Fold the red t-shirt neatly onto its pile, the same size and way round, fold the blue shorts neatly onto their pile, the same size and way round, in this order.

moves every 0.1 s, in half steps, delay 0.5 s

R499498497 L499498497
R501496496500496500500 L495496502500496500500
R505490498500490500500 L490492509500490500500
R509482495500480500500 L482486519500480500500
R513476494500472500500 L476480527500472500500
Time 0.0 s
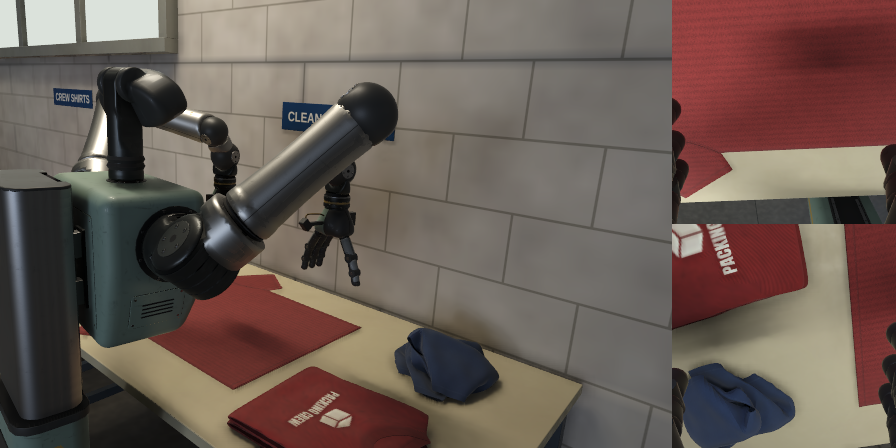C513 R502588530500600500433500574126t500425645i523574647m500574647r477574647e510499455 L428591591501600500567499426126t500576645i523426647m500426647r477426647e354502595

R516472493500470500500 L472476532500470500500e478490485
R516472493500470500500 L472476532502470501500e480480475
R516472493500468500500 L472476532502468501500e482478474
R518472492500468500500 L472476532500468500500e484486481
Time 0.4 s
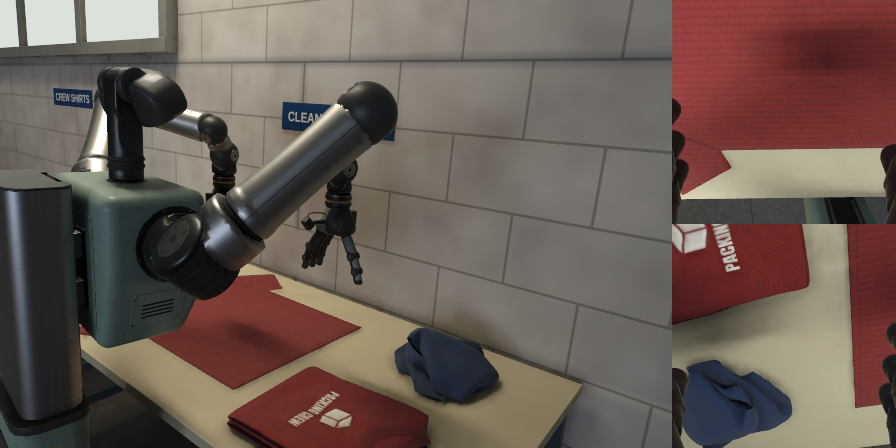C513 R503587530500600500429500571126t500425645i523574647m500574647r477574647e510499455 L427590593501600500571499430126t500576645i523426647m500426647r477426647e353502595

R517472494500470500500 L474476533500468500500e487488484
R516474493500468500500 L472478532502468501500e490484481
R516474493501468498500 L472476532502470501500e492486482
R516472493501468498500 L472476532501470503500e496488483
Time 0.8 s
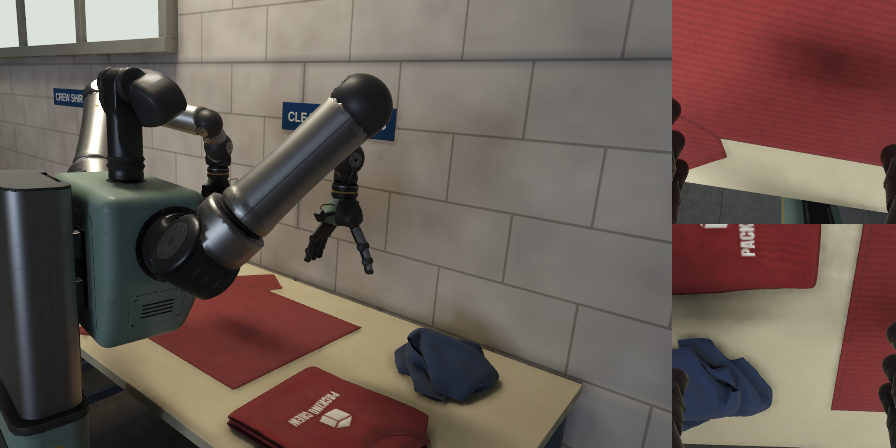C513 R507582529499600500415500552126t500425645i523574647m500574647r477574647e508496453 L421586601501600500586499448126t500576645i523426647m500426647r477426647e347501592

R517472494500470500500 L472476532499468502500e499482480
R517472494500470500500 L472476532500468500500e498482482
R518472492500468500500 L472476532502468501500e498490488
R516472491500468500500 L472478532502468501500
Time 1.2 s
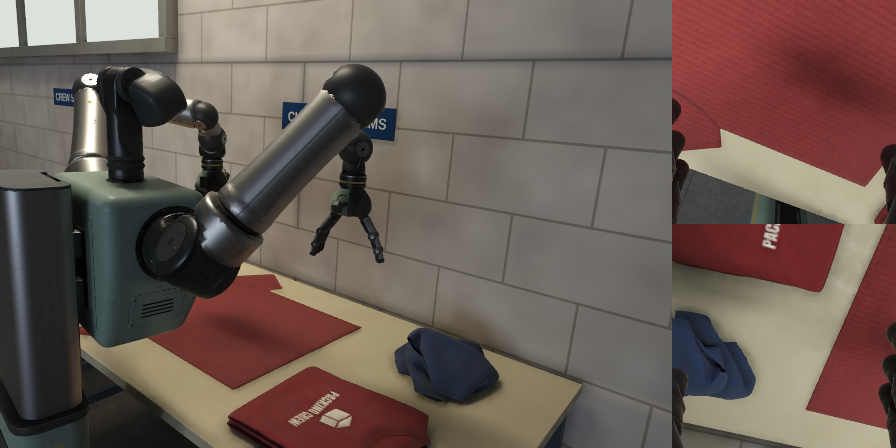C513 R511576528499600500405499530126t500425645i523574647m500574647r477574647e505493452 L415581609501600500596499471126t500576645i523426647m500426647r477426647e343498588

R516472493500470500500 L474478533502470501500
R516474493500468500500 L474476533500470500500e509482482
R517472494500468500500 L472476532500468500500e513480479
R518472492500470500500 L473476530502468501500e510488491
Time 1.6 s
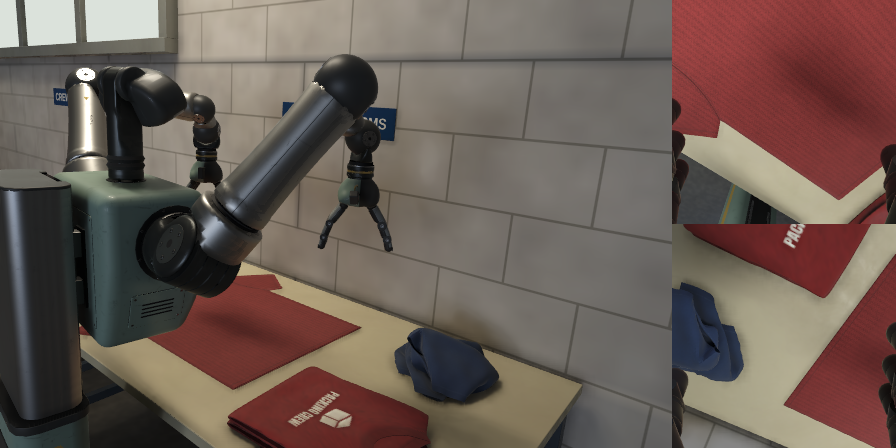C513 R514570527500600500400500510126t500425645i523574647m500574647r477574647e501490451 L410576615501600499600499491126t500576645i523426647m500426647r477426647e341495584

R516472491501468498500 L473476530502468501500
R516472493501468498500e488492508 L472476534500468500500
R516474493500468500500e490496513 L472478532499470502500e523484490
R517474494500468500500 L472478532501470503500e527480485
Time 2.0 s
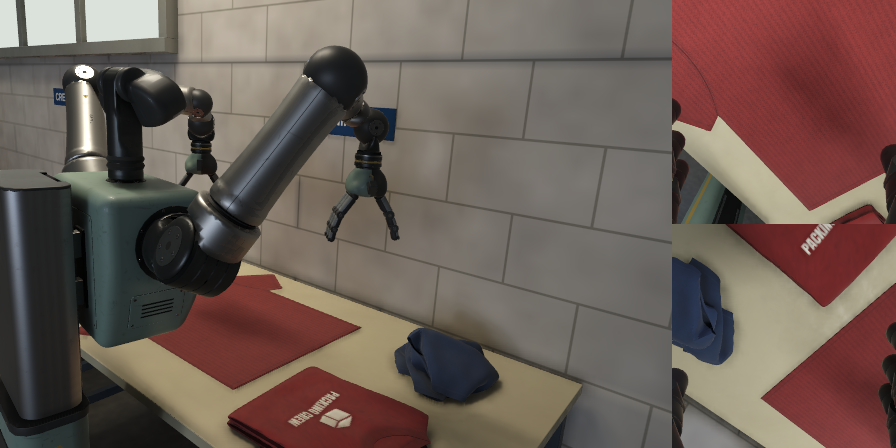C513 R518564527500600500402500482126t500425645i523574647m500574647r477574647e497487451 L403571624501600500598499518126t500576645i523426647m500426647r477426647e340493581

R519472490500468500500 L474474533502468501500
R517470490500468500500 L473474530500468500500
R516472493500470500500 L471476530500468500500
R516472493500470500500 L472478532502470501500
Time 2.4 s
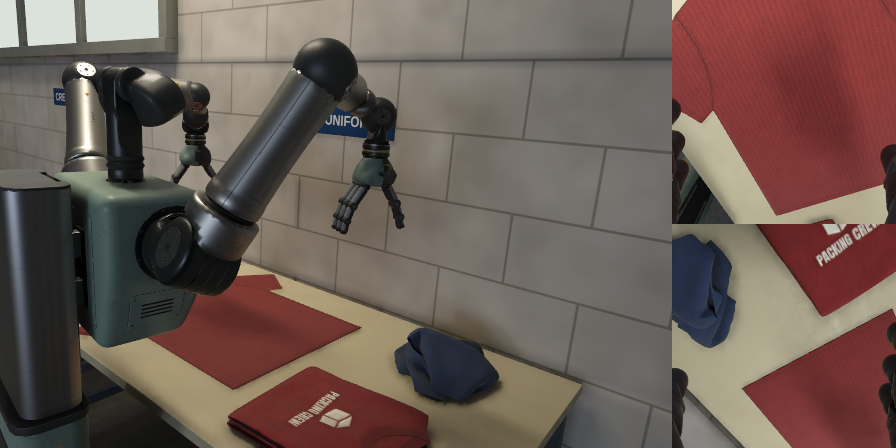C513 R522558525500600500409500459126t500425645i523574647m500574647r477574647e493484451 L397566632501600500591499541126t500576645i523426647m500426647r477426647e341492580

R513476494500472500500 L478480528502474501500
R511482494501480498500 L483484521500480500500
R507492494500488500500 L490490509499488502500
R502496494 L496494500
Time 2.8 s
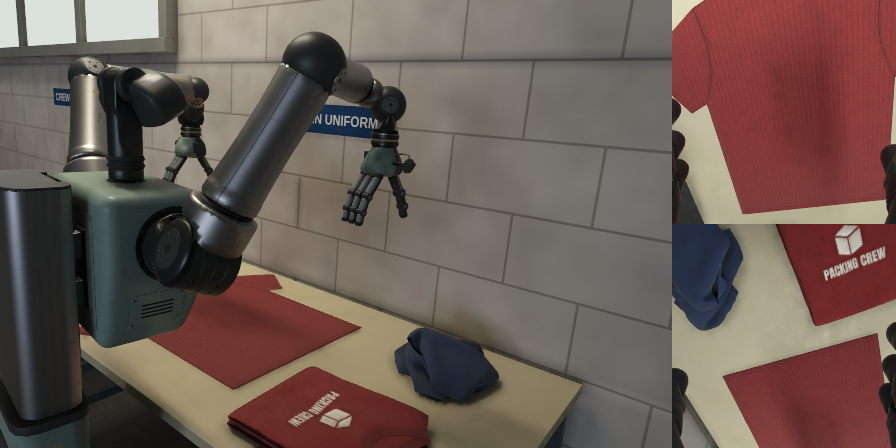C513 R526552524500600500422500438126t500425645i523574647m500574647r477574647e489482454 L392561640500600500579500562126t500576645i523426647m500426647r477426647e345489578

L499496497502498501500
hold
hold
hold
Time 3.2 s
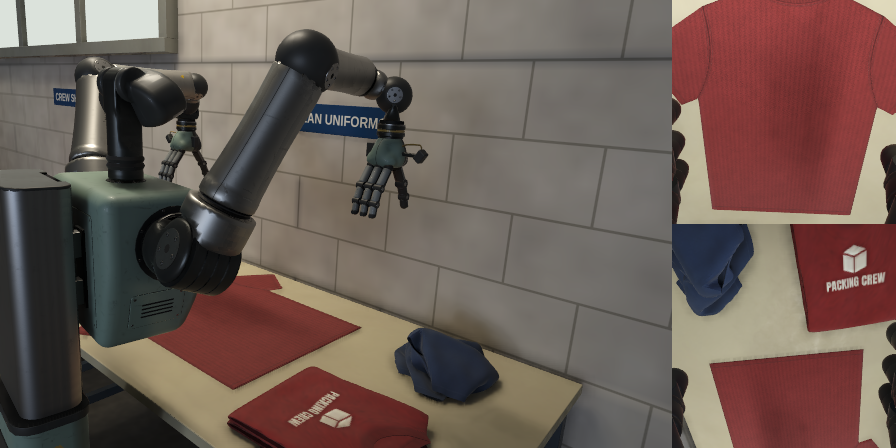C513 R529548524500600500434500425126t500425645i523574647m500574647r477574647e486481457 L387558646500600500566500575126t500576645i523426647m500426647r477426647e349488579

hold
R501500496
R502498494 L500496494
hold
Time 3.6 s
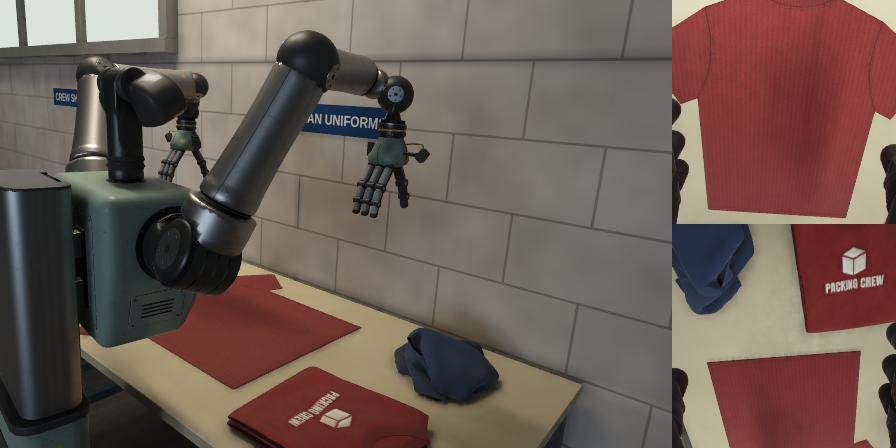C513 R529548524500600500435500424126t500425645i523574647m500574647r477574647e486481457 L387558646500600500565500576126t500576645i523426647m500426647r477426647e350488579

hold
R500500496 L500498496
hold
B500501500
B503510500
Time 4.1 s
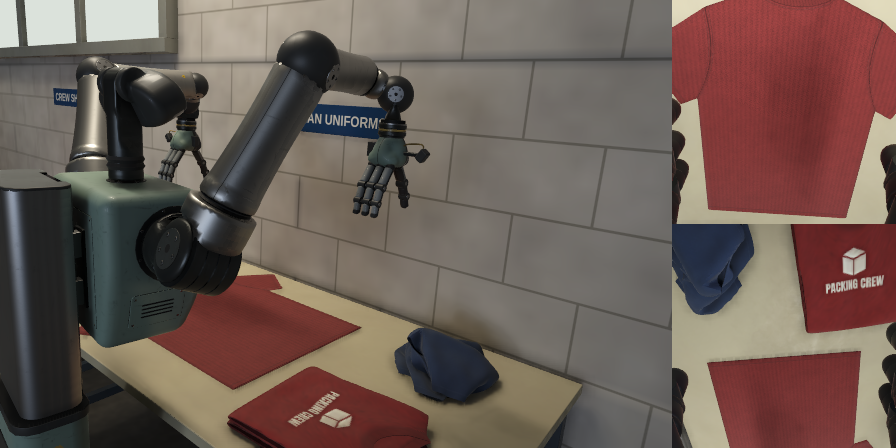C513 R529548524500600500435500424126t500425645i523574647m500574647r477574647e486481457 L387558646500600500565500576126t500576645i523426647m500426647r477426647e350488579

B508524500
B512538500
B515547500
B516549500
B514542500
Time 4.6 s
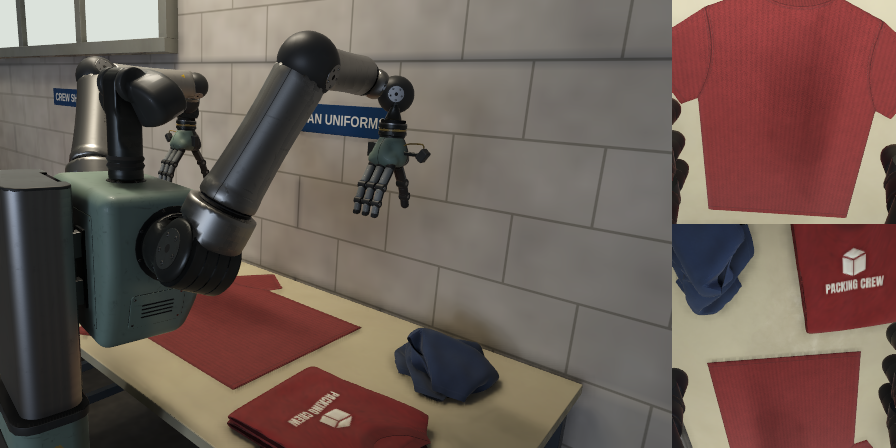C513 R529548524500600500435500424126t500425645i523574647m500574647r477574647e486482457 L387557646500600500565500576126t500576645i523426647m500426647r477426647e350488579

B509530500
B504515500
hold
hold
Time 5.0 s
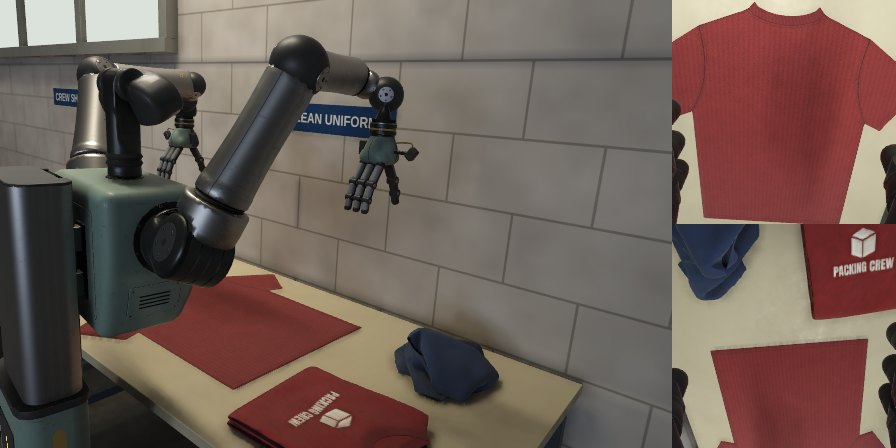C513 R523548537499600500435500424126t500425645i523574647m500574647r477574647e480482472 L381557659499600500565500576126t500576645i523426647m500426647r477426647e344488593

hold
hold
hold
hold
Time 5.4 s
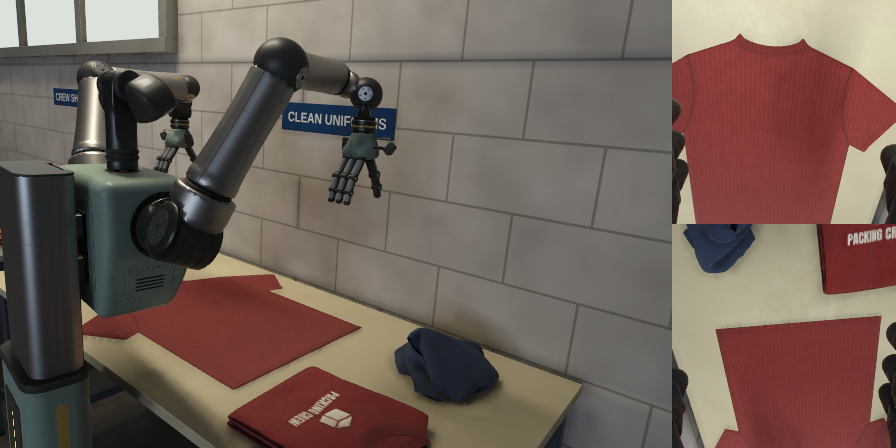C513 R516548553500600499435499424126t500425645i523574647m500574647r477574647e474481484 L373558675500600499565500576126t500576645i523426647m500426647r477426647e337488606

hold
hold
hold
hold
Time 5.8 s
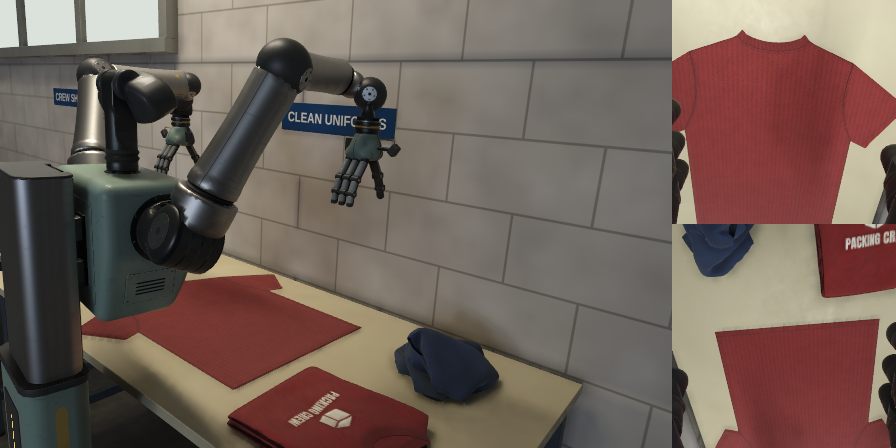C513 R517548549499600500435500424126t500425645i523574647m500574647r477574647e474482484 L375557672500600500565500576126t500576645i523426647m500426647r477426647e337488606

R498496499 L498496499
R498488499e500490506 L498488499e505490504
R499478497e502478505 L499478497e503478503
R500468496e503470503 L500468496e503468503
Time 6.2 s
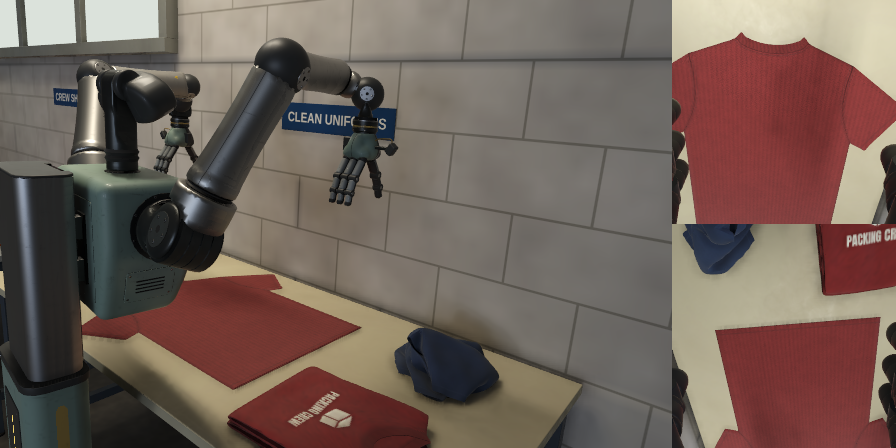C513 R516547551500600500435500424126t500425645i523574647m500574647r477574647e474481484 L374557673500600500565500576126t500576645i523426647m500426647r477426647e337488606

R500460494e502464505 L500458494e506462502
R500452496e501460509 L500450496e508458501
R499446497e499460514 L499444497e513454499
R499452497e499460513 L499450497e511456500
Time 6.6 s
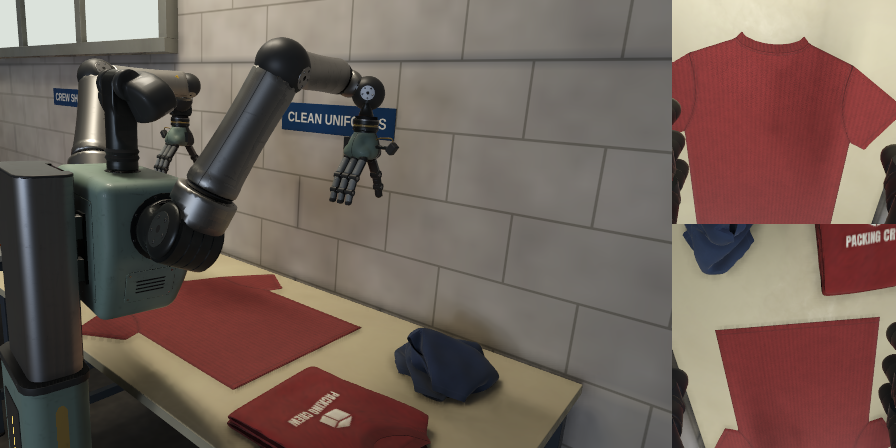C513 R516546551500600500435500424126t500425645i523574647m500574647r477574647e474481485 L374556673500600500565500576126t500576645i523426647m500426647r477426647e337487606

R500458496e502462507 L501456496e507460503
R500460496e502462505 L501458496e505462504
R500458496e500460506 L500456496e505460504
R500462496e500460504 L500460496e503462503
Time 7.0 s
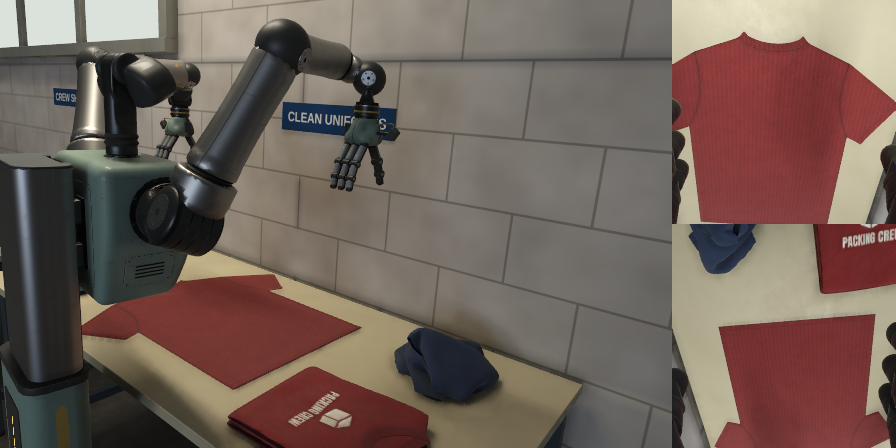C513 R516538551500600500435500424126t500425645i523574647m500574647r477574647e473473485 L374548673500600500565500576126t500576645i523426647m500426647r477426647e338479606

R499460497e502462507 L500460496e505460504
R500460496e502462505 L499460497e505460504
R500458496e502460505 L499456497e506460502
R500462496e502462505 L500458496e503462503
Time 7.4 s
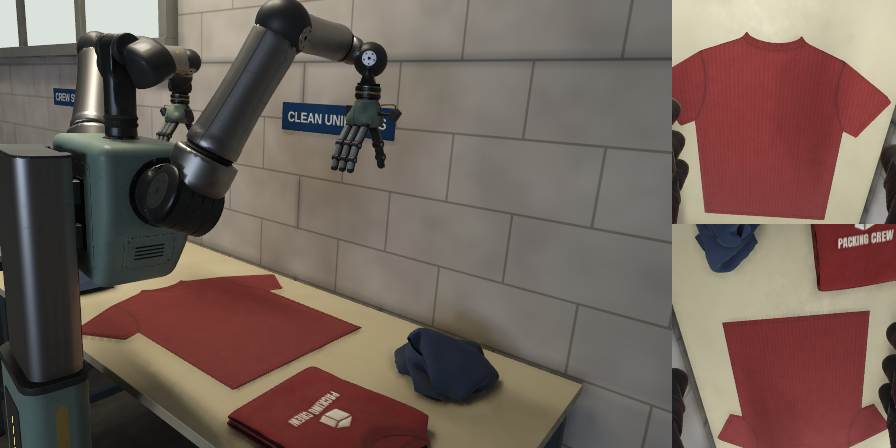C513 R516529551500600500435500424126t500425645i523574647m500574647r477574647e473463485 L374539673500600500565500576126t500576645i523426647m500426647r477426647e339469605

R500460496e500462506 L500458496e506462502
R500460496e500462504 L500460496e505462504
R499456497e502460507 L500456496e507460503
R500458496e502462507 L500456496e506460502
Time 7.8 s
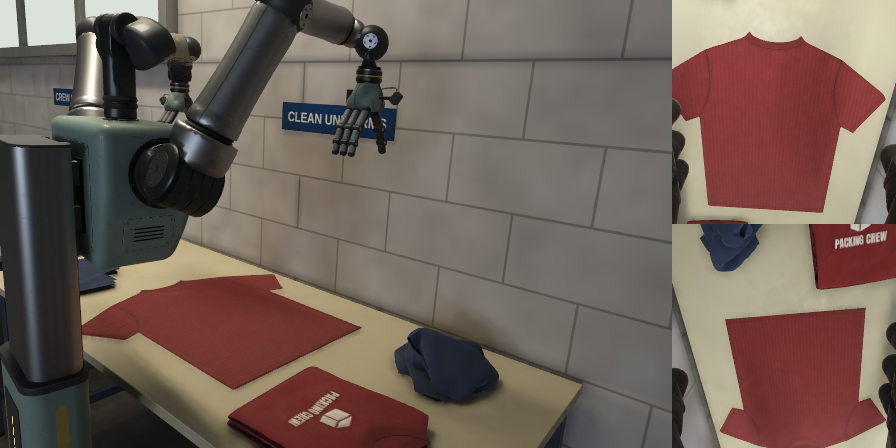C513 R516519551500600500435500424126t500425645i523574647m500574647r477574647e473454485 L374529673500600500565500576126t500576645i523426647m500426647r477426647e338460605

R500460496e502460505 L500458496e506460502
R500460496e502462505 L500458496e505460504
R500462496e502462505 L500460496e505462504
R500458496e500460506 L500456496e506460502
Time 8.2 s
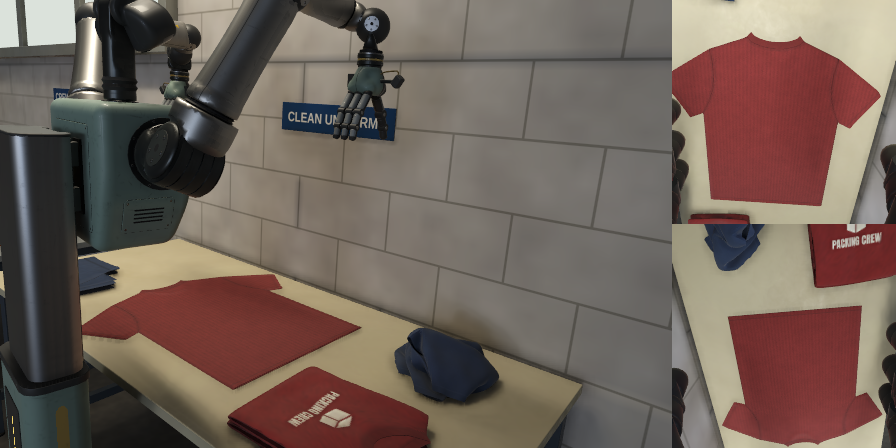C513 R516510551500600500435500424126t500425645i523574647m500574647r477574647e473445485 L374520673500600500565500576126t500576645i523426647m500426647r477426647e338452605

R500458496e500460506 L500456496e506460502
R500462496e503462503 L500462496e502462505
R500472496e505462498 L500470496e497466507
R500482496e504474500 L500480496e499476508
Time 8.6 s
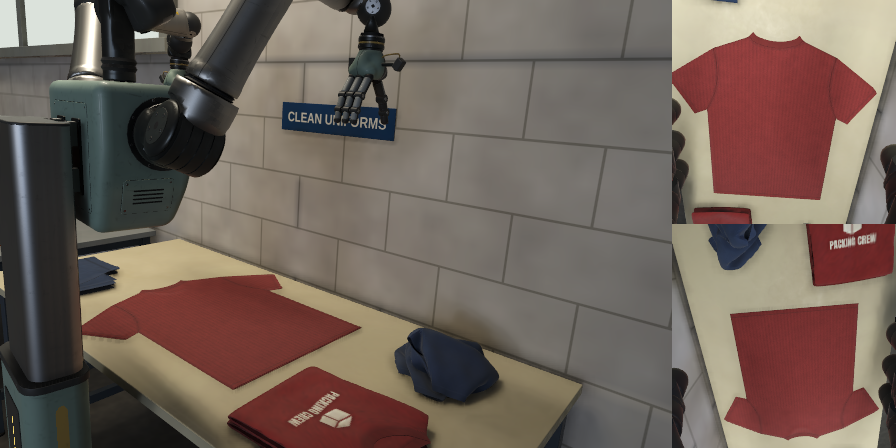C513 R516501551500600500435500424126t500425645i523574647m500574647r477574647e473437485 L374511673500600500565500576126t500576645i523426647m500426647r477426647e338443605

Re503490503
L501496496
hold
hold
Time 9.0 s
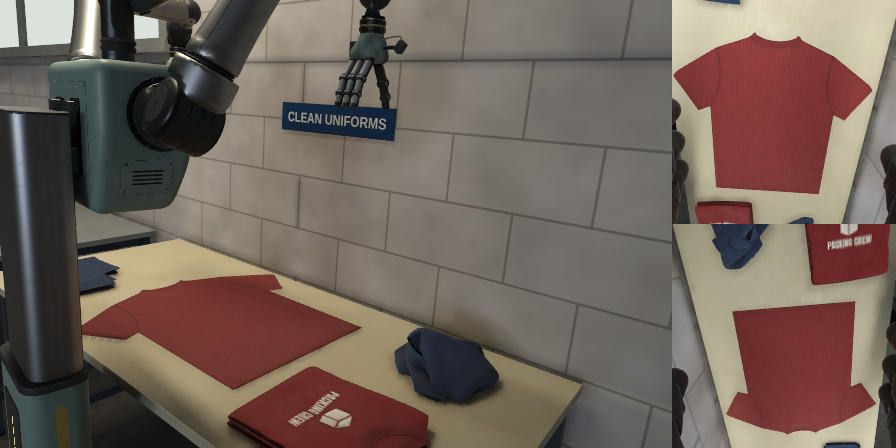C513 R516492551500600500435500424126t500425645i523574647m500574647r477574647e473428485 L374502673500600500565500576126t500576645i523426647m500426647r477426647e338434606

hold
L498496495
L495498496
L485504500
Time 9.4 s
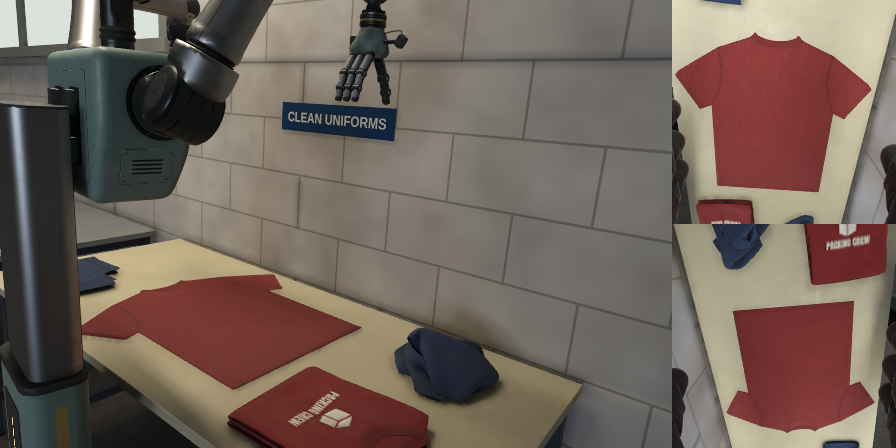C513 R516490551500600500435500424126t500425645i523574647m500574647r477574647e474424484 L374500673500600500565500576126t500576645i523426647m500426647r477426647e337431606

L470514505501500503500
R499498497 L454522508504498506500
L438530510503498508500e478508500
L425542511503500508500e472510500
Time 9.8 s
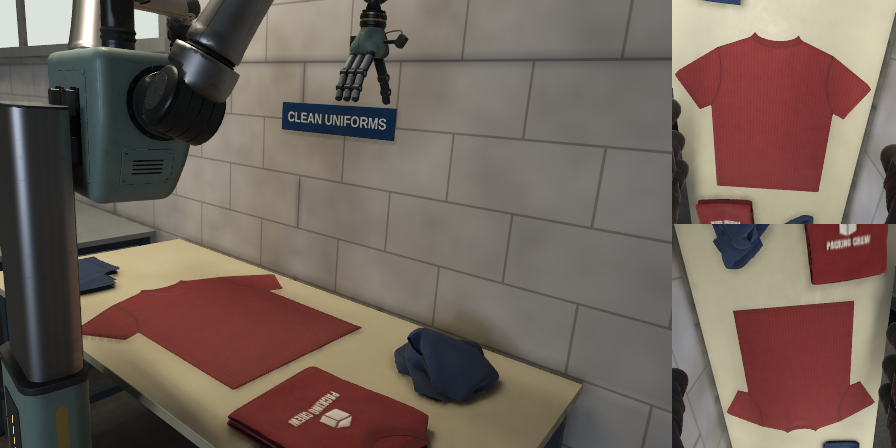C513 R516490551500600500435500424126t500425645i523574647m500574647r477574647e474424484 L374500673500600500565500576126t500576645i523426647m500426647r477426647e337431606

L414552511503500508500e463516502
L405564508503500510500e455522504
L400576502502502512500e451526504
L399590495503504510500e447530503
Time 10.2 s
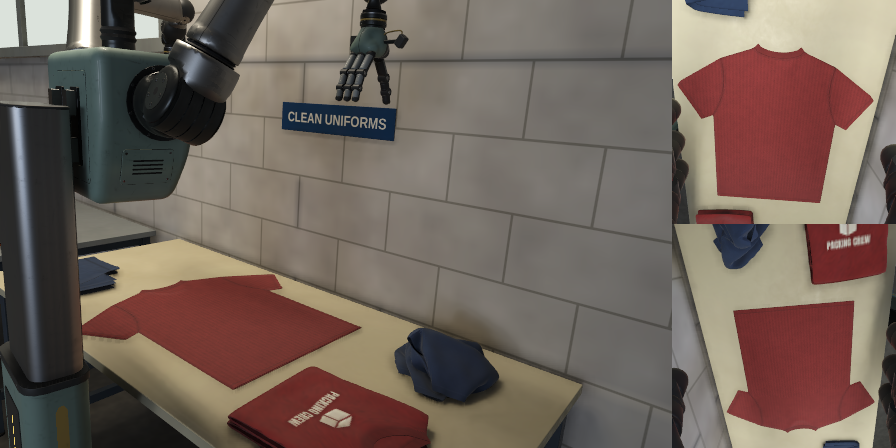C513 R517490551500600500435500424126t500425645i523574647m500574647r477574647e474424484 L368503675498600501564501576126t500576645i523426647m500426647r477426647e333432606

L403602485501504509500e444536501
L410614473499506508500e445544504
L420626462500508506500
L435636451499512504500
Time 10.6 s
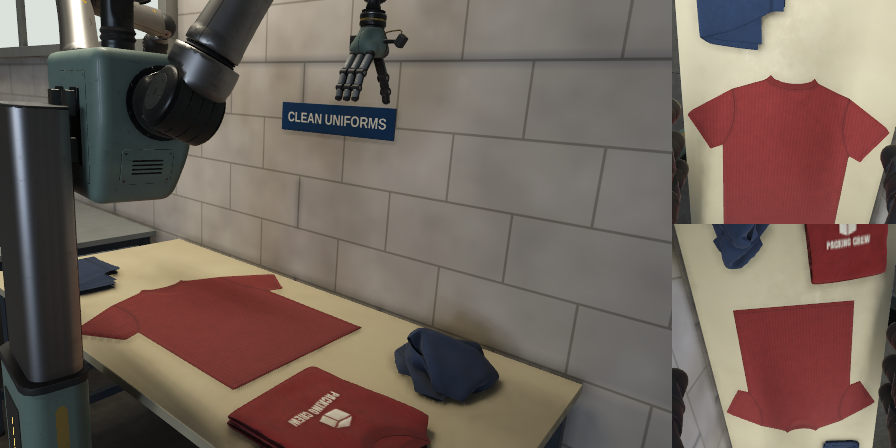C513 R516490551500600500435500424126t500425645i523574647m500574647r477574647e474424484 L349515678492600503564503577126t500576645i523426647m500426647r477426647e325435606

L452642440497514503500
L468642434497508501500e456562513
L480638430499502497500e459564512
L492636422500500496500e465564512
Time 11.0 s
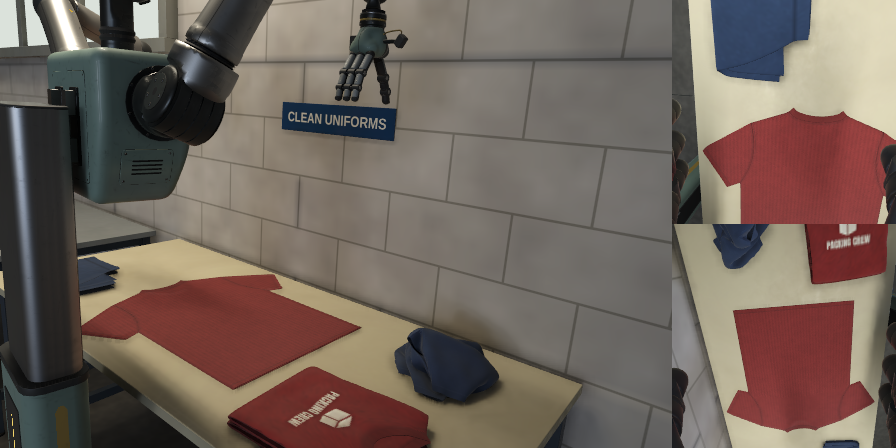C513 R516490551500600500435500424126t500425645i523574647m500574647r477574647e474424484 L326542675485599503567508574126t500576645i523426647m500426647r477426647e312443606

L504630413500500496500e471564514
L518620406500500494500e475564514
L526606401501498492500e480560512
L534592397501496492500e485558511
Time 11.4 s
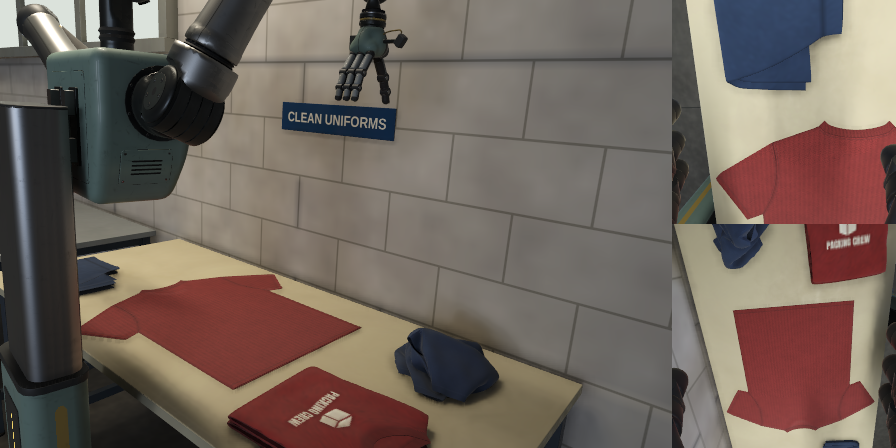C513 R516490551500600500435500424126t500425645i523574647m500574647r477574647e474424485 L316570665484599503572510569126t500576645i523426647m500426647r477426647e300456608

L540580398499496491500e489558513
L541566400499496491500e491554512
L540554404499496491500e496548511
L537540411500496494500e498544510
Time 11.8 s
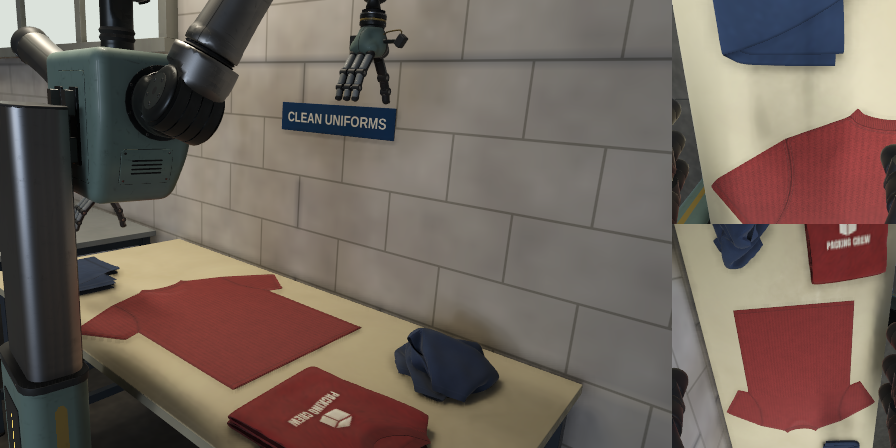C513 R516490551500600500435500424126t500425645i523574647m500574647r477574647e474424484 L318602644488599502572507569126t500576645i523426647m500426647r477426647e293470610

L535530417500494496500e502542512
L532522424500494496500e501536509
L526516435498496495500e502530507
L519510445499496497500e503524508
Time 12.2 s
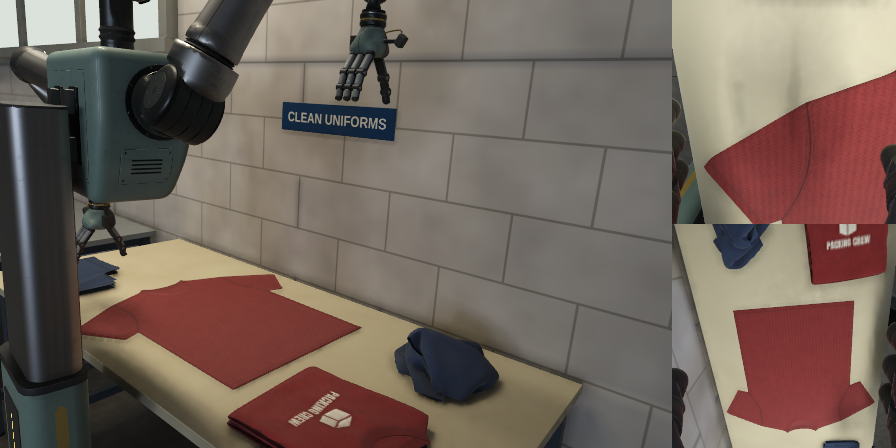C513 R516490551500600500435500424126t500425645i523574647m500574647r477574647e474424484 L326619623495600501570503571126t500576645i523426647m500426647r477426647e291482613

L516504455499496497500e507518509
L511502466e504512506
L508502475500498500500e501514503
L506500485500498500500
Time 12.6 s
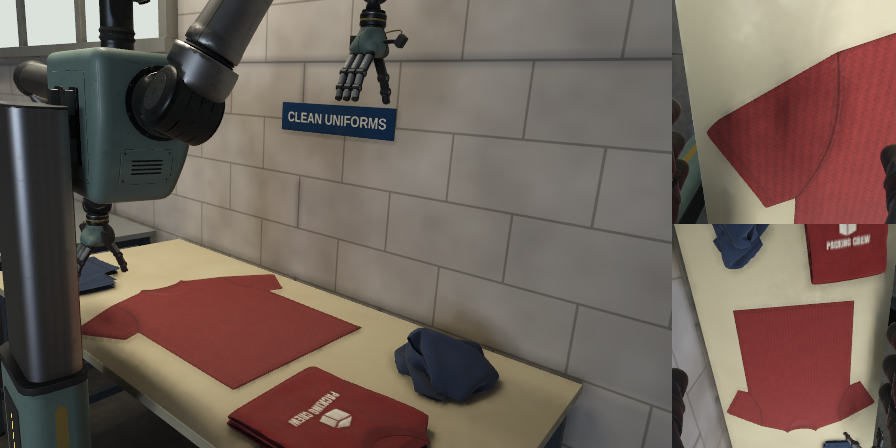C513 R516490551500600500435500424126t500425645i523574647m500574647r477574647e474424485 L334626605498600501568501574126t500576645i523426647m500426647r477426647e291491615

hold
L499498497
hold
hold
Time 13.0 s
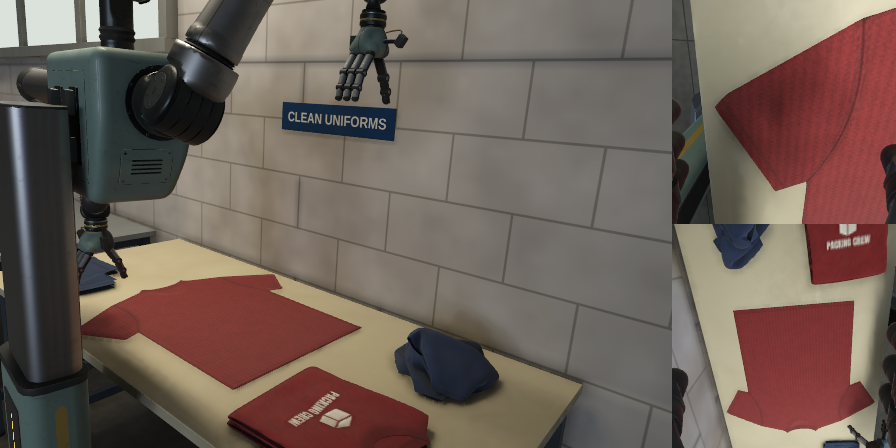C513 R516490551500600500435500424126t500425645i523574647m500574647r477574647e474424485 L337628597500600500566500575126t500576645i523426647m500426647r477426647e292495616

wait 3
L498498499
hold
hold
R498502495
R488514493t500502500i500499500m500499500r500499500 Lt500497500i500502500m500502500r500502500
R475532488t500505502i500497501m500497501r500497501 Lt500495502i500503501m500503501r500503501
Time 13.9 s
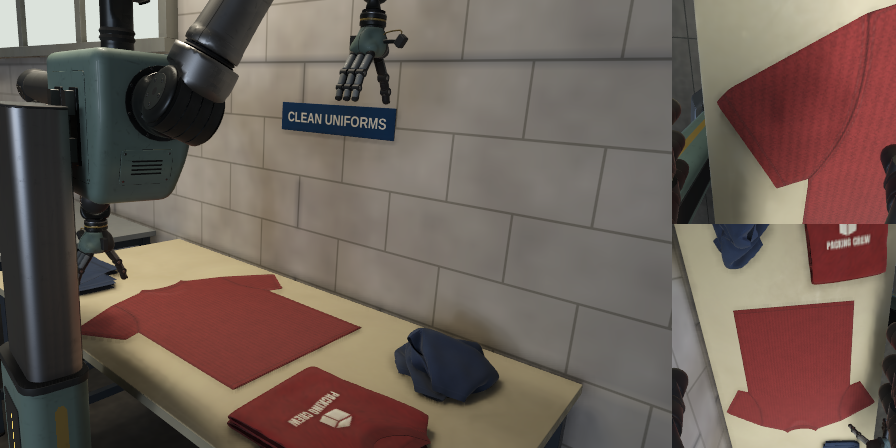C513 R516490551500600500435500424126t500425645i523574647m500574647r477574647e474424485 L338628596500600500565500576126t500576645i523426647m500426647r477426647e291496616

R462552483t500501500i500499500m500499500r500499500 L500500496t500499500i500501500m500501500r500501500
R452566481t500503500i500496500m500496500r500496500 Lt500497500i500503500m500503500r500503500
R447572481t500503499 L500500496t500497499i500504499m500504499r500504499
R447574481t500504499i500495499m500495499r500495499 L500500496t500495500i500505500m500505500r500505500
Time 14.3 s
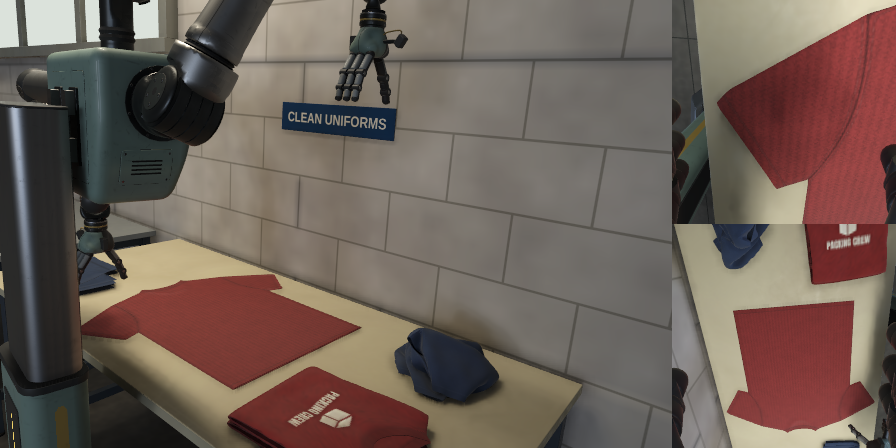C513 R516490551500600500435500424126t500425645i523574647m500574647r477574647e474424484 L337628596500600500565500576126t500576645i523426647m500426647r477426647e291496616

R448574484t500506499e536524475 L499502497t500493500i500504500m500504500r500504500
R448574484i500495500m500495500r500495500e539530483 L499502497t500496500i500506500m500506500r500506500
R451574483t500506500i500495500m500495500r500495500 L500502496t500494499
R452576479t500508500i500494500m500494500r500494500 L498504493t500493500i500505500m500505500r500505500
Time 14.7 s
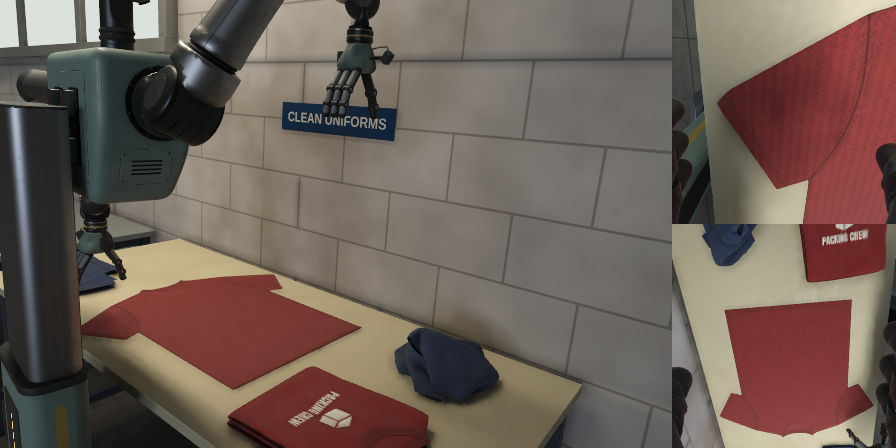C513 R510499549500600500435500424126t500427646i523572647m500572647r477572647e482428475 L337628596500600500565500576126t500573646i523428647m500428647r477428647e291496616

R454576480t500509500i500495500m500495500r500495500 L498504493t500492500i500504500m500504500r500504500
R456576481t500508500i500495500m500495500r500495500 L498504493t500493500i500506500m500506500r500506500
R455576482t500506500i500495500m500495500r500495500 L498504493t500493500i500508500m500508500r500508500
R457576483t500506500i500494500m500494500r500494500e519522523 L498504493t500493500i500505500m500505500r500505500
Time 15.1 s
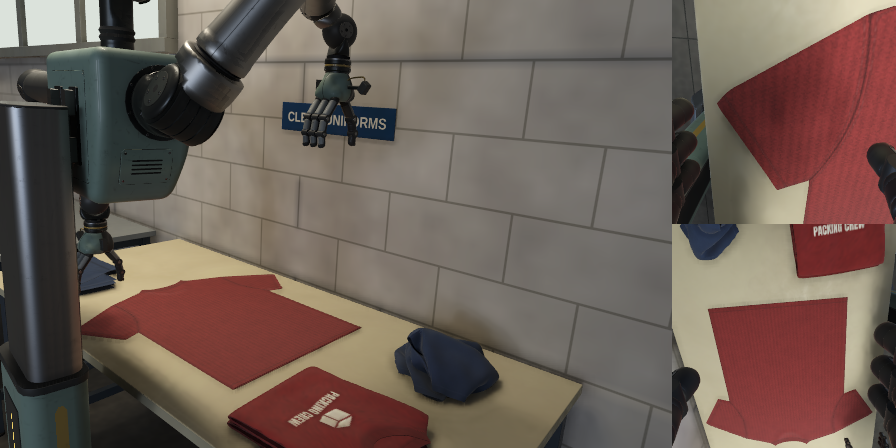C513 R497517545500600500435500424114t500434645i523565647m500565647r477565647e491434469 L337628596500600500565500576113t500566646i523435647m500435647r477435647e292497617

R460576482t500506500i500495500m500495500r500495500 L498504493t500494500i500504500m500504500r500504500
R462576483t500506500i500494500m500494500r500494500 L498506493t500494500i500506500m500506500r500506500
R462576481t500506500i500495500m500495500r500495500 L498506493t500494499i500505500m500505500r500505500
R462578481t500506500i500494500m500494500r500494500e518530546 L498506493t500493499i500505500m500505500r500505500
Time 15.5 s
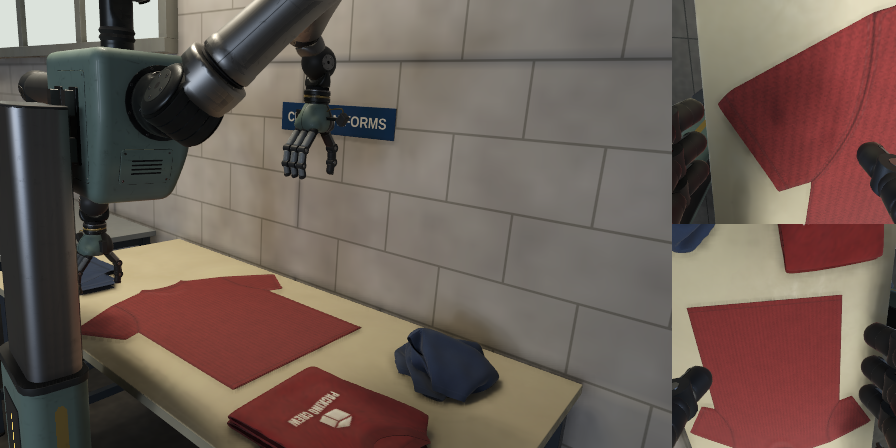C513 R487535542500600500434500424099t500443645i523559647m500559647r477559647e498441469 L337630595500600500565500576099t500558646i523441647m500441647r477441647e292498617

R466576482t500506500i500495500m500495500r500495500e512530552 L498506493t500493500i500505500m500505500r500505500
R466576482t500506500i500494500m500494500r500494500 L497508492t500494500i500506500m500506500r500506500
R466580482t500506500i500495500m500495500r500495500e526560555 L497508492t500494500i500508500m500508500r500508500
R468578483t500506499i500494500m500494500r500494500e528576554 L497508490t500494500i500506500m500506500r500506500
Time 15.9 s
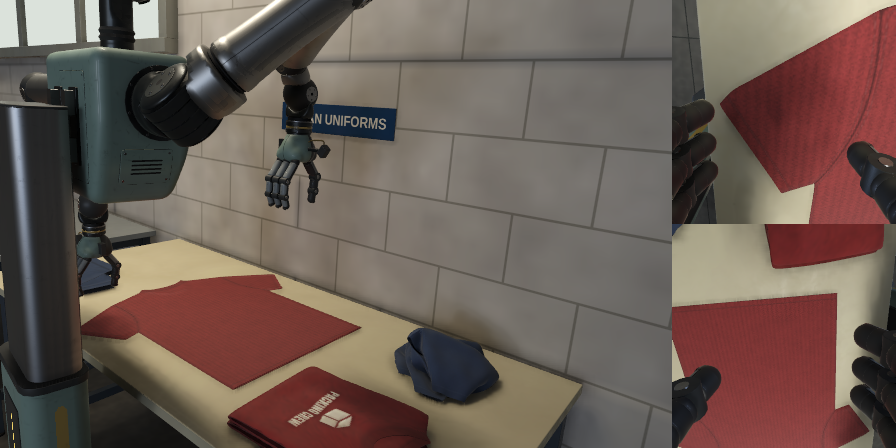C513 R478552539500600500435500424086t500449645i523553647m500553647r477553647e502446475 L337631594500600500565500576086t500552646i523448647m500448647r477448647e293499618

R471580482t500506499i500495500m500495500r500495500e522578554 L500508489t500494500i500505500m500505500r500505500
R472578483t500507500i500494500m500494500r500494500e520588547 L499508491t500496500i500505500m500505500r500505500
R472578483t500504500i500492500m500492500r500492500e517590543 L497510490t500496500i500505500m500505500r500505500
R472580483t500505500i500494500m500494500r500494500e508586544 L497510490t500495500i500505500m500505500r500505500
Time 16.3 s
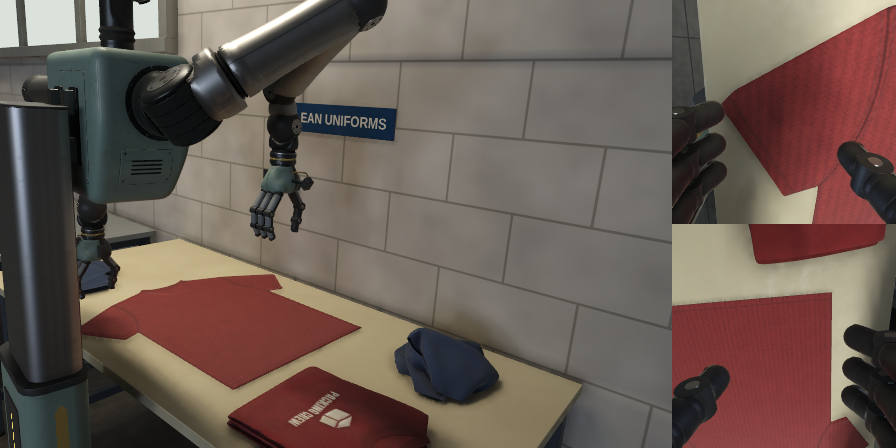C513 R470569536500600500435500424074t500455645i523546646m500546646r477546646e506453486 L336633593500600500565500576073t500545645i523454647m500454647r477454647e294500619

R474578483t500505500i500495500m500495500r500495500e506596535 L495510490t500495500i500505500m500505500r500505500
R474580483t500505500i500495500m500495500r500495500e509604521 L495512490i500502500m500502500r500502500
R479580483t500505500i500495500m500495500r500495500e507610509 L498510488t500490498i500506499m500506499r500506499e503506503
R479582483501498498500i500498500m500498500r500498500e499606508 L498510488t500499500i500502500m500502500r500502500
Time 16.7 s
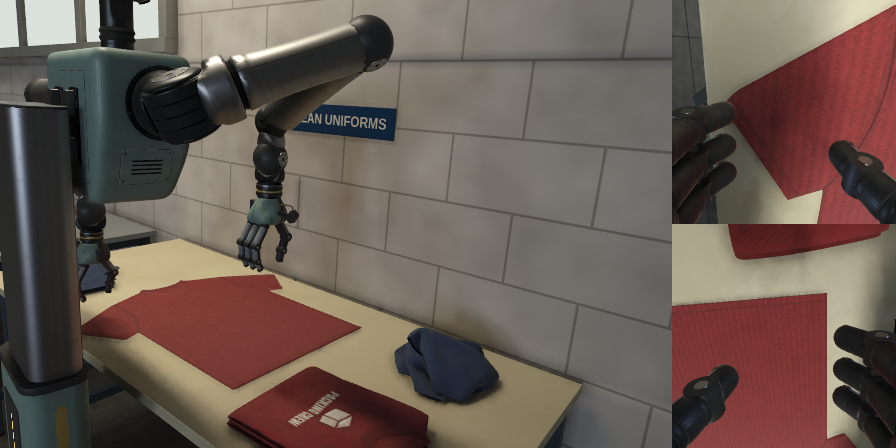C513 R464585533500600500435500424063t500460645i523541646m500541646r477541646e512471497 L336635592500600500565500576062t500540645i523460647m500460647r477460647e294502620

R479580483t500510498i500495499m500495499r500495499e497598501 L500512489
R479580483t500501500i500499500m500499500r500499500e493596491 L496514488
R481582484t500506499i500496500m500496500r500496500e491590484 L495518485
R482584485t500497501i500500501m500500501r500500501e489592472 L493522480
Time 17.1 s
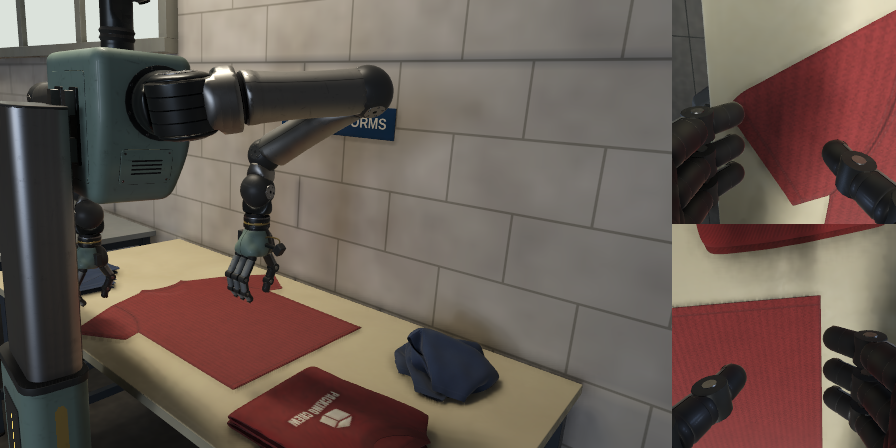C513 R458603530500600500435500424051t500465645i523534647m500534647r477534647e514492505 L335637590500600500565500576052t500535645i523466647m500466647r477466647e296505621

R484582485e488582471 L492526477
R486582486i500501500m500501500r500501500e484576470 L492528476
R489566489502500501500e485564466 L493524480
R492546493e488542476 L495516485
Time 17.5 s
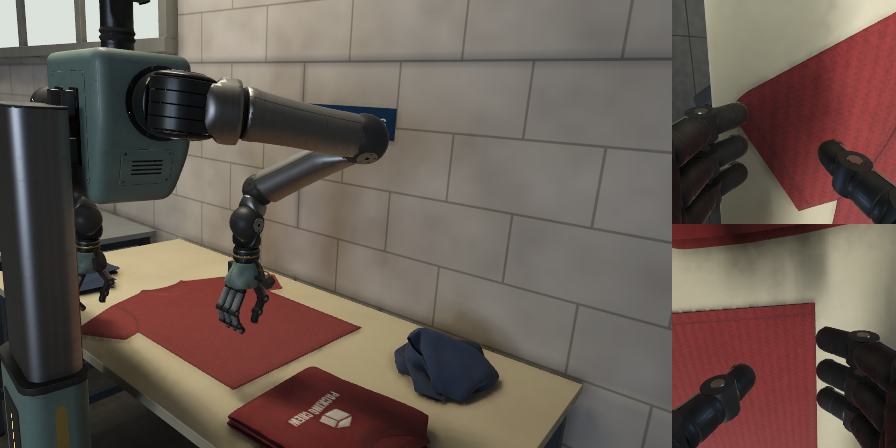C513 R453624527500600500435500424039t500472644i523529646m500529646r477529646e513514505 L335641588500600500565500576047t500533645i523468647m500468647r477468647e297508622

R496524494 L497508490
R499506497
hold
hold
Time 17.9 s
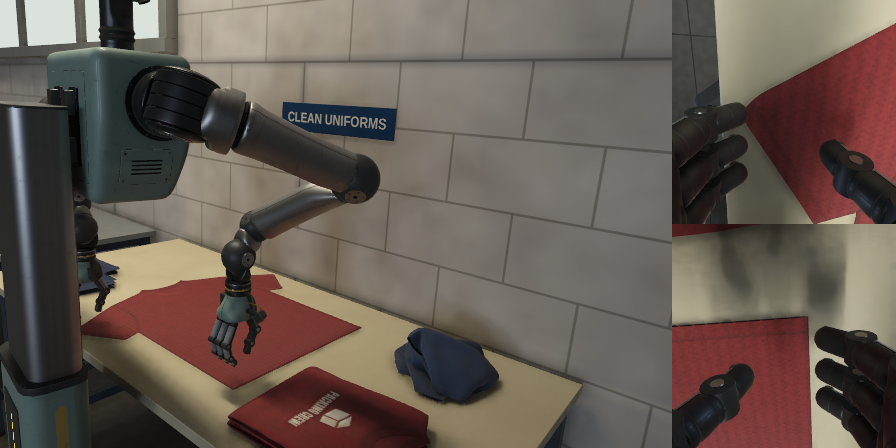C513 R449643524501600500435500424041t500470645i523529647m500529647r477529647e510533499 L333647584500600500565500576047t500533645i523468647m500468647r477468647e300515623

hold
hold
R498498499
hold
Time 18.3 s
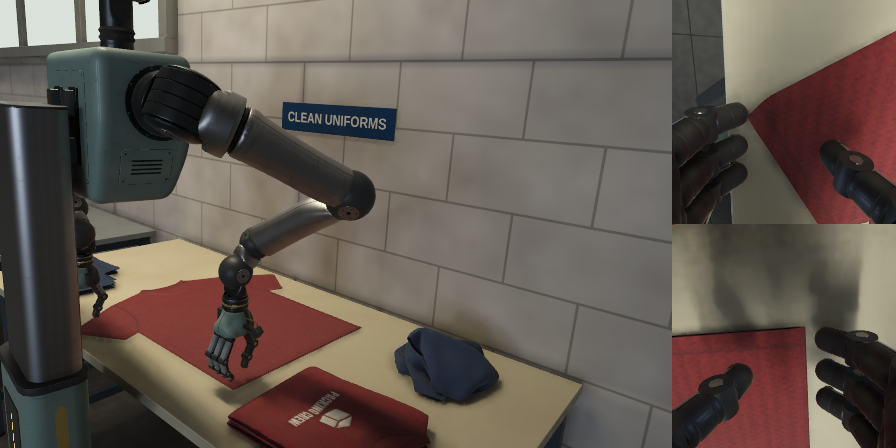C513 R448649523500600500435500424041t500470645i523529647m500529647r477529647e508539496 L333649582500600500565500576047t500533645i523468647m500468647r477468647e302517624

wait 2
R501504498 L500504500
R501512498 L501512503
R501522498 L502520507
R502526501 L501524509
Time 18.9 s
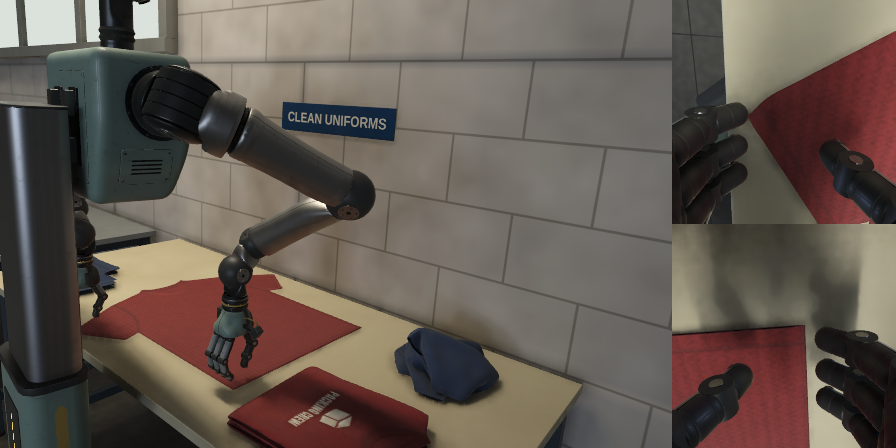C513 R448649523500600500435500424041t500470645i523529647m500529647r477529647e508539496 L333649582500600500565500576047t500533645i523468647m500468647r477468647e301517624

R502522501 L500522506
R502514501 L500516504
R501506498
hold
hold
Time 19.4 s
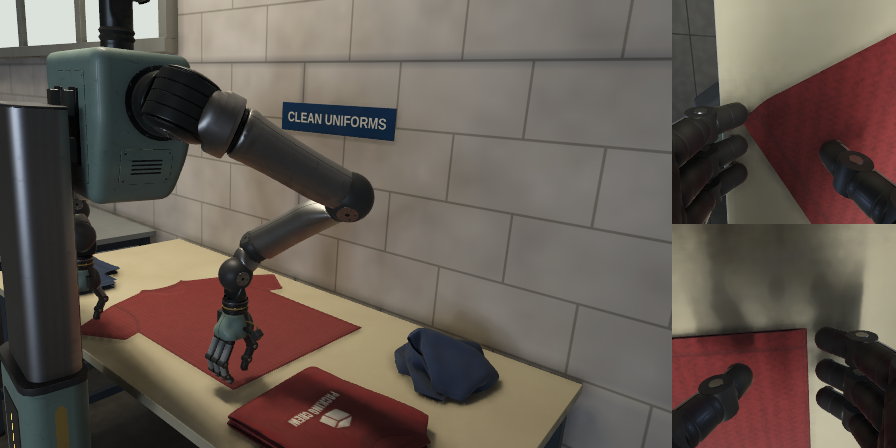C513 R448652523500600500435500424041t500470645i523529647m500529647r477529647e507540496 L333652583500600500565500576047t500533645i523468647m500468647r477468647e303519624

hold
R501502498 L499500497498500499500
R501504498 L499502497
R499504497 L501502498
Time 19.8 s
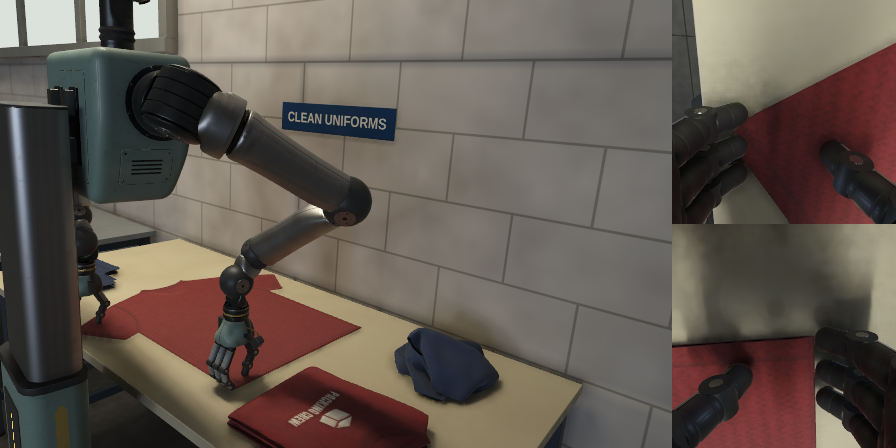C513 R448655524500600500435500424041t500470645i523529647m500529647r477529647e507542496 L333655585500600500565500576047t500533645i523468647m500468647r477468647e304522625

R499502497 L501502496
R501502498 L499502497
R501504498 L499502497
L499502497
R499502497 L499504497
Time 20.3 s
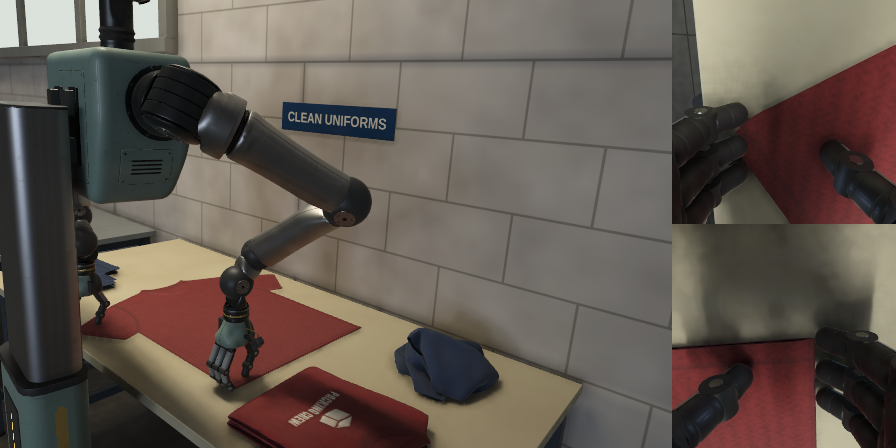C513 R448656524500600500435500424041t500470645i523529647m500529647r477529647e506542496 L333656585500600499565501576047t500533645i523468647m500468647r477468647e304522625

R499504497
hold
hold
R501502498t500502500i500499500 L501502498t500499500i500501500m500501500r500501500
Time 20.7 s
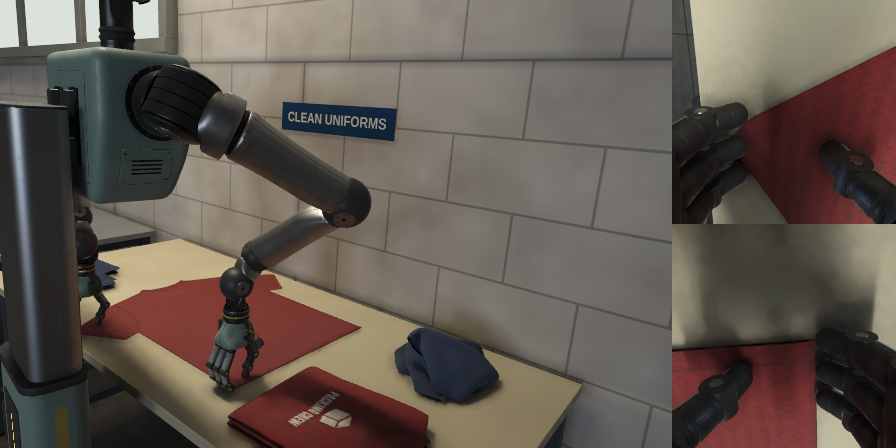C513 R448657524500600500435500424042t500470645i523529647m500529647r477529647e506543495 L333656585500600499565501576048t500533645i523468647m500468647r477468647e305522625

R503502499t500505499i500498500m500498500r500498500 L503502499t500495499i500503499m500503499r500503499
R502502501t500510497i500495499m500495499r500495499 L502502501500500500500t500488498i500506499m500506499r500506499
R502502501t500516495i500492498m500491498r500491498 L502502501t500481495i500510498m500510498r500510498
R504502501t500516495i500491498m500491498r500491498 L502500501t500476492i500513497m500513497r500513497
Rt500516495i500490498m500490498r500490498 L502500501t500481494i500511498m500512498r500511498
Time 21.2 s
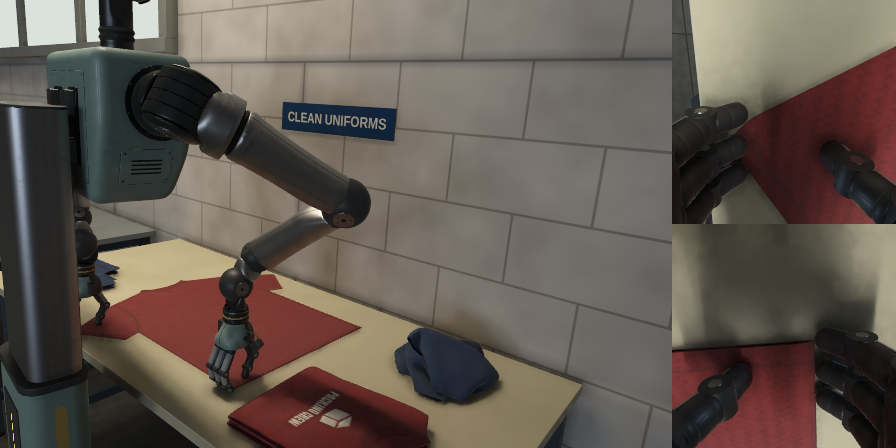C513 R448657524500600500435500424042t500469645i523529646m500529646r477529646e506543495 L333657585501600499565500576048t500533645i523468647m500468647r477468647e305523625

R502500501i500492499m500492499r500492499 L502500501t500489497i500508499r500508499
R503502499t500506500m500495500r500495500 L502502501t500499502i500504501m500504501r500504501
R503504499t500502501 L504502501t500504503
R503504499t500498503i500499501m500499501r500499501 L504502501t500505504i500500501r500500501
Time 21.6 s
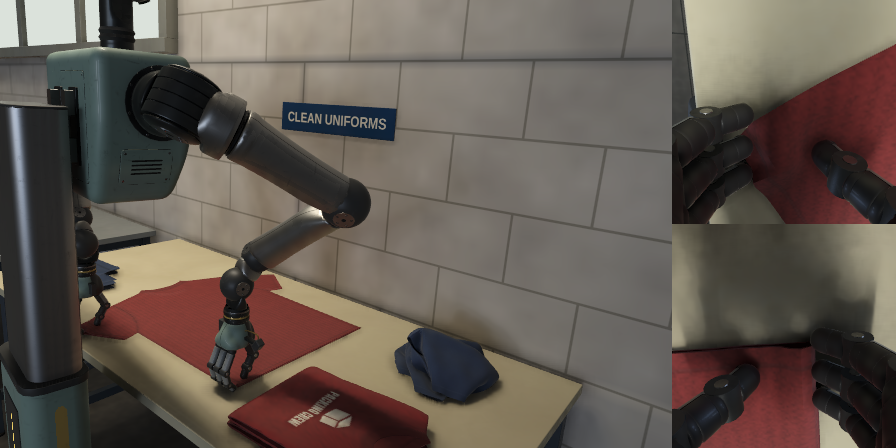C513 R448657524500600500435500424034t500475644i523526646m500526646r477526646e506543496 L334657585501600500565500576038t500528644i523472646m500472646r477472646e305523625

R504504501t500497502i500500501 L503504503t500505503m500499501
Rt500496502i500501501m500500501r500501501 L503502503t500506503i500498501m500497502r500498501
R506504502t500498501i500500501r500500501 L505502504t500507504i500496502m500495503r500497502
R505504504t500498501 L505504504t500509504i500498502m500497503r500498502
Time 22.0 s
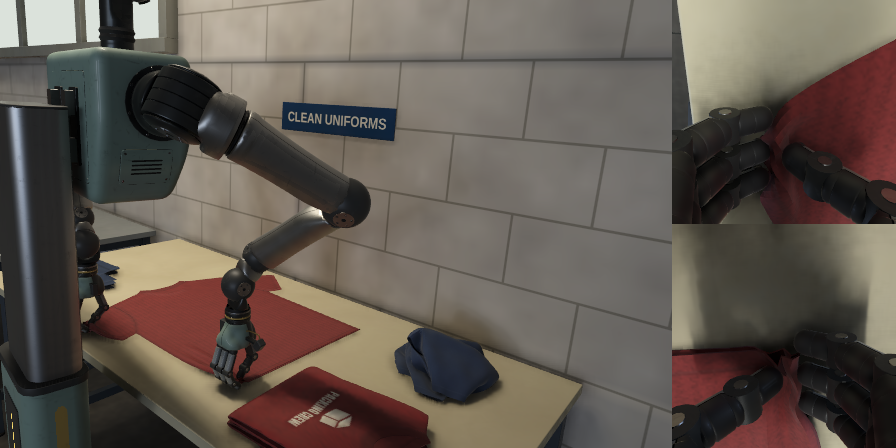C513 R449657525500600500435500424008t500490639i523515644m500516644r477516644e506543496 L334657586501600499565500576006t500508638i523484644m500484644r477484644e305523625

R505504504t500502500i500498500m500497500r500498500 L504504506t500505503i500500501m500499502r500501501
R506504502t500506498i500496499m500495499r500495499 L504504506t500501501m500499501r500501500
R506502502t500512495i500492498m500492498r500492498 L506504507t500494498i500504498m500503499r500505498
R504502501t500512495m500493498r500492498 L507502505t500488495i500507497m500507498r500508497
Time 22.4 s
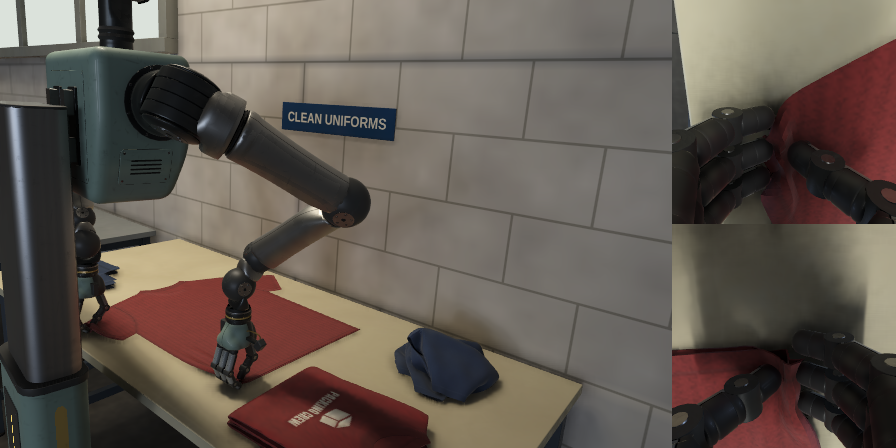C513 R449657525500600500435500424008t500489641i523514645m500515645r477515645e506543496 L334657586500600499565501576009t500512641i523485645m500485644r477484645e305523625

R504502501t500513494i500492498m500491498r500492498 L505502504t500483492i500511496m500510497r500511496
R504502501 Lt500484492i500510497m500509497r500510497
R504502501t500513494i500495499m500488497r500493498 L502500501t500487494i500508498m500509498r500507498
R504504501 L504502501t500487494m500510497r500505499
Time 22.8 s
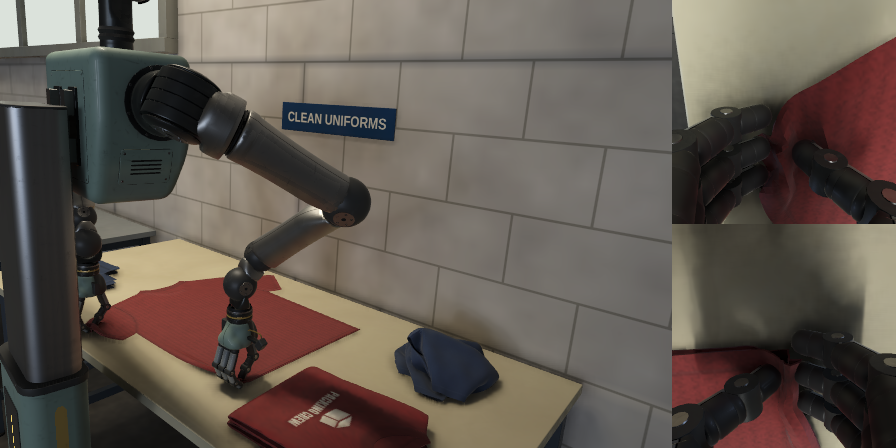C513 R450657526500600500435500424006t500490642i523513645m500513645r477514645e506542496 L335657587500600499565501576013t500514643i523483646m500483646r477483647e305522625

R504504501t500513493i500497499m500486496r500494498 L503502503t500487493i500503499m500511497r500504499
R504504501t500513493i500497499m500485495r500493498 L503502503t500487493i500503500m500512497
R504504501t500513493 L503502503t500487493m500513497r500503499
R504504501t500513493m500484495 Li500502500
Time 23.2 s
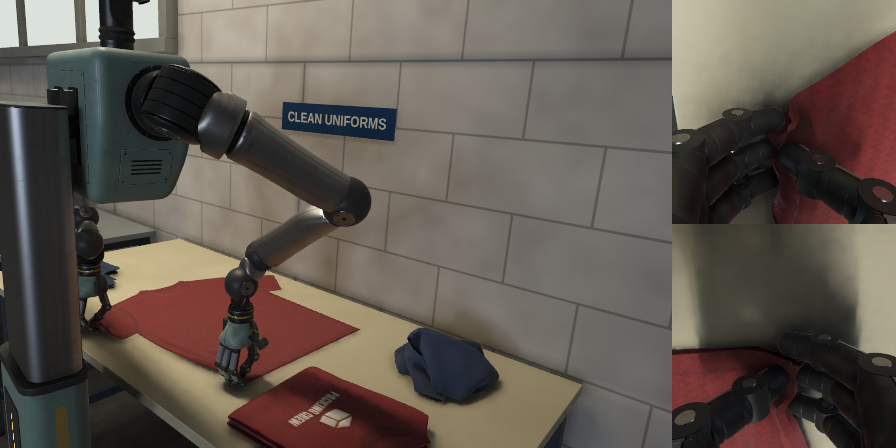C513 R450657526500600500435500424001t500495640i523505643m500514645r477508644e506542496 L336657588500600499565500576000t500505640i523493643m500487644r477493643e306523625

Lt500486492i500502499m500514496r500503499
Rt500514493i500498500m500483495 Lm500515496
Rr500494498 L501502498
Lt500486492
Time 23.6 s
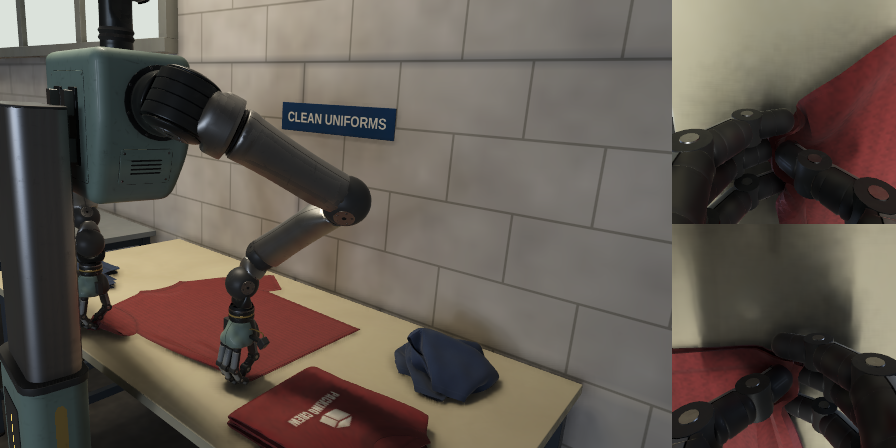C513 R451657527500600500435500424001t500496640i523502642m500515646r477506644e506542496 L336657588500600499565501576000t500503640i523497642m500486645r477497642e306522625

R503504499t500514492i500498499m500482494r500494497 Li500501500
Ri500498499m500481494r500493497
hold
Li500501500r500502500
hold
Rt500515492 Lm500516496
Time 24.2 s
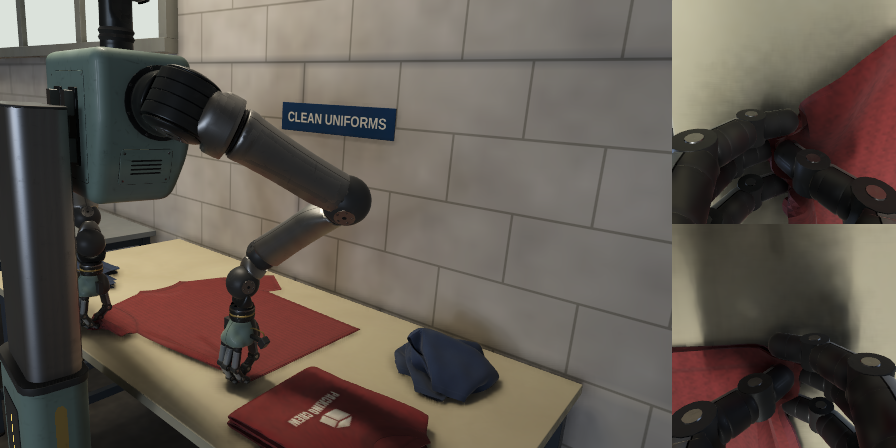C513 R451657527500600500435500424001t500497641i523500642m500516647r477504644e507542496 L336657589500600499565501576000t500503641i523499642m500485645r477499642e306522625

Lt500485491
Rt500515491
R501504498i500498500m500480493 L502500501i500501500m500516495
R501500498500500500500 L504490501r500502499
R503496499497500501500 L505478504m500517495
R504488500497502503500t500515491i500498499r500494498 L508464507499500502500t500485491i500501499
R504482501497502503500m500479493 L513454511i500502500m500519494
R504480501496500505500 L516452513
R504482501494500504500i500498499m500479492 L515456512499500502500t500487492i500501500r500502499
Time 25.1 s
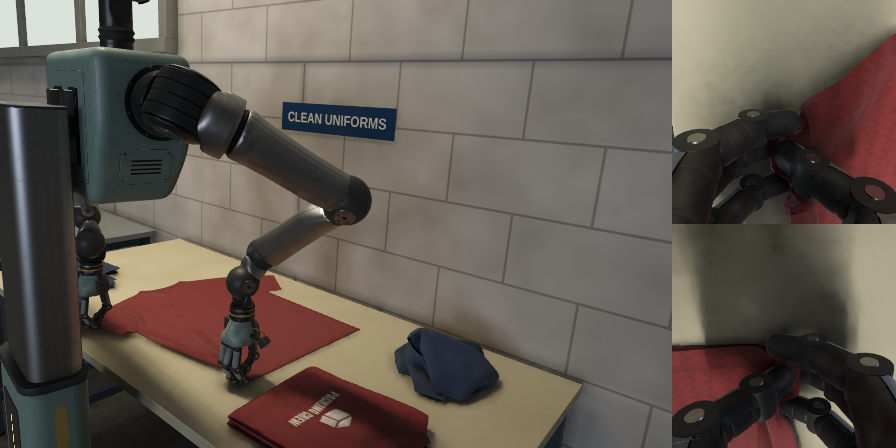C513 R451657527500600500435500424000t500498641i523499642m500516647r477502643e507542496 L337657589500600499565500576000t500503641i523500642m500485646r477500642e305522625

R506484502494500504500t500516491 L515460517t500487492
R507486505496500505500 L516464519499502502500i500501499m500520492
R507488505496500505500r500495498 L519470518499502504500i500501500r500502500
R507490505494500504500m500478491 L522472521
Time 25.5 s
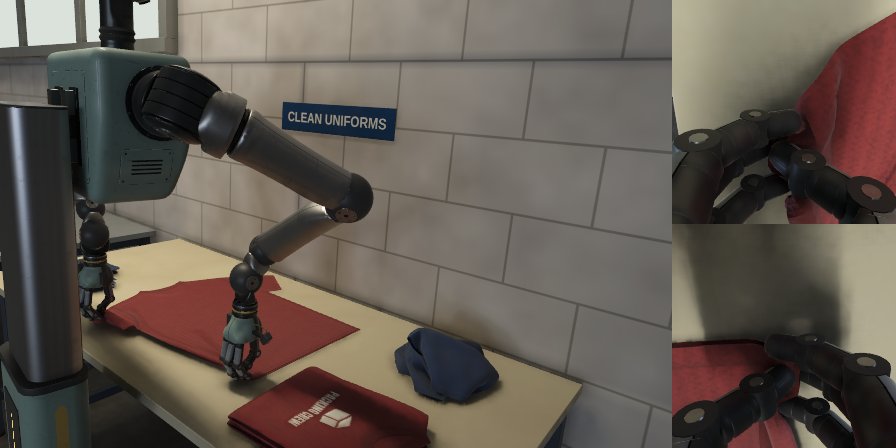C513 R452655528498600497434497425000t500498641i523498642m500516648r477501644e507540497 L339650591500600499565501576000t500500640i523501641m500484648r477501642e303516625

R509492506494500504500t500516490i500499500 L523474524499500502500t500487492
R508492507494500504500i500499500 L522476526497498503500m500521492r500502499
R510492508496500505500 L526476527t500486492
R511492511496500505500i500499500 L529478531497500501500
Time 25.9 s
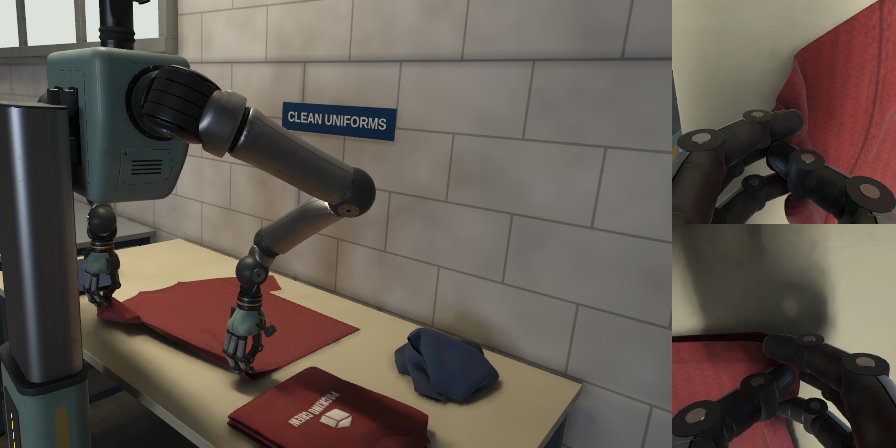C513 R453651529494600493435491425000t500499641i523497641m500516649r477500643e508537497 L342641595498600498565503576000t500499640i523503641m500484648r477502642e300510624

R512492509494500504500r500496498 L531478531497502503500
R511492511494500504500 L530480533m500522492r500502499
R513494511494500504500 L531482536499500504500t500486491i500501500
R511494511496500505500m500477491 L532484534
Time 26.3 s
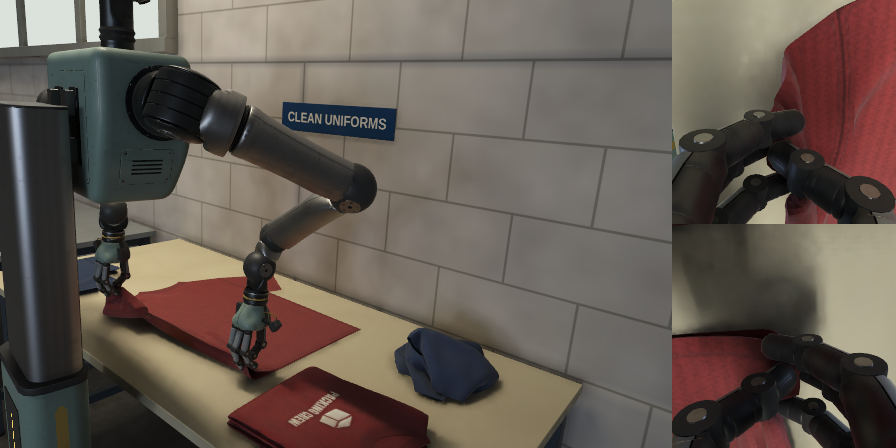C513 R454649530491599489435486425000t500499641i523496641m500516649r477499643e509536499 L347635601496600496565505576000t500499640i523503642m500484648r477502642e300508624

R513496511496500505500r500496498 L534484535499500502500
R513496511494500504500 L533486537497500503500
R513498511494500504500 L530490533
R513498511496500505500 L532494534499500502500
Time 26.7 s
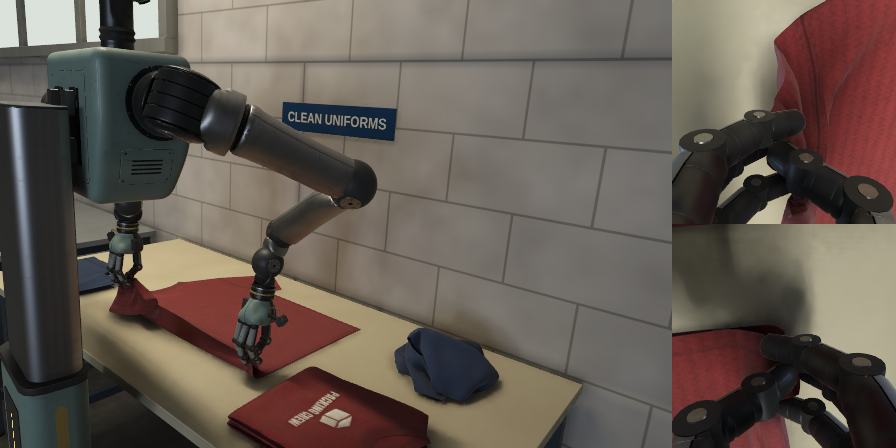C513 R456648533488598485436481426000t500499641i523495641m500516649r477498643e509534500 L353631607495600495565507575000t500499641i523503642m500483648r477503642e302509626

R511498511496500505500 L530498533499500504500
R512498509494500504500 L529500531
R512500509494500504500 L529504531497500501500e536508518
R511502511496500505500 L530508533497500503500e539510520
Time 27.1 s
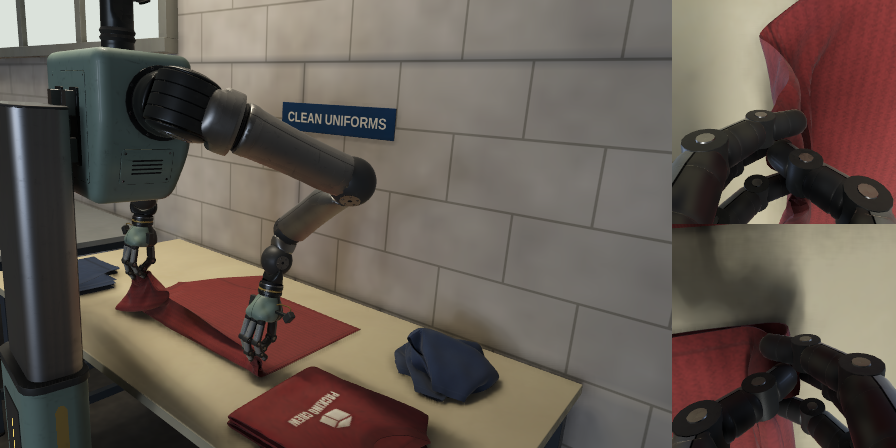C513 R459647536484597481437475427000t500499641i523495641m500516649r477498643e508533503 L360627616493599492565510575000t500499641i523504642m500483649r477503642e307511629

R511504511494500504500 L532512534
R513504510494500504500 L529516531499500504500
R512504509496500505500 L529518531497500503500
R512504509496500505500 L528520533
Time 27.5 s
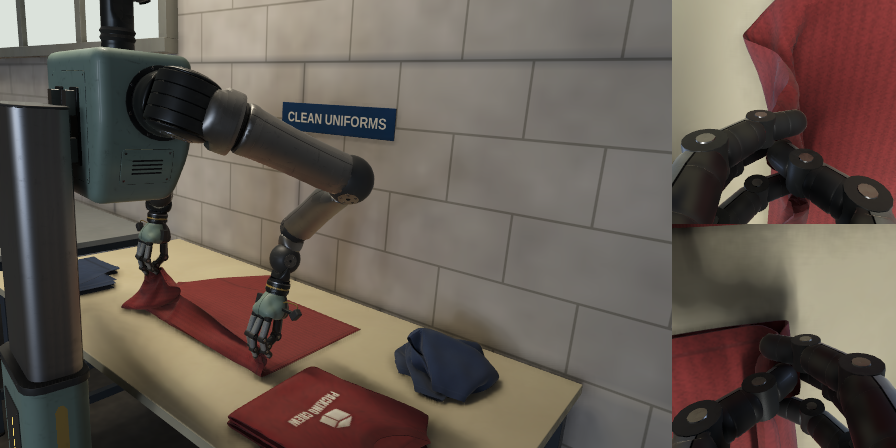C513 R462646539480595477438470428000t500499641i523495641m500516649r477498643e507532505 L367627624491599491565513575000t500499641i523504641m500483649r477503642e313514632

R512504509494500504500 L529522531499500502500
R511504511494500504500 L527522530499500504500
R511506511494500504500 L527522530497500503500
R512506509496500505500 L528522528497500501500
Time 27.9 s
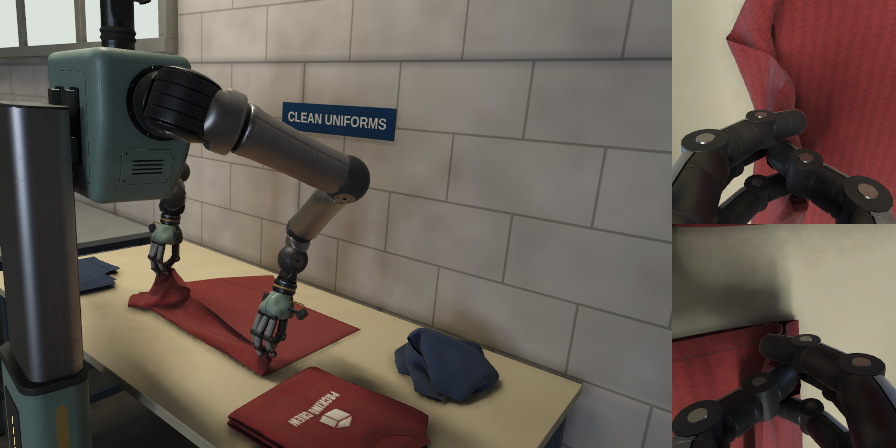C513 R464647542477593473439464429000t500499641i523495641m500516649r477497643e505533509 L374630632489599488564516575000t500499641i523504641m500483649r477503642e321517636

R512506509497500503500 L526522527499500502500
R510506508497500503500 L524524527499500504500
R509508506497500503500 L522526526
R508508507497500503500 L523528524497500501500
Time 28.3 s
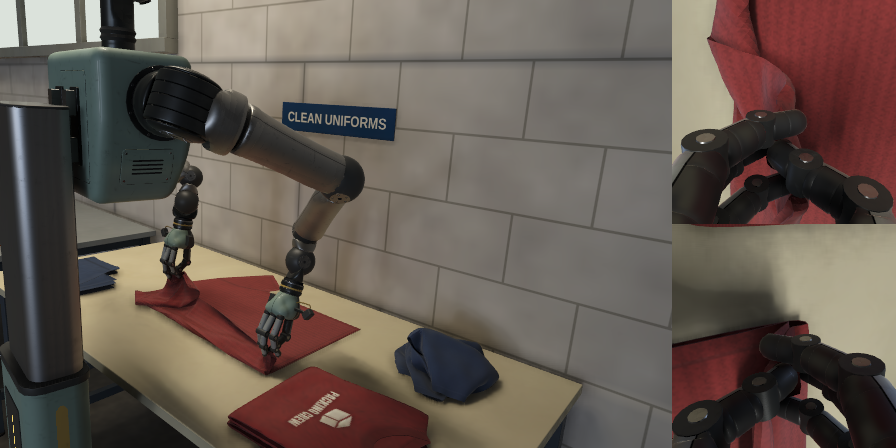C513 R467648544473591469440459431000t500500641i523495641m500516649r477497642e503534513 L380635639487598486564519574000t500499641i523504641m500483649r477503642e331521638

R510510508497500503500 L523532524497500501500
R508510507497500503500i500499500 L521530523499500502500
R507508505497500501500 L517524517499500502500
R504504501 L511516511499500502500
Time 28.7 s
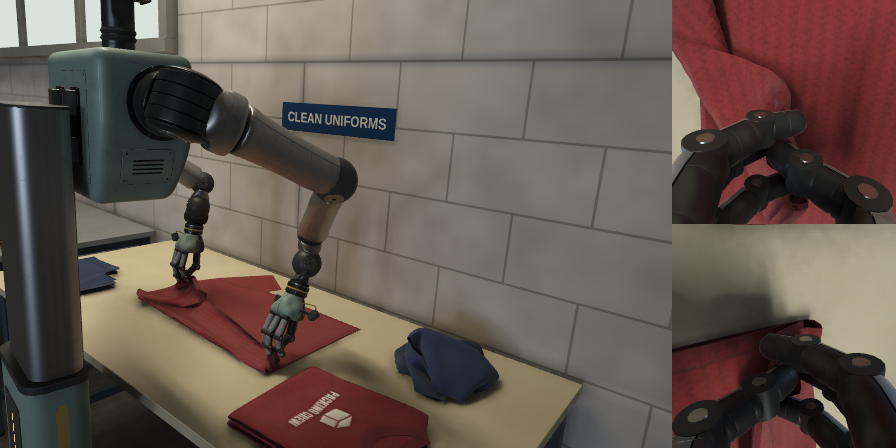C513 R469650547470589466442455433000t500500641i523495641m500516649r477497642e499535517 L386641646485598484564522574000t500499641i523504641m500483649r477503642e341526639

R503500499500500500500
L501500498
hold
hold
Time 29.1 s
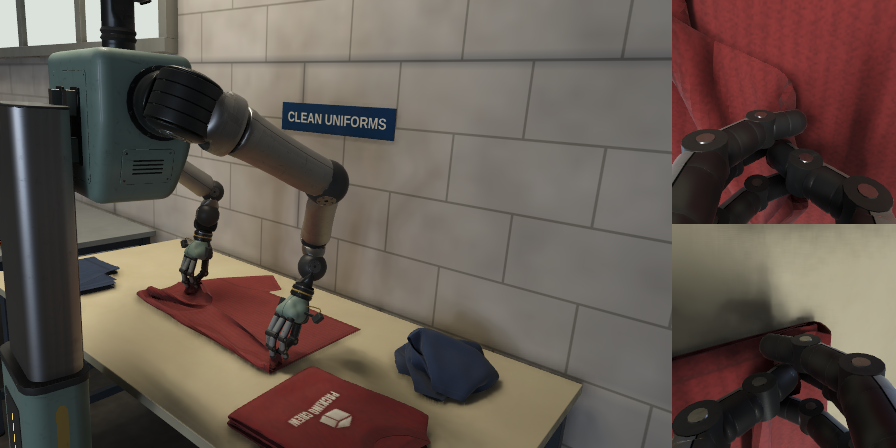C513 R471652549468587463443451434000t500500641i523495641m500516649r477497642e495537521 L391648652484597482563524574000t500499641i523504641m500483649r477503642e351531639

hold
hold
hold
hold
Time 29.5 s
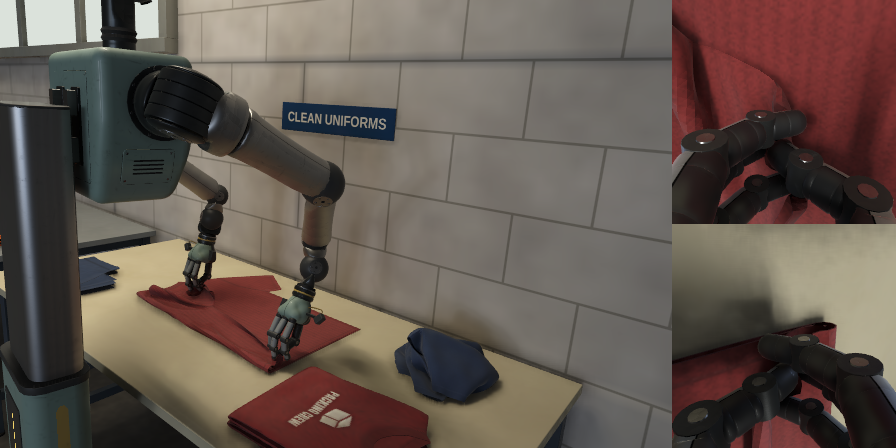C513 R471653549468587463443451434000t500500641i523494641m500516649r477497642e493538522 L392650653483597481563525573000t500499641i523504641m500483649r477503642e356533638

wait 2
L497500492
L492502488
R501500498497500501500 L487504484
L486506482
R500500500 L487506484497500501500
L490504487
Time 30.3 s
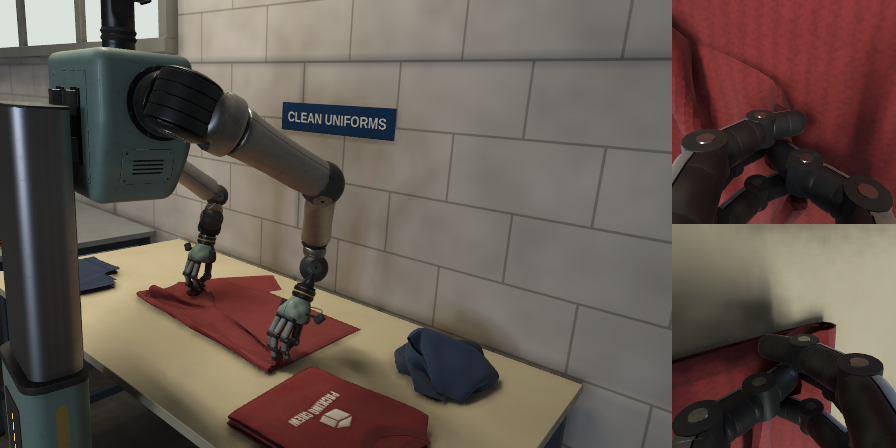C513 R471653550468587463443451434000t500500641i523494641m500516649r477497642e493538522 L392650653483597481563525573000t500499641i523504641m500483649r477503642e356533638

hold
hold
hold
hold
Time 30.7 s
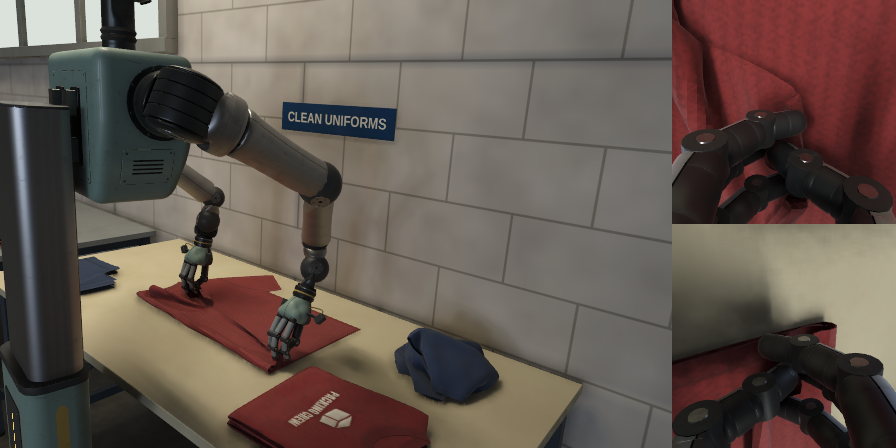C513 R472653550467586462443450435000t500500641i523494641m500516649r477497642e492538524 L390652650483597481563526573000t500499641i523504641m500483649r477503642e353533638

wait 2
Rt500514491i500501500m500477491 L501498498t500487492m500522492r500501500
R501496498503500499500t500507496i500505502m500482493r500502500 L503496499t500495497i500496502m500518494r500497502
R503494499t500494501i500514504m500491496r500511503 L502496501t500508502i500487504m500509497r500488504
R503494499t500491504i500513505m500492497r500510504 L502496501t500511504i500488505m500509498r500489504
R503494499t500487504i500513504m500495497r500513504 L502496501t500515504i500488503m500505497r500488503
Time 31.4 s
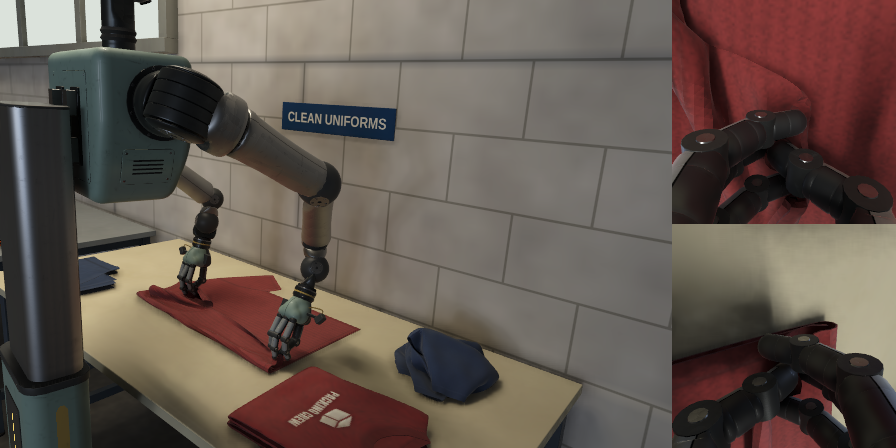C513 R472653550467586462443450435000t500500641i523494641m500516649r477497642e491538524 L389653649483596480563526573000t500499641i523504641m500483649r477503642e353534638

R502494501503500499500t500489503i500506502m500495497r500507502 L504494501t500512504i500495502m500506498r500495502
R502494501t500489502i500506501m500501499r500507501 Lt500512502i500494501m500499499r500494501
R503496499t500497500i500502500m500501500r500501500 L503496499503500499500t500503501i500497501m500499500r500498501
R503496499t500497500i500505500m500505501r500504500 L503496499t500503500i500495500m500494500r500495500
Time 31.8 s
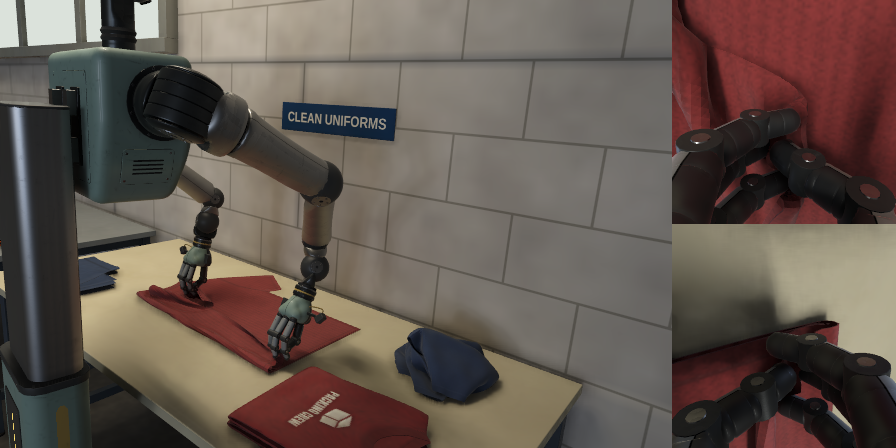C513 R472653550468587462443450434000t500497642i523502644m500515649r477502644e492538523 L389652650483596480563526573000t500502641i523498644m500485649r477497644e353534638

R501494498501498498500t500500499i500502500m500503501r500501500 L502496501t500499499i500498500m500497500r500498500
R501494498t500497500i500505500m500506501r500505500 L504496501t500503500i500495500m500495501r500495500
R503496499503500499500t500499500i500502500m500502500r500501500 L502496501t500501500i500499500m500499500r500499500
R502496501t500496500i500505500m500504500r500504500 L502494501t500504500i500496500m500496500r500496500
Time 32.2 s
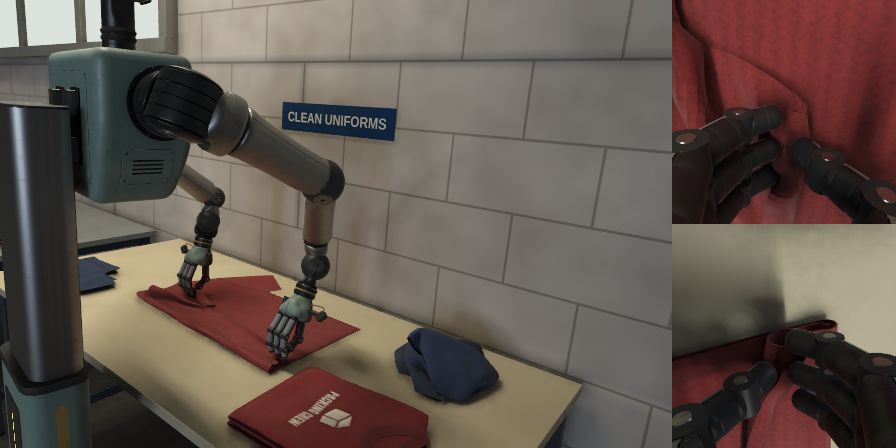C513 R473652551468587463443451434008t500485645i523511647m500511646r477512647e493537523 L390652651483597480563526573008t500516645i523489647m500490646r477489647e354534638

R503496499t500493500i500507500m500506500r500507500 L503494499t500507500i500493500m500493500r500493500
Rt500490500i500510500m500510500r500510500 Lt500510500i500490500m500490500r500490500
R499498497t500490500i500510500m500510500r500510500 Lt500510500i500490500m500490500r500490500
L499498497
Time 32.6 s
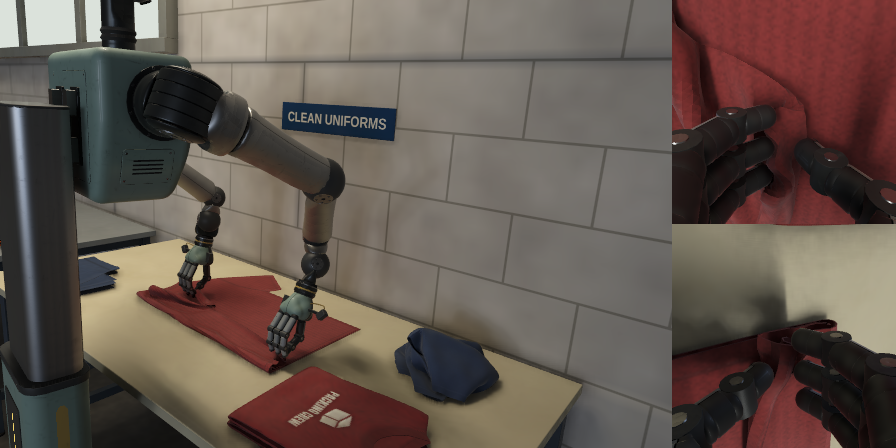C513 R473651551469588463443452433014t500483645i523515647m500515647r477515647e493536523 L391652651483597481563525573014t500517645i523485647m500485647r477485647e354533638

hold
Ri500501500
hold
R501496498503500499500t500499500m500501500r500501500 L501496498t500501500i500499500m500499500r500499500
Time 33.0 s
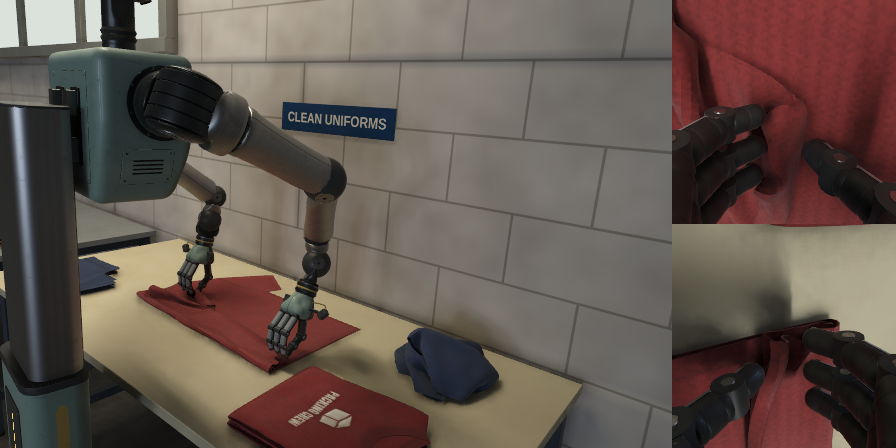C513 R474651552469588464443453433029t500476645i523523647m500522647r477523647e494536523 L391651652483597481563525573028t500524645i523477647m500478647r477478647e354533638

R504488501506500496500 L504488501503500499500t500502500i500498500m500498500r500498500
R510478506510500491500t500499500i500501500m500501500r500501500 L508476507504500495500t500501500i500499500m500499500r500499500
R515466512516502487500t500499500m500501500 L508464512507500492500t500504500i500497500m500496500r500497500
R517454517519502484500 L508454514509500493500m500497500
R518448514519500484500 L505448509509500493500
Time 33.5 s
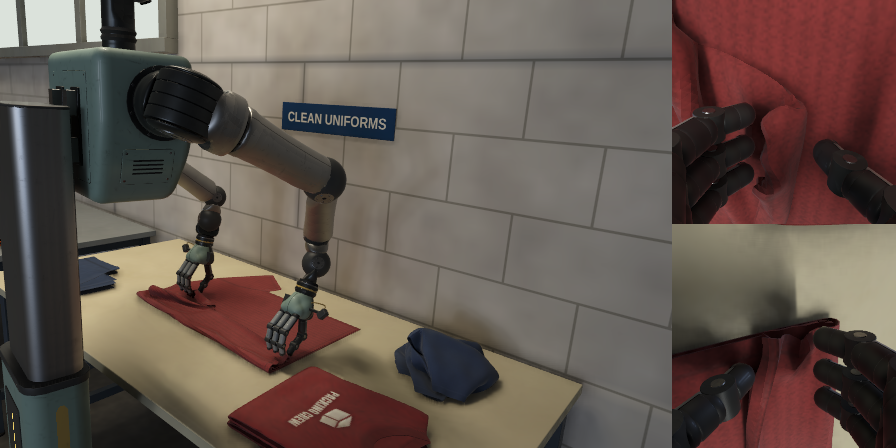C513 R474651552469588464443453433039t500471645i523528647m500528647r477528647e494536523 L391651652483597481563525573039t500529645i523473647m500473647r477473647e354533638

R518448509517500485500 L500446504509500493500
R519446507515500489500e528456477 L497444503507500492500
R521444506515500489500 L497442503507500492500
R521444502513500488500 L497444503507498492500
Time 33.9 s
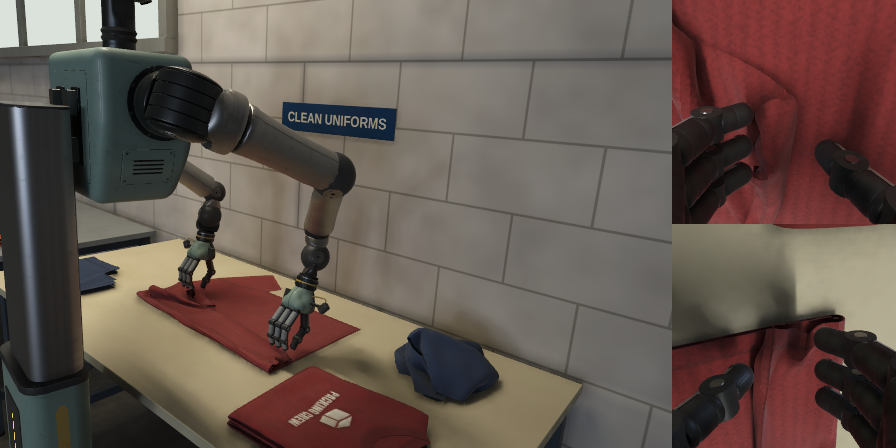C513 R476647554475592471440462430041t500470645i523528647m500528647r477528647e500531518 L392647654486598484564521574042t500530645i523471647m500471647r477471647e351530639

R522444498513500488500 L496442505507500492500
R522442494513500488500 L494440504509500495500
R521442491513500488500 L492442503509500495500
R516450491512500492500 L493452502506500496500
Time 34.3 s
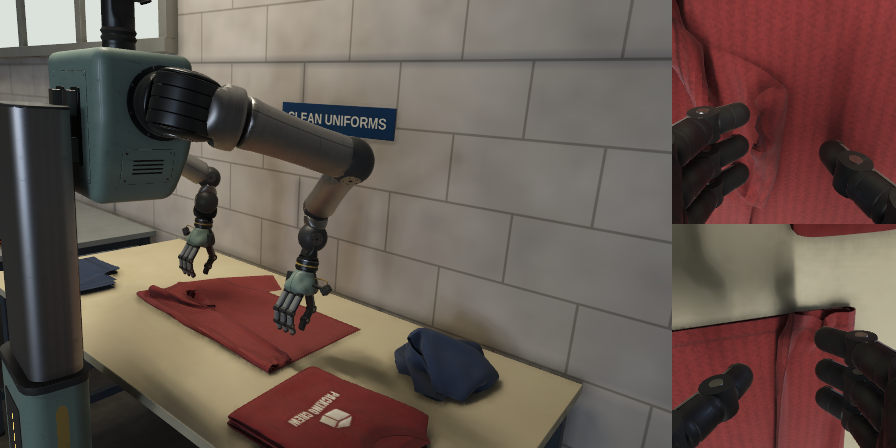C513 R481635558486598484436478426041t500470645i523529647m500529647r477528647e508522511 L393635656492599490565513575046t500533645i523469647m500469647r477469647e341524640

R512464492509500495500 L494464500503500497500
R507482494 L498480499
hold
hold
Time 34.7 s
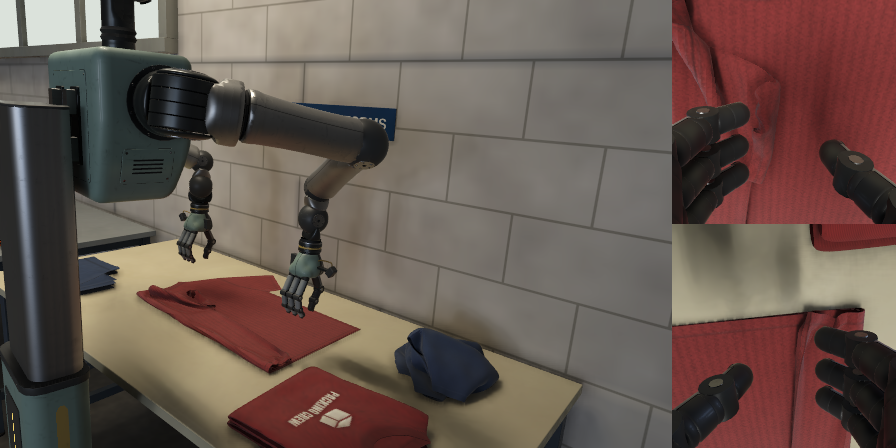C513 R485625559494600493435491425041t500470645i523529647m500529647r477528647e514513503 L392625658497600496565505576047t500533645i523469647m500469647r477469647e332517639

R498498499
L498498493501500498500
R500498496 L492504482
L486514471503500497500
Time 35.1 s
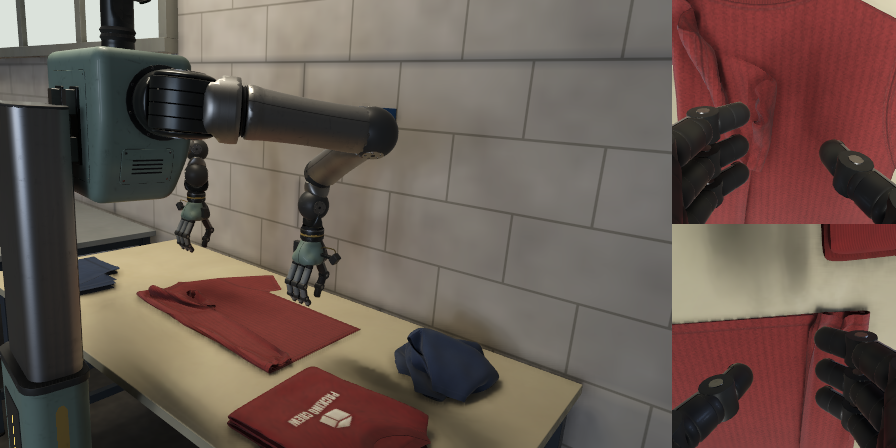C513 R489615557500600501435501424041t500470645i523529647m500529647r477528647e517508498 L391615659500600500565500576047t500533645i523469647m500469647r477469647e327514639

L480526458507500494500
L476534447507500494500
L476538446507500492500
L480540451509500493500
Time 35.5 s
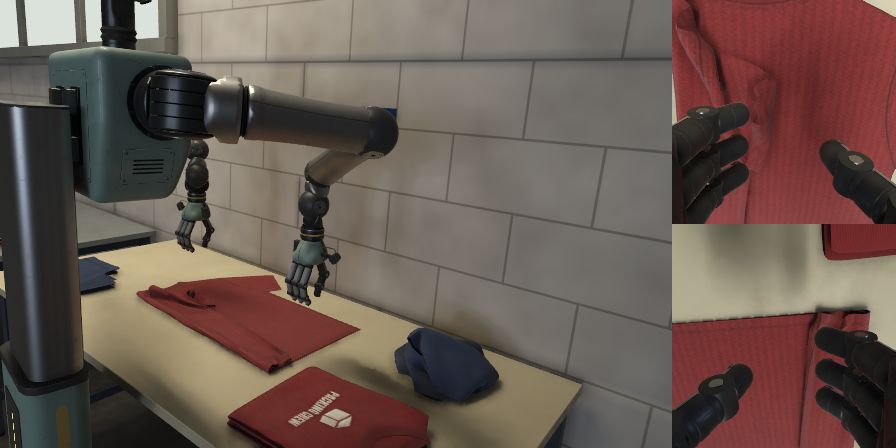C513 R489615558500600500435500424041t500470645i523529647m500529647r477528647e517508498 L391615659500600500565500576047t500533645i523469647m500469647r477469647e327514638

L481544456509500493500
L486544460507500492500e490506494
L490546466507500492500
L494548472507500492500
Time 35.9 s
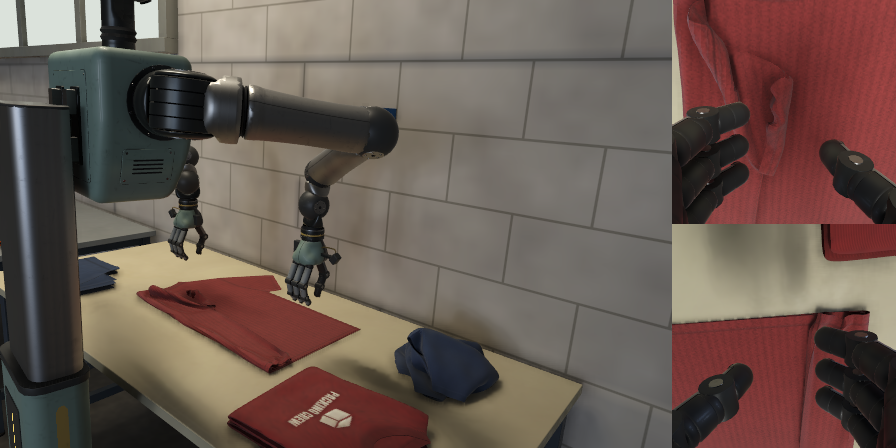C513 R489615558500600500435500424041t500470645i523529647m500529647r477528647e517508498 L387621650503600503565495576047t500533645i523469647m500469647r477469647e321514636

L495550479507500494500
L500550485507500494500
L503552486
L506552491503500499500
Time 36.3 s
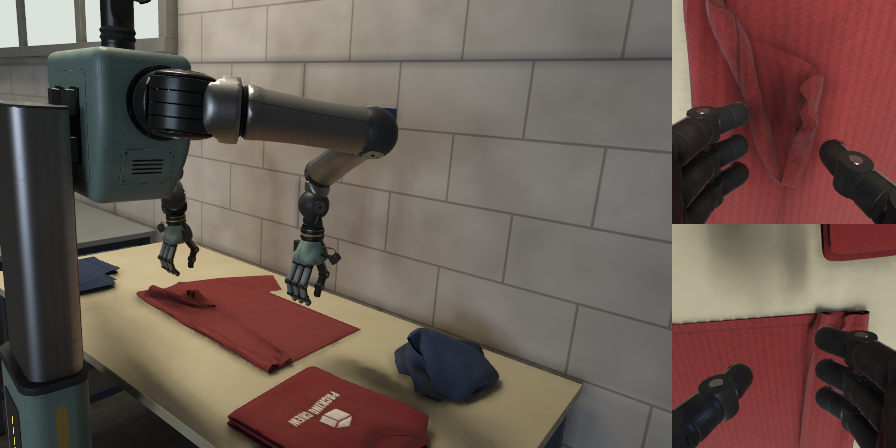C513 R489615558500600500435500424041t500470645i523529647m500529647r477528647e517508498 L383631641508599510565487575047t500533645i523469647m500469647r477469647e316515634

L505544493
L502532494
L500516496
hold
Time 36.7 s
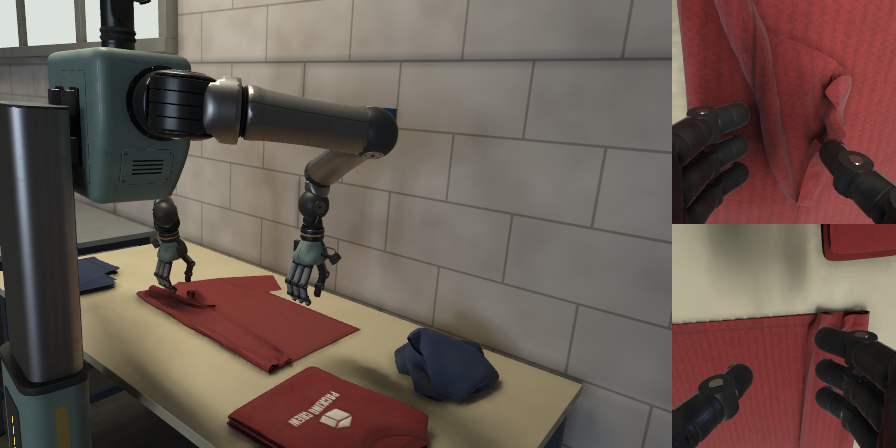C513 R489615558500600500435500424041t500470645i523529647m500529647r477528647e517508498 L382641638513598514564481575047t500533645i523469647m500469647r477469647e317520633

hold
hold
hold
L506498502
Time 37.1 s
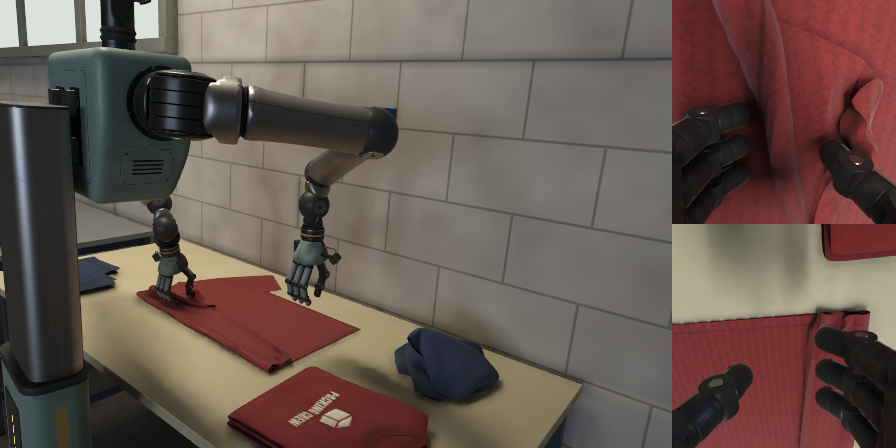C513 R489615558500600500435500424041t500470645i523529647m500529647r477528647e517508498 L383653636513598516564479574047t500533645i523469647m500469647r477469647e321526633

L510498508
L514498514
L516498519
L518498520
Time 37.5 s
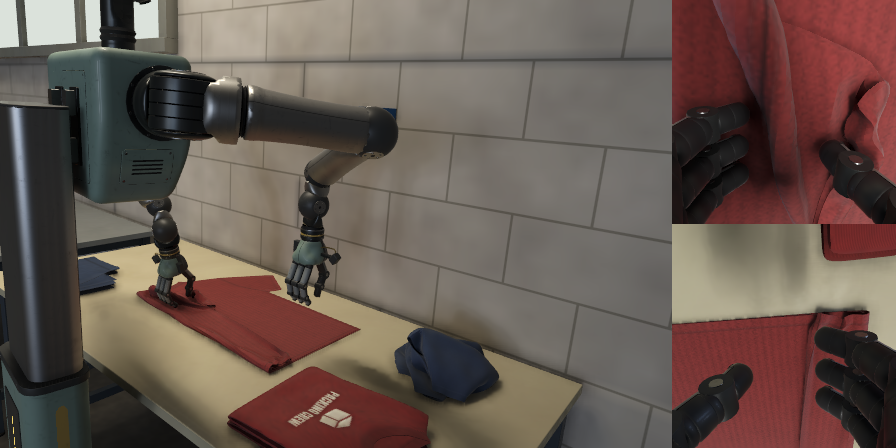C513 R489615558500600500435500424041t500470645i523529647m500529647r477528647e517508498 L383653636514598516564479574047t500533645i523469647m500469647r477469647e321526633

L519498518
L519498518
L518500520
L518500520
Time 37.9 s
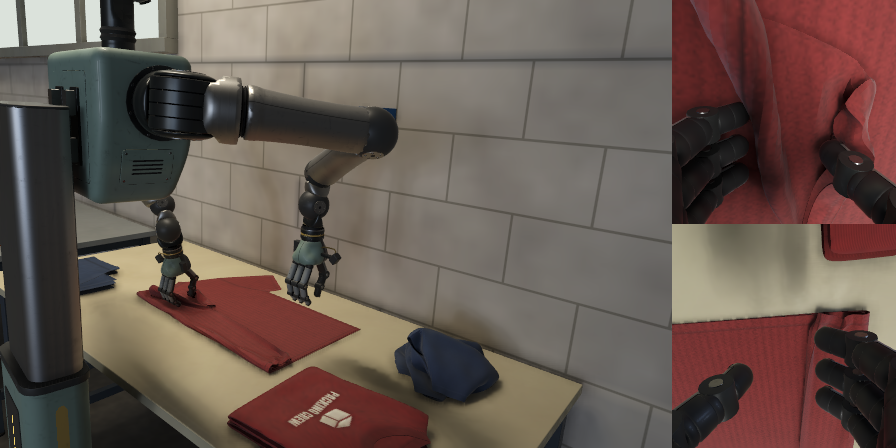C513 R489615558500600500435500424041t500470645i523529647m500529647r477528647e517508498 L386653639514598516564479574047t500533645i523469647m500469647r477469647e322527633

L520498521e523502507
L518498520e525502508
L518498520
L519498518
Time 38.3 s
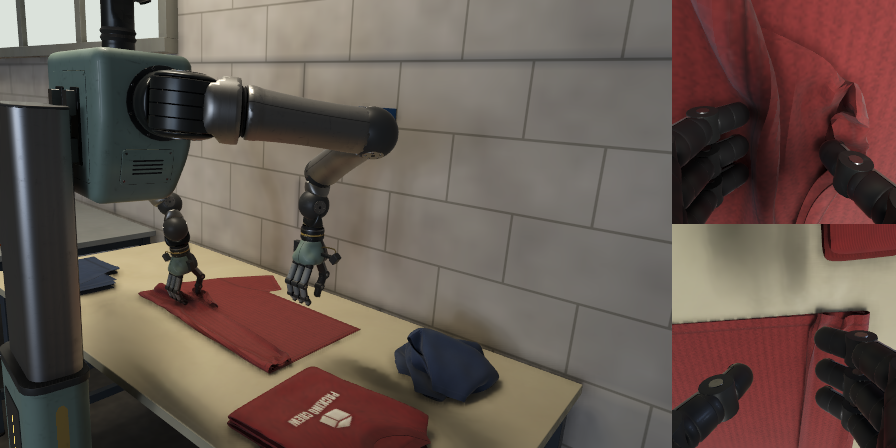C513 R489615558500600500435500424041t500470645i523529647m500529647r477528647e517508498 L390653643514598516564479574047t500533645i523469647m500469647r477469647e326528634

R499498497 L518498520
L516498515
L512498509
L505498504
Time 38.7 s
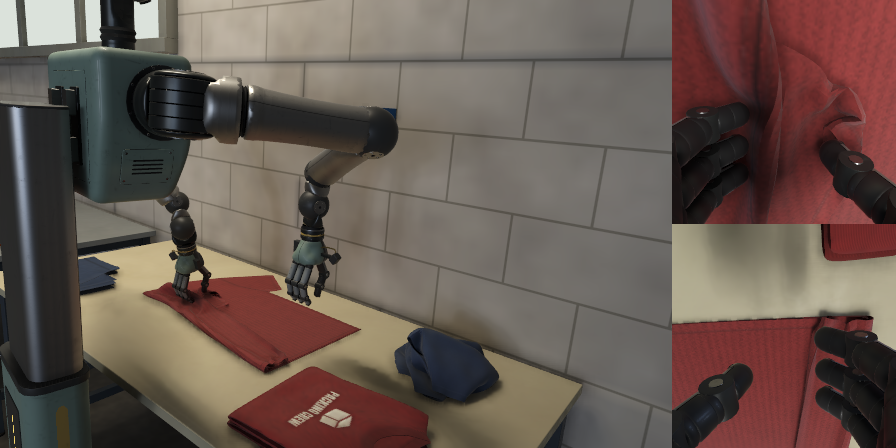C513 R489615558500600500435500424041t500470645i523529647m500529647r477528647e517508498 L394654648514598516564479574047t500533645i523469647m500469647r477469647e330528636

hold
hold
hold
Lr500499499
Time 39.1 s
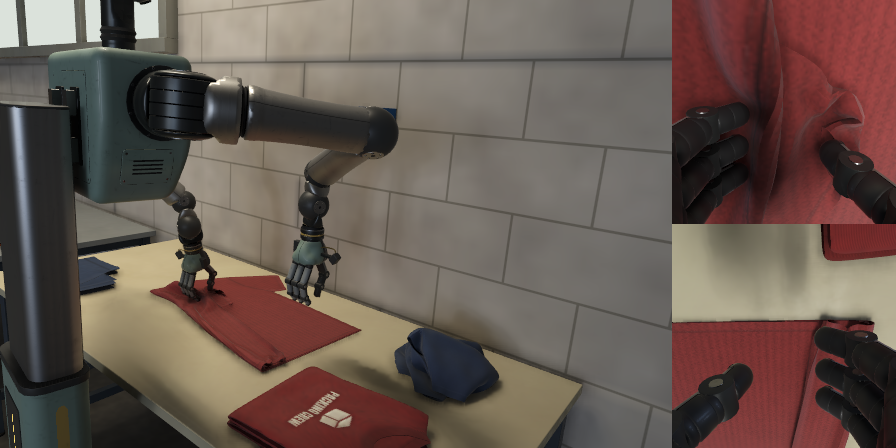C513 R489615558500600500435500424041t500470645i523529647m500529647r477528647e517508498 L398654652514598515564479574047t500533645i523469647m500469647r477469647e333529636

L497498497
L490498487
L482496476
L472492467r500500501
L469488464t500502500i500498500m500498500r500499501
L470476473497500501500t500505500i500495500m500495500r500496501
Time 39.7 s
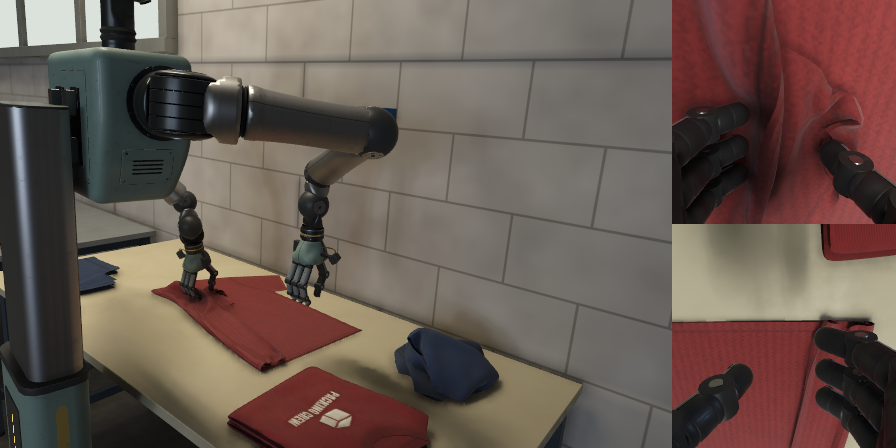C513 R489615558500600500435500424041t500470645i523529647m500529647r477528647e517508498 L398654653514598516564479574047t500533645i523469647m500469647r477469647e334530636

L477462482494500504500t500501500i500498500m500499500r500499500
L481450495493500506500t500504500i500496500m500496500r500497500
L478444500493500506500t500501500i500499500m500499500r500499500
L480444507496500505500t500505500i500495500m500495500r500496500
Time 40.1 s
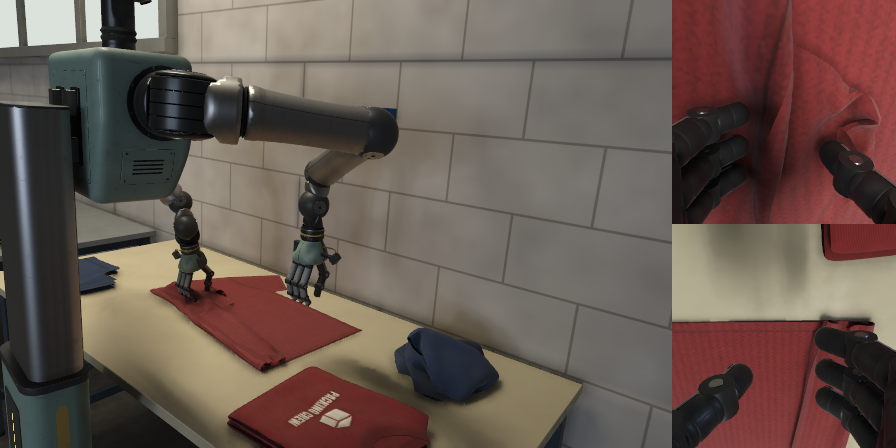C513 R489615558500600500435500424041t500470645i523529647m500529647r477528647e517508498 L394653649514598516564479574047t500533645i523469647m500469647r477468646e330528636

L483450510496500505500t500501500i500499500m500499500r500499500
L482452512t500504500i500496500m500496500r500496500
L483452515497500503500t500501500i500499500m500499500r500499500
L482456514497500503500t500505500i500496500m500496500r500495500
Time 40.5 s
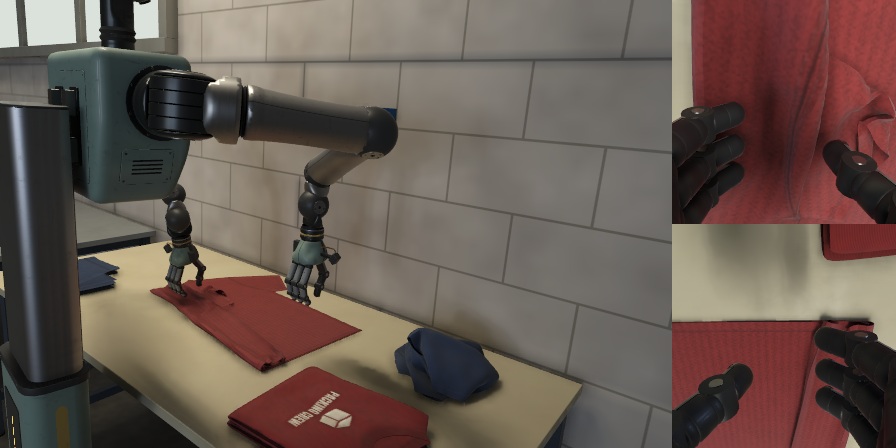C513 R489615558500600500435500424041t500470645i523529647m500529647r477528647e517508498 L389646645511599513564483575052t500536645i523466647m500466647r477466647e324523635

L483456517497500503500t500502500i500499500m500499500r500499500
L477456519497500503500t500505500i500496500m500496500r500496500
L477454521497500503500t500502500i500499500m500499500r500499500
L476456523497500503500t500505500i500495500m500495500r500495500
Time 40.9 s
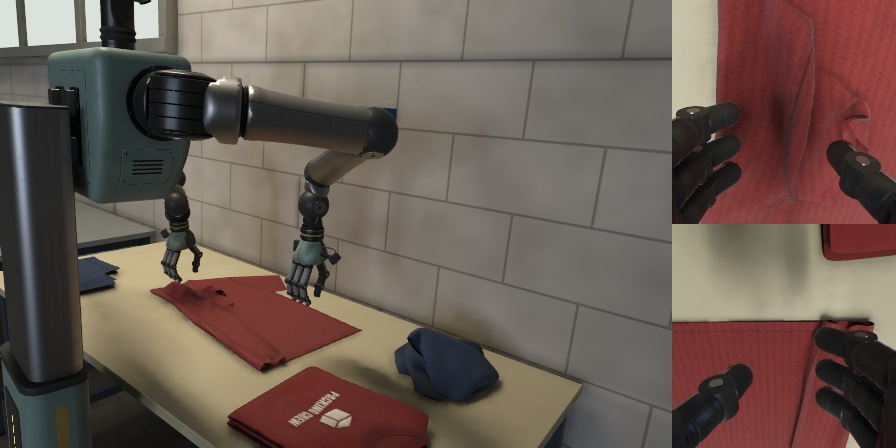C513 R489615558500600500435500424041t500470645i523529647m500529647r477528647e517508498 L384634648508599510564487575058t500538645i523463647m500463647r477463647e319517634

L477456525497500503500t500501500i500498500m500498500r500498500
L476458527497500503500t500504500i500495500m500495500r500495500
L476460527497500503500t500502500i500498500m500498500r500498500
L473460530497500503500t500505500i500495500m500495500r500495500
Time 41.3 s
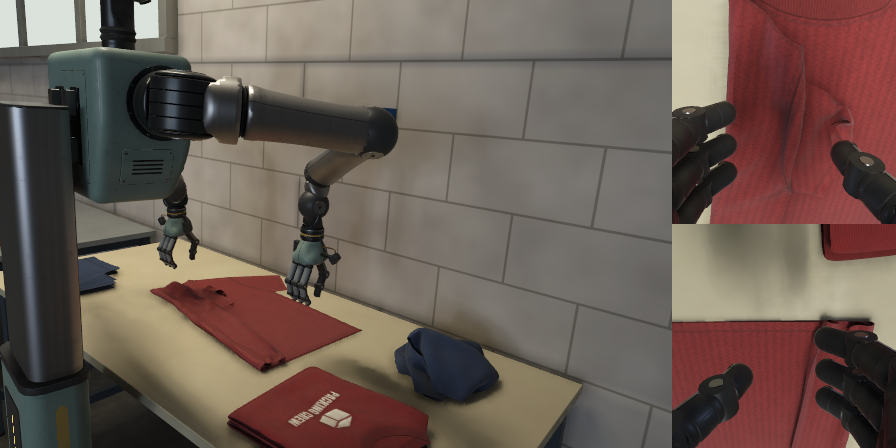C513 R489615558500600500435500424041t500470645i523529647m500529647r477528647e517508498 L381626651507600507565490576063t500541645i523461647m500461647r477460647e314512633

L474460533497500503500t500502500i500499500m500499500r500499500
L473462535496500505500t500505500i500496500m500496500r500496500
L473462537t500502500i500498500m500498500r500498500
L479470531499500504500t500505500i500495500m500495500r500495500
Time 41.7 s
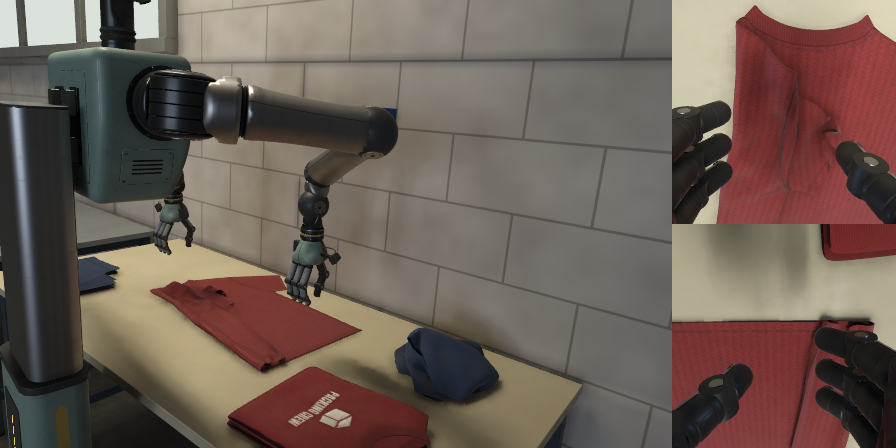C513 R489615558500600500435500424041t500470645i523529647m500529647r477528647e517508498 L375616658504600504565494576070t500544645i523457647m500457647r477457647e311509632

L485478522t500508500i500493500m500493500r500493500
L492488510t500511500i500490500m500490500r500490500
L497496501500500500500t500513500i500489500m500489500r500489500
L500498496t500512500i500488500m500488500r500488500
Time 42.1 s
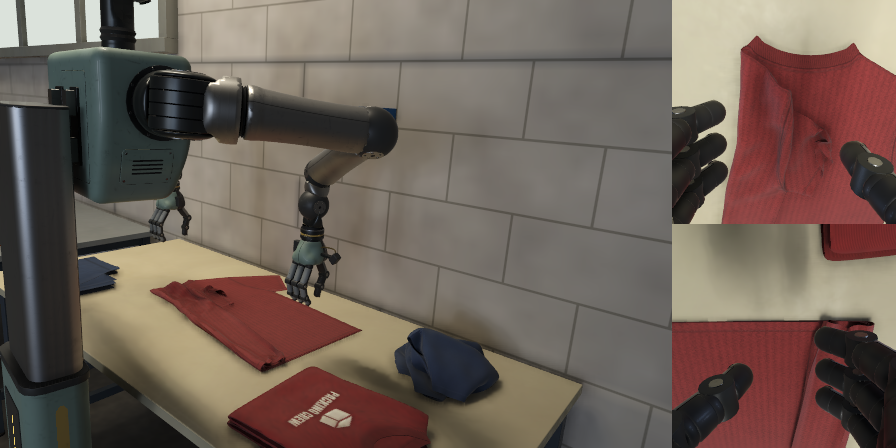C513 R489615558500600500435500424041t500470645i523529647m500529647r477528647e517508498 L370608664502600502565497576076t500547645i523454647m500454647r477454647e309506631

Lt500510500i500490500m500490500r500490500
Lt500508499i500494499r500494499
hold
Lt500502500
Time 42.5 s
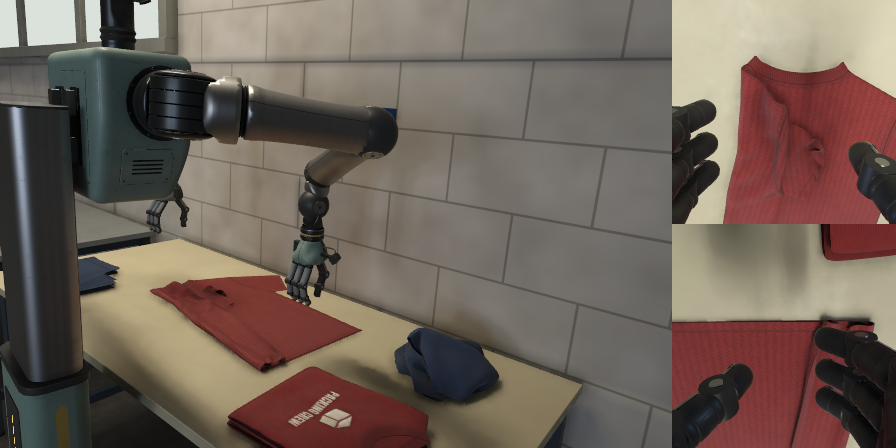C513 R489615558500600500435500424041t500470645i523529647m500529647r477528647e517508498 L365603671500600500565499576091t500555645i523446647m500446647r477446647e309505631

Lt500501500i500499500r500499500
L506502496t500493500i500503500m500503500r500503500
L516508493t500489500i500507500m500506500r500507500
L530518490t500489500i500510500m500509500r500510500
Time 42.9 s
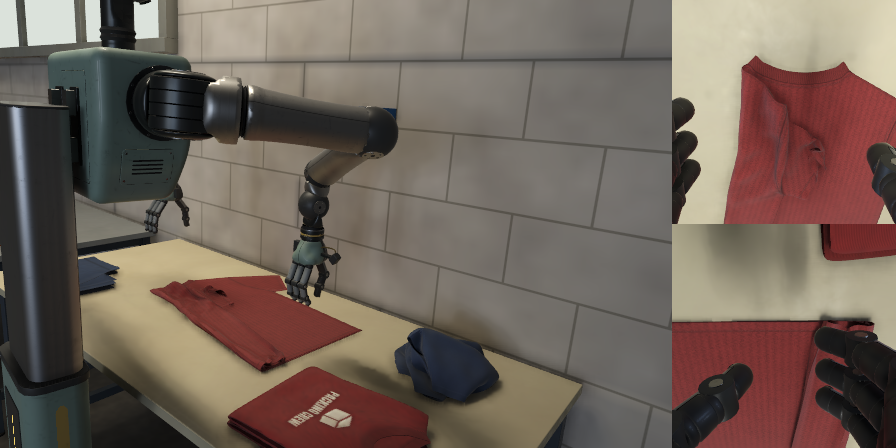C513 R489615558500600500435500424041t500470645i523529647m500529647r477528647e517508498 L365603671501600500565500576116t500567645i523434647m500433647r477434647e309505631

L544528487t500492500i500511500m500510500r500511500
L549534485t500494500i500511500m500511500r500511500e539516520
L549538485503500499500i500511500m500511500r500511500e543512521
L548538487t500495500i500511500m500511500r500511500e544516519
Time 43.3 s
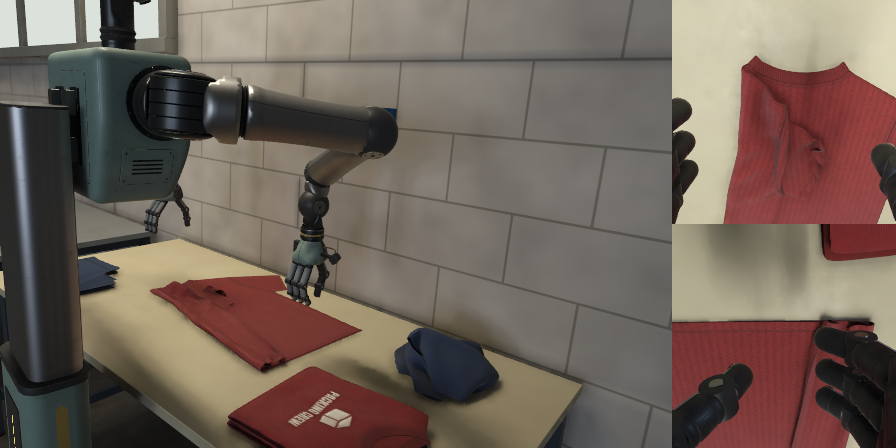C513 R489615558500600500435500424041t500470645i523529647m500529647r477528647e517508498 L366603671501600500565500576117t500568645i523433647m500433647r477433646e309506631

L544538485t500494499i500505500m500510499r500505500e540526514
L540542486t500492499i500505500m500510499r500505500e541528512
L539544488t500491500i500505500m500505500r500505500e542524512
L537542489503500499500t500491500i500508500m500505500r500508500
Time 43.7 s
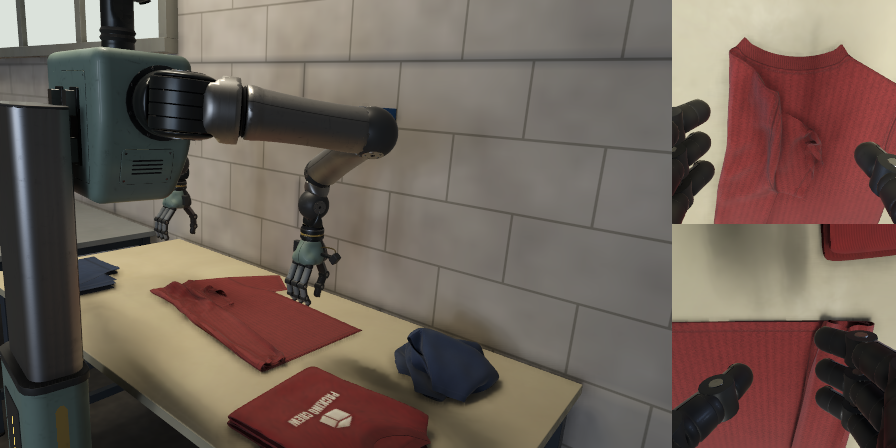C513 R489615558500600500435500424041t500470645i523529647m500529647r477528647e517508498 L374609669500600500565500576094t500557645i523446647m500445647r477446647e316509634

L536542491t500491500i500505500m500505500r500505500
L532546489t500491500i500505500m500505500r500505500
L530546488t500491500i500505500m500505500r500505500
L529546492t500495500i500505500m500505500r500505500
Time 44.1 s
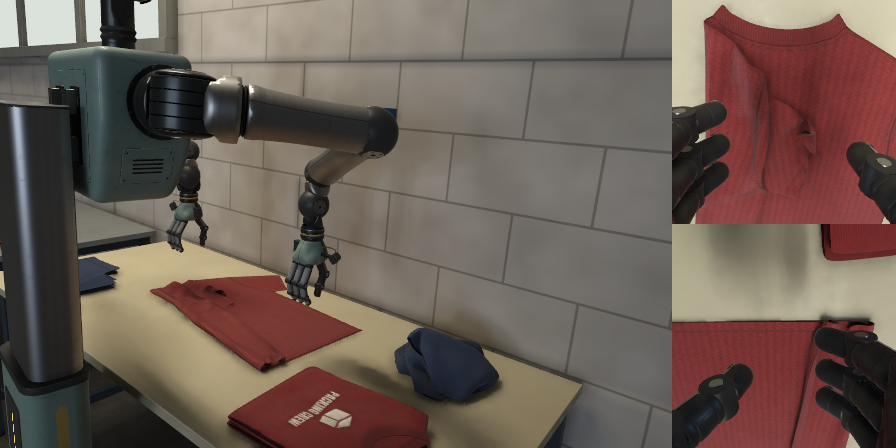C513 R489615558500600500435500424041t500470645i523529647m500529647r477528647e517508498 L384619666501600501565499576076t500551645i523455647m500457646r477455646e324513637

L524548492503500499500t500495500i500505500r500505500
L522548494i500501500m500501500r500501500
L522550494t500491499i500504500m500504500r500504500
L519552495t500498500i500502500m500501500r500502500
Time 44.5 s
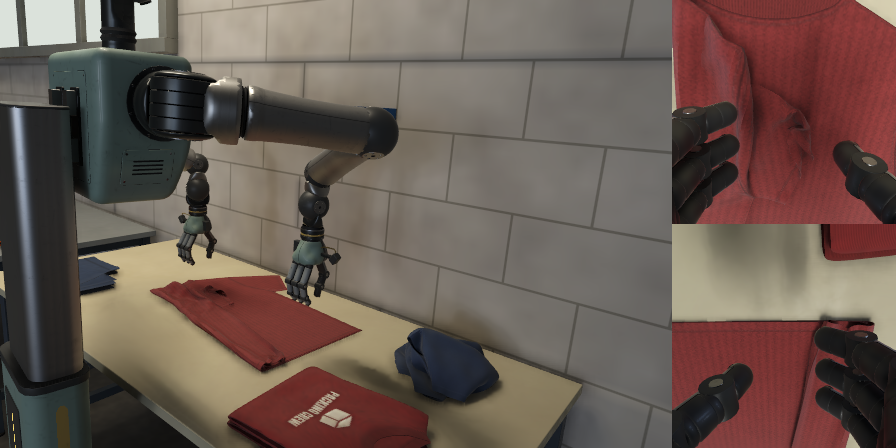C513 R489615558500600500435500424041t500470645i523529647m500529647r477528647e517508498 L392629665501600502565498576060t500541645i523462647m500463646r477462647e332519639

L515554495t500495499i500503500m500503500r500503500
L512550496t500502500i500501500m500499500r500501500
L510538497i500499500r500499500
L505524498i500499500r500499500
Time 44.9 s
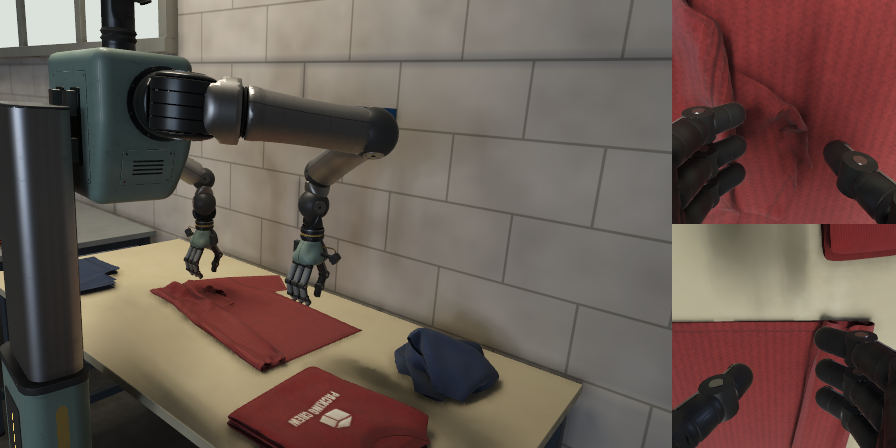C513 R489615558500600500435500424041t500470645i523529647m500529647r477528647e517508498 L398640663501600502565497576050t500535645i523467647m500467646r477467647e340525639

L503508497501502498500
L501500496
hold
hold
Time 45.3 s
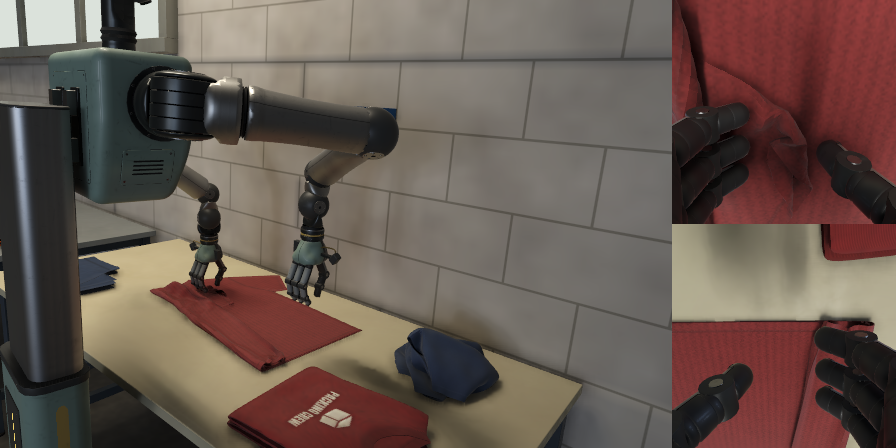C513 R489615558500600500435500424041t500470645i523529647m500529647r477528647e517508498 L402653663501600502565497576044t500531645i523469647m500469646r477469647e348532638

L500502500497498501500t500499500i500501500m500501500r500501500
L502502501494498504500
L504500501493498506500t500497500
L504500501493500506500t500494499i500503500m500503500r500503500
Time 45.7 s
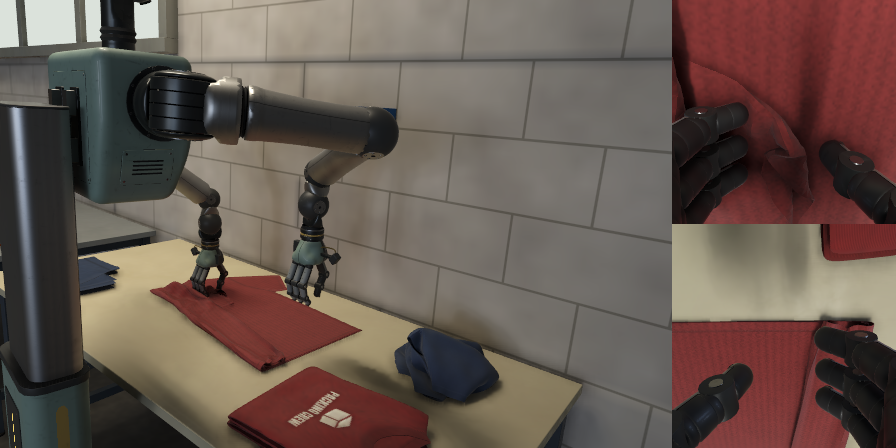C513 R489615557500600500435500424041t500470645i523529647m500529647r477528647e517508498 L402655663502600502566497575047t500533645i523468646m500468646r477468646e350534637

L502500501497500503500t500492499i500504500m500504500r500504500
Lt500494499
Lt500497500i500503500m500503500r500503500
Li500503500r500503500
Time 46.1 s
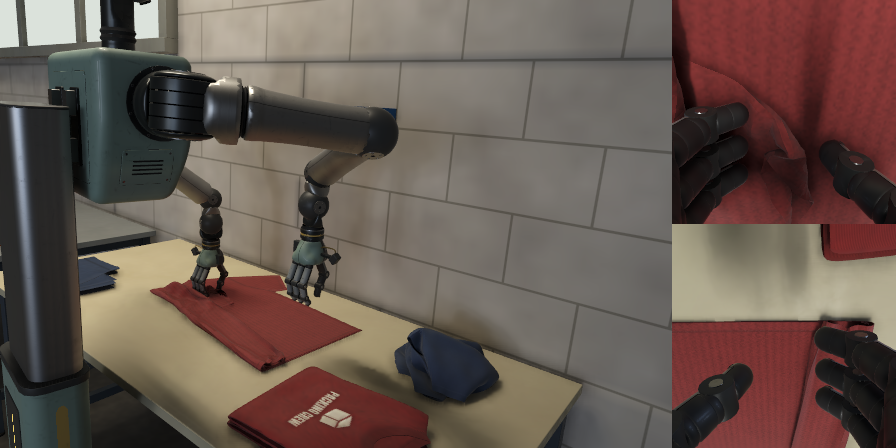C513 R489615557500600500435500424041t500470645i523529647m500529647r477528647e517508498 L403656663500600500565500576047t500533645i523468646m500468646r477468646e352535637

hold
hold
Lt500501500
hold
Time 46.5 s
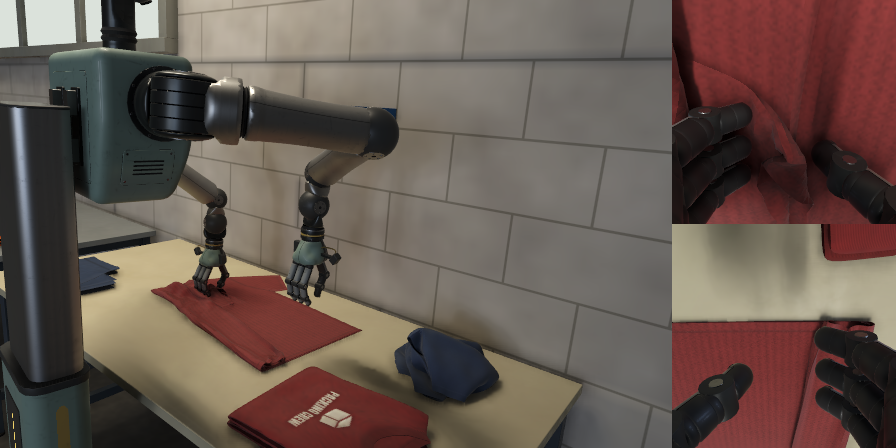C513 R489615558500600500435500424041t500470645i523529647m500529647r477528647e517508498 L403656664497600496565504576038t500527644i523471646m500471646r477471646e356535637

hold
L500498500t500502501
Lt500499500
Lt500496500i500502500m500502500r500502500
Lt500495499i500503500r500503500
Lt500494499i500504500m500503500r500504500
L500498500t500490497i500506499m500506499r500507499
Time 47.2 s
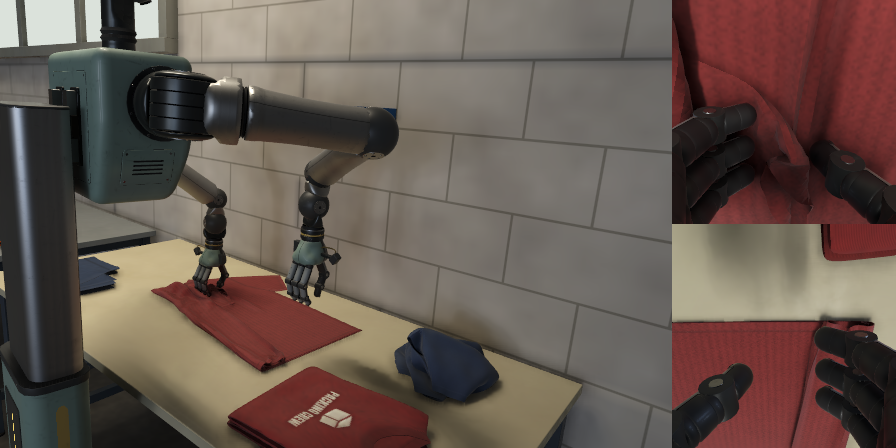C513 R489615558500600500435500424041t500470645i523529647m500529647r477528647e517508498 L403656664497600496565504576036t500526644i523473646m500473646r477473646e356535637

Lt500488496i500508498m500507498r500508498
Lt500487496i500508498m500508498r500508498
L501498498t500492498m500506499
L501498498t500494499i500505500m500505500r500505500
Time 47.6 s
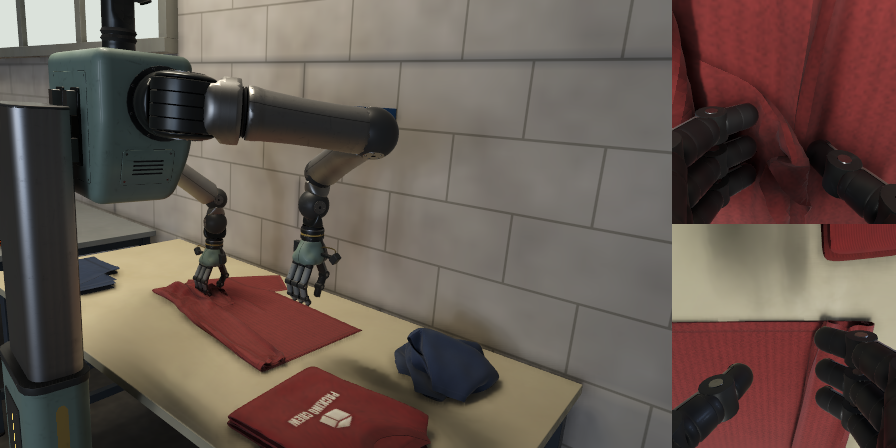C513 R489615558500600500435500424041t500470645i523529647m500529647r477528647e517508498 L403656664497600497565504576032t500524644i523475646m500474646r477475646e356535637

L503498499t500497500r500504500
Li500503500m500503500
Li500503500m500504500r500503500
L501498498t500497500i500503500m500504500r500504500
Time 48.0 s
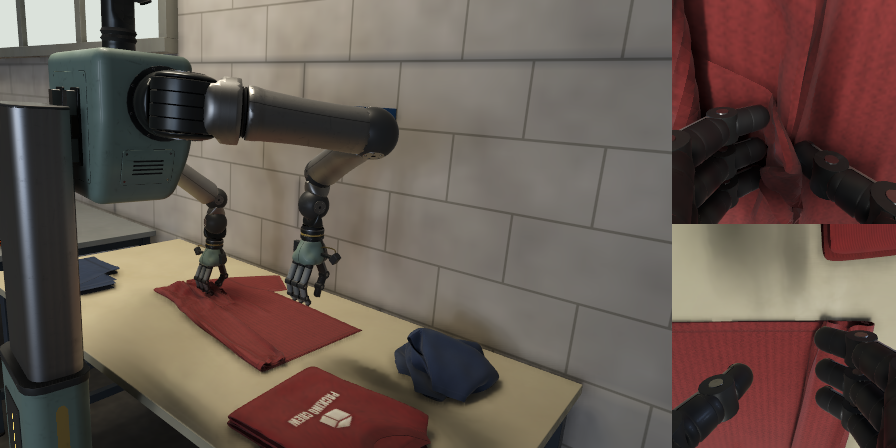C513 R489615558500600500435500424041t500470645i523529647m500529647r477528647e517508498 L403656664497600497565504576013t500512641i523483645m500482644r477482645e356535637

Lt500495499i500504499m500504499r500504499
L500498500m500504499
Lt500495499i500504499m500505499r500504499
L501498498t500495498r500504499
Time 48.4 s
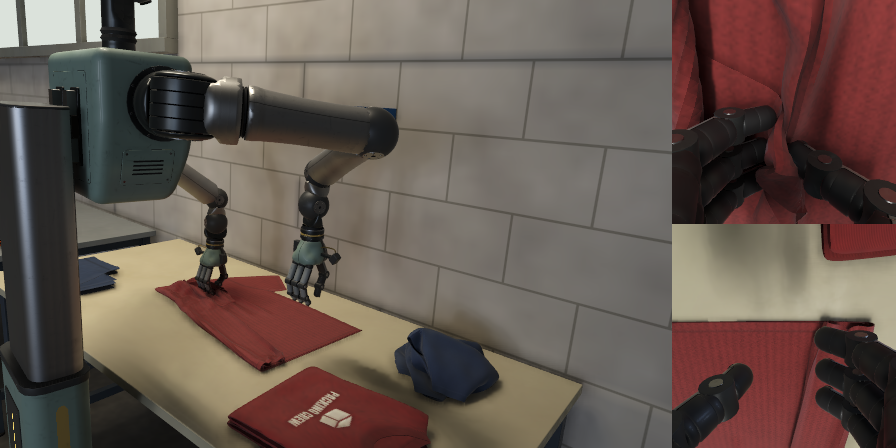C513 R489615558500600500435500424041t500470645i523529647m500529647r477528647e517508498 L404656664497600497565504576007t500509641i523486645m500485645r477486645e357535637

L501498498t500492497i500505499m500506499r500506499
Lt500488494i500507498m500509497r500508497
L500500500t500487494i500507498m500510497
Lt500486493i500507498m500512496r500508497
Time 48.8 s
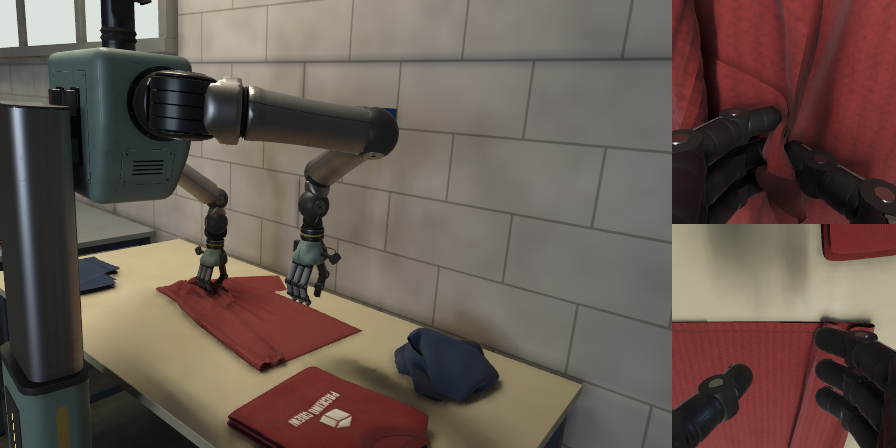C513 R489615558500600500435500424041t500470645i523529647m500529647r477528647e517508498 L404656665497600497565504576002t500507640i523489644m500487645r477488645e357536637

L501498498t500486492i500506498
L501498498t500485492i500506498m500513496r500507498
Lm500514495
Li500505498
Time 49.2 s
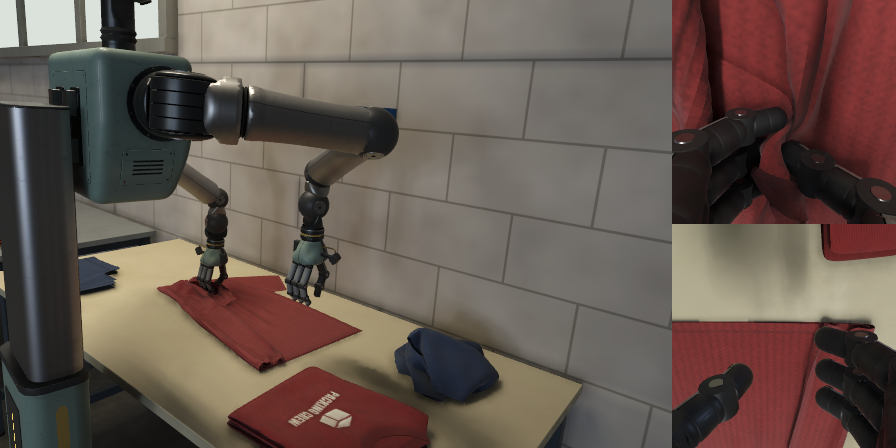C513 R489615558500600500435500424041t500470645i523529647m500529647r477528647e517508498 L404656665497600497565504576001t500505641i523493644m500487645r477492644e357536637

Lm500515495r500506498
Lt500485491
hold
Li500505498
hold
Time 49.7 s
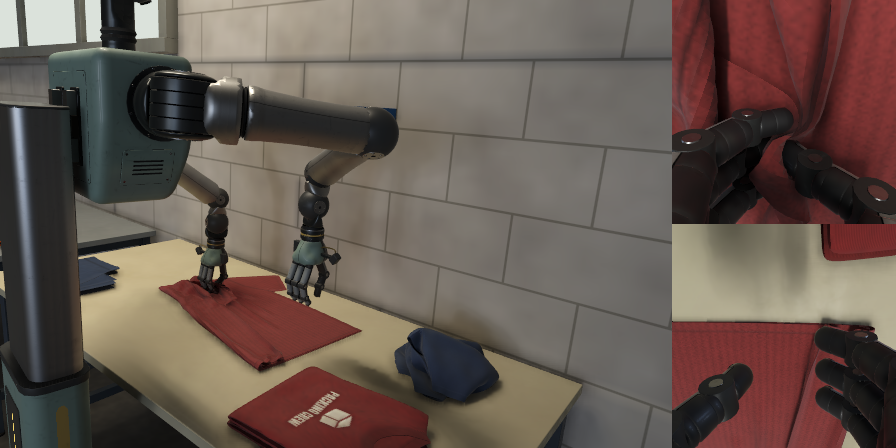C513 R489615558500600500435500424041t500470645i523529647m500529647r477528647e517508498 L404656665497600497565504576000t500504641i523497643m500486646r477495644e358536637

hold
L497494497
L496488494503500499500
L496480494m500516495r500505498
L495474491503500499500r500505498
L493470491503500499500t500485491
L493470491503500499500
L495472491
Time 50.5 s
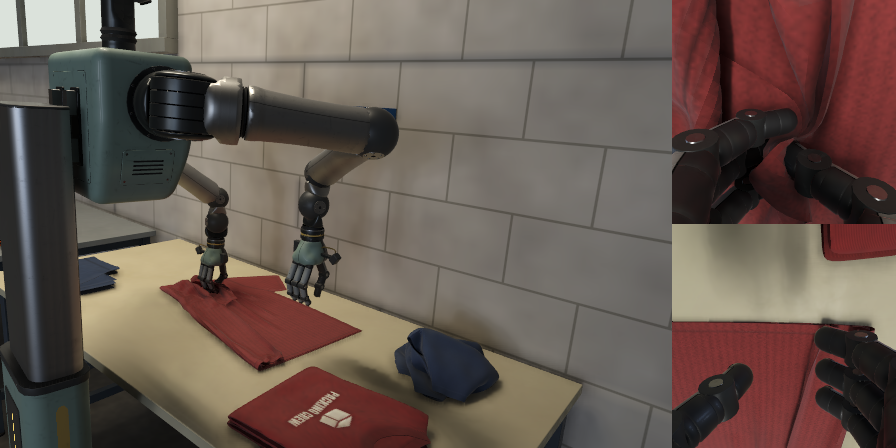C513 R489615558500600500435500424041t500470645i523529647m500529647r477528647e517508498 L404655665498600497565504576000t500504641i523499643m500486646r477497643e357535637

L495472491501500498500
L496476494
L495482496503500499500
L498490495
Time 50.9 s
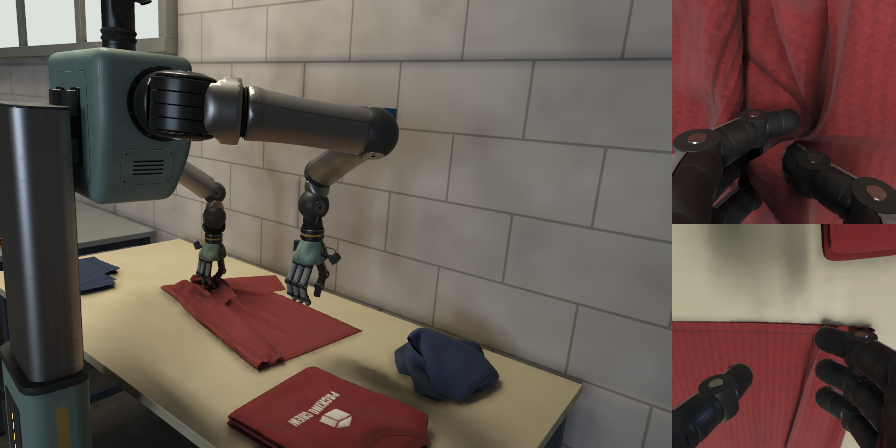C513 R489615558500600500435500424041t500470645i523529647m500529647r477528647e517508498 L403650664498600499565502576000t500503641i523500642m500486647r477499643e352532638

hold
hold
hold
hold
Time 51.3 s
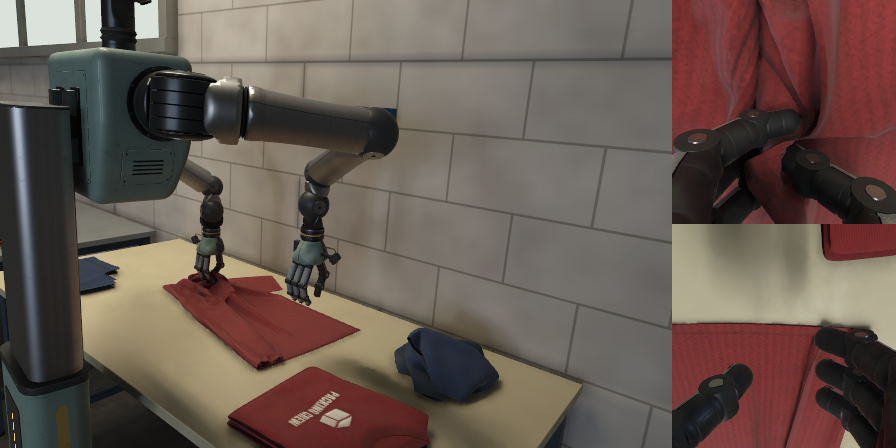C513 R489615558500600500435500424041t500470645i523529647m500529647r477528647e517508498 L402645663500600500565501576000t500503641i523500642m500486647r477499643e347529639

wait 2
Lt500487493i500501500m500516494r500502499
Lt500497498i500495502m500509496r500496501
Lt500509503i500488504m500503499r500489503
Lt500513504i500486504m500500499r500487503
Lt500514504i500489503r500490503
hold
Lt500504501
hold
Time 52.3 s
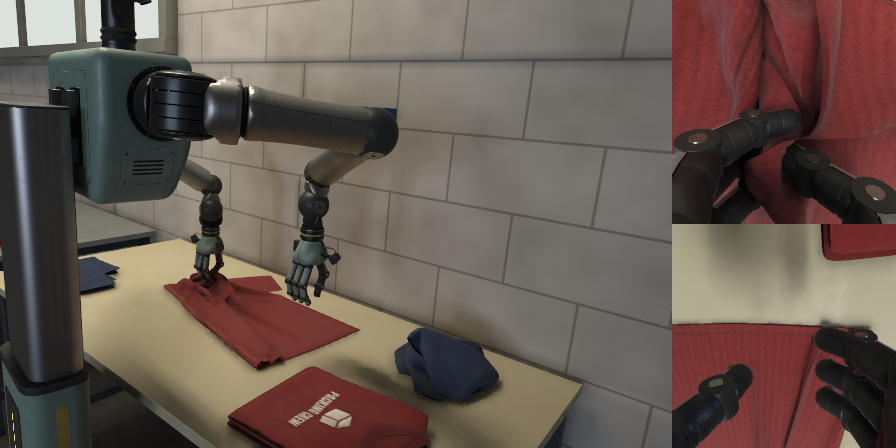C513 R489615558500600500435500424041t500470645i523529647m500529647r477528647e517508498 L402644663500600500565500576000t500503641i523500642m500486647r477498643e346528639

hold
hold
Lt500499500
hold
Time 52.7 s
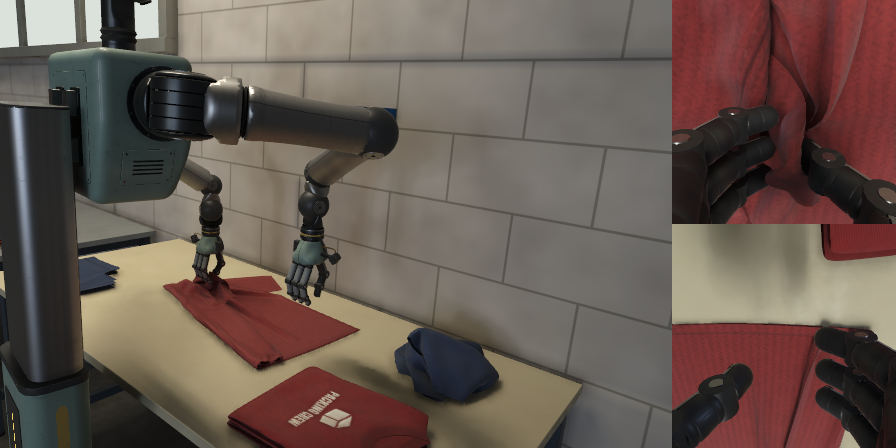C513 R489615558500600500435500424041t500470645i523529647m500529647r477528647e517508498 L402644663500600500565500576011t500515645i523487646m500486646r477486647e346528639

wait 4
L501494498r500501500
L501492498t500495498i500502499m500502499r500503499
L499492497t500498500i500501500m500501500r500502500
L500492496t500496500i500505500m500504500r500504500
Lm500503501
Lt500498500i500501500m500501500r500502500
Lt500489495i500505498m500505498r500507497
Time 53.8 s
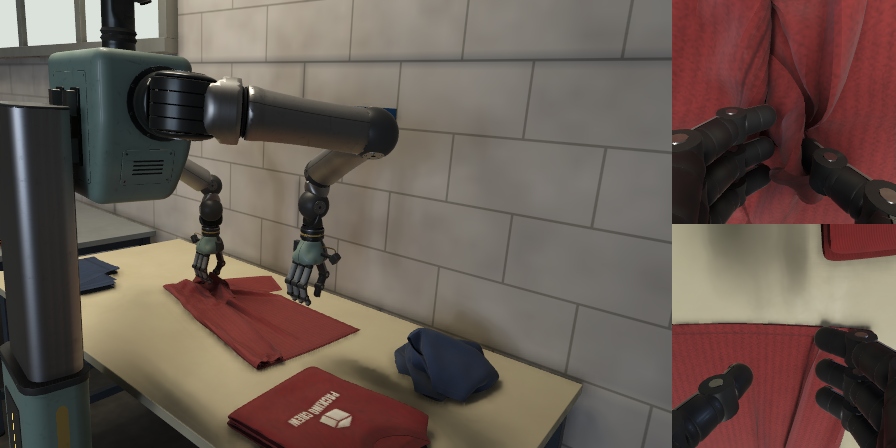C513 R489615558500600500435500424041t500470645i523529647m500529647r477528647e517508498 L402644663500600500565500576012t500516645i523486647m500486646r477486647e346528639

Lt500480490i500510496m500510496r500511495
Lt500478488i500512495m500512495r500513495
L499498497
Lt500483490m500515494
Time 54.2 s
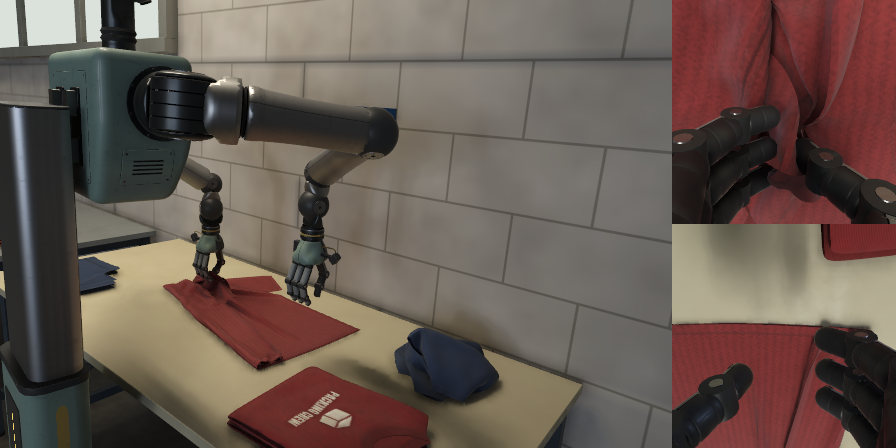C513 R489615558500600500435500424041t500470645i523529647m500529647r477528647e517508498 L402643663500600500565500576007t500513645i523488646m500488646r477489647e346528639

Li500503499
hold
Lm500518494r500501500
Lm500518493
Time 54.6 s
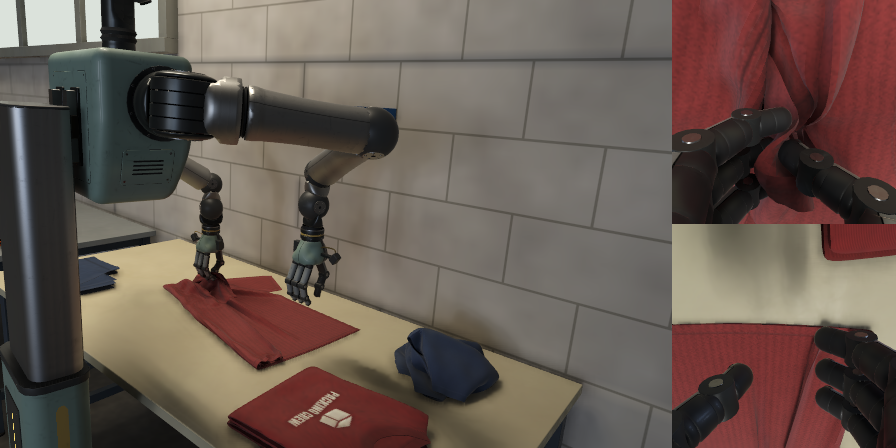C513 R489615558500600500435500424041t500470645i523529647m500529647r477528647e517508498 L402643663500600500565500576000t500504642i523497643m500488647r477499643e346528639

Lt500486492r500501500
L498492495m500519493
L493488491i500501500r500501499
L491484486r500502499
L488480482t500487492m500520492
L486476482t500487492i500501500
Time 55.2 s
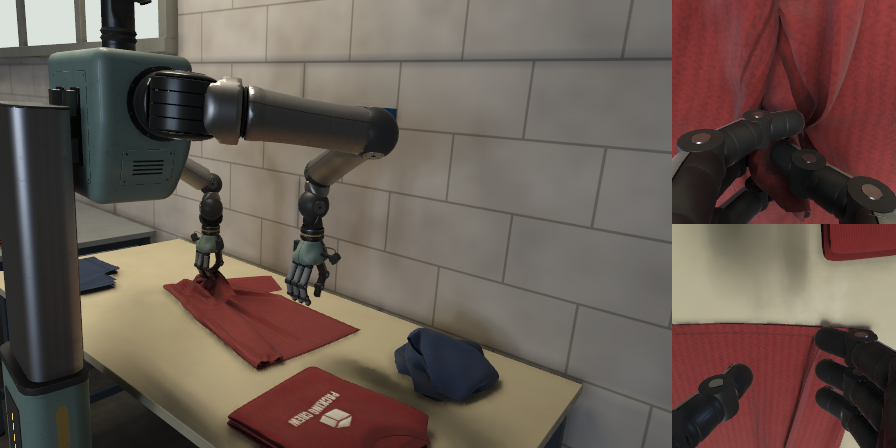C513 R489615558500600500435500424041t500470645i523529647m500529647r477528647e517508498 L402643663500600500565500576000t500500640i523503641m500485648r477504642e346528639

L486476482498500499500
L487478484m500521492
L489480485i500501500
L489482485t500487492
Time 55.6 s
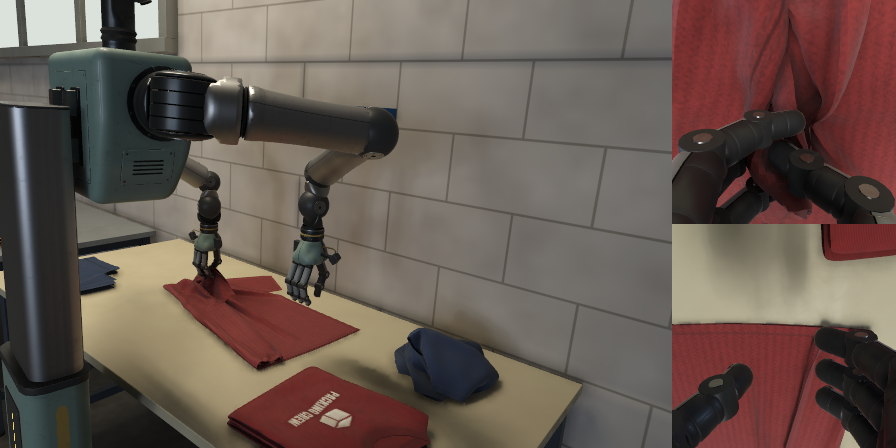C513 R489615558500600500435500424041t500470645i523529647m500529647r477528647e517508498 L400641661500600501565500576000t500499640i523503641m500485648r477505641e343527639

L492486488r500501500
hold
L500496496
Le509494504
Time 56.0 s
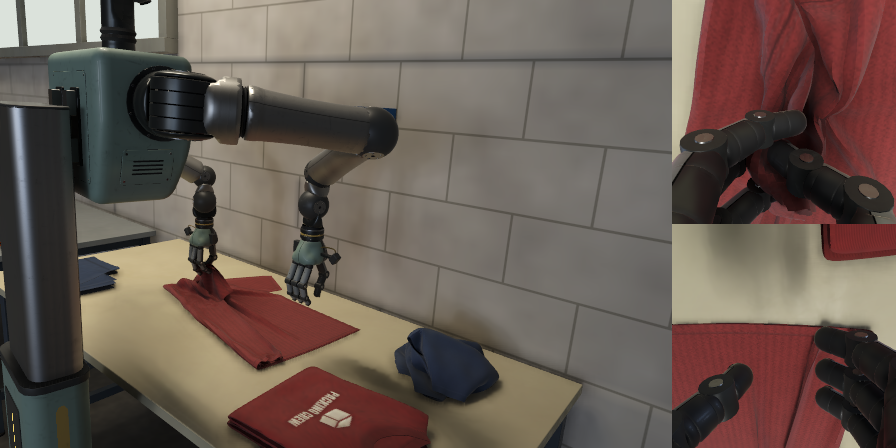C513 R489615558500600500435500424041t500470645i523529647m500529647r477528647e517508498 L397636658500600500565500576000t500499640i523504641m500485648r477505641e338524639

Lt500487492m500522492
hold
Lr500501500
Lt500486491i500501500
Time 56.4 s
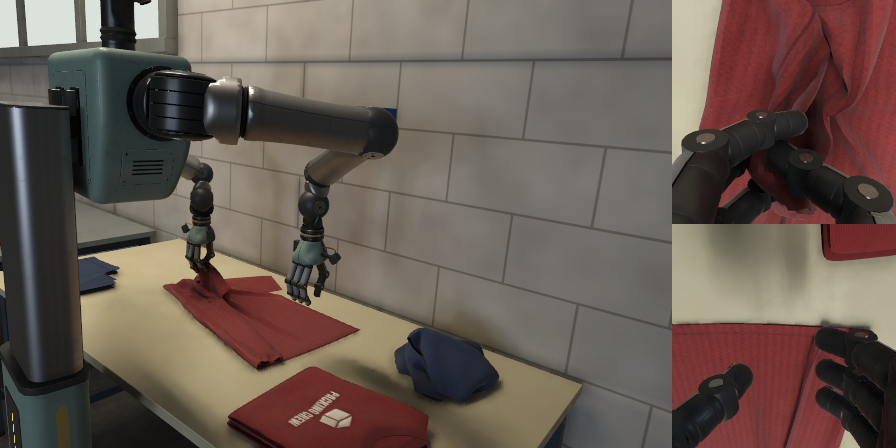C513 R489615558500600500435500424041t500470645i523529647m500529647r477528647e517508498 L396634656500600500565500576000t500498640i523505641m500484648r477506641e335522639

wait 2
L499496497m500523491r500501500
L493488491
L486478482
L477468472
L469462464r500501499
L468462462i500501500
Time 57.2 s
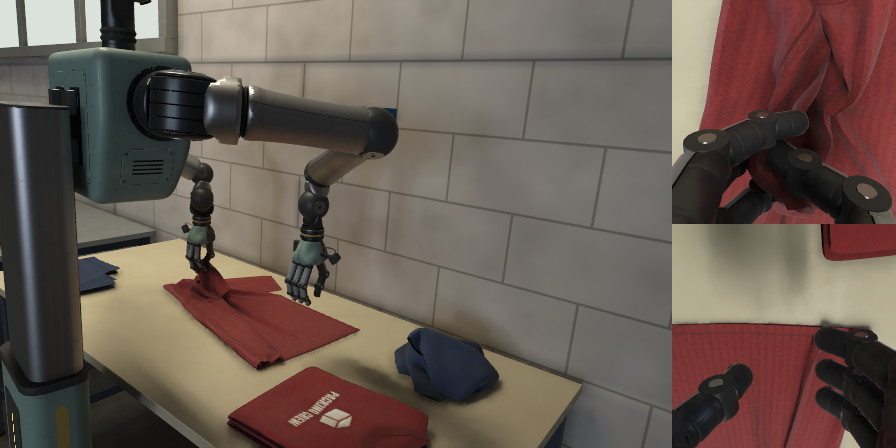C513 R489615558500600500435500424041t500470645i523529647m500529647r477528647e517508498 L396634656500600500565500576000t500498640i523505641m500484649r477506641e336521640

L468464462
L468468462
L467474459
L467478459
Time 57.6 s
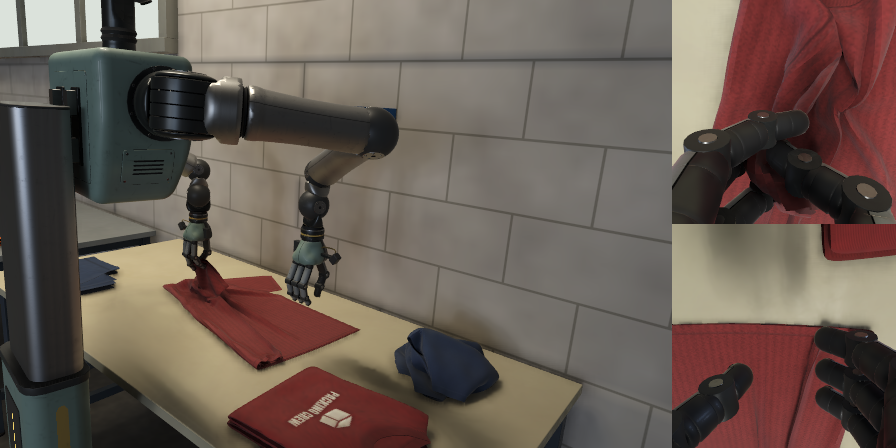C513 R489615558500600500435500424041t500470645i523529647m500529647r477528647e517508498 L393630653500600500565500576000t500498640i523506641m500484649r477507641e331519639

L465482458
L467488459
L465494458
L465498458
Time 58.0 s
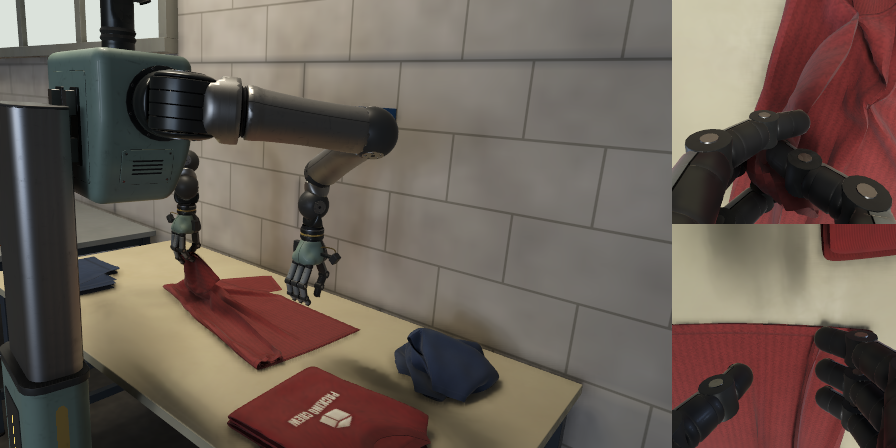C513 R489615558500600500435500424041t500470645i523529647m500529647r477528647e517508498 L386623645500600500565500576000t500498640i523506641m500484649r477507641e322515636

L465500458
L464502456
L463506453
L462508455
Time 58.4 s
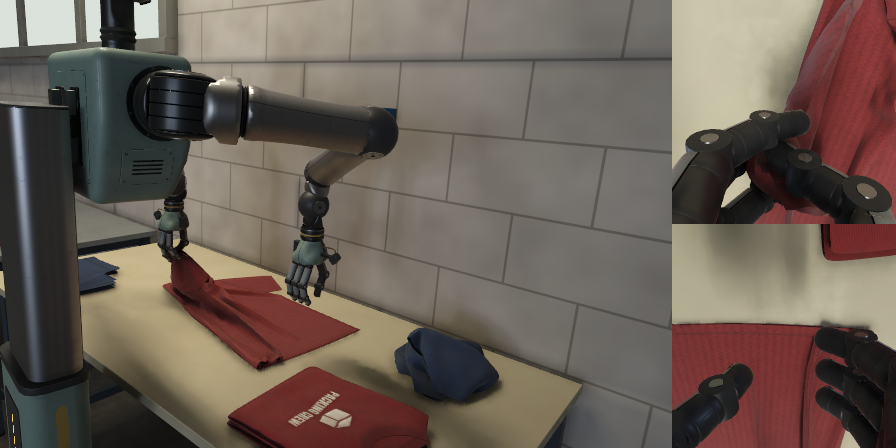C513 R489615558500600500435500424041t500470645i523529647m500529647r477528647e517508498 L379619636500600500565500576000t500498640i523506641m500484649r477507641e314511633

L462508455
L462508455
L464510456
L464512456
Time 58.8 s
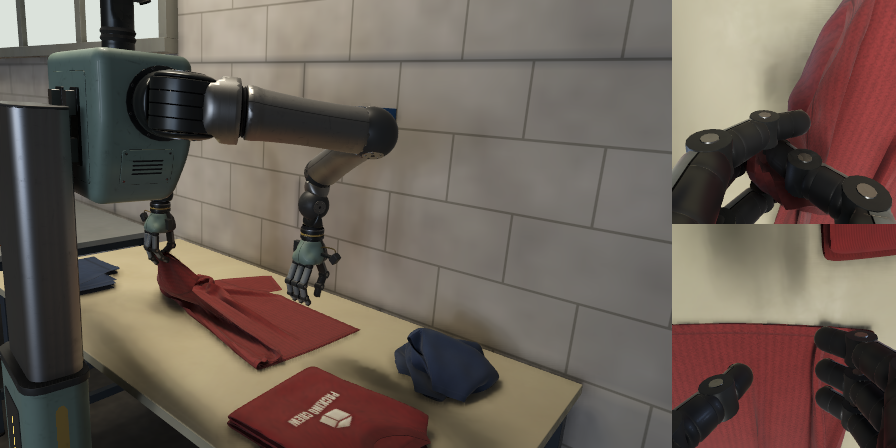C513 R489615558500600500435500424041t500470645i523529647m500529647r477528647e517508498 L372619629500600500565500576000t500498640i523506641m500484649r477507641e307509630

L466512456
L466512456
L465512458
L464516460
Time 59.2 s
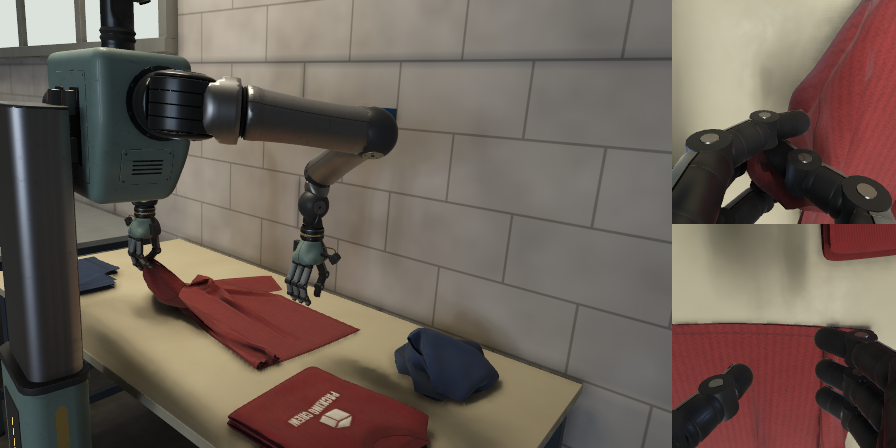C513 R489615558500600500435500424041t500470645i523529647m500529647r477528647e517508498 L363621619500600500565500576000t500498640i523506641m500484649r477507641e302506626

L466520461
L468524462
L468526462
L468526462
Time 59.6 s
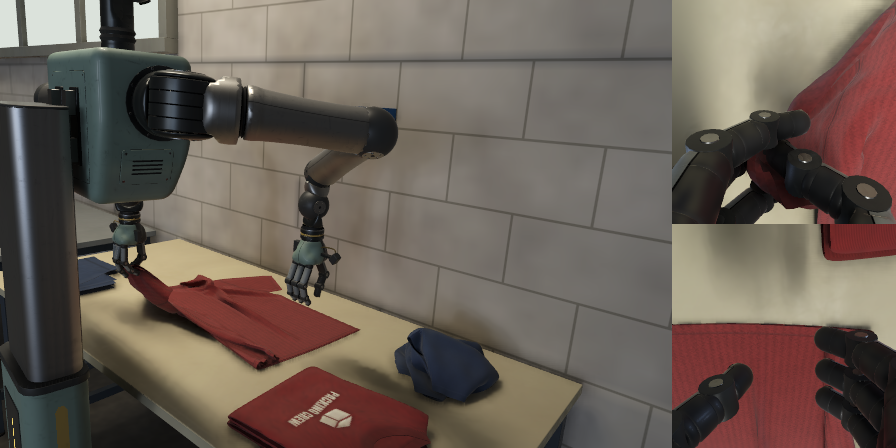C513 R489615558500600500435500424041t500470645i523529647m500529647r477528647e517508498 L355625609500600500565500576000t500498640i523506641m500484649r477507641e298504623

L468528462
L470532462
L471532465
L475528471
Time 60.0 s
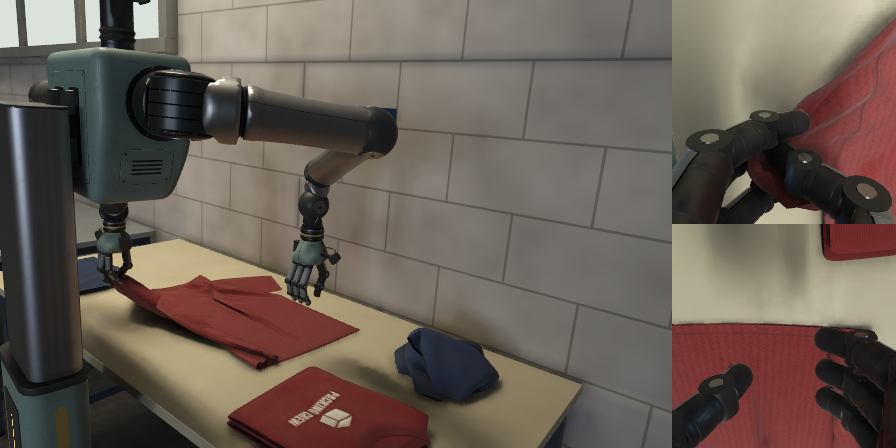C513 R489615558500600500435500424041t500470645i523529647m500529647r477528647e517508498 L348629602500600500565500576000t500498640i523506641m500484649r477507641e296503621

L482520480
L490508487
hold
hold
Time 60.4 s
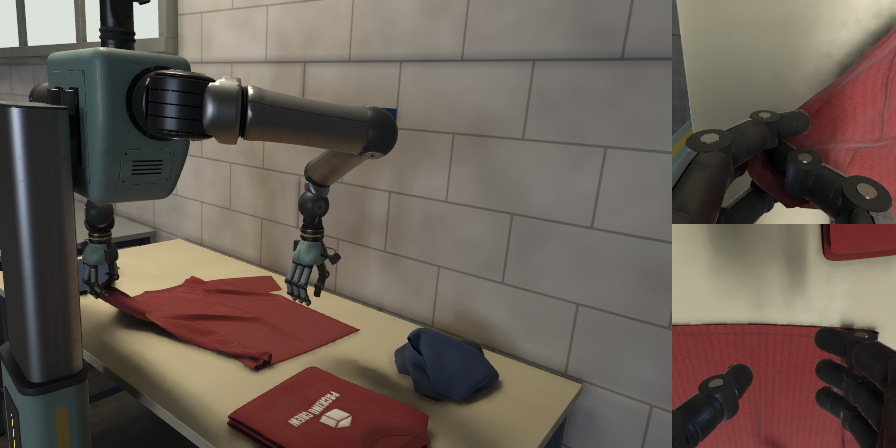C513 R489615558500600500435500424041t500470645i523529647m500529647r477528647e517508498 L340636593500600500565500576000t500498640i523506641m500484649r477507641e296506621

hold
hold
hold
hold
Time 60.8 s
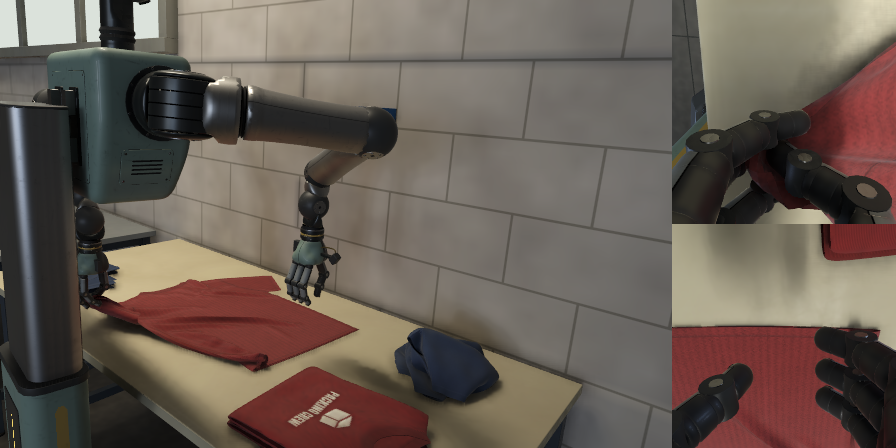C513 R489615558500600500435500424041t500470645i523529647m500529647r477528647e517508498 L336641589500600500565500576000t500498640i523506641m500484649r477507641e298509622

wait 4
R493506491t500498500i500502500m500501500r500502500
R485512483t500499500i500501500
R475520477t500497500i500503500m500503500r500503500
R470526473t500499500i500501500m500501500r500501500
R465530469t500496500i500504500m500504500r500504500e497516501
R466530467t500499500i500501500m500501500r500501500
R467528470t500495500i500504500m500504500r500504500 L499500497
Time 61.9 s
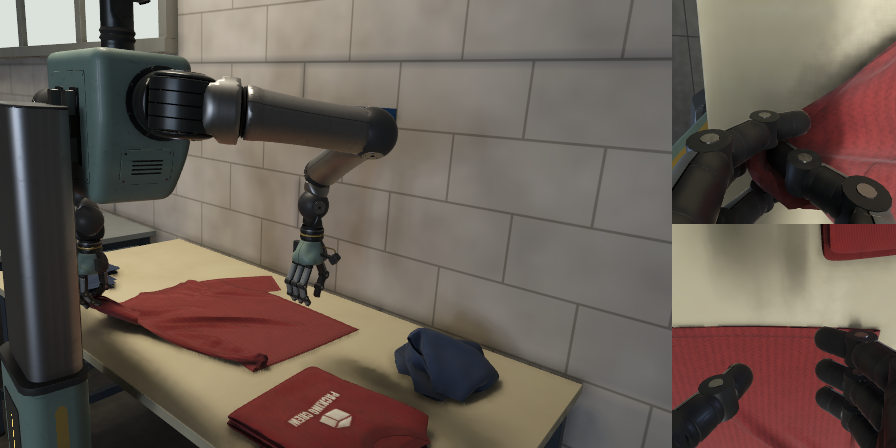C513 R488616557500600500435500424042t500470645i523529647m500529647r477529647e517509498 L336641589500600500565500576000t500498640i523506641m500484649r477507641e297509622

R468530468t500499500i500501500m500501500r500501500
R467530470t500495500i500504500m500504500r500504500
R465530469t500499500i500501500m500501500r500501500
R467530470t500495500i500504500m500504500r500504500
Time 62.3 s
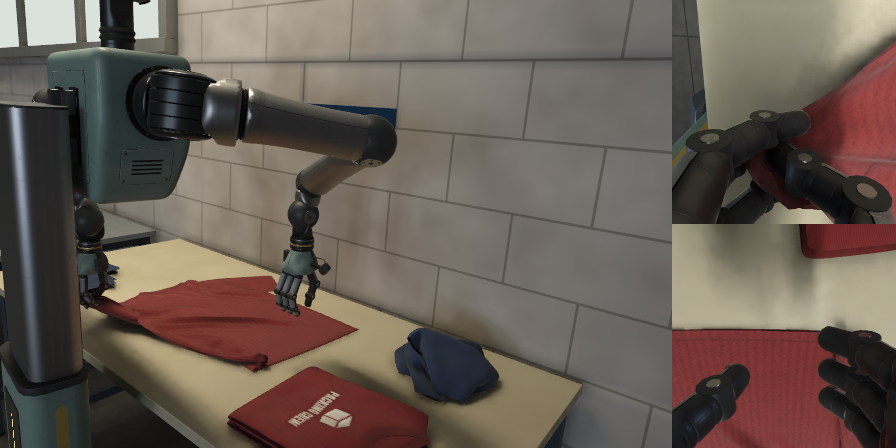C513 R482621552500600500435500424046t500468645i523531647m500531647r477531647e516512497 L336641589500600500565500576000t500498640i523506641m500484649r477507641e298509622

R469528470t500499500i500501500m500501500r500501500
R475522477t500495500i500505500m500505500r500504500
R481516484t500495500i500505500m500505500r500505500
R489508489
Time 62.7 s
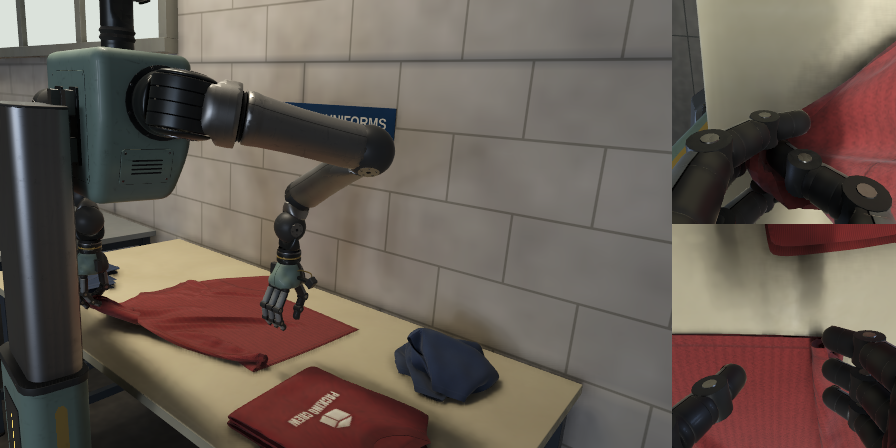C513 R475628546500600500435500424051t500465645i523534647m500533647r477534647e516518497 L336641589500600500565500576000t500498640i523506641m500484649r477507641e298509622

hold
hold
hold
R495506502
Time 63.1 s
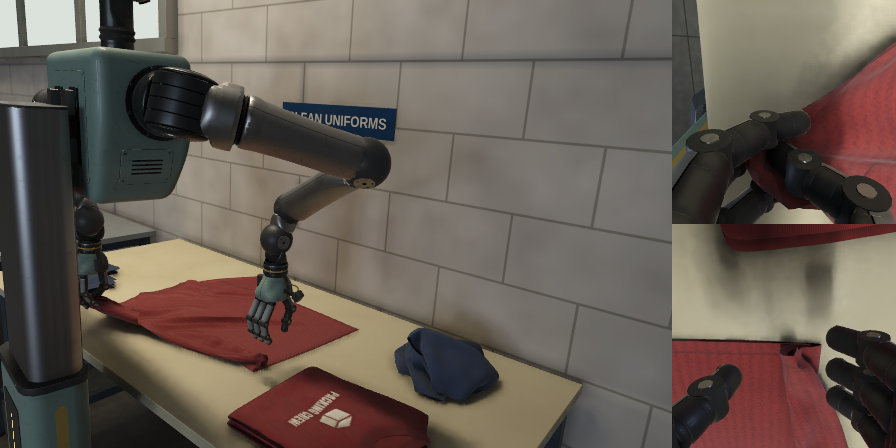C513 R468634540500600500435500424057t500462645i523536647m500536647r477536647e514523496 L336641589500600500565500576000t500498640i523506641m500484649r477507641e298509622

R487514506
R479522509
R476530512
R480536512
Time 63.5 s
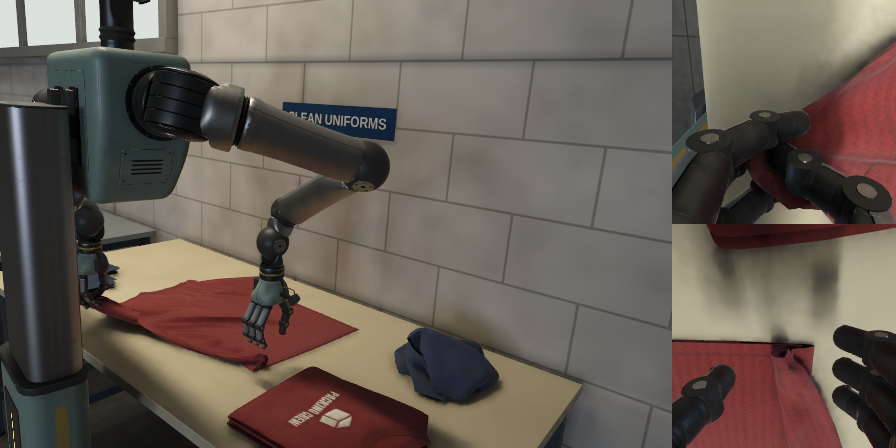C513 R467635539500600500435500424065t500458645i523540647m500540647r477541647e514524496 L336641589500600500565500576000t500498640i523506641m500484649r477507641e298509622

R486538508500500500500t500501500r500499500
R490540503e485520518
R495538502r500500499e486518514
R497532501i500499500m500499500r500499500
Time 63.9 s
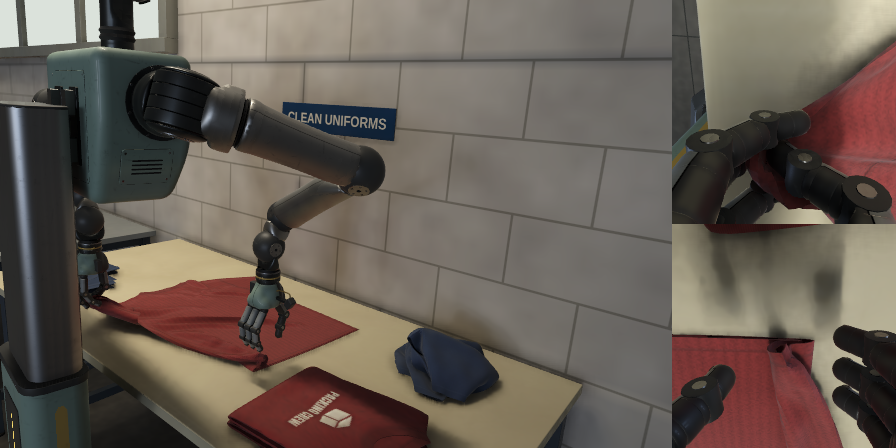C513 R464638541500600500435500424065t500458645i523540647m500540647r477541647e512527499 L336641589500600500565500576000t500498640i523506641m500484649r477507641e298509622

R498524499
R499512497
hold
hold
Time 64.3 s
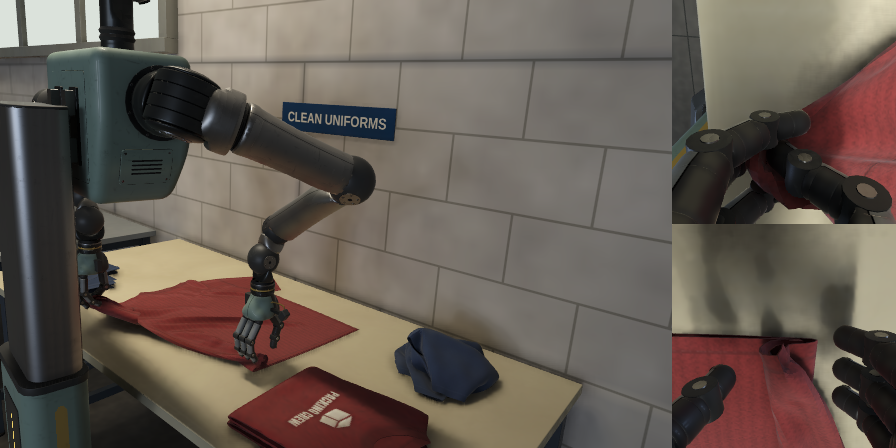C513 R461647543500600500435500424065t500458645i523540647m500540647r477540647e508533503 L336641589500600500565500576000t500498640i523506641m500484649r477507641e298509622

Rt500503500i500497500m500497500r500497500
Rt500505500i500498500
Rt500501500i500499500m500499500r500499500
Rt500502500i500499500m500499500r500499500
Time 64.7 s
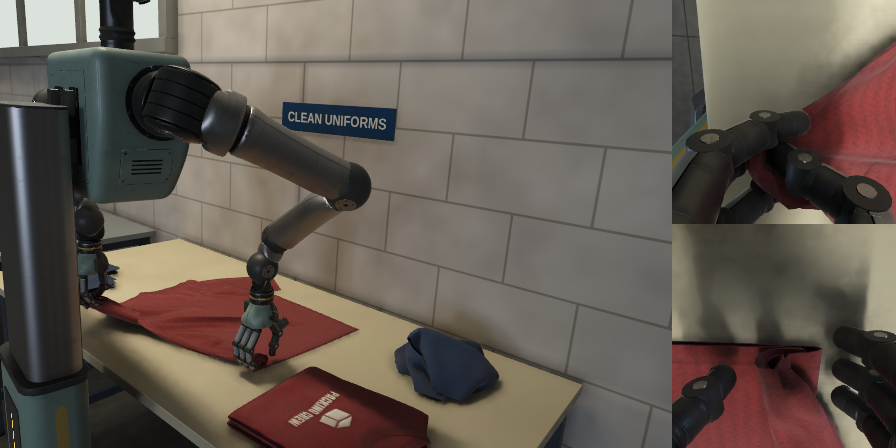C513 R460652544500600500435500424064t500458645i523540647m500540647r477539647e506536504 L336641589500600500565500576000t500498640i523506641m500484649r477507641e298509622

Rt500508499i500495500m500495500r500495500
Rt500503500i500497500m500497500r500497500
Rt500504500
Rt500499500i500498500m500499500r500499500
Rt500502500i500497500m500496500r500496500
Rt500503500i500499500m500498500r500498500
Rt500508498i500497499m500496499r500496499
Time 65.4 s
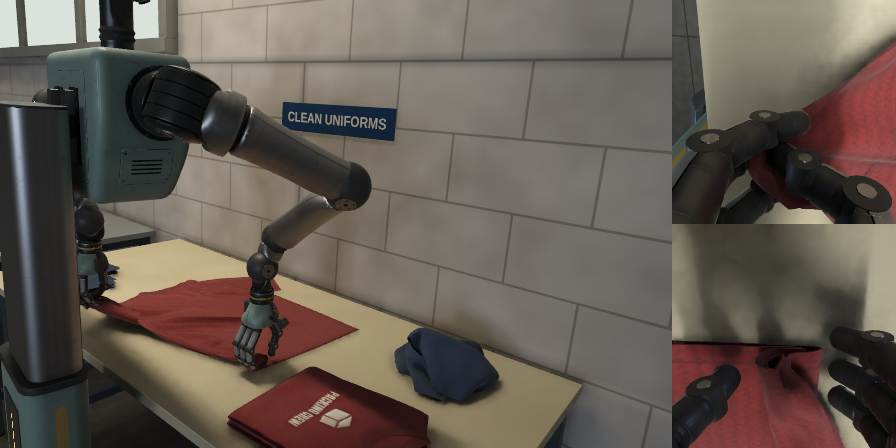C513 R460652544500600500435500424059t500461645i523538647m500538647r477537647e507536504 L336641589500600500565500576000t500498640i523506641m500484649r477507641e298509622

Rt500501500i500497500m500498500r500499500
Rt500505499i500496499m500496499r500496499
Rt500500501i500499500m500499500r500499500
Ri500497500m500498500r500497500
Rt500505499m500497500
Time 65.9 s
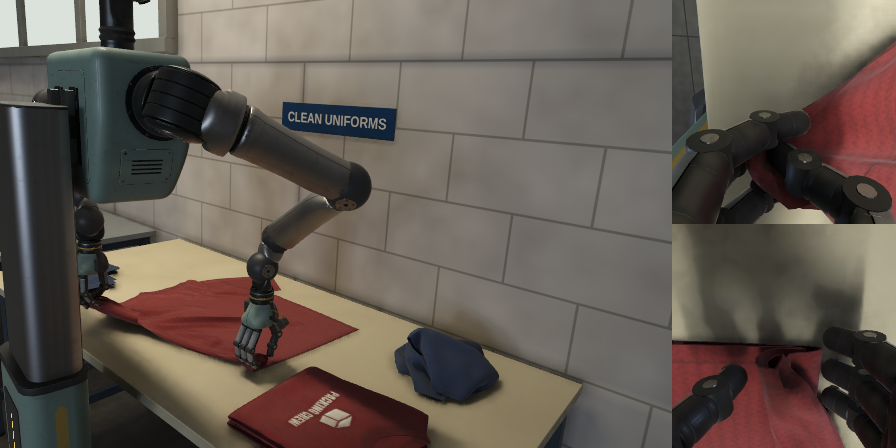C513 R460652544500600500435500424048t500467645i523534647m500533647r477532647e507536504 L336641589500600500565500576000t500498640i523506641m500484649r477507641e298509622

Rt500501500i500500501m500499500r500499500
Rt500501500i500500501
Rt500505500i500497500m500497500r500497500
Rt500500501i500498499m500499500r500499500
Rm500500501r500500501
Rt500505499i500496500m500497500r500497500
Rt500501500i500499500m500499500r500499500
Rt500503500i500496501m500495500r500495500
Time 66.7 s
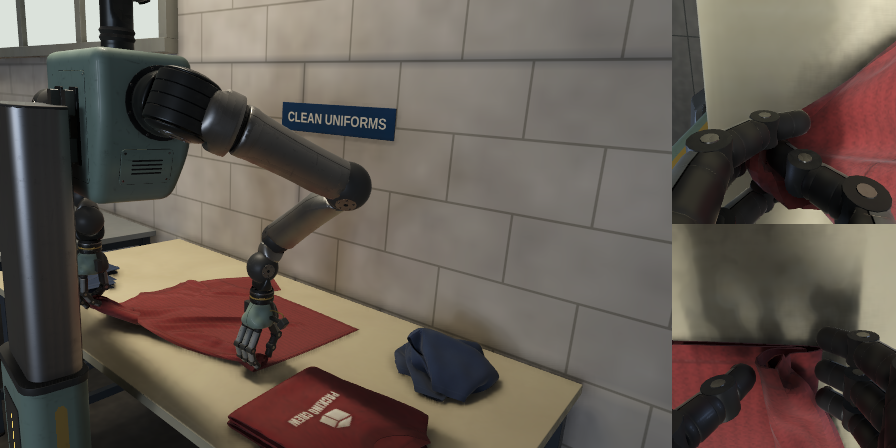C513 R460652544500600500435500424039t500472644i523530647m500528646r477528646e507536504 L336641589500600500565500576000t500498640i523506641m500484649r477507641e298509622

Rt500503500i500499500m500498500r500498500
Rt500509497i500496499m500495499r500495499
Rt500515495i500493498m500492498r500492498
Rt500511497i500494499m500494499r500494499
Rt500512496i500493498m500493498r500493498
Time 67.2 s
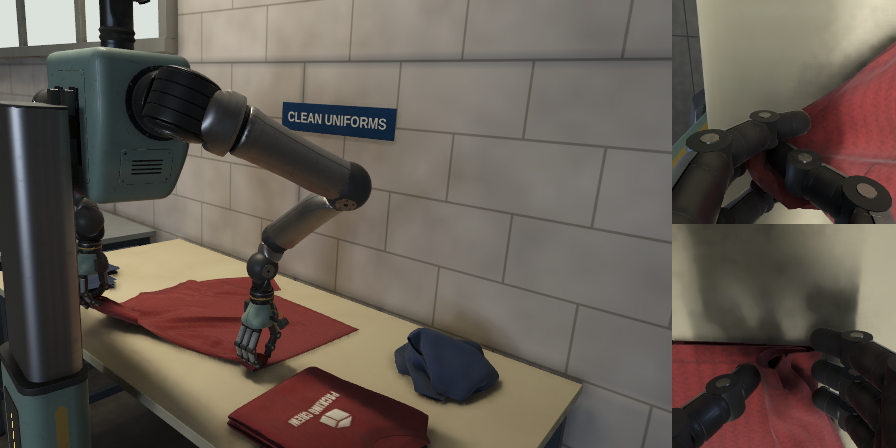C513 R460652544500600500435500424033t500475645i523526646m500526647r477526647e507536504 L336641589500600500565500576000t500498640i523506641m500484649r477507641e298509622

Rt500507498i500495499m500495499r500495499
Rt500508498i500494499m500494499r500493499
hold
Rt500510496i500493499m500492498r500492498
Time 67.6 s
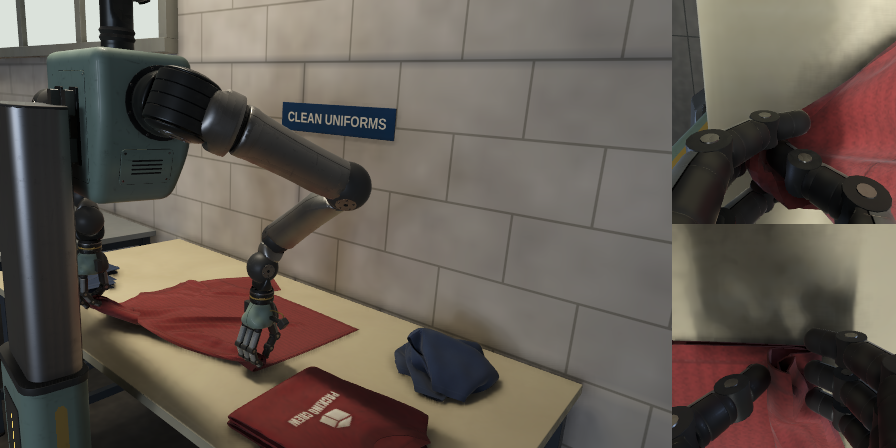C513 R460652544500600500435500424017t500484642i523521645m500519645r477520646e507536504 L336641589500600500565500576000t500498640i523506641m500484649r477507641e298509622

Ri500494499m500492498
Rt500511495i500493498m500490497r500493498
Rt500511495i500494499m500489497r500494499
Rt500512494m500487496r500494498
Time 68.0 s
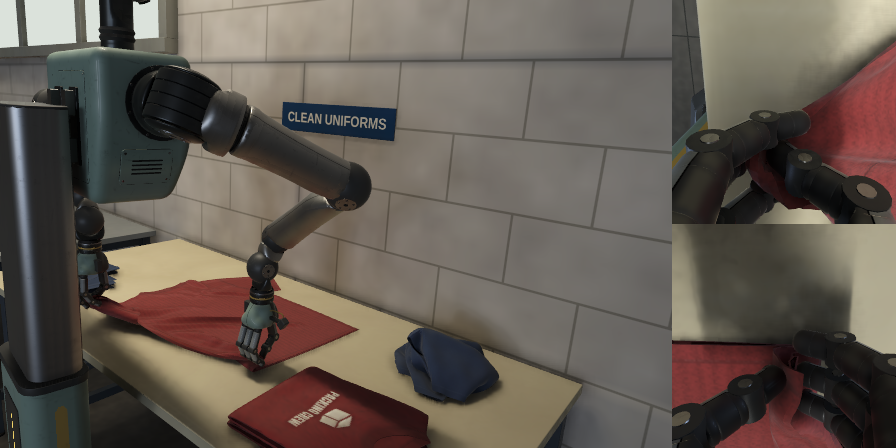C513 R460652544500600500435500424004t500493640i523514644m500514645r477513645e507536504 L336641589500600500565500576000t500498640i523506641m500484649r477507641e298509622

Ri500497499
Rt500511494i500497499m500485495r500495498
hold
Rr500495499
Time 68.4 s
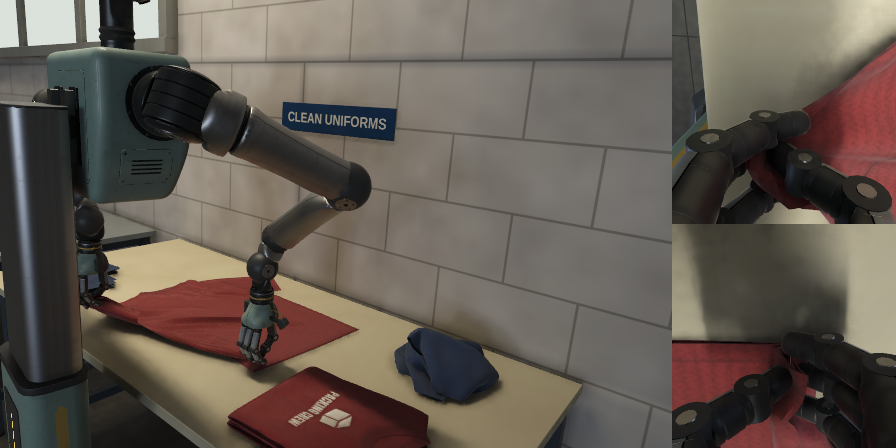C513 R460652544500600500435500424001t500496639i523508643m500514645r477508643e507536504 L336641589500600500565500576000t500498640i523506641m500484649r477507641e298509622

Rt500510495i500499500m500484494
hold
Rt500511494i500499500m500483494
Rt500511494r500496498
Ri500499500m500482494
Rt500511494i500499500
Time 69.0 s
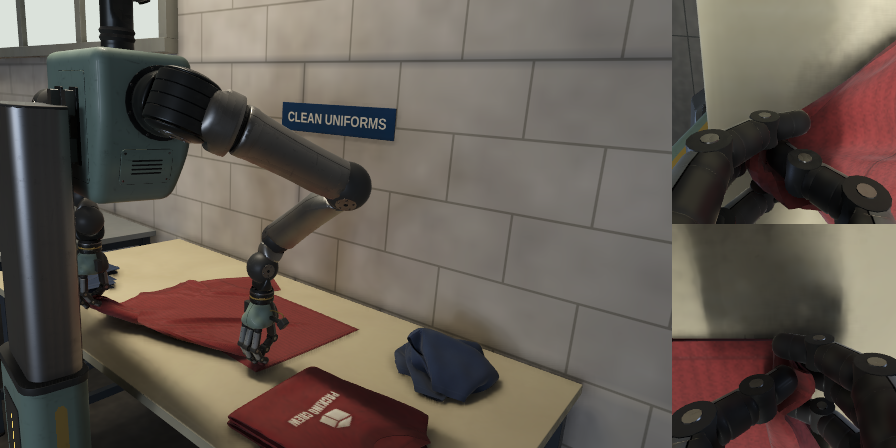C513 R460652544500600500435500424000t500499639i523502642m500516647r477504643e507536504 L336641589500600500565500576000t500498640i523506641m500484649r477507641e298509622

Rr500496498
Rt500512493i500499500
R500494496i500499500m500481493r500496498
R498488493
R498478488i500499500r500496499
R496470483
R493470480t500512493r500496499
R491478479i500499500
R492486477m500480493r500496498
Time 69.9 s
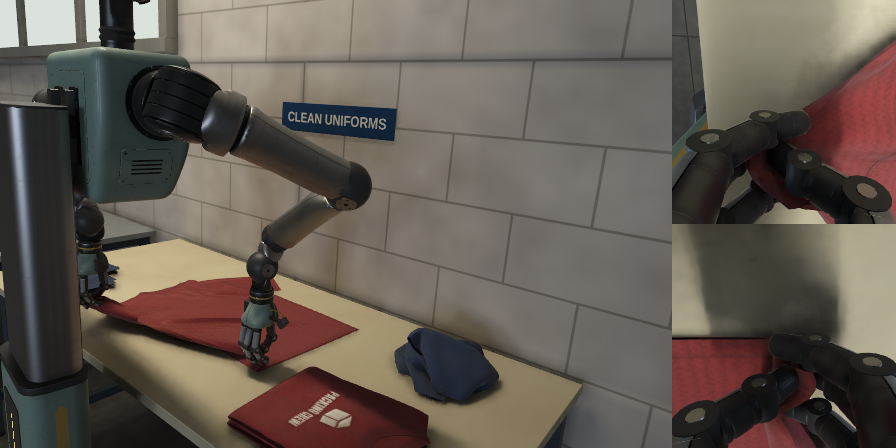C513 R460652544500600500435500424000t500500639i523500642m500516648r477502643e507536504 L336641589500600500565500576000t500498640i523506641m500484649r477507641e298509622

R491492475
R489498474t500513493i500499500r500496498
R487502473m500480492
R485502473
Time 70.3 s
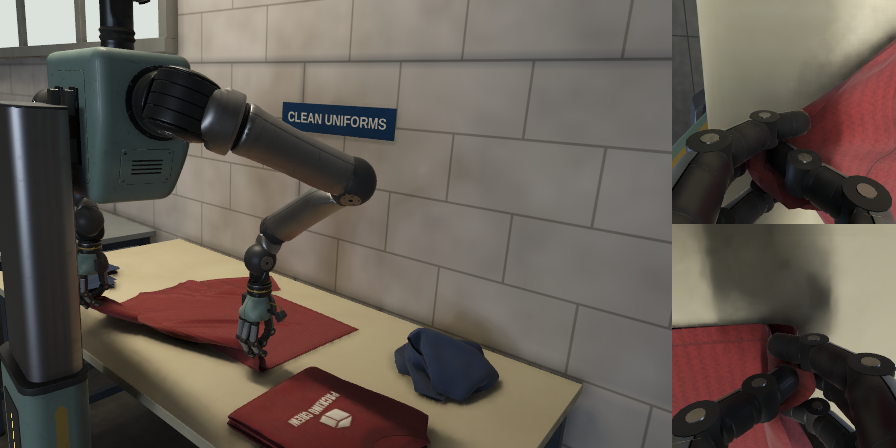C513 R459646540500600500435500424000t500500640i523499642m500516648r477501643e509533502 L336641589500600500565500576000t500498640i523506641m500484649r477507641e298509622

R484502470t500513492i500499500m500479492r500496498
R483506467
R483508466
R484508470
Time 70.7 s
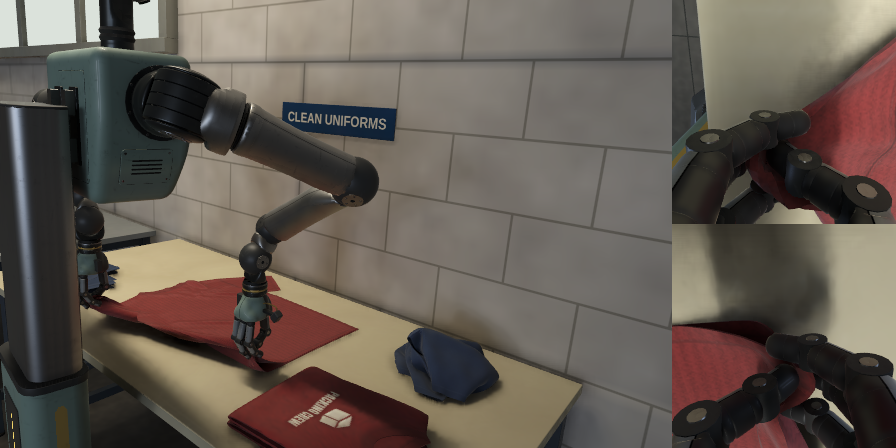C513 R457645536500600500435500424000t500500640i523499642m500516648r477501643e510533500 L336641589500600500565500576000t500498640i523506641m500484649r477507641e298509622

R486508475r500496499
R491506484
R497502492
Rt500514492i500499500m500478492r500496498
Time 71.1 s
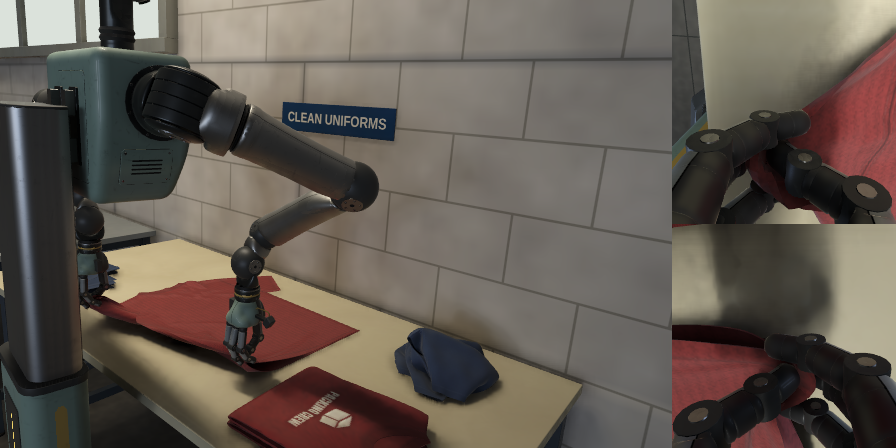C513 R453646529500600500435500424000t500501640i523498642m500516649r477500643e510535497 L336641589500600500565500576000t500498640i523506641m500484649r477507641e298509622

hold
Rr500496498
Rm500477491
Rt500514491r500495498
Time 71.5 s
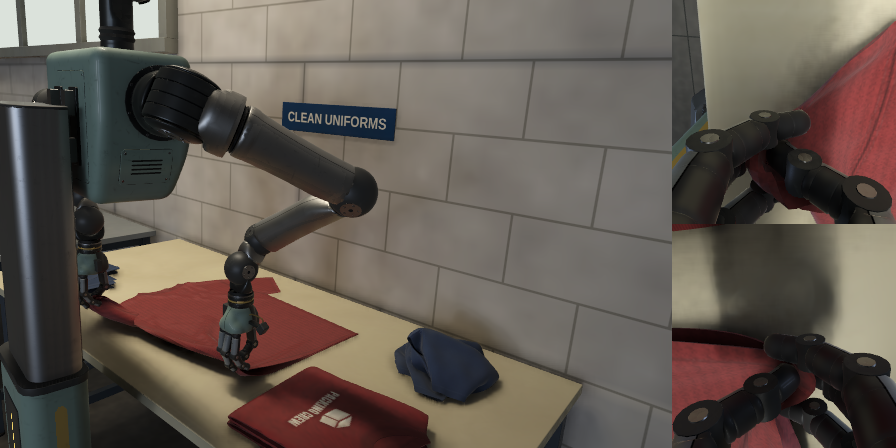C513 R451648525500600500435500424000t500501640i523497642m500516649r477499643e509537495 L336641589500600500565500576000t500498640i523506641m500484649r477507641e298509622

Ri500499500
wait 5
R499502497 L498500495
L495502491
R498504495 L492502488
R497504497 L489502485
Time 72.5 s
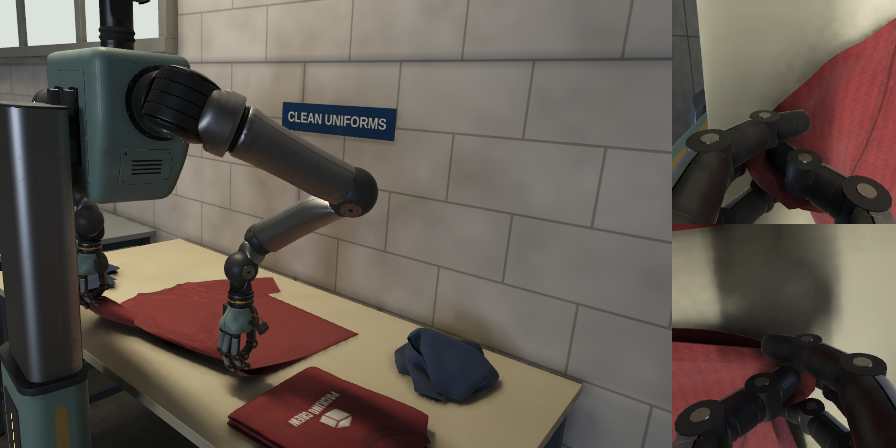C513 R451648525500600500435500424000t500501641i523496642m500516649r477498643e509537495 L336641589500600500565500576000t500498640i523506641m500484649r477507641e298509622

R497506497 L488504482
R497506497 L489504485
R497504497 L490504487
R497502497 L494502489
L497500492
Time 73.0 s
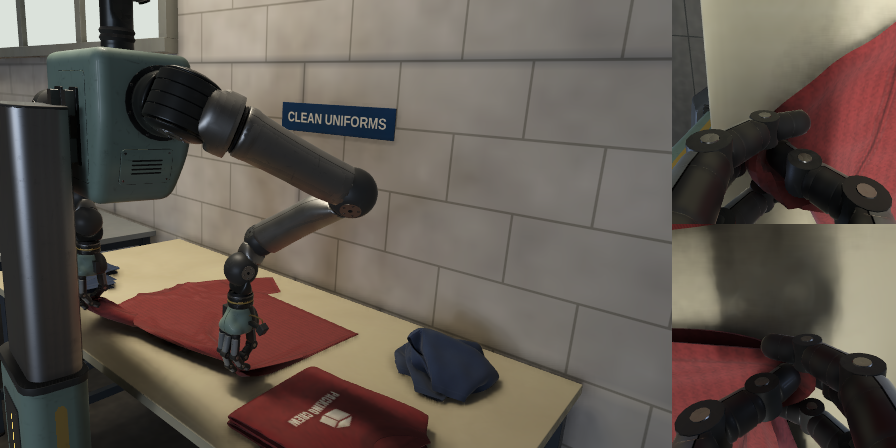C513 R450648525500600500435500424000t500501641i523496642m500516649r477498643e509538495 L335642588500600500565500576000t500498640i523506641m500484649r477507641e298509622

hold
hold
hold
hold
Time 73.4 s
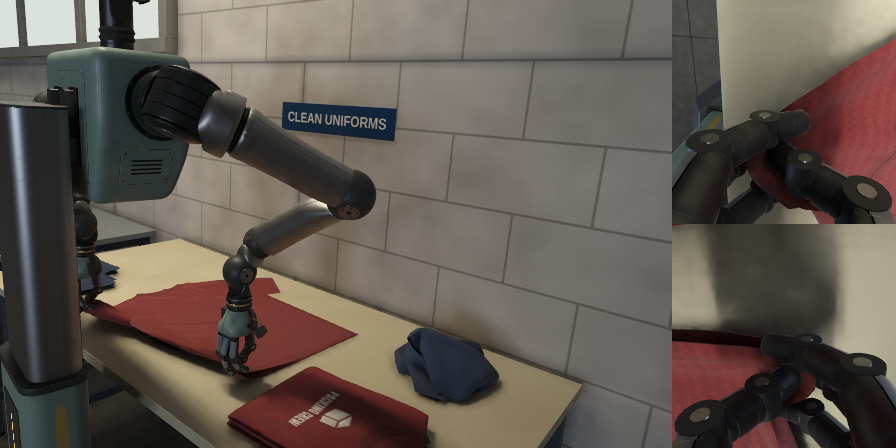C513 R450650525500600500435500424000t500501641i523496642m500516649r477498643e508539496 L333643585500600500565500576000t500498640i523506641m500484649r477507641e298510622

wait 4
R501498498499498502500 L502488501498500499500
R502496501497498503500 L507478505497500501500
R505494504496500505500 L513466511497498503500
R504492506494500504500 L516460515497500503500
R506492507494500504500 L515458517497500503500
R506492507493500506500 L516460519497500503500e486474486
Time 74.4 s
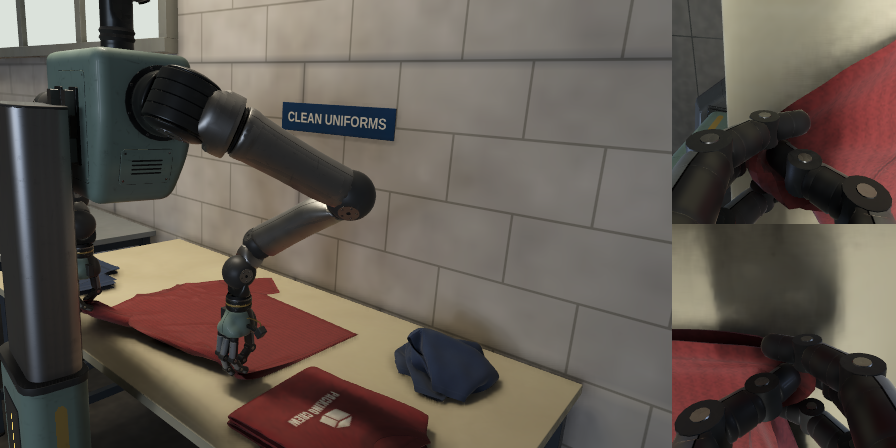C513 R450650525500600500435500424000t500501641i523496642m500516649r477498643e508539496 L332643585500600500565500576000t500498640i523506641m500484649r477507641e298511622

R507492505493500506500e503486510 L520460521497500503500e486482486
R505494504494500504500 L520464521497500503500e490490492
R505494504496500505500 L519466523497500503500e496492499
R507496505493500506500 L519468523497500503500
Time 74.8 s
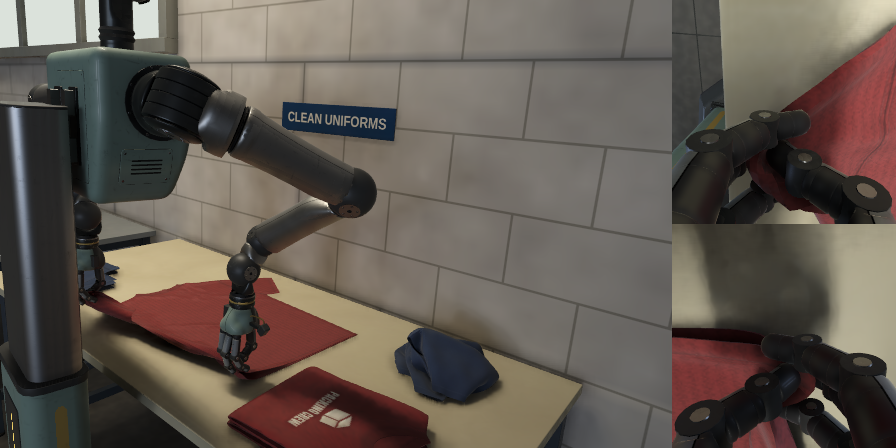C513 R450649526497600497435496424000t500501641i523496642m500516649r477497643e509538496 L335637587499600498565503576000t500498640i523506641m500484649r477507641e296505621

R507494505493500506500 L524468527497500503500
R507496505493500506500t500514491 L526470527496500505500
R506496507494500504500 L527472530
R506496507496500505500 L527474530497500503500
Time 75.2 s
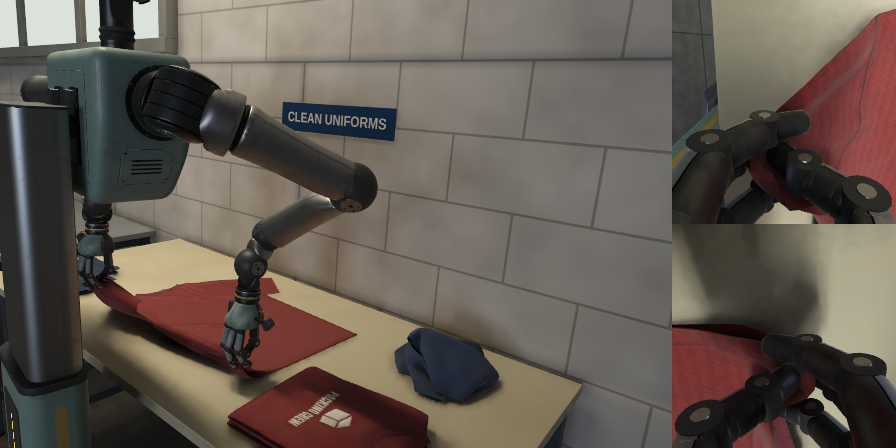C513 R451647528493599492436489424000t500502641i523496642m500516649r477497643e509535498 L339628592497600495565506576000t500498640i523506641m500484649r477507641e293500618

R507496505496500505500 L527478530496500505500
R507496505493500506500 L528482533
R507498505493500506500t500514491 L530488533497500503500
R507498505494500504500 L530492533497500503500
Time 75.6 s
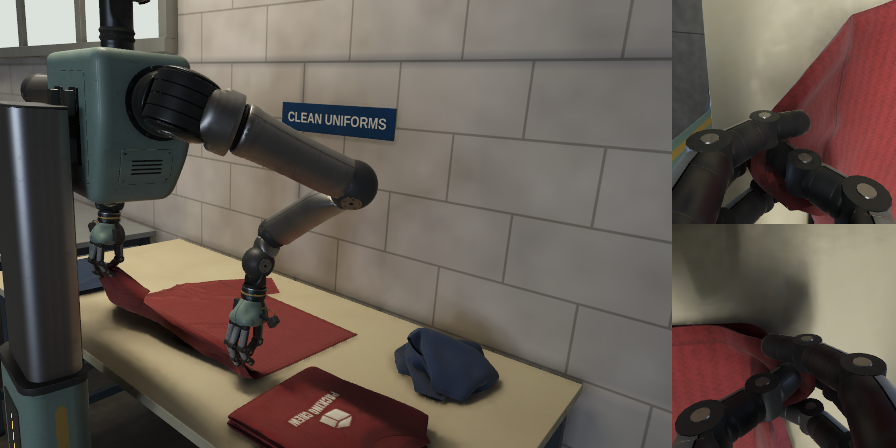C513 R453646529489598487436483425000t500502640i523496642m500517649r477497642e509534499 L344621598494600492565510576000t500498640i523506641m500484649r477507641e293500618

R508500507494500504500 L530494533497500503500
R508500507493500506500 L530496533497502503500
R507500505493500506500 L532496534499500504500
R507500505494500504500 L532496534499500504500
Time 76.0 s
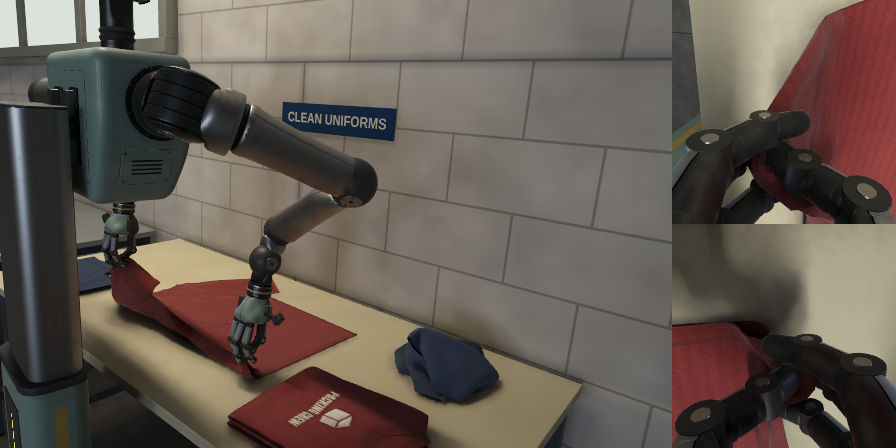C513 R454646531485597483437477426000t500502640i523496642m500517649r477497642e509533501 L350616606492599490564513575000t500498640i523506641m500484649r477507641e296502622

R506500507494500504500 L532498534497500503500
R508498507496500505500 L531500536497500503500
R509500506496500505500 L531500536497500503500
R507500505494500504500 L529502531497500503500
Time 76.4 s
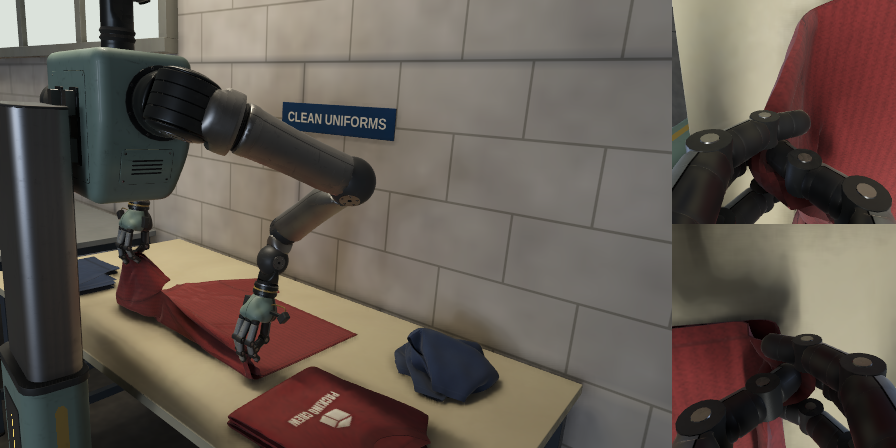C513 R455646533481596478438470427000t500502640i523496642m500517649r477497642e508533503 L357615614490599486564517575000t500498640i523506641m500484649r477507641e302506626

R507502505493500506500 L529508531499500504500
R509502506493500506500 L530514533499500504500
R507504505494500504500 L530518533497500503500
R506504507494500504500 L527522530
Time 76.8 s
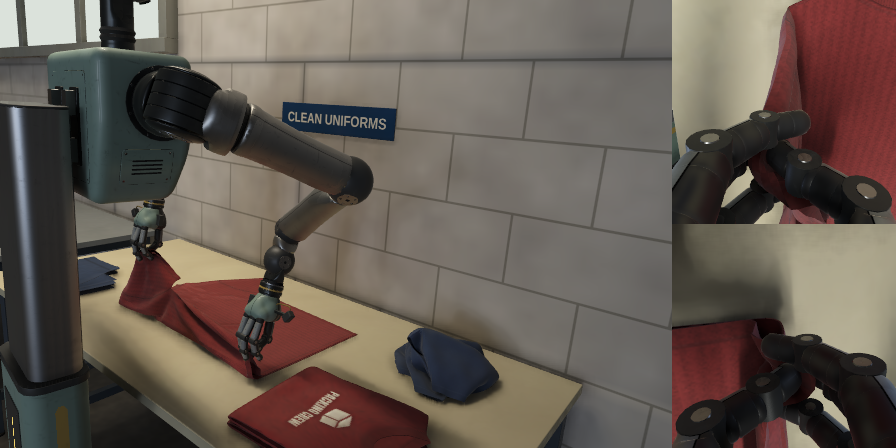C513 R457646534477594474439465428000t500502640i523496642m500517649r477497642e507533505 L364615622487598484564520574000t500498640i523506641m500484649r477507641e309510631

R507506505494500504500 L527526530499500504500e549516517
R507506505494500504500 L526526527497500503500e553508519
R507506505493500506500 L525526525497500503500e552506516
R507504503493500506500 L521526523499500504500
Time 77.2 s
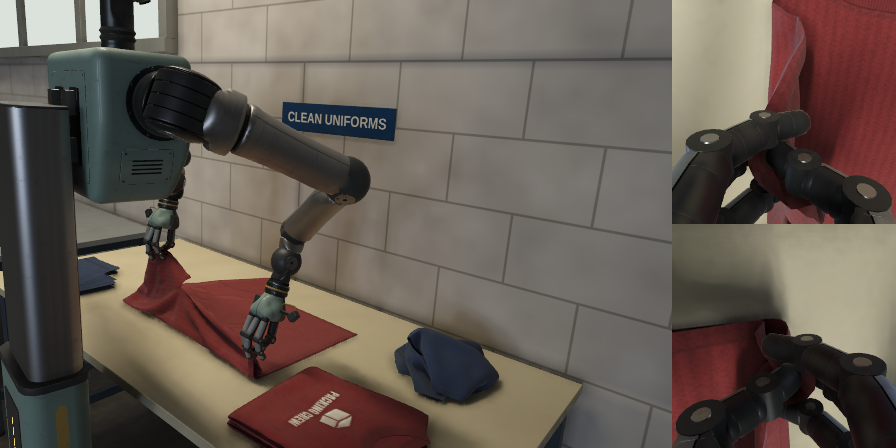C513 R458646536473591469441459430000t500502640i523496642m500517649r477497642e506533508 L370617629485597481563524574000t500498640i523506641m500484649r477507641e318514635

R506506502493500506500 L521530523499500504500
R507508505493500506500 L520534521497500503500
R507508505493500506500 L521536519497500503500e559516508
R505506504493500506500 L518536520497500503500e560514506
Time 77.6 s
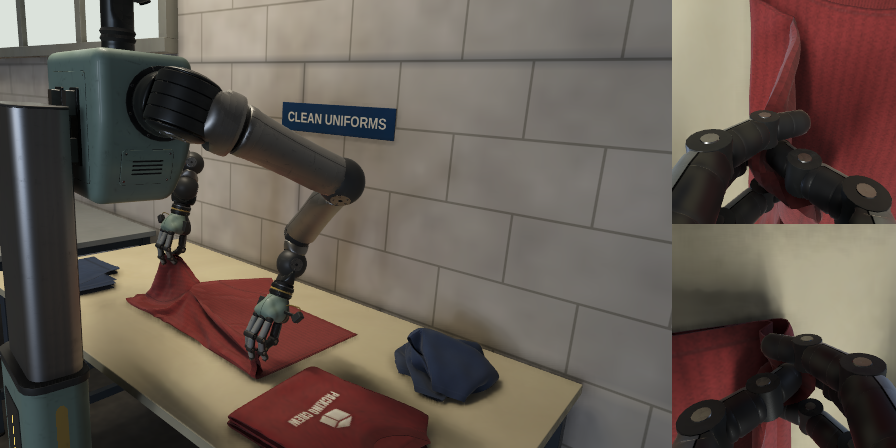C513 R460648538470589465443454432000t500502640i523496642m500517649r477497642e503535511 L377623637483596479562528573000t500498640i523506641m500484649r477507641e328517638

R503506503494500504500 L515530517
R504504501497500503500m500476490 L508522507499500502500
L502510501
hold
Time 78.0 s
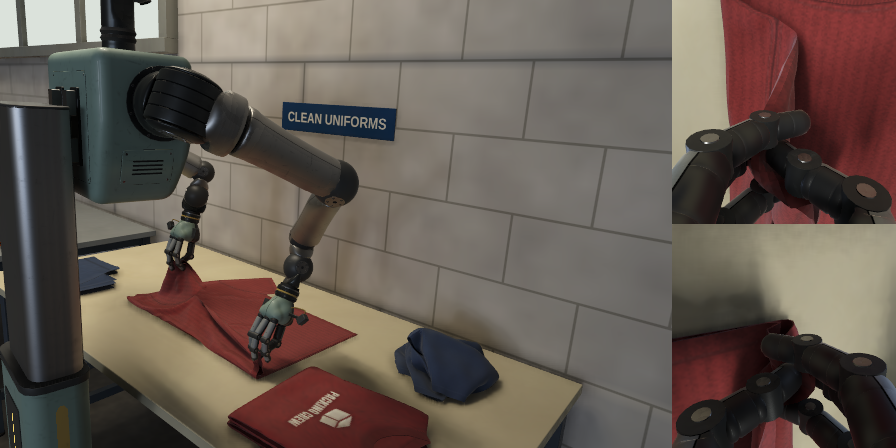C513 R461649539466585460445447435000t500502640i523496642m500517649r477497642e500536515 L381630642480595476562531572000t500498640i523506641m500484649r477507641e338521640

L500498496
hold
hold
hold
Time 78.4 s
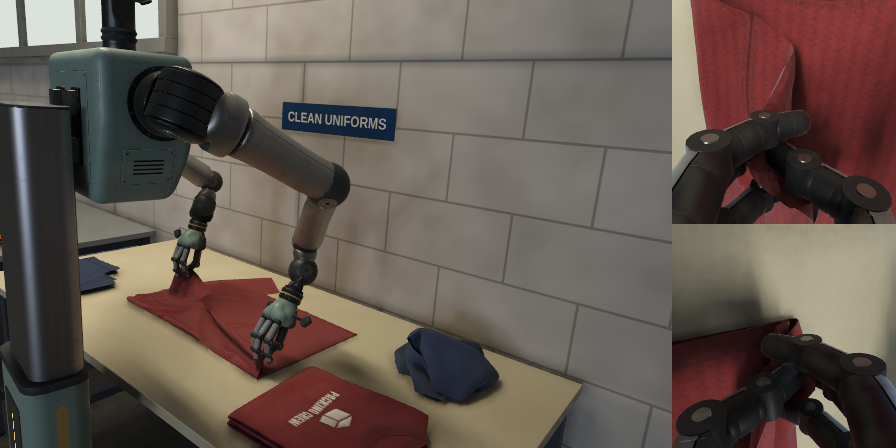C513 R462651540463582456447442438000t500502640i523496642m500517649r477497642e496538519 L384637646478594474561534572000t500498640i523506641m500484649r477507641e347524641

hold
hold
hold
R501500498 L500502500499500502500
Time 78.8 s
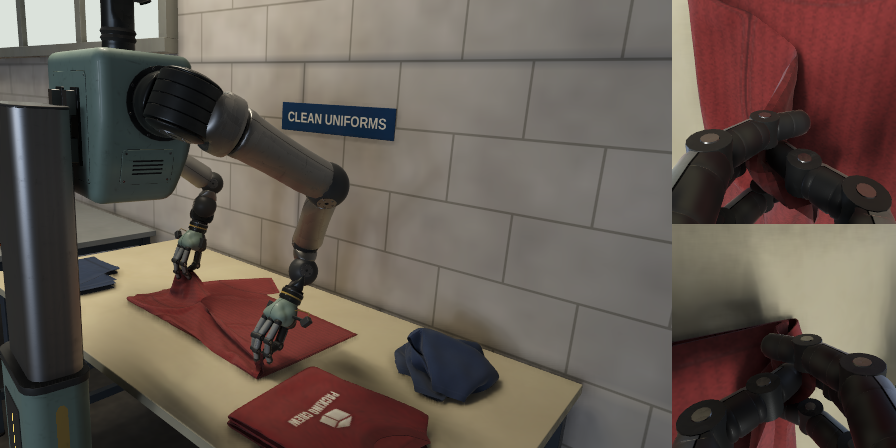C513 R462651540462582456447442438000t500502640i523496642m500517649r477497642e496538519 L385638646478594474561534572000t500498640i523506641m500484649r477507641e348524641

R503500499497500501500 L502510501497500501500
R504502501 L504518501497500501500
R504502501497500503500 L504522501499502502500
R504502500497500503500 L504524501499502504500
R503502499497500503500 L504524501497500503500
R504502501497502503500 L504522501
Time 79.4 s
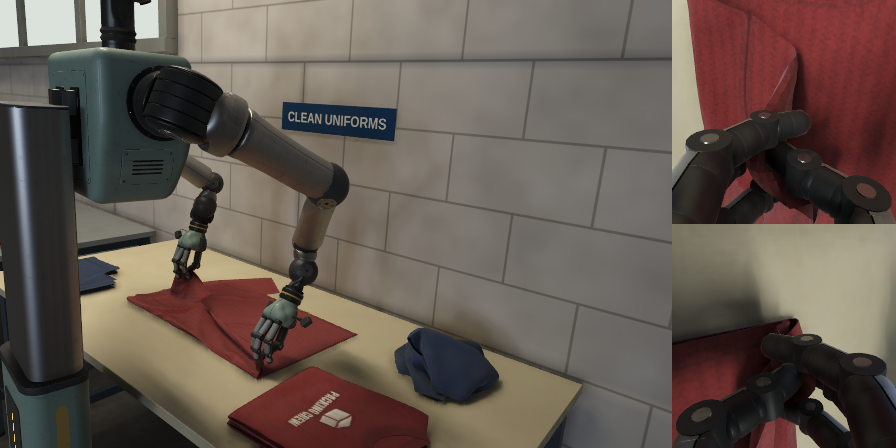C513 R462651540463582456447443437000t500502640i523496642m500517649r477497642e496538519 L385638646478594474561534572000t500498640i523506641m500484649r477507641e349525641

R504502501497502503500 L504524501499500502500
R504502501497500501500 L504524501499500504500
R504502501497500501500 L504524501497500503500
R504500501497500501500 L504518501
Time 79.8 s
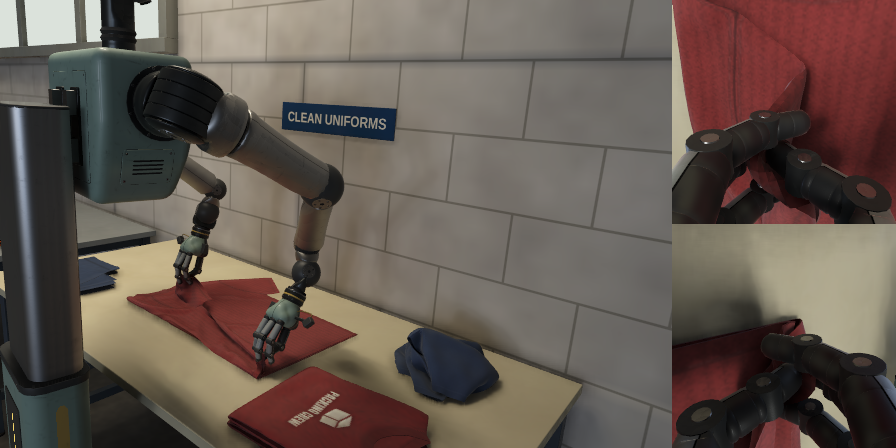C513 R463651541461580454448440439000t500502640i523496642m500517649r477497642e493539522 L385643647476593472561537570000t500497640i523506641m500484649r477507641e354528640

R503500499497500501500 L502512501
L501504498
hold
hold
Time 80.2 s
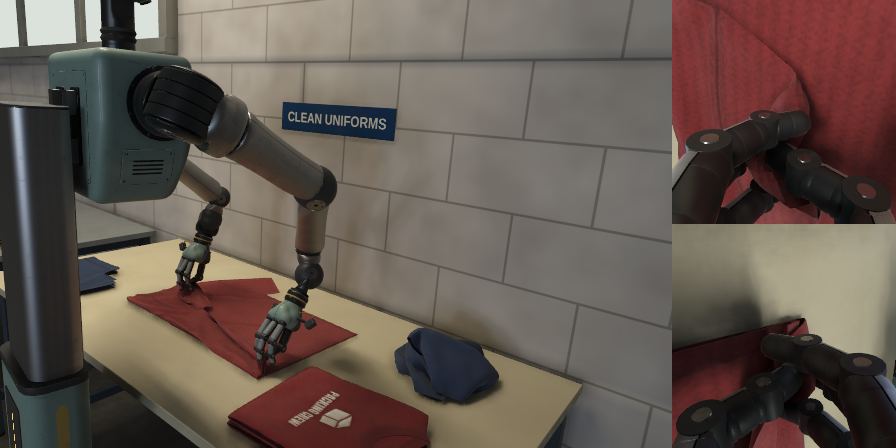C513 R464652542459578452449437441000t500502640i523496642m500517649r477497642e489541525 L386649648474592470560539570000t500497640i523506641m500484649r477507641e361533638

hold
hold
hold
R500498496 L499498497499500502500
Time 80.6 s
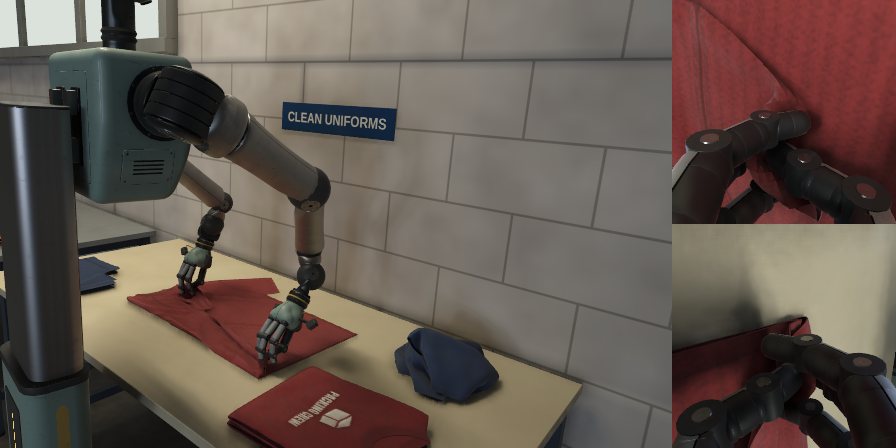C513 R464653543458576451450436442000t500502640i523496642m500517649r477497642e486542527 L387653648474591469560541569000t500497640i523506641m500484649r477507641e365535636

hold
hold
hold
R500496496t500511493i500501500m500477491r500499499 L499496497t500489493i500498500m500522492r500499501
R501494496t500503498i500505502m500482494r500503501 L501494498t500497498i500494502m500517494r500494503
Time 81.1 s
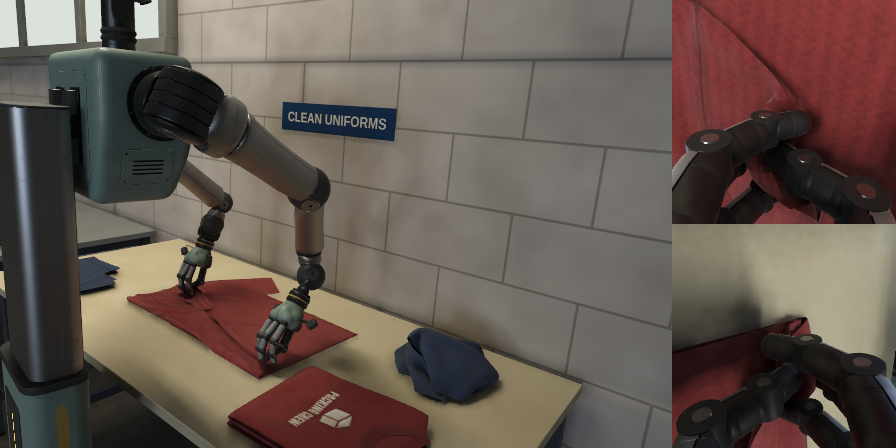C513 R464653543458577451450436442000t500502640i523496642m500517649r477497642e486542527 L387653648474591469560541569000t500497640i523506641m500484649r477507641e365535636

R501494498503500499500t500489504i500513505m500491497r500512504 Lt500510503i500486505m500508497r500485505
R501494498t500488505i500511505r500510504 L501494498t500511504i500488505m500509497r500487505
R501494498t500484504i500511503m500494496r500513503 L501494498t500515505i500488504m500506497r500488504
R500494500t500489503i500504501m500493496r500505501 L501494498t500512504i500495501m500506497r500495501
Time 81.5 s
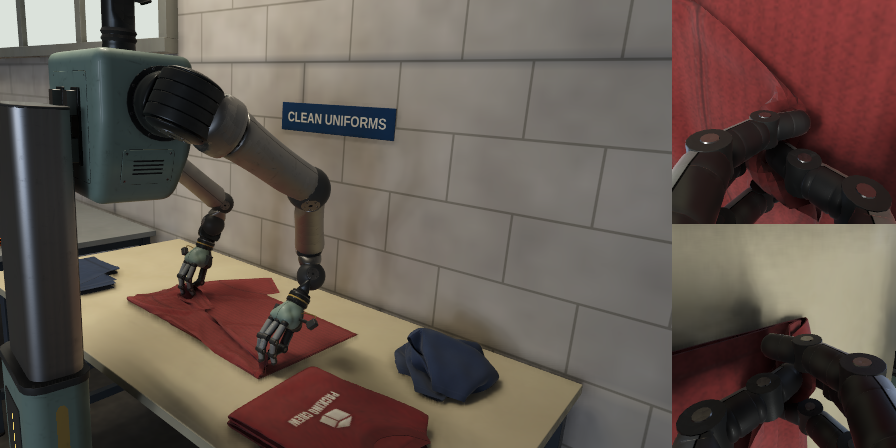C513 R464652542458577451450436442000t500502640i523496642m500517649r477497642e486542527 L387653648473591469559541569000t500497640i523506641m500484649r477507641e366536636

R500494500503500499500t500488502i500505501m500498498r500506501 L501494498t500513503i500494501m500501498r500494501
R501494498t500497500i500503500m500501500r500502500 L501494498t500504501i500498500r500497500
R503494499t500497500i500506500m500506501r500505500 L501494498503500499500t500503499i500495500m500495500r500495500
R503494499501500498500t500501499i500503500m500504501r500502500 L501494498t500499499i500498500m500496501r500498500
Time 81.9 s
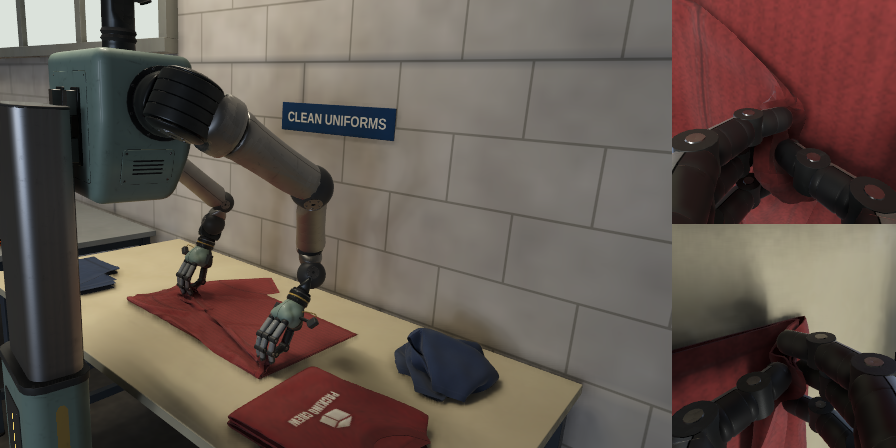C513 R465652543459577452449436442002t500494644i523506646m500513648r477506646e487541526 L387652649473591469559541569000t500505643i523495646m500488648r477495646e366535636

R501494498t500497500i500505500m500506501r500505500 L501494498t500502499i500495500m500494501r500495500
R501494498503500499500t500494500i500507500m500508500r500507500 L501494498t500506500i500493500m500492501r500493500
Rt500491500i500510500m500510500r500510500 L501496498t500509500i500490500m500490500r500490500
Rt500491500i500509500m500509500r500509500 Lt500509500i500490500m500490500r500490500
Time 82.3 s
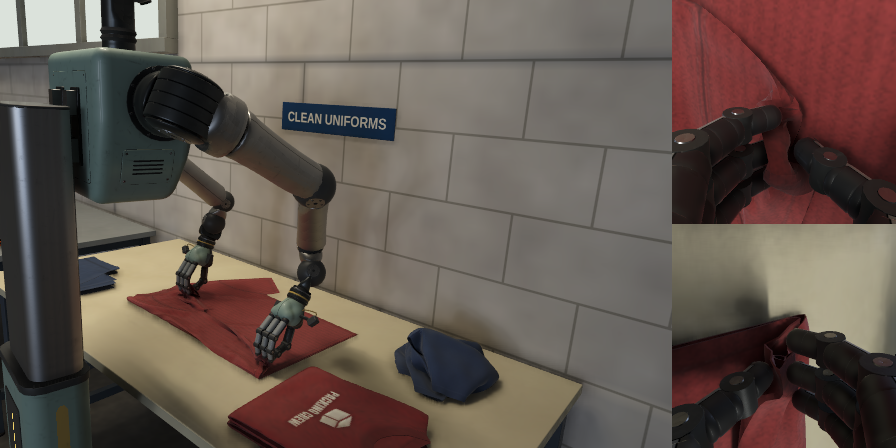C513 R465651543459578453449437441009t500484645i523511647m500510646r477512646e489540526 L388651649473591469559541569008t500516646i523489647m500490646r477489647e366535636

Lt500507500
hold
hold
hold
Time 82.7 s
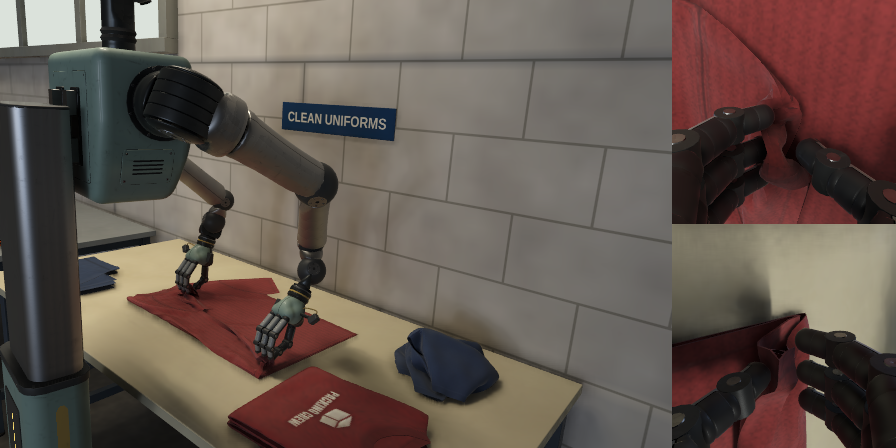C513 R466650544460579453448439440019t500481645i523518647m500518646r477518646e490539525 L388651650474592470560540569018t500519645i523483646m500483647r477483647e365534637

L500496496
hold
hold
hold
R503490499504500495500t500499500i500501500m500502500r500502500 L500488500503500497500t500502500i500498500m500498500r500498500
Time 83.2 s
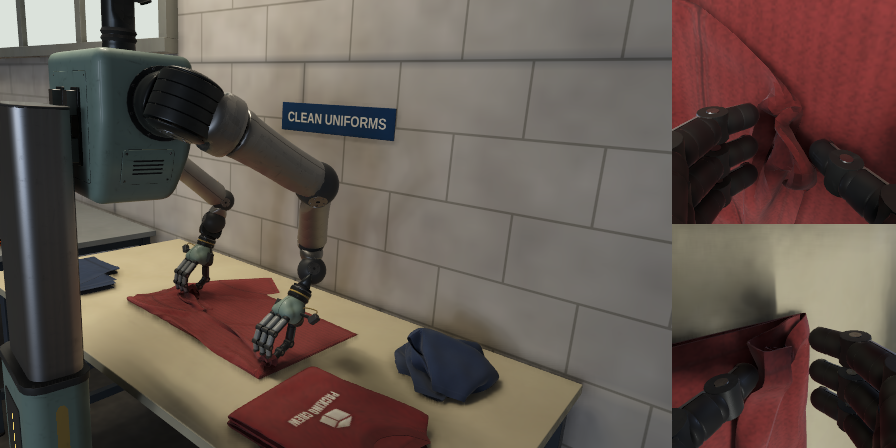C513 R465650544460579453448439440034t500473645i523525647m500525647r477525646e490539525 L388651650474591469560540569034t500527645i523475647m500475647r477475647e365534637

R507478505510500491500 L503476503507500494500m500499500
R515464512518500488500t500496500i500504500m500504500r500504500 L506464507510500491500t500505500i500495500m500495500r500495500
R517454517522500483500t500499500i500501500m500501500r500501500 L509454510513500488500t500501500i500499500m500499500r500499500
R521448519522500483500t500496500i500504500m500504500r500503500 L506448511513500488500t500504500i500496500m500496500r500496500
R521446519518500486500t500499500i500501500m500501500r500501500 L504446512513500490500t500501500i500499500m500499500r500499500
R522446521516500487500t500495500i500504500m500504500r500504500 L500446517510500491500t500505500i500496500m500496500r500495500
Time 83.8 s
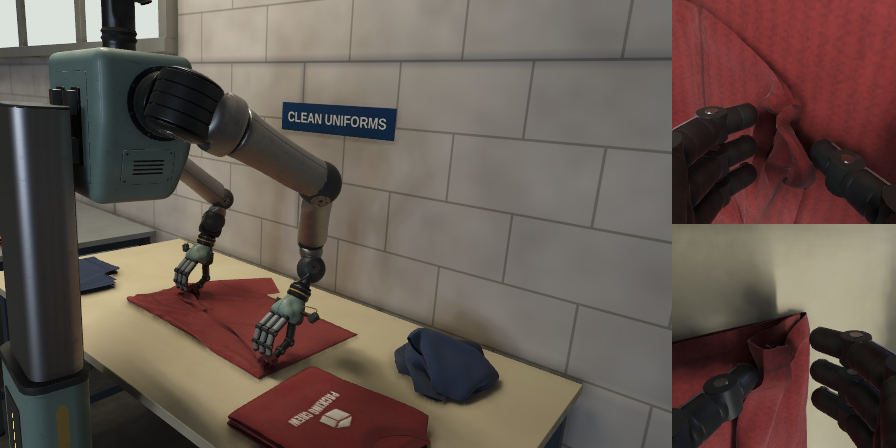C513 R466649544462581455447441439035t500473645i523526647m500526647r477526646e492538524 L388649650475592471560538570036t500528645i523474647m500474647r477474647e363533637

R524446520513500488500t500499500i500501500m500501500r500501500 L497446518507500492500t500501500i500499500m500499500r500499500
R527444519513500488500t500496500i500504500m500504500r500504500 L492442520509500493500t500504500i500496500m500496500r500496500
R528444517515500489500t500499500i500501500m500501500r500501500 L487440523509500493500t500501500i500499500m500499500r500499500
R528440517516500487500t500496500i500504500m500504500r500504500e519450484 L483438526509500493500t500505500i500496500m500495500r500496500
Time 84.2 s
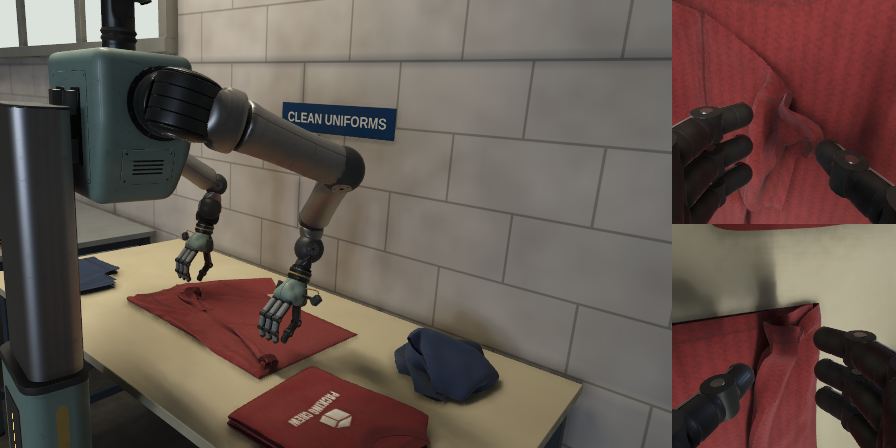C513 R471639549472591468441458431041t500470645i523529647m500529647r477529647e503529516 L390639653482596480563527573042t500531645i523471647m500471647r477471647e352526640

R528440515514500486500t500499500i500501500m500501500r500501500 L481438527507500492500t500502500i500499500m500499500r500499500
R528440515513500488500t500495500i500504500m500504500r500504500 L478438530507500492500t500505500i500496500m500496500r500496500
R530438516515500489500t500499500i500501500m500501500r500501500 L474436533509500493500t500501500i500499500m500499500r500499500
R530436516515500489500t500495500i500504500m500504500r500504500 L472436534509500493500t500504500i500496500m500496500r500496500
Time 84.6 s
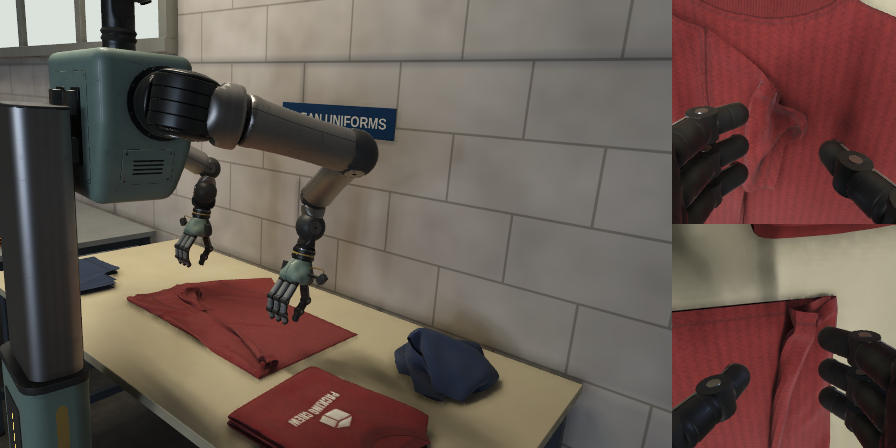C513 R476627555481596478438471427047t500467645i523531647m500531647r477531647e509520511 L389628658488598487564517575047t500533645i523468647m500468647r477468647e342519641

R531436514513500488500t500499500i500501500m500501500r500501500 L470434533509500493500t500501500i500499500m500499500r500499500
R526448510510500491500t500495500i500504500m500504500r500504500 L473446526507500494500t500505500i500495500m500495500r500495500
R519462507509500495500t500493500i500507500m500507500r500507500 L477460519504500495500t500507500i500493500m500493500r500493500
R509480504503500497500t500490500i500510500m500510500r500510500 L489478511t500510500i500490500m500490500r500490500
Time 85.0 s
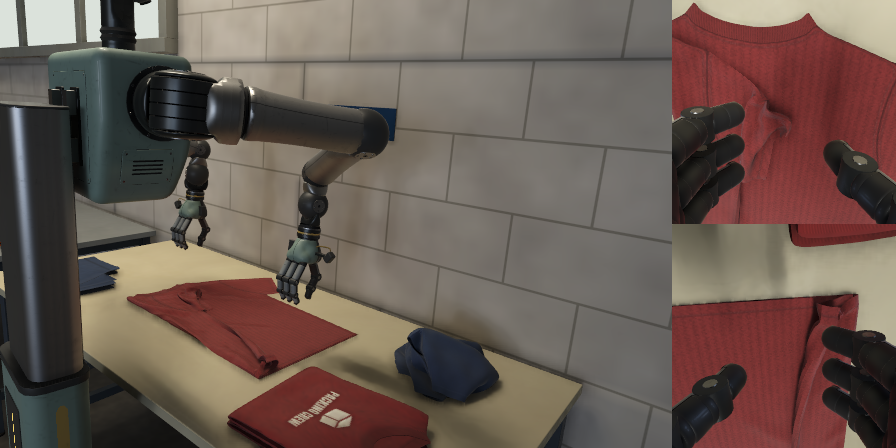C513 R483614559491599489436486425052t500465645i523534647m500534647r477534646e513509506 L384614665494600493565509575054t500537645i523465647m500465647r477465647e331512640

R503494499501500498500t500488500i500512500m500511500r500511500 L497492501502500501500t500512500i500489500m500489500r500489500
Rt500488500i500512500m500512500r500512500 Lt500513500i500488500m500488500r500488500
Rt500487500i500512500m500512500r500512500 Lt500513500i500488500m500488500r500488500
Rt500487500i500512500m500512500r500512500 L500498496t500513500i500488500m500488500r500488500
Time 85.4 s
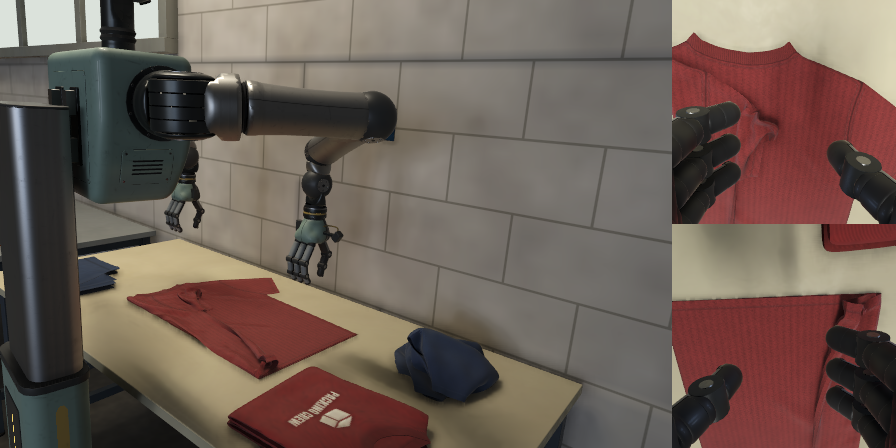C513 R489603562498600498435497424056t500463645i523536647m500536647r477536646e516501501 L379603672499600499565502576058t500538645i523463647m500463647r477463647e321507637

Rm500509500r500509500
hold
Rt500496500
hold
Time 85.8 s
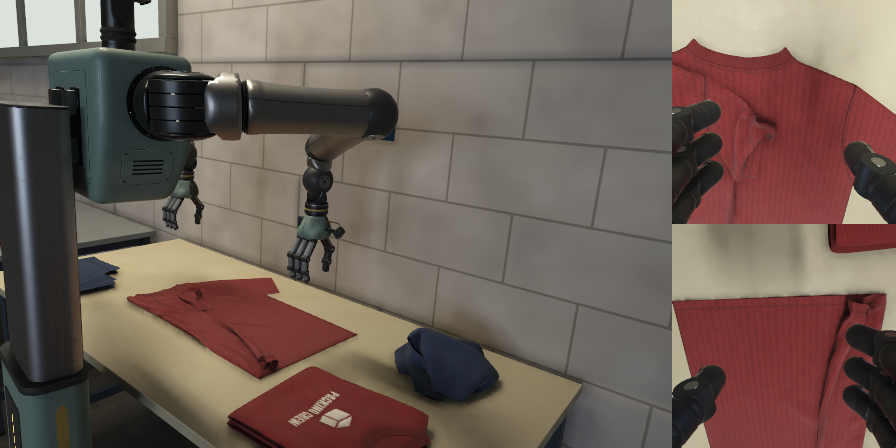C513 R491600563500600500435500424079t500451645i523548647m500548647r477548647e516500500 L378600674500600500565500576081t500550645i523451647m500451647r477451647e319506636

hold
B503505498
B510516494
B518529489
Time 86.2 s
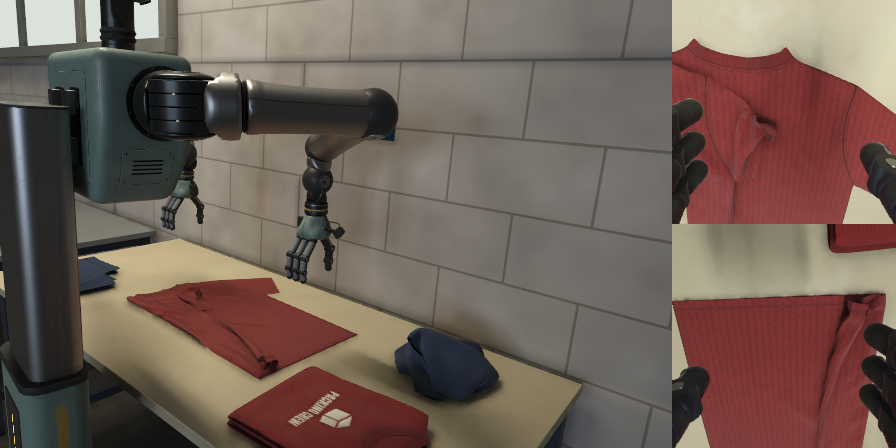C513 R490600563500600500435500424103t500440646i523560647m500560647r477560647e516500500 L378600674500600500565500576104t500561645i523440647m500440647r477440647e319506636

B523537486
B525539486
B521532489
B513520493
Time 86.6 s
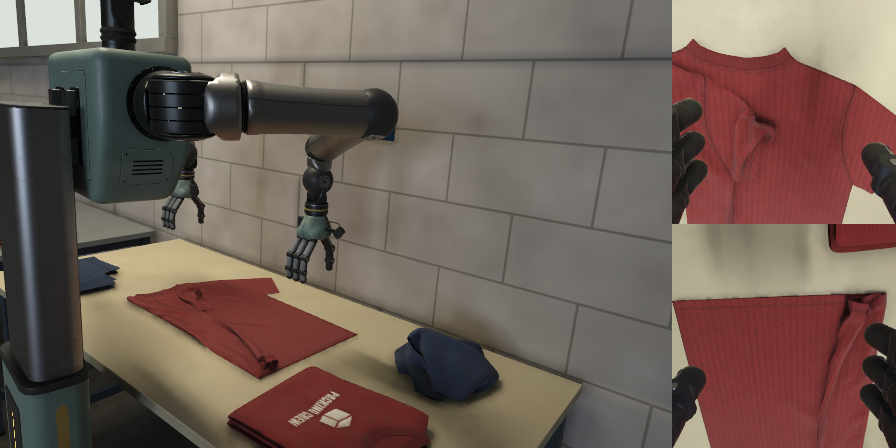C513 R490600564500600500435500424106t500437646i523560647m500560647r477560647e516500501 L378600675500600500566500575106t500563645i523439647m500439647r477439647e319506637

hold
hold
hold
hold
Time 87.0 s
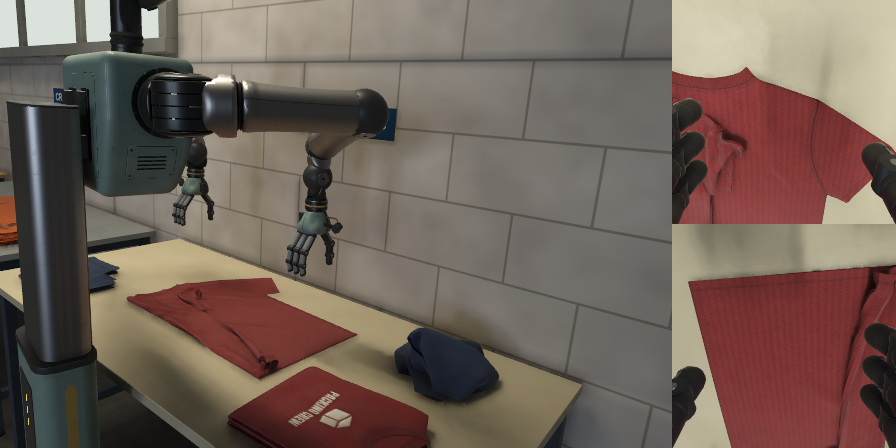C513 R490601577500600500432500427106t500437646i523560647m500560647r477560647e513500513 L382601692500600500568500573106t500563645i523439647m500439647r477439647e322506656

hold
hold
hold
hold
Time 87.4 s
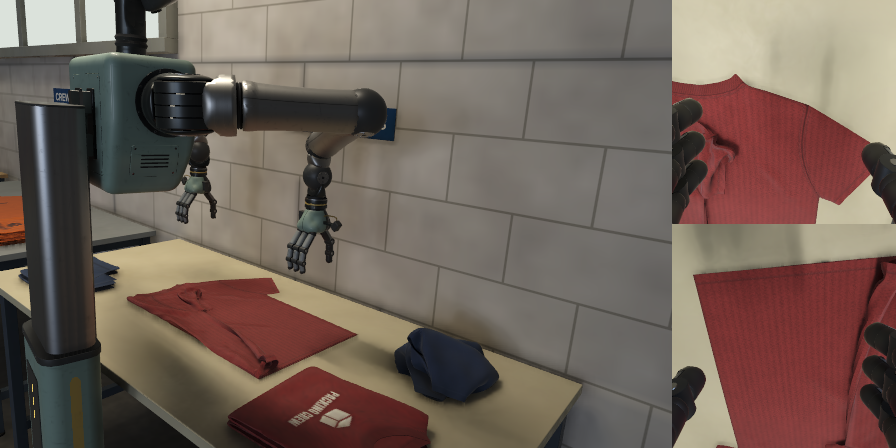C513 R490600581500600500431500428106t500437646i523560647m500560647r477560647e513499515 L383600697500600500569500572106t500563645i523439647m500439647r477439647e322506663

R500496489
hold
R499502497 L499500497
R497512501e498514506 L499512502e507514503
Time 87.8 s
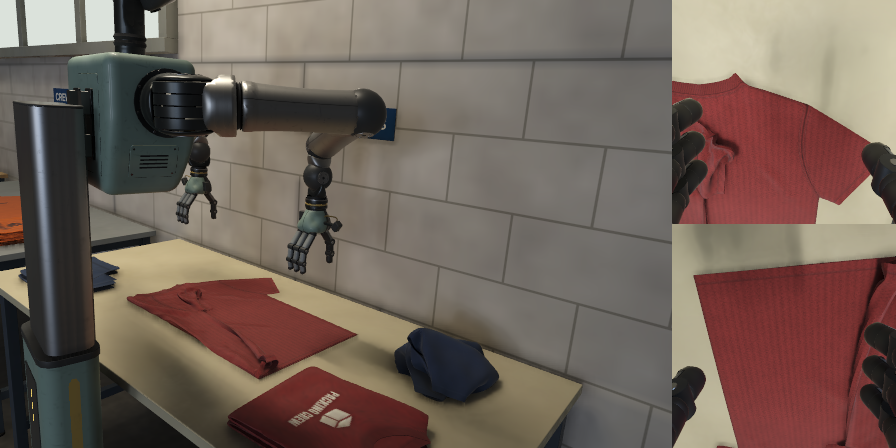C513 R490600581500600500431500428106t500437646i523560647m500560647r477560647e512500517 L383600697500600500569500572106t500563645i523439647m500439647r477439647e323506663

R499524502e499526504 L500526500e507528503
R501536498e499538502 L501536498e506538502
R500546496e499544502 L500544496e506542502
R500552494e499550504 L500548496e507546503
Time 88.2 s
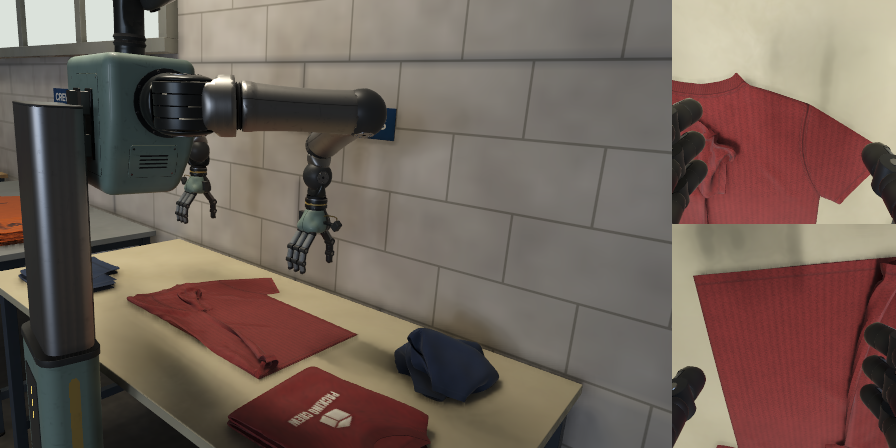C513 R490600580500600500431500428106t500437646i523560647m500560647r477560647e512499516 L383600697500600500569500572106t500563645i523439647m500439647r477439647e322506663

R500546496e499548504 L500544496e506546502
R499538497e499542504 L500538496e506544502
R499538497e499540504 L499536497e506542502
R499536497e499538502 L499534497e506538502
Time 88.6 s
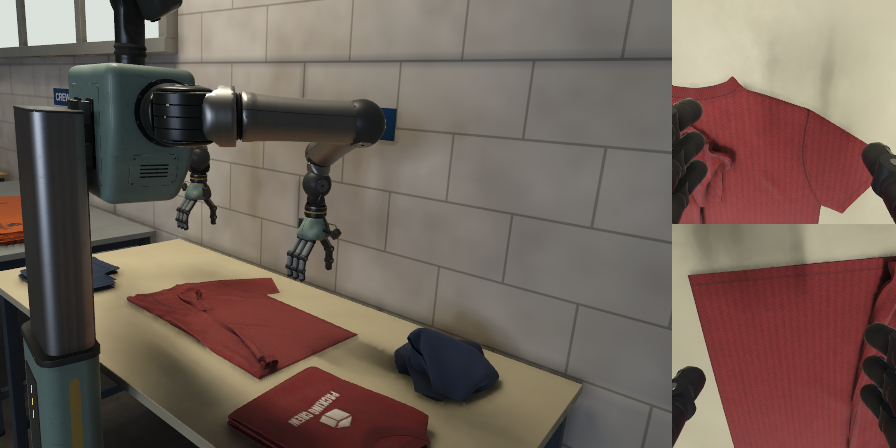C513 R490606581500600500431500428106t500437646i523560647m500560647r477560647e512505517 L383606697500600500569500572106t500563645i523439647m500439647r477439647e323511663

R500538496e499540502 L499536497e506540502
R500534496e499538502 L500534496e506538502
R500530496e499534502 L500530496e506534502
R501528498e499532504 L501528498e506532502
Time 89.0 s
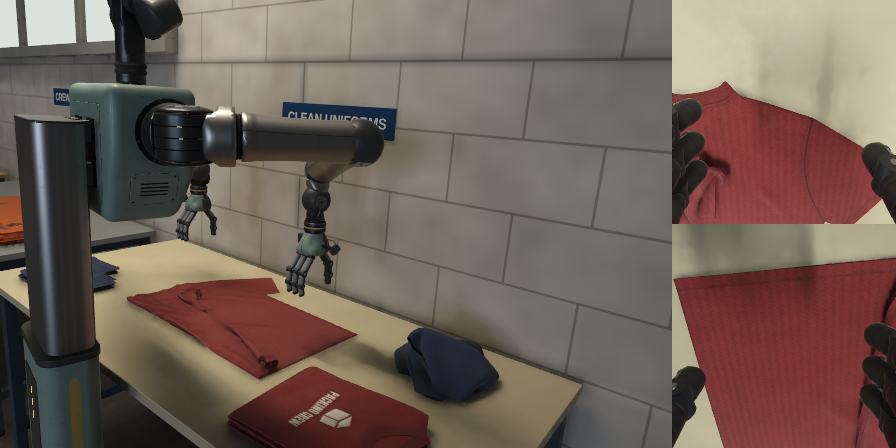C513 R490617581500600500431500428106t500437646i523560647m500560647r477560647e512515517 L383617697500600500569500572106t500563645i523439647m500439647r477439647e323520663

R501530498e499534504 L499530497e506534502
R499530497e499532504 L499528497e506534502
R499526497e499528504 L499526497e504532501
R499518497e499526502 L500518496e503528503
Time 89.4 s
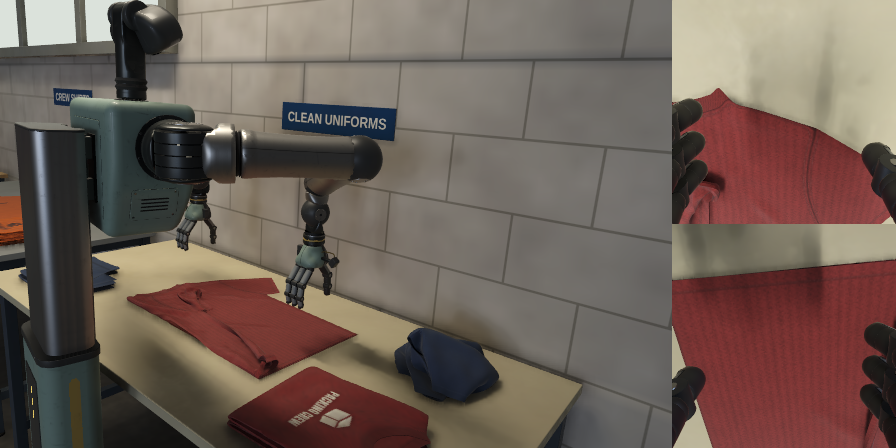C513 R490625581500600500431500428106t500437646i523560647m500560647r477560647e512523517 L383625697500600500569500572106t500563645i523439647m500439647r477439647e323529663

R500508496 Le502520501
hold
hold
hold
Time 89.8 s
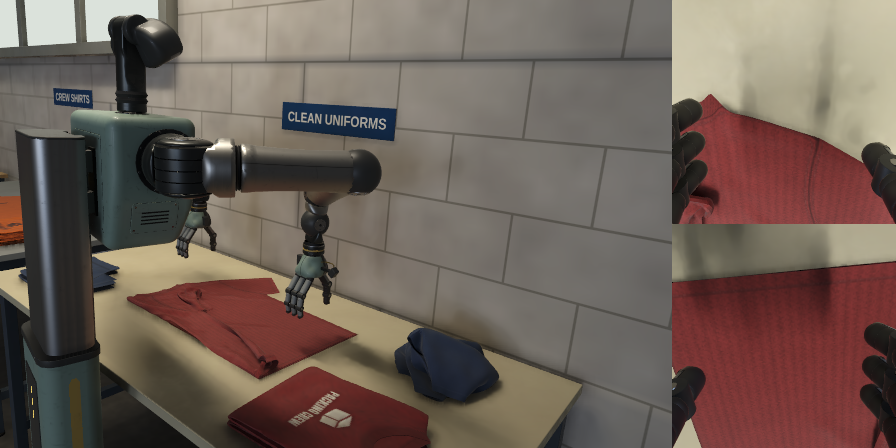C513 R490632581500600500431500428106t500437646i523560647m500560647r477560647e512530517 L383632697500600500569500572106t500563645i523439647m500439647r477439647e323536663

L501500498
R500500500t500502500i500499500m500499500r500499500 L503500499t500497500i500501500m500501500r500501500
R504502501t500503500i500501500m500500499r500501500 L509500499t500496500i500504500m500504500r500504500
R509504504t500507500i500498500m500498500r500497500 L519502501t500495500
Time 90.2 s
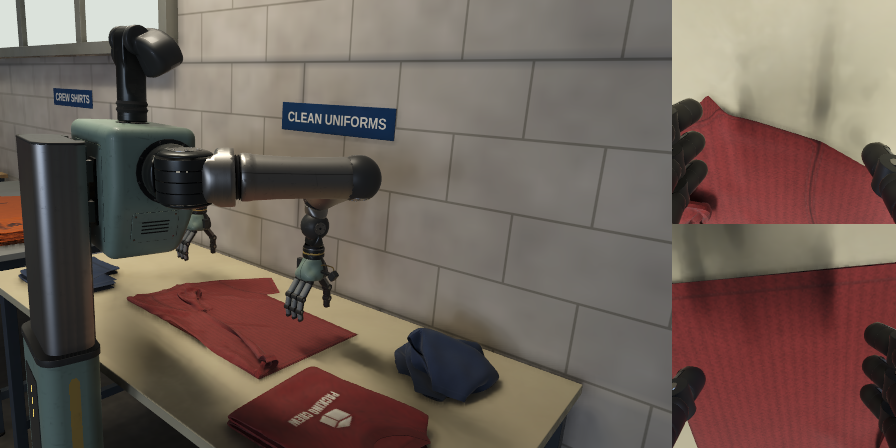C513 R490634581500600500431500428106t500437646i523560647m500560647r477560647e512533516 L383634697500600500569500572106t500563645i523439647m500439647r477439647e322540663

R515506506t500501500i500499500m500500499r500499500 L532506502i500504500m500504500r500504500
R518508509500498500500t500503500i500496500m500497500r500495500 L540508503500498500500t500496500i500504500m500505500r500504500
R520510510t500505500i500493500m500493500r500493500 L542508503t500493500i500504500r500504500
R520510510t500509499i500490500m500490500r500490500 L542508503t500491500i500506500m500505500r500506500
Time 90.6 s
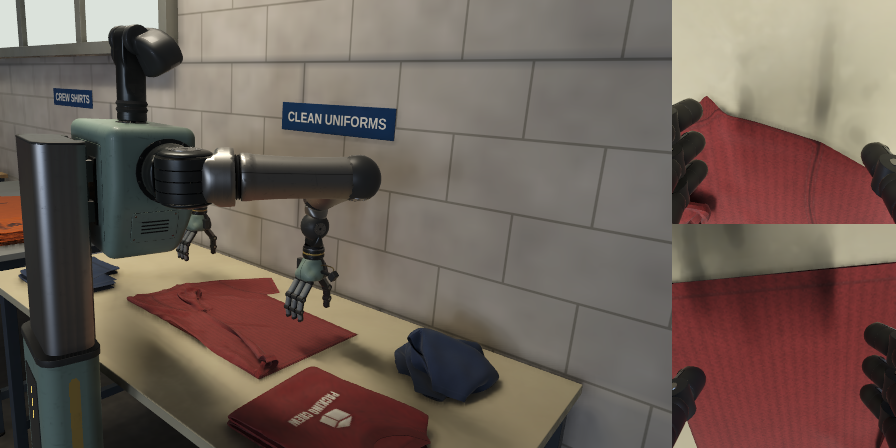C513 R490634581500600500431500428105t500437646i523560647m500560647r477560647e512533517 L383634697500600500569500572104t500561645i523440647m500440647r477440647e323540663

R520510510t500509499i500489500m500489500r500489500 L542508503t500491500i500508500m500507500r500508500
R520508510t500508500i500490500m500489500r500490500 L542508503t500493500i500506500m500509500r500510500
R520508510t500506500i500496500m500495500r500495500 L542508503502498501500t500494500i500507500m500510500r500510500
R520508510501498498500t500506500i500495500m500495500r500495500 L542508503t500494500i500506500m500509500r500505500
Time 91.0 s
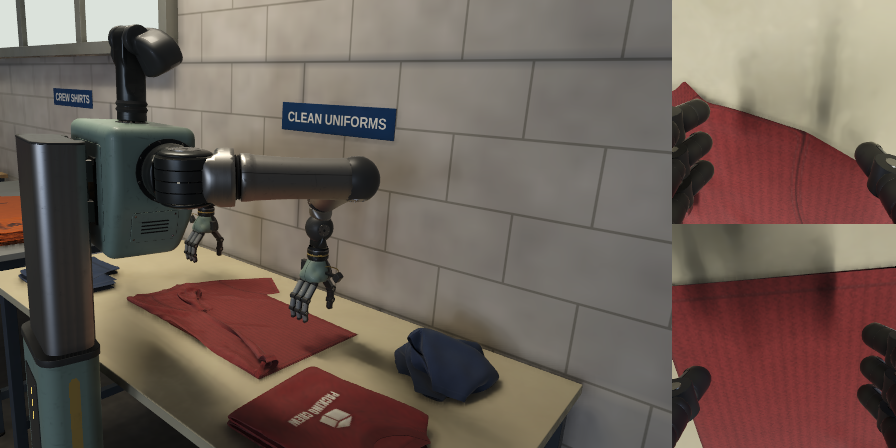C513 R493636583500600500432499427099t500441646i523558647m500558646r477557647e512534518 L390636698500600500569501573094t500557645i523445647m500445647r477445647e329541665

R520508510t500507500i500495500m500495500r500495500 L540506503t500494500i500508500m500504500r500505500
R520508510502498501500t500508500i500494500m500493500r500494500 L540506503501498498500t500493500m500505500r500505500
R518508509t500509500i500495500r500495500 L542508503t500493500i500507500m500505500
R518508509t500509500i500494500m500494500r500494500 L542508503t500492500i500506500m500507500r500506500
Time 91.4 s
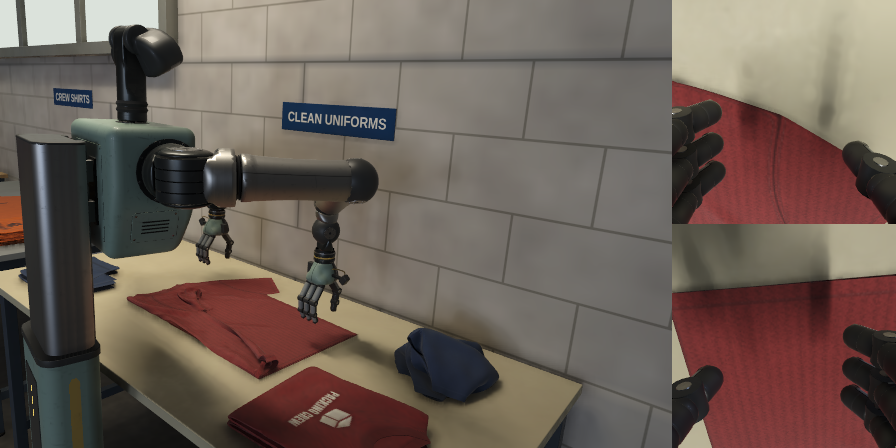C513 R497638586500600499432499427080t500449645i523547647m500547646r477546647e511535520 L399638699500600499568501573080t500549645i523451647m500452647r477452647e338543667

R519508512t500510500i500492500m500495500r500492500 L542508503t500490500i500508500r500505500e557502503
R520508510500498500500t500510500m500494500r500494500 L540508503t500494500m500506500r500506500
R518508509t500505500i500493500m500492500r500493500 L542506503500498500500t500495500i500505500m500505500r500508500
R518508509t500506500i500494500m500490500r500495500 L542506503t500494500i500505500m500506500r500505500
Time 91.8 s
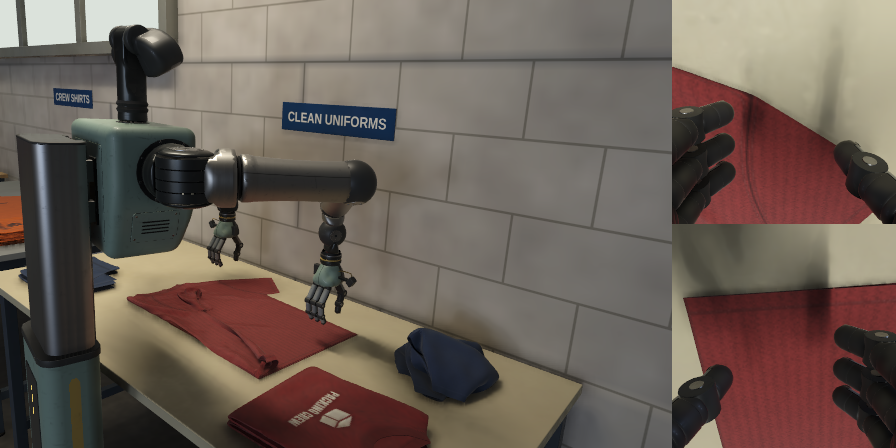C513 R502640589500600500433500426065t500457645i523540647m500540647r477540647e510536522 L409640701500600500567500574064t500542645i523460647m500460647r477460647e347545668

R520510510501500498500t500506500i500494500m500495500r500495500 L542508503i500505500m500506500r500505500
R520508510i500494500m500495500r500494500 L540508501t500498500i500501500m500501500r500501500
R519508512500498500500t500504499i500497500m500498500r500497500 L540508501t500493498i500504499m500504499r500505499e560498489
R519508512t500509498i500495499m500495499r500495499 L542506503503498499500t500498500i500502500m500502500r500502500e563496488
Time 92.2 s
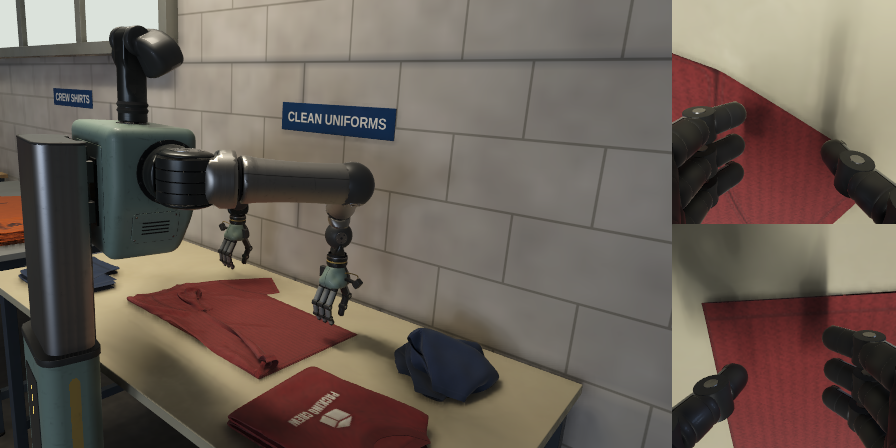C513 R506642592499600500433499425049t500467645i523533647m500534647r477533647e509538524 L418643702500600500567500574049t500534646i523467647m500467647r477466647e357546668

R520508510t500501500i500498500m500499500r500498500 L543504506t500496499i500502500m500503500r500502500
R518508509m500499500 L542508503t500501500i500501500m500501500r500501500
R518508509501498498500 L540508503500498500500
R518506509 L538506502t500501500
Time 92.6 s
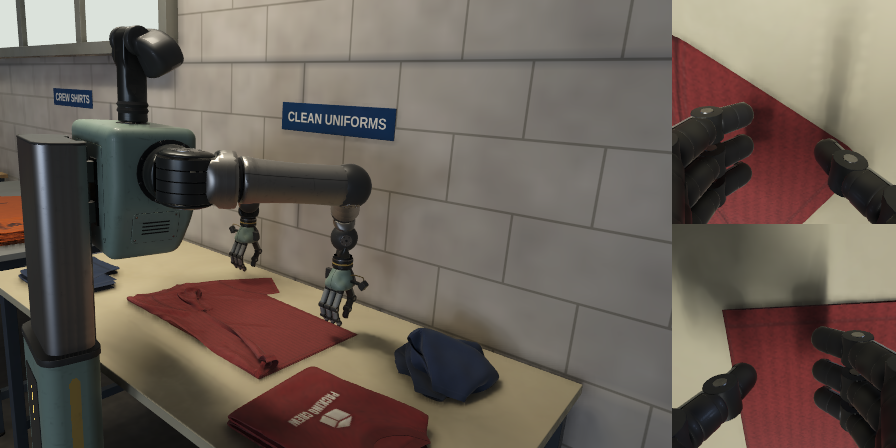C513 R511645594500600500434500425036t500473645i523526647m500526647r477526647e508539527 L428645703500600499567501575040t500530646i523471647m500472647r477471647e368548667

R514506508 L530504501
R509504504 L520502499
R504500500 L510500497
hold
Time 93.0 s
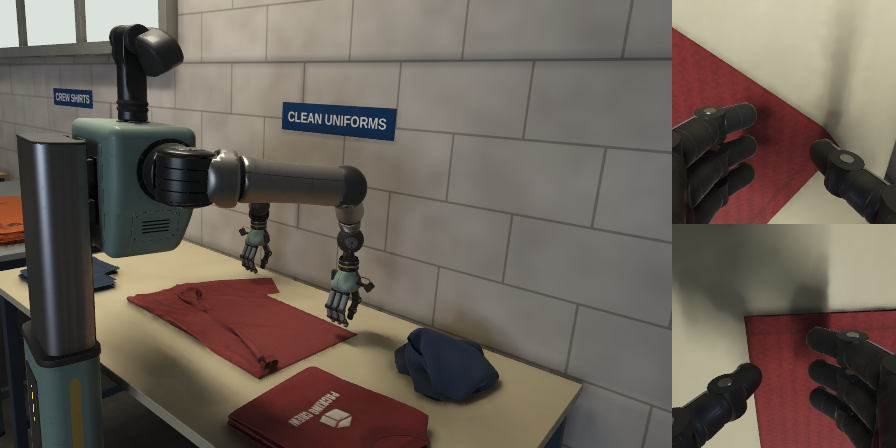C513 R515647597500600499434499425031t500476645i523524647m500524646r477524647e506540531 L437647705500600500566500575035t500527645i523473647m500474647r477473647e380548664

hold
hold
hold
L496496494
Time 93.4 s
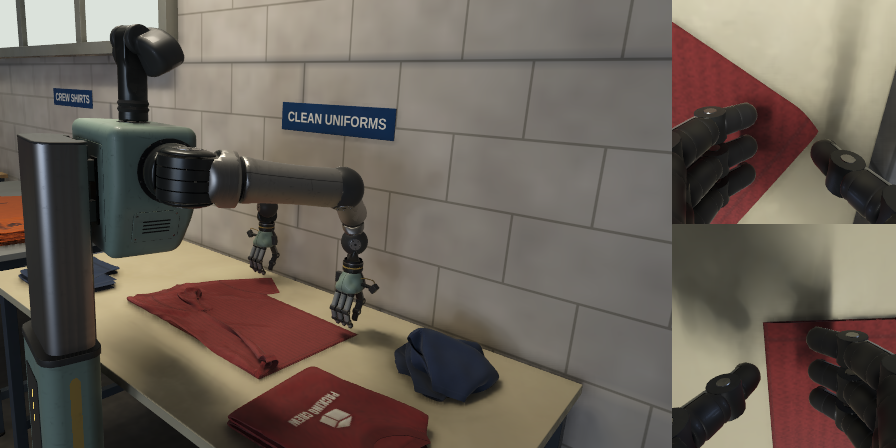C513 R518648599500600500435500424031t500475645i523524647m500524646r477524647e504542534 L443649706500600500565500576035t500527645i523474646m500474647r477474647e392550659

R498498499 L494496493
R498498499
hold
hold
R500504496 L498502495
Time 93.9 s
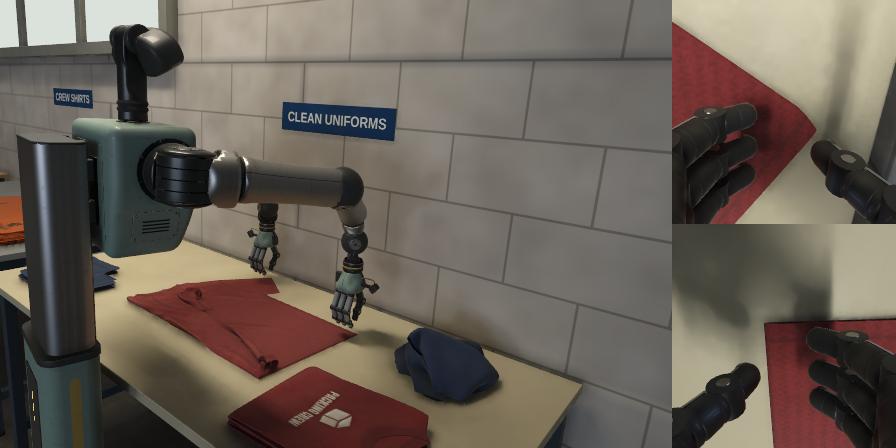C513 R518648599500600500435500424032t500475645i523524647m500524646r477524647e504542534 L444649706500600500565500576035t500527645i523474646m500474647r477474647e393550658

R498510495 L498508495
R497516492 L497514492
R497520490 L497518492
R497522490 L496518494
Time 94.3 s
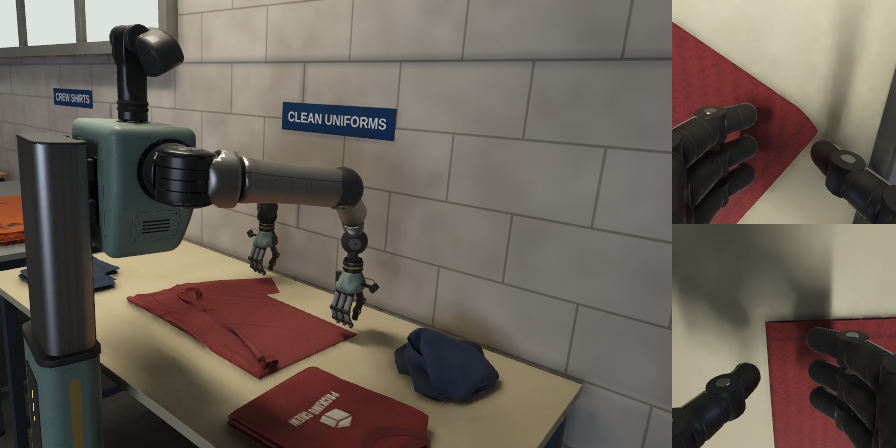C513 R518648600500600500435500424032t500475645i523524647m500524646r477524647e504542534 L443649706500600500565500576035t500527645i523474646m500474647r477474647e392550659

R497520492 L498518495
R497516492 L496514494
R498510493502500501500 L497510492
R500504496
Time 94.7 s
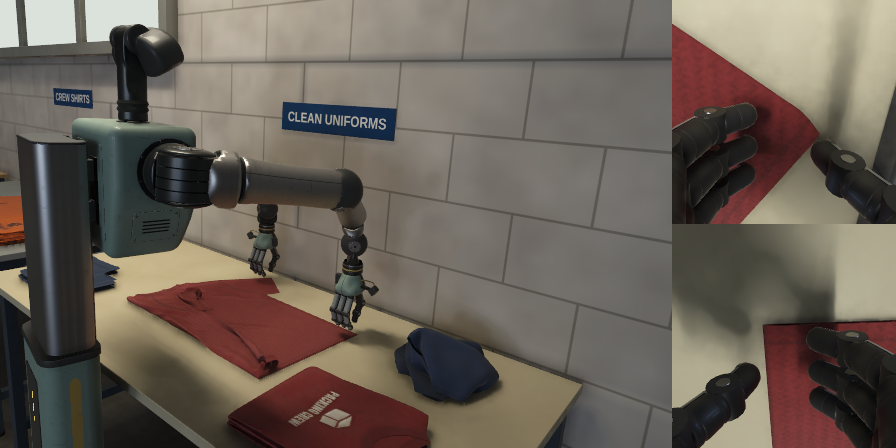C513 R518651599500600500435500424032t500475645i523524647m500524646r477524647e504543534 L443651706500600500565500576035t500527645i523474646m500474647r477474647e393551658

hold
hold
hold
L496498494
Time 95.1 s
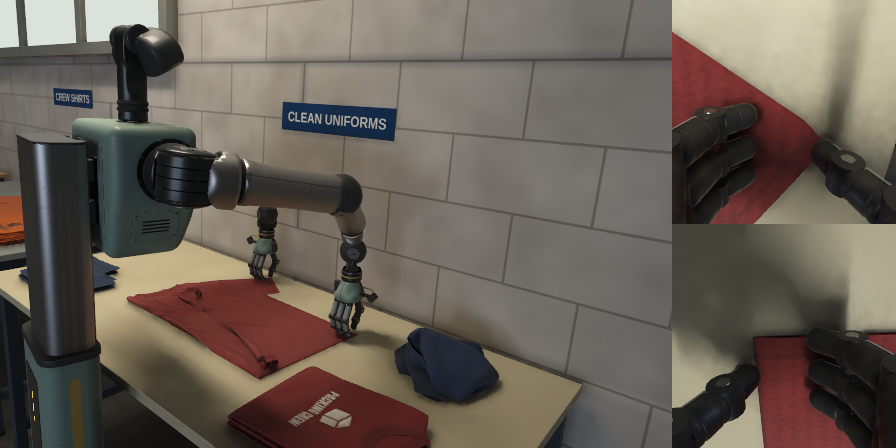C513 R517655598500600500435500424032t500475645i523524647m500524646r477524647e504546534 L443655706500600500565500576035t500527645i523474646m500474647r477474647e396554656

R499502497 L496500494
R499504497
R499504497 L498502495
R499504497 L498502495
hold
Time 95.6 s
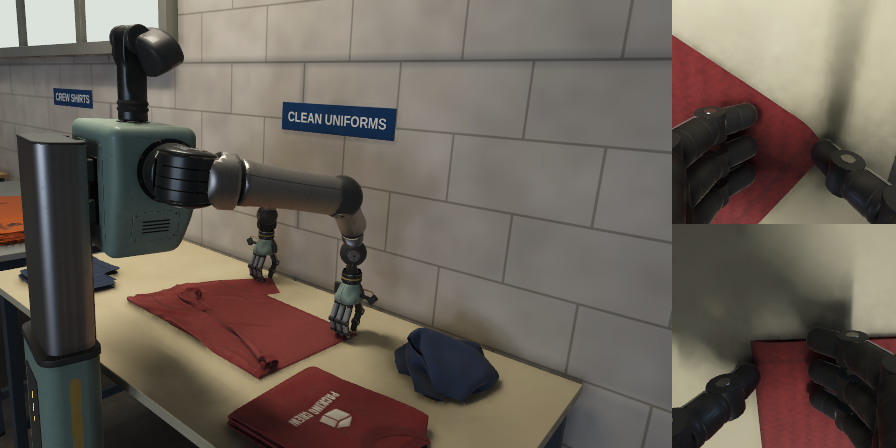C513 R517656598500600500435500424032t500475645i523524647m500524646r477524647e504546533 L443656706500600500565500576035t500527645i523474646m500474647r477474646e396555656

R499504497
L496502494i500501500m500499500
hold
hold
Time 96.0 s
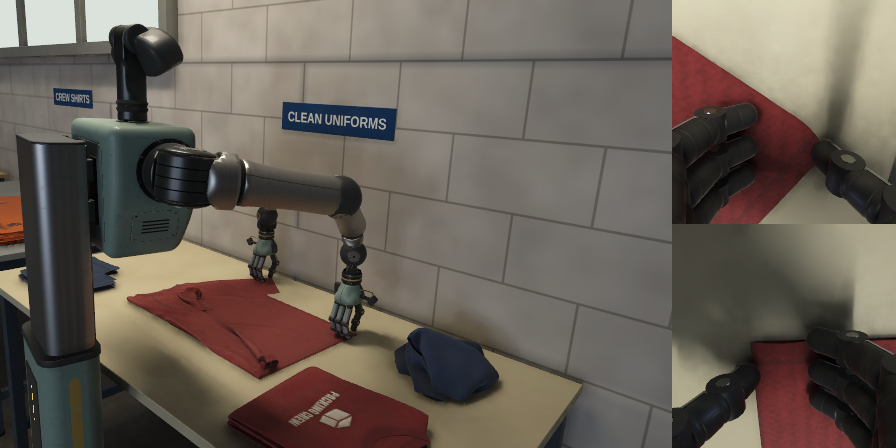C513 R517657598500600500435500424031t500475645i523524647m500524646r477524647e504547534 L443656706500600500565500576035t500527645i523474646m500474646r477474646e397555655

Ri500501499m500500501 Lr500500501
Lm500499501
Li500500501
hold
Ri500500501m500501500
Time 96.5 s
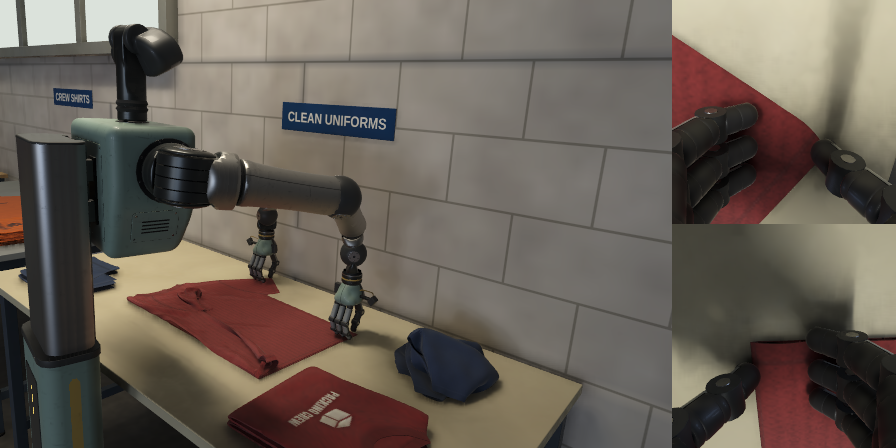C513 R517657598500600500435500424031t500475645i523524646m500524647r477524647e504547534 L443656706500600500565500576035t500527645i523474646m500475646r477474646e397555655

Lt500501500
Rt500501500i500498501m500499500r500499500 Lt500499500i500502500m500501500r500501500
R497504497t500503499i500500499m500498500 L494504493t500496499i500503499m500502499r500503499
R496504494t500502500i500499500m500499500 L495502491t500491498i500505499m500504499r500505499
R496504494i500499500 L495502491t500487496i500507498m500506498r500507498
R496504494t500505499i500497500m500498500r500498500 L494502493t500489497i500506499m500506499r500506499
R496504494t500502500i500499500 L494502493t500491498i500506499m500506500r500505500
R496502494t500504500i500496500m500496500r500496500 L495500491t500494499m500504500r500504500
R496502494t500503499i500499500m500499500r500499500 L495500491t500495499i500505500m500504500r500504500
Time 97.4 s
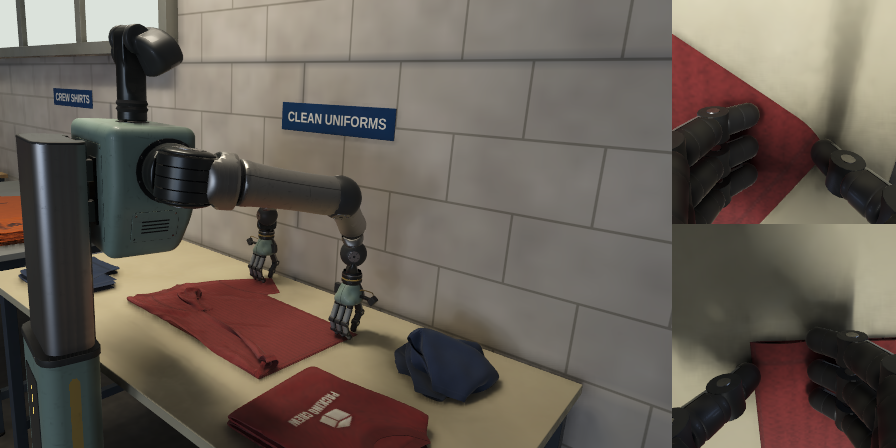C513 R517657597500600500435500424030t500475645i523523646m500523646r477523646e504547534 L443656705500600500565500576033t500527645i523476647m500476646r477476646e397555655

R496504494t500508498i500497500m500497500r500497500 L494502493t500496500i500504500m500504500r500504500
R496504494t500512496i500495499m500495499r500495499 L494502493t500496500i500504500m500504500r500504500
R496504494t500511496i500495499 L494502493i500504500m500503500r500504500
R496504494t500509497i500495499m500496499r500496499 L494502493t500497500i500504500m500503500r500504500
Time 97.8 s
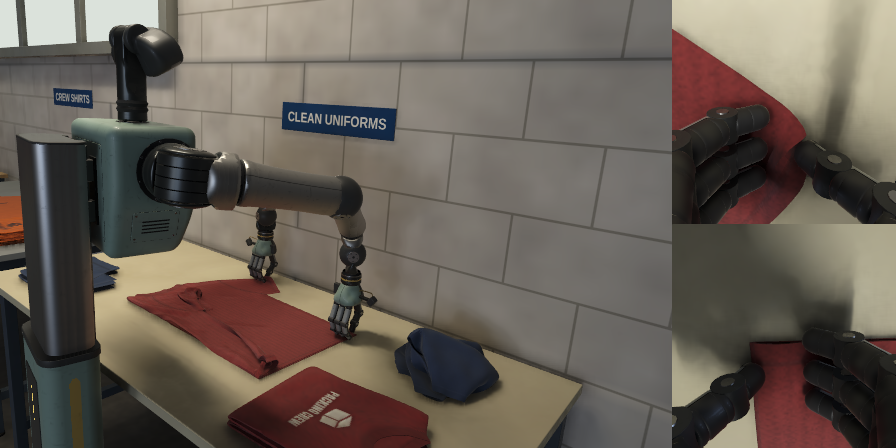C513 R517657597500600500435500424024t500479644i523521646m500520646r477520646e504547533 L442657705500600500565500576015t500515642i523482645m500482645r477482645e394555657

R496502494i500496499m500496499r500496499 L494502493t500496499i500504500m500503500r500504500
R496502494m500497500r500497500 L494502493m500503500
R498504495t500503500i500497500m500497500r500497500 L494502493t500496499i500503500m500503500r500503500
R498504495 L495502491t500495499m500504500
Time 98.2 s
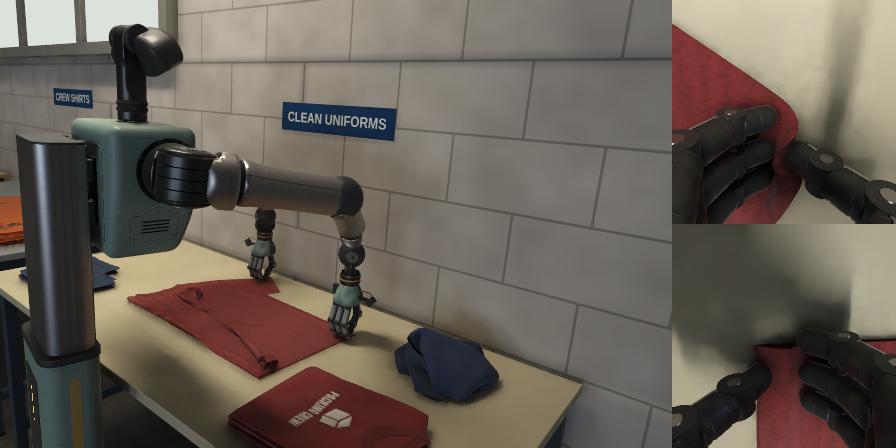C513 R516657596500600500435500424014t500485643i523517646m500517645r477517645e505547532 L442657704500600500565500576005t500510641i523487645m500487645r477487645e392555658

R496504494t500503499i500498500m500497500r500498500 L495504491i500502499
R496504494t500504499i500498500r500498500 L494504493t500494498i500502499m500504499r500502500
R497504492m500497500r500498500 L492504493i500503500m500505499r500502500
R497504492 L493502491i500502500
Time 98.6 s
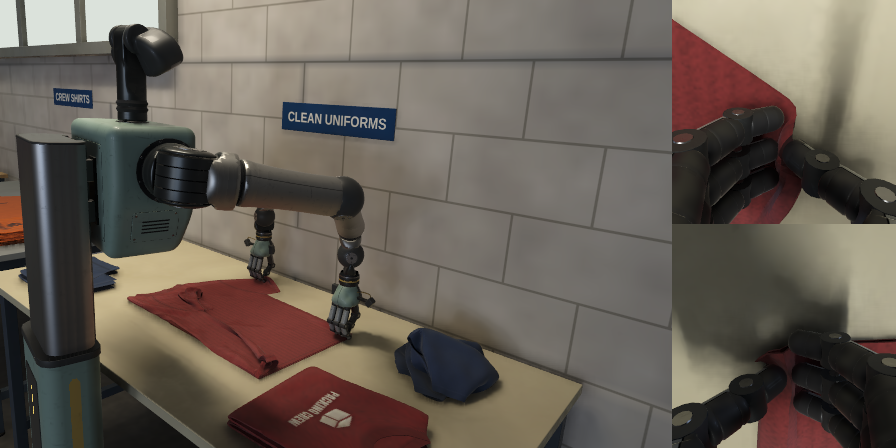C513 R515657595500600500435500424002t500493640i523512644m500512644r477512644e505547531 L441657703500600500565500576001t500508641i523491645m500489645r477491644e390554659

R496504494i500499500
R496504494t500505498i500499500m500496499r500499500 L496504494t500493498i500501500r500501500
Ri500499500 Lr500501500
Rr500499500 Lt500493497m500506499
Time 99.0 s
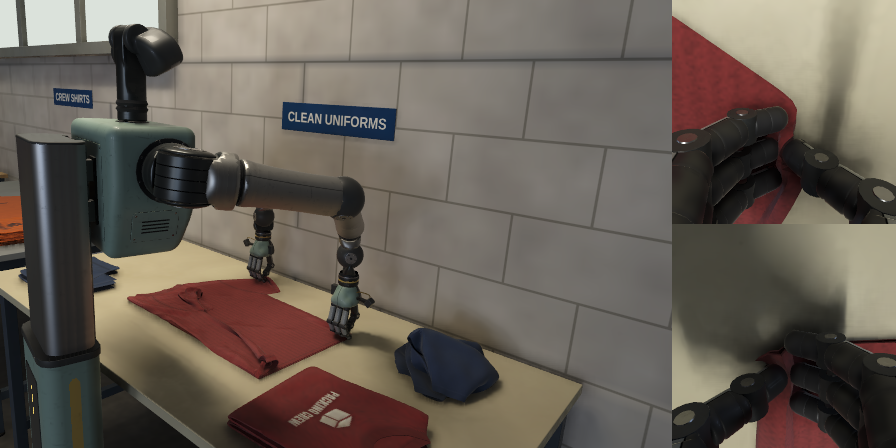C513 R515657595500600501435500424000t500493641i523509644m500511645r477510644e505547531 L441657703500600500565500576001t500508642i523493644m500490645r477493644e388554660

Ri500499500 Lt500492497i500501500r500502500
Rr500499500
Li500502499m500507498
hold
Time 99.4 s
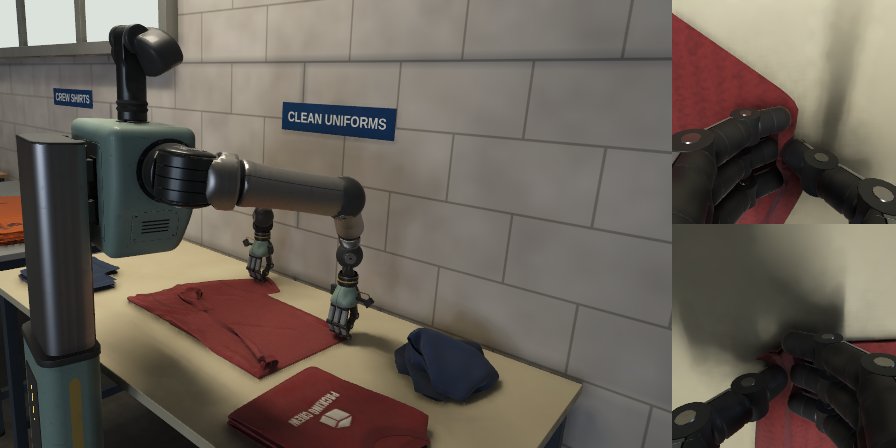C513 R515657595500600501435500424000t500493641i523508644m500511645r477508644e506547530 L440656702500600500565500576001t500508642i523495644m500490645r477494644e387554660

hold
Li500501500r500501499
R498502495 L496498494
R498496495501500498500 L494488493
R498488495503500497500 L493472495t500492496m500508498r500501500
R496482494506500496500t500505498m500495499r500499500 L494456493
R496476494507500494500 L494448489503500499500
R494476493507500494500 L490448487m500509497
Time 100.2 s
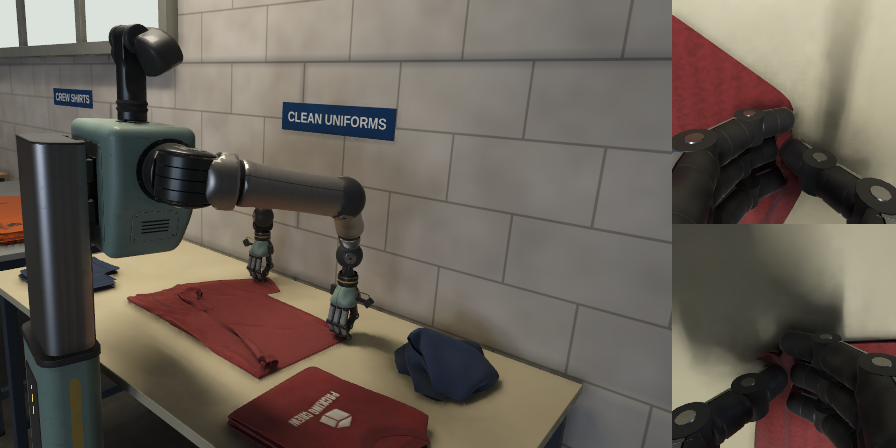C513 R515657595500600501435500424000t500493641i523507644m500511645r477508644e506547530 L440656702500600500565500576001t500508643i523497644m500489646r477496644e387554660

R494478493506500496500t500505498i500499500 L489452489e483470510
R494480493506500496500r500499500 L490456487e486466508
R495482491506500496500m500494498 L491454486e486462508
R495482491506500496500 L488452482e483460506
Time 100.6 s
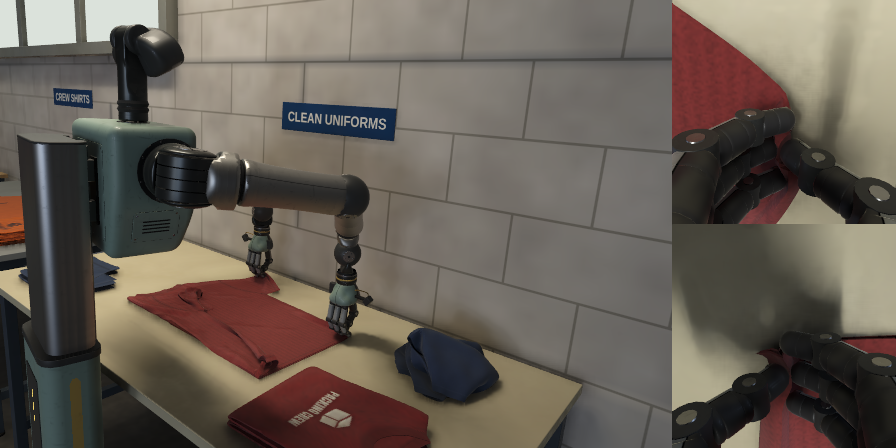C513 R514655594503600503435504424000t500494641i523507644m500512646r477507644e507545527 L439650701500600500565500576000t500507643i523498644m500489647r477497644e383551663

R491484490506500496500t500505498i500499500r500499500 L483454478502500501500e477464504
R492482488507500494500m500493498 L481454477e474462505
R490486487504500495500e505492487 L480460475501500498500e476462506
R490488487504500495500t500506498r500499500 L479462472e473466504
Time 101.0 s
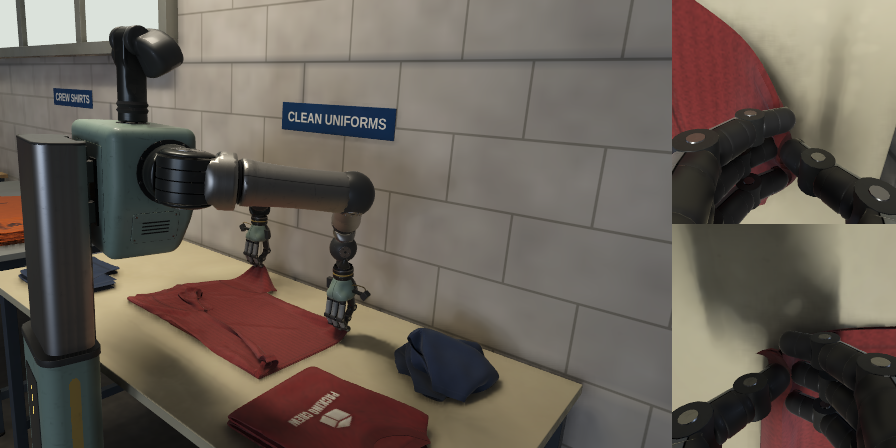C513 R513650594507599508435510425000t500495641i523506644m500512646r477507644e510543523 L437640699500600501565499576000t500507643i523498644m500489647r477497644e376544666

R493484491506500496500 L480460475e480464501
R489492485506500496500i500499500r500498500 L477470472e476476501
R490488487506500496500m500492497 L478468470e474478501
R490488487506500496500t500506497 L476466469500498500500e475470499
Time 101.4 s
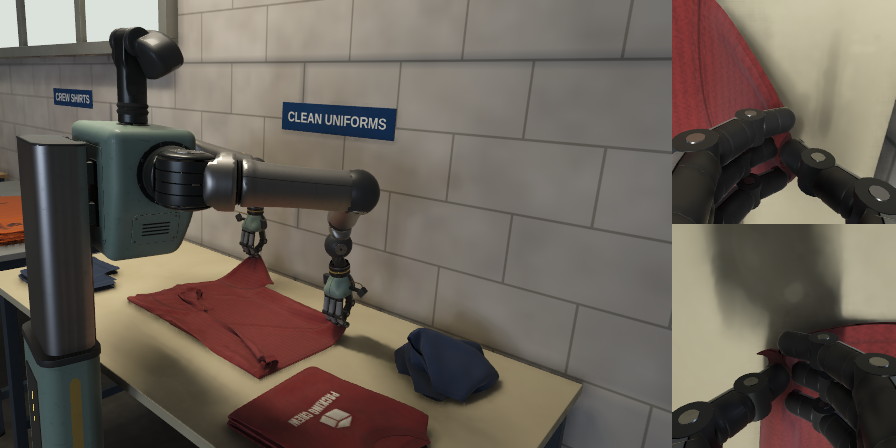C513 R512647592510599512436516425000t500495642i523506644m500512646r477506645e512541517 L434630695501600502565498576000t500507643i523498644m500489647r477497644e369535668

R491488486506500496500i500499500 L474468468e473474498
R489488485506500496500 L471470465500500500500e468484498
R488490487506500496500r500499499 L470472462
R488492487504500495500t500507497m500491497 L471476465501500498500
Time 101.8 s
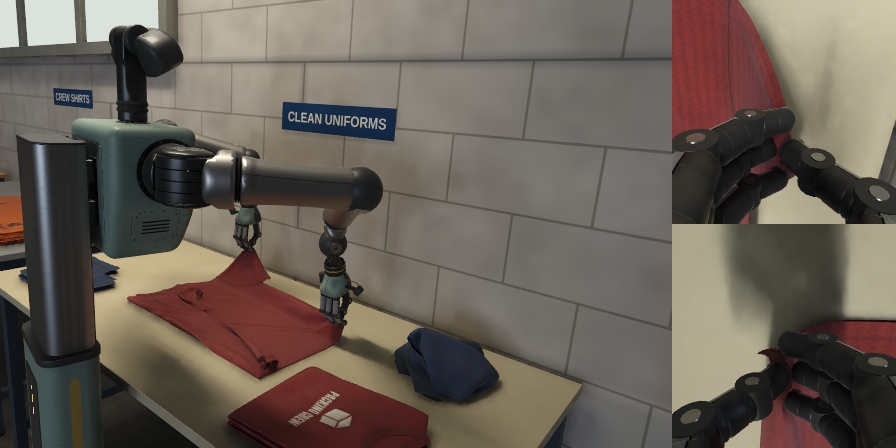C513 R510644590514598516436521426000t500495642i523505644m500512646r477506645e513539513 L429623689501600502565497576000t500507643i523498644m500489647r477497644e362527668

R489494485504500495500 L471484465e474484496
R489494485506500496500 L470490462e476480495
R488496482505500498500i500499500r500499500 L470494460
R488498482503500497500 L469498460
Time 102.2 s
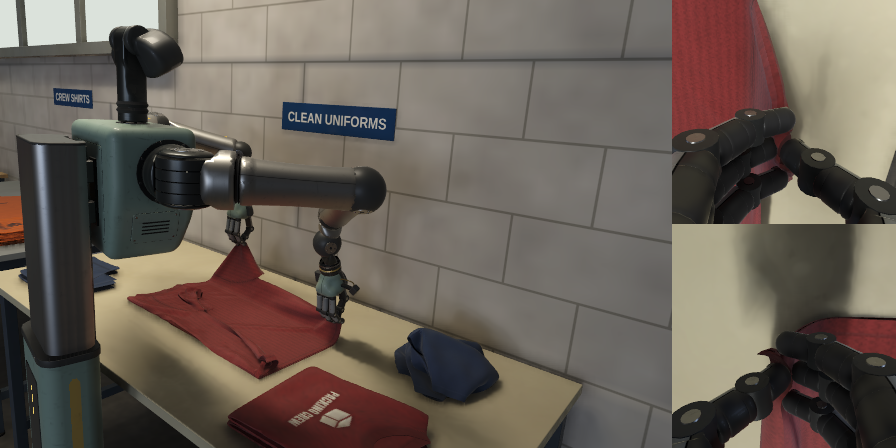C513 R508641587517596520437526427000t500495642i523504644m500512646r477505645e514538509 L423616683502600503565497576000t500507643i523498644m500489647r477497644e354522668

R489496485504500495500 L468496462502500501500
R487498484506500496500 L468498462
R485498483506500496500 L467498459
R488498482506500496500 L467498459
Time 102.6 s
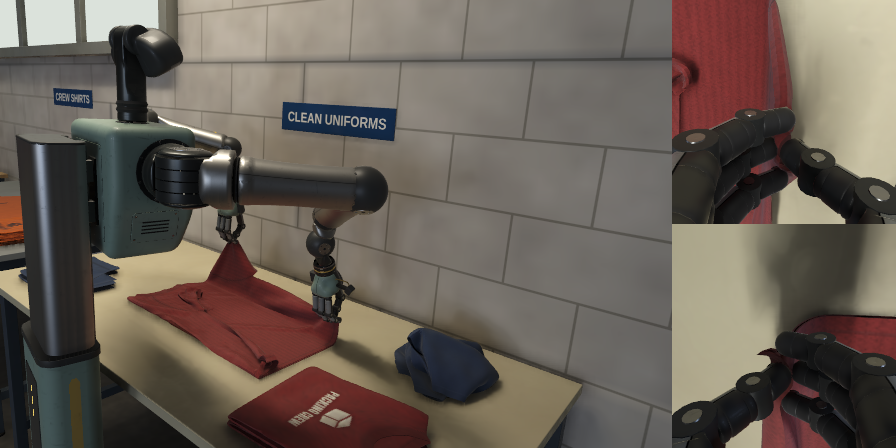C513 R506640585520595524438531428000t500495642i523504644m500512647r477504644e515538505 L417613675503600503565496576000t500507643i523498644m500489647r477497644e346519667

R489498485506500496500 L468498462
R487500484506500496500 L470498462501500498500
R487500484506500496500 L470502462
R487500484506500496500 L470508462
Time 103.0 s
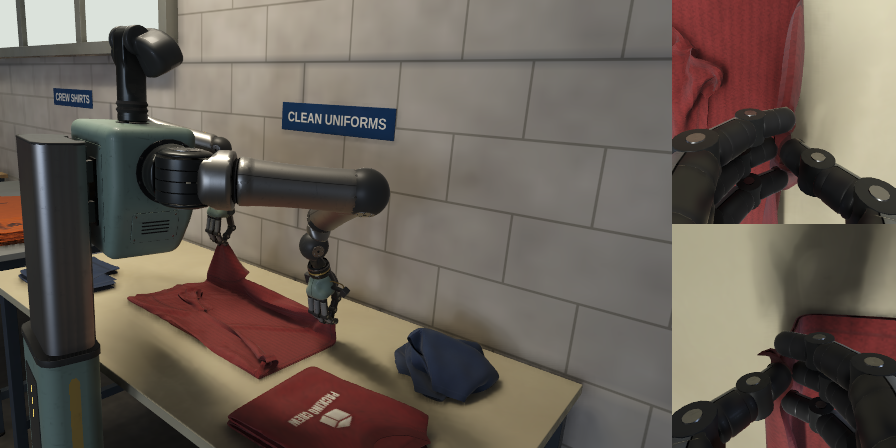C513 R503640582523593527439536429000t500496642i523503644m500512647r477504644e515538502 L410613667502600504565495576000t500507643i523498644m500489647r477497644e339521667

R487502484504500495500 L472514463
R488506482505500493500 L470520462500500500500
R489508485507500494500m500490497 L471524465e484508496
R489508485506500496500 L473526466e484512498
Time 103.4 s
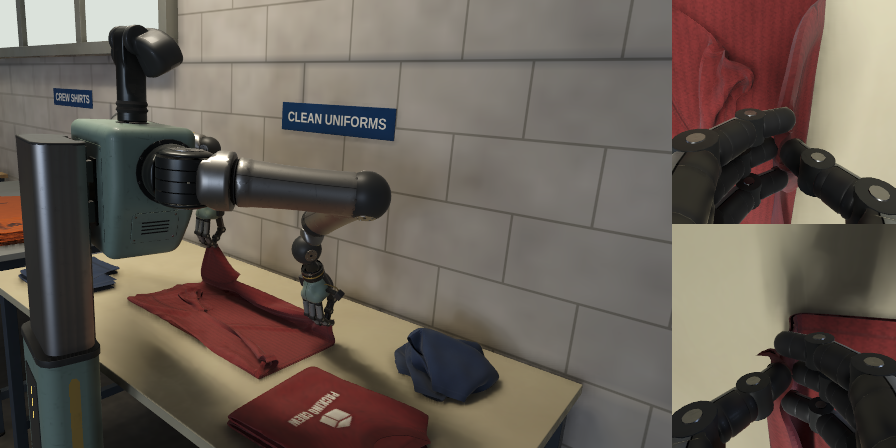C513 R501640579526591531440541431000t500496642i523503644m500512647r477504644e516539498 L403613659503600505565494576000t500507643i523498644m500489647r477497644e332523665

R489508485506500496500 L474526468501500498500
R488508487507500494500 L473528470
R488508487507500494500r500499500 L477530472
R488510487507500494500i500499500 L479532472503502499500
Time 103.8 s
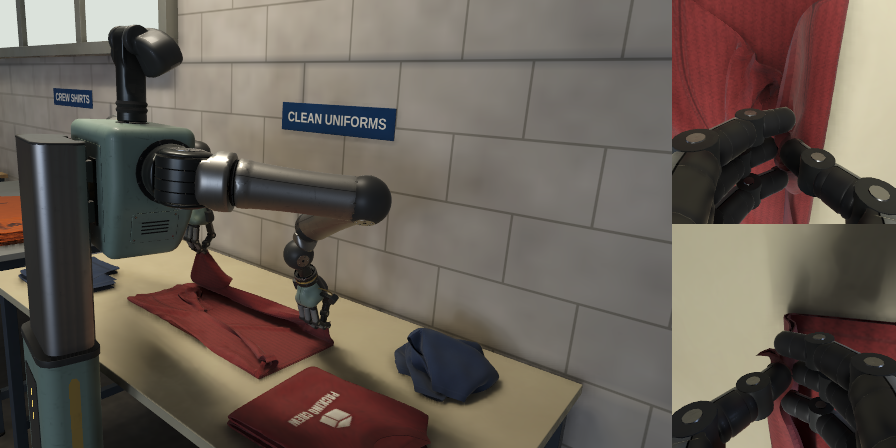C513 R498641576530589534442546432000t500496642i523503644m500512647r477504644e516541495 L396617651503600505565494576000t500507643i523498644m500489647r477497644e327526664

R488512487509500495500e500510483 L480534475
R491512486509498495500e497508480 L480536475
R492512488506500496500t500508497e498514482 L483536478
R493510491505500498500e496510488 L487528484
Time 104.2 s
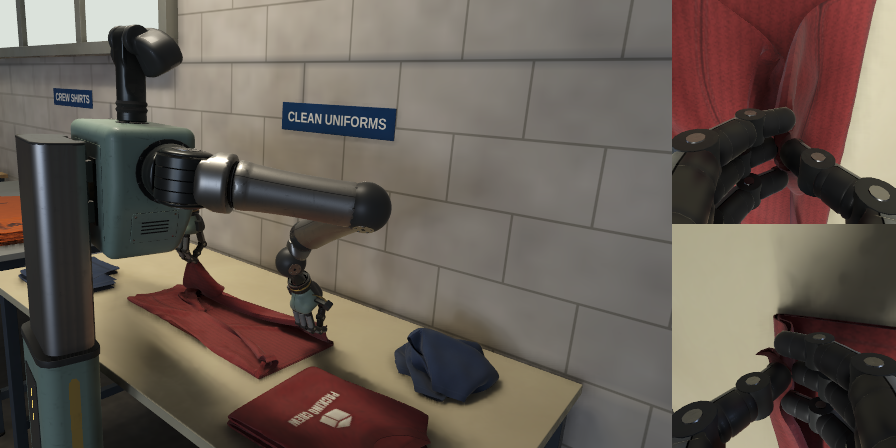C513 R496643573534586538444551435000t500495643i523503644m500512647r477504644e516544492 L391624645504600505565493576000t500507643i523498644m500489647r477497644e323529663

R494504493503500497500e502506490 L493516491
Rt500508496m500489496r500498499
Ri500499500 L499500497
hold
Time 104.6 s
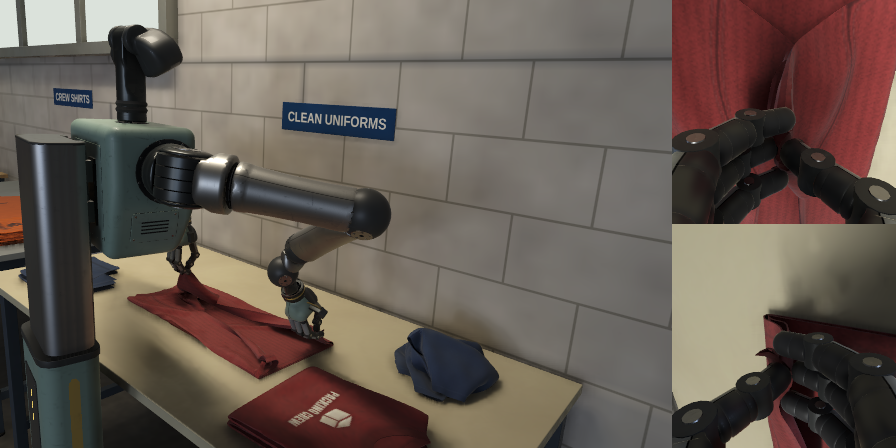C513 R494646570537582543447557437000t500495643i523503644m500512647r477504645e515546488 L387632640505600506565492575000t500507643i523498644m500489647r477497644e321532663

hold
hold
hold
L502498501
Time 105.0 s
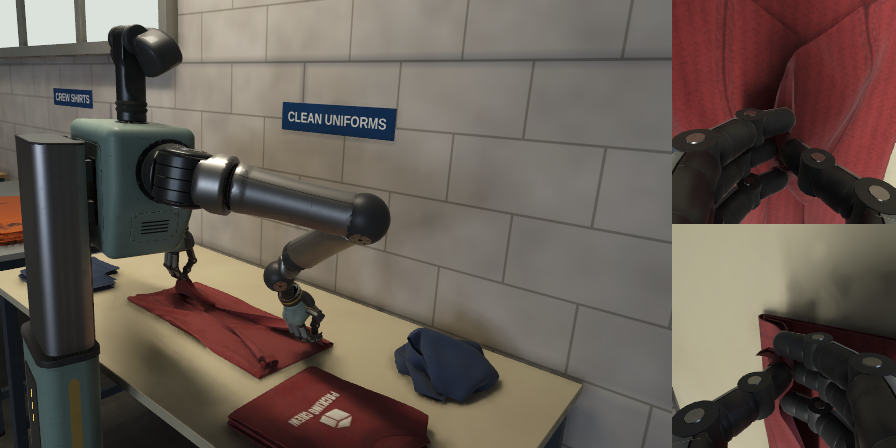C513 R493647570538581544447558438000t500496643i523503644m500513647r477503644e515548487 L385635638505600506565492575000t500507643i523498644m500489647r477497644e322534663

hold
R501500498
hold
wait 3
R497500497 L499506497503500499500
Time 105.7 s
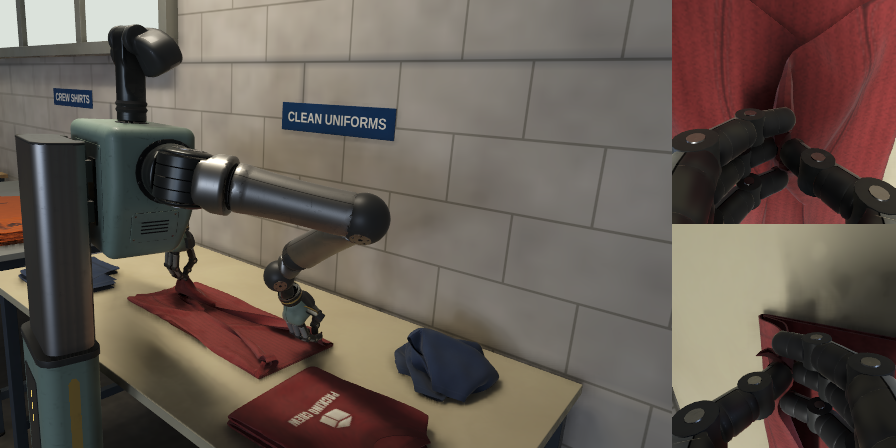C513 R493647570538581544447558438000t500496643i523502644m500513647r477503644e515548487 L386635639505600506565492575000t500507643i523498644m500489647r477497644e322534663

R497504497503500499500 L496512494
R495508496505500498500 L493520491501500498500e494514498
R494510493506500496500e496516483 L493526491501498496500e493522497
R494510493e495522479 L493528491503498497500e497520501
R495510491503500497500e495518485 L493526491503500497500e497518497
R496508494506500496500e495512490 L493528491e496520499
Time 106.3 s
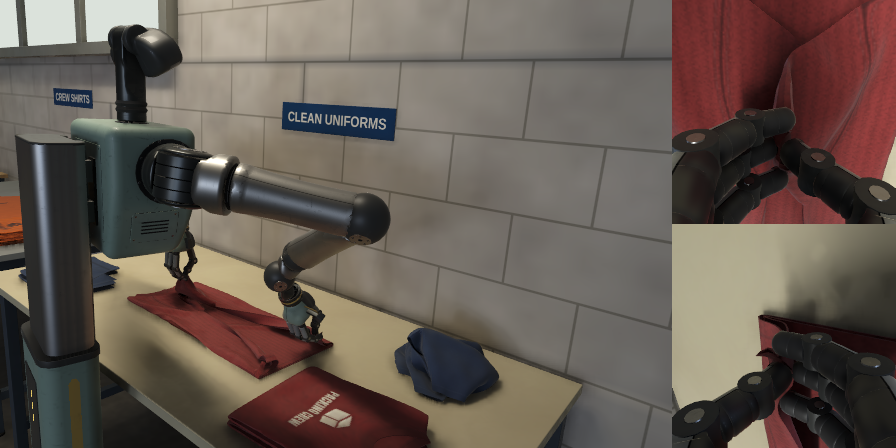C513 R493647570538581544447558438000t500496643i523502644m500513647r477503644e515548487 L386636639505600507565492575000t500507643i523498644m500489647r477497644e322534663

R494510493506500496500e497512492 L493528491503500497500e499516497
R494510493506500496500e496514499 L493528491
R496510494506500496500e497512501 L492526493501500496500
R496508494e497512501 L494522493
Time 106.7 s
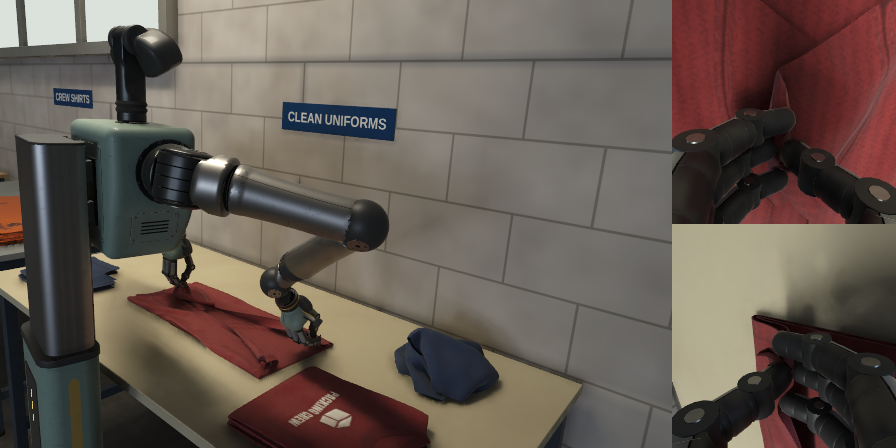C513 R492649569540579546449561440000t500496643i523502644m500513647r477503644e514552483 L384641637506599508564490576000t500507643i523498644m500489647r477497644e321538662

R498504495503500497500e498508499 L494516493503500499500
R499502497e498508499
Re498506499
hold
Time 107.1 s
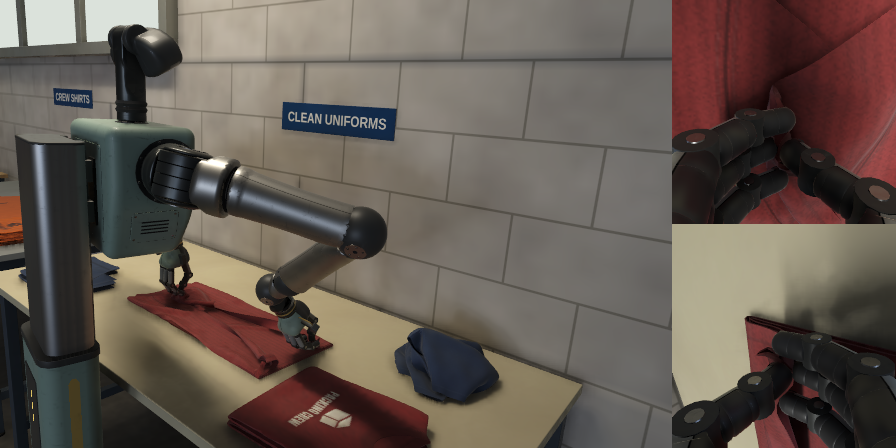C513 R491652568542576549450565442000t500496643i523502644m500513647r477503644e513554482 L383648636508599510564487575000t500507643i523498644m500489647r477497644e320541662

R499498497
hold
Rr500499500
R497498497t500504498i500502501m500491498r500501501 L499498497t500495499i500498501m500507498r500499501
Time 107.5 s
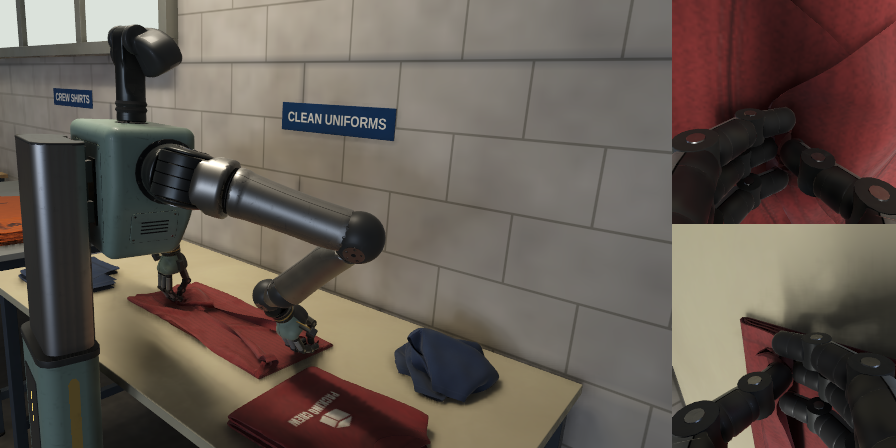C513 R491653567543574551452567443000t500496643i523502644m500513647r477503644e513557482 L382652635509599511564486575000t500507643i523498644m500489647r477497644e320543662

R497496497499500502500t500498501i500505502m500494499r500504502e496506488 L498498495t500502501i500494502m500503499r500495502
R497494497t500490502i500510502m500500499r500510502e494510476 L498496495t500507502i500490502m500499499r500491502
R498494495t500494502i500505502m500497499r500505502e494512478 L498496495t500506502i500494502m500501500r500493502
R495494496t500491501i500506501m500501499r500506501e495510481 L497496497t500509502i500493501m500497500r500493501
R495494496499500502500t500497500i500502500m500500499r500502500e495508485 L497496497498500499500t500504501i500498501m500499500r500497501
R497496497497500501500t500495500i500505500m500504500r500505500e497504486 L497496497t500505500i500495500m500496500r500495500
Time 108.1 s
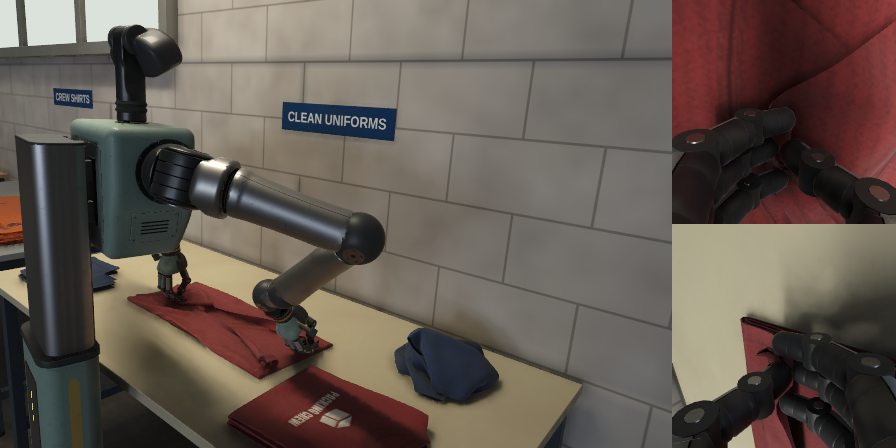C513 R491653567544574551452567444000t500496643i523502644m500513647r477503644e513557482 L382652635509599511564486575000t500507643i523497644m500489647r477497644e320543662

R497496497t500499500i500502500m500501500r500501500e498502493 L497496497t500501500i500499500m500499500r500499500
R498494495t500496500i500504500m500504500r500504500 L497498497t500504500i500496500m500496500r500496500
R498494495t500498500i500502500m500502500r500502500 L497498497500502500500t500501500i500499500m500499500r500499500
R498496495499500502500t500495500i500505500m500505500r500505500 L496496494t500504500i500495500m500496500r500495500
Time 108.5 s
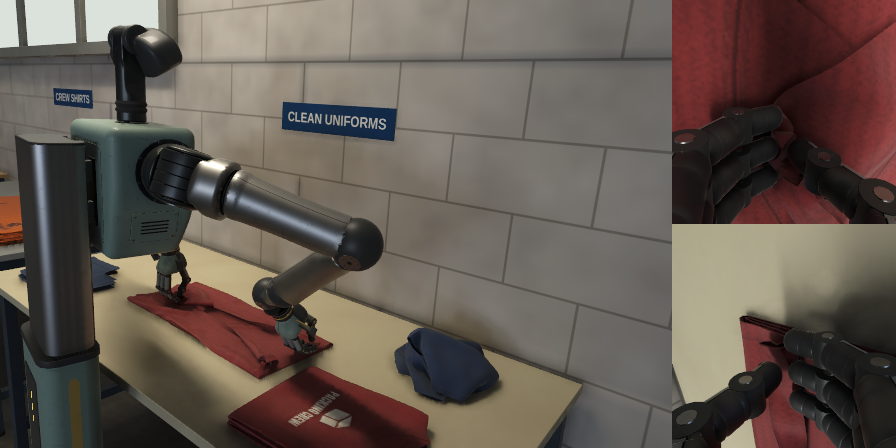C513 R490652567543575550451566443004t500489645i523510647m500511647r477510647e511559477 L382651634509599511564486575006t500512645i523489646m500488647r477489647e320542661

R497496497t500493500i500507500m500507500r500507500 Lt500507500i500493500m500493500r500493500
R497496497t500493500i500507500m500508500r500507500
L499498497
Rt500497500m500503500r500503500 Li500498500
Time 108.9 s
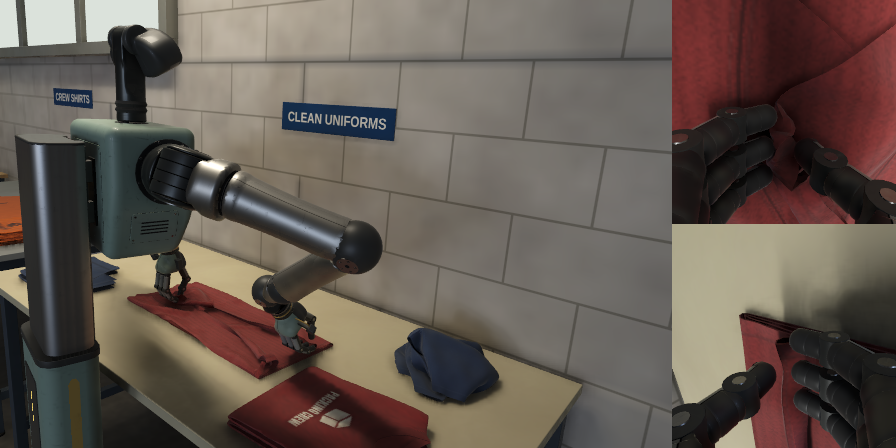C513 R490651566542576549451565442010t500485645i523513647m500513647r477513646e511559475 L381651634509599510564486575012t500516645i523486646m500486647r477486647e318542661

hold
hold
hold
R491490501496500505500t500498500i500502500m500501500r500501500 L498490499499500502500t500501500i500499500m500499500r500499500
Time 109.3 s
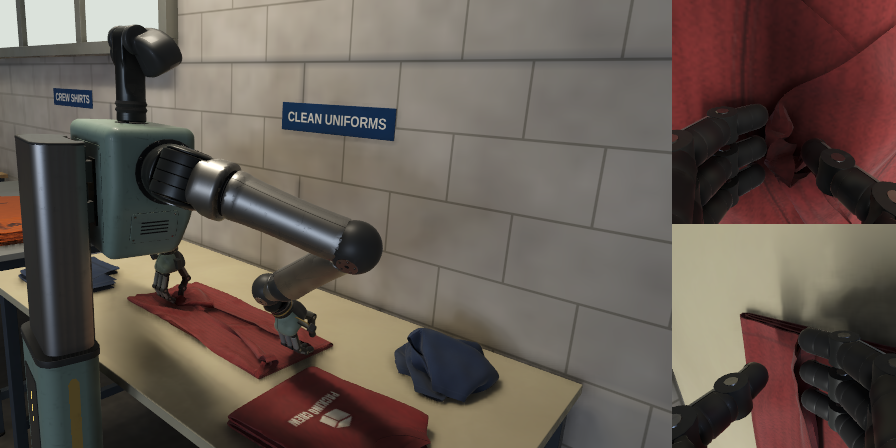C513 R490651566542576549450565442021t500480645i523519647m500518646r477519646e511559474 L381650633509599510565486575022t500521645i523481647m500481647r477481647e318542661

R491480496490500509500 L498480499
R493476491487500510500t500495500i500505500m500505500r500505500 L498474499497500501500t500505500i500495500m500495500r500495500
R495474490486500509500t500495500 L496474500497498503500t500506500i500494500m500494500r500494500
R497474490485500511500t500499500i500500499m500501500r500501500 L495474502498498506500t500502500i500498500m500498500r500498500
R501470492483500510500t500498500i500502500m500502500r500502500 L496470505499500504500t500501500i500499500m500499500r500499500
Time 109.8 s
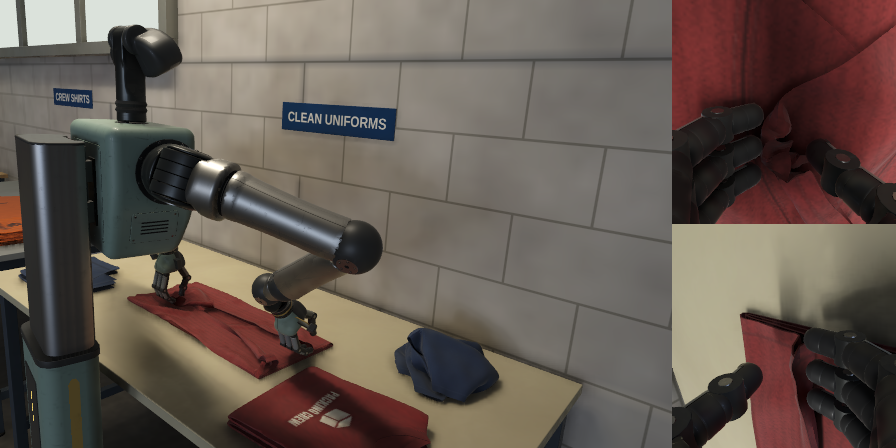C513 R489650566542576549450564442029t500476645i523522647m500523646r477522646e511559474 L381650633509599510565486575028t500524645i523478647m500478647r477478647e318542661

R500464494482500512500i500501500m500501500r500501500e514466557 L493464506497500503500
R498460499482500512500t500496500i500504500m500504500r500504500e516454558 L491462512497500503500t500503500i500497500m500497500r500497500
R497460503485502511500t500497500m500502500r500502500e515446555 L492460516
R494462504487502510500t500497500i500503500m500503500r500503500e513438550 L491462522499500502500
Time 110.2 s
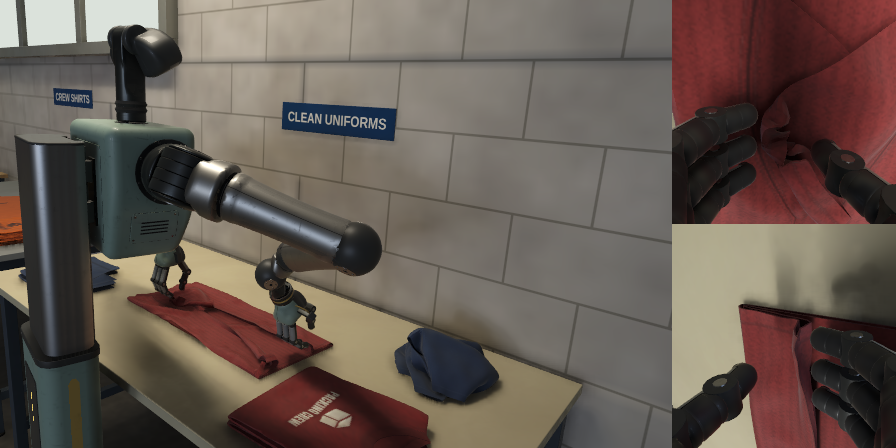C513 R487646565536583543446556437036t500473645i523526647m500526647r477526647e511560475 L380646633508599508565489575036t500527645i523474647m500474647r477474647e317541660

R493460506487500510500i500501500m500501500r500501500e508438544 L490462531497500503500i500499500m500499500
R493460508486500509500t500497500i500503500m500503500r500503500e506438545 L492462538t500503500i500498500m500498500r500498500
R490462509486500509500t500498500i500502500m500502500r500502500e504438545 L492462542499500502500t500502500i500499500m500499500r500499500
R489464513487500510500t500497500i500504500m500503500r500503500e498440538 L492462548499500502500t500503500i500497500m500497500r500497500e493498495
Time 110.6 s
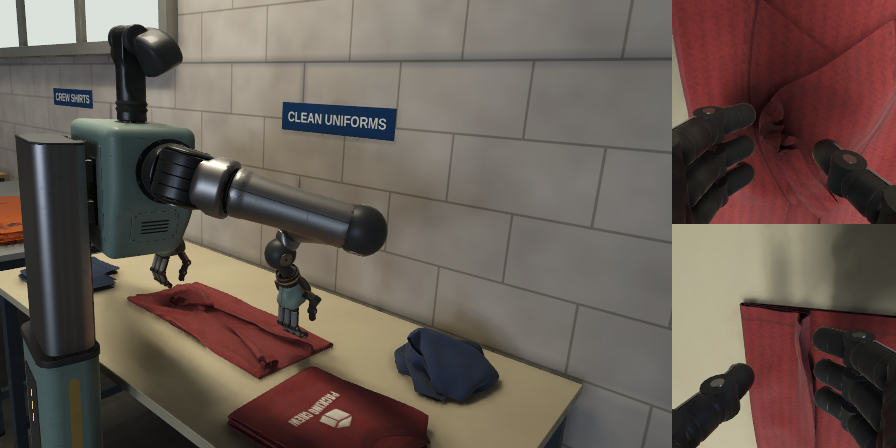C513 R487637564527591532441542431041t500470645i523528646m500529647r477528647e514554485 L379637636505600506565492576040t500529645i523472647m500472647r477472647e314538659

R488464515487500510500t500498500i500501500m500501500r500501500e495444539 L491464555499500504500i500499500m500499500r500499500
R491470512490500509500t500497500i500503500m500503500r500503500e495454530 L491472544t500503500i500497500m500497500r500497500
R493482506493500506500t500494500i500506500m500506500r500506500e495470517 L495482528t500506500i500494500m500494500r500494500e493502495
R495490502497500503500t500491500i500509500m500509500r500509500e498482510 L497488518500500500500t500508500i500491500m500491500r500491500
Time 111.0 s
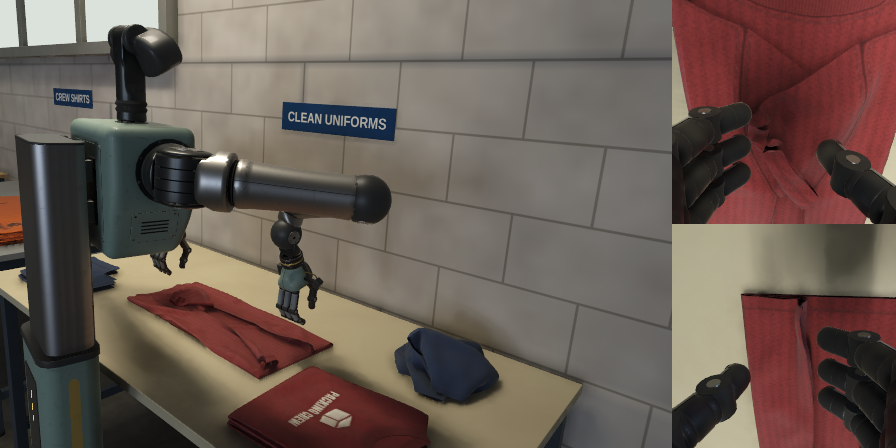C513 R486629566520595523438530428046t500468645i523531646m500531647r477531647e516540495 L377629643504600504565494576044t500532645i523470647m500470647r477470647e307537655

R495490502499500504500t500489500i500511500m500511500r500511500e497486507 L499490514t500511500i500489500m500489500r500489500
R497490503499500504500t500488500i500512500m500512500r500512500e497486507 L499490514t500512500i500489500m500489500r500489500
R497492503497500503500t500488500i500511500m500511500r500511500e496486511 L496490516t500513500i500488500m500488500r500488500
R497490503497500501500 L498488516e501496503
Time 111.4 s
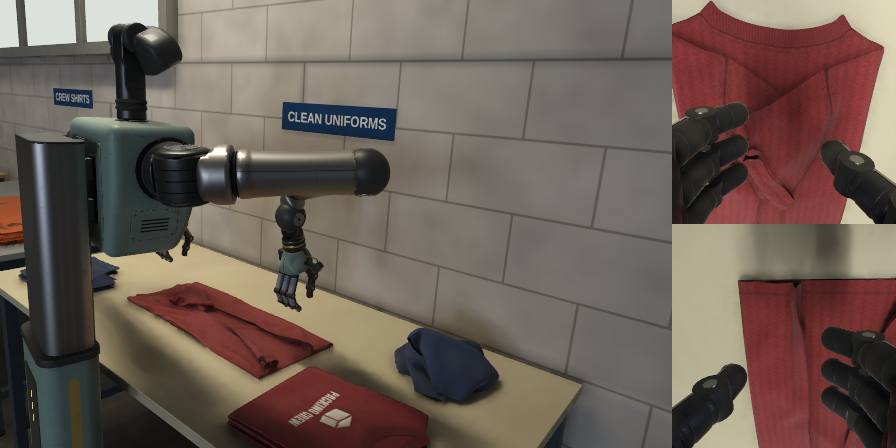C513 R483622569514598515436520426050t500465645i523533646m500533647r477533647e515528503 L375622654502600503565496576049t500534645i523468647m500468647r477468647e304535653

R497490503497500501500t500499500i500500501m500500499r500500499 L496490516t500502500i500499500m500499500r500499500e503494503
R497490503497500503500t500498500i500501500m500501500r500501500 L497490518499500502500t500502499i500499499m500499499r500499499
R495492502497500503500t500495500i500504500m500505500r500505500e494488509 L497490518t500505500i500496500m500496500r500496500e501496503
R496490505497500503500i500506499e494482510 L497488518t500506500i500494500m500494500r500494500e502494501
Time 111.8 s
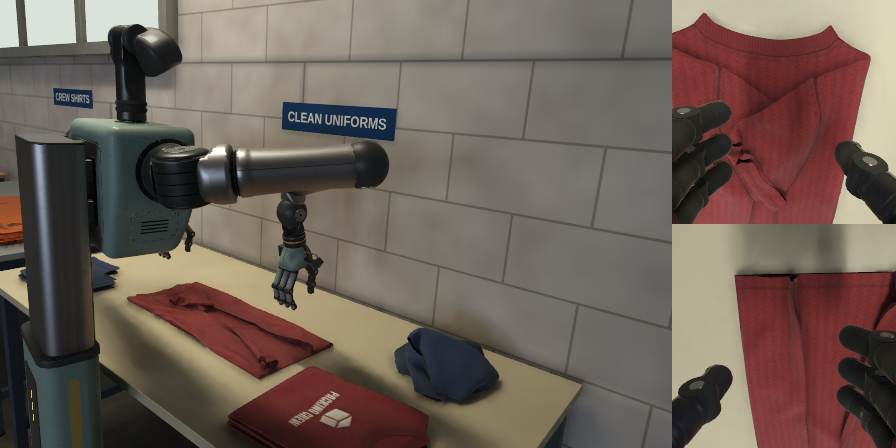C513 R482620570511599513436517425074t500454645i523546647m500546647r477546647e514525505 L375620658502600503565496576072t500545645i523456647m500456647r477456647e303536652

R496490505497500503500i500505500e494484510 L495488519i500495500m500495500r500495500e502494501
R496490505497500503500i500502500e494486509 L496488520e504492501
R495490502497500503500e494486509 L498488521499500502500e506492502
R495490502497500503500e494486510 L498488523e509490506
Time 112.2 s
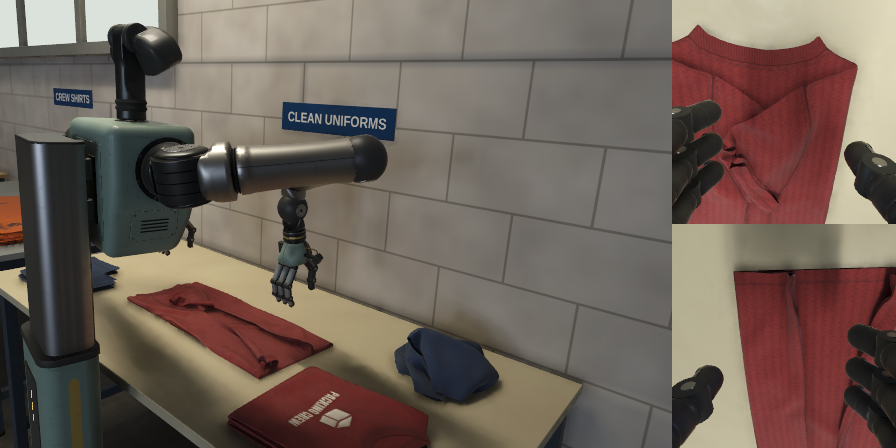C513 R481618571509599510435514425083t500449645i523550647m500549646r477549647e514522507 L374618662502600502565497576082t500551645i523451647m500451647r477451647e302535652

R495488507497500503500t500497500i500502500m500502500r500502500e492482514 L496486531t500503500i500498500m500498500r500498500e510480506
R493484512496500505500t500495500i500504500m500505500r500505500e490478520 L494482543499500502500t500505500i500496500m500496500r500496500e511476504
R490482513494500504500m500504500e487474523 L493476557e515474510
R490482513493500506500t500499500i500500499m500501500r500501500e486474525 L491474565497500501500t500501500i500499500m500499500r500499500e520470510
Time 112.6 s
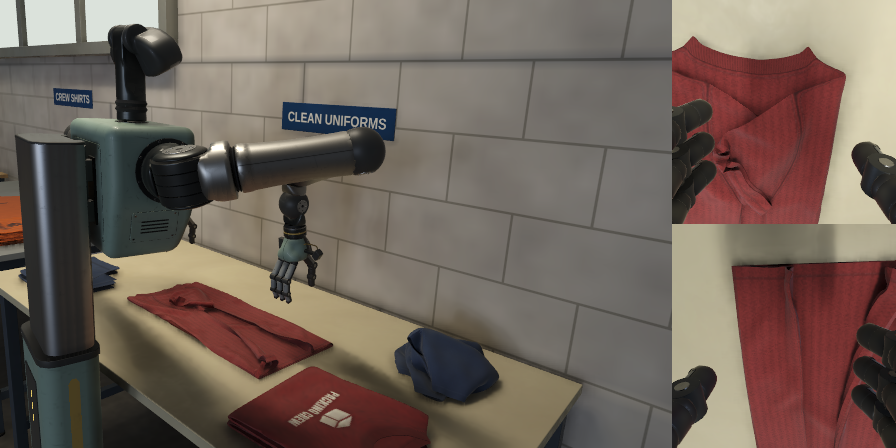C513 R480616573507599507435510425092t500445645i523555647m500554647r477554647e513518510 L374616667502600502565498576093t500556645i523445647m500445647r477446647e303533652

R492482514493500506500t500497500i500502500m500502500r500502500 L491476565t500503500i500497500m500497500r500497500e522458511
R493486512494500504500i500503500m500503500r500502500 L494480558e529444509
R495492507497500503500 L496486531e520458504
L498492506502500501500e510482502
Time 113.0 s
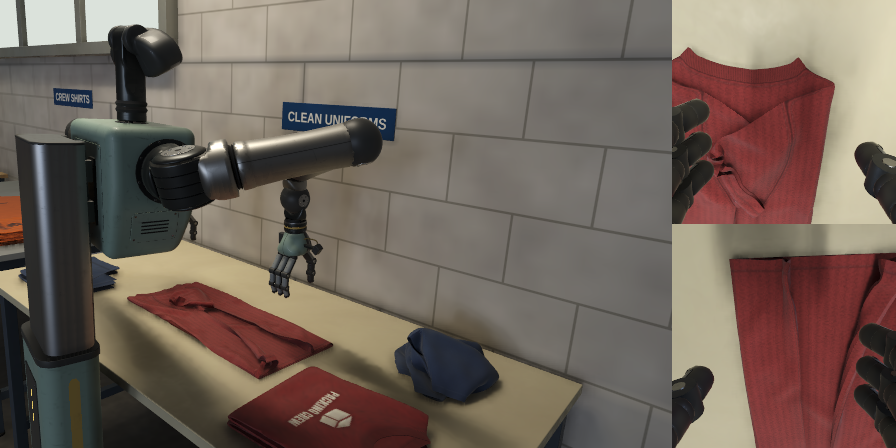C513 R479614575504600504435506424098t500442645i523557647m500557647r477557647e511514513 L373614672501600501565499576098t500559645i523443647m500443647r477443647e304530653

Rr500501500 Le506496502
L498498495
hold
hold
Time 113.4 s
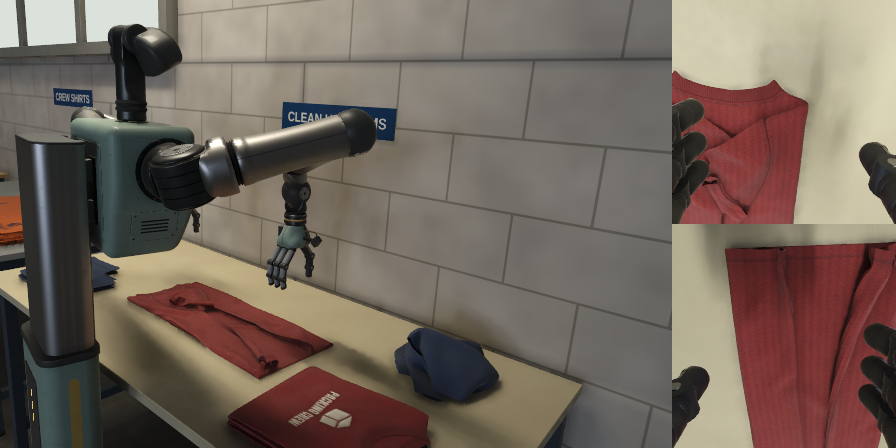C513 R477611579501600499435500424103t500439645i523560646m500560647r477559647e508510518 L371611685500600500565500576103t500561646i523440647m500440647r477440647e308521654

hold
L498496495
R500498496 L496496494
hold
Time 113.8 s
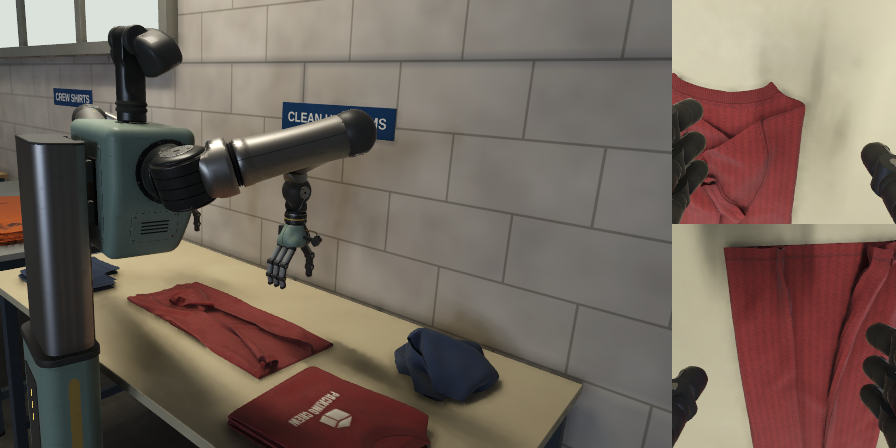C513 R477610579500600499435500424105t500438645i523561647m500561647r477560647e508510518 L371610686500600500565500576105t500562645i523440647m500440647r477440647e308519654

hold
hold
B500502500
B497507498
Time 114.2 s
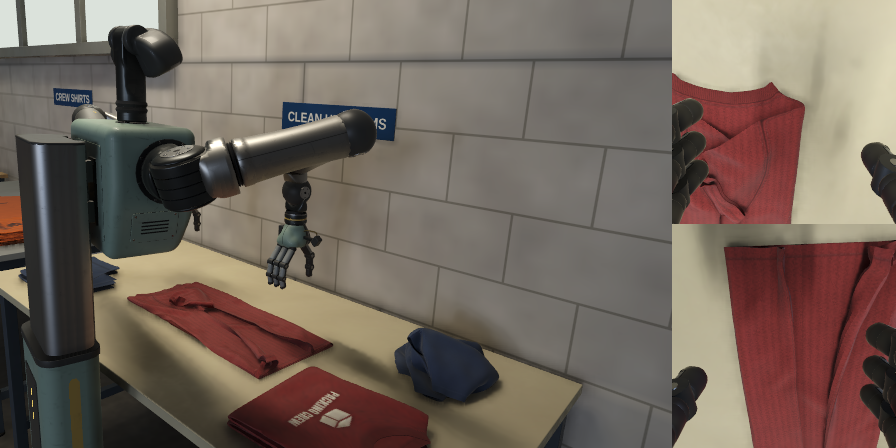C513 R477610579500600499435500424105t500438645i523561647m500561647r477560647e508510518 L371610686500600500565500576105t500562645i523440647m500440647r477440647e308519654

B494516495
B490525493
B486533490
B483539488
B481546486
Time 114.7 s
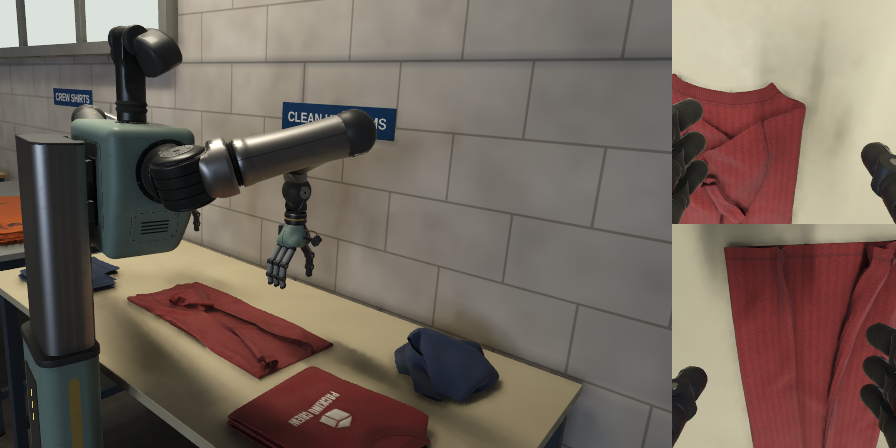C513 R477610579500600499435500424105t500438645i523561647m500561647r477560647e508510518 L371610686500600500565500576105t500562645i523440647m500440647r477440647e308519654

B479551485
B477557483
B476559482
B475562481
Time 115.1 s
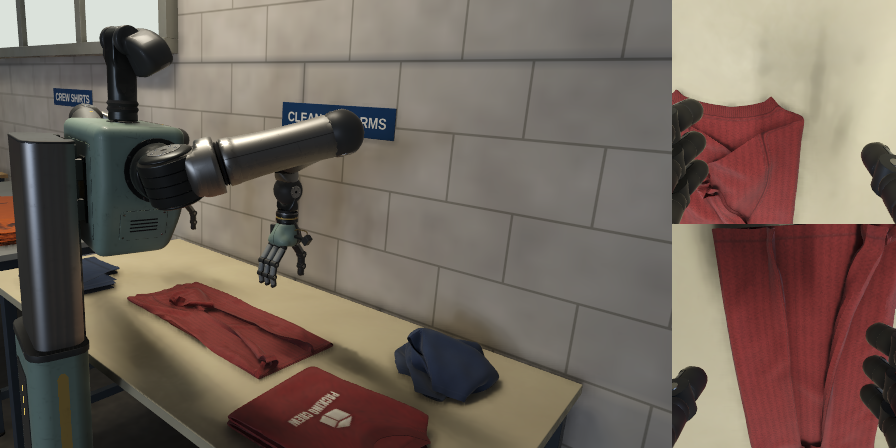C513 R469610581500600500433500426105t500438645i523561647m500561647r477560647e498510520 L366610691500600500567500575105t500562645i523440647m500440647r477440647e301519661

B474562482
B474562482
B476560482
B477557482
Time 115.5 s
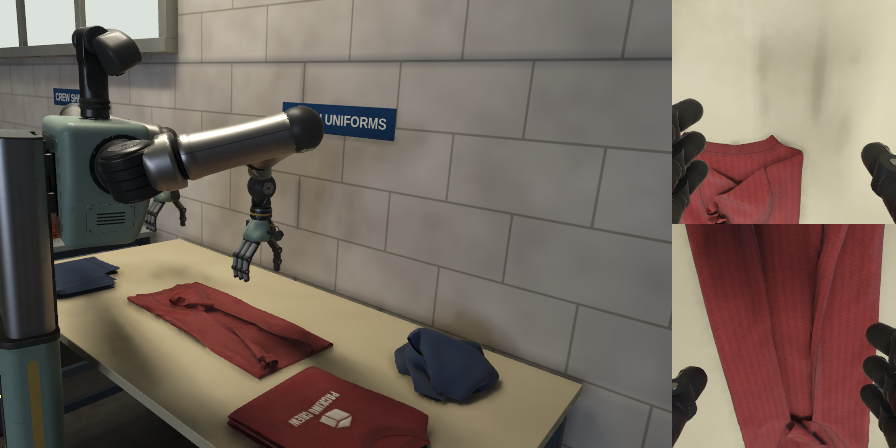C513 R450610589500600499430500429105t500438645i523561647m500561647r477560647e477510526 L352610703500600500570500571105t500562645i523440647m500440647r477440647e287519676

B478553484
B480549485
B483543487
B486535489
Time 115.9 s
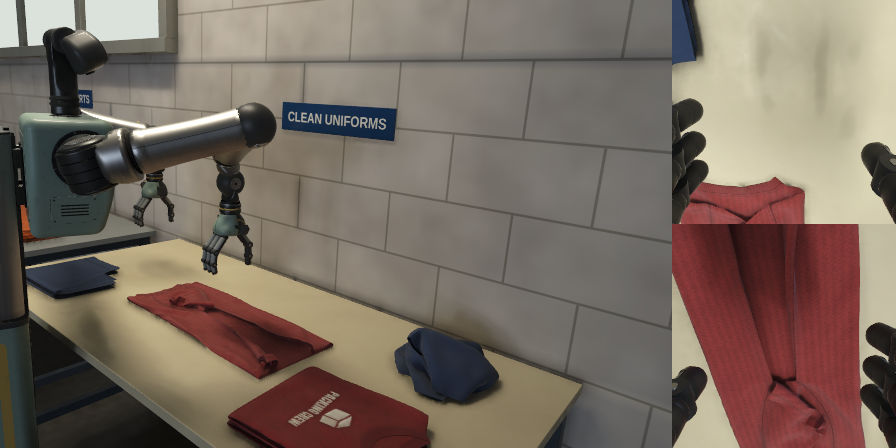C513 R427610599500600499426500433105t500438645i523561647m500561647r477560647e451510535 L336610719500600500574500567105t500562645i523440647m500440647r477440647e269519695

B488528492
B491520494
B495511497
hold
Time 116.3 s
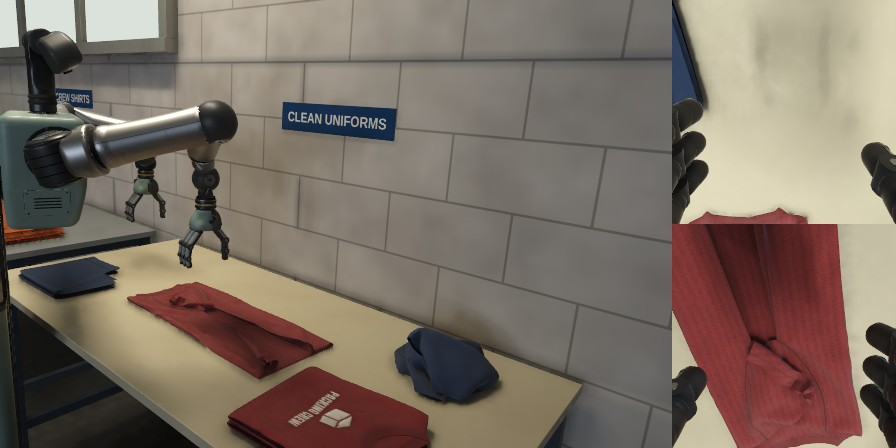C513 R409610609500600499422500437105t500438645i523561647m500561647r477560647e429510544 L323610733500600500577500563105t500562645i523440647m500440647r477440647e256519713

hold
hold
hold
hold
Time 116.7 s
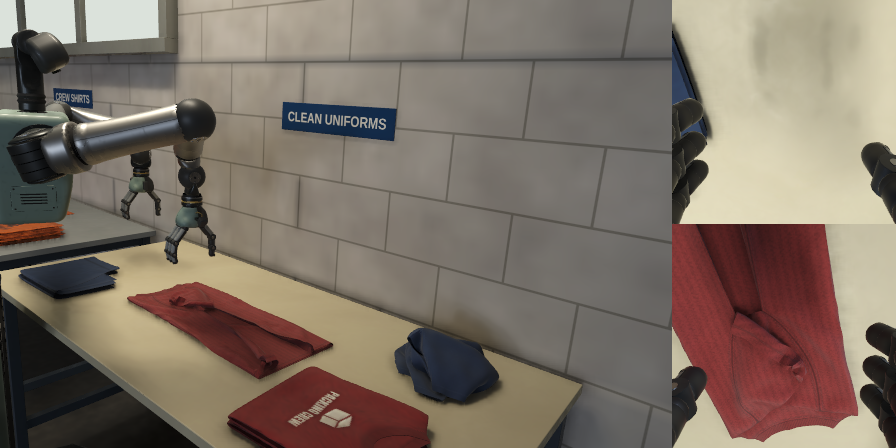C513 R399610615500600499421500439105t500438645i523561647m500561647r477560647e417510549 L317610741500600500579500562105t500562645i523440647m500440647r477440647e249519723

hold
hold
hold
hold
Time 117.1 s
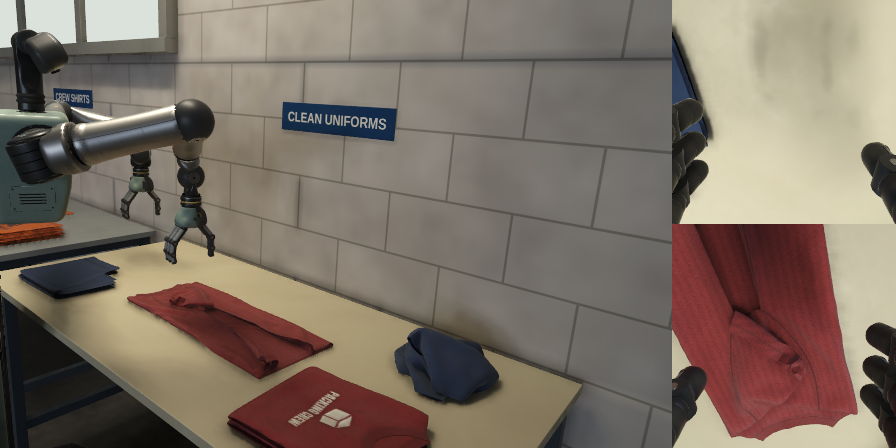C513 R399610615500600499421500439105t500438645i523561647m500561647r477560647e416510549 L317610741500600500579500561105t500562645i523440647m500440647r477440647e248519724

hold
hold
L497500497500498500500
L496502494498496499500
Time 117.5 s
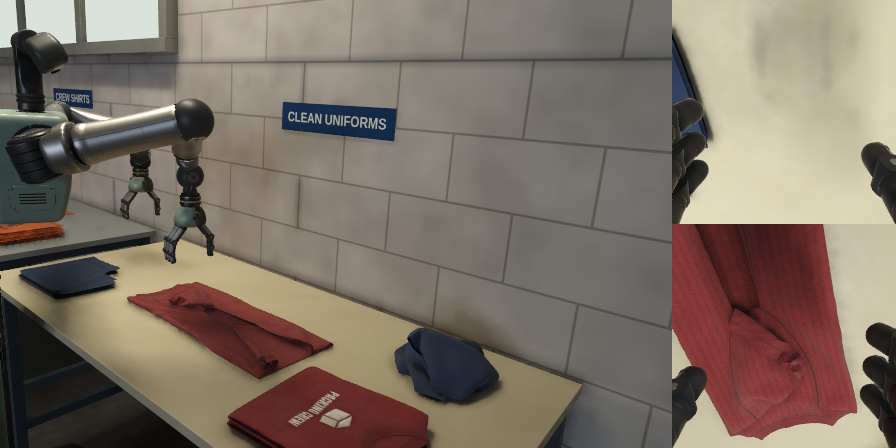C513 R398610616500600499421500439105t500438645i523561647m500561647r477560647e416510550 L316610742500600500579500561105t500562645i523440647m500440647r477440647e248519724

L497504492499492497500
L497508490497486497500
L496512488495482496500e498510499
L497516486493480497500e496512500
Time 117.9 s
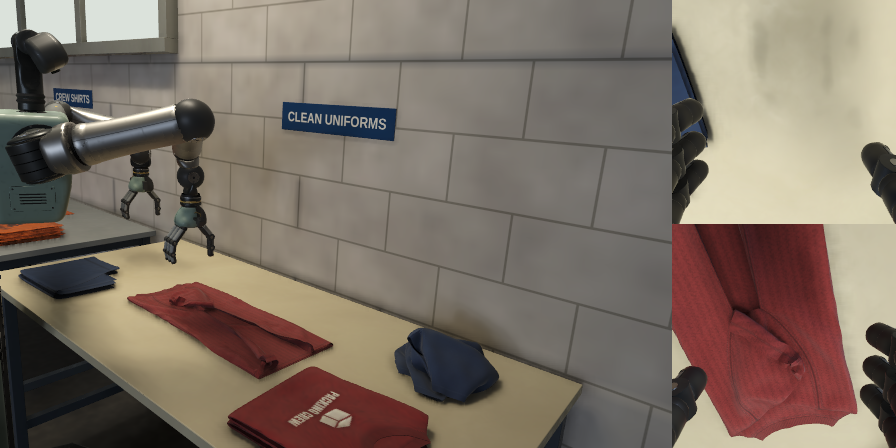C513 R398610615500600499421500439105t500438645i523561647m500561647r477560647e416510549 L316610742500600500579500561105t500562645i523440647m500440647r477440647e248519724

L500518483493478497500
L502524477491474496500
L507526472490472494500e492536499
L511528468489470496500e493544502
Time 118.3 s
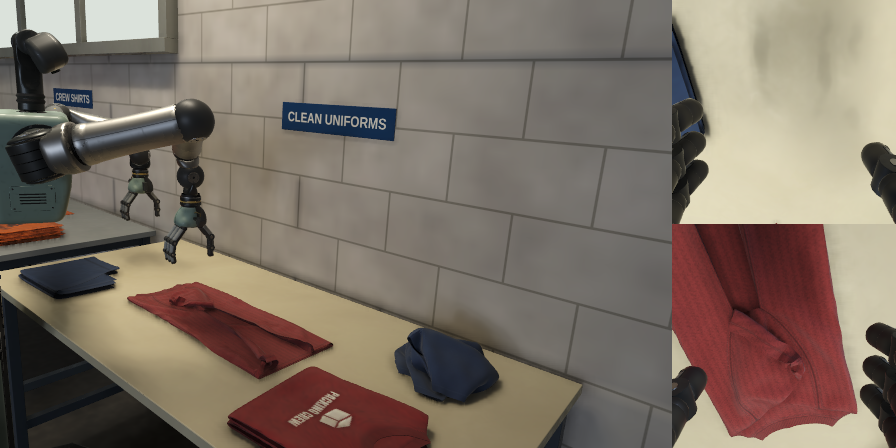C513 R398610615500600499421500439105t500438645i523561647m500561647r477560647e416510550 L316612741501600499575500566105t500562645i523440647m500440647r477440647e247522724

L517530464486468497500e500550504
L522534459484468496500
L531532454484468496500e509554506
L538532448483466500500e516558504
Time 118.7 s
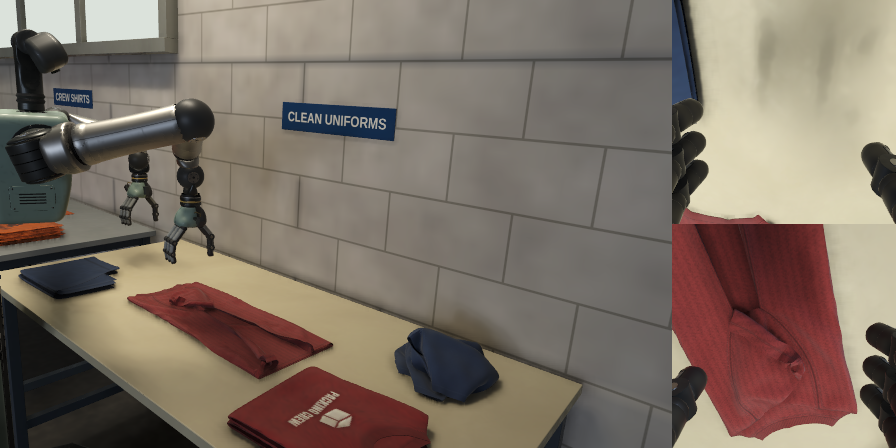C513 R398610615500600499421500439105t500438645i523561647m500561647r477560647e416510549 L317617737505600493562503578105t500562645i523440647m500440647r477440647e246526724

L546528443481468499500e522556504
L551526441480470501500e530550505
L553526435480470503500e538550506
L561520432481470503500e546546508
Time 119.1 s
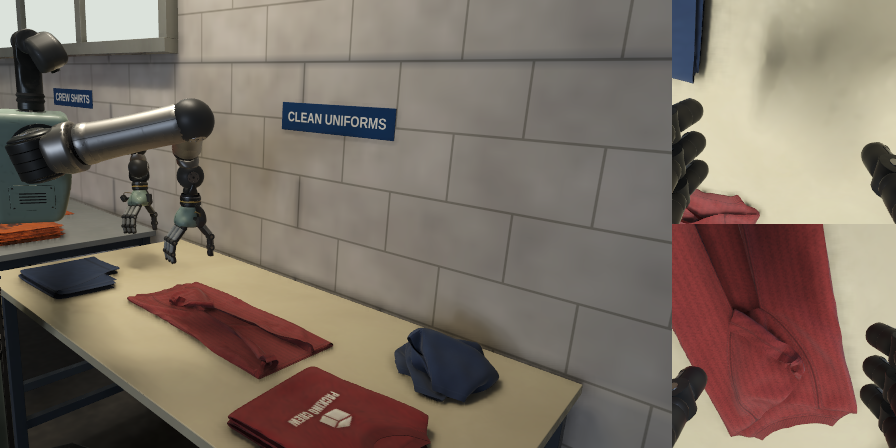C513 R398610615500600499421500439105t500438645i523561647m500561647r477560647e416510550 L320623731510598485545509589105t500562645i523440647m500440647r477440647e245534724

L563516428483472506500e553540508
L563510428484474509500e559532508
L563506426485476511500e570528508
L561502427487478512500e572520507
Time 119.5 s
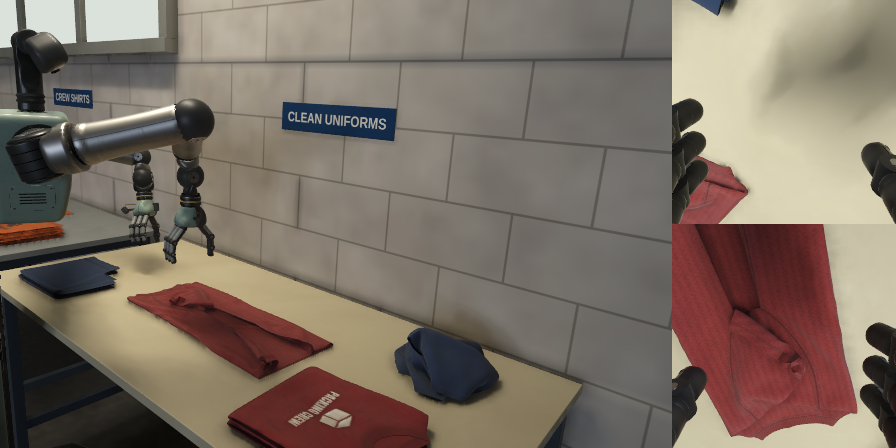C513 R398610615500600499421500439105t500438645i523561647m500561647r477560647e416510550 L331631718516595473519524595105t500562645i523440647m500440647r477440647e249545725

L558498430490480513500e577510507
L553496435492480514500e575500506
L549492440496480516500e576492504
L543490446500482515500e579486501
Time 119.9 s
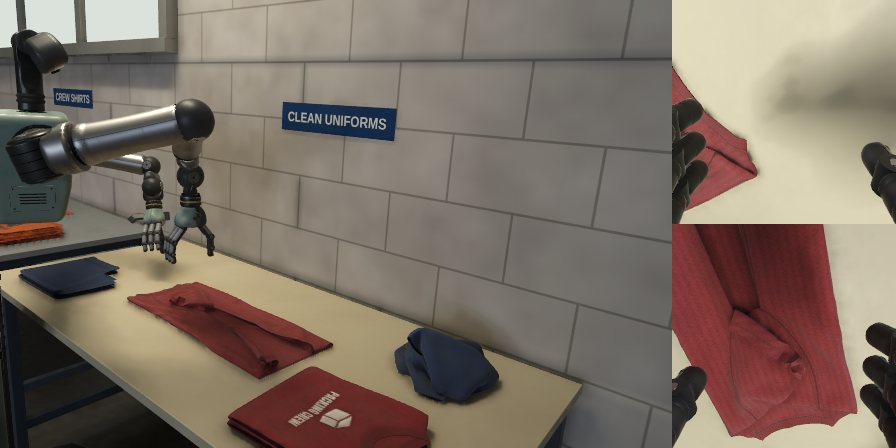C513 R398610615500600499421500439105t500438645i523561647m500561647r477560647e416510550 L345635703518592464497537593105t500562645i523440647m500440647r477440647e260554726

L537490454502484516500e575476500
L534490464507482516500e576466498
L530490473509482514500e571462496
L523488481512482513500e565458493
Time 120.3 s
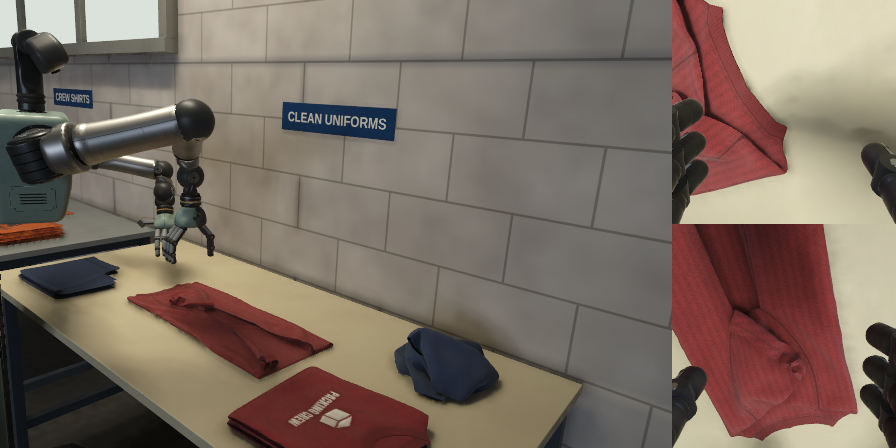C513 R398610615500600499421500439105t500438645i523561647m500561647r477560647e416510550 L358635688515590459478543587105t500562645i523440647m500440647r477440647e276556728

L519488490514482514500e562456490
L518488498515482512500e556454488
L515488506517482511500e551450486
L513486511518480509500e544452485
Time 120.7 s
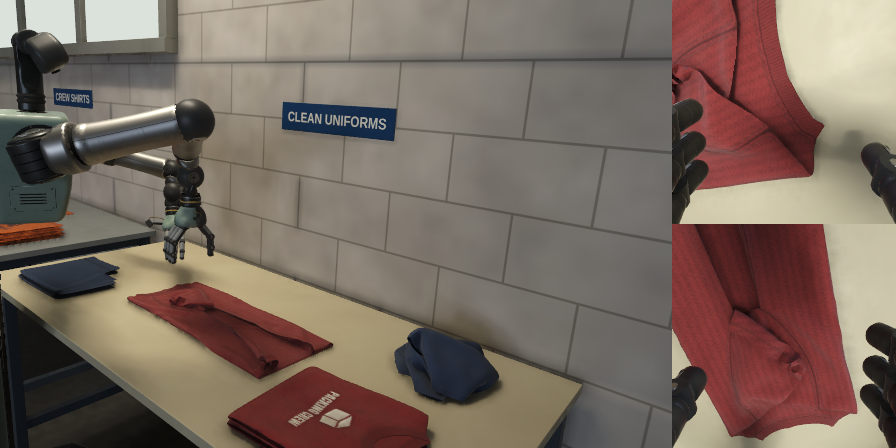C513 R398610615500600499421500439105t500438645i523561647m500561647r477560647e416510550 L367634678509592462461538584105t500562645i523440647m500440647r477440647e293551728

L511486515517482507500e538454485
L508486518517484505500e534452485
L506484522517484505500e533456483
L506486524516484504500e525462486
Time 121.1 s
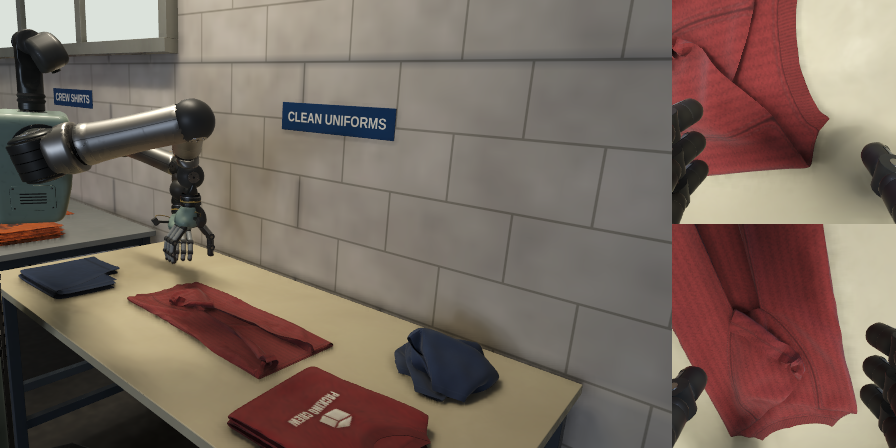C513 R398610615500600499421500439105t500438645i523561647m500561647r477560647e416510550 L372632676504596472447525581105t500562645i523440647m500440647r477440647e305541726

L505488521514486501500e520466487
L503488519513490501500e518470488
L502488516510492502500e512476492
L502490512506492500500e513482490
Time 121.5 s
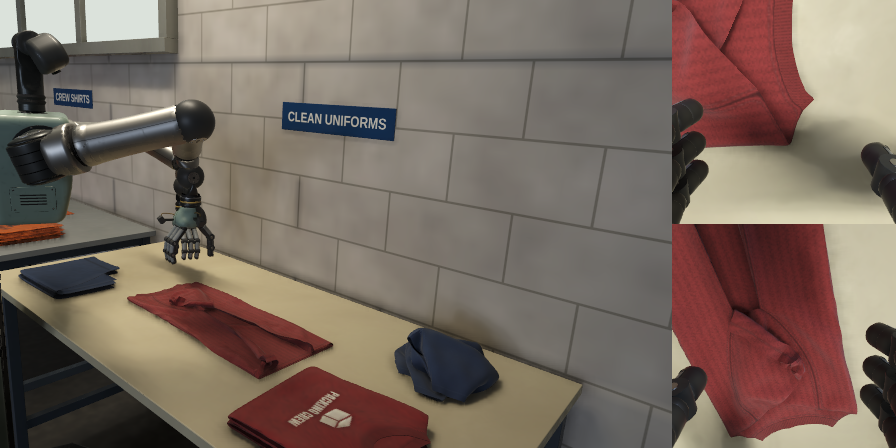C513 R398610615500600499421500439105t500438645i523561647m500561647r477560647e416510550 L374629680501599485435512575105t500562645i523440647m500440647r477440647e313530723

L500494506504494500500
L499496504
hold
hold
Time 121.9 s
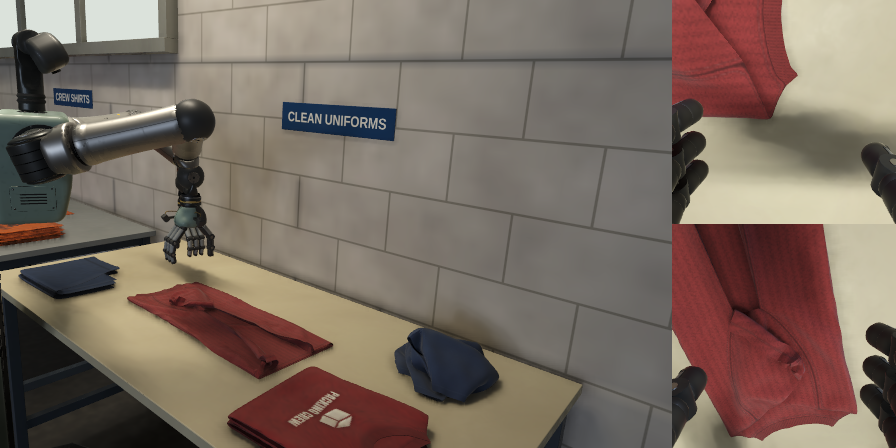C513 R398610615500600499421500439105t500438645i523561647m500561647r477560647e416510550 L376626685500600496427503568105t500562645i523440647m500440647r477440647e318522720

hold
R491504501500494500500t500503500i500497500m500498500r500498500 L499500497t500497500i500502500m500502500r500502500
R483508504500486500500t500505500i500495500m500496500r500496500 L500504496t500494500i500504500m500504500r500504500
R475514509500478500500i500495500m500496500r500496500 L502508494i500504500
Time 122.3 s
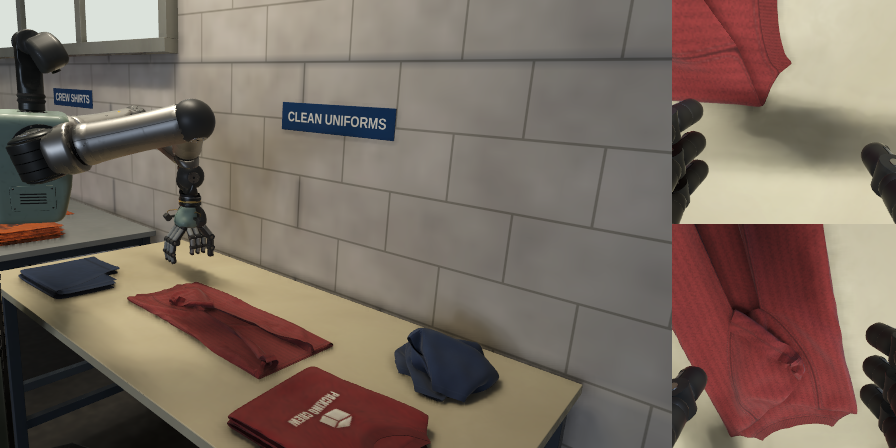C513 R398610615500600499421500439105t500438645i523561647m500561647r477560647e416510550 L376625687500600499424500565105t500562645i523440647m500440647r477440647e318519719

R470520512500472500500t500505500i500495500m500495500r500495500 L502510494t500495500i500506500m500505500r500505500
R467522513500470500500t500507500i500495500m500496500r500496500 L501512496t500493500m500504500
R467522513500468500500t500508500i500493500m500494500r500494500 L501512496t500492500i500506500m500505500r500505500
R467520513500468500500t500508500m500492500r500492500 L502512494t500492500i500505500m500507500r500507500
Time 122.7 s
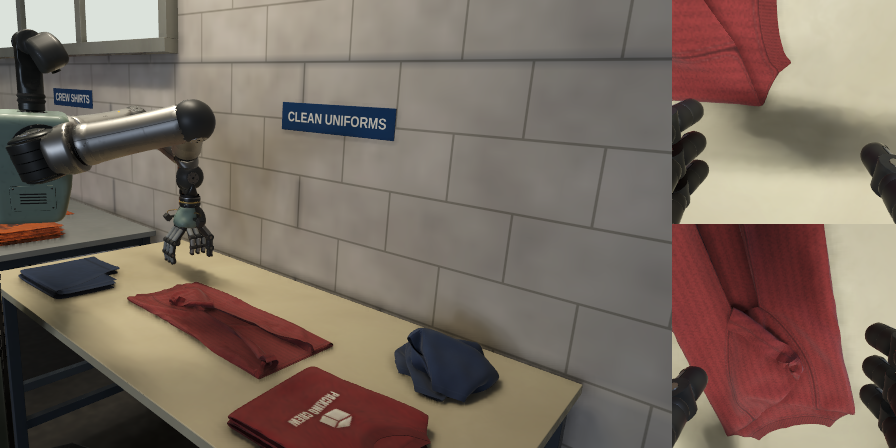C513 R397611616500600499423500436103t500439645i523559646m500560647r477560647e416510550 L376626687500600499424500565103t500561645i523441647m500441647r477441647e318520719

R467520513502470501500t500507500i500494500m500494500r500495500 L502512494t500493500i500506500r500510500
R468520511502470501500t500506500i500495500m500493500r500494500 L502512494502500501500t500494500i500508500m500507500r500511500
R466522510500470500500t500506499i500494500m500494500r500494500 L502512494t500494500i500506500m500505500r500504500
R467522513500470500500t500506499i500495500m500492500r500492500 L502510494t500494500i500507500m500507500r500505500
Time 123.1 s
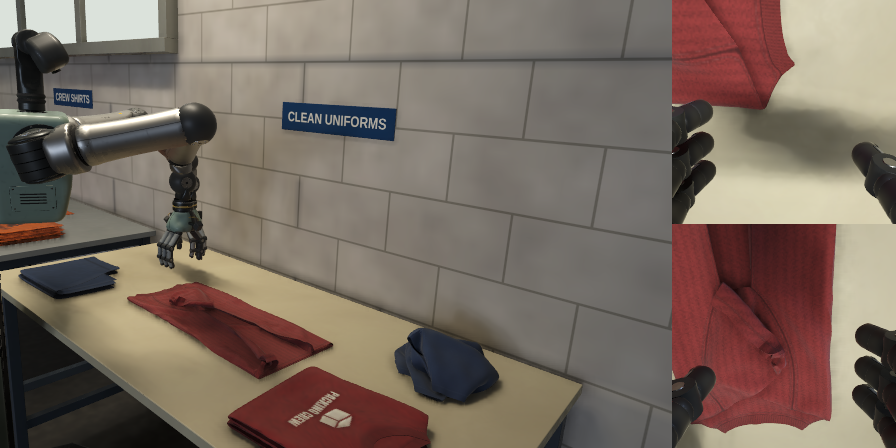C513 R391616619500600499438499422092t500445645i523553646m500555647r477554647e416512556 L377628687500600499424500565091t500555645i523446647m500446647r477446647e320521719

R467520513500470500500t500507500i500494500r500490500e488506536 L502510494t500494500i500506500m500509500r500506500
R468520511500468500500t500507500i500492500m500493500r500489500 L504512495t500493500i500508500m500511500r500509500
R468520511500470500500t500508500i500490500m500494500r500495500 L502512494t500493500m500511500r500505500
R467522513502470501500t500510500i500489500m500492500r500495500 L502512494t500491500i500507500m500505500r500505500
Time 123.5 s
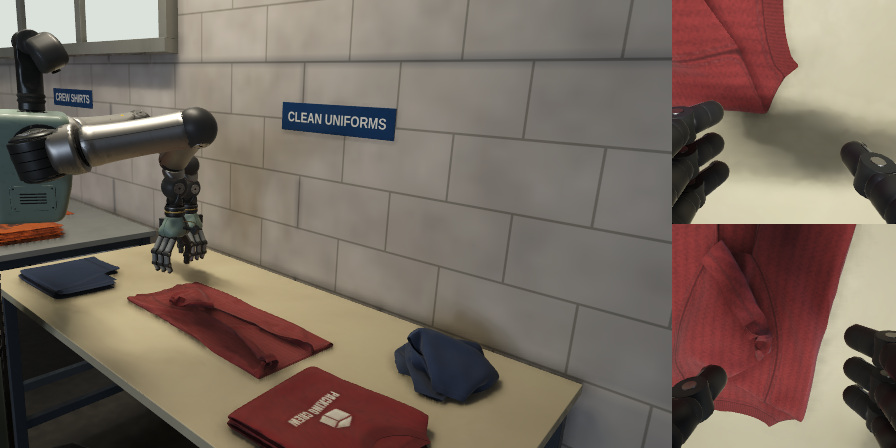C513 R384620622500600500458500409076t500453645i523547646m500547647r477547647e415515563 L378631686499600500424500565076t500547645i523454647m500453647r477456647e322523718

R469522514502468501500t500510500i500495500r500494500 L502512494t500489500i500506500m500505500r500506500
R468522511500468500500t500510500i500495500m500493500r500495500 L502512494t500489500i500508500m500505500r500509500
R468522511500470500500t500505500i500495500m500495500r500495500 L502512494t500494499i500505500m500505500r500506500e511504494
R467520513500470500500t500505500m500495500r500495500 L502510494t500494499i500505500m500506500r500506500
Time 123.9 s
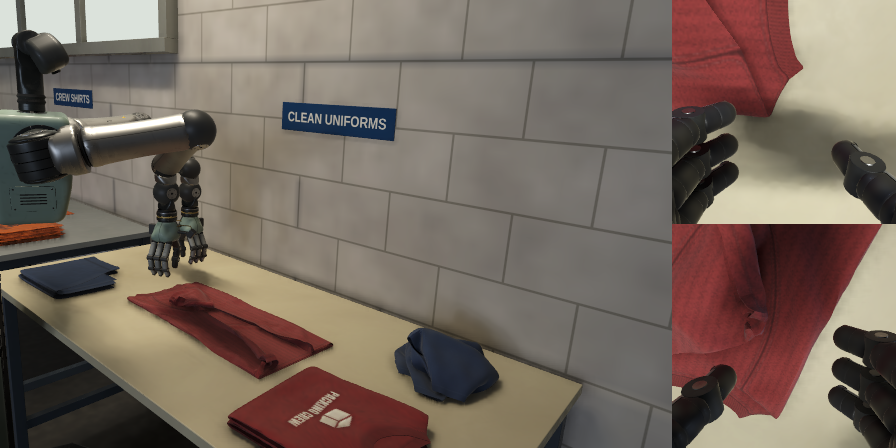C513 R376625625500600499481499402062t500460645i523539646m500539647r477536647e412516571 L379634685500600500424500565060t500541646i523462647m500463647r477463647e324525717

R467520513500470500500t500504500i500495500m500495500r500495500 L502510494501500498500i500505500m500506500r500505500
R468520511500470500500i500495500m500495500r500495500 L502512494t500499500i500502500m500501500r500501500
R468522511500470500500t500504499i500498500m500498500r500498500 L502512494t500496499i500502499m500502499r500502499
R470522512502470501500t500501500m500499500r500498500 L502512494t500499500i500502500m500501500r500502500
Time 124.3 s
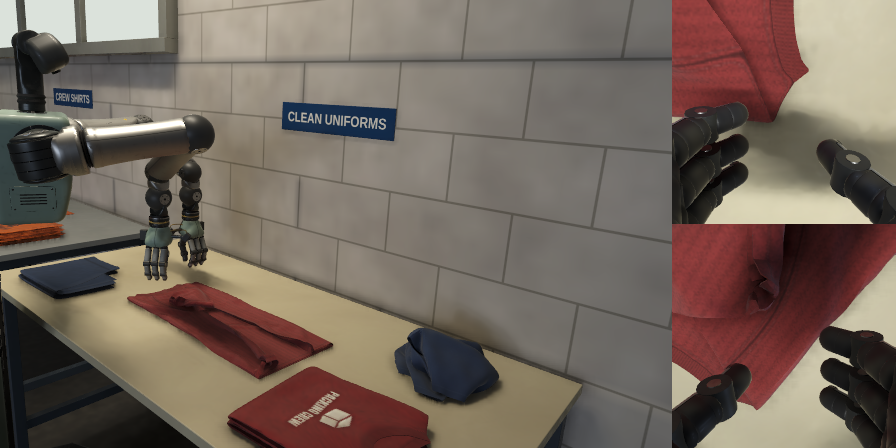C513 R369631628500600500504500400044t500470645i523531646m500531647r477531647e409519578 L379637684499600500424500565043t500530646i523469647m500470647r477470647e325527717

R469520514502470501500i500499500m500498500 L502512494t500498500i500501500m500502500r500502500
R467520513500468500500 L503512493t500495499i500503500m500503500r500503500
R468520511500470500500e474508533 L503510493t500501500i500501500m500501500r500501500
R468522511500470500500 L502510494t500501500i500501500
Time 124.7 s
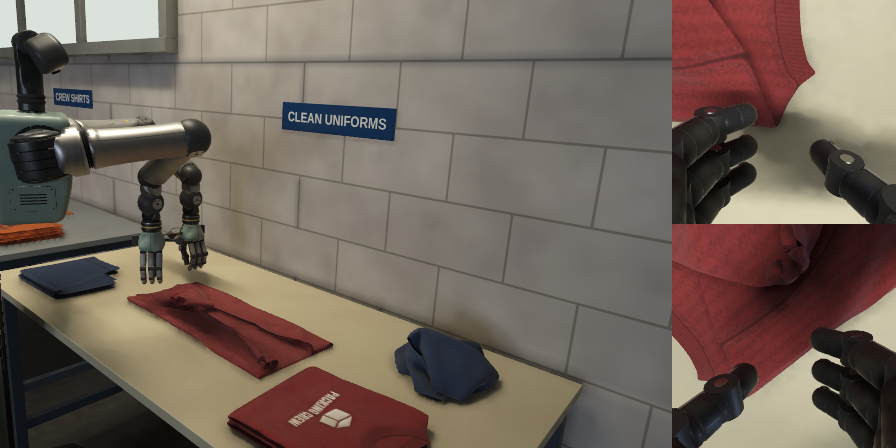C513 R362635632500600499527499404034t500474645i523525646m500526647r477525647e406522586 L380640684500600500424500565034t500527645i523473647m500474647r477474647e327528716

R470520512500470500500 L502512494
R469520514502470501500e483526521 L502512494
R470520512502470501500e485540518 L504510495
R476518508500476500500e491536512 L504508495
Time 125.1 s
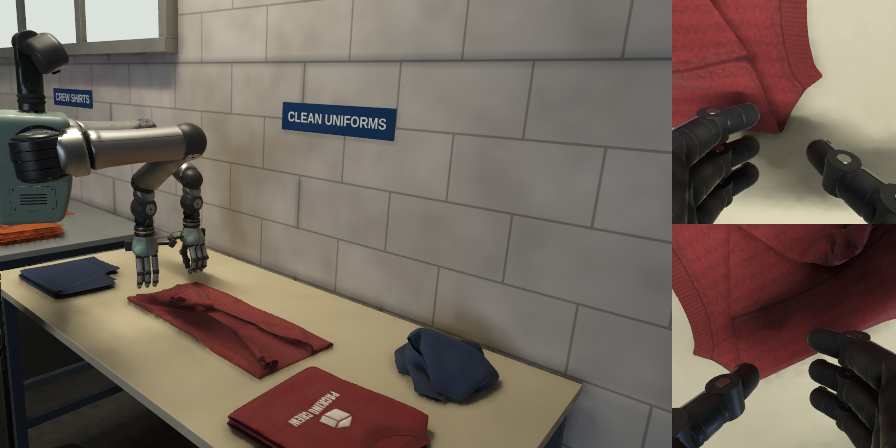C513 R355640635500600500549500413032t500474645i523524646m500524647r477524647e401526593 L381643683500600500424500565029t500523644i523476646m500477647r477477647e328530715

R481512505500482500500e493530508 L501506496
R488504502 L499502497
hold
hold
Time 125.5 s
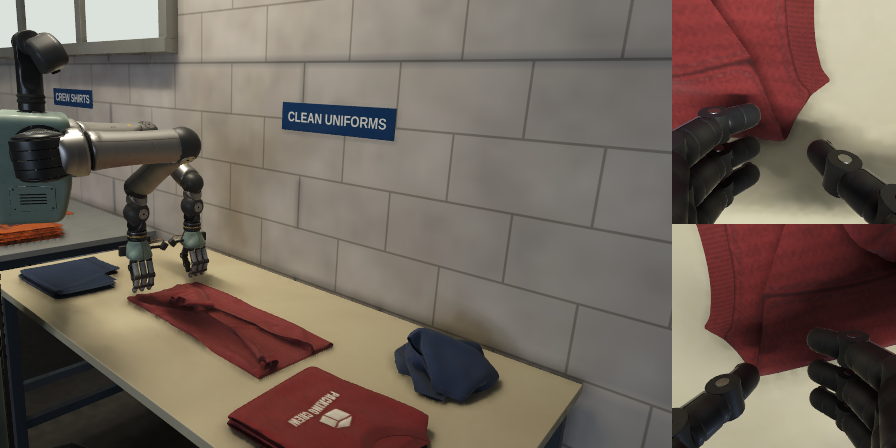C513 R348645638500600500568500427032t500474645i523524646m500524647r477524647e396529600 L382646682500600500424500565030t500525644i523476646m500477647r477477647e329532714

hold
hold
hold
L501498496
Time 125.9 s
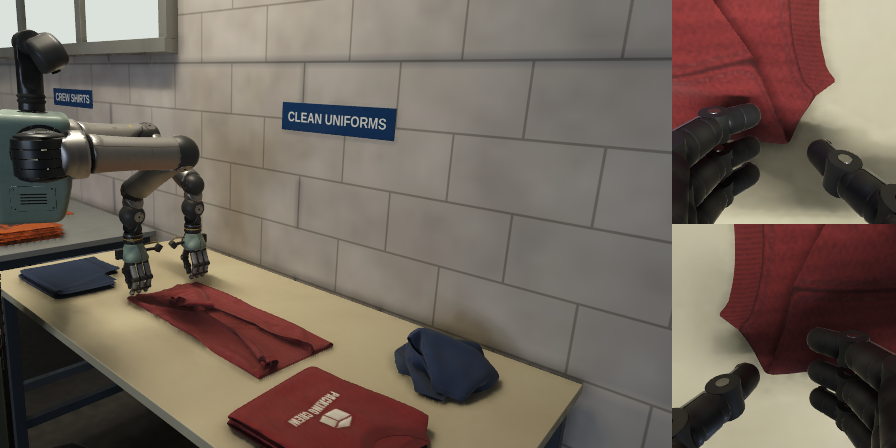C513 R345648640500600500576500434032t500474645i523524646m500524647r477524647e394535602 L382648682500600500424500565030t500525644i523476646m500477647r477477647e330533714

hold
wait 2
R499504497e504512495 L499502497e503504499
R499510497502498501500e507522494 L500508496e509506495
R501516498e505530493 L500516494
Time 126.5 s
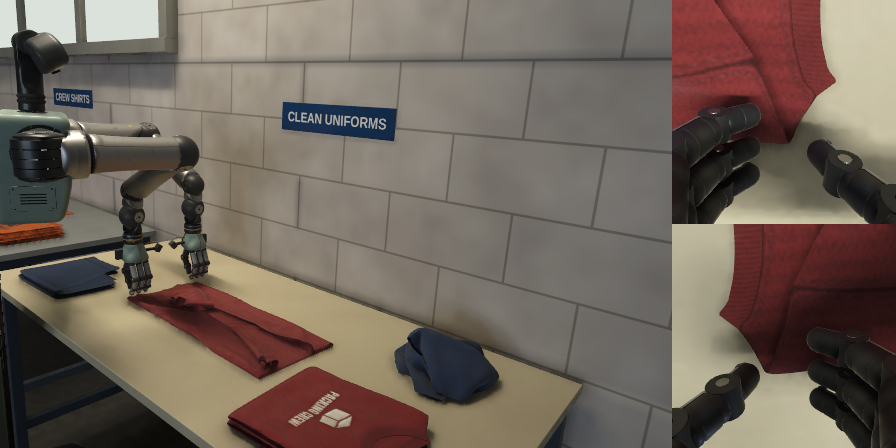C513 R345648640500600500575500434032t500474645i523524646m500524647r477524647e394535602 L382648682500600500424500565030t500525644i523476646m500477647r477477647e330533714

R501520496e505530493 L501520492
R500524496e502534494 L501522492
R499522497e503534493 L501520492
R499516497e504532491 L502514494500500500500
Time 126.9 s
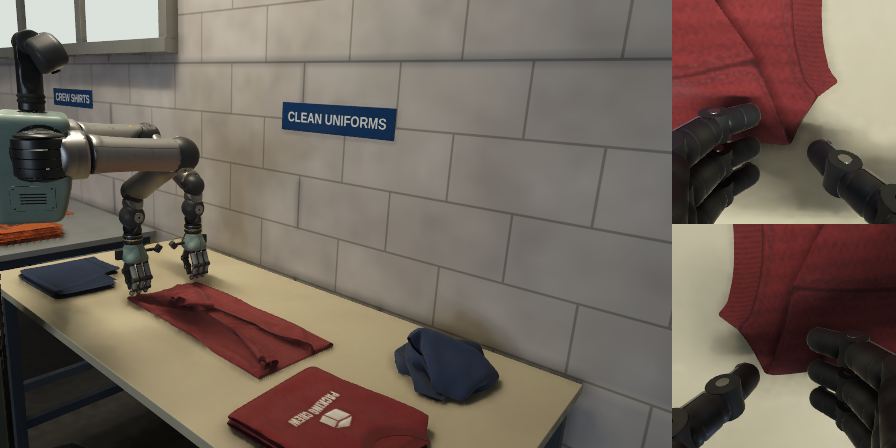C513 R345648640500600500575500434032t500474645i523524646m500524647r477524647e394536601 L382648682500600500424500565030t500525644i523476646m500477647r477477647e331533713

R500514496e503524493 L500512494
Re502516494
L499500497
Rm500501500 Lm500499500
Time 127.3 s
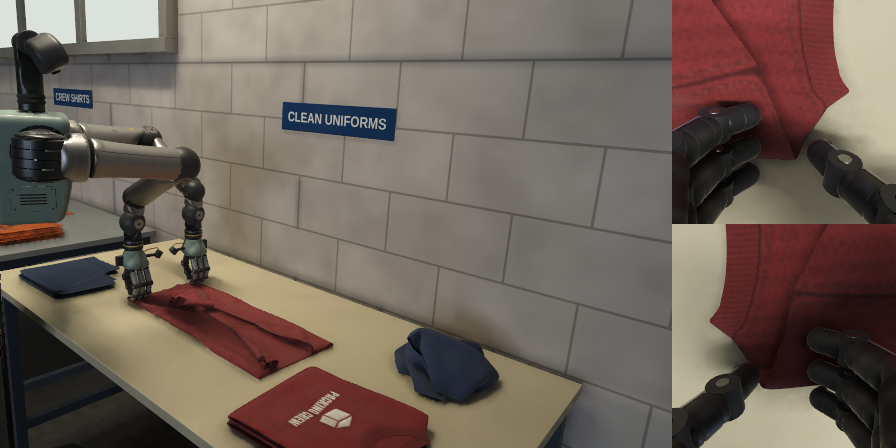C513 R345653639500600500576500435032t500474645i523524646m500524647r477524647e395542600 L383653681500600500424500565030t500525644i523476646m500477647r477477647e332536712

hold
hold
R499502497 L499500497
Ri500501501 L499502497
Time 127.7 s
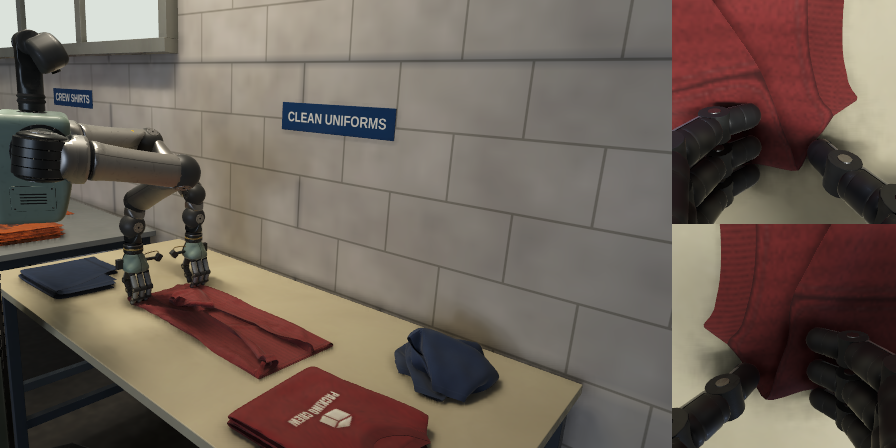C513 R345655639500600500576500435031t500474645i523523646m500523646r477524647e396547599 L383655680500600500424500565030t500525644i523476646m500477646r477477647e333538711

Rm500501501
R499502497500498500500 L499502497m500498501
Rm500502501
L498502499i500500501
L498504499
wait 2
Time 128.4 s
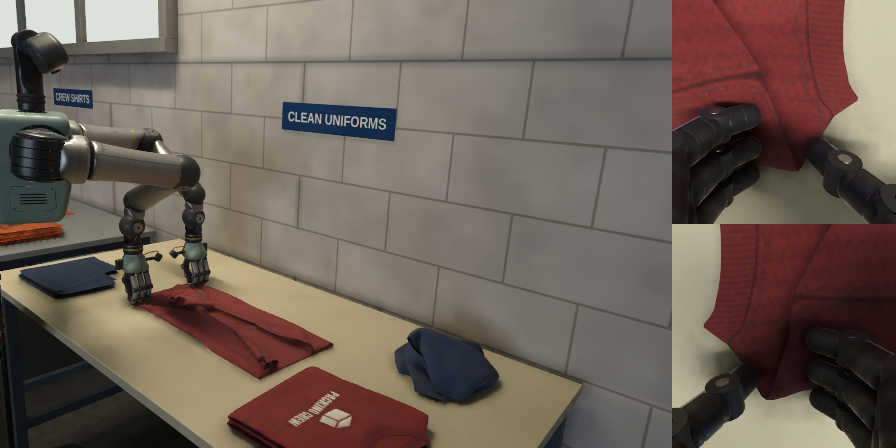C513 R345656639500600500576500435031t500474645i523523647m500523646r477524647e395548599 L383655680500600500424500565030t500525644i523476646m500477646r477477647e333538711

L498502499m500497501
hold
Ri500501500
Lm500497501
hold
Rt500502500i500499500m500500501r500498500 Lt500499501i500501500m500499501r500501500
Rt500503499m500499500 L499504497t500498500i500502500m500501500r500502500
R501504496t500507498i500496499m500496499r500496499 L501502496t500499500
R502504494t500512496i500494498m500494498r500494498 L501502496t500499500i500501500r500501500
R502502494t500513496i500493498m500493498r500493498 L501504496t500496499i500502499m500501500r500502499
R501500496i500494499m500494499r500494499 L501502496t500499500i500501500m500500501r500501500
R501500496t500507498i500495500m500495500r500495499 L501502496t500496500i500504501m500503501r500504500
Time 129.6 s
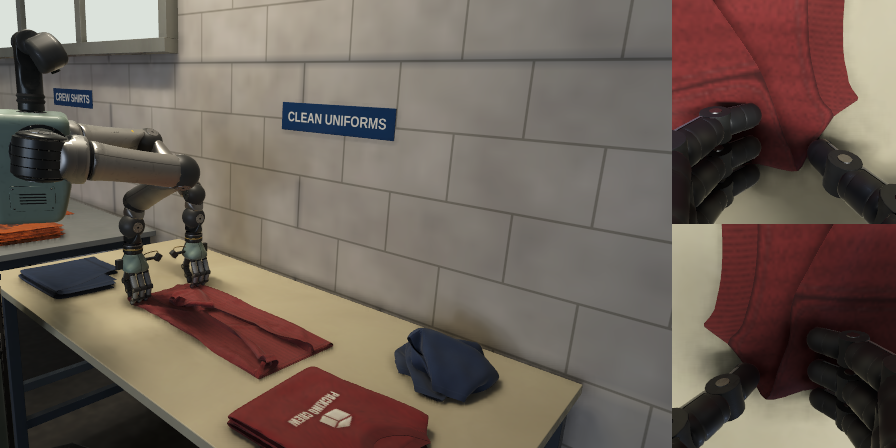C513 R345656639500600500576500436031t500475645i523524646m500523647r477524647e395547599 L383655680500600500424500565030t500525645i523476647m500477646r477477647e333538711

R501502496t500505499i500496500m500496500r500496499 L502502494t500497499i500501500m500500501r500501500
R501502496i500496500m500496500r500496500 Lt500491497i500503499m500503499r500504499
R501502496t500503500i500496500m500496500 L500504496t500486495i500506498m500505498r500507498
R501502496t500503500r500497500 L500502496
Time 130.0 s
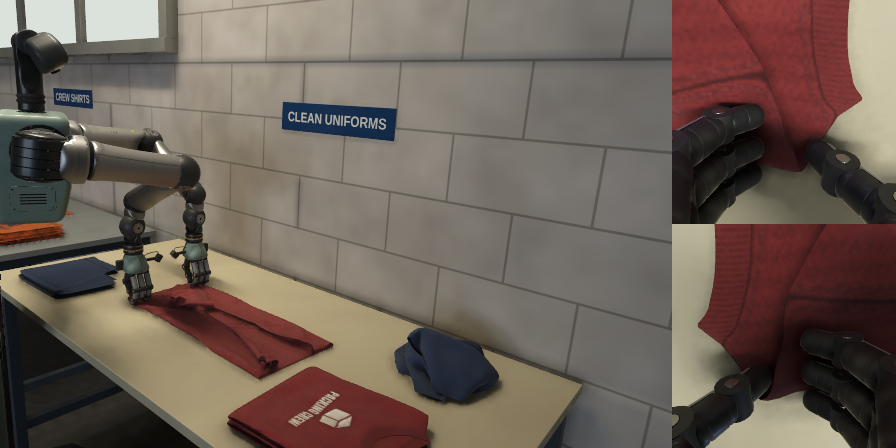C513 R346656638500600500576500435016t500484642i523519645m500518645r477518645e396548598 L384656680500600500424500565026t500523645i523479646m500479646r477479646e334538711

R501502496t500503500i500497500m500497500r500497500 L501502496r500505499
R501502496t500503500i500497500m500497500r500497500 L502502494t500495499i500503500m500504500r500504499
R501502496t500504500i500497500m500496500r500497500 Li500503500
R501502496t500504499i500497500 L501502496t500497500m500503501r500503500
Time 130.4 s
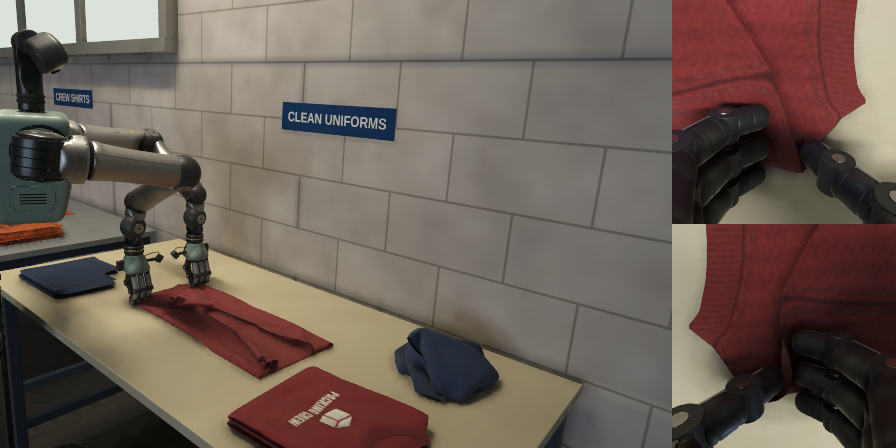C513 R346656638500600500576500435005t500491640i523514644m500513644r477513644e396548598 L385656679500600500424500565019t500519644i523482646m500483646r477481646e334538710

R502504494t500505498i500496499m500495499r500497499 L501502496t500497500i500503500m500503500r500503500
R502504494r500497499 L501502496t500496499r500503500
R502502494t500506498m500495499 L501502496i500503500m500503500
R505502493i500498500 L502502494t500495499m500504500r500502500
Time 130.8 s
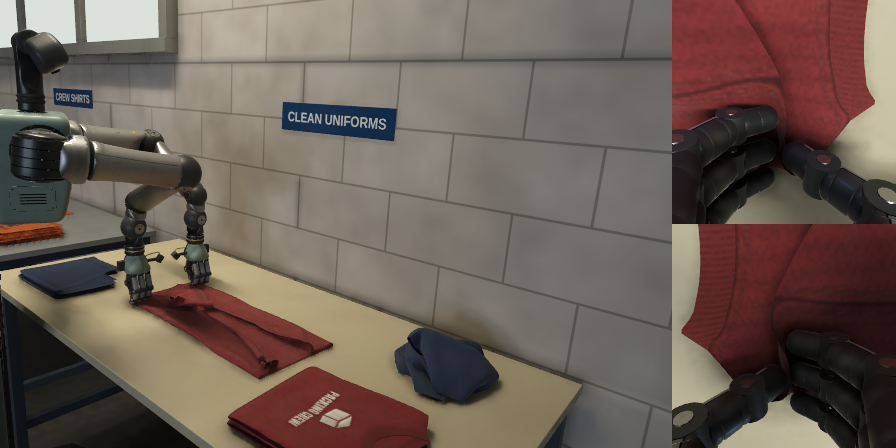C513 R347656638500600500576500435000t500493641i523511644m500511645r477510645e397547597 L385656678500600500424500565002t500508640i523488644m500488644r477488645e335539710

R505504493 Lr500502500
Ri500498500m500494499r500499500 L502504494i500502500
L502502494t500494498i500502500m500505499r500502500
Rr500499500 Li500502500
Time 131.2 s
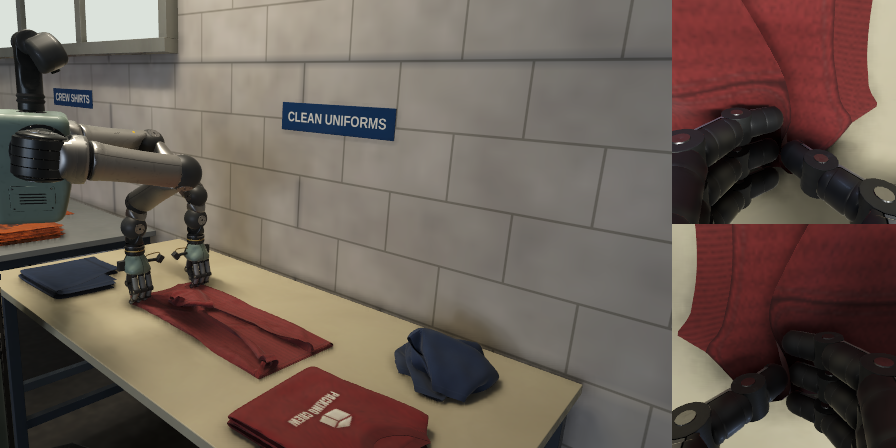C513 R347656637500600500576500436000t500493641i523508644m500510645r477507644e397547597 L386656678500600500424500565000t500507641i523490644m500489644r477491644e336539709

R501502496t500507497m500494498 Li500502500m500506499r500502500
Ri500499500r500499500 Lt500493497r500502499
R501504496
Ri500499500m500493498 Li500502499
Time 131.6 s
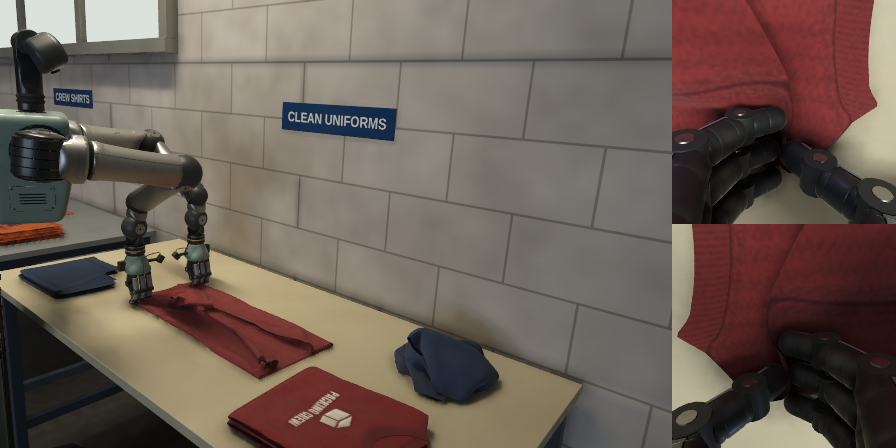C513 R348656637500600500576500436000t500494642i523506644m500511645r477506644e398547596 L386656678500600500424500565000t500507642i523492644m500489645r477493645e336539709

Lm500506498
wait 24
R501496496 L500496496
R502488494 L501488496
R504478495502502501500i500499500 L502478494501500503500i500501500
R502470494501502503500r500499500 L502468494m500507498
R500466494501500503500 L502464494502500501500
R500466496 L502464494502500501500t500493497i500501500r500501500
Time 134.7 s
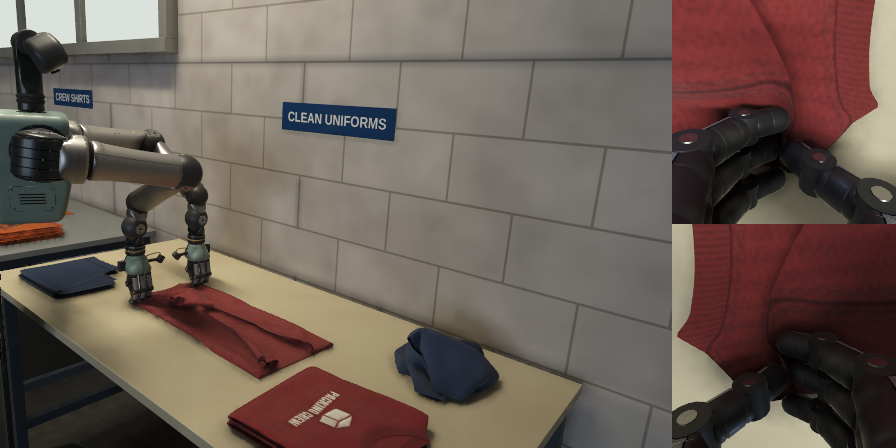C513 R348656637500600500576500436000t500494642i523505644m500511646r477504644e398547596 L386656678500600500424500565000t500507642i523494644m500489646r477496644e336539709

R501466496502502501500m500492497 L501466496503500503500
R502468494501502503500t500507497i500499499 L503468497
R503474497 L502474494t500493497m500508498
R500482496 L500480496i500501500
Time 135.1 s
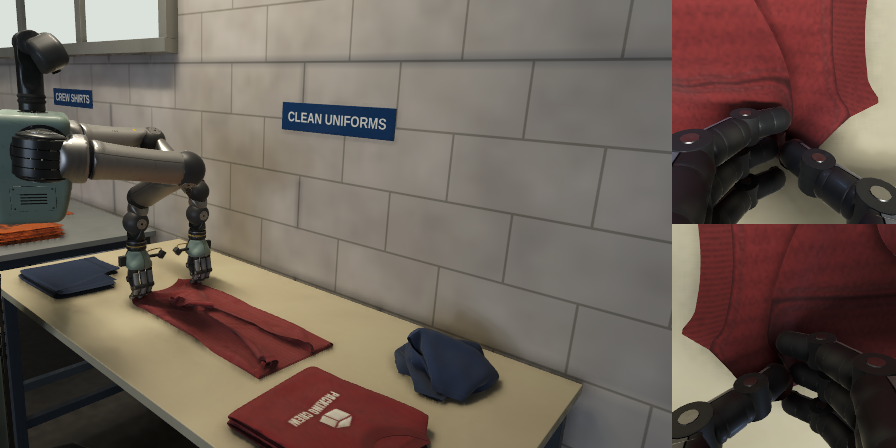C513 R349651636499600501576501435000t500495642i523505644m500511646r477504644e400544595 L387651677499600501424499565000t500506642i523495644m500489646r477496644e336537709

R499490497i500499500m500491497 L499488497
Lt500492496m500509497r500501500
R499498497
hold
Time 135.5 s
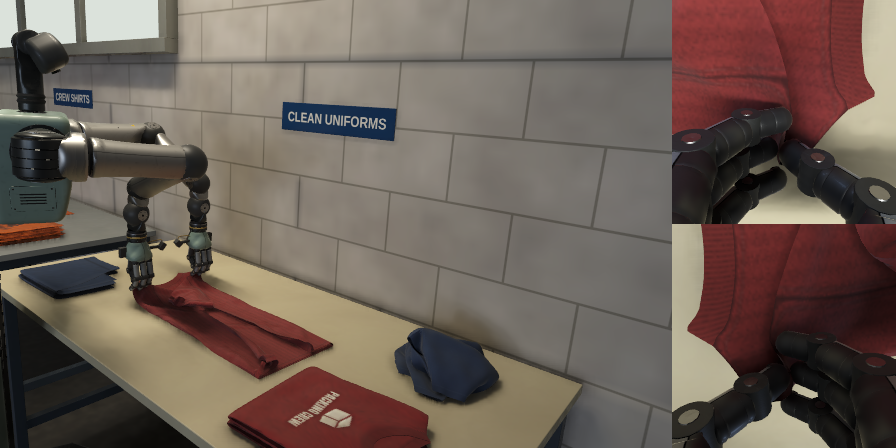C513 R349644636498600502575503434000t500495642i523504644m500511646r477504644e402540592 L388644677498600502424497565000t500506642i523496644m500488646r477496644e337532708

hold
R499498497502500501500
hold
Li500501500
R499500497
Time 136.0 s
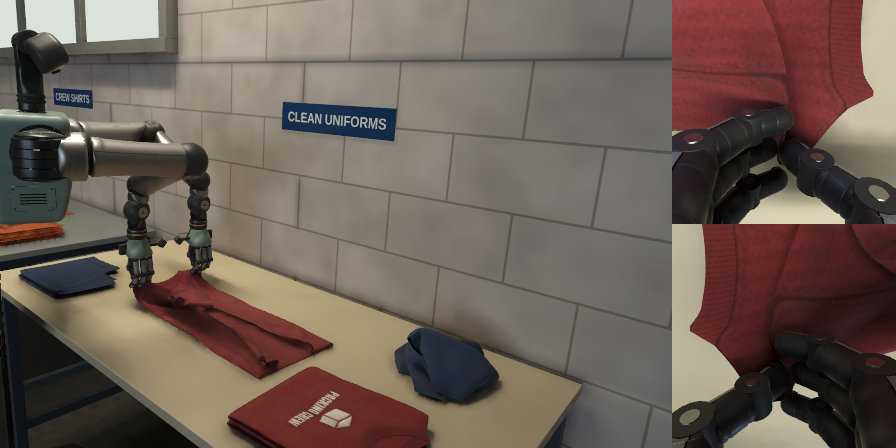C513 R349642635497600502575503434000t500495642i523504644m500512646r477504644e402538592 L388642676498600502424497565000t500506642i523496644m500488647r477497644e336531709

hold
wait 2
R499496497 L499496497502500501500
R501488496 L501488496
R505476493502500501500 L505476493503500503500
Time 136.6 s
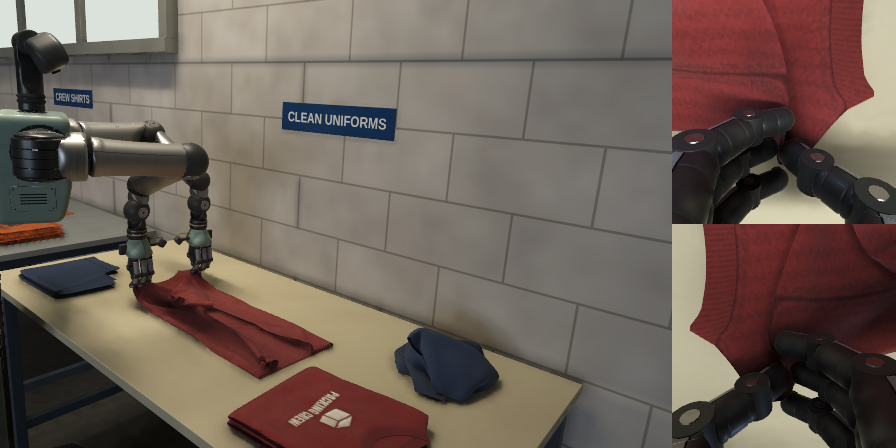C513 R349642635497600502575504434000t500495642i523504644m500512646r477504644e403538592 L388642676497600502424497565000t500506642i523497644m500488647r477497644e336531709

R506462490503500503500 L508464490e519474479
R510452487504500506500 L511456487505500504500e519472479
R512448485506500507500 L513450484504502506500e520476478
R513448484504500506500 L515450484504500506500e521476474
R515450484505498504500r500499500 L517452485507500505500e522472472
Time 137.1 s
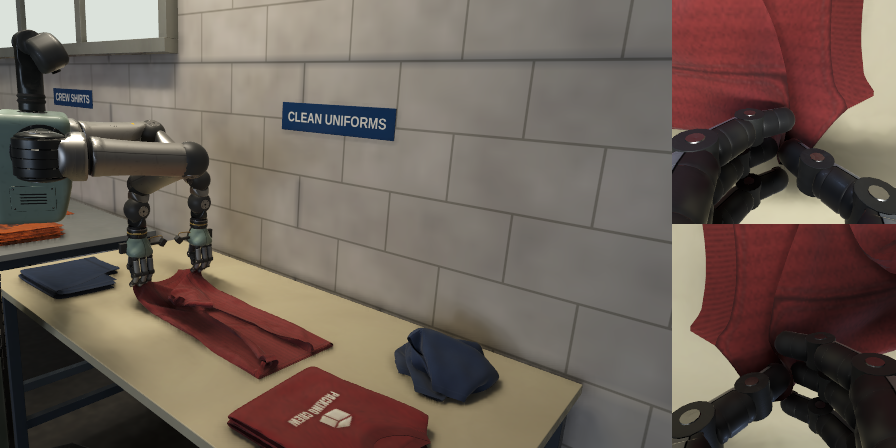C513 R350640635497600503575504434000t500495642i523504644m500512646r477504644e403538591 L388640676497600503424496565000t500506642i523497644m500488647r477497644e337530708

R515452482505498504500 L515454482507500505500e523472468
R516452481504500506500 L516454481504500506500e526466461
R516452481504500506500 L520454482504500506500e527458453
R519454479506500507500 L521456480506500507500e528456446
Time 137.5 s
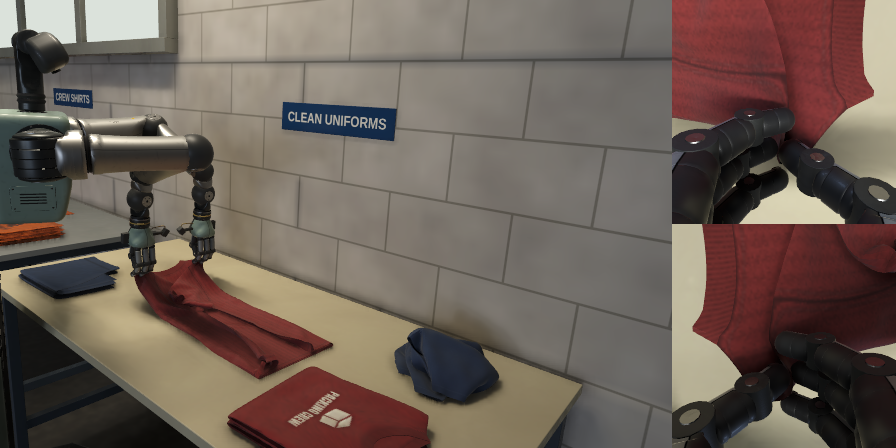C513 R352632633494600506575508435000t500495642i523504644m500512646r477504644e408532585 L390633674494600505425492565000t500506642i523497644m500488647r477497644e340525705

R521454478506500507500 L521454478506500507500e527458442
R523456475504500506500 L521456478506500507500e526468444
R523458475504500506500 L524458477506500507500e526472439
R524460477506500507500 L526460478506500507500e527474431
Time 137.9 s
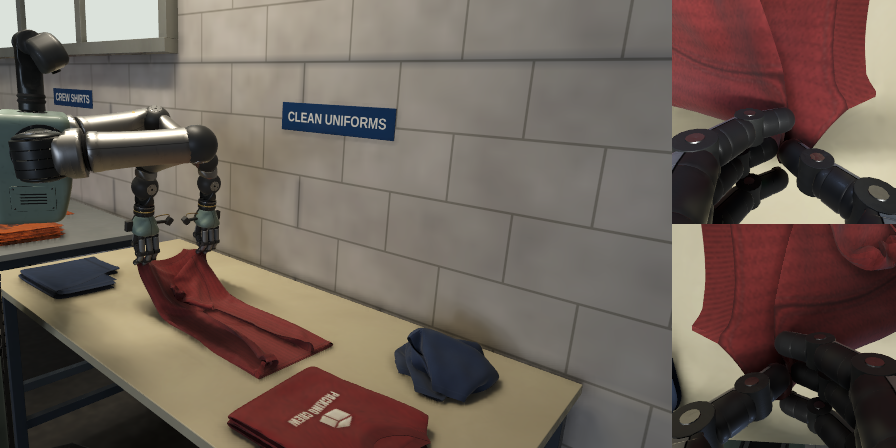C513 R356620629490599509575514435000t500495642i523504644m500512646r477503644e412525575 L394621670489599509425486565000t500506642i523497644m500488647r477497644e345518698

R525462475504500506500 L527462476507500505500e521478435
R527462474504500506500 L527464474505500504500e523482432
R525464473504500506500 L527466476504500506500e521484424
R527466474504500506500 L527466474506500507500e521494420
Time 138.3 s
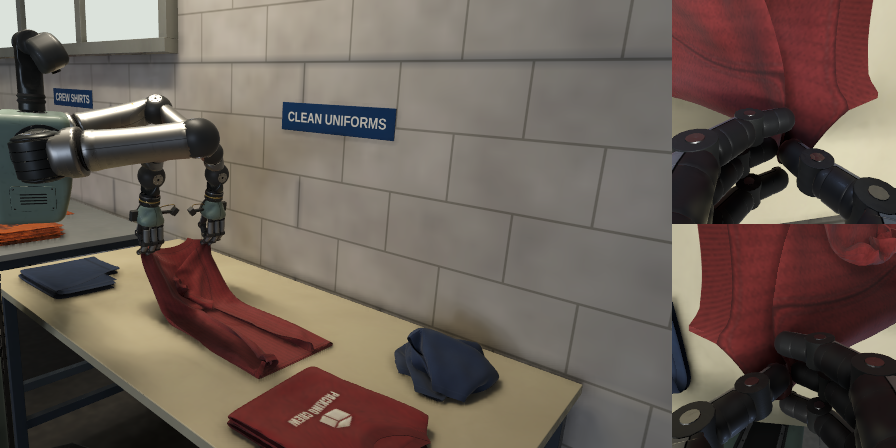C513 R362610625485598514574520436000t500495642i523504644m500512646r477503644e416520562 L399612666484598513426479564000t500506642i523497644m500488647r477497644e350508686

R529468475504500506500 L528468472507500505500
R524474477504500506500 L524474477505500504500
R515482484 L517482485
R505490493 L505492493
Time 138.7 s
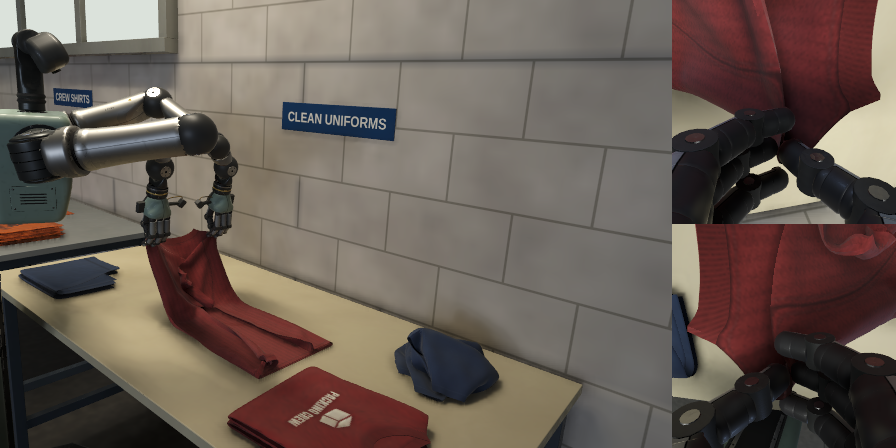C513 R368602619481597517573526437000t500495642i523504644m500512646r477503644e418517546 L406604661480597517427474563000t500506642i523497644m500488647r477497644e354503672

R499496502500500500500
hold
L497498503
hold
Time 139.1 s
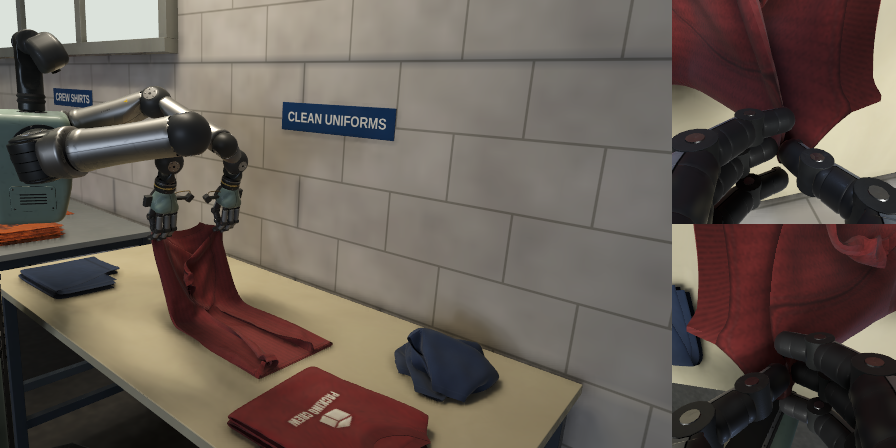C513 R374596614477595520572531438000t500495642i523504644m500512646r477503644e418516532 L411598655477595520428469562000t500506642i523497644m500488647r477497644e359502656

hold
hold
hold
hold
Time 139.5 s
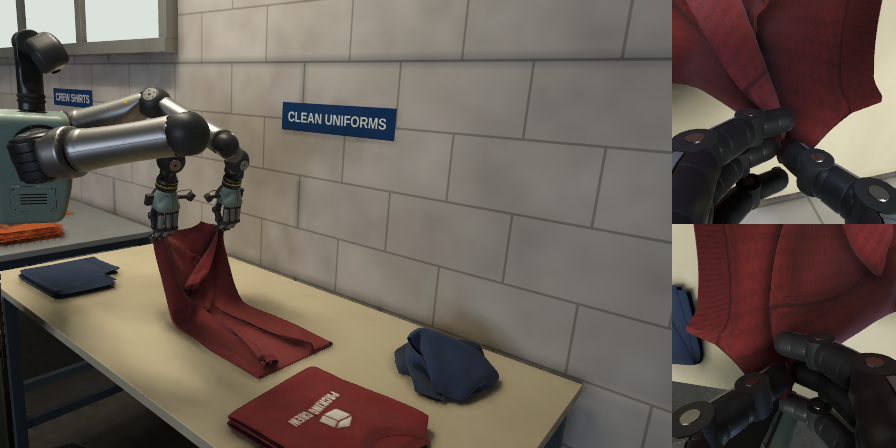C513 R375595614476595521572532438000t500495642i523504644m500512646r477503644e418516530 L412597655476595521428469562000t500506642i523497644m500488647r477497644e359503654

hold
hold
hold
hold
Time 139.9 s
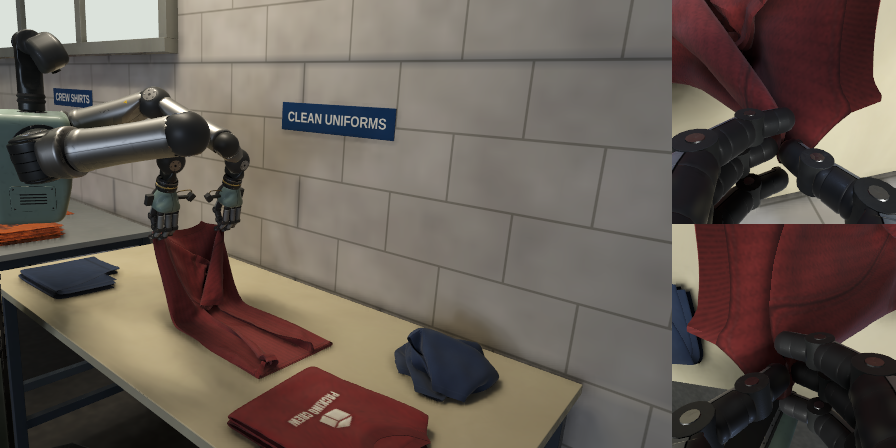C513 R375595613476595521572532438000t500495642i523504644m500512646r477503644e418516530 L413597654476595521428469562000t500506642i523497644m500488647r477497644e359503654

hold
R496498500 B501497500
B504490500
B508479500
B512468500
B515459500
B519451500
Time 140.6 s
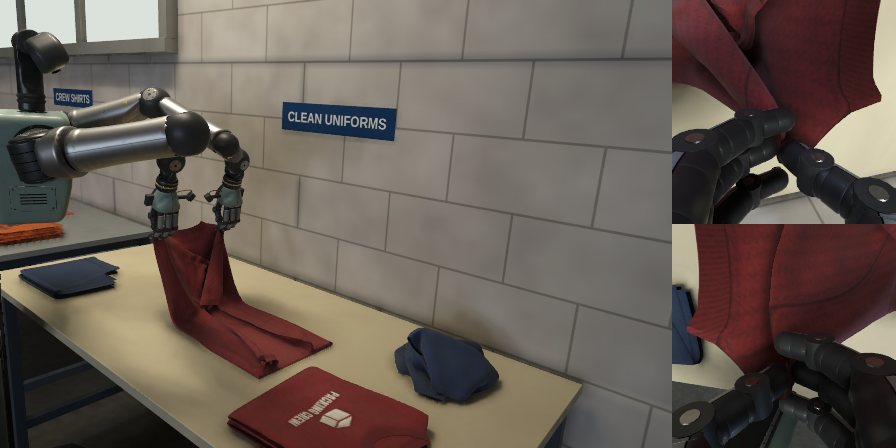C513 R375595613476595521572532438000t500495642i523504644m500512646r477503644e418516530 L413597655476595521428469562000t500506642i523497644m500488647r477497644e359503654

B521445500
B522442500
B522441500
B522441500
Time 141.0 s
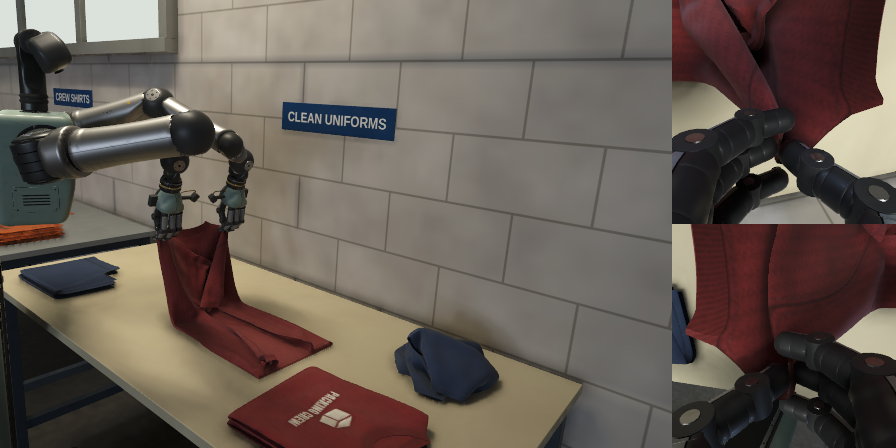C513 R381595608477595520572531438000t500495642i523504644m500512646r477503644e424516524 L418597650477595520428469562000t500506642i523497644m500488647r477497644e366503648

B521444499
B519449499
B517456500
B514465500
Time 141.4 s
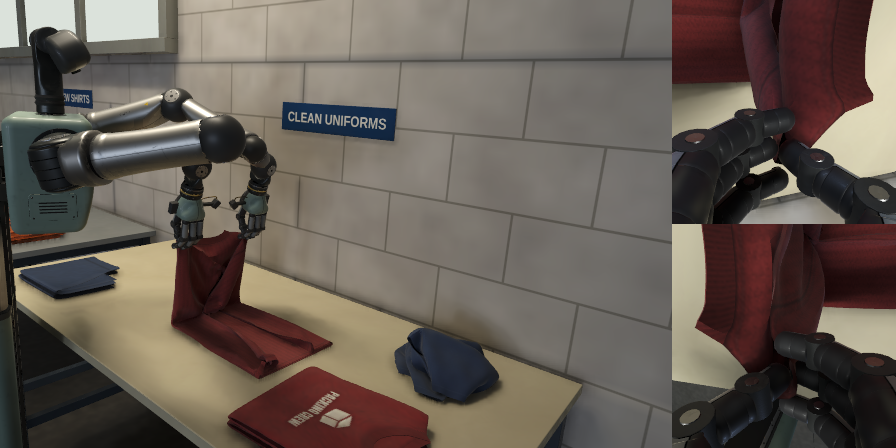C513 R401595591476595521572532438000t500495642i523504644m500512646r477503644e443516507 L438597632476595521428469562000t500506642i523497644m500488647r477497644e385503631

B510475500
B505486500
hold
hold
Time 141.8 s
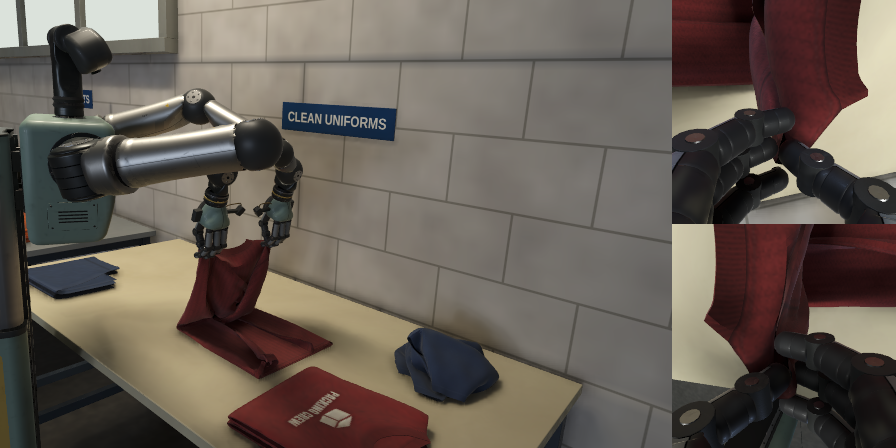C513 R418595574476595521572532438000t500495642i523504644m500512646r477503644e463516489 L456597616476595521428468562000t500506642i523497644m500488647r477497644e404503614

hold
hold
hold
hold
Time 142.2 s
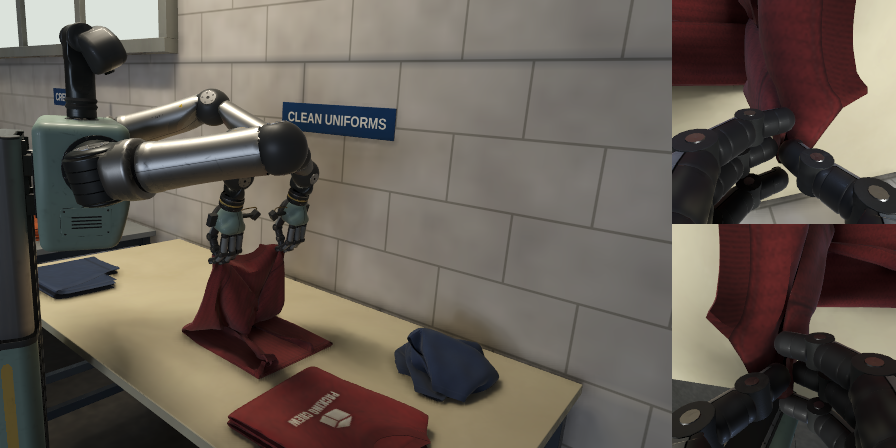C513 R430595564476595521572532438000t500495642i523504644m500512646r477503644e472516482 L468597606476595521428468562000t500506642i523497644m500488647r477497644e413502606

hold
hold
hold
hold
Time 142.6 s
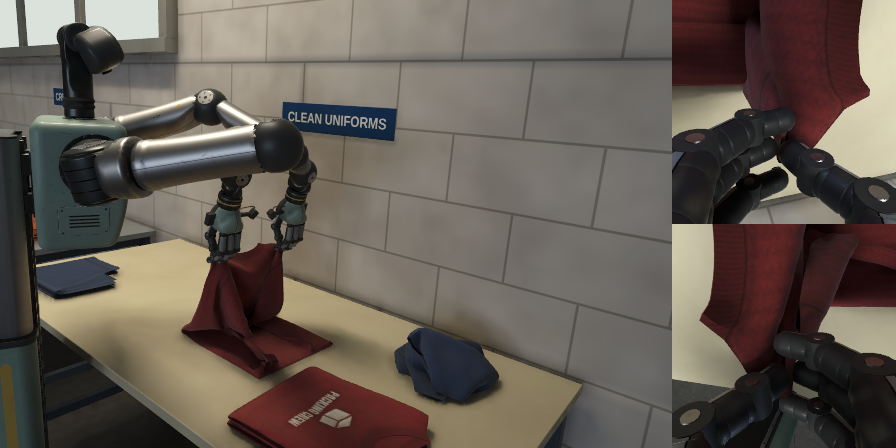C513 R428595565477595521572531438000t500495642i523503644m500512646r477503644e472516481 L466597607477595520428469562000t500506642i523497644m500488647r477497644e413503606

hold
hold
hold
hold
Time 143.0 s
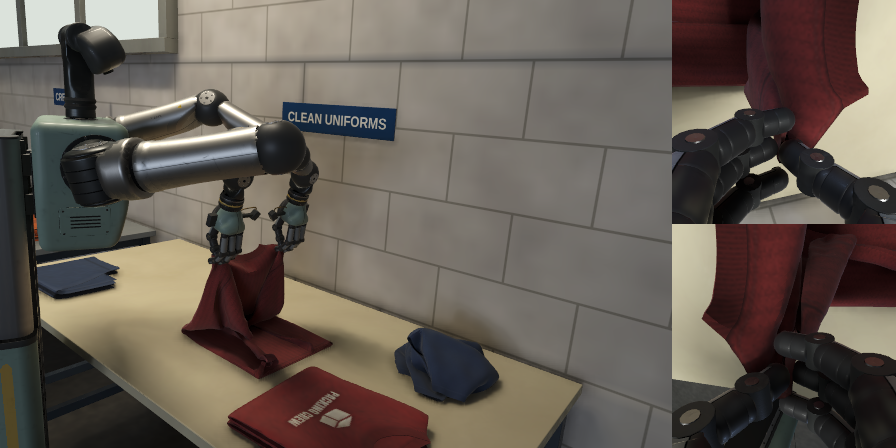C513 R430595564476595521572532438000t500495642i523503644m500512646r477503644e472516481 L467597606476595521428469562000t500506642i523497644m500488647r477497644e414503605

hold
hold
hold
hold
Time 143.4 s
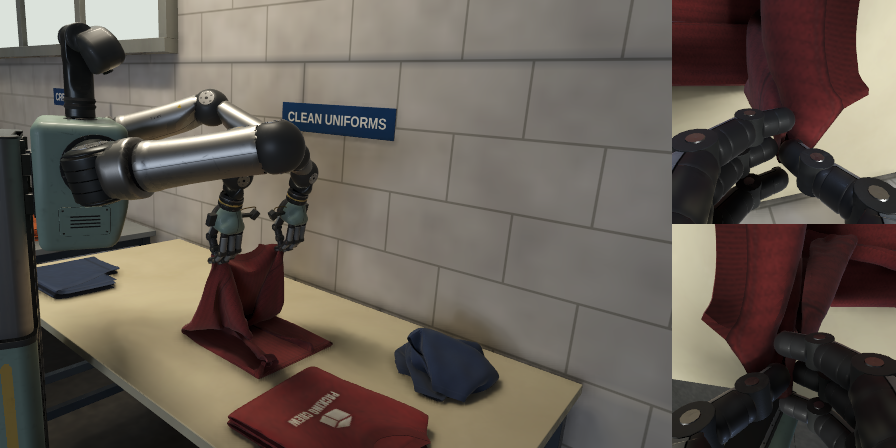C513 R429595565476595521572532438000t500495642i523503644m500512646r477503644e472516481 L467597606476595521428469562000t500506642i523497644m500488647r477497644e414503605

hold
hold
hold
hold
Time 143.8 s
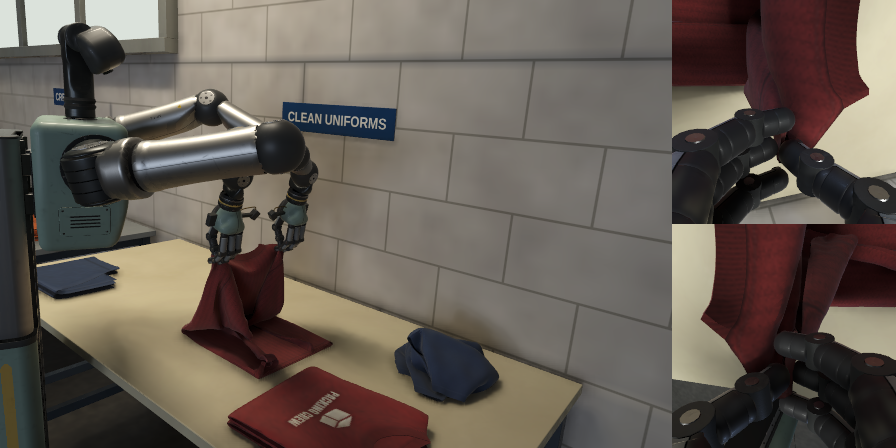C513 R429595565476595521572532438000t500495642i523503644m500512646r477503644e472516481 L467597606476595521428469562000t500506642i523497644m500488647r477497644e414503605

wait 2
R495498502 L495498502 B500499500
R494498504 L492498503 B501498500
R492498503 L491498505 B501497500
R491500505 L491500505 B501497500
R491500507 L490500505 B502496500
R489498506 L487498506 B502495500
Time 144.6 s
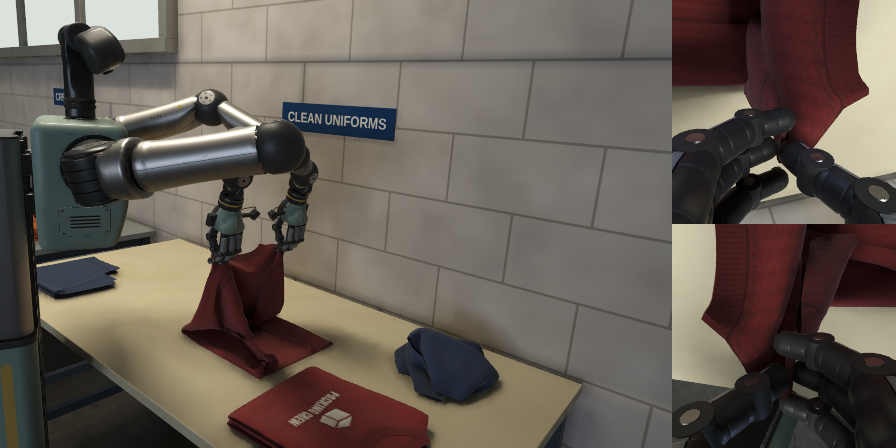C513 R429595565476595521572532438000t500495642i523503644m500512646r477503644e472516481 L467597606476595521428469562000t500506642i523497644m500488647r477497644e414503605

R488498508 L487498510 B502494500
R488498508 L486498509 B503494500
R486498509 L484498509 B503493500
R484498513 L482498512 B503492500
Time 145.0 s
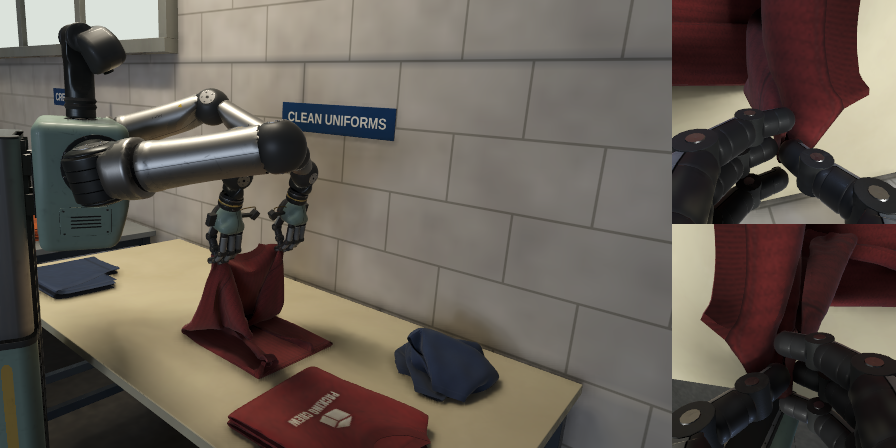C513 R429595565476595521572532438000t500495642i523503644m500512646r477503644e473516481 L467597606477595521428469562000t500506642i523497644m500488647r477497644e414502606

R484500513 L482498512 B503492500
R482498512 L480498512 B504491500
R480498512 L482500514 B504490500
R480498513 L481500516 B504490500
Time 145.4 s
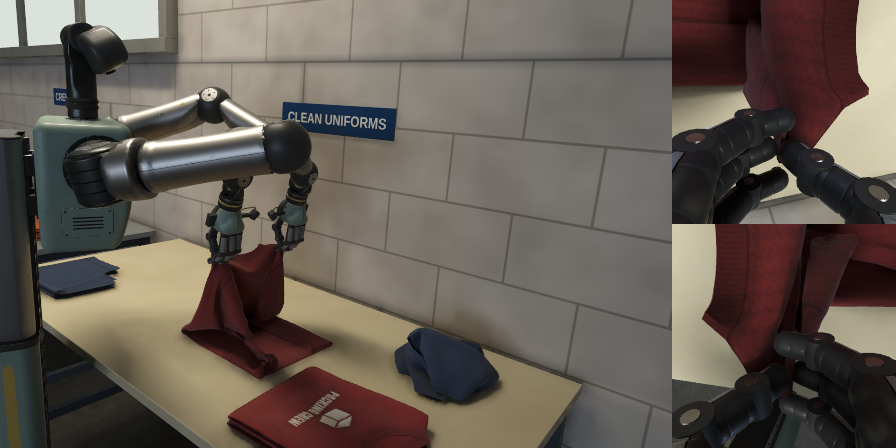C513 R429595565476595521572532438000t500495642i523503644m500512646r477503644e475516482 L467597606477595521428469562000t500506642i523497644m500488647r477497644e415501608

R480500513 L479498515 B504489500
R479500515 L477496515 B505488500
R478498517 L476498516 B505488500
R478498517 L476500516 B505488500
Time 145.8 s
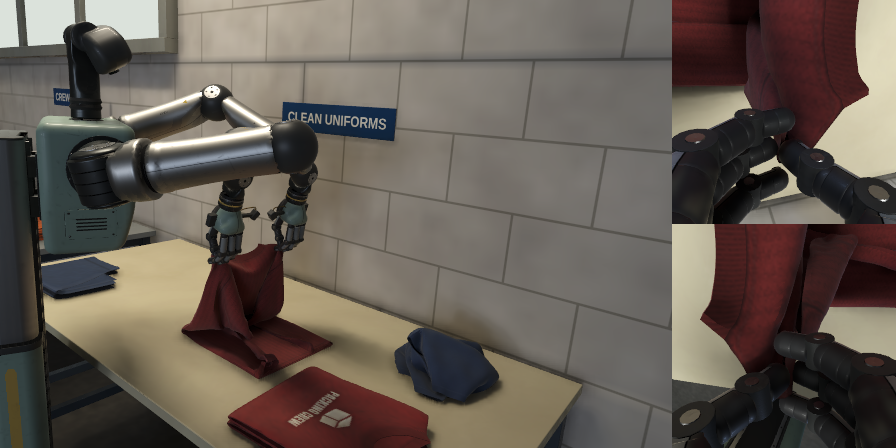C513 R429595565476595521572532438000t500495642i523503644m500512646r477503644e478516484 L467597606477595521428469562000t500506642i523497644m500488647r477497644e416499610

R477498519 L476498518 B505487500
R476498518 L475498520 B506486500
R476498518 L474498518 B506486500
R476498518 L474498518 B506486500
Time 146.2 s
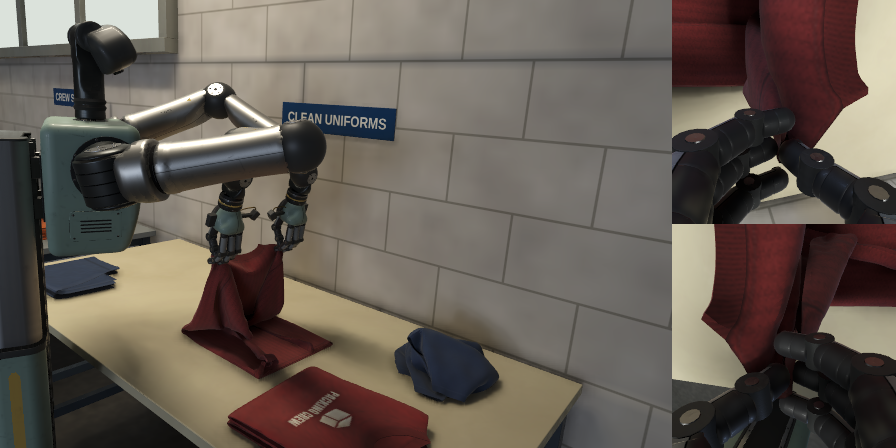C513 R429595565476595521572532438000t500495642i523503644m500512646r477503644e482515486 L467597606477595521428469562000t500506642i523497644m500488647r477497644e418497611

R475500520 L473498519 B505486500
R473500519 L473498519 B506485500
R472498521e491492535 L470498521e486492518 B506485500
R473498519 L473498519 B506485500
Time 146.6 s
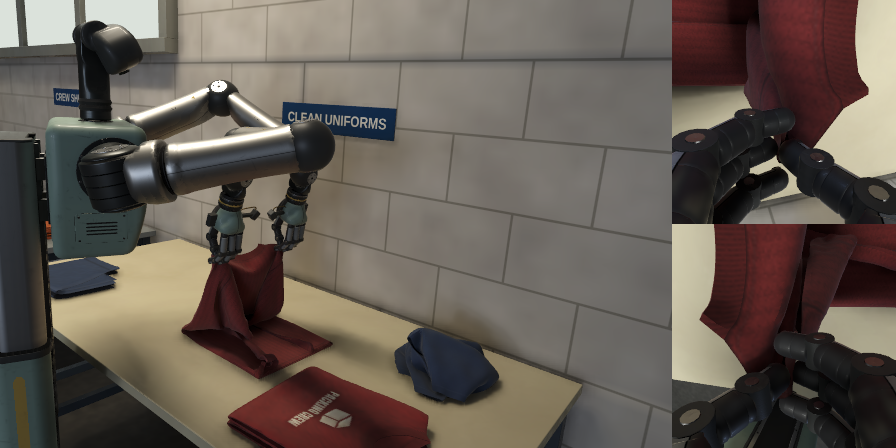C513 R429595565476595521572532438000t500495642i523503644m500512646r477503644e486515489 L467597606477595521428469562000t500506642i523497644m500488647r477497644e419496613

R473498519 L473500519 B506484500
R473498519 L472498521 B507484500
R475500520 L473498519 B507484500
R475500520 L472498521 B506484500
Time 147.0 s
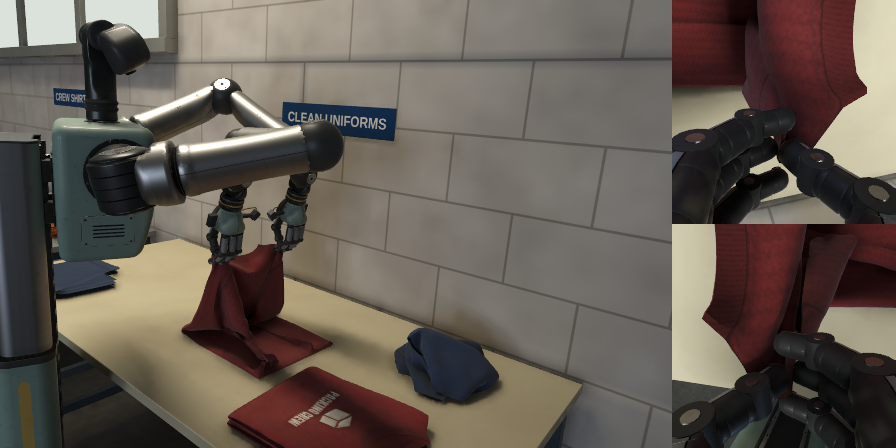C513 R429595565476595521572532438000t500495642i523503644m500512646r477503644e490515492 L467597606477595521428469562000t500506642i523497644m500488647r477497644e421494615

R472498521 L470498521 B506484500
R470498521501500498500 L469498520 B506484500
R471498519 L471498519 B506484500
R473498519 L473498519 B507484500
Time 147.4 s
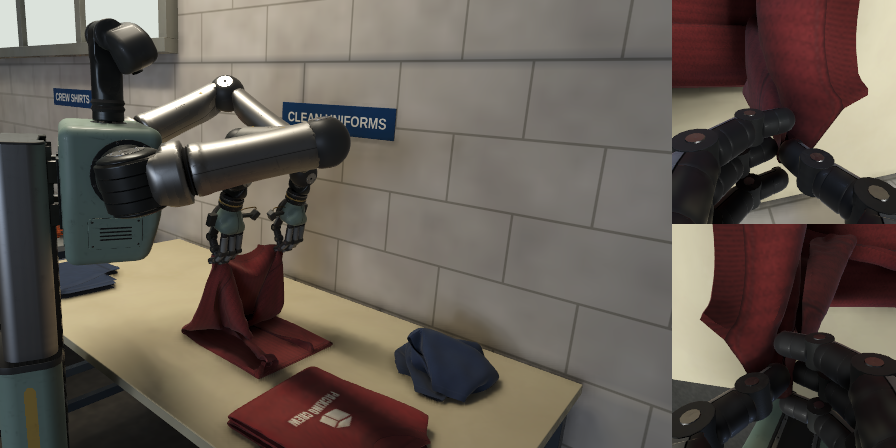C513 R429595565476595521572532438000t500495642i523503644m500512646r477503644e494514494 L467597606477595521428469562000t500506642i523497644m500488647r477497644e422492615

R473500519 L473498519 B507485500
R475500520 L475498520e482494514 B506485500
R475498520 L473498519 B506484500
R473496519 L471498519 B506484500
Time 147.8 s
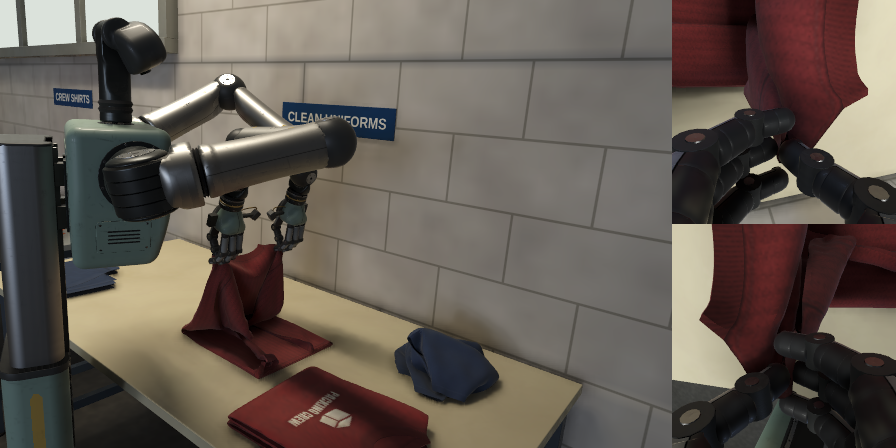C513 R429595565476595521572532438000t500495642i523503644m500512646r477503644e497513497 L467597606477595521428469562000t500506642i523497644m500488647r477497644e423491616

R474498518 L474498518 B506485500
R476500516 L474498516 B506485500
R476500518 L476498516 B506486500
R476498518 L476498518 B506486500
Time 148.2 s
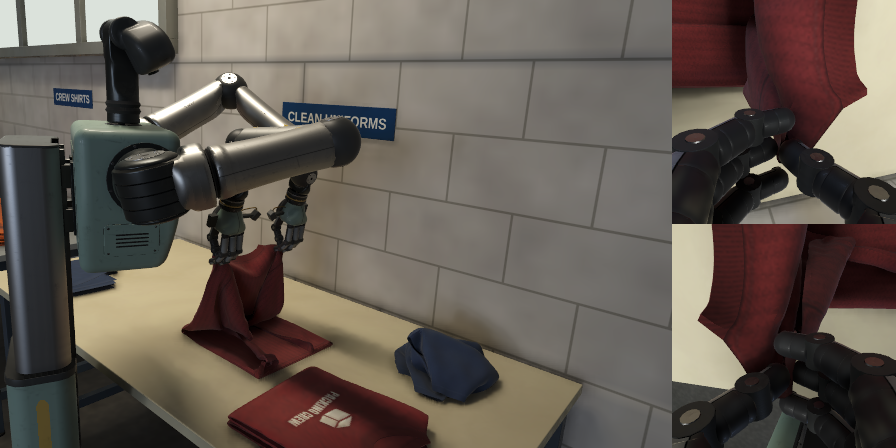C513 R429595565476595521572531438000t500495642i523503644m500512646r477503644e499513500 L467597606477595521428469562000t500506642i523497644m500488647r477497644e424490616

R476498516 L476498516 B506486500
R477498515 L475498514 B505486500
R480498513 L478498513 B505487500
R480498512 L480498513 B505488500
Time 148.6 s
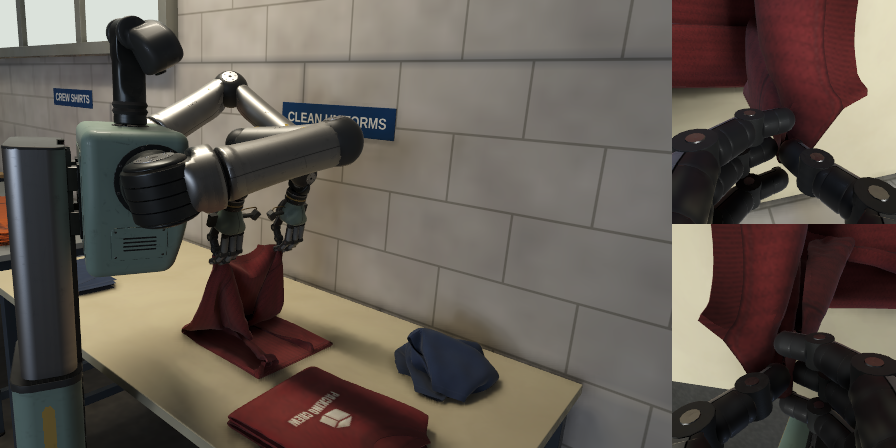C513 R429595564476595521572531438000t500495642i523503644m500512646r477503644e500513501 L467597606477595521428469562000t500506642i523497644m500488647r477497644e425490615

R480500513 L480498513 B505489500
R482500514 L480498513e487496506 B505489500
R482498512 L480498512 B504489500
R483498510 L483498510 B504490500
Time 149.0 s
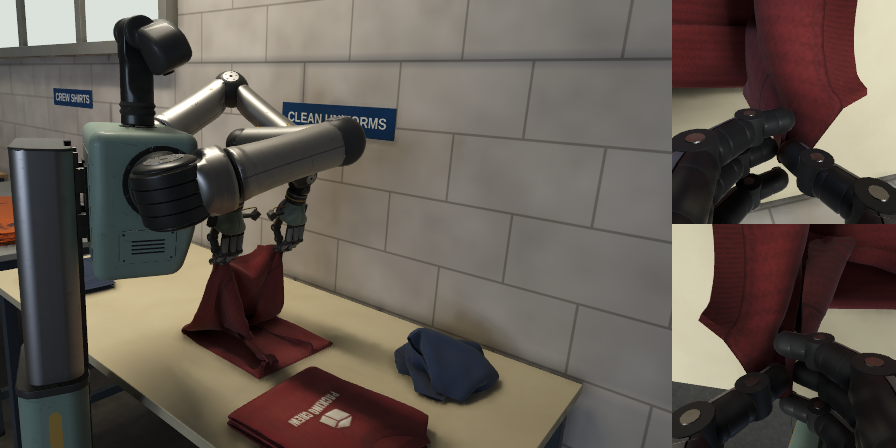C513 R429595565476595521572531438000t500495642i523503644m500512646r477503644e501513502 L467597606477595521428469562000t500506642i523497644m500488647r477497644e425490614

R482498508 L484496509 B504491500
R484498509 L484496509 B504491500
R486498509 L486500509 B503492500
R488498508 L487498506 B503492500
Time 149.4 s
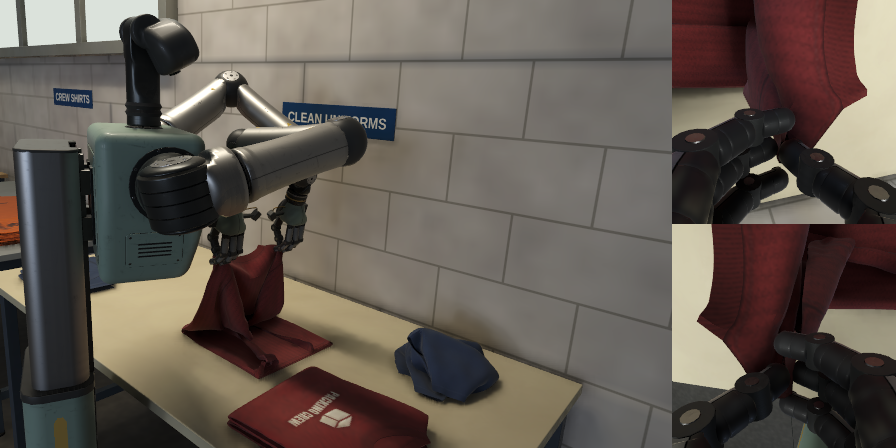C513 R429595565476595521572532438000t500495642i523503644m500512646r477503644e502513503 L467597606477595521428469562000t500506642i523497644m500488647r477497644e425489614

R489498506 L488496504 B503493500
R490498505 L490498505 B502494500
R492498503 L491498505 B502495500
R490500503 L490498505 B502496500
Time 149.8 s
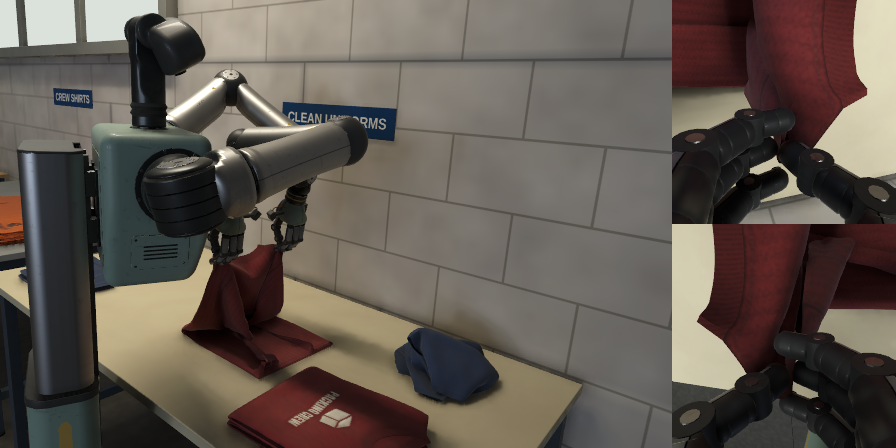C513 R429595564476595521572532438000t500495642i523503644m500512646r477503644e503513503 L467597606477595521428469562000t500506642i523497644m500488647r477497644e425489613

R493500502 L492498503 B502496500
R495498502 L496498500 B501497500
L496498499 B501498500
R496498499
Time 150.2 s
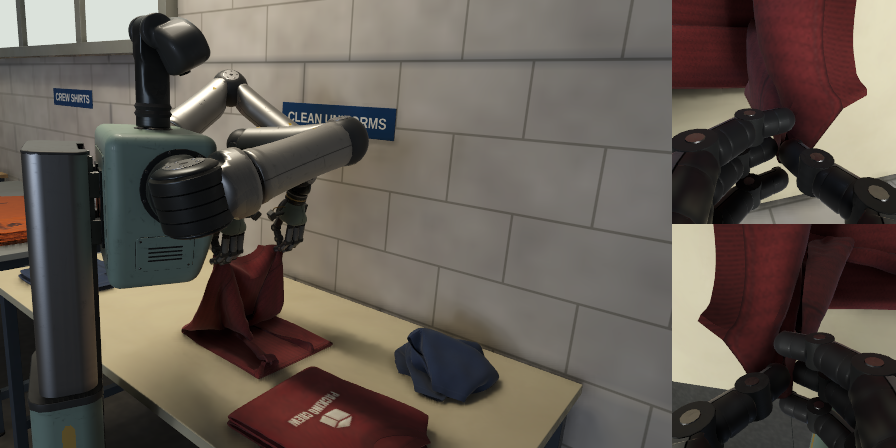C513 R429595564476595521572532438000t500495642i523503644m500512646r477503644e503513503 L467597606477595521428469562000t500506642i523497644m500488647r477497644e425489612

L496498499 B500499500
hold
hold
hold
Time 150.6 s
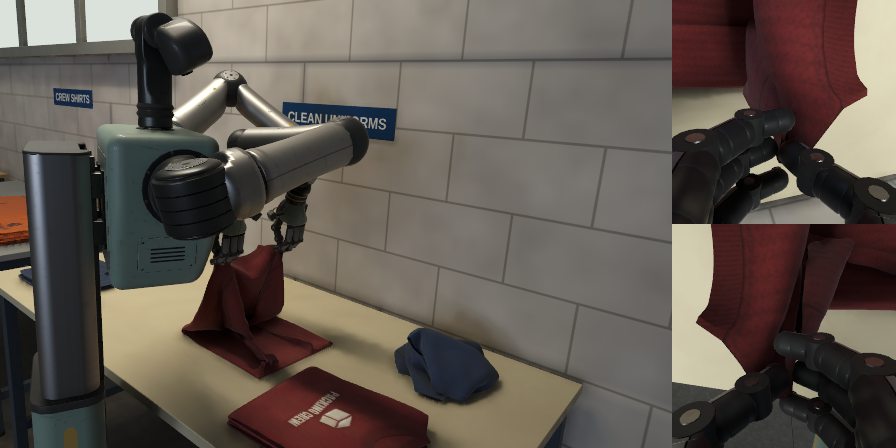C513 R429595564476595521572532438000t500495642i523503644m500512646r477503644e503513503 L467597606477595521428469562000t500506642i523497644m500488647r477497644e425489612

hold
hold
hold
hold
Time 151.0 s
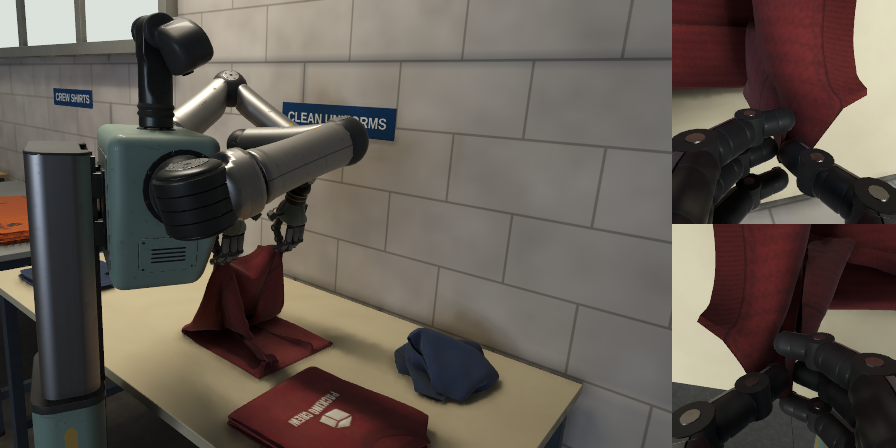C513 R429595565476595521572532438000t500495642i523503644m500512646r477503644e503513503 L467597606477595521428469562000t500506642i523497644m500488647r477497644e425489611

R506504490502500501500 L504502491502500501500
R513510484503500503500 L512506485503500503500
R523516475504500506500 L521512480504500506500
R529520470504500506500 L524518477504500506500
R530524469504500506500 L525522475504500506500
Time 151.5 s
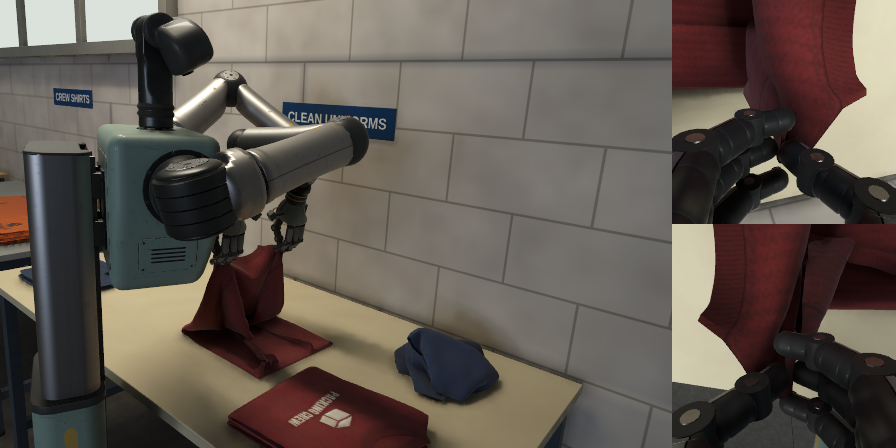C513 R429595564476595521572532438000t500495642i523503644m500512646r477503644e503513503 L467597606477595521428469562000t500506642i523497644m500488647r477497644e425489611

R526526472504500506500 L524522477505500504500
R524526473506498507500 L522522476507500505500
R524526473507498505500 L520524478506500507500
R524528473504500506500 L522526476504500506500
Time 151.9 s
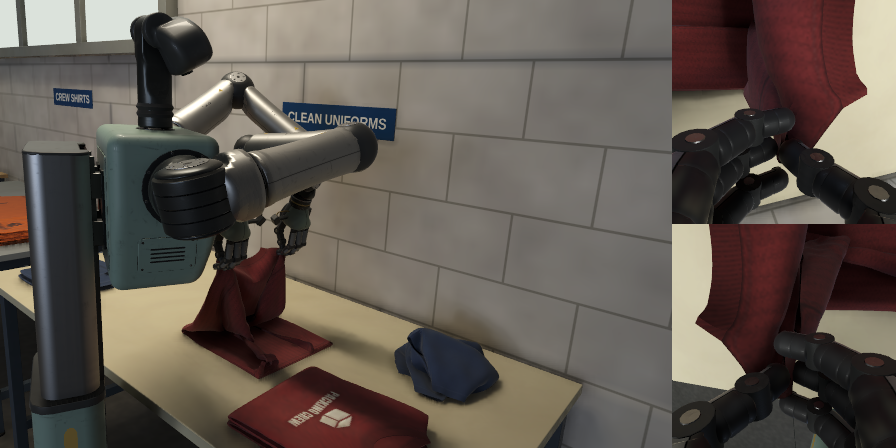C513 R433598561473594523571535438000t500495642i523503644m500512646r477503644e508516500 L470600603474594523429465561000t500506642i523497644m500488647r477497644e431490609

R525530475504500506500 L521528478504500506500
R521532478506500507500 L521530478506500507500
R520534478508500507500 L521530478508500507500e554528457
R521534478508500507500 L521532480508500507500
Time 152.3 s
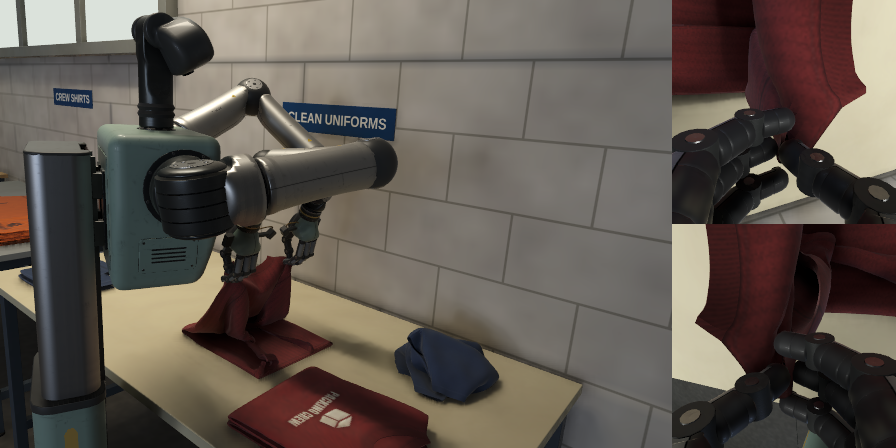C513 R439604556469591526569540440000t500495642i523503644m500512647r477503644e516522491 L475605599470591527431460560000t500506642i523497644m500488647r477497644e442494604

R522534476507500509500 L519534479508500507500
R519536479507500509500 L519536479506500507500
R516538481508500507500 L518538481506500507500
R515540484508500507500 L517540485508500507500
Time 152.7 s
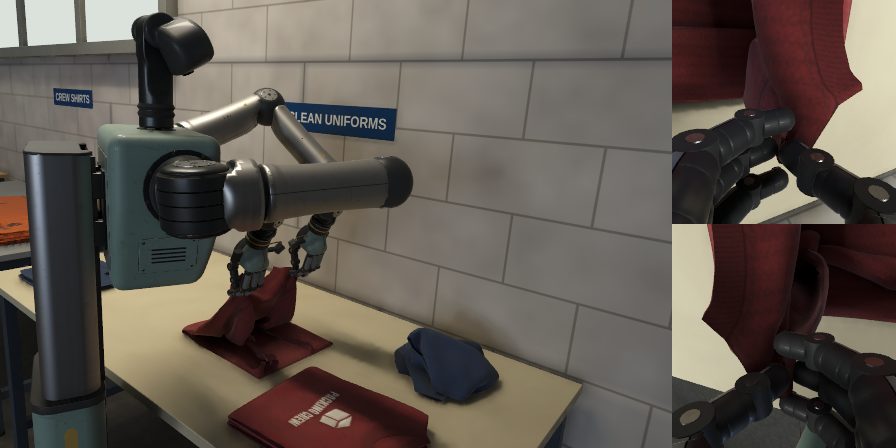C513 R445611551465589530567546442000t500495642i523503644m500512647r477503644e523529482 L480612594465589530433454558000t500506642i523497644m500488647r477497644e453500597

R515540484505500509500 L514540486508500507500
R514540486506500507500 L514538486507500505500
R511540487506500507500 L511538487505500504500
R509542488504500506500 L511540489505500504500
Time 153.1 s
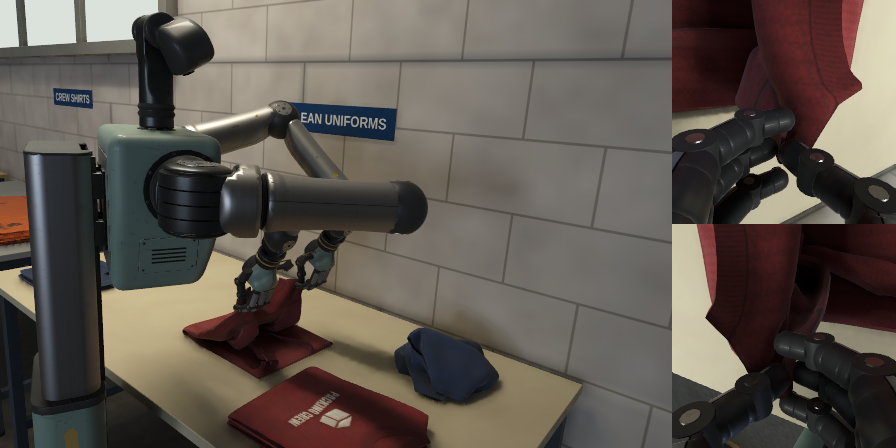C513 R449619547460585535564553445000t500495642i523503644m500512647r477503644e528539471 L485620590460585534436447555000t500506642i523497644m500488647r477497644e463507588

R508542490505500504500 L511542489505502504500
R508542490505500504500 L508542490505502504500e521550452
R510542491505502504500e498528473 L507542492505500504500e518554453
R508542490504500506500e496526477 L507542492505500504500e512562464
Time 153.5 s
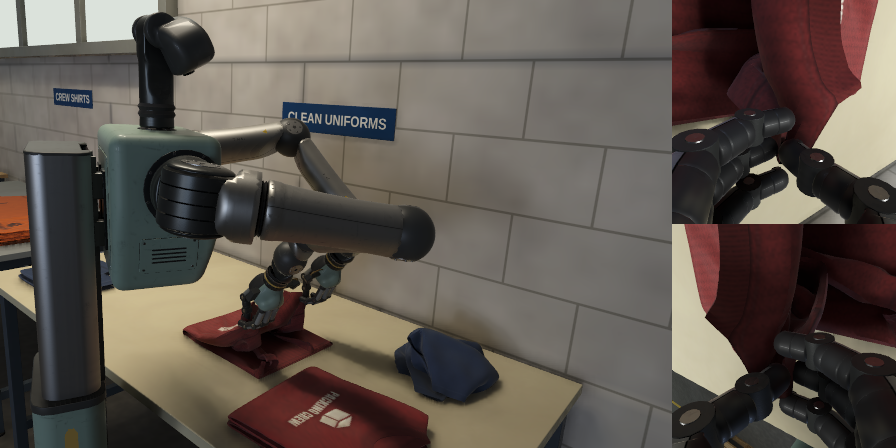C513 R453629544455581539561559448000t500495642i523503644m500512647r477503644e530548461 L489629587455581538438441552000t500506642i523497644m500488647r477497644e471518579

R505544493504500506500e495528481 L505542493505500504500e508570469
R502536494503500503500 L501534496503500503500e505560476
R501524498504500501500 L501524498e501544486
R500512500 L498512499
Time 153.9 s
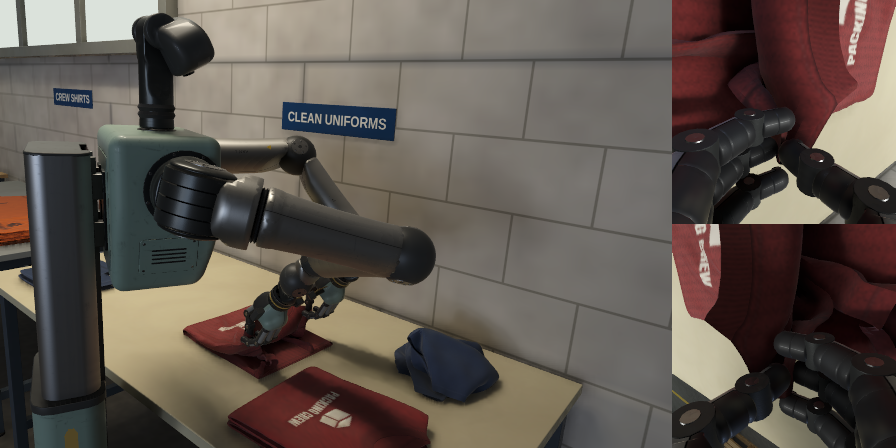C513 R455638542452578541559563450000t500495642i523503644m500512647r477503644e530556454 L491639585452577542441437550000t500506642i523497644m500488647r477497644e475528571

R498504499 L496502499
hold
hold
R498498499
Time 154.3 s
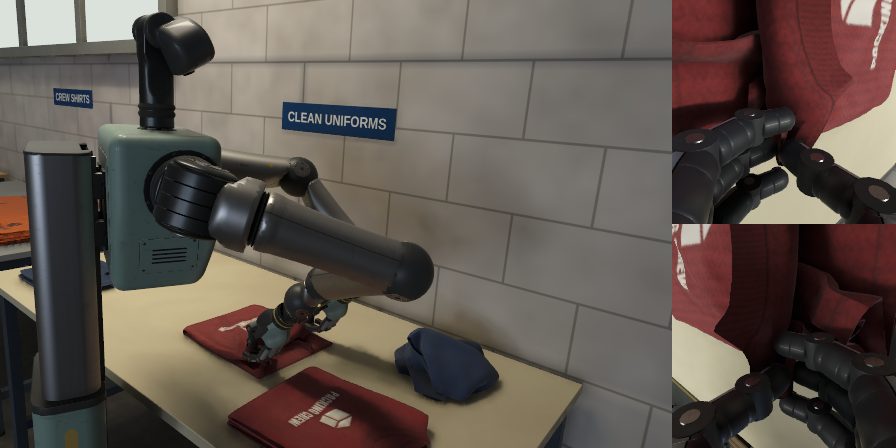C513 R457647540449575543557567451000t500495642i523503644m500512647r477503644e529561450 L492647584449575543443433548000t500506642i523497644m500488647r477497644e477541564

hold
L495498502
L495498502502500501500
hold
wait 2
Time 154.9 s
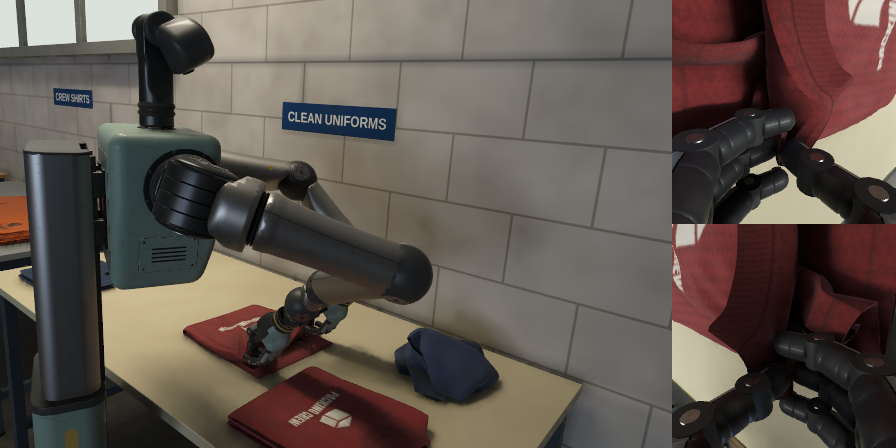C513 R457648540449574544557567452000t500495642i523503644m500512647r477503644e529562449 L492648584450575543443434549000t500506642i523497644m500488647r477497644e477543564

hold
hold
hold
hold
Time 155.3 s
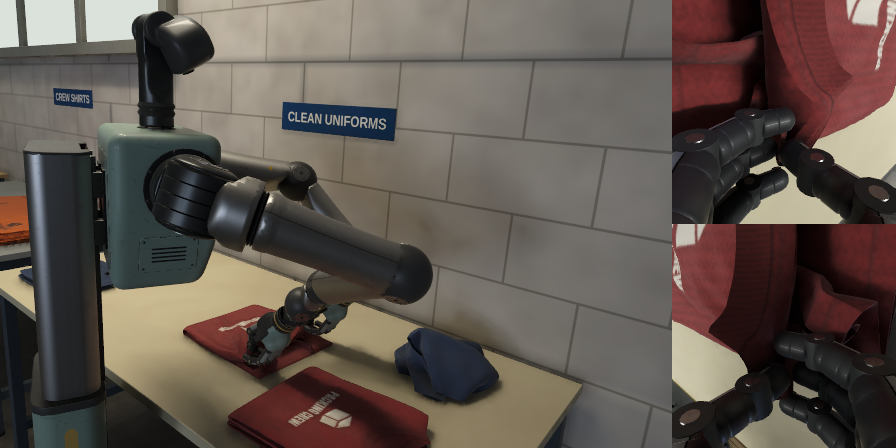C513 R457648540449574544557567452000t500495642i523503644m500512647r477503644e529562449 L492648584449574544443433548000t500506642i523497644m500488647r477497644e477543564

R498504499 L498504499
R500508500 L498510499498500499500
R501510498 L499512497
R503510499 L499510497
hold
L496500499
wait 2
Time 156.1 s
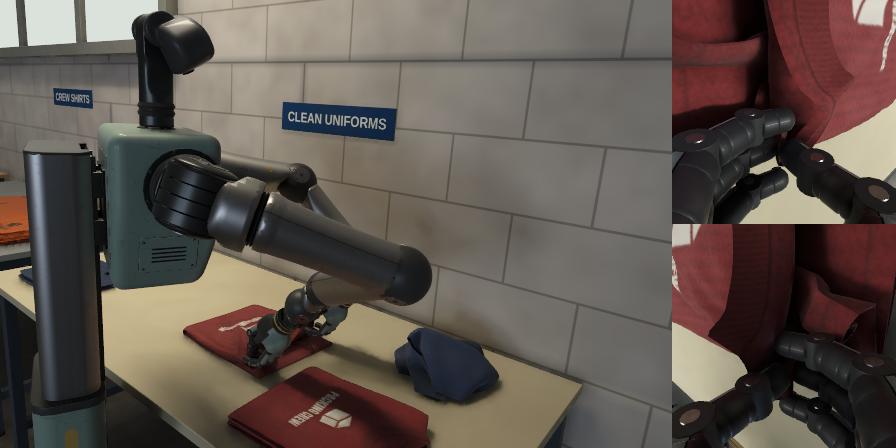C513 R457649540449574544557567452000t500495642i523503644m500512647r477503644e529563449 L492649584450575544443433548000t500506642i523497644m500488647r477497644e477544563

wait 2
R498498499t500505498m500491497r500501500 L498498499t500493497i500499500
R499496497498500499500t500500501i500503501m500494498r500504501 L501496498498500499500t500499499i500496501m500505498r500496501
R501496496t500493502i500508502m500499499r500508502 Lt500506502i500492503m500501500r500492503
R501496498498500499500t500492503i500508503m500499500r500508503 L501496498t500507503r500492503
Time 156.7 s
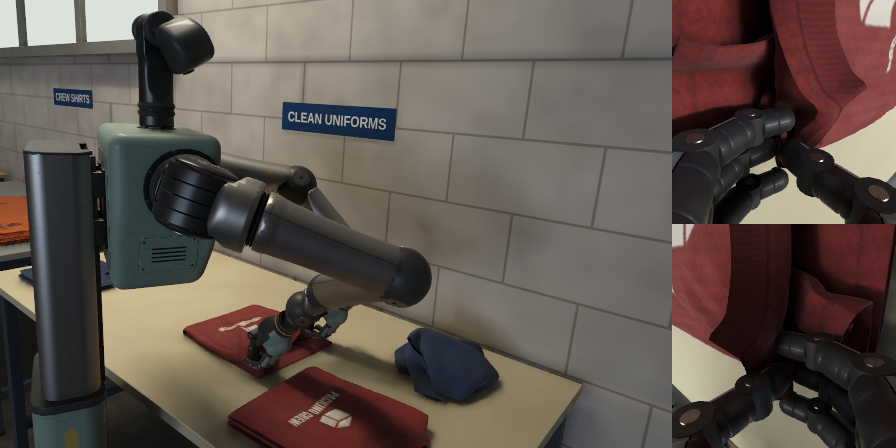C513 R458650540449574544557567452000t500495642i523503644m500512647r477503644e528563449 L493651584450575543443434548000t500506642i523497644m500488647r477497644e477546563

R501496498t500488503i500509502m500503500r500509502 L501496498t500511503i500492502m500497500r500491502
R501496498t500493502i500503501m500502500r500504501 L501494498t500505502i500497501m500499500r500497501
R501496496499500497500t500494501i500505500m500505500r500505500 L501494498t500506500i500495500m500496500r500495500
R501496496t500498500i500501500m500501500r500501500 L501496496498500499500t500501500i500499500m500499500r500499500
R501496498t500496500i500505500m500504500r500504500 L499496497t500504500i500496500m500496500r500496500
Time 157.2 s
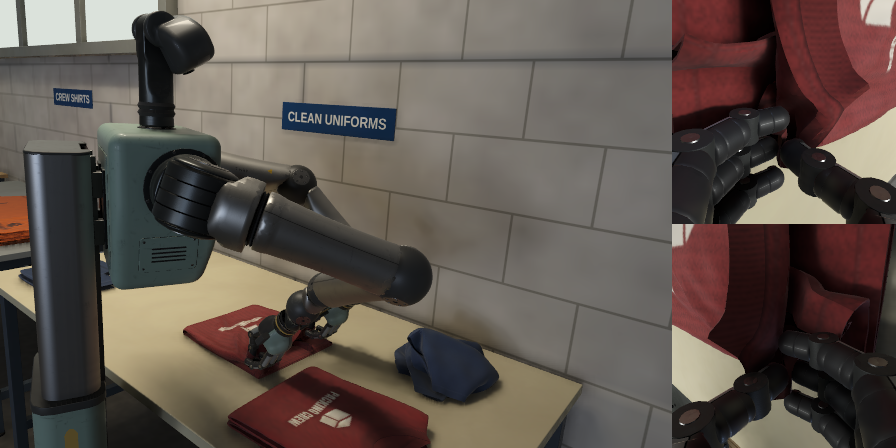C513 R458650539450575543557566451001t500493643i523508645m500511646r477507645e529563449 L493651583450575543443434549001t500508643i523492646m500489647r477493645e477546563

R499496497498500499500t500499500i500502500m500501500r500501500 L499496497t500501500i500499500m500499500r500499500
R499496497t500496500i500505500m500504500r500505500 L499496497t500504500i500495500m500496500r500496500
R499496497t500495500i500505500m500505500r500505500 L499496497499500497500t500506500i500494500m500494500r500494500
Rr500505500 L498496499
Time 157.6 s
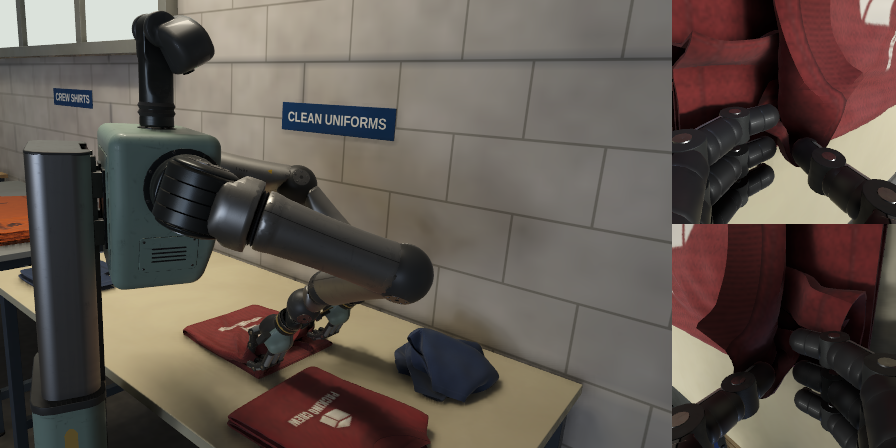C513 R459649539450576543557565451013t500484645i523514647m500514646r477514646e529562449 L494650583450575543443434549011t500515645i523487647m500486647r477487647e477546562

L497496501500500500500
hold
hold
hold
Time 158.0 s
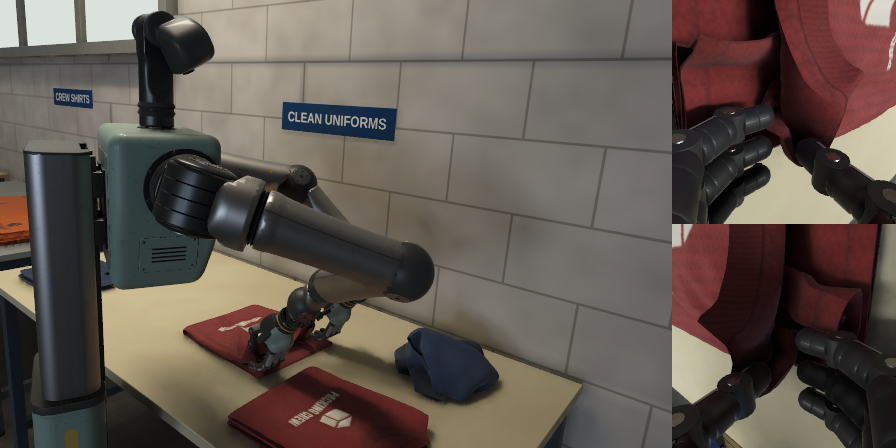C513 R459649538451576542558565450018t500481645i523518647m500517646r477517646e529561449 L495649582450576542443435550017t500518645i523483647m500484647r477484647e477545562

hold
hold
hold
hold
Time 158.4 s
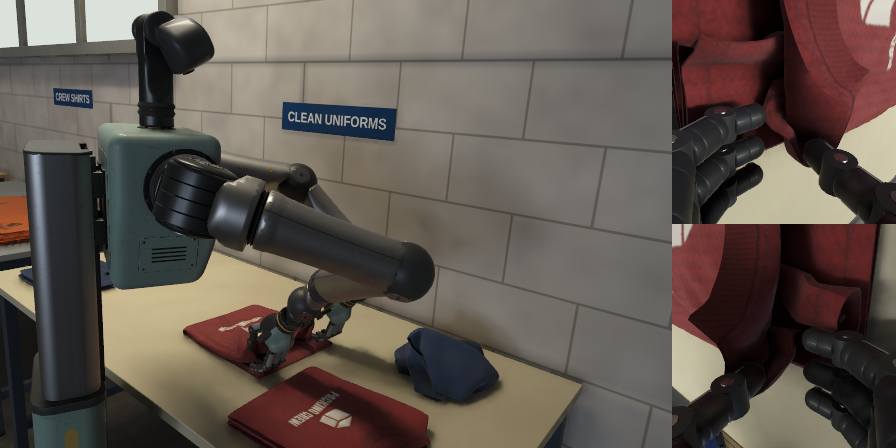C513 R459648538451576542558565450026t500478645i523521647m500521647r477521647e529561449 L495649582450576542443435550026t500523645i523479647m500479647r477479647e477544562

R507492494496500494500t500498500i500502500m500502500r500502500 L504494495496500494500t500502500i500498500m500499500r500498500
R516484487490500487500i500501500r500501500 L511486487492500488500t500501500i500499500r500499500
R523476481486500482500t500495500i500505500m500505500r500504500 L518476481485500483500t500504500i500495500m500496500r500496500
R524470477483500478500t500499500i500501500m500501500r500501500 L521470478482500480500t500501500i500499500m500499500r500499500
R521468480479500477500t500496500i500504500m500504500r500504500 L518468481482500476500t500504500i500496500m500496500r500496500
R514470486480500475500t500499500i500501500m500501500r500501500 L513470484480500475500t500501500i500499500m500499500r500499500
R507472494480500475500t500495500i500504500m500504500r500505500 L509470488479500477500t500504500i500496500m500496500r500496500
R505472498479500477500t500499500i500501500m500501500r500501500 L506470491479500477500t500501500i500500499m500499500r500499500
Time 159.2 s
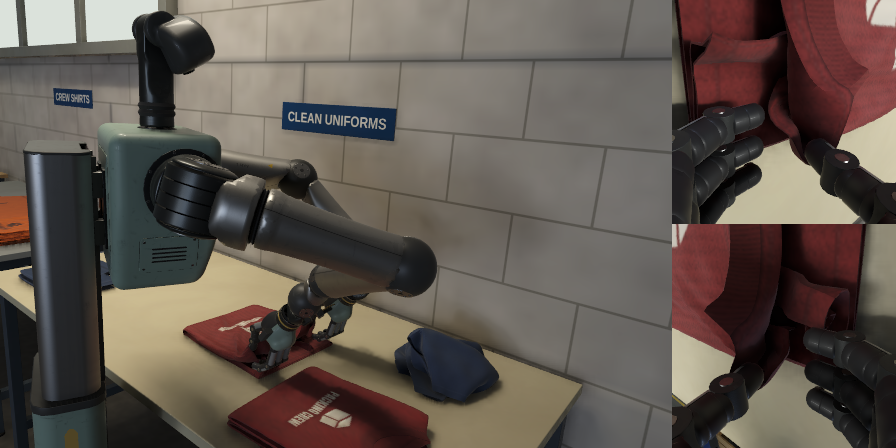C513 R461647537454580539560560448028t500477645i523522647m500522647r477522647e530558450 L497648581454579540440439552028t500524645i523478647m500478647r477478647e477541565

R503470497477500476500t500496500i500504500m500504500r500504500 L503470493479500477500t500504500i500497500m500496500r500496500
R501472498478500474500t500499500i500501500m500501500r500501500 L501470492479500477500t500501500i500499500m500499500r500499500
R502472501480500475500t500496500i500504500m500504500r500504500 L500472494479500477500t500504500i500496500m500496500r500496500
R502474501481500477500t500499500i500501500m500501500r500501500 L500472496479500477500t500501500i500499500m500499500r500499500
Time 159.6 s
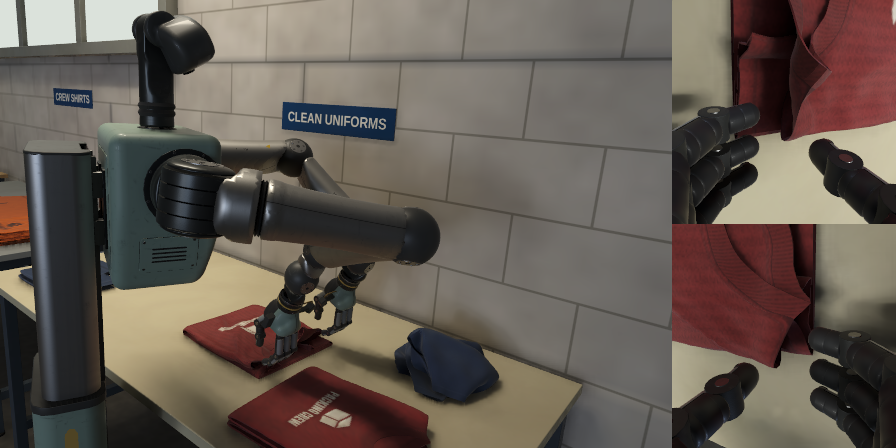C513 R466641532469591528569542441034t500473645i523525647m500525647r477525647e531546458 L502642576468591528431458559034t500526645i523475647m500475647r477475647e472529579

R500480500484500481500t500496500i500504500m500504500r500504500 L499478497483500483500t500504500i500496500m500496500r500497500
R498484499488500487500t500493500i500506500m500506500r500506500 L499484497488500487500t500507500i500493500m500494500r500494500
R499492497494500493500t500490500i500510500m500509500r500509500 L499492497t500510500i500490500m500491500r500491500
R501496498t500490500i500509500m500509500r500509500 Lt500510500i500490500m500490500r500490500
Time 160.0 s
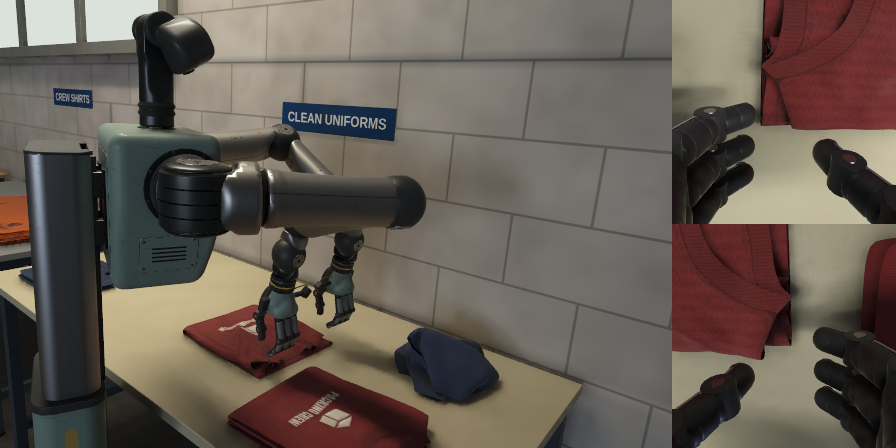C513 R468635532486598513574519436040t500471645i523528647m500528647r477528647e527535475 L503635574485598513426480564039t500529645i523473647m500472647r477472647e462522595

L500498494500500500500
hold
hold
Ri500501500
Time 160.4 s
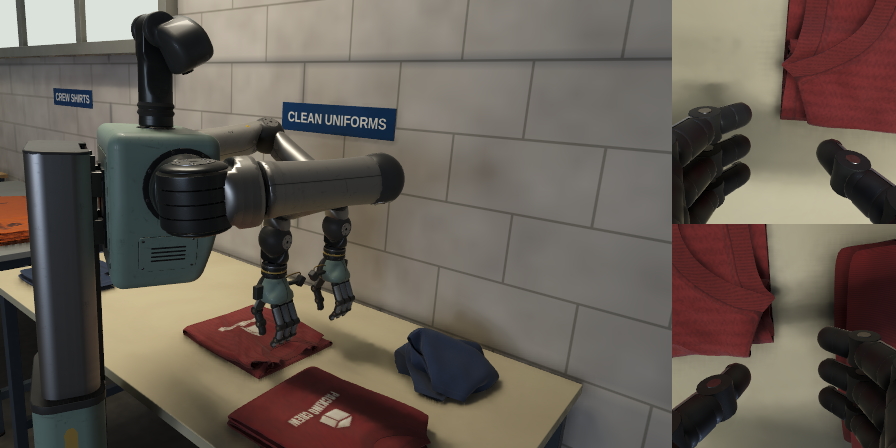C513 R468631532499600501576502435045t500468645i523531647m500531647r477531647e519528488 L504631574498600502424497565044t500531645i523470647m500470647r477470647e451519607

R496500499
hold
R497500497
hold
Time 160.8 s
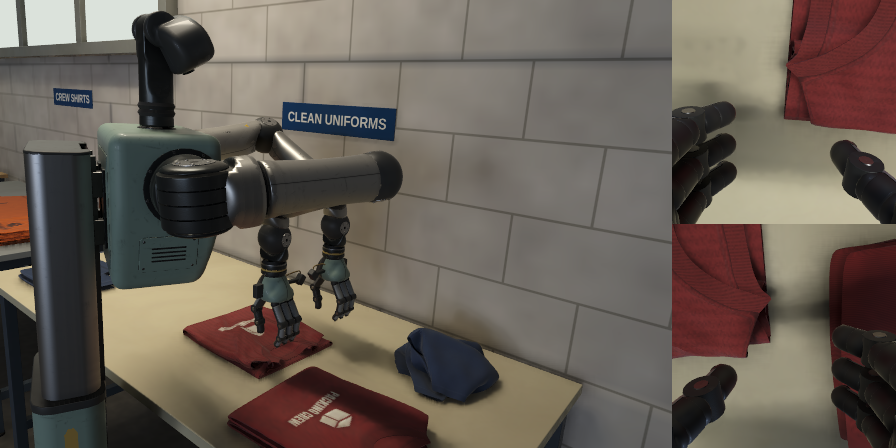C513 R468630532501600500576499435064t500458645i523540647m500540647r477540647e519528489 L504630573500600500424500565064t500541645i523460647m500460647r477460647e451519608

hold
hold
R498506499502500501500t500503500i500497500m500497500r500497500 L496504499t500497500i500503500m500503500r500503500e504500495
R495512502503500503500i500499500m500499500r500499500 L494512500501500503500i500501500m500501500r500501500e511502489
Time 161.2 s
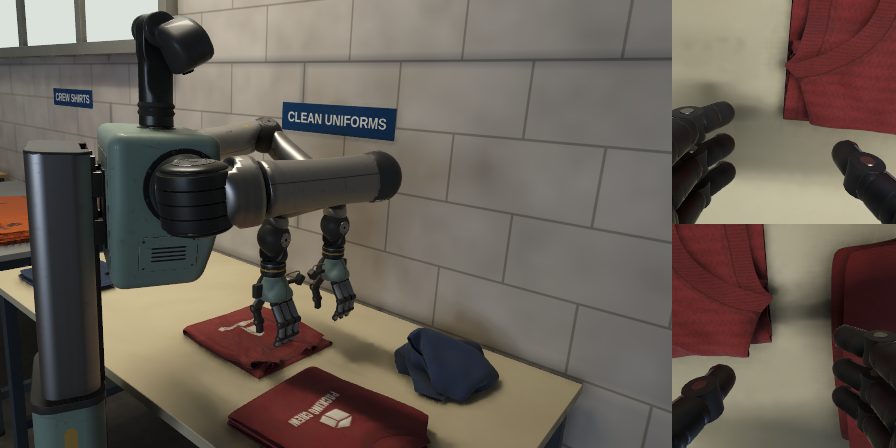C513 R468630532501600500576499435065t500458645i523541647m500540647r477540647e519528489 L504630574500600500424500565065t500542645i523459647m500459647r477459647e451519608

R492520503504500506500t500507499i500496500m500496500r500496500 L493520502505500504500t500493499i500504500m500504500r500504500e516512487
R491526505508500507500t500502500i500498500 L494526504505500504500t500498500i500502500m500502500r500502500e514518491
R490530505507500509500t500504500i500495500m500495500r500495500 L491530505504500506500t500496500i500505500m500505500r500505500
R491528505507500509500t500505500i500495500m500495500r500495500 L492528503504500506500t500496500i500505500m500505500r500505500
R491528505508500507500i500495500m500495500r500495500 L492528503507500505500i500505500m500505500r500505500
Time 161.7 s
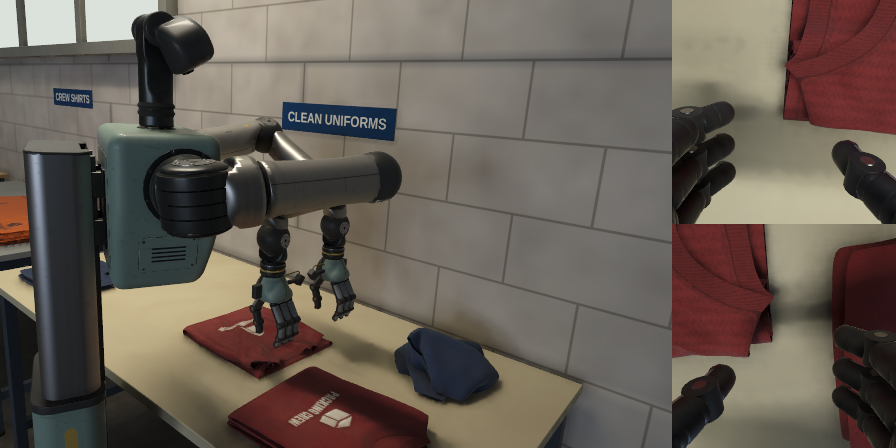C513 R467631532500600500576500435065t500458645i523540647m500540647r477540647e519529489 L504631574500600500424500565064t500542645i523460647m500459647r477460647e451519607

R491530505508500507500i500498500m500498500r500498500 L492530503507498505500t500497499i500502499m500502499r500502499
R490530503507500509500t500501500i500499500m500499500r500499500 L493528502505498504500t500492498i500504499m500504499r500504499
R492528503508500507500i500499500m500499500r500499500 L493530502503500503500t500498500i500501500m500501500r500501500
R492528503 L495530502t500501500m500501500
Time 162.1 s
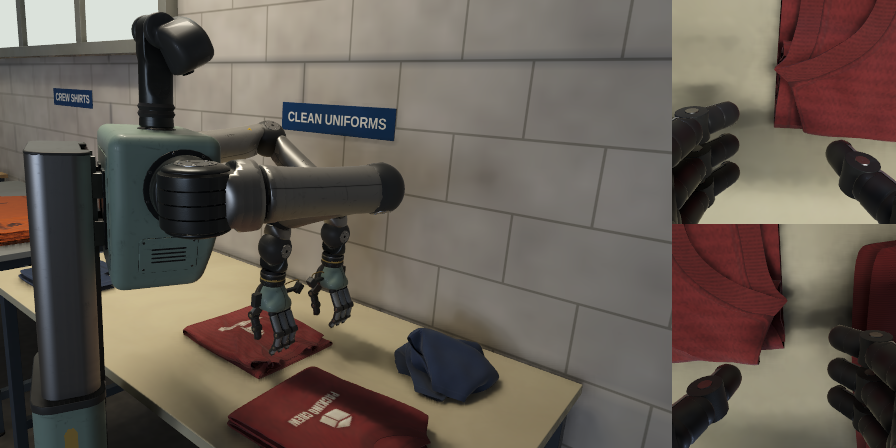C513 R466636534495600504576507435057t500462645i523537647m500536647r477536647e520534487 L502637575496600503425495565057t500537645i523463647m500463647r477463647e453522605

R492530503 L495530502t500503501
R492530503e493518508 L495528502502500501500e500534500
R494530504e493516508 L493528502e499538502
R495524502 L496524500500500500500
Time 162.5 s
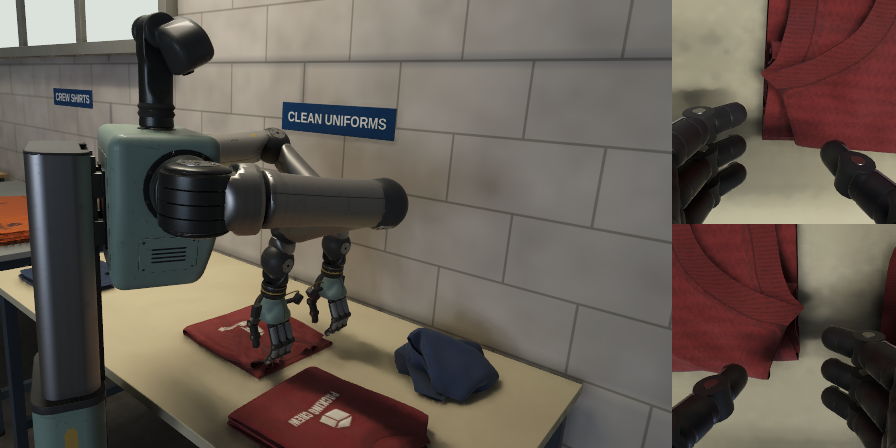C513 R464643535489599509575515435049t500466645i523533647m500533647r477533647e522541483 L501643576492599507424490564048t500533644i523468646m500467646r477468646e457526603

R496516500 L498516499
hold
hold
hold
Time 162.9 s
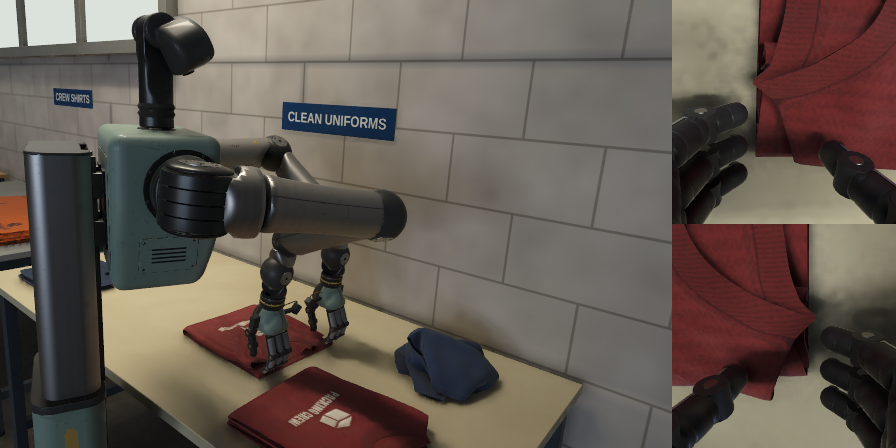C513 R463650536487599511575517436048t500466645i523533647m500532647r477532647e521546484 L500650577491599508424488564047t500533645i523468647m500468646r477468647e458532602

hold
hold
R501498498
L501498498
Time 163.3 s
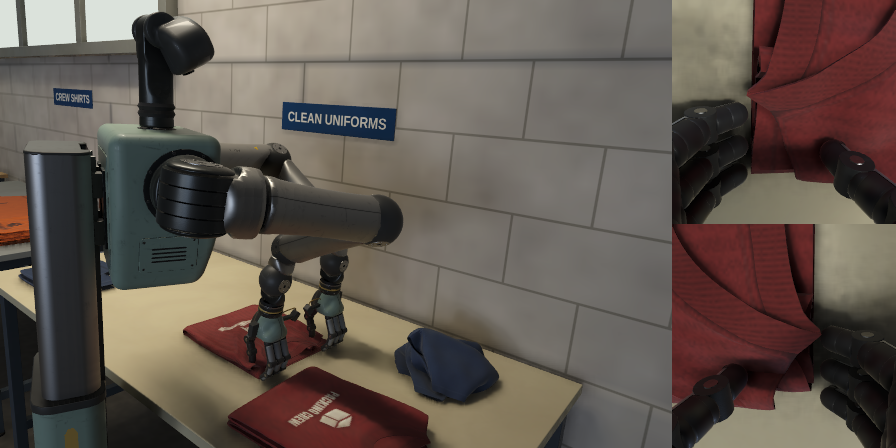C513 R462654537487599511575517436048t500466645i523533647m500532647r477532647e520548485 L499655577491599508424488564048t500534645i523468647m500468646r477468647e457536602

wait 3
R499500497
R499502497 L498502499
R498502499 L498504499
R498502499 L499504497
R498504499 L499502497
L498502499
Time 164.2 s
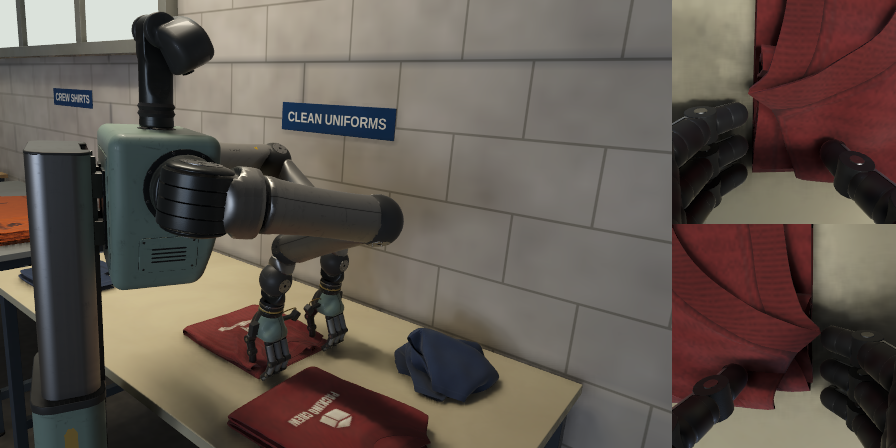C513 R462654537487599511575517436048t500466645i523533647m500532647r477532647e520548485 L500654577491599508424488564048t500534645i523468647m500468646r477468647e458536602

R498502499t500501500 L496504499
R498504499
L496502499t500499500
R498504499i500499500
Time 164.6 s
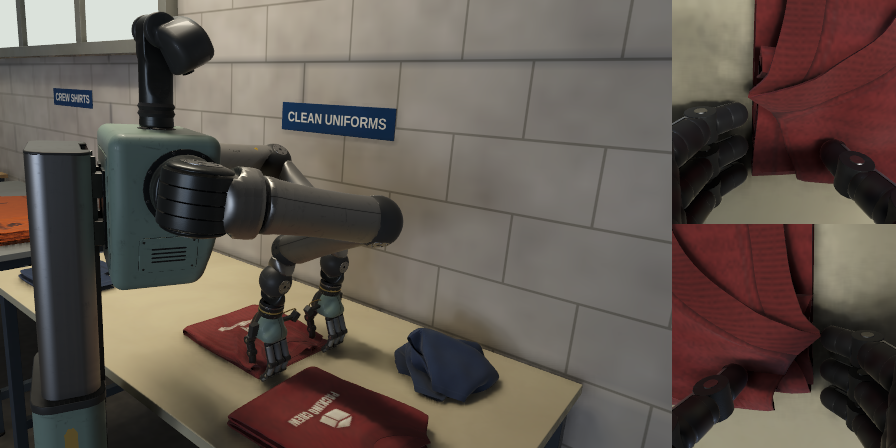C513 R462654537487599511575517436048t500466645i523532647m500532647r477532647e520549485 L500655577491599508424488564048t500534645i523468647m500468646r477468647e458537602

hold
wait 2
R498504499500500500500
R498502499498500499500 L496504499497500497500
R498502499497500497500 L496504499495500496500
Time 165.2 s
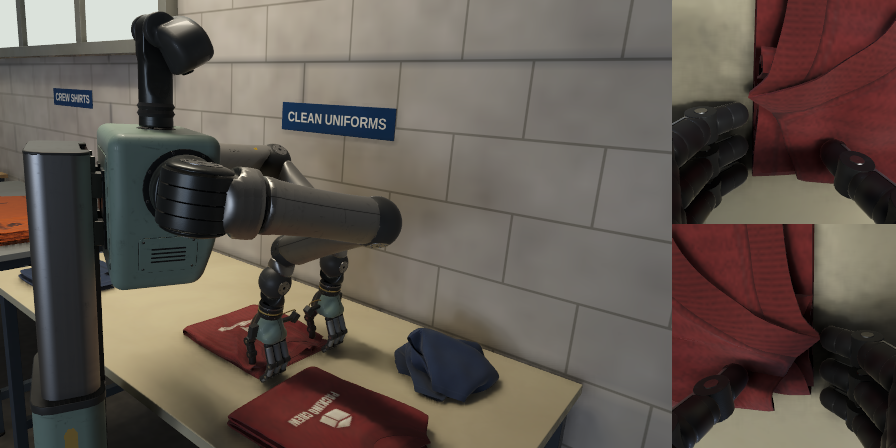C513 R462655537488599511575517436048t500466645i523532647m500532647r477532647e520549485 L500655577491599508424488564048t500534645i523468646m500468646r477468647e457537602

R498502499496500494500r500501500 L496502500495500496500
R498502499t500502500i500499500m500499500r500499500 L496502499497502497500r500501500
R498502499t500505499i500498500m500498500r500497500 L496502499t500496499i500502500m500502500r500502500
R497502501t500510498i500495499m500495499r500495499 L496504500t500491498i500505499m500504499r500505499
Rt500515496i500492498m500492498r500492498 Lt500499500i500501500m500501500r500501500
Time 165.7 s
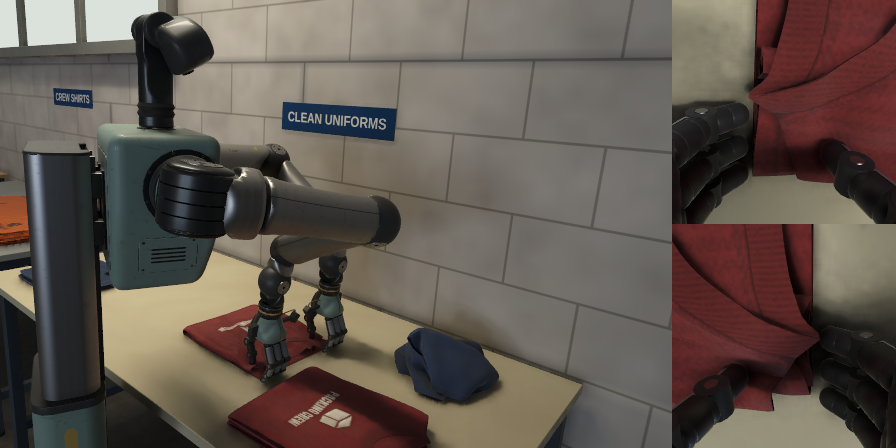C513 R462655537488599510575516435047t500466645i523532647m500531647r477531647e519549486 L500656577492599507424490564048t500534645i523469646m500468646r477469646e457537603

R496500500t500514497i500492499m500492499r500493499 L496502500t500497500i500503500m500503500r500504500
R496500500t500515496i500492499m500492499r500492499 L496502500i500501500m500500501r500501500
R496502500t500512497i500493499m500492499r500493499 Lt500491499i500505499m500504500r500505499
Rt500508498i500494499r500494499 L496502500t500485496i500508498m500508498r500507498
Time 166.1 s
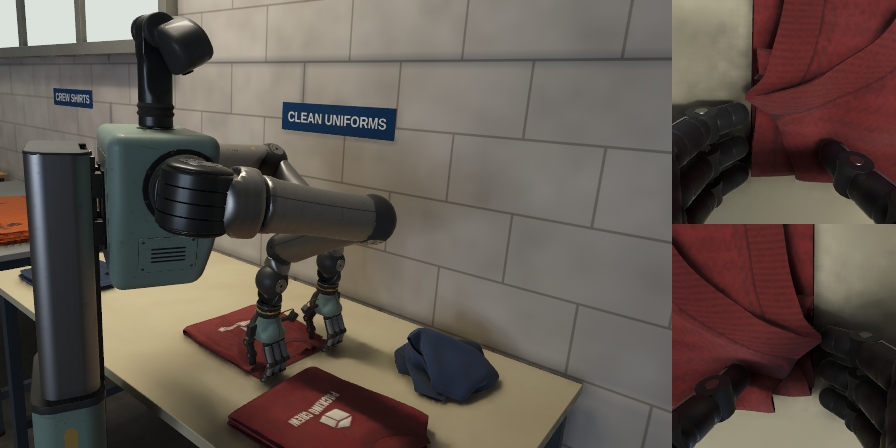C513 R462656537491599508575512435045t500468645i523531647m500531647r477530647e518549488 L499656577494600505425492565046t500532644i523469647m500469646r477469647e455537605

R497502501i500495500m500494500r500495500 L495504502t500484496i500509498m500509498r500508498
R497502501t500501501m500497500 Lt500486496i500508499m500508498r500508499
Rm500497500 L496502500t500489497i500506499m500506499r500507499
R497500501 Lt500491498i500506499m500506499r500506499
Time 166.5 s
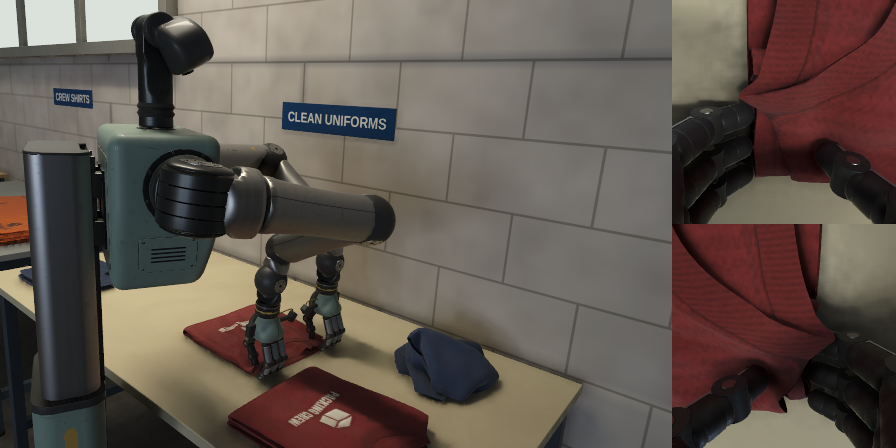C513 R461656538491599508575513435022t500483641i523522645m500522645r477522645e517549489 L499656578494600505425492565041t500530644i523472646m500471646r477472646e455537605

R496502500t500502501i500497500m500497500r500497500 L496502500t500492499i500505500m500506500r500505500
R496502500 L496502500i500505500r500505500
R496502500t500506499i500495499m500495499r500495499 L496502500t500494499i500505500m500505500r500505500
R496502500t500506498i500494499m500495499r500495499 L496504500t500493498i500506499m500505499r500506499
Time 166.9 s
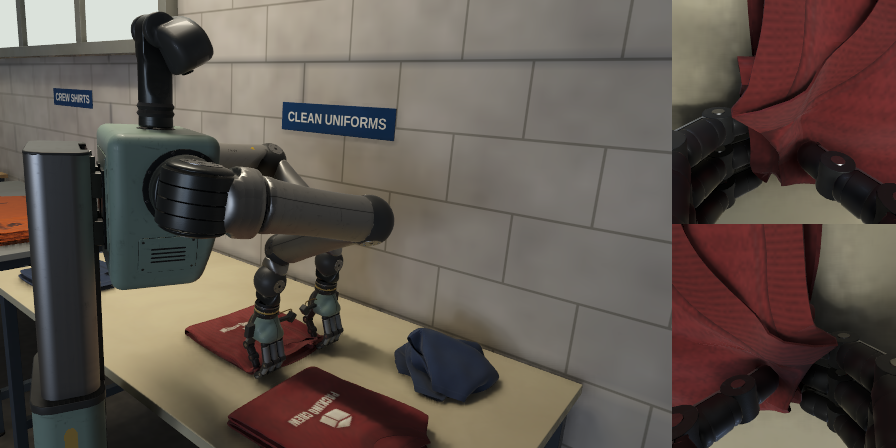C513 R460656538491599508575513435012t500488640i523517645m500517645r477517645e517550489 L498656578494600505425492565021t500518641i523480645m500479645r477480645e454537606

R496502500t500507498i500494499m500494499r500494499 L495504502t500493498m500506499
R496504500i500495499m500494499 L493502502t500493498i500505499m500506499r500505499
Rt500507498i500495499m500493498r500496499 Lt500493498r500505499
R496502500t500507498r500496499 L495504502t500493498i500505499m500507498r500505499
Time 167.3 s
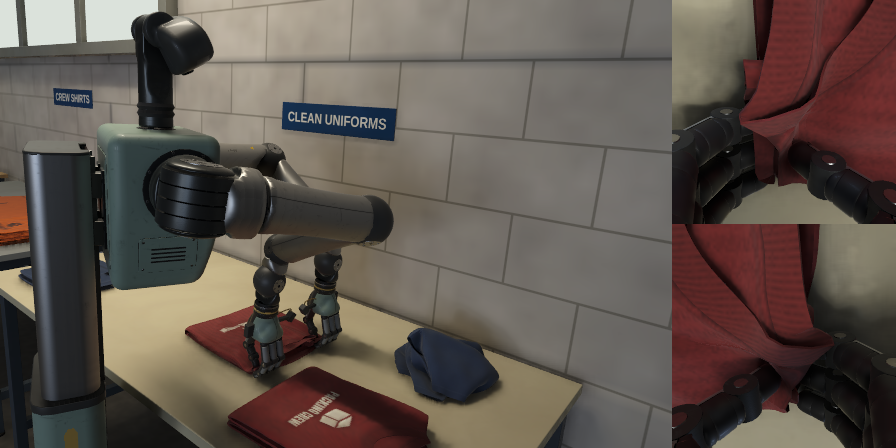C513 R460656539491599509575513435008t500489641i523515645m500515645r477514645e517550490 L498656579495600505424493565010t500512641i523484645m500484645r477485645e453537607

Ri500495499m500492498 L494504504t500492498r500505499
R496502500t500508497r500496499 Lt500492497i500505499
R495504502 L492504503m500508498r500505498
R495504502i500495498m500491497 L492504503t500492497r500506498
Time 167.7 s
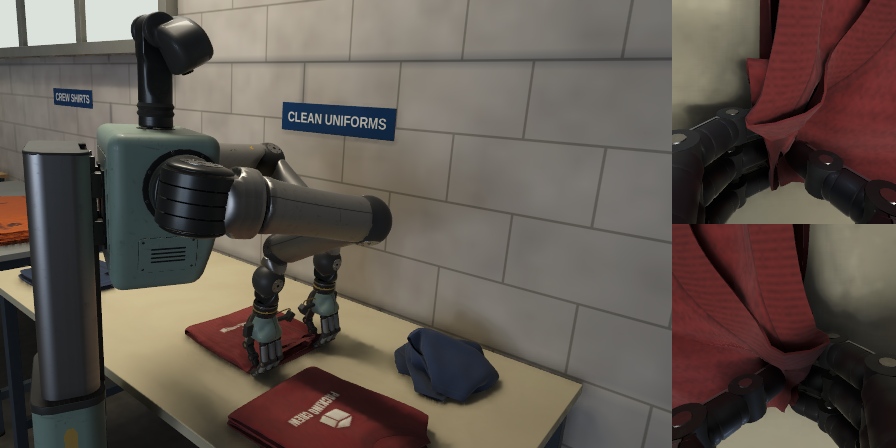C513 R459656539491599509575513435004t500492641i523511645m500513645r477510645e516550491 L497656579495600505424493565008t500510641i523487644m500485645r477487645e453537607

R496502500t500508497r500497499 L494502504i500505498
hold
Rm500490497 L496504500t500491497i500506499m500509498
Ri500495499
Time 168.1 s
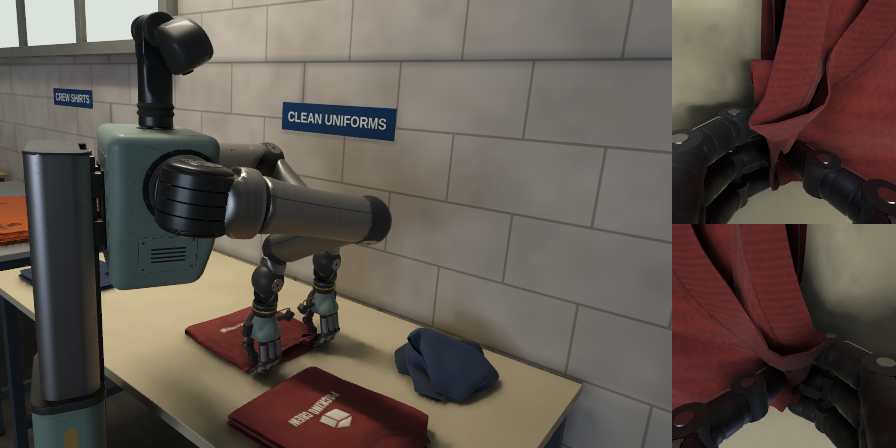C513 R459656540491599509575513435003t500493641i523510645m500514646r477508644e516550491 L497656579495600505425493565007t500509641i523488645m500485645r477488645e453537607

Li500506498r500505498
Rr500497499 Lt500490496r500506498
Rt500509496i500494498 Li500506498m500510497
hold
Rr500497499
R498500499498498499500 L496502500i500506498
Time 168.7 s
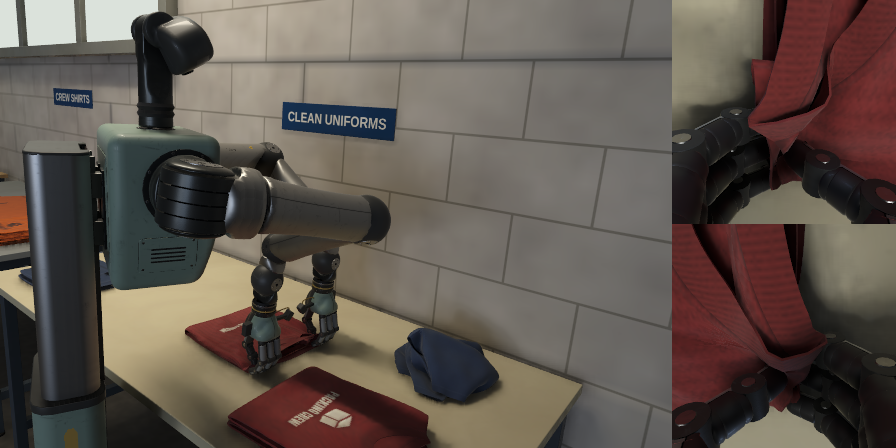C513 R459656540491599508575513435003t500493641i523510645m500514646r477507644e515550491 L496656580495600505424493565006t500509642i523489645m500485646r477489645e452536608

R496494500 L495496502e493510506
R495486502499500497500m500489496 L495486502498500499500e483512515
R495474502497500497500 L495474502i500506498r500505499e483500515
R495466502497500497500 L495466502499498497500t500490496m500510497r500505499
R494466500497500497500r500498500 L496466500i500506498
R496468499495500496500r500498500 L494468500r500504498
R497468501496500494500 L496468499498500499500t500490495i500506498m500511496r500504498
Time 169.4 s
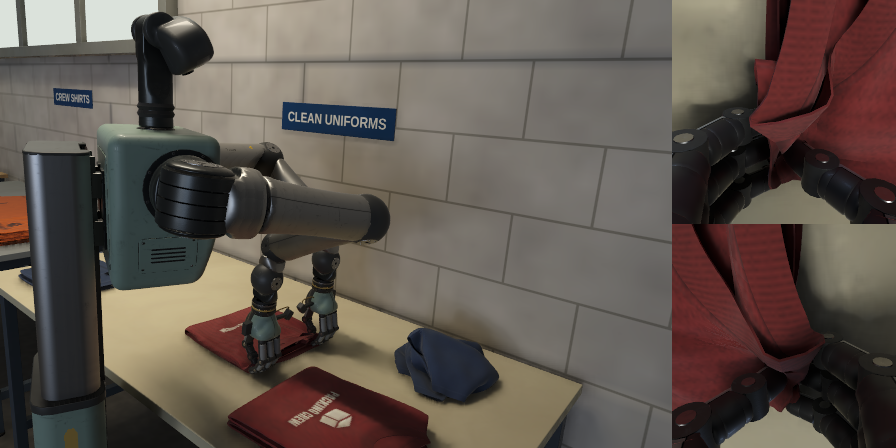C513 R458655540491599508576512436003t500493642i523508645m500514647r477506644e515549492 L496655580495600505424493565005t500509642i523490645m500486647r477491645e451537609

R496468500 L497466501
R496468500497500497500r500498499 L497466503r500504499
R496470500497500497500 L496470499
R498476499497498497500 L498476499499500497500
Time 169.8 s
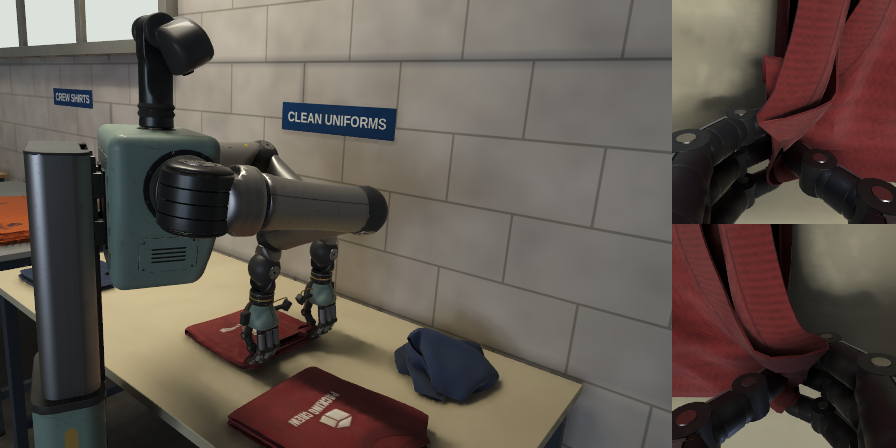C513 R457649541493600506576509435003t500493642i523508645m500514647r477505644e514545495 L495649581496600503424495565003t500507642i523492645m500486647r477493645e447535612

R499486497t500510496 L498486499t500489495
hold
R499498497
Ri500495498m500488496 L500498496i500505498m500512496
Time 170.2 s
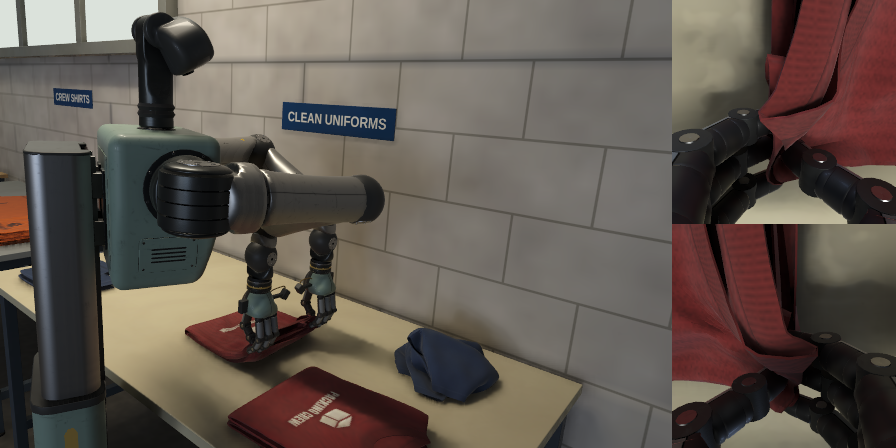C513 R457642541496600503576505435003t500493642i523507645m500514647r477504644e512540498 L494642581497600502424496565003t500507642i523493645m500486647r477494644e445531614

Rt500510495 Lr500504499
Rr500498500
Rm500487496
Lr500504498
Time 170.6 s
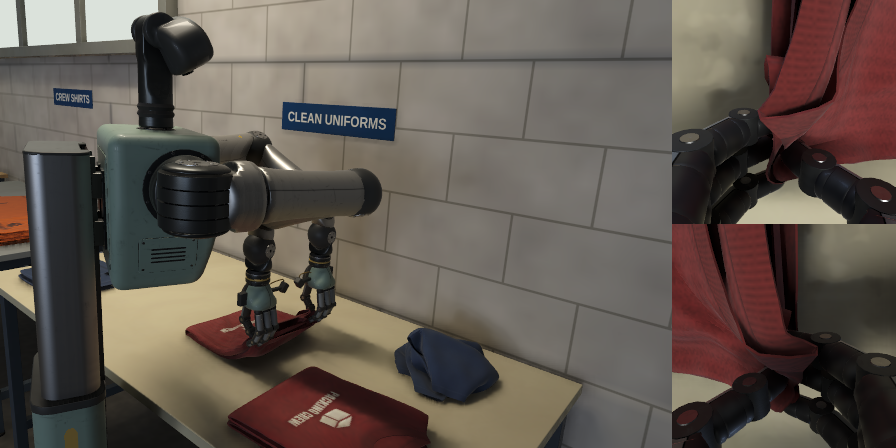C513 R457639542498600501576503436002t500494642i523507645m500514647r477504644e511538499 L494639582498600502424497565003t500507642i523494645m500486647r477495644e443529615

hold
Rr500498499
Rt500511495i500495499
hold
Rr500498499
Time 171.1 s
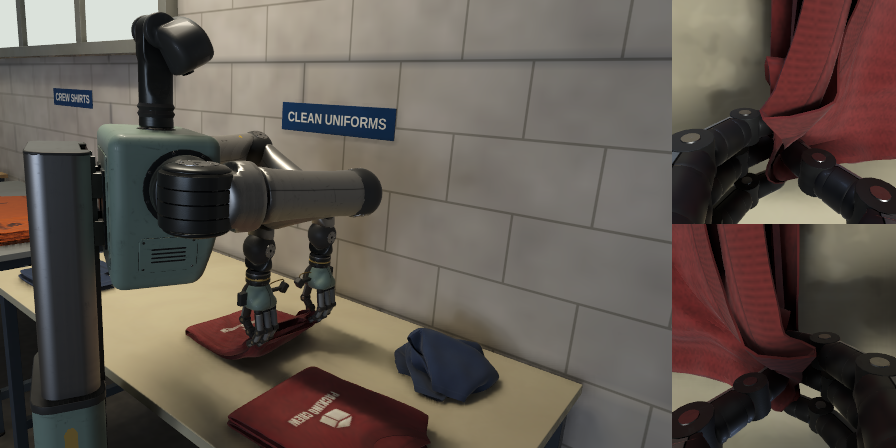C513 R457639542498600501576503435002t500494643i523506645m500514648r477503644e511538499 L494639581498600502424497565003t500507643i523494645m500487647r477496644e443529615

Ri500495498m500487495r500497499
Rm500486495
hold
hold
Rt500512494
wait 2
R496490500 L496488500
R492480503 L491478505
R489468506 L488466508
R484458509 L484460509
R484456509499500497500e486458514 L483456510500498500500e479470511
R486454509e481444516 L483454510
R486454508e486448509 L484454509
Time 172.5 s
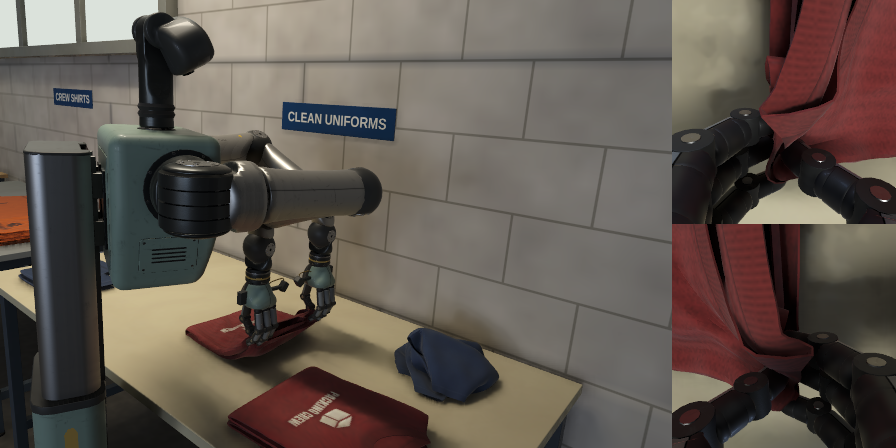C513 R456638542498600501576503435002t500494643i523506645m500514648r477502644e511537499 L494638582498600502424497565003t500507643i523494645m500487647r477496644e443529615

R487456506500498500500e484452507 L486454508500500500500t500489495
R489454506e483444504 L488454508498498499500
R489454506500498500500 L489454506
R490454505 L487454506t500488494
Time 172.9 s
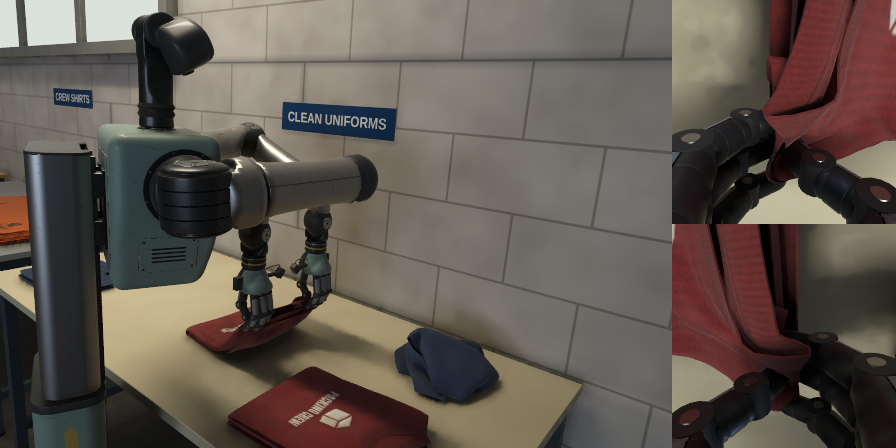C513 R453629544499600501576502435002t500494643i523506645m500514648r477502644e509531501 L491629585498600502423498564003t500507643i523495645m500487647r477496644e438524618

R490454503499500497500 L490454505501500498500
R493454502e486456499 L492454503m500513495e480466501
R495454502500498500500e483446493 L490454503500498500500e485456494
R496454500500498500500e488454491 L493452502e487462495
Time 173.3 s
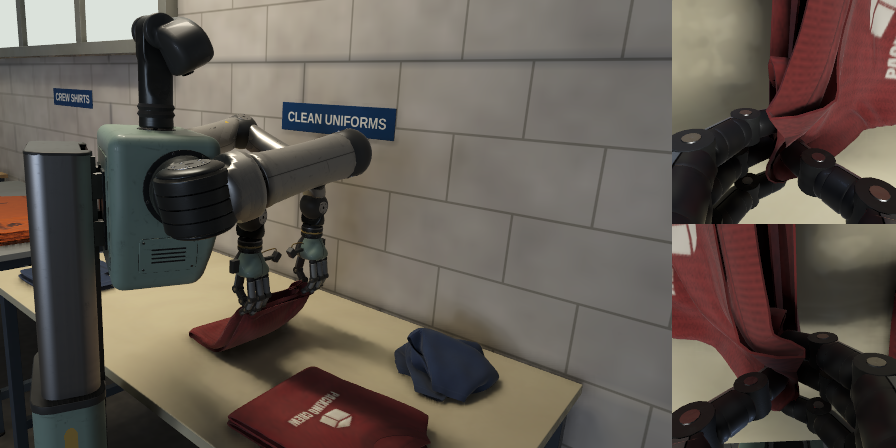C513 R451619546499600501577502436002t500494643i523506645m500514648r477502644e505519503 L488619587499600501423499563003t500507643i523495645m500486648r477496644e432518620

R497454497 L496452500e486474499
R499454497 L496454500e486474497
R499452497500498500500e491460486 L494454500500498500500e488468493
R497452497e485448483 L494452500e487462489
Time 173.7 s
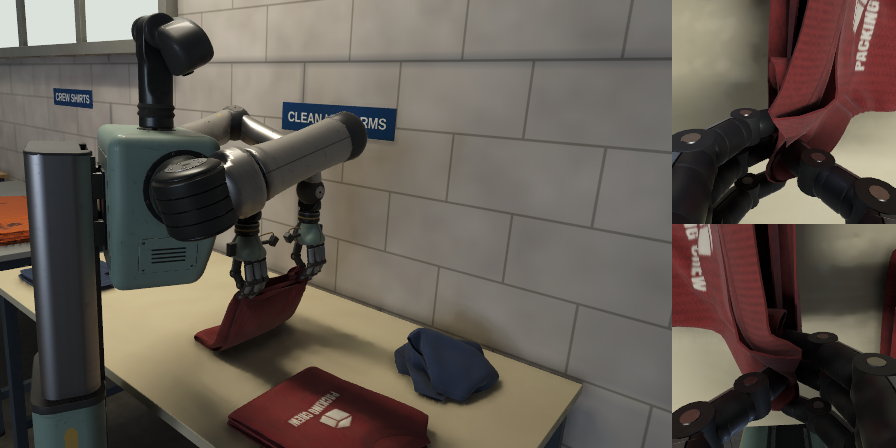C513 R449611547500600500577500436002t500494643i523506645m500514648r477502644e502511503 L486611588500600500423500563003t500507643i523495645m500486648r477496644e426513622

R495454496500498500500e487456484 L494452500500498500500e489466489
R497452497 L496452499e488472491
R499452497500498500500 L496452499e490468487
R501452498 L496452499502498501500e490462483
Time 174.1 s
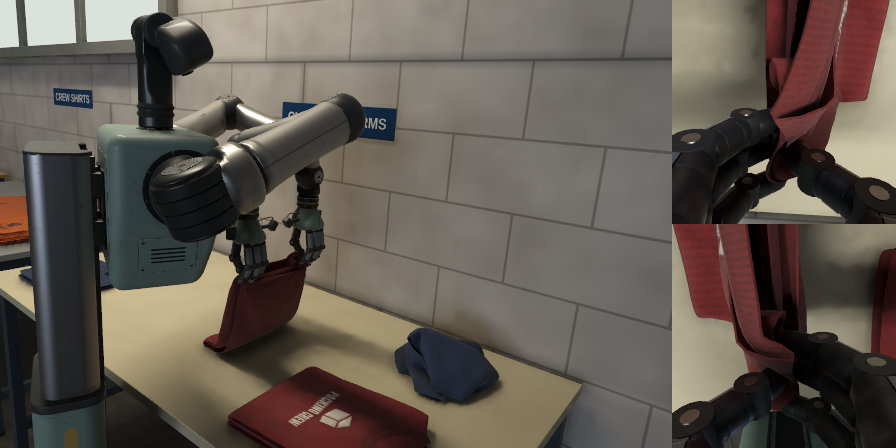C513 R449600548500600500578500437002t500494643i523506645m500514648r477502644e500503501 L485600589500600500422500563003t500507643i523495645m500486648r477496644e423505621

R497452497e488464482 L496452499e489468485
R497452497e481454477 L496452499500498500500e490474487
R497452497500498500500e483458478 L496450499e489468485
R497452497 L497450497e489462479
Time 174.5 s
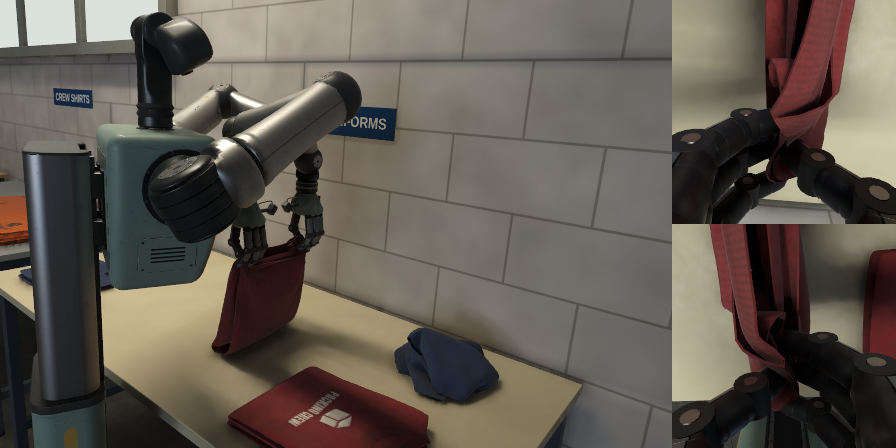C513 R448591548500600500579500438002t500494643i523506645m500514648r477502644e498493498 L484591590500600500421500562002t500507643i523495645m500486648r477496644e419498619

R498452495500498500500 L498452495500498500500e493468480
R500460496 L499462497
R499472497 L499472497
R499486497 L499484497
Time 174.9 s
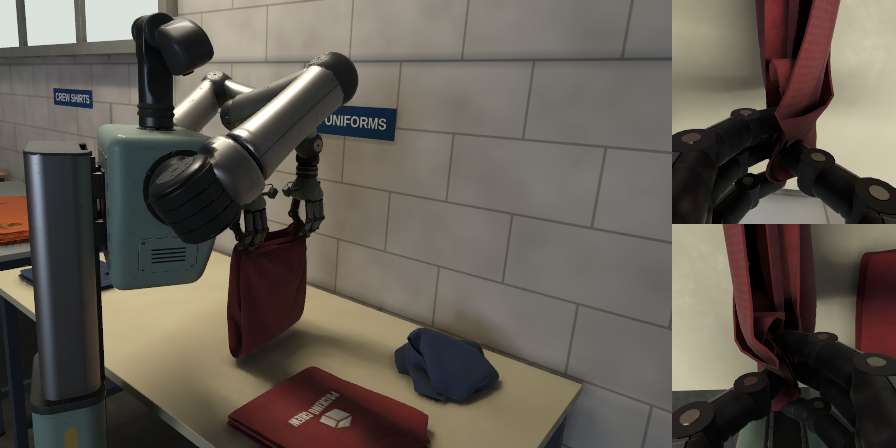C513 R448580548500600500579500439002t500494643i523506645m500514648r477502644e495485493 L483580590500600500421500561002t500507643i523495645m500486648r477496644e416490616

hold
hold
hold
L500498496502500501500
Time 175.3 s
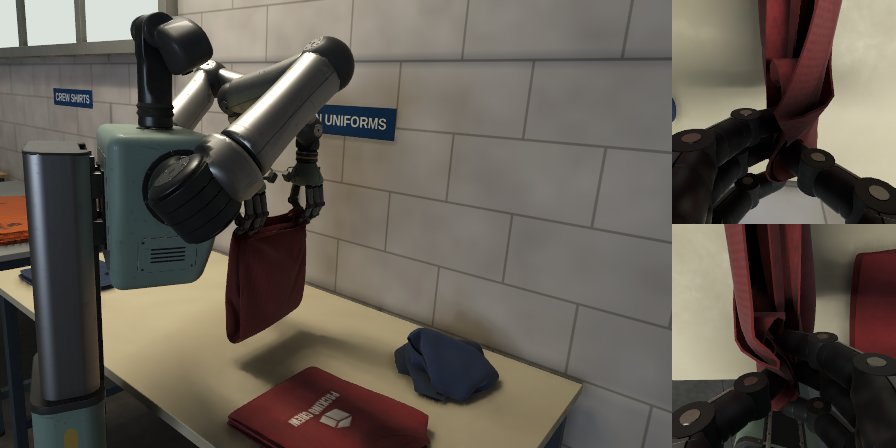C513 R448570547500600500580500440002t500494643i523506645m500514648r477502644e493479489 L483570590500600500420500560002t500507643i523495645m500486648r477496644e413484613

hold
hold
R498500495
hold
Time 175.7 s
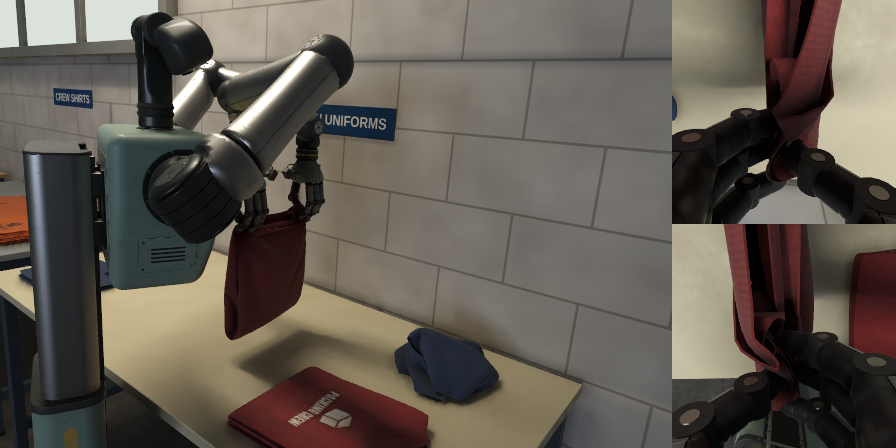C513 R448569548500600500580500440002t500494643i523506645m500514648r477502644e493478489 L483569590500600500420500560002t500507643i523495645m500486648r477496644e413483612

R500498496
hold
hold
hold
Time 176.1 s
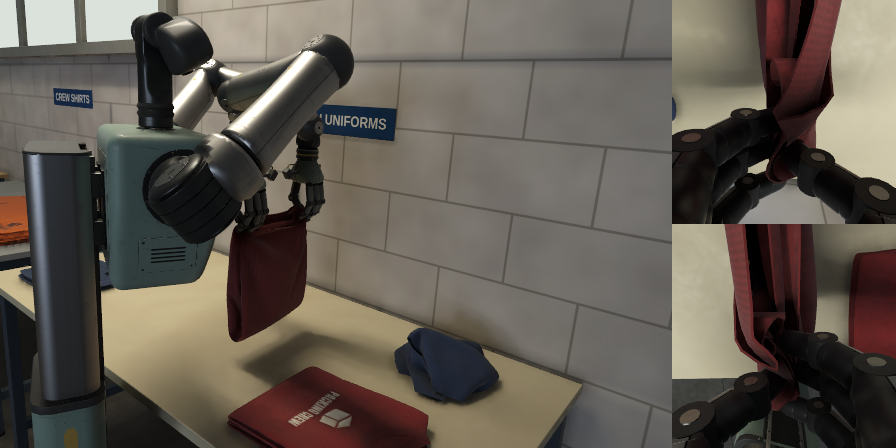C513 R448569547500600500580500440002t500494643i523506645m500514648r477502644e493478489 L483569590500600501420499560002t500507643i523495645m500486648r477496644e413483612

hold
hold
hold
hold
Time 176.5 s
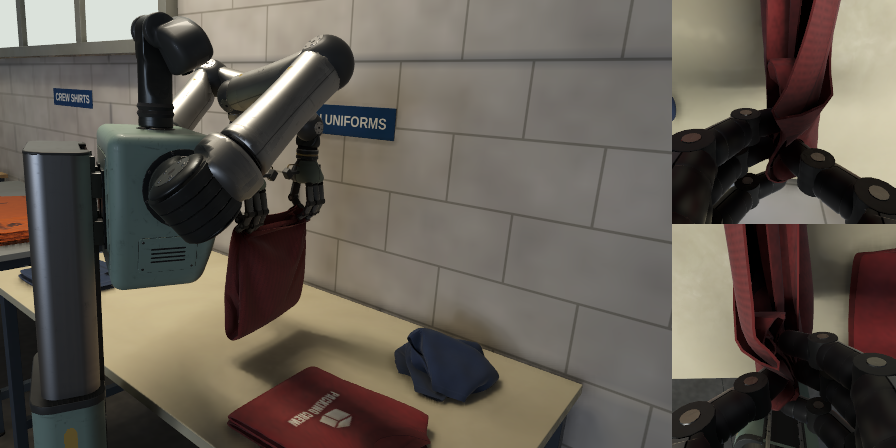C513 R448569547500600500580500440002t500494643i523506645m500514648r477502644e493478489 L483569590500600500420499560002t500507643i523495645m500486648r477496644e413483612

hold
B498494500
B494484500
B489472500
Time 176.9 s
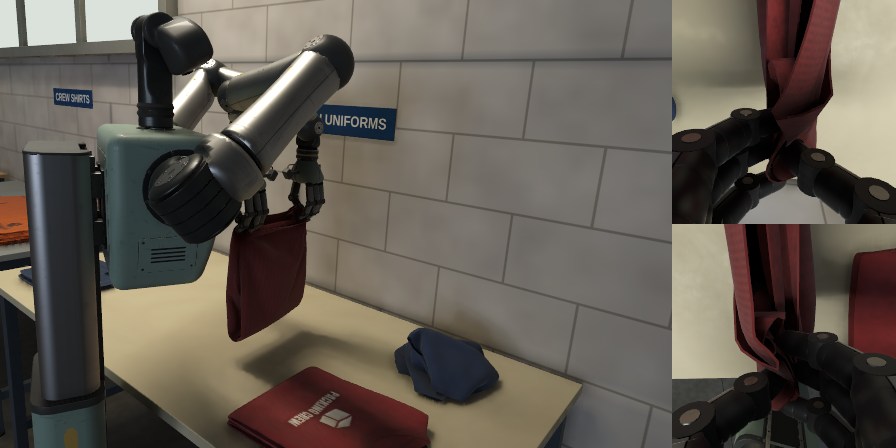C513 R448569547500600500580500440002t500494643i523506645m500514648r477502644e493478489 L483569590500600500420499560002t500507643i523495645m500486648r477496644e413483612

L500494485 B485461500
B481451500
Ri500495498 B479445500
B478443499
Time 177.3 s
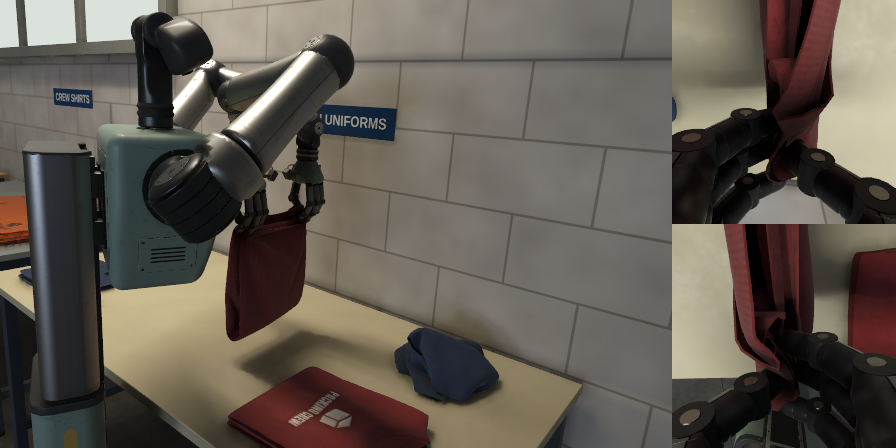C513 R448569547500600500580500440002t500494643i523506645m500514648r477502644e493478488 L483569590500600500420500560002t500507643i523495645m500486648r477496644e413483611

B478443499
B479446500
B481450500
B484458500
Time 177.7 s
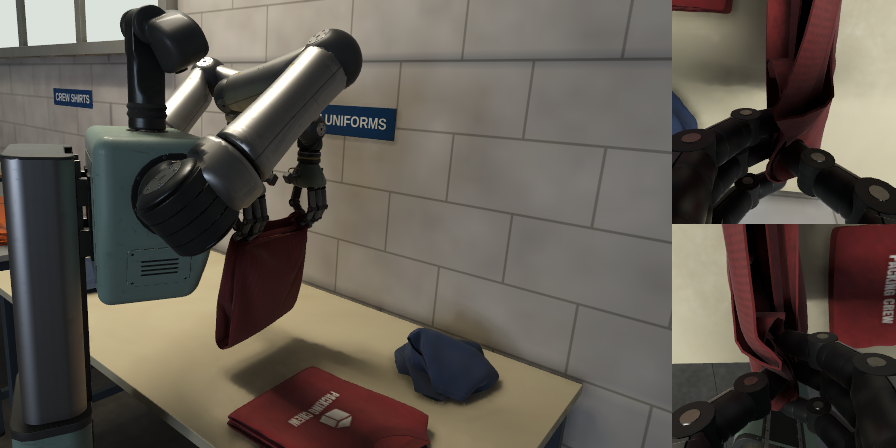C513 R450569526500600500580500440002t500494643i523506645m500514648r477502644e495478470 L485569568500600501420499560002t500507643i523495644m500486648r477496644e415483594

B488468500
B492478500
hold
hold
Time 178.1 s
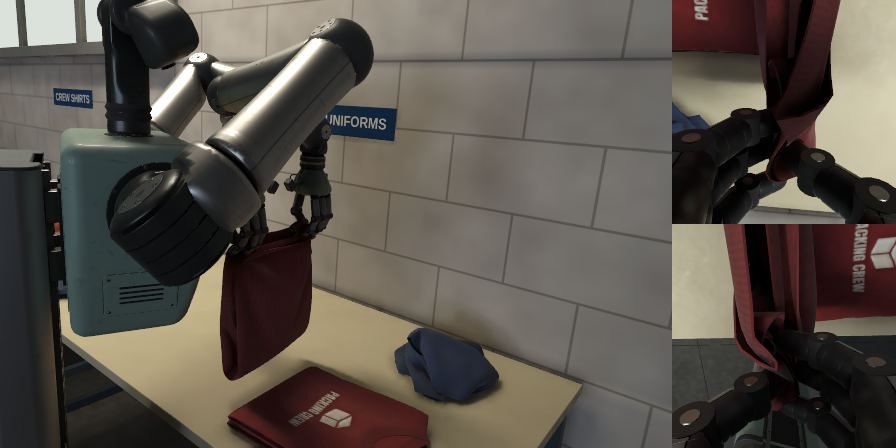C513 R453569500500600500580500440002t500494643i523506645m500514648r477502644e498478444 L488569542500600501420499560002t500507643i523495644m500486648r477496644e418483567

hold
hold
hold
hold
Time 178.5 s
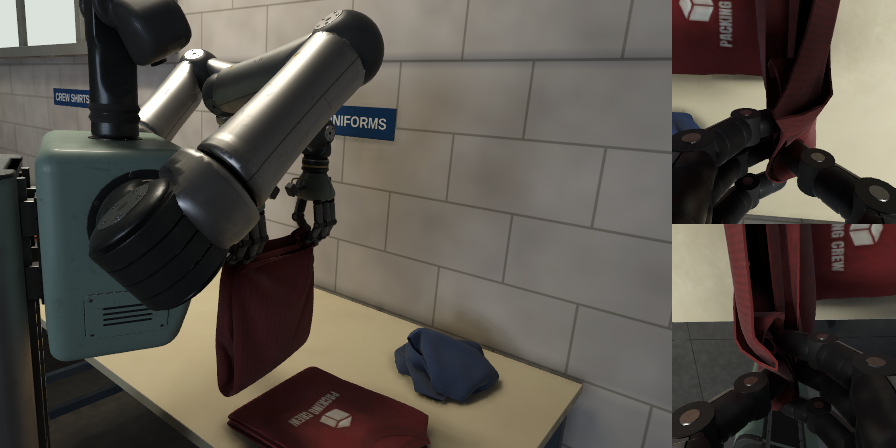C513 R455569485500600501580500440002t500494643i523506645m500514648r477502644e500478428 L490568528500600501420499560002t500507643i523495644m500486648r477496644e420483551

hold
hold
hold
hold
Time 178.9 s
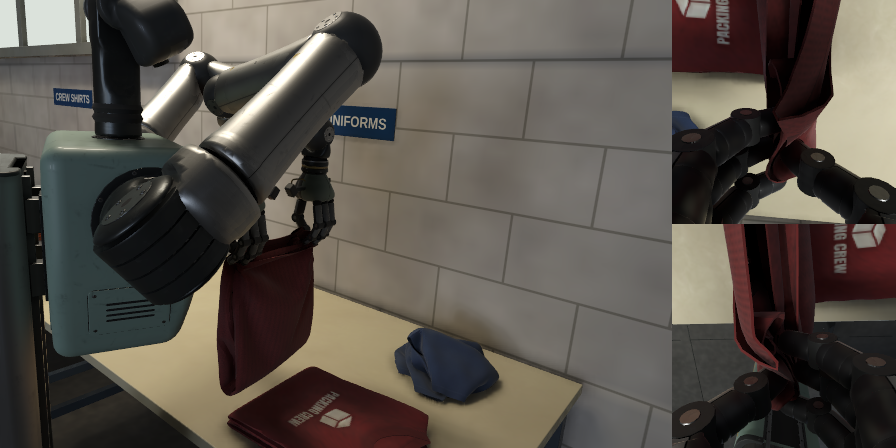C513 R455569488500600500580500440002t500494643i523506645m500514648r477502644e500478428 L490569531500600500420500560002t500507643i523495644m500486648r477496644e420483552

hold
hold
hold
hold
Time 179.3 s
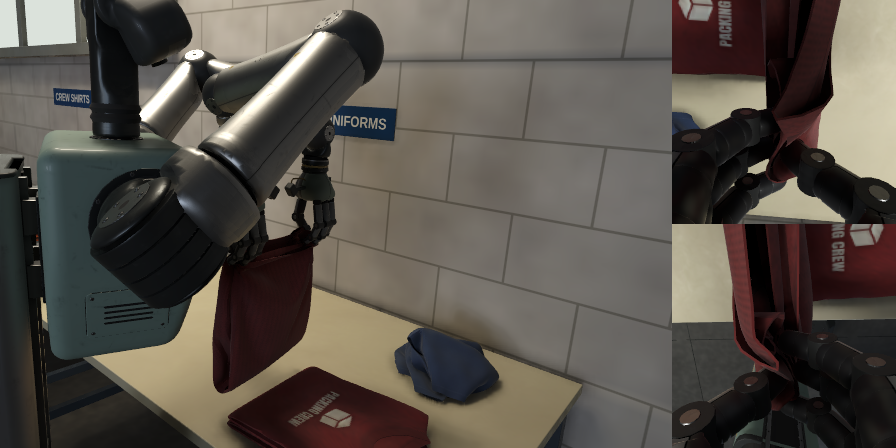C513 R455569486500600500580500440002t500494643i523506645m500514648r477502644e500478428 L490569529500600501420499560002t500507643i523495644m500486648r477496644e420483551

hold
hold
hold
hold
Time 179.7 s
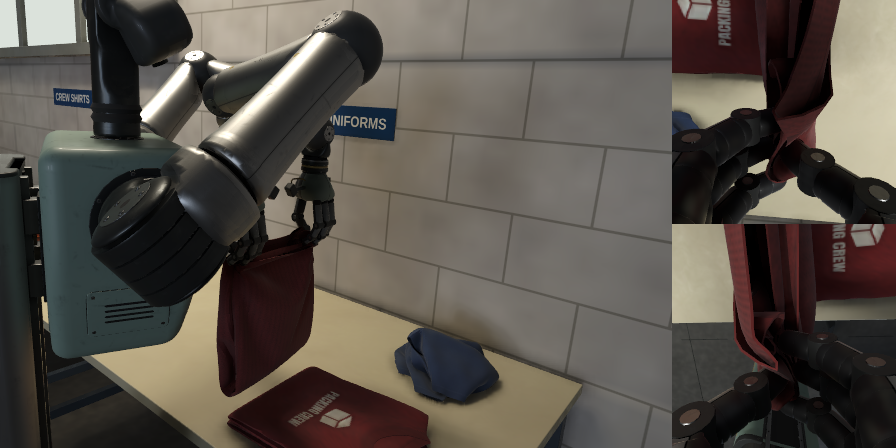C513 R455569487500600500580500440002t500494643i523506645m500514648r477502644e500478428 L490569529500600500420499560002t500507643i523495644m500486648r477496644e420483551

hold
hold
hold
hold
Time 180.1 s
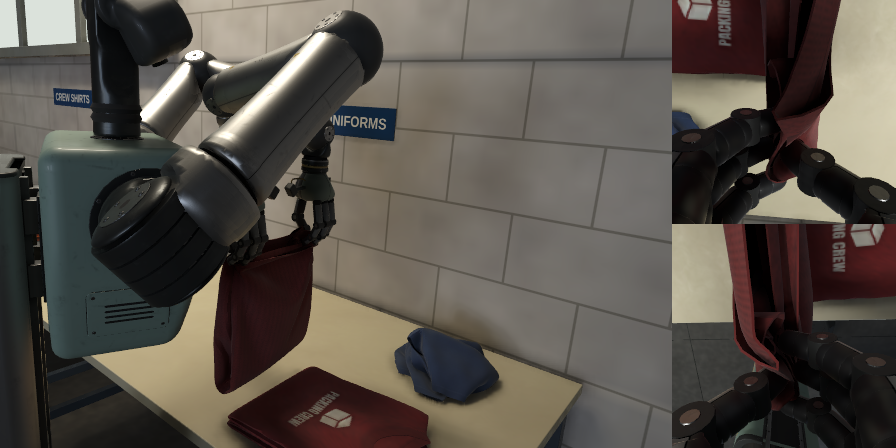C513 R455569487500600500580500440002t500494643i523506645m500514648r477502644e500478428 L490569529500600500420499560002t500507643i523495644m500486648r477496644e420483551

R503506493 L503506493
R509514488 L509514488
R515522482 L515522484
R521528480500498500500 L520528482498498499500
R522528476i500495498 L523528479
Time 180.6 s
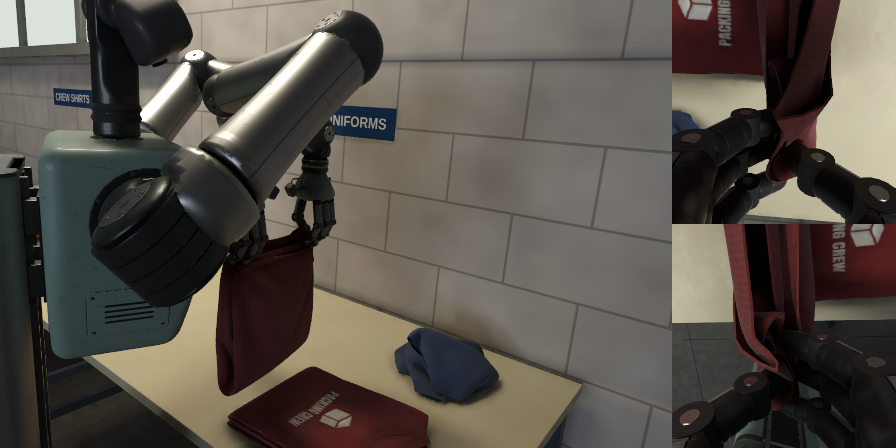C513 R455569487500600500580500440002t500494643i523506645m500514648r477502644e500478428 L490569529500600500420499560002t500507643i523495644m500486648r477496644e420483551

R522522476502500501500 L524522477
R525520473 L525520475502500501500
R528518472 L527518474
R530518473501500503500 L530516473502500501500
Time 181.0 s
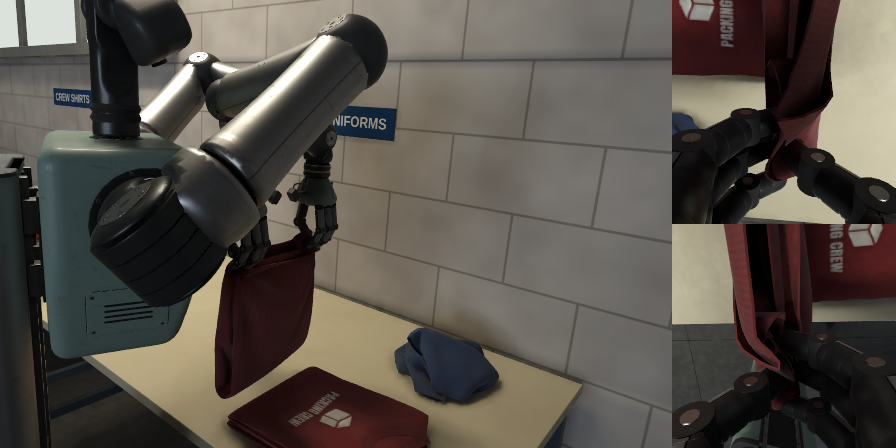C513 R457572485500600500580500440002t500494643i523506645m500514648r477502644e502480427 L492572528500600500420499560002t500507643i523495644m500486648r477496644e423484551

R530518473 L532516474502500501500
R531516471 L534516475e544502474
R532514474502500501500 L532516474502500501500
R530516473 L530514473
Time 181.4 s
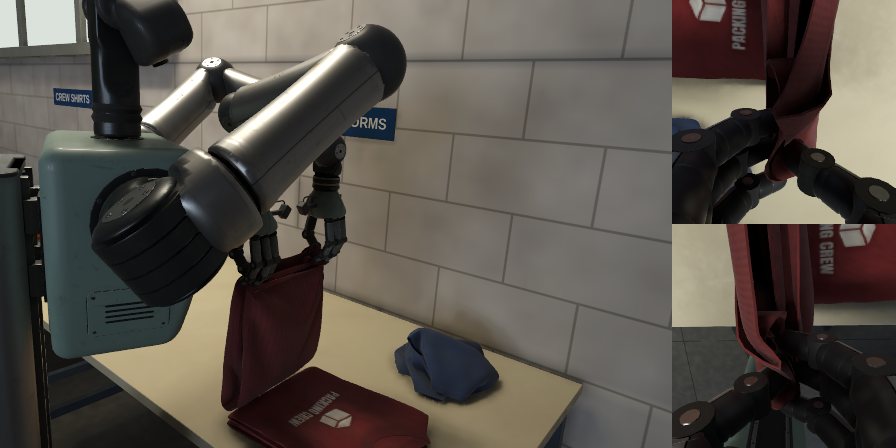C513 R463578481500600501580501440002t500494643i523506645m500514648r477502644e508483424 L497578523499600500419499559002t500507643i523495644m500486648r477496644e431486550

R528518472502500501500 L530516473502500501500
R527518474501500503500 L528518477
R527518474 L528520477
R527520474 L528520477502500501500
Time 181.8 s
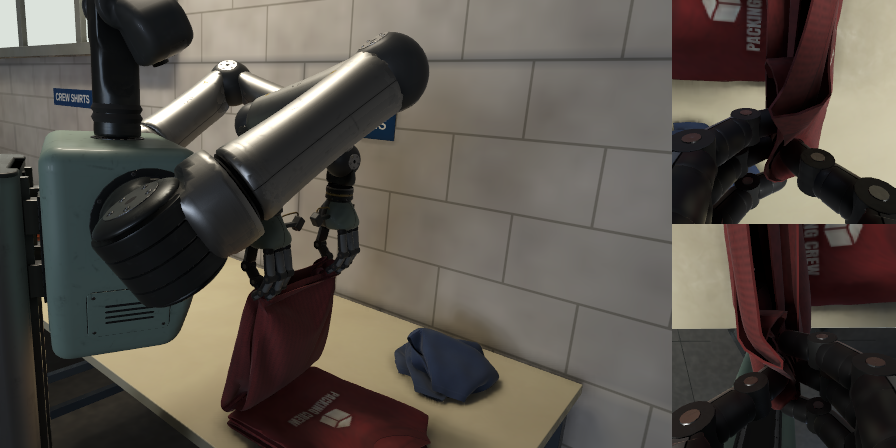C513 R470582475499600501580502440002t500494643i523506645m500514648r477502644e515485419 L504582518498600501419498559002t500507643i523495644m500486648r477496644e440487545

R527522476502498501500 L527520476
R527522476 L527522476i500504499
R527522476502500501500 L528522477
R526524478 L528522479502500501500
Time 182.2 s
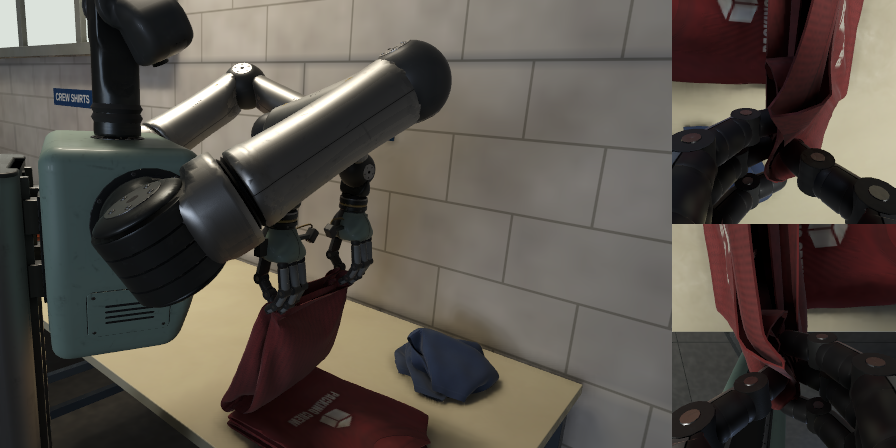C513 R477586470497600502580504440002t500494643i523506645m500514648r477502644e521489412 L511586513497600502420497559002t500507643i523495644m500486648r477496644e448489540

R526524478 L526524478
R524524477501500503500 L526526478502500501500i500504498e534516468
R523526479 L525526480
R523526479e513516477 L523526481
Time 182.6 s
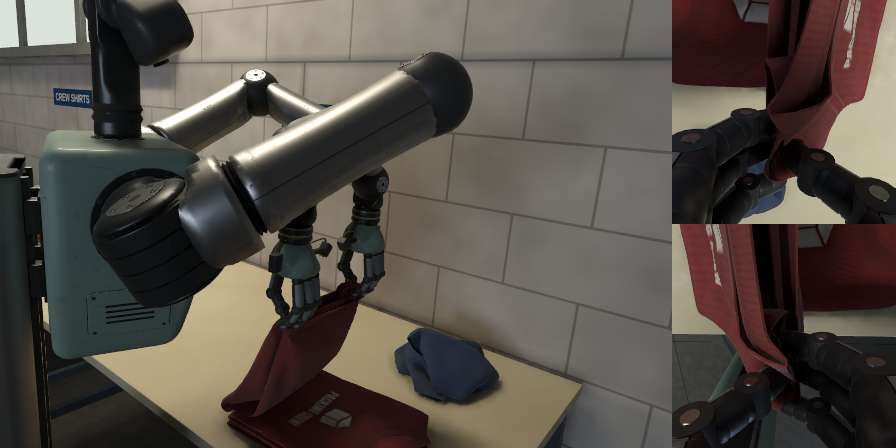C513 R483591465496600503581505441002t500494643i523506645m500514648r477502644e525492406 L518592508497600503419496559002t500507643i523495645m500486648r477496644e456493536

R521528478e513516477 L523526481502500501500
R521528480502500501500e514520475 L523528481
R520528482 L522528483
R520528482 L520530482
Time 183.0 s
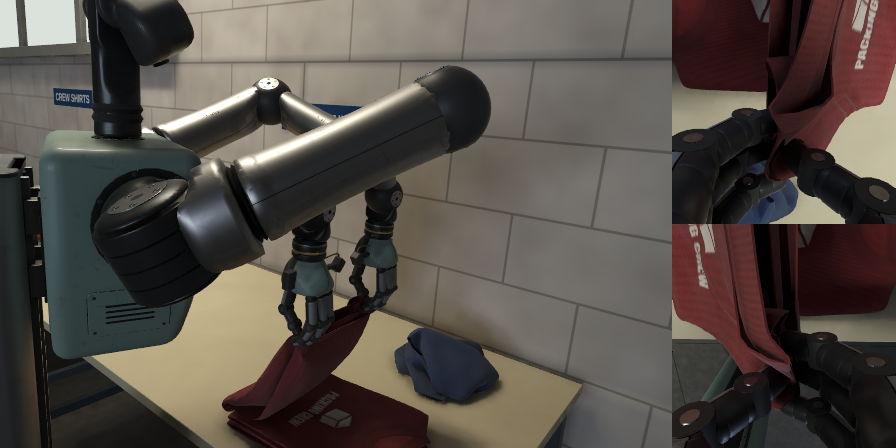C513 R489597461495600504580506441002t500494643i523506645m500514648r477502644e530496400 L524597503496600503419494559002t500507643i523495645m500486648r477496644e463496530

R519528484502500501500 L519528484502502501500
R519530484 L518530486
R517532483 L519532484502500501500
R517532485501500503500 L517532483
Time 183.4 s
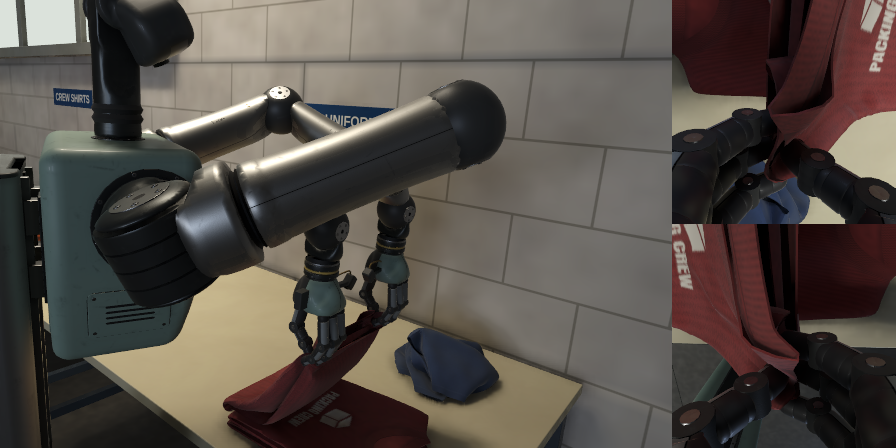C513 R495604457495600504580507441002t500494643i523506645m500514648r477502644e533500395 L530603499495600504419493559002t500507643i523496645m500486648r477496644e470501523

R517534485 L517534485
R517534485 L516534487
R516534487 L516536487502500501500
R514536486502500501500 L516536487
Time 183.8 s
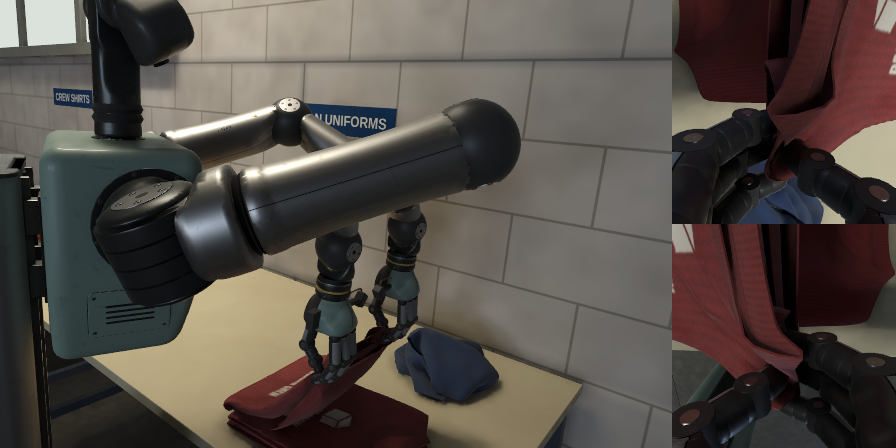C513 R500611453494600506580508441002t500494643i523506645m500514648r477502644e535505390 L535611496494600505420492560002t500507643i523496645m500486648r477496644e475507518

R514536486 L514534486
R511530489e504516491 L511528489e516540476
R507520494 L507518494500500500500
R501508498500500500500 L500510500
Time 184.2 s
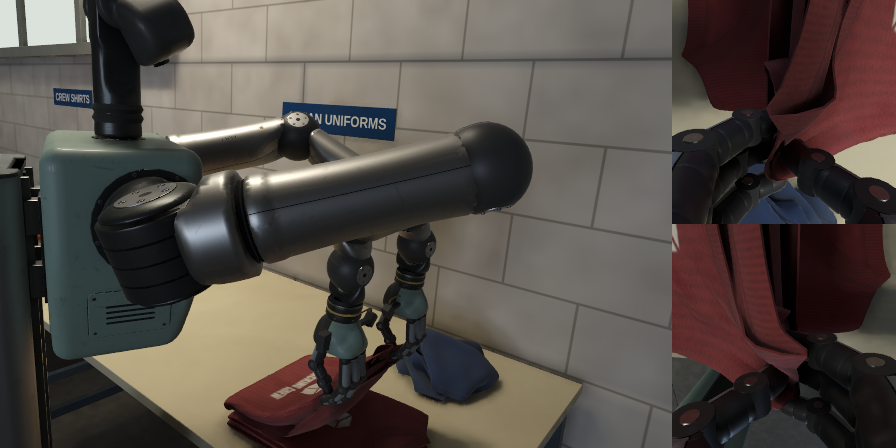C513 R504618450493600506580509441002t500494643i523505645m500514648r477502644e538511387 L539618492493600506420491559002t500507643i523496645m500486648r477496644e479514512

L497502501r500503499
hold
R496498499
hold
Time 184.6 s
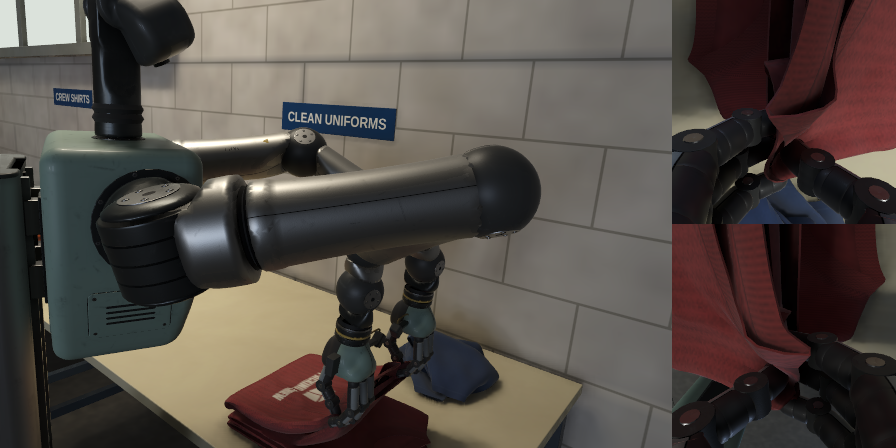C513 R508626447492599507580510441002t500494643i523505645m500514648r477502644e539516384 L543626489493600507420490559002t500507643i523496645m500486648r477496644e483521506

hold
R497498503 L495498502
R496498505 L494498504
hold
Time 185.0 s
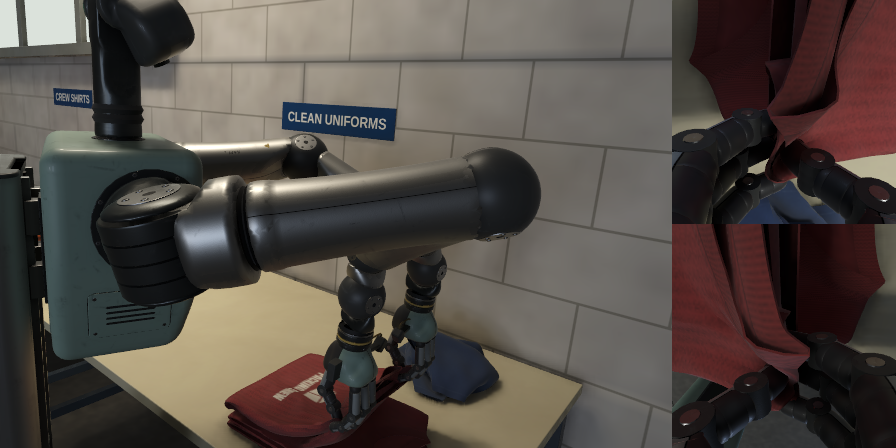C513 R509628447492599507580510441002t500494643i523505645m500514648r477502644e539517383 L543628489493600506420490559002t500507643i523496645m500486648r477497644e483523505

hold
hold
R501502498 L501504498
R504510495 L504510495e507524483
R507516492 L507516492e508536480
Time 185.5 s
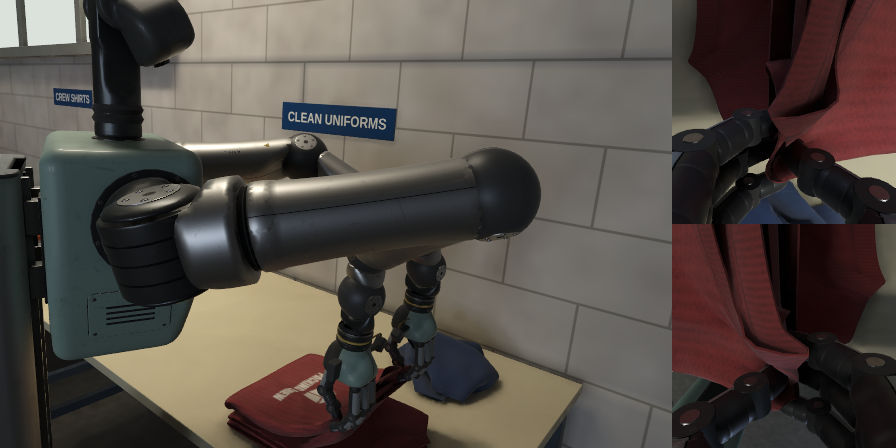C513 R508628447492599507580510441002t500494643i523505645m500514648r477502644e539517384 L543628489493600506420490559002t500507643i523496645m500486648r477497644e483523506

R510522491 L509520493
R510524491499500497500 L509524493
R508526490 L509526493
R509524493 L509524493
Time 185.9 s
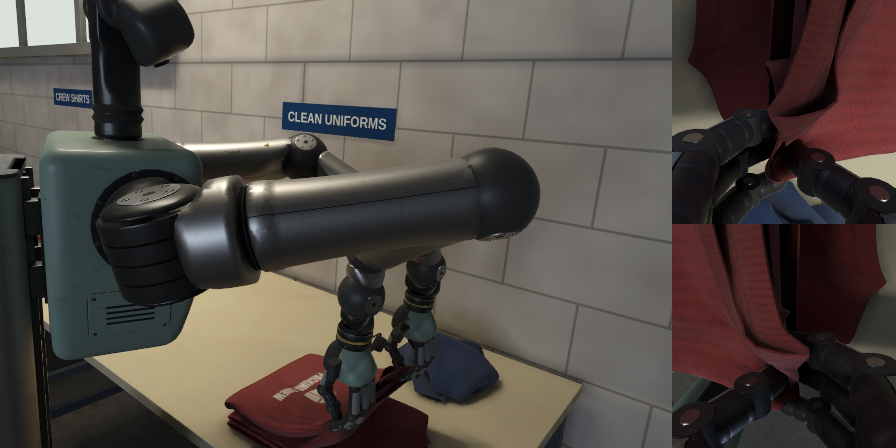C513 R508628447492599507580510441002t500494643i523505645m500514648r477502644e539517384 L543628489493600506420490559002t500507643i523496645m500486648r477497644e483523505

R507524492 L507526492
R507524492498500499500 L507524494499500497500e504540480
R507526494499500497500 L505524493
R506528496499500497500e503530497 L503528497499500497500
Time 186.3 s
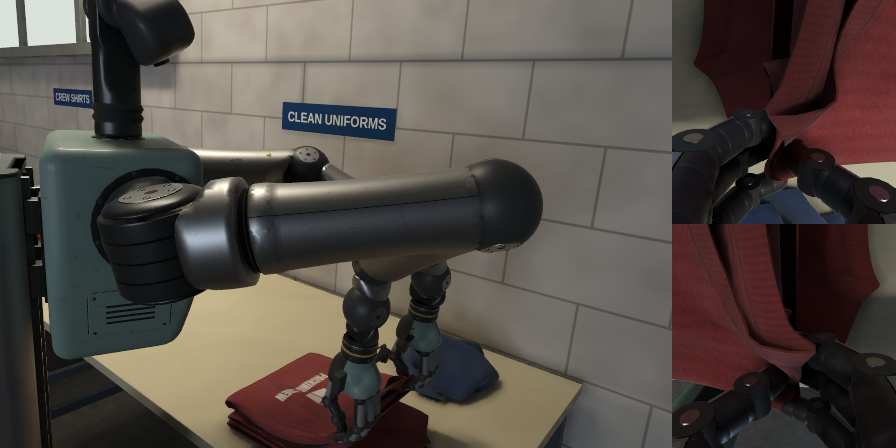C513 R511633445493600506580510441002t500494643i523505645m500514648r477502644e540520383 L546633488492600506420490559002t500507643i523496645m500486648r477497644e485530502

R504526495e502538494 L503526497
R504520495e501528496 L501520496499500497500
R501512496499500497500e501520498 L500514496
R498508499e500508504
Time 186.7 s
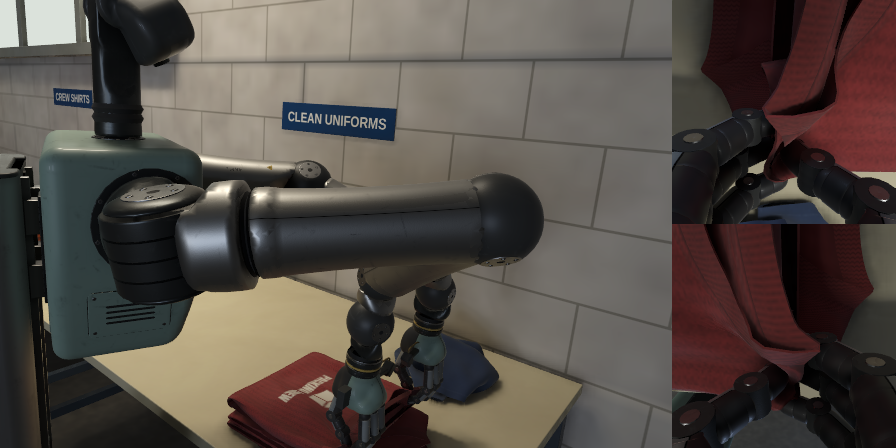C513 R513638443493600506580509441002t500494643i523505645m500514648r477502644e540524382 L548638486492600506420490559002t500507643i523496645m500486648r477497644e486536497

Re500504506
Lt500489495
hold
hold
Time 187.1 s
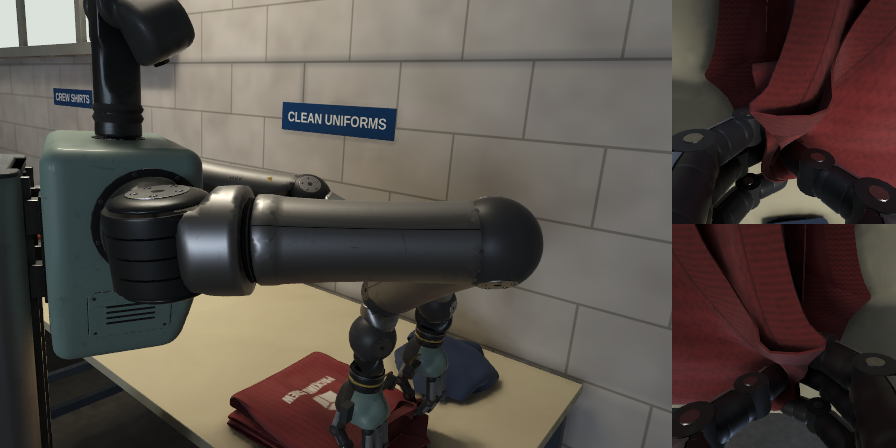C513 R515644442494600505580508441002t500494643i523505645m500514648r477502644e541530381 L550644485494600505420492559002t500506642i523496644m500486648r477497644e486542493

hold
hold
hold
hold
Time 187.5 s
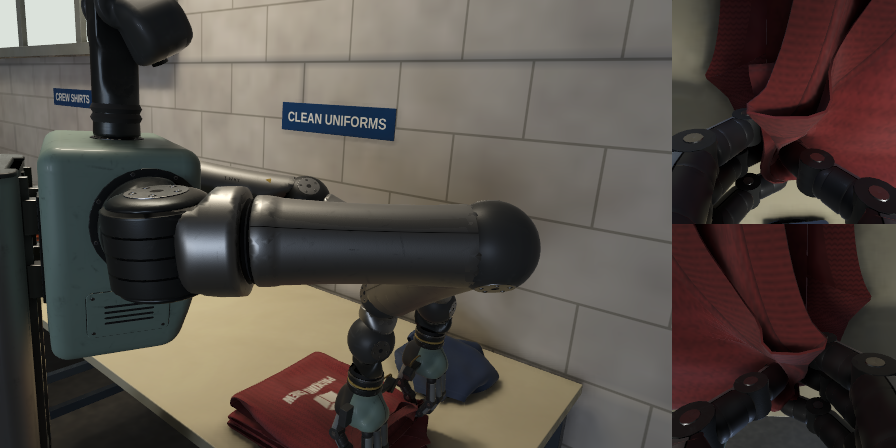C513 R515645442495600505580507440002t500494643i523505645m500513648r477502644e541531382 L550645485494600505420492559002t500506642i523496644m500486648r477497644e486543493

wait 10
R500498500 L498502499498502499500
R500496500 L498500499496502499500
R498496499498500499500t500508496i500497499m500489496r500501500 L498498499t500493497i500501500m500511496r500501500
R498494499t500500499i500502501m500494498r500505502 L498498499497500497500t500501500i500496501m500506497r500496501
R501494498499498497500t500493502i500507501m500498499r500510503 L496496499t500507502i500492502m500502499r500492502
Rt500494502i500505501m500497499r500508503 L496496499497500497500t500507503i500494502m500503499
R499496497497500497500t500491502i500508501m500501499r500508502 L497496497t500510502i500491501m500499499r500491501
R501494498t500494501i500503500m500500498r500503500 L498496499497500497500t500507502i500497501m500500499r500496501
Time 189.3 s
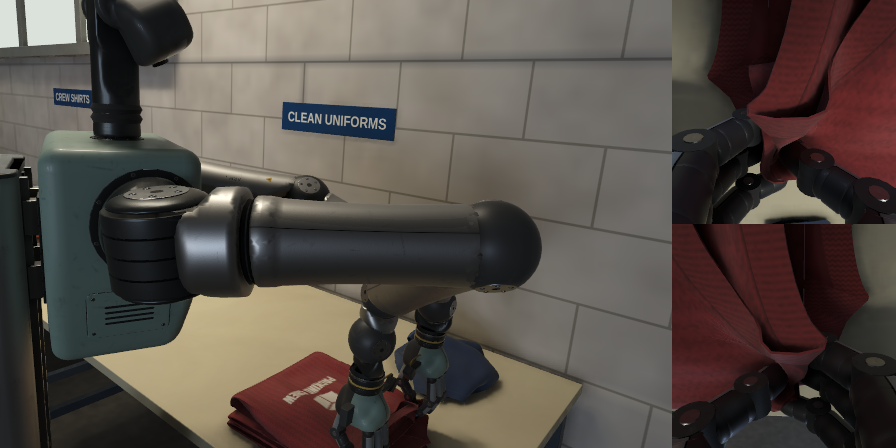C513 R515645442495600505580507440002t500494643i523505645m500513648r477502644e541531381 L550645485494600505420493560002t500506642i523496644m500486648r477497644e486542493

R500496500497500497500t500492501i500505500m500504499r500505500 L499496497497500497500t500510501i500495500m500496499r500495500
R500496500t500498500i500501500m500501500r500501500 L500496500497500497500t500506501i500499500m500498500r500499500
R501496498497500497500t500497500i500504500m500505501r500504500 L499496497497500497500t500509501i500496500m500495501r500496500
R503496497t500500499i500502500m500502501r500502500 L499496497497500497500t500505500i500498500m500497500r500498500
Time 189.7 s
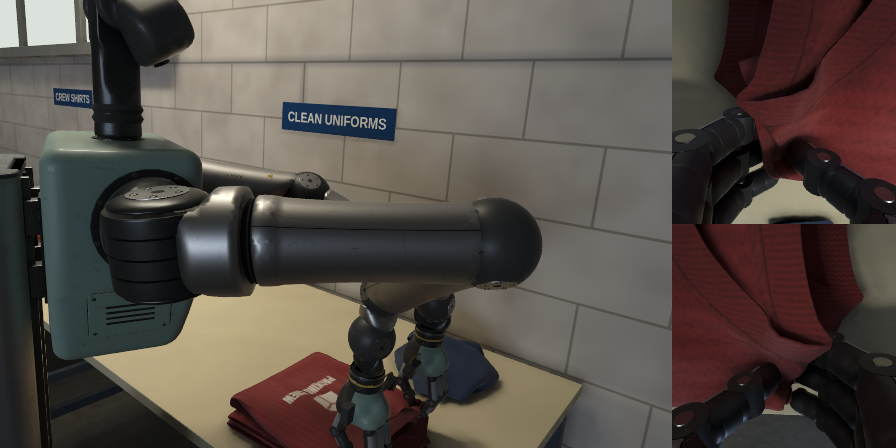C513 R516644442496600504581505441006t500489644i523510646m500512647r477510646e541530382 L550644484496600503420495560006t500511644i523490646m500487647r477490646e486541496

R503498497497500497500t500496500i500505500m500505500r500505500 L501496498t500508500i500495500m500495500r500495500
R503498497497500497500t500499500i500501500m500502500r500502500 L503496497499500497500t500504500i500498500m500498500r500498500
R503496497497500497500t500496500i500504500m500504500r500504500 L502498494497500497500t500504499i500495500m500495500r500495500
R504496495t500499500i500501500m500502500r500501500 L501498496497500497500t500499499i500497500m500497500
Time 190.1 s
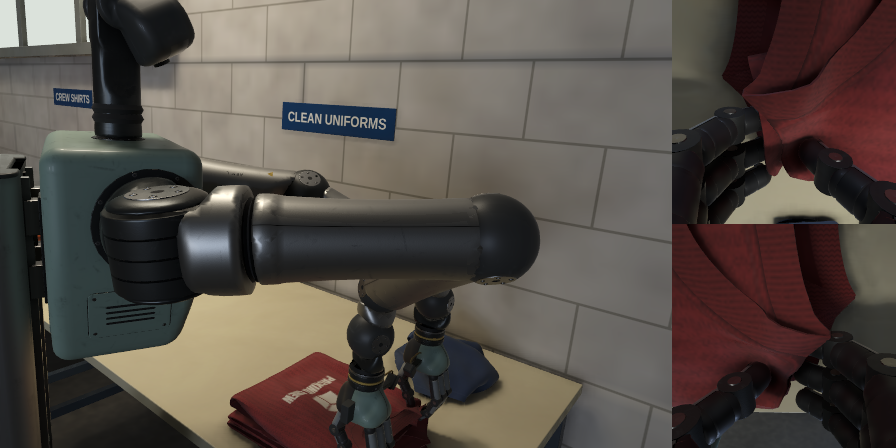C513 R517644441498600501580502441015t500482645i523515647m500514646r477514647e541529383 L551644484499600501420498560017t500520645i523485647m500485646r477485646e485540498

R504498495499500497500t500495500i500504500m500505500r500505500 L501498496497500497500t500501500i500494500m500494500r500494500
R504498495497500497500t500493500i500507500m500507500r500507500 L501498496497500497500t500504500i500492500m500492500r500492500
Rt500490500i500510500m500510500r500510500 L501498498t500507500i500491500m500490500r500490500
Rt500490500i500510500m500509500r500510500 Lt500508500
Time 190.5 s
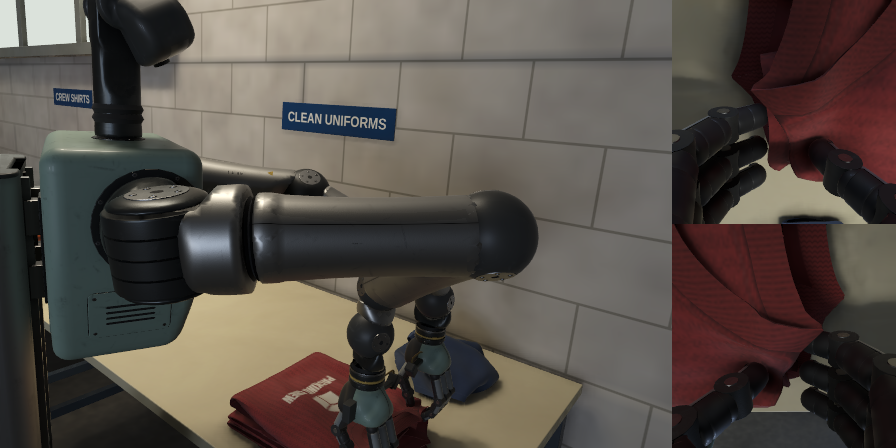C513 R518643440500600500581500441020t500480645i523518647m500518647r477518647e541528384 L552643483500600500420500560027t500526646i523481647m500481646r477481647e485540499

Lm500496500r500496500
hold
Rr500501500 Lt500501500
hold
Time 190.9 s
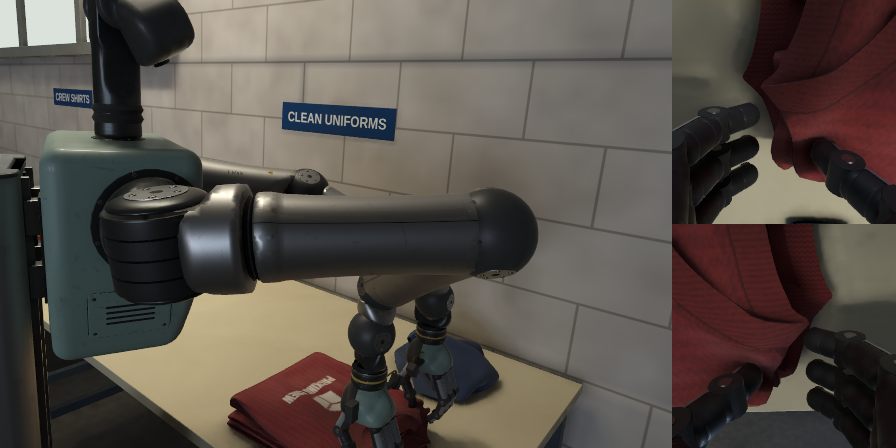C513 R519643439502600498580497441031t500475645i523523647m500524647r477524647e541528385 L554643482503600497420504560037t500528645i523474647m500474647r477474647e485540501

Lt500499500
hold
hold
hold
hold
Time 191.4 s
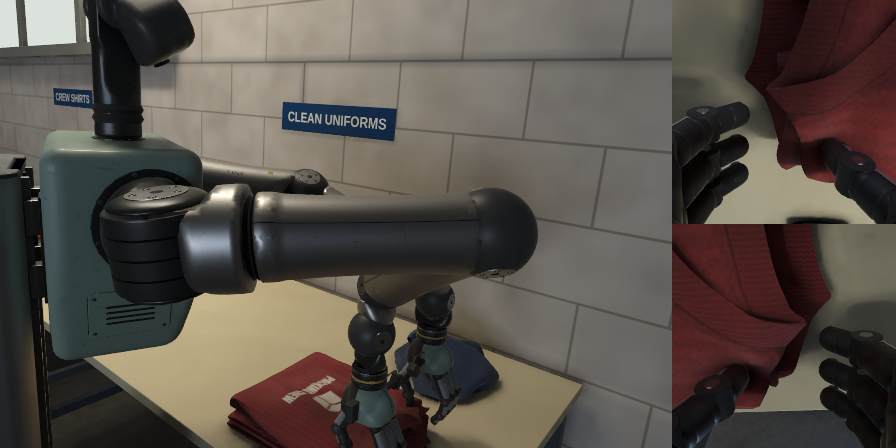C513 R519643439502600498580497441047t500467645i523532647m500531647r477532647e541528385 L554643482503600497420504560047t500534645i523469647m500469647r477469647e485540500

hold
R497496501 L496496500
R497486501502502501500t500497500i500503500m500503500r500503500 L496486500t500502500i500497500m500497500r500497500
R498474499502504501500t500499500i500501500m500502500r500501500 L495474502502500501500t500501500i500498500m500498500r500498500
R501460498502508501500t500495500i500504500m500505500r500505500 L494458504503500503500t500505500i500495500m500495500r500495500
R502450501504512501500t500499500i500501500m500501500r500501500 L494448504503500503500t500501500i500499500m500499500r500499500
R502452501504518501500t500496500i500504500m500504500r500504500 L493450506504500501500t500504500i500496500m500496500r500496500
R503460499501522503500t500499500i500501500m500501500r500501500 L493456508504502501500t500502500i500499500m500499500r500499500
R506466500499526502500t500495500i500505500m500504500r500504500 L492460510t500505500i500495500m500496500r500495500
R506468500500528500500t500498500i500501500m500501500r500501500 L492460510t500502500i500499500m500499500r500499500
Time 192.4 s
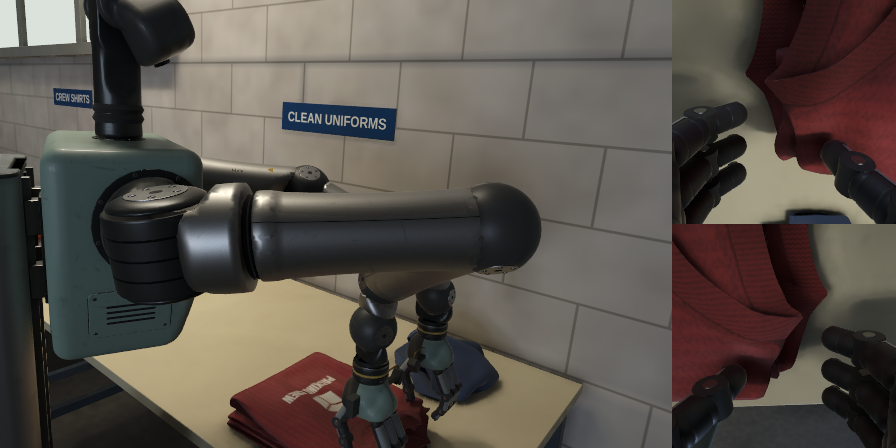C513 R520639439502600499579498439050t500465645i523533647m500533647r477533647e541526383 L554639482502600498420503560050t500534645i523467647m500467647r477467647e485538501

R506468500498530499500t500495500i500504500m500504500r500504500 L493460512t500504500i500496500m500496500r500496500
R506468500500530500500t500499500i500501500m500501500r500501500 L493460512500502500500t500501500i500499500m500498500r500499500
R511468500500530500500t500496500i500504500m500505500r500505500 L492460514t500505500i500495500m500495500r500495500
R511470500500530500500t500499500i500502500m500502500r500502500 L492462516t500502500i500499500m500499500r500499500
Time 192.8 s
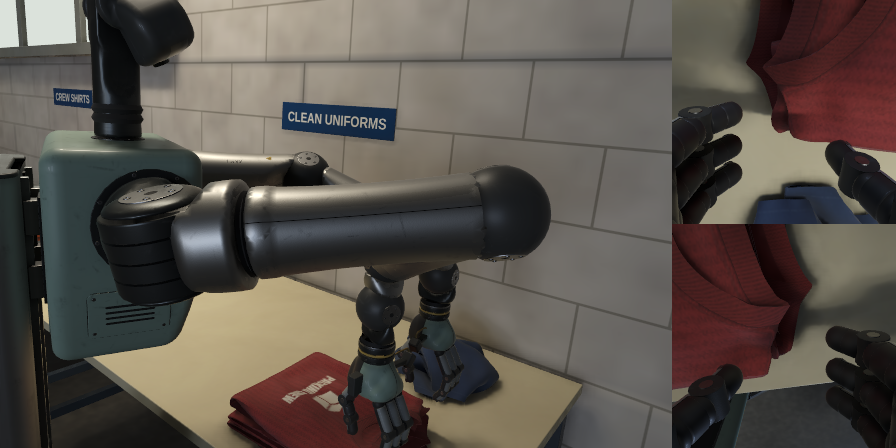C513 R521630439500600501569500428056t500463645i523536647m500536647r477536647e540521378 L553629483500600501420500560056t500537645i523464647m500464647r477464647e485532501

R511472500500530500500t500495500i500505500m500505500r500505500e496482494 L491464518499502502500t500505500i500496500m500496500r500496500e493472508
R512472498498530499500t500498500i500501500m500501500r500501500e496482494 L490464520t500502500i500499500m500499500r500499500e494474509
R513472499499528497500t500495500i500504500m500504500r500504500 L492464520500502500500t500505500i500495500m500495500r500495500
R513474501500528500500t500498500i500501500m500501500r500501500 L494466521t500501500i500498500m500498500r500498500
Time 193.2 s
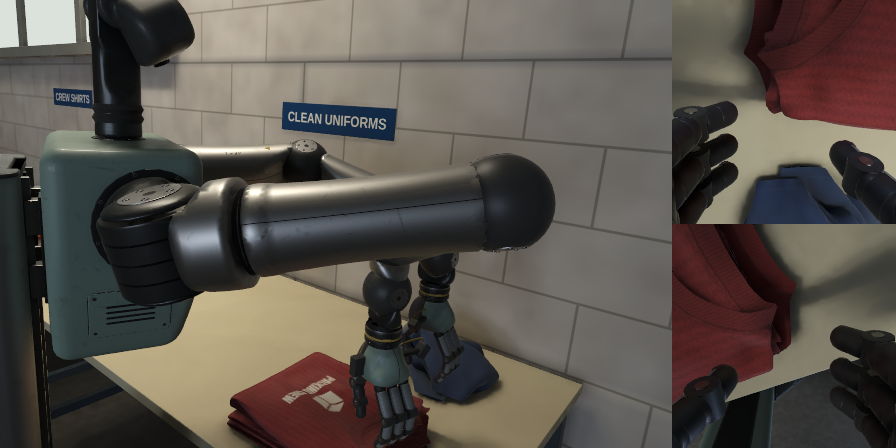C513 R523623438500600501551500414061t500460645i523539647m500539647r477539647e539518375 L553621486500600501421500561061t500540645i523461647m500461647r477461647e484526505

R515476500500530500500t500495500i500505500m500505500r500505500 L491468522t500504500i500495500m500495500r500495500
R518476498500530500500t500498500i500502500m500502500r500502500 L490470524500502500500t500502500i500498500m500499500r500499500
R518478498500528500500t500495500i500505500m500505500r500505500 L492470527t500505500i500495500m500496500r500496500
R518480498500530500500t500498500i500502500m500502500r500502500 L492472527t500502500i500499500m500499500r500499500
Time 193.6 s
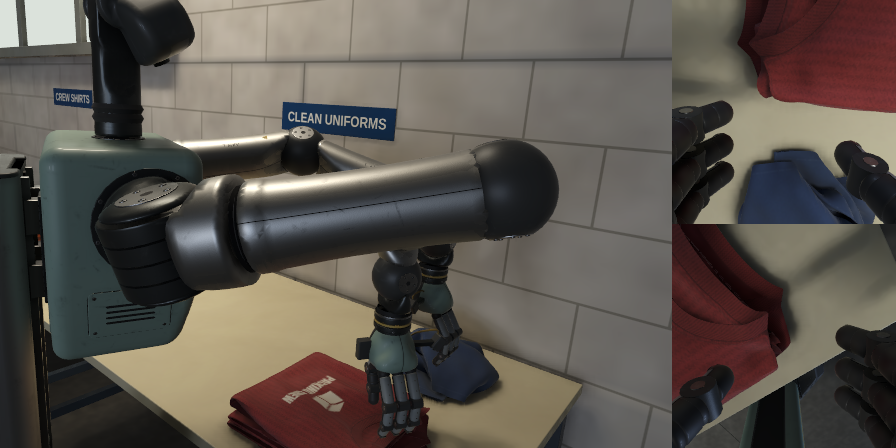C513 R526617438500600500530500405068t500457645i523542647m500542647r477542647e538514372 L551613489500600500422500562068t500544645i523458647m500458647r477458647e482520508

R518480498500530500500t500495500i500505500m500505500r500504500 L491472529500502500500t500505500i500496500m500495500r500495500
R520482499500530500500t500498500i500501500m500501500r500501500e494480500 L490474531t500502500i500499500m500498500r500498500
R522484500500530500500t500495500i500504500m500504500r500504500 L490478531t500505500i500496500m500495500r500495500
R523484501499530497500t500499500i500501500m500501500r500501500 L489478532t500501500i500499500m500499500r500499500
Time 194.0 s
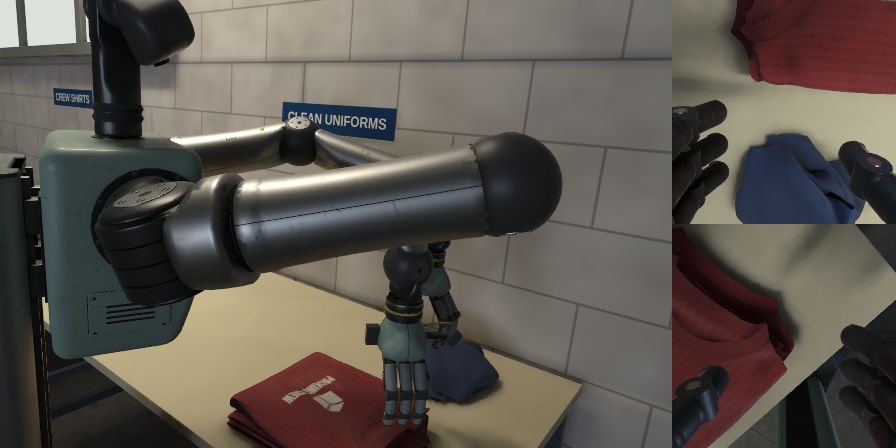C513 R531612438500600500508500400075t500453645i523545647m500545647r477545647e538512370 L551606495500600501422500563074t500547645i523455647m500455647r477455647e480515512

R524488499499528497500t500496500i500504500m500504500r500505500 L491480535500502500500t500504500i500496500m500496500r500496500
R524490499500528500500t500499500i500501500m500501500r500501500 L491484535t500501500i500499500m500499500r500499500
R525492497500530500500t500496500i500504500m500504500r500504500 L490486537t500505500i500495500m500496500r500496500
R525494497500528500500t500499500i500501500m500501500r500501500 L490486537500502500500t500501500i500499500m500499500r500499500
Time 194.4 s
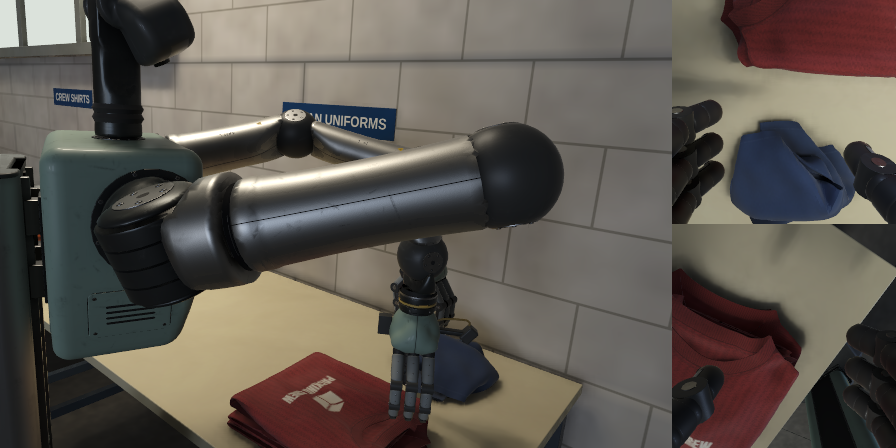C513 R535608437500600500488500401081t500450645i523549647m500549647r477548647e537510368 L550601500500600501423500564081t500550645i523452647m500451647r477451647e478512515

R520496497500522500500t500495500i500504500m500504500r500504500e499496502 L490490531t500504500i500496500m500496500r500496500
R513496499500516500500t500493500i500507500m500507500r500507500e498490506 L491494522t500507500i500493500m500493500r500493500
R506496500501510498500t500490500i500510500m500510500r500510500 L494496510t500510500i500490500m500490500r500490500
Rt500490500i500511500m500511500r500511500 Lt500512500i500489500m500489500r500489500
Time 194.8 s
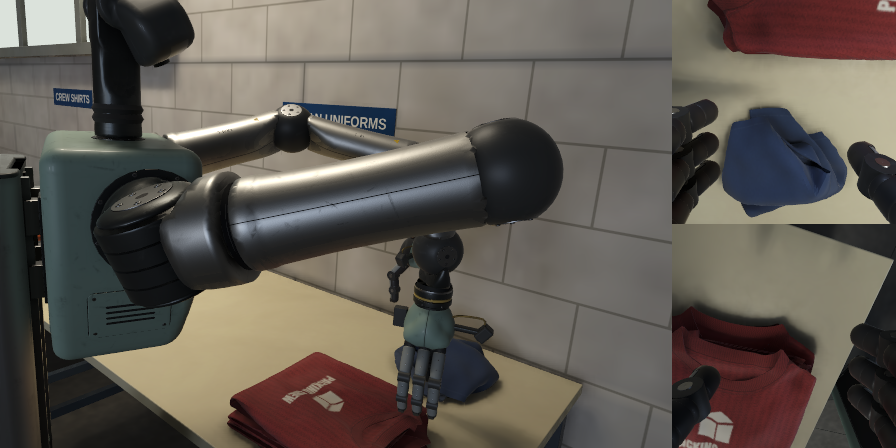C513 R541606437500600500463500407087t500447645i523551647m500551647r477552647e536509367 L548597508500600500424500565086t500553645i523449647m500449647r477449647e475509519

Rt500487499i500511499m500511499r500511499 Lt500510500i500489499m500489499r500489499
Rt500490500i500511500m500508500r500509500 Lt500511500i500489499m500492500r500489500
Rt500491500m500507500r500508500 Lt500506501m500493500r500493500
Rt500494500i500505500m500505500r500505500 Li500495500m500495500r500495500
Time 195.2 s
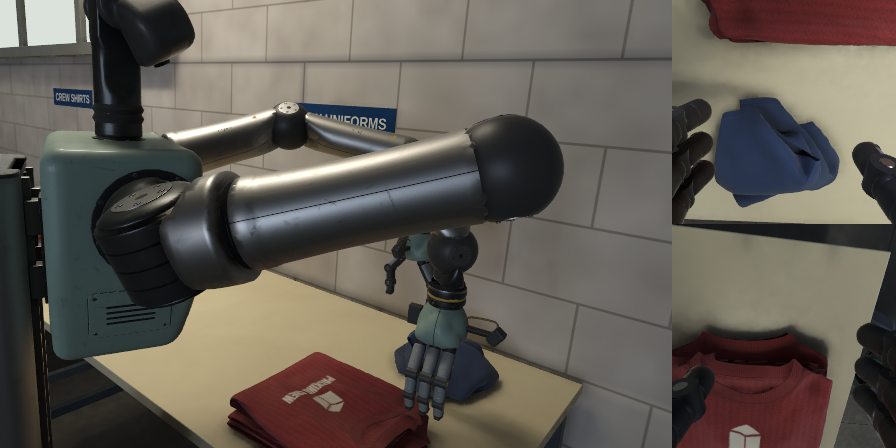C513 R546605436500600500449500414097t500442645i523557647m500557647r477557647e536508367 L547595514500600500424500565097t500558645i523443647m500443647r477443647e473508522

Rm500503500 Lt500504499m500497500
Lr500499500
Lt500503499 B502500502
B508501508
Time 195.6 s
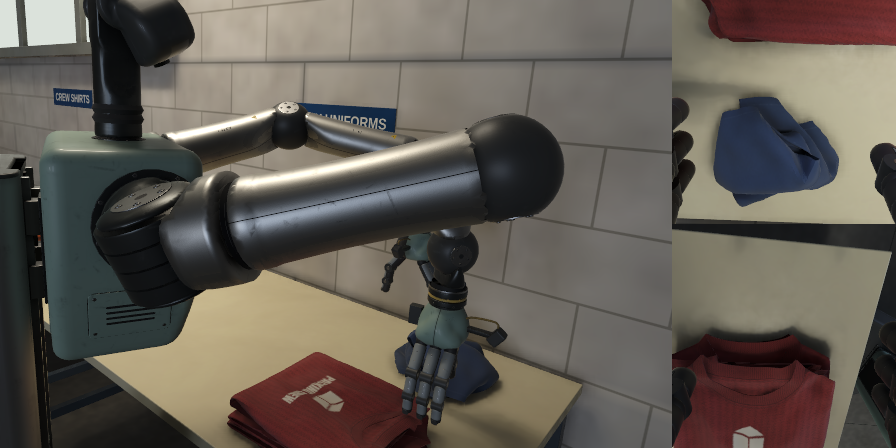C513 R546605436501600501449501414123t500429645i523571647m500570647r477570647e536508366 L547595514500600500424500565122t500570646i523429647m500430647r477428647e473508522

B518502516
B527503524
B534504530
B541505536
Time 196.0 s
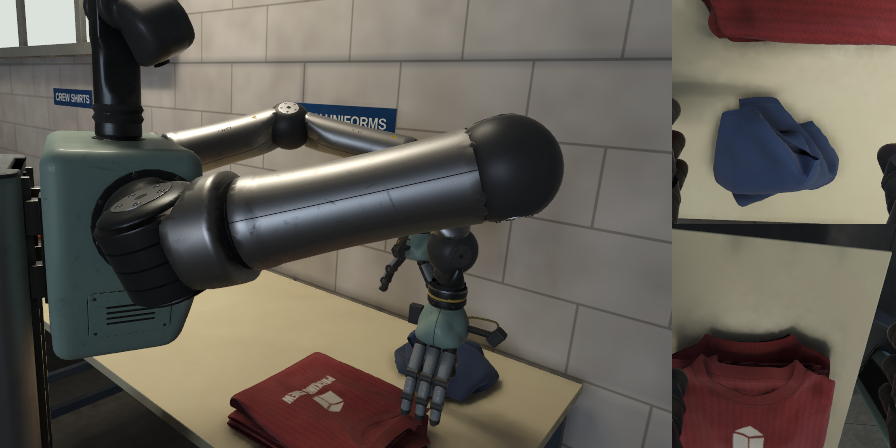C513 R546605436501600501449501414126t500425645i523574647m500574647r477574647e536508366 L547595514500600500424500565126t500574645i523426647m500426647r477425647e473508522

B545506541
B547506543
B546506542
B545506541
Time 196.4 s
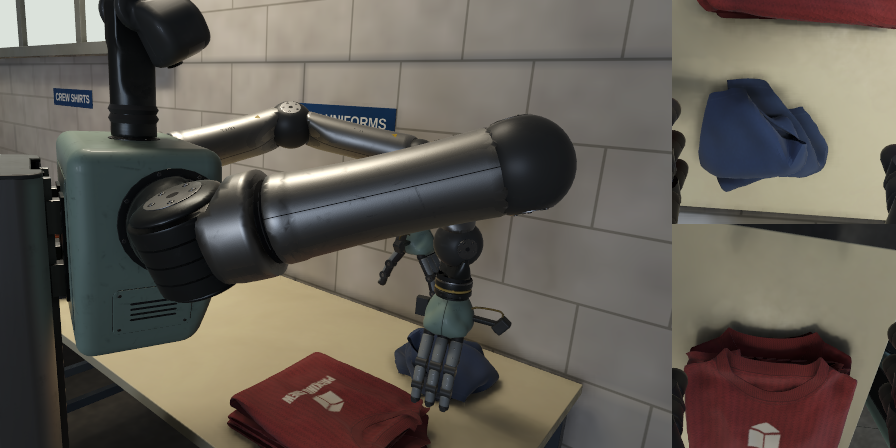C513 R552605448501600501454501411126t500424645i523574647m500574647r477574647e544508376 L549595526500600501421500561126t500576645i523426647m500426647r477426647e475508528

B542506539
B537505534
B530504528
B523502521
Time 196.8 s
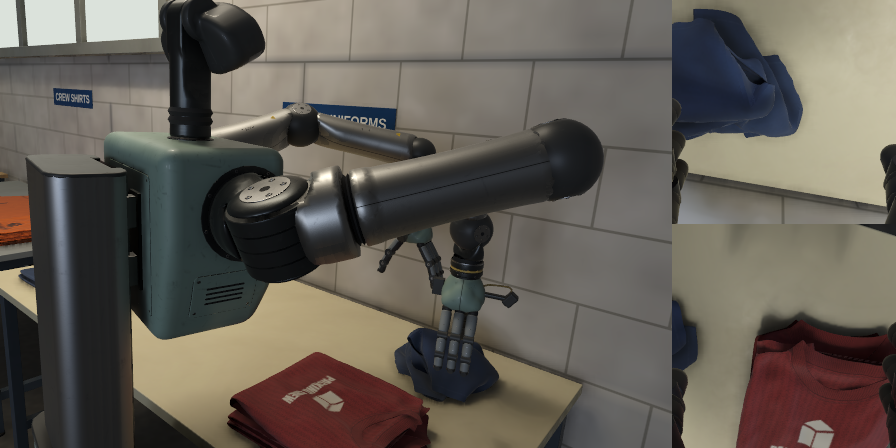C513 R565605478500600501465501406126t500424645i523574647m500574647r477574647e564508404 L552595555500600500414500551126t500576645i523426647m500426647r477426647e477508546

B514501513
hold
R496498494500500500500
hold
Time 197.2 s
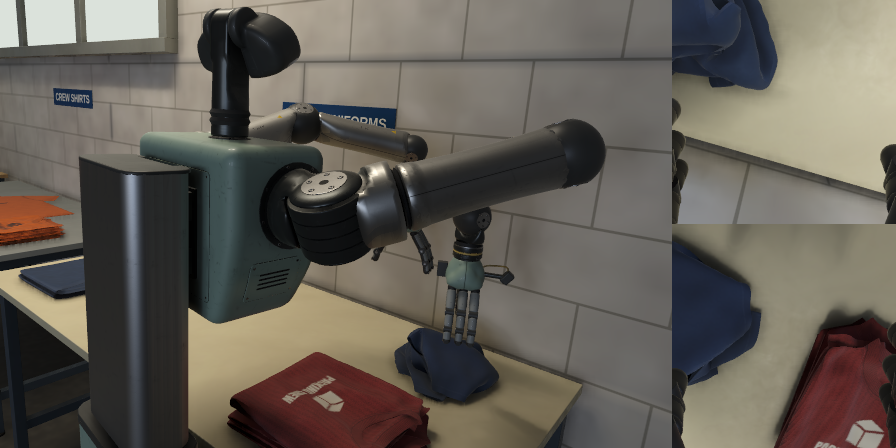C513 R572605505500600500475500403126t500424645i523574647m500574647r477574647e581508432 L550595580500600500409500541126t500576645i523426647m500426647r477426647e477508564

hold
R500500504
hold
hold
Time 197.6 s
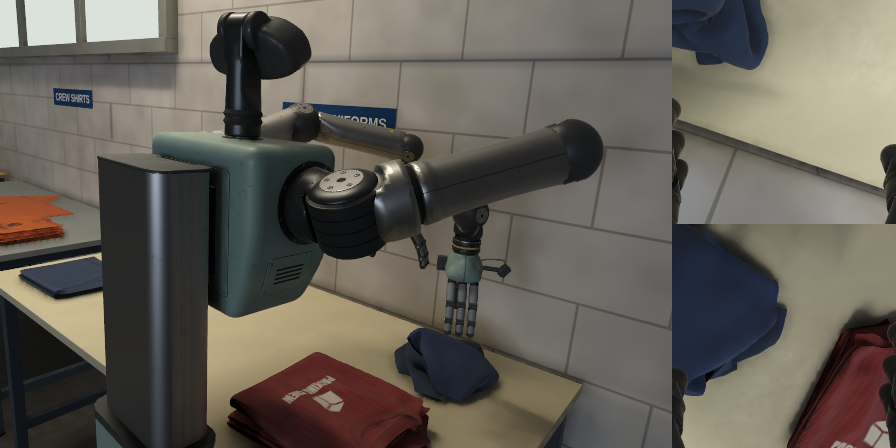C513 R573605513500600500479500402126t500424645i523574647m500574647r477574647e586508443 L549595587500600500407500538126t500576645i523426647m500426647r477426647e476508571

hold
hold
hold
R503500503500502500500i500499500 L498502499500506500500i500501500r500501500
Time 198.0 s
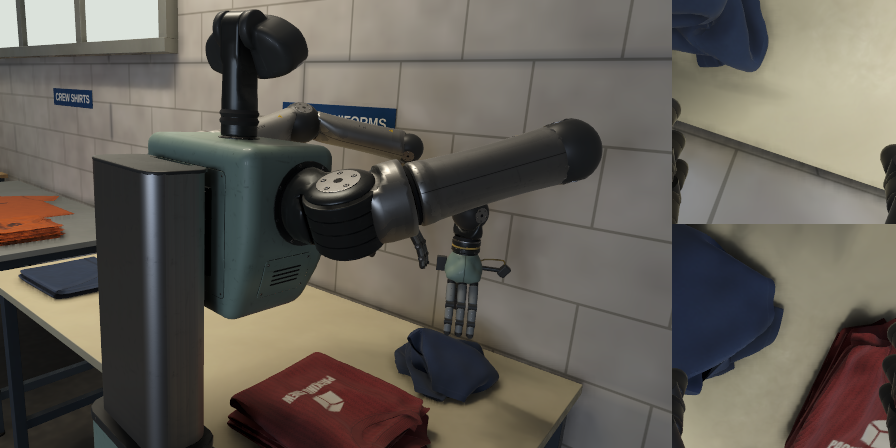C513 R573605512500600500479500402126t500424645i523574647m500574647r477574647e585508443 L549595587500600501407500538126t500576645i523426647m500426647r477426647e477508570

R510502508500504500500t500502500i500498500m500498500r500498500 L500506500500514500500t500498500i500502500m500502500r500502500
R516504513500506500500t500503501 L502508501500522500500t500497501
R520506514500508500500t500501500m500499500r500499500 L502510501500528500500t500499500m500501500
R522506515500508500500t500501500i500499500 L503510499500530500500t500499500
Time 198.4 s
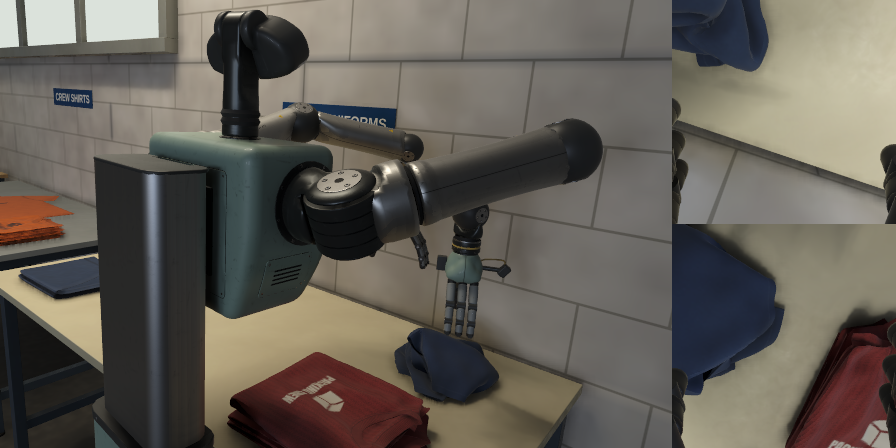C513 R573605512500600500479500402126t500424645i523574647m500574647r477574647e586508443 L549595587500600501407500538126t500576645i523426647m500426647r477426647e477508571

R523504518501508498500t500506502i500497501m500497501r500498501 L503512499500532500500t500494502i500502501m500503501r500503501
R523504518501508498500t500502500i500498500m500498500r500497500 L503512499500532500500t500498500i500502500m500502500r500503500
R523504518500508500500t500502500i500499500r500499500 L503510499500530500500t500497501m500502500r500502500
R522504515500508500500t500507502i500496501m500496501r500496501 L502510501500530500500t500502498i500499499m500500499r500499499
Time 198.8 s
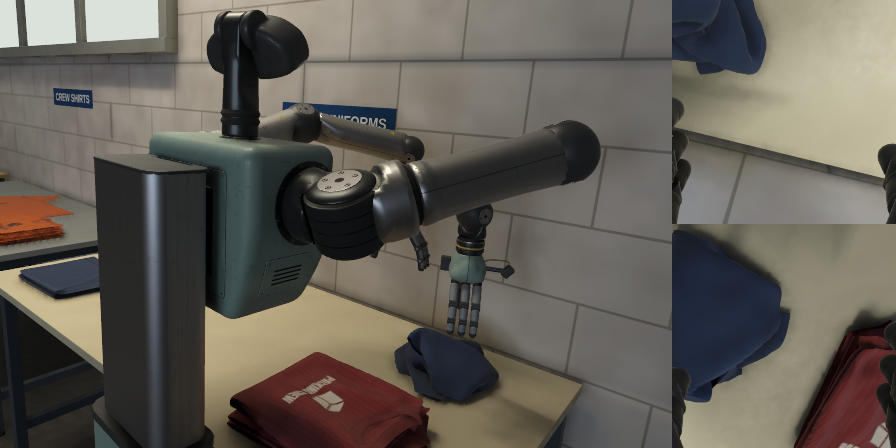C513 R576606515500600500475500403126t500426645i523572647m500572647r477572647e586509445 L550597587500600501413500549126t500574645i523428647m500428647r477428647e478508570

R522506515500508500500t500500499i500499500m500499500r500499500 L504510501498530499500t500498499i500502500m500503500r500502500
R521506517500508500500i500501500m500501500r500501500 L502512501498530499500t500499500i500501500m500501500r500501500
R523504518501508498500t500502500i500499500m500499500r500499500 L503512499500530500500t500493502i500505501m500504501r500505501
R524504516501508498500t500500499i500499499m500499499r500499499 L503510499500532500500t500499500i500502500m500502500r500502500
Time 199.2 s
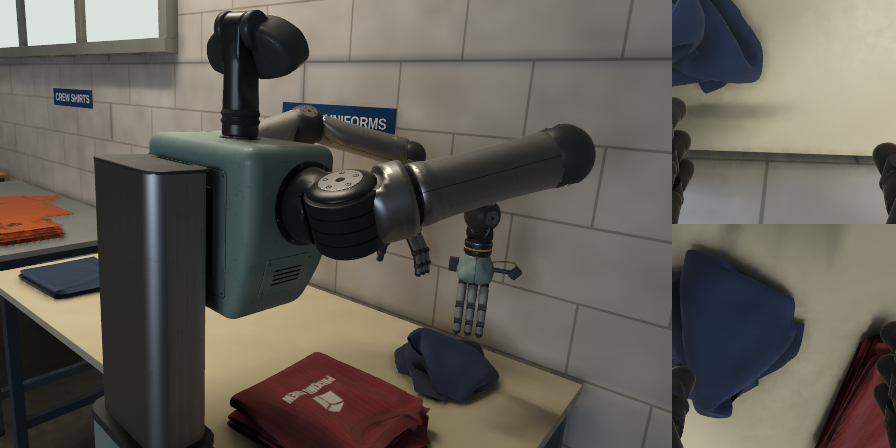C513 R582608518500600500469500405123t500429646i523570647m500570647r477570647e585510448 L552600587500600501427499569123t500571646i523430647m500430647r477430647e480509568

R522506515500508500500t500503499i500497499m500497499r500497499 L503510499500532500500i500499500m500501500r500500499
R522506515500508500500i500497499m500497499r500497499 L502510501501530498500t500495501i500502501m500503501r500502501e514516492
R521504517501508498500t500501500i500499500m500499500r500501500 L503512499500530500500t500500499i500502499m500501499r500501499e511520494
R521504517501508498500t500507502i500496501m500496501r500497501 L503512499500530500500t500498499m500503499r500503500e514522491
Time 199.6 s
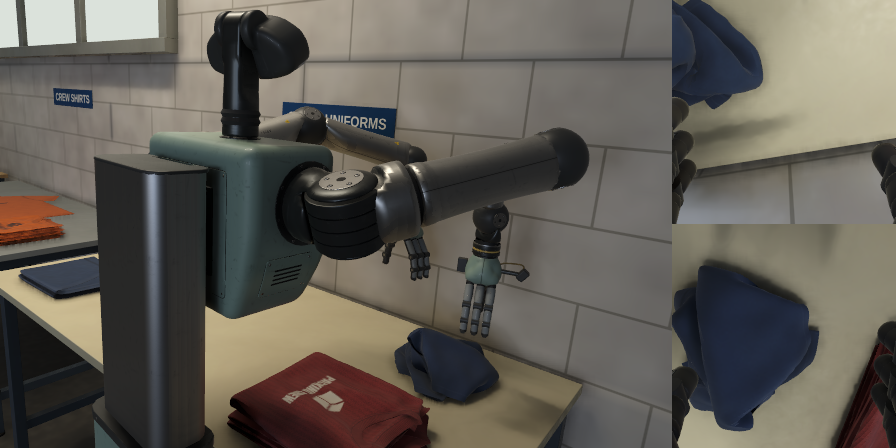C513 R587609522499600500463500407121t500431646i523569647m500569647r477569648e585512451 L553602587500600500445500584120t500570645i523431647m500432647r477431647e481510567

R524504516500508500500t500501500i500497500m500497500r500497500 L503512499500530500500t500498499i500502499m500503499r500503499e514522491
R524504516500508500500t500499500i500499500m500499500r500500499 L502510501500530500500t500500499i500499500m500499500r500501500
R523504518501508498500t500503500i500498500m500498500r500499500 L504510501500530500500t500495501i500503501m500502501r500503501
R521506517501508498500t500500499m500499500r500499500 L503512499500530500500t500500499i500503500m500502500r500502500e515524489
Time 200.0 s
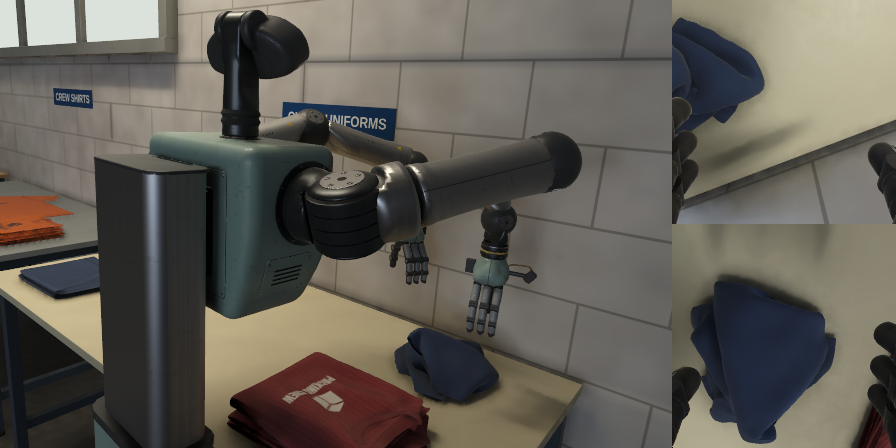C513 R593611526500600500458500409114t500434645i523565647m500565647r477566647e584513455 L555605587500600500467500594114t500566646i523433648m500435647r477434647e483511566

R521504517500508500500t500503499i500497500m500497500r500495500 L503512499500530500500t500499500i500501500m500501500r500501500e514528491
R524504516500508500500t500500499i500499500m500499500r500499500 L502510501500530500500t500494501i500502500m500503500r500504500e516524487
R523504518501506498500t500506501i500497501m500497501r500497501 L502510501500532500500t500499500i500501500m500501500r500501500e513520490
R522504515501508498500t500501500i500498500m500498500r500499500 L501512498500532500500t500499500i500499500m500500499r500499500e513522490
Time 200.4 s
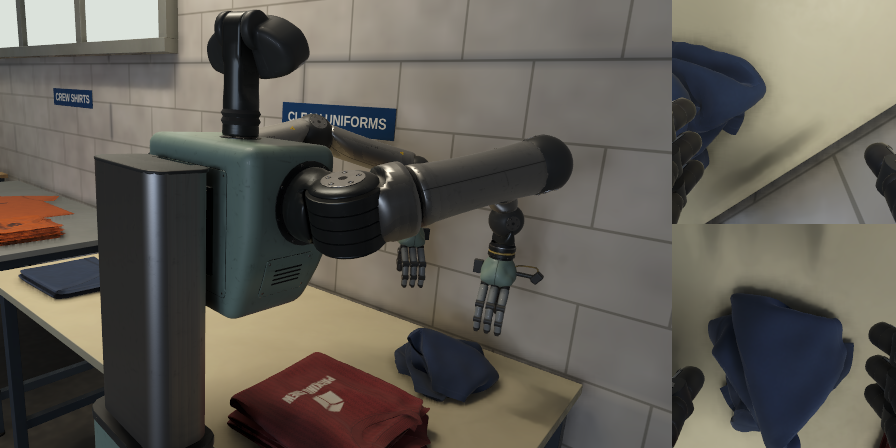C513 R599612530500600500452500412110t500435646i523563647m500563647r477564647e583515460 L556608588500600500489500599111t500565645i523435647m500436647r477437647e485514564

R521504517500508500500i500500499m500500499r500499500 L503510499500530500500t500497500i500502500m500502500r500502500e517526485
R522504515500508500500t500505501i500498500m500498500r500497500 L503510499500530500500t500501500i500500499m500501500r500501500e517526483
R524504516501508498500t500501499i500499499m500499499r500499499 L503512499500530500500t500498499i500504499m500504500r500504499e515520484
R524504516501508498500t500503499i500497500m500497500r500497499 L503512499500530500500t500497499i500504500r500503500e515520484
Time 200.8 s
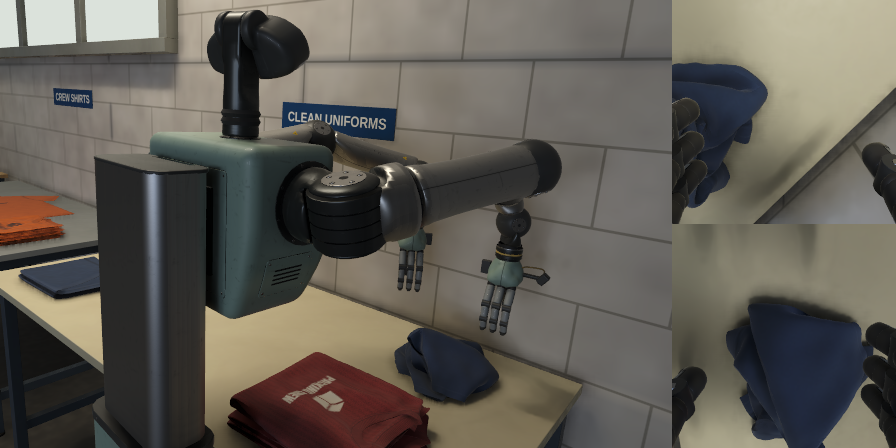C513 R604614533500600500447500415106t500438645i523561647m500561647r477562647e581517465 L558611588500600500513500599105t500562646i523438647m500439647r477440647e487518563

R521504517500508500500t500499500i500499500m500499500r500501500 L503510499500530500500t500499500i500501500m500501500r500501500e517524485
R522504515498508499500t500507501i500496501m500496501r500497501 L501510498498530499500t500493501i500504501m500504501r500503501
R520506514499508497500t500501500i500497500m500497500r500497500 L500510500500528500500t500499500i500503500m500503500r500503500
R516502513501506498500t500499500i500499500m500499500r500499500 L500508500500524500500i500501500m500501500r500500499
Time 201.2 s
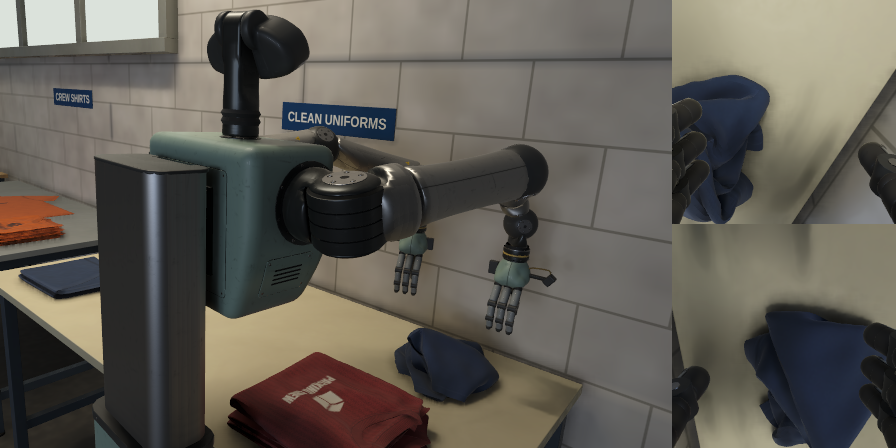C513 R610615537499600500442500419101t500441646i523559647m500559647r477559647e579520471 L559614588500600500536500593102t500561646i523439647m500440647r477441647e489521561

R510500506500504500500t500504500i500497500m500497500r500497500 L499504497500518500500t500497500i500503500m500502500r500502500
R502498501t500500499i500499500m500499500r500499500 L494502498t500501500i500501500m500501500r500501500
Rt500503500i500498500m500498500r500498500 Lt500499500
Rt500509500i500495500m500495500r500494500 L494498500t500494500i500504500m500504500r500505500
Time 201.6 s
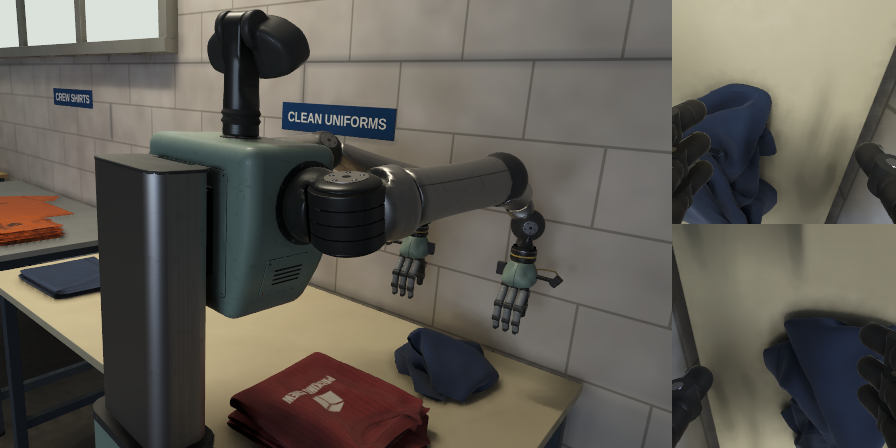C513 R616617541499600499437499422095t500443646i523556647m500556647r477558647e574525480 L561616588500600500557500582095t500557646i523443647m500444647r477444647e491524559

Rt500500499i500500499m500500499r500500499 Lt500499500i500501500m500501500r500501500
Rt500498500i500502500m500502500r500501500 Lm500499500r500499500
Ri500503500
R493498495t500497500r500501500
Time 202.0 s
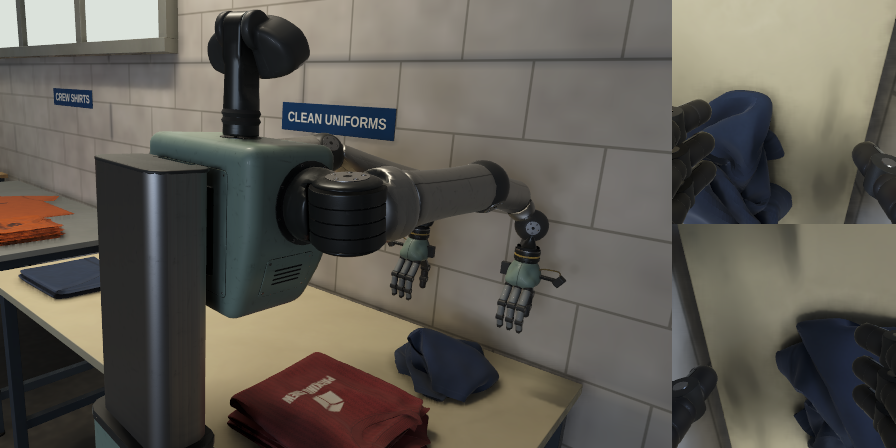C513 R618618543499600500435499424091t500445645i523554647m500554647r477555647e569529487 L561618588499600500565500576093t500556645i523445647m500446647r477446647e492525558

R490498494 L493498497
hold
L493498497
hold
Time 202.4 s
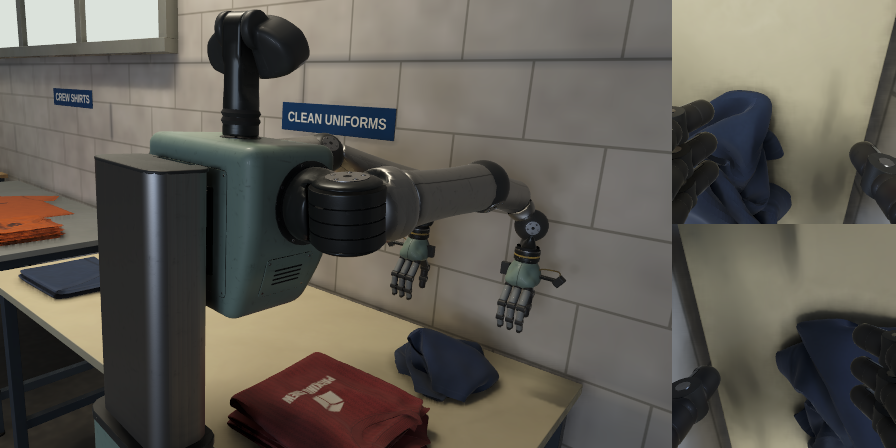C513 R618618543499600500435499424089t500446645i523553647m500553647r477554647e569529487 L561618588500600500565500576090t500554646i523447647m500447647r477447647e492525558

hold
R493498497501506498500m500499500r500499500
R492498499501514498500t500502500i500499500r500498500
R488498502500522500500t500503500m500499500r500499500
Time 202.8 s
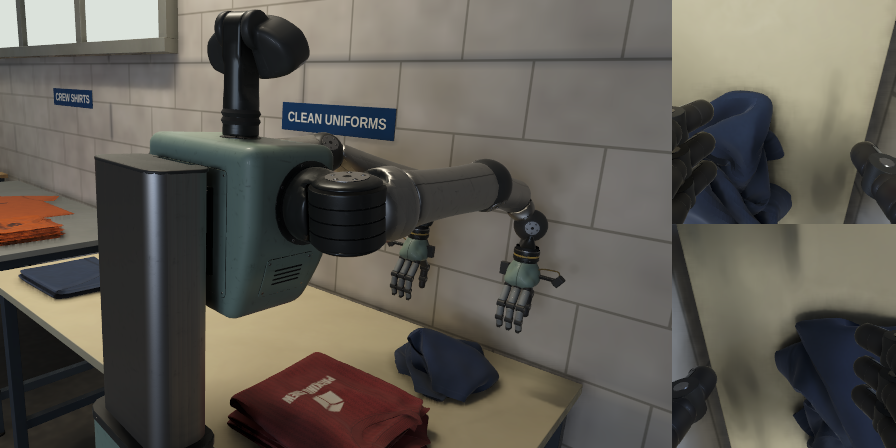C513 R618618543499600500435499424092t500445645i523554647m500554647r477554647e570528486 L561618588500600500565500576091t500555646i523446647m500446647r477446647e492525558

R487500506500528500500t500506500i500498500m500498500r500498500
R486500508500530500500t500502500i500498500m500498500r500498500
R485500505500530500500t500501500m500499500
R486500503503530499500t500506500i500496500m500496500r500495500e494508504
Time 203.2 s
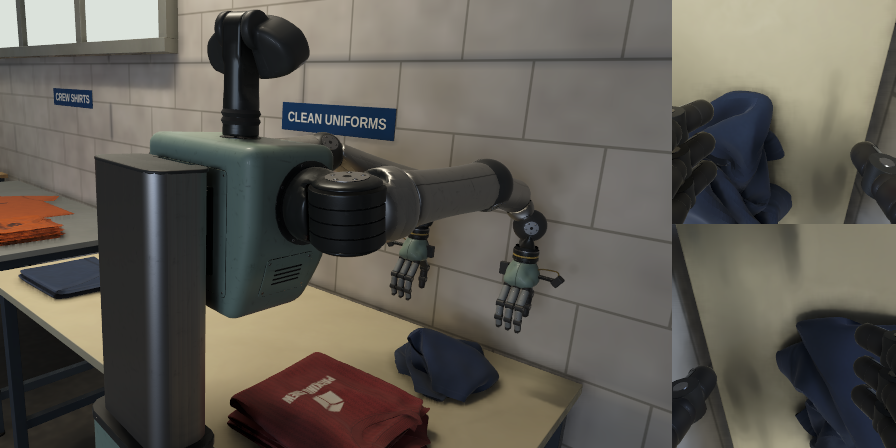C513 R618618543500600500434500425092t500445645i523554647m500554647r477554647e570528486 L561618588500600500565500576091t500555646i523446647m500446647r477446647e492524558

R487500501503530499500t500500499i500497500m500497500r500497500e500502500
R487502501500530500500t500499500i500499500m500499500r500499500e489508513
R485504505500530500500t500503500i500497500m500497500r500497500
R487502506501530498500t500501500r500498500
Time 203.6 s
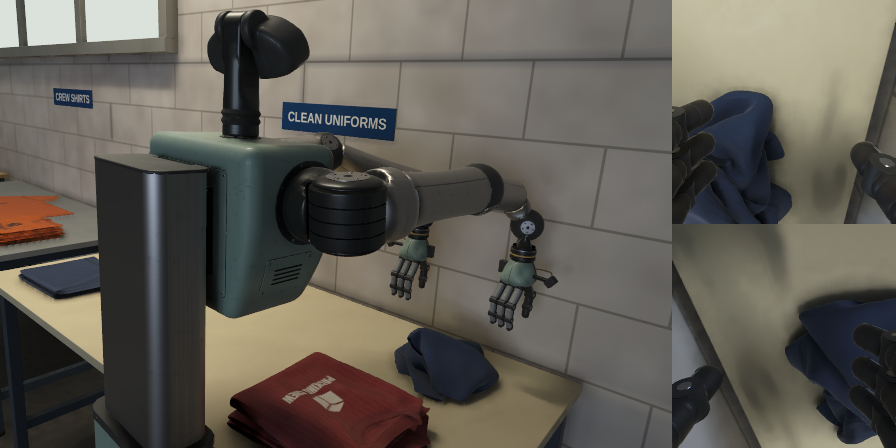C513 R616618545499600499419499442087t500448645i523552647m500553647r477552647e567531489 L561618588500600500565500576091t500555646i523446647m500446647r477446647e492524558

R486504503500528500500t500501500i500499500m500499500e489508511
R486504503500528500500t500506500i500496500m500496500r500496500e489508513
R487504501501530498500t500501500i500497500m500497500r500497500e487514510
R486506503501530498500t500499500i500499500m500499500r500499500e485518516
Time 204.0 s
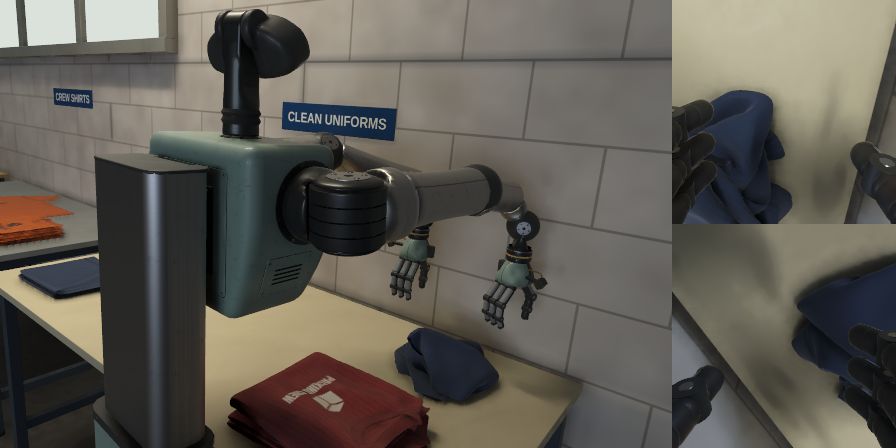C513 R614619547500600500408500462083t500449645i523550647m500550647r477549647e566531490 L561618588500600500565500576091t500555646i523446647m500446647r477446647e492524558

R487508501500530500500t500503500i500498500m500498500r500497500e485516516
R486508503502530501500t500499500m500499500r500498500
R486506503502530501500t500503500i500496500m500495500r500496500
R487506501500530500500t500503500e482518514
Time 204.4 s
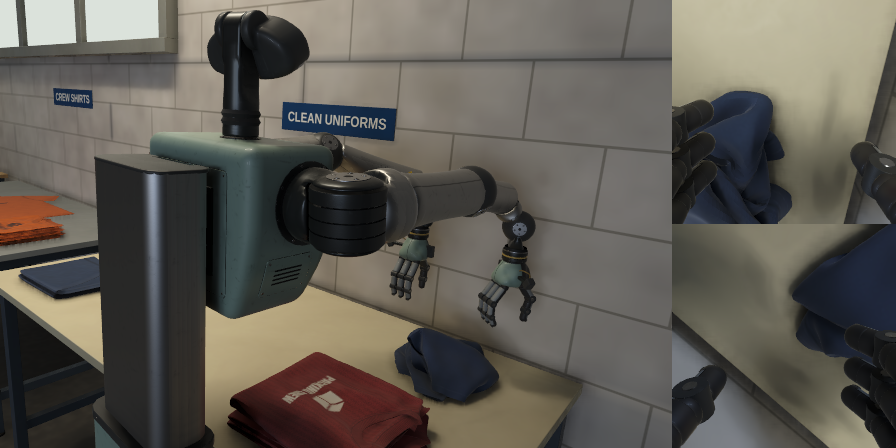C513 R613620549500600500401500484077t500453645i523547647m500547647r477546646e565533492 L561618588500600500565500576091t500555646i523446647m500446647r477446647e492524558

R487508501501528498500t500502500i500499500m500499500r500499500
R487510501501528498500t500508500i500496500m500497500r500495500
R487510501500530500500t500502500i500497500r500497500
R485510500500530500500t500504500i500496500m500496500e489514511
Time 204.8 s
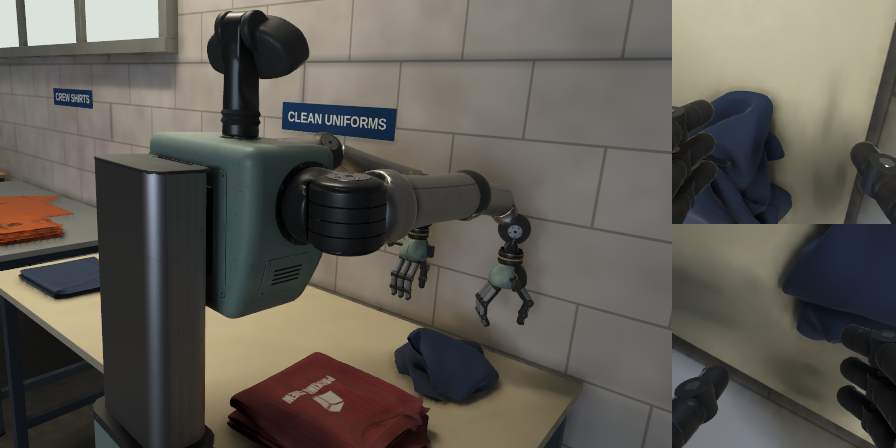C513 R611622551500600501400500507075t500453645i523545647m500545647r477543646e563535493 L561618588500600500565500576091t500555646i523446647m500446647r477446647e492524558

R485510500501530498500t500504500r500498500e497508503
R487510499503528499500t500501500i500499500m500499500r500499500e494514504
R487514501502526501500t500502500i500498500m500498500r500498500e494512504
R487520501500522500500i500499500r500499500e497510503
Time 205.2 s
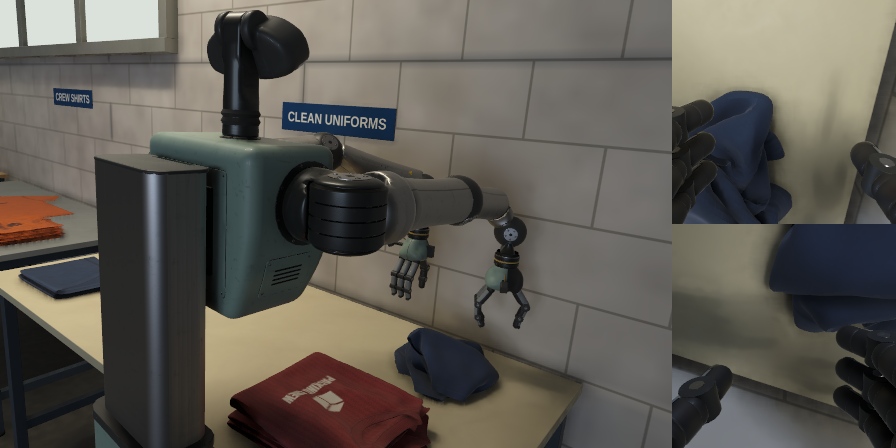C513 R610625552500600500404500529067t500457645i523541647m500542647r477540647e560538496 L561618588500600500565500576091t500555646i523446647m500446647r477446647e492524558

R486526499500520500500m500499500
R487534501500520500500
R487540501501518498500
R487544501501518498500
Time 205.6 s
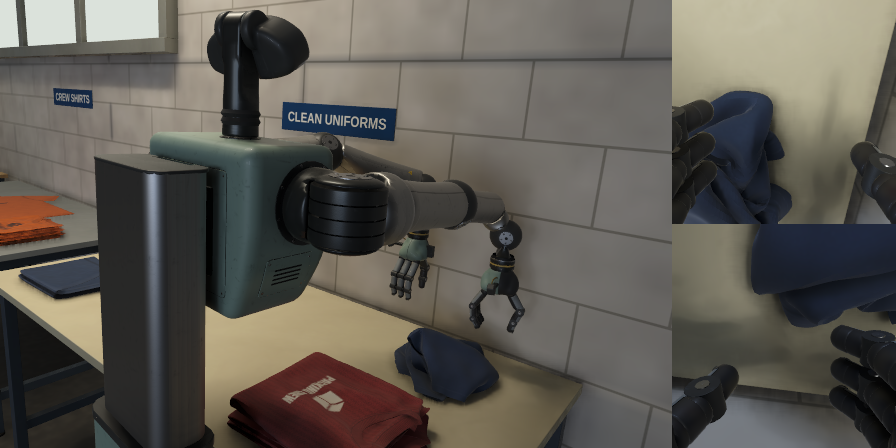C513 R608627554500600500412500547061t500460645i523539647m500539647r477538647e558541497 L561618588500600500565500576091t500555646i523446647m500446647r477446647e492524558

R489544500502518501500
R491536496500514500500e505512493
R491526496501510498500e518488488
R493510495503506499500e515488489
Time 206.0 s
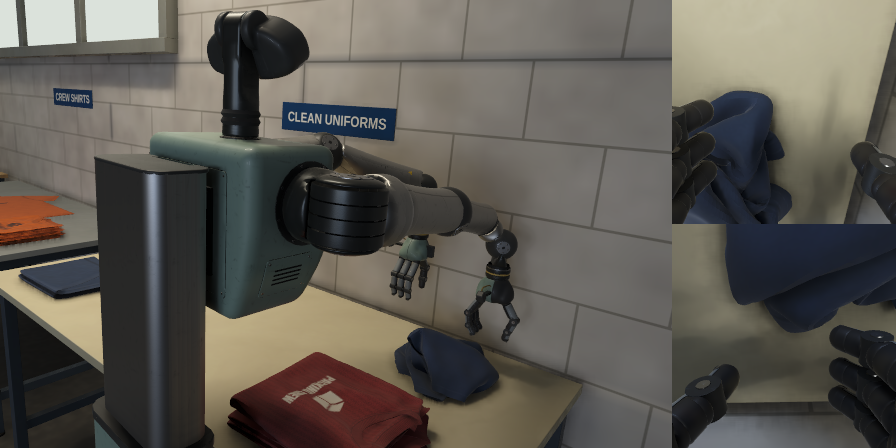C513 R606635555500600500422500563060t500461645i523538647m500538647r477538647e556544498 L561618588500600500565500576091t500555646i523446647m500446647r477446647e492524558

R494502493e504502495
Re497508501
hold
hold
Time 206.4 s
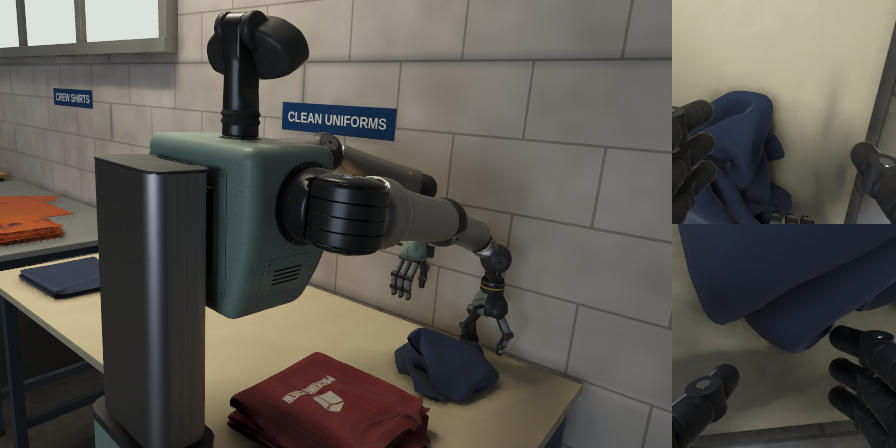C513 R605644556500600500430501572060t500461645i523538647m500538647r477538647e555550498 L561618588500600500565500576091t500555646i523446647m500446647r477446647e492524558

hold
R496502494e483528506
R494508493t500501500i500499500m500499500r500499500e472544511
Re477534508
hold
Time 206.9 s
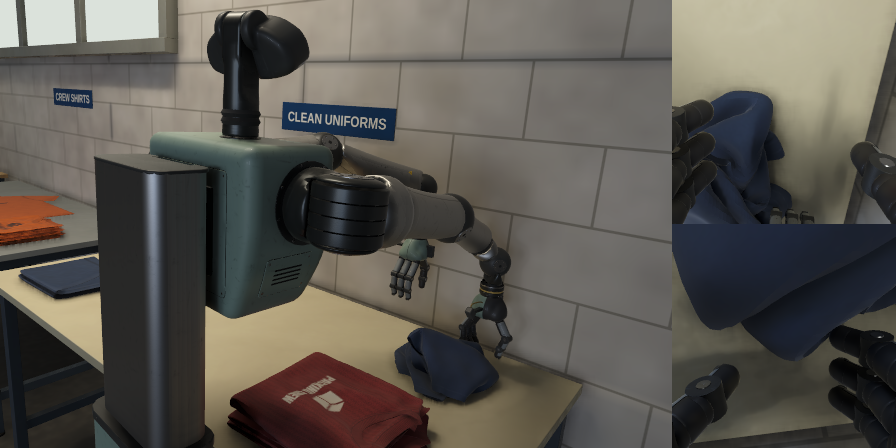C513 R604645556500600501431500573060t500461645i523538647m500538647r477538647e557547497 L561618588500600500565500576091t500555646i523446647m500446647r477446647e492524558

Ri500499500
hold
hold
hold
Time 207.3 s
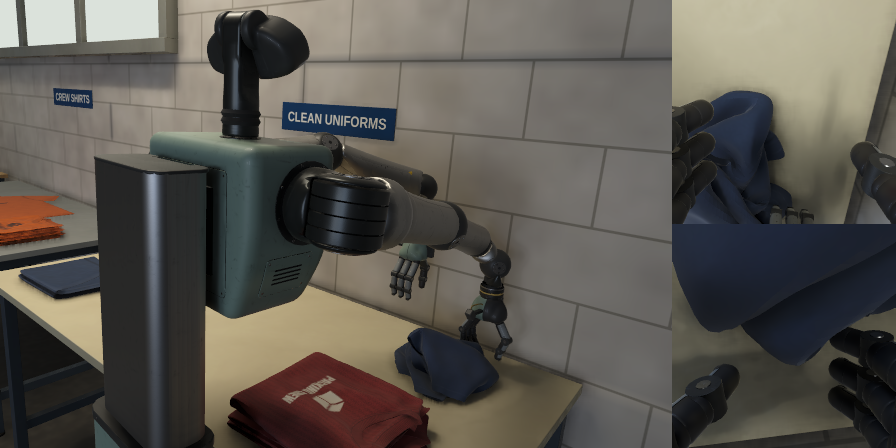C513 R605647556500600501432500573060t500461645i523538647m500538647r477537647e555552498 L561618588500600500565500576091t500555646i523446647m500446647r477446647e492524558

hold
hold
R494494493
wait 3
Rt500504500i500496500m500496500r500497500
Ri500498500m500498500r500498500
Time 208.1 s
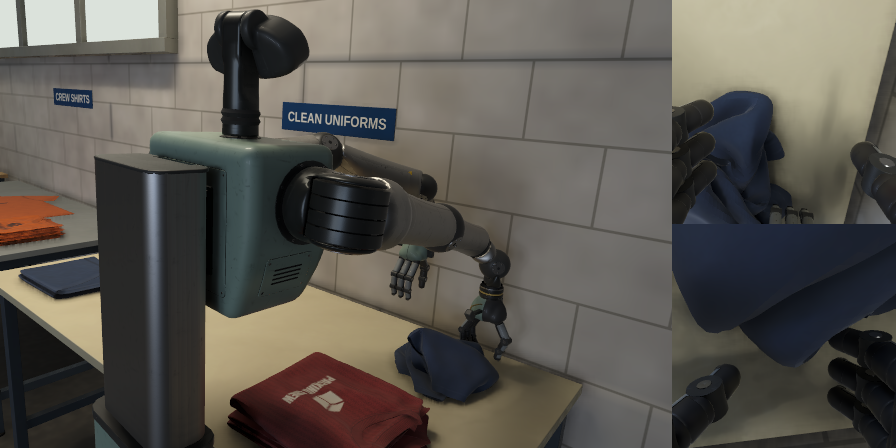C513 R604647556500600501431500573058t500461645i523537647m500537647r477537647e553553498 L561618588500600500565500576091t500555646i523446647m500446647r477446647e492524558

Rt500510498i500495499m500495499r500495499
Rt500502500i500498500m500498500r500498500
Rt500505499i500496500m500496500r500497500
Rt500500501i500499500m500499500r500499500
Rt500503500i500496500m500496500r500496500
Ri500498500m500498500r500499500
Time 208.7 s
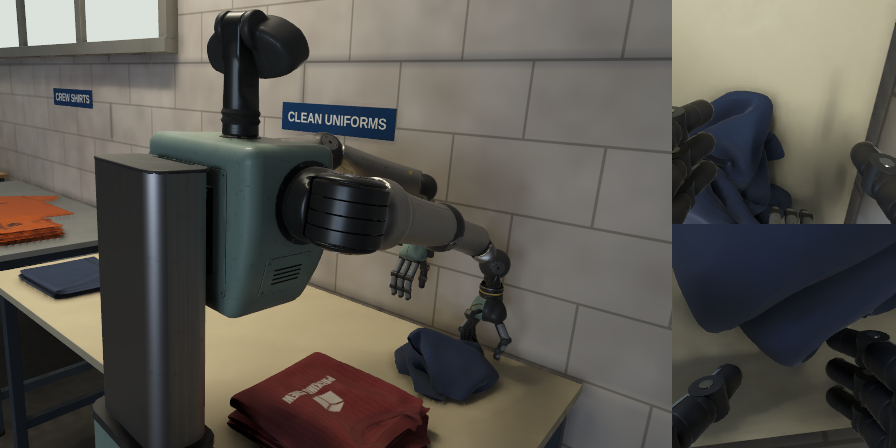C513 R604647556500600501431500573054t500463645i523535647m500535647r477535647e554553498 L561618588500600500565500576091t500555646i523446647m500446647r477446647e492524558

Rt500509498i500495499m500495499r500496499
Rt500501500i500498500m500498500r500498500
Rt500503500i500498500m500498500
Rt500497501r500499501
Rt500500501i500497500m500498500r500498500
Rt500501500i500499500m500499500r500499500
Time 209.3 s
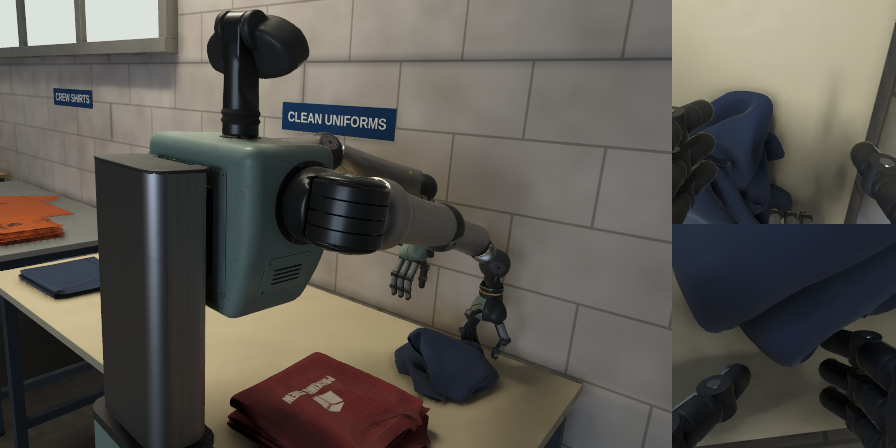C513 R604647556500600501432500573044t500469645i523531647m500530647r477531646e554553498 L561618588500600500565500576091t500555646i523446647m500446647r477446647e492524558

Rt500506499i500498500m500498500r500498500
Rt500501500r500498500
Rt500502500i500496500m500496500r500495500
Rt500503500i500498500m500498500r500498500
Rt500501500i500499500m500499500
hold
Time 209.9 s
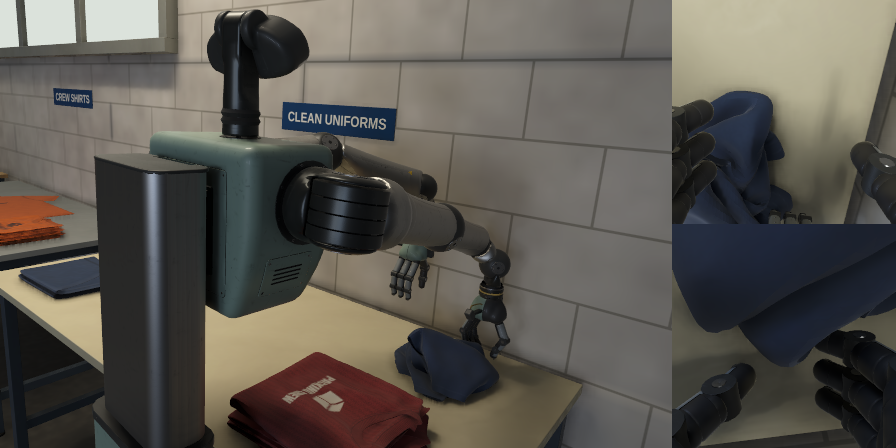C513 R604647556500600501432500573037t500472645i523527646m500527646r477528646e554553498 L561618588500600500565500576091t500555646i523446647m500446647r477446647e492524558

Rt500505499i500497500m500497500r500497500
Rt500501500i500499500m500499500r500499500
Rt500502500i500496500m500497500r500496500
Rt500505499
Rt500500501i500499500m500499500r500499500
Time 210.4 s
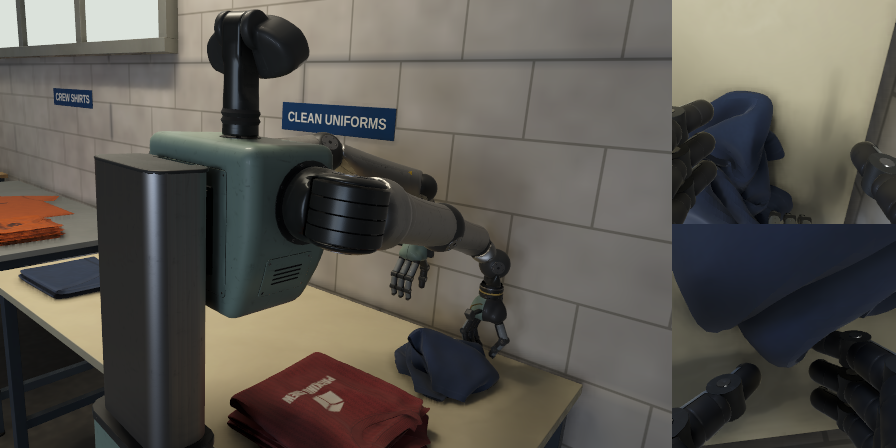C513 R604647556500600501431500573031t500475645i523525646m500524646r477525646e554553498 L561618588500600500565500576091t500555646i523446647m500446647r477446647e492524558

Rt500501500i500499500
Rt500505498i500496499m500497499r500497499
Rt500501500i500499500m500499500r500499500
Rt500499500
Rt500504500i500498500m500498500r500498500
Rt500499501i500499500m500500501r500500501
Ri500499500m500501500
Rt500504498i500497499m500497499r500497499
Rt500499500i500499500m500499500r500498499
Rt500501501i500496501m500496501r500496500
Rt500499501i500501501m500501501r500500501
Rt500506498i500497499m500498499r500497499
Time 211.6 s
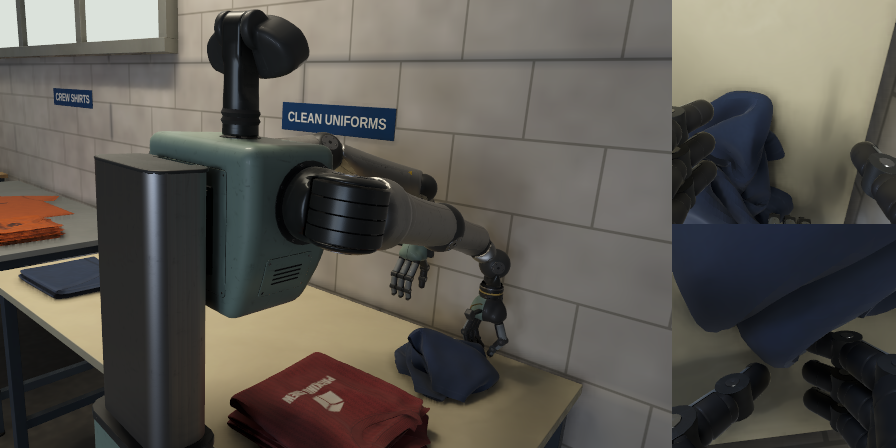C513 R604647556500600501432500573020t500482644i523520646m500520646r477520646e554553498 L561618588500600500565500576091t500555646i523446647m500446647r477446647e492524558

Rt500501500i500498500m500498500r500498500
Ri500499500m500499500r500499500
Rt500503499i500497499m500497499r500498499
Rt500499501i500498500m500499500r500499500
Rt500500501i500499500r500500501
Rt500505499i500497499m500497500r500498500
Rt500500501i500499500m500499500r500500501
Rt500501500i500499500r500499500
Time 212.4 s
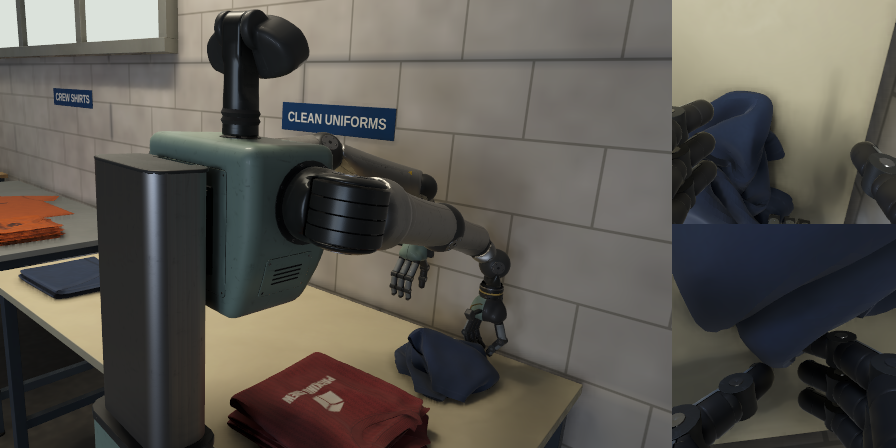C513 R604647556500600501432500573014t500485644i523516646m500516646r477515646e554553498 L561618588500600500565500576091t500555646i523446647m500446647r477446647e492524558

Rt500506498i500496499m500497499r500496499
Rt500501500i500499500m500500501r500498500
Rt500501500i500496500m500497500r500497500
Rt500503499i500498499r500498499
Rt500499501i500499500m500499500r500499500
hold
Rt500504498i500497499m500497499r500497499
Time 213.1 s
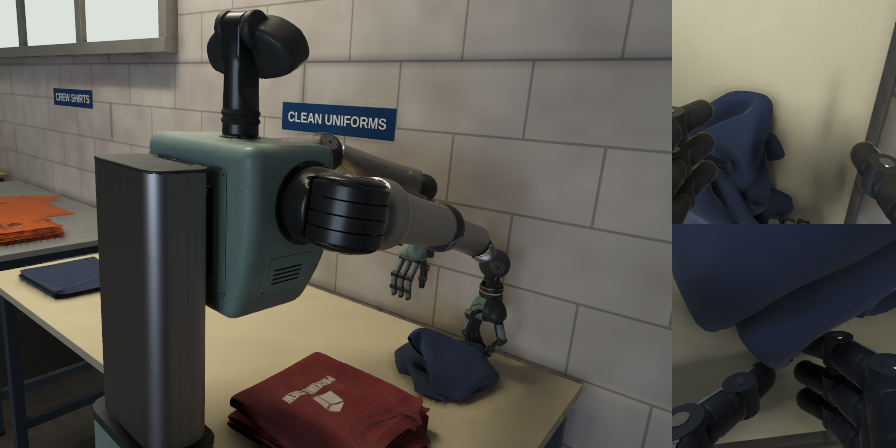C513 R604647556500600501432500573010t500486644i523515646m500514646r477514647e554553498 L561618588500600500565500576091t500555646i523446647m500446647r477446647e492524558

Rt500500501i500499500m500499500r500499500
Rt500501500
Rt500504498i500498499m500498499r500498499
Rt500501501i500498501m500498501r500498501
Rt500503501i500496501m500496501r500497501
Rr500497501
Rt500504501i500494500m500495500r500495500
Rt500505500i500494499m500494499r500494499
Rt500505500i500494500m500493500r500494500
Rt500503499i500498500m500497499r500499500
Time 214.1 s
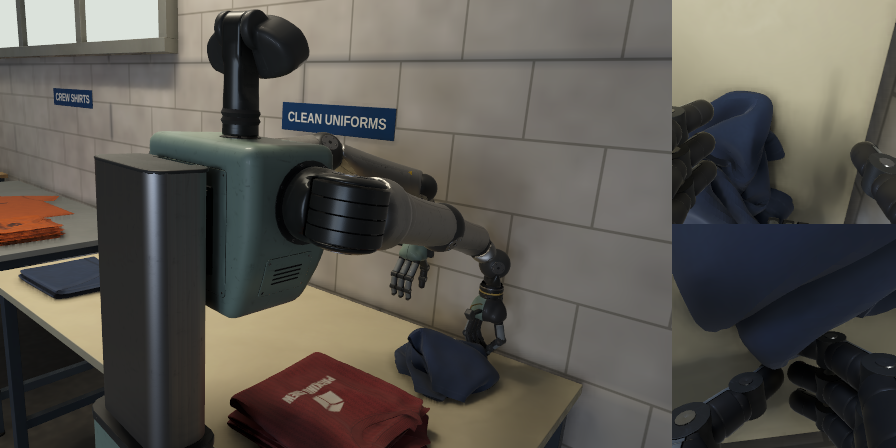C513 R604647556500600501432500573001t500491643i523510646m500510646r477509646e554553498 L561618588500600500565500576091t500555646i523446647m500446647r477446647e492524558

Rt500510495i500495498m500492496r500496498
Rt500518491i500491496m500487494r500492496
Rt500521488i500489494m500485493r500490495
Ri500492496r500493497
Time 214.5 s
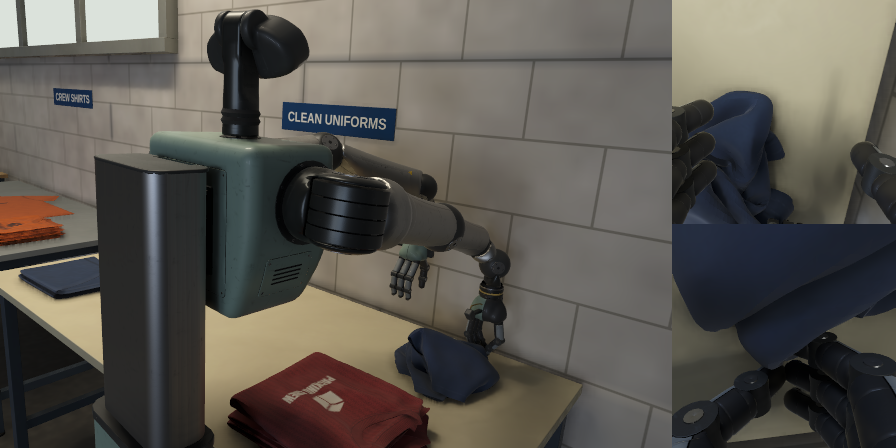C513 R604647556500600501432500573000t500493646i523506647m500507648r477505647e554553498 L561618588500600500565500576091t500555646i523446647m500446647r477446647e492524558

Rt500517490i500496498
hold
hold
hold
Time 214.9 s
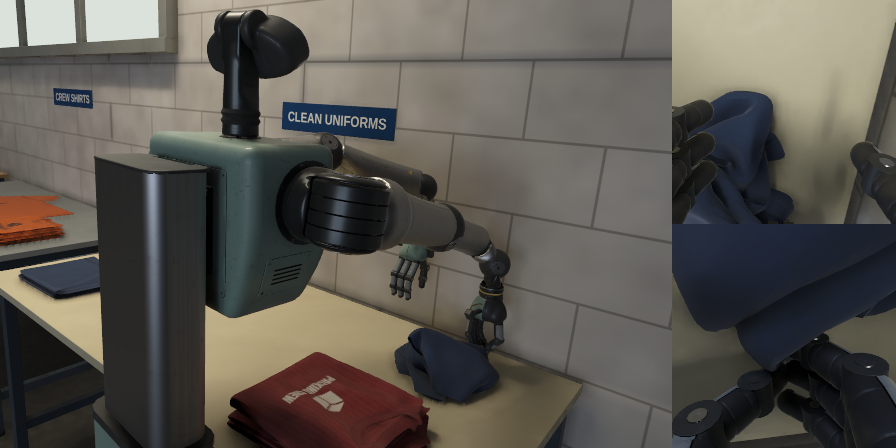C513 R604647556500600501432500573000t500495645i523500646m500508648r477499645e554553498 L561618588500600500565500576091t500555646i523446647m500446647r477446647e492524558

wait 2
R497490490
R500480485e517480494
R501468481500500500500e526468489
R502462479e525468486
R502460479499500502500e522470487
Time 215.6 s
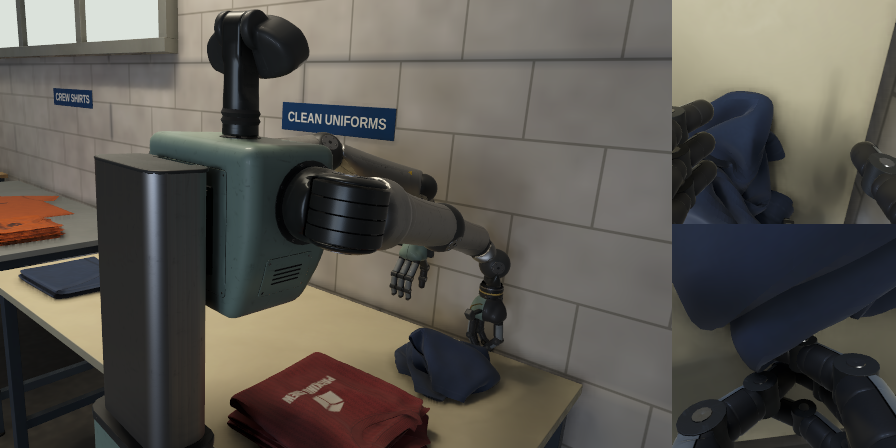C513 R604647556500600501432500573000t500499643i523494642m500510649r477493642e554553498 L561618588500600500565500576091t500555646i523446647m500446647r477446647e492524558

R502458477e523470485
R501460477
R502460479
R502460479
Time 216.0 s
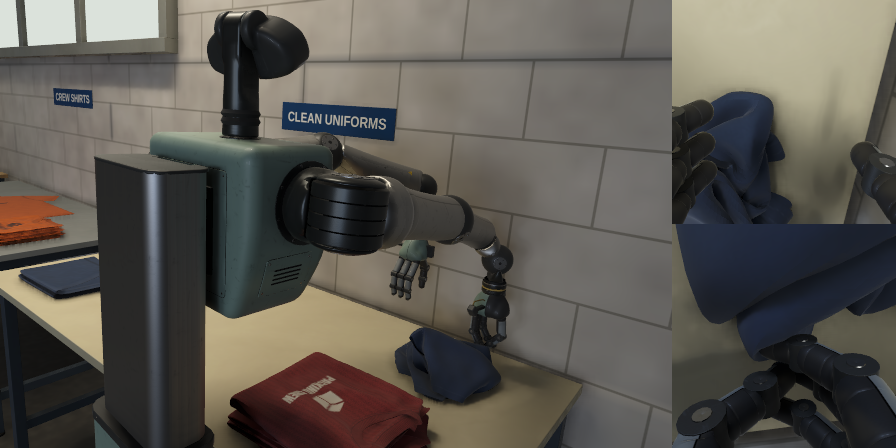C513 R605642554500600500431500573000t500499643i523494642m500510649r477493642e557548497 L561618588500600500565500576091t500555646i523446647m500446647r477446647e492524558

R502462479t500495502i500511505m500494498r500511505
R504462480t500494501i500511504m500495498
R505460481r500510504
R505460481i500504501
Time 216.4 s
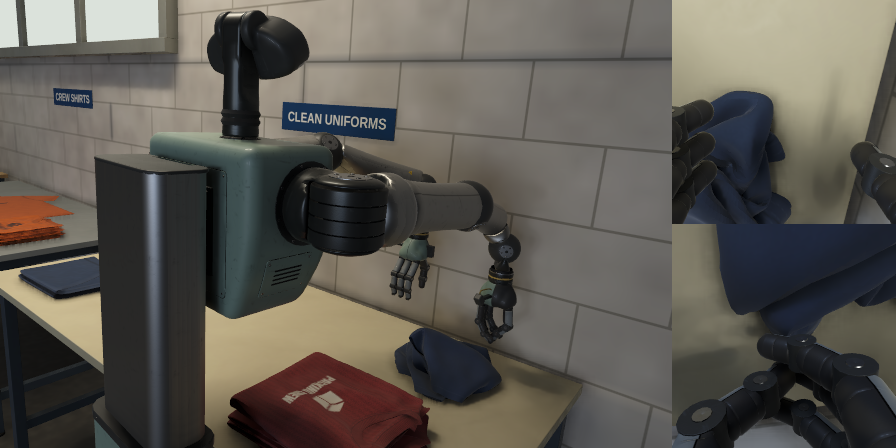C513 R607634551500600500431500573000t500499643i523493642m500510649r477493642e564540492 L561618588500600500565500576091t500555646i523446647m500446647r477446647e492524558

R505464483t500502499i500501500m500496498r500501500
R503470486t500504498i500499499m500495498r500499499
R502476490
R498486493i500499500
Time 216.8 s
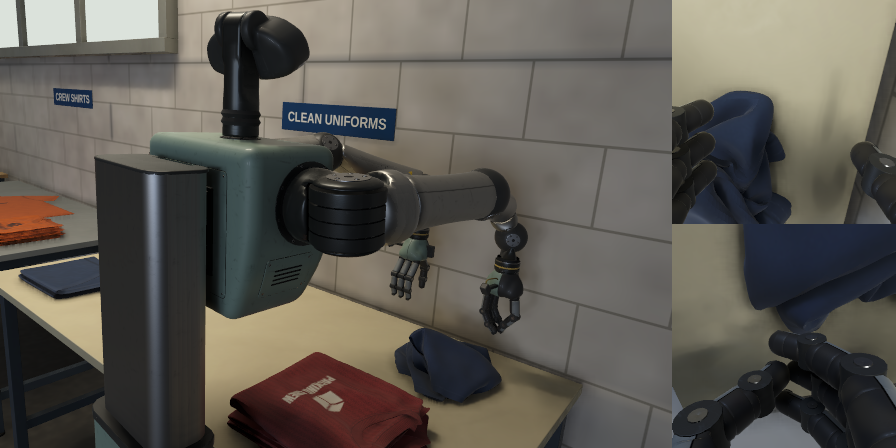C513 R609625548500600500431500573000t500494645i523502646m500509648r477501646e569533487 L561618588500600500565500576091t500555646i523446647m500446647r477446647e492525558

hold
Rt500503499
hold
hold
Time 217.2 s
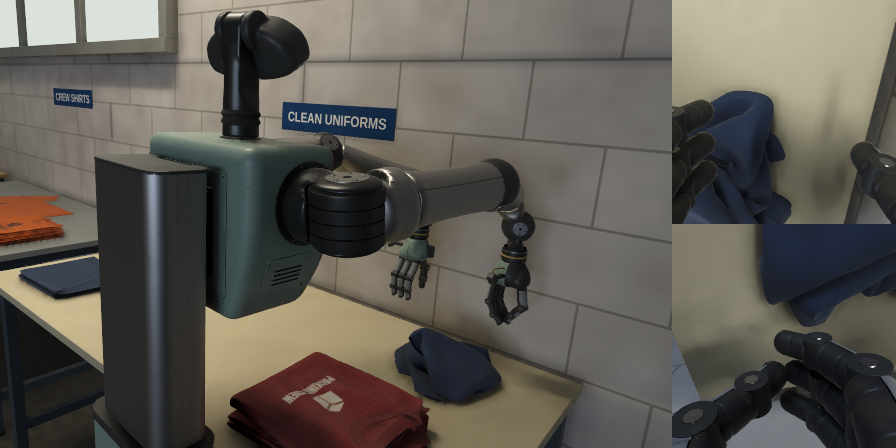C513 R611618545500600500431500573000t500493645i523503646m500507648r477503646e572528483 L561618588500600500565500576091t500555646i523446647m500446647r477446647e492525558

Rm500496498
R494500498
hold
R494500498
Rt500502499
Rm500496499
hold
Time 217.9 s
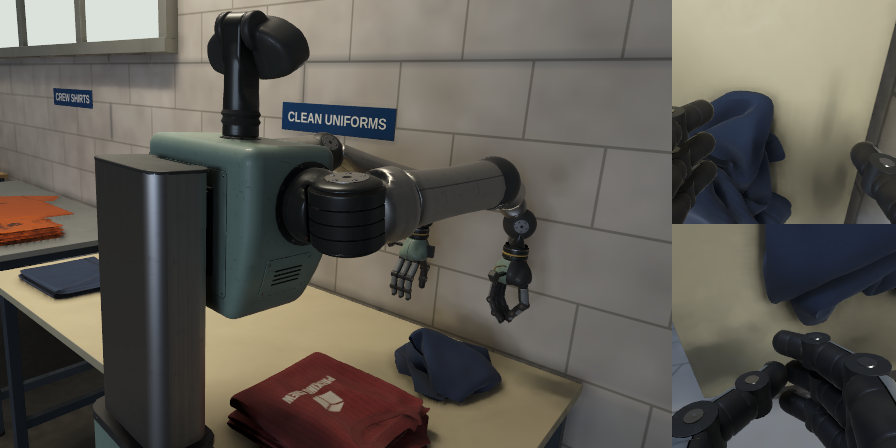C513 R612617545500600500431500573000t500494644i523502646m500508648r477502646e572527483 L561618588500600500565500576091t500555646i523446647m500446647r477446647e492525558

R495502496 L494502498
R495516496e492518510 L494516498e503526497
R495532496e492536510 L494534498e503544497
R495544496e492552510 L494546500e504558495
R498546499e494554510 L496546500e504558495
R496546499e494554510 L496546499e504556495
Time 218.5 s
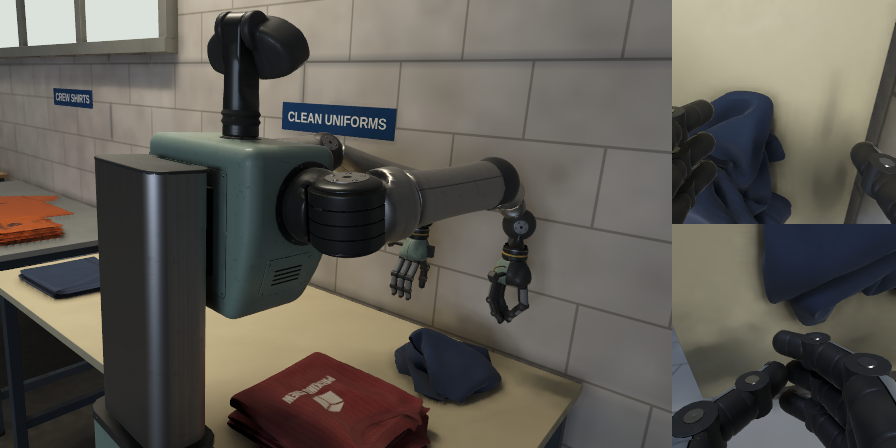C513 R612618545500600500431500573000t500494644i523502646m500508648r477502646e572527483 L561618588500600500565500576091t500555646i523446647m500446647r477446647e492524558

R495534496e494546510 L496534499e504548495
R495518496e494530509 L494518498e506530496
Re494514510 Le506514496
hold
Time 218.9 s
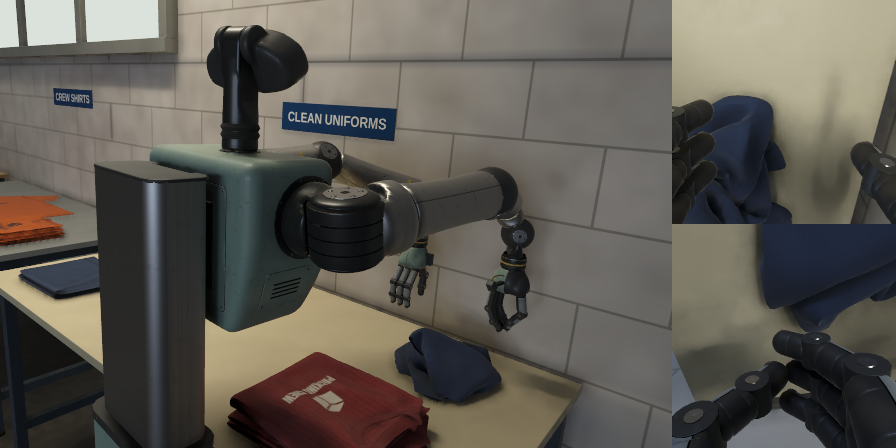C513 R611625545500600500431500573000t500494644i523502646m500508648r477502646e572533483 L561624588500600500565500576091t500555646i523446647m500446647r477446647e491531558

hold
hold
hold
R492498503t500501499i500501500m500497498r500501500
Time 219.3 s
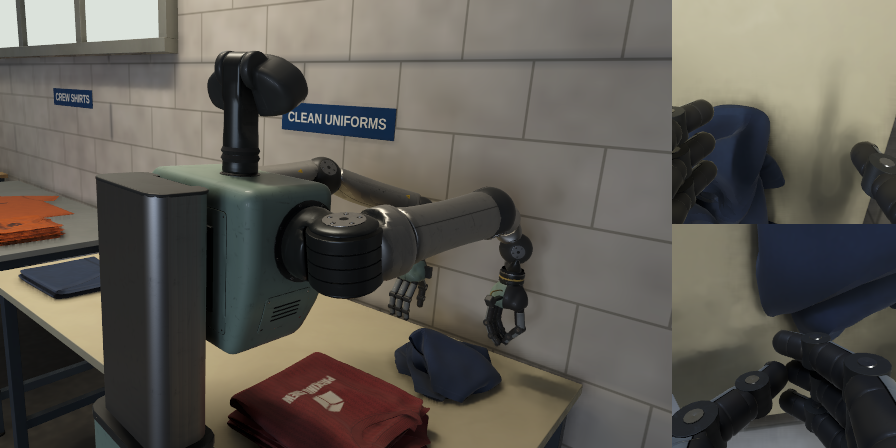C513 R612633545500600500431500573000t500494644i523502646m500508648r477502646e572541483 L561633588500600500565500576091t500555646i523446647m500446647r477446647e491539558

R486498508t500499499i500502500m500498498r500502500
R482498514t500494500i500507501m500503499r500507501
R477500519t500496501i500504501m500501500r500504501
R477502519t500494501i500506501m500504500r500506501
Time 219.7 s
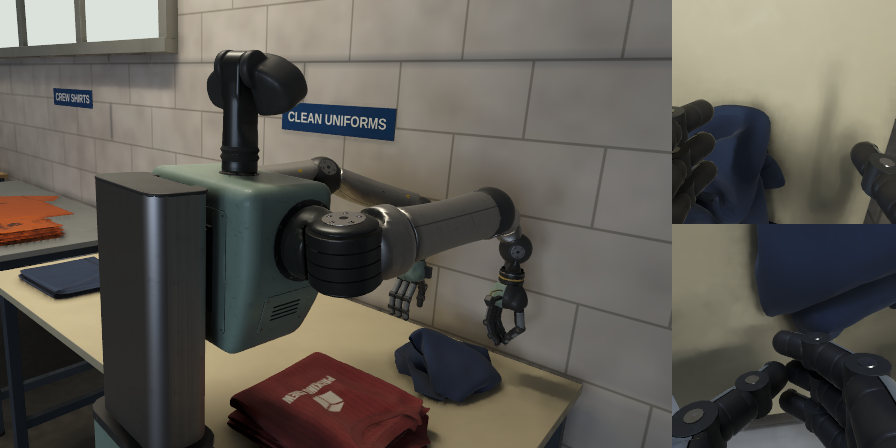C513 R612633545500600500431500573000t500494644i523502646m500508648r477502646e572541483 L561633588500600500565500576091t500555646i523446647m500446647r477446647e492539558

R481502516t500497500i500503500m500502500r500503500
R485504511499502497500t500494500i500506500m500505500r500506500
R486506509t500498500i500502500m500501500r500502500
R488512508t500496500i500505500m500504500r500505500
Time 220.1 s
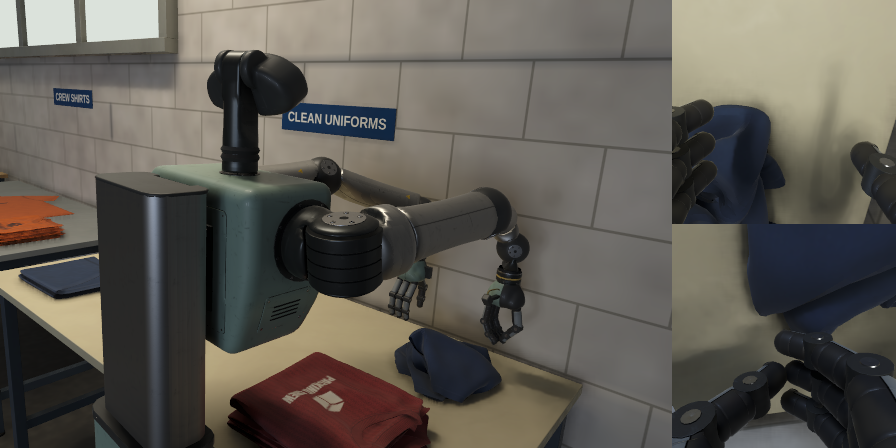C513 R610633547500600500431500573000t500492644i523505646m500508647r477505646e570542485 L561633588500600500565500576091t500555646i523446647m500446647r477446647e492539558

R489518506t500498500i500502500m500502500r500502500
R490524505t500496500i500506500m500505500r500506500
R493526502t500499500i500502500m500501500r500502500
R494524500t500496500i500505500m500504499r500505500
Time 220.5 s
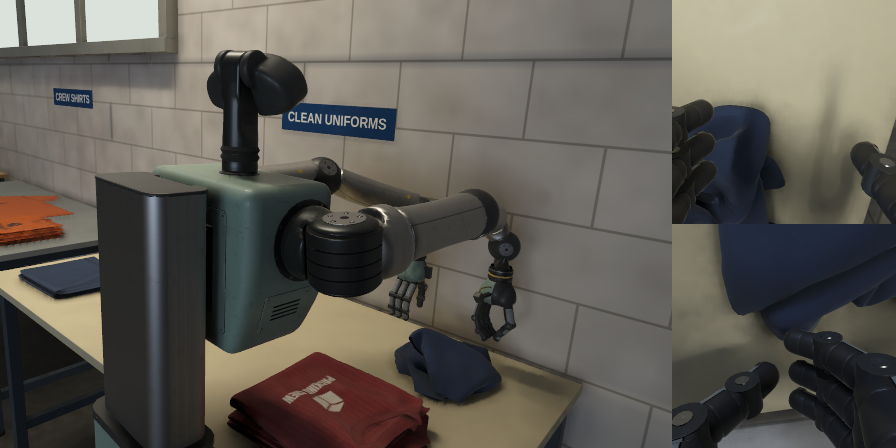C513 R607634552500600500432500573007t500487645i523510647m500511647r477510647e566543490 L561633588500600500565500576091t500555646i523446647m500446647r477446647e492539558

R493524497t500493500i500507500m500506499r500507500
R493522495t500490500i500510500m500510500r500510500
R496522494t500488500i500511500m500511500r500511500
R495524496t500488500i500511500m500512500r500511500
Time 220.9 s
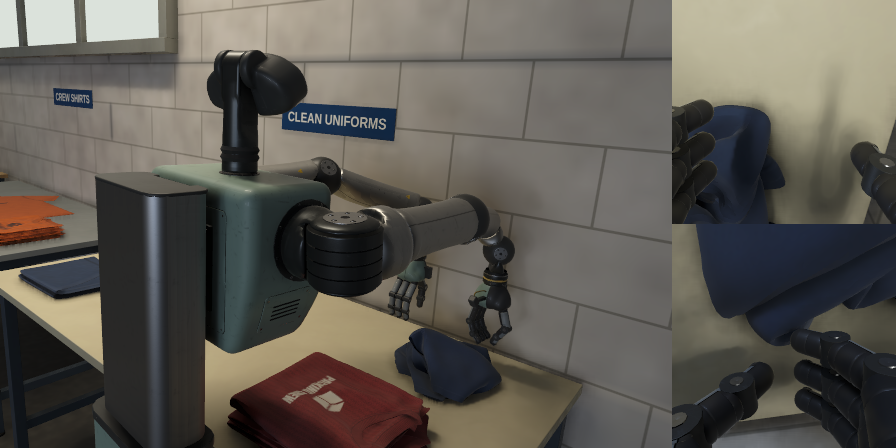C513 R605637554500600499432501573013t500484645i523514647m500514647r477514647e563547493 L561633588500600500565500576091t500555646i523446647m500446647r477446647e492539558

R493524495t500488500i500511500m500511500r500511500
R493524495m500508500
R493522495
R493522495
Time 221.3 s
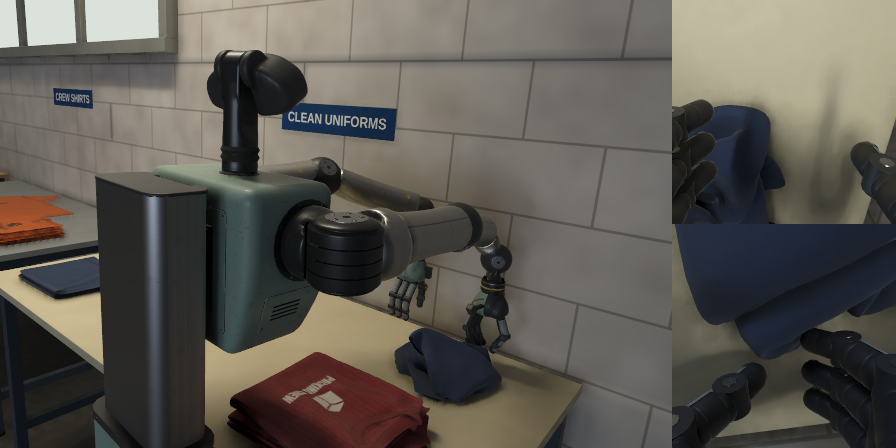C513 R605643555500600499432501573022t500479645i523520647m500519646r477520647e561552495 L561633588500600500565500576091t500555646i523446647m500446647r477446647e492539558

R494524493
R496520494
R496512494
R494504493
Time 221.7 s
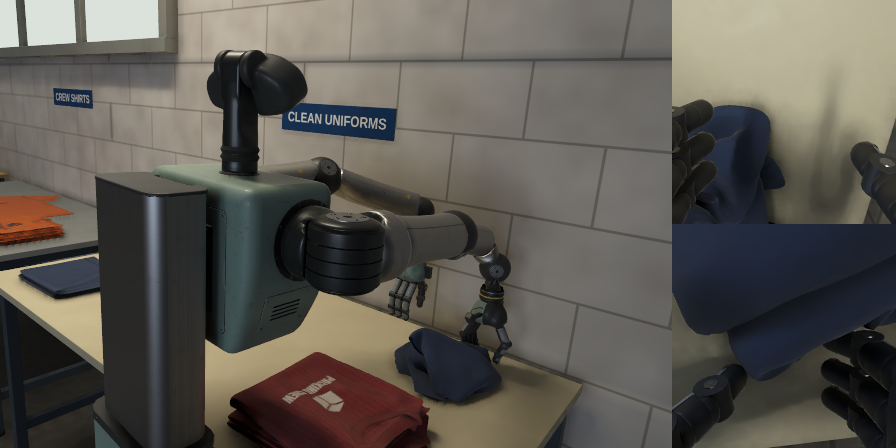C513 R605649555500600499432501573049t500466645i523533647m500532646r477533647e559556496 L561633588500600500565500576091t500555646i523446647m500446647r477446647e492539558

hold
hold
hold
hold
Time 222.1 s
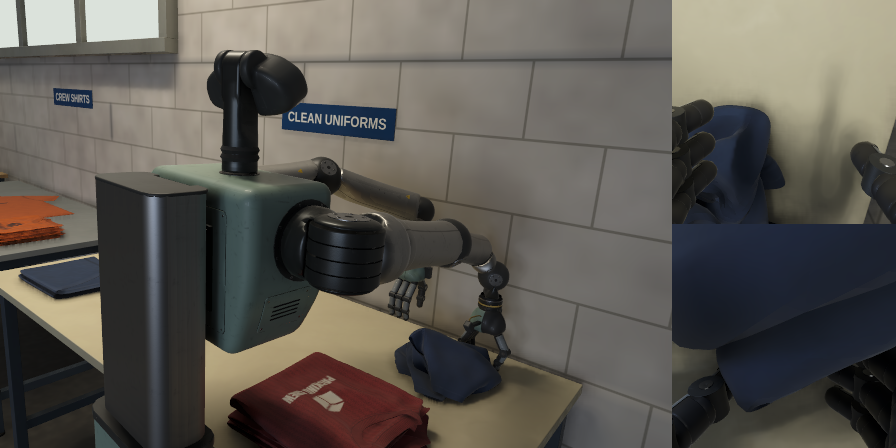C513 R604655555500600499432501573055t500463645i523535647m500535646r477535647e557561497 L561633588500600500565500576091t500555646i523446647m500446647r477446647e492539558

hold
R494496493
hold
hold
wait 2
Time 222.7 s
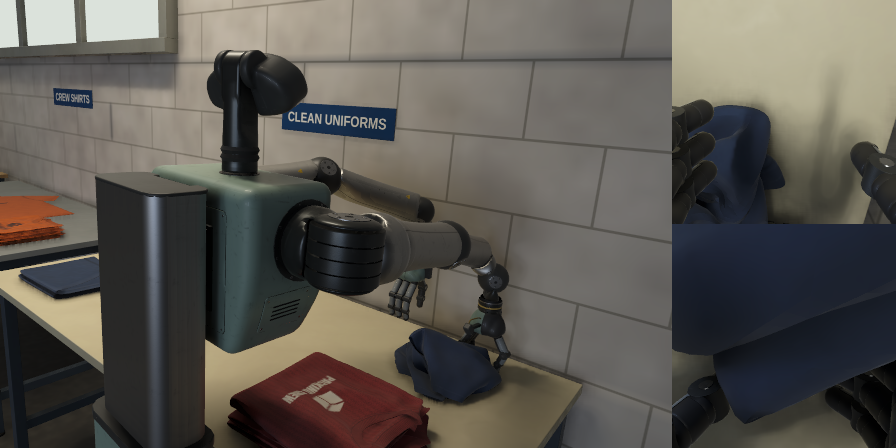C513 R604656555500600499432501573055t500463645i523535647m500535646r477535647e557561497 L561633588500600500565500576091t500555646i523446647m500446647r477446647e492539558

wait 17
Rt500501500i500499500r500499500
Rm500499500
R497496492t500507500i500496500m500497500r500497500
Rt500512498i500494499m500494499r500494499
Rt500512498i500493499m500493499r500493499
Ri500494499m500494499r500494499
Ri500495500m500496500r500496500
Rt500502500m500497500r500497500
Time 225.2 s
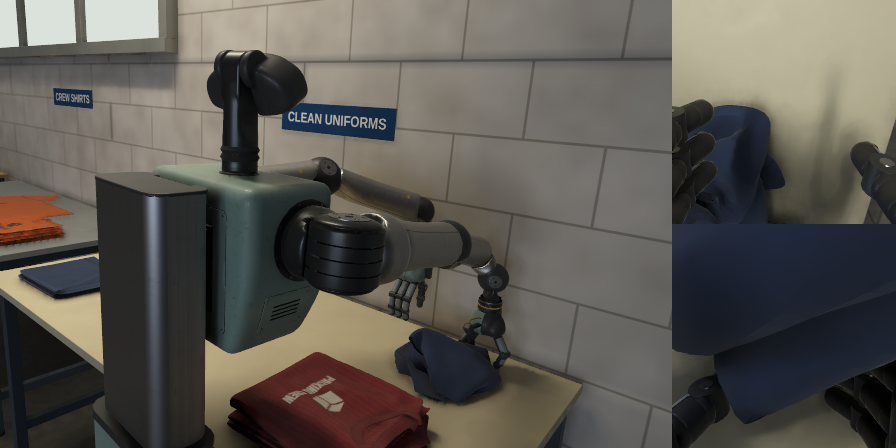C513 R604656554500600499432501573054t500463645i523535647m500535646r477535647e558561497 L561633588500600500565500576091t500555646i523446647m500446647r477446647e492539558

Rt500500501m500498501
Rt500500501i500498500r500498500
Rt500504500i500496500m500497500r500497500
R496498494t500506499m500496500r500496500
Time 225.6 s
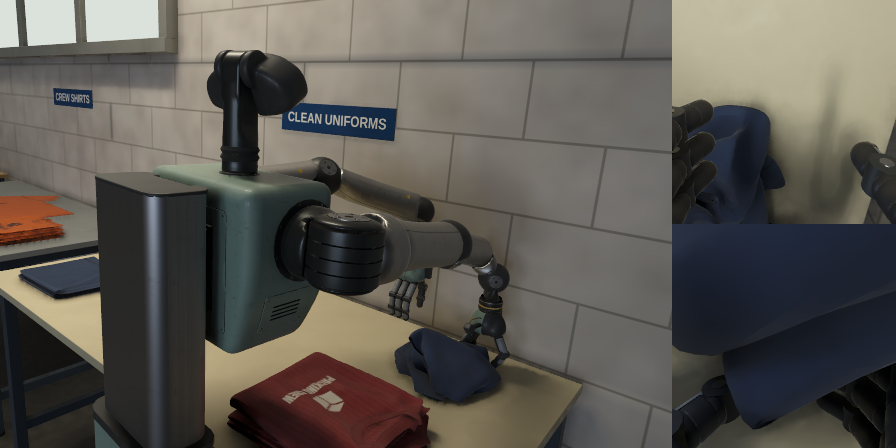C513 R605656554500600499432501573036t500474643i523528646m500528645r477528646e558561497 L561633588500600500565500576091t500555646i523446647m500446647r477446647e492539558

R497498492t500512497i500493499m500493499r500493499
Rt500512497i500492499m500492499r500493499
Rt500512496i500491498m500492498r500492499
Rm500493498r500494499
Rt500506499i500494499m500495499r500495500
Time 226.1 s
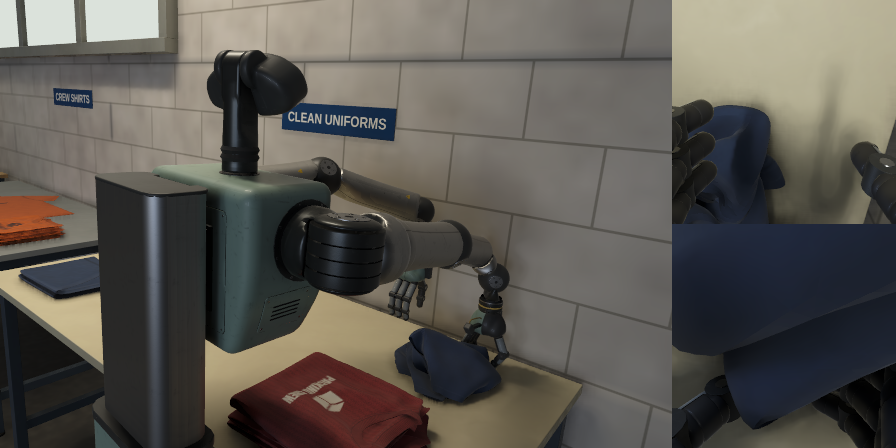C513 R605656554500600499432501573031t500476644i523524646m500525646r477524646e558561497 L561633588500600500565500576091t500555646i523446647m500446647r477446647e492539558

Rt500502500
Rt500505499i500495499m500495499r500496499
R497496492t500505499r500496499
Rt500508498i500495499m500494499r500495499
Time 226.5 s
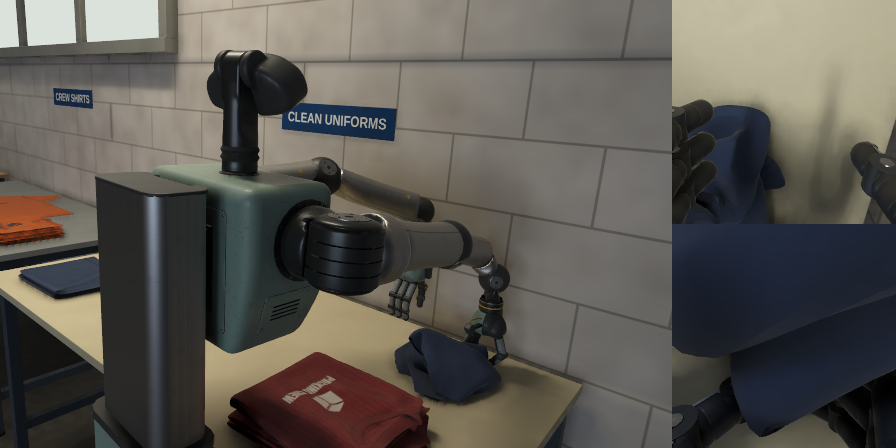C513 R605656554500600499432501573011t500488641i523517645m500517645r477516645e558561496 L561633588500600500565500576091t500555646i523446647m500446647r477446647e492539558

Rt500508497i500494499m500493499r500495499
Rt500508497m500492498
Rt500509496i500494498m500491497r500496499
Rm500490497r500496499
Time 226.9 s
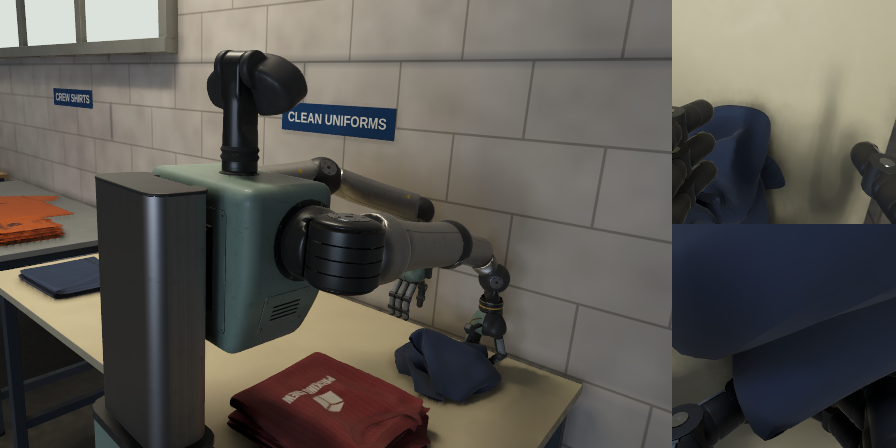C513 R605656554500600499432501573005t500491640i523512644m500514644r477512644e558561496 L561633588500600500565500576091t500555646i523446647m500446647r477446647e492539558

R497498492
Rt500509496
hold
Ri500495499
hold
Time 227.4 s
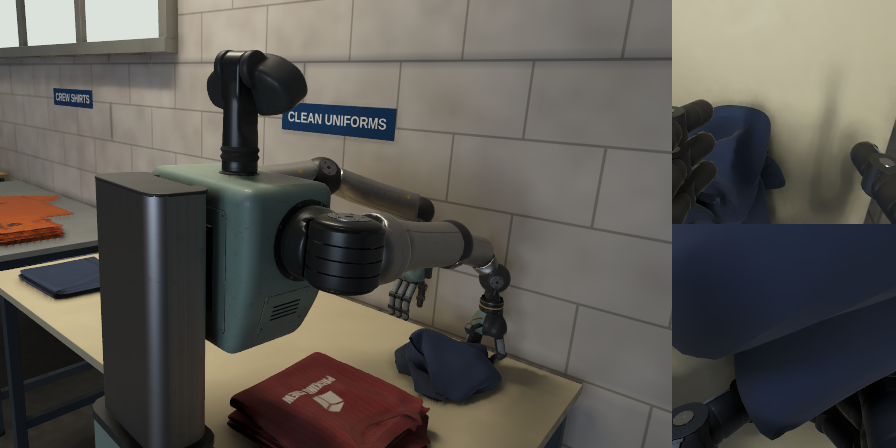C513 R605656554500600499432501573003t500493641i523509644m500514645r477508644e558561496 L561633588500600500565500576091t500555646i523446647m500446647r477446647e492539558

Rt500510496m500489497r500498500
hold
Ri500495498
Rt500511495m500488496r500497499
Ri500494498
Rm500487496
hold
Rt500511494r500497499
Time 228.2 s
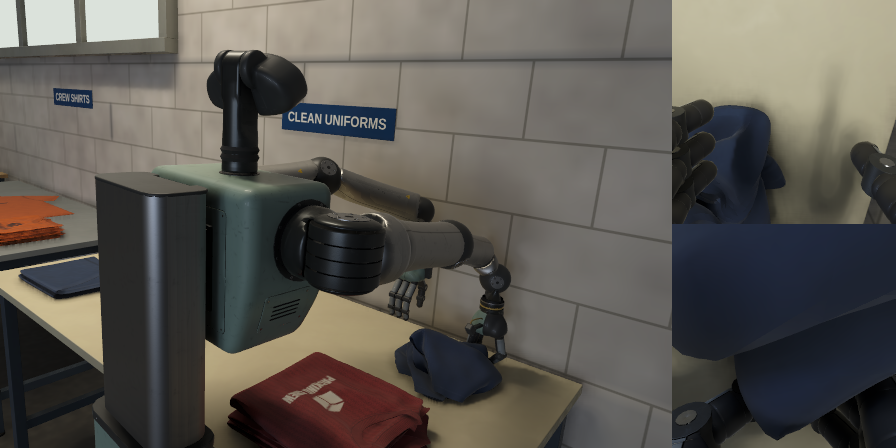C513 R605656554500600499432501573003t500494642i523507645m500514647r477505644e558561496 L561633588500600500565500576091t500555646i523446647m500446647r477446647e492539558

hold
R494492493t500512494i500494498
R496484494500498500500
R498472495
R498460495m500486495
R499454491502500501500
R500454489
R503454488
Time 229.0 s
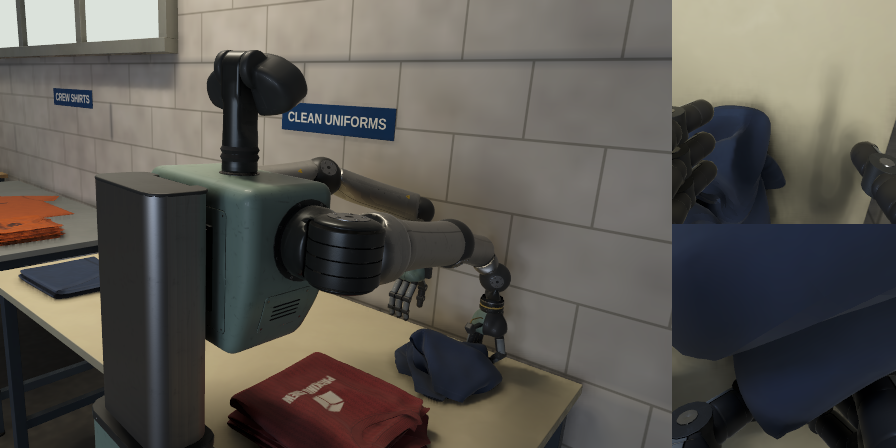C513 R605655554500600499432501573003t500494642i523506645m500514647r477503643e559560496 L561633588500600500565500576091t500555646i523446647m500446647r477446647e492539558

R500456489
R501456487
R501458487
R504458484
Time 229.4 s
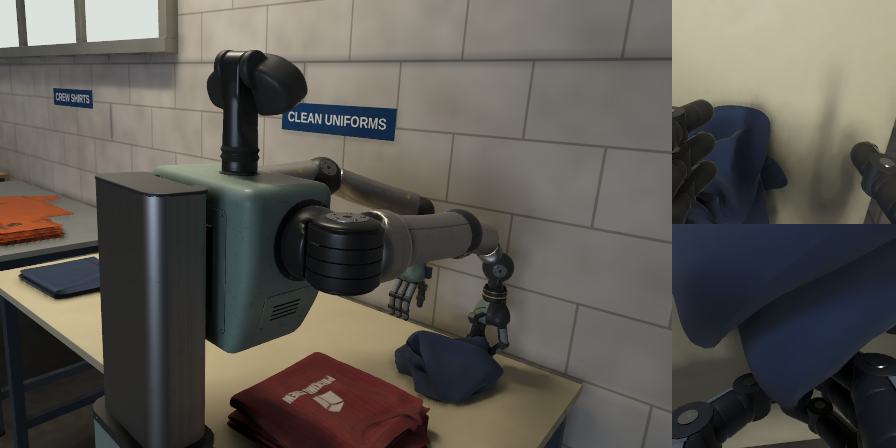C513 R606648554500600500431500573003t500494642i523506645m500514647r477503643e562555494 L561633588500600500565500576091t500555646i523446647m500446647r477446647e492539558

R503460482
R504460480
R506460479
R507460477
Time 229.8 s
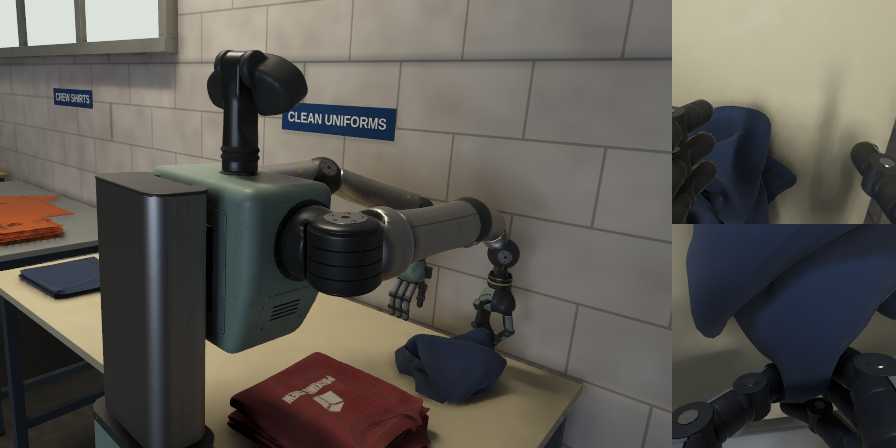C513 R608637552500600500431500573003t500494642i523506645m500514647r477503643e565548492 L561633588500600500565500576091t500555646i523446647m500446647r477446647e492539558

R510460476 L494498498
R506466479
R505474483
R499486487
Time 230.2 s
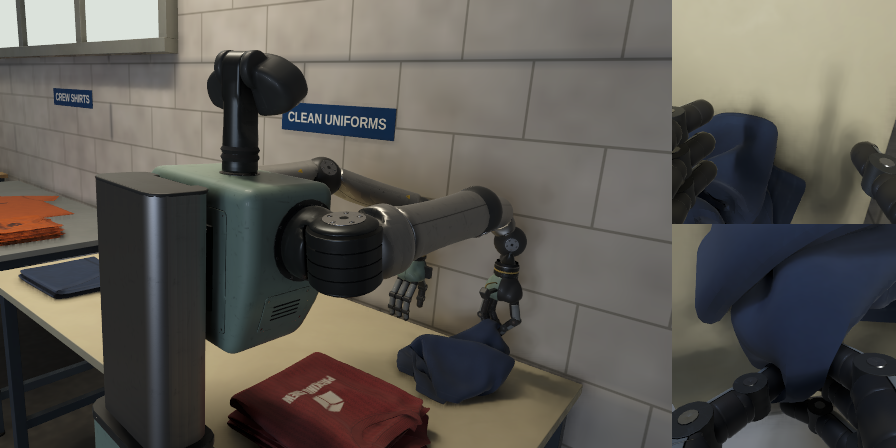C513 R610629549500600500431500573003t500494642i523506645m500514647r477503643e567542488 L561633588500600500565500576091t500555646i523446647m500446647r477446647e492539558

R497492492
hold
hold
hold
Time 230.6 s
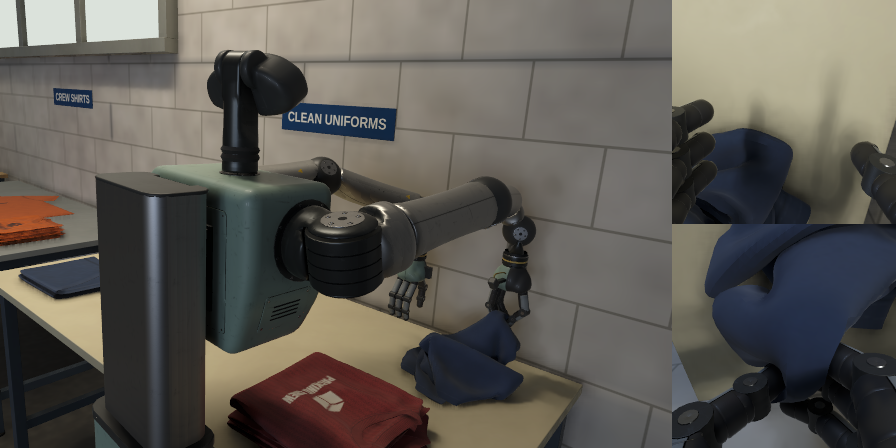C513 R613621546500600501431500573003t500494642i523506645m500514647r477503643e570536484 L561633588500600500565500576091t500555646i523446647m500446647r477446647e492539558

hold
hold
R493500497
hold
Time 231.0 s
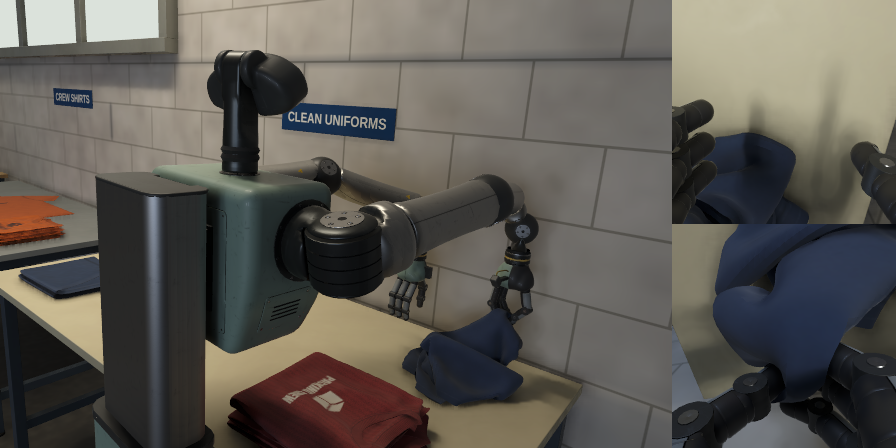C513 R613620545500600500431500573003t500494642i523506645m500514647r477503643e570535484 L561633588500600500565500576091t500555646i523446647m500446647r477446647e492539558

hold
R495498496
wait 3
R488488493500498500500 L486492499
R483476489e505478487 L474484496e484494524
R476460484500498500500e506462479 L463474496e470484538
R468452483500496500500e507462477 L455470495
R468450483500496500500e504464480 L450466495
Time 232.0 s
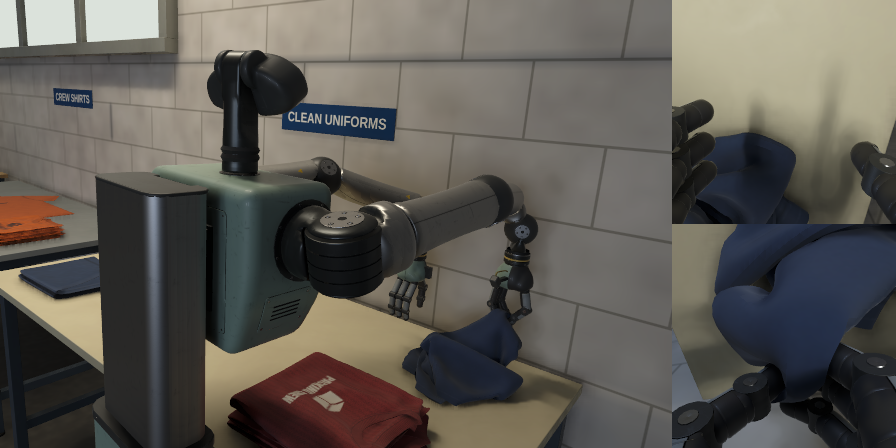C513 R613621545500600500431500573003t500494642i523506645m500514647r477503643e570535484 L561633588500600500565500576091t500555646i523446647m500446647r477446647e492539558

R471452482499496502500e496458483 L452468496498502499500
R472454485499496502500e494462489 L453470499
R473452487499496502500e491464490 L451468498
R473452487499496502500e488462491 L451470498
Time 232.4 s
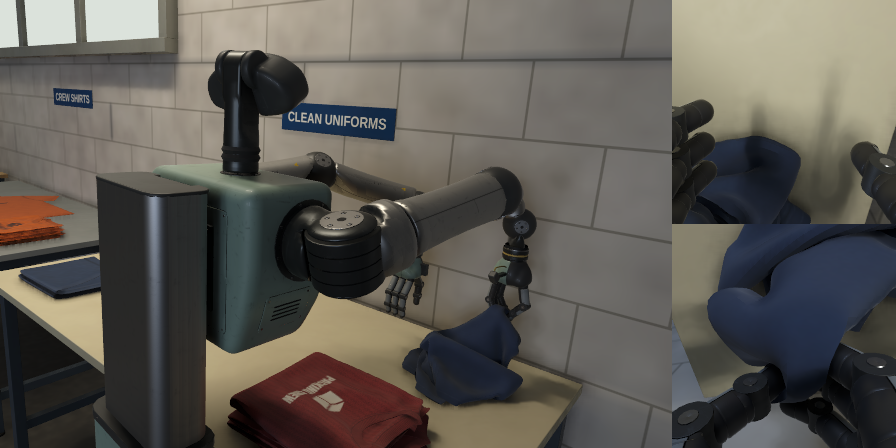C513 R612617544500600500430500572003t500494642i523506645m500514647r477503643e572530479 L558630588500600500565500576091t500555646i523446647m500446647r477446647e487536564

R474454485498496499500e488468491 L451472498500500500500
R475456488500496500500e490472494 L452470501
R476458490499496502500e484472496 L452472501
R478458491499494502500e481468499 L452472501498500499500
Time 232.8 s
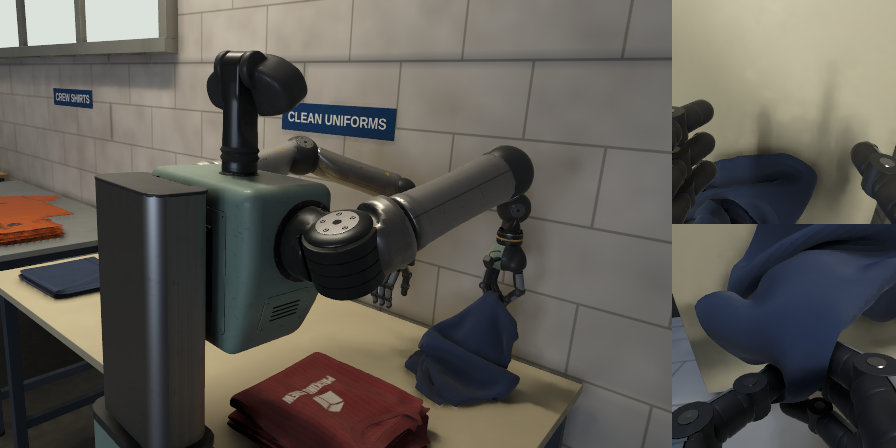C513 R605606541500600501428500569003t500494642i523506645m500514647r477503643e573520472 L547623587500600500566500575091t500555646i523446647m500446647r477446647e476527573

R478460491e484472498 L452474501496500499500
R478460491498494499500 L450474502495500496500
R480460492498494499500 L450474502494500493500
R477462493500494500500e484476498 L452474503494500493500e439488519
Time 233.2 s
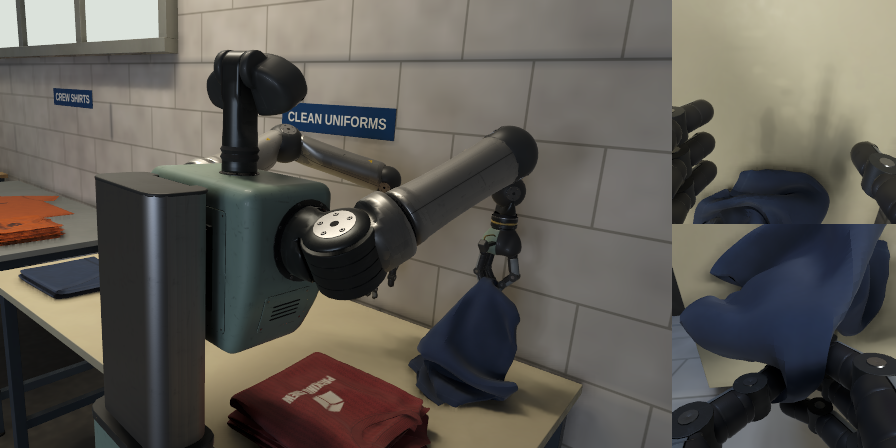C513 R600596538500600500426500567003t500494642i523506645m500514647r477503643e572512468 L537617588501600500566500575091t500555646i523446647m500446647r477446647e465521579

R480462492499494502500e480470496 L452474503492500493500e437488514
R482462491499492502500e478474500 L452474503492500493500e436494516
R481464493500492500500 L451474504492500493500
R481464493500494500500 L449476504494500493500
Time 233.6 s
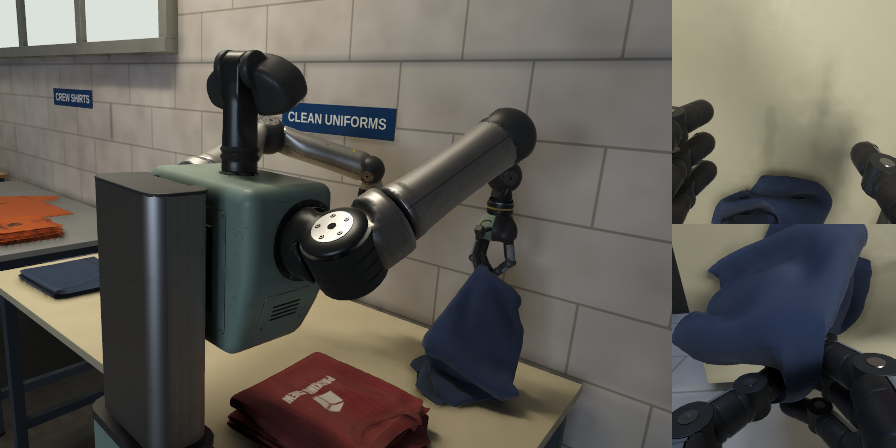C513 R596587537500600500423500564003t500494642i523505645m500514647r477503643e569504466 L527611588502600498566500575091t500555646i523446647m500446647r477446647e453517585

R481464495500494500500 L451476504494500493500
R483466495500494500500 L451478504492500493500
R483468493499494502500e476480506 L450476506492500493500
R485468494497494501500e470476505 L450478506494500493500
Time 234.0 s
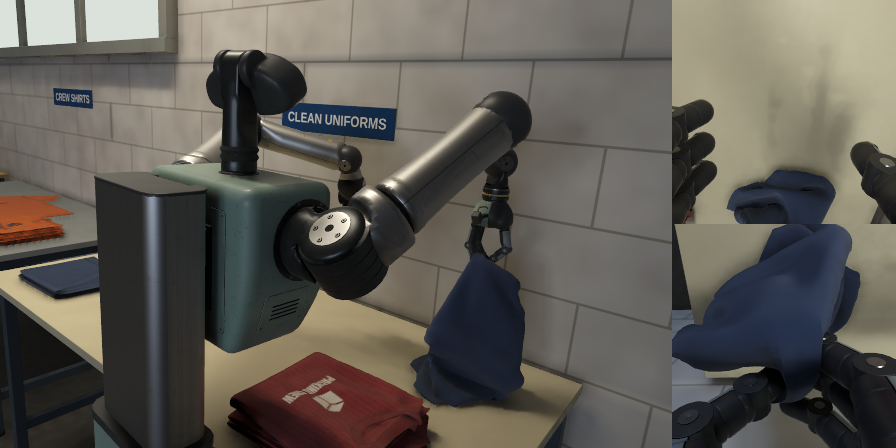C513 R592580536500600500420500560003t500494642i523505645m500514647r477503643e565498464 L518606589508600494566500576091t500555646i523446647m500446647r477446647e438514589

R487468495498494499500e474480507 L451480504494500493500
R489476496500494500500e483488506 L460484504494500493500
R491484496 L473488502
R497490497 L487492501498500499500
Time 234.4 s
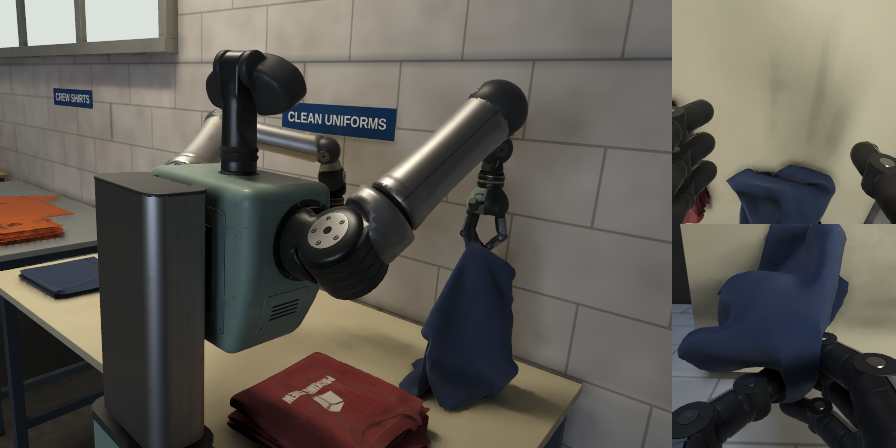C513 R588573535500600500417500556003t500494642i523505645m500514647r477503643e563494462 L508601590513598489566500576091t500555646i523446647m500446647r477446647e422515591

hold
L501498496
hold
hold
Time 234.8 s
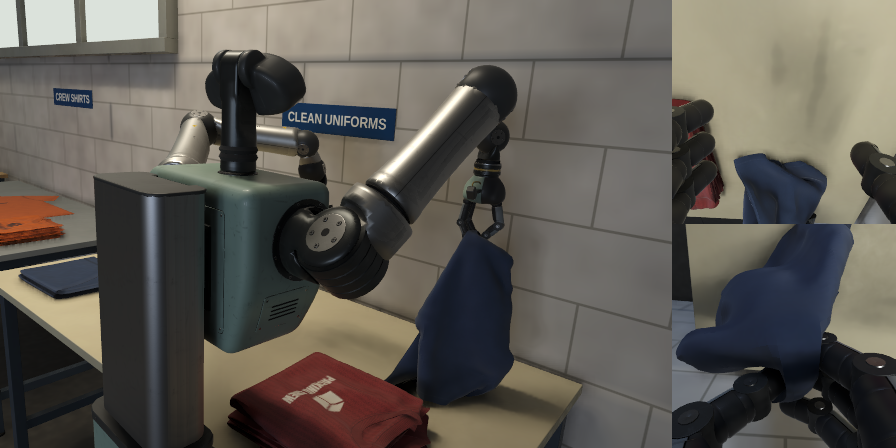C513 R585566535500600500415500552003t500494642i523505645m500514647r477503643e558489462 L497597592519597484565500576091t500555646i523446647m500446647r477446647e408517591

hold
R500498496 L501496496
R503498497 L503496497
hold
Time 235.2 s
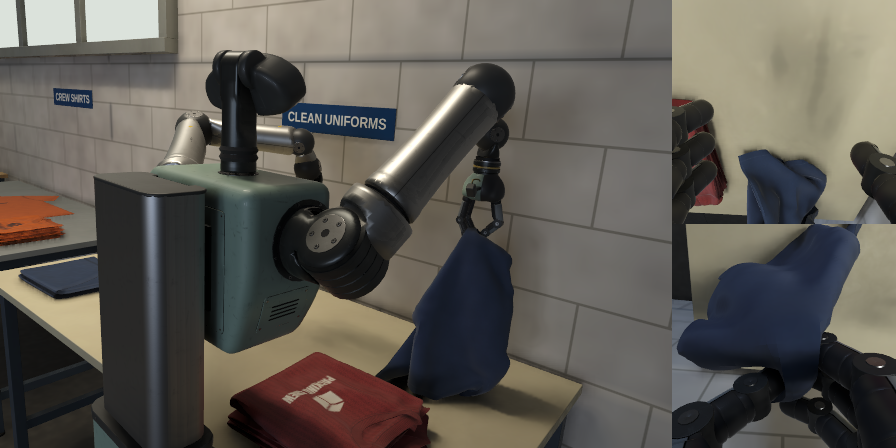C513 R585565535500600500414500551003t500494642i523505645m500514647r477503643e557489462 L494596593520596483566500576091t500555646i523446647m500446647r477446647e406518591

hold
hold
hold
hold
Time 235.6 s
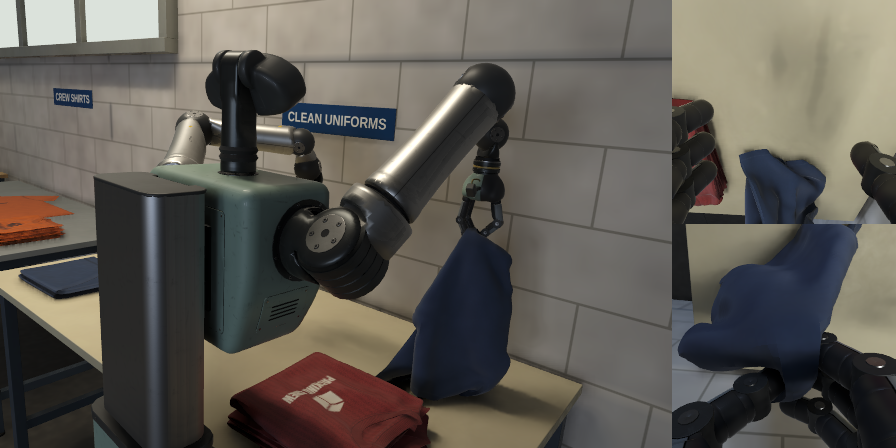C513 R584565535500600500414500551003t500494642i523505645m500514647r477503643e557489462 L495596593520596483566500576091t500555646i523446647m500446647r477446647e407517591

hold
R500494496 L499496497
R500486496e498492506 L499488497e506486500
R497476497e500478506 L500476496e506472500
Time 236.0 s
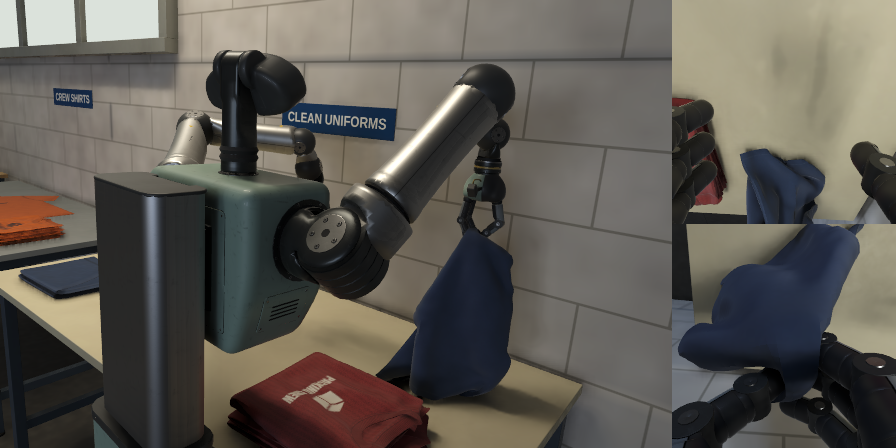C513 R585565535500600500414500551003t500494642i523505645m500514647r477503643e557489462 L495595593520596483566500576091t500555646i523446647m500446647r477446647e407517591

R497464497e500468506 L500464496e508464501
R498456495e499462508 L499456497e506460500
R500448496e494458509 L499448497e506454500
R500444496e491456512 L501444498e507452498
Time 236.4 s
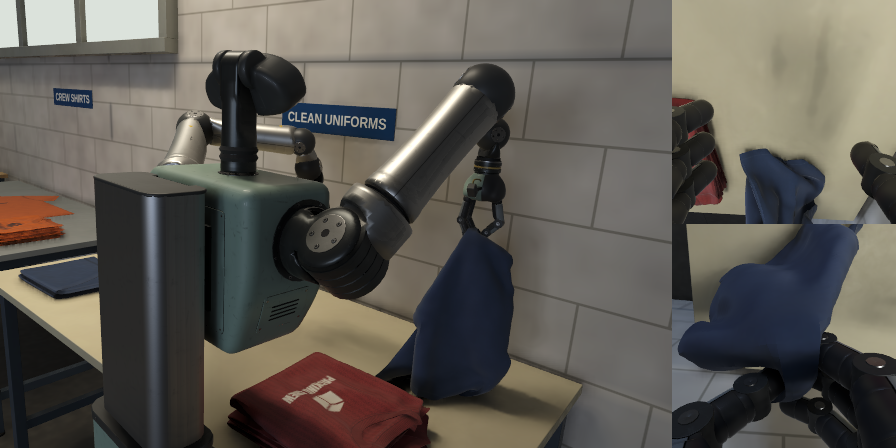C513 R585565535500600500414500551003t500494642i523505645m500514647r477503643e557489462 L495595593520596483566500576091t500555646i523446647m500446647r477446647e407517591

R500450496e494460510 L499452497e507456498
R499456497e498462510 L499456497e506458500
R499458497e499462508 L500456496e506458502
R500456496e499460508 L500456496e506458500
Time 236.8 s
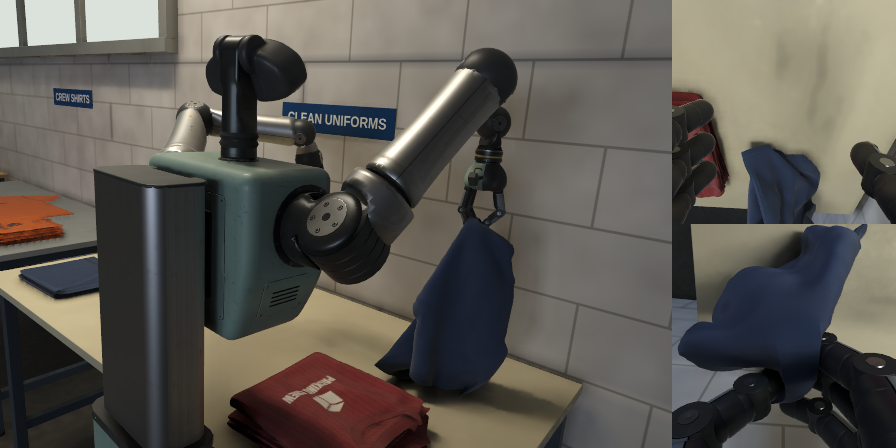C513 R585558535500600500414500551003t500494642i523505645m500514647r477503643e557482462 L495588593520596483566500576091t500555646i523446647m500446647r477446647e407510591

R500454496e497460507 L499456497e506458500
R500454496e497460507 L499456497e506458500
R497456497e498462510 L499456497e506458500
R497456497e498462510 L500456496e506458500
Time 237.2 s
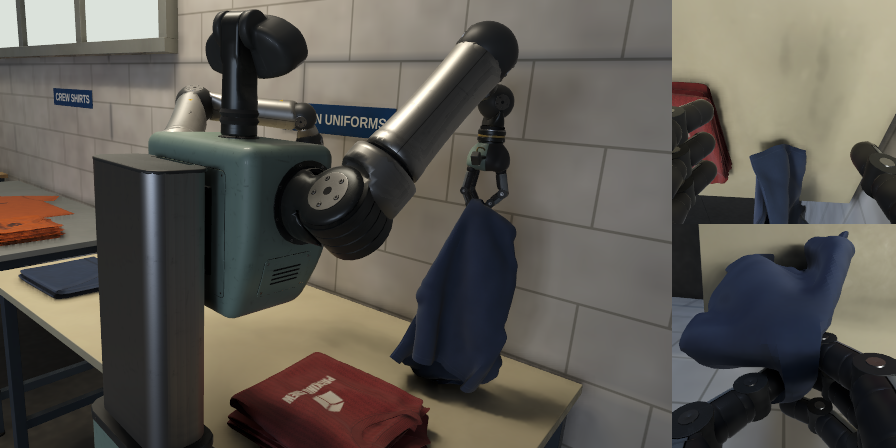C513 R585548535500600500414500551003t500494642i523505645m500514647r477503643e556472462 L495579593520596483566500575091t500555646i523446647m500446647r477446647e407500591

R500458496e499462508 L500458496e508458501
R500456496e497460507 L499456497e508458501
R500454496e496460509 L499456497e506458500
R498456495e498462510 L500458496e506460500
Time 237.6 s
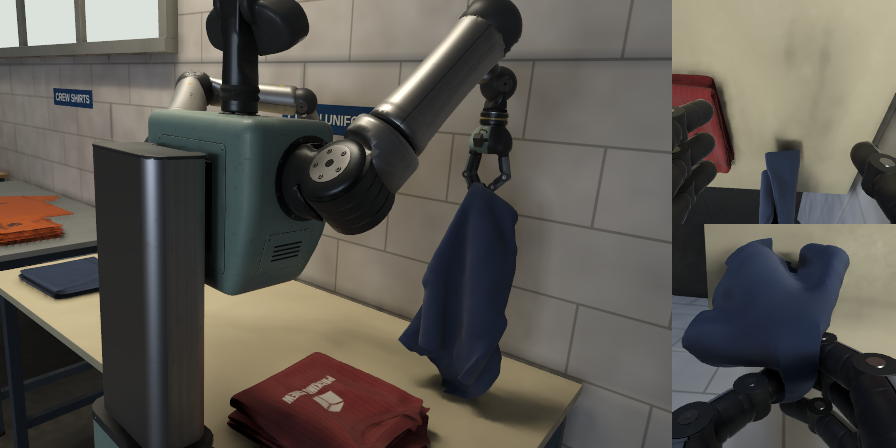C513 R585538535500600500414500551003t500494642i523505645m500514647r477503643e556462462 L495568593520596483566500576091t500555646i523446647m500446647r477446647e407490591

R497456497e498462510 L500456496e506458500
R499456497e498462510 L499456497e506458500
R500460496e501464509 L499460497e508460501
R500470496e504466506 L499470497e507464503
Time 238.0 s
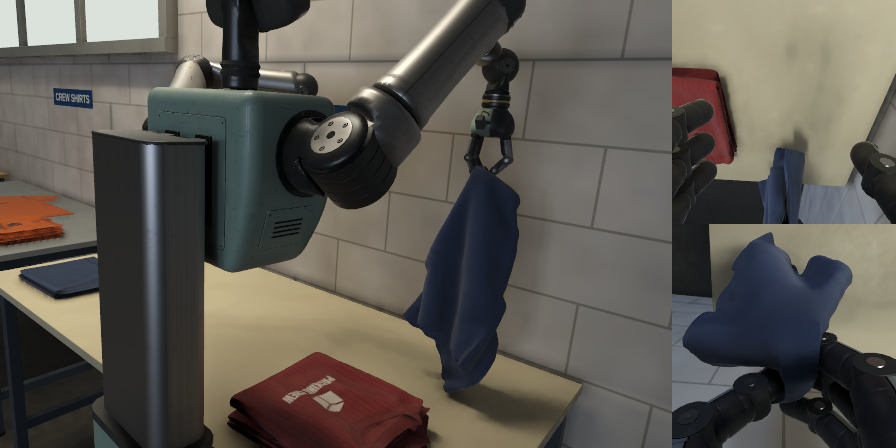C513 R585530535500600500414500551003t500494642i523505645m500514647r477503643e556453462 L495560593520596483566500576091t500555646i523446647m500446647r477446647e407481591

R498484495e504482506 L500482496e507478503
hold
R500496496
hold
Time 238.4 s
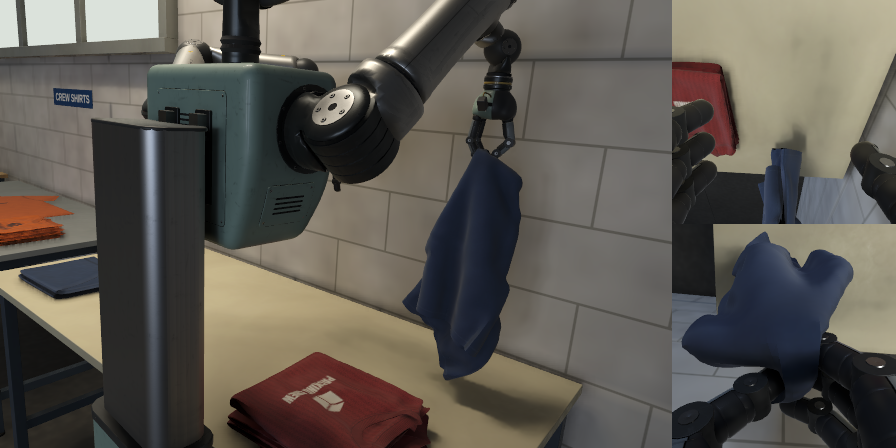C513 R585519535500600500414500551003t500494642i523505645m500514647r477503643e556444462 L495549593520596483566500576091t500555646i523446647m500446647r477446647e407472591

hold
hold
hold
hold
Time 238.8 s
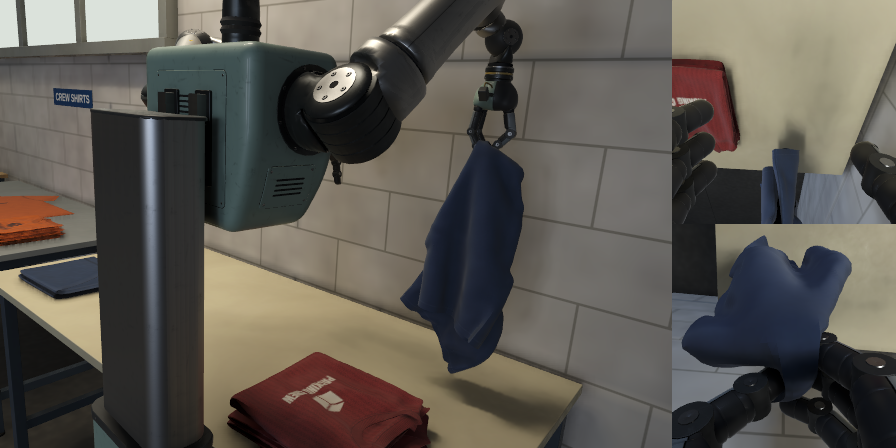C513 R585515535500600500414500551003t500494642i523505645m500514647r477503643e558439462 L495546593520596483566500576091t500555646i523446647m500446647r477446647e407467591

hold
hold
hold
hold
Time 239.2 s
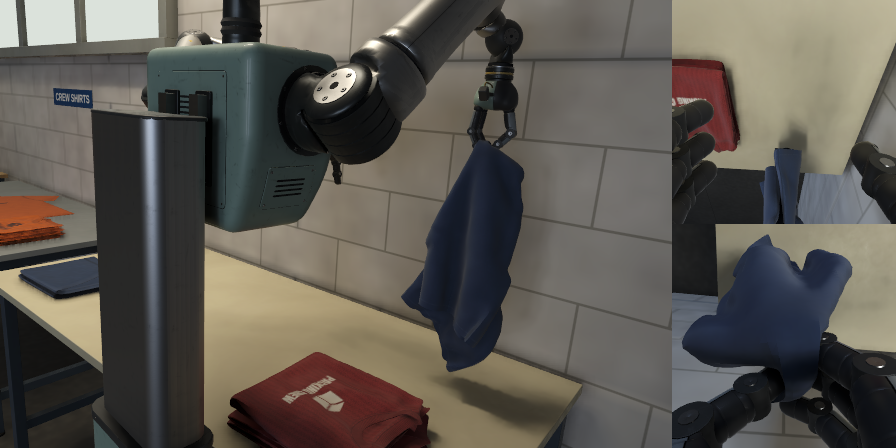C513 R585515535500600500414500551003t500494642i523505645m500514647r477503643e557439462 L495545593520596483566500576091t500555646i523446647m500446647r477446647e407467591

hold
hold
hold
hold
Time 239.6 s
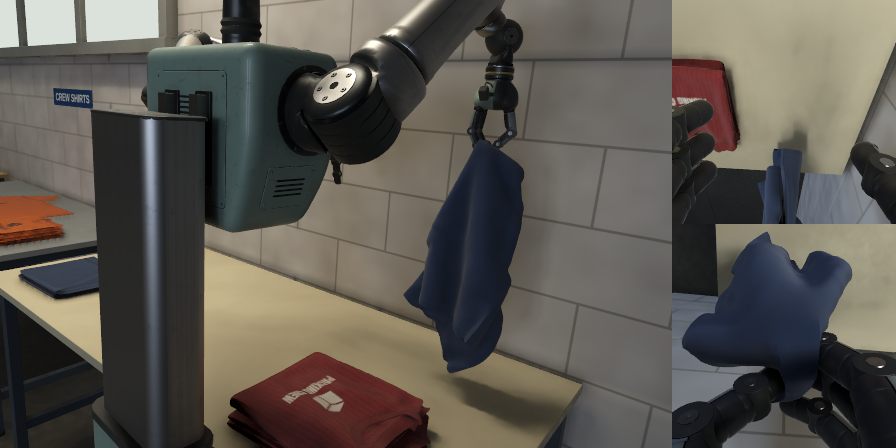C513 R585515535500600500414500551003t500494642i523505645m500514647r477503643e557439462 L495545593520596483566500576091t500555646i523446647m500446647r477446647e407467591

hold
hold
hold
hold
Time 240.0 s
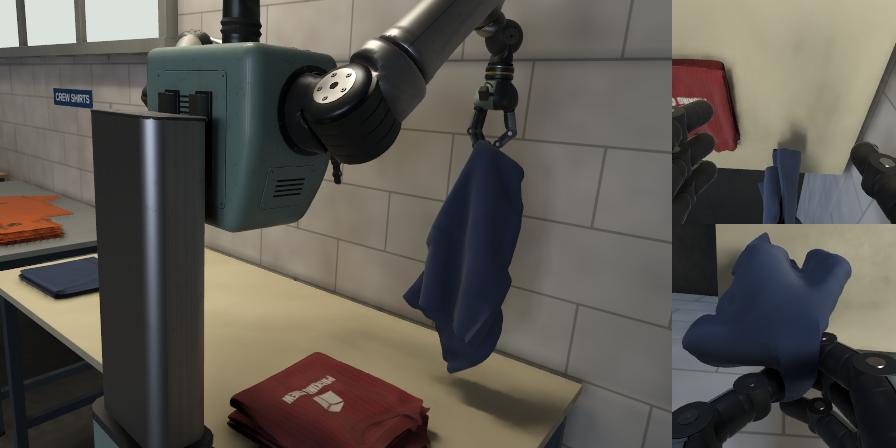C513 R585515535500600500414500551003t500494642i523505645m500514647r477503643e557439462 L495545593520596483566500576091t500555646i523446647m500446647r477446647e407467591

hold
hold
hold
hold
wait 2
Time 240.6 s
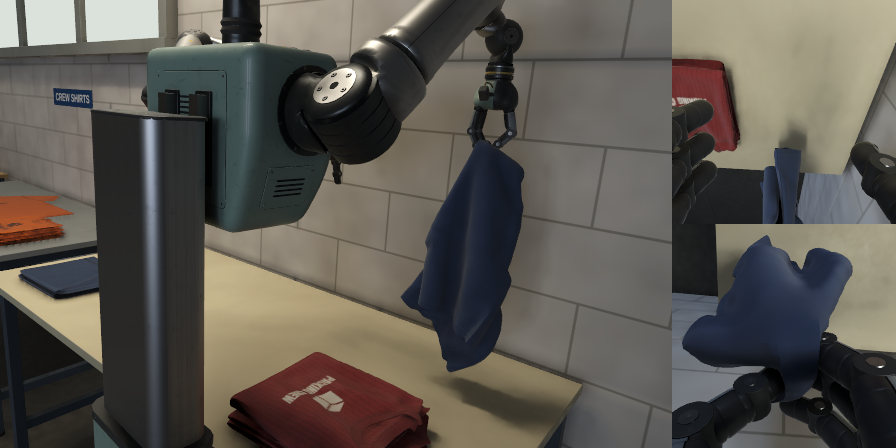C513 R585515535500600500414500551003t500494642i523505645m500514647r477503643e557439462 L495545593520596483566500576091t500555646i523446647m500446647r477446647e407467591

hold
hold
hold
hold
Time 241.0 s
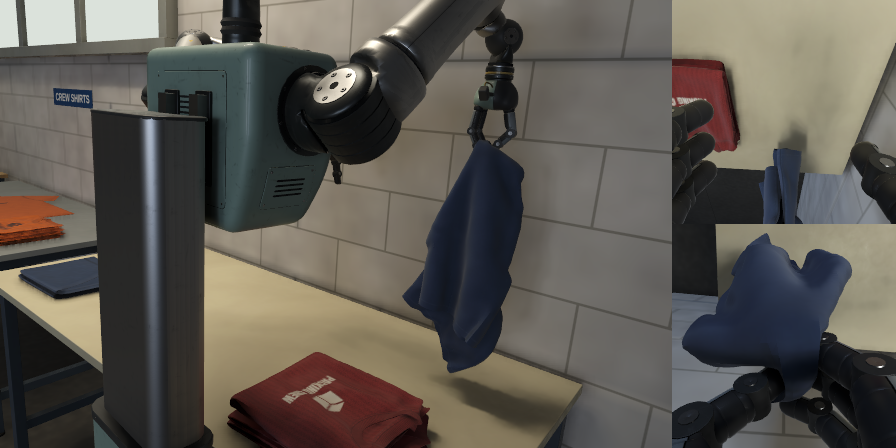C513 R585515535500600500414500551003t500494642i523505645m500514647r477503643e557439462 L495545593520596483566500576091t500555646i523446647m500446647r477446647e407467591

hold
hold
hold
hold
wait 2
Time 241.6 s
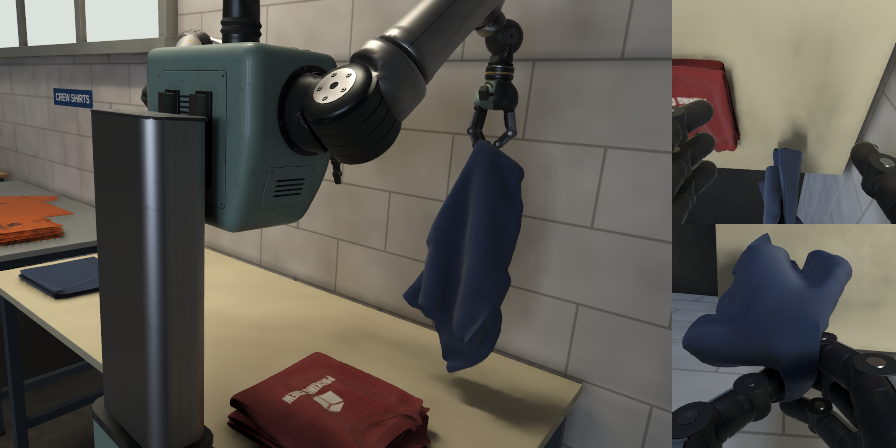C513 R585515535500600500414500551003t500494642i523505645m500514647r477503643e557439462 L495545593520596483566500576091t500555646i523446647m500446647r477446647e407467591

hold
hold
B500502500
B498508500
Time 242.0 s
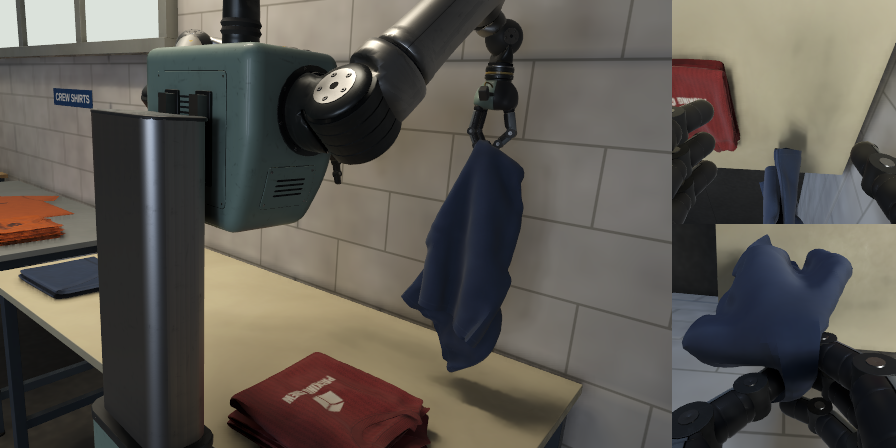C513 R585515535500600500414500551003t500494642i523505645m500514647r477503643e557439462 L495545593520596483566500576091t500555646i523446647m500446647r477446647e407467591

B496516500
B494525500
B493533500
B491539500
B490545500
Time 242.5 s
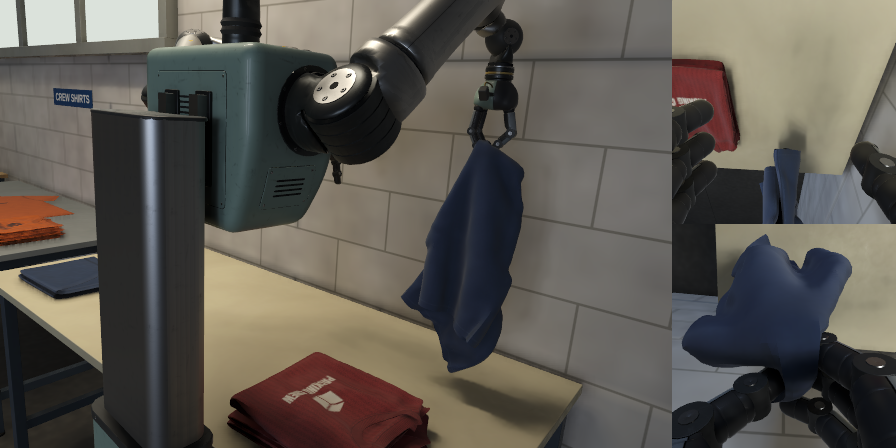C513 R585515535500600500414500551003t500494642i523505645m500514647r477503643e557439462 L495545593520596483566500576091t500555646i523446647m500446647r477446647e407467591

B489551500
B488555500
B487558500
B486561500
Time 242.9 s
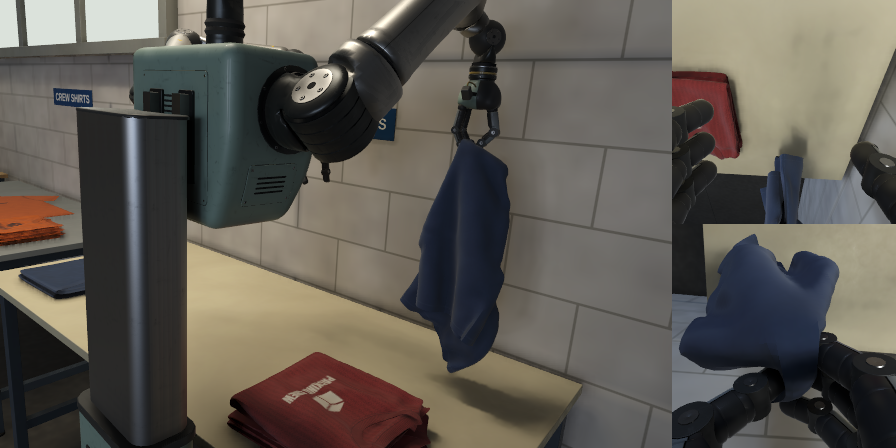C513 R575515541499600500414499551003t500494642i523505645m500514647r477503643e548439467 L485545599520597483566500575091t500555646i523446647m500446647r477446647e398467597

B486562499
B486563500
B486562500
B486560500
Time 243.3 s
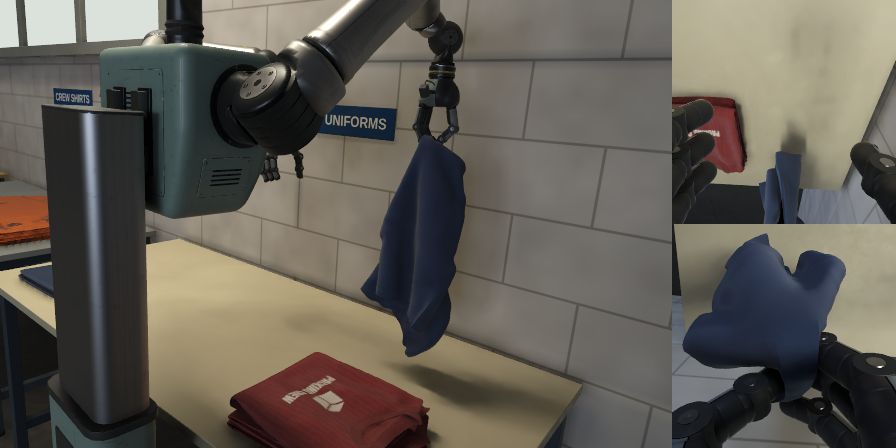C513 R555515553500600500414500551003t500494642i523505645m500514647r477503643e530439479 L465545611520596483566500576091t500555646i523446647m500446647r477446647e379467608

B487558500
L502498494 B488554500
B489550500
B490544500
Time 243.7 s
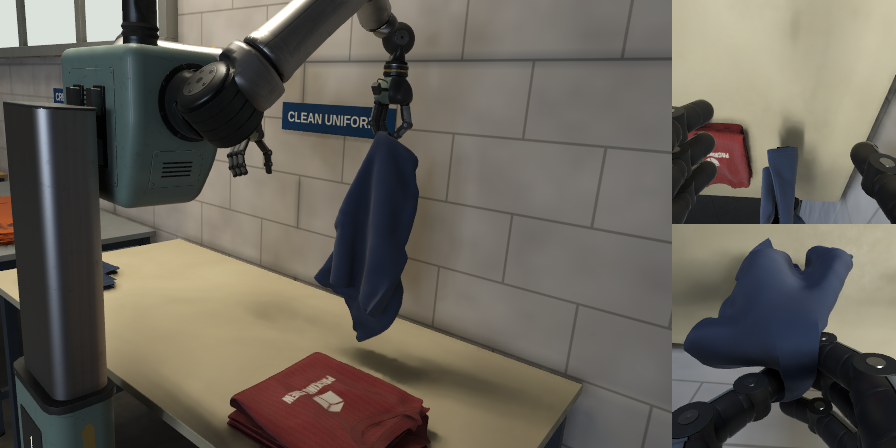C513 R530515568500600500414500551003t500494642i523505645m500514647r477503643e505439493 L440545626520596483566500575091t500555646i523446647m500446647r477446647e355467623

B491537500
B493530500
B495523500
B497515499
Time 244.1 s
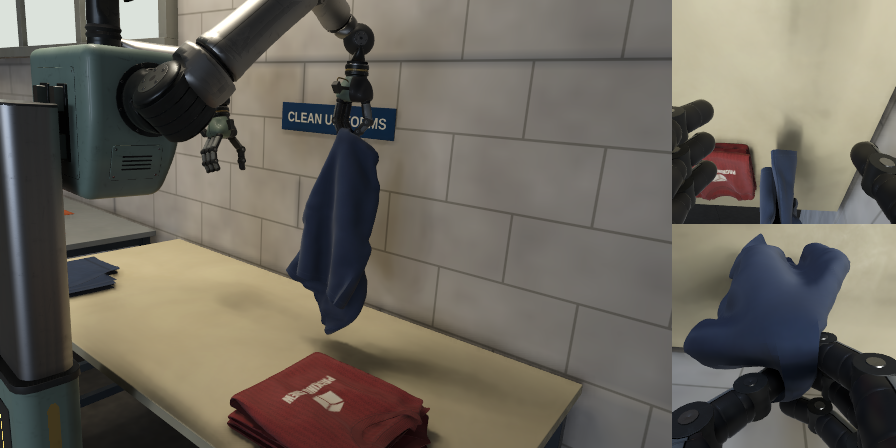C513 R508515582500600500414500551003t500494642i523505645m500514647r477503643e483439507 L418545640520596482566500575091t500555646i523446647m500446647r477446647e333467637

B498507499
hold
hold
hold
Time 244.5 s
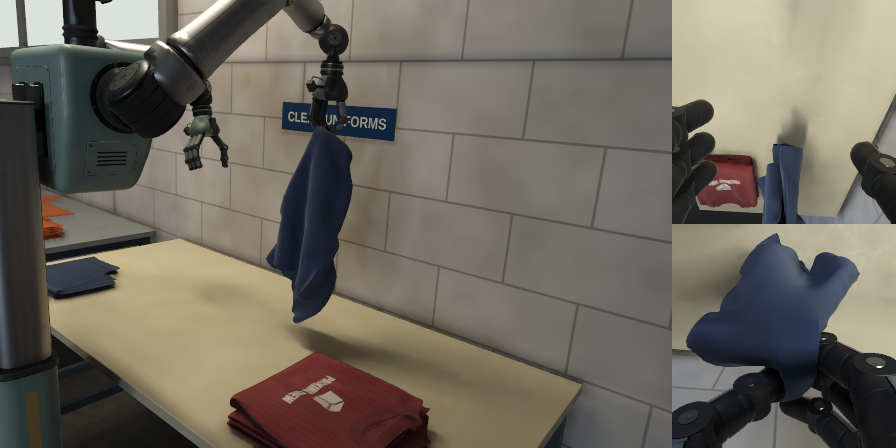C513 R494515590500600500414500551003t500494642i523505645m500514647r477503643e468439516 L404545648520596482566500575091t500555646i523446647m500446647r477446647e318467646

hold
hold
hold
hold
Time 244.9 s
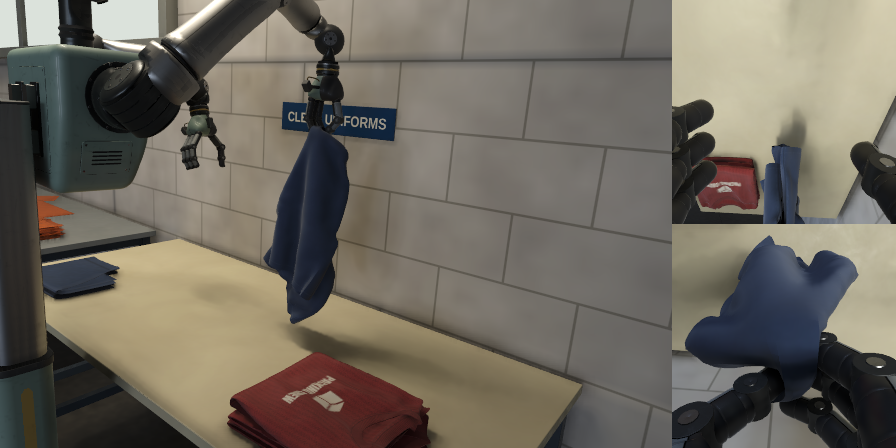C513 R492515591500600500414500551003t500494642i523505645m500514647r477503643e465439518 L402545649520596482566500575091t500555646i523446647m500446647r477446647e315467648

hold
hold
hold
Rt500512494
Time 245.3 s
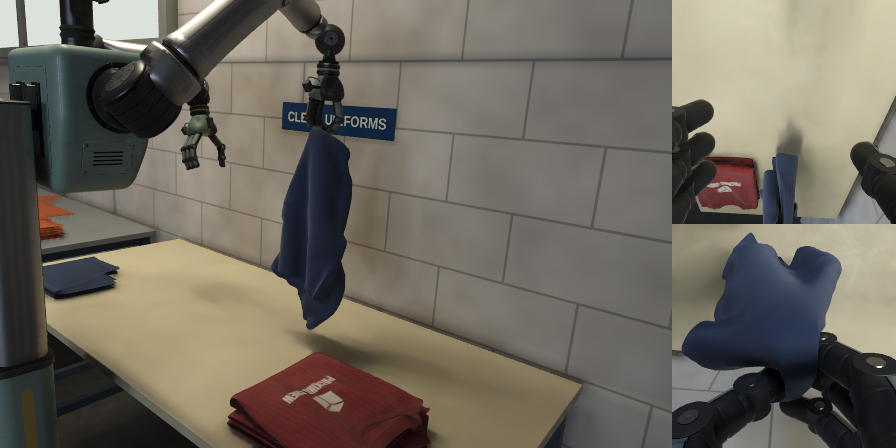C513 R492515591500600500414500551003t500494642i523505645m500514647r477503643e464439518 L402545649520596483566500575091t500555646i523446647m500446647r477446647e314467648

hold
hold
R500498496r500498500
hold
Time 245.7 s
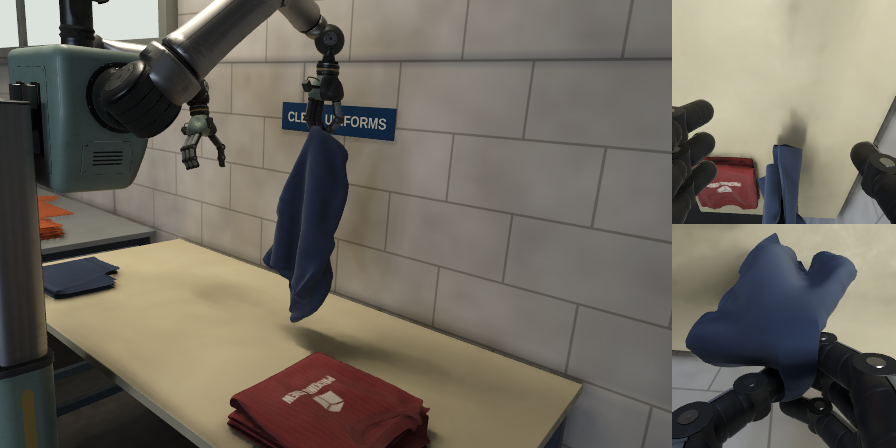C513 R492515591500600500414500551003t500494642i523505645m500514647r477503643e464439518 L402545649520596483566500575091t500555646i523446647m500446647r477446647e314467648

Ri500495498
Rm500485495r500498499
hold
Rr500498499
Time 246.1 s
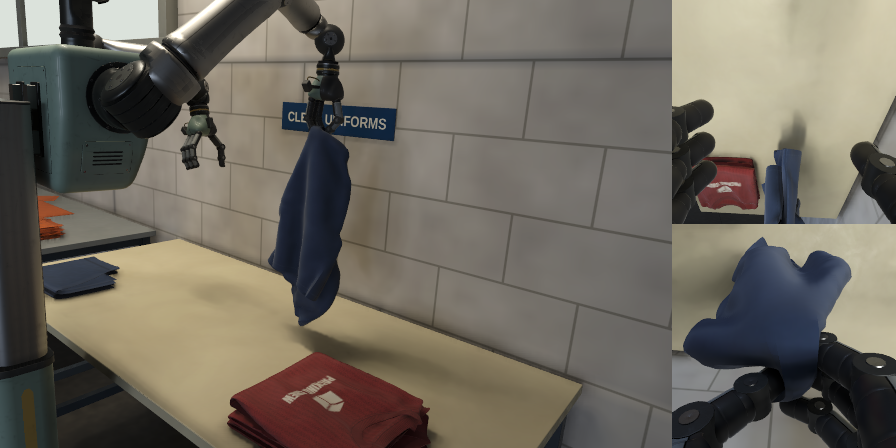C513 R492515591500600500414500551003t500494642i523505645m500515647r477503643e464439518 L402545649520596483566500575091t500555646i523446647m500446647r477446647e314467648

hold
R498498495500496500500 L502500494
R496498494500492500500i500494497 L503502493499500497500
R493500495500486500500 L506506491497500497500m500501500
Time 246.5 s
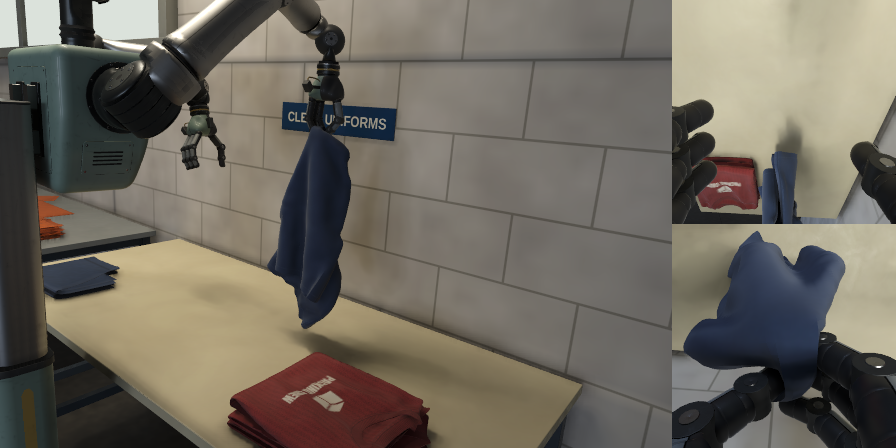C513 R493515591500600500414500551003t500494642i523505645m500515647r477502643e464439518 L403545649520596483566500575091t500555646i523446647m500446647r477446647e314467648

R491502494500480500500 L506508490495500496500m500500499
R490502494500478500500 L509510488496500494500t500498500i500501500m500501500r500501500
R491500494500478500500 L509510488496500494500t500500499i500501500r500501500
R491500494499478502500 L506510490495500496500t500499500m500502500
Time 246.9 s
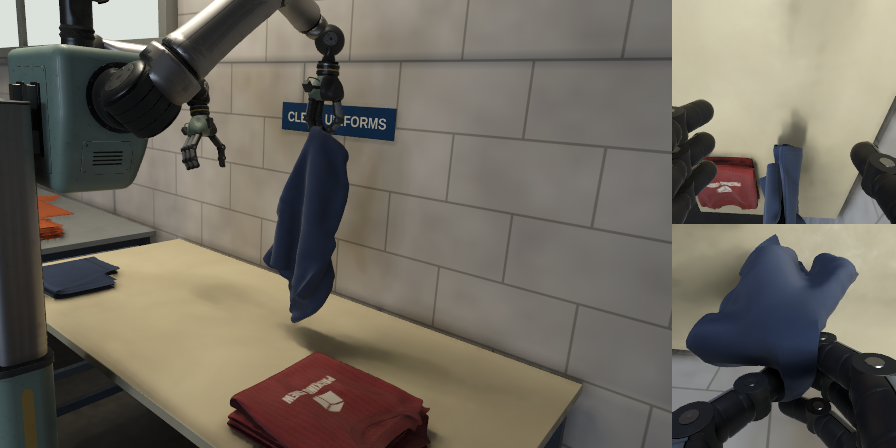C513 R492515591500600500413500550003t500494642i523505645m500514648r477502643e465439518 L403546649520596482566500575091t500555646i523446647m500446647r477446647e314467648

R490502494499476502500 L508510490496500494500t500501500m500501500
R490502494500476500500 L509510488496500494500m500499500
R491500494500478500500 L509510488496500494500m500501500
R492502493500478500500 L509510488t500498500r500501500
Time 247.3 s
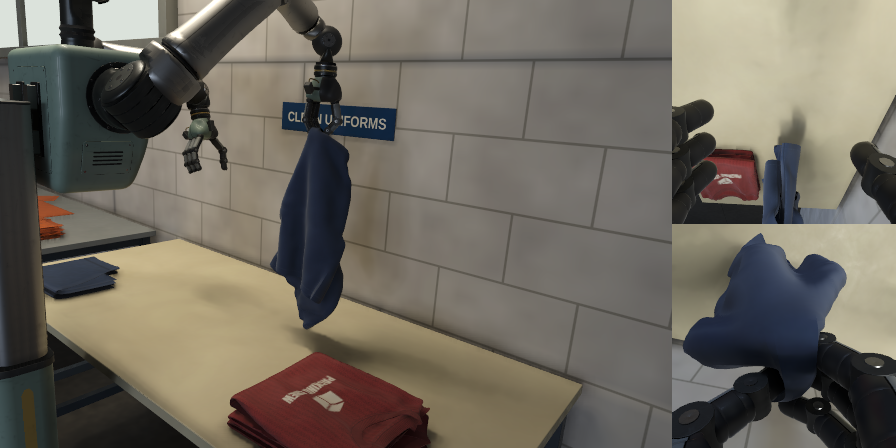C513 R491516591500600500408500538003t500494642i523505645m500514648r477502643e464438517 L405548648523595480566500575090t500555646i523446647m500447646r477446647e314469649

R491502494500478500500 L509510488497498497500t500500499m500501500r500500499
R491502494500476500500 L511510489496500494500t500499500m500501500r500501500
R490502494498476499500t500512494 L508510490496500494500t500495500i500503500m500503500r500502500
R490502494500478500500 L508510490496500494500t500499500i500502500m500501500
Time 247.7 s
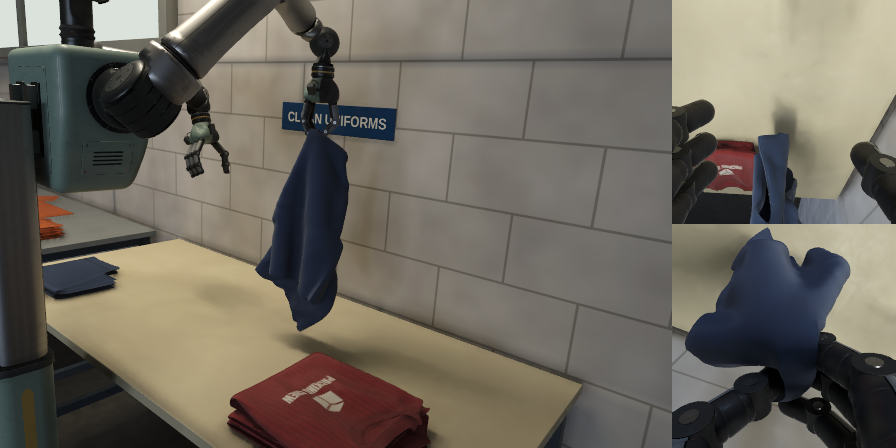C513 R489517590500600500402500519003t500494642i523505645m500514648r477502643e464437516 L407550646527593476566500575090t500555645i523447647m500447647r477447647e313472649

R490500494500478500500e505506504 L508510490496500494500t500498500i500501500m500502500r500502500
R491500494500478500500 L509510488496500494500t500501500m500499500r500501500
R491502494500478500500t500512494 L509510488496500494500m500500501
R491502494500476500500 L509510488495500496500t500500499i500501500m500499500
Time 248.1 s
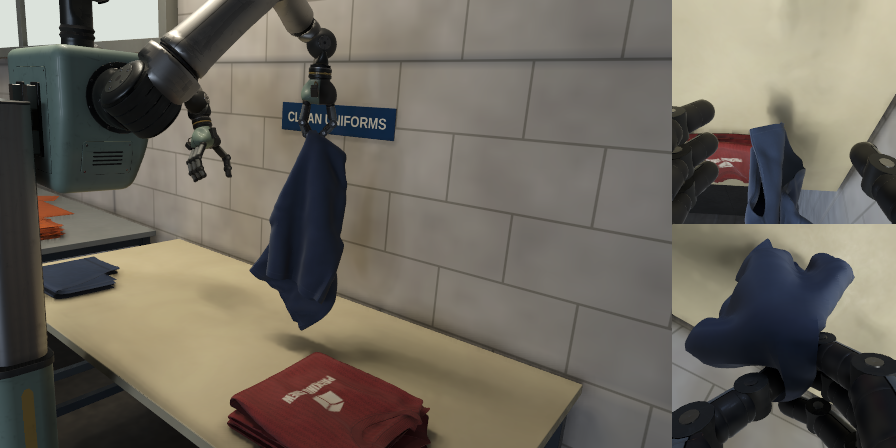C513 R487518590500600500400500502003t500494642i523505645m500515648r477502643e464437515 L409553644530591473566500575088t500554645i523447647m500448646r477447646e313474650

R491502494500476500500 L509510488495500496500t500499500m500501500r500501500
R491500494498478499500r500498499 L509510488496498494500t500498500r500502500
R491500494498478499500 L508510490496498494500t500499500r500501500
R490502494500478500500e505506504 L508510490496500494500
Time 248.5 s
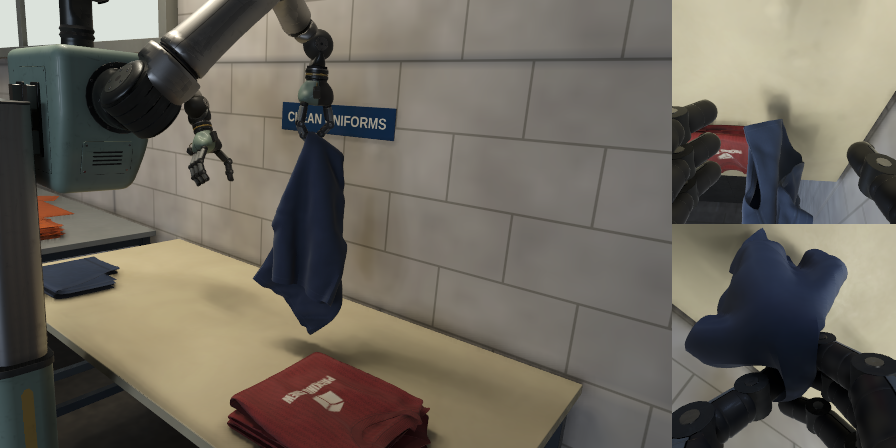C513 R486518589500600500401500487002t500495642i523505645m500515648r477502643e464437514 L411556642534589471566500575085t500552645i523449647m500450646r477449646e312477651

R490502494500478500500e506506502 L508510490496500494500
R491502494499478502500e498500506 L509512488496500494500t500499500i500501500m500501500r500502500
R491500494500476500500e500502506 L509510488498500495500t500501500i500501500r500501500
R491502494500476500500 L509510488498500495500t500499500
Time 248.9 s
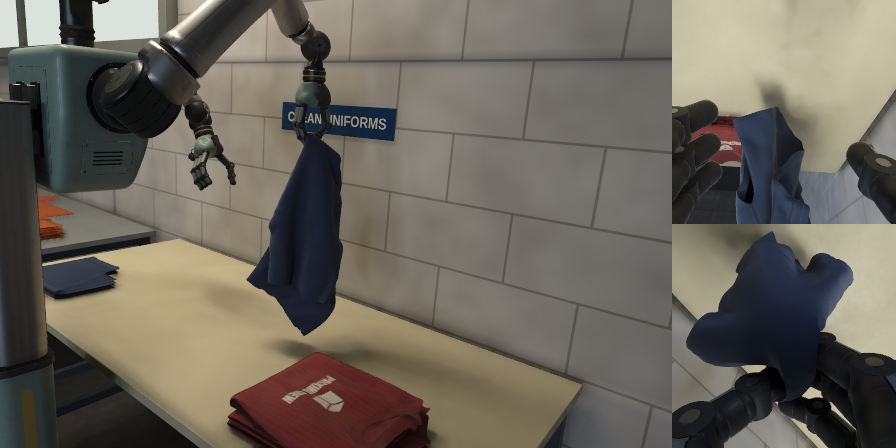C513 R484519589500600500405500468002t500495642i523505645m500515648r477502643e464436513 L414559640538587468565500576084t500552645i523449647m500450647r477450646e312480652

R491502494500478500500 L509510488495500496500t500495500i500502500m500503500r500503500
R491502494498478499500 L509510488495500496500t500499500m500501500r500501500
R491500494498476499500e509510506 L509510488496500494500t500497500m500502500r500502500
R490502494500476500500 L508510490496500494500t500501500m500501500r500499500
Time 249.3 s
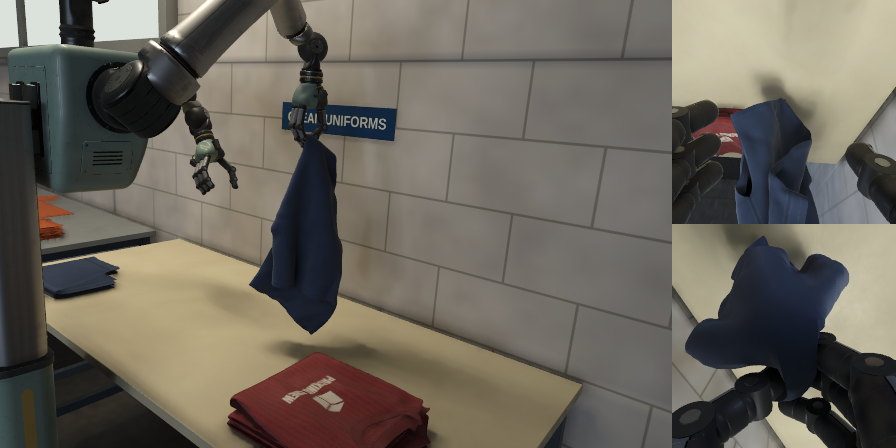C513 R482520589500600500411500454002t500495642i523505645m500515648r477502643e464436512 L415561639541584465565500576083t500551645i523449647m500450647r477450646e312482652

R491502494500478500500 L508510490496500494500r500500501
R491502494500478500500 L509510488496500494500i500501500r500499500
R490500494500478500500 L509510488496498494500r500501500
R491500494500482500500 L508508490r500501500
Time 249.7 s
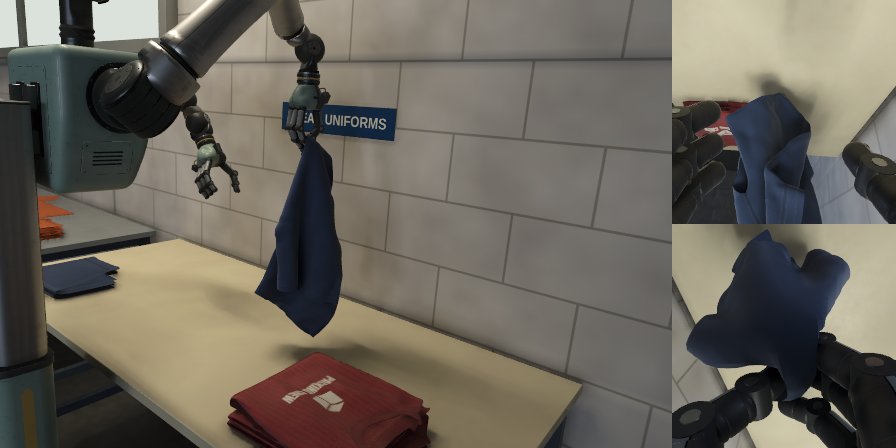C513 R480521588500600500421500439002t500495642i523505645m500515648r477502643e464436512 L418564637543582462565500576080t500549645i523451647m500452647r477452646e312485653

R493500495500486500500 L506506491497500497500
R498500495500490500500
R500498496
hold
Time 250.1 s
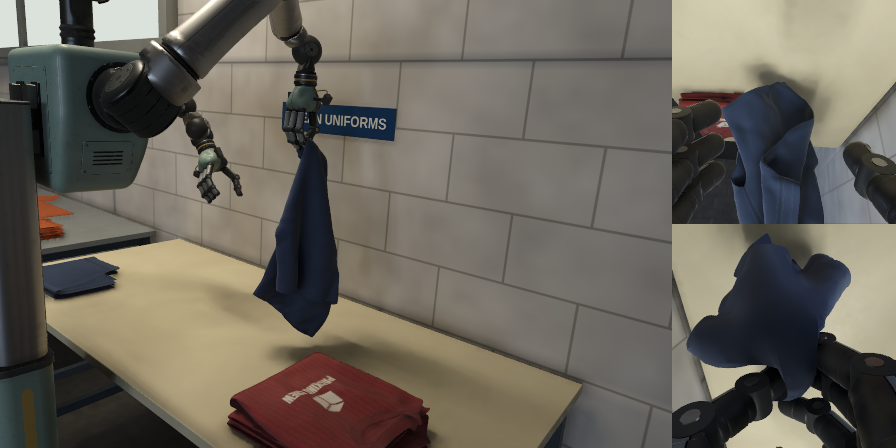C513 R479522588500600500433500426002t500495642i523505645m500515648r477502643e466437511 L420566636547579460565500576079t500550645i523451647m500452647r477452647e312487653

Lr500499500
hold
hold
L500500496
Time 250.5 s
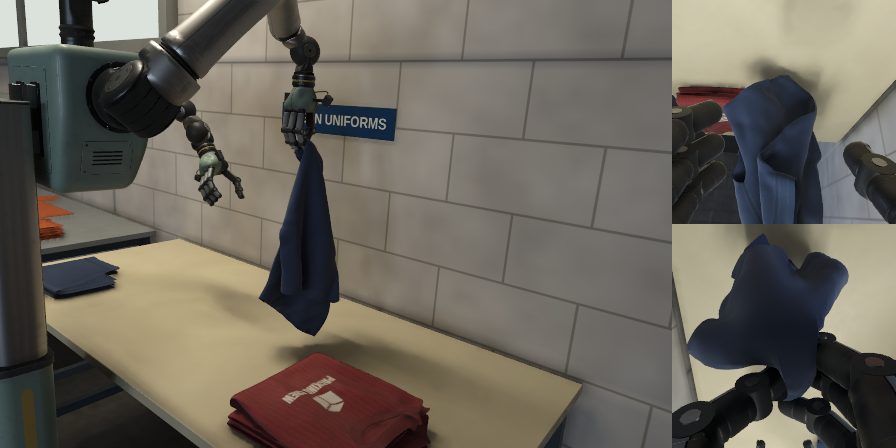C513 R477523588500600500442500419002t500495642i523505645m500515648r477502643e466437511 L421568634549576458565500576080t500550645i523452647m500452647r477453647e312489653

R501496496
hold
R500498496
hold
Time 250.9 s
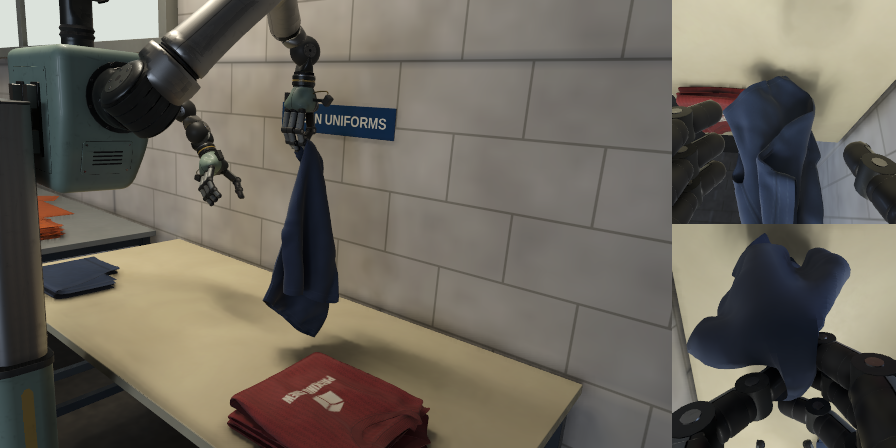C513 R477523588500600500442500419002t500495642i523505645m500515648r477502643e466437511 L421568634549576458565500576080t500550645i523452647m500452647r477452647e312489653

hold
hold
hold
hold
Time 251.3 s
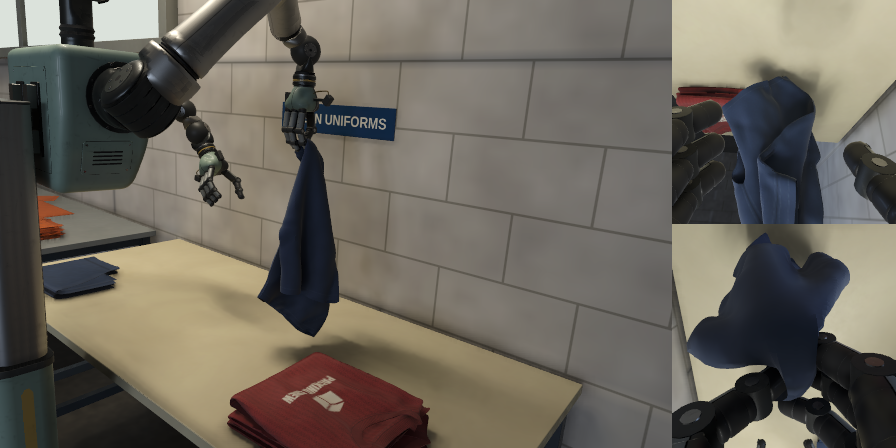C513 R478523588500600500442500419002t500495642i523505645m500515648r477502643e466437511 L421568634549576458565500576080t500550645i523452647m500452647r477452647e312489653

hold
hold
hold
hold
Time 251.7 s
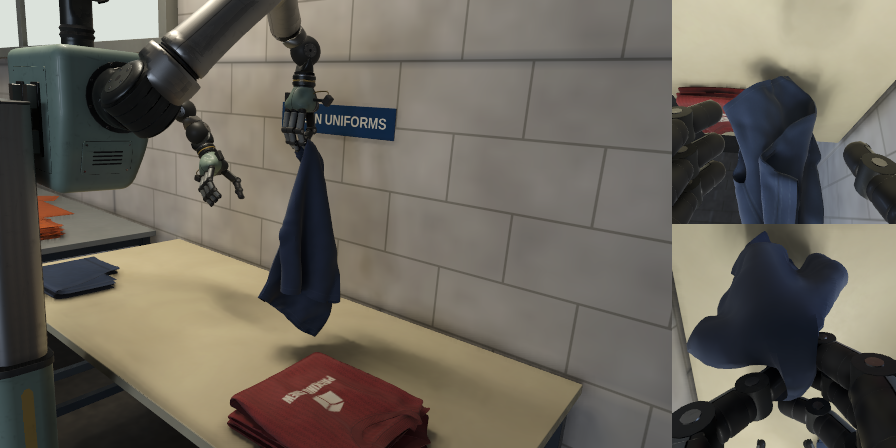C513 R478523588500600500442500419002t500495642i523505645m500515648r477502643e466437511 L421568634549576458565500576080t500550645i523452647m500452647r477452647e312489653

hold
hold
hold
hold
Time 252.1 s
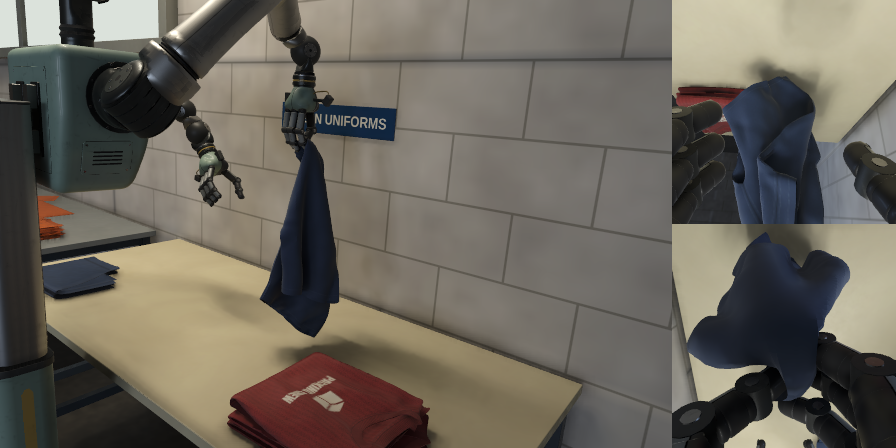C513 R478523588500600500442500419002t500495642i523505645m500515648r477502643e466437511 L421568634549576458565500576080t500550645i523452647m500452647r477452647e312489653

hold
hold
hold
hold
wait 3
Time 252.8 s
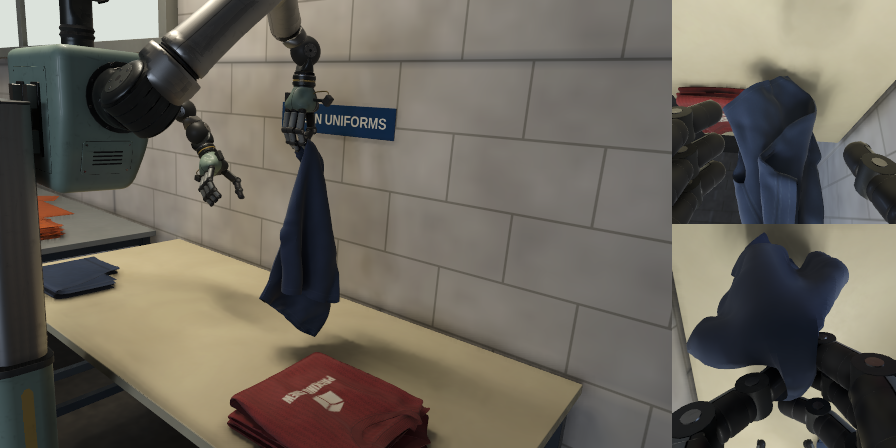C513 R478523588500600500442500419002t500495642i523505645m500515648r477502643e466437511 L421568634549576458565500576080t500550645i523452647m500452647r477452647e312489653

hold
hold
hold
hold
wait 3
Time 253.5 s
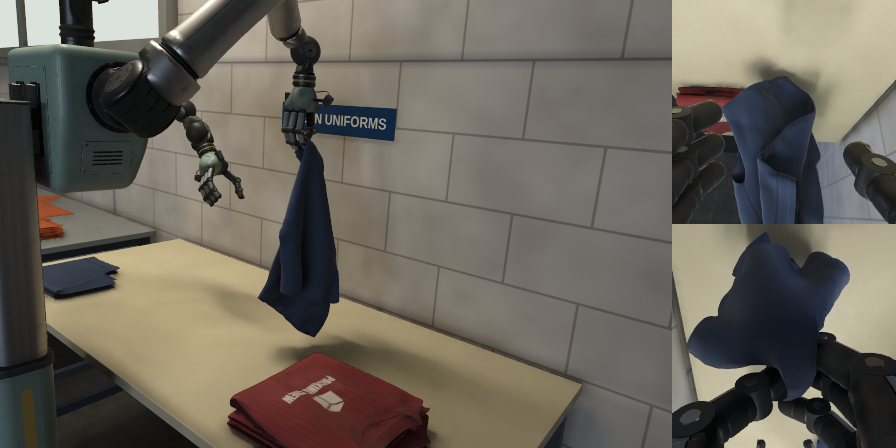C513 R478523588500600500442500419002t500495642i523505645m500515648r477502643e466437511 L421568634549576458565500576080t500550645i523452647m500452647r477452647e312489653

hold
hold
hold
hold
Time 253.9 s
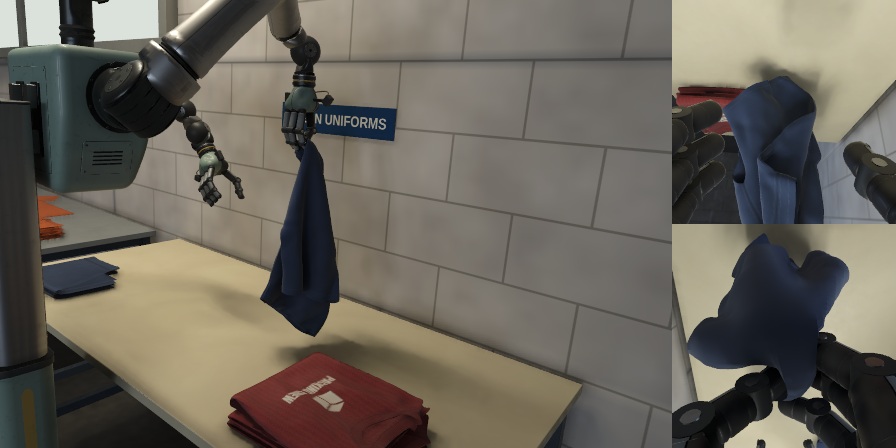C513 R478523588500600500442500419002t500495642i523505645m500515648r477502643e466437511 L421568634549576458565500576080t500550645i523452647m500452647r477452647e312489653

hold
hold
hold
R500496496501496498500 L503496493t500498500i500501500m500501500r500501500
R500496496501490498500 L506494490499500497500t500495500i500503500m500503500r500502500
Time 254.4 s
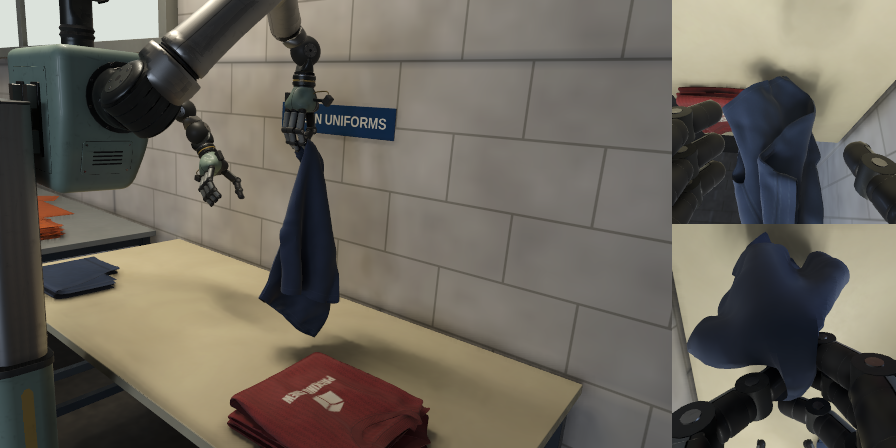C513 R478523588500600500442500419002t500495642i523505645m500515648r477502643e466437511 L421568634549576458565500576080t500550645i523452647m500452647r477452647e312489653

R500498496498486499500 L509492488497500497500t500499500i500501500m500501500r500499500
R500498496498482499500 L510490487497500497500t500496500i500502500m500502500r500502500
R500496496500478500500 L512490485497500497500t500501500r500501500
R500496496500478500500 L512490485496500494500t500498500i500503500m500503500r500504500
R500498496500478500500e502506505 L511490483496500494500t500497500r500502500
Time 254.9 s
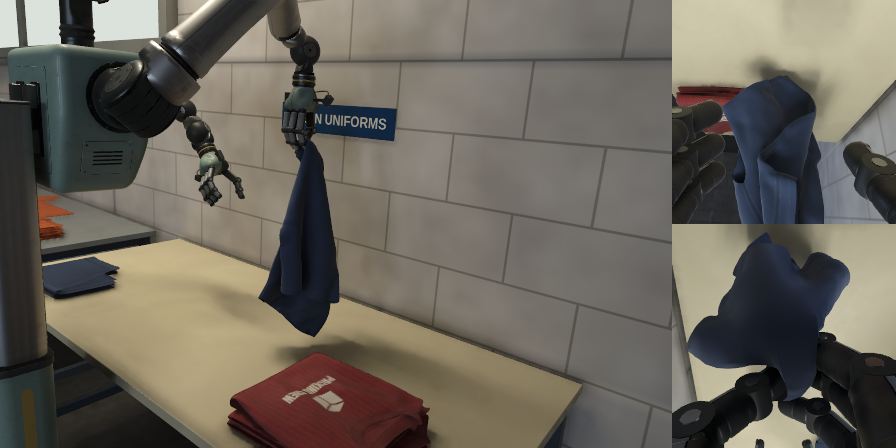C513 R478523588500600500444500417002t500495642i523505645m500515648r477502643e466436511 L422568634549576458565500576079t500549645i523452647m500453647r477452647e313489653

R498498495501480498500t500512494 L510490485497500497500t500501500i500501500m500501500r500501500e510496502
R500498496500480500500e504506506 L512490485497500497500t500498500i500502500m500502500r500503500
R501496496500480500500 L510490485496500494500t500496500i500503500m500503500
R500498496500480500500 L511490483t500499500i500501500m500501500r500501500
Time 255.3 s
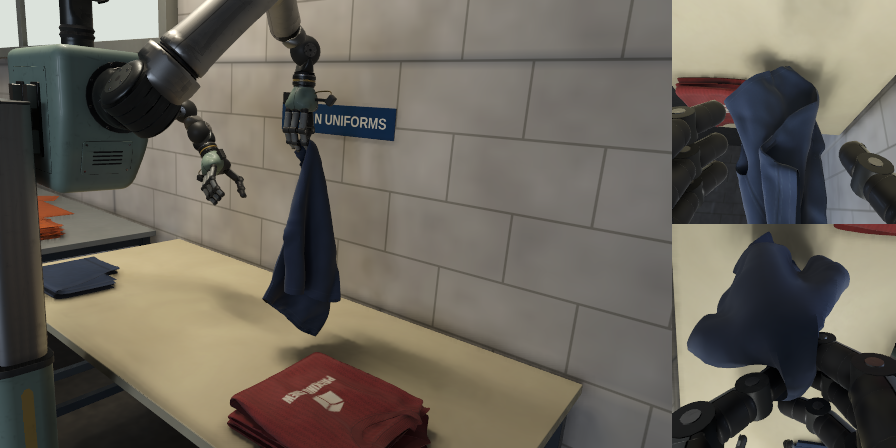C513 R478523587500600500456500410002t500495642i523505645m500515648r477502643e465436511 L425566631551574456565500576074t500547645i523454647m500455647r477454647e313490653

R497496497501478498500m500484494e500502506 L510488485497500497500t500497500i500504500m500503500r500503500
R498496495501478498500 L510490485495500496500t500496500i500502500
R500496494500480500500 L513490484496502494500t500491500i500505500m500505500r500505500
R501496496500480500500 L513490484498502495500t500498500i500502500m500502500r500502500
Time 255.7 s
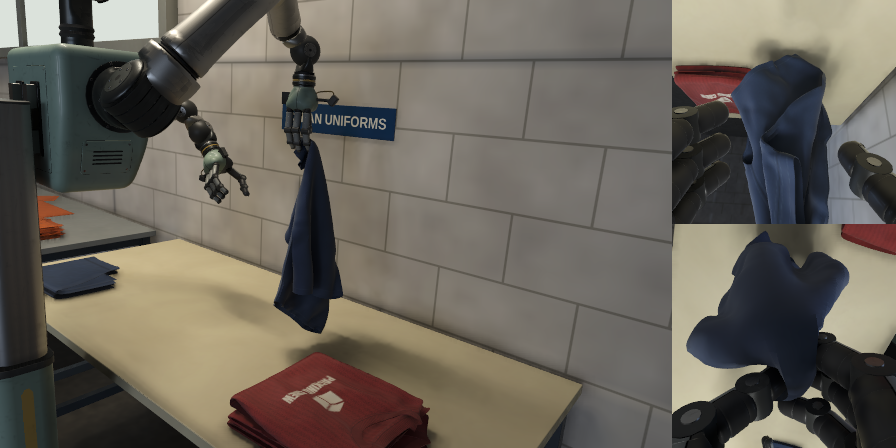C513 R478523587500600500471500404002t500495642i523505645m500515648r477502643e466436511 L427564629554571454565500576071t500546645i523456647m500457647r477456647e314490654

R501498496500480500500 L510492485497500497500t500498500i500502500m500502500r500502500
R500498496500484500500 L507492488497500497500i500501500r500502500
R497496497501488498500e503506508 L506494490497500497500
R497496497 Li500501500r500501500
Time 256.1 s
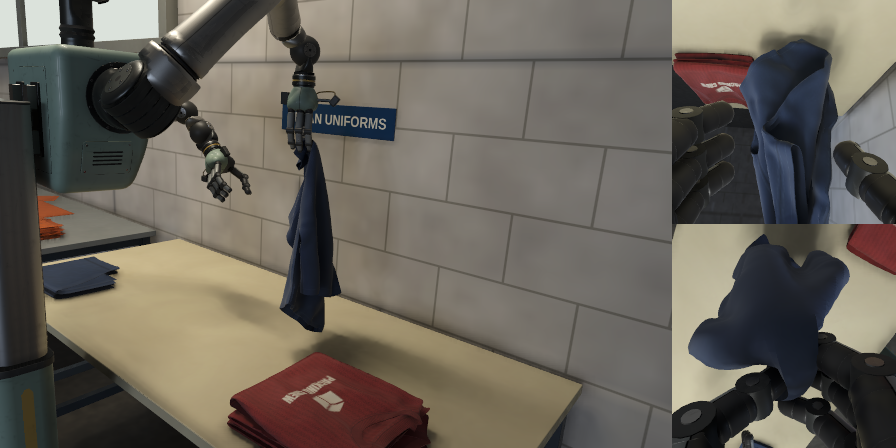C513 R478523587500600500487500401002t500495642i523505645m500515648r477502643e466437510 L430562626556567452565500576065t500542645i523459647m500460647r477459647e314491654

R500498496500498500500
L499496497
hold
hold
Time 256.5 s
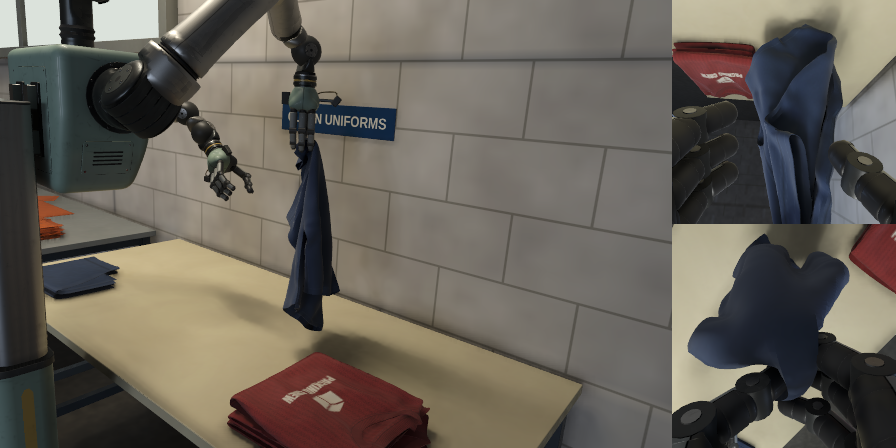C513 R478523587500600500499500400002t500495642i523505645m500515648r477502643e465436510 L432561624557565450566500576060t500539645i523461647m500462647r477461647e315492654

hold
hold
hold
hold
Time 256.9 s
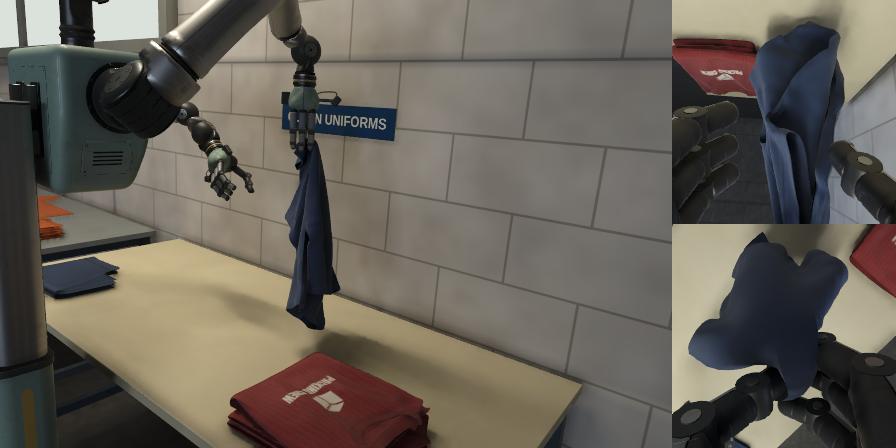C513 R478523587500600500502500400002t500495642i523505645m500515648r477502643e466437510 L432560623558564450565500576060t500539645i523462647m500462647r477462647e315492654

hold
hold
hold
hold
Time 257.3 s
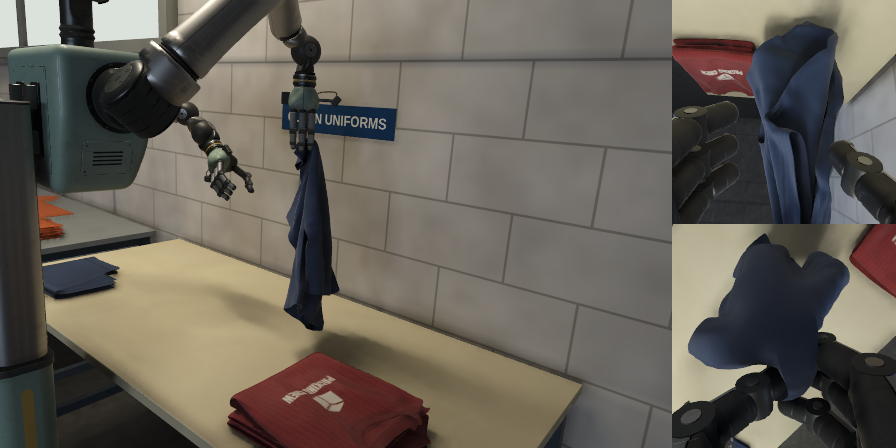C513 R478523587500600500502500400002t500495642i523505645m500515648r477502643e466437510 L432560623558564450565500576060t500539645i523462647m500462647r477462647e315492654

hold
hold
hold
hold
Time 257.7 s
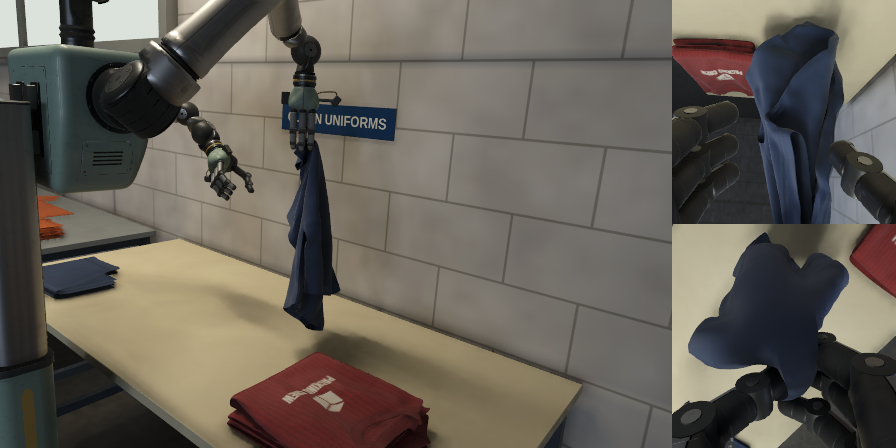C513 R478523587500600500502500400002t500495642i523505645m500515648r477502643e466437510 L432560623558564450565500576060t500539645i523462647m500462647r477462647e315492654

hold
hold
hold
hold
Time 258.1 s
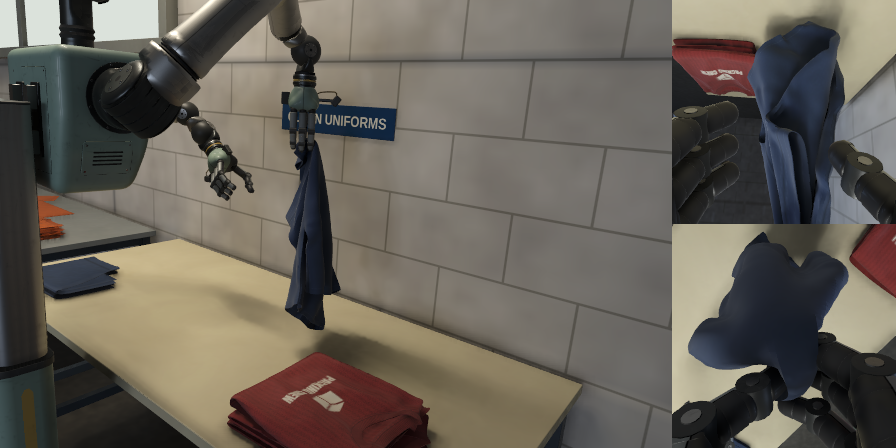C513 R478523587500600500502500400002t500495642i523505645m500515648r477502643e466437510 L432560623558564450565500576060t500539645i523462647m500462647r477462647e315492654

hold
hold
hold
hold
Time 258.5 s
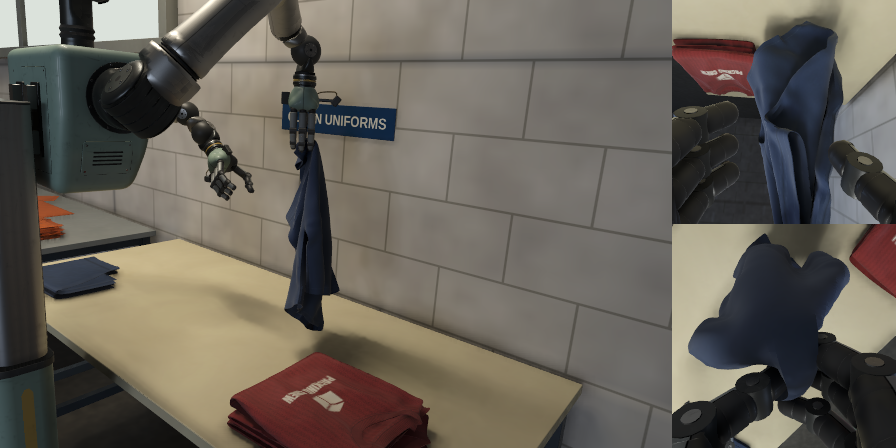C513 R478523587500600500502500400002t500495642i523505645m500515648r477502643e466437510 L432560623558564450565500576060t500539645i523462647m500462647r477462647e315492654

hold
L510494495500502500500
L523490492500504500500
L536486491502508501500i500501500m500501500r500501500
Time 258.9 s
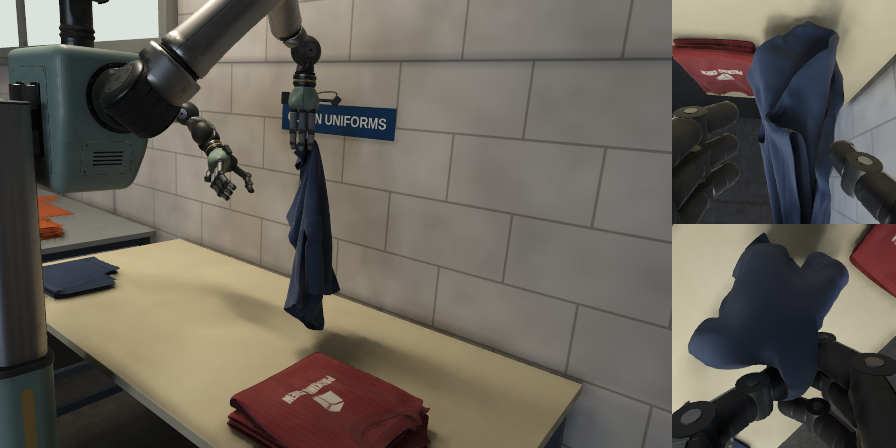C513 R478523587500600500502500400002t500495642i523505645m500515648r477502643e466437510 L432560623558564450565500576060t500539645i523462647m500462647r477462647e315492654

L545484490502510501500t500499500
L546484486500512500500t500496500i500502500m500502500r500502500e562486501
L543486483501512498500t500499500r500501500e562486496
L541488484501510498500
L539490483500510500500t500499500
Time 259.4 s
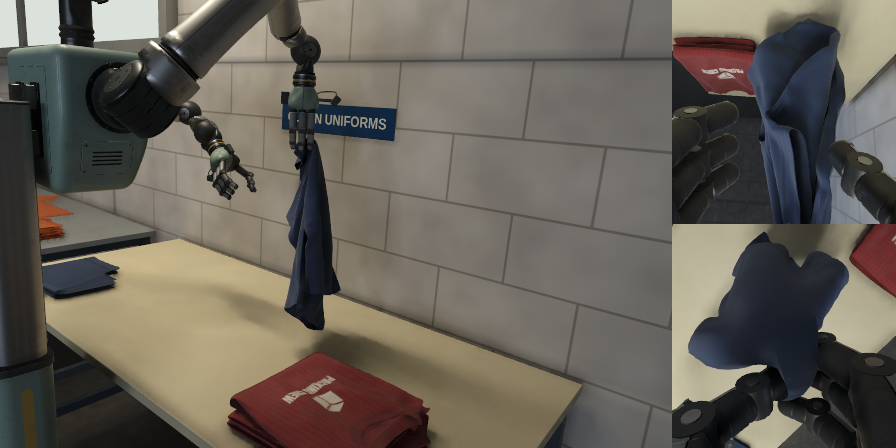C513 R478523587500600500502500400002t500495642i523505645m500515648r477502643e466437510 L435559623557564449567500575060t500539645i523462647m500462647r477462647e318492654

L535492482500512500500t500500499r500501500
L535494482500512500500t500499500
L533494481500510500500i500501500m500501500
L531494480500510500500r500501500
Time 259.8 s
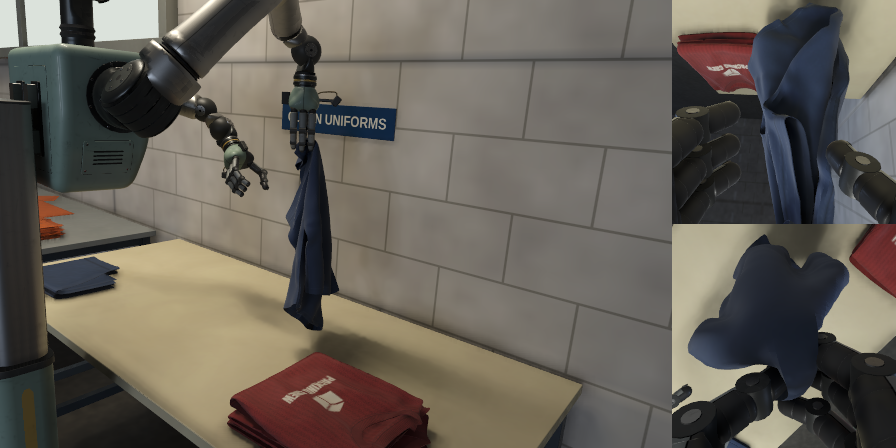C513 R478523587500600500502500400002t500495642i523505645m500515648r477502643e466437510 L445557620552564444573500568057t500537645i523463647m500463647r477463647e330489654

L530496479501510498500
L528498479501510498500i500501500m500501500r500501500
L526498478500512500500
L526498478502512501500i500501500m500501500
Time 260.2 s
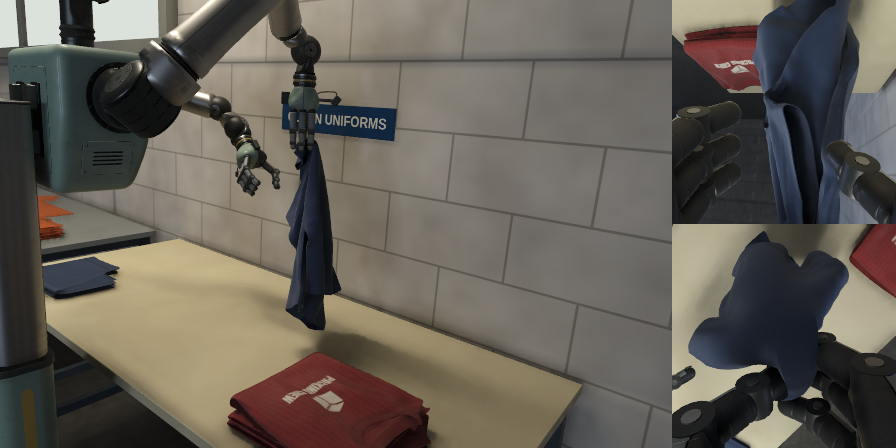C513 R478523587500600500502500400002t500495642i523505645m500515648r477502643e466437510 L453555617547564440579500562056t500537645i523464647m500464647r477464647e342488653

L524498477500508500500
L522502476500504500500
L519510473
L515518474
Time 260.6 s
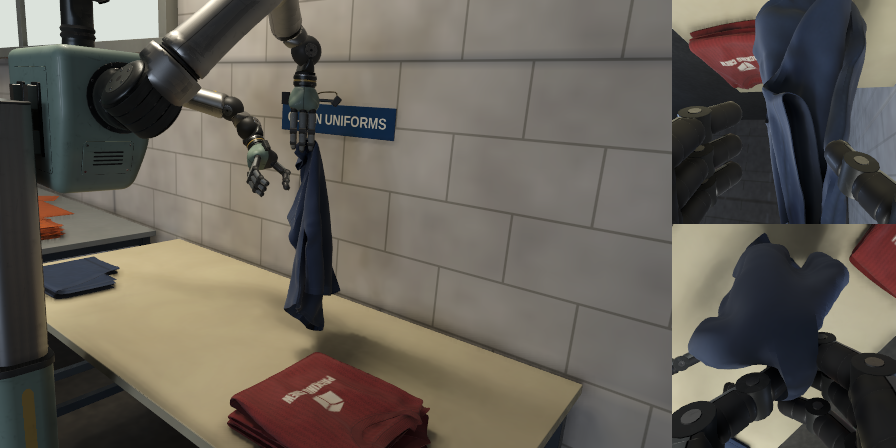C513 R478523587500600500502500400002t500495642i523505645m500515648r477502643e466437510 L460555612543564436583500555055t500537645i523464647m500464647r477464647e351488650

L511526472
L509530471
L508526475
L503518482
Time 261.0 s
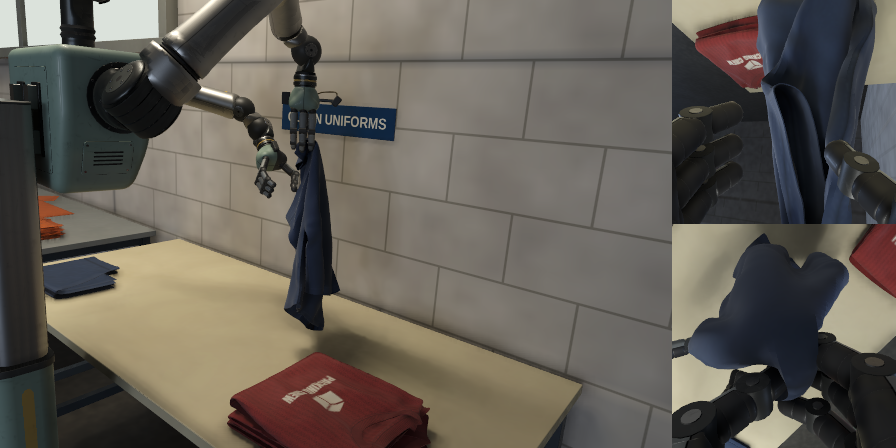C513 R478523587500600500502500400002t500495642i523505645m500515648r477502643e466437510 L466555608538564433587500549054t500537645i523465647m500465647r477465647e360488647

L500508489
hold
hold
hold
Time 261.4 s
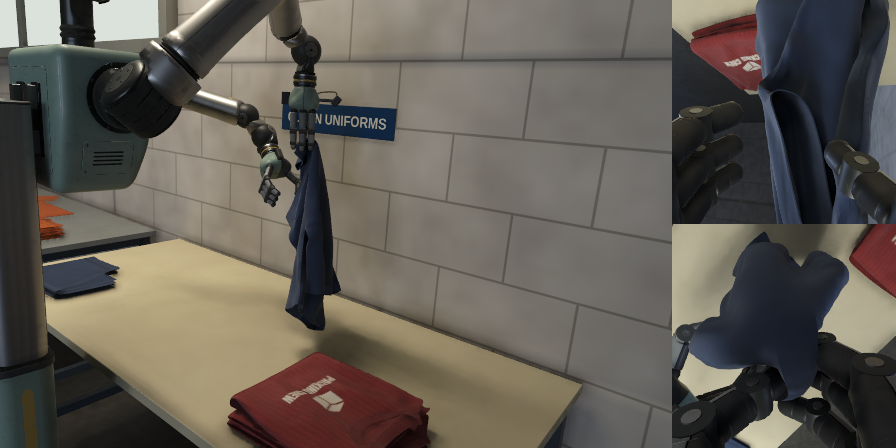C513 R478523587500600500502500400002t500495642i523505645m500515648r477502643e466437510 L469560603538565434587500550054t500537645i523465647m500465647r477465647e364491646

hold
hold
L497500501
hold
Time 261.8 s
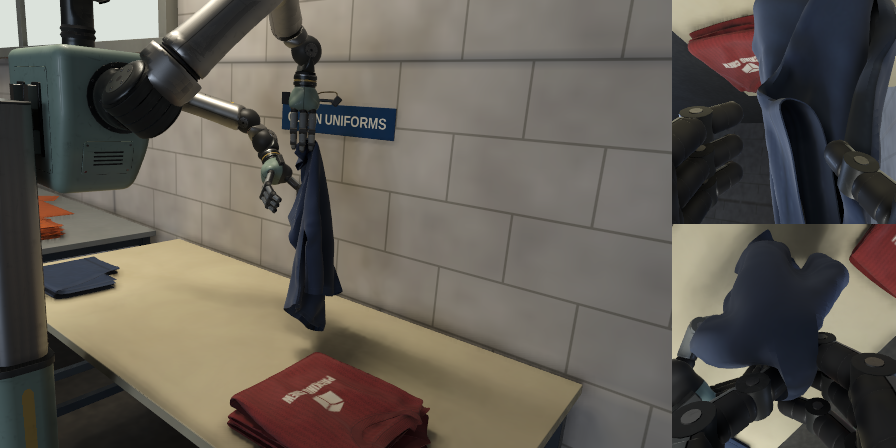C513 R478523587500600500502500400002t500495642i523505645m500515648r477502643e466437510 L470563600538564434587500550054t500537645i523465647m500465647r477465647e366493645

L496498499
hold
hold
hold
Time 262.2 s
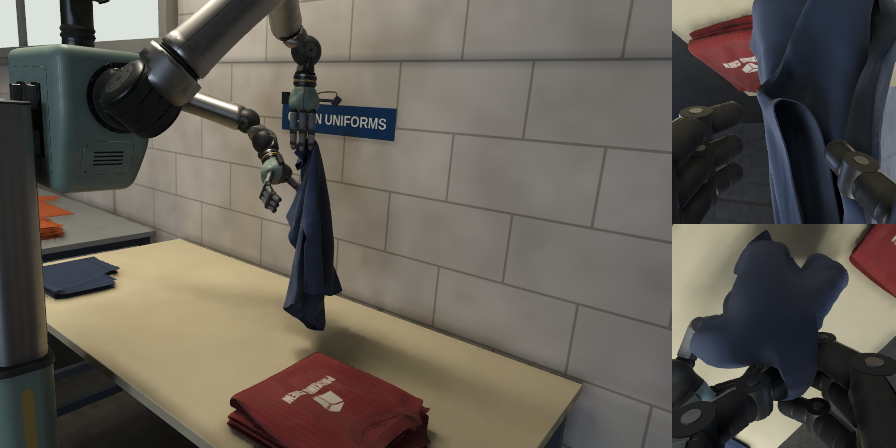C513 R478523587500600500502500400002t500495642i523505645m500515648r477502643e466437510 L470563600538564434587500550054t500537645i523465647m500465647r477465647e366493645

hold
hold
hold
hold
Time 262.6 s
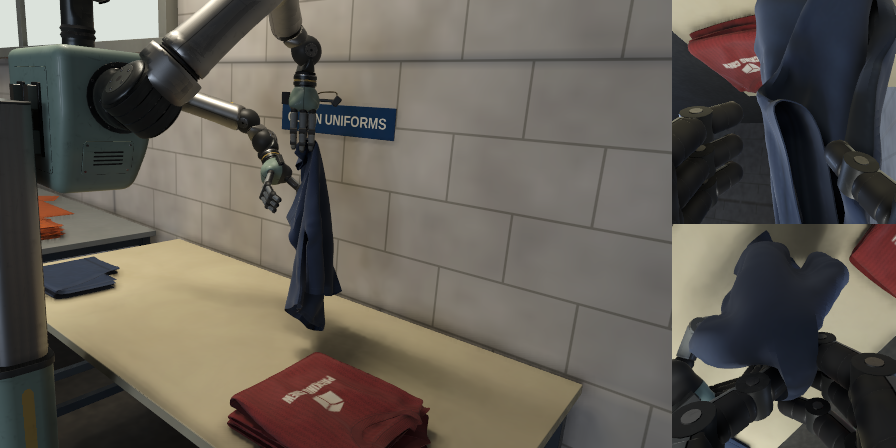C513 R478523587500600500502500400002t500495642i523505645m500515648r477502643e466437510 L470563600538564434587500550054t500537645i523465647m500465647r477465647e365493645

hold
hold
L503500499500502500500
L507504498t500501500i500499500m500499500
L510508495
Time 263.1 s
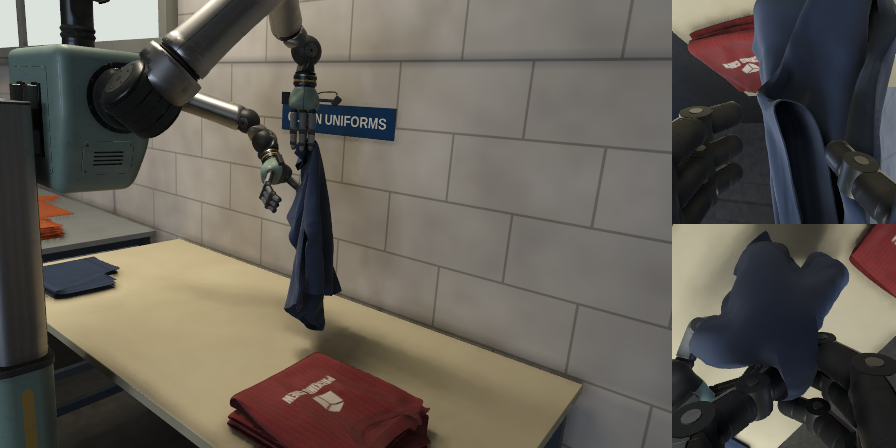C513 R478523587500600500502500400002t500495642i523505645m500515648r477502643e466437510 L470563600538564434587500550054t500537645i523465647m500465647r477465647e365493645

L513510494501502498500
L512512492
L507512488
L504510484
L503510482
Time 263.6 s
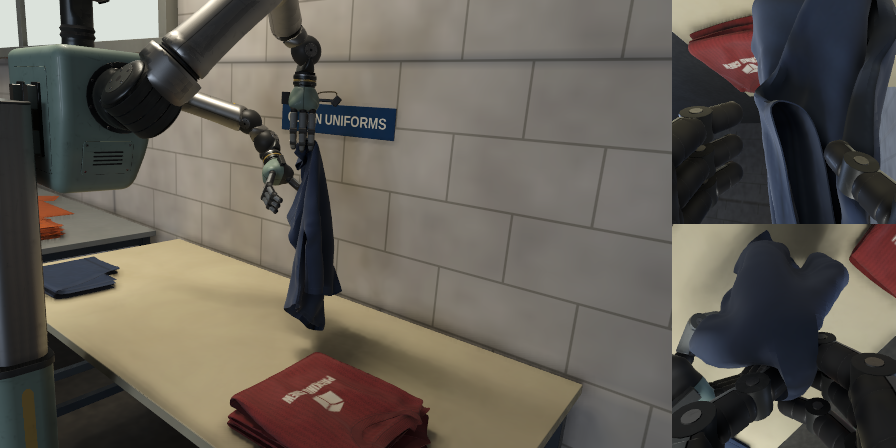C513 R478523587500600500502500400002t500495642i523505645m500515648r477502643e466437510 L471564600537564433587500549054t500537645i523465647m500465647r477465647e367493645

L501510481
L498506484
L497502492
hold
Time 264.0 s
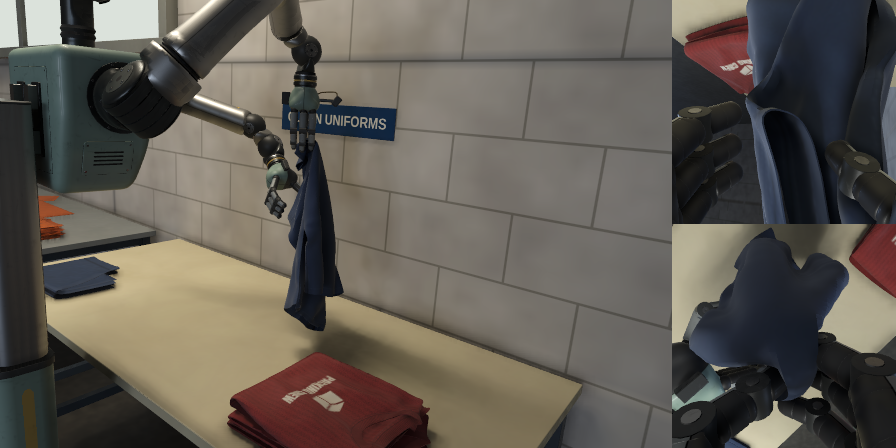C513 R478523587500600500502500400002t500495642i523505645m500515648r477502643e466437510 L474567598537564433588500548055t500537645i523464647m500464647r477465647e370495643

hold
hold
hold
hold
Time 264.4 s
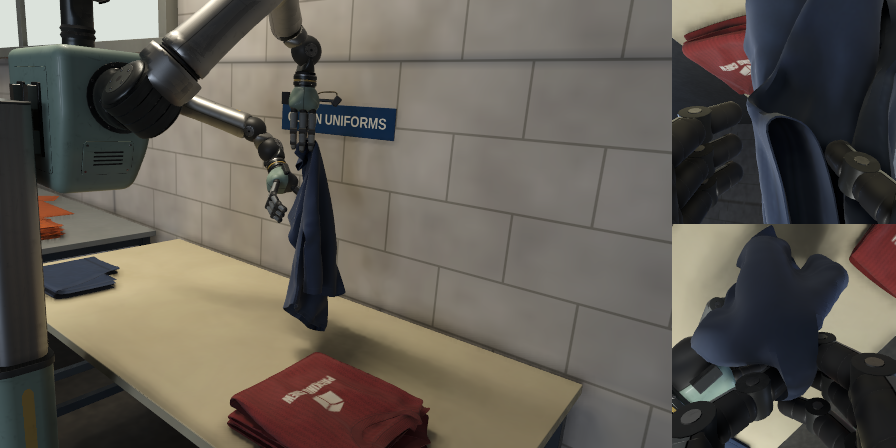C513 R478523587500600500502500400002t500495642i523505645m500515648r477502643e466437510 L475569595537564433588499548055t500537645i523464647m500464647r477465647e371497642

hold
hold
hold
Lt500499500i500502500m500502500r500502500
Lt500498500i500501500m500501500
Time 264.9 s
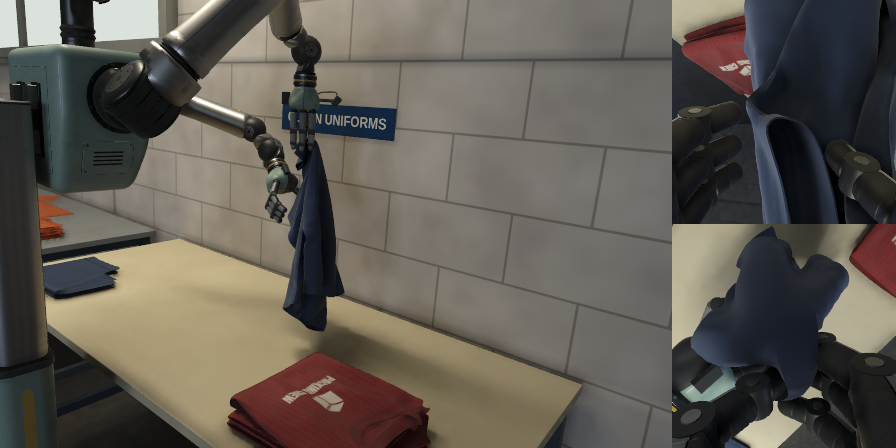C513 R478523587500600500502500400002t500495642i523505645m500515648r477502643e466437510 L475569595537564433588499548055t500537645i523464647m500464647r477465647e371497642

Lt500494499i500503499m500503499r500503499
Lt500499500i500501500m500501500r500501500
Lt500496500i500503500m500503500r500503500
Lt500500501i500501500m500501500r500501500
Lt500499500
Lt500493499i500504500m500503500r500504500
Lt500499500i500501500m500501500r500501500
Lt500497500i500504500m500504500r500503500
Lt500497500i500502500m500502500r500502500
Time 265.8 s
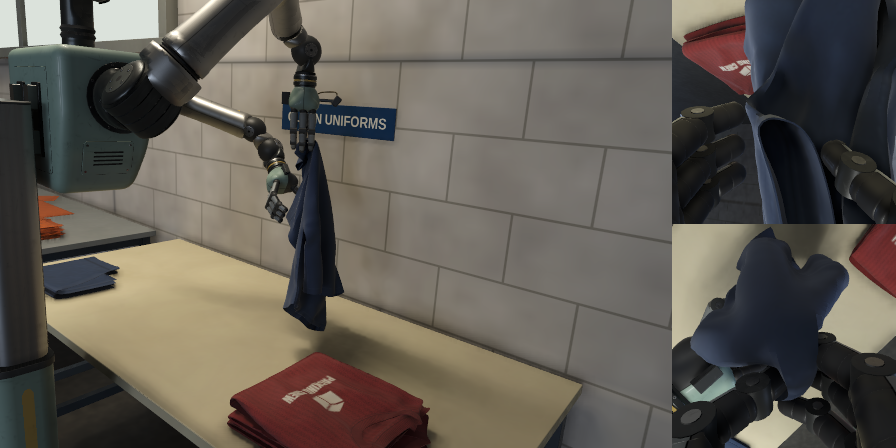C513 R478523587500600500502500400002t500495642i523505645m500515648r477502643e466437510 L475569595537564433588499548050t500534645i523466646m500466646r477467647e371497642

Lt500499500i500501500m500501500r500501500
Lt500498500i500503500m500503500r500502500
Lt500498500i500501500m500501500
Lt500493498i500504499m500504499r500504499
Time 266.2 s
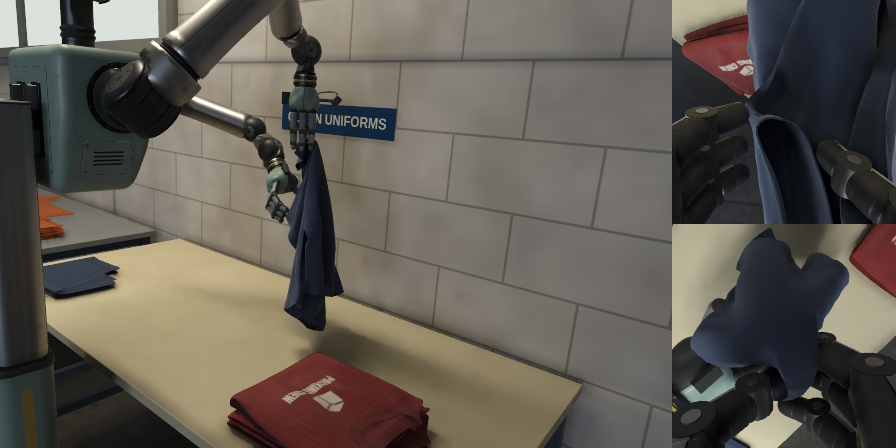C513 R478523587500600500502500400002t500495642i523505645m500515648r477502643e466437510 L475569595537564433588499548043t500531645i523470646m500470646r477470647e371497642

Lt500499500i500502500m500502500r500502500
Lt500498500
Lt500493499i500504500m500504500r500504500
Lt500488497i500507499m500506499r500507499
Lt500484495i500509498m500509498r500509498
Lt500486495i500509498m500509498r500509498
Lt500490497m500507499r500507499
Li500505499m500505499r500505499
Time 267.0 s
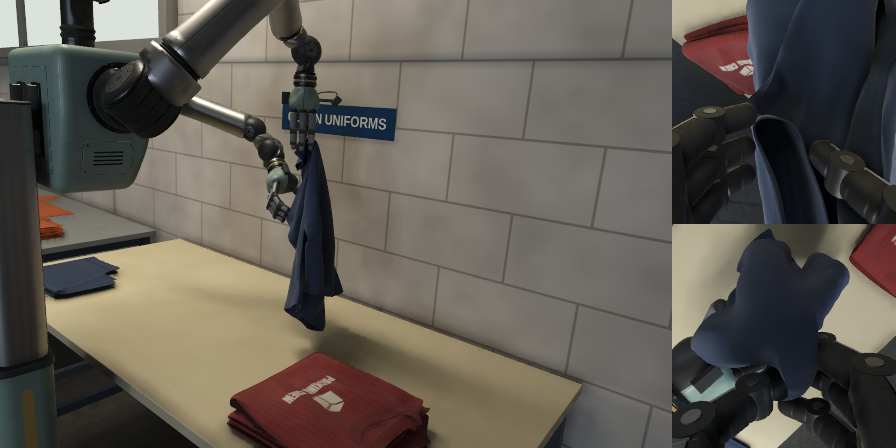C513 R478523587500600500502500400002t500495642i523505645m500515648r477502643e466437510 L475569595537564433588499548035t500526644i523474646m500473646r477474646e371497642

Lt500497500i500504500m500504500r500504500
Lt500497501i500504500m500503500r500503500
Lt500497500i500504500m500503500r500503500
Lt500495499i500504499m500504499r500504499
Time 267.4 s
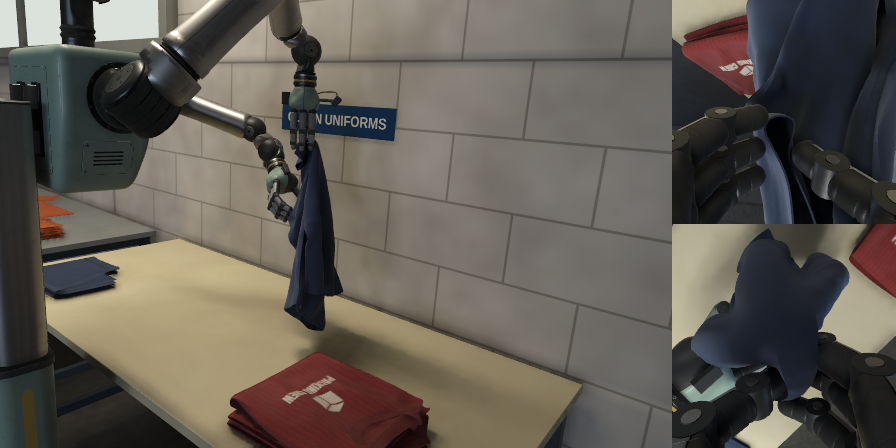C513 R478523587500600500502500400002t500495642i523505645m500515648r477502643e466437510 L475569595537564433588499548013t500512641i523482645m500481645r477482645e371497642

Lt500494498i500505499m500506499r500505499
Lt500494498r500505499
Lt500493497i500504499m500507498r500504499
Lt500492497i500503499m500508498r500504499
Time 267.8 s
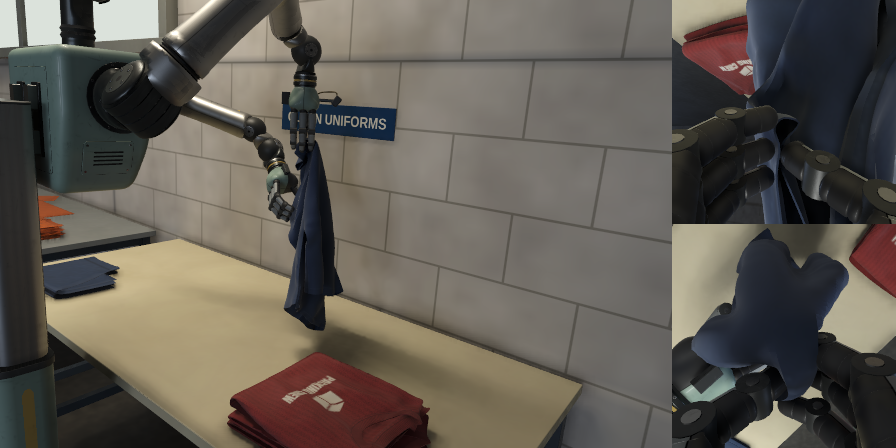C513 R478523587500600500502500400002t500495642i523505645m500515648r477502643e466437510 L475569595537564433588499548003t500507640i523487644m500487644r477488644e371497642

Li500503500
Lm500509498
Lt500492496i500502500r500502500
Li500502500m500510497r500502500
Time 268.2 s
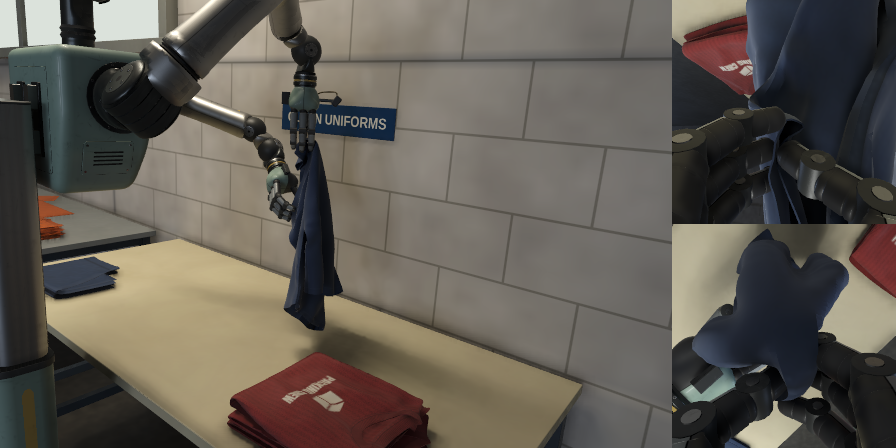C513 R478523587500600500502500400002t500495642i523505645m500515648r477502643e466437510 L475569595537564433588499548000t500505640i523492643m500487645r477492644e371497642

Lt500491496r500502500
Li500502500m500511497r500502500
hold
Lt500491495i500502499m500512496r500502499
Lt500490495r500503499
Lm500512496
Li500501500
hold
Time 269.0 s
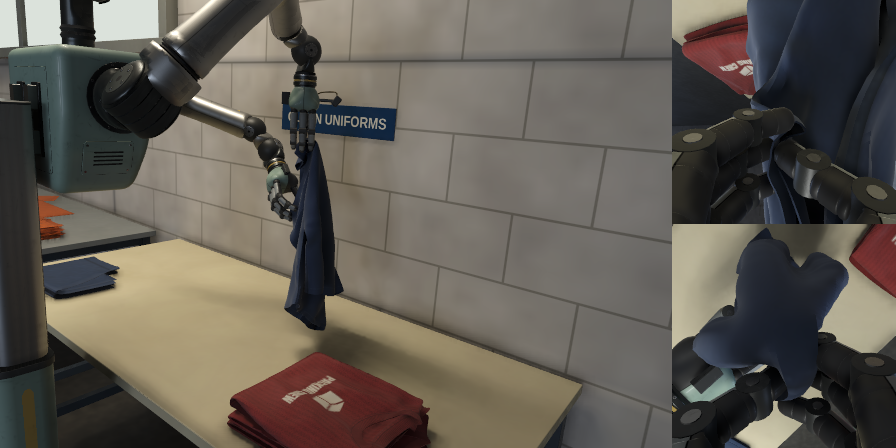C513 R478523587500600500502500400002t500495642i523505645m500515648r477502643e466437510 L475569595537564433588499548000t500503641i523497643m500487647r477497643e371497642

Li500501500m500513496
Lt500490495
R496498499501502498500 L493498502502498501500i500501500
R496502499501506498500 L484498509505496504500r500502500
R496504499499512497500 L472496517510494508500i500501500m500514495
R496508499498516499500 L463494522515492510500t500489494e485462505
R494510500500518500500 L459490527517490511500i500501500
R496512499501518498500 L459490527517490511500i500501500r500502499
R497512497501520498500 L462490526518490514500
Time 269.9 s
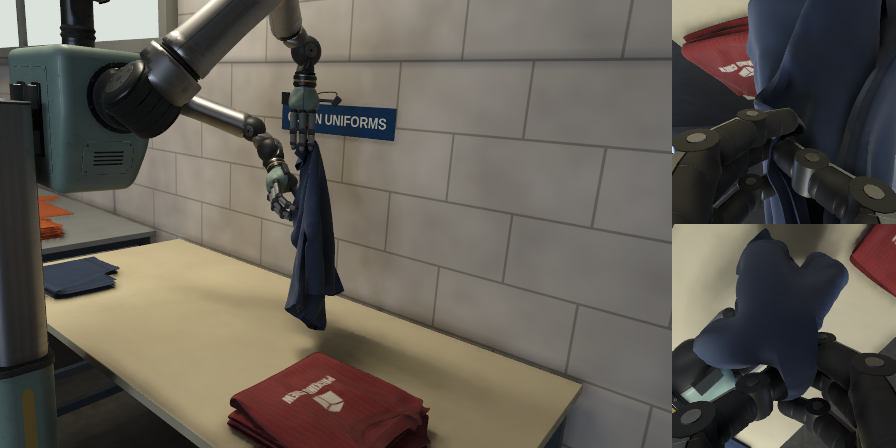C513 R478523587500600500501500400002t500495642i523505645m500515648r477502643e466437510 L474569596537565434587500549000t500502642i523499643m500487647r477499643e371496642

R496510499500520500500 L465490523518490514500r500503499
R499510497500518500500 L466488521518490514500
R499512497501518498500 L467488519516490513500i500501500
R497512497501518498500 L471486519516492513500m500515495
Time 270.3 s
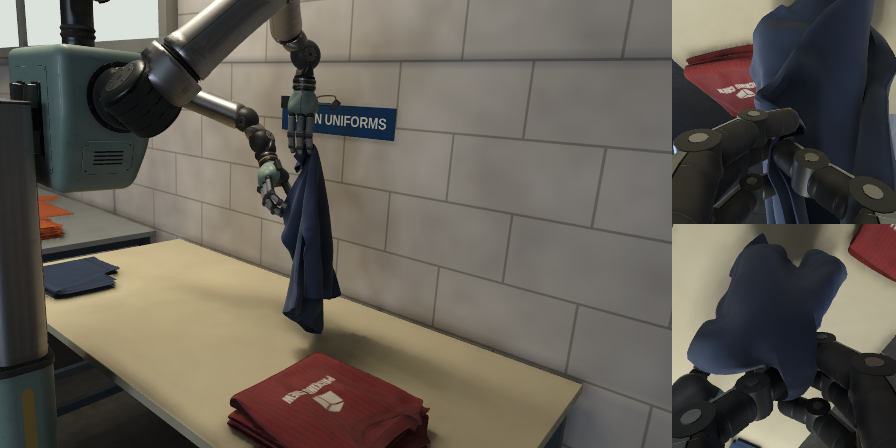C513 R478526587500600500489500401002t500495642i523505645m500515648r477502643e468438511 L467568601536575444584500555000t500502642i523500643m500487647r477499644e366489644

R497510497502516501500r500498500 L473486515515494512500
R499510497501514503500 L473482513515494512500
R499510497503514503500 L473478515515494512500
R499510497503514503500 L474474516514494514500t500488494
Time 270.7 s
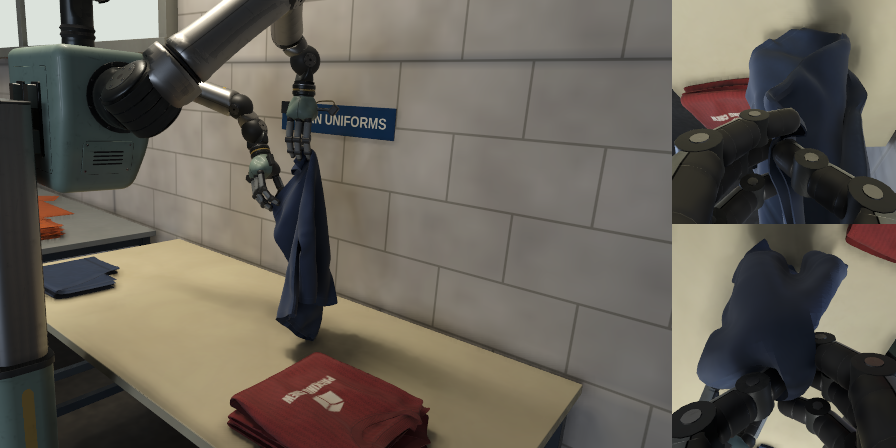C513 R478529587500600500474500403002t500495642i523504645m500515648r477501643e470440511 L459566607532585458579501561000t500502642i523500643m500487647r477500644e363481645

R499512497503512503500r500498499 L475472514512494513500
R499512497503512503500 L476468512512494513500
R500512496503512503500 L476464512513494511500e510460476
R500512496503512503500 L479460511513494511500i500501499m500516494r500503498
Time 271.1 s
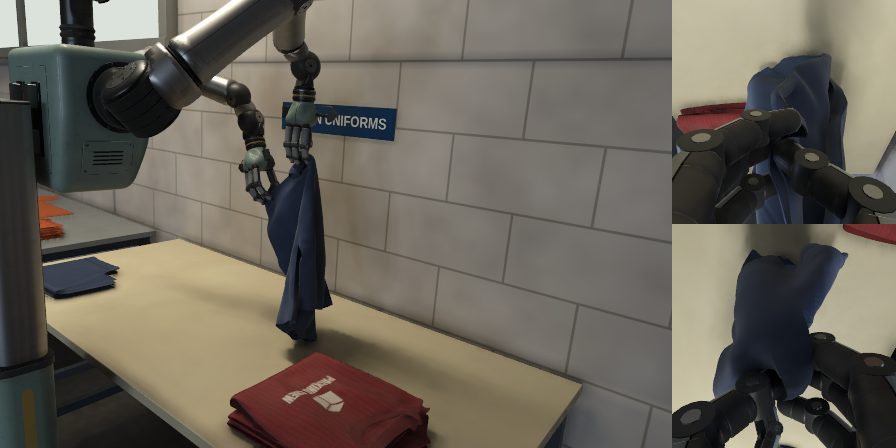C513 R478532587499600501463500407002t500495642i523504645m500515648r477501643e472443511 L454563611526591469576500565000t500502642i523501643m500487648r477500644e362474643

R498512495501512503500 L479456511512494513500
R499512497501514503500 L479452511514494514500i500501500r500504498
R499512497503514503500 L479450509515492512500
R500514496503514503500 L480450507513494511500
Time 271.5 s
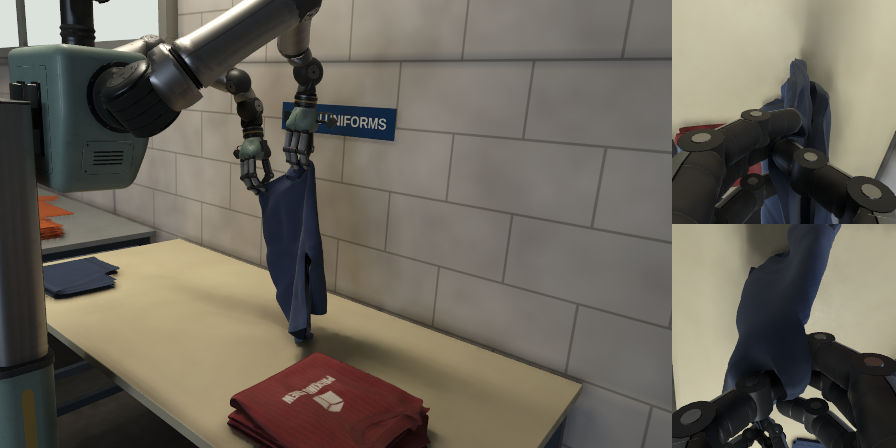C513 R478535587495600504454501411002t500495642i523504645m500515648r477500643e476446509 L449557614518596479572501569000t500502642i523501643m500487648r477499644e362467640

R500514494503514503500 L483446506512494513500
R502512494501512503500 L485452505510494513500
R502510494501508503500 L488462504510496508500t500488493
R502506494500506500500 L490476505507498505500
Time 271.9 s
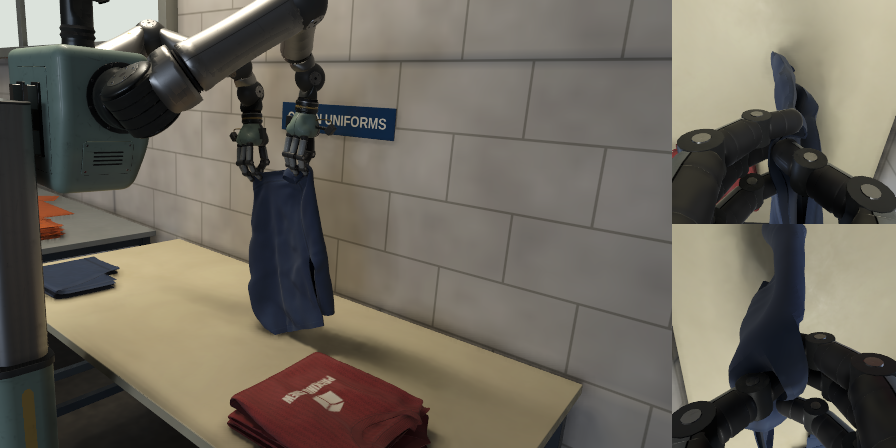C513 R478539588493600506446501416002t500495642i523504645m500515648r477500643e478449508 L445547617510599489569501572000t500502642i523502642m500487648r477499644e364457634

R502502494 L491488505
R501500496498502499500i500495498
hold
Rm500483494
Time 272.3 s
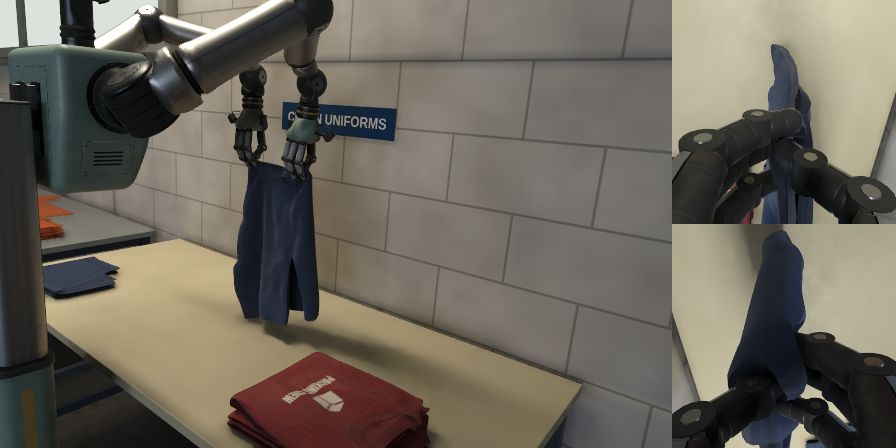C513 R478541587490599509440501420002t500495642i523504645m500515648r477500643e481452506 L442538618502600497566501575000t500502642i523502643m500487648r477496646e366449627

hold
hold
Rt500512494
hold
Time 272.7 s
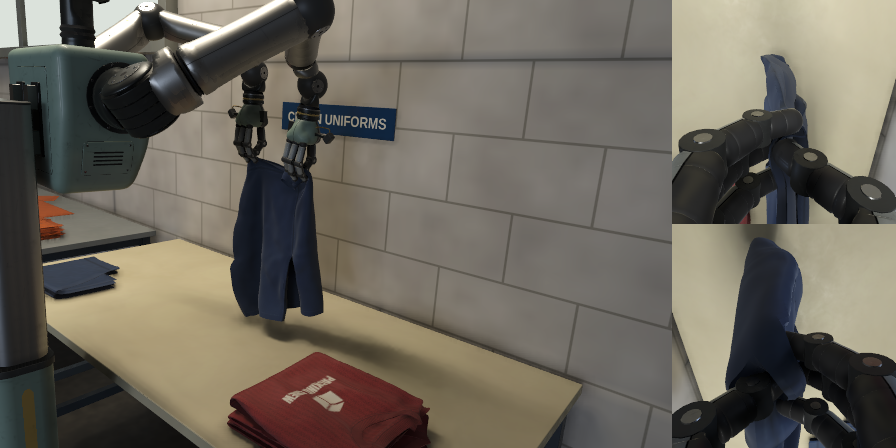C513 R478542588490599509438501421002t500495642i523503645m500515648r477500643e482453506 L442535618500600500565500576000t500502642i523502643m500487648r477496646e367447624

hold
hold
hold
hold
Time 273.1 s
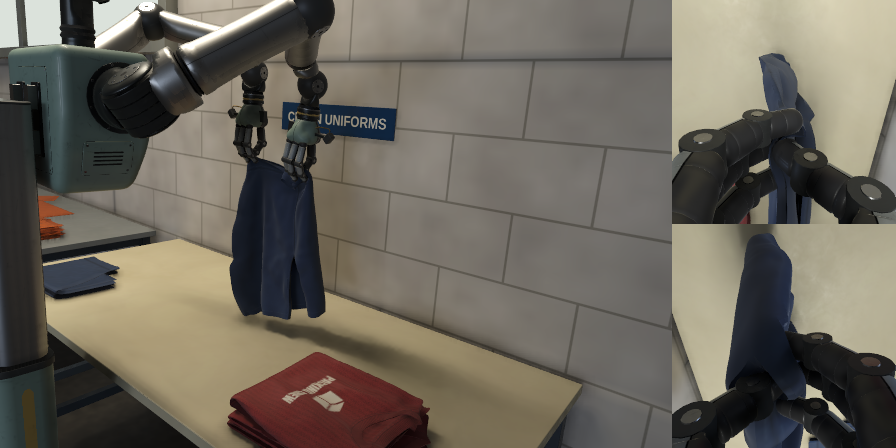C513 R478542588490599509438501421002t500495642i523503645m500515648r477500643e482453506 L442535618500600500565500576000t500502642i523502643m500487648r477496646e367447624

hold
hold
hold
hold
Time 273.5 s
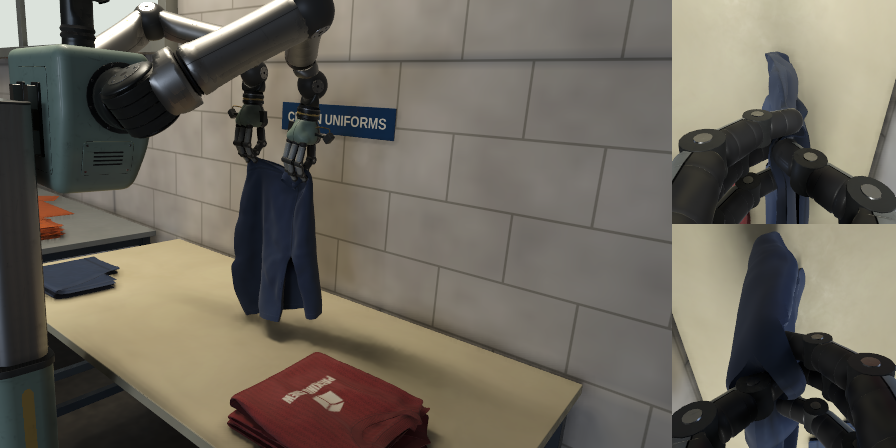C513 R478542588490599509438501421002t500495642i523503645m500515648r477500643e482453506 L442535619500600500565500576000t500502642i523502643m500487648r477496646e367447624

hold
hold
hold
hold
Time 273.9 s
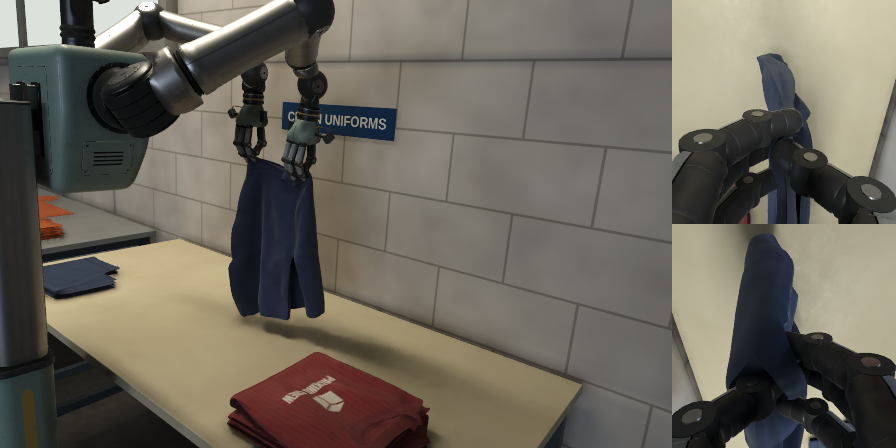C513 R478542588490599509438501421002t500495642i523503645m500515648r477500643e482453506 L442535618500600500565500576000t500502642i523502643m500487648r477496646e367447624

hold
hold
hold
hold
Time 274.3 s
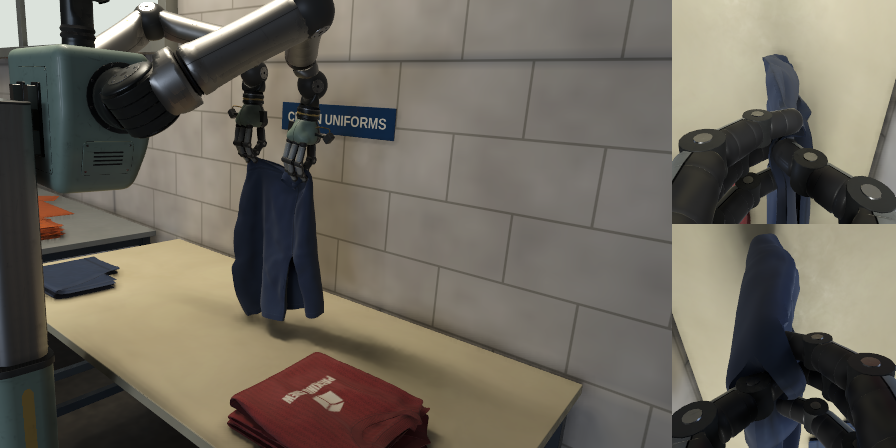C513 R478542588490599509438501421002t500495642i523503645m500515648r477500643e482453506 L442535619500600500565500576000t500502642i523502643m500487648r477496646e367447624

hold
hold
hold
hold
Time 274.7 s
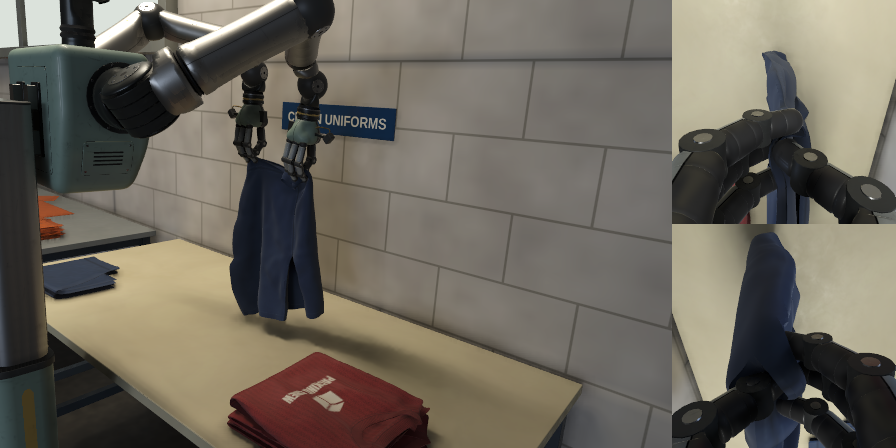C513 R478542588490599509438501421002t500495642i523503645m500515648r477500643e482453506 L442535619500600500565500576000t500502642i523502643m500487648r477496646e367447624

hold
hold
hold
hold
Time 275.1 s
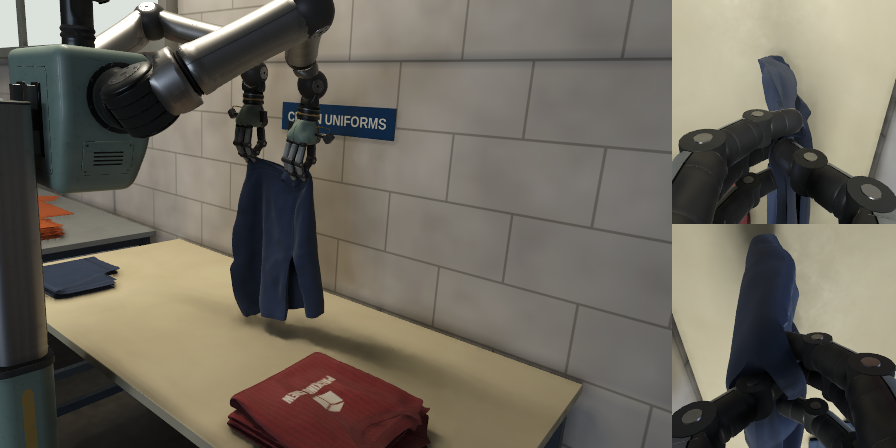C513 R478542588490599509438501421002t500495642i523503645m500515648r477500643e482453506 L442535619500600500565500576000t500502642i523502643m500487648r477496646e367447624

hold
hold
hold
hold
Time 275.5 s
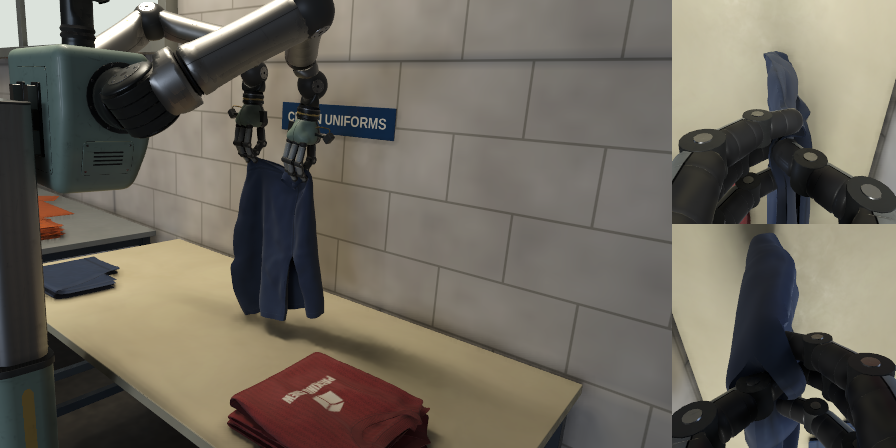C513 R478542588490599509438501421002t500495642i523503645m500515648r477500643e482453506 L442535619500600500565500576000t500502642i523502643m500487648r477496646e367447624

hold
L494496500
R500500494 L500494496
R500500496 L506488491498498499500
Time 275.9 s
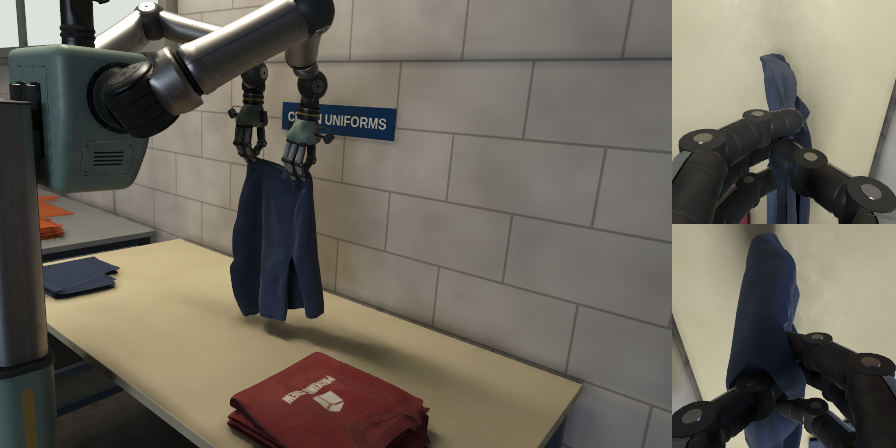C513 R478542588490599509438501421002t500495642i523503645m500515648r477500643e482453506 L442535619500600500565500576000t500502642i523502643m500487648r477496646e367447624

R496500499500502500500 L511480487
R492498503 L515476484497500497500
R490498505501502503500t500513493 L514472486496502494500
R489496506503502503500 L511468489496502494500
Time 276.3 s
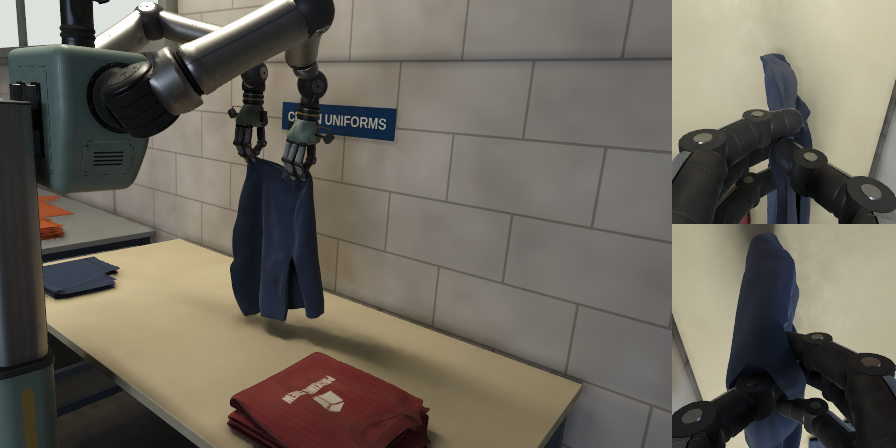C513 R478542588490599509438501422002t500495642i523503645m500515648r477500643e482453506 L442535618500600500565500576000t500502642i523502643m500487648r477496646e367447624

R489496506503500503500 L509466488496500494500
R487498506503500503500 L506464490496500494500
R487498506505500504500 L506460491496500494500
R487496506505500504500 L503460493495500496500e496486488
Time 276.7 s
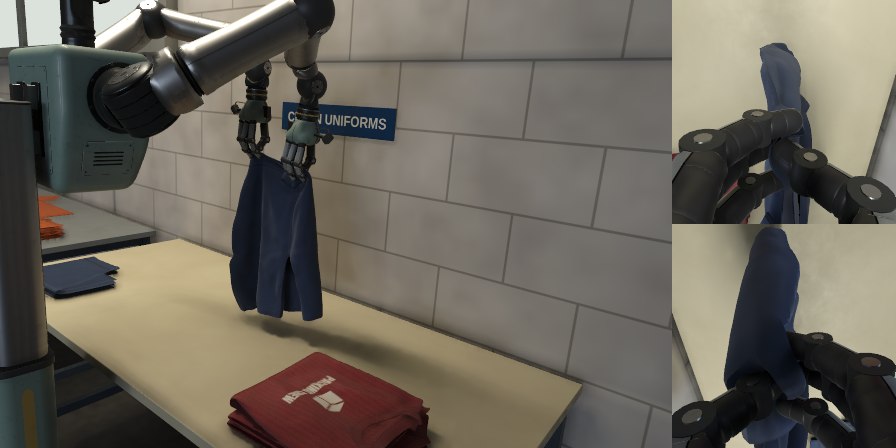C513 R477542588489599509437501422002t500495643i523503645m500515648r477500643e482454506 L445531616501600499565500576000t500502642i523502643m500487648r477498645e369446622

R489496506503500503500 L503458493495500496500e495484485
R489496506503500503500 L502456494496500494500e491480484
R486496508503500503500 L500454496496500494500e488476480
R486498508503500503500 L499452497496500494500e490478481
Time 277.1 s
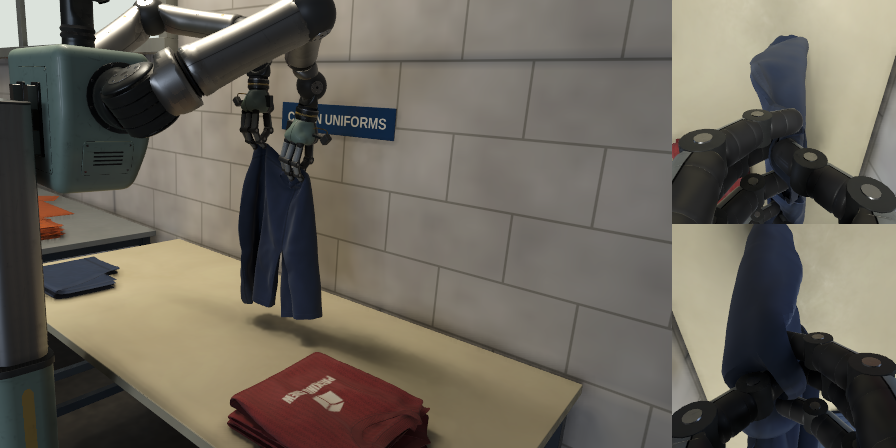C513 R475542590486598512437501423002t500495643i523503645m500515648r477500643e483455506 L447524614504600496565500576000t500502642i523502643m500487648r477500644e368444621

R487498506503500503500 L496458499
R492498503503500503500 L496468499497500497500
R496498500 L496482499i500501500
hold
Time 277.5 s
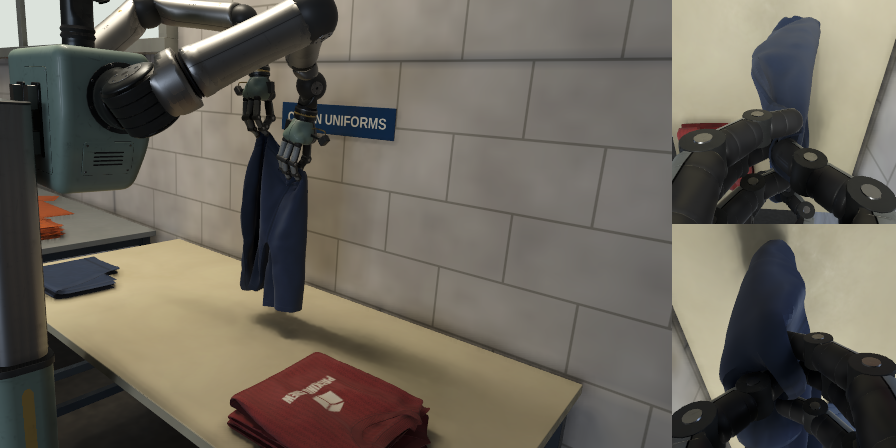C513 R473542592484598514437501422002t500495643i523503645m500515648r477500643e484456505 L449517613507599493565500576000t500502642i523502643m500487648r477500644e366440618

hold
L496498499
Lm500517493
hold
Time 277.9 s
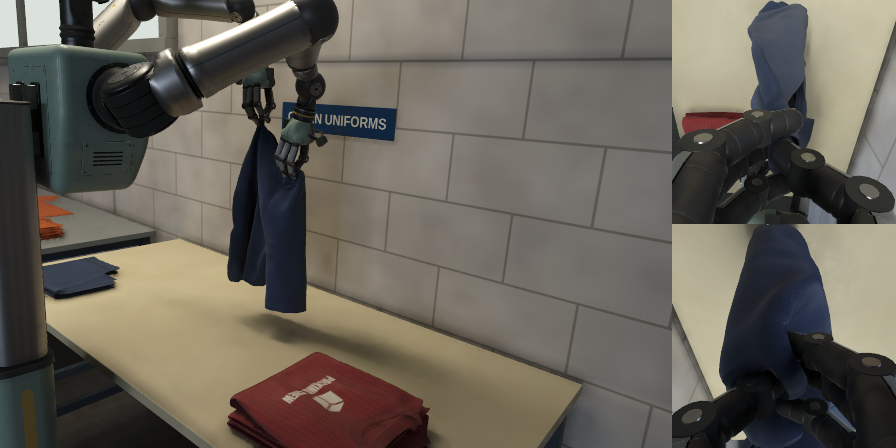C513 R471542593481597517437501422002t500495642i523503645m500515648r477500643e484457505 L449508612511599491565500576000t500500641i523502643m500487648r477503642e363436615

hold
hold
hold
hold
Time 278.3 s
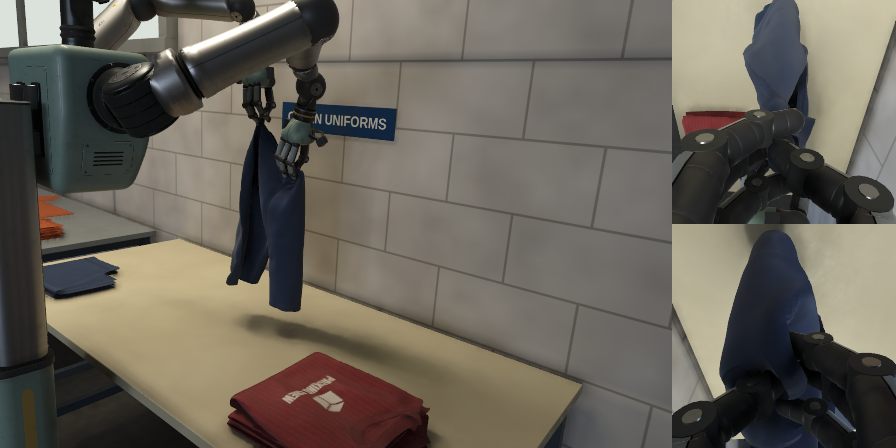C513 R471542593481597517437501422002t500495642i523503645m500515648r477500643e484457505 L449508612511599490565500576000t500499641i523503643m500486649r477503642e363436615

Rt500509496i500497499m500485495r500501501
Rt500498500i500505501m500492497r500508503
R496496499t500494502i500506501m500494498r500509503
Rt500489502i500510501m500498498r500513503
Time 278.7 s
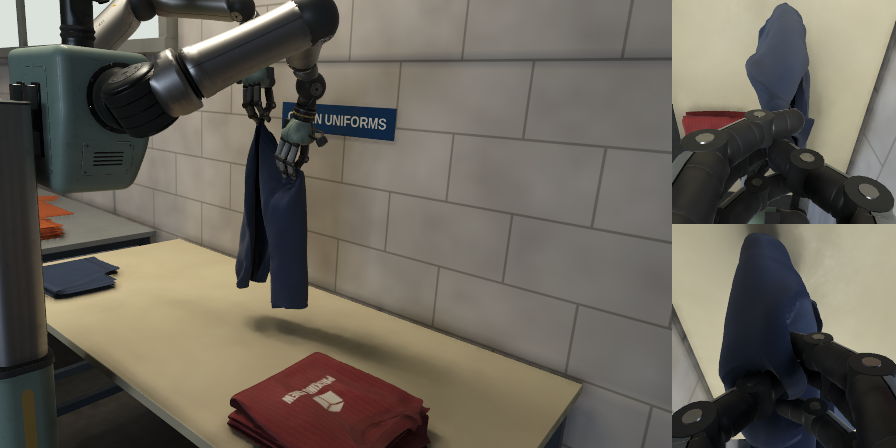C513 R471542593481597517437501422002t500495642i523503645m500515648r477500643e484457505 L449508612511599490565500576000t500499641i523503643m500486649r477503642e363436615

R498496499t500493502i500506501m500495498r500509502
R499496497t500491501i500506500m500500498r500510501
Rt500494501i500502501m500500499r500504501
R496496499t500494500i500504500m500505500r500504500
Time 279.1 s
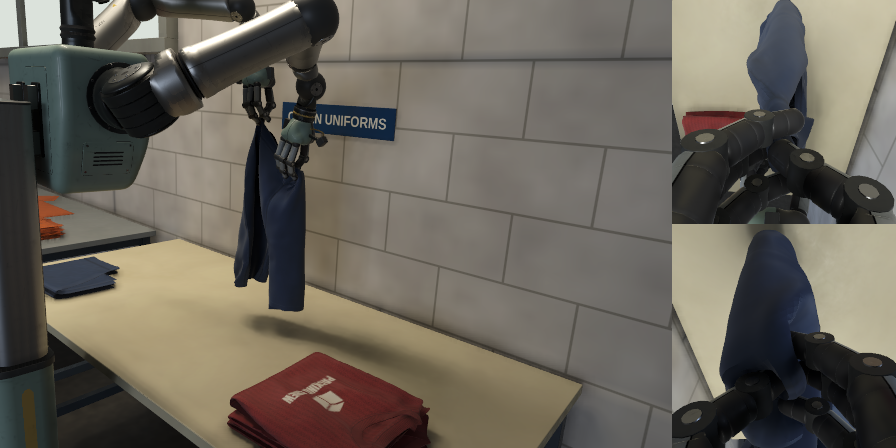C513 R471542593481597517437501422004t500494643i523505646m500515648r477503644e484457505 L449508612511599490565500576000t500499641i523503643m500486649r477503642e363436615

R496494499t500499500i500502500m500503501r500501500
Rt500497500i500505500m500506501r500503500
Rt500494500i500508500m500508500r500506500
Rt500491500i500510500m500510500r500509500
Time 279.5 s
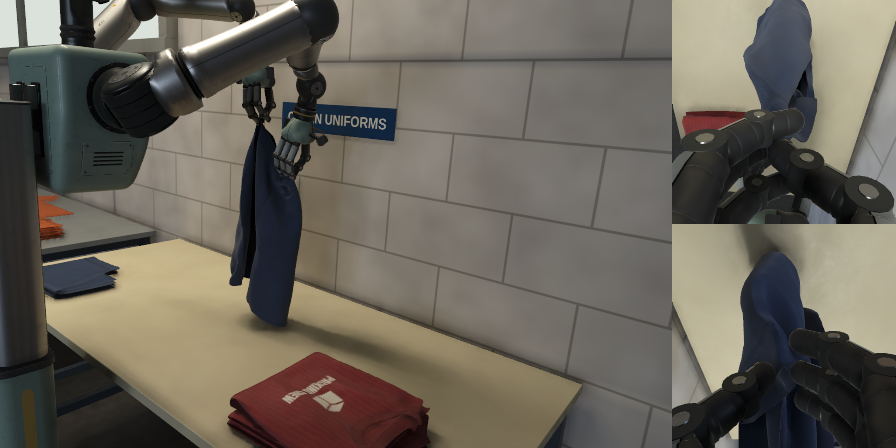C513 R472541593481597517437501422010t500484645i523513646m500512646r477515647e484457505 L449508612511599490565500576000t500499641i523503643m500486649r477503642e363436615

Rt500489500i500511500m500511500r500511500
Rt500490500i500509500m500510500r500510500
Ri500506500
hold
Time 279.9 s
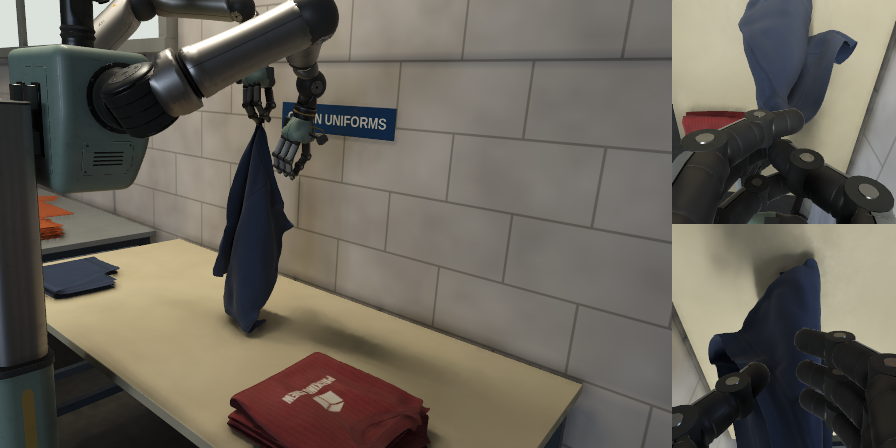C513 R472541593481597517437501422019t500480645i523517647m500517647r477518647e484456504 L449508612511599490565500576000t500499641i523503643m500486649r477503642e363436615

R496498499500498500500
hold
hold
hold
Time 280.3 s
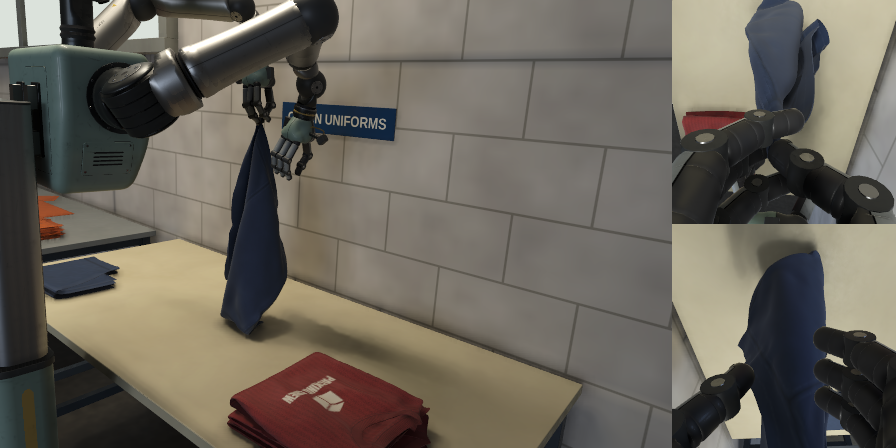C513 R472541593481597517437501422042t500470645i523529647m500529647r477529647e484456504 L449508612511599490565500576000t500499641i523503643m500486649r477503642e363436615

hold
R499496497
R506492491501500503500t500499500i500502500m500502500r500502500
R515486482505502504500m500501500r500501500e504498480
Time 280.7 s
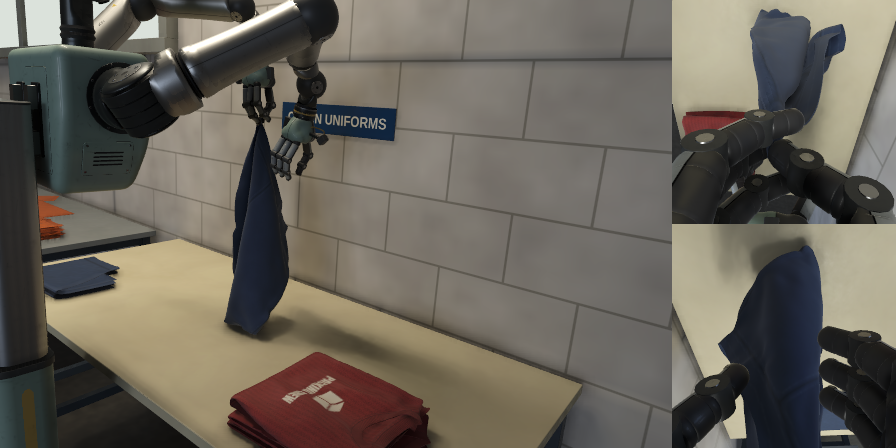C513 R472541593480597516438501422047t500467645i523531647m500531647r477531647e484456505 L449508612511599490565500576000t500499641i523503643m500486649r477503642e363436615

R525480473506502507500t500496500i500505500m500504500r500504500
R533478466507500509500t500499500i500501500m500501500r500501500
R535484465507500509500t500496500i500504500m500504500r500504500
R535486466508500507500t500499500i500501500m500501500r500501500
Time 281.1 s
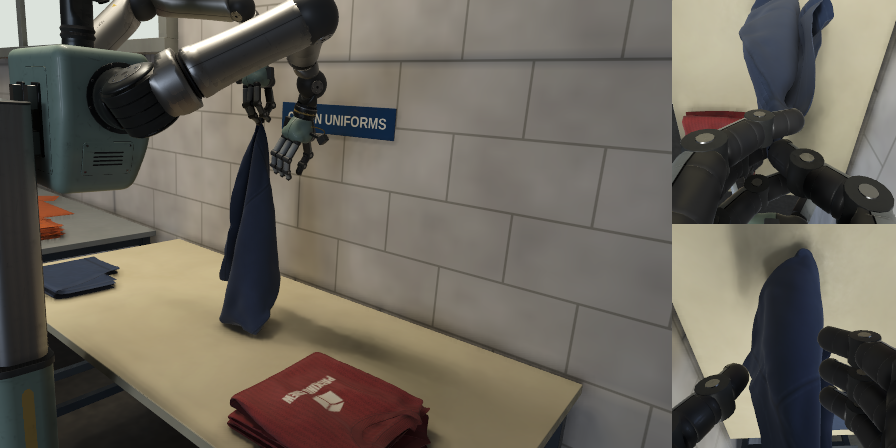C513 R472540593480597516438500422047t500467645i523531647m500531647r477531647e484456504 L449508612511599490565500576000t500499641i523503643m500486649r477503642e363436615

R531492469508502507500t500495500i500504500m500504500r500504500
R526498472507502509500t500499500i500501500m500501500r500501500
R525504473506500511500t500496500i500504500m500504500r500504500
R523508475507500509500t500499500i500501500m500501500r500501500
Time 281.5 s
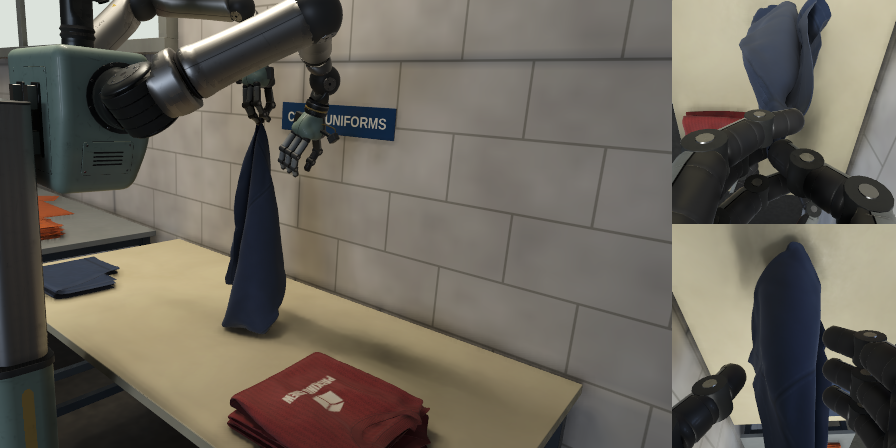C513 R477537588476595520437501422051t500465645i523534647m500534647r477534647e486457496 L449508612511599490565500576000t500499641i523503643m500486649r477503642e363436615

R523514475507500509500t500495500i500504500m500504500r500504500
R524520473509500510500t500498500i500501500m500501500r500501500
R523524475509500510500t500495500i500504500m500504500r500504500
R521530474507500509500t500499500i500501500m500501500r500502500e514538482
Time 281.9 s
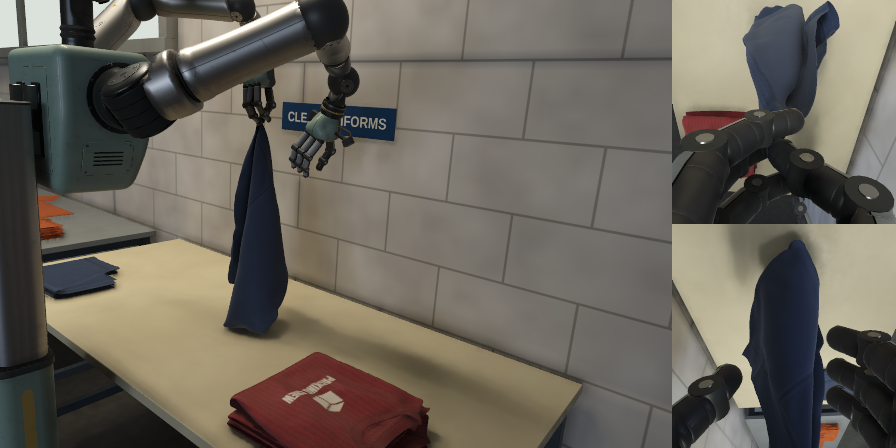C513 R486536580469591527436501423056t500462645i523536647m500536647r477536647e488460486 L449508612511599490565500576000t500499641i523503643m500486649r477503642e363436615

R520534476507500509500t500496500i500504500m500504500r500504500
R518540477507502509500t500498500i500502500m500502500r500502500
R517544479509502510500t500497500i500503500m500503500r500503500
R517550479509500510500r500501500
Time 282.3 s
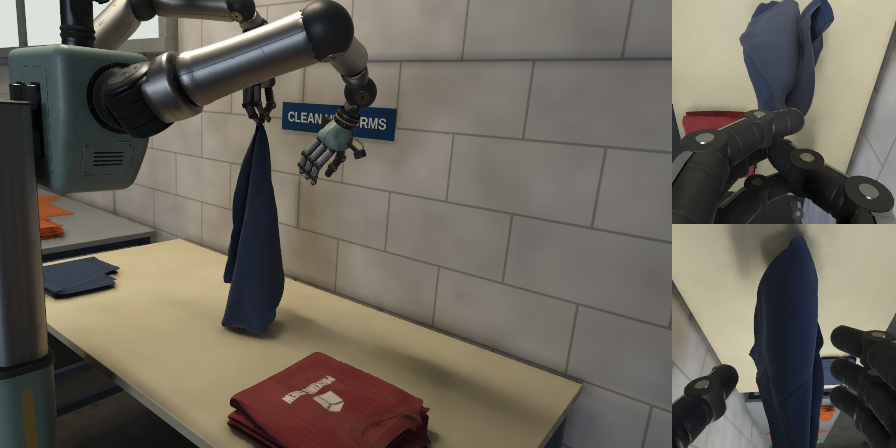C513 R492539575463587532436501423062t500460645i523539647m500539647r477539647e491466479 L449508612511599490565500576000t500499641i523503643m500486649r477503642e363436615

R515556478509500510500m500502500r500502500
R513560479509500510500t500498500i500501500
R512566481507500509500i500501500
R511568483507502509500e507548503
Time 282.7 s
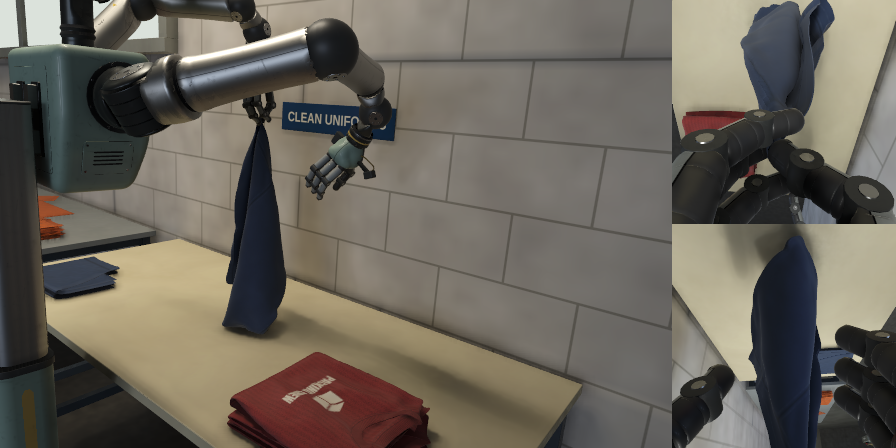C513 R497547570457582537436500423067t500457645i523542647m500542647r477542647e493474473 L449508612511599490565500576000t500499641i523503643m500486649r477503642e363436616

R505558487508502507500e506544500
R502542490505500504500e507530505
R500520494
R496504499500500500500
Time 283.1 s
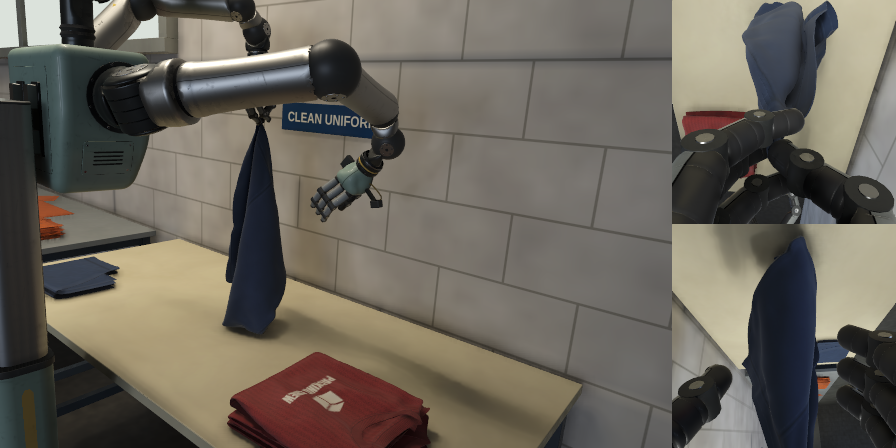C513 R501561565449575542436500423071t500455645i523543647m500543647r477543647e495482470 L449508612511599490565500576000t500499641i523503643m500486649r477503642e363436616

hold
hold
hold
hold
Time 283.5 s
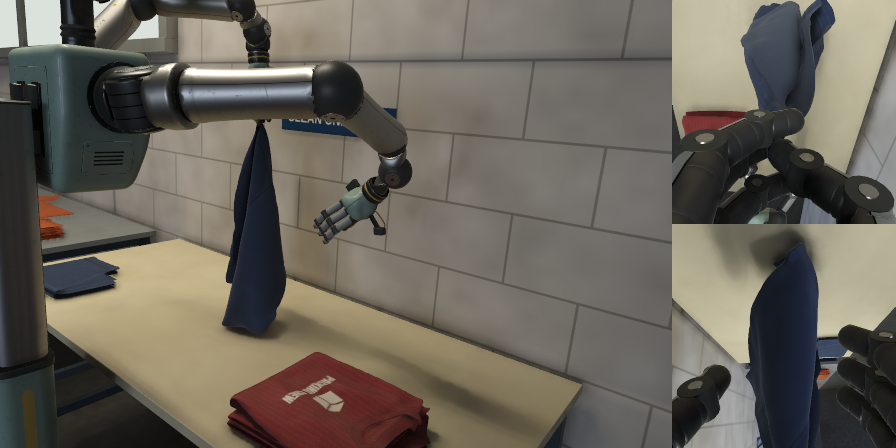C513 R503573562446571546436500424072t500454645i523543647m500544647r477544647e496491470 L449507612511599491565500576000t500499641i523503643m500486649r477503642e363436615

R496498500
R495498502
hold
hold
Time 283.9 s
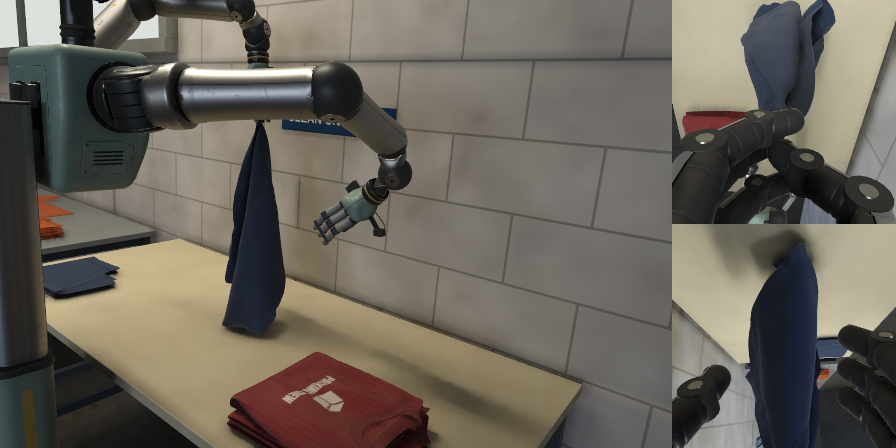C513 R503573562446571546435500424072t500454645i523544647m500544647r477544647e496491470 L449508612511599490565500576000t500499641i523503643m500486649r477503642e363436616

hold
hold
hold
hold
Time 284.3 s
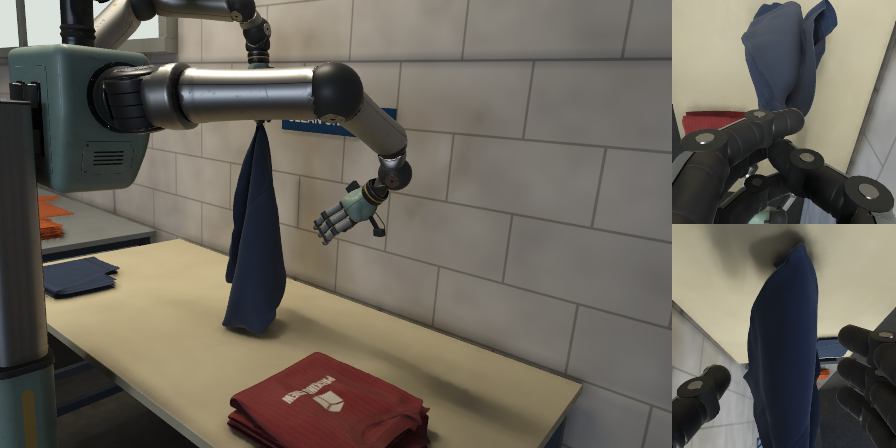C513 R503573563446571546435500424072t500454645i523544647m500544647r477544647e496491470 L449508612511599490565500576000t500499641i523503643m500486649r477503642e363436616

hold
hold
hold
hold
hold
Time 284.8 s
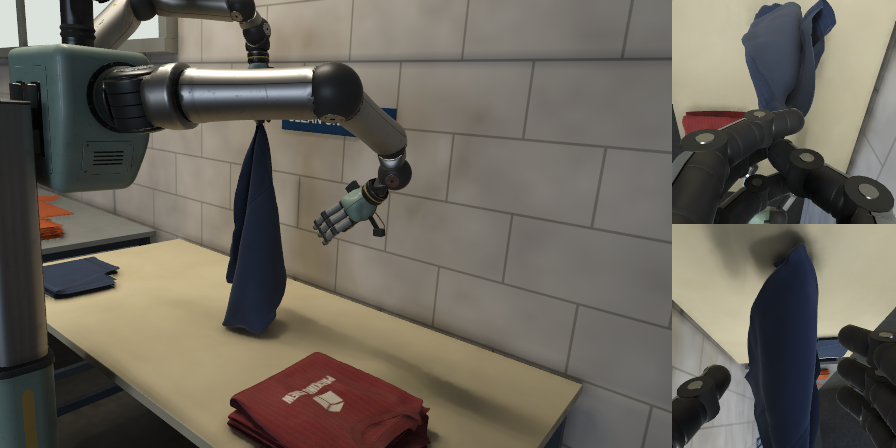C513 R503573563446571546435500424072t500454645i523544647m500544647r477544647e496491470 L449508612511599490565500576000t500499641i523503643m500486649r477503642e363436616

hold
hold
hold
hold
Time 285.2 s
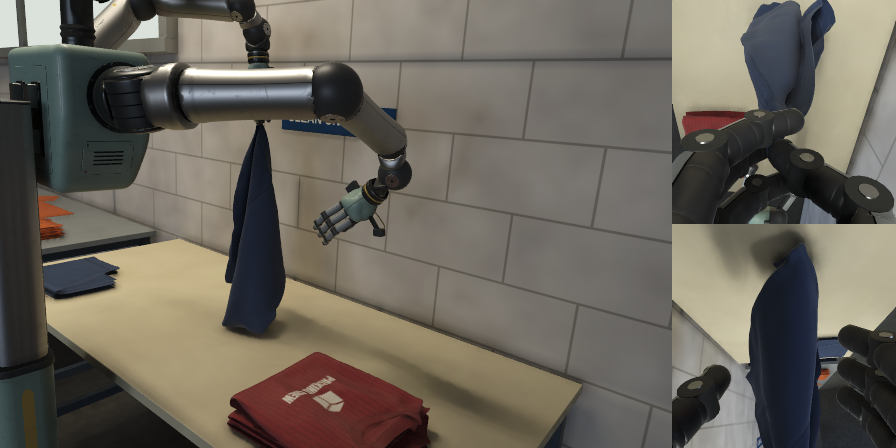C513 R503573563446571546435500424072t500454645i523544647m500544647r477544647e496491470 L449508612511599490565500576000t500499641i523503643m500486649r477503642e363436616

hold
hold
hold
hold
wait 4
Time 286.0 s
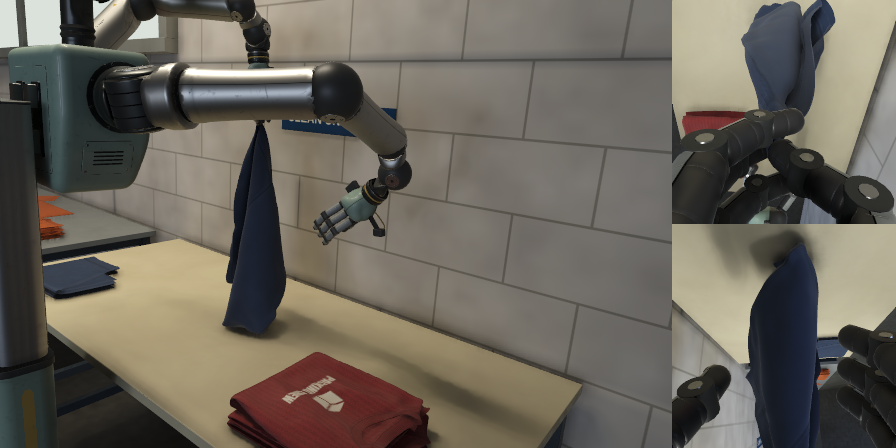C513 R503573563446571546435500424072t500454645i523544647m500544647r477544647e496491470 L449508612511599490565500576000t500499641i523503643m500486649r477503642e363436616

hold
R495498502 L496492500502506501500
R492500503502500501500t500501500r500499500 L496486499504514501500
R491502505 L497480497505522504500
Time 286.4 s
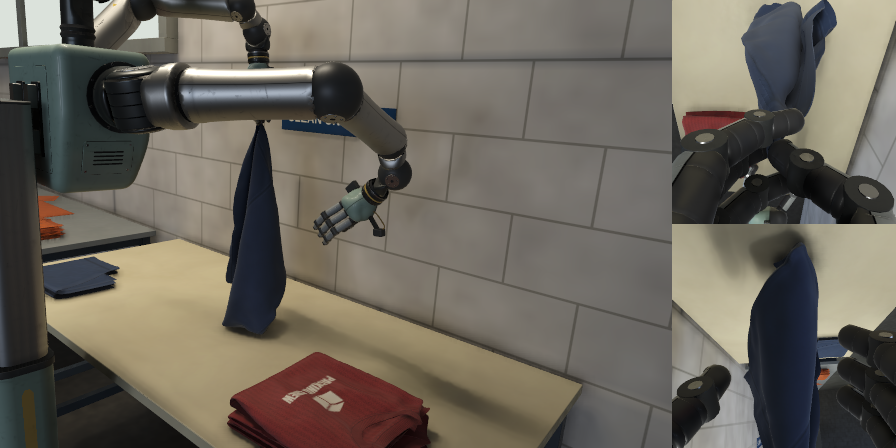C513 R503573563446571546435500424072t500454645i523544647m500544647r477544647e496491470 L449508612511599490565500576000t500499641i523503643m500486649r477503642e363436616

R491504505i500499500m500499500 L496476499505526504500
R491504507502502501500t500502500m500498500r500499500 L499474497507530505500
R491504507501502503500t500506500i500497500m500497500r500497500 L496476499507530505500
R491502507501500503500t500500499i500499500m500499500r500500499 L496478499507530505500
R490500509t500503500i500498500m500498500r500498500 L496482499507530503500t500491495
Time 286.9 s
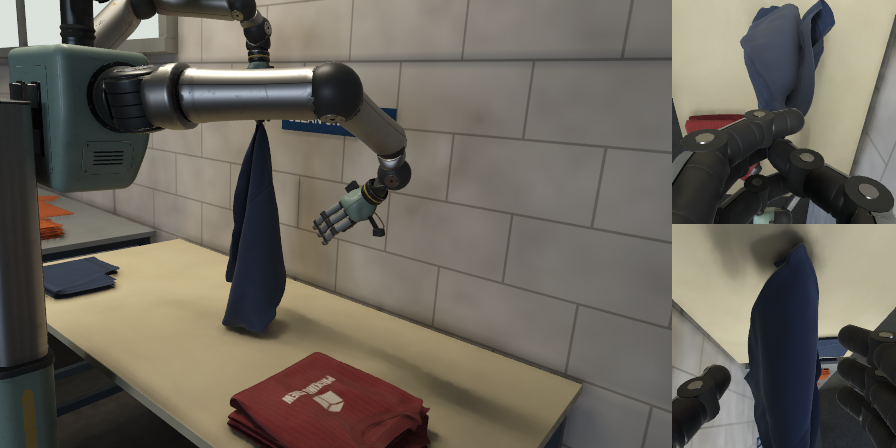C513 R503573563446570546435500424071t500454645i523544647m500544647r477544647e496491470 L449507612509599491569500573000t500499641i523503643m500486649r477503642e364435614

R491500507502500501500t500499500i500499500m500499500 L496486499507530503500
R491500507r500499500 L494488500507530505500
R490500505502500501500 L494492500503532503500t500491495
R490498505t500501500 L496494499502532501500
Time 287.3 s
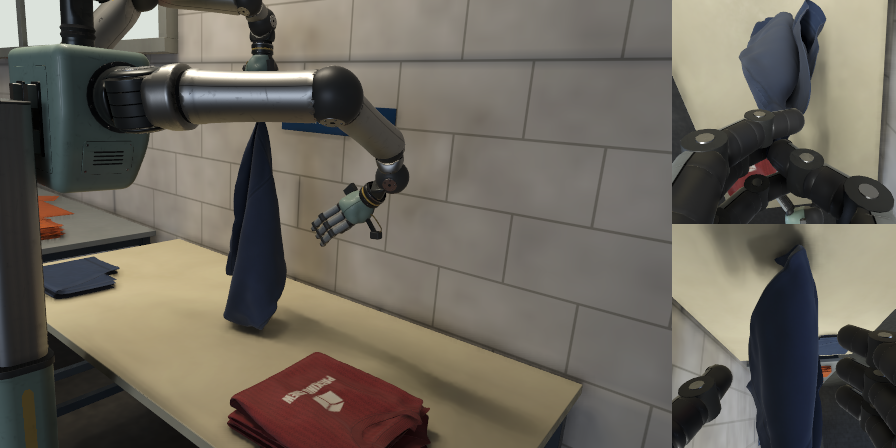C513 R502575565445569547435500424068t500456645i523543647m500542647r477542647e496493471 L450502612504600495583500556000t500499641i523503643m500486649r477503642e367431604

R491498507 L496496500500530500500
R490496509 L496496500500530500500
R489496506 L494496500500532500500
R490496505501500503500 L494496500498532499500
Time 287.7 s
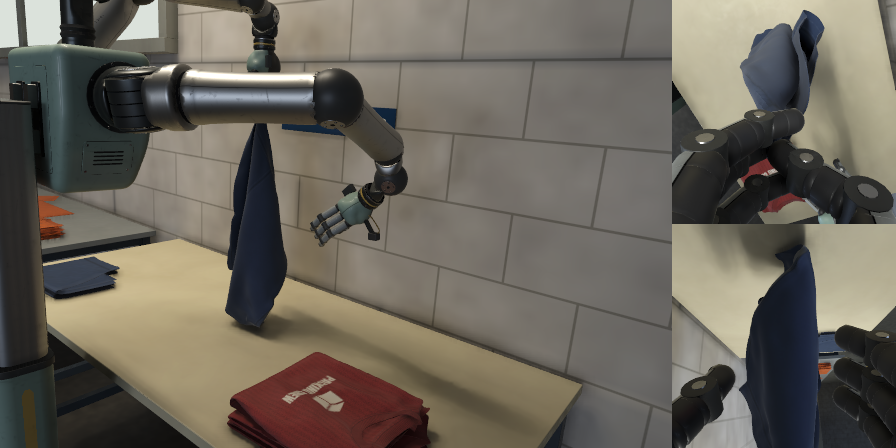C513 R501575566444568548435500424066t500457645i523541647m500541647r477541647e496494471 L450499612500600499594500535000t500499641i523503643m500486649r477503642e370429596

R491498505i500499500m500499500r500499500 L494496498498530499500
R491498505 L496496499500530500500
R491498505 L496496500500532500500
R491498505i500499500m500499500 L496496500501532498500
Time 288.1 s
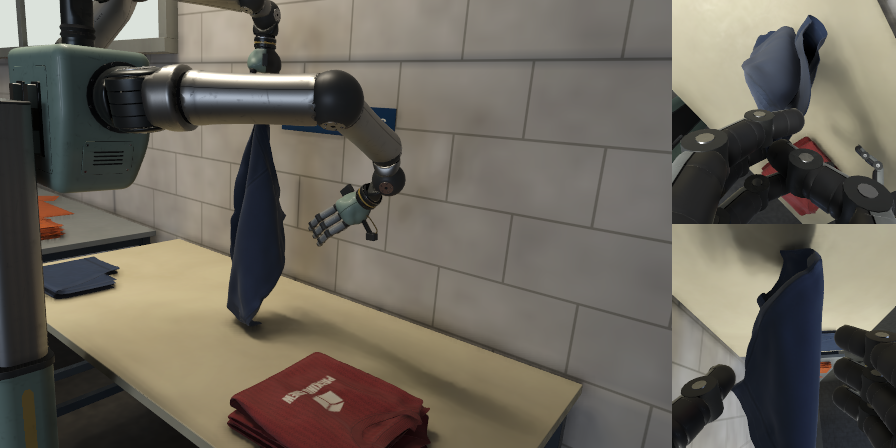C513 R499575568444568548435500424066t500458645i523541647m500541647r477541646e496494472 L450499612500600500599500512000t500499641i523503643m500486649r477503642e369428593

R491498507502500501500 L496496500501532498500
R489498506 L494496500500530500500
R490498505 L494496498500532500500e510506497
R491498505t500501500i500499500m500499500r500499500 L496496499500532500500
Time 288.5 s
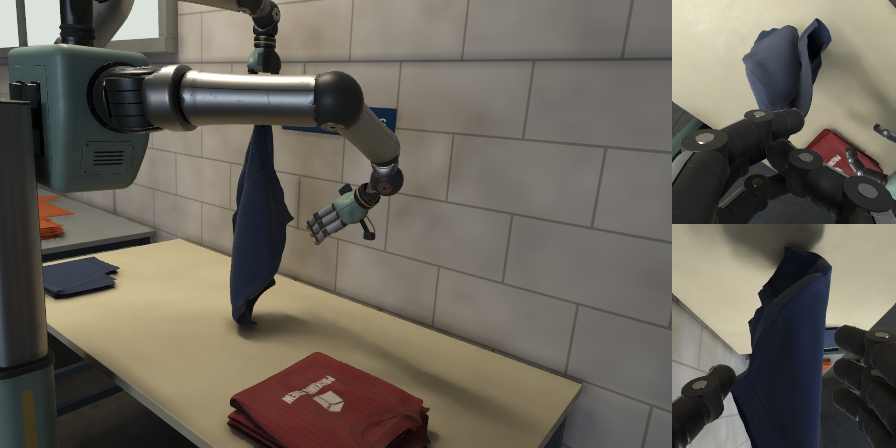C513 R498575569443567548435500424065t500458645i523541647m500541647r477540646e497494472 L450498612500600500599500488000t500498641i523503643m500486649r477503642e368427592

R493498506t500503500i500498500m500498500r500498500 L496498500500530500500
R491498505t500501500i500499500m500499500r500499500 L496498500500530500500e508504501
R490498505502500501500 L494496500500532500500
R491496505 L494496500500532500500
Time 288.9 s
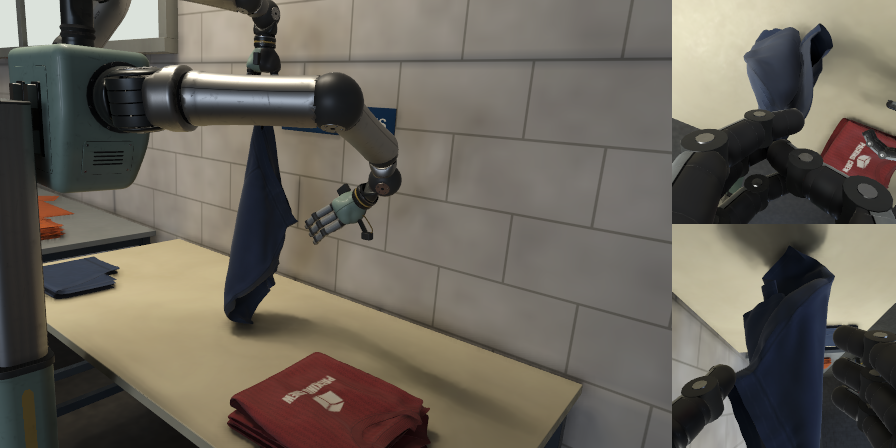C513 R497575571443566549435500424064t500458645i523540647m500540647r477540646e497495473 L450498612500600500594500465000t500498641i523503643m500486649r477503642e367426591

R492496503 L494496498500530500500
R490498505 L496496499500530500500e510508502
R490498505 L496496500500532500500
R491498505501500503500t500501500 L496498500498532499500
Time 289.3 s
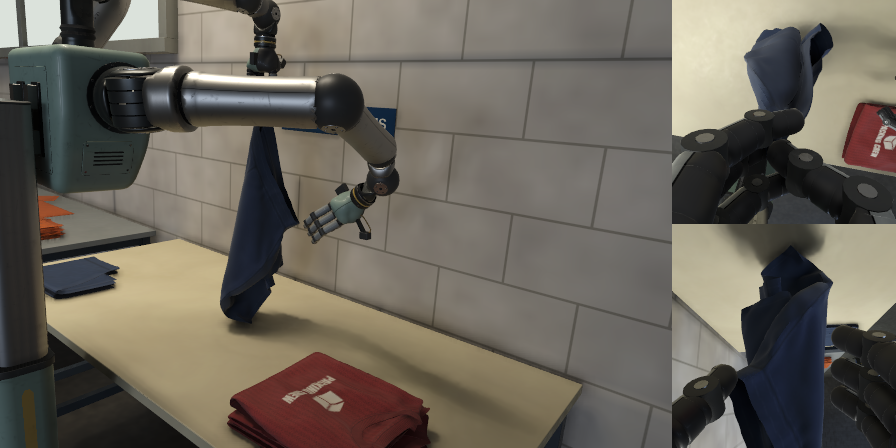C513 R496575572443566549435500424062t500459645i523539647m500539647r477539647e497495473 L450498612500600500582500443000t500498641i523503643m500486649r477503642e367426591

R491498505i500499500m500499500r500499500 L496498500500532500500e506506500
R490498505 L496496500500530500500
R490498505 L496496499500532500500
R492498503 L494496498500530500500e506504500
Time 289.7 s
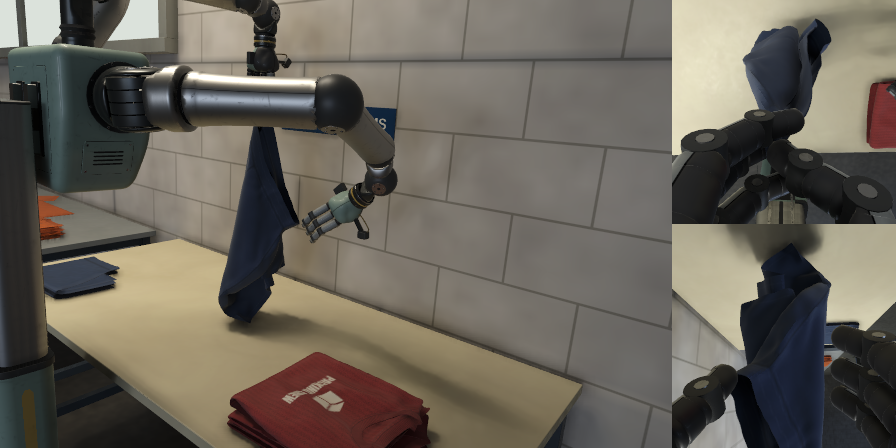C513 R494575573443565549435500424062t500459645i523539647m500539647r477539647e497496473 L450498612500600500567500425000t500498640i523503643m500486649r477503642e367426590

R492496503i500499500 L494498498500530500500
R491496505 L496498500500530500500
R492498503502500501500 L496498500500526500500e508506501
R493498502 L494496500500518500500
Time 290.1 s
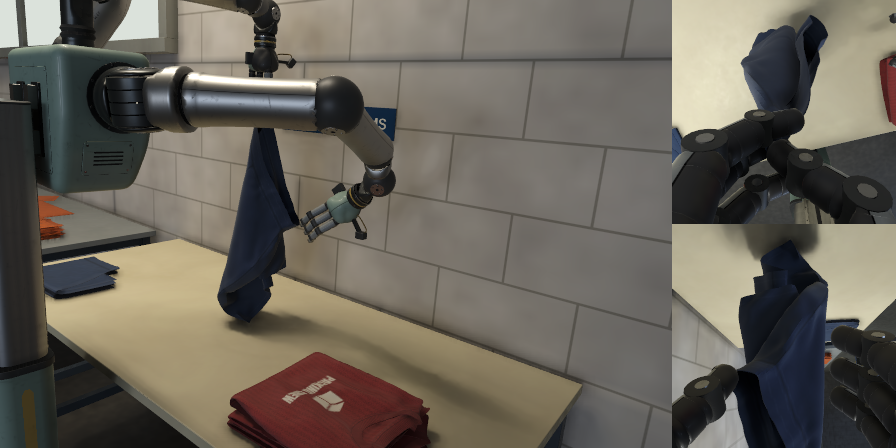C513 R493575574442565550435500424061t500460645i523539647m500539647r477539647e497496474 L450498612500600500546500411000t500498640i523503643m500486649r477503642e367426590

R496498500 L494496500500508500500
L494496500501502498500
hold
hold
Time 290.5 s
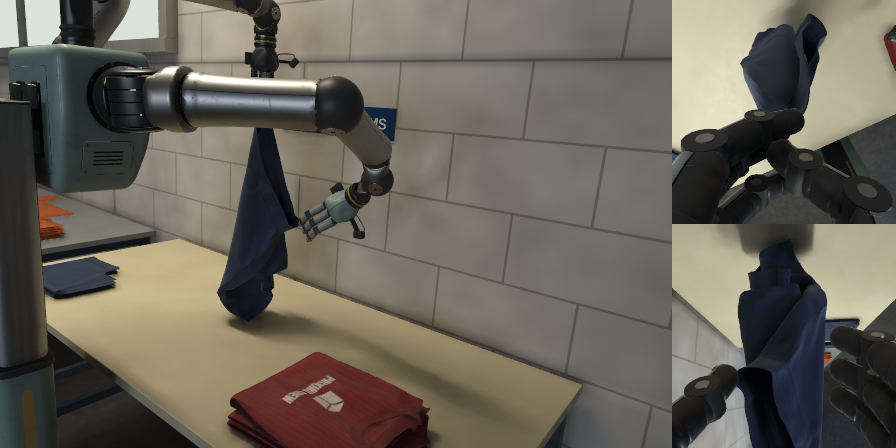C513 R492575575442564550435500424061t500460645i523538647m500538647r477538647e497496474 L450498612500600500525500403000t500498640i523503643m500486649r477503642e367425590

L496498499500500500500
hold
hold
hold
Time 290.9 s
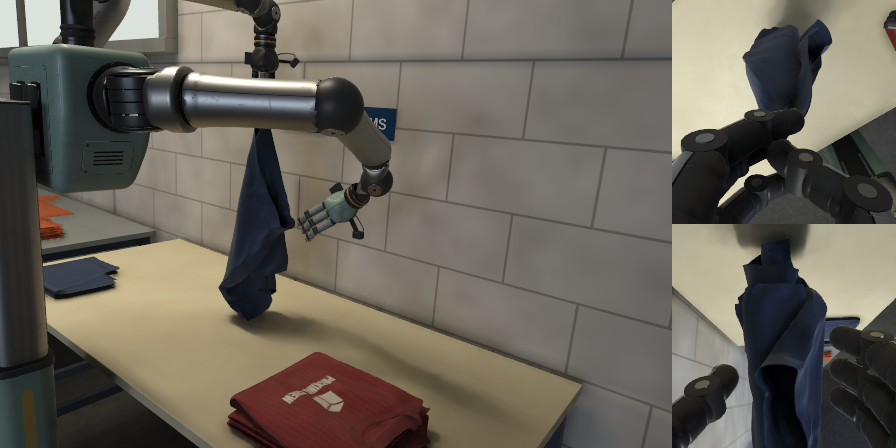C513 R492575576442564550435500424061t500460645i523538647m500538647r477538647e497497474 L450498612500600500516500401000t500498640i523503643m500486649r477503642e367425590

hold
hold
hold
hold
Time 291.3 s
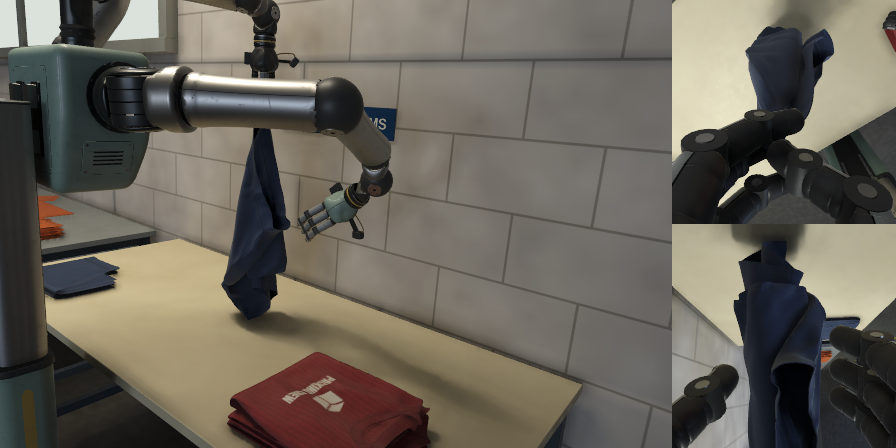C513 R492575576442564550435500424061t500460645i523538647m500538647r477538647e497497474 L450498612500600500516500401000t500498640i523503643m500486649r477503642e367425590

hold
hold
hold
hold
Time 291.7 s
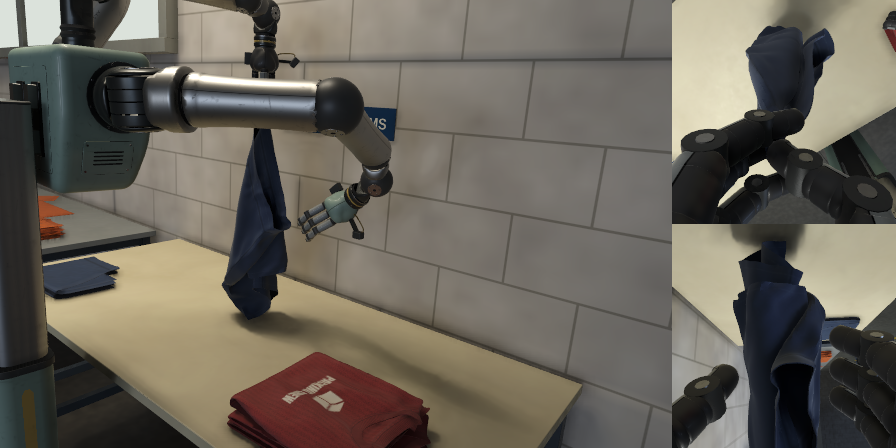C513 R492575576442564550435500424061t500460645i523538647m500538647r477538647e497497474 L450498612500600500516500401000t500498640i523503643m500486649r477503642e367425590

hold
hold
hold
hold
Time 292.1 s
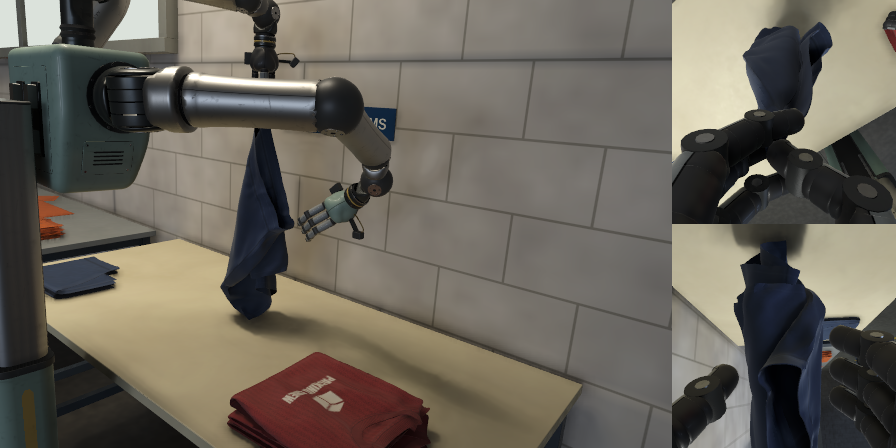C513 R492575576442564550435500424061t500460645i523538647m500538647r477538647e497497474 L450498612500600500516500401000t500498640i523503643m500486649r477503642e367425590

hold
hold
hold
hold
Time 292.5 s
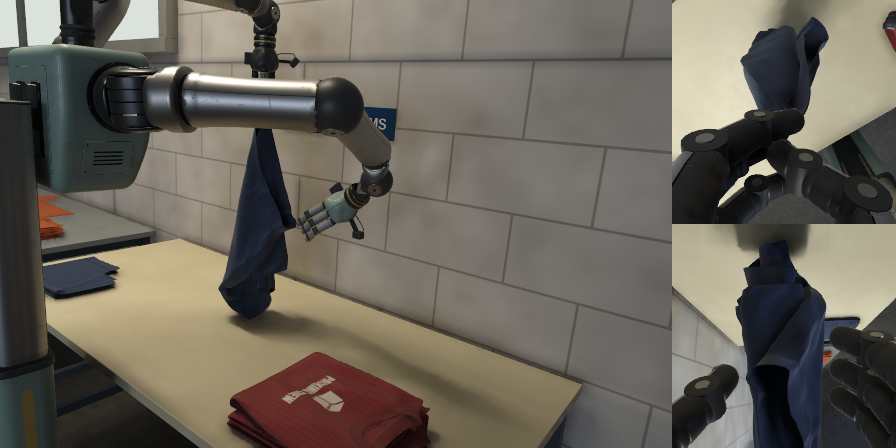C513 R492575576442564550435500424061t500460645i523538647m500538647r477538647e497497474 L450498612500600500516500401000t500498640i523503643m500486649r477503642e367425590

R499492508503496499500
R503486519508490497500
R504482527514482497500
R506482535517476496500
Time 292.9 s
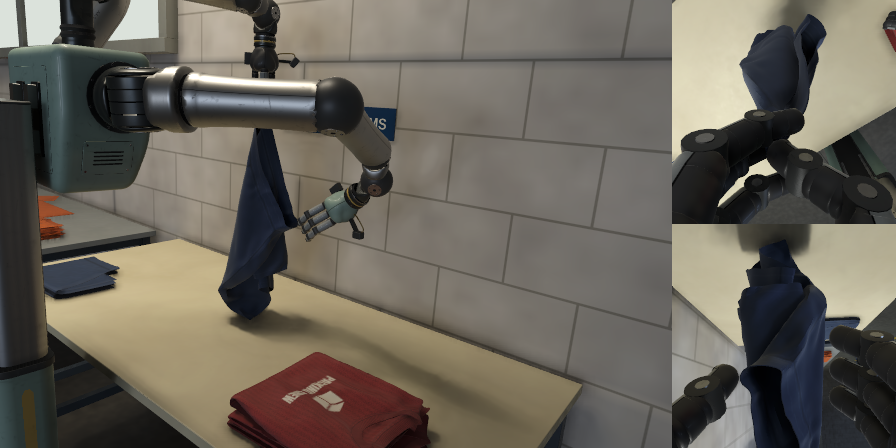C513 R492575576442564550435500424061t500460645i523538647m500538647r477538647e497497474 L450498612500600500516500401000t500498640i523503643m500486649r477503642e367425590

R504484538519474495500
R501486535519476495500
R496490531519476495500
R493490529519476495500
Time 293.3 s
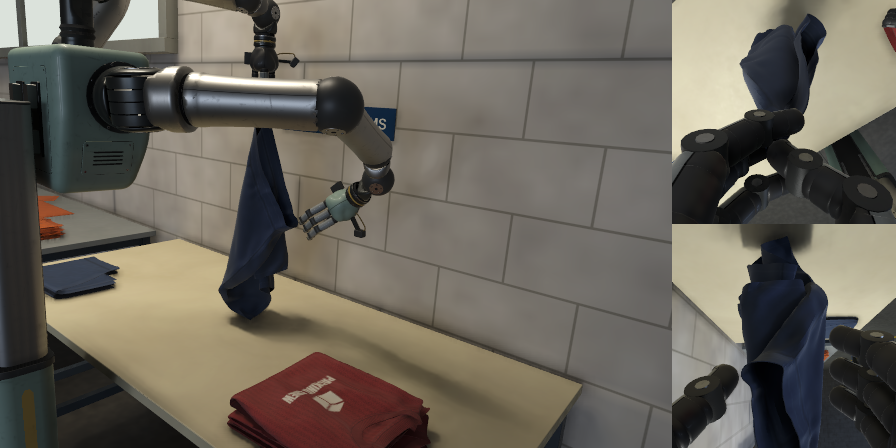C513 R492574577440563550438503422061t500460645i523538647m500538647r477538647e497496476 L450498611500600500516500401000t500498640i523503643m500486649r477503642e367425590

R488494525519476495500
R484496524517476494500
R482498523515478495500
R479500522514482497500
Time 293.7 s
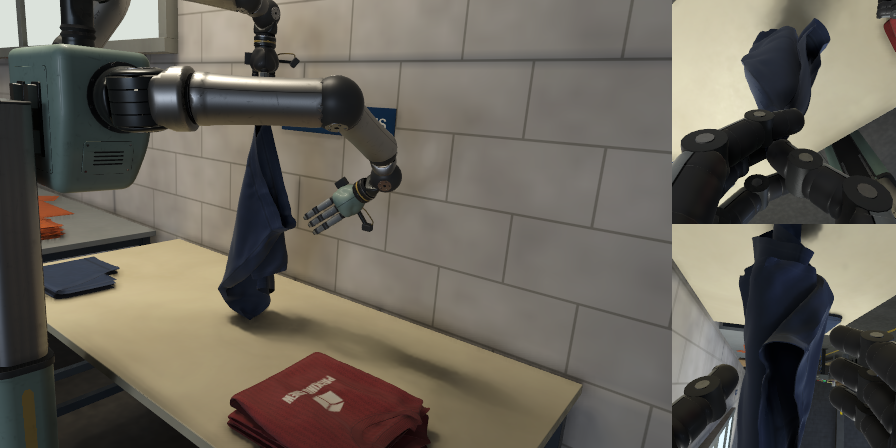C513 R494571584434559547451514414061t500460645i523538647m500538647r477538647e498495488 L450498612500600500516500401000t500498640i523503643m500486649r477503642e367425590

R474506518
R470512516503498499500
R469518514
R465522512500500500500
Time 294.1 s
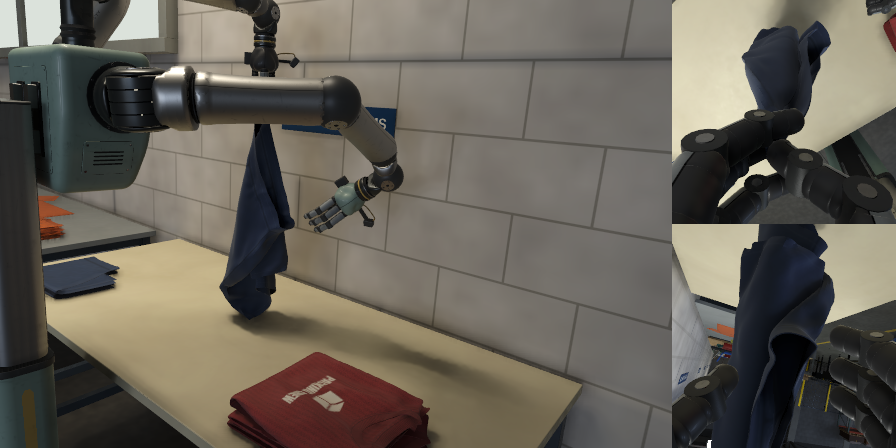C513 R492570591427555541471530409061t500460645i523538647m500538647r477538647e497495498 L450498612500600500516500401000t500498640i523503643m500486649r477503642e367425590

R468520511
R476516508
R486508503
hold
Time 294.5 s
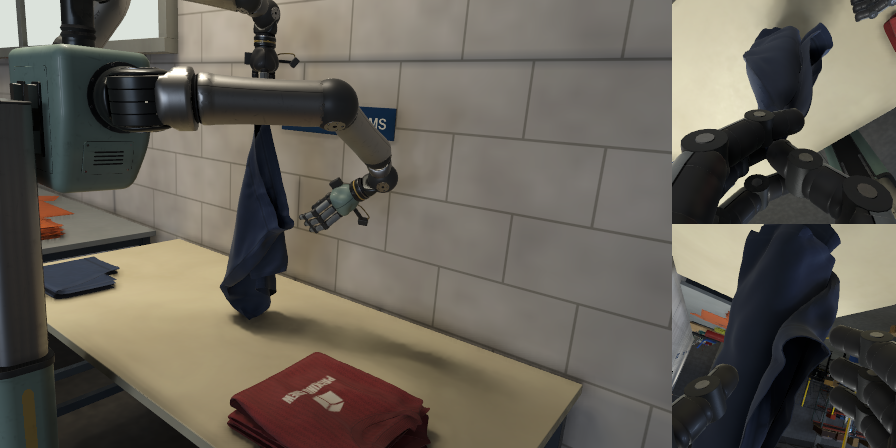C513 R487572596425553539479537409061t500460645i523538647m500538647r477538647e496496503 L450498612500600500516500401000t500498640i523503643m500486649r477503642e367425590

R496496499
hold
hold
hold
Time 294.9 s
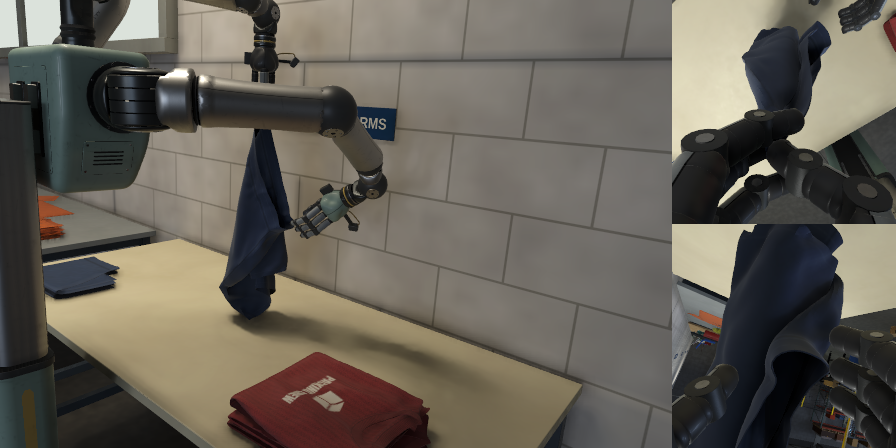C513 R481576598425553538479536409061t500460645i523538647m500538647r477538647e496499504 L450498612500600500516500401000t500498640i523503643m500486649r477503642e367425590

hold
hold
hold
hold
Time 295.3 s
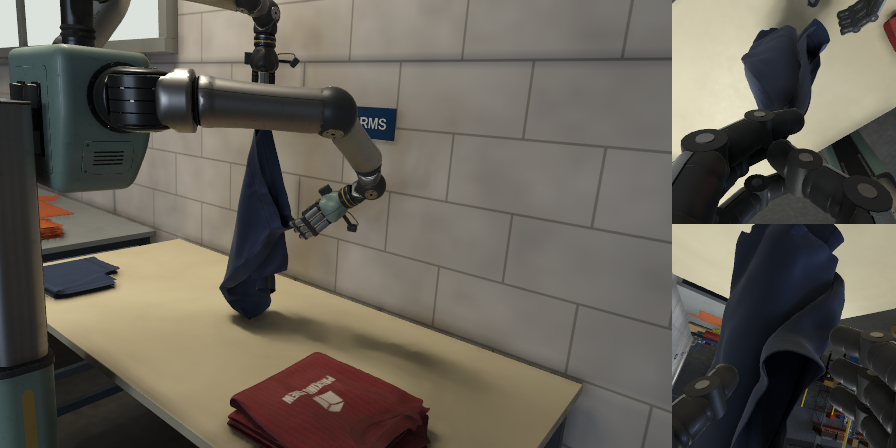C513 R481577598425553539479537409061t500460645i523538647m500538647r477538647e496500504 L450498612500600500516500401000t500498640i523503643m500486649r477503642e367425590

R494498498505496498500
R494498498510492495500
R494498500514490492500
R492500499519488490500i500501500
R490500498521486489500
R490500498521484489500t500499500m500501500r500501500
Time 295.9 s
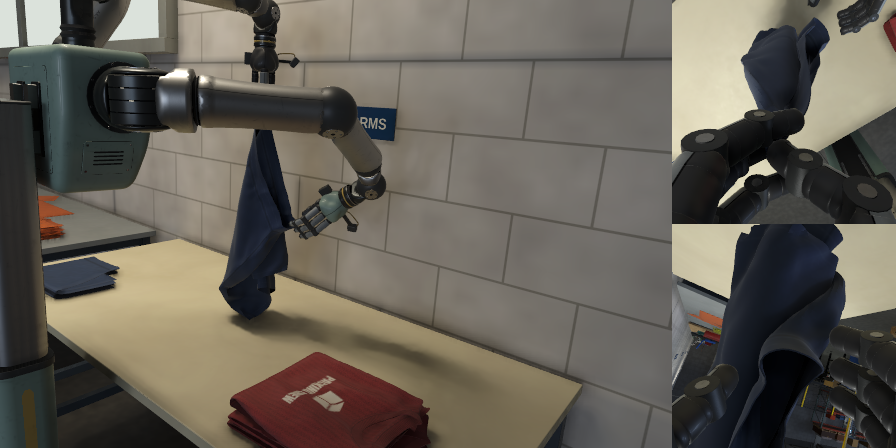C513 R481577598425553539479537409061t500460645i523538647m500538647r477538647e496500504 L450498612500600500516500401000t500498640i523503643m500486649r477503642e367425590

R491500501521486489500
R489502500519486490500
R488502502512490492500
R486502503
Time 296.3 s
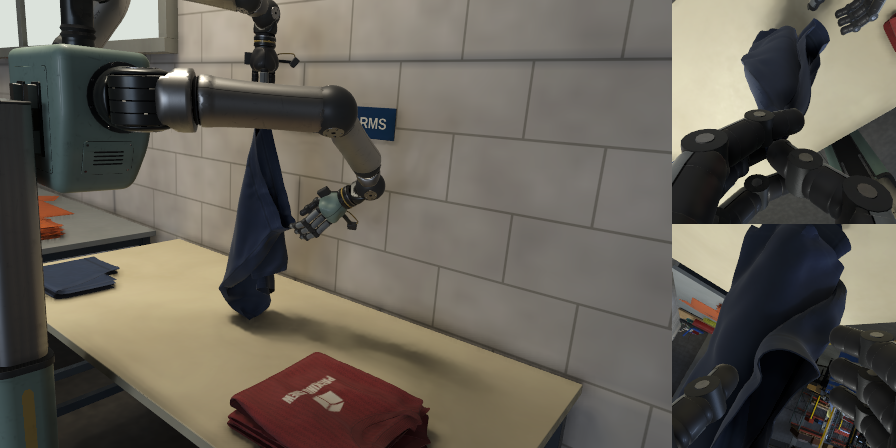C513 R480577598425553539490549413061t500460645i523538647m500538647r477538647e496499504 L450498612500600500516500401000t500498640i523503643m500486649r477503642e367425590

R483504504502500501500
R481508505
R480510507
R479508509
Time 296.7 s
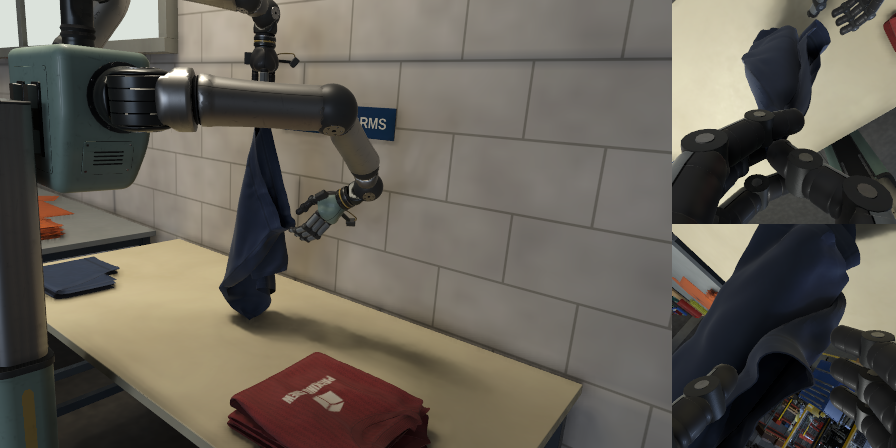C513 R479577598424553538502561421062t500459645i523539647m500539647r477539647e496498504 L450498612500600500516500401000t500498640i523503643m500486649r477503642e367425590

R482506508
R485506505
hold
hold
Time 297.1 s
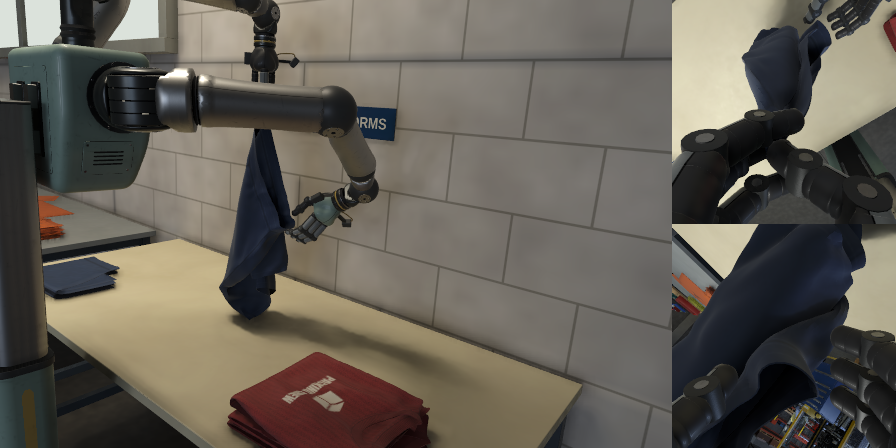C513 R476579599424553539504563422062t500459645i523539647m500539647r477539647e496499504 L450498612500600500516500401000t500498640i523503643m500486649r477503642e367425590

R496498499
hold
Rt500502500i500498500m500498500r500498500
Ri500499500m500499500r500499500
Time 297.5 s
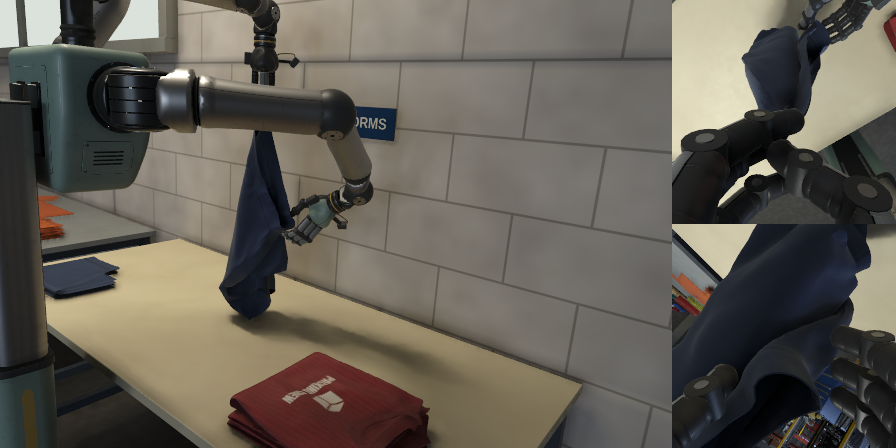C513 R473581601424553539504563422062t500459645i523539647m500539647r477539647e495501505 L450498612500600500516500401000t500498640i523503643m500486649r477503642e367425590

Rt500507499i500496500m500496500r500496500
Rt500501500i500499500m500499500r500499500
Rt500505500i500497500m500497500r500497500
Rt500501500m500499500r500499500
Rt500503500m500498500
Rt500508498i500496499m500496499r500496499
Rt500502500i500497500m500497500r500497500
Rt500502500i500499500m500499500r500499500
Rt500505500i500497500m500497500r500497500
Rt500502500
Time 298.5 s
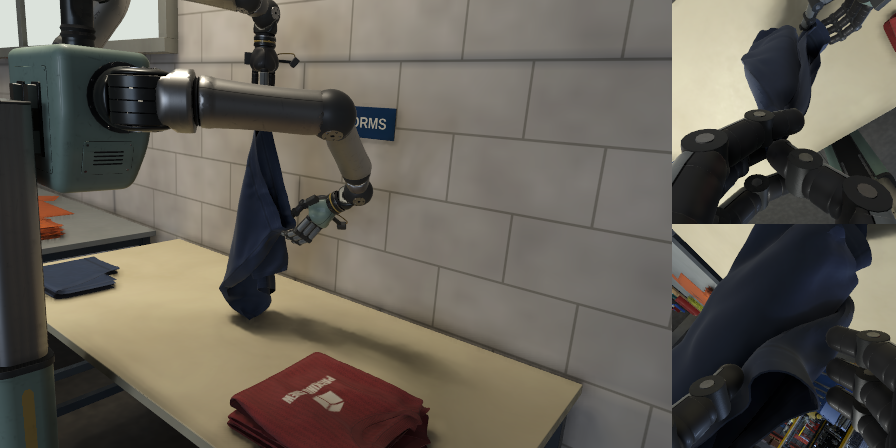C513 R473581601424553539504563422054t500464645i523535647m500536647r477536647e495501505 L450498612500600500516500401000t500498640i523503643m500486649r477503642e367425590

Ri500496500m500496500r500495500
Rt500506499i500496500m500496500
Rt500513497i500493499m500493499r500494499
Rt500520494i500490498m500490498r500491498
Rt500518495i500490498m500490498r500491498
Rt500513496i500492498m500492498r500492498
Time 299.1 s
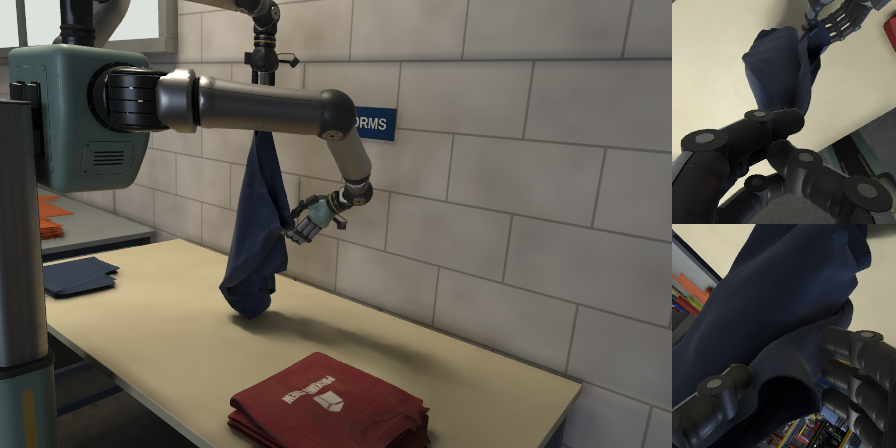C513 R473581601424553539504563422044t500470645i523531646m500531646r477532646e495501505 L450498612500600500516500401000t500498640i523503643m500486649r477503642e367425590

Rt500507498i500494499m500494499r500494499
Rt500503500i500496500m500496500r500495500
Rt500502501i500497501m500497501
Ri500497500m500497500r500497500
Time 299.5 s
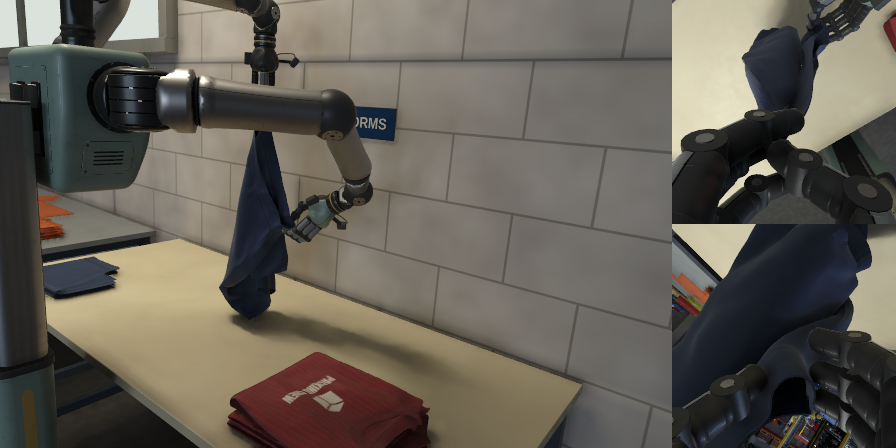C513 R473581601424553539504563422022t500483641i523522645m500523645r477524645e495501505 L450498612500600500516500401000t500498640i523503643m500486649r477503642e367425590

Rt500503500i500496500m500496500r500496500
Rt500505499i500495499m500495499r500495500
Rt500506498i500495499m500495499
Rt500507498i500495499m500494499r500495499
Rt500507498i500496499r500495499 Lr500501500
Rt500507497i500497499m500493498
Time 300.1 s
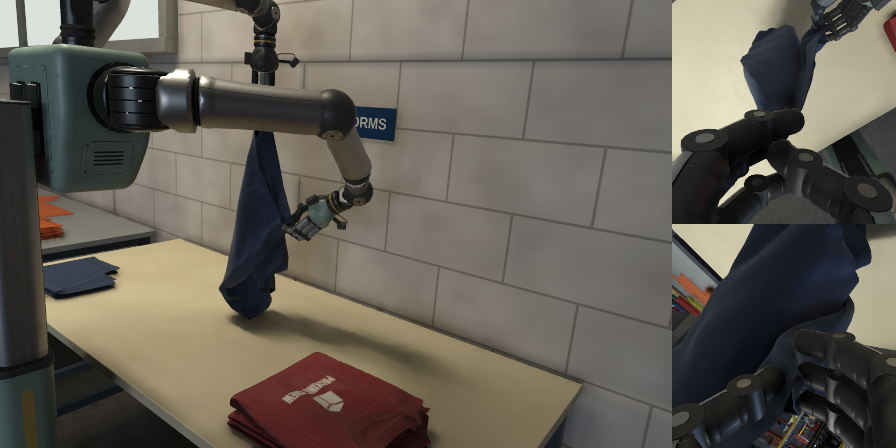C513 R473581601424553539504563422006t500492640i523515645m500516645r477516644e495501505 L450498612500600500516500401000t500498640i523503643m500486649r477503642e367425590

Rt500508497i500497500m500491498r500496500 Lt500491495
Ri500497500r500497500
Lm500518493
Rt500508496i500497499m500489496r500497499
Rt500509496 L496496500i500501500
Ri500498500
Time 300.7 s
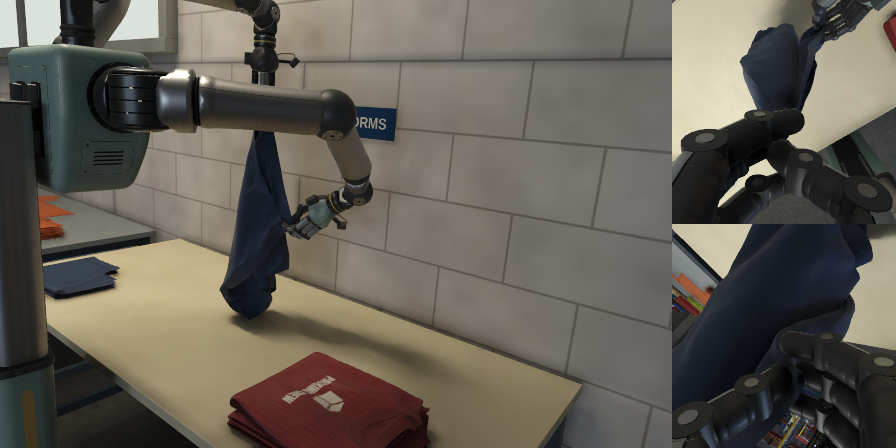C513 R473581601424553539504563422000t500496640i523507643m500514646r477508644e495501505 L450498612500600500516500401000t500498640i523503643m500486649r477504642e367425590

Rm500488496r500498499
hold
Rt500509496i500499500m500487496r500498500
hold
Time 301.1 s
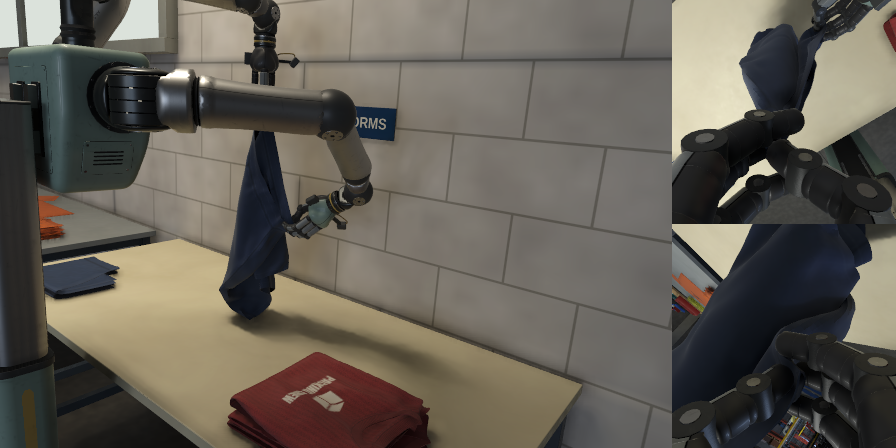C513 R473581601424553539504563422000t500497640i523503643m500514646r477506644e495501505 L450498612500600500516500401000t500498641i523503643m500486649r477504642e367425590

Rr500498500
Rt500510495i500499500m500486495r500497499
Ri500498500
Rm500485495
R500496496497502497500 L494498500500494500500
R503494493493506495500 L494500500500486500500
R504490489491510494500t500510495 L494500500500478500500
R506486485490512492500 L494500500500472500500
R509482482488514491500 L493502502501468498500
R508480484488514491500m500484494r500497499 L492502503501468498500
R506480485486514492500t500510494 L490504505500470500500
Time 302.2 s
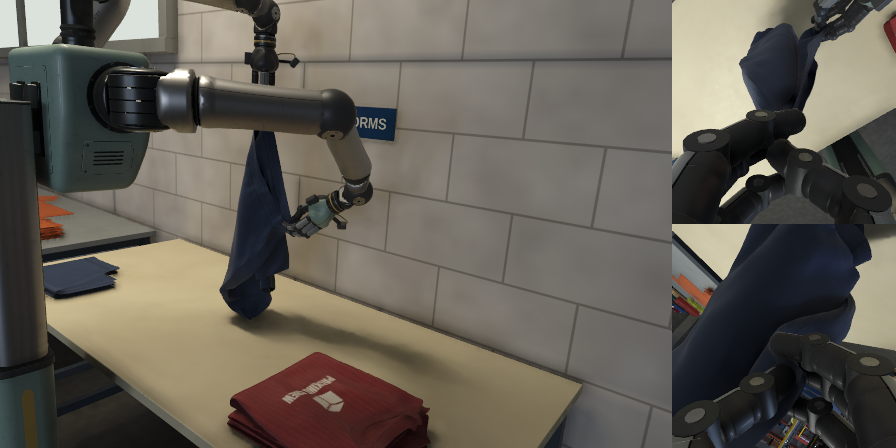C513 R473581601425554539504562421000t500498641i523500643m500515648r477503643e496500505 L450498612500600500518500402000t500498641i523504643m500486649r477504642e367426590

R506478485486512492500 L490502505500470500500
R506478485488512491500i500499499 L490502505500468500500
R506476485488514491500i500499500e495470490 L488504504500468500500
R506476485488514493500 L488504504500470500500
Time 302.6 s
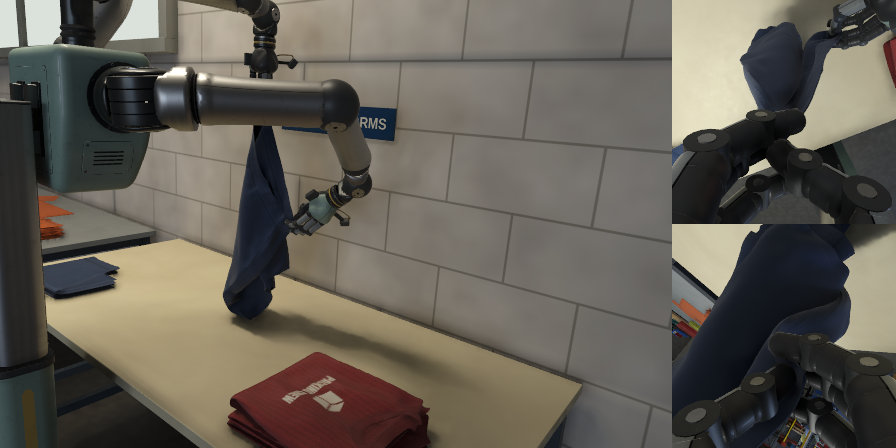C513 R476579598432560541500556417000t500499641i523500643m500515648r477503643e497496500 L449498612500600500537500407000t500498641i523504643m500486649r477504642e367426592

R505474487488514493500 L487502506500470500500t500491495
R505474487487512490500 L486502508502468501500
R504474489487512490500 L486504508502470501500
R504472489488514493500t500510495 L486504508500470500500
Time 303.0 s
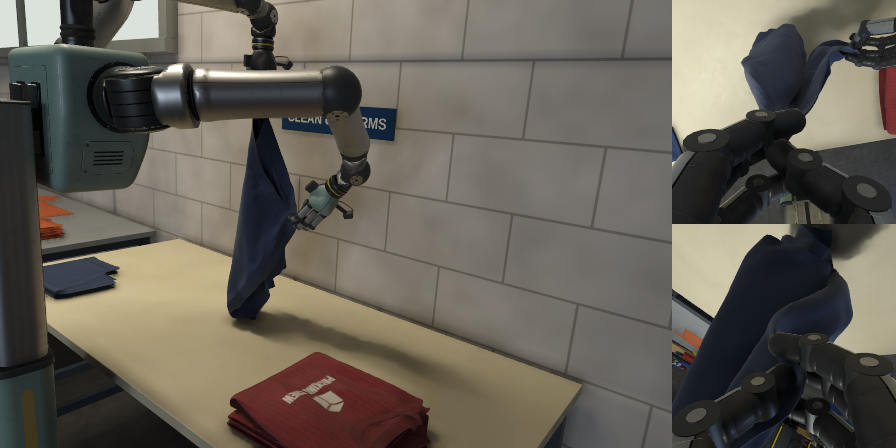C513 R478575594440568541494548412000t500499641i523500643m500515648r477501643e497490495 L448500613500600500558500419000t500498641i523504643m500486649r477504642e367427595

R503470486488514493500 L484504507500470500500r500501500e505510526
R503466486487512490500 L483504510500468500500e502510527
R504464489487512490500m500483494 L480504512500468500500t500491495e498508521
R503462488488514493500 L478506513500468500500e495510519
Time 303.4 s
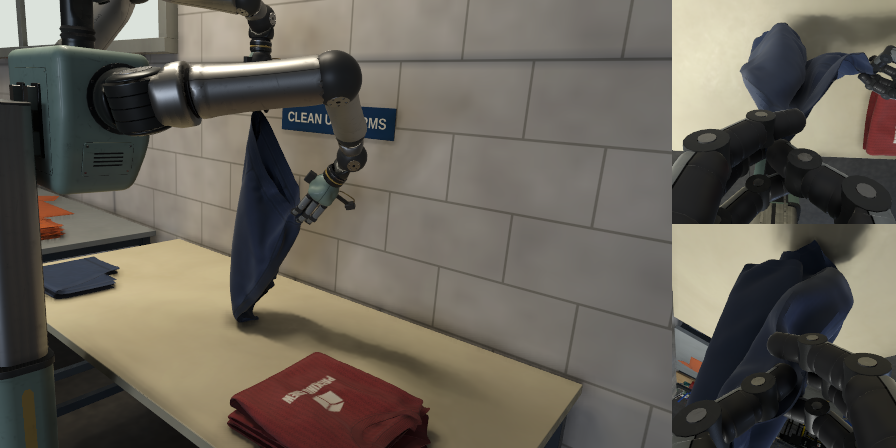C513 R481570591448576540488540409000t500499641i523499643m500515648r477501643e496483491 L446501615500600500576500435000t500498641i523504643m500486649r477504642e366428598

R504460489488514493500i500499500r500499500 L477504515500470500500m500519493e493508519
R505458487488512491500 L474504516500470500500e490502513
R503456488488512491500t500510495 L474504516500470500500e487498510
R502456490486514492500m500482494 L474504518500468500500t500490494e487502512
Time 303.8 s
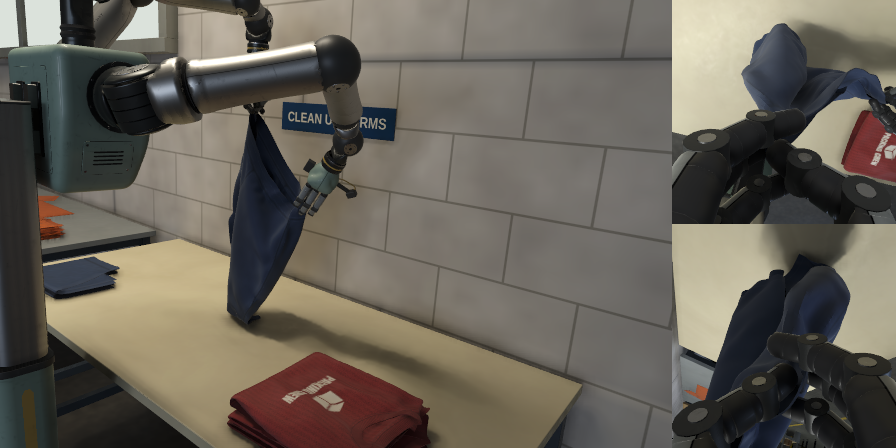C513 R483564589457582537480532407000t500500641i523499643m500516648r477501643e495477489 L444502617500600500589500454000t500498641i523504643m500486649r477504642e366430603

R501456492486514492500 L474504518500470500500
R500456494487512490500t500510494r500499500 L474506518500470500500i500501499
R498456493488512491500i500499500m500481493 L476506518500470500500
R496456494488514493500t500511494 L476506516500470500500e489502513
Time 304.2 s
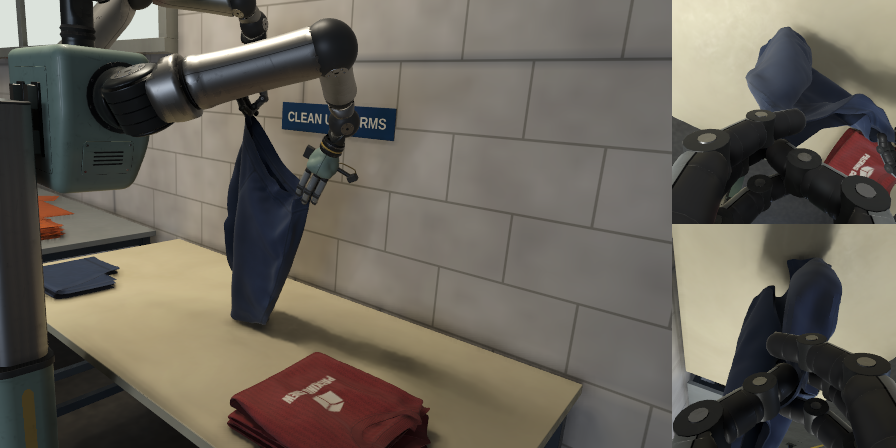C513 R485556586466588534472525407000t500500641i523499643m500516648r477500643e493471487 L440504620500600500597500477000t500498641i523504643m500486649r477505642e362430607

R493456495488514493500 L475506514502468501500e487498506
R493456497488512491500r500499500 L475506514502468501500e488502508
R493456497487512490500 L477506515500470500500e490508515
R494456500486512492500 L477506515500470500500e491510518
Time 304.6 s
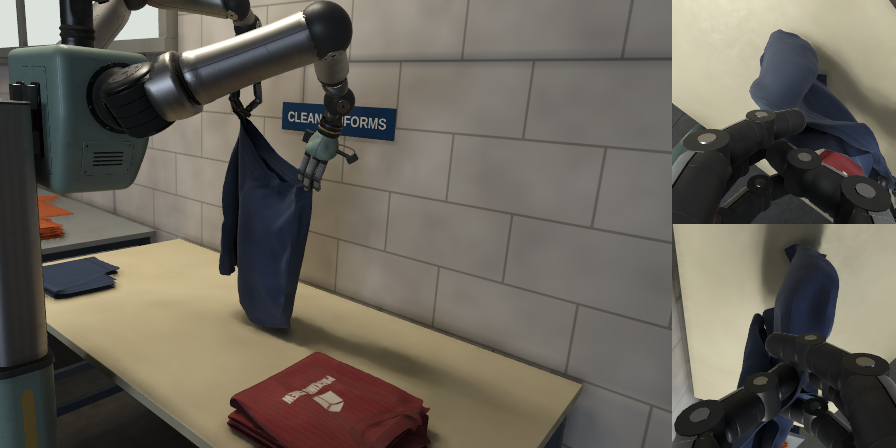C513 R486546584475593528464517408000t500500641i523498643m500516649r477500643e490464488 L435505624500600500600500500000t500498641i523504643m500486649r477505642e358431611

R492458503488514493500 L476508516500470500500e493510519
R491458501488514491500m500480493 L478508517500470500500e491510518
R491456501488512491500 L477508515500470500500e489504511
R489454500488512491500 L476508512500468500500e488498504
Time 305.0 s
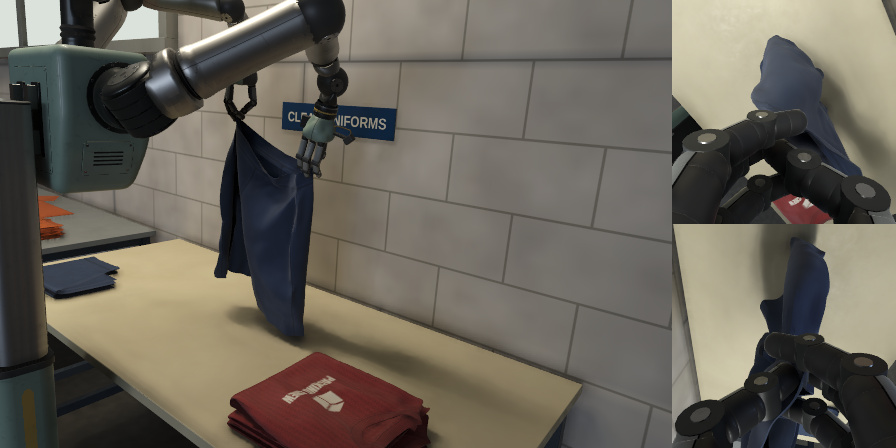C513 R486537583483596522455512411000t500501641i523498643m500516649r477499643e486456491 L431507628500600500597500524000t500498641i523505642m500486650r477505642e354431614

R488454502488514493500i500499499r500498499e457460539 L478506513500468500500e489502506
R488452502488514493500e448454540 L477506515500468500500
R488454504488512491500e450460540 L477508515500470500500
R488462504490510494500e458472535 L480508512502476501500
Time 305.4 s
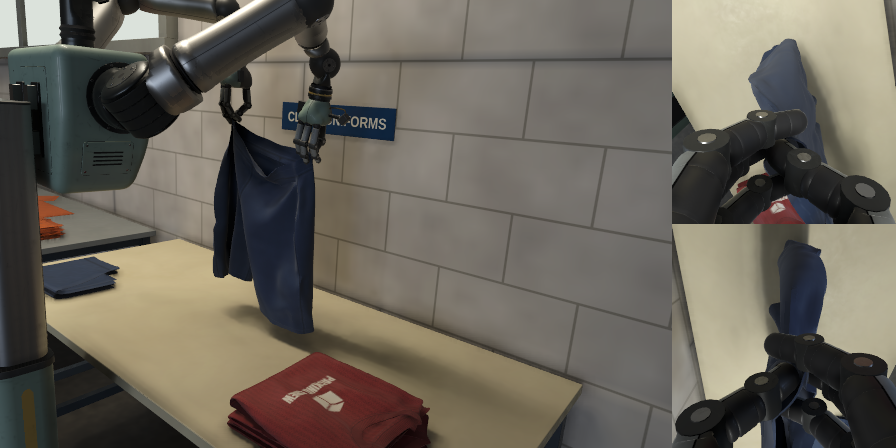C513 R485528583490599514447506415000t500501641i523497643m500516649r477499643e481449497 L427509632500600500589500546000t500498641i523505642m500486650r477505642e350433618

R490474503493508495500e467480530 L486506509502484501500
R497486497e480490518 L492502503500492500500
R500494494498502499500
R503498493
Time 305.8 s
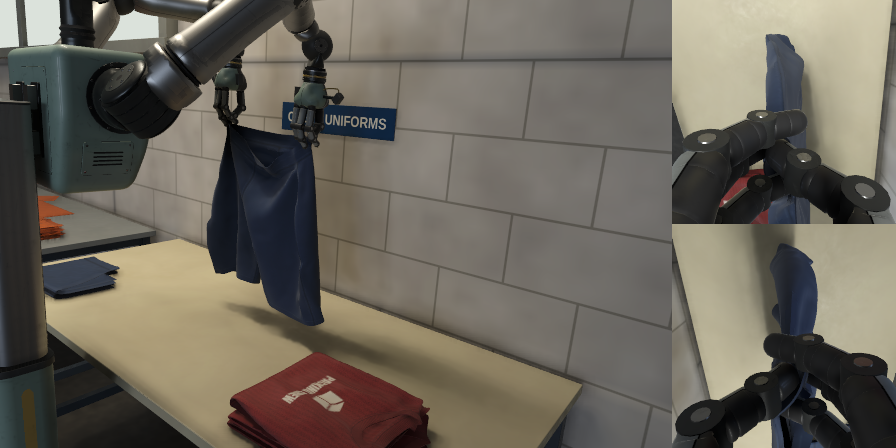C513 R483518583497600505439502421000t500501642i523497642m500516649r477499643e472440504 L423511635500600500575500566000t500497641i523505642m500486650r477505642e346433621

hold
hold
hold
hold
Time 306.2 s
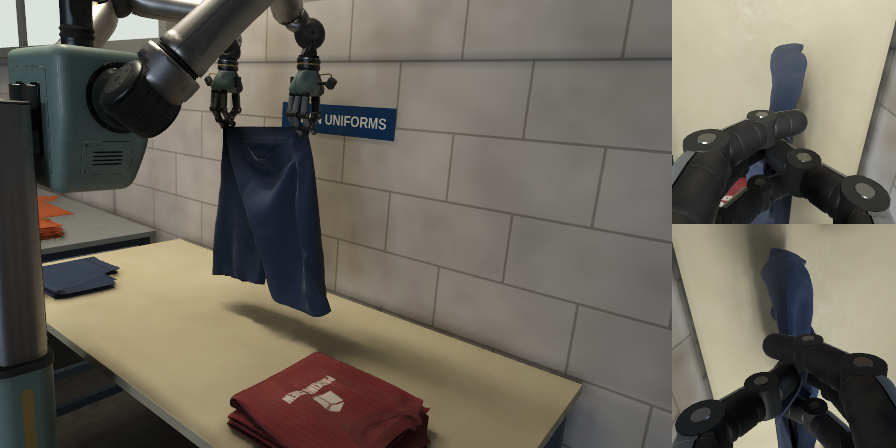C513 R481513585501600500435501424000t500500642i523497642m500516649r477500643e465435508 L420513637500600500566500576000t500497641i523505642m500486650r477505642e344434623

hold
hold
hold
hold
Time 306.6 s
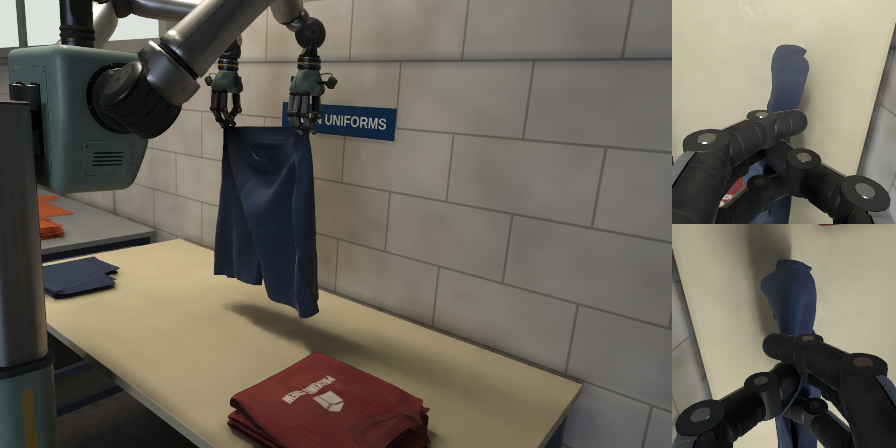C513 R481512585501600500435500424000t500500642i523497642m500516649r477500644e464435509 L420513637500600500565500576000t500497641i523505642m500486650r477505642e344434623

hold
hold
hold
hold
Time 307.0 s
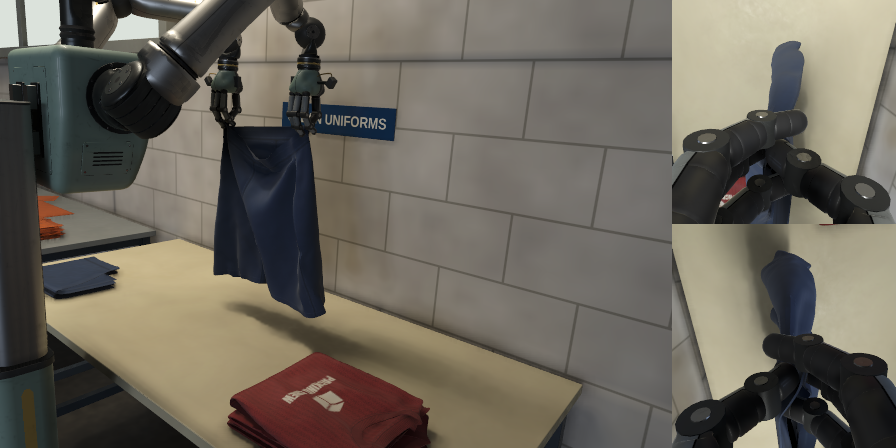C513 R481512585501600500435500424000t500500642i523497642m500516649r477500644e464435509 L420513637500600500565500576000t500497641i523505642m500486650r477505642e344434623

hold
hold
hold
hold
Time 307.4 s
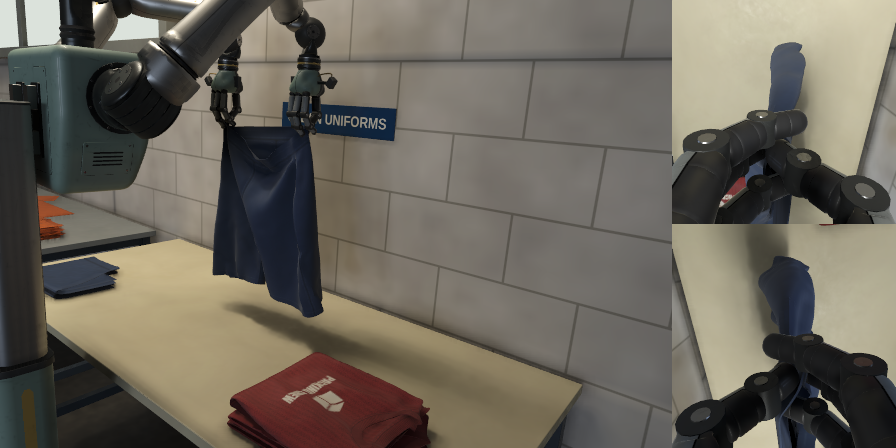C513 R481512585501600500435500424000t500500642i523497642m500516649r477500644e464435509 L420513637500600500565500576000t500497641i523505642m500486650r477505642e344434623

hold
hold
hold
hold
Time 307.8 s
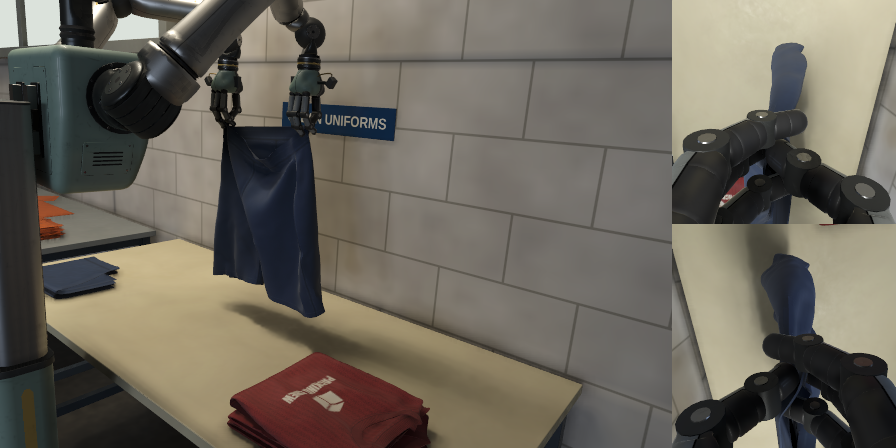C513 R481512585501600500435500424000t500500642i523497642m500516649r477500644e464435509 L420513637500600500565500576000t500497641i523505642m500486650r477505642e344434623

hold
hold
hold
hold
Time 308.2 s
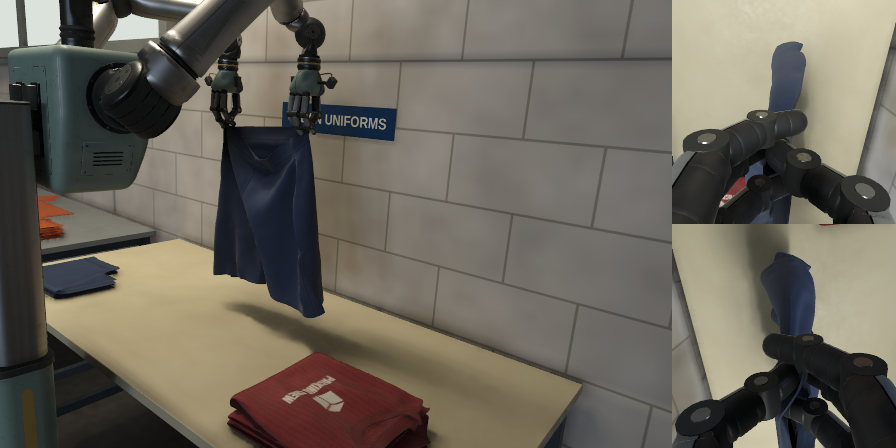C513 R481512585501600500435500424000t500500642i523497642m500516649r477500644e464435509 L420513637500600500565500576000t500497641i523505642m500486650r477505642e344434623

hold
hold
hold
hold
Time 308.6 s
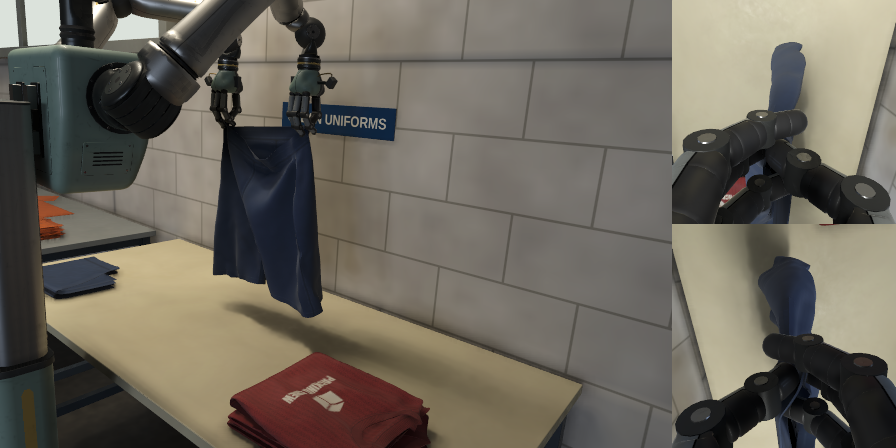C513 R481512585501600500435500424000t500500642i523497642m500516649r477500644e464435509 L420513637500600500565500576000t500497641i523505642m500486650r477505642e344434623

hold
hold
hold
hold
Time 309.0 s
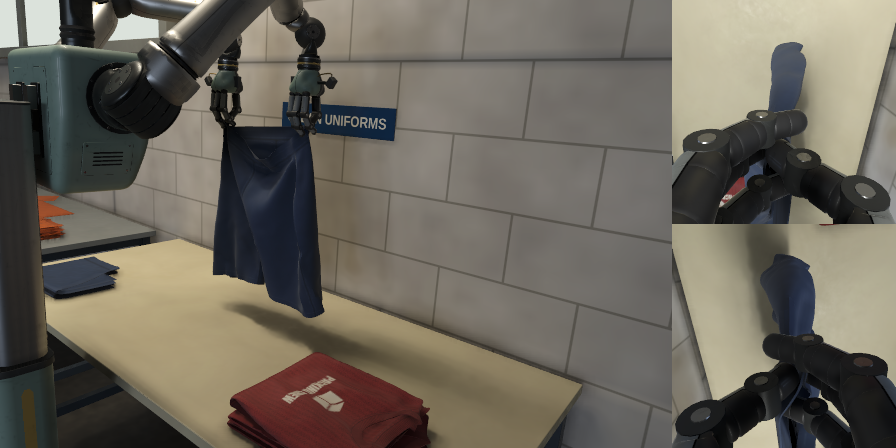C513 R481512585501600500435500424000t500500642i523497642m500516649r477500644e464435509 L420513637500600500565500576000t500497641i523505642m500486650r477505642e344434623

hold
hold
hold
hold
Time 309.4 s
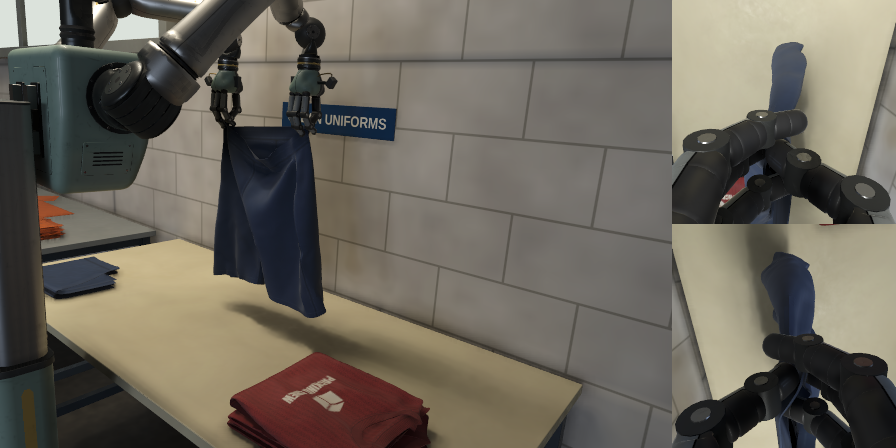C513 R481512585501600500435500424000t500500642i523497642m500516649r477500644e464435509 L420513637500600500565500576000t500497641i523505642m500486650r477505642e344434623

hold
hold
hold
R516500513 L510500517
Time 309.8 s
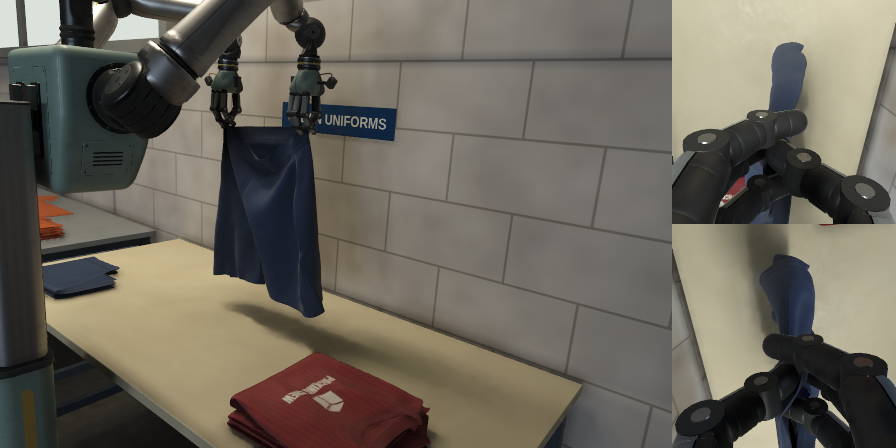C513 R481512585501600500435500424000t500500642i523497642m500516649r477500644e464435509 L420513637500600500565500576000t500497641i523505642m500486650r477505642e344434623

R534500533 L527500534
R550504552 L543504554
R559508562 L553508566
R558512559 L552512564502500501500
R549516549 L544514552
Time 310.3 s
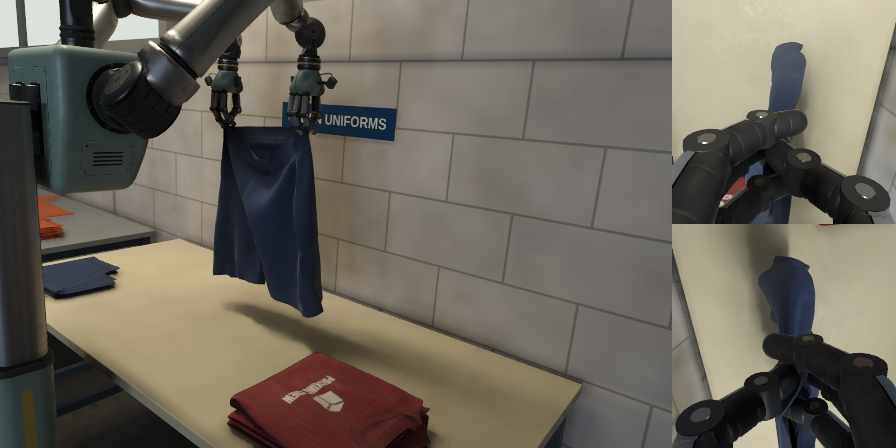C513 R481512585501600500435500424000t500500642i523497642m500516649r477500644e464435509 L420513637500600500565500576000t500497641i523505642m500486650r477505642e344434623

R537516536 L532514538502500501500
R527516524 L521516528
R517522511 L511520515
R509528504 L503526508
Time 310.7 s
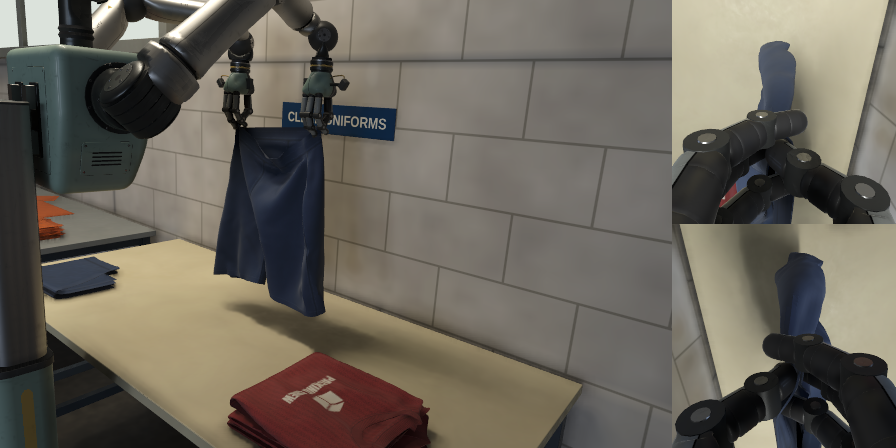C513 R490513595500600499435500424000t500500642i523497642m500516649r477500644e460439523 L429514647500600499565500576000t500497641i523505642m500486650r477505642e357437621

R502542494 L496538499
R495556485502500501500 L488552491502500501500
R489564479 L482560485
R484566474 L478564479
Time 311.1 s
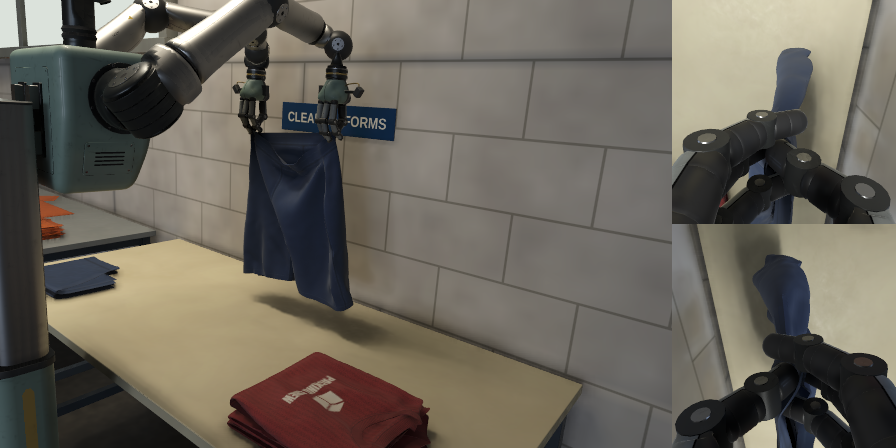C513 R499517605500600499435499424000t500500642i523497642m500516649r477500644e457446537 L438518657499600499565501576000t500497641i523505642m500486650r477505642e369443618

R481562471 L477558476
R479556470 L473554475e481516527
R476550469 L472550472e480514524
R473550464 L469548469e479526531
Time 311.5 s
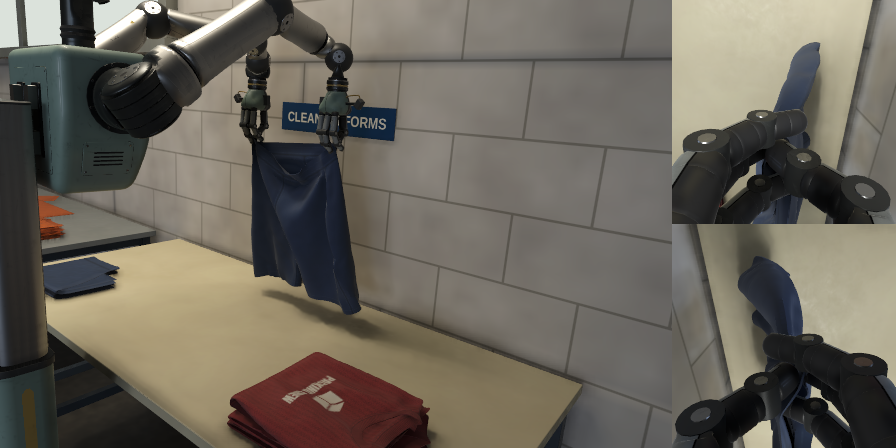C513 R499526606500600500435500424000t500500642i523497642m500516649r477500644e462450536 L438526658499600500565500576000t500497641i523505642m500486650r477505642e369447623

R472548461 L468546466e478534534
R470548460 L467544463
R469546460 L465544463
R467544459 L463542462
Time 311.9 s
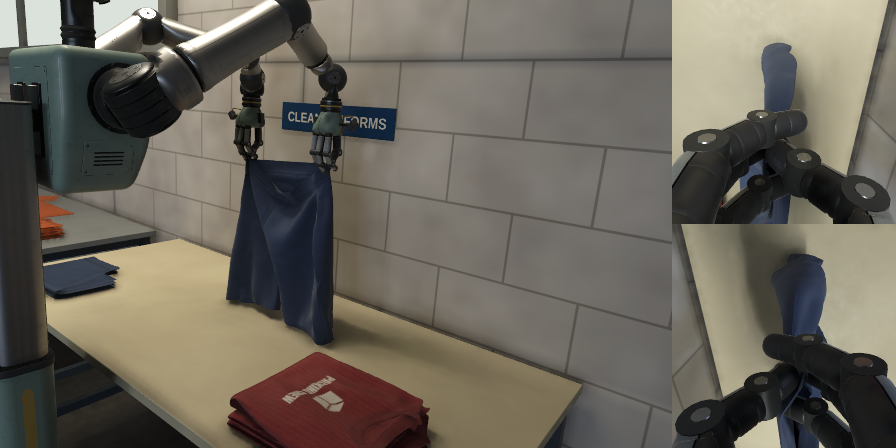C513 R495539601500600500435500424000t500500642i523497642m500516649r477500644e471453528 L434539653499600500565500576000t500497641i523505642m500486650r477505642e362450630

R466546456 L462542459
R466544456e520516478 L464544460
R467544459e516516481 L466544461
R469546460e517520483 L465544463
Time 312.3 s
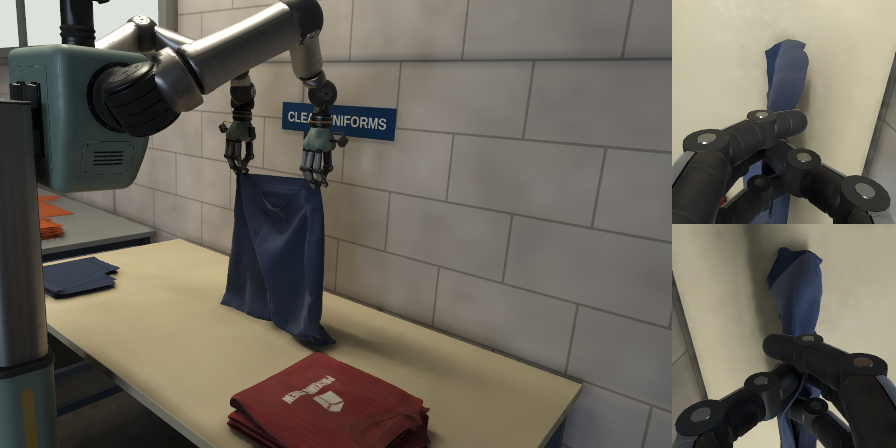C513 R489549594500600500435500424000t500500642i523497642m500516649r477500644e477455521 L428549646500600500565500576000t500497641i523505642m500486650r477505642e356455637

R470546460e521528485 L466542465
R470544462e526542482 L466542465
R470544462e524542484 L465544463
R469544460 L465544463
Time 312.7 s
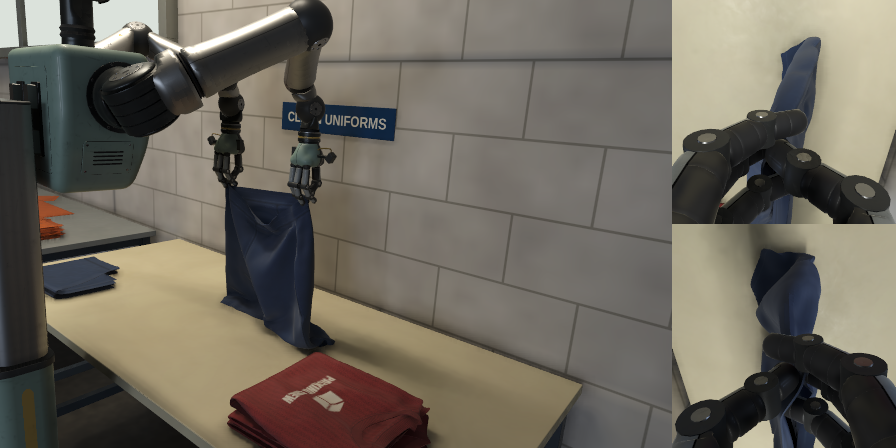C513 R482559586500600500435500424000t500500642i523497642m500516649r477500644e482458515 L421559638500600500565500576000t500497641i523505642m500486650r477505642e351459641

R469542460 L467542463500502500500
R468544462 L465542463e505520509
R468546462 L465542463e505522509
R468544462 L467542463e508524507
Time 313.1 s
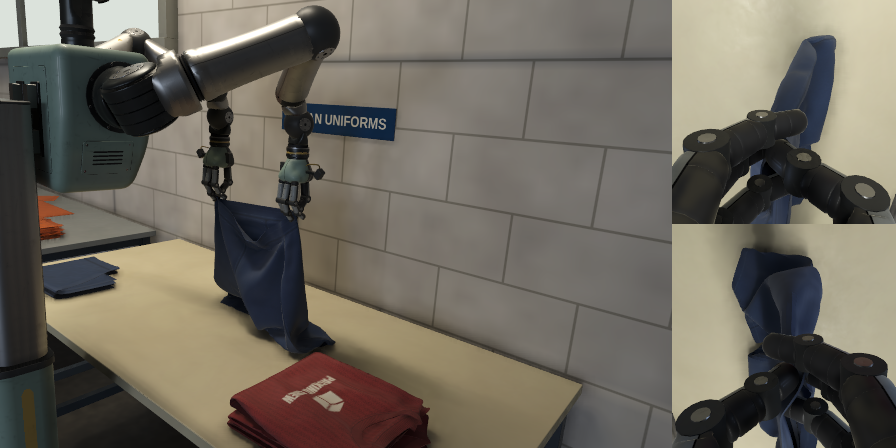C513 R476569579500600500435501424000t500500642i523497642m500516649r477500644e486464511 L415568631500600500564500576000t500497641i523505642m500486650r477505642e349463644

R469542460 L466542465e508528507
R469542460 L465542463e510526506
R467544459499500502500 L463542462e510536508
R466542461e517552490 L465542463e503552514
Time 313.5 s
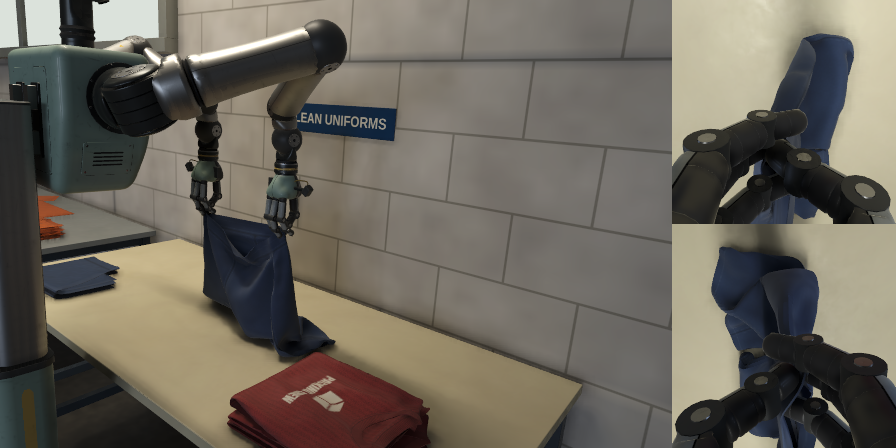C513 R470577572501600500435501424000t500500642i523497642m500516649r477500644e489470508 L409577624500600500565500576000t500497641i523505642m500486650r477505642e349468646

R466542461 L465542463
R469540460 L467540463
R474532468 L471532469
R480524475e507532492 L476524478e502534507
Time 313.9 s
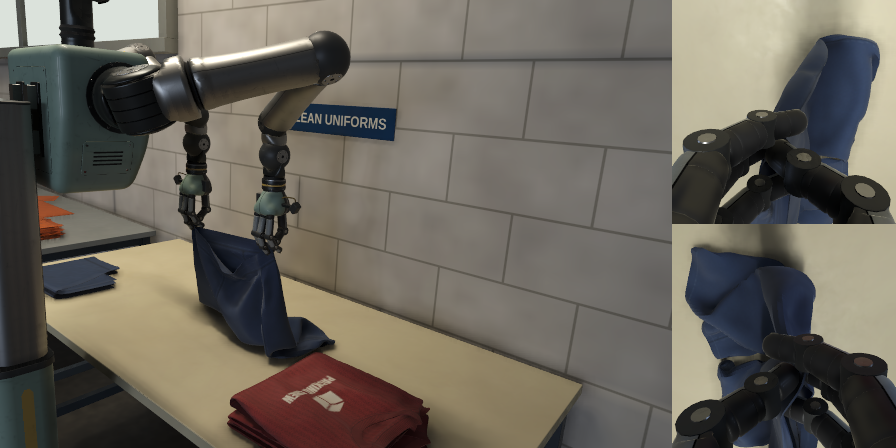C513 R463588563501600500435501424000t500500642i523497642m500516649r477500644e491475508 L402588615500600500565500576000t500497641i523505642m500486650r477505642e350473647

R489512485e506528491 L487512489
Re502514494 L493504495
hold
hold
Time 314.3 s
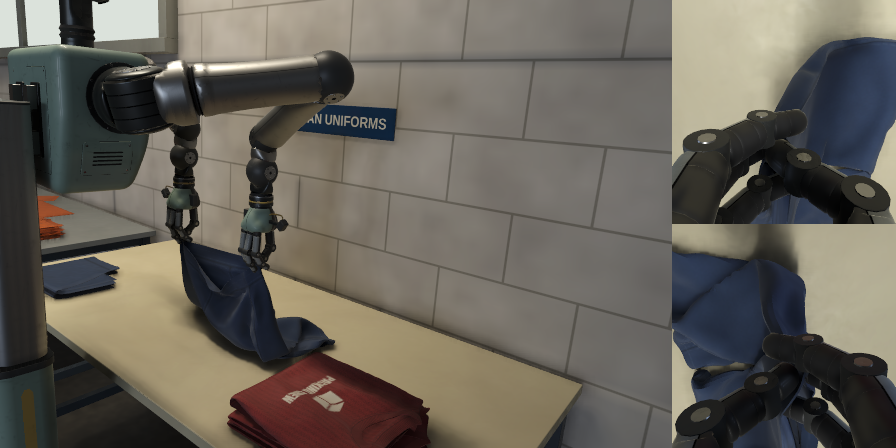C513 R457596557500600500435500424000t500500642i523497642m500516649r477500644e494484507 L396596608500600500565500576000t500497641i523505642m500486650r477505642e352482649

hold
hold
hold
hold
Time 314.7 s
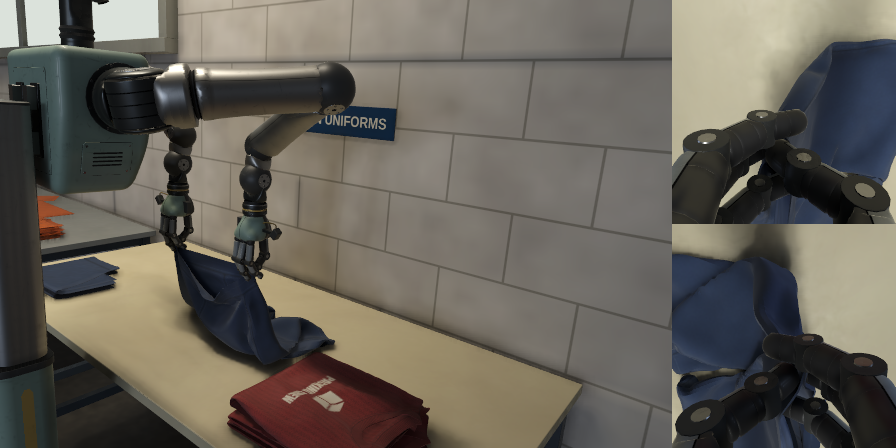C513 R454601553500600500435500424000t500500642i523497642m500516649r477500644e495488506 L392600605500600500565500576000t500497641i523505642m500486650r477505642e352487650

hold
hold
hold
hold
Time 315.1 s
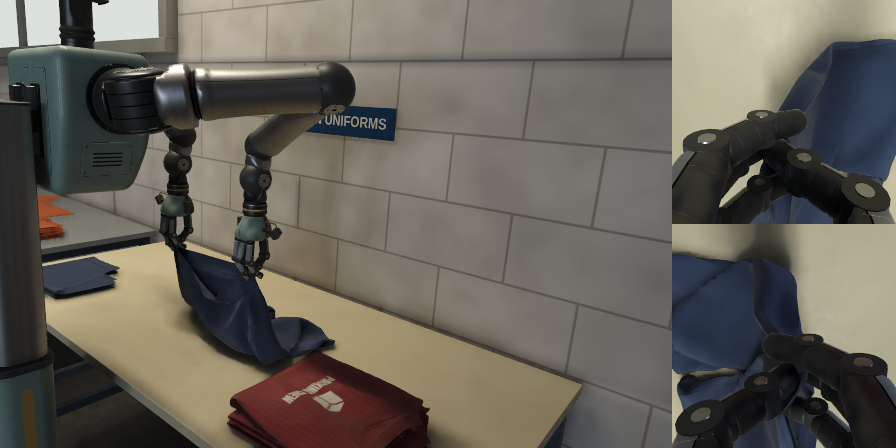C513 R454600553500600500435500424000t500500642i523497642m500516649r477500644e495488506 L392600605500600500565500576000t500497641i523505642m500486650r477505642e352487650

hold
hold
hold
hold
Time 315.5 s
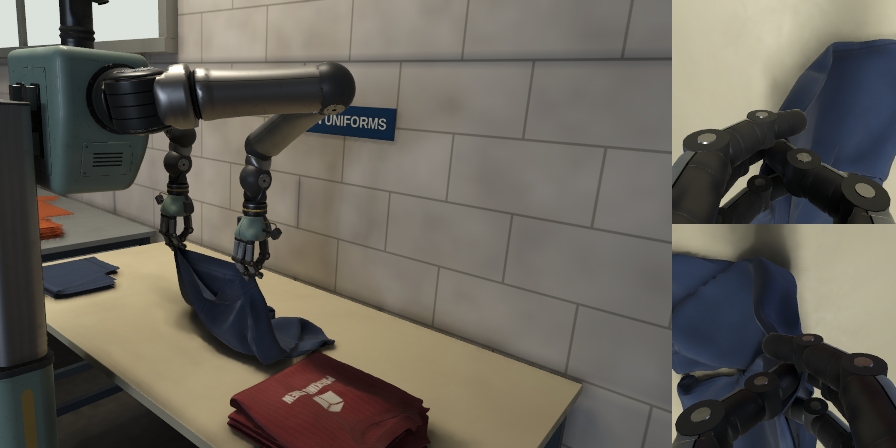C513 R454600553500600500435500424000t500500642i523497642m500516649r477500644e495488506 L392600605500600500565500576000t500497641i523505642m500486650r477505642e352487650

hold
hold
hold
hold
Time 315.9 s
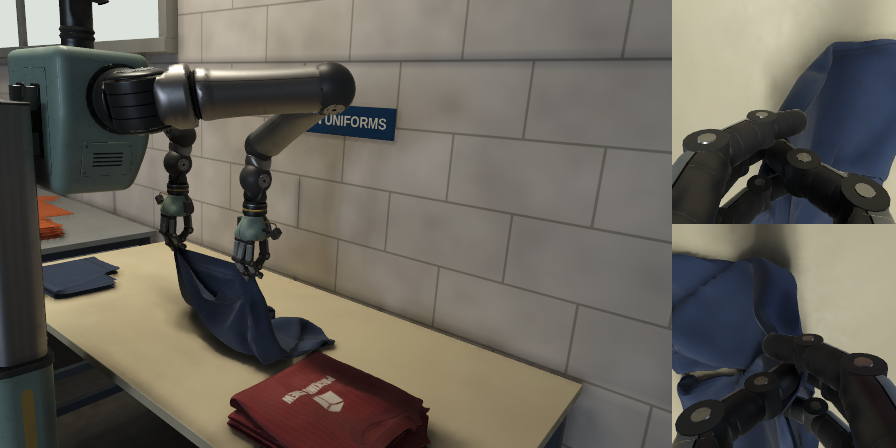C513 R454600553500600500435500424000t500500642i523497642m500516649r477500644e495488506 L392600605500600500565500576000t500497641i523505642m500486650r477505642e352487650

hold
hold
hold
hold
hold
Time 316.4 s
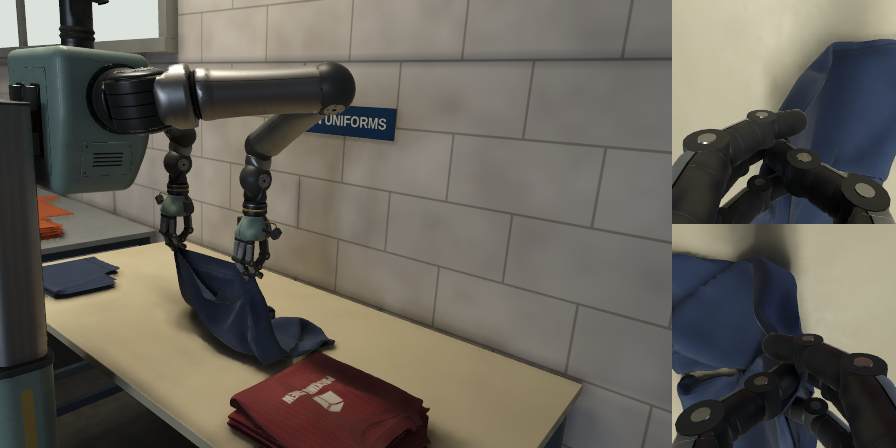C513 R454600553500600500435500424000t500500642i523497642m500516649r477500644e495488506 L392600605500600500565500576000t500497641i523505642m500486650r477505642e352487650

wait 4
R493508491 L491508494
R489518485 L487516489
R482526480503500499500 L482526480501502498500
R478532474 L477534476
R475536471e503544497 L476538473e510550502
R475538471503500499500e506554490 L476538473503502499500e503558503
R475538471 L474538473
R473538470 L474538473t500491495
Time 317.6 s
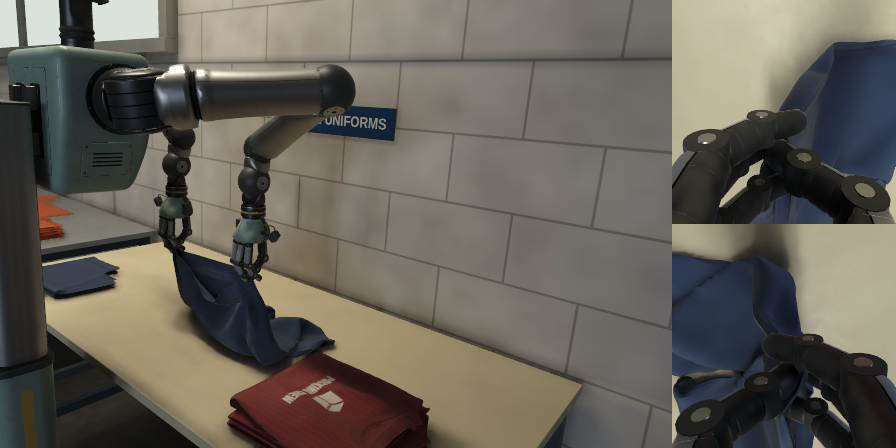C513 R453602552500600500435500424000t500500642i523497642m500516649r477500644e495490506 L391602604500600500565500576000t500497641i523505642m500486650r477505642e353488650

R472536472503500499500e501546492 L474538473
R473536470e498558482 L475538471503502499500e503554497
R475536471 L475536471e493564497
R475534471503500499500 L475534471501500498500
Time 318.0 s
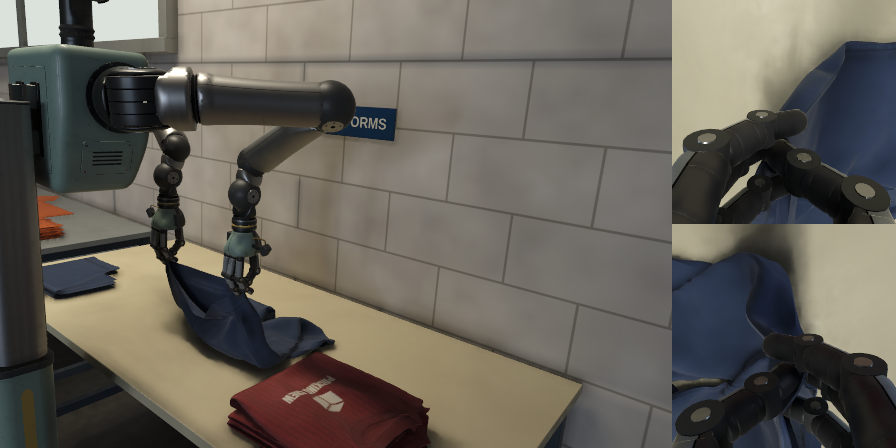C513 R448610547501600501435502424000t500500642i523497642m500516649r477500644e495498506 L387610598501600501565499576000t500497641i523505642m500486650r477505642e354498650

R474534473 L474534473501500498500
R473534470e493546484 L474534473e493552491
R475534471501502498500e492552476 L477534472501500498500e483560489
R475534471e494548478 L475534471501500496500
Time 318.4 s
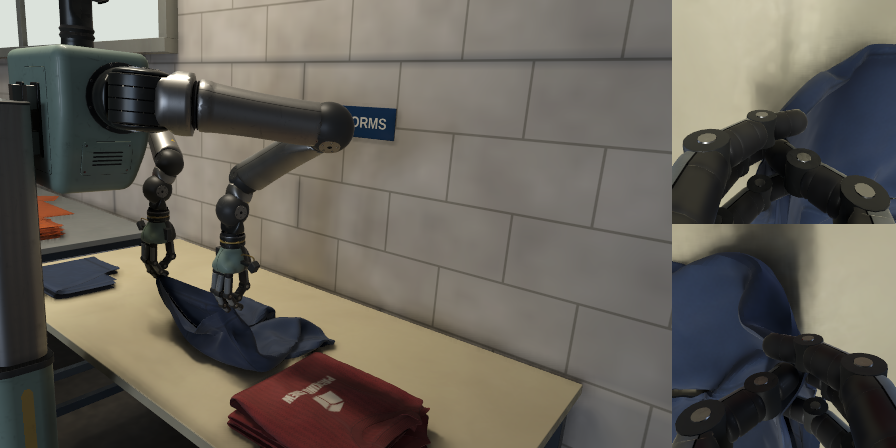C513 R443619541502600502435503424000t500500642i523497642m500516649r477500644e495509504 L382618593501600502565497576000t500497641i523505642m500486650r477505642e356508649

R474532473503500497500 L472532472503500497500
R475532471e491542475 L473532470503500497500e490552483
R475530471505500498500e489546461 L475532471503500497500e477560482
R473532470506500496500e488542465 L475532471504500495500e482554480
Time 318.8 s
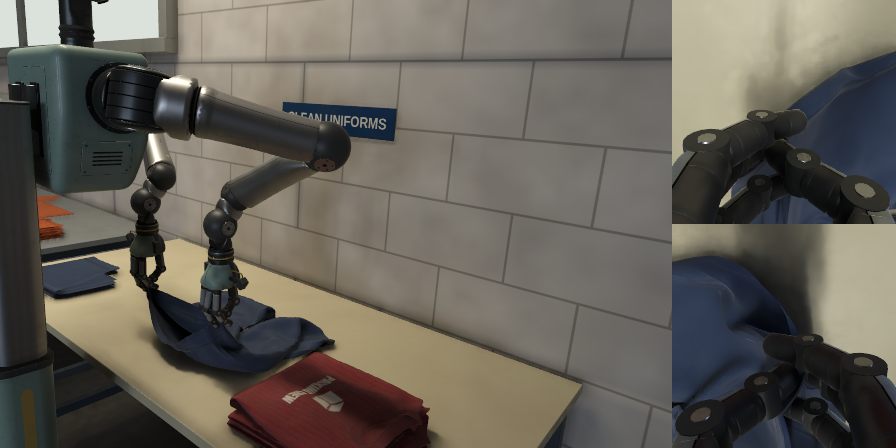C513 R438627535502600503435504424000t500500642i523497642m500516649r477500644e494518502 L377626587502600503566496575000t500497641i523505642m500486650r477505642e355520647

R473532470506500496500e488536471 L473532470504500495500
R472532472506500496500e487536463 L472532467506500496500e487550478
R472530472506500496500e484536453 L473530470506500496500e473554475
R471530469506500496500e486530458 L472530467504500495500e475546477
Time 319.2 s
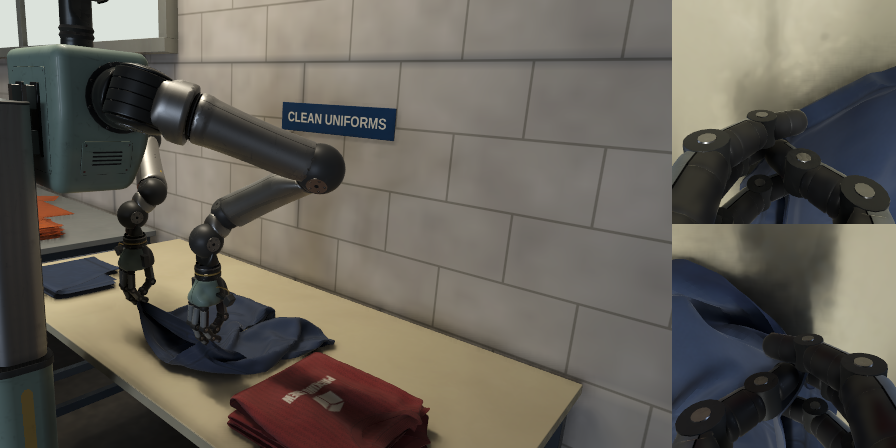C513 R432634529504600504435506424000t500500642i523497642m500516649r477500644e492528498 L372634581504600505565494575000t500497641i523505642m500485650r477505642e353532644

R471530469506500496500e489522463 L471530469504500495500
R473528470506500496500e490518470 L473528470504500495500m500520492
R479522477e493512484 L478524474503500497500
R487516484503500497500e497506497 L484516481503500497500
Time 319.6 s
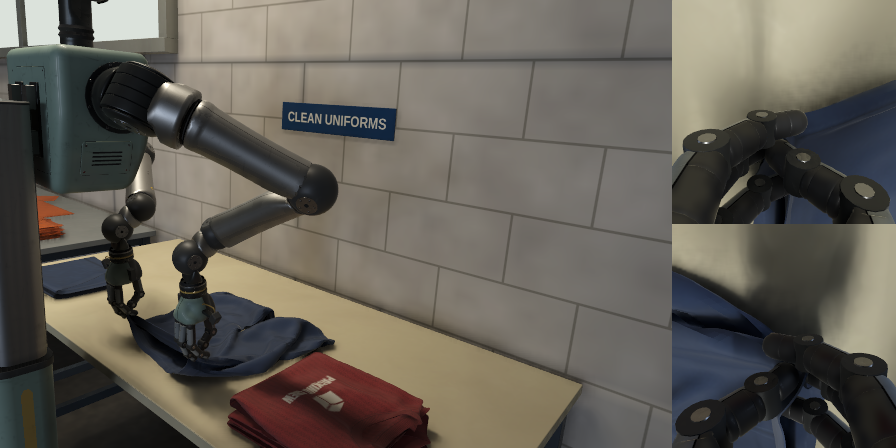C513 R427642523507599509435511425000t500500642i523497642m500516649r477500643e489538490 L367641575507599508565489575000t500497641i523505642m500485650r477505642e350544639

R493508491
L494502498
hold
L498498499
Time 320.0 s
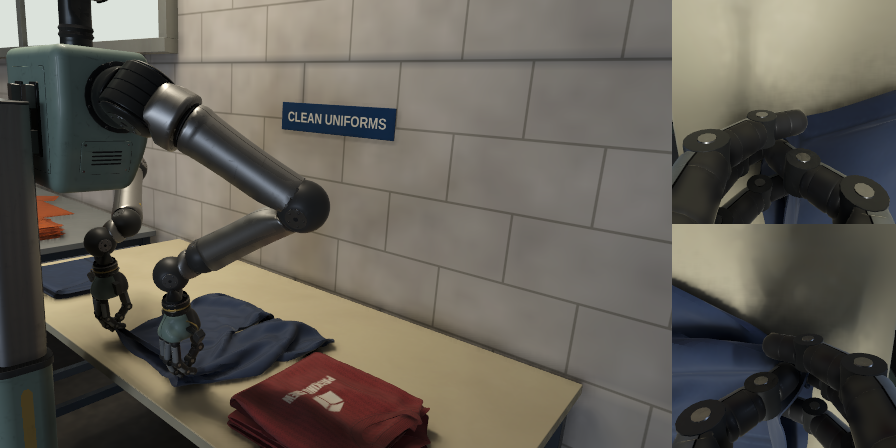C513 R421649516510599512436516425000t500500642i523497642m500516649r477500643e485544482 L361648568510599512565484575000t500497641i523505642m500485650r477505642e346553634

hold
hold
hold
hold
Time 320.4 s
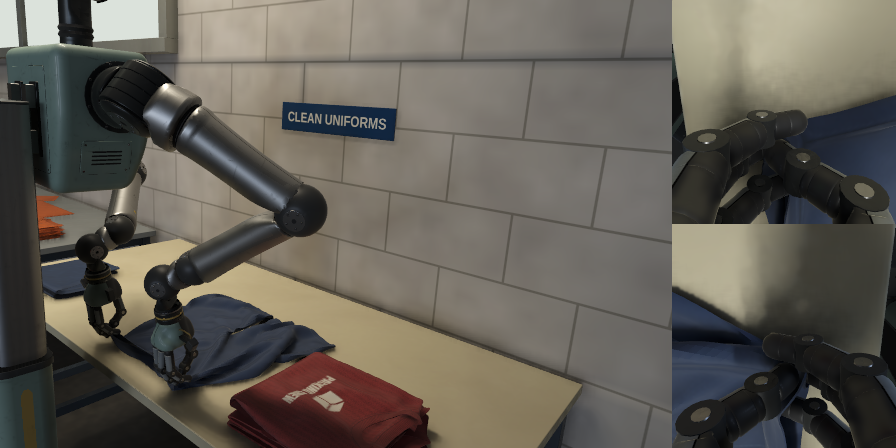C513 R420651514512598513436518425000t500500642i523497642m500516649r477500643e485545482 L359651566512598513565482574000t500497641i523505642m500485650r477505642e347555632

hold
R499500497
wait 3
R496502499503500499500e501502503 L497504497503500499500
R495506496503500497500e499504508 L498508495503500497500
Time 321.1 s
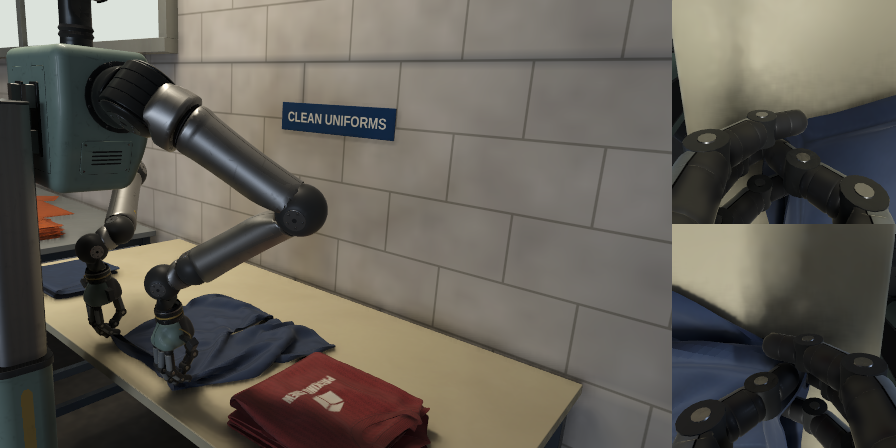C513 R420651514512598514436518425000t500500642i523497642m500516649r477500643e485545482 L359651566511598513565483574000t500497641i523505642m500485650r477505642e347555632

R496508494503502497500e497506514 L496508494504500495500
R496508494504502495500e497506518 L497508497504500495500
R495508496506500496500e495508519 L495510496506500496500
R495506496506500496500e495508519 L497508497
Re497504512 L497504497
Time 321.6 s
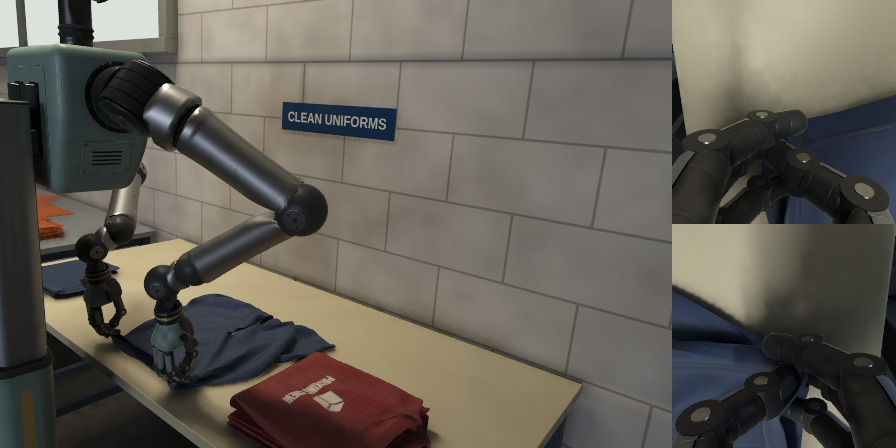C513 R420651514512598514436518425000t500500642i523497642m500516649r477500643e485545483 L359651566512598513565482574000t500497641i523505642m500485650r477505642e347556631

R499500497 L498502499501498498500
L498500499
hold
L498500499i500500501
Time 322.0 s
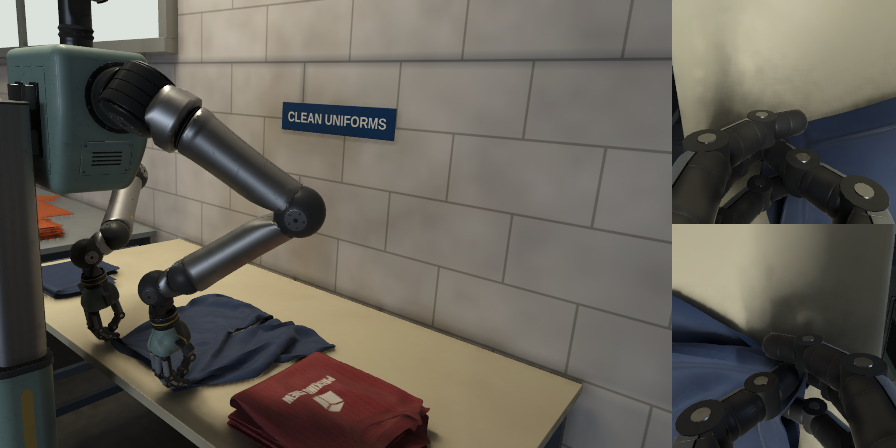C513 R419653513515597517436523426000t500500642i523497642m500516649r477500643e484547487 L358653565515597517564477573000t500497640i523505642m500485650r477505642e348557629

R497498497t500506497i500503502m500484494r500501501 L496500499t500497498i500496502m500516493r500497501
R497496497t500498500i500507503m500488495r500504502 L497498497t500504502i500493503m500512495r500493503
R495496496t500488503i500513504m500494497r500510503 L495496496t500513504i500487504m500506497r500487504
R495496496t500491503i500508503m500491497r500507503 L495496496t500511505i500492503m500509497r500491504
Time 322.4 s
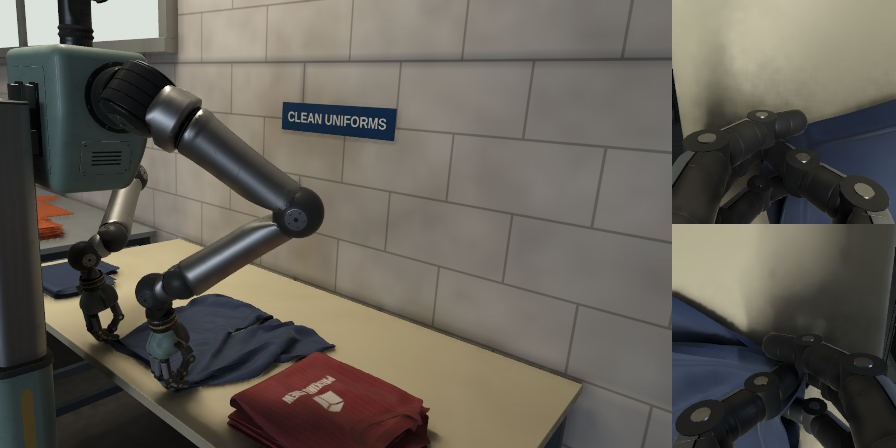C513 R419654513516597519436524427000t500500642i523497642m500516649r477500643e483547489 L358654565516597518563476574000t500497640i523505642m500485650r477505642e349558628

R495496496t500488503i500508502m500494497r500508502 L497496497t500515504i500492502m500506496r500492502
R497496497t500491503i500503501m500495498r500503501 L497496497t500510503i500497501m500507497r500497501
R497496497t500489502i500506501m500500498r500505500 L497496497t500512502i500495500m500501497r500495500
R497496497t500494501i500502500m500499499r500501500 L497496497t500503500i500498500m500500499r500498500
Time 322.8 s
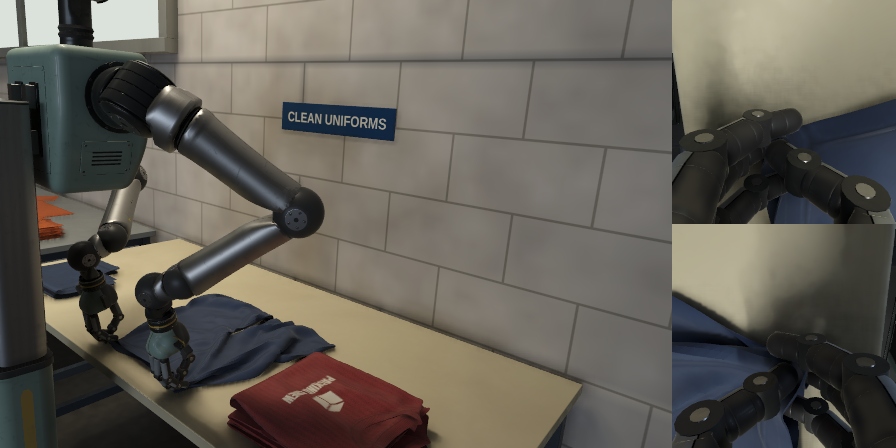C513 R418654513516597519436524427000t500500642i523499644m500516649r477501644e483547488 L358654564516597518563476574000t500497641i523502644m500485650r477502643e348558628

R498494495t500497500i500505500m500505500r500504500 L497496497t500502500i500495500m500494501r500495500
R497494497t500502499i500501500m500503501r500501500 L497496497t500498499i500498500m500496501r500498500
R495496496t500499499i500505500m500506501r500505500 L497494497t500502499i500495500m500493501r500495500
Rt500496499i500507500m500508501r500507500e500502496 Lt500506499i500493500m500492500r500493500
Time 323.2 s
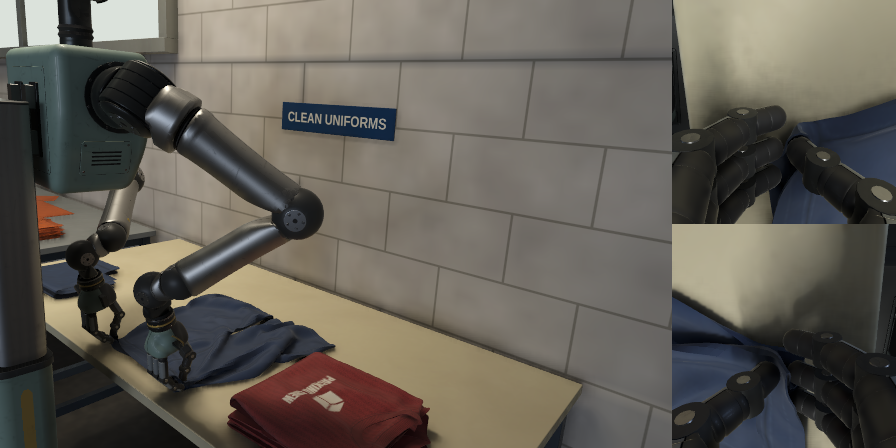C513 R418653512516597519436524427004t500488645i523509647m500510647r477510647e483548487 L358653564516597518563476574002t500511645i523492647m500492646r477492647e346559628

Rt500492500i500509500m500510500r500509500 L496498499t500509500i500490500m500490500r500490500
R498498499t500494500e503498499
Rt500496500e501498498
hold
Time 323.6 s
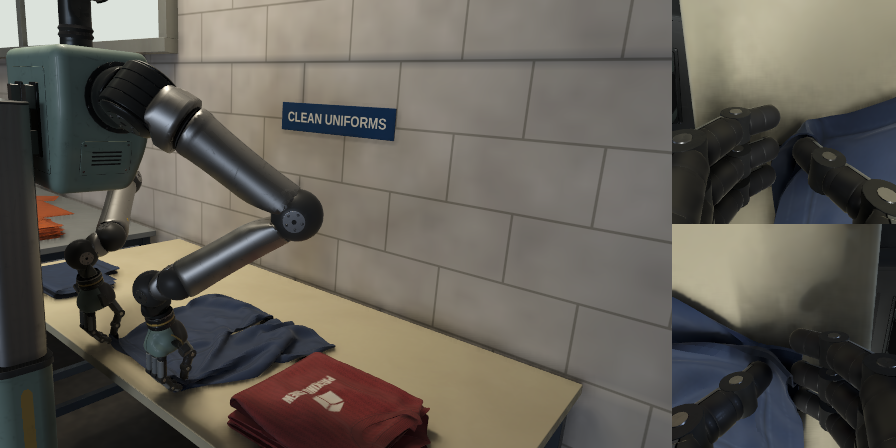C513 R418652511516597519436524427011t500483646i523513647m500512646r477513647e483548485 L357652563516597518563476574009t500515645i523488647m500489646r477488647e344560628

hold
hold
R500488506497500501500t500499500i500501500r500501500 L505490504499502502500t500502500i500499500m500499500r500499500e472504506
R503478514497498503500e498492411 L513478510497502503500
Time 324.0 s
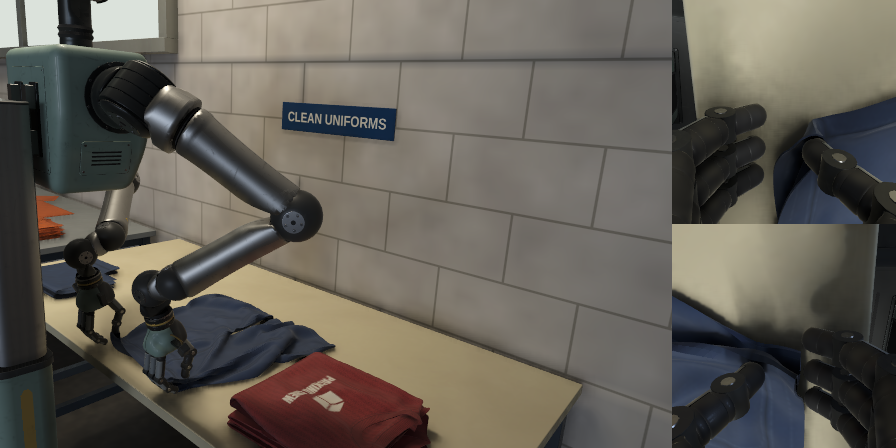C513 R417652511516597519436524427027t500477645i523521647m500522647r477521647e483548485 L357652563516597518563476574025t500522645i523479647m500479646r477479647e343560628

R508474518496498505500t500495500i500504500m500504500r500504500e490492395 L515474512497500503500t500505500i500496500m500495500r500495500
R512474520494500504500i500505500m500505500r500505500 L516472513495500502500i500495500
R515472521494500504500t500500499i500500499m500499500r500500499 L517472517494500504500t500501500i500499500m500499500r500499500
R522470521t500498500i500502500m500501500r500501500 L520470525t500502500i500498500m500498500r500498500
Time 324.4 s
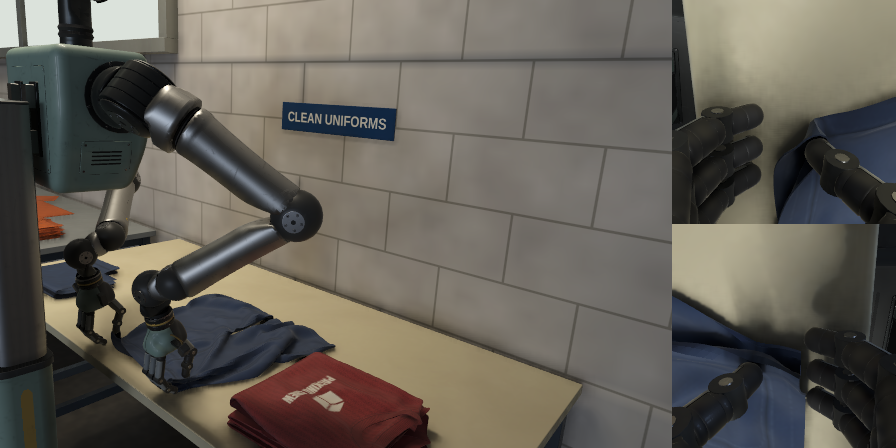C513 R417651511515597518437524427029t500476645i523522647m500523647r477522647e483548485 L357652563515597518563476574028t500524645i523478647m500478646r477478647e344560627

R527468525497498503500t500495500i500504500m500504500r500504500 L519470529497500503500t500505500i500496500m500496500r500496500e502492507
R528468528497498503500t500497500i500503500m500504500r500503500 L519468533497500503500t500503500i500497500m500497500r500497500e531470525
R535468527495500502500t500494500i500505500m500506500r500506500 L520468538499500504500t500505500i500495500m500495500r500495500e545450539
R538468528t500498500i500501500m500501500r500502500 L518466541499500504500t500502500i500499500m500498500r500499500e542434547
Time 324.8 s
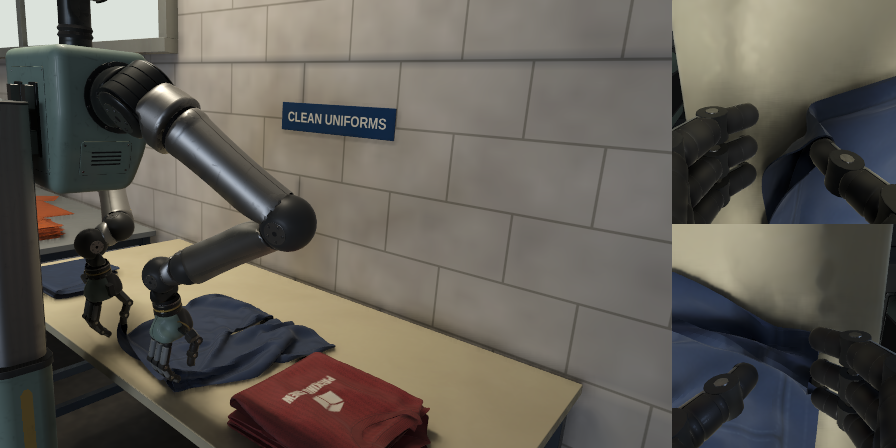C513 R420646515512598514436519426036t500473645i523526647m500526647r477526647e480547465 L361646566513598514564481574036t500527645i523474647m500474646r477474647e333561629

R542468525495500502500t500496500i500504500m500504500r500504500e523488546 L517466545496500505500t500505500i500496500m500496500r500496500e528424550
R542468525495498502500t500498500i500502500m500502500r500502500e538470551 L513466548496500505500t500502500i500498500m500498500r500498500e516418552
R544468524495498502500t500495500i500505500m500505500r500505500e544454547 L511468549497500503500t500505500i500495500m500495500r500495500e506418545
R545468522495500502500t500498500i500502500m500502500r500502500e541446538 L510470551497498503500t500502500i500498500m500498500r500498500e483430538
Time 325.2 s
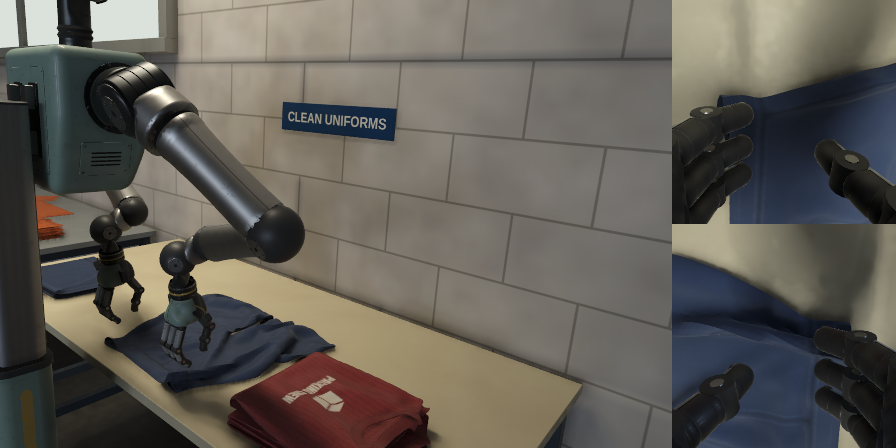C513 R426639521509599512436515425041t500470645i523528647m500528647r477528647e476551459 L365639573511599511565484574041t500530645i523471647m500471646r477471647e333558632

R547470518495500502500t500495500i500505500m500505500r500504500e538442530 L509470553497500503500t500505500i500495500m500495500r500495500e462442530
R547470518497500503500t500498500i500502500m500502500r500502500e536438523 L507468554497500503500t500502500i500498500m500498500r500498500
R547468518497500503500t500495500i500505500m500505500r500505500e531438519 L505468553497500503500t500505500i500495500m500495500r500495500
R547468516497500503500t500498500i500502500m500502500r500502500e526438515 L505468553497500503500t500502500i500498500m500498500r500498500
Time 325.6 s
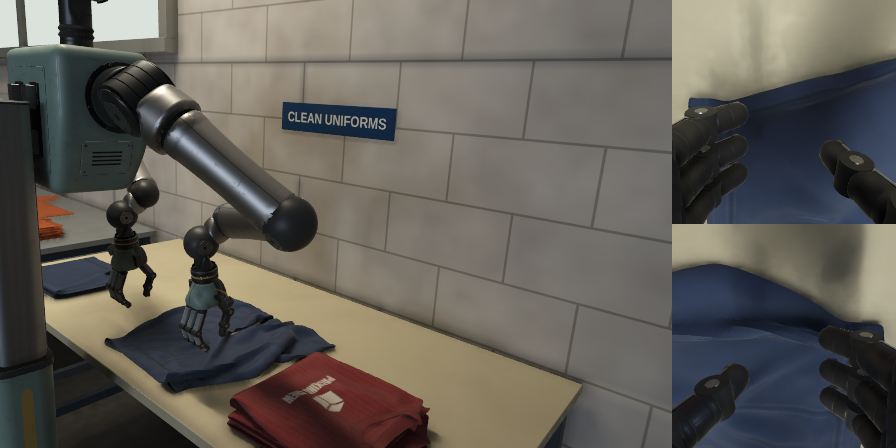C513 R435632526507599509436511424047t500467645i523532647m500532647r477532647e481548468 L369632583508599509565488575048t500534645i523468647m500468646r477468647e340542643

R550468515497500503500t500495500i500505500m500505500r500505500e522438511 L505468553497500503500t500505500i500495500m500495500r500495500
R548468515497500503500t500498500i500502500m500502500r500502500e516450504 L503468553496500505500t500502500i500498500m500498500r500498500
R548466515494500504500t500495500i500505500m500505500r500505500e514456503 L503468553496500505500t500505500i500495500m500495500r500495500
R547468512t500497500i500502500m500502500r500502500e512456503 L502468550497500503500t500503500i500498500m500498500r500498500
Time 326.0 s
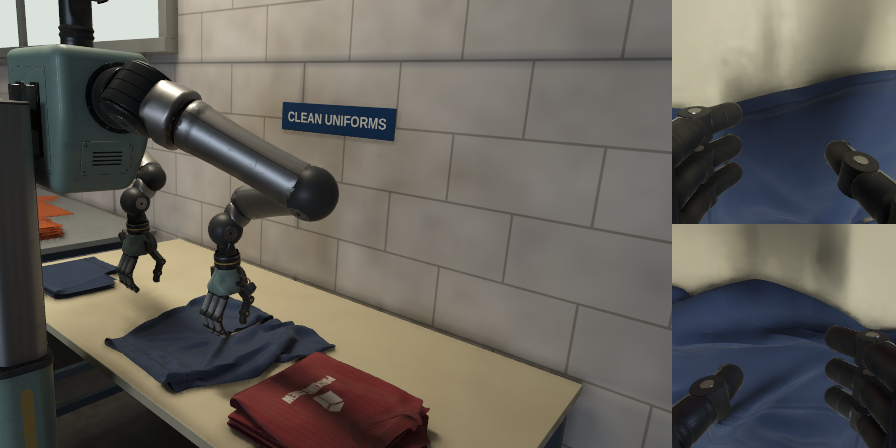C513 R445626531505600506435508424054t500464645i523535647m500535647r477535647e489535474 L371626594506600507565491575055t500537645i523464647m500464646r477464647e334528650

R543466511497500503500t500494500i500505500m500505500r500505500e509456506 L501464548497500503500t500506500i500495500m500495500r500495500
R542462508497500503500t500497500i500502500m500502500r500502500e509454499 L500462545497500503500t500503500i500498500m500498500r500498500
R541462505t500495500i500505500m500504500r500505500e505460498 L498462542t500505500i500495500m500495500r500495500
R540460507t500498500i500502500m500502500r500502500e504464495 L497462542t500503500i500498500m500498500r500498500
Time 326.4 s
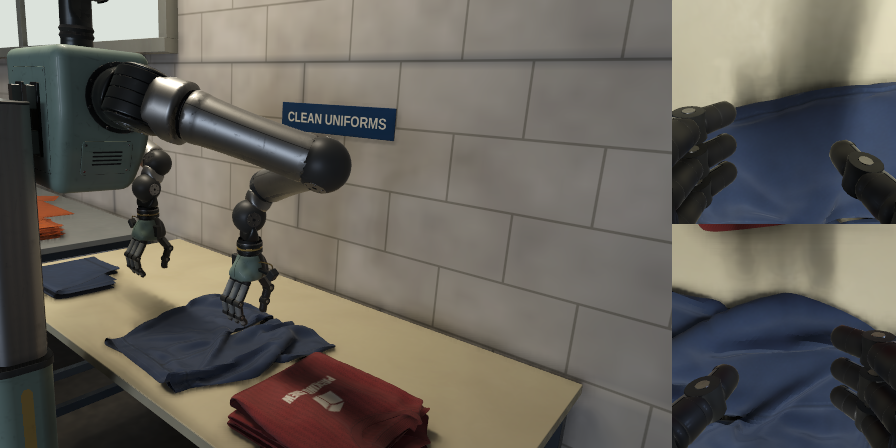C513 R457618535503600503435504424062t500460645i523539647m500539647r477539647e494523476 L373618607502600503566496575062t500540645i523460647m500460646r477460647e324519653

R539460505t500495500i500505500m500505500r500505500e503460497 L497460542t500505500i500495500m500495500r500495500
R537460504t500497500i500502500m500502500r500502500e503458497 L497458540t500503500i500498500m500498500r500498500e477466499
R538458502t500494500i500505500m500505500r500505500e500464494 L495458539t500505500i500495500m500495500r500495500e483456500
R540456501t500497500i500502500m500502500r500502500e501468492 L493456540t500503500i500498500m500498500r500498500e483456500
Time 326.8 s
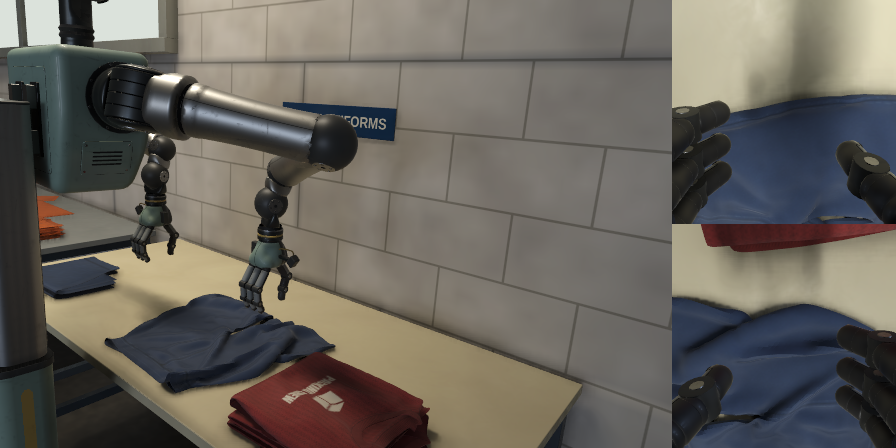C513 R467610537500600500435500424070t500456645i523543647m500543647r477543647e496513476 L373610618500600500566499575071t500545645i523457647m500457646r477457647e317511654

R539456498t500495500i500505500m500505500r500505500 L492458538t500505500i500495500m500495500r500495500
R539454498t500498500i500502500m500502500r500502500 L492456538t500502500i500498500m500498500r500498500
R538454496t500495500i500505500m500505500r500505500e498458495 L492454538t500505500i500495500m500495500r500495500e486462492
R538454496t500498500i500502500m500502500r500502500e496452499 L491454539t500502500i500498500m500499500r500499500e488454493
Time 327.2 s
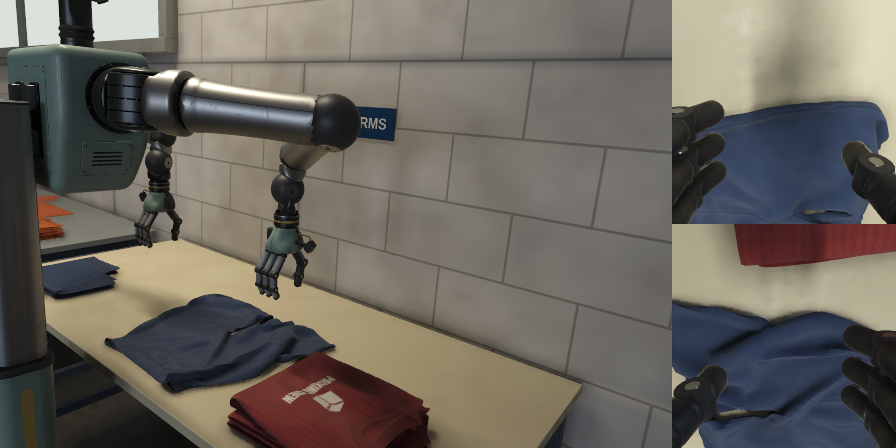C513 R475603538500600500435500424077t500452645i523546647m500546647r477547647e497504474 L373603626501600500566499575078t500548645i523453647m500453647r477453647e310505653

R540452496t500495500i500505500m500505500r500504500e495458496 L489454539t500505500i500496500m500496500r500496500e484466492
R539454494t500498500i500501500m500502500r500501500e496464494 L486452535499498502500t500502500i500499500m500498500r500498500e482474491
R538452491t500495500i500504500m500504500r500504500e493462495 L486452535t500505500i500495500m500495500r500495500e484470492
R534456490t500498500i500502500m500501500r500502500e493466495 L488456532t500502500i500498500m500498500r500498500e488468491
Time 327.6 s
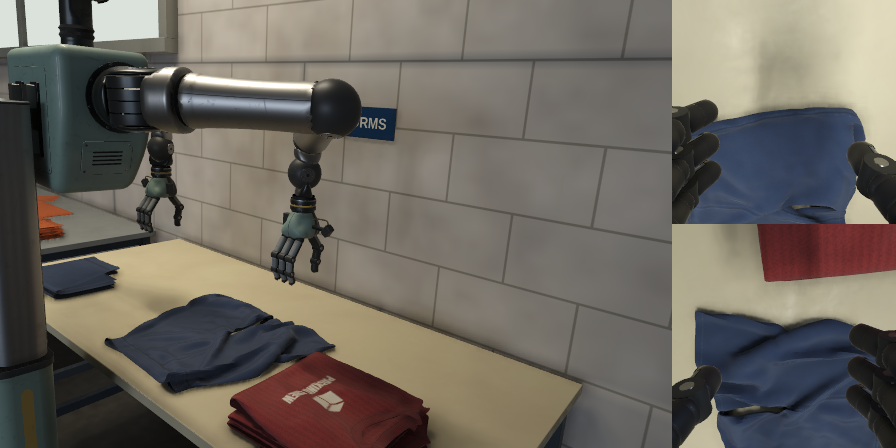C513 R484593538500600500435500424084t500448645i523550647m500550647r477550647e496498470 L371593635501600500566499575086t500552645i523449647m500449647r477449647e305497652

R524466492t500495500i500505500m500505500r500505500 L489464523t500505500i500495500m500495500r500495500
R516478493t500493500i500507500m500507500r500507500 L492476516t500507500i500493500m500493500r500493500
R508488497t500490500i500510500m500510500r500510500 Lt500510500i500490500m500490500r500490500
Rt500489500i500511500m500511500r500511500 Lt500509500i500489500m500490500r500489500
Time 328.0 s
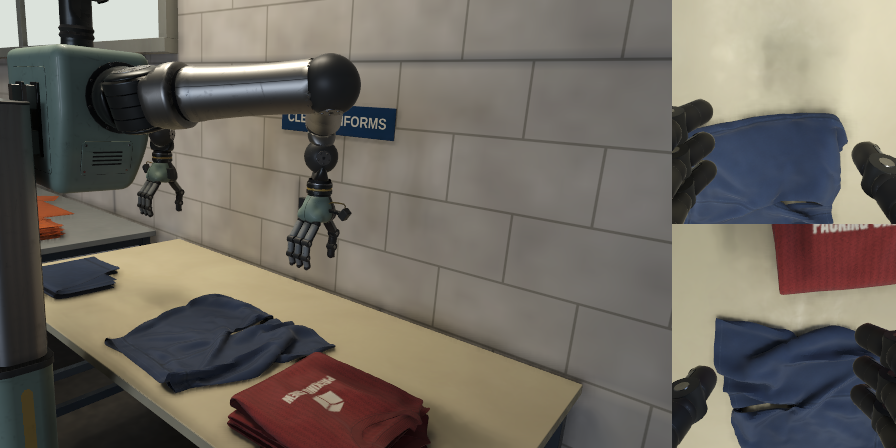C513 R494582538500600500435500424092t500445645i523554647m500554647r477554647e495488468 L369582645500600500565500576093t500556646i523446647m500446647r477446647e300489650

Rt500488499i500508500m500511499r500512499 Lt500510500i500489500m500489500r500492500
Rt500493501i500508500m500508500 Lr500493499
Rt500496501m500505500
Rt500497500 Lt500504500i500499500m500499500
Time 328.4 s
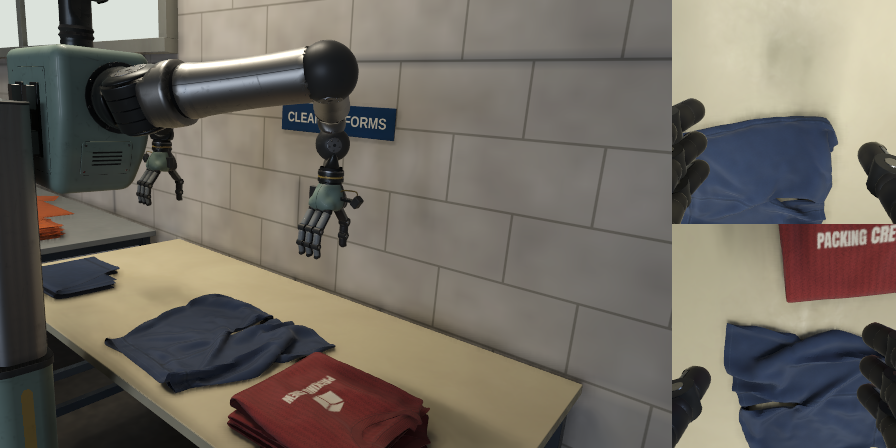C513 R499575536500600500435500424104t500439645i523560647m500560647r477560647e494483465 L367575650500600500565500576105t500562646i523439647m500439647r477439647e297485649

Lt500503499
Lr500499500 B498503495
B495509484
B491517472
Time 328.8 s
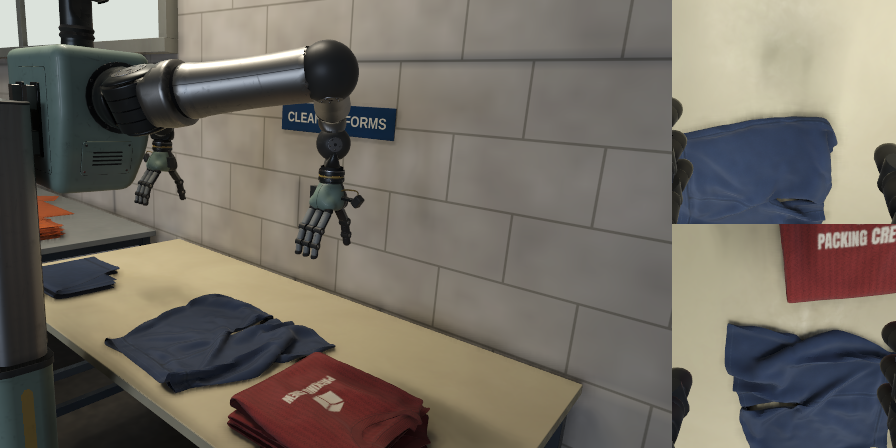C513 R499575536500600500435500424126t500427645i523572647m500573647r477573646e494483466 L367575650500600500565500576126t500572646i523426647m500426647r477428647e297485649

B488525461
B485531451
B482537441
B480541434
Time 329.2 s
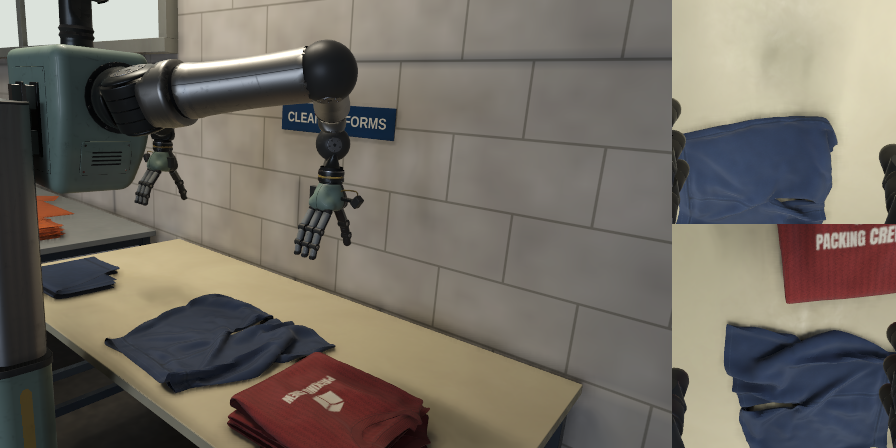C513 R499575536500600500435500424126t500425645i523574647m500574647r477574646e493483465 L368575650500600500566500575126t500575645i523426647m500426647r477426646e297485649

B479545428
B479546427
B478548423
B478547425
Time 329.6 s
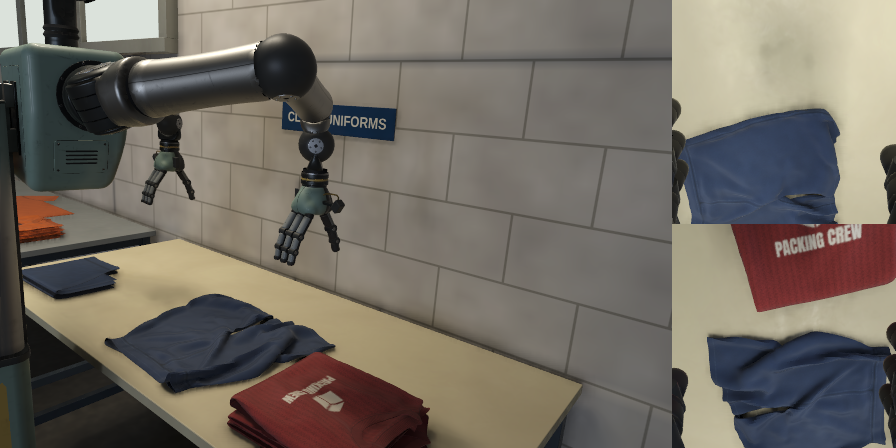C513 R488575520500600500425500434126t500424645i523574647m500574647r477574646e476483453 L373575651500600500575500566126t500575645i523426647m500426647r477426646e302485658

B479547425
B480543431
B481540436
B484534446
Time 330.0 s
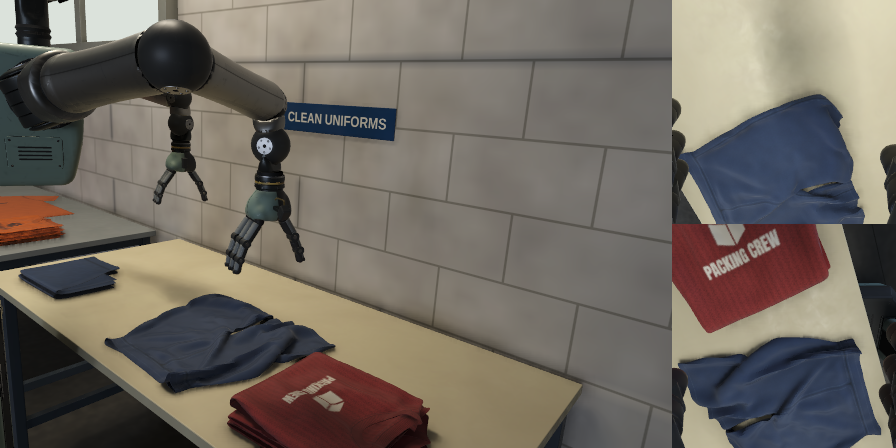C513 R466575499500600500412500452126t500424645i523574647m500574647r477574646e441483437 L382575652500600500588500548126t500576645i523426647m500426647r477426646e314485674

R501500496499500502500 B486529454
B489522464
B492515475
R497500497 B496507488
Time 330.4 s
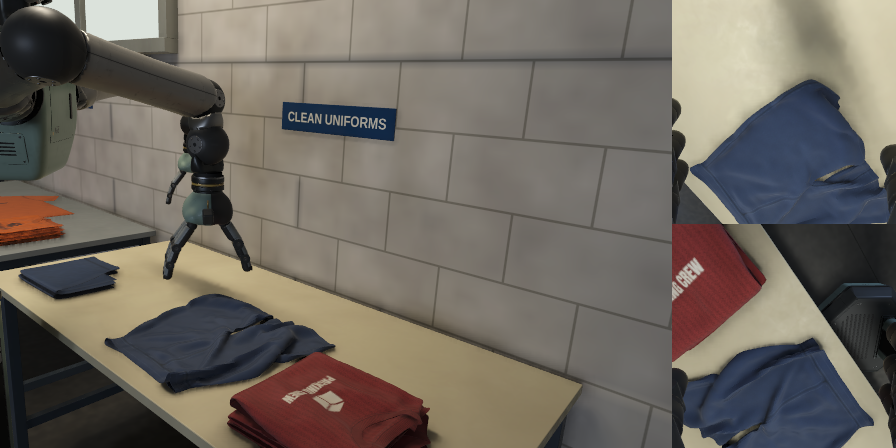C513 R442575485500600500405500470126t500424645i523574647m500574647r477574646e400483428 L391575651500600500596500529126t500576645i523426647m500426647r477426646e331485688

L498496495
hold
hold
hold
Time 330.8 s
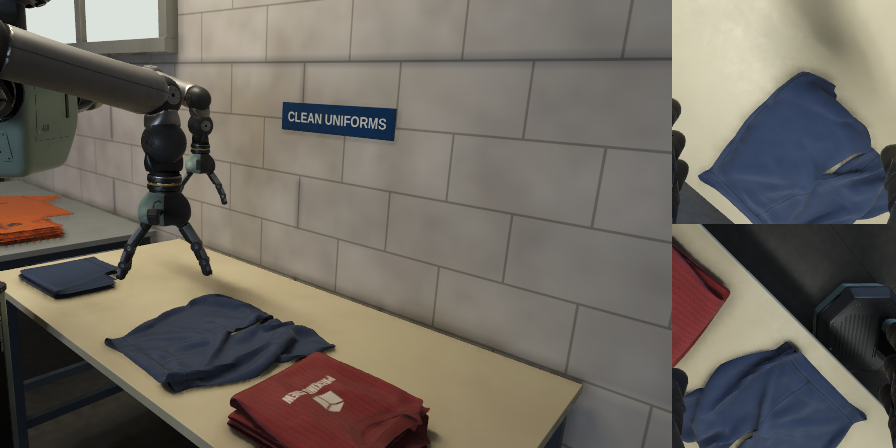C513 R424575479500600499401500484126t500424645i523574647m500574647r477574646e375483428 L397575651500600500599500515126t500576645i523426647m500426647r477426646e343485695

hold
R497498503 L495500502t500499500r500501500
R500506506500498500500 L499506502500506500500t500498501i500501500m500501500
R502516512500496500500 L504516500500514500500t500494502i500503501m500503501r500503501
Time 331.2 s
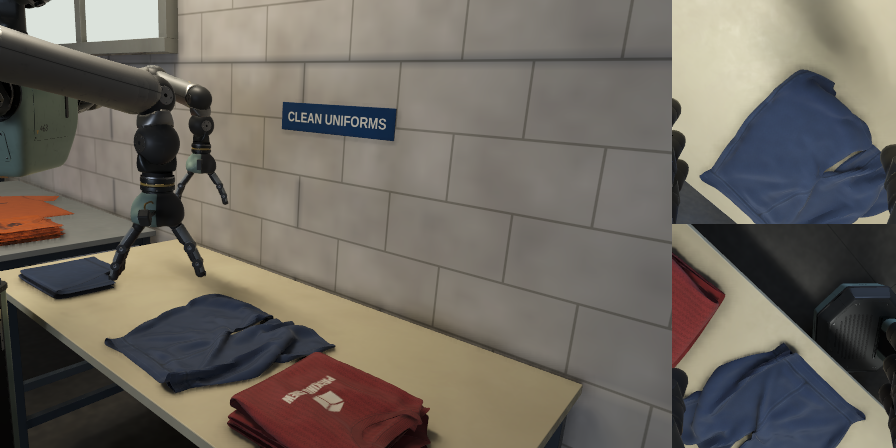C513 R421575477500600500401500486126t500424645i523574647m500574647r477574646e371483428 L398575650500600500599500513126t500576645i523426647m500426647r477426646e344485696

R507526516500494500500 L509526499500522500500t500497500i500503500m500503500r500503500
R511532521500492500500 L508532501500528500500t500496499i500504499m500504499r500505500
R509536525500492500500 L508536501500530500500t500497499i500503499m500503499r500504500
R509536527500492500500 L508536501500530500500t500497499i500504499m500504499r500504499
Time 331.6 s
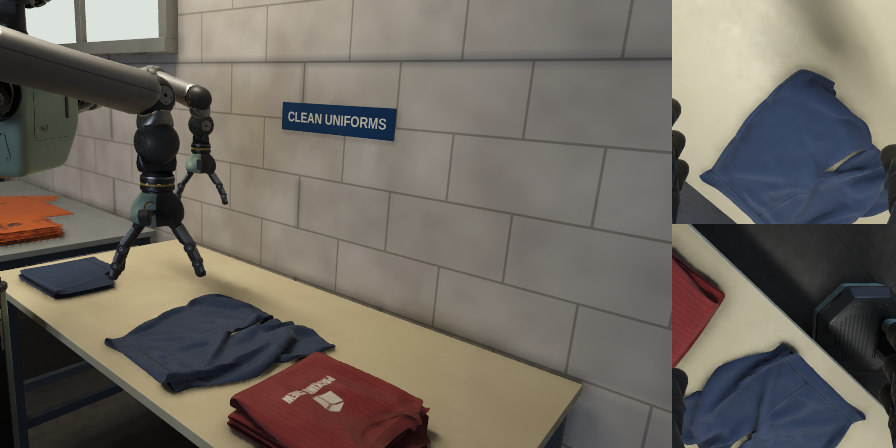C513 R421575478500600500401500486126t500424645i523574647m500574647r477574646e371483428 L397575650500600500599500513126t500575645i523426647m500426647r477427646e344485696

R509534525501492498500 L506536502498530499500t500497500i500504500m500505500r500504500
R508532524501490498500 L506534502498530499500t500496500i500506500m500505500r500504500
R508534524500490500500 L508534501501530498500t500493500i500505500m500505500r500505500
R510536523500492500500 L509534499501530498500t500496500i500505500m500505500r500506500
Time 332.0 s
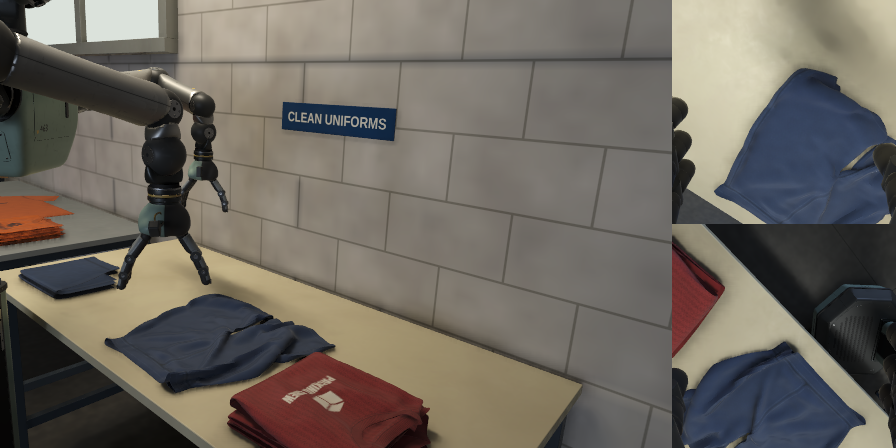C513 R423582482499600500402499481126t500424645i523574647m500574647r477574646e375485431 L400582650500600500600500495121t500570645i523431647m500431647r477431647e347486695

R510536523501492498500 L509536499500530500500t500494500i500504500m500505500
R509534525501492498500e526508527 L510536502500530500500t500493500i500506500m500506500r500505500
R509534525500492500500 L508536501500530500500t500491500m500505500r500505500
R509534525500492500500 L508534501498530499500t500492500i500505500m500506500r500506500
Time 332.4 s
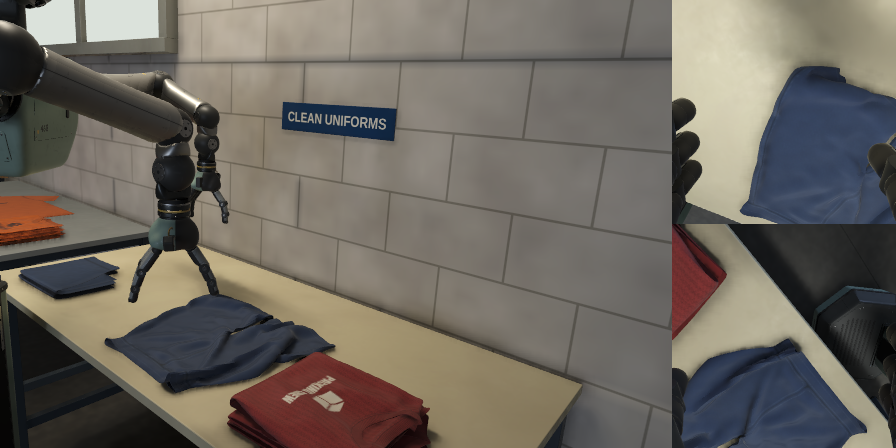C513 R426590488499600500403499474126t500424645i523574647m500574647r477574646e381487436 L402590650500600500596500472112t500566645i523436647m500436647r477436647e350489694

R508534524501492498500 L508534501498530499500t500493500i500505500m500505500r500505500e516520493
R508534523501490498500 L508534501501530498500t500494500i500506500m500506500r500506500e516528491
R510534523501490498500 L508536501501530498500t500494500i500508500m500505500r500505500
R510536523500492500500 L506536500500530500500t500494500i500506500m500506500r500506500
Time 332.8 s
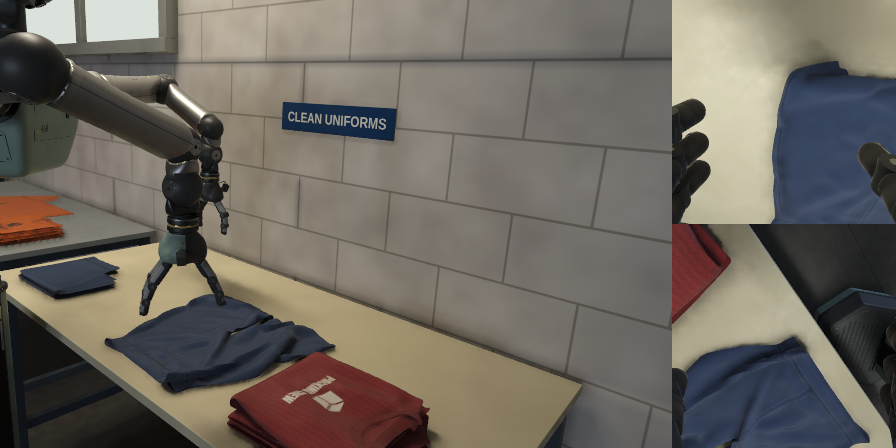C513 R429598493500600500405500468126t500424645i523574647m500574647r477574646e387490442 L404598651500600500587500450098t500559645i523442647m500443646r477442647e354492692

R511534526500492500500 L508534501500530500500t500493500i500507500m500505500r500508500
R509534525500492500500 L508534501500528500500t500493500i500506500m500506500r500506500
R510534523501492498500 L511534500499530497500t500493499i500508500m500508500r500507500e518522488
R510534523501492498500 L508534501501530498500t500494499r500506500e515524489
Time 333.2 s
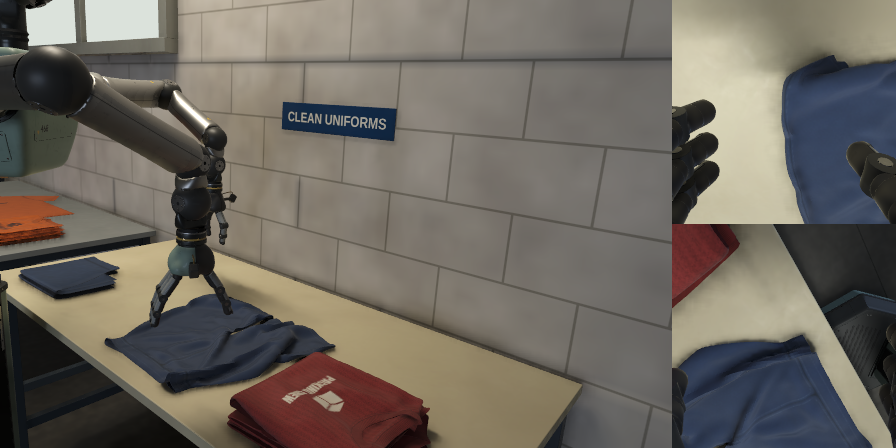C513 R431606499500600500408500462126t500424645i523574647m500574647r477574646e392494448 L407607651500600500573500432084t500551645i523449647m500449646r477449647e357496691

R508536524500490500500 L508536501500530500500t500494500i500505500m500508500r500508500e513526490
R510536523500492500500 L508536501500530500500i500506500e516530487
R510534523500492500500 L509534499500530500500t500493500m500508500r500505500e513526488
R510532523501492498500 L509534499498530499500i500506500r500506500e519520484
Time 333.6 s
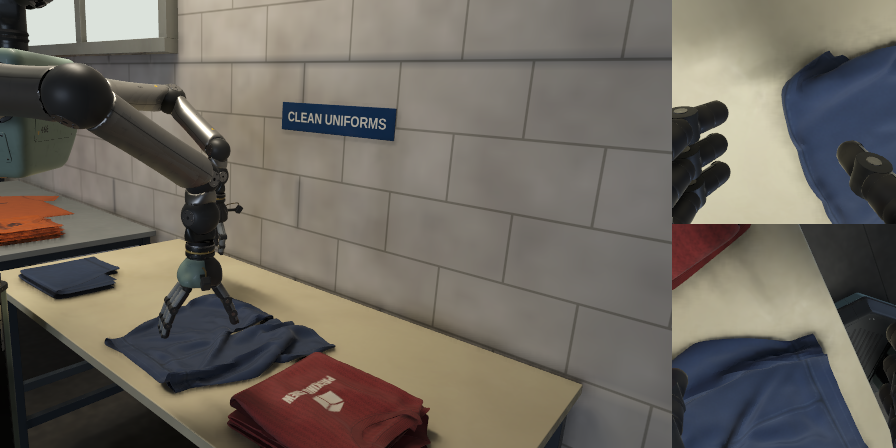C513 R434614505499600500410499456126t500424645i523574647m500574647r477574646e397499455 L409615651500600500556500417071t500544645i523456647m500455646r477456646e360499689

R508536523501490498500 L508536501500530500500t500492500i500508500m500508500r500508500
R509534521501492498500 L508532501501528498500i500506500m500505500r500506500
R507528520500494500500 L507526498501524498500t500495500i500505500m500505500r500505500
R506518513500494500500 L503518499500516500500t500495500i500505500m500505500r500505500
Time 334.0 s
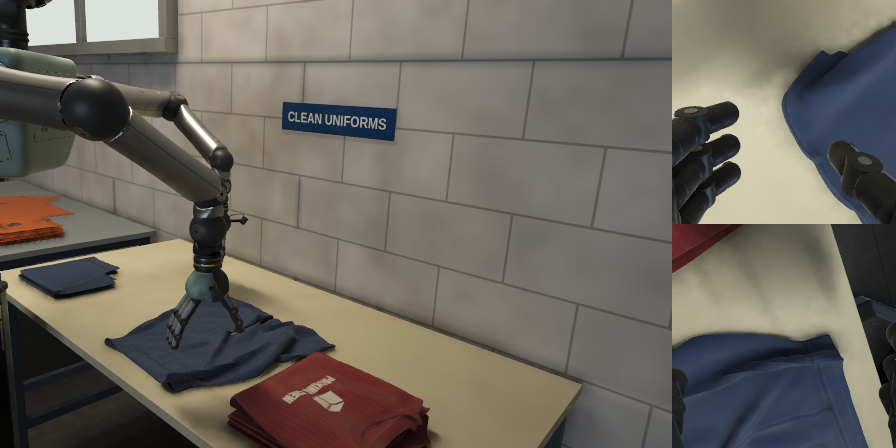C513 R436622510499600500413499451126t500424645i523574647m500574647r477574646e400504462 L411622652500600500537500407058t500539645i523462647m500463646r477463647e363505687

R502508505 L501508498500508500500t500495500i500505500m500505500r500505500
L498500499t500494499i500503500m500502500r500503500
R496498499 Lt500499500r500501500
Lt500498500i500502500m500501500r500501500
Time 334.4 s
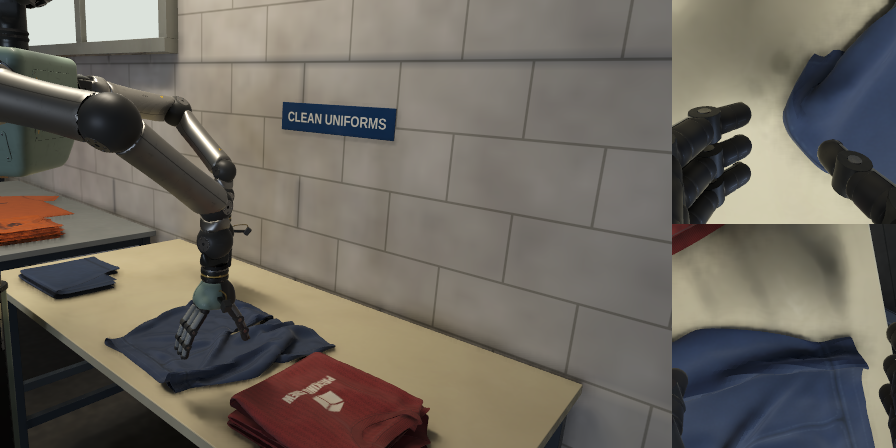C513 R439631516500600500416500445126t500424645i523574647m500574647r477574646e403509469 L414631652500600500513500401042t500531645i523470647m500471646r477471647e366509684

Li500501500
Lt500499500
R499498497
R499498497 L499498497
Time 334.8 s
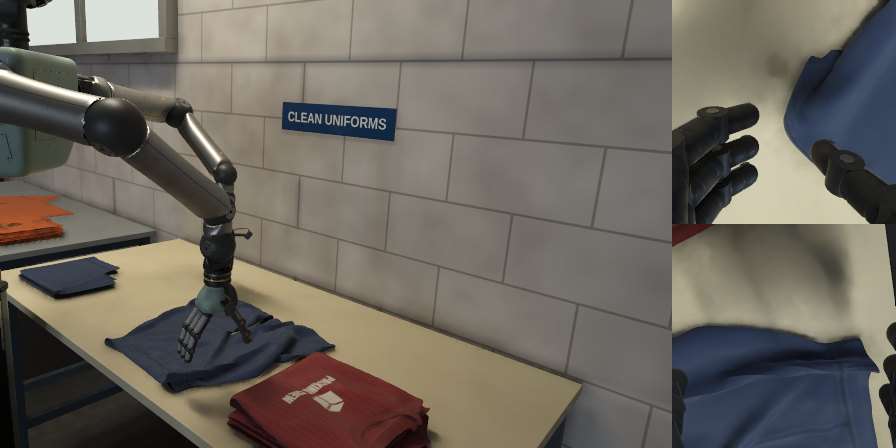C513 R439633517500600500418500443126t500424645i523574647m500574647r477574646e403511472 L415633652500600500507500400033t500526645i523475647m500475646r477475647e368510682

R499498497
L499498497
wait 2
R499506497 L504506501
R499516497 L509516504
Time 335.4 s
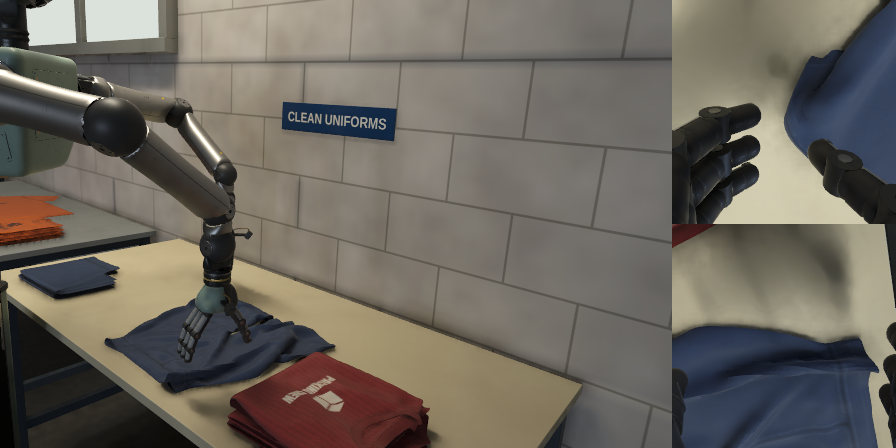C513 R439632517500600500418500443126t500424645i523574647m500574647r477574646e403511472 L415633652500600500508500400031t500525645i523476647m500476646r477476647e368510682

R499528497 L515526506503500499500
R501536498 L517534505504500500500
R499540497 L517536505504500500500
R499540497501502498500 L514538503504500500500
R497538497 L508538501504500500500
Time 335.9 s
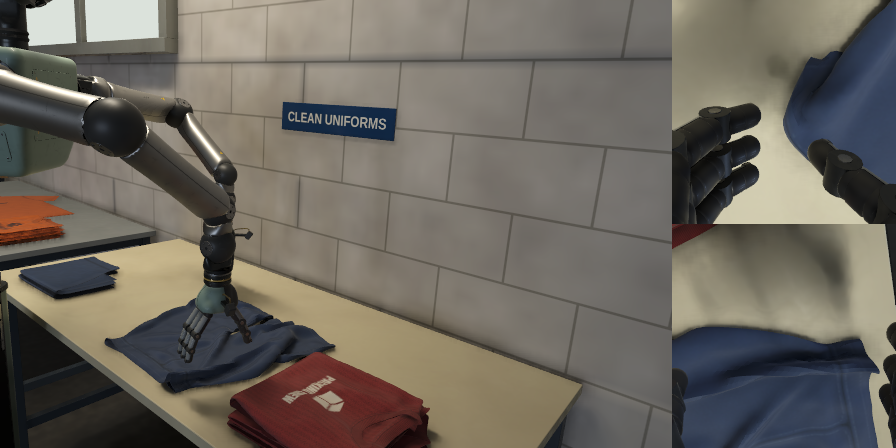C513 R440633517500600500418500443126t500424645i523574647m500574647r477574646e403511472 L415633652500600500508500400031t500525645i523476647m500476646r477476647e368510682

R498538499 L505538498
R498540499 L502538494
R498540499 L500538496
R497532501 L498532495
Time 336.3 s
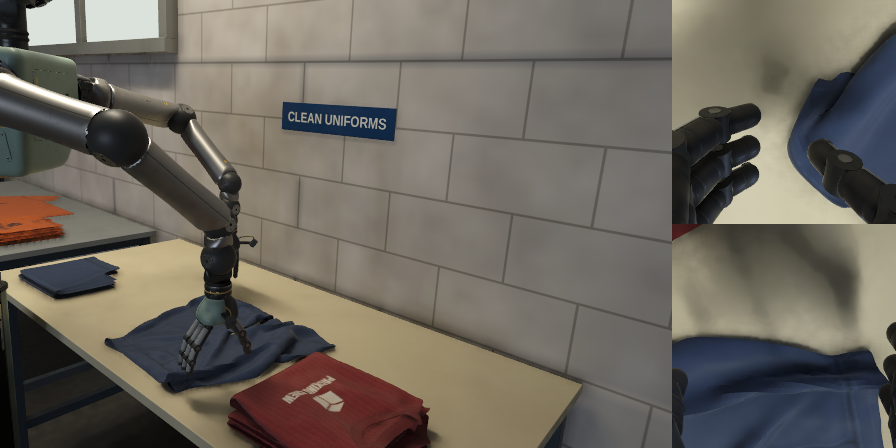C513 R440641517500600500418500443126t500424645i523574647m500574647r477574646e403517475 L419641654500600502508502400031t500525645i523476647m500476646r477476647e372515677

R497520501e494528510 L498522495
R498510499e494520504 L497510497
Re498510506 L496500499502500501500
hold
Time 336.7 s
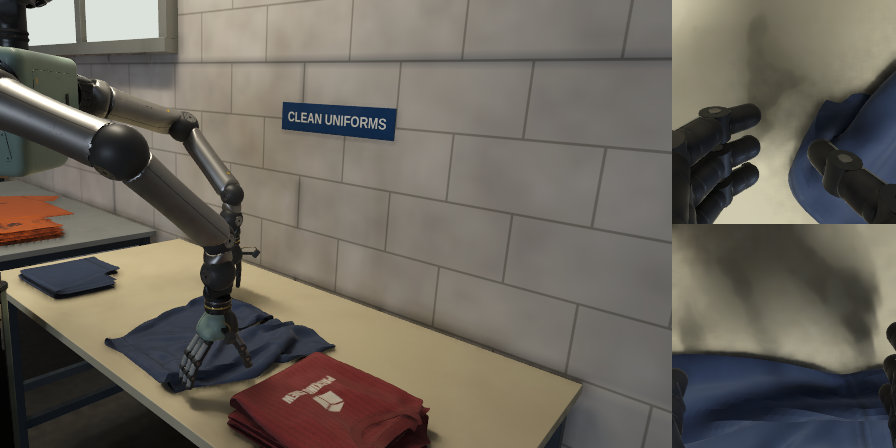C513 R440650517500600500417500444126t500424645i523574647m500574647r477574646e403523478 L421650654500600504508504400031t500525645i523476647m500476646r477476647e375521672

hold
hold
R496500499
L498500499
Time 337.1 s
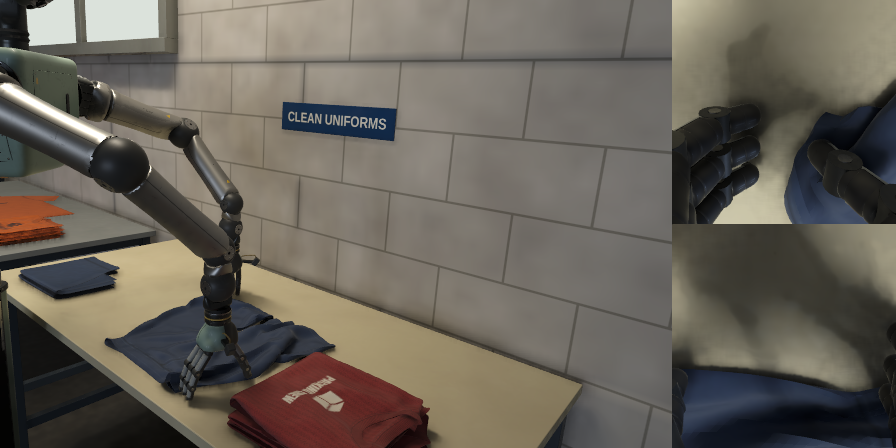C513 R440655517500600500417500444126t500424645i523574647m500574647r477574646e401528480 L421655653500600504508504400031t500525645i523476647m500476646r477476647e376525670

R497502497
R499502497 L496502499
R498502499
R498502499 Lt500501500
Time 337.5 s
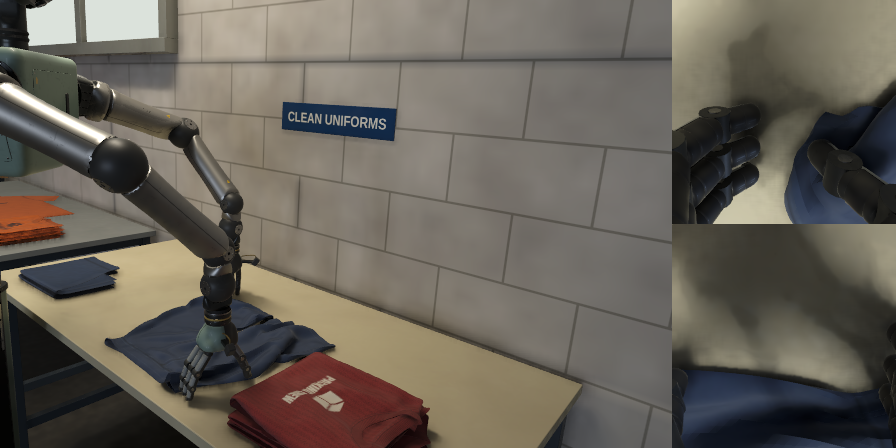C513 R440655517500600500417500444126t500424645i523574647m500574647r477574646e401528480 L421655653499600505508505400031t500525645i523476647m500476646r477476647e376525669

R498502499 L498500499
R498502499
hold
R498500499 L498502499t500501501
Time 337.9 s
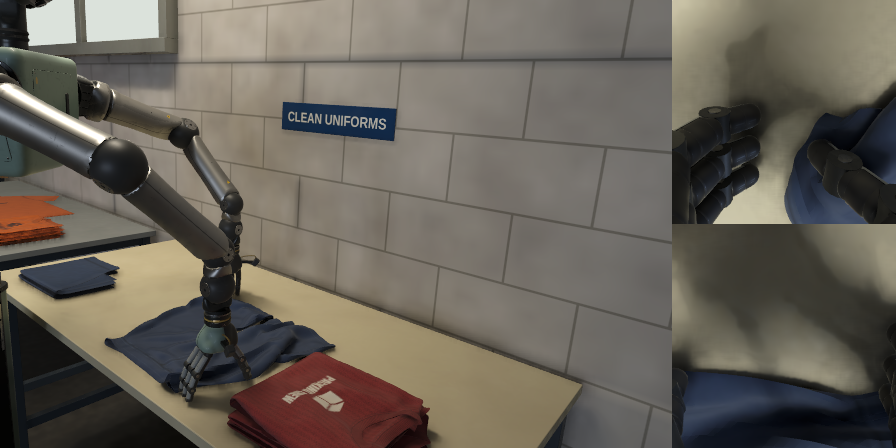C513 R440656517500600500417500444126t500424645i523574647m500574647r477574646e401529480 L421656653500600505508505400031t500525645i523476647m500476646r477476647e376526669

R498500499
hold
hold
Lt500502501
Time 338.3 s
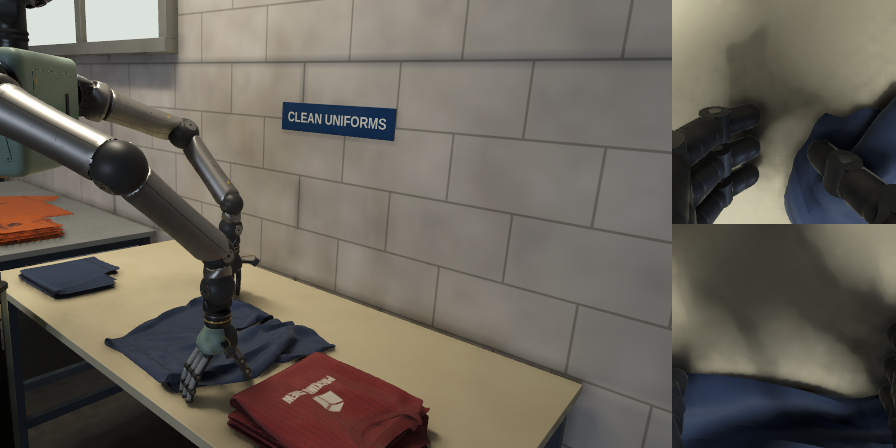C513 R440657517500600500417500444126t500424645i523574647m500574647r477574646e401529481 L421656653500600505508505400031t500525644i523476647m500476646r477476647e376526669

R498500499
R498502499 L496500499
hold
R498502499 Lt500502501
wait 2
Rm500499500 Lt500503501
hold
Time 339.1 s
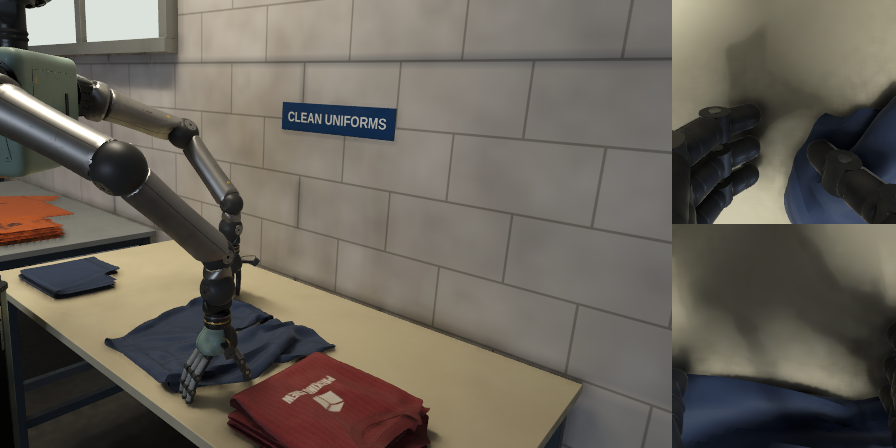C513 R440657517500600500417500444126t500424645i523574647m500575647r477574646e401530481 L421656653500600505508505400031t500525645i523476647m500476646r477476647e376526669

Rr500500501
Ri500500499
Rm500499500 L498502499t500503500
L497502501500496500500
R501500496500498500500 L496500505500492500500
R504500495 L496500511502488501500
R506502491497498501500t500501500i500500501 L497500514502484501500
R506502491 L496500516503482499500
R506500491500498500500t500501500m500501500r500499500 L493500517501482498500t500499500
R506500491500498500500 L492500516500482500500
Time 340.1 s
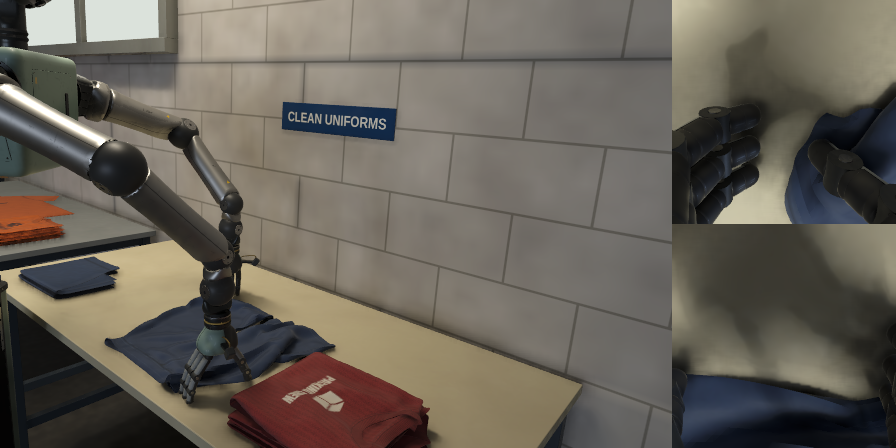C513 R440657517500600500417501444126t500424645i523574646m500574647r477574647e401530481 L421656653500600504509504400032t500526645i523476647m500476646r477476647e376526669

R508500490499498502500 L493500512502480501500
R508502490499496502500 L493500512502480501500t500498500
R506502491 L490500513502482501500
R506500490498498499500t500502501 L487500512502482501500t500497500
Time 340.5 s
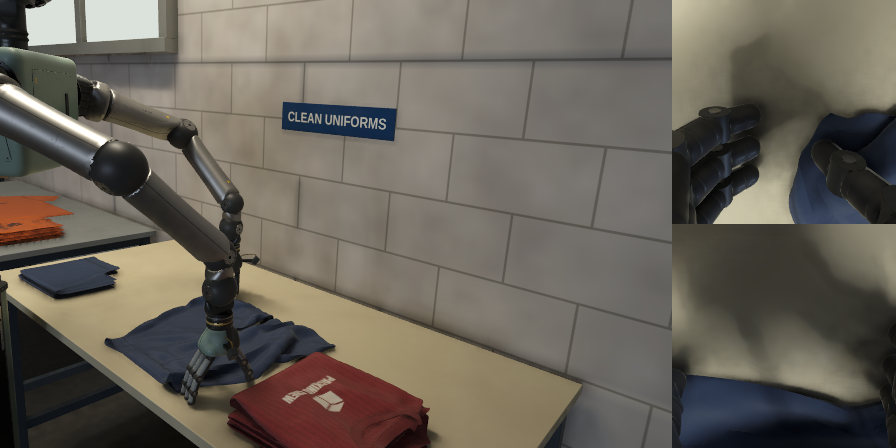C513 R441657516500600500418500443126t500424644i523575646m500573647r477574647e401530482 L420656656499600505520505402034t500528645i523476647m500476646r477476647e375526670

R509502488 L485500511502482501500
R508502490 L487500512500482500500
R506500491499498502500 L487500510500480500500
R506502490m500499500 L487500510502480501500
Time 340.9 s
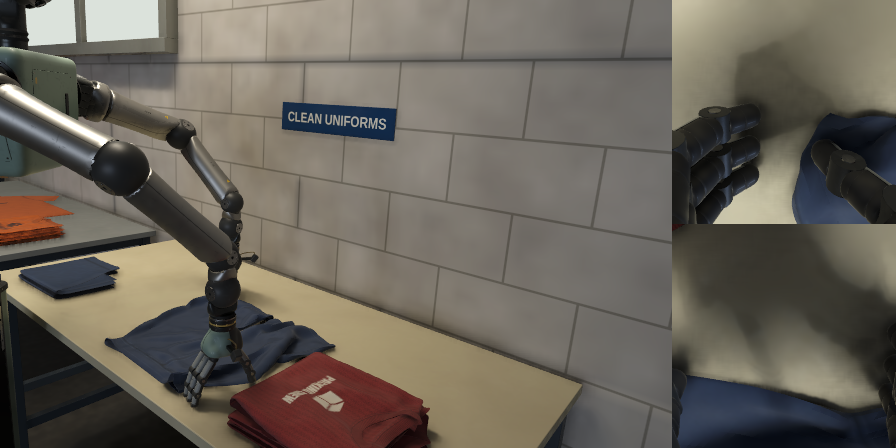C513 R443657514500600500419500441126t500424644i523574647m500575646r477574647e401530482 L419656659498600505533505406033t500528645i523476647m500476646r477476647e373527672

R507502488t500502501 L486500509502482501500
R506502490498498499500 L485500511500482500500
R506500490 L485500511500482500500
R506500490 L485500511502482501500
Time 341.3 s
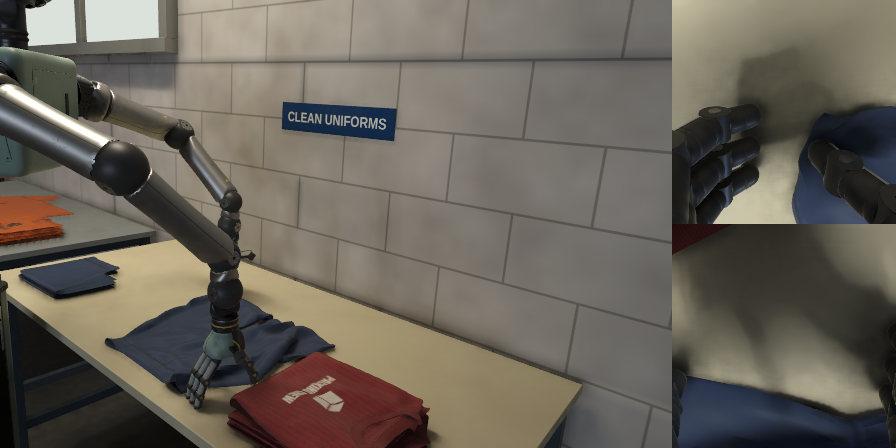C513 R445657513500600500420500440126t500424644i523574647m500575646r477574647e401530483 L417656661498600504545505411031t500526645i523476647m500476646r477476647e371527674

R506502490499500502500 L483500510502482501500
R505500493t500501501 L486500509502484501500
R504500495500498500500 L489500506502488501500
L492500503
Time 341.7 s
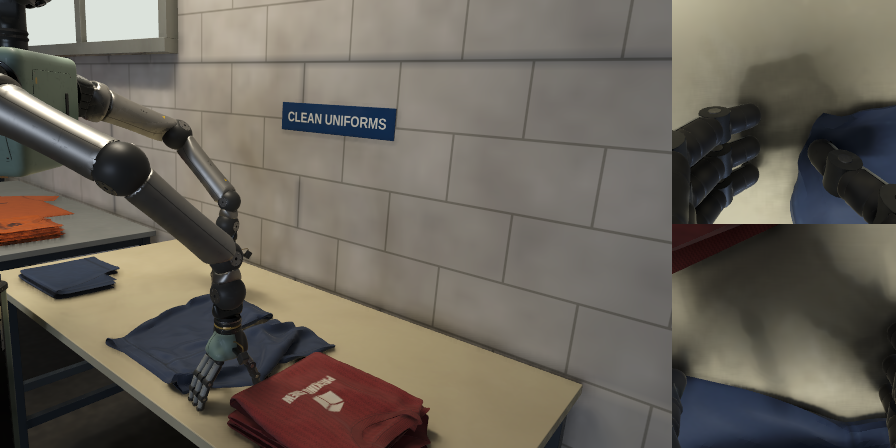C513 R446657512500600500421500439126t500424644i523574647m500574647r477574647e401530483 L415656663497600504556505417031t500525645i523476647m500476646r477476647e369527676

R499500497
Rt500499500i500499500
hold
R498496499t500501500i500498500m500498501r500498500
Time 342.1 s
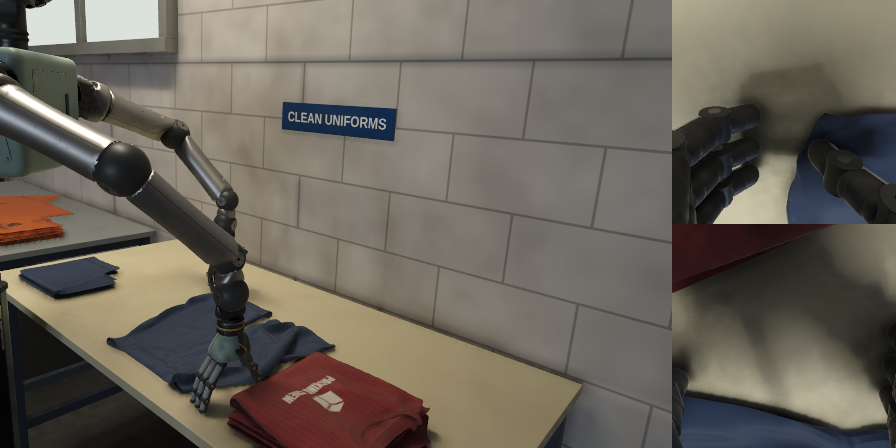C513 R448658510500600500421499438126t500425645i523574647m500574646r477574647e401531484 L412656665496600504568505426031t500525645i523476647m500476646r477476647e366527678

R498488499500504500500t500503501
R497478497500510500500t500510503i500495502m500494502r500495502
R494464498500516500500t500517505i500492503m500491503r500492503
R490456498500518500500t500517504i500491503m500491502r500492503
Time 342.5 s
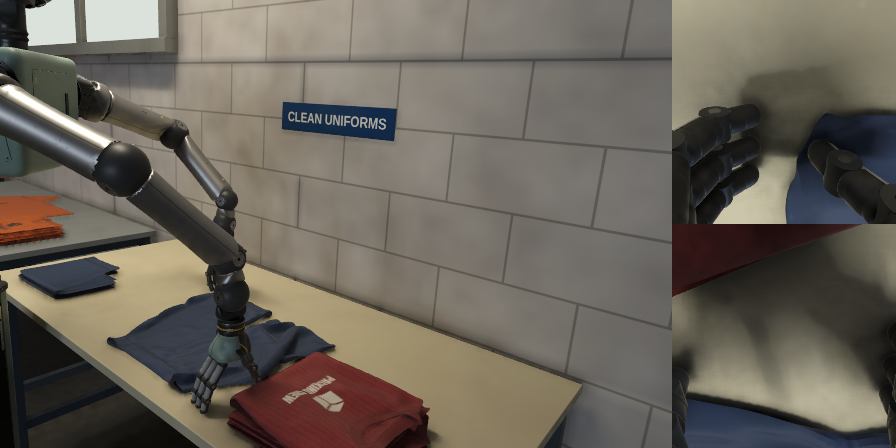C513 R448658510500600500422500438126t500425646i523574647m500574646r477574647e401531484 L411656666496600504569505428031t500525645i523476647m500476646r477476647e366528679

R490462498501522498500t500495496i500501498m500502498r500501498
R488476497500524500500t500493495i500500497m500501497r500500497
R488484497500526500500t500495495i500498497m500498497r500497497
R487488499500528500500t500503498i500493499m500493499r500493499
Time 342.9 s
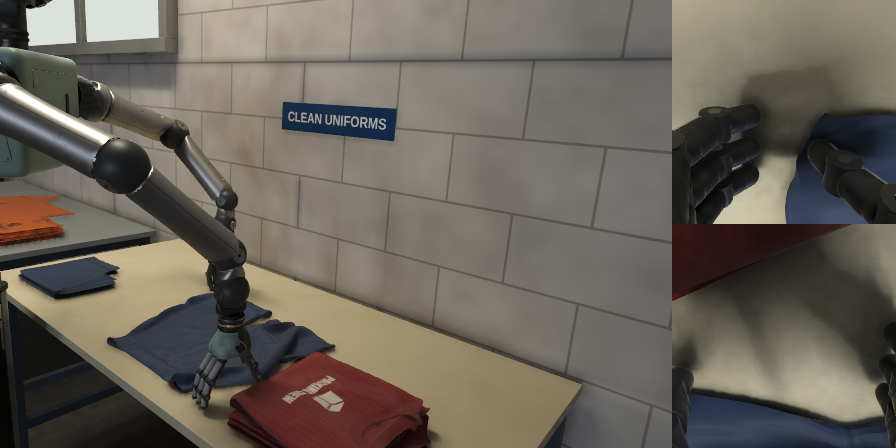C513 R448654510500600500419500442122t500430647i523571648m500570648r477571648e402529482 L411656666496600504569505428031t500525645i523476647m500476646r477476647e366527679

R486492499500530500500t500508499i500491500m500491500r500491500
R481492499500530500500t500510499i500490500m500490500r500490500
R481492499500530500500t500509500i500489500m500489500r500489500
R481494499500530500500t500507500i500489500m500488500r500489500
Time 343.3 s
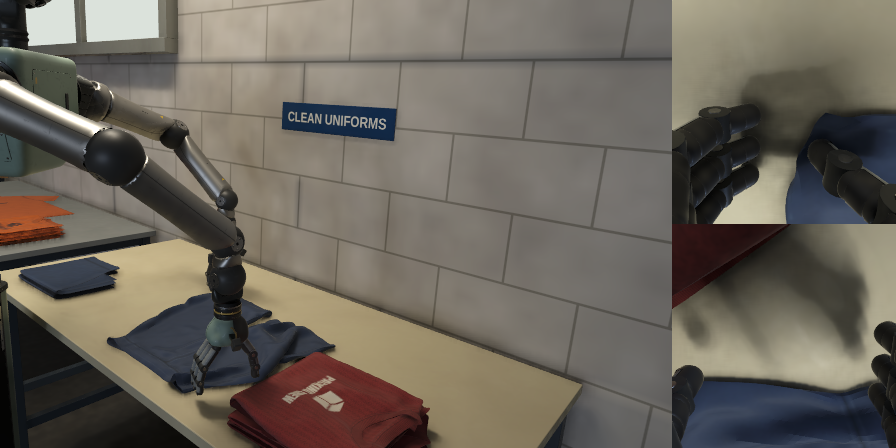C513 R446648509500600500410500456115t500433647i523566647m500566647r477566647e402524476 L411656666496600504569505428031t500525645i523476647m500476646r477476647e366527679

R479494498500530500500t500506500i500489500m500488500r500488500
R477494498500530500500t500506500i500488500m500488500r500488500
R477496499502530501500t500508500i500488500m500489500r500488500
R478496500500528500500t500509500i500488500m500489500r500489500
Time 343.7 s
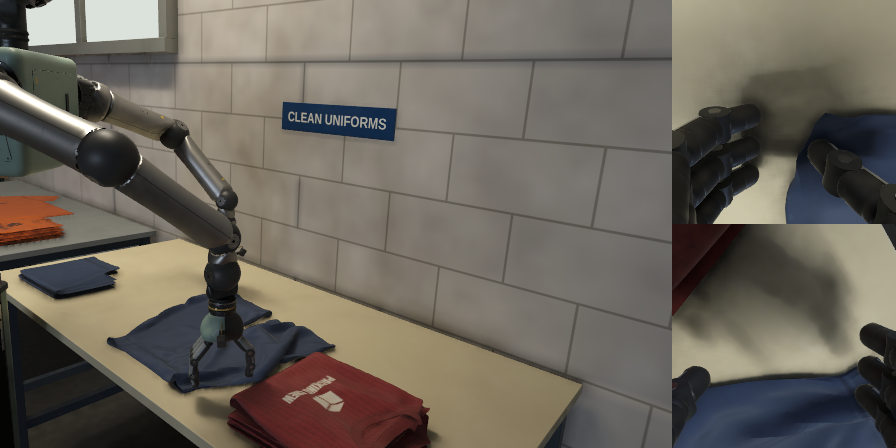C513 R443646509500600500403500478096t500442645i523555647m500555647r477555647e400524472 L411656666496600504569505428031t500525645i523476647m500476646r477476647e366527679

R478496500500528500500t500510500i500489500m500488500r500488500
R478496502500530500500t500510500i500489500m500489500r500490500
R478498500500530500500t500509500i500489500m500489500r500489500
R480498501501530498500t500510500i500494500m500495500r500495500
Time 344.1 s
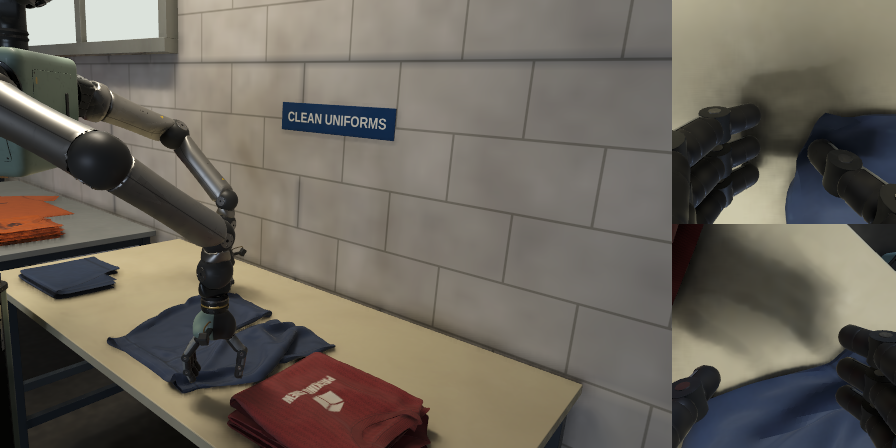C513 R439645509500600500400500501076t500448645i523542647m500541647r477541647e399525468 L411656666496600504569505428031t500525645i523476647m500476646r477476647e366527679

R478500500501530498500t500511500i500494500m500495500r500495500
R478504500499528497500t500512500i500494500m500495500r500495500
R478510500498528495500t500513500m500495500r500495500
R480514503496530494500t500513500i500494500m500495500r500495500
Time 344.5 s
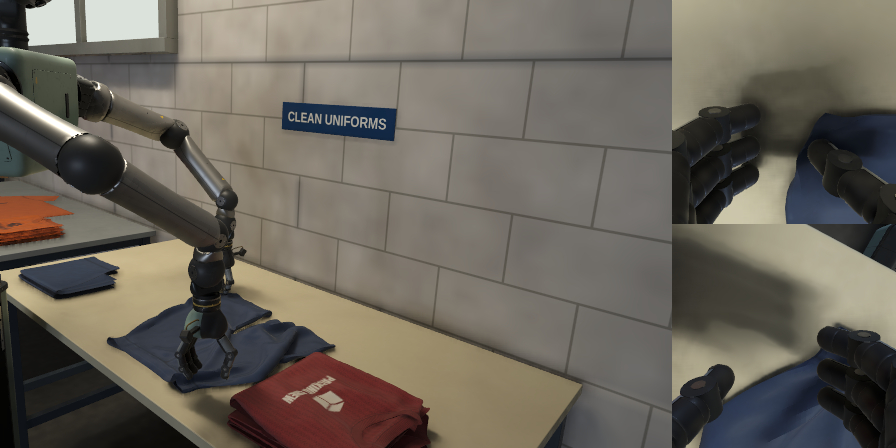C513 R435644509500600499403500523052t500458645i523529647m500528647r477529647e397526464 L411656666496600504569505428031t500525645i523476647m500476646r477476647e366527679

R480518503496530494500t500512500i500495500m500495500r500495500e496514505
R484520502498526495500t500506500m500495500r500495500
R488528502500516496500t500503499m500499500r500498500
R493532502499506497500t500507497i500495499m500496499r500496499
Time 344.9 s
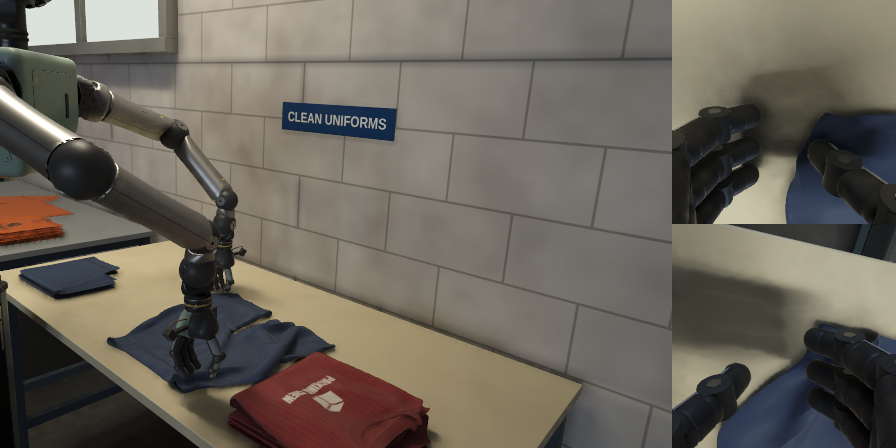C513 R431645509502600499410502544034t500470646i523521647m500522647r477522647e394529461 L411656666496600504569506428031t500525645i523476647m500476646r477476647e366528679

R496530500t500502500i500499500m500499500r500499500
R496524500t500501500
R498512499
hold
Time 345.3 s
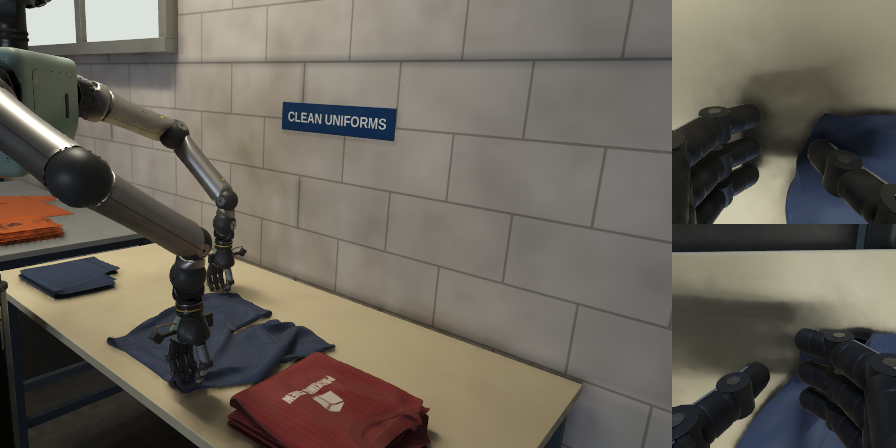C513 R427650510505600496421507561017t500481646i523516647m500516647r477516647e393532461 L411656666496600504569505428031t500525645i523476647m500476646r477476647e366528679

R498500499 Lt500500501
hold
hold
Rm500499500
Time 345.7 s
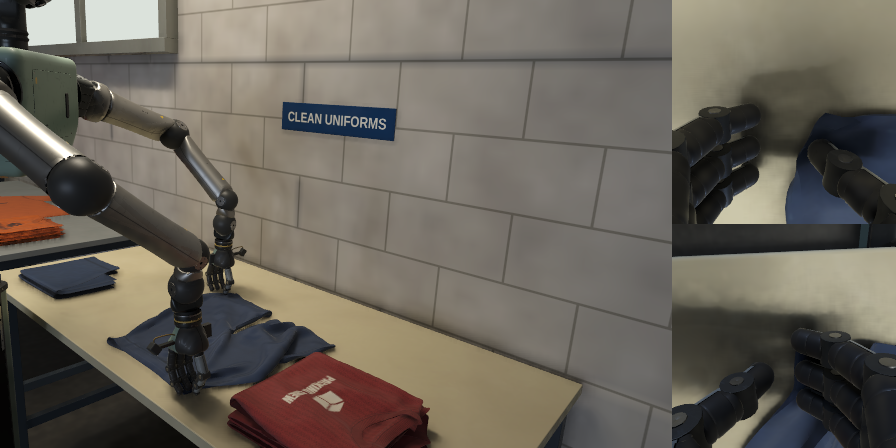C513 R427656510506600495422508562013t500484645i523514647m500515646r477515647e392536463 L411656666496600504569505428031t500525645i523476647m500476646r477476647e366527679

Lt500500499
R497500501r500499500
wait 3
R498500499
Rm500501501
R498502499r500501500
Lt500499501
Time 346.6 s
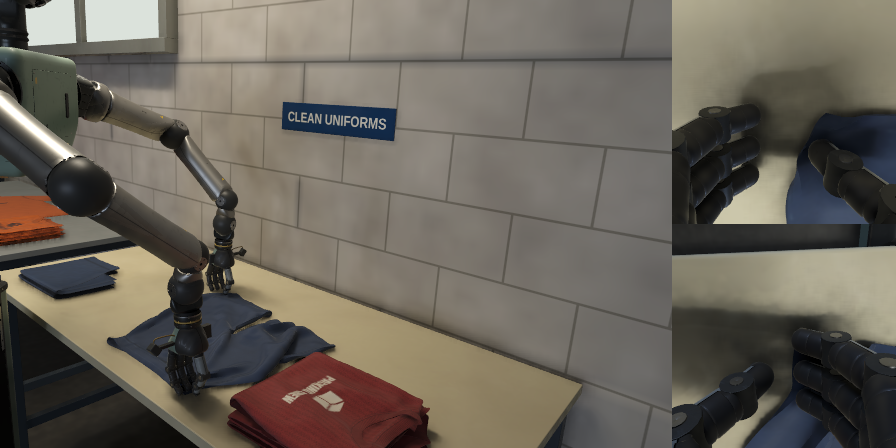C513 R427656510506600495422508562013t500484645i523514647m500514646r477514647e392536463 L411656666496600504569505428032t500526645i523476647m500476646r477476647e366528679

hold
Rm500502500
hold
hold
R498502499
Rm500502501
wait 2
R501502498r500502501 L498500499500500500500t500500499
R504502495m500503501
R507502492
R509502488
R511502487
R512502485m500501501
R512502485500500500500r500499500
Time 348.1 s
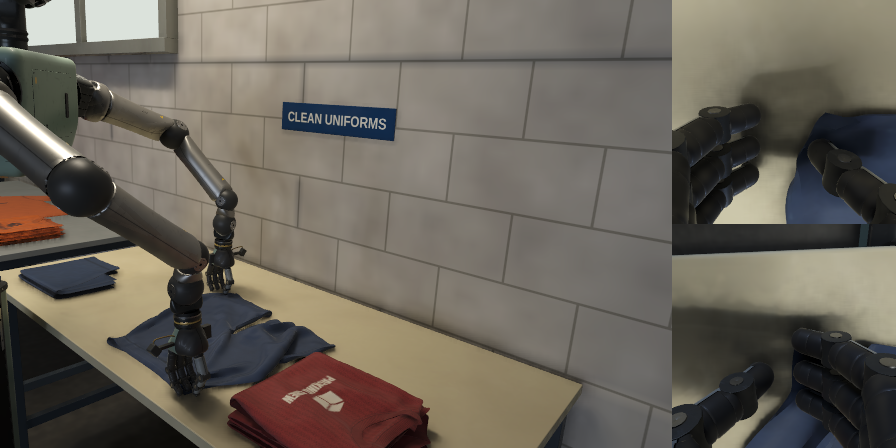C513 R427656510506600495422507562013t500484645i523514647m500514646r477514646e392536464 L411656666496600504569505428031t500525645i523476647m500476646r477476647e366527679

R512502485m500500501
R512502485
R513500484m500499500r500498500 Lt500499501
R513502484
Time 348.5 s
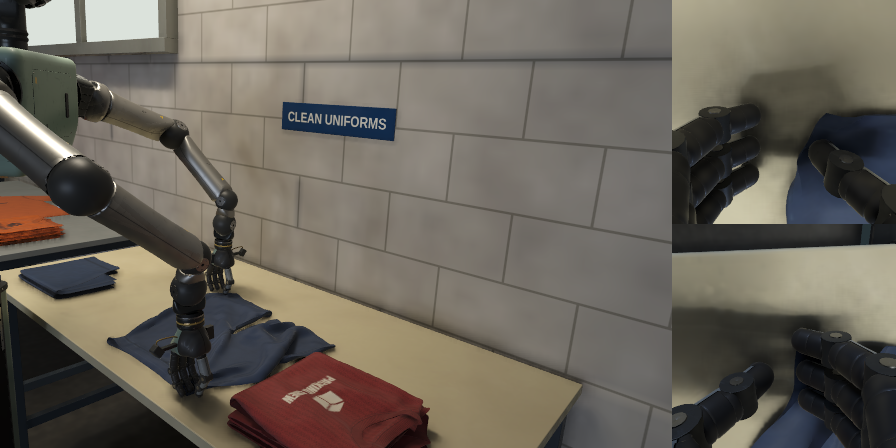C513 R429656509506600496422507562015t500484645i523514647m500516647r477516647e392536463 L411656666496600504569505428032t500526645i523476647m500476646r477476647e366528679

R514502486r500498500
R511500487r500498500
R510500491m500499500
R507500492
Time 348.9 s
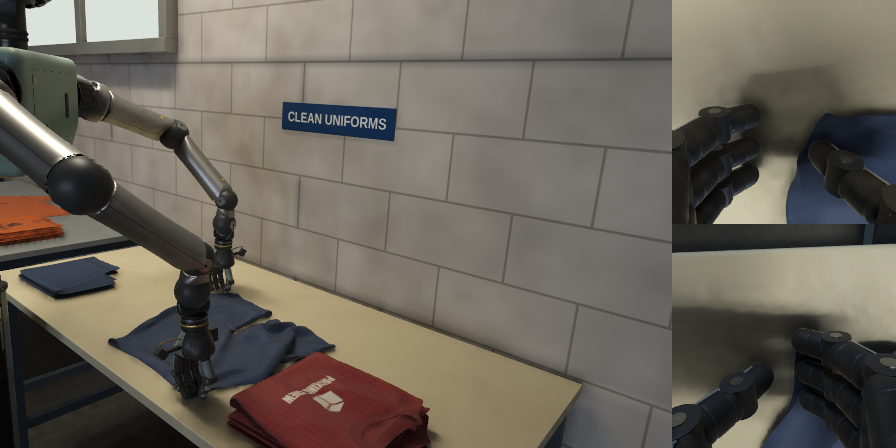C513 R431656506505600496422507562014t500484645i523514647m500516647r477516647e392536463 L411656666496600504569505428032t500526644i523476647m500476646r477476647e366528679

Rr500498499
hold
Rr500498499
R499500497
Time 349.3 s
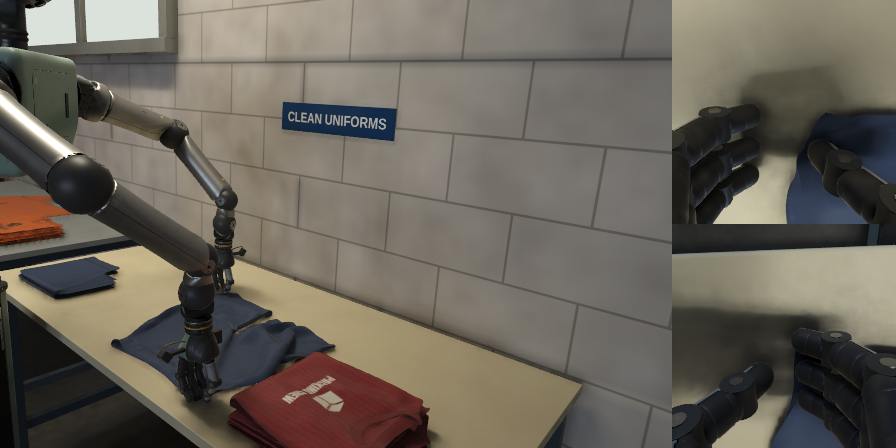C513 R434656504505600496422507562014t500484645i523514647m500515647r477516647e392535463 L411656666496600504569505428031t500525645i523476647m500476646r477476647e366527679

L498490499t500500499
L496474499500498500500
Rr500498500 L493454497499496497500
L490438494499494497500
Rm500500499 L486436486498488499500
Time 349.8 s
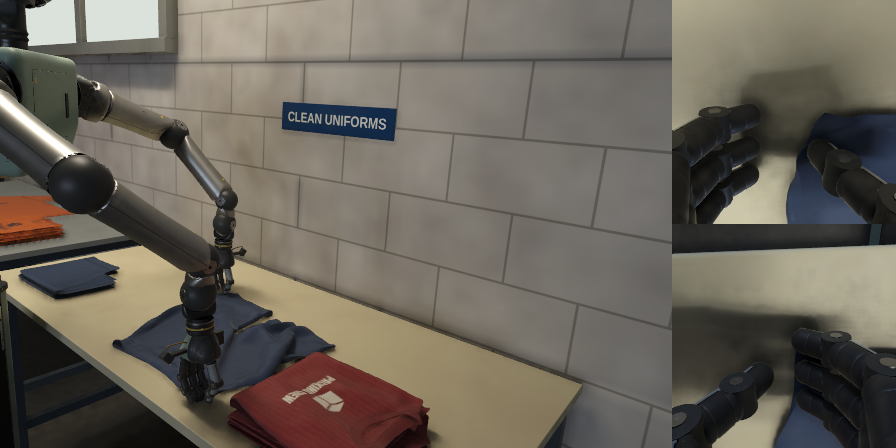C513 R435656503505600496422507562013t500484645i523514647m500515647r477515647e393535463 L411656666496600504569505428031t500525645i523476647m500476646r477476647e366527679

L487444480500480500500
L484452470500476500500
Rm500501500 L482454459501474498500
L479456449501472498500
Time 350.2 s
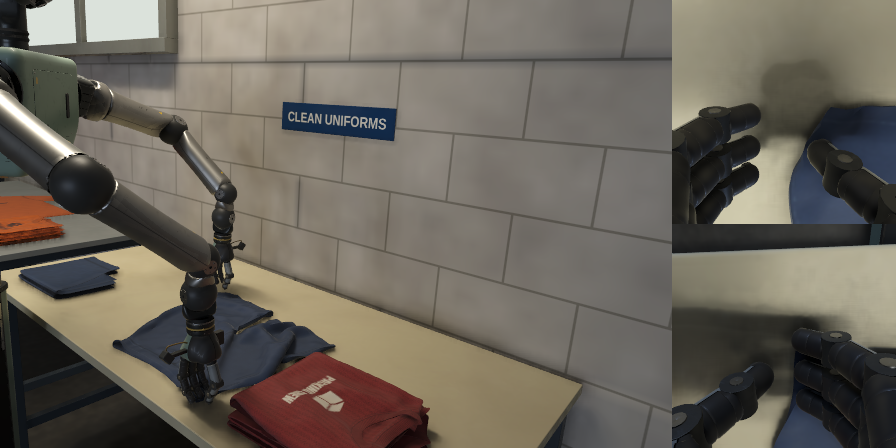C513 R435656503505600496422507562013t500484645i523514647m500514647r477514647e392535463 L410649666497600503571504430031t500525644i523476647m500476646r477476647e364524682

Rm500501501 L476460441498472499500
Rr500499499 L474462434498472499500
L475464428500472500500
L472468423500472500500
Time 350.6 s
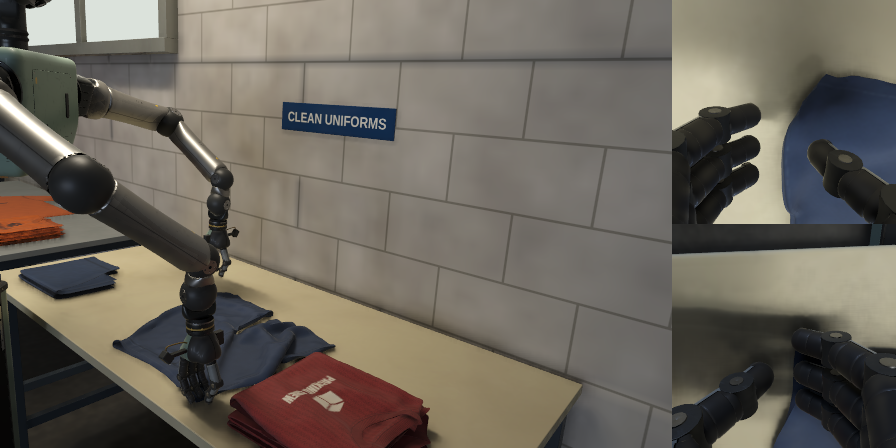C513 R435656503505600496422507562013t500484645i523514647m500514646r477514647e392535463 L407637660498600502581503441031t500525644i523476647m500476646r477476647e359518687

Rr500499500 L471470420501472498500e526498484
Rr500499500 L471476422501472498500
R498500499r500499500 L471478422498472499500
Rr500499500 L471484422498470499500
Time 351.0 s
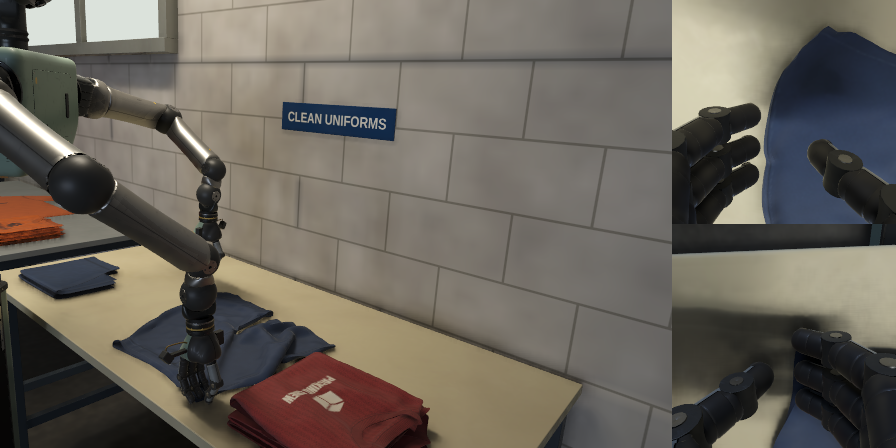C513 R435656503506600496422507562013t500484645i523514647m500514646r477514646e392535463 L402628647499600501592502460031t500525644i523476647m500476646r477476647e357516689

Rr500499500 L471490426500470500500
Rr500500501 L470494428500472500500
Rr500501500 L471496433501472498500e539514462
Rm500501501 L470498434501470498500e548498454
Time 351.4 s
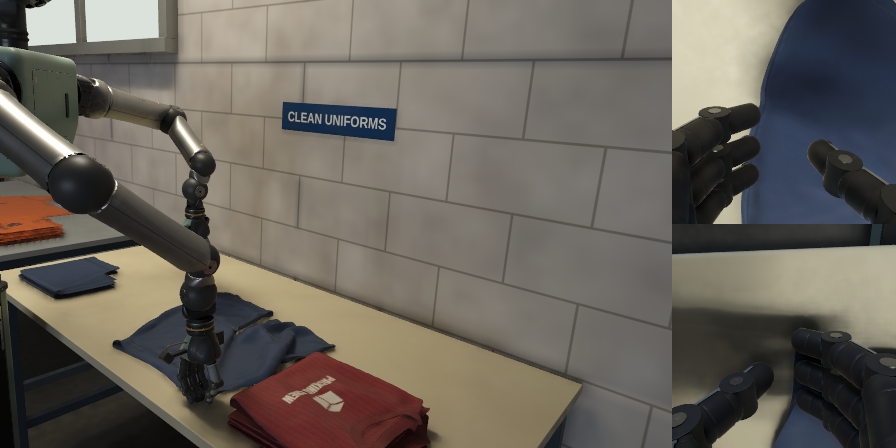C513 R435656503506600496422507562013t500484645i523514647m500515646r477514646e392535463 L396622630499600501598501480031t500525644i523476647m500476646r477476647e362516686

L470500434500470500500e550496449
L471500433500470500500e551496443
L468502434500470500500e546504438
L470502434500470500500e543506435
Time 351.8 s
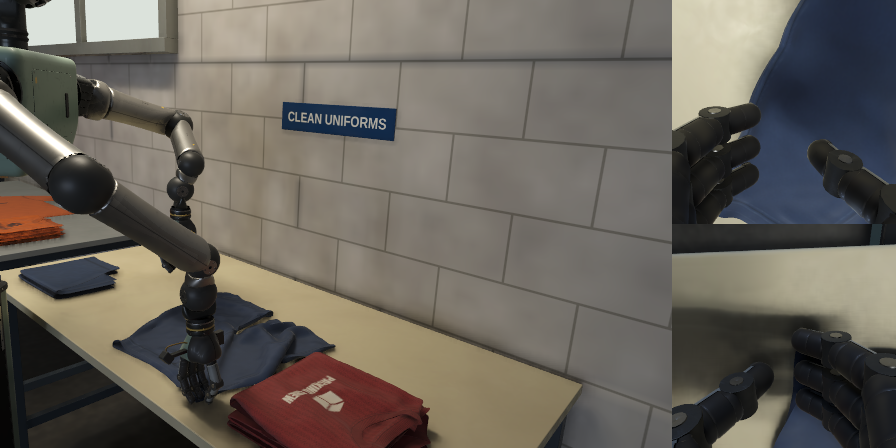C513 R435656503505600496422507562013t500484645i523514647m500514646r477514647e393535464 L390620614500600500600500502031t500525644i523476647m500476646r477476647e369520679

L468504434500470500500e543504429
L468504434500472500500e538506425
L467504431500470500500e535506421
Rr500499500 L470506441500474500500e530500428
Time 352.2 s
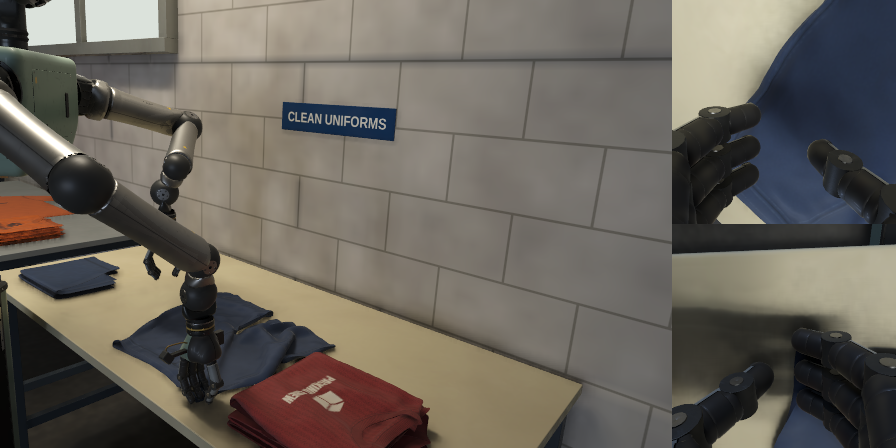C513 R435656503506600496422507562013t500484645i523514647m500515647r477515646e393535463 L384621599500600501597500524031t500525644i523476647m500476646r477476647e380520667

Rr500499501 L477506454500480500500e519504447
Rm500502500 L485504473500488500500e508508469
L492500488498494499500
hold
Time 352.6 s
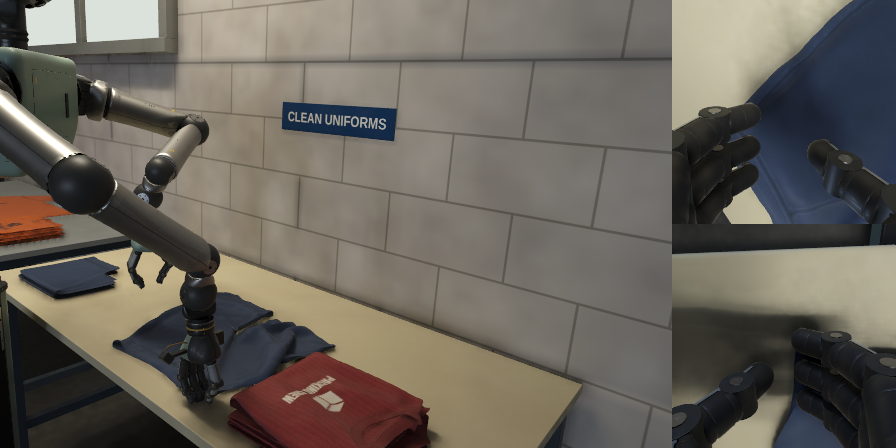C513 R435656503505600496422507562013t500484645i523514647m500514647r477515646e393535463 L377622584500600501589500545031t500525644i523476647m500476646r477476647e389521652

hold
hold
hold
Rr500500499 L497500501
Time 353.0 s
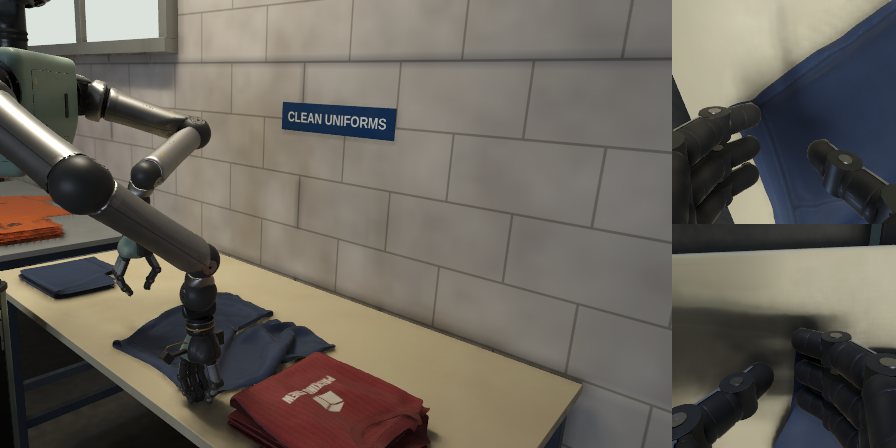C513 R435656503506600496422507562013t500484645i523514647m500515647r477515647e393535463 L373623575500600501583500556031t500525644i523476647m500476646r477476647e393523639

L499500504
L499500504
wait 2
L508500512i500501500
Rm500501501 L525502525i500502500m500501500r500501500
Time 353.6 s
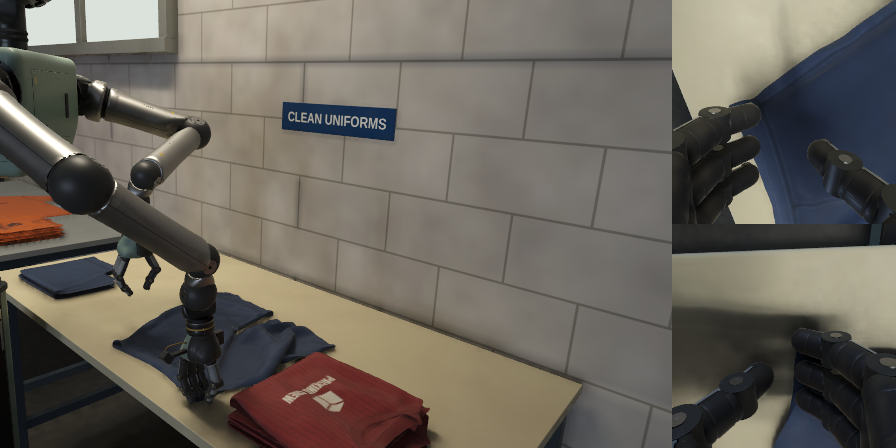C513 R435656503506600496422507562013t500484645i523514647m500515646r477514647e393535463 L373623575500600500582500557031t500525644i523476647m500476646r477476647e393523639

L541504538501500498500t500499500
Rr500500501 L552504548501498498500t500495499i500503499m500503499r500503499
L556504554503498499500t500498500i500501500m500502500r500502500
L559504553t500497500i500502500
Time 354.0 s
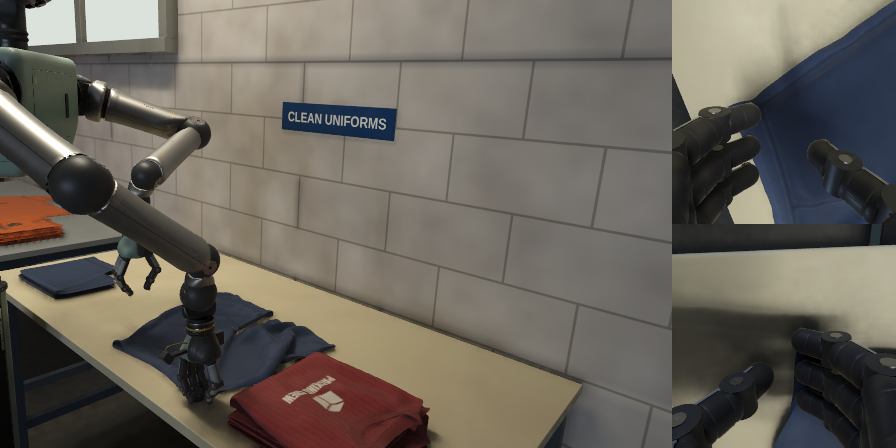C513 R435656503506600496422507562014t500484645i523514647m500515646r477515646e393535463 L373623576500600500582500557031t500525644i523476647m500476646r477476647e393523640

Rm500501500 L557504551501498498500t500501501i500500501m500500501
L557504551
L557504552501498496500t500496499i500502499m500502499r500502499e488480532
L557504552t500499500i500502500m500502500r500501500
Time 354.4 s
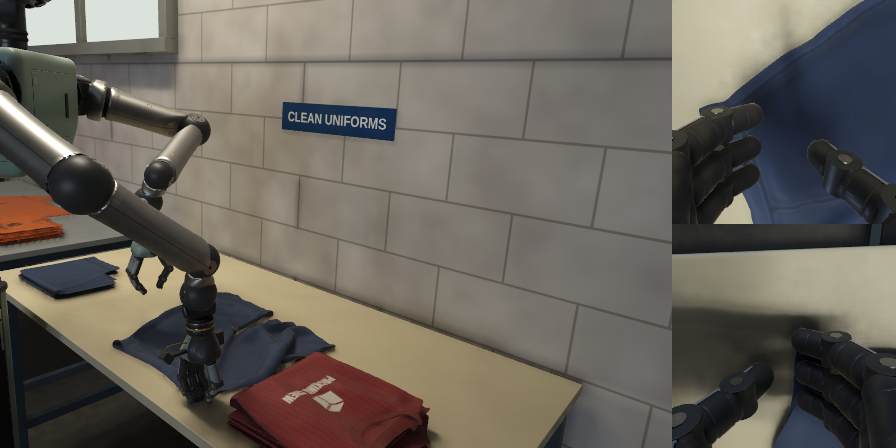C513 R435656503505600496422507562013t500484645i523514647m500515647r477515646e393535463 L381624583501600501582499557029t500524644i523478647m500477646r477477646e391520648

L557504551i500501500m500501500r500499500
L556506550501498498500t500496499i500503500m500502500r500502500
L557506552t500500501i500502500m500501500r500500501
L555504552501498496500t500497500i500503500m500504500r500504500
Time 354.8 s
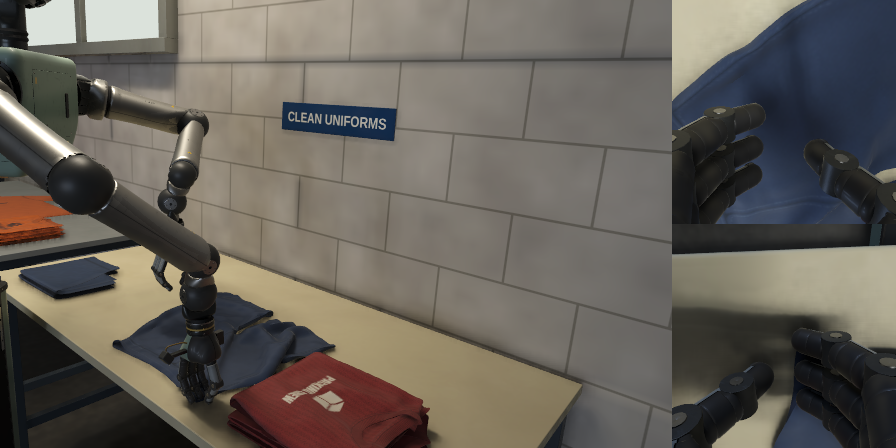C513 R435656503506600496422507562013t500484645i523514647m500515647r477515647e393535463 L394625595501600502581498558027t500523645i523479647m500478647r477479646e387517657

L557504551t500499500i500501500m500501500r500501500
L556504550t500494498i500504499m500503499r500503499
L557504552503498499500t500499500i500501500m500501500r500501500
Rm500501501 L554504549t500498501i500502500m500503500r500504500e508492490
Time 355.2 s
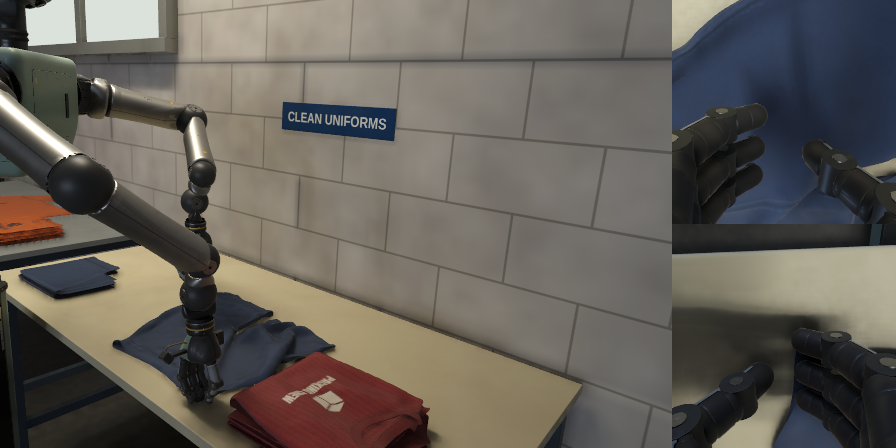C513 R435656503506600496422507562013t500484645i523514647m500515646r477515647e392535463 L408627606503600502581496559023t500521644i523480647m500480646r477479646e384514663

L545502539501498496500t500498500i500502500m500502500r500502500e508496490
L532500528t500501500i500501500m500500501r500500501
L514500514t500499500m500499500r500500501
Rr500500499 Lt500494498i500503499m500503499r500503499
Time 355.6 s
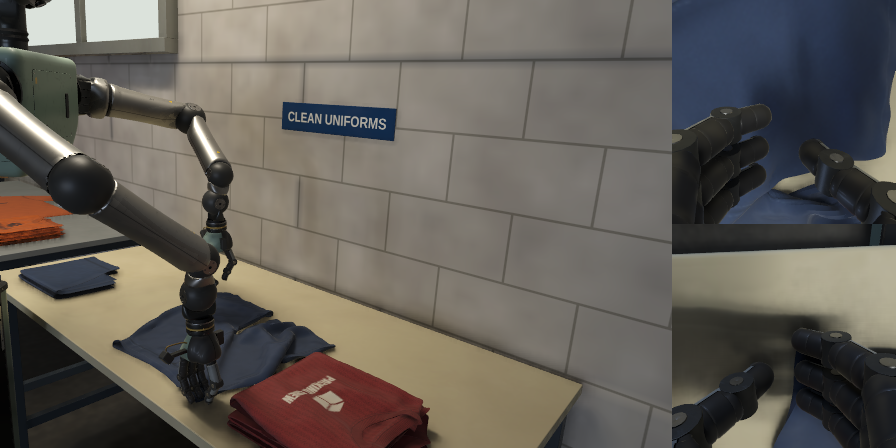C513 R435656503506600496422507562013t500484645i523514647m500515646r477515647e392535463 L419628616504600503580495560019t500519644i523483647m500482646r477481646e383513666

L498498499t500500501i500500501m500502500r500502500
Lt500499500i500501500m500501500r500502499
Rm500501500 Lt500502501i500499500
hold
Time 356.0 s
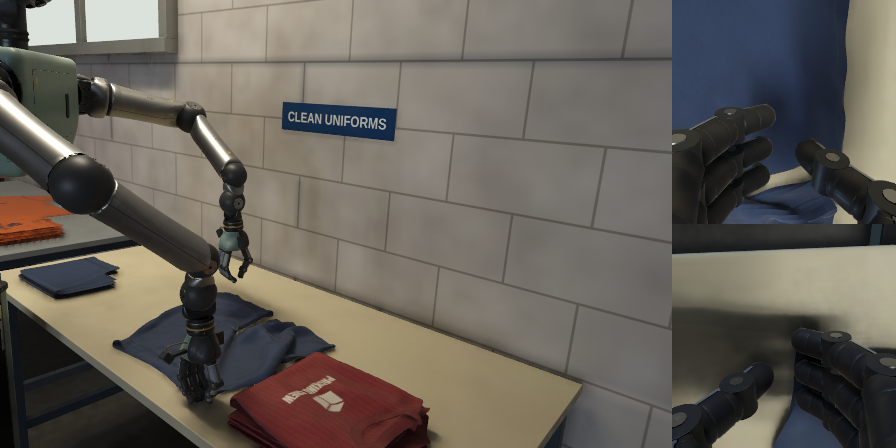C513 R435656503505600496422507562013t500484645i523514647m500515647r477515647e392535463 L431629627505600504579493561014t500517644i523485646m500484646r477484646e383512665

R496500500r500500501 Li500499500 B501499500
R495500502
R495500502 B502498500
R492500503 B503498500
R490500505 B504497500
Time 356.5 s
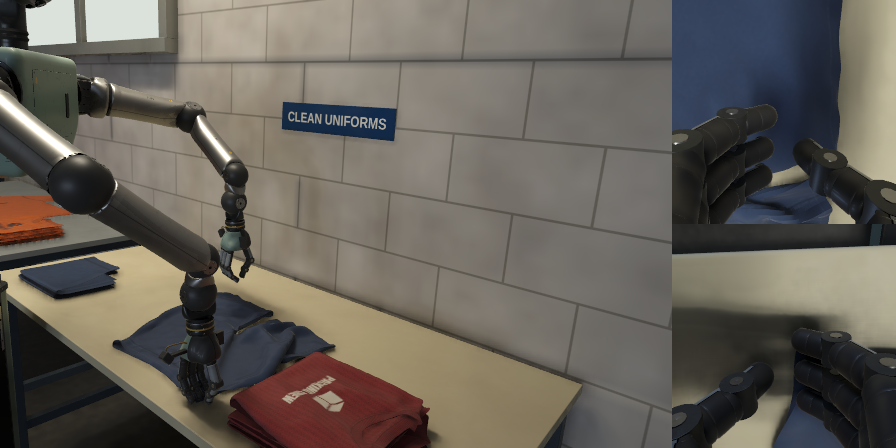C513 R435656503505600496422507562013t500484645i523514647m500514647r477515646e392535463 L431629627506600504579493561012t500515644i523486646m500486646r477486646e383512665

R489500506 B504497500
R489500506 B504496500
R489500506m500502501 B505496500
R486500508 B505495500
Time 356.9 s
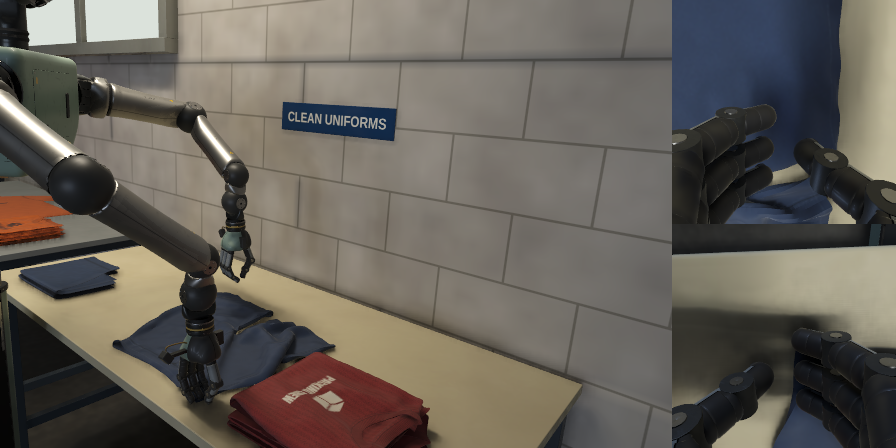C513 R435656503506600496422507562013t500484645i523514647m500515646r477515647e393535463 L432629627506600504579493561013t500516645i523486646m500485646r477486646e384512664

R484500509 B506495500
R483500510 B506494500
R483500510 B507494500
R480500512 B507493500
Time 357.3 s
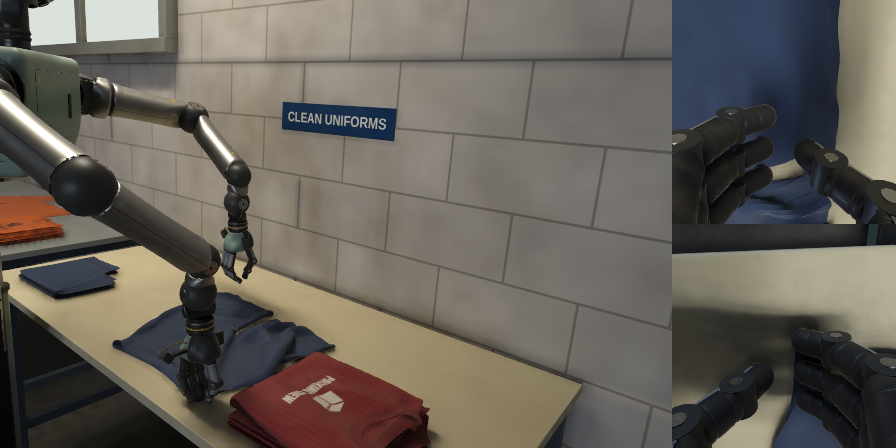C513 R435656503506600496422507562013t500484645i523514647m500515646r477515647e394536461 L434629625506600504579493561013t500516645i523486646m500485646r477486646e386512663

R480502512m500501500 B508493500
R480502512 B508493500
R478500513 B509493500
R478500513 B510492500
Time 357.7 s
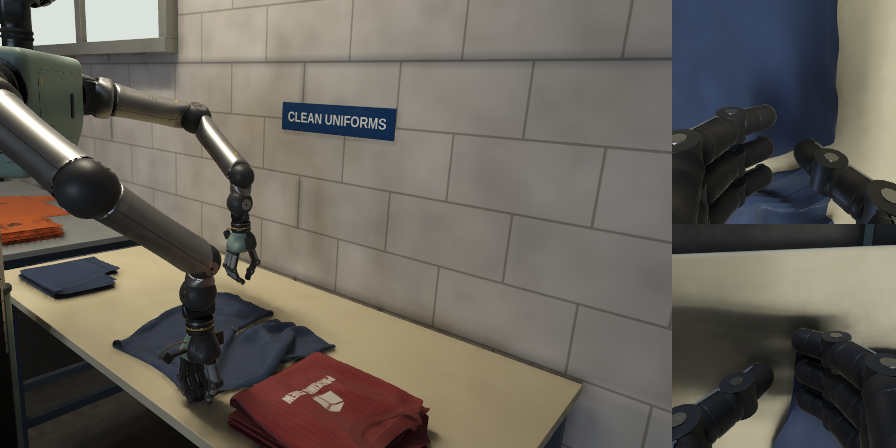C513 R435656503506600496422507562013t500484645i523514647m500515647r477515647e397536459 L437629623506600504579493561013t500516645i523486646m500485646r477486646e388512661

R477500515 B510491500
R477500515 B510491500
R477500515r500501500 B510491500
R474500516 B511491500
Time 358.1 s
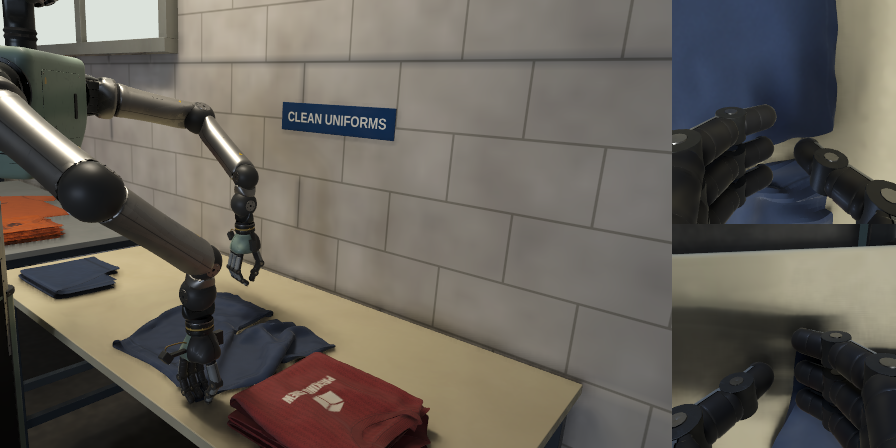C513 R435656503506600496422507562013t500484645i523514647m500515646r477514647e400537456 L440629620506600504579493561013t500516645i523486646m500485646r477486646e392512658

R474500518 B511490500
R474502518 B511490500
R474502518 B511490500
R472500517m500501501 B512490500
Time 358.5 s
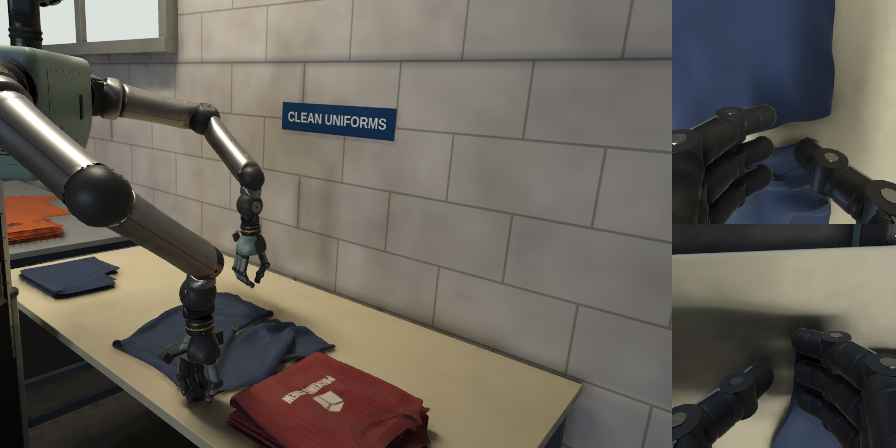C513 R435656503506600496422507562013t500484645i523514647m500515646r477514647e404538453 L445629617506600504579493561013t500516645i523486646m500485646r477486646e396512655

R471500519 B512489500
R474500518 B512489500
R472500517m500501501r500501501 B513489500
R469502518 B513489500
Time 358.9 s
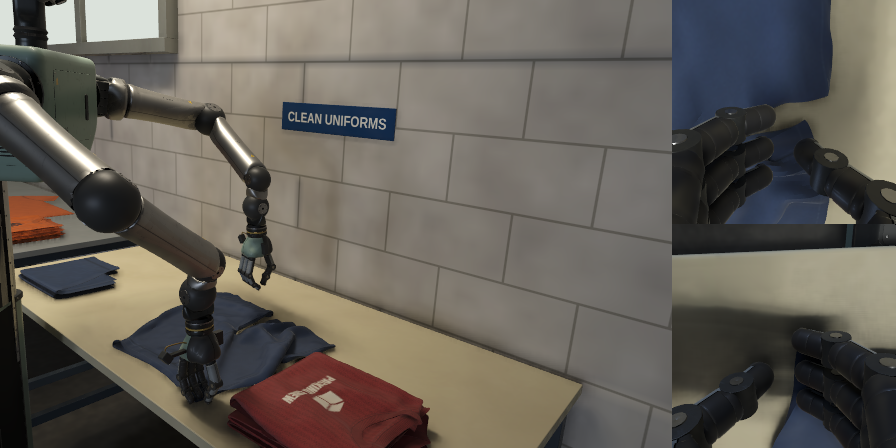C513 R435656503506600496422507562013t500484645i523514647m500515646r477515646e409539450 L450629613506600504579493561013t500516645i523486646m500485646r477486646e402512651

R471502519r500500501 B513489500
R471500519499500502500 B513489500
R471502519e504506517 B513489500
R471502519m500501500e504506517 B513488500
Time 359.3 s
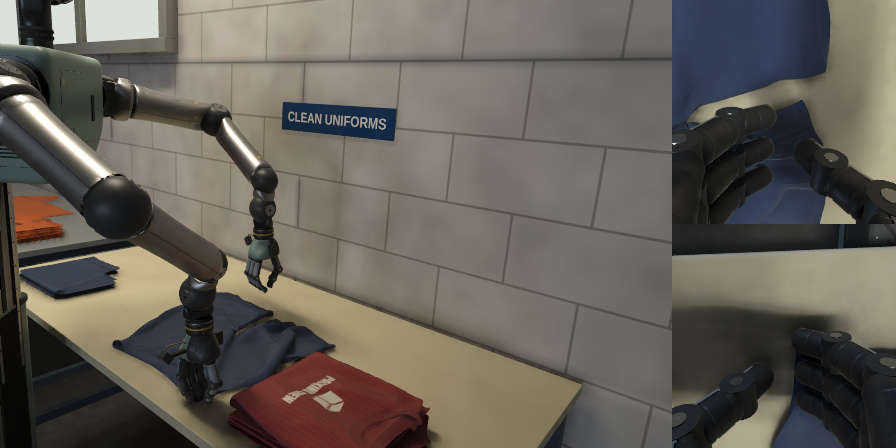C513 R435656503506600496422507562014t500484645i523514647m500515647r477515646e414540447 L456629609506600504579493561013t500516645i523486646m500485646r477486646e407512647

R471502519e500508515 B513488500
R471502519r500501500e500510515 B513489500
R469502518 B513489500
R471502519 B513489500
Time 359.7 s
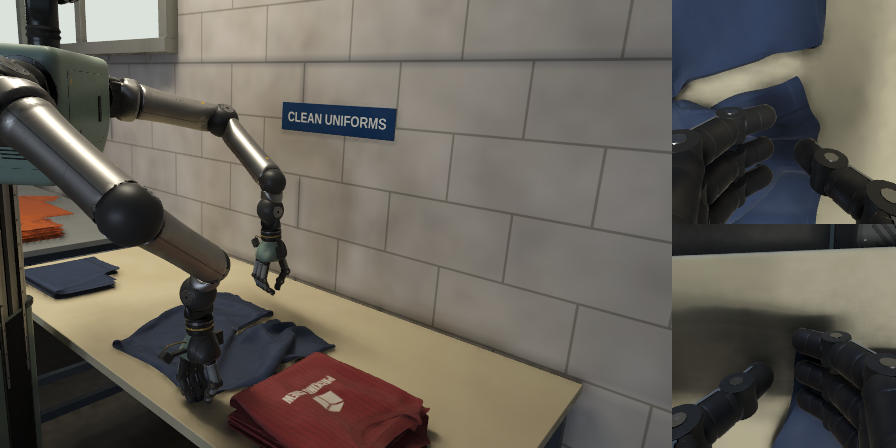C513 R435656503505600496422507562013t500484645i523514647m500514647r477515647e420542444 L462629604506600504579493561013t500516645i523486646m500485646r477486646e413512642

R471502519 B513488500
R471502519 B513489500
R472500517 B512489500
R472500517 B512489500
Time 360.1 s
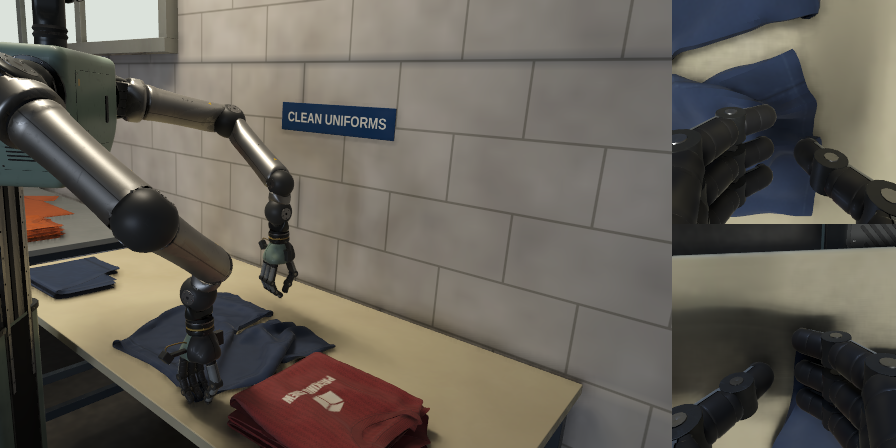C513 R435656503505600496422506562013t500484645i523514647m500515647r477515647e426544442 L468629600506600504579493561013t500516645i523486646m500485646r477486646e419512638

R472502517 B512489500
R472502517 B512489500
R474502518 B512490500
R474502516 B512490500
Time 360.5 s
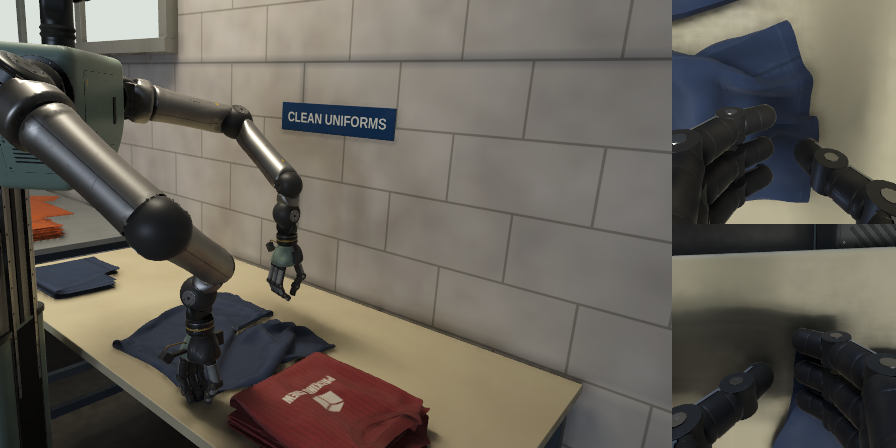C513 R435656503505600496422506562013t500484645i523514647m500515647r477515647e432546441 L474629595506600504579493561013t500516645i523486646m500485646r477486646e425512633

R474502516 B512490500
R474502516 B511490501
R477502515 B510491500
R478502513 B510491500
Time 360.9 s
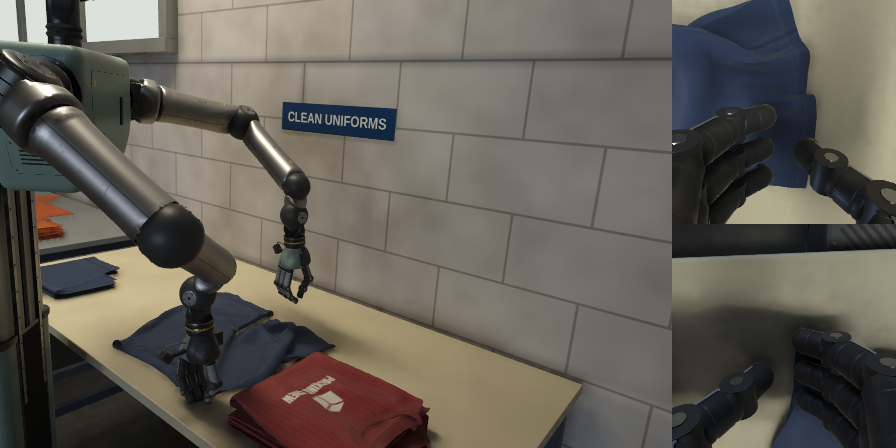C513 R435656503505600496422506562013t500484645i523514647m500515647r477515647e437549439 L480629591506600504579493561013t500516645i523486646m500485646r477486646e431512629

R478502513 B510491500
R480502513 B510492500
R480502512 B509492500
R480502512 B509492500
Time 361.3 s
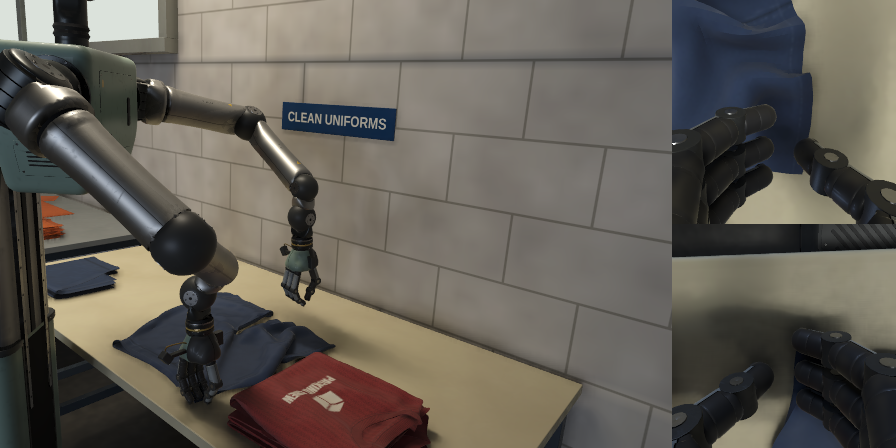C513 R435656503505600496422506562013t500484645i523514647m500515646r477515646e442551439 L485629587506600504579493561013t500516645i523486646m500485646r477486646e436512625

R481502510 B508493500
R484502509m500501501 B508494500
R484502509 L498498499 B507494500
R486502509 B507494500
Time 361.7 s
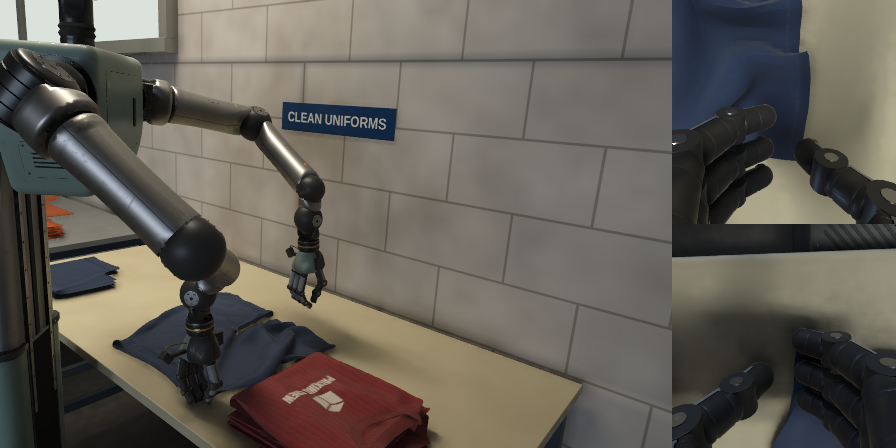C513 R435656503505600496422506562013t500484645i523514647m500515647r477515646e446553439 L490629584506600504579493561013t500516645i523486646m500485646r477486646e441512621

R486502508 B506494500
R487502506 B506495500
R490502505 B505495500
R490502505 B505496500
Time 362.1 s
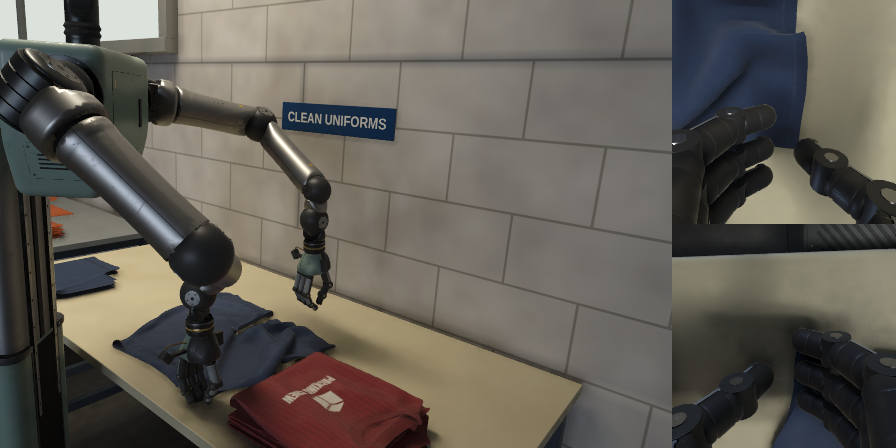C513 R435656503505600496422506562013t500484645i523514647m500515647r477515646e449555439 L493629581506600504579493561013t500516645i523486646m500485646r477486646e445512619

R492502503m500501500 B504496500
R492502503 B504497500
R493502502 B503497500
R496502500m500501500 B502498500
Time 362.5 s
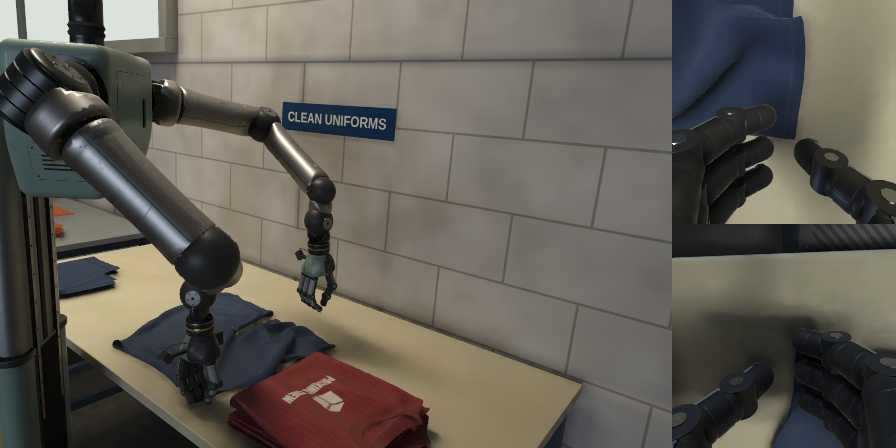C513 R435656503505600496422506562013t500484645i523514647m500515647r477515647e451557439 L496629579506600504579493561013t500516645i523486646m500485646r477486646e448512616

R496502499e504496506 B502498500
R496502499
hold
Rr500500501
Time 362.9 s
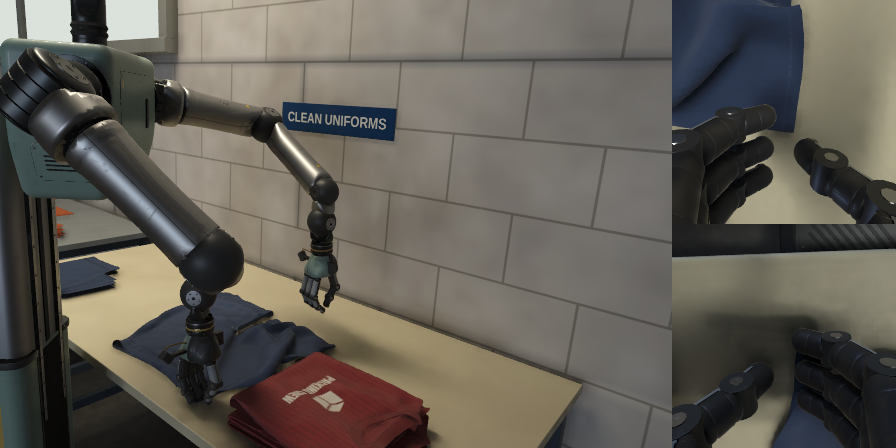C513 R435656503505600496422506562013t500484645i523514647m500515647r477515647e453557439 L498629577506600504579493561013t500516645i523486646m500485646r477486646e450513615

hold
hold
hold
R499498497500500500500 L502508501
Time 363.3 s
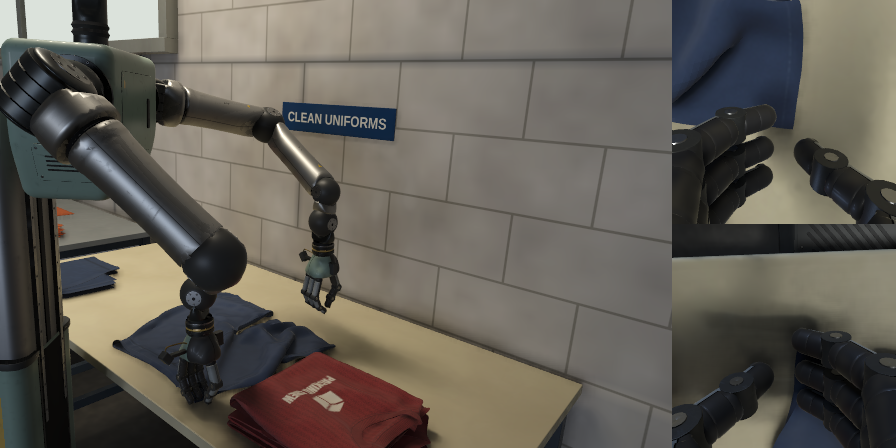C513 R435656503505600496422506562014t500484645i523514647m500515646r477515647e454557440 L499629576506600504579493561013t500516645i523486646m500485646r477486646e451512614

L504520501
L506532502
Rm500500501 L509540504
Rm500499500r500500499 L507544505
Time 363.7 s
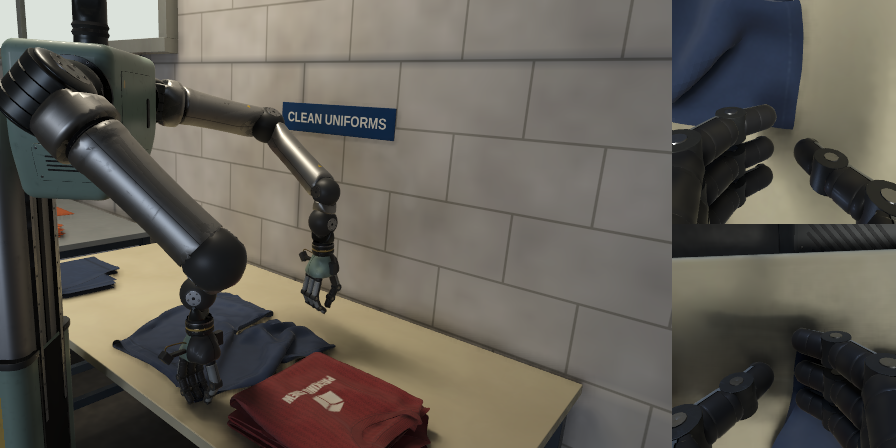C513 R435656503505600496422506562013t500484645i523514647m500515646r477514647e454557440 L499629577506600504579493561013t500516645i523486646m500485646r477486646e451512614

L507546505
L506544502
L504544501
R498500499 L503546499
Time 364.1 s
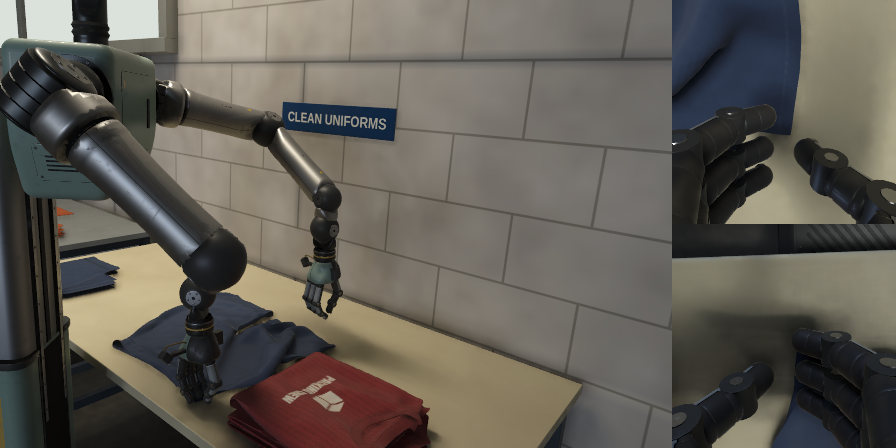C513 R435656503505600496422506562014t500484645i523514647m500515646r477515647e454557440 L501635577506600504579493561013t500516645i523486646m500485646r477486646e452515612

L501544498
L499536497
L498524499
L498510499
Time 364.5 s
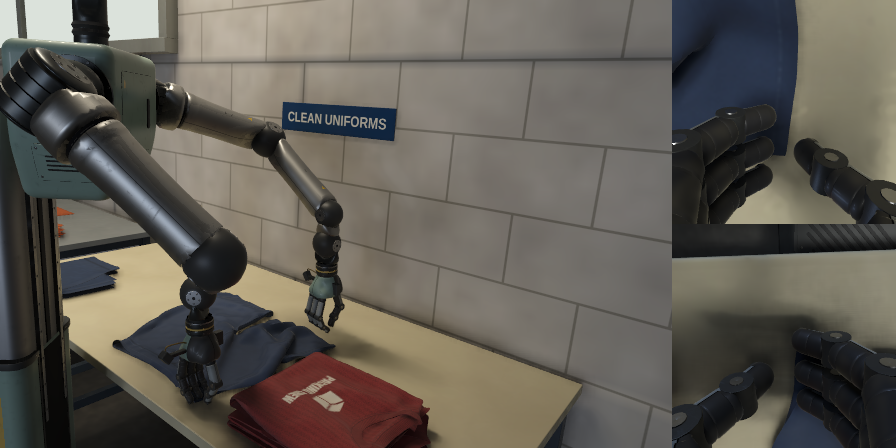C513 R435656503505600496422506562013t500484645i523514647m500515647r477515646e454557440 L503645578506600504579493561013t500516645i523486646m500485646r477486646e453522608

L498502499r500499501
hold
hold
Lr500499501
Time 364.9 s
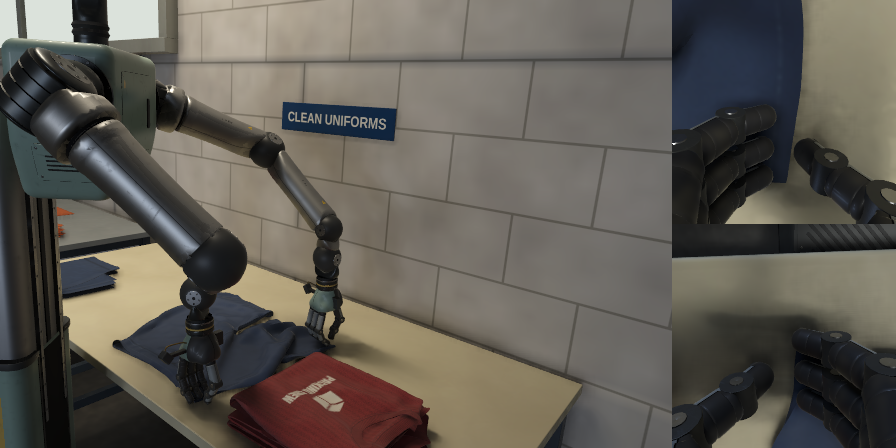C513 R435656503505600496422506562013t500484645i523514647m500515647r477515646e454557440 L503654578506600504579493561013t500516645i523486646m500485646r477486646e453529603

Rm500501500r500499500
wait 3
L499498497
R499502497r500499501 L499500497
R499504497
R499504497 L498502499
Rm500501501 L498504499r500500499
Rr500501500
hold
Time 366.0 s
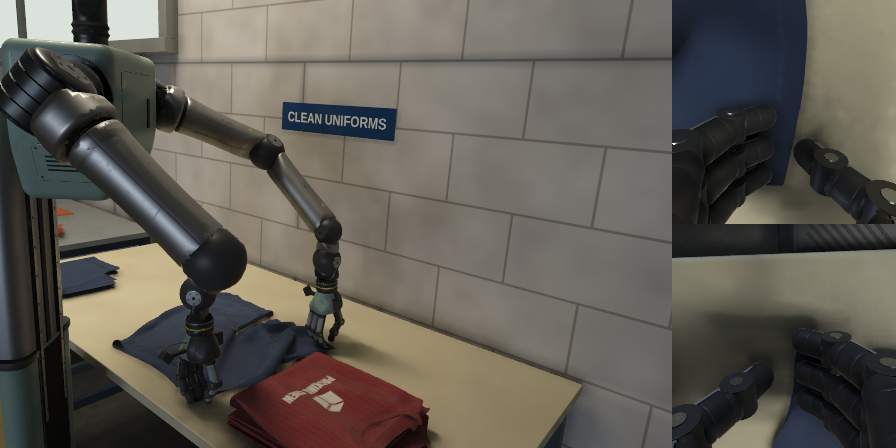C513 R435656503505600496422506562013t500484645i523514647m500515646r477515646e454557440 L503655578506600504579493561013t500516645i523486646m500485646r477485647e453530602

hold
Lm500499501
Li500499501
Rr500501501 Lr500499501
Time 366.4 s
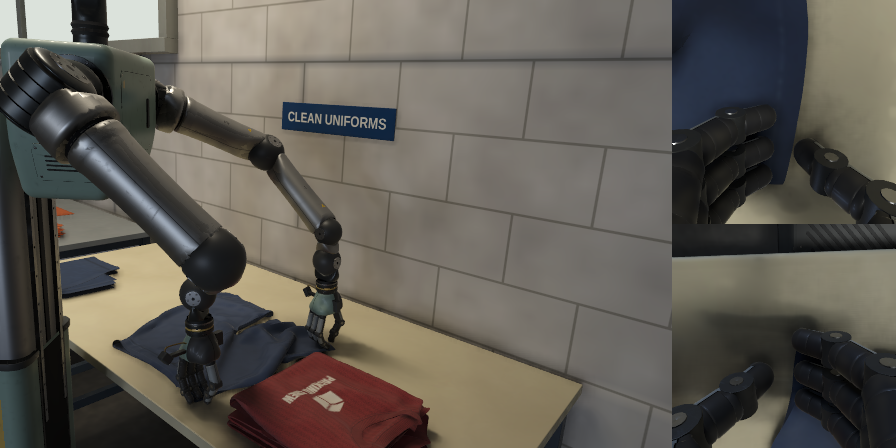C513 R434656503505600496422506562013t500484645i523514647m500514646r477514647e454557439 L503656578506600504579493561012t500516645i523486646m500486646r477486647e453531602

L498502499
Rm500502501
Rr500502501 L500502500
L504502500
L508502501500498500500m500499501
L512502503500496500500
L513502505500494500500r500500501
Rm500502501 L515500506500494500500
L515500506501494498500
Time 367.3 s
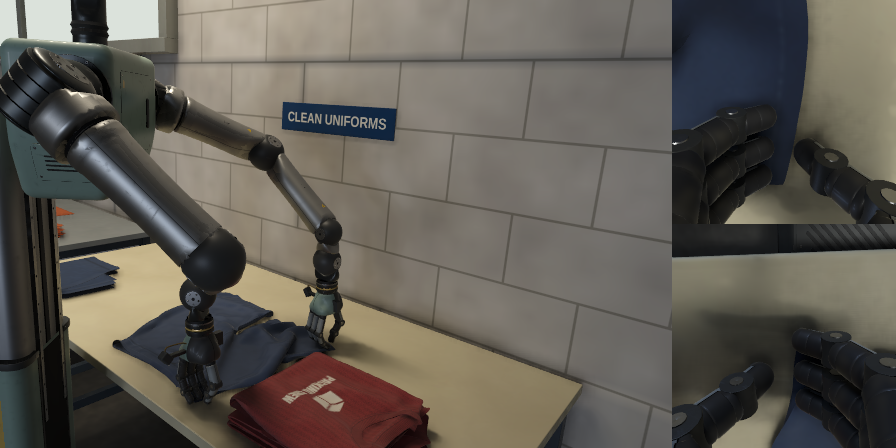C513 R435656503505600496422506562013t500484645i523514647m500514647r477514646e454557439 L503656578506600504579493561012t500516645i523486647m500486646r477485646e453531601

Rr500502501 L516502504503494499500i500499500
L516502504
R499502497 L516500504500496500500
L515500506500494500500
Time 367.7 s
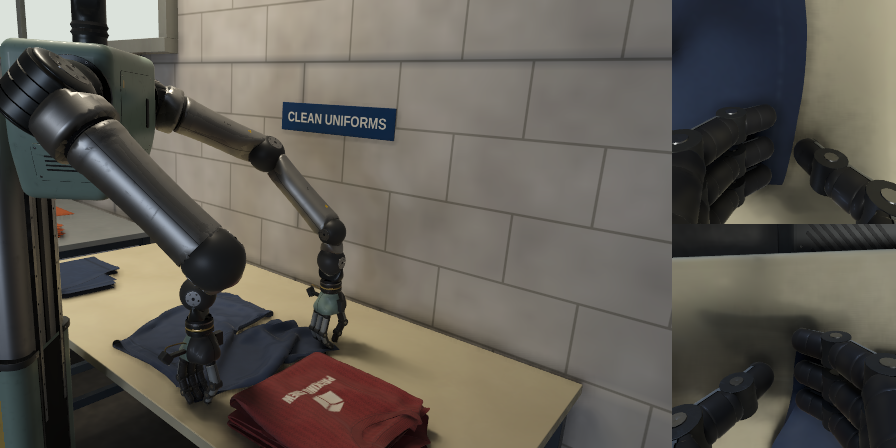C513 R435656503505600497422506562013t500484645i523514647m500514647r477514646e454557439 L506656579505600504577494563013t500516645i523486647m500485647r477485647e453531600

Rm500502501r500502501 L516502504500494500500
R499504497 L514500503501494498500
L513500505501494498500
L515502506i500501500m500500499r500500499
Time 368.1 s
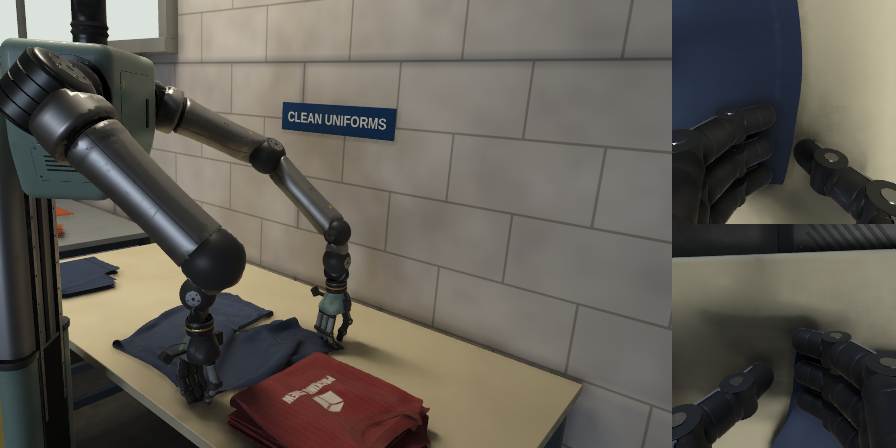C513 R435656503505600496422506562013t500484645i523514647m500515647r477515647e454557439 L510656580505600505575493566013t500516645i523485647m500485647r477485647e454532597

L516502504502496501500
R499502497 L513500505502494501500
L510500502
L506500502501498498500
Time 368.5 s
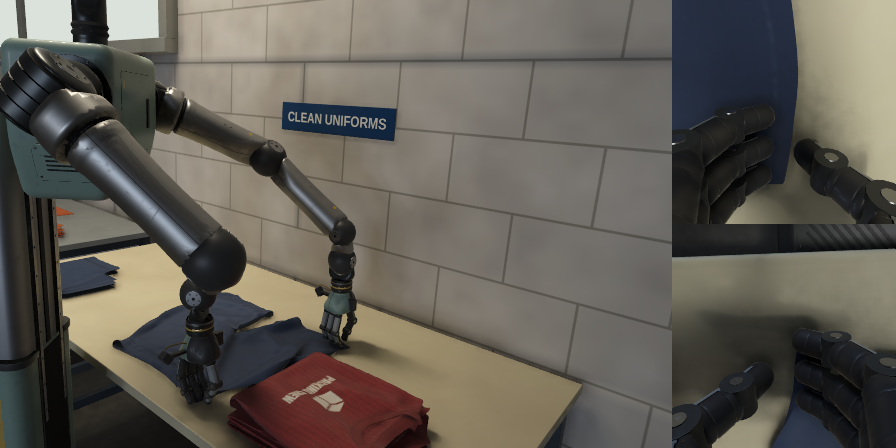C513 R435656503505600496422506562013t500484645i523514647m500515647r477515647e454557439 L513656581505600504572493569013t500516645i523485647m500485647r477485647e455533594

R498504499m500502500
Li500501500
hold
Lm500500501r500500501
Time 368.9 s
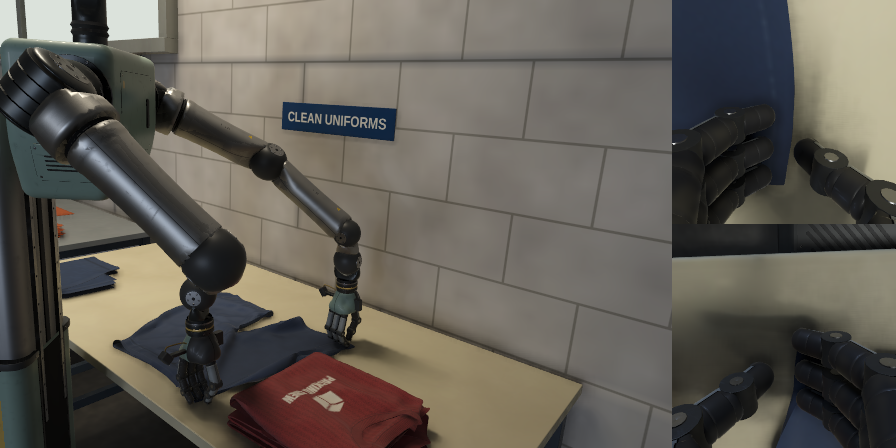C513 R435656503505600496422506562013t500484645i523514647m500515647r477515647e454557439 L516656583504600505569494572013t500516645i523485647m500485646r477485646e456535588

R499492497i500501500r500503501 L498490499
R499474497 L496472499500502500500r500499501
R498456499t500498500i500502500m500502500r500503500e519478505 L496454500497506501500t500502500i500499500m500499500
R496442500500500500500m500501500r500500499e536456517 L493440502497510501500r500499500
R492444503499500502500t500498500i500502500r500500499e544446526 L486440503499516502500i500498500m500498500r500498500
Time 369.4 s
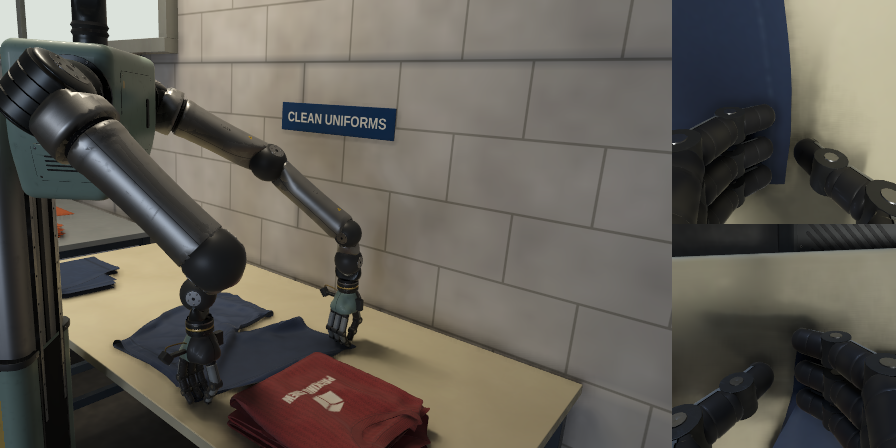C513 R435656503505600496422506562013t500484645i523514647m500515646r477515647e454557440 L517656583504600505569493572013t500516645i523485647m500485646r477485646e456536587

R490456505501500503500e535452527 L480450507499524502500
R486464508501500503500t500498500i500502500e528458526 L471460514499528504500t500502501i500498500
R484468513i500501500e524462533 L463464522499530504500
R481472516t500498500i500501500m500501500r500501500e521464540 L455466527499532502500t500502500i500498499m500498499r500498499
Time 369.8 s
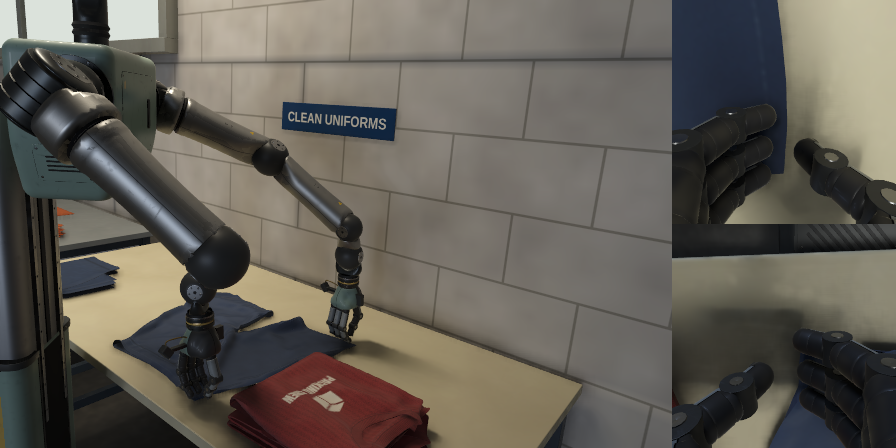C513 R435651503505600496422506562015t500484645i523515647m500517647r477517647e456555440 L517651583504600504571494571014t500516645i523485647m500485647r477485647e456531593

R476474518501498503500i500501500e515466543 L448468533499530502500i500499500
R472476521i500502500m500502500r500502500e515466544 L444470538499530504500t500502500i500498500m500498500
R473478524501500503500t500499500e511466549 L442474539499530504500
R473482524t500498500i500502500m500502500r500502500e508468550 L439476540499530502500t500502500i500498500m500498500r500498500
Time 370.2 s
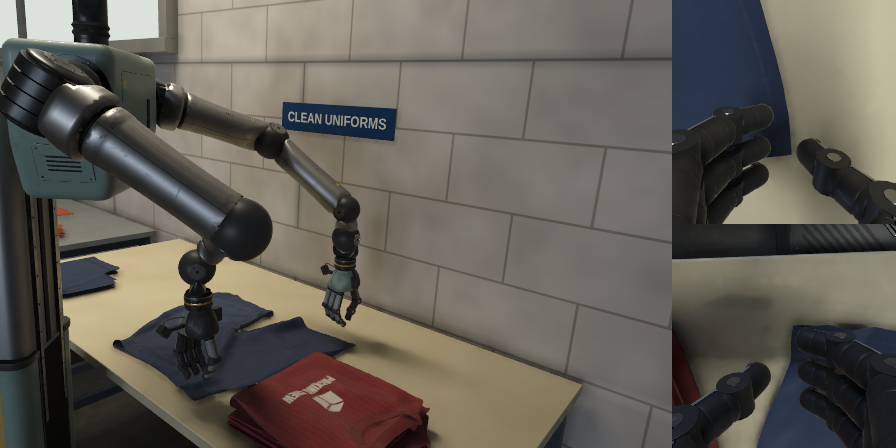C513 R433641505504600497422504562018t500482645i523517647m500517647r477517646e463545445 L513640584503600503581496558017t500518645i523484647m500483647r477483647e455521603

R472484523501500503500e504468551 L438480542499532502500m500499500e454484553
R470488522t500498500i500502500m500502500r500502500e500478545 L439484540499532504500t500502500i500498500m500498500e451494549
R472492523i500501500e495494535 L440488539499530504500m500499500e453494544
R474494522502498501500i500501500 L442492537499530502500t500502500m500499500r500499500e455494538
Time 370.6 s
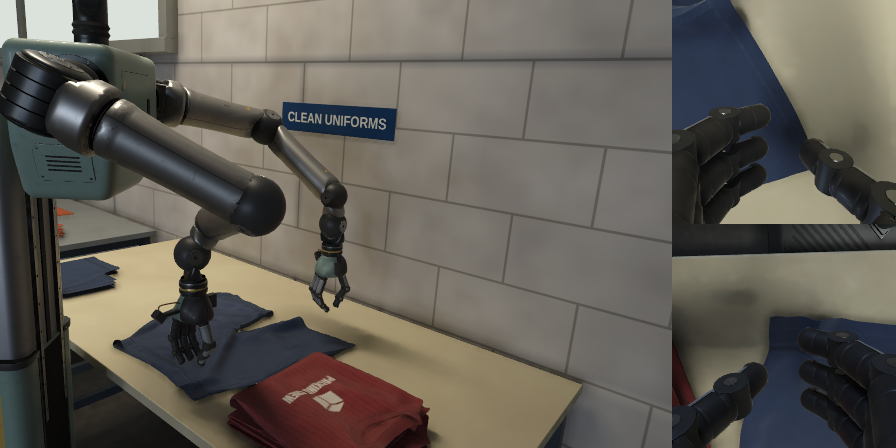C513 R428635509503600498421503561020t500480645i523518647m500518647r477518647e467537455 L503633592502600502593497537020t500520645i523482647m500481646r477482646e449513617

R475496520t500499500m500501500r500501500 L447494535500532500500i500499500m500499500e454496536
R476500518t500499500i500501500m500501500r500501500 L449496531499532502500i500499500m500499500r500498500e459500529
R476500518 L449498531499530502500r500499500e457502528
R477500519500498500500t500499500i500501500m500501500r500501500 L451500532500530500500t500501500i500499500m500499500r500499500e455498527
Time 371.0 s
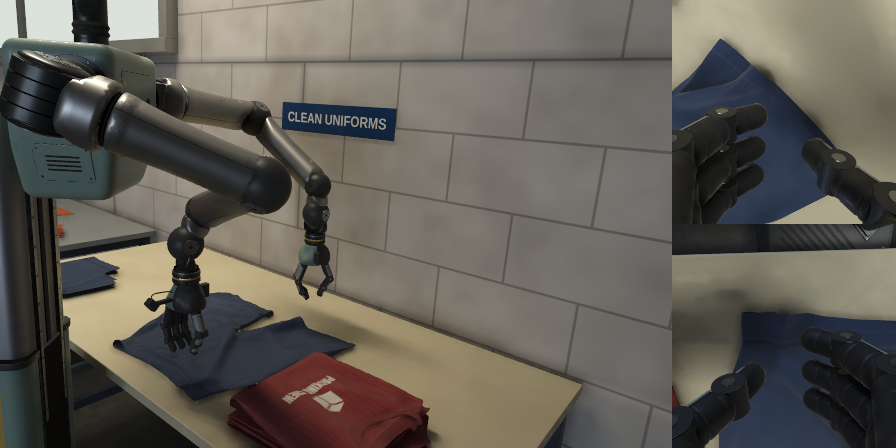C513 R422631515501600499421502562024t500478645i523520647m500520647r477520647e468531466 L490629602501600500599499514024t500521645i523480647m500480647r477480646e439509629

R476500518 L448500533500530500500e451502526
R476500518500498500500t500499500i500501500m500501500r500501500 L448496533500530500500t500501500i500499500m500499500r500499500e449500525
R476502518 L446500534500530500500
R476500518500498500500t500499500m500501500r500501500 L447500535500532500500t500501500i500499500m500499500r500499500
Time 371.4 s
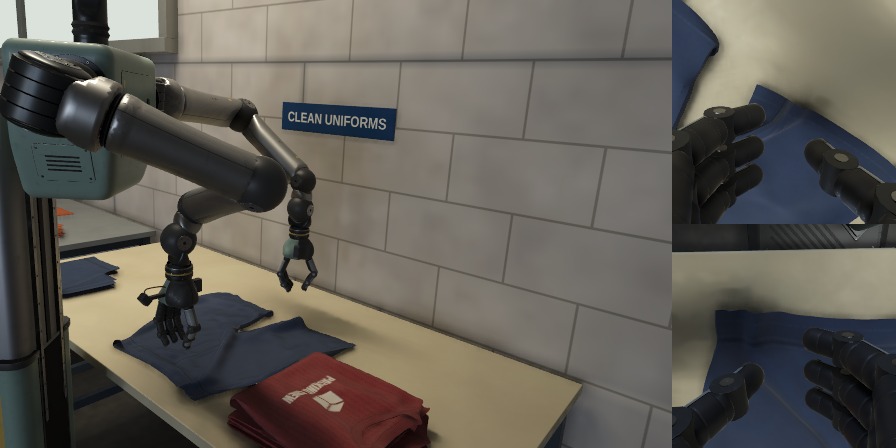C513 R417631520501600500421501561026t500477645i523521647m500521647r477521647e465532473 L478628610500600500599500490027t500523645i523479647m500479647r477479646e428507637

R477500519 L448500533500532500500e445504519
R476502518t500499500i500501500m500501500r500501500 L446502533500530500500t500501500i500499500m500499500r500499500
R476504518502498501500t500499500 L444502534500530500500
R478504517 L452500530500528500500
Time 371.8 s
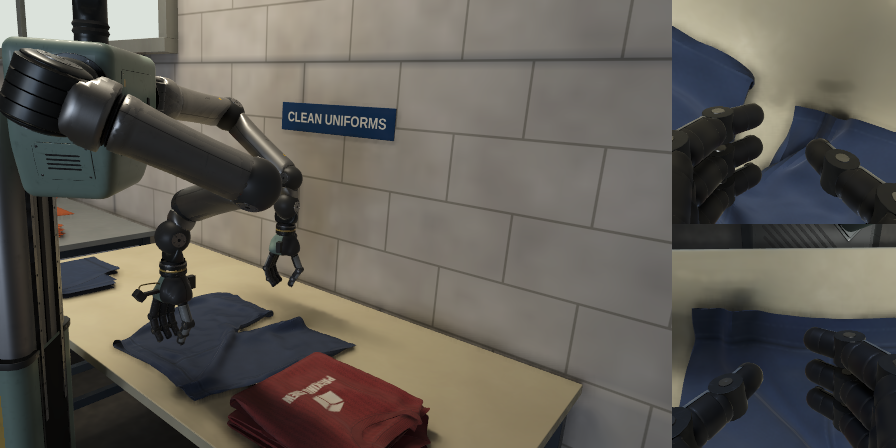C513 R412631525500600499420501560028t500476645i523522647m500522647r477522647e462534479 L467628618500600500594500467028t500524645i523478647m500478647r477478646e416507644

R482502512 L463500522500522500500
R489500506 L477500515500514500500
R496500500
hold
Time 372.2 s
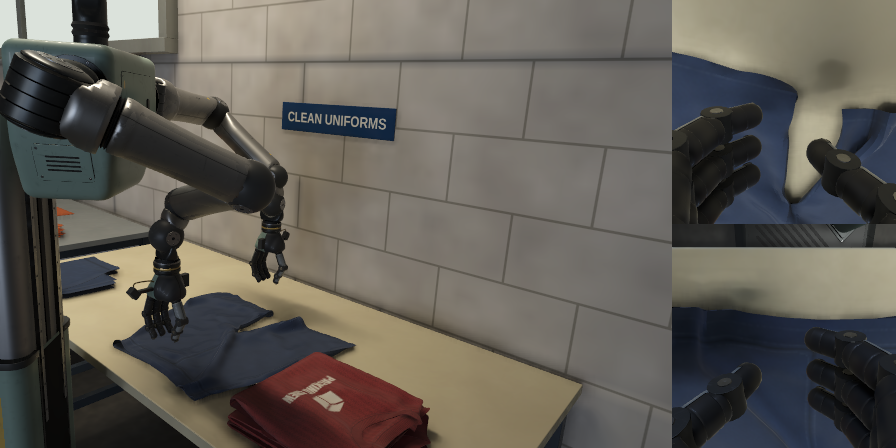C513 R407631529500600499419501559030t500476645i523523647m500523647r477523647e459536485 L455629626500600500584500446030t500525645i523477647m500477647r477477646e404507648

hold
hold
hold
hold
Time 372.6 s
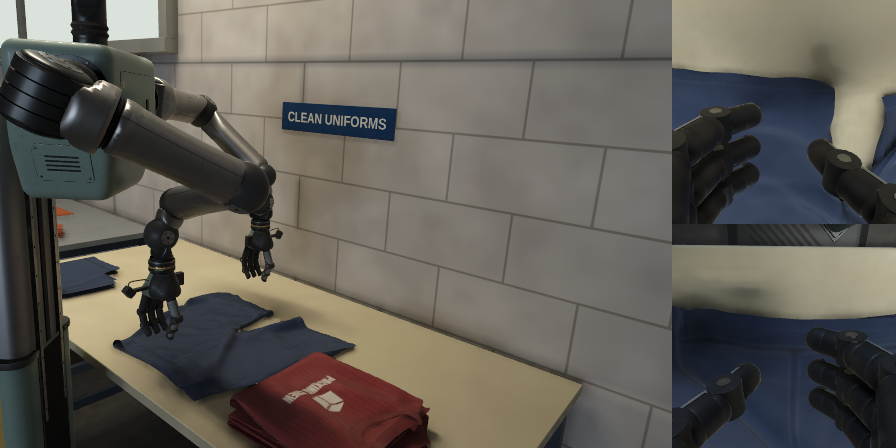C513 R403632533500600500419500559031t500475645i523523647m500523647r477523647e456537488 L447629632500600500574500432031t500525645i523476647m500477647r477477646e395506650

hold
R497498497
hold
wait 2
B498503500
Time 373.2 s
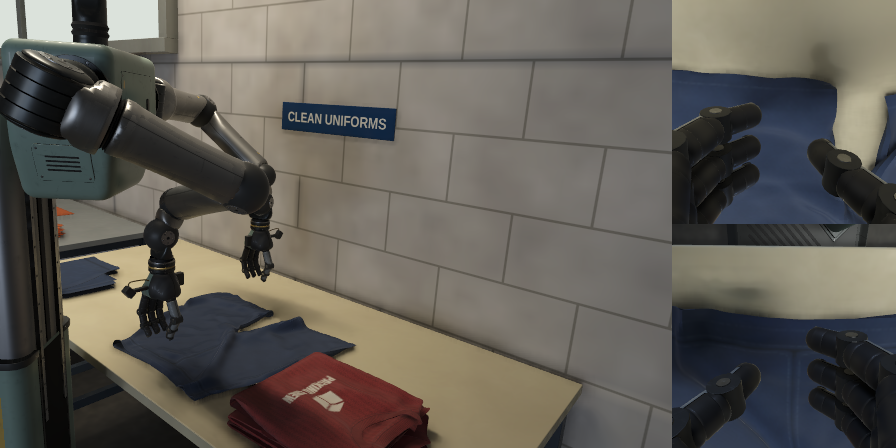C513 R403632533500600500419500559031t500475645i523523647m500523647r477523647e456537488 L447629632500600500573500432031t500525645i523476647m500477647r477477646e395506650

B490510500
B480521500
B471531500
B465539500
B461542500
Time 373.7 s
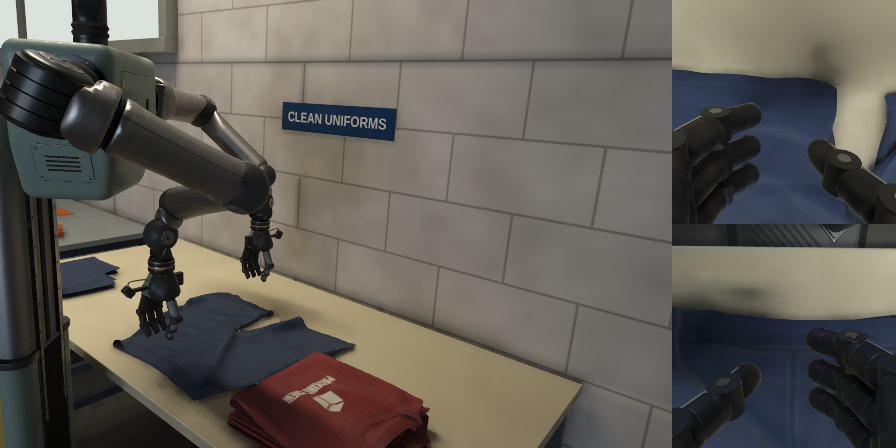C513 R403632533500600500419500559031t500475645i523523647m500523647r477523647e456537488 L447629632500600500573500432031t500525645i523476647m500477647r477477646e395506650

B460543500
L501498496 B464538500
R506500491500500500500 B470532501
B478523500
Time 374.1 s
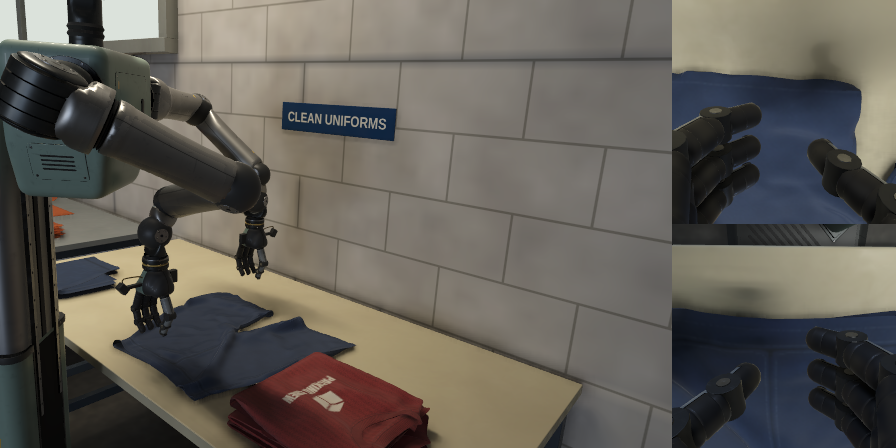C513 R398632537499600500419499559031t500475645i523523647m500523647r477523647e448537496 L442629637500600500573500432031t500525645i523476647m500477647r477477646e387506658

B488513500
hold
hold
hold
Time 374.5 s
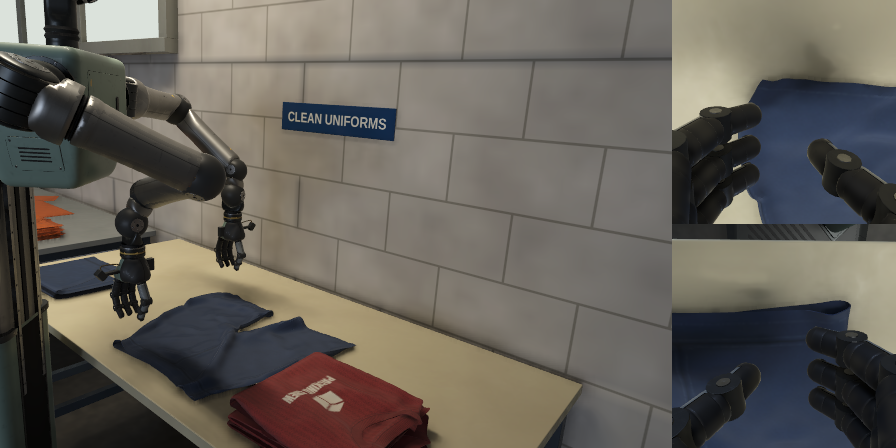C513 R376632558500600499419500558031t500475645i523523647m500523647r477524647e430537513 L420630658500600499574499432031t500525645i523476647m500477647r477477646e369506675

hold
hold
hold
hold
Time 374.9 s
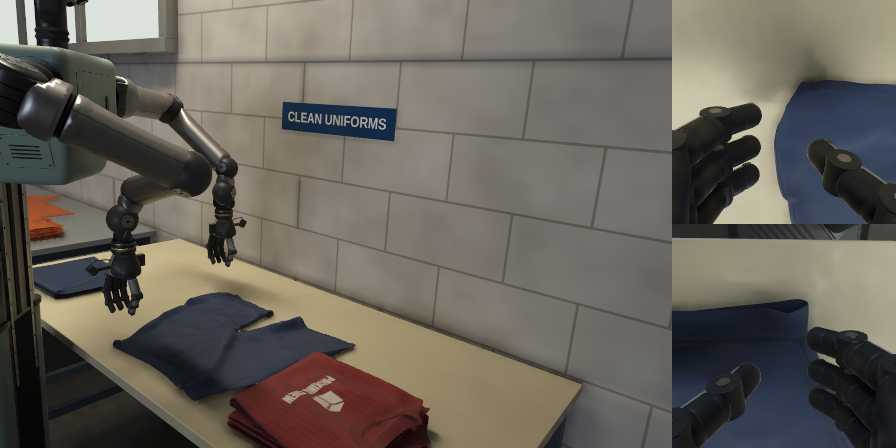C513 R369632564500600499419501558031t500475645i523523647m500523647r477524647e423537519 L413629663500600500573499432031t500525645i523476647m500477647r477477646e362506681

hold
hold
hold
R493506502 L497508497500504500500
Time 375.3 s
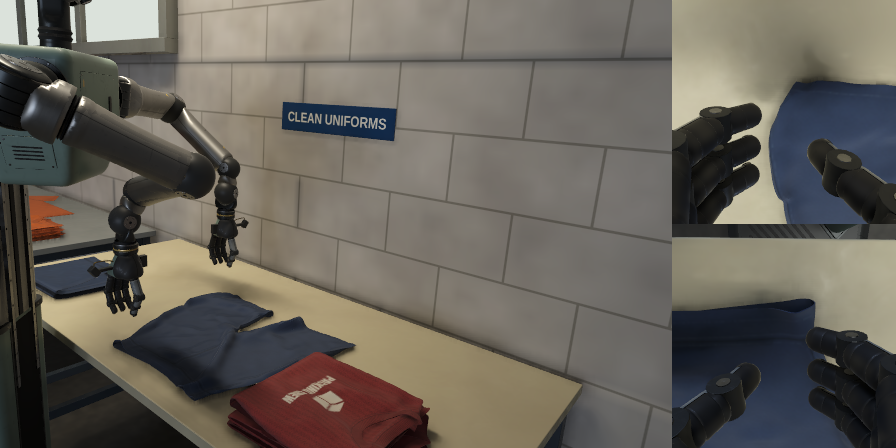C513 R371632563500600500419500559031t500475645i523523647m500523647r477524647e423537519 L415629662500600500573500432031t500525645i523476647m500477647r477477646e362506681

R487516506 L493520497500508500500
R484526509e480530501 L491532494500510500500
R483534510e475546492 L494540493500514500500e520522493
R484538509e473552487 L495544491500516500500
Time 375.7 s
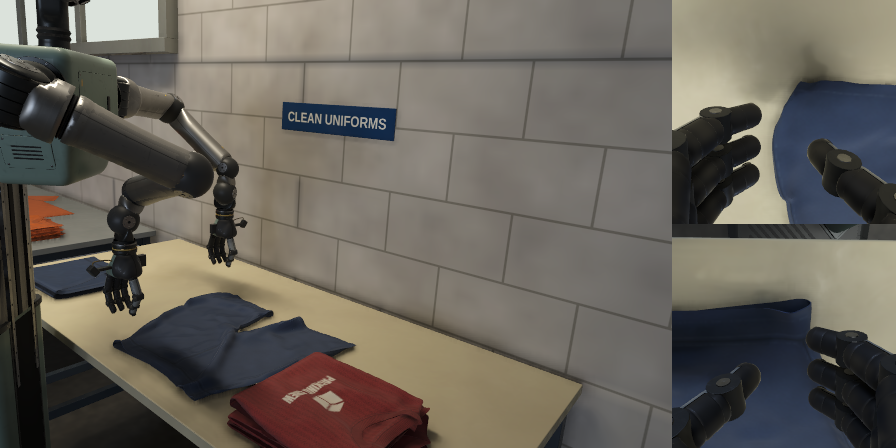C513 R370632563500600499419500558031t500475645i523523647m500523647r477524647e423537519 L414629663500600500574500432031t500525645i523476647m500477647r477477646e362506681

R484540507503500499500e472550485 L495544490501514498500
R487542506e471550480 L498544493501514498500
R490542503e472546478 L496544494500514500500
R493544502e473544476 L498546495500512500500
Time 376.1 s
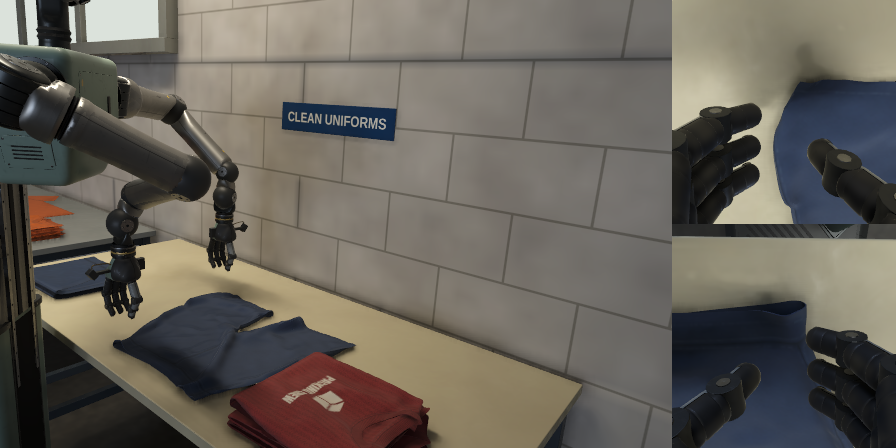C513 R368635565500600500419500558031t500475645i523523647m500523647r477524647e420540520 L413633663500600500571500429031t500525645i523476647m500477647r477477646e364508681

R494542500e476538480 L500542496
R494536498e482526485 L497534497
R496526499 L499522497500502500500
R499512497 L499510497
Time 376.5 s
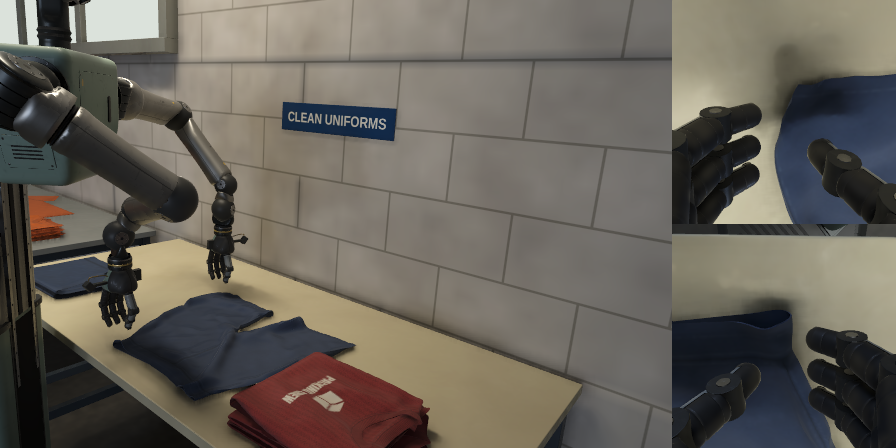C513 R365645567500600500419500558031t500475645i523523647m500523647r477524647e414552516 L413644661500600500561500421031t500525645i523476647m500477647r477477646e369513679

hold
R499500497
hold
L499498497
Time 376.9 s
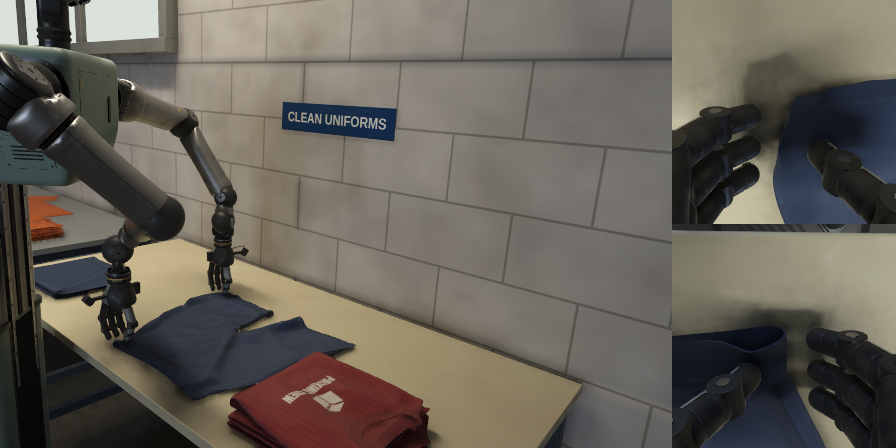C513 R364654567500600500419500559031t500475645i523523647m500523647r477524647e409560512 L413654661500600500557500418031t500525645i523476647m500477647r477477646e375518676

L499500497
R498502499t500499500
L499500497
R499502497 L499502497
L498502499
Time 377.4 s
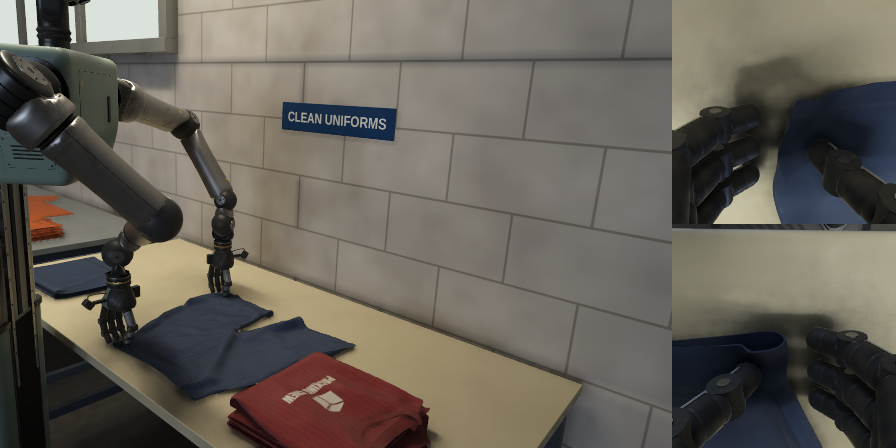C513 R364656567500600500419500559031t500475645i523523647m500523647r477524647e408560512 L413655661500600500556500417031t500525645i523476647m500477647r477477646e376519675

R499502497 L498502499
Lt500501500
R498504499
hold
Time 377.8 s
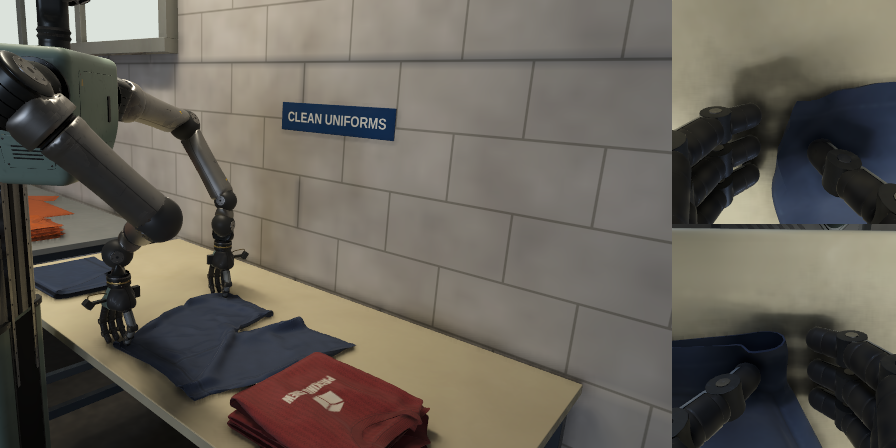C513 R364656567500600500419500559031t500475645i523523647m500523647r477524647e408560512 L413656660500600500556500417031t500525645i523476647m500477647r477477646e376519675

Lt500502500
R499502497t500499501
hold
hold
Rt500500501i500498499m500499499r500499499 Lt500501501i500501500m500501500
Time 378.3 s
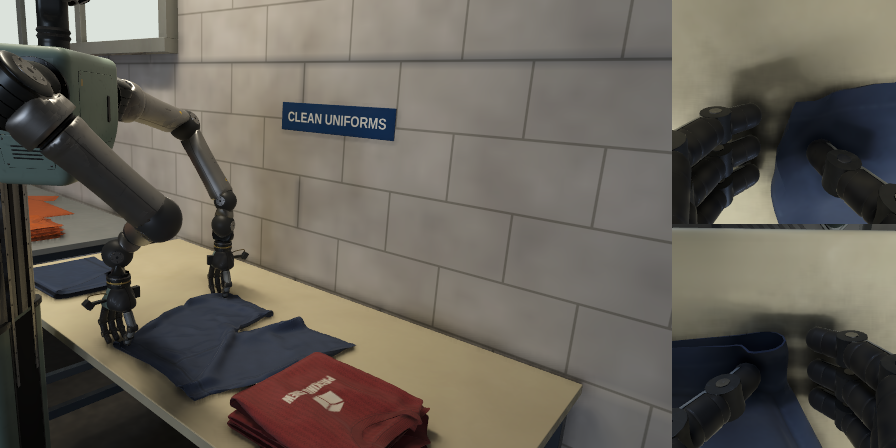C513 R364656567501600500419501559031t500475644i523523647m500523647r477524647e408560512 L413656660500600499556499417030t500525645i523476647m500477647r477477646e376519675

Rt500504499i500497499m500497499r500497499 L499502497t500497499i500503499m500503499r500502499
R501504496t500501500i500498500m500498500r500499500 L500502496t500500501i500502500m500502500r500501500
R501502496t500501500m500499500 L500500496i500501500m500501500r500499500
R501502496t500504499i500498500m500498500r500499500 Lt500498500i500501500m500501500r500501500
R501502496t500501501r500498500 L500500496t500501501r500501500
R501502496t500503501i500497500m500496500r500496500 Lt500498501i500504500m500504500r500504500
R501502496t500499501i500499500m500500501r500501500 L500500496t500497501
R501502496t500503500i500497500m500498500r500498500 L500500496t500497501i500505500m500505500r500504500
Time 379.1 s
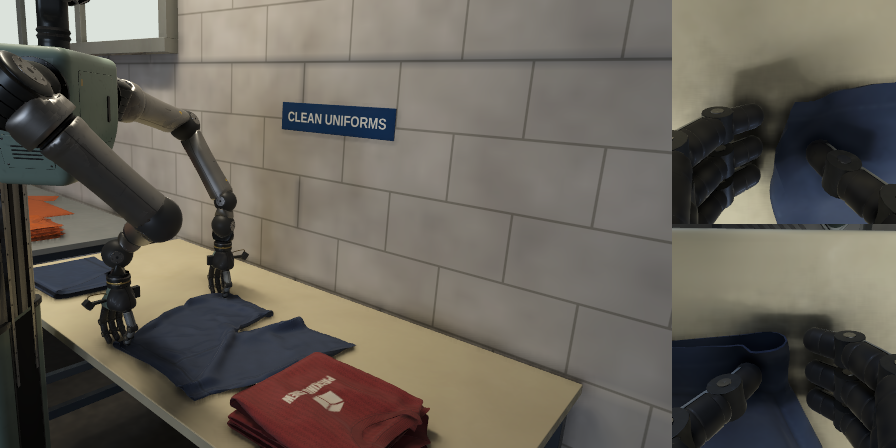C513 R364656567501600500419501559028t500476644i523521646m500522646r477522646e408560512 L413656660500600499556499417027t500524644i523478646m500478646r477477646e376520675

R501502496t500500501i500499500r500499500 L500502496t500497500m500503500r500504500
Rt500503501i500496500m500495500r500496500 L500502496t500496500i500504500m500503500r500504500
R500502496t500503501r500496500 Lt500499500i500501500m500500501r500501500
R501502496t500504500i500495500m500495500r500496500 L499500497t500496499i500502499m500503499r500501500
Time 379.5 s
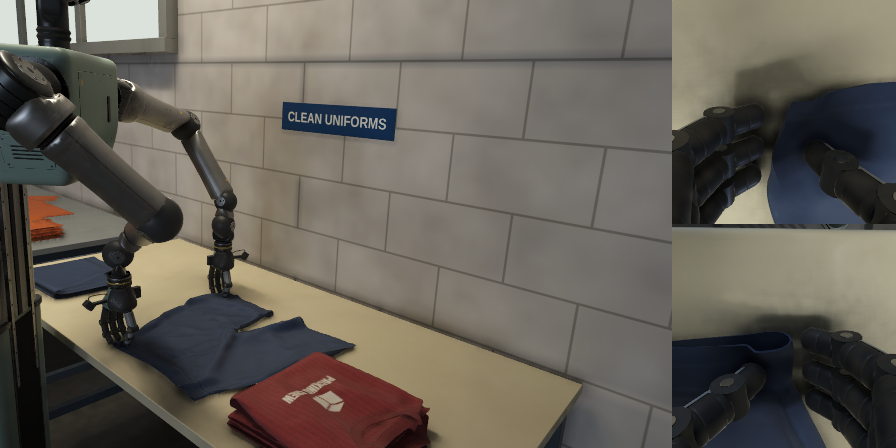C513 R365656567501600500419501558023t500479644i523520647m500520646r477520646e409560511 L413656660500600499556500417025t500522644i523479646m500480646r477478646e376520675

Rt500503500r500496500 L499502497t500491497i500505498m500505498r500504499
R499502497t500504500i500496500m500496500r500496500 Lt500488496i500506498m500507497r500506498
R500502496t500500501i500499500m500499500r500500501 L499500497
Rt500505499i500497499m500496499r500498499 Li500504499m500505499r500504499
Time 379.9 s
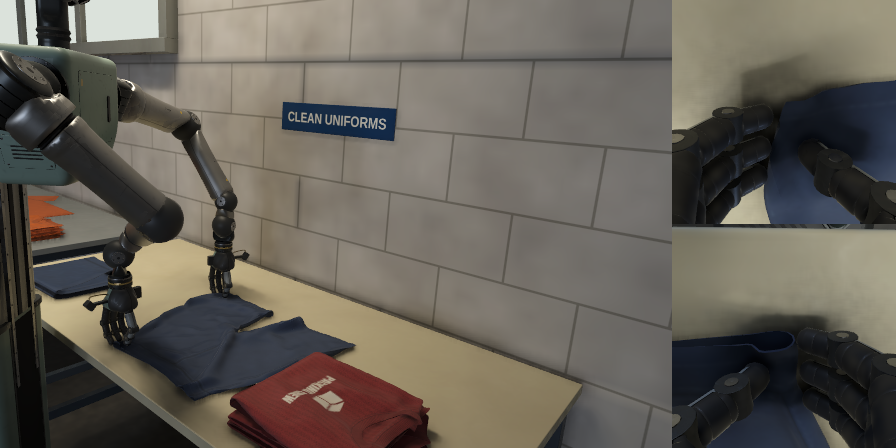C513 R365656566501600500419501559020t500481644i523518647m500518647r477519646e409560511 L414656659500600499556499417017t500518644i523484647m500484647r477482646e377520675

R499502497t500510496i500494498m500493497r500495498 L500500496t500495499i500503500r500503500
R500504496t500512495i500493497m500492497r500493497 L500500496t500496499i500503500m500504500
R500502496 L501500496t500496499m500505499r500502500
Rm500494498 Lt500495498i500503499r500503499
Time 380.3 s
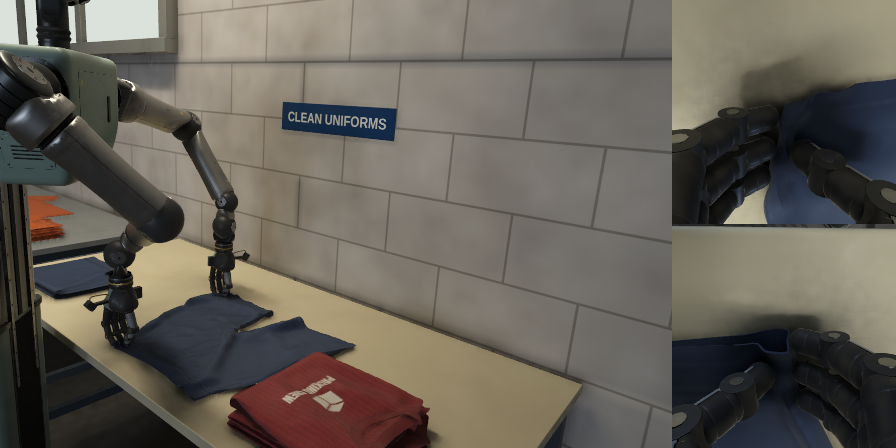C513 R366656566501600500419501558012t500484644i523513647m500514647r477515646e409560511 L414656658500600499556499417009t500513643i523487645m500487646r477485646e377520675

R501502498i500498500r500498500 Li500503499m500506498
hold
L499502497
Rr500498499
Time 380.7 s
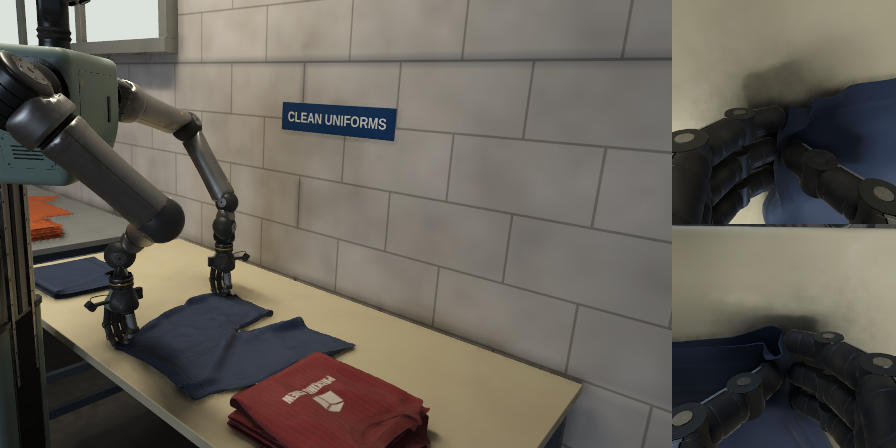C513 R366656565500600500419501559001t500491642i523508645m500510646r477510645e410560510 L414657658500600500556500417001t500507641i523492645m500489645r477490645e378520674

Ri500498499
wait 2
R499496497t500507498 L501492496500498500500
R501488496i500499500 L502480494
R501480496 L502466494501496498500
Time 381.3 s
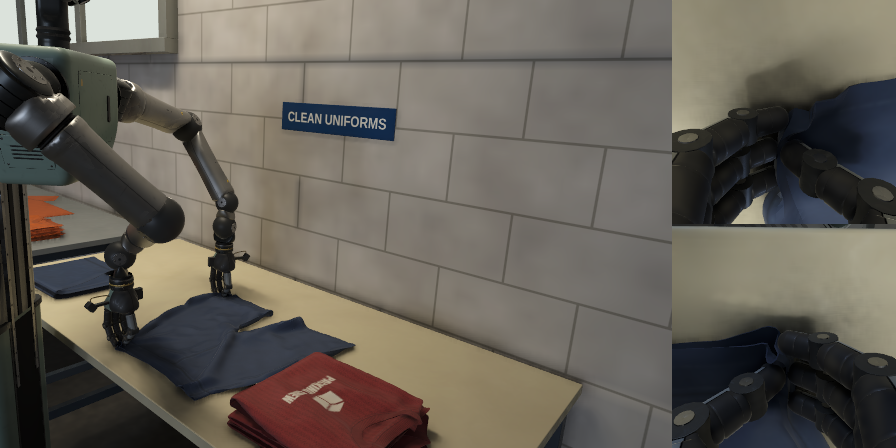C513 R366656565500600500419500559001t500492642i523506645m500510646r477508645e410560510 L414657658500600500556500417000t500507642i523493645m500489646r477492644e378520674

R500474494t500507497i500499500m500493498r500498500 L502456494501494498500m500507498
R500472494i500498500m500492498 L505452493500494500500
R502472494r500497500 L506452491500494500500t500495498
R504474495499500502500t500507497 L510454491502494501500r500501500
R504474495i500498499m500491497 L510454491502494501500i500502500
R505474493t500508496e514484503 L511454489500492500500t500494498
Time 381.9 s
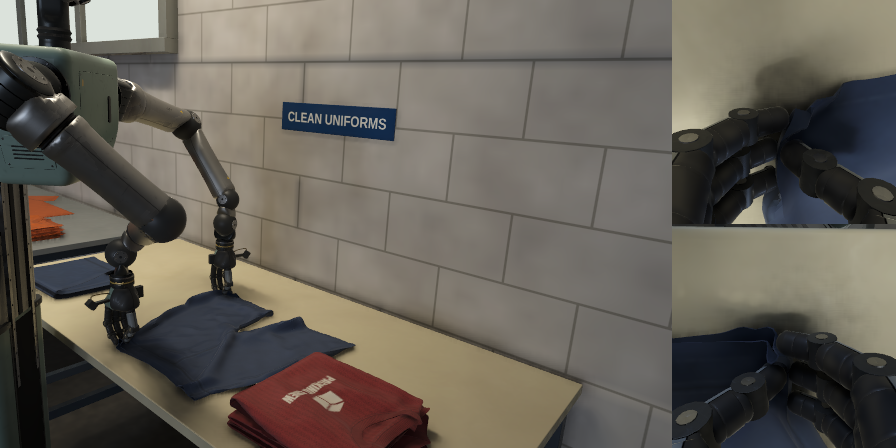C513 R367654565500600500419500559000t500492643i523505644m500511646r477508644e411559509 L415653657500600500558500418000t500507642i523494644m500489646r477492644e376518675

R505476493r500498499e519478507 L511454489500492500500r500501500
R505478493500502500500e518476509 L511454487500492500500
R506476491e519476507 L511454487500492500500i500502499m500508498r500502500
R508476490e519474507 L514456486500492500500t500494497
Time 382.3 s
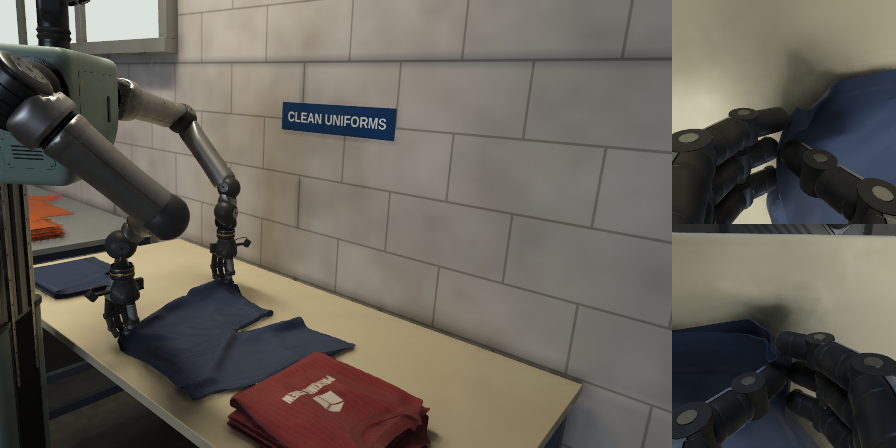C513 R368648564500600500419500559000t500492643i523504645m500510647r477507645e413558509 L417643656500600500562500421000t500507642i523494644m500489646r477492644e373514678

R506478491e517474507 L514458486500494500500t500493497i500503499
R506478491500502500500e515474506 L515462484500494500500r500502499
R506478490e517474507 L515462484m500508497
R506478490e517474507 L518462481500496500500
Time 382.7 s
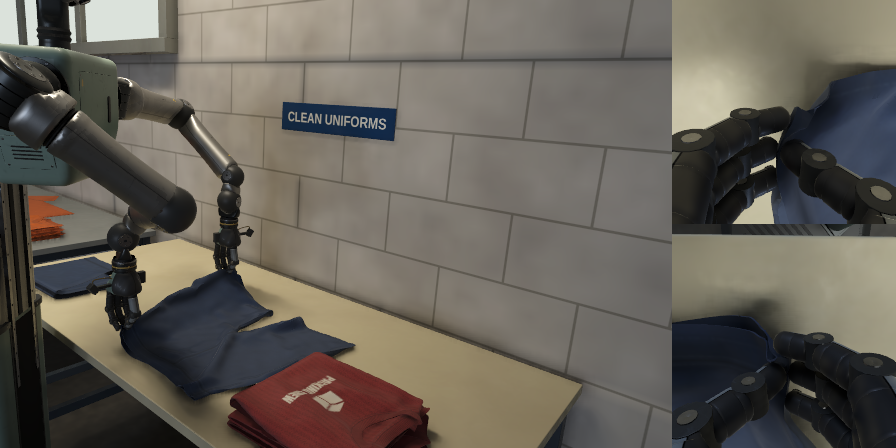C513 R369643563499600500419499559000t500492643i523503644m500510647r477506645e417554510 L419633654500600501566500425000t500507642i523494645m500489646r477492645e370510679

R508478490500502500500e516472504 L518462481
R510478491e516470504 L521462480500496500500
R509478488500502500500e516472502 L521464478
R509480488e516472502 L524466477502496501500
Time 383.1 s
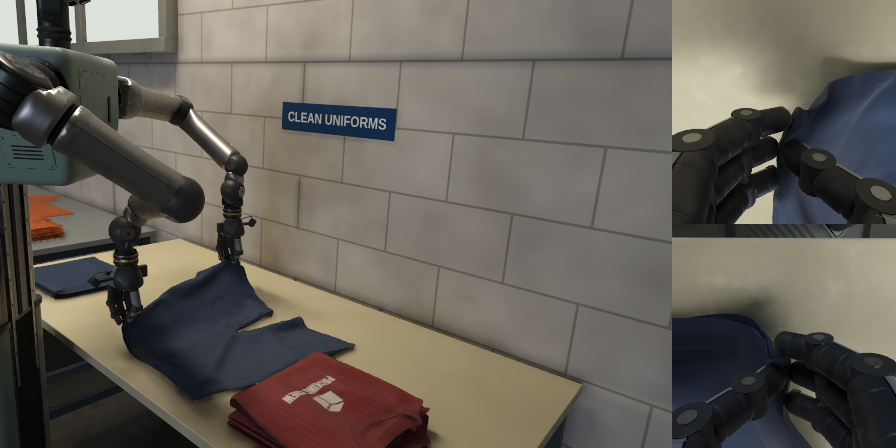C513 R371638562499600500420499560000t500492643i523503644m500510647r477506645e420548511 L423624651500600500570500429000t500507642i523495645m500489647r477493645e370508679

R510480487500502500500e517470500 L524466477502496501500
R510480487e515470500 L527466476500496500500
R510480487e515468500 L525468475
R511480487500502500500e516468498 L527468474500496500500
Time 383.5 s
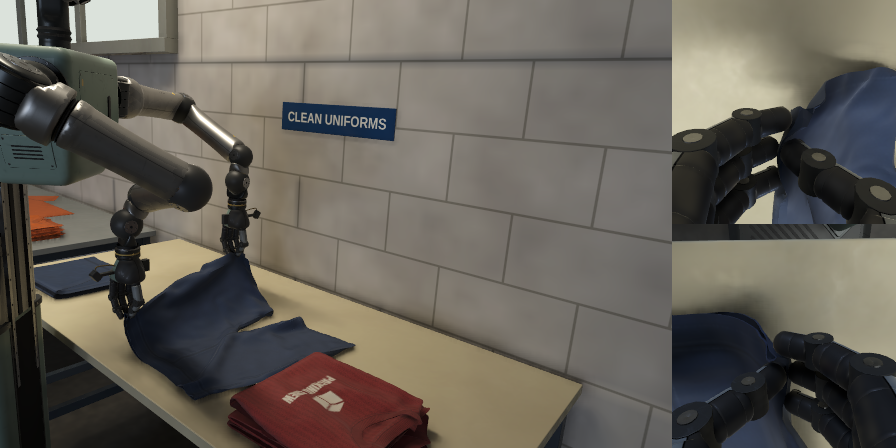C513 R373634560499600500420499560000t500492643i523503644m500510647r477506645e424542511 L427617648501600500572500430000t500507642i523495645m500489647r477494644e372506679

R511482487e514470497 L527470474
R509484488e512472498 L522474476500498500500
R506488490e508476501 L515482482500498500500
Re506484500 L508490490
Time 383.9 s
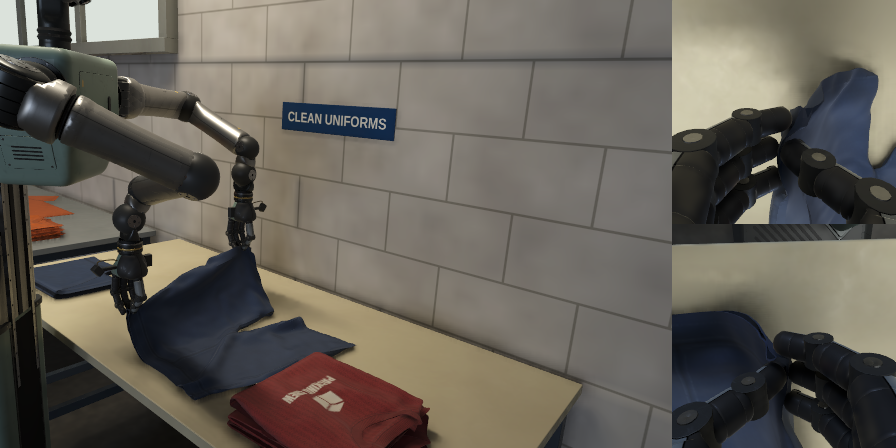C513 R375630558499600500421499561000t500492643i523503644m500510647r477506645e428536511 L432610644500600501574500433000t500507642i523495645m500489647r477494644e377504677

R499498497
hold
hold
L497498497
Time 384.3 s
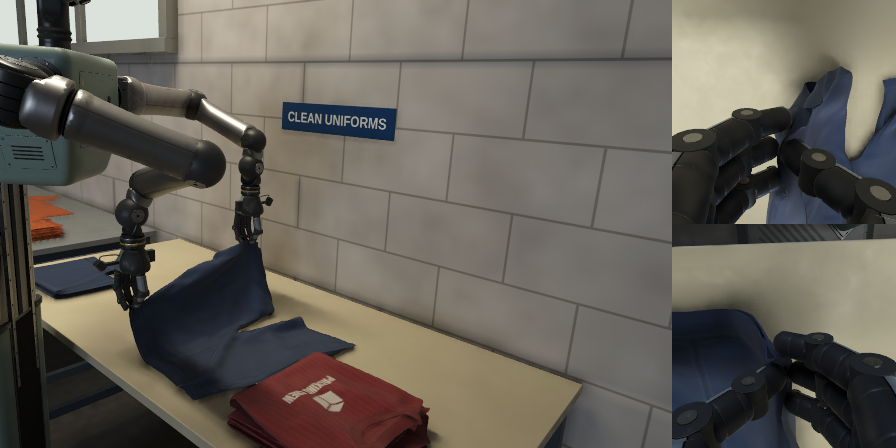C513 R378626556499600500422499562000t500492643i523503644m500510647r477506645e431529511 L438604638500600500575500434000t500507642i523495645m500489647r477494644e383502675

hold
hold
hold
hold
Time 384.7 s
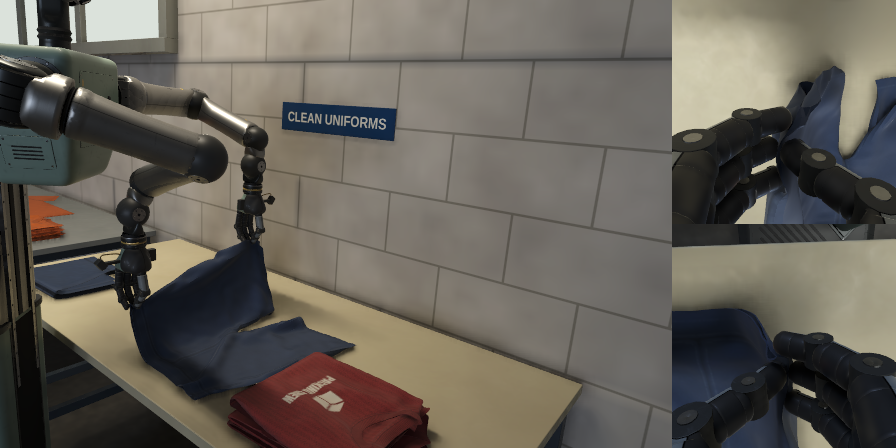C513 R379625555499600500422499562000t500492643i523503644m500510647r477506645e432527511 L440602637500600500576500435000t500507642i523495645m500489647r477494644e384502674

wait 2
B502498500
B507492500
B516484500
B526474500
B533467500
B538461499
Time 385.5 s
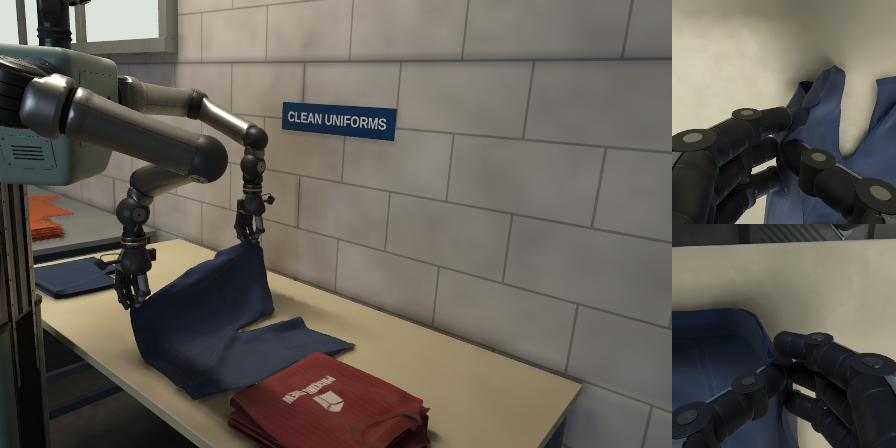C513 R379625555499600500422499562000t500492643i523503644m500510647r477506645e432527511 L440602637500600500576500435000t500507642i523495645m500489647r477494644e384502674

R500498496 B542457499
B544455500
B543457500
B540459500
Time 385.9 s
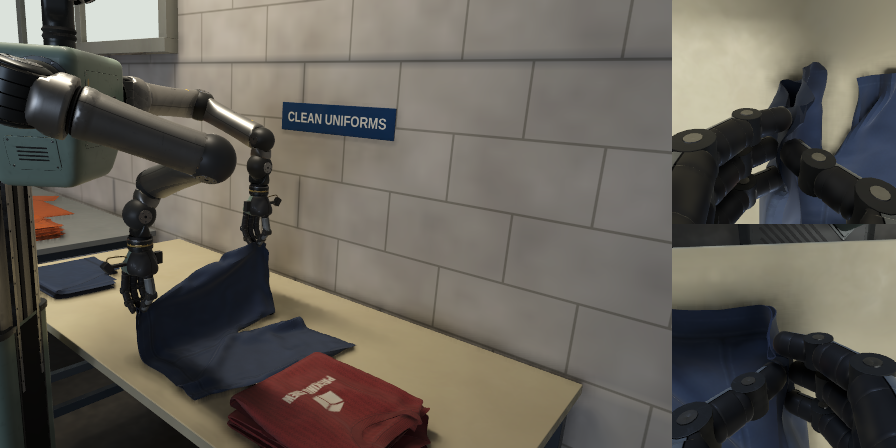C513 R387625548500600500422500562000t500492643i523503644m500510647r477506645e439527504 L448602630500600500576500435000t500507642i523495645m500489647r477494644e392502668

B535464499
B529470499
B522478500
B514487500
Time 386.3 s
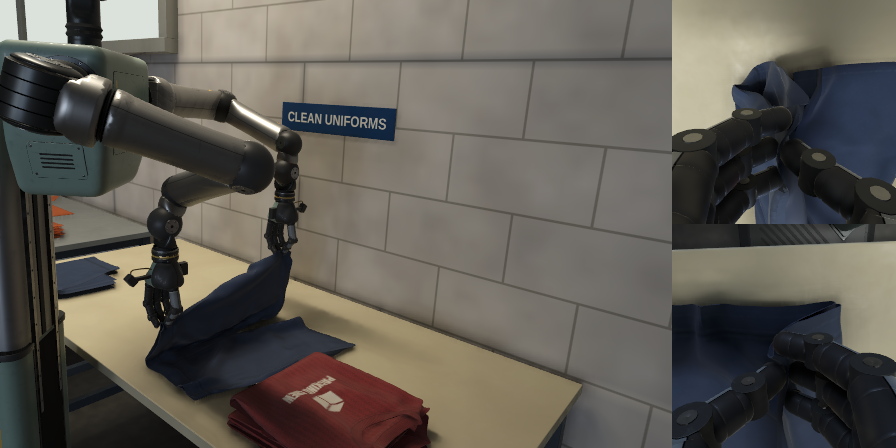C513 R408625529499600500422499562000t500492643i523503644m500510647r477506645e458527488 L469602611500600500576500435000t500507642i523495645m500489647r477494644e411502651

hold
hold
hold
hold
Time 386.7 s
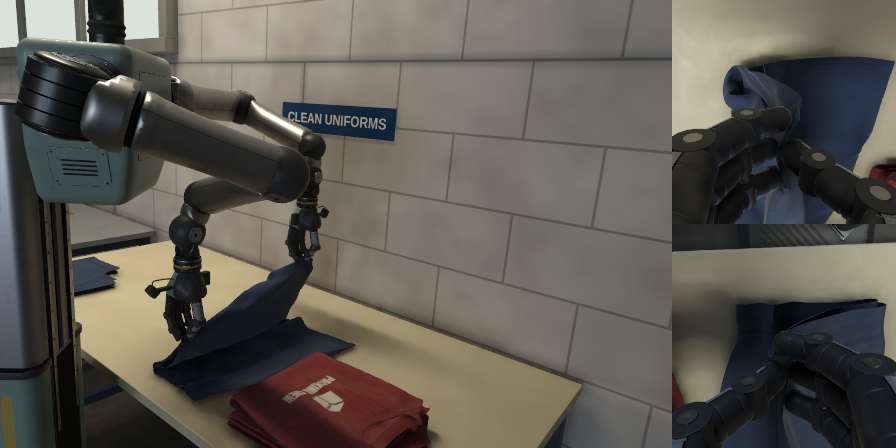C513 R424625516499600500422499562000t500492643i523503644m500510647r477506645e475527473 L485602597500600500576500435000t500507642i523495645m500489647r477494644e427502636

hold
hold
hold
hold
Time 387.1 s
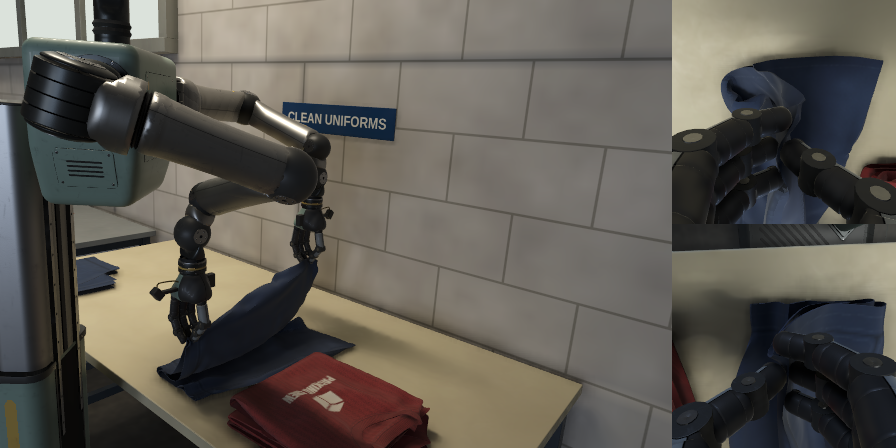C513 R426625514499600500422499562000t500492643i523503644m500510647r477506645e478527470 L487602596500600500576500435000t500507642i523495645m500489647r477494644e431502633

hold
hold
hold
hold
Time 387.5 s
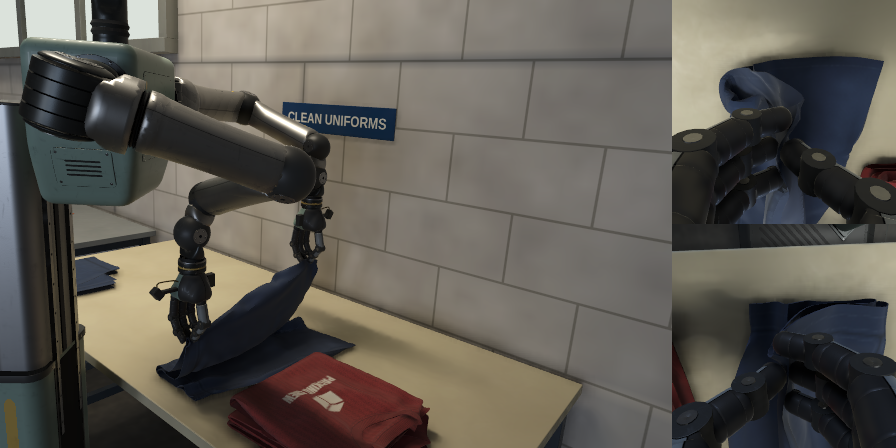C513 R426625514499600500422499562000t500492643i523503644m500510647r477506645e478527470 L487602595500600500576500435000t500507642i523495645m500489647r477494644e432502633

hold
hold
hold
hold
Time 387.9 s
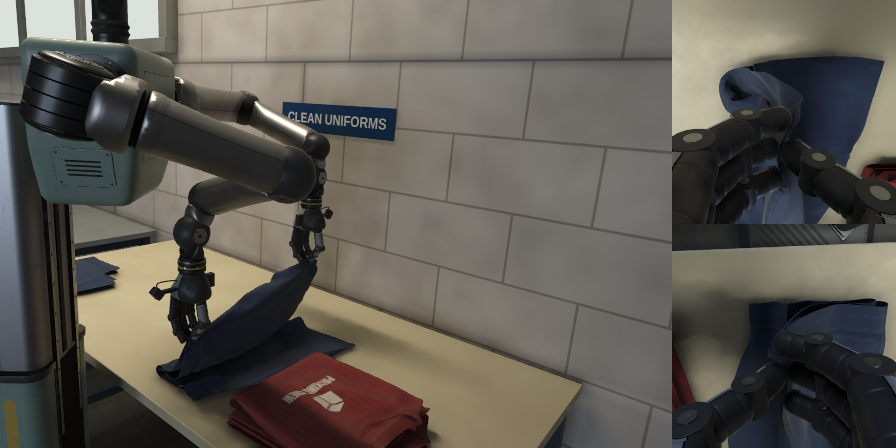C513 R426625514500600500422499562000t500492643i523503644m500510647r477506645e478527470 L487602596500600500576500435000t500507642i523495645m500489647r477494644e431502633

hold
hold
hold
R500500496502500501500 L506502491
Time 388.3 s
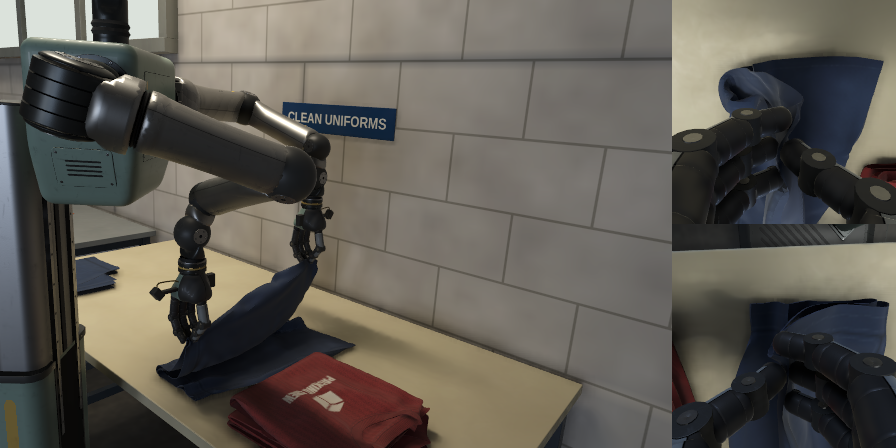C513 R426625514499600500422499562000t500492643i523503644m500510647r477506645e479527470 L487602596500600500576500435000t500507642i523495645m500489647r477494644e432502633

R501502496503502503500 L511506487502500501500
R502504494503502503500 L520510482503500503500
R502506494505502504500 L526514478503500503500
R502508494504502506500 L527516476503500503500
R502508494506502507500 L524518477503500503500
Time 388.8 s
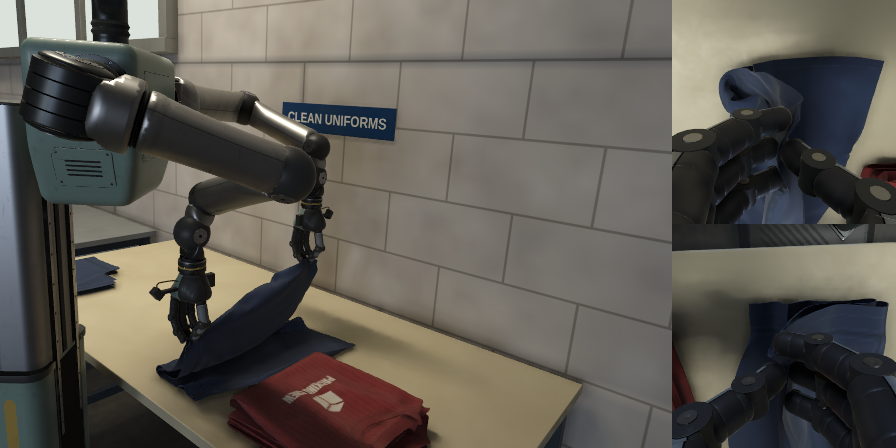C513 R426625514499600500422499562000t500492643i523503644m500510647r477506645e478527470 L487602596500600500576500435000t500507642i523495645m500489647r477494644e432502633

R502508494506502507500 L521520478503500503500
R502510494505502504500 L521520480504500501500
R502510494505502504500 L521520480504500501500
R502510494506502507500 L521522480503500503500
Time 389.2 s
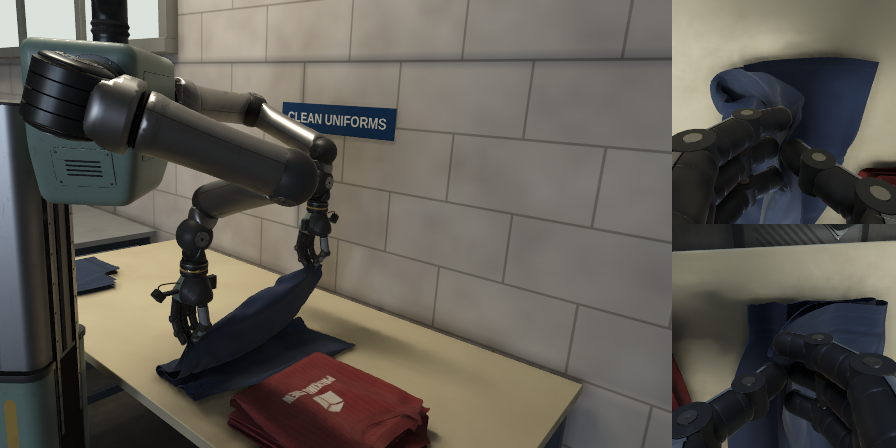C513 R427626514497600503423496563000t500492643i523503644m500510647r477506645e480528466 L492605592498600502576502435000t500507642i523495645m500489647r477494644e439503629

R502510494506502507500 L521522480503500503500
R503512493506502507500 L520524482505500504500
R502512494506502507500 L519526484505500504500
R502512494504502506500 L517526483505500504500
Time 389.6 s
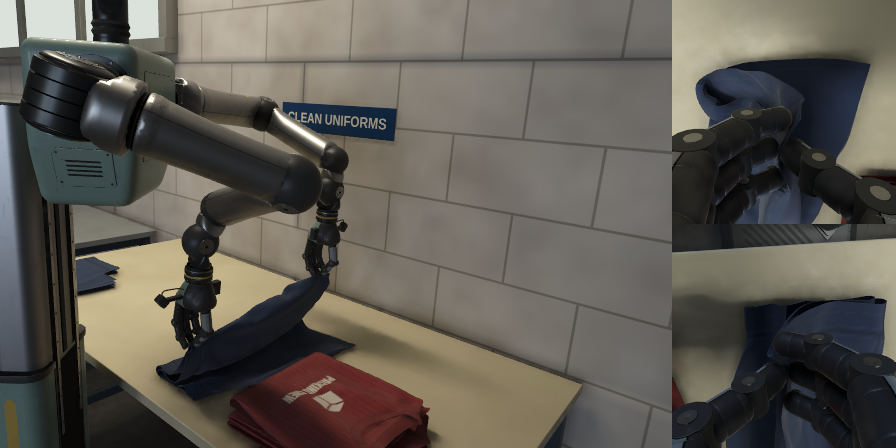C513 R428628513493600506424490564000t500492643i523503644m500510647r477506645e481530459 L497610588496600504576506435000t500507642i523495645m500489647r477494644e447505623

R502514494504500506500 L517528483
R502514494506500507500 L517528483503500503500
R502514494506502507500 L517528485505500504500
R504516495506502507500 L515530484505500504500
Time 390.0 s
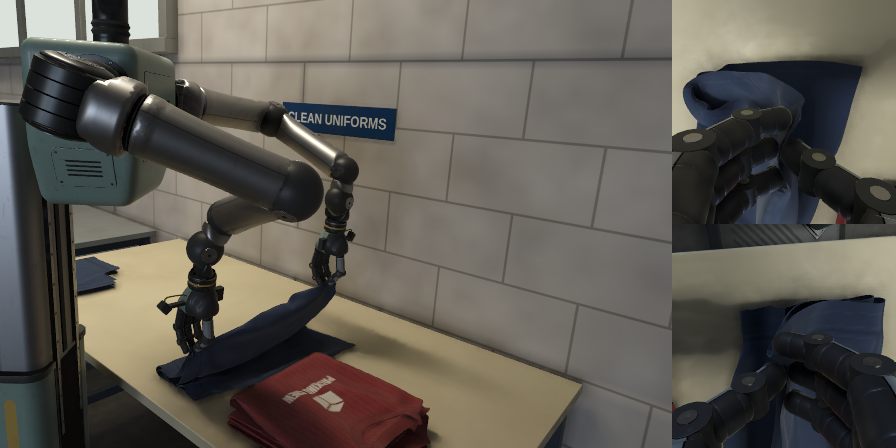C513 R428631512489599510425485565000t500492643i523503644m500510647r477506645e482531452 L501615585493600506575509435000t500507642i523495645m500489647r477494644e455509616

R504516495506502507500 L514532486506500502500
R502516494506502507500 L514532486504500501500
R500516494506502507500 L511532487503500503500
R502518494506502507500 L511532489505500504500
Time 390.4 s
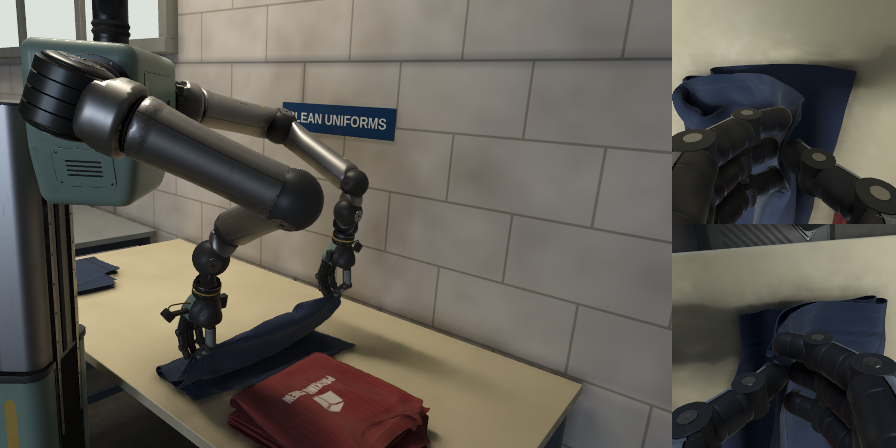C513 R430634511484598513427479565000t500492643i523503644m500510647r477506645e482534446 L506622581490599508575513435000t500507642i523495645m500489647r477494644e461513608

R501518496506500507500 L509532488505500504500
R502518494506500507500 L509532488503500503500
R502518494506502507500 L508532490504500501500
R500520496508502507500 L508534490504500501500
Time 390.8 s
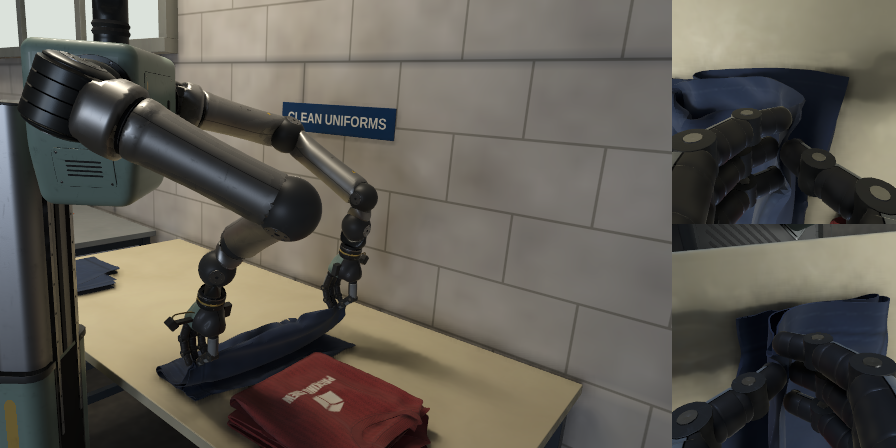C513 R431638511478596518429472565000t500493643i523503644m500510647r477506645e482536440 L510630578486598512574518436000t500507642i523495645m500489647r477494644e466518599

R501522496508502507500 L507536492503500503500
R500522496506500507500e494508487 L507534494503500503500
R501516496504500506500e498504495 L505526493504500501500
R499510497502500505500 L501518496504500501500
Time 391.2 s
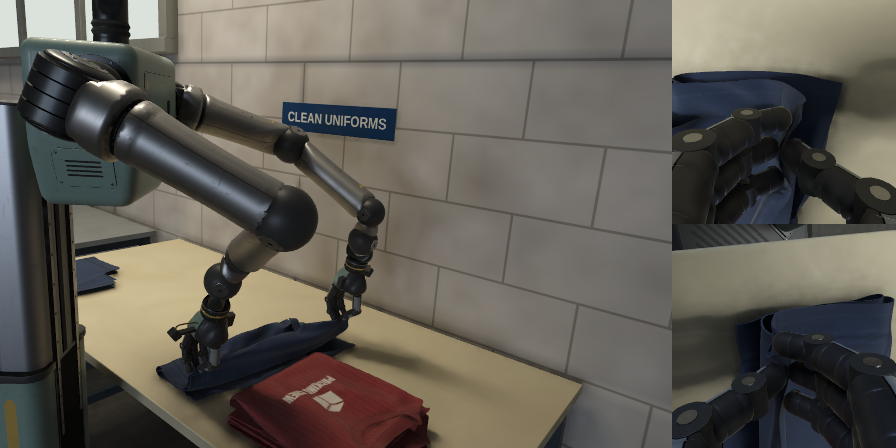C513 R432642510474594522431466564000t500493643i523502644m500510647r477505644e480539434 L512638576483597515574523436000t500507642i523495645m500489647r477494644e470524589

R498506499 L498508499
R498502499502500501500 L496500499
hold
hold
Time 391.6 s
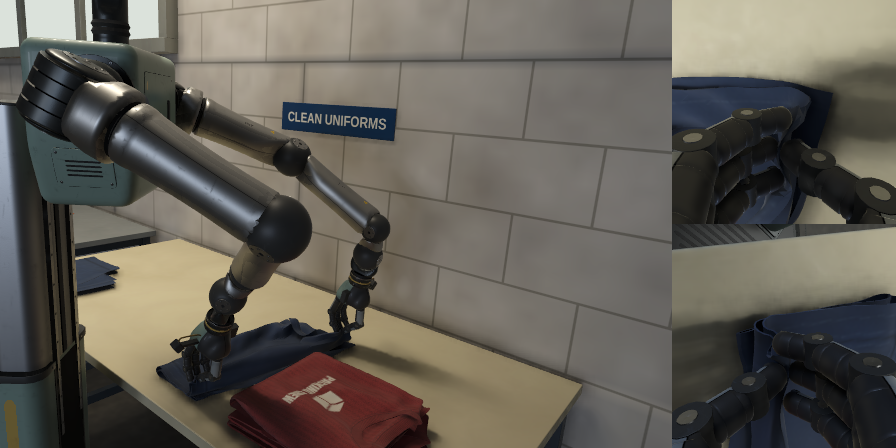C513 R432647509469591527434459563000t500493643i523502644m500510647r477505644e479541430 L515646575480597517573526437000t500507642i523495645m500489647r477494644e472531577

hold
hold
L496496500
hold
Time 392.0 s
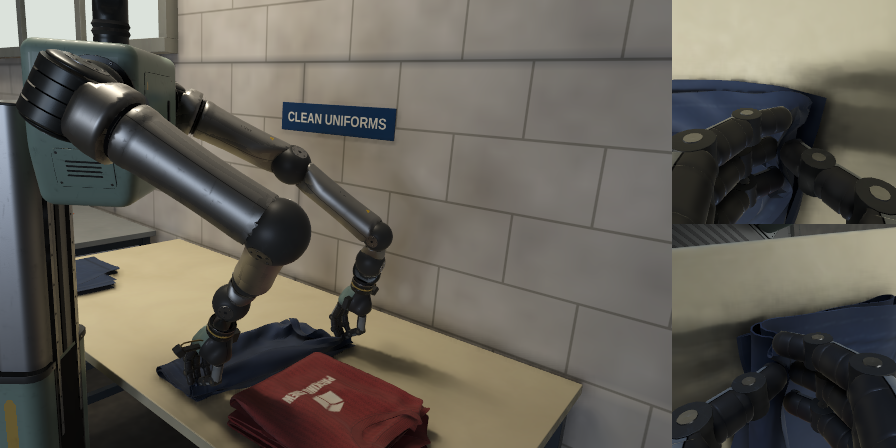C513 R432649509467590529435456562000t500493643i523502644m500510647r477505644e478542429 L515649574479596518573528438000t500507642i523495645m500489647r477494644e472534571

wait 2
R501500496501502503500 L494500498
R507502492502504505500 L494504498
R514504486503506508500 L497510497
R515506484505506510500 L498514495m500509497
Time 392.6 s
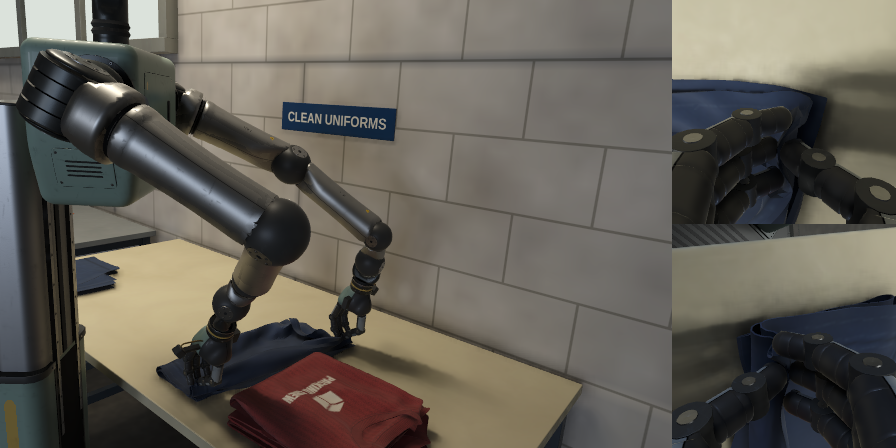C513 R432649509466590529435456562000t500493643i523502644m500510647r477505644e478542429 L515649574479596518573528438000t500507642i523495645m500489647r477494644e472534571

R514506486505506510500 L496510494
R511504489504504506500 L497506497
R504500495503502503500t500508497 Lt500493497
hold
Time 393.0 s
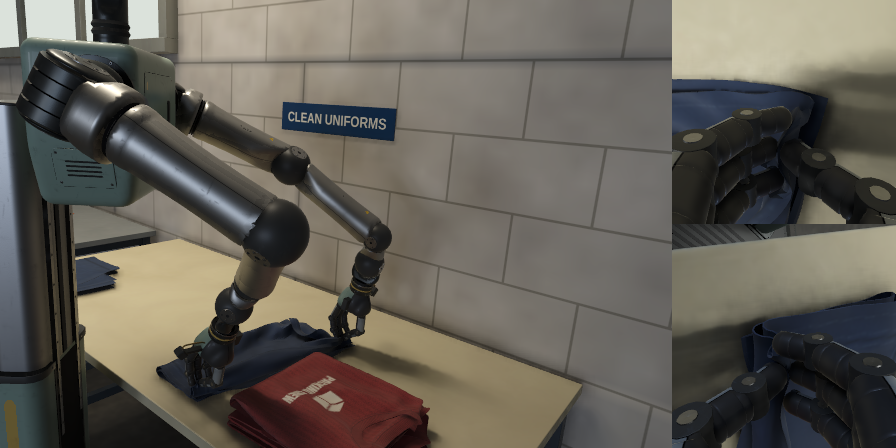C513 R434650508465588530438454563000t500493643i523502644m500511647r477505644e478542427 L515650574479596518573528438000t500507642i523495645m500489647r477494644e472535571

hold
Lr500501500
Ri500499500
hold
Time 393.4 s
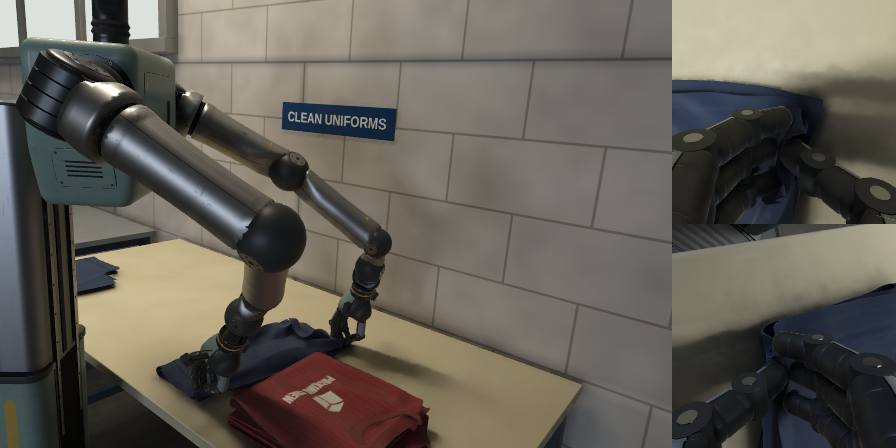C513 R437651505460585534443448564000t500493643i523502644m500511647r477505644e477542422 L515653573479596518573528438000t500507642i523495645m500489647r477494644e471538566

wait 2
Rm500490497r500498500 L494498500
hold
Rt500508496
Ri500499500m500489496
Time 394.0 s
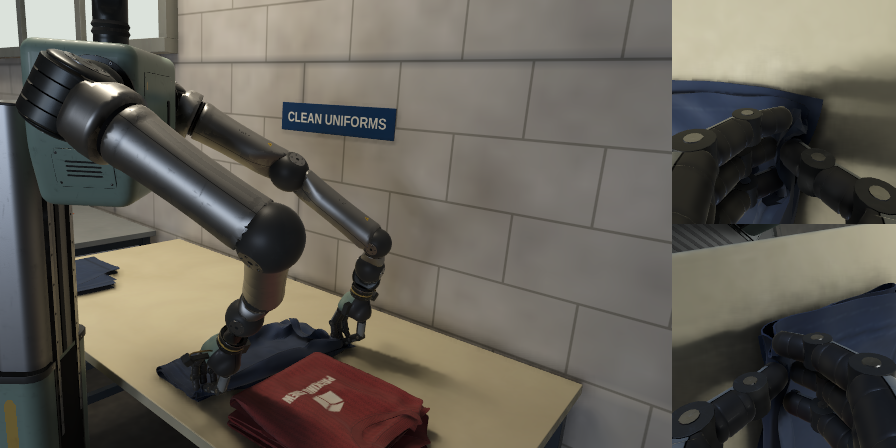C513 R437651506460585535443447563000t500493643i523502644m500511647r477505645e477542422 L515653573479596518573528438000t500507643i523495645m500489647r477495644e471538566

Rm500490496 L496496499498500499500m500509497
R501498498497500497500t500503498i500503501m500494497r500502500 Lt500498499i500499500m500506498r500498501
Rt500496501i500508502m500499499r500506502 L496496499498500499500t500505502i500494502m500500499r500494502
R501498498498500495500t500493502i500510502m500502499r500508502 L496496499498502499500t500508502i500491502m500498499r500492502
R501498498496500494500t500493502m500501499r500506501 L496494499499502497500t500508502
R499496497495498496500t500491502i500507501m500505500r500506501 L496494499497500497500t500509502i500493501m500495500r500494501
R501496498495498496500t500496500i500503500m500502500r500503500 L496496499t500504501i500497500m500498500r500497500
R501498496497500497500t500495500i500505500m500505500r500505500 L496496499499500497500t500505500i500495500m500495500r500495500
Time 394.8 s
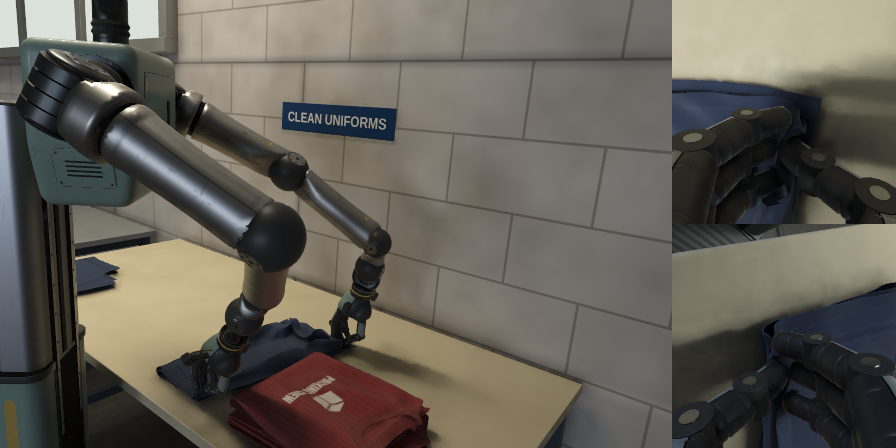C513 R437650505461586534443449564000t500493643i523503645m500511647r477505645e477542422 L515653573479596517573527437000t500507643i523495645m500489647r477494645e471538566

R501498496498500495500t500498500i500502500m500502500r500502500 L498496495499500497500t500502500i500498500m500498500r500498500
R501496496496500494500t500495500i500505500m500505500r500505500 L499496497499500497500t500505500i500495500m500495500r500495500
Ri500505500m500504500r500504500 L497496497498500499500t500505500i500495500m500495500r500495500
Rr500504500 L496496499498500499500i500496500
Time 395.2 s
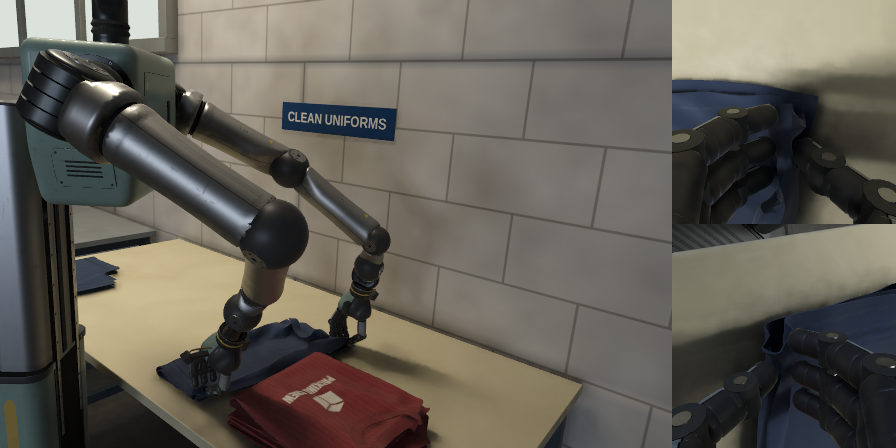C513 R437650505464588531440453565011t500485645i523513646m500513647r477513647e478541423 L516652573481597516573525436012t500515645i523486647m500486646r477486646e471536570

Rt500498500
hold
hold
hold
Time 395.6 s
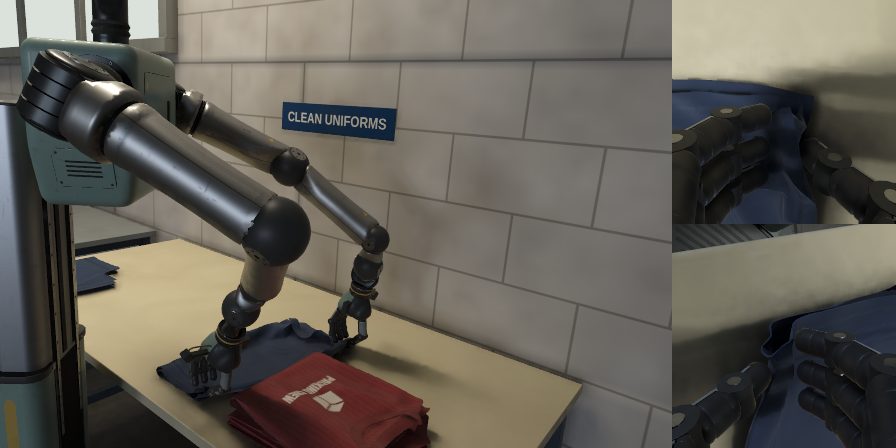C513 R438650505467590529439456566018t500481645i523517646m500517647r477517647e478541424 L516652572482597515573523436019t500519645i523482647m500482646r477482646e471536572

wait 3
R502486494496498494500t500498500i500501500m500502500r500502500 L498488499497500497500t500501500i500499500m500499500r500499500
R506474491492496488500 L501476496493500491500t500502500i500498500m500498500
R504460495489496485500t500496500i500504500m500504500r500504500 L503462497491498486500t500503500i500497500m500497500r500498500
R501452496486496482500i500503500e522460537 L501454498489498485500i500498500m500498500r500498500
R501450498486496482500r500502500 L497446501489496489500
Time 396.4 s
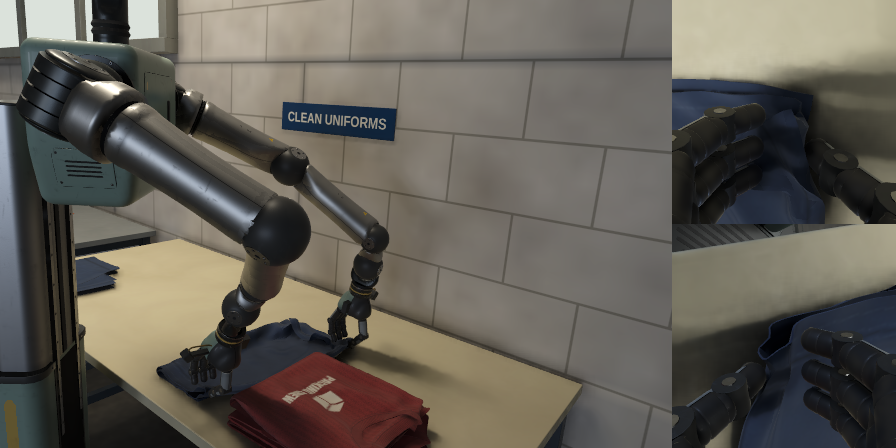C513 R438650505467590529439456566023t500479645i523520646m500520647r477520647e478541424 L516652572483597514573522436026t500523645i523479647m500479646r477479646e471535573

R500452500488496482500 L492448503494496493500
R499452502489496485500 L488450508496496494500
R500454504488496487500 L485450511495494496500
R499456508488496487500 L478450517497494497500
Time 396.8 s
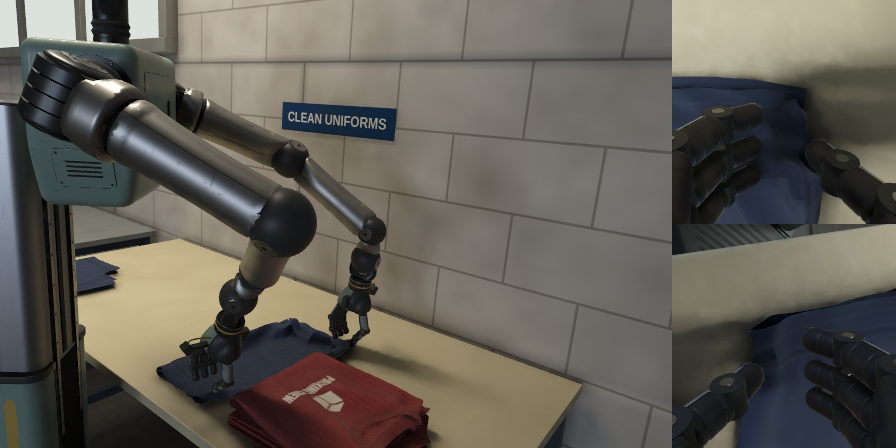C513 R439645503473593523435464567027t500477645i523521646m500522647r477522647e481537427 L517648571489599510575515435029t500524645i523477647m500477646r477478646e470531584

R498460510488496487500 L474452522497496497500
R496460511488496487500 L467452528495496496500
R494462515490496487500 L465454529495496496500
R495470513492496488500 L466462525497496497500
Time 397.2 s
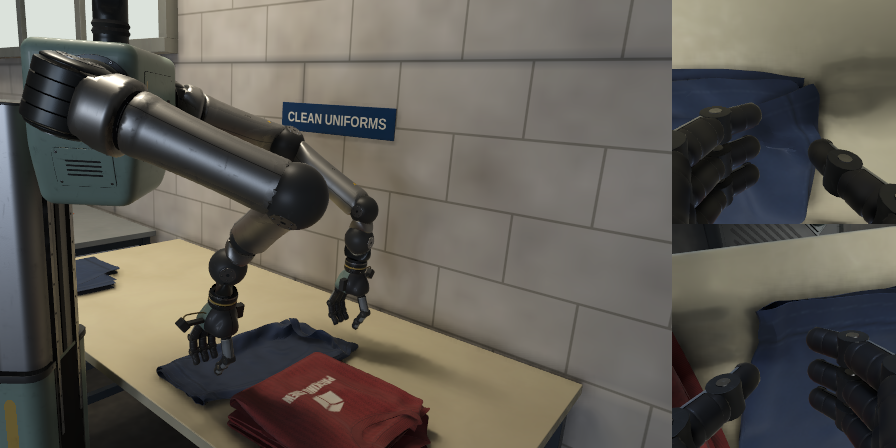C513 R440634503485598514429480567032t500475645i523524646m500524647r477524647e485529436 L517637573495600504577506437031t500525645i523476647m500476646r477476647e466523598

R496480509493498491500 L475470520
L486484509500498500500
hold
R500498496
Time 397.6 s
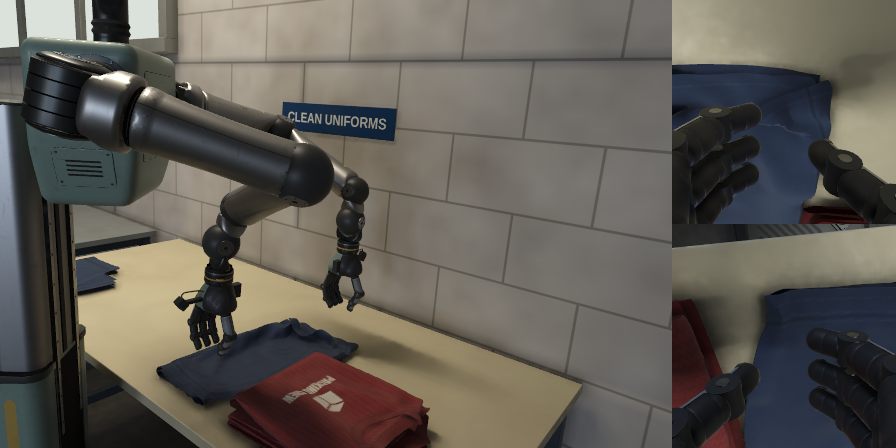C513 R440625506494600505426493566032t500474645i523524646m500524647r477524647e486523449 L512626578498600501580502440031t500526645i523476647m500476646r477476647e459516611

L499498497
hold
hold
R496500500
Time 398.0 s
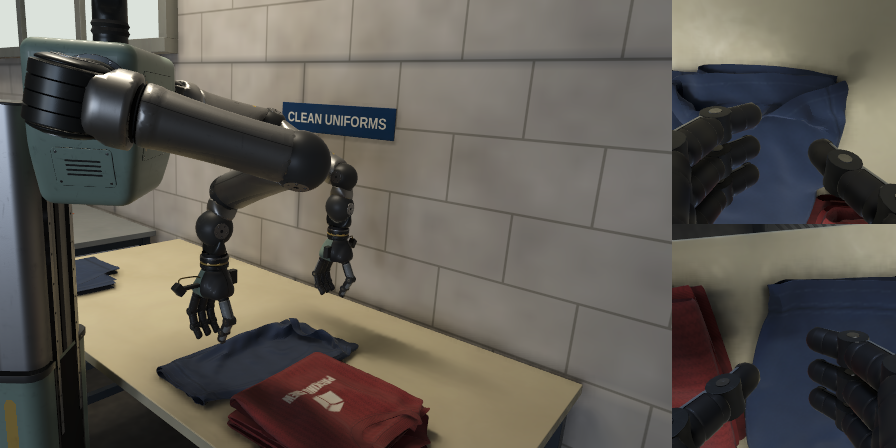C513 R440620509500600500424501565032t500474645i523524646m500524647r477524647e485520458 L506620583500600500581500442031t500526645i523476647m500476646r477476647e452513618

hold
hold
hold
R496502499 L492498499500494500500t500501500i500499500m500499500r500499500
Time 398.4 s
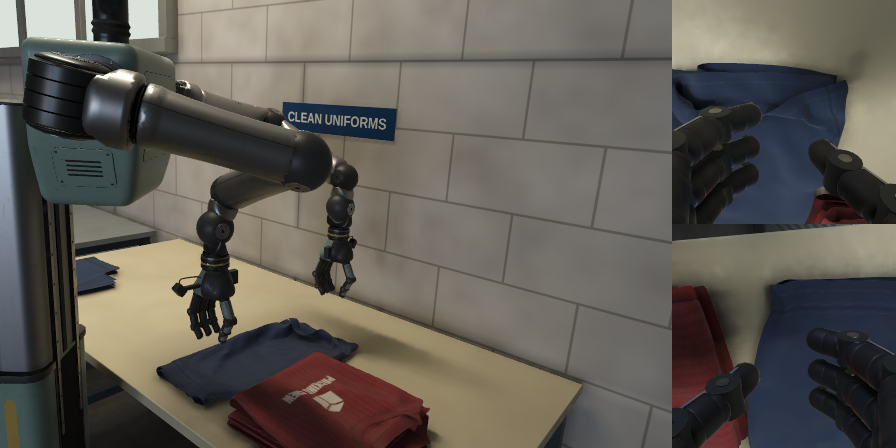C513 R440620508500600500424500565032t500474645i523524646m500524647r477524647e485519458 L507620582500600500581500442031t500526645i523476647m500476646r477476647e452513618

R494504500 L485498500501486498500i500498500m500498500r500498500
R491506501 L478498502501478498500t500503500i500497500m500497500r500497500
R491508501 L476500501499472497500t500501500i500499500m500499500r500499500
R492510499 L476500501500470496500t500503500i500497500m500497500r500497500
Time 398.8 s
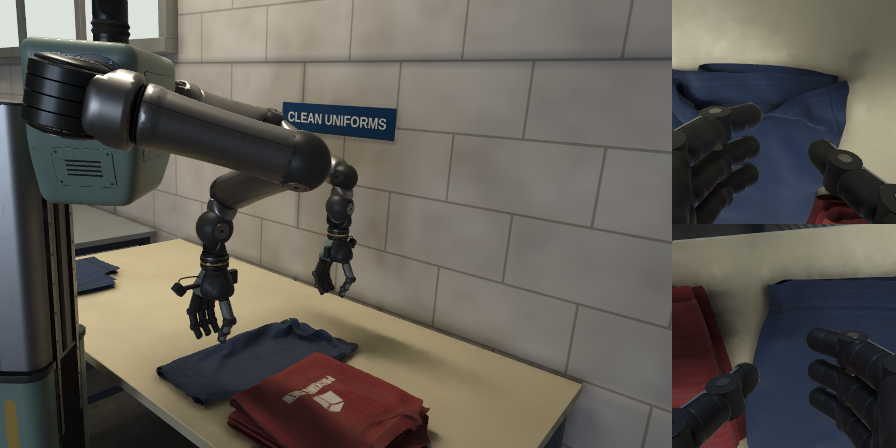C513 R440620508500600500424500565032t500474645i523524646m500524647r477524647e485520459 L506620583500600500581500442031t500526645i523476647m500476646r477476647e452513618

R492510499 L476500501501470496500t500501500i500499500m500499500r500499500
R492510499e497502507 L474502501501468498500t500504500i500496500m500496500r500496500e487500510
R492512499500498500500 L476504501499468497500t500501500i500499500m500499500r500499500
R491512501 L478504502499470497500t500504500i500496500m500496500r500496500
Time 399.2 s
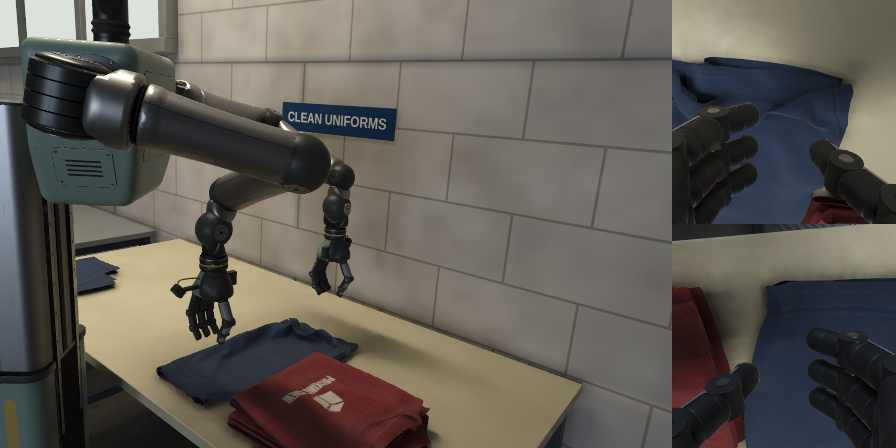C513 R439621509500600500424500565032t500474645i523524646m500524647r477524647e484520459 L504620583501600500587500450034t500527645i523475647m500475646r477475647e450513620

R488512502 L476504501501470498500t500501500i500499500m500499500r500499500
R491512501 L478504500501470498500t500505500i500496500m500496500r500496500
R492514499 L478506500501470498500t500501500i500499500m500499500r500499500
R492514499 L478508500499468497500t500504500i500496500m500496500r500496500
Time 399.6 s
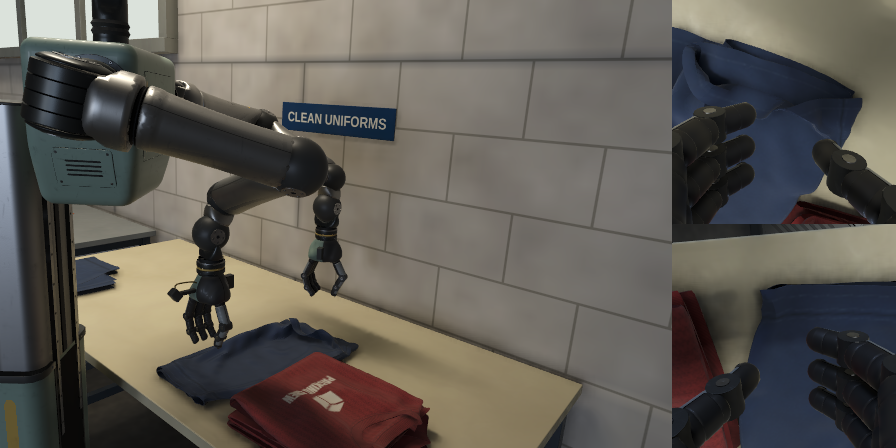C513 R437624509500600500424500565032t500474645i523524646m500524647r477524647e483522461 L499621584503600500596497472038t500529645i523473647m500472647r477473647e446514623

R492514499 L481506499500468496500t500501500i500499500m500499500r500499500
R493514502 L481508499501470496500t500505500i500496500m500496500r500496500
R491516501 L481508499501470498500t500502500i500499500m500499500r500499500
R491516501 L482508497499470497500t500505500i500496500m500496500r500496500
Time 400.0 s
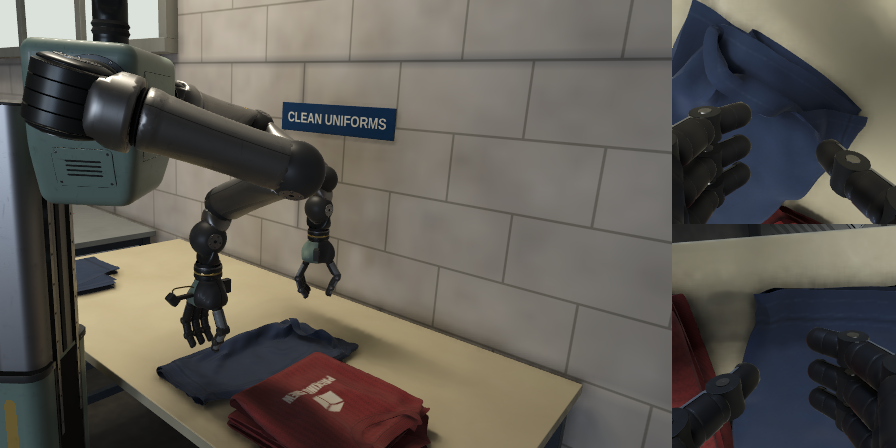C513 R436627510500600500424500565032t500474645i523524646m500524647r477524647e482524462 L494622585504600501600496495044t500531645i523470647m500470647r477470647e442515626

R491514501 L484508498501470498500t500501500i500499500m500499500r500499500
R494514500 L486508499501470498500t500504500i500496500m500496500r500496500
R494516500 L486510497501468496500t500501500i500499500m500499500r500499500
R491518501 L486512497501468496500t500505500i500495500m500495500r500495500
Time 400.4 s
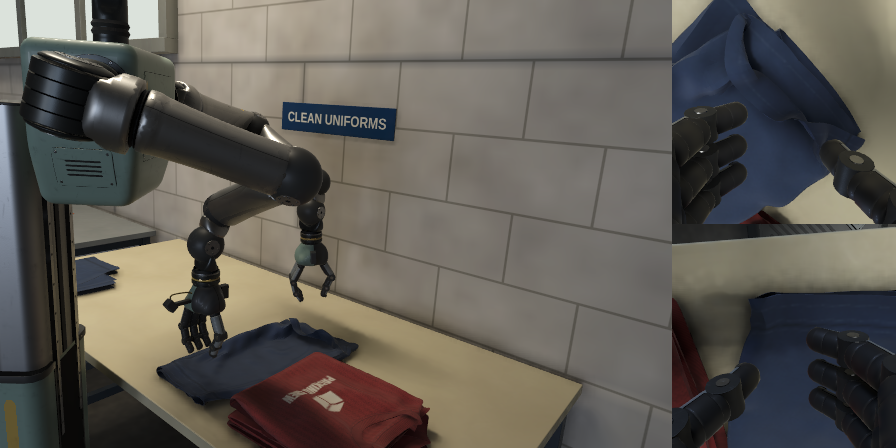C513 R434630510500600500424500565032t500474645i523524646m500524647r477524647e481527463 L491624585506600502598493519049t500534645i523467647m500467647r477467647e439517627

R491518501 L485514494501470496500t500501500i500499500m500499500r500499500
R493516502 L484516496501470498500t500505500i500496500m500496500r500496500
R490518503e492522493 L486518497503470499500t500502500i500499500m500499500r500499500e509510495
R490520503e490530487 L487524495503468499500t500505500i500495500m500496500r500495500e511512494
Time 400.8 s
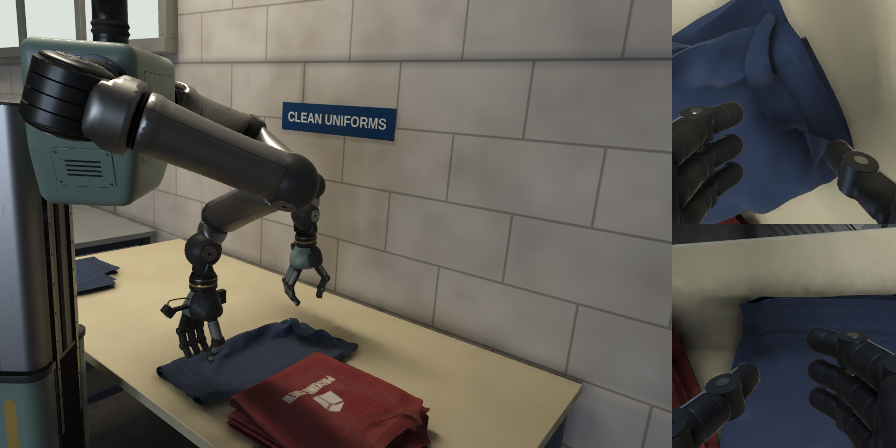C513 R433633511500600500424500565032t500474645i523524646m500524647r477524647e480530464 L488626585507600504592492538054t500537645i523465647m500465647r477465647e437519628

R493520502e489530489 L488526493503468497500t500501500i500499500m500499500r500499500
R494520500 L490528494503470497500t500504500i500496500m500495500r500496500
R494522500 L491528496503470497500t500502500i500499500m500498500r500499500
R496524500 L494532498501472498500t500505500i500495500m500495500r500495500
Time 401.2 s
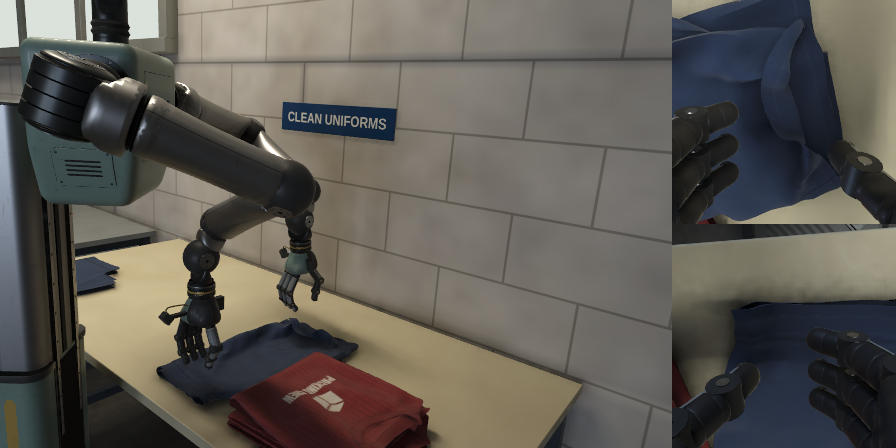C513 R431638511500600500424500565032t500474645i523524646m500524647r477524647e478533465 L485630585508599506579490561060t500540645i523462647m500462647r477462647e436521628

R496526500e491526486 L497534497501478498500t500506500i500494500m500495500r500494500
R498530499e487536478 L496538499501488498500r500495500
R499532497e488530482 L497542497
R499526497 L499536497
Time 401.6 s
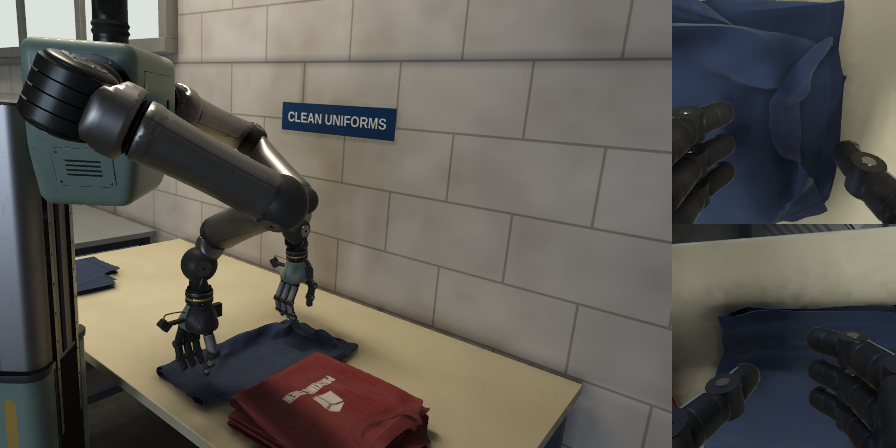C513 R430642512500600500424500565032t500474645i523524646m500524647r477524647e476539463 L482636584508599510562487578066t500543645i523459647m500459647r477459647e438524626

R498518499 L498526499500500500500
R496510499 L498514499
hold
R499500497502500501500
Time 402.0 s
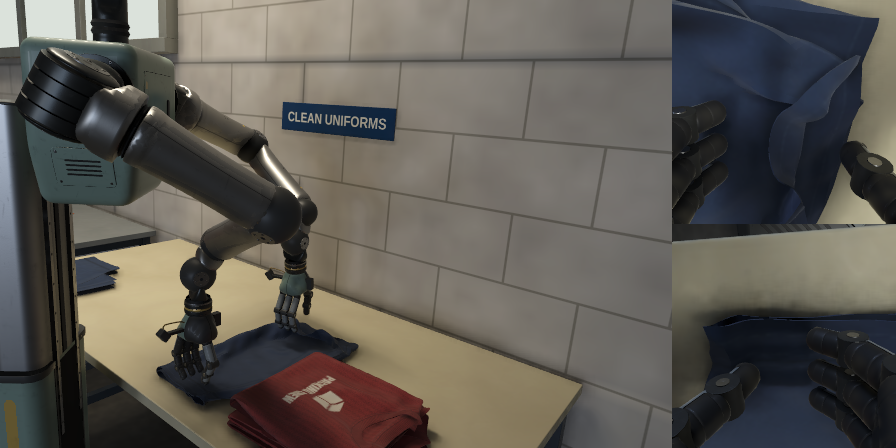C513 R430649512500600499424500565032t500474645i523524646m500524647r477524647e473545461 L482645584507599512548486587076t500548645i523453647m500454647r477453647e439529623

hold
R499498497
hold
hold
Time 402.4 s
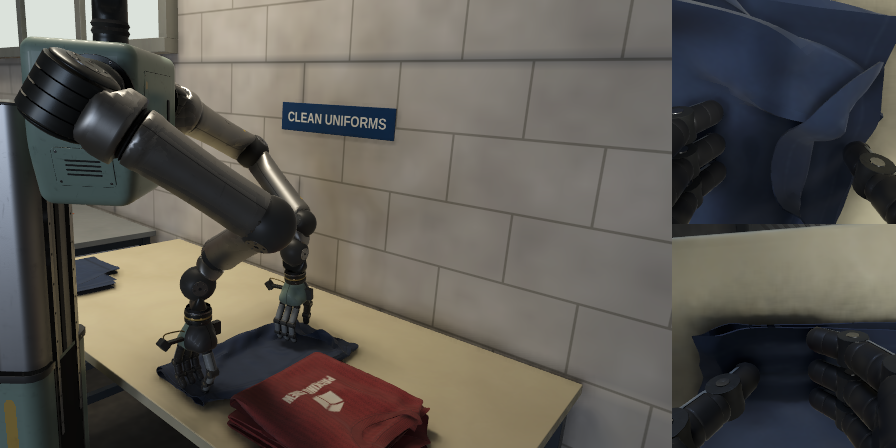C513 R430653512500600499424501565032t500474645i523524646m500524647r477524647e471547461 L482651584507599512548486587078t500549645i523452647m500453647r477453647e439533621

L499498497
R501498498
hold
hold
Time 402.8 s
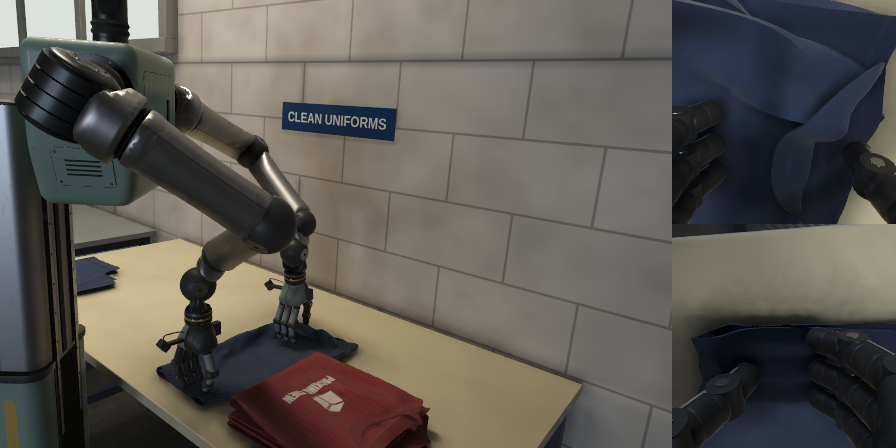C513 R430653512500600500424500565032t500474645i523524646m500524647r477524647e472547460 L482651584507599512548486587079t500549645i523452647m500453647r477453647e439533621

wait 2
R499502497
hold
R499502497
R498502499
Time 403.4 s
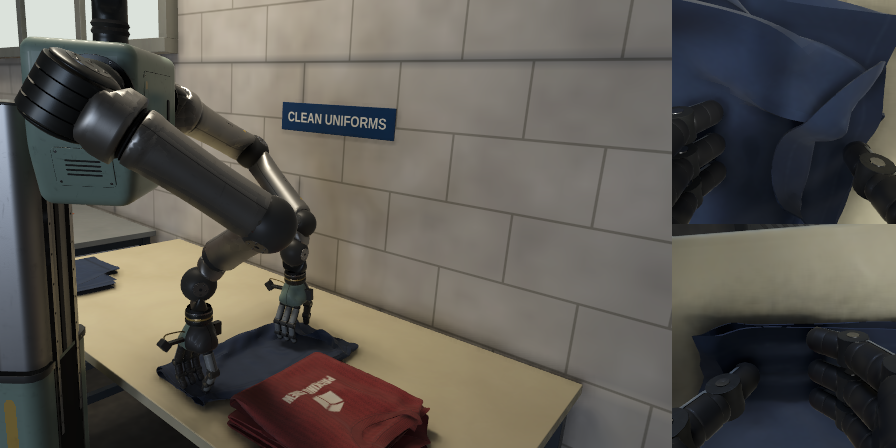C513 R430653512500600500424500565032t500474645i523524646m500524647r477524647e472547460 L482651584507599512548486587079t500549645i523452647m500453647r477453647e440533621

R498504499
hold
R497502497
hold
R499502497
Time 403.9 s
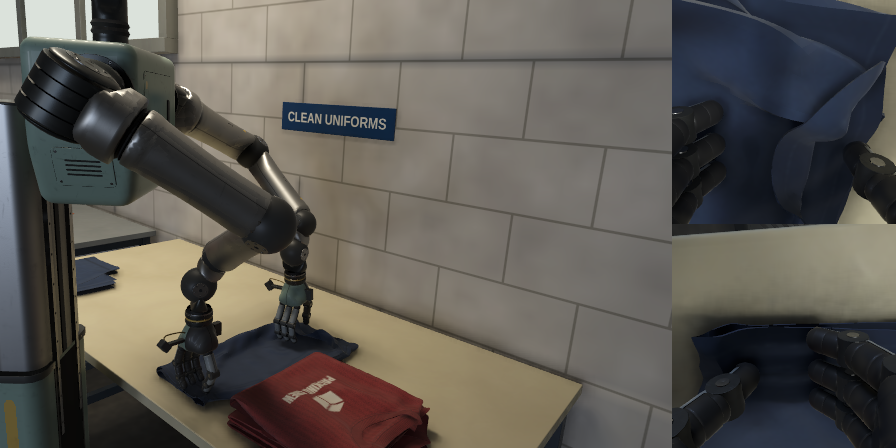C513 R430654512500600500424500565032t500474645i523524646m500524647r477524647e472547460 L482651584507599512548486587079t500549645i523452647m500453647r477453647e440533621

hold
hold
hold
hold
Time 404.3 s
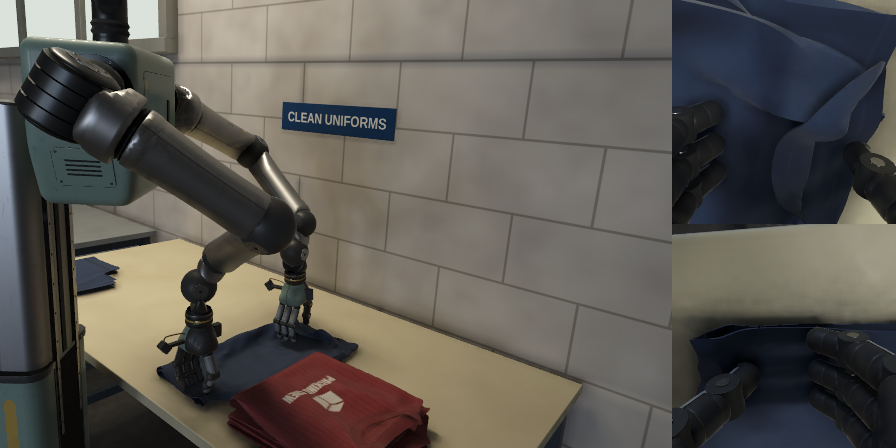C513 R430654512500600500424500565032t500474645i523524646m500524647r477524647e471548460 L482651584507599512548486587079t500549645i523452647m500453647r477453647e440533621

hold
R499502497
hold
hold
R498502499
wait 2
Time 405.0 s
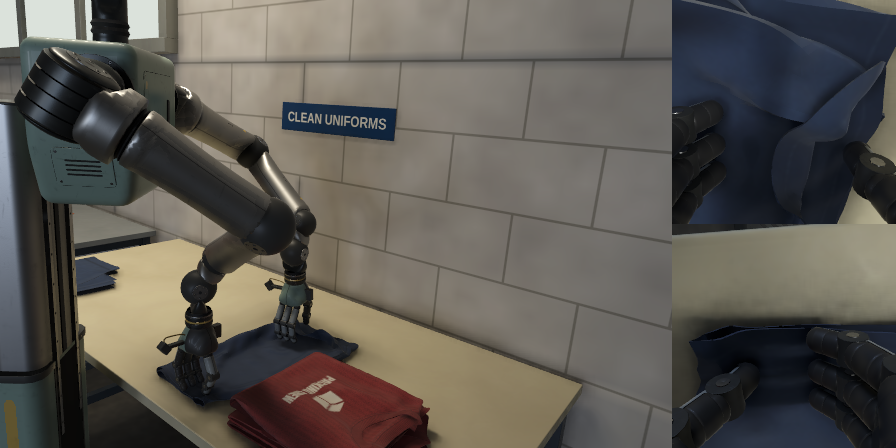C513 R430655512500600500424500565032t500475645i523524646m500524647r477524647e471548460 L482651584507599512548486587079t500549645i523452647m500453647r477453647e440533621

hold
L503498503
R499502497 L505498509
Ri500501501 L508498514
Rm500501501 L510498519
L511496521
L511496521
Rm500501500 L511498521
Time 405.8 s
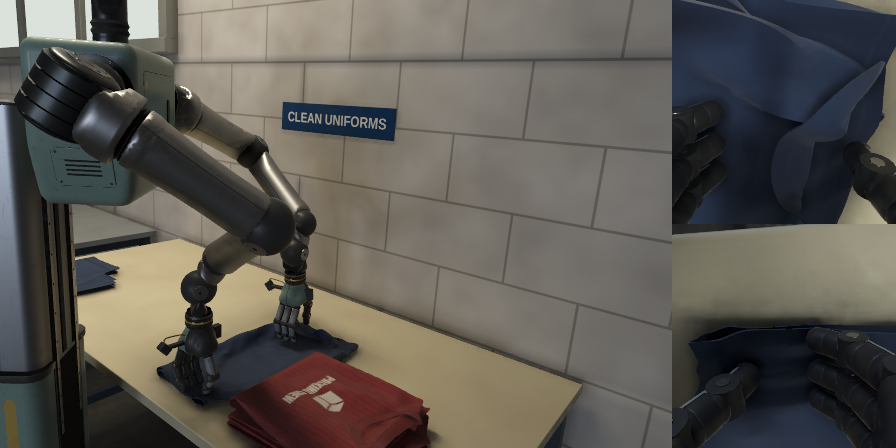C513 R430655512500600500424500565031t500475645i523523646m500523646r477524647e471548460 L482651584507599512548486587079t500549645i523452647m500453647r477453647e440533621

L511498521
L512498520502498501500
Rr500501500 L512496520
L512496520
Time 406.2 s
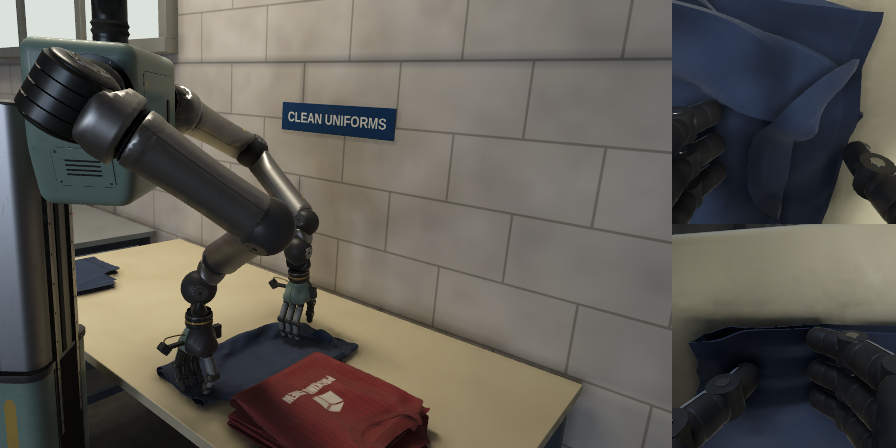C513 R430655512500600500424500565031t500475645i523524647m500524647r477524647e471548460 L484651589507599512548486587079t500549645i523452647m500453647r477453647e439532622

Ri500502500 L511498521
Rm500501501 L509498521
Rt500499499 L509496521
L512496520
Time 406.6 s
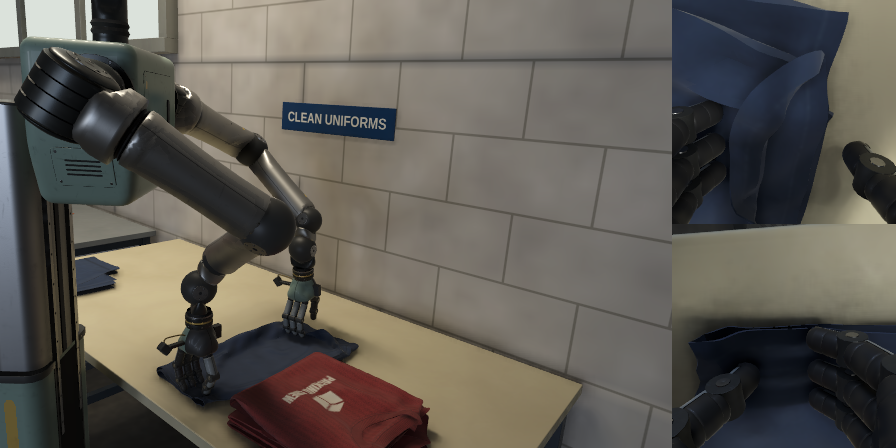C513 R430655512500600500424500565031t500475645i523524647m500524646r477524647e471548460 L487651594506599512547486587079t500549645i523452647m500453647r477453647e439531622

Ri500501500 L512498520
Rt500499500m500502500 L511498521
L511498521
Rt500501500i500499500m500499500r500499500 L511496521
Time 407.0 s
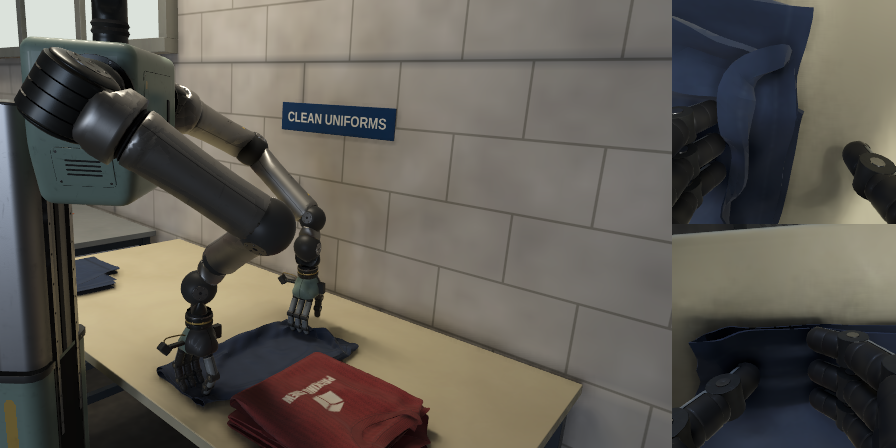C513 R430655512500600500424500565031t500475645i523524647m500524646r477524647e471548460 L490651599506599513547486587079t500549645i523452647m500453647r477453647e439530623

Rt500504499i500497499m500497499r500497499 L510496519i500501500
Rt500506499i500496499m500495499r500496499 L511496521
L511498521i500502499
R499502497i500498500m500497500 L511496521
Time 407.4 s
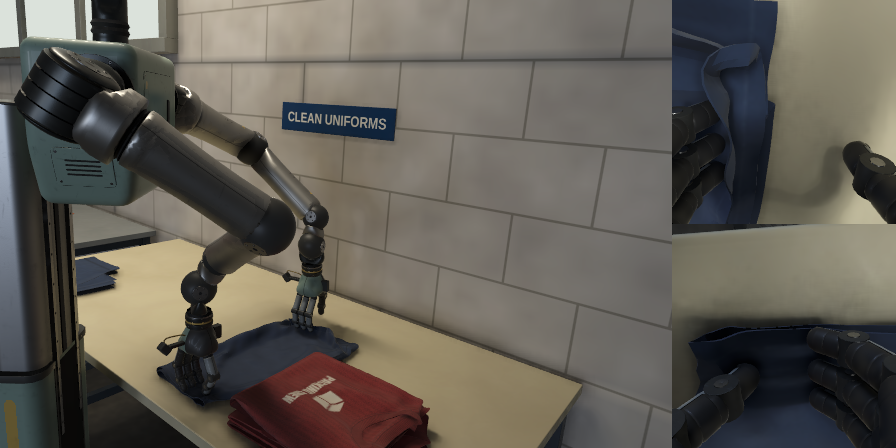C513 R430655512500600500424500565032t500474644i523524646m500524647r477524647e471548460 L493651603506599512547486587079t500549645i523452647m500453647r477453647e439530623

Rt500501500r500499500 L512496520
R499502497 L512496520i500499500
Rt500499501 L510496517
Rt500498501i500500501m500500501r500500501 L509496516
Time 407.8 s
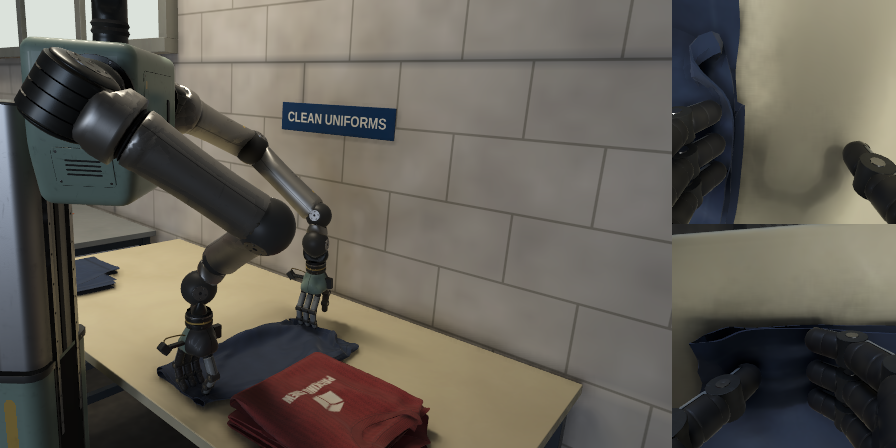C513 R430655512500600500424500565028t500476644i523522646m500522646r477522646e471548460 L495650608506599512547486587079t500549645i523452647m500453647r477453647e439529623

R499504497 L505498510
L500498504
R499502497
hold
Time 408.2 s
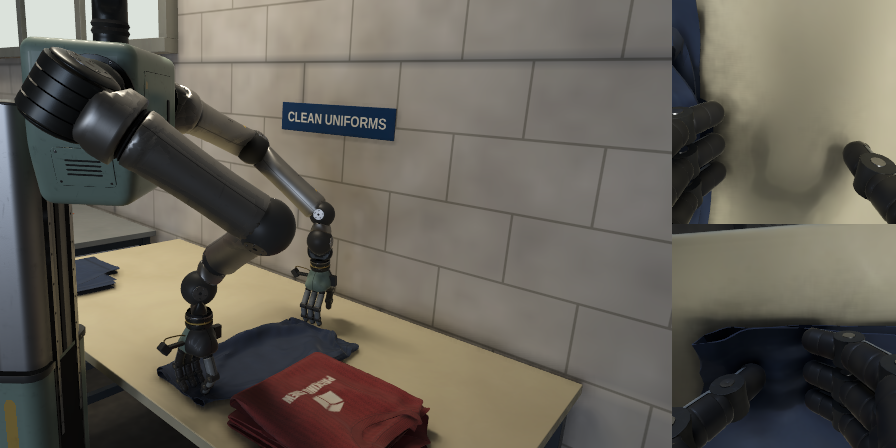C513 R430655512500600500424500565024t500479644i523521646m500520646r477521646e471548460 L498650614506599513547486587079t500549645i523453646m500453647r477453647e440529622

hold
R499484497 L499480497t500499500i500501500m500501500r500501500e503486503
R500464496 L499460497t500497500i500502500m500502500r500502500
R500446496499500497500m500499500 L499442497500502500500t500499500r500501500
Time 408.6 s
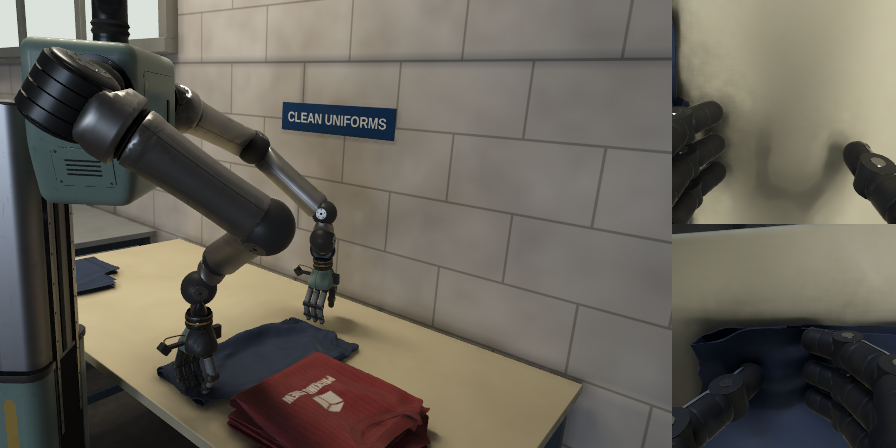C513 R430655512499600500424499565025t500477644i523520646m500520646r477520646e471548460 L500650616506599513547486587079t500549645i523452646m500453647r477453647e440529622

R501434496 L497432497t500496500i500504500m500504500r500504500
R503434493500494500500t500499500i500501500m500501500r500501500 L495434490497508501500t500497500i500502500m500502500r500502500
R506442490500488500500i500502500m500502500r500502500 L488444482497516503500t500500499r500501500
R512446485498484499500t500497501i500504500m500505500r500504500e523458501 L482450469497518503500t500498500i500503500m500503500r500503500
R515448482498482499500t500498501i500502500m500503500r500502500e527446502 L476450458497518503500t500497500i500505500m500504500r500505500
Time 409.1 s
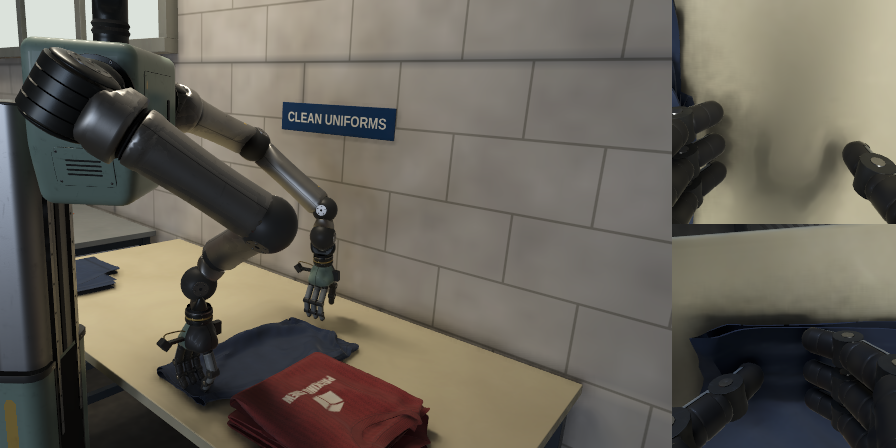C513 R430652512500600500424500565026t500477644i523521647m500520647r477521647e472546459 L500646616507599513547486587078t500549645i523453646m500453647r477453647e440526624

R516454481500484500500t500497500i500503500m500503500r500503500e526446495 L469456449496518505500t500499500i500501500m500501500r500501500
R520456478500484500500i500501500r500501500e525444491 L463458440496516505500t500495500i500502500m500502500r500502500
R522456476500484500500t500498500i500502500r500502500e524448484 L459460430496518505500t500499500
R523458475500484500500m500501500e520454478 L456460427496518505500t500496500i500505500m500505500r500505500
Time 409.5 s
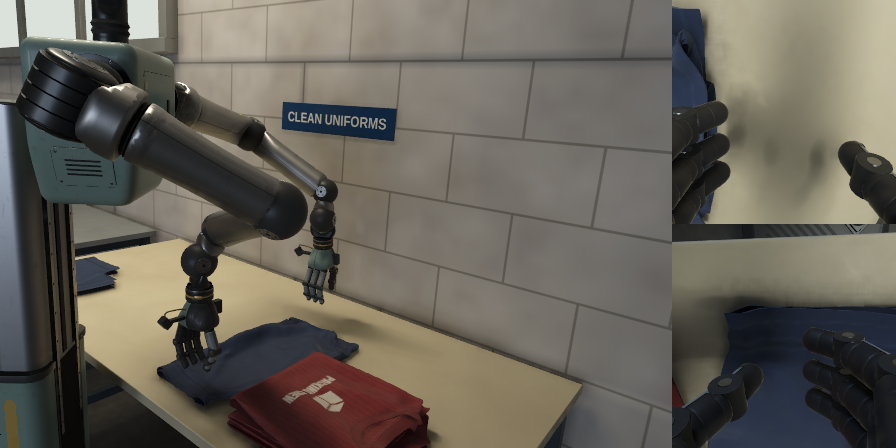C513 R431640511500600500422500562026t500477644i523521647m500520647r477521647e477540459 L499634615507599511551487585072t500546645i523456646m500456647r477456647e436520628

R524462473500484500500m500501500e519444479 L455464424496518505500t500499500i500501500m500501500r500501500
R524466473499484502500t500499500i500501500m500501500r500501500e515440482 L455468422496518505500t500494500i500502500m500502500r500502500
R523468475497484501500m500501500e515448478 L456472420494516504500t500498500i500502500m500502500r500502500
R523470475500484500500t500499500m500501500e511458472 L455474422494516504500t500495500i500505500m500505500r500505500
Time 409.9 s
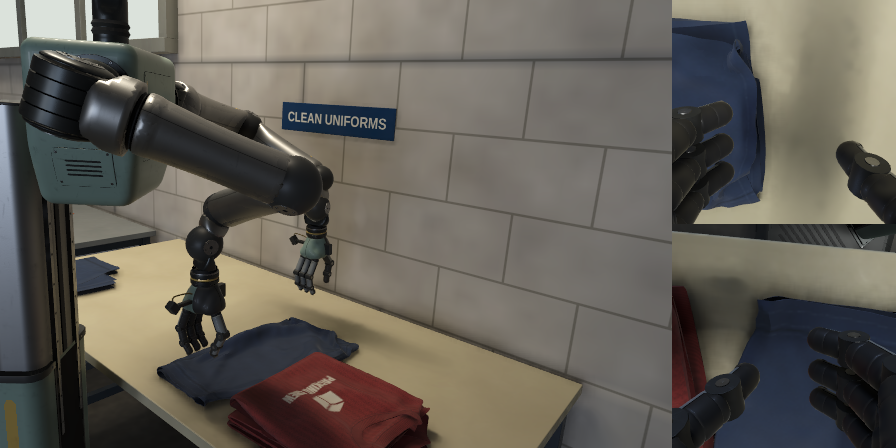C513 R435628507501600500414501551033t500474645i523525647m500524647r477525647e482528458 L492623604505600507564491576068t500544645i523458646m500458647r477458647e433515631

R520472476500484500500e511466468 L458476426497518503500t500498500i500501500m500501500r500501500
R518474477500484500500 L462478427497520503500t500494499i500503500m500503500r500503500e535488482
R517476479502484501500 L465478430495520502500t500498500e538476480
R517478479504486500500t500499500i500501500m500501500r500501500 L469480432496520500500t500498500i500501500e539480479
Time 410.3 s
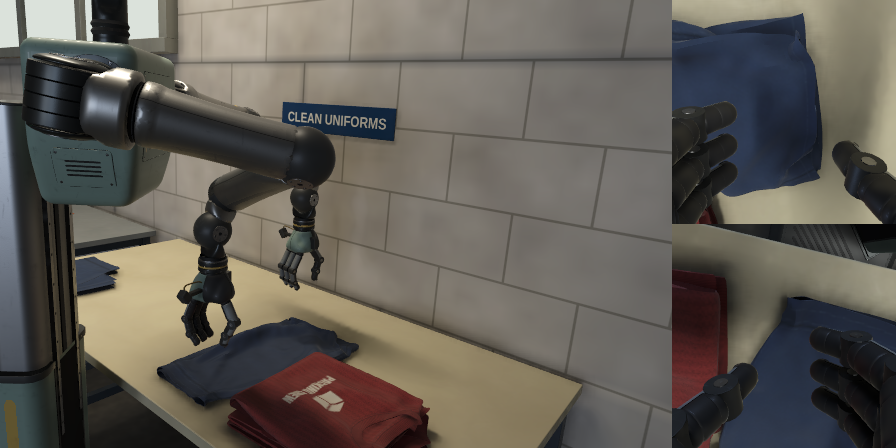C513 R441619502501600500408500539035t500473645i523526647m500525647r477526647e487516453 L483615587503600504574495567063t500542645i523461646m500461647r477461647e433514631

R515478478504486500500 L471482433496520499500t500494500i500504500m500504500r500504500e540488475
R514478480504486500500 L471482433496520499500t500497500i500503500m500503500r500503500e545486468
R514480480504488500500 L470484430496520500500i500501500m500501500r500502500e546490464
R513482479504488500500 L472484429496520500500t500494499i500503500m500504499r500504499e548494461
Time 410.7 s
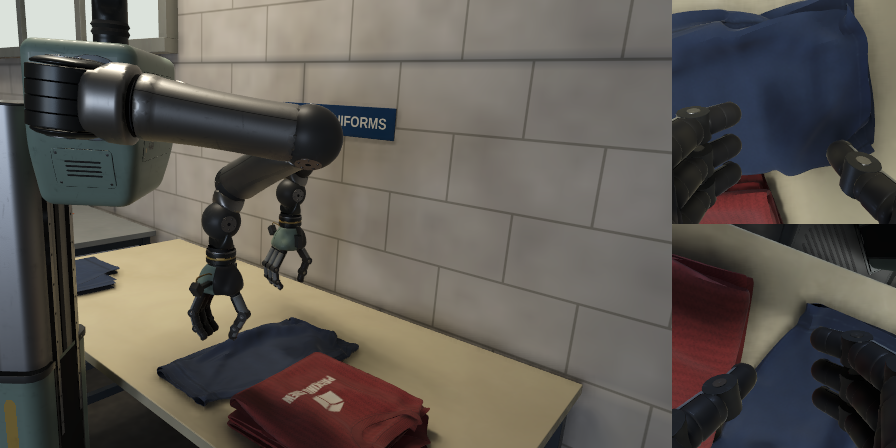C513 R446613497501600500404501528036t500472645i523526647m500526647r477526647e489508447 L474610571501600500583499556056t500538645i523464646m500464647r477464647e438513629

R514482480504486500500 L474484425496520499500t500499500m500502500r500502500e553494452
R514482480504486500500 L474486423496520499500t500497500i500502500m500502500r500502500e559484444
R513484479504486500500 L475488426496520499500t500500501e555488438
R513486479503486499500t500499500i500501500m500501500r500501500 L476490424496520499500t500499500e551498436
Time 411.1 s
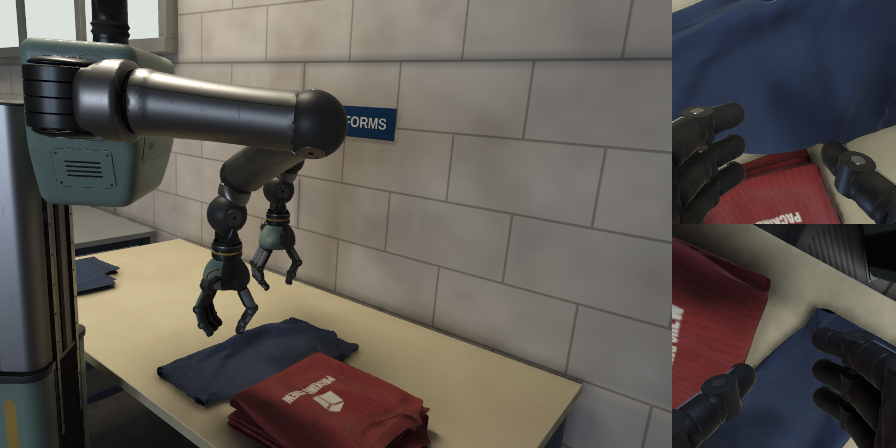C513 R450608493501600503401500517037t500472645i523527647m500527647r477527647e490503438 L468607556501600497591500542048t500533645i523467646m500467647r477467647e447509623

R513488479503486499500 L478492425496520499500t500495499i500503500m500503500r500503500e547502435
R512492481504488500500 L478492425496520499500t500499500e543508433
R508494484504490500500 L482496437496516499500t500497500i500501500m500501500r500501500e532510446
R505496487502492501500 L487498456497512501500t500501500i500501500m500501500r500501500
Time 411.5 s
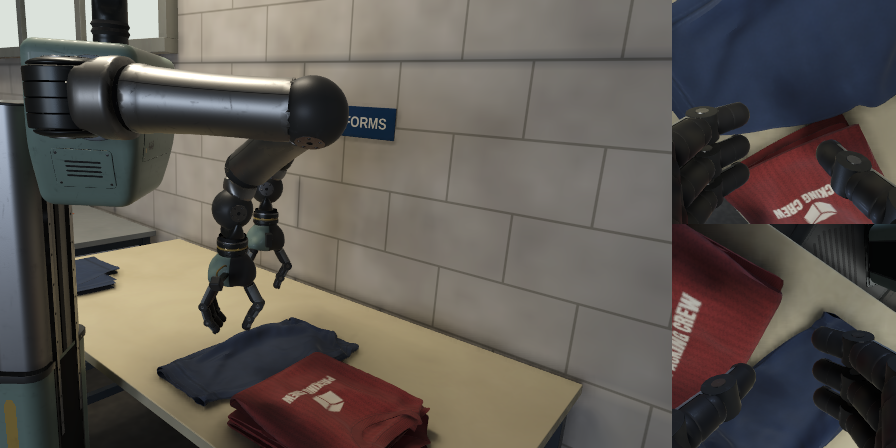C513 R454604489500600506400500507038t500472645i523527647m500527647r477527647e489499429 L462604540501600494596500528044t500531645i523469646m500469646r477469647e459506612

L492498477498506499500t500501500i500501500
R499498502 L496498494498502499500
hold
hold
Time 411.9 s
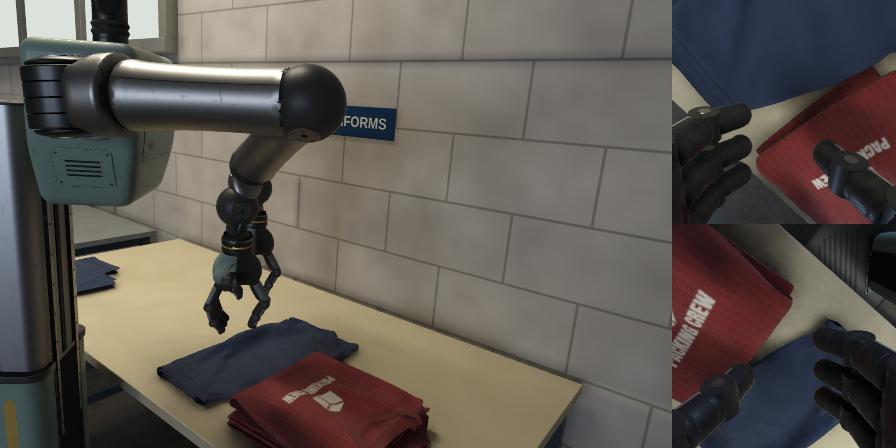C513 R457602484500600509400500496039t500471645i523528647m500528647r477528647e488496420 L457602524501600491599500513039t500528644i523471646m500471646r477472647e470507597

hold
hold
B499499502
B497497510
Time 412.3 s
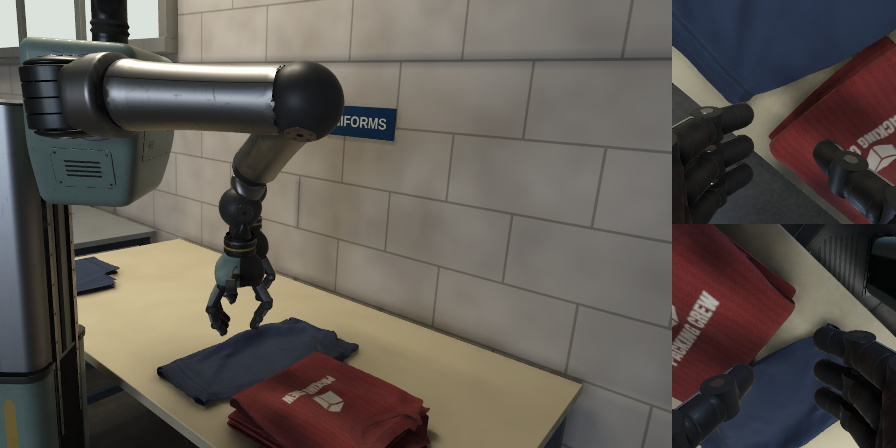C513 R458602482499599510400500493039t500471645i523528647m500528647r477528647e487496417 L456602517501600490600500507039t500529645i523472646m500472646r477472647e473508591

B494494522
B491491534
B489488543
B486485552
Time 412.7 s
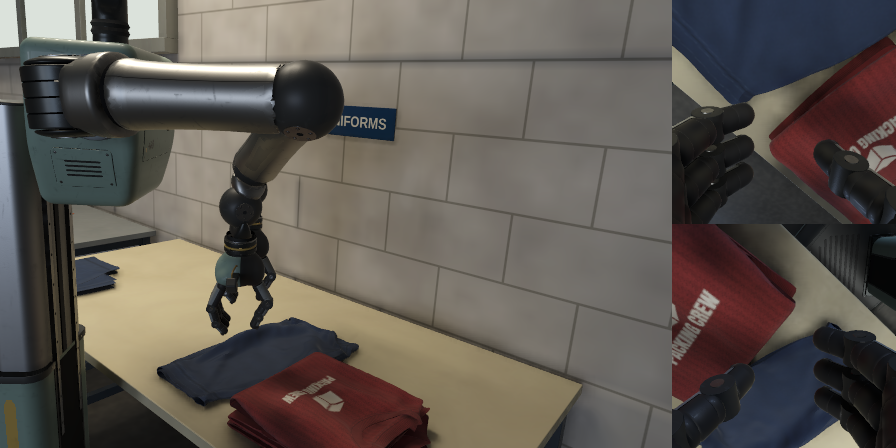C513 R458602483499600510400500493039t500471645i523528647m500528647r477528647e487496417 L456602518501599490600500507039t500529645i523472646m500472646r477472647e472508592

B484483560
B482481568
B481480571
B480479576
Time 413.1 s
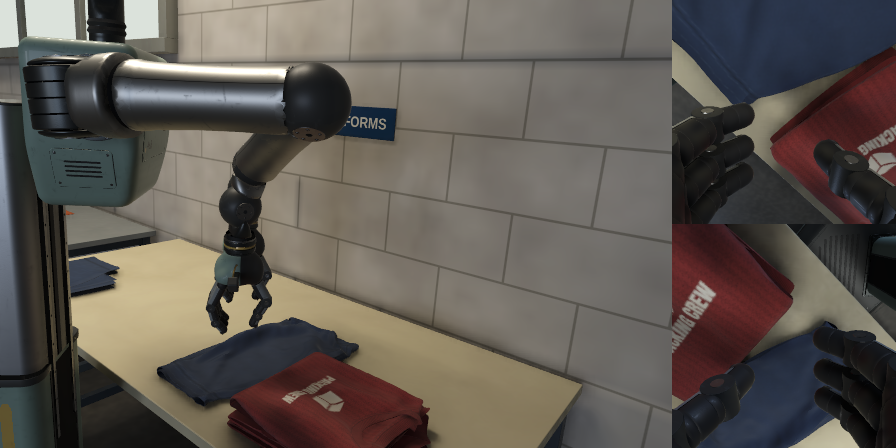C513 R457602485499600510401500487039t500471645i523528647m500528647r477528647e490496421 L452602520501599490599500513039t500529645i523472646m500472646r477472647e464508594

B481479577
B481478577
B481479574
B481480572
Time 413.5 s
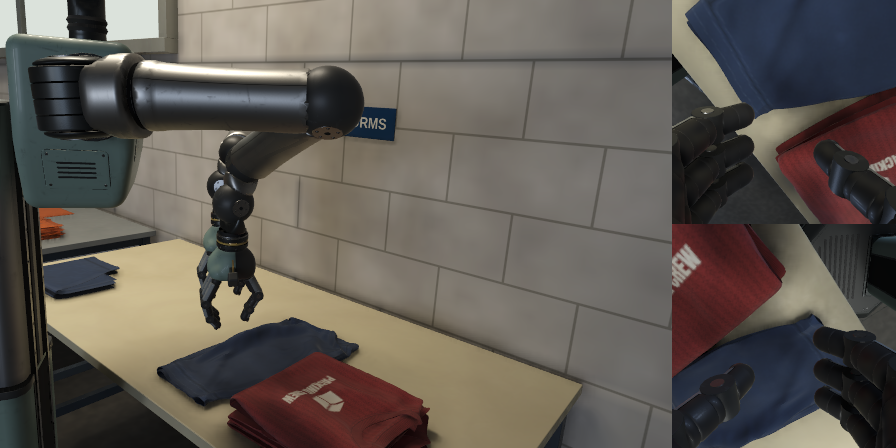C513 R452602490497600510404500472039t500471645i523528647m500528647r477528647e495496433 L442602524503599490596500528039t500529645i523472646m500472646r477472647e439508600

B482482566
B484483559
B487485552
B489488542
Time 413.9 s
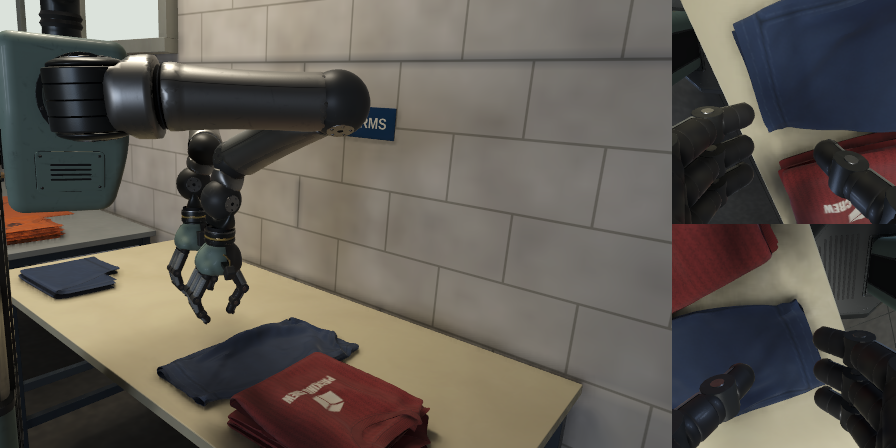C513 R443602497495600508415500448039t500471645i523528647m500528647r477528647e499496451 L424602527506599491585500552039t500529645i523472646m500472646r477472647e405508600

B491492531
B494495520
B498498509
hold
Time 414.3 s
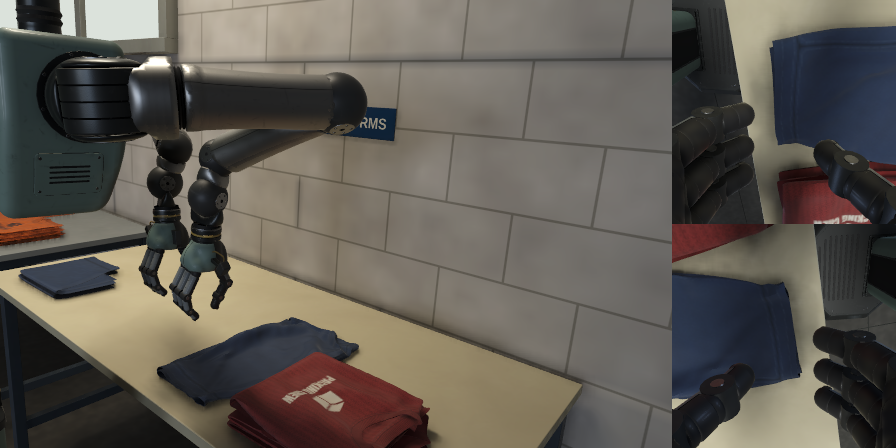C513 R434602500493600507427500432039t500471645i523528647m500528647r477528647e498496467 L410602526507599492573500569039t500529645i523472646m500472646r477472647e376508594

hold
hold
hold
hold
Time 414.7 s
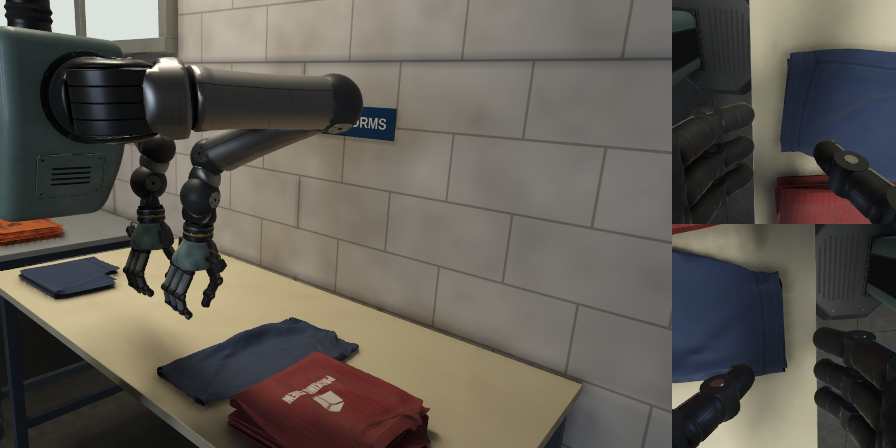C513 R430602501493600507434500424039t500471645i523528647m500528647r477528647e497496475 L403602524508599493565500576039t500529645i523472646m500472646r477472647e363508588

R499500497 L499500497
R498510499e501512498 L498510499e498512499
R498526499e501526498 L498526499e497526501
R498538499e501540498 L498538499e497540501
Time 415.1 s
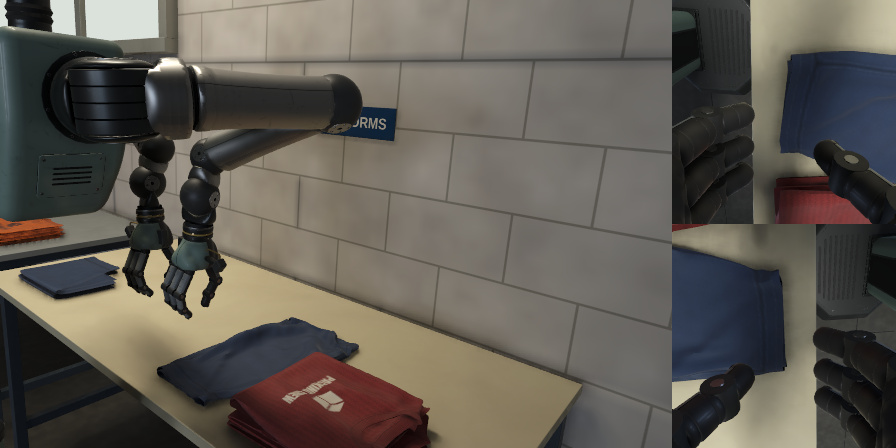C513 R430602502493600506435500424039t500471645i523528647m500528647r477528647e497496475 L403602525508599493565500576039t500529645i523472646m500472646r477472647e362508588

R501548498e501548498 L501548498e497548501
R499550497e501550498 L499550497e498550499
R498546499e501548498 L499546497e498546499
R498534499e501536498 L497534497e497536501
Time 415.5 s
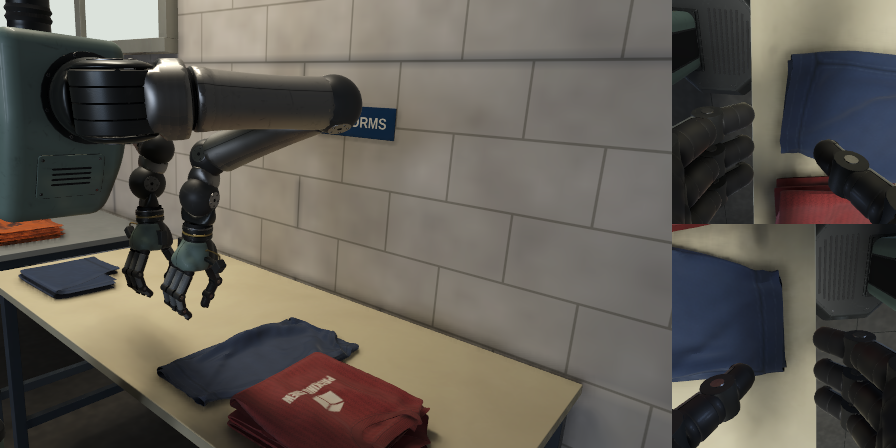C513 R430603501493600507435500424039t500471645i523528647m500528647r477528647e497497475 L403603524508599493565500576039t500529645i523472646m500472646r477472647e363509588

R499532497e501532498 L497532497e497534501
R499532497e501532498 L498532499e497532501
R498532499e501534498 L498532499e497534501
R498532499e501536498 L498532499e497534501
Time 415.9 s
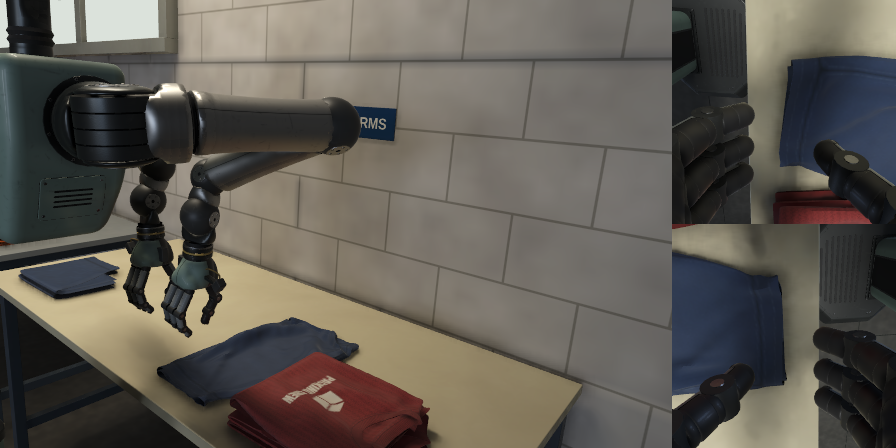C513 R430612501493600506435500424039t500471645i523528647m500528647r477528647e497507475 L403612524508599493565500576039t500529645i523472646m500472646r477472647e362519588

R499534497e501536498 L499534497e499536502
R499532497e501536498 L499534497e499536502
R499526497e501530496 L499526497e499532502
R498510499 L498510499
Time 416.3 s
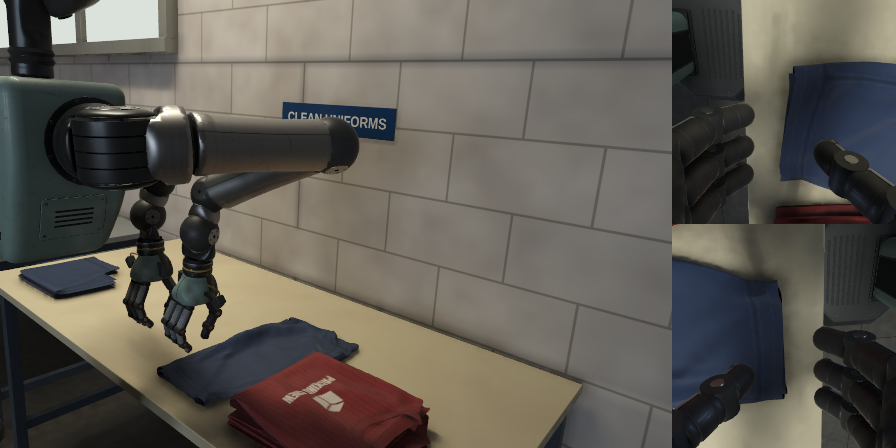C513 R430621501493600507435500424039t500471645i523528647m500528647r477528647e497515475 L403621524508599493565500576039t500529645i523472646m500472646r477472647e362527588

hold
hold
R499502497
L501500498
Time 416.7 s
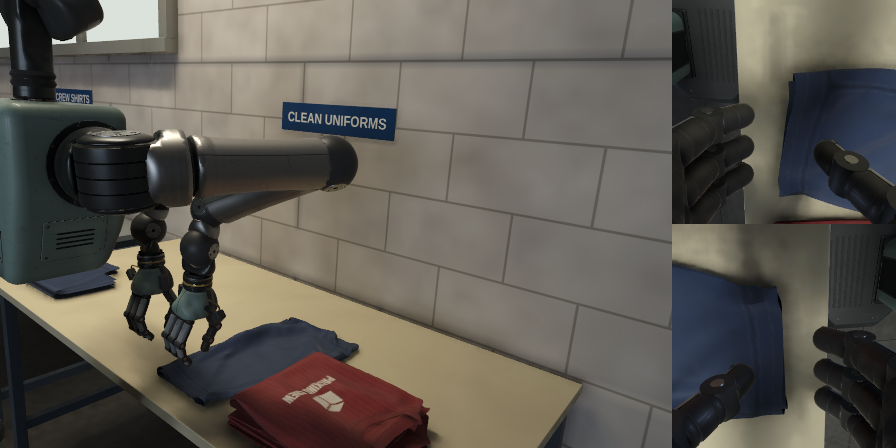C513 R430629501493600506435500424039t500471645i523528647m500528647r477528647e497523475 L403629524508599493565500576039t500529645i523472646m500472646r477472647e362535588

hold
R498508499501500498500 L501506498503500499500
R496516500502500494500 L501516496504500500500
R492528503506500491500 L501528496507500498500e526506489
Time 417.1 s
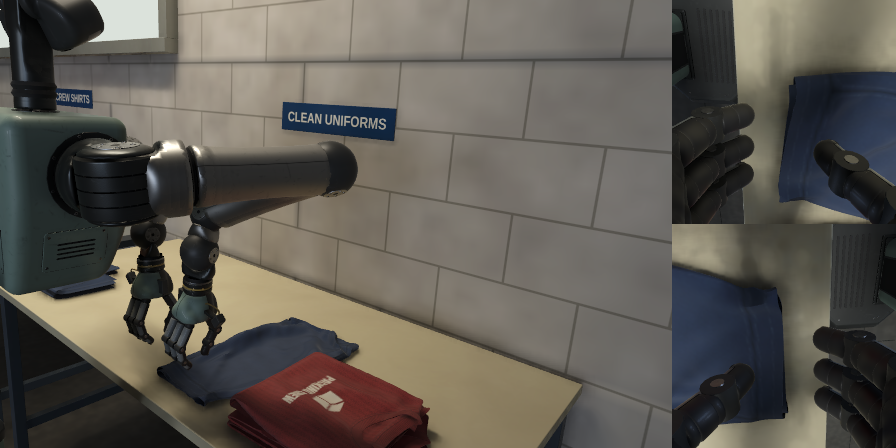C513 R430630501493600507435500424039t500471645i523528647m500528647r477528647e497524475 L403630524508599493565500576039t500529645i523472646m500472646r477472647e362536588

R491538505506502490500 L501538496510500497500e540500481
R492542503505502487500 L503542497512498498500e542508480
R492542503508500486500 L503544497512498498500
R492542503507500488500 L501542498512500498500
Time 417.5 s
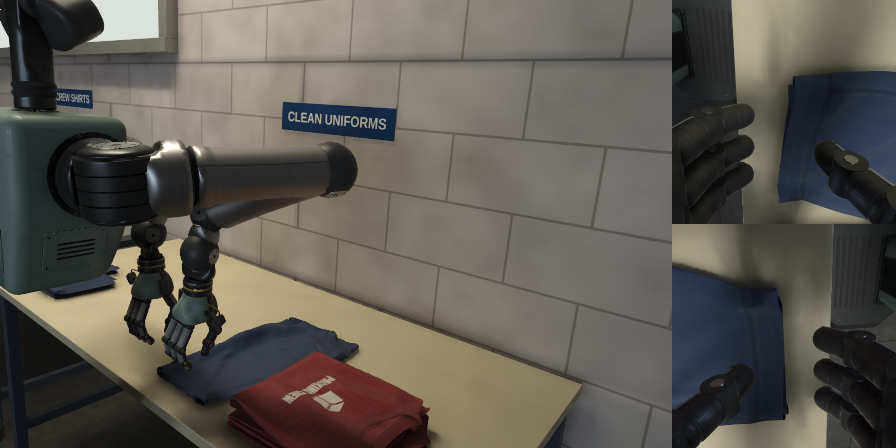C513 R430631501493600507435501424039t500471645i523528647m500528647r477528647e497525476 L403631524508599494565499576039t500529645i523472646m500472646r477472647e363537588

R495542502504500491500 L501542498510500497500
R497542501502500494500 L503542499
R497542501 L501542498e489540496
R498534499 L501536498e483538500
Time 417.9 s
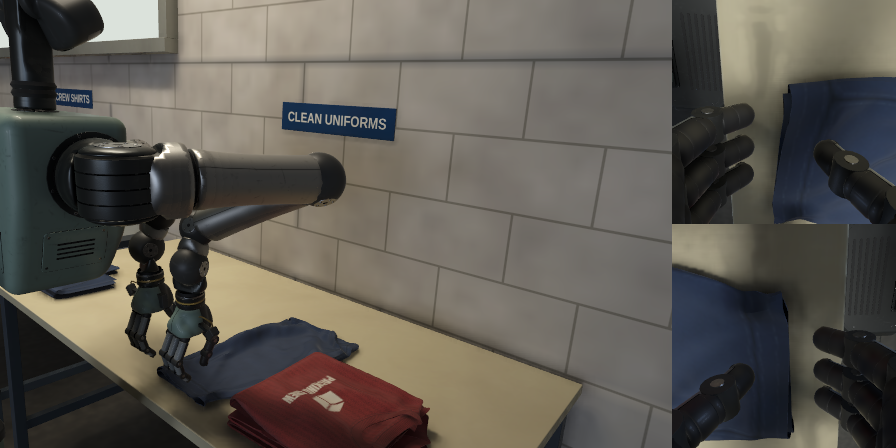C513 R428639503501599510434508425039t500471645i523528647m500528647r477528647e491531483 L404639524509600501565494576039t500529645i523472646m500472646r477472647e371538585

R498524499 L499526497
R500512500 L499512497
L499504497
R499500497
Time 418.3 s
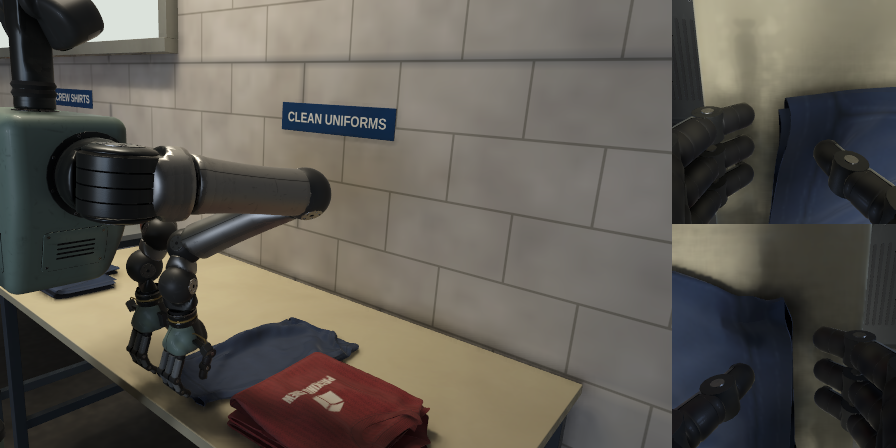C513 R428647504507599513435515425039t500471645i523528647m500528647r477528647e486539489 L405647524510599507564488576039t500529645i523472646m500472646r477472647e375546581

hold
hold
hold
R498498499
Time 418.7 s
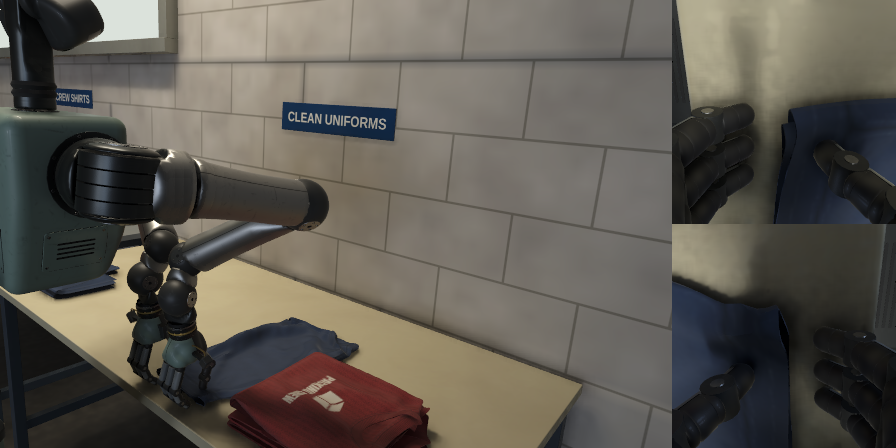C513 R427654504508599514435515425039t500471645i523528647m500528647r477528647e485544488 L405654524510599507564488576039t500529645i523472646m500472646r477472647e373552581

L498500499
hold
R498500499
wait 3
R498500499 L498500499
R498502499 L498502499
R498504499 L499504497
R500504500 L501504498
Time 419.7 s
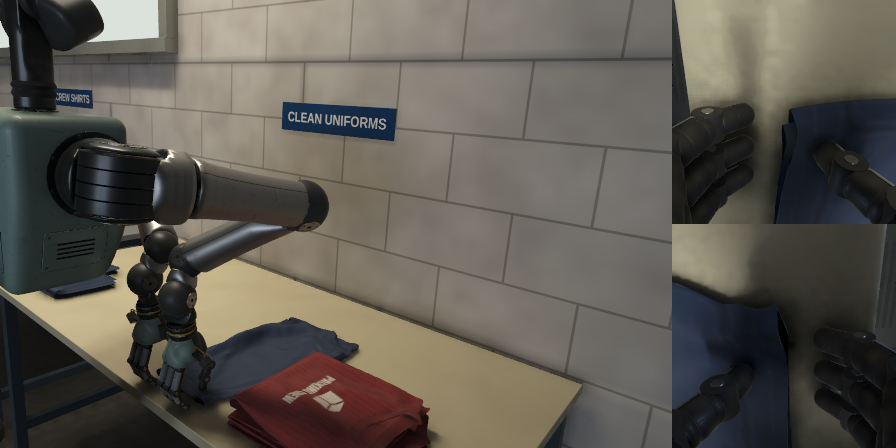C513 R427655504508599514435515425039t500471645i523528647m500528647r477528647e485544488 L405655524511599507564488576039t500529645i523472646m500472646r477472647e373552581

R500504500 L500504500
R501504498 L500504500
hold
hold
R500504500 Lt500500501i500500501
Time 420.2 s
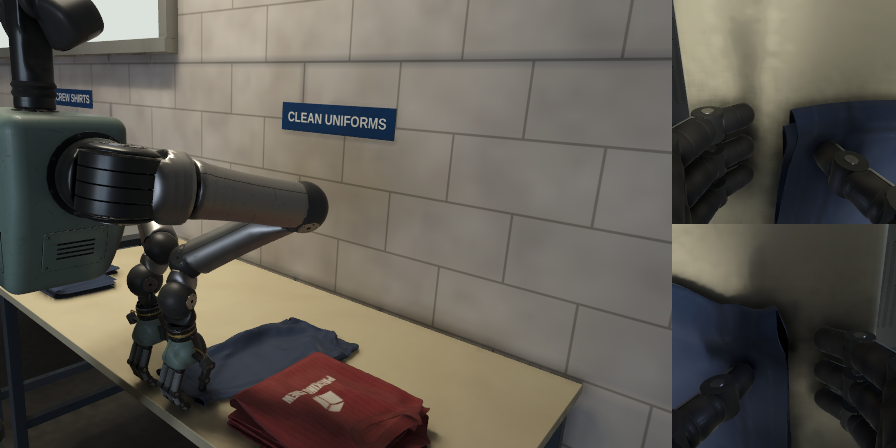C513 R427655504508599514435515425039t500471645i523528647m500528647r477528647e485544488 L405655524511599507564488576039t500529645i523472646m500472646r477472647e372552581

hold
hold
hold
Rt500501500m500499500r500499500 Lt500498500m500501500r500501500
R502502501t500502500i500500501 Lt500497499
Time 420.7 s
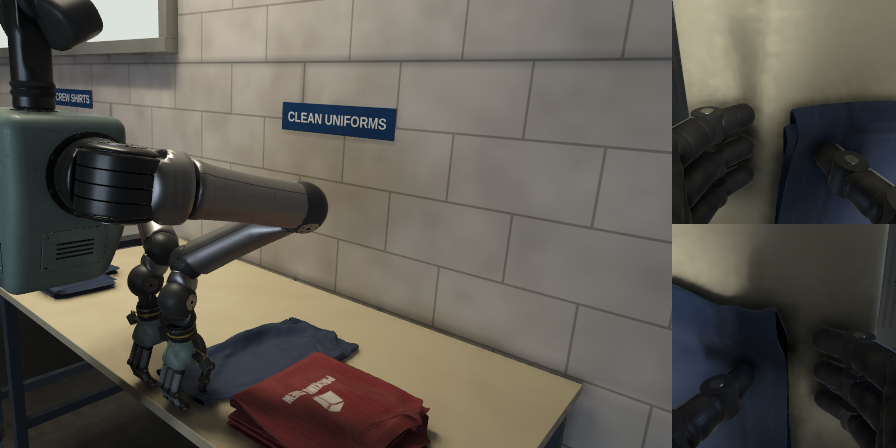C513 R427656504508599513435515425039t500471645i523527646m500527647r477528647e485545488 L405656524510599507564488576039t500529645i523472646m500472646r477472647e372552581

Rt500506499i500498500m500497500r500497499 Lt500494499i500502500m500502500r500503500
R504502501t500510497i500495499m500495499r500495499 L501502503t500490497i500505499m500505499r500505499
R503502503t500513497i500493499m500493499r500493499 L503502503t500487496i500507499m500506499r500506499
Rt500512496i500493499m500493498r500493498 Lt500487496i500507499m500507498r500507498
R500500500t500510497i500494499m500494499r500493499 L500500500t500490497i500506499m500506499r500506499
R500498500t500508498i500495499m500495499r500494499 L500498500t500492498i500505499m500505499r500505499
R502498501t500507498i500495499m500495499r500494499 L500498500t500494499i500505500m500504500r500504500
R502500501t500507498i500495499m500495499r500495499 L500500500t500493498i500505499m500505499r500505499
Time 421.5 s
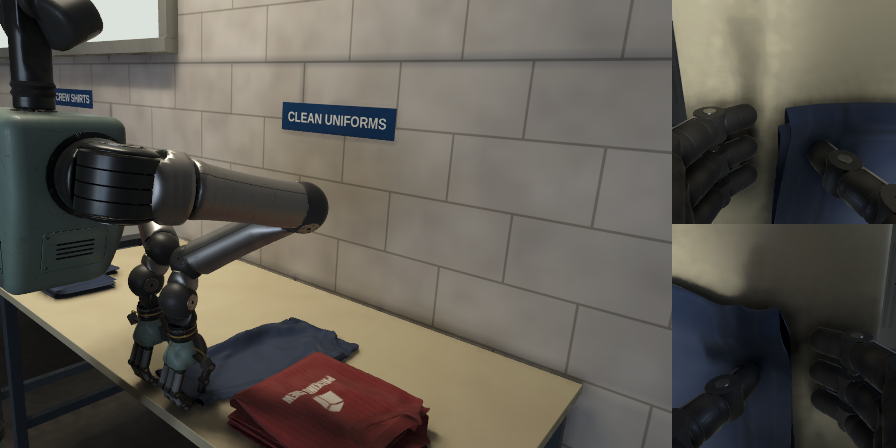C513 R428656505508599513435515425029t500477644i523524646m500524646r477524646e485545488 L405656525510599507564488576030t500523644i523475646m500476646r477476646e372552581

R502504501t500506499i500495500m500495500r500496500 L502502501t500494498i500505499m500505499r500505499
R501504503i500496500m500496500r500496500 L502504501t500494498i500505499m500505499r500505499
R501504503t500504500i500496500m500496500r500496500 L502504501t500495499m500504500
R501504503t500504499i500496499m500495499r500496499 L501504503t500495499i500503500m500504500r500503500
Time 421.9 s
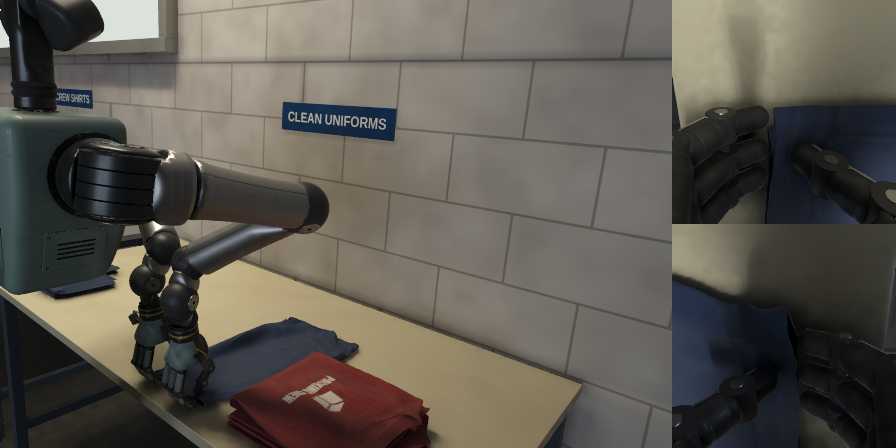C513 R428656505508599514435515425012t500487641i523517644m500517645r477516645e485545488 L406656525511599507564488576013t500513641i523482645m500482645r477483645e372552581

R501502503t500505499m500495499r500496499 Li500503500r500503500
R501502503i500497500m500494499 L501502503t500495499m500504499r500503500
R503502503t500505499i500497500r500497500 Li500503500m500505499r500504500
Ri500497500m500493499r500497500 L503504503t500494498i500503500
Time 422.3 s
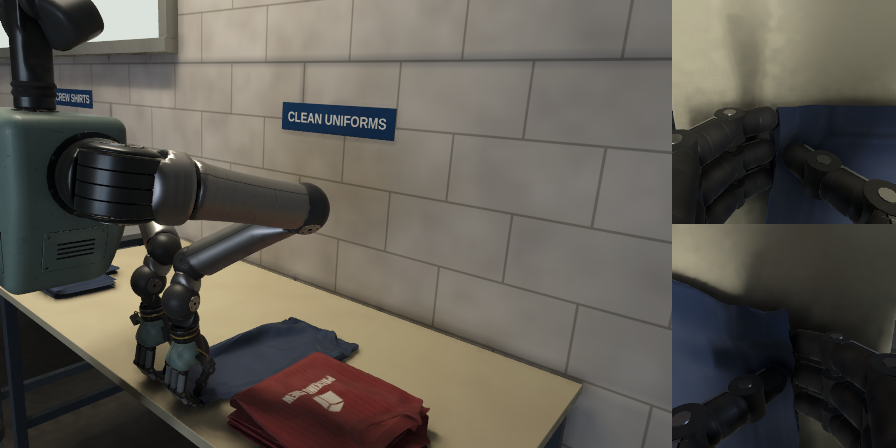C513 R429657506508599514435515425003t500493640i523512644m500513645r477512644e486545488 L406657526511599507564488576003t500508640i523487644m500487644r477487644e372552581

R502504501t500505498i500497499 L503502503m500506499
R502504501t500506498i500497499m500492498r500497499 L503502503t500494498i500503500r500504499
R503504503 Lm500507499
R503502503m500492498 L501504503t500494498i500503499
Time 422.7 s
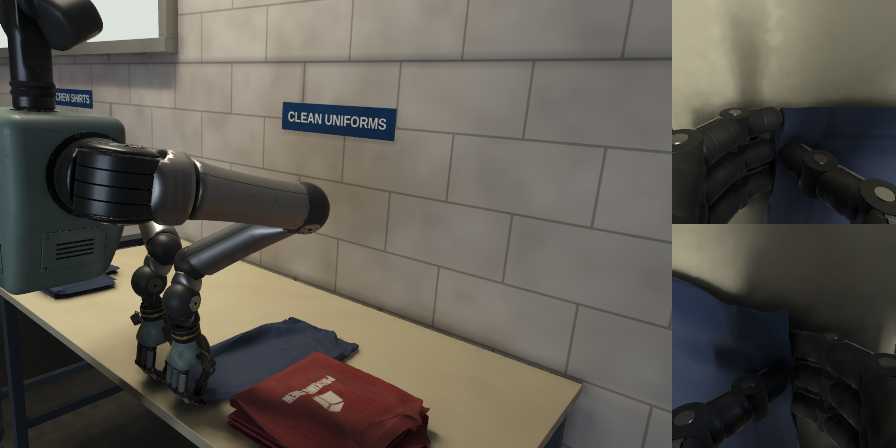C513 R429657506508599514435515425001t500494640i523510644m500513645r477509644e486545487 L407657526511599507564488576002t500507640i523489644m500487645r477489644e371552581

Ri500498500r500497500 L501504503t500493497m500508498r500503499
Rm500491498 Li500503499r500503499
Rt500507497i500498500 L502502501t500493497
hold
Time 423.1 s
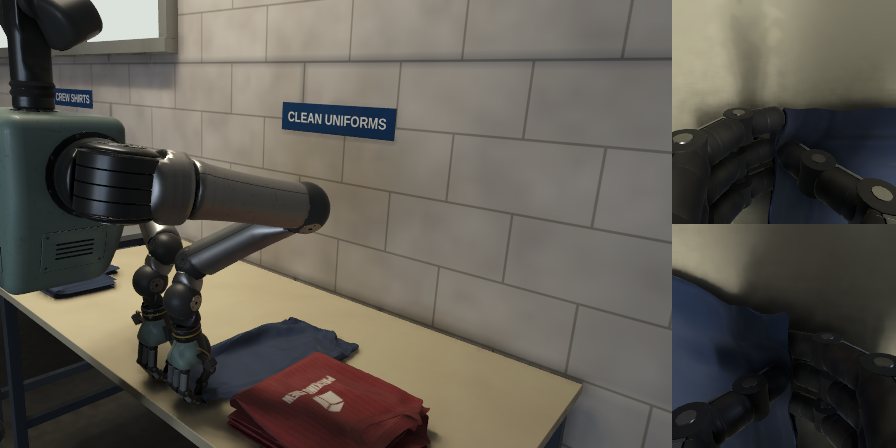C513 R429657507508599514435515425000t500495641i523507644m500513646r477507644e486545487 L407657526511599507564488576001t500506641i523491645m500487645r477491645e371552581

Ri500498500m500491497r500497499 Lr500503499
Rm500490497
Ri500498499
Rt500508497i500498499 L500502500
R501498498 L500496500
R501490498 L500488500
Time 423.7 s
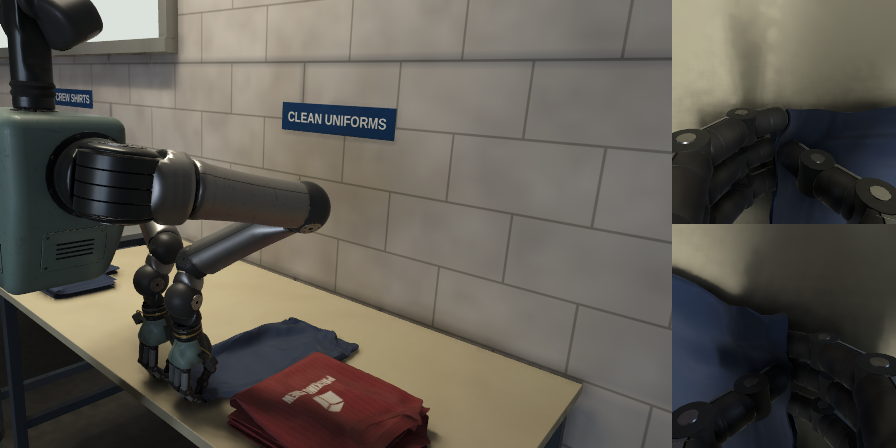C513 R429656507508599514435515425000t500495641i523506644m500512646r477505644e486544487 L407656527510599507564488576000t500505641i523493644m500487646r477493644e371552581

R500480500i500498500r500497499 L501478503503500499500t500493497m500508498r500503499
R500470500t500508496m500489497 L501468503i500502499
R503464499i500498500 L500464500503500499500t500493497
R502464501502500501500t500508496r500497499 L500466500503500499500t500492497m500509497
R502466501t500509496m500488496 L502466501i500502500
R503466503501500498500 L503466503503500499500m500510497r500503499
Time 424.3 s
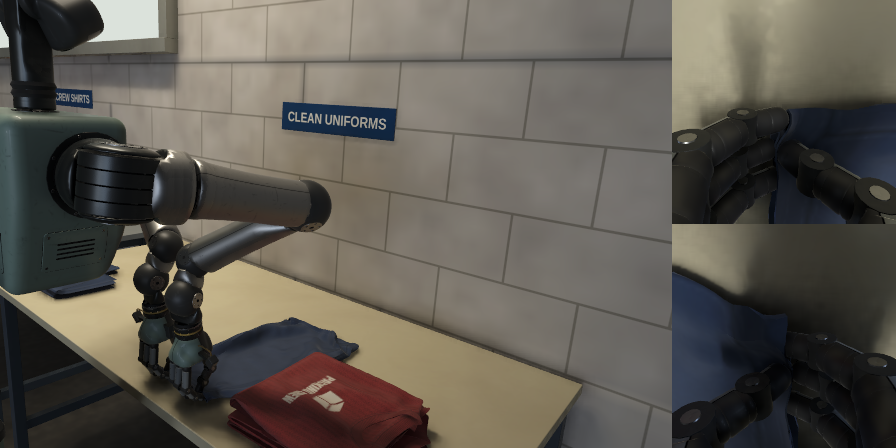C513 R430656507508599514435515425000t500495642i523504644m500512647r477505644e486544487 L407655527511599507564488576000t500505641i523493644m500487646r477493644e371551582

R505466504i500499500r500497499 L504464506t500492496e510462502
R505464504 L504464506503500499500e517446500
R504466506503502499500i500499500 L504466506503500497500i500502500m500511496r500503499e514446501
R506468507 L506468507e503462503
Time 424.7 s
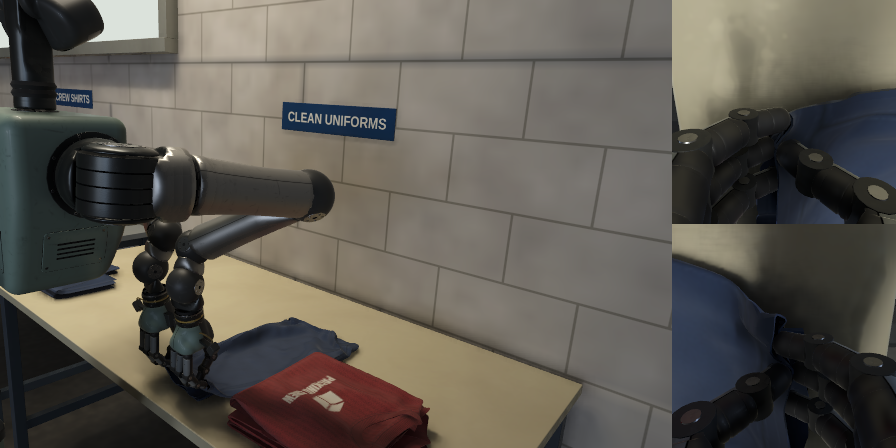C513 R430648508507599515435516425000t500496642i523503644m500512647r477504644e488539487 L408647528512599509564486575000t500504642i523494644m500487647r477494644e373547582

R507472505r500497499 L504472506t500491496r500503499
R504478506t500509495i500499499m500487495 L504478506
R502488501 L501488503r500503499
Lm500512496r500504499
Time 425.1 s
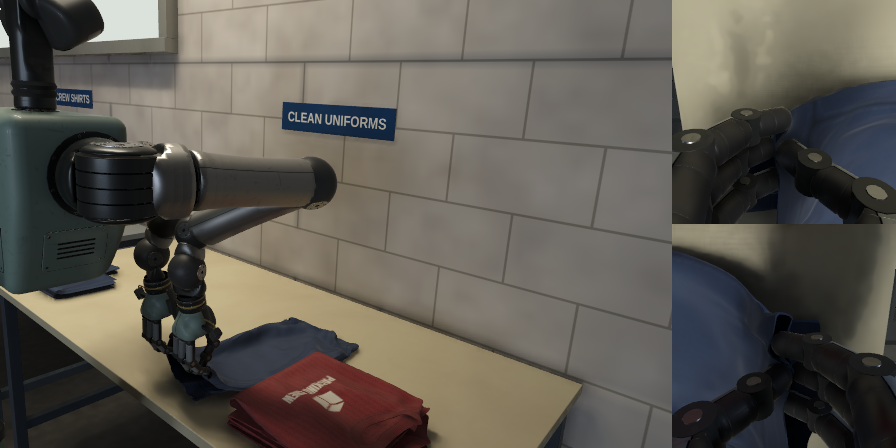C513 R431640509508599515435517426000t500496642i523502644m500512648r477503644e488532487 L409640529513599510564484575000t500504642i523495644m500487647r477495644e375538582

L498498499i500502499
hold
L498498499501500498500t500490495
R500500500 L500500500
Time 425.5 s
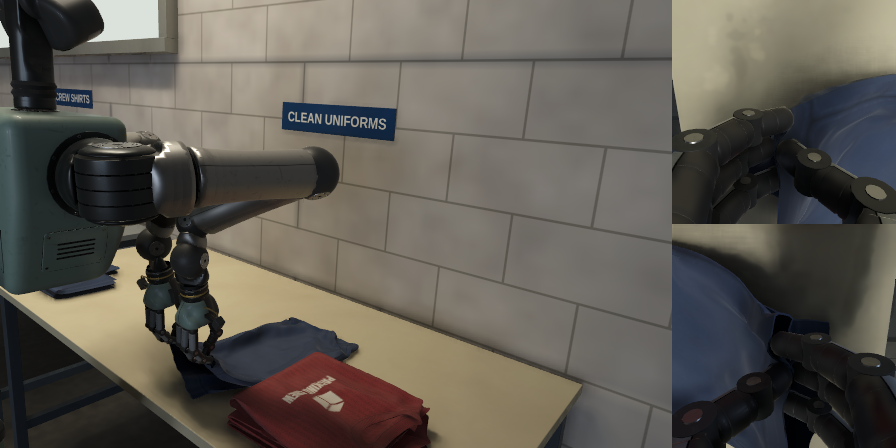C513 R433635511508598516435517426000t500496642i523501643m500512648r477503645e489528486 L411635530513598511564483575000t500504642i523496644m500487647r477495644e376532583

R504500501 L504500501 B498501500
R509498504 L507500503 B495503500
R514498503 L511498504 B493504500
R513498505 L513498505 B491504500
R517498507 L519498507 B489505500
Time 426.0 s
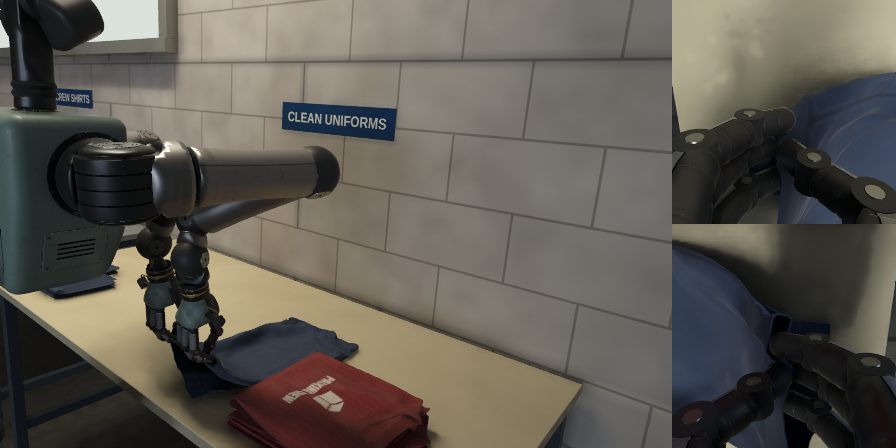C513 R433635511509598516435517426000t500496642i523501643m500512647r477503645e489527486 L411634531514598511564483575000t500504642i523497644m500487647r477495645e375532583

R522498509 L522498509 B488506500
R524498510 L524498510 B487506500
R526498510 L526498510 B487506500
R526500510e514492482 L528498511 B486507500
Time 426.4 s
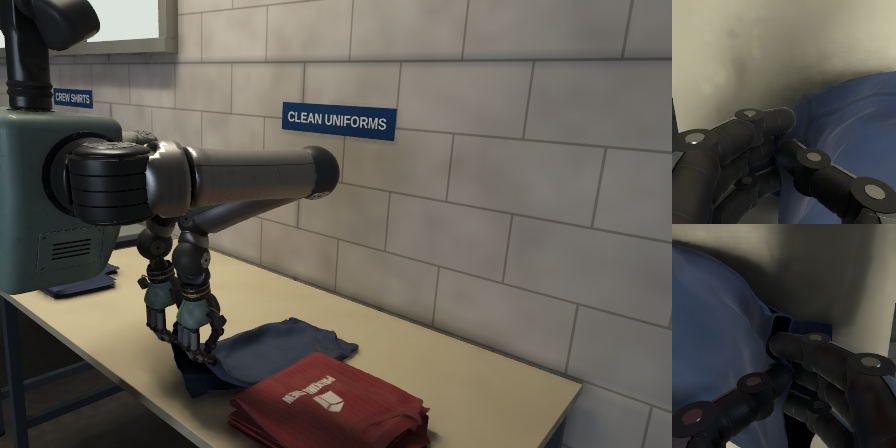C513 R433635511509598516435517426000t500496642i523501643m500512647r477503645e489527484 L411634531514598511564483575000t500504642i523497644m500487647r477495645e374532582

R526500510 L526500510 B486507500
R524500510 L523500511 B487506500
R524500510 L522500511 B488506500
R524496510 L522498509 B488506500
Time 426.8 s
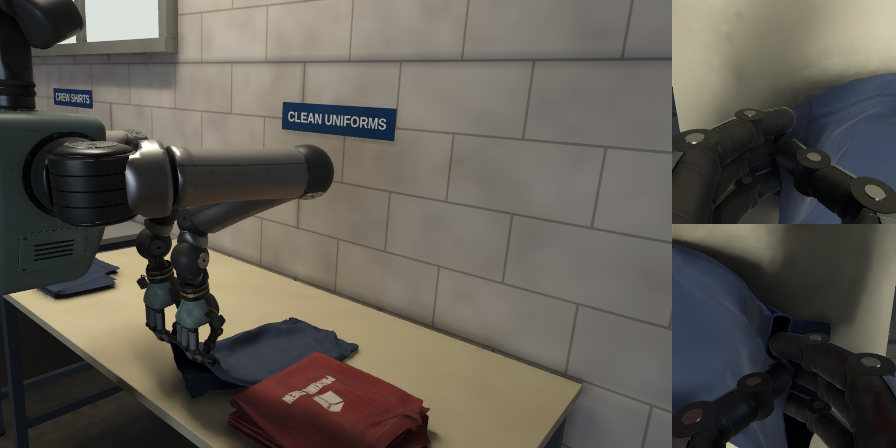C513 R433635511509598516435517426000t500496642i523501643m500512647r477503645e486526478 L411634531514598511564483575000t500504642i523497644m500487647r477496645e369531580

R519498507 L520498508 B490505500
R515498506 L515498506 B491504500
R511498504 L511498504 B493503500
R509498504 L509498504 B495502500
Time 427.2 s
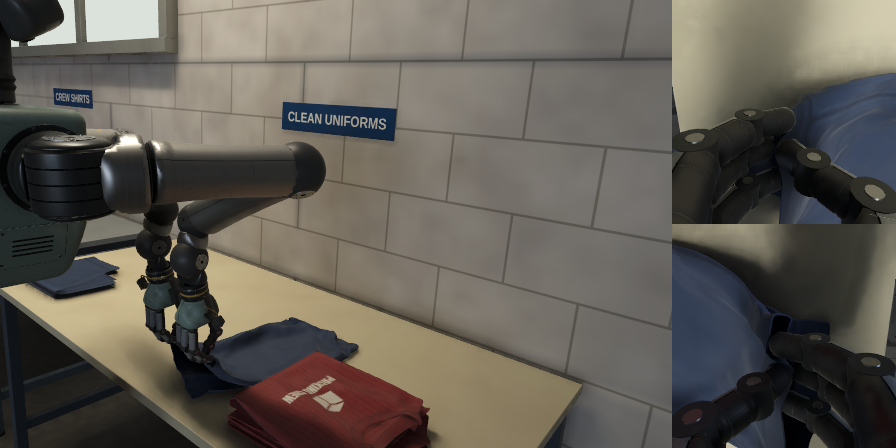C513 R433635511509598515435517426000t500496642i523501643m500512647r477503645e483525471 L411635531514598511564483575000t500504642i523497644m500487647r477496645e364531576

B498501500
R502500501
hold
hold
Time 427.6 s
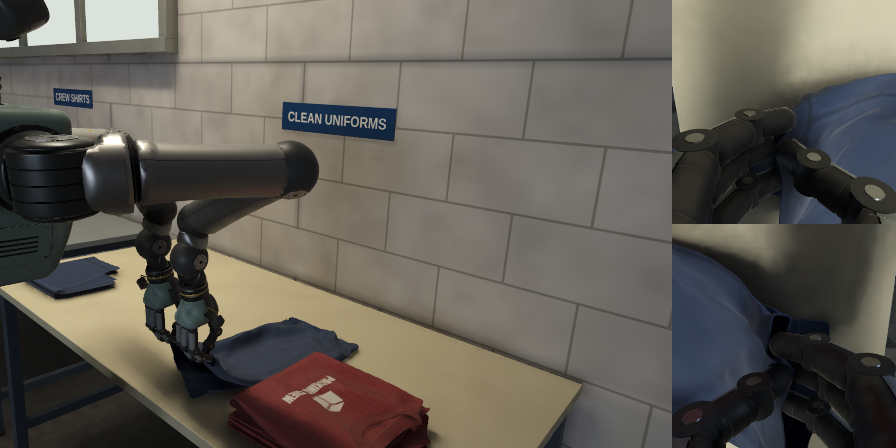C513 R433635511509598515435517426000t500496642i523501643m500512647r477503645e480524466 L411635531514598511564483575000t500504642i523497644m500487647r477496645e360530574

hold
R495506496 L495506496500500500500
R492514493 L492514493
R491524490 L491524490497500501500
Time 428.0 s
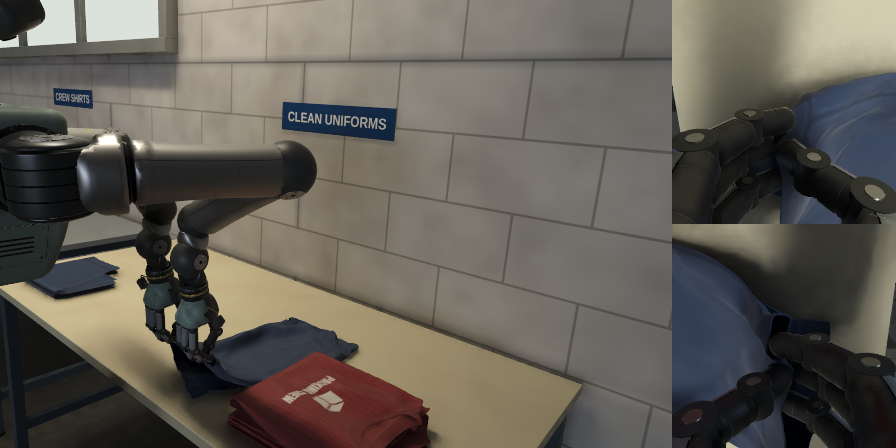C513 R433635511509598515435517426000t500496642i523501643m500512647r477503645e479524465 L411635531514598511564483575000t500504642i523497644m500487647r477496645e359530573

R489530489 L489530489497500503500
R489532489497498501500 L488534491497500503500
R491532490 L488534491497500503500
R492534493 L490534492
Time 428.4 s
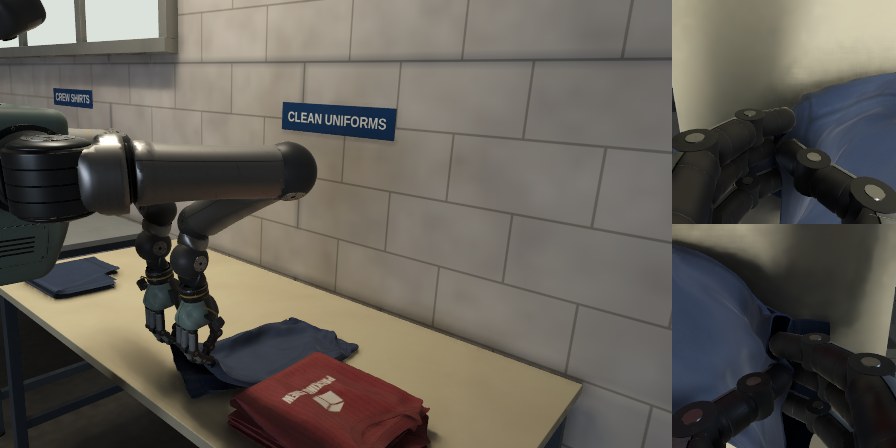C513 R433636511509598516435517426000t500496642i523501643m500512647r477503645e479525465 L411636530514598511564483575000t500504642i523497644m500487647r477496645e359531573

R492534493 L492536493497500501500
R494534493 L496536494
R496532494 L495534496
R498526495 L495528496500500500500
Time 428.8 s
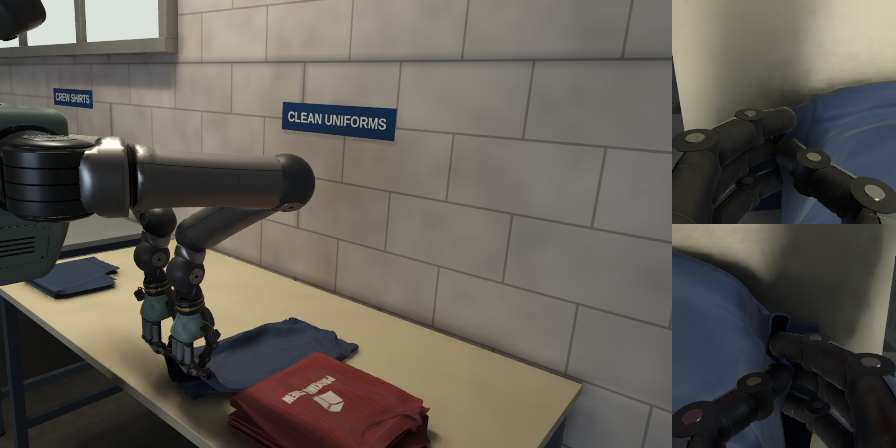C513 R431643509508599514435516425000t500496642i523501643m500512647r477502644e478530466 L409643528512599509564486575000t500504642i523498644m500487647r477496645e359536572

R499518497 L497520497
R497510497
hold
hold
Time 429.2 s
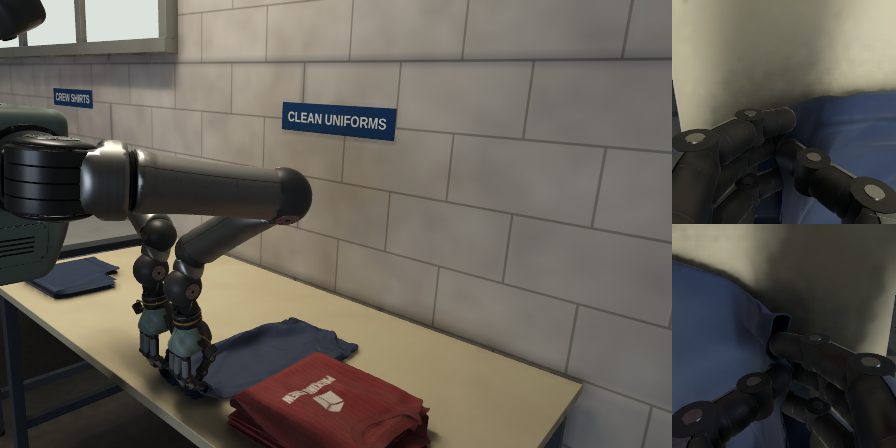C513 R429651507508599514435516425000t500496642i523501643m500512647r477502644e477536467 L408651527511599507564488576000t500504642i523498643m500487647r477496644e359542571

hold
R498498499t500508496i500501501m500488496 L497498497t500492496i500500501m500512496r500502499
R497496497t500502499i500504502m500492497r500502500 L495498496t500498499i500497501m500508497r500499500
R495496496t500492502i500511503m500499499r500509502 L495498496t500508502i500490503m500501499r500492502
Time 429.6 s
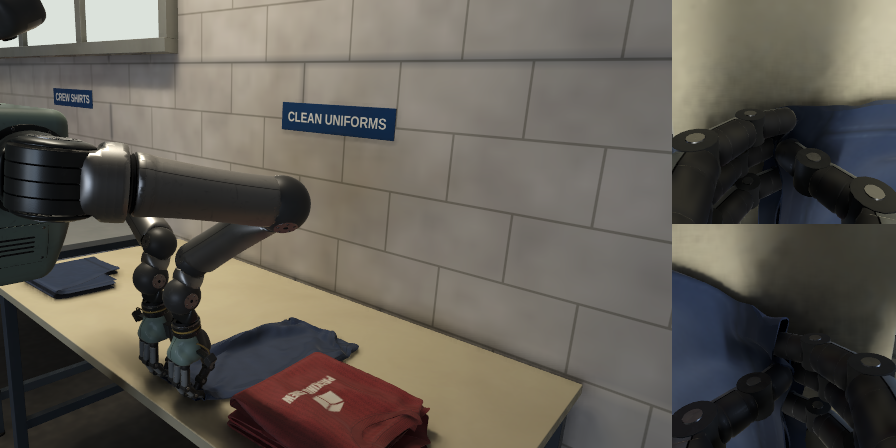C513 R429654507508599514435516425000t500496642i523501643m500512647r477502644e477539467 L407654527511599507564488576000t500504642i523498643m500487647r477496645e359545570

R495496496t500493503i500508503m500498499r500507502 L493498495t500508502i500493502m500503499r500494502
R495496496499500502500t500489503i500509502m500501499r500509502 L494498493t500512502i500490502m500499499r500492501
R495496496t500493502i500503501m500500499r500504501 Lt500508502i500497501m500501500r500497501
R495496496t500493501i500505501m500504500r500505501 L497496497t500507501i500495501m500497500r500495500
R495498496t500498500i500501500m500501500r500501500 L495496496t500502500i500498500m500498500r500498500
R495498496t500496500i500505500m500504500r500504500 L495496496t500504500i500495500m500495500r500495500
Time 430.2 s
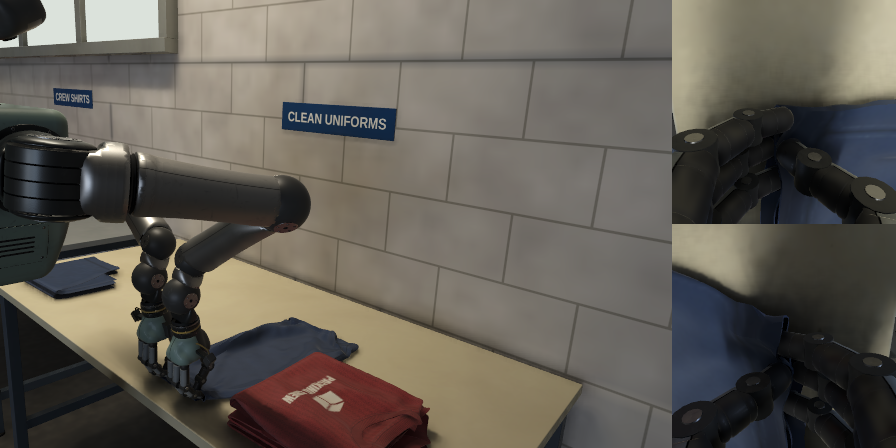C513 R429654507508599514435516425000t500495642i523505645m500512648r477505645e477539467 L407654526511599507564488576001t500505643i523495645m500487647r477494645e359545571

R495496496t500499500i500501500m500501500r500501500 L496498494t500501500i500498500m500498500r500498500
R495496496t500496500i500505500m500504500r500504500 L496498494t500504500i500496500m500496500r500495500
R497496497t500499500i500501500m500501500r500501500 L495496496t500502500i500498500m500498500r500498500
R495498496t500496500i500504500m500505500r500505500 L495496496t500505500i500495500m500495500r500495500
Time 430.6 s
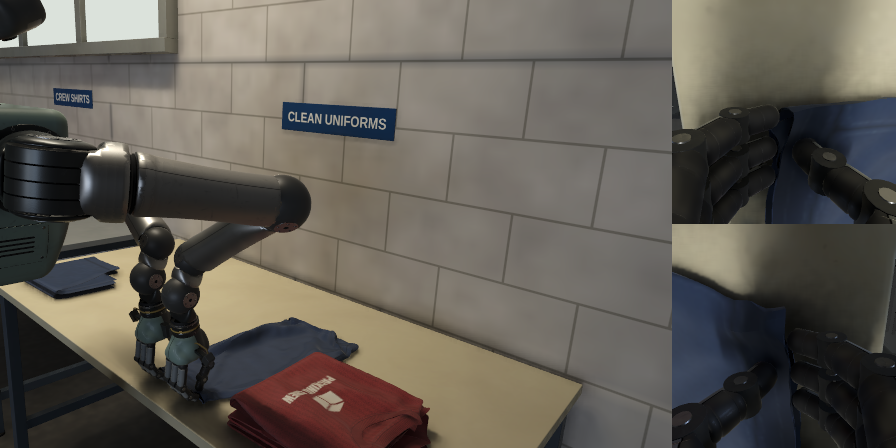C513 R428654506507599514435515425009t500485645i523512647m500512646r477512647e477539466 L406654525511599507564488576010t500515645i523487647m500487647r477487647e359545571

R495498496t500493500i500507500m500507500r500507500 L495498496t500507500i500493500m500493500r500493500
Rt500490500i500510500m500510500r500510500 Lt500510500i500490500m500490500r500491500
Rt500491500i500509500m500509500r500509500
Lt500505500
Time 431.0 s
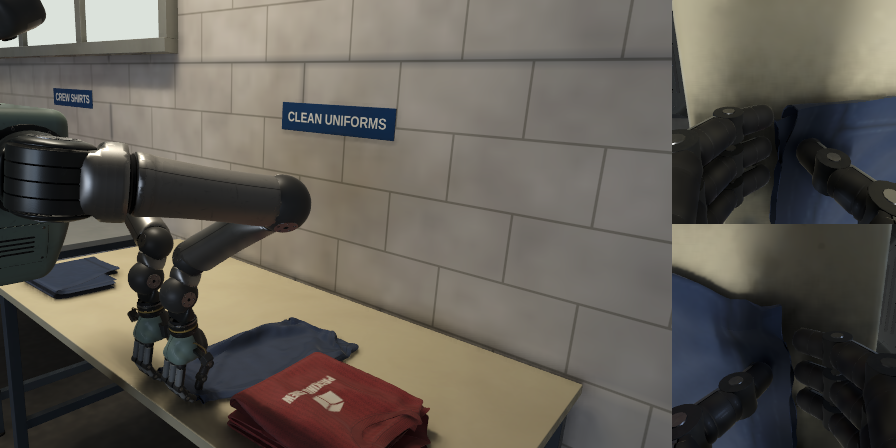C513 R428653505507599514435515425015t500483645i523515647m500515646r477515647e477539466 L405654525511599507564488576016t500518645i523484647m500484647r477484646e359545570

Lr500498500
hold
R497498501497500503500 L498498499497500501500
R499500504494500504500 L500500500494500504500
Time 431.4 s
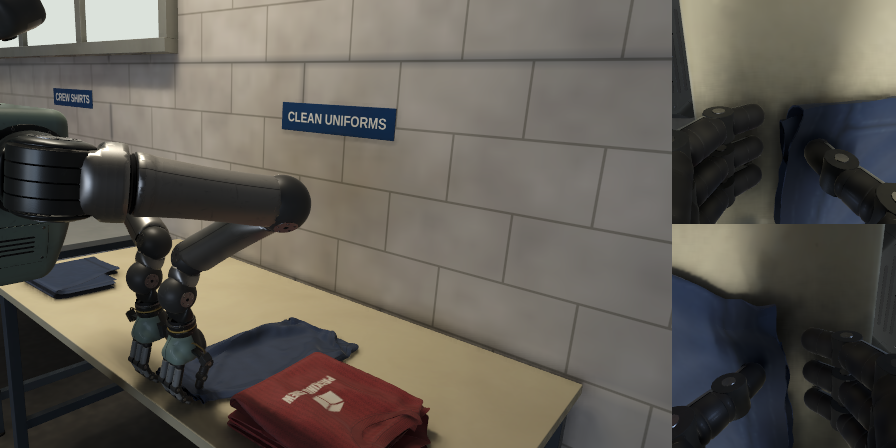C513 R427653505507599514435515425027t500477645i523522647m500522646r477522647e477539466 L405653524511599507564488576030t500524645i523477647m500477647r477477646e359545570

R500502506491500507500 L500502504493500508500
R499504508487500510500 L500504504491502507500
R498504506490500509500 L499502502491502505500
R497502503493500506500 L497500501493500506500
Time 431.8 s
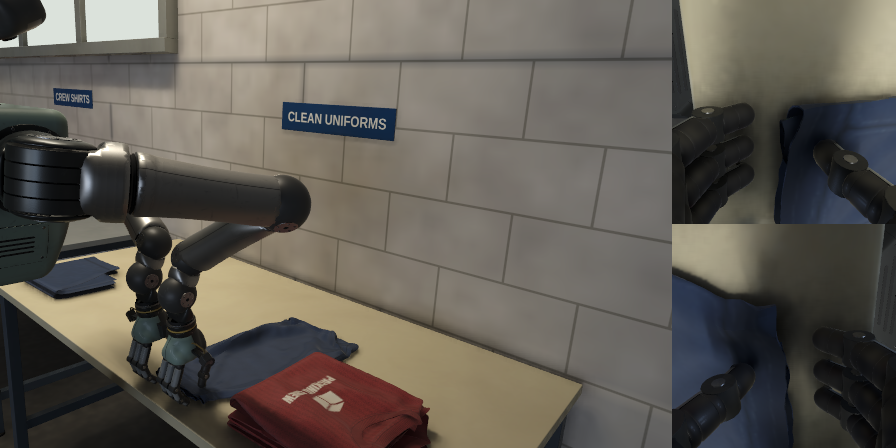C513 R427653505507599514435515425039t500471645i523527647m500528647r477528647e477539466 L405654524511599507564488576039t500529645i523472647m500472647r477473647e359545570

R497500501497500503500
hold
R498498499
hold
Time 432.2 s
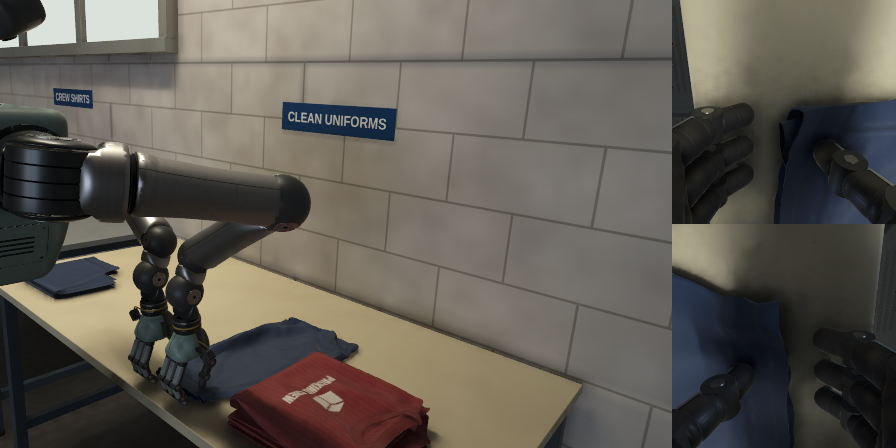C513 R427654506502600507434506425039t500471645i523528647m500528647r477528647e477539467 L405654525506600502565495576040t500529645i523472647m500472647r477472647e358545571

L498500499
R498500499 L500502500
R498502499
R499504497 L499502497
R498504499 L499504497
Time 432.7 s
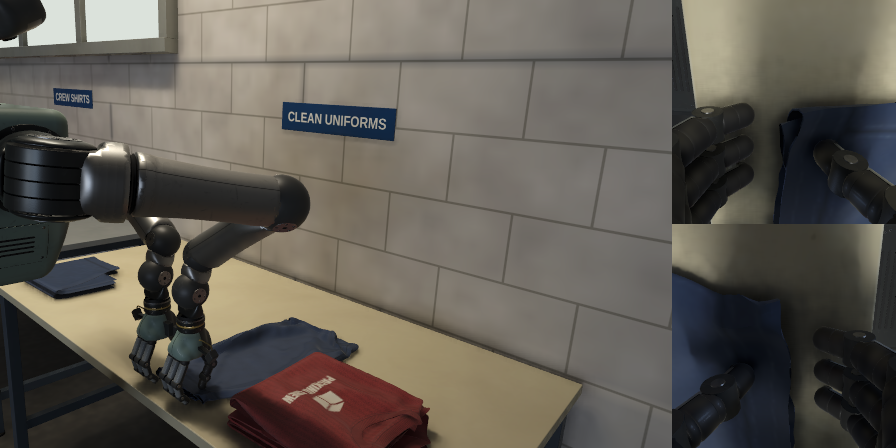C513 R427654506499600504434502425039t500471645i523528647m500528647r477528647e477539467 L405654525504600499565499576040t500529645i523472647m500472647r477472647e358545571

R498502499 L498504499
R498502499
R498504499 L498502499t500501500
R498504499
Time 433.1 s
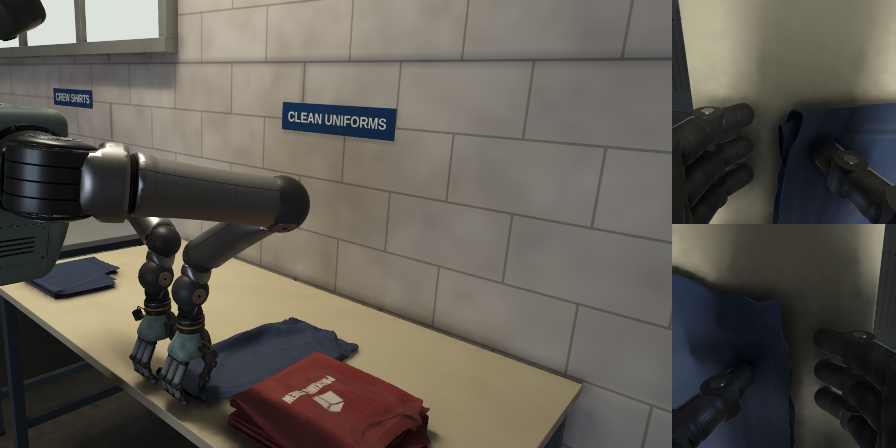C513 R427655506499600504434502425039t500471645i523528647m500528647r477528647e477539467 L405655525504600499565499576039t500529645i523472647m500472647r477472647e358545571

hold
R499502497 L498502499
Rt500499500
hold
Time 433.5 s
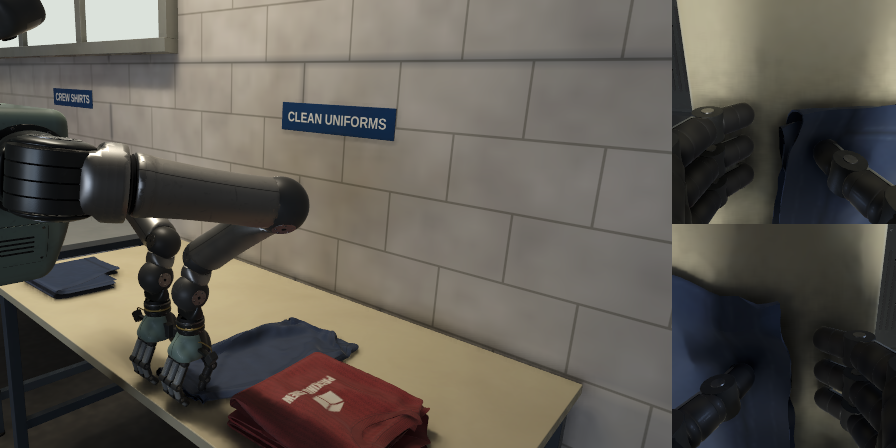C513 R427656507499600504434502425039t500471645i523528647m500528647r477528647e476540467 L405655525504600499565498576039t500529645i523472647m500472647r477472647e358546571

hold
R496502499t500498500 L496502499
R493502497 L493502497t500502501
R489502496497500501500 L486502497
R483502495t500499500 L481504495
R479502494 L478504496
R477502493t500501500 L476504495t500499500
R480502492 L477504493t500498500
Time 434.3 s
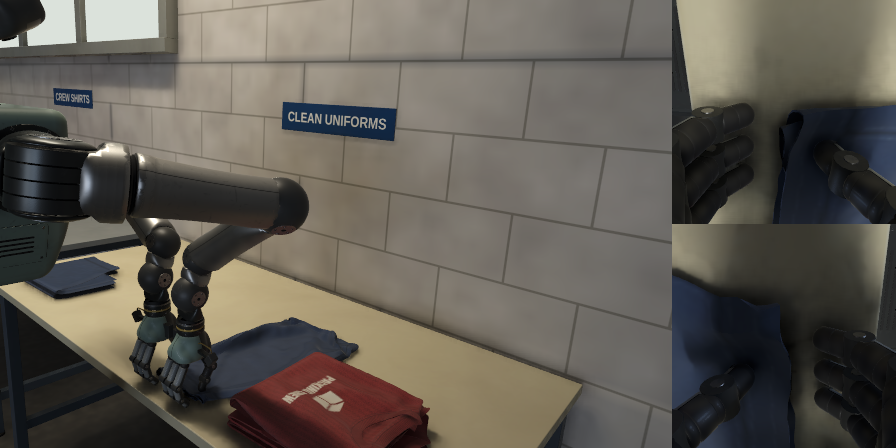C513 R427656507499600504434503425039t500471645i523528647m500528647r477528647e476540467 L405655525504600499565498576040t500529645i523472647m500472647r477472647e358546571

R480502492t500502500 L477504493t500497500
R480502492 L477504493t500496500
R478502491t500503500 L475504492
R480502492499498502500 L477504493t500495500
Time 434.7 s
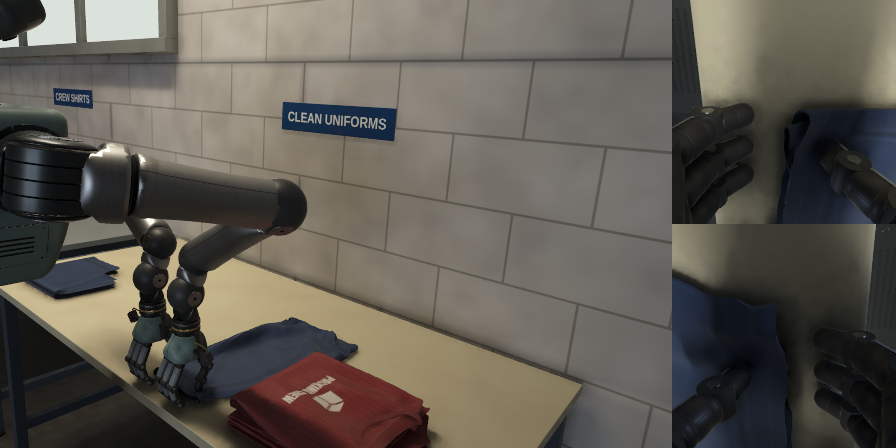C513 R424656506499600504434502425041t500469645i523528647m500528647r477528647e475541469 L403655524504600499565498576042t500532645i523472647m500472647r477472647e357546572

R480502490 L477504493t500495499
R480504490t500502500 L477504493
R480504492497500501500t500502500 L476504490
R478502489498500499500 L478504491500500500500t500496500
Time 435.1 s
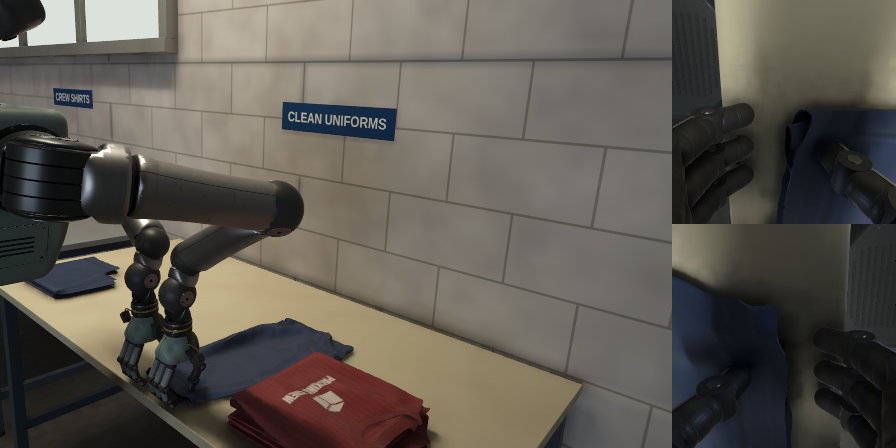C513 R420656505499600504434502425041t500469645i523528647m500528647r477528647e474542470 L398655523505600499565497576043t500532645i523472647m500472647r477472647e354546573

R478504489501500498500 L478504491503500499500
R478504489503500497500 L476504490503500497500t500497500
R479504487504500495500 L478504491505500498500
R481504488504500495500 L478504489505498498500
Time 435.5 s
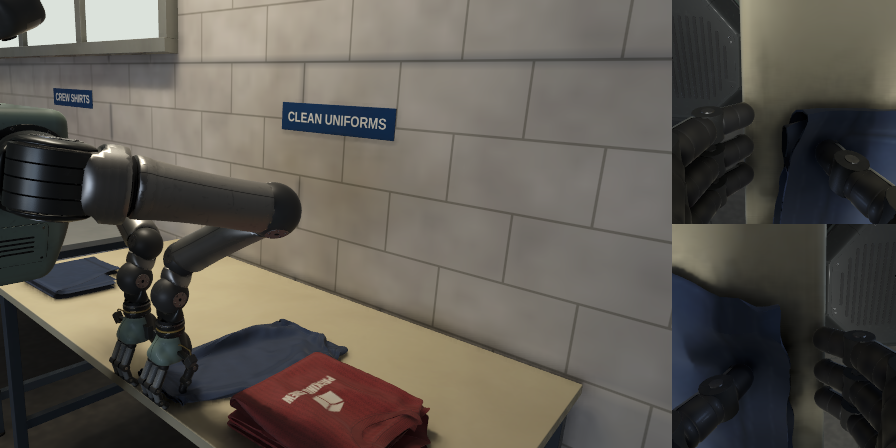C513 R416656504498600504435502424040t500470645i523528647m500528647r477528647e473543471 L394656522505600499565497576040t500530645i523472647m500472647r477472647e353547574

R481504488506500496500 L478506489506498496500
R481504488506500496500t500501501 L477506489504500495500
R480506490504500495500 L478504489503500497500
R480506490504500495500 L478506491505500498500
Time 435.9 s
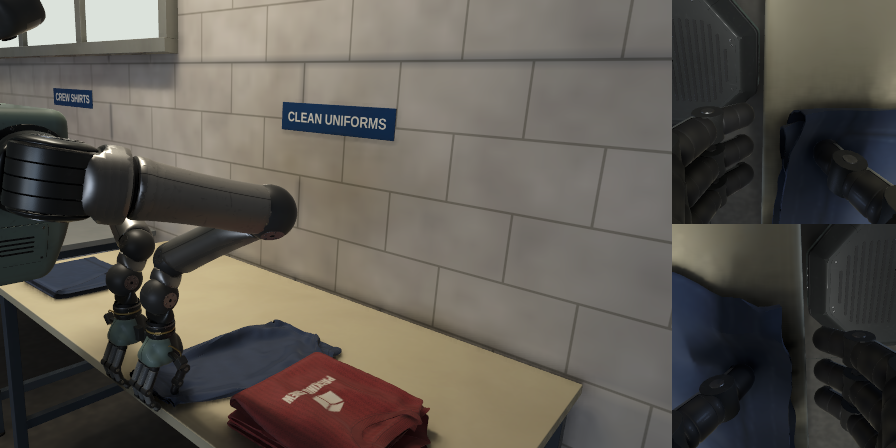C513 R412656502500600505435504424039t500471645i523528647m500528647r477528647e471545474 L390656521507600501565495576039t500529645i523472647m500472647r477472647e351548574

R479506487504500495500 L478506491506500496500
R483506489503500497500 L480506490503500497500t500498499
R485506490503500499500 L484506492503500499500
R490506492501500498500 L488506493503500499500
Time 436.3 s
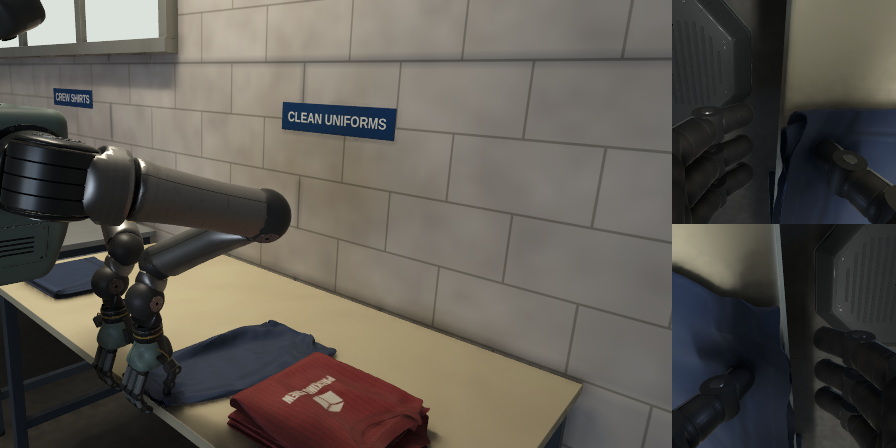C513 R408657500504599510435510425039t500471645i523528647m500528647r477528647e468547476 L386656519510599506564489576039t500529645i523472647m500472647r477472647e351550574

L493504495
Rt500502499
hold
Lt500496500
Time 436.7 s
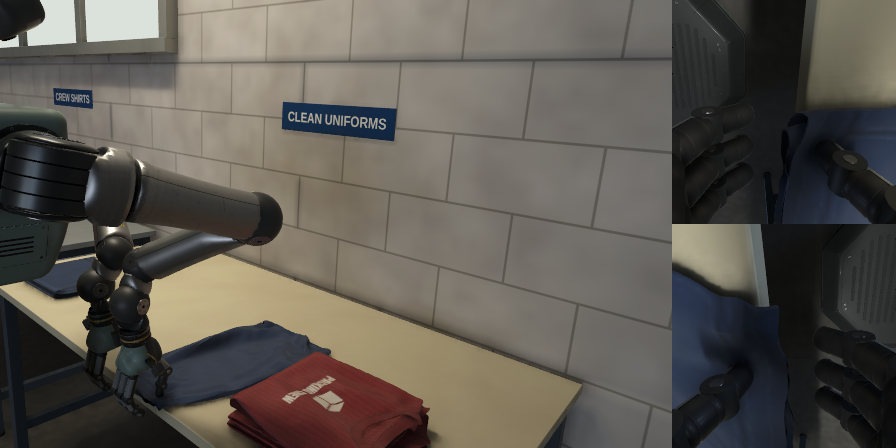C513 R404657499507599514435516425040t500470645i523528647m500528647r477528647e464550480 L383657517514599510564484575040t500529645i523472647m500472647r477472647e351552573

R498504495502500501500t500503500 L497504497500500500500
R498504495504500500500t500503500 L495504496501498496500
R498506495510502497500 L495504496504498491500t500496500
R498506495515502495500 L495506496507498488500
R496508494517502494500 L495506496508498486500t500496500
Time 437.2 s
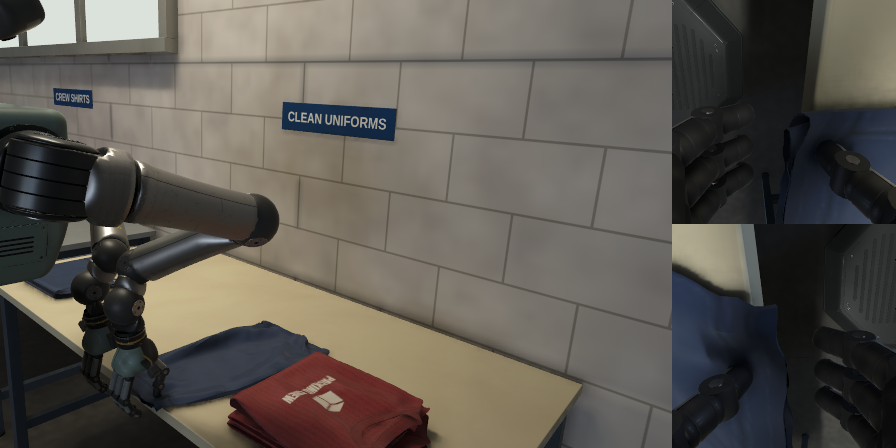C513 R403657498509598515436517425040t500470645i523528647m500528647r477528647e462551481 L382657517515598511564482575041t500530645i523472647m500472647r477472647e352553572

R496508494519502495500 L495506496508498484500
R496506494519502495500 L495506496509498482500
R498508495517502494500 L496506494509498482500
R498508495518502492500 L496504494509498482500t500496499
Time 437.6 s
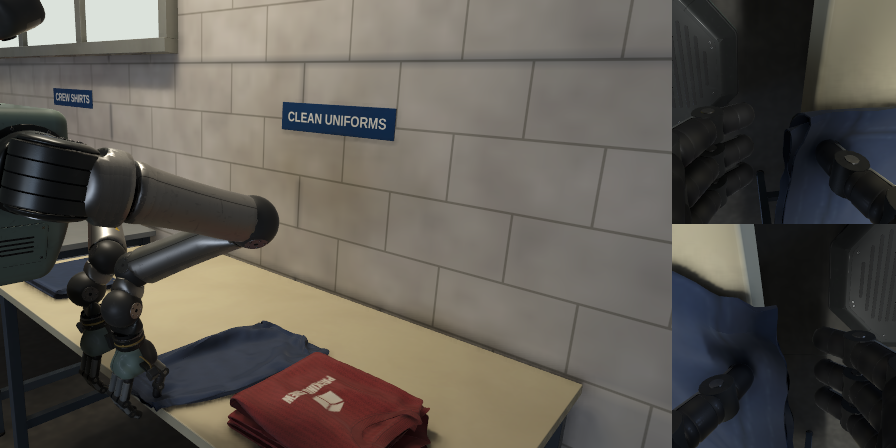C513 R403658498510597520435522427040t500470645i523528647m500528647r477528647e462552481 L382657517519597513562478575040t500530645i523472647m500472647r477472647e351554572

R498508495518504492500 L498506495508498484500
R497508497518504492500 L500506496510498485500
R490506498517502494500e488570461 L500504496510496485500
R489506500517502494500e515600396 L498504495510496485500
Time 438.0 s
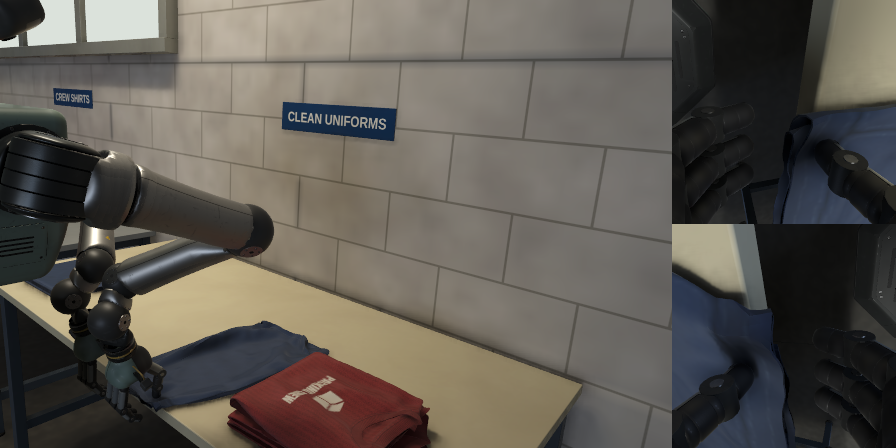C513 R403658498514594532436533431040t500470645i523528647m500528647r477528647e460556481 L381658517529594519558467574040t500530645i523472647m500472647r477472647e350558571

R499506497516504491500e518590389 L500504496510496485500
R505506493517504490500 L502504494510498485500
R500504496516502493500e494514489 L501504496510498487500t500498500
R496504499510502495500e497498507 L500504500506498490500
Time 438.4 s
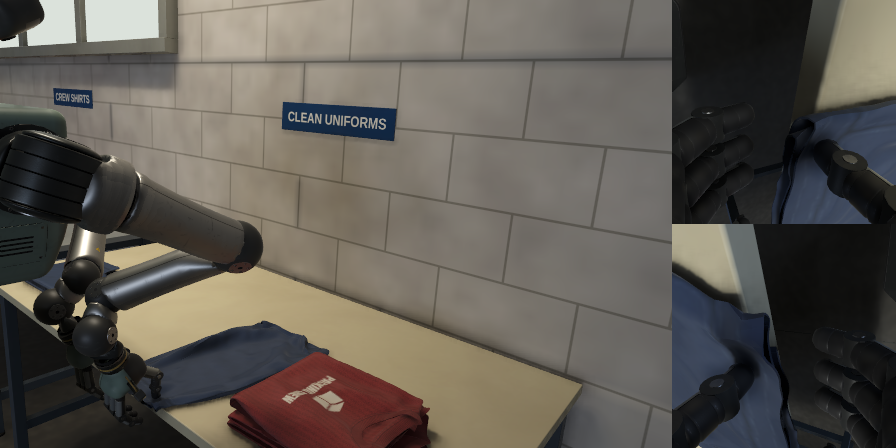C513 R403660498521587546437547439040t500471645i523528647m500528647r477528647e455565480 L381659516541587528552453571039t500529645i523472647m500472647r477472647e349563569

hold
hold
Ri500499500r500499500 Lt500498500i500501500m500501500
R500498500 L500500500r500501500
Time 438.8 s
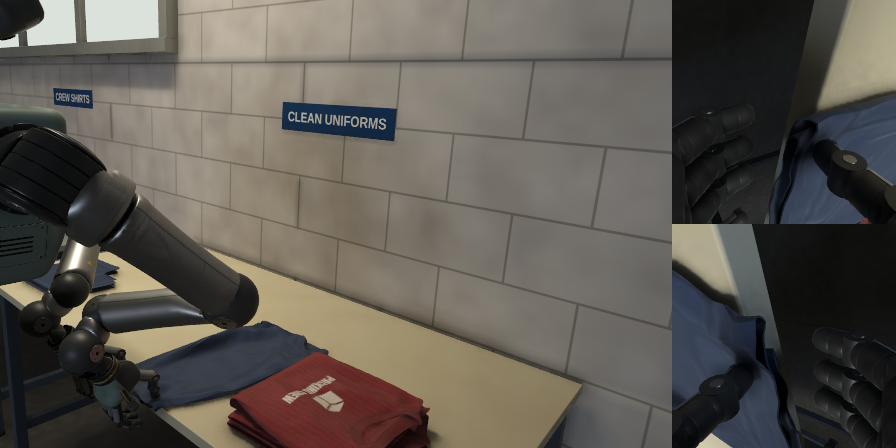C513 R403661498527579555439558447040t500470645i523528647m500528647r477528647e456584460 L382660516550579535544442569039t500528645i523472647m500472647r477472647e351568565

R501498503500500500500t500506499i500497499m500498500r500497499 L502498501t500495499i500503500m500503500r500503500
R503498503t500501500i500497500m500497500r500497500e505484519 L502498501500500500500t500498500i500503500m500503500
R501496503502500501500t500503500i500498500m500498500r500498500e507480520 L503498503t500497500r500501500
R501496503t500508498i500496499m500496499r500496499e506482517 Lt500491498i500504499m500504499r500504499
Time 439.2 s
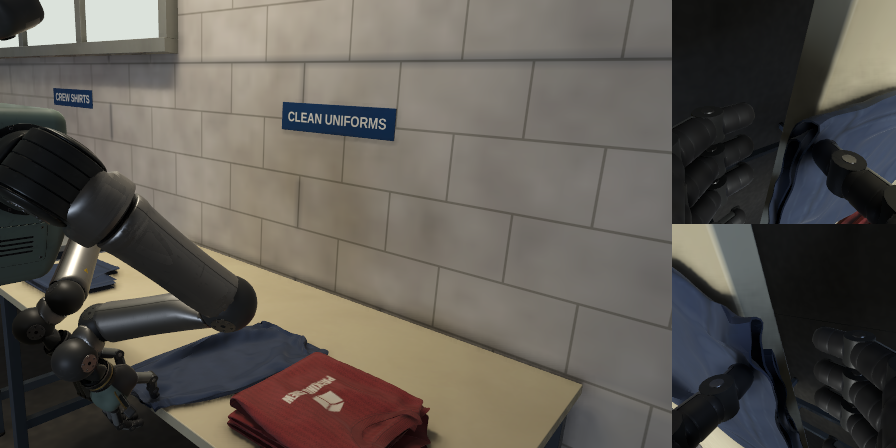C513 R403661498530575559440562450040t500470645i523528647m500528647r477528647e456584460 L382660516553576538540438567039t500528645i523472647m500472647r477472647e352570564

R502496501t500503500i500498500m500498500r500498500e505486510 L502496501501500498500t500498500i500503500m500503500r500503500
R502496501t500504500i500496500m500496500r500496500 Li500501500m500501500r500501500
R500496500t500502500i500499500m500499500r500499500 L500496500t500496499i500502500m500503500r500502500
R500496500t500507498i500497499m500497499r500496499 Lt500498500i500502500r500502500
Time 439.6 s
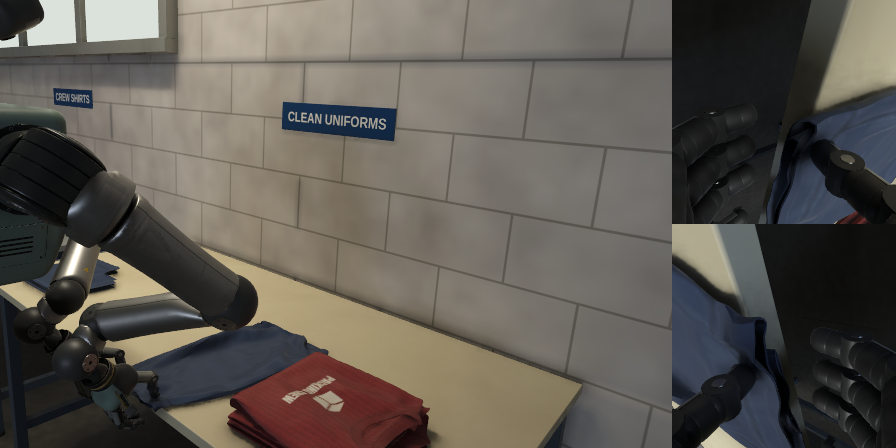C513 R403661499530575559440563450037t500472645i523525646m500527646r477526646e457583461 L382660516553575538540438567035t500527645i523474647m500474647r477474647e352569564

R500496500t500501500i500498500m500498500r500498500 L502496501t500496500i500505500m500505500r500504500
R500494500t500503501i500496501m500496501r500496501 L500496500m500504500r500504500
Rt500502501i500497501m500497501 L500494500t500496500i500504500m500505500r500504500
R500494500t500503501i500496500m500496500r500495500 L500494500t500496500i500504500r500504500
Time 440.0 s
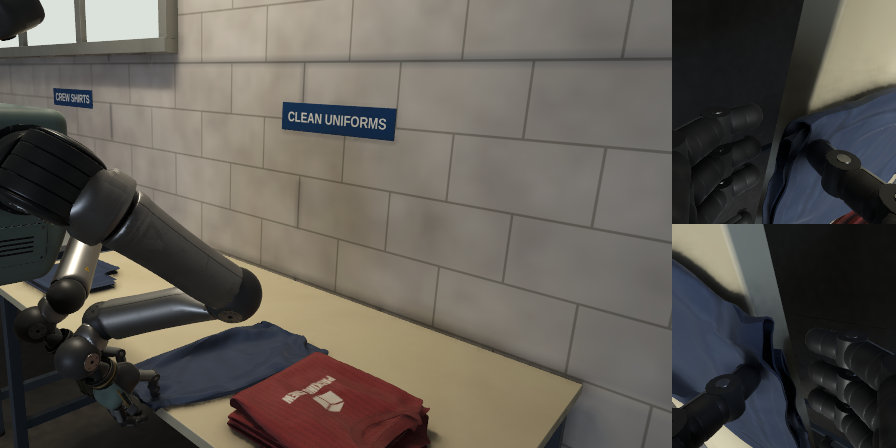C513 R404660499529575559440563451030t500475644i523523646m500523646r477523646e458580463 L383660517554575538540437567029t500524645i523477646m500477647r477477646e353569564

R500492500t500504500i500495500m500495500r500495500 L500492500t500496500i500505500m500504500r500504500
R501492498t500505500m500495500 L498492499t500496500r500504500
R501494498t500504499i500498499m500498499r500498499 L498494499t500498500i500501500m500501500r500501500
R498494499t500510497i500495498m500495498r500494498 L501494498t500492497i500504499m500504499r500504499
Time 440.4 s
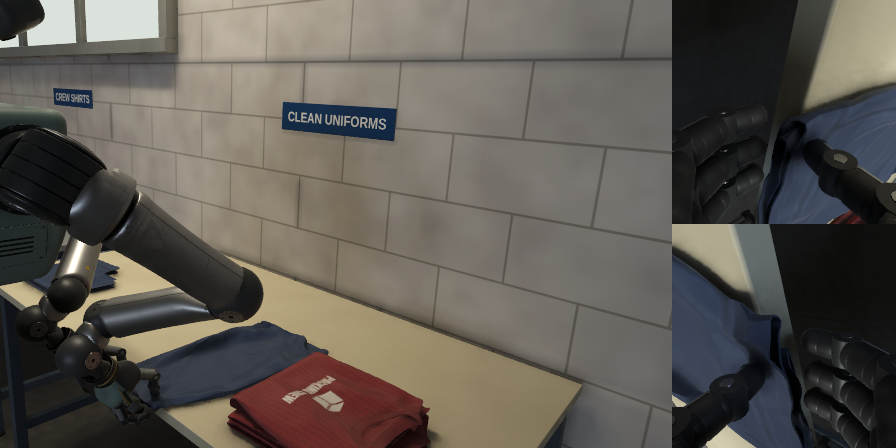C513 R404659500529575559440563451025t500478644i523520646m500521646r477520646e458580462 L383659518554575538540437567023t500521644i523481646m500481646r477480646e352568564

R498494499t500515494i500492497m500493497r500491497 L501494498t500486495i500507498m500508498r500507498
R498494499t500514494m500493498 L498494499t500486494i500508497m500508497r500508497
R498494499t500511495i500494498m500494498r500494498 Lt500489496i500506498m500507498
R499496497i500496499m500493498 L500496500i500504499m500507498r500505499
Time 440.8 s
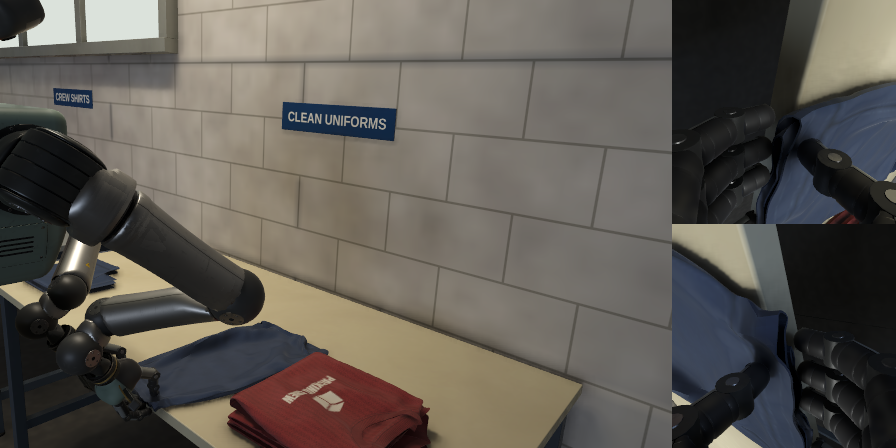C513 R404658500529575559439563451016t500482645i523515647m500516647r477515647e459581460 L383658518554575538540437567015t500518645i523485646m500485646r477484646e351568566

R499496497r500496498 L501496498i500503499
Rr500496499 Lt500492496i500503499m500509497
Lt500491496i500503499r500503499
hold
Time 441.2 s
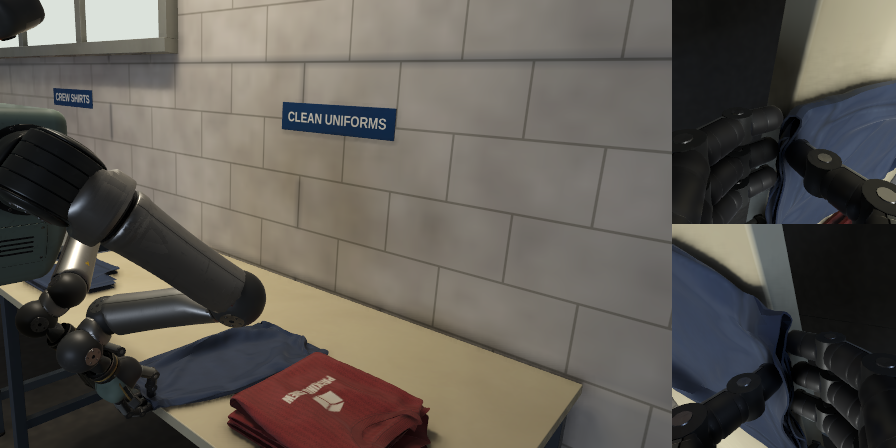C513 R404657500529575559440563451004t500491642i523509644m500512645r477508645e460581459 L383657518554575538540437567003t500509642i523491645m500489646r477490645e349568566

Ri500498500
Lm500510497
Li500503499
Rt500509496m500492498 Lr500503499
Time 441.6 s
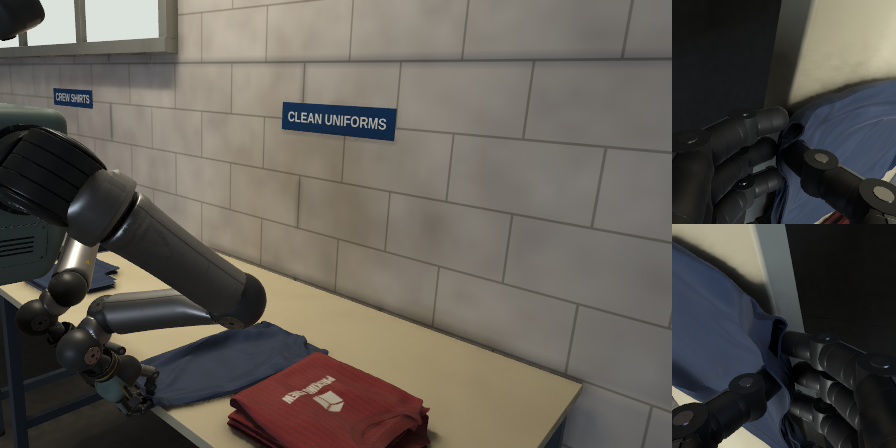C513 R404656500529575559440563451003t500492642i523506644m500512645r477506645e460581458 L383656518554575538540437567002t500508642i523494644m500488646r477493644e349568566

Ri500498499 Lt500491496
Rr500496499e509518482 Le475518509
Re514506491
Re516480515
R501498498e514460531
Rt500510496e513462533
Re511464528
R499498497i500498499m500491497r500496498e509466525 Lt500490496
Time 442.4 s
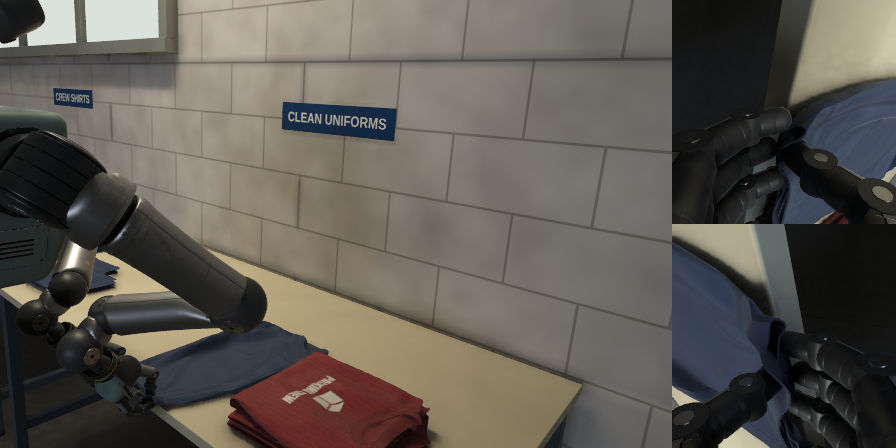C513 R404657500529575559439562451003t500492642i523505644m500512646r477506645e461583456 L383657518554575538540437567002t500508642i523495644m500488647r477494644e347569567

Ri500497499e507468526
Re504470523 Lm500511496r500503499
Re502472522 Li500503499
R501498498r500495498e501472524 Lt500490495
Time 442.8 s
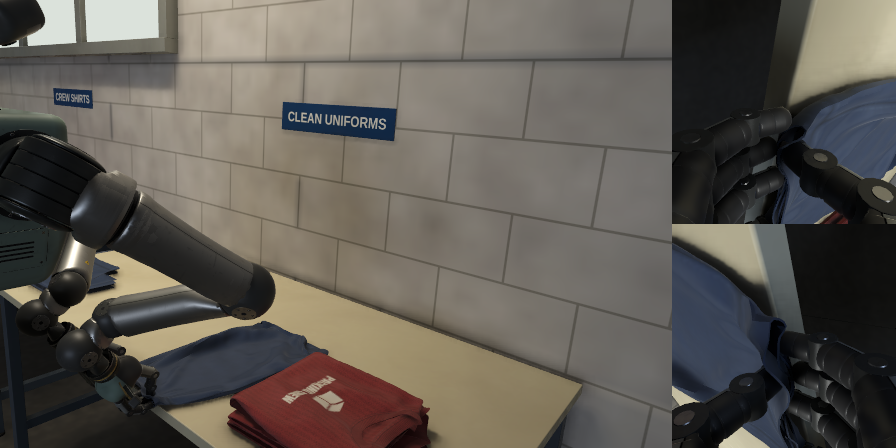C513 R404656500530575559440563451003t500492642i523505644m500512646r477506645e464578460 L383656518554575538540437567002t500508642i523495644m500488647r477494644e346571568

Re499474523 Lr500504499
Re496480522 Lm500512496
R499498497497500501500e502484512 L498496499499500502500
R499490497495500502500e518494481 L498490499496502505500
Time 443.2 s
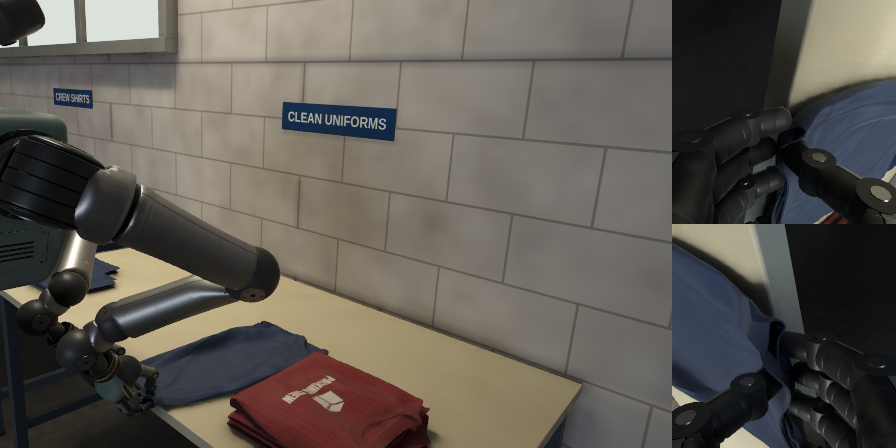C513 R404656500529575559440563451003t500492643i523505644m500513646r477506645e465572465 L383656518554575538540437567002t500507643i523495644m500488647r477494644e346571568

R501482498493498506500e537506444 L497482501493502508500
R499476497489496511500e550522399 L499476502489502511500e469470529
R496474500486496514500e545544363 L499474502487504512500e467468528
R499478502487496512500 L502478501487504510500e477470521
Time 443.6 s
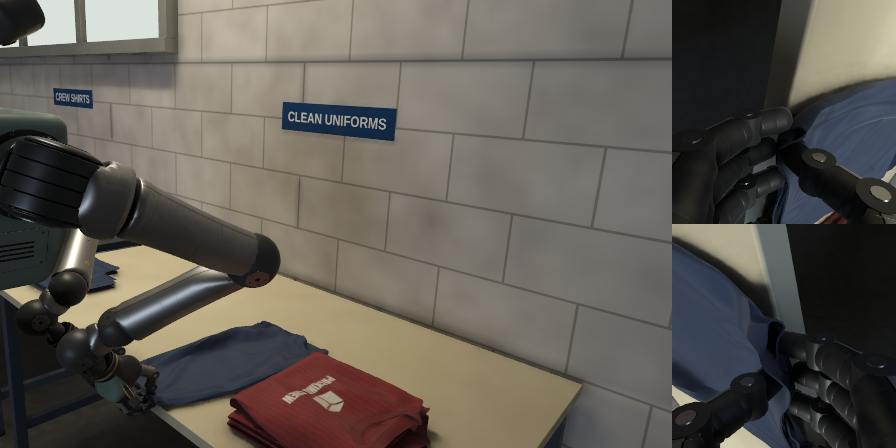C513 R404656500529575559440563451003t500492643i523504644m500513646r477506645e465567470 L383656518554575538540437567002t500507643i523496644m500488647r477494645e346571568

R497482503492496510500 L501486498487504510500e483474517
R497486503494496509500m500490497 L501488498490502509500e490480513
R497488507494496509500e449570379 L501492503493502508500i500503499e494480510
R500490504493498506500e429574380 L499494502493502506500e496478509
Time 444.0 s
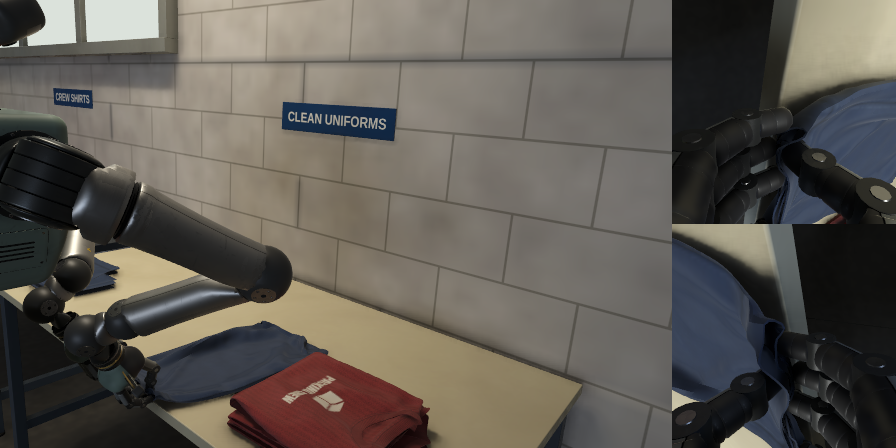C513 R404653500524581554437555445003t500492643i523504644m500512646r477506645e471569458 L383653519549581532545445570002t500507643i523496644m500488648r477494645e340568572

R500490504494496504500t500510496e416570396 L500494500493502506500t500490495
R502490505496496505500e404560411 L501494498491502505500
R501488509496498505500t500510495e381560425 L500494500491502507500
R504488506494498504500t500510495i500497500m500489496r500497499 L501492503493502508500
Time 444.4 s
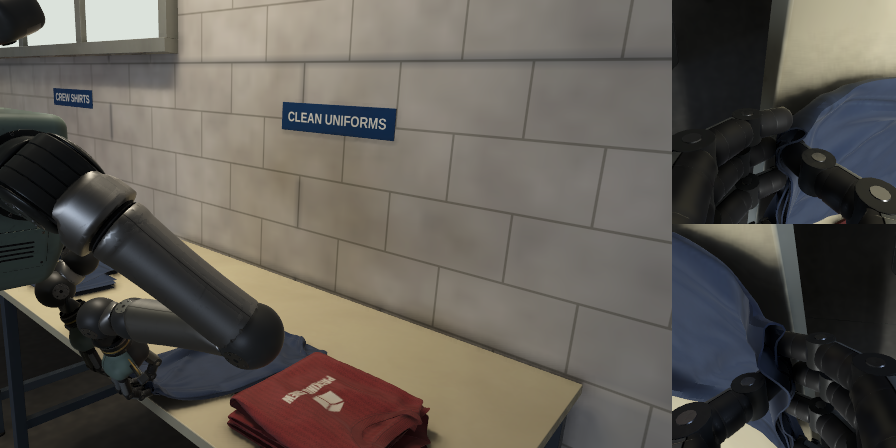C513 R404650500516587547435545439003t500492642i523504644m500513647r477504644e471583428 L383650519544587524550455573002t500507643i523496644m500488648r477496644e336563575

R505488504493498506500 L501492503493502508500m500513495
R505488504491498505500 L502490501491502507500t500490495
R506484507489498506500t500511495r500497499 L501488503487502510500
R509480510486498508500i500498499 L502484505486504514500
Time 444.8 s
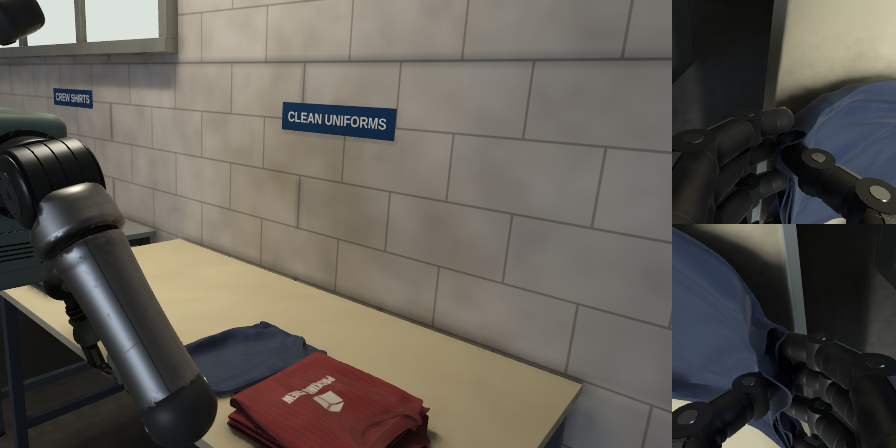C513 R405649501511590543434539435002t500493643i523504644m500513647r477503644e451599403 L383649519540590518554461575002t500507643i523496644m500487648r477496644e334559577

R510472508484498509500m500488496 L506474507488504515500
R511460511484498509500r500496499 L509464510488504515500r500502499
R511454511484498509500i500498499e447504586 L511456511487504516500
R511454511482496508500e480504584 L513454511489504517500
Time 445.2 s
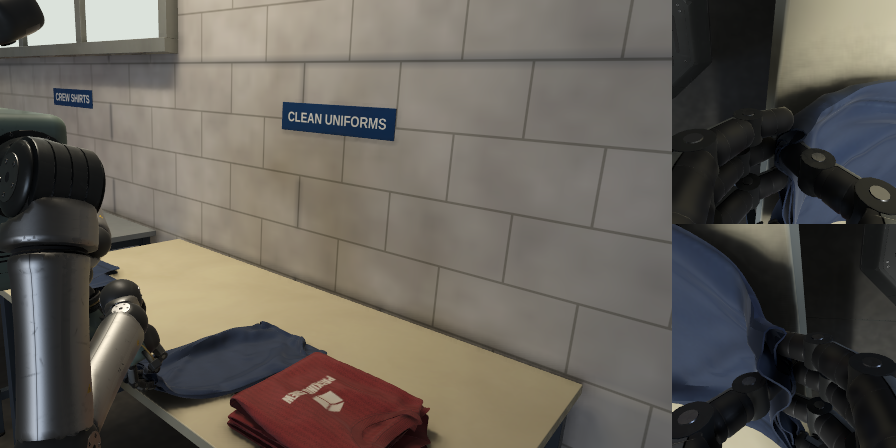C513 R406647501505593536434530431002t500493643i523503644m500513647r477503644e415610393 L384647519535593511557470576002t500507643i523496644m500487648r477496644e334555579

R511454511487498506500i500497499r500496498e504506572 L513454511492502514500
R510458513492498503500e531510547 L510460513494500509500
R507466509e582518521 L513462511498500506500
R505482504497500501500e580514504 L513462511499502504500
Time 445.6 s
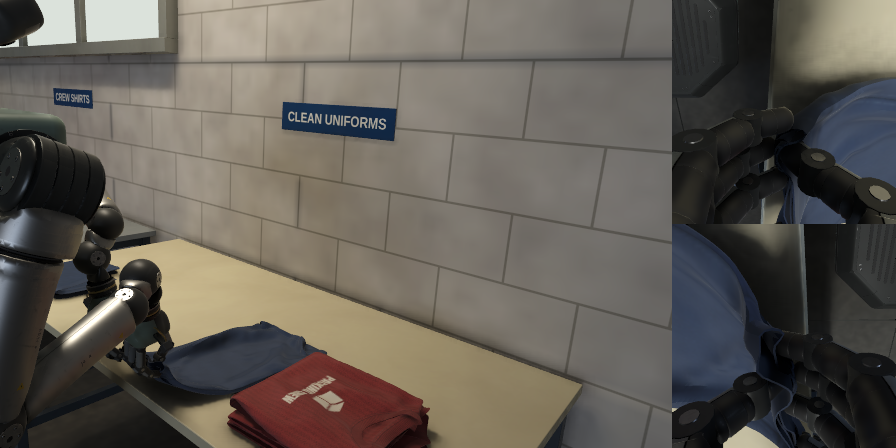C513 R407641503497597525433516427002t500493643i523503644m500513647r477503645e383612406 L385641521524597500562484577001t500507642i523496644m500487648r477497644e333547581

R503496497t500511495 L510474506499502504500
L503490503499500502500
hold
hold
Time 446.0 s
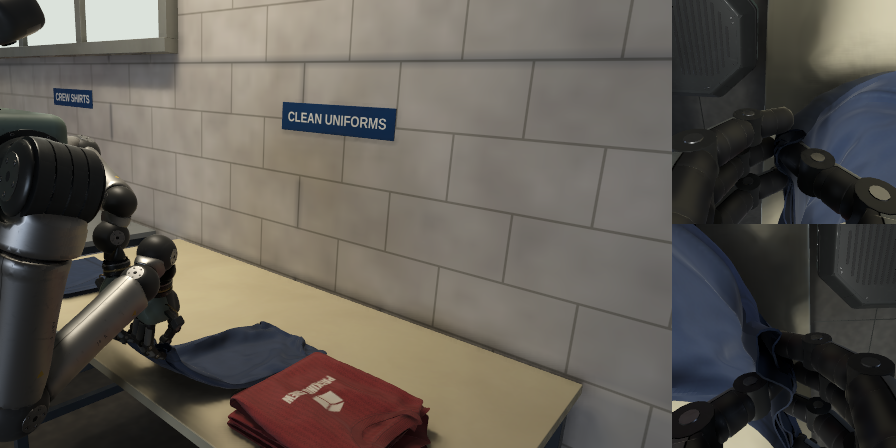C513 R409632506492598516434507425002t500493643i523502644m500513648r477503645e383613420 L388632524516599494564494577001t500506642i523496644m500487648r477497644e334537583

hold
R505498504501500498500r500496499 L504502501503500499500
R511498511501500496500 L509506506505500498500
R517500517505502493500m500487495 L513510511507498494500
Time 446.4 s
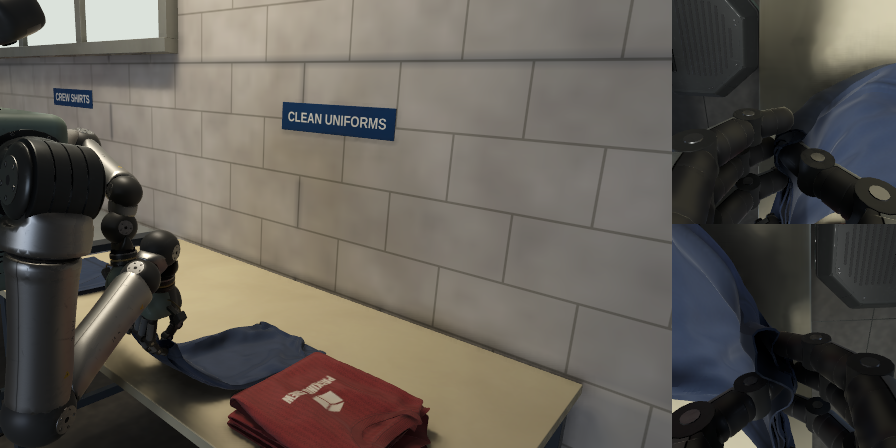C513 R410631506492598515434506425002t500494643i523502644m500513648r477502644e393615420 L390628526514599493565496576001t500506642i523496644m500487648r477497644e335533583

R522502521505502493500t500511494m500486495 L517512517509498493500
R523502524505502493500 L518512520509498495500
R522502526505502493500 L520510521509500495500
R522502526503500493500 L521510523
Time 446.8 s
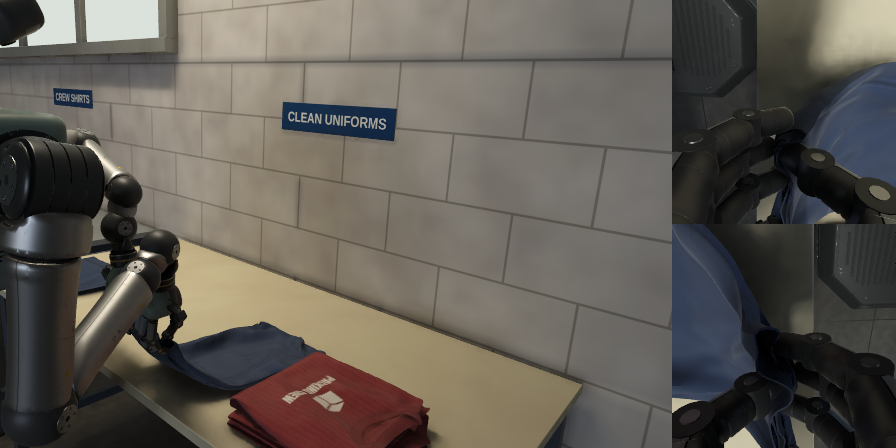C513 R411630507493599515434507425002t500494643i523502644m500513648r477502645e394615421 L390628527514599494565495576001t500506642i523496644m500487648r477497644e335533583

R523504524500500496500r500497498 L521510523504500501500
R523506524499500497500 L521508523
R521508523499500497500 L522506521504500501500e514492497
R516506519499500497500 L518504520e513492494
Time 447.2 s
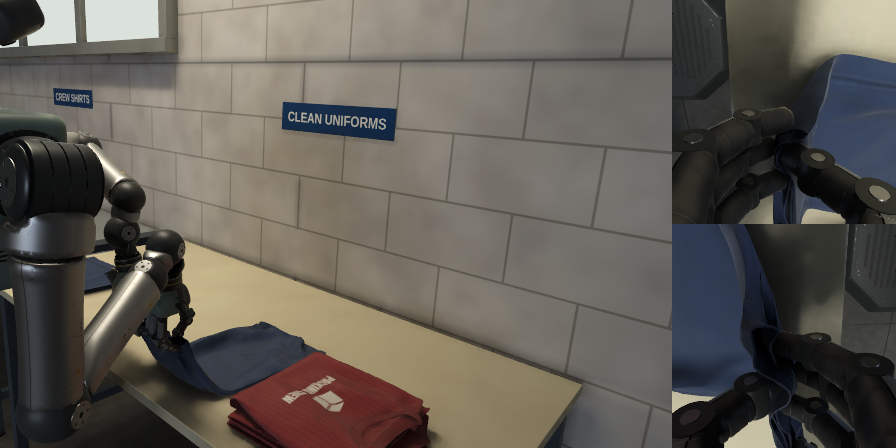C513 R415631512497598518434512426002t500494643i523502644m500513648r477501645e397615423 L394631531519598500563488577001t500506642i523496644m500487648r477497644e336534583

R512504513499500497500 L514502514501500503500e507498498
R507500505 L506500507
hold
hold
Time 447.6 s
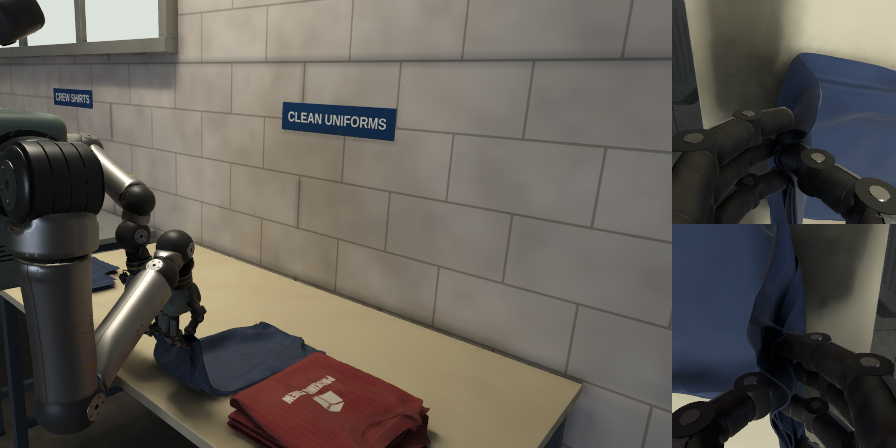C513 R420633518500598518434514426002t500494643i523502644m500513648r477501645e401615428 L399633537518598503563486576001t500506642i523496644m500487648r477497644e337535582

hold
hold
hold
hold
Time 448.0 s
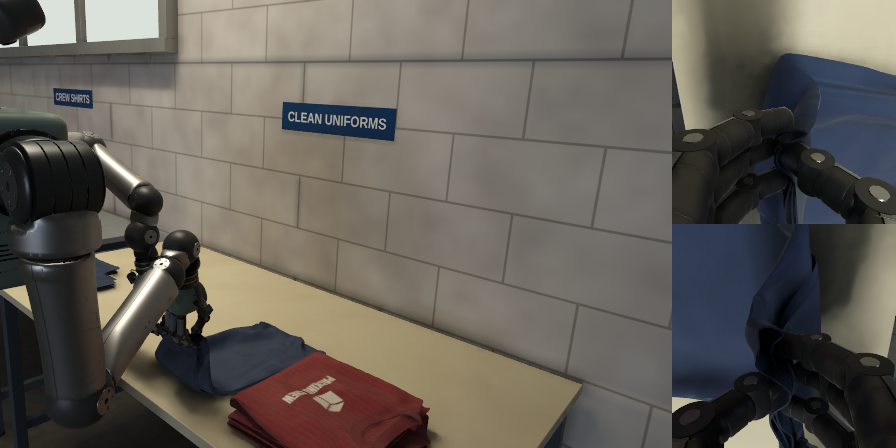C513 R423634521502598517435514426002t500494643i523502644m500513648r477501644e403614431 L401634539517598503564486576001t500506642i523496644m500487648r477497644e339534582

R501500498
hold
R501498496
hold
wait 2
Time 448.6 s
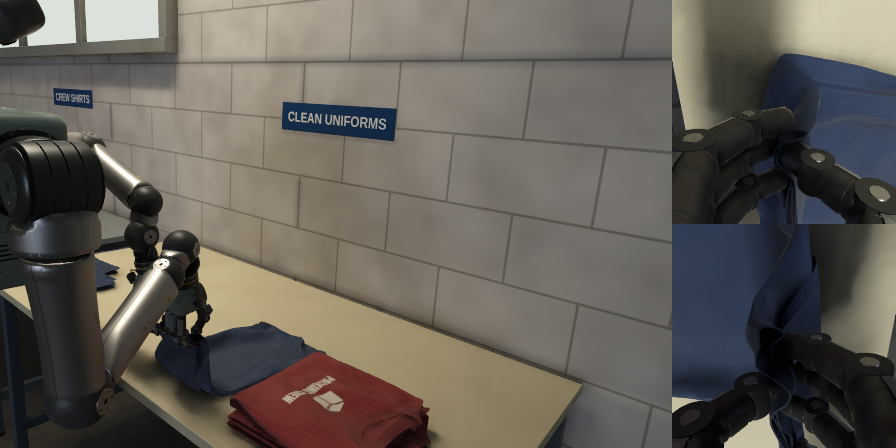C513 R423634521502598517435514426002t500494643i523502644m500513648r477501644e403615431 L401634539517598503564486576001t500506642i523496644m500487648r477497644e339534582

R499494497 L499494497
R499484497e503488503 L499484497e502486501
R501470498e503470503 L501470498e502472501
R501456498e503458503 L501458498e500460500
R499448497e502456507 L499448497e500454500
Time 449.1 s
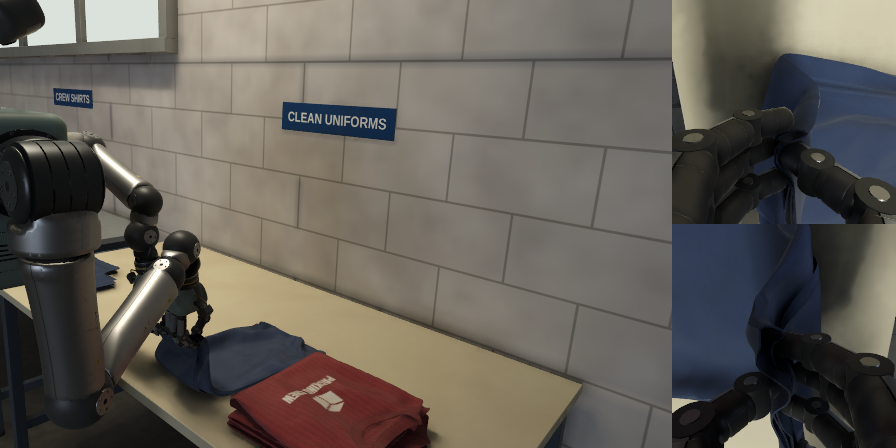C513 R423634521502598517435514426002t500494643i523502644m500513648r477501644e403615431 L401634539517598503564486576001t500506642i523496644m500487648r477497644e339534582

R499446497e501458509 L499446497e500452500
R499456497e500460504 L499458497e500460500
R501458498e499460502 L499460497e500460500
R501460498e499460502 L499460497e500462500
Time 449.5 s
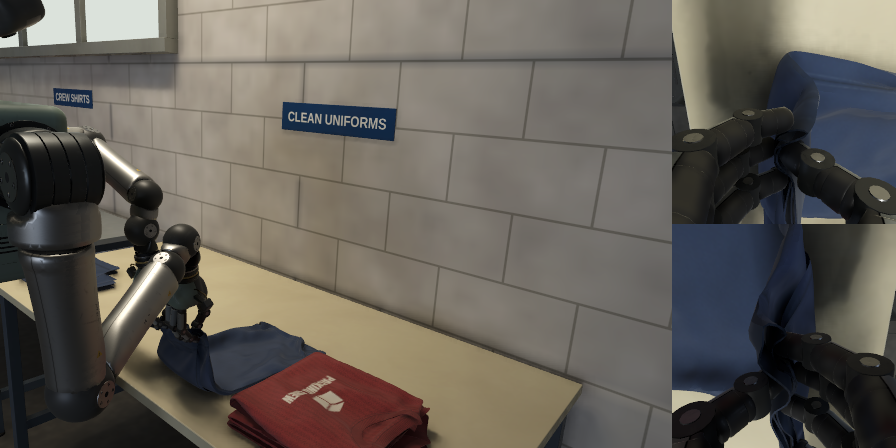C513 R423629521502598517434514426002t500494643i523502644m500513648r477501644e403612431 L401629539517598503564486576001t500506642i523496644m500487648r477497644e339531582

R499458497e501460503 L499458497e500460500
R499460497e501460503 L499460497e500462500
R499460497e499460502 L499460497e500462500
R499464497e499460502 L499464497e500464500
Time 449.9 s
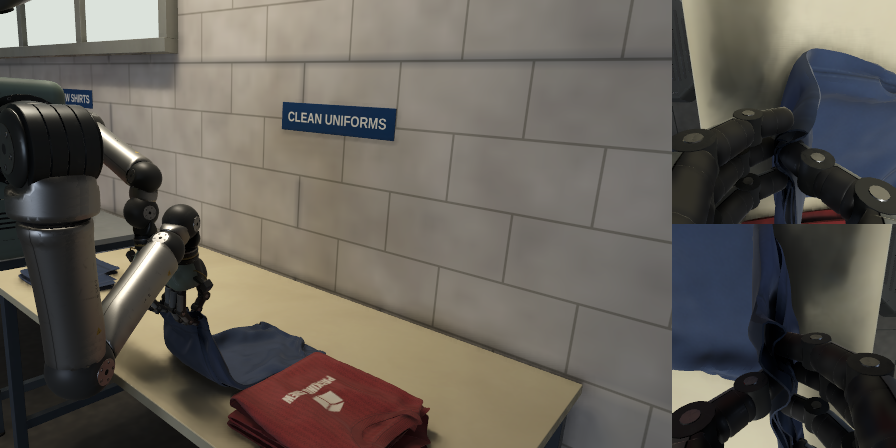C513 R423620521502598517434514426002t500494643i523502644m500513648r477501644e404602432 L401620539517598504564486576001t500506642i523496644m500487648r477497644e339521582

R501470498e499460497 L499470497e501468498
R501484498e499474497 L499484497e503482499
R500494496
hold
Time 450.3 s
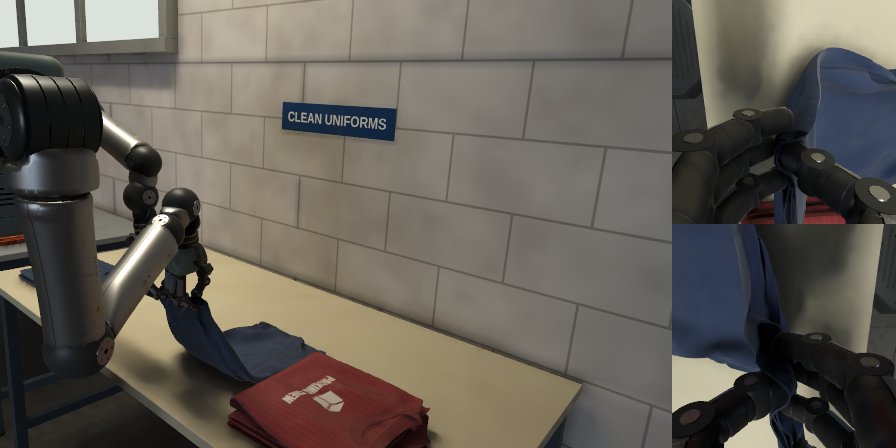C513 R423610521502598517435514426002t500494643i523502644m500513648r477501644e404594432 L401610539517598503564486576001t500506642i523496644m500487648r477497644e339512582

hold
hold
hold
hold
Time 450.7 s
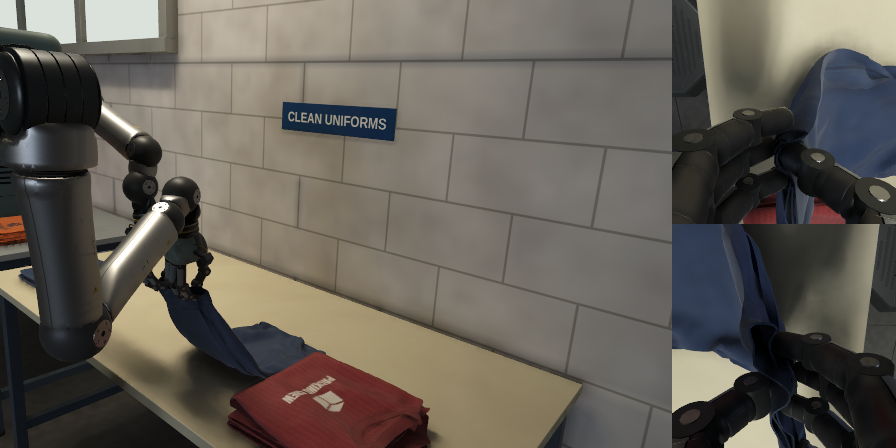C513 R423605521502598517435514426002t500494643i523502644m500513648r477501644e403586431 L401605539517598503564486576001t500506642i523497644m500487648r477497644e339505582

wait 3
B501500500
B506500500
B514500500
B523500500
B532499500
B539499500
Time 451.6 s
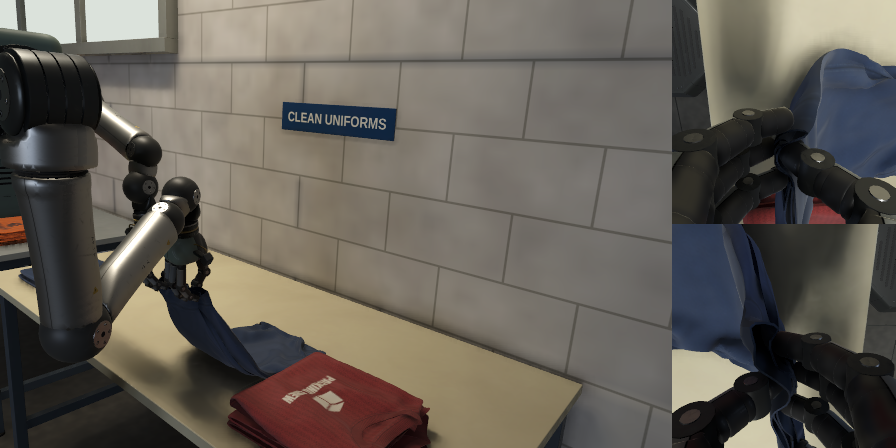C513 R423605521502598517435514426002t500494643i523502644m500513648r477501644e403586431 L401605539517598503564486576001t500506642i523497644m500487648r477497644e339506582

B545499500
R501498498 B549500500
B553499500
B554499500
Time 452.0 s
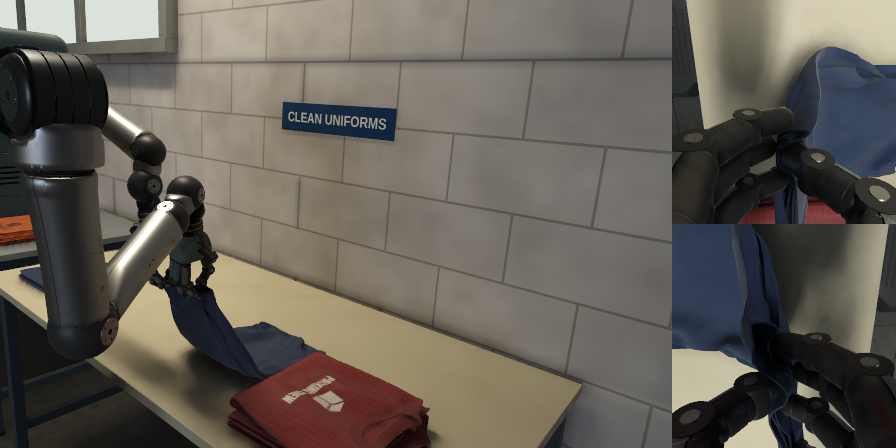C513 R426605524502598518435515426002t500494643i523502644m500513648r477501644e407586436 L404605543517598504564486576001t500506642i523496644m500487648r477497644e342506586

B554499500
B552500500
B549499500
B546499500
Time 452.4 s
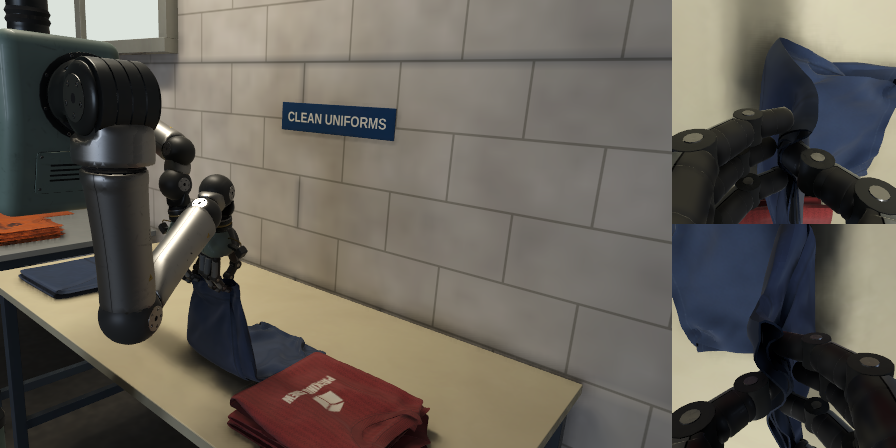C513 R440605539502598517434514426002t500494643i523502644m500513648r477501644e420586450 L418605558517598503564486576001t500506642i523496644m500487648r477497644e355506600

B540499500
B533500500
B526500500
B518500500
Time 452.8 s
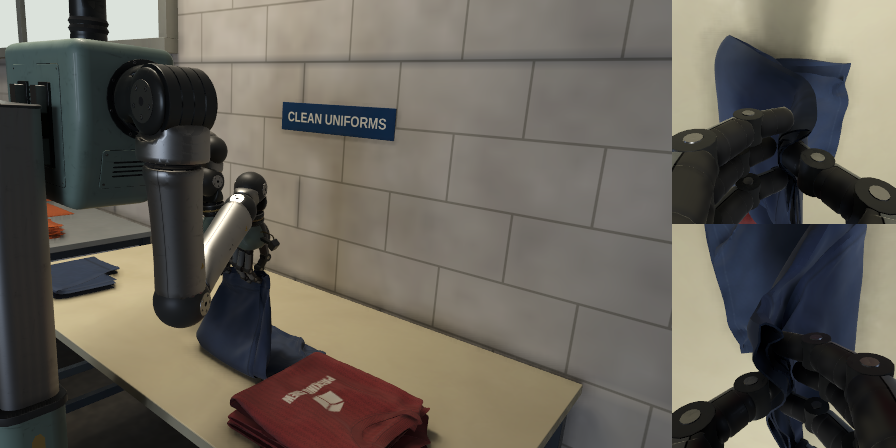C513 R454605555502598517434514426002t500494643i523502644m500513648r477501644e436586468 L432605574517598503564486576001t500506642i523497644m500487648r477497644e371506618

B509500500
hold
hold
B500500500
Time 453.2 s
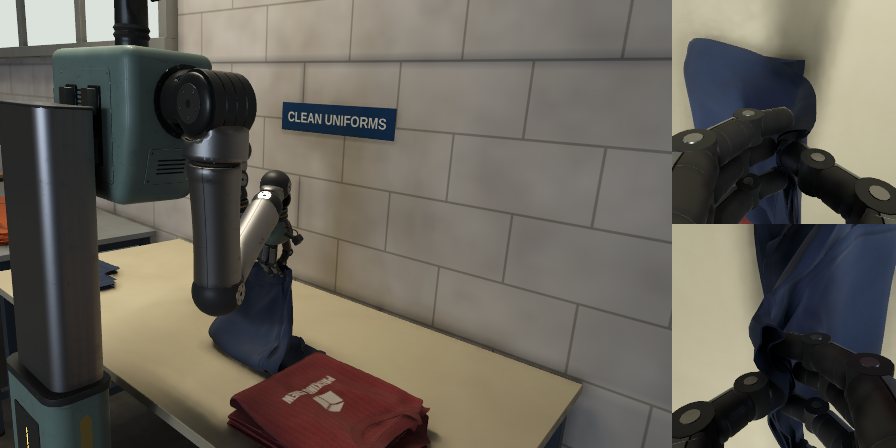C513 R467605570502599517434514426002t500494643i523502644m500513648r477502644e448586481 L445605588517599503564487576001t500506642i523497644m500487648r477497644e383505632

hold
hold
hold
hold
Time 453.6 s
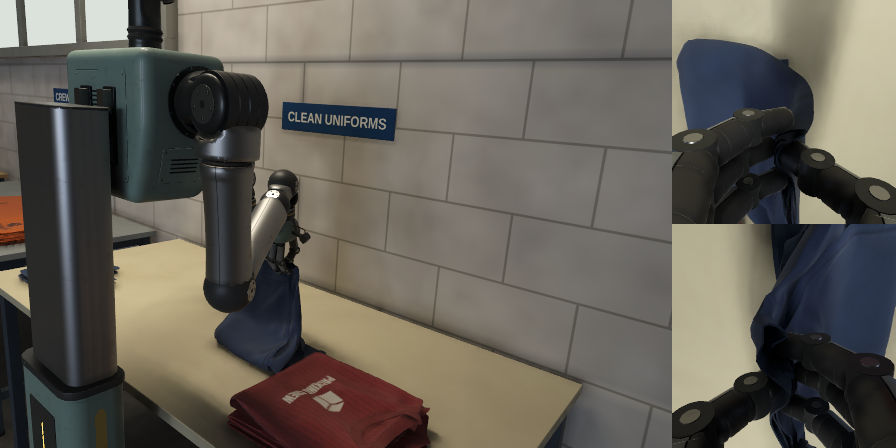C513 R471605575502599517435514426002t500494643i523502644m500513648r477502644e451586484 L449605593517598503564486576001t500506642i523497644m500487648r477497644e386505635

hold
hold
hold
hold
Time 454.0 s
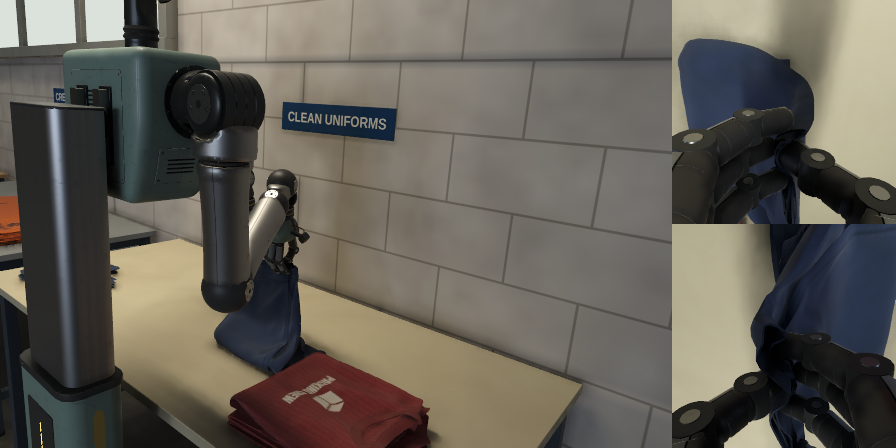C513 R470605574502598517435514426002t500494643i523502644m500513648r477502644e451586485 L449605593517598504564486576001t500506642i523497644m500487648r477497644e386506635

R505504504498500499500 L505504504
R508510507 L508512507
R512518513497500497500 L513518511497500501500
R517522517495500496500 L515522517496500500500
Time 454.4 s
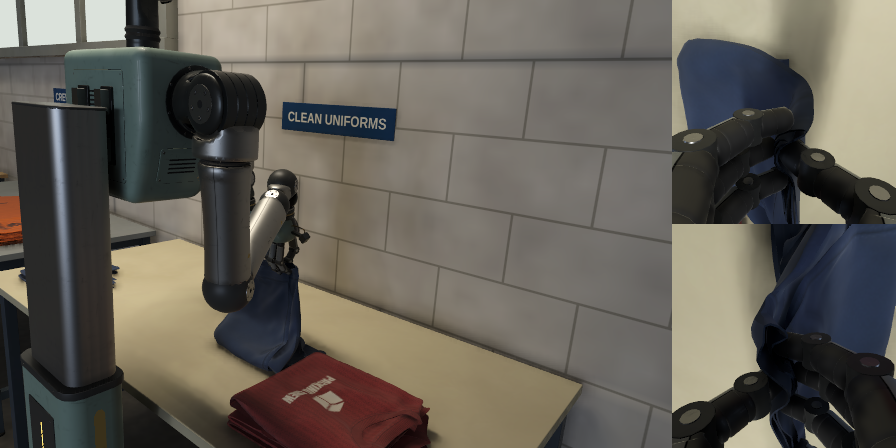C513 R470605575502598517434514426002t500494643i523502644m500513648r477502644e451586485 L449605593517598503564486576001t500506642i523497644m500487648r477497644e386506635

R519524518493500497500 L517526517
R517526517493500497500 L515526517498500499500
R515526517493500495500 L515526517
R513526516495500496500 L516528515497500501500
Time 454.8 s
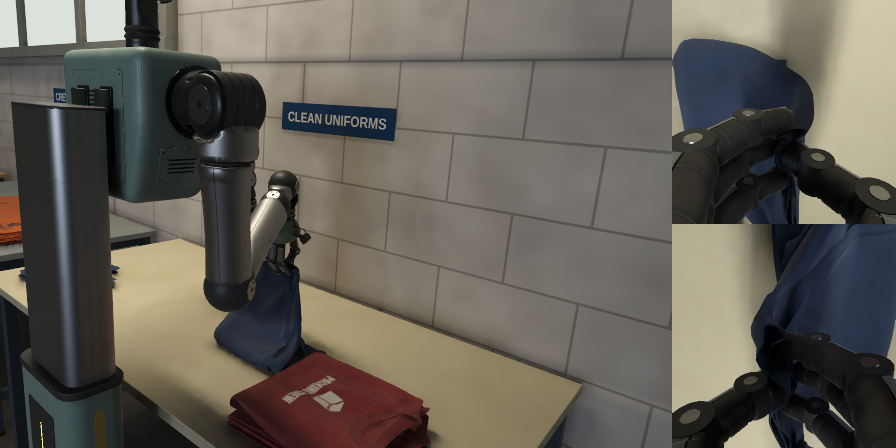C513 R471606575502599516435514426002t500494643i523502644m500513648r477502644e451586486 L450606594517598504563486576001t500506642i523497644m500487648r477497644e386506635

R514528514495500496500 L514528514
R516528515493500495500 L512528513496500499500
R516528515493500497500 L514528514496500500500
R514528514494502500500 L514528514495502502500
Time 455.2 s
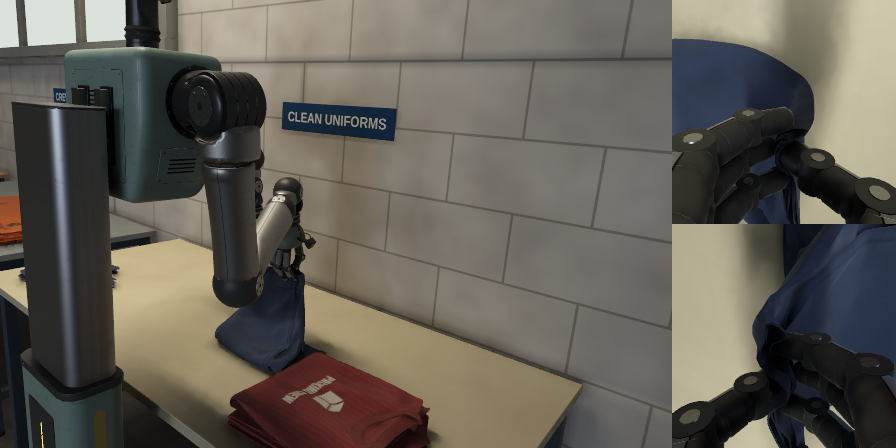C513 R475612580504599511435511425002t500494643i523502644m500513648r477501644e455585490 L454612598517599501564489576001t500506642i523497644m500487648r477497644e386510635

R515528512492502503500 L513528511494502504500
R515528512492500503500 L513530511493502506500
R515530512491500505500 L513532511493502508500
R515532510491500505500 L513532511493500508500
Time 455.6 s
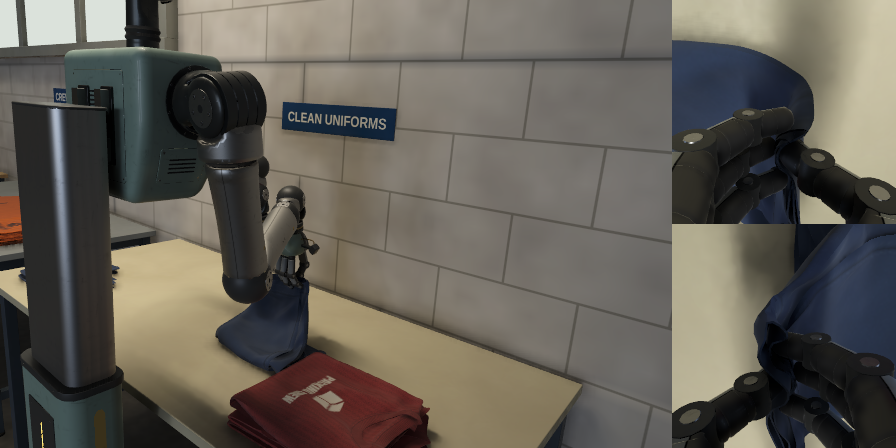C513 R478619583507600506435509424002t500494643i523502644m500513648r477501644e459584494 L457619602516599498564491576001t500506642i523497644m500487648r477497644e387514634

R513532510490500505500 L513530511493500506500
R513532510490502505500 L511532511491502505500
R511532511491502505500 L509532510491502507500
R512532509491500505500 L507532509493502508500
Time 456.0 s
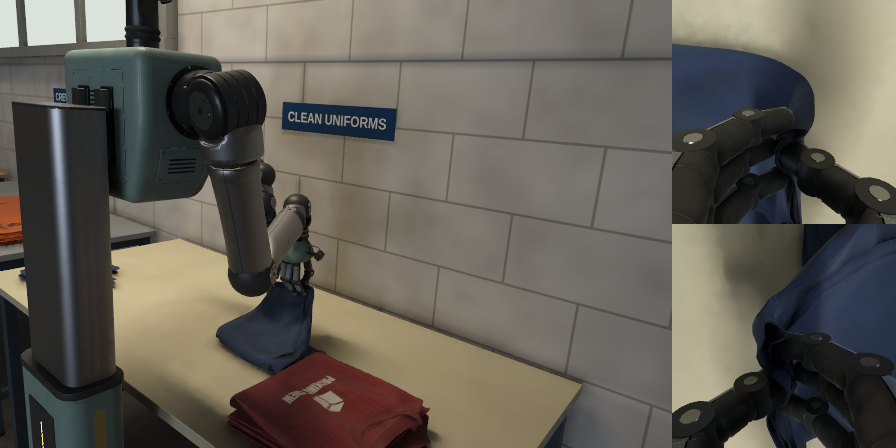C513 R481626587506600500435503424002t500494643i523502644m500513648r477501644e461582500 L460626605513599494565496576001t500506642i523497644m500487648r477497644e390517632

R512532507491500505500 L508534507493502508500
R510534508491502507500 L508534507493502508500
R510534506491502507500 L505534509490500509500
R509534506491502507500 L504534506490500509500
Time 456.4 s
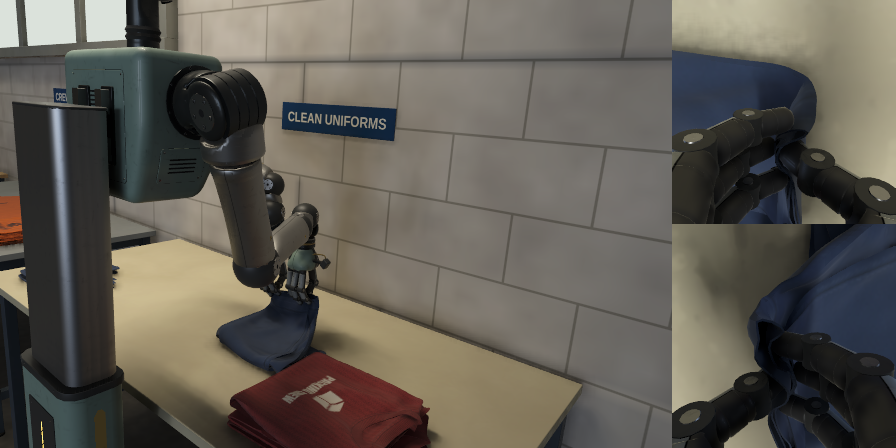C513 R484634589501600492435494425002t500494643i523502644m500513648r477501644e461580507 L463633608508599487566505575001t500506642i523497644m500487648r477497644e396522629

R507526503493502506500 L502528505493502506500
R506518500496500505500 L501518503496502505500
R503508499 L500506500
L496502499
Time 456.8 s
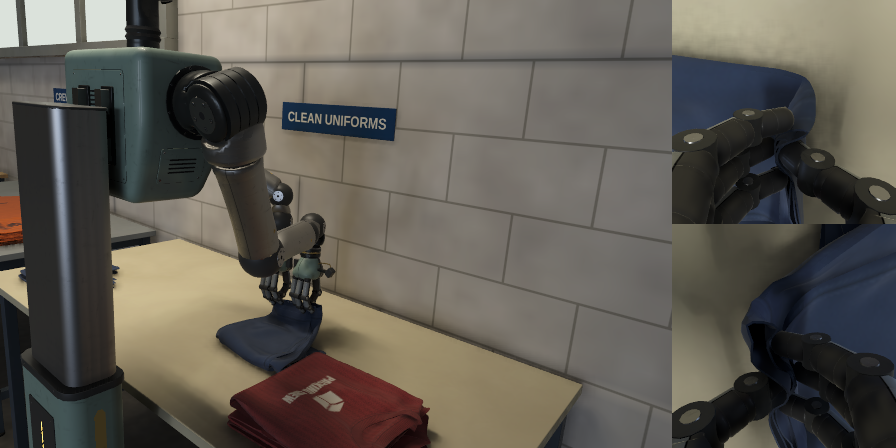C513 R486641592496599485435486426002t500494643i523502644m500513648r477502644e463576514 L465641610501598480566514574001t500506642i523497644m500487648r477497644e403527624

hold
hold
L496498499
hold
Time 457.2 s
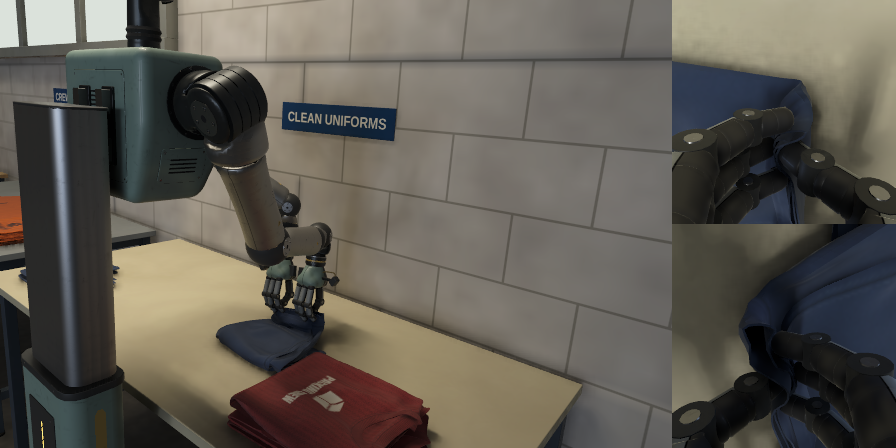C513 R487648593490597479435478427002t500494643i523502644m500514648r477502644e465572521 L466648611496596474566522572001t500506642i523497644m500487648r477497644e411531617

Re513490510
hold
R501498496e520486514
Re525484518
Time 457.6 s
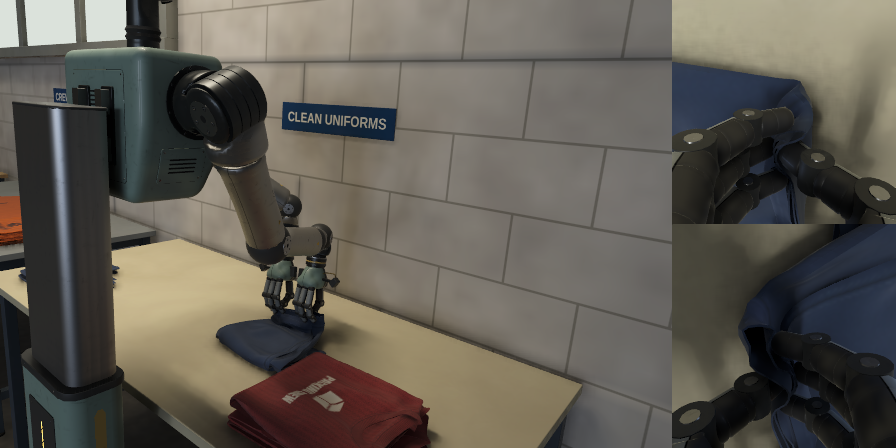C513 R487648593490597479435478427002t500494643i523502644m500514648r477502644e466572521 L466648611496596474566522572001t500506642i523497644m500487648r477497644e411532616

R501498496e524480520
R501498496498502499500e524478520
Re529474524
R501498496500500500500e532472523
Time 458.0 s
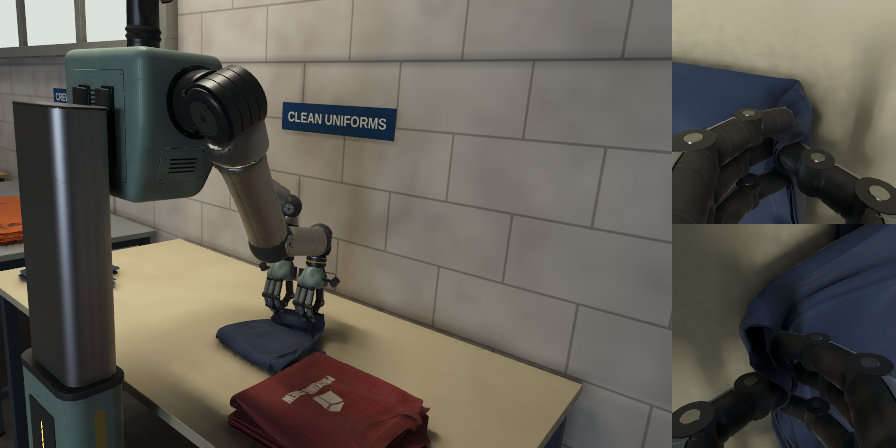C513 R487648593490597479436478427002t500494643i523502644m500514648r477502644e467571521 L466648611496596474566522572001t500506642i523497644m500487648r477497644e411532616

Re535468525
R502498494e537464527
Re536460529
R501498496e531456530
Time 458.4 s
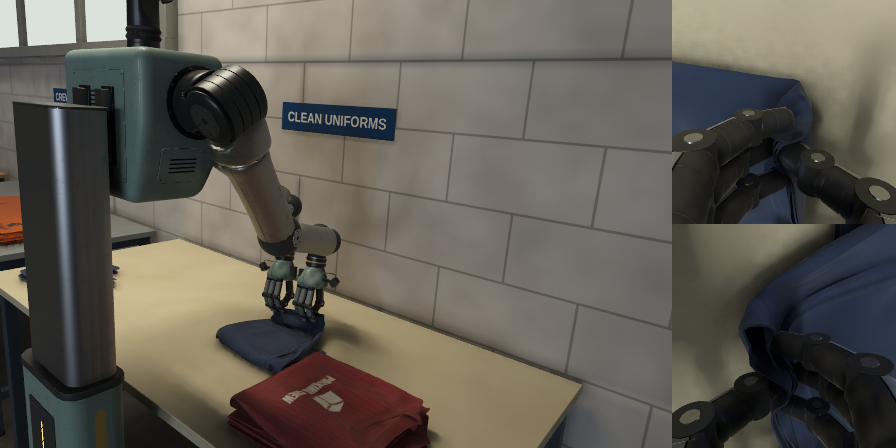C513 R487648593491597479435478427002t500494643i523502644m500514648r477502644e471568525 L466648611496596474566522572001t500506642i523497644m500487648r477497644e411532616

Re529456531
Re524456531
Re518456531
Re509456532
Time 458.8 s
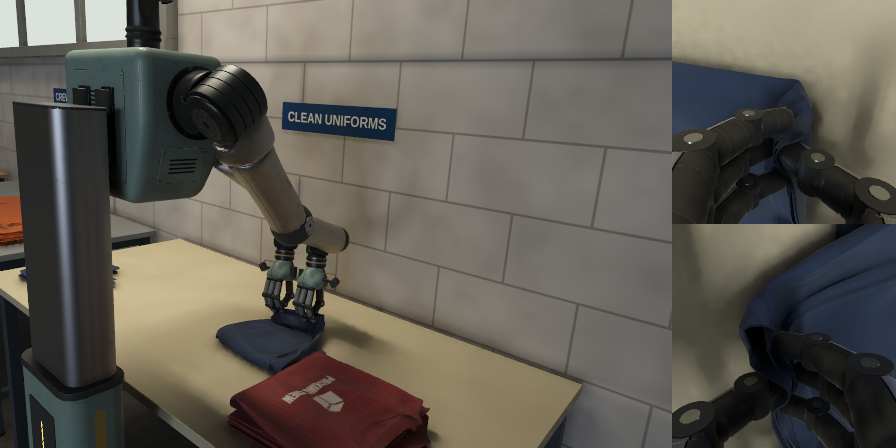C513 R487648593491597479435478427002t500494643i523502644m500514648r477502644e477563529 L466648611496596474566522572001t500506642i523497644m500487648r477497644e411532616

R500498494e505456532
Re496460533
Re489462532
Re482462534
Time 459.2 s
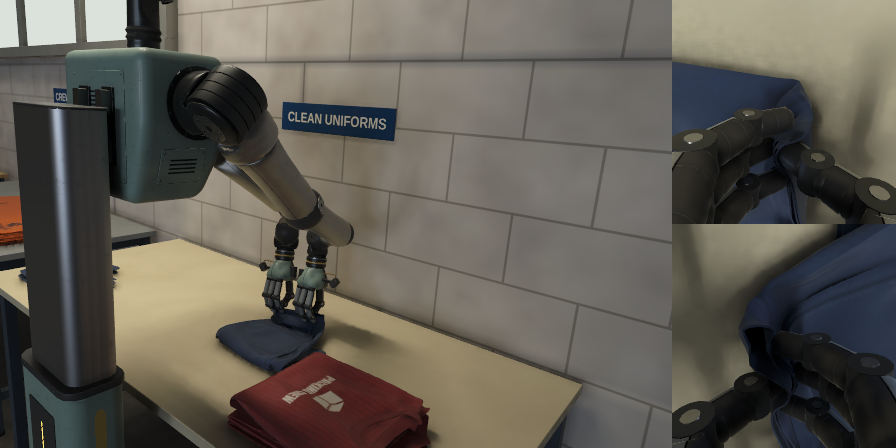C513 R487648593491597479435478427002t500494643i523502644m500514648r477502644e483555535 L466648611496596474566522572001t500506642i523497644m500487648r477497644e411532616

R506492500503500497500e485470526 L494496498
R505482504508500497500e516492498 L491488494503500497500
R490478483503498497500e545510468 L489478489506498496500
R478476463503498497500e563522449 L484470485509498495500
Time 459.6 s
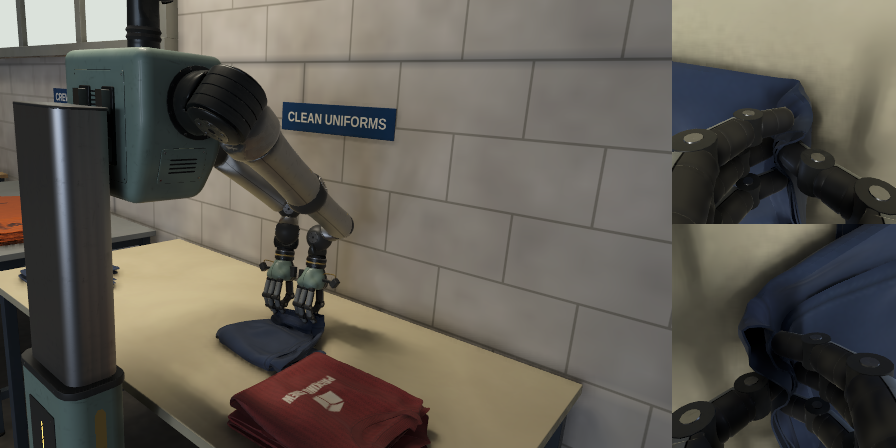C513 R487648593490597479435478427002t500494643i523502644m500514648r477502644e484547541 L466648611496596474566522572001t500506642i523497644m500487648r477497644e411532616

R480470464507500494500e565514448 L483464483509498493500
R482462469509500493500e562496458 L482460480510498491500
R480462469509498493500e556486468 L480460479510498491500
R479464470509498493500e545482473 L479458481510498491500e467472530
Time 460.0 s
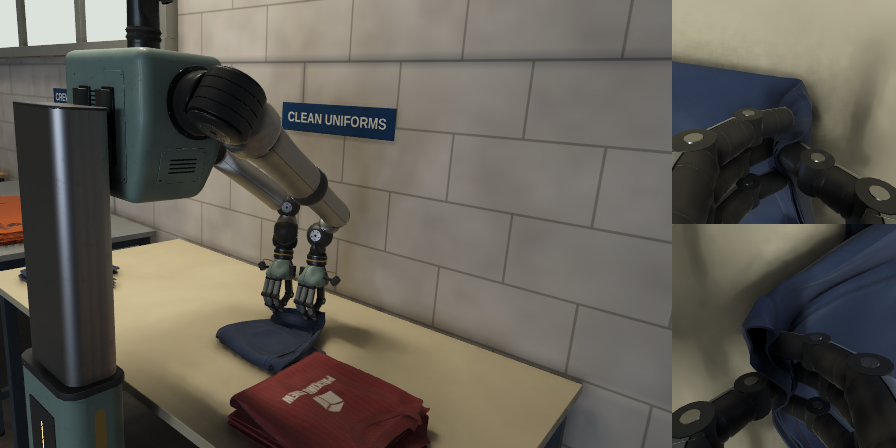C513 R488646595492598482435481427002t500494643i523502644m500514648r477503645e484542544 L465647611497597475566520572001t500506642i523497644m500487648r477497644e410531618

R481464471507500492500e539480479 L480460479510498491500
R481462471509500493500e532480485 L480460479510498491500
R479464470509500495500e530478484 L479462477509498493500
R481466471505500498500e525474491 L478462479509500495500
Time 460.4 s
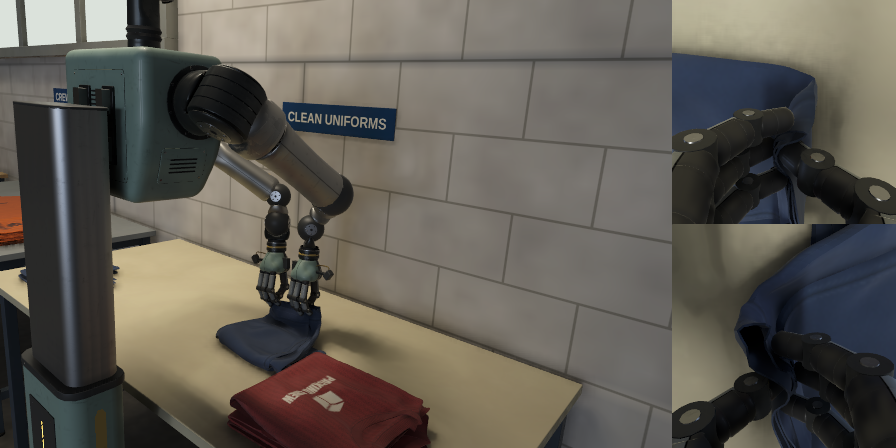C513 R484639590497599488434489425002t500494643i523502644m500513648r477502645e498545532 L462640607503598482566512574001t500506642i523497644m500487648r477497644e400526625

R481466471503498499500e524472494 L479462477
R481466471502498501500e522472494 L481464477
R481466471501500503500e522472494 L480464479
R482466469501500503500e521468495 L479462477502498501500
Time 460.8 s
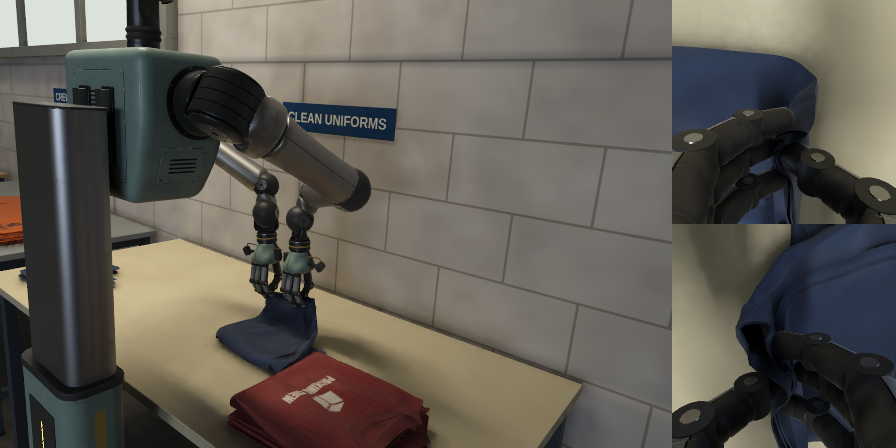C513 R481632586503600494434498425002t500494643i523502644m500513648r477502644e508541526 L459632604509599489565503576001t500506642i523497644m500487648r477496644e393521631

R480466469502500501500e520464497 L478464474
R480466469504500501500e518460498 L478464474503500499500
R480468469e518460498 L475464475
R478468468501500503500e515462500 L477466476
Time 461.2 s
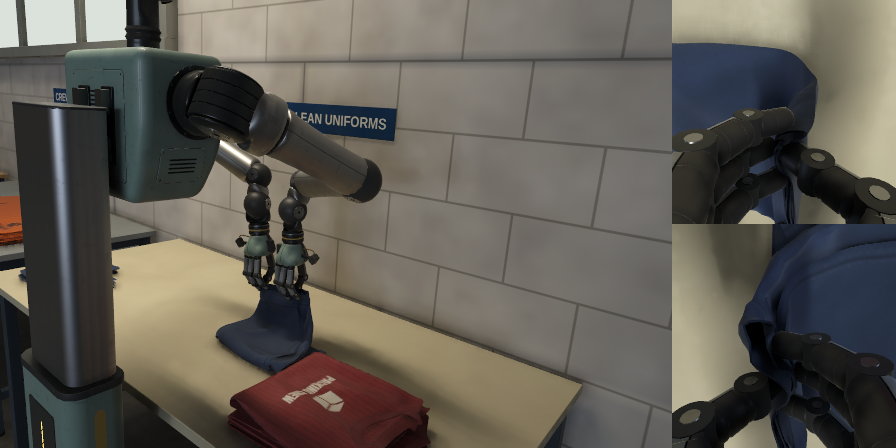C513 R477624581504600499435501424002t500494643i523502644m500513648r477502644e513535524 L455625599511599492565499576001t500506642i523497644m500487648r477496644e389517633

R478468468501500503500e512474496 L477468476502500501500
R478470468501500503500e509484493 L476468473
R478470468502500501500e510476495 L477468472502500501500
R478470468502500501500e510464502 L476468473
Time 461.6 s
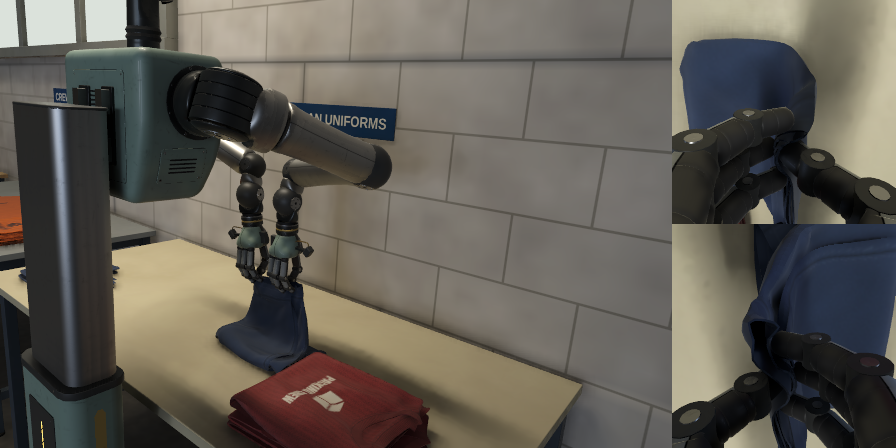C513 R472616576502600502435503424002t500494643i523502644m500513648r477502644e518527523 L450617593512599494565497576001t500506642i523497644m500487648r477496644e387513634

R476470467501500503500e506456507 L474468473502498501500
R475470464501500503500e504456506 L474466473
R477468465e503450508 L475466471502500501500
R477470465499500502500e501452509 L473468470
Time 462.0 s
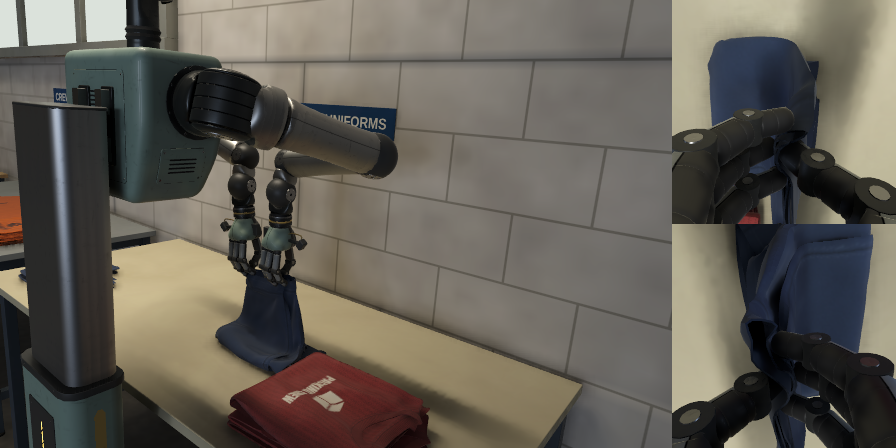C513 R467610570500600504435503424002t500494643i523502644m500513648r477502645e521521523 L446610588511599494565497576001t500506642i523497644m500487648r477496644e385510635

R475472464499500502500e498452510 L473472470
R474478462e497454512 L473476470
R474484462499500502500e494458510 L474482468502500501500e519480495
R474490462e490464513 L470490467e526470493
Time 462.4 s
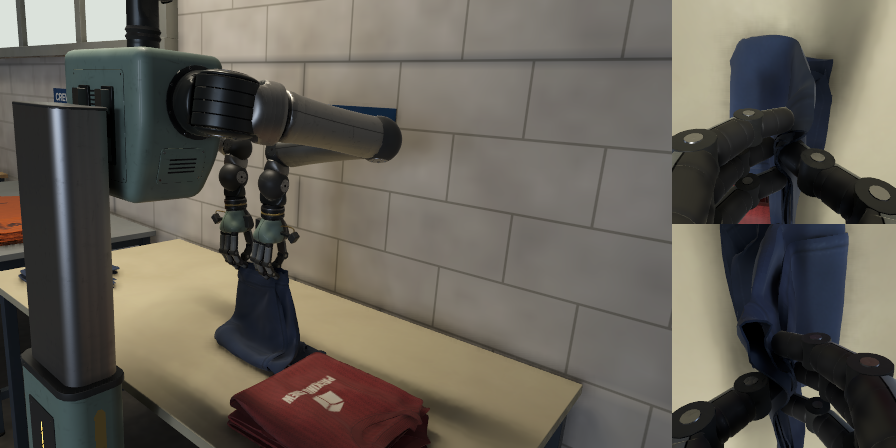C513 R462603565499600506434504425002t500494643i523502644m500513648r477502645e522513524 L441603582511599495564496576001t500506642i523497644m500487648r477496644e386507635

R474496462500500500500e487468516 L472494467e521478495
R473502459e487486516 L470498467
R471502459e485500518 L468500466
R471506459e487512516 L466506465
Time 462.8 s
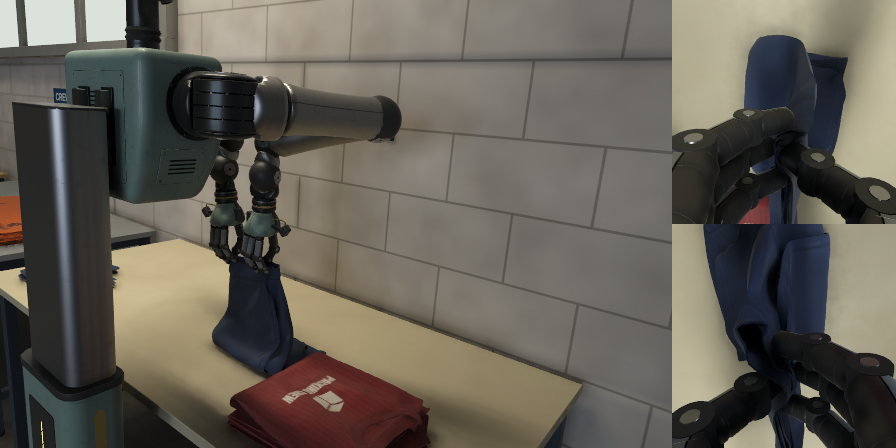C513 R457598559498600507434504425002t500494643i523502644m500513648r477502645e521502527 L435598576511599496565496576001t500506642i523497644m500487648r477496644e387504635

R472508461e486516518 L468508466
R477510465e487514516 L473508470
R484510470e491512512 L479508477
R493504480e499506504 L488502487
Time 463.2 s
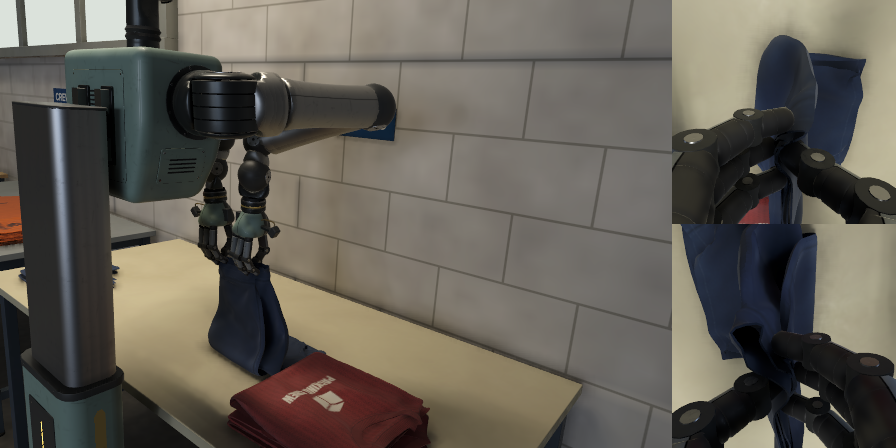C513 R451597552498600507434504425002t500494643i523502644m500513648r477502645e518496531 L430597569511599496565496576001t500506642i523497644m500487648r477496644e392500634

R498500488e503502499
Re503500497
hold
hold
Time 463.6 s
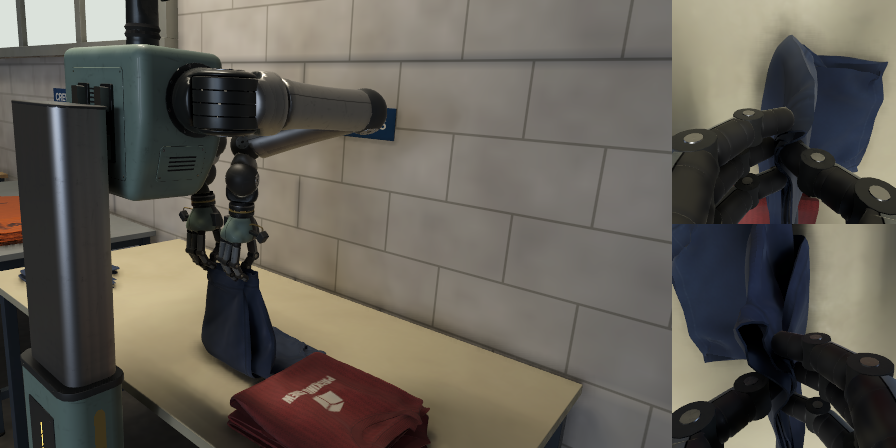C513 R445599545498600507434504425002t500494643i523502644m500513648r477502645e514499535 L424600563511599496565496576001t500506642i523497644m500487648r477496644e398503631

hold
hold
hold
hold
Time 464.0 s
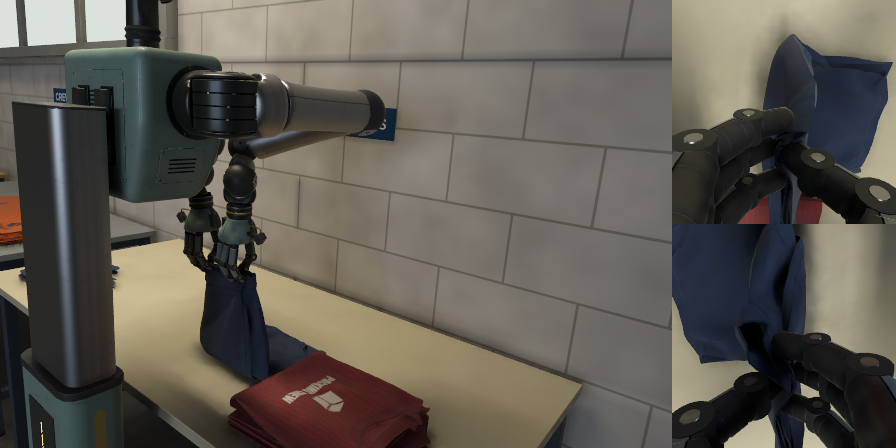C513 R445599545497600507434504425002t500494643i523502644m500513648r477502645e513499536 L424600562511599496565496576001t500506642i523497644m500487648r477496644e399504631

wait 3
R502500494 L498500499
R506504500 L502502505499500502500
R512508507497500501500 L508506512499500504500
R518514514496500505500 L517510522499502504500
R524518520496498505500 L524516527499502504500
R525520523498498506500 L526518527496500505500
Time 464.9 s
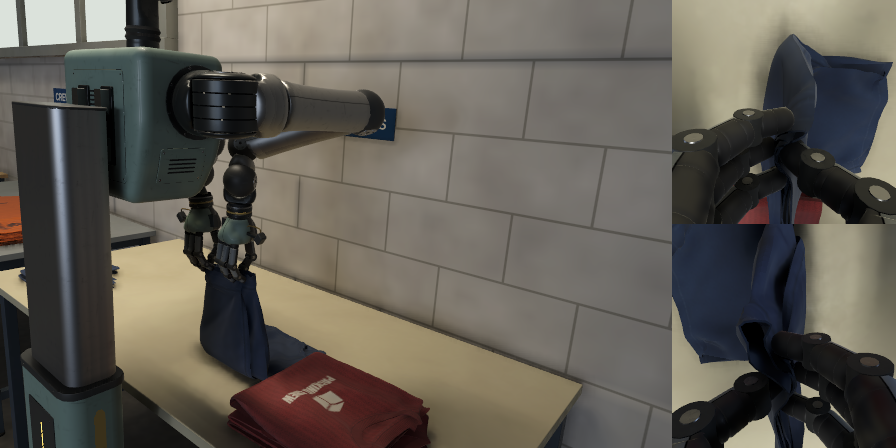C513 R445599545497600507434504425002t500494643i523502644m500513648r477502645e513499536 L423600562511599496565496576001t500506642i523497644m500487648r477496644e399504631

R525520525498500506500 L525518529496500505500
R524520522497500503500 L523518528499500504500
R524522522497498503500 L522520526499500504500
R523524524496498505500 L522524526496502505500
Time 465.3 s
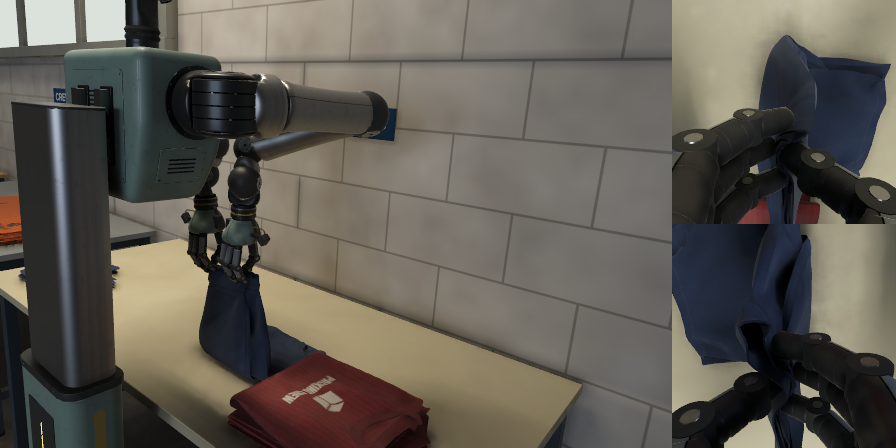C513 R447601547496600506434502425002t500494643i523502644m500513648r477502645e516500533 L426601565509599495565498576001t500506642i523497644m500487648r477496644e396505632

R523526524496500505500 L523524528494502504500
R524526522497500503500 L522524526494500504500
R523526524496500505500e501508496 L520526525497500503500
R523526524496500505500 L520528525497500503500
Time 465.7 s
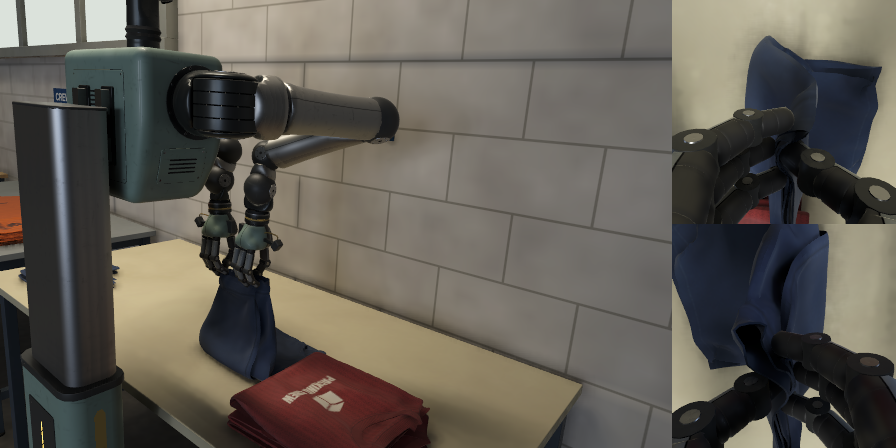C513 R453606554493600504435498424002t500494643i523502644m500513648r477502645e520503528 L432606571505600493565502576001t500506642i523497644m500487648r477496644e392506633

R523528524497500503500 L520528525496500505500
R522528521497498503500 L521528523496500505500
R522530521494498504500 L521530523497500503500
R522530521494500504500 L519530523497500503500
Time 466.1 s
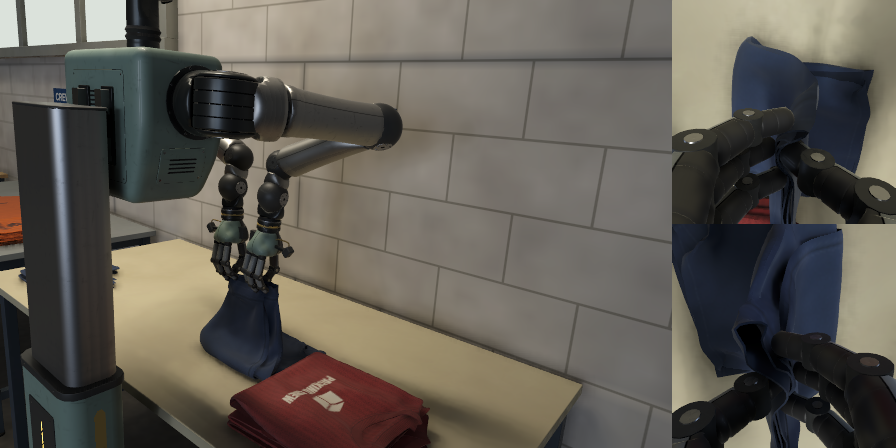C513 R458612559489599500435493424002t500494643i523502644m500513648r477502645e522506525 L437611578502599489566507575001t500506642i523497644m500487648r477496644e390509634

R519528523497500503500 L519528523496500505500
R520530521495500502500 L519530523496500505500
R520530521495500502500 L517530522496502505500e524510488
R519530523495500502500 L519530523496502505500
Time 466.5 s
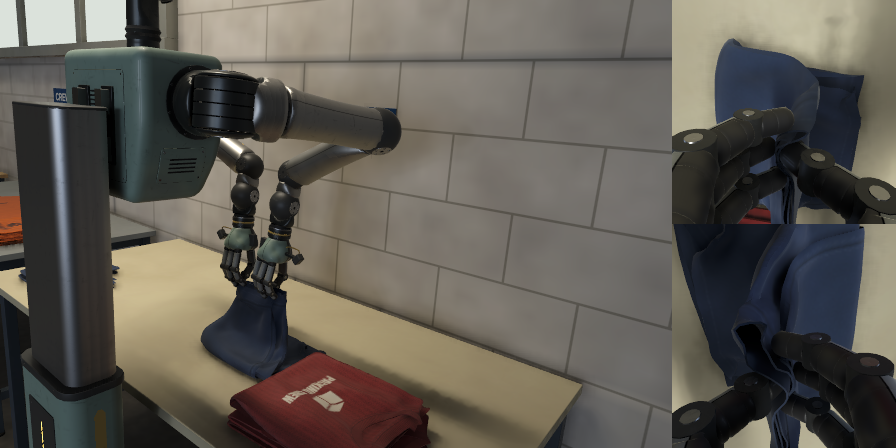C513 R463618565486599497436489424002t500494643i523502644m500513648r477502645e521509525 L442618583498599486566512575001t500506642i523497644m500487648r477496644e392512633

R520530521495500502500 L519530523496500505500
R520532521495500502500 L517532522496500505500
R520532521495498502500 L517532522496500505500
R520532521496498505500 L517532522496500505500
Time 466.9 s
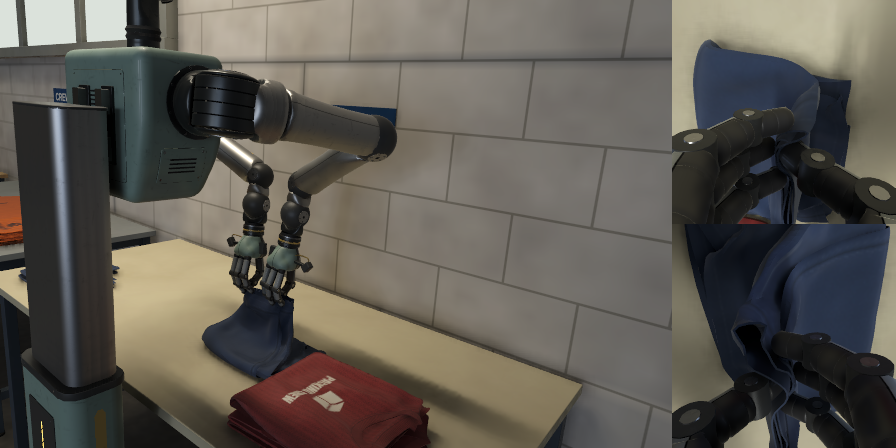C513 R467625570483598492437483424002t500494643i523502644m500513648r477502645e519513528 L447625588495598483565516574001t500506642i523497644m500487648r477496644e394516631

R520532521496500505500 L517532522496500505500
R519534518494500504500 L518532520496500505500
R521532519492500503500 L518534520495500507500
R519534518492500503500 L515534521495500507500
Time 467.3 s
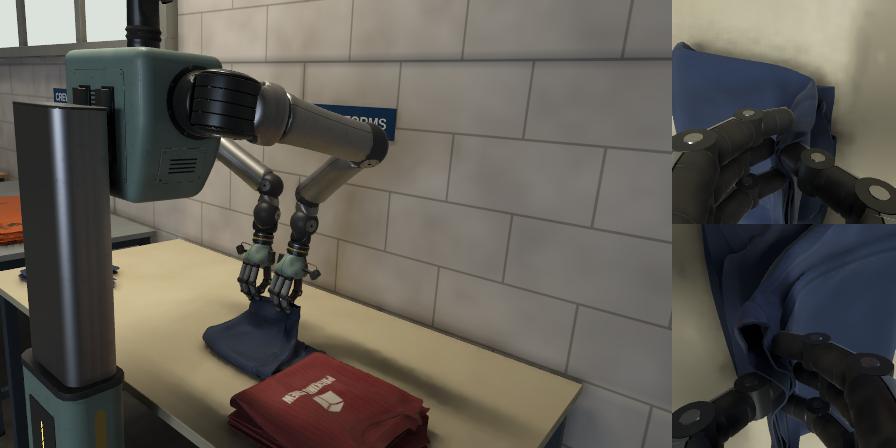C513 R472632576481597488437479425002t500494643i523502644m500513648r477502645e515517531 L451632594491597479565522573001t500506642i523497644m500487648r477496644e400519628

R519532518494500504500 L513532520493500506500
R516526515496500505500 L510526517496500505500
R511518511497500503500 L509518510499500504500
R505508504 L503508503
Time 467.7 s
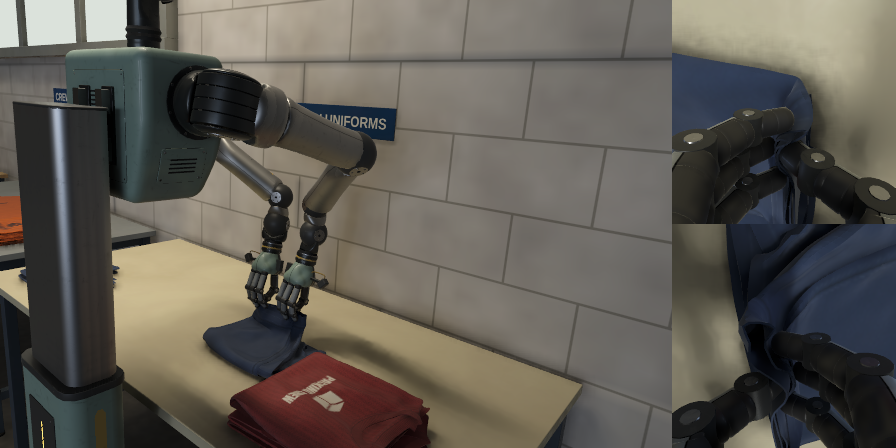C513 R476640580477596484439473426002t500494643i523502644m500513648r477502645e509522536 L455639598487596475564527572001t500506642i523497644m500487648r477496644e406524623

hold
hold
hold
hold
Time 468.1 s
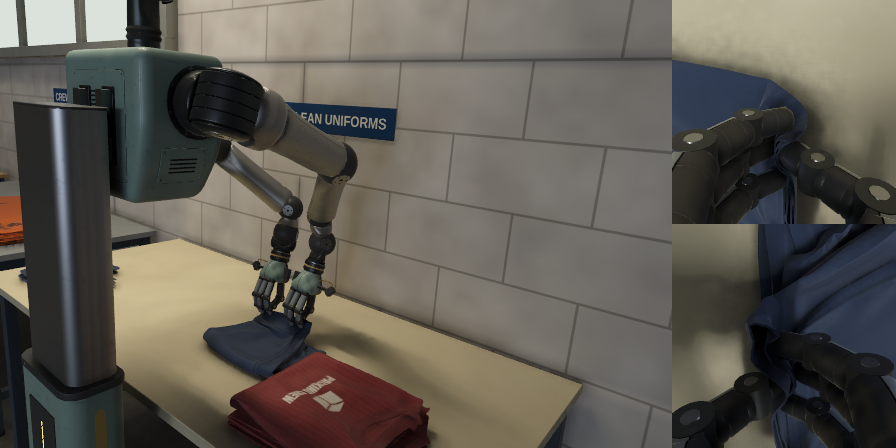C513 R479647585473594479440466427002t500494643i523502644m500514648r477502645e499529542 L459647603483594470563534570001t500506642i523497644m500487648r477496644e414530615

hold
hold
hold
Le510488497
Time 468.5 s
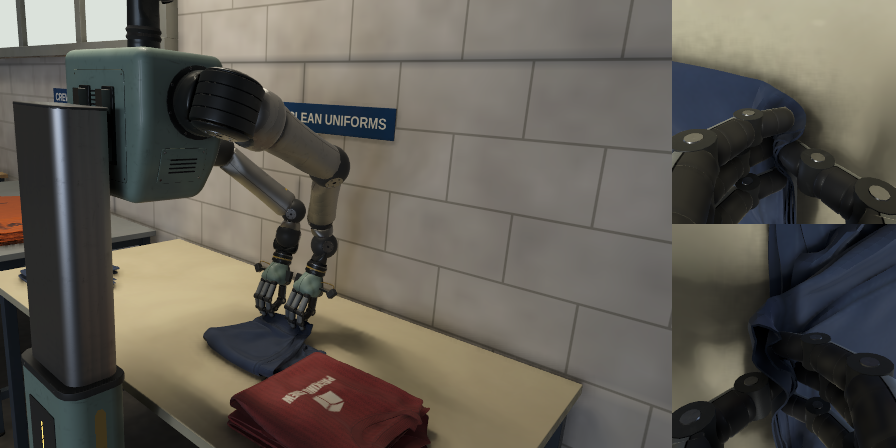C513 R480648585473594478440465427002t500494643i523502644m500514648r477502645e496530543 L459648603482594470563534570001t500506642i523497644m500487648r477496644e416531612

Le516478498
L496498499e517476496
Le516478493
Le516478493
R501498498 L497500501
R504498501 L500500504
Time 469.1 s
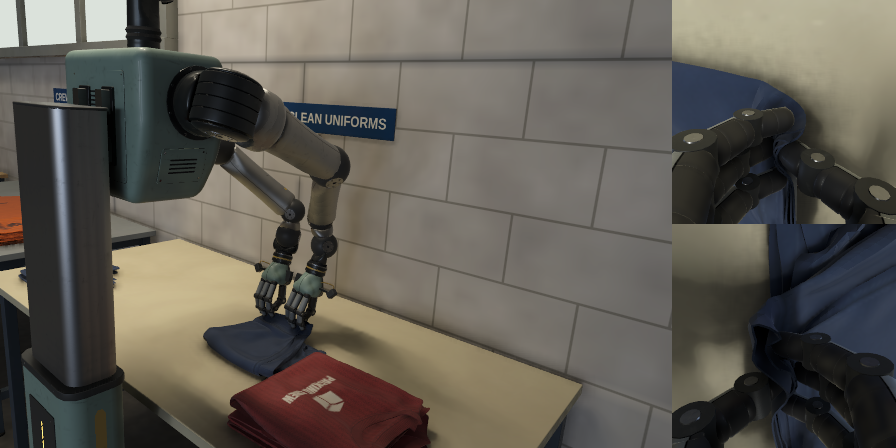C513 R480648585473594478440466427002t500494643i523502644m500514648r477502645e496530543 L459648603482594470563534570001t500506642i523497644m500487648r477496644e417530613

R508500507 L504502506498500499500
R509504510 L509504510
R511504511 L508506512501500498500
R511504511503498499500 L510508513
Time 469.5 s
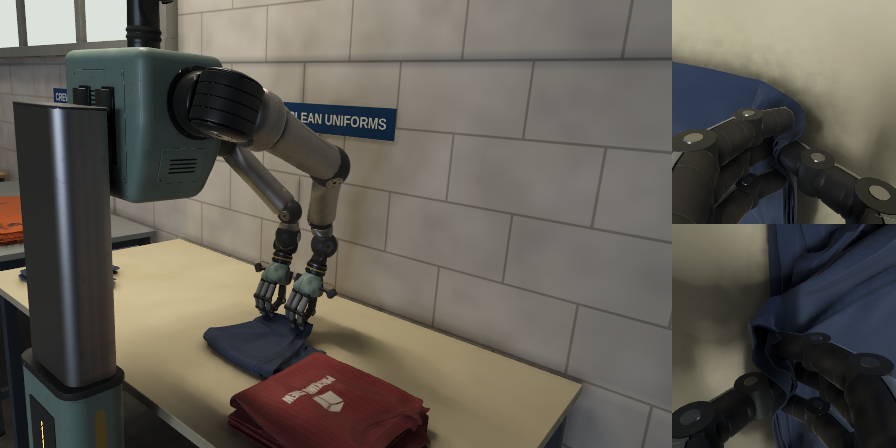C513 R480648585473594478440466427002t500494643i523502644m500514648r477502645e496530543 L459648603482594470563534570001t500506642i523497644m500487648r477496644e419524613

R508504512 L509508510
R511506511 L510508508503500499500
R508506507503500499500 L507506509503500497500
R505502504503500497500 L506504507e508506486
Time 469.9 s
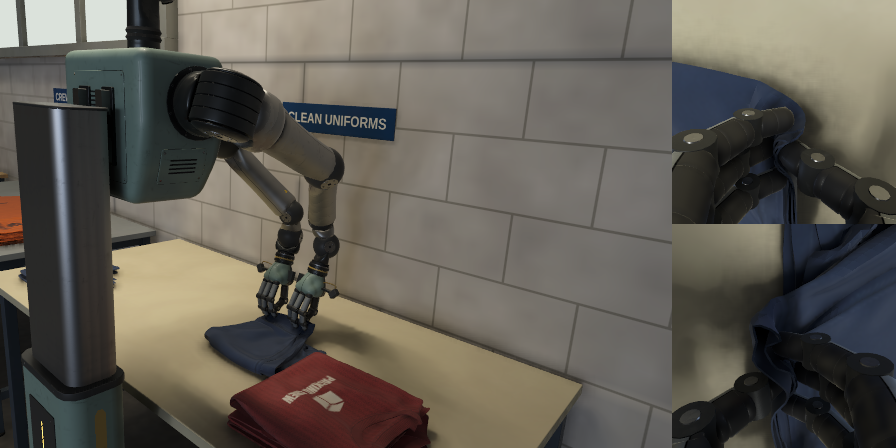C513 R482649588473594478440465428002t500494643i523502644m500514648r477502645e493532544 L461649606482594469563535569001t500506642i523497644m500487648r477496644e421525611

R504500501 L501502503
R501500498 L500500500
hold
hold
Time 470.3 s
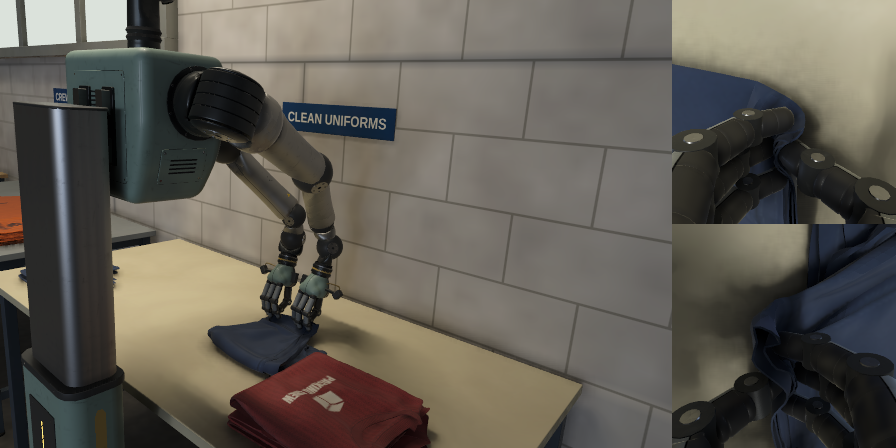C513 R484651590473594479441466427002t500494643i523502644m500514648r477502645e486535547 L464651608483594470563533570001t500506642i523497644m500487648r477496644e422528608

hold
hold
hold
R497494492 L496496499
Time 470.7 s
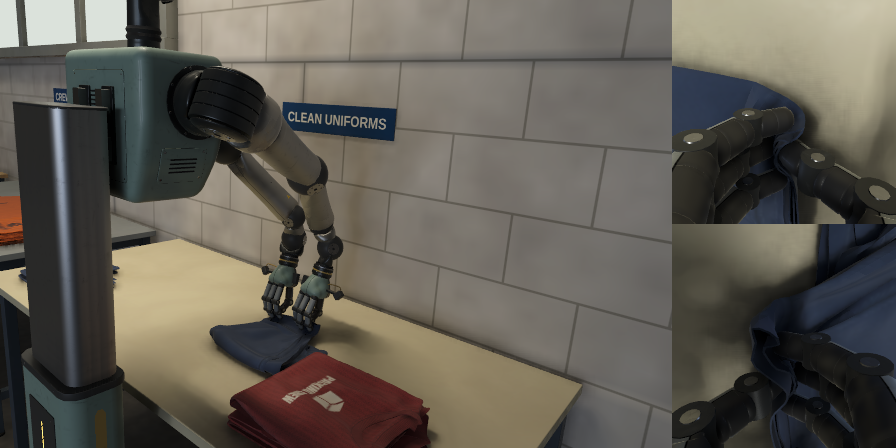C513 R485652592474594480441468426002t500494643i523502644m500514648r477502645e484536547 L465652609484594471564532570001t500506642i523497644m500487648r477497644e423528606

R497492492
L496498499
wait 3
R500498496t500511495 L498498499503500499500t500491496i500502500m500513495
R501498498503502497500t500507497i500501500m500489496r500499499 L500496500503500497500t500495498i500500501m500510496r500499501
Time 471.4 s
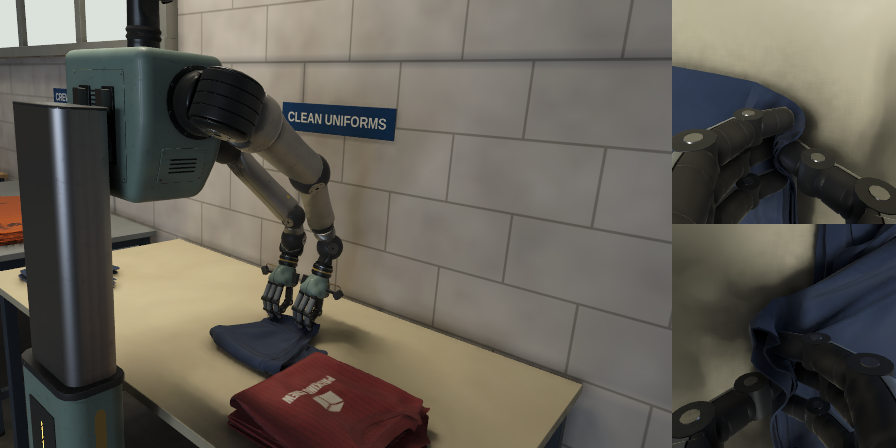C513 R485652592474594480441468426002t500494643i523502644m500514648r477502645e485536547 L465652609484594471564532570001t500506642i523497644m500487648r477497644e423528607

Rt500498501i500507502m500495498r500506501 L500496500503500497500t500503501i500495502m500504498r500494502
R503496499503500497500t500495502i500508502m500496499r500507502 L500496500503500497500t500506502i500493502m500502498r500493502e496508500
R501496498503500497500t500491502i500511502m500500499r500510502 L502496501503500497500t500510502i500489501m500498498r500489502e496510500
R500496500503500497500t500494501i500506501m500497498r500505501 L500498500503500497500t500507502i500493501m500501498r500495501e497508501
R500496500503500497500t500492500i500506500m500500498r500505500 L501498498503500497500t500509502i500494501m500497500r500495501e497506501
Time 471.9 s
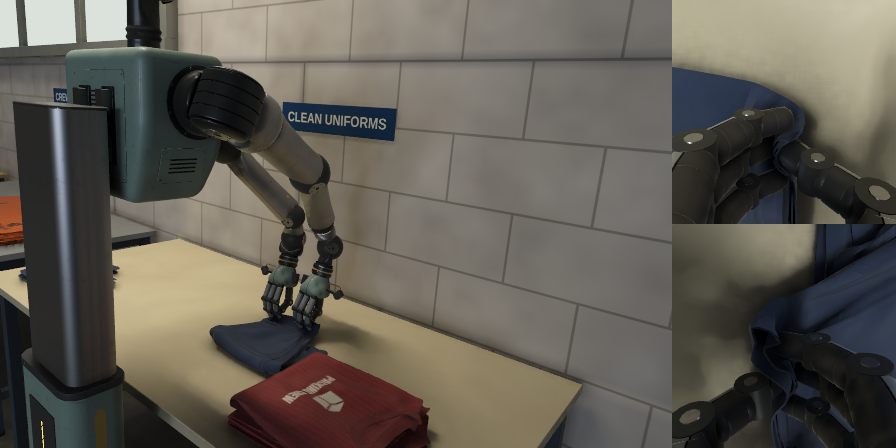C513 R485652592474595480440468426002t500494643i523502644m500514648r477502645e485536547 L465652609485595472564531570001t500506642i523496644m500487648r477497644e423528607

R500496500505502498500t500496500i500501500m500499498r500501500 L500496500503500497500t500504500i500498500m500498500e497506501
R501496498505502498500t500494500i500503500m500504499r500504500 L500496500503500497500t500505500i500496500m500495500r500495500e498506499
R501496498503500497500t500499500m500503500r500503500 L500498500505500498500t500500499i500499500m500498501r500498500e496506499
R501498498503500497500t500497500i500505500m500506501r500506500 L501498498505500498500t500503500i500496500m500495500r500496500e496506499
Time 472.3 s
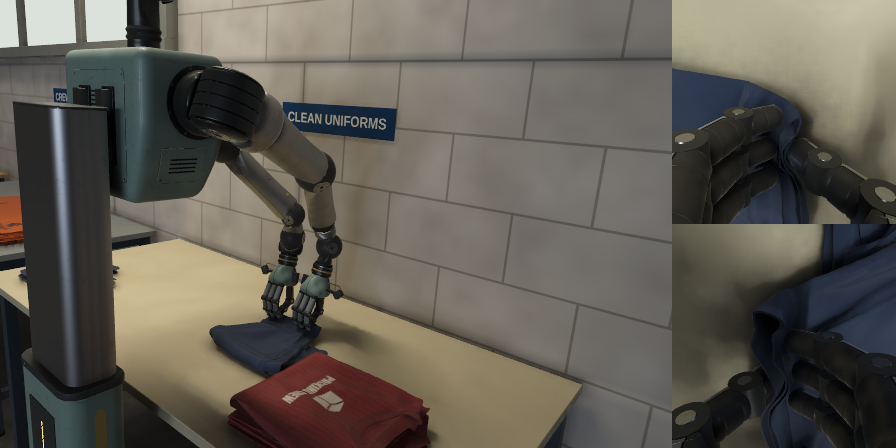C513 R486652592477596482439472426008t500488645i523511646m500513648r477511647e488534546 L465652610487596474565528571008t500513644i523488646m500487646r477488646e422528609

R498498499503500497500t500496500i500506500m500507501r500507500 L500498500503500497500t500504500i500495500m500495500r500495500e496506500
hold
R499496497r500503500
hold
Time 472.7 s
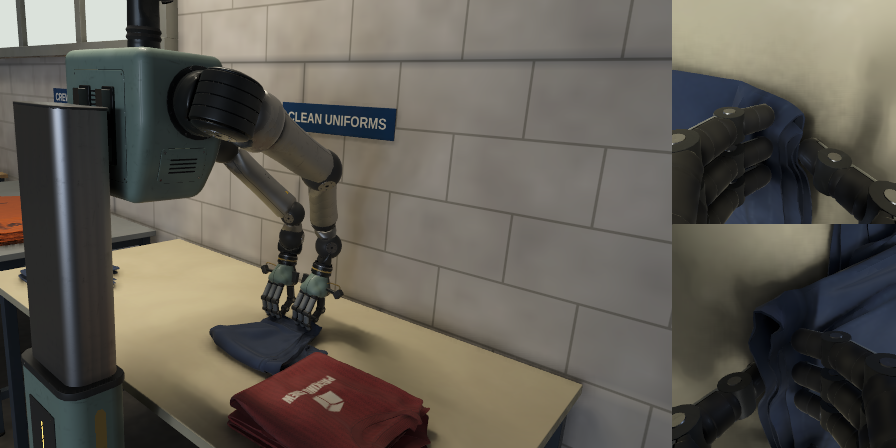C513 R486651593478597486438475426015t500482645i523514647m500514646r477514647e492533544 L466651611489597477565525572017t500519645i523484647m500484646r477484647e420528610

hold
hold
hold
hold
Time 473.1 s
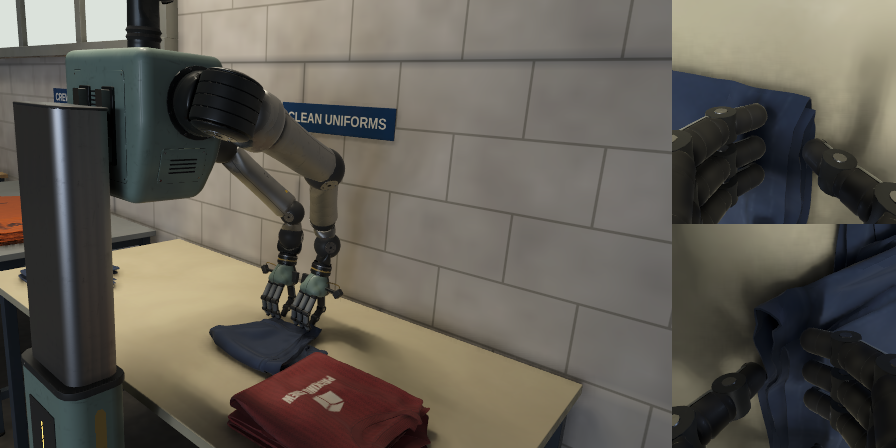C513 R487651594480597487438477425025t500478645i523520647m500521647r477521647e493532544 L466651611490597479565522572025t500522645i523479647m500479646r477480647e419528611

R499498497501500498500 L498496499
R506494502506502496500t500498500i500503500m500502500r500502500 L504490506506498496500t500502500i500498500m500498500r500498500
R512486509512502492500t500499500i500502500m500501500 L508484512510498491500e483498517
R512472507515500489500t500495500i500505500m500504500r500505500 L508472514513498488500t500505500i500495500m500495500r500495500e469492531
R509458504516500487500t500499500i500501500m500501500r500501500 L505460510516498487500t500501500i500499500m500499500r500499500e460480540
R510446497516502487500t500496500i500503500m500504500r500504500 L504446506517498485500t500504500i500496500m500496500r500496500e462468543
R507442492513502488500t500499500i500501500m500501500r500501500e552464467 L499442502513498488500t500501500i500499500m500499500r500499500
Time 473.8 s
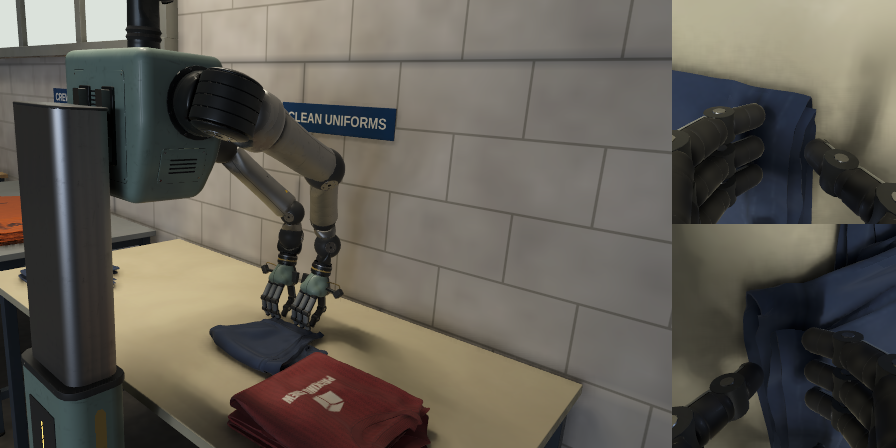C513 R487651594480597487438478425026t500477645i523521647m500521647r477521647e493532544 L466651611490597479565522572026t500523645i523479647m500479646r477479647e419528611

R507446488509502493500t500496500i500504500m500504500r500504500e541470473 L496446500509498493500t500505500i500495500m500495500r500495500
R506456485503500497500t500499500i500501500m500501500r500501500 L493456497505500498500t500501500i500499500m500499500r500499500
R505458483501500498500t500496500i500504500m500504500r500504500 L494458493t500504500i500496500m500496500r500496500
R502460477t500499500i500501500m500501500r500501500 L488460491t500501500i500499500m500499500r500499500
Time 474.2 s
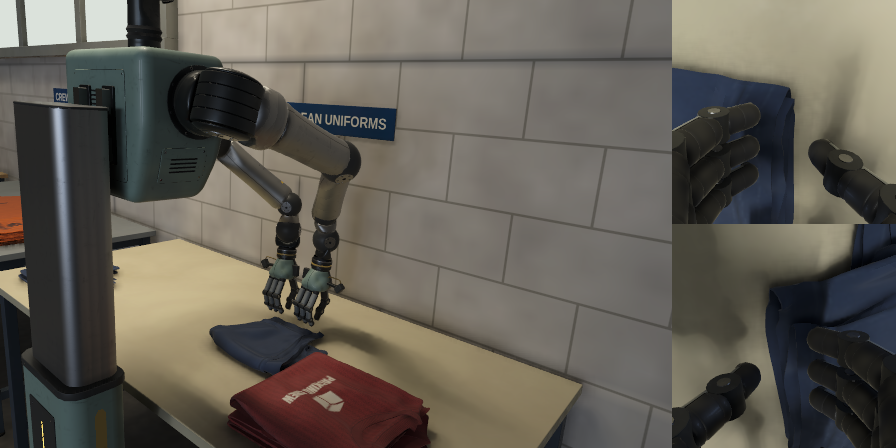C513 R490646596488599497436490424032t500474645i523524647m500524647r477524647e504526539 L469646615499599488565510575033t500526645i523475647m500475646r477475647e412525618

R501462470t500496500i500504500m500504500r500504500 L484460485t500505500i500496500m500496500r500496500
R499462465498500499500t500499500i500501500m500501500r500501500 L481460482502500501500t500501500i500499500m500499500r500499500
R495462459t500496500i500504500m500504500r500503500 L477462476t500504500i500497500m500496500r500496500
R493464457498500499500t500499500i500501500m500501500r500501500 L474464473t500501500i500499500m500499500r500499500
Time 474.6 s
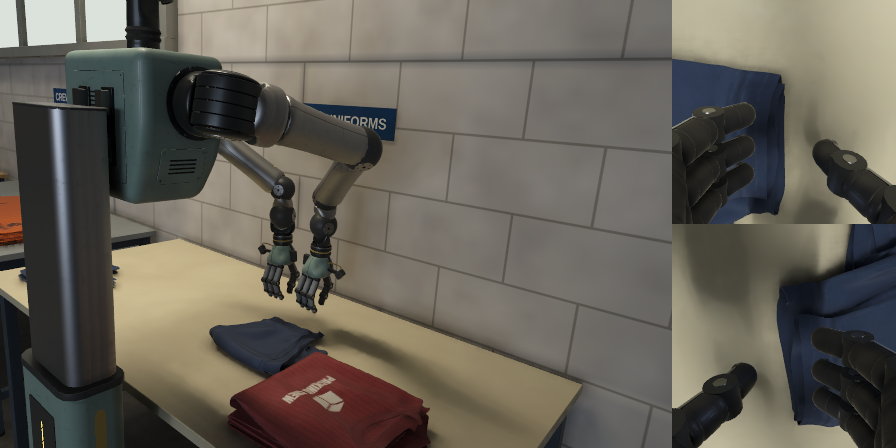C513 R492636595495600505435500424036t500472645i523527647m500526647r477527647e514518533 L468636615505600495565500576038t500529645i523473647m500473647r477473647e405517625

R491468451t500496500i500504500m500504500r500504500 L470468471499500502500t500503500i500497500m500497500r500497500
R489468446t500499500i500501500m500501500r500501500 L468468468501500503500t500501500i500499500m500499500r500499500
R487472441498500499500t500496500i500503500m500503500r500503500 L465470463t500503500i500497500m500497500r500497500
R486474437t500499500i500501500m500501500r500501500 L462472459t500502500i500499500m500499500r500499500e489482506
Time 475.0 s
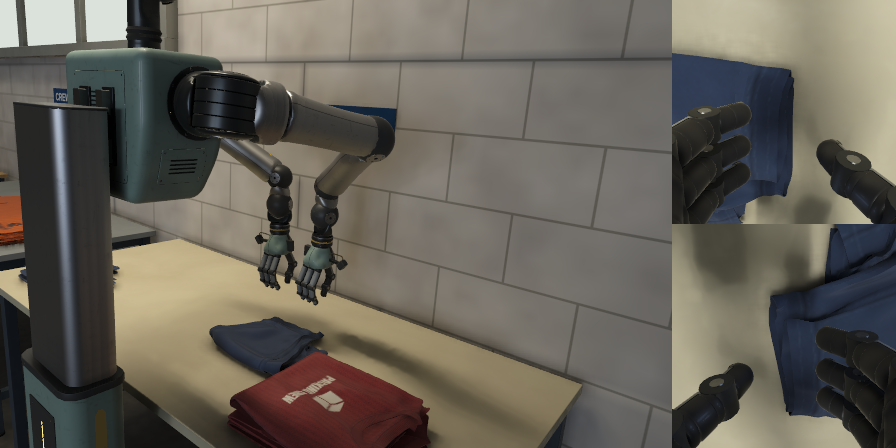C513 R493627590495600505435501424042t500470645i523529647m500529647r477529647e519512528 L466627613505600496565500576043t500531645i523470647m500470647r477470647e402511628

R485476434t500496500i500503500m500503500r500503500 L457476455t500503500i500497500m500497500r500497500
R484480431498500499500t500499500i500501500m500501500r500501500 L458480453499500502500t500502500i500499500m500499500r500499500
R484486442t500497500i500502500m500502500r500503500 L466486461t500502500i500498500m500498500r500498500
R487490456r500502500e510490480 L472490472
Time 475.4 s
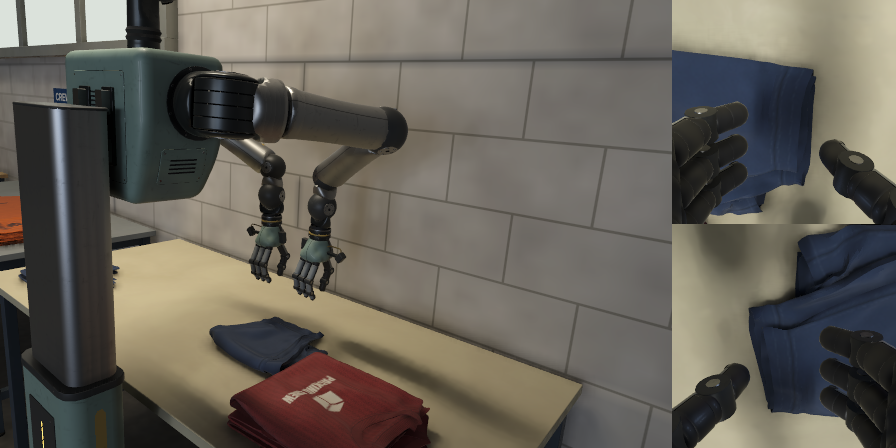C513 R491619579496600504435500424047t500467645i523532647m500532647r477532647e525507520 L459619607504600497565500576048t500533645i523468647m500468647r477468647e398507631

R494496476 L484496485
Ri500501500m500501500 L495498496t500501500
hold
L498500499502500501500
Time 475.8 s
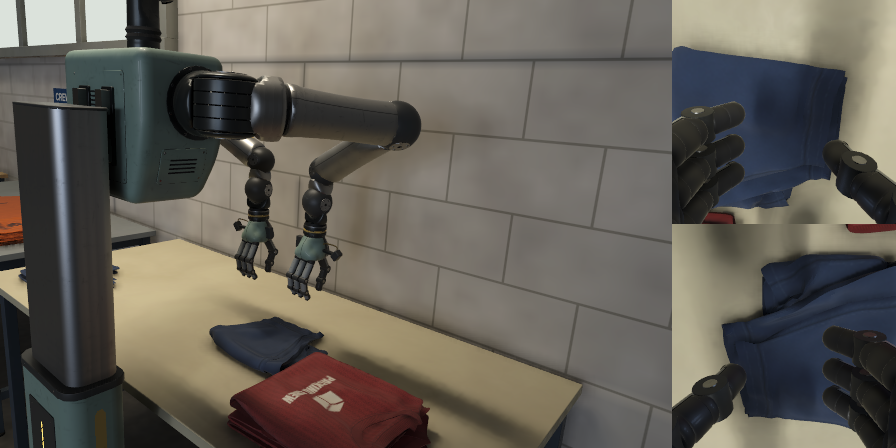C513 R489614567497600503435501424051t500465645i523534647m500534647r477534647e530504512 L452614598504600497565500576052t500535645i523466647m500466646r477466647e395504633

hold
L499498497
hold
hold
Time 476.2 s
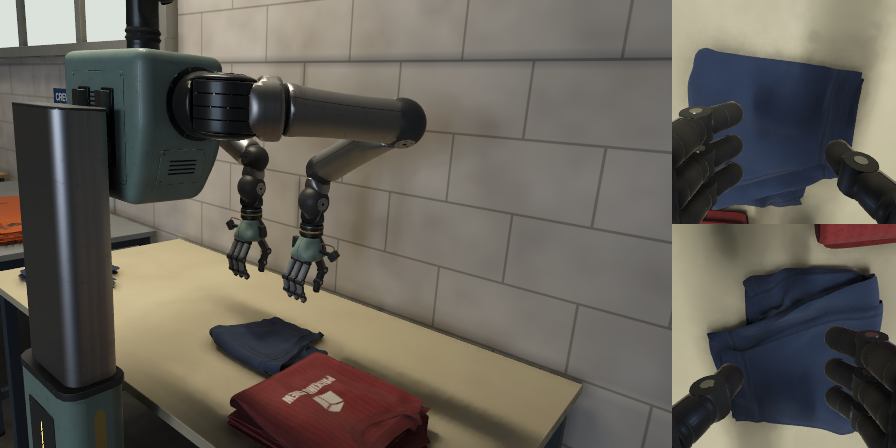C513 R487613559497600503435501424054t500463645i523535647m500535647r477535647e531503509 L447612594503600497565500576054t500537645i523465647m500465646r477465647e394504633

R497500501
hold
R497500501
hold
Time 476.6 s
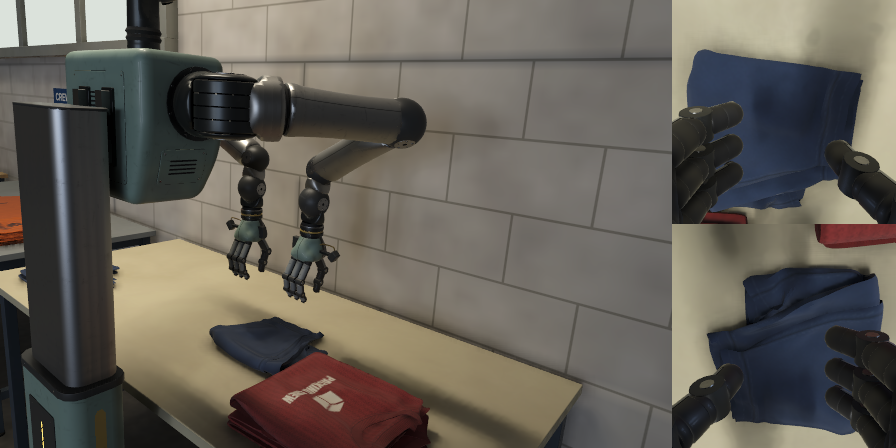C513 R487613559497600503435500424054t500463645i523535647m500535647r477535647e531503509 L447613594503600498565500576054t500537645i523465647m500465646r477465647e394504633

hold
hold
B493500500
B479499500
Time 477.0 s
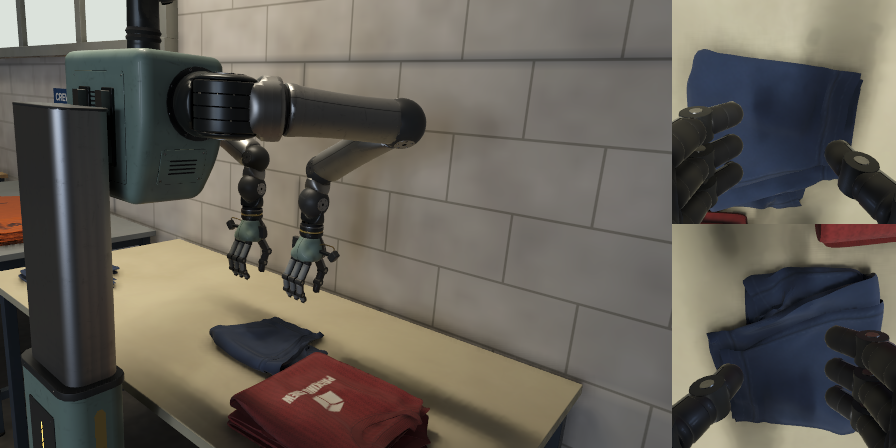C513 R487613559497600503435500424054t500463645i523535647m500535647r477535647e531503509 L447613594503600498565500576054t500537645i523465647m500465646r477465647e394504633

B463499500
B451499500
L492492488 B445498500
B447498500
L503502503 B453498500
B464499500
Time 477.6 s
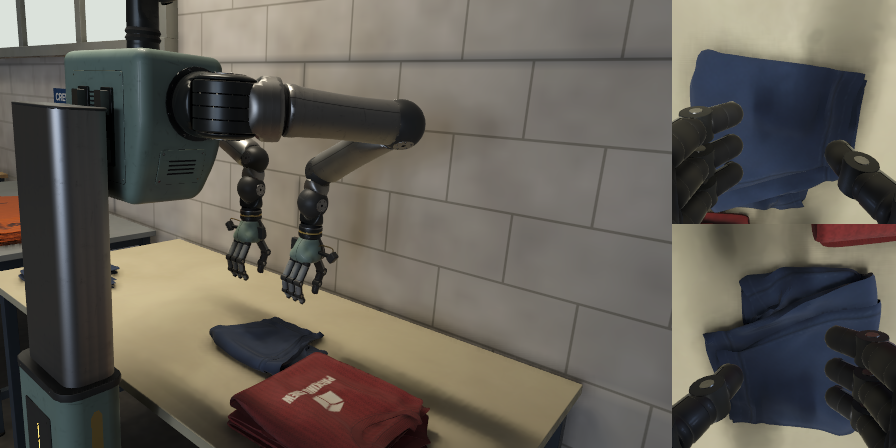C513 R486614558497600502435500424054t500463645i523535647m500535647r477535647e529503506 L446613592502600497565501576054t500537645i523465647m500465646r477465647e392504630

B480499500
hold
hold
hold
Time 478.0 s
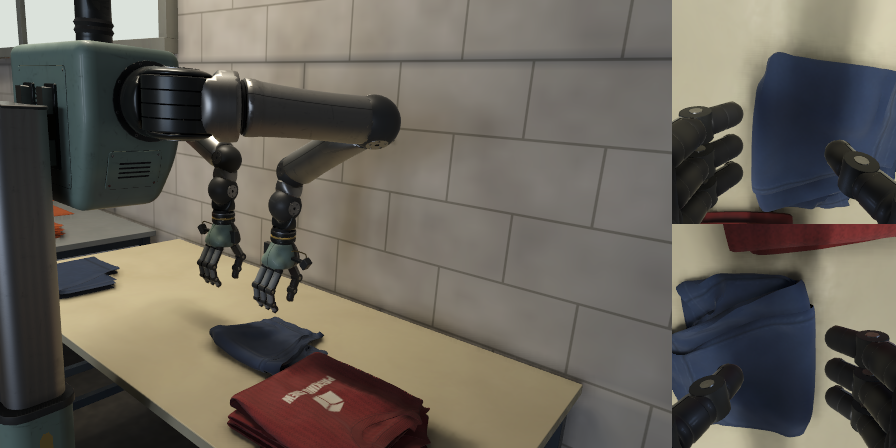C513 R469612538498600503435501424054t500463645i523535647m500535647r477535647e515503489 L430612572503600499565499576054t500537645i523465647m500465646r477465647e378504612

hold
hold
hold
hold
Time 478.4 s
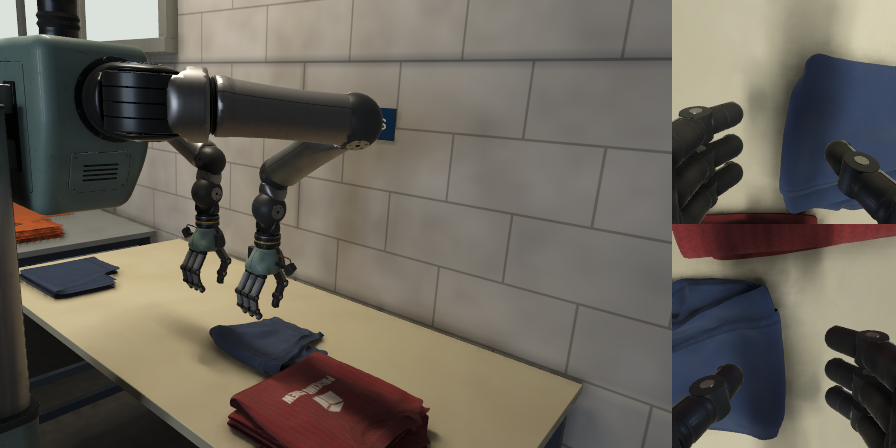C513 R464613530497600503435501424054t500463645i523535647m500535647r477536647e508503481 L424612564503600498565499576054t500537645i523465647m500465646r477465647e371504604

hold
hold
hold
R496508500503500499500 L499508497503500499500
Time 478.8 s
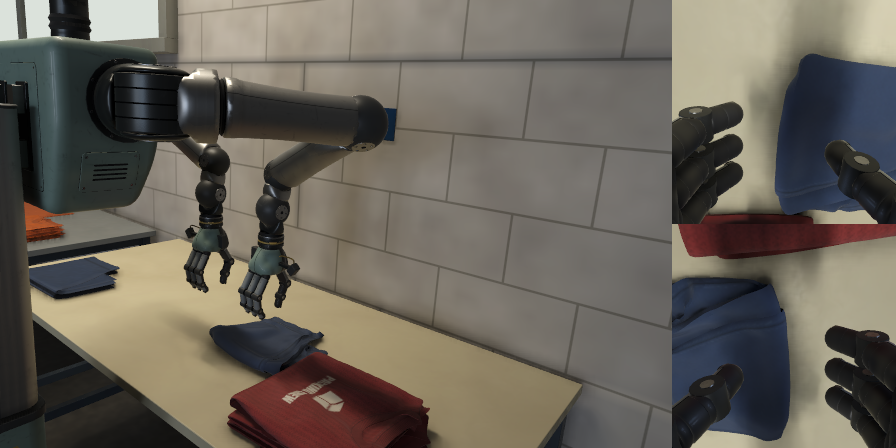C513 R465614532497600503435500424054t500463645i523535647m500535647r477535647e509503481 L426613566502600498565500576054t500537645i523465647m500465646r477465647e372504605

R491518501504500495500 L500518494504500495500
R488528504507500492500 L501530492507500494500
R486538508510500491500 L503540493509500493500
R488544508510500491500 L507544494510500491500
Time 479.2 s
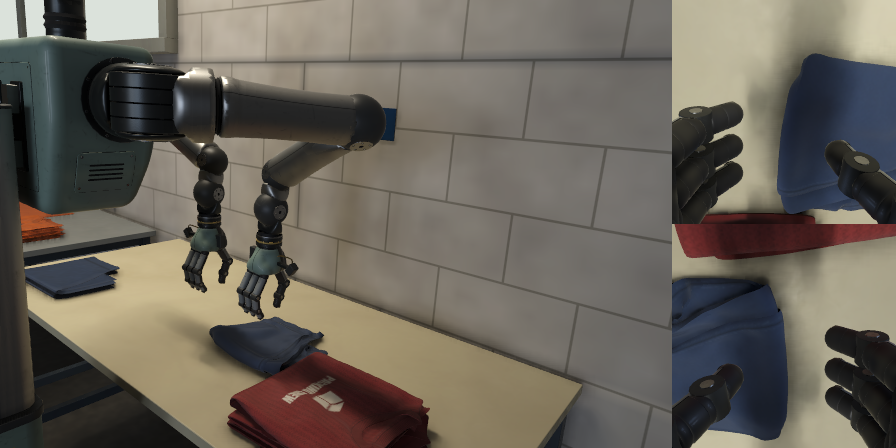C513 R464613531497600503435500424054t500463645i523535647m500535647r477535647e508503481 L425613565503600498565500576054t500537645i523465647m500465646r477465647e372504604

R487544510509500493500 L507546494510500491500
R488544508510502491500 L504546495510500491500
R491542507510502491500 L504542495510500491500
R490542505510500491500 L504544495510500491500
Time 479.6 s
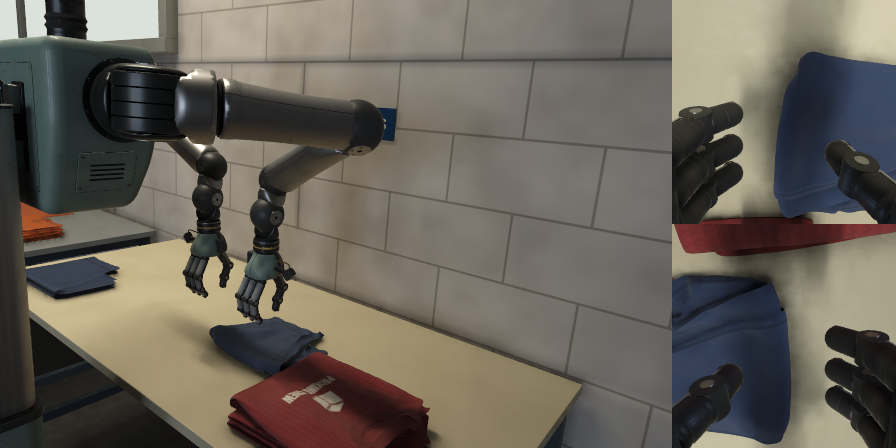C513 R463617532500600506435505424054t500463645i523535647m500535647r477535647e507506483 L426617565505600501565496576054t500537645i523465647m500465646r477465647e373507604

R491542505510500491500e486530514 L503544497510500491500
R491544505509500493500e484530513 L503544499510500491500e509530488
R493544506509500493500 L503544497507500492500e510528487
R495544507507500494500 L504544500507500494500
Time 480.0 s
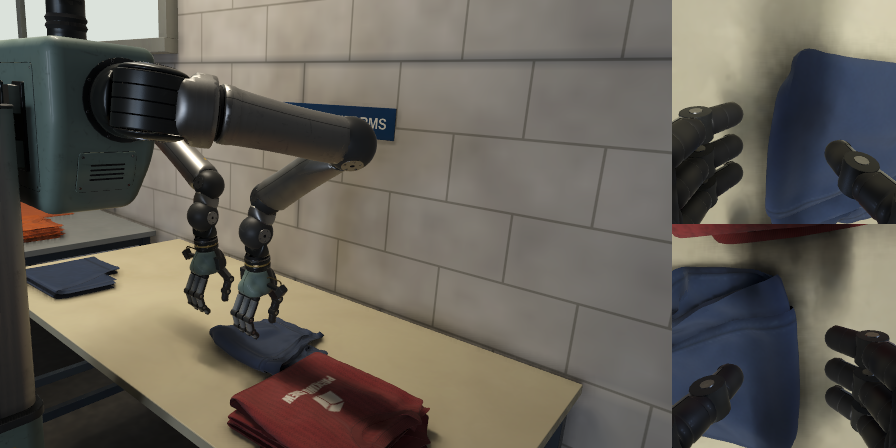C513 R461626534505599512435512425054t500463645i523535647m500535647r477536647e505514486 L427626564510599507564488576054t500537645i523465647m500465646r477465647e375514602

R497544507504500495500 L504544500505500498500
R497542507e486540499 L504544500503500499500e497540486
R498540506501500496500e487544489 L504540501503500499500e487544489
R499534504e488536493 L501534503503500499500e491536490
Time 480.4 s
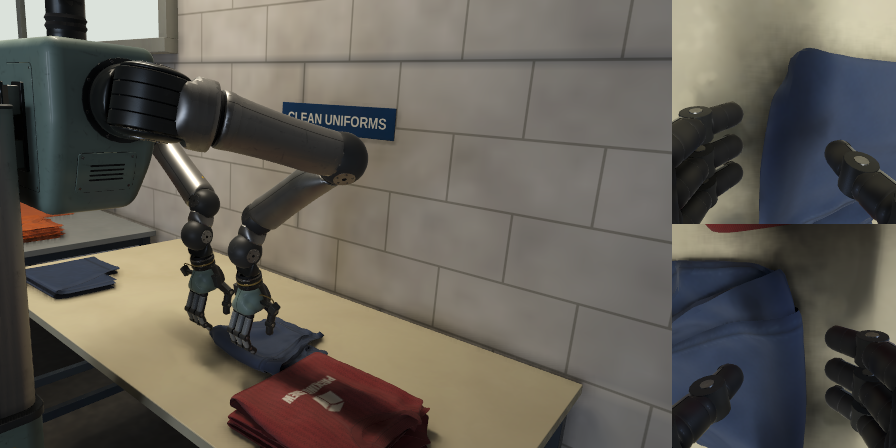C513 R459636536512597519436522427054t500463645i523535647m500535647r477536647e502521489 L428636564516598515563478574054t500537645i523465647m500465646r477465647e377522599

R499524504 L502524501503500499500
R500512500501500498500 L500512500
hold
hold
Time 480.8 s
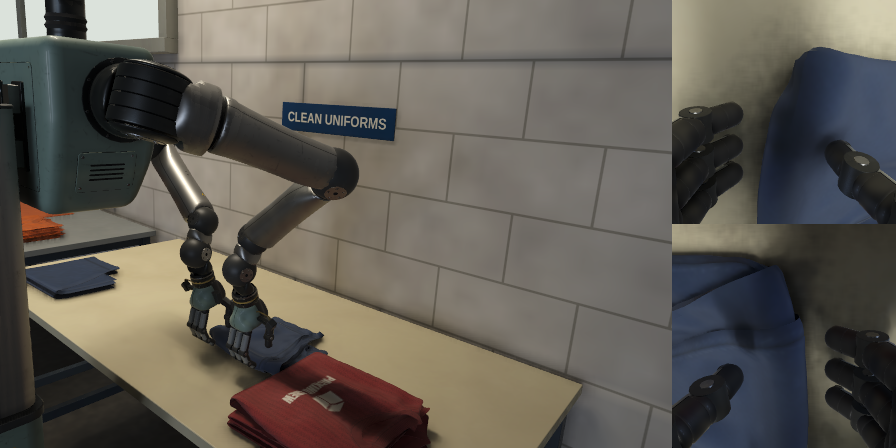C513 R459647538516596523437528428054t500463645i523535647m500535647r477536647e498529490 L430647564520596519562473573054t500537645i523465647m500465646r477465647e378529596

hold
Lt500501500
R498498499
R498500499 L498500499
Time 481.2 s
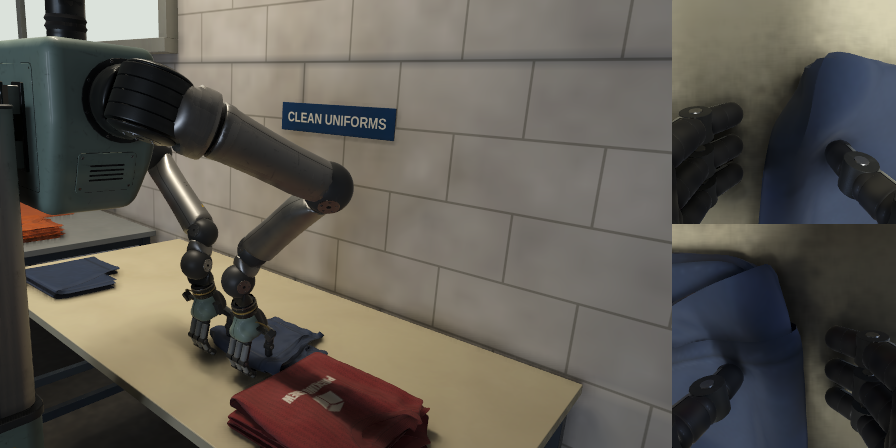C513 R459653539518596523437529428054t500463645i523535647m500535647r477536647e496535489 L431653565520596521562471573054t500537645i523465647m500465646r477465647e378535594

R498502499 L500502500
R498504499 L500504500
R500504500
R500502500 L499502497
R500502500 L498502499
R500504500 L498502499
R500504500 Li500499500
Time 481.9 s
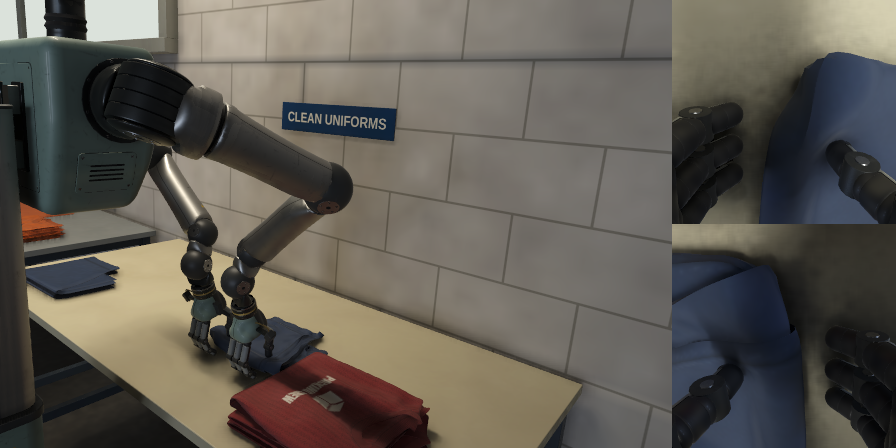C513 R459653539518596523437529428054t500463645i523535647m500535647r477536647e496535489 L431654565520596521562471573055t500537645i523465647m500465646r477465647e377535594

Ri500501500m500501500
L500504500
Li500498500r500499500
hold
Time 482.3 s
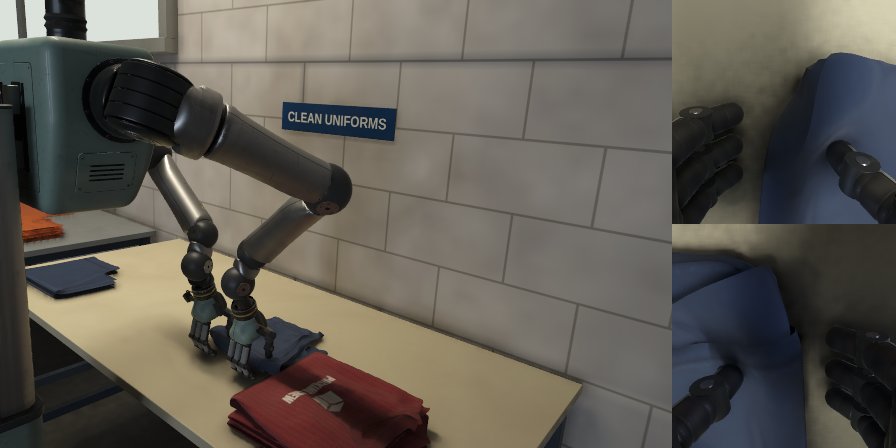C513 R459654539518596523437529428054t500463645i523535647m500535647r477536647e496535489 L431654565520596521562471573055t500538645i523465647m500465646r477465647e378535594

Rm500502500r500501500
Ri500502500 Li500497501m500499501
Rt500502499i500499500m500499500r500499500 Lt500498500i500500501m500501501r500501500
R501504503t500503499 Lm500501500
Rt500507499i500497500m500497500r500497500 L501504503t500493499i500503500m500503500r500503500
R503504503t500512498i500494500m500494500r500493500 L502504505t500487498i500506499m500506499r500507499
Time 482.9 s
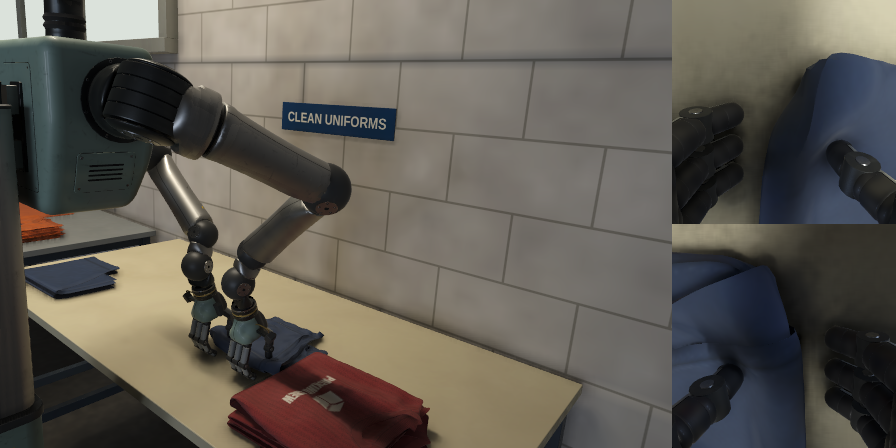C513 R459655539518596522437529428054t500463645i523535646m500535646r477535646e496535489 L431654565520596521562472573055t500538645i523465646m500465646r477465646e378535593

R503504503t500513497i500493499m500493499r500493499 L502504505t500486497i500507499m500507499r500508499
R503502503t500517496i500490499m500490499r500490499 L501504503t500483496i500510499m500510499r500510499
R501502503t500512497i500492499m500492499r500492499 L502502501i500508499m500508499r500508499
R501500503t500511497i500492499m500491499r500492499 Lt500487497i500509499m500509499r500509499
Rt500509498i500492499m500492499r500492499 L500500500t500488497i500508499m500509499r500509499
R502498501t500507499 Li500507499
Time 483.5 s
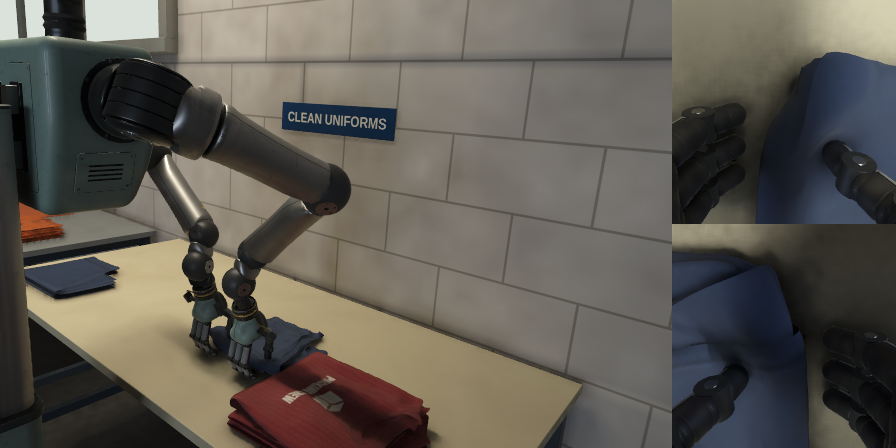C513 R459655539518596522437529428049t500467644i523533646m500533646r477534646e495535490 L431654565519596521562472573050t500535645i523467646m500467646r477466646e378535593

R503500503t500506499i500494500m500494499r500494499 L501500503t500492498i500506499m500506499r500506499
L501502503i500505500m500505500
R501500503t500506499i500495500m500494500r500494500 L501502503t500494499i500505500m500505500r500504500
R504502501t500506498m500494499r500494499 L501502503r500504500
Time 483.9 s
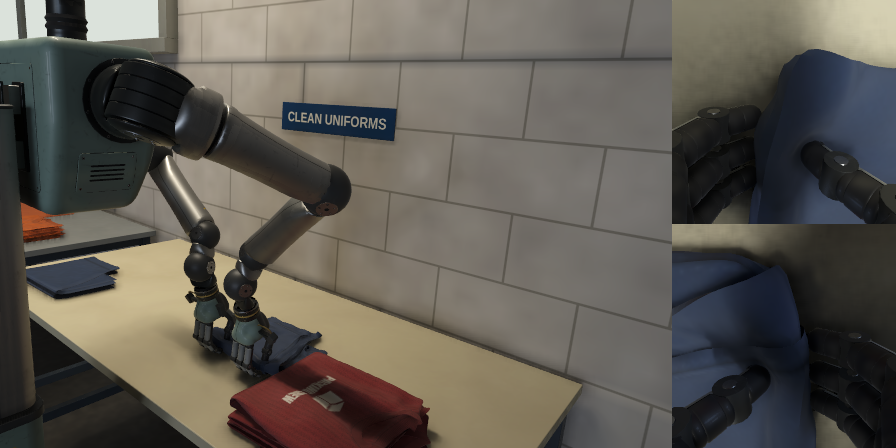C513 R460656540518596523437529428024t500482641i523524645m500524645r477524645e495536490 L432655566520596521562471573026t500520642i523477645m500476645r477476645e378535593

R503502503t500508498i500495499m500493499r500493499 L503502503t500493499i500505499m500505499r500505500
Rt500510497i500494498m500492498r500492498 L502504505t500490497i500507498m500507498r500506499
R504500501m500492498 Li500507498
R504500501i500494499m500491498r500492498 L500502504t500490496i500507498m500507498r500505498
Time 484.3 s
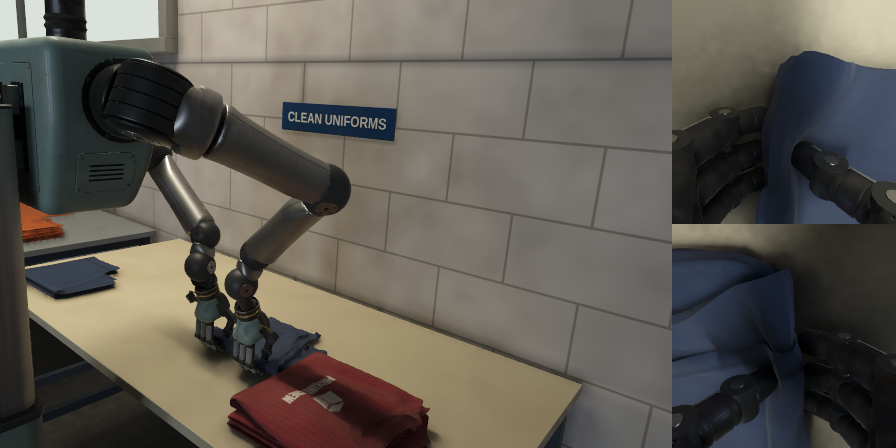C513 R461656541518596523437529428013t500487641i523517645m500518645r477518645e495536490 L433655567520596521562471573011t500513640i523484645m500484645r477484644e378535593

R505500504t500510496r500492498 L502502505t500490496i500507498m500508498r500505498
Rt500510496i500494499m500491498r500492498
R504500501t500510496i500494498m500491497r500493498 L502502505i500507498
R504500501t500511496i500494498r500493498 Lt500490496
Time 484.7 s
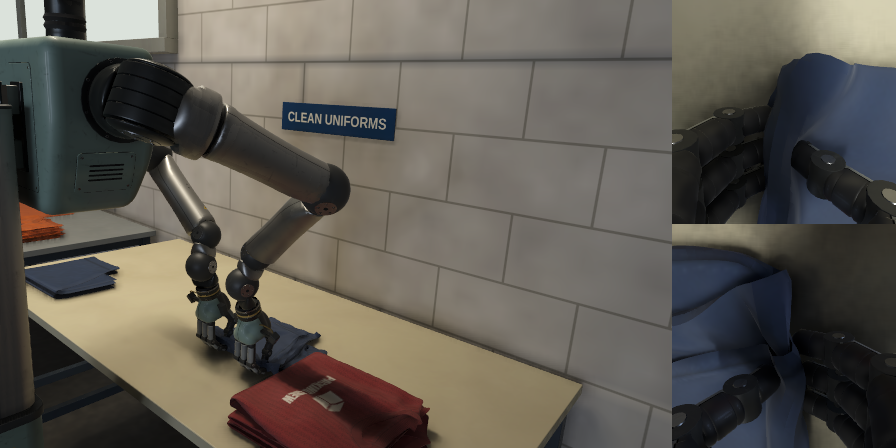C513 R461656542518596523437529428011t500489641i523514645m500517646r477517645e495536490 L433655567520596521562471573009t500512641i523485645m500485645r477487645e378535593

Ri500494498m500491497r500493498 L500502504i500507498r500506498
Rm500490497 L500502504
Ri500493498r500492498
Rt500512495 Lm500508497
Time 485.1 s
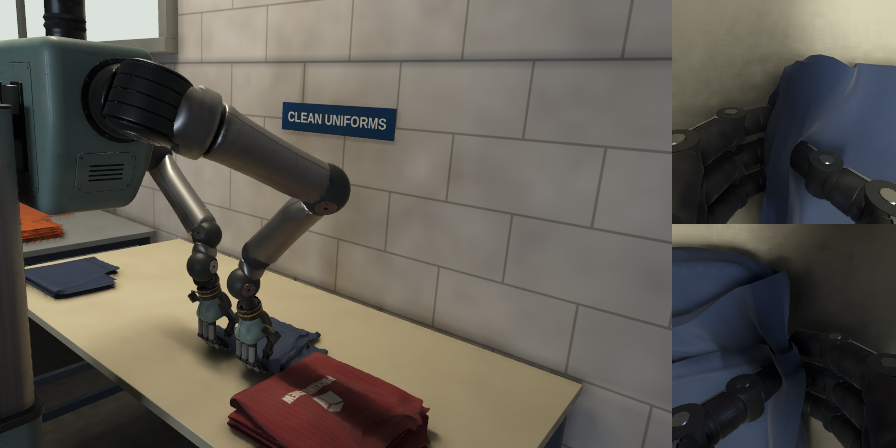C513 R462656542518596523437529428008t500490641i523513645m500516646r477514645e495535490 L434655568520596521562471573007t500511641i523487645m500486646r477488645e378535593

R501500498500500500500 Lt500489496
Rr500492497
Ri500493497m500489496 Li500508498
R501502498 Lm500509497
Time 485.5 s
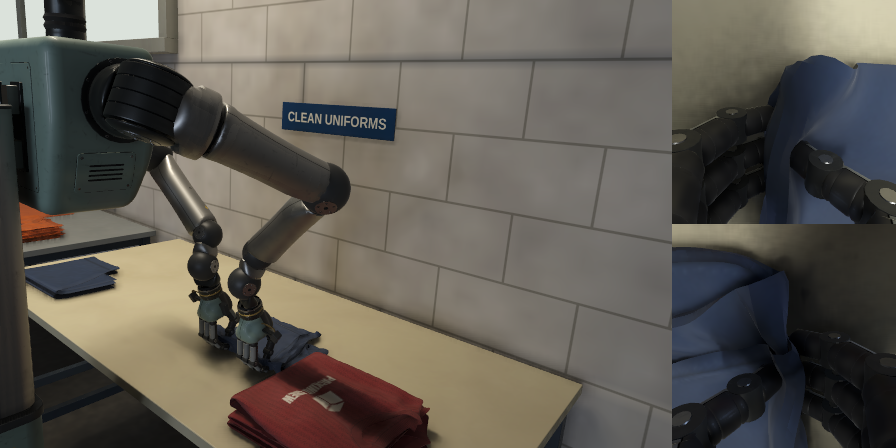C513 R462655543518596523437529428007t500490642i523512645m500515646r477513646e495535490 L434655568520596521562471573007t500510641i523487645m500486646r477489644e378535593

hold
Li500508497
R501500498 L499500502r500506498
R501494498 L499494502
R503484499 L497486503
R503472499 L497474501t500489495
R502462501r500492497 L497464501r500506498
R502460501 L499460502
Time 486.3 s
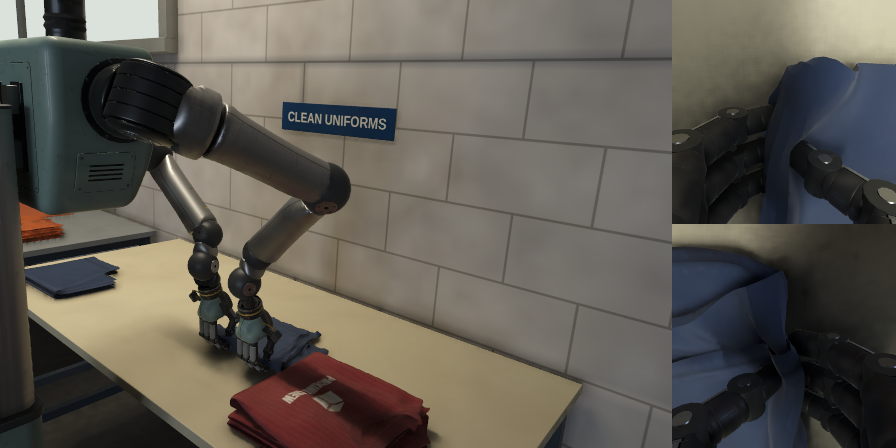C513 R462655543518596523437529428007t500490642i523512645m500515646r477513646e495535490 L434655568520596521562471573007t500510642i523487646m500486646r477489645e378535593

R502460501499500502500i500493498r500492497 L499458502m500509497
R503458503497500501500 L501458503t500489495
R503458503497500501500t500513494 L501460503497498501500
R505458504497500501500e507470505 L502458505497500503500e503470510
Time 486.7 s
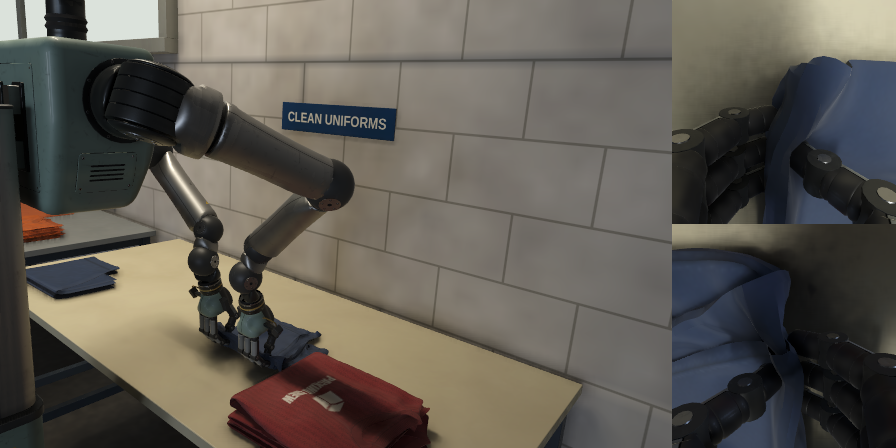C513 R463651543518596523437529428007t500491642i523511645m500515646r477512646e497533490 L434651568520596521562471573006t500510642i523488645m500486646r477489645e378533594

R505460504497500501500 L503458508e503468508
R504460506497500501500 L505460509499500502500i500507498
R504460506 L505460509497498503500
R507460505497500503500 L505458509r500507498
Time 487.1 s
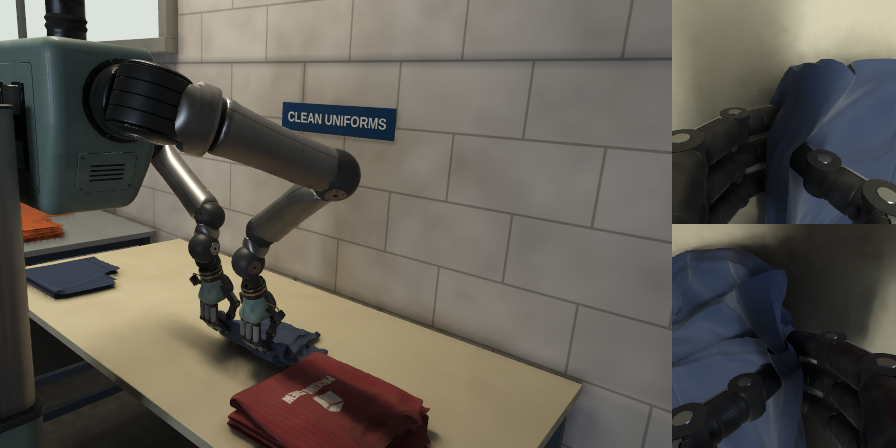C513 R463642544517596522437528427007t500490642i523511646m500515646r477512646e499528489 L434642569520596521562472573006t500510642i523488645m500486646r477489645e377528597

R509460506 L506458507497500503500i500507497m500510497
R507460509497500503500 L505460509497500503500t500488495
R507462509494500504500 L506462511497500503500
R511462511494500504500 L508464512496500505500
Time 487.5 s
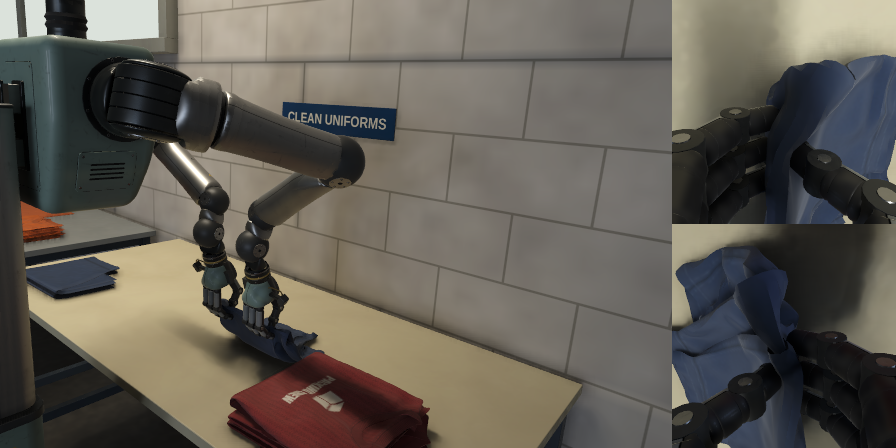C513 R465633546516597521437526427007t500491642i523511646m500515646r477512646e501522490 L436633571518597519562474574006t500510642i523489645m500486646r477489645e377522599

R512462513494500504500 L510462513496500505500i500507497r500507497
R512462513 L511462515494500504500
R512462513497500503500 L511462515494500504500t500487494m500510496
R512462513494500504500r500492497 L511462515496500505500
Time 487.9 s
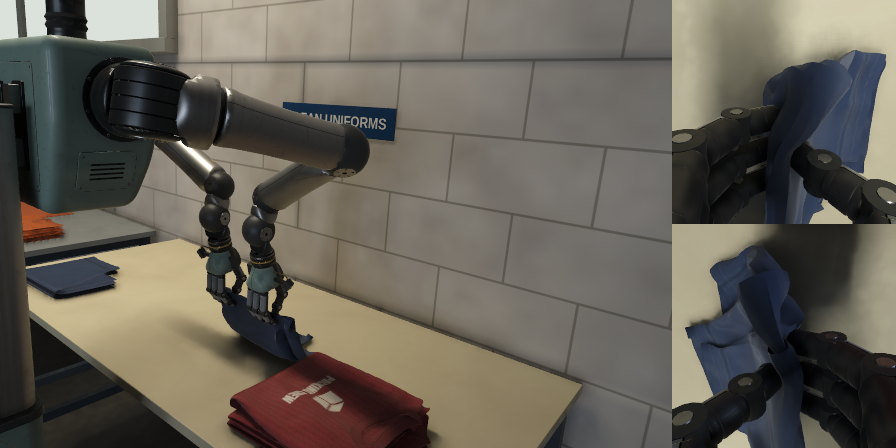C513 R466625548513597518436522426006t500491642i523511646m500515646r477512646e502517489 L437625573516597516563477574006t500510642i523489645m500486646r477489645e376517601

R512462513494500504500 L511462515496500505500
R512462513494500504500 L512462513496500505500
R512462513496500505500 L509462514496500505500e510472497
R510462513496500505500 L510462513495500502500
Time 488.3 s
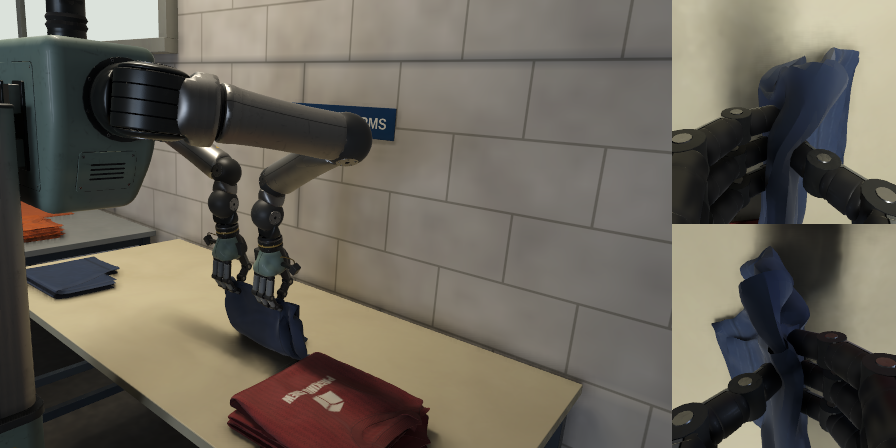C513 R469618550511598515436519426006t500491642i523511646m500515646r477512646e503511490 L440618575513598513564482575006t500510642i523489645m500486646r477489646e376511602

R511462511495500502500i500493497 L510460513497500503500
R509462510495500502500 L507462509497500503500
R509458510497500503500 L507460509497500503500
R509460510497500503500 L506460511496500505500
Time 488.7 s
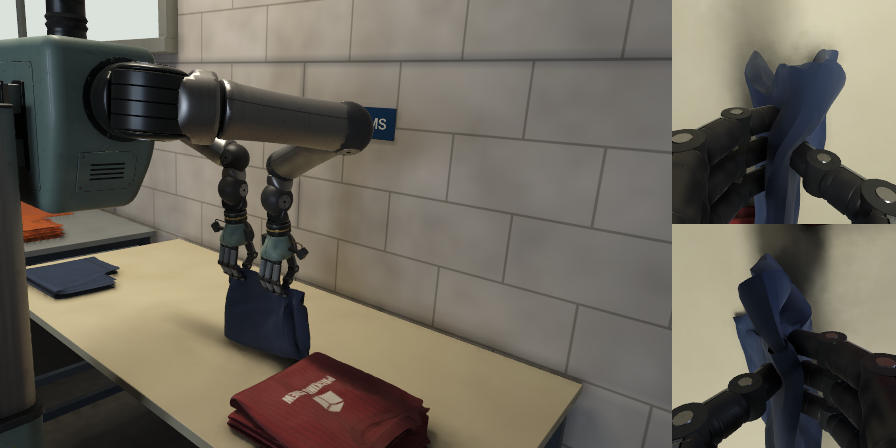C513 R472609554507599511435512425006t500491642i523511646m500515646r477512646e503506490 L443609579509599509564487576006t500510642i523489645m500486646r477489646e377506602

R508462507497500503500e494472510 L507460509496500505500
R508460507495500502500e491462512 L507460509497500503500
R508460507495500502500e489458513 L507460509497500503500e509462493
R506460507494500504500e489466511 L505462510496500505500e513458488
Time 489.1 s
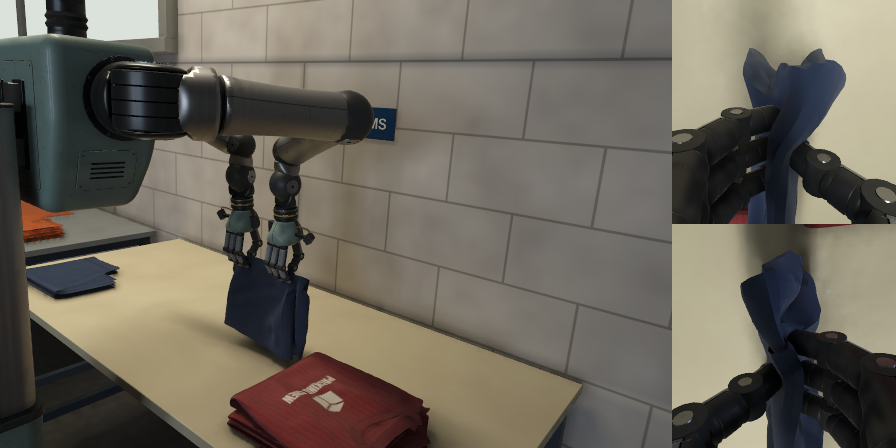C513 R474601557504600507435508424006t500491642i523511646m500515646r477512646e503501491 L445601582507600505565491576006t500510642i523489645m500486646r477489646e377501602

R507456509e489462511 L506456511497500503500e511456487
R507468505497500503500e489466511 L502468505497500503500e508468490
R504476501e490474509 L501474503e507476492
R502486501 L499486502e507488494
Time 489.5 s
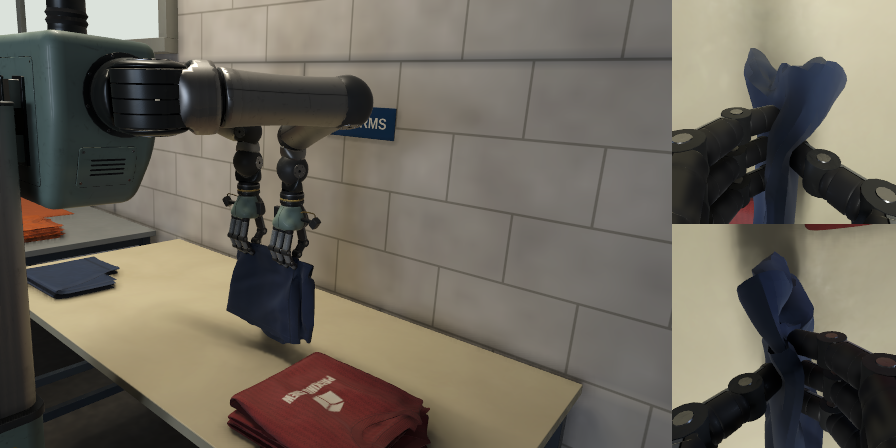C513 R476593559502600504435504424006t500491642i523511646m500515646r477512646e502495492 L447593584504600502565496576006t500510642i523489645m500486646r477489646e378495602

hold
R499498497
hold
hold
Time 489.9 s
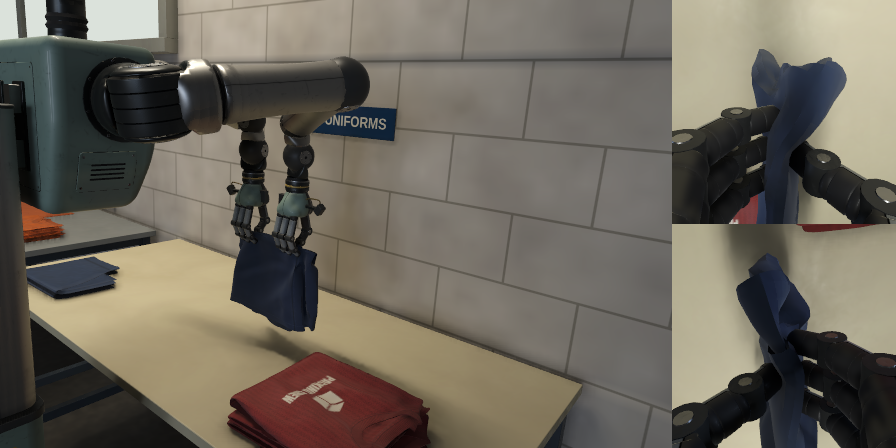C513 R478585561499600501435500424006t500491642i523511646m500515646r477512646e500487494 L449585586502600499565499576006t500510642i523489645m500486646r477489646e380486600

hold
hold
hold
hold
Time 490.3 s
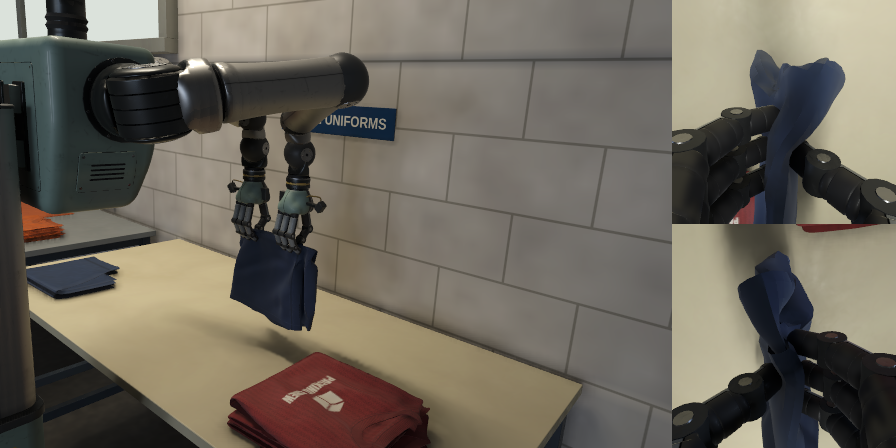C513 R478584561499600501435500424006t500491642i523511646m500515646r477512646e500485494 L449584586501600499565500576006t500510642i523489645m500486646r477489646e380485599

hold
hold
hold
hold
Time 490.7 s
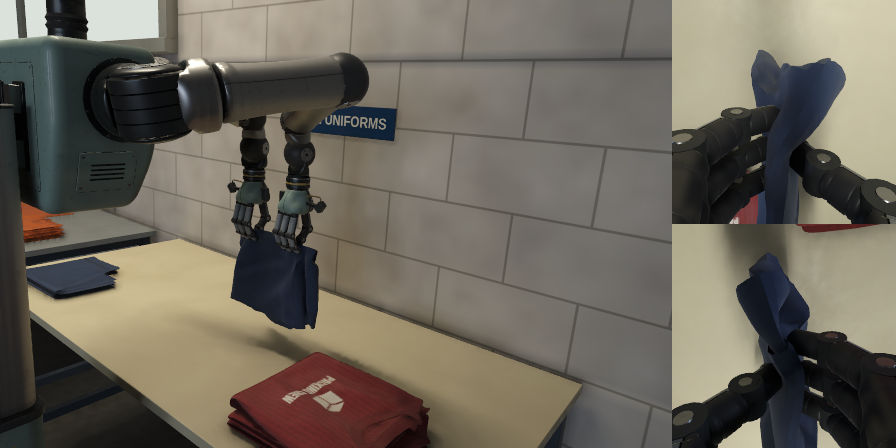C513 R478584561499600501435500424006t500491642i523511646m500515646r477512646e500485494 L449584586502600499565500576006t500510642i523489645m500486646r477489646e380485599

hold
hold
hold
hold
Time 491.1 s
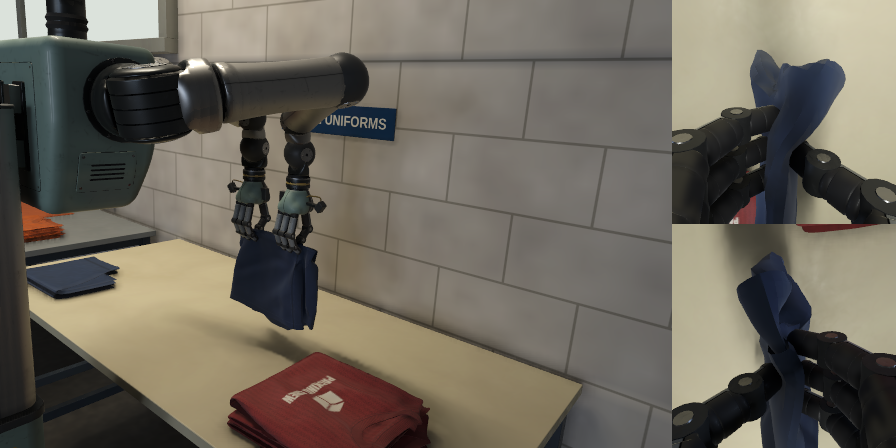C513 R478584561499600501435500424006t500491642i523511646m500515646r477512646e500485494 L449584586502600499565500576006t500510642i523489645m500486646r477489646e380485599

hold
hold
hold
hold
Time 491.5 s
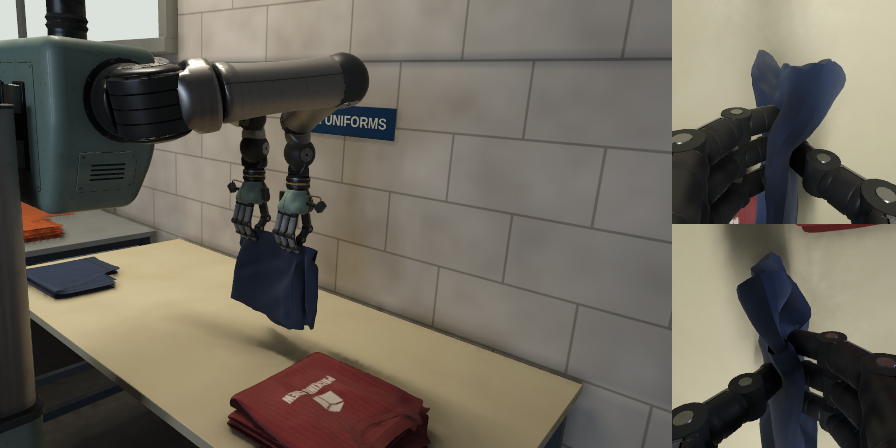C513 R478584561499600501435500424006t500491642i523511646m500515646r477512646e500485494 L449584586502600499565500576006t500510642i523489645m500486646r477489646e380485599

hold
hold
hold
hold
hold
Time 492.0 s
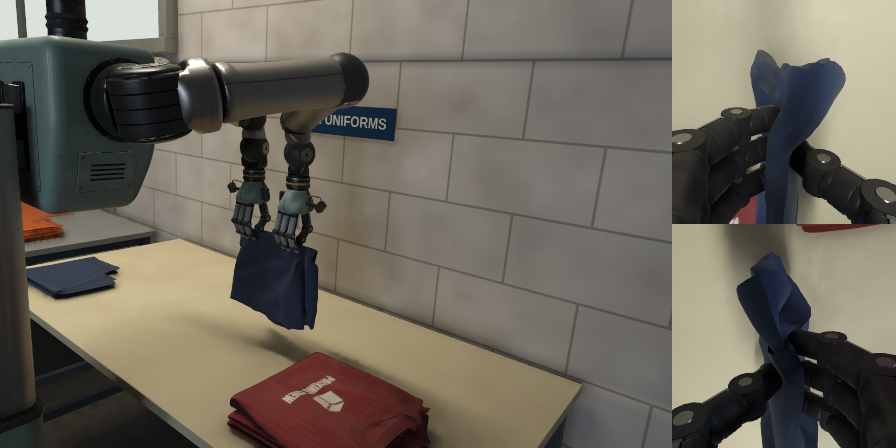C513 R478584561499600501435500424006t500491642i523511646m500515646r477512646e500485494 L449584586502600499565500576006t500510642i523489645m500486646r477489646e380485599

hold
B499502500
B499507500
B499513500
B498519501
B497524501
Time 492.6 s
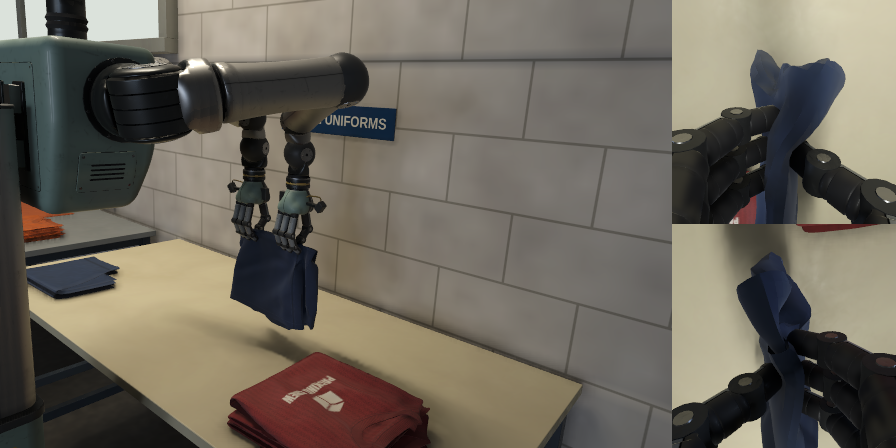C513 R478584561499600501435500424006t500491642i523511646m500515646r477512646e500485494 L449584586502600499565500576006t500510642i523489645m500486646r477489646e380485599

B497529501
B497534501
B496538502
B496542502
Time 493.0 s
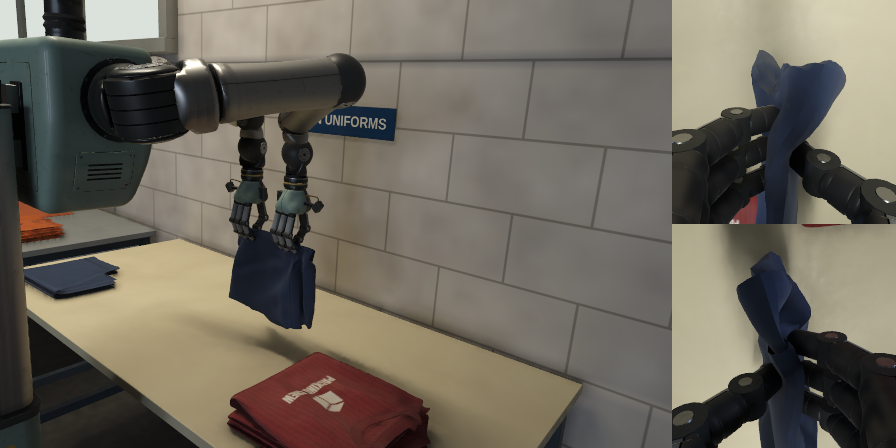C513 R475584563498600502435500424006t500491642i523511646m500515646r477512646e498485496 L447584588501600500565500576006t500510642i523489645m500486646r477489646e378485601

B495547502
B495551502
B494555502
B494559502
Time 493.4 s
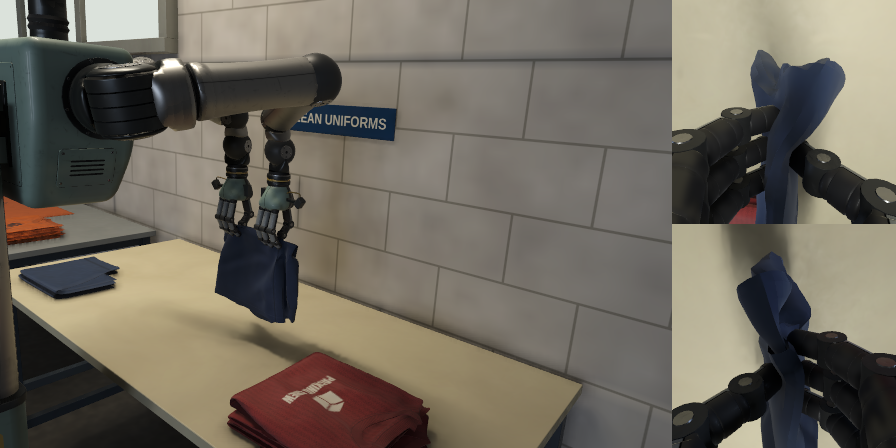C513 R463584571499600501435500424006t500491642i523511646m500515646r477512646e487485503 L434584596501600499565500576006t500510642i523489645m500486646r477489646e367485608

B493562502
B493564502
B493566503
B493568503
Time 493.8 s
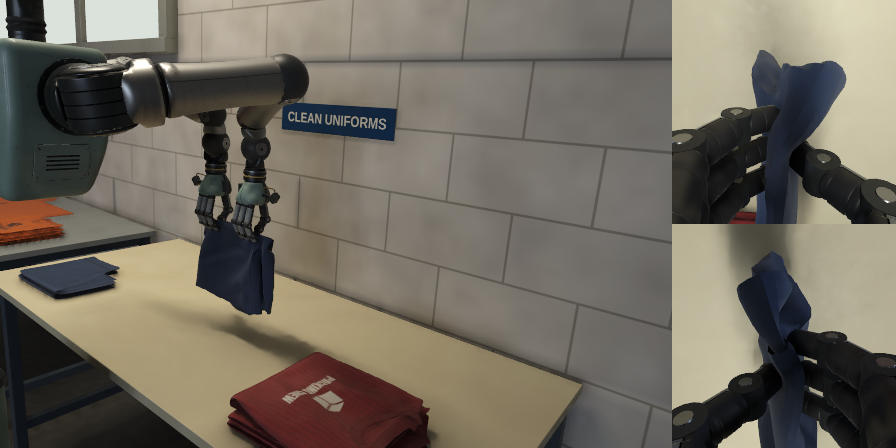C513 R448584582498600501436500423006t500491642i523511646m500515646r477512646e470485515 L419584607501600499564500577006t500510642i523489645m500486646r477489646e349485619

B493569502
B493571502
B493571503
B492572503
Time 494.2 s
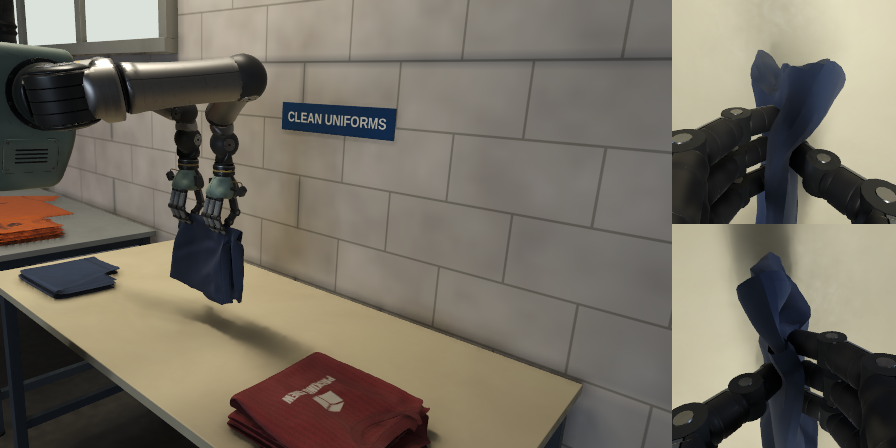C513 R425584598499600501436500423006t500491642i523511646m500515646r477512646e448485531 L395584623501600499564500577006t500510642i523489645m500486646r477489646e326485635

B492571503
B492570503
L499498497500500500500 B493570503
B493568502
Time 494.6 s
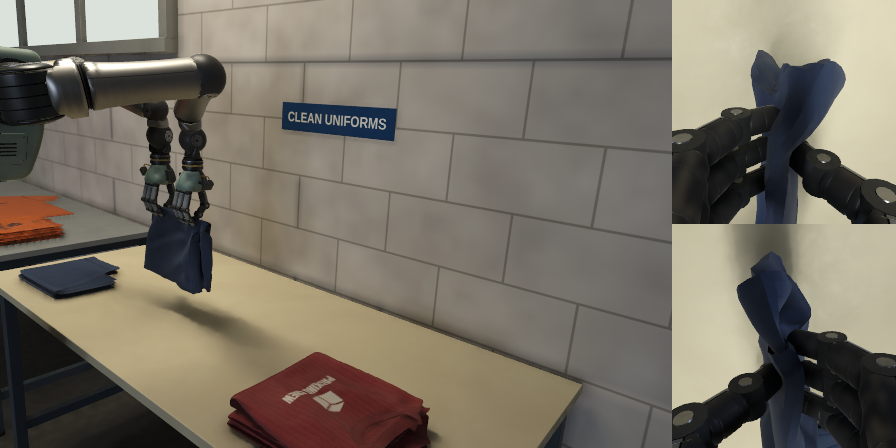C513 R395584618499600501437500423006t500491642i523511646m500515646r477512646e422485549 L366584643501600499563500577006t500510642i523489645m500486646r477489646e300485652

B493566502
B493563502
B494561502
L500498496 B494558502
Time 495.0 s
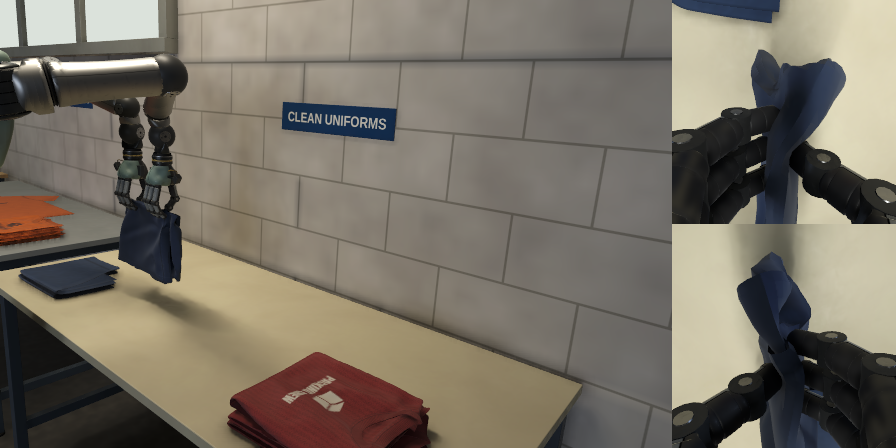C513 R367584637499600501437500422006t500491642i523511646m500515646r477512646e395485568 L338584660502600499563500578006t500510642i523489645m500486646r477489646e272485669

B494555502
B495551502
B495548502
B496543502
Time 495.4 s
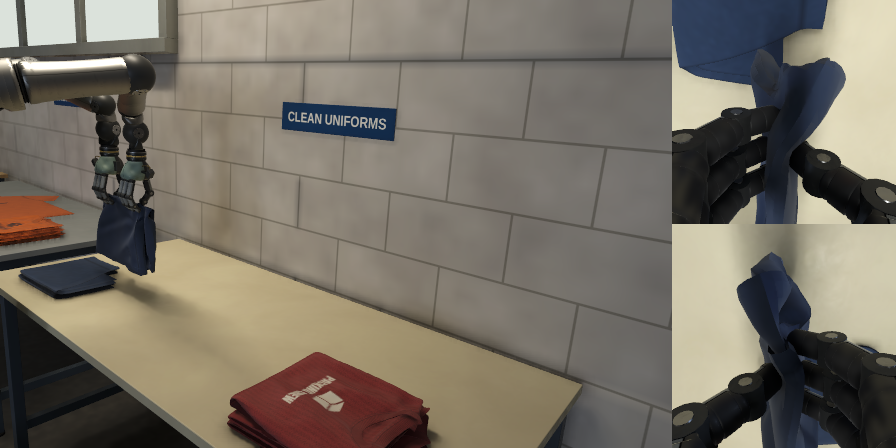C513 R342584653499600501438500422006t500491642i523511646m500515646r477512646e370485585 L313584677502600499562500578006t500510642i523489645m500486646r477489646e246485685

B496538502
B497533501
B497528501
B497524501
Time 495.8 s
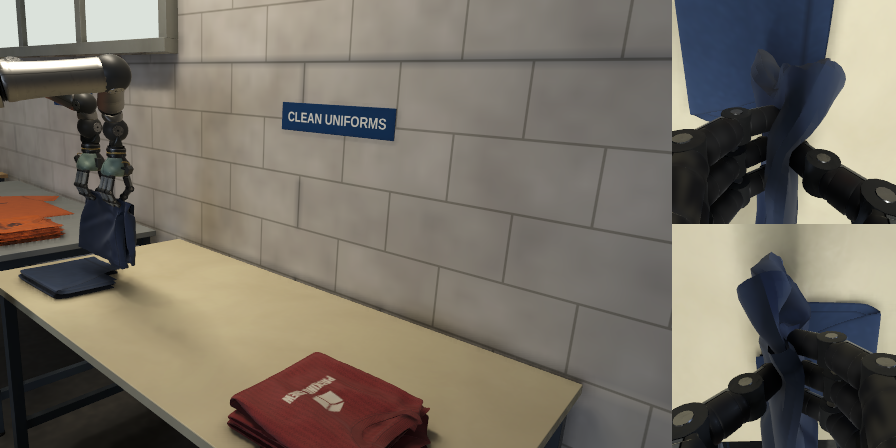C513 R322584667499600501438500421006t500491642i523511646m500515646r477512646e349485599 L292584690502600499562500579006t500510642i523489645m500486646r477489646e225485698

B498518501
B499512500
B499507500
hold
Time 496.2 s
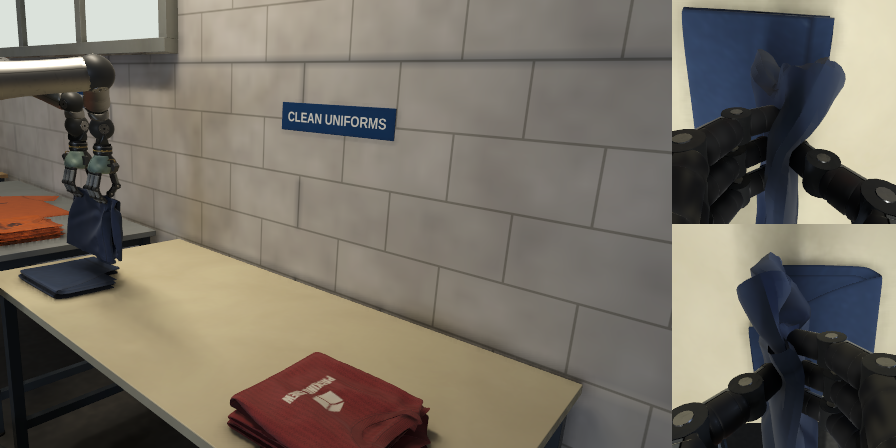C513 R307584676499600501439500421006t500491642i523511646m500515646r477512646e335485609 L278584699502600499561500579006t500510642i523489645m500486646r477489646e210485708

hold
hold
hold
hold
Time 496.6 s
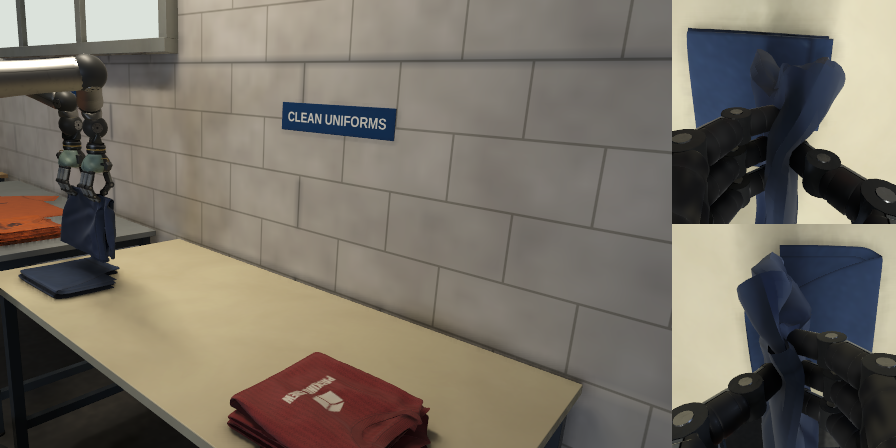C513 R301584680499600501439500421006t500491642i523511646m500515646r477512646e328485613 L271584703502600499561500579006t500510642i523489645m500486646r477489646e202485712

hold
L496498499
hold
hold
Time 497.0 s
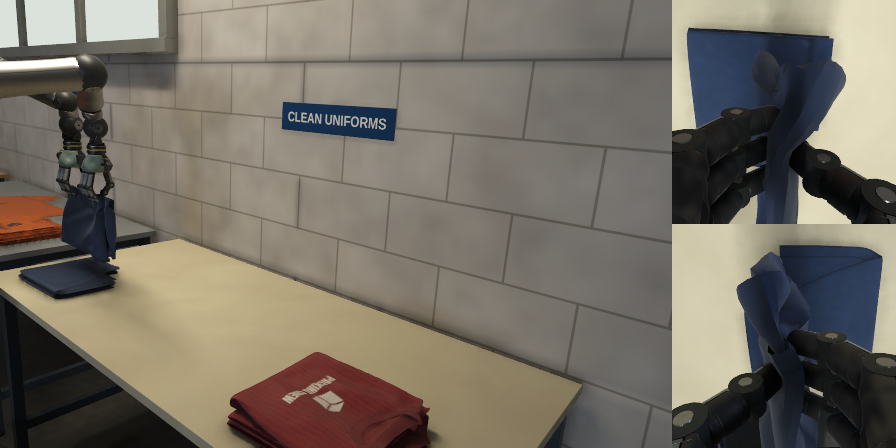C513 R302584679499600501439500421006t500491642i523511646m500515646r477512646e327485614 L272584703501600499561500579006t500510642i523489645m500486646r477489646e202485712

R499498497
hold
hold
hold
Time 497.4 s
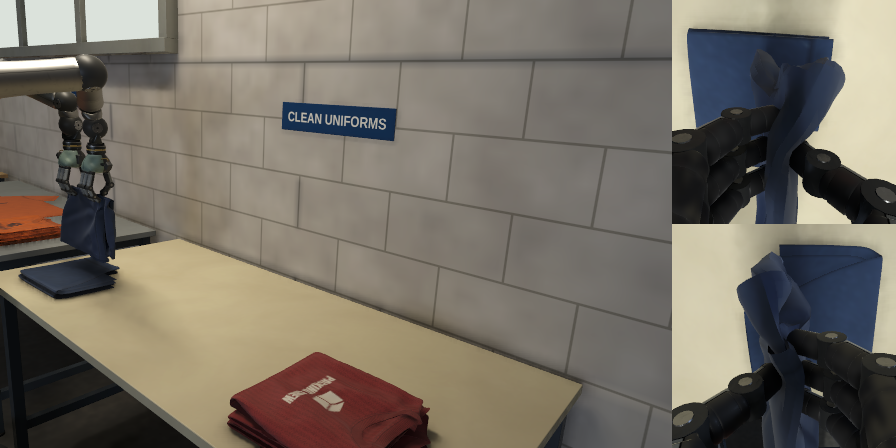C513 R301584680499600501439500421006t500491642i523511646m500515646r477512646e327485614 L271584703502600499561500579006t500510642i523489645m500486646r477489646e202485712

hold
hold
hold
hold
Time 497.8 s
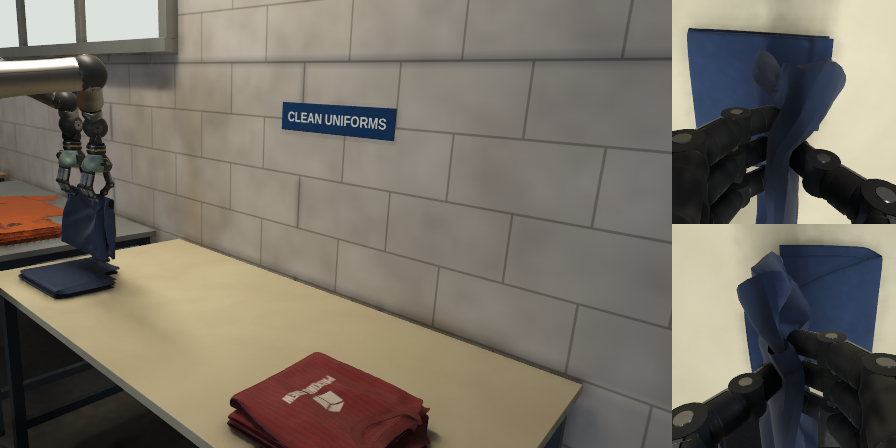C513 R301584679499600501439500421006t500491642i523511646m500515646r477512646e327485614 L271584703501600499561500579006t500510642i523489645m500486646r477489646e202485712

hold
hold
hold
hold
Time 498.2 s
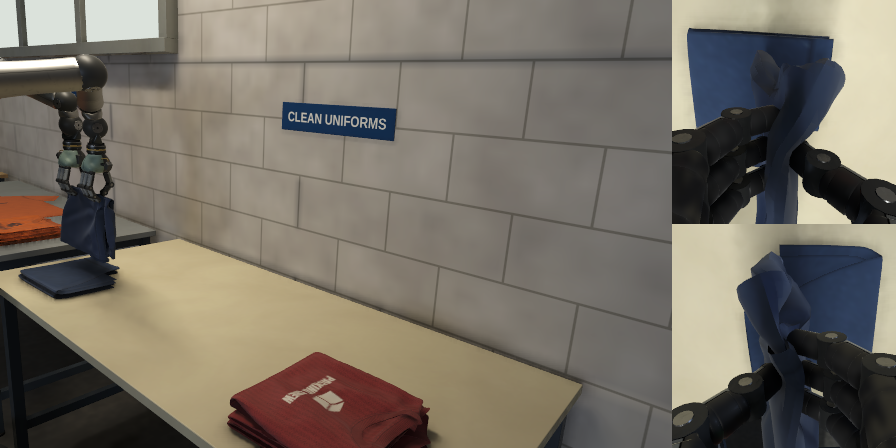C513 R301584680499600501439500421006t500491642i523511646m500515646r477512646e327485614 L271584703501600499561500579006t500510642i523489645m500486646r477489646e202485712

R502500505 L502500505
R506502511 L508500514
R511504521 L511502521
R515504527 L515504527
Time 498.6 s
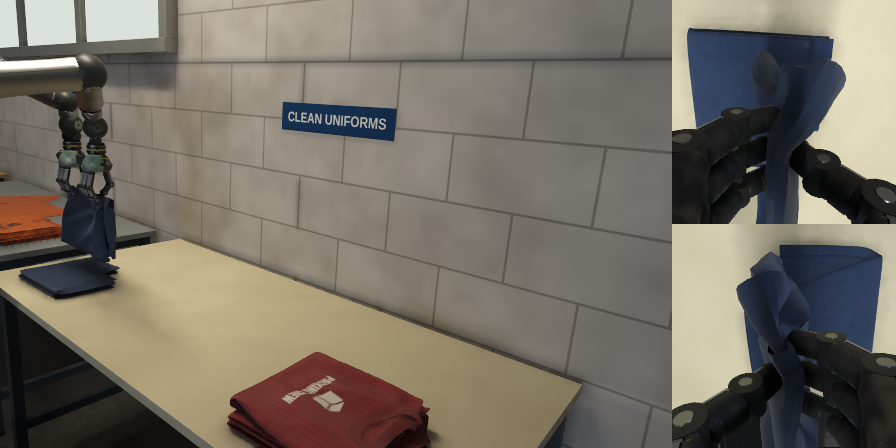C513 R301584680499600501439500421006t500491642i523511646m500515646r477512646e327485614 L271584703501600499561500579006t500510642i523489645m500486646r477489646e202485712

R518504531 L515506532
R518504531 L515504532
R516502530 L516502530
R516502530 L516502530500500500500
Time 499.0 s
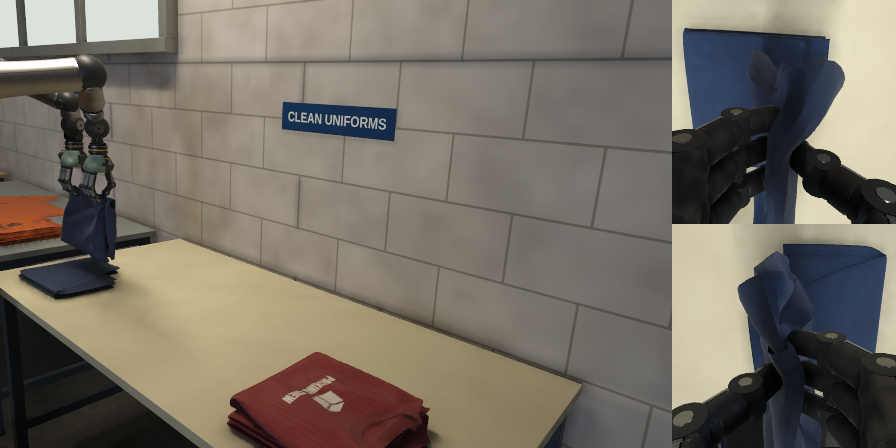C513 R303585682499600501439500421006t500491642i523511646m500515646r477512646e326485615 L273585705502600499561500579006t500510642i523489645m500486646r477489646e203485712

R516502530 L514504529
R518504531 L516504530
R518504531 L516502530
R516502530 L516502530
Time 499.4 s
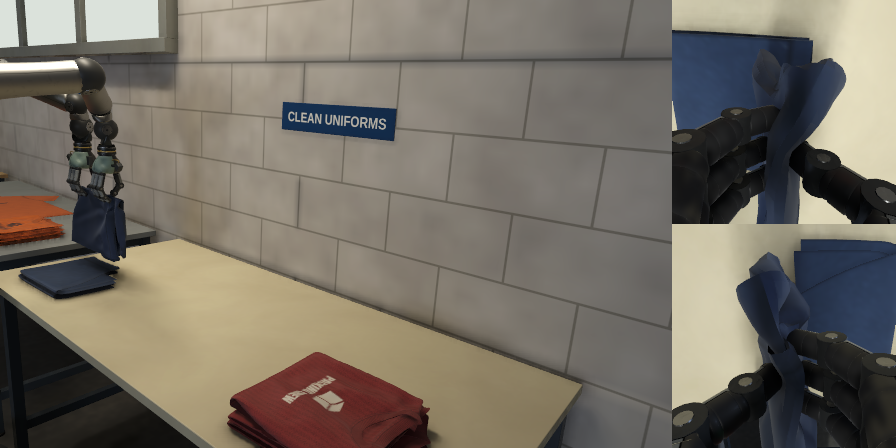C513 R307586689498600501439500421006t500491642i523511646m500515646r477512646e323487619 L277586712501600499561500579006t500510642i523489645m500486646r477489646e206486711

R516502530501500498500 L516504530
R517502528 L518504526
R513502522 L513502522
R509500514m500489496 L507498516
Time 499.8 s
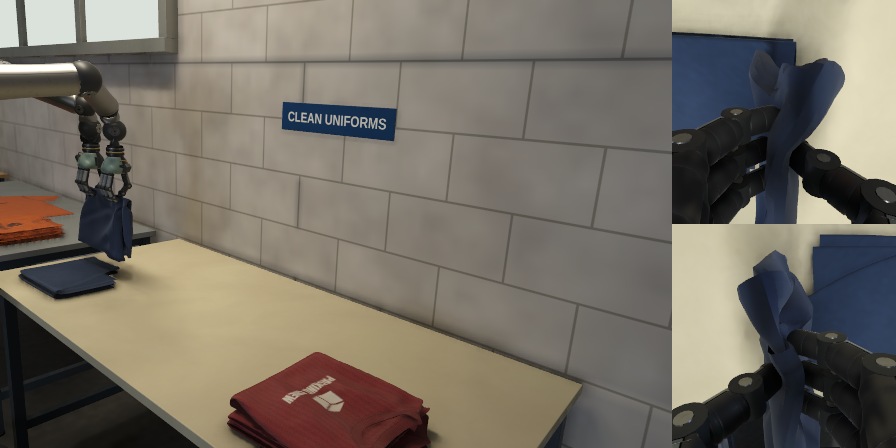C513 R311588696498600501439500421006t500491642i523511646m500515646r477512646e319488624 L281587719501600499561500579006t500510642i523489645m500486646r477489646e210488708

R502498505 L502496505
hold
hold
hold
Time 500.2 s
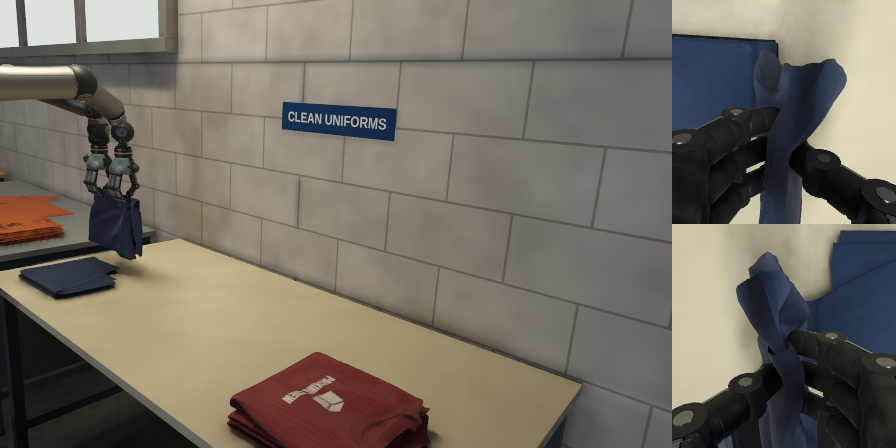C513 R314589703499600501439500421006t500491642i523511646m500515646r477512646e312491630 L285589726501600498561501579006t500510642i523489645m500486646r477489646e216491705

hold
hold
R498498495
R498498493 L495500496
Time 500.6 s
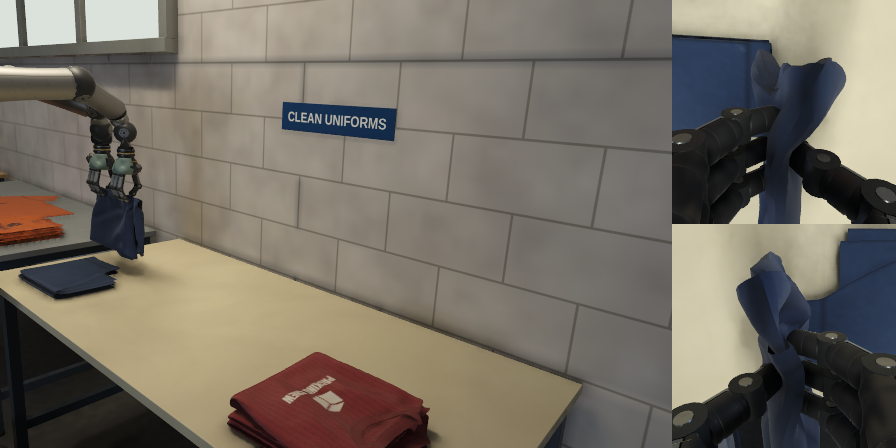C513 R315589705499600501439500421006t500491642i523511646m500515646r477512646e310492632 L286589728501600499561500579006t500510642i523489645m500486646r477489646e218492703

hold
hold
hold
hold
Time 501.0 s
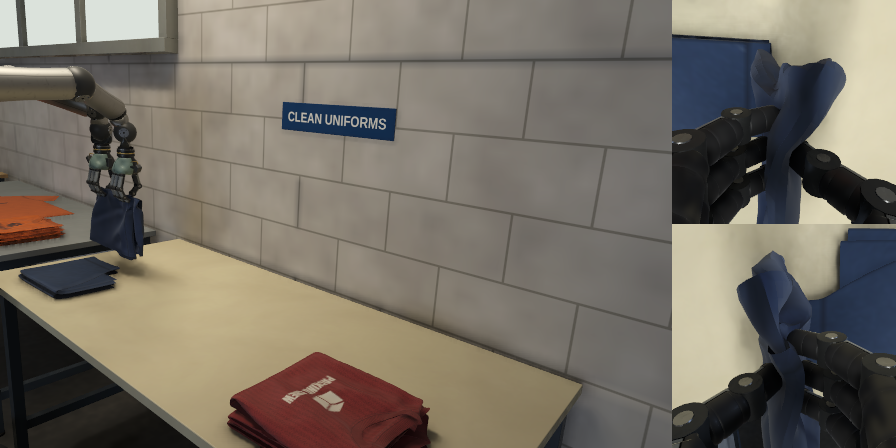C513 R315589705499600501439500421006t500491642i523511646m500515646r477512646e310492632 L286589728501600499561500579006t500510642i523489645m500486646r477489646e218492703

hold
hold
hold
hold
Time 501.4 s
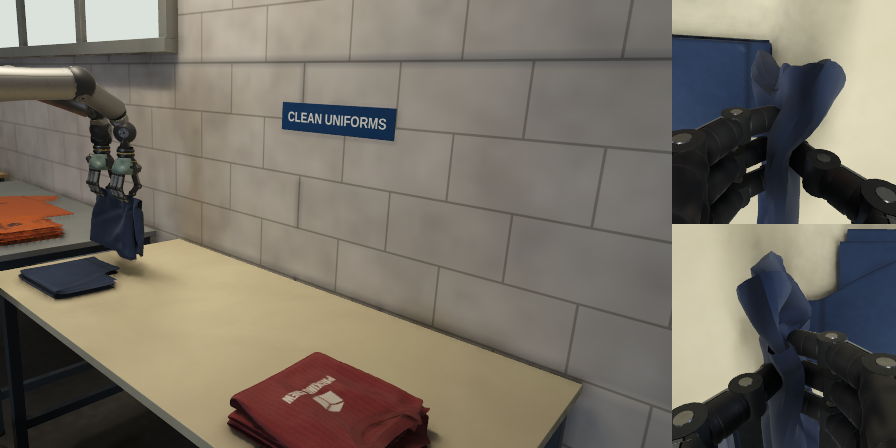C513 R315589705499600501439500421006t500491642i523511646m500515646r477512646e310492632 L286589728501600499561500579006t500510642i523489645m500486646r477489646e218492704

R498504495 L495504496
R497512492501500498500 L494510493503500499500
R495520491503500497500 L493520491503500497500
R494526489 L491526490503500497500
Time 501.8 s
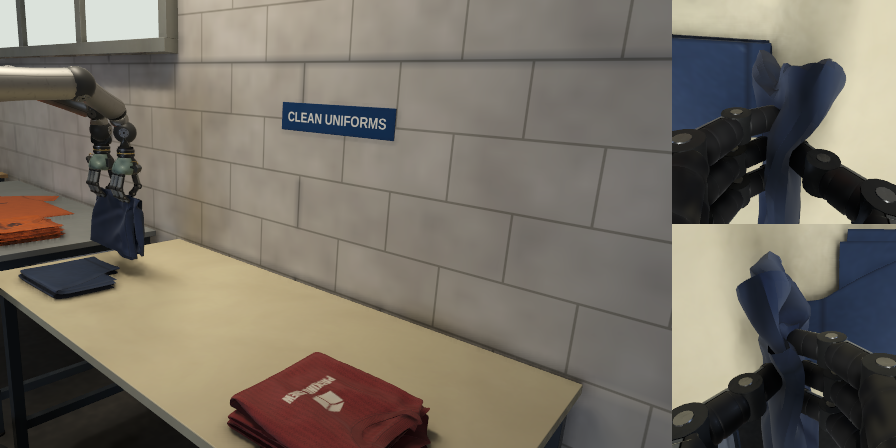C513 R315589705499600501439500421006t500491642i523511646m500515646r477512646e310492632 L286589728501600499561500579006t500510642i523489645m500486646r477489646e218492704

R494528487503502497500 L492526488503500497500
R492526486505502498500 L493524491503500497500
R491526486505500498500 L490526487503500497500
R491526486503500497500 L491526486505500498500
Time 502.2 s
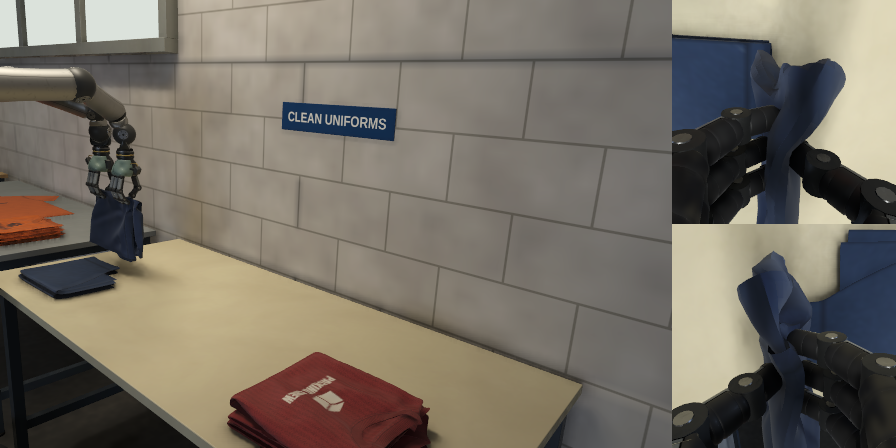C513 R315591704499600501439501421006t500491642i523511646m500515646r477512646e310493632 L286591727502600499561499579006t500510642i523489645m500486646r477489646e217492704

R491524486503500497500 L488524487506500496500
R489524485505500498500 L486524486504500495500
R487524484506500496500 L487524484504500495500
R486524482504500495500 L485524483505500498500
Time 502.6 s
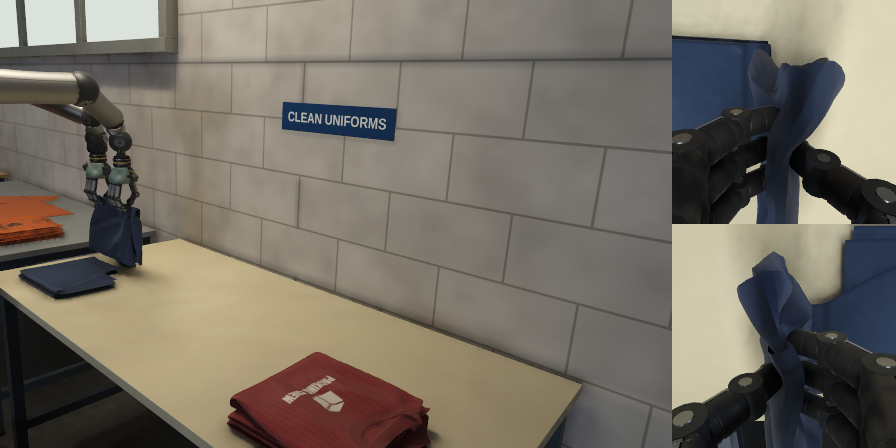C513 R314598702501600505438505421006t500491642i523511646m500515646r477512646e314496629 L284598726504600502561496579006t500510642i523489645m500486646r477489646e215495706

R487522480503500497500 L486522482505500498500
R487522480505500498500e509510493 L485522479504500495500
R485522479506500496500e507508494 L484522481504500495500e491508507
R484522481 L484520481505500498500
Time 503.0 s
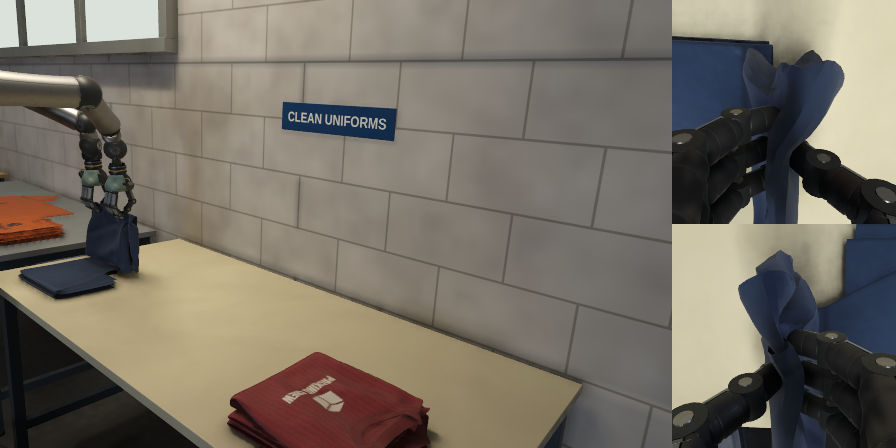C513 R312604700504600508439508422006t500491642i523511646m500515646r477512646e317498627 L282604723507600505561492579006t500510642i523489645m500486646r477489646e211498708

R485522479503500497500 L484520481505500498500
R485522479506500496500 L484522481504500495500
R485520479506500496500 L484520481504500495500
R485520479505500498500 L484520481506500496500
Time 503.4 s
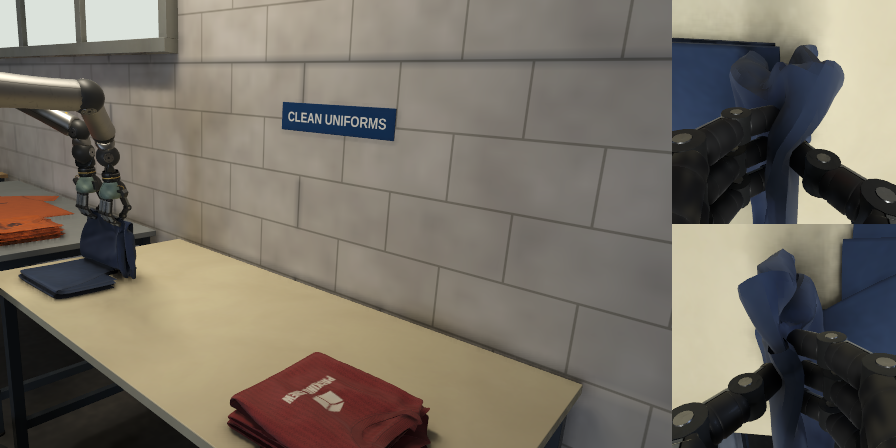C513 R309609696506599511439513422006t500491642i523511646m500515646r477512646e319501624 L280609719510599509561487578006t500510642i523489645m500486646r477489645e208501711

R485520479506500496500 L485520479506500496500
R485518479506500496500 L483518478506500496500
R485518479506500496500 L483516478506498496500
R483518478506500496500 L484516481504500495500
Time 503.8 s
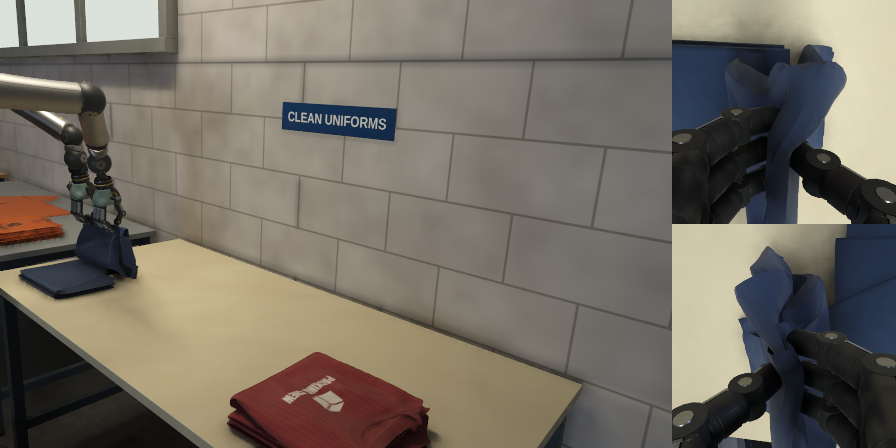C513 R306614692509598515439517422006t500491642i523511646m500515646r477512646e321503622 L277614716512598512560483578006t500510642i523489645m500486646r477489645e206502712

R486514482503500497500 L485514483504500495500
R491508486503500497500 L488510487
R495504491 L495504491
hold
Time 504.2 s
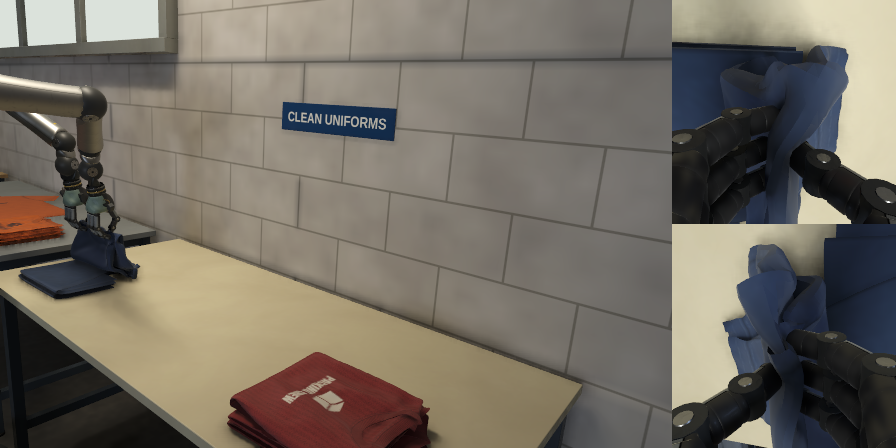C513 R304618689512598518440522423006t500491642i523511646m500515646r477512646e323506620 L274618712514598516560478577006t500510642i523489645m500486646r477489645e204505713

hold
hold
hold
R498496499
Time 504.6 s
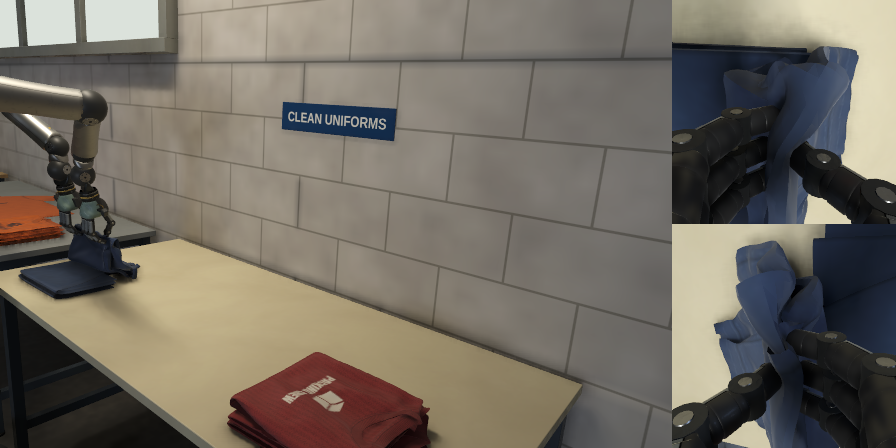C513 R301622685515597522441526424006t500491643i523511645m500515646r477512646e324508619 L271622708517597519559475577006t500510642i523489645m500486646r477489645e202507713

L498496499
R500498500
hold
hold
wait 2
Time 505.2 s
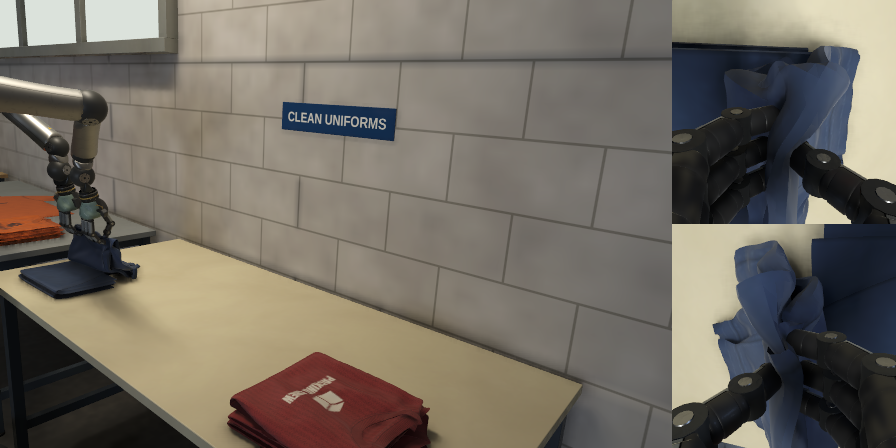C513 R301622685515597522441526424006t500491643i523511645m500515646r477512646e324508619 L271622708517597519559475577006t500510642i523489645m500486646r477489645e202507713

R496500494 L496502494503500499500
R492504488 L494506489
R490510481503500499500 L490510483503500499500
R487514478503502497500 L488512480503500497500
R486514475503502497500 L487516478503500497500
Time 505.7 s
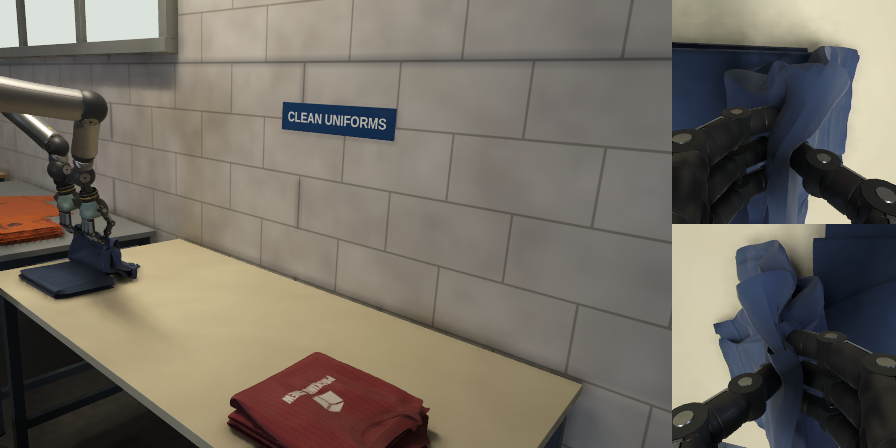C513 R301622686514597522441526424006t500491643i523511645m500515646r477512646e324508619 L271622708517597519559475577006t500510642i523489645m500486646r477489645e202507713

R486514475503500497500 L485516477503500497500
R487514478503500497500 L485514477503500497500
R485516477503500497500e497510501 L485514477503500497500
R485516477503500497500e497510501 L485516477503500497500
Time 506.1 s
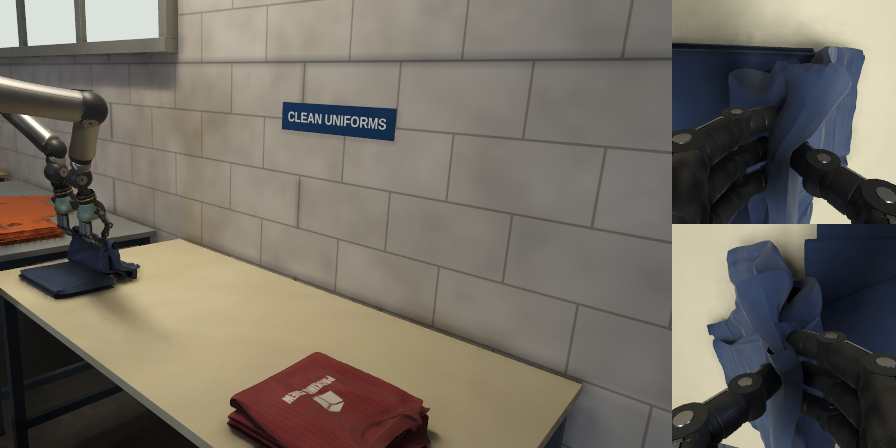C513 R299624683515596523441527424006t500491643i523511645m500515646r477512646e325509618 L270624706518596521558473576006t500510642i523489645m500486646r477489645e202508713

R485514477503500497500e498512499 L485514477503500497500
R484514474503500497500 L485514479503500497500
R484514476 L485514479503500497500e507510494
R485514479503500499500 L485514477503500497500
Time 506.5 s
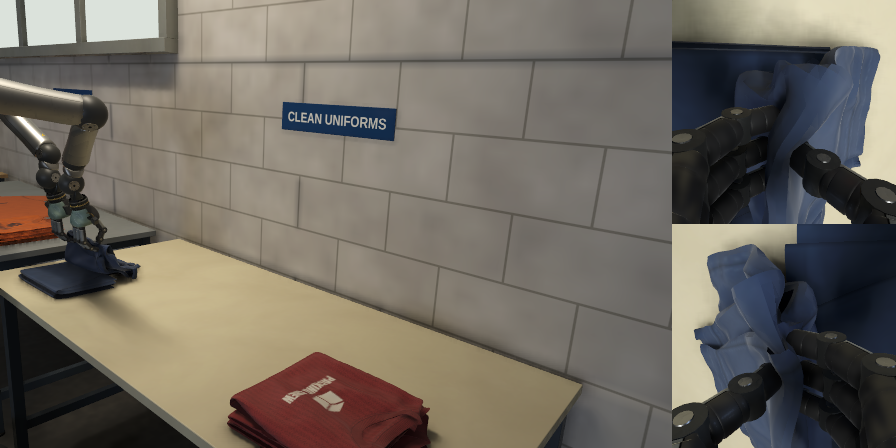C513 R297627679518595525441530425006t500491643i523511645m500515646r477512646e325512617 L267628701520595523558470576006t500510642i523489645m500486646r477489645e201511713

R485514479503500499500 L485514477503500497500
R483514478503500499500 L483516478503500499500e490530498
R483514478503500497500e499526491 L483514478503500499500e483536500
R481514477e502536484 L483514478503500499500e487530499
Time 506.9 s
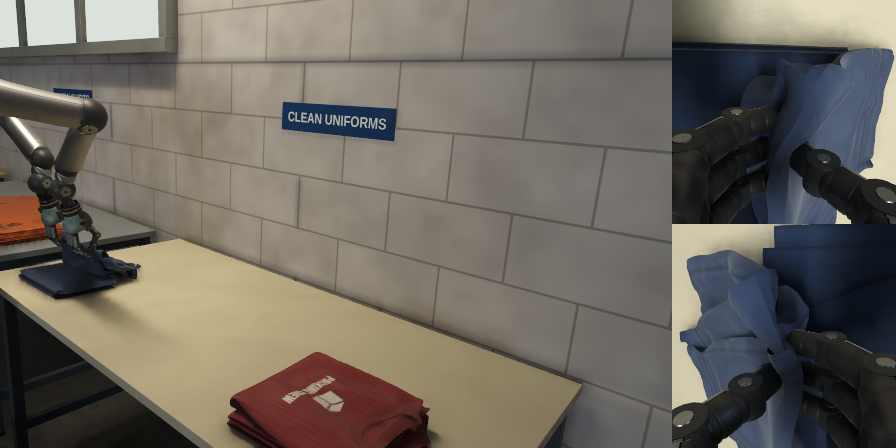C513 R293631674519594527442533426007t500490643i523511645m500515646r477512646e325514617 L264631697522594525557467575006t500510642i523489645m500486646r477489645e201514713

R483514478503500499500 L483514478503500497500
R485514479503500499500 L483514478
R485514477503500499500 L483514478
R483514478503500497500 L485512479503500499500
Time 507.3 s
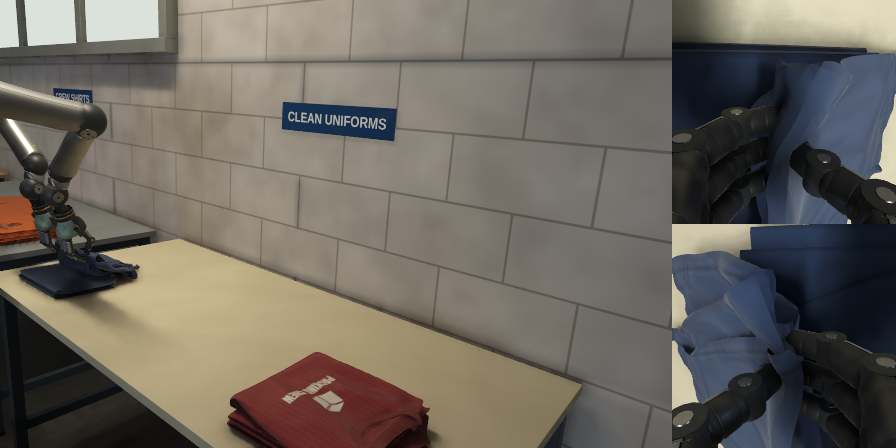C513 R290635670520594529442535427007t500490643i523511645m500515646r477511646e325517616 L261635693523593527557464574006t500510642i523489645m500486646r477489645e201518712

R483512478 L483512478503500497500
R483512478 L481514477
R483512478 L481514477
R483512478501500498500 L481512477501500498500e489522496
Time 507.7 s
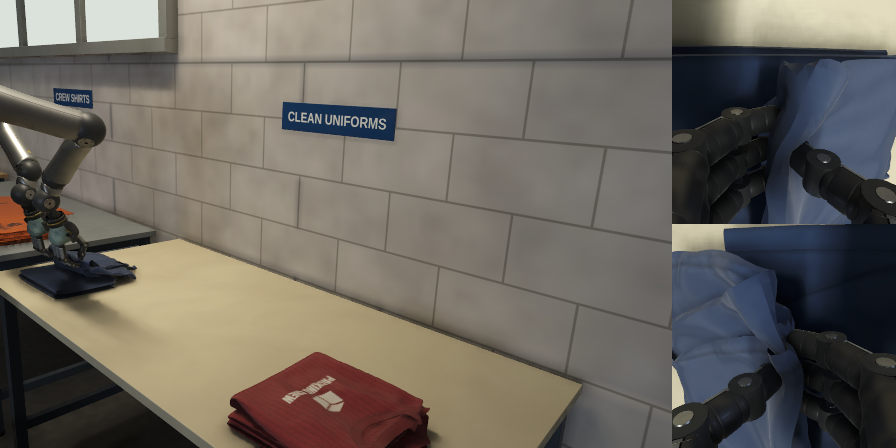C513 R287638665522593530443537427007t500490643i523511645m500515646r477511646e325523614 L258638688524593529556462574006t500510642i523489645m500486646r477490645e199524711

R482512476503500499500 L484510476e480530496
R480510475e499524487 L483510478e483528495
R481510477e503532475 L483510478503500499500
R486508482501500498500 L486508482
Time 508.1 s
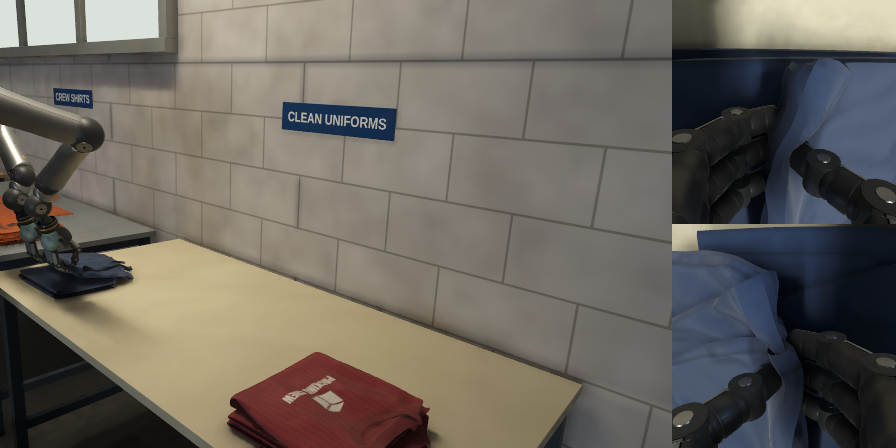C513 R284641661523592531443539428007t500490643i523511645m500515646r477511646e324527613 L254642684525592530556461573006t500510642i523489645m500486646r477490645e199527710

R492506486 L491504486
R494502493 L493502491
hold
hold
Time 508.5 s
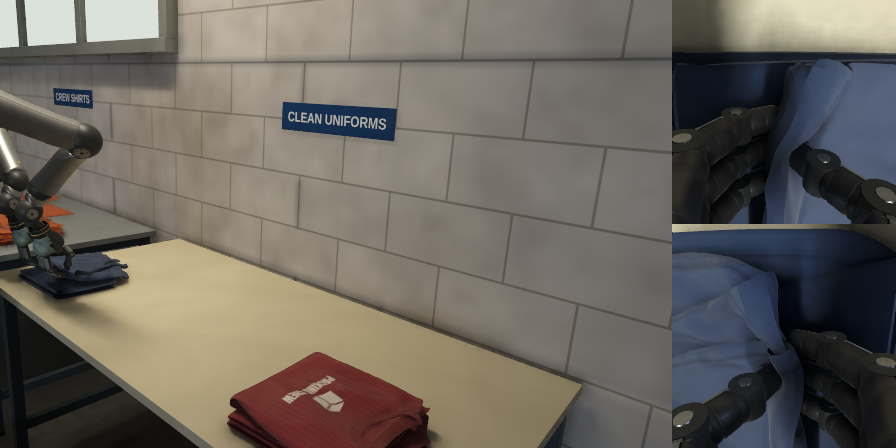C513 R280644656523592532443540428007t500490643i523511645m500515646r477511646e323531612 L251645680526592531555460573006t500510642i523489645m500486646r477490645e196533709

hold
hold
hold
hold
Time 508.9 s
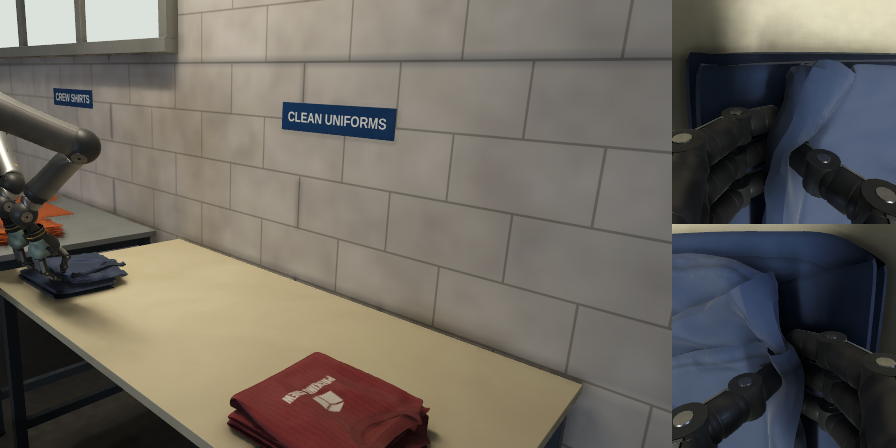C513 R278646654524591533444541428007t500490643i523511645m500515646r477511646e322535610 L249646677526591532555459573006t500510642i523489645m500486646r477490645e196535708

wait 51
R497500497 L497500497
R498502495 L496502494
R497504492 L495504491
R495504490 L495504490
R494506489 L494506489
R495506490 L494506489
R497504490 L495504491
R497504492 L494504493
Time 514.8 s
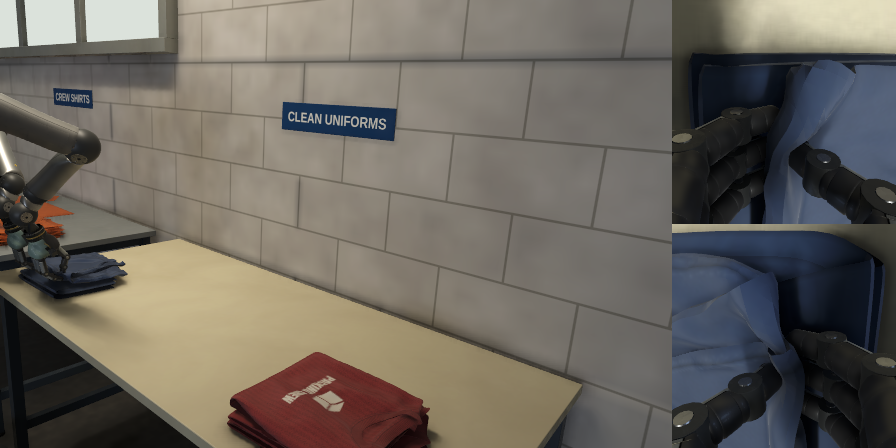C513 R278646654524591533444541428007t500490643i523511645m500515646r477511646e322535610 L249646677526591532555459573006t500510642i523489645m500486646r477490645e196535708

R498502495 L496504494
L496504494497502501500
hold
L497502497
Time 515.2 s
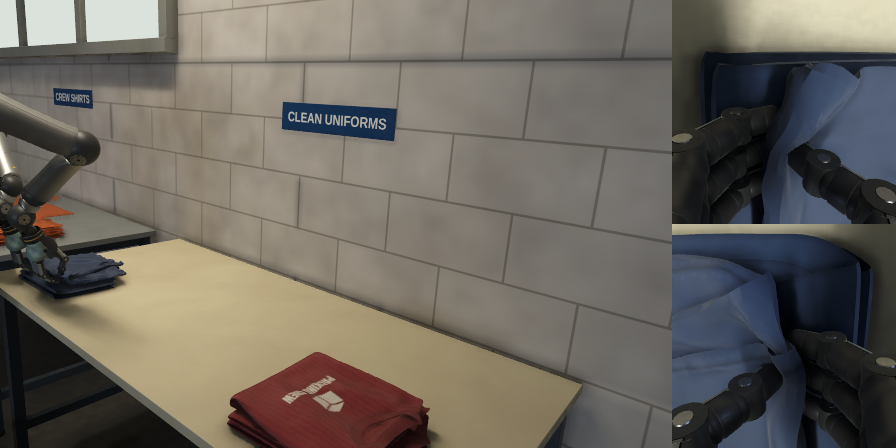C513 R277647652524591533443541428007t500490643i523511646m500515646r477511646e322536609 L248647675526591532555459573006t500510642i523489645m500486646r477490645e196537707

hold
hold
hold
hold
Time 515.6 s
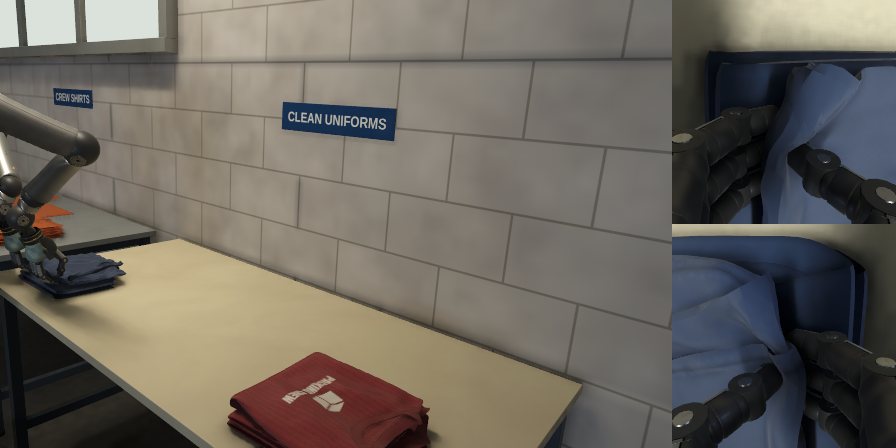C513 R277648651524591533444541428007t500490643i523511646m500515647r477511646e322536609 L248648675527591532555459572006t500510642i523489645m500486646r477490645e196537707

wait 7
R499498497499500502500t500512495m500489497 L495500496t500489496i500507498
R497496497t500510496i500494498m500490497r500494498 L495500496497498503500t500490496i500506498m500509497r500506498
R497496497499500504500t500506498i500497499m500493498r500496499 L494498493t500494498i500504499m500507498r500503499
R495494496t500499500i500501500m500497499r500501500 L494498493497500503500t500501501i500499500m500502499r500499500
R496494494497498501500t500491502i500507501m500503500r500506501 L494498493t500510503i500493501m500496500r500492501
R496494494497498501500t500494502i500503501m500500499r500503501 L494496493497500503500t500506503i500496501m500499500r500496501
R495494496497500501500t500491501i500506500m500503499r500506500 L496496494t500509502i500494500m500496500r500493501
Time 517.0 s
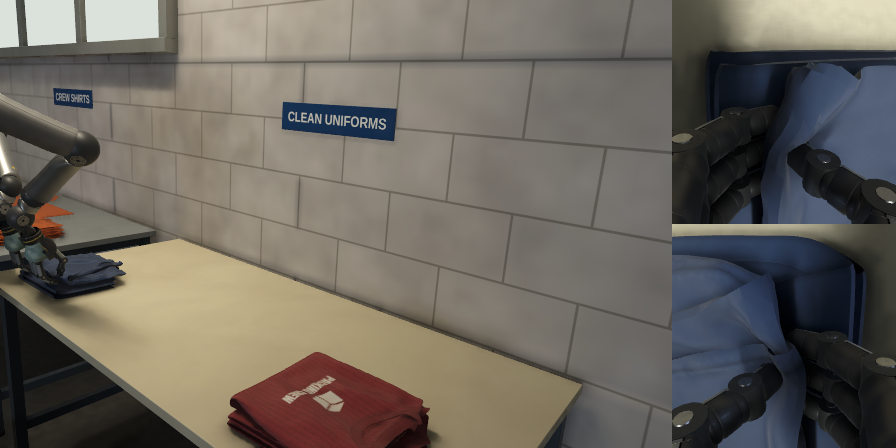C513 R277648651524591533443540428007t500490643i523511646m500515647r477511646e322536609 L248647674526591531556459572006t500510642i523489646m500486646r477490645e196537707

R497496497t500494501i500501500m500501500r500502500 L497494497t500505501i500498500m500499500r500498500
R497496497499500502500t500493501i500504500m500504500r500504500 L497496497497500501500t500508500i500496500m500496500r500496500
R495496496499500502500t500498500i500501500m500502500r500501500 L497496497t500504500i500499500m500499500r500500499
R495496496t500496500i500505500m500505500r500504500 L495496496t500507500i500497500m500496500r500497500
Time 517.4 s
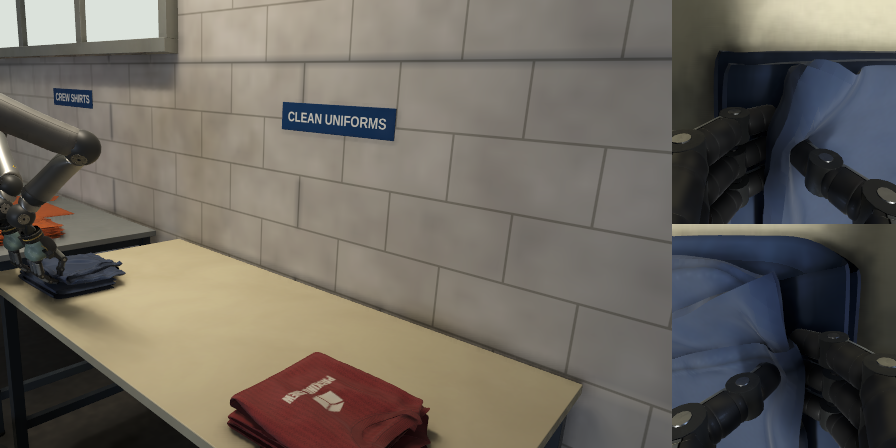C513 R277647650522592532443539427010t500487644i523513646m500515647r477513646e323535608 L247647673525592529556462573010t500513644i523486647m500485647r477487646e196537708

R496496494499500502500t500499500i500502500m500501500r500501500 L496496494t500502500i500499500m500499500r500499500
R496494494497500501500t500496500i500505500m500504500r500505500 L496496494499500502500t500503500i500495500m500495500r500495501
R496496494t500494500i500507500m500506500r500507500 L496494494t500504499i500493499m500493499r500492500
R494496493t500491500i500510500m500510500r500510500 L496496494497500501500t500507500i500490500m500490500r500490500
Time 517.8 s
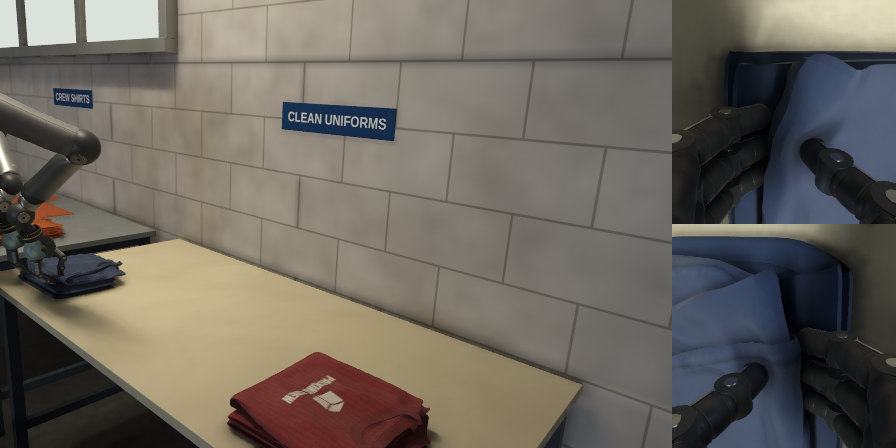C513 R276646650521593531443537427021t500480645i523517647m500518647r477518647e323535608 L246646672523593528557464574021t500521645i523482647m500482647r477482647e195536708

R494496493499500502500t500489500i500511500m500511500r500511500 L496496494t500510500i500489500m500489500r500489500
R496496494t500490500i500509500m500510500r500510500 L496496494t500509500i500490500m500490500r500490500
R496498494 L496496494
hold
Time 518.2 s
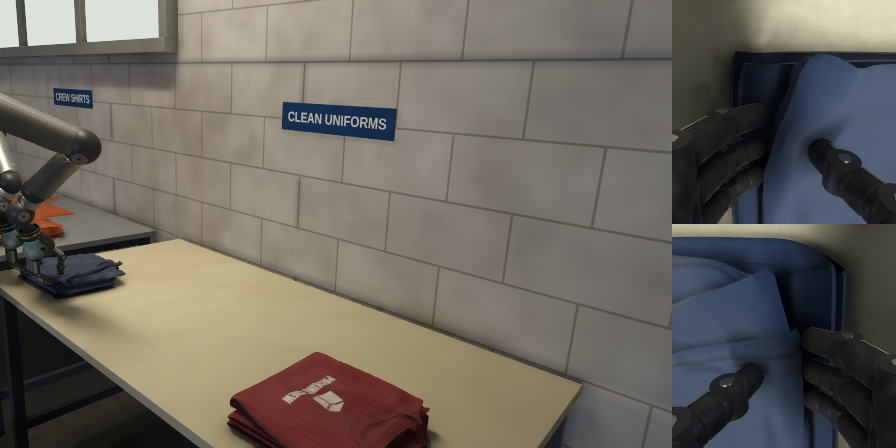C513 R275645649520593530443536426026t500477645i523521647m500521647r477520647e324535608 L245646672523593527557464574028t500525645i523480647m500480647r477480646e195536708

Lm500499500r500499500
hold
hold
R495488496495500502500t500497500i500503500m500503500r500503500 L495488496496500505500t500503500i500497500m500498500r500497500
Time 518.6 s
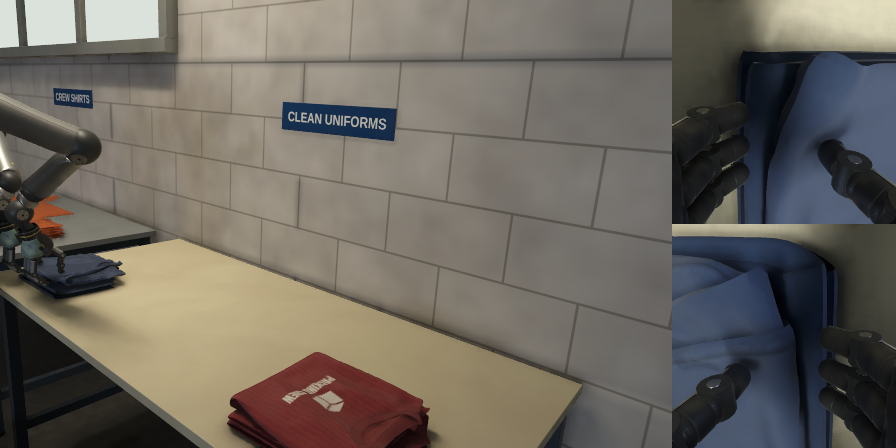C513 R274645648519594529442535426045t500468645i523531647m500531647r477531647e324535608 L245645671522594526557466575045t500532645i523469647m500469647r477469647e195536708

R493474495491500505500t500498500i500502500m500501500r500501500 L494474493491500507500t500502500i500499500m500499500r500499500
R495462496489500506500t500495500i500505500m500504500r500504500 L495460496491500507500t500505500i500496500m500495500r500495500
R498454495486500508500t500499500i500501500m500501500r500501500 L496454500490500509500t500502500i500499500m500499500r500499500
R506450496488500508500t500496500i500504500m500504500r500504500 L493452506490498509500t500504500i500496500m500496500r500496500
R515452495490500505500t500499500i500501500m500502500r500501500 L495452513493498508500t500502500i500499500m500499500r500499500
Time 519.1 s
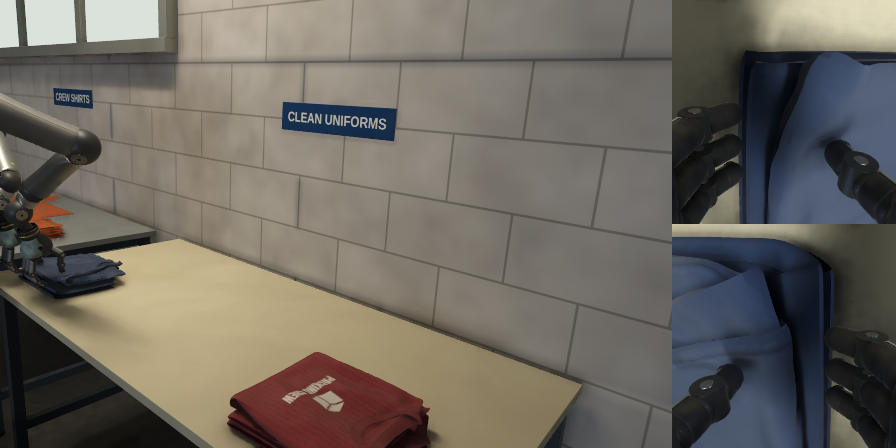C513 R274645647519594529442535426055t500463645i523535647m500535647r477536647e324535608 L244645670522594526557466575055t500537645i523464646m500464647r477464647e195536708

R524454494492500503500t500495500i500505500m500505500r500504500 L495452517493500506500t500505500i500495500m500495500r500495500e491458518
R527454496491502505500t500498500i500501500m500501500r500501500 L493452523493500506500t500502500i500499500m500499500r500499500
R533454493491500505500t500495500i500504500m500504500r500504500 L492454527493500506500t500504500i500496500m500496500r500496500
R535454494491500505500t500498500i500501500m500501500r500502500 L493456529493500508500t500502500i500498500m500498500r500499500
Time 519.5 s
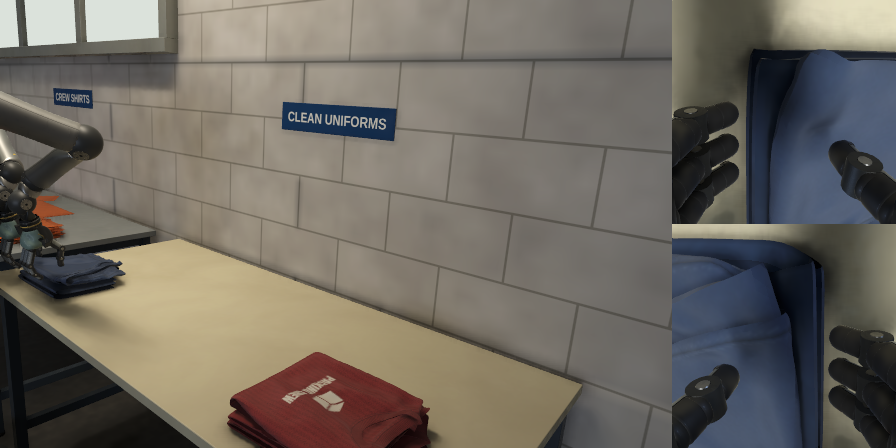C513 R273637647514597521441526424060t500460645i523538647m500538647r477538647e325531608 L243638670517597519559475577061t500540645i523462646m500461647r477461647e194532710

R537458493491500505500t500495500i500505500m500505500r500505500 L495458530493500508500t500505500i500495500m500495500r500495500
R539460494492500503500t500498500i500502500m500502500r500502500 L495460530493500506500t500502500i500498500m500499500r500498500
R536462495494500504500t500495500i500505500m500505500r500505500 L493462529496500505500t500504500i500496500m500496500r500495500
R534462496494500504500t500498500i500502500m500502500r500502500 L495462530496500505500t500502500i500498500m500498500r500498500
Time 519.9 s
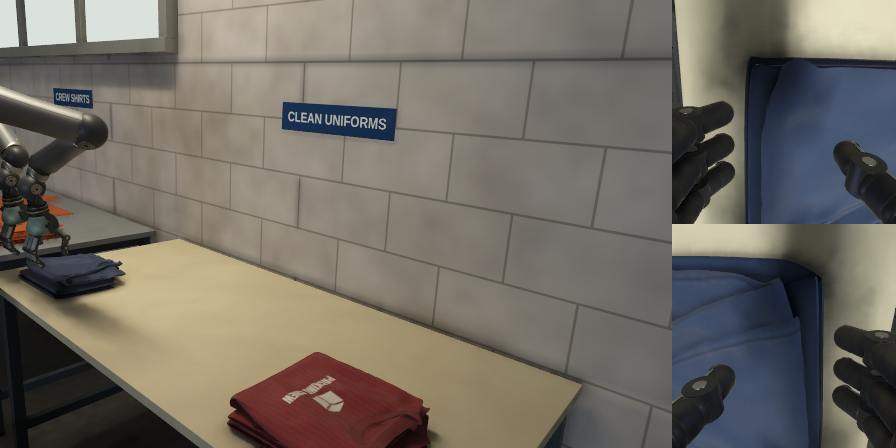C513 R278627645510598515440518422066t500457645i523541647m500541647r477541647e330523605 L242627674512598513560482578067t500543645i523459647m500459647r477458647e191523714

R535464499t500495500i500505500m500505500r500505500 L495466530496500505500t500505500i500495500m500495500r500495500
R535466499497500501500t500498500i500502500m500502500r500502500e509468482 L495466530497500503500t500502500i500499500m500498500r500499500
R536464501497500501500t500495500i500505500m500505500r500505500 L496466533t500505500i500496500m500496500r500496500
R538466502497500503500t500498500i500501500m500501500r500501500 L496466533497500501500t500501500i500499500m500499500r500499500
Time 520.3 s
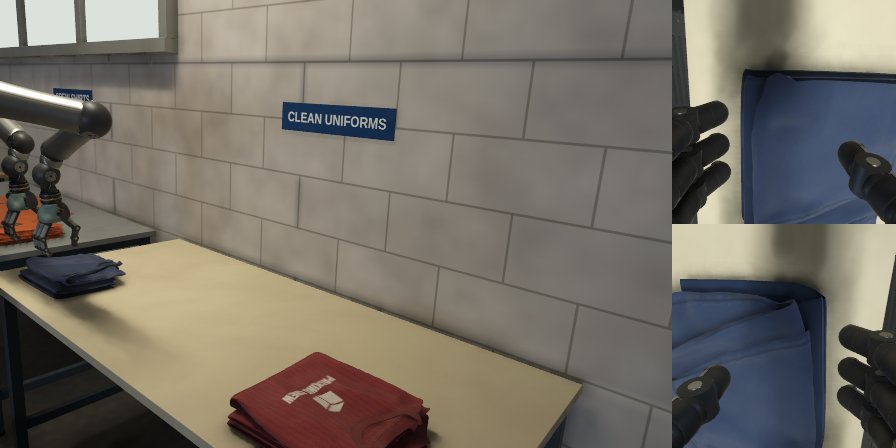C513 R285619644507599509439511422072t500454645i523544647m500544647r477544647e336515599 L241619679507599509560489579072t500546645i523456647m500456647r477456647e186516718

R540468503t500495500i500504500m500504500r500504500 L497468535497500503500t500504500i500496500m500496500r500496500
R541468505497500501500t500499500i500501500m500501500r500501500 L499468536t500501500i500499500m500499500r500499500e488470504
R543468506497500501500t500496500i500504500m500504500r500504500 L498470538499500502500t500504500i500496500m500496500r500496500e492460503
R543470504497500501500t500499500i500501500m500501500r500501500 L499470540497500501500t500501500i500499500m500499500r500499500e491460501
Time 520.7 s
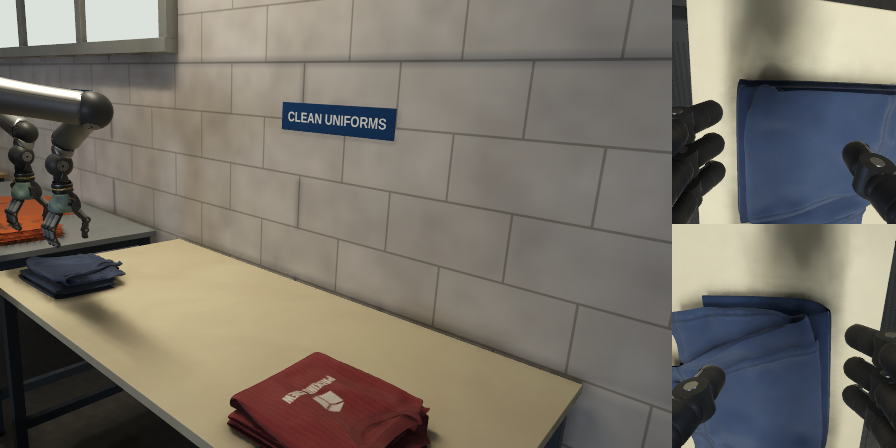C513 R295610644504600505439507421080t500450645i523548647m500548647r477548647e339508593 L240610687504600505561494579080t500549645i523452647m500452647r477452647e181509720

R545472507497500501500t500495500i500504500m500504500r500504500 L499470540497500503500t500505500i500496500m500496500r500496500e490466503
R546472509497500501500t500498500i500501500m500501500r500501500 L498472542t500502500i500499500m500499500r500499500
R546474508497500503500t500495500i500504500m500504500r500504500e500478494 L498474544497500501500t500505500i500496500m500496500r500496500
R546474508t500499500i500501500m500501500r500501500e499468497 L500476543497500501500t500501500i500499500m500499500r500499500e499476497
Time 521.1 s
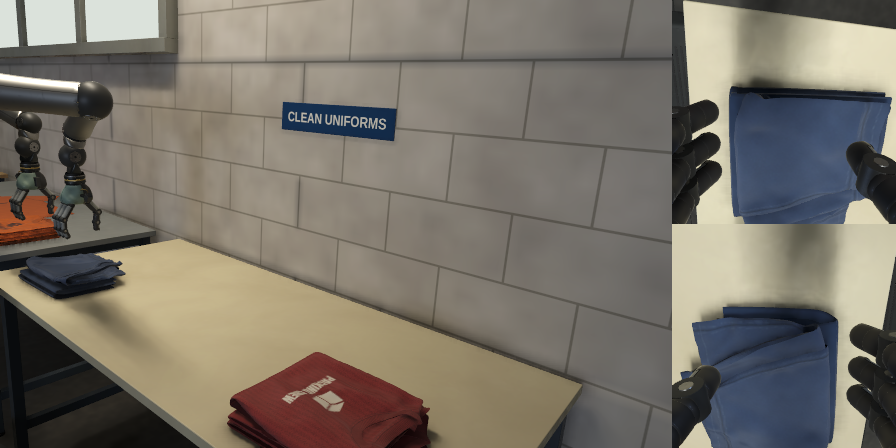C513 R302604645503600504439505421086t500447645i523551647m500551647r477551647e341502588 L240604694503600503561496579084t500552645i523450647m500450647r477450647e177504721

R536480508t500496499i500505499m500505499r500505499e496476505 L499480534499500502500t500504500i500496500m500496500r500496500
R526486506498500499500t500493499i500507499m500507499r500507499 L499484523499500502500t500507500i500493500m500493500r500493500
R513492501t500490500i500510500m500510500r500510500 L497494512t500510500i500490500m500490500r500490500
Rt500489500i500510500m500510500r500510500 Lt500511500i500489500m500489500r500489500
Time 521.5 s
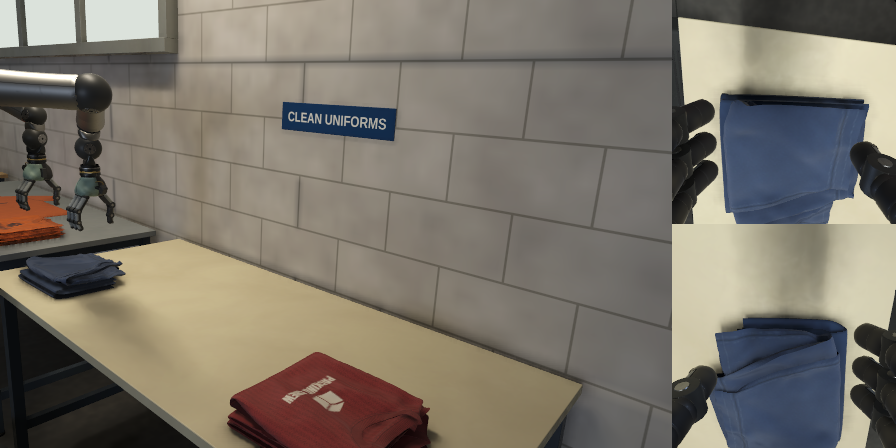C513 R314597647501600501439502421092t500444645i523554647m500554647r477554647e342498584 L240597705501600501561498579091t500555645i523447647m500447647r477447647e174496721

Rt500488500i500510500m500511500r500507501 Lt500513499i500489499m500489499r500490499
Rt500493501i500509500m500506501r500509500 Lt500510500i500490500m500490500r500492500
Rm500505500 L499498497i500494500m500494500r500494500
Rt500496500 L499498497t500503500
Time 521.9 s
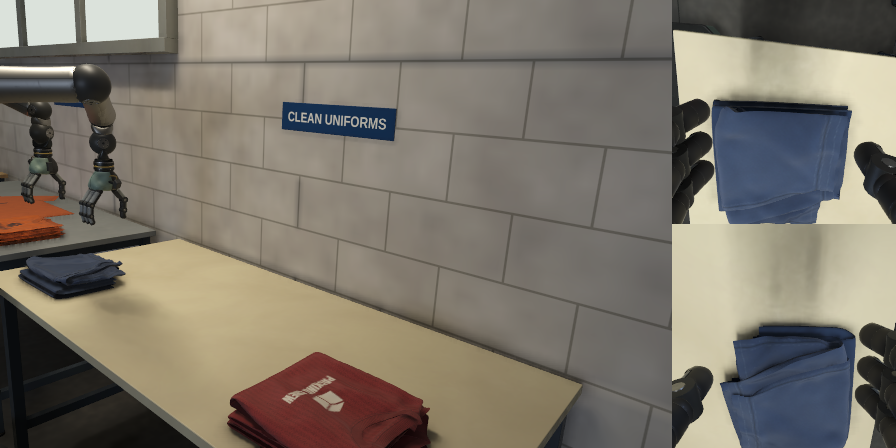C513 R322593648500600500439500421097t500442645i523557647m500557647r477557647e342492583 L240593712500600500561500579096t500557646i523444647m500444647r477444647e173492721

Rt500497499
Rm500501500
hold
hold
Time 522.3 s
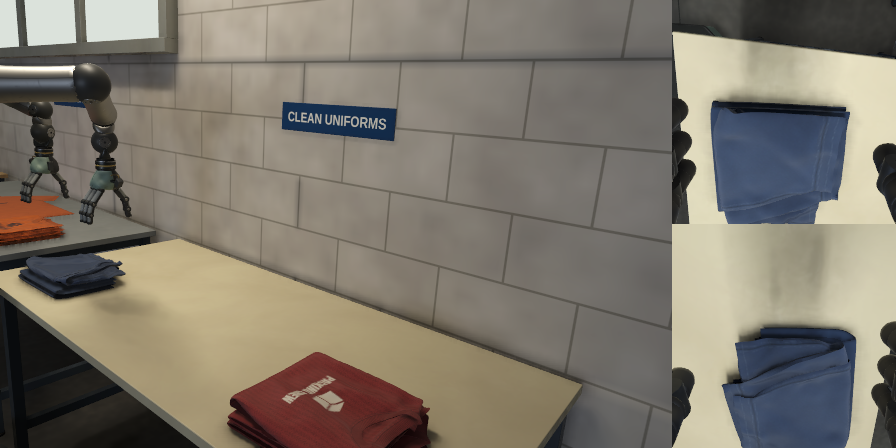C513 R323593649500600499439500421126t500428645i523572647m500572646r477570647e342492583 L240593713500600499561501579126t500572645i523429646m500428647r477430647e173492721

hold
hold
hold
hold
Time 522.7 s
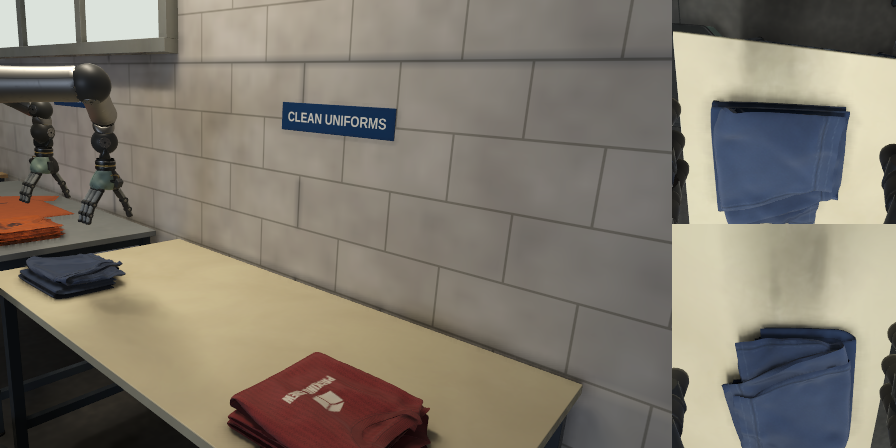C513 R323593649500600499439500421126t500425645i523574647m500573647r477574647e342492583 L240593713500600499561501579126t500575645i523426647m500426647r477426647e173492721

hold
hold
hold
hold
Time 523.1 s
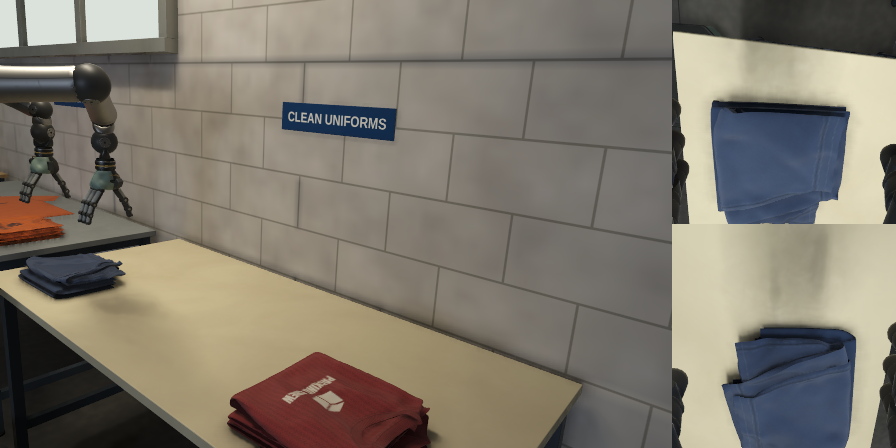C513 R323593649500600499439500421126t500425645i523574647m500574647r477574647e342492583 L240593713500600500561501579126t500576645i523426647m500426647r477426647e173492721

hold
hold
hold
hold
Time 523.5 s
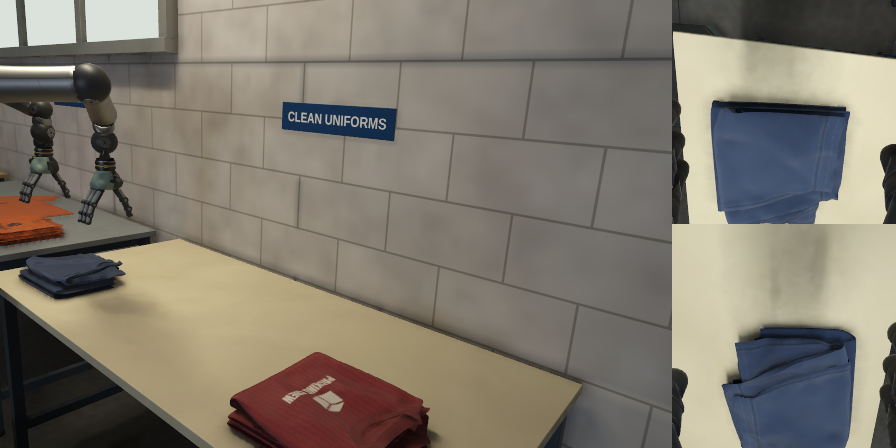C513 R323593649500600499439500421126t500425645i523574647m500574647r477574647e342492583 L240593713500600500561501579126t500576645i523426647m500426647r477426647e173492721

done
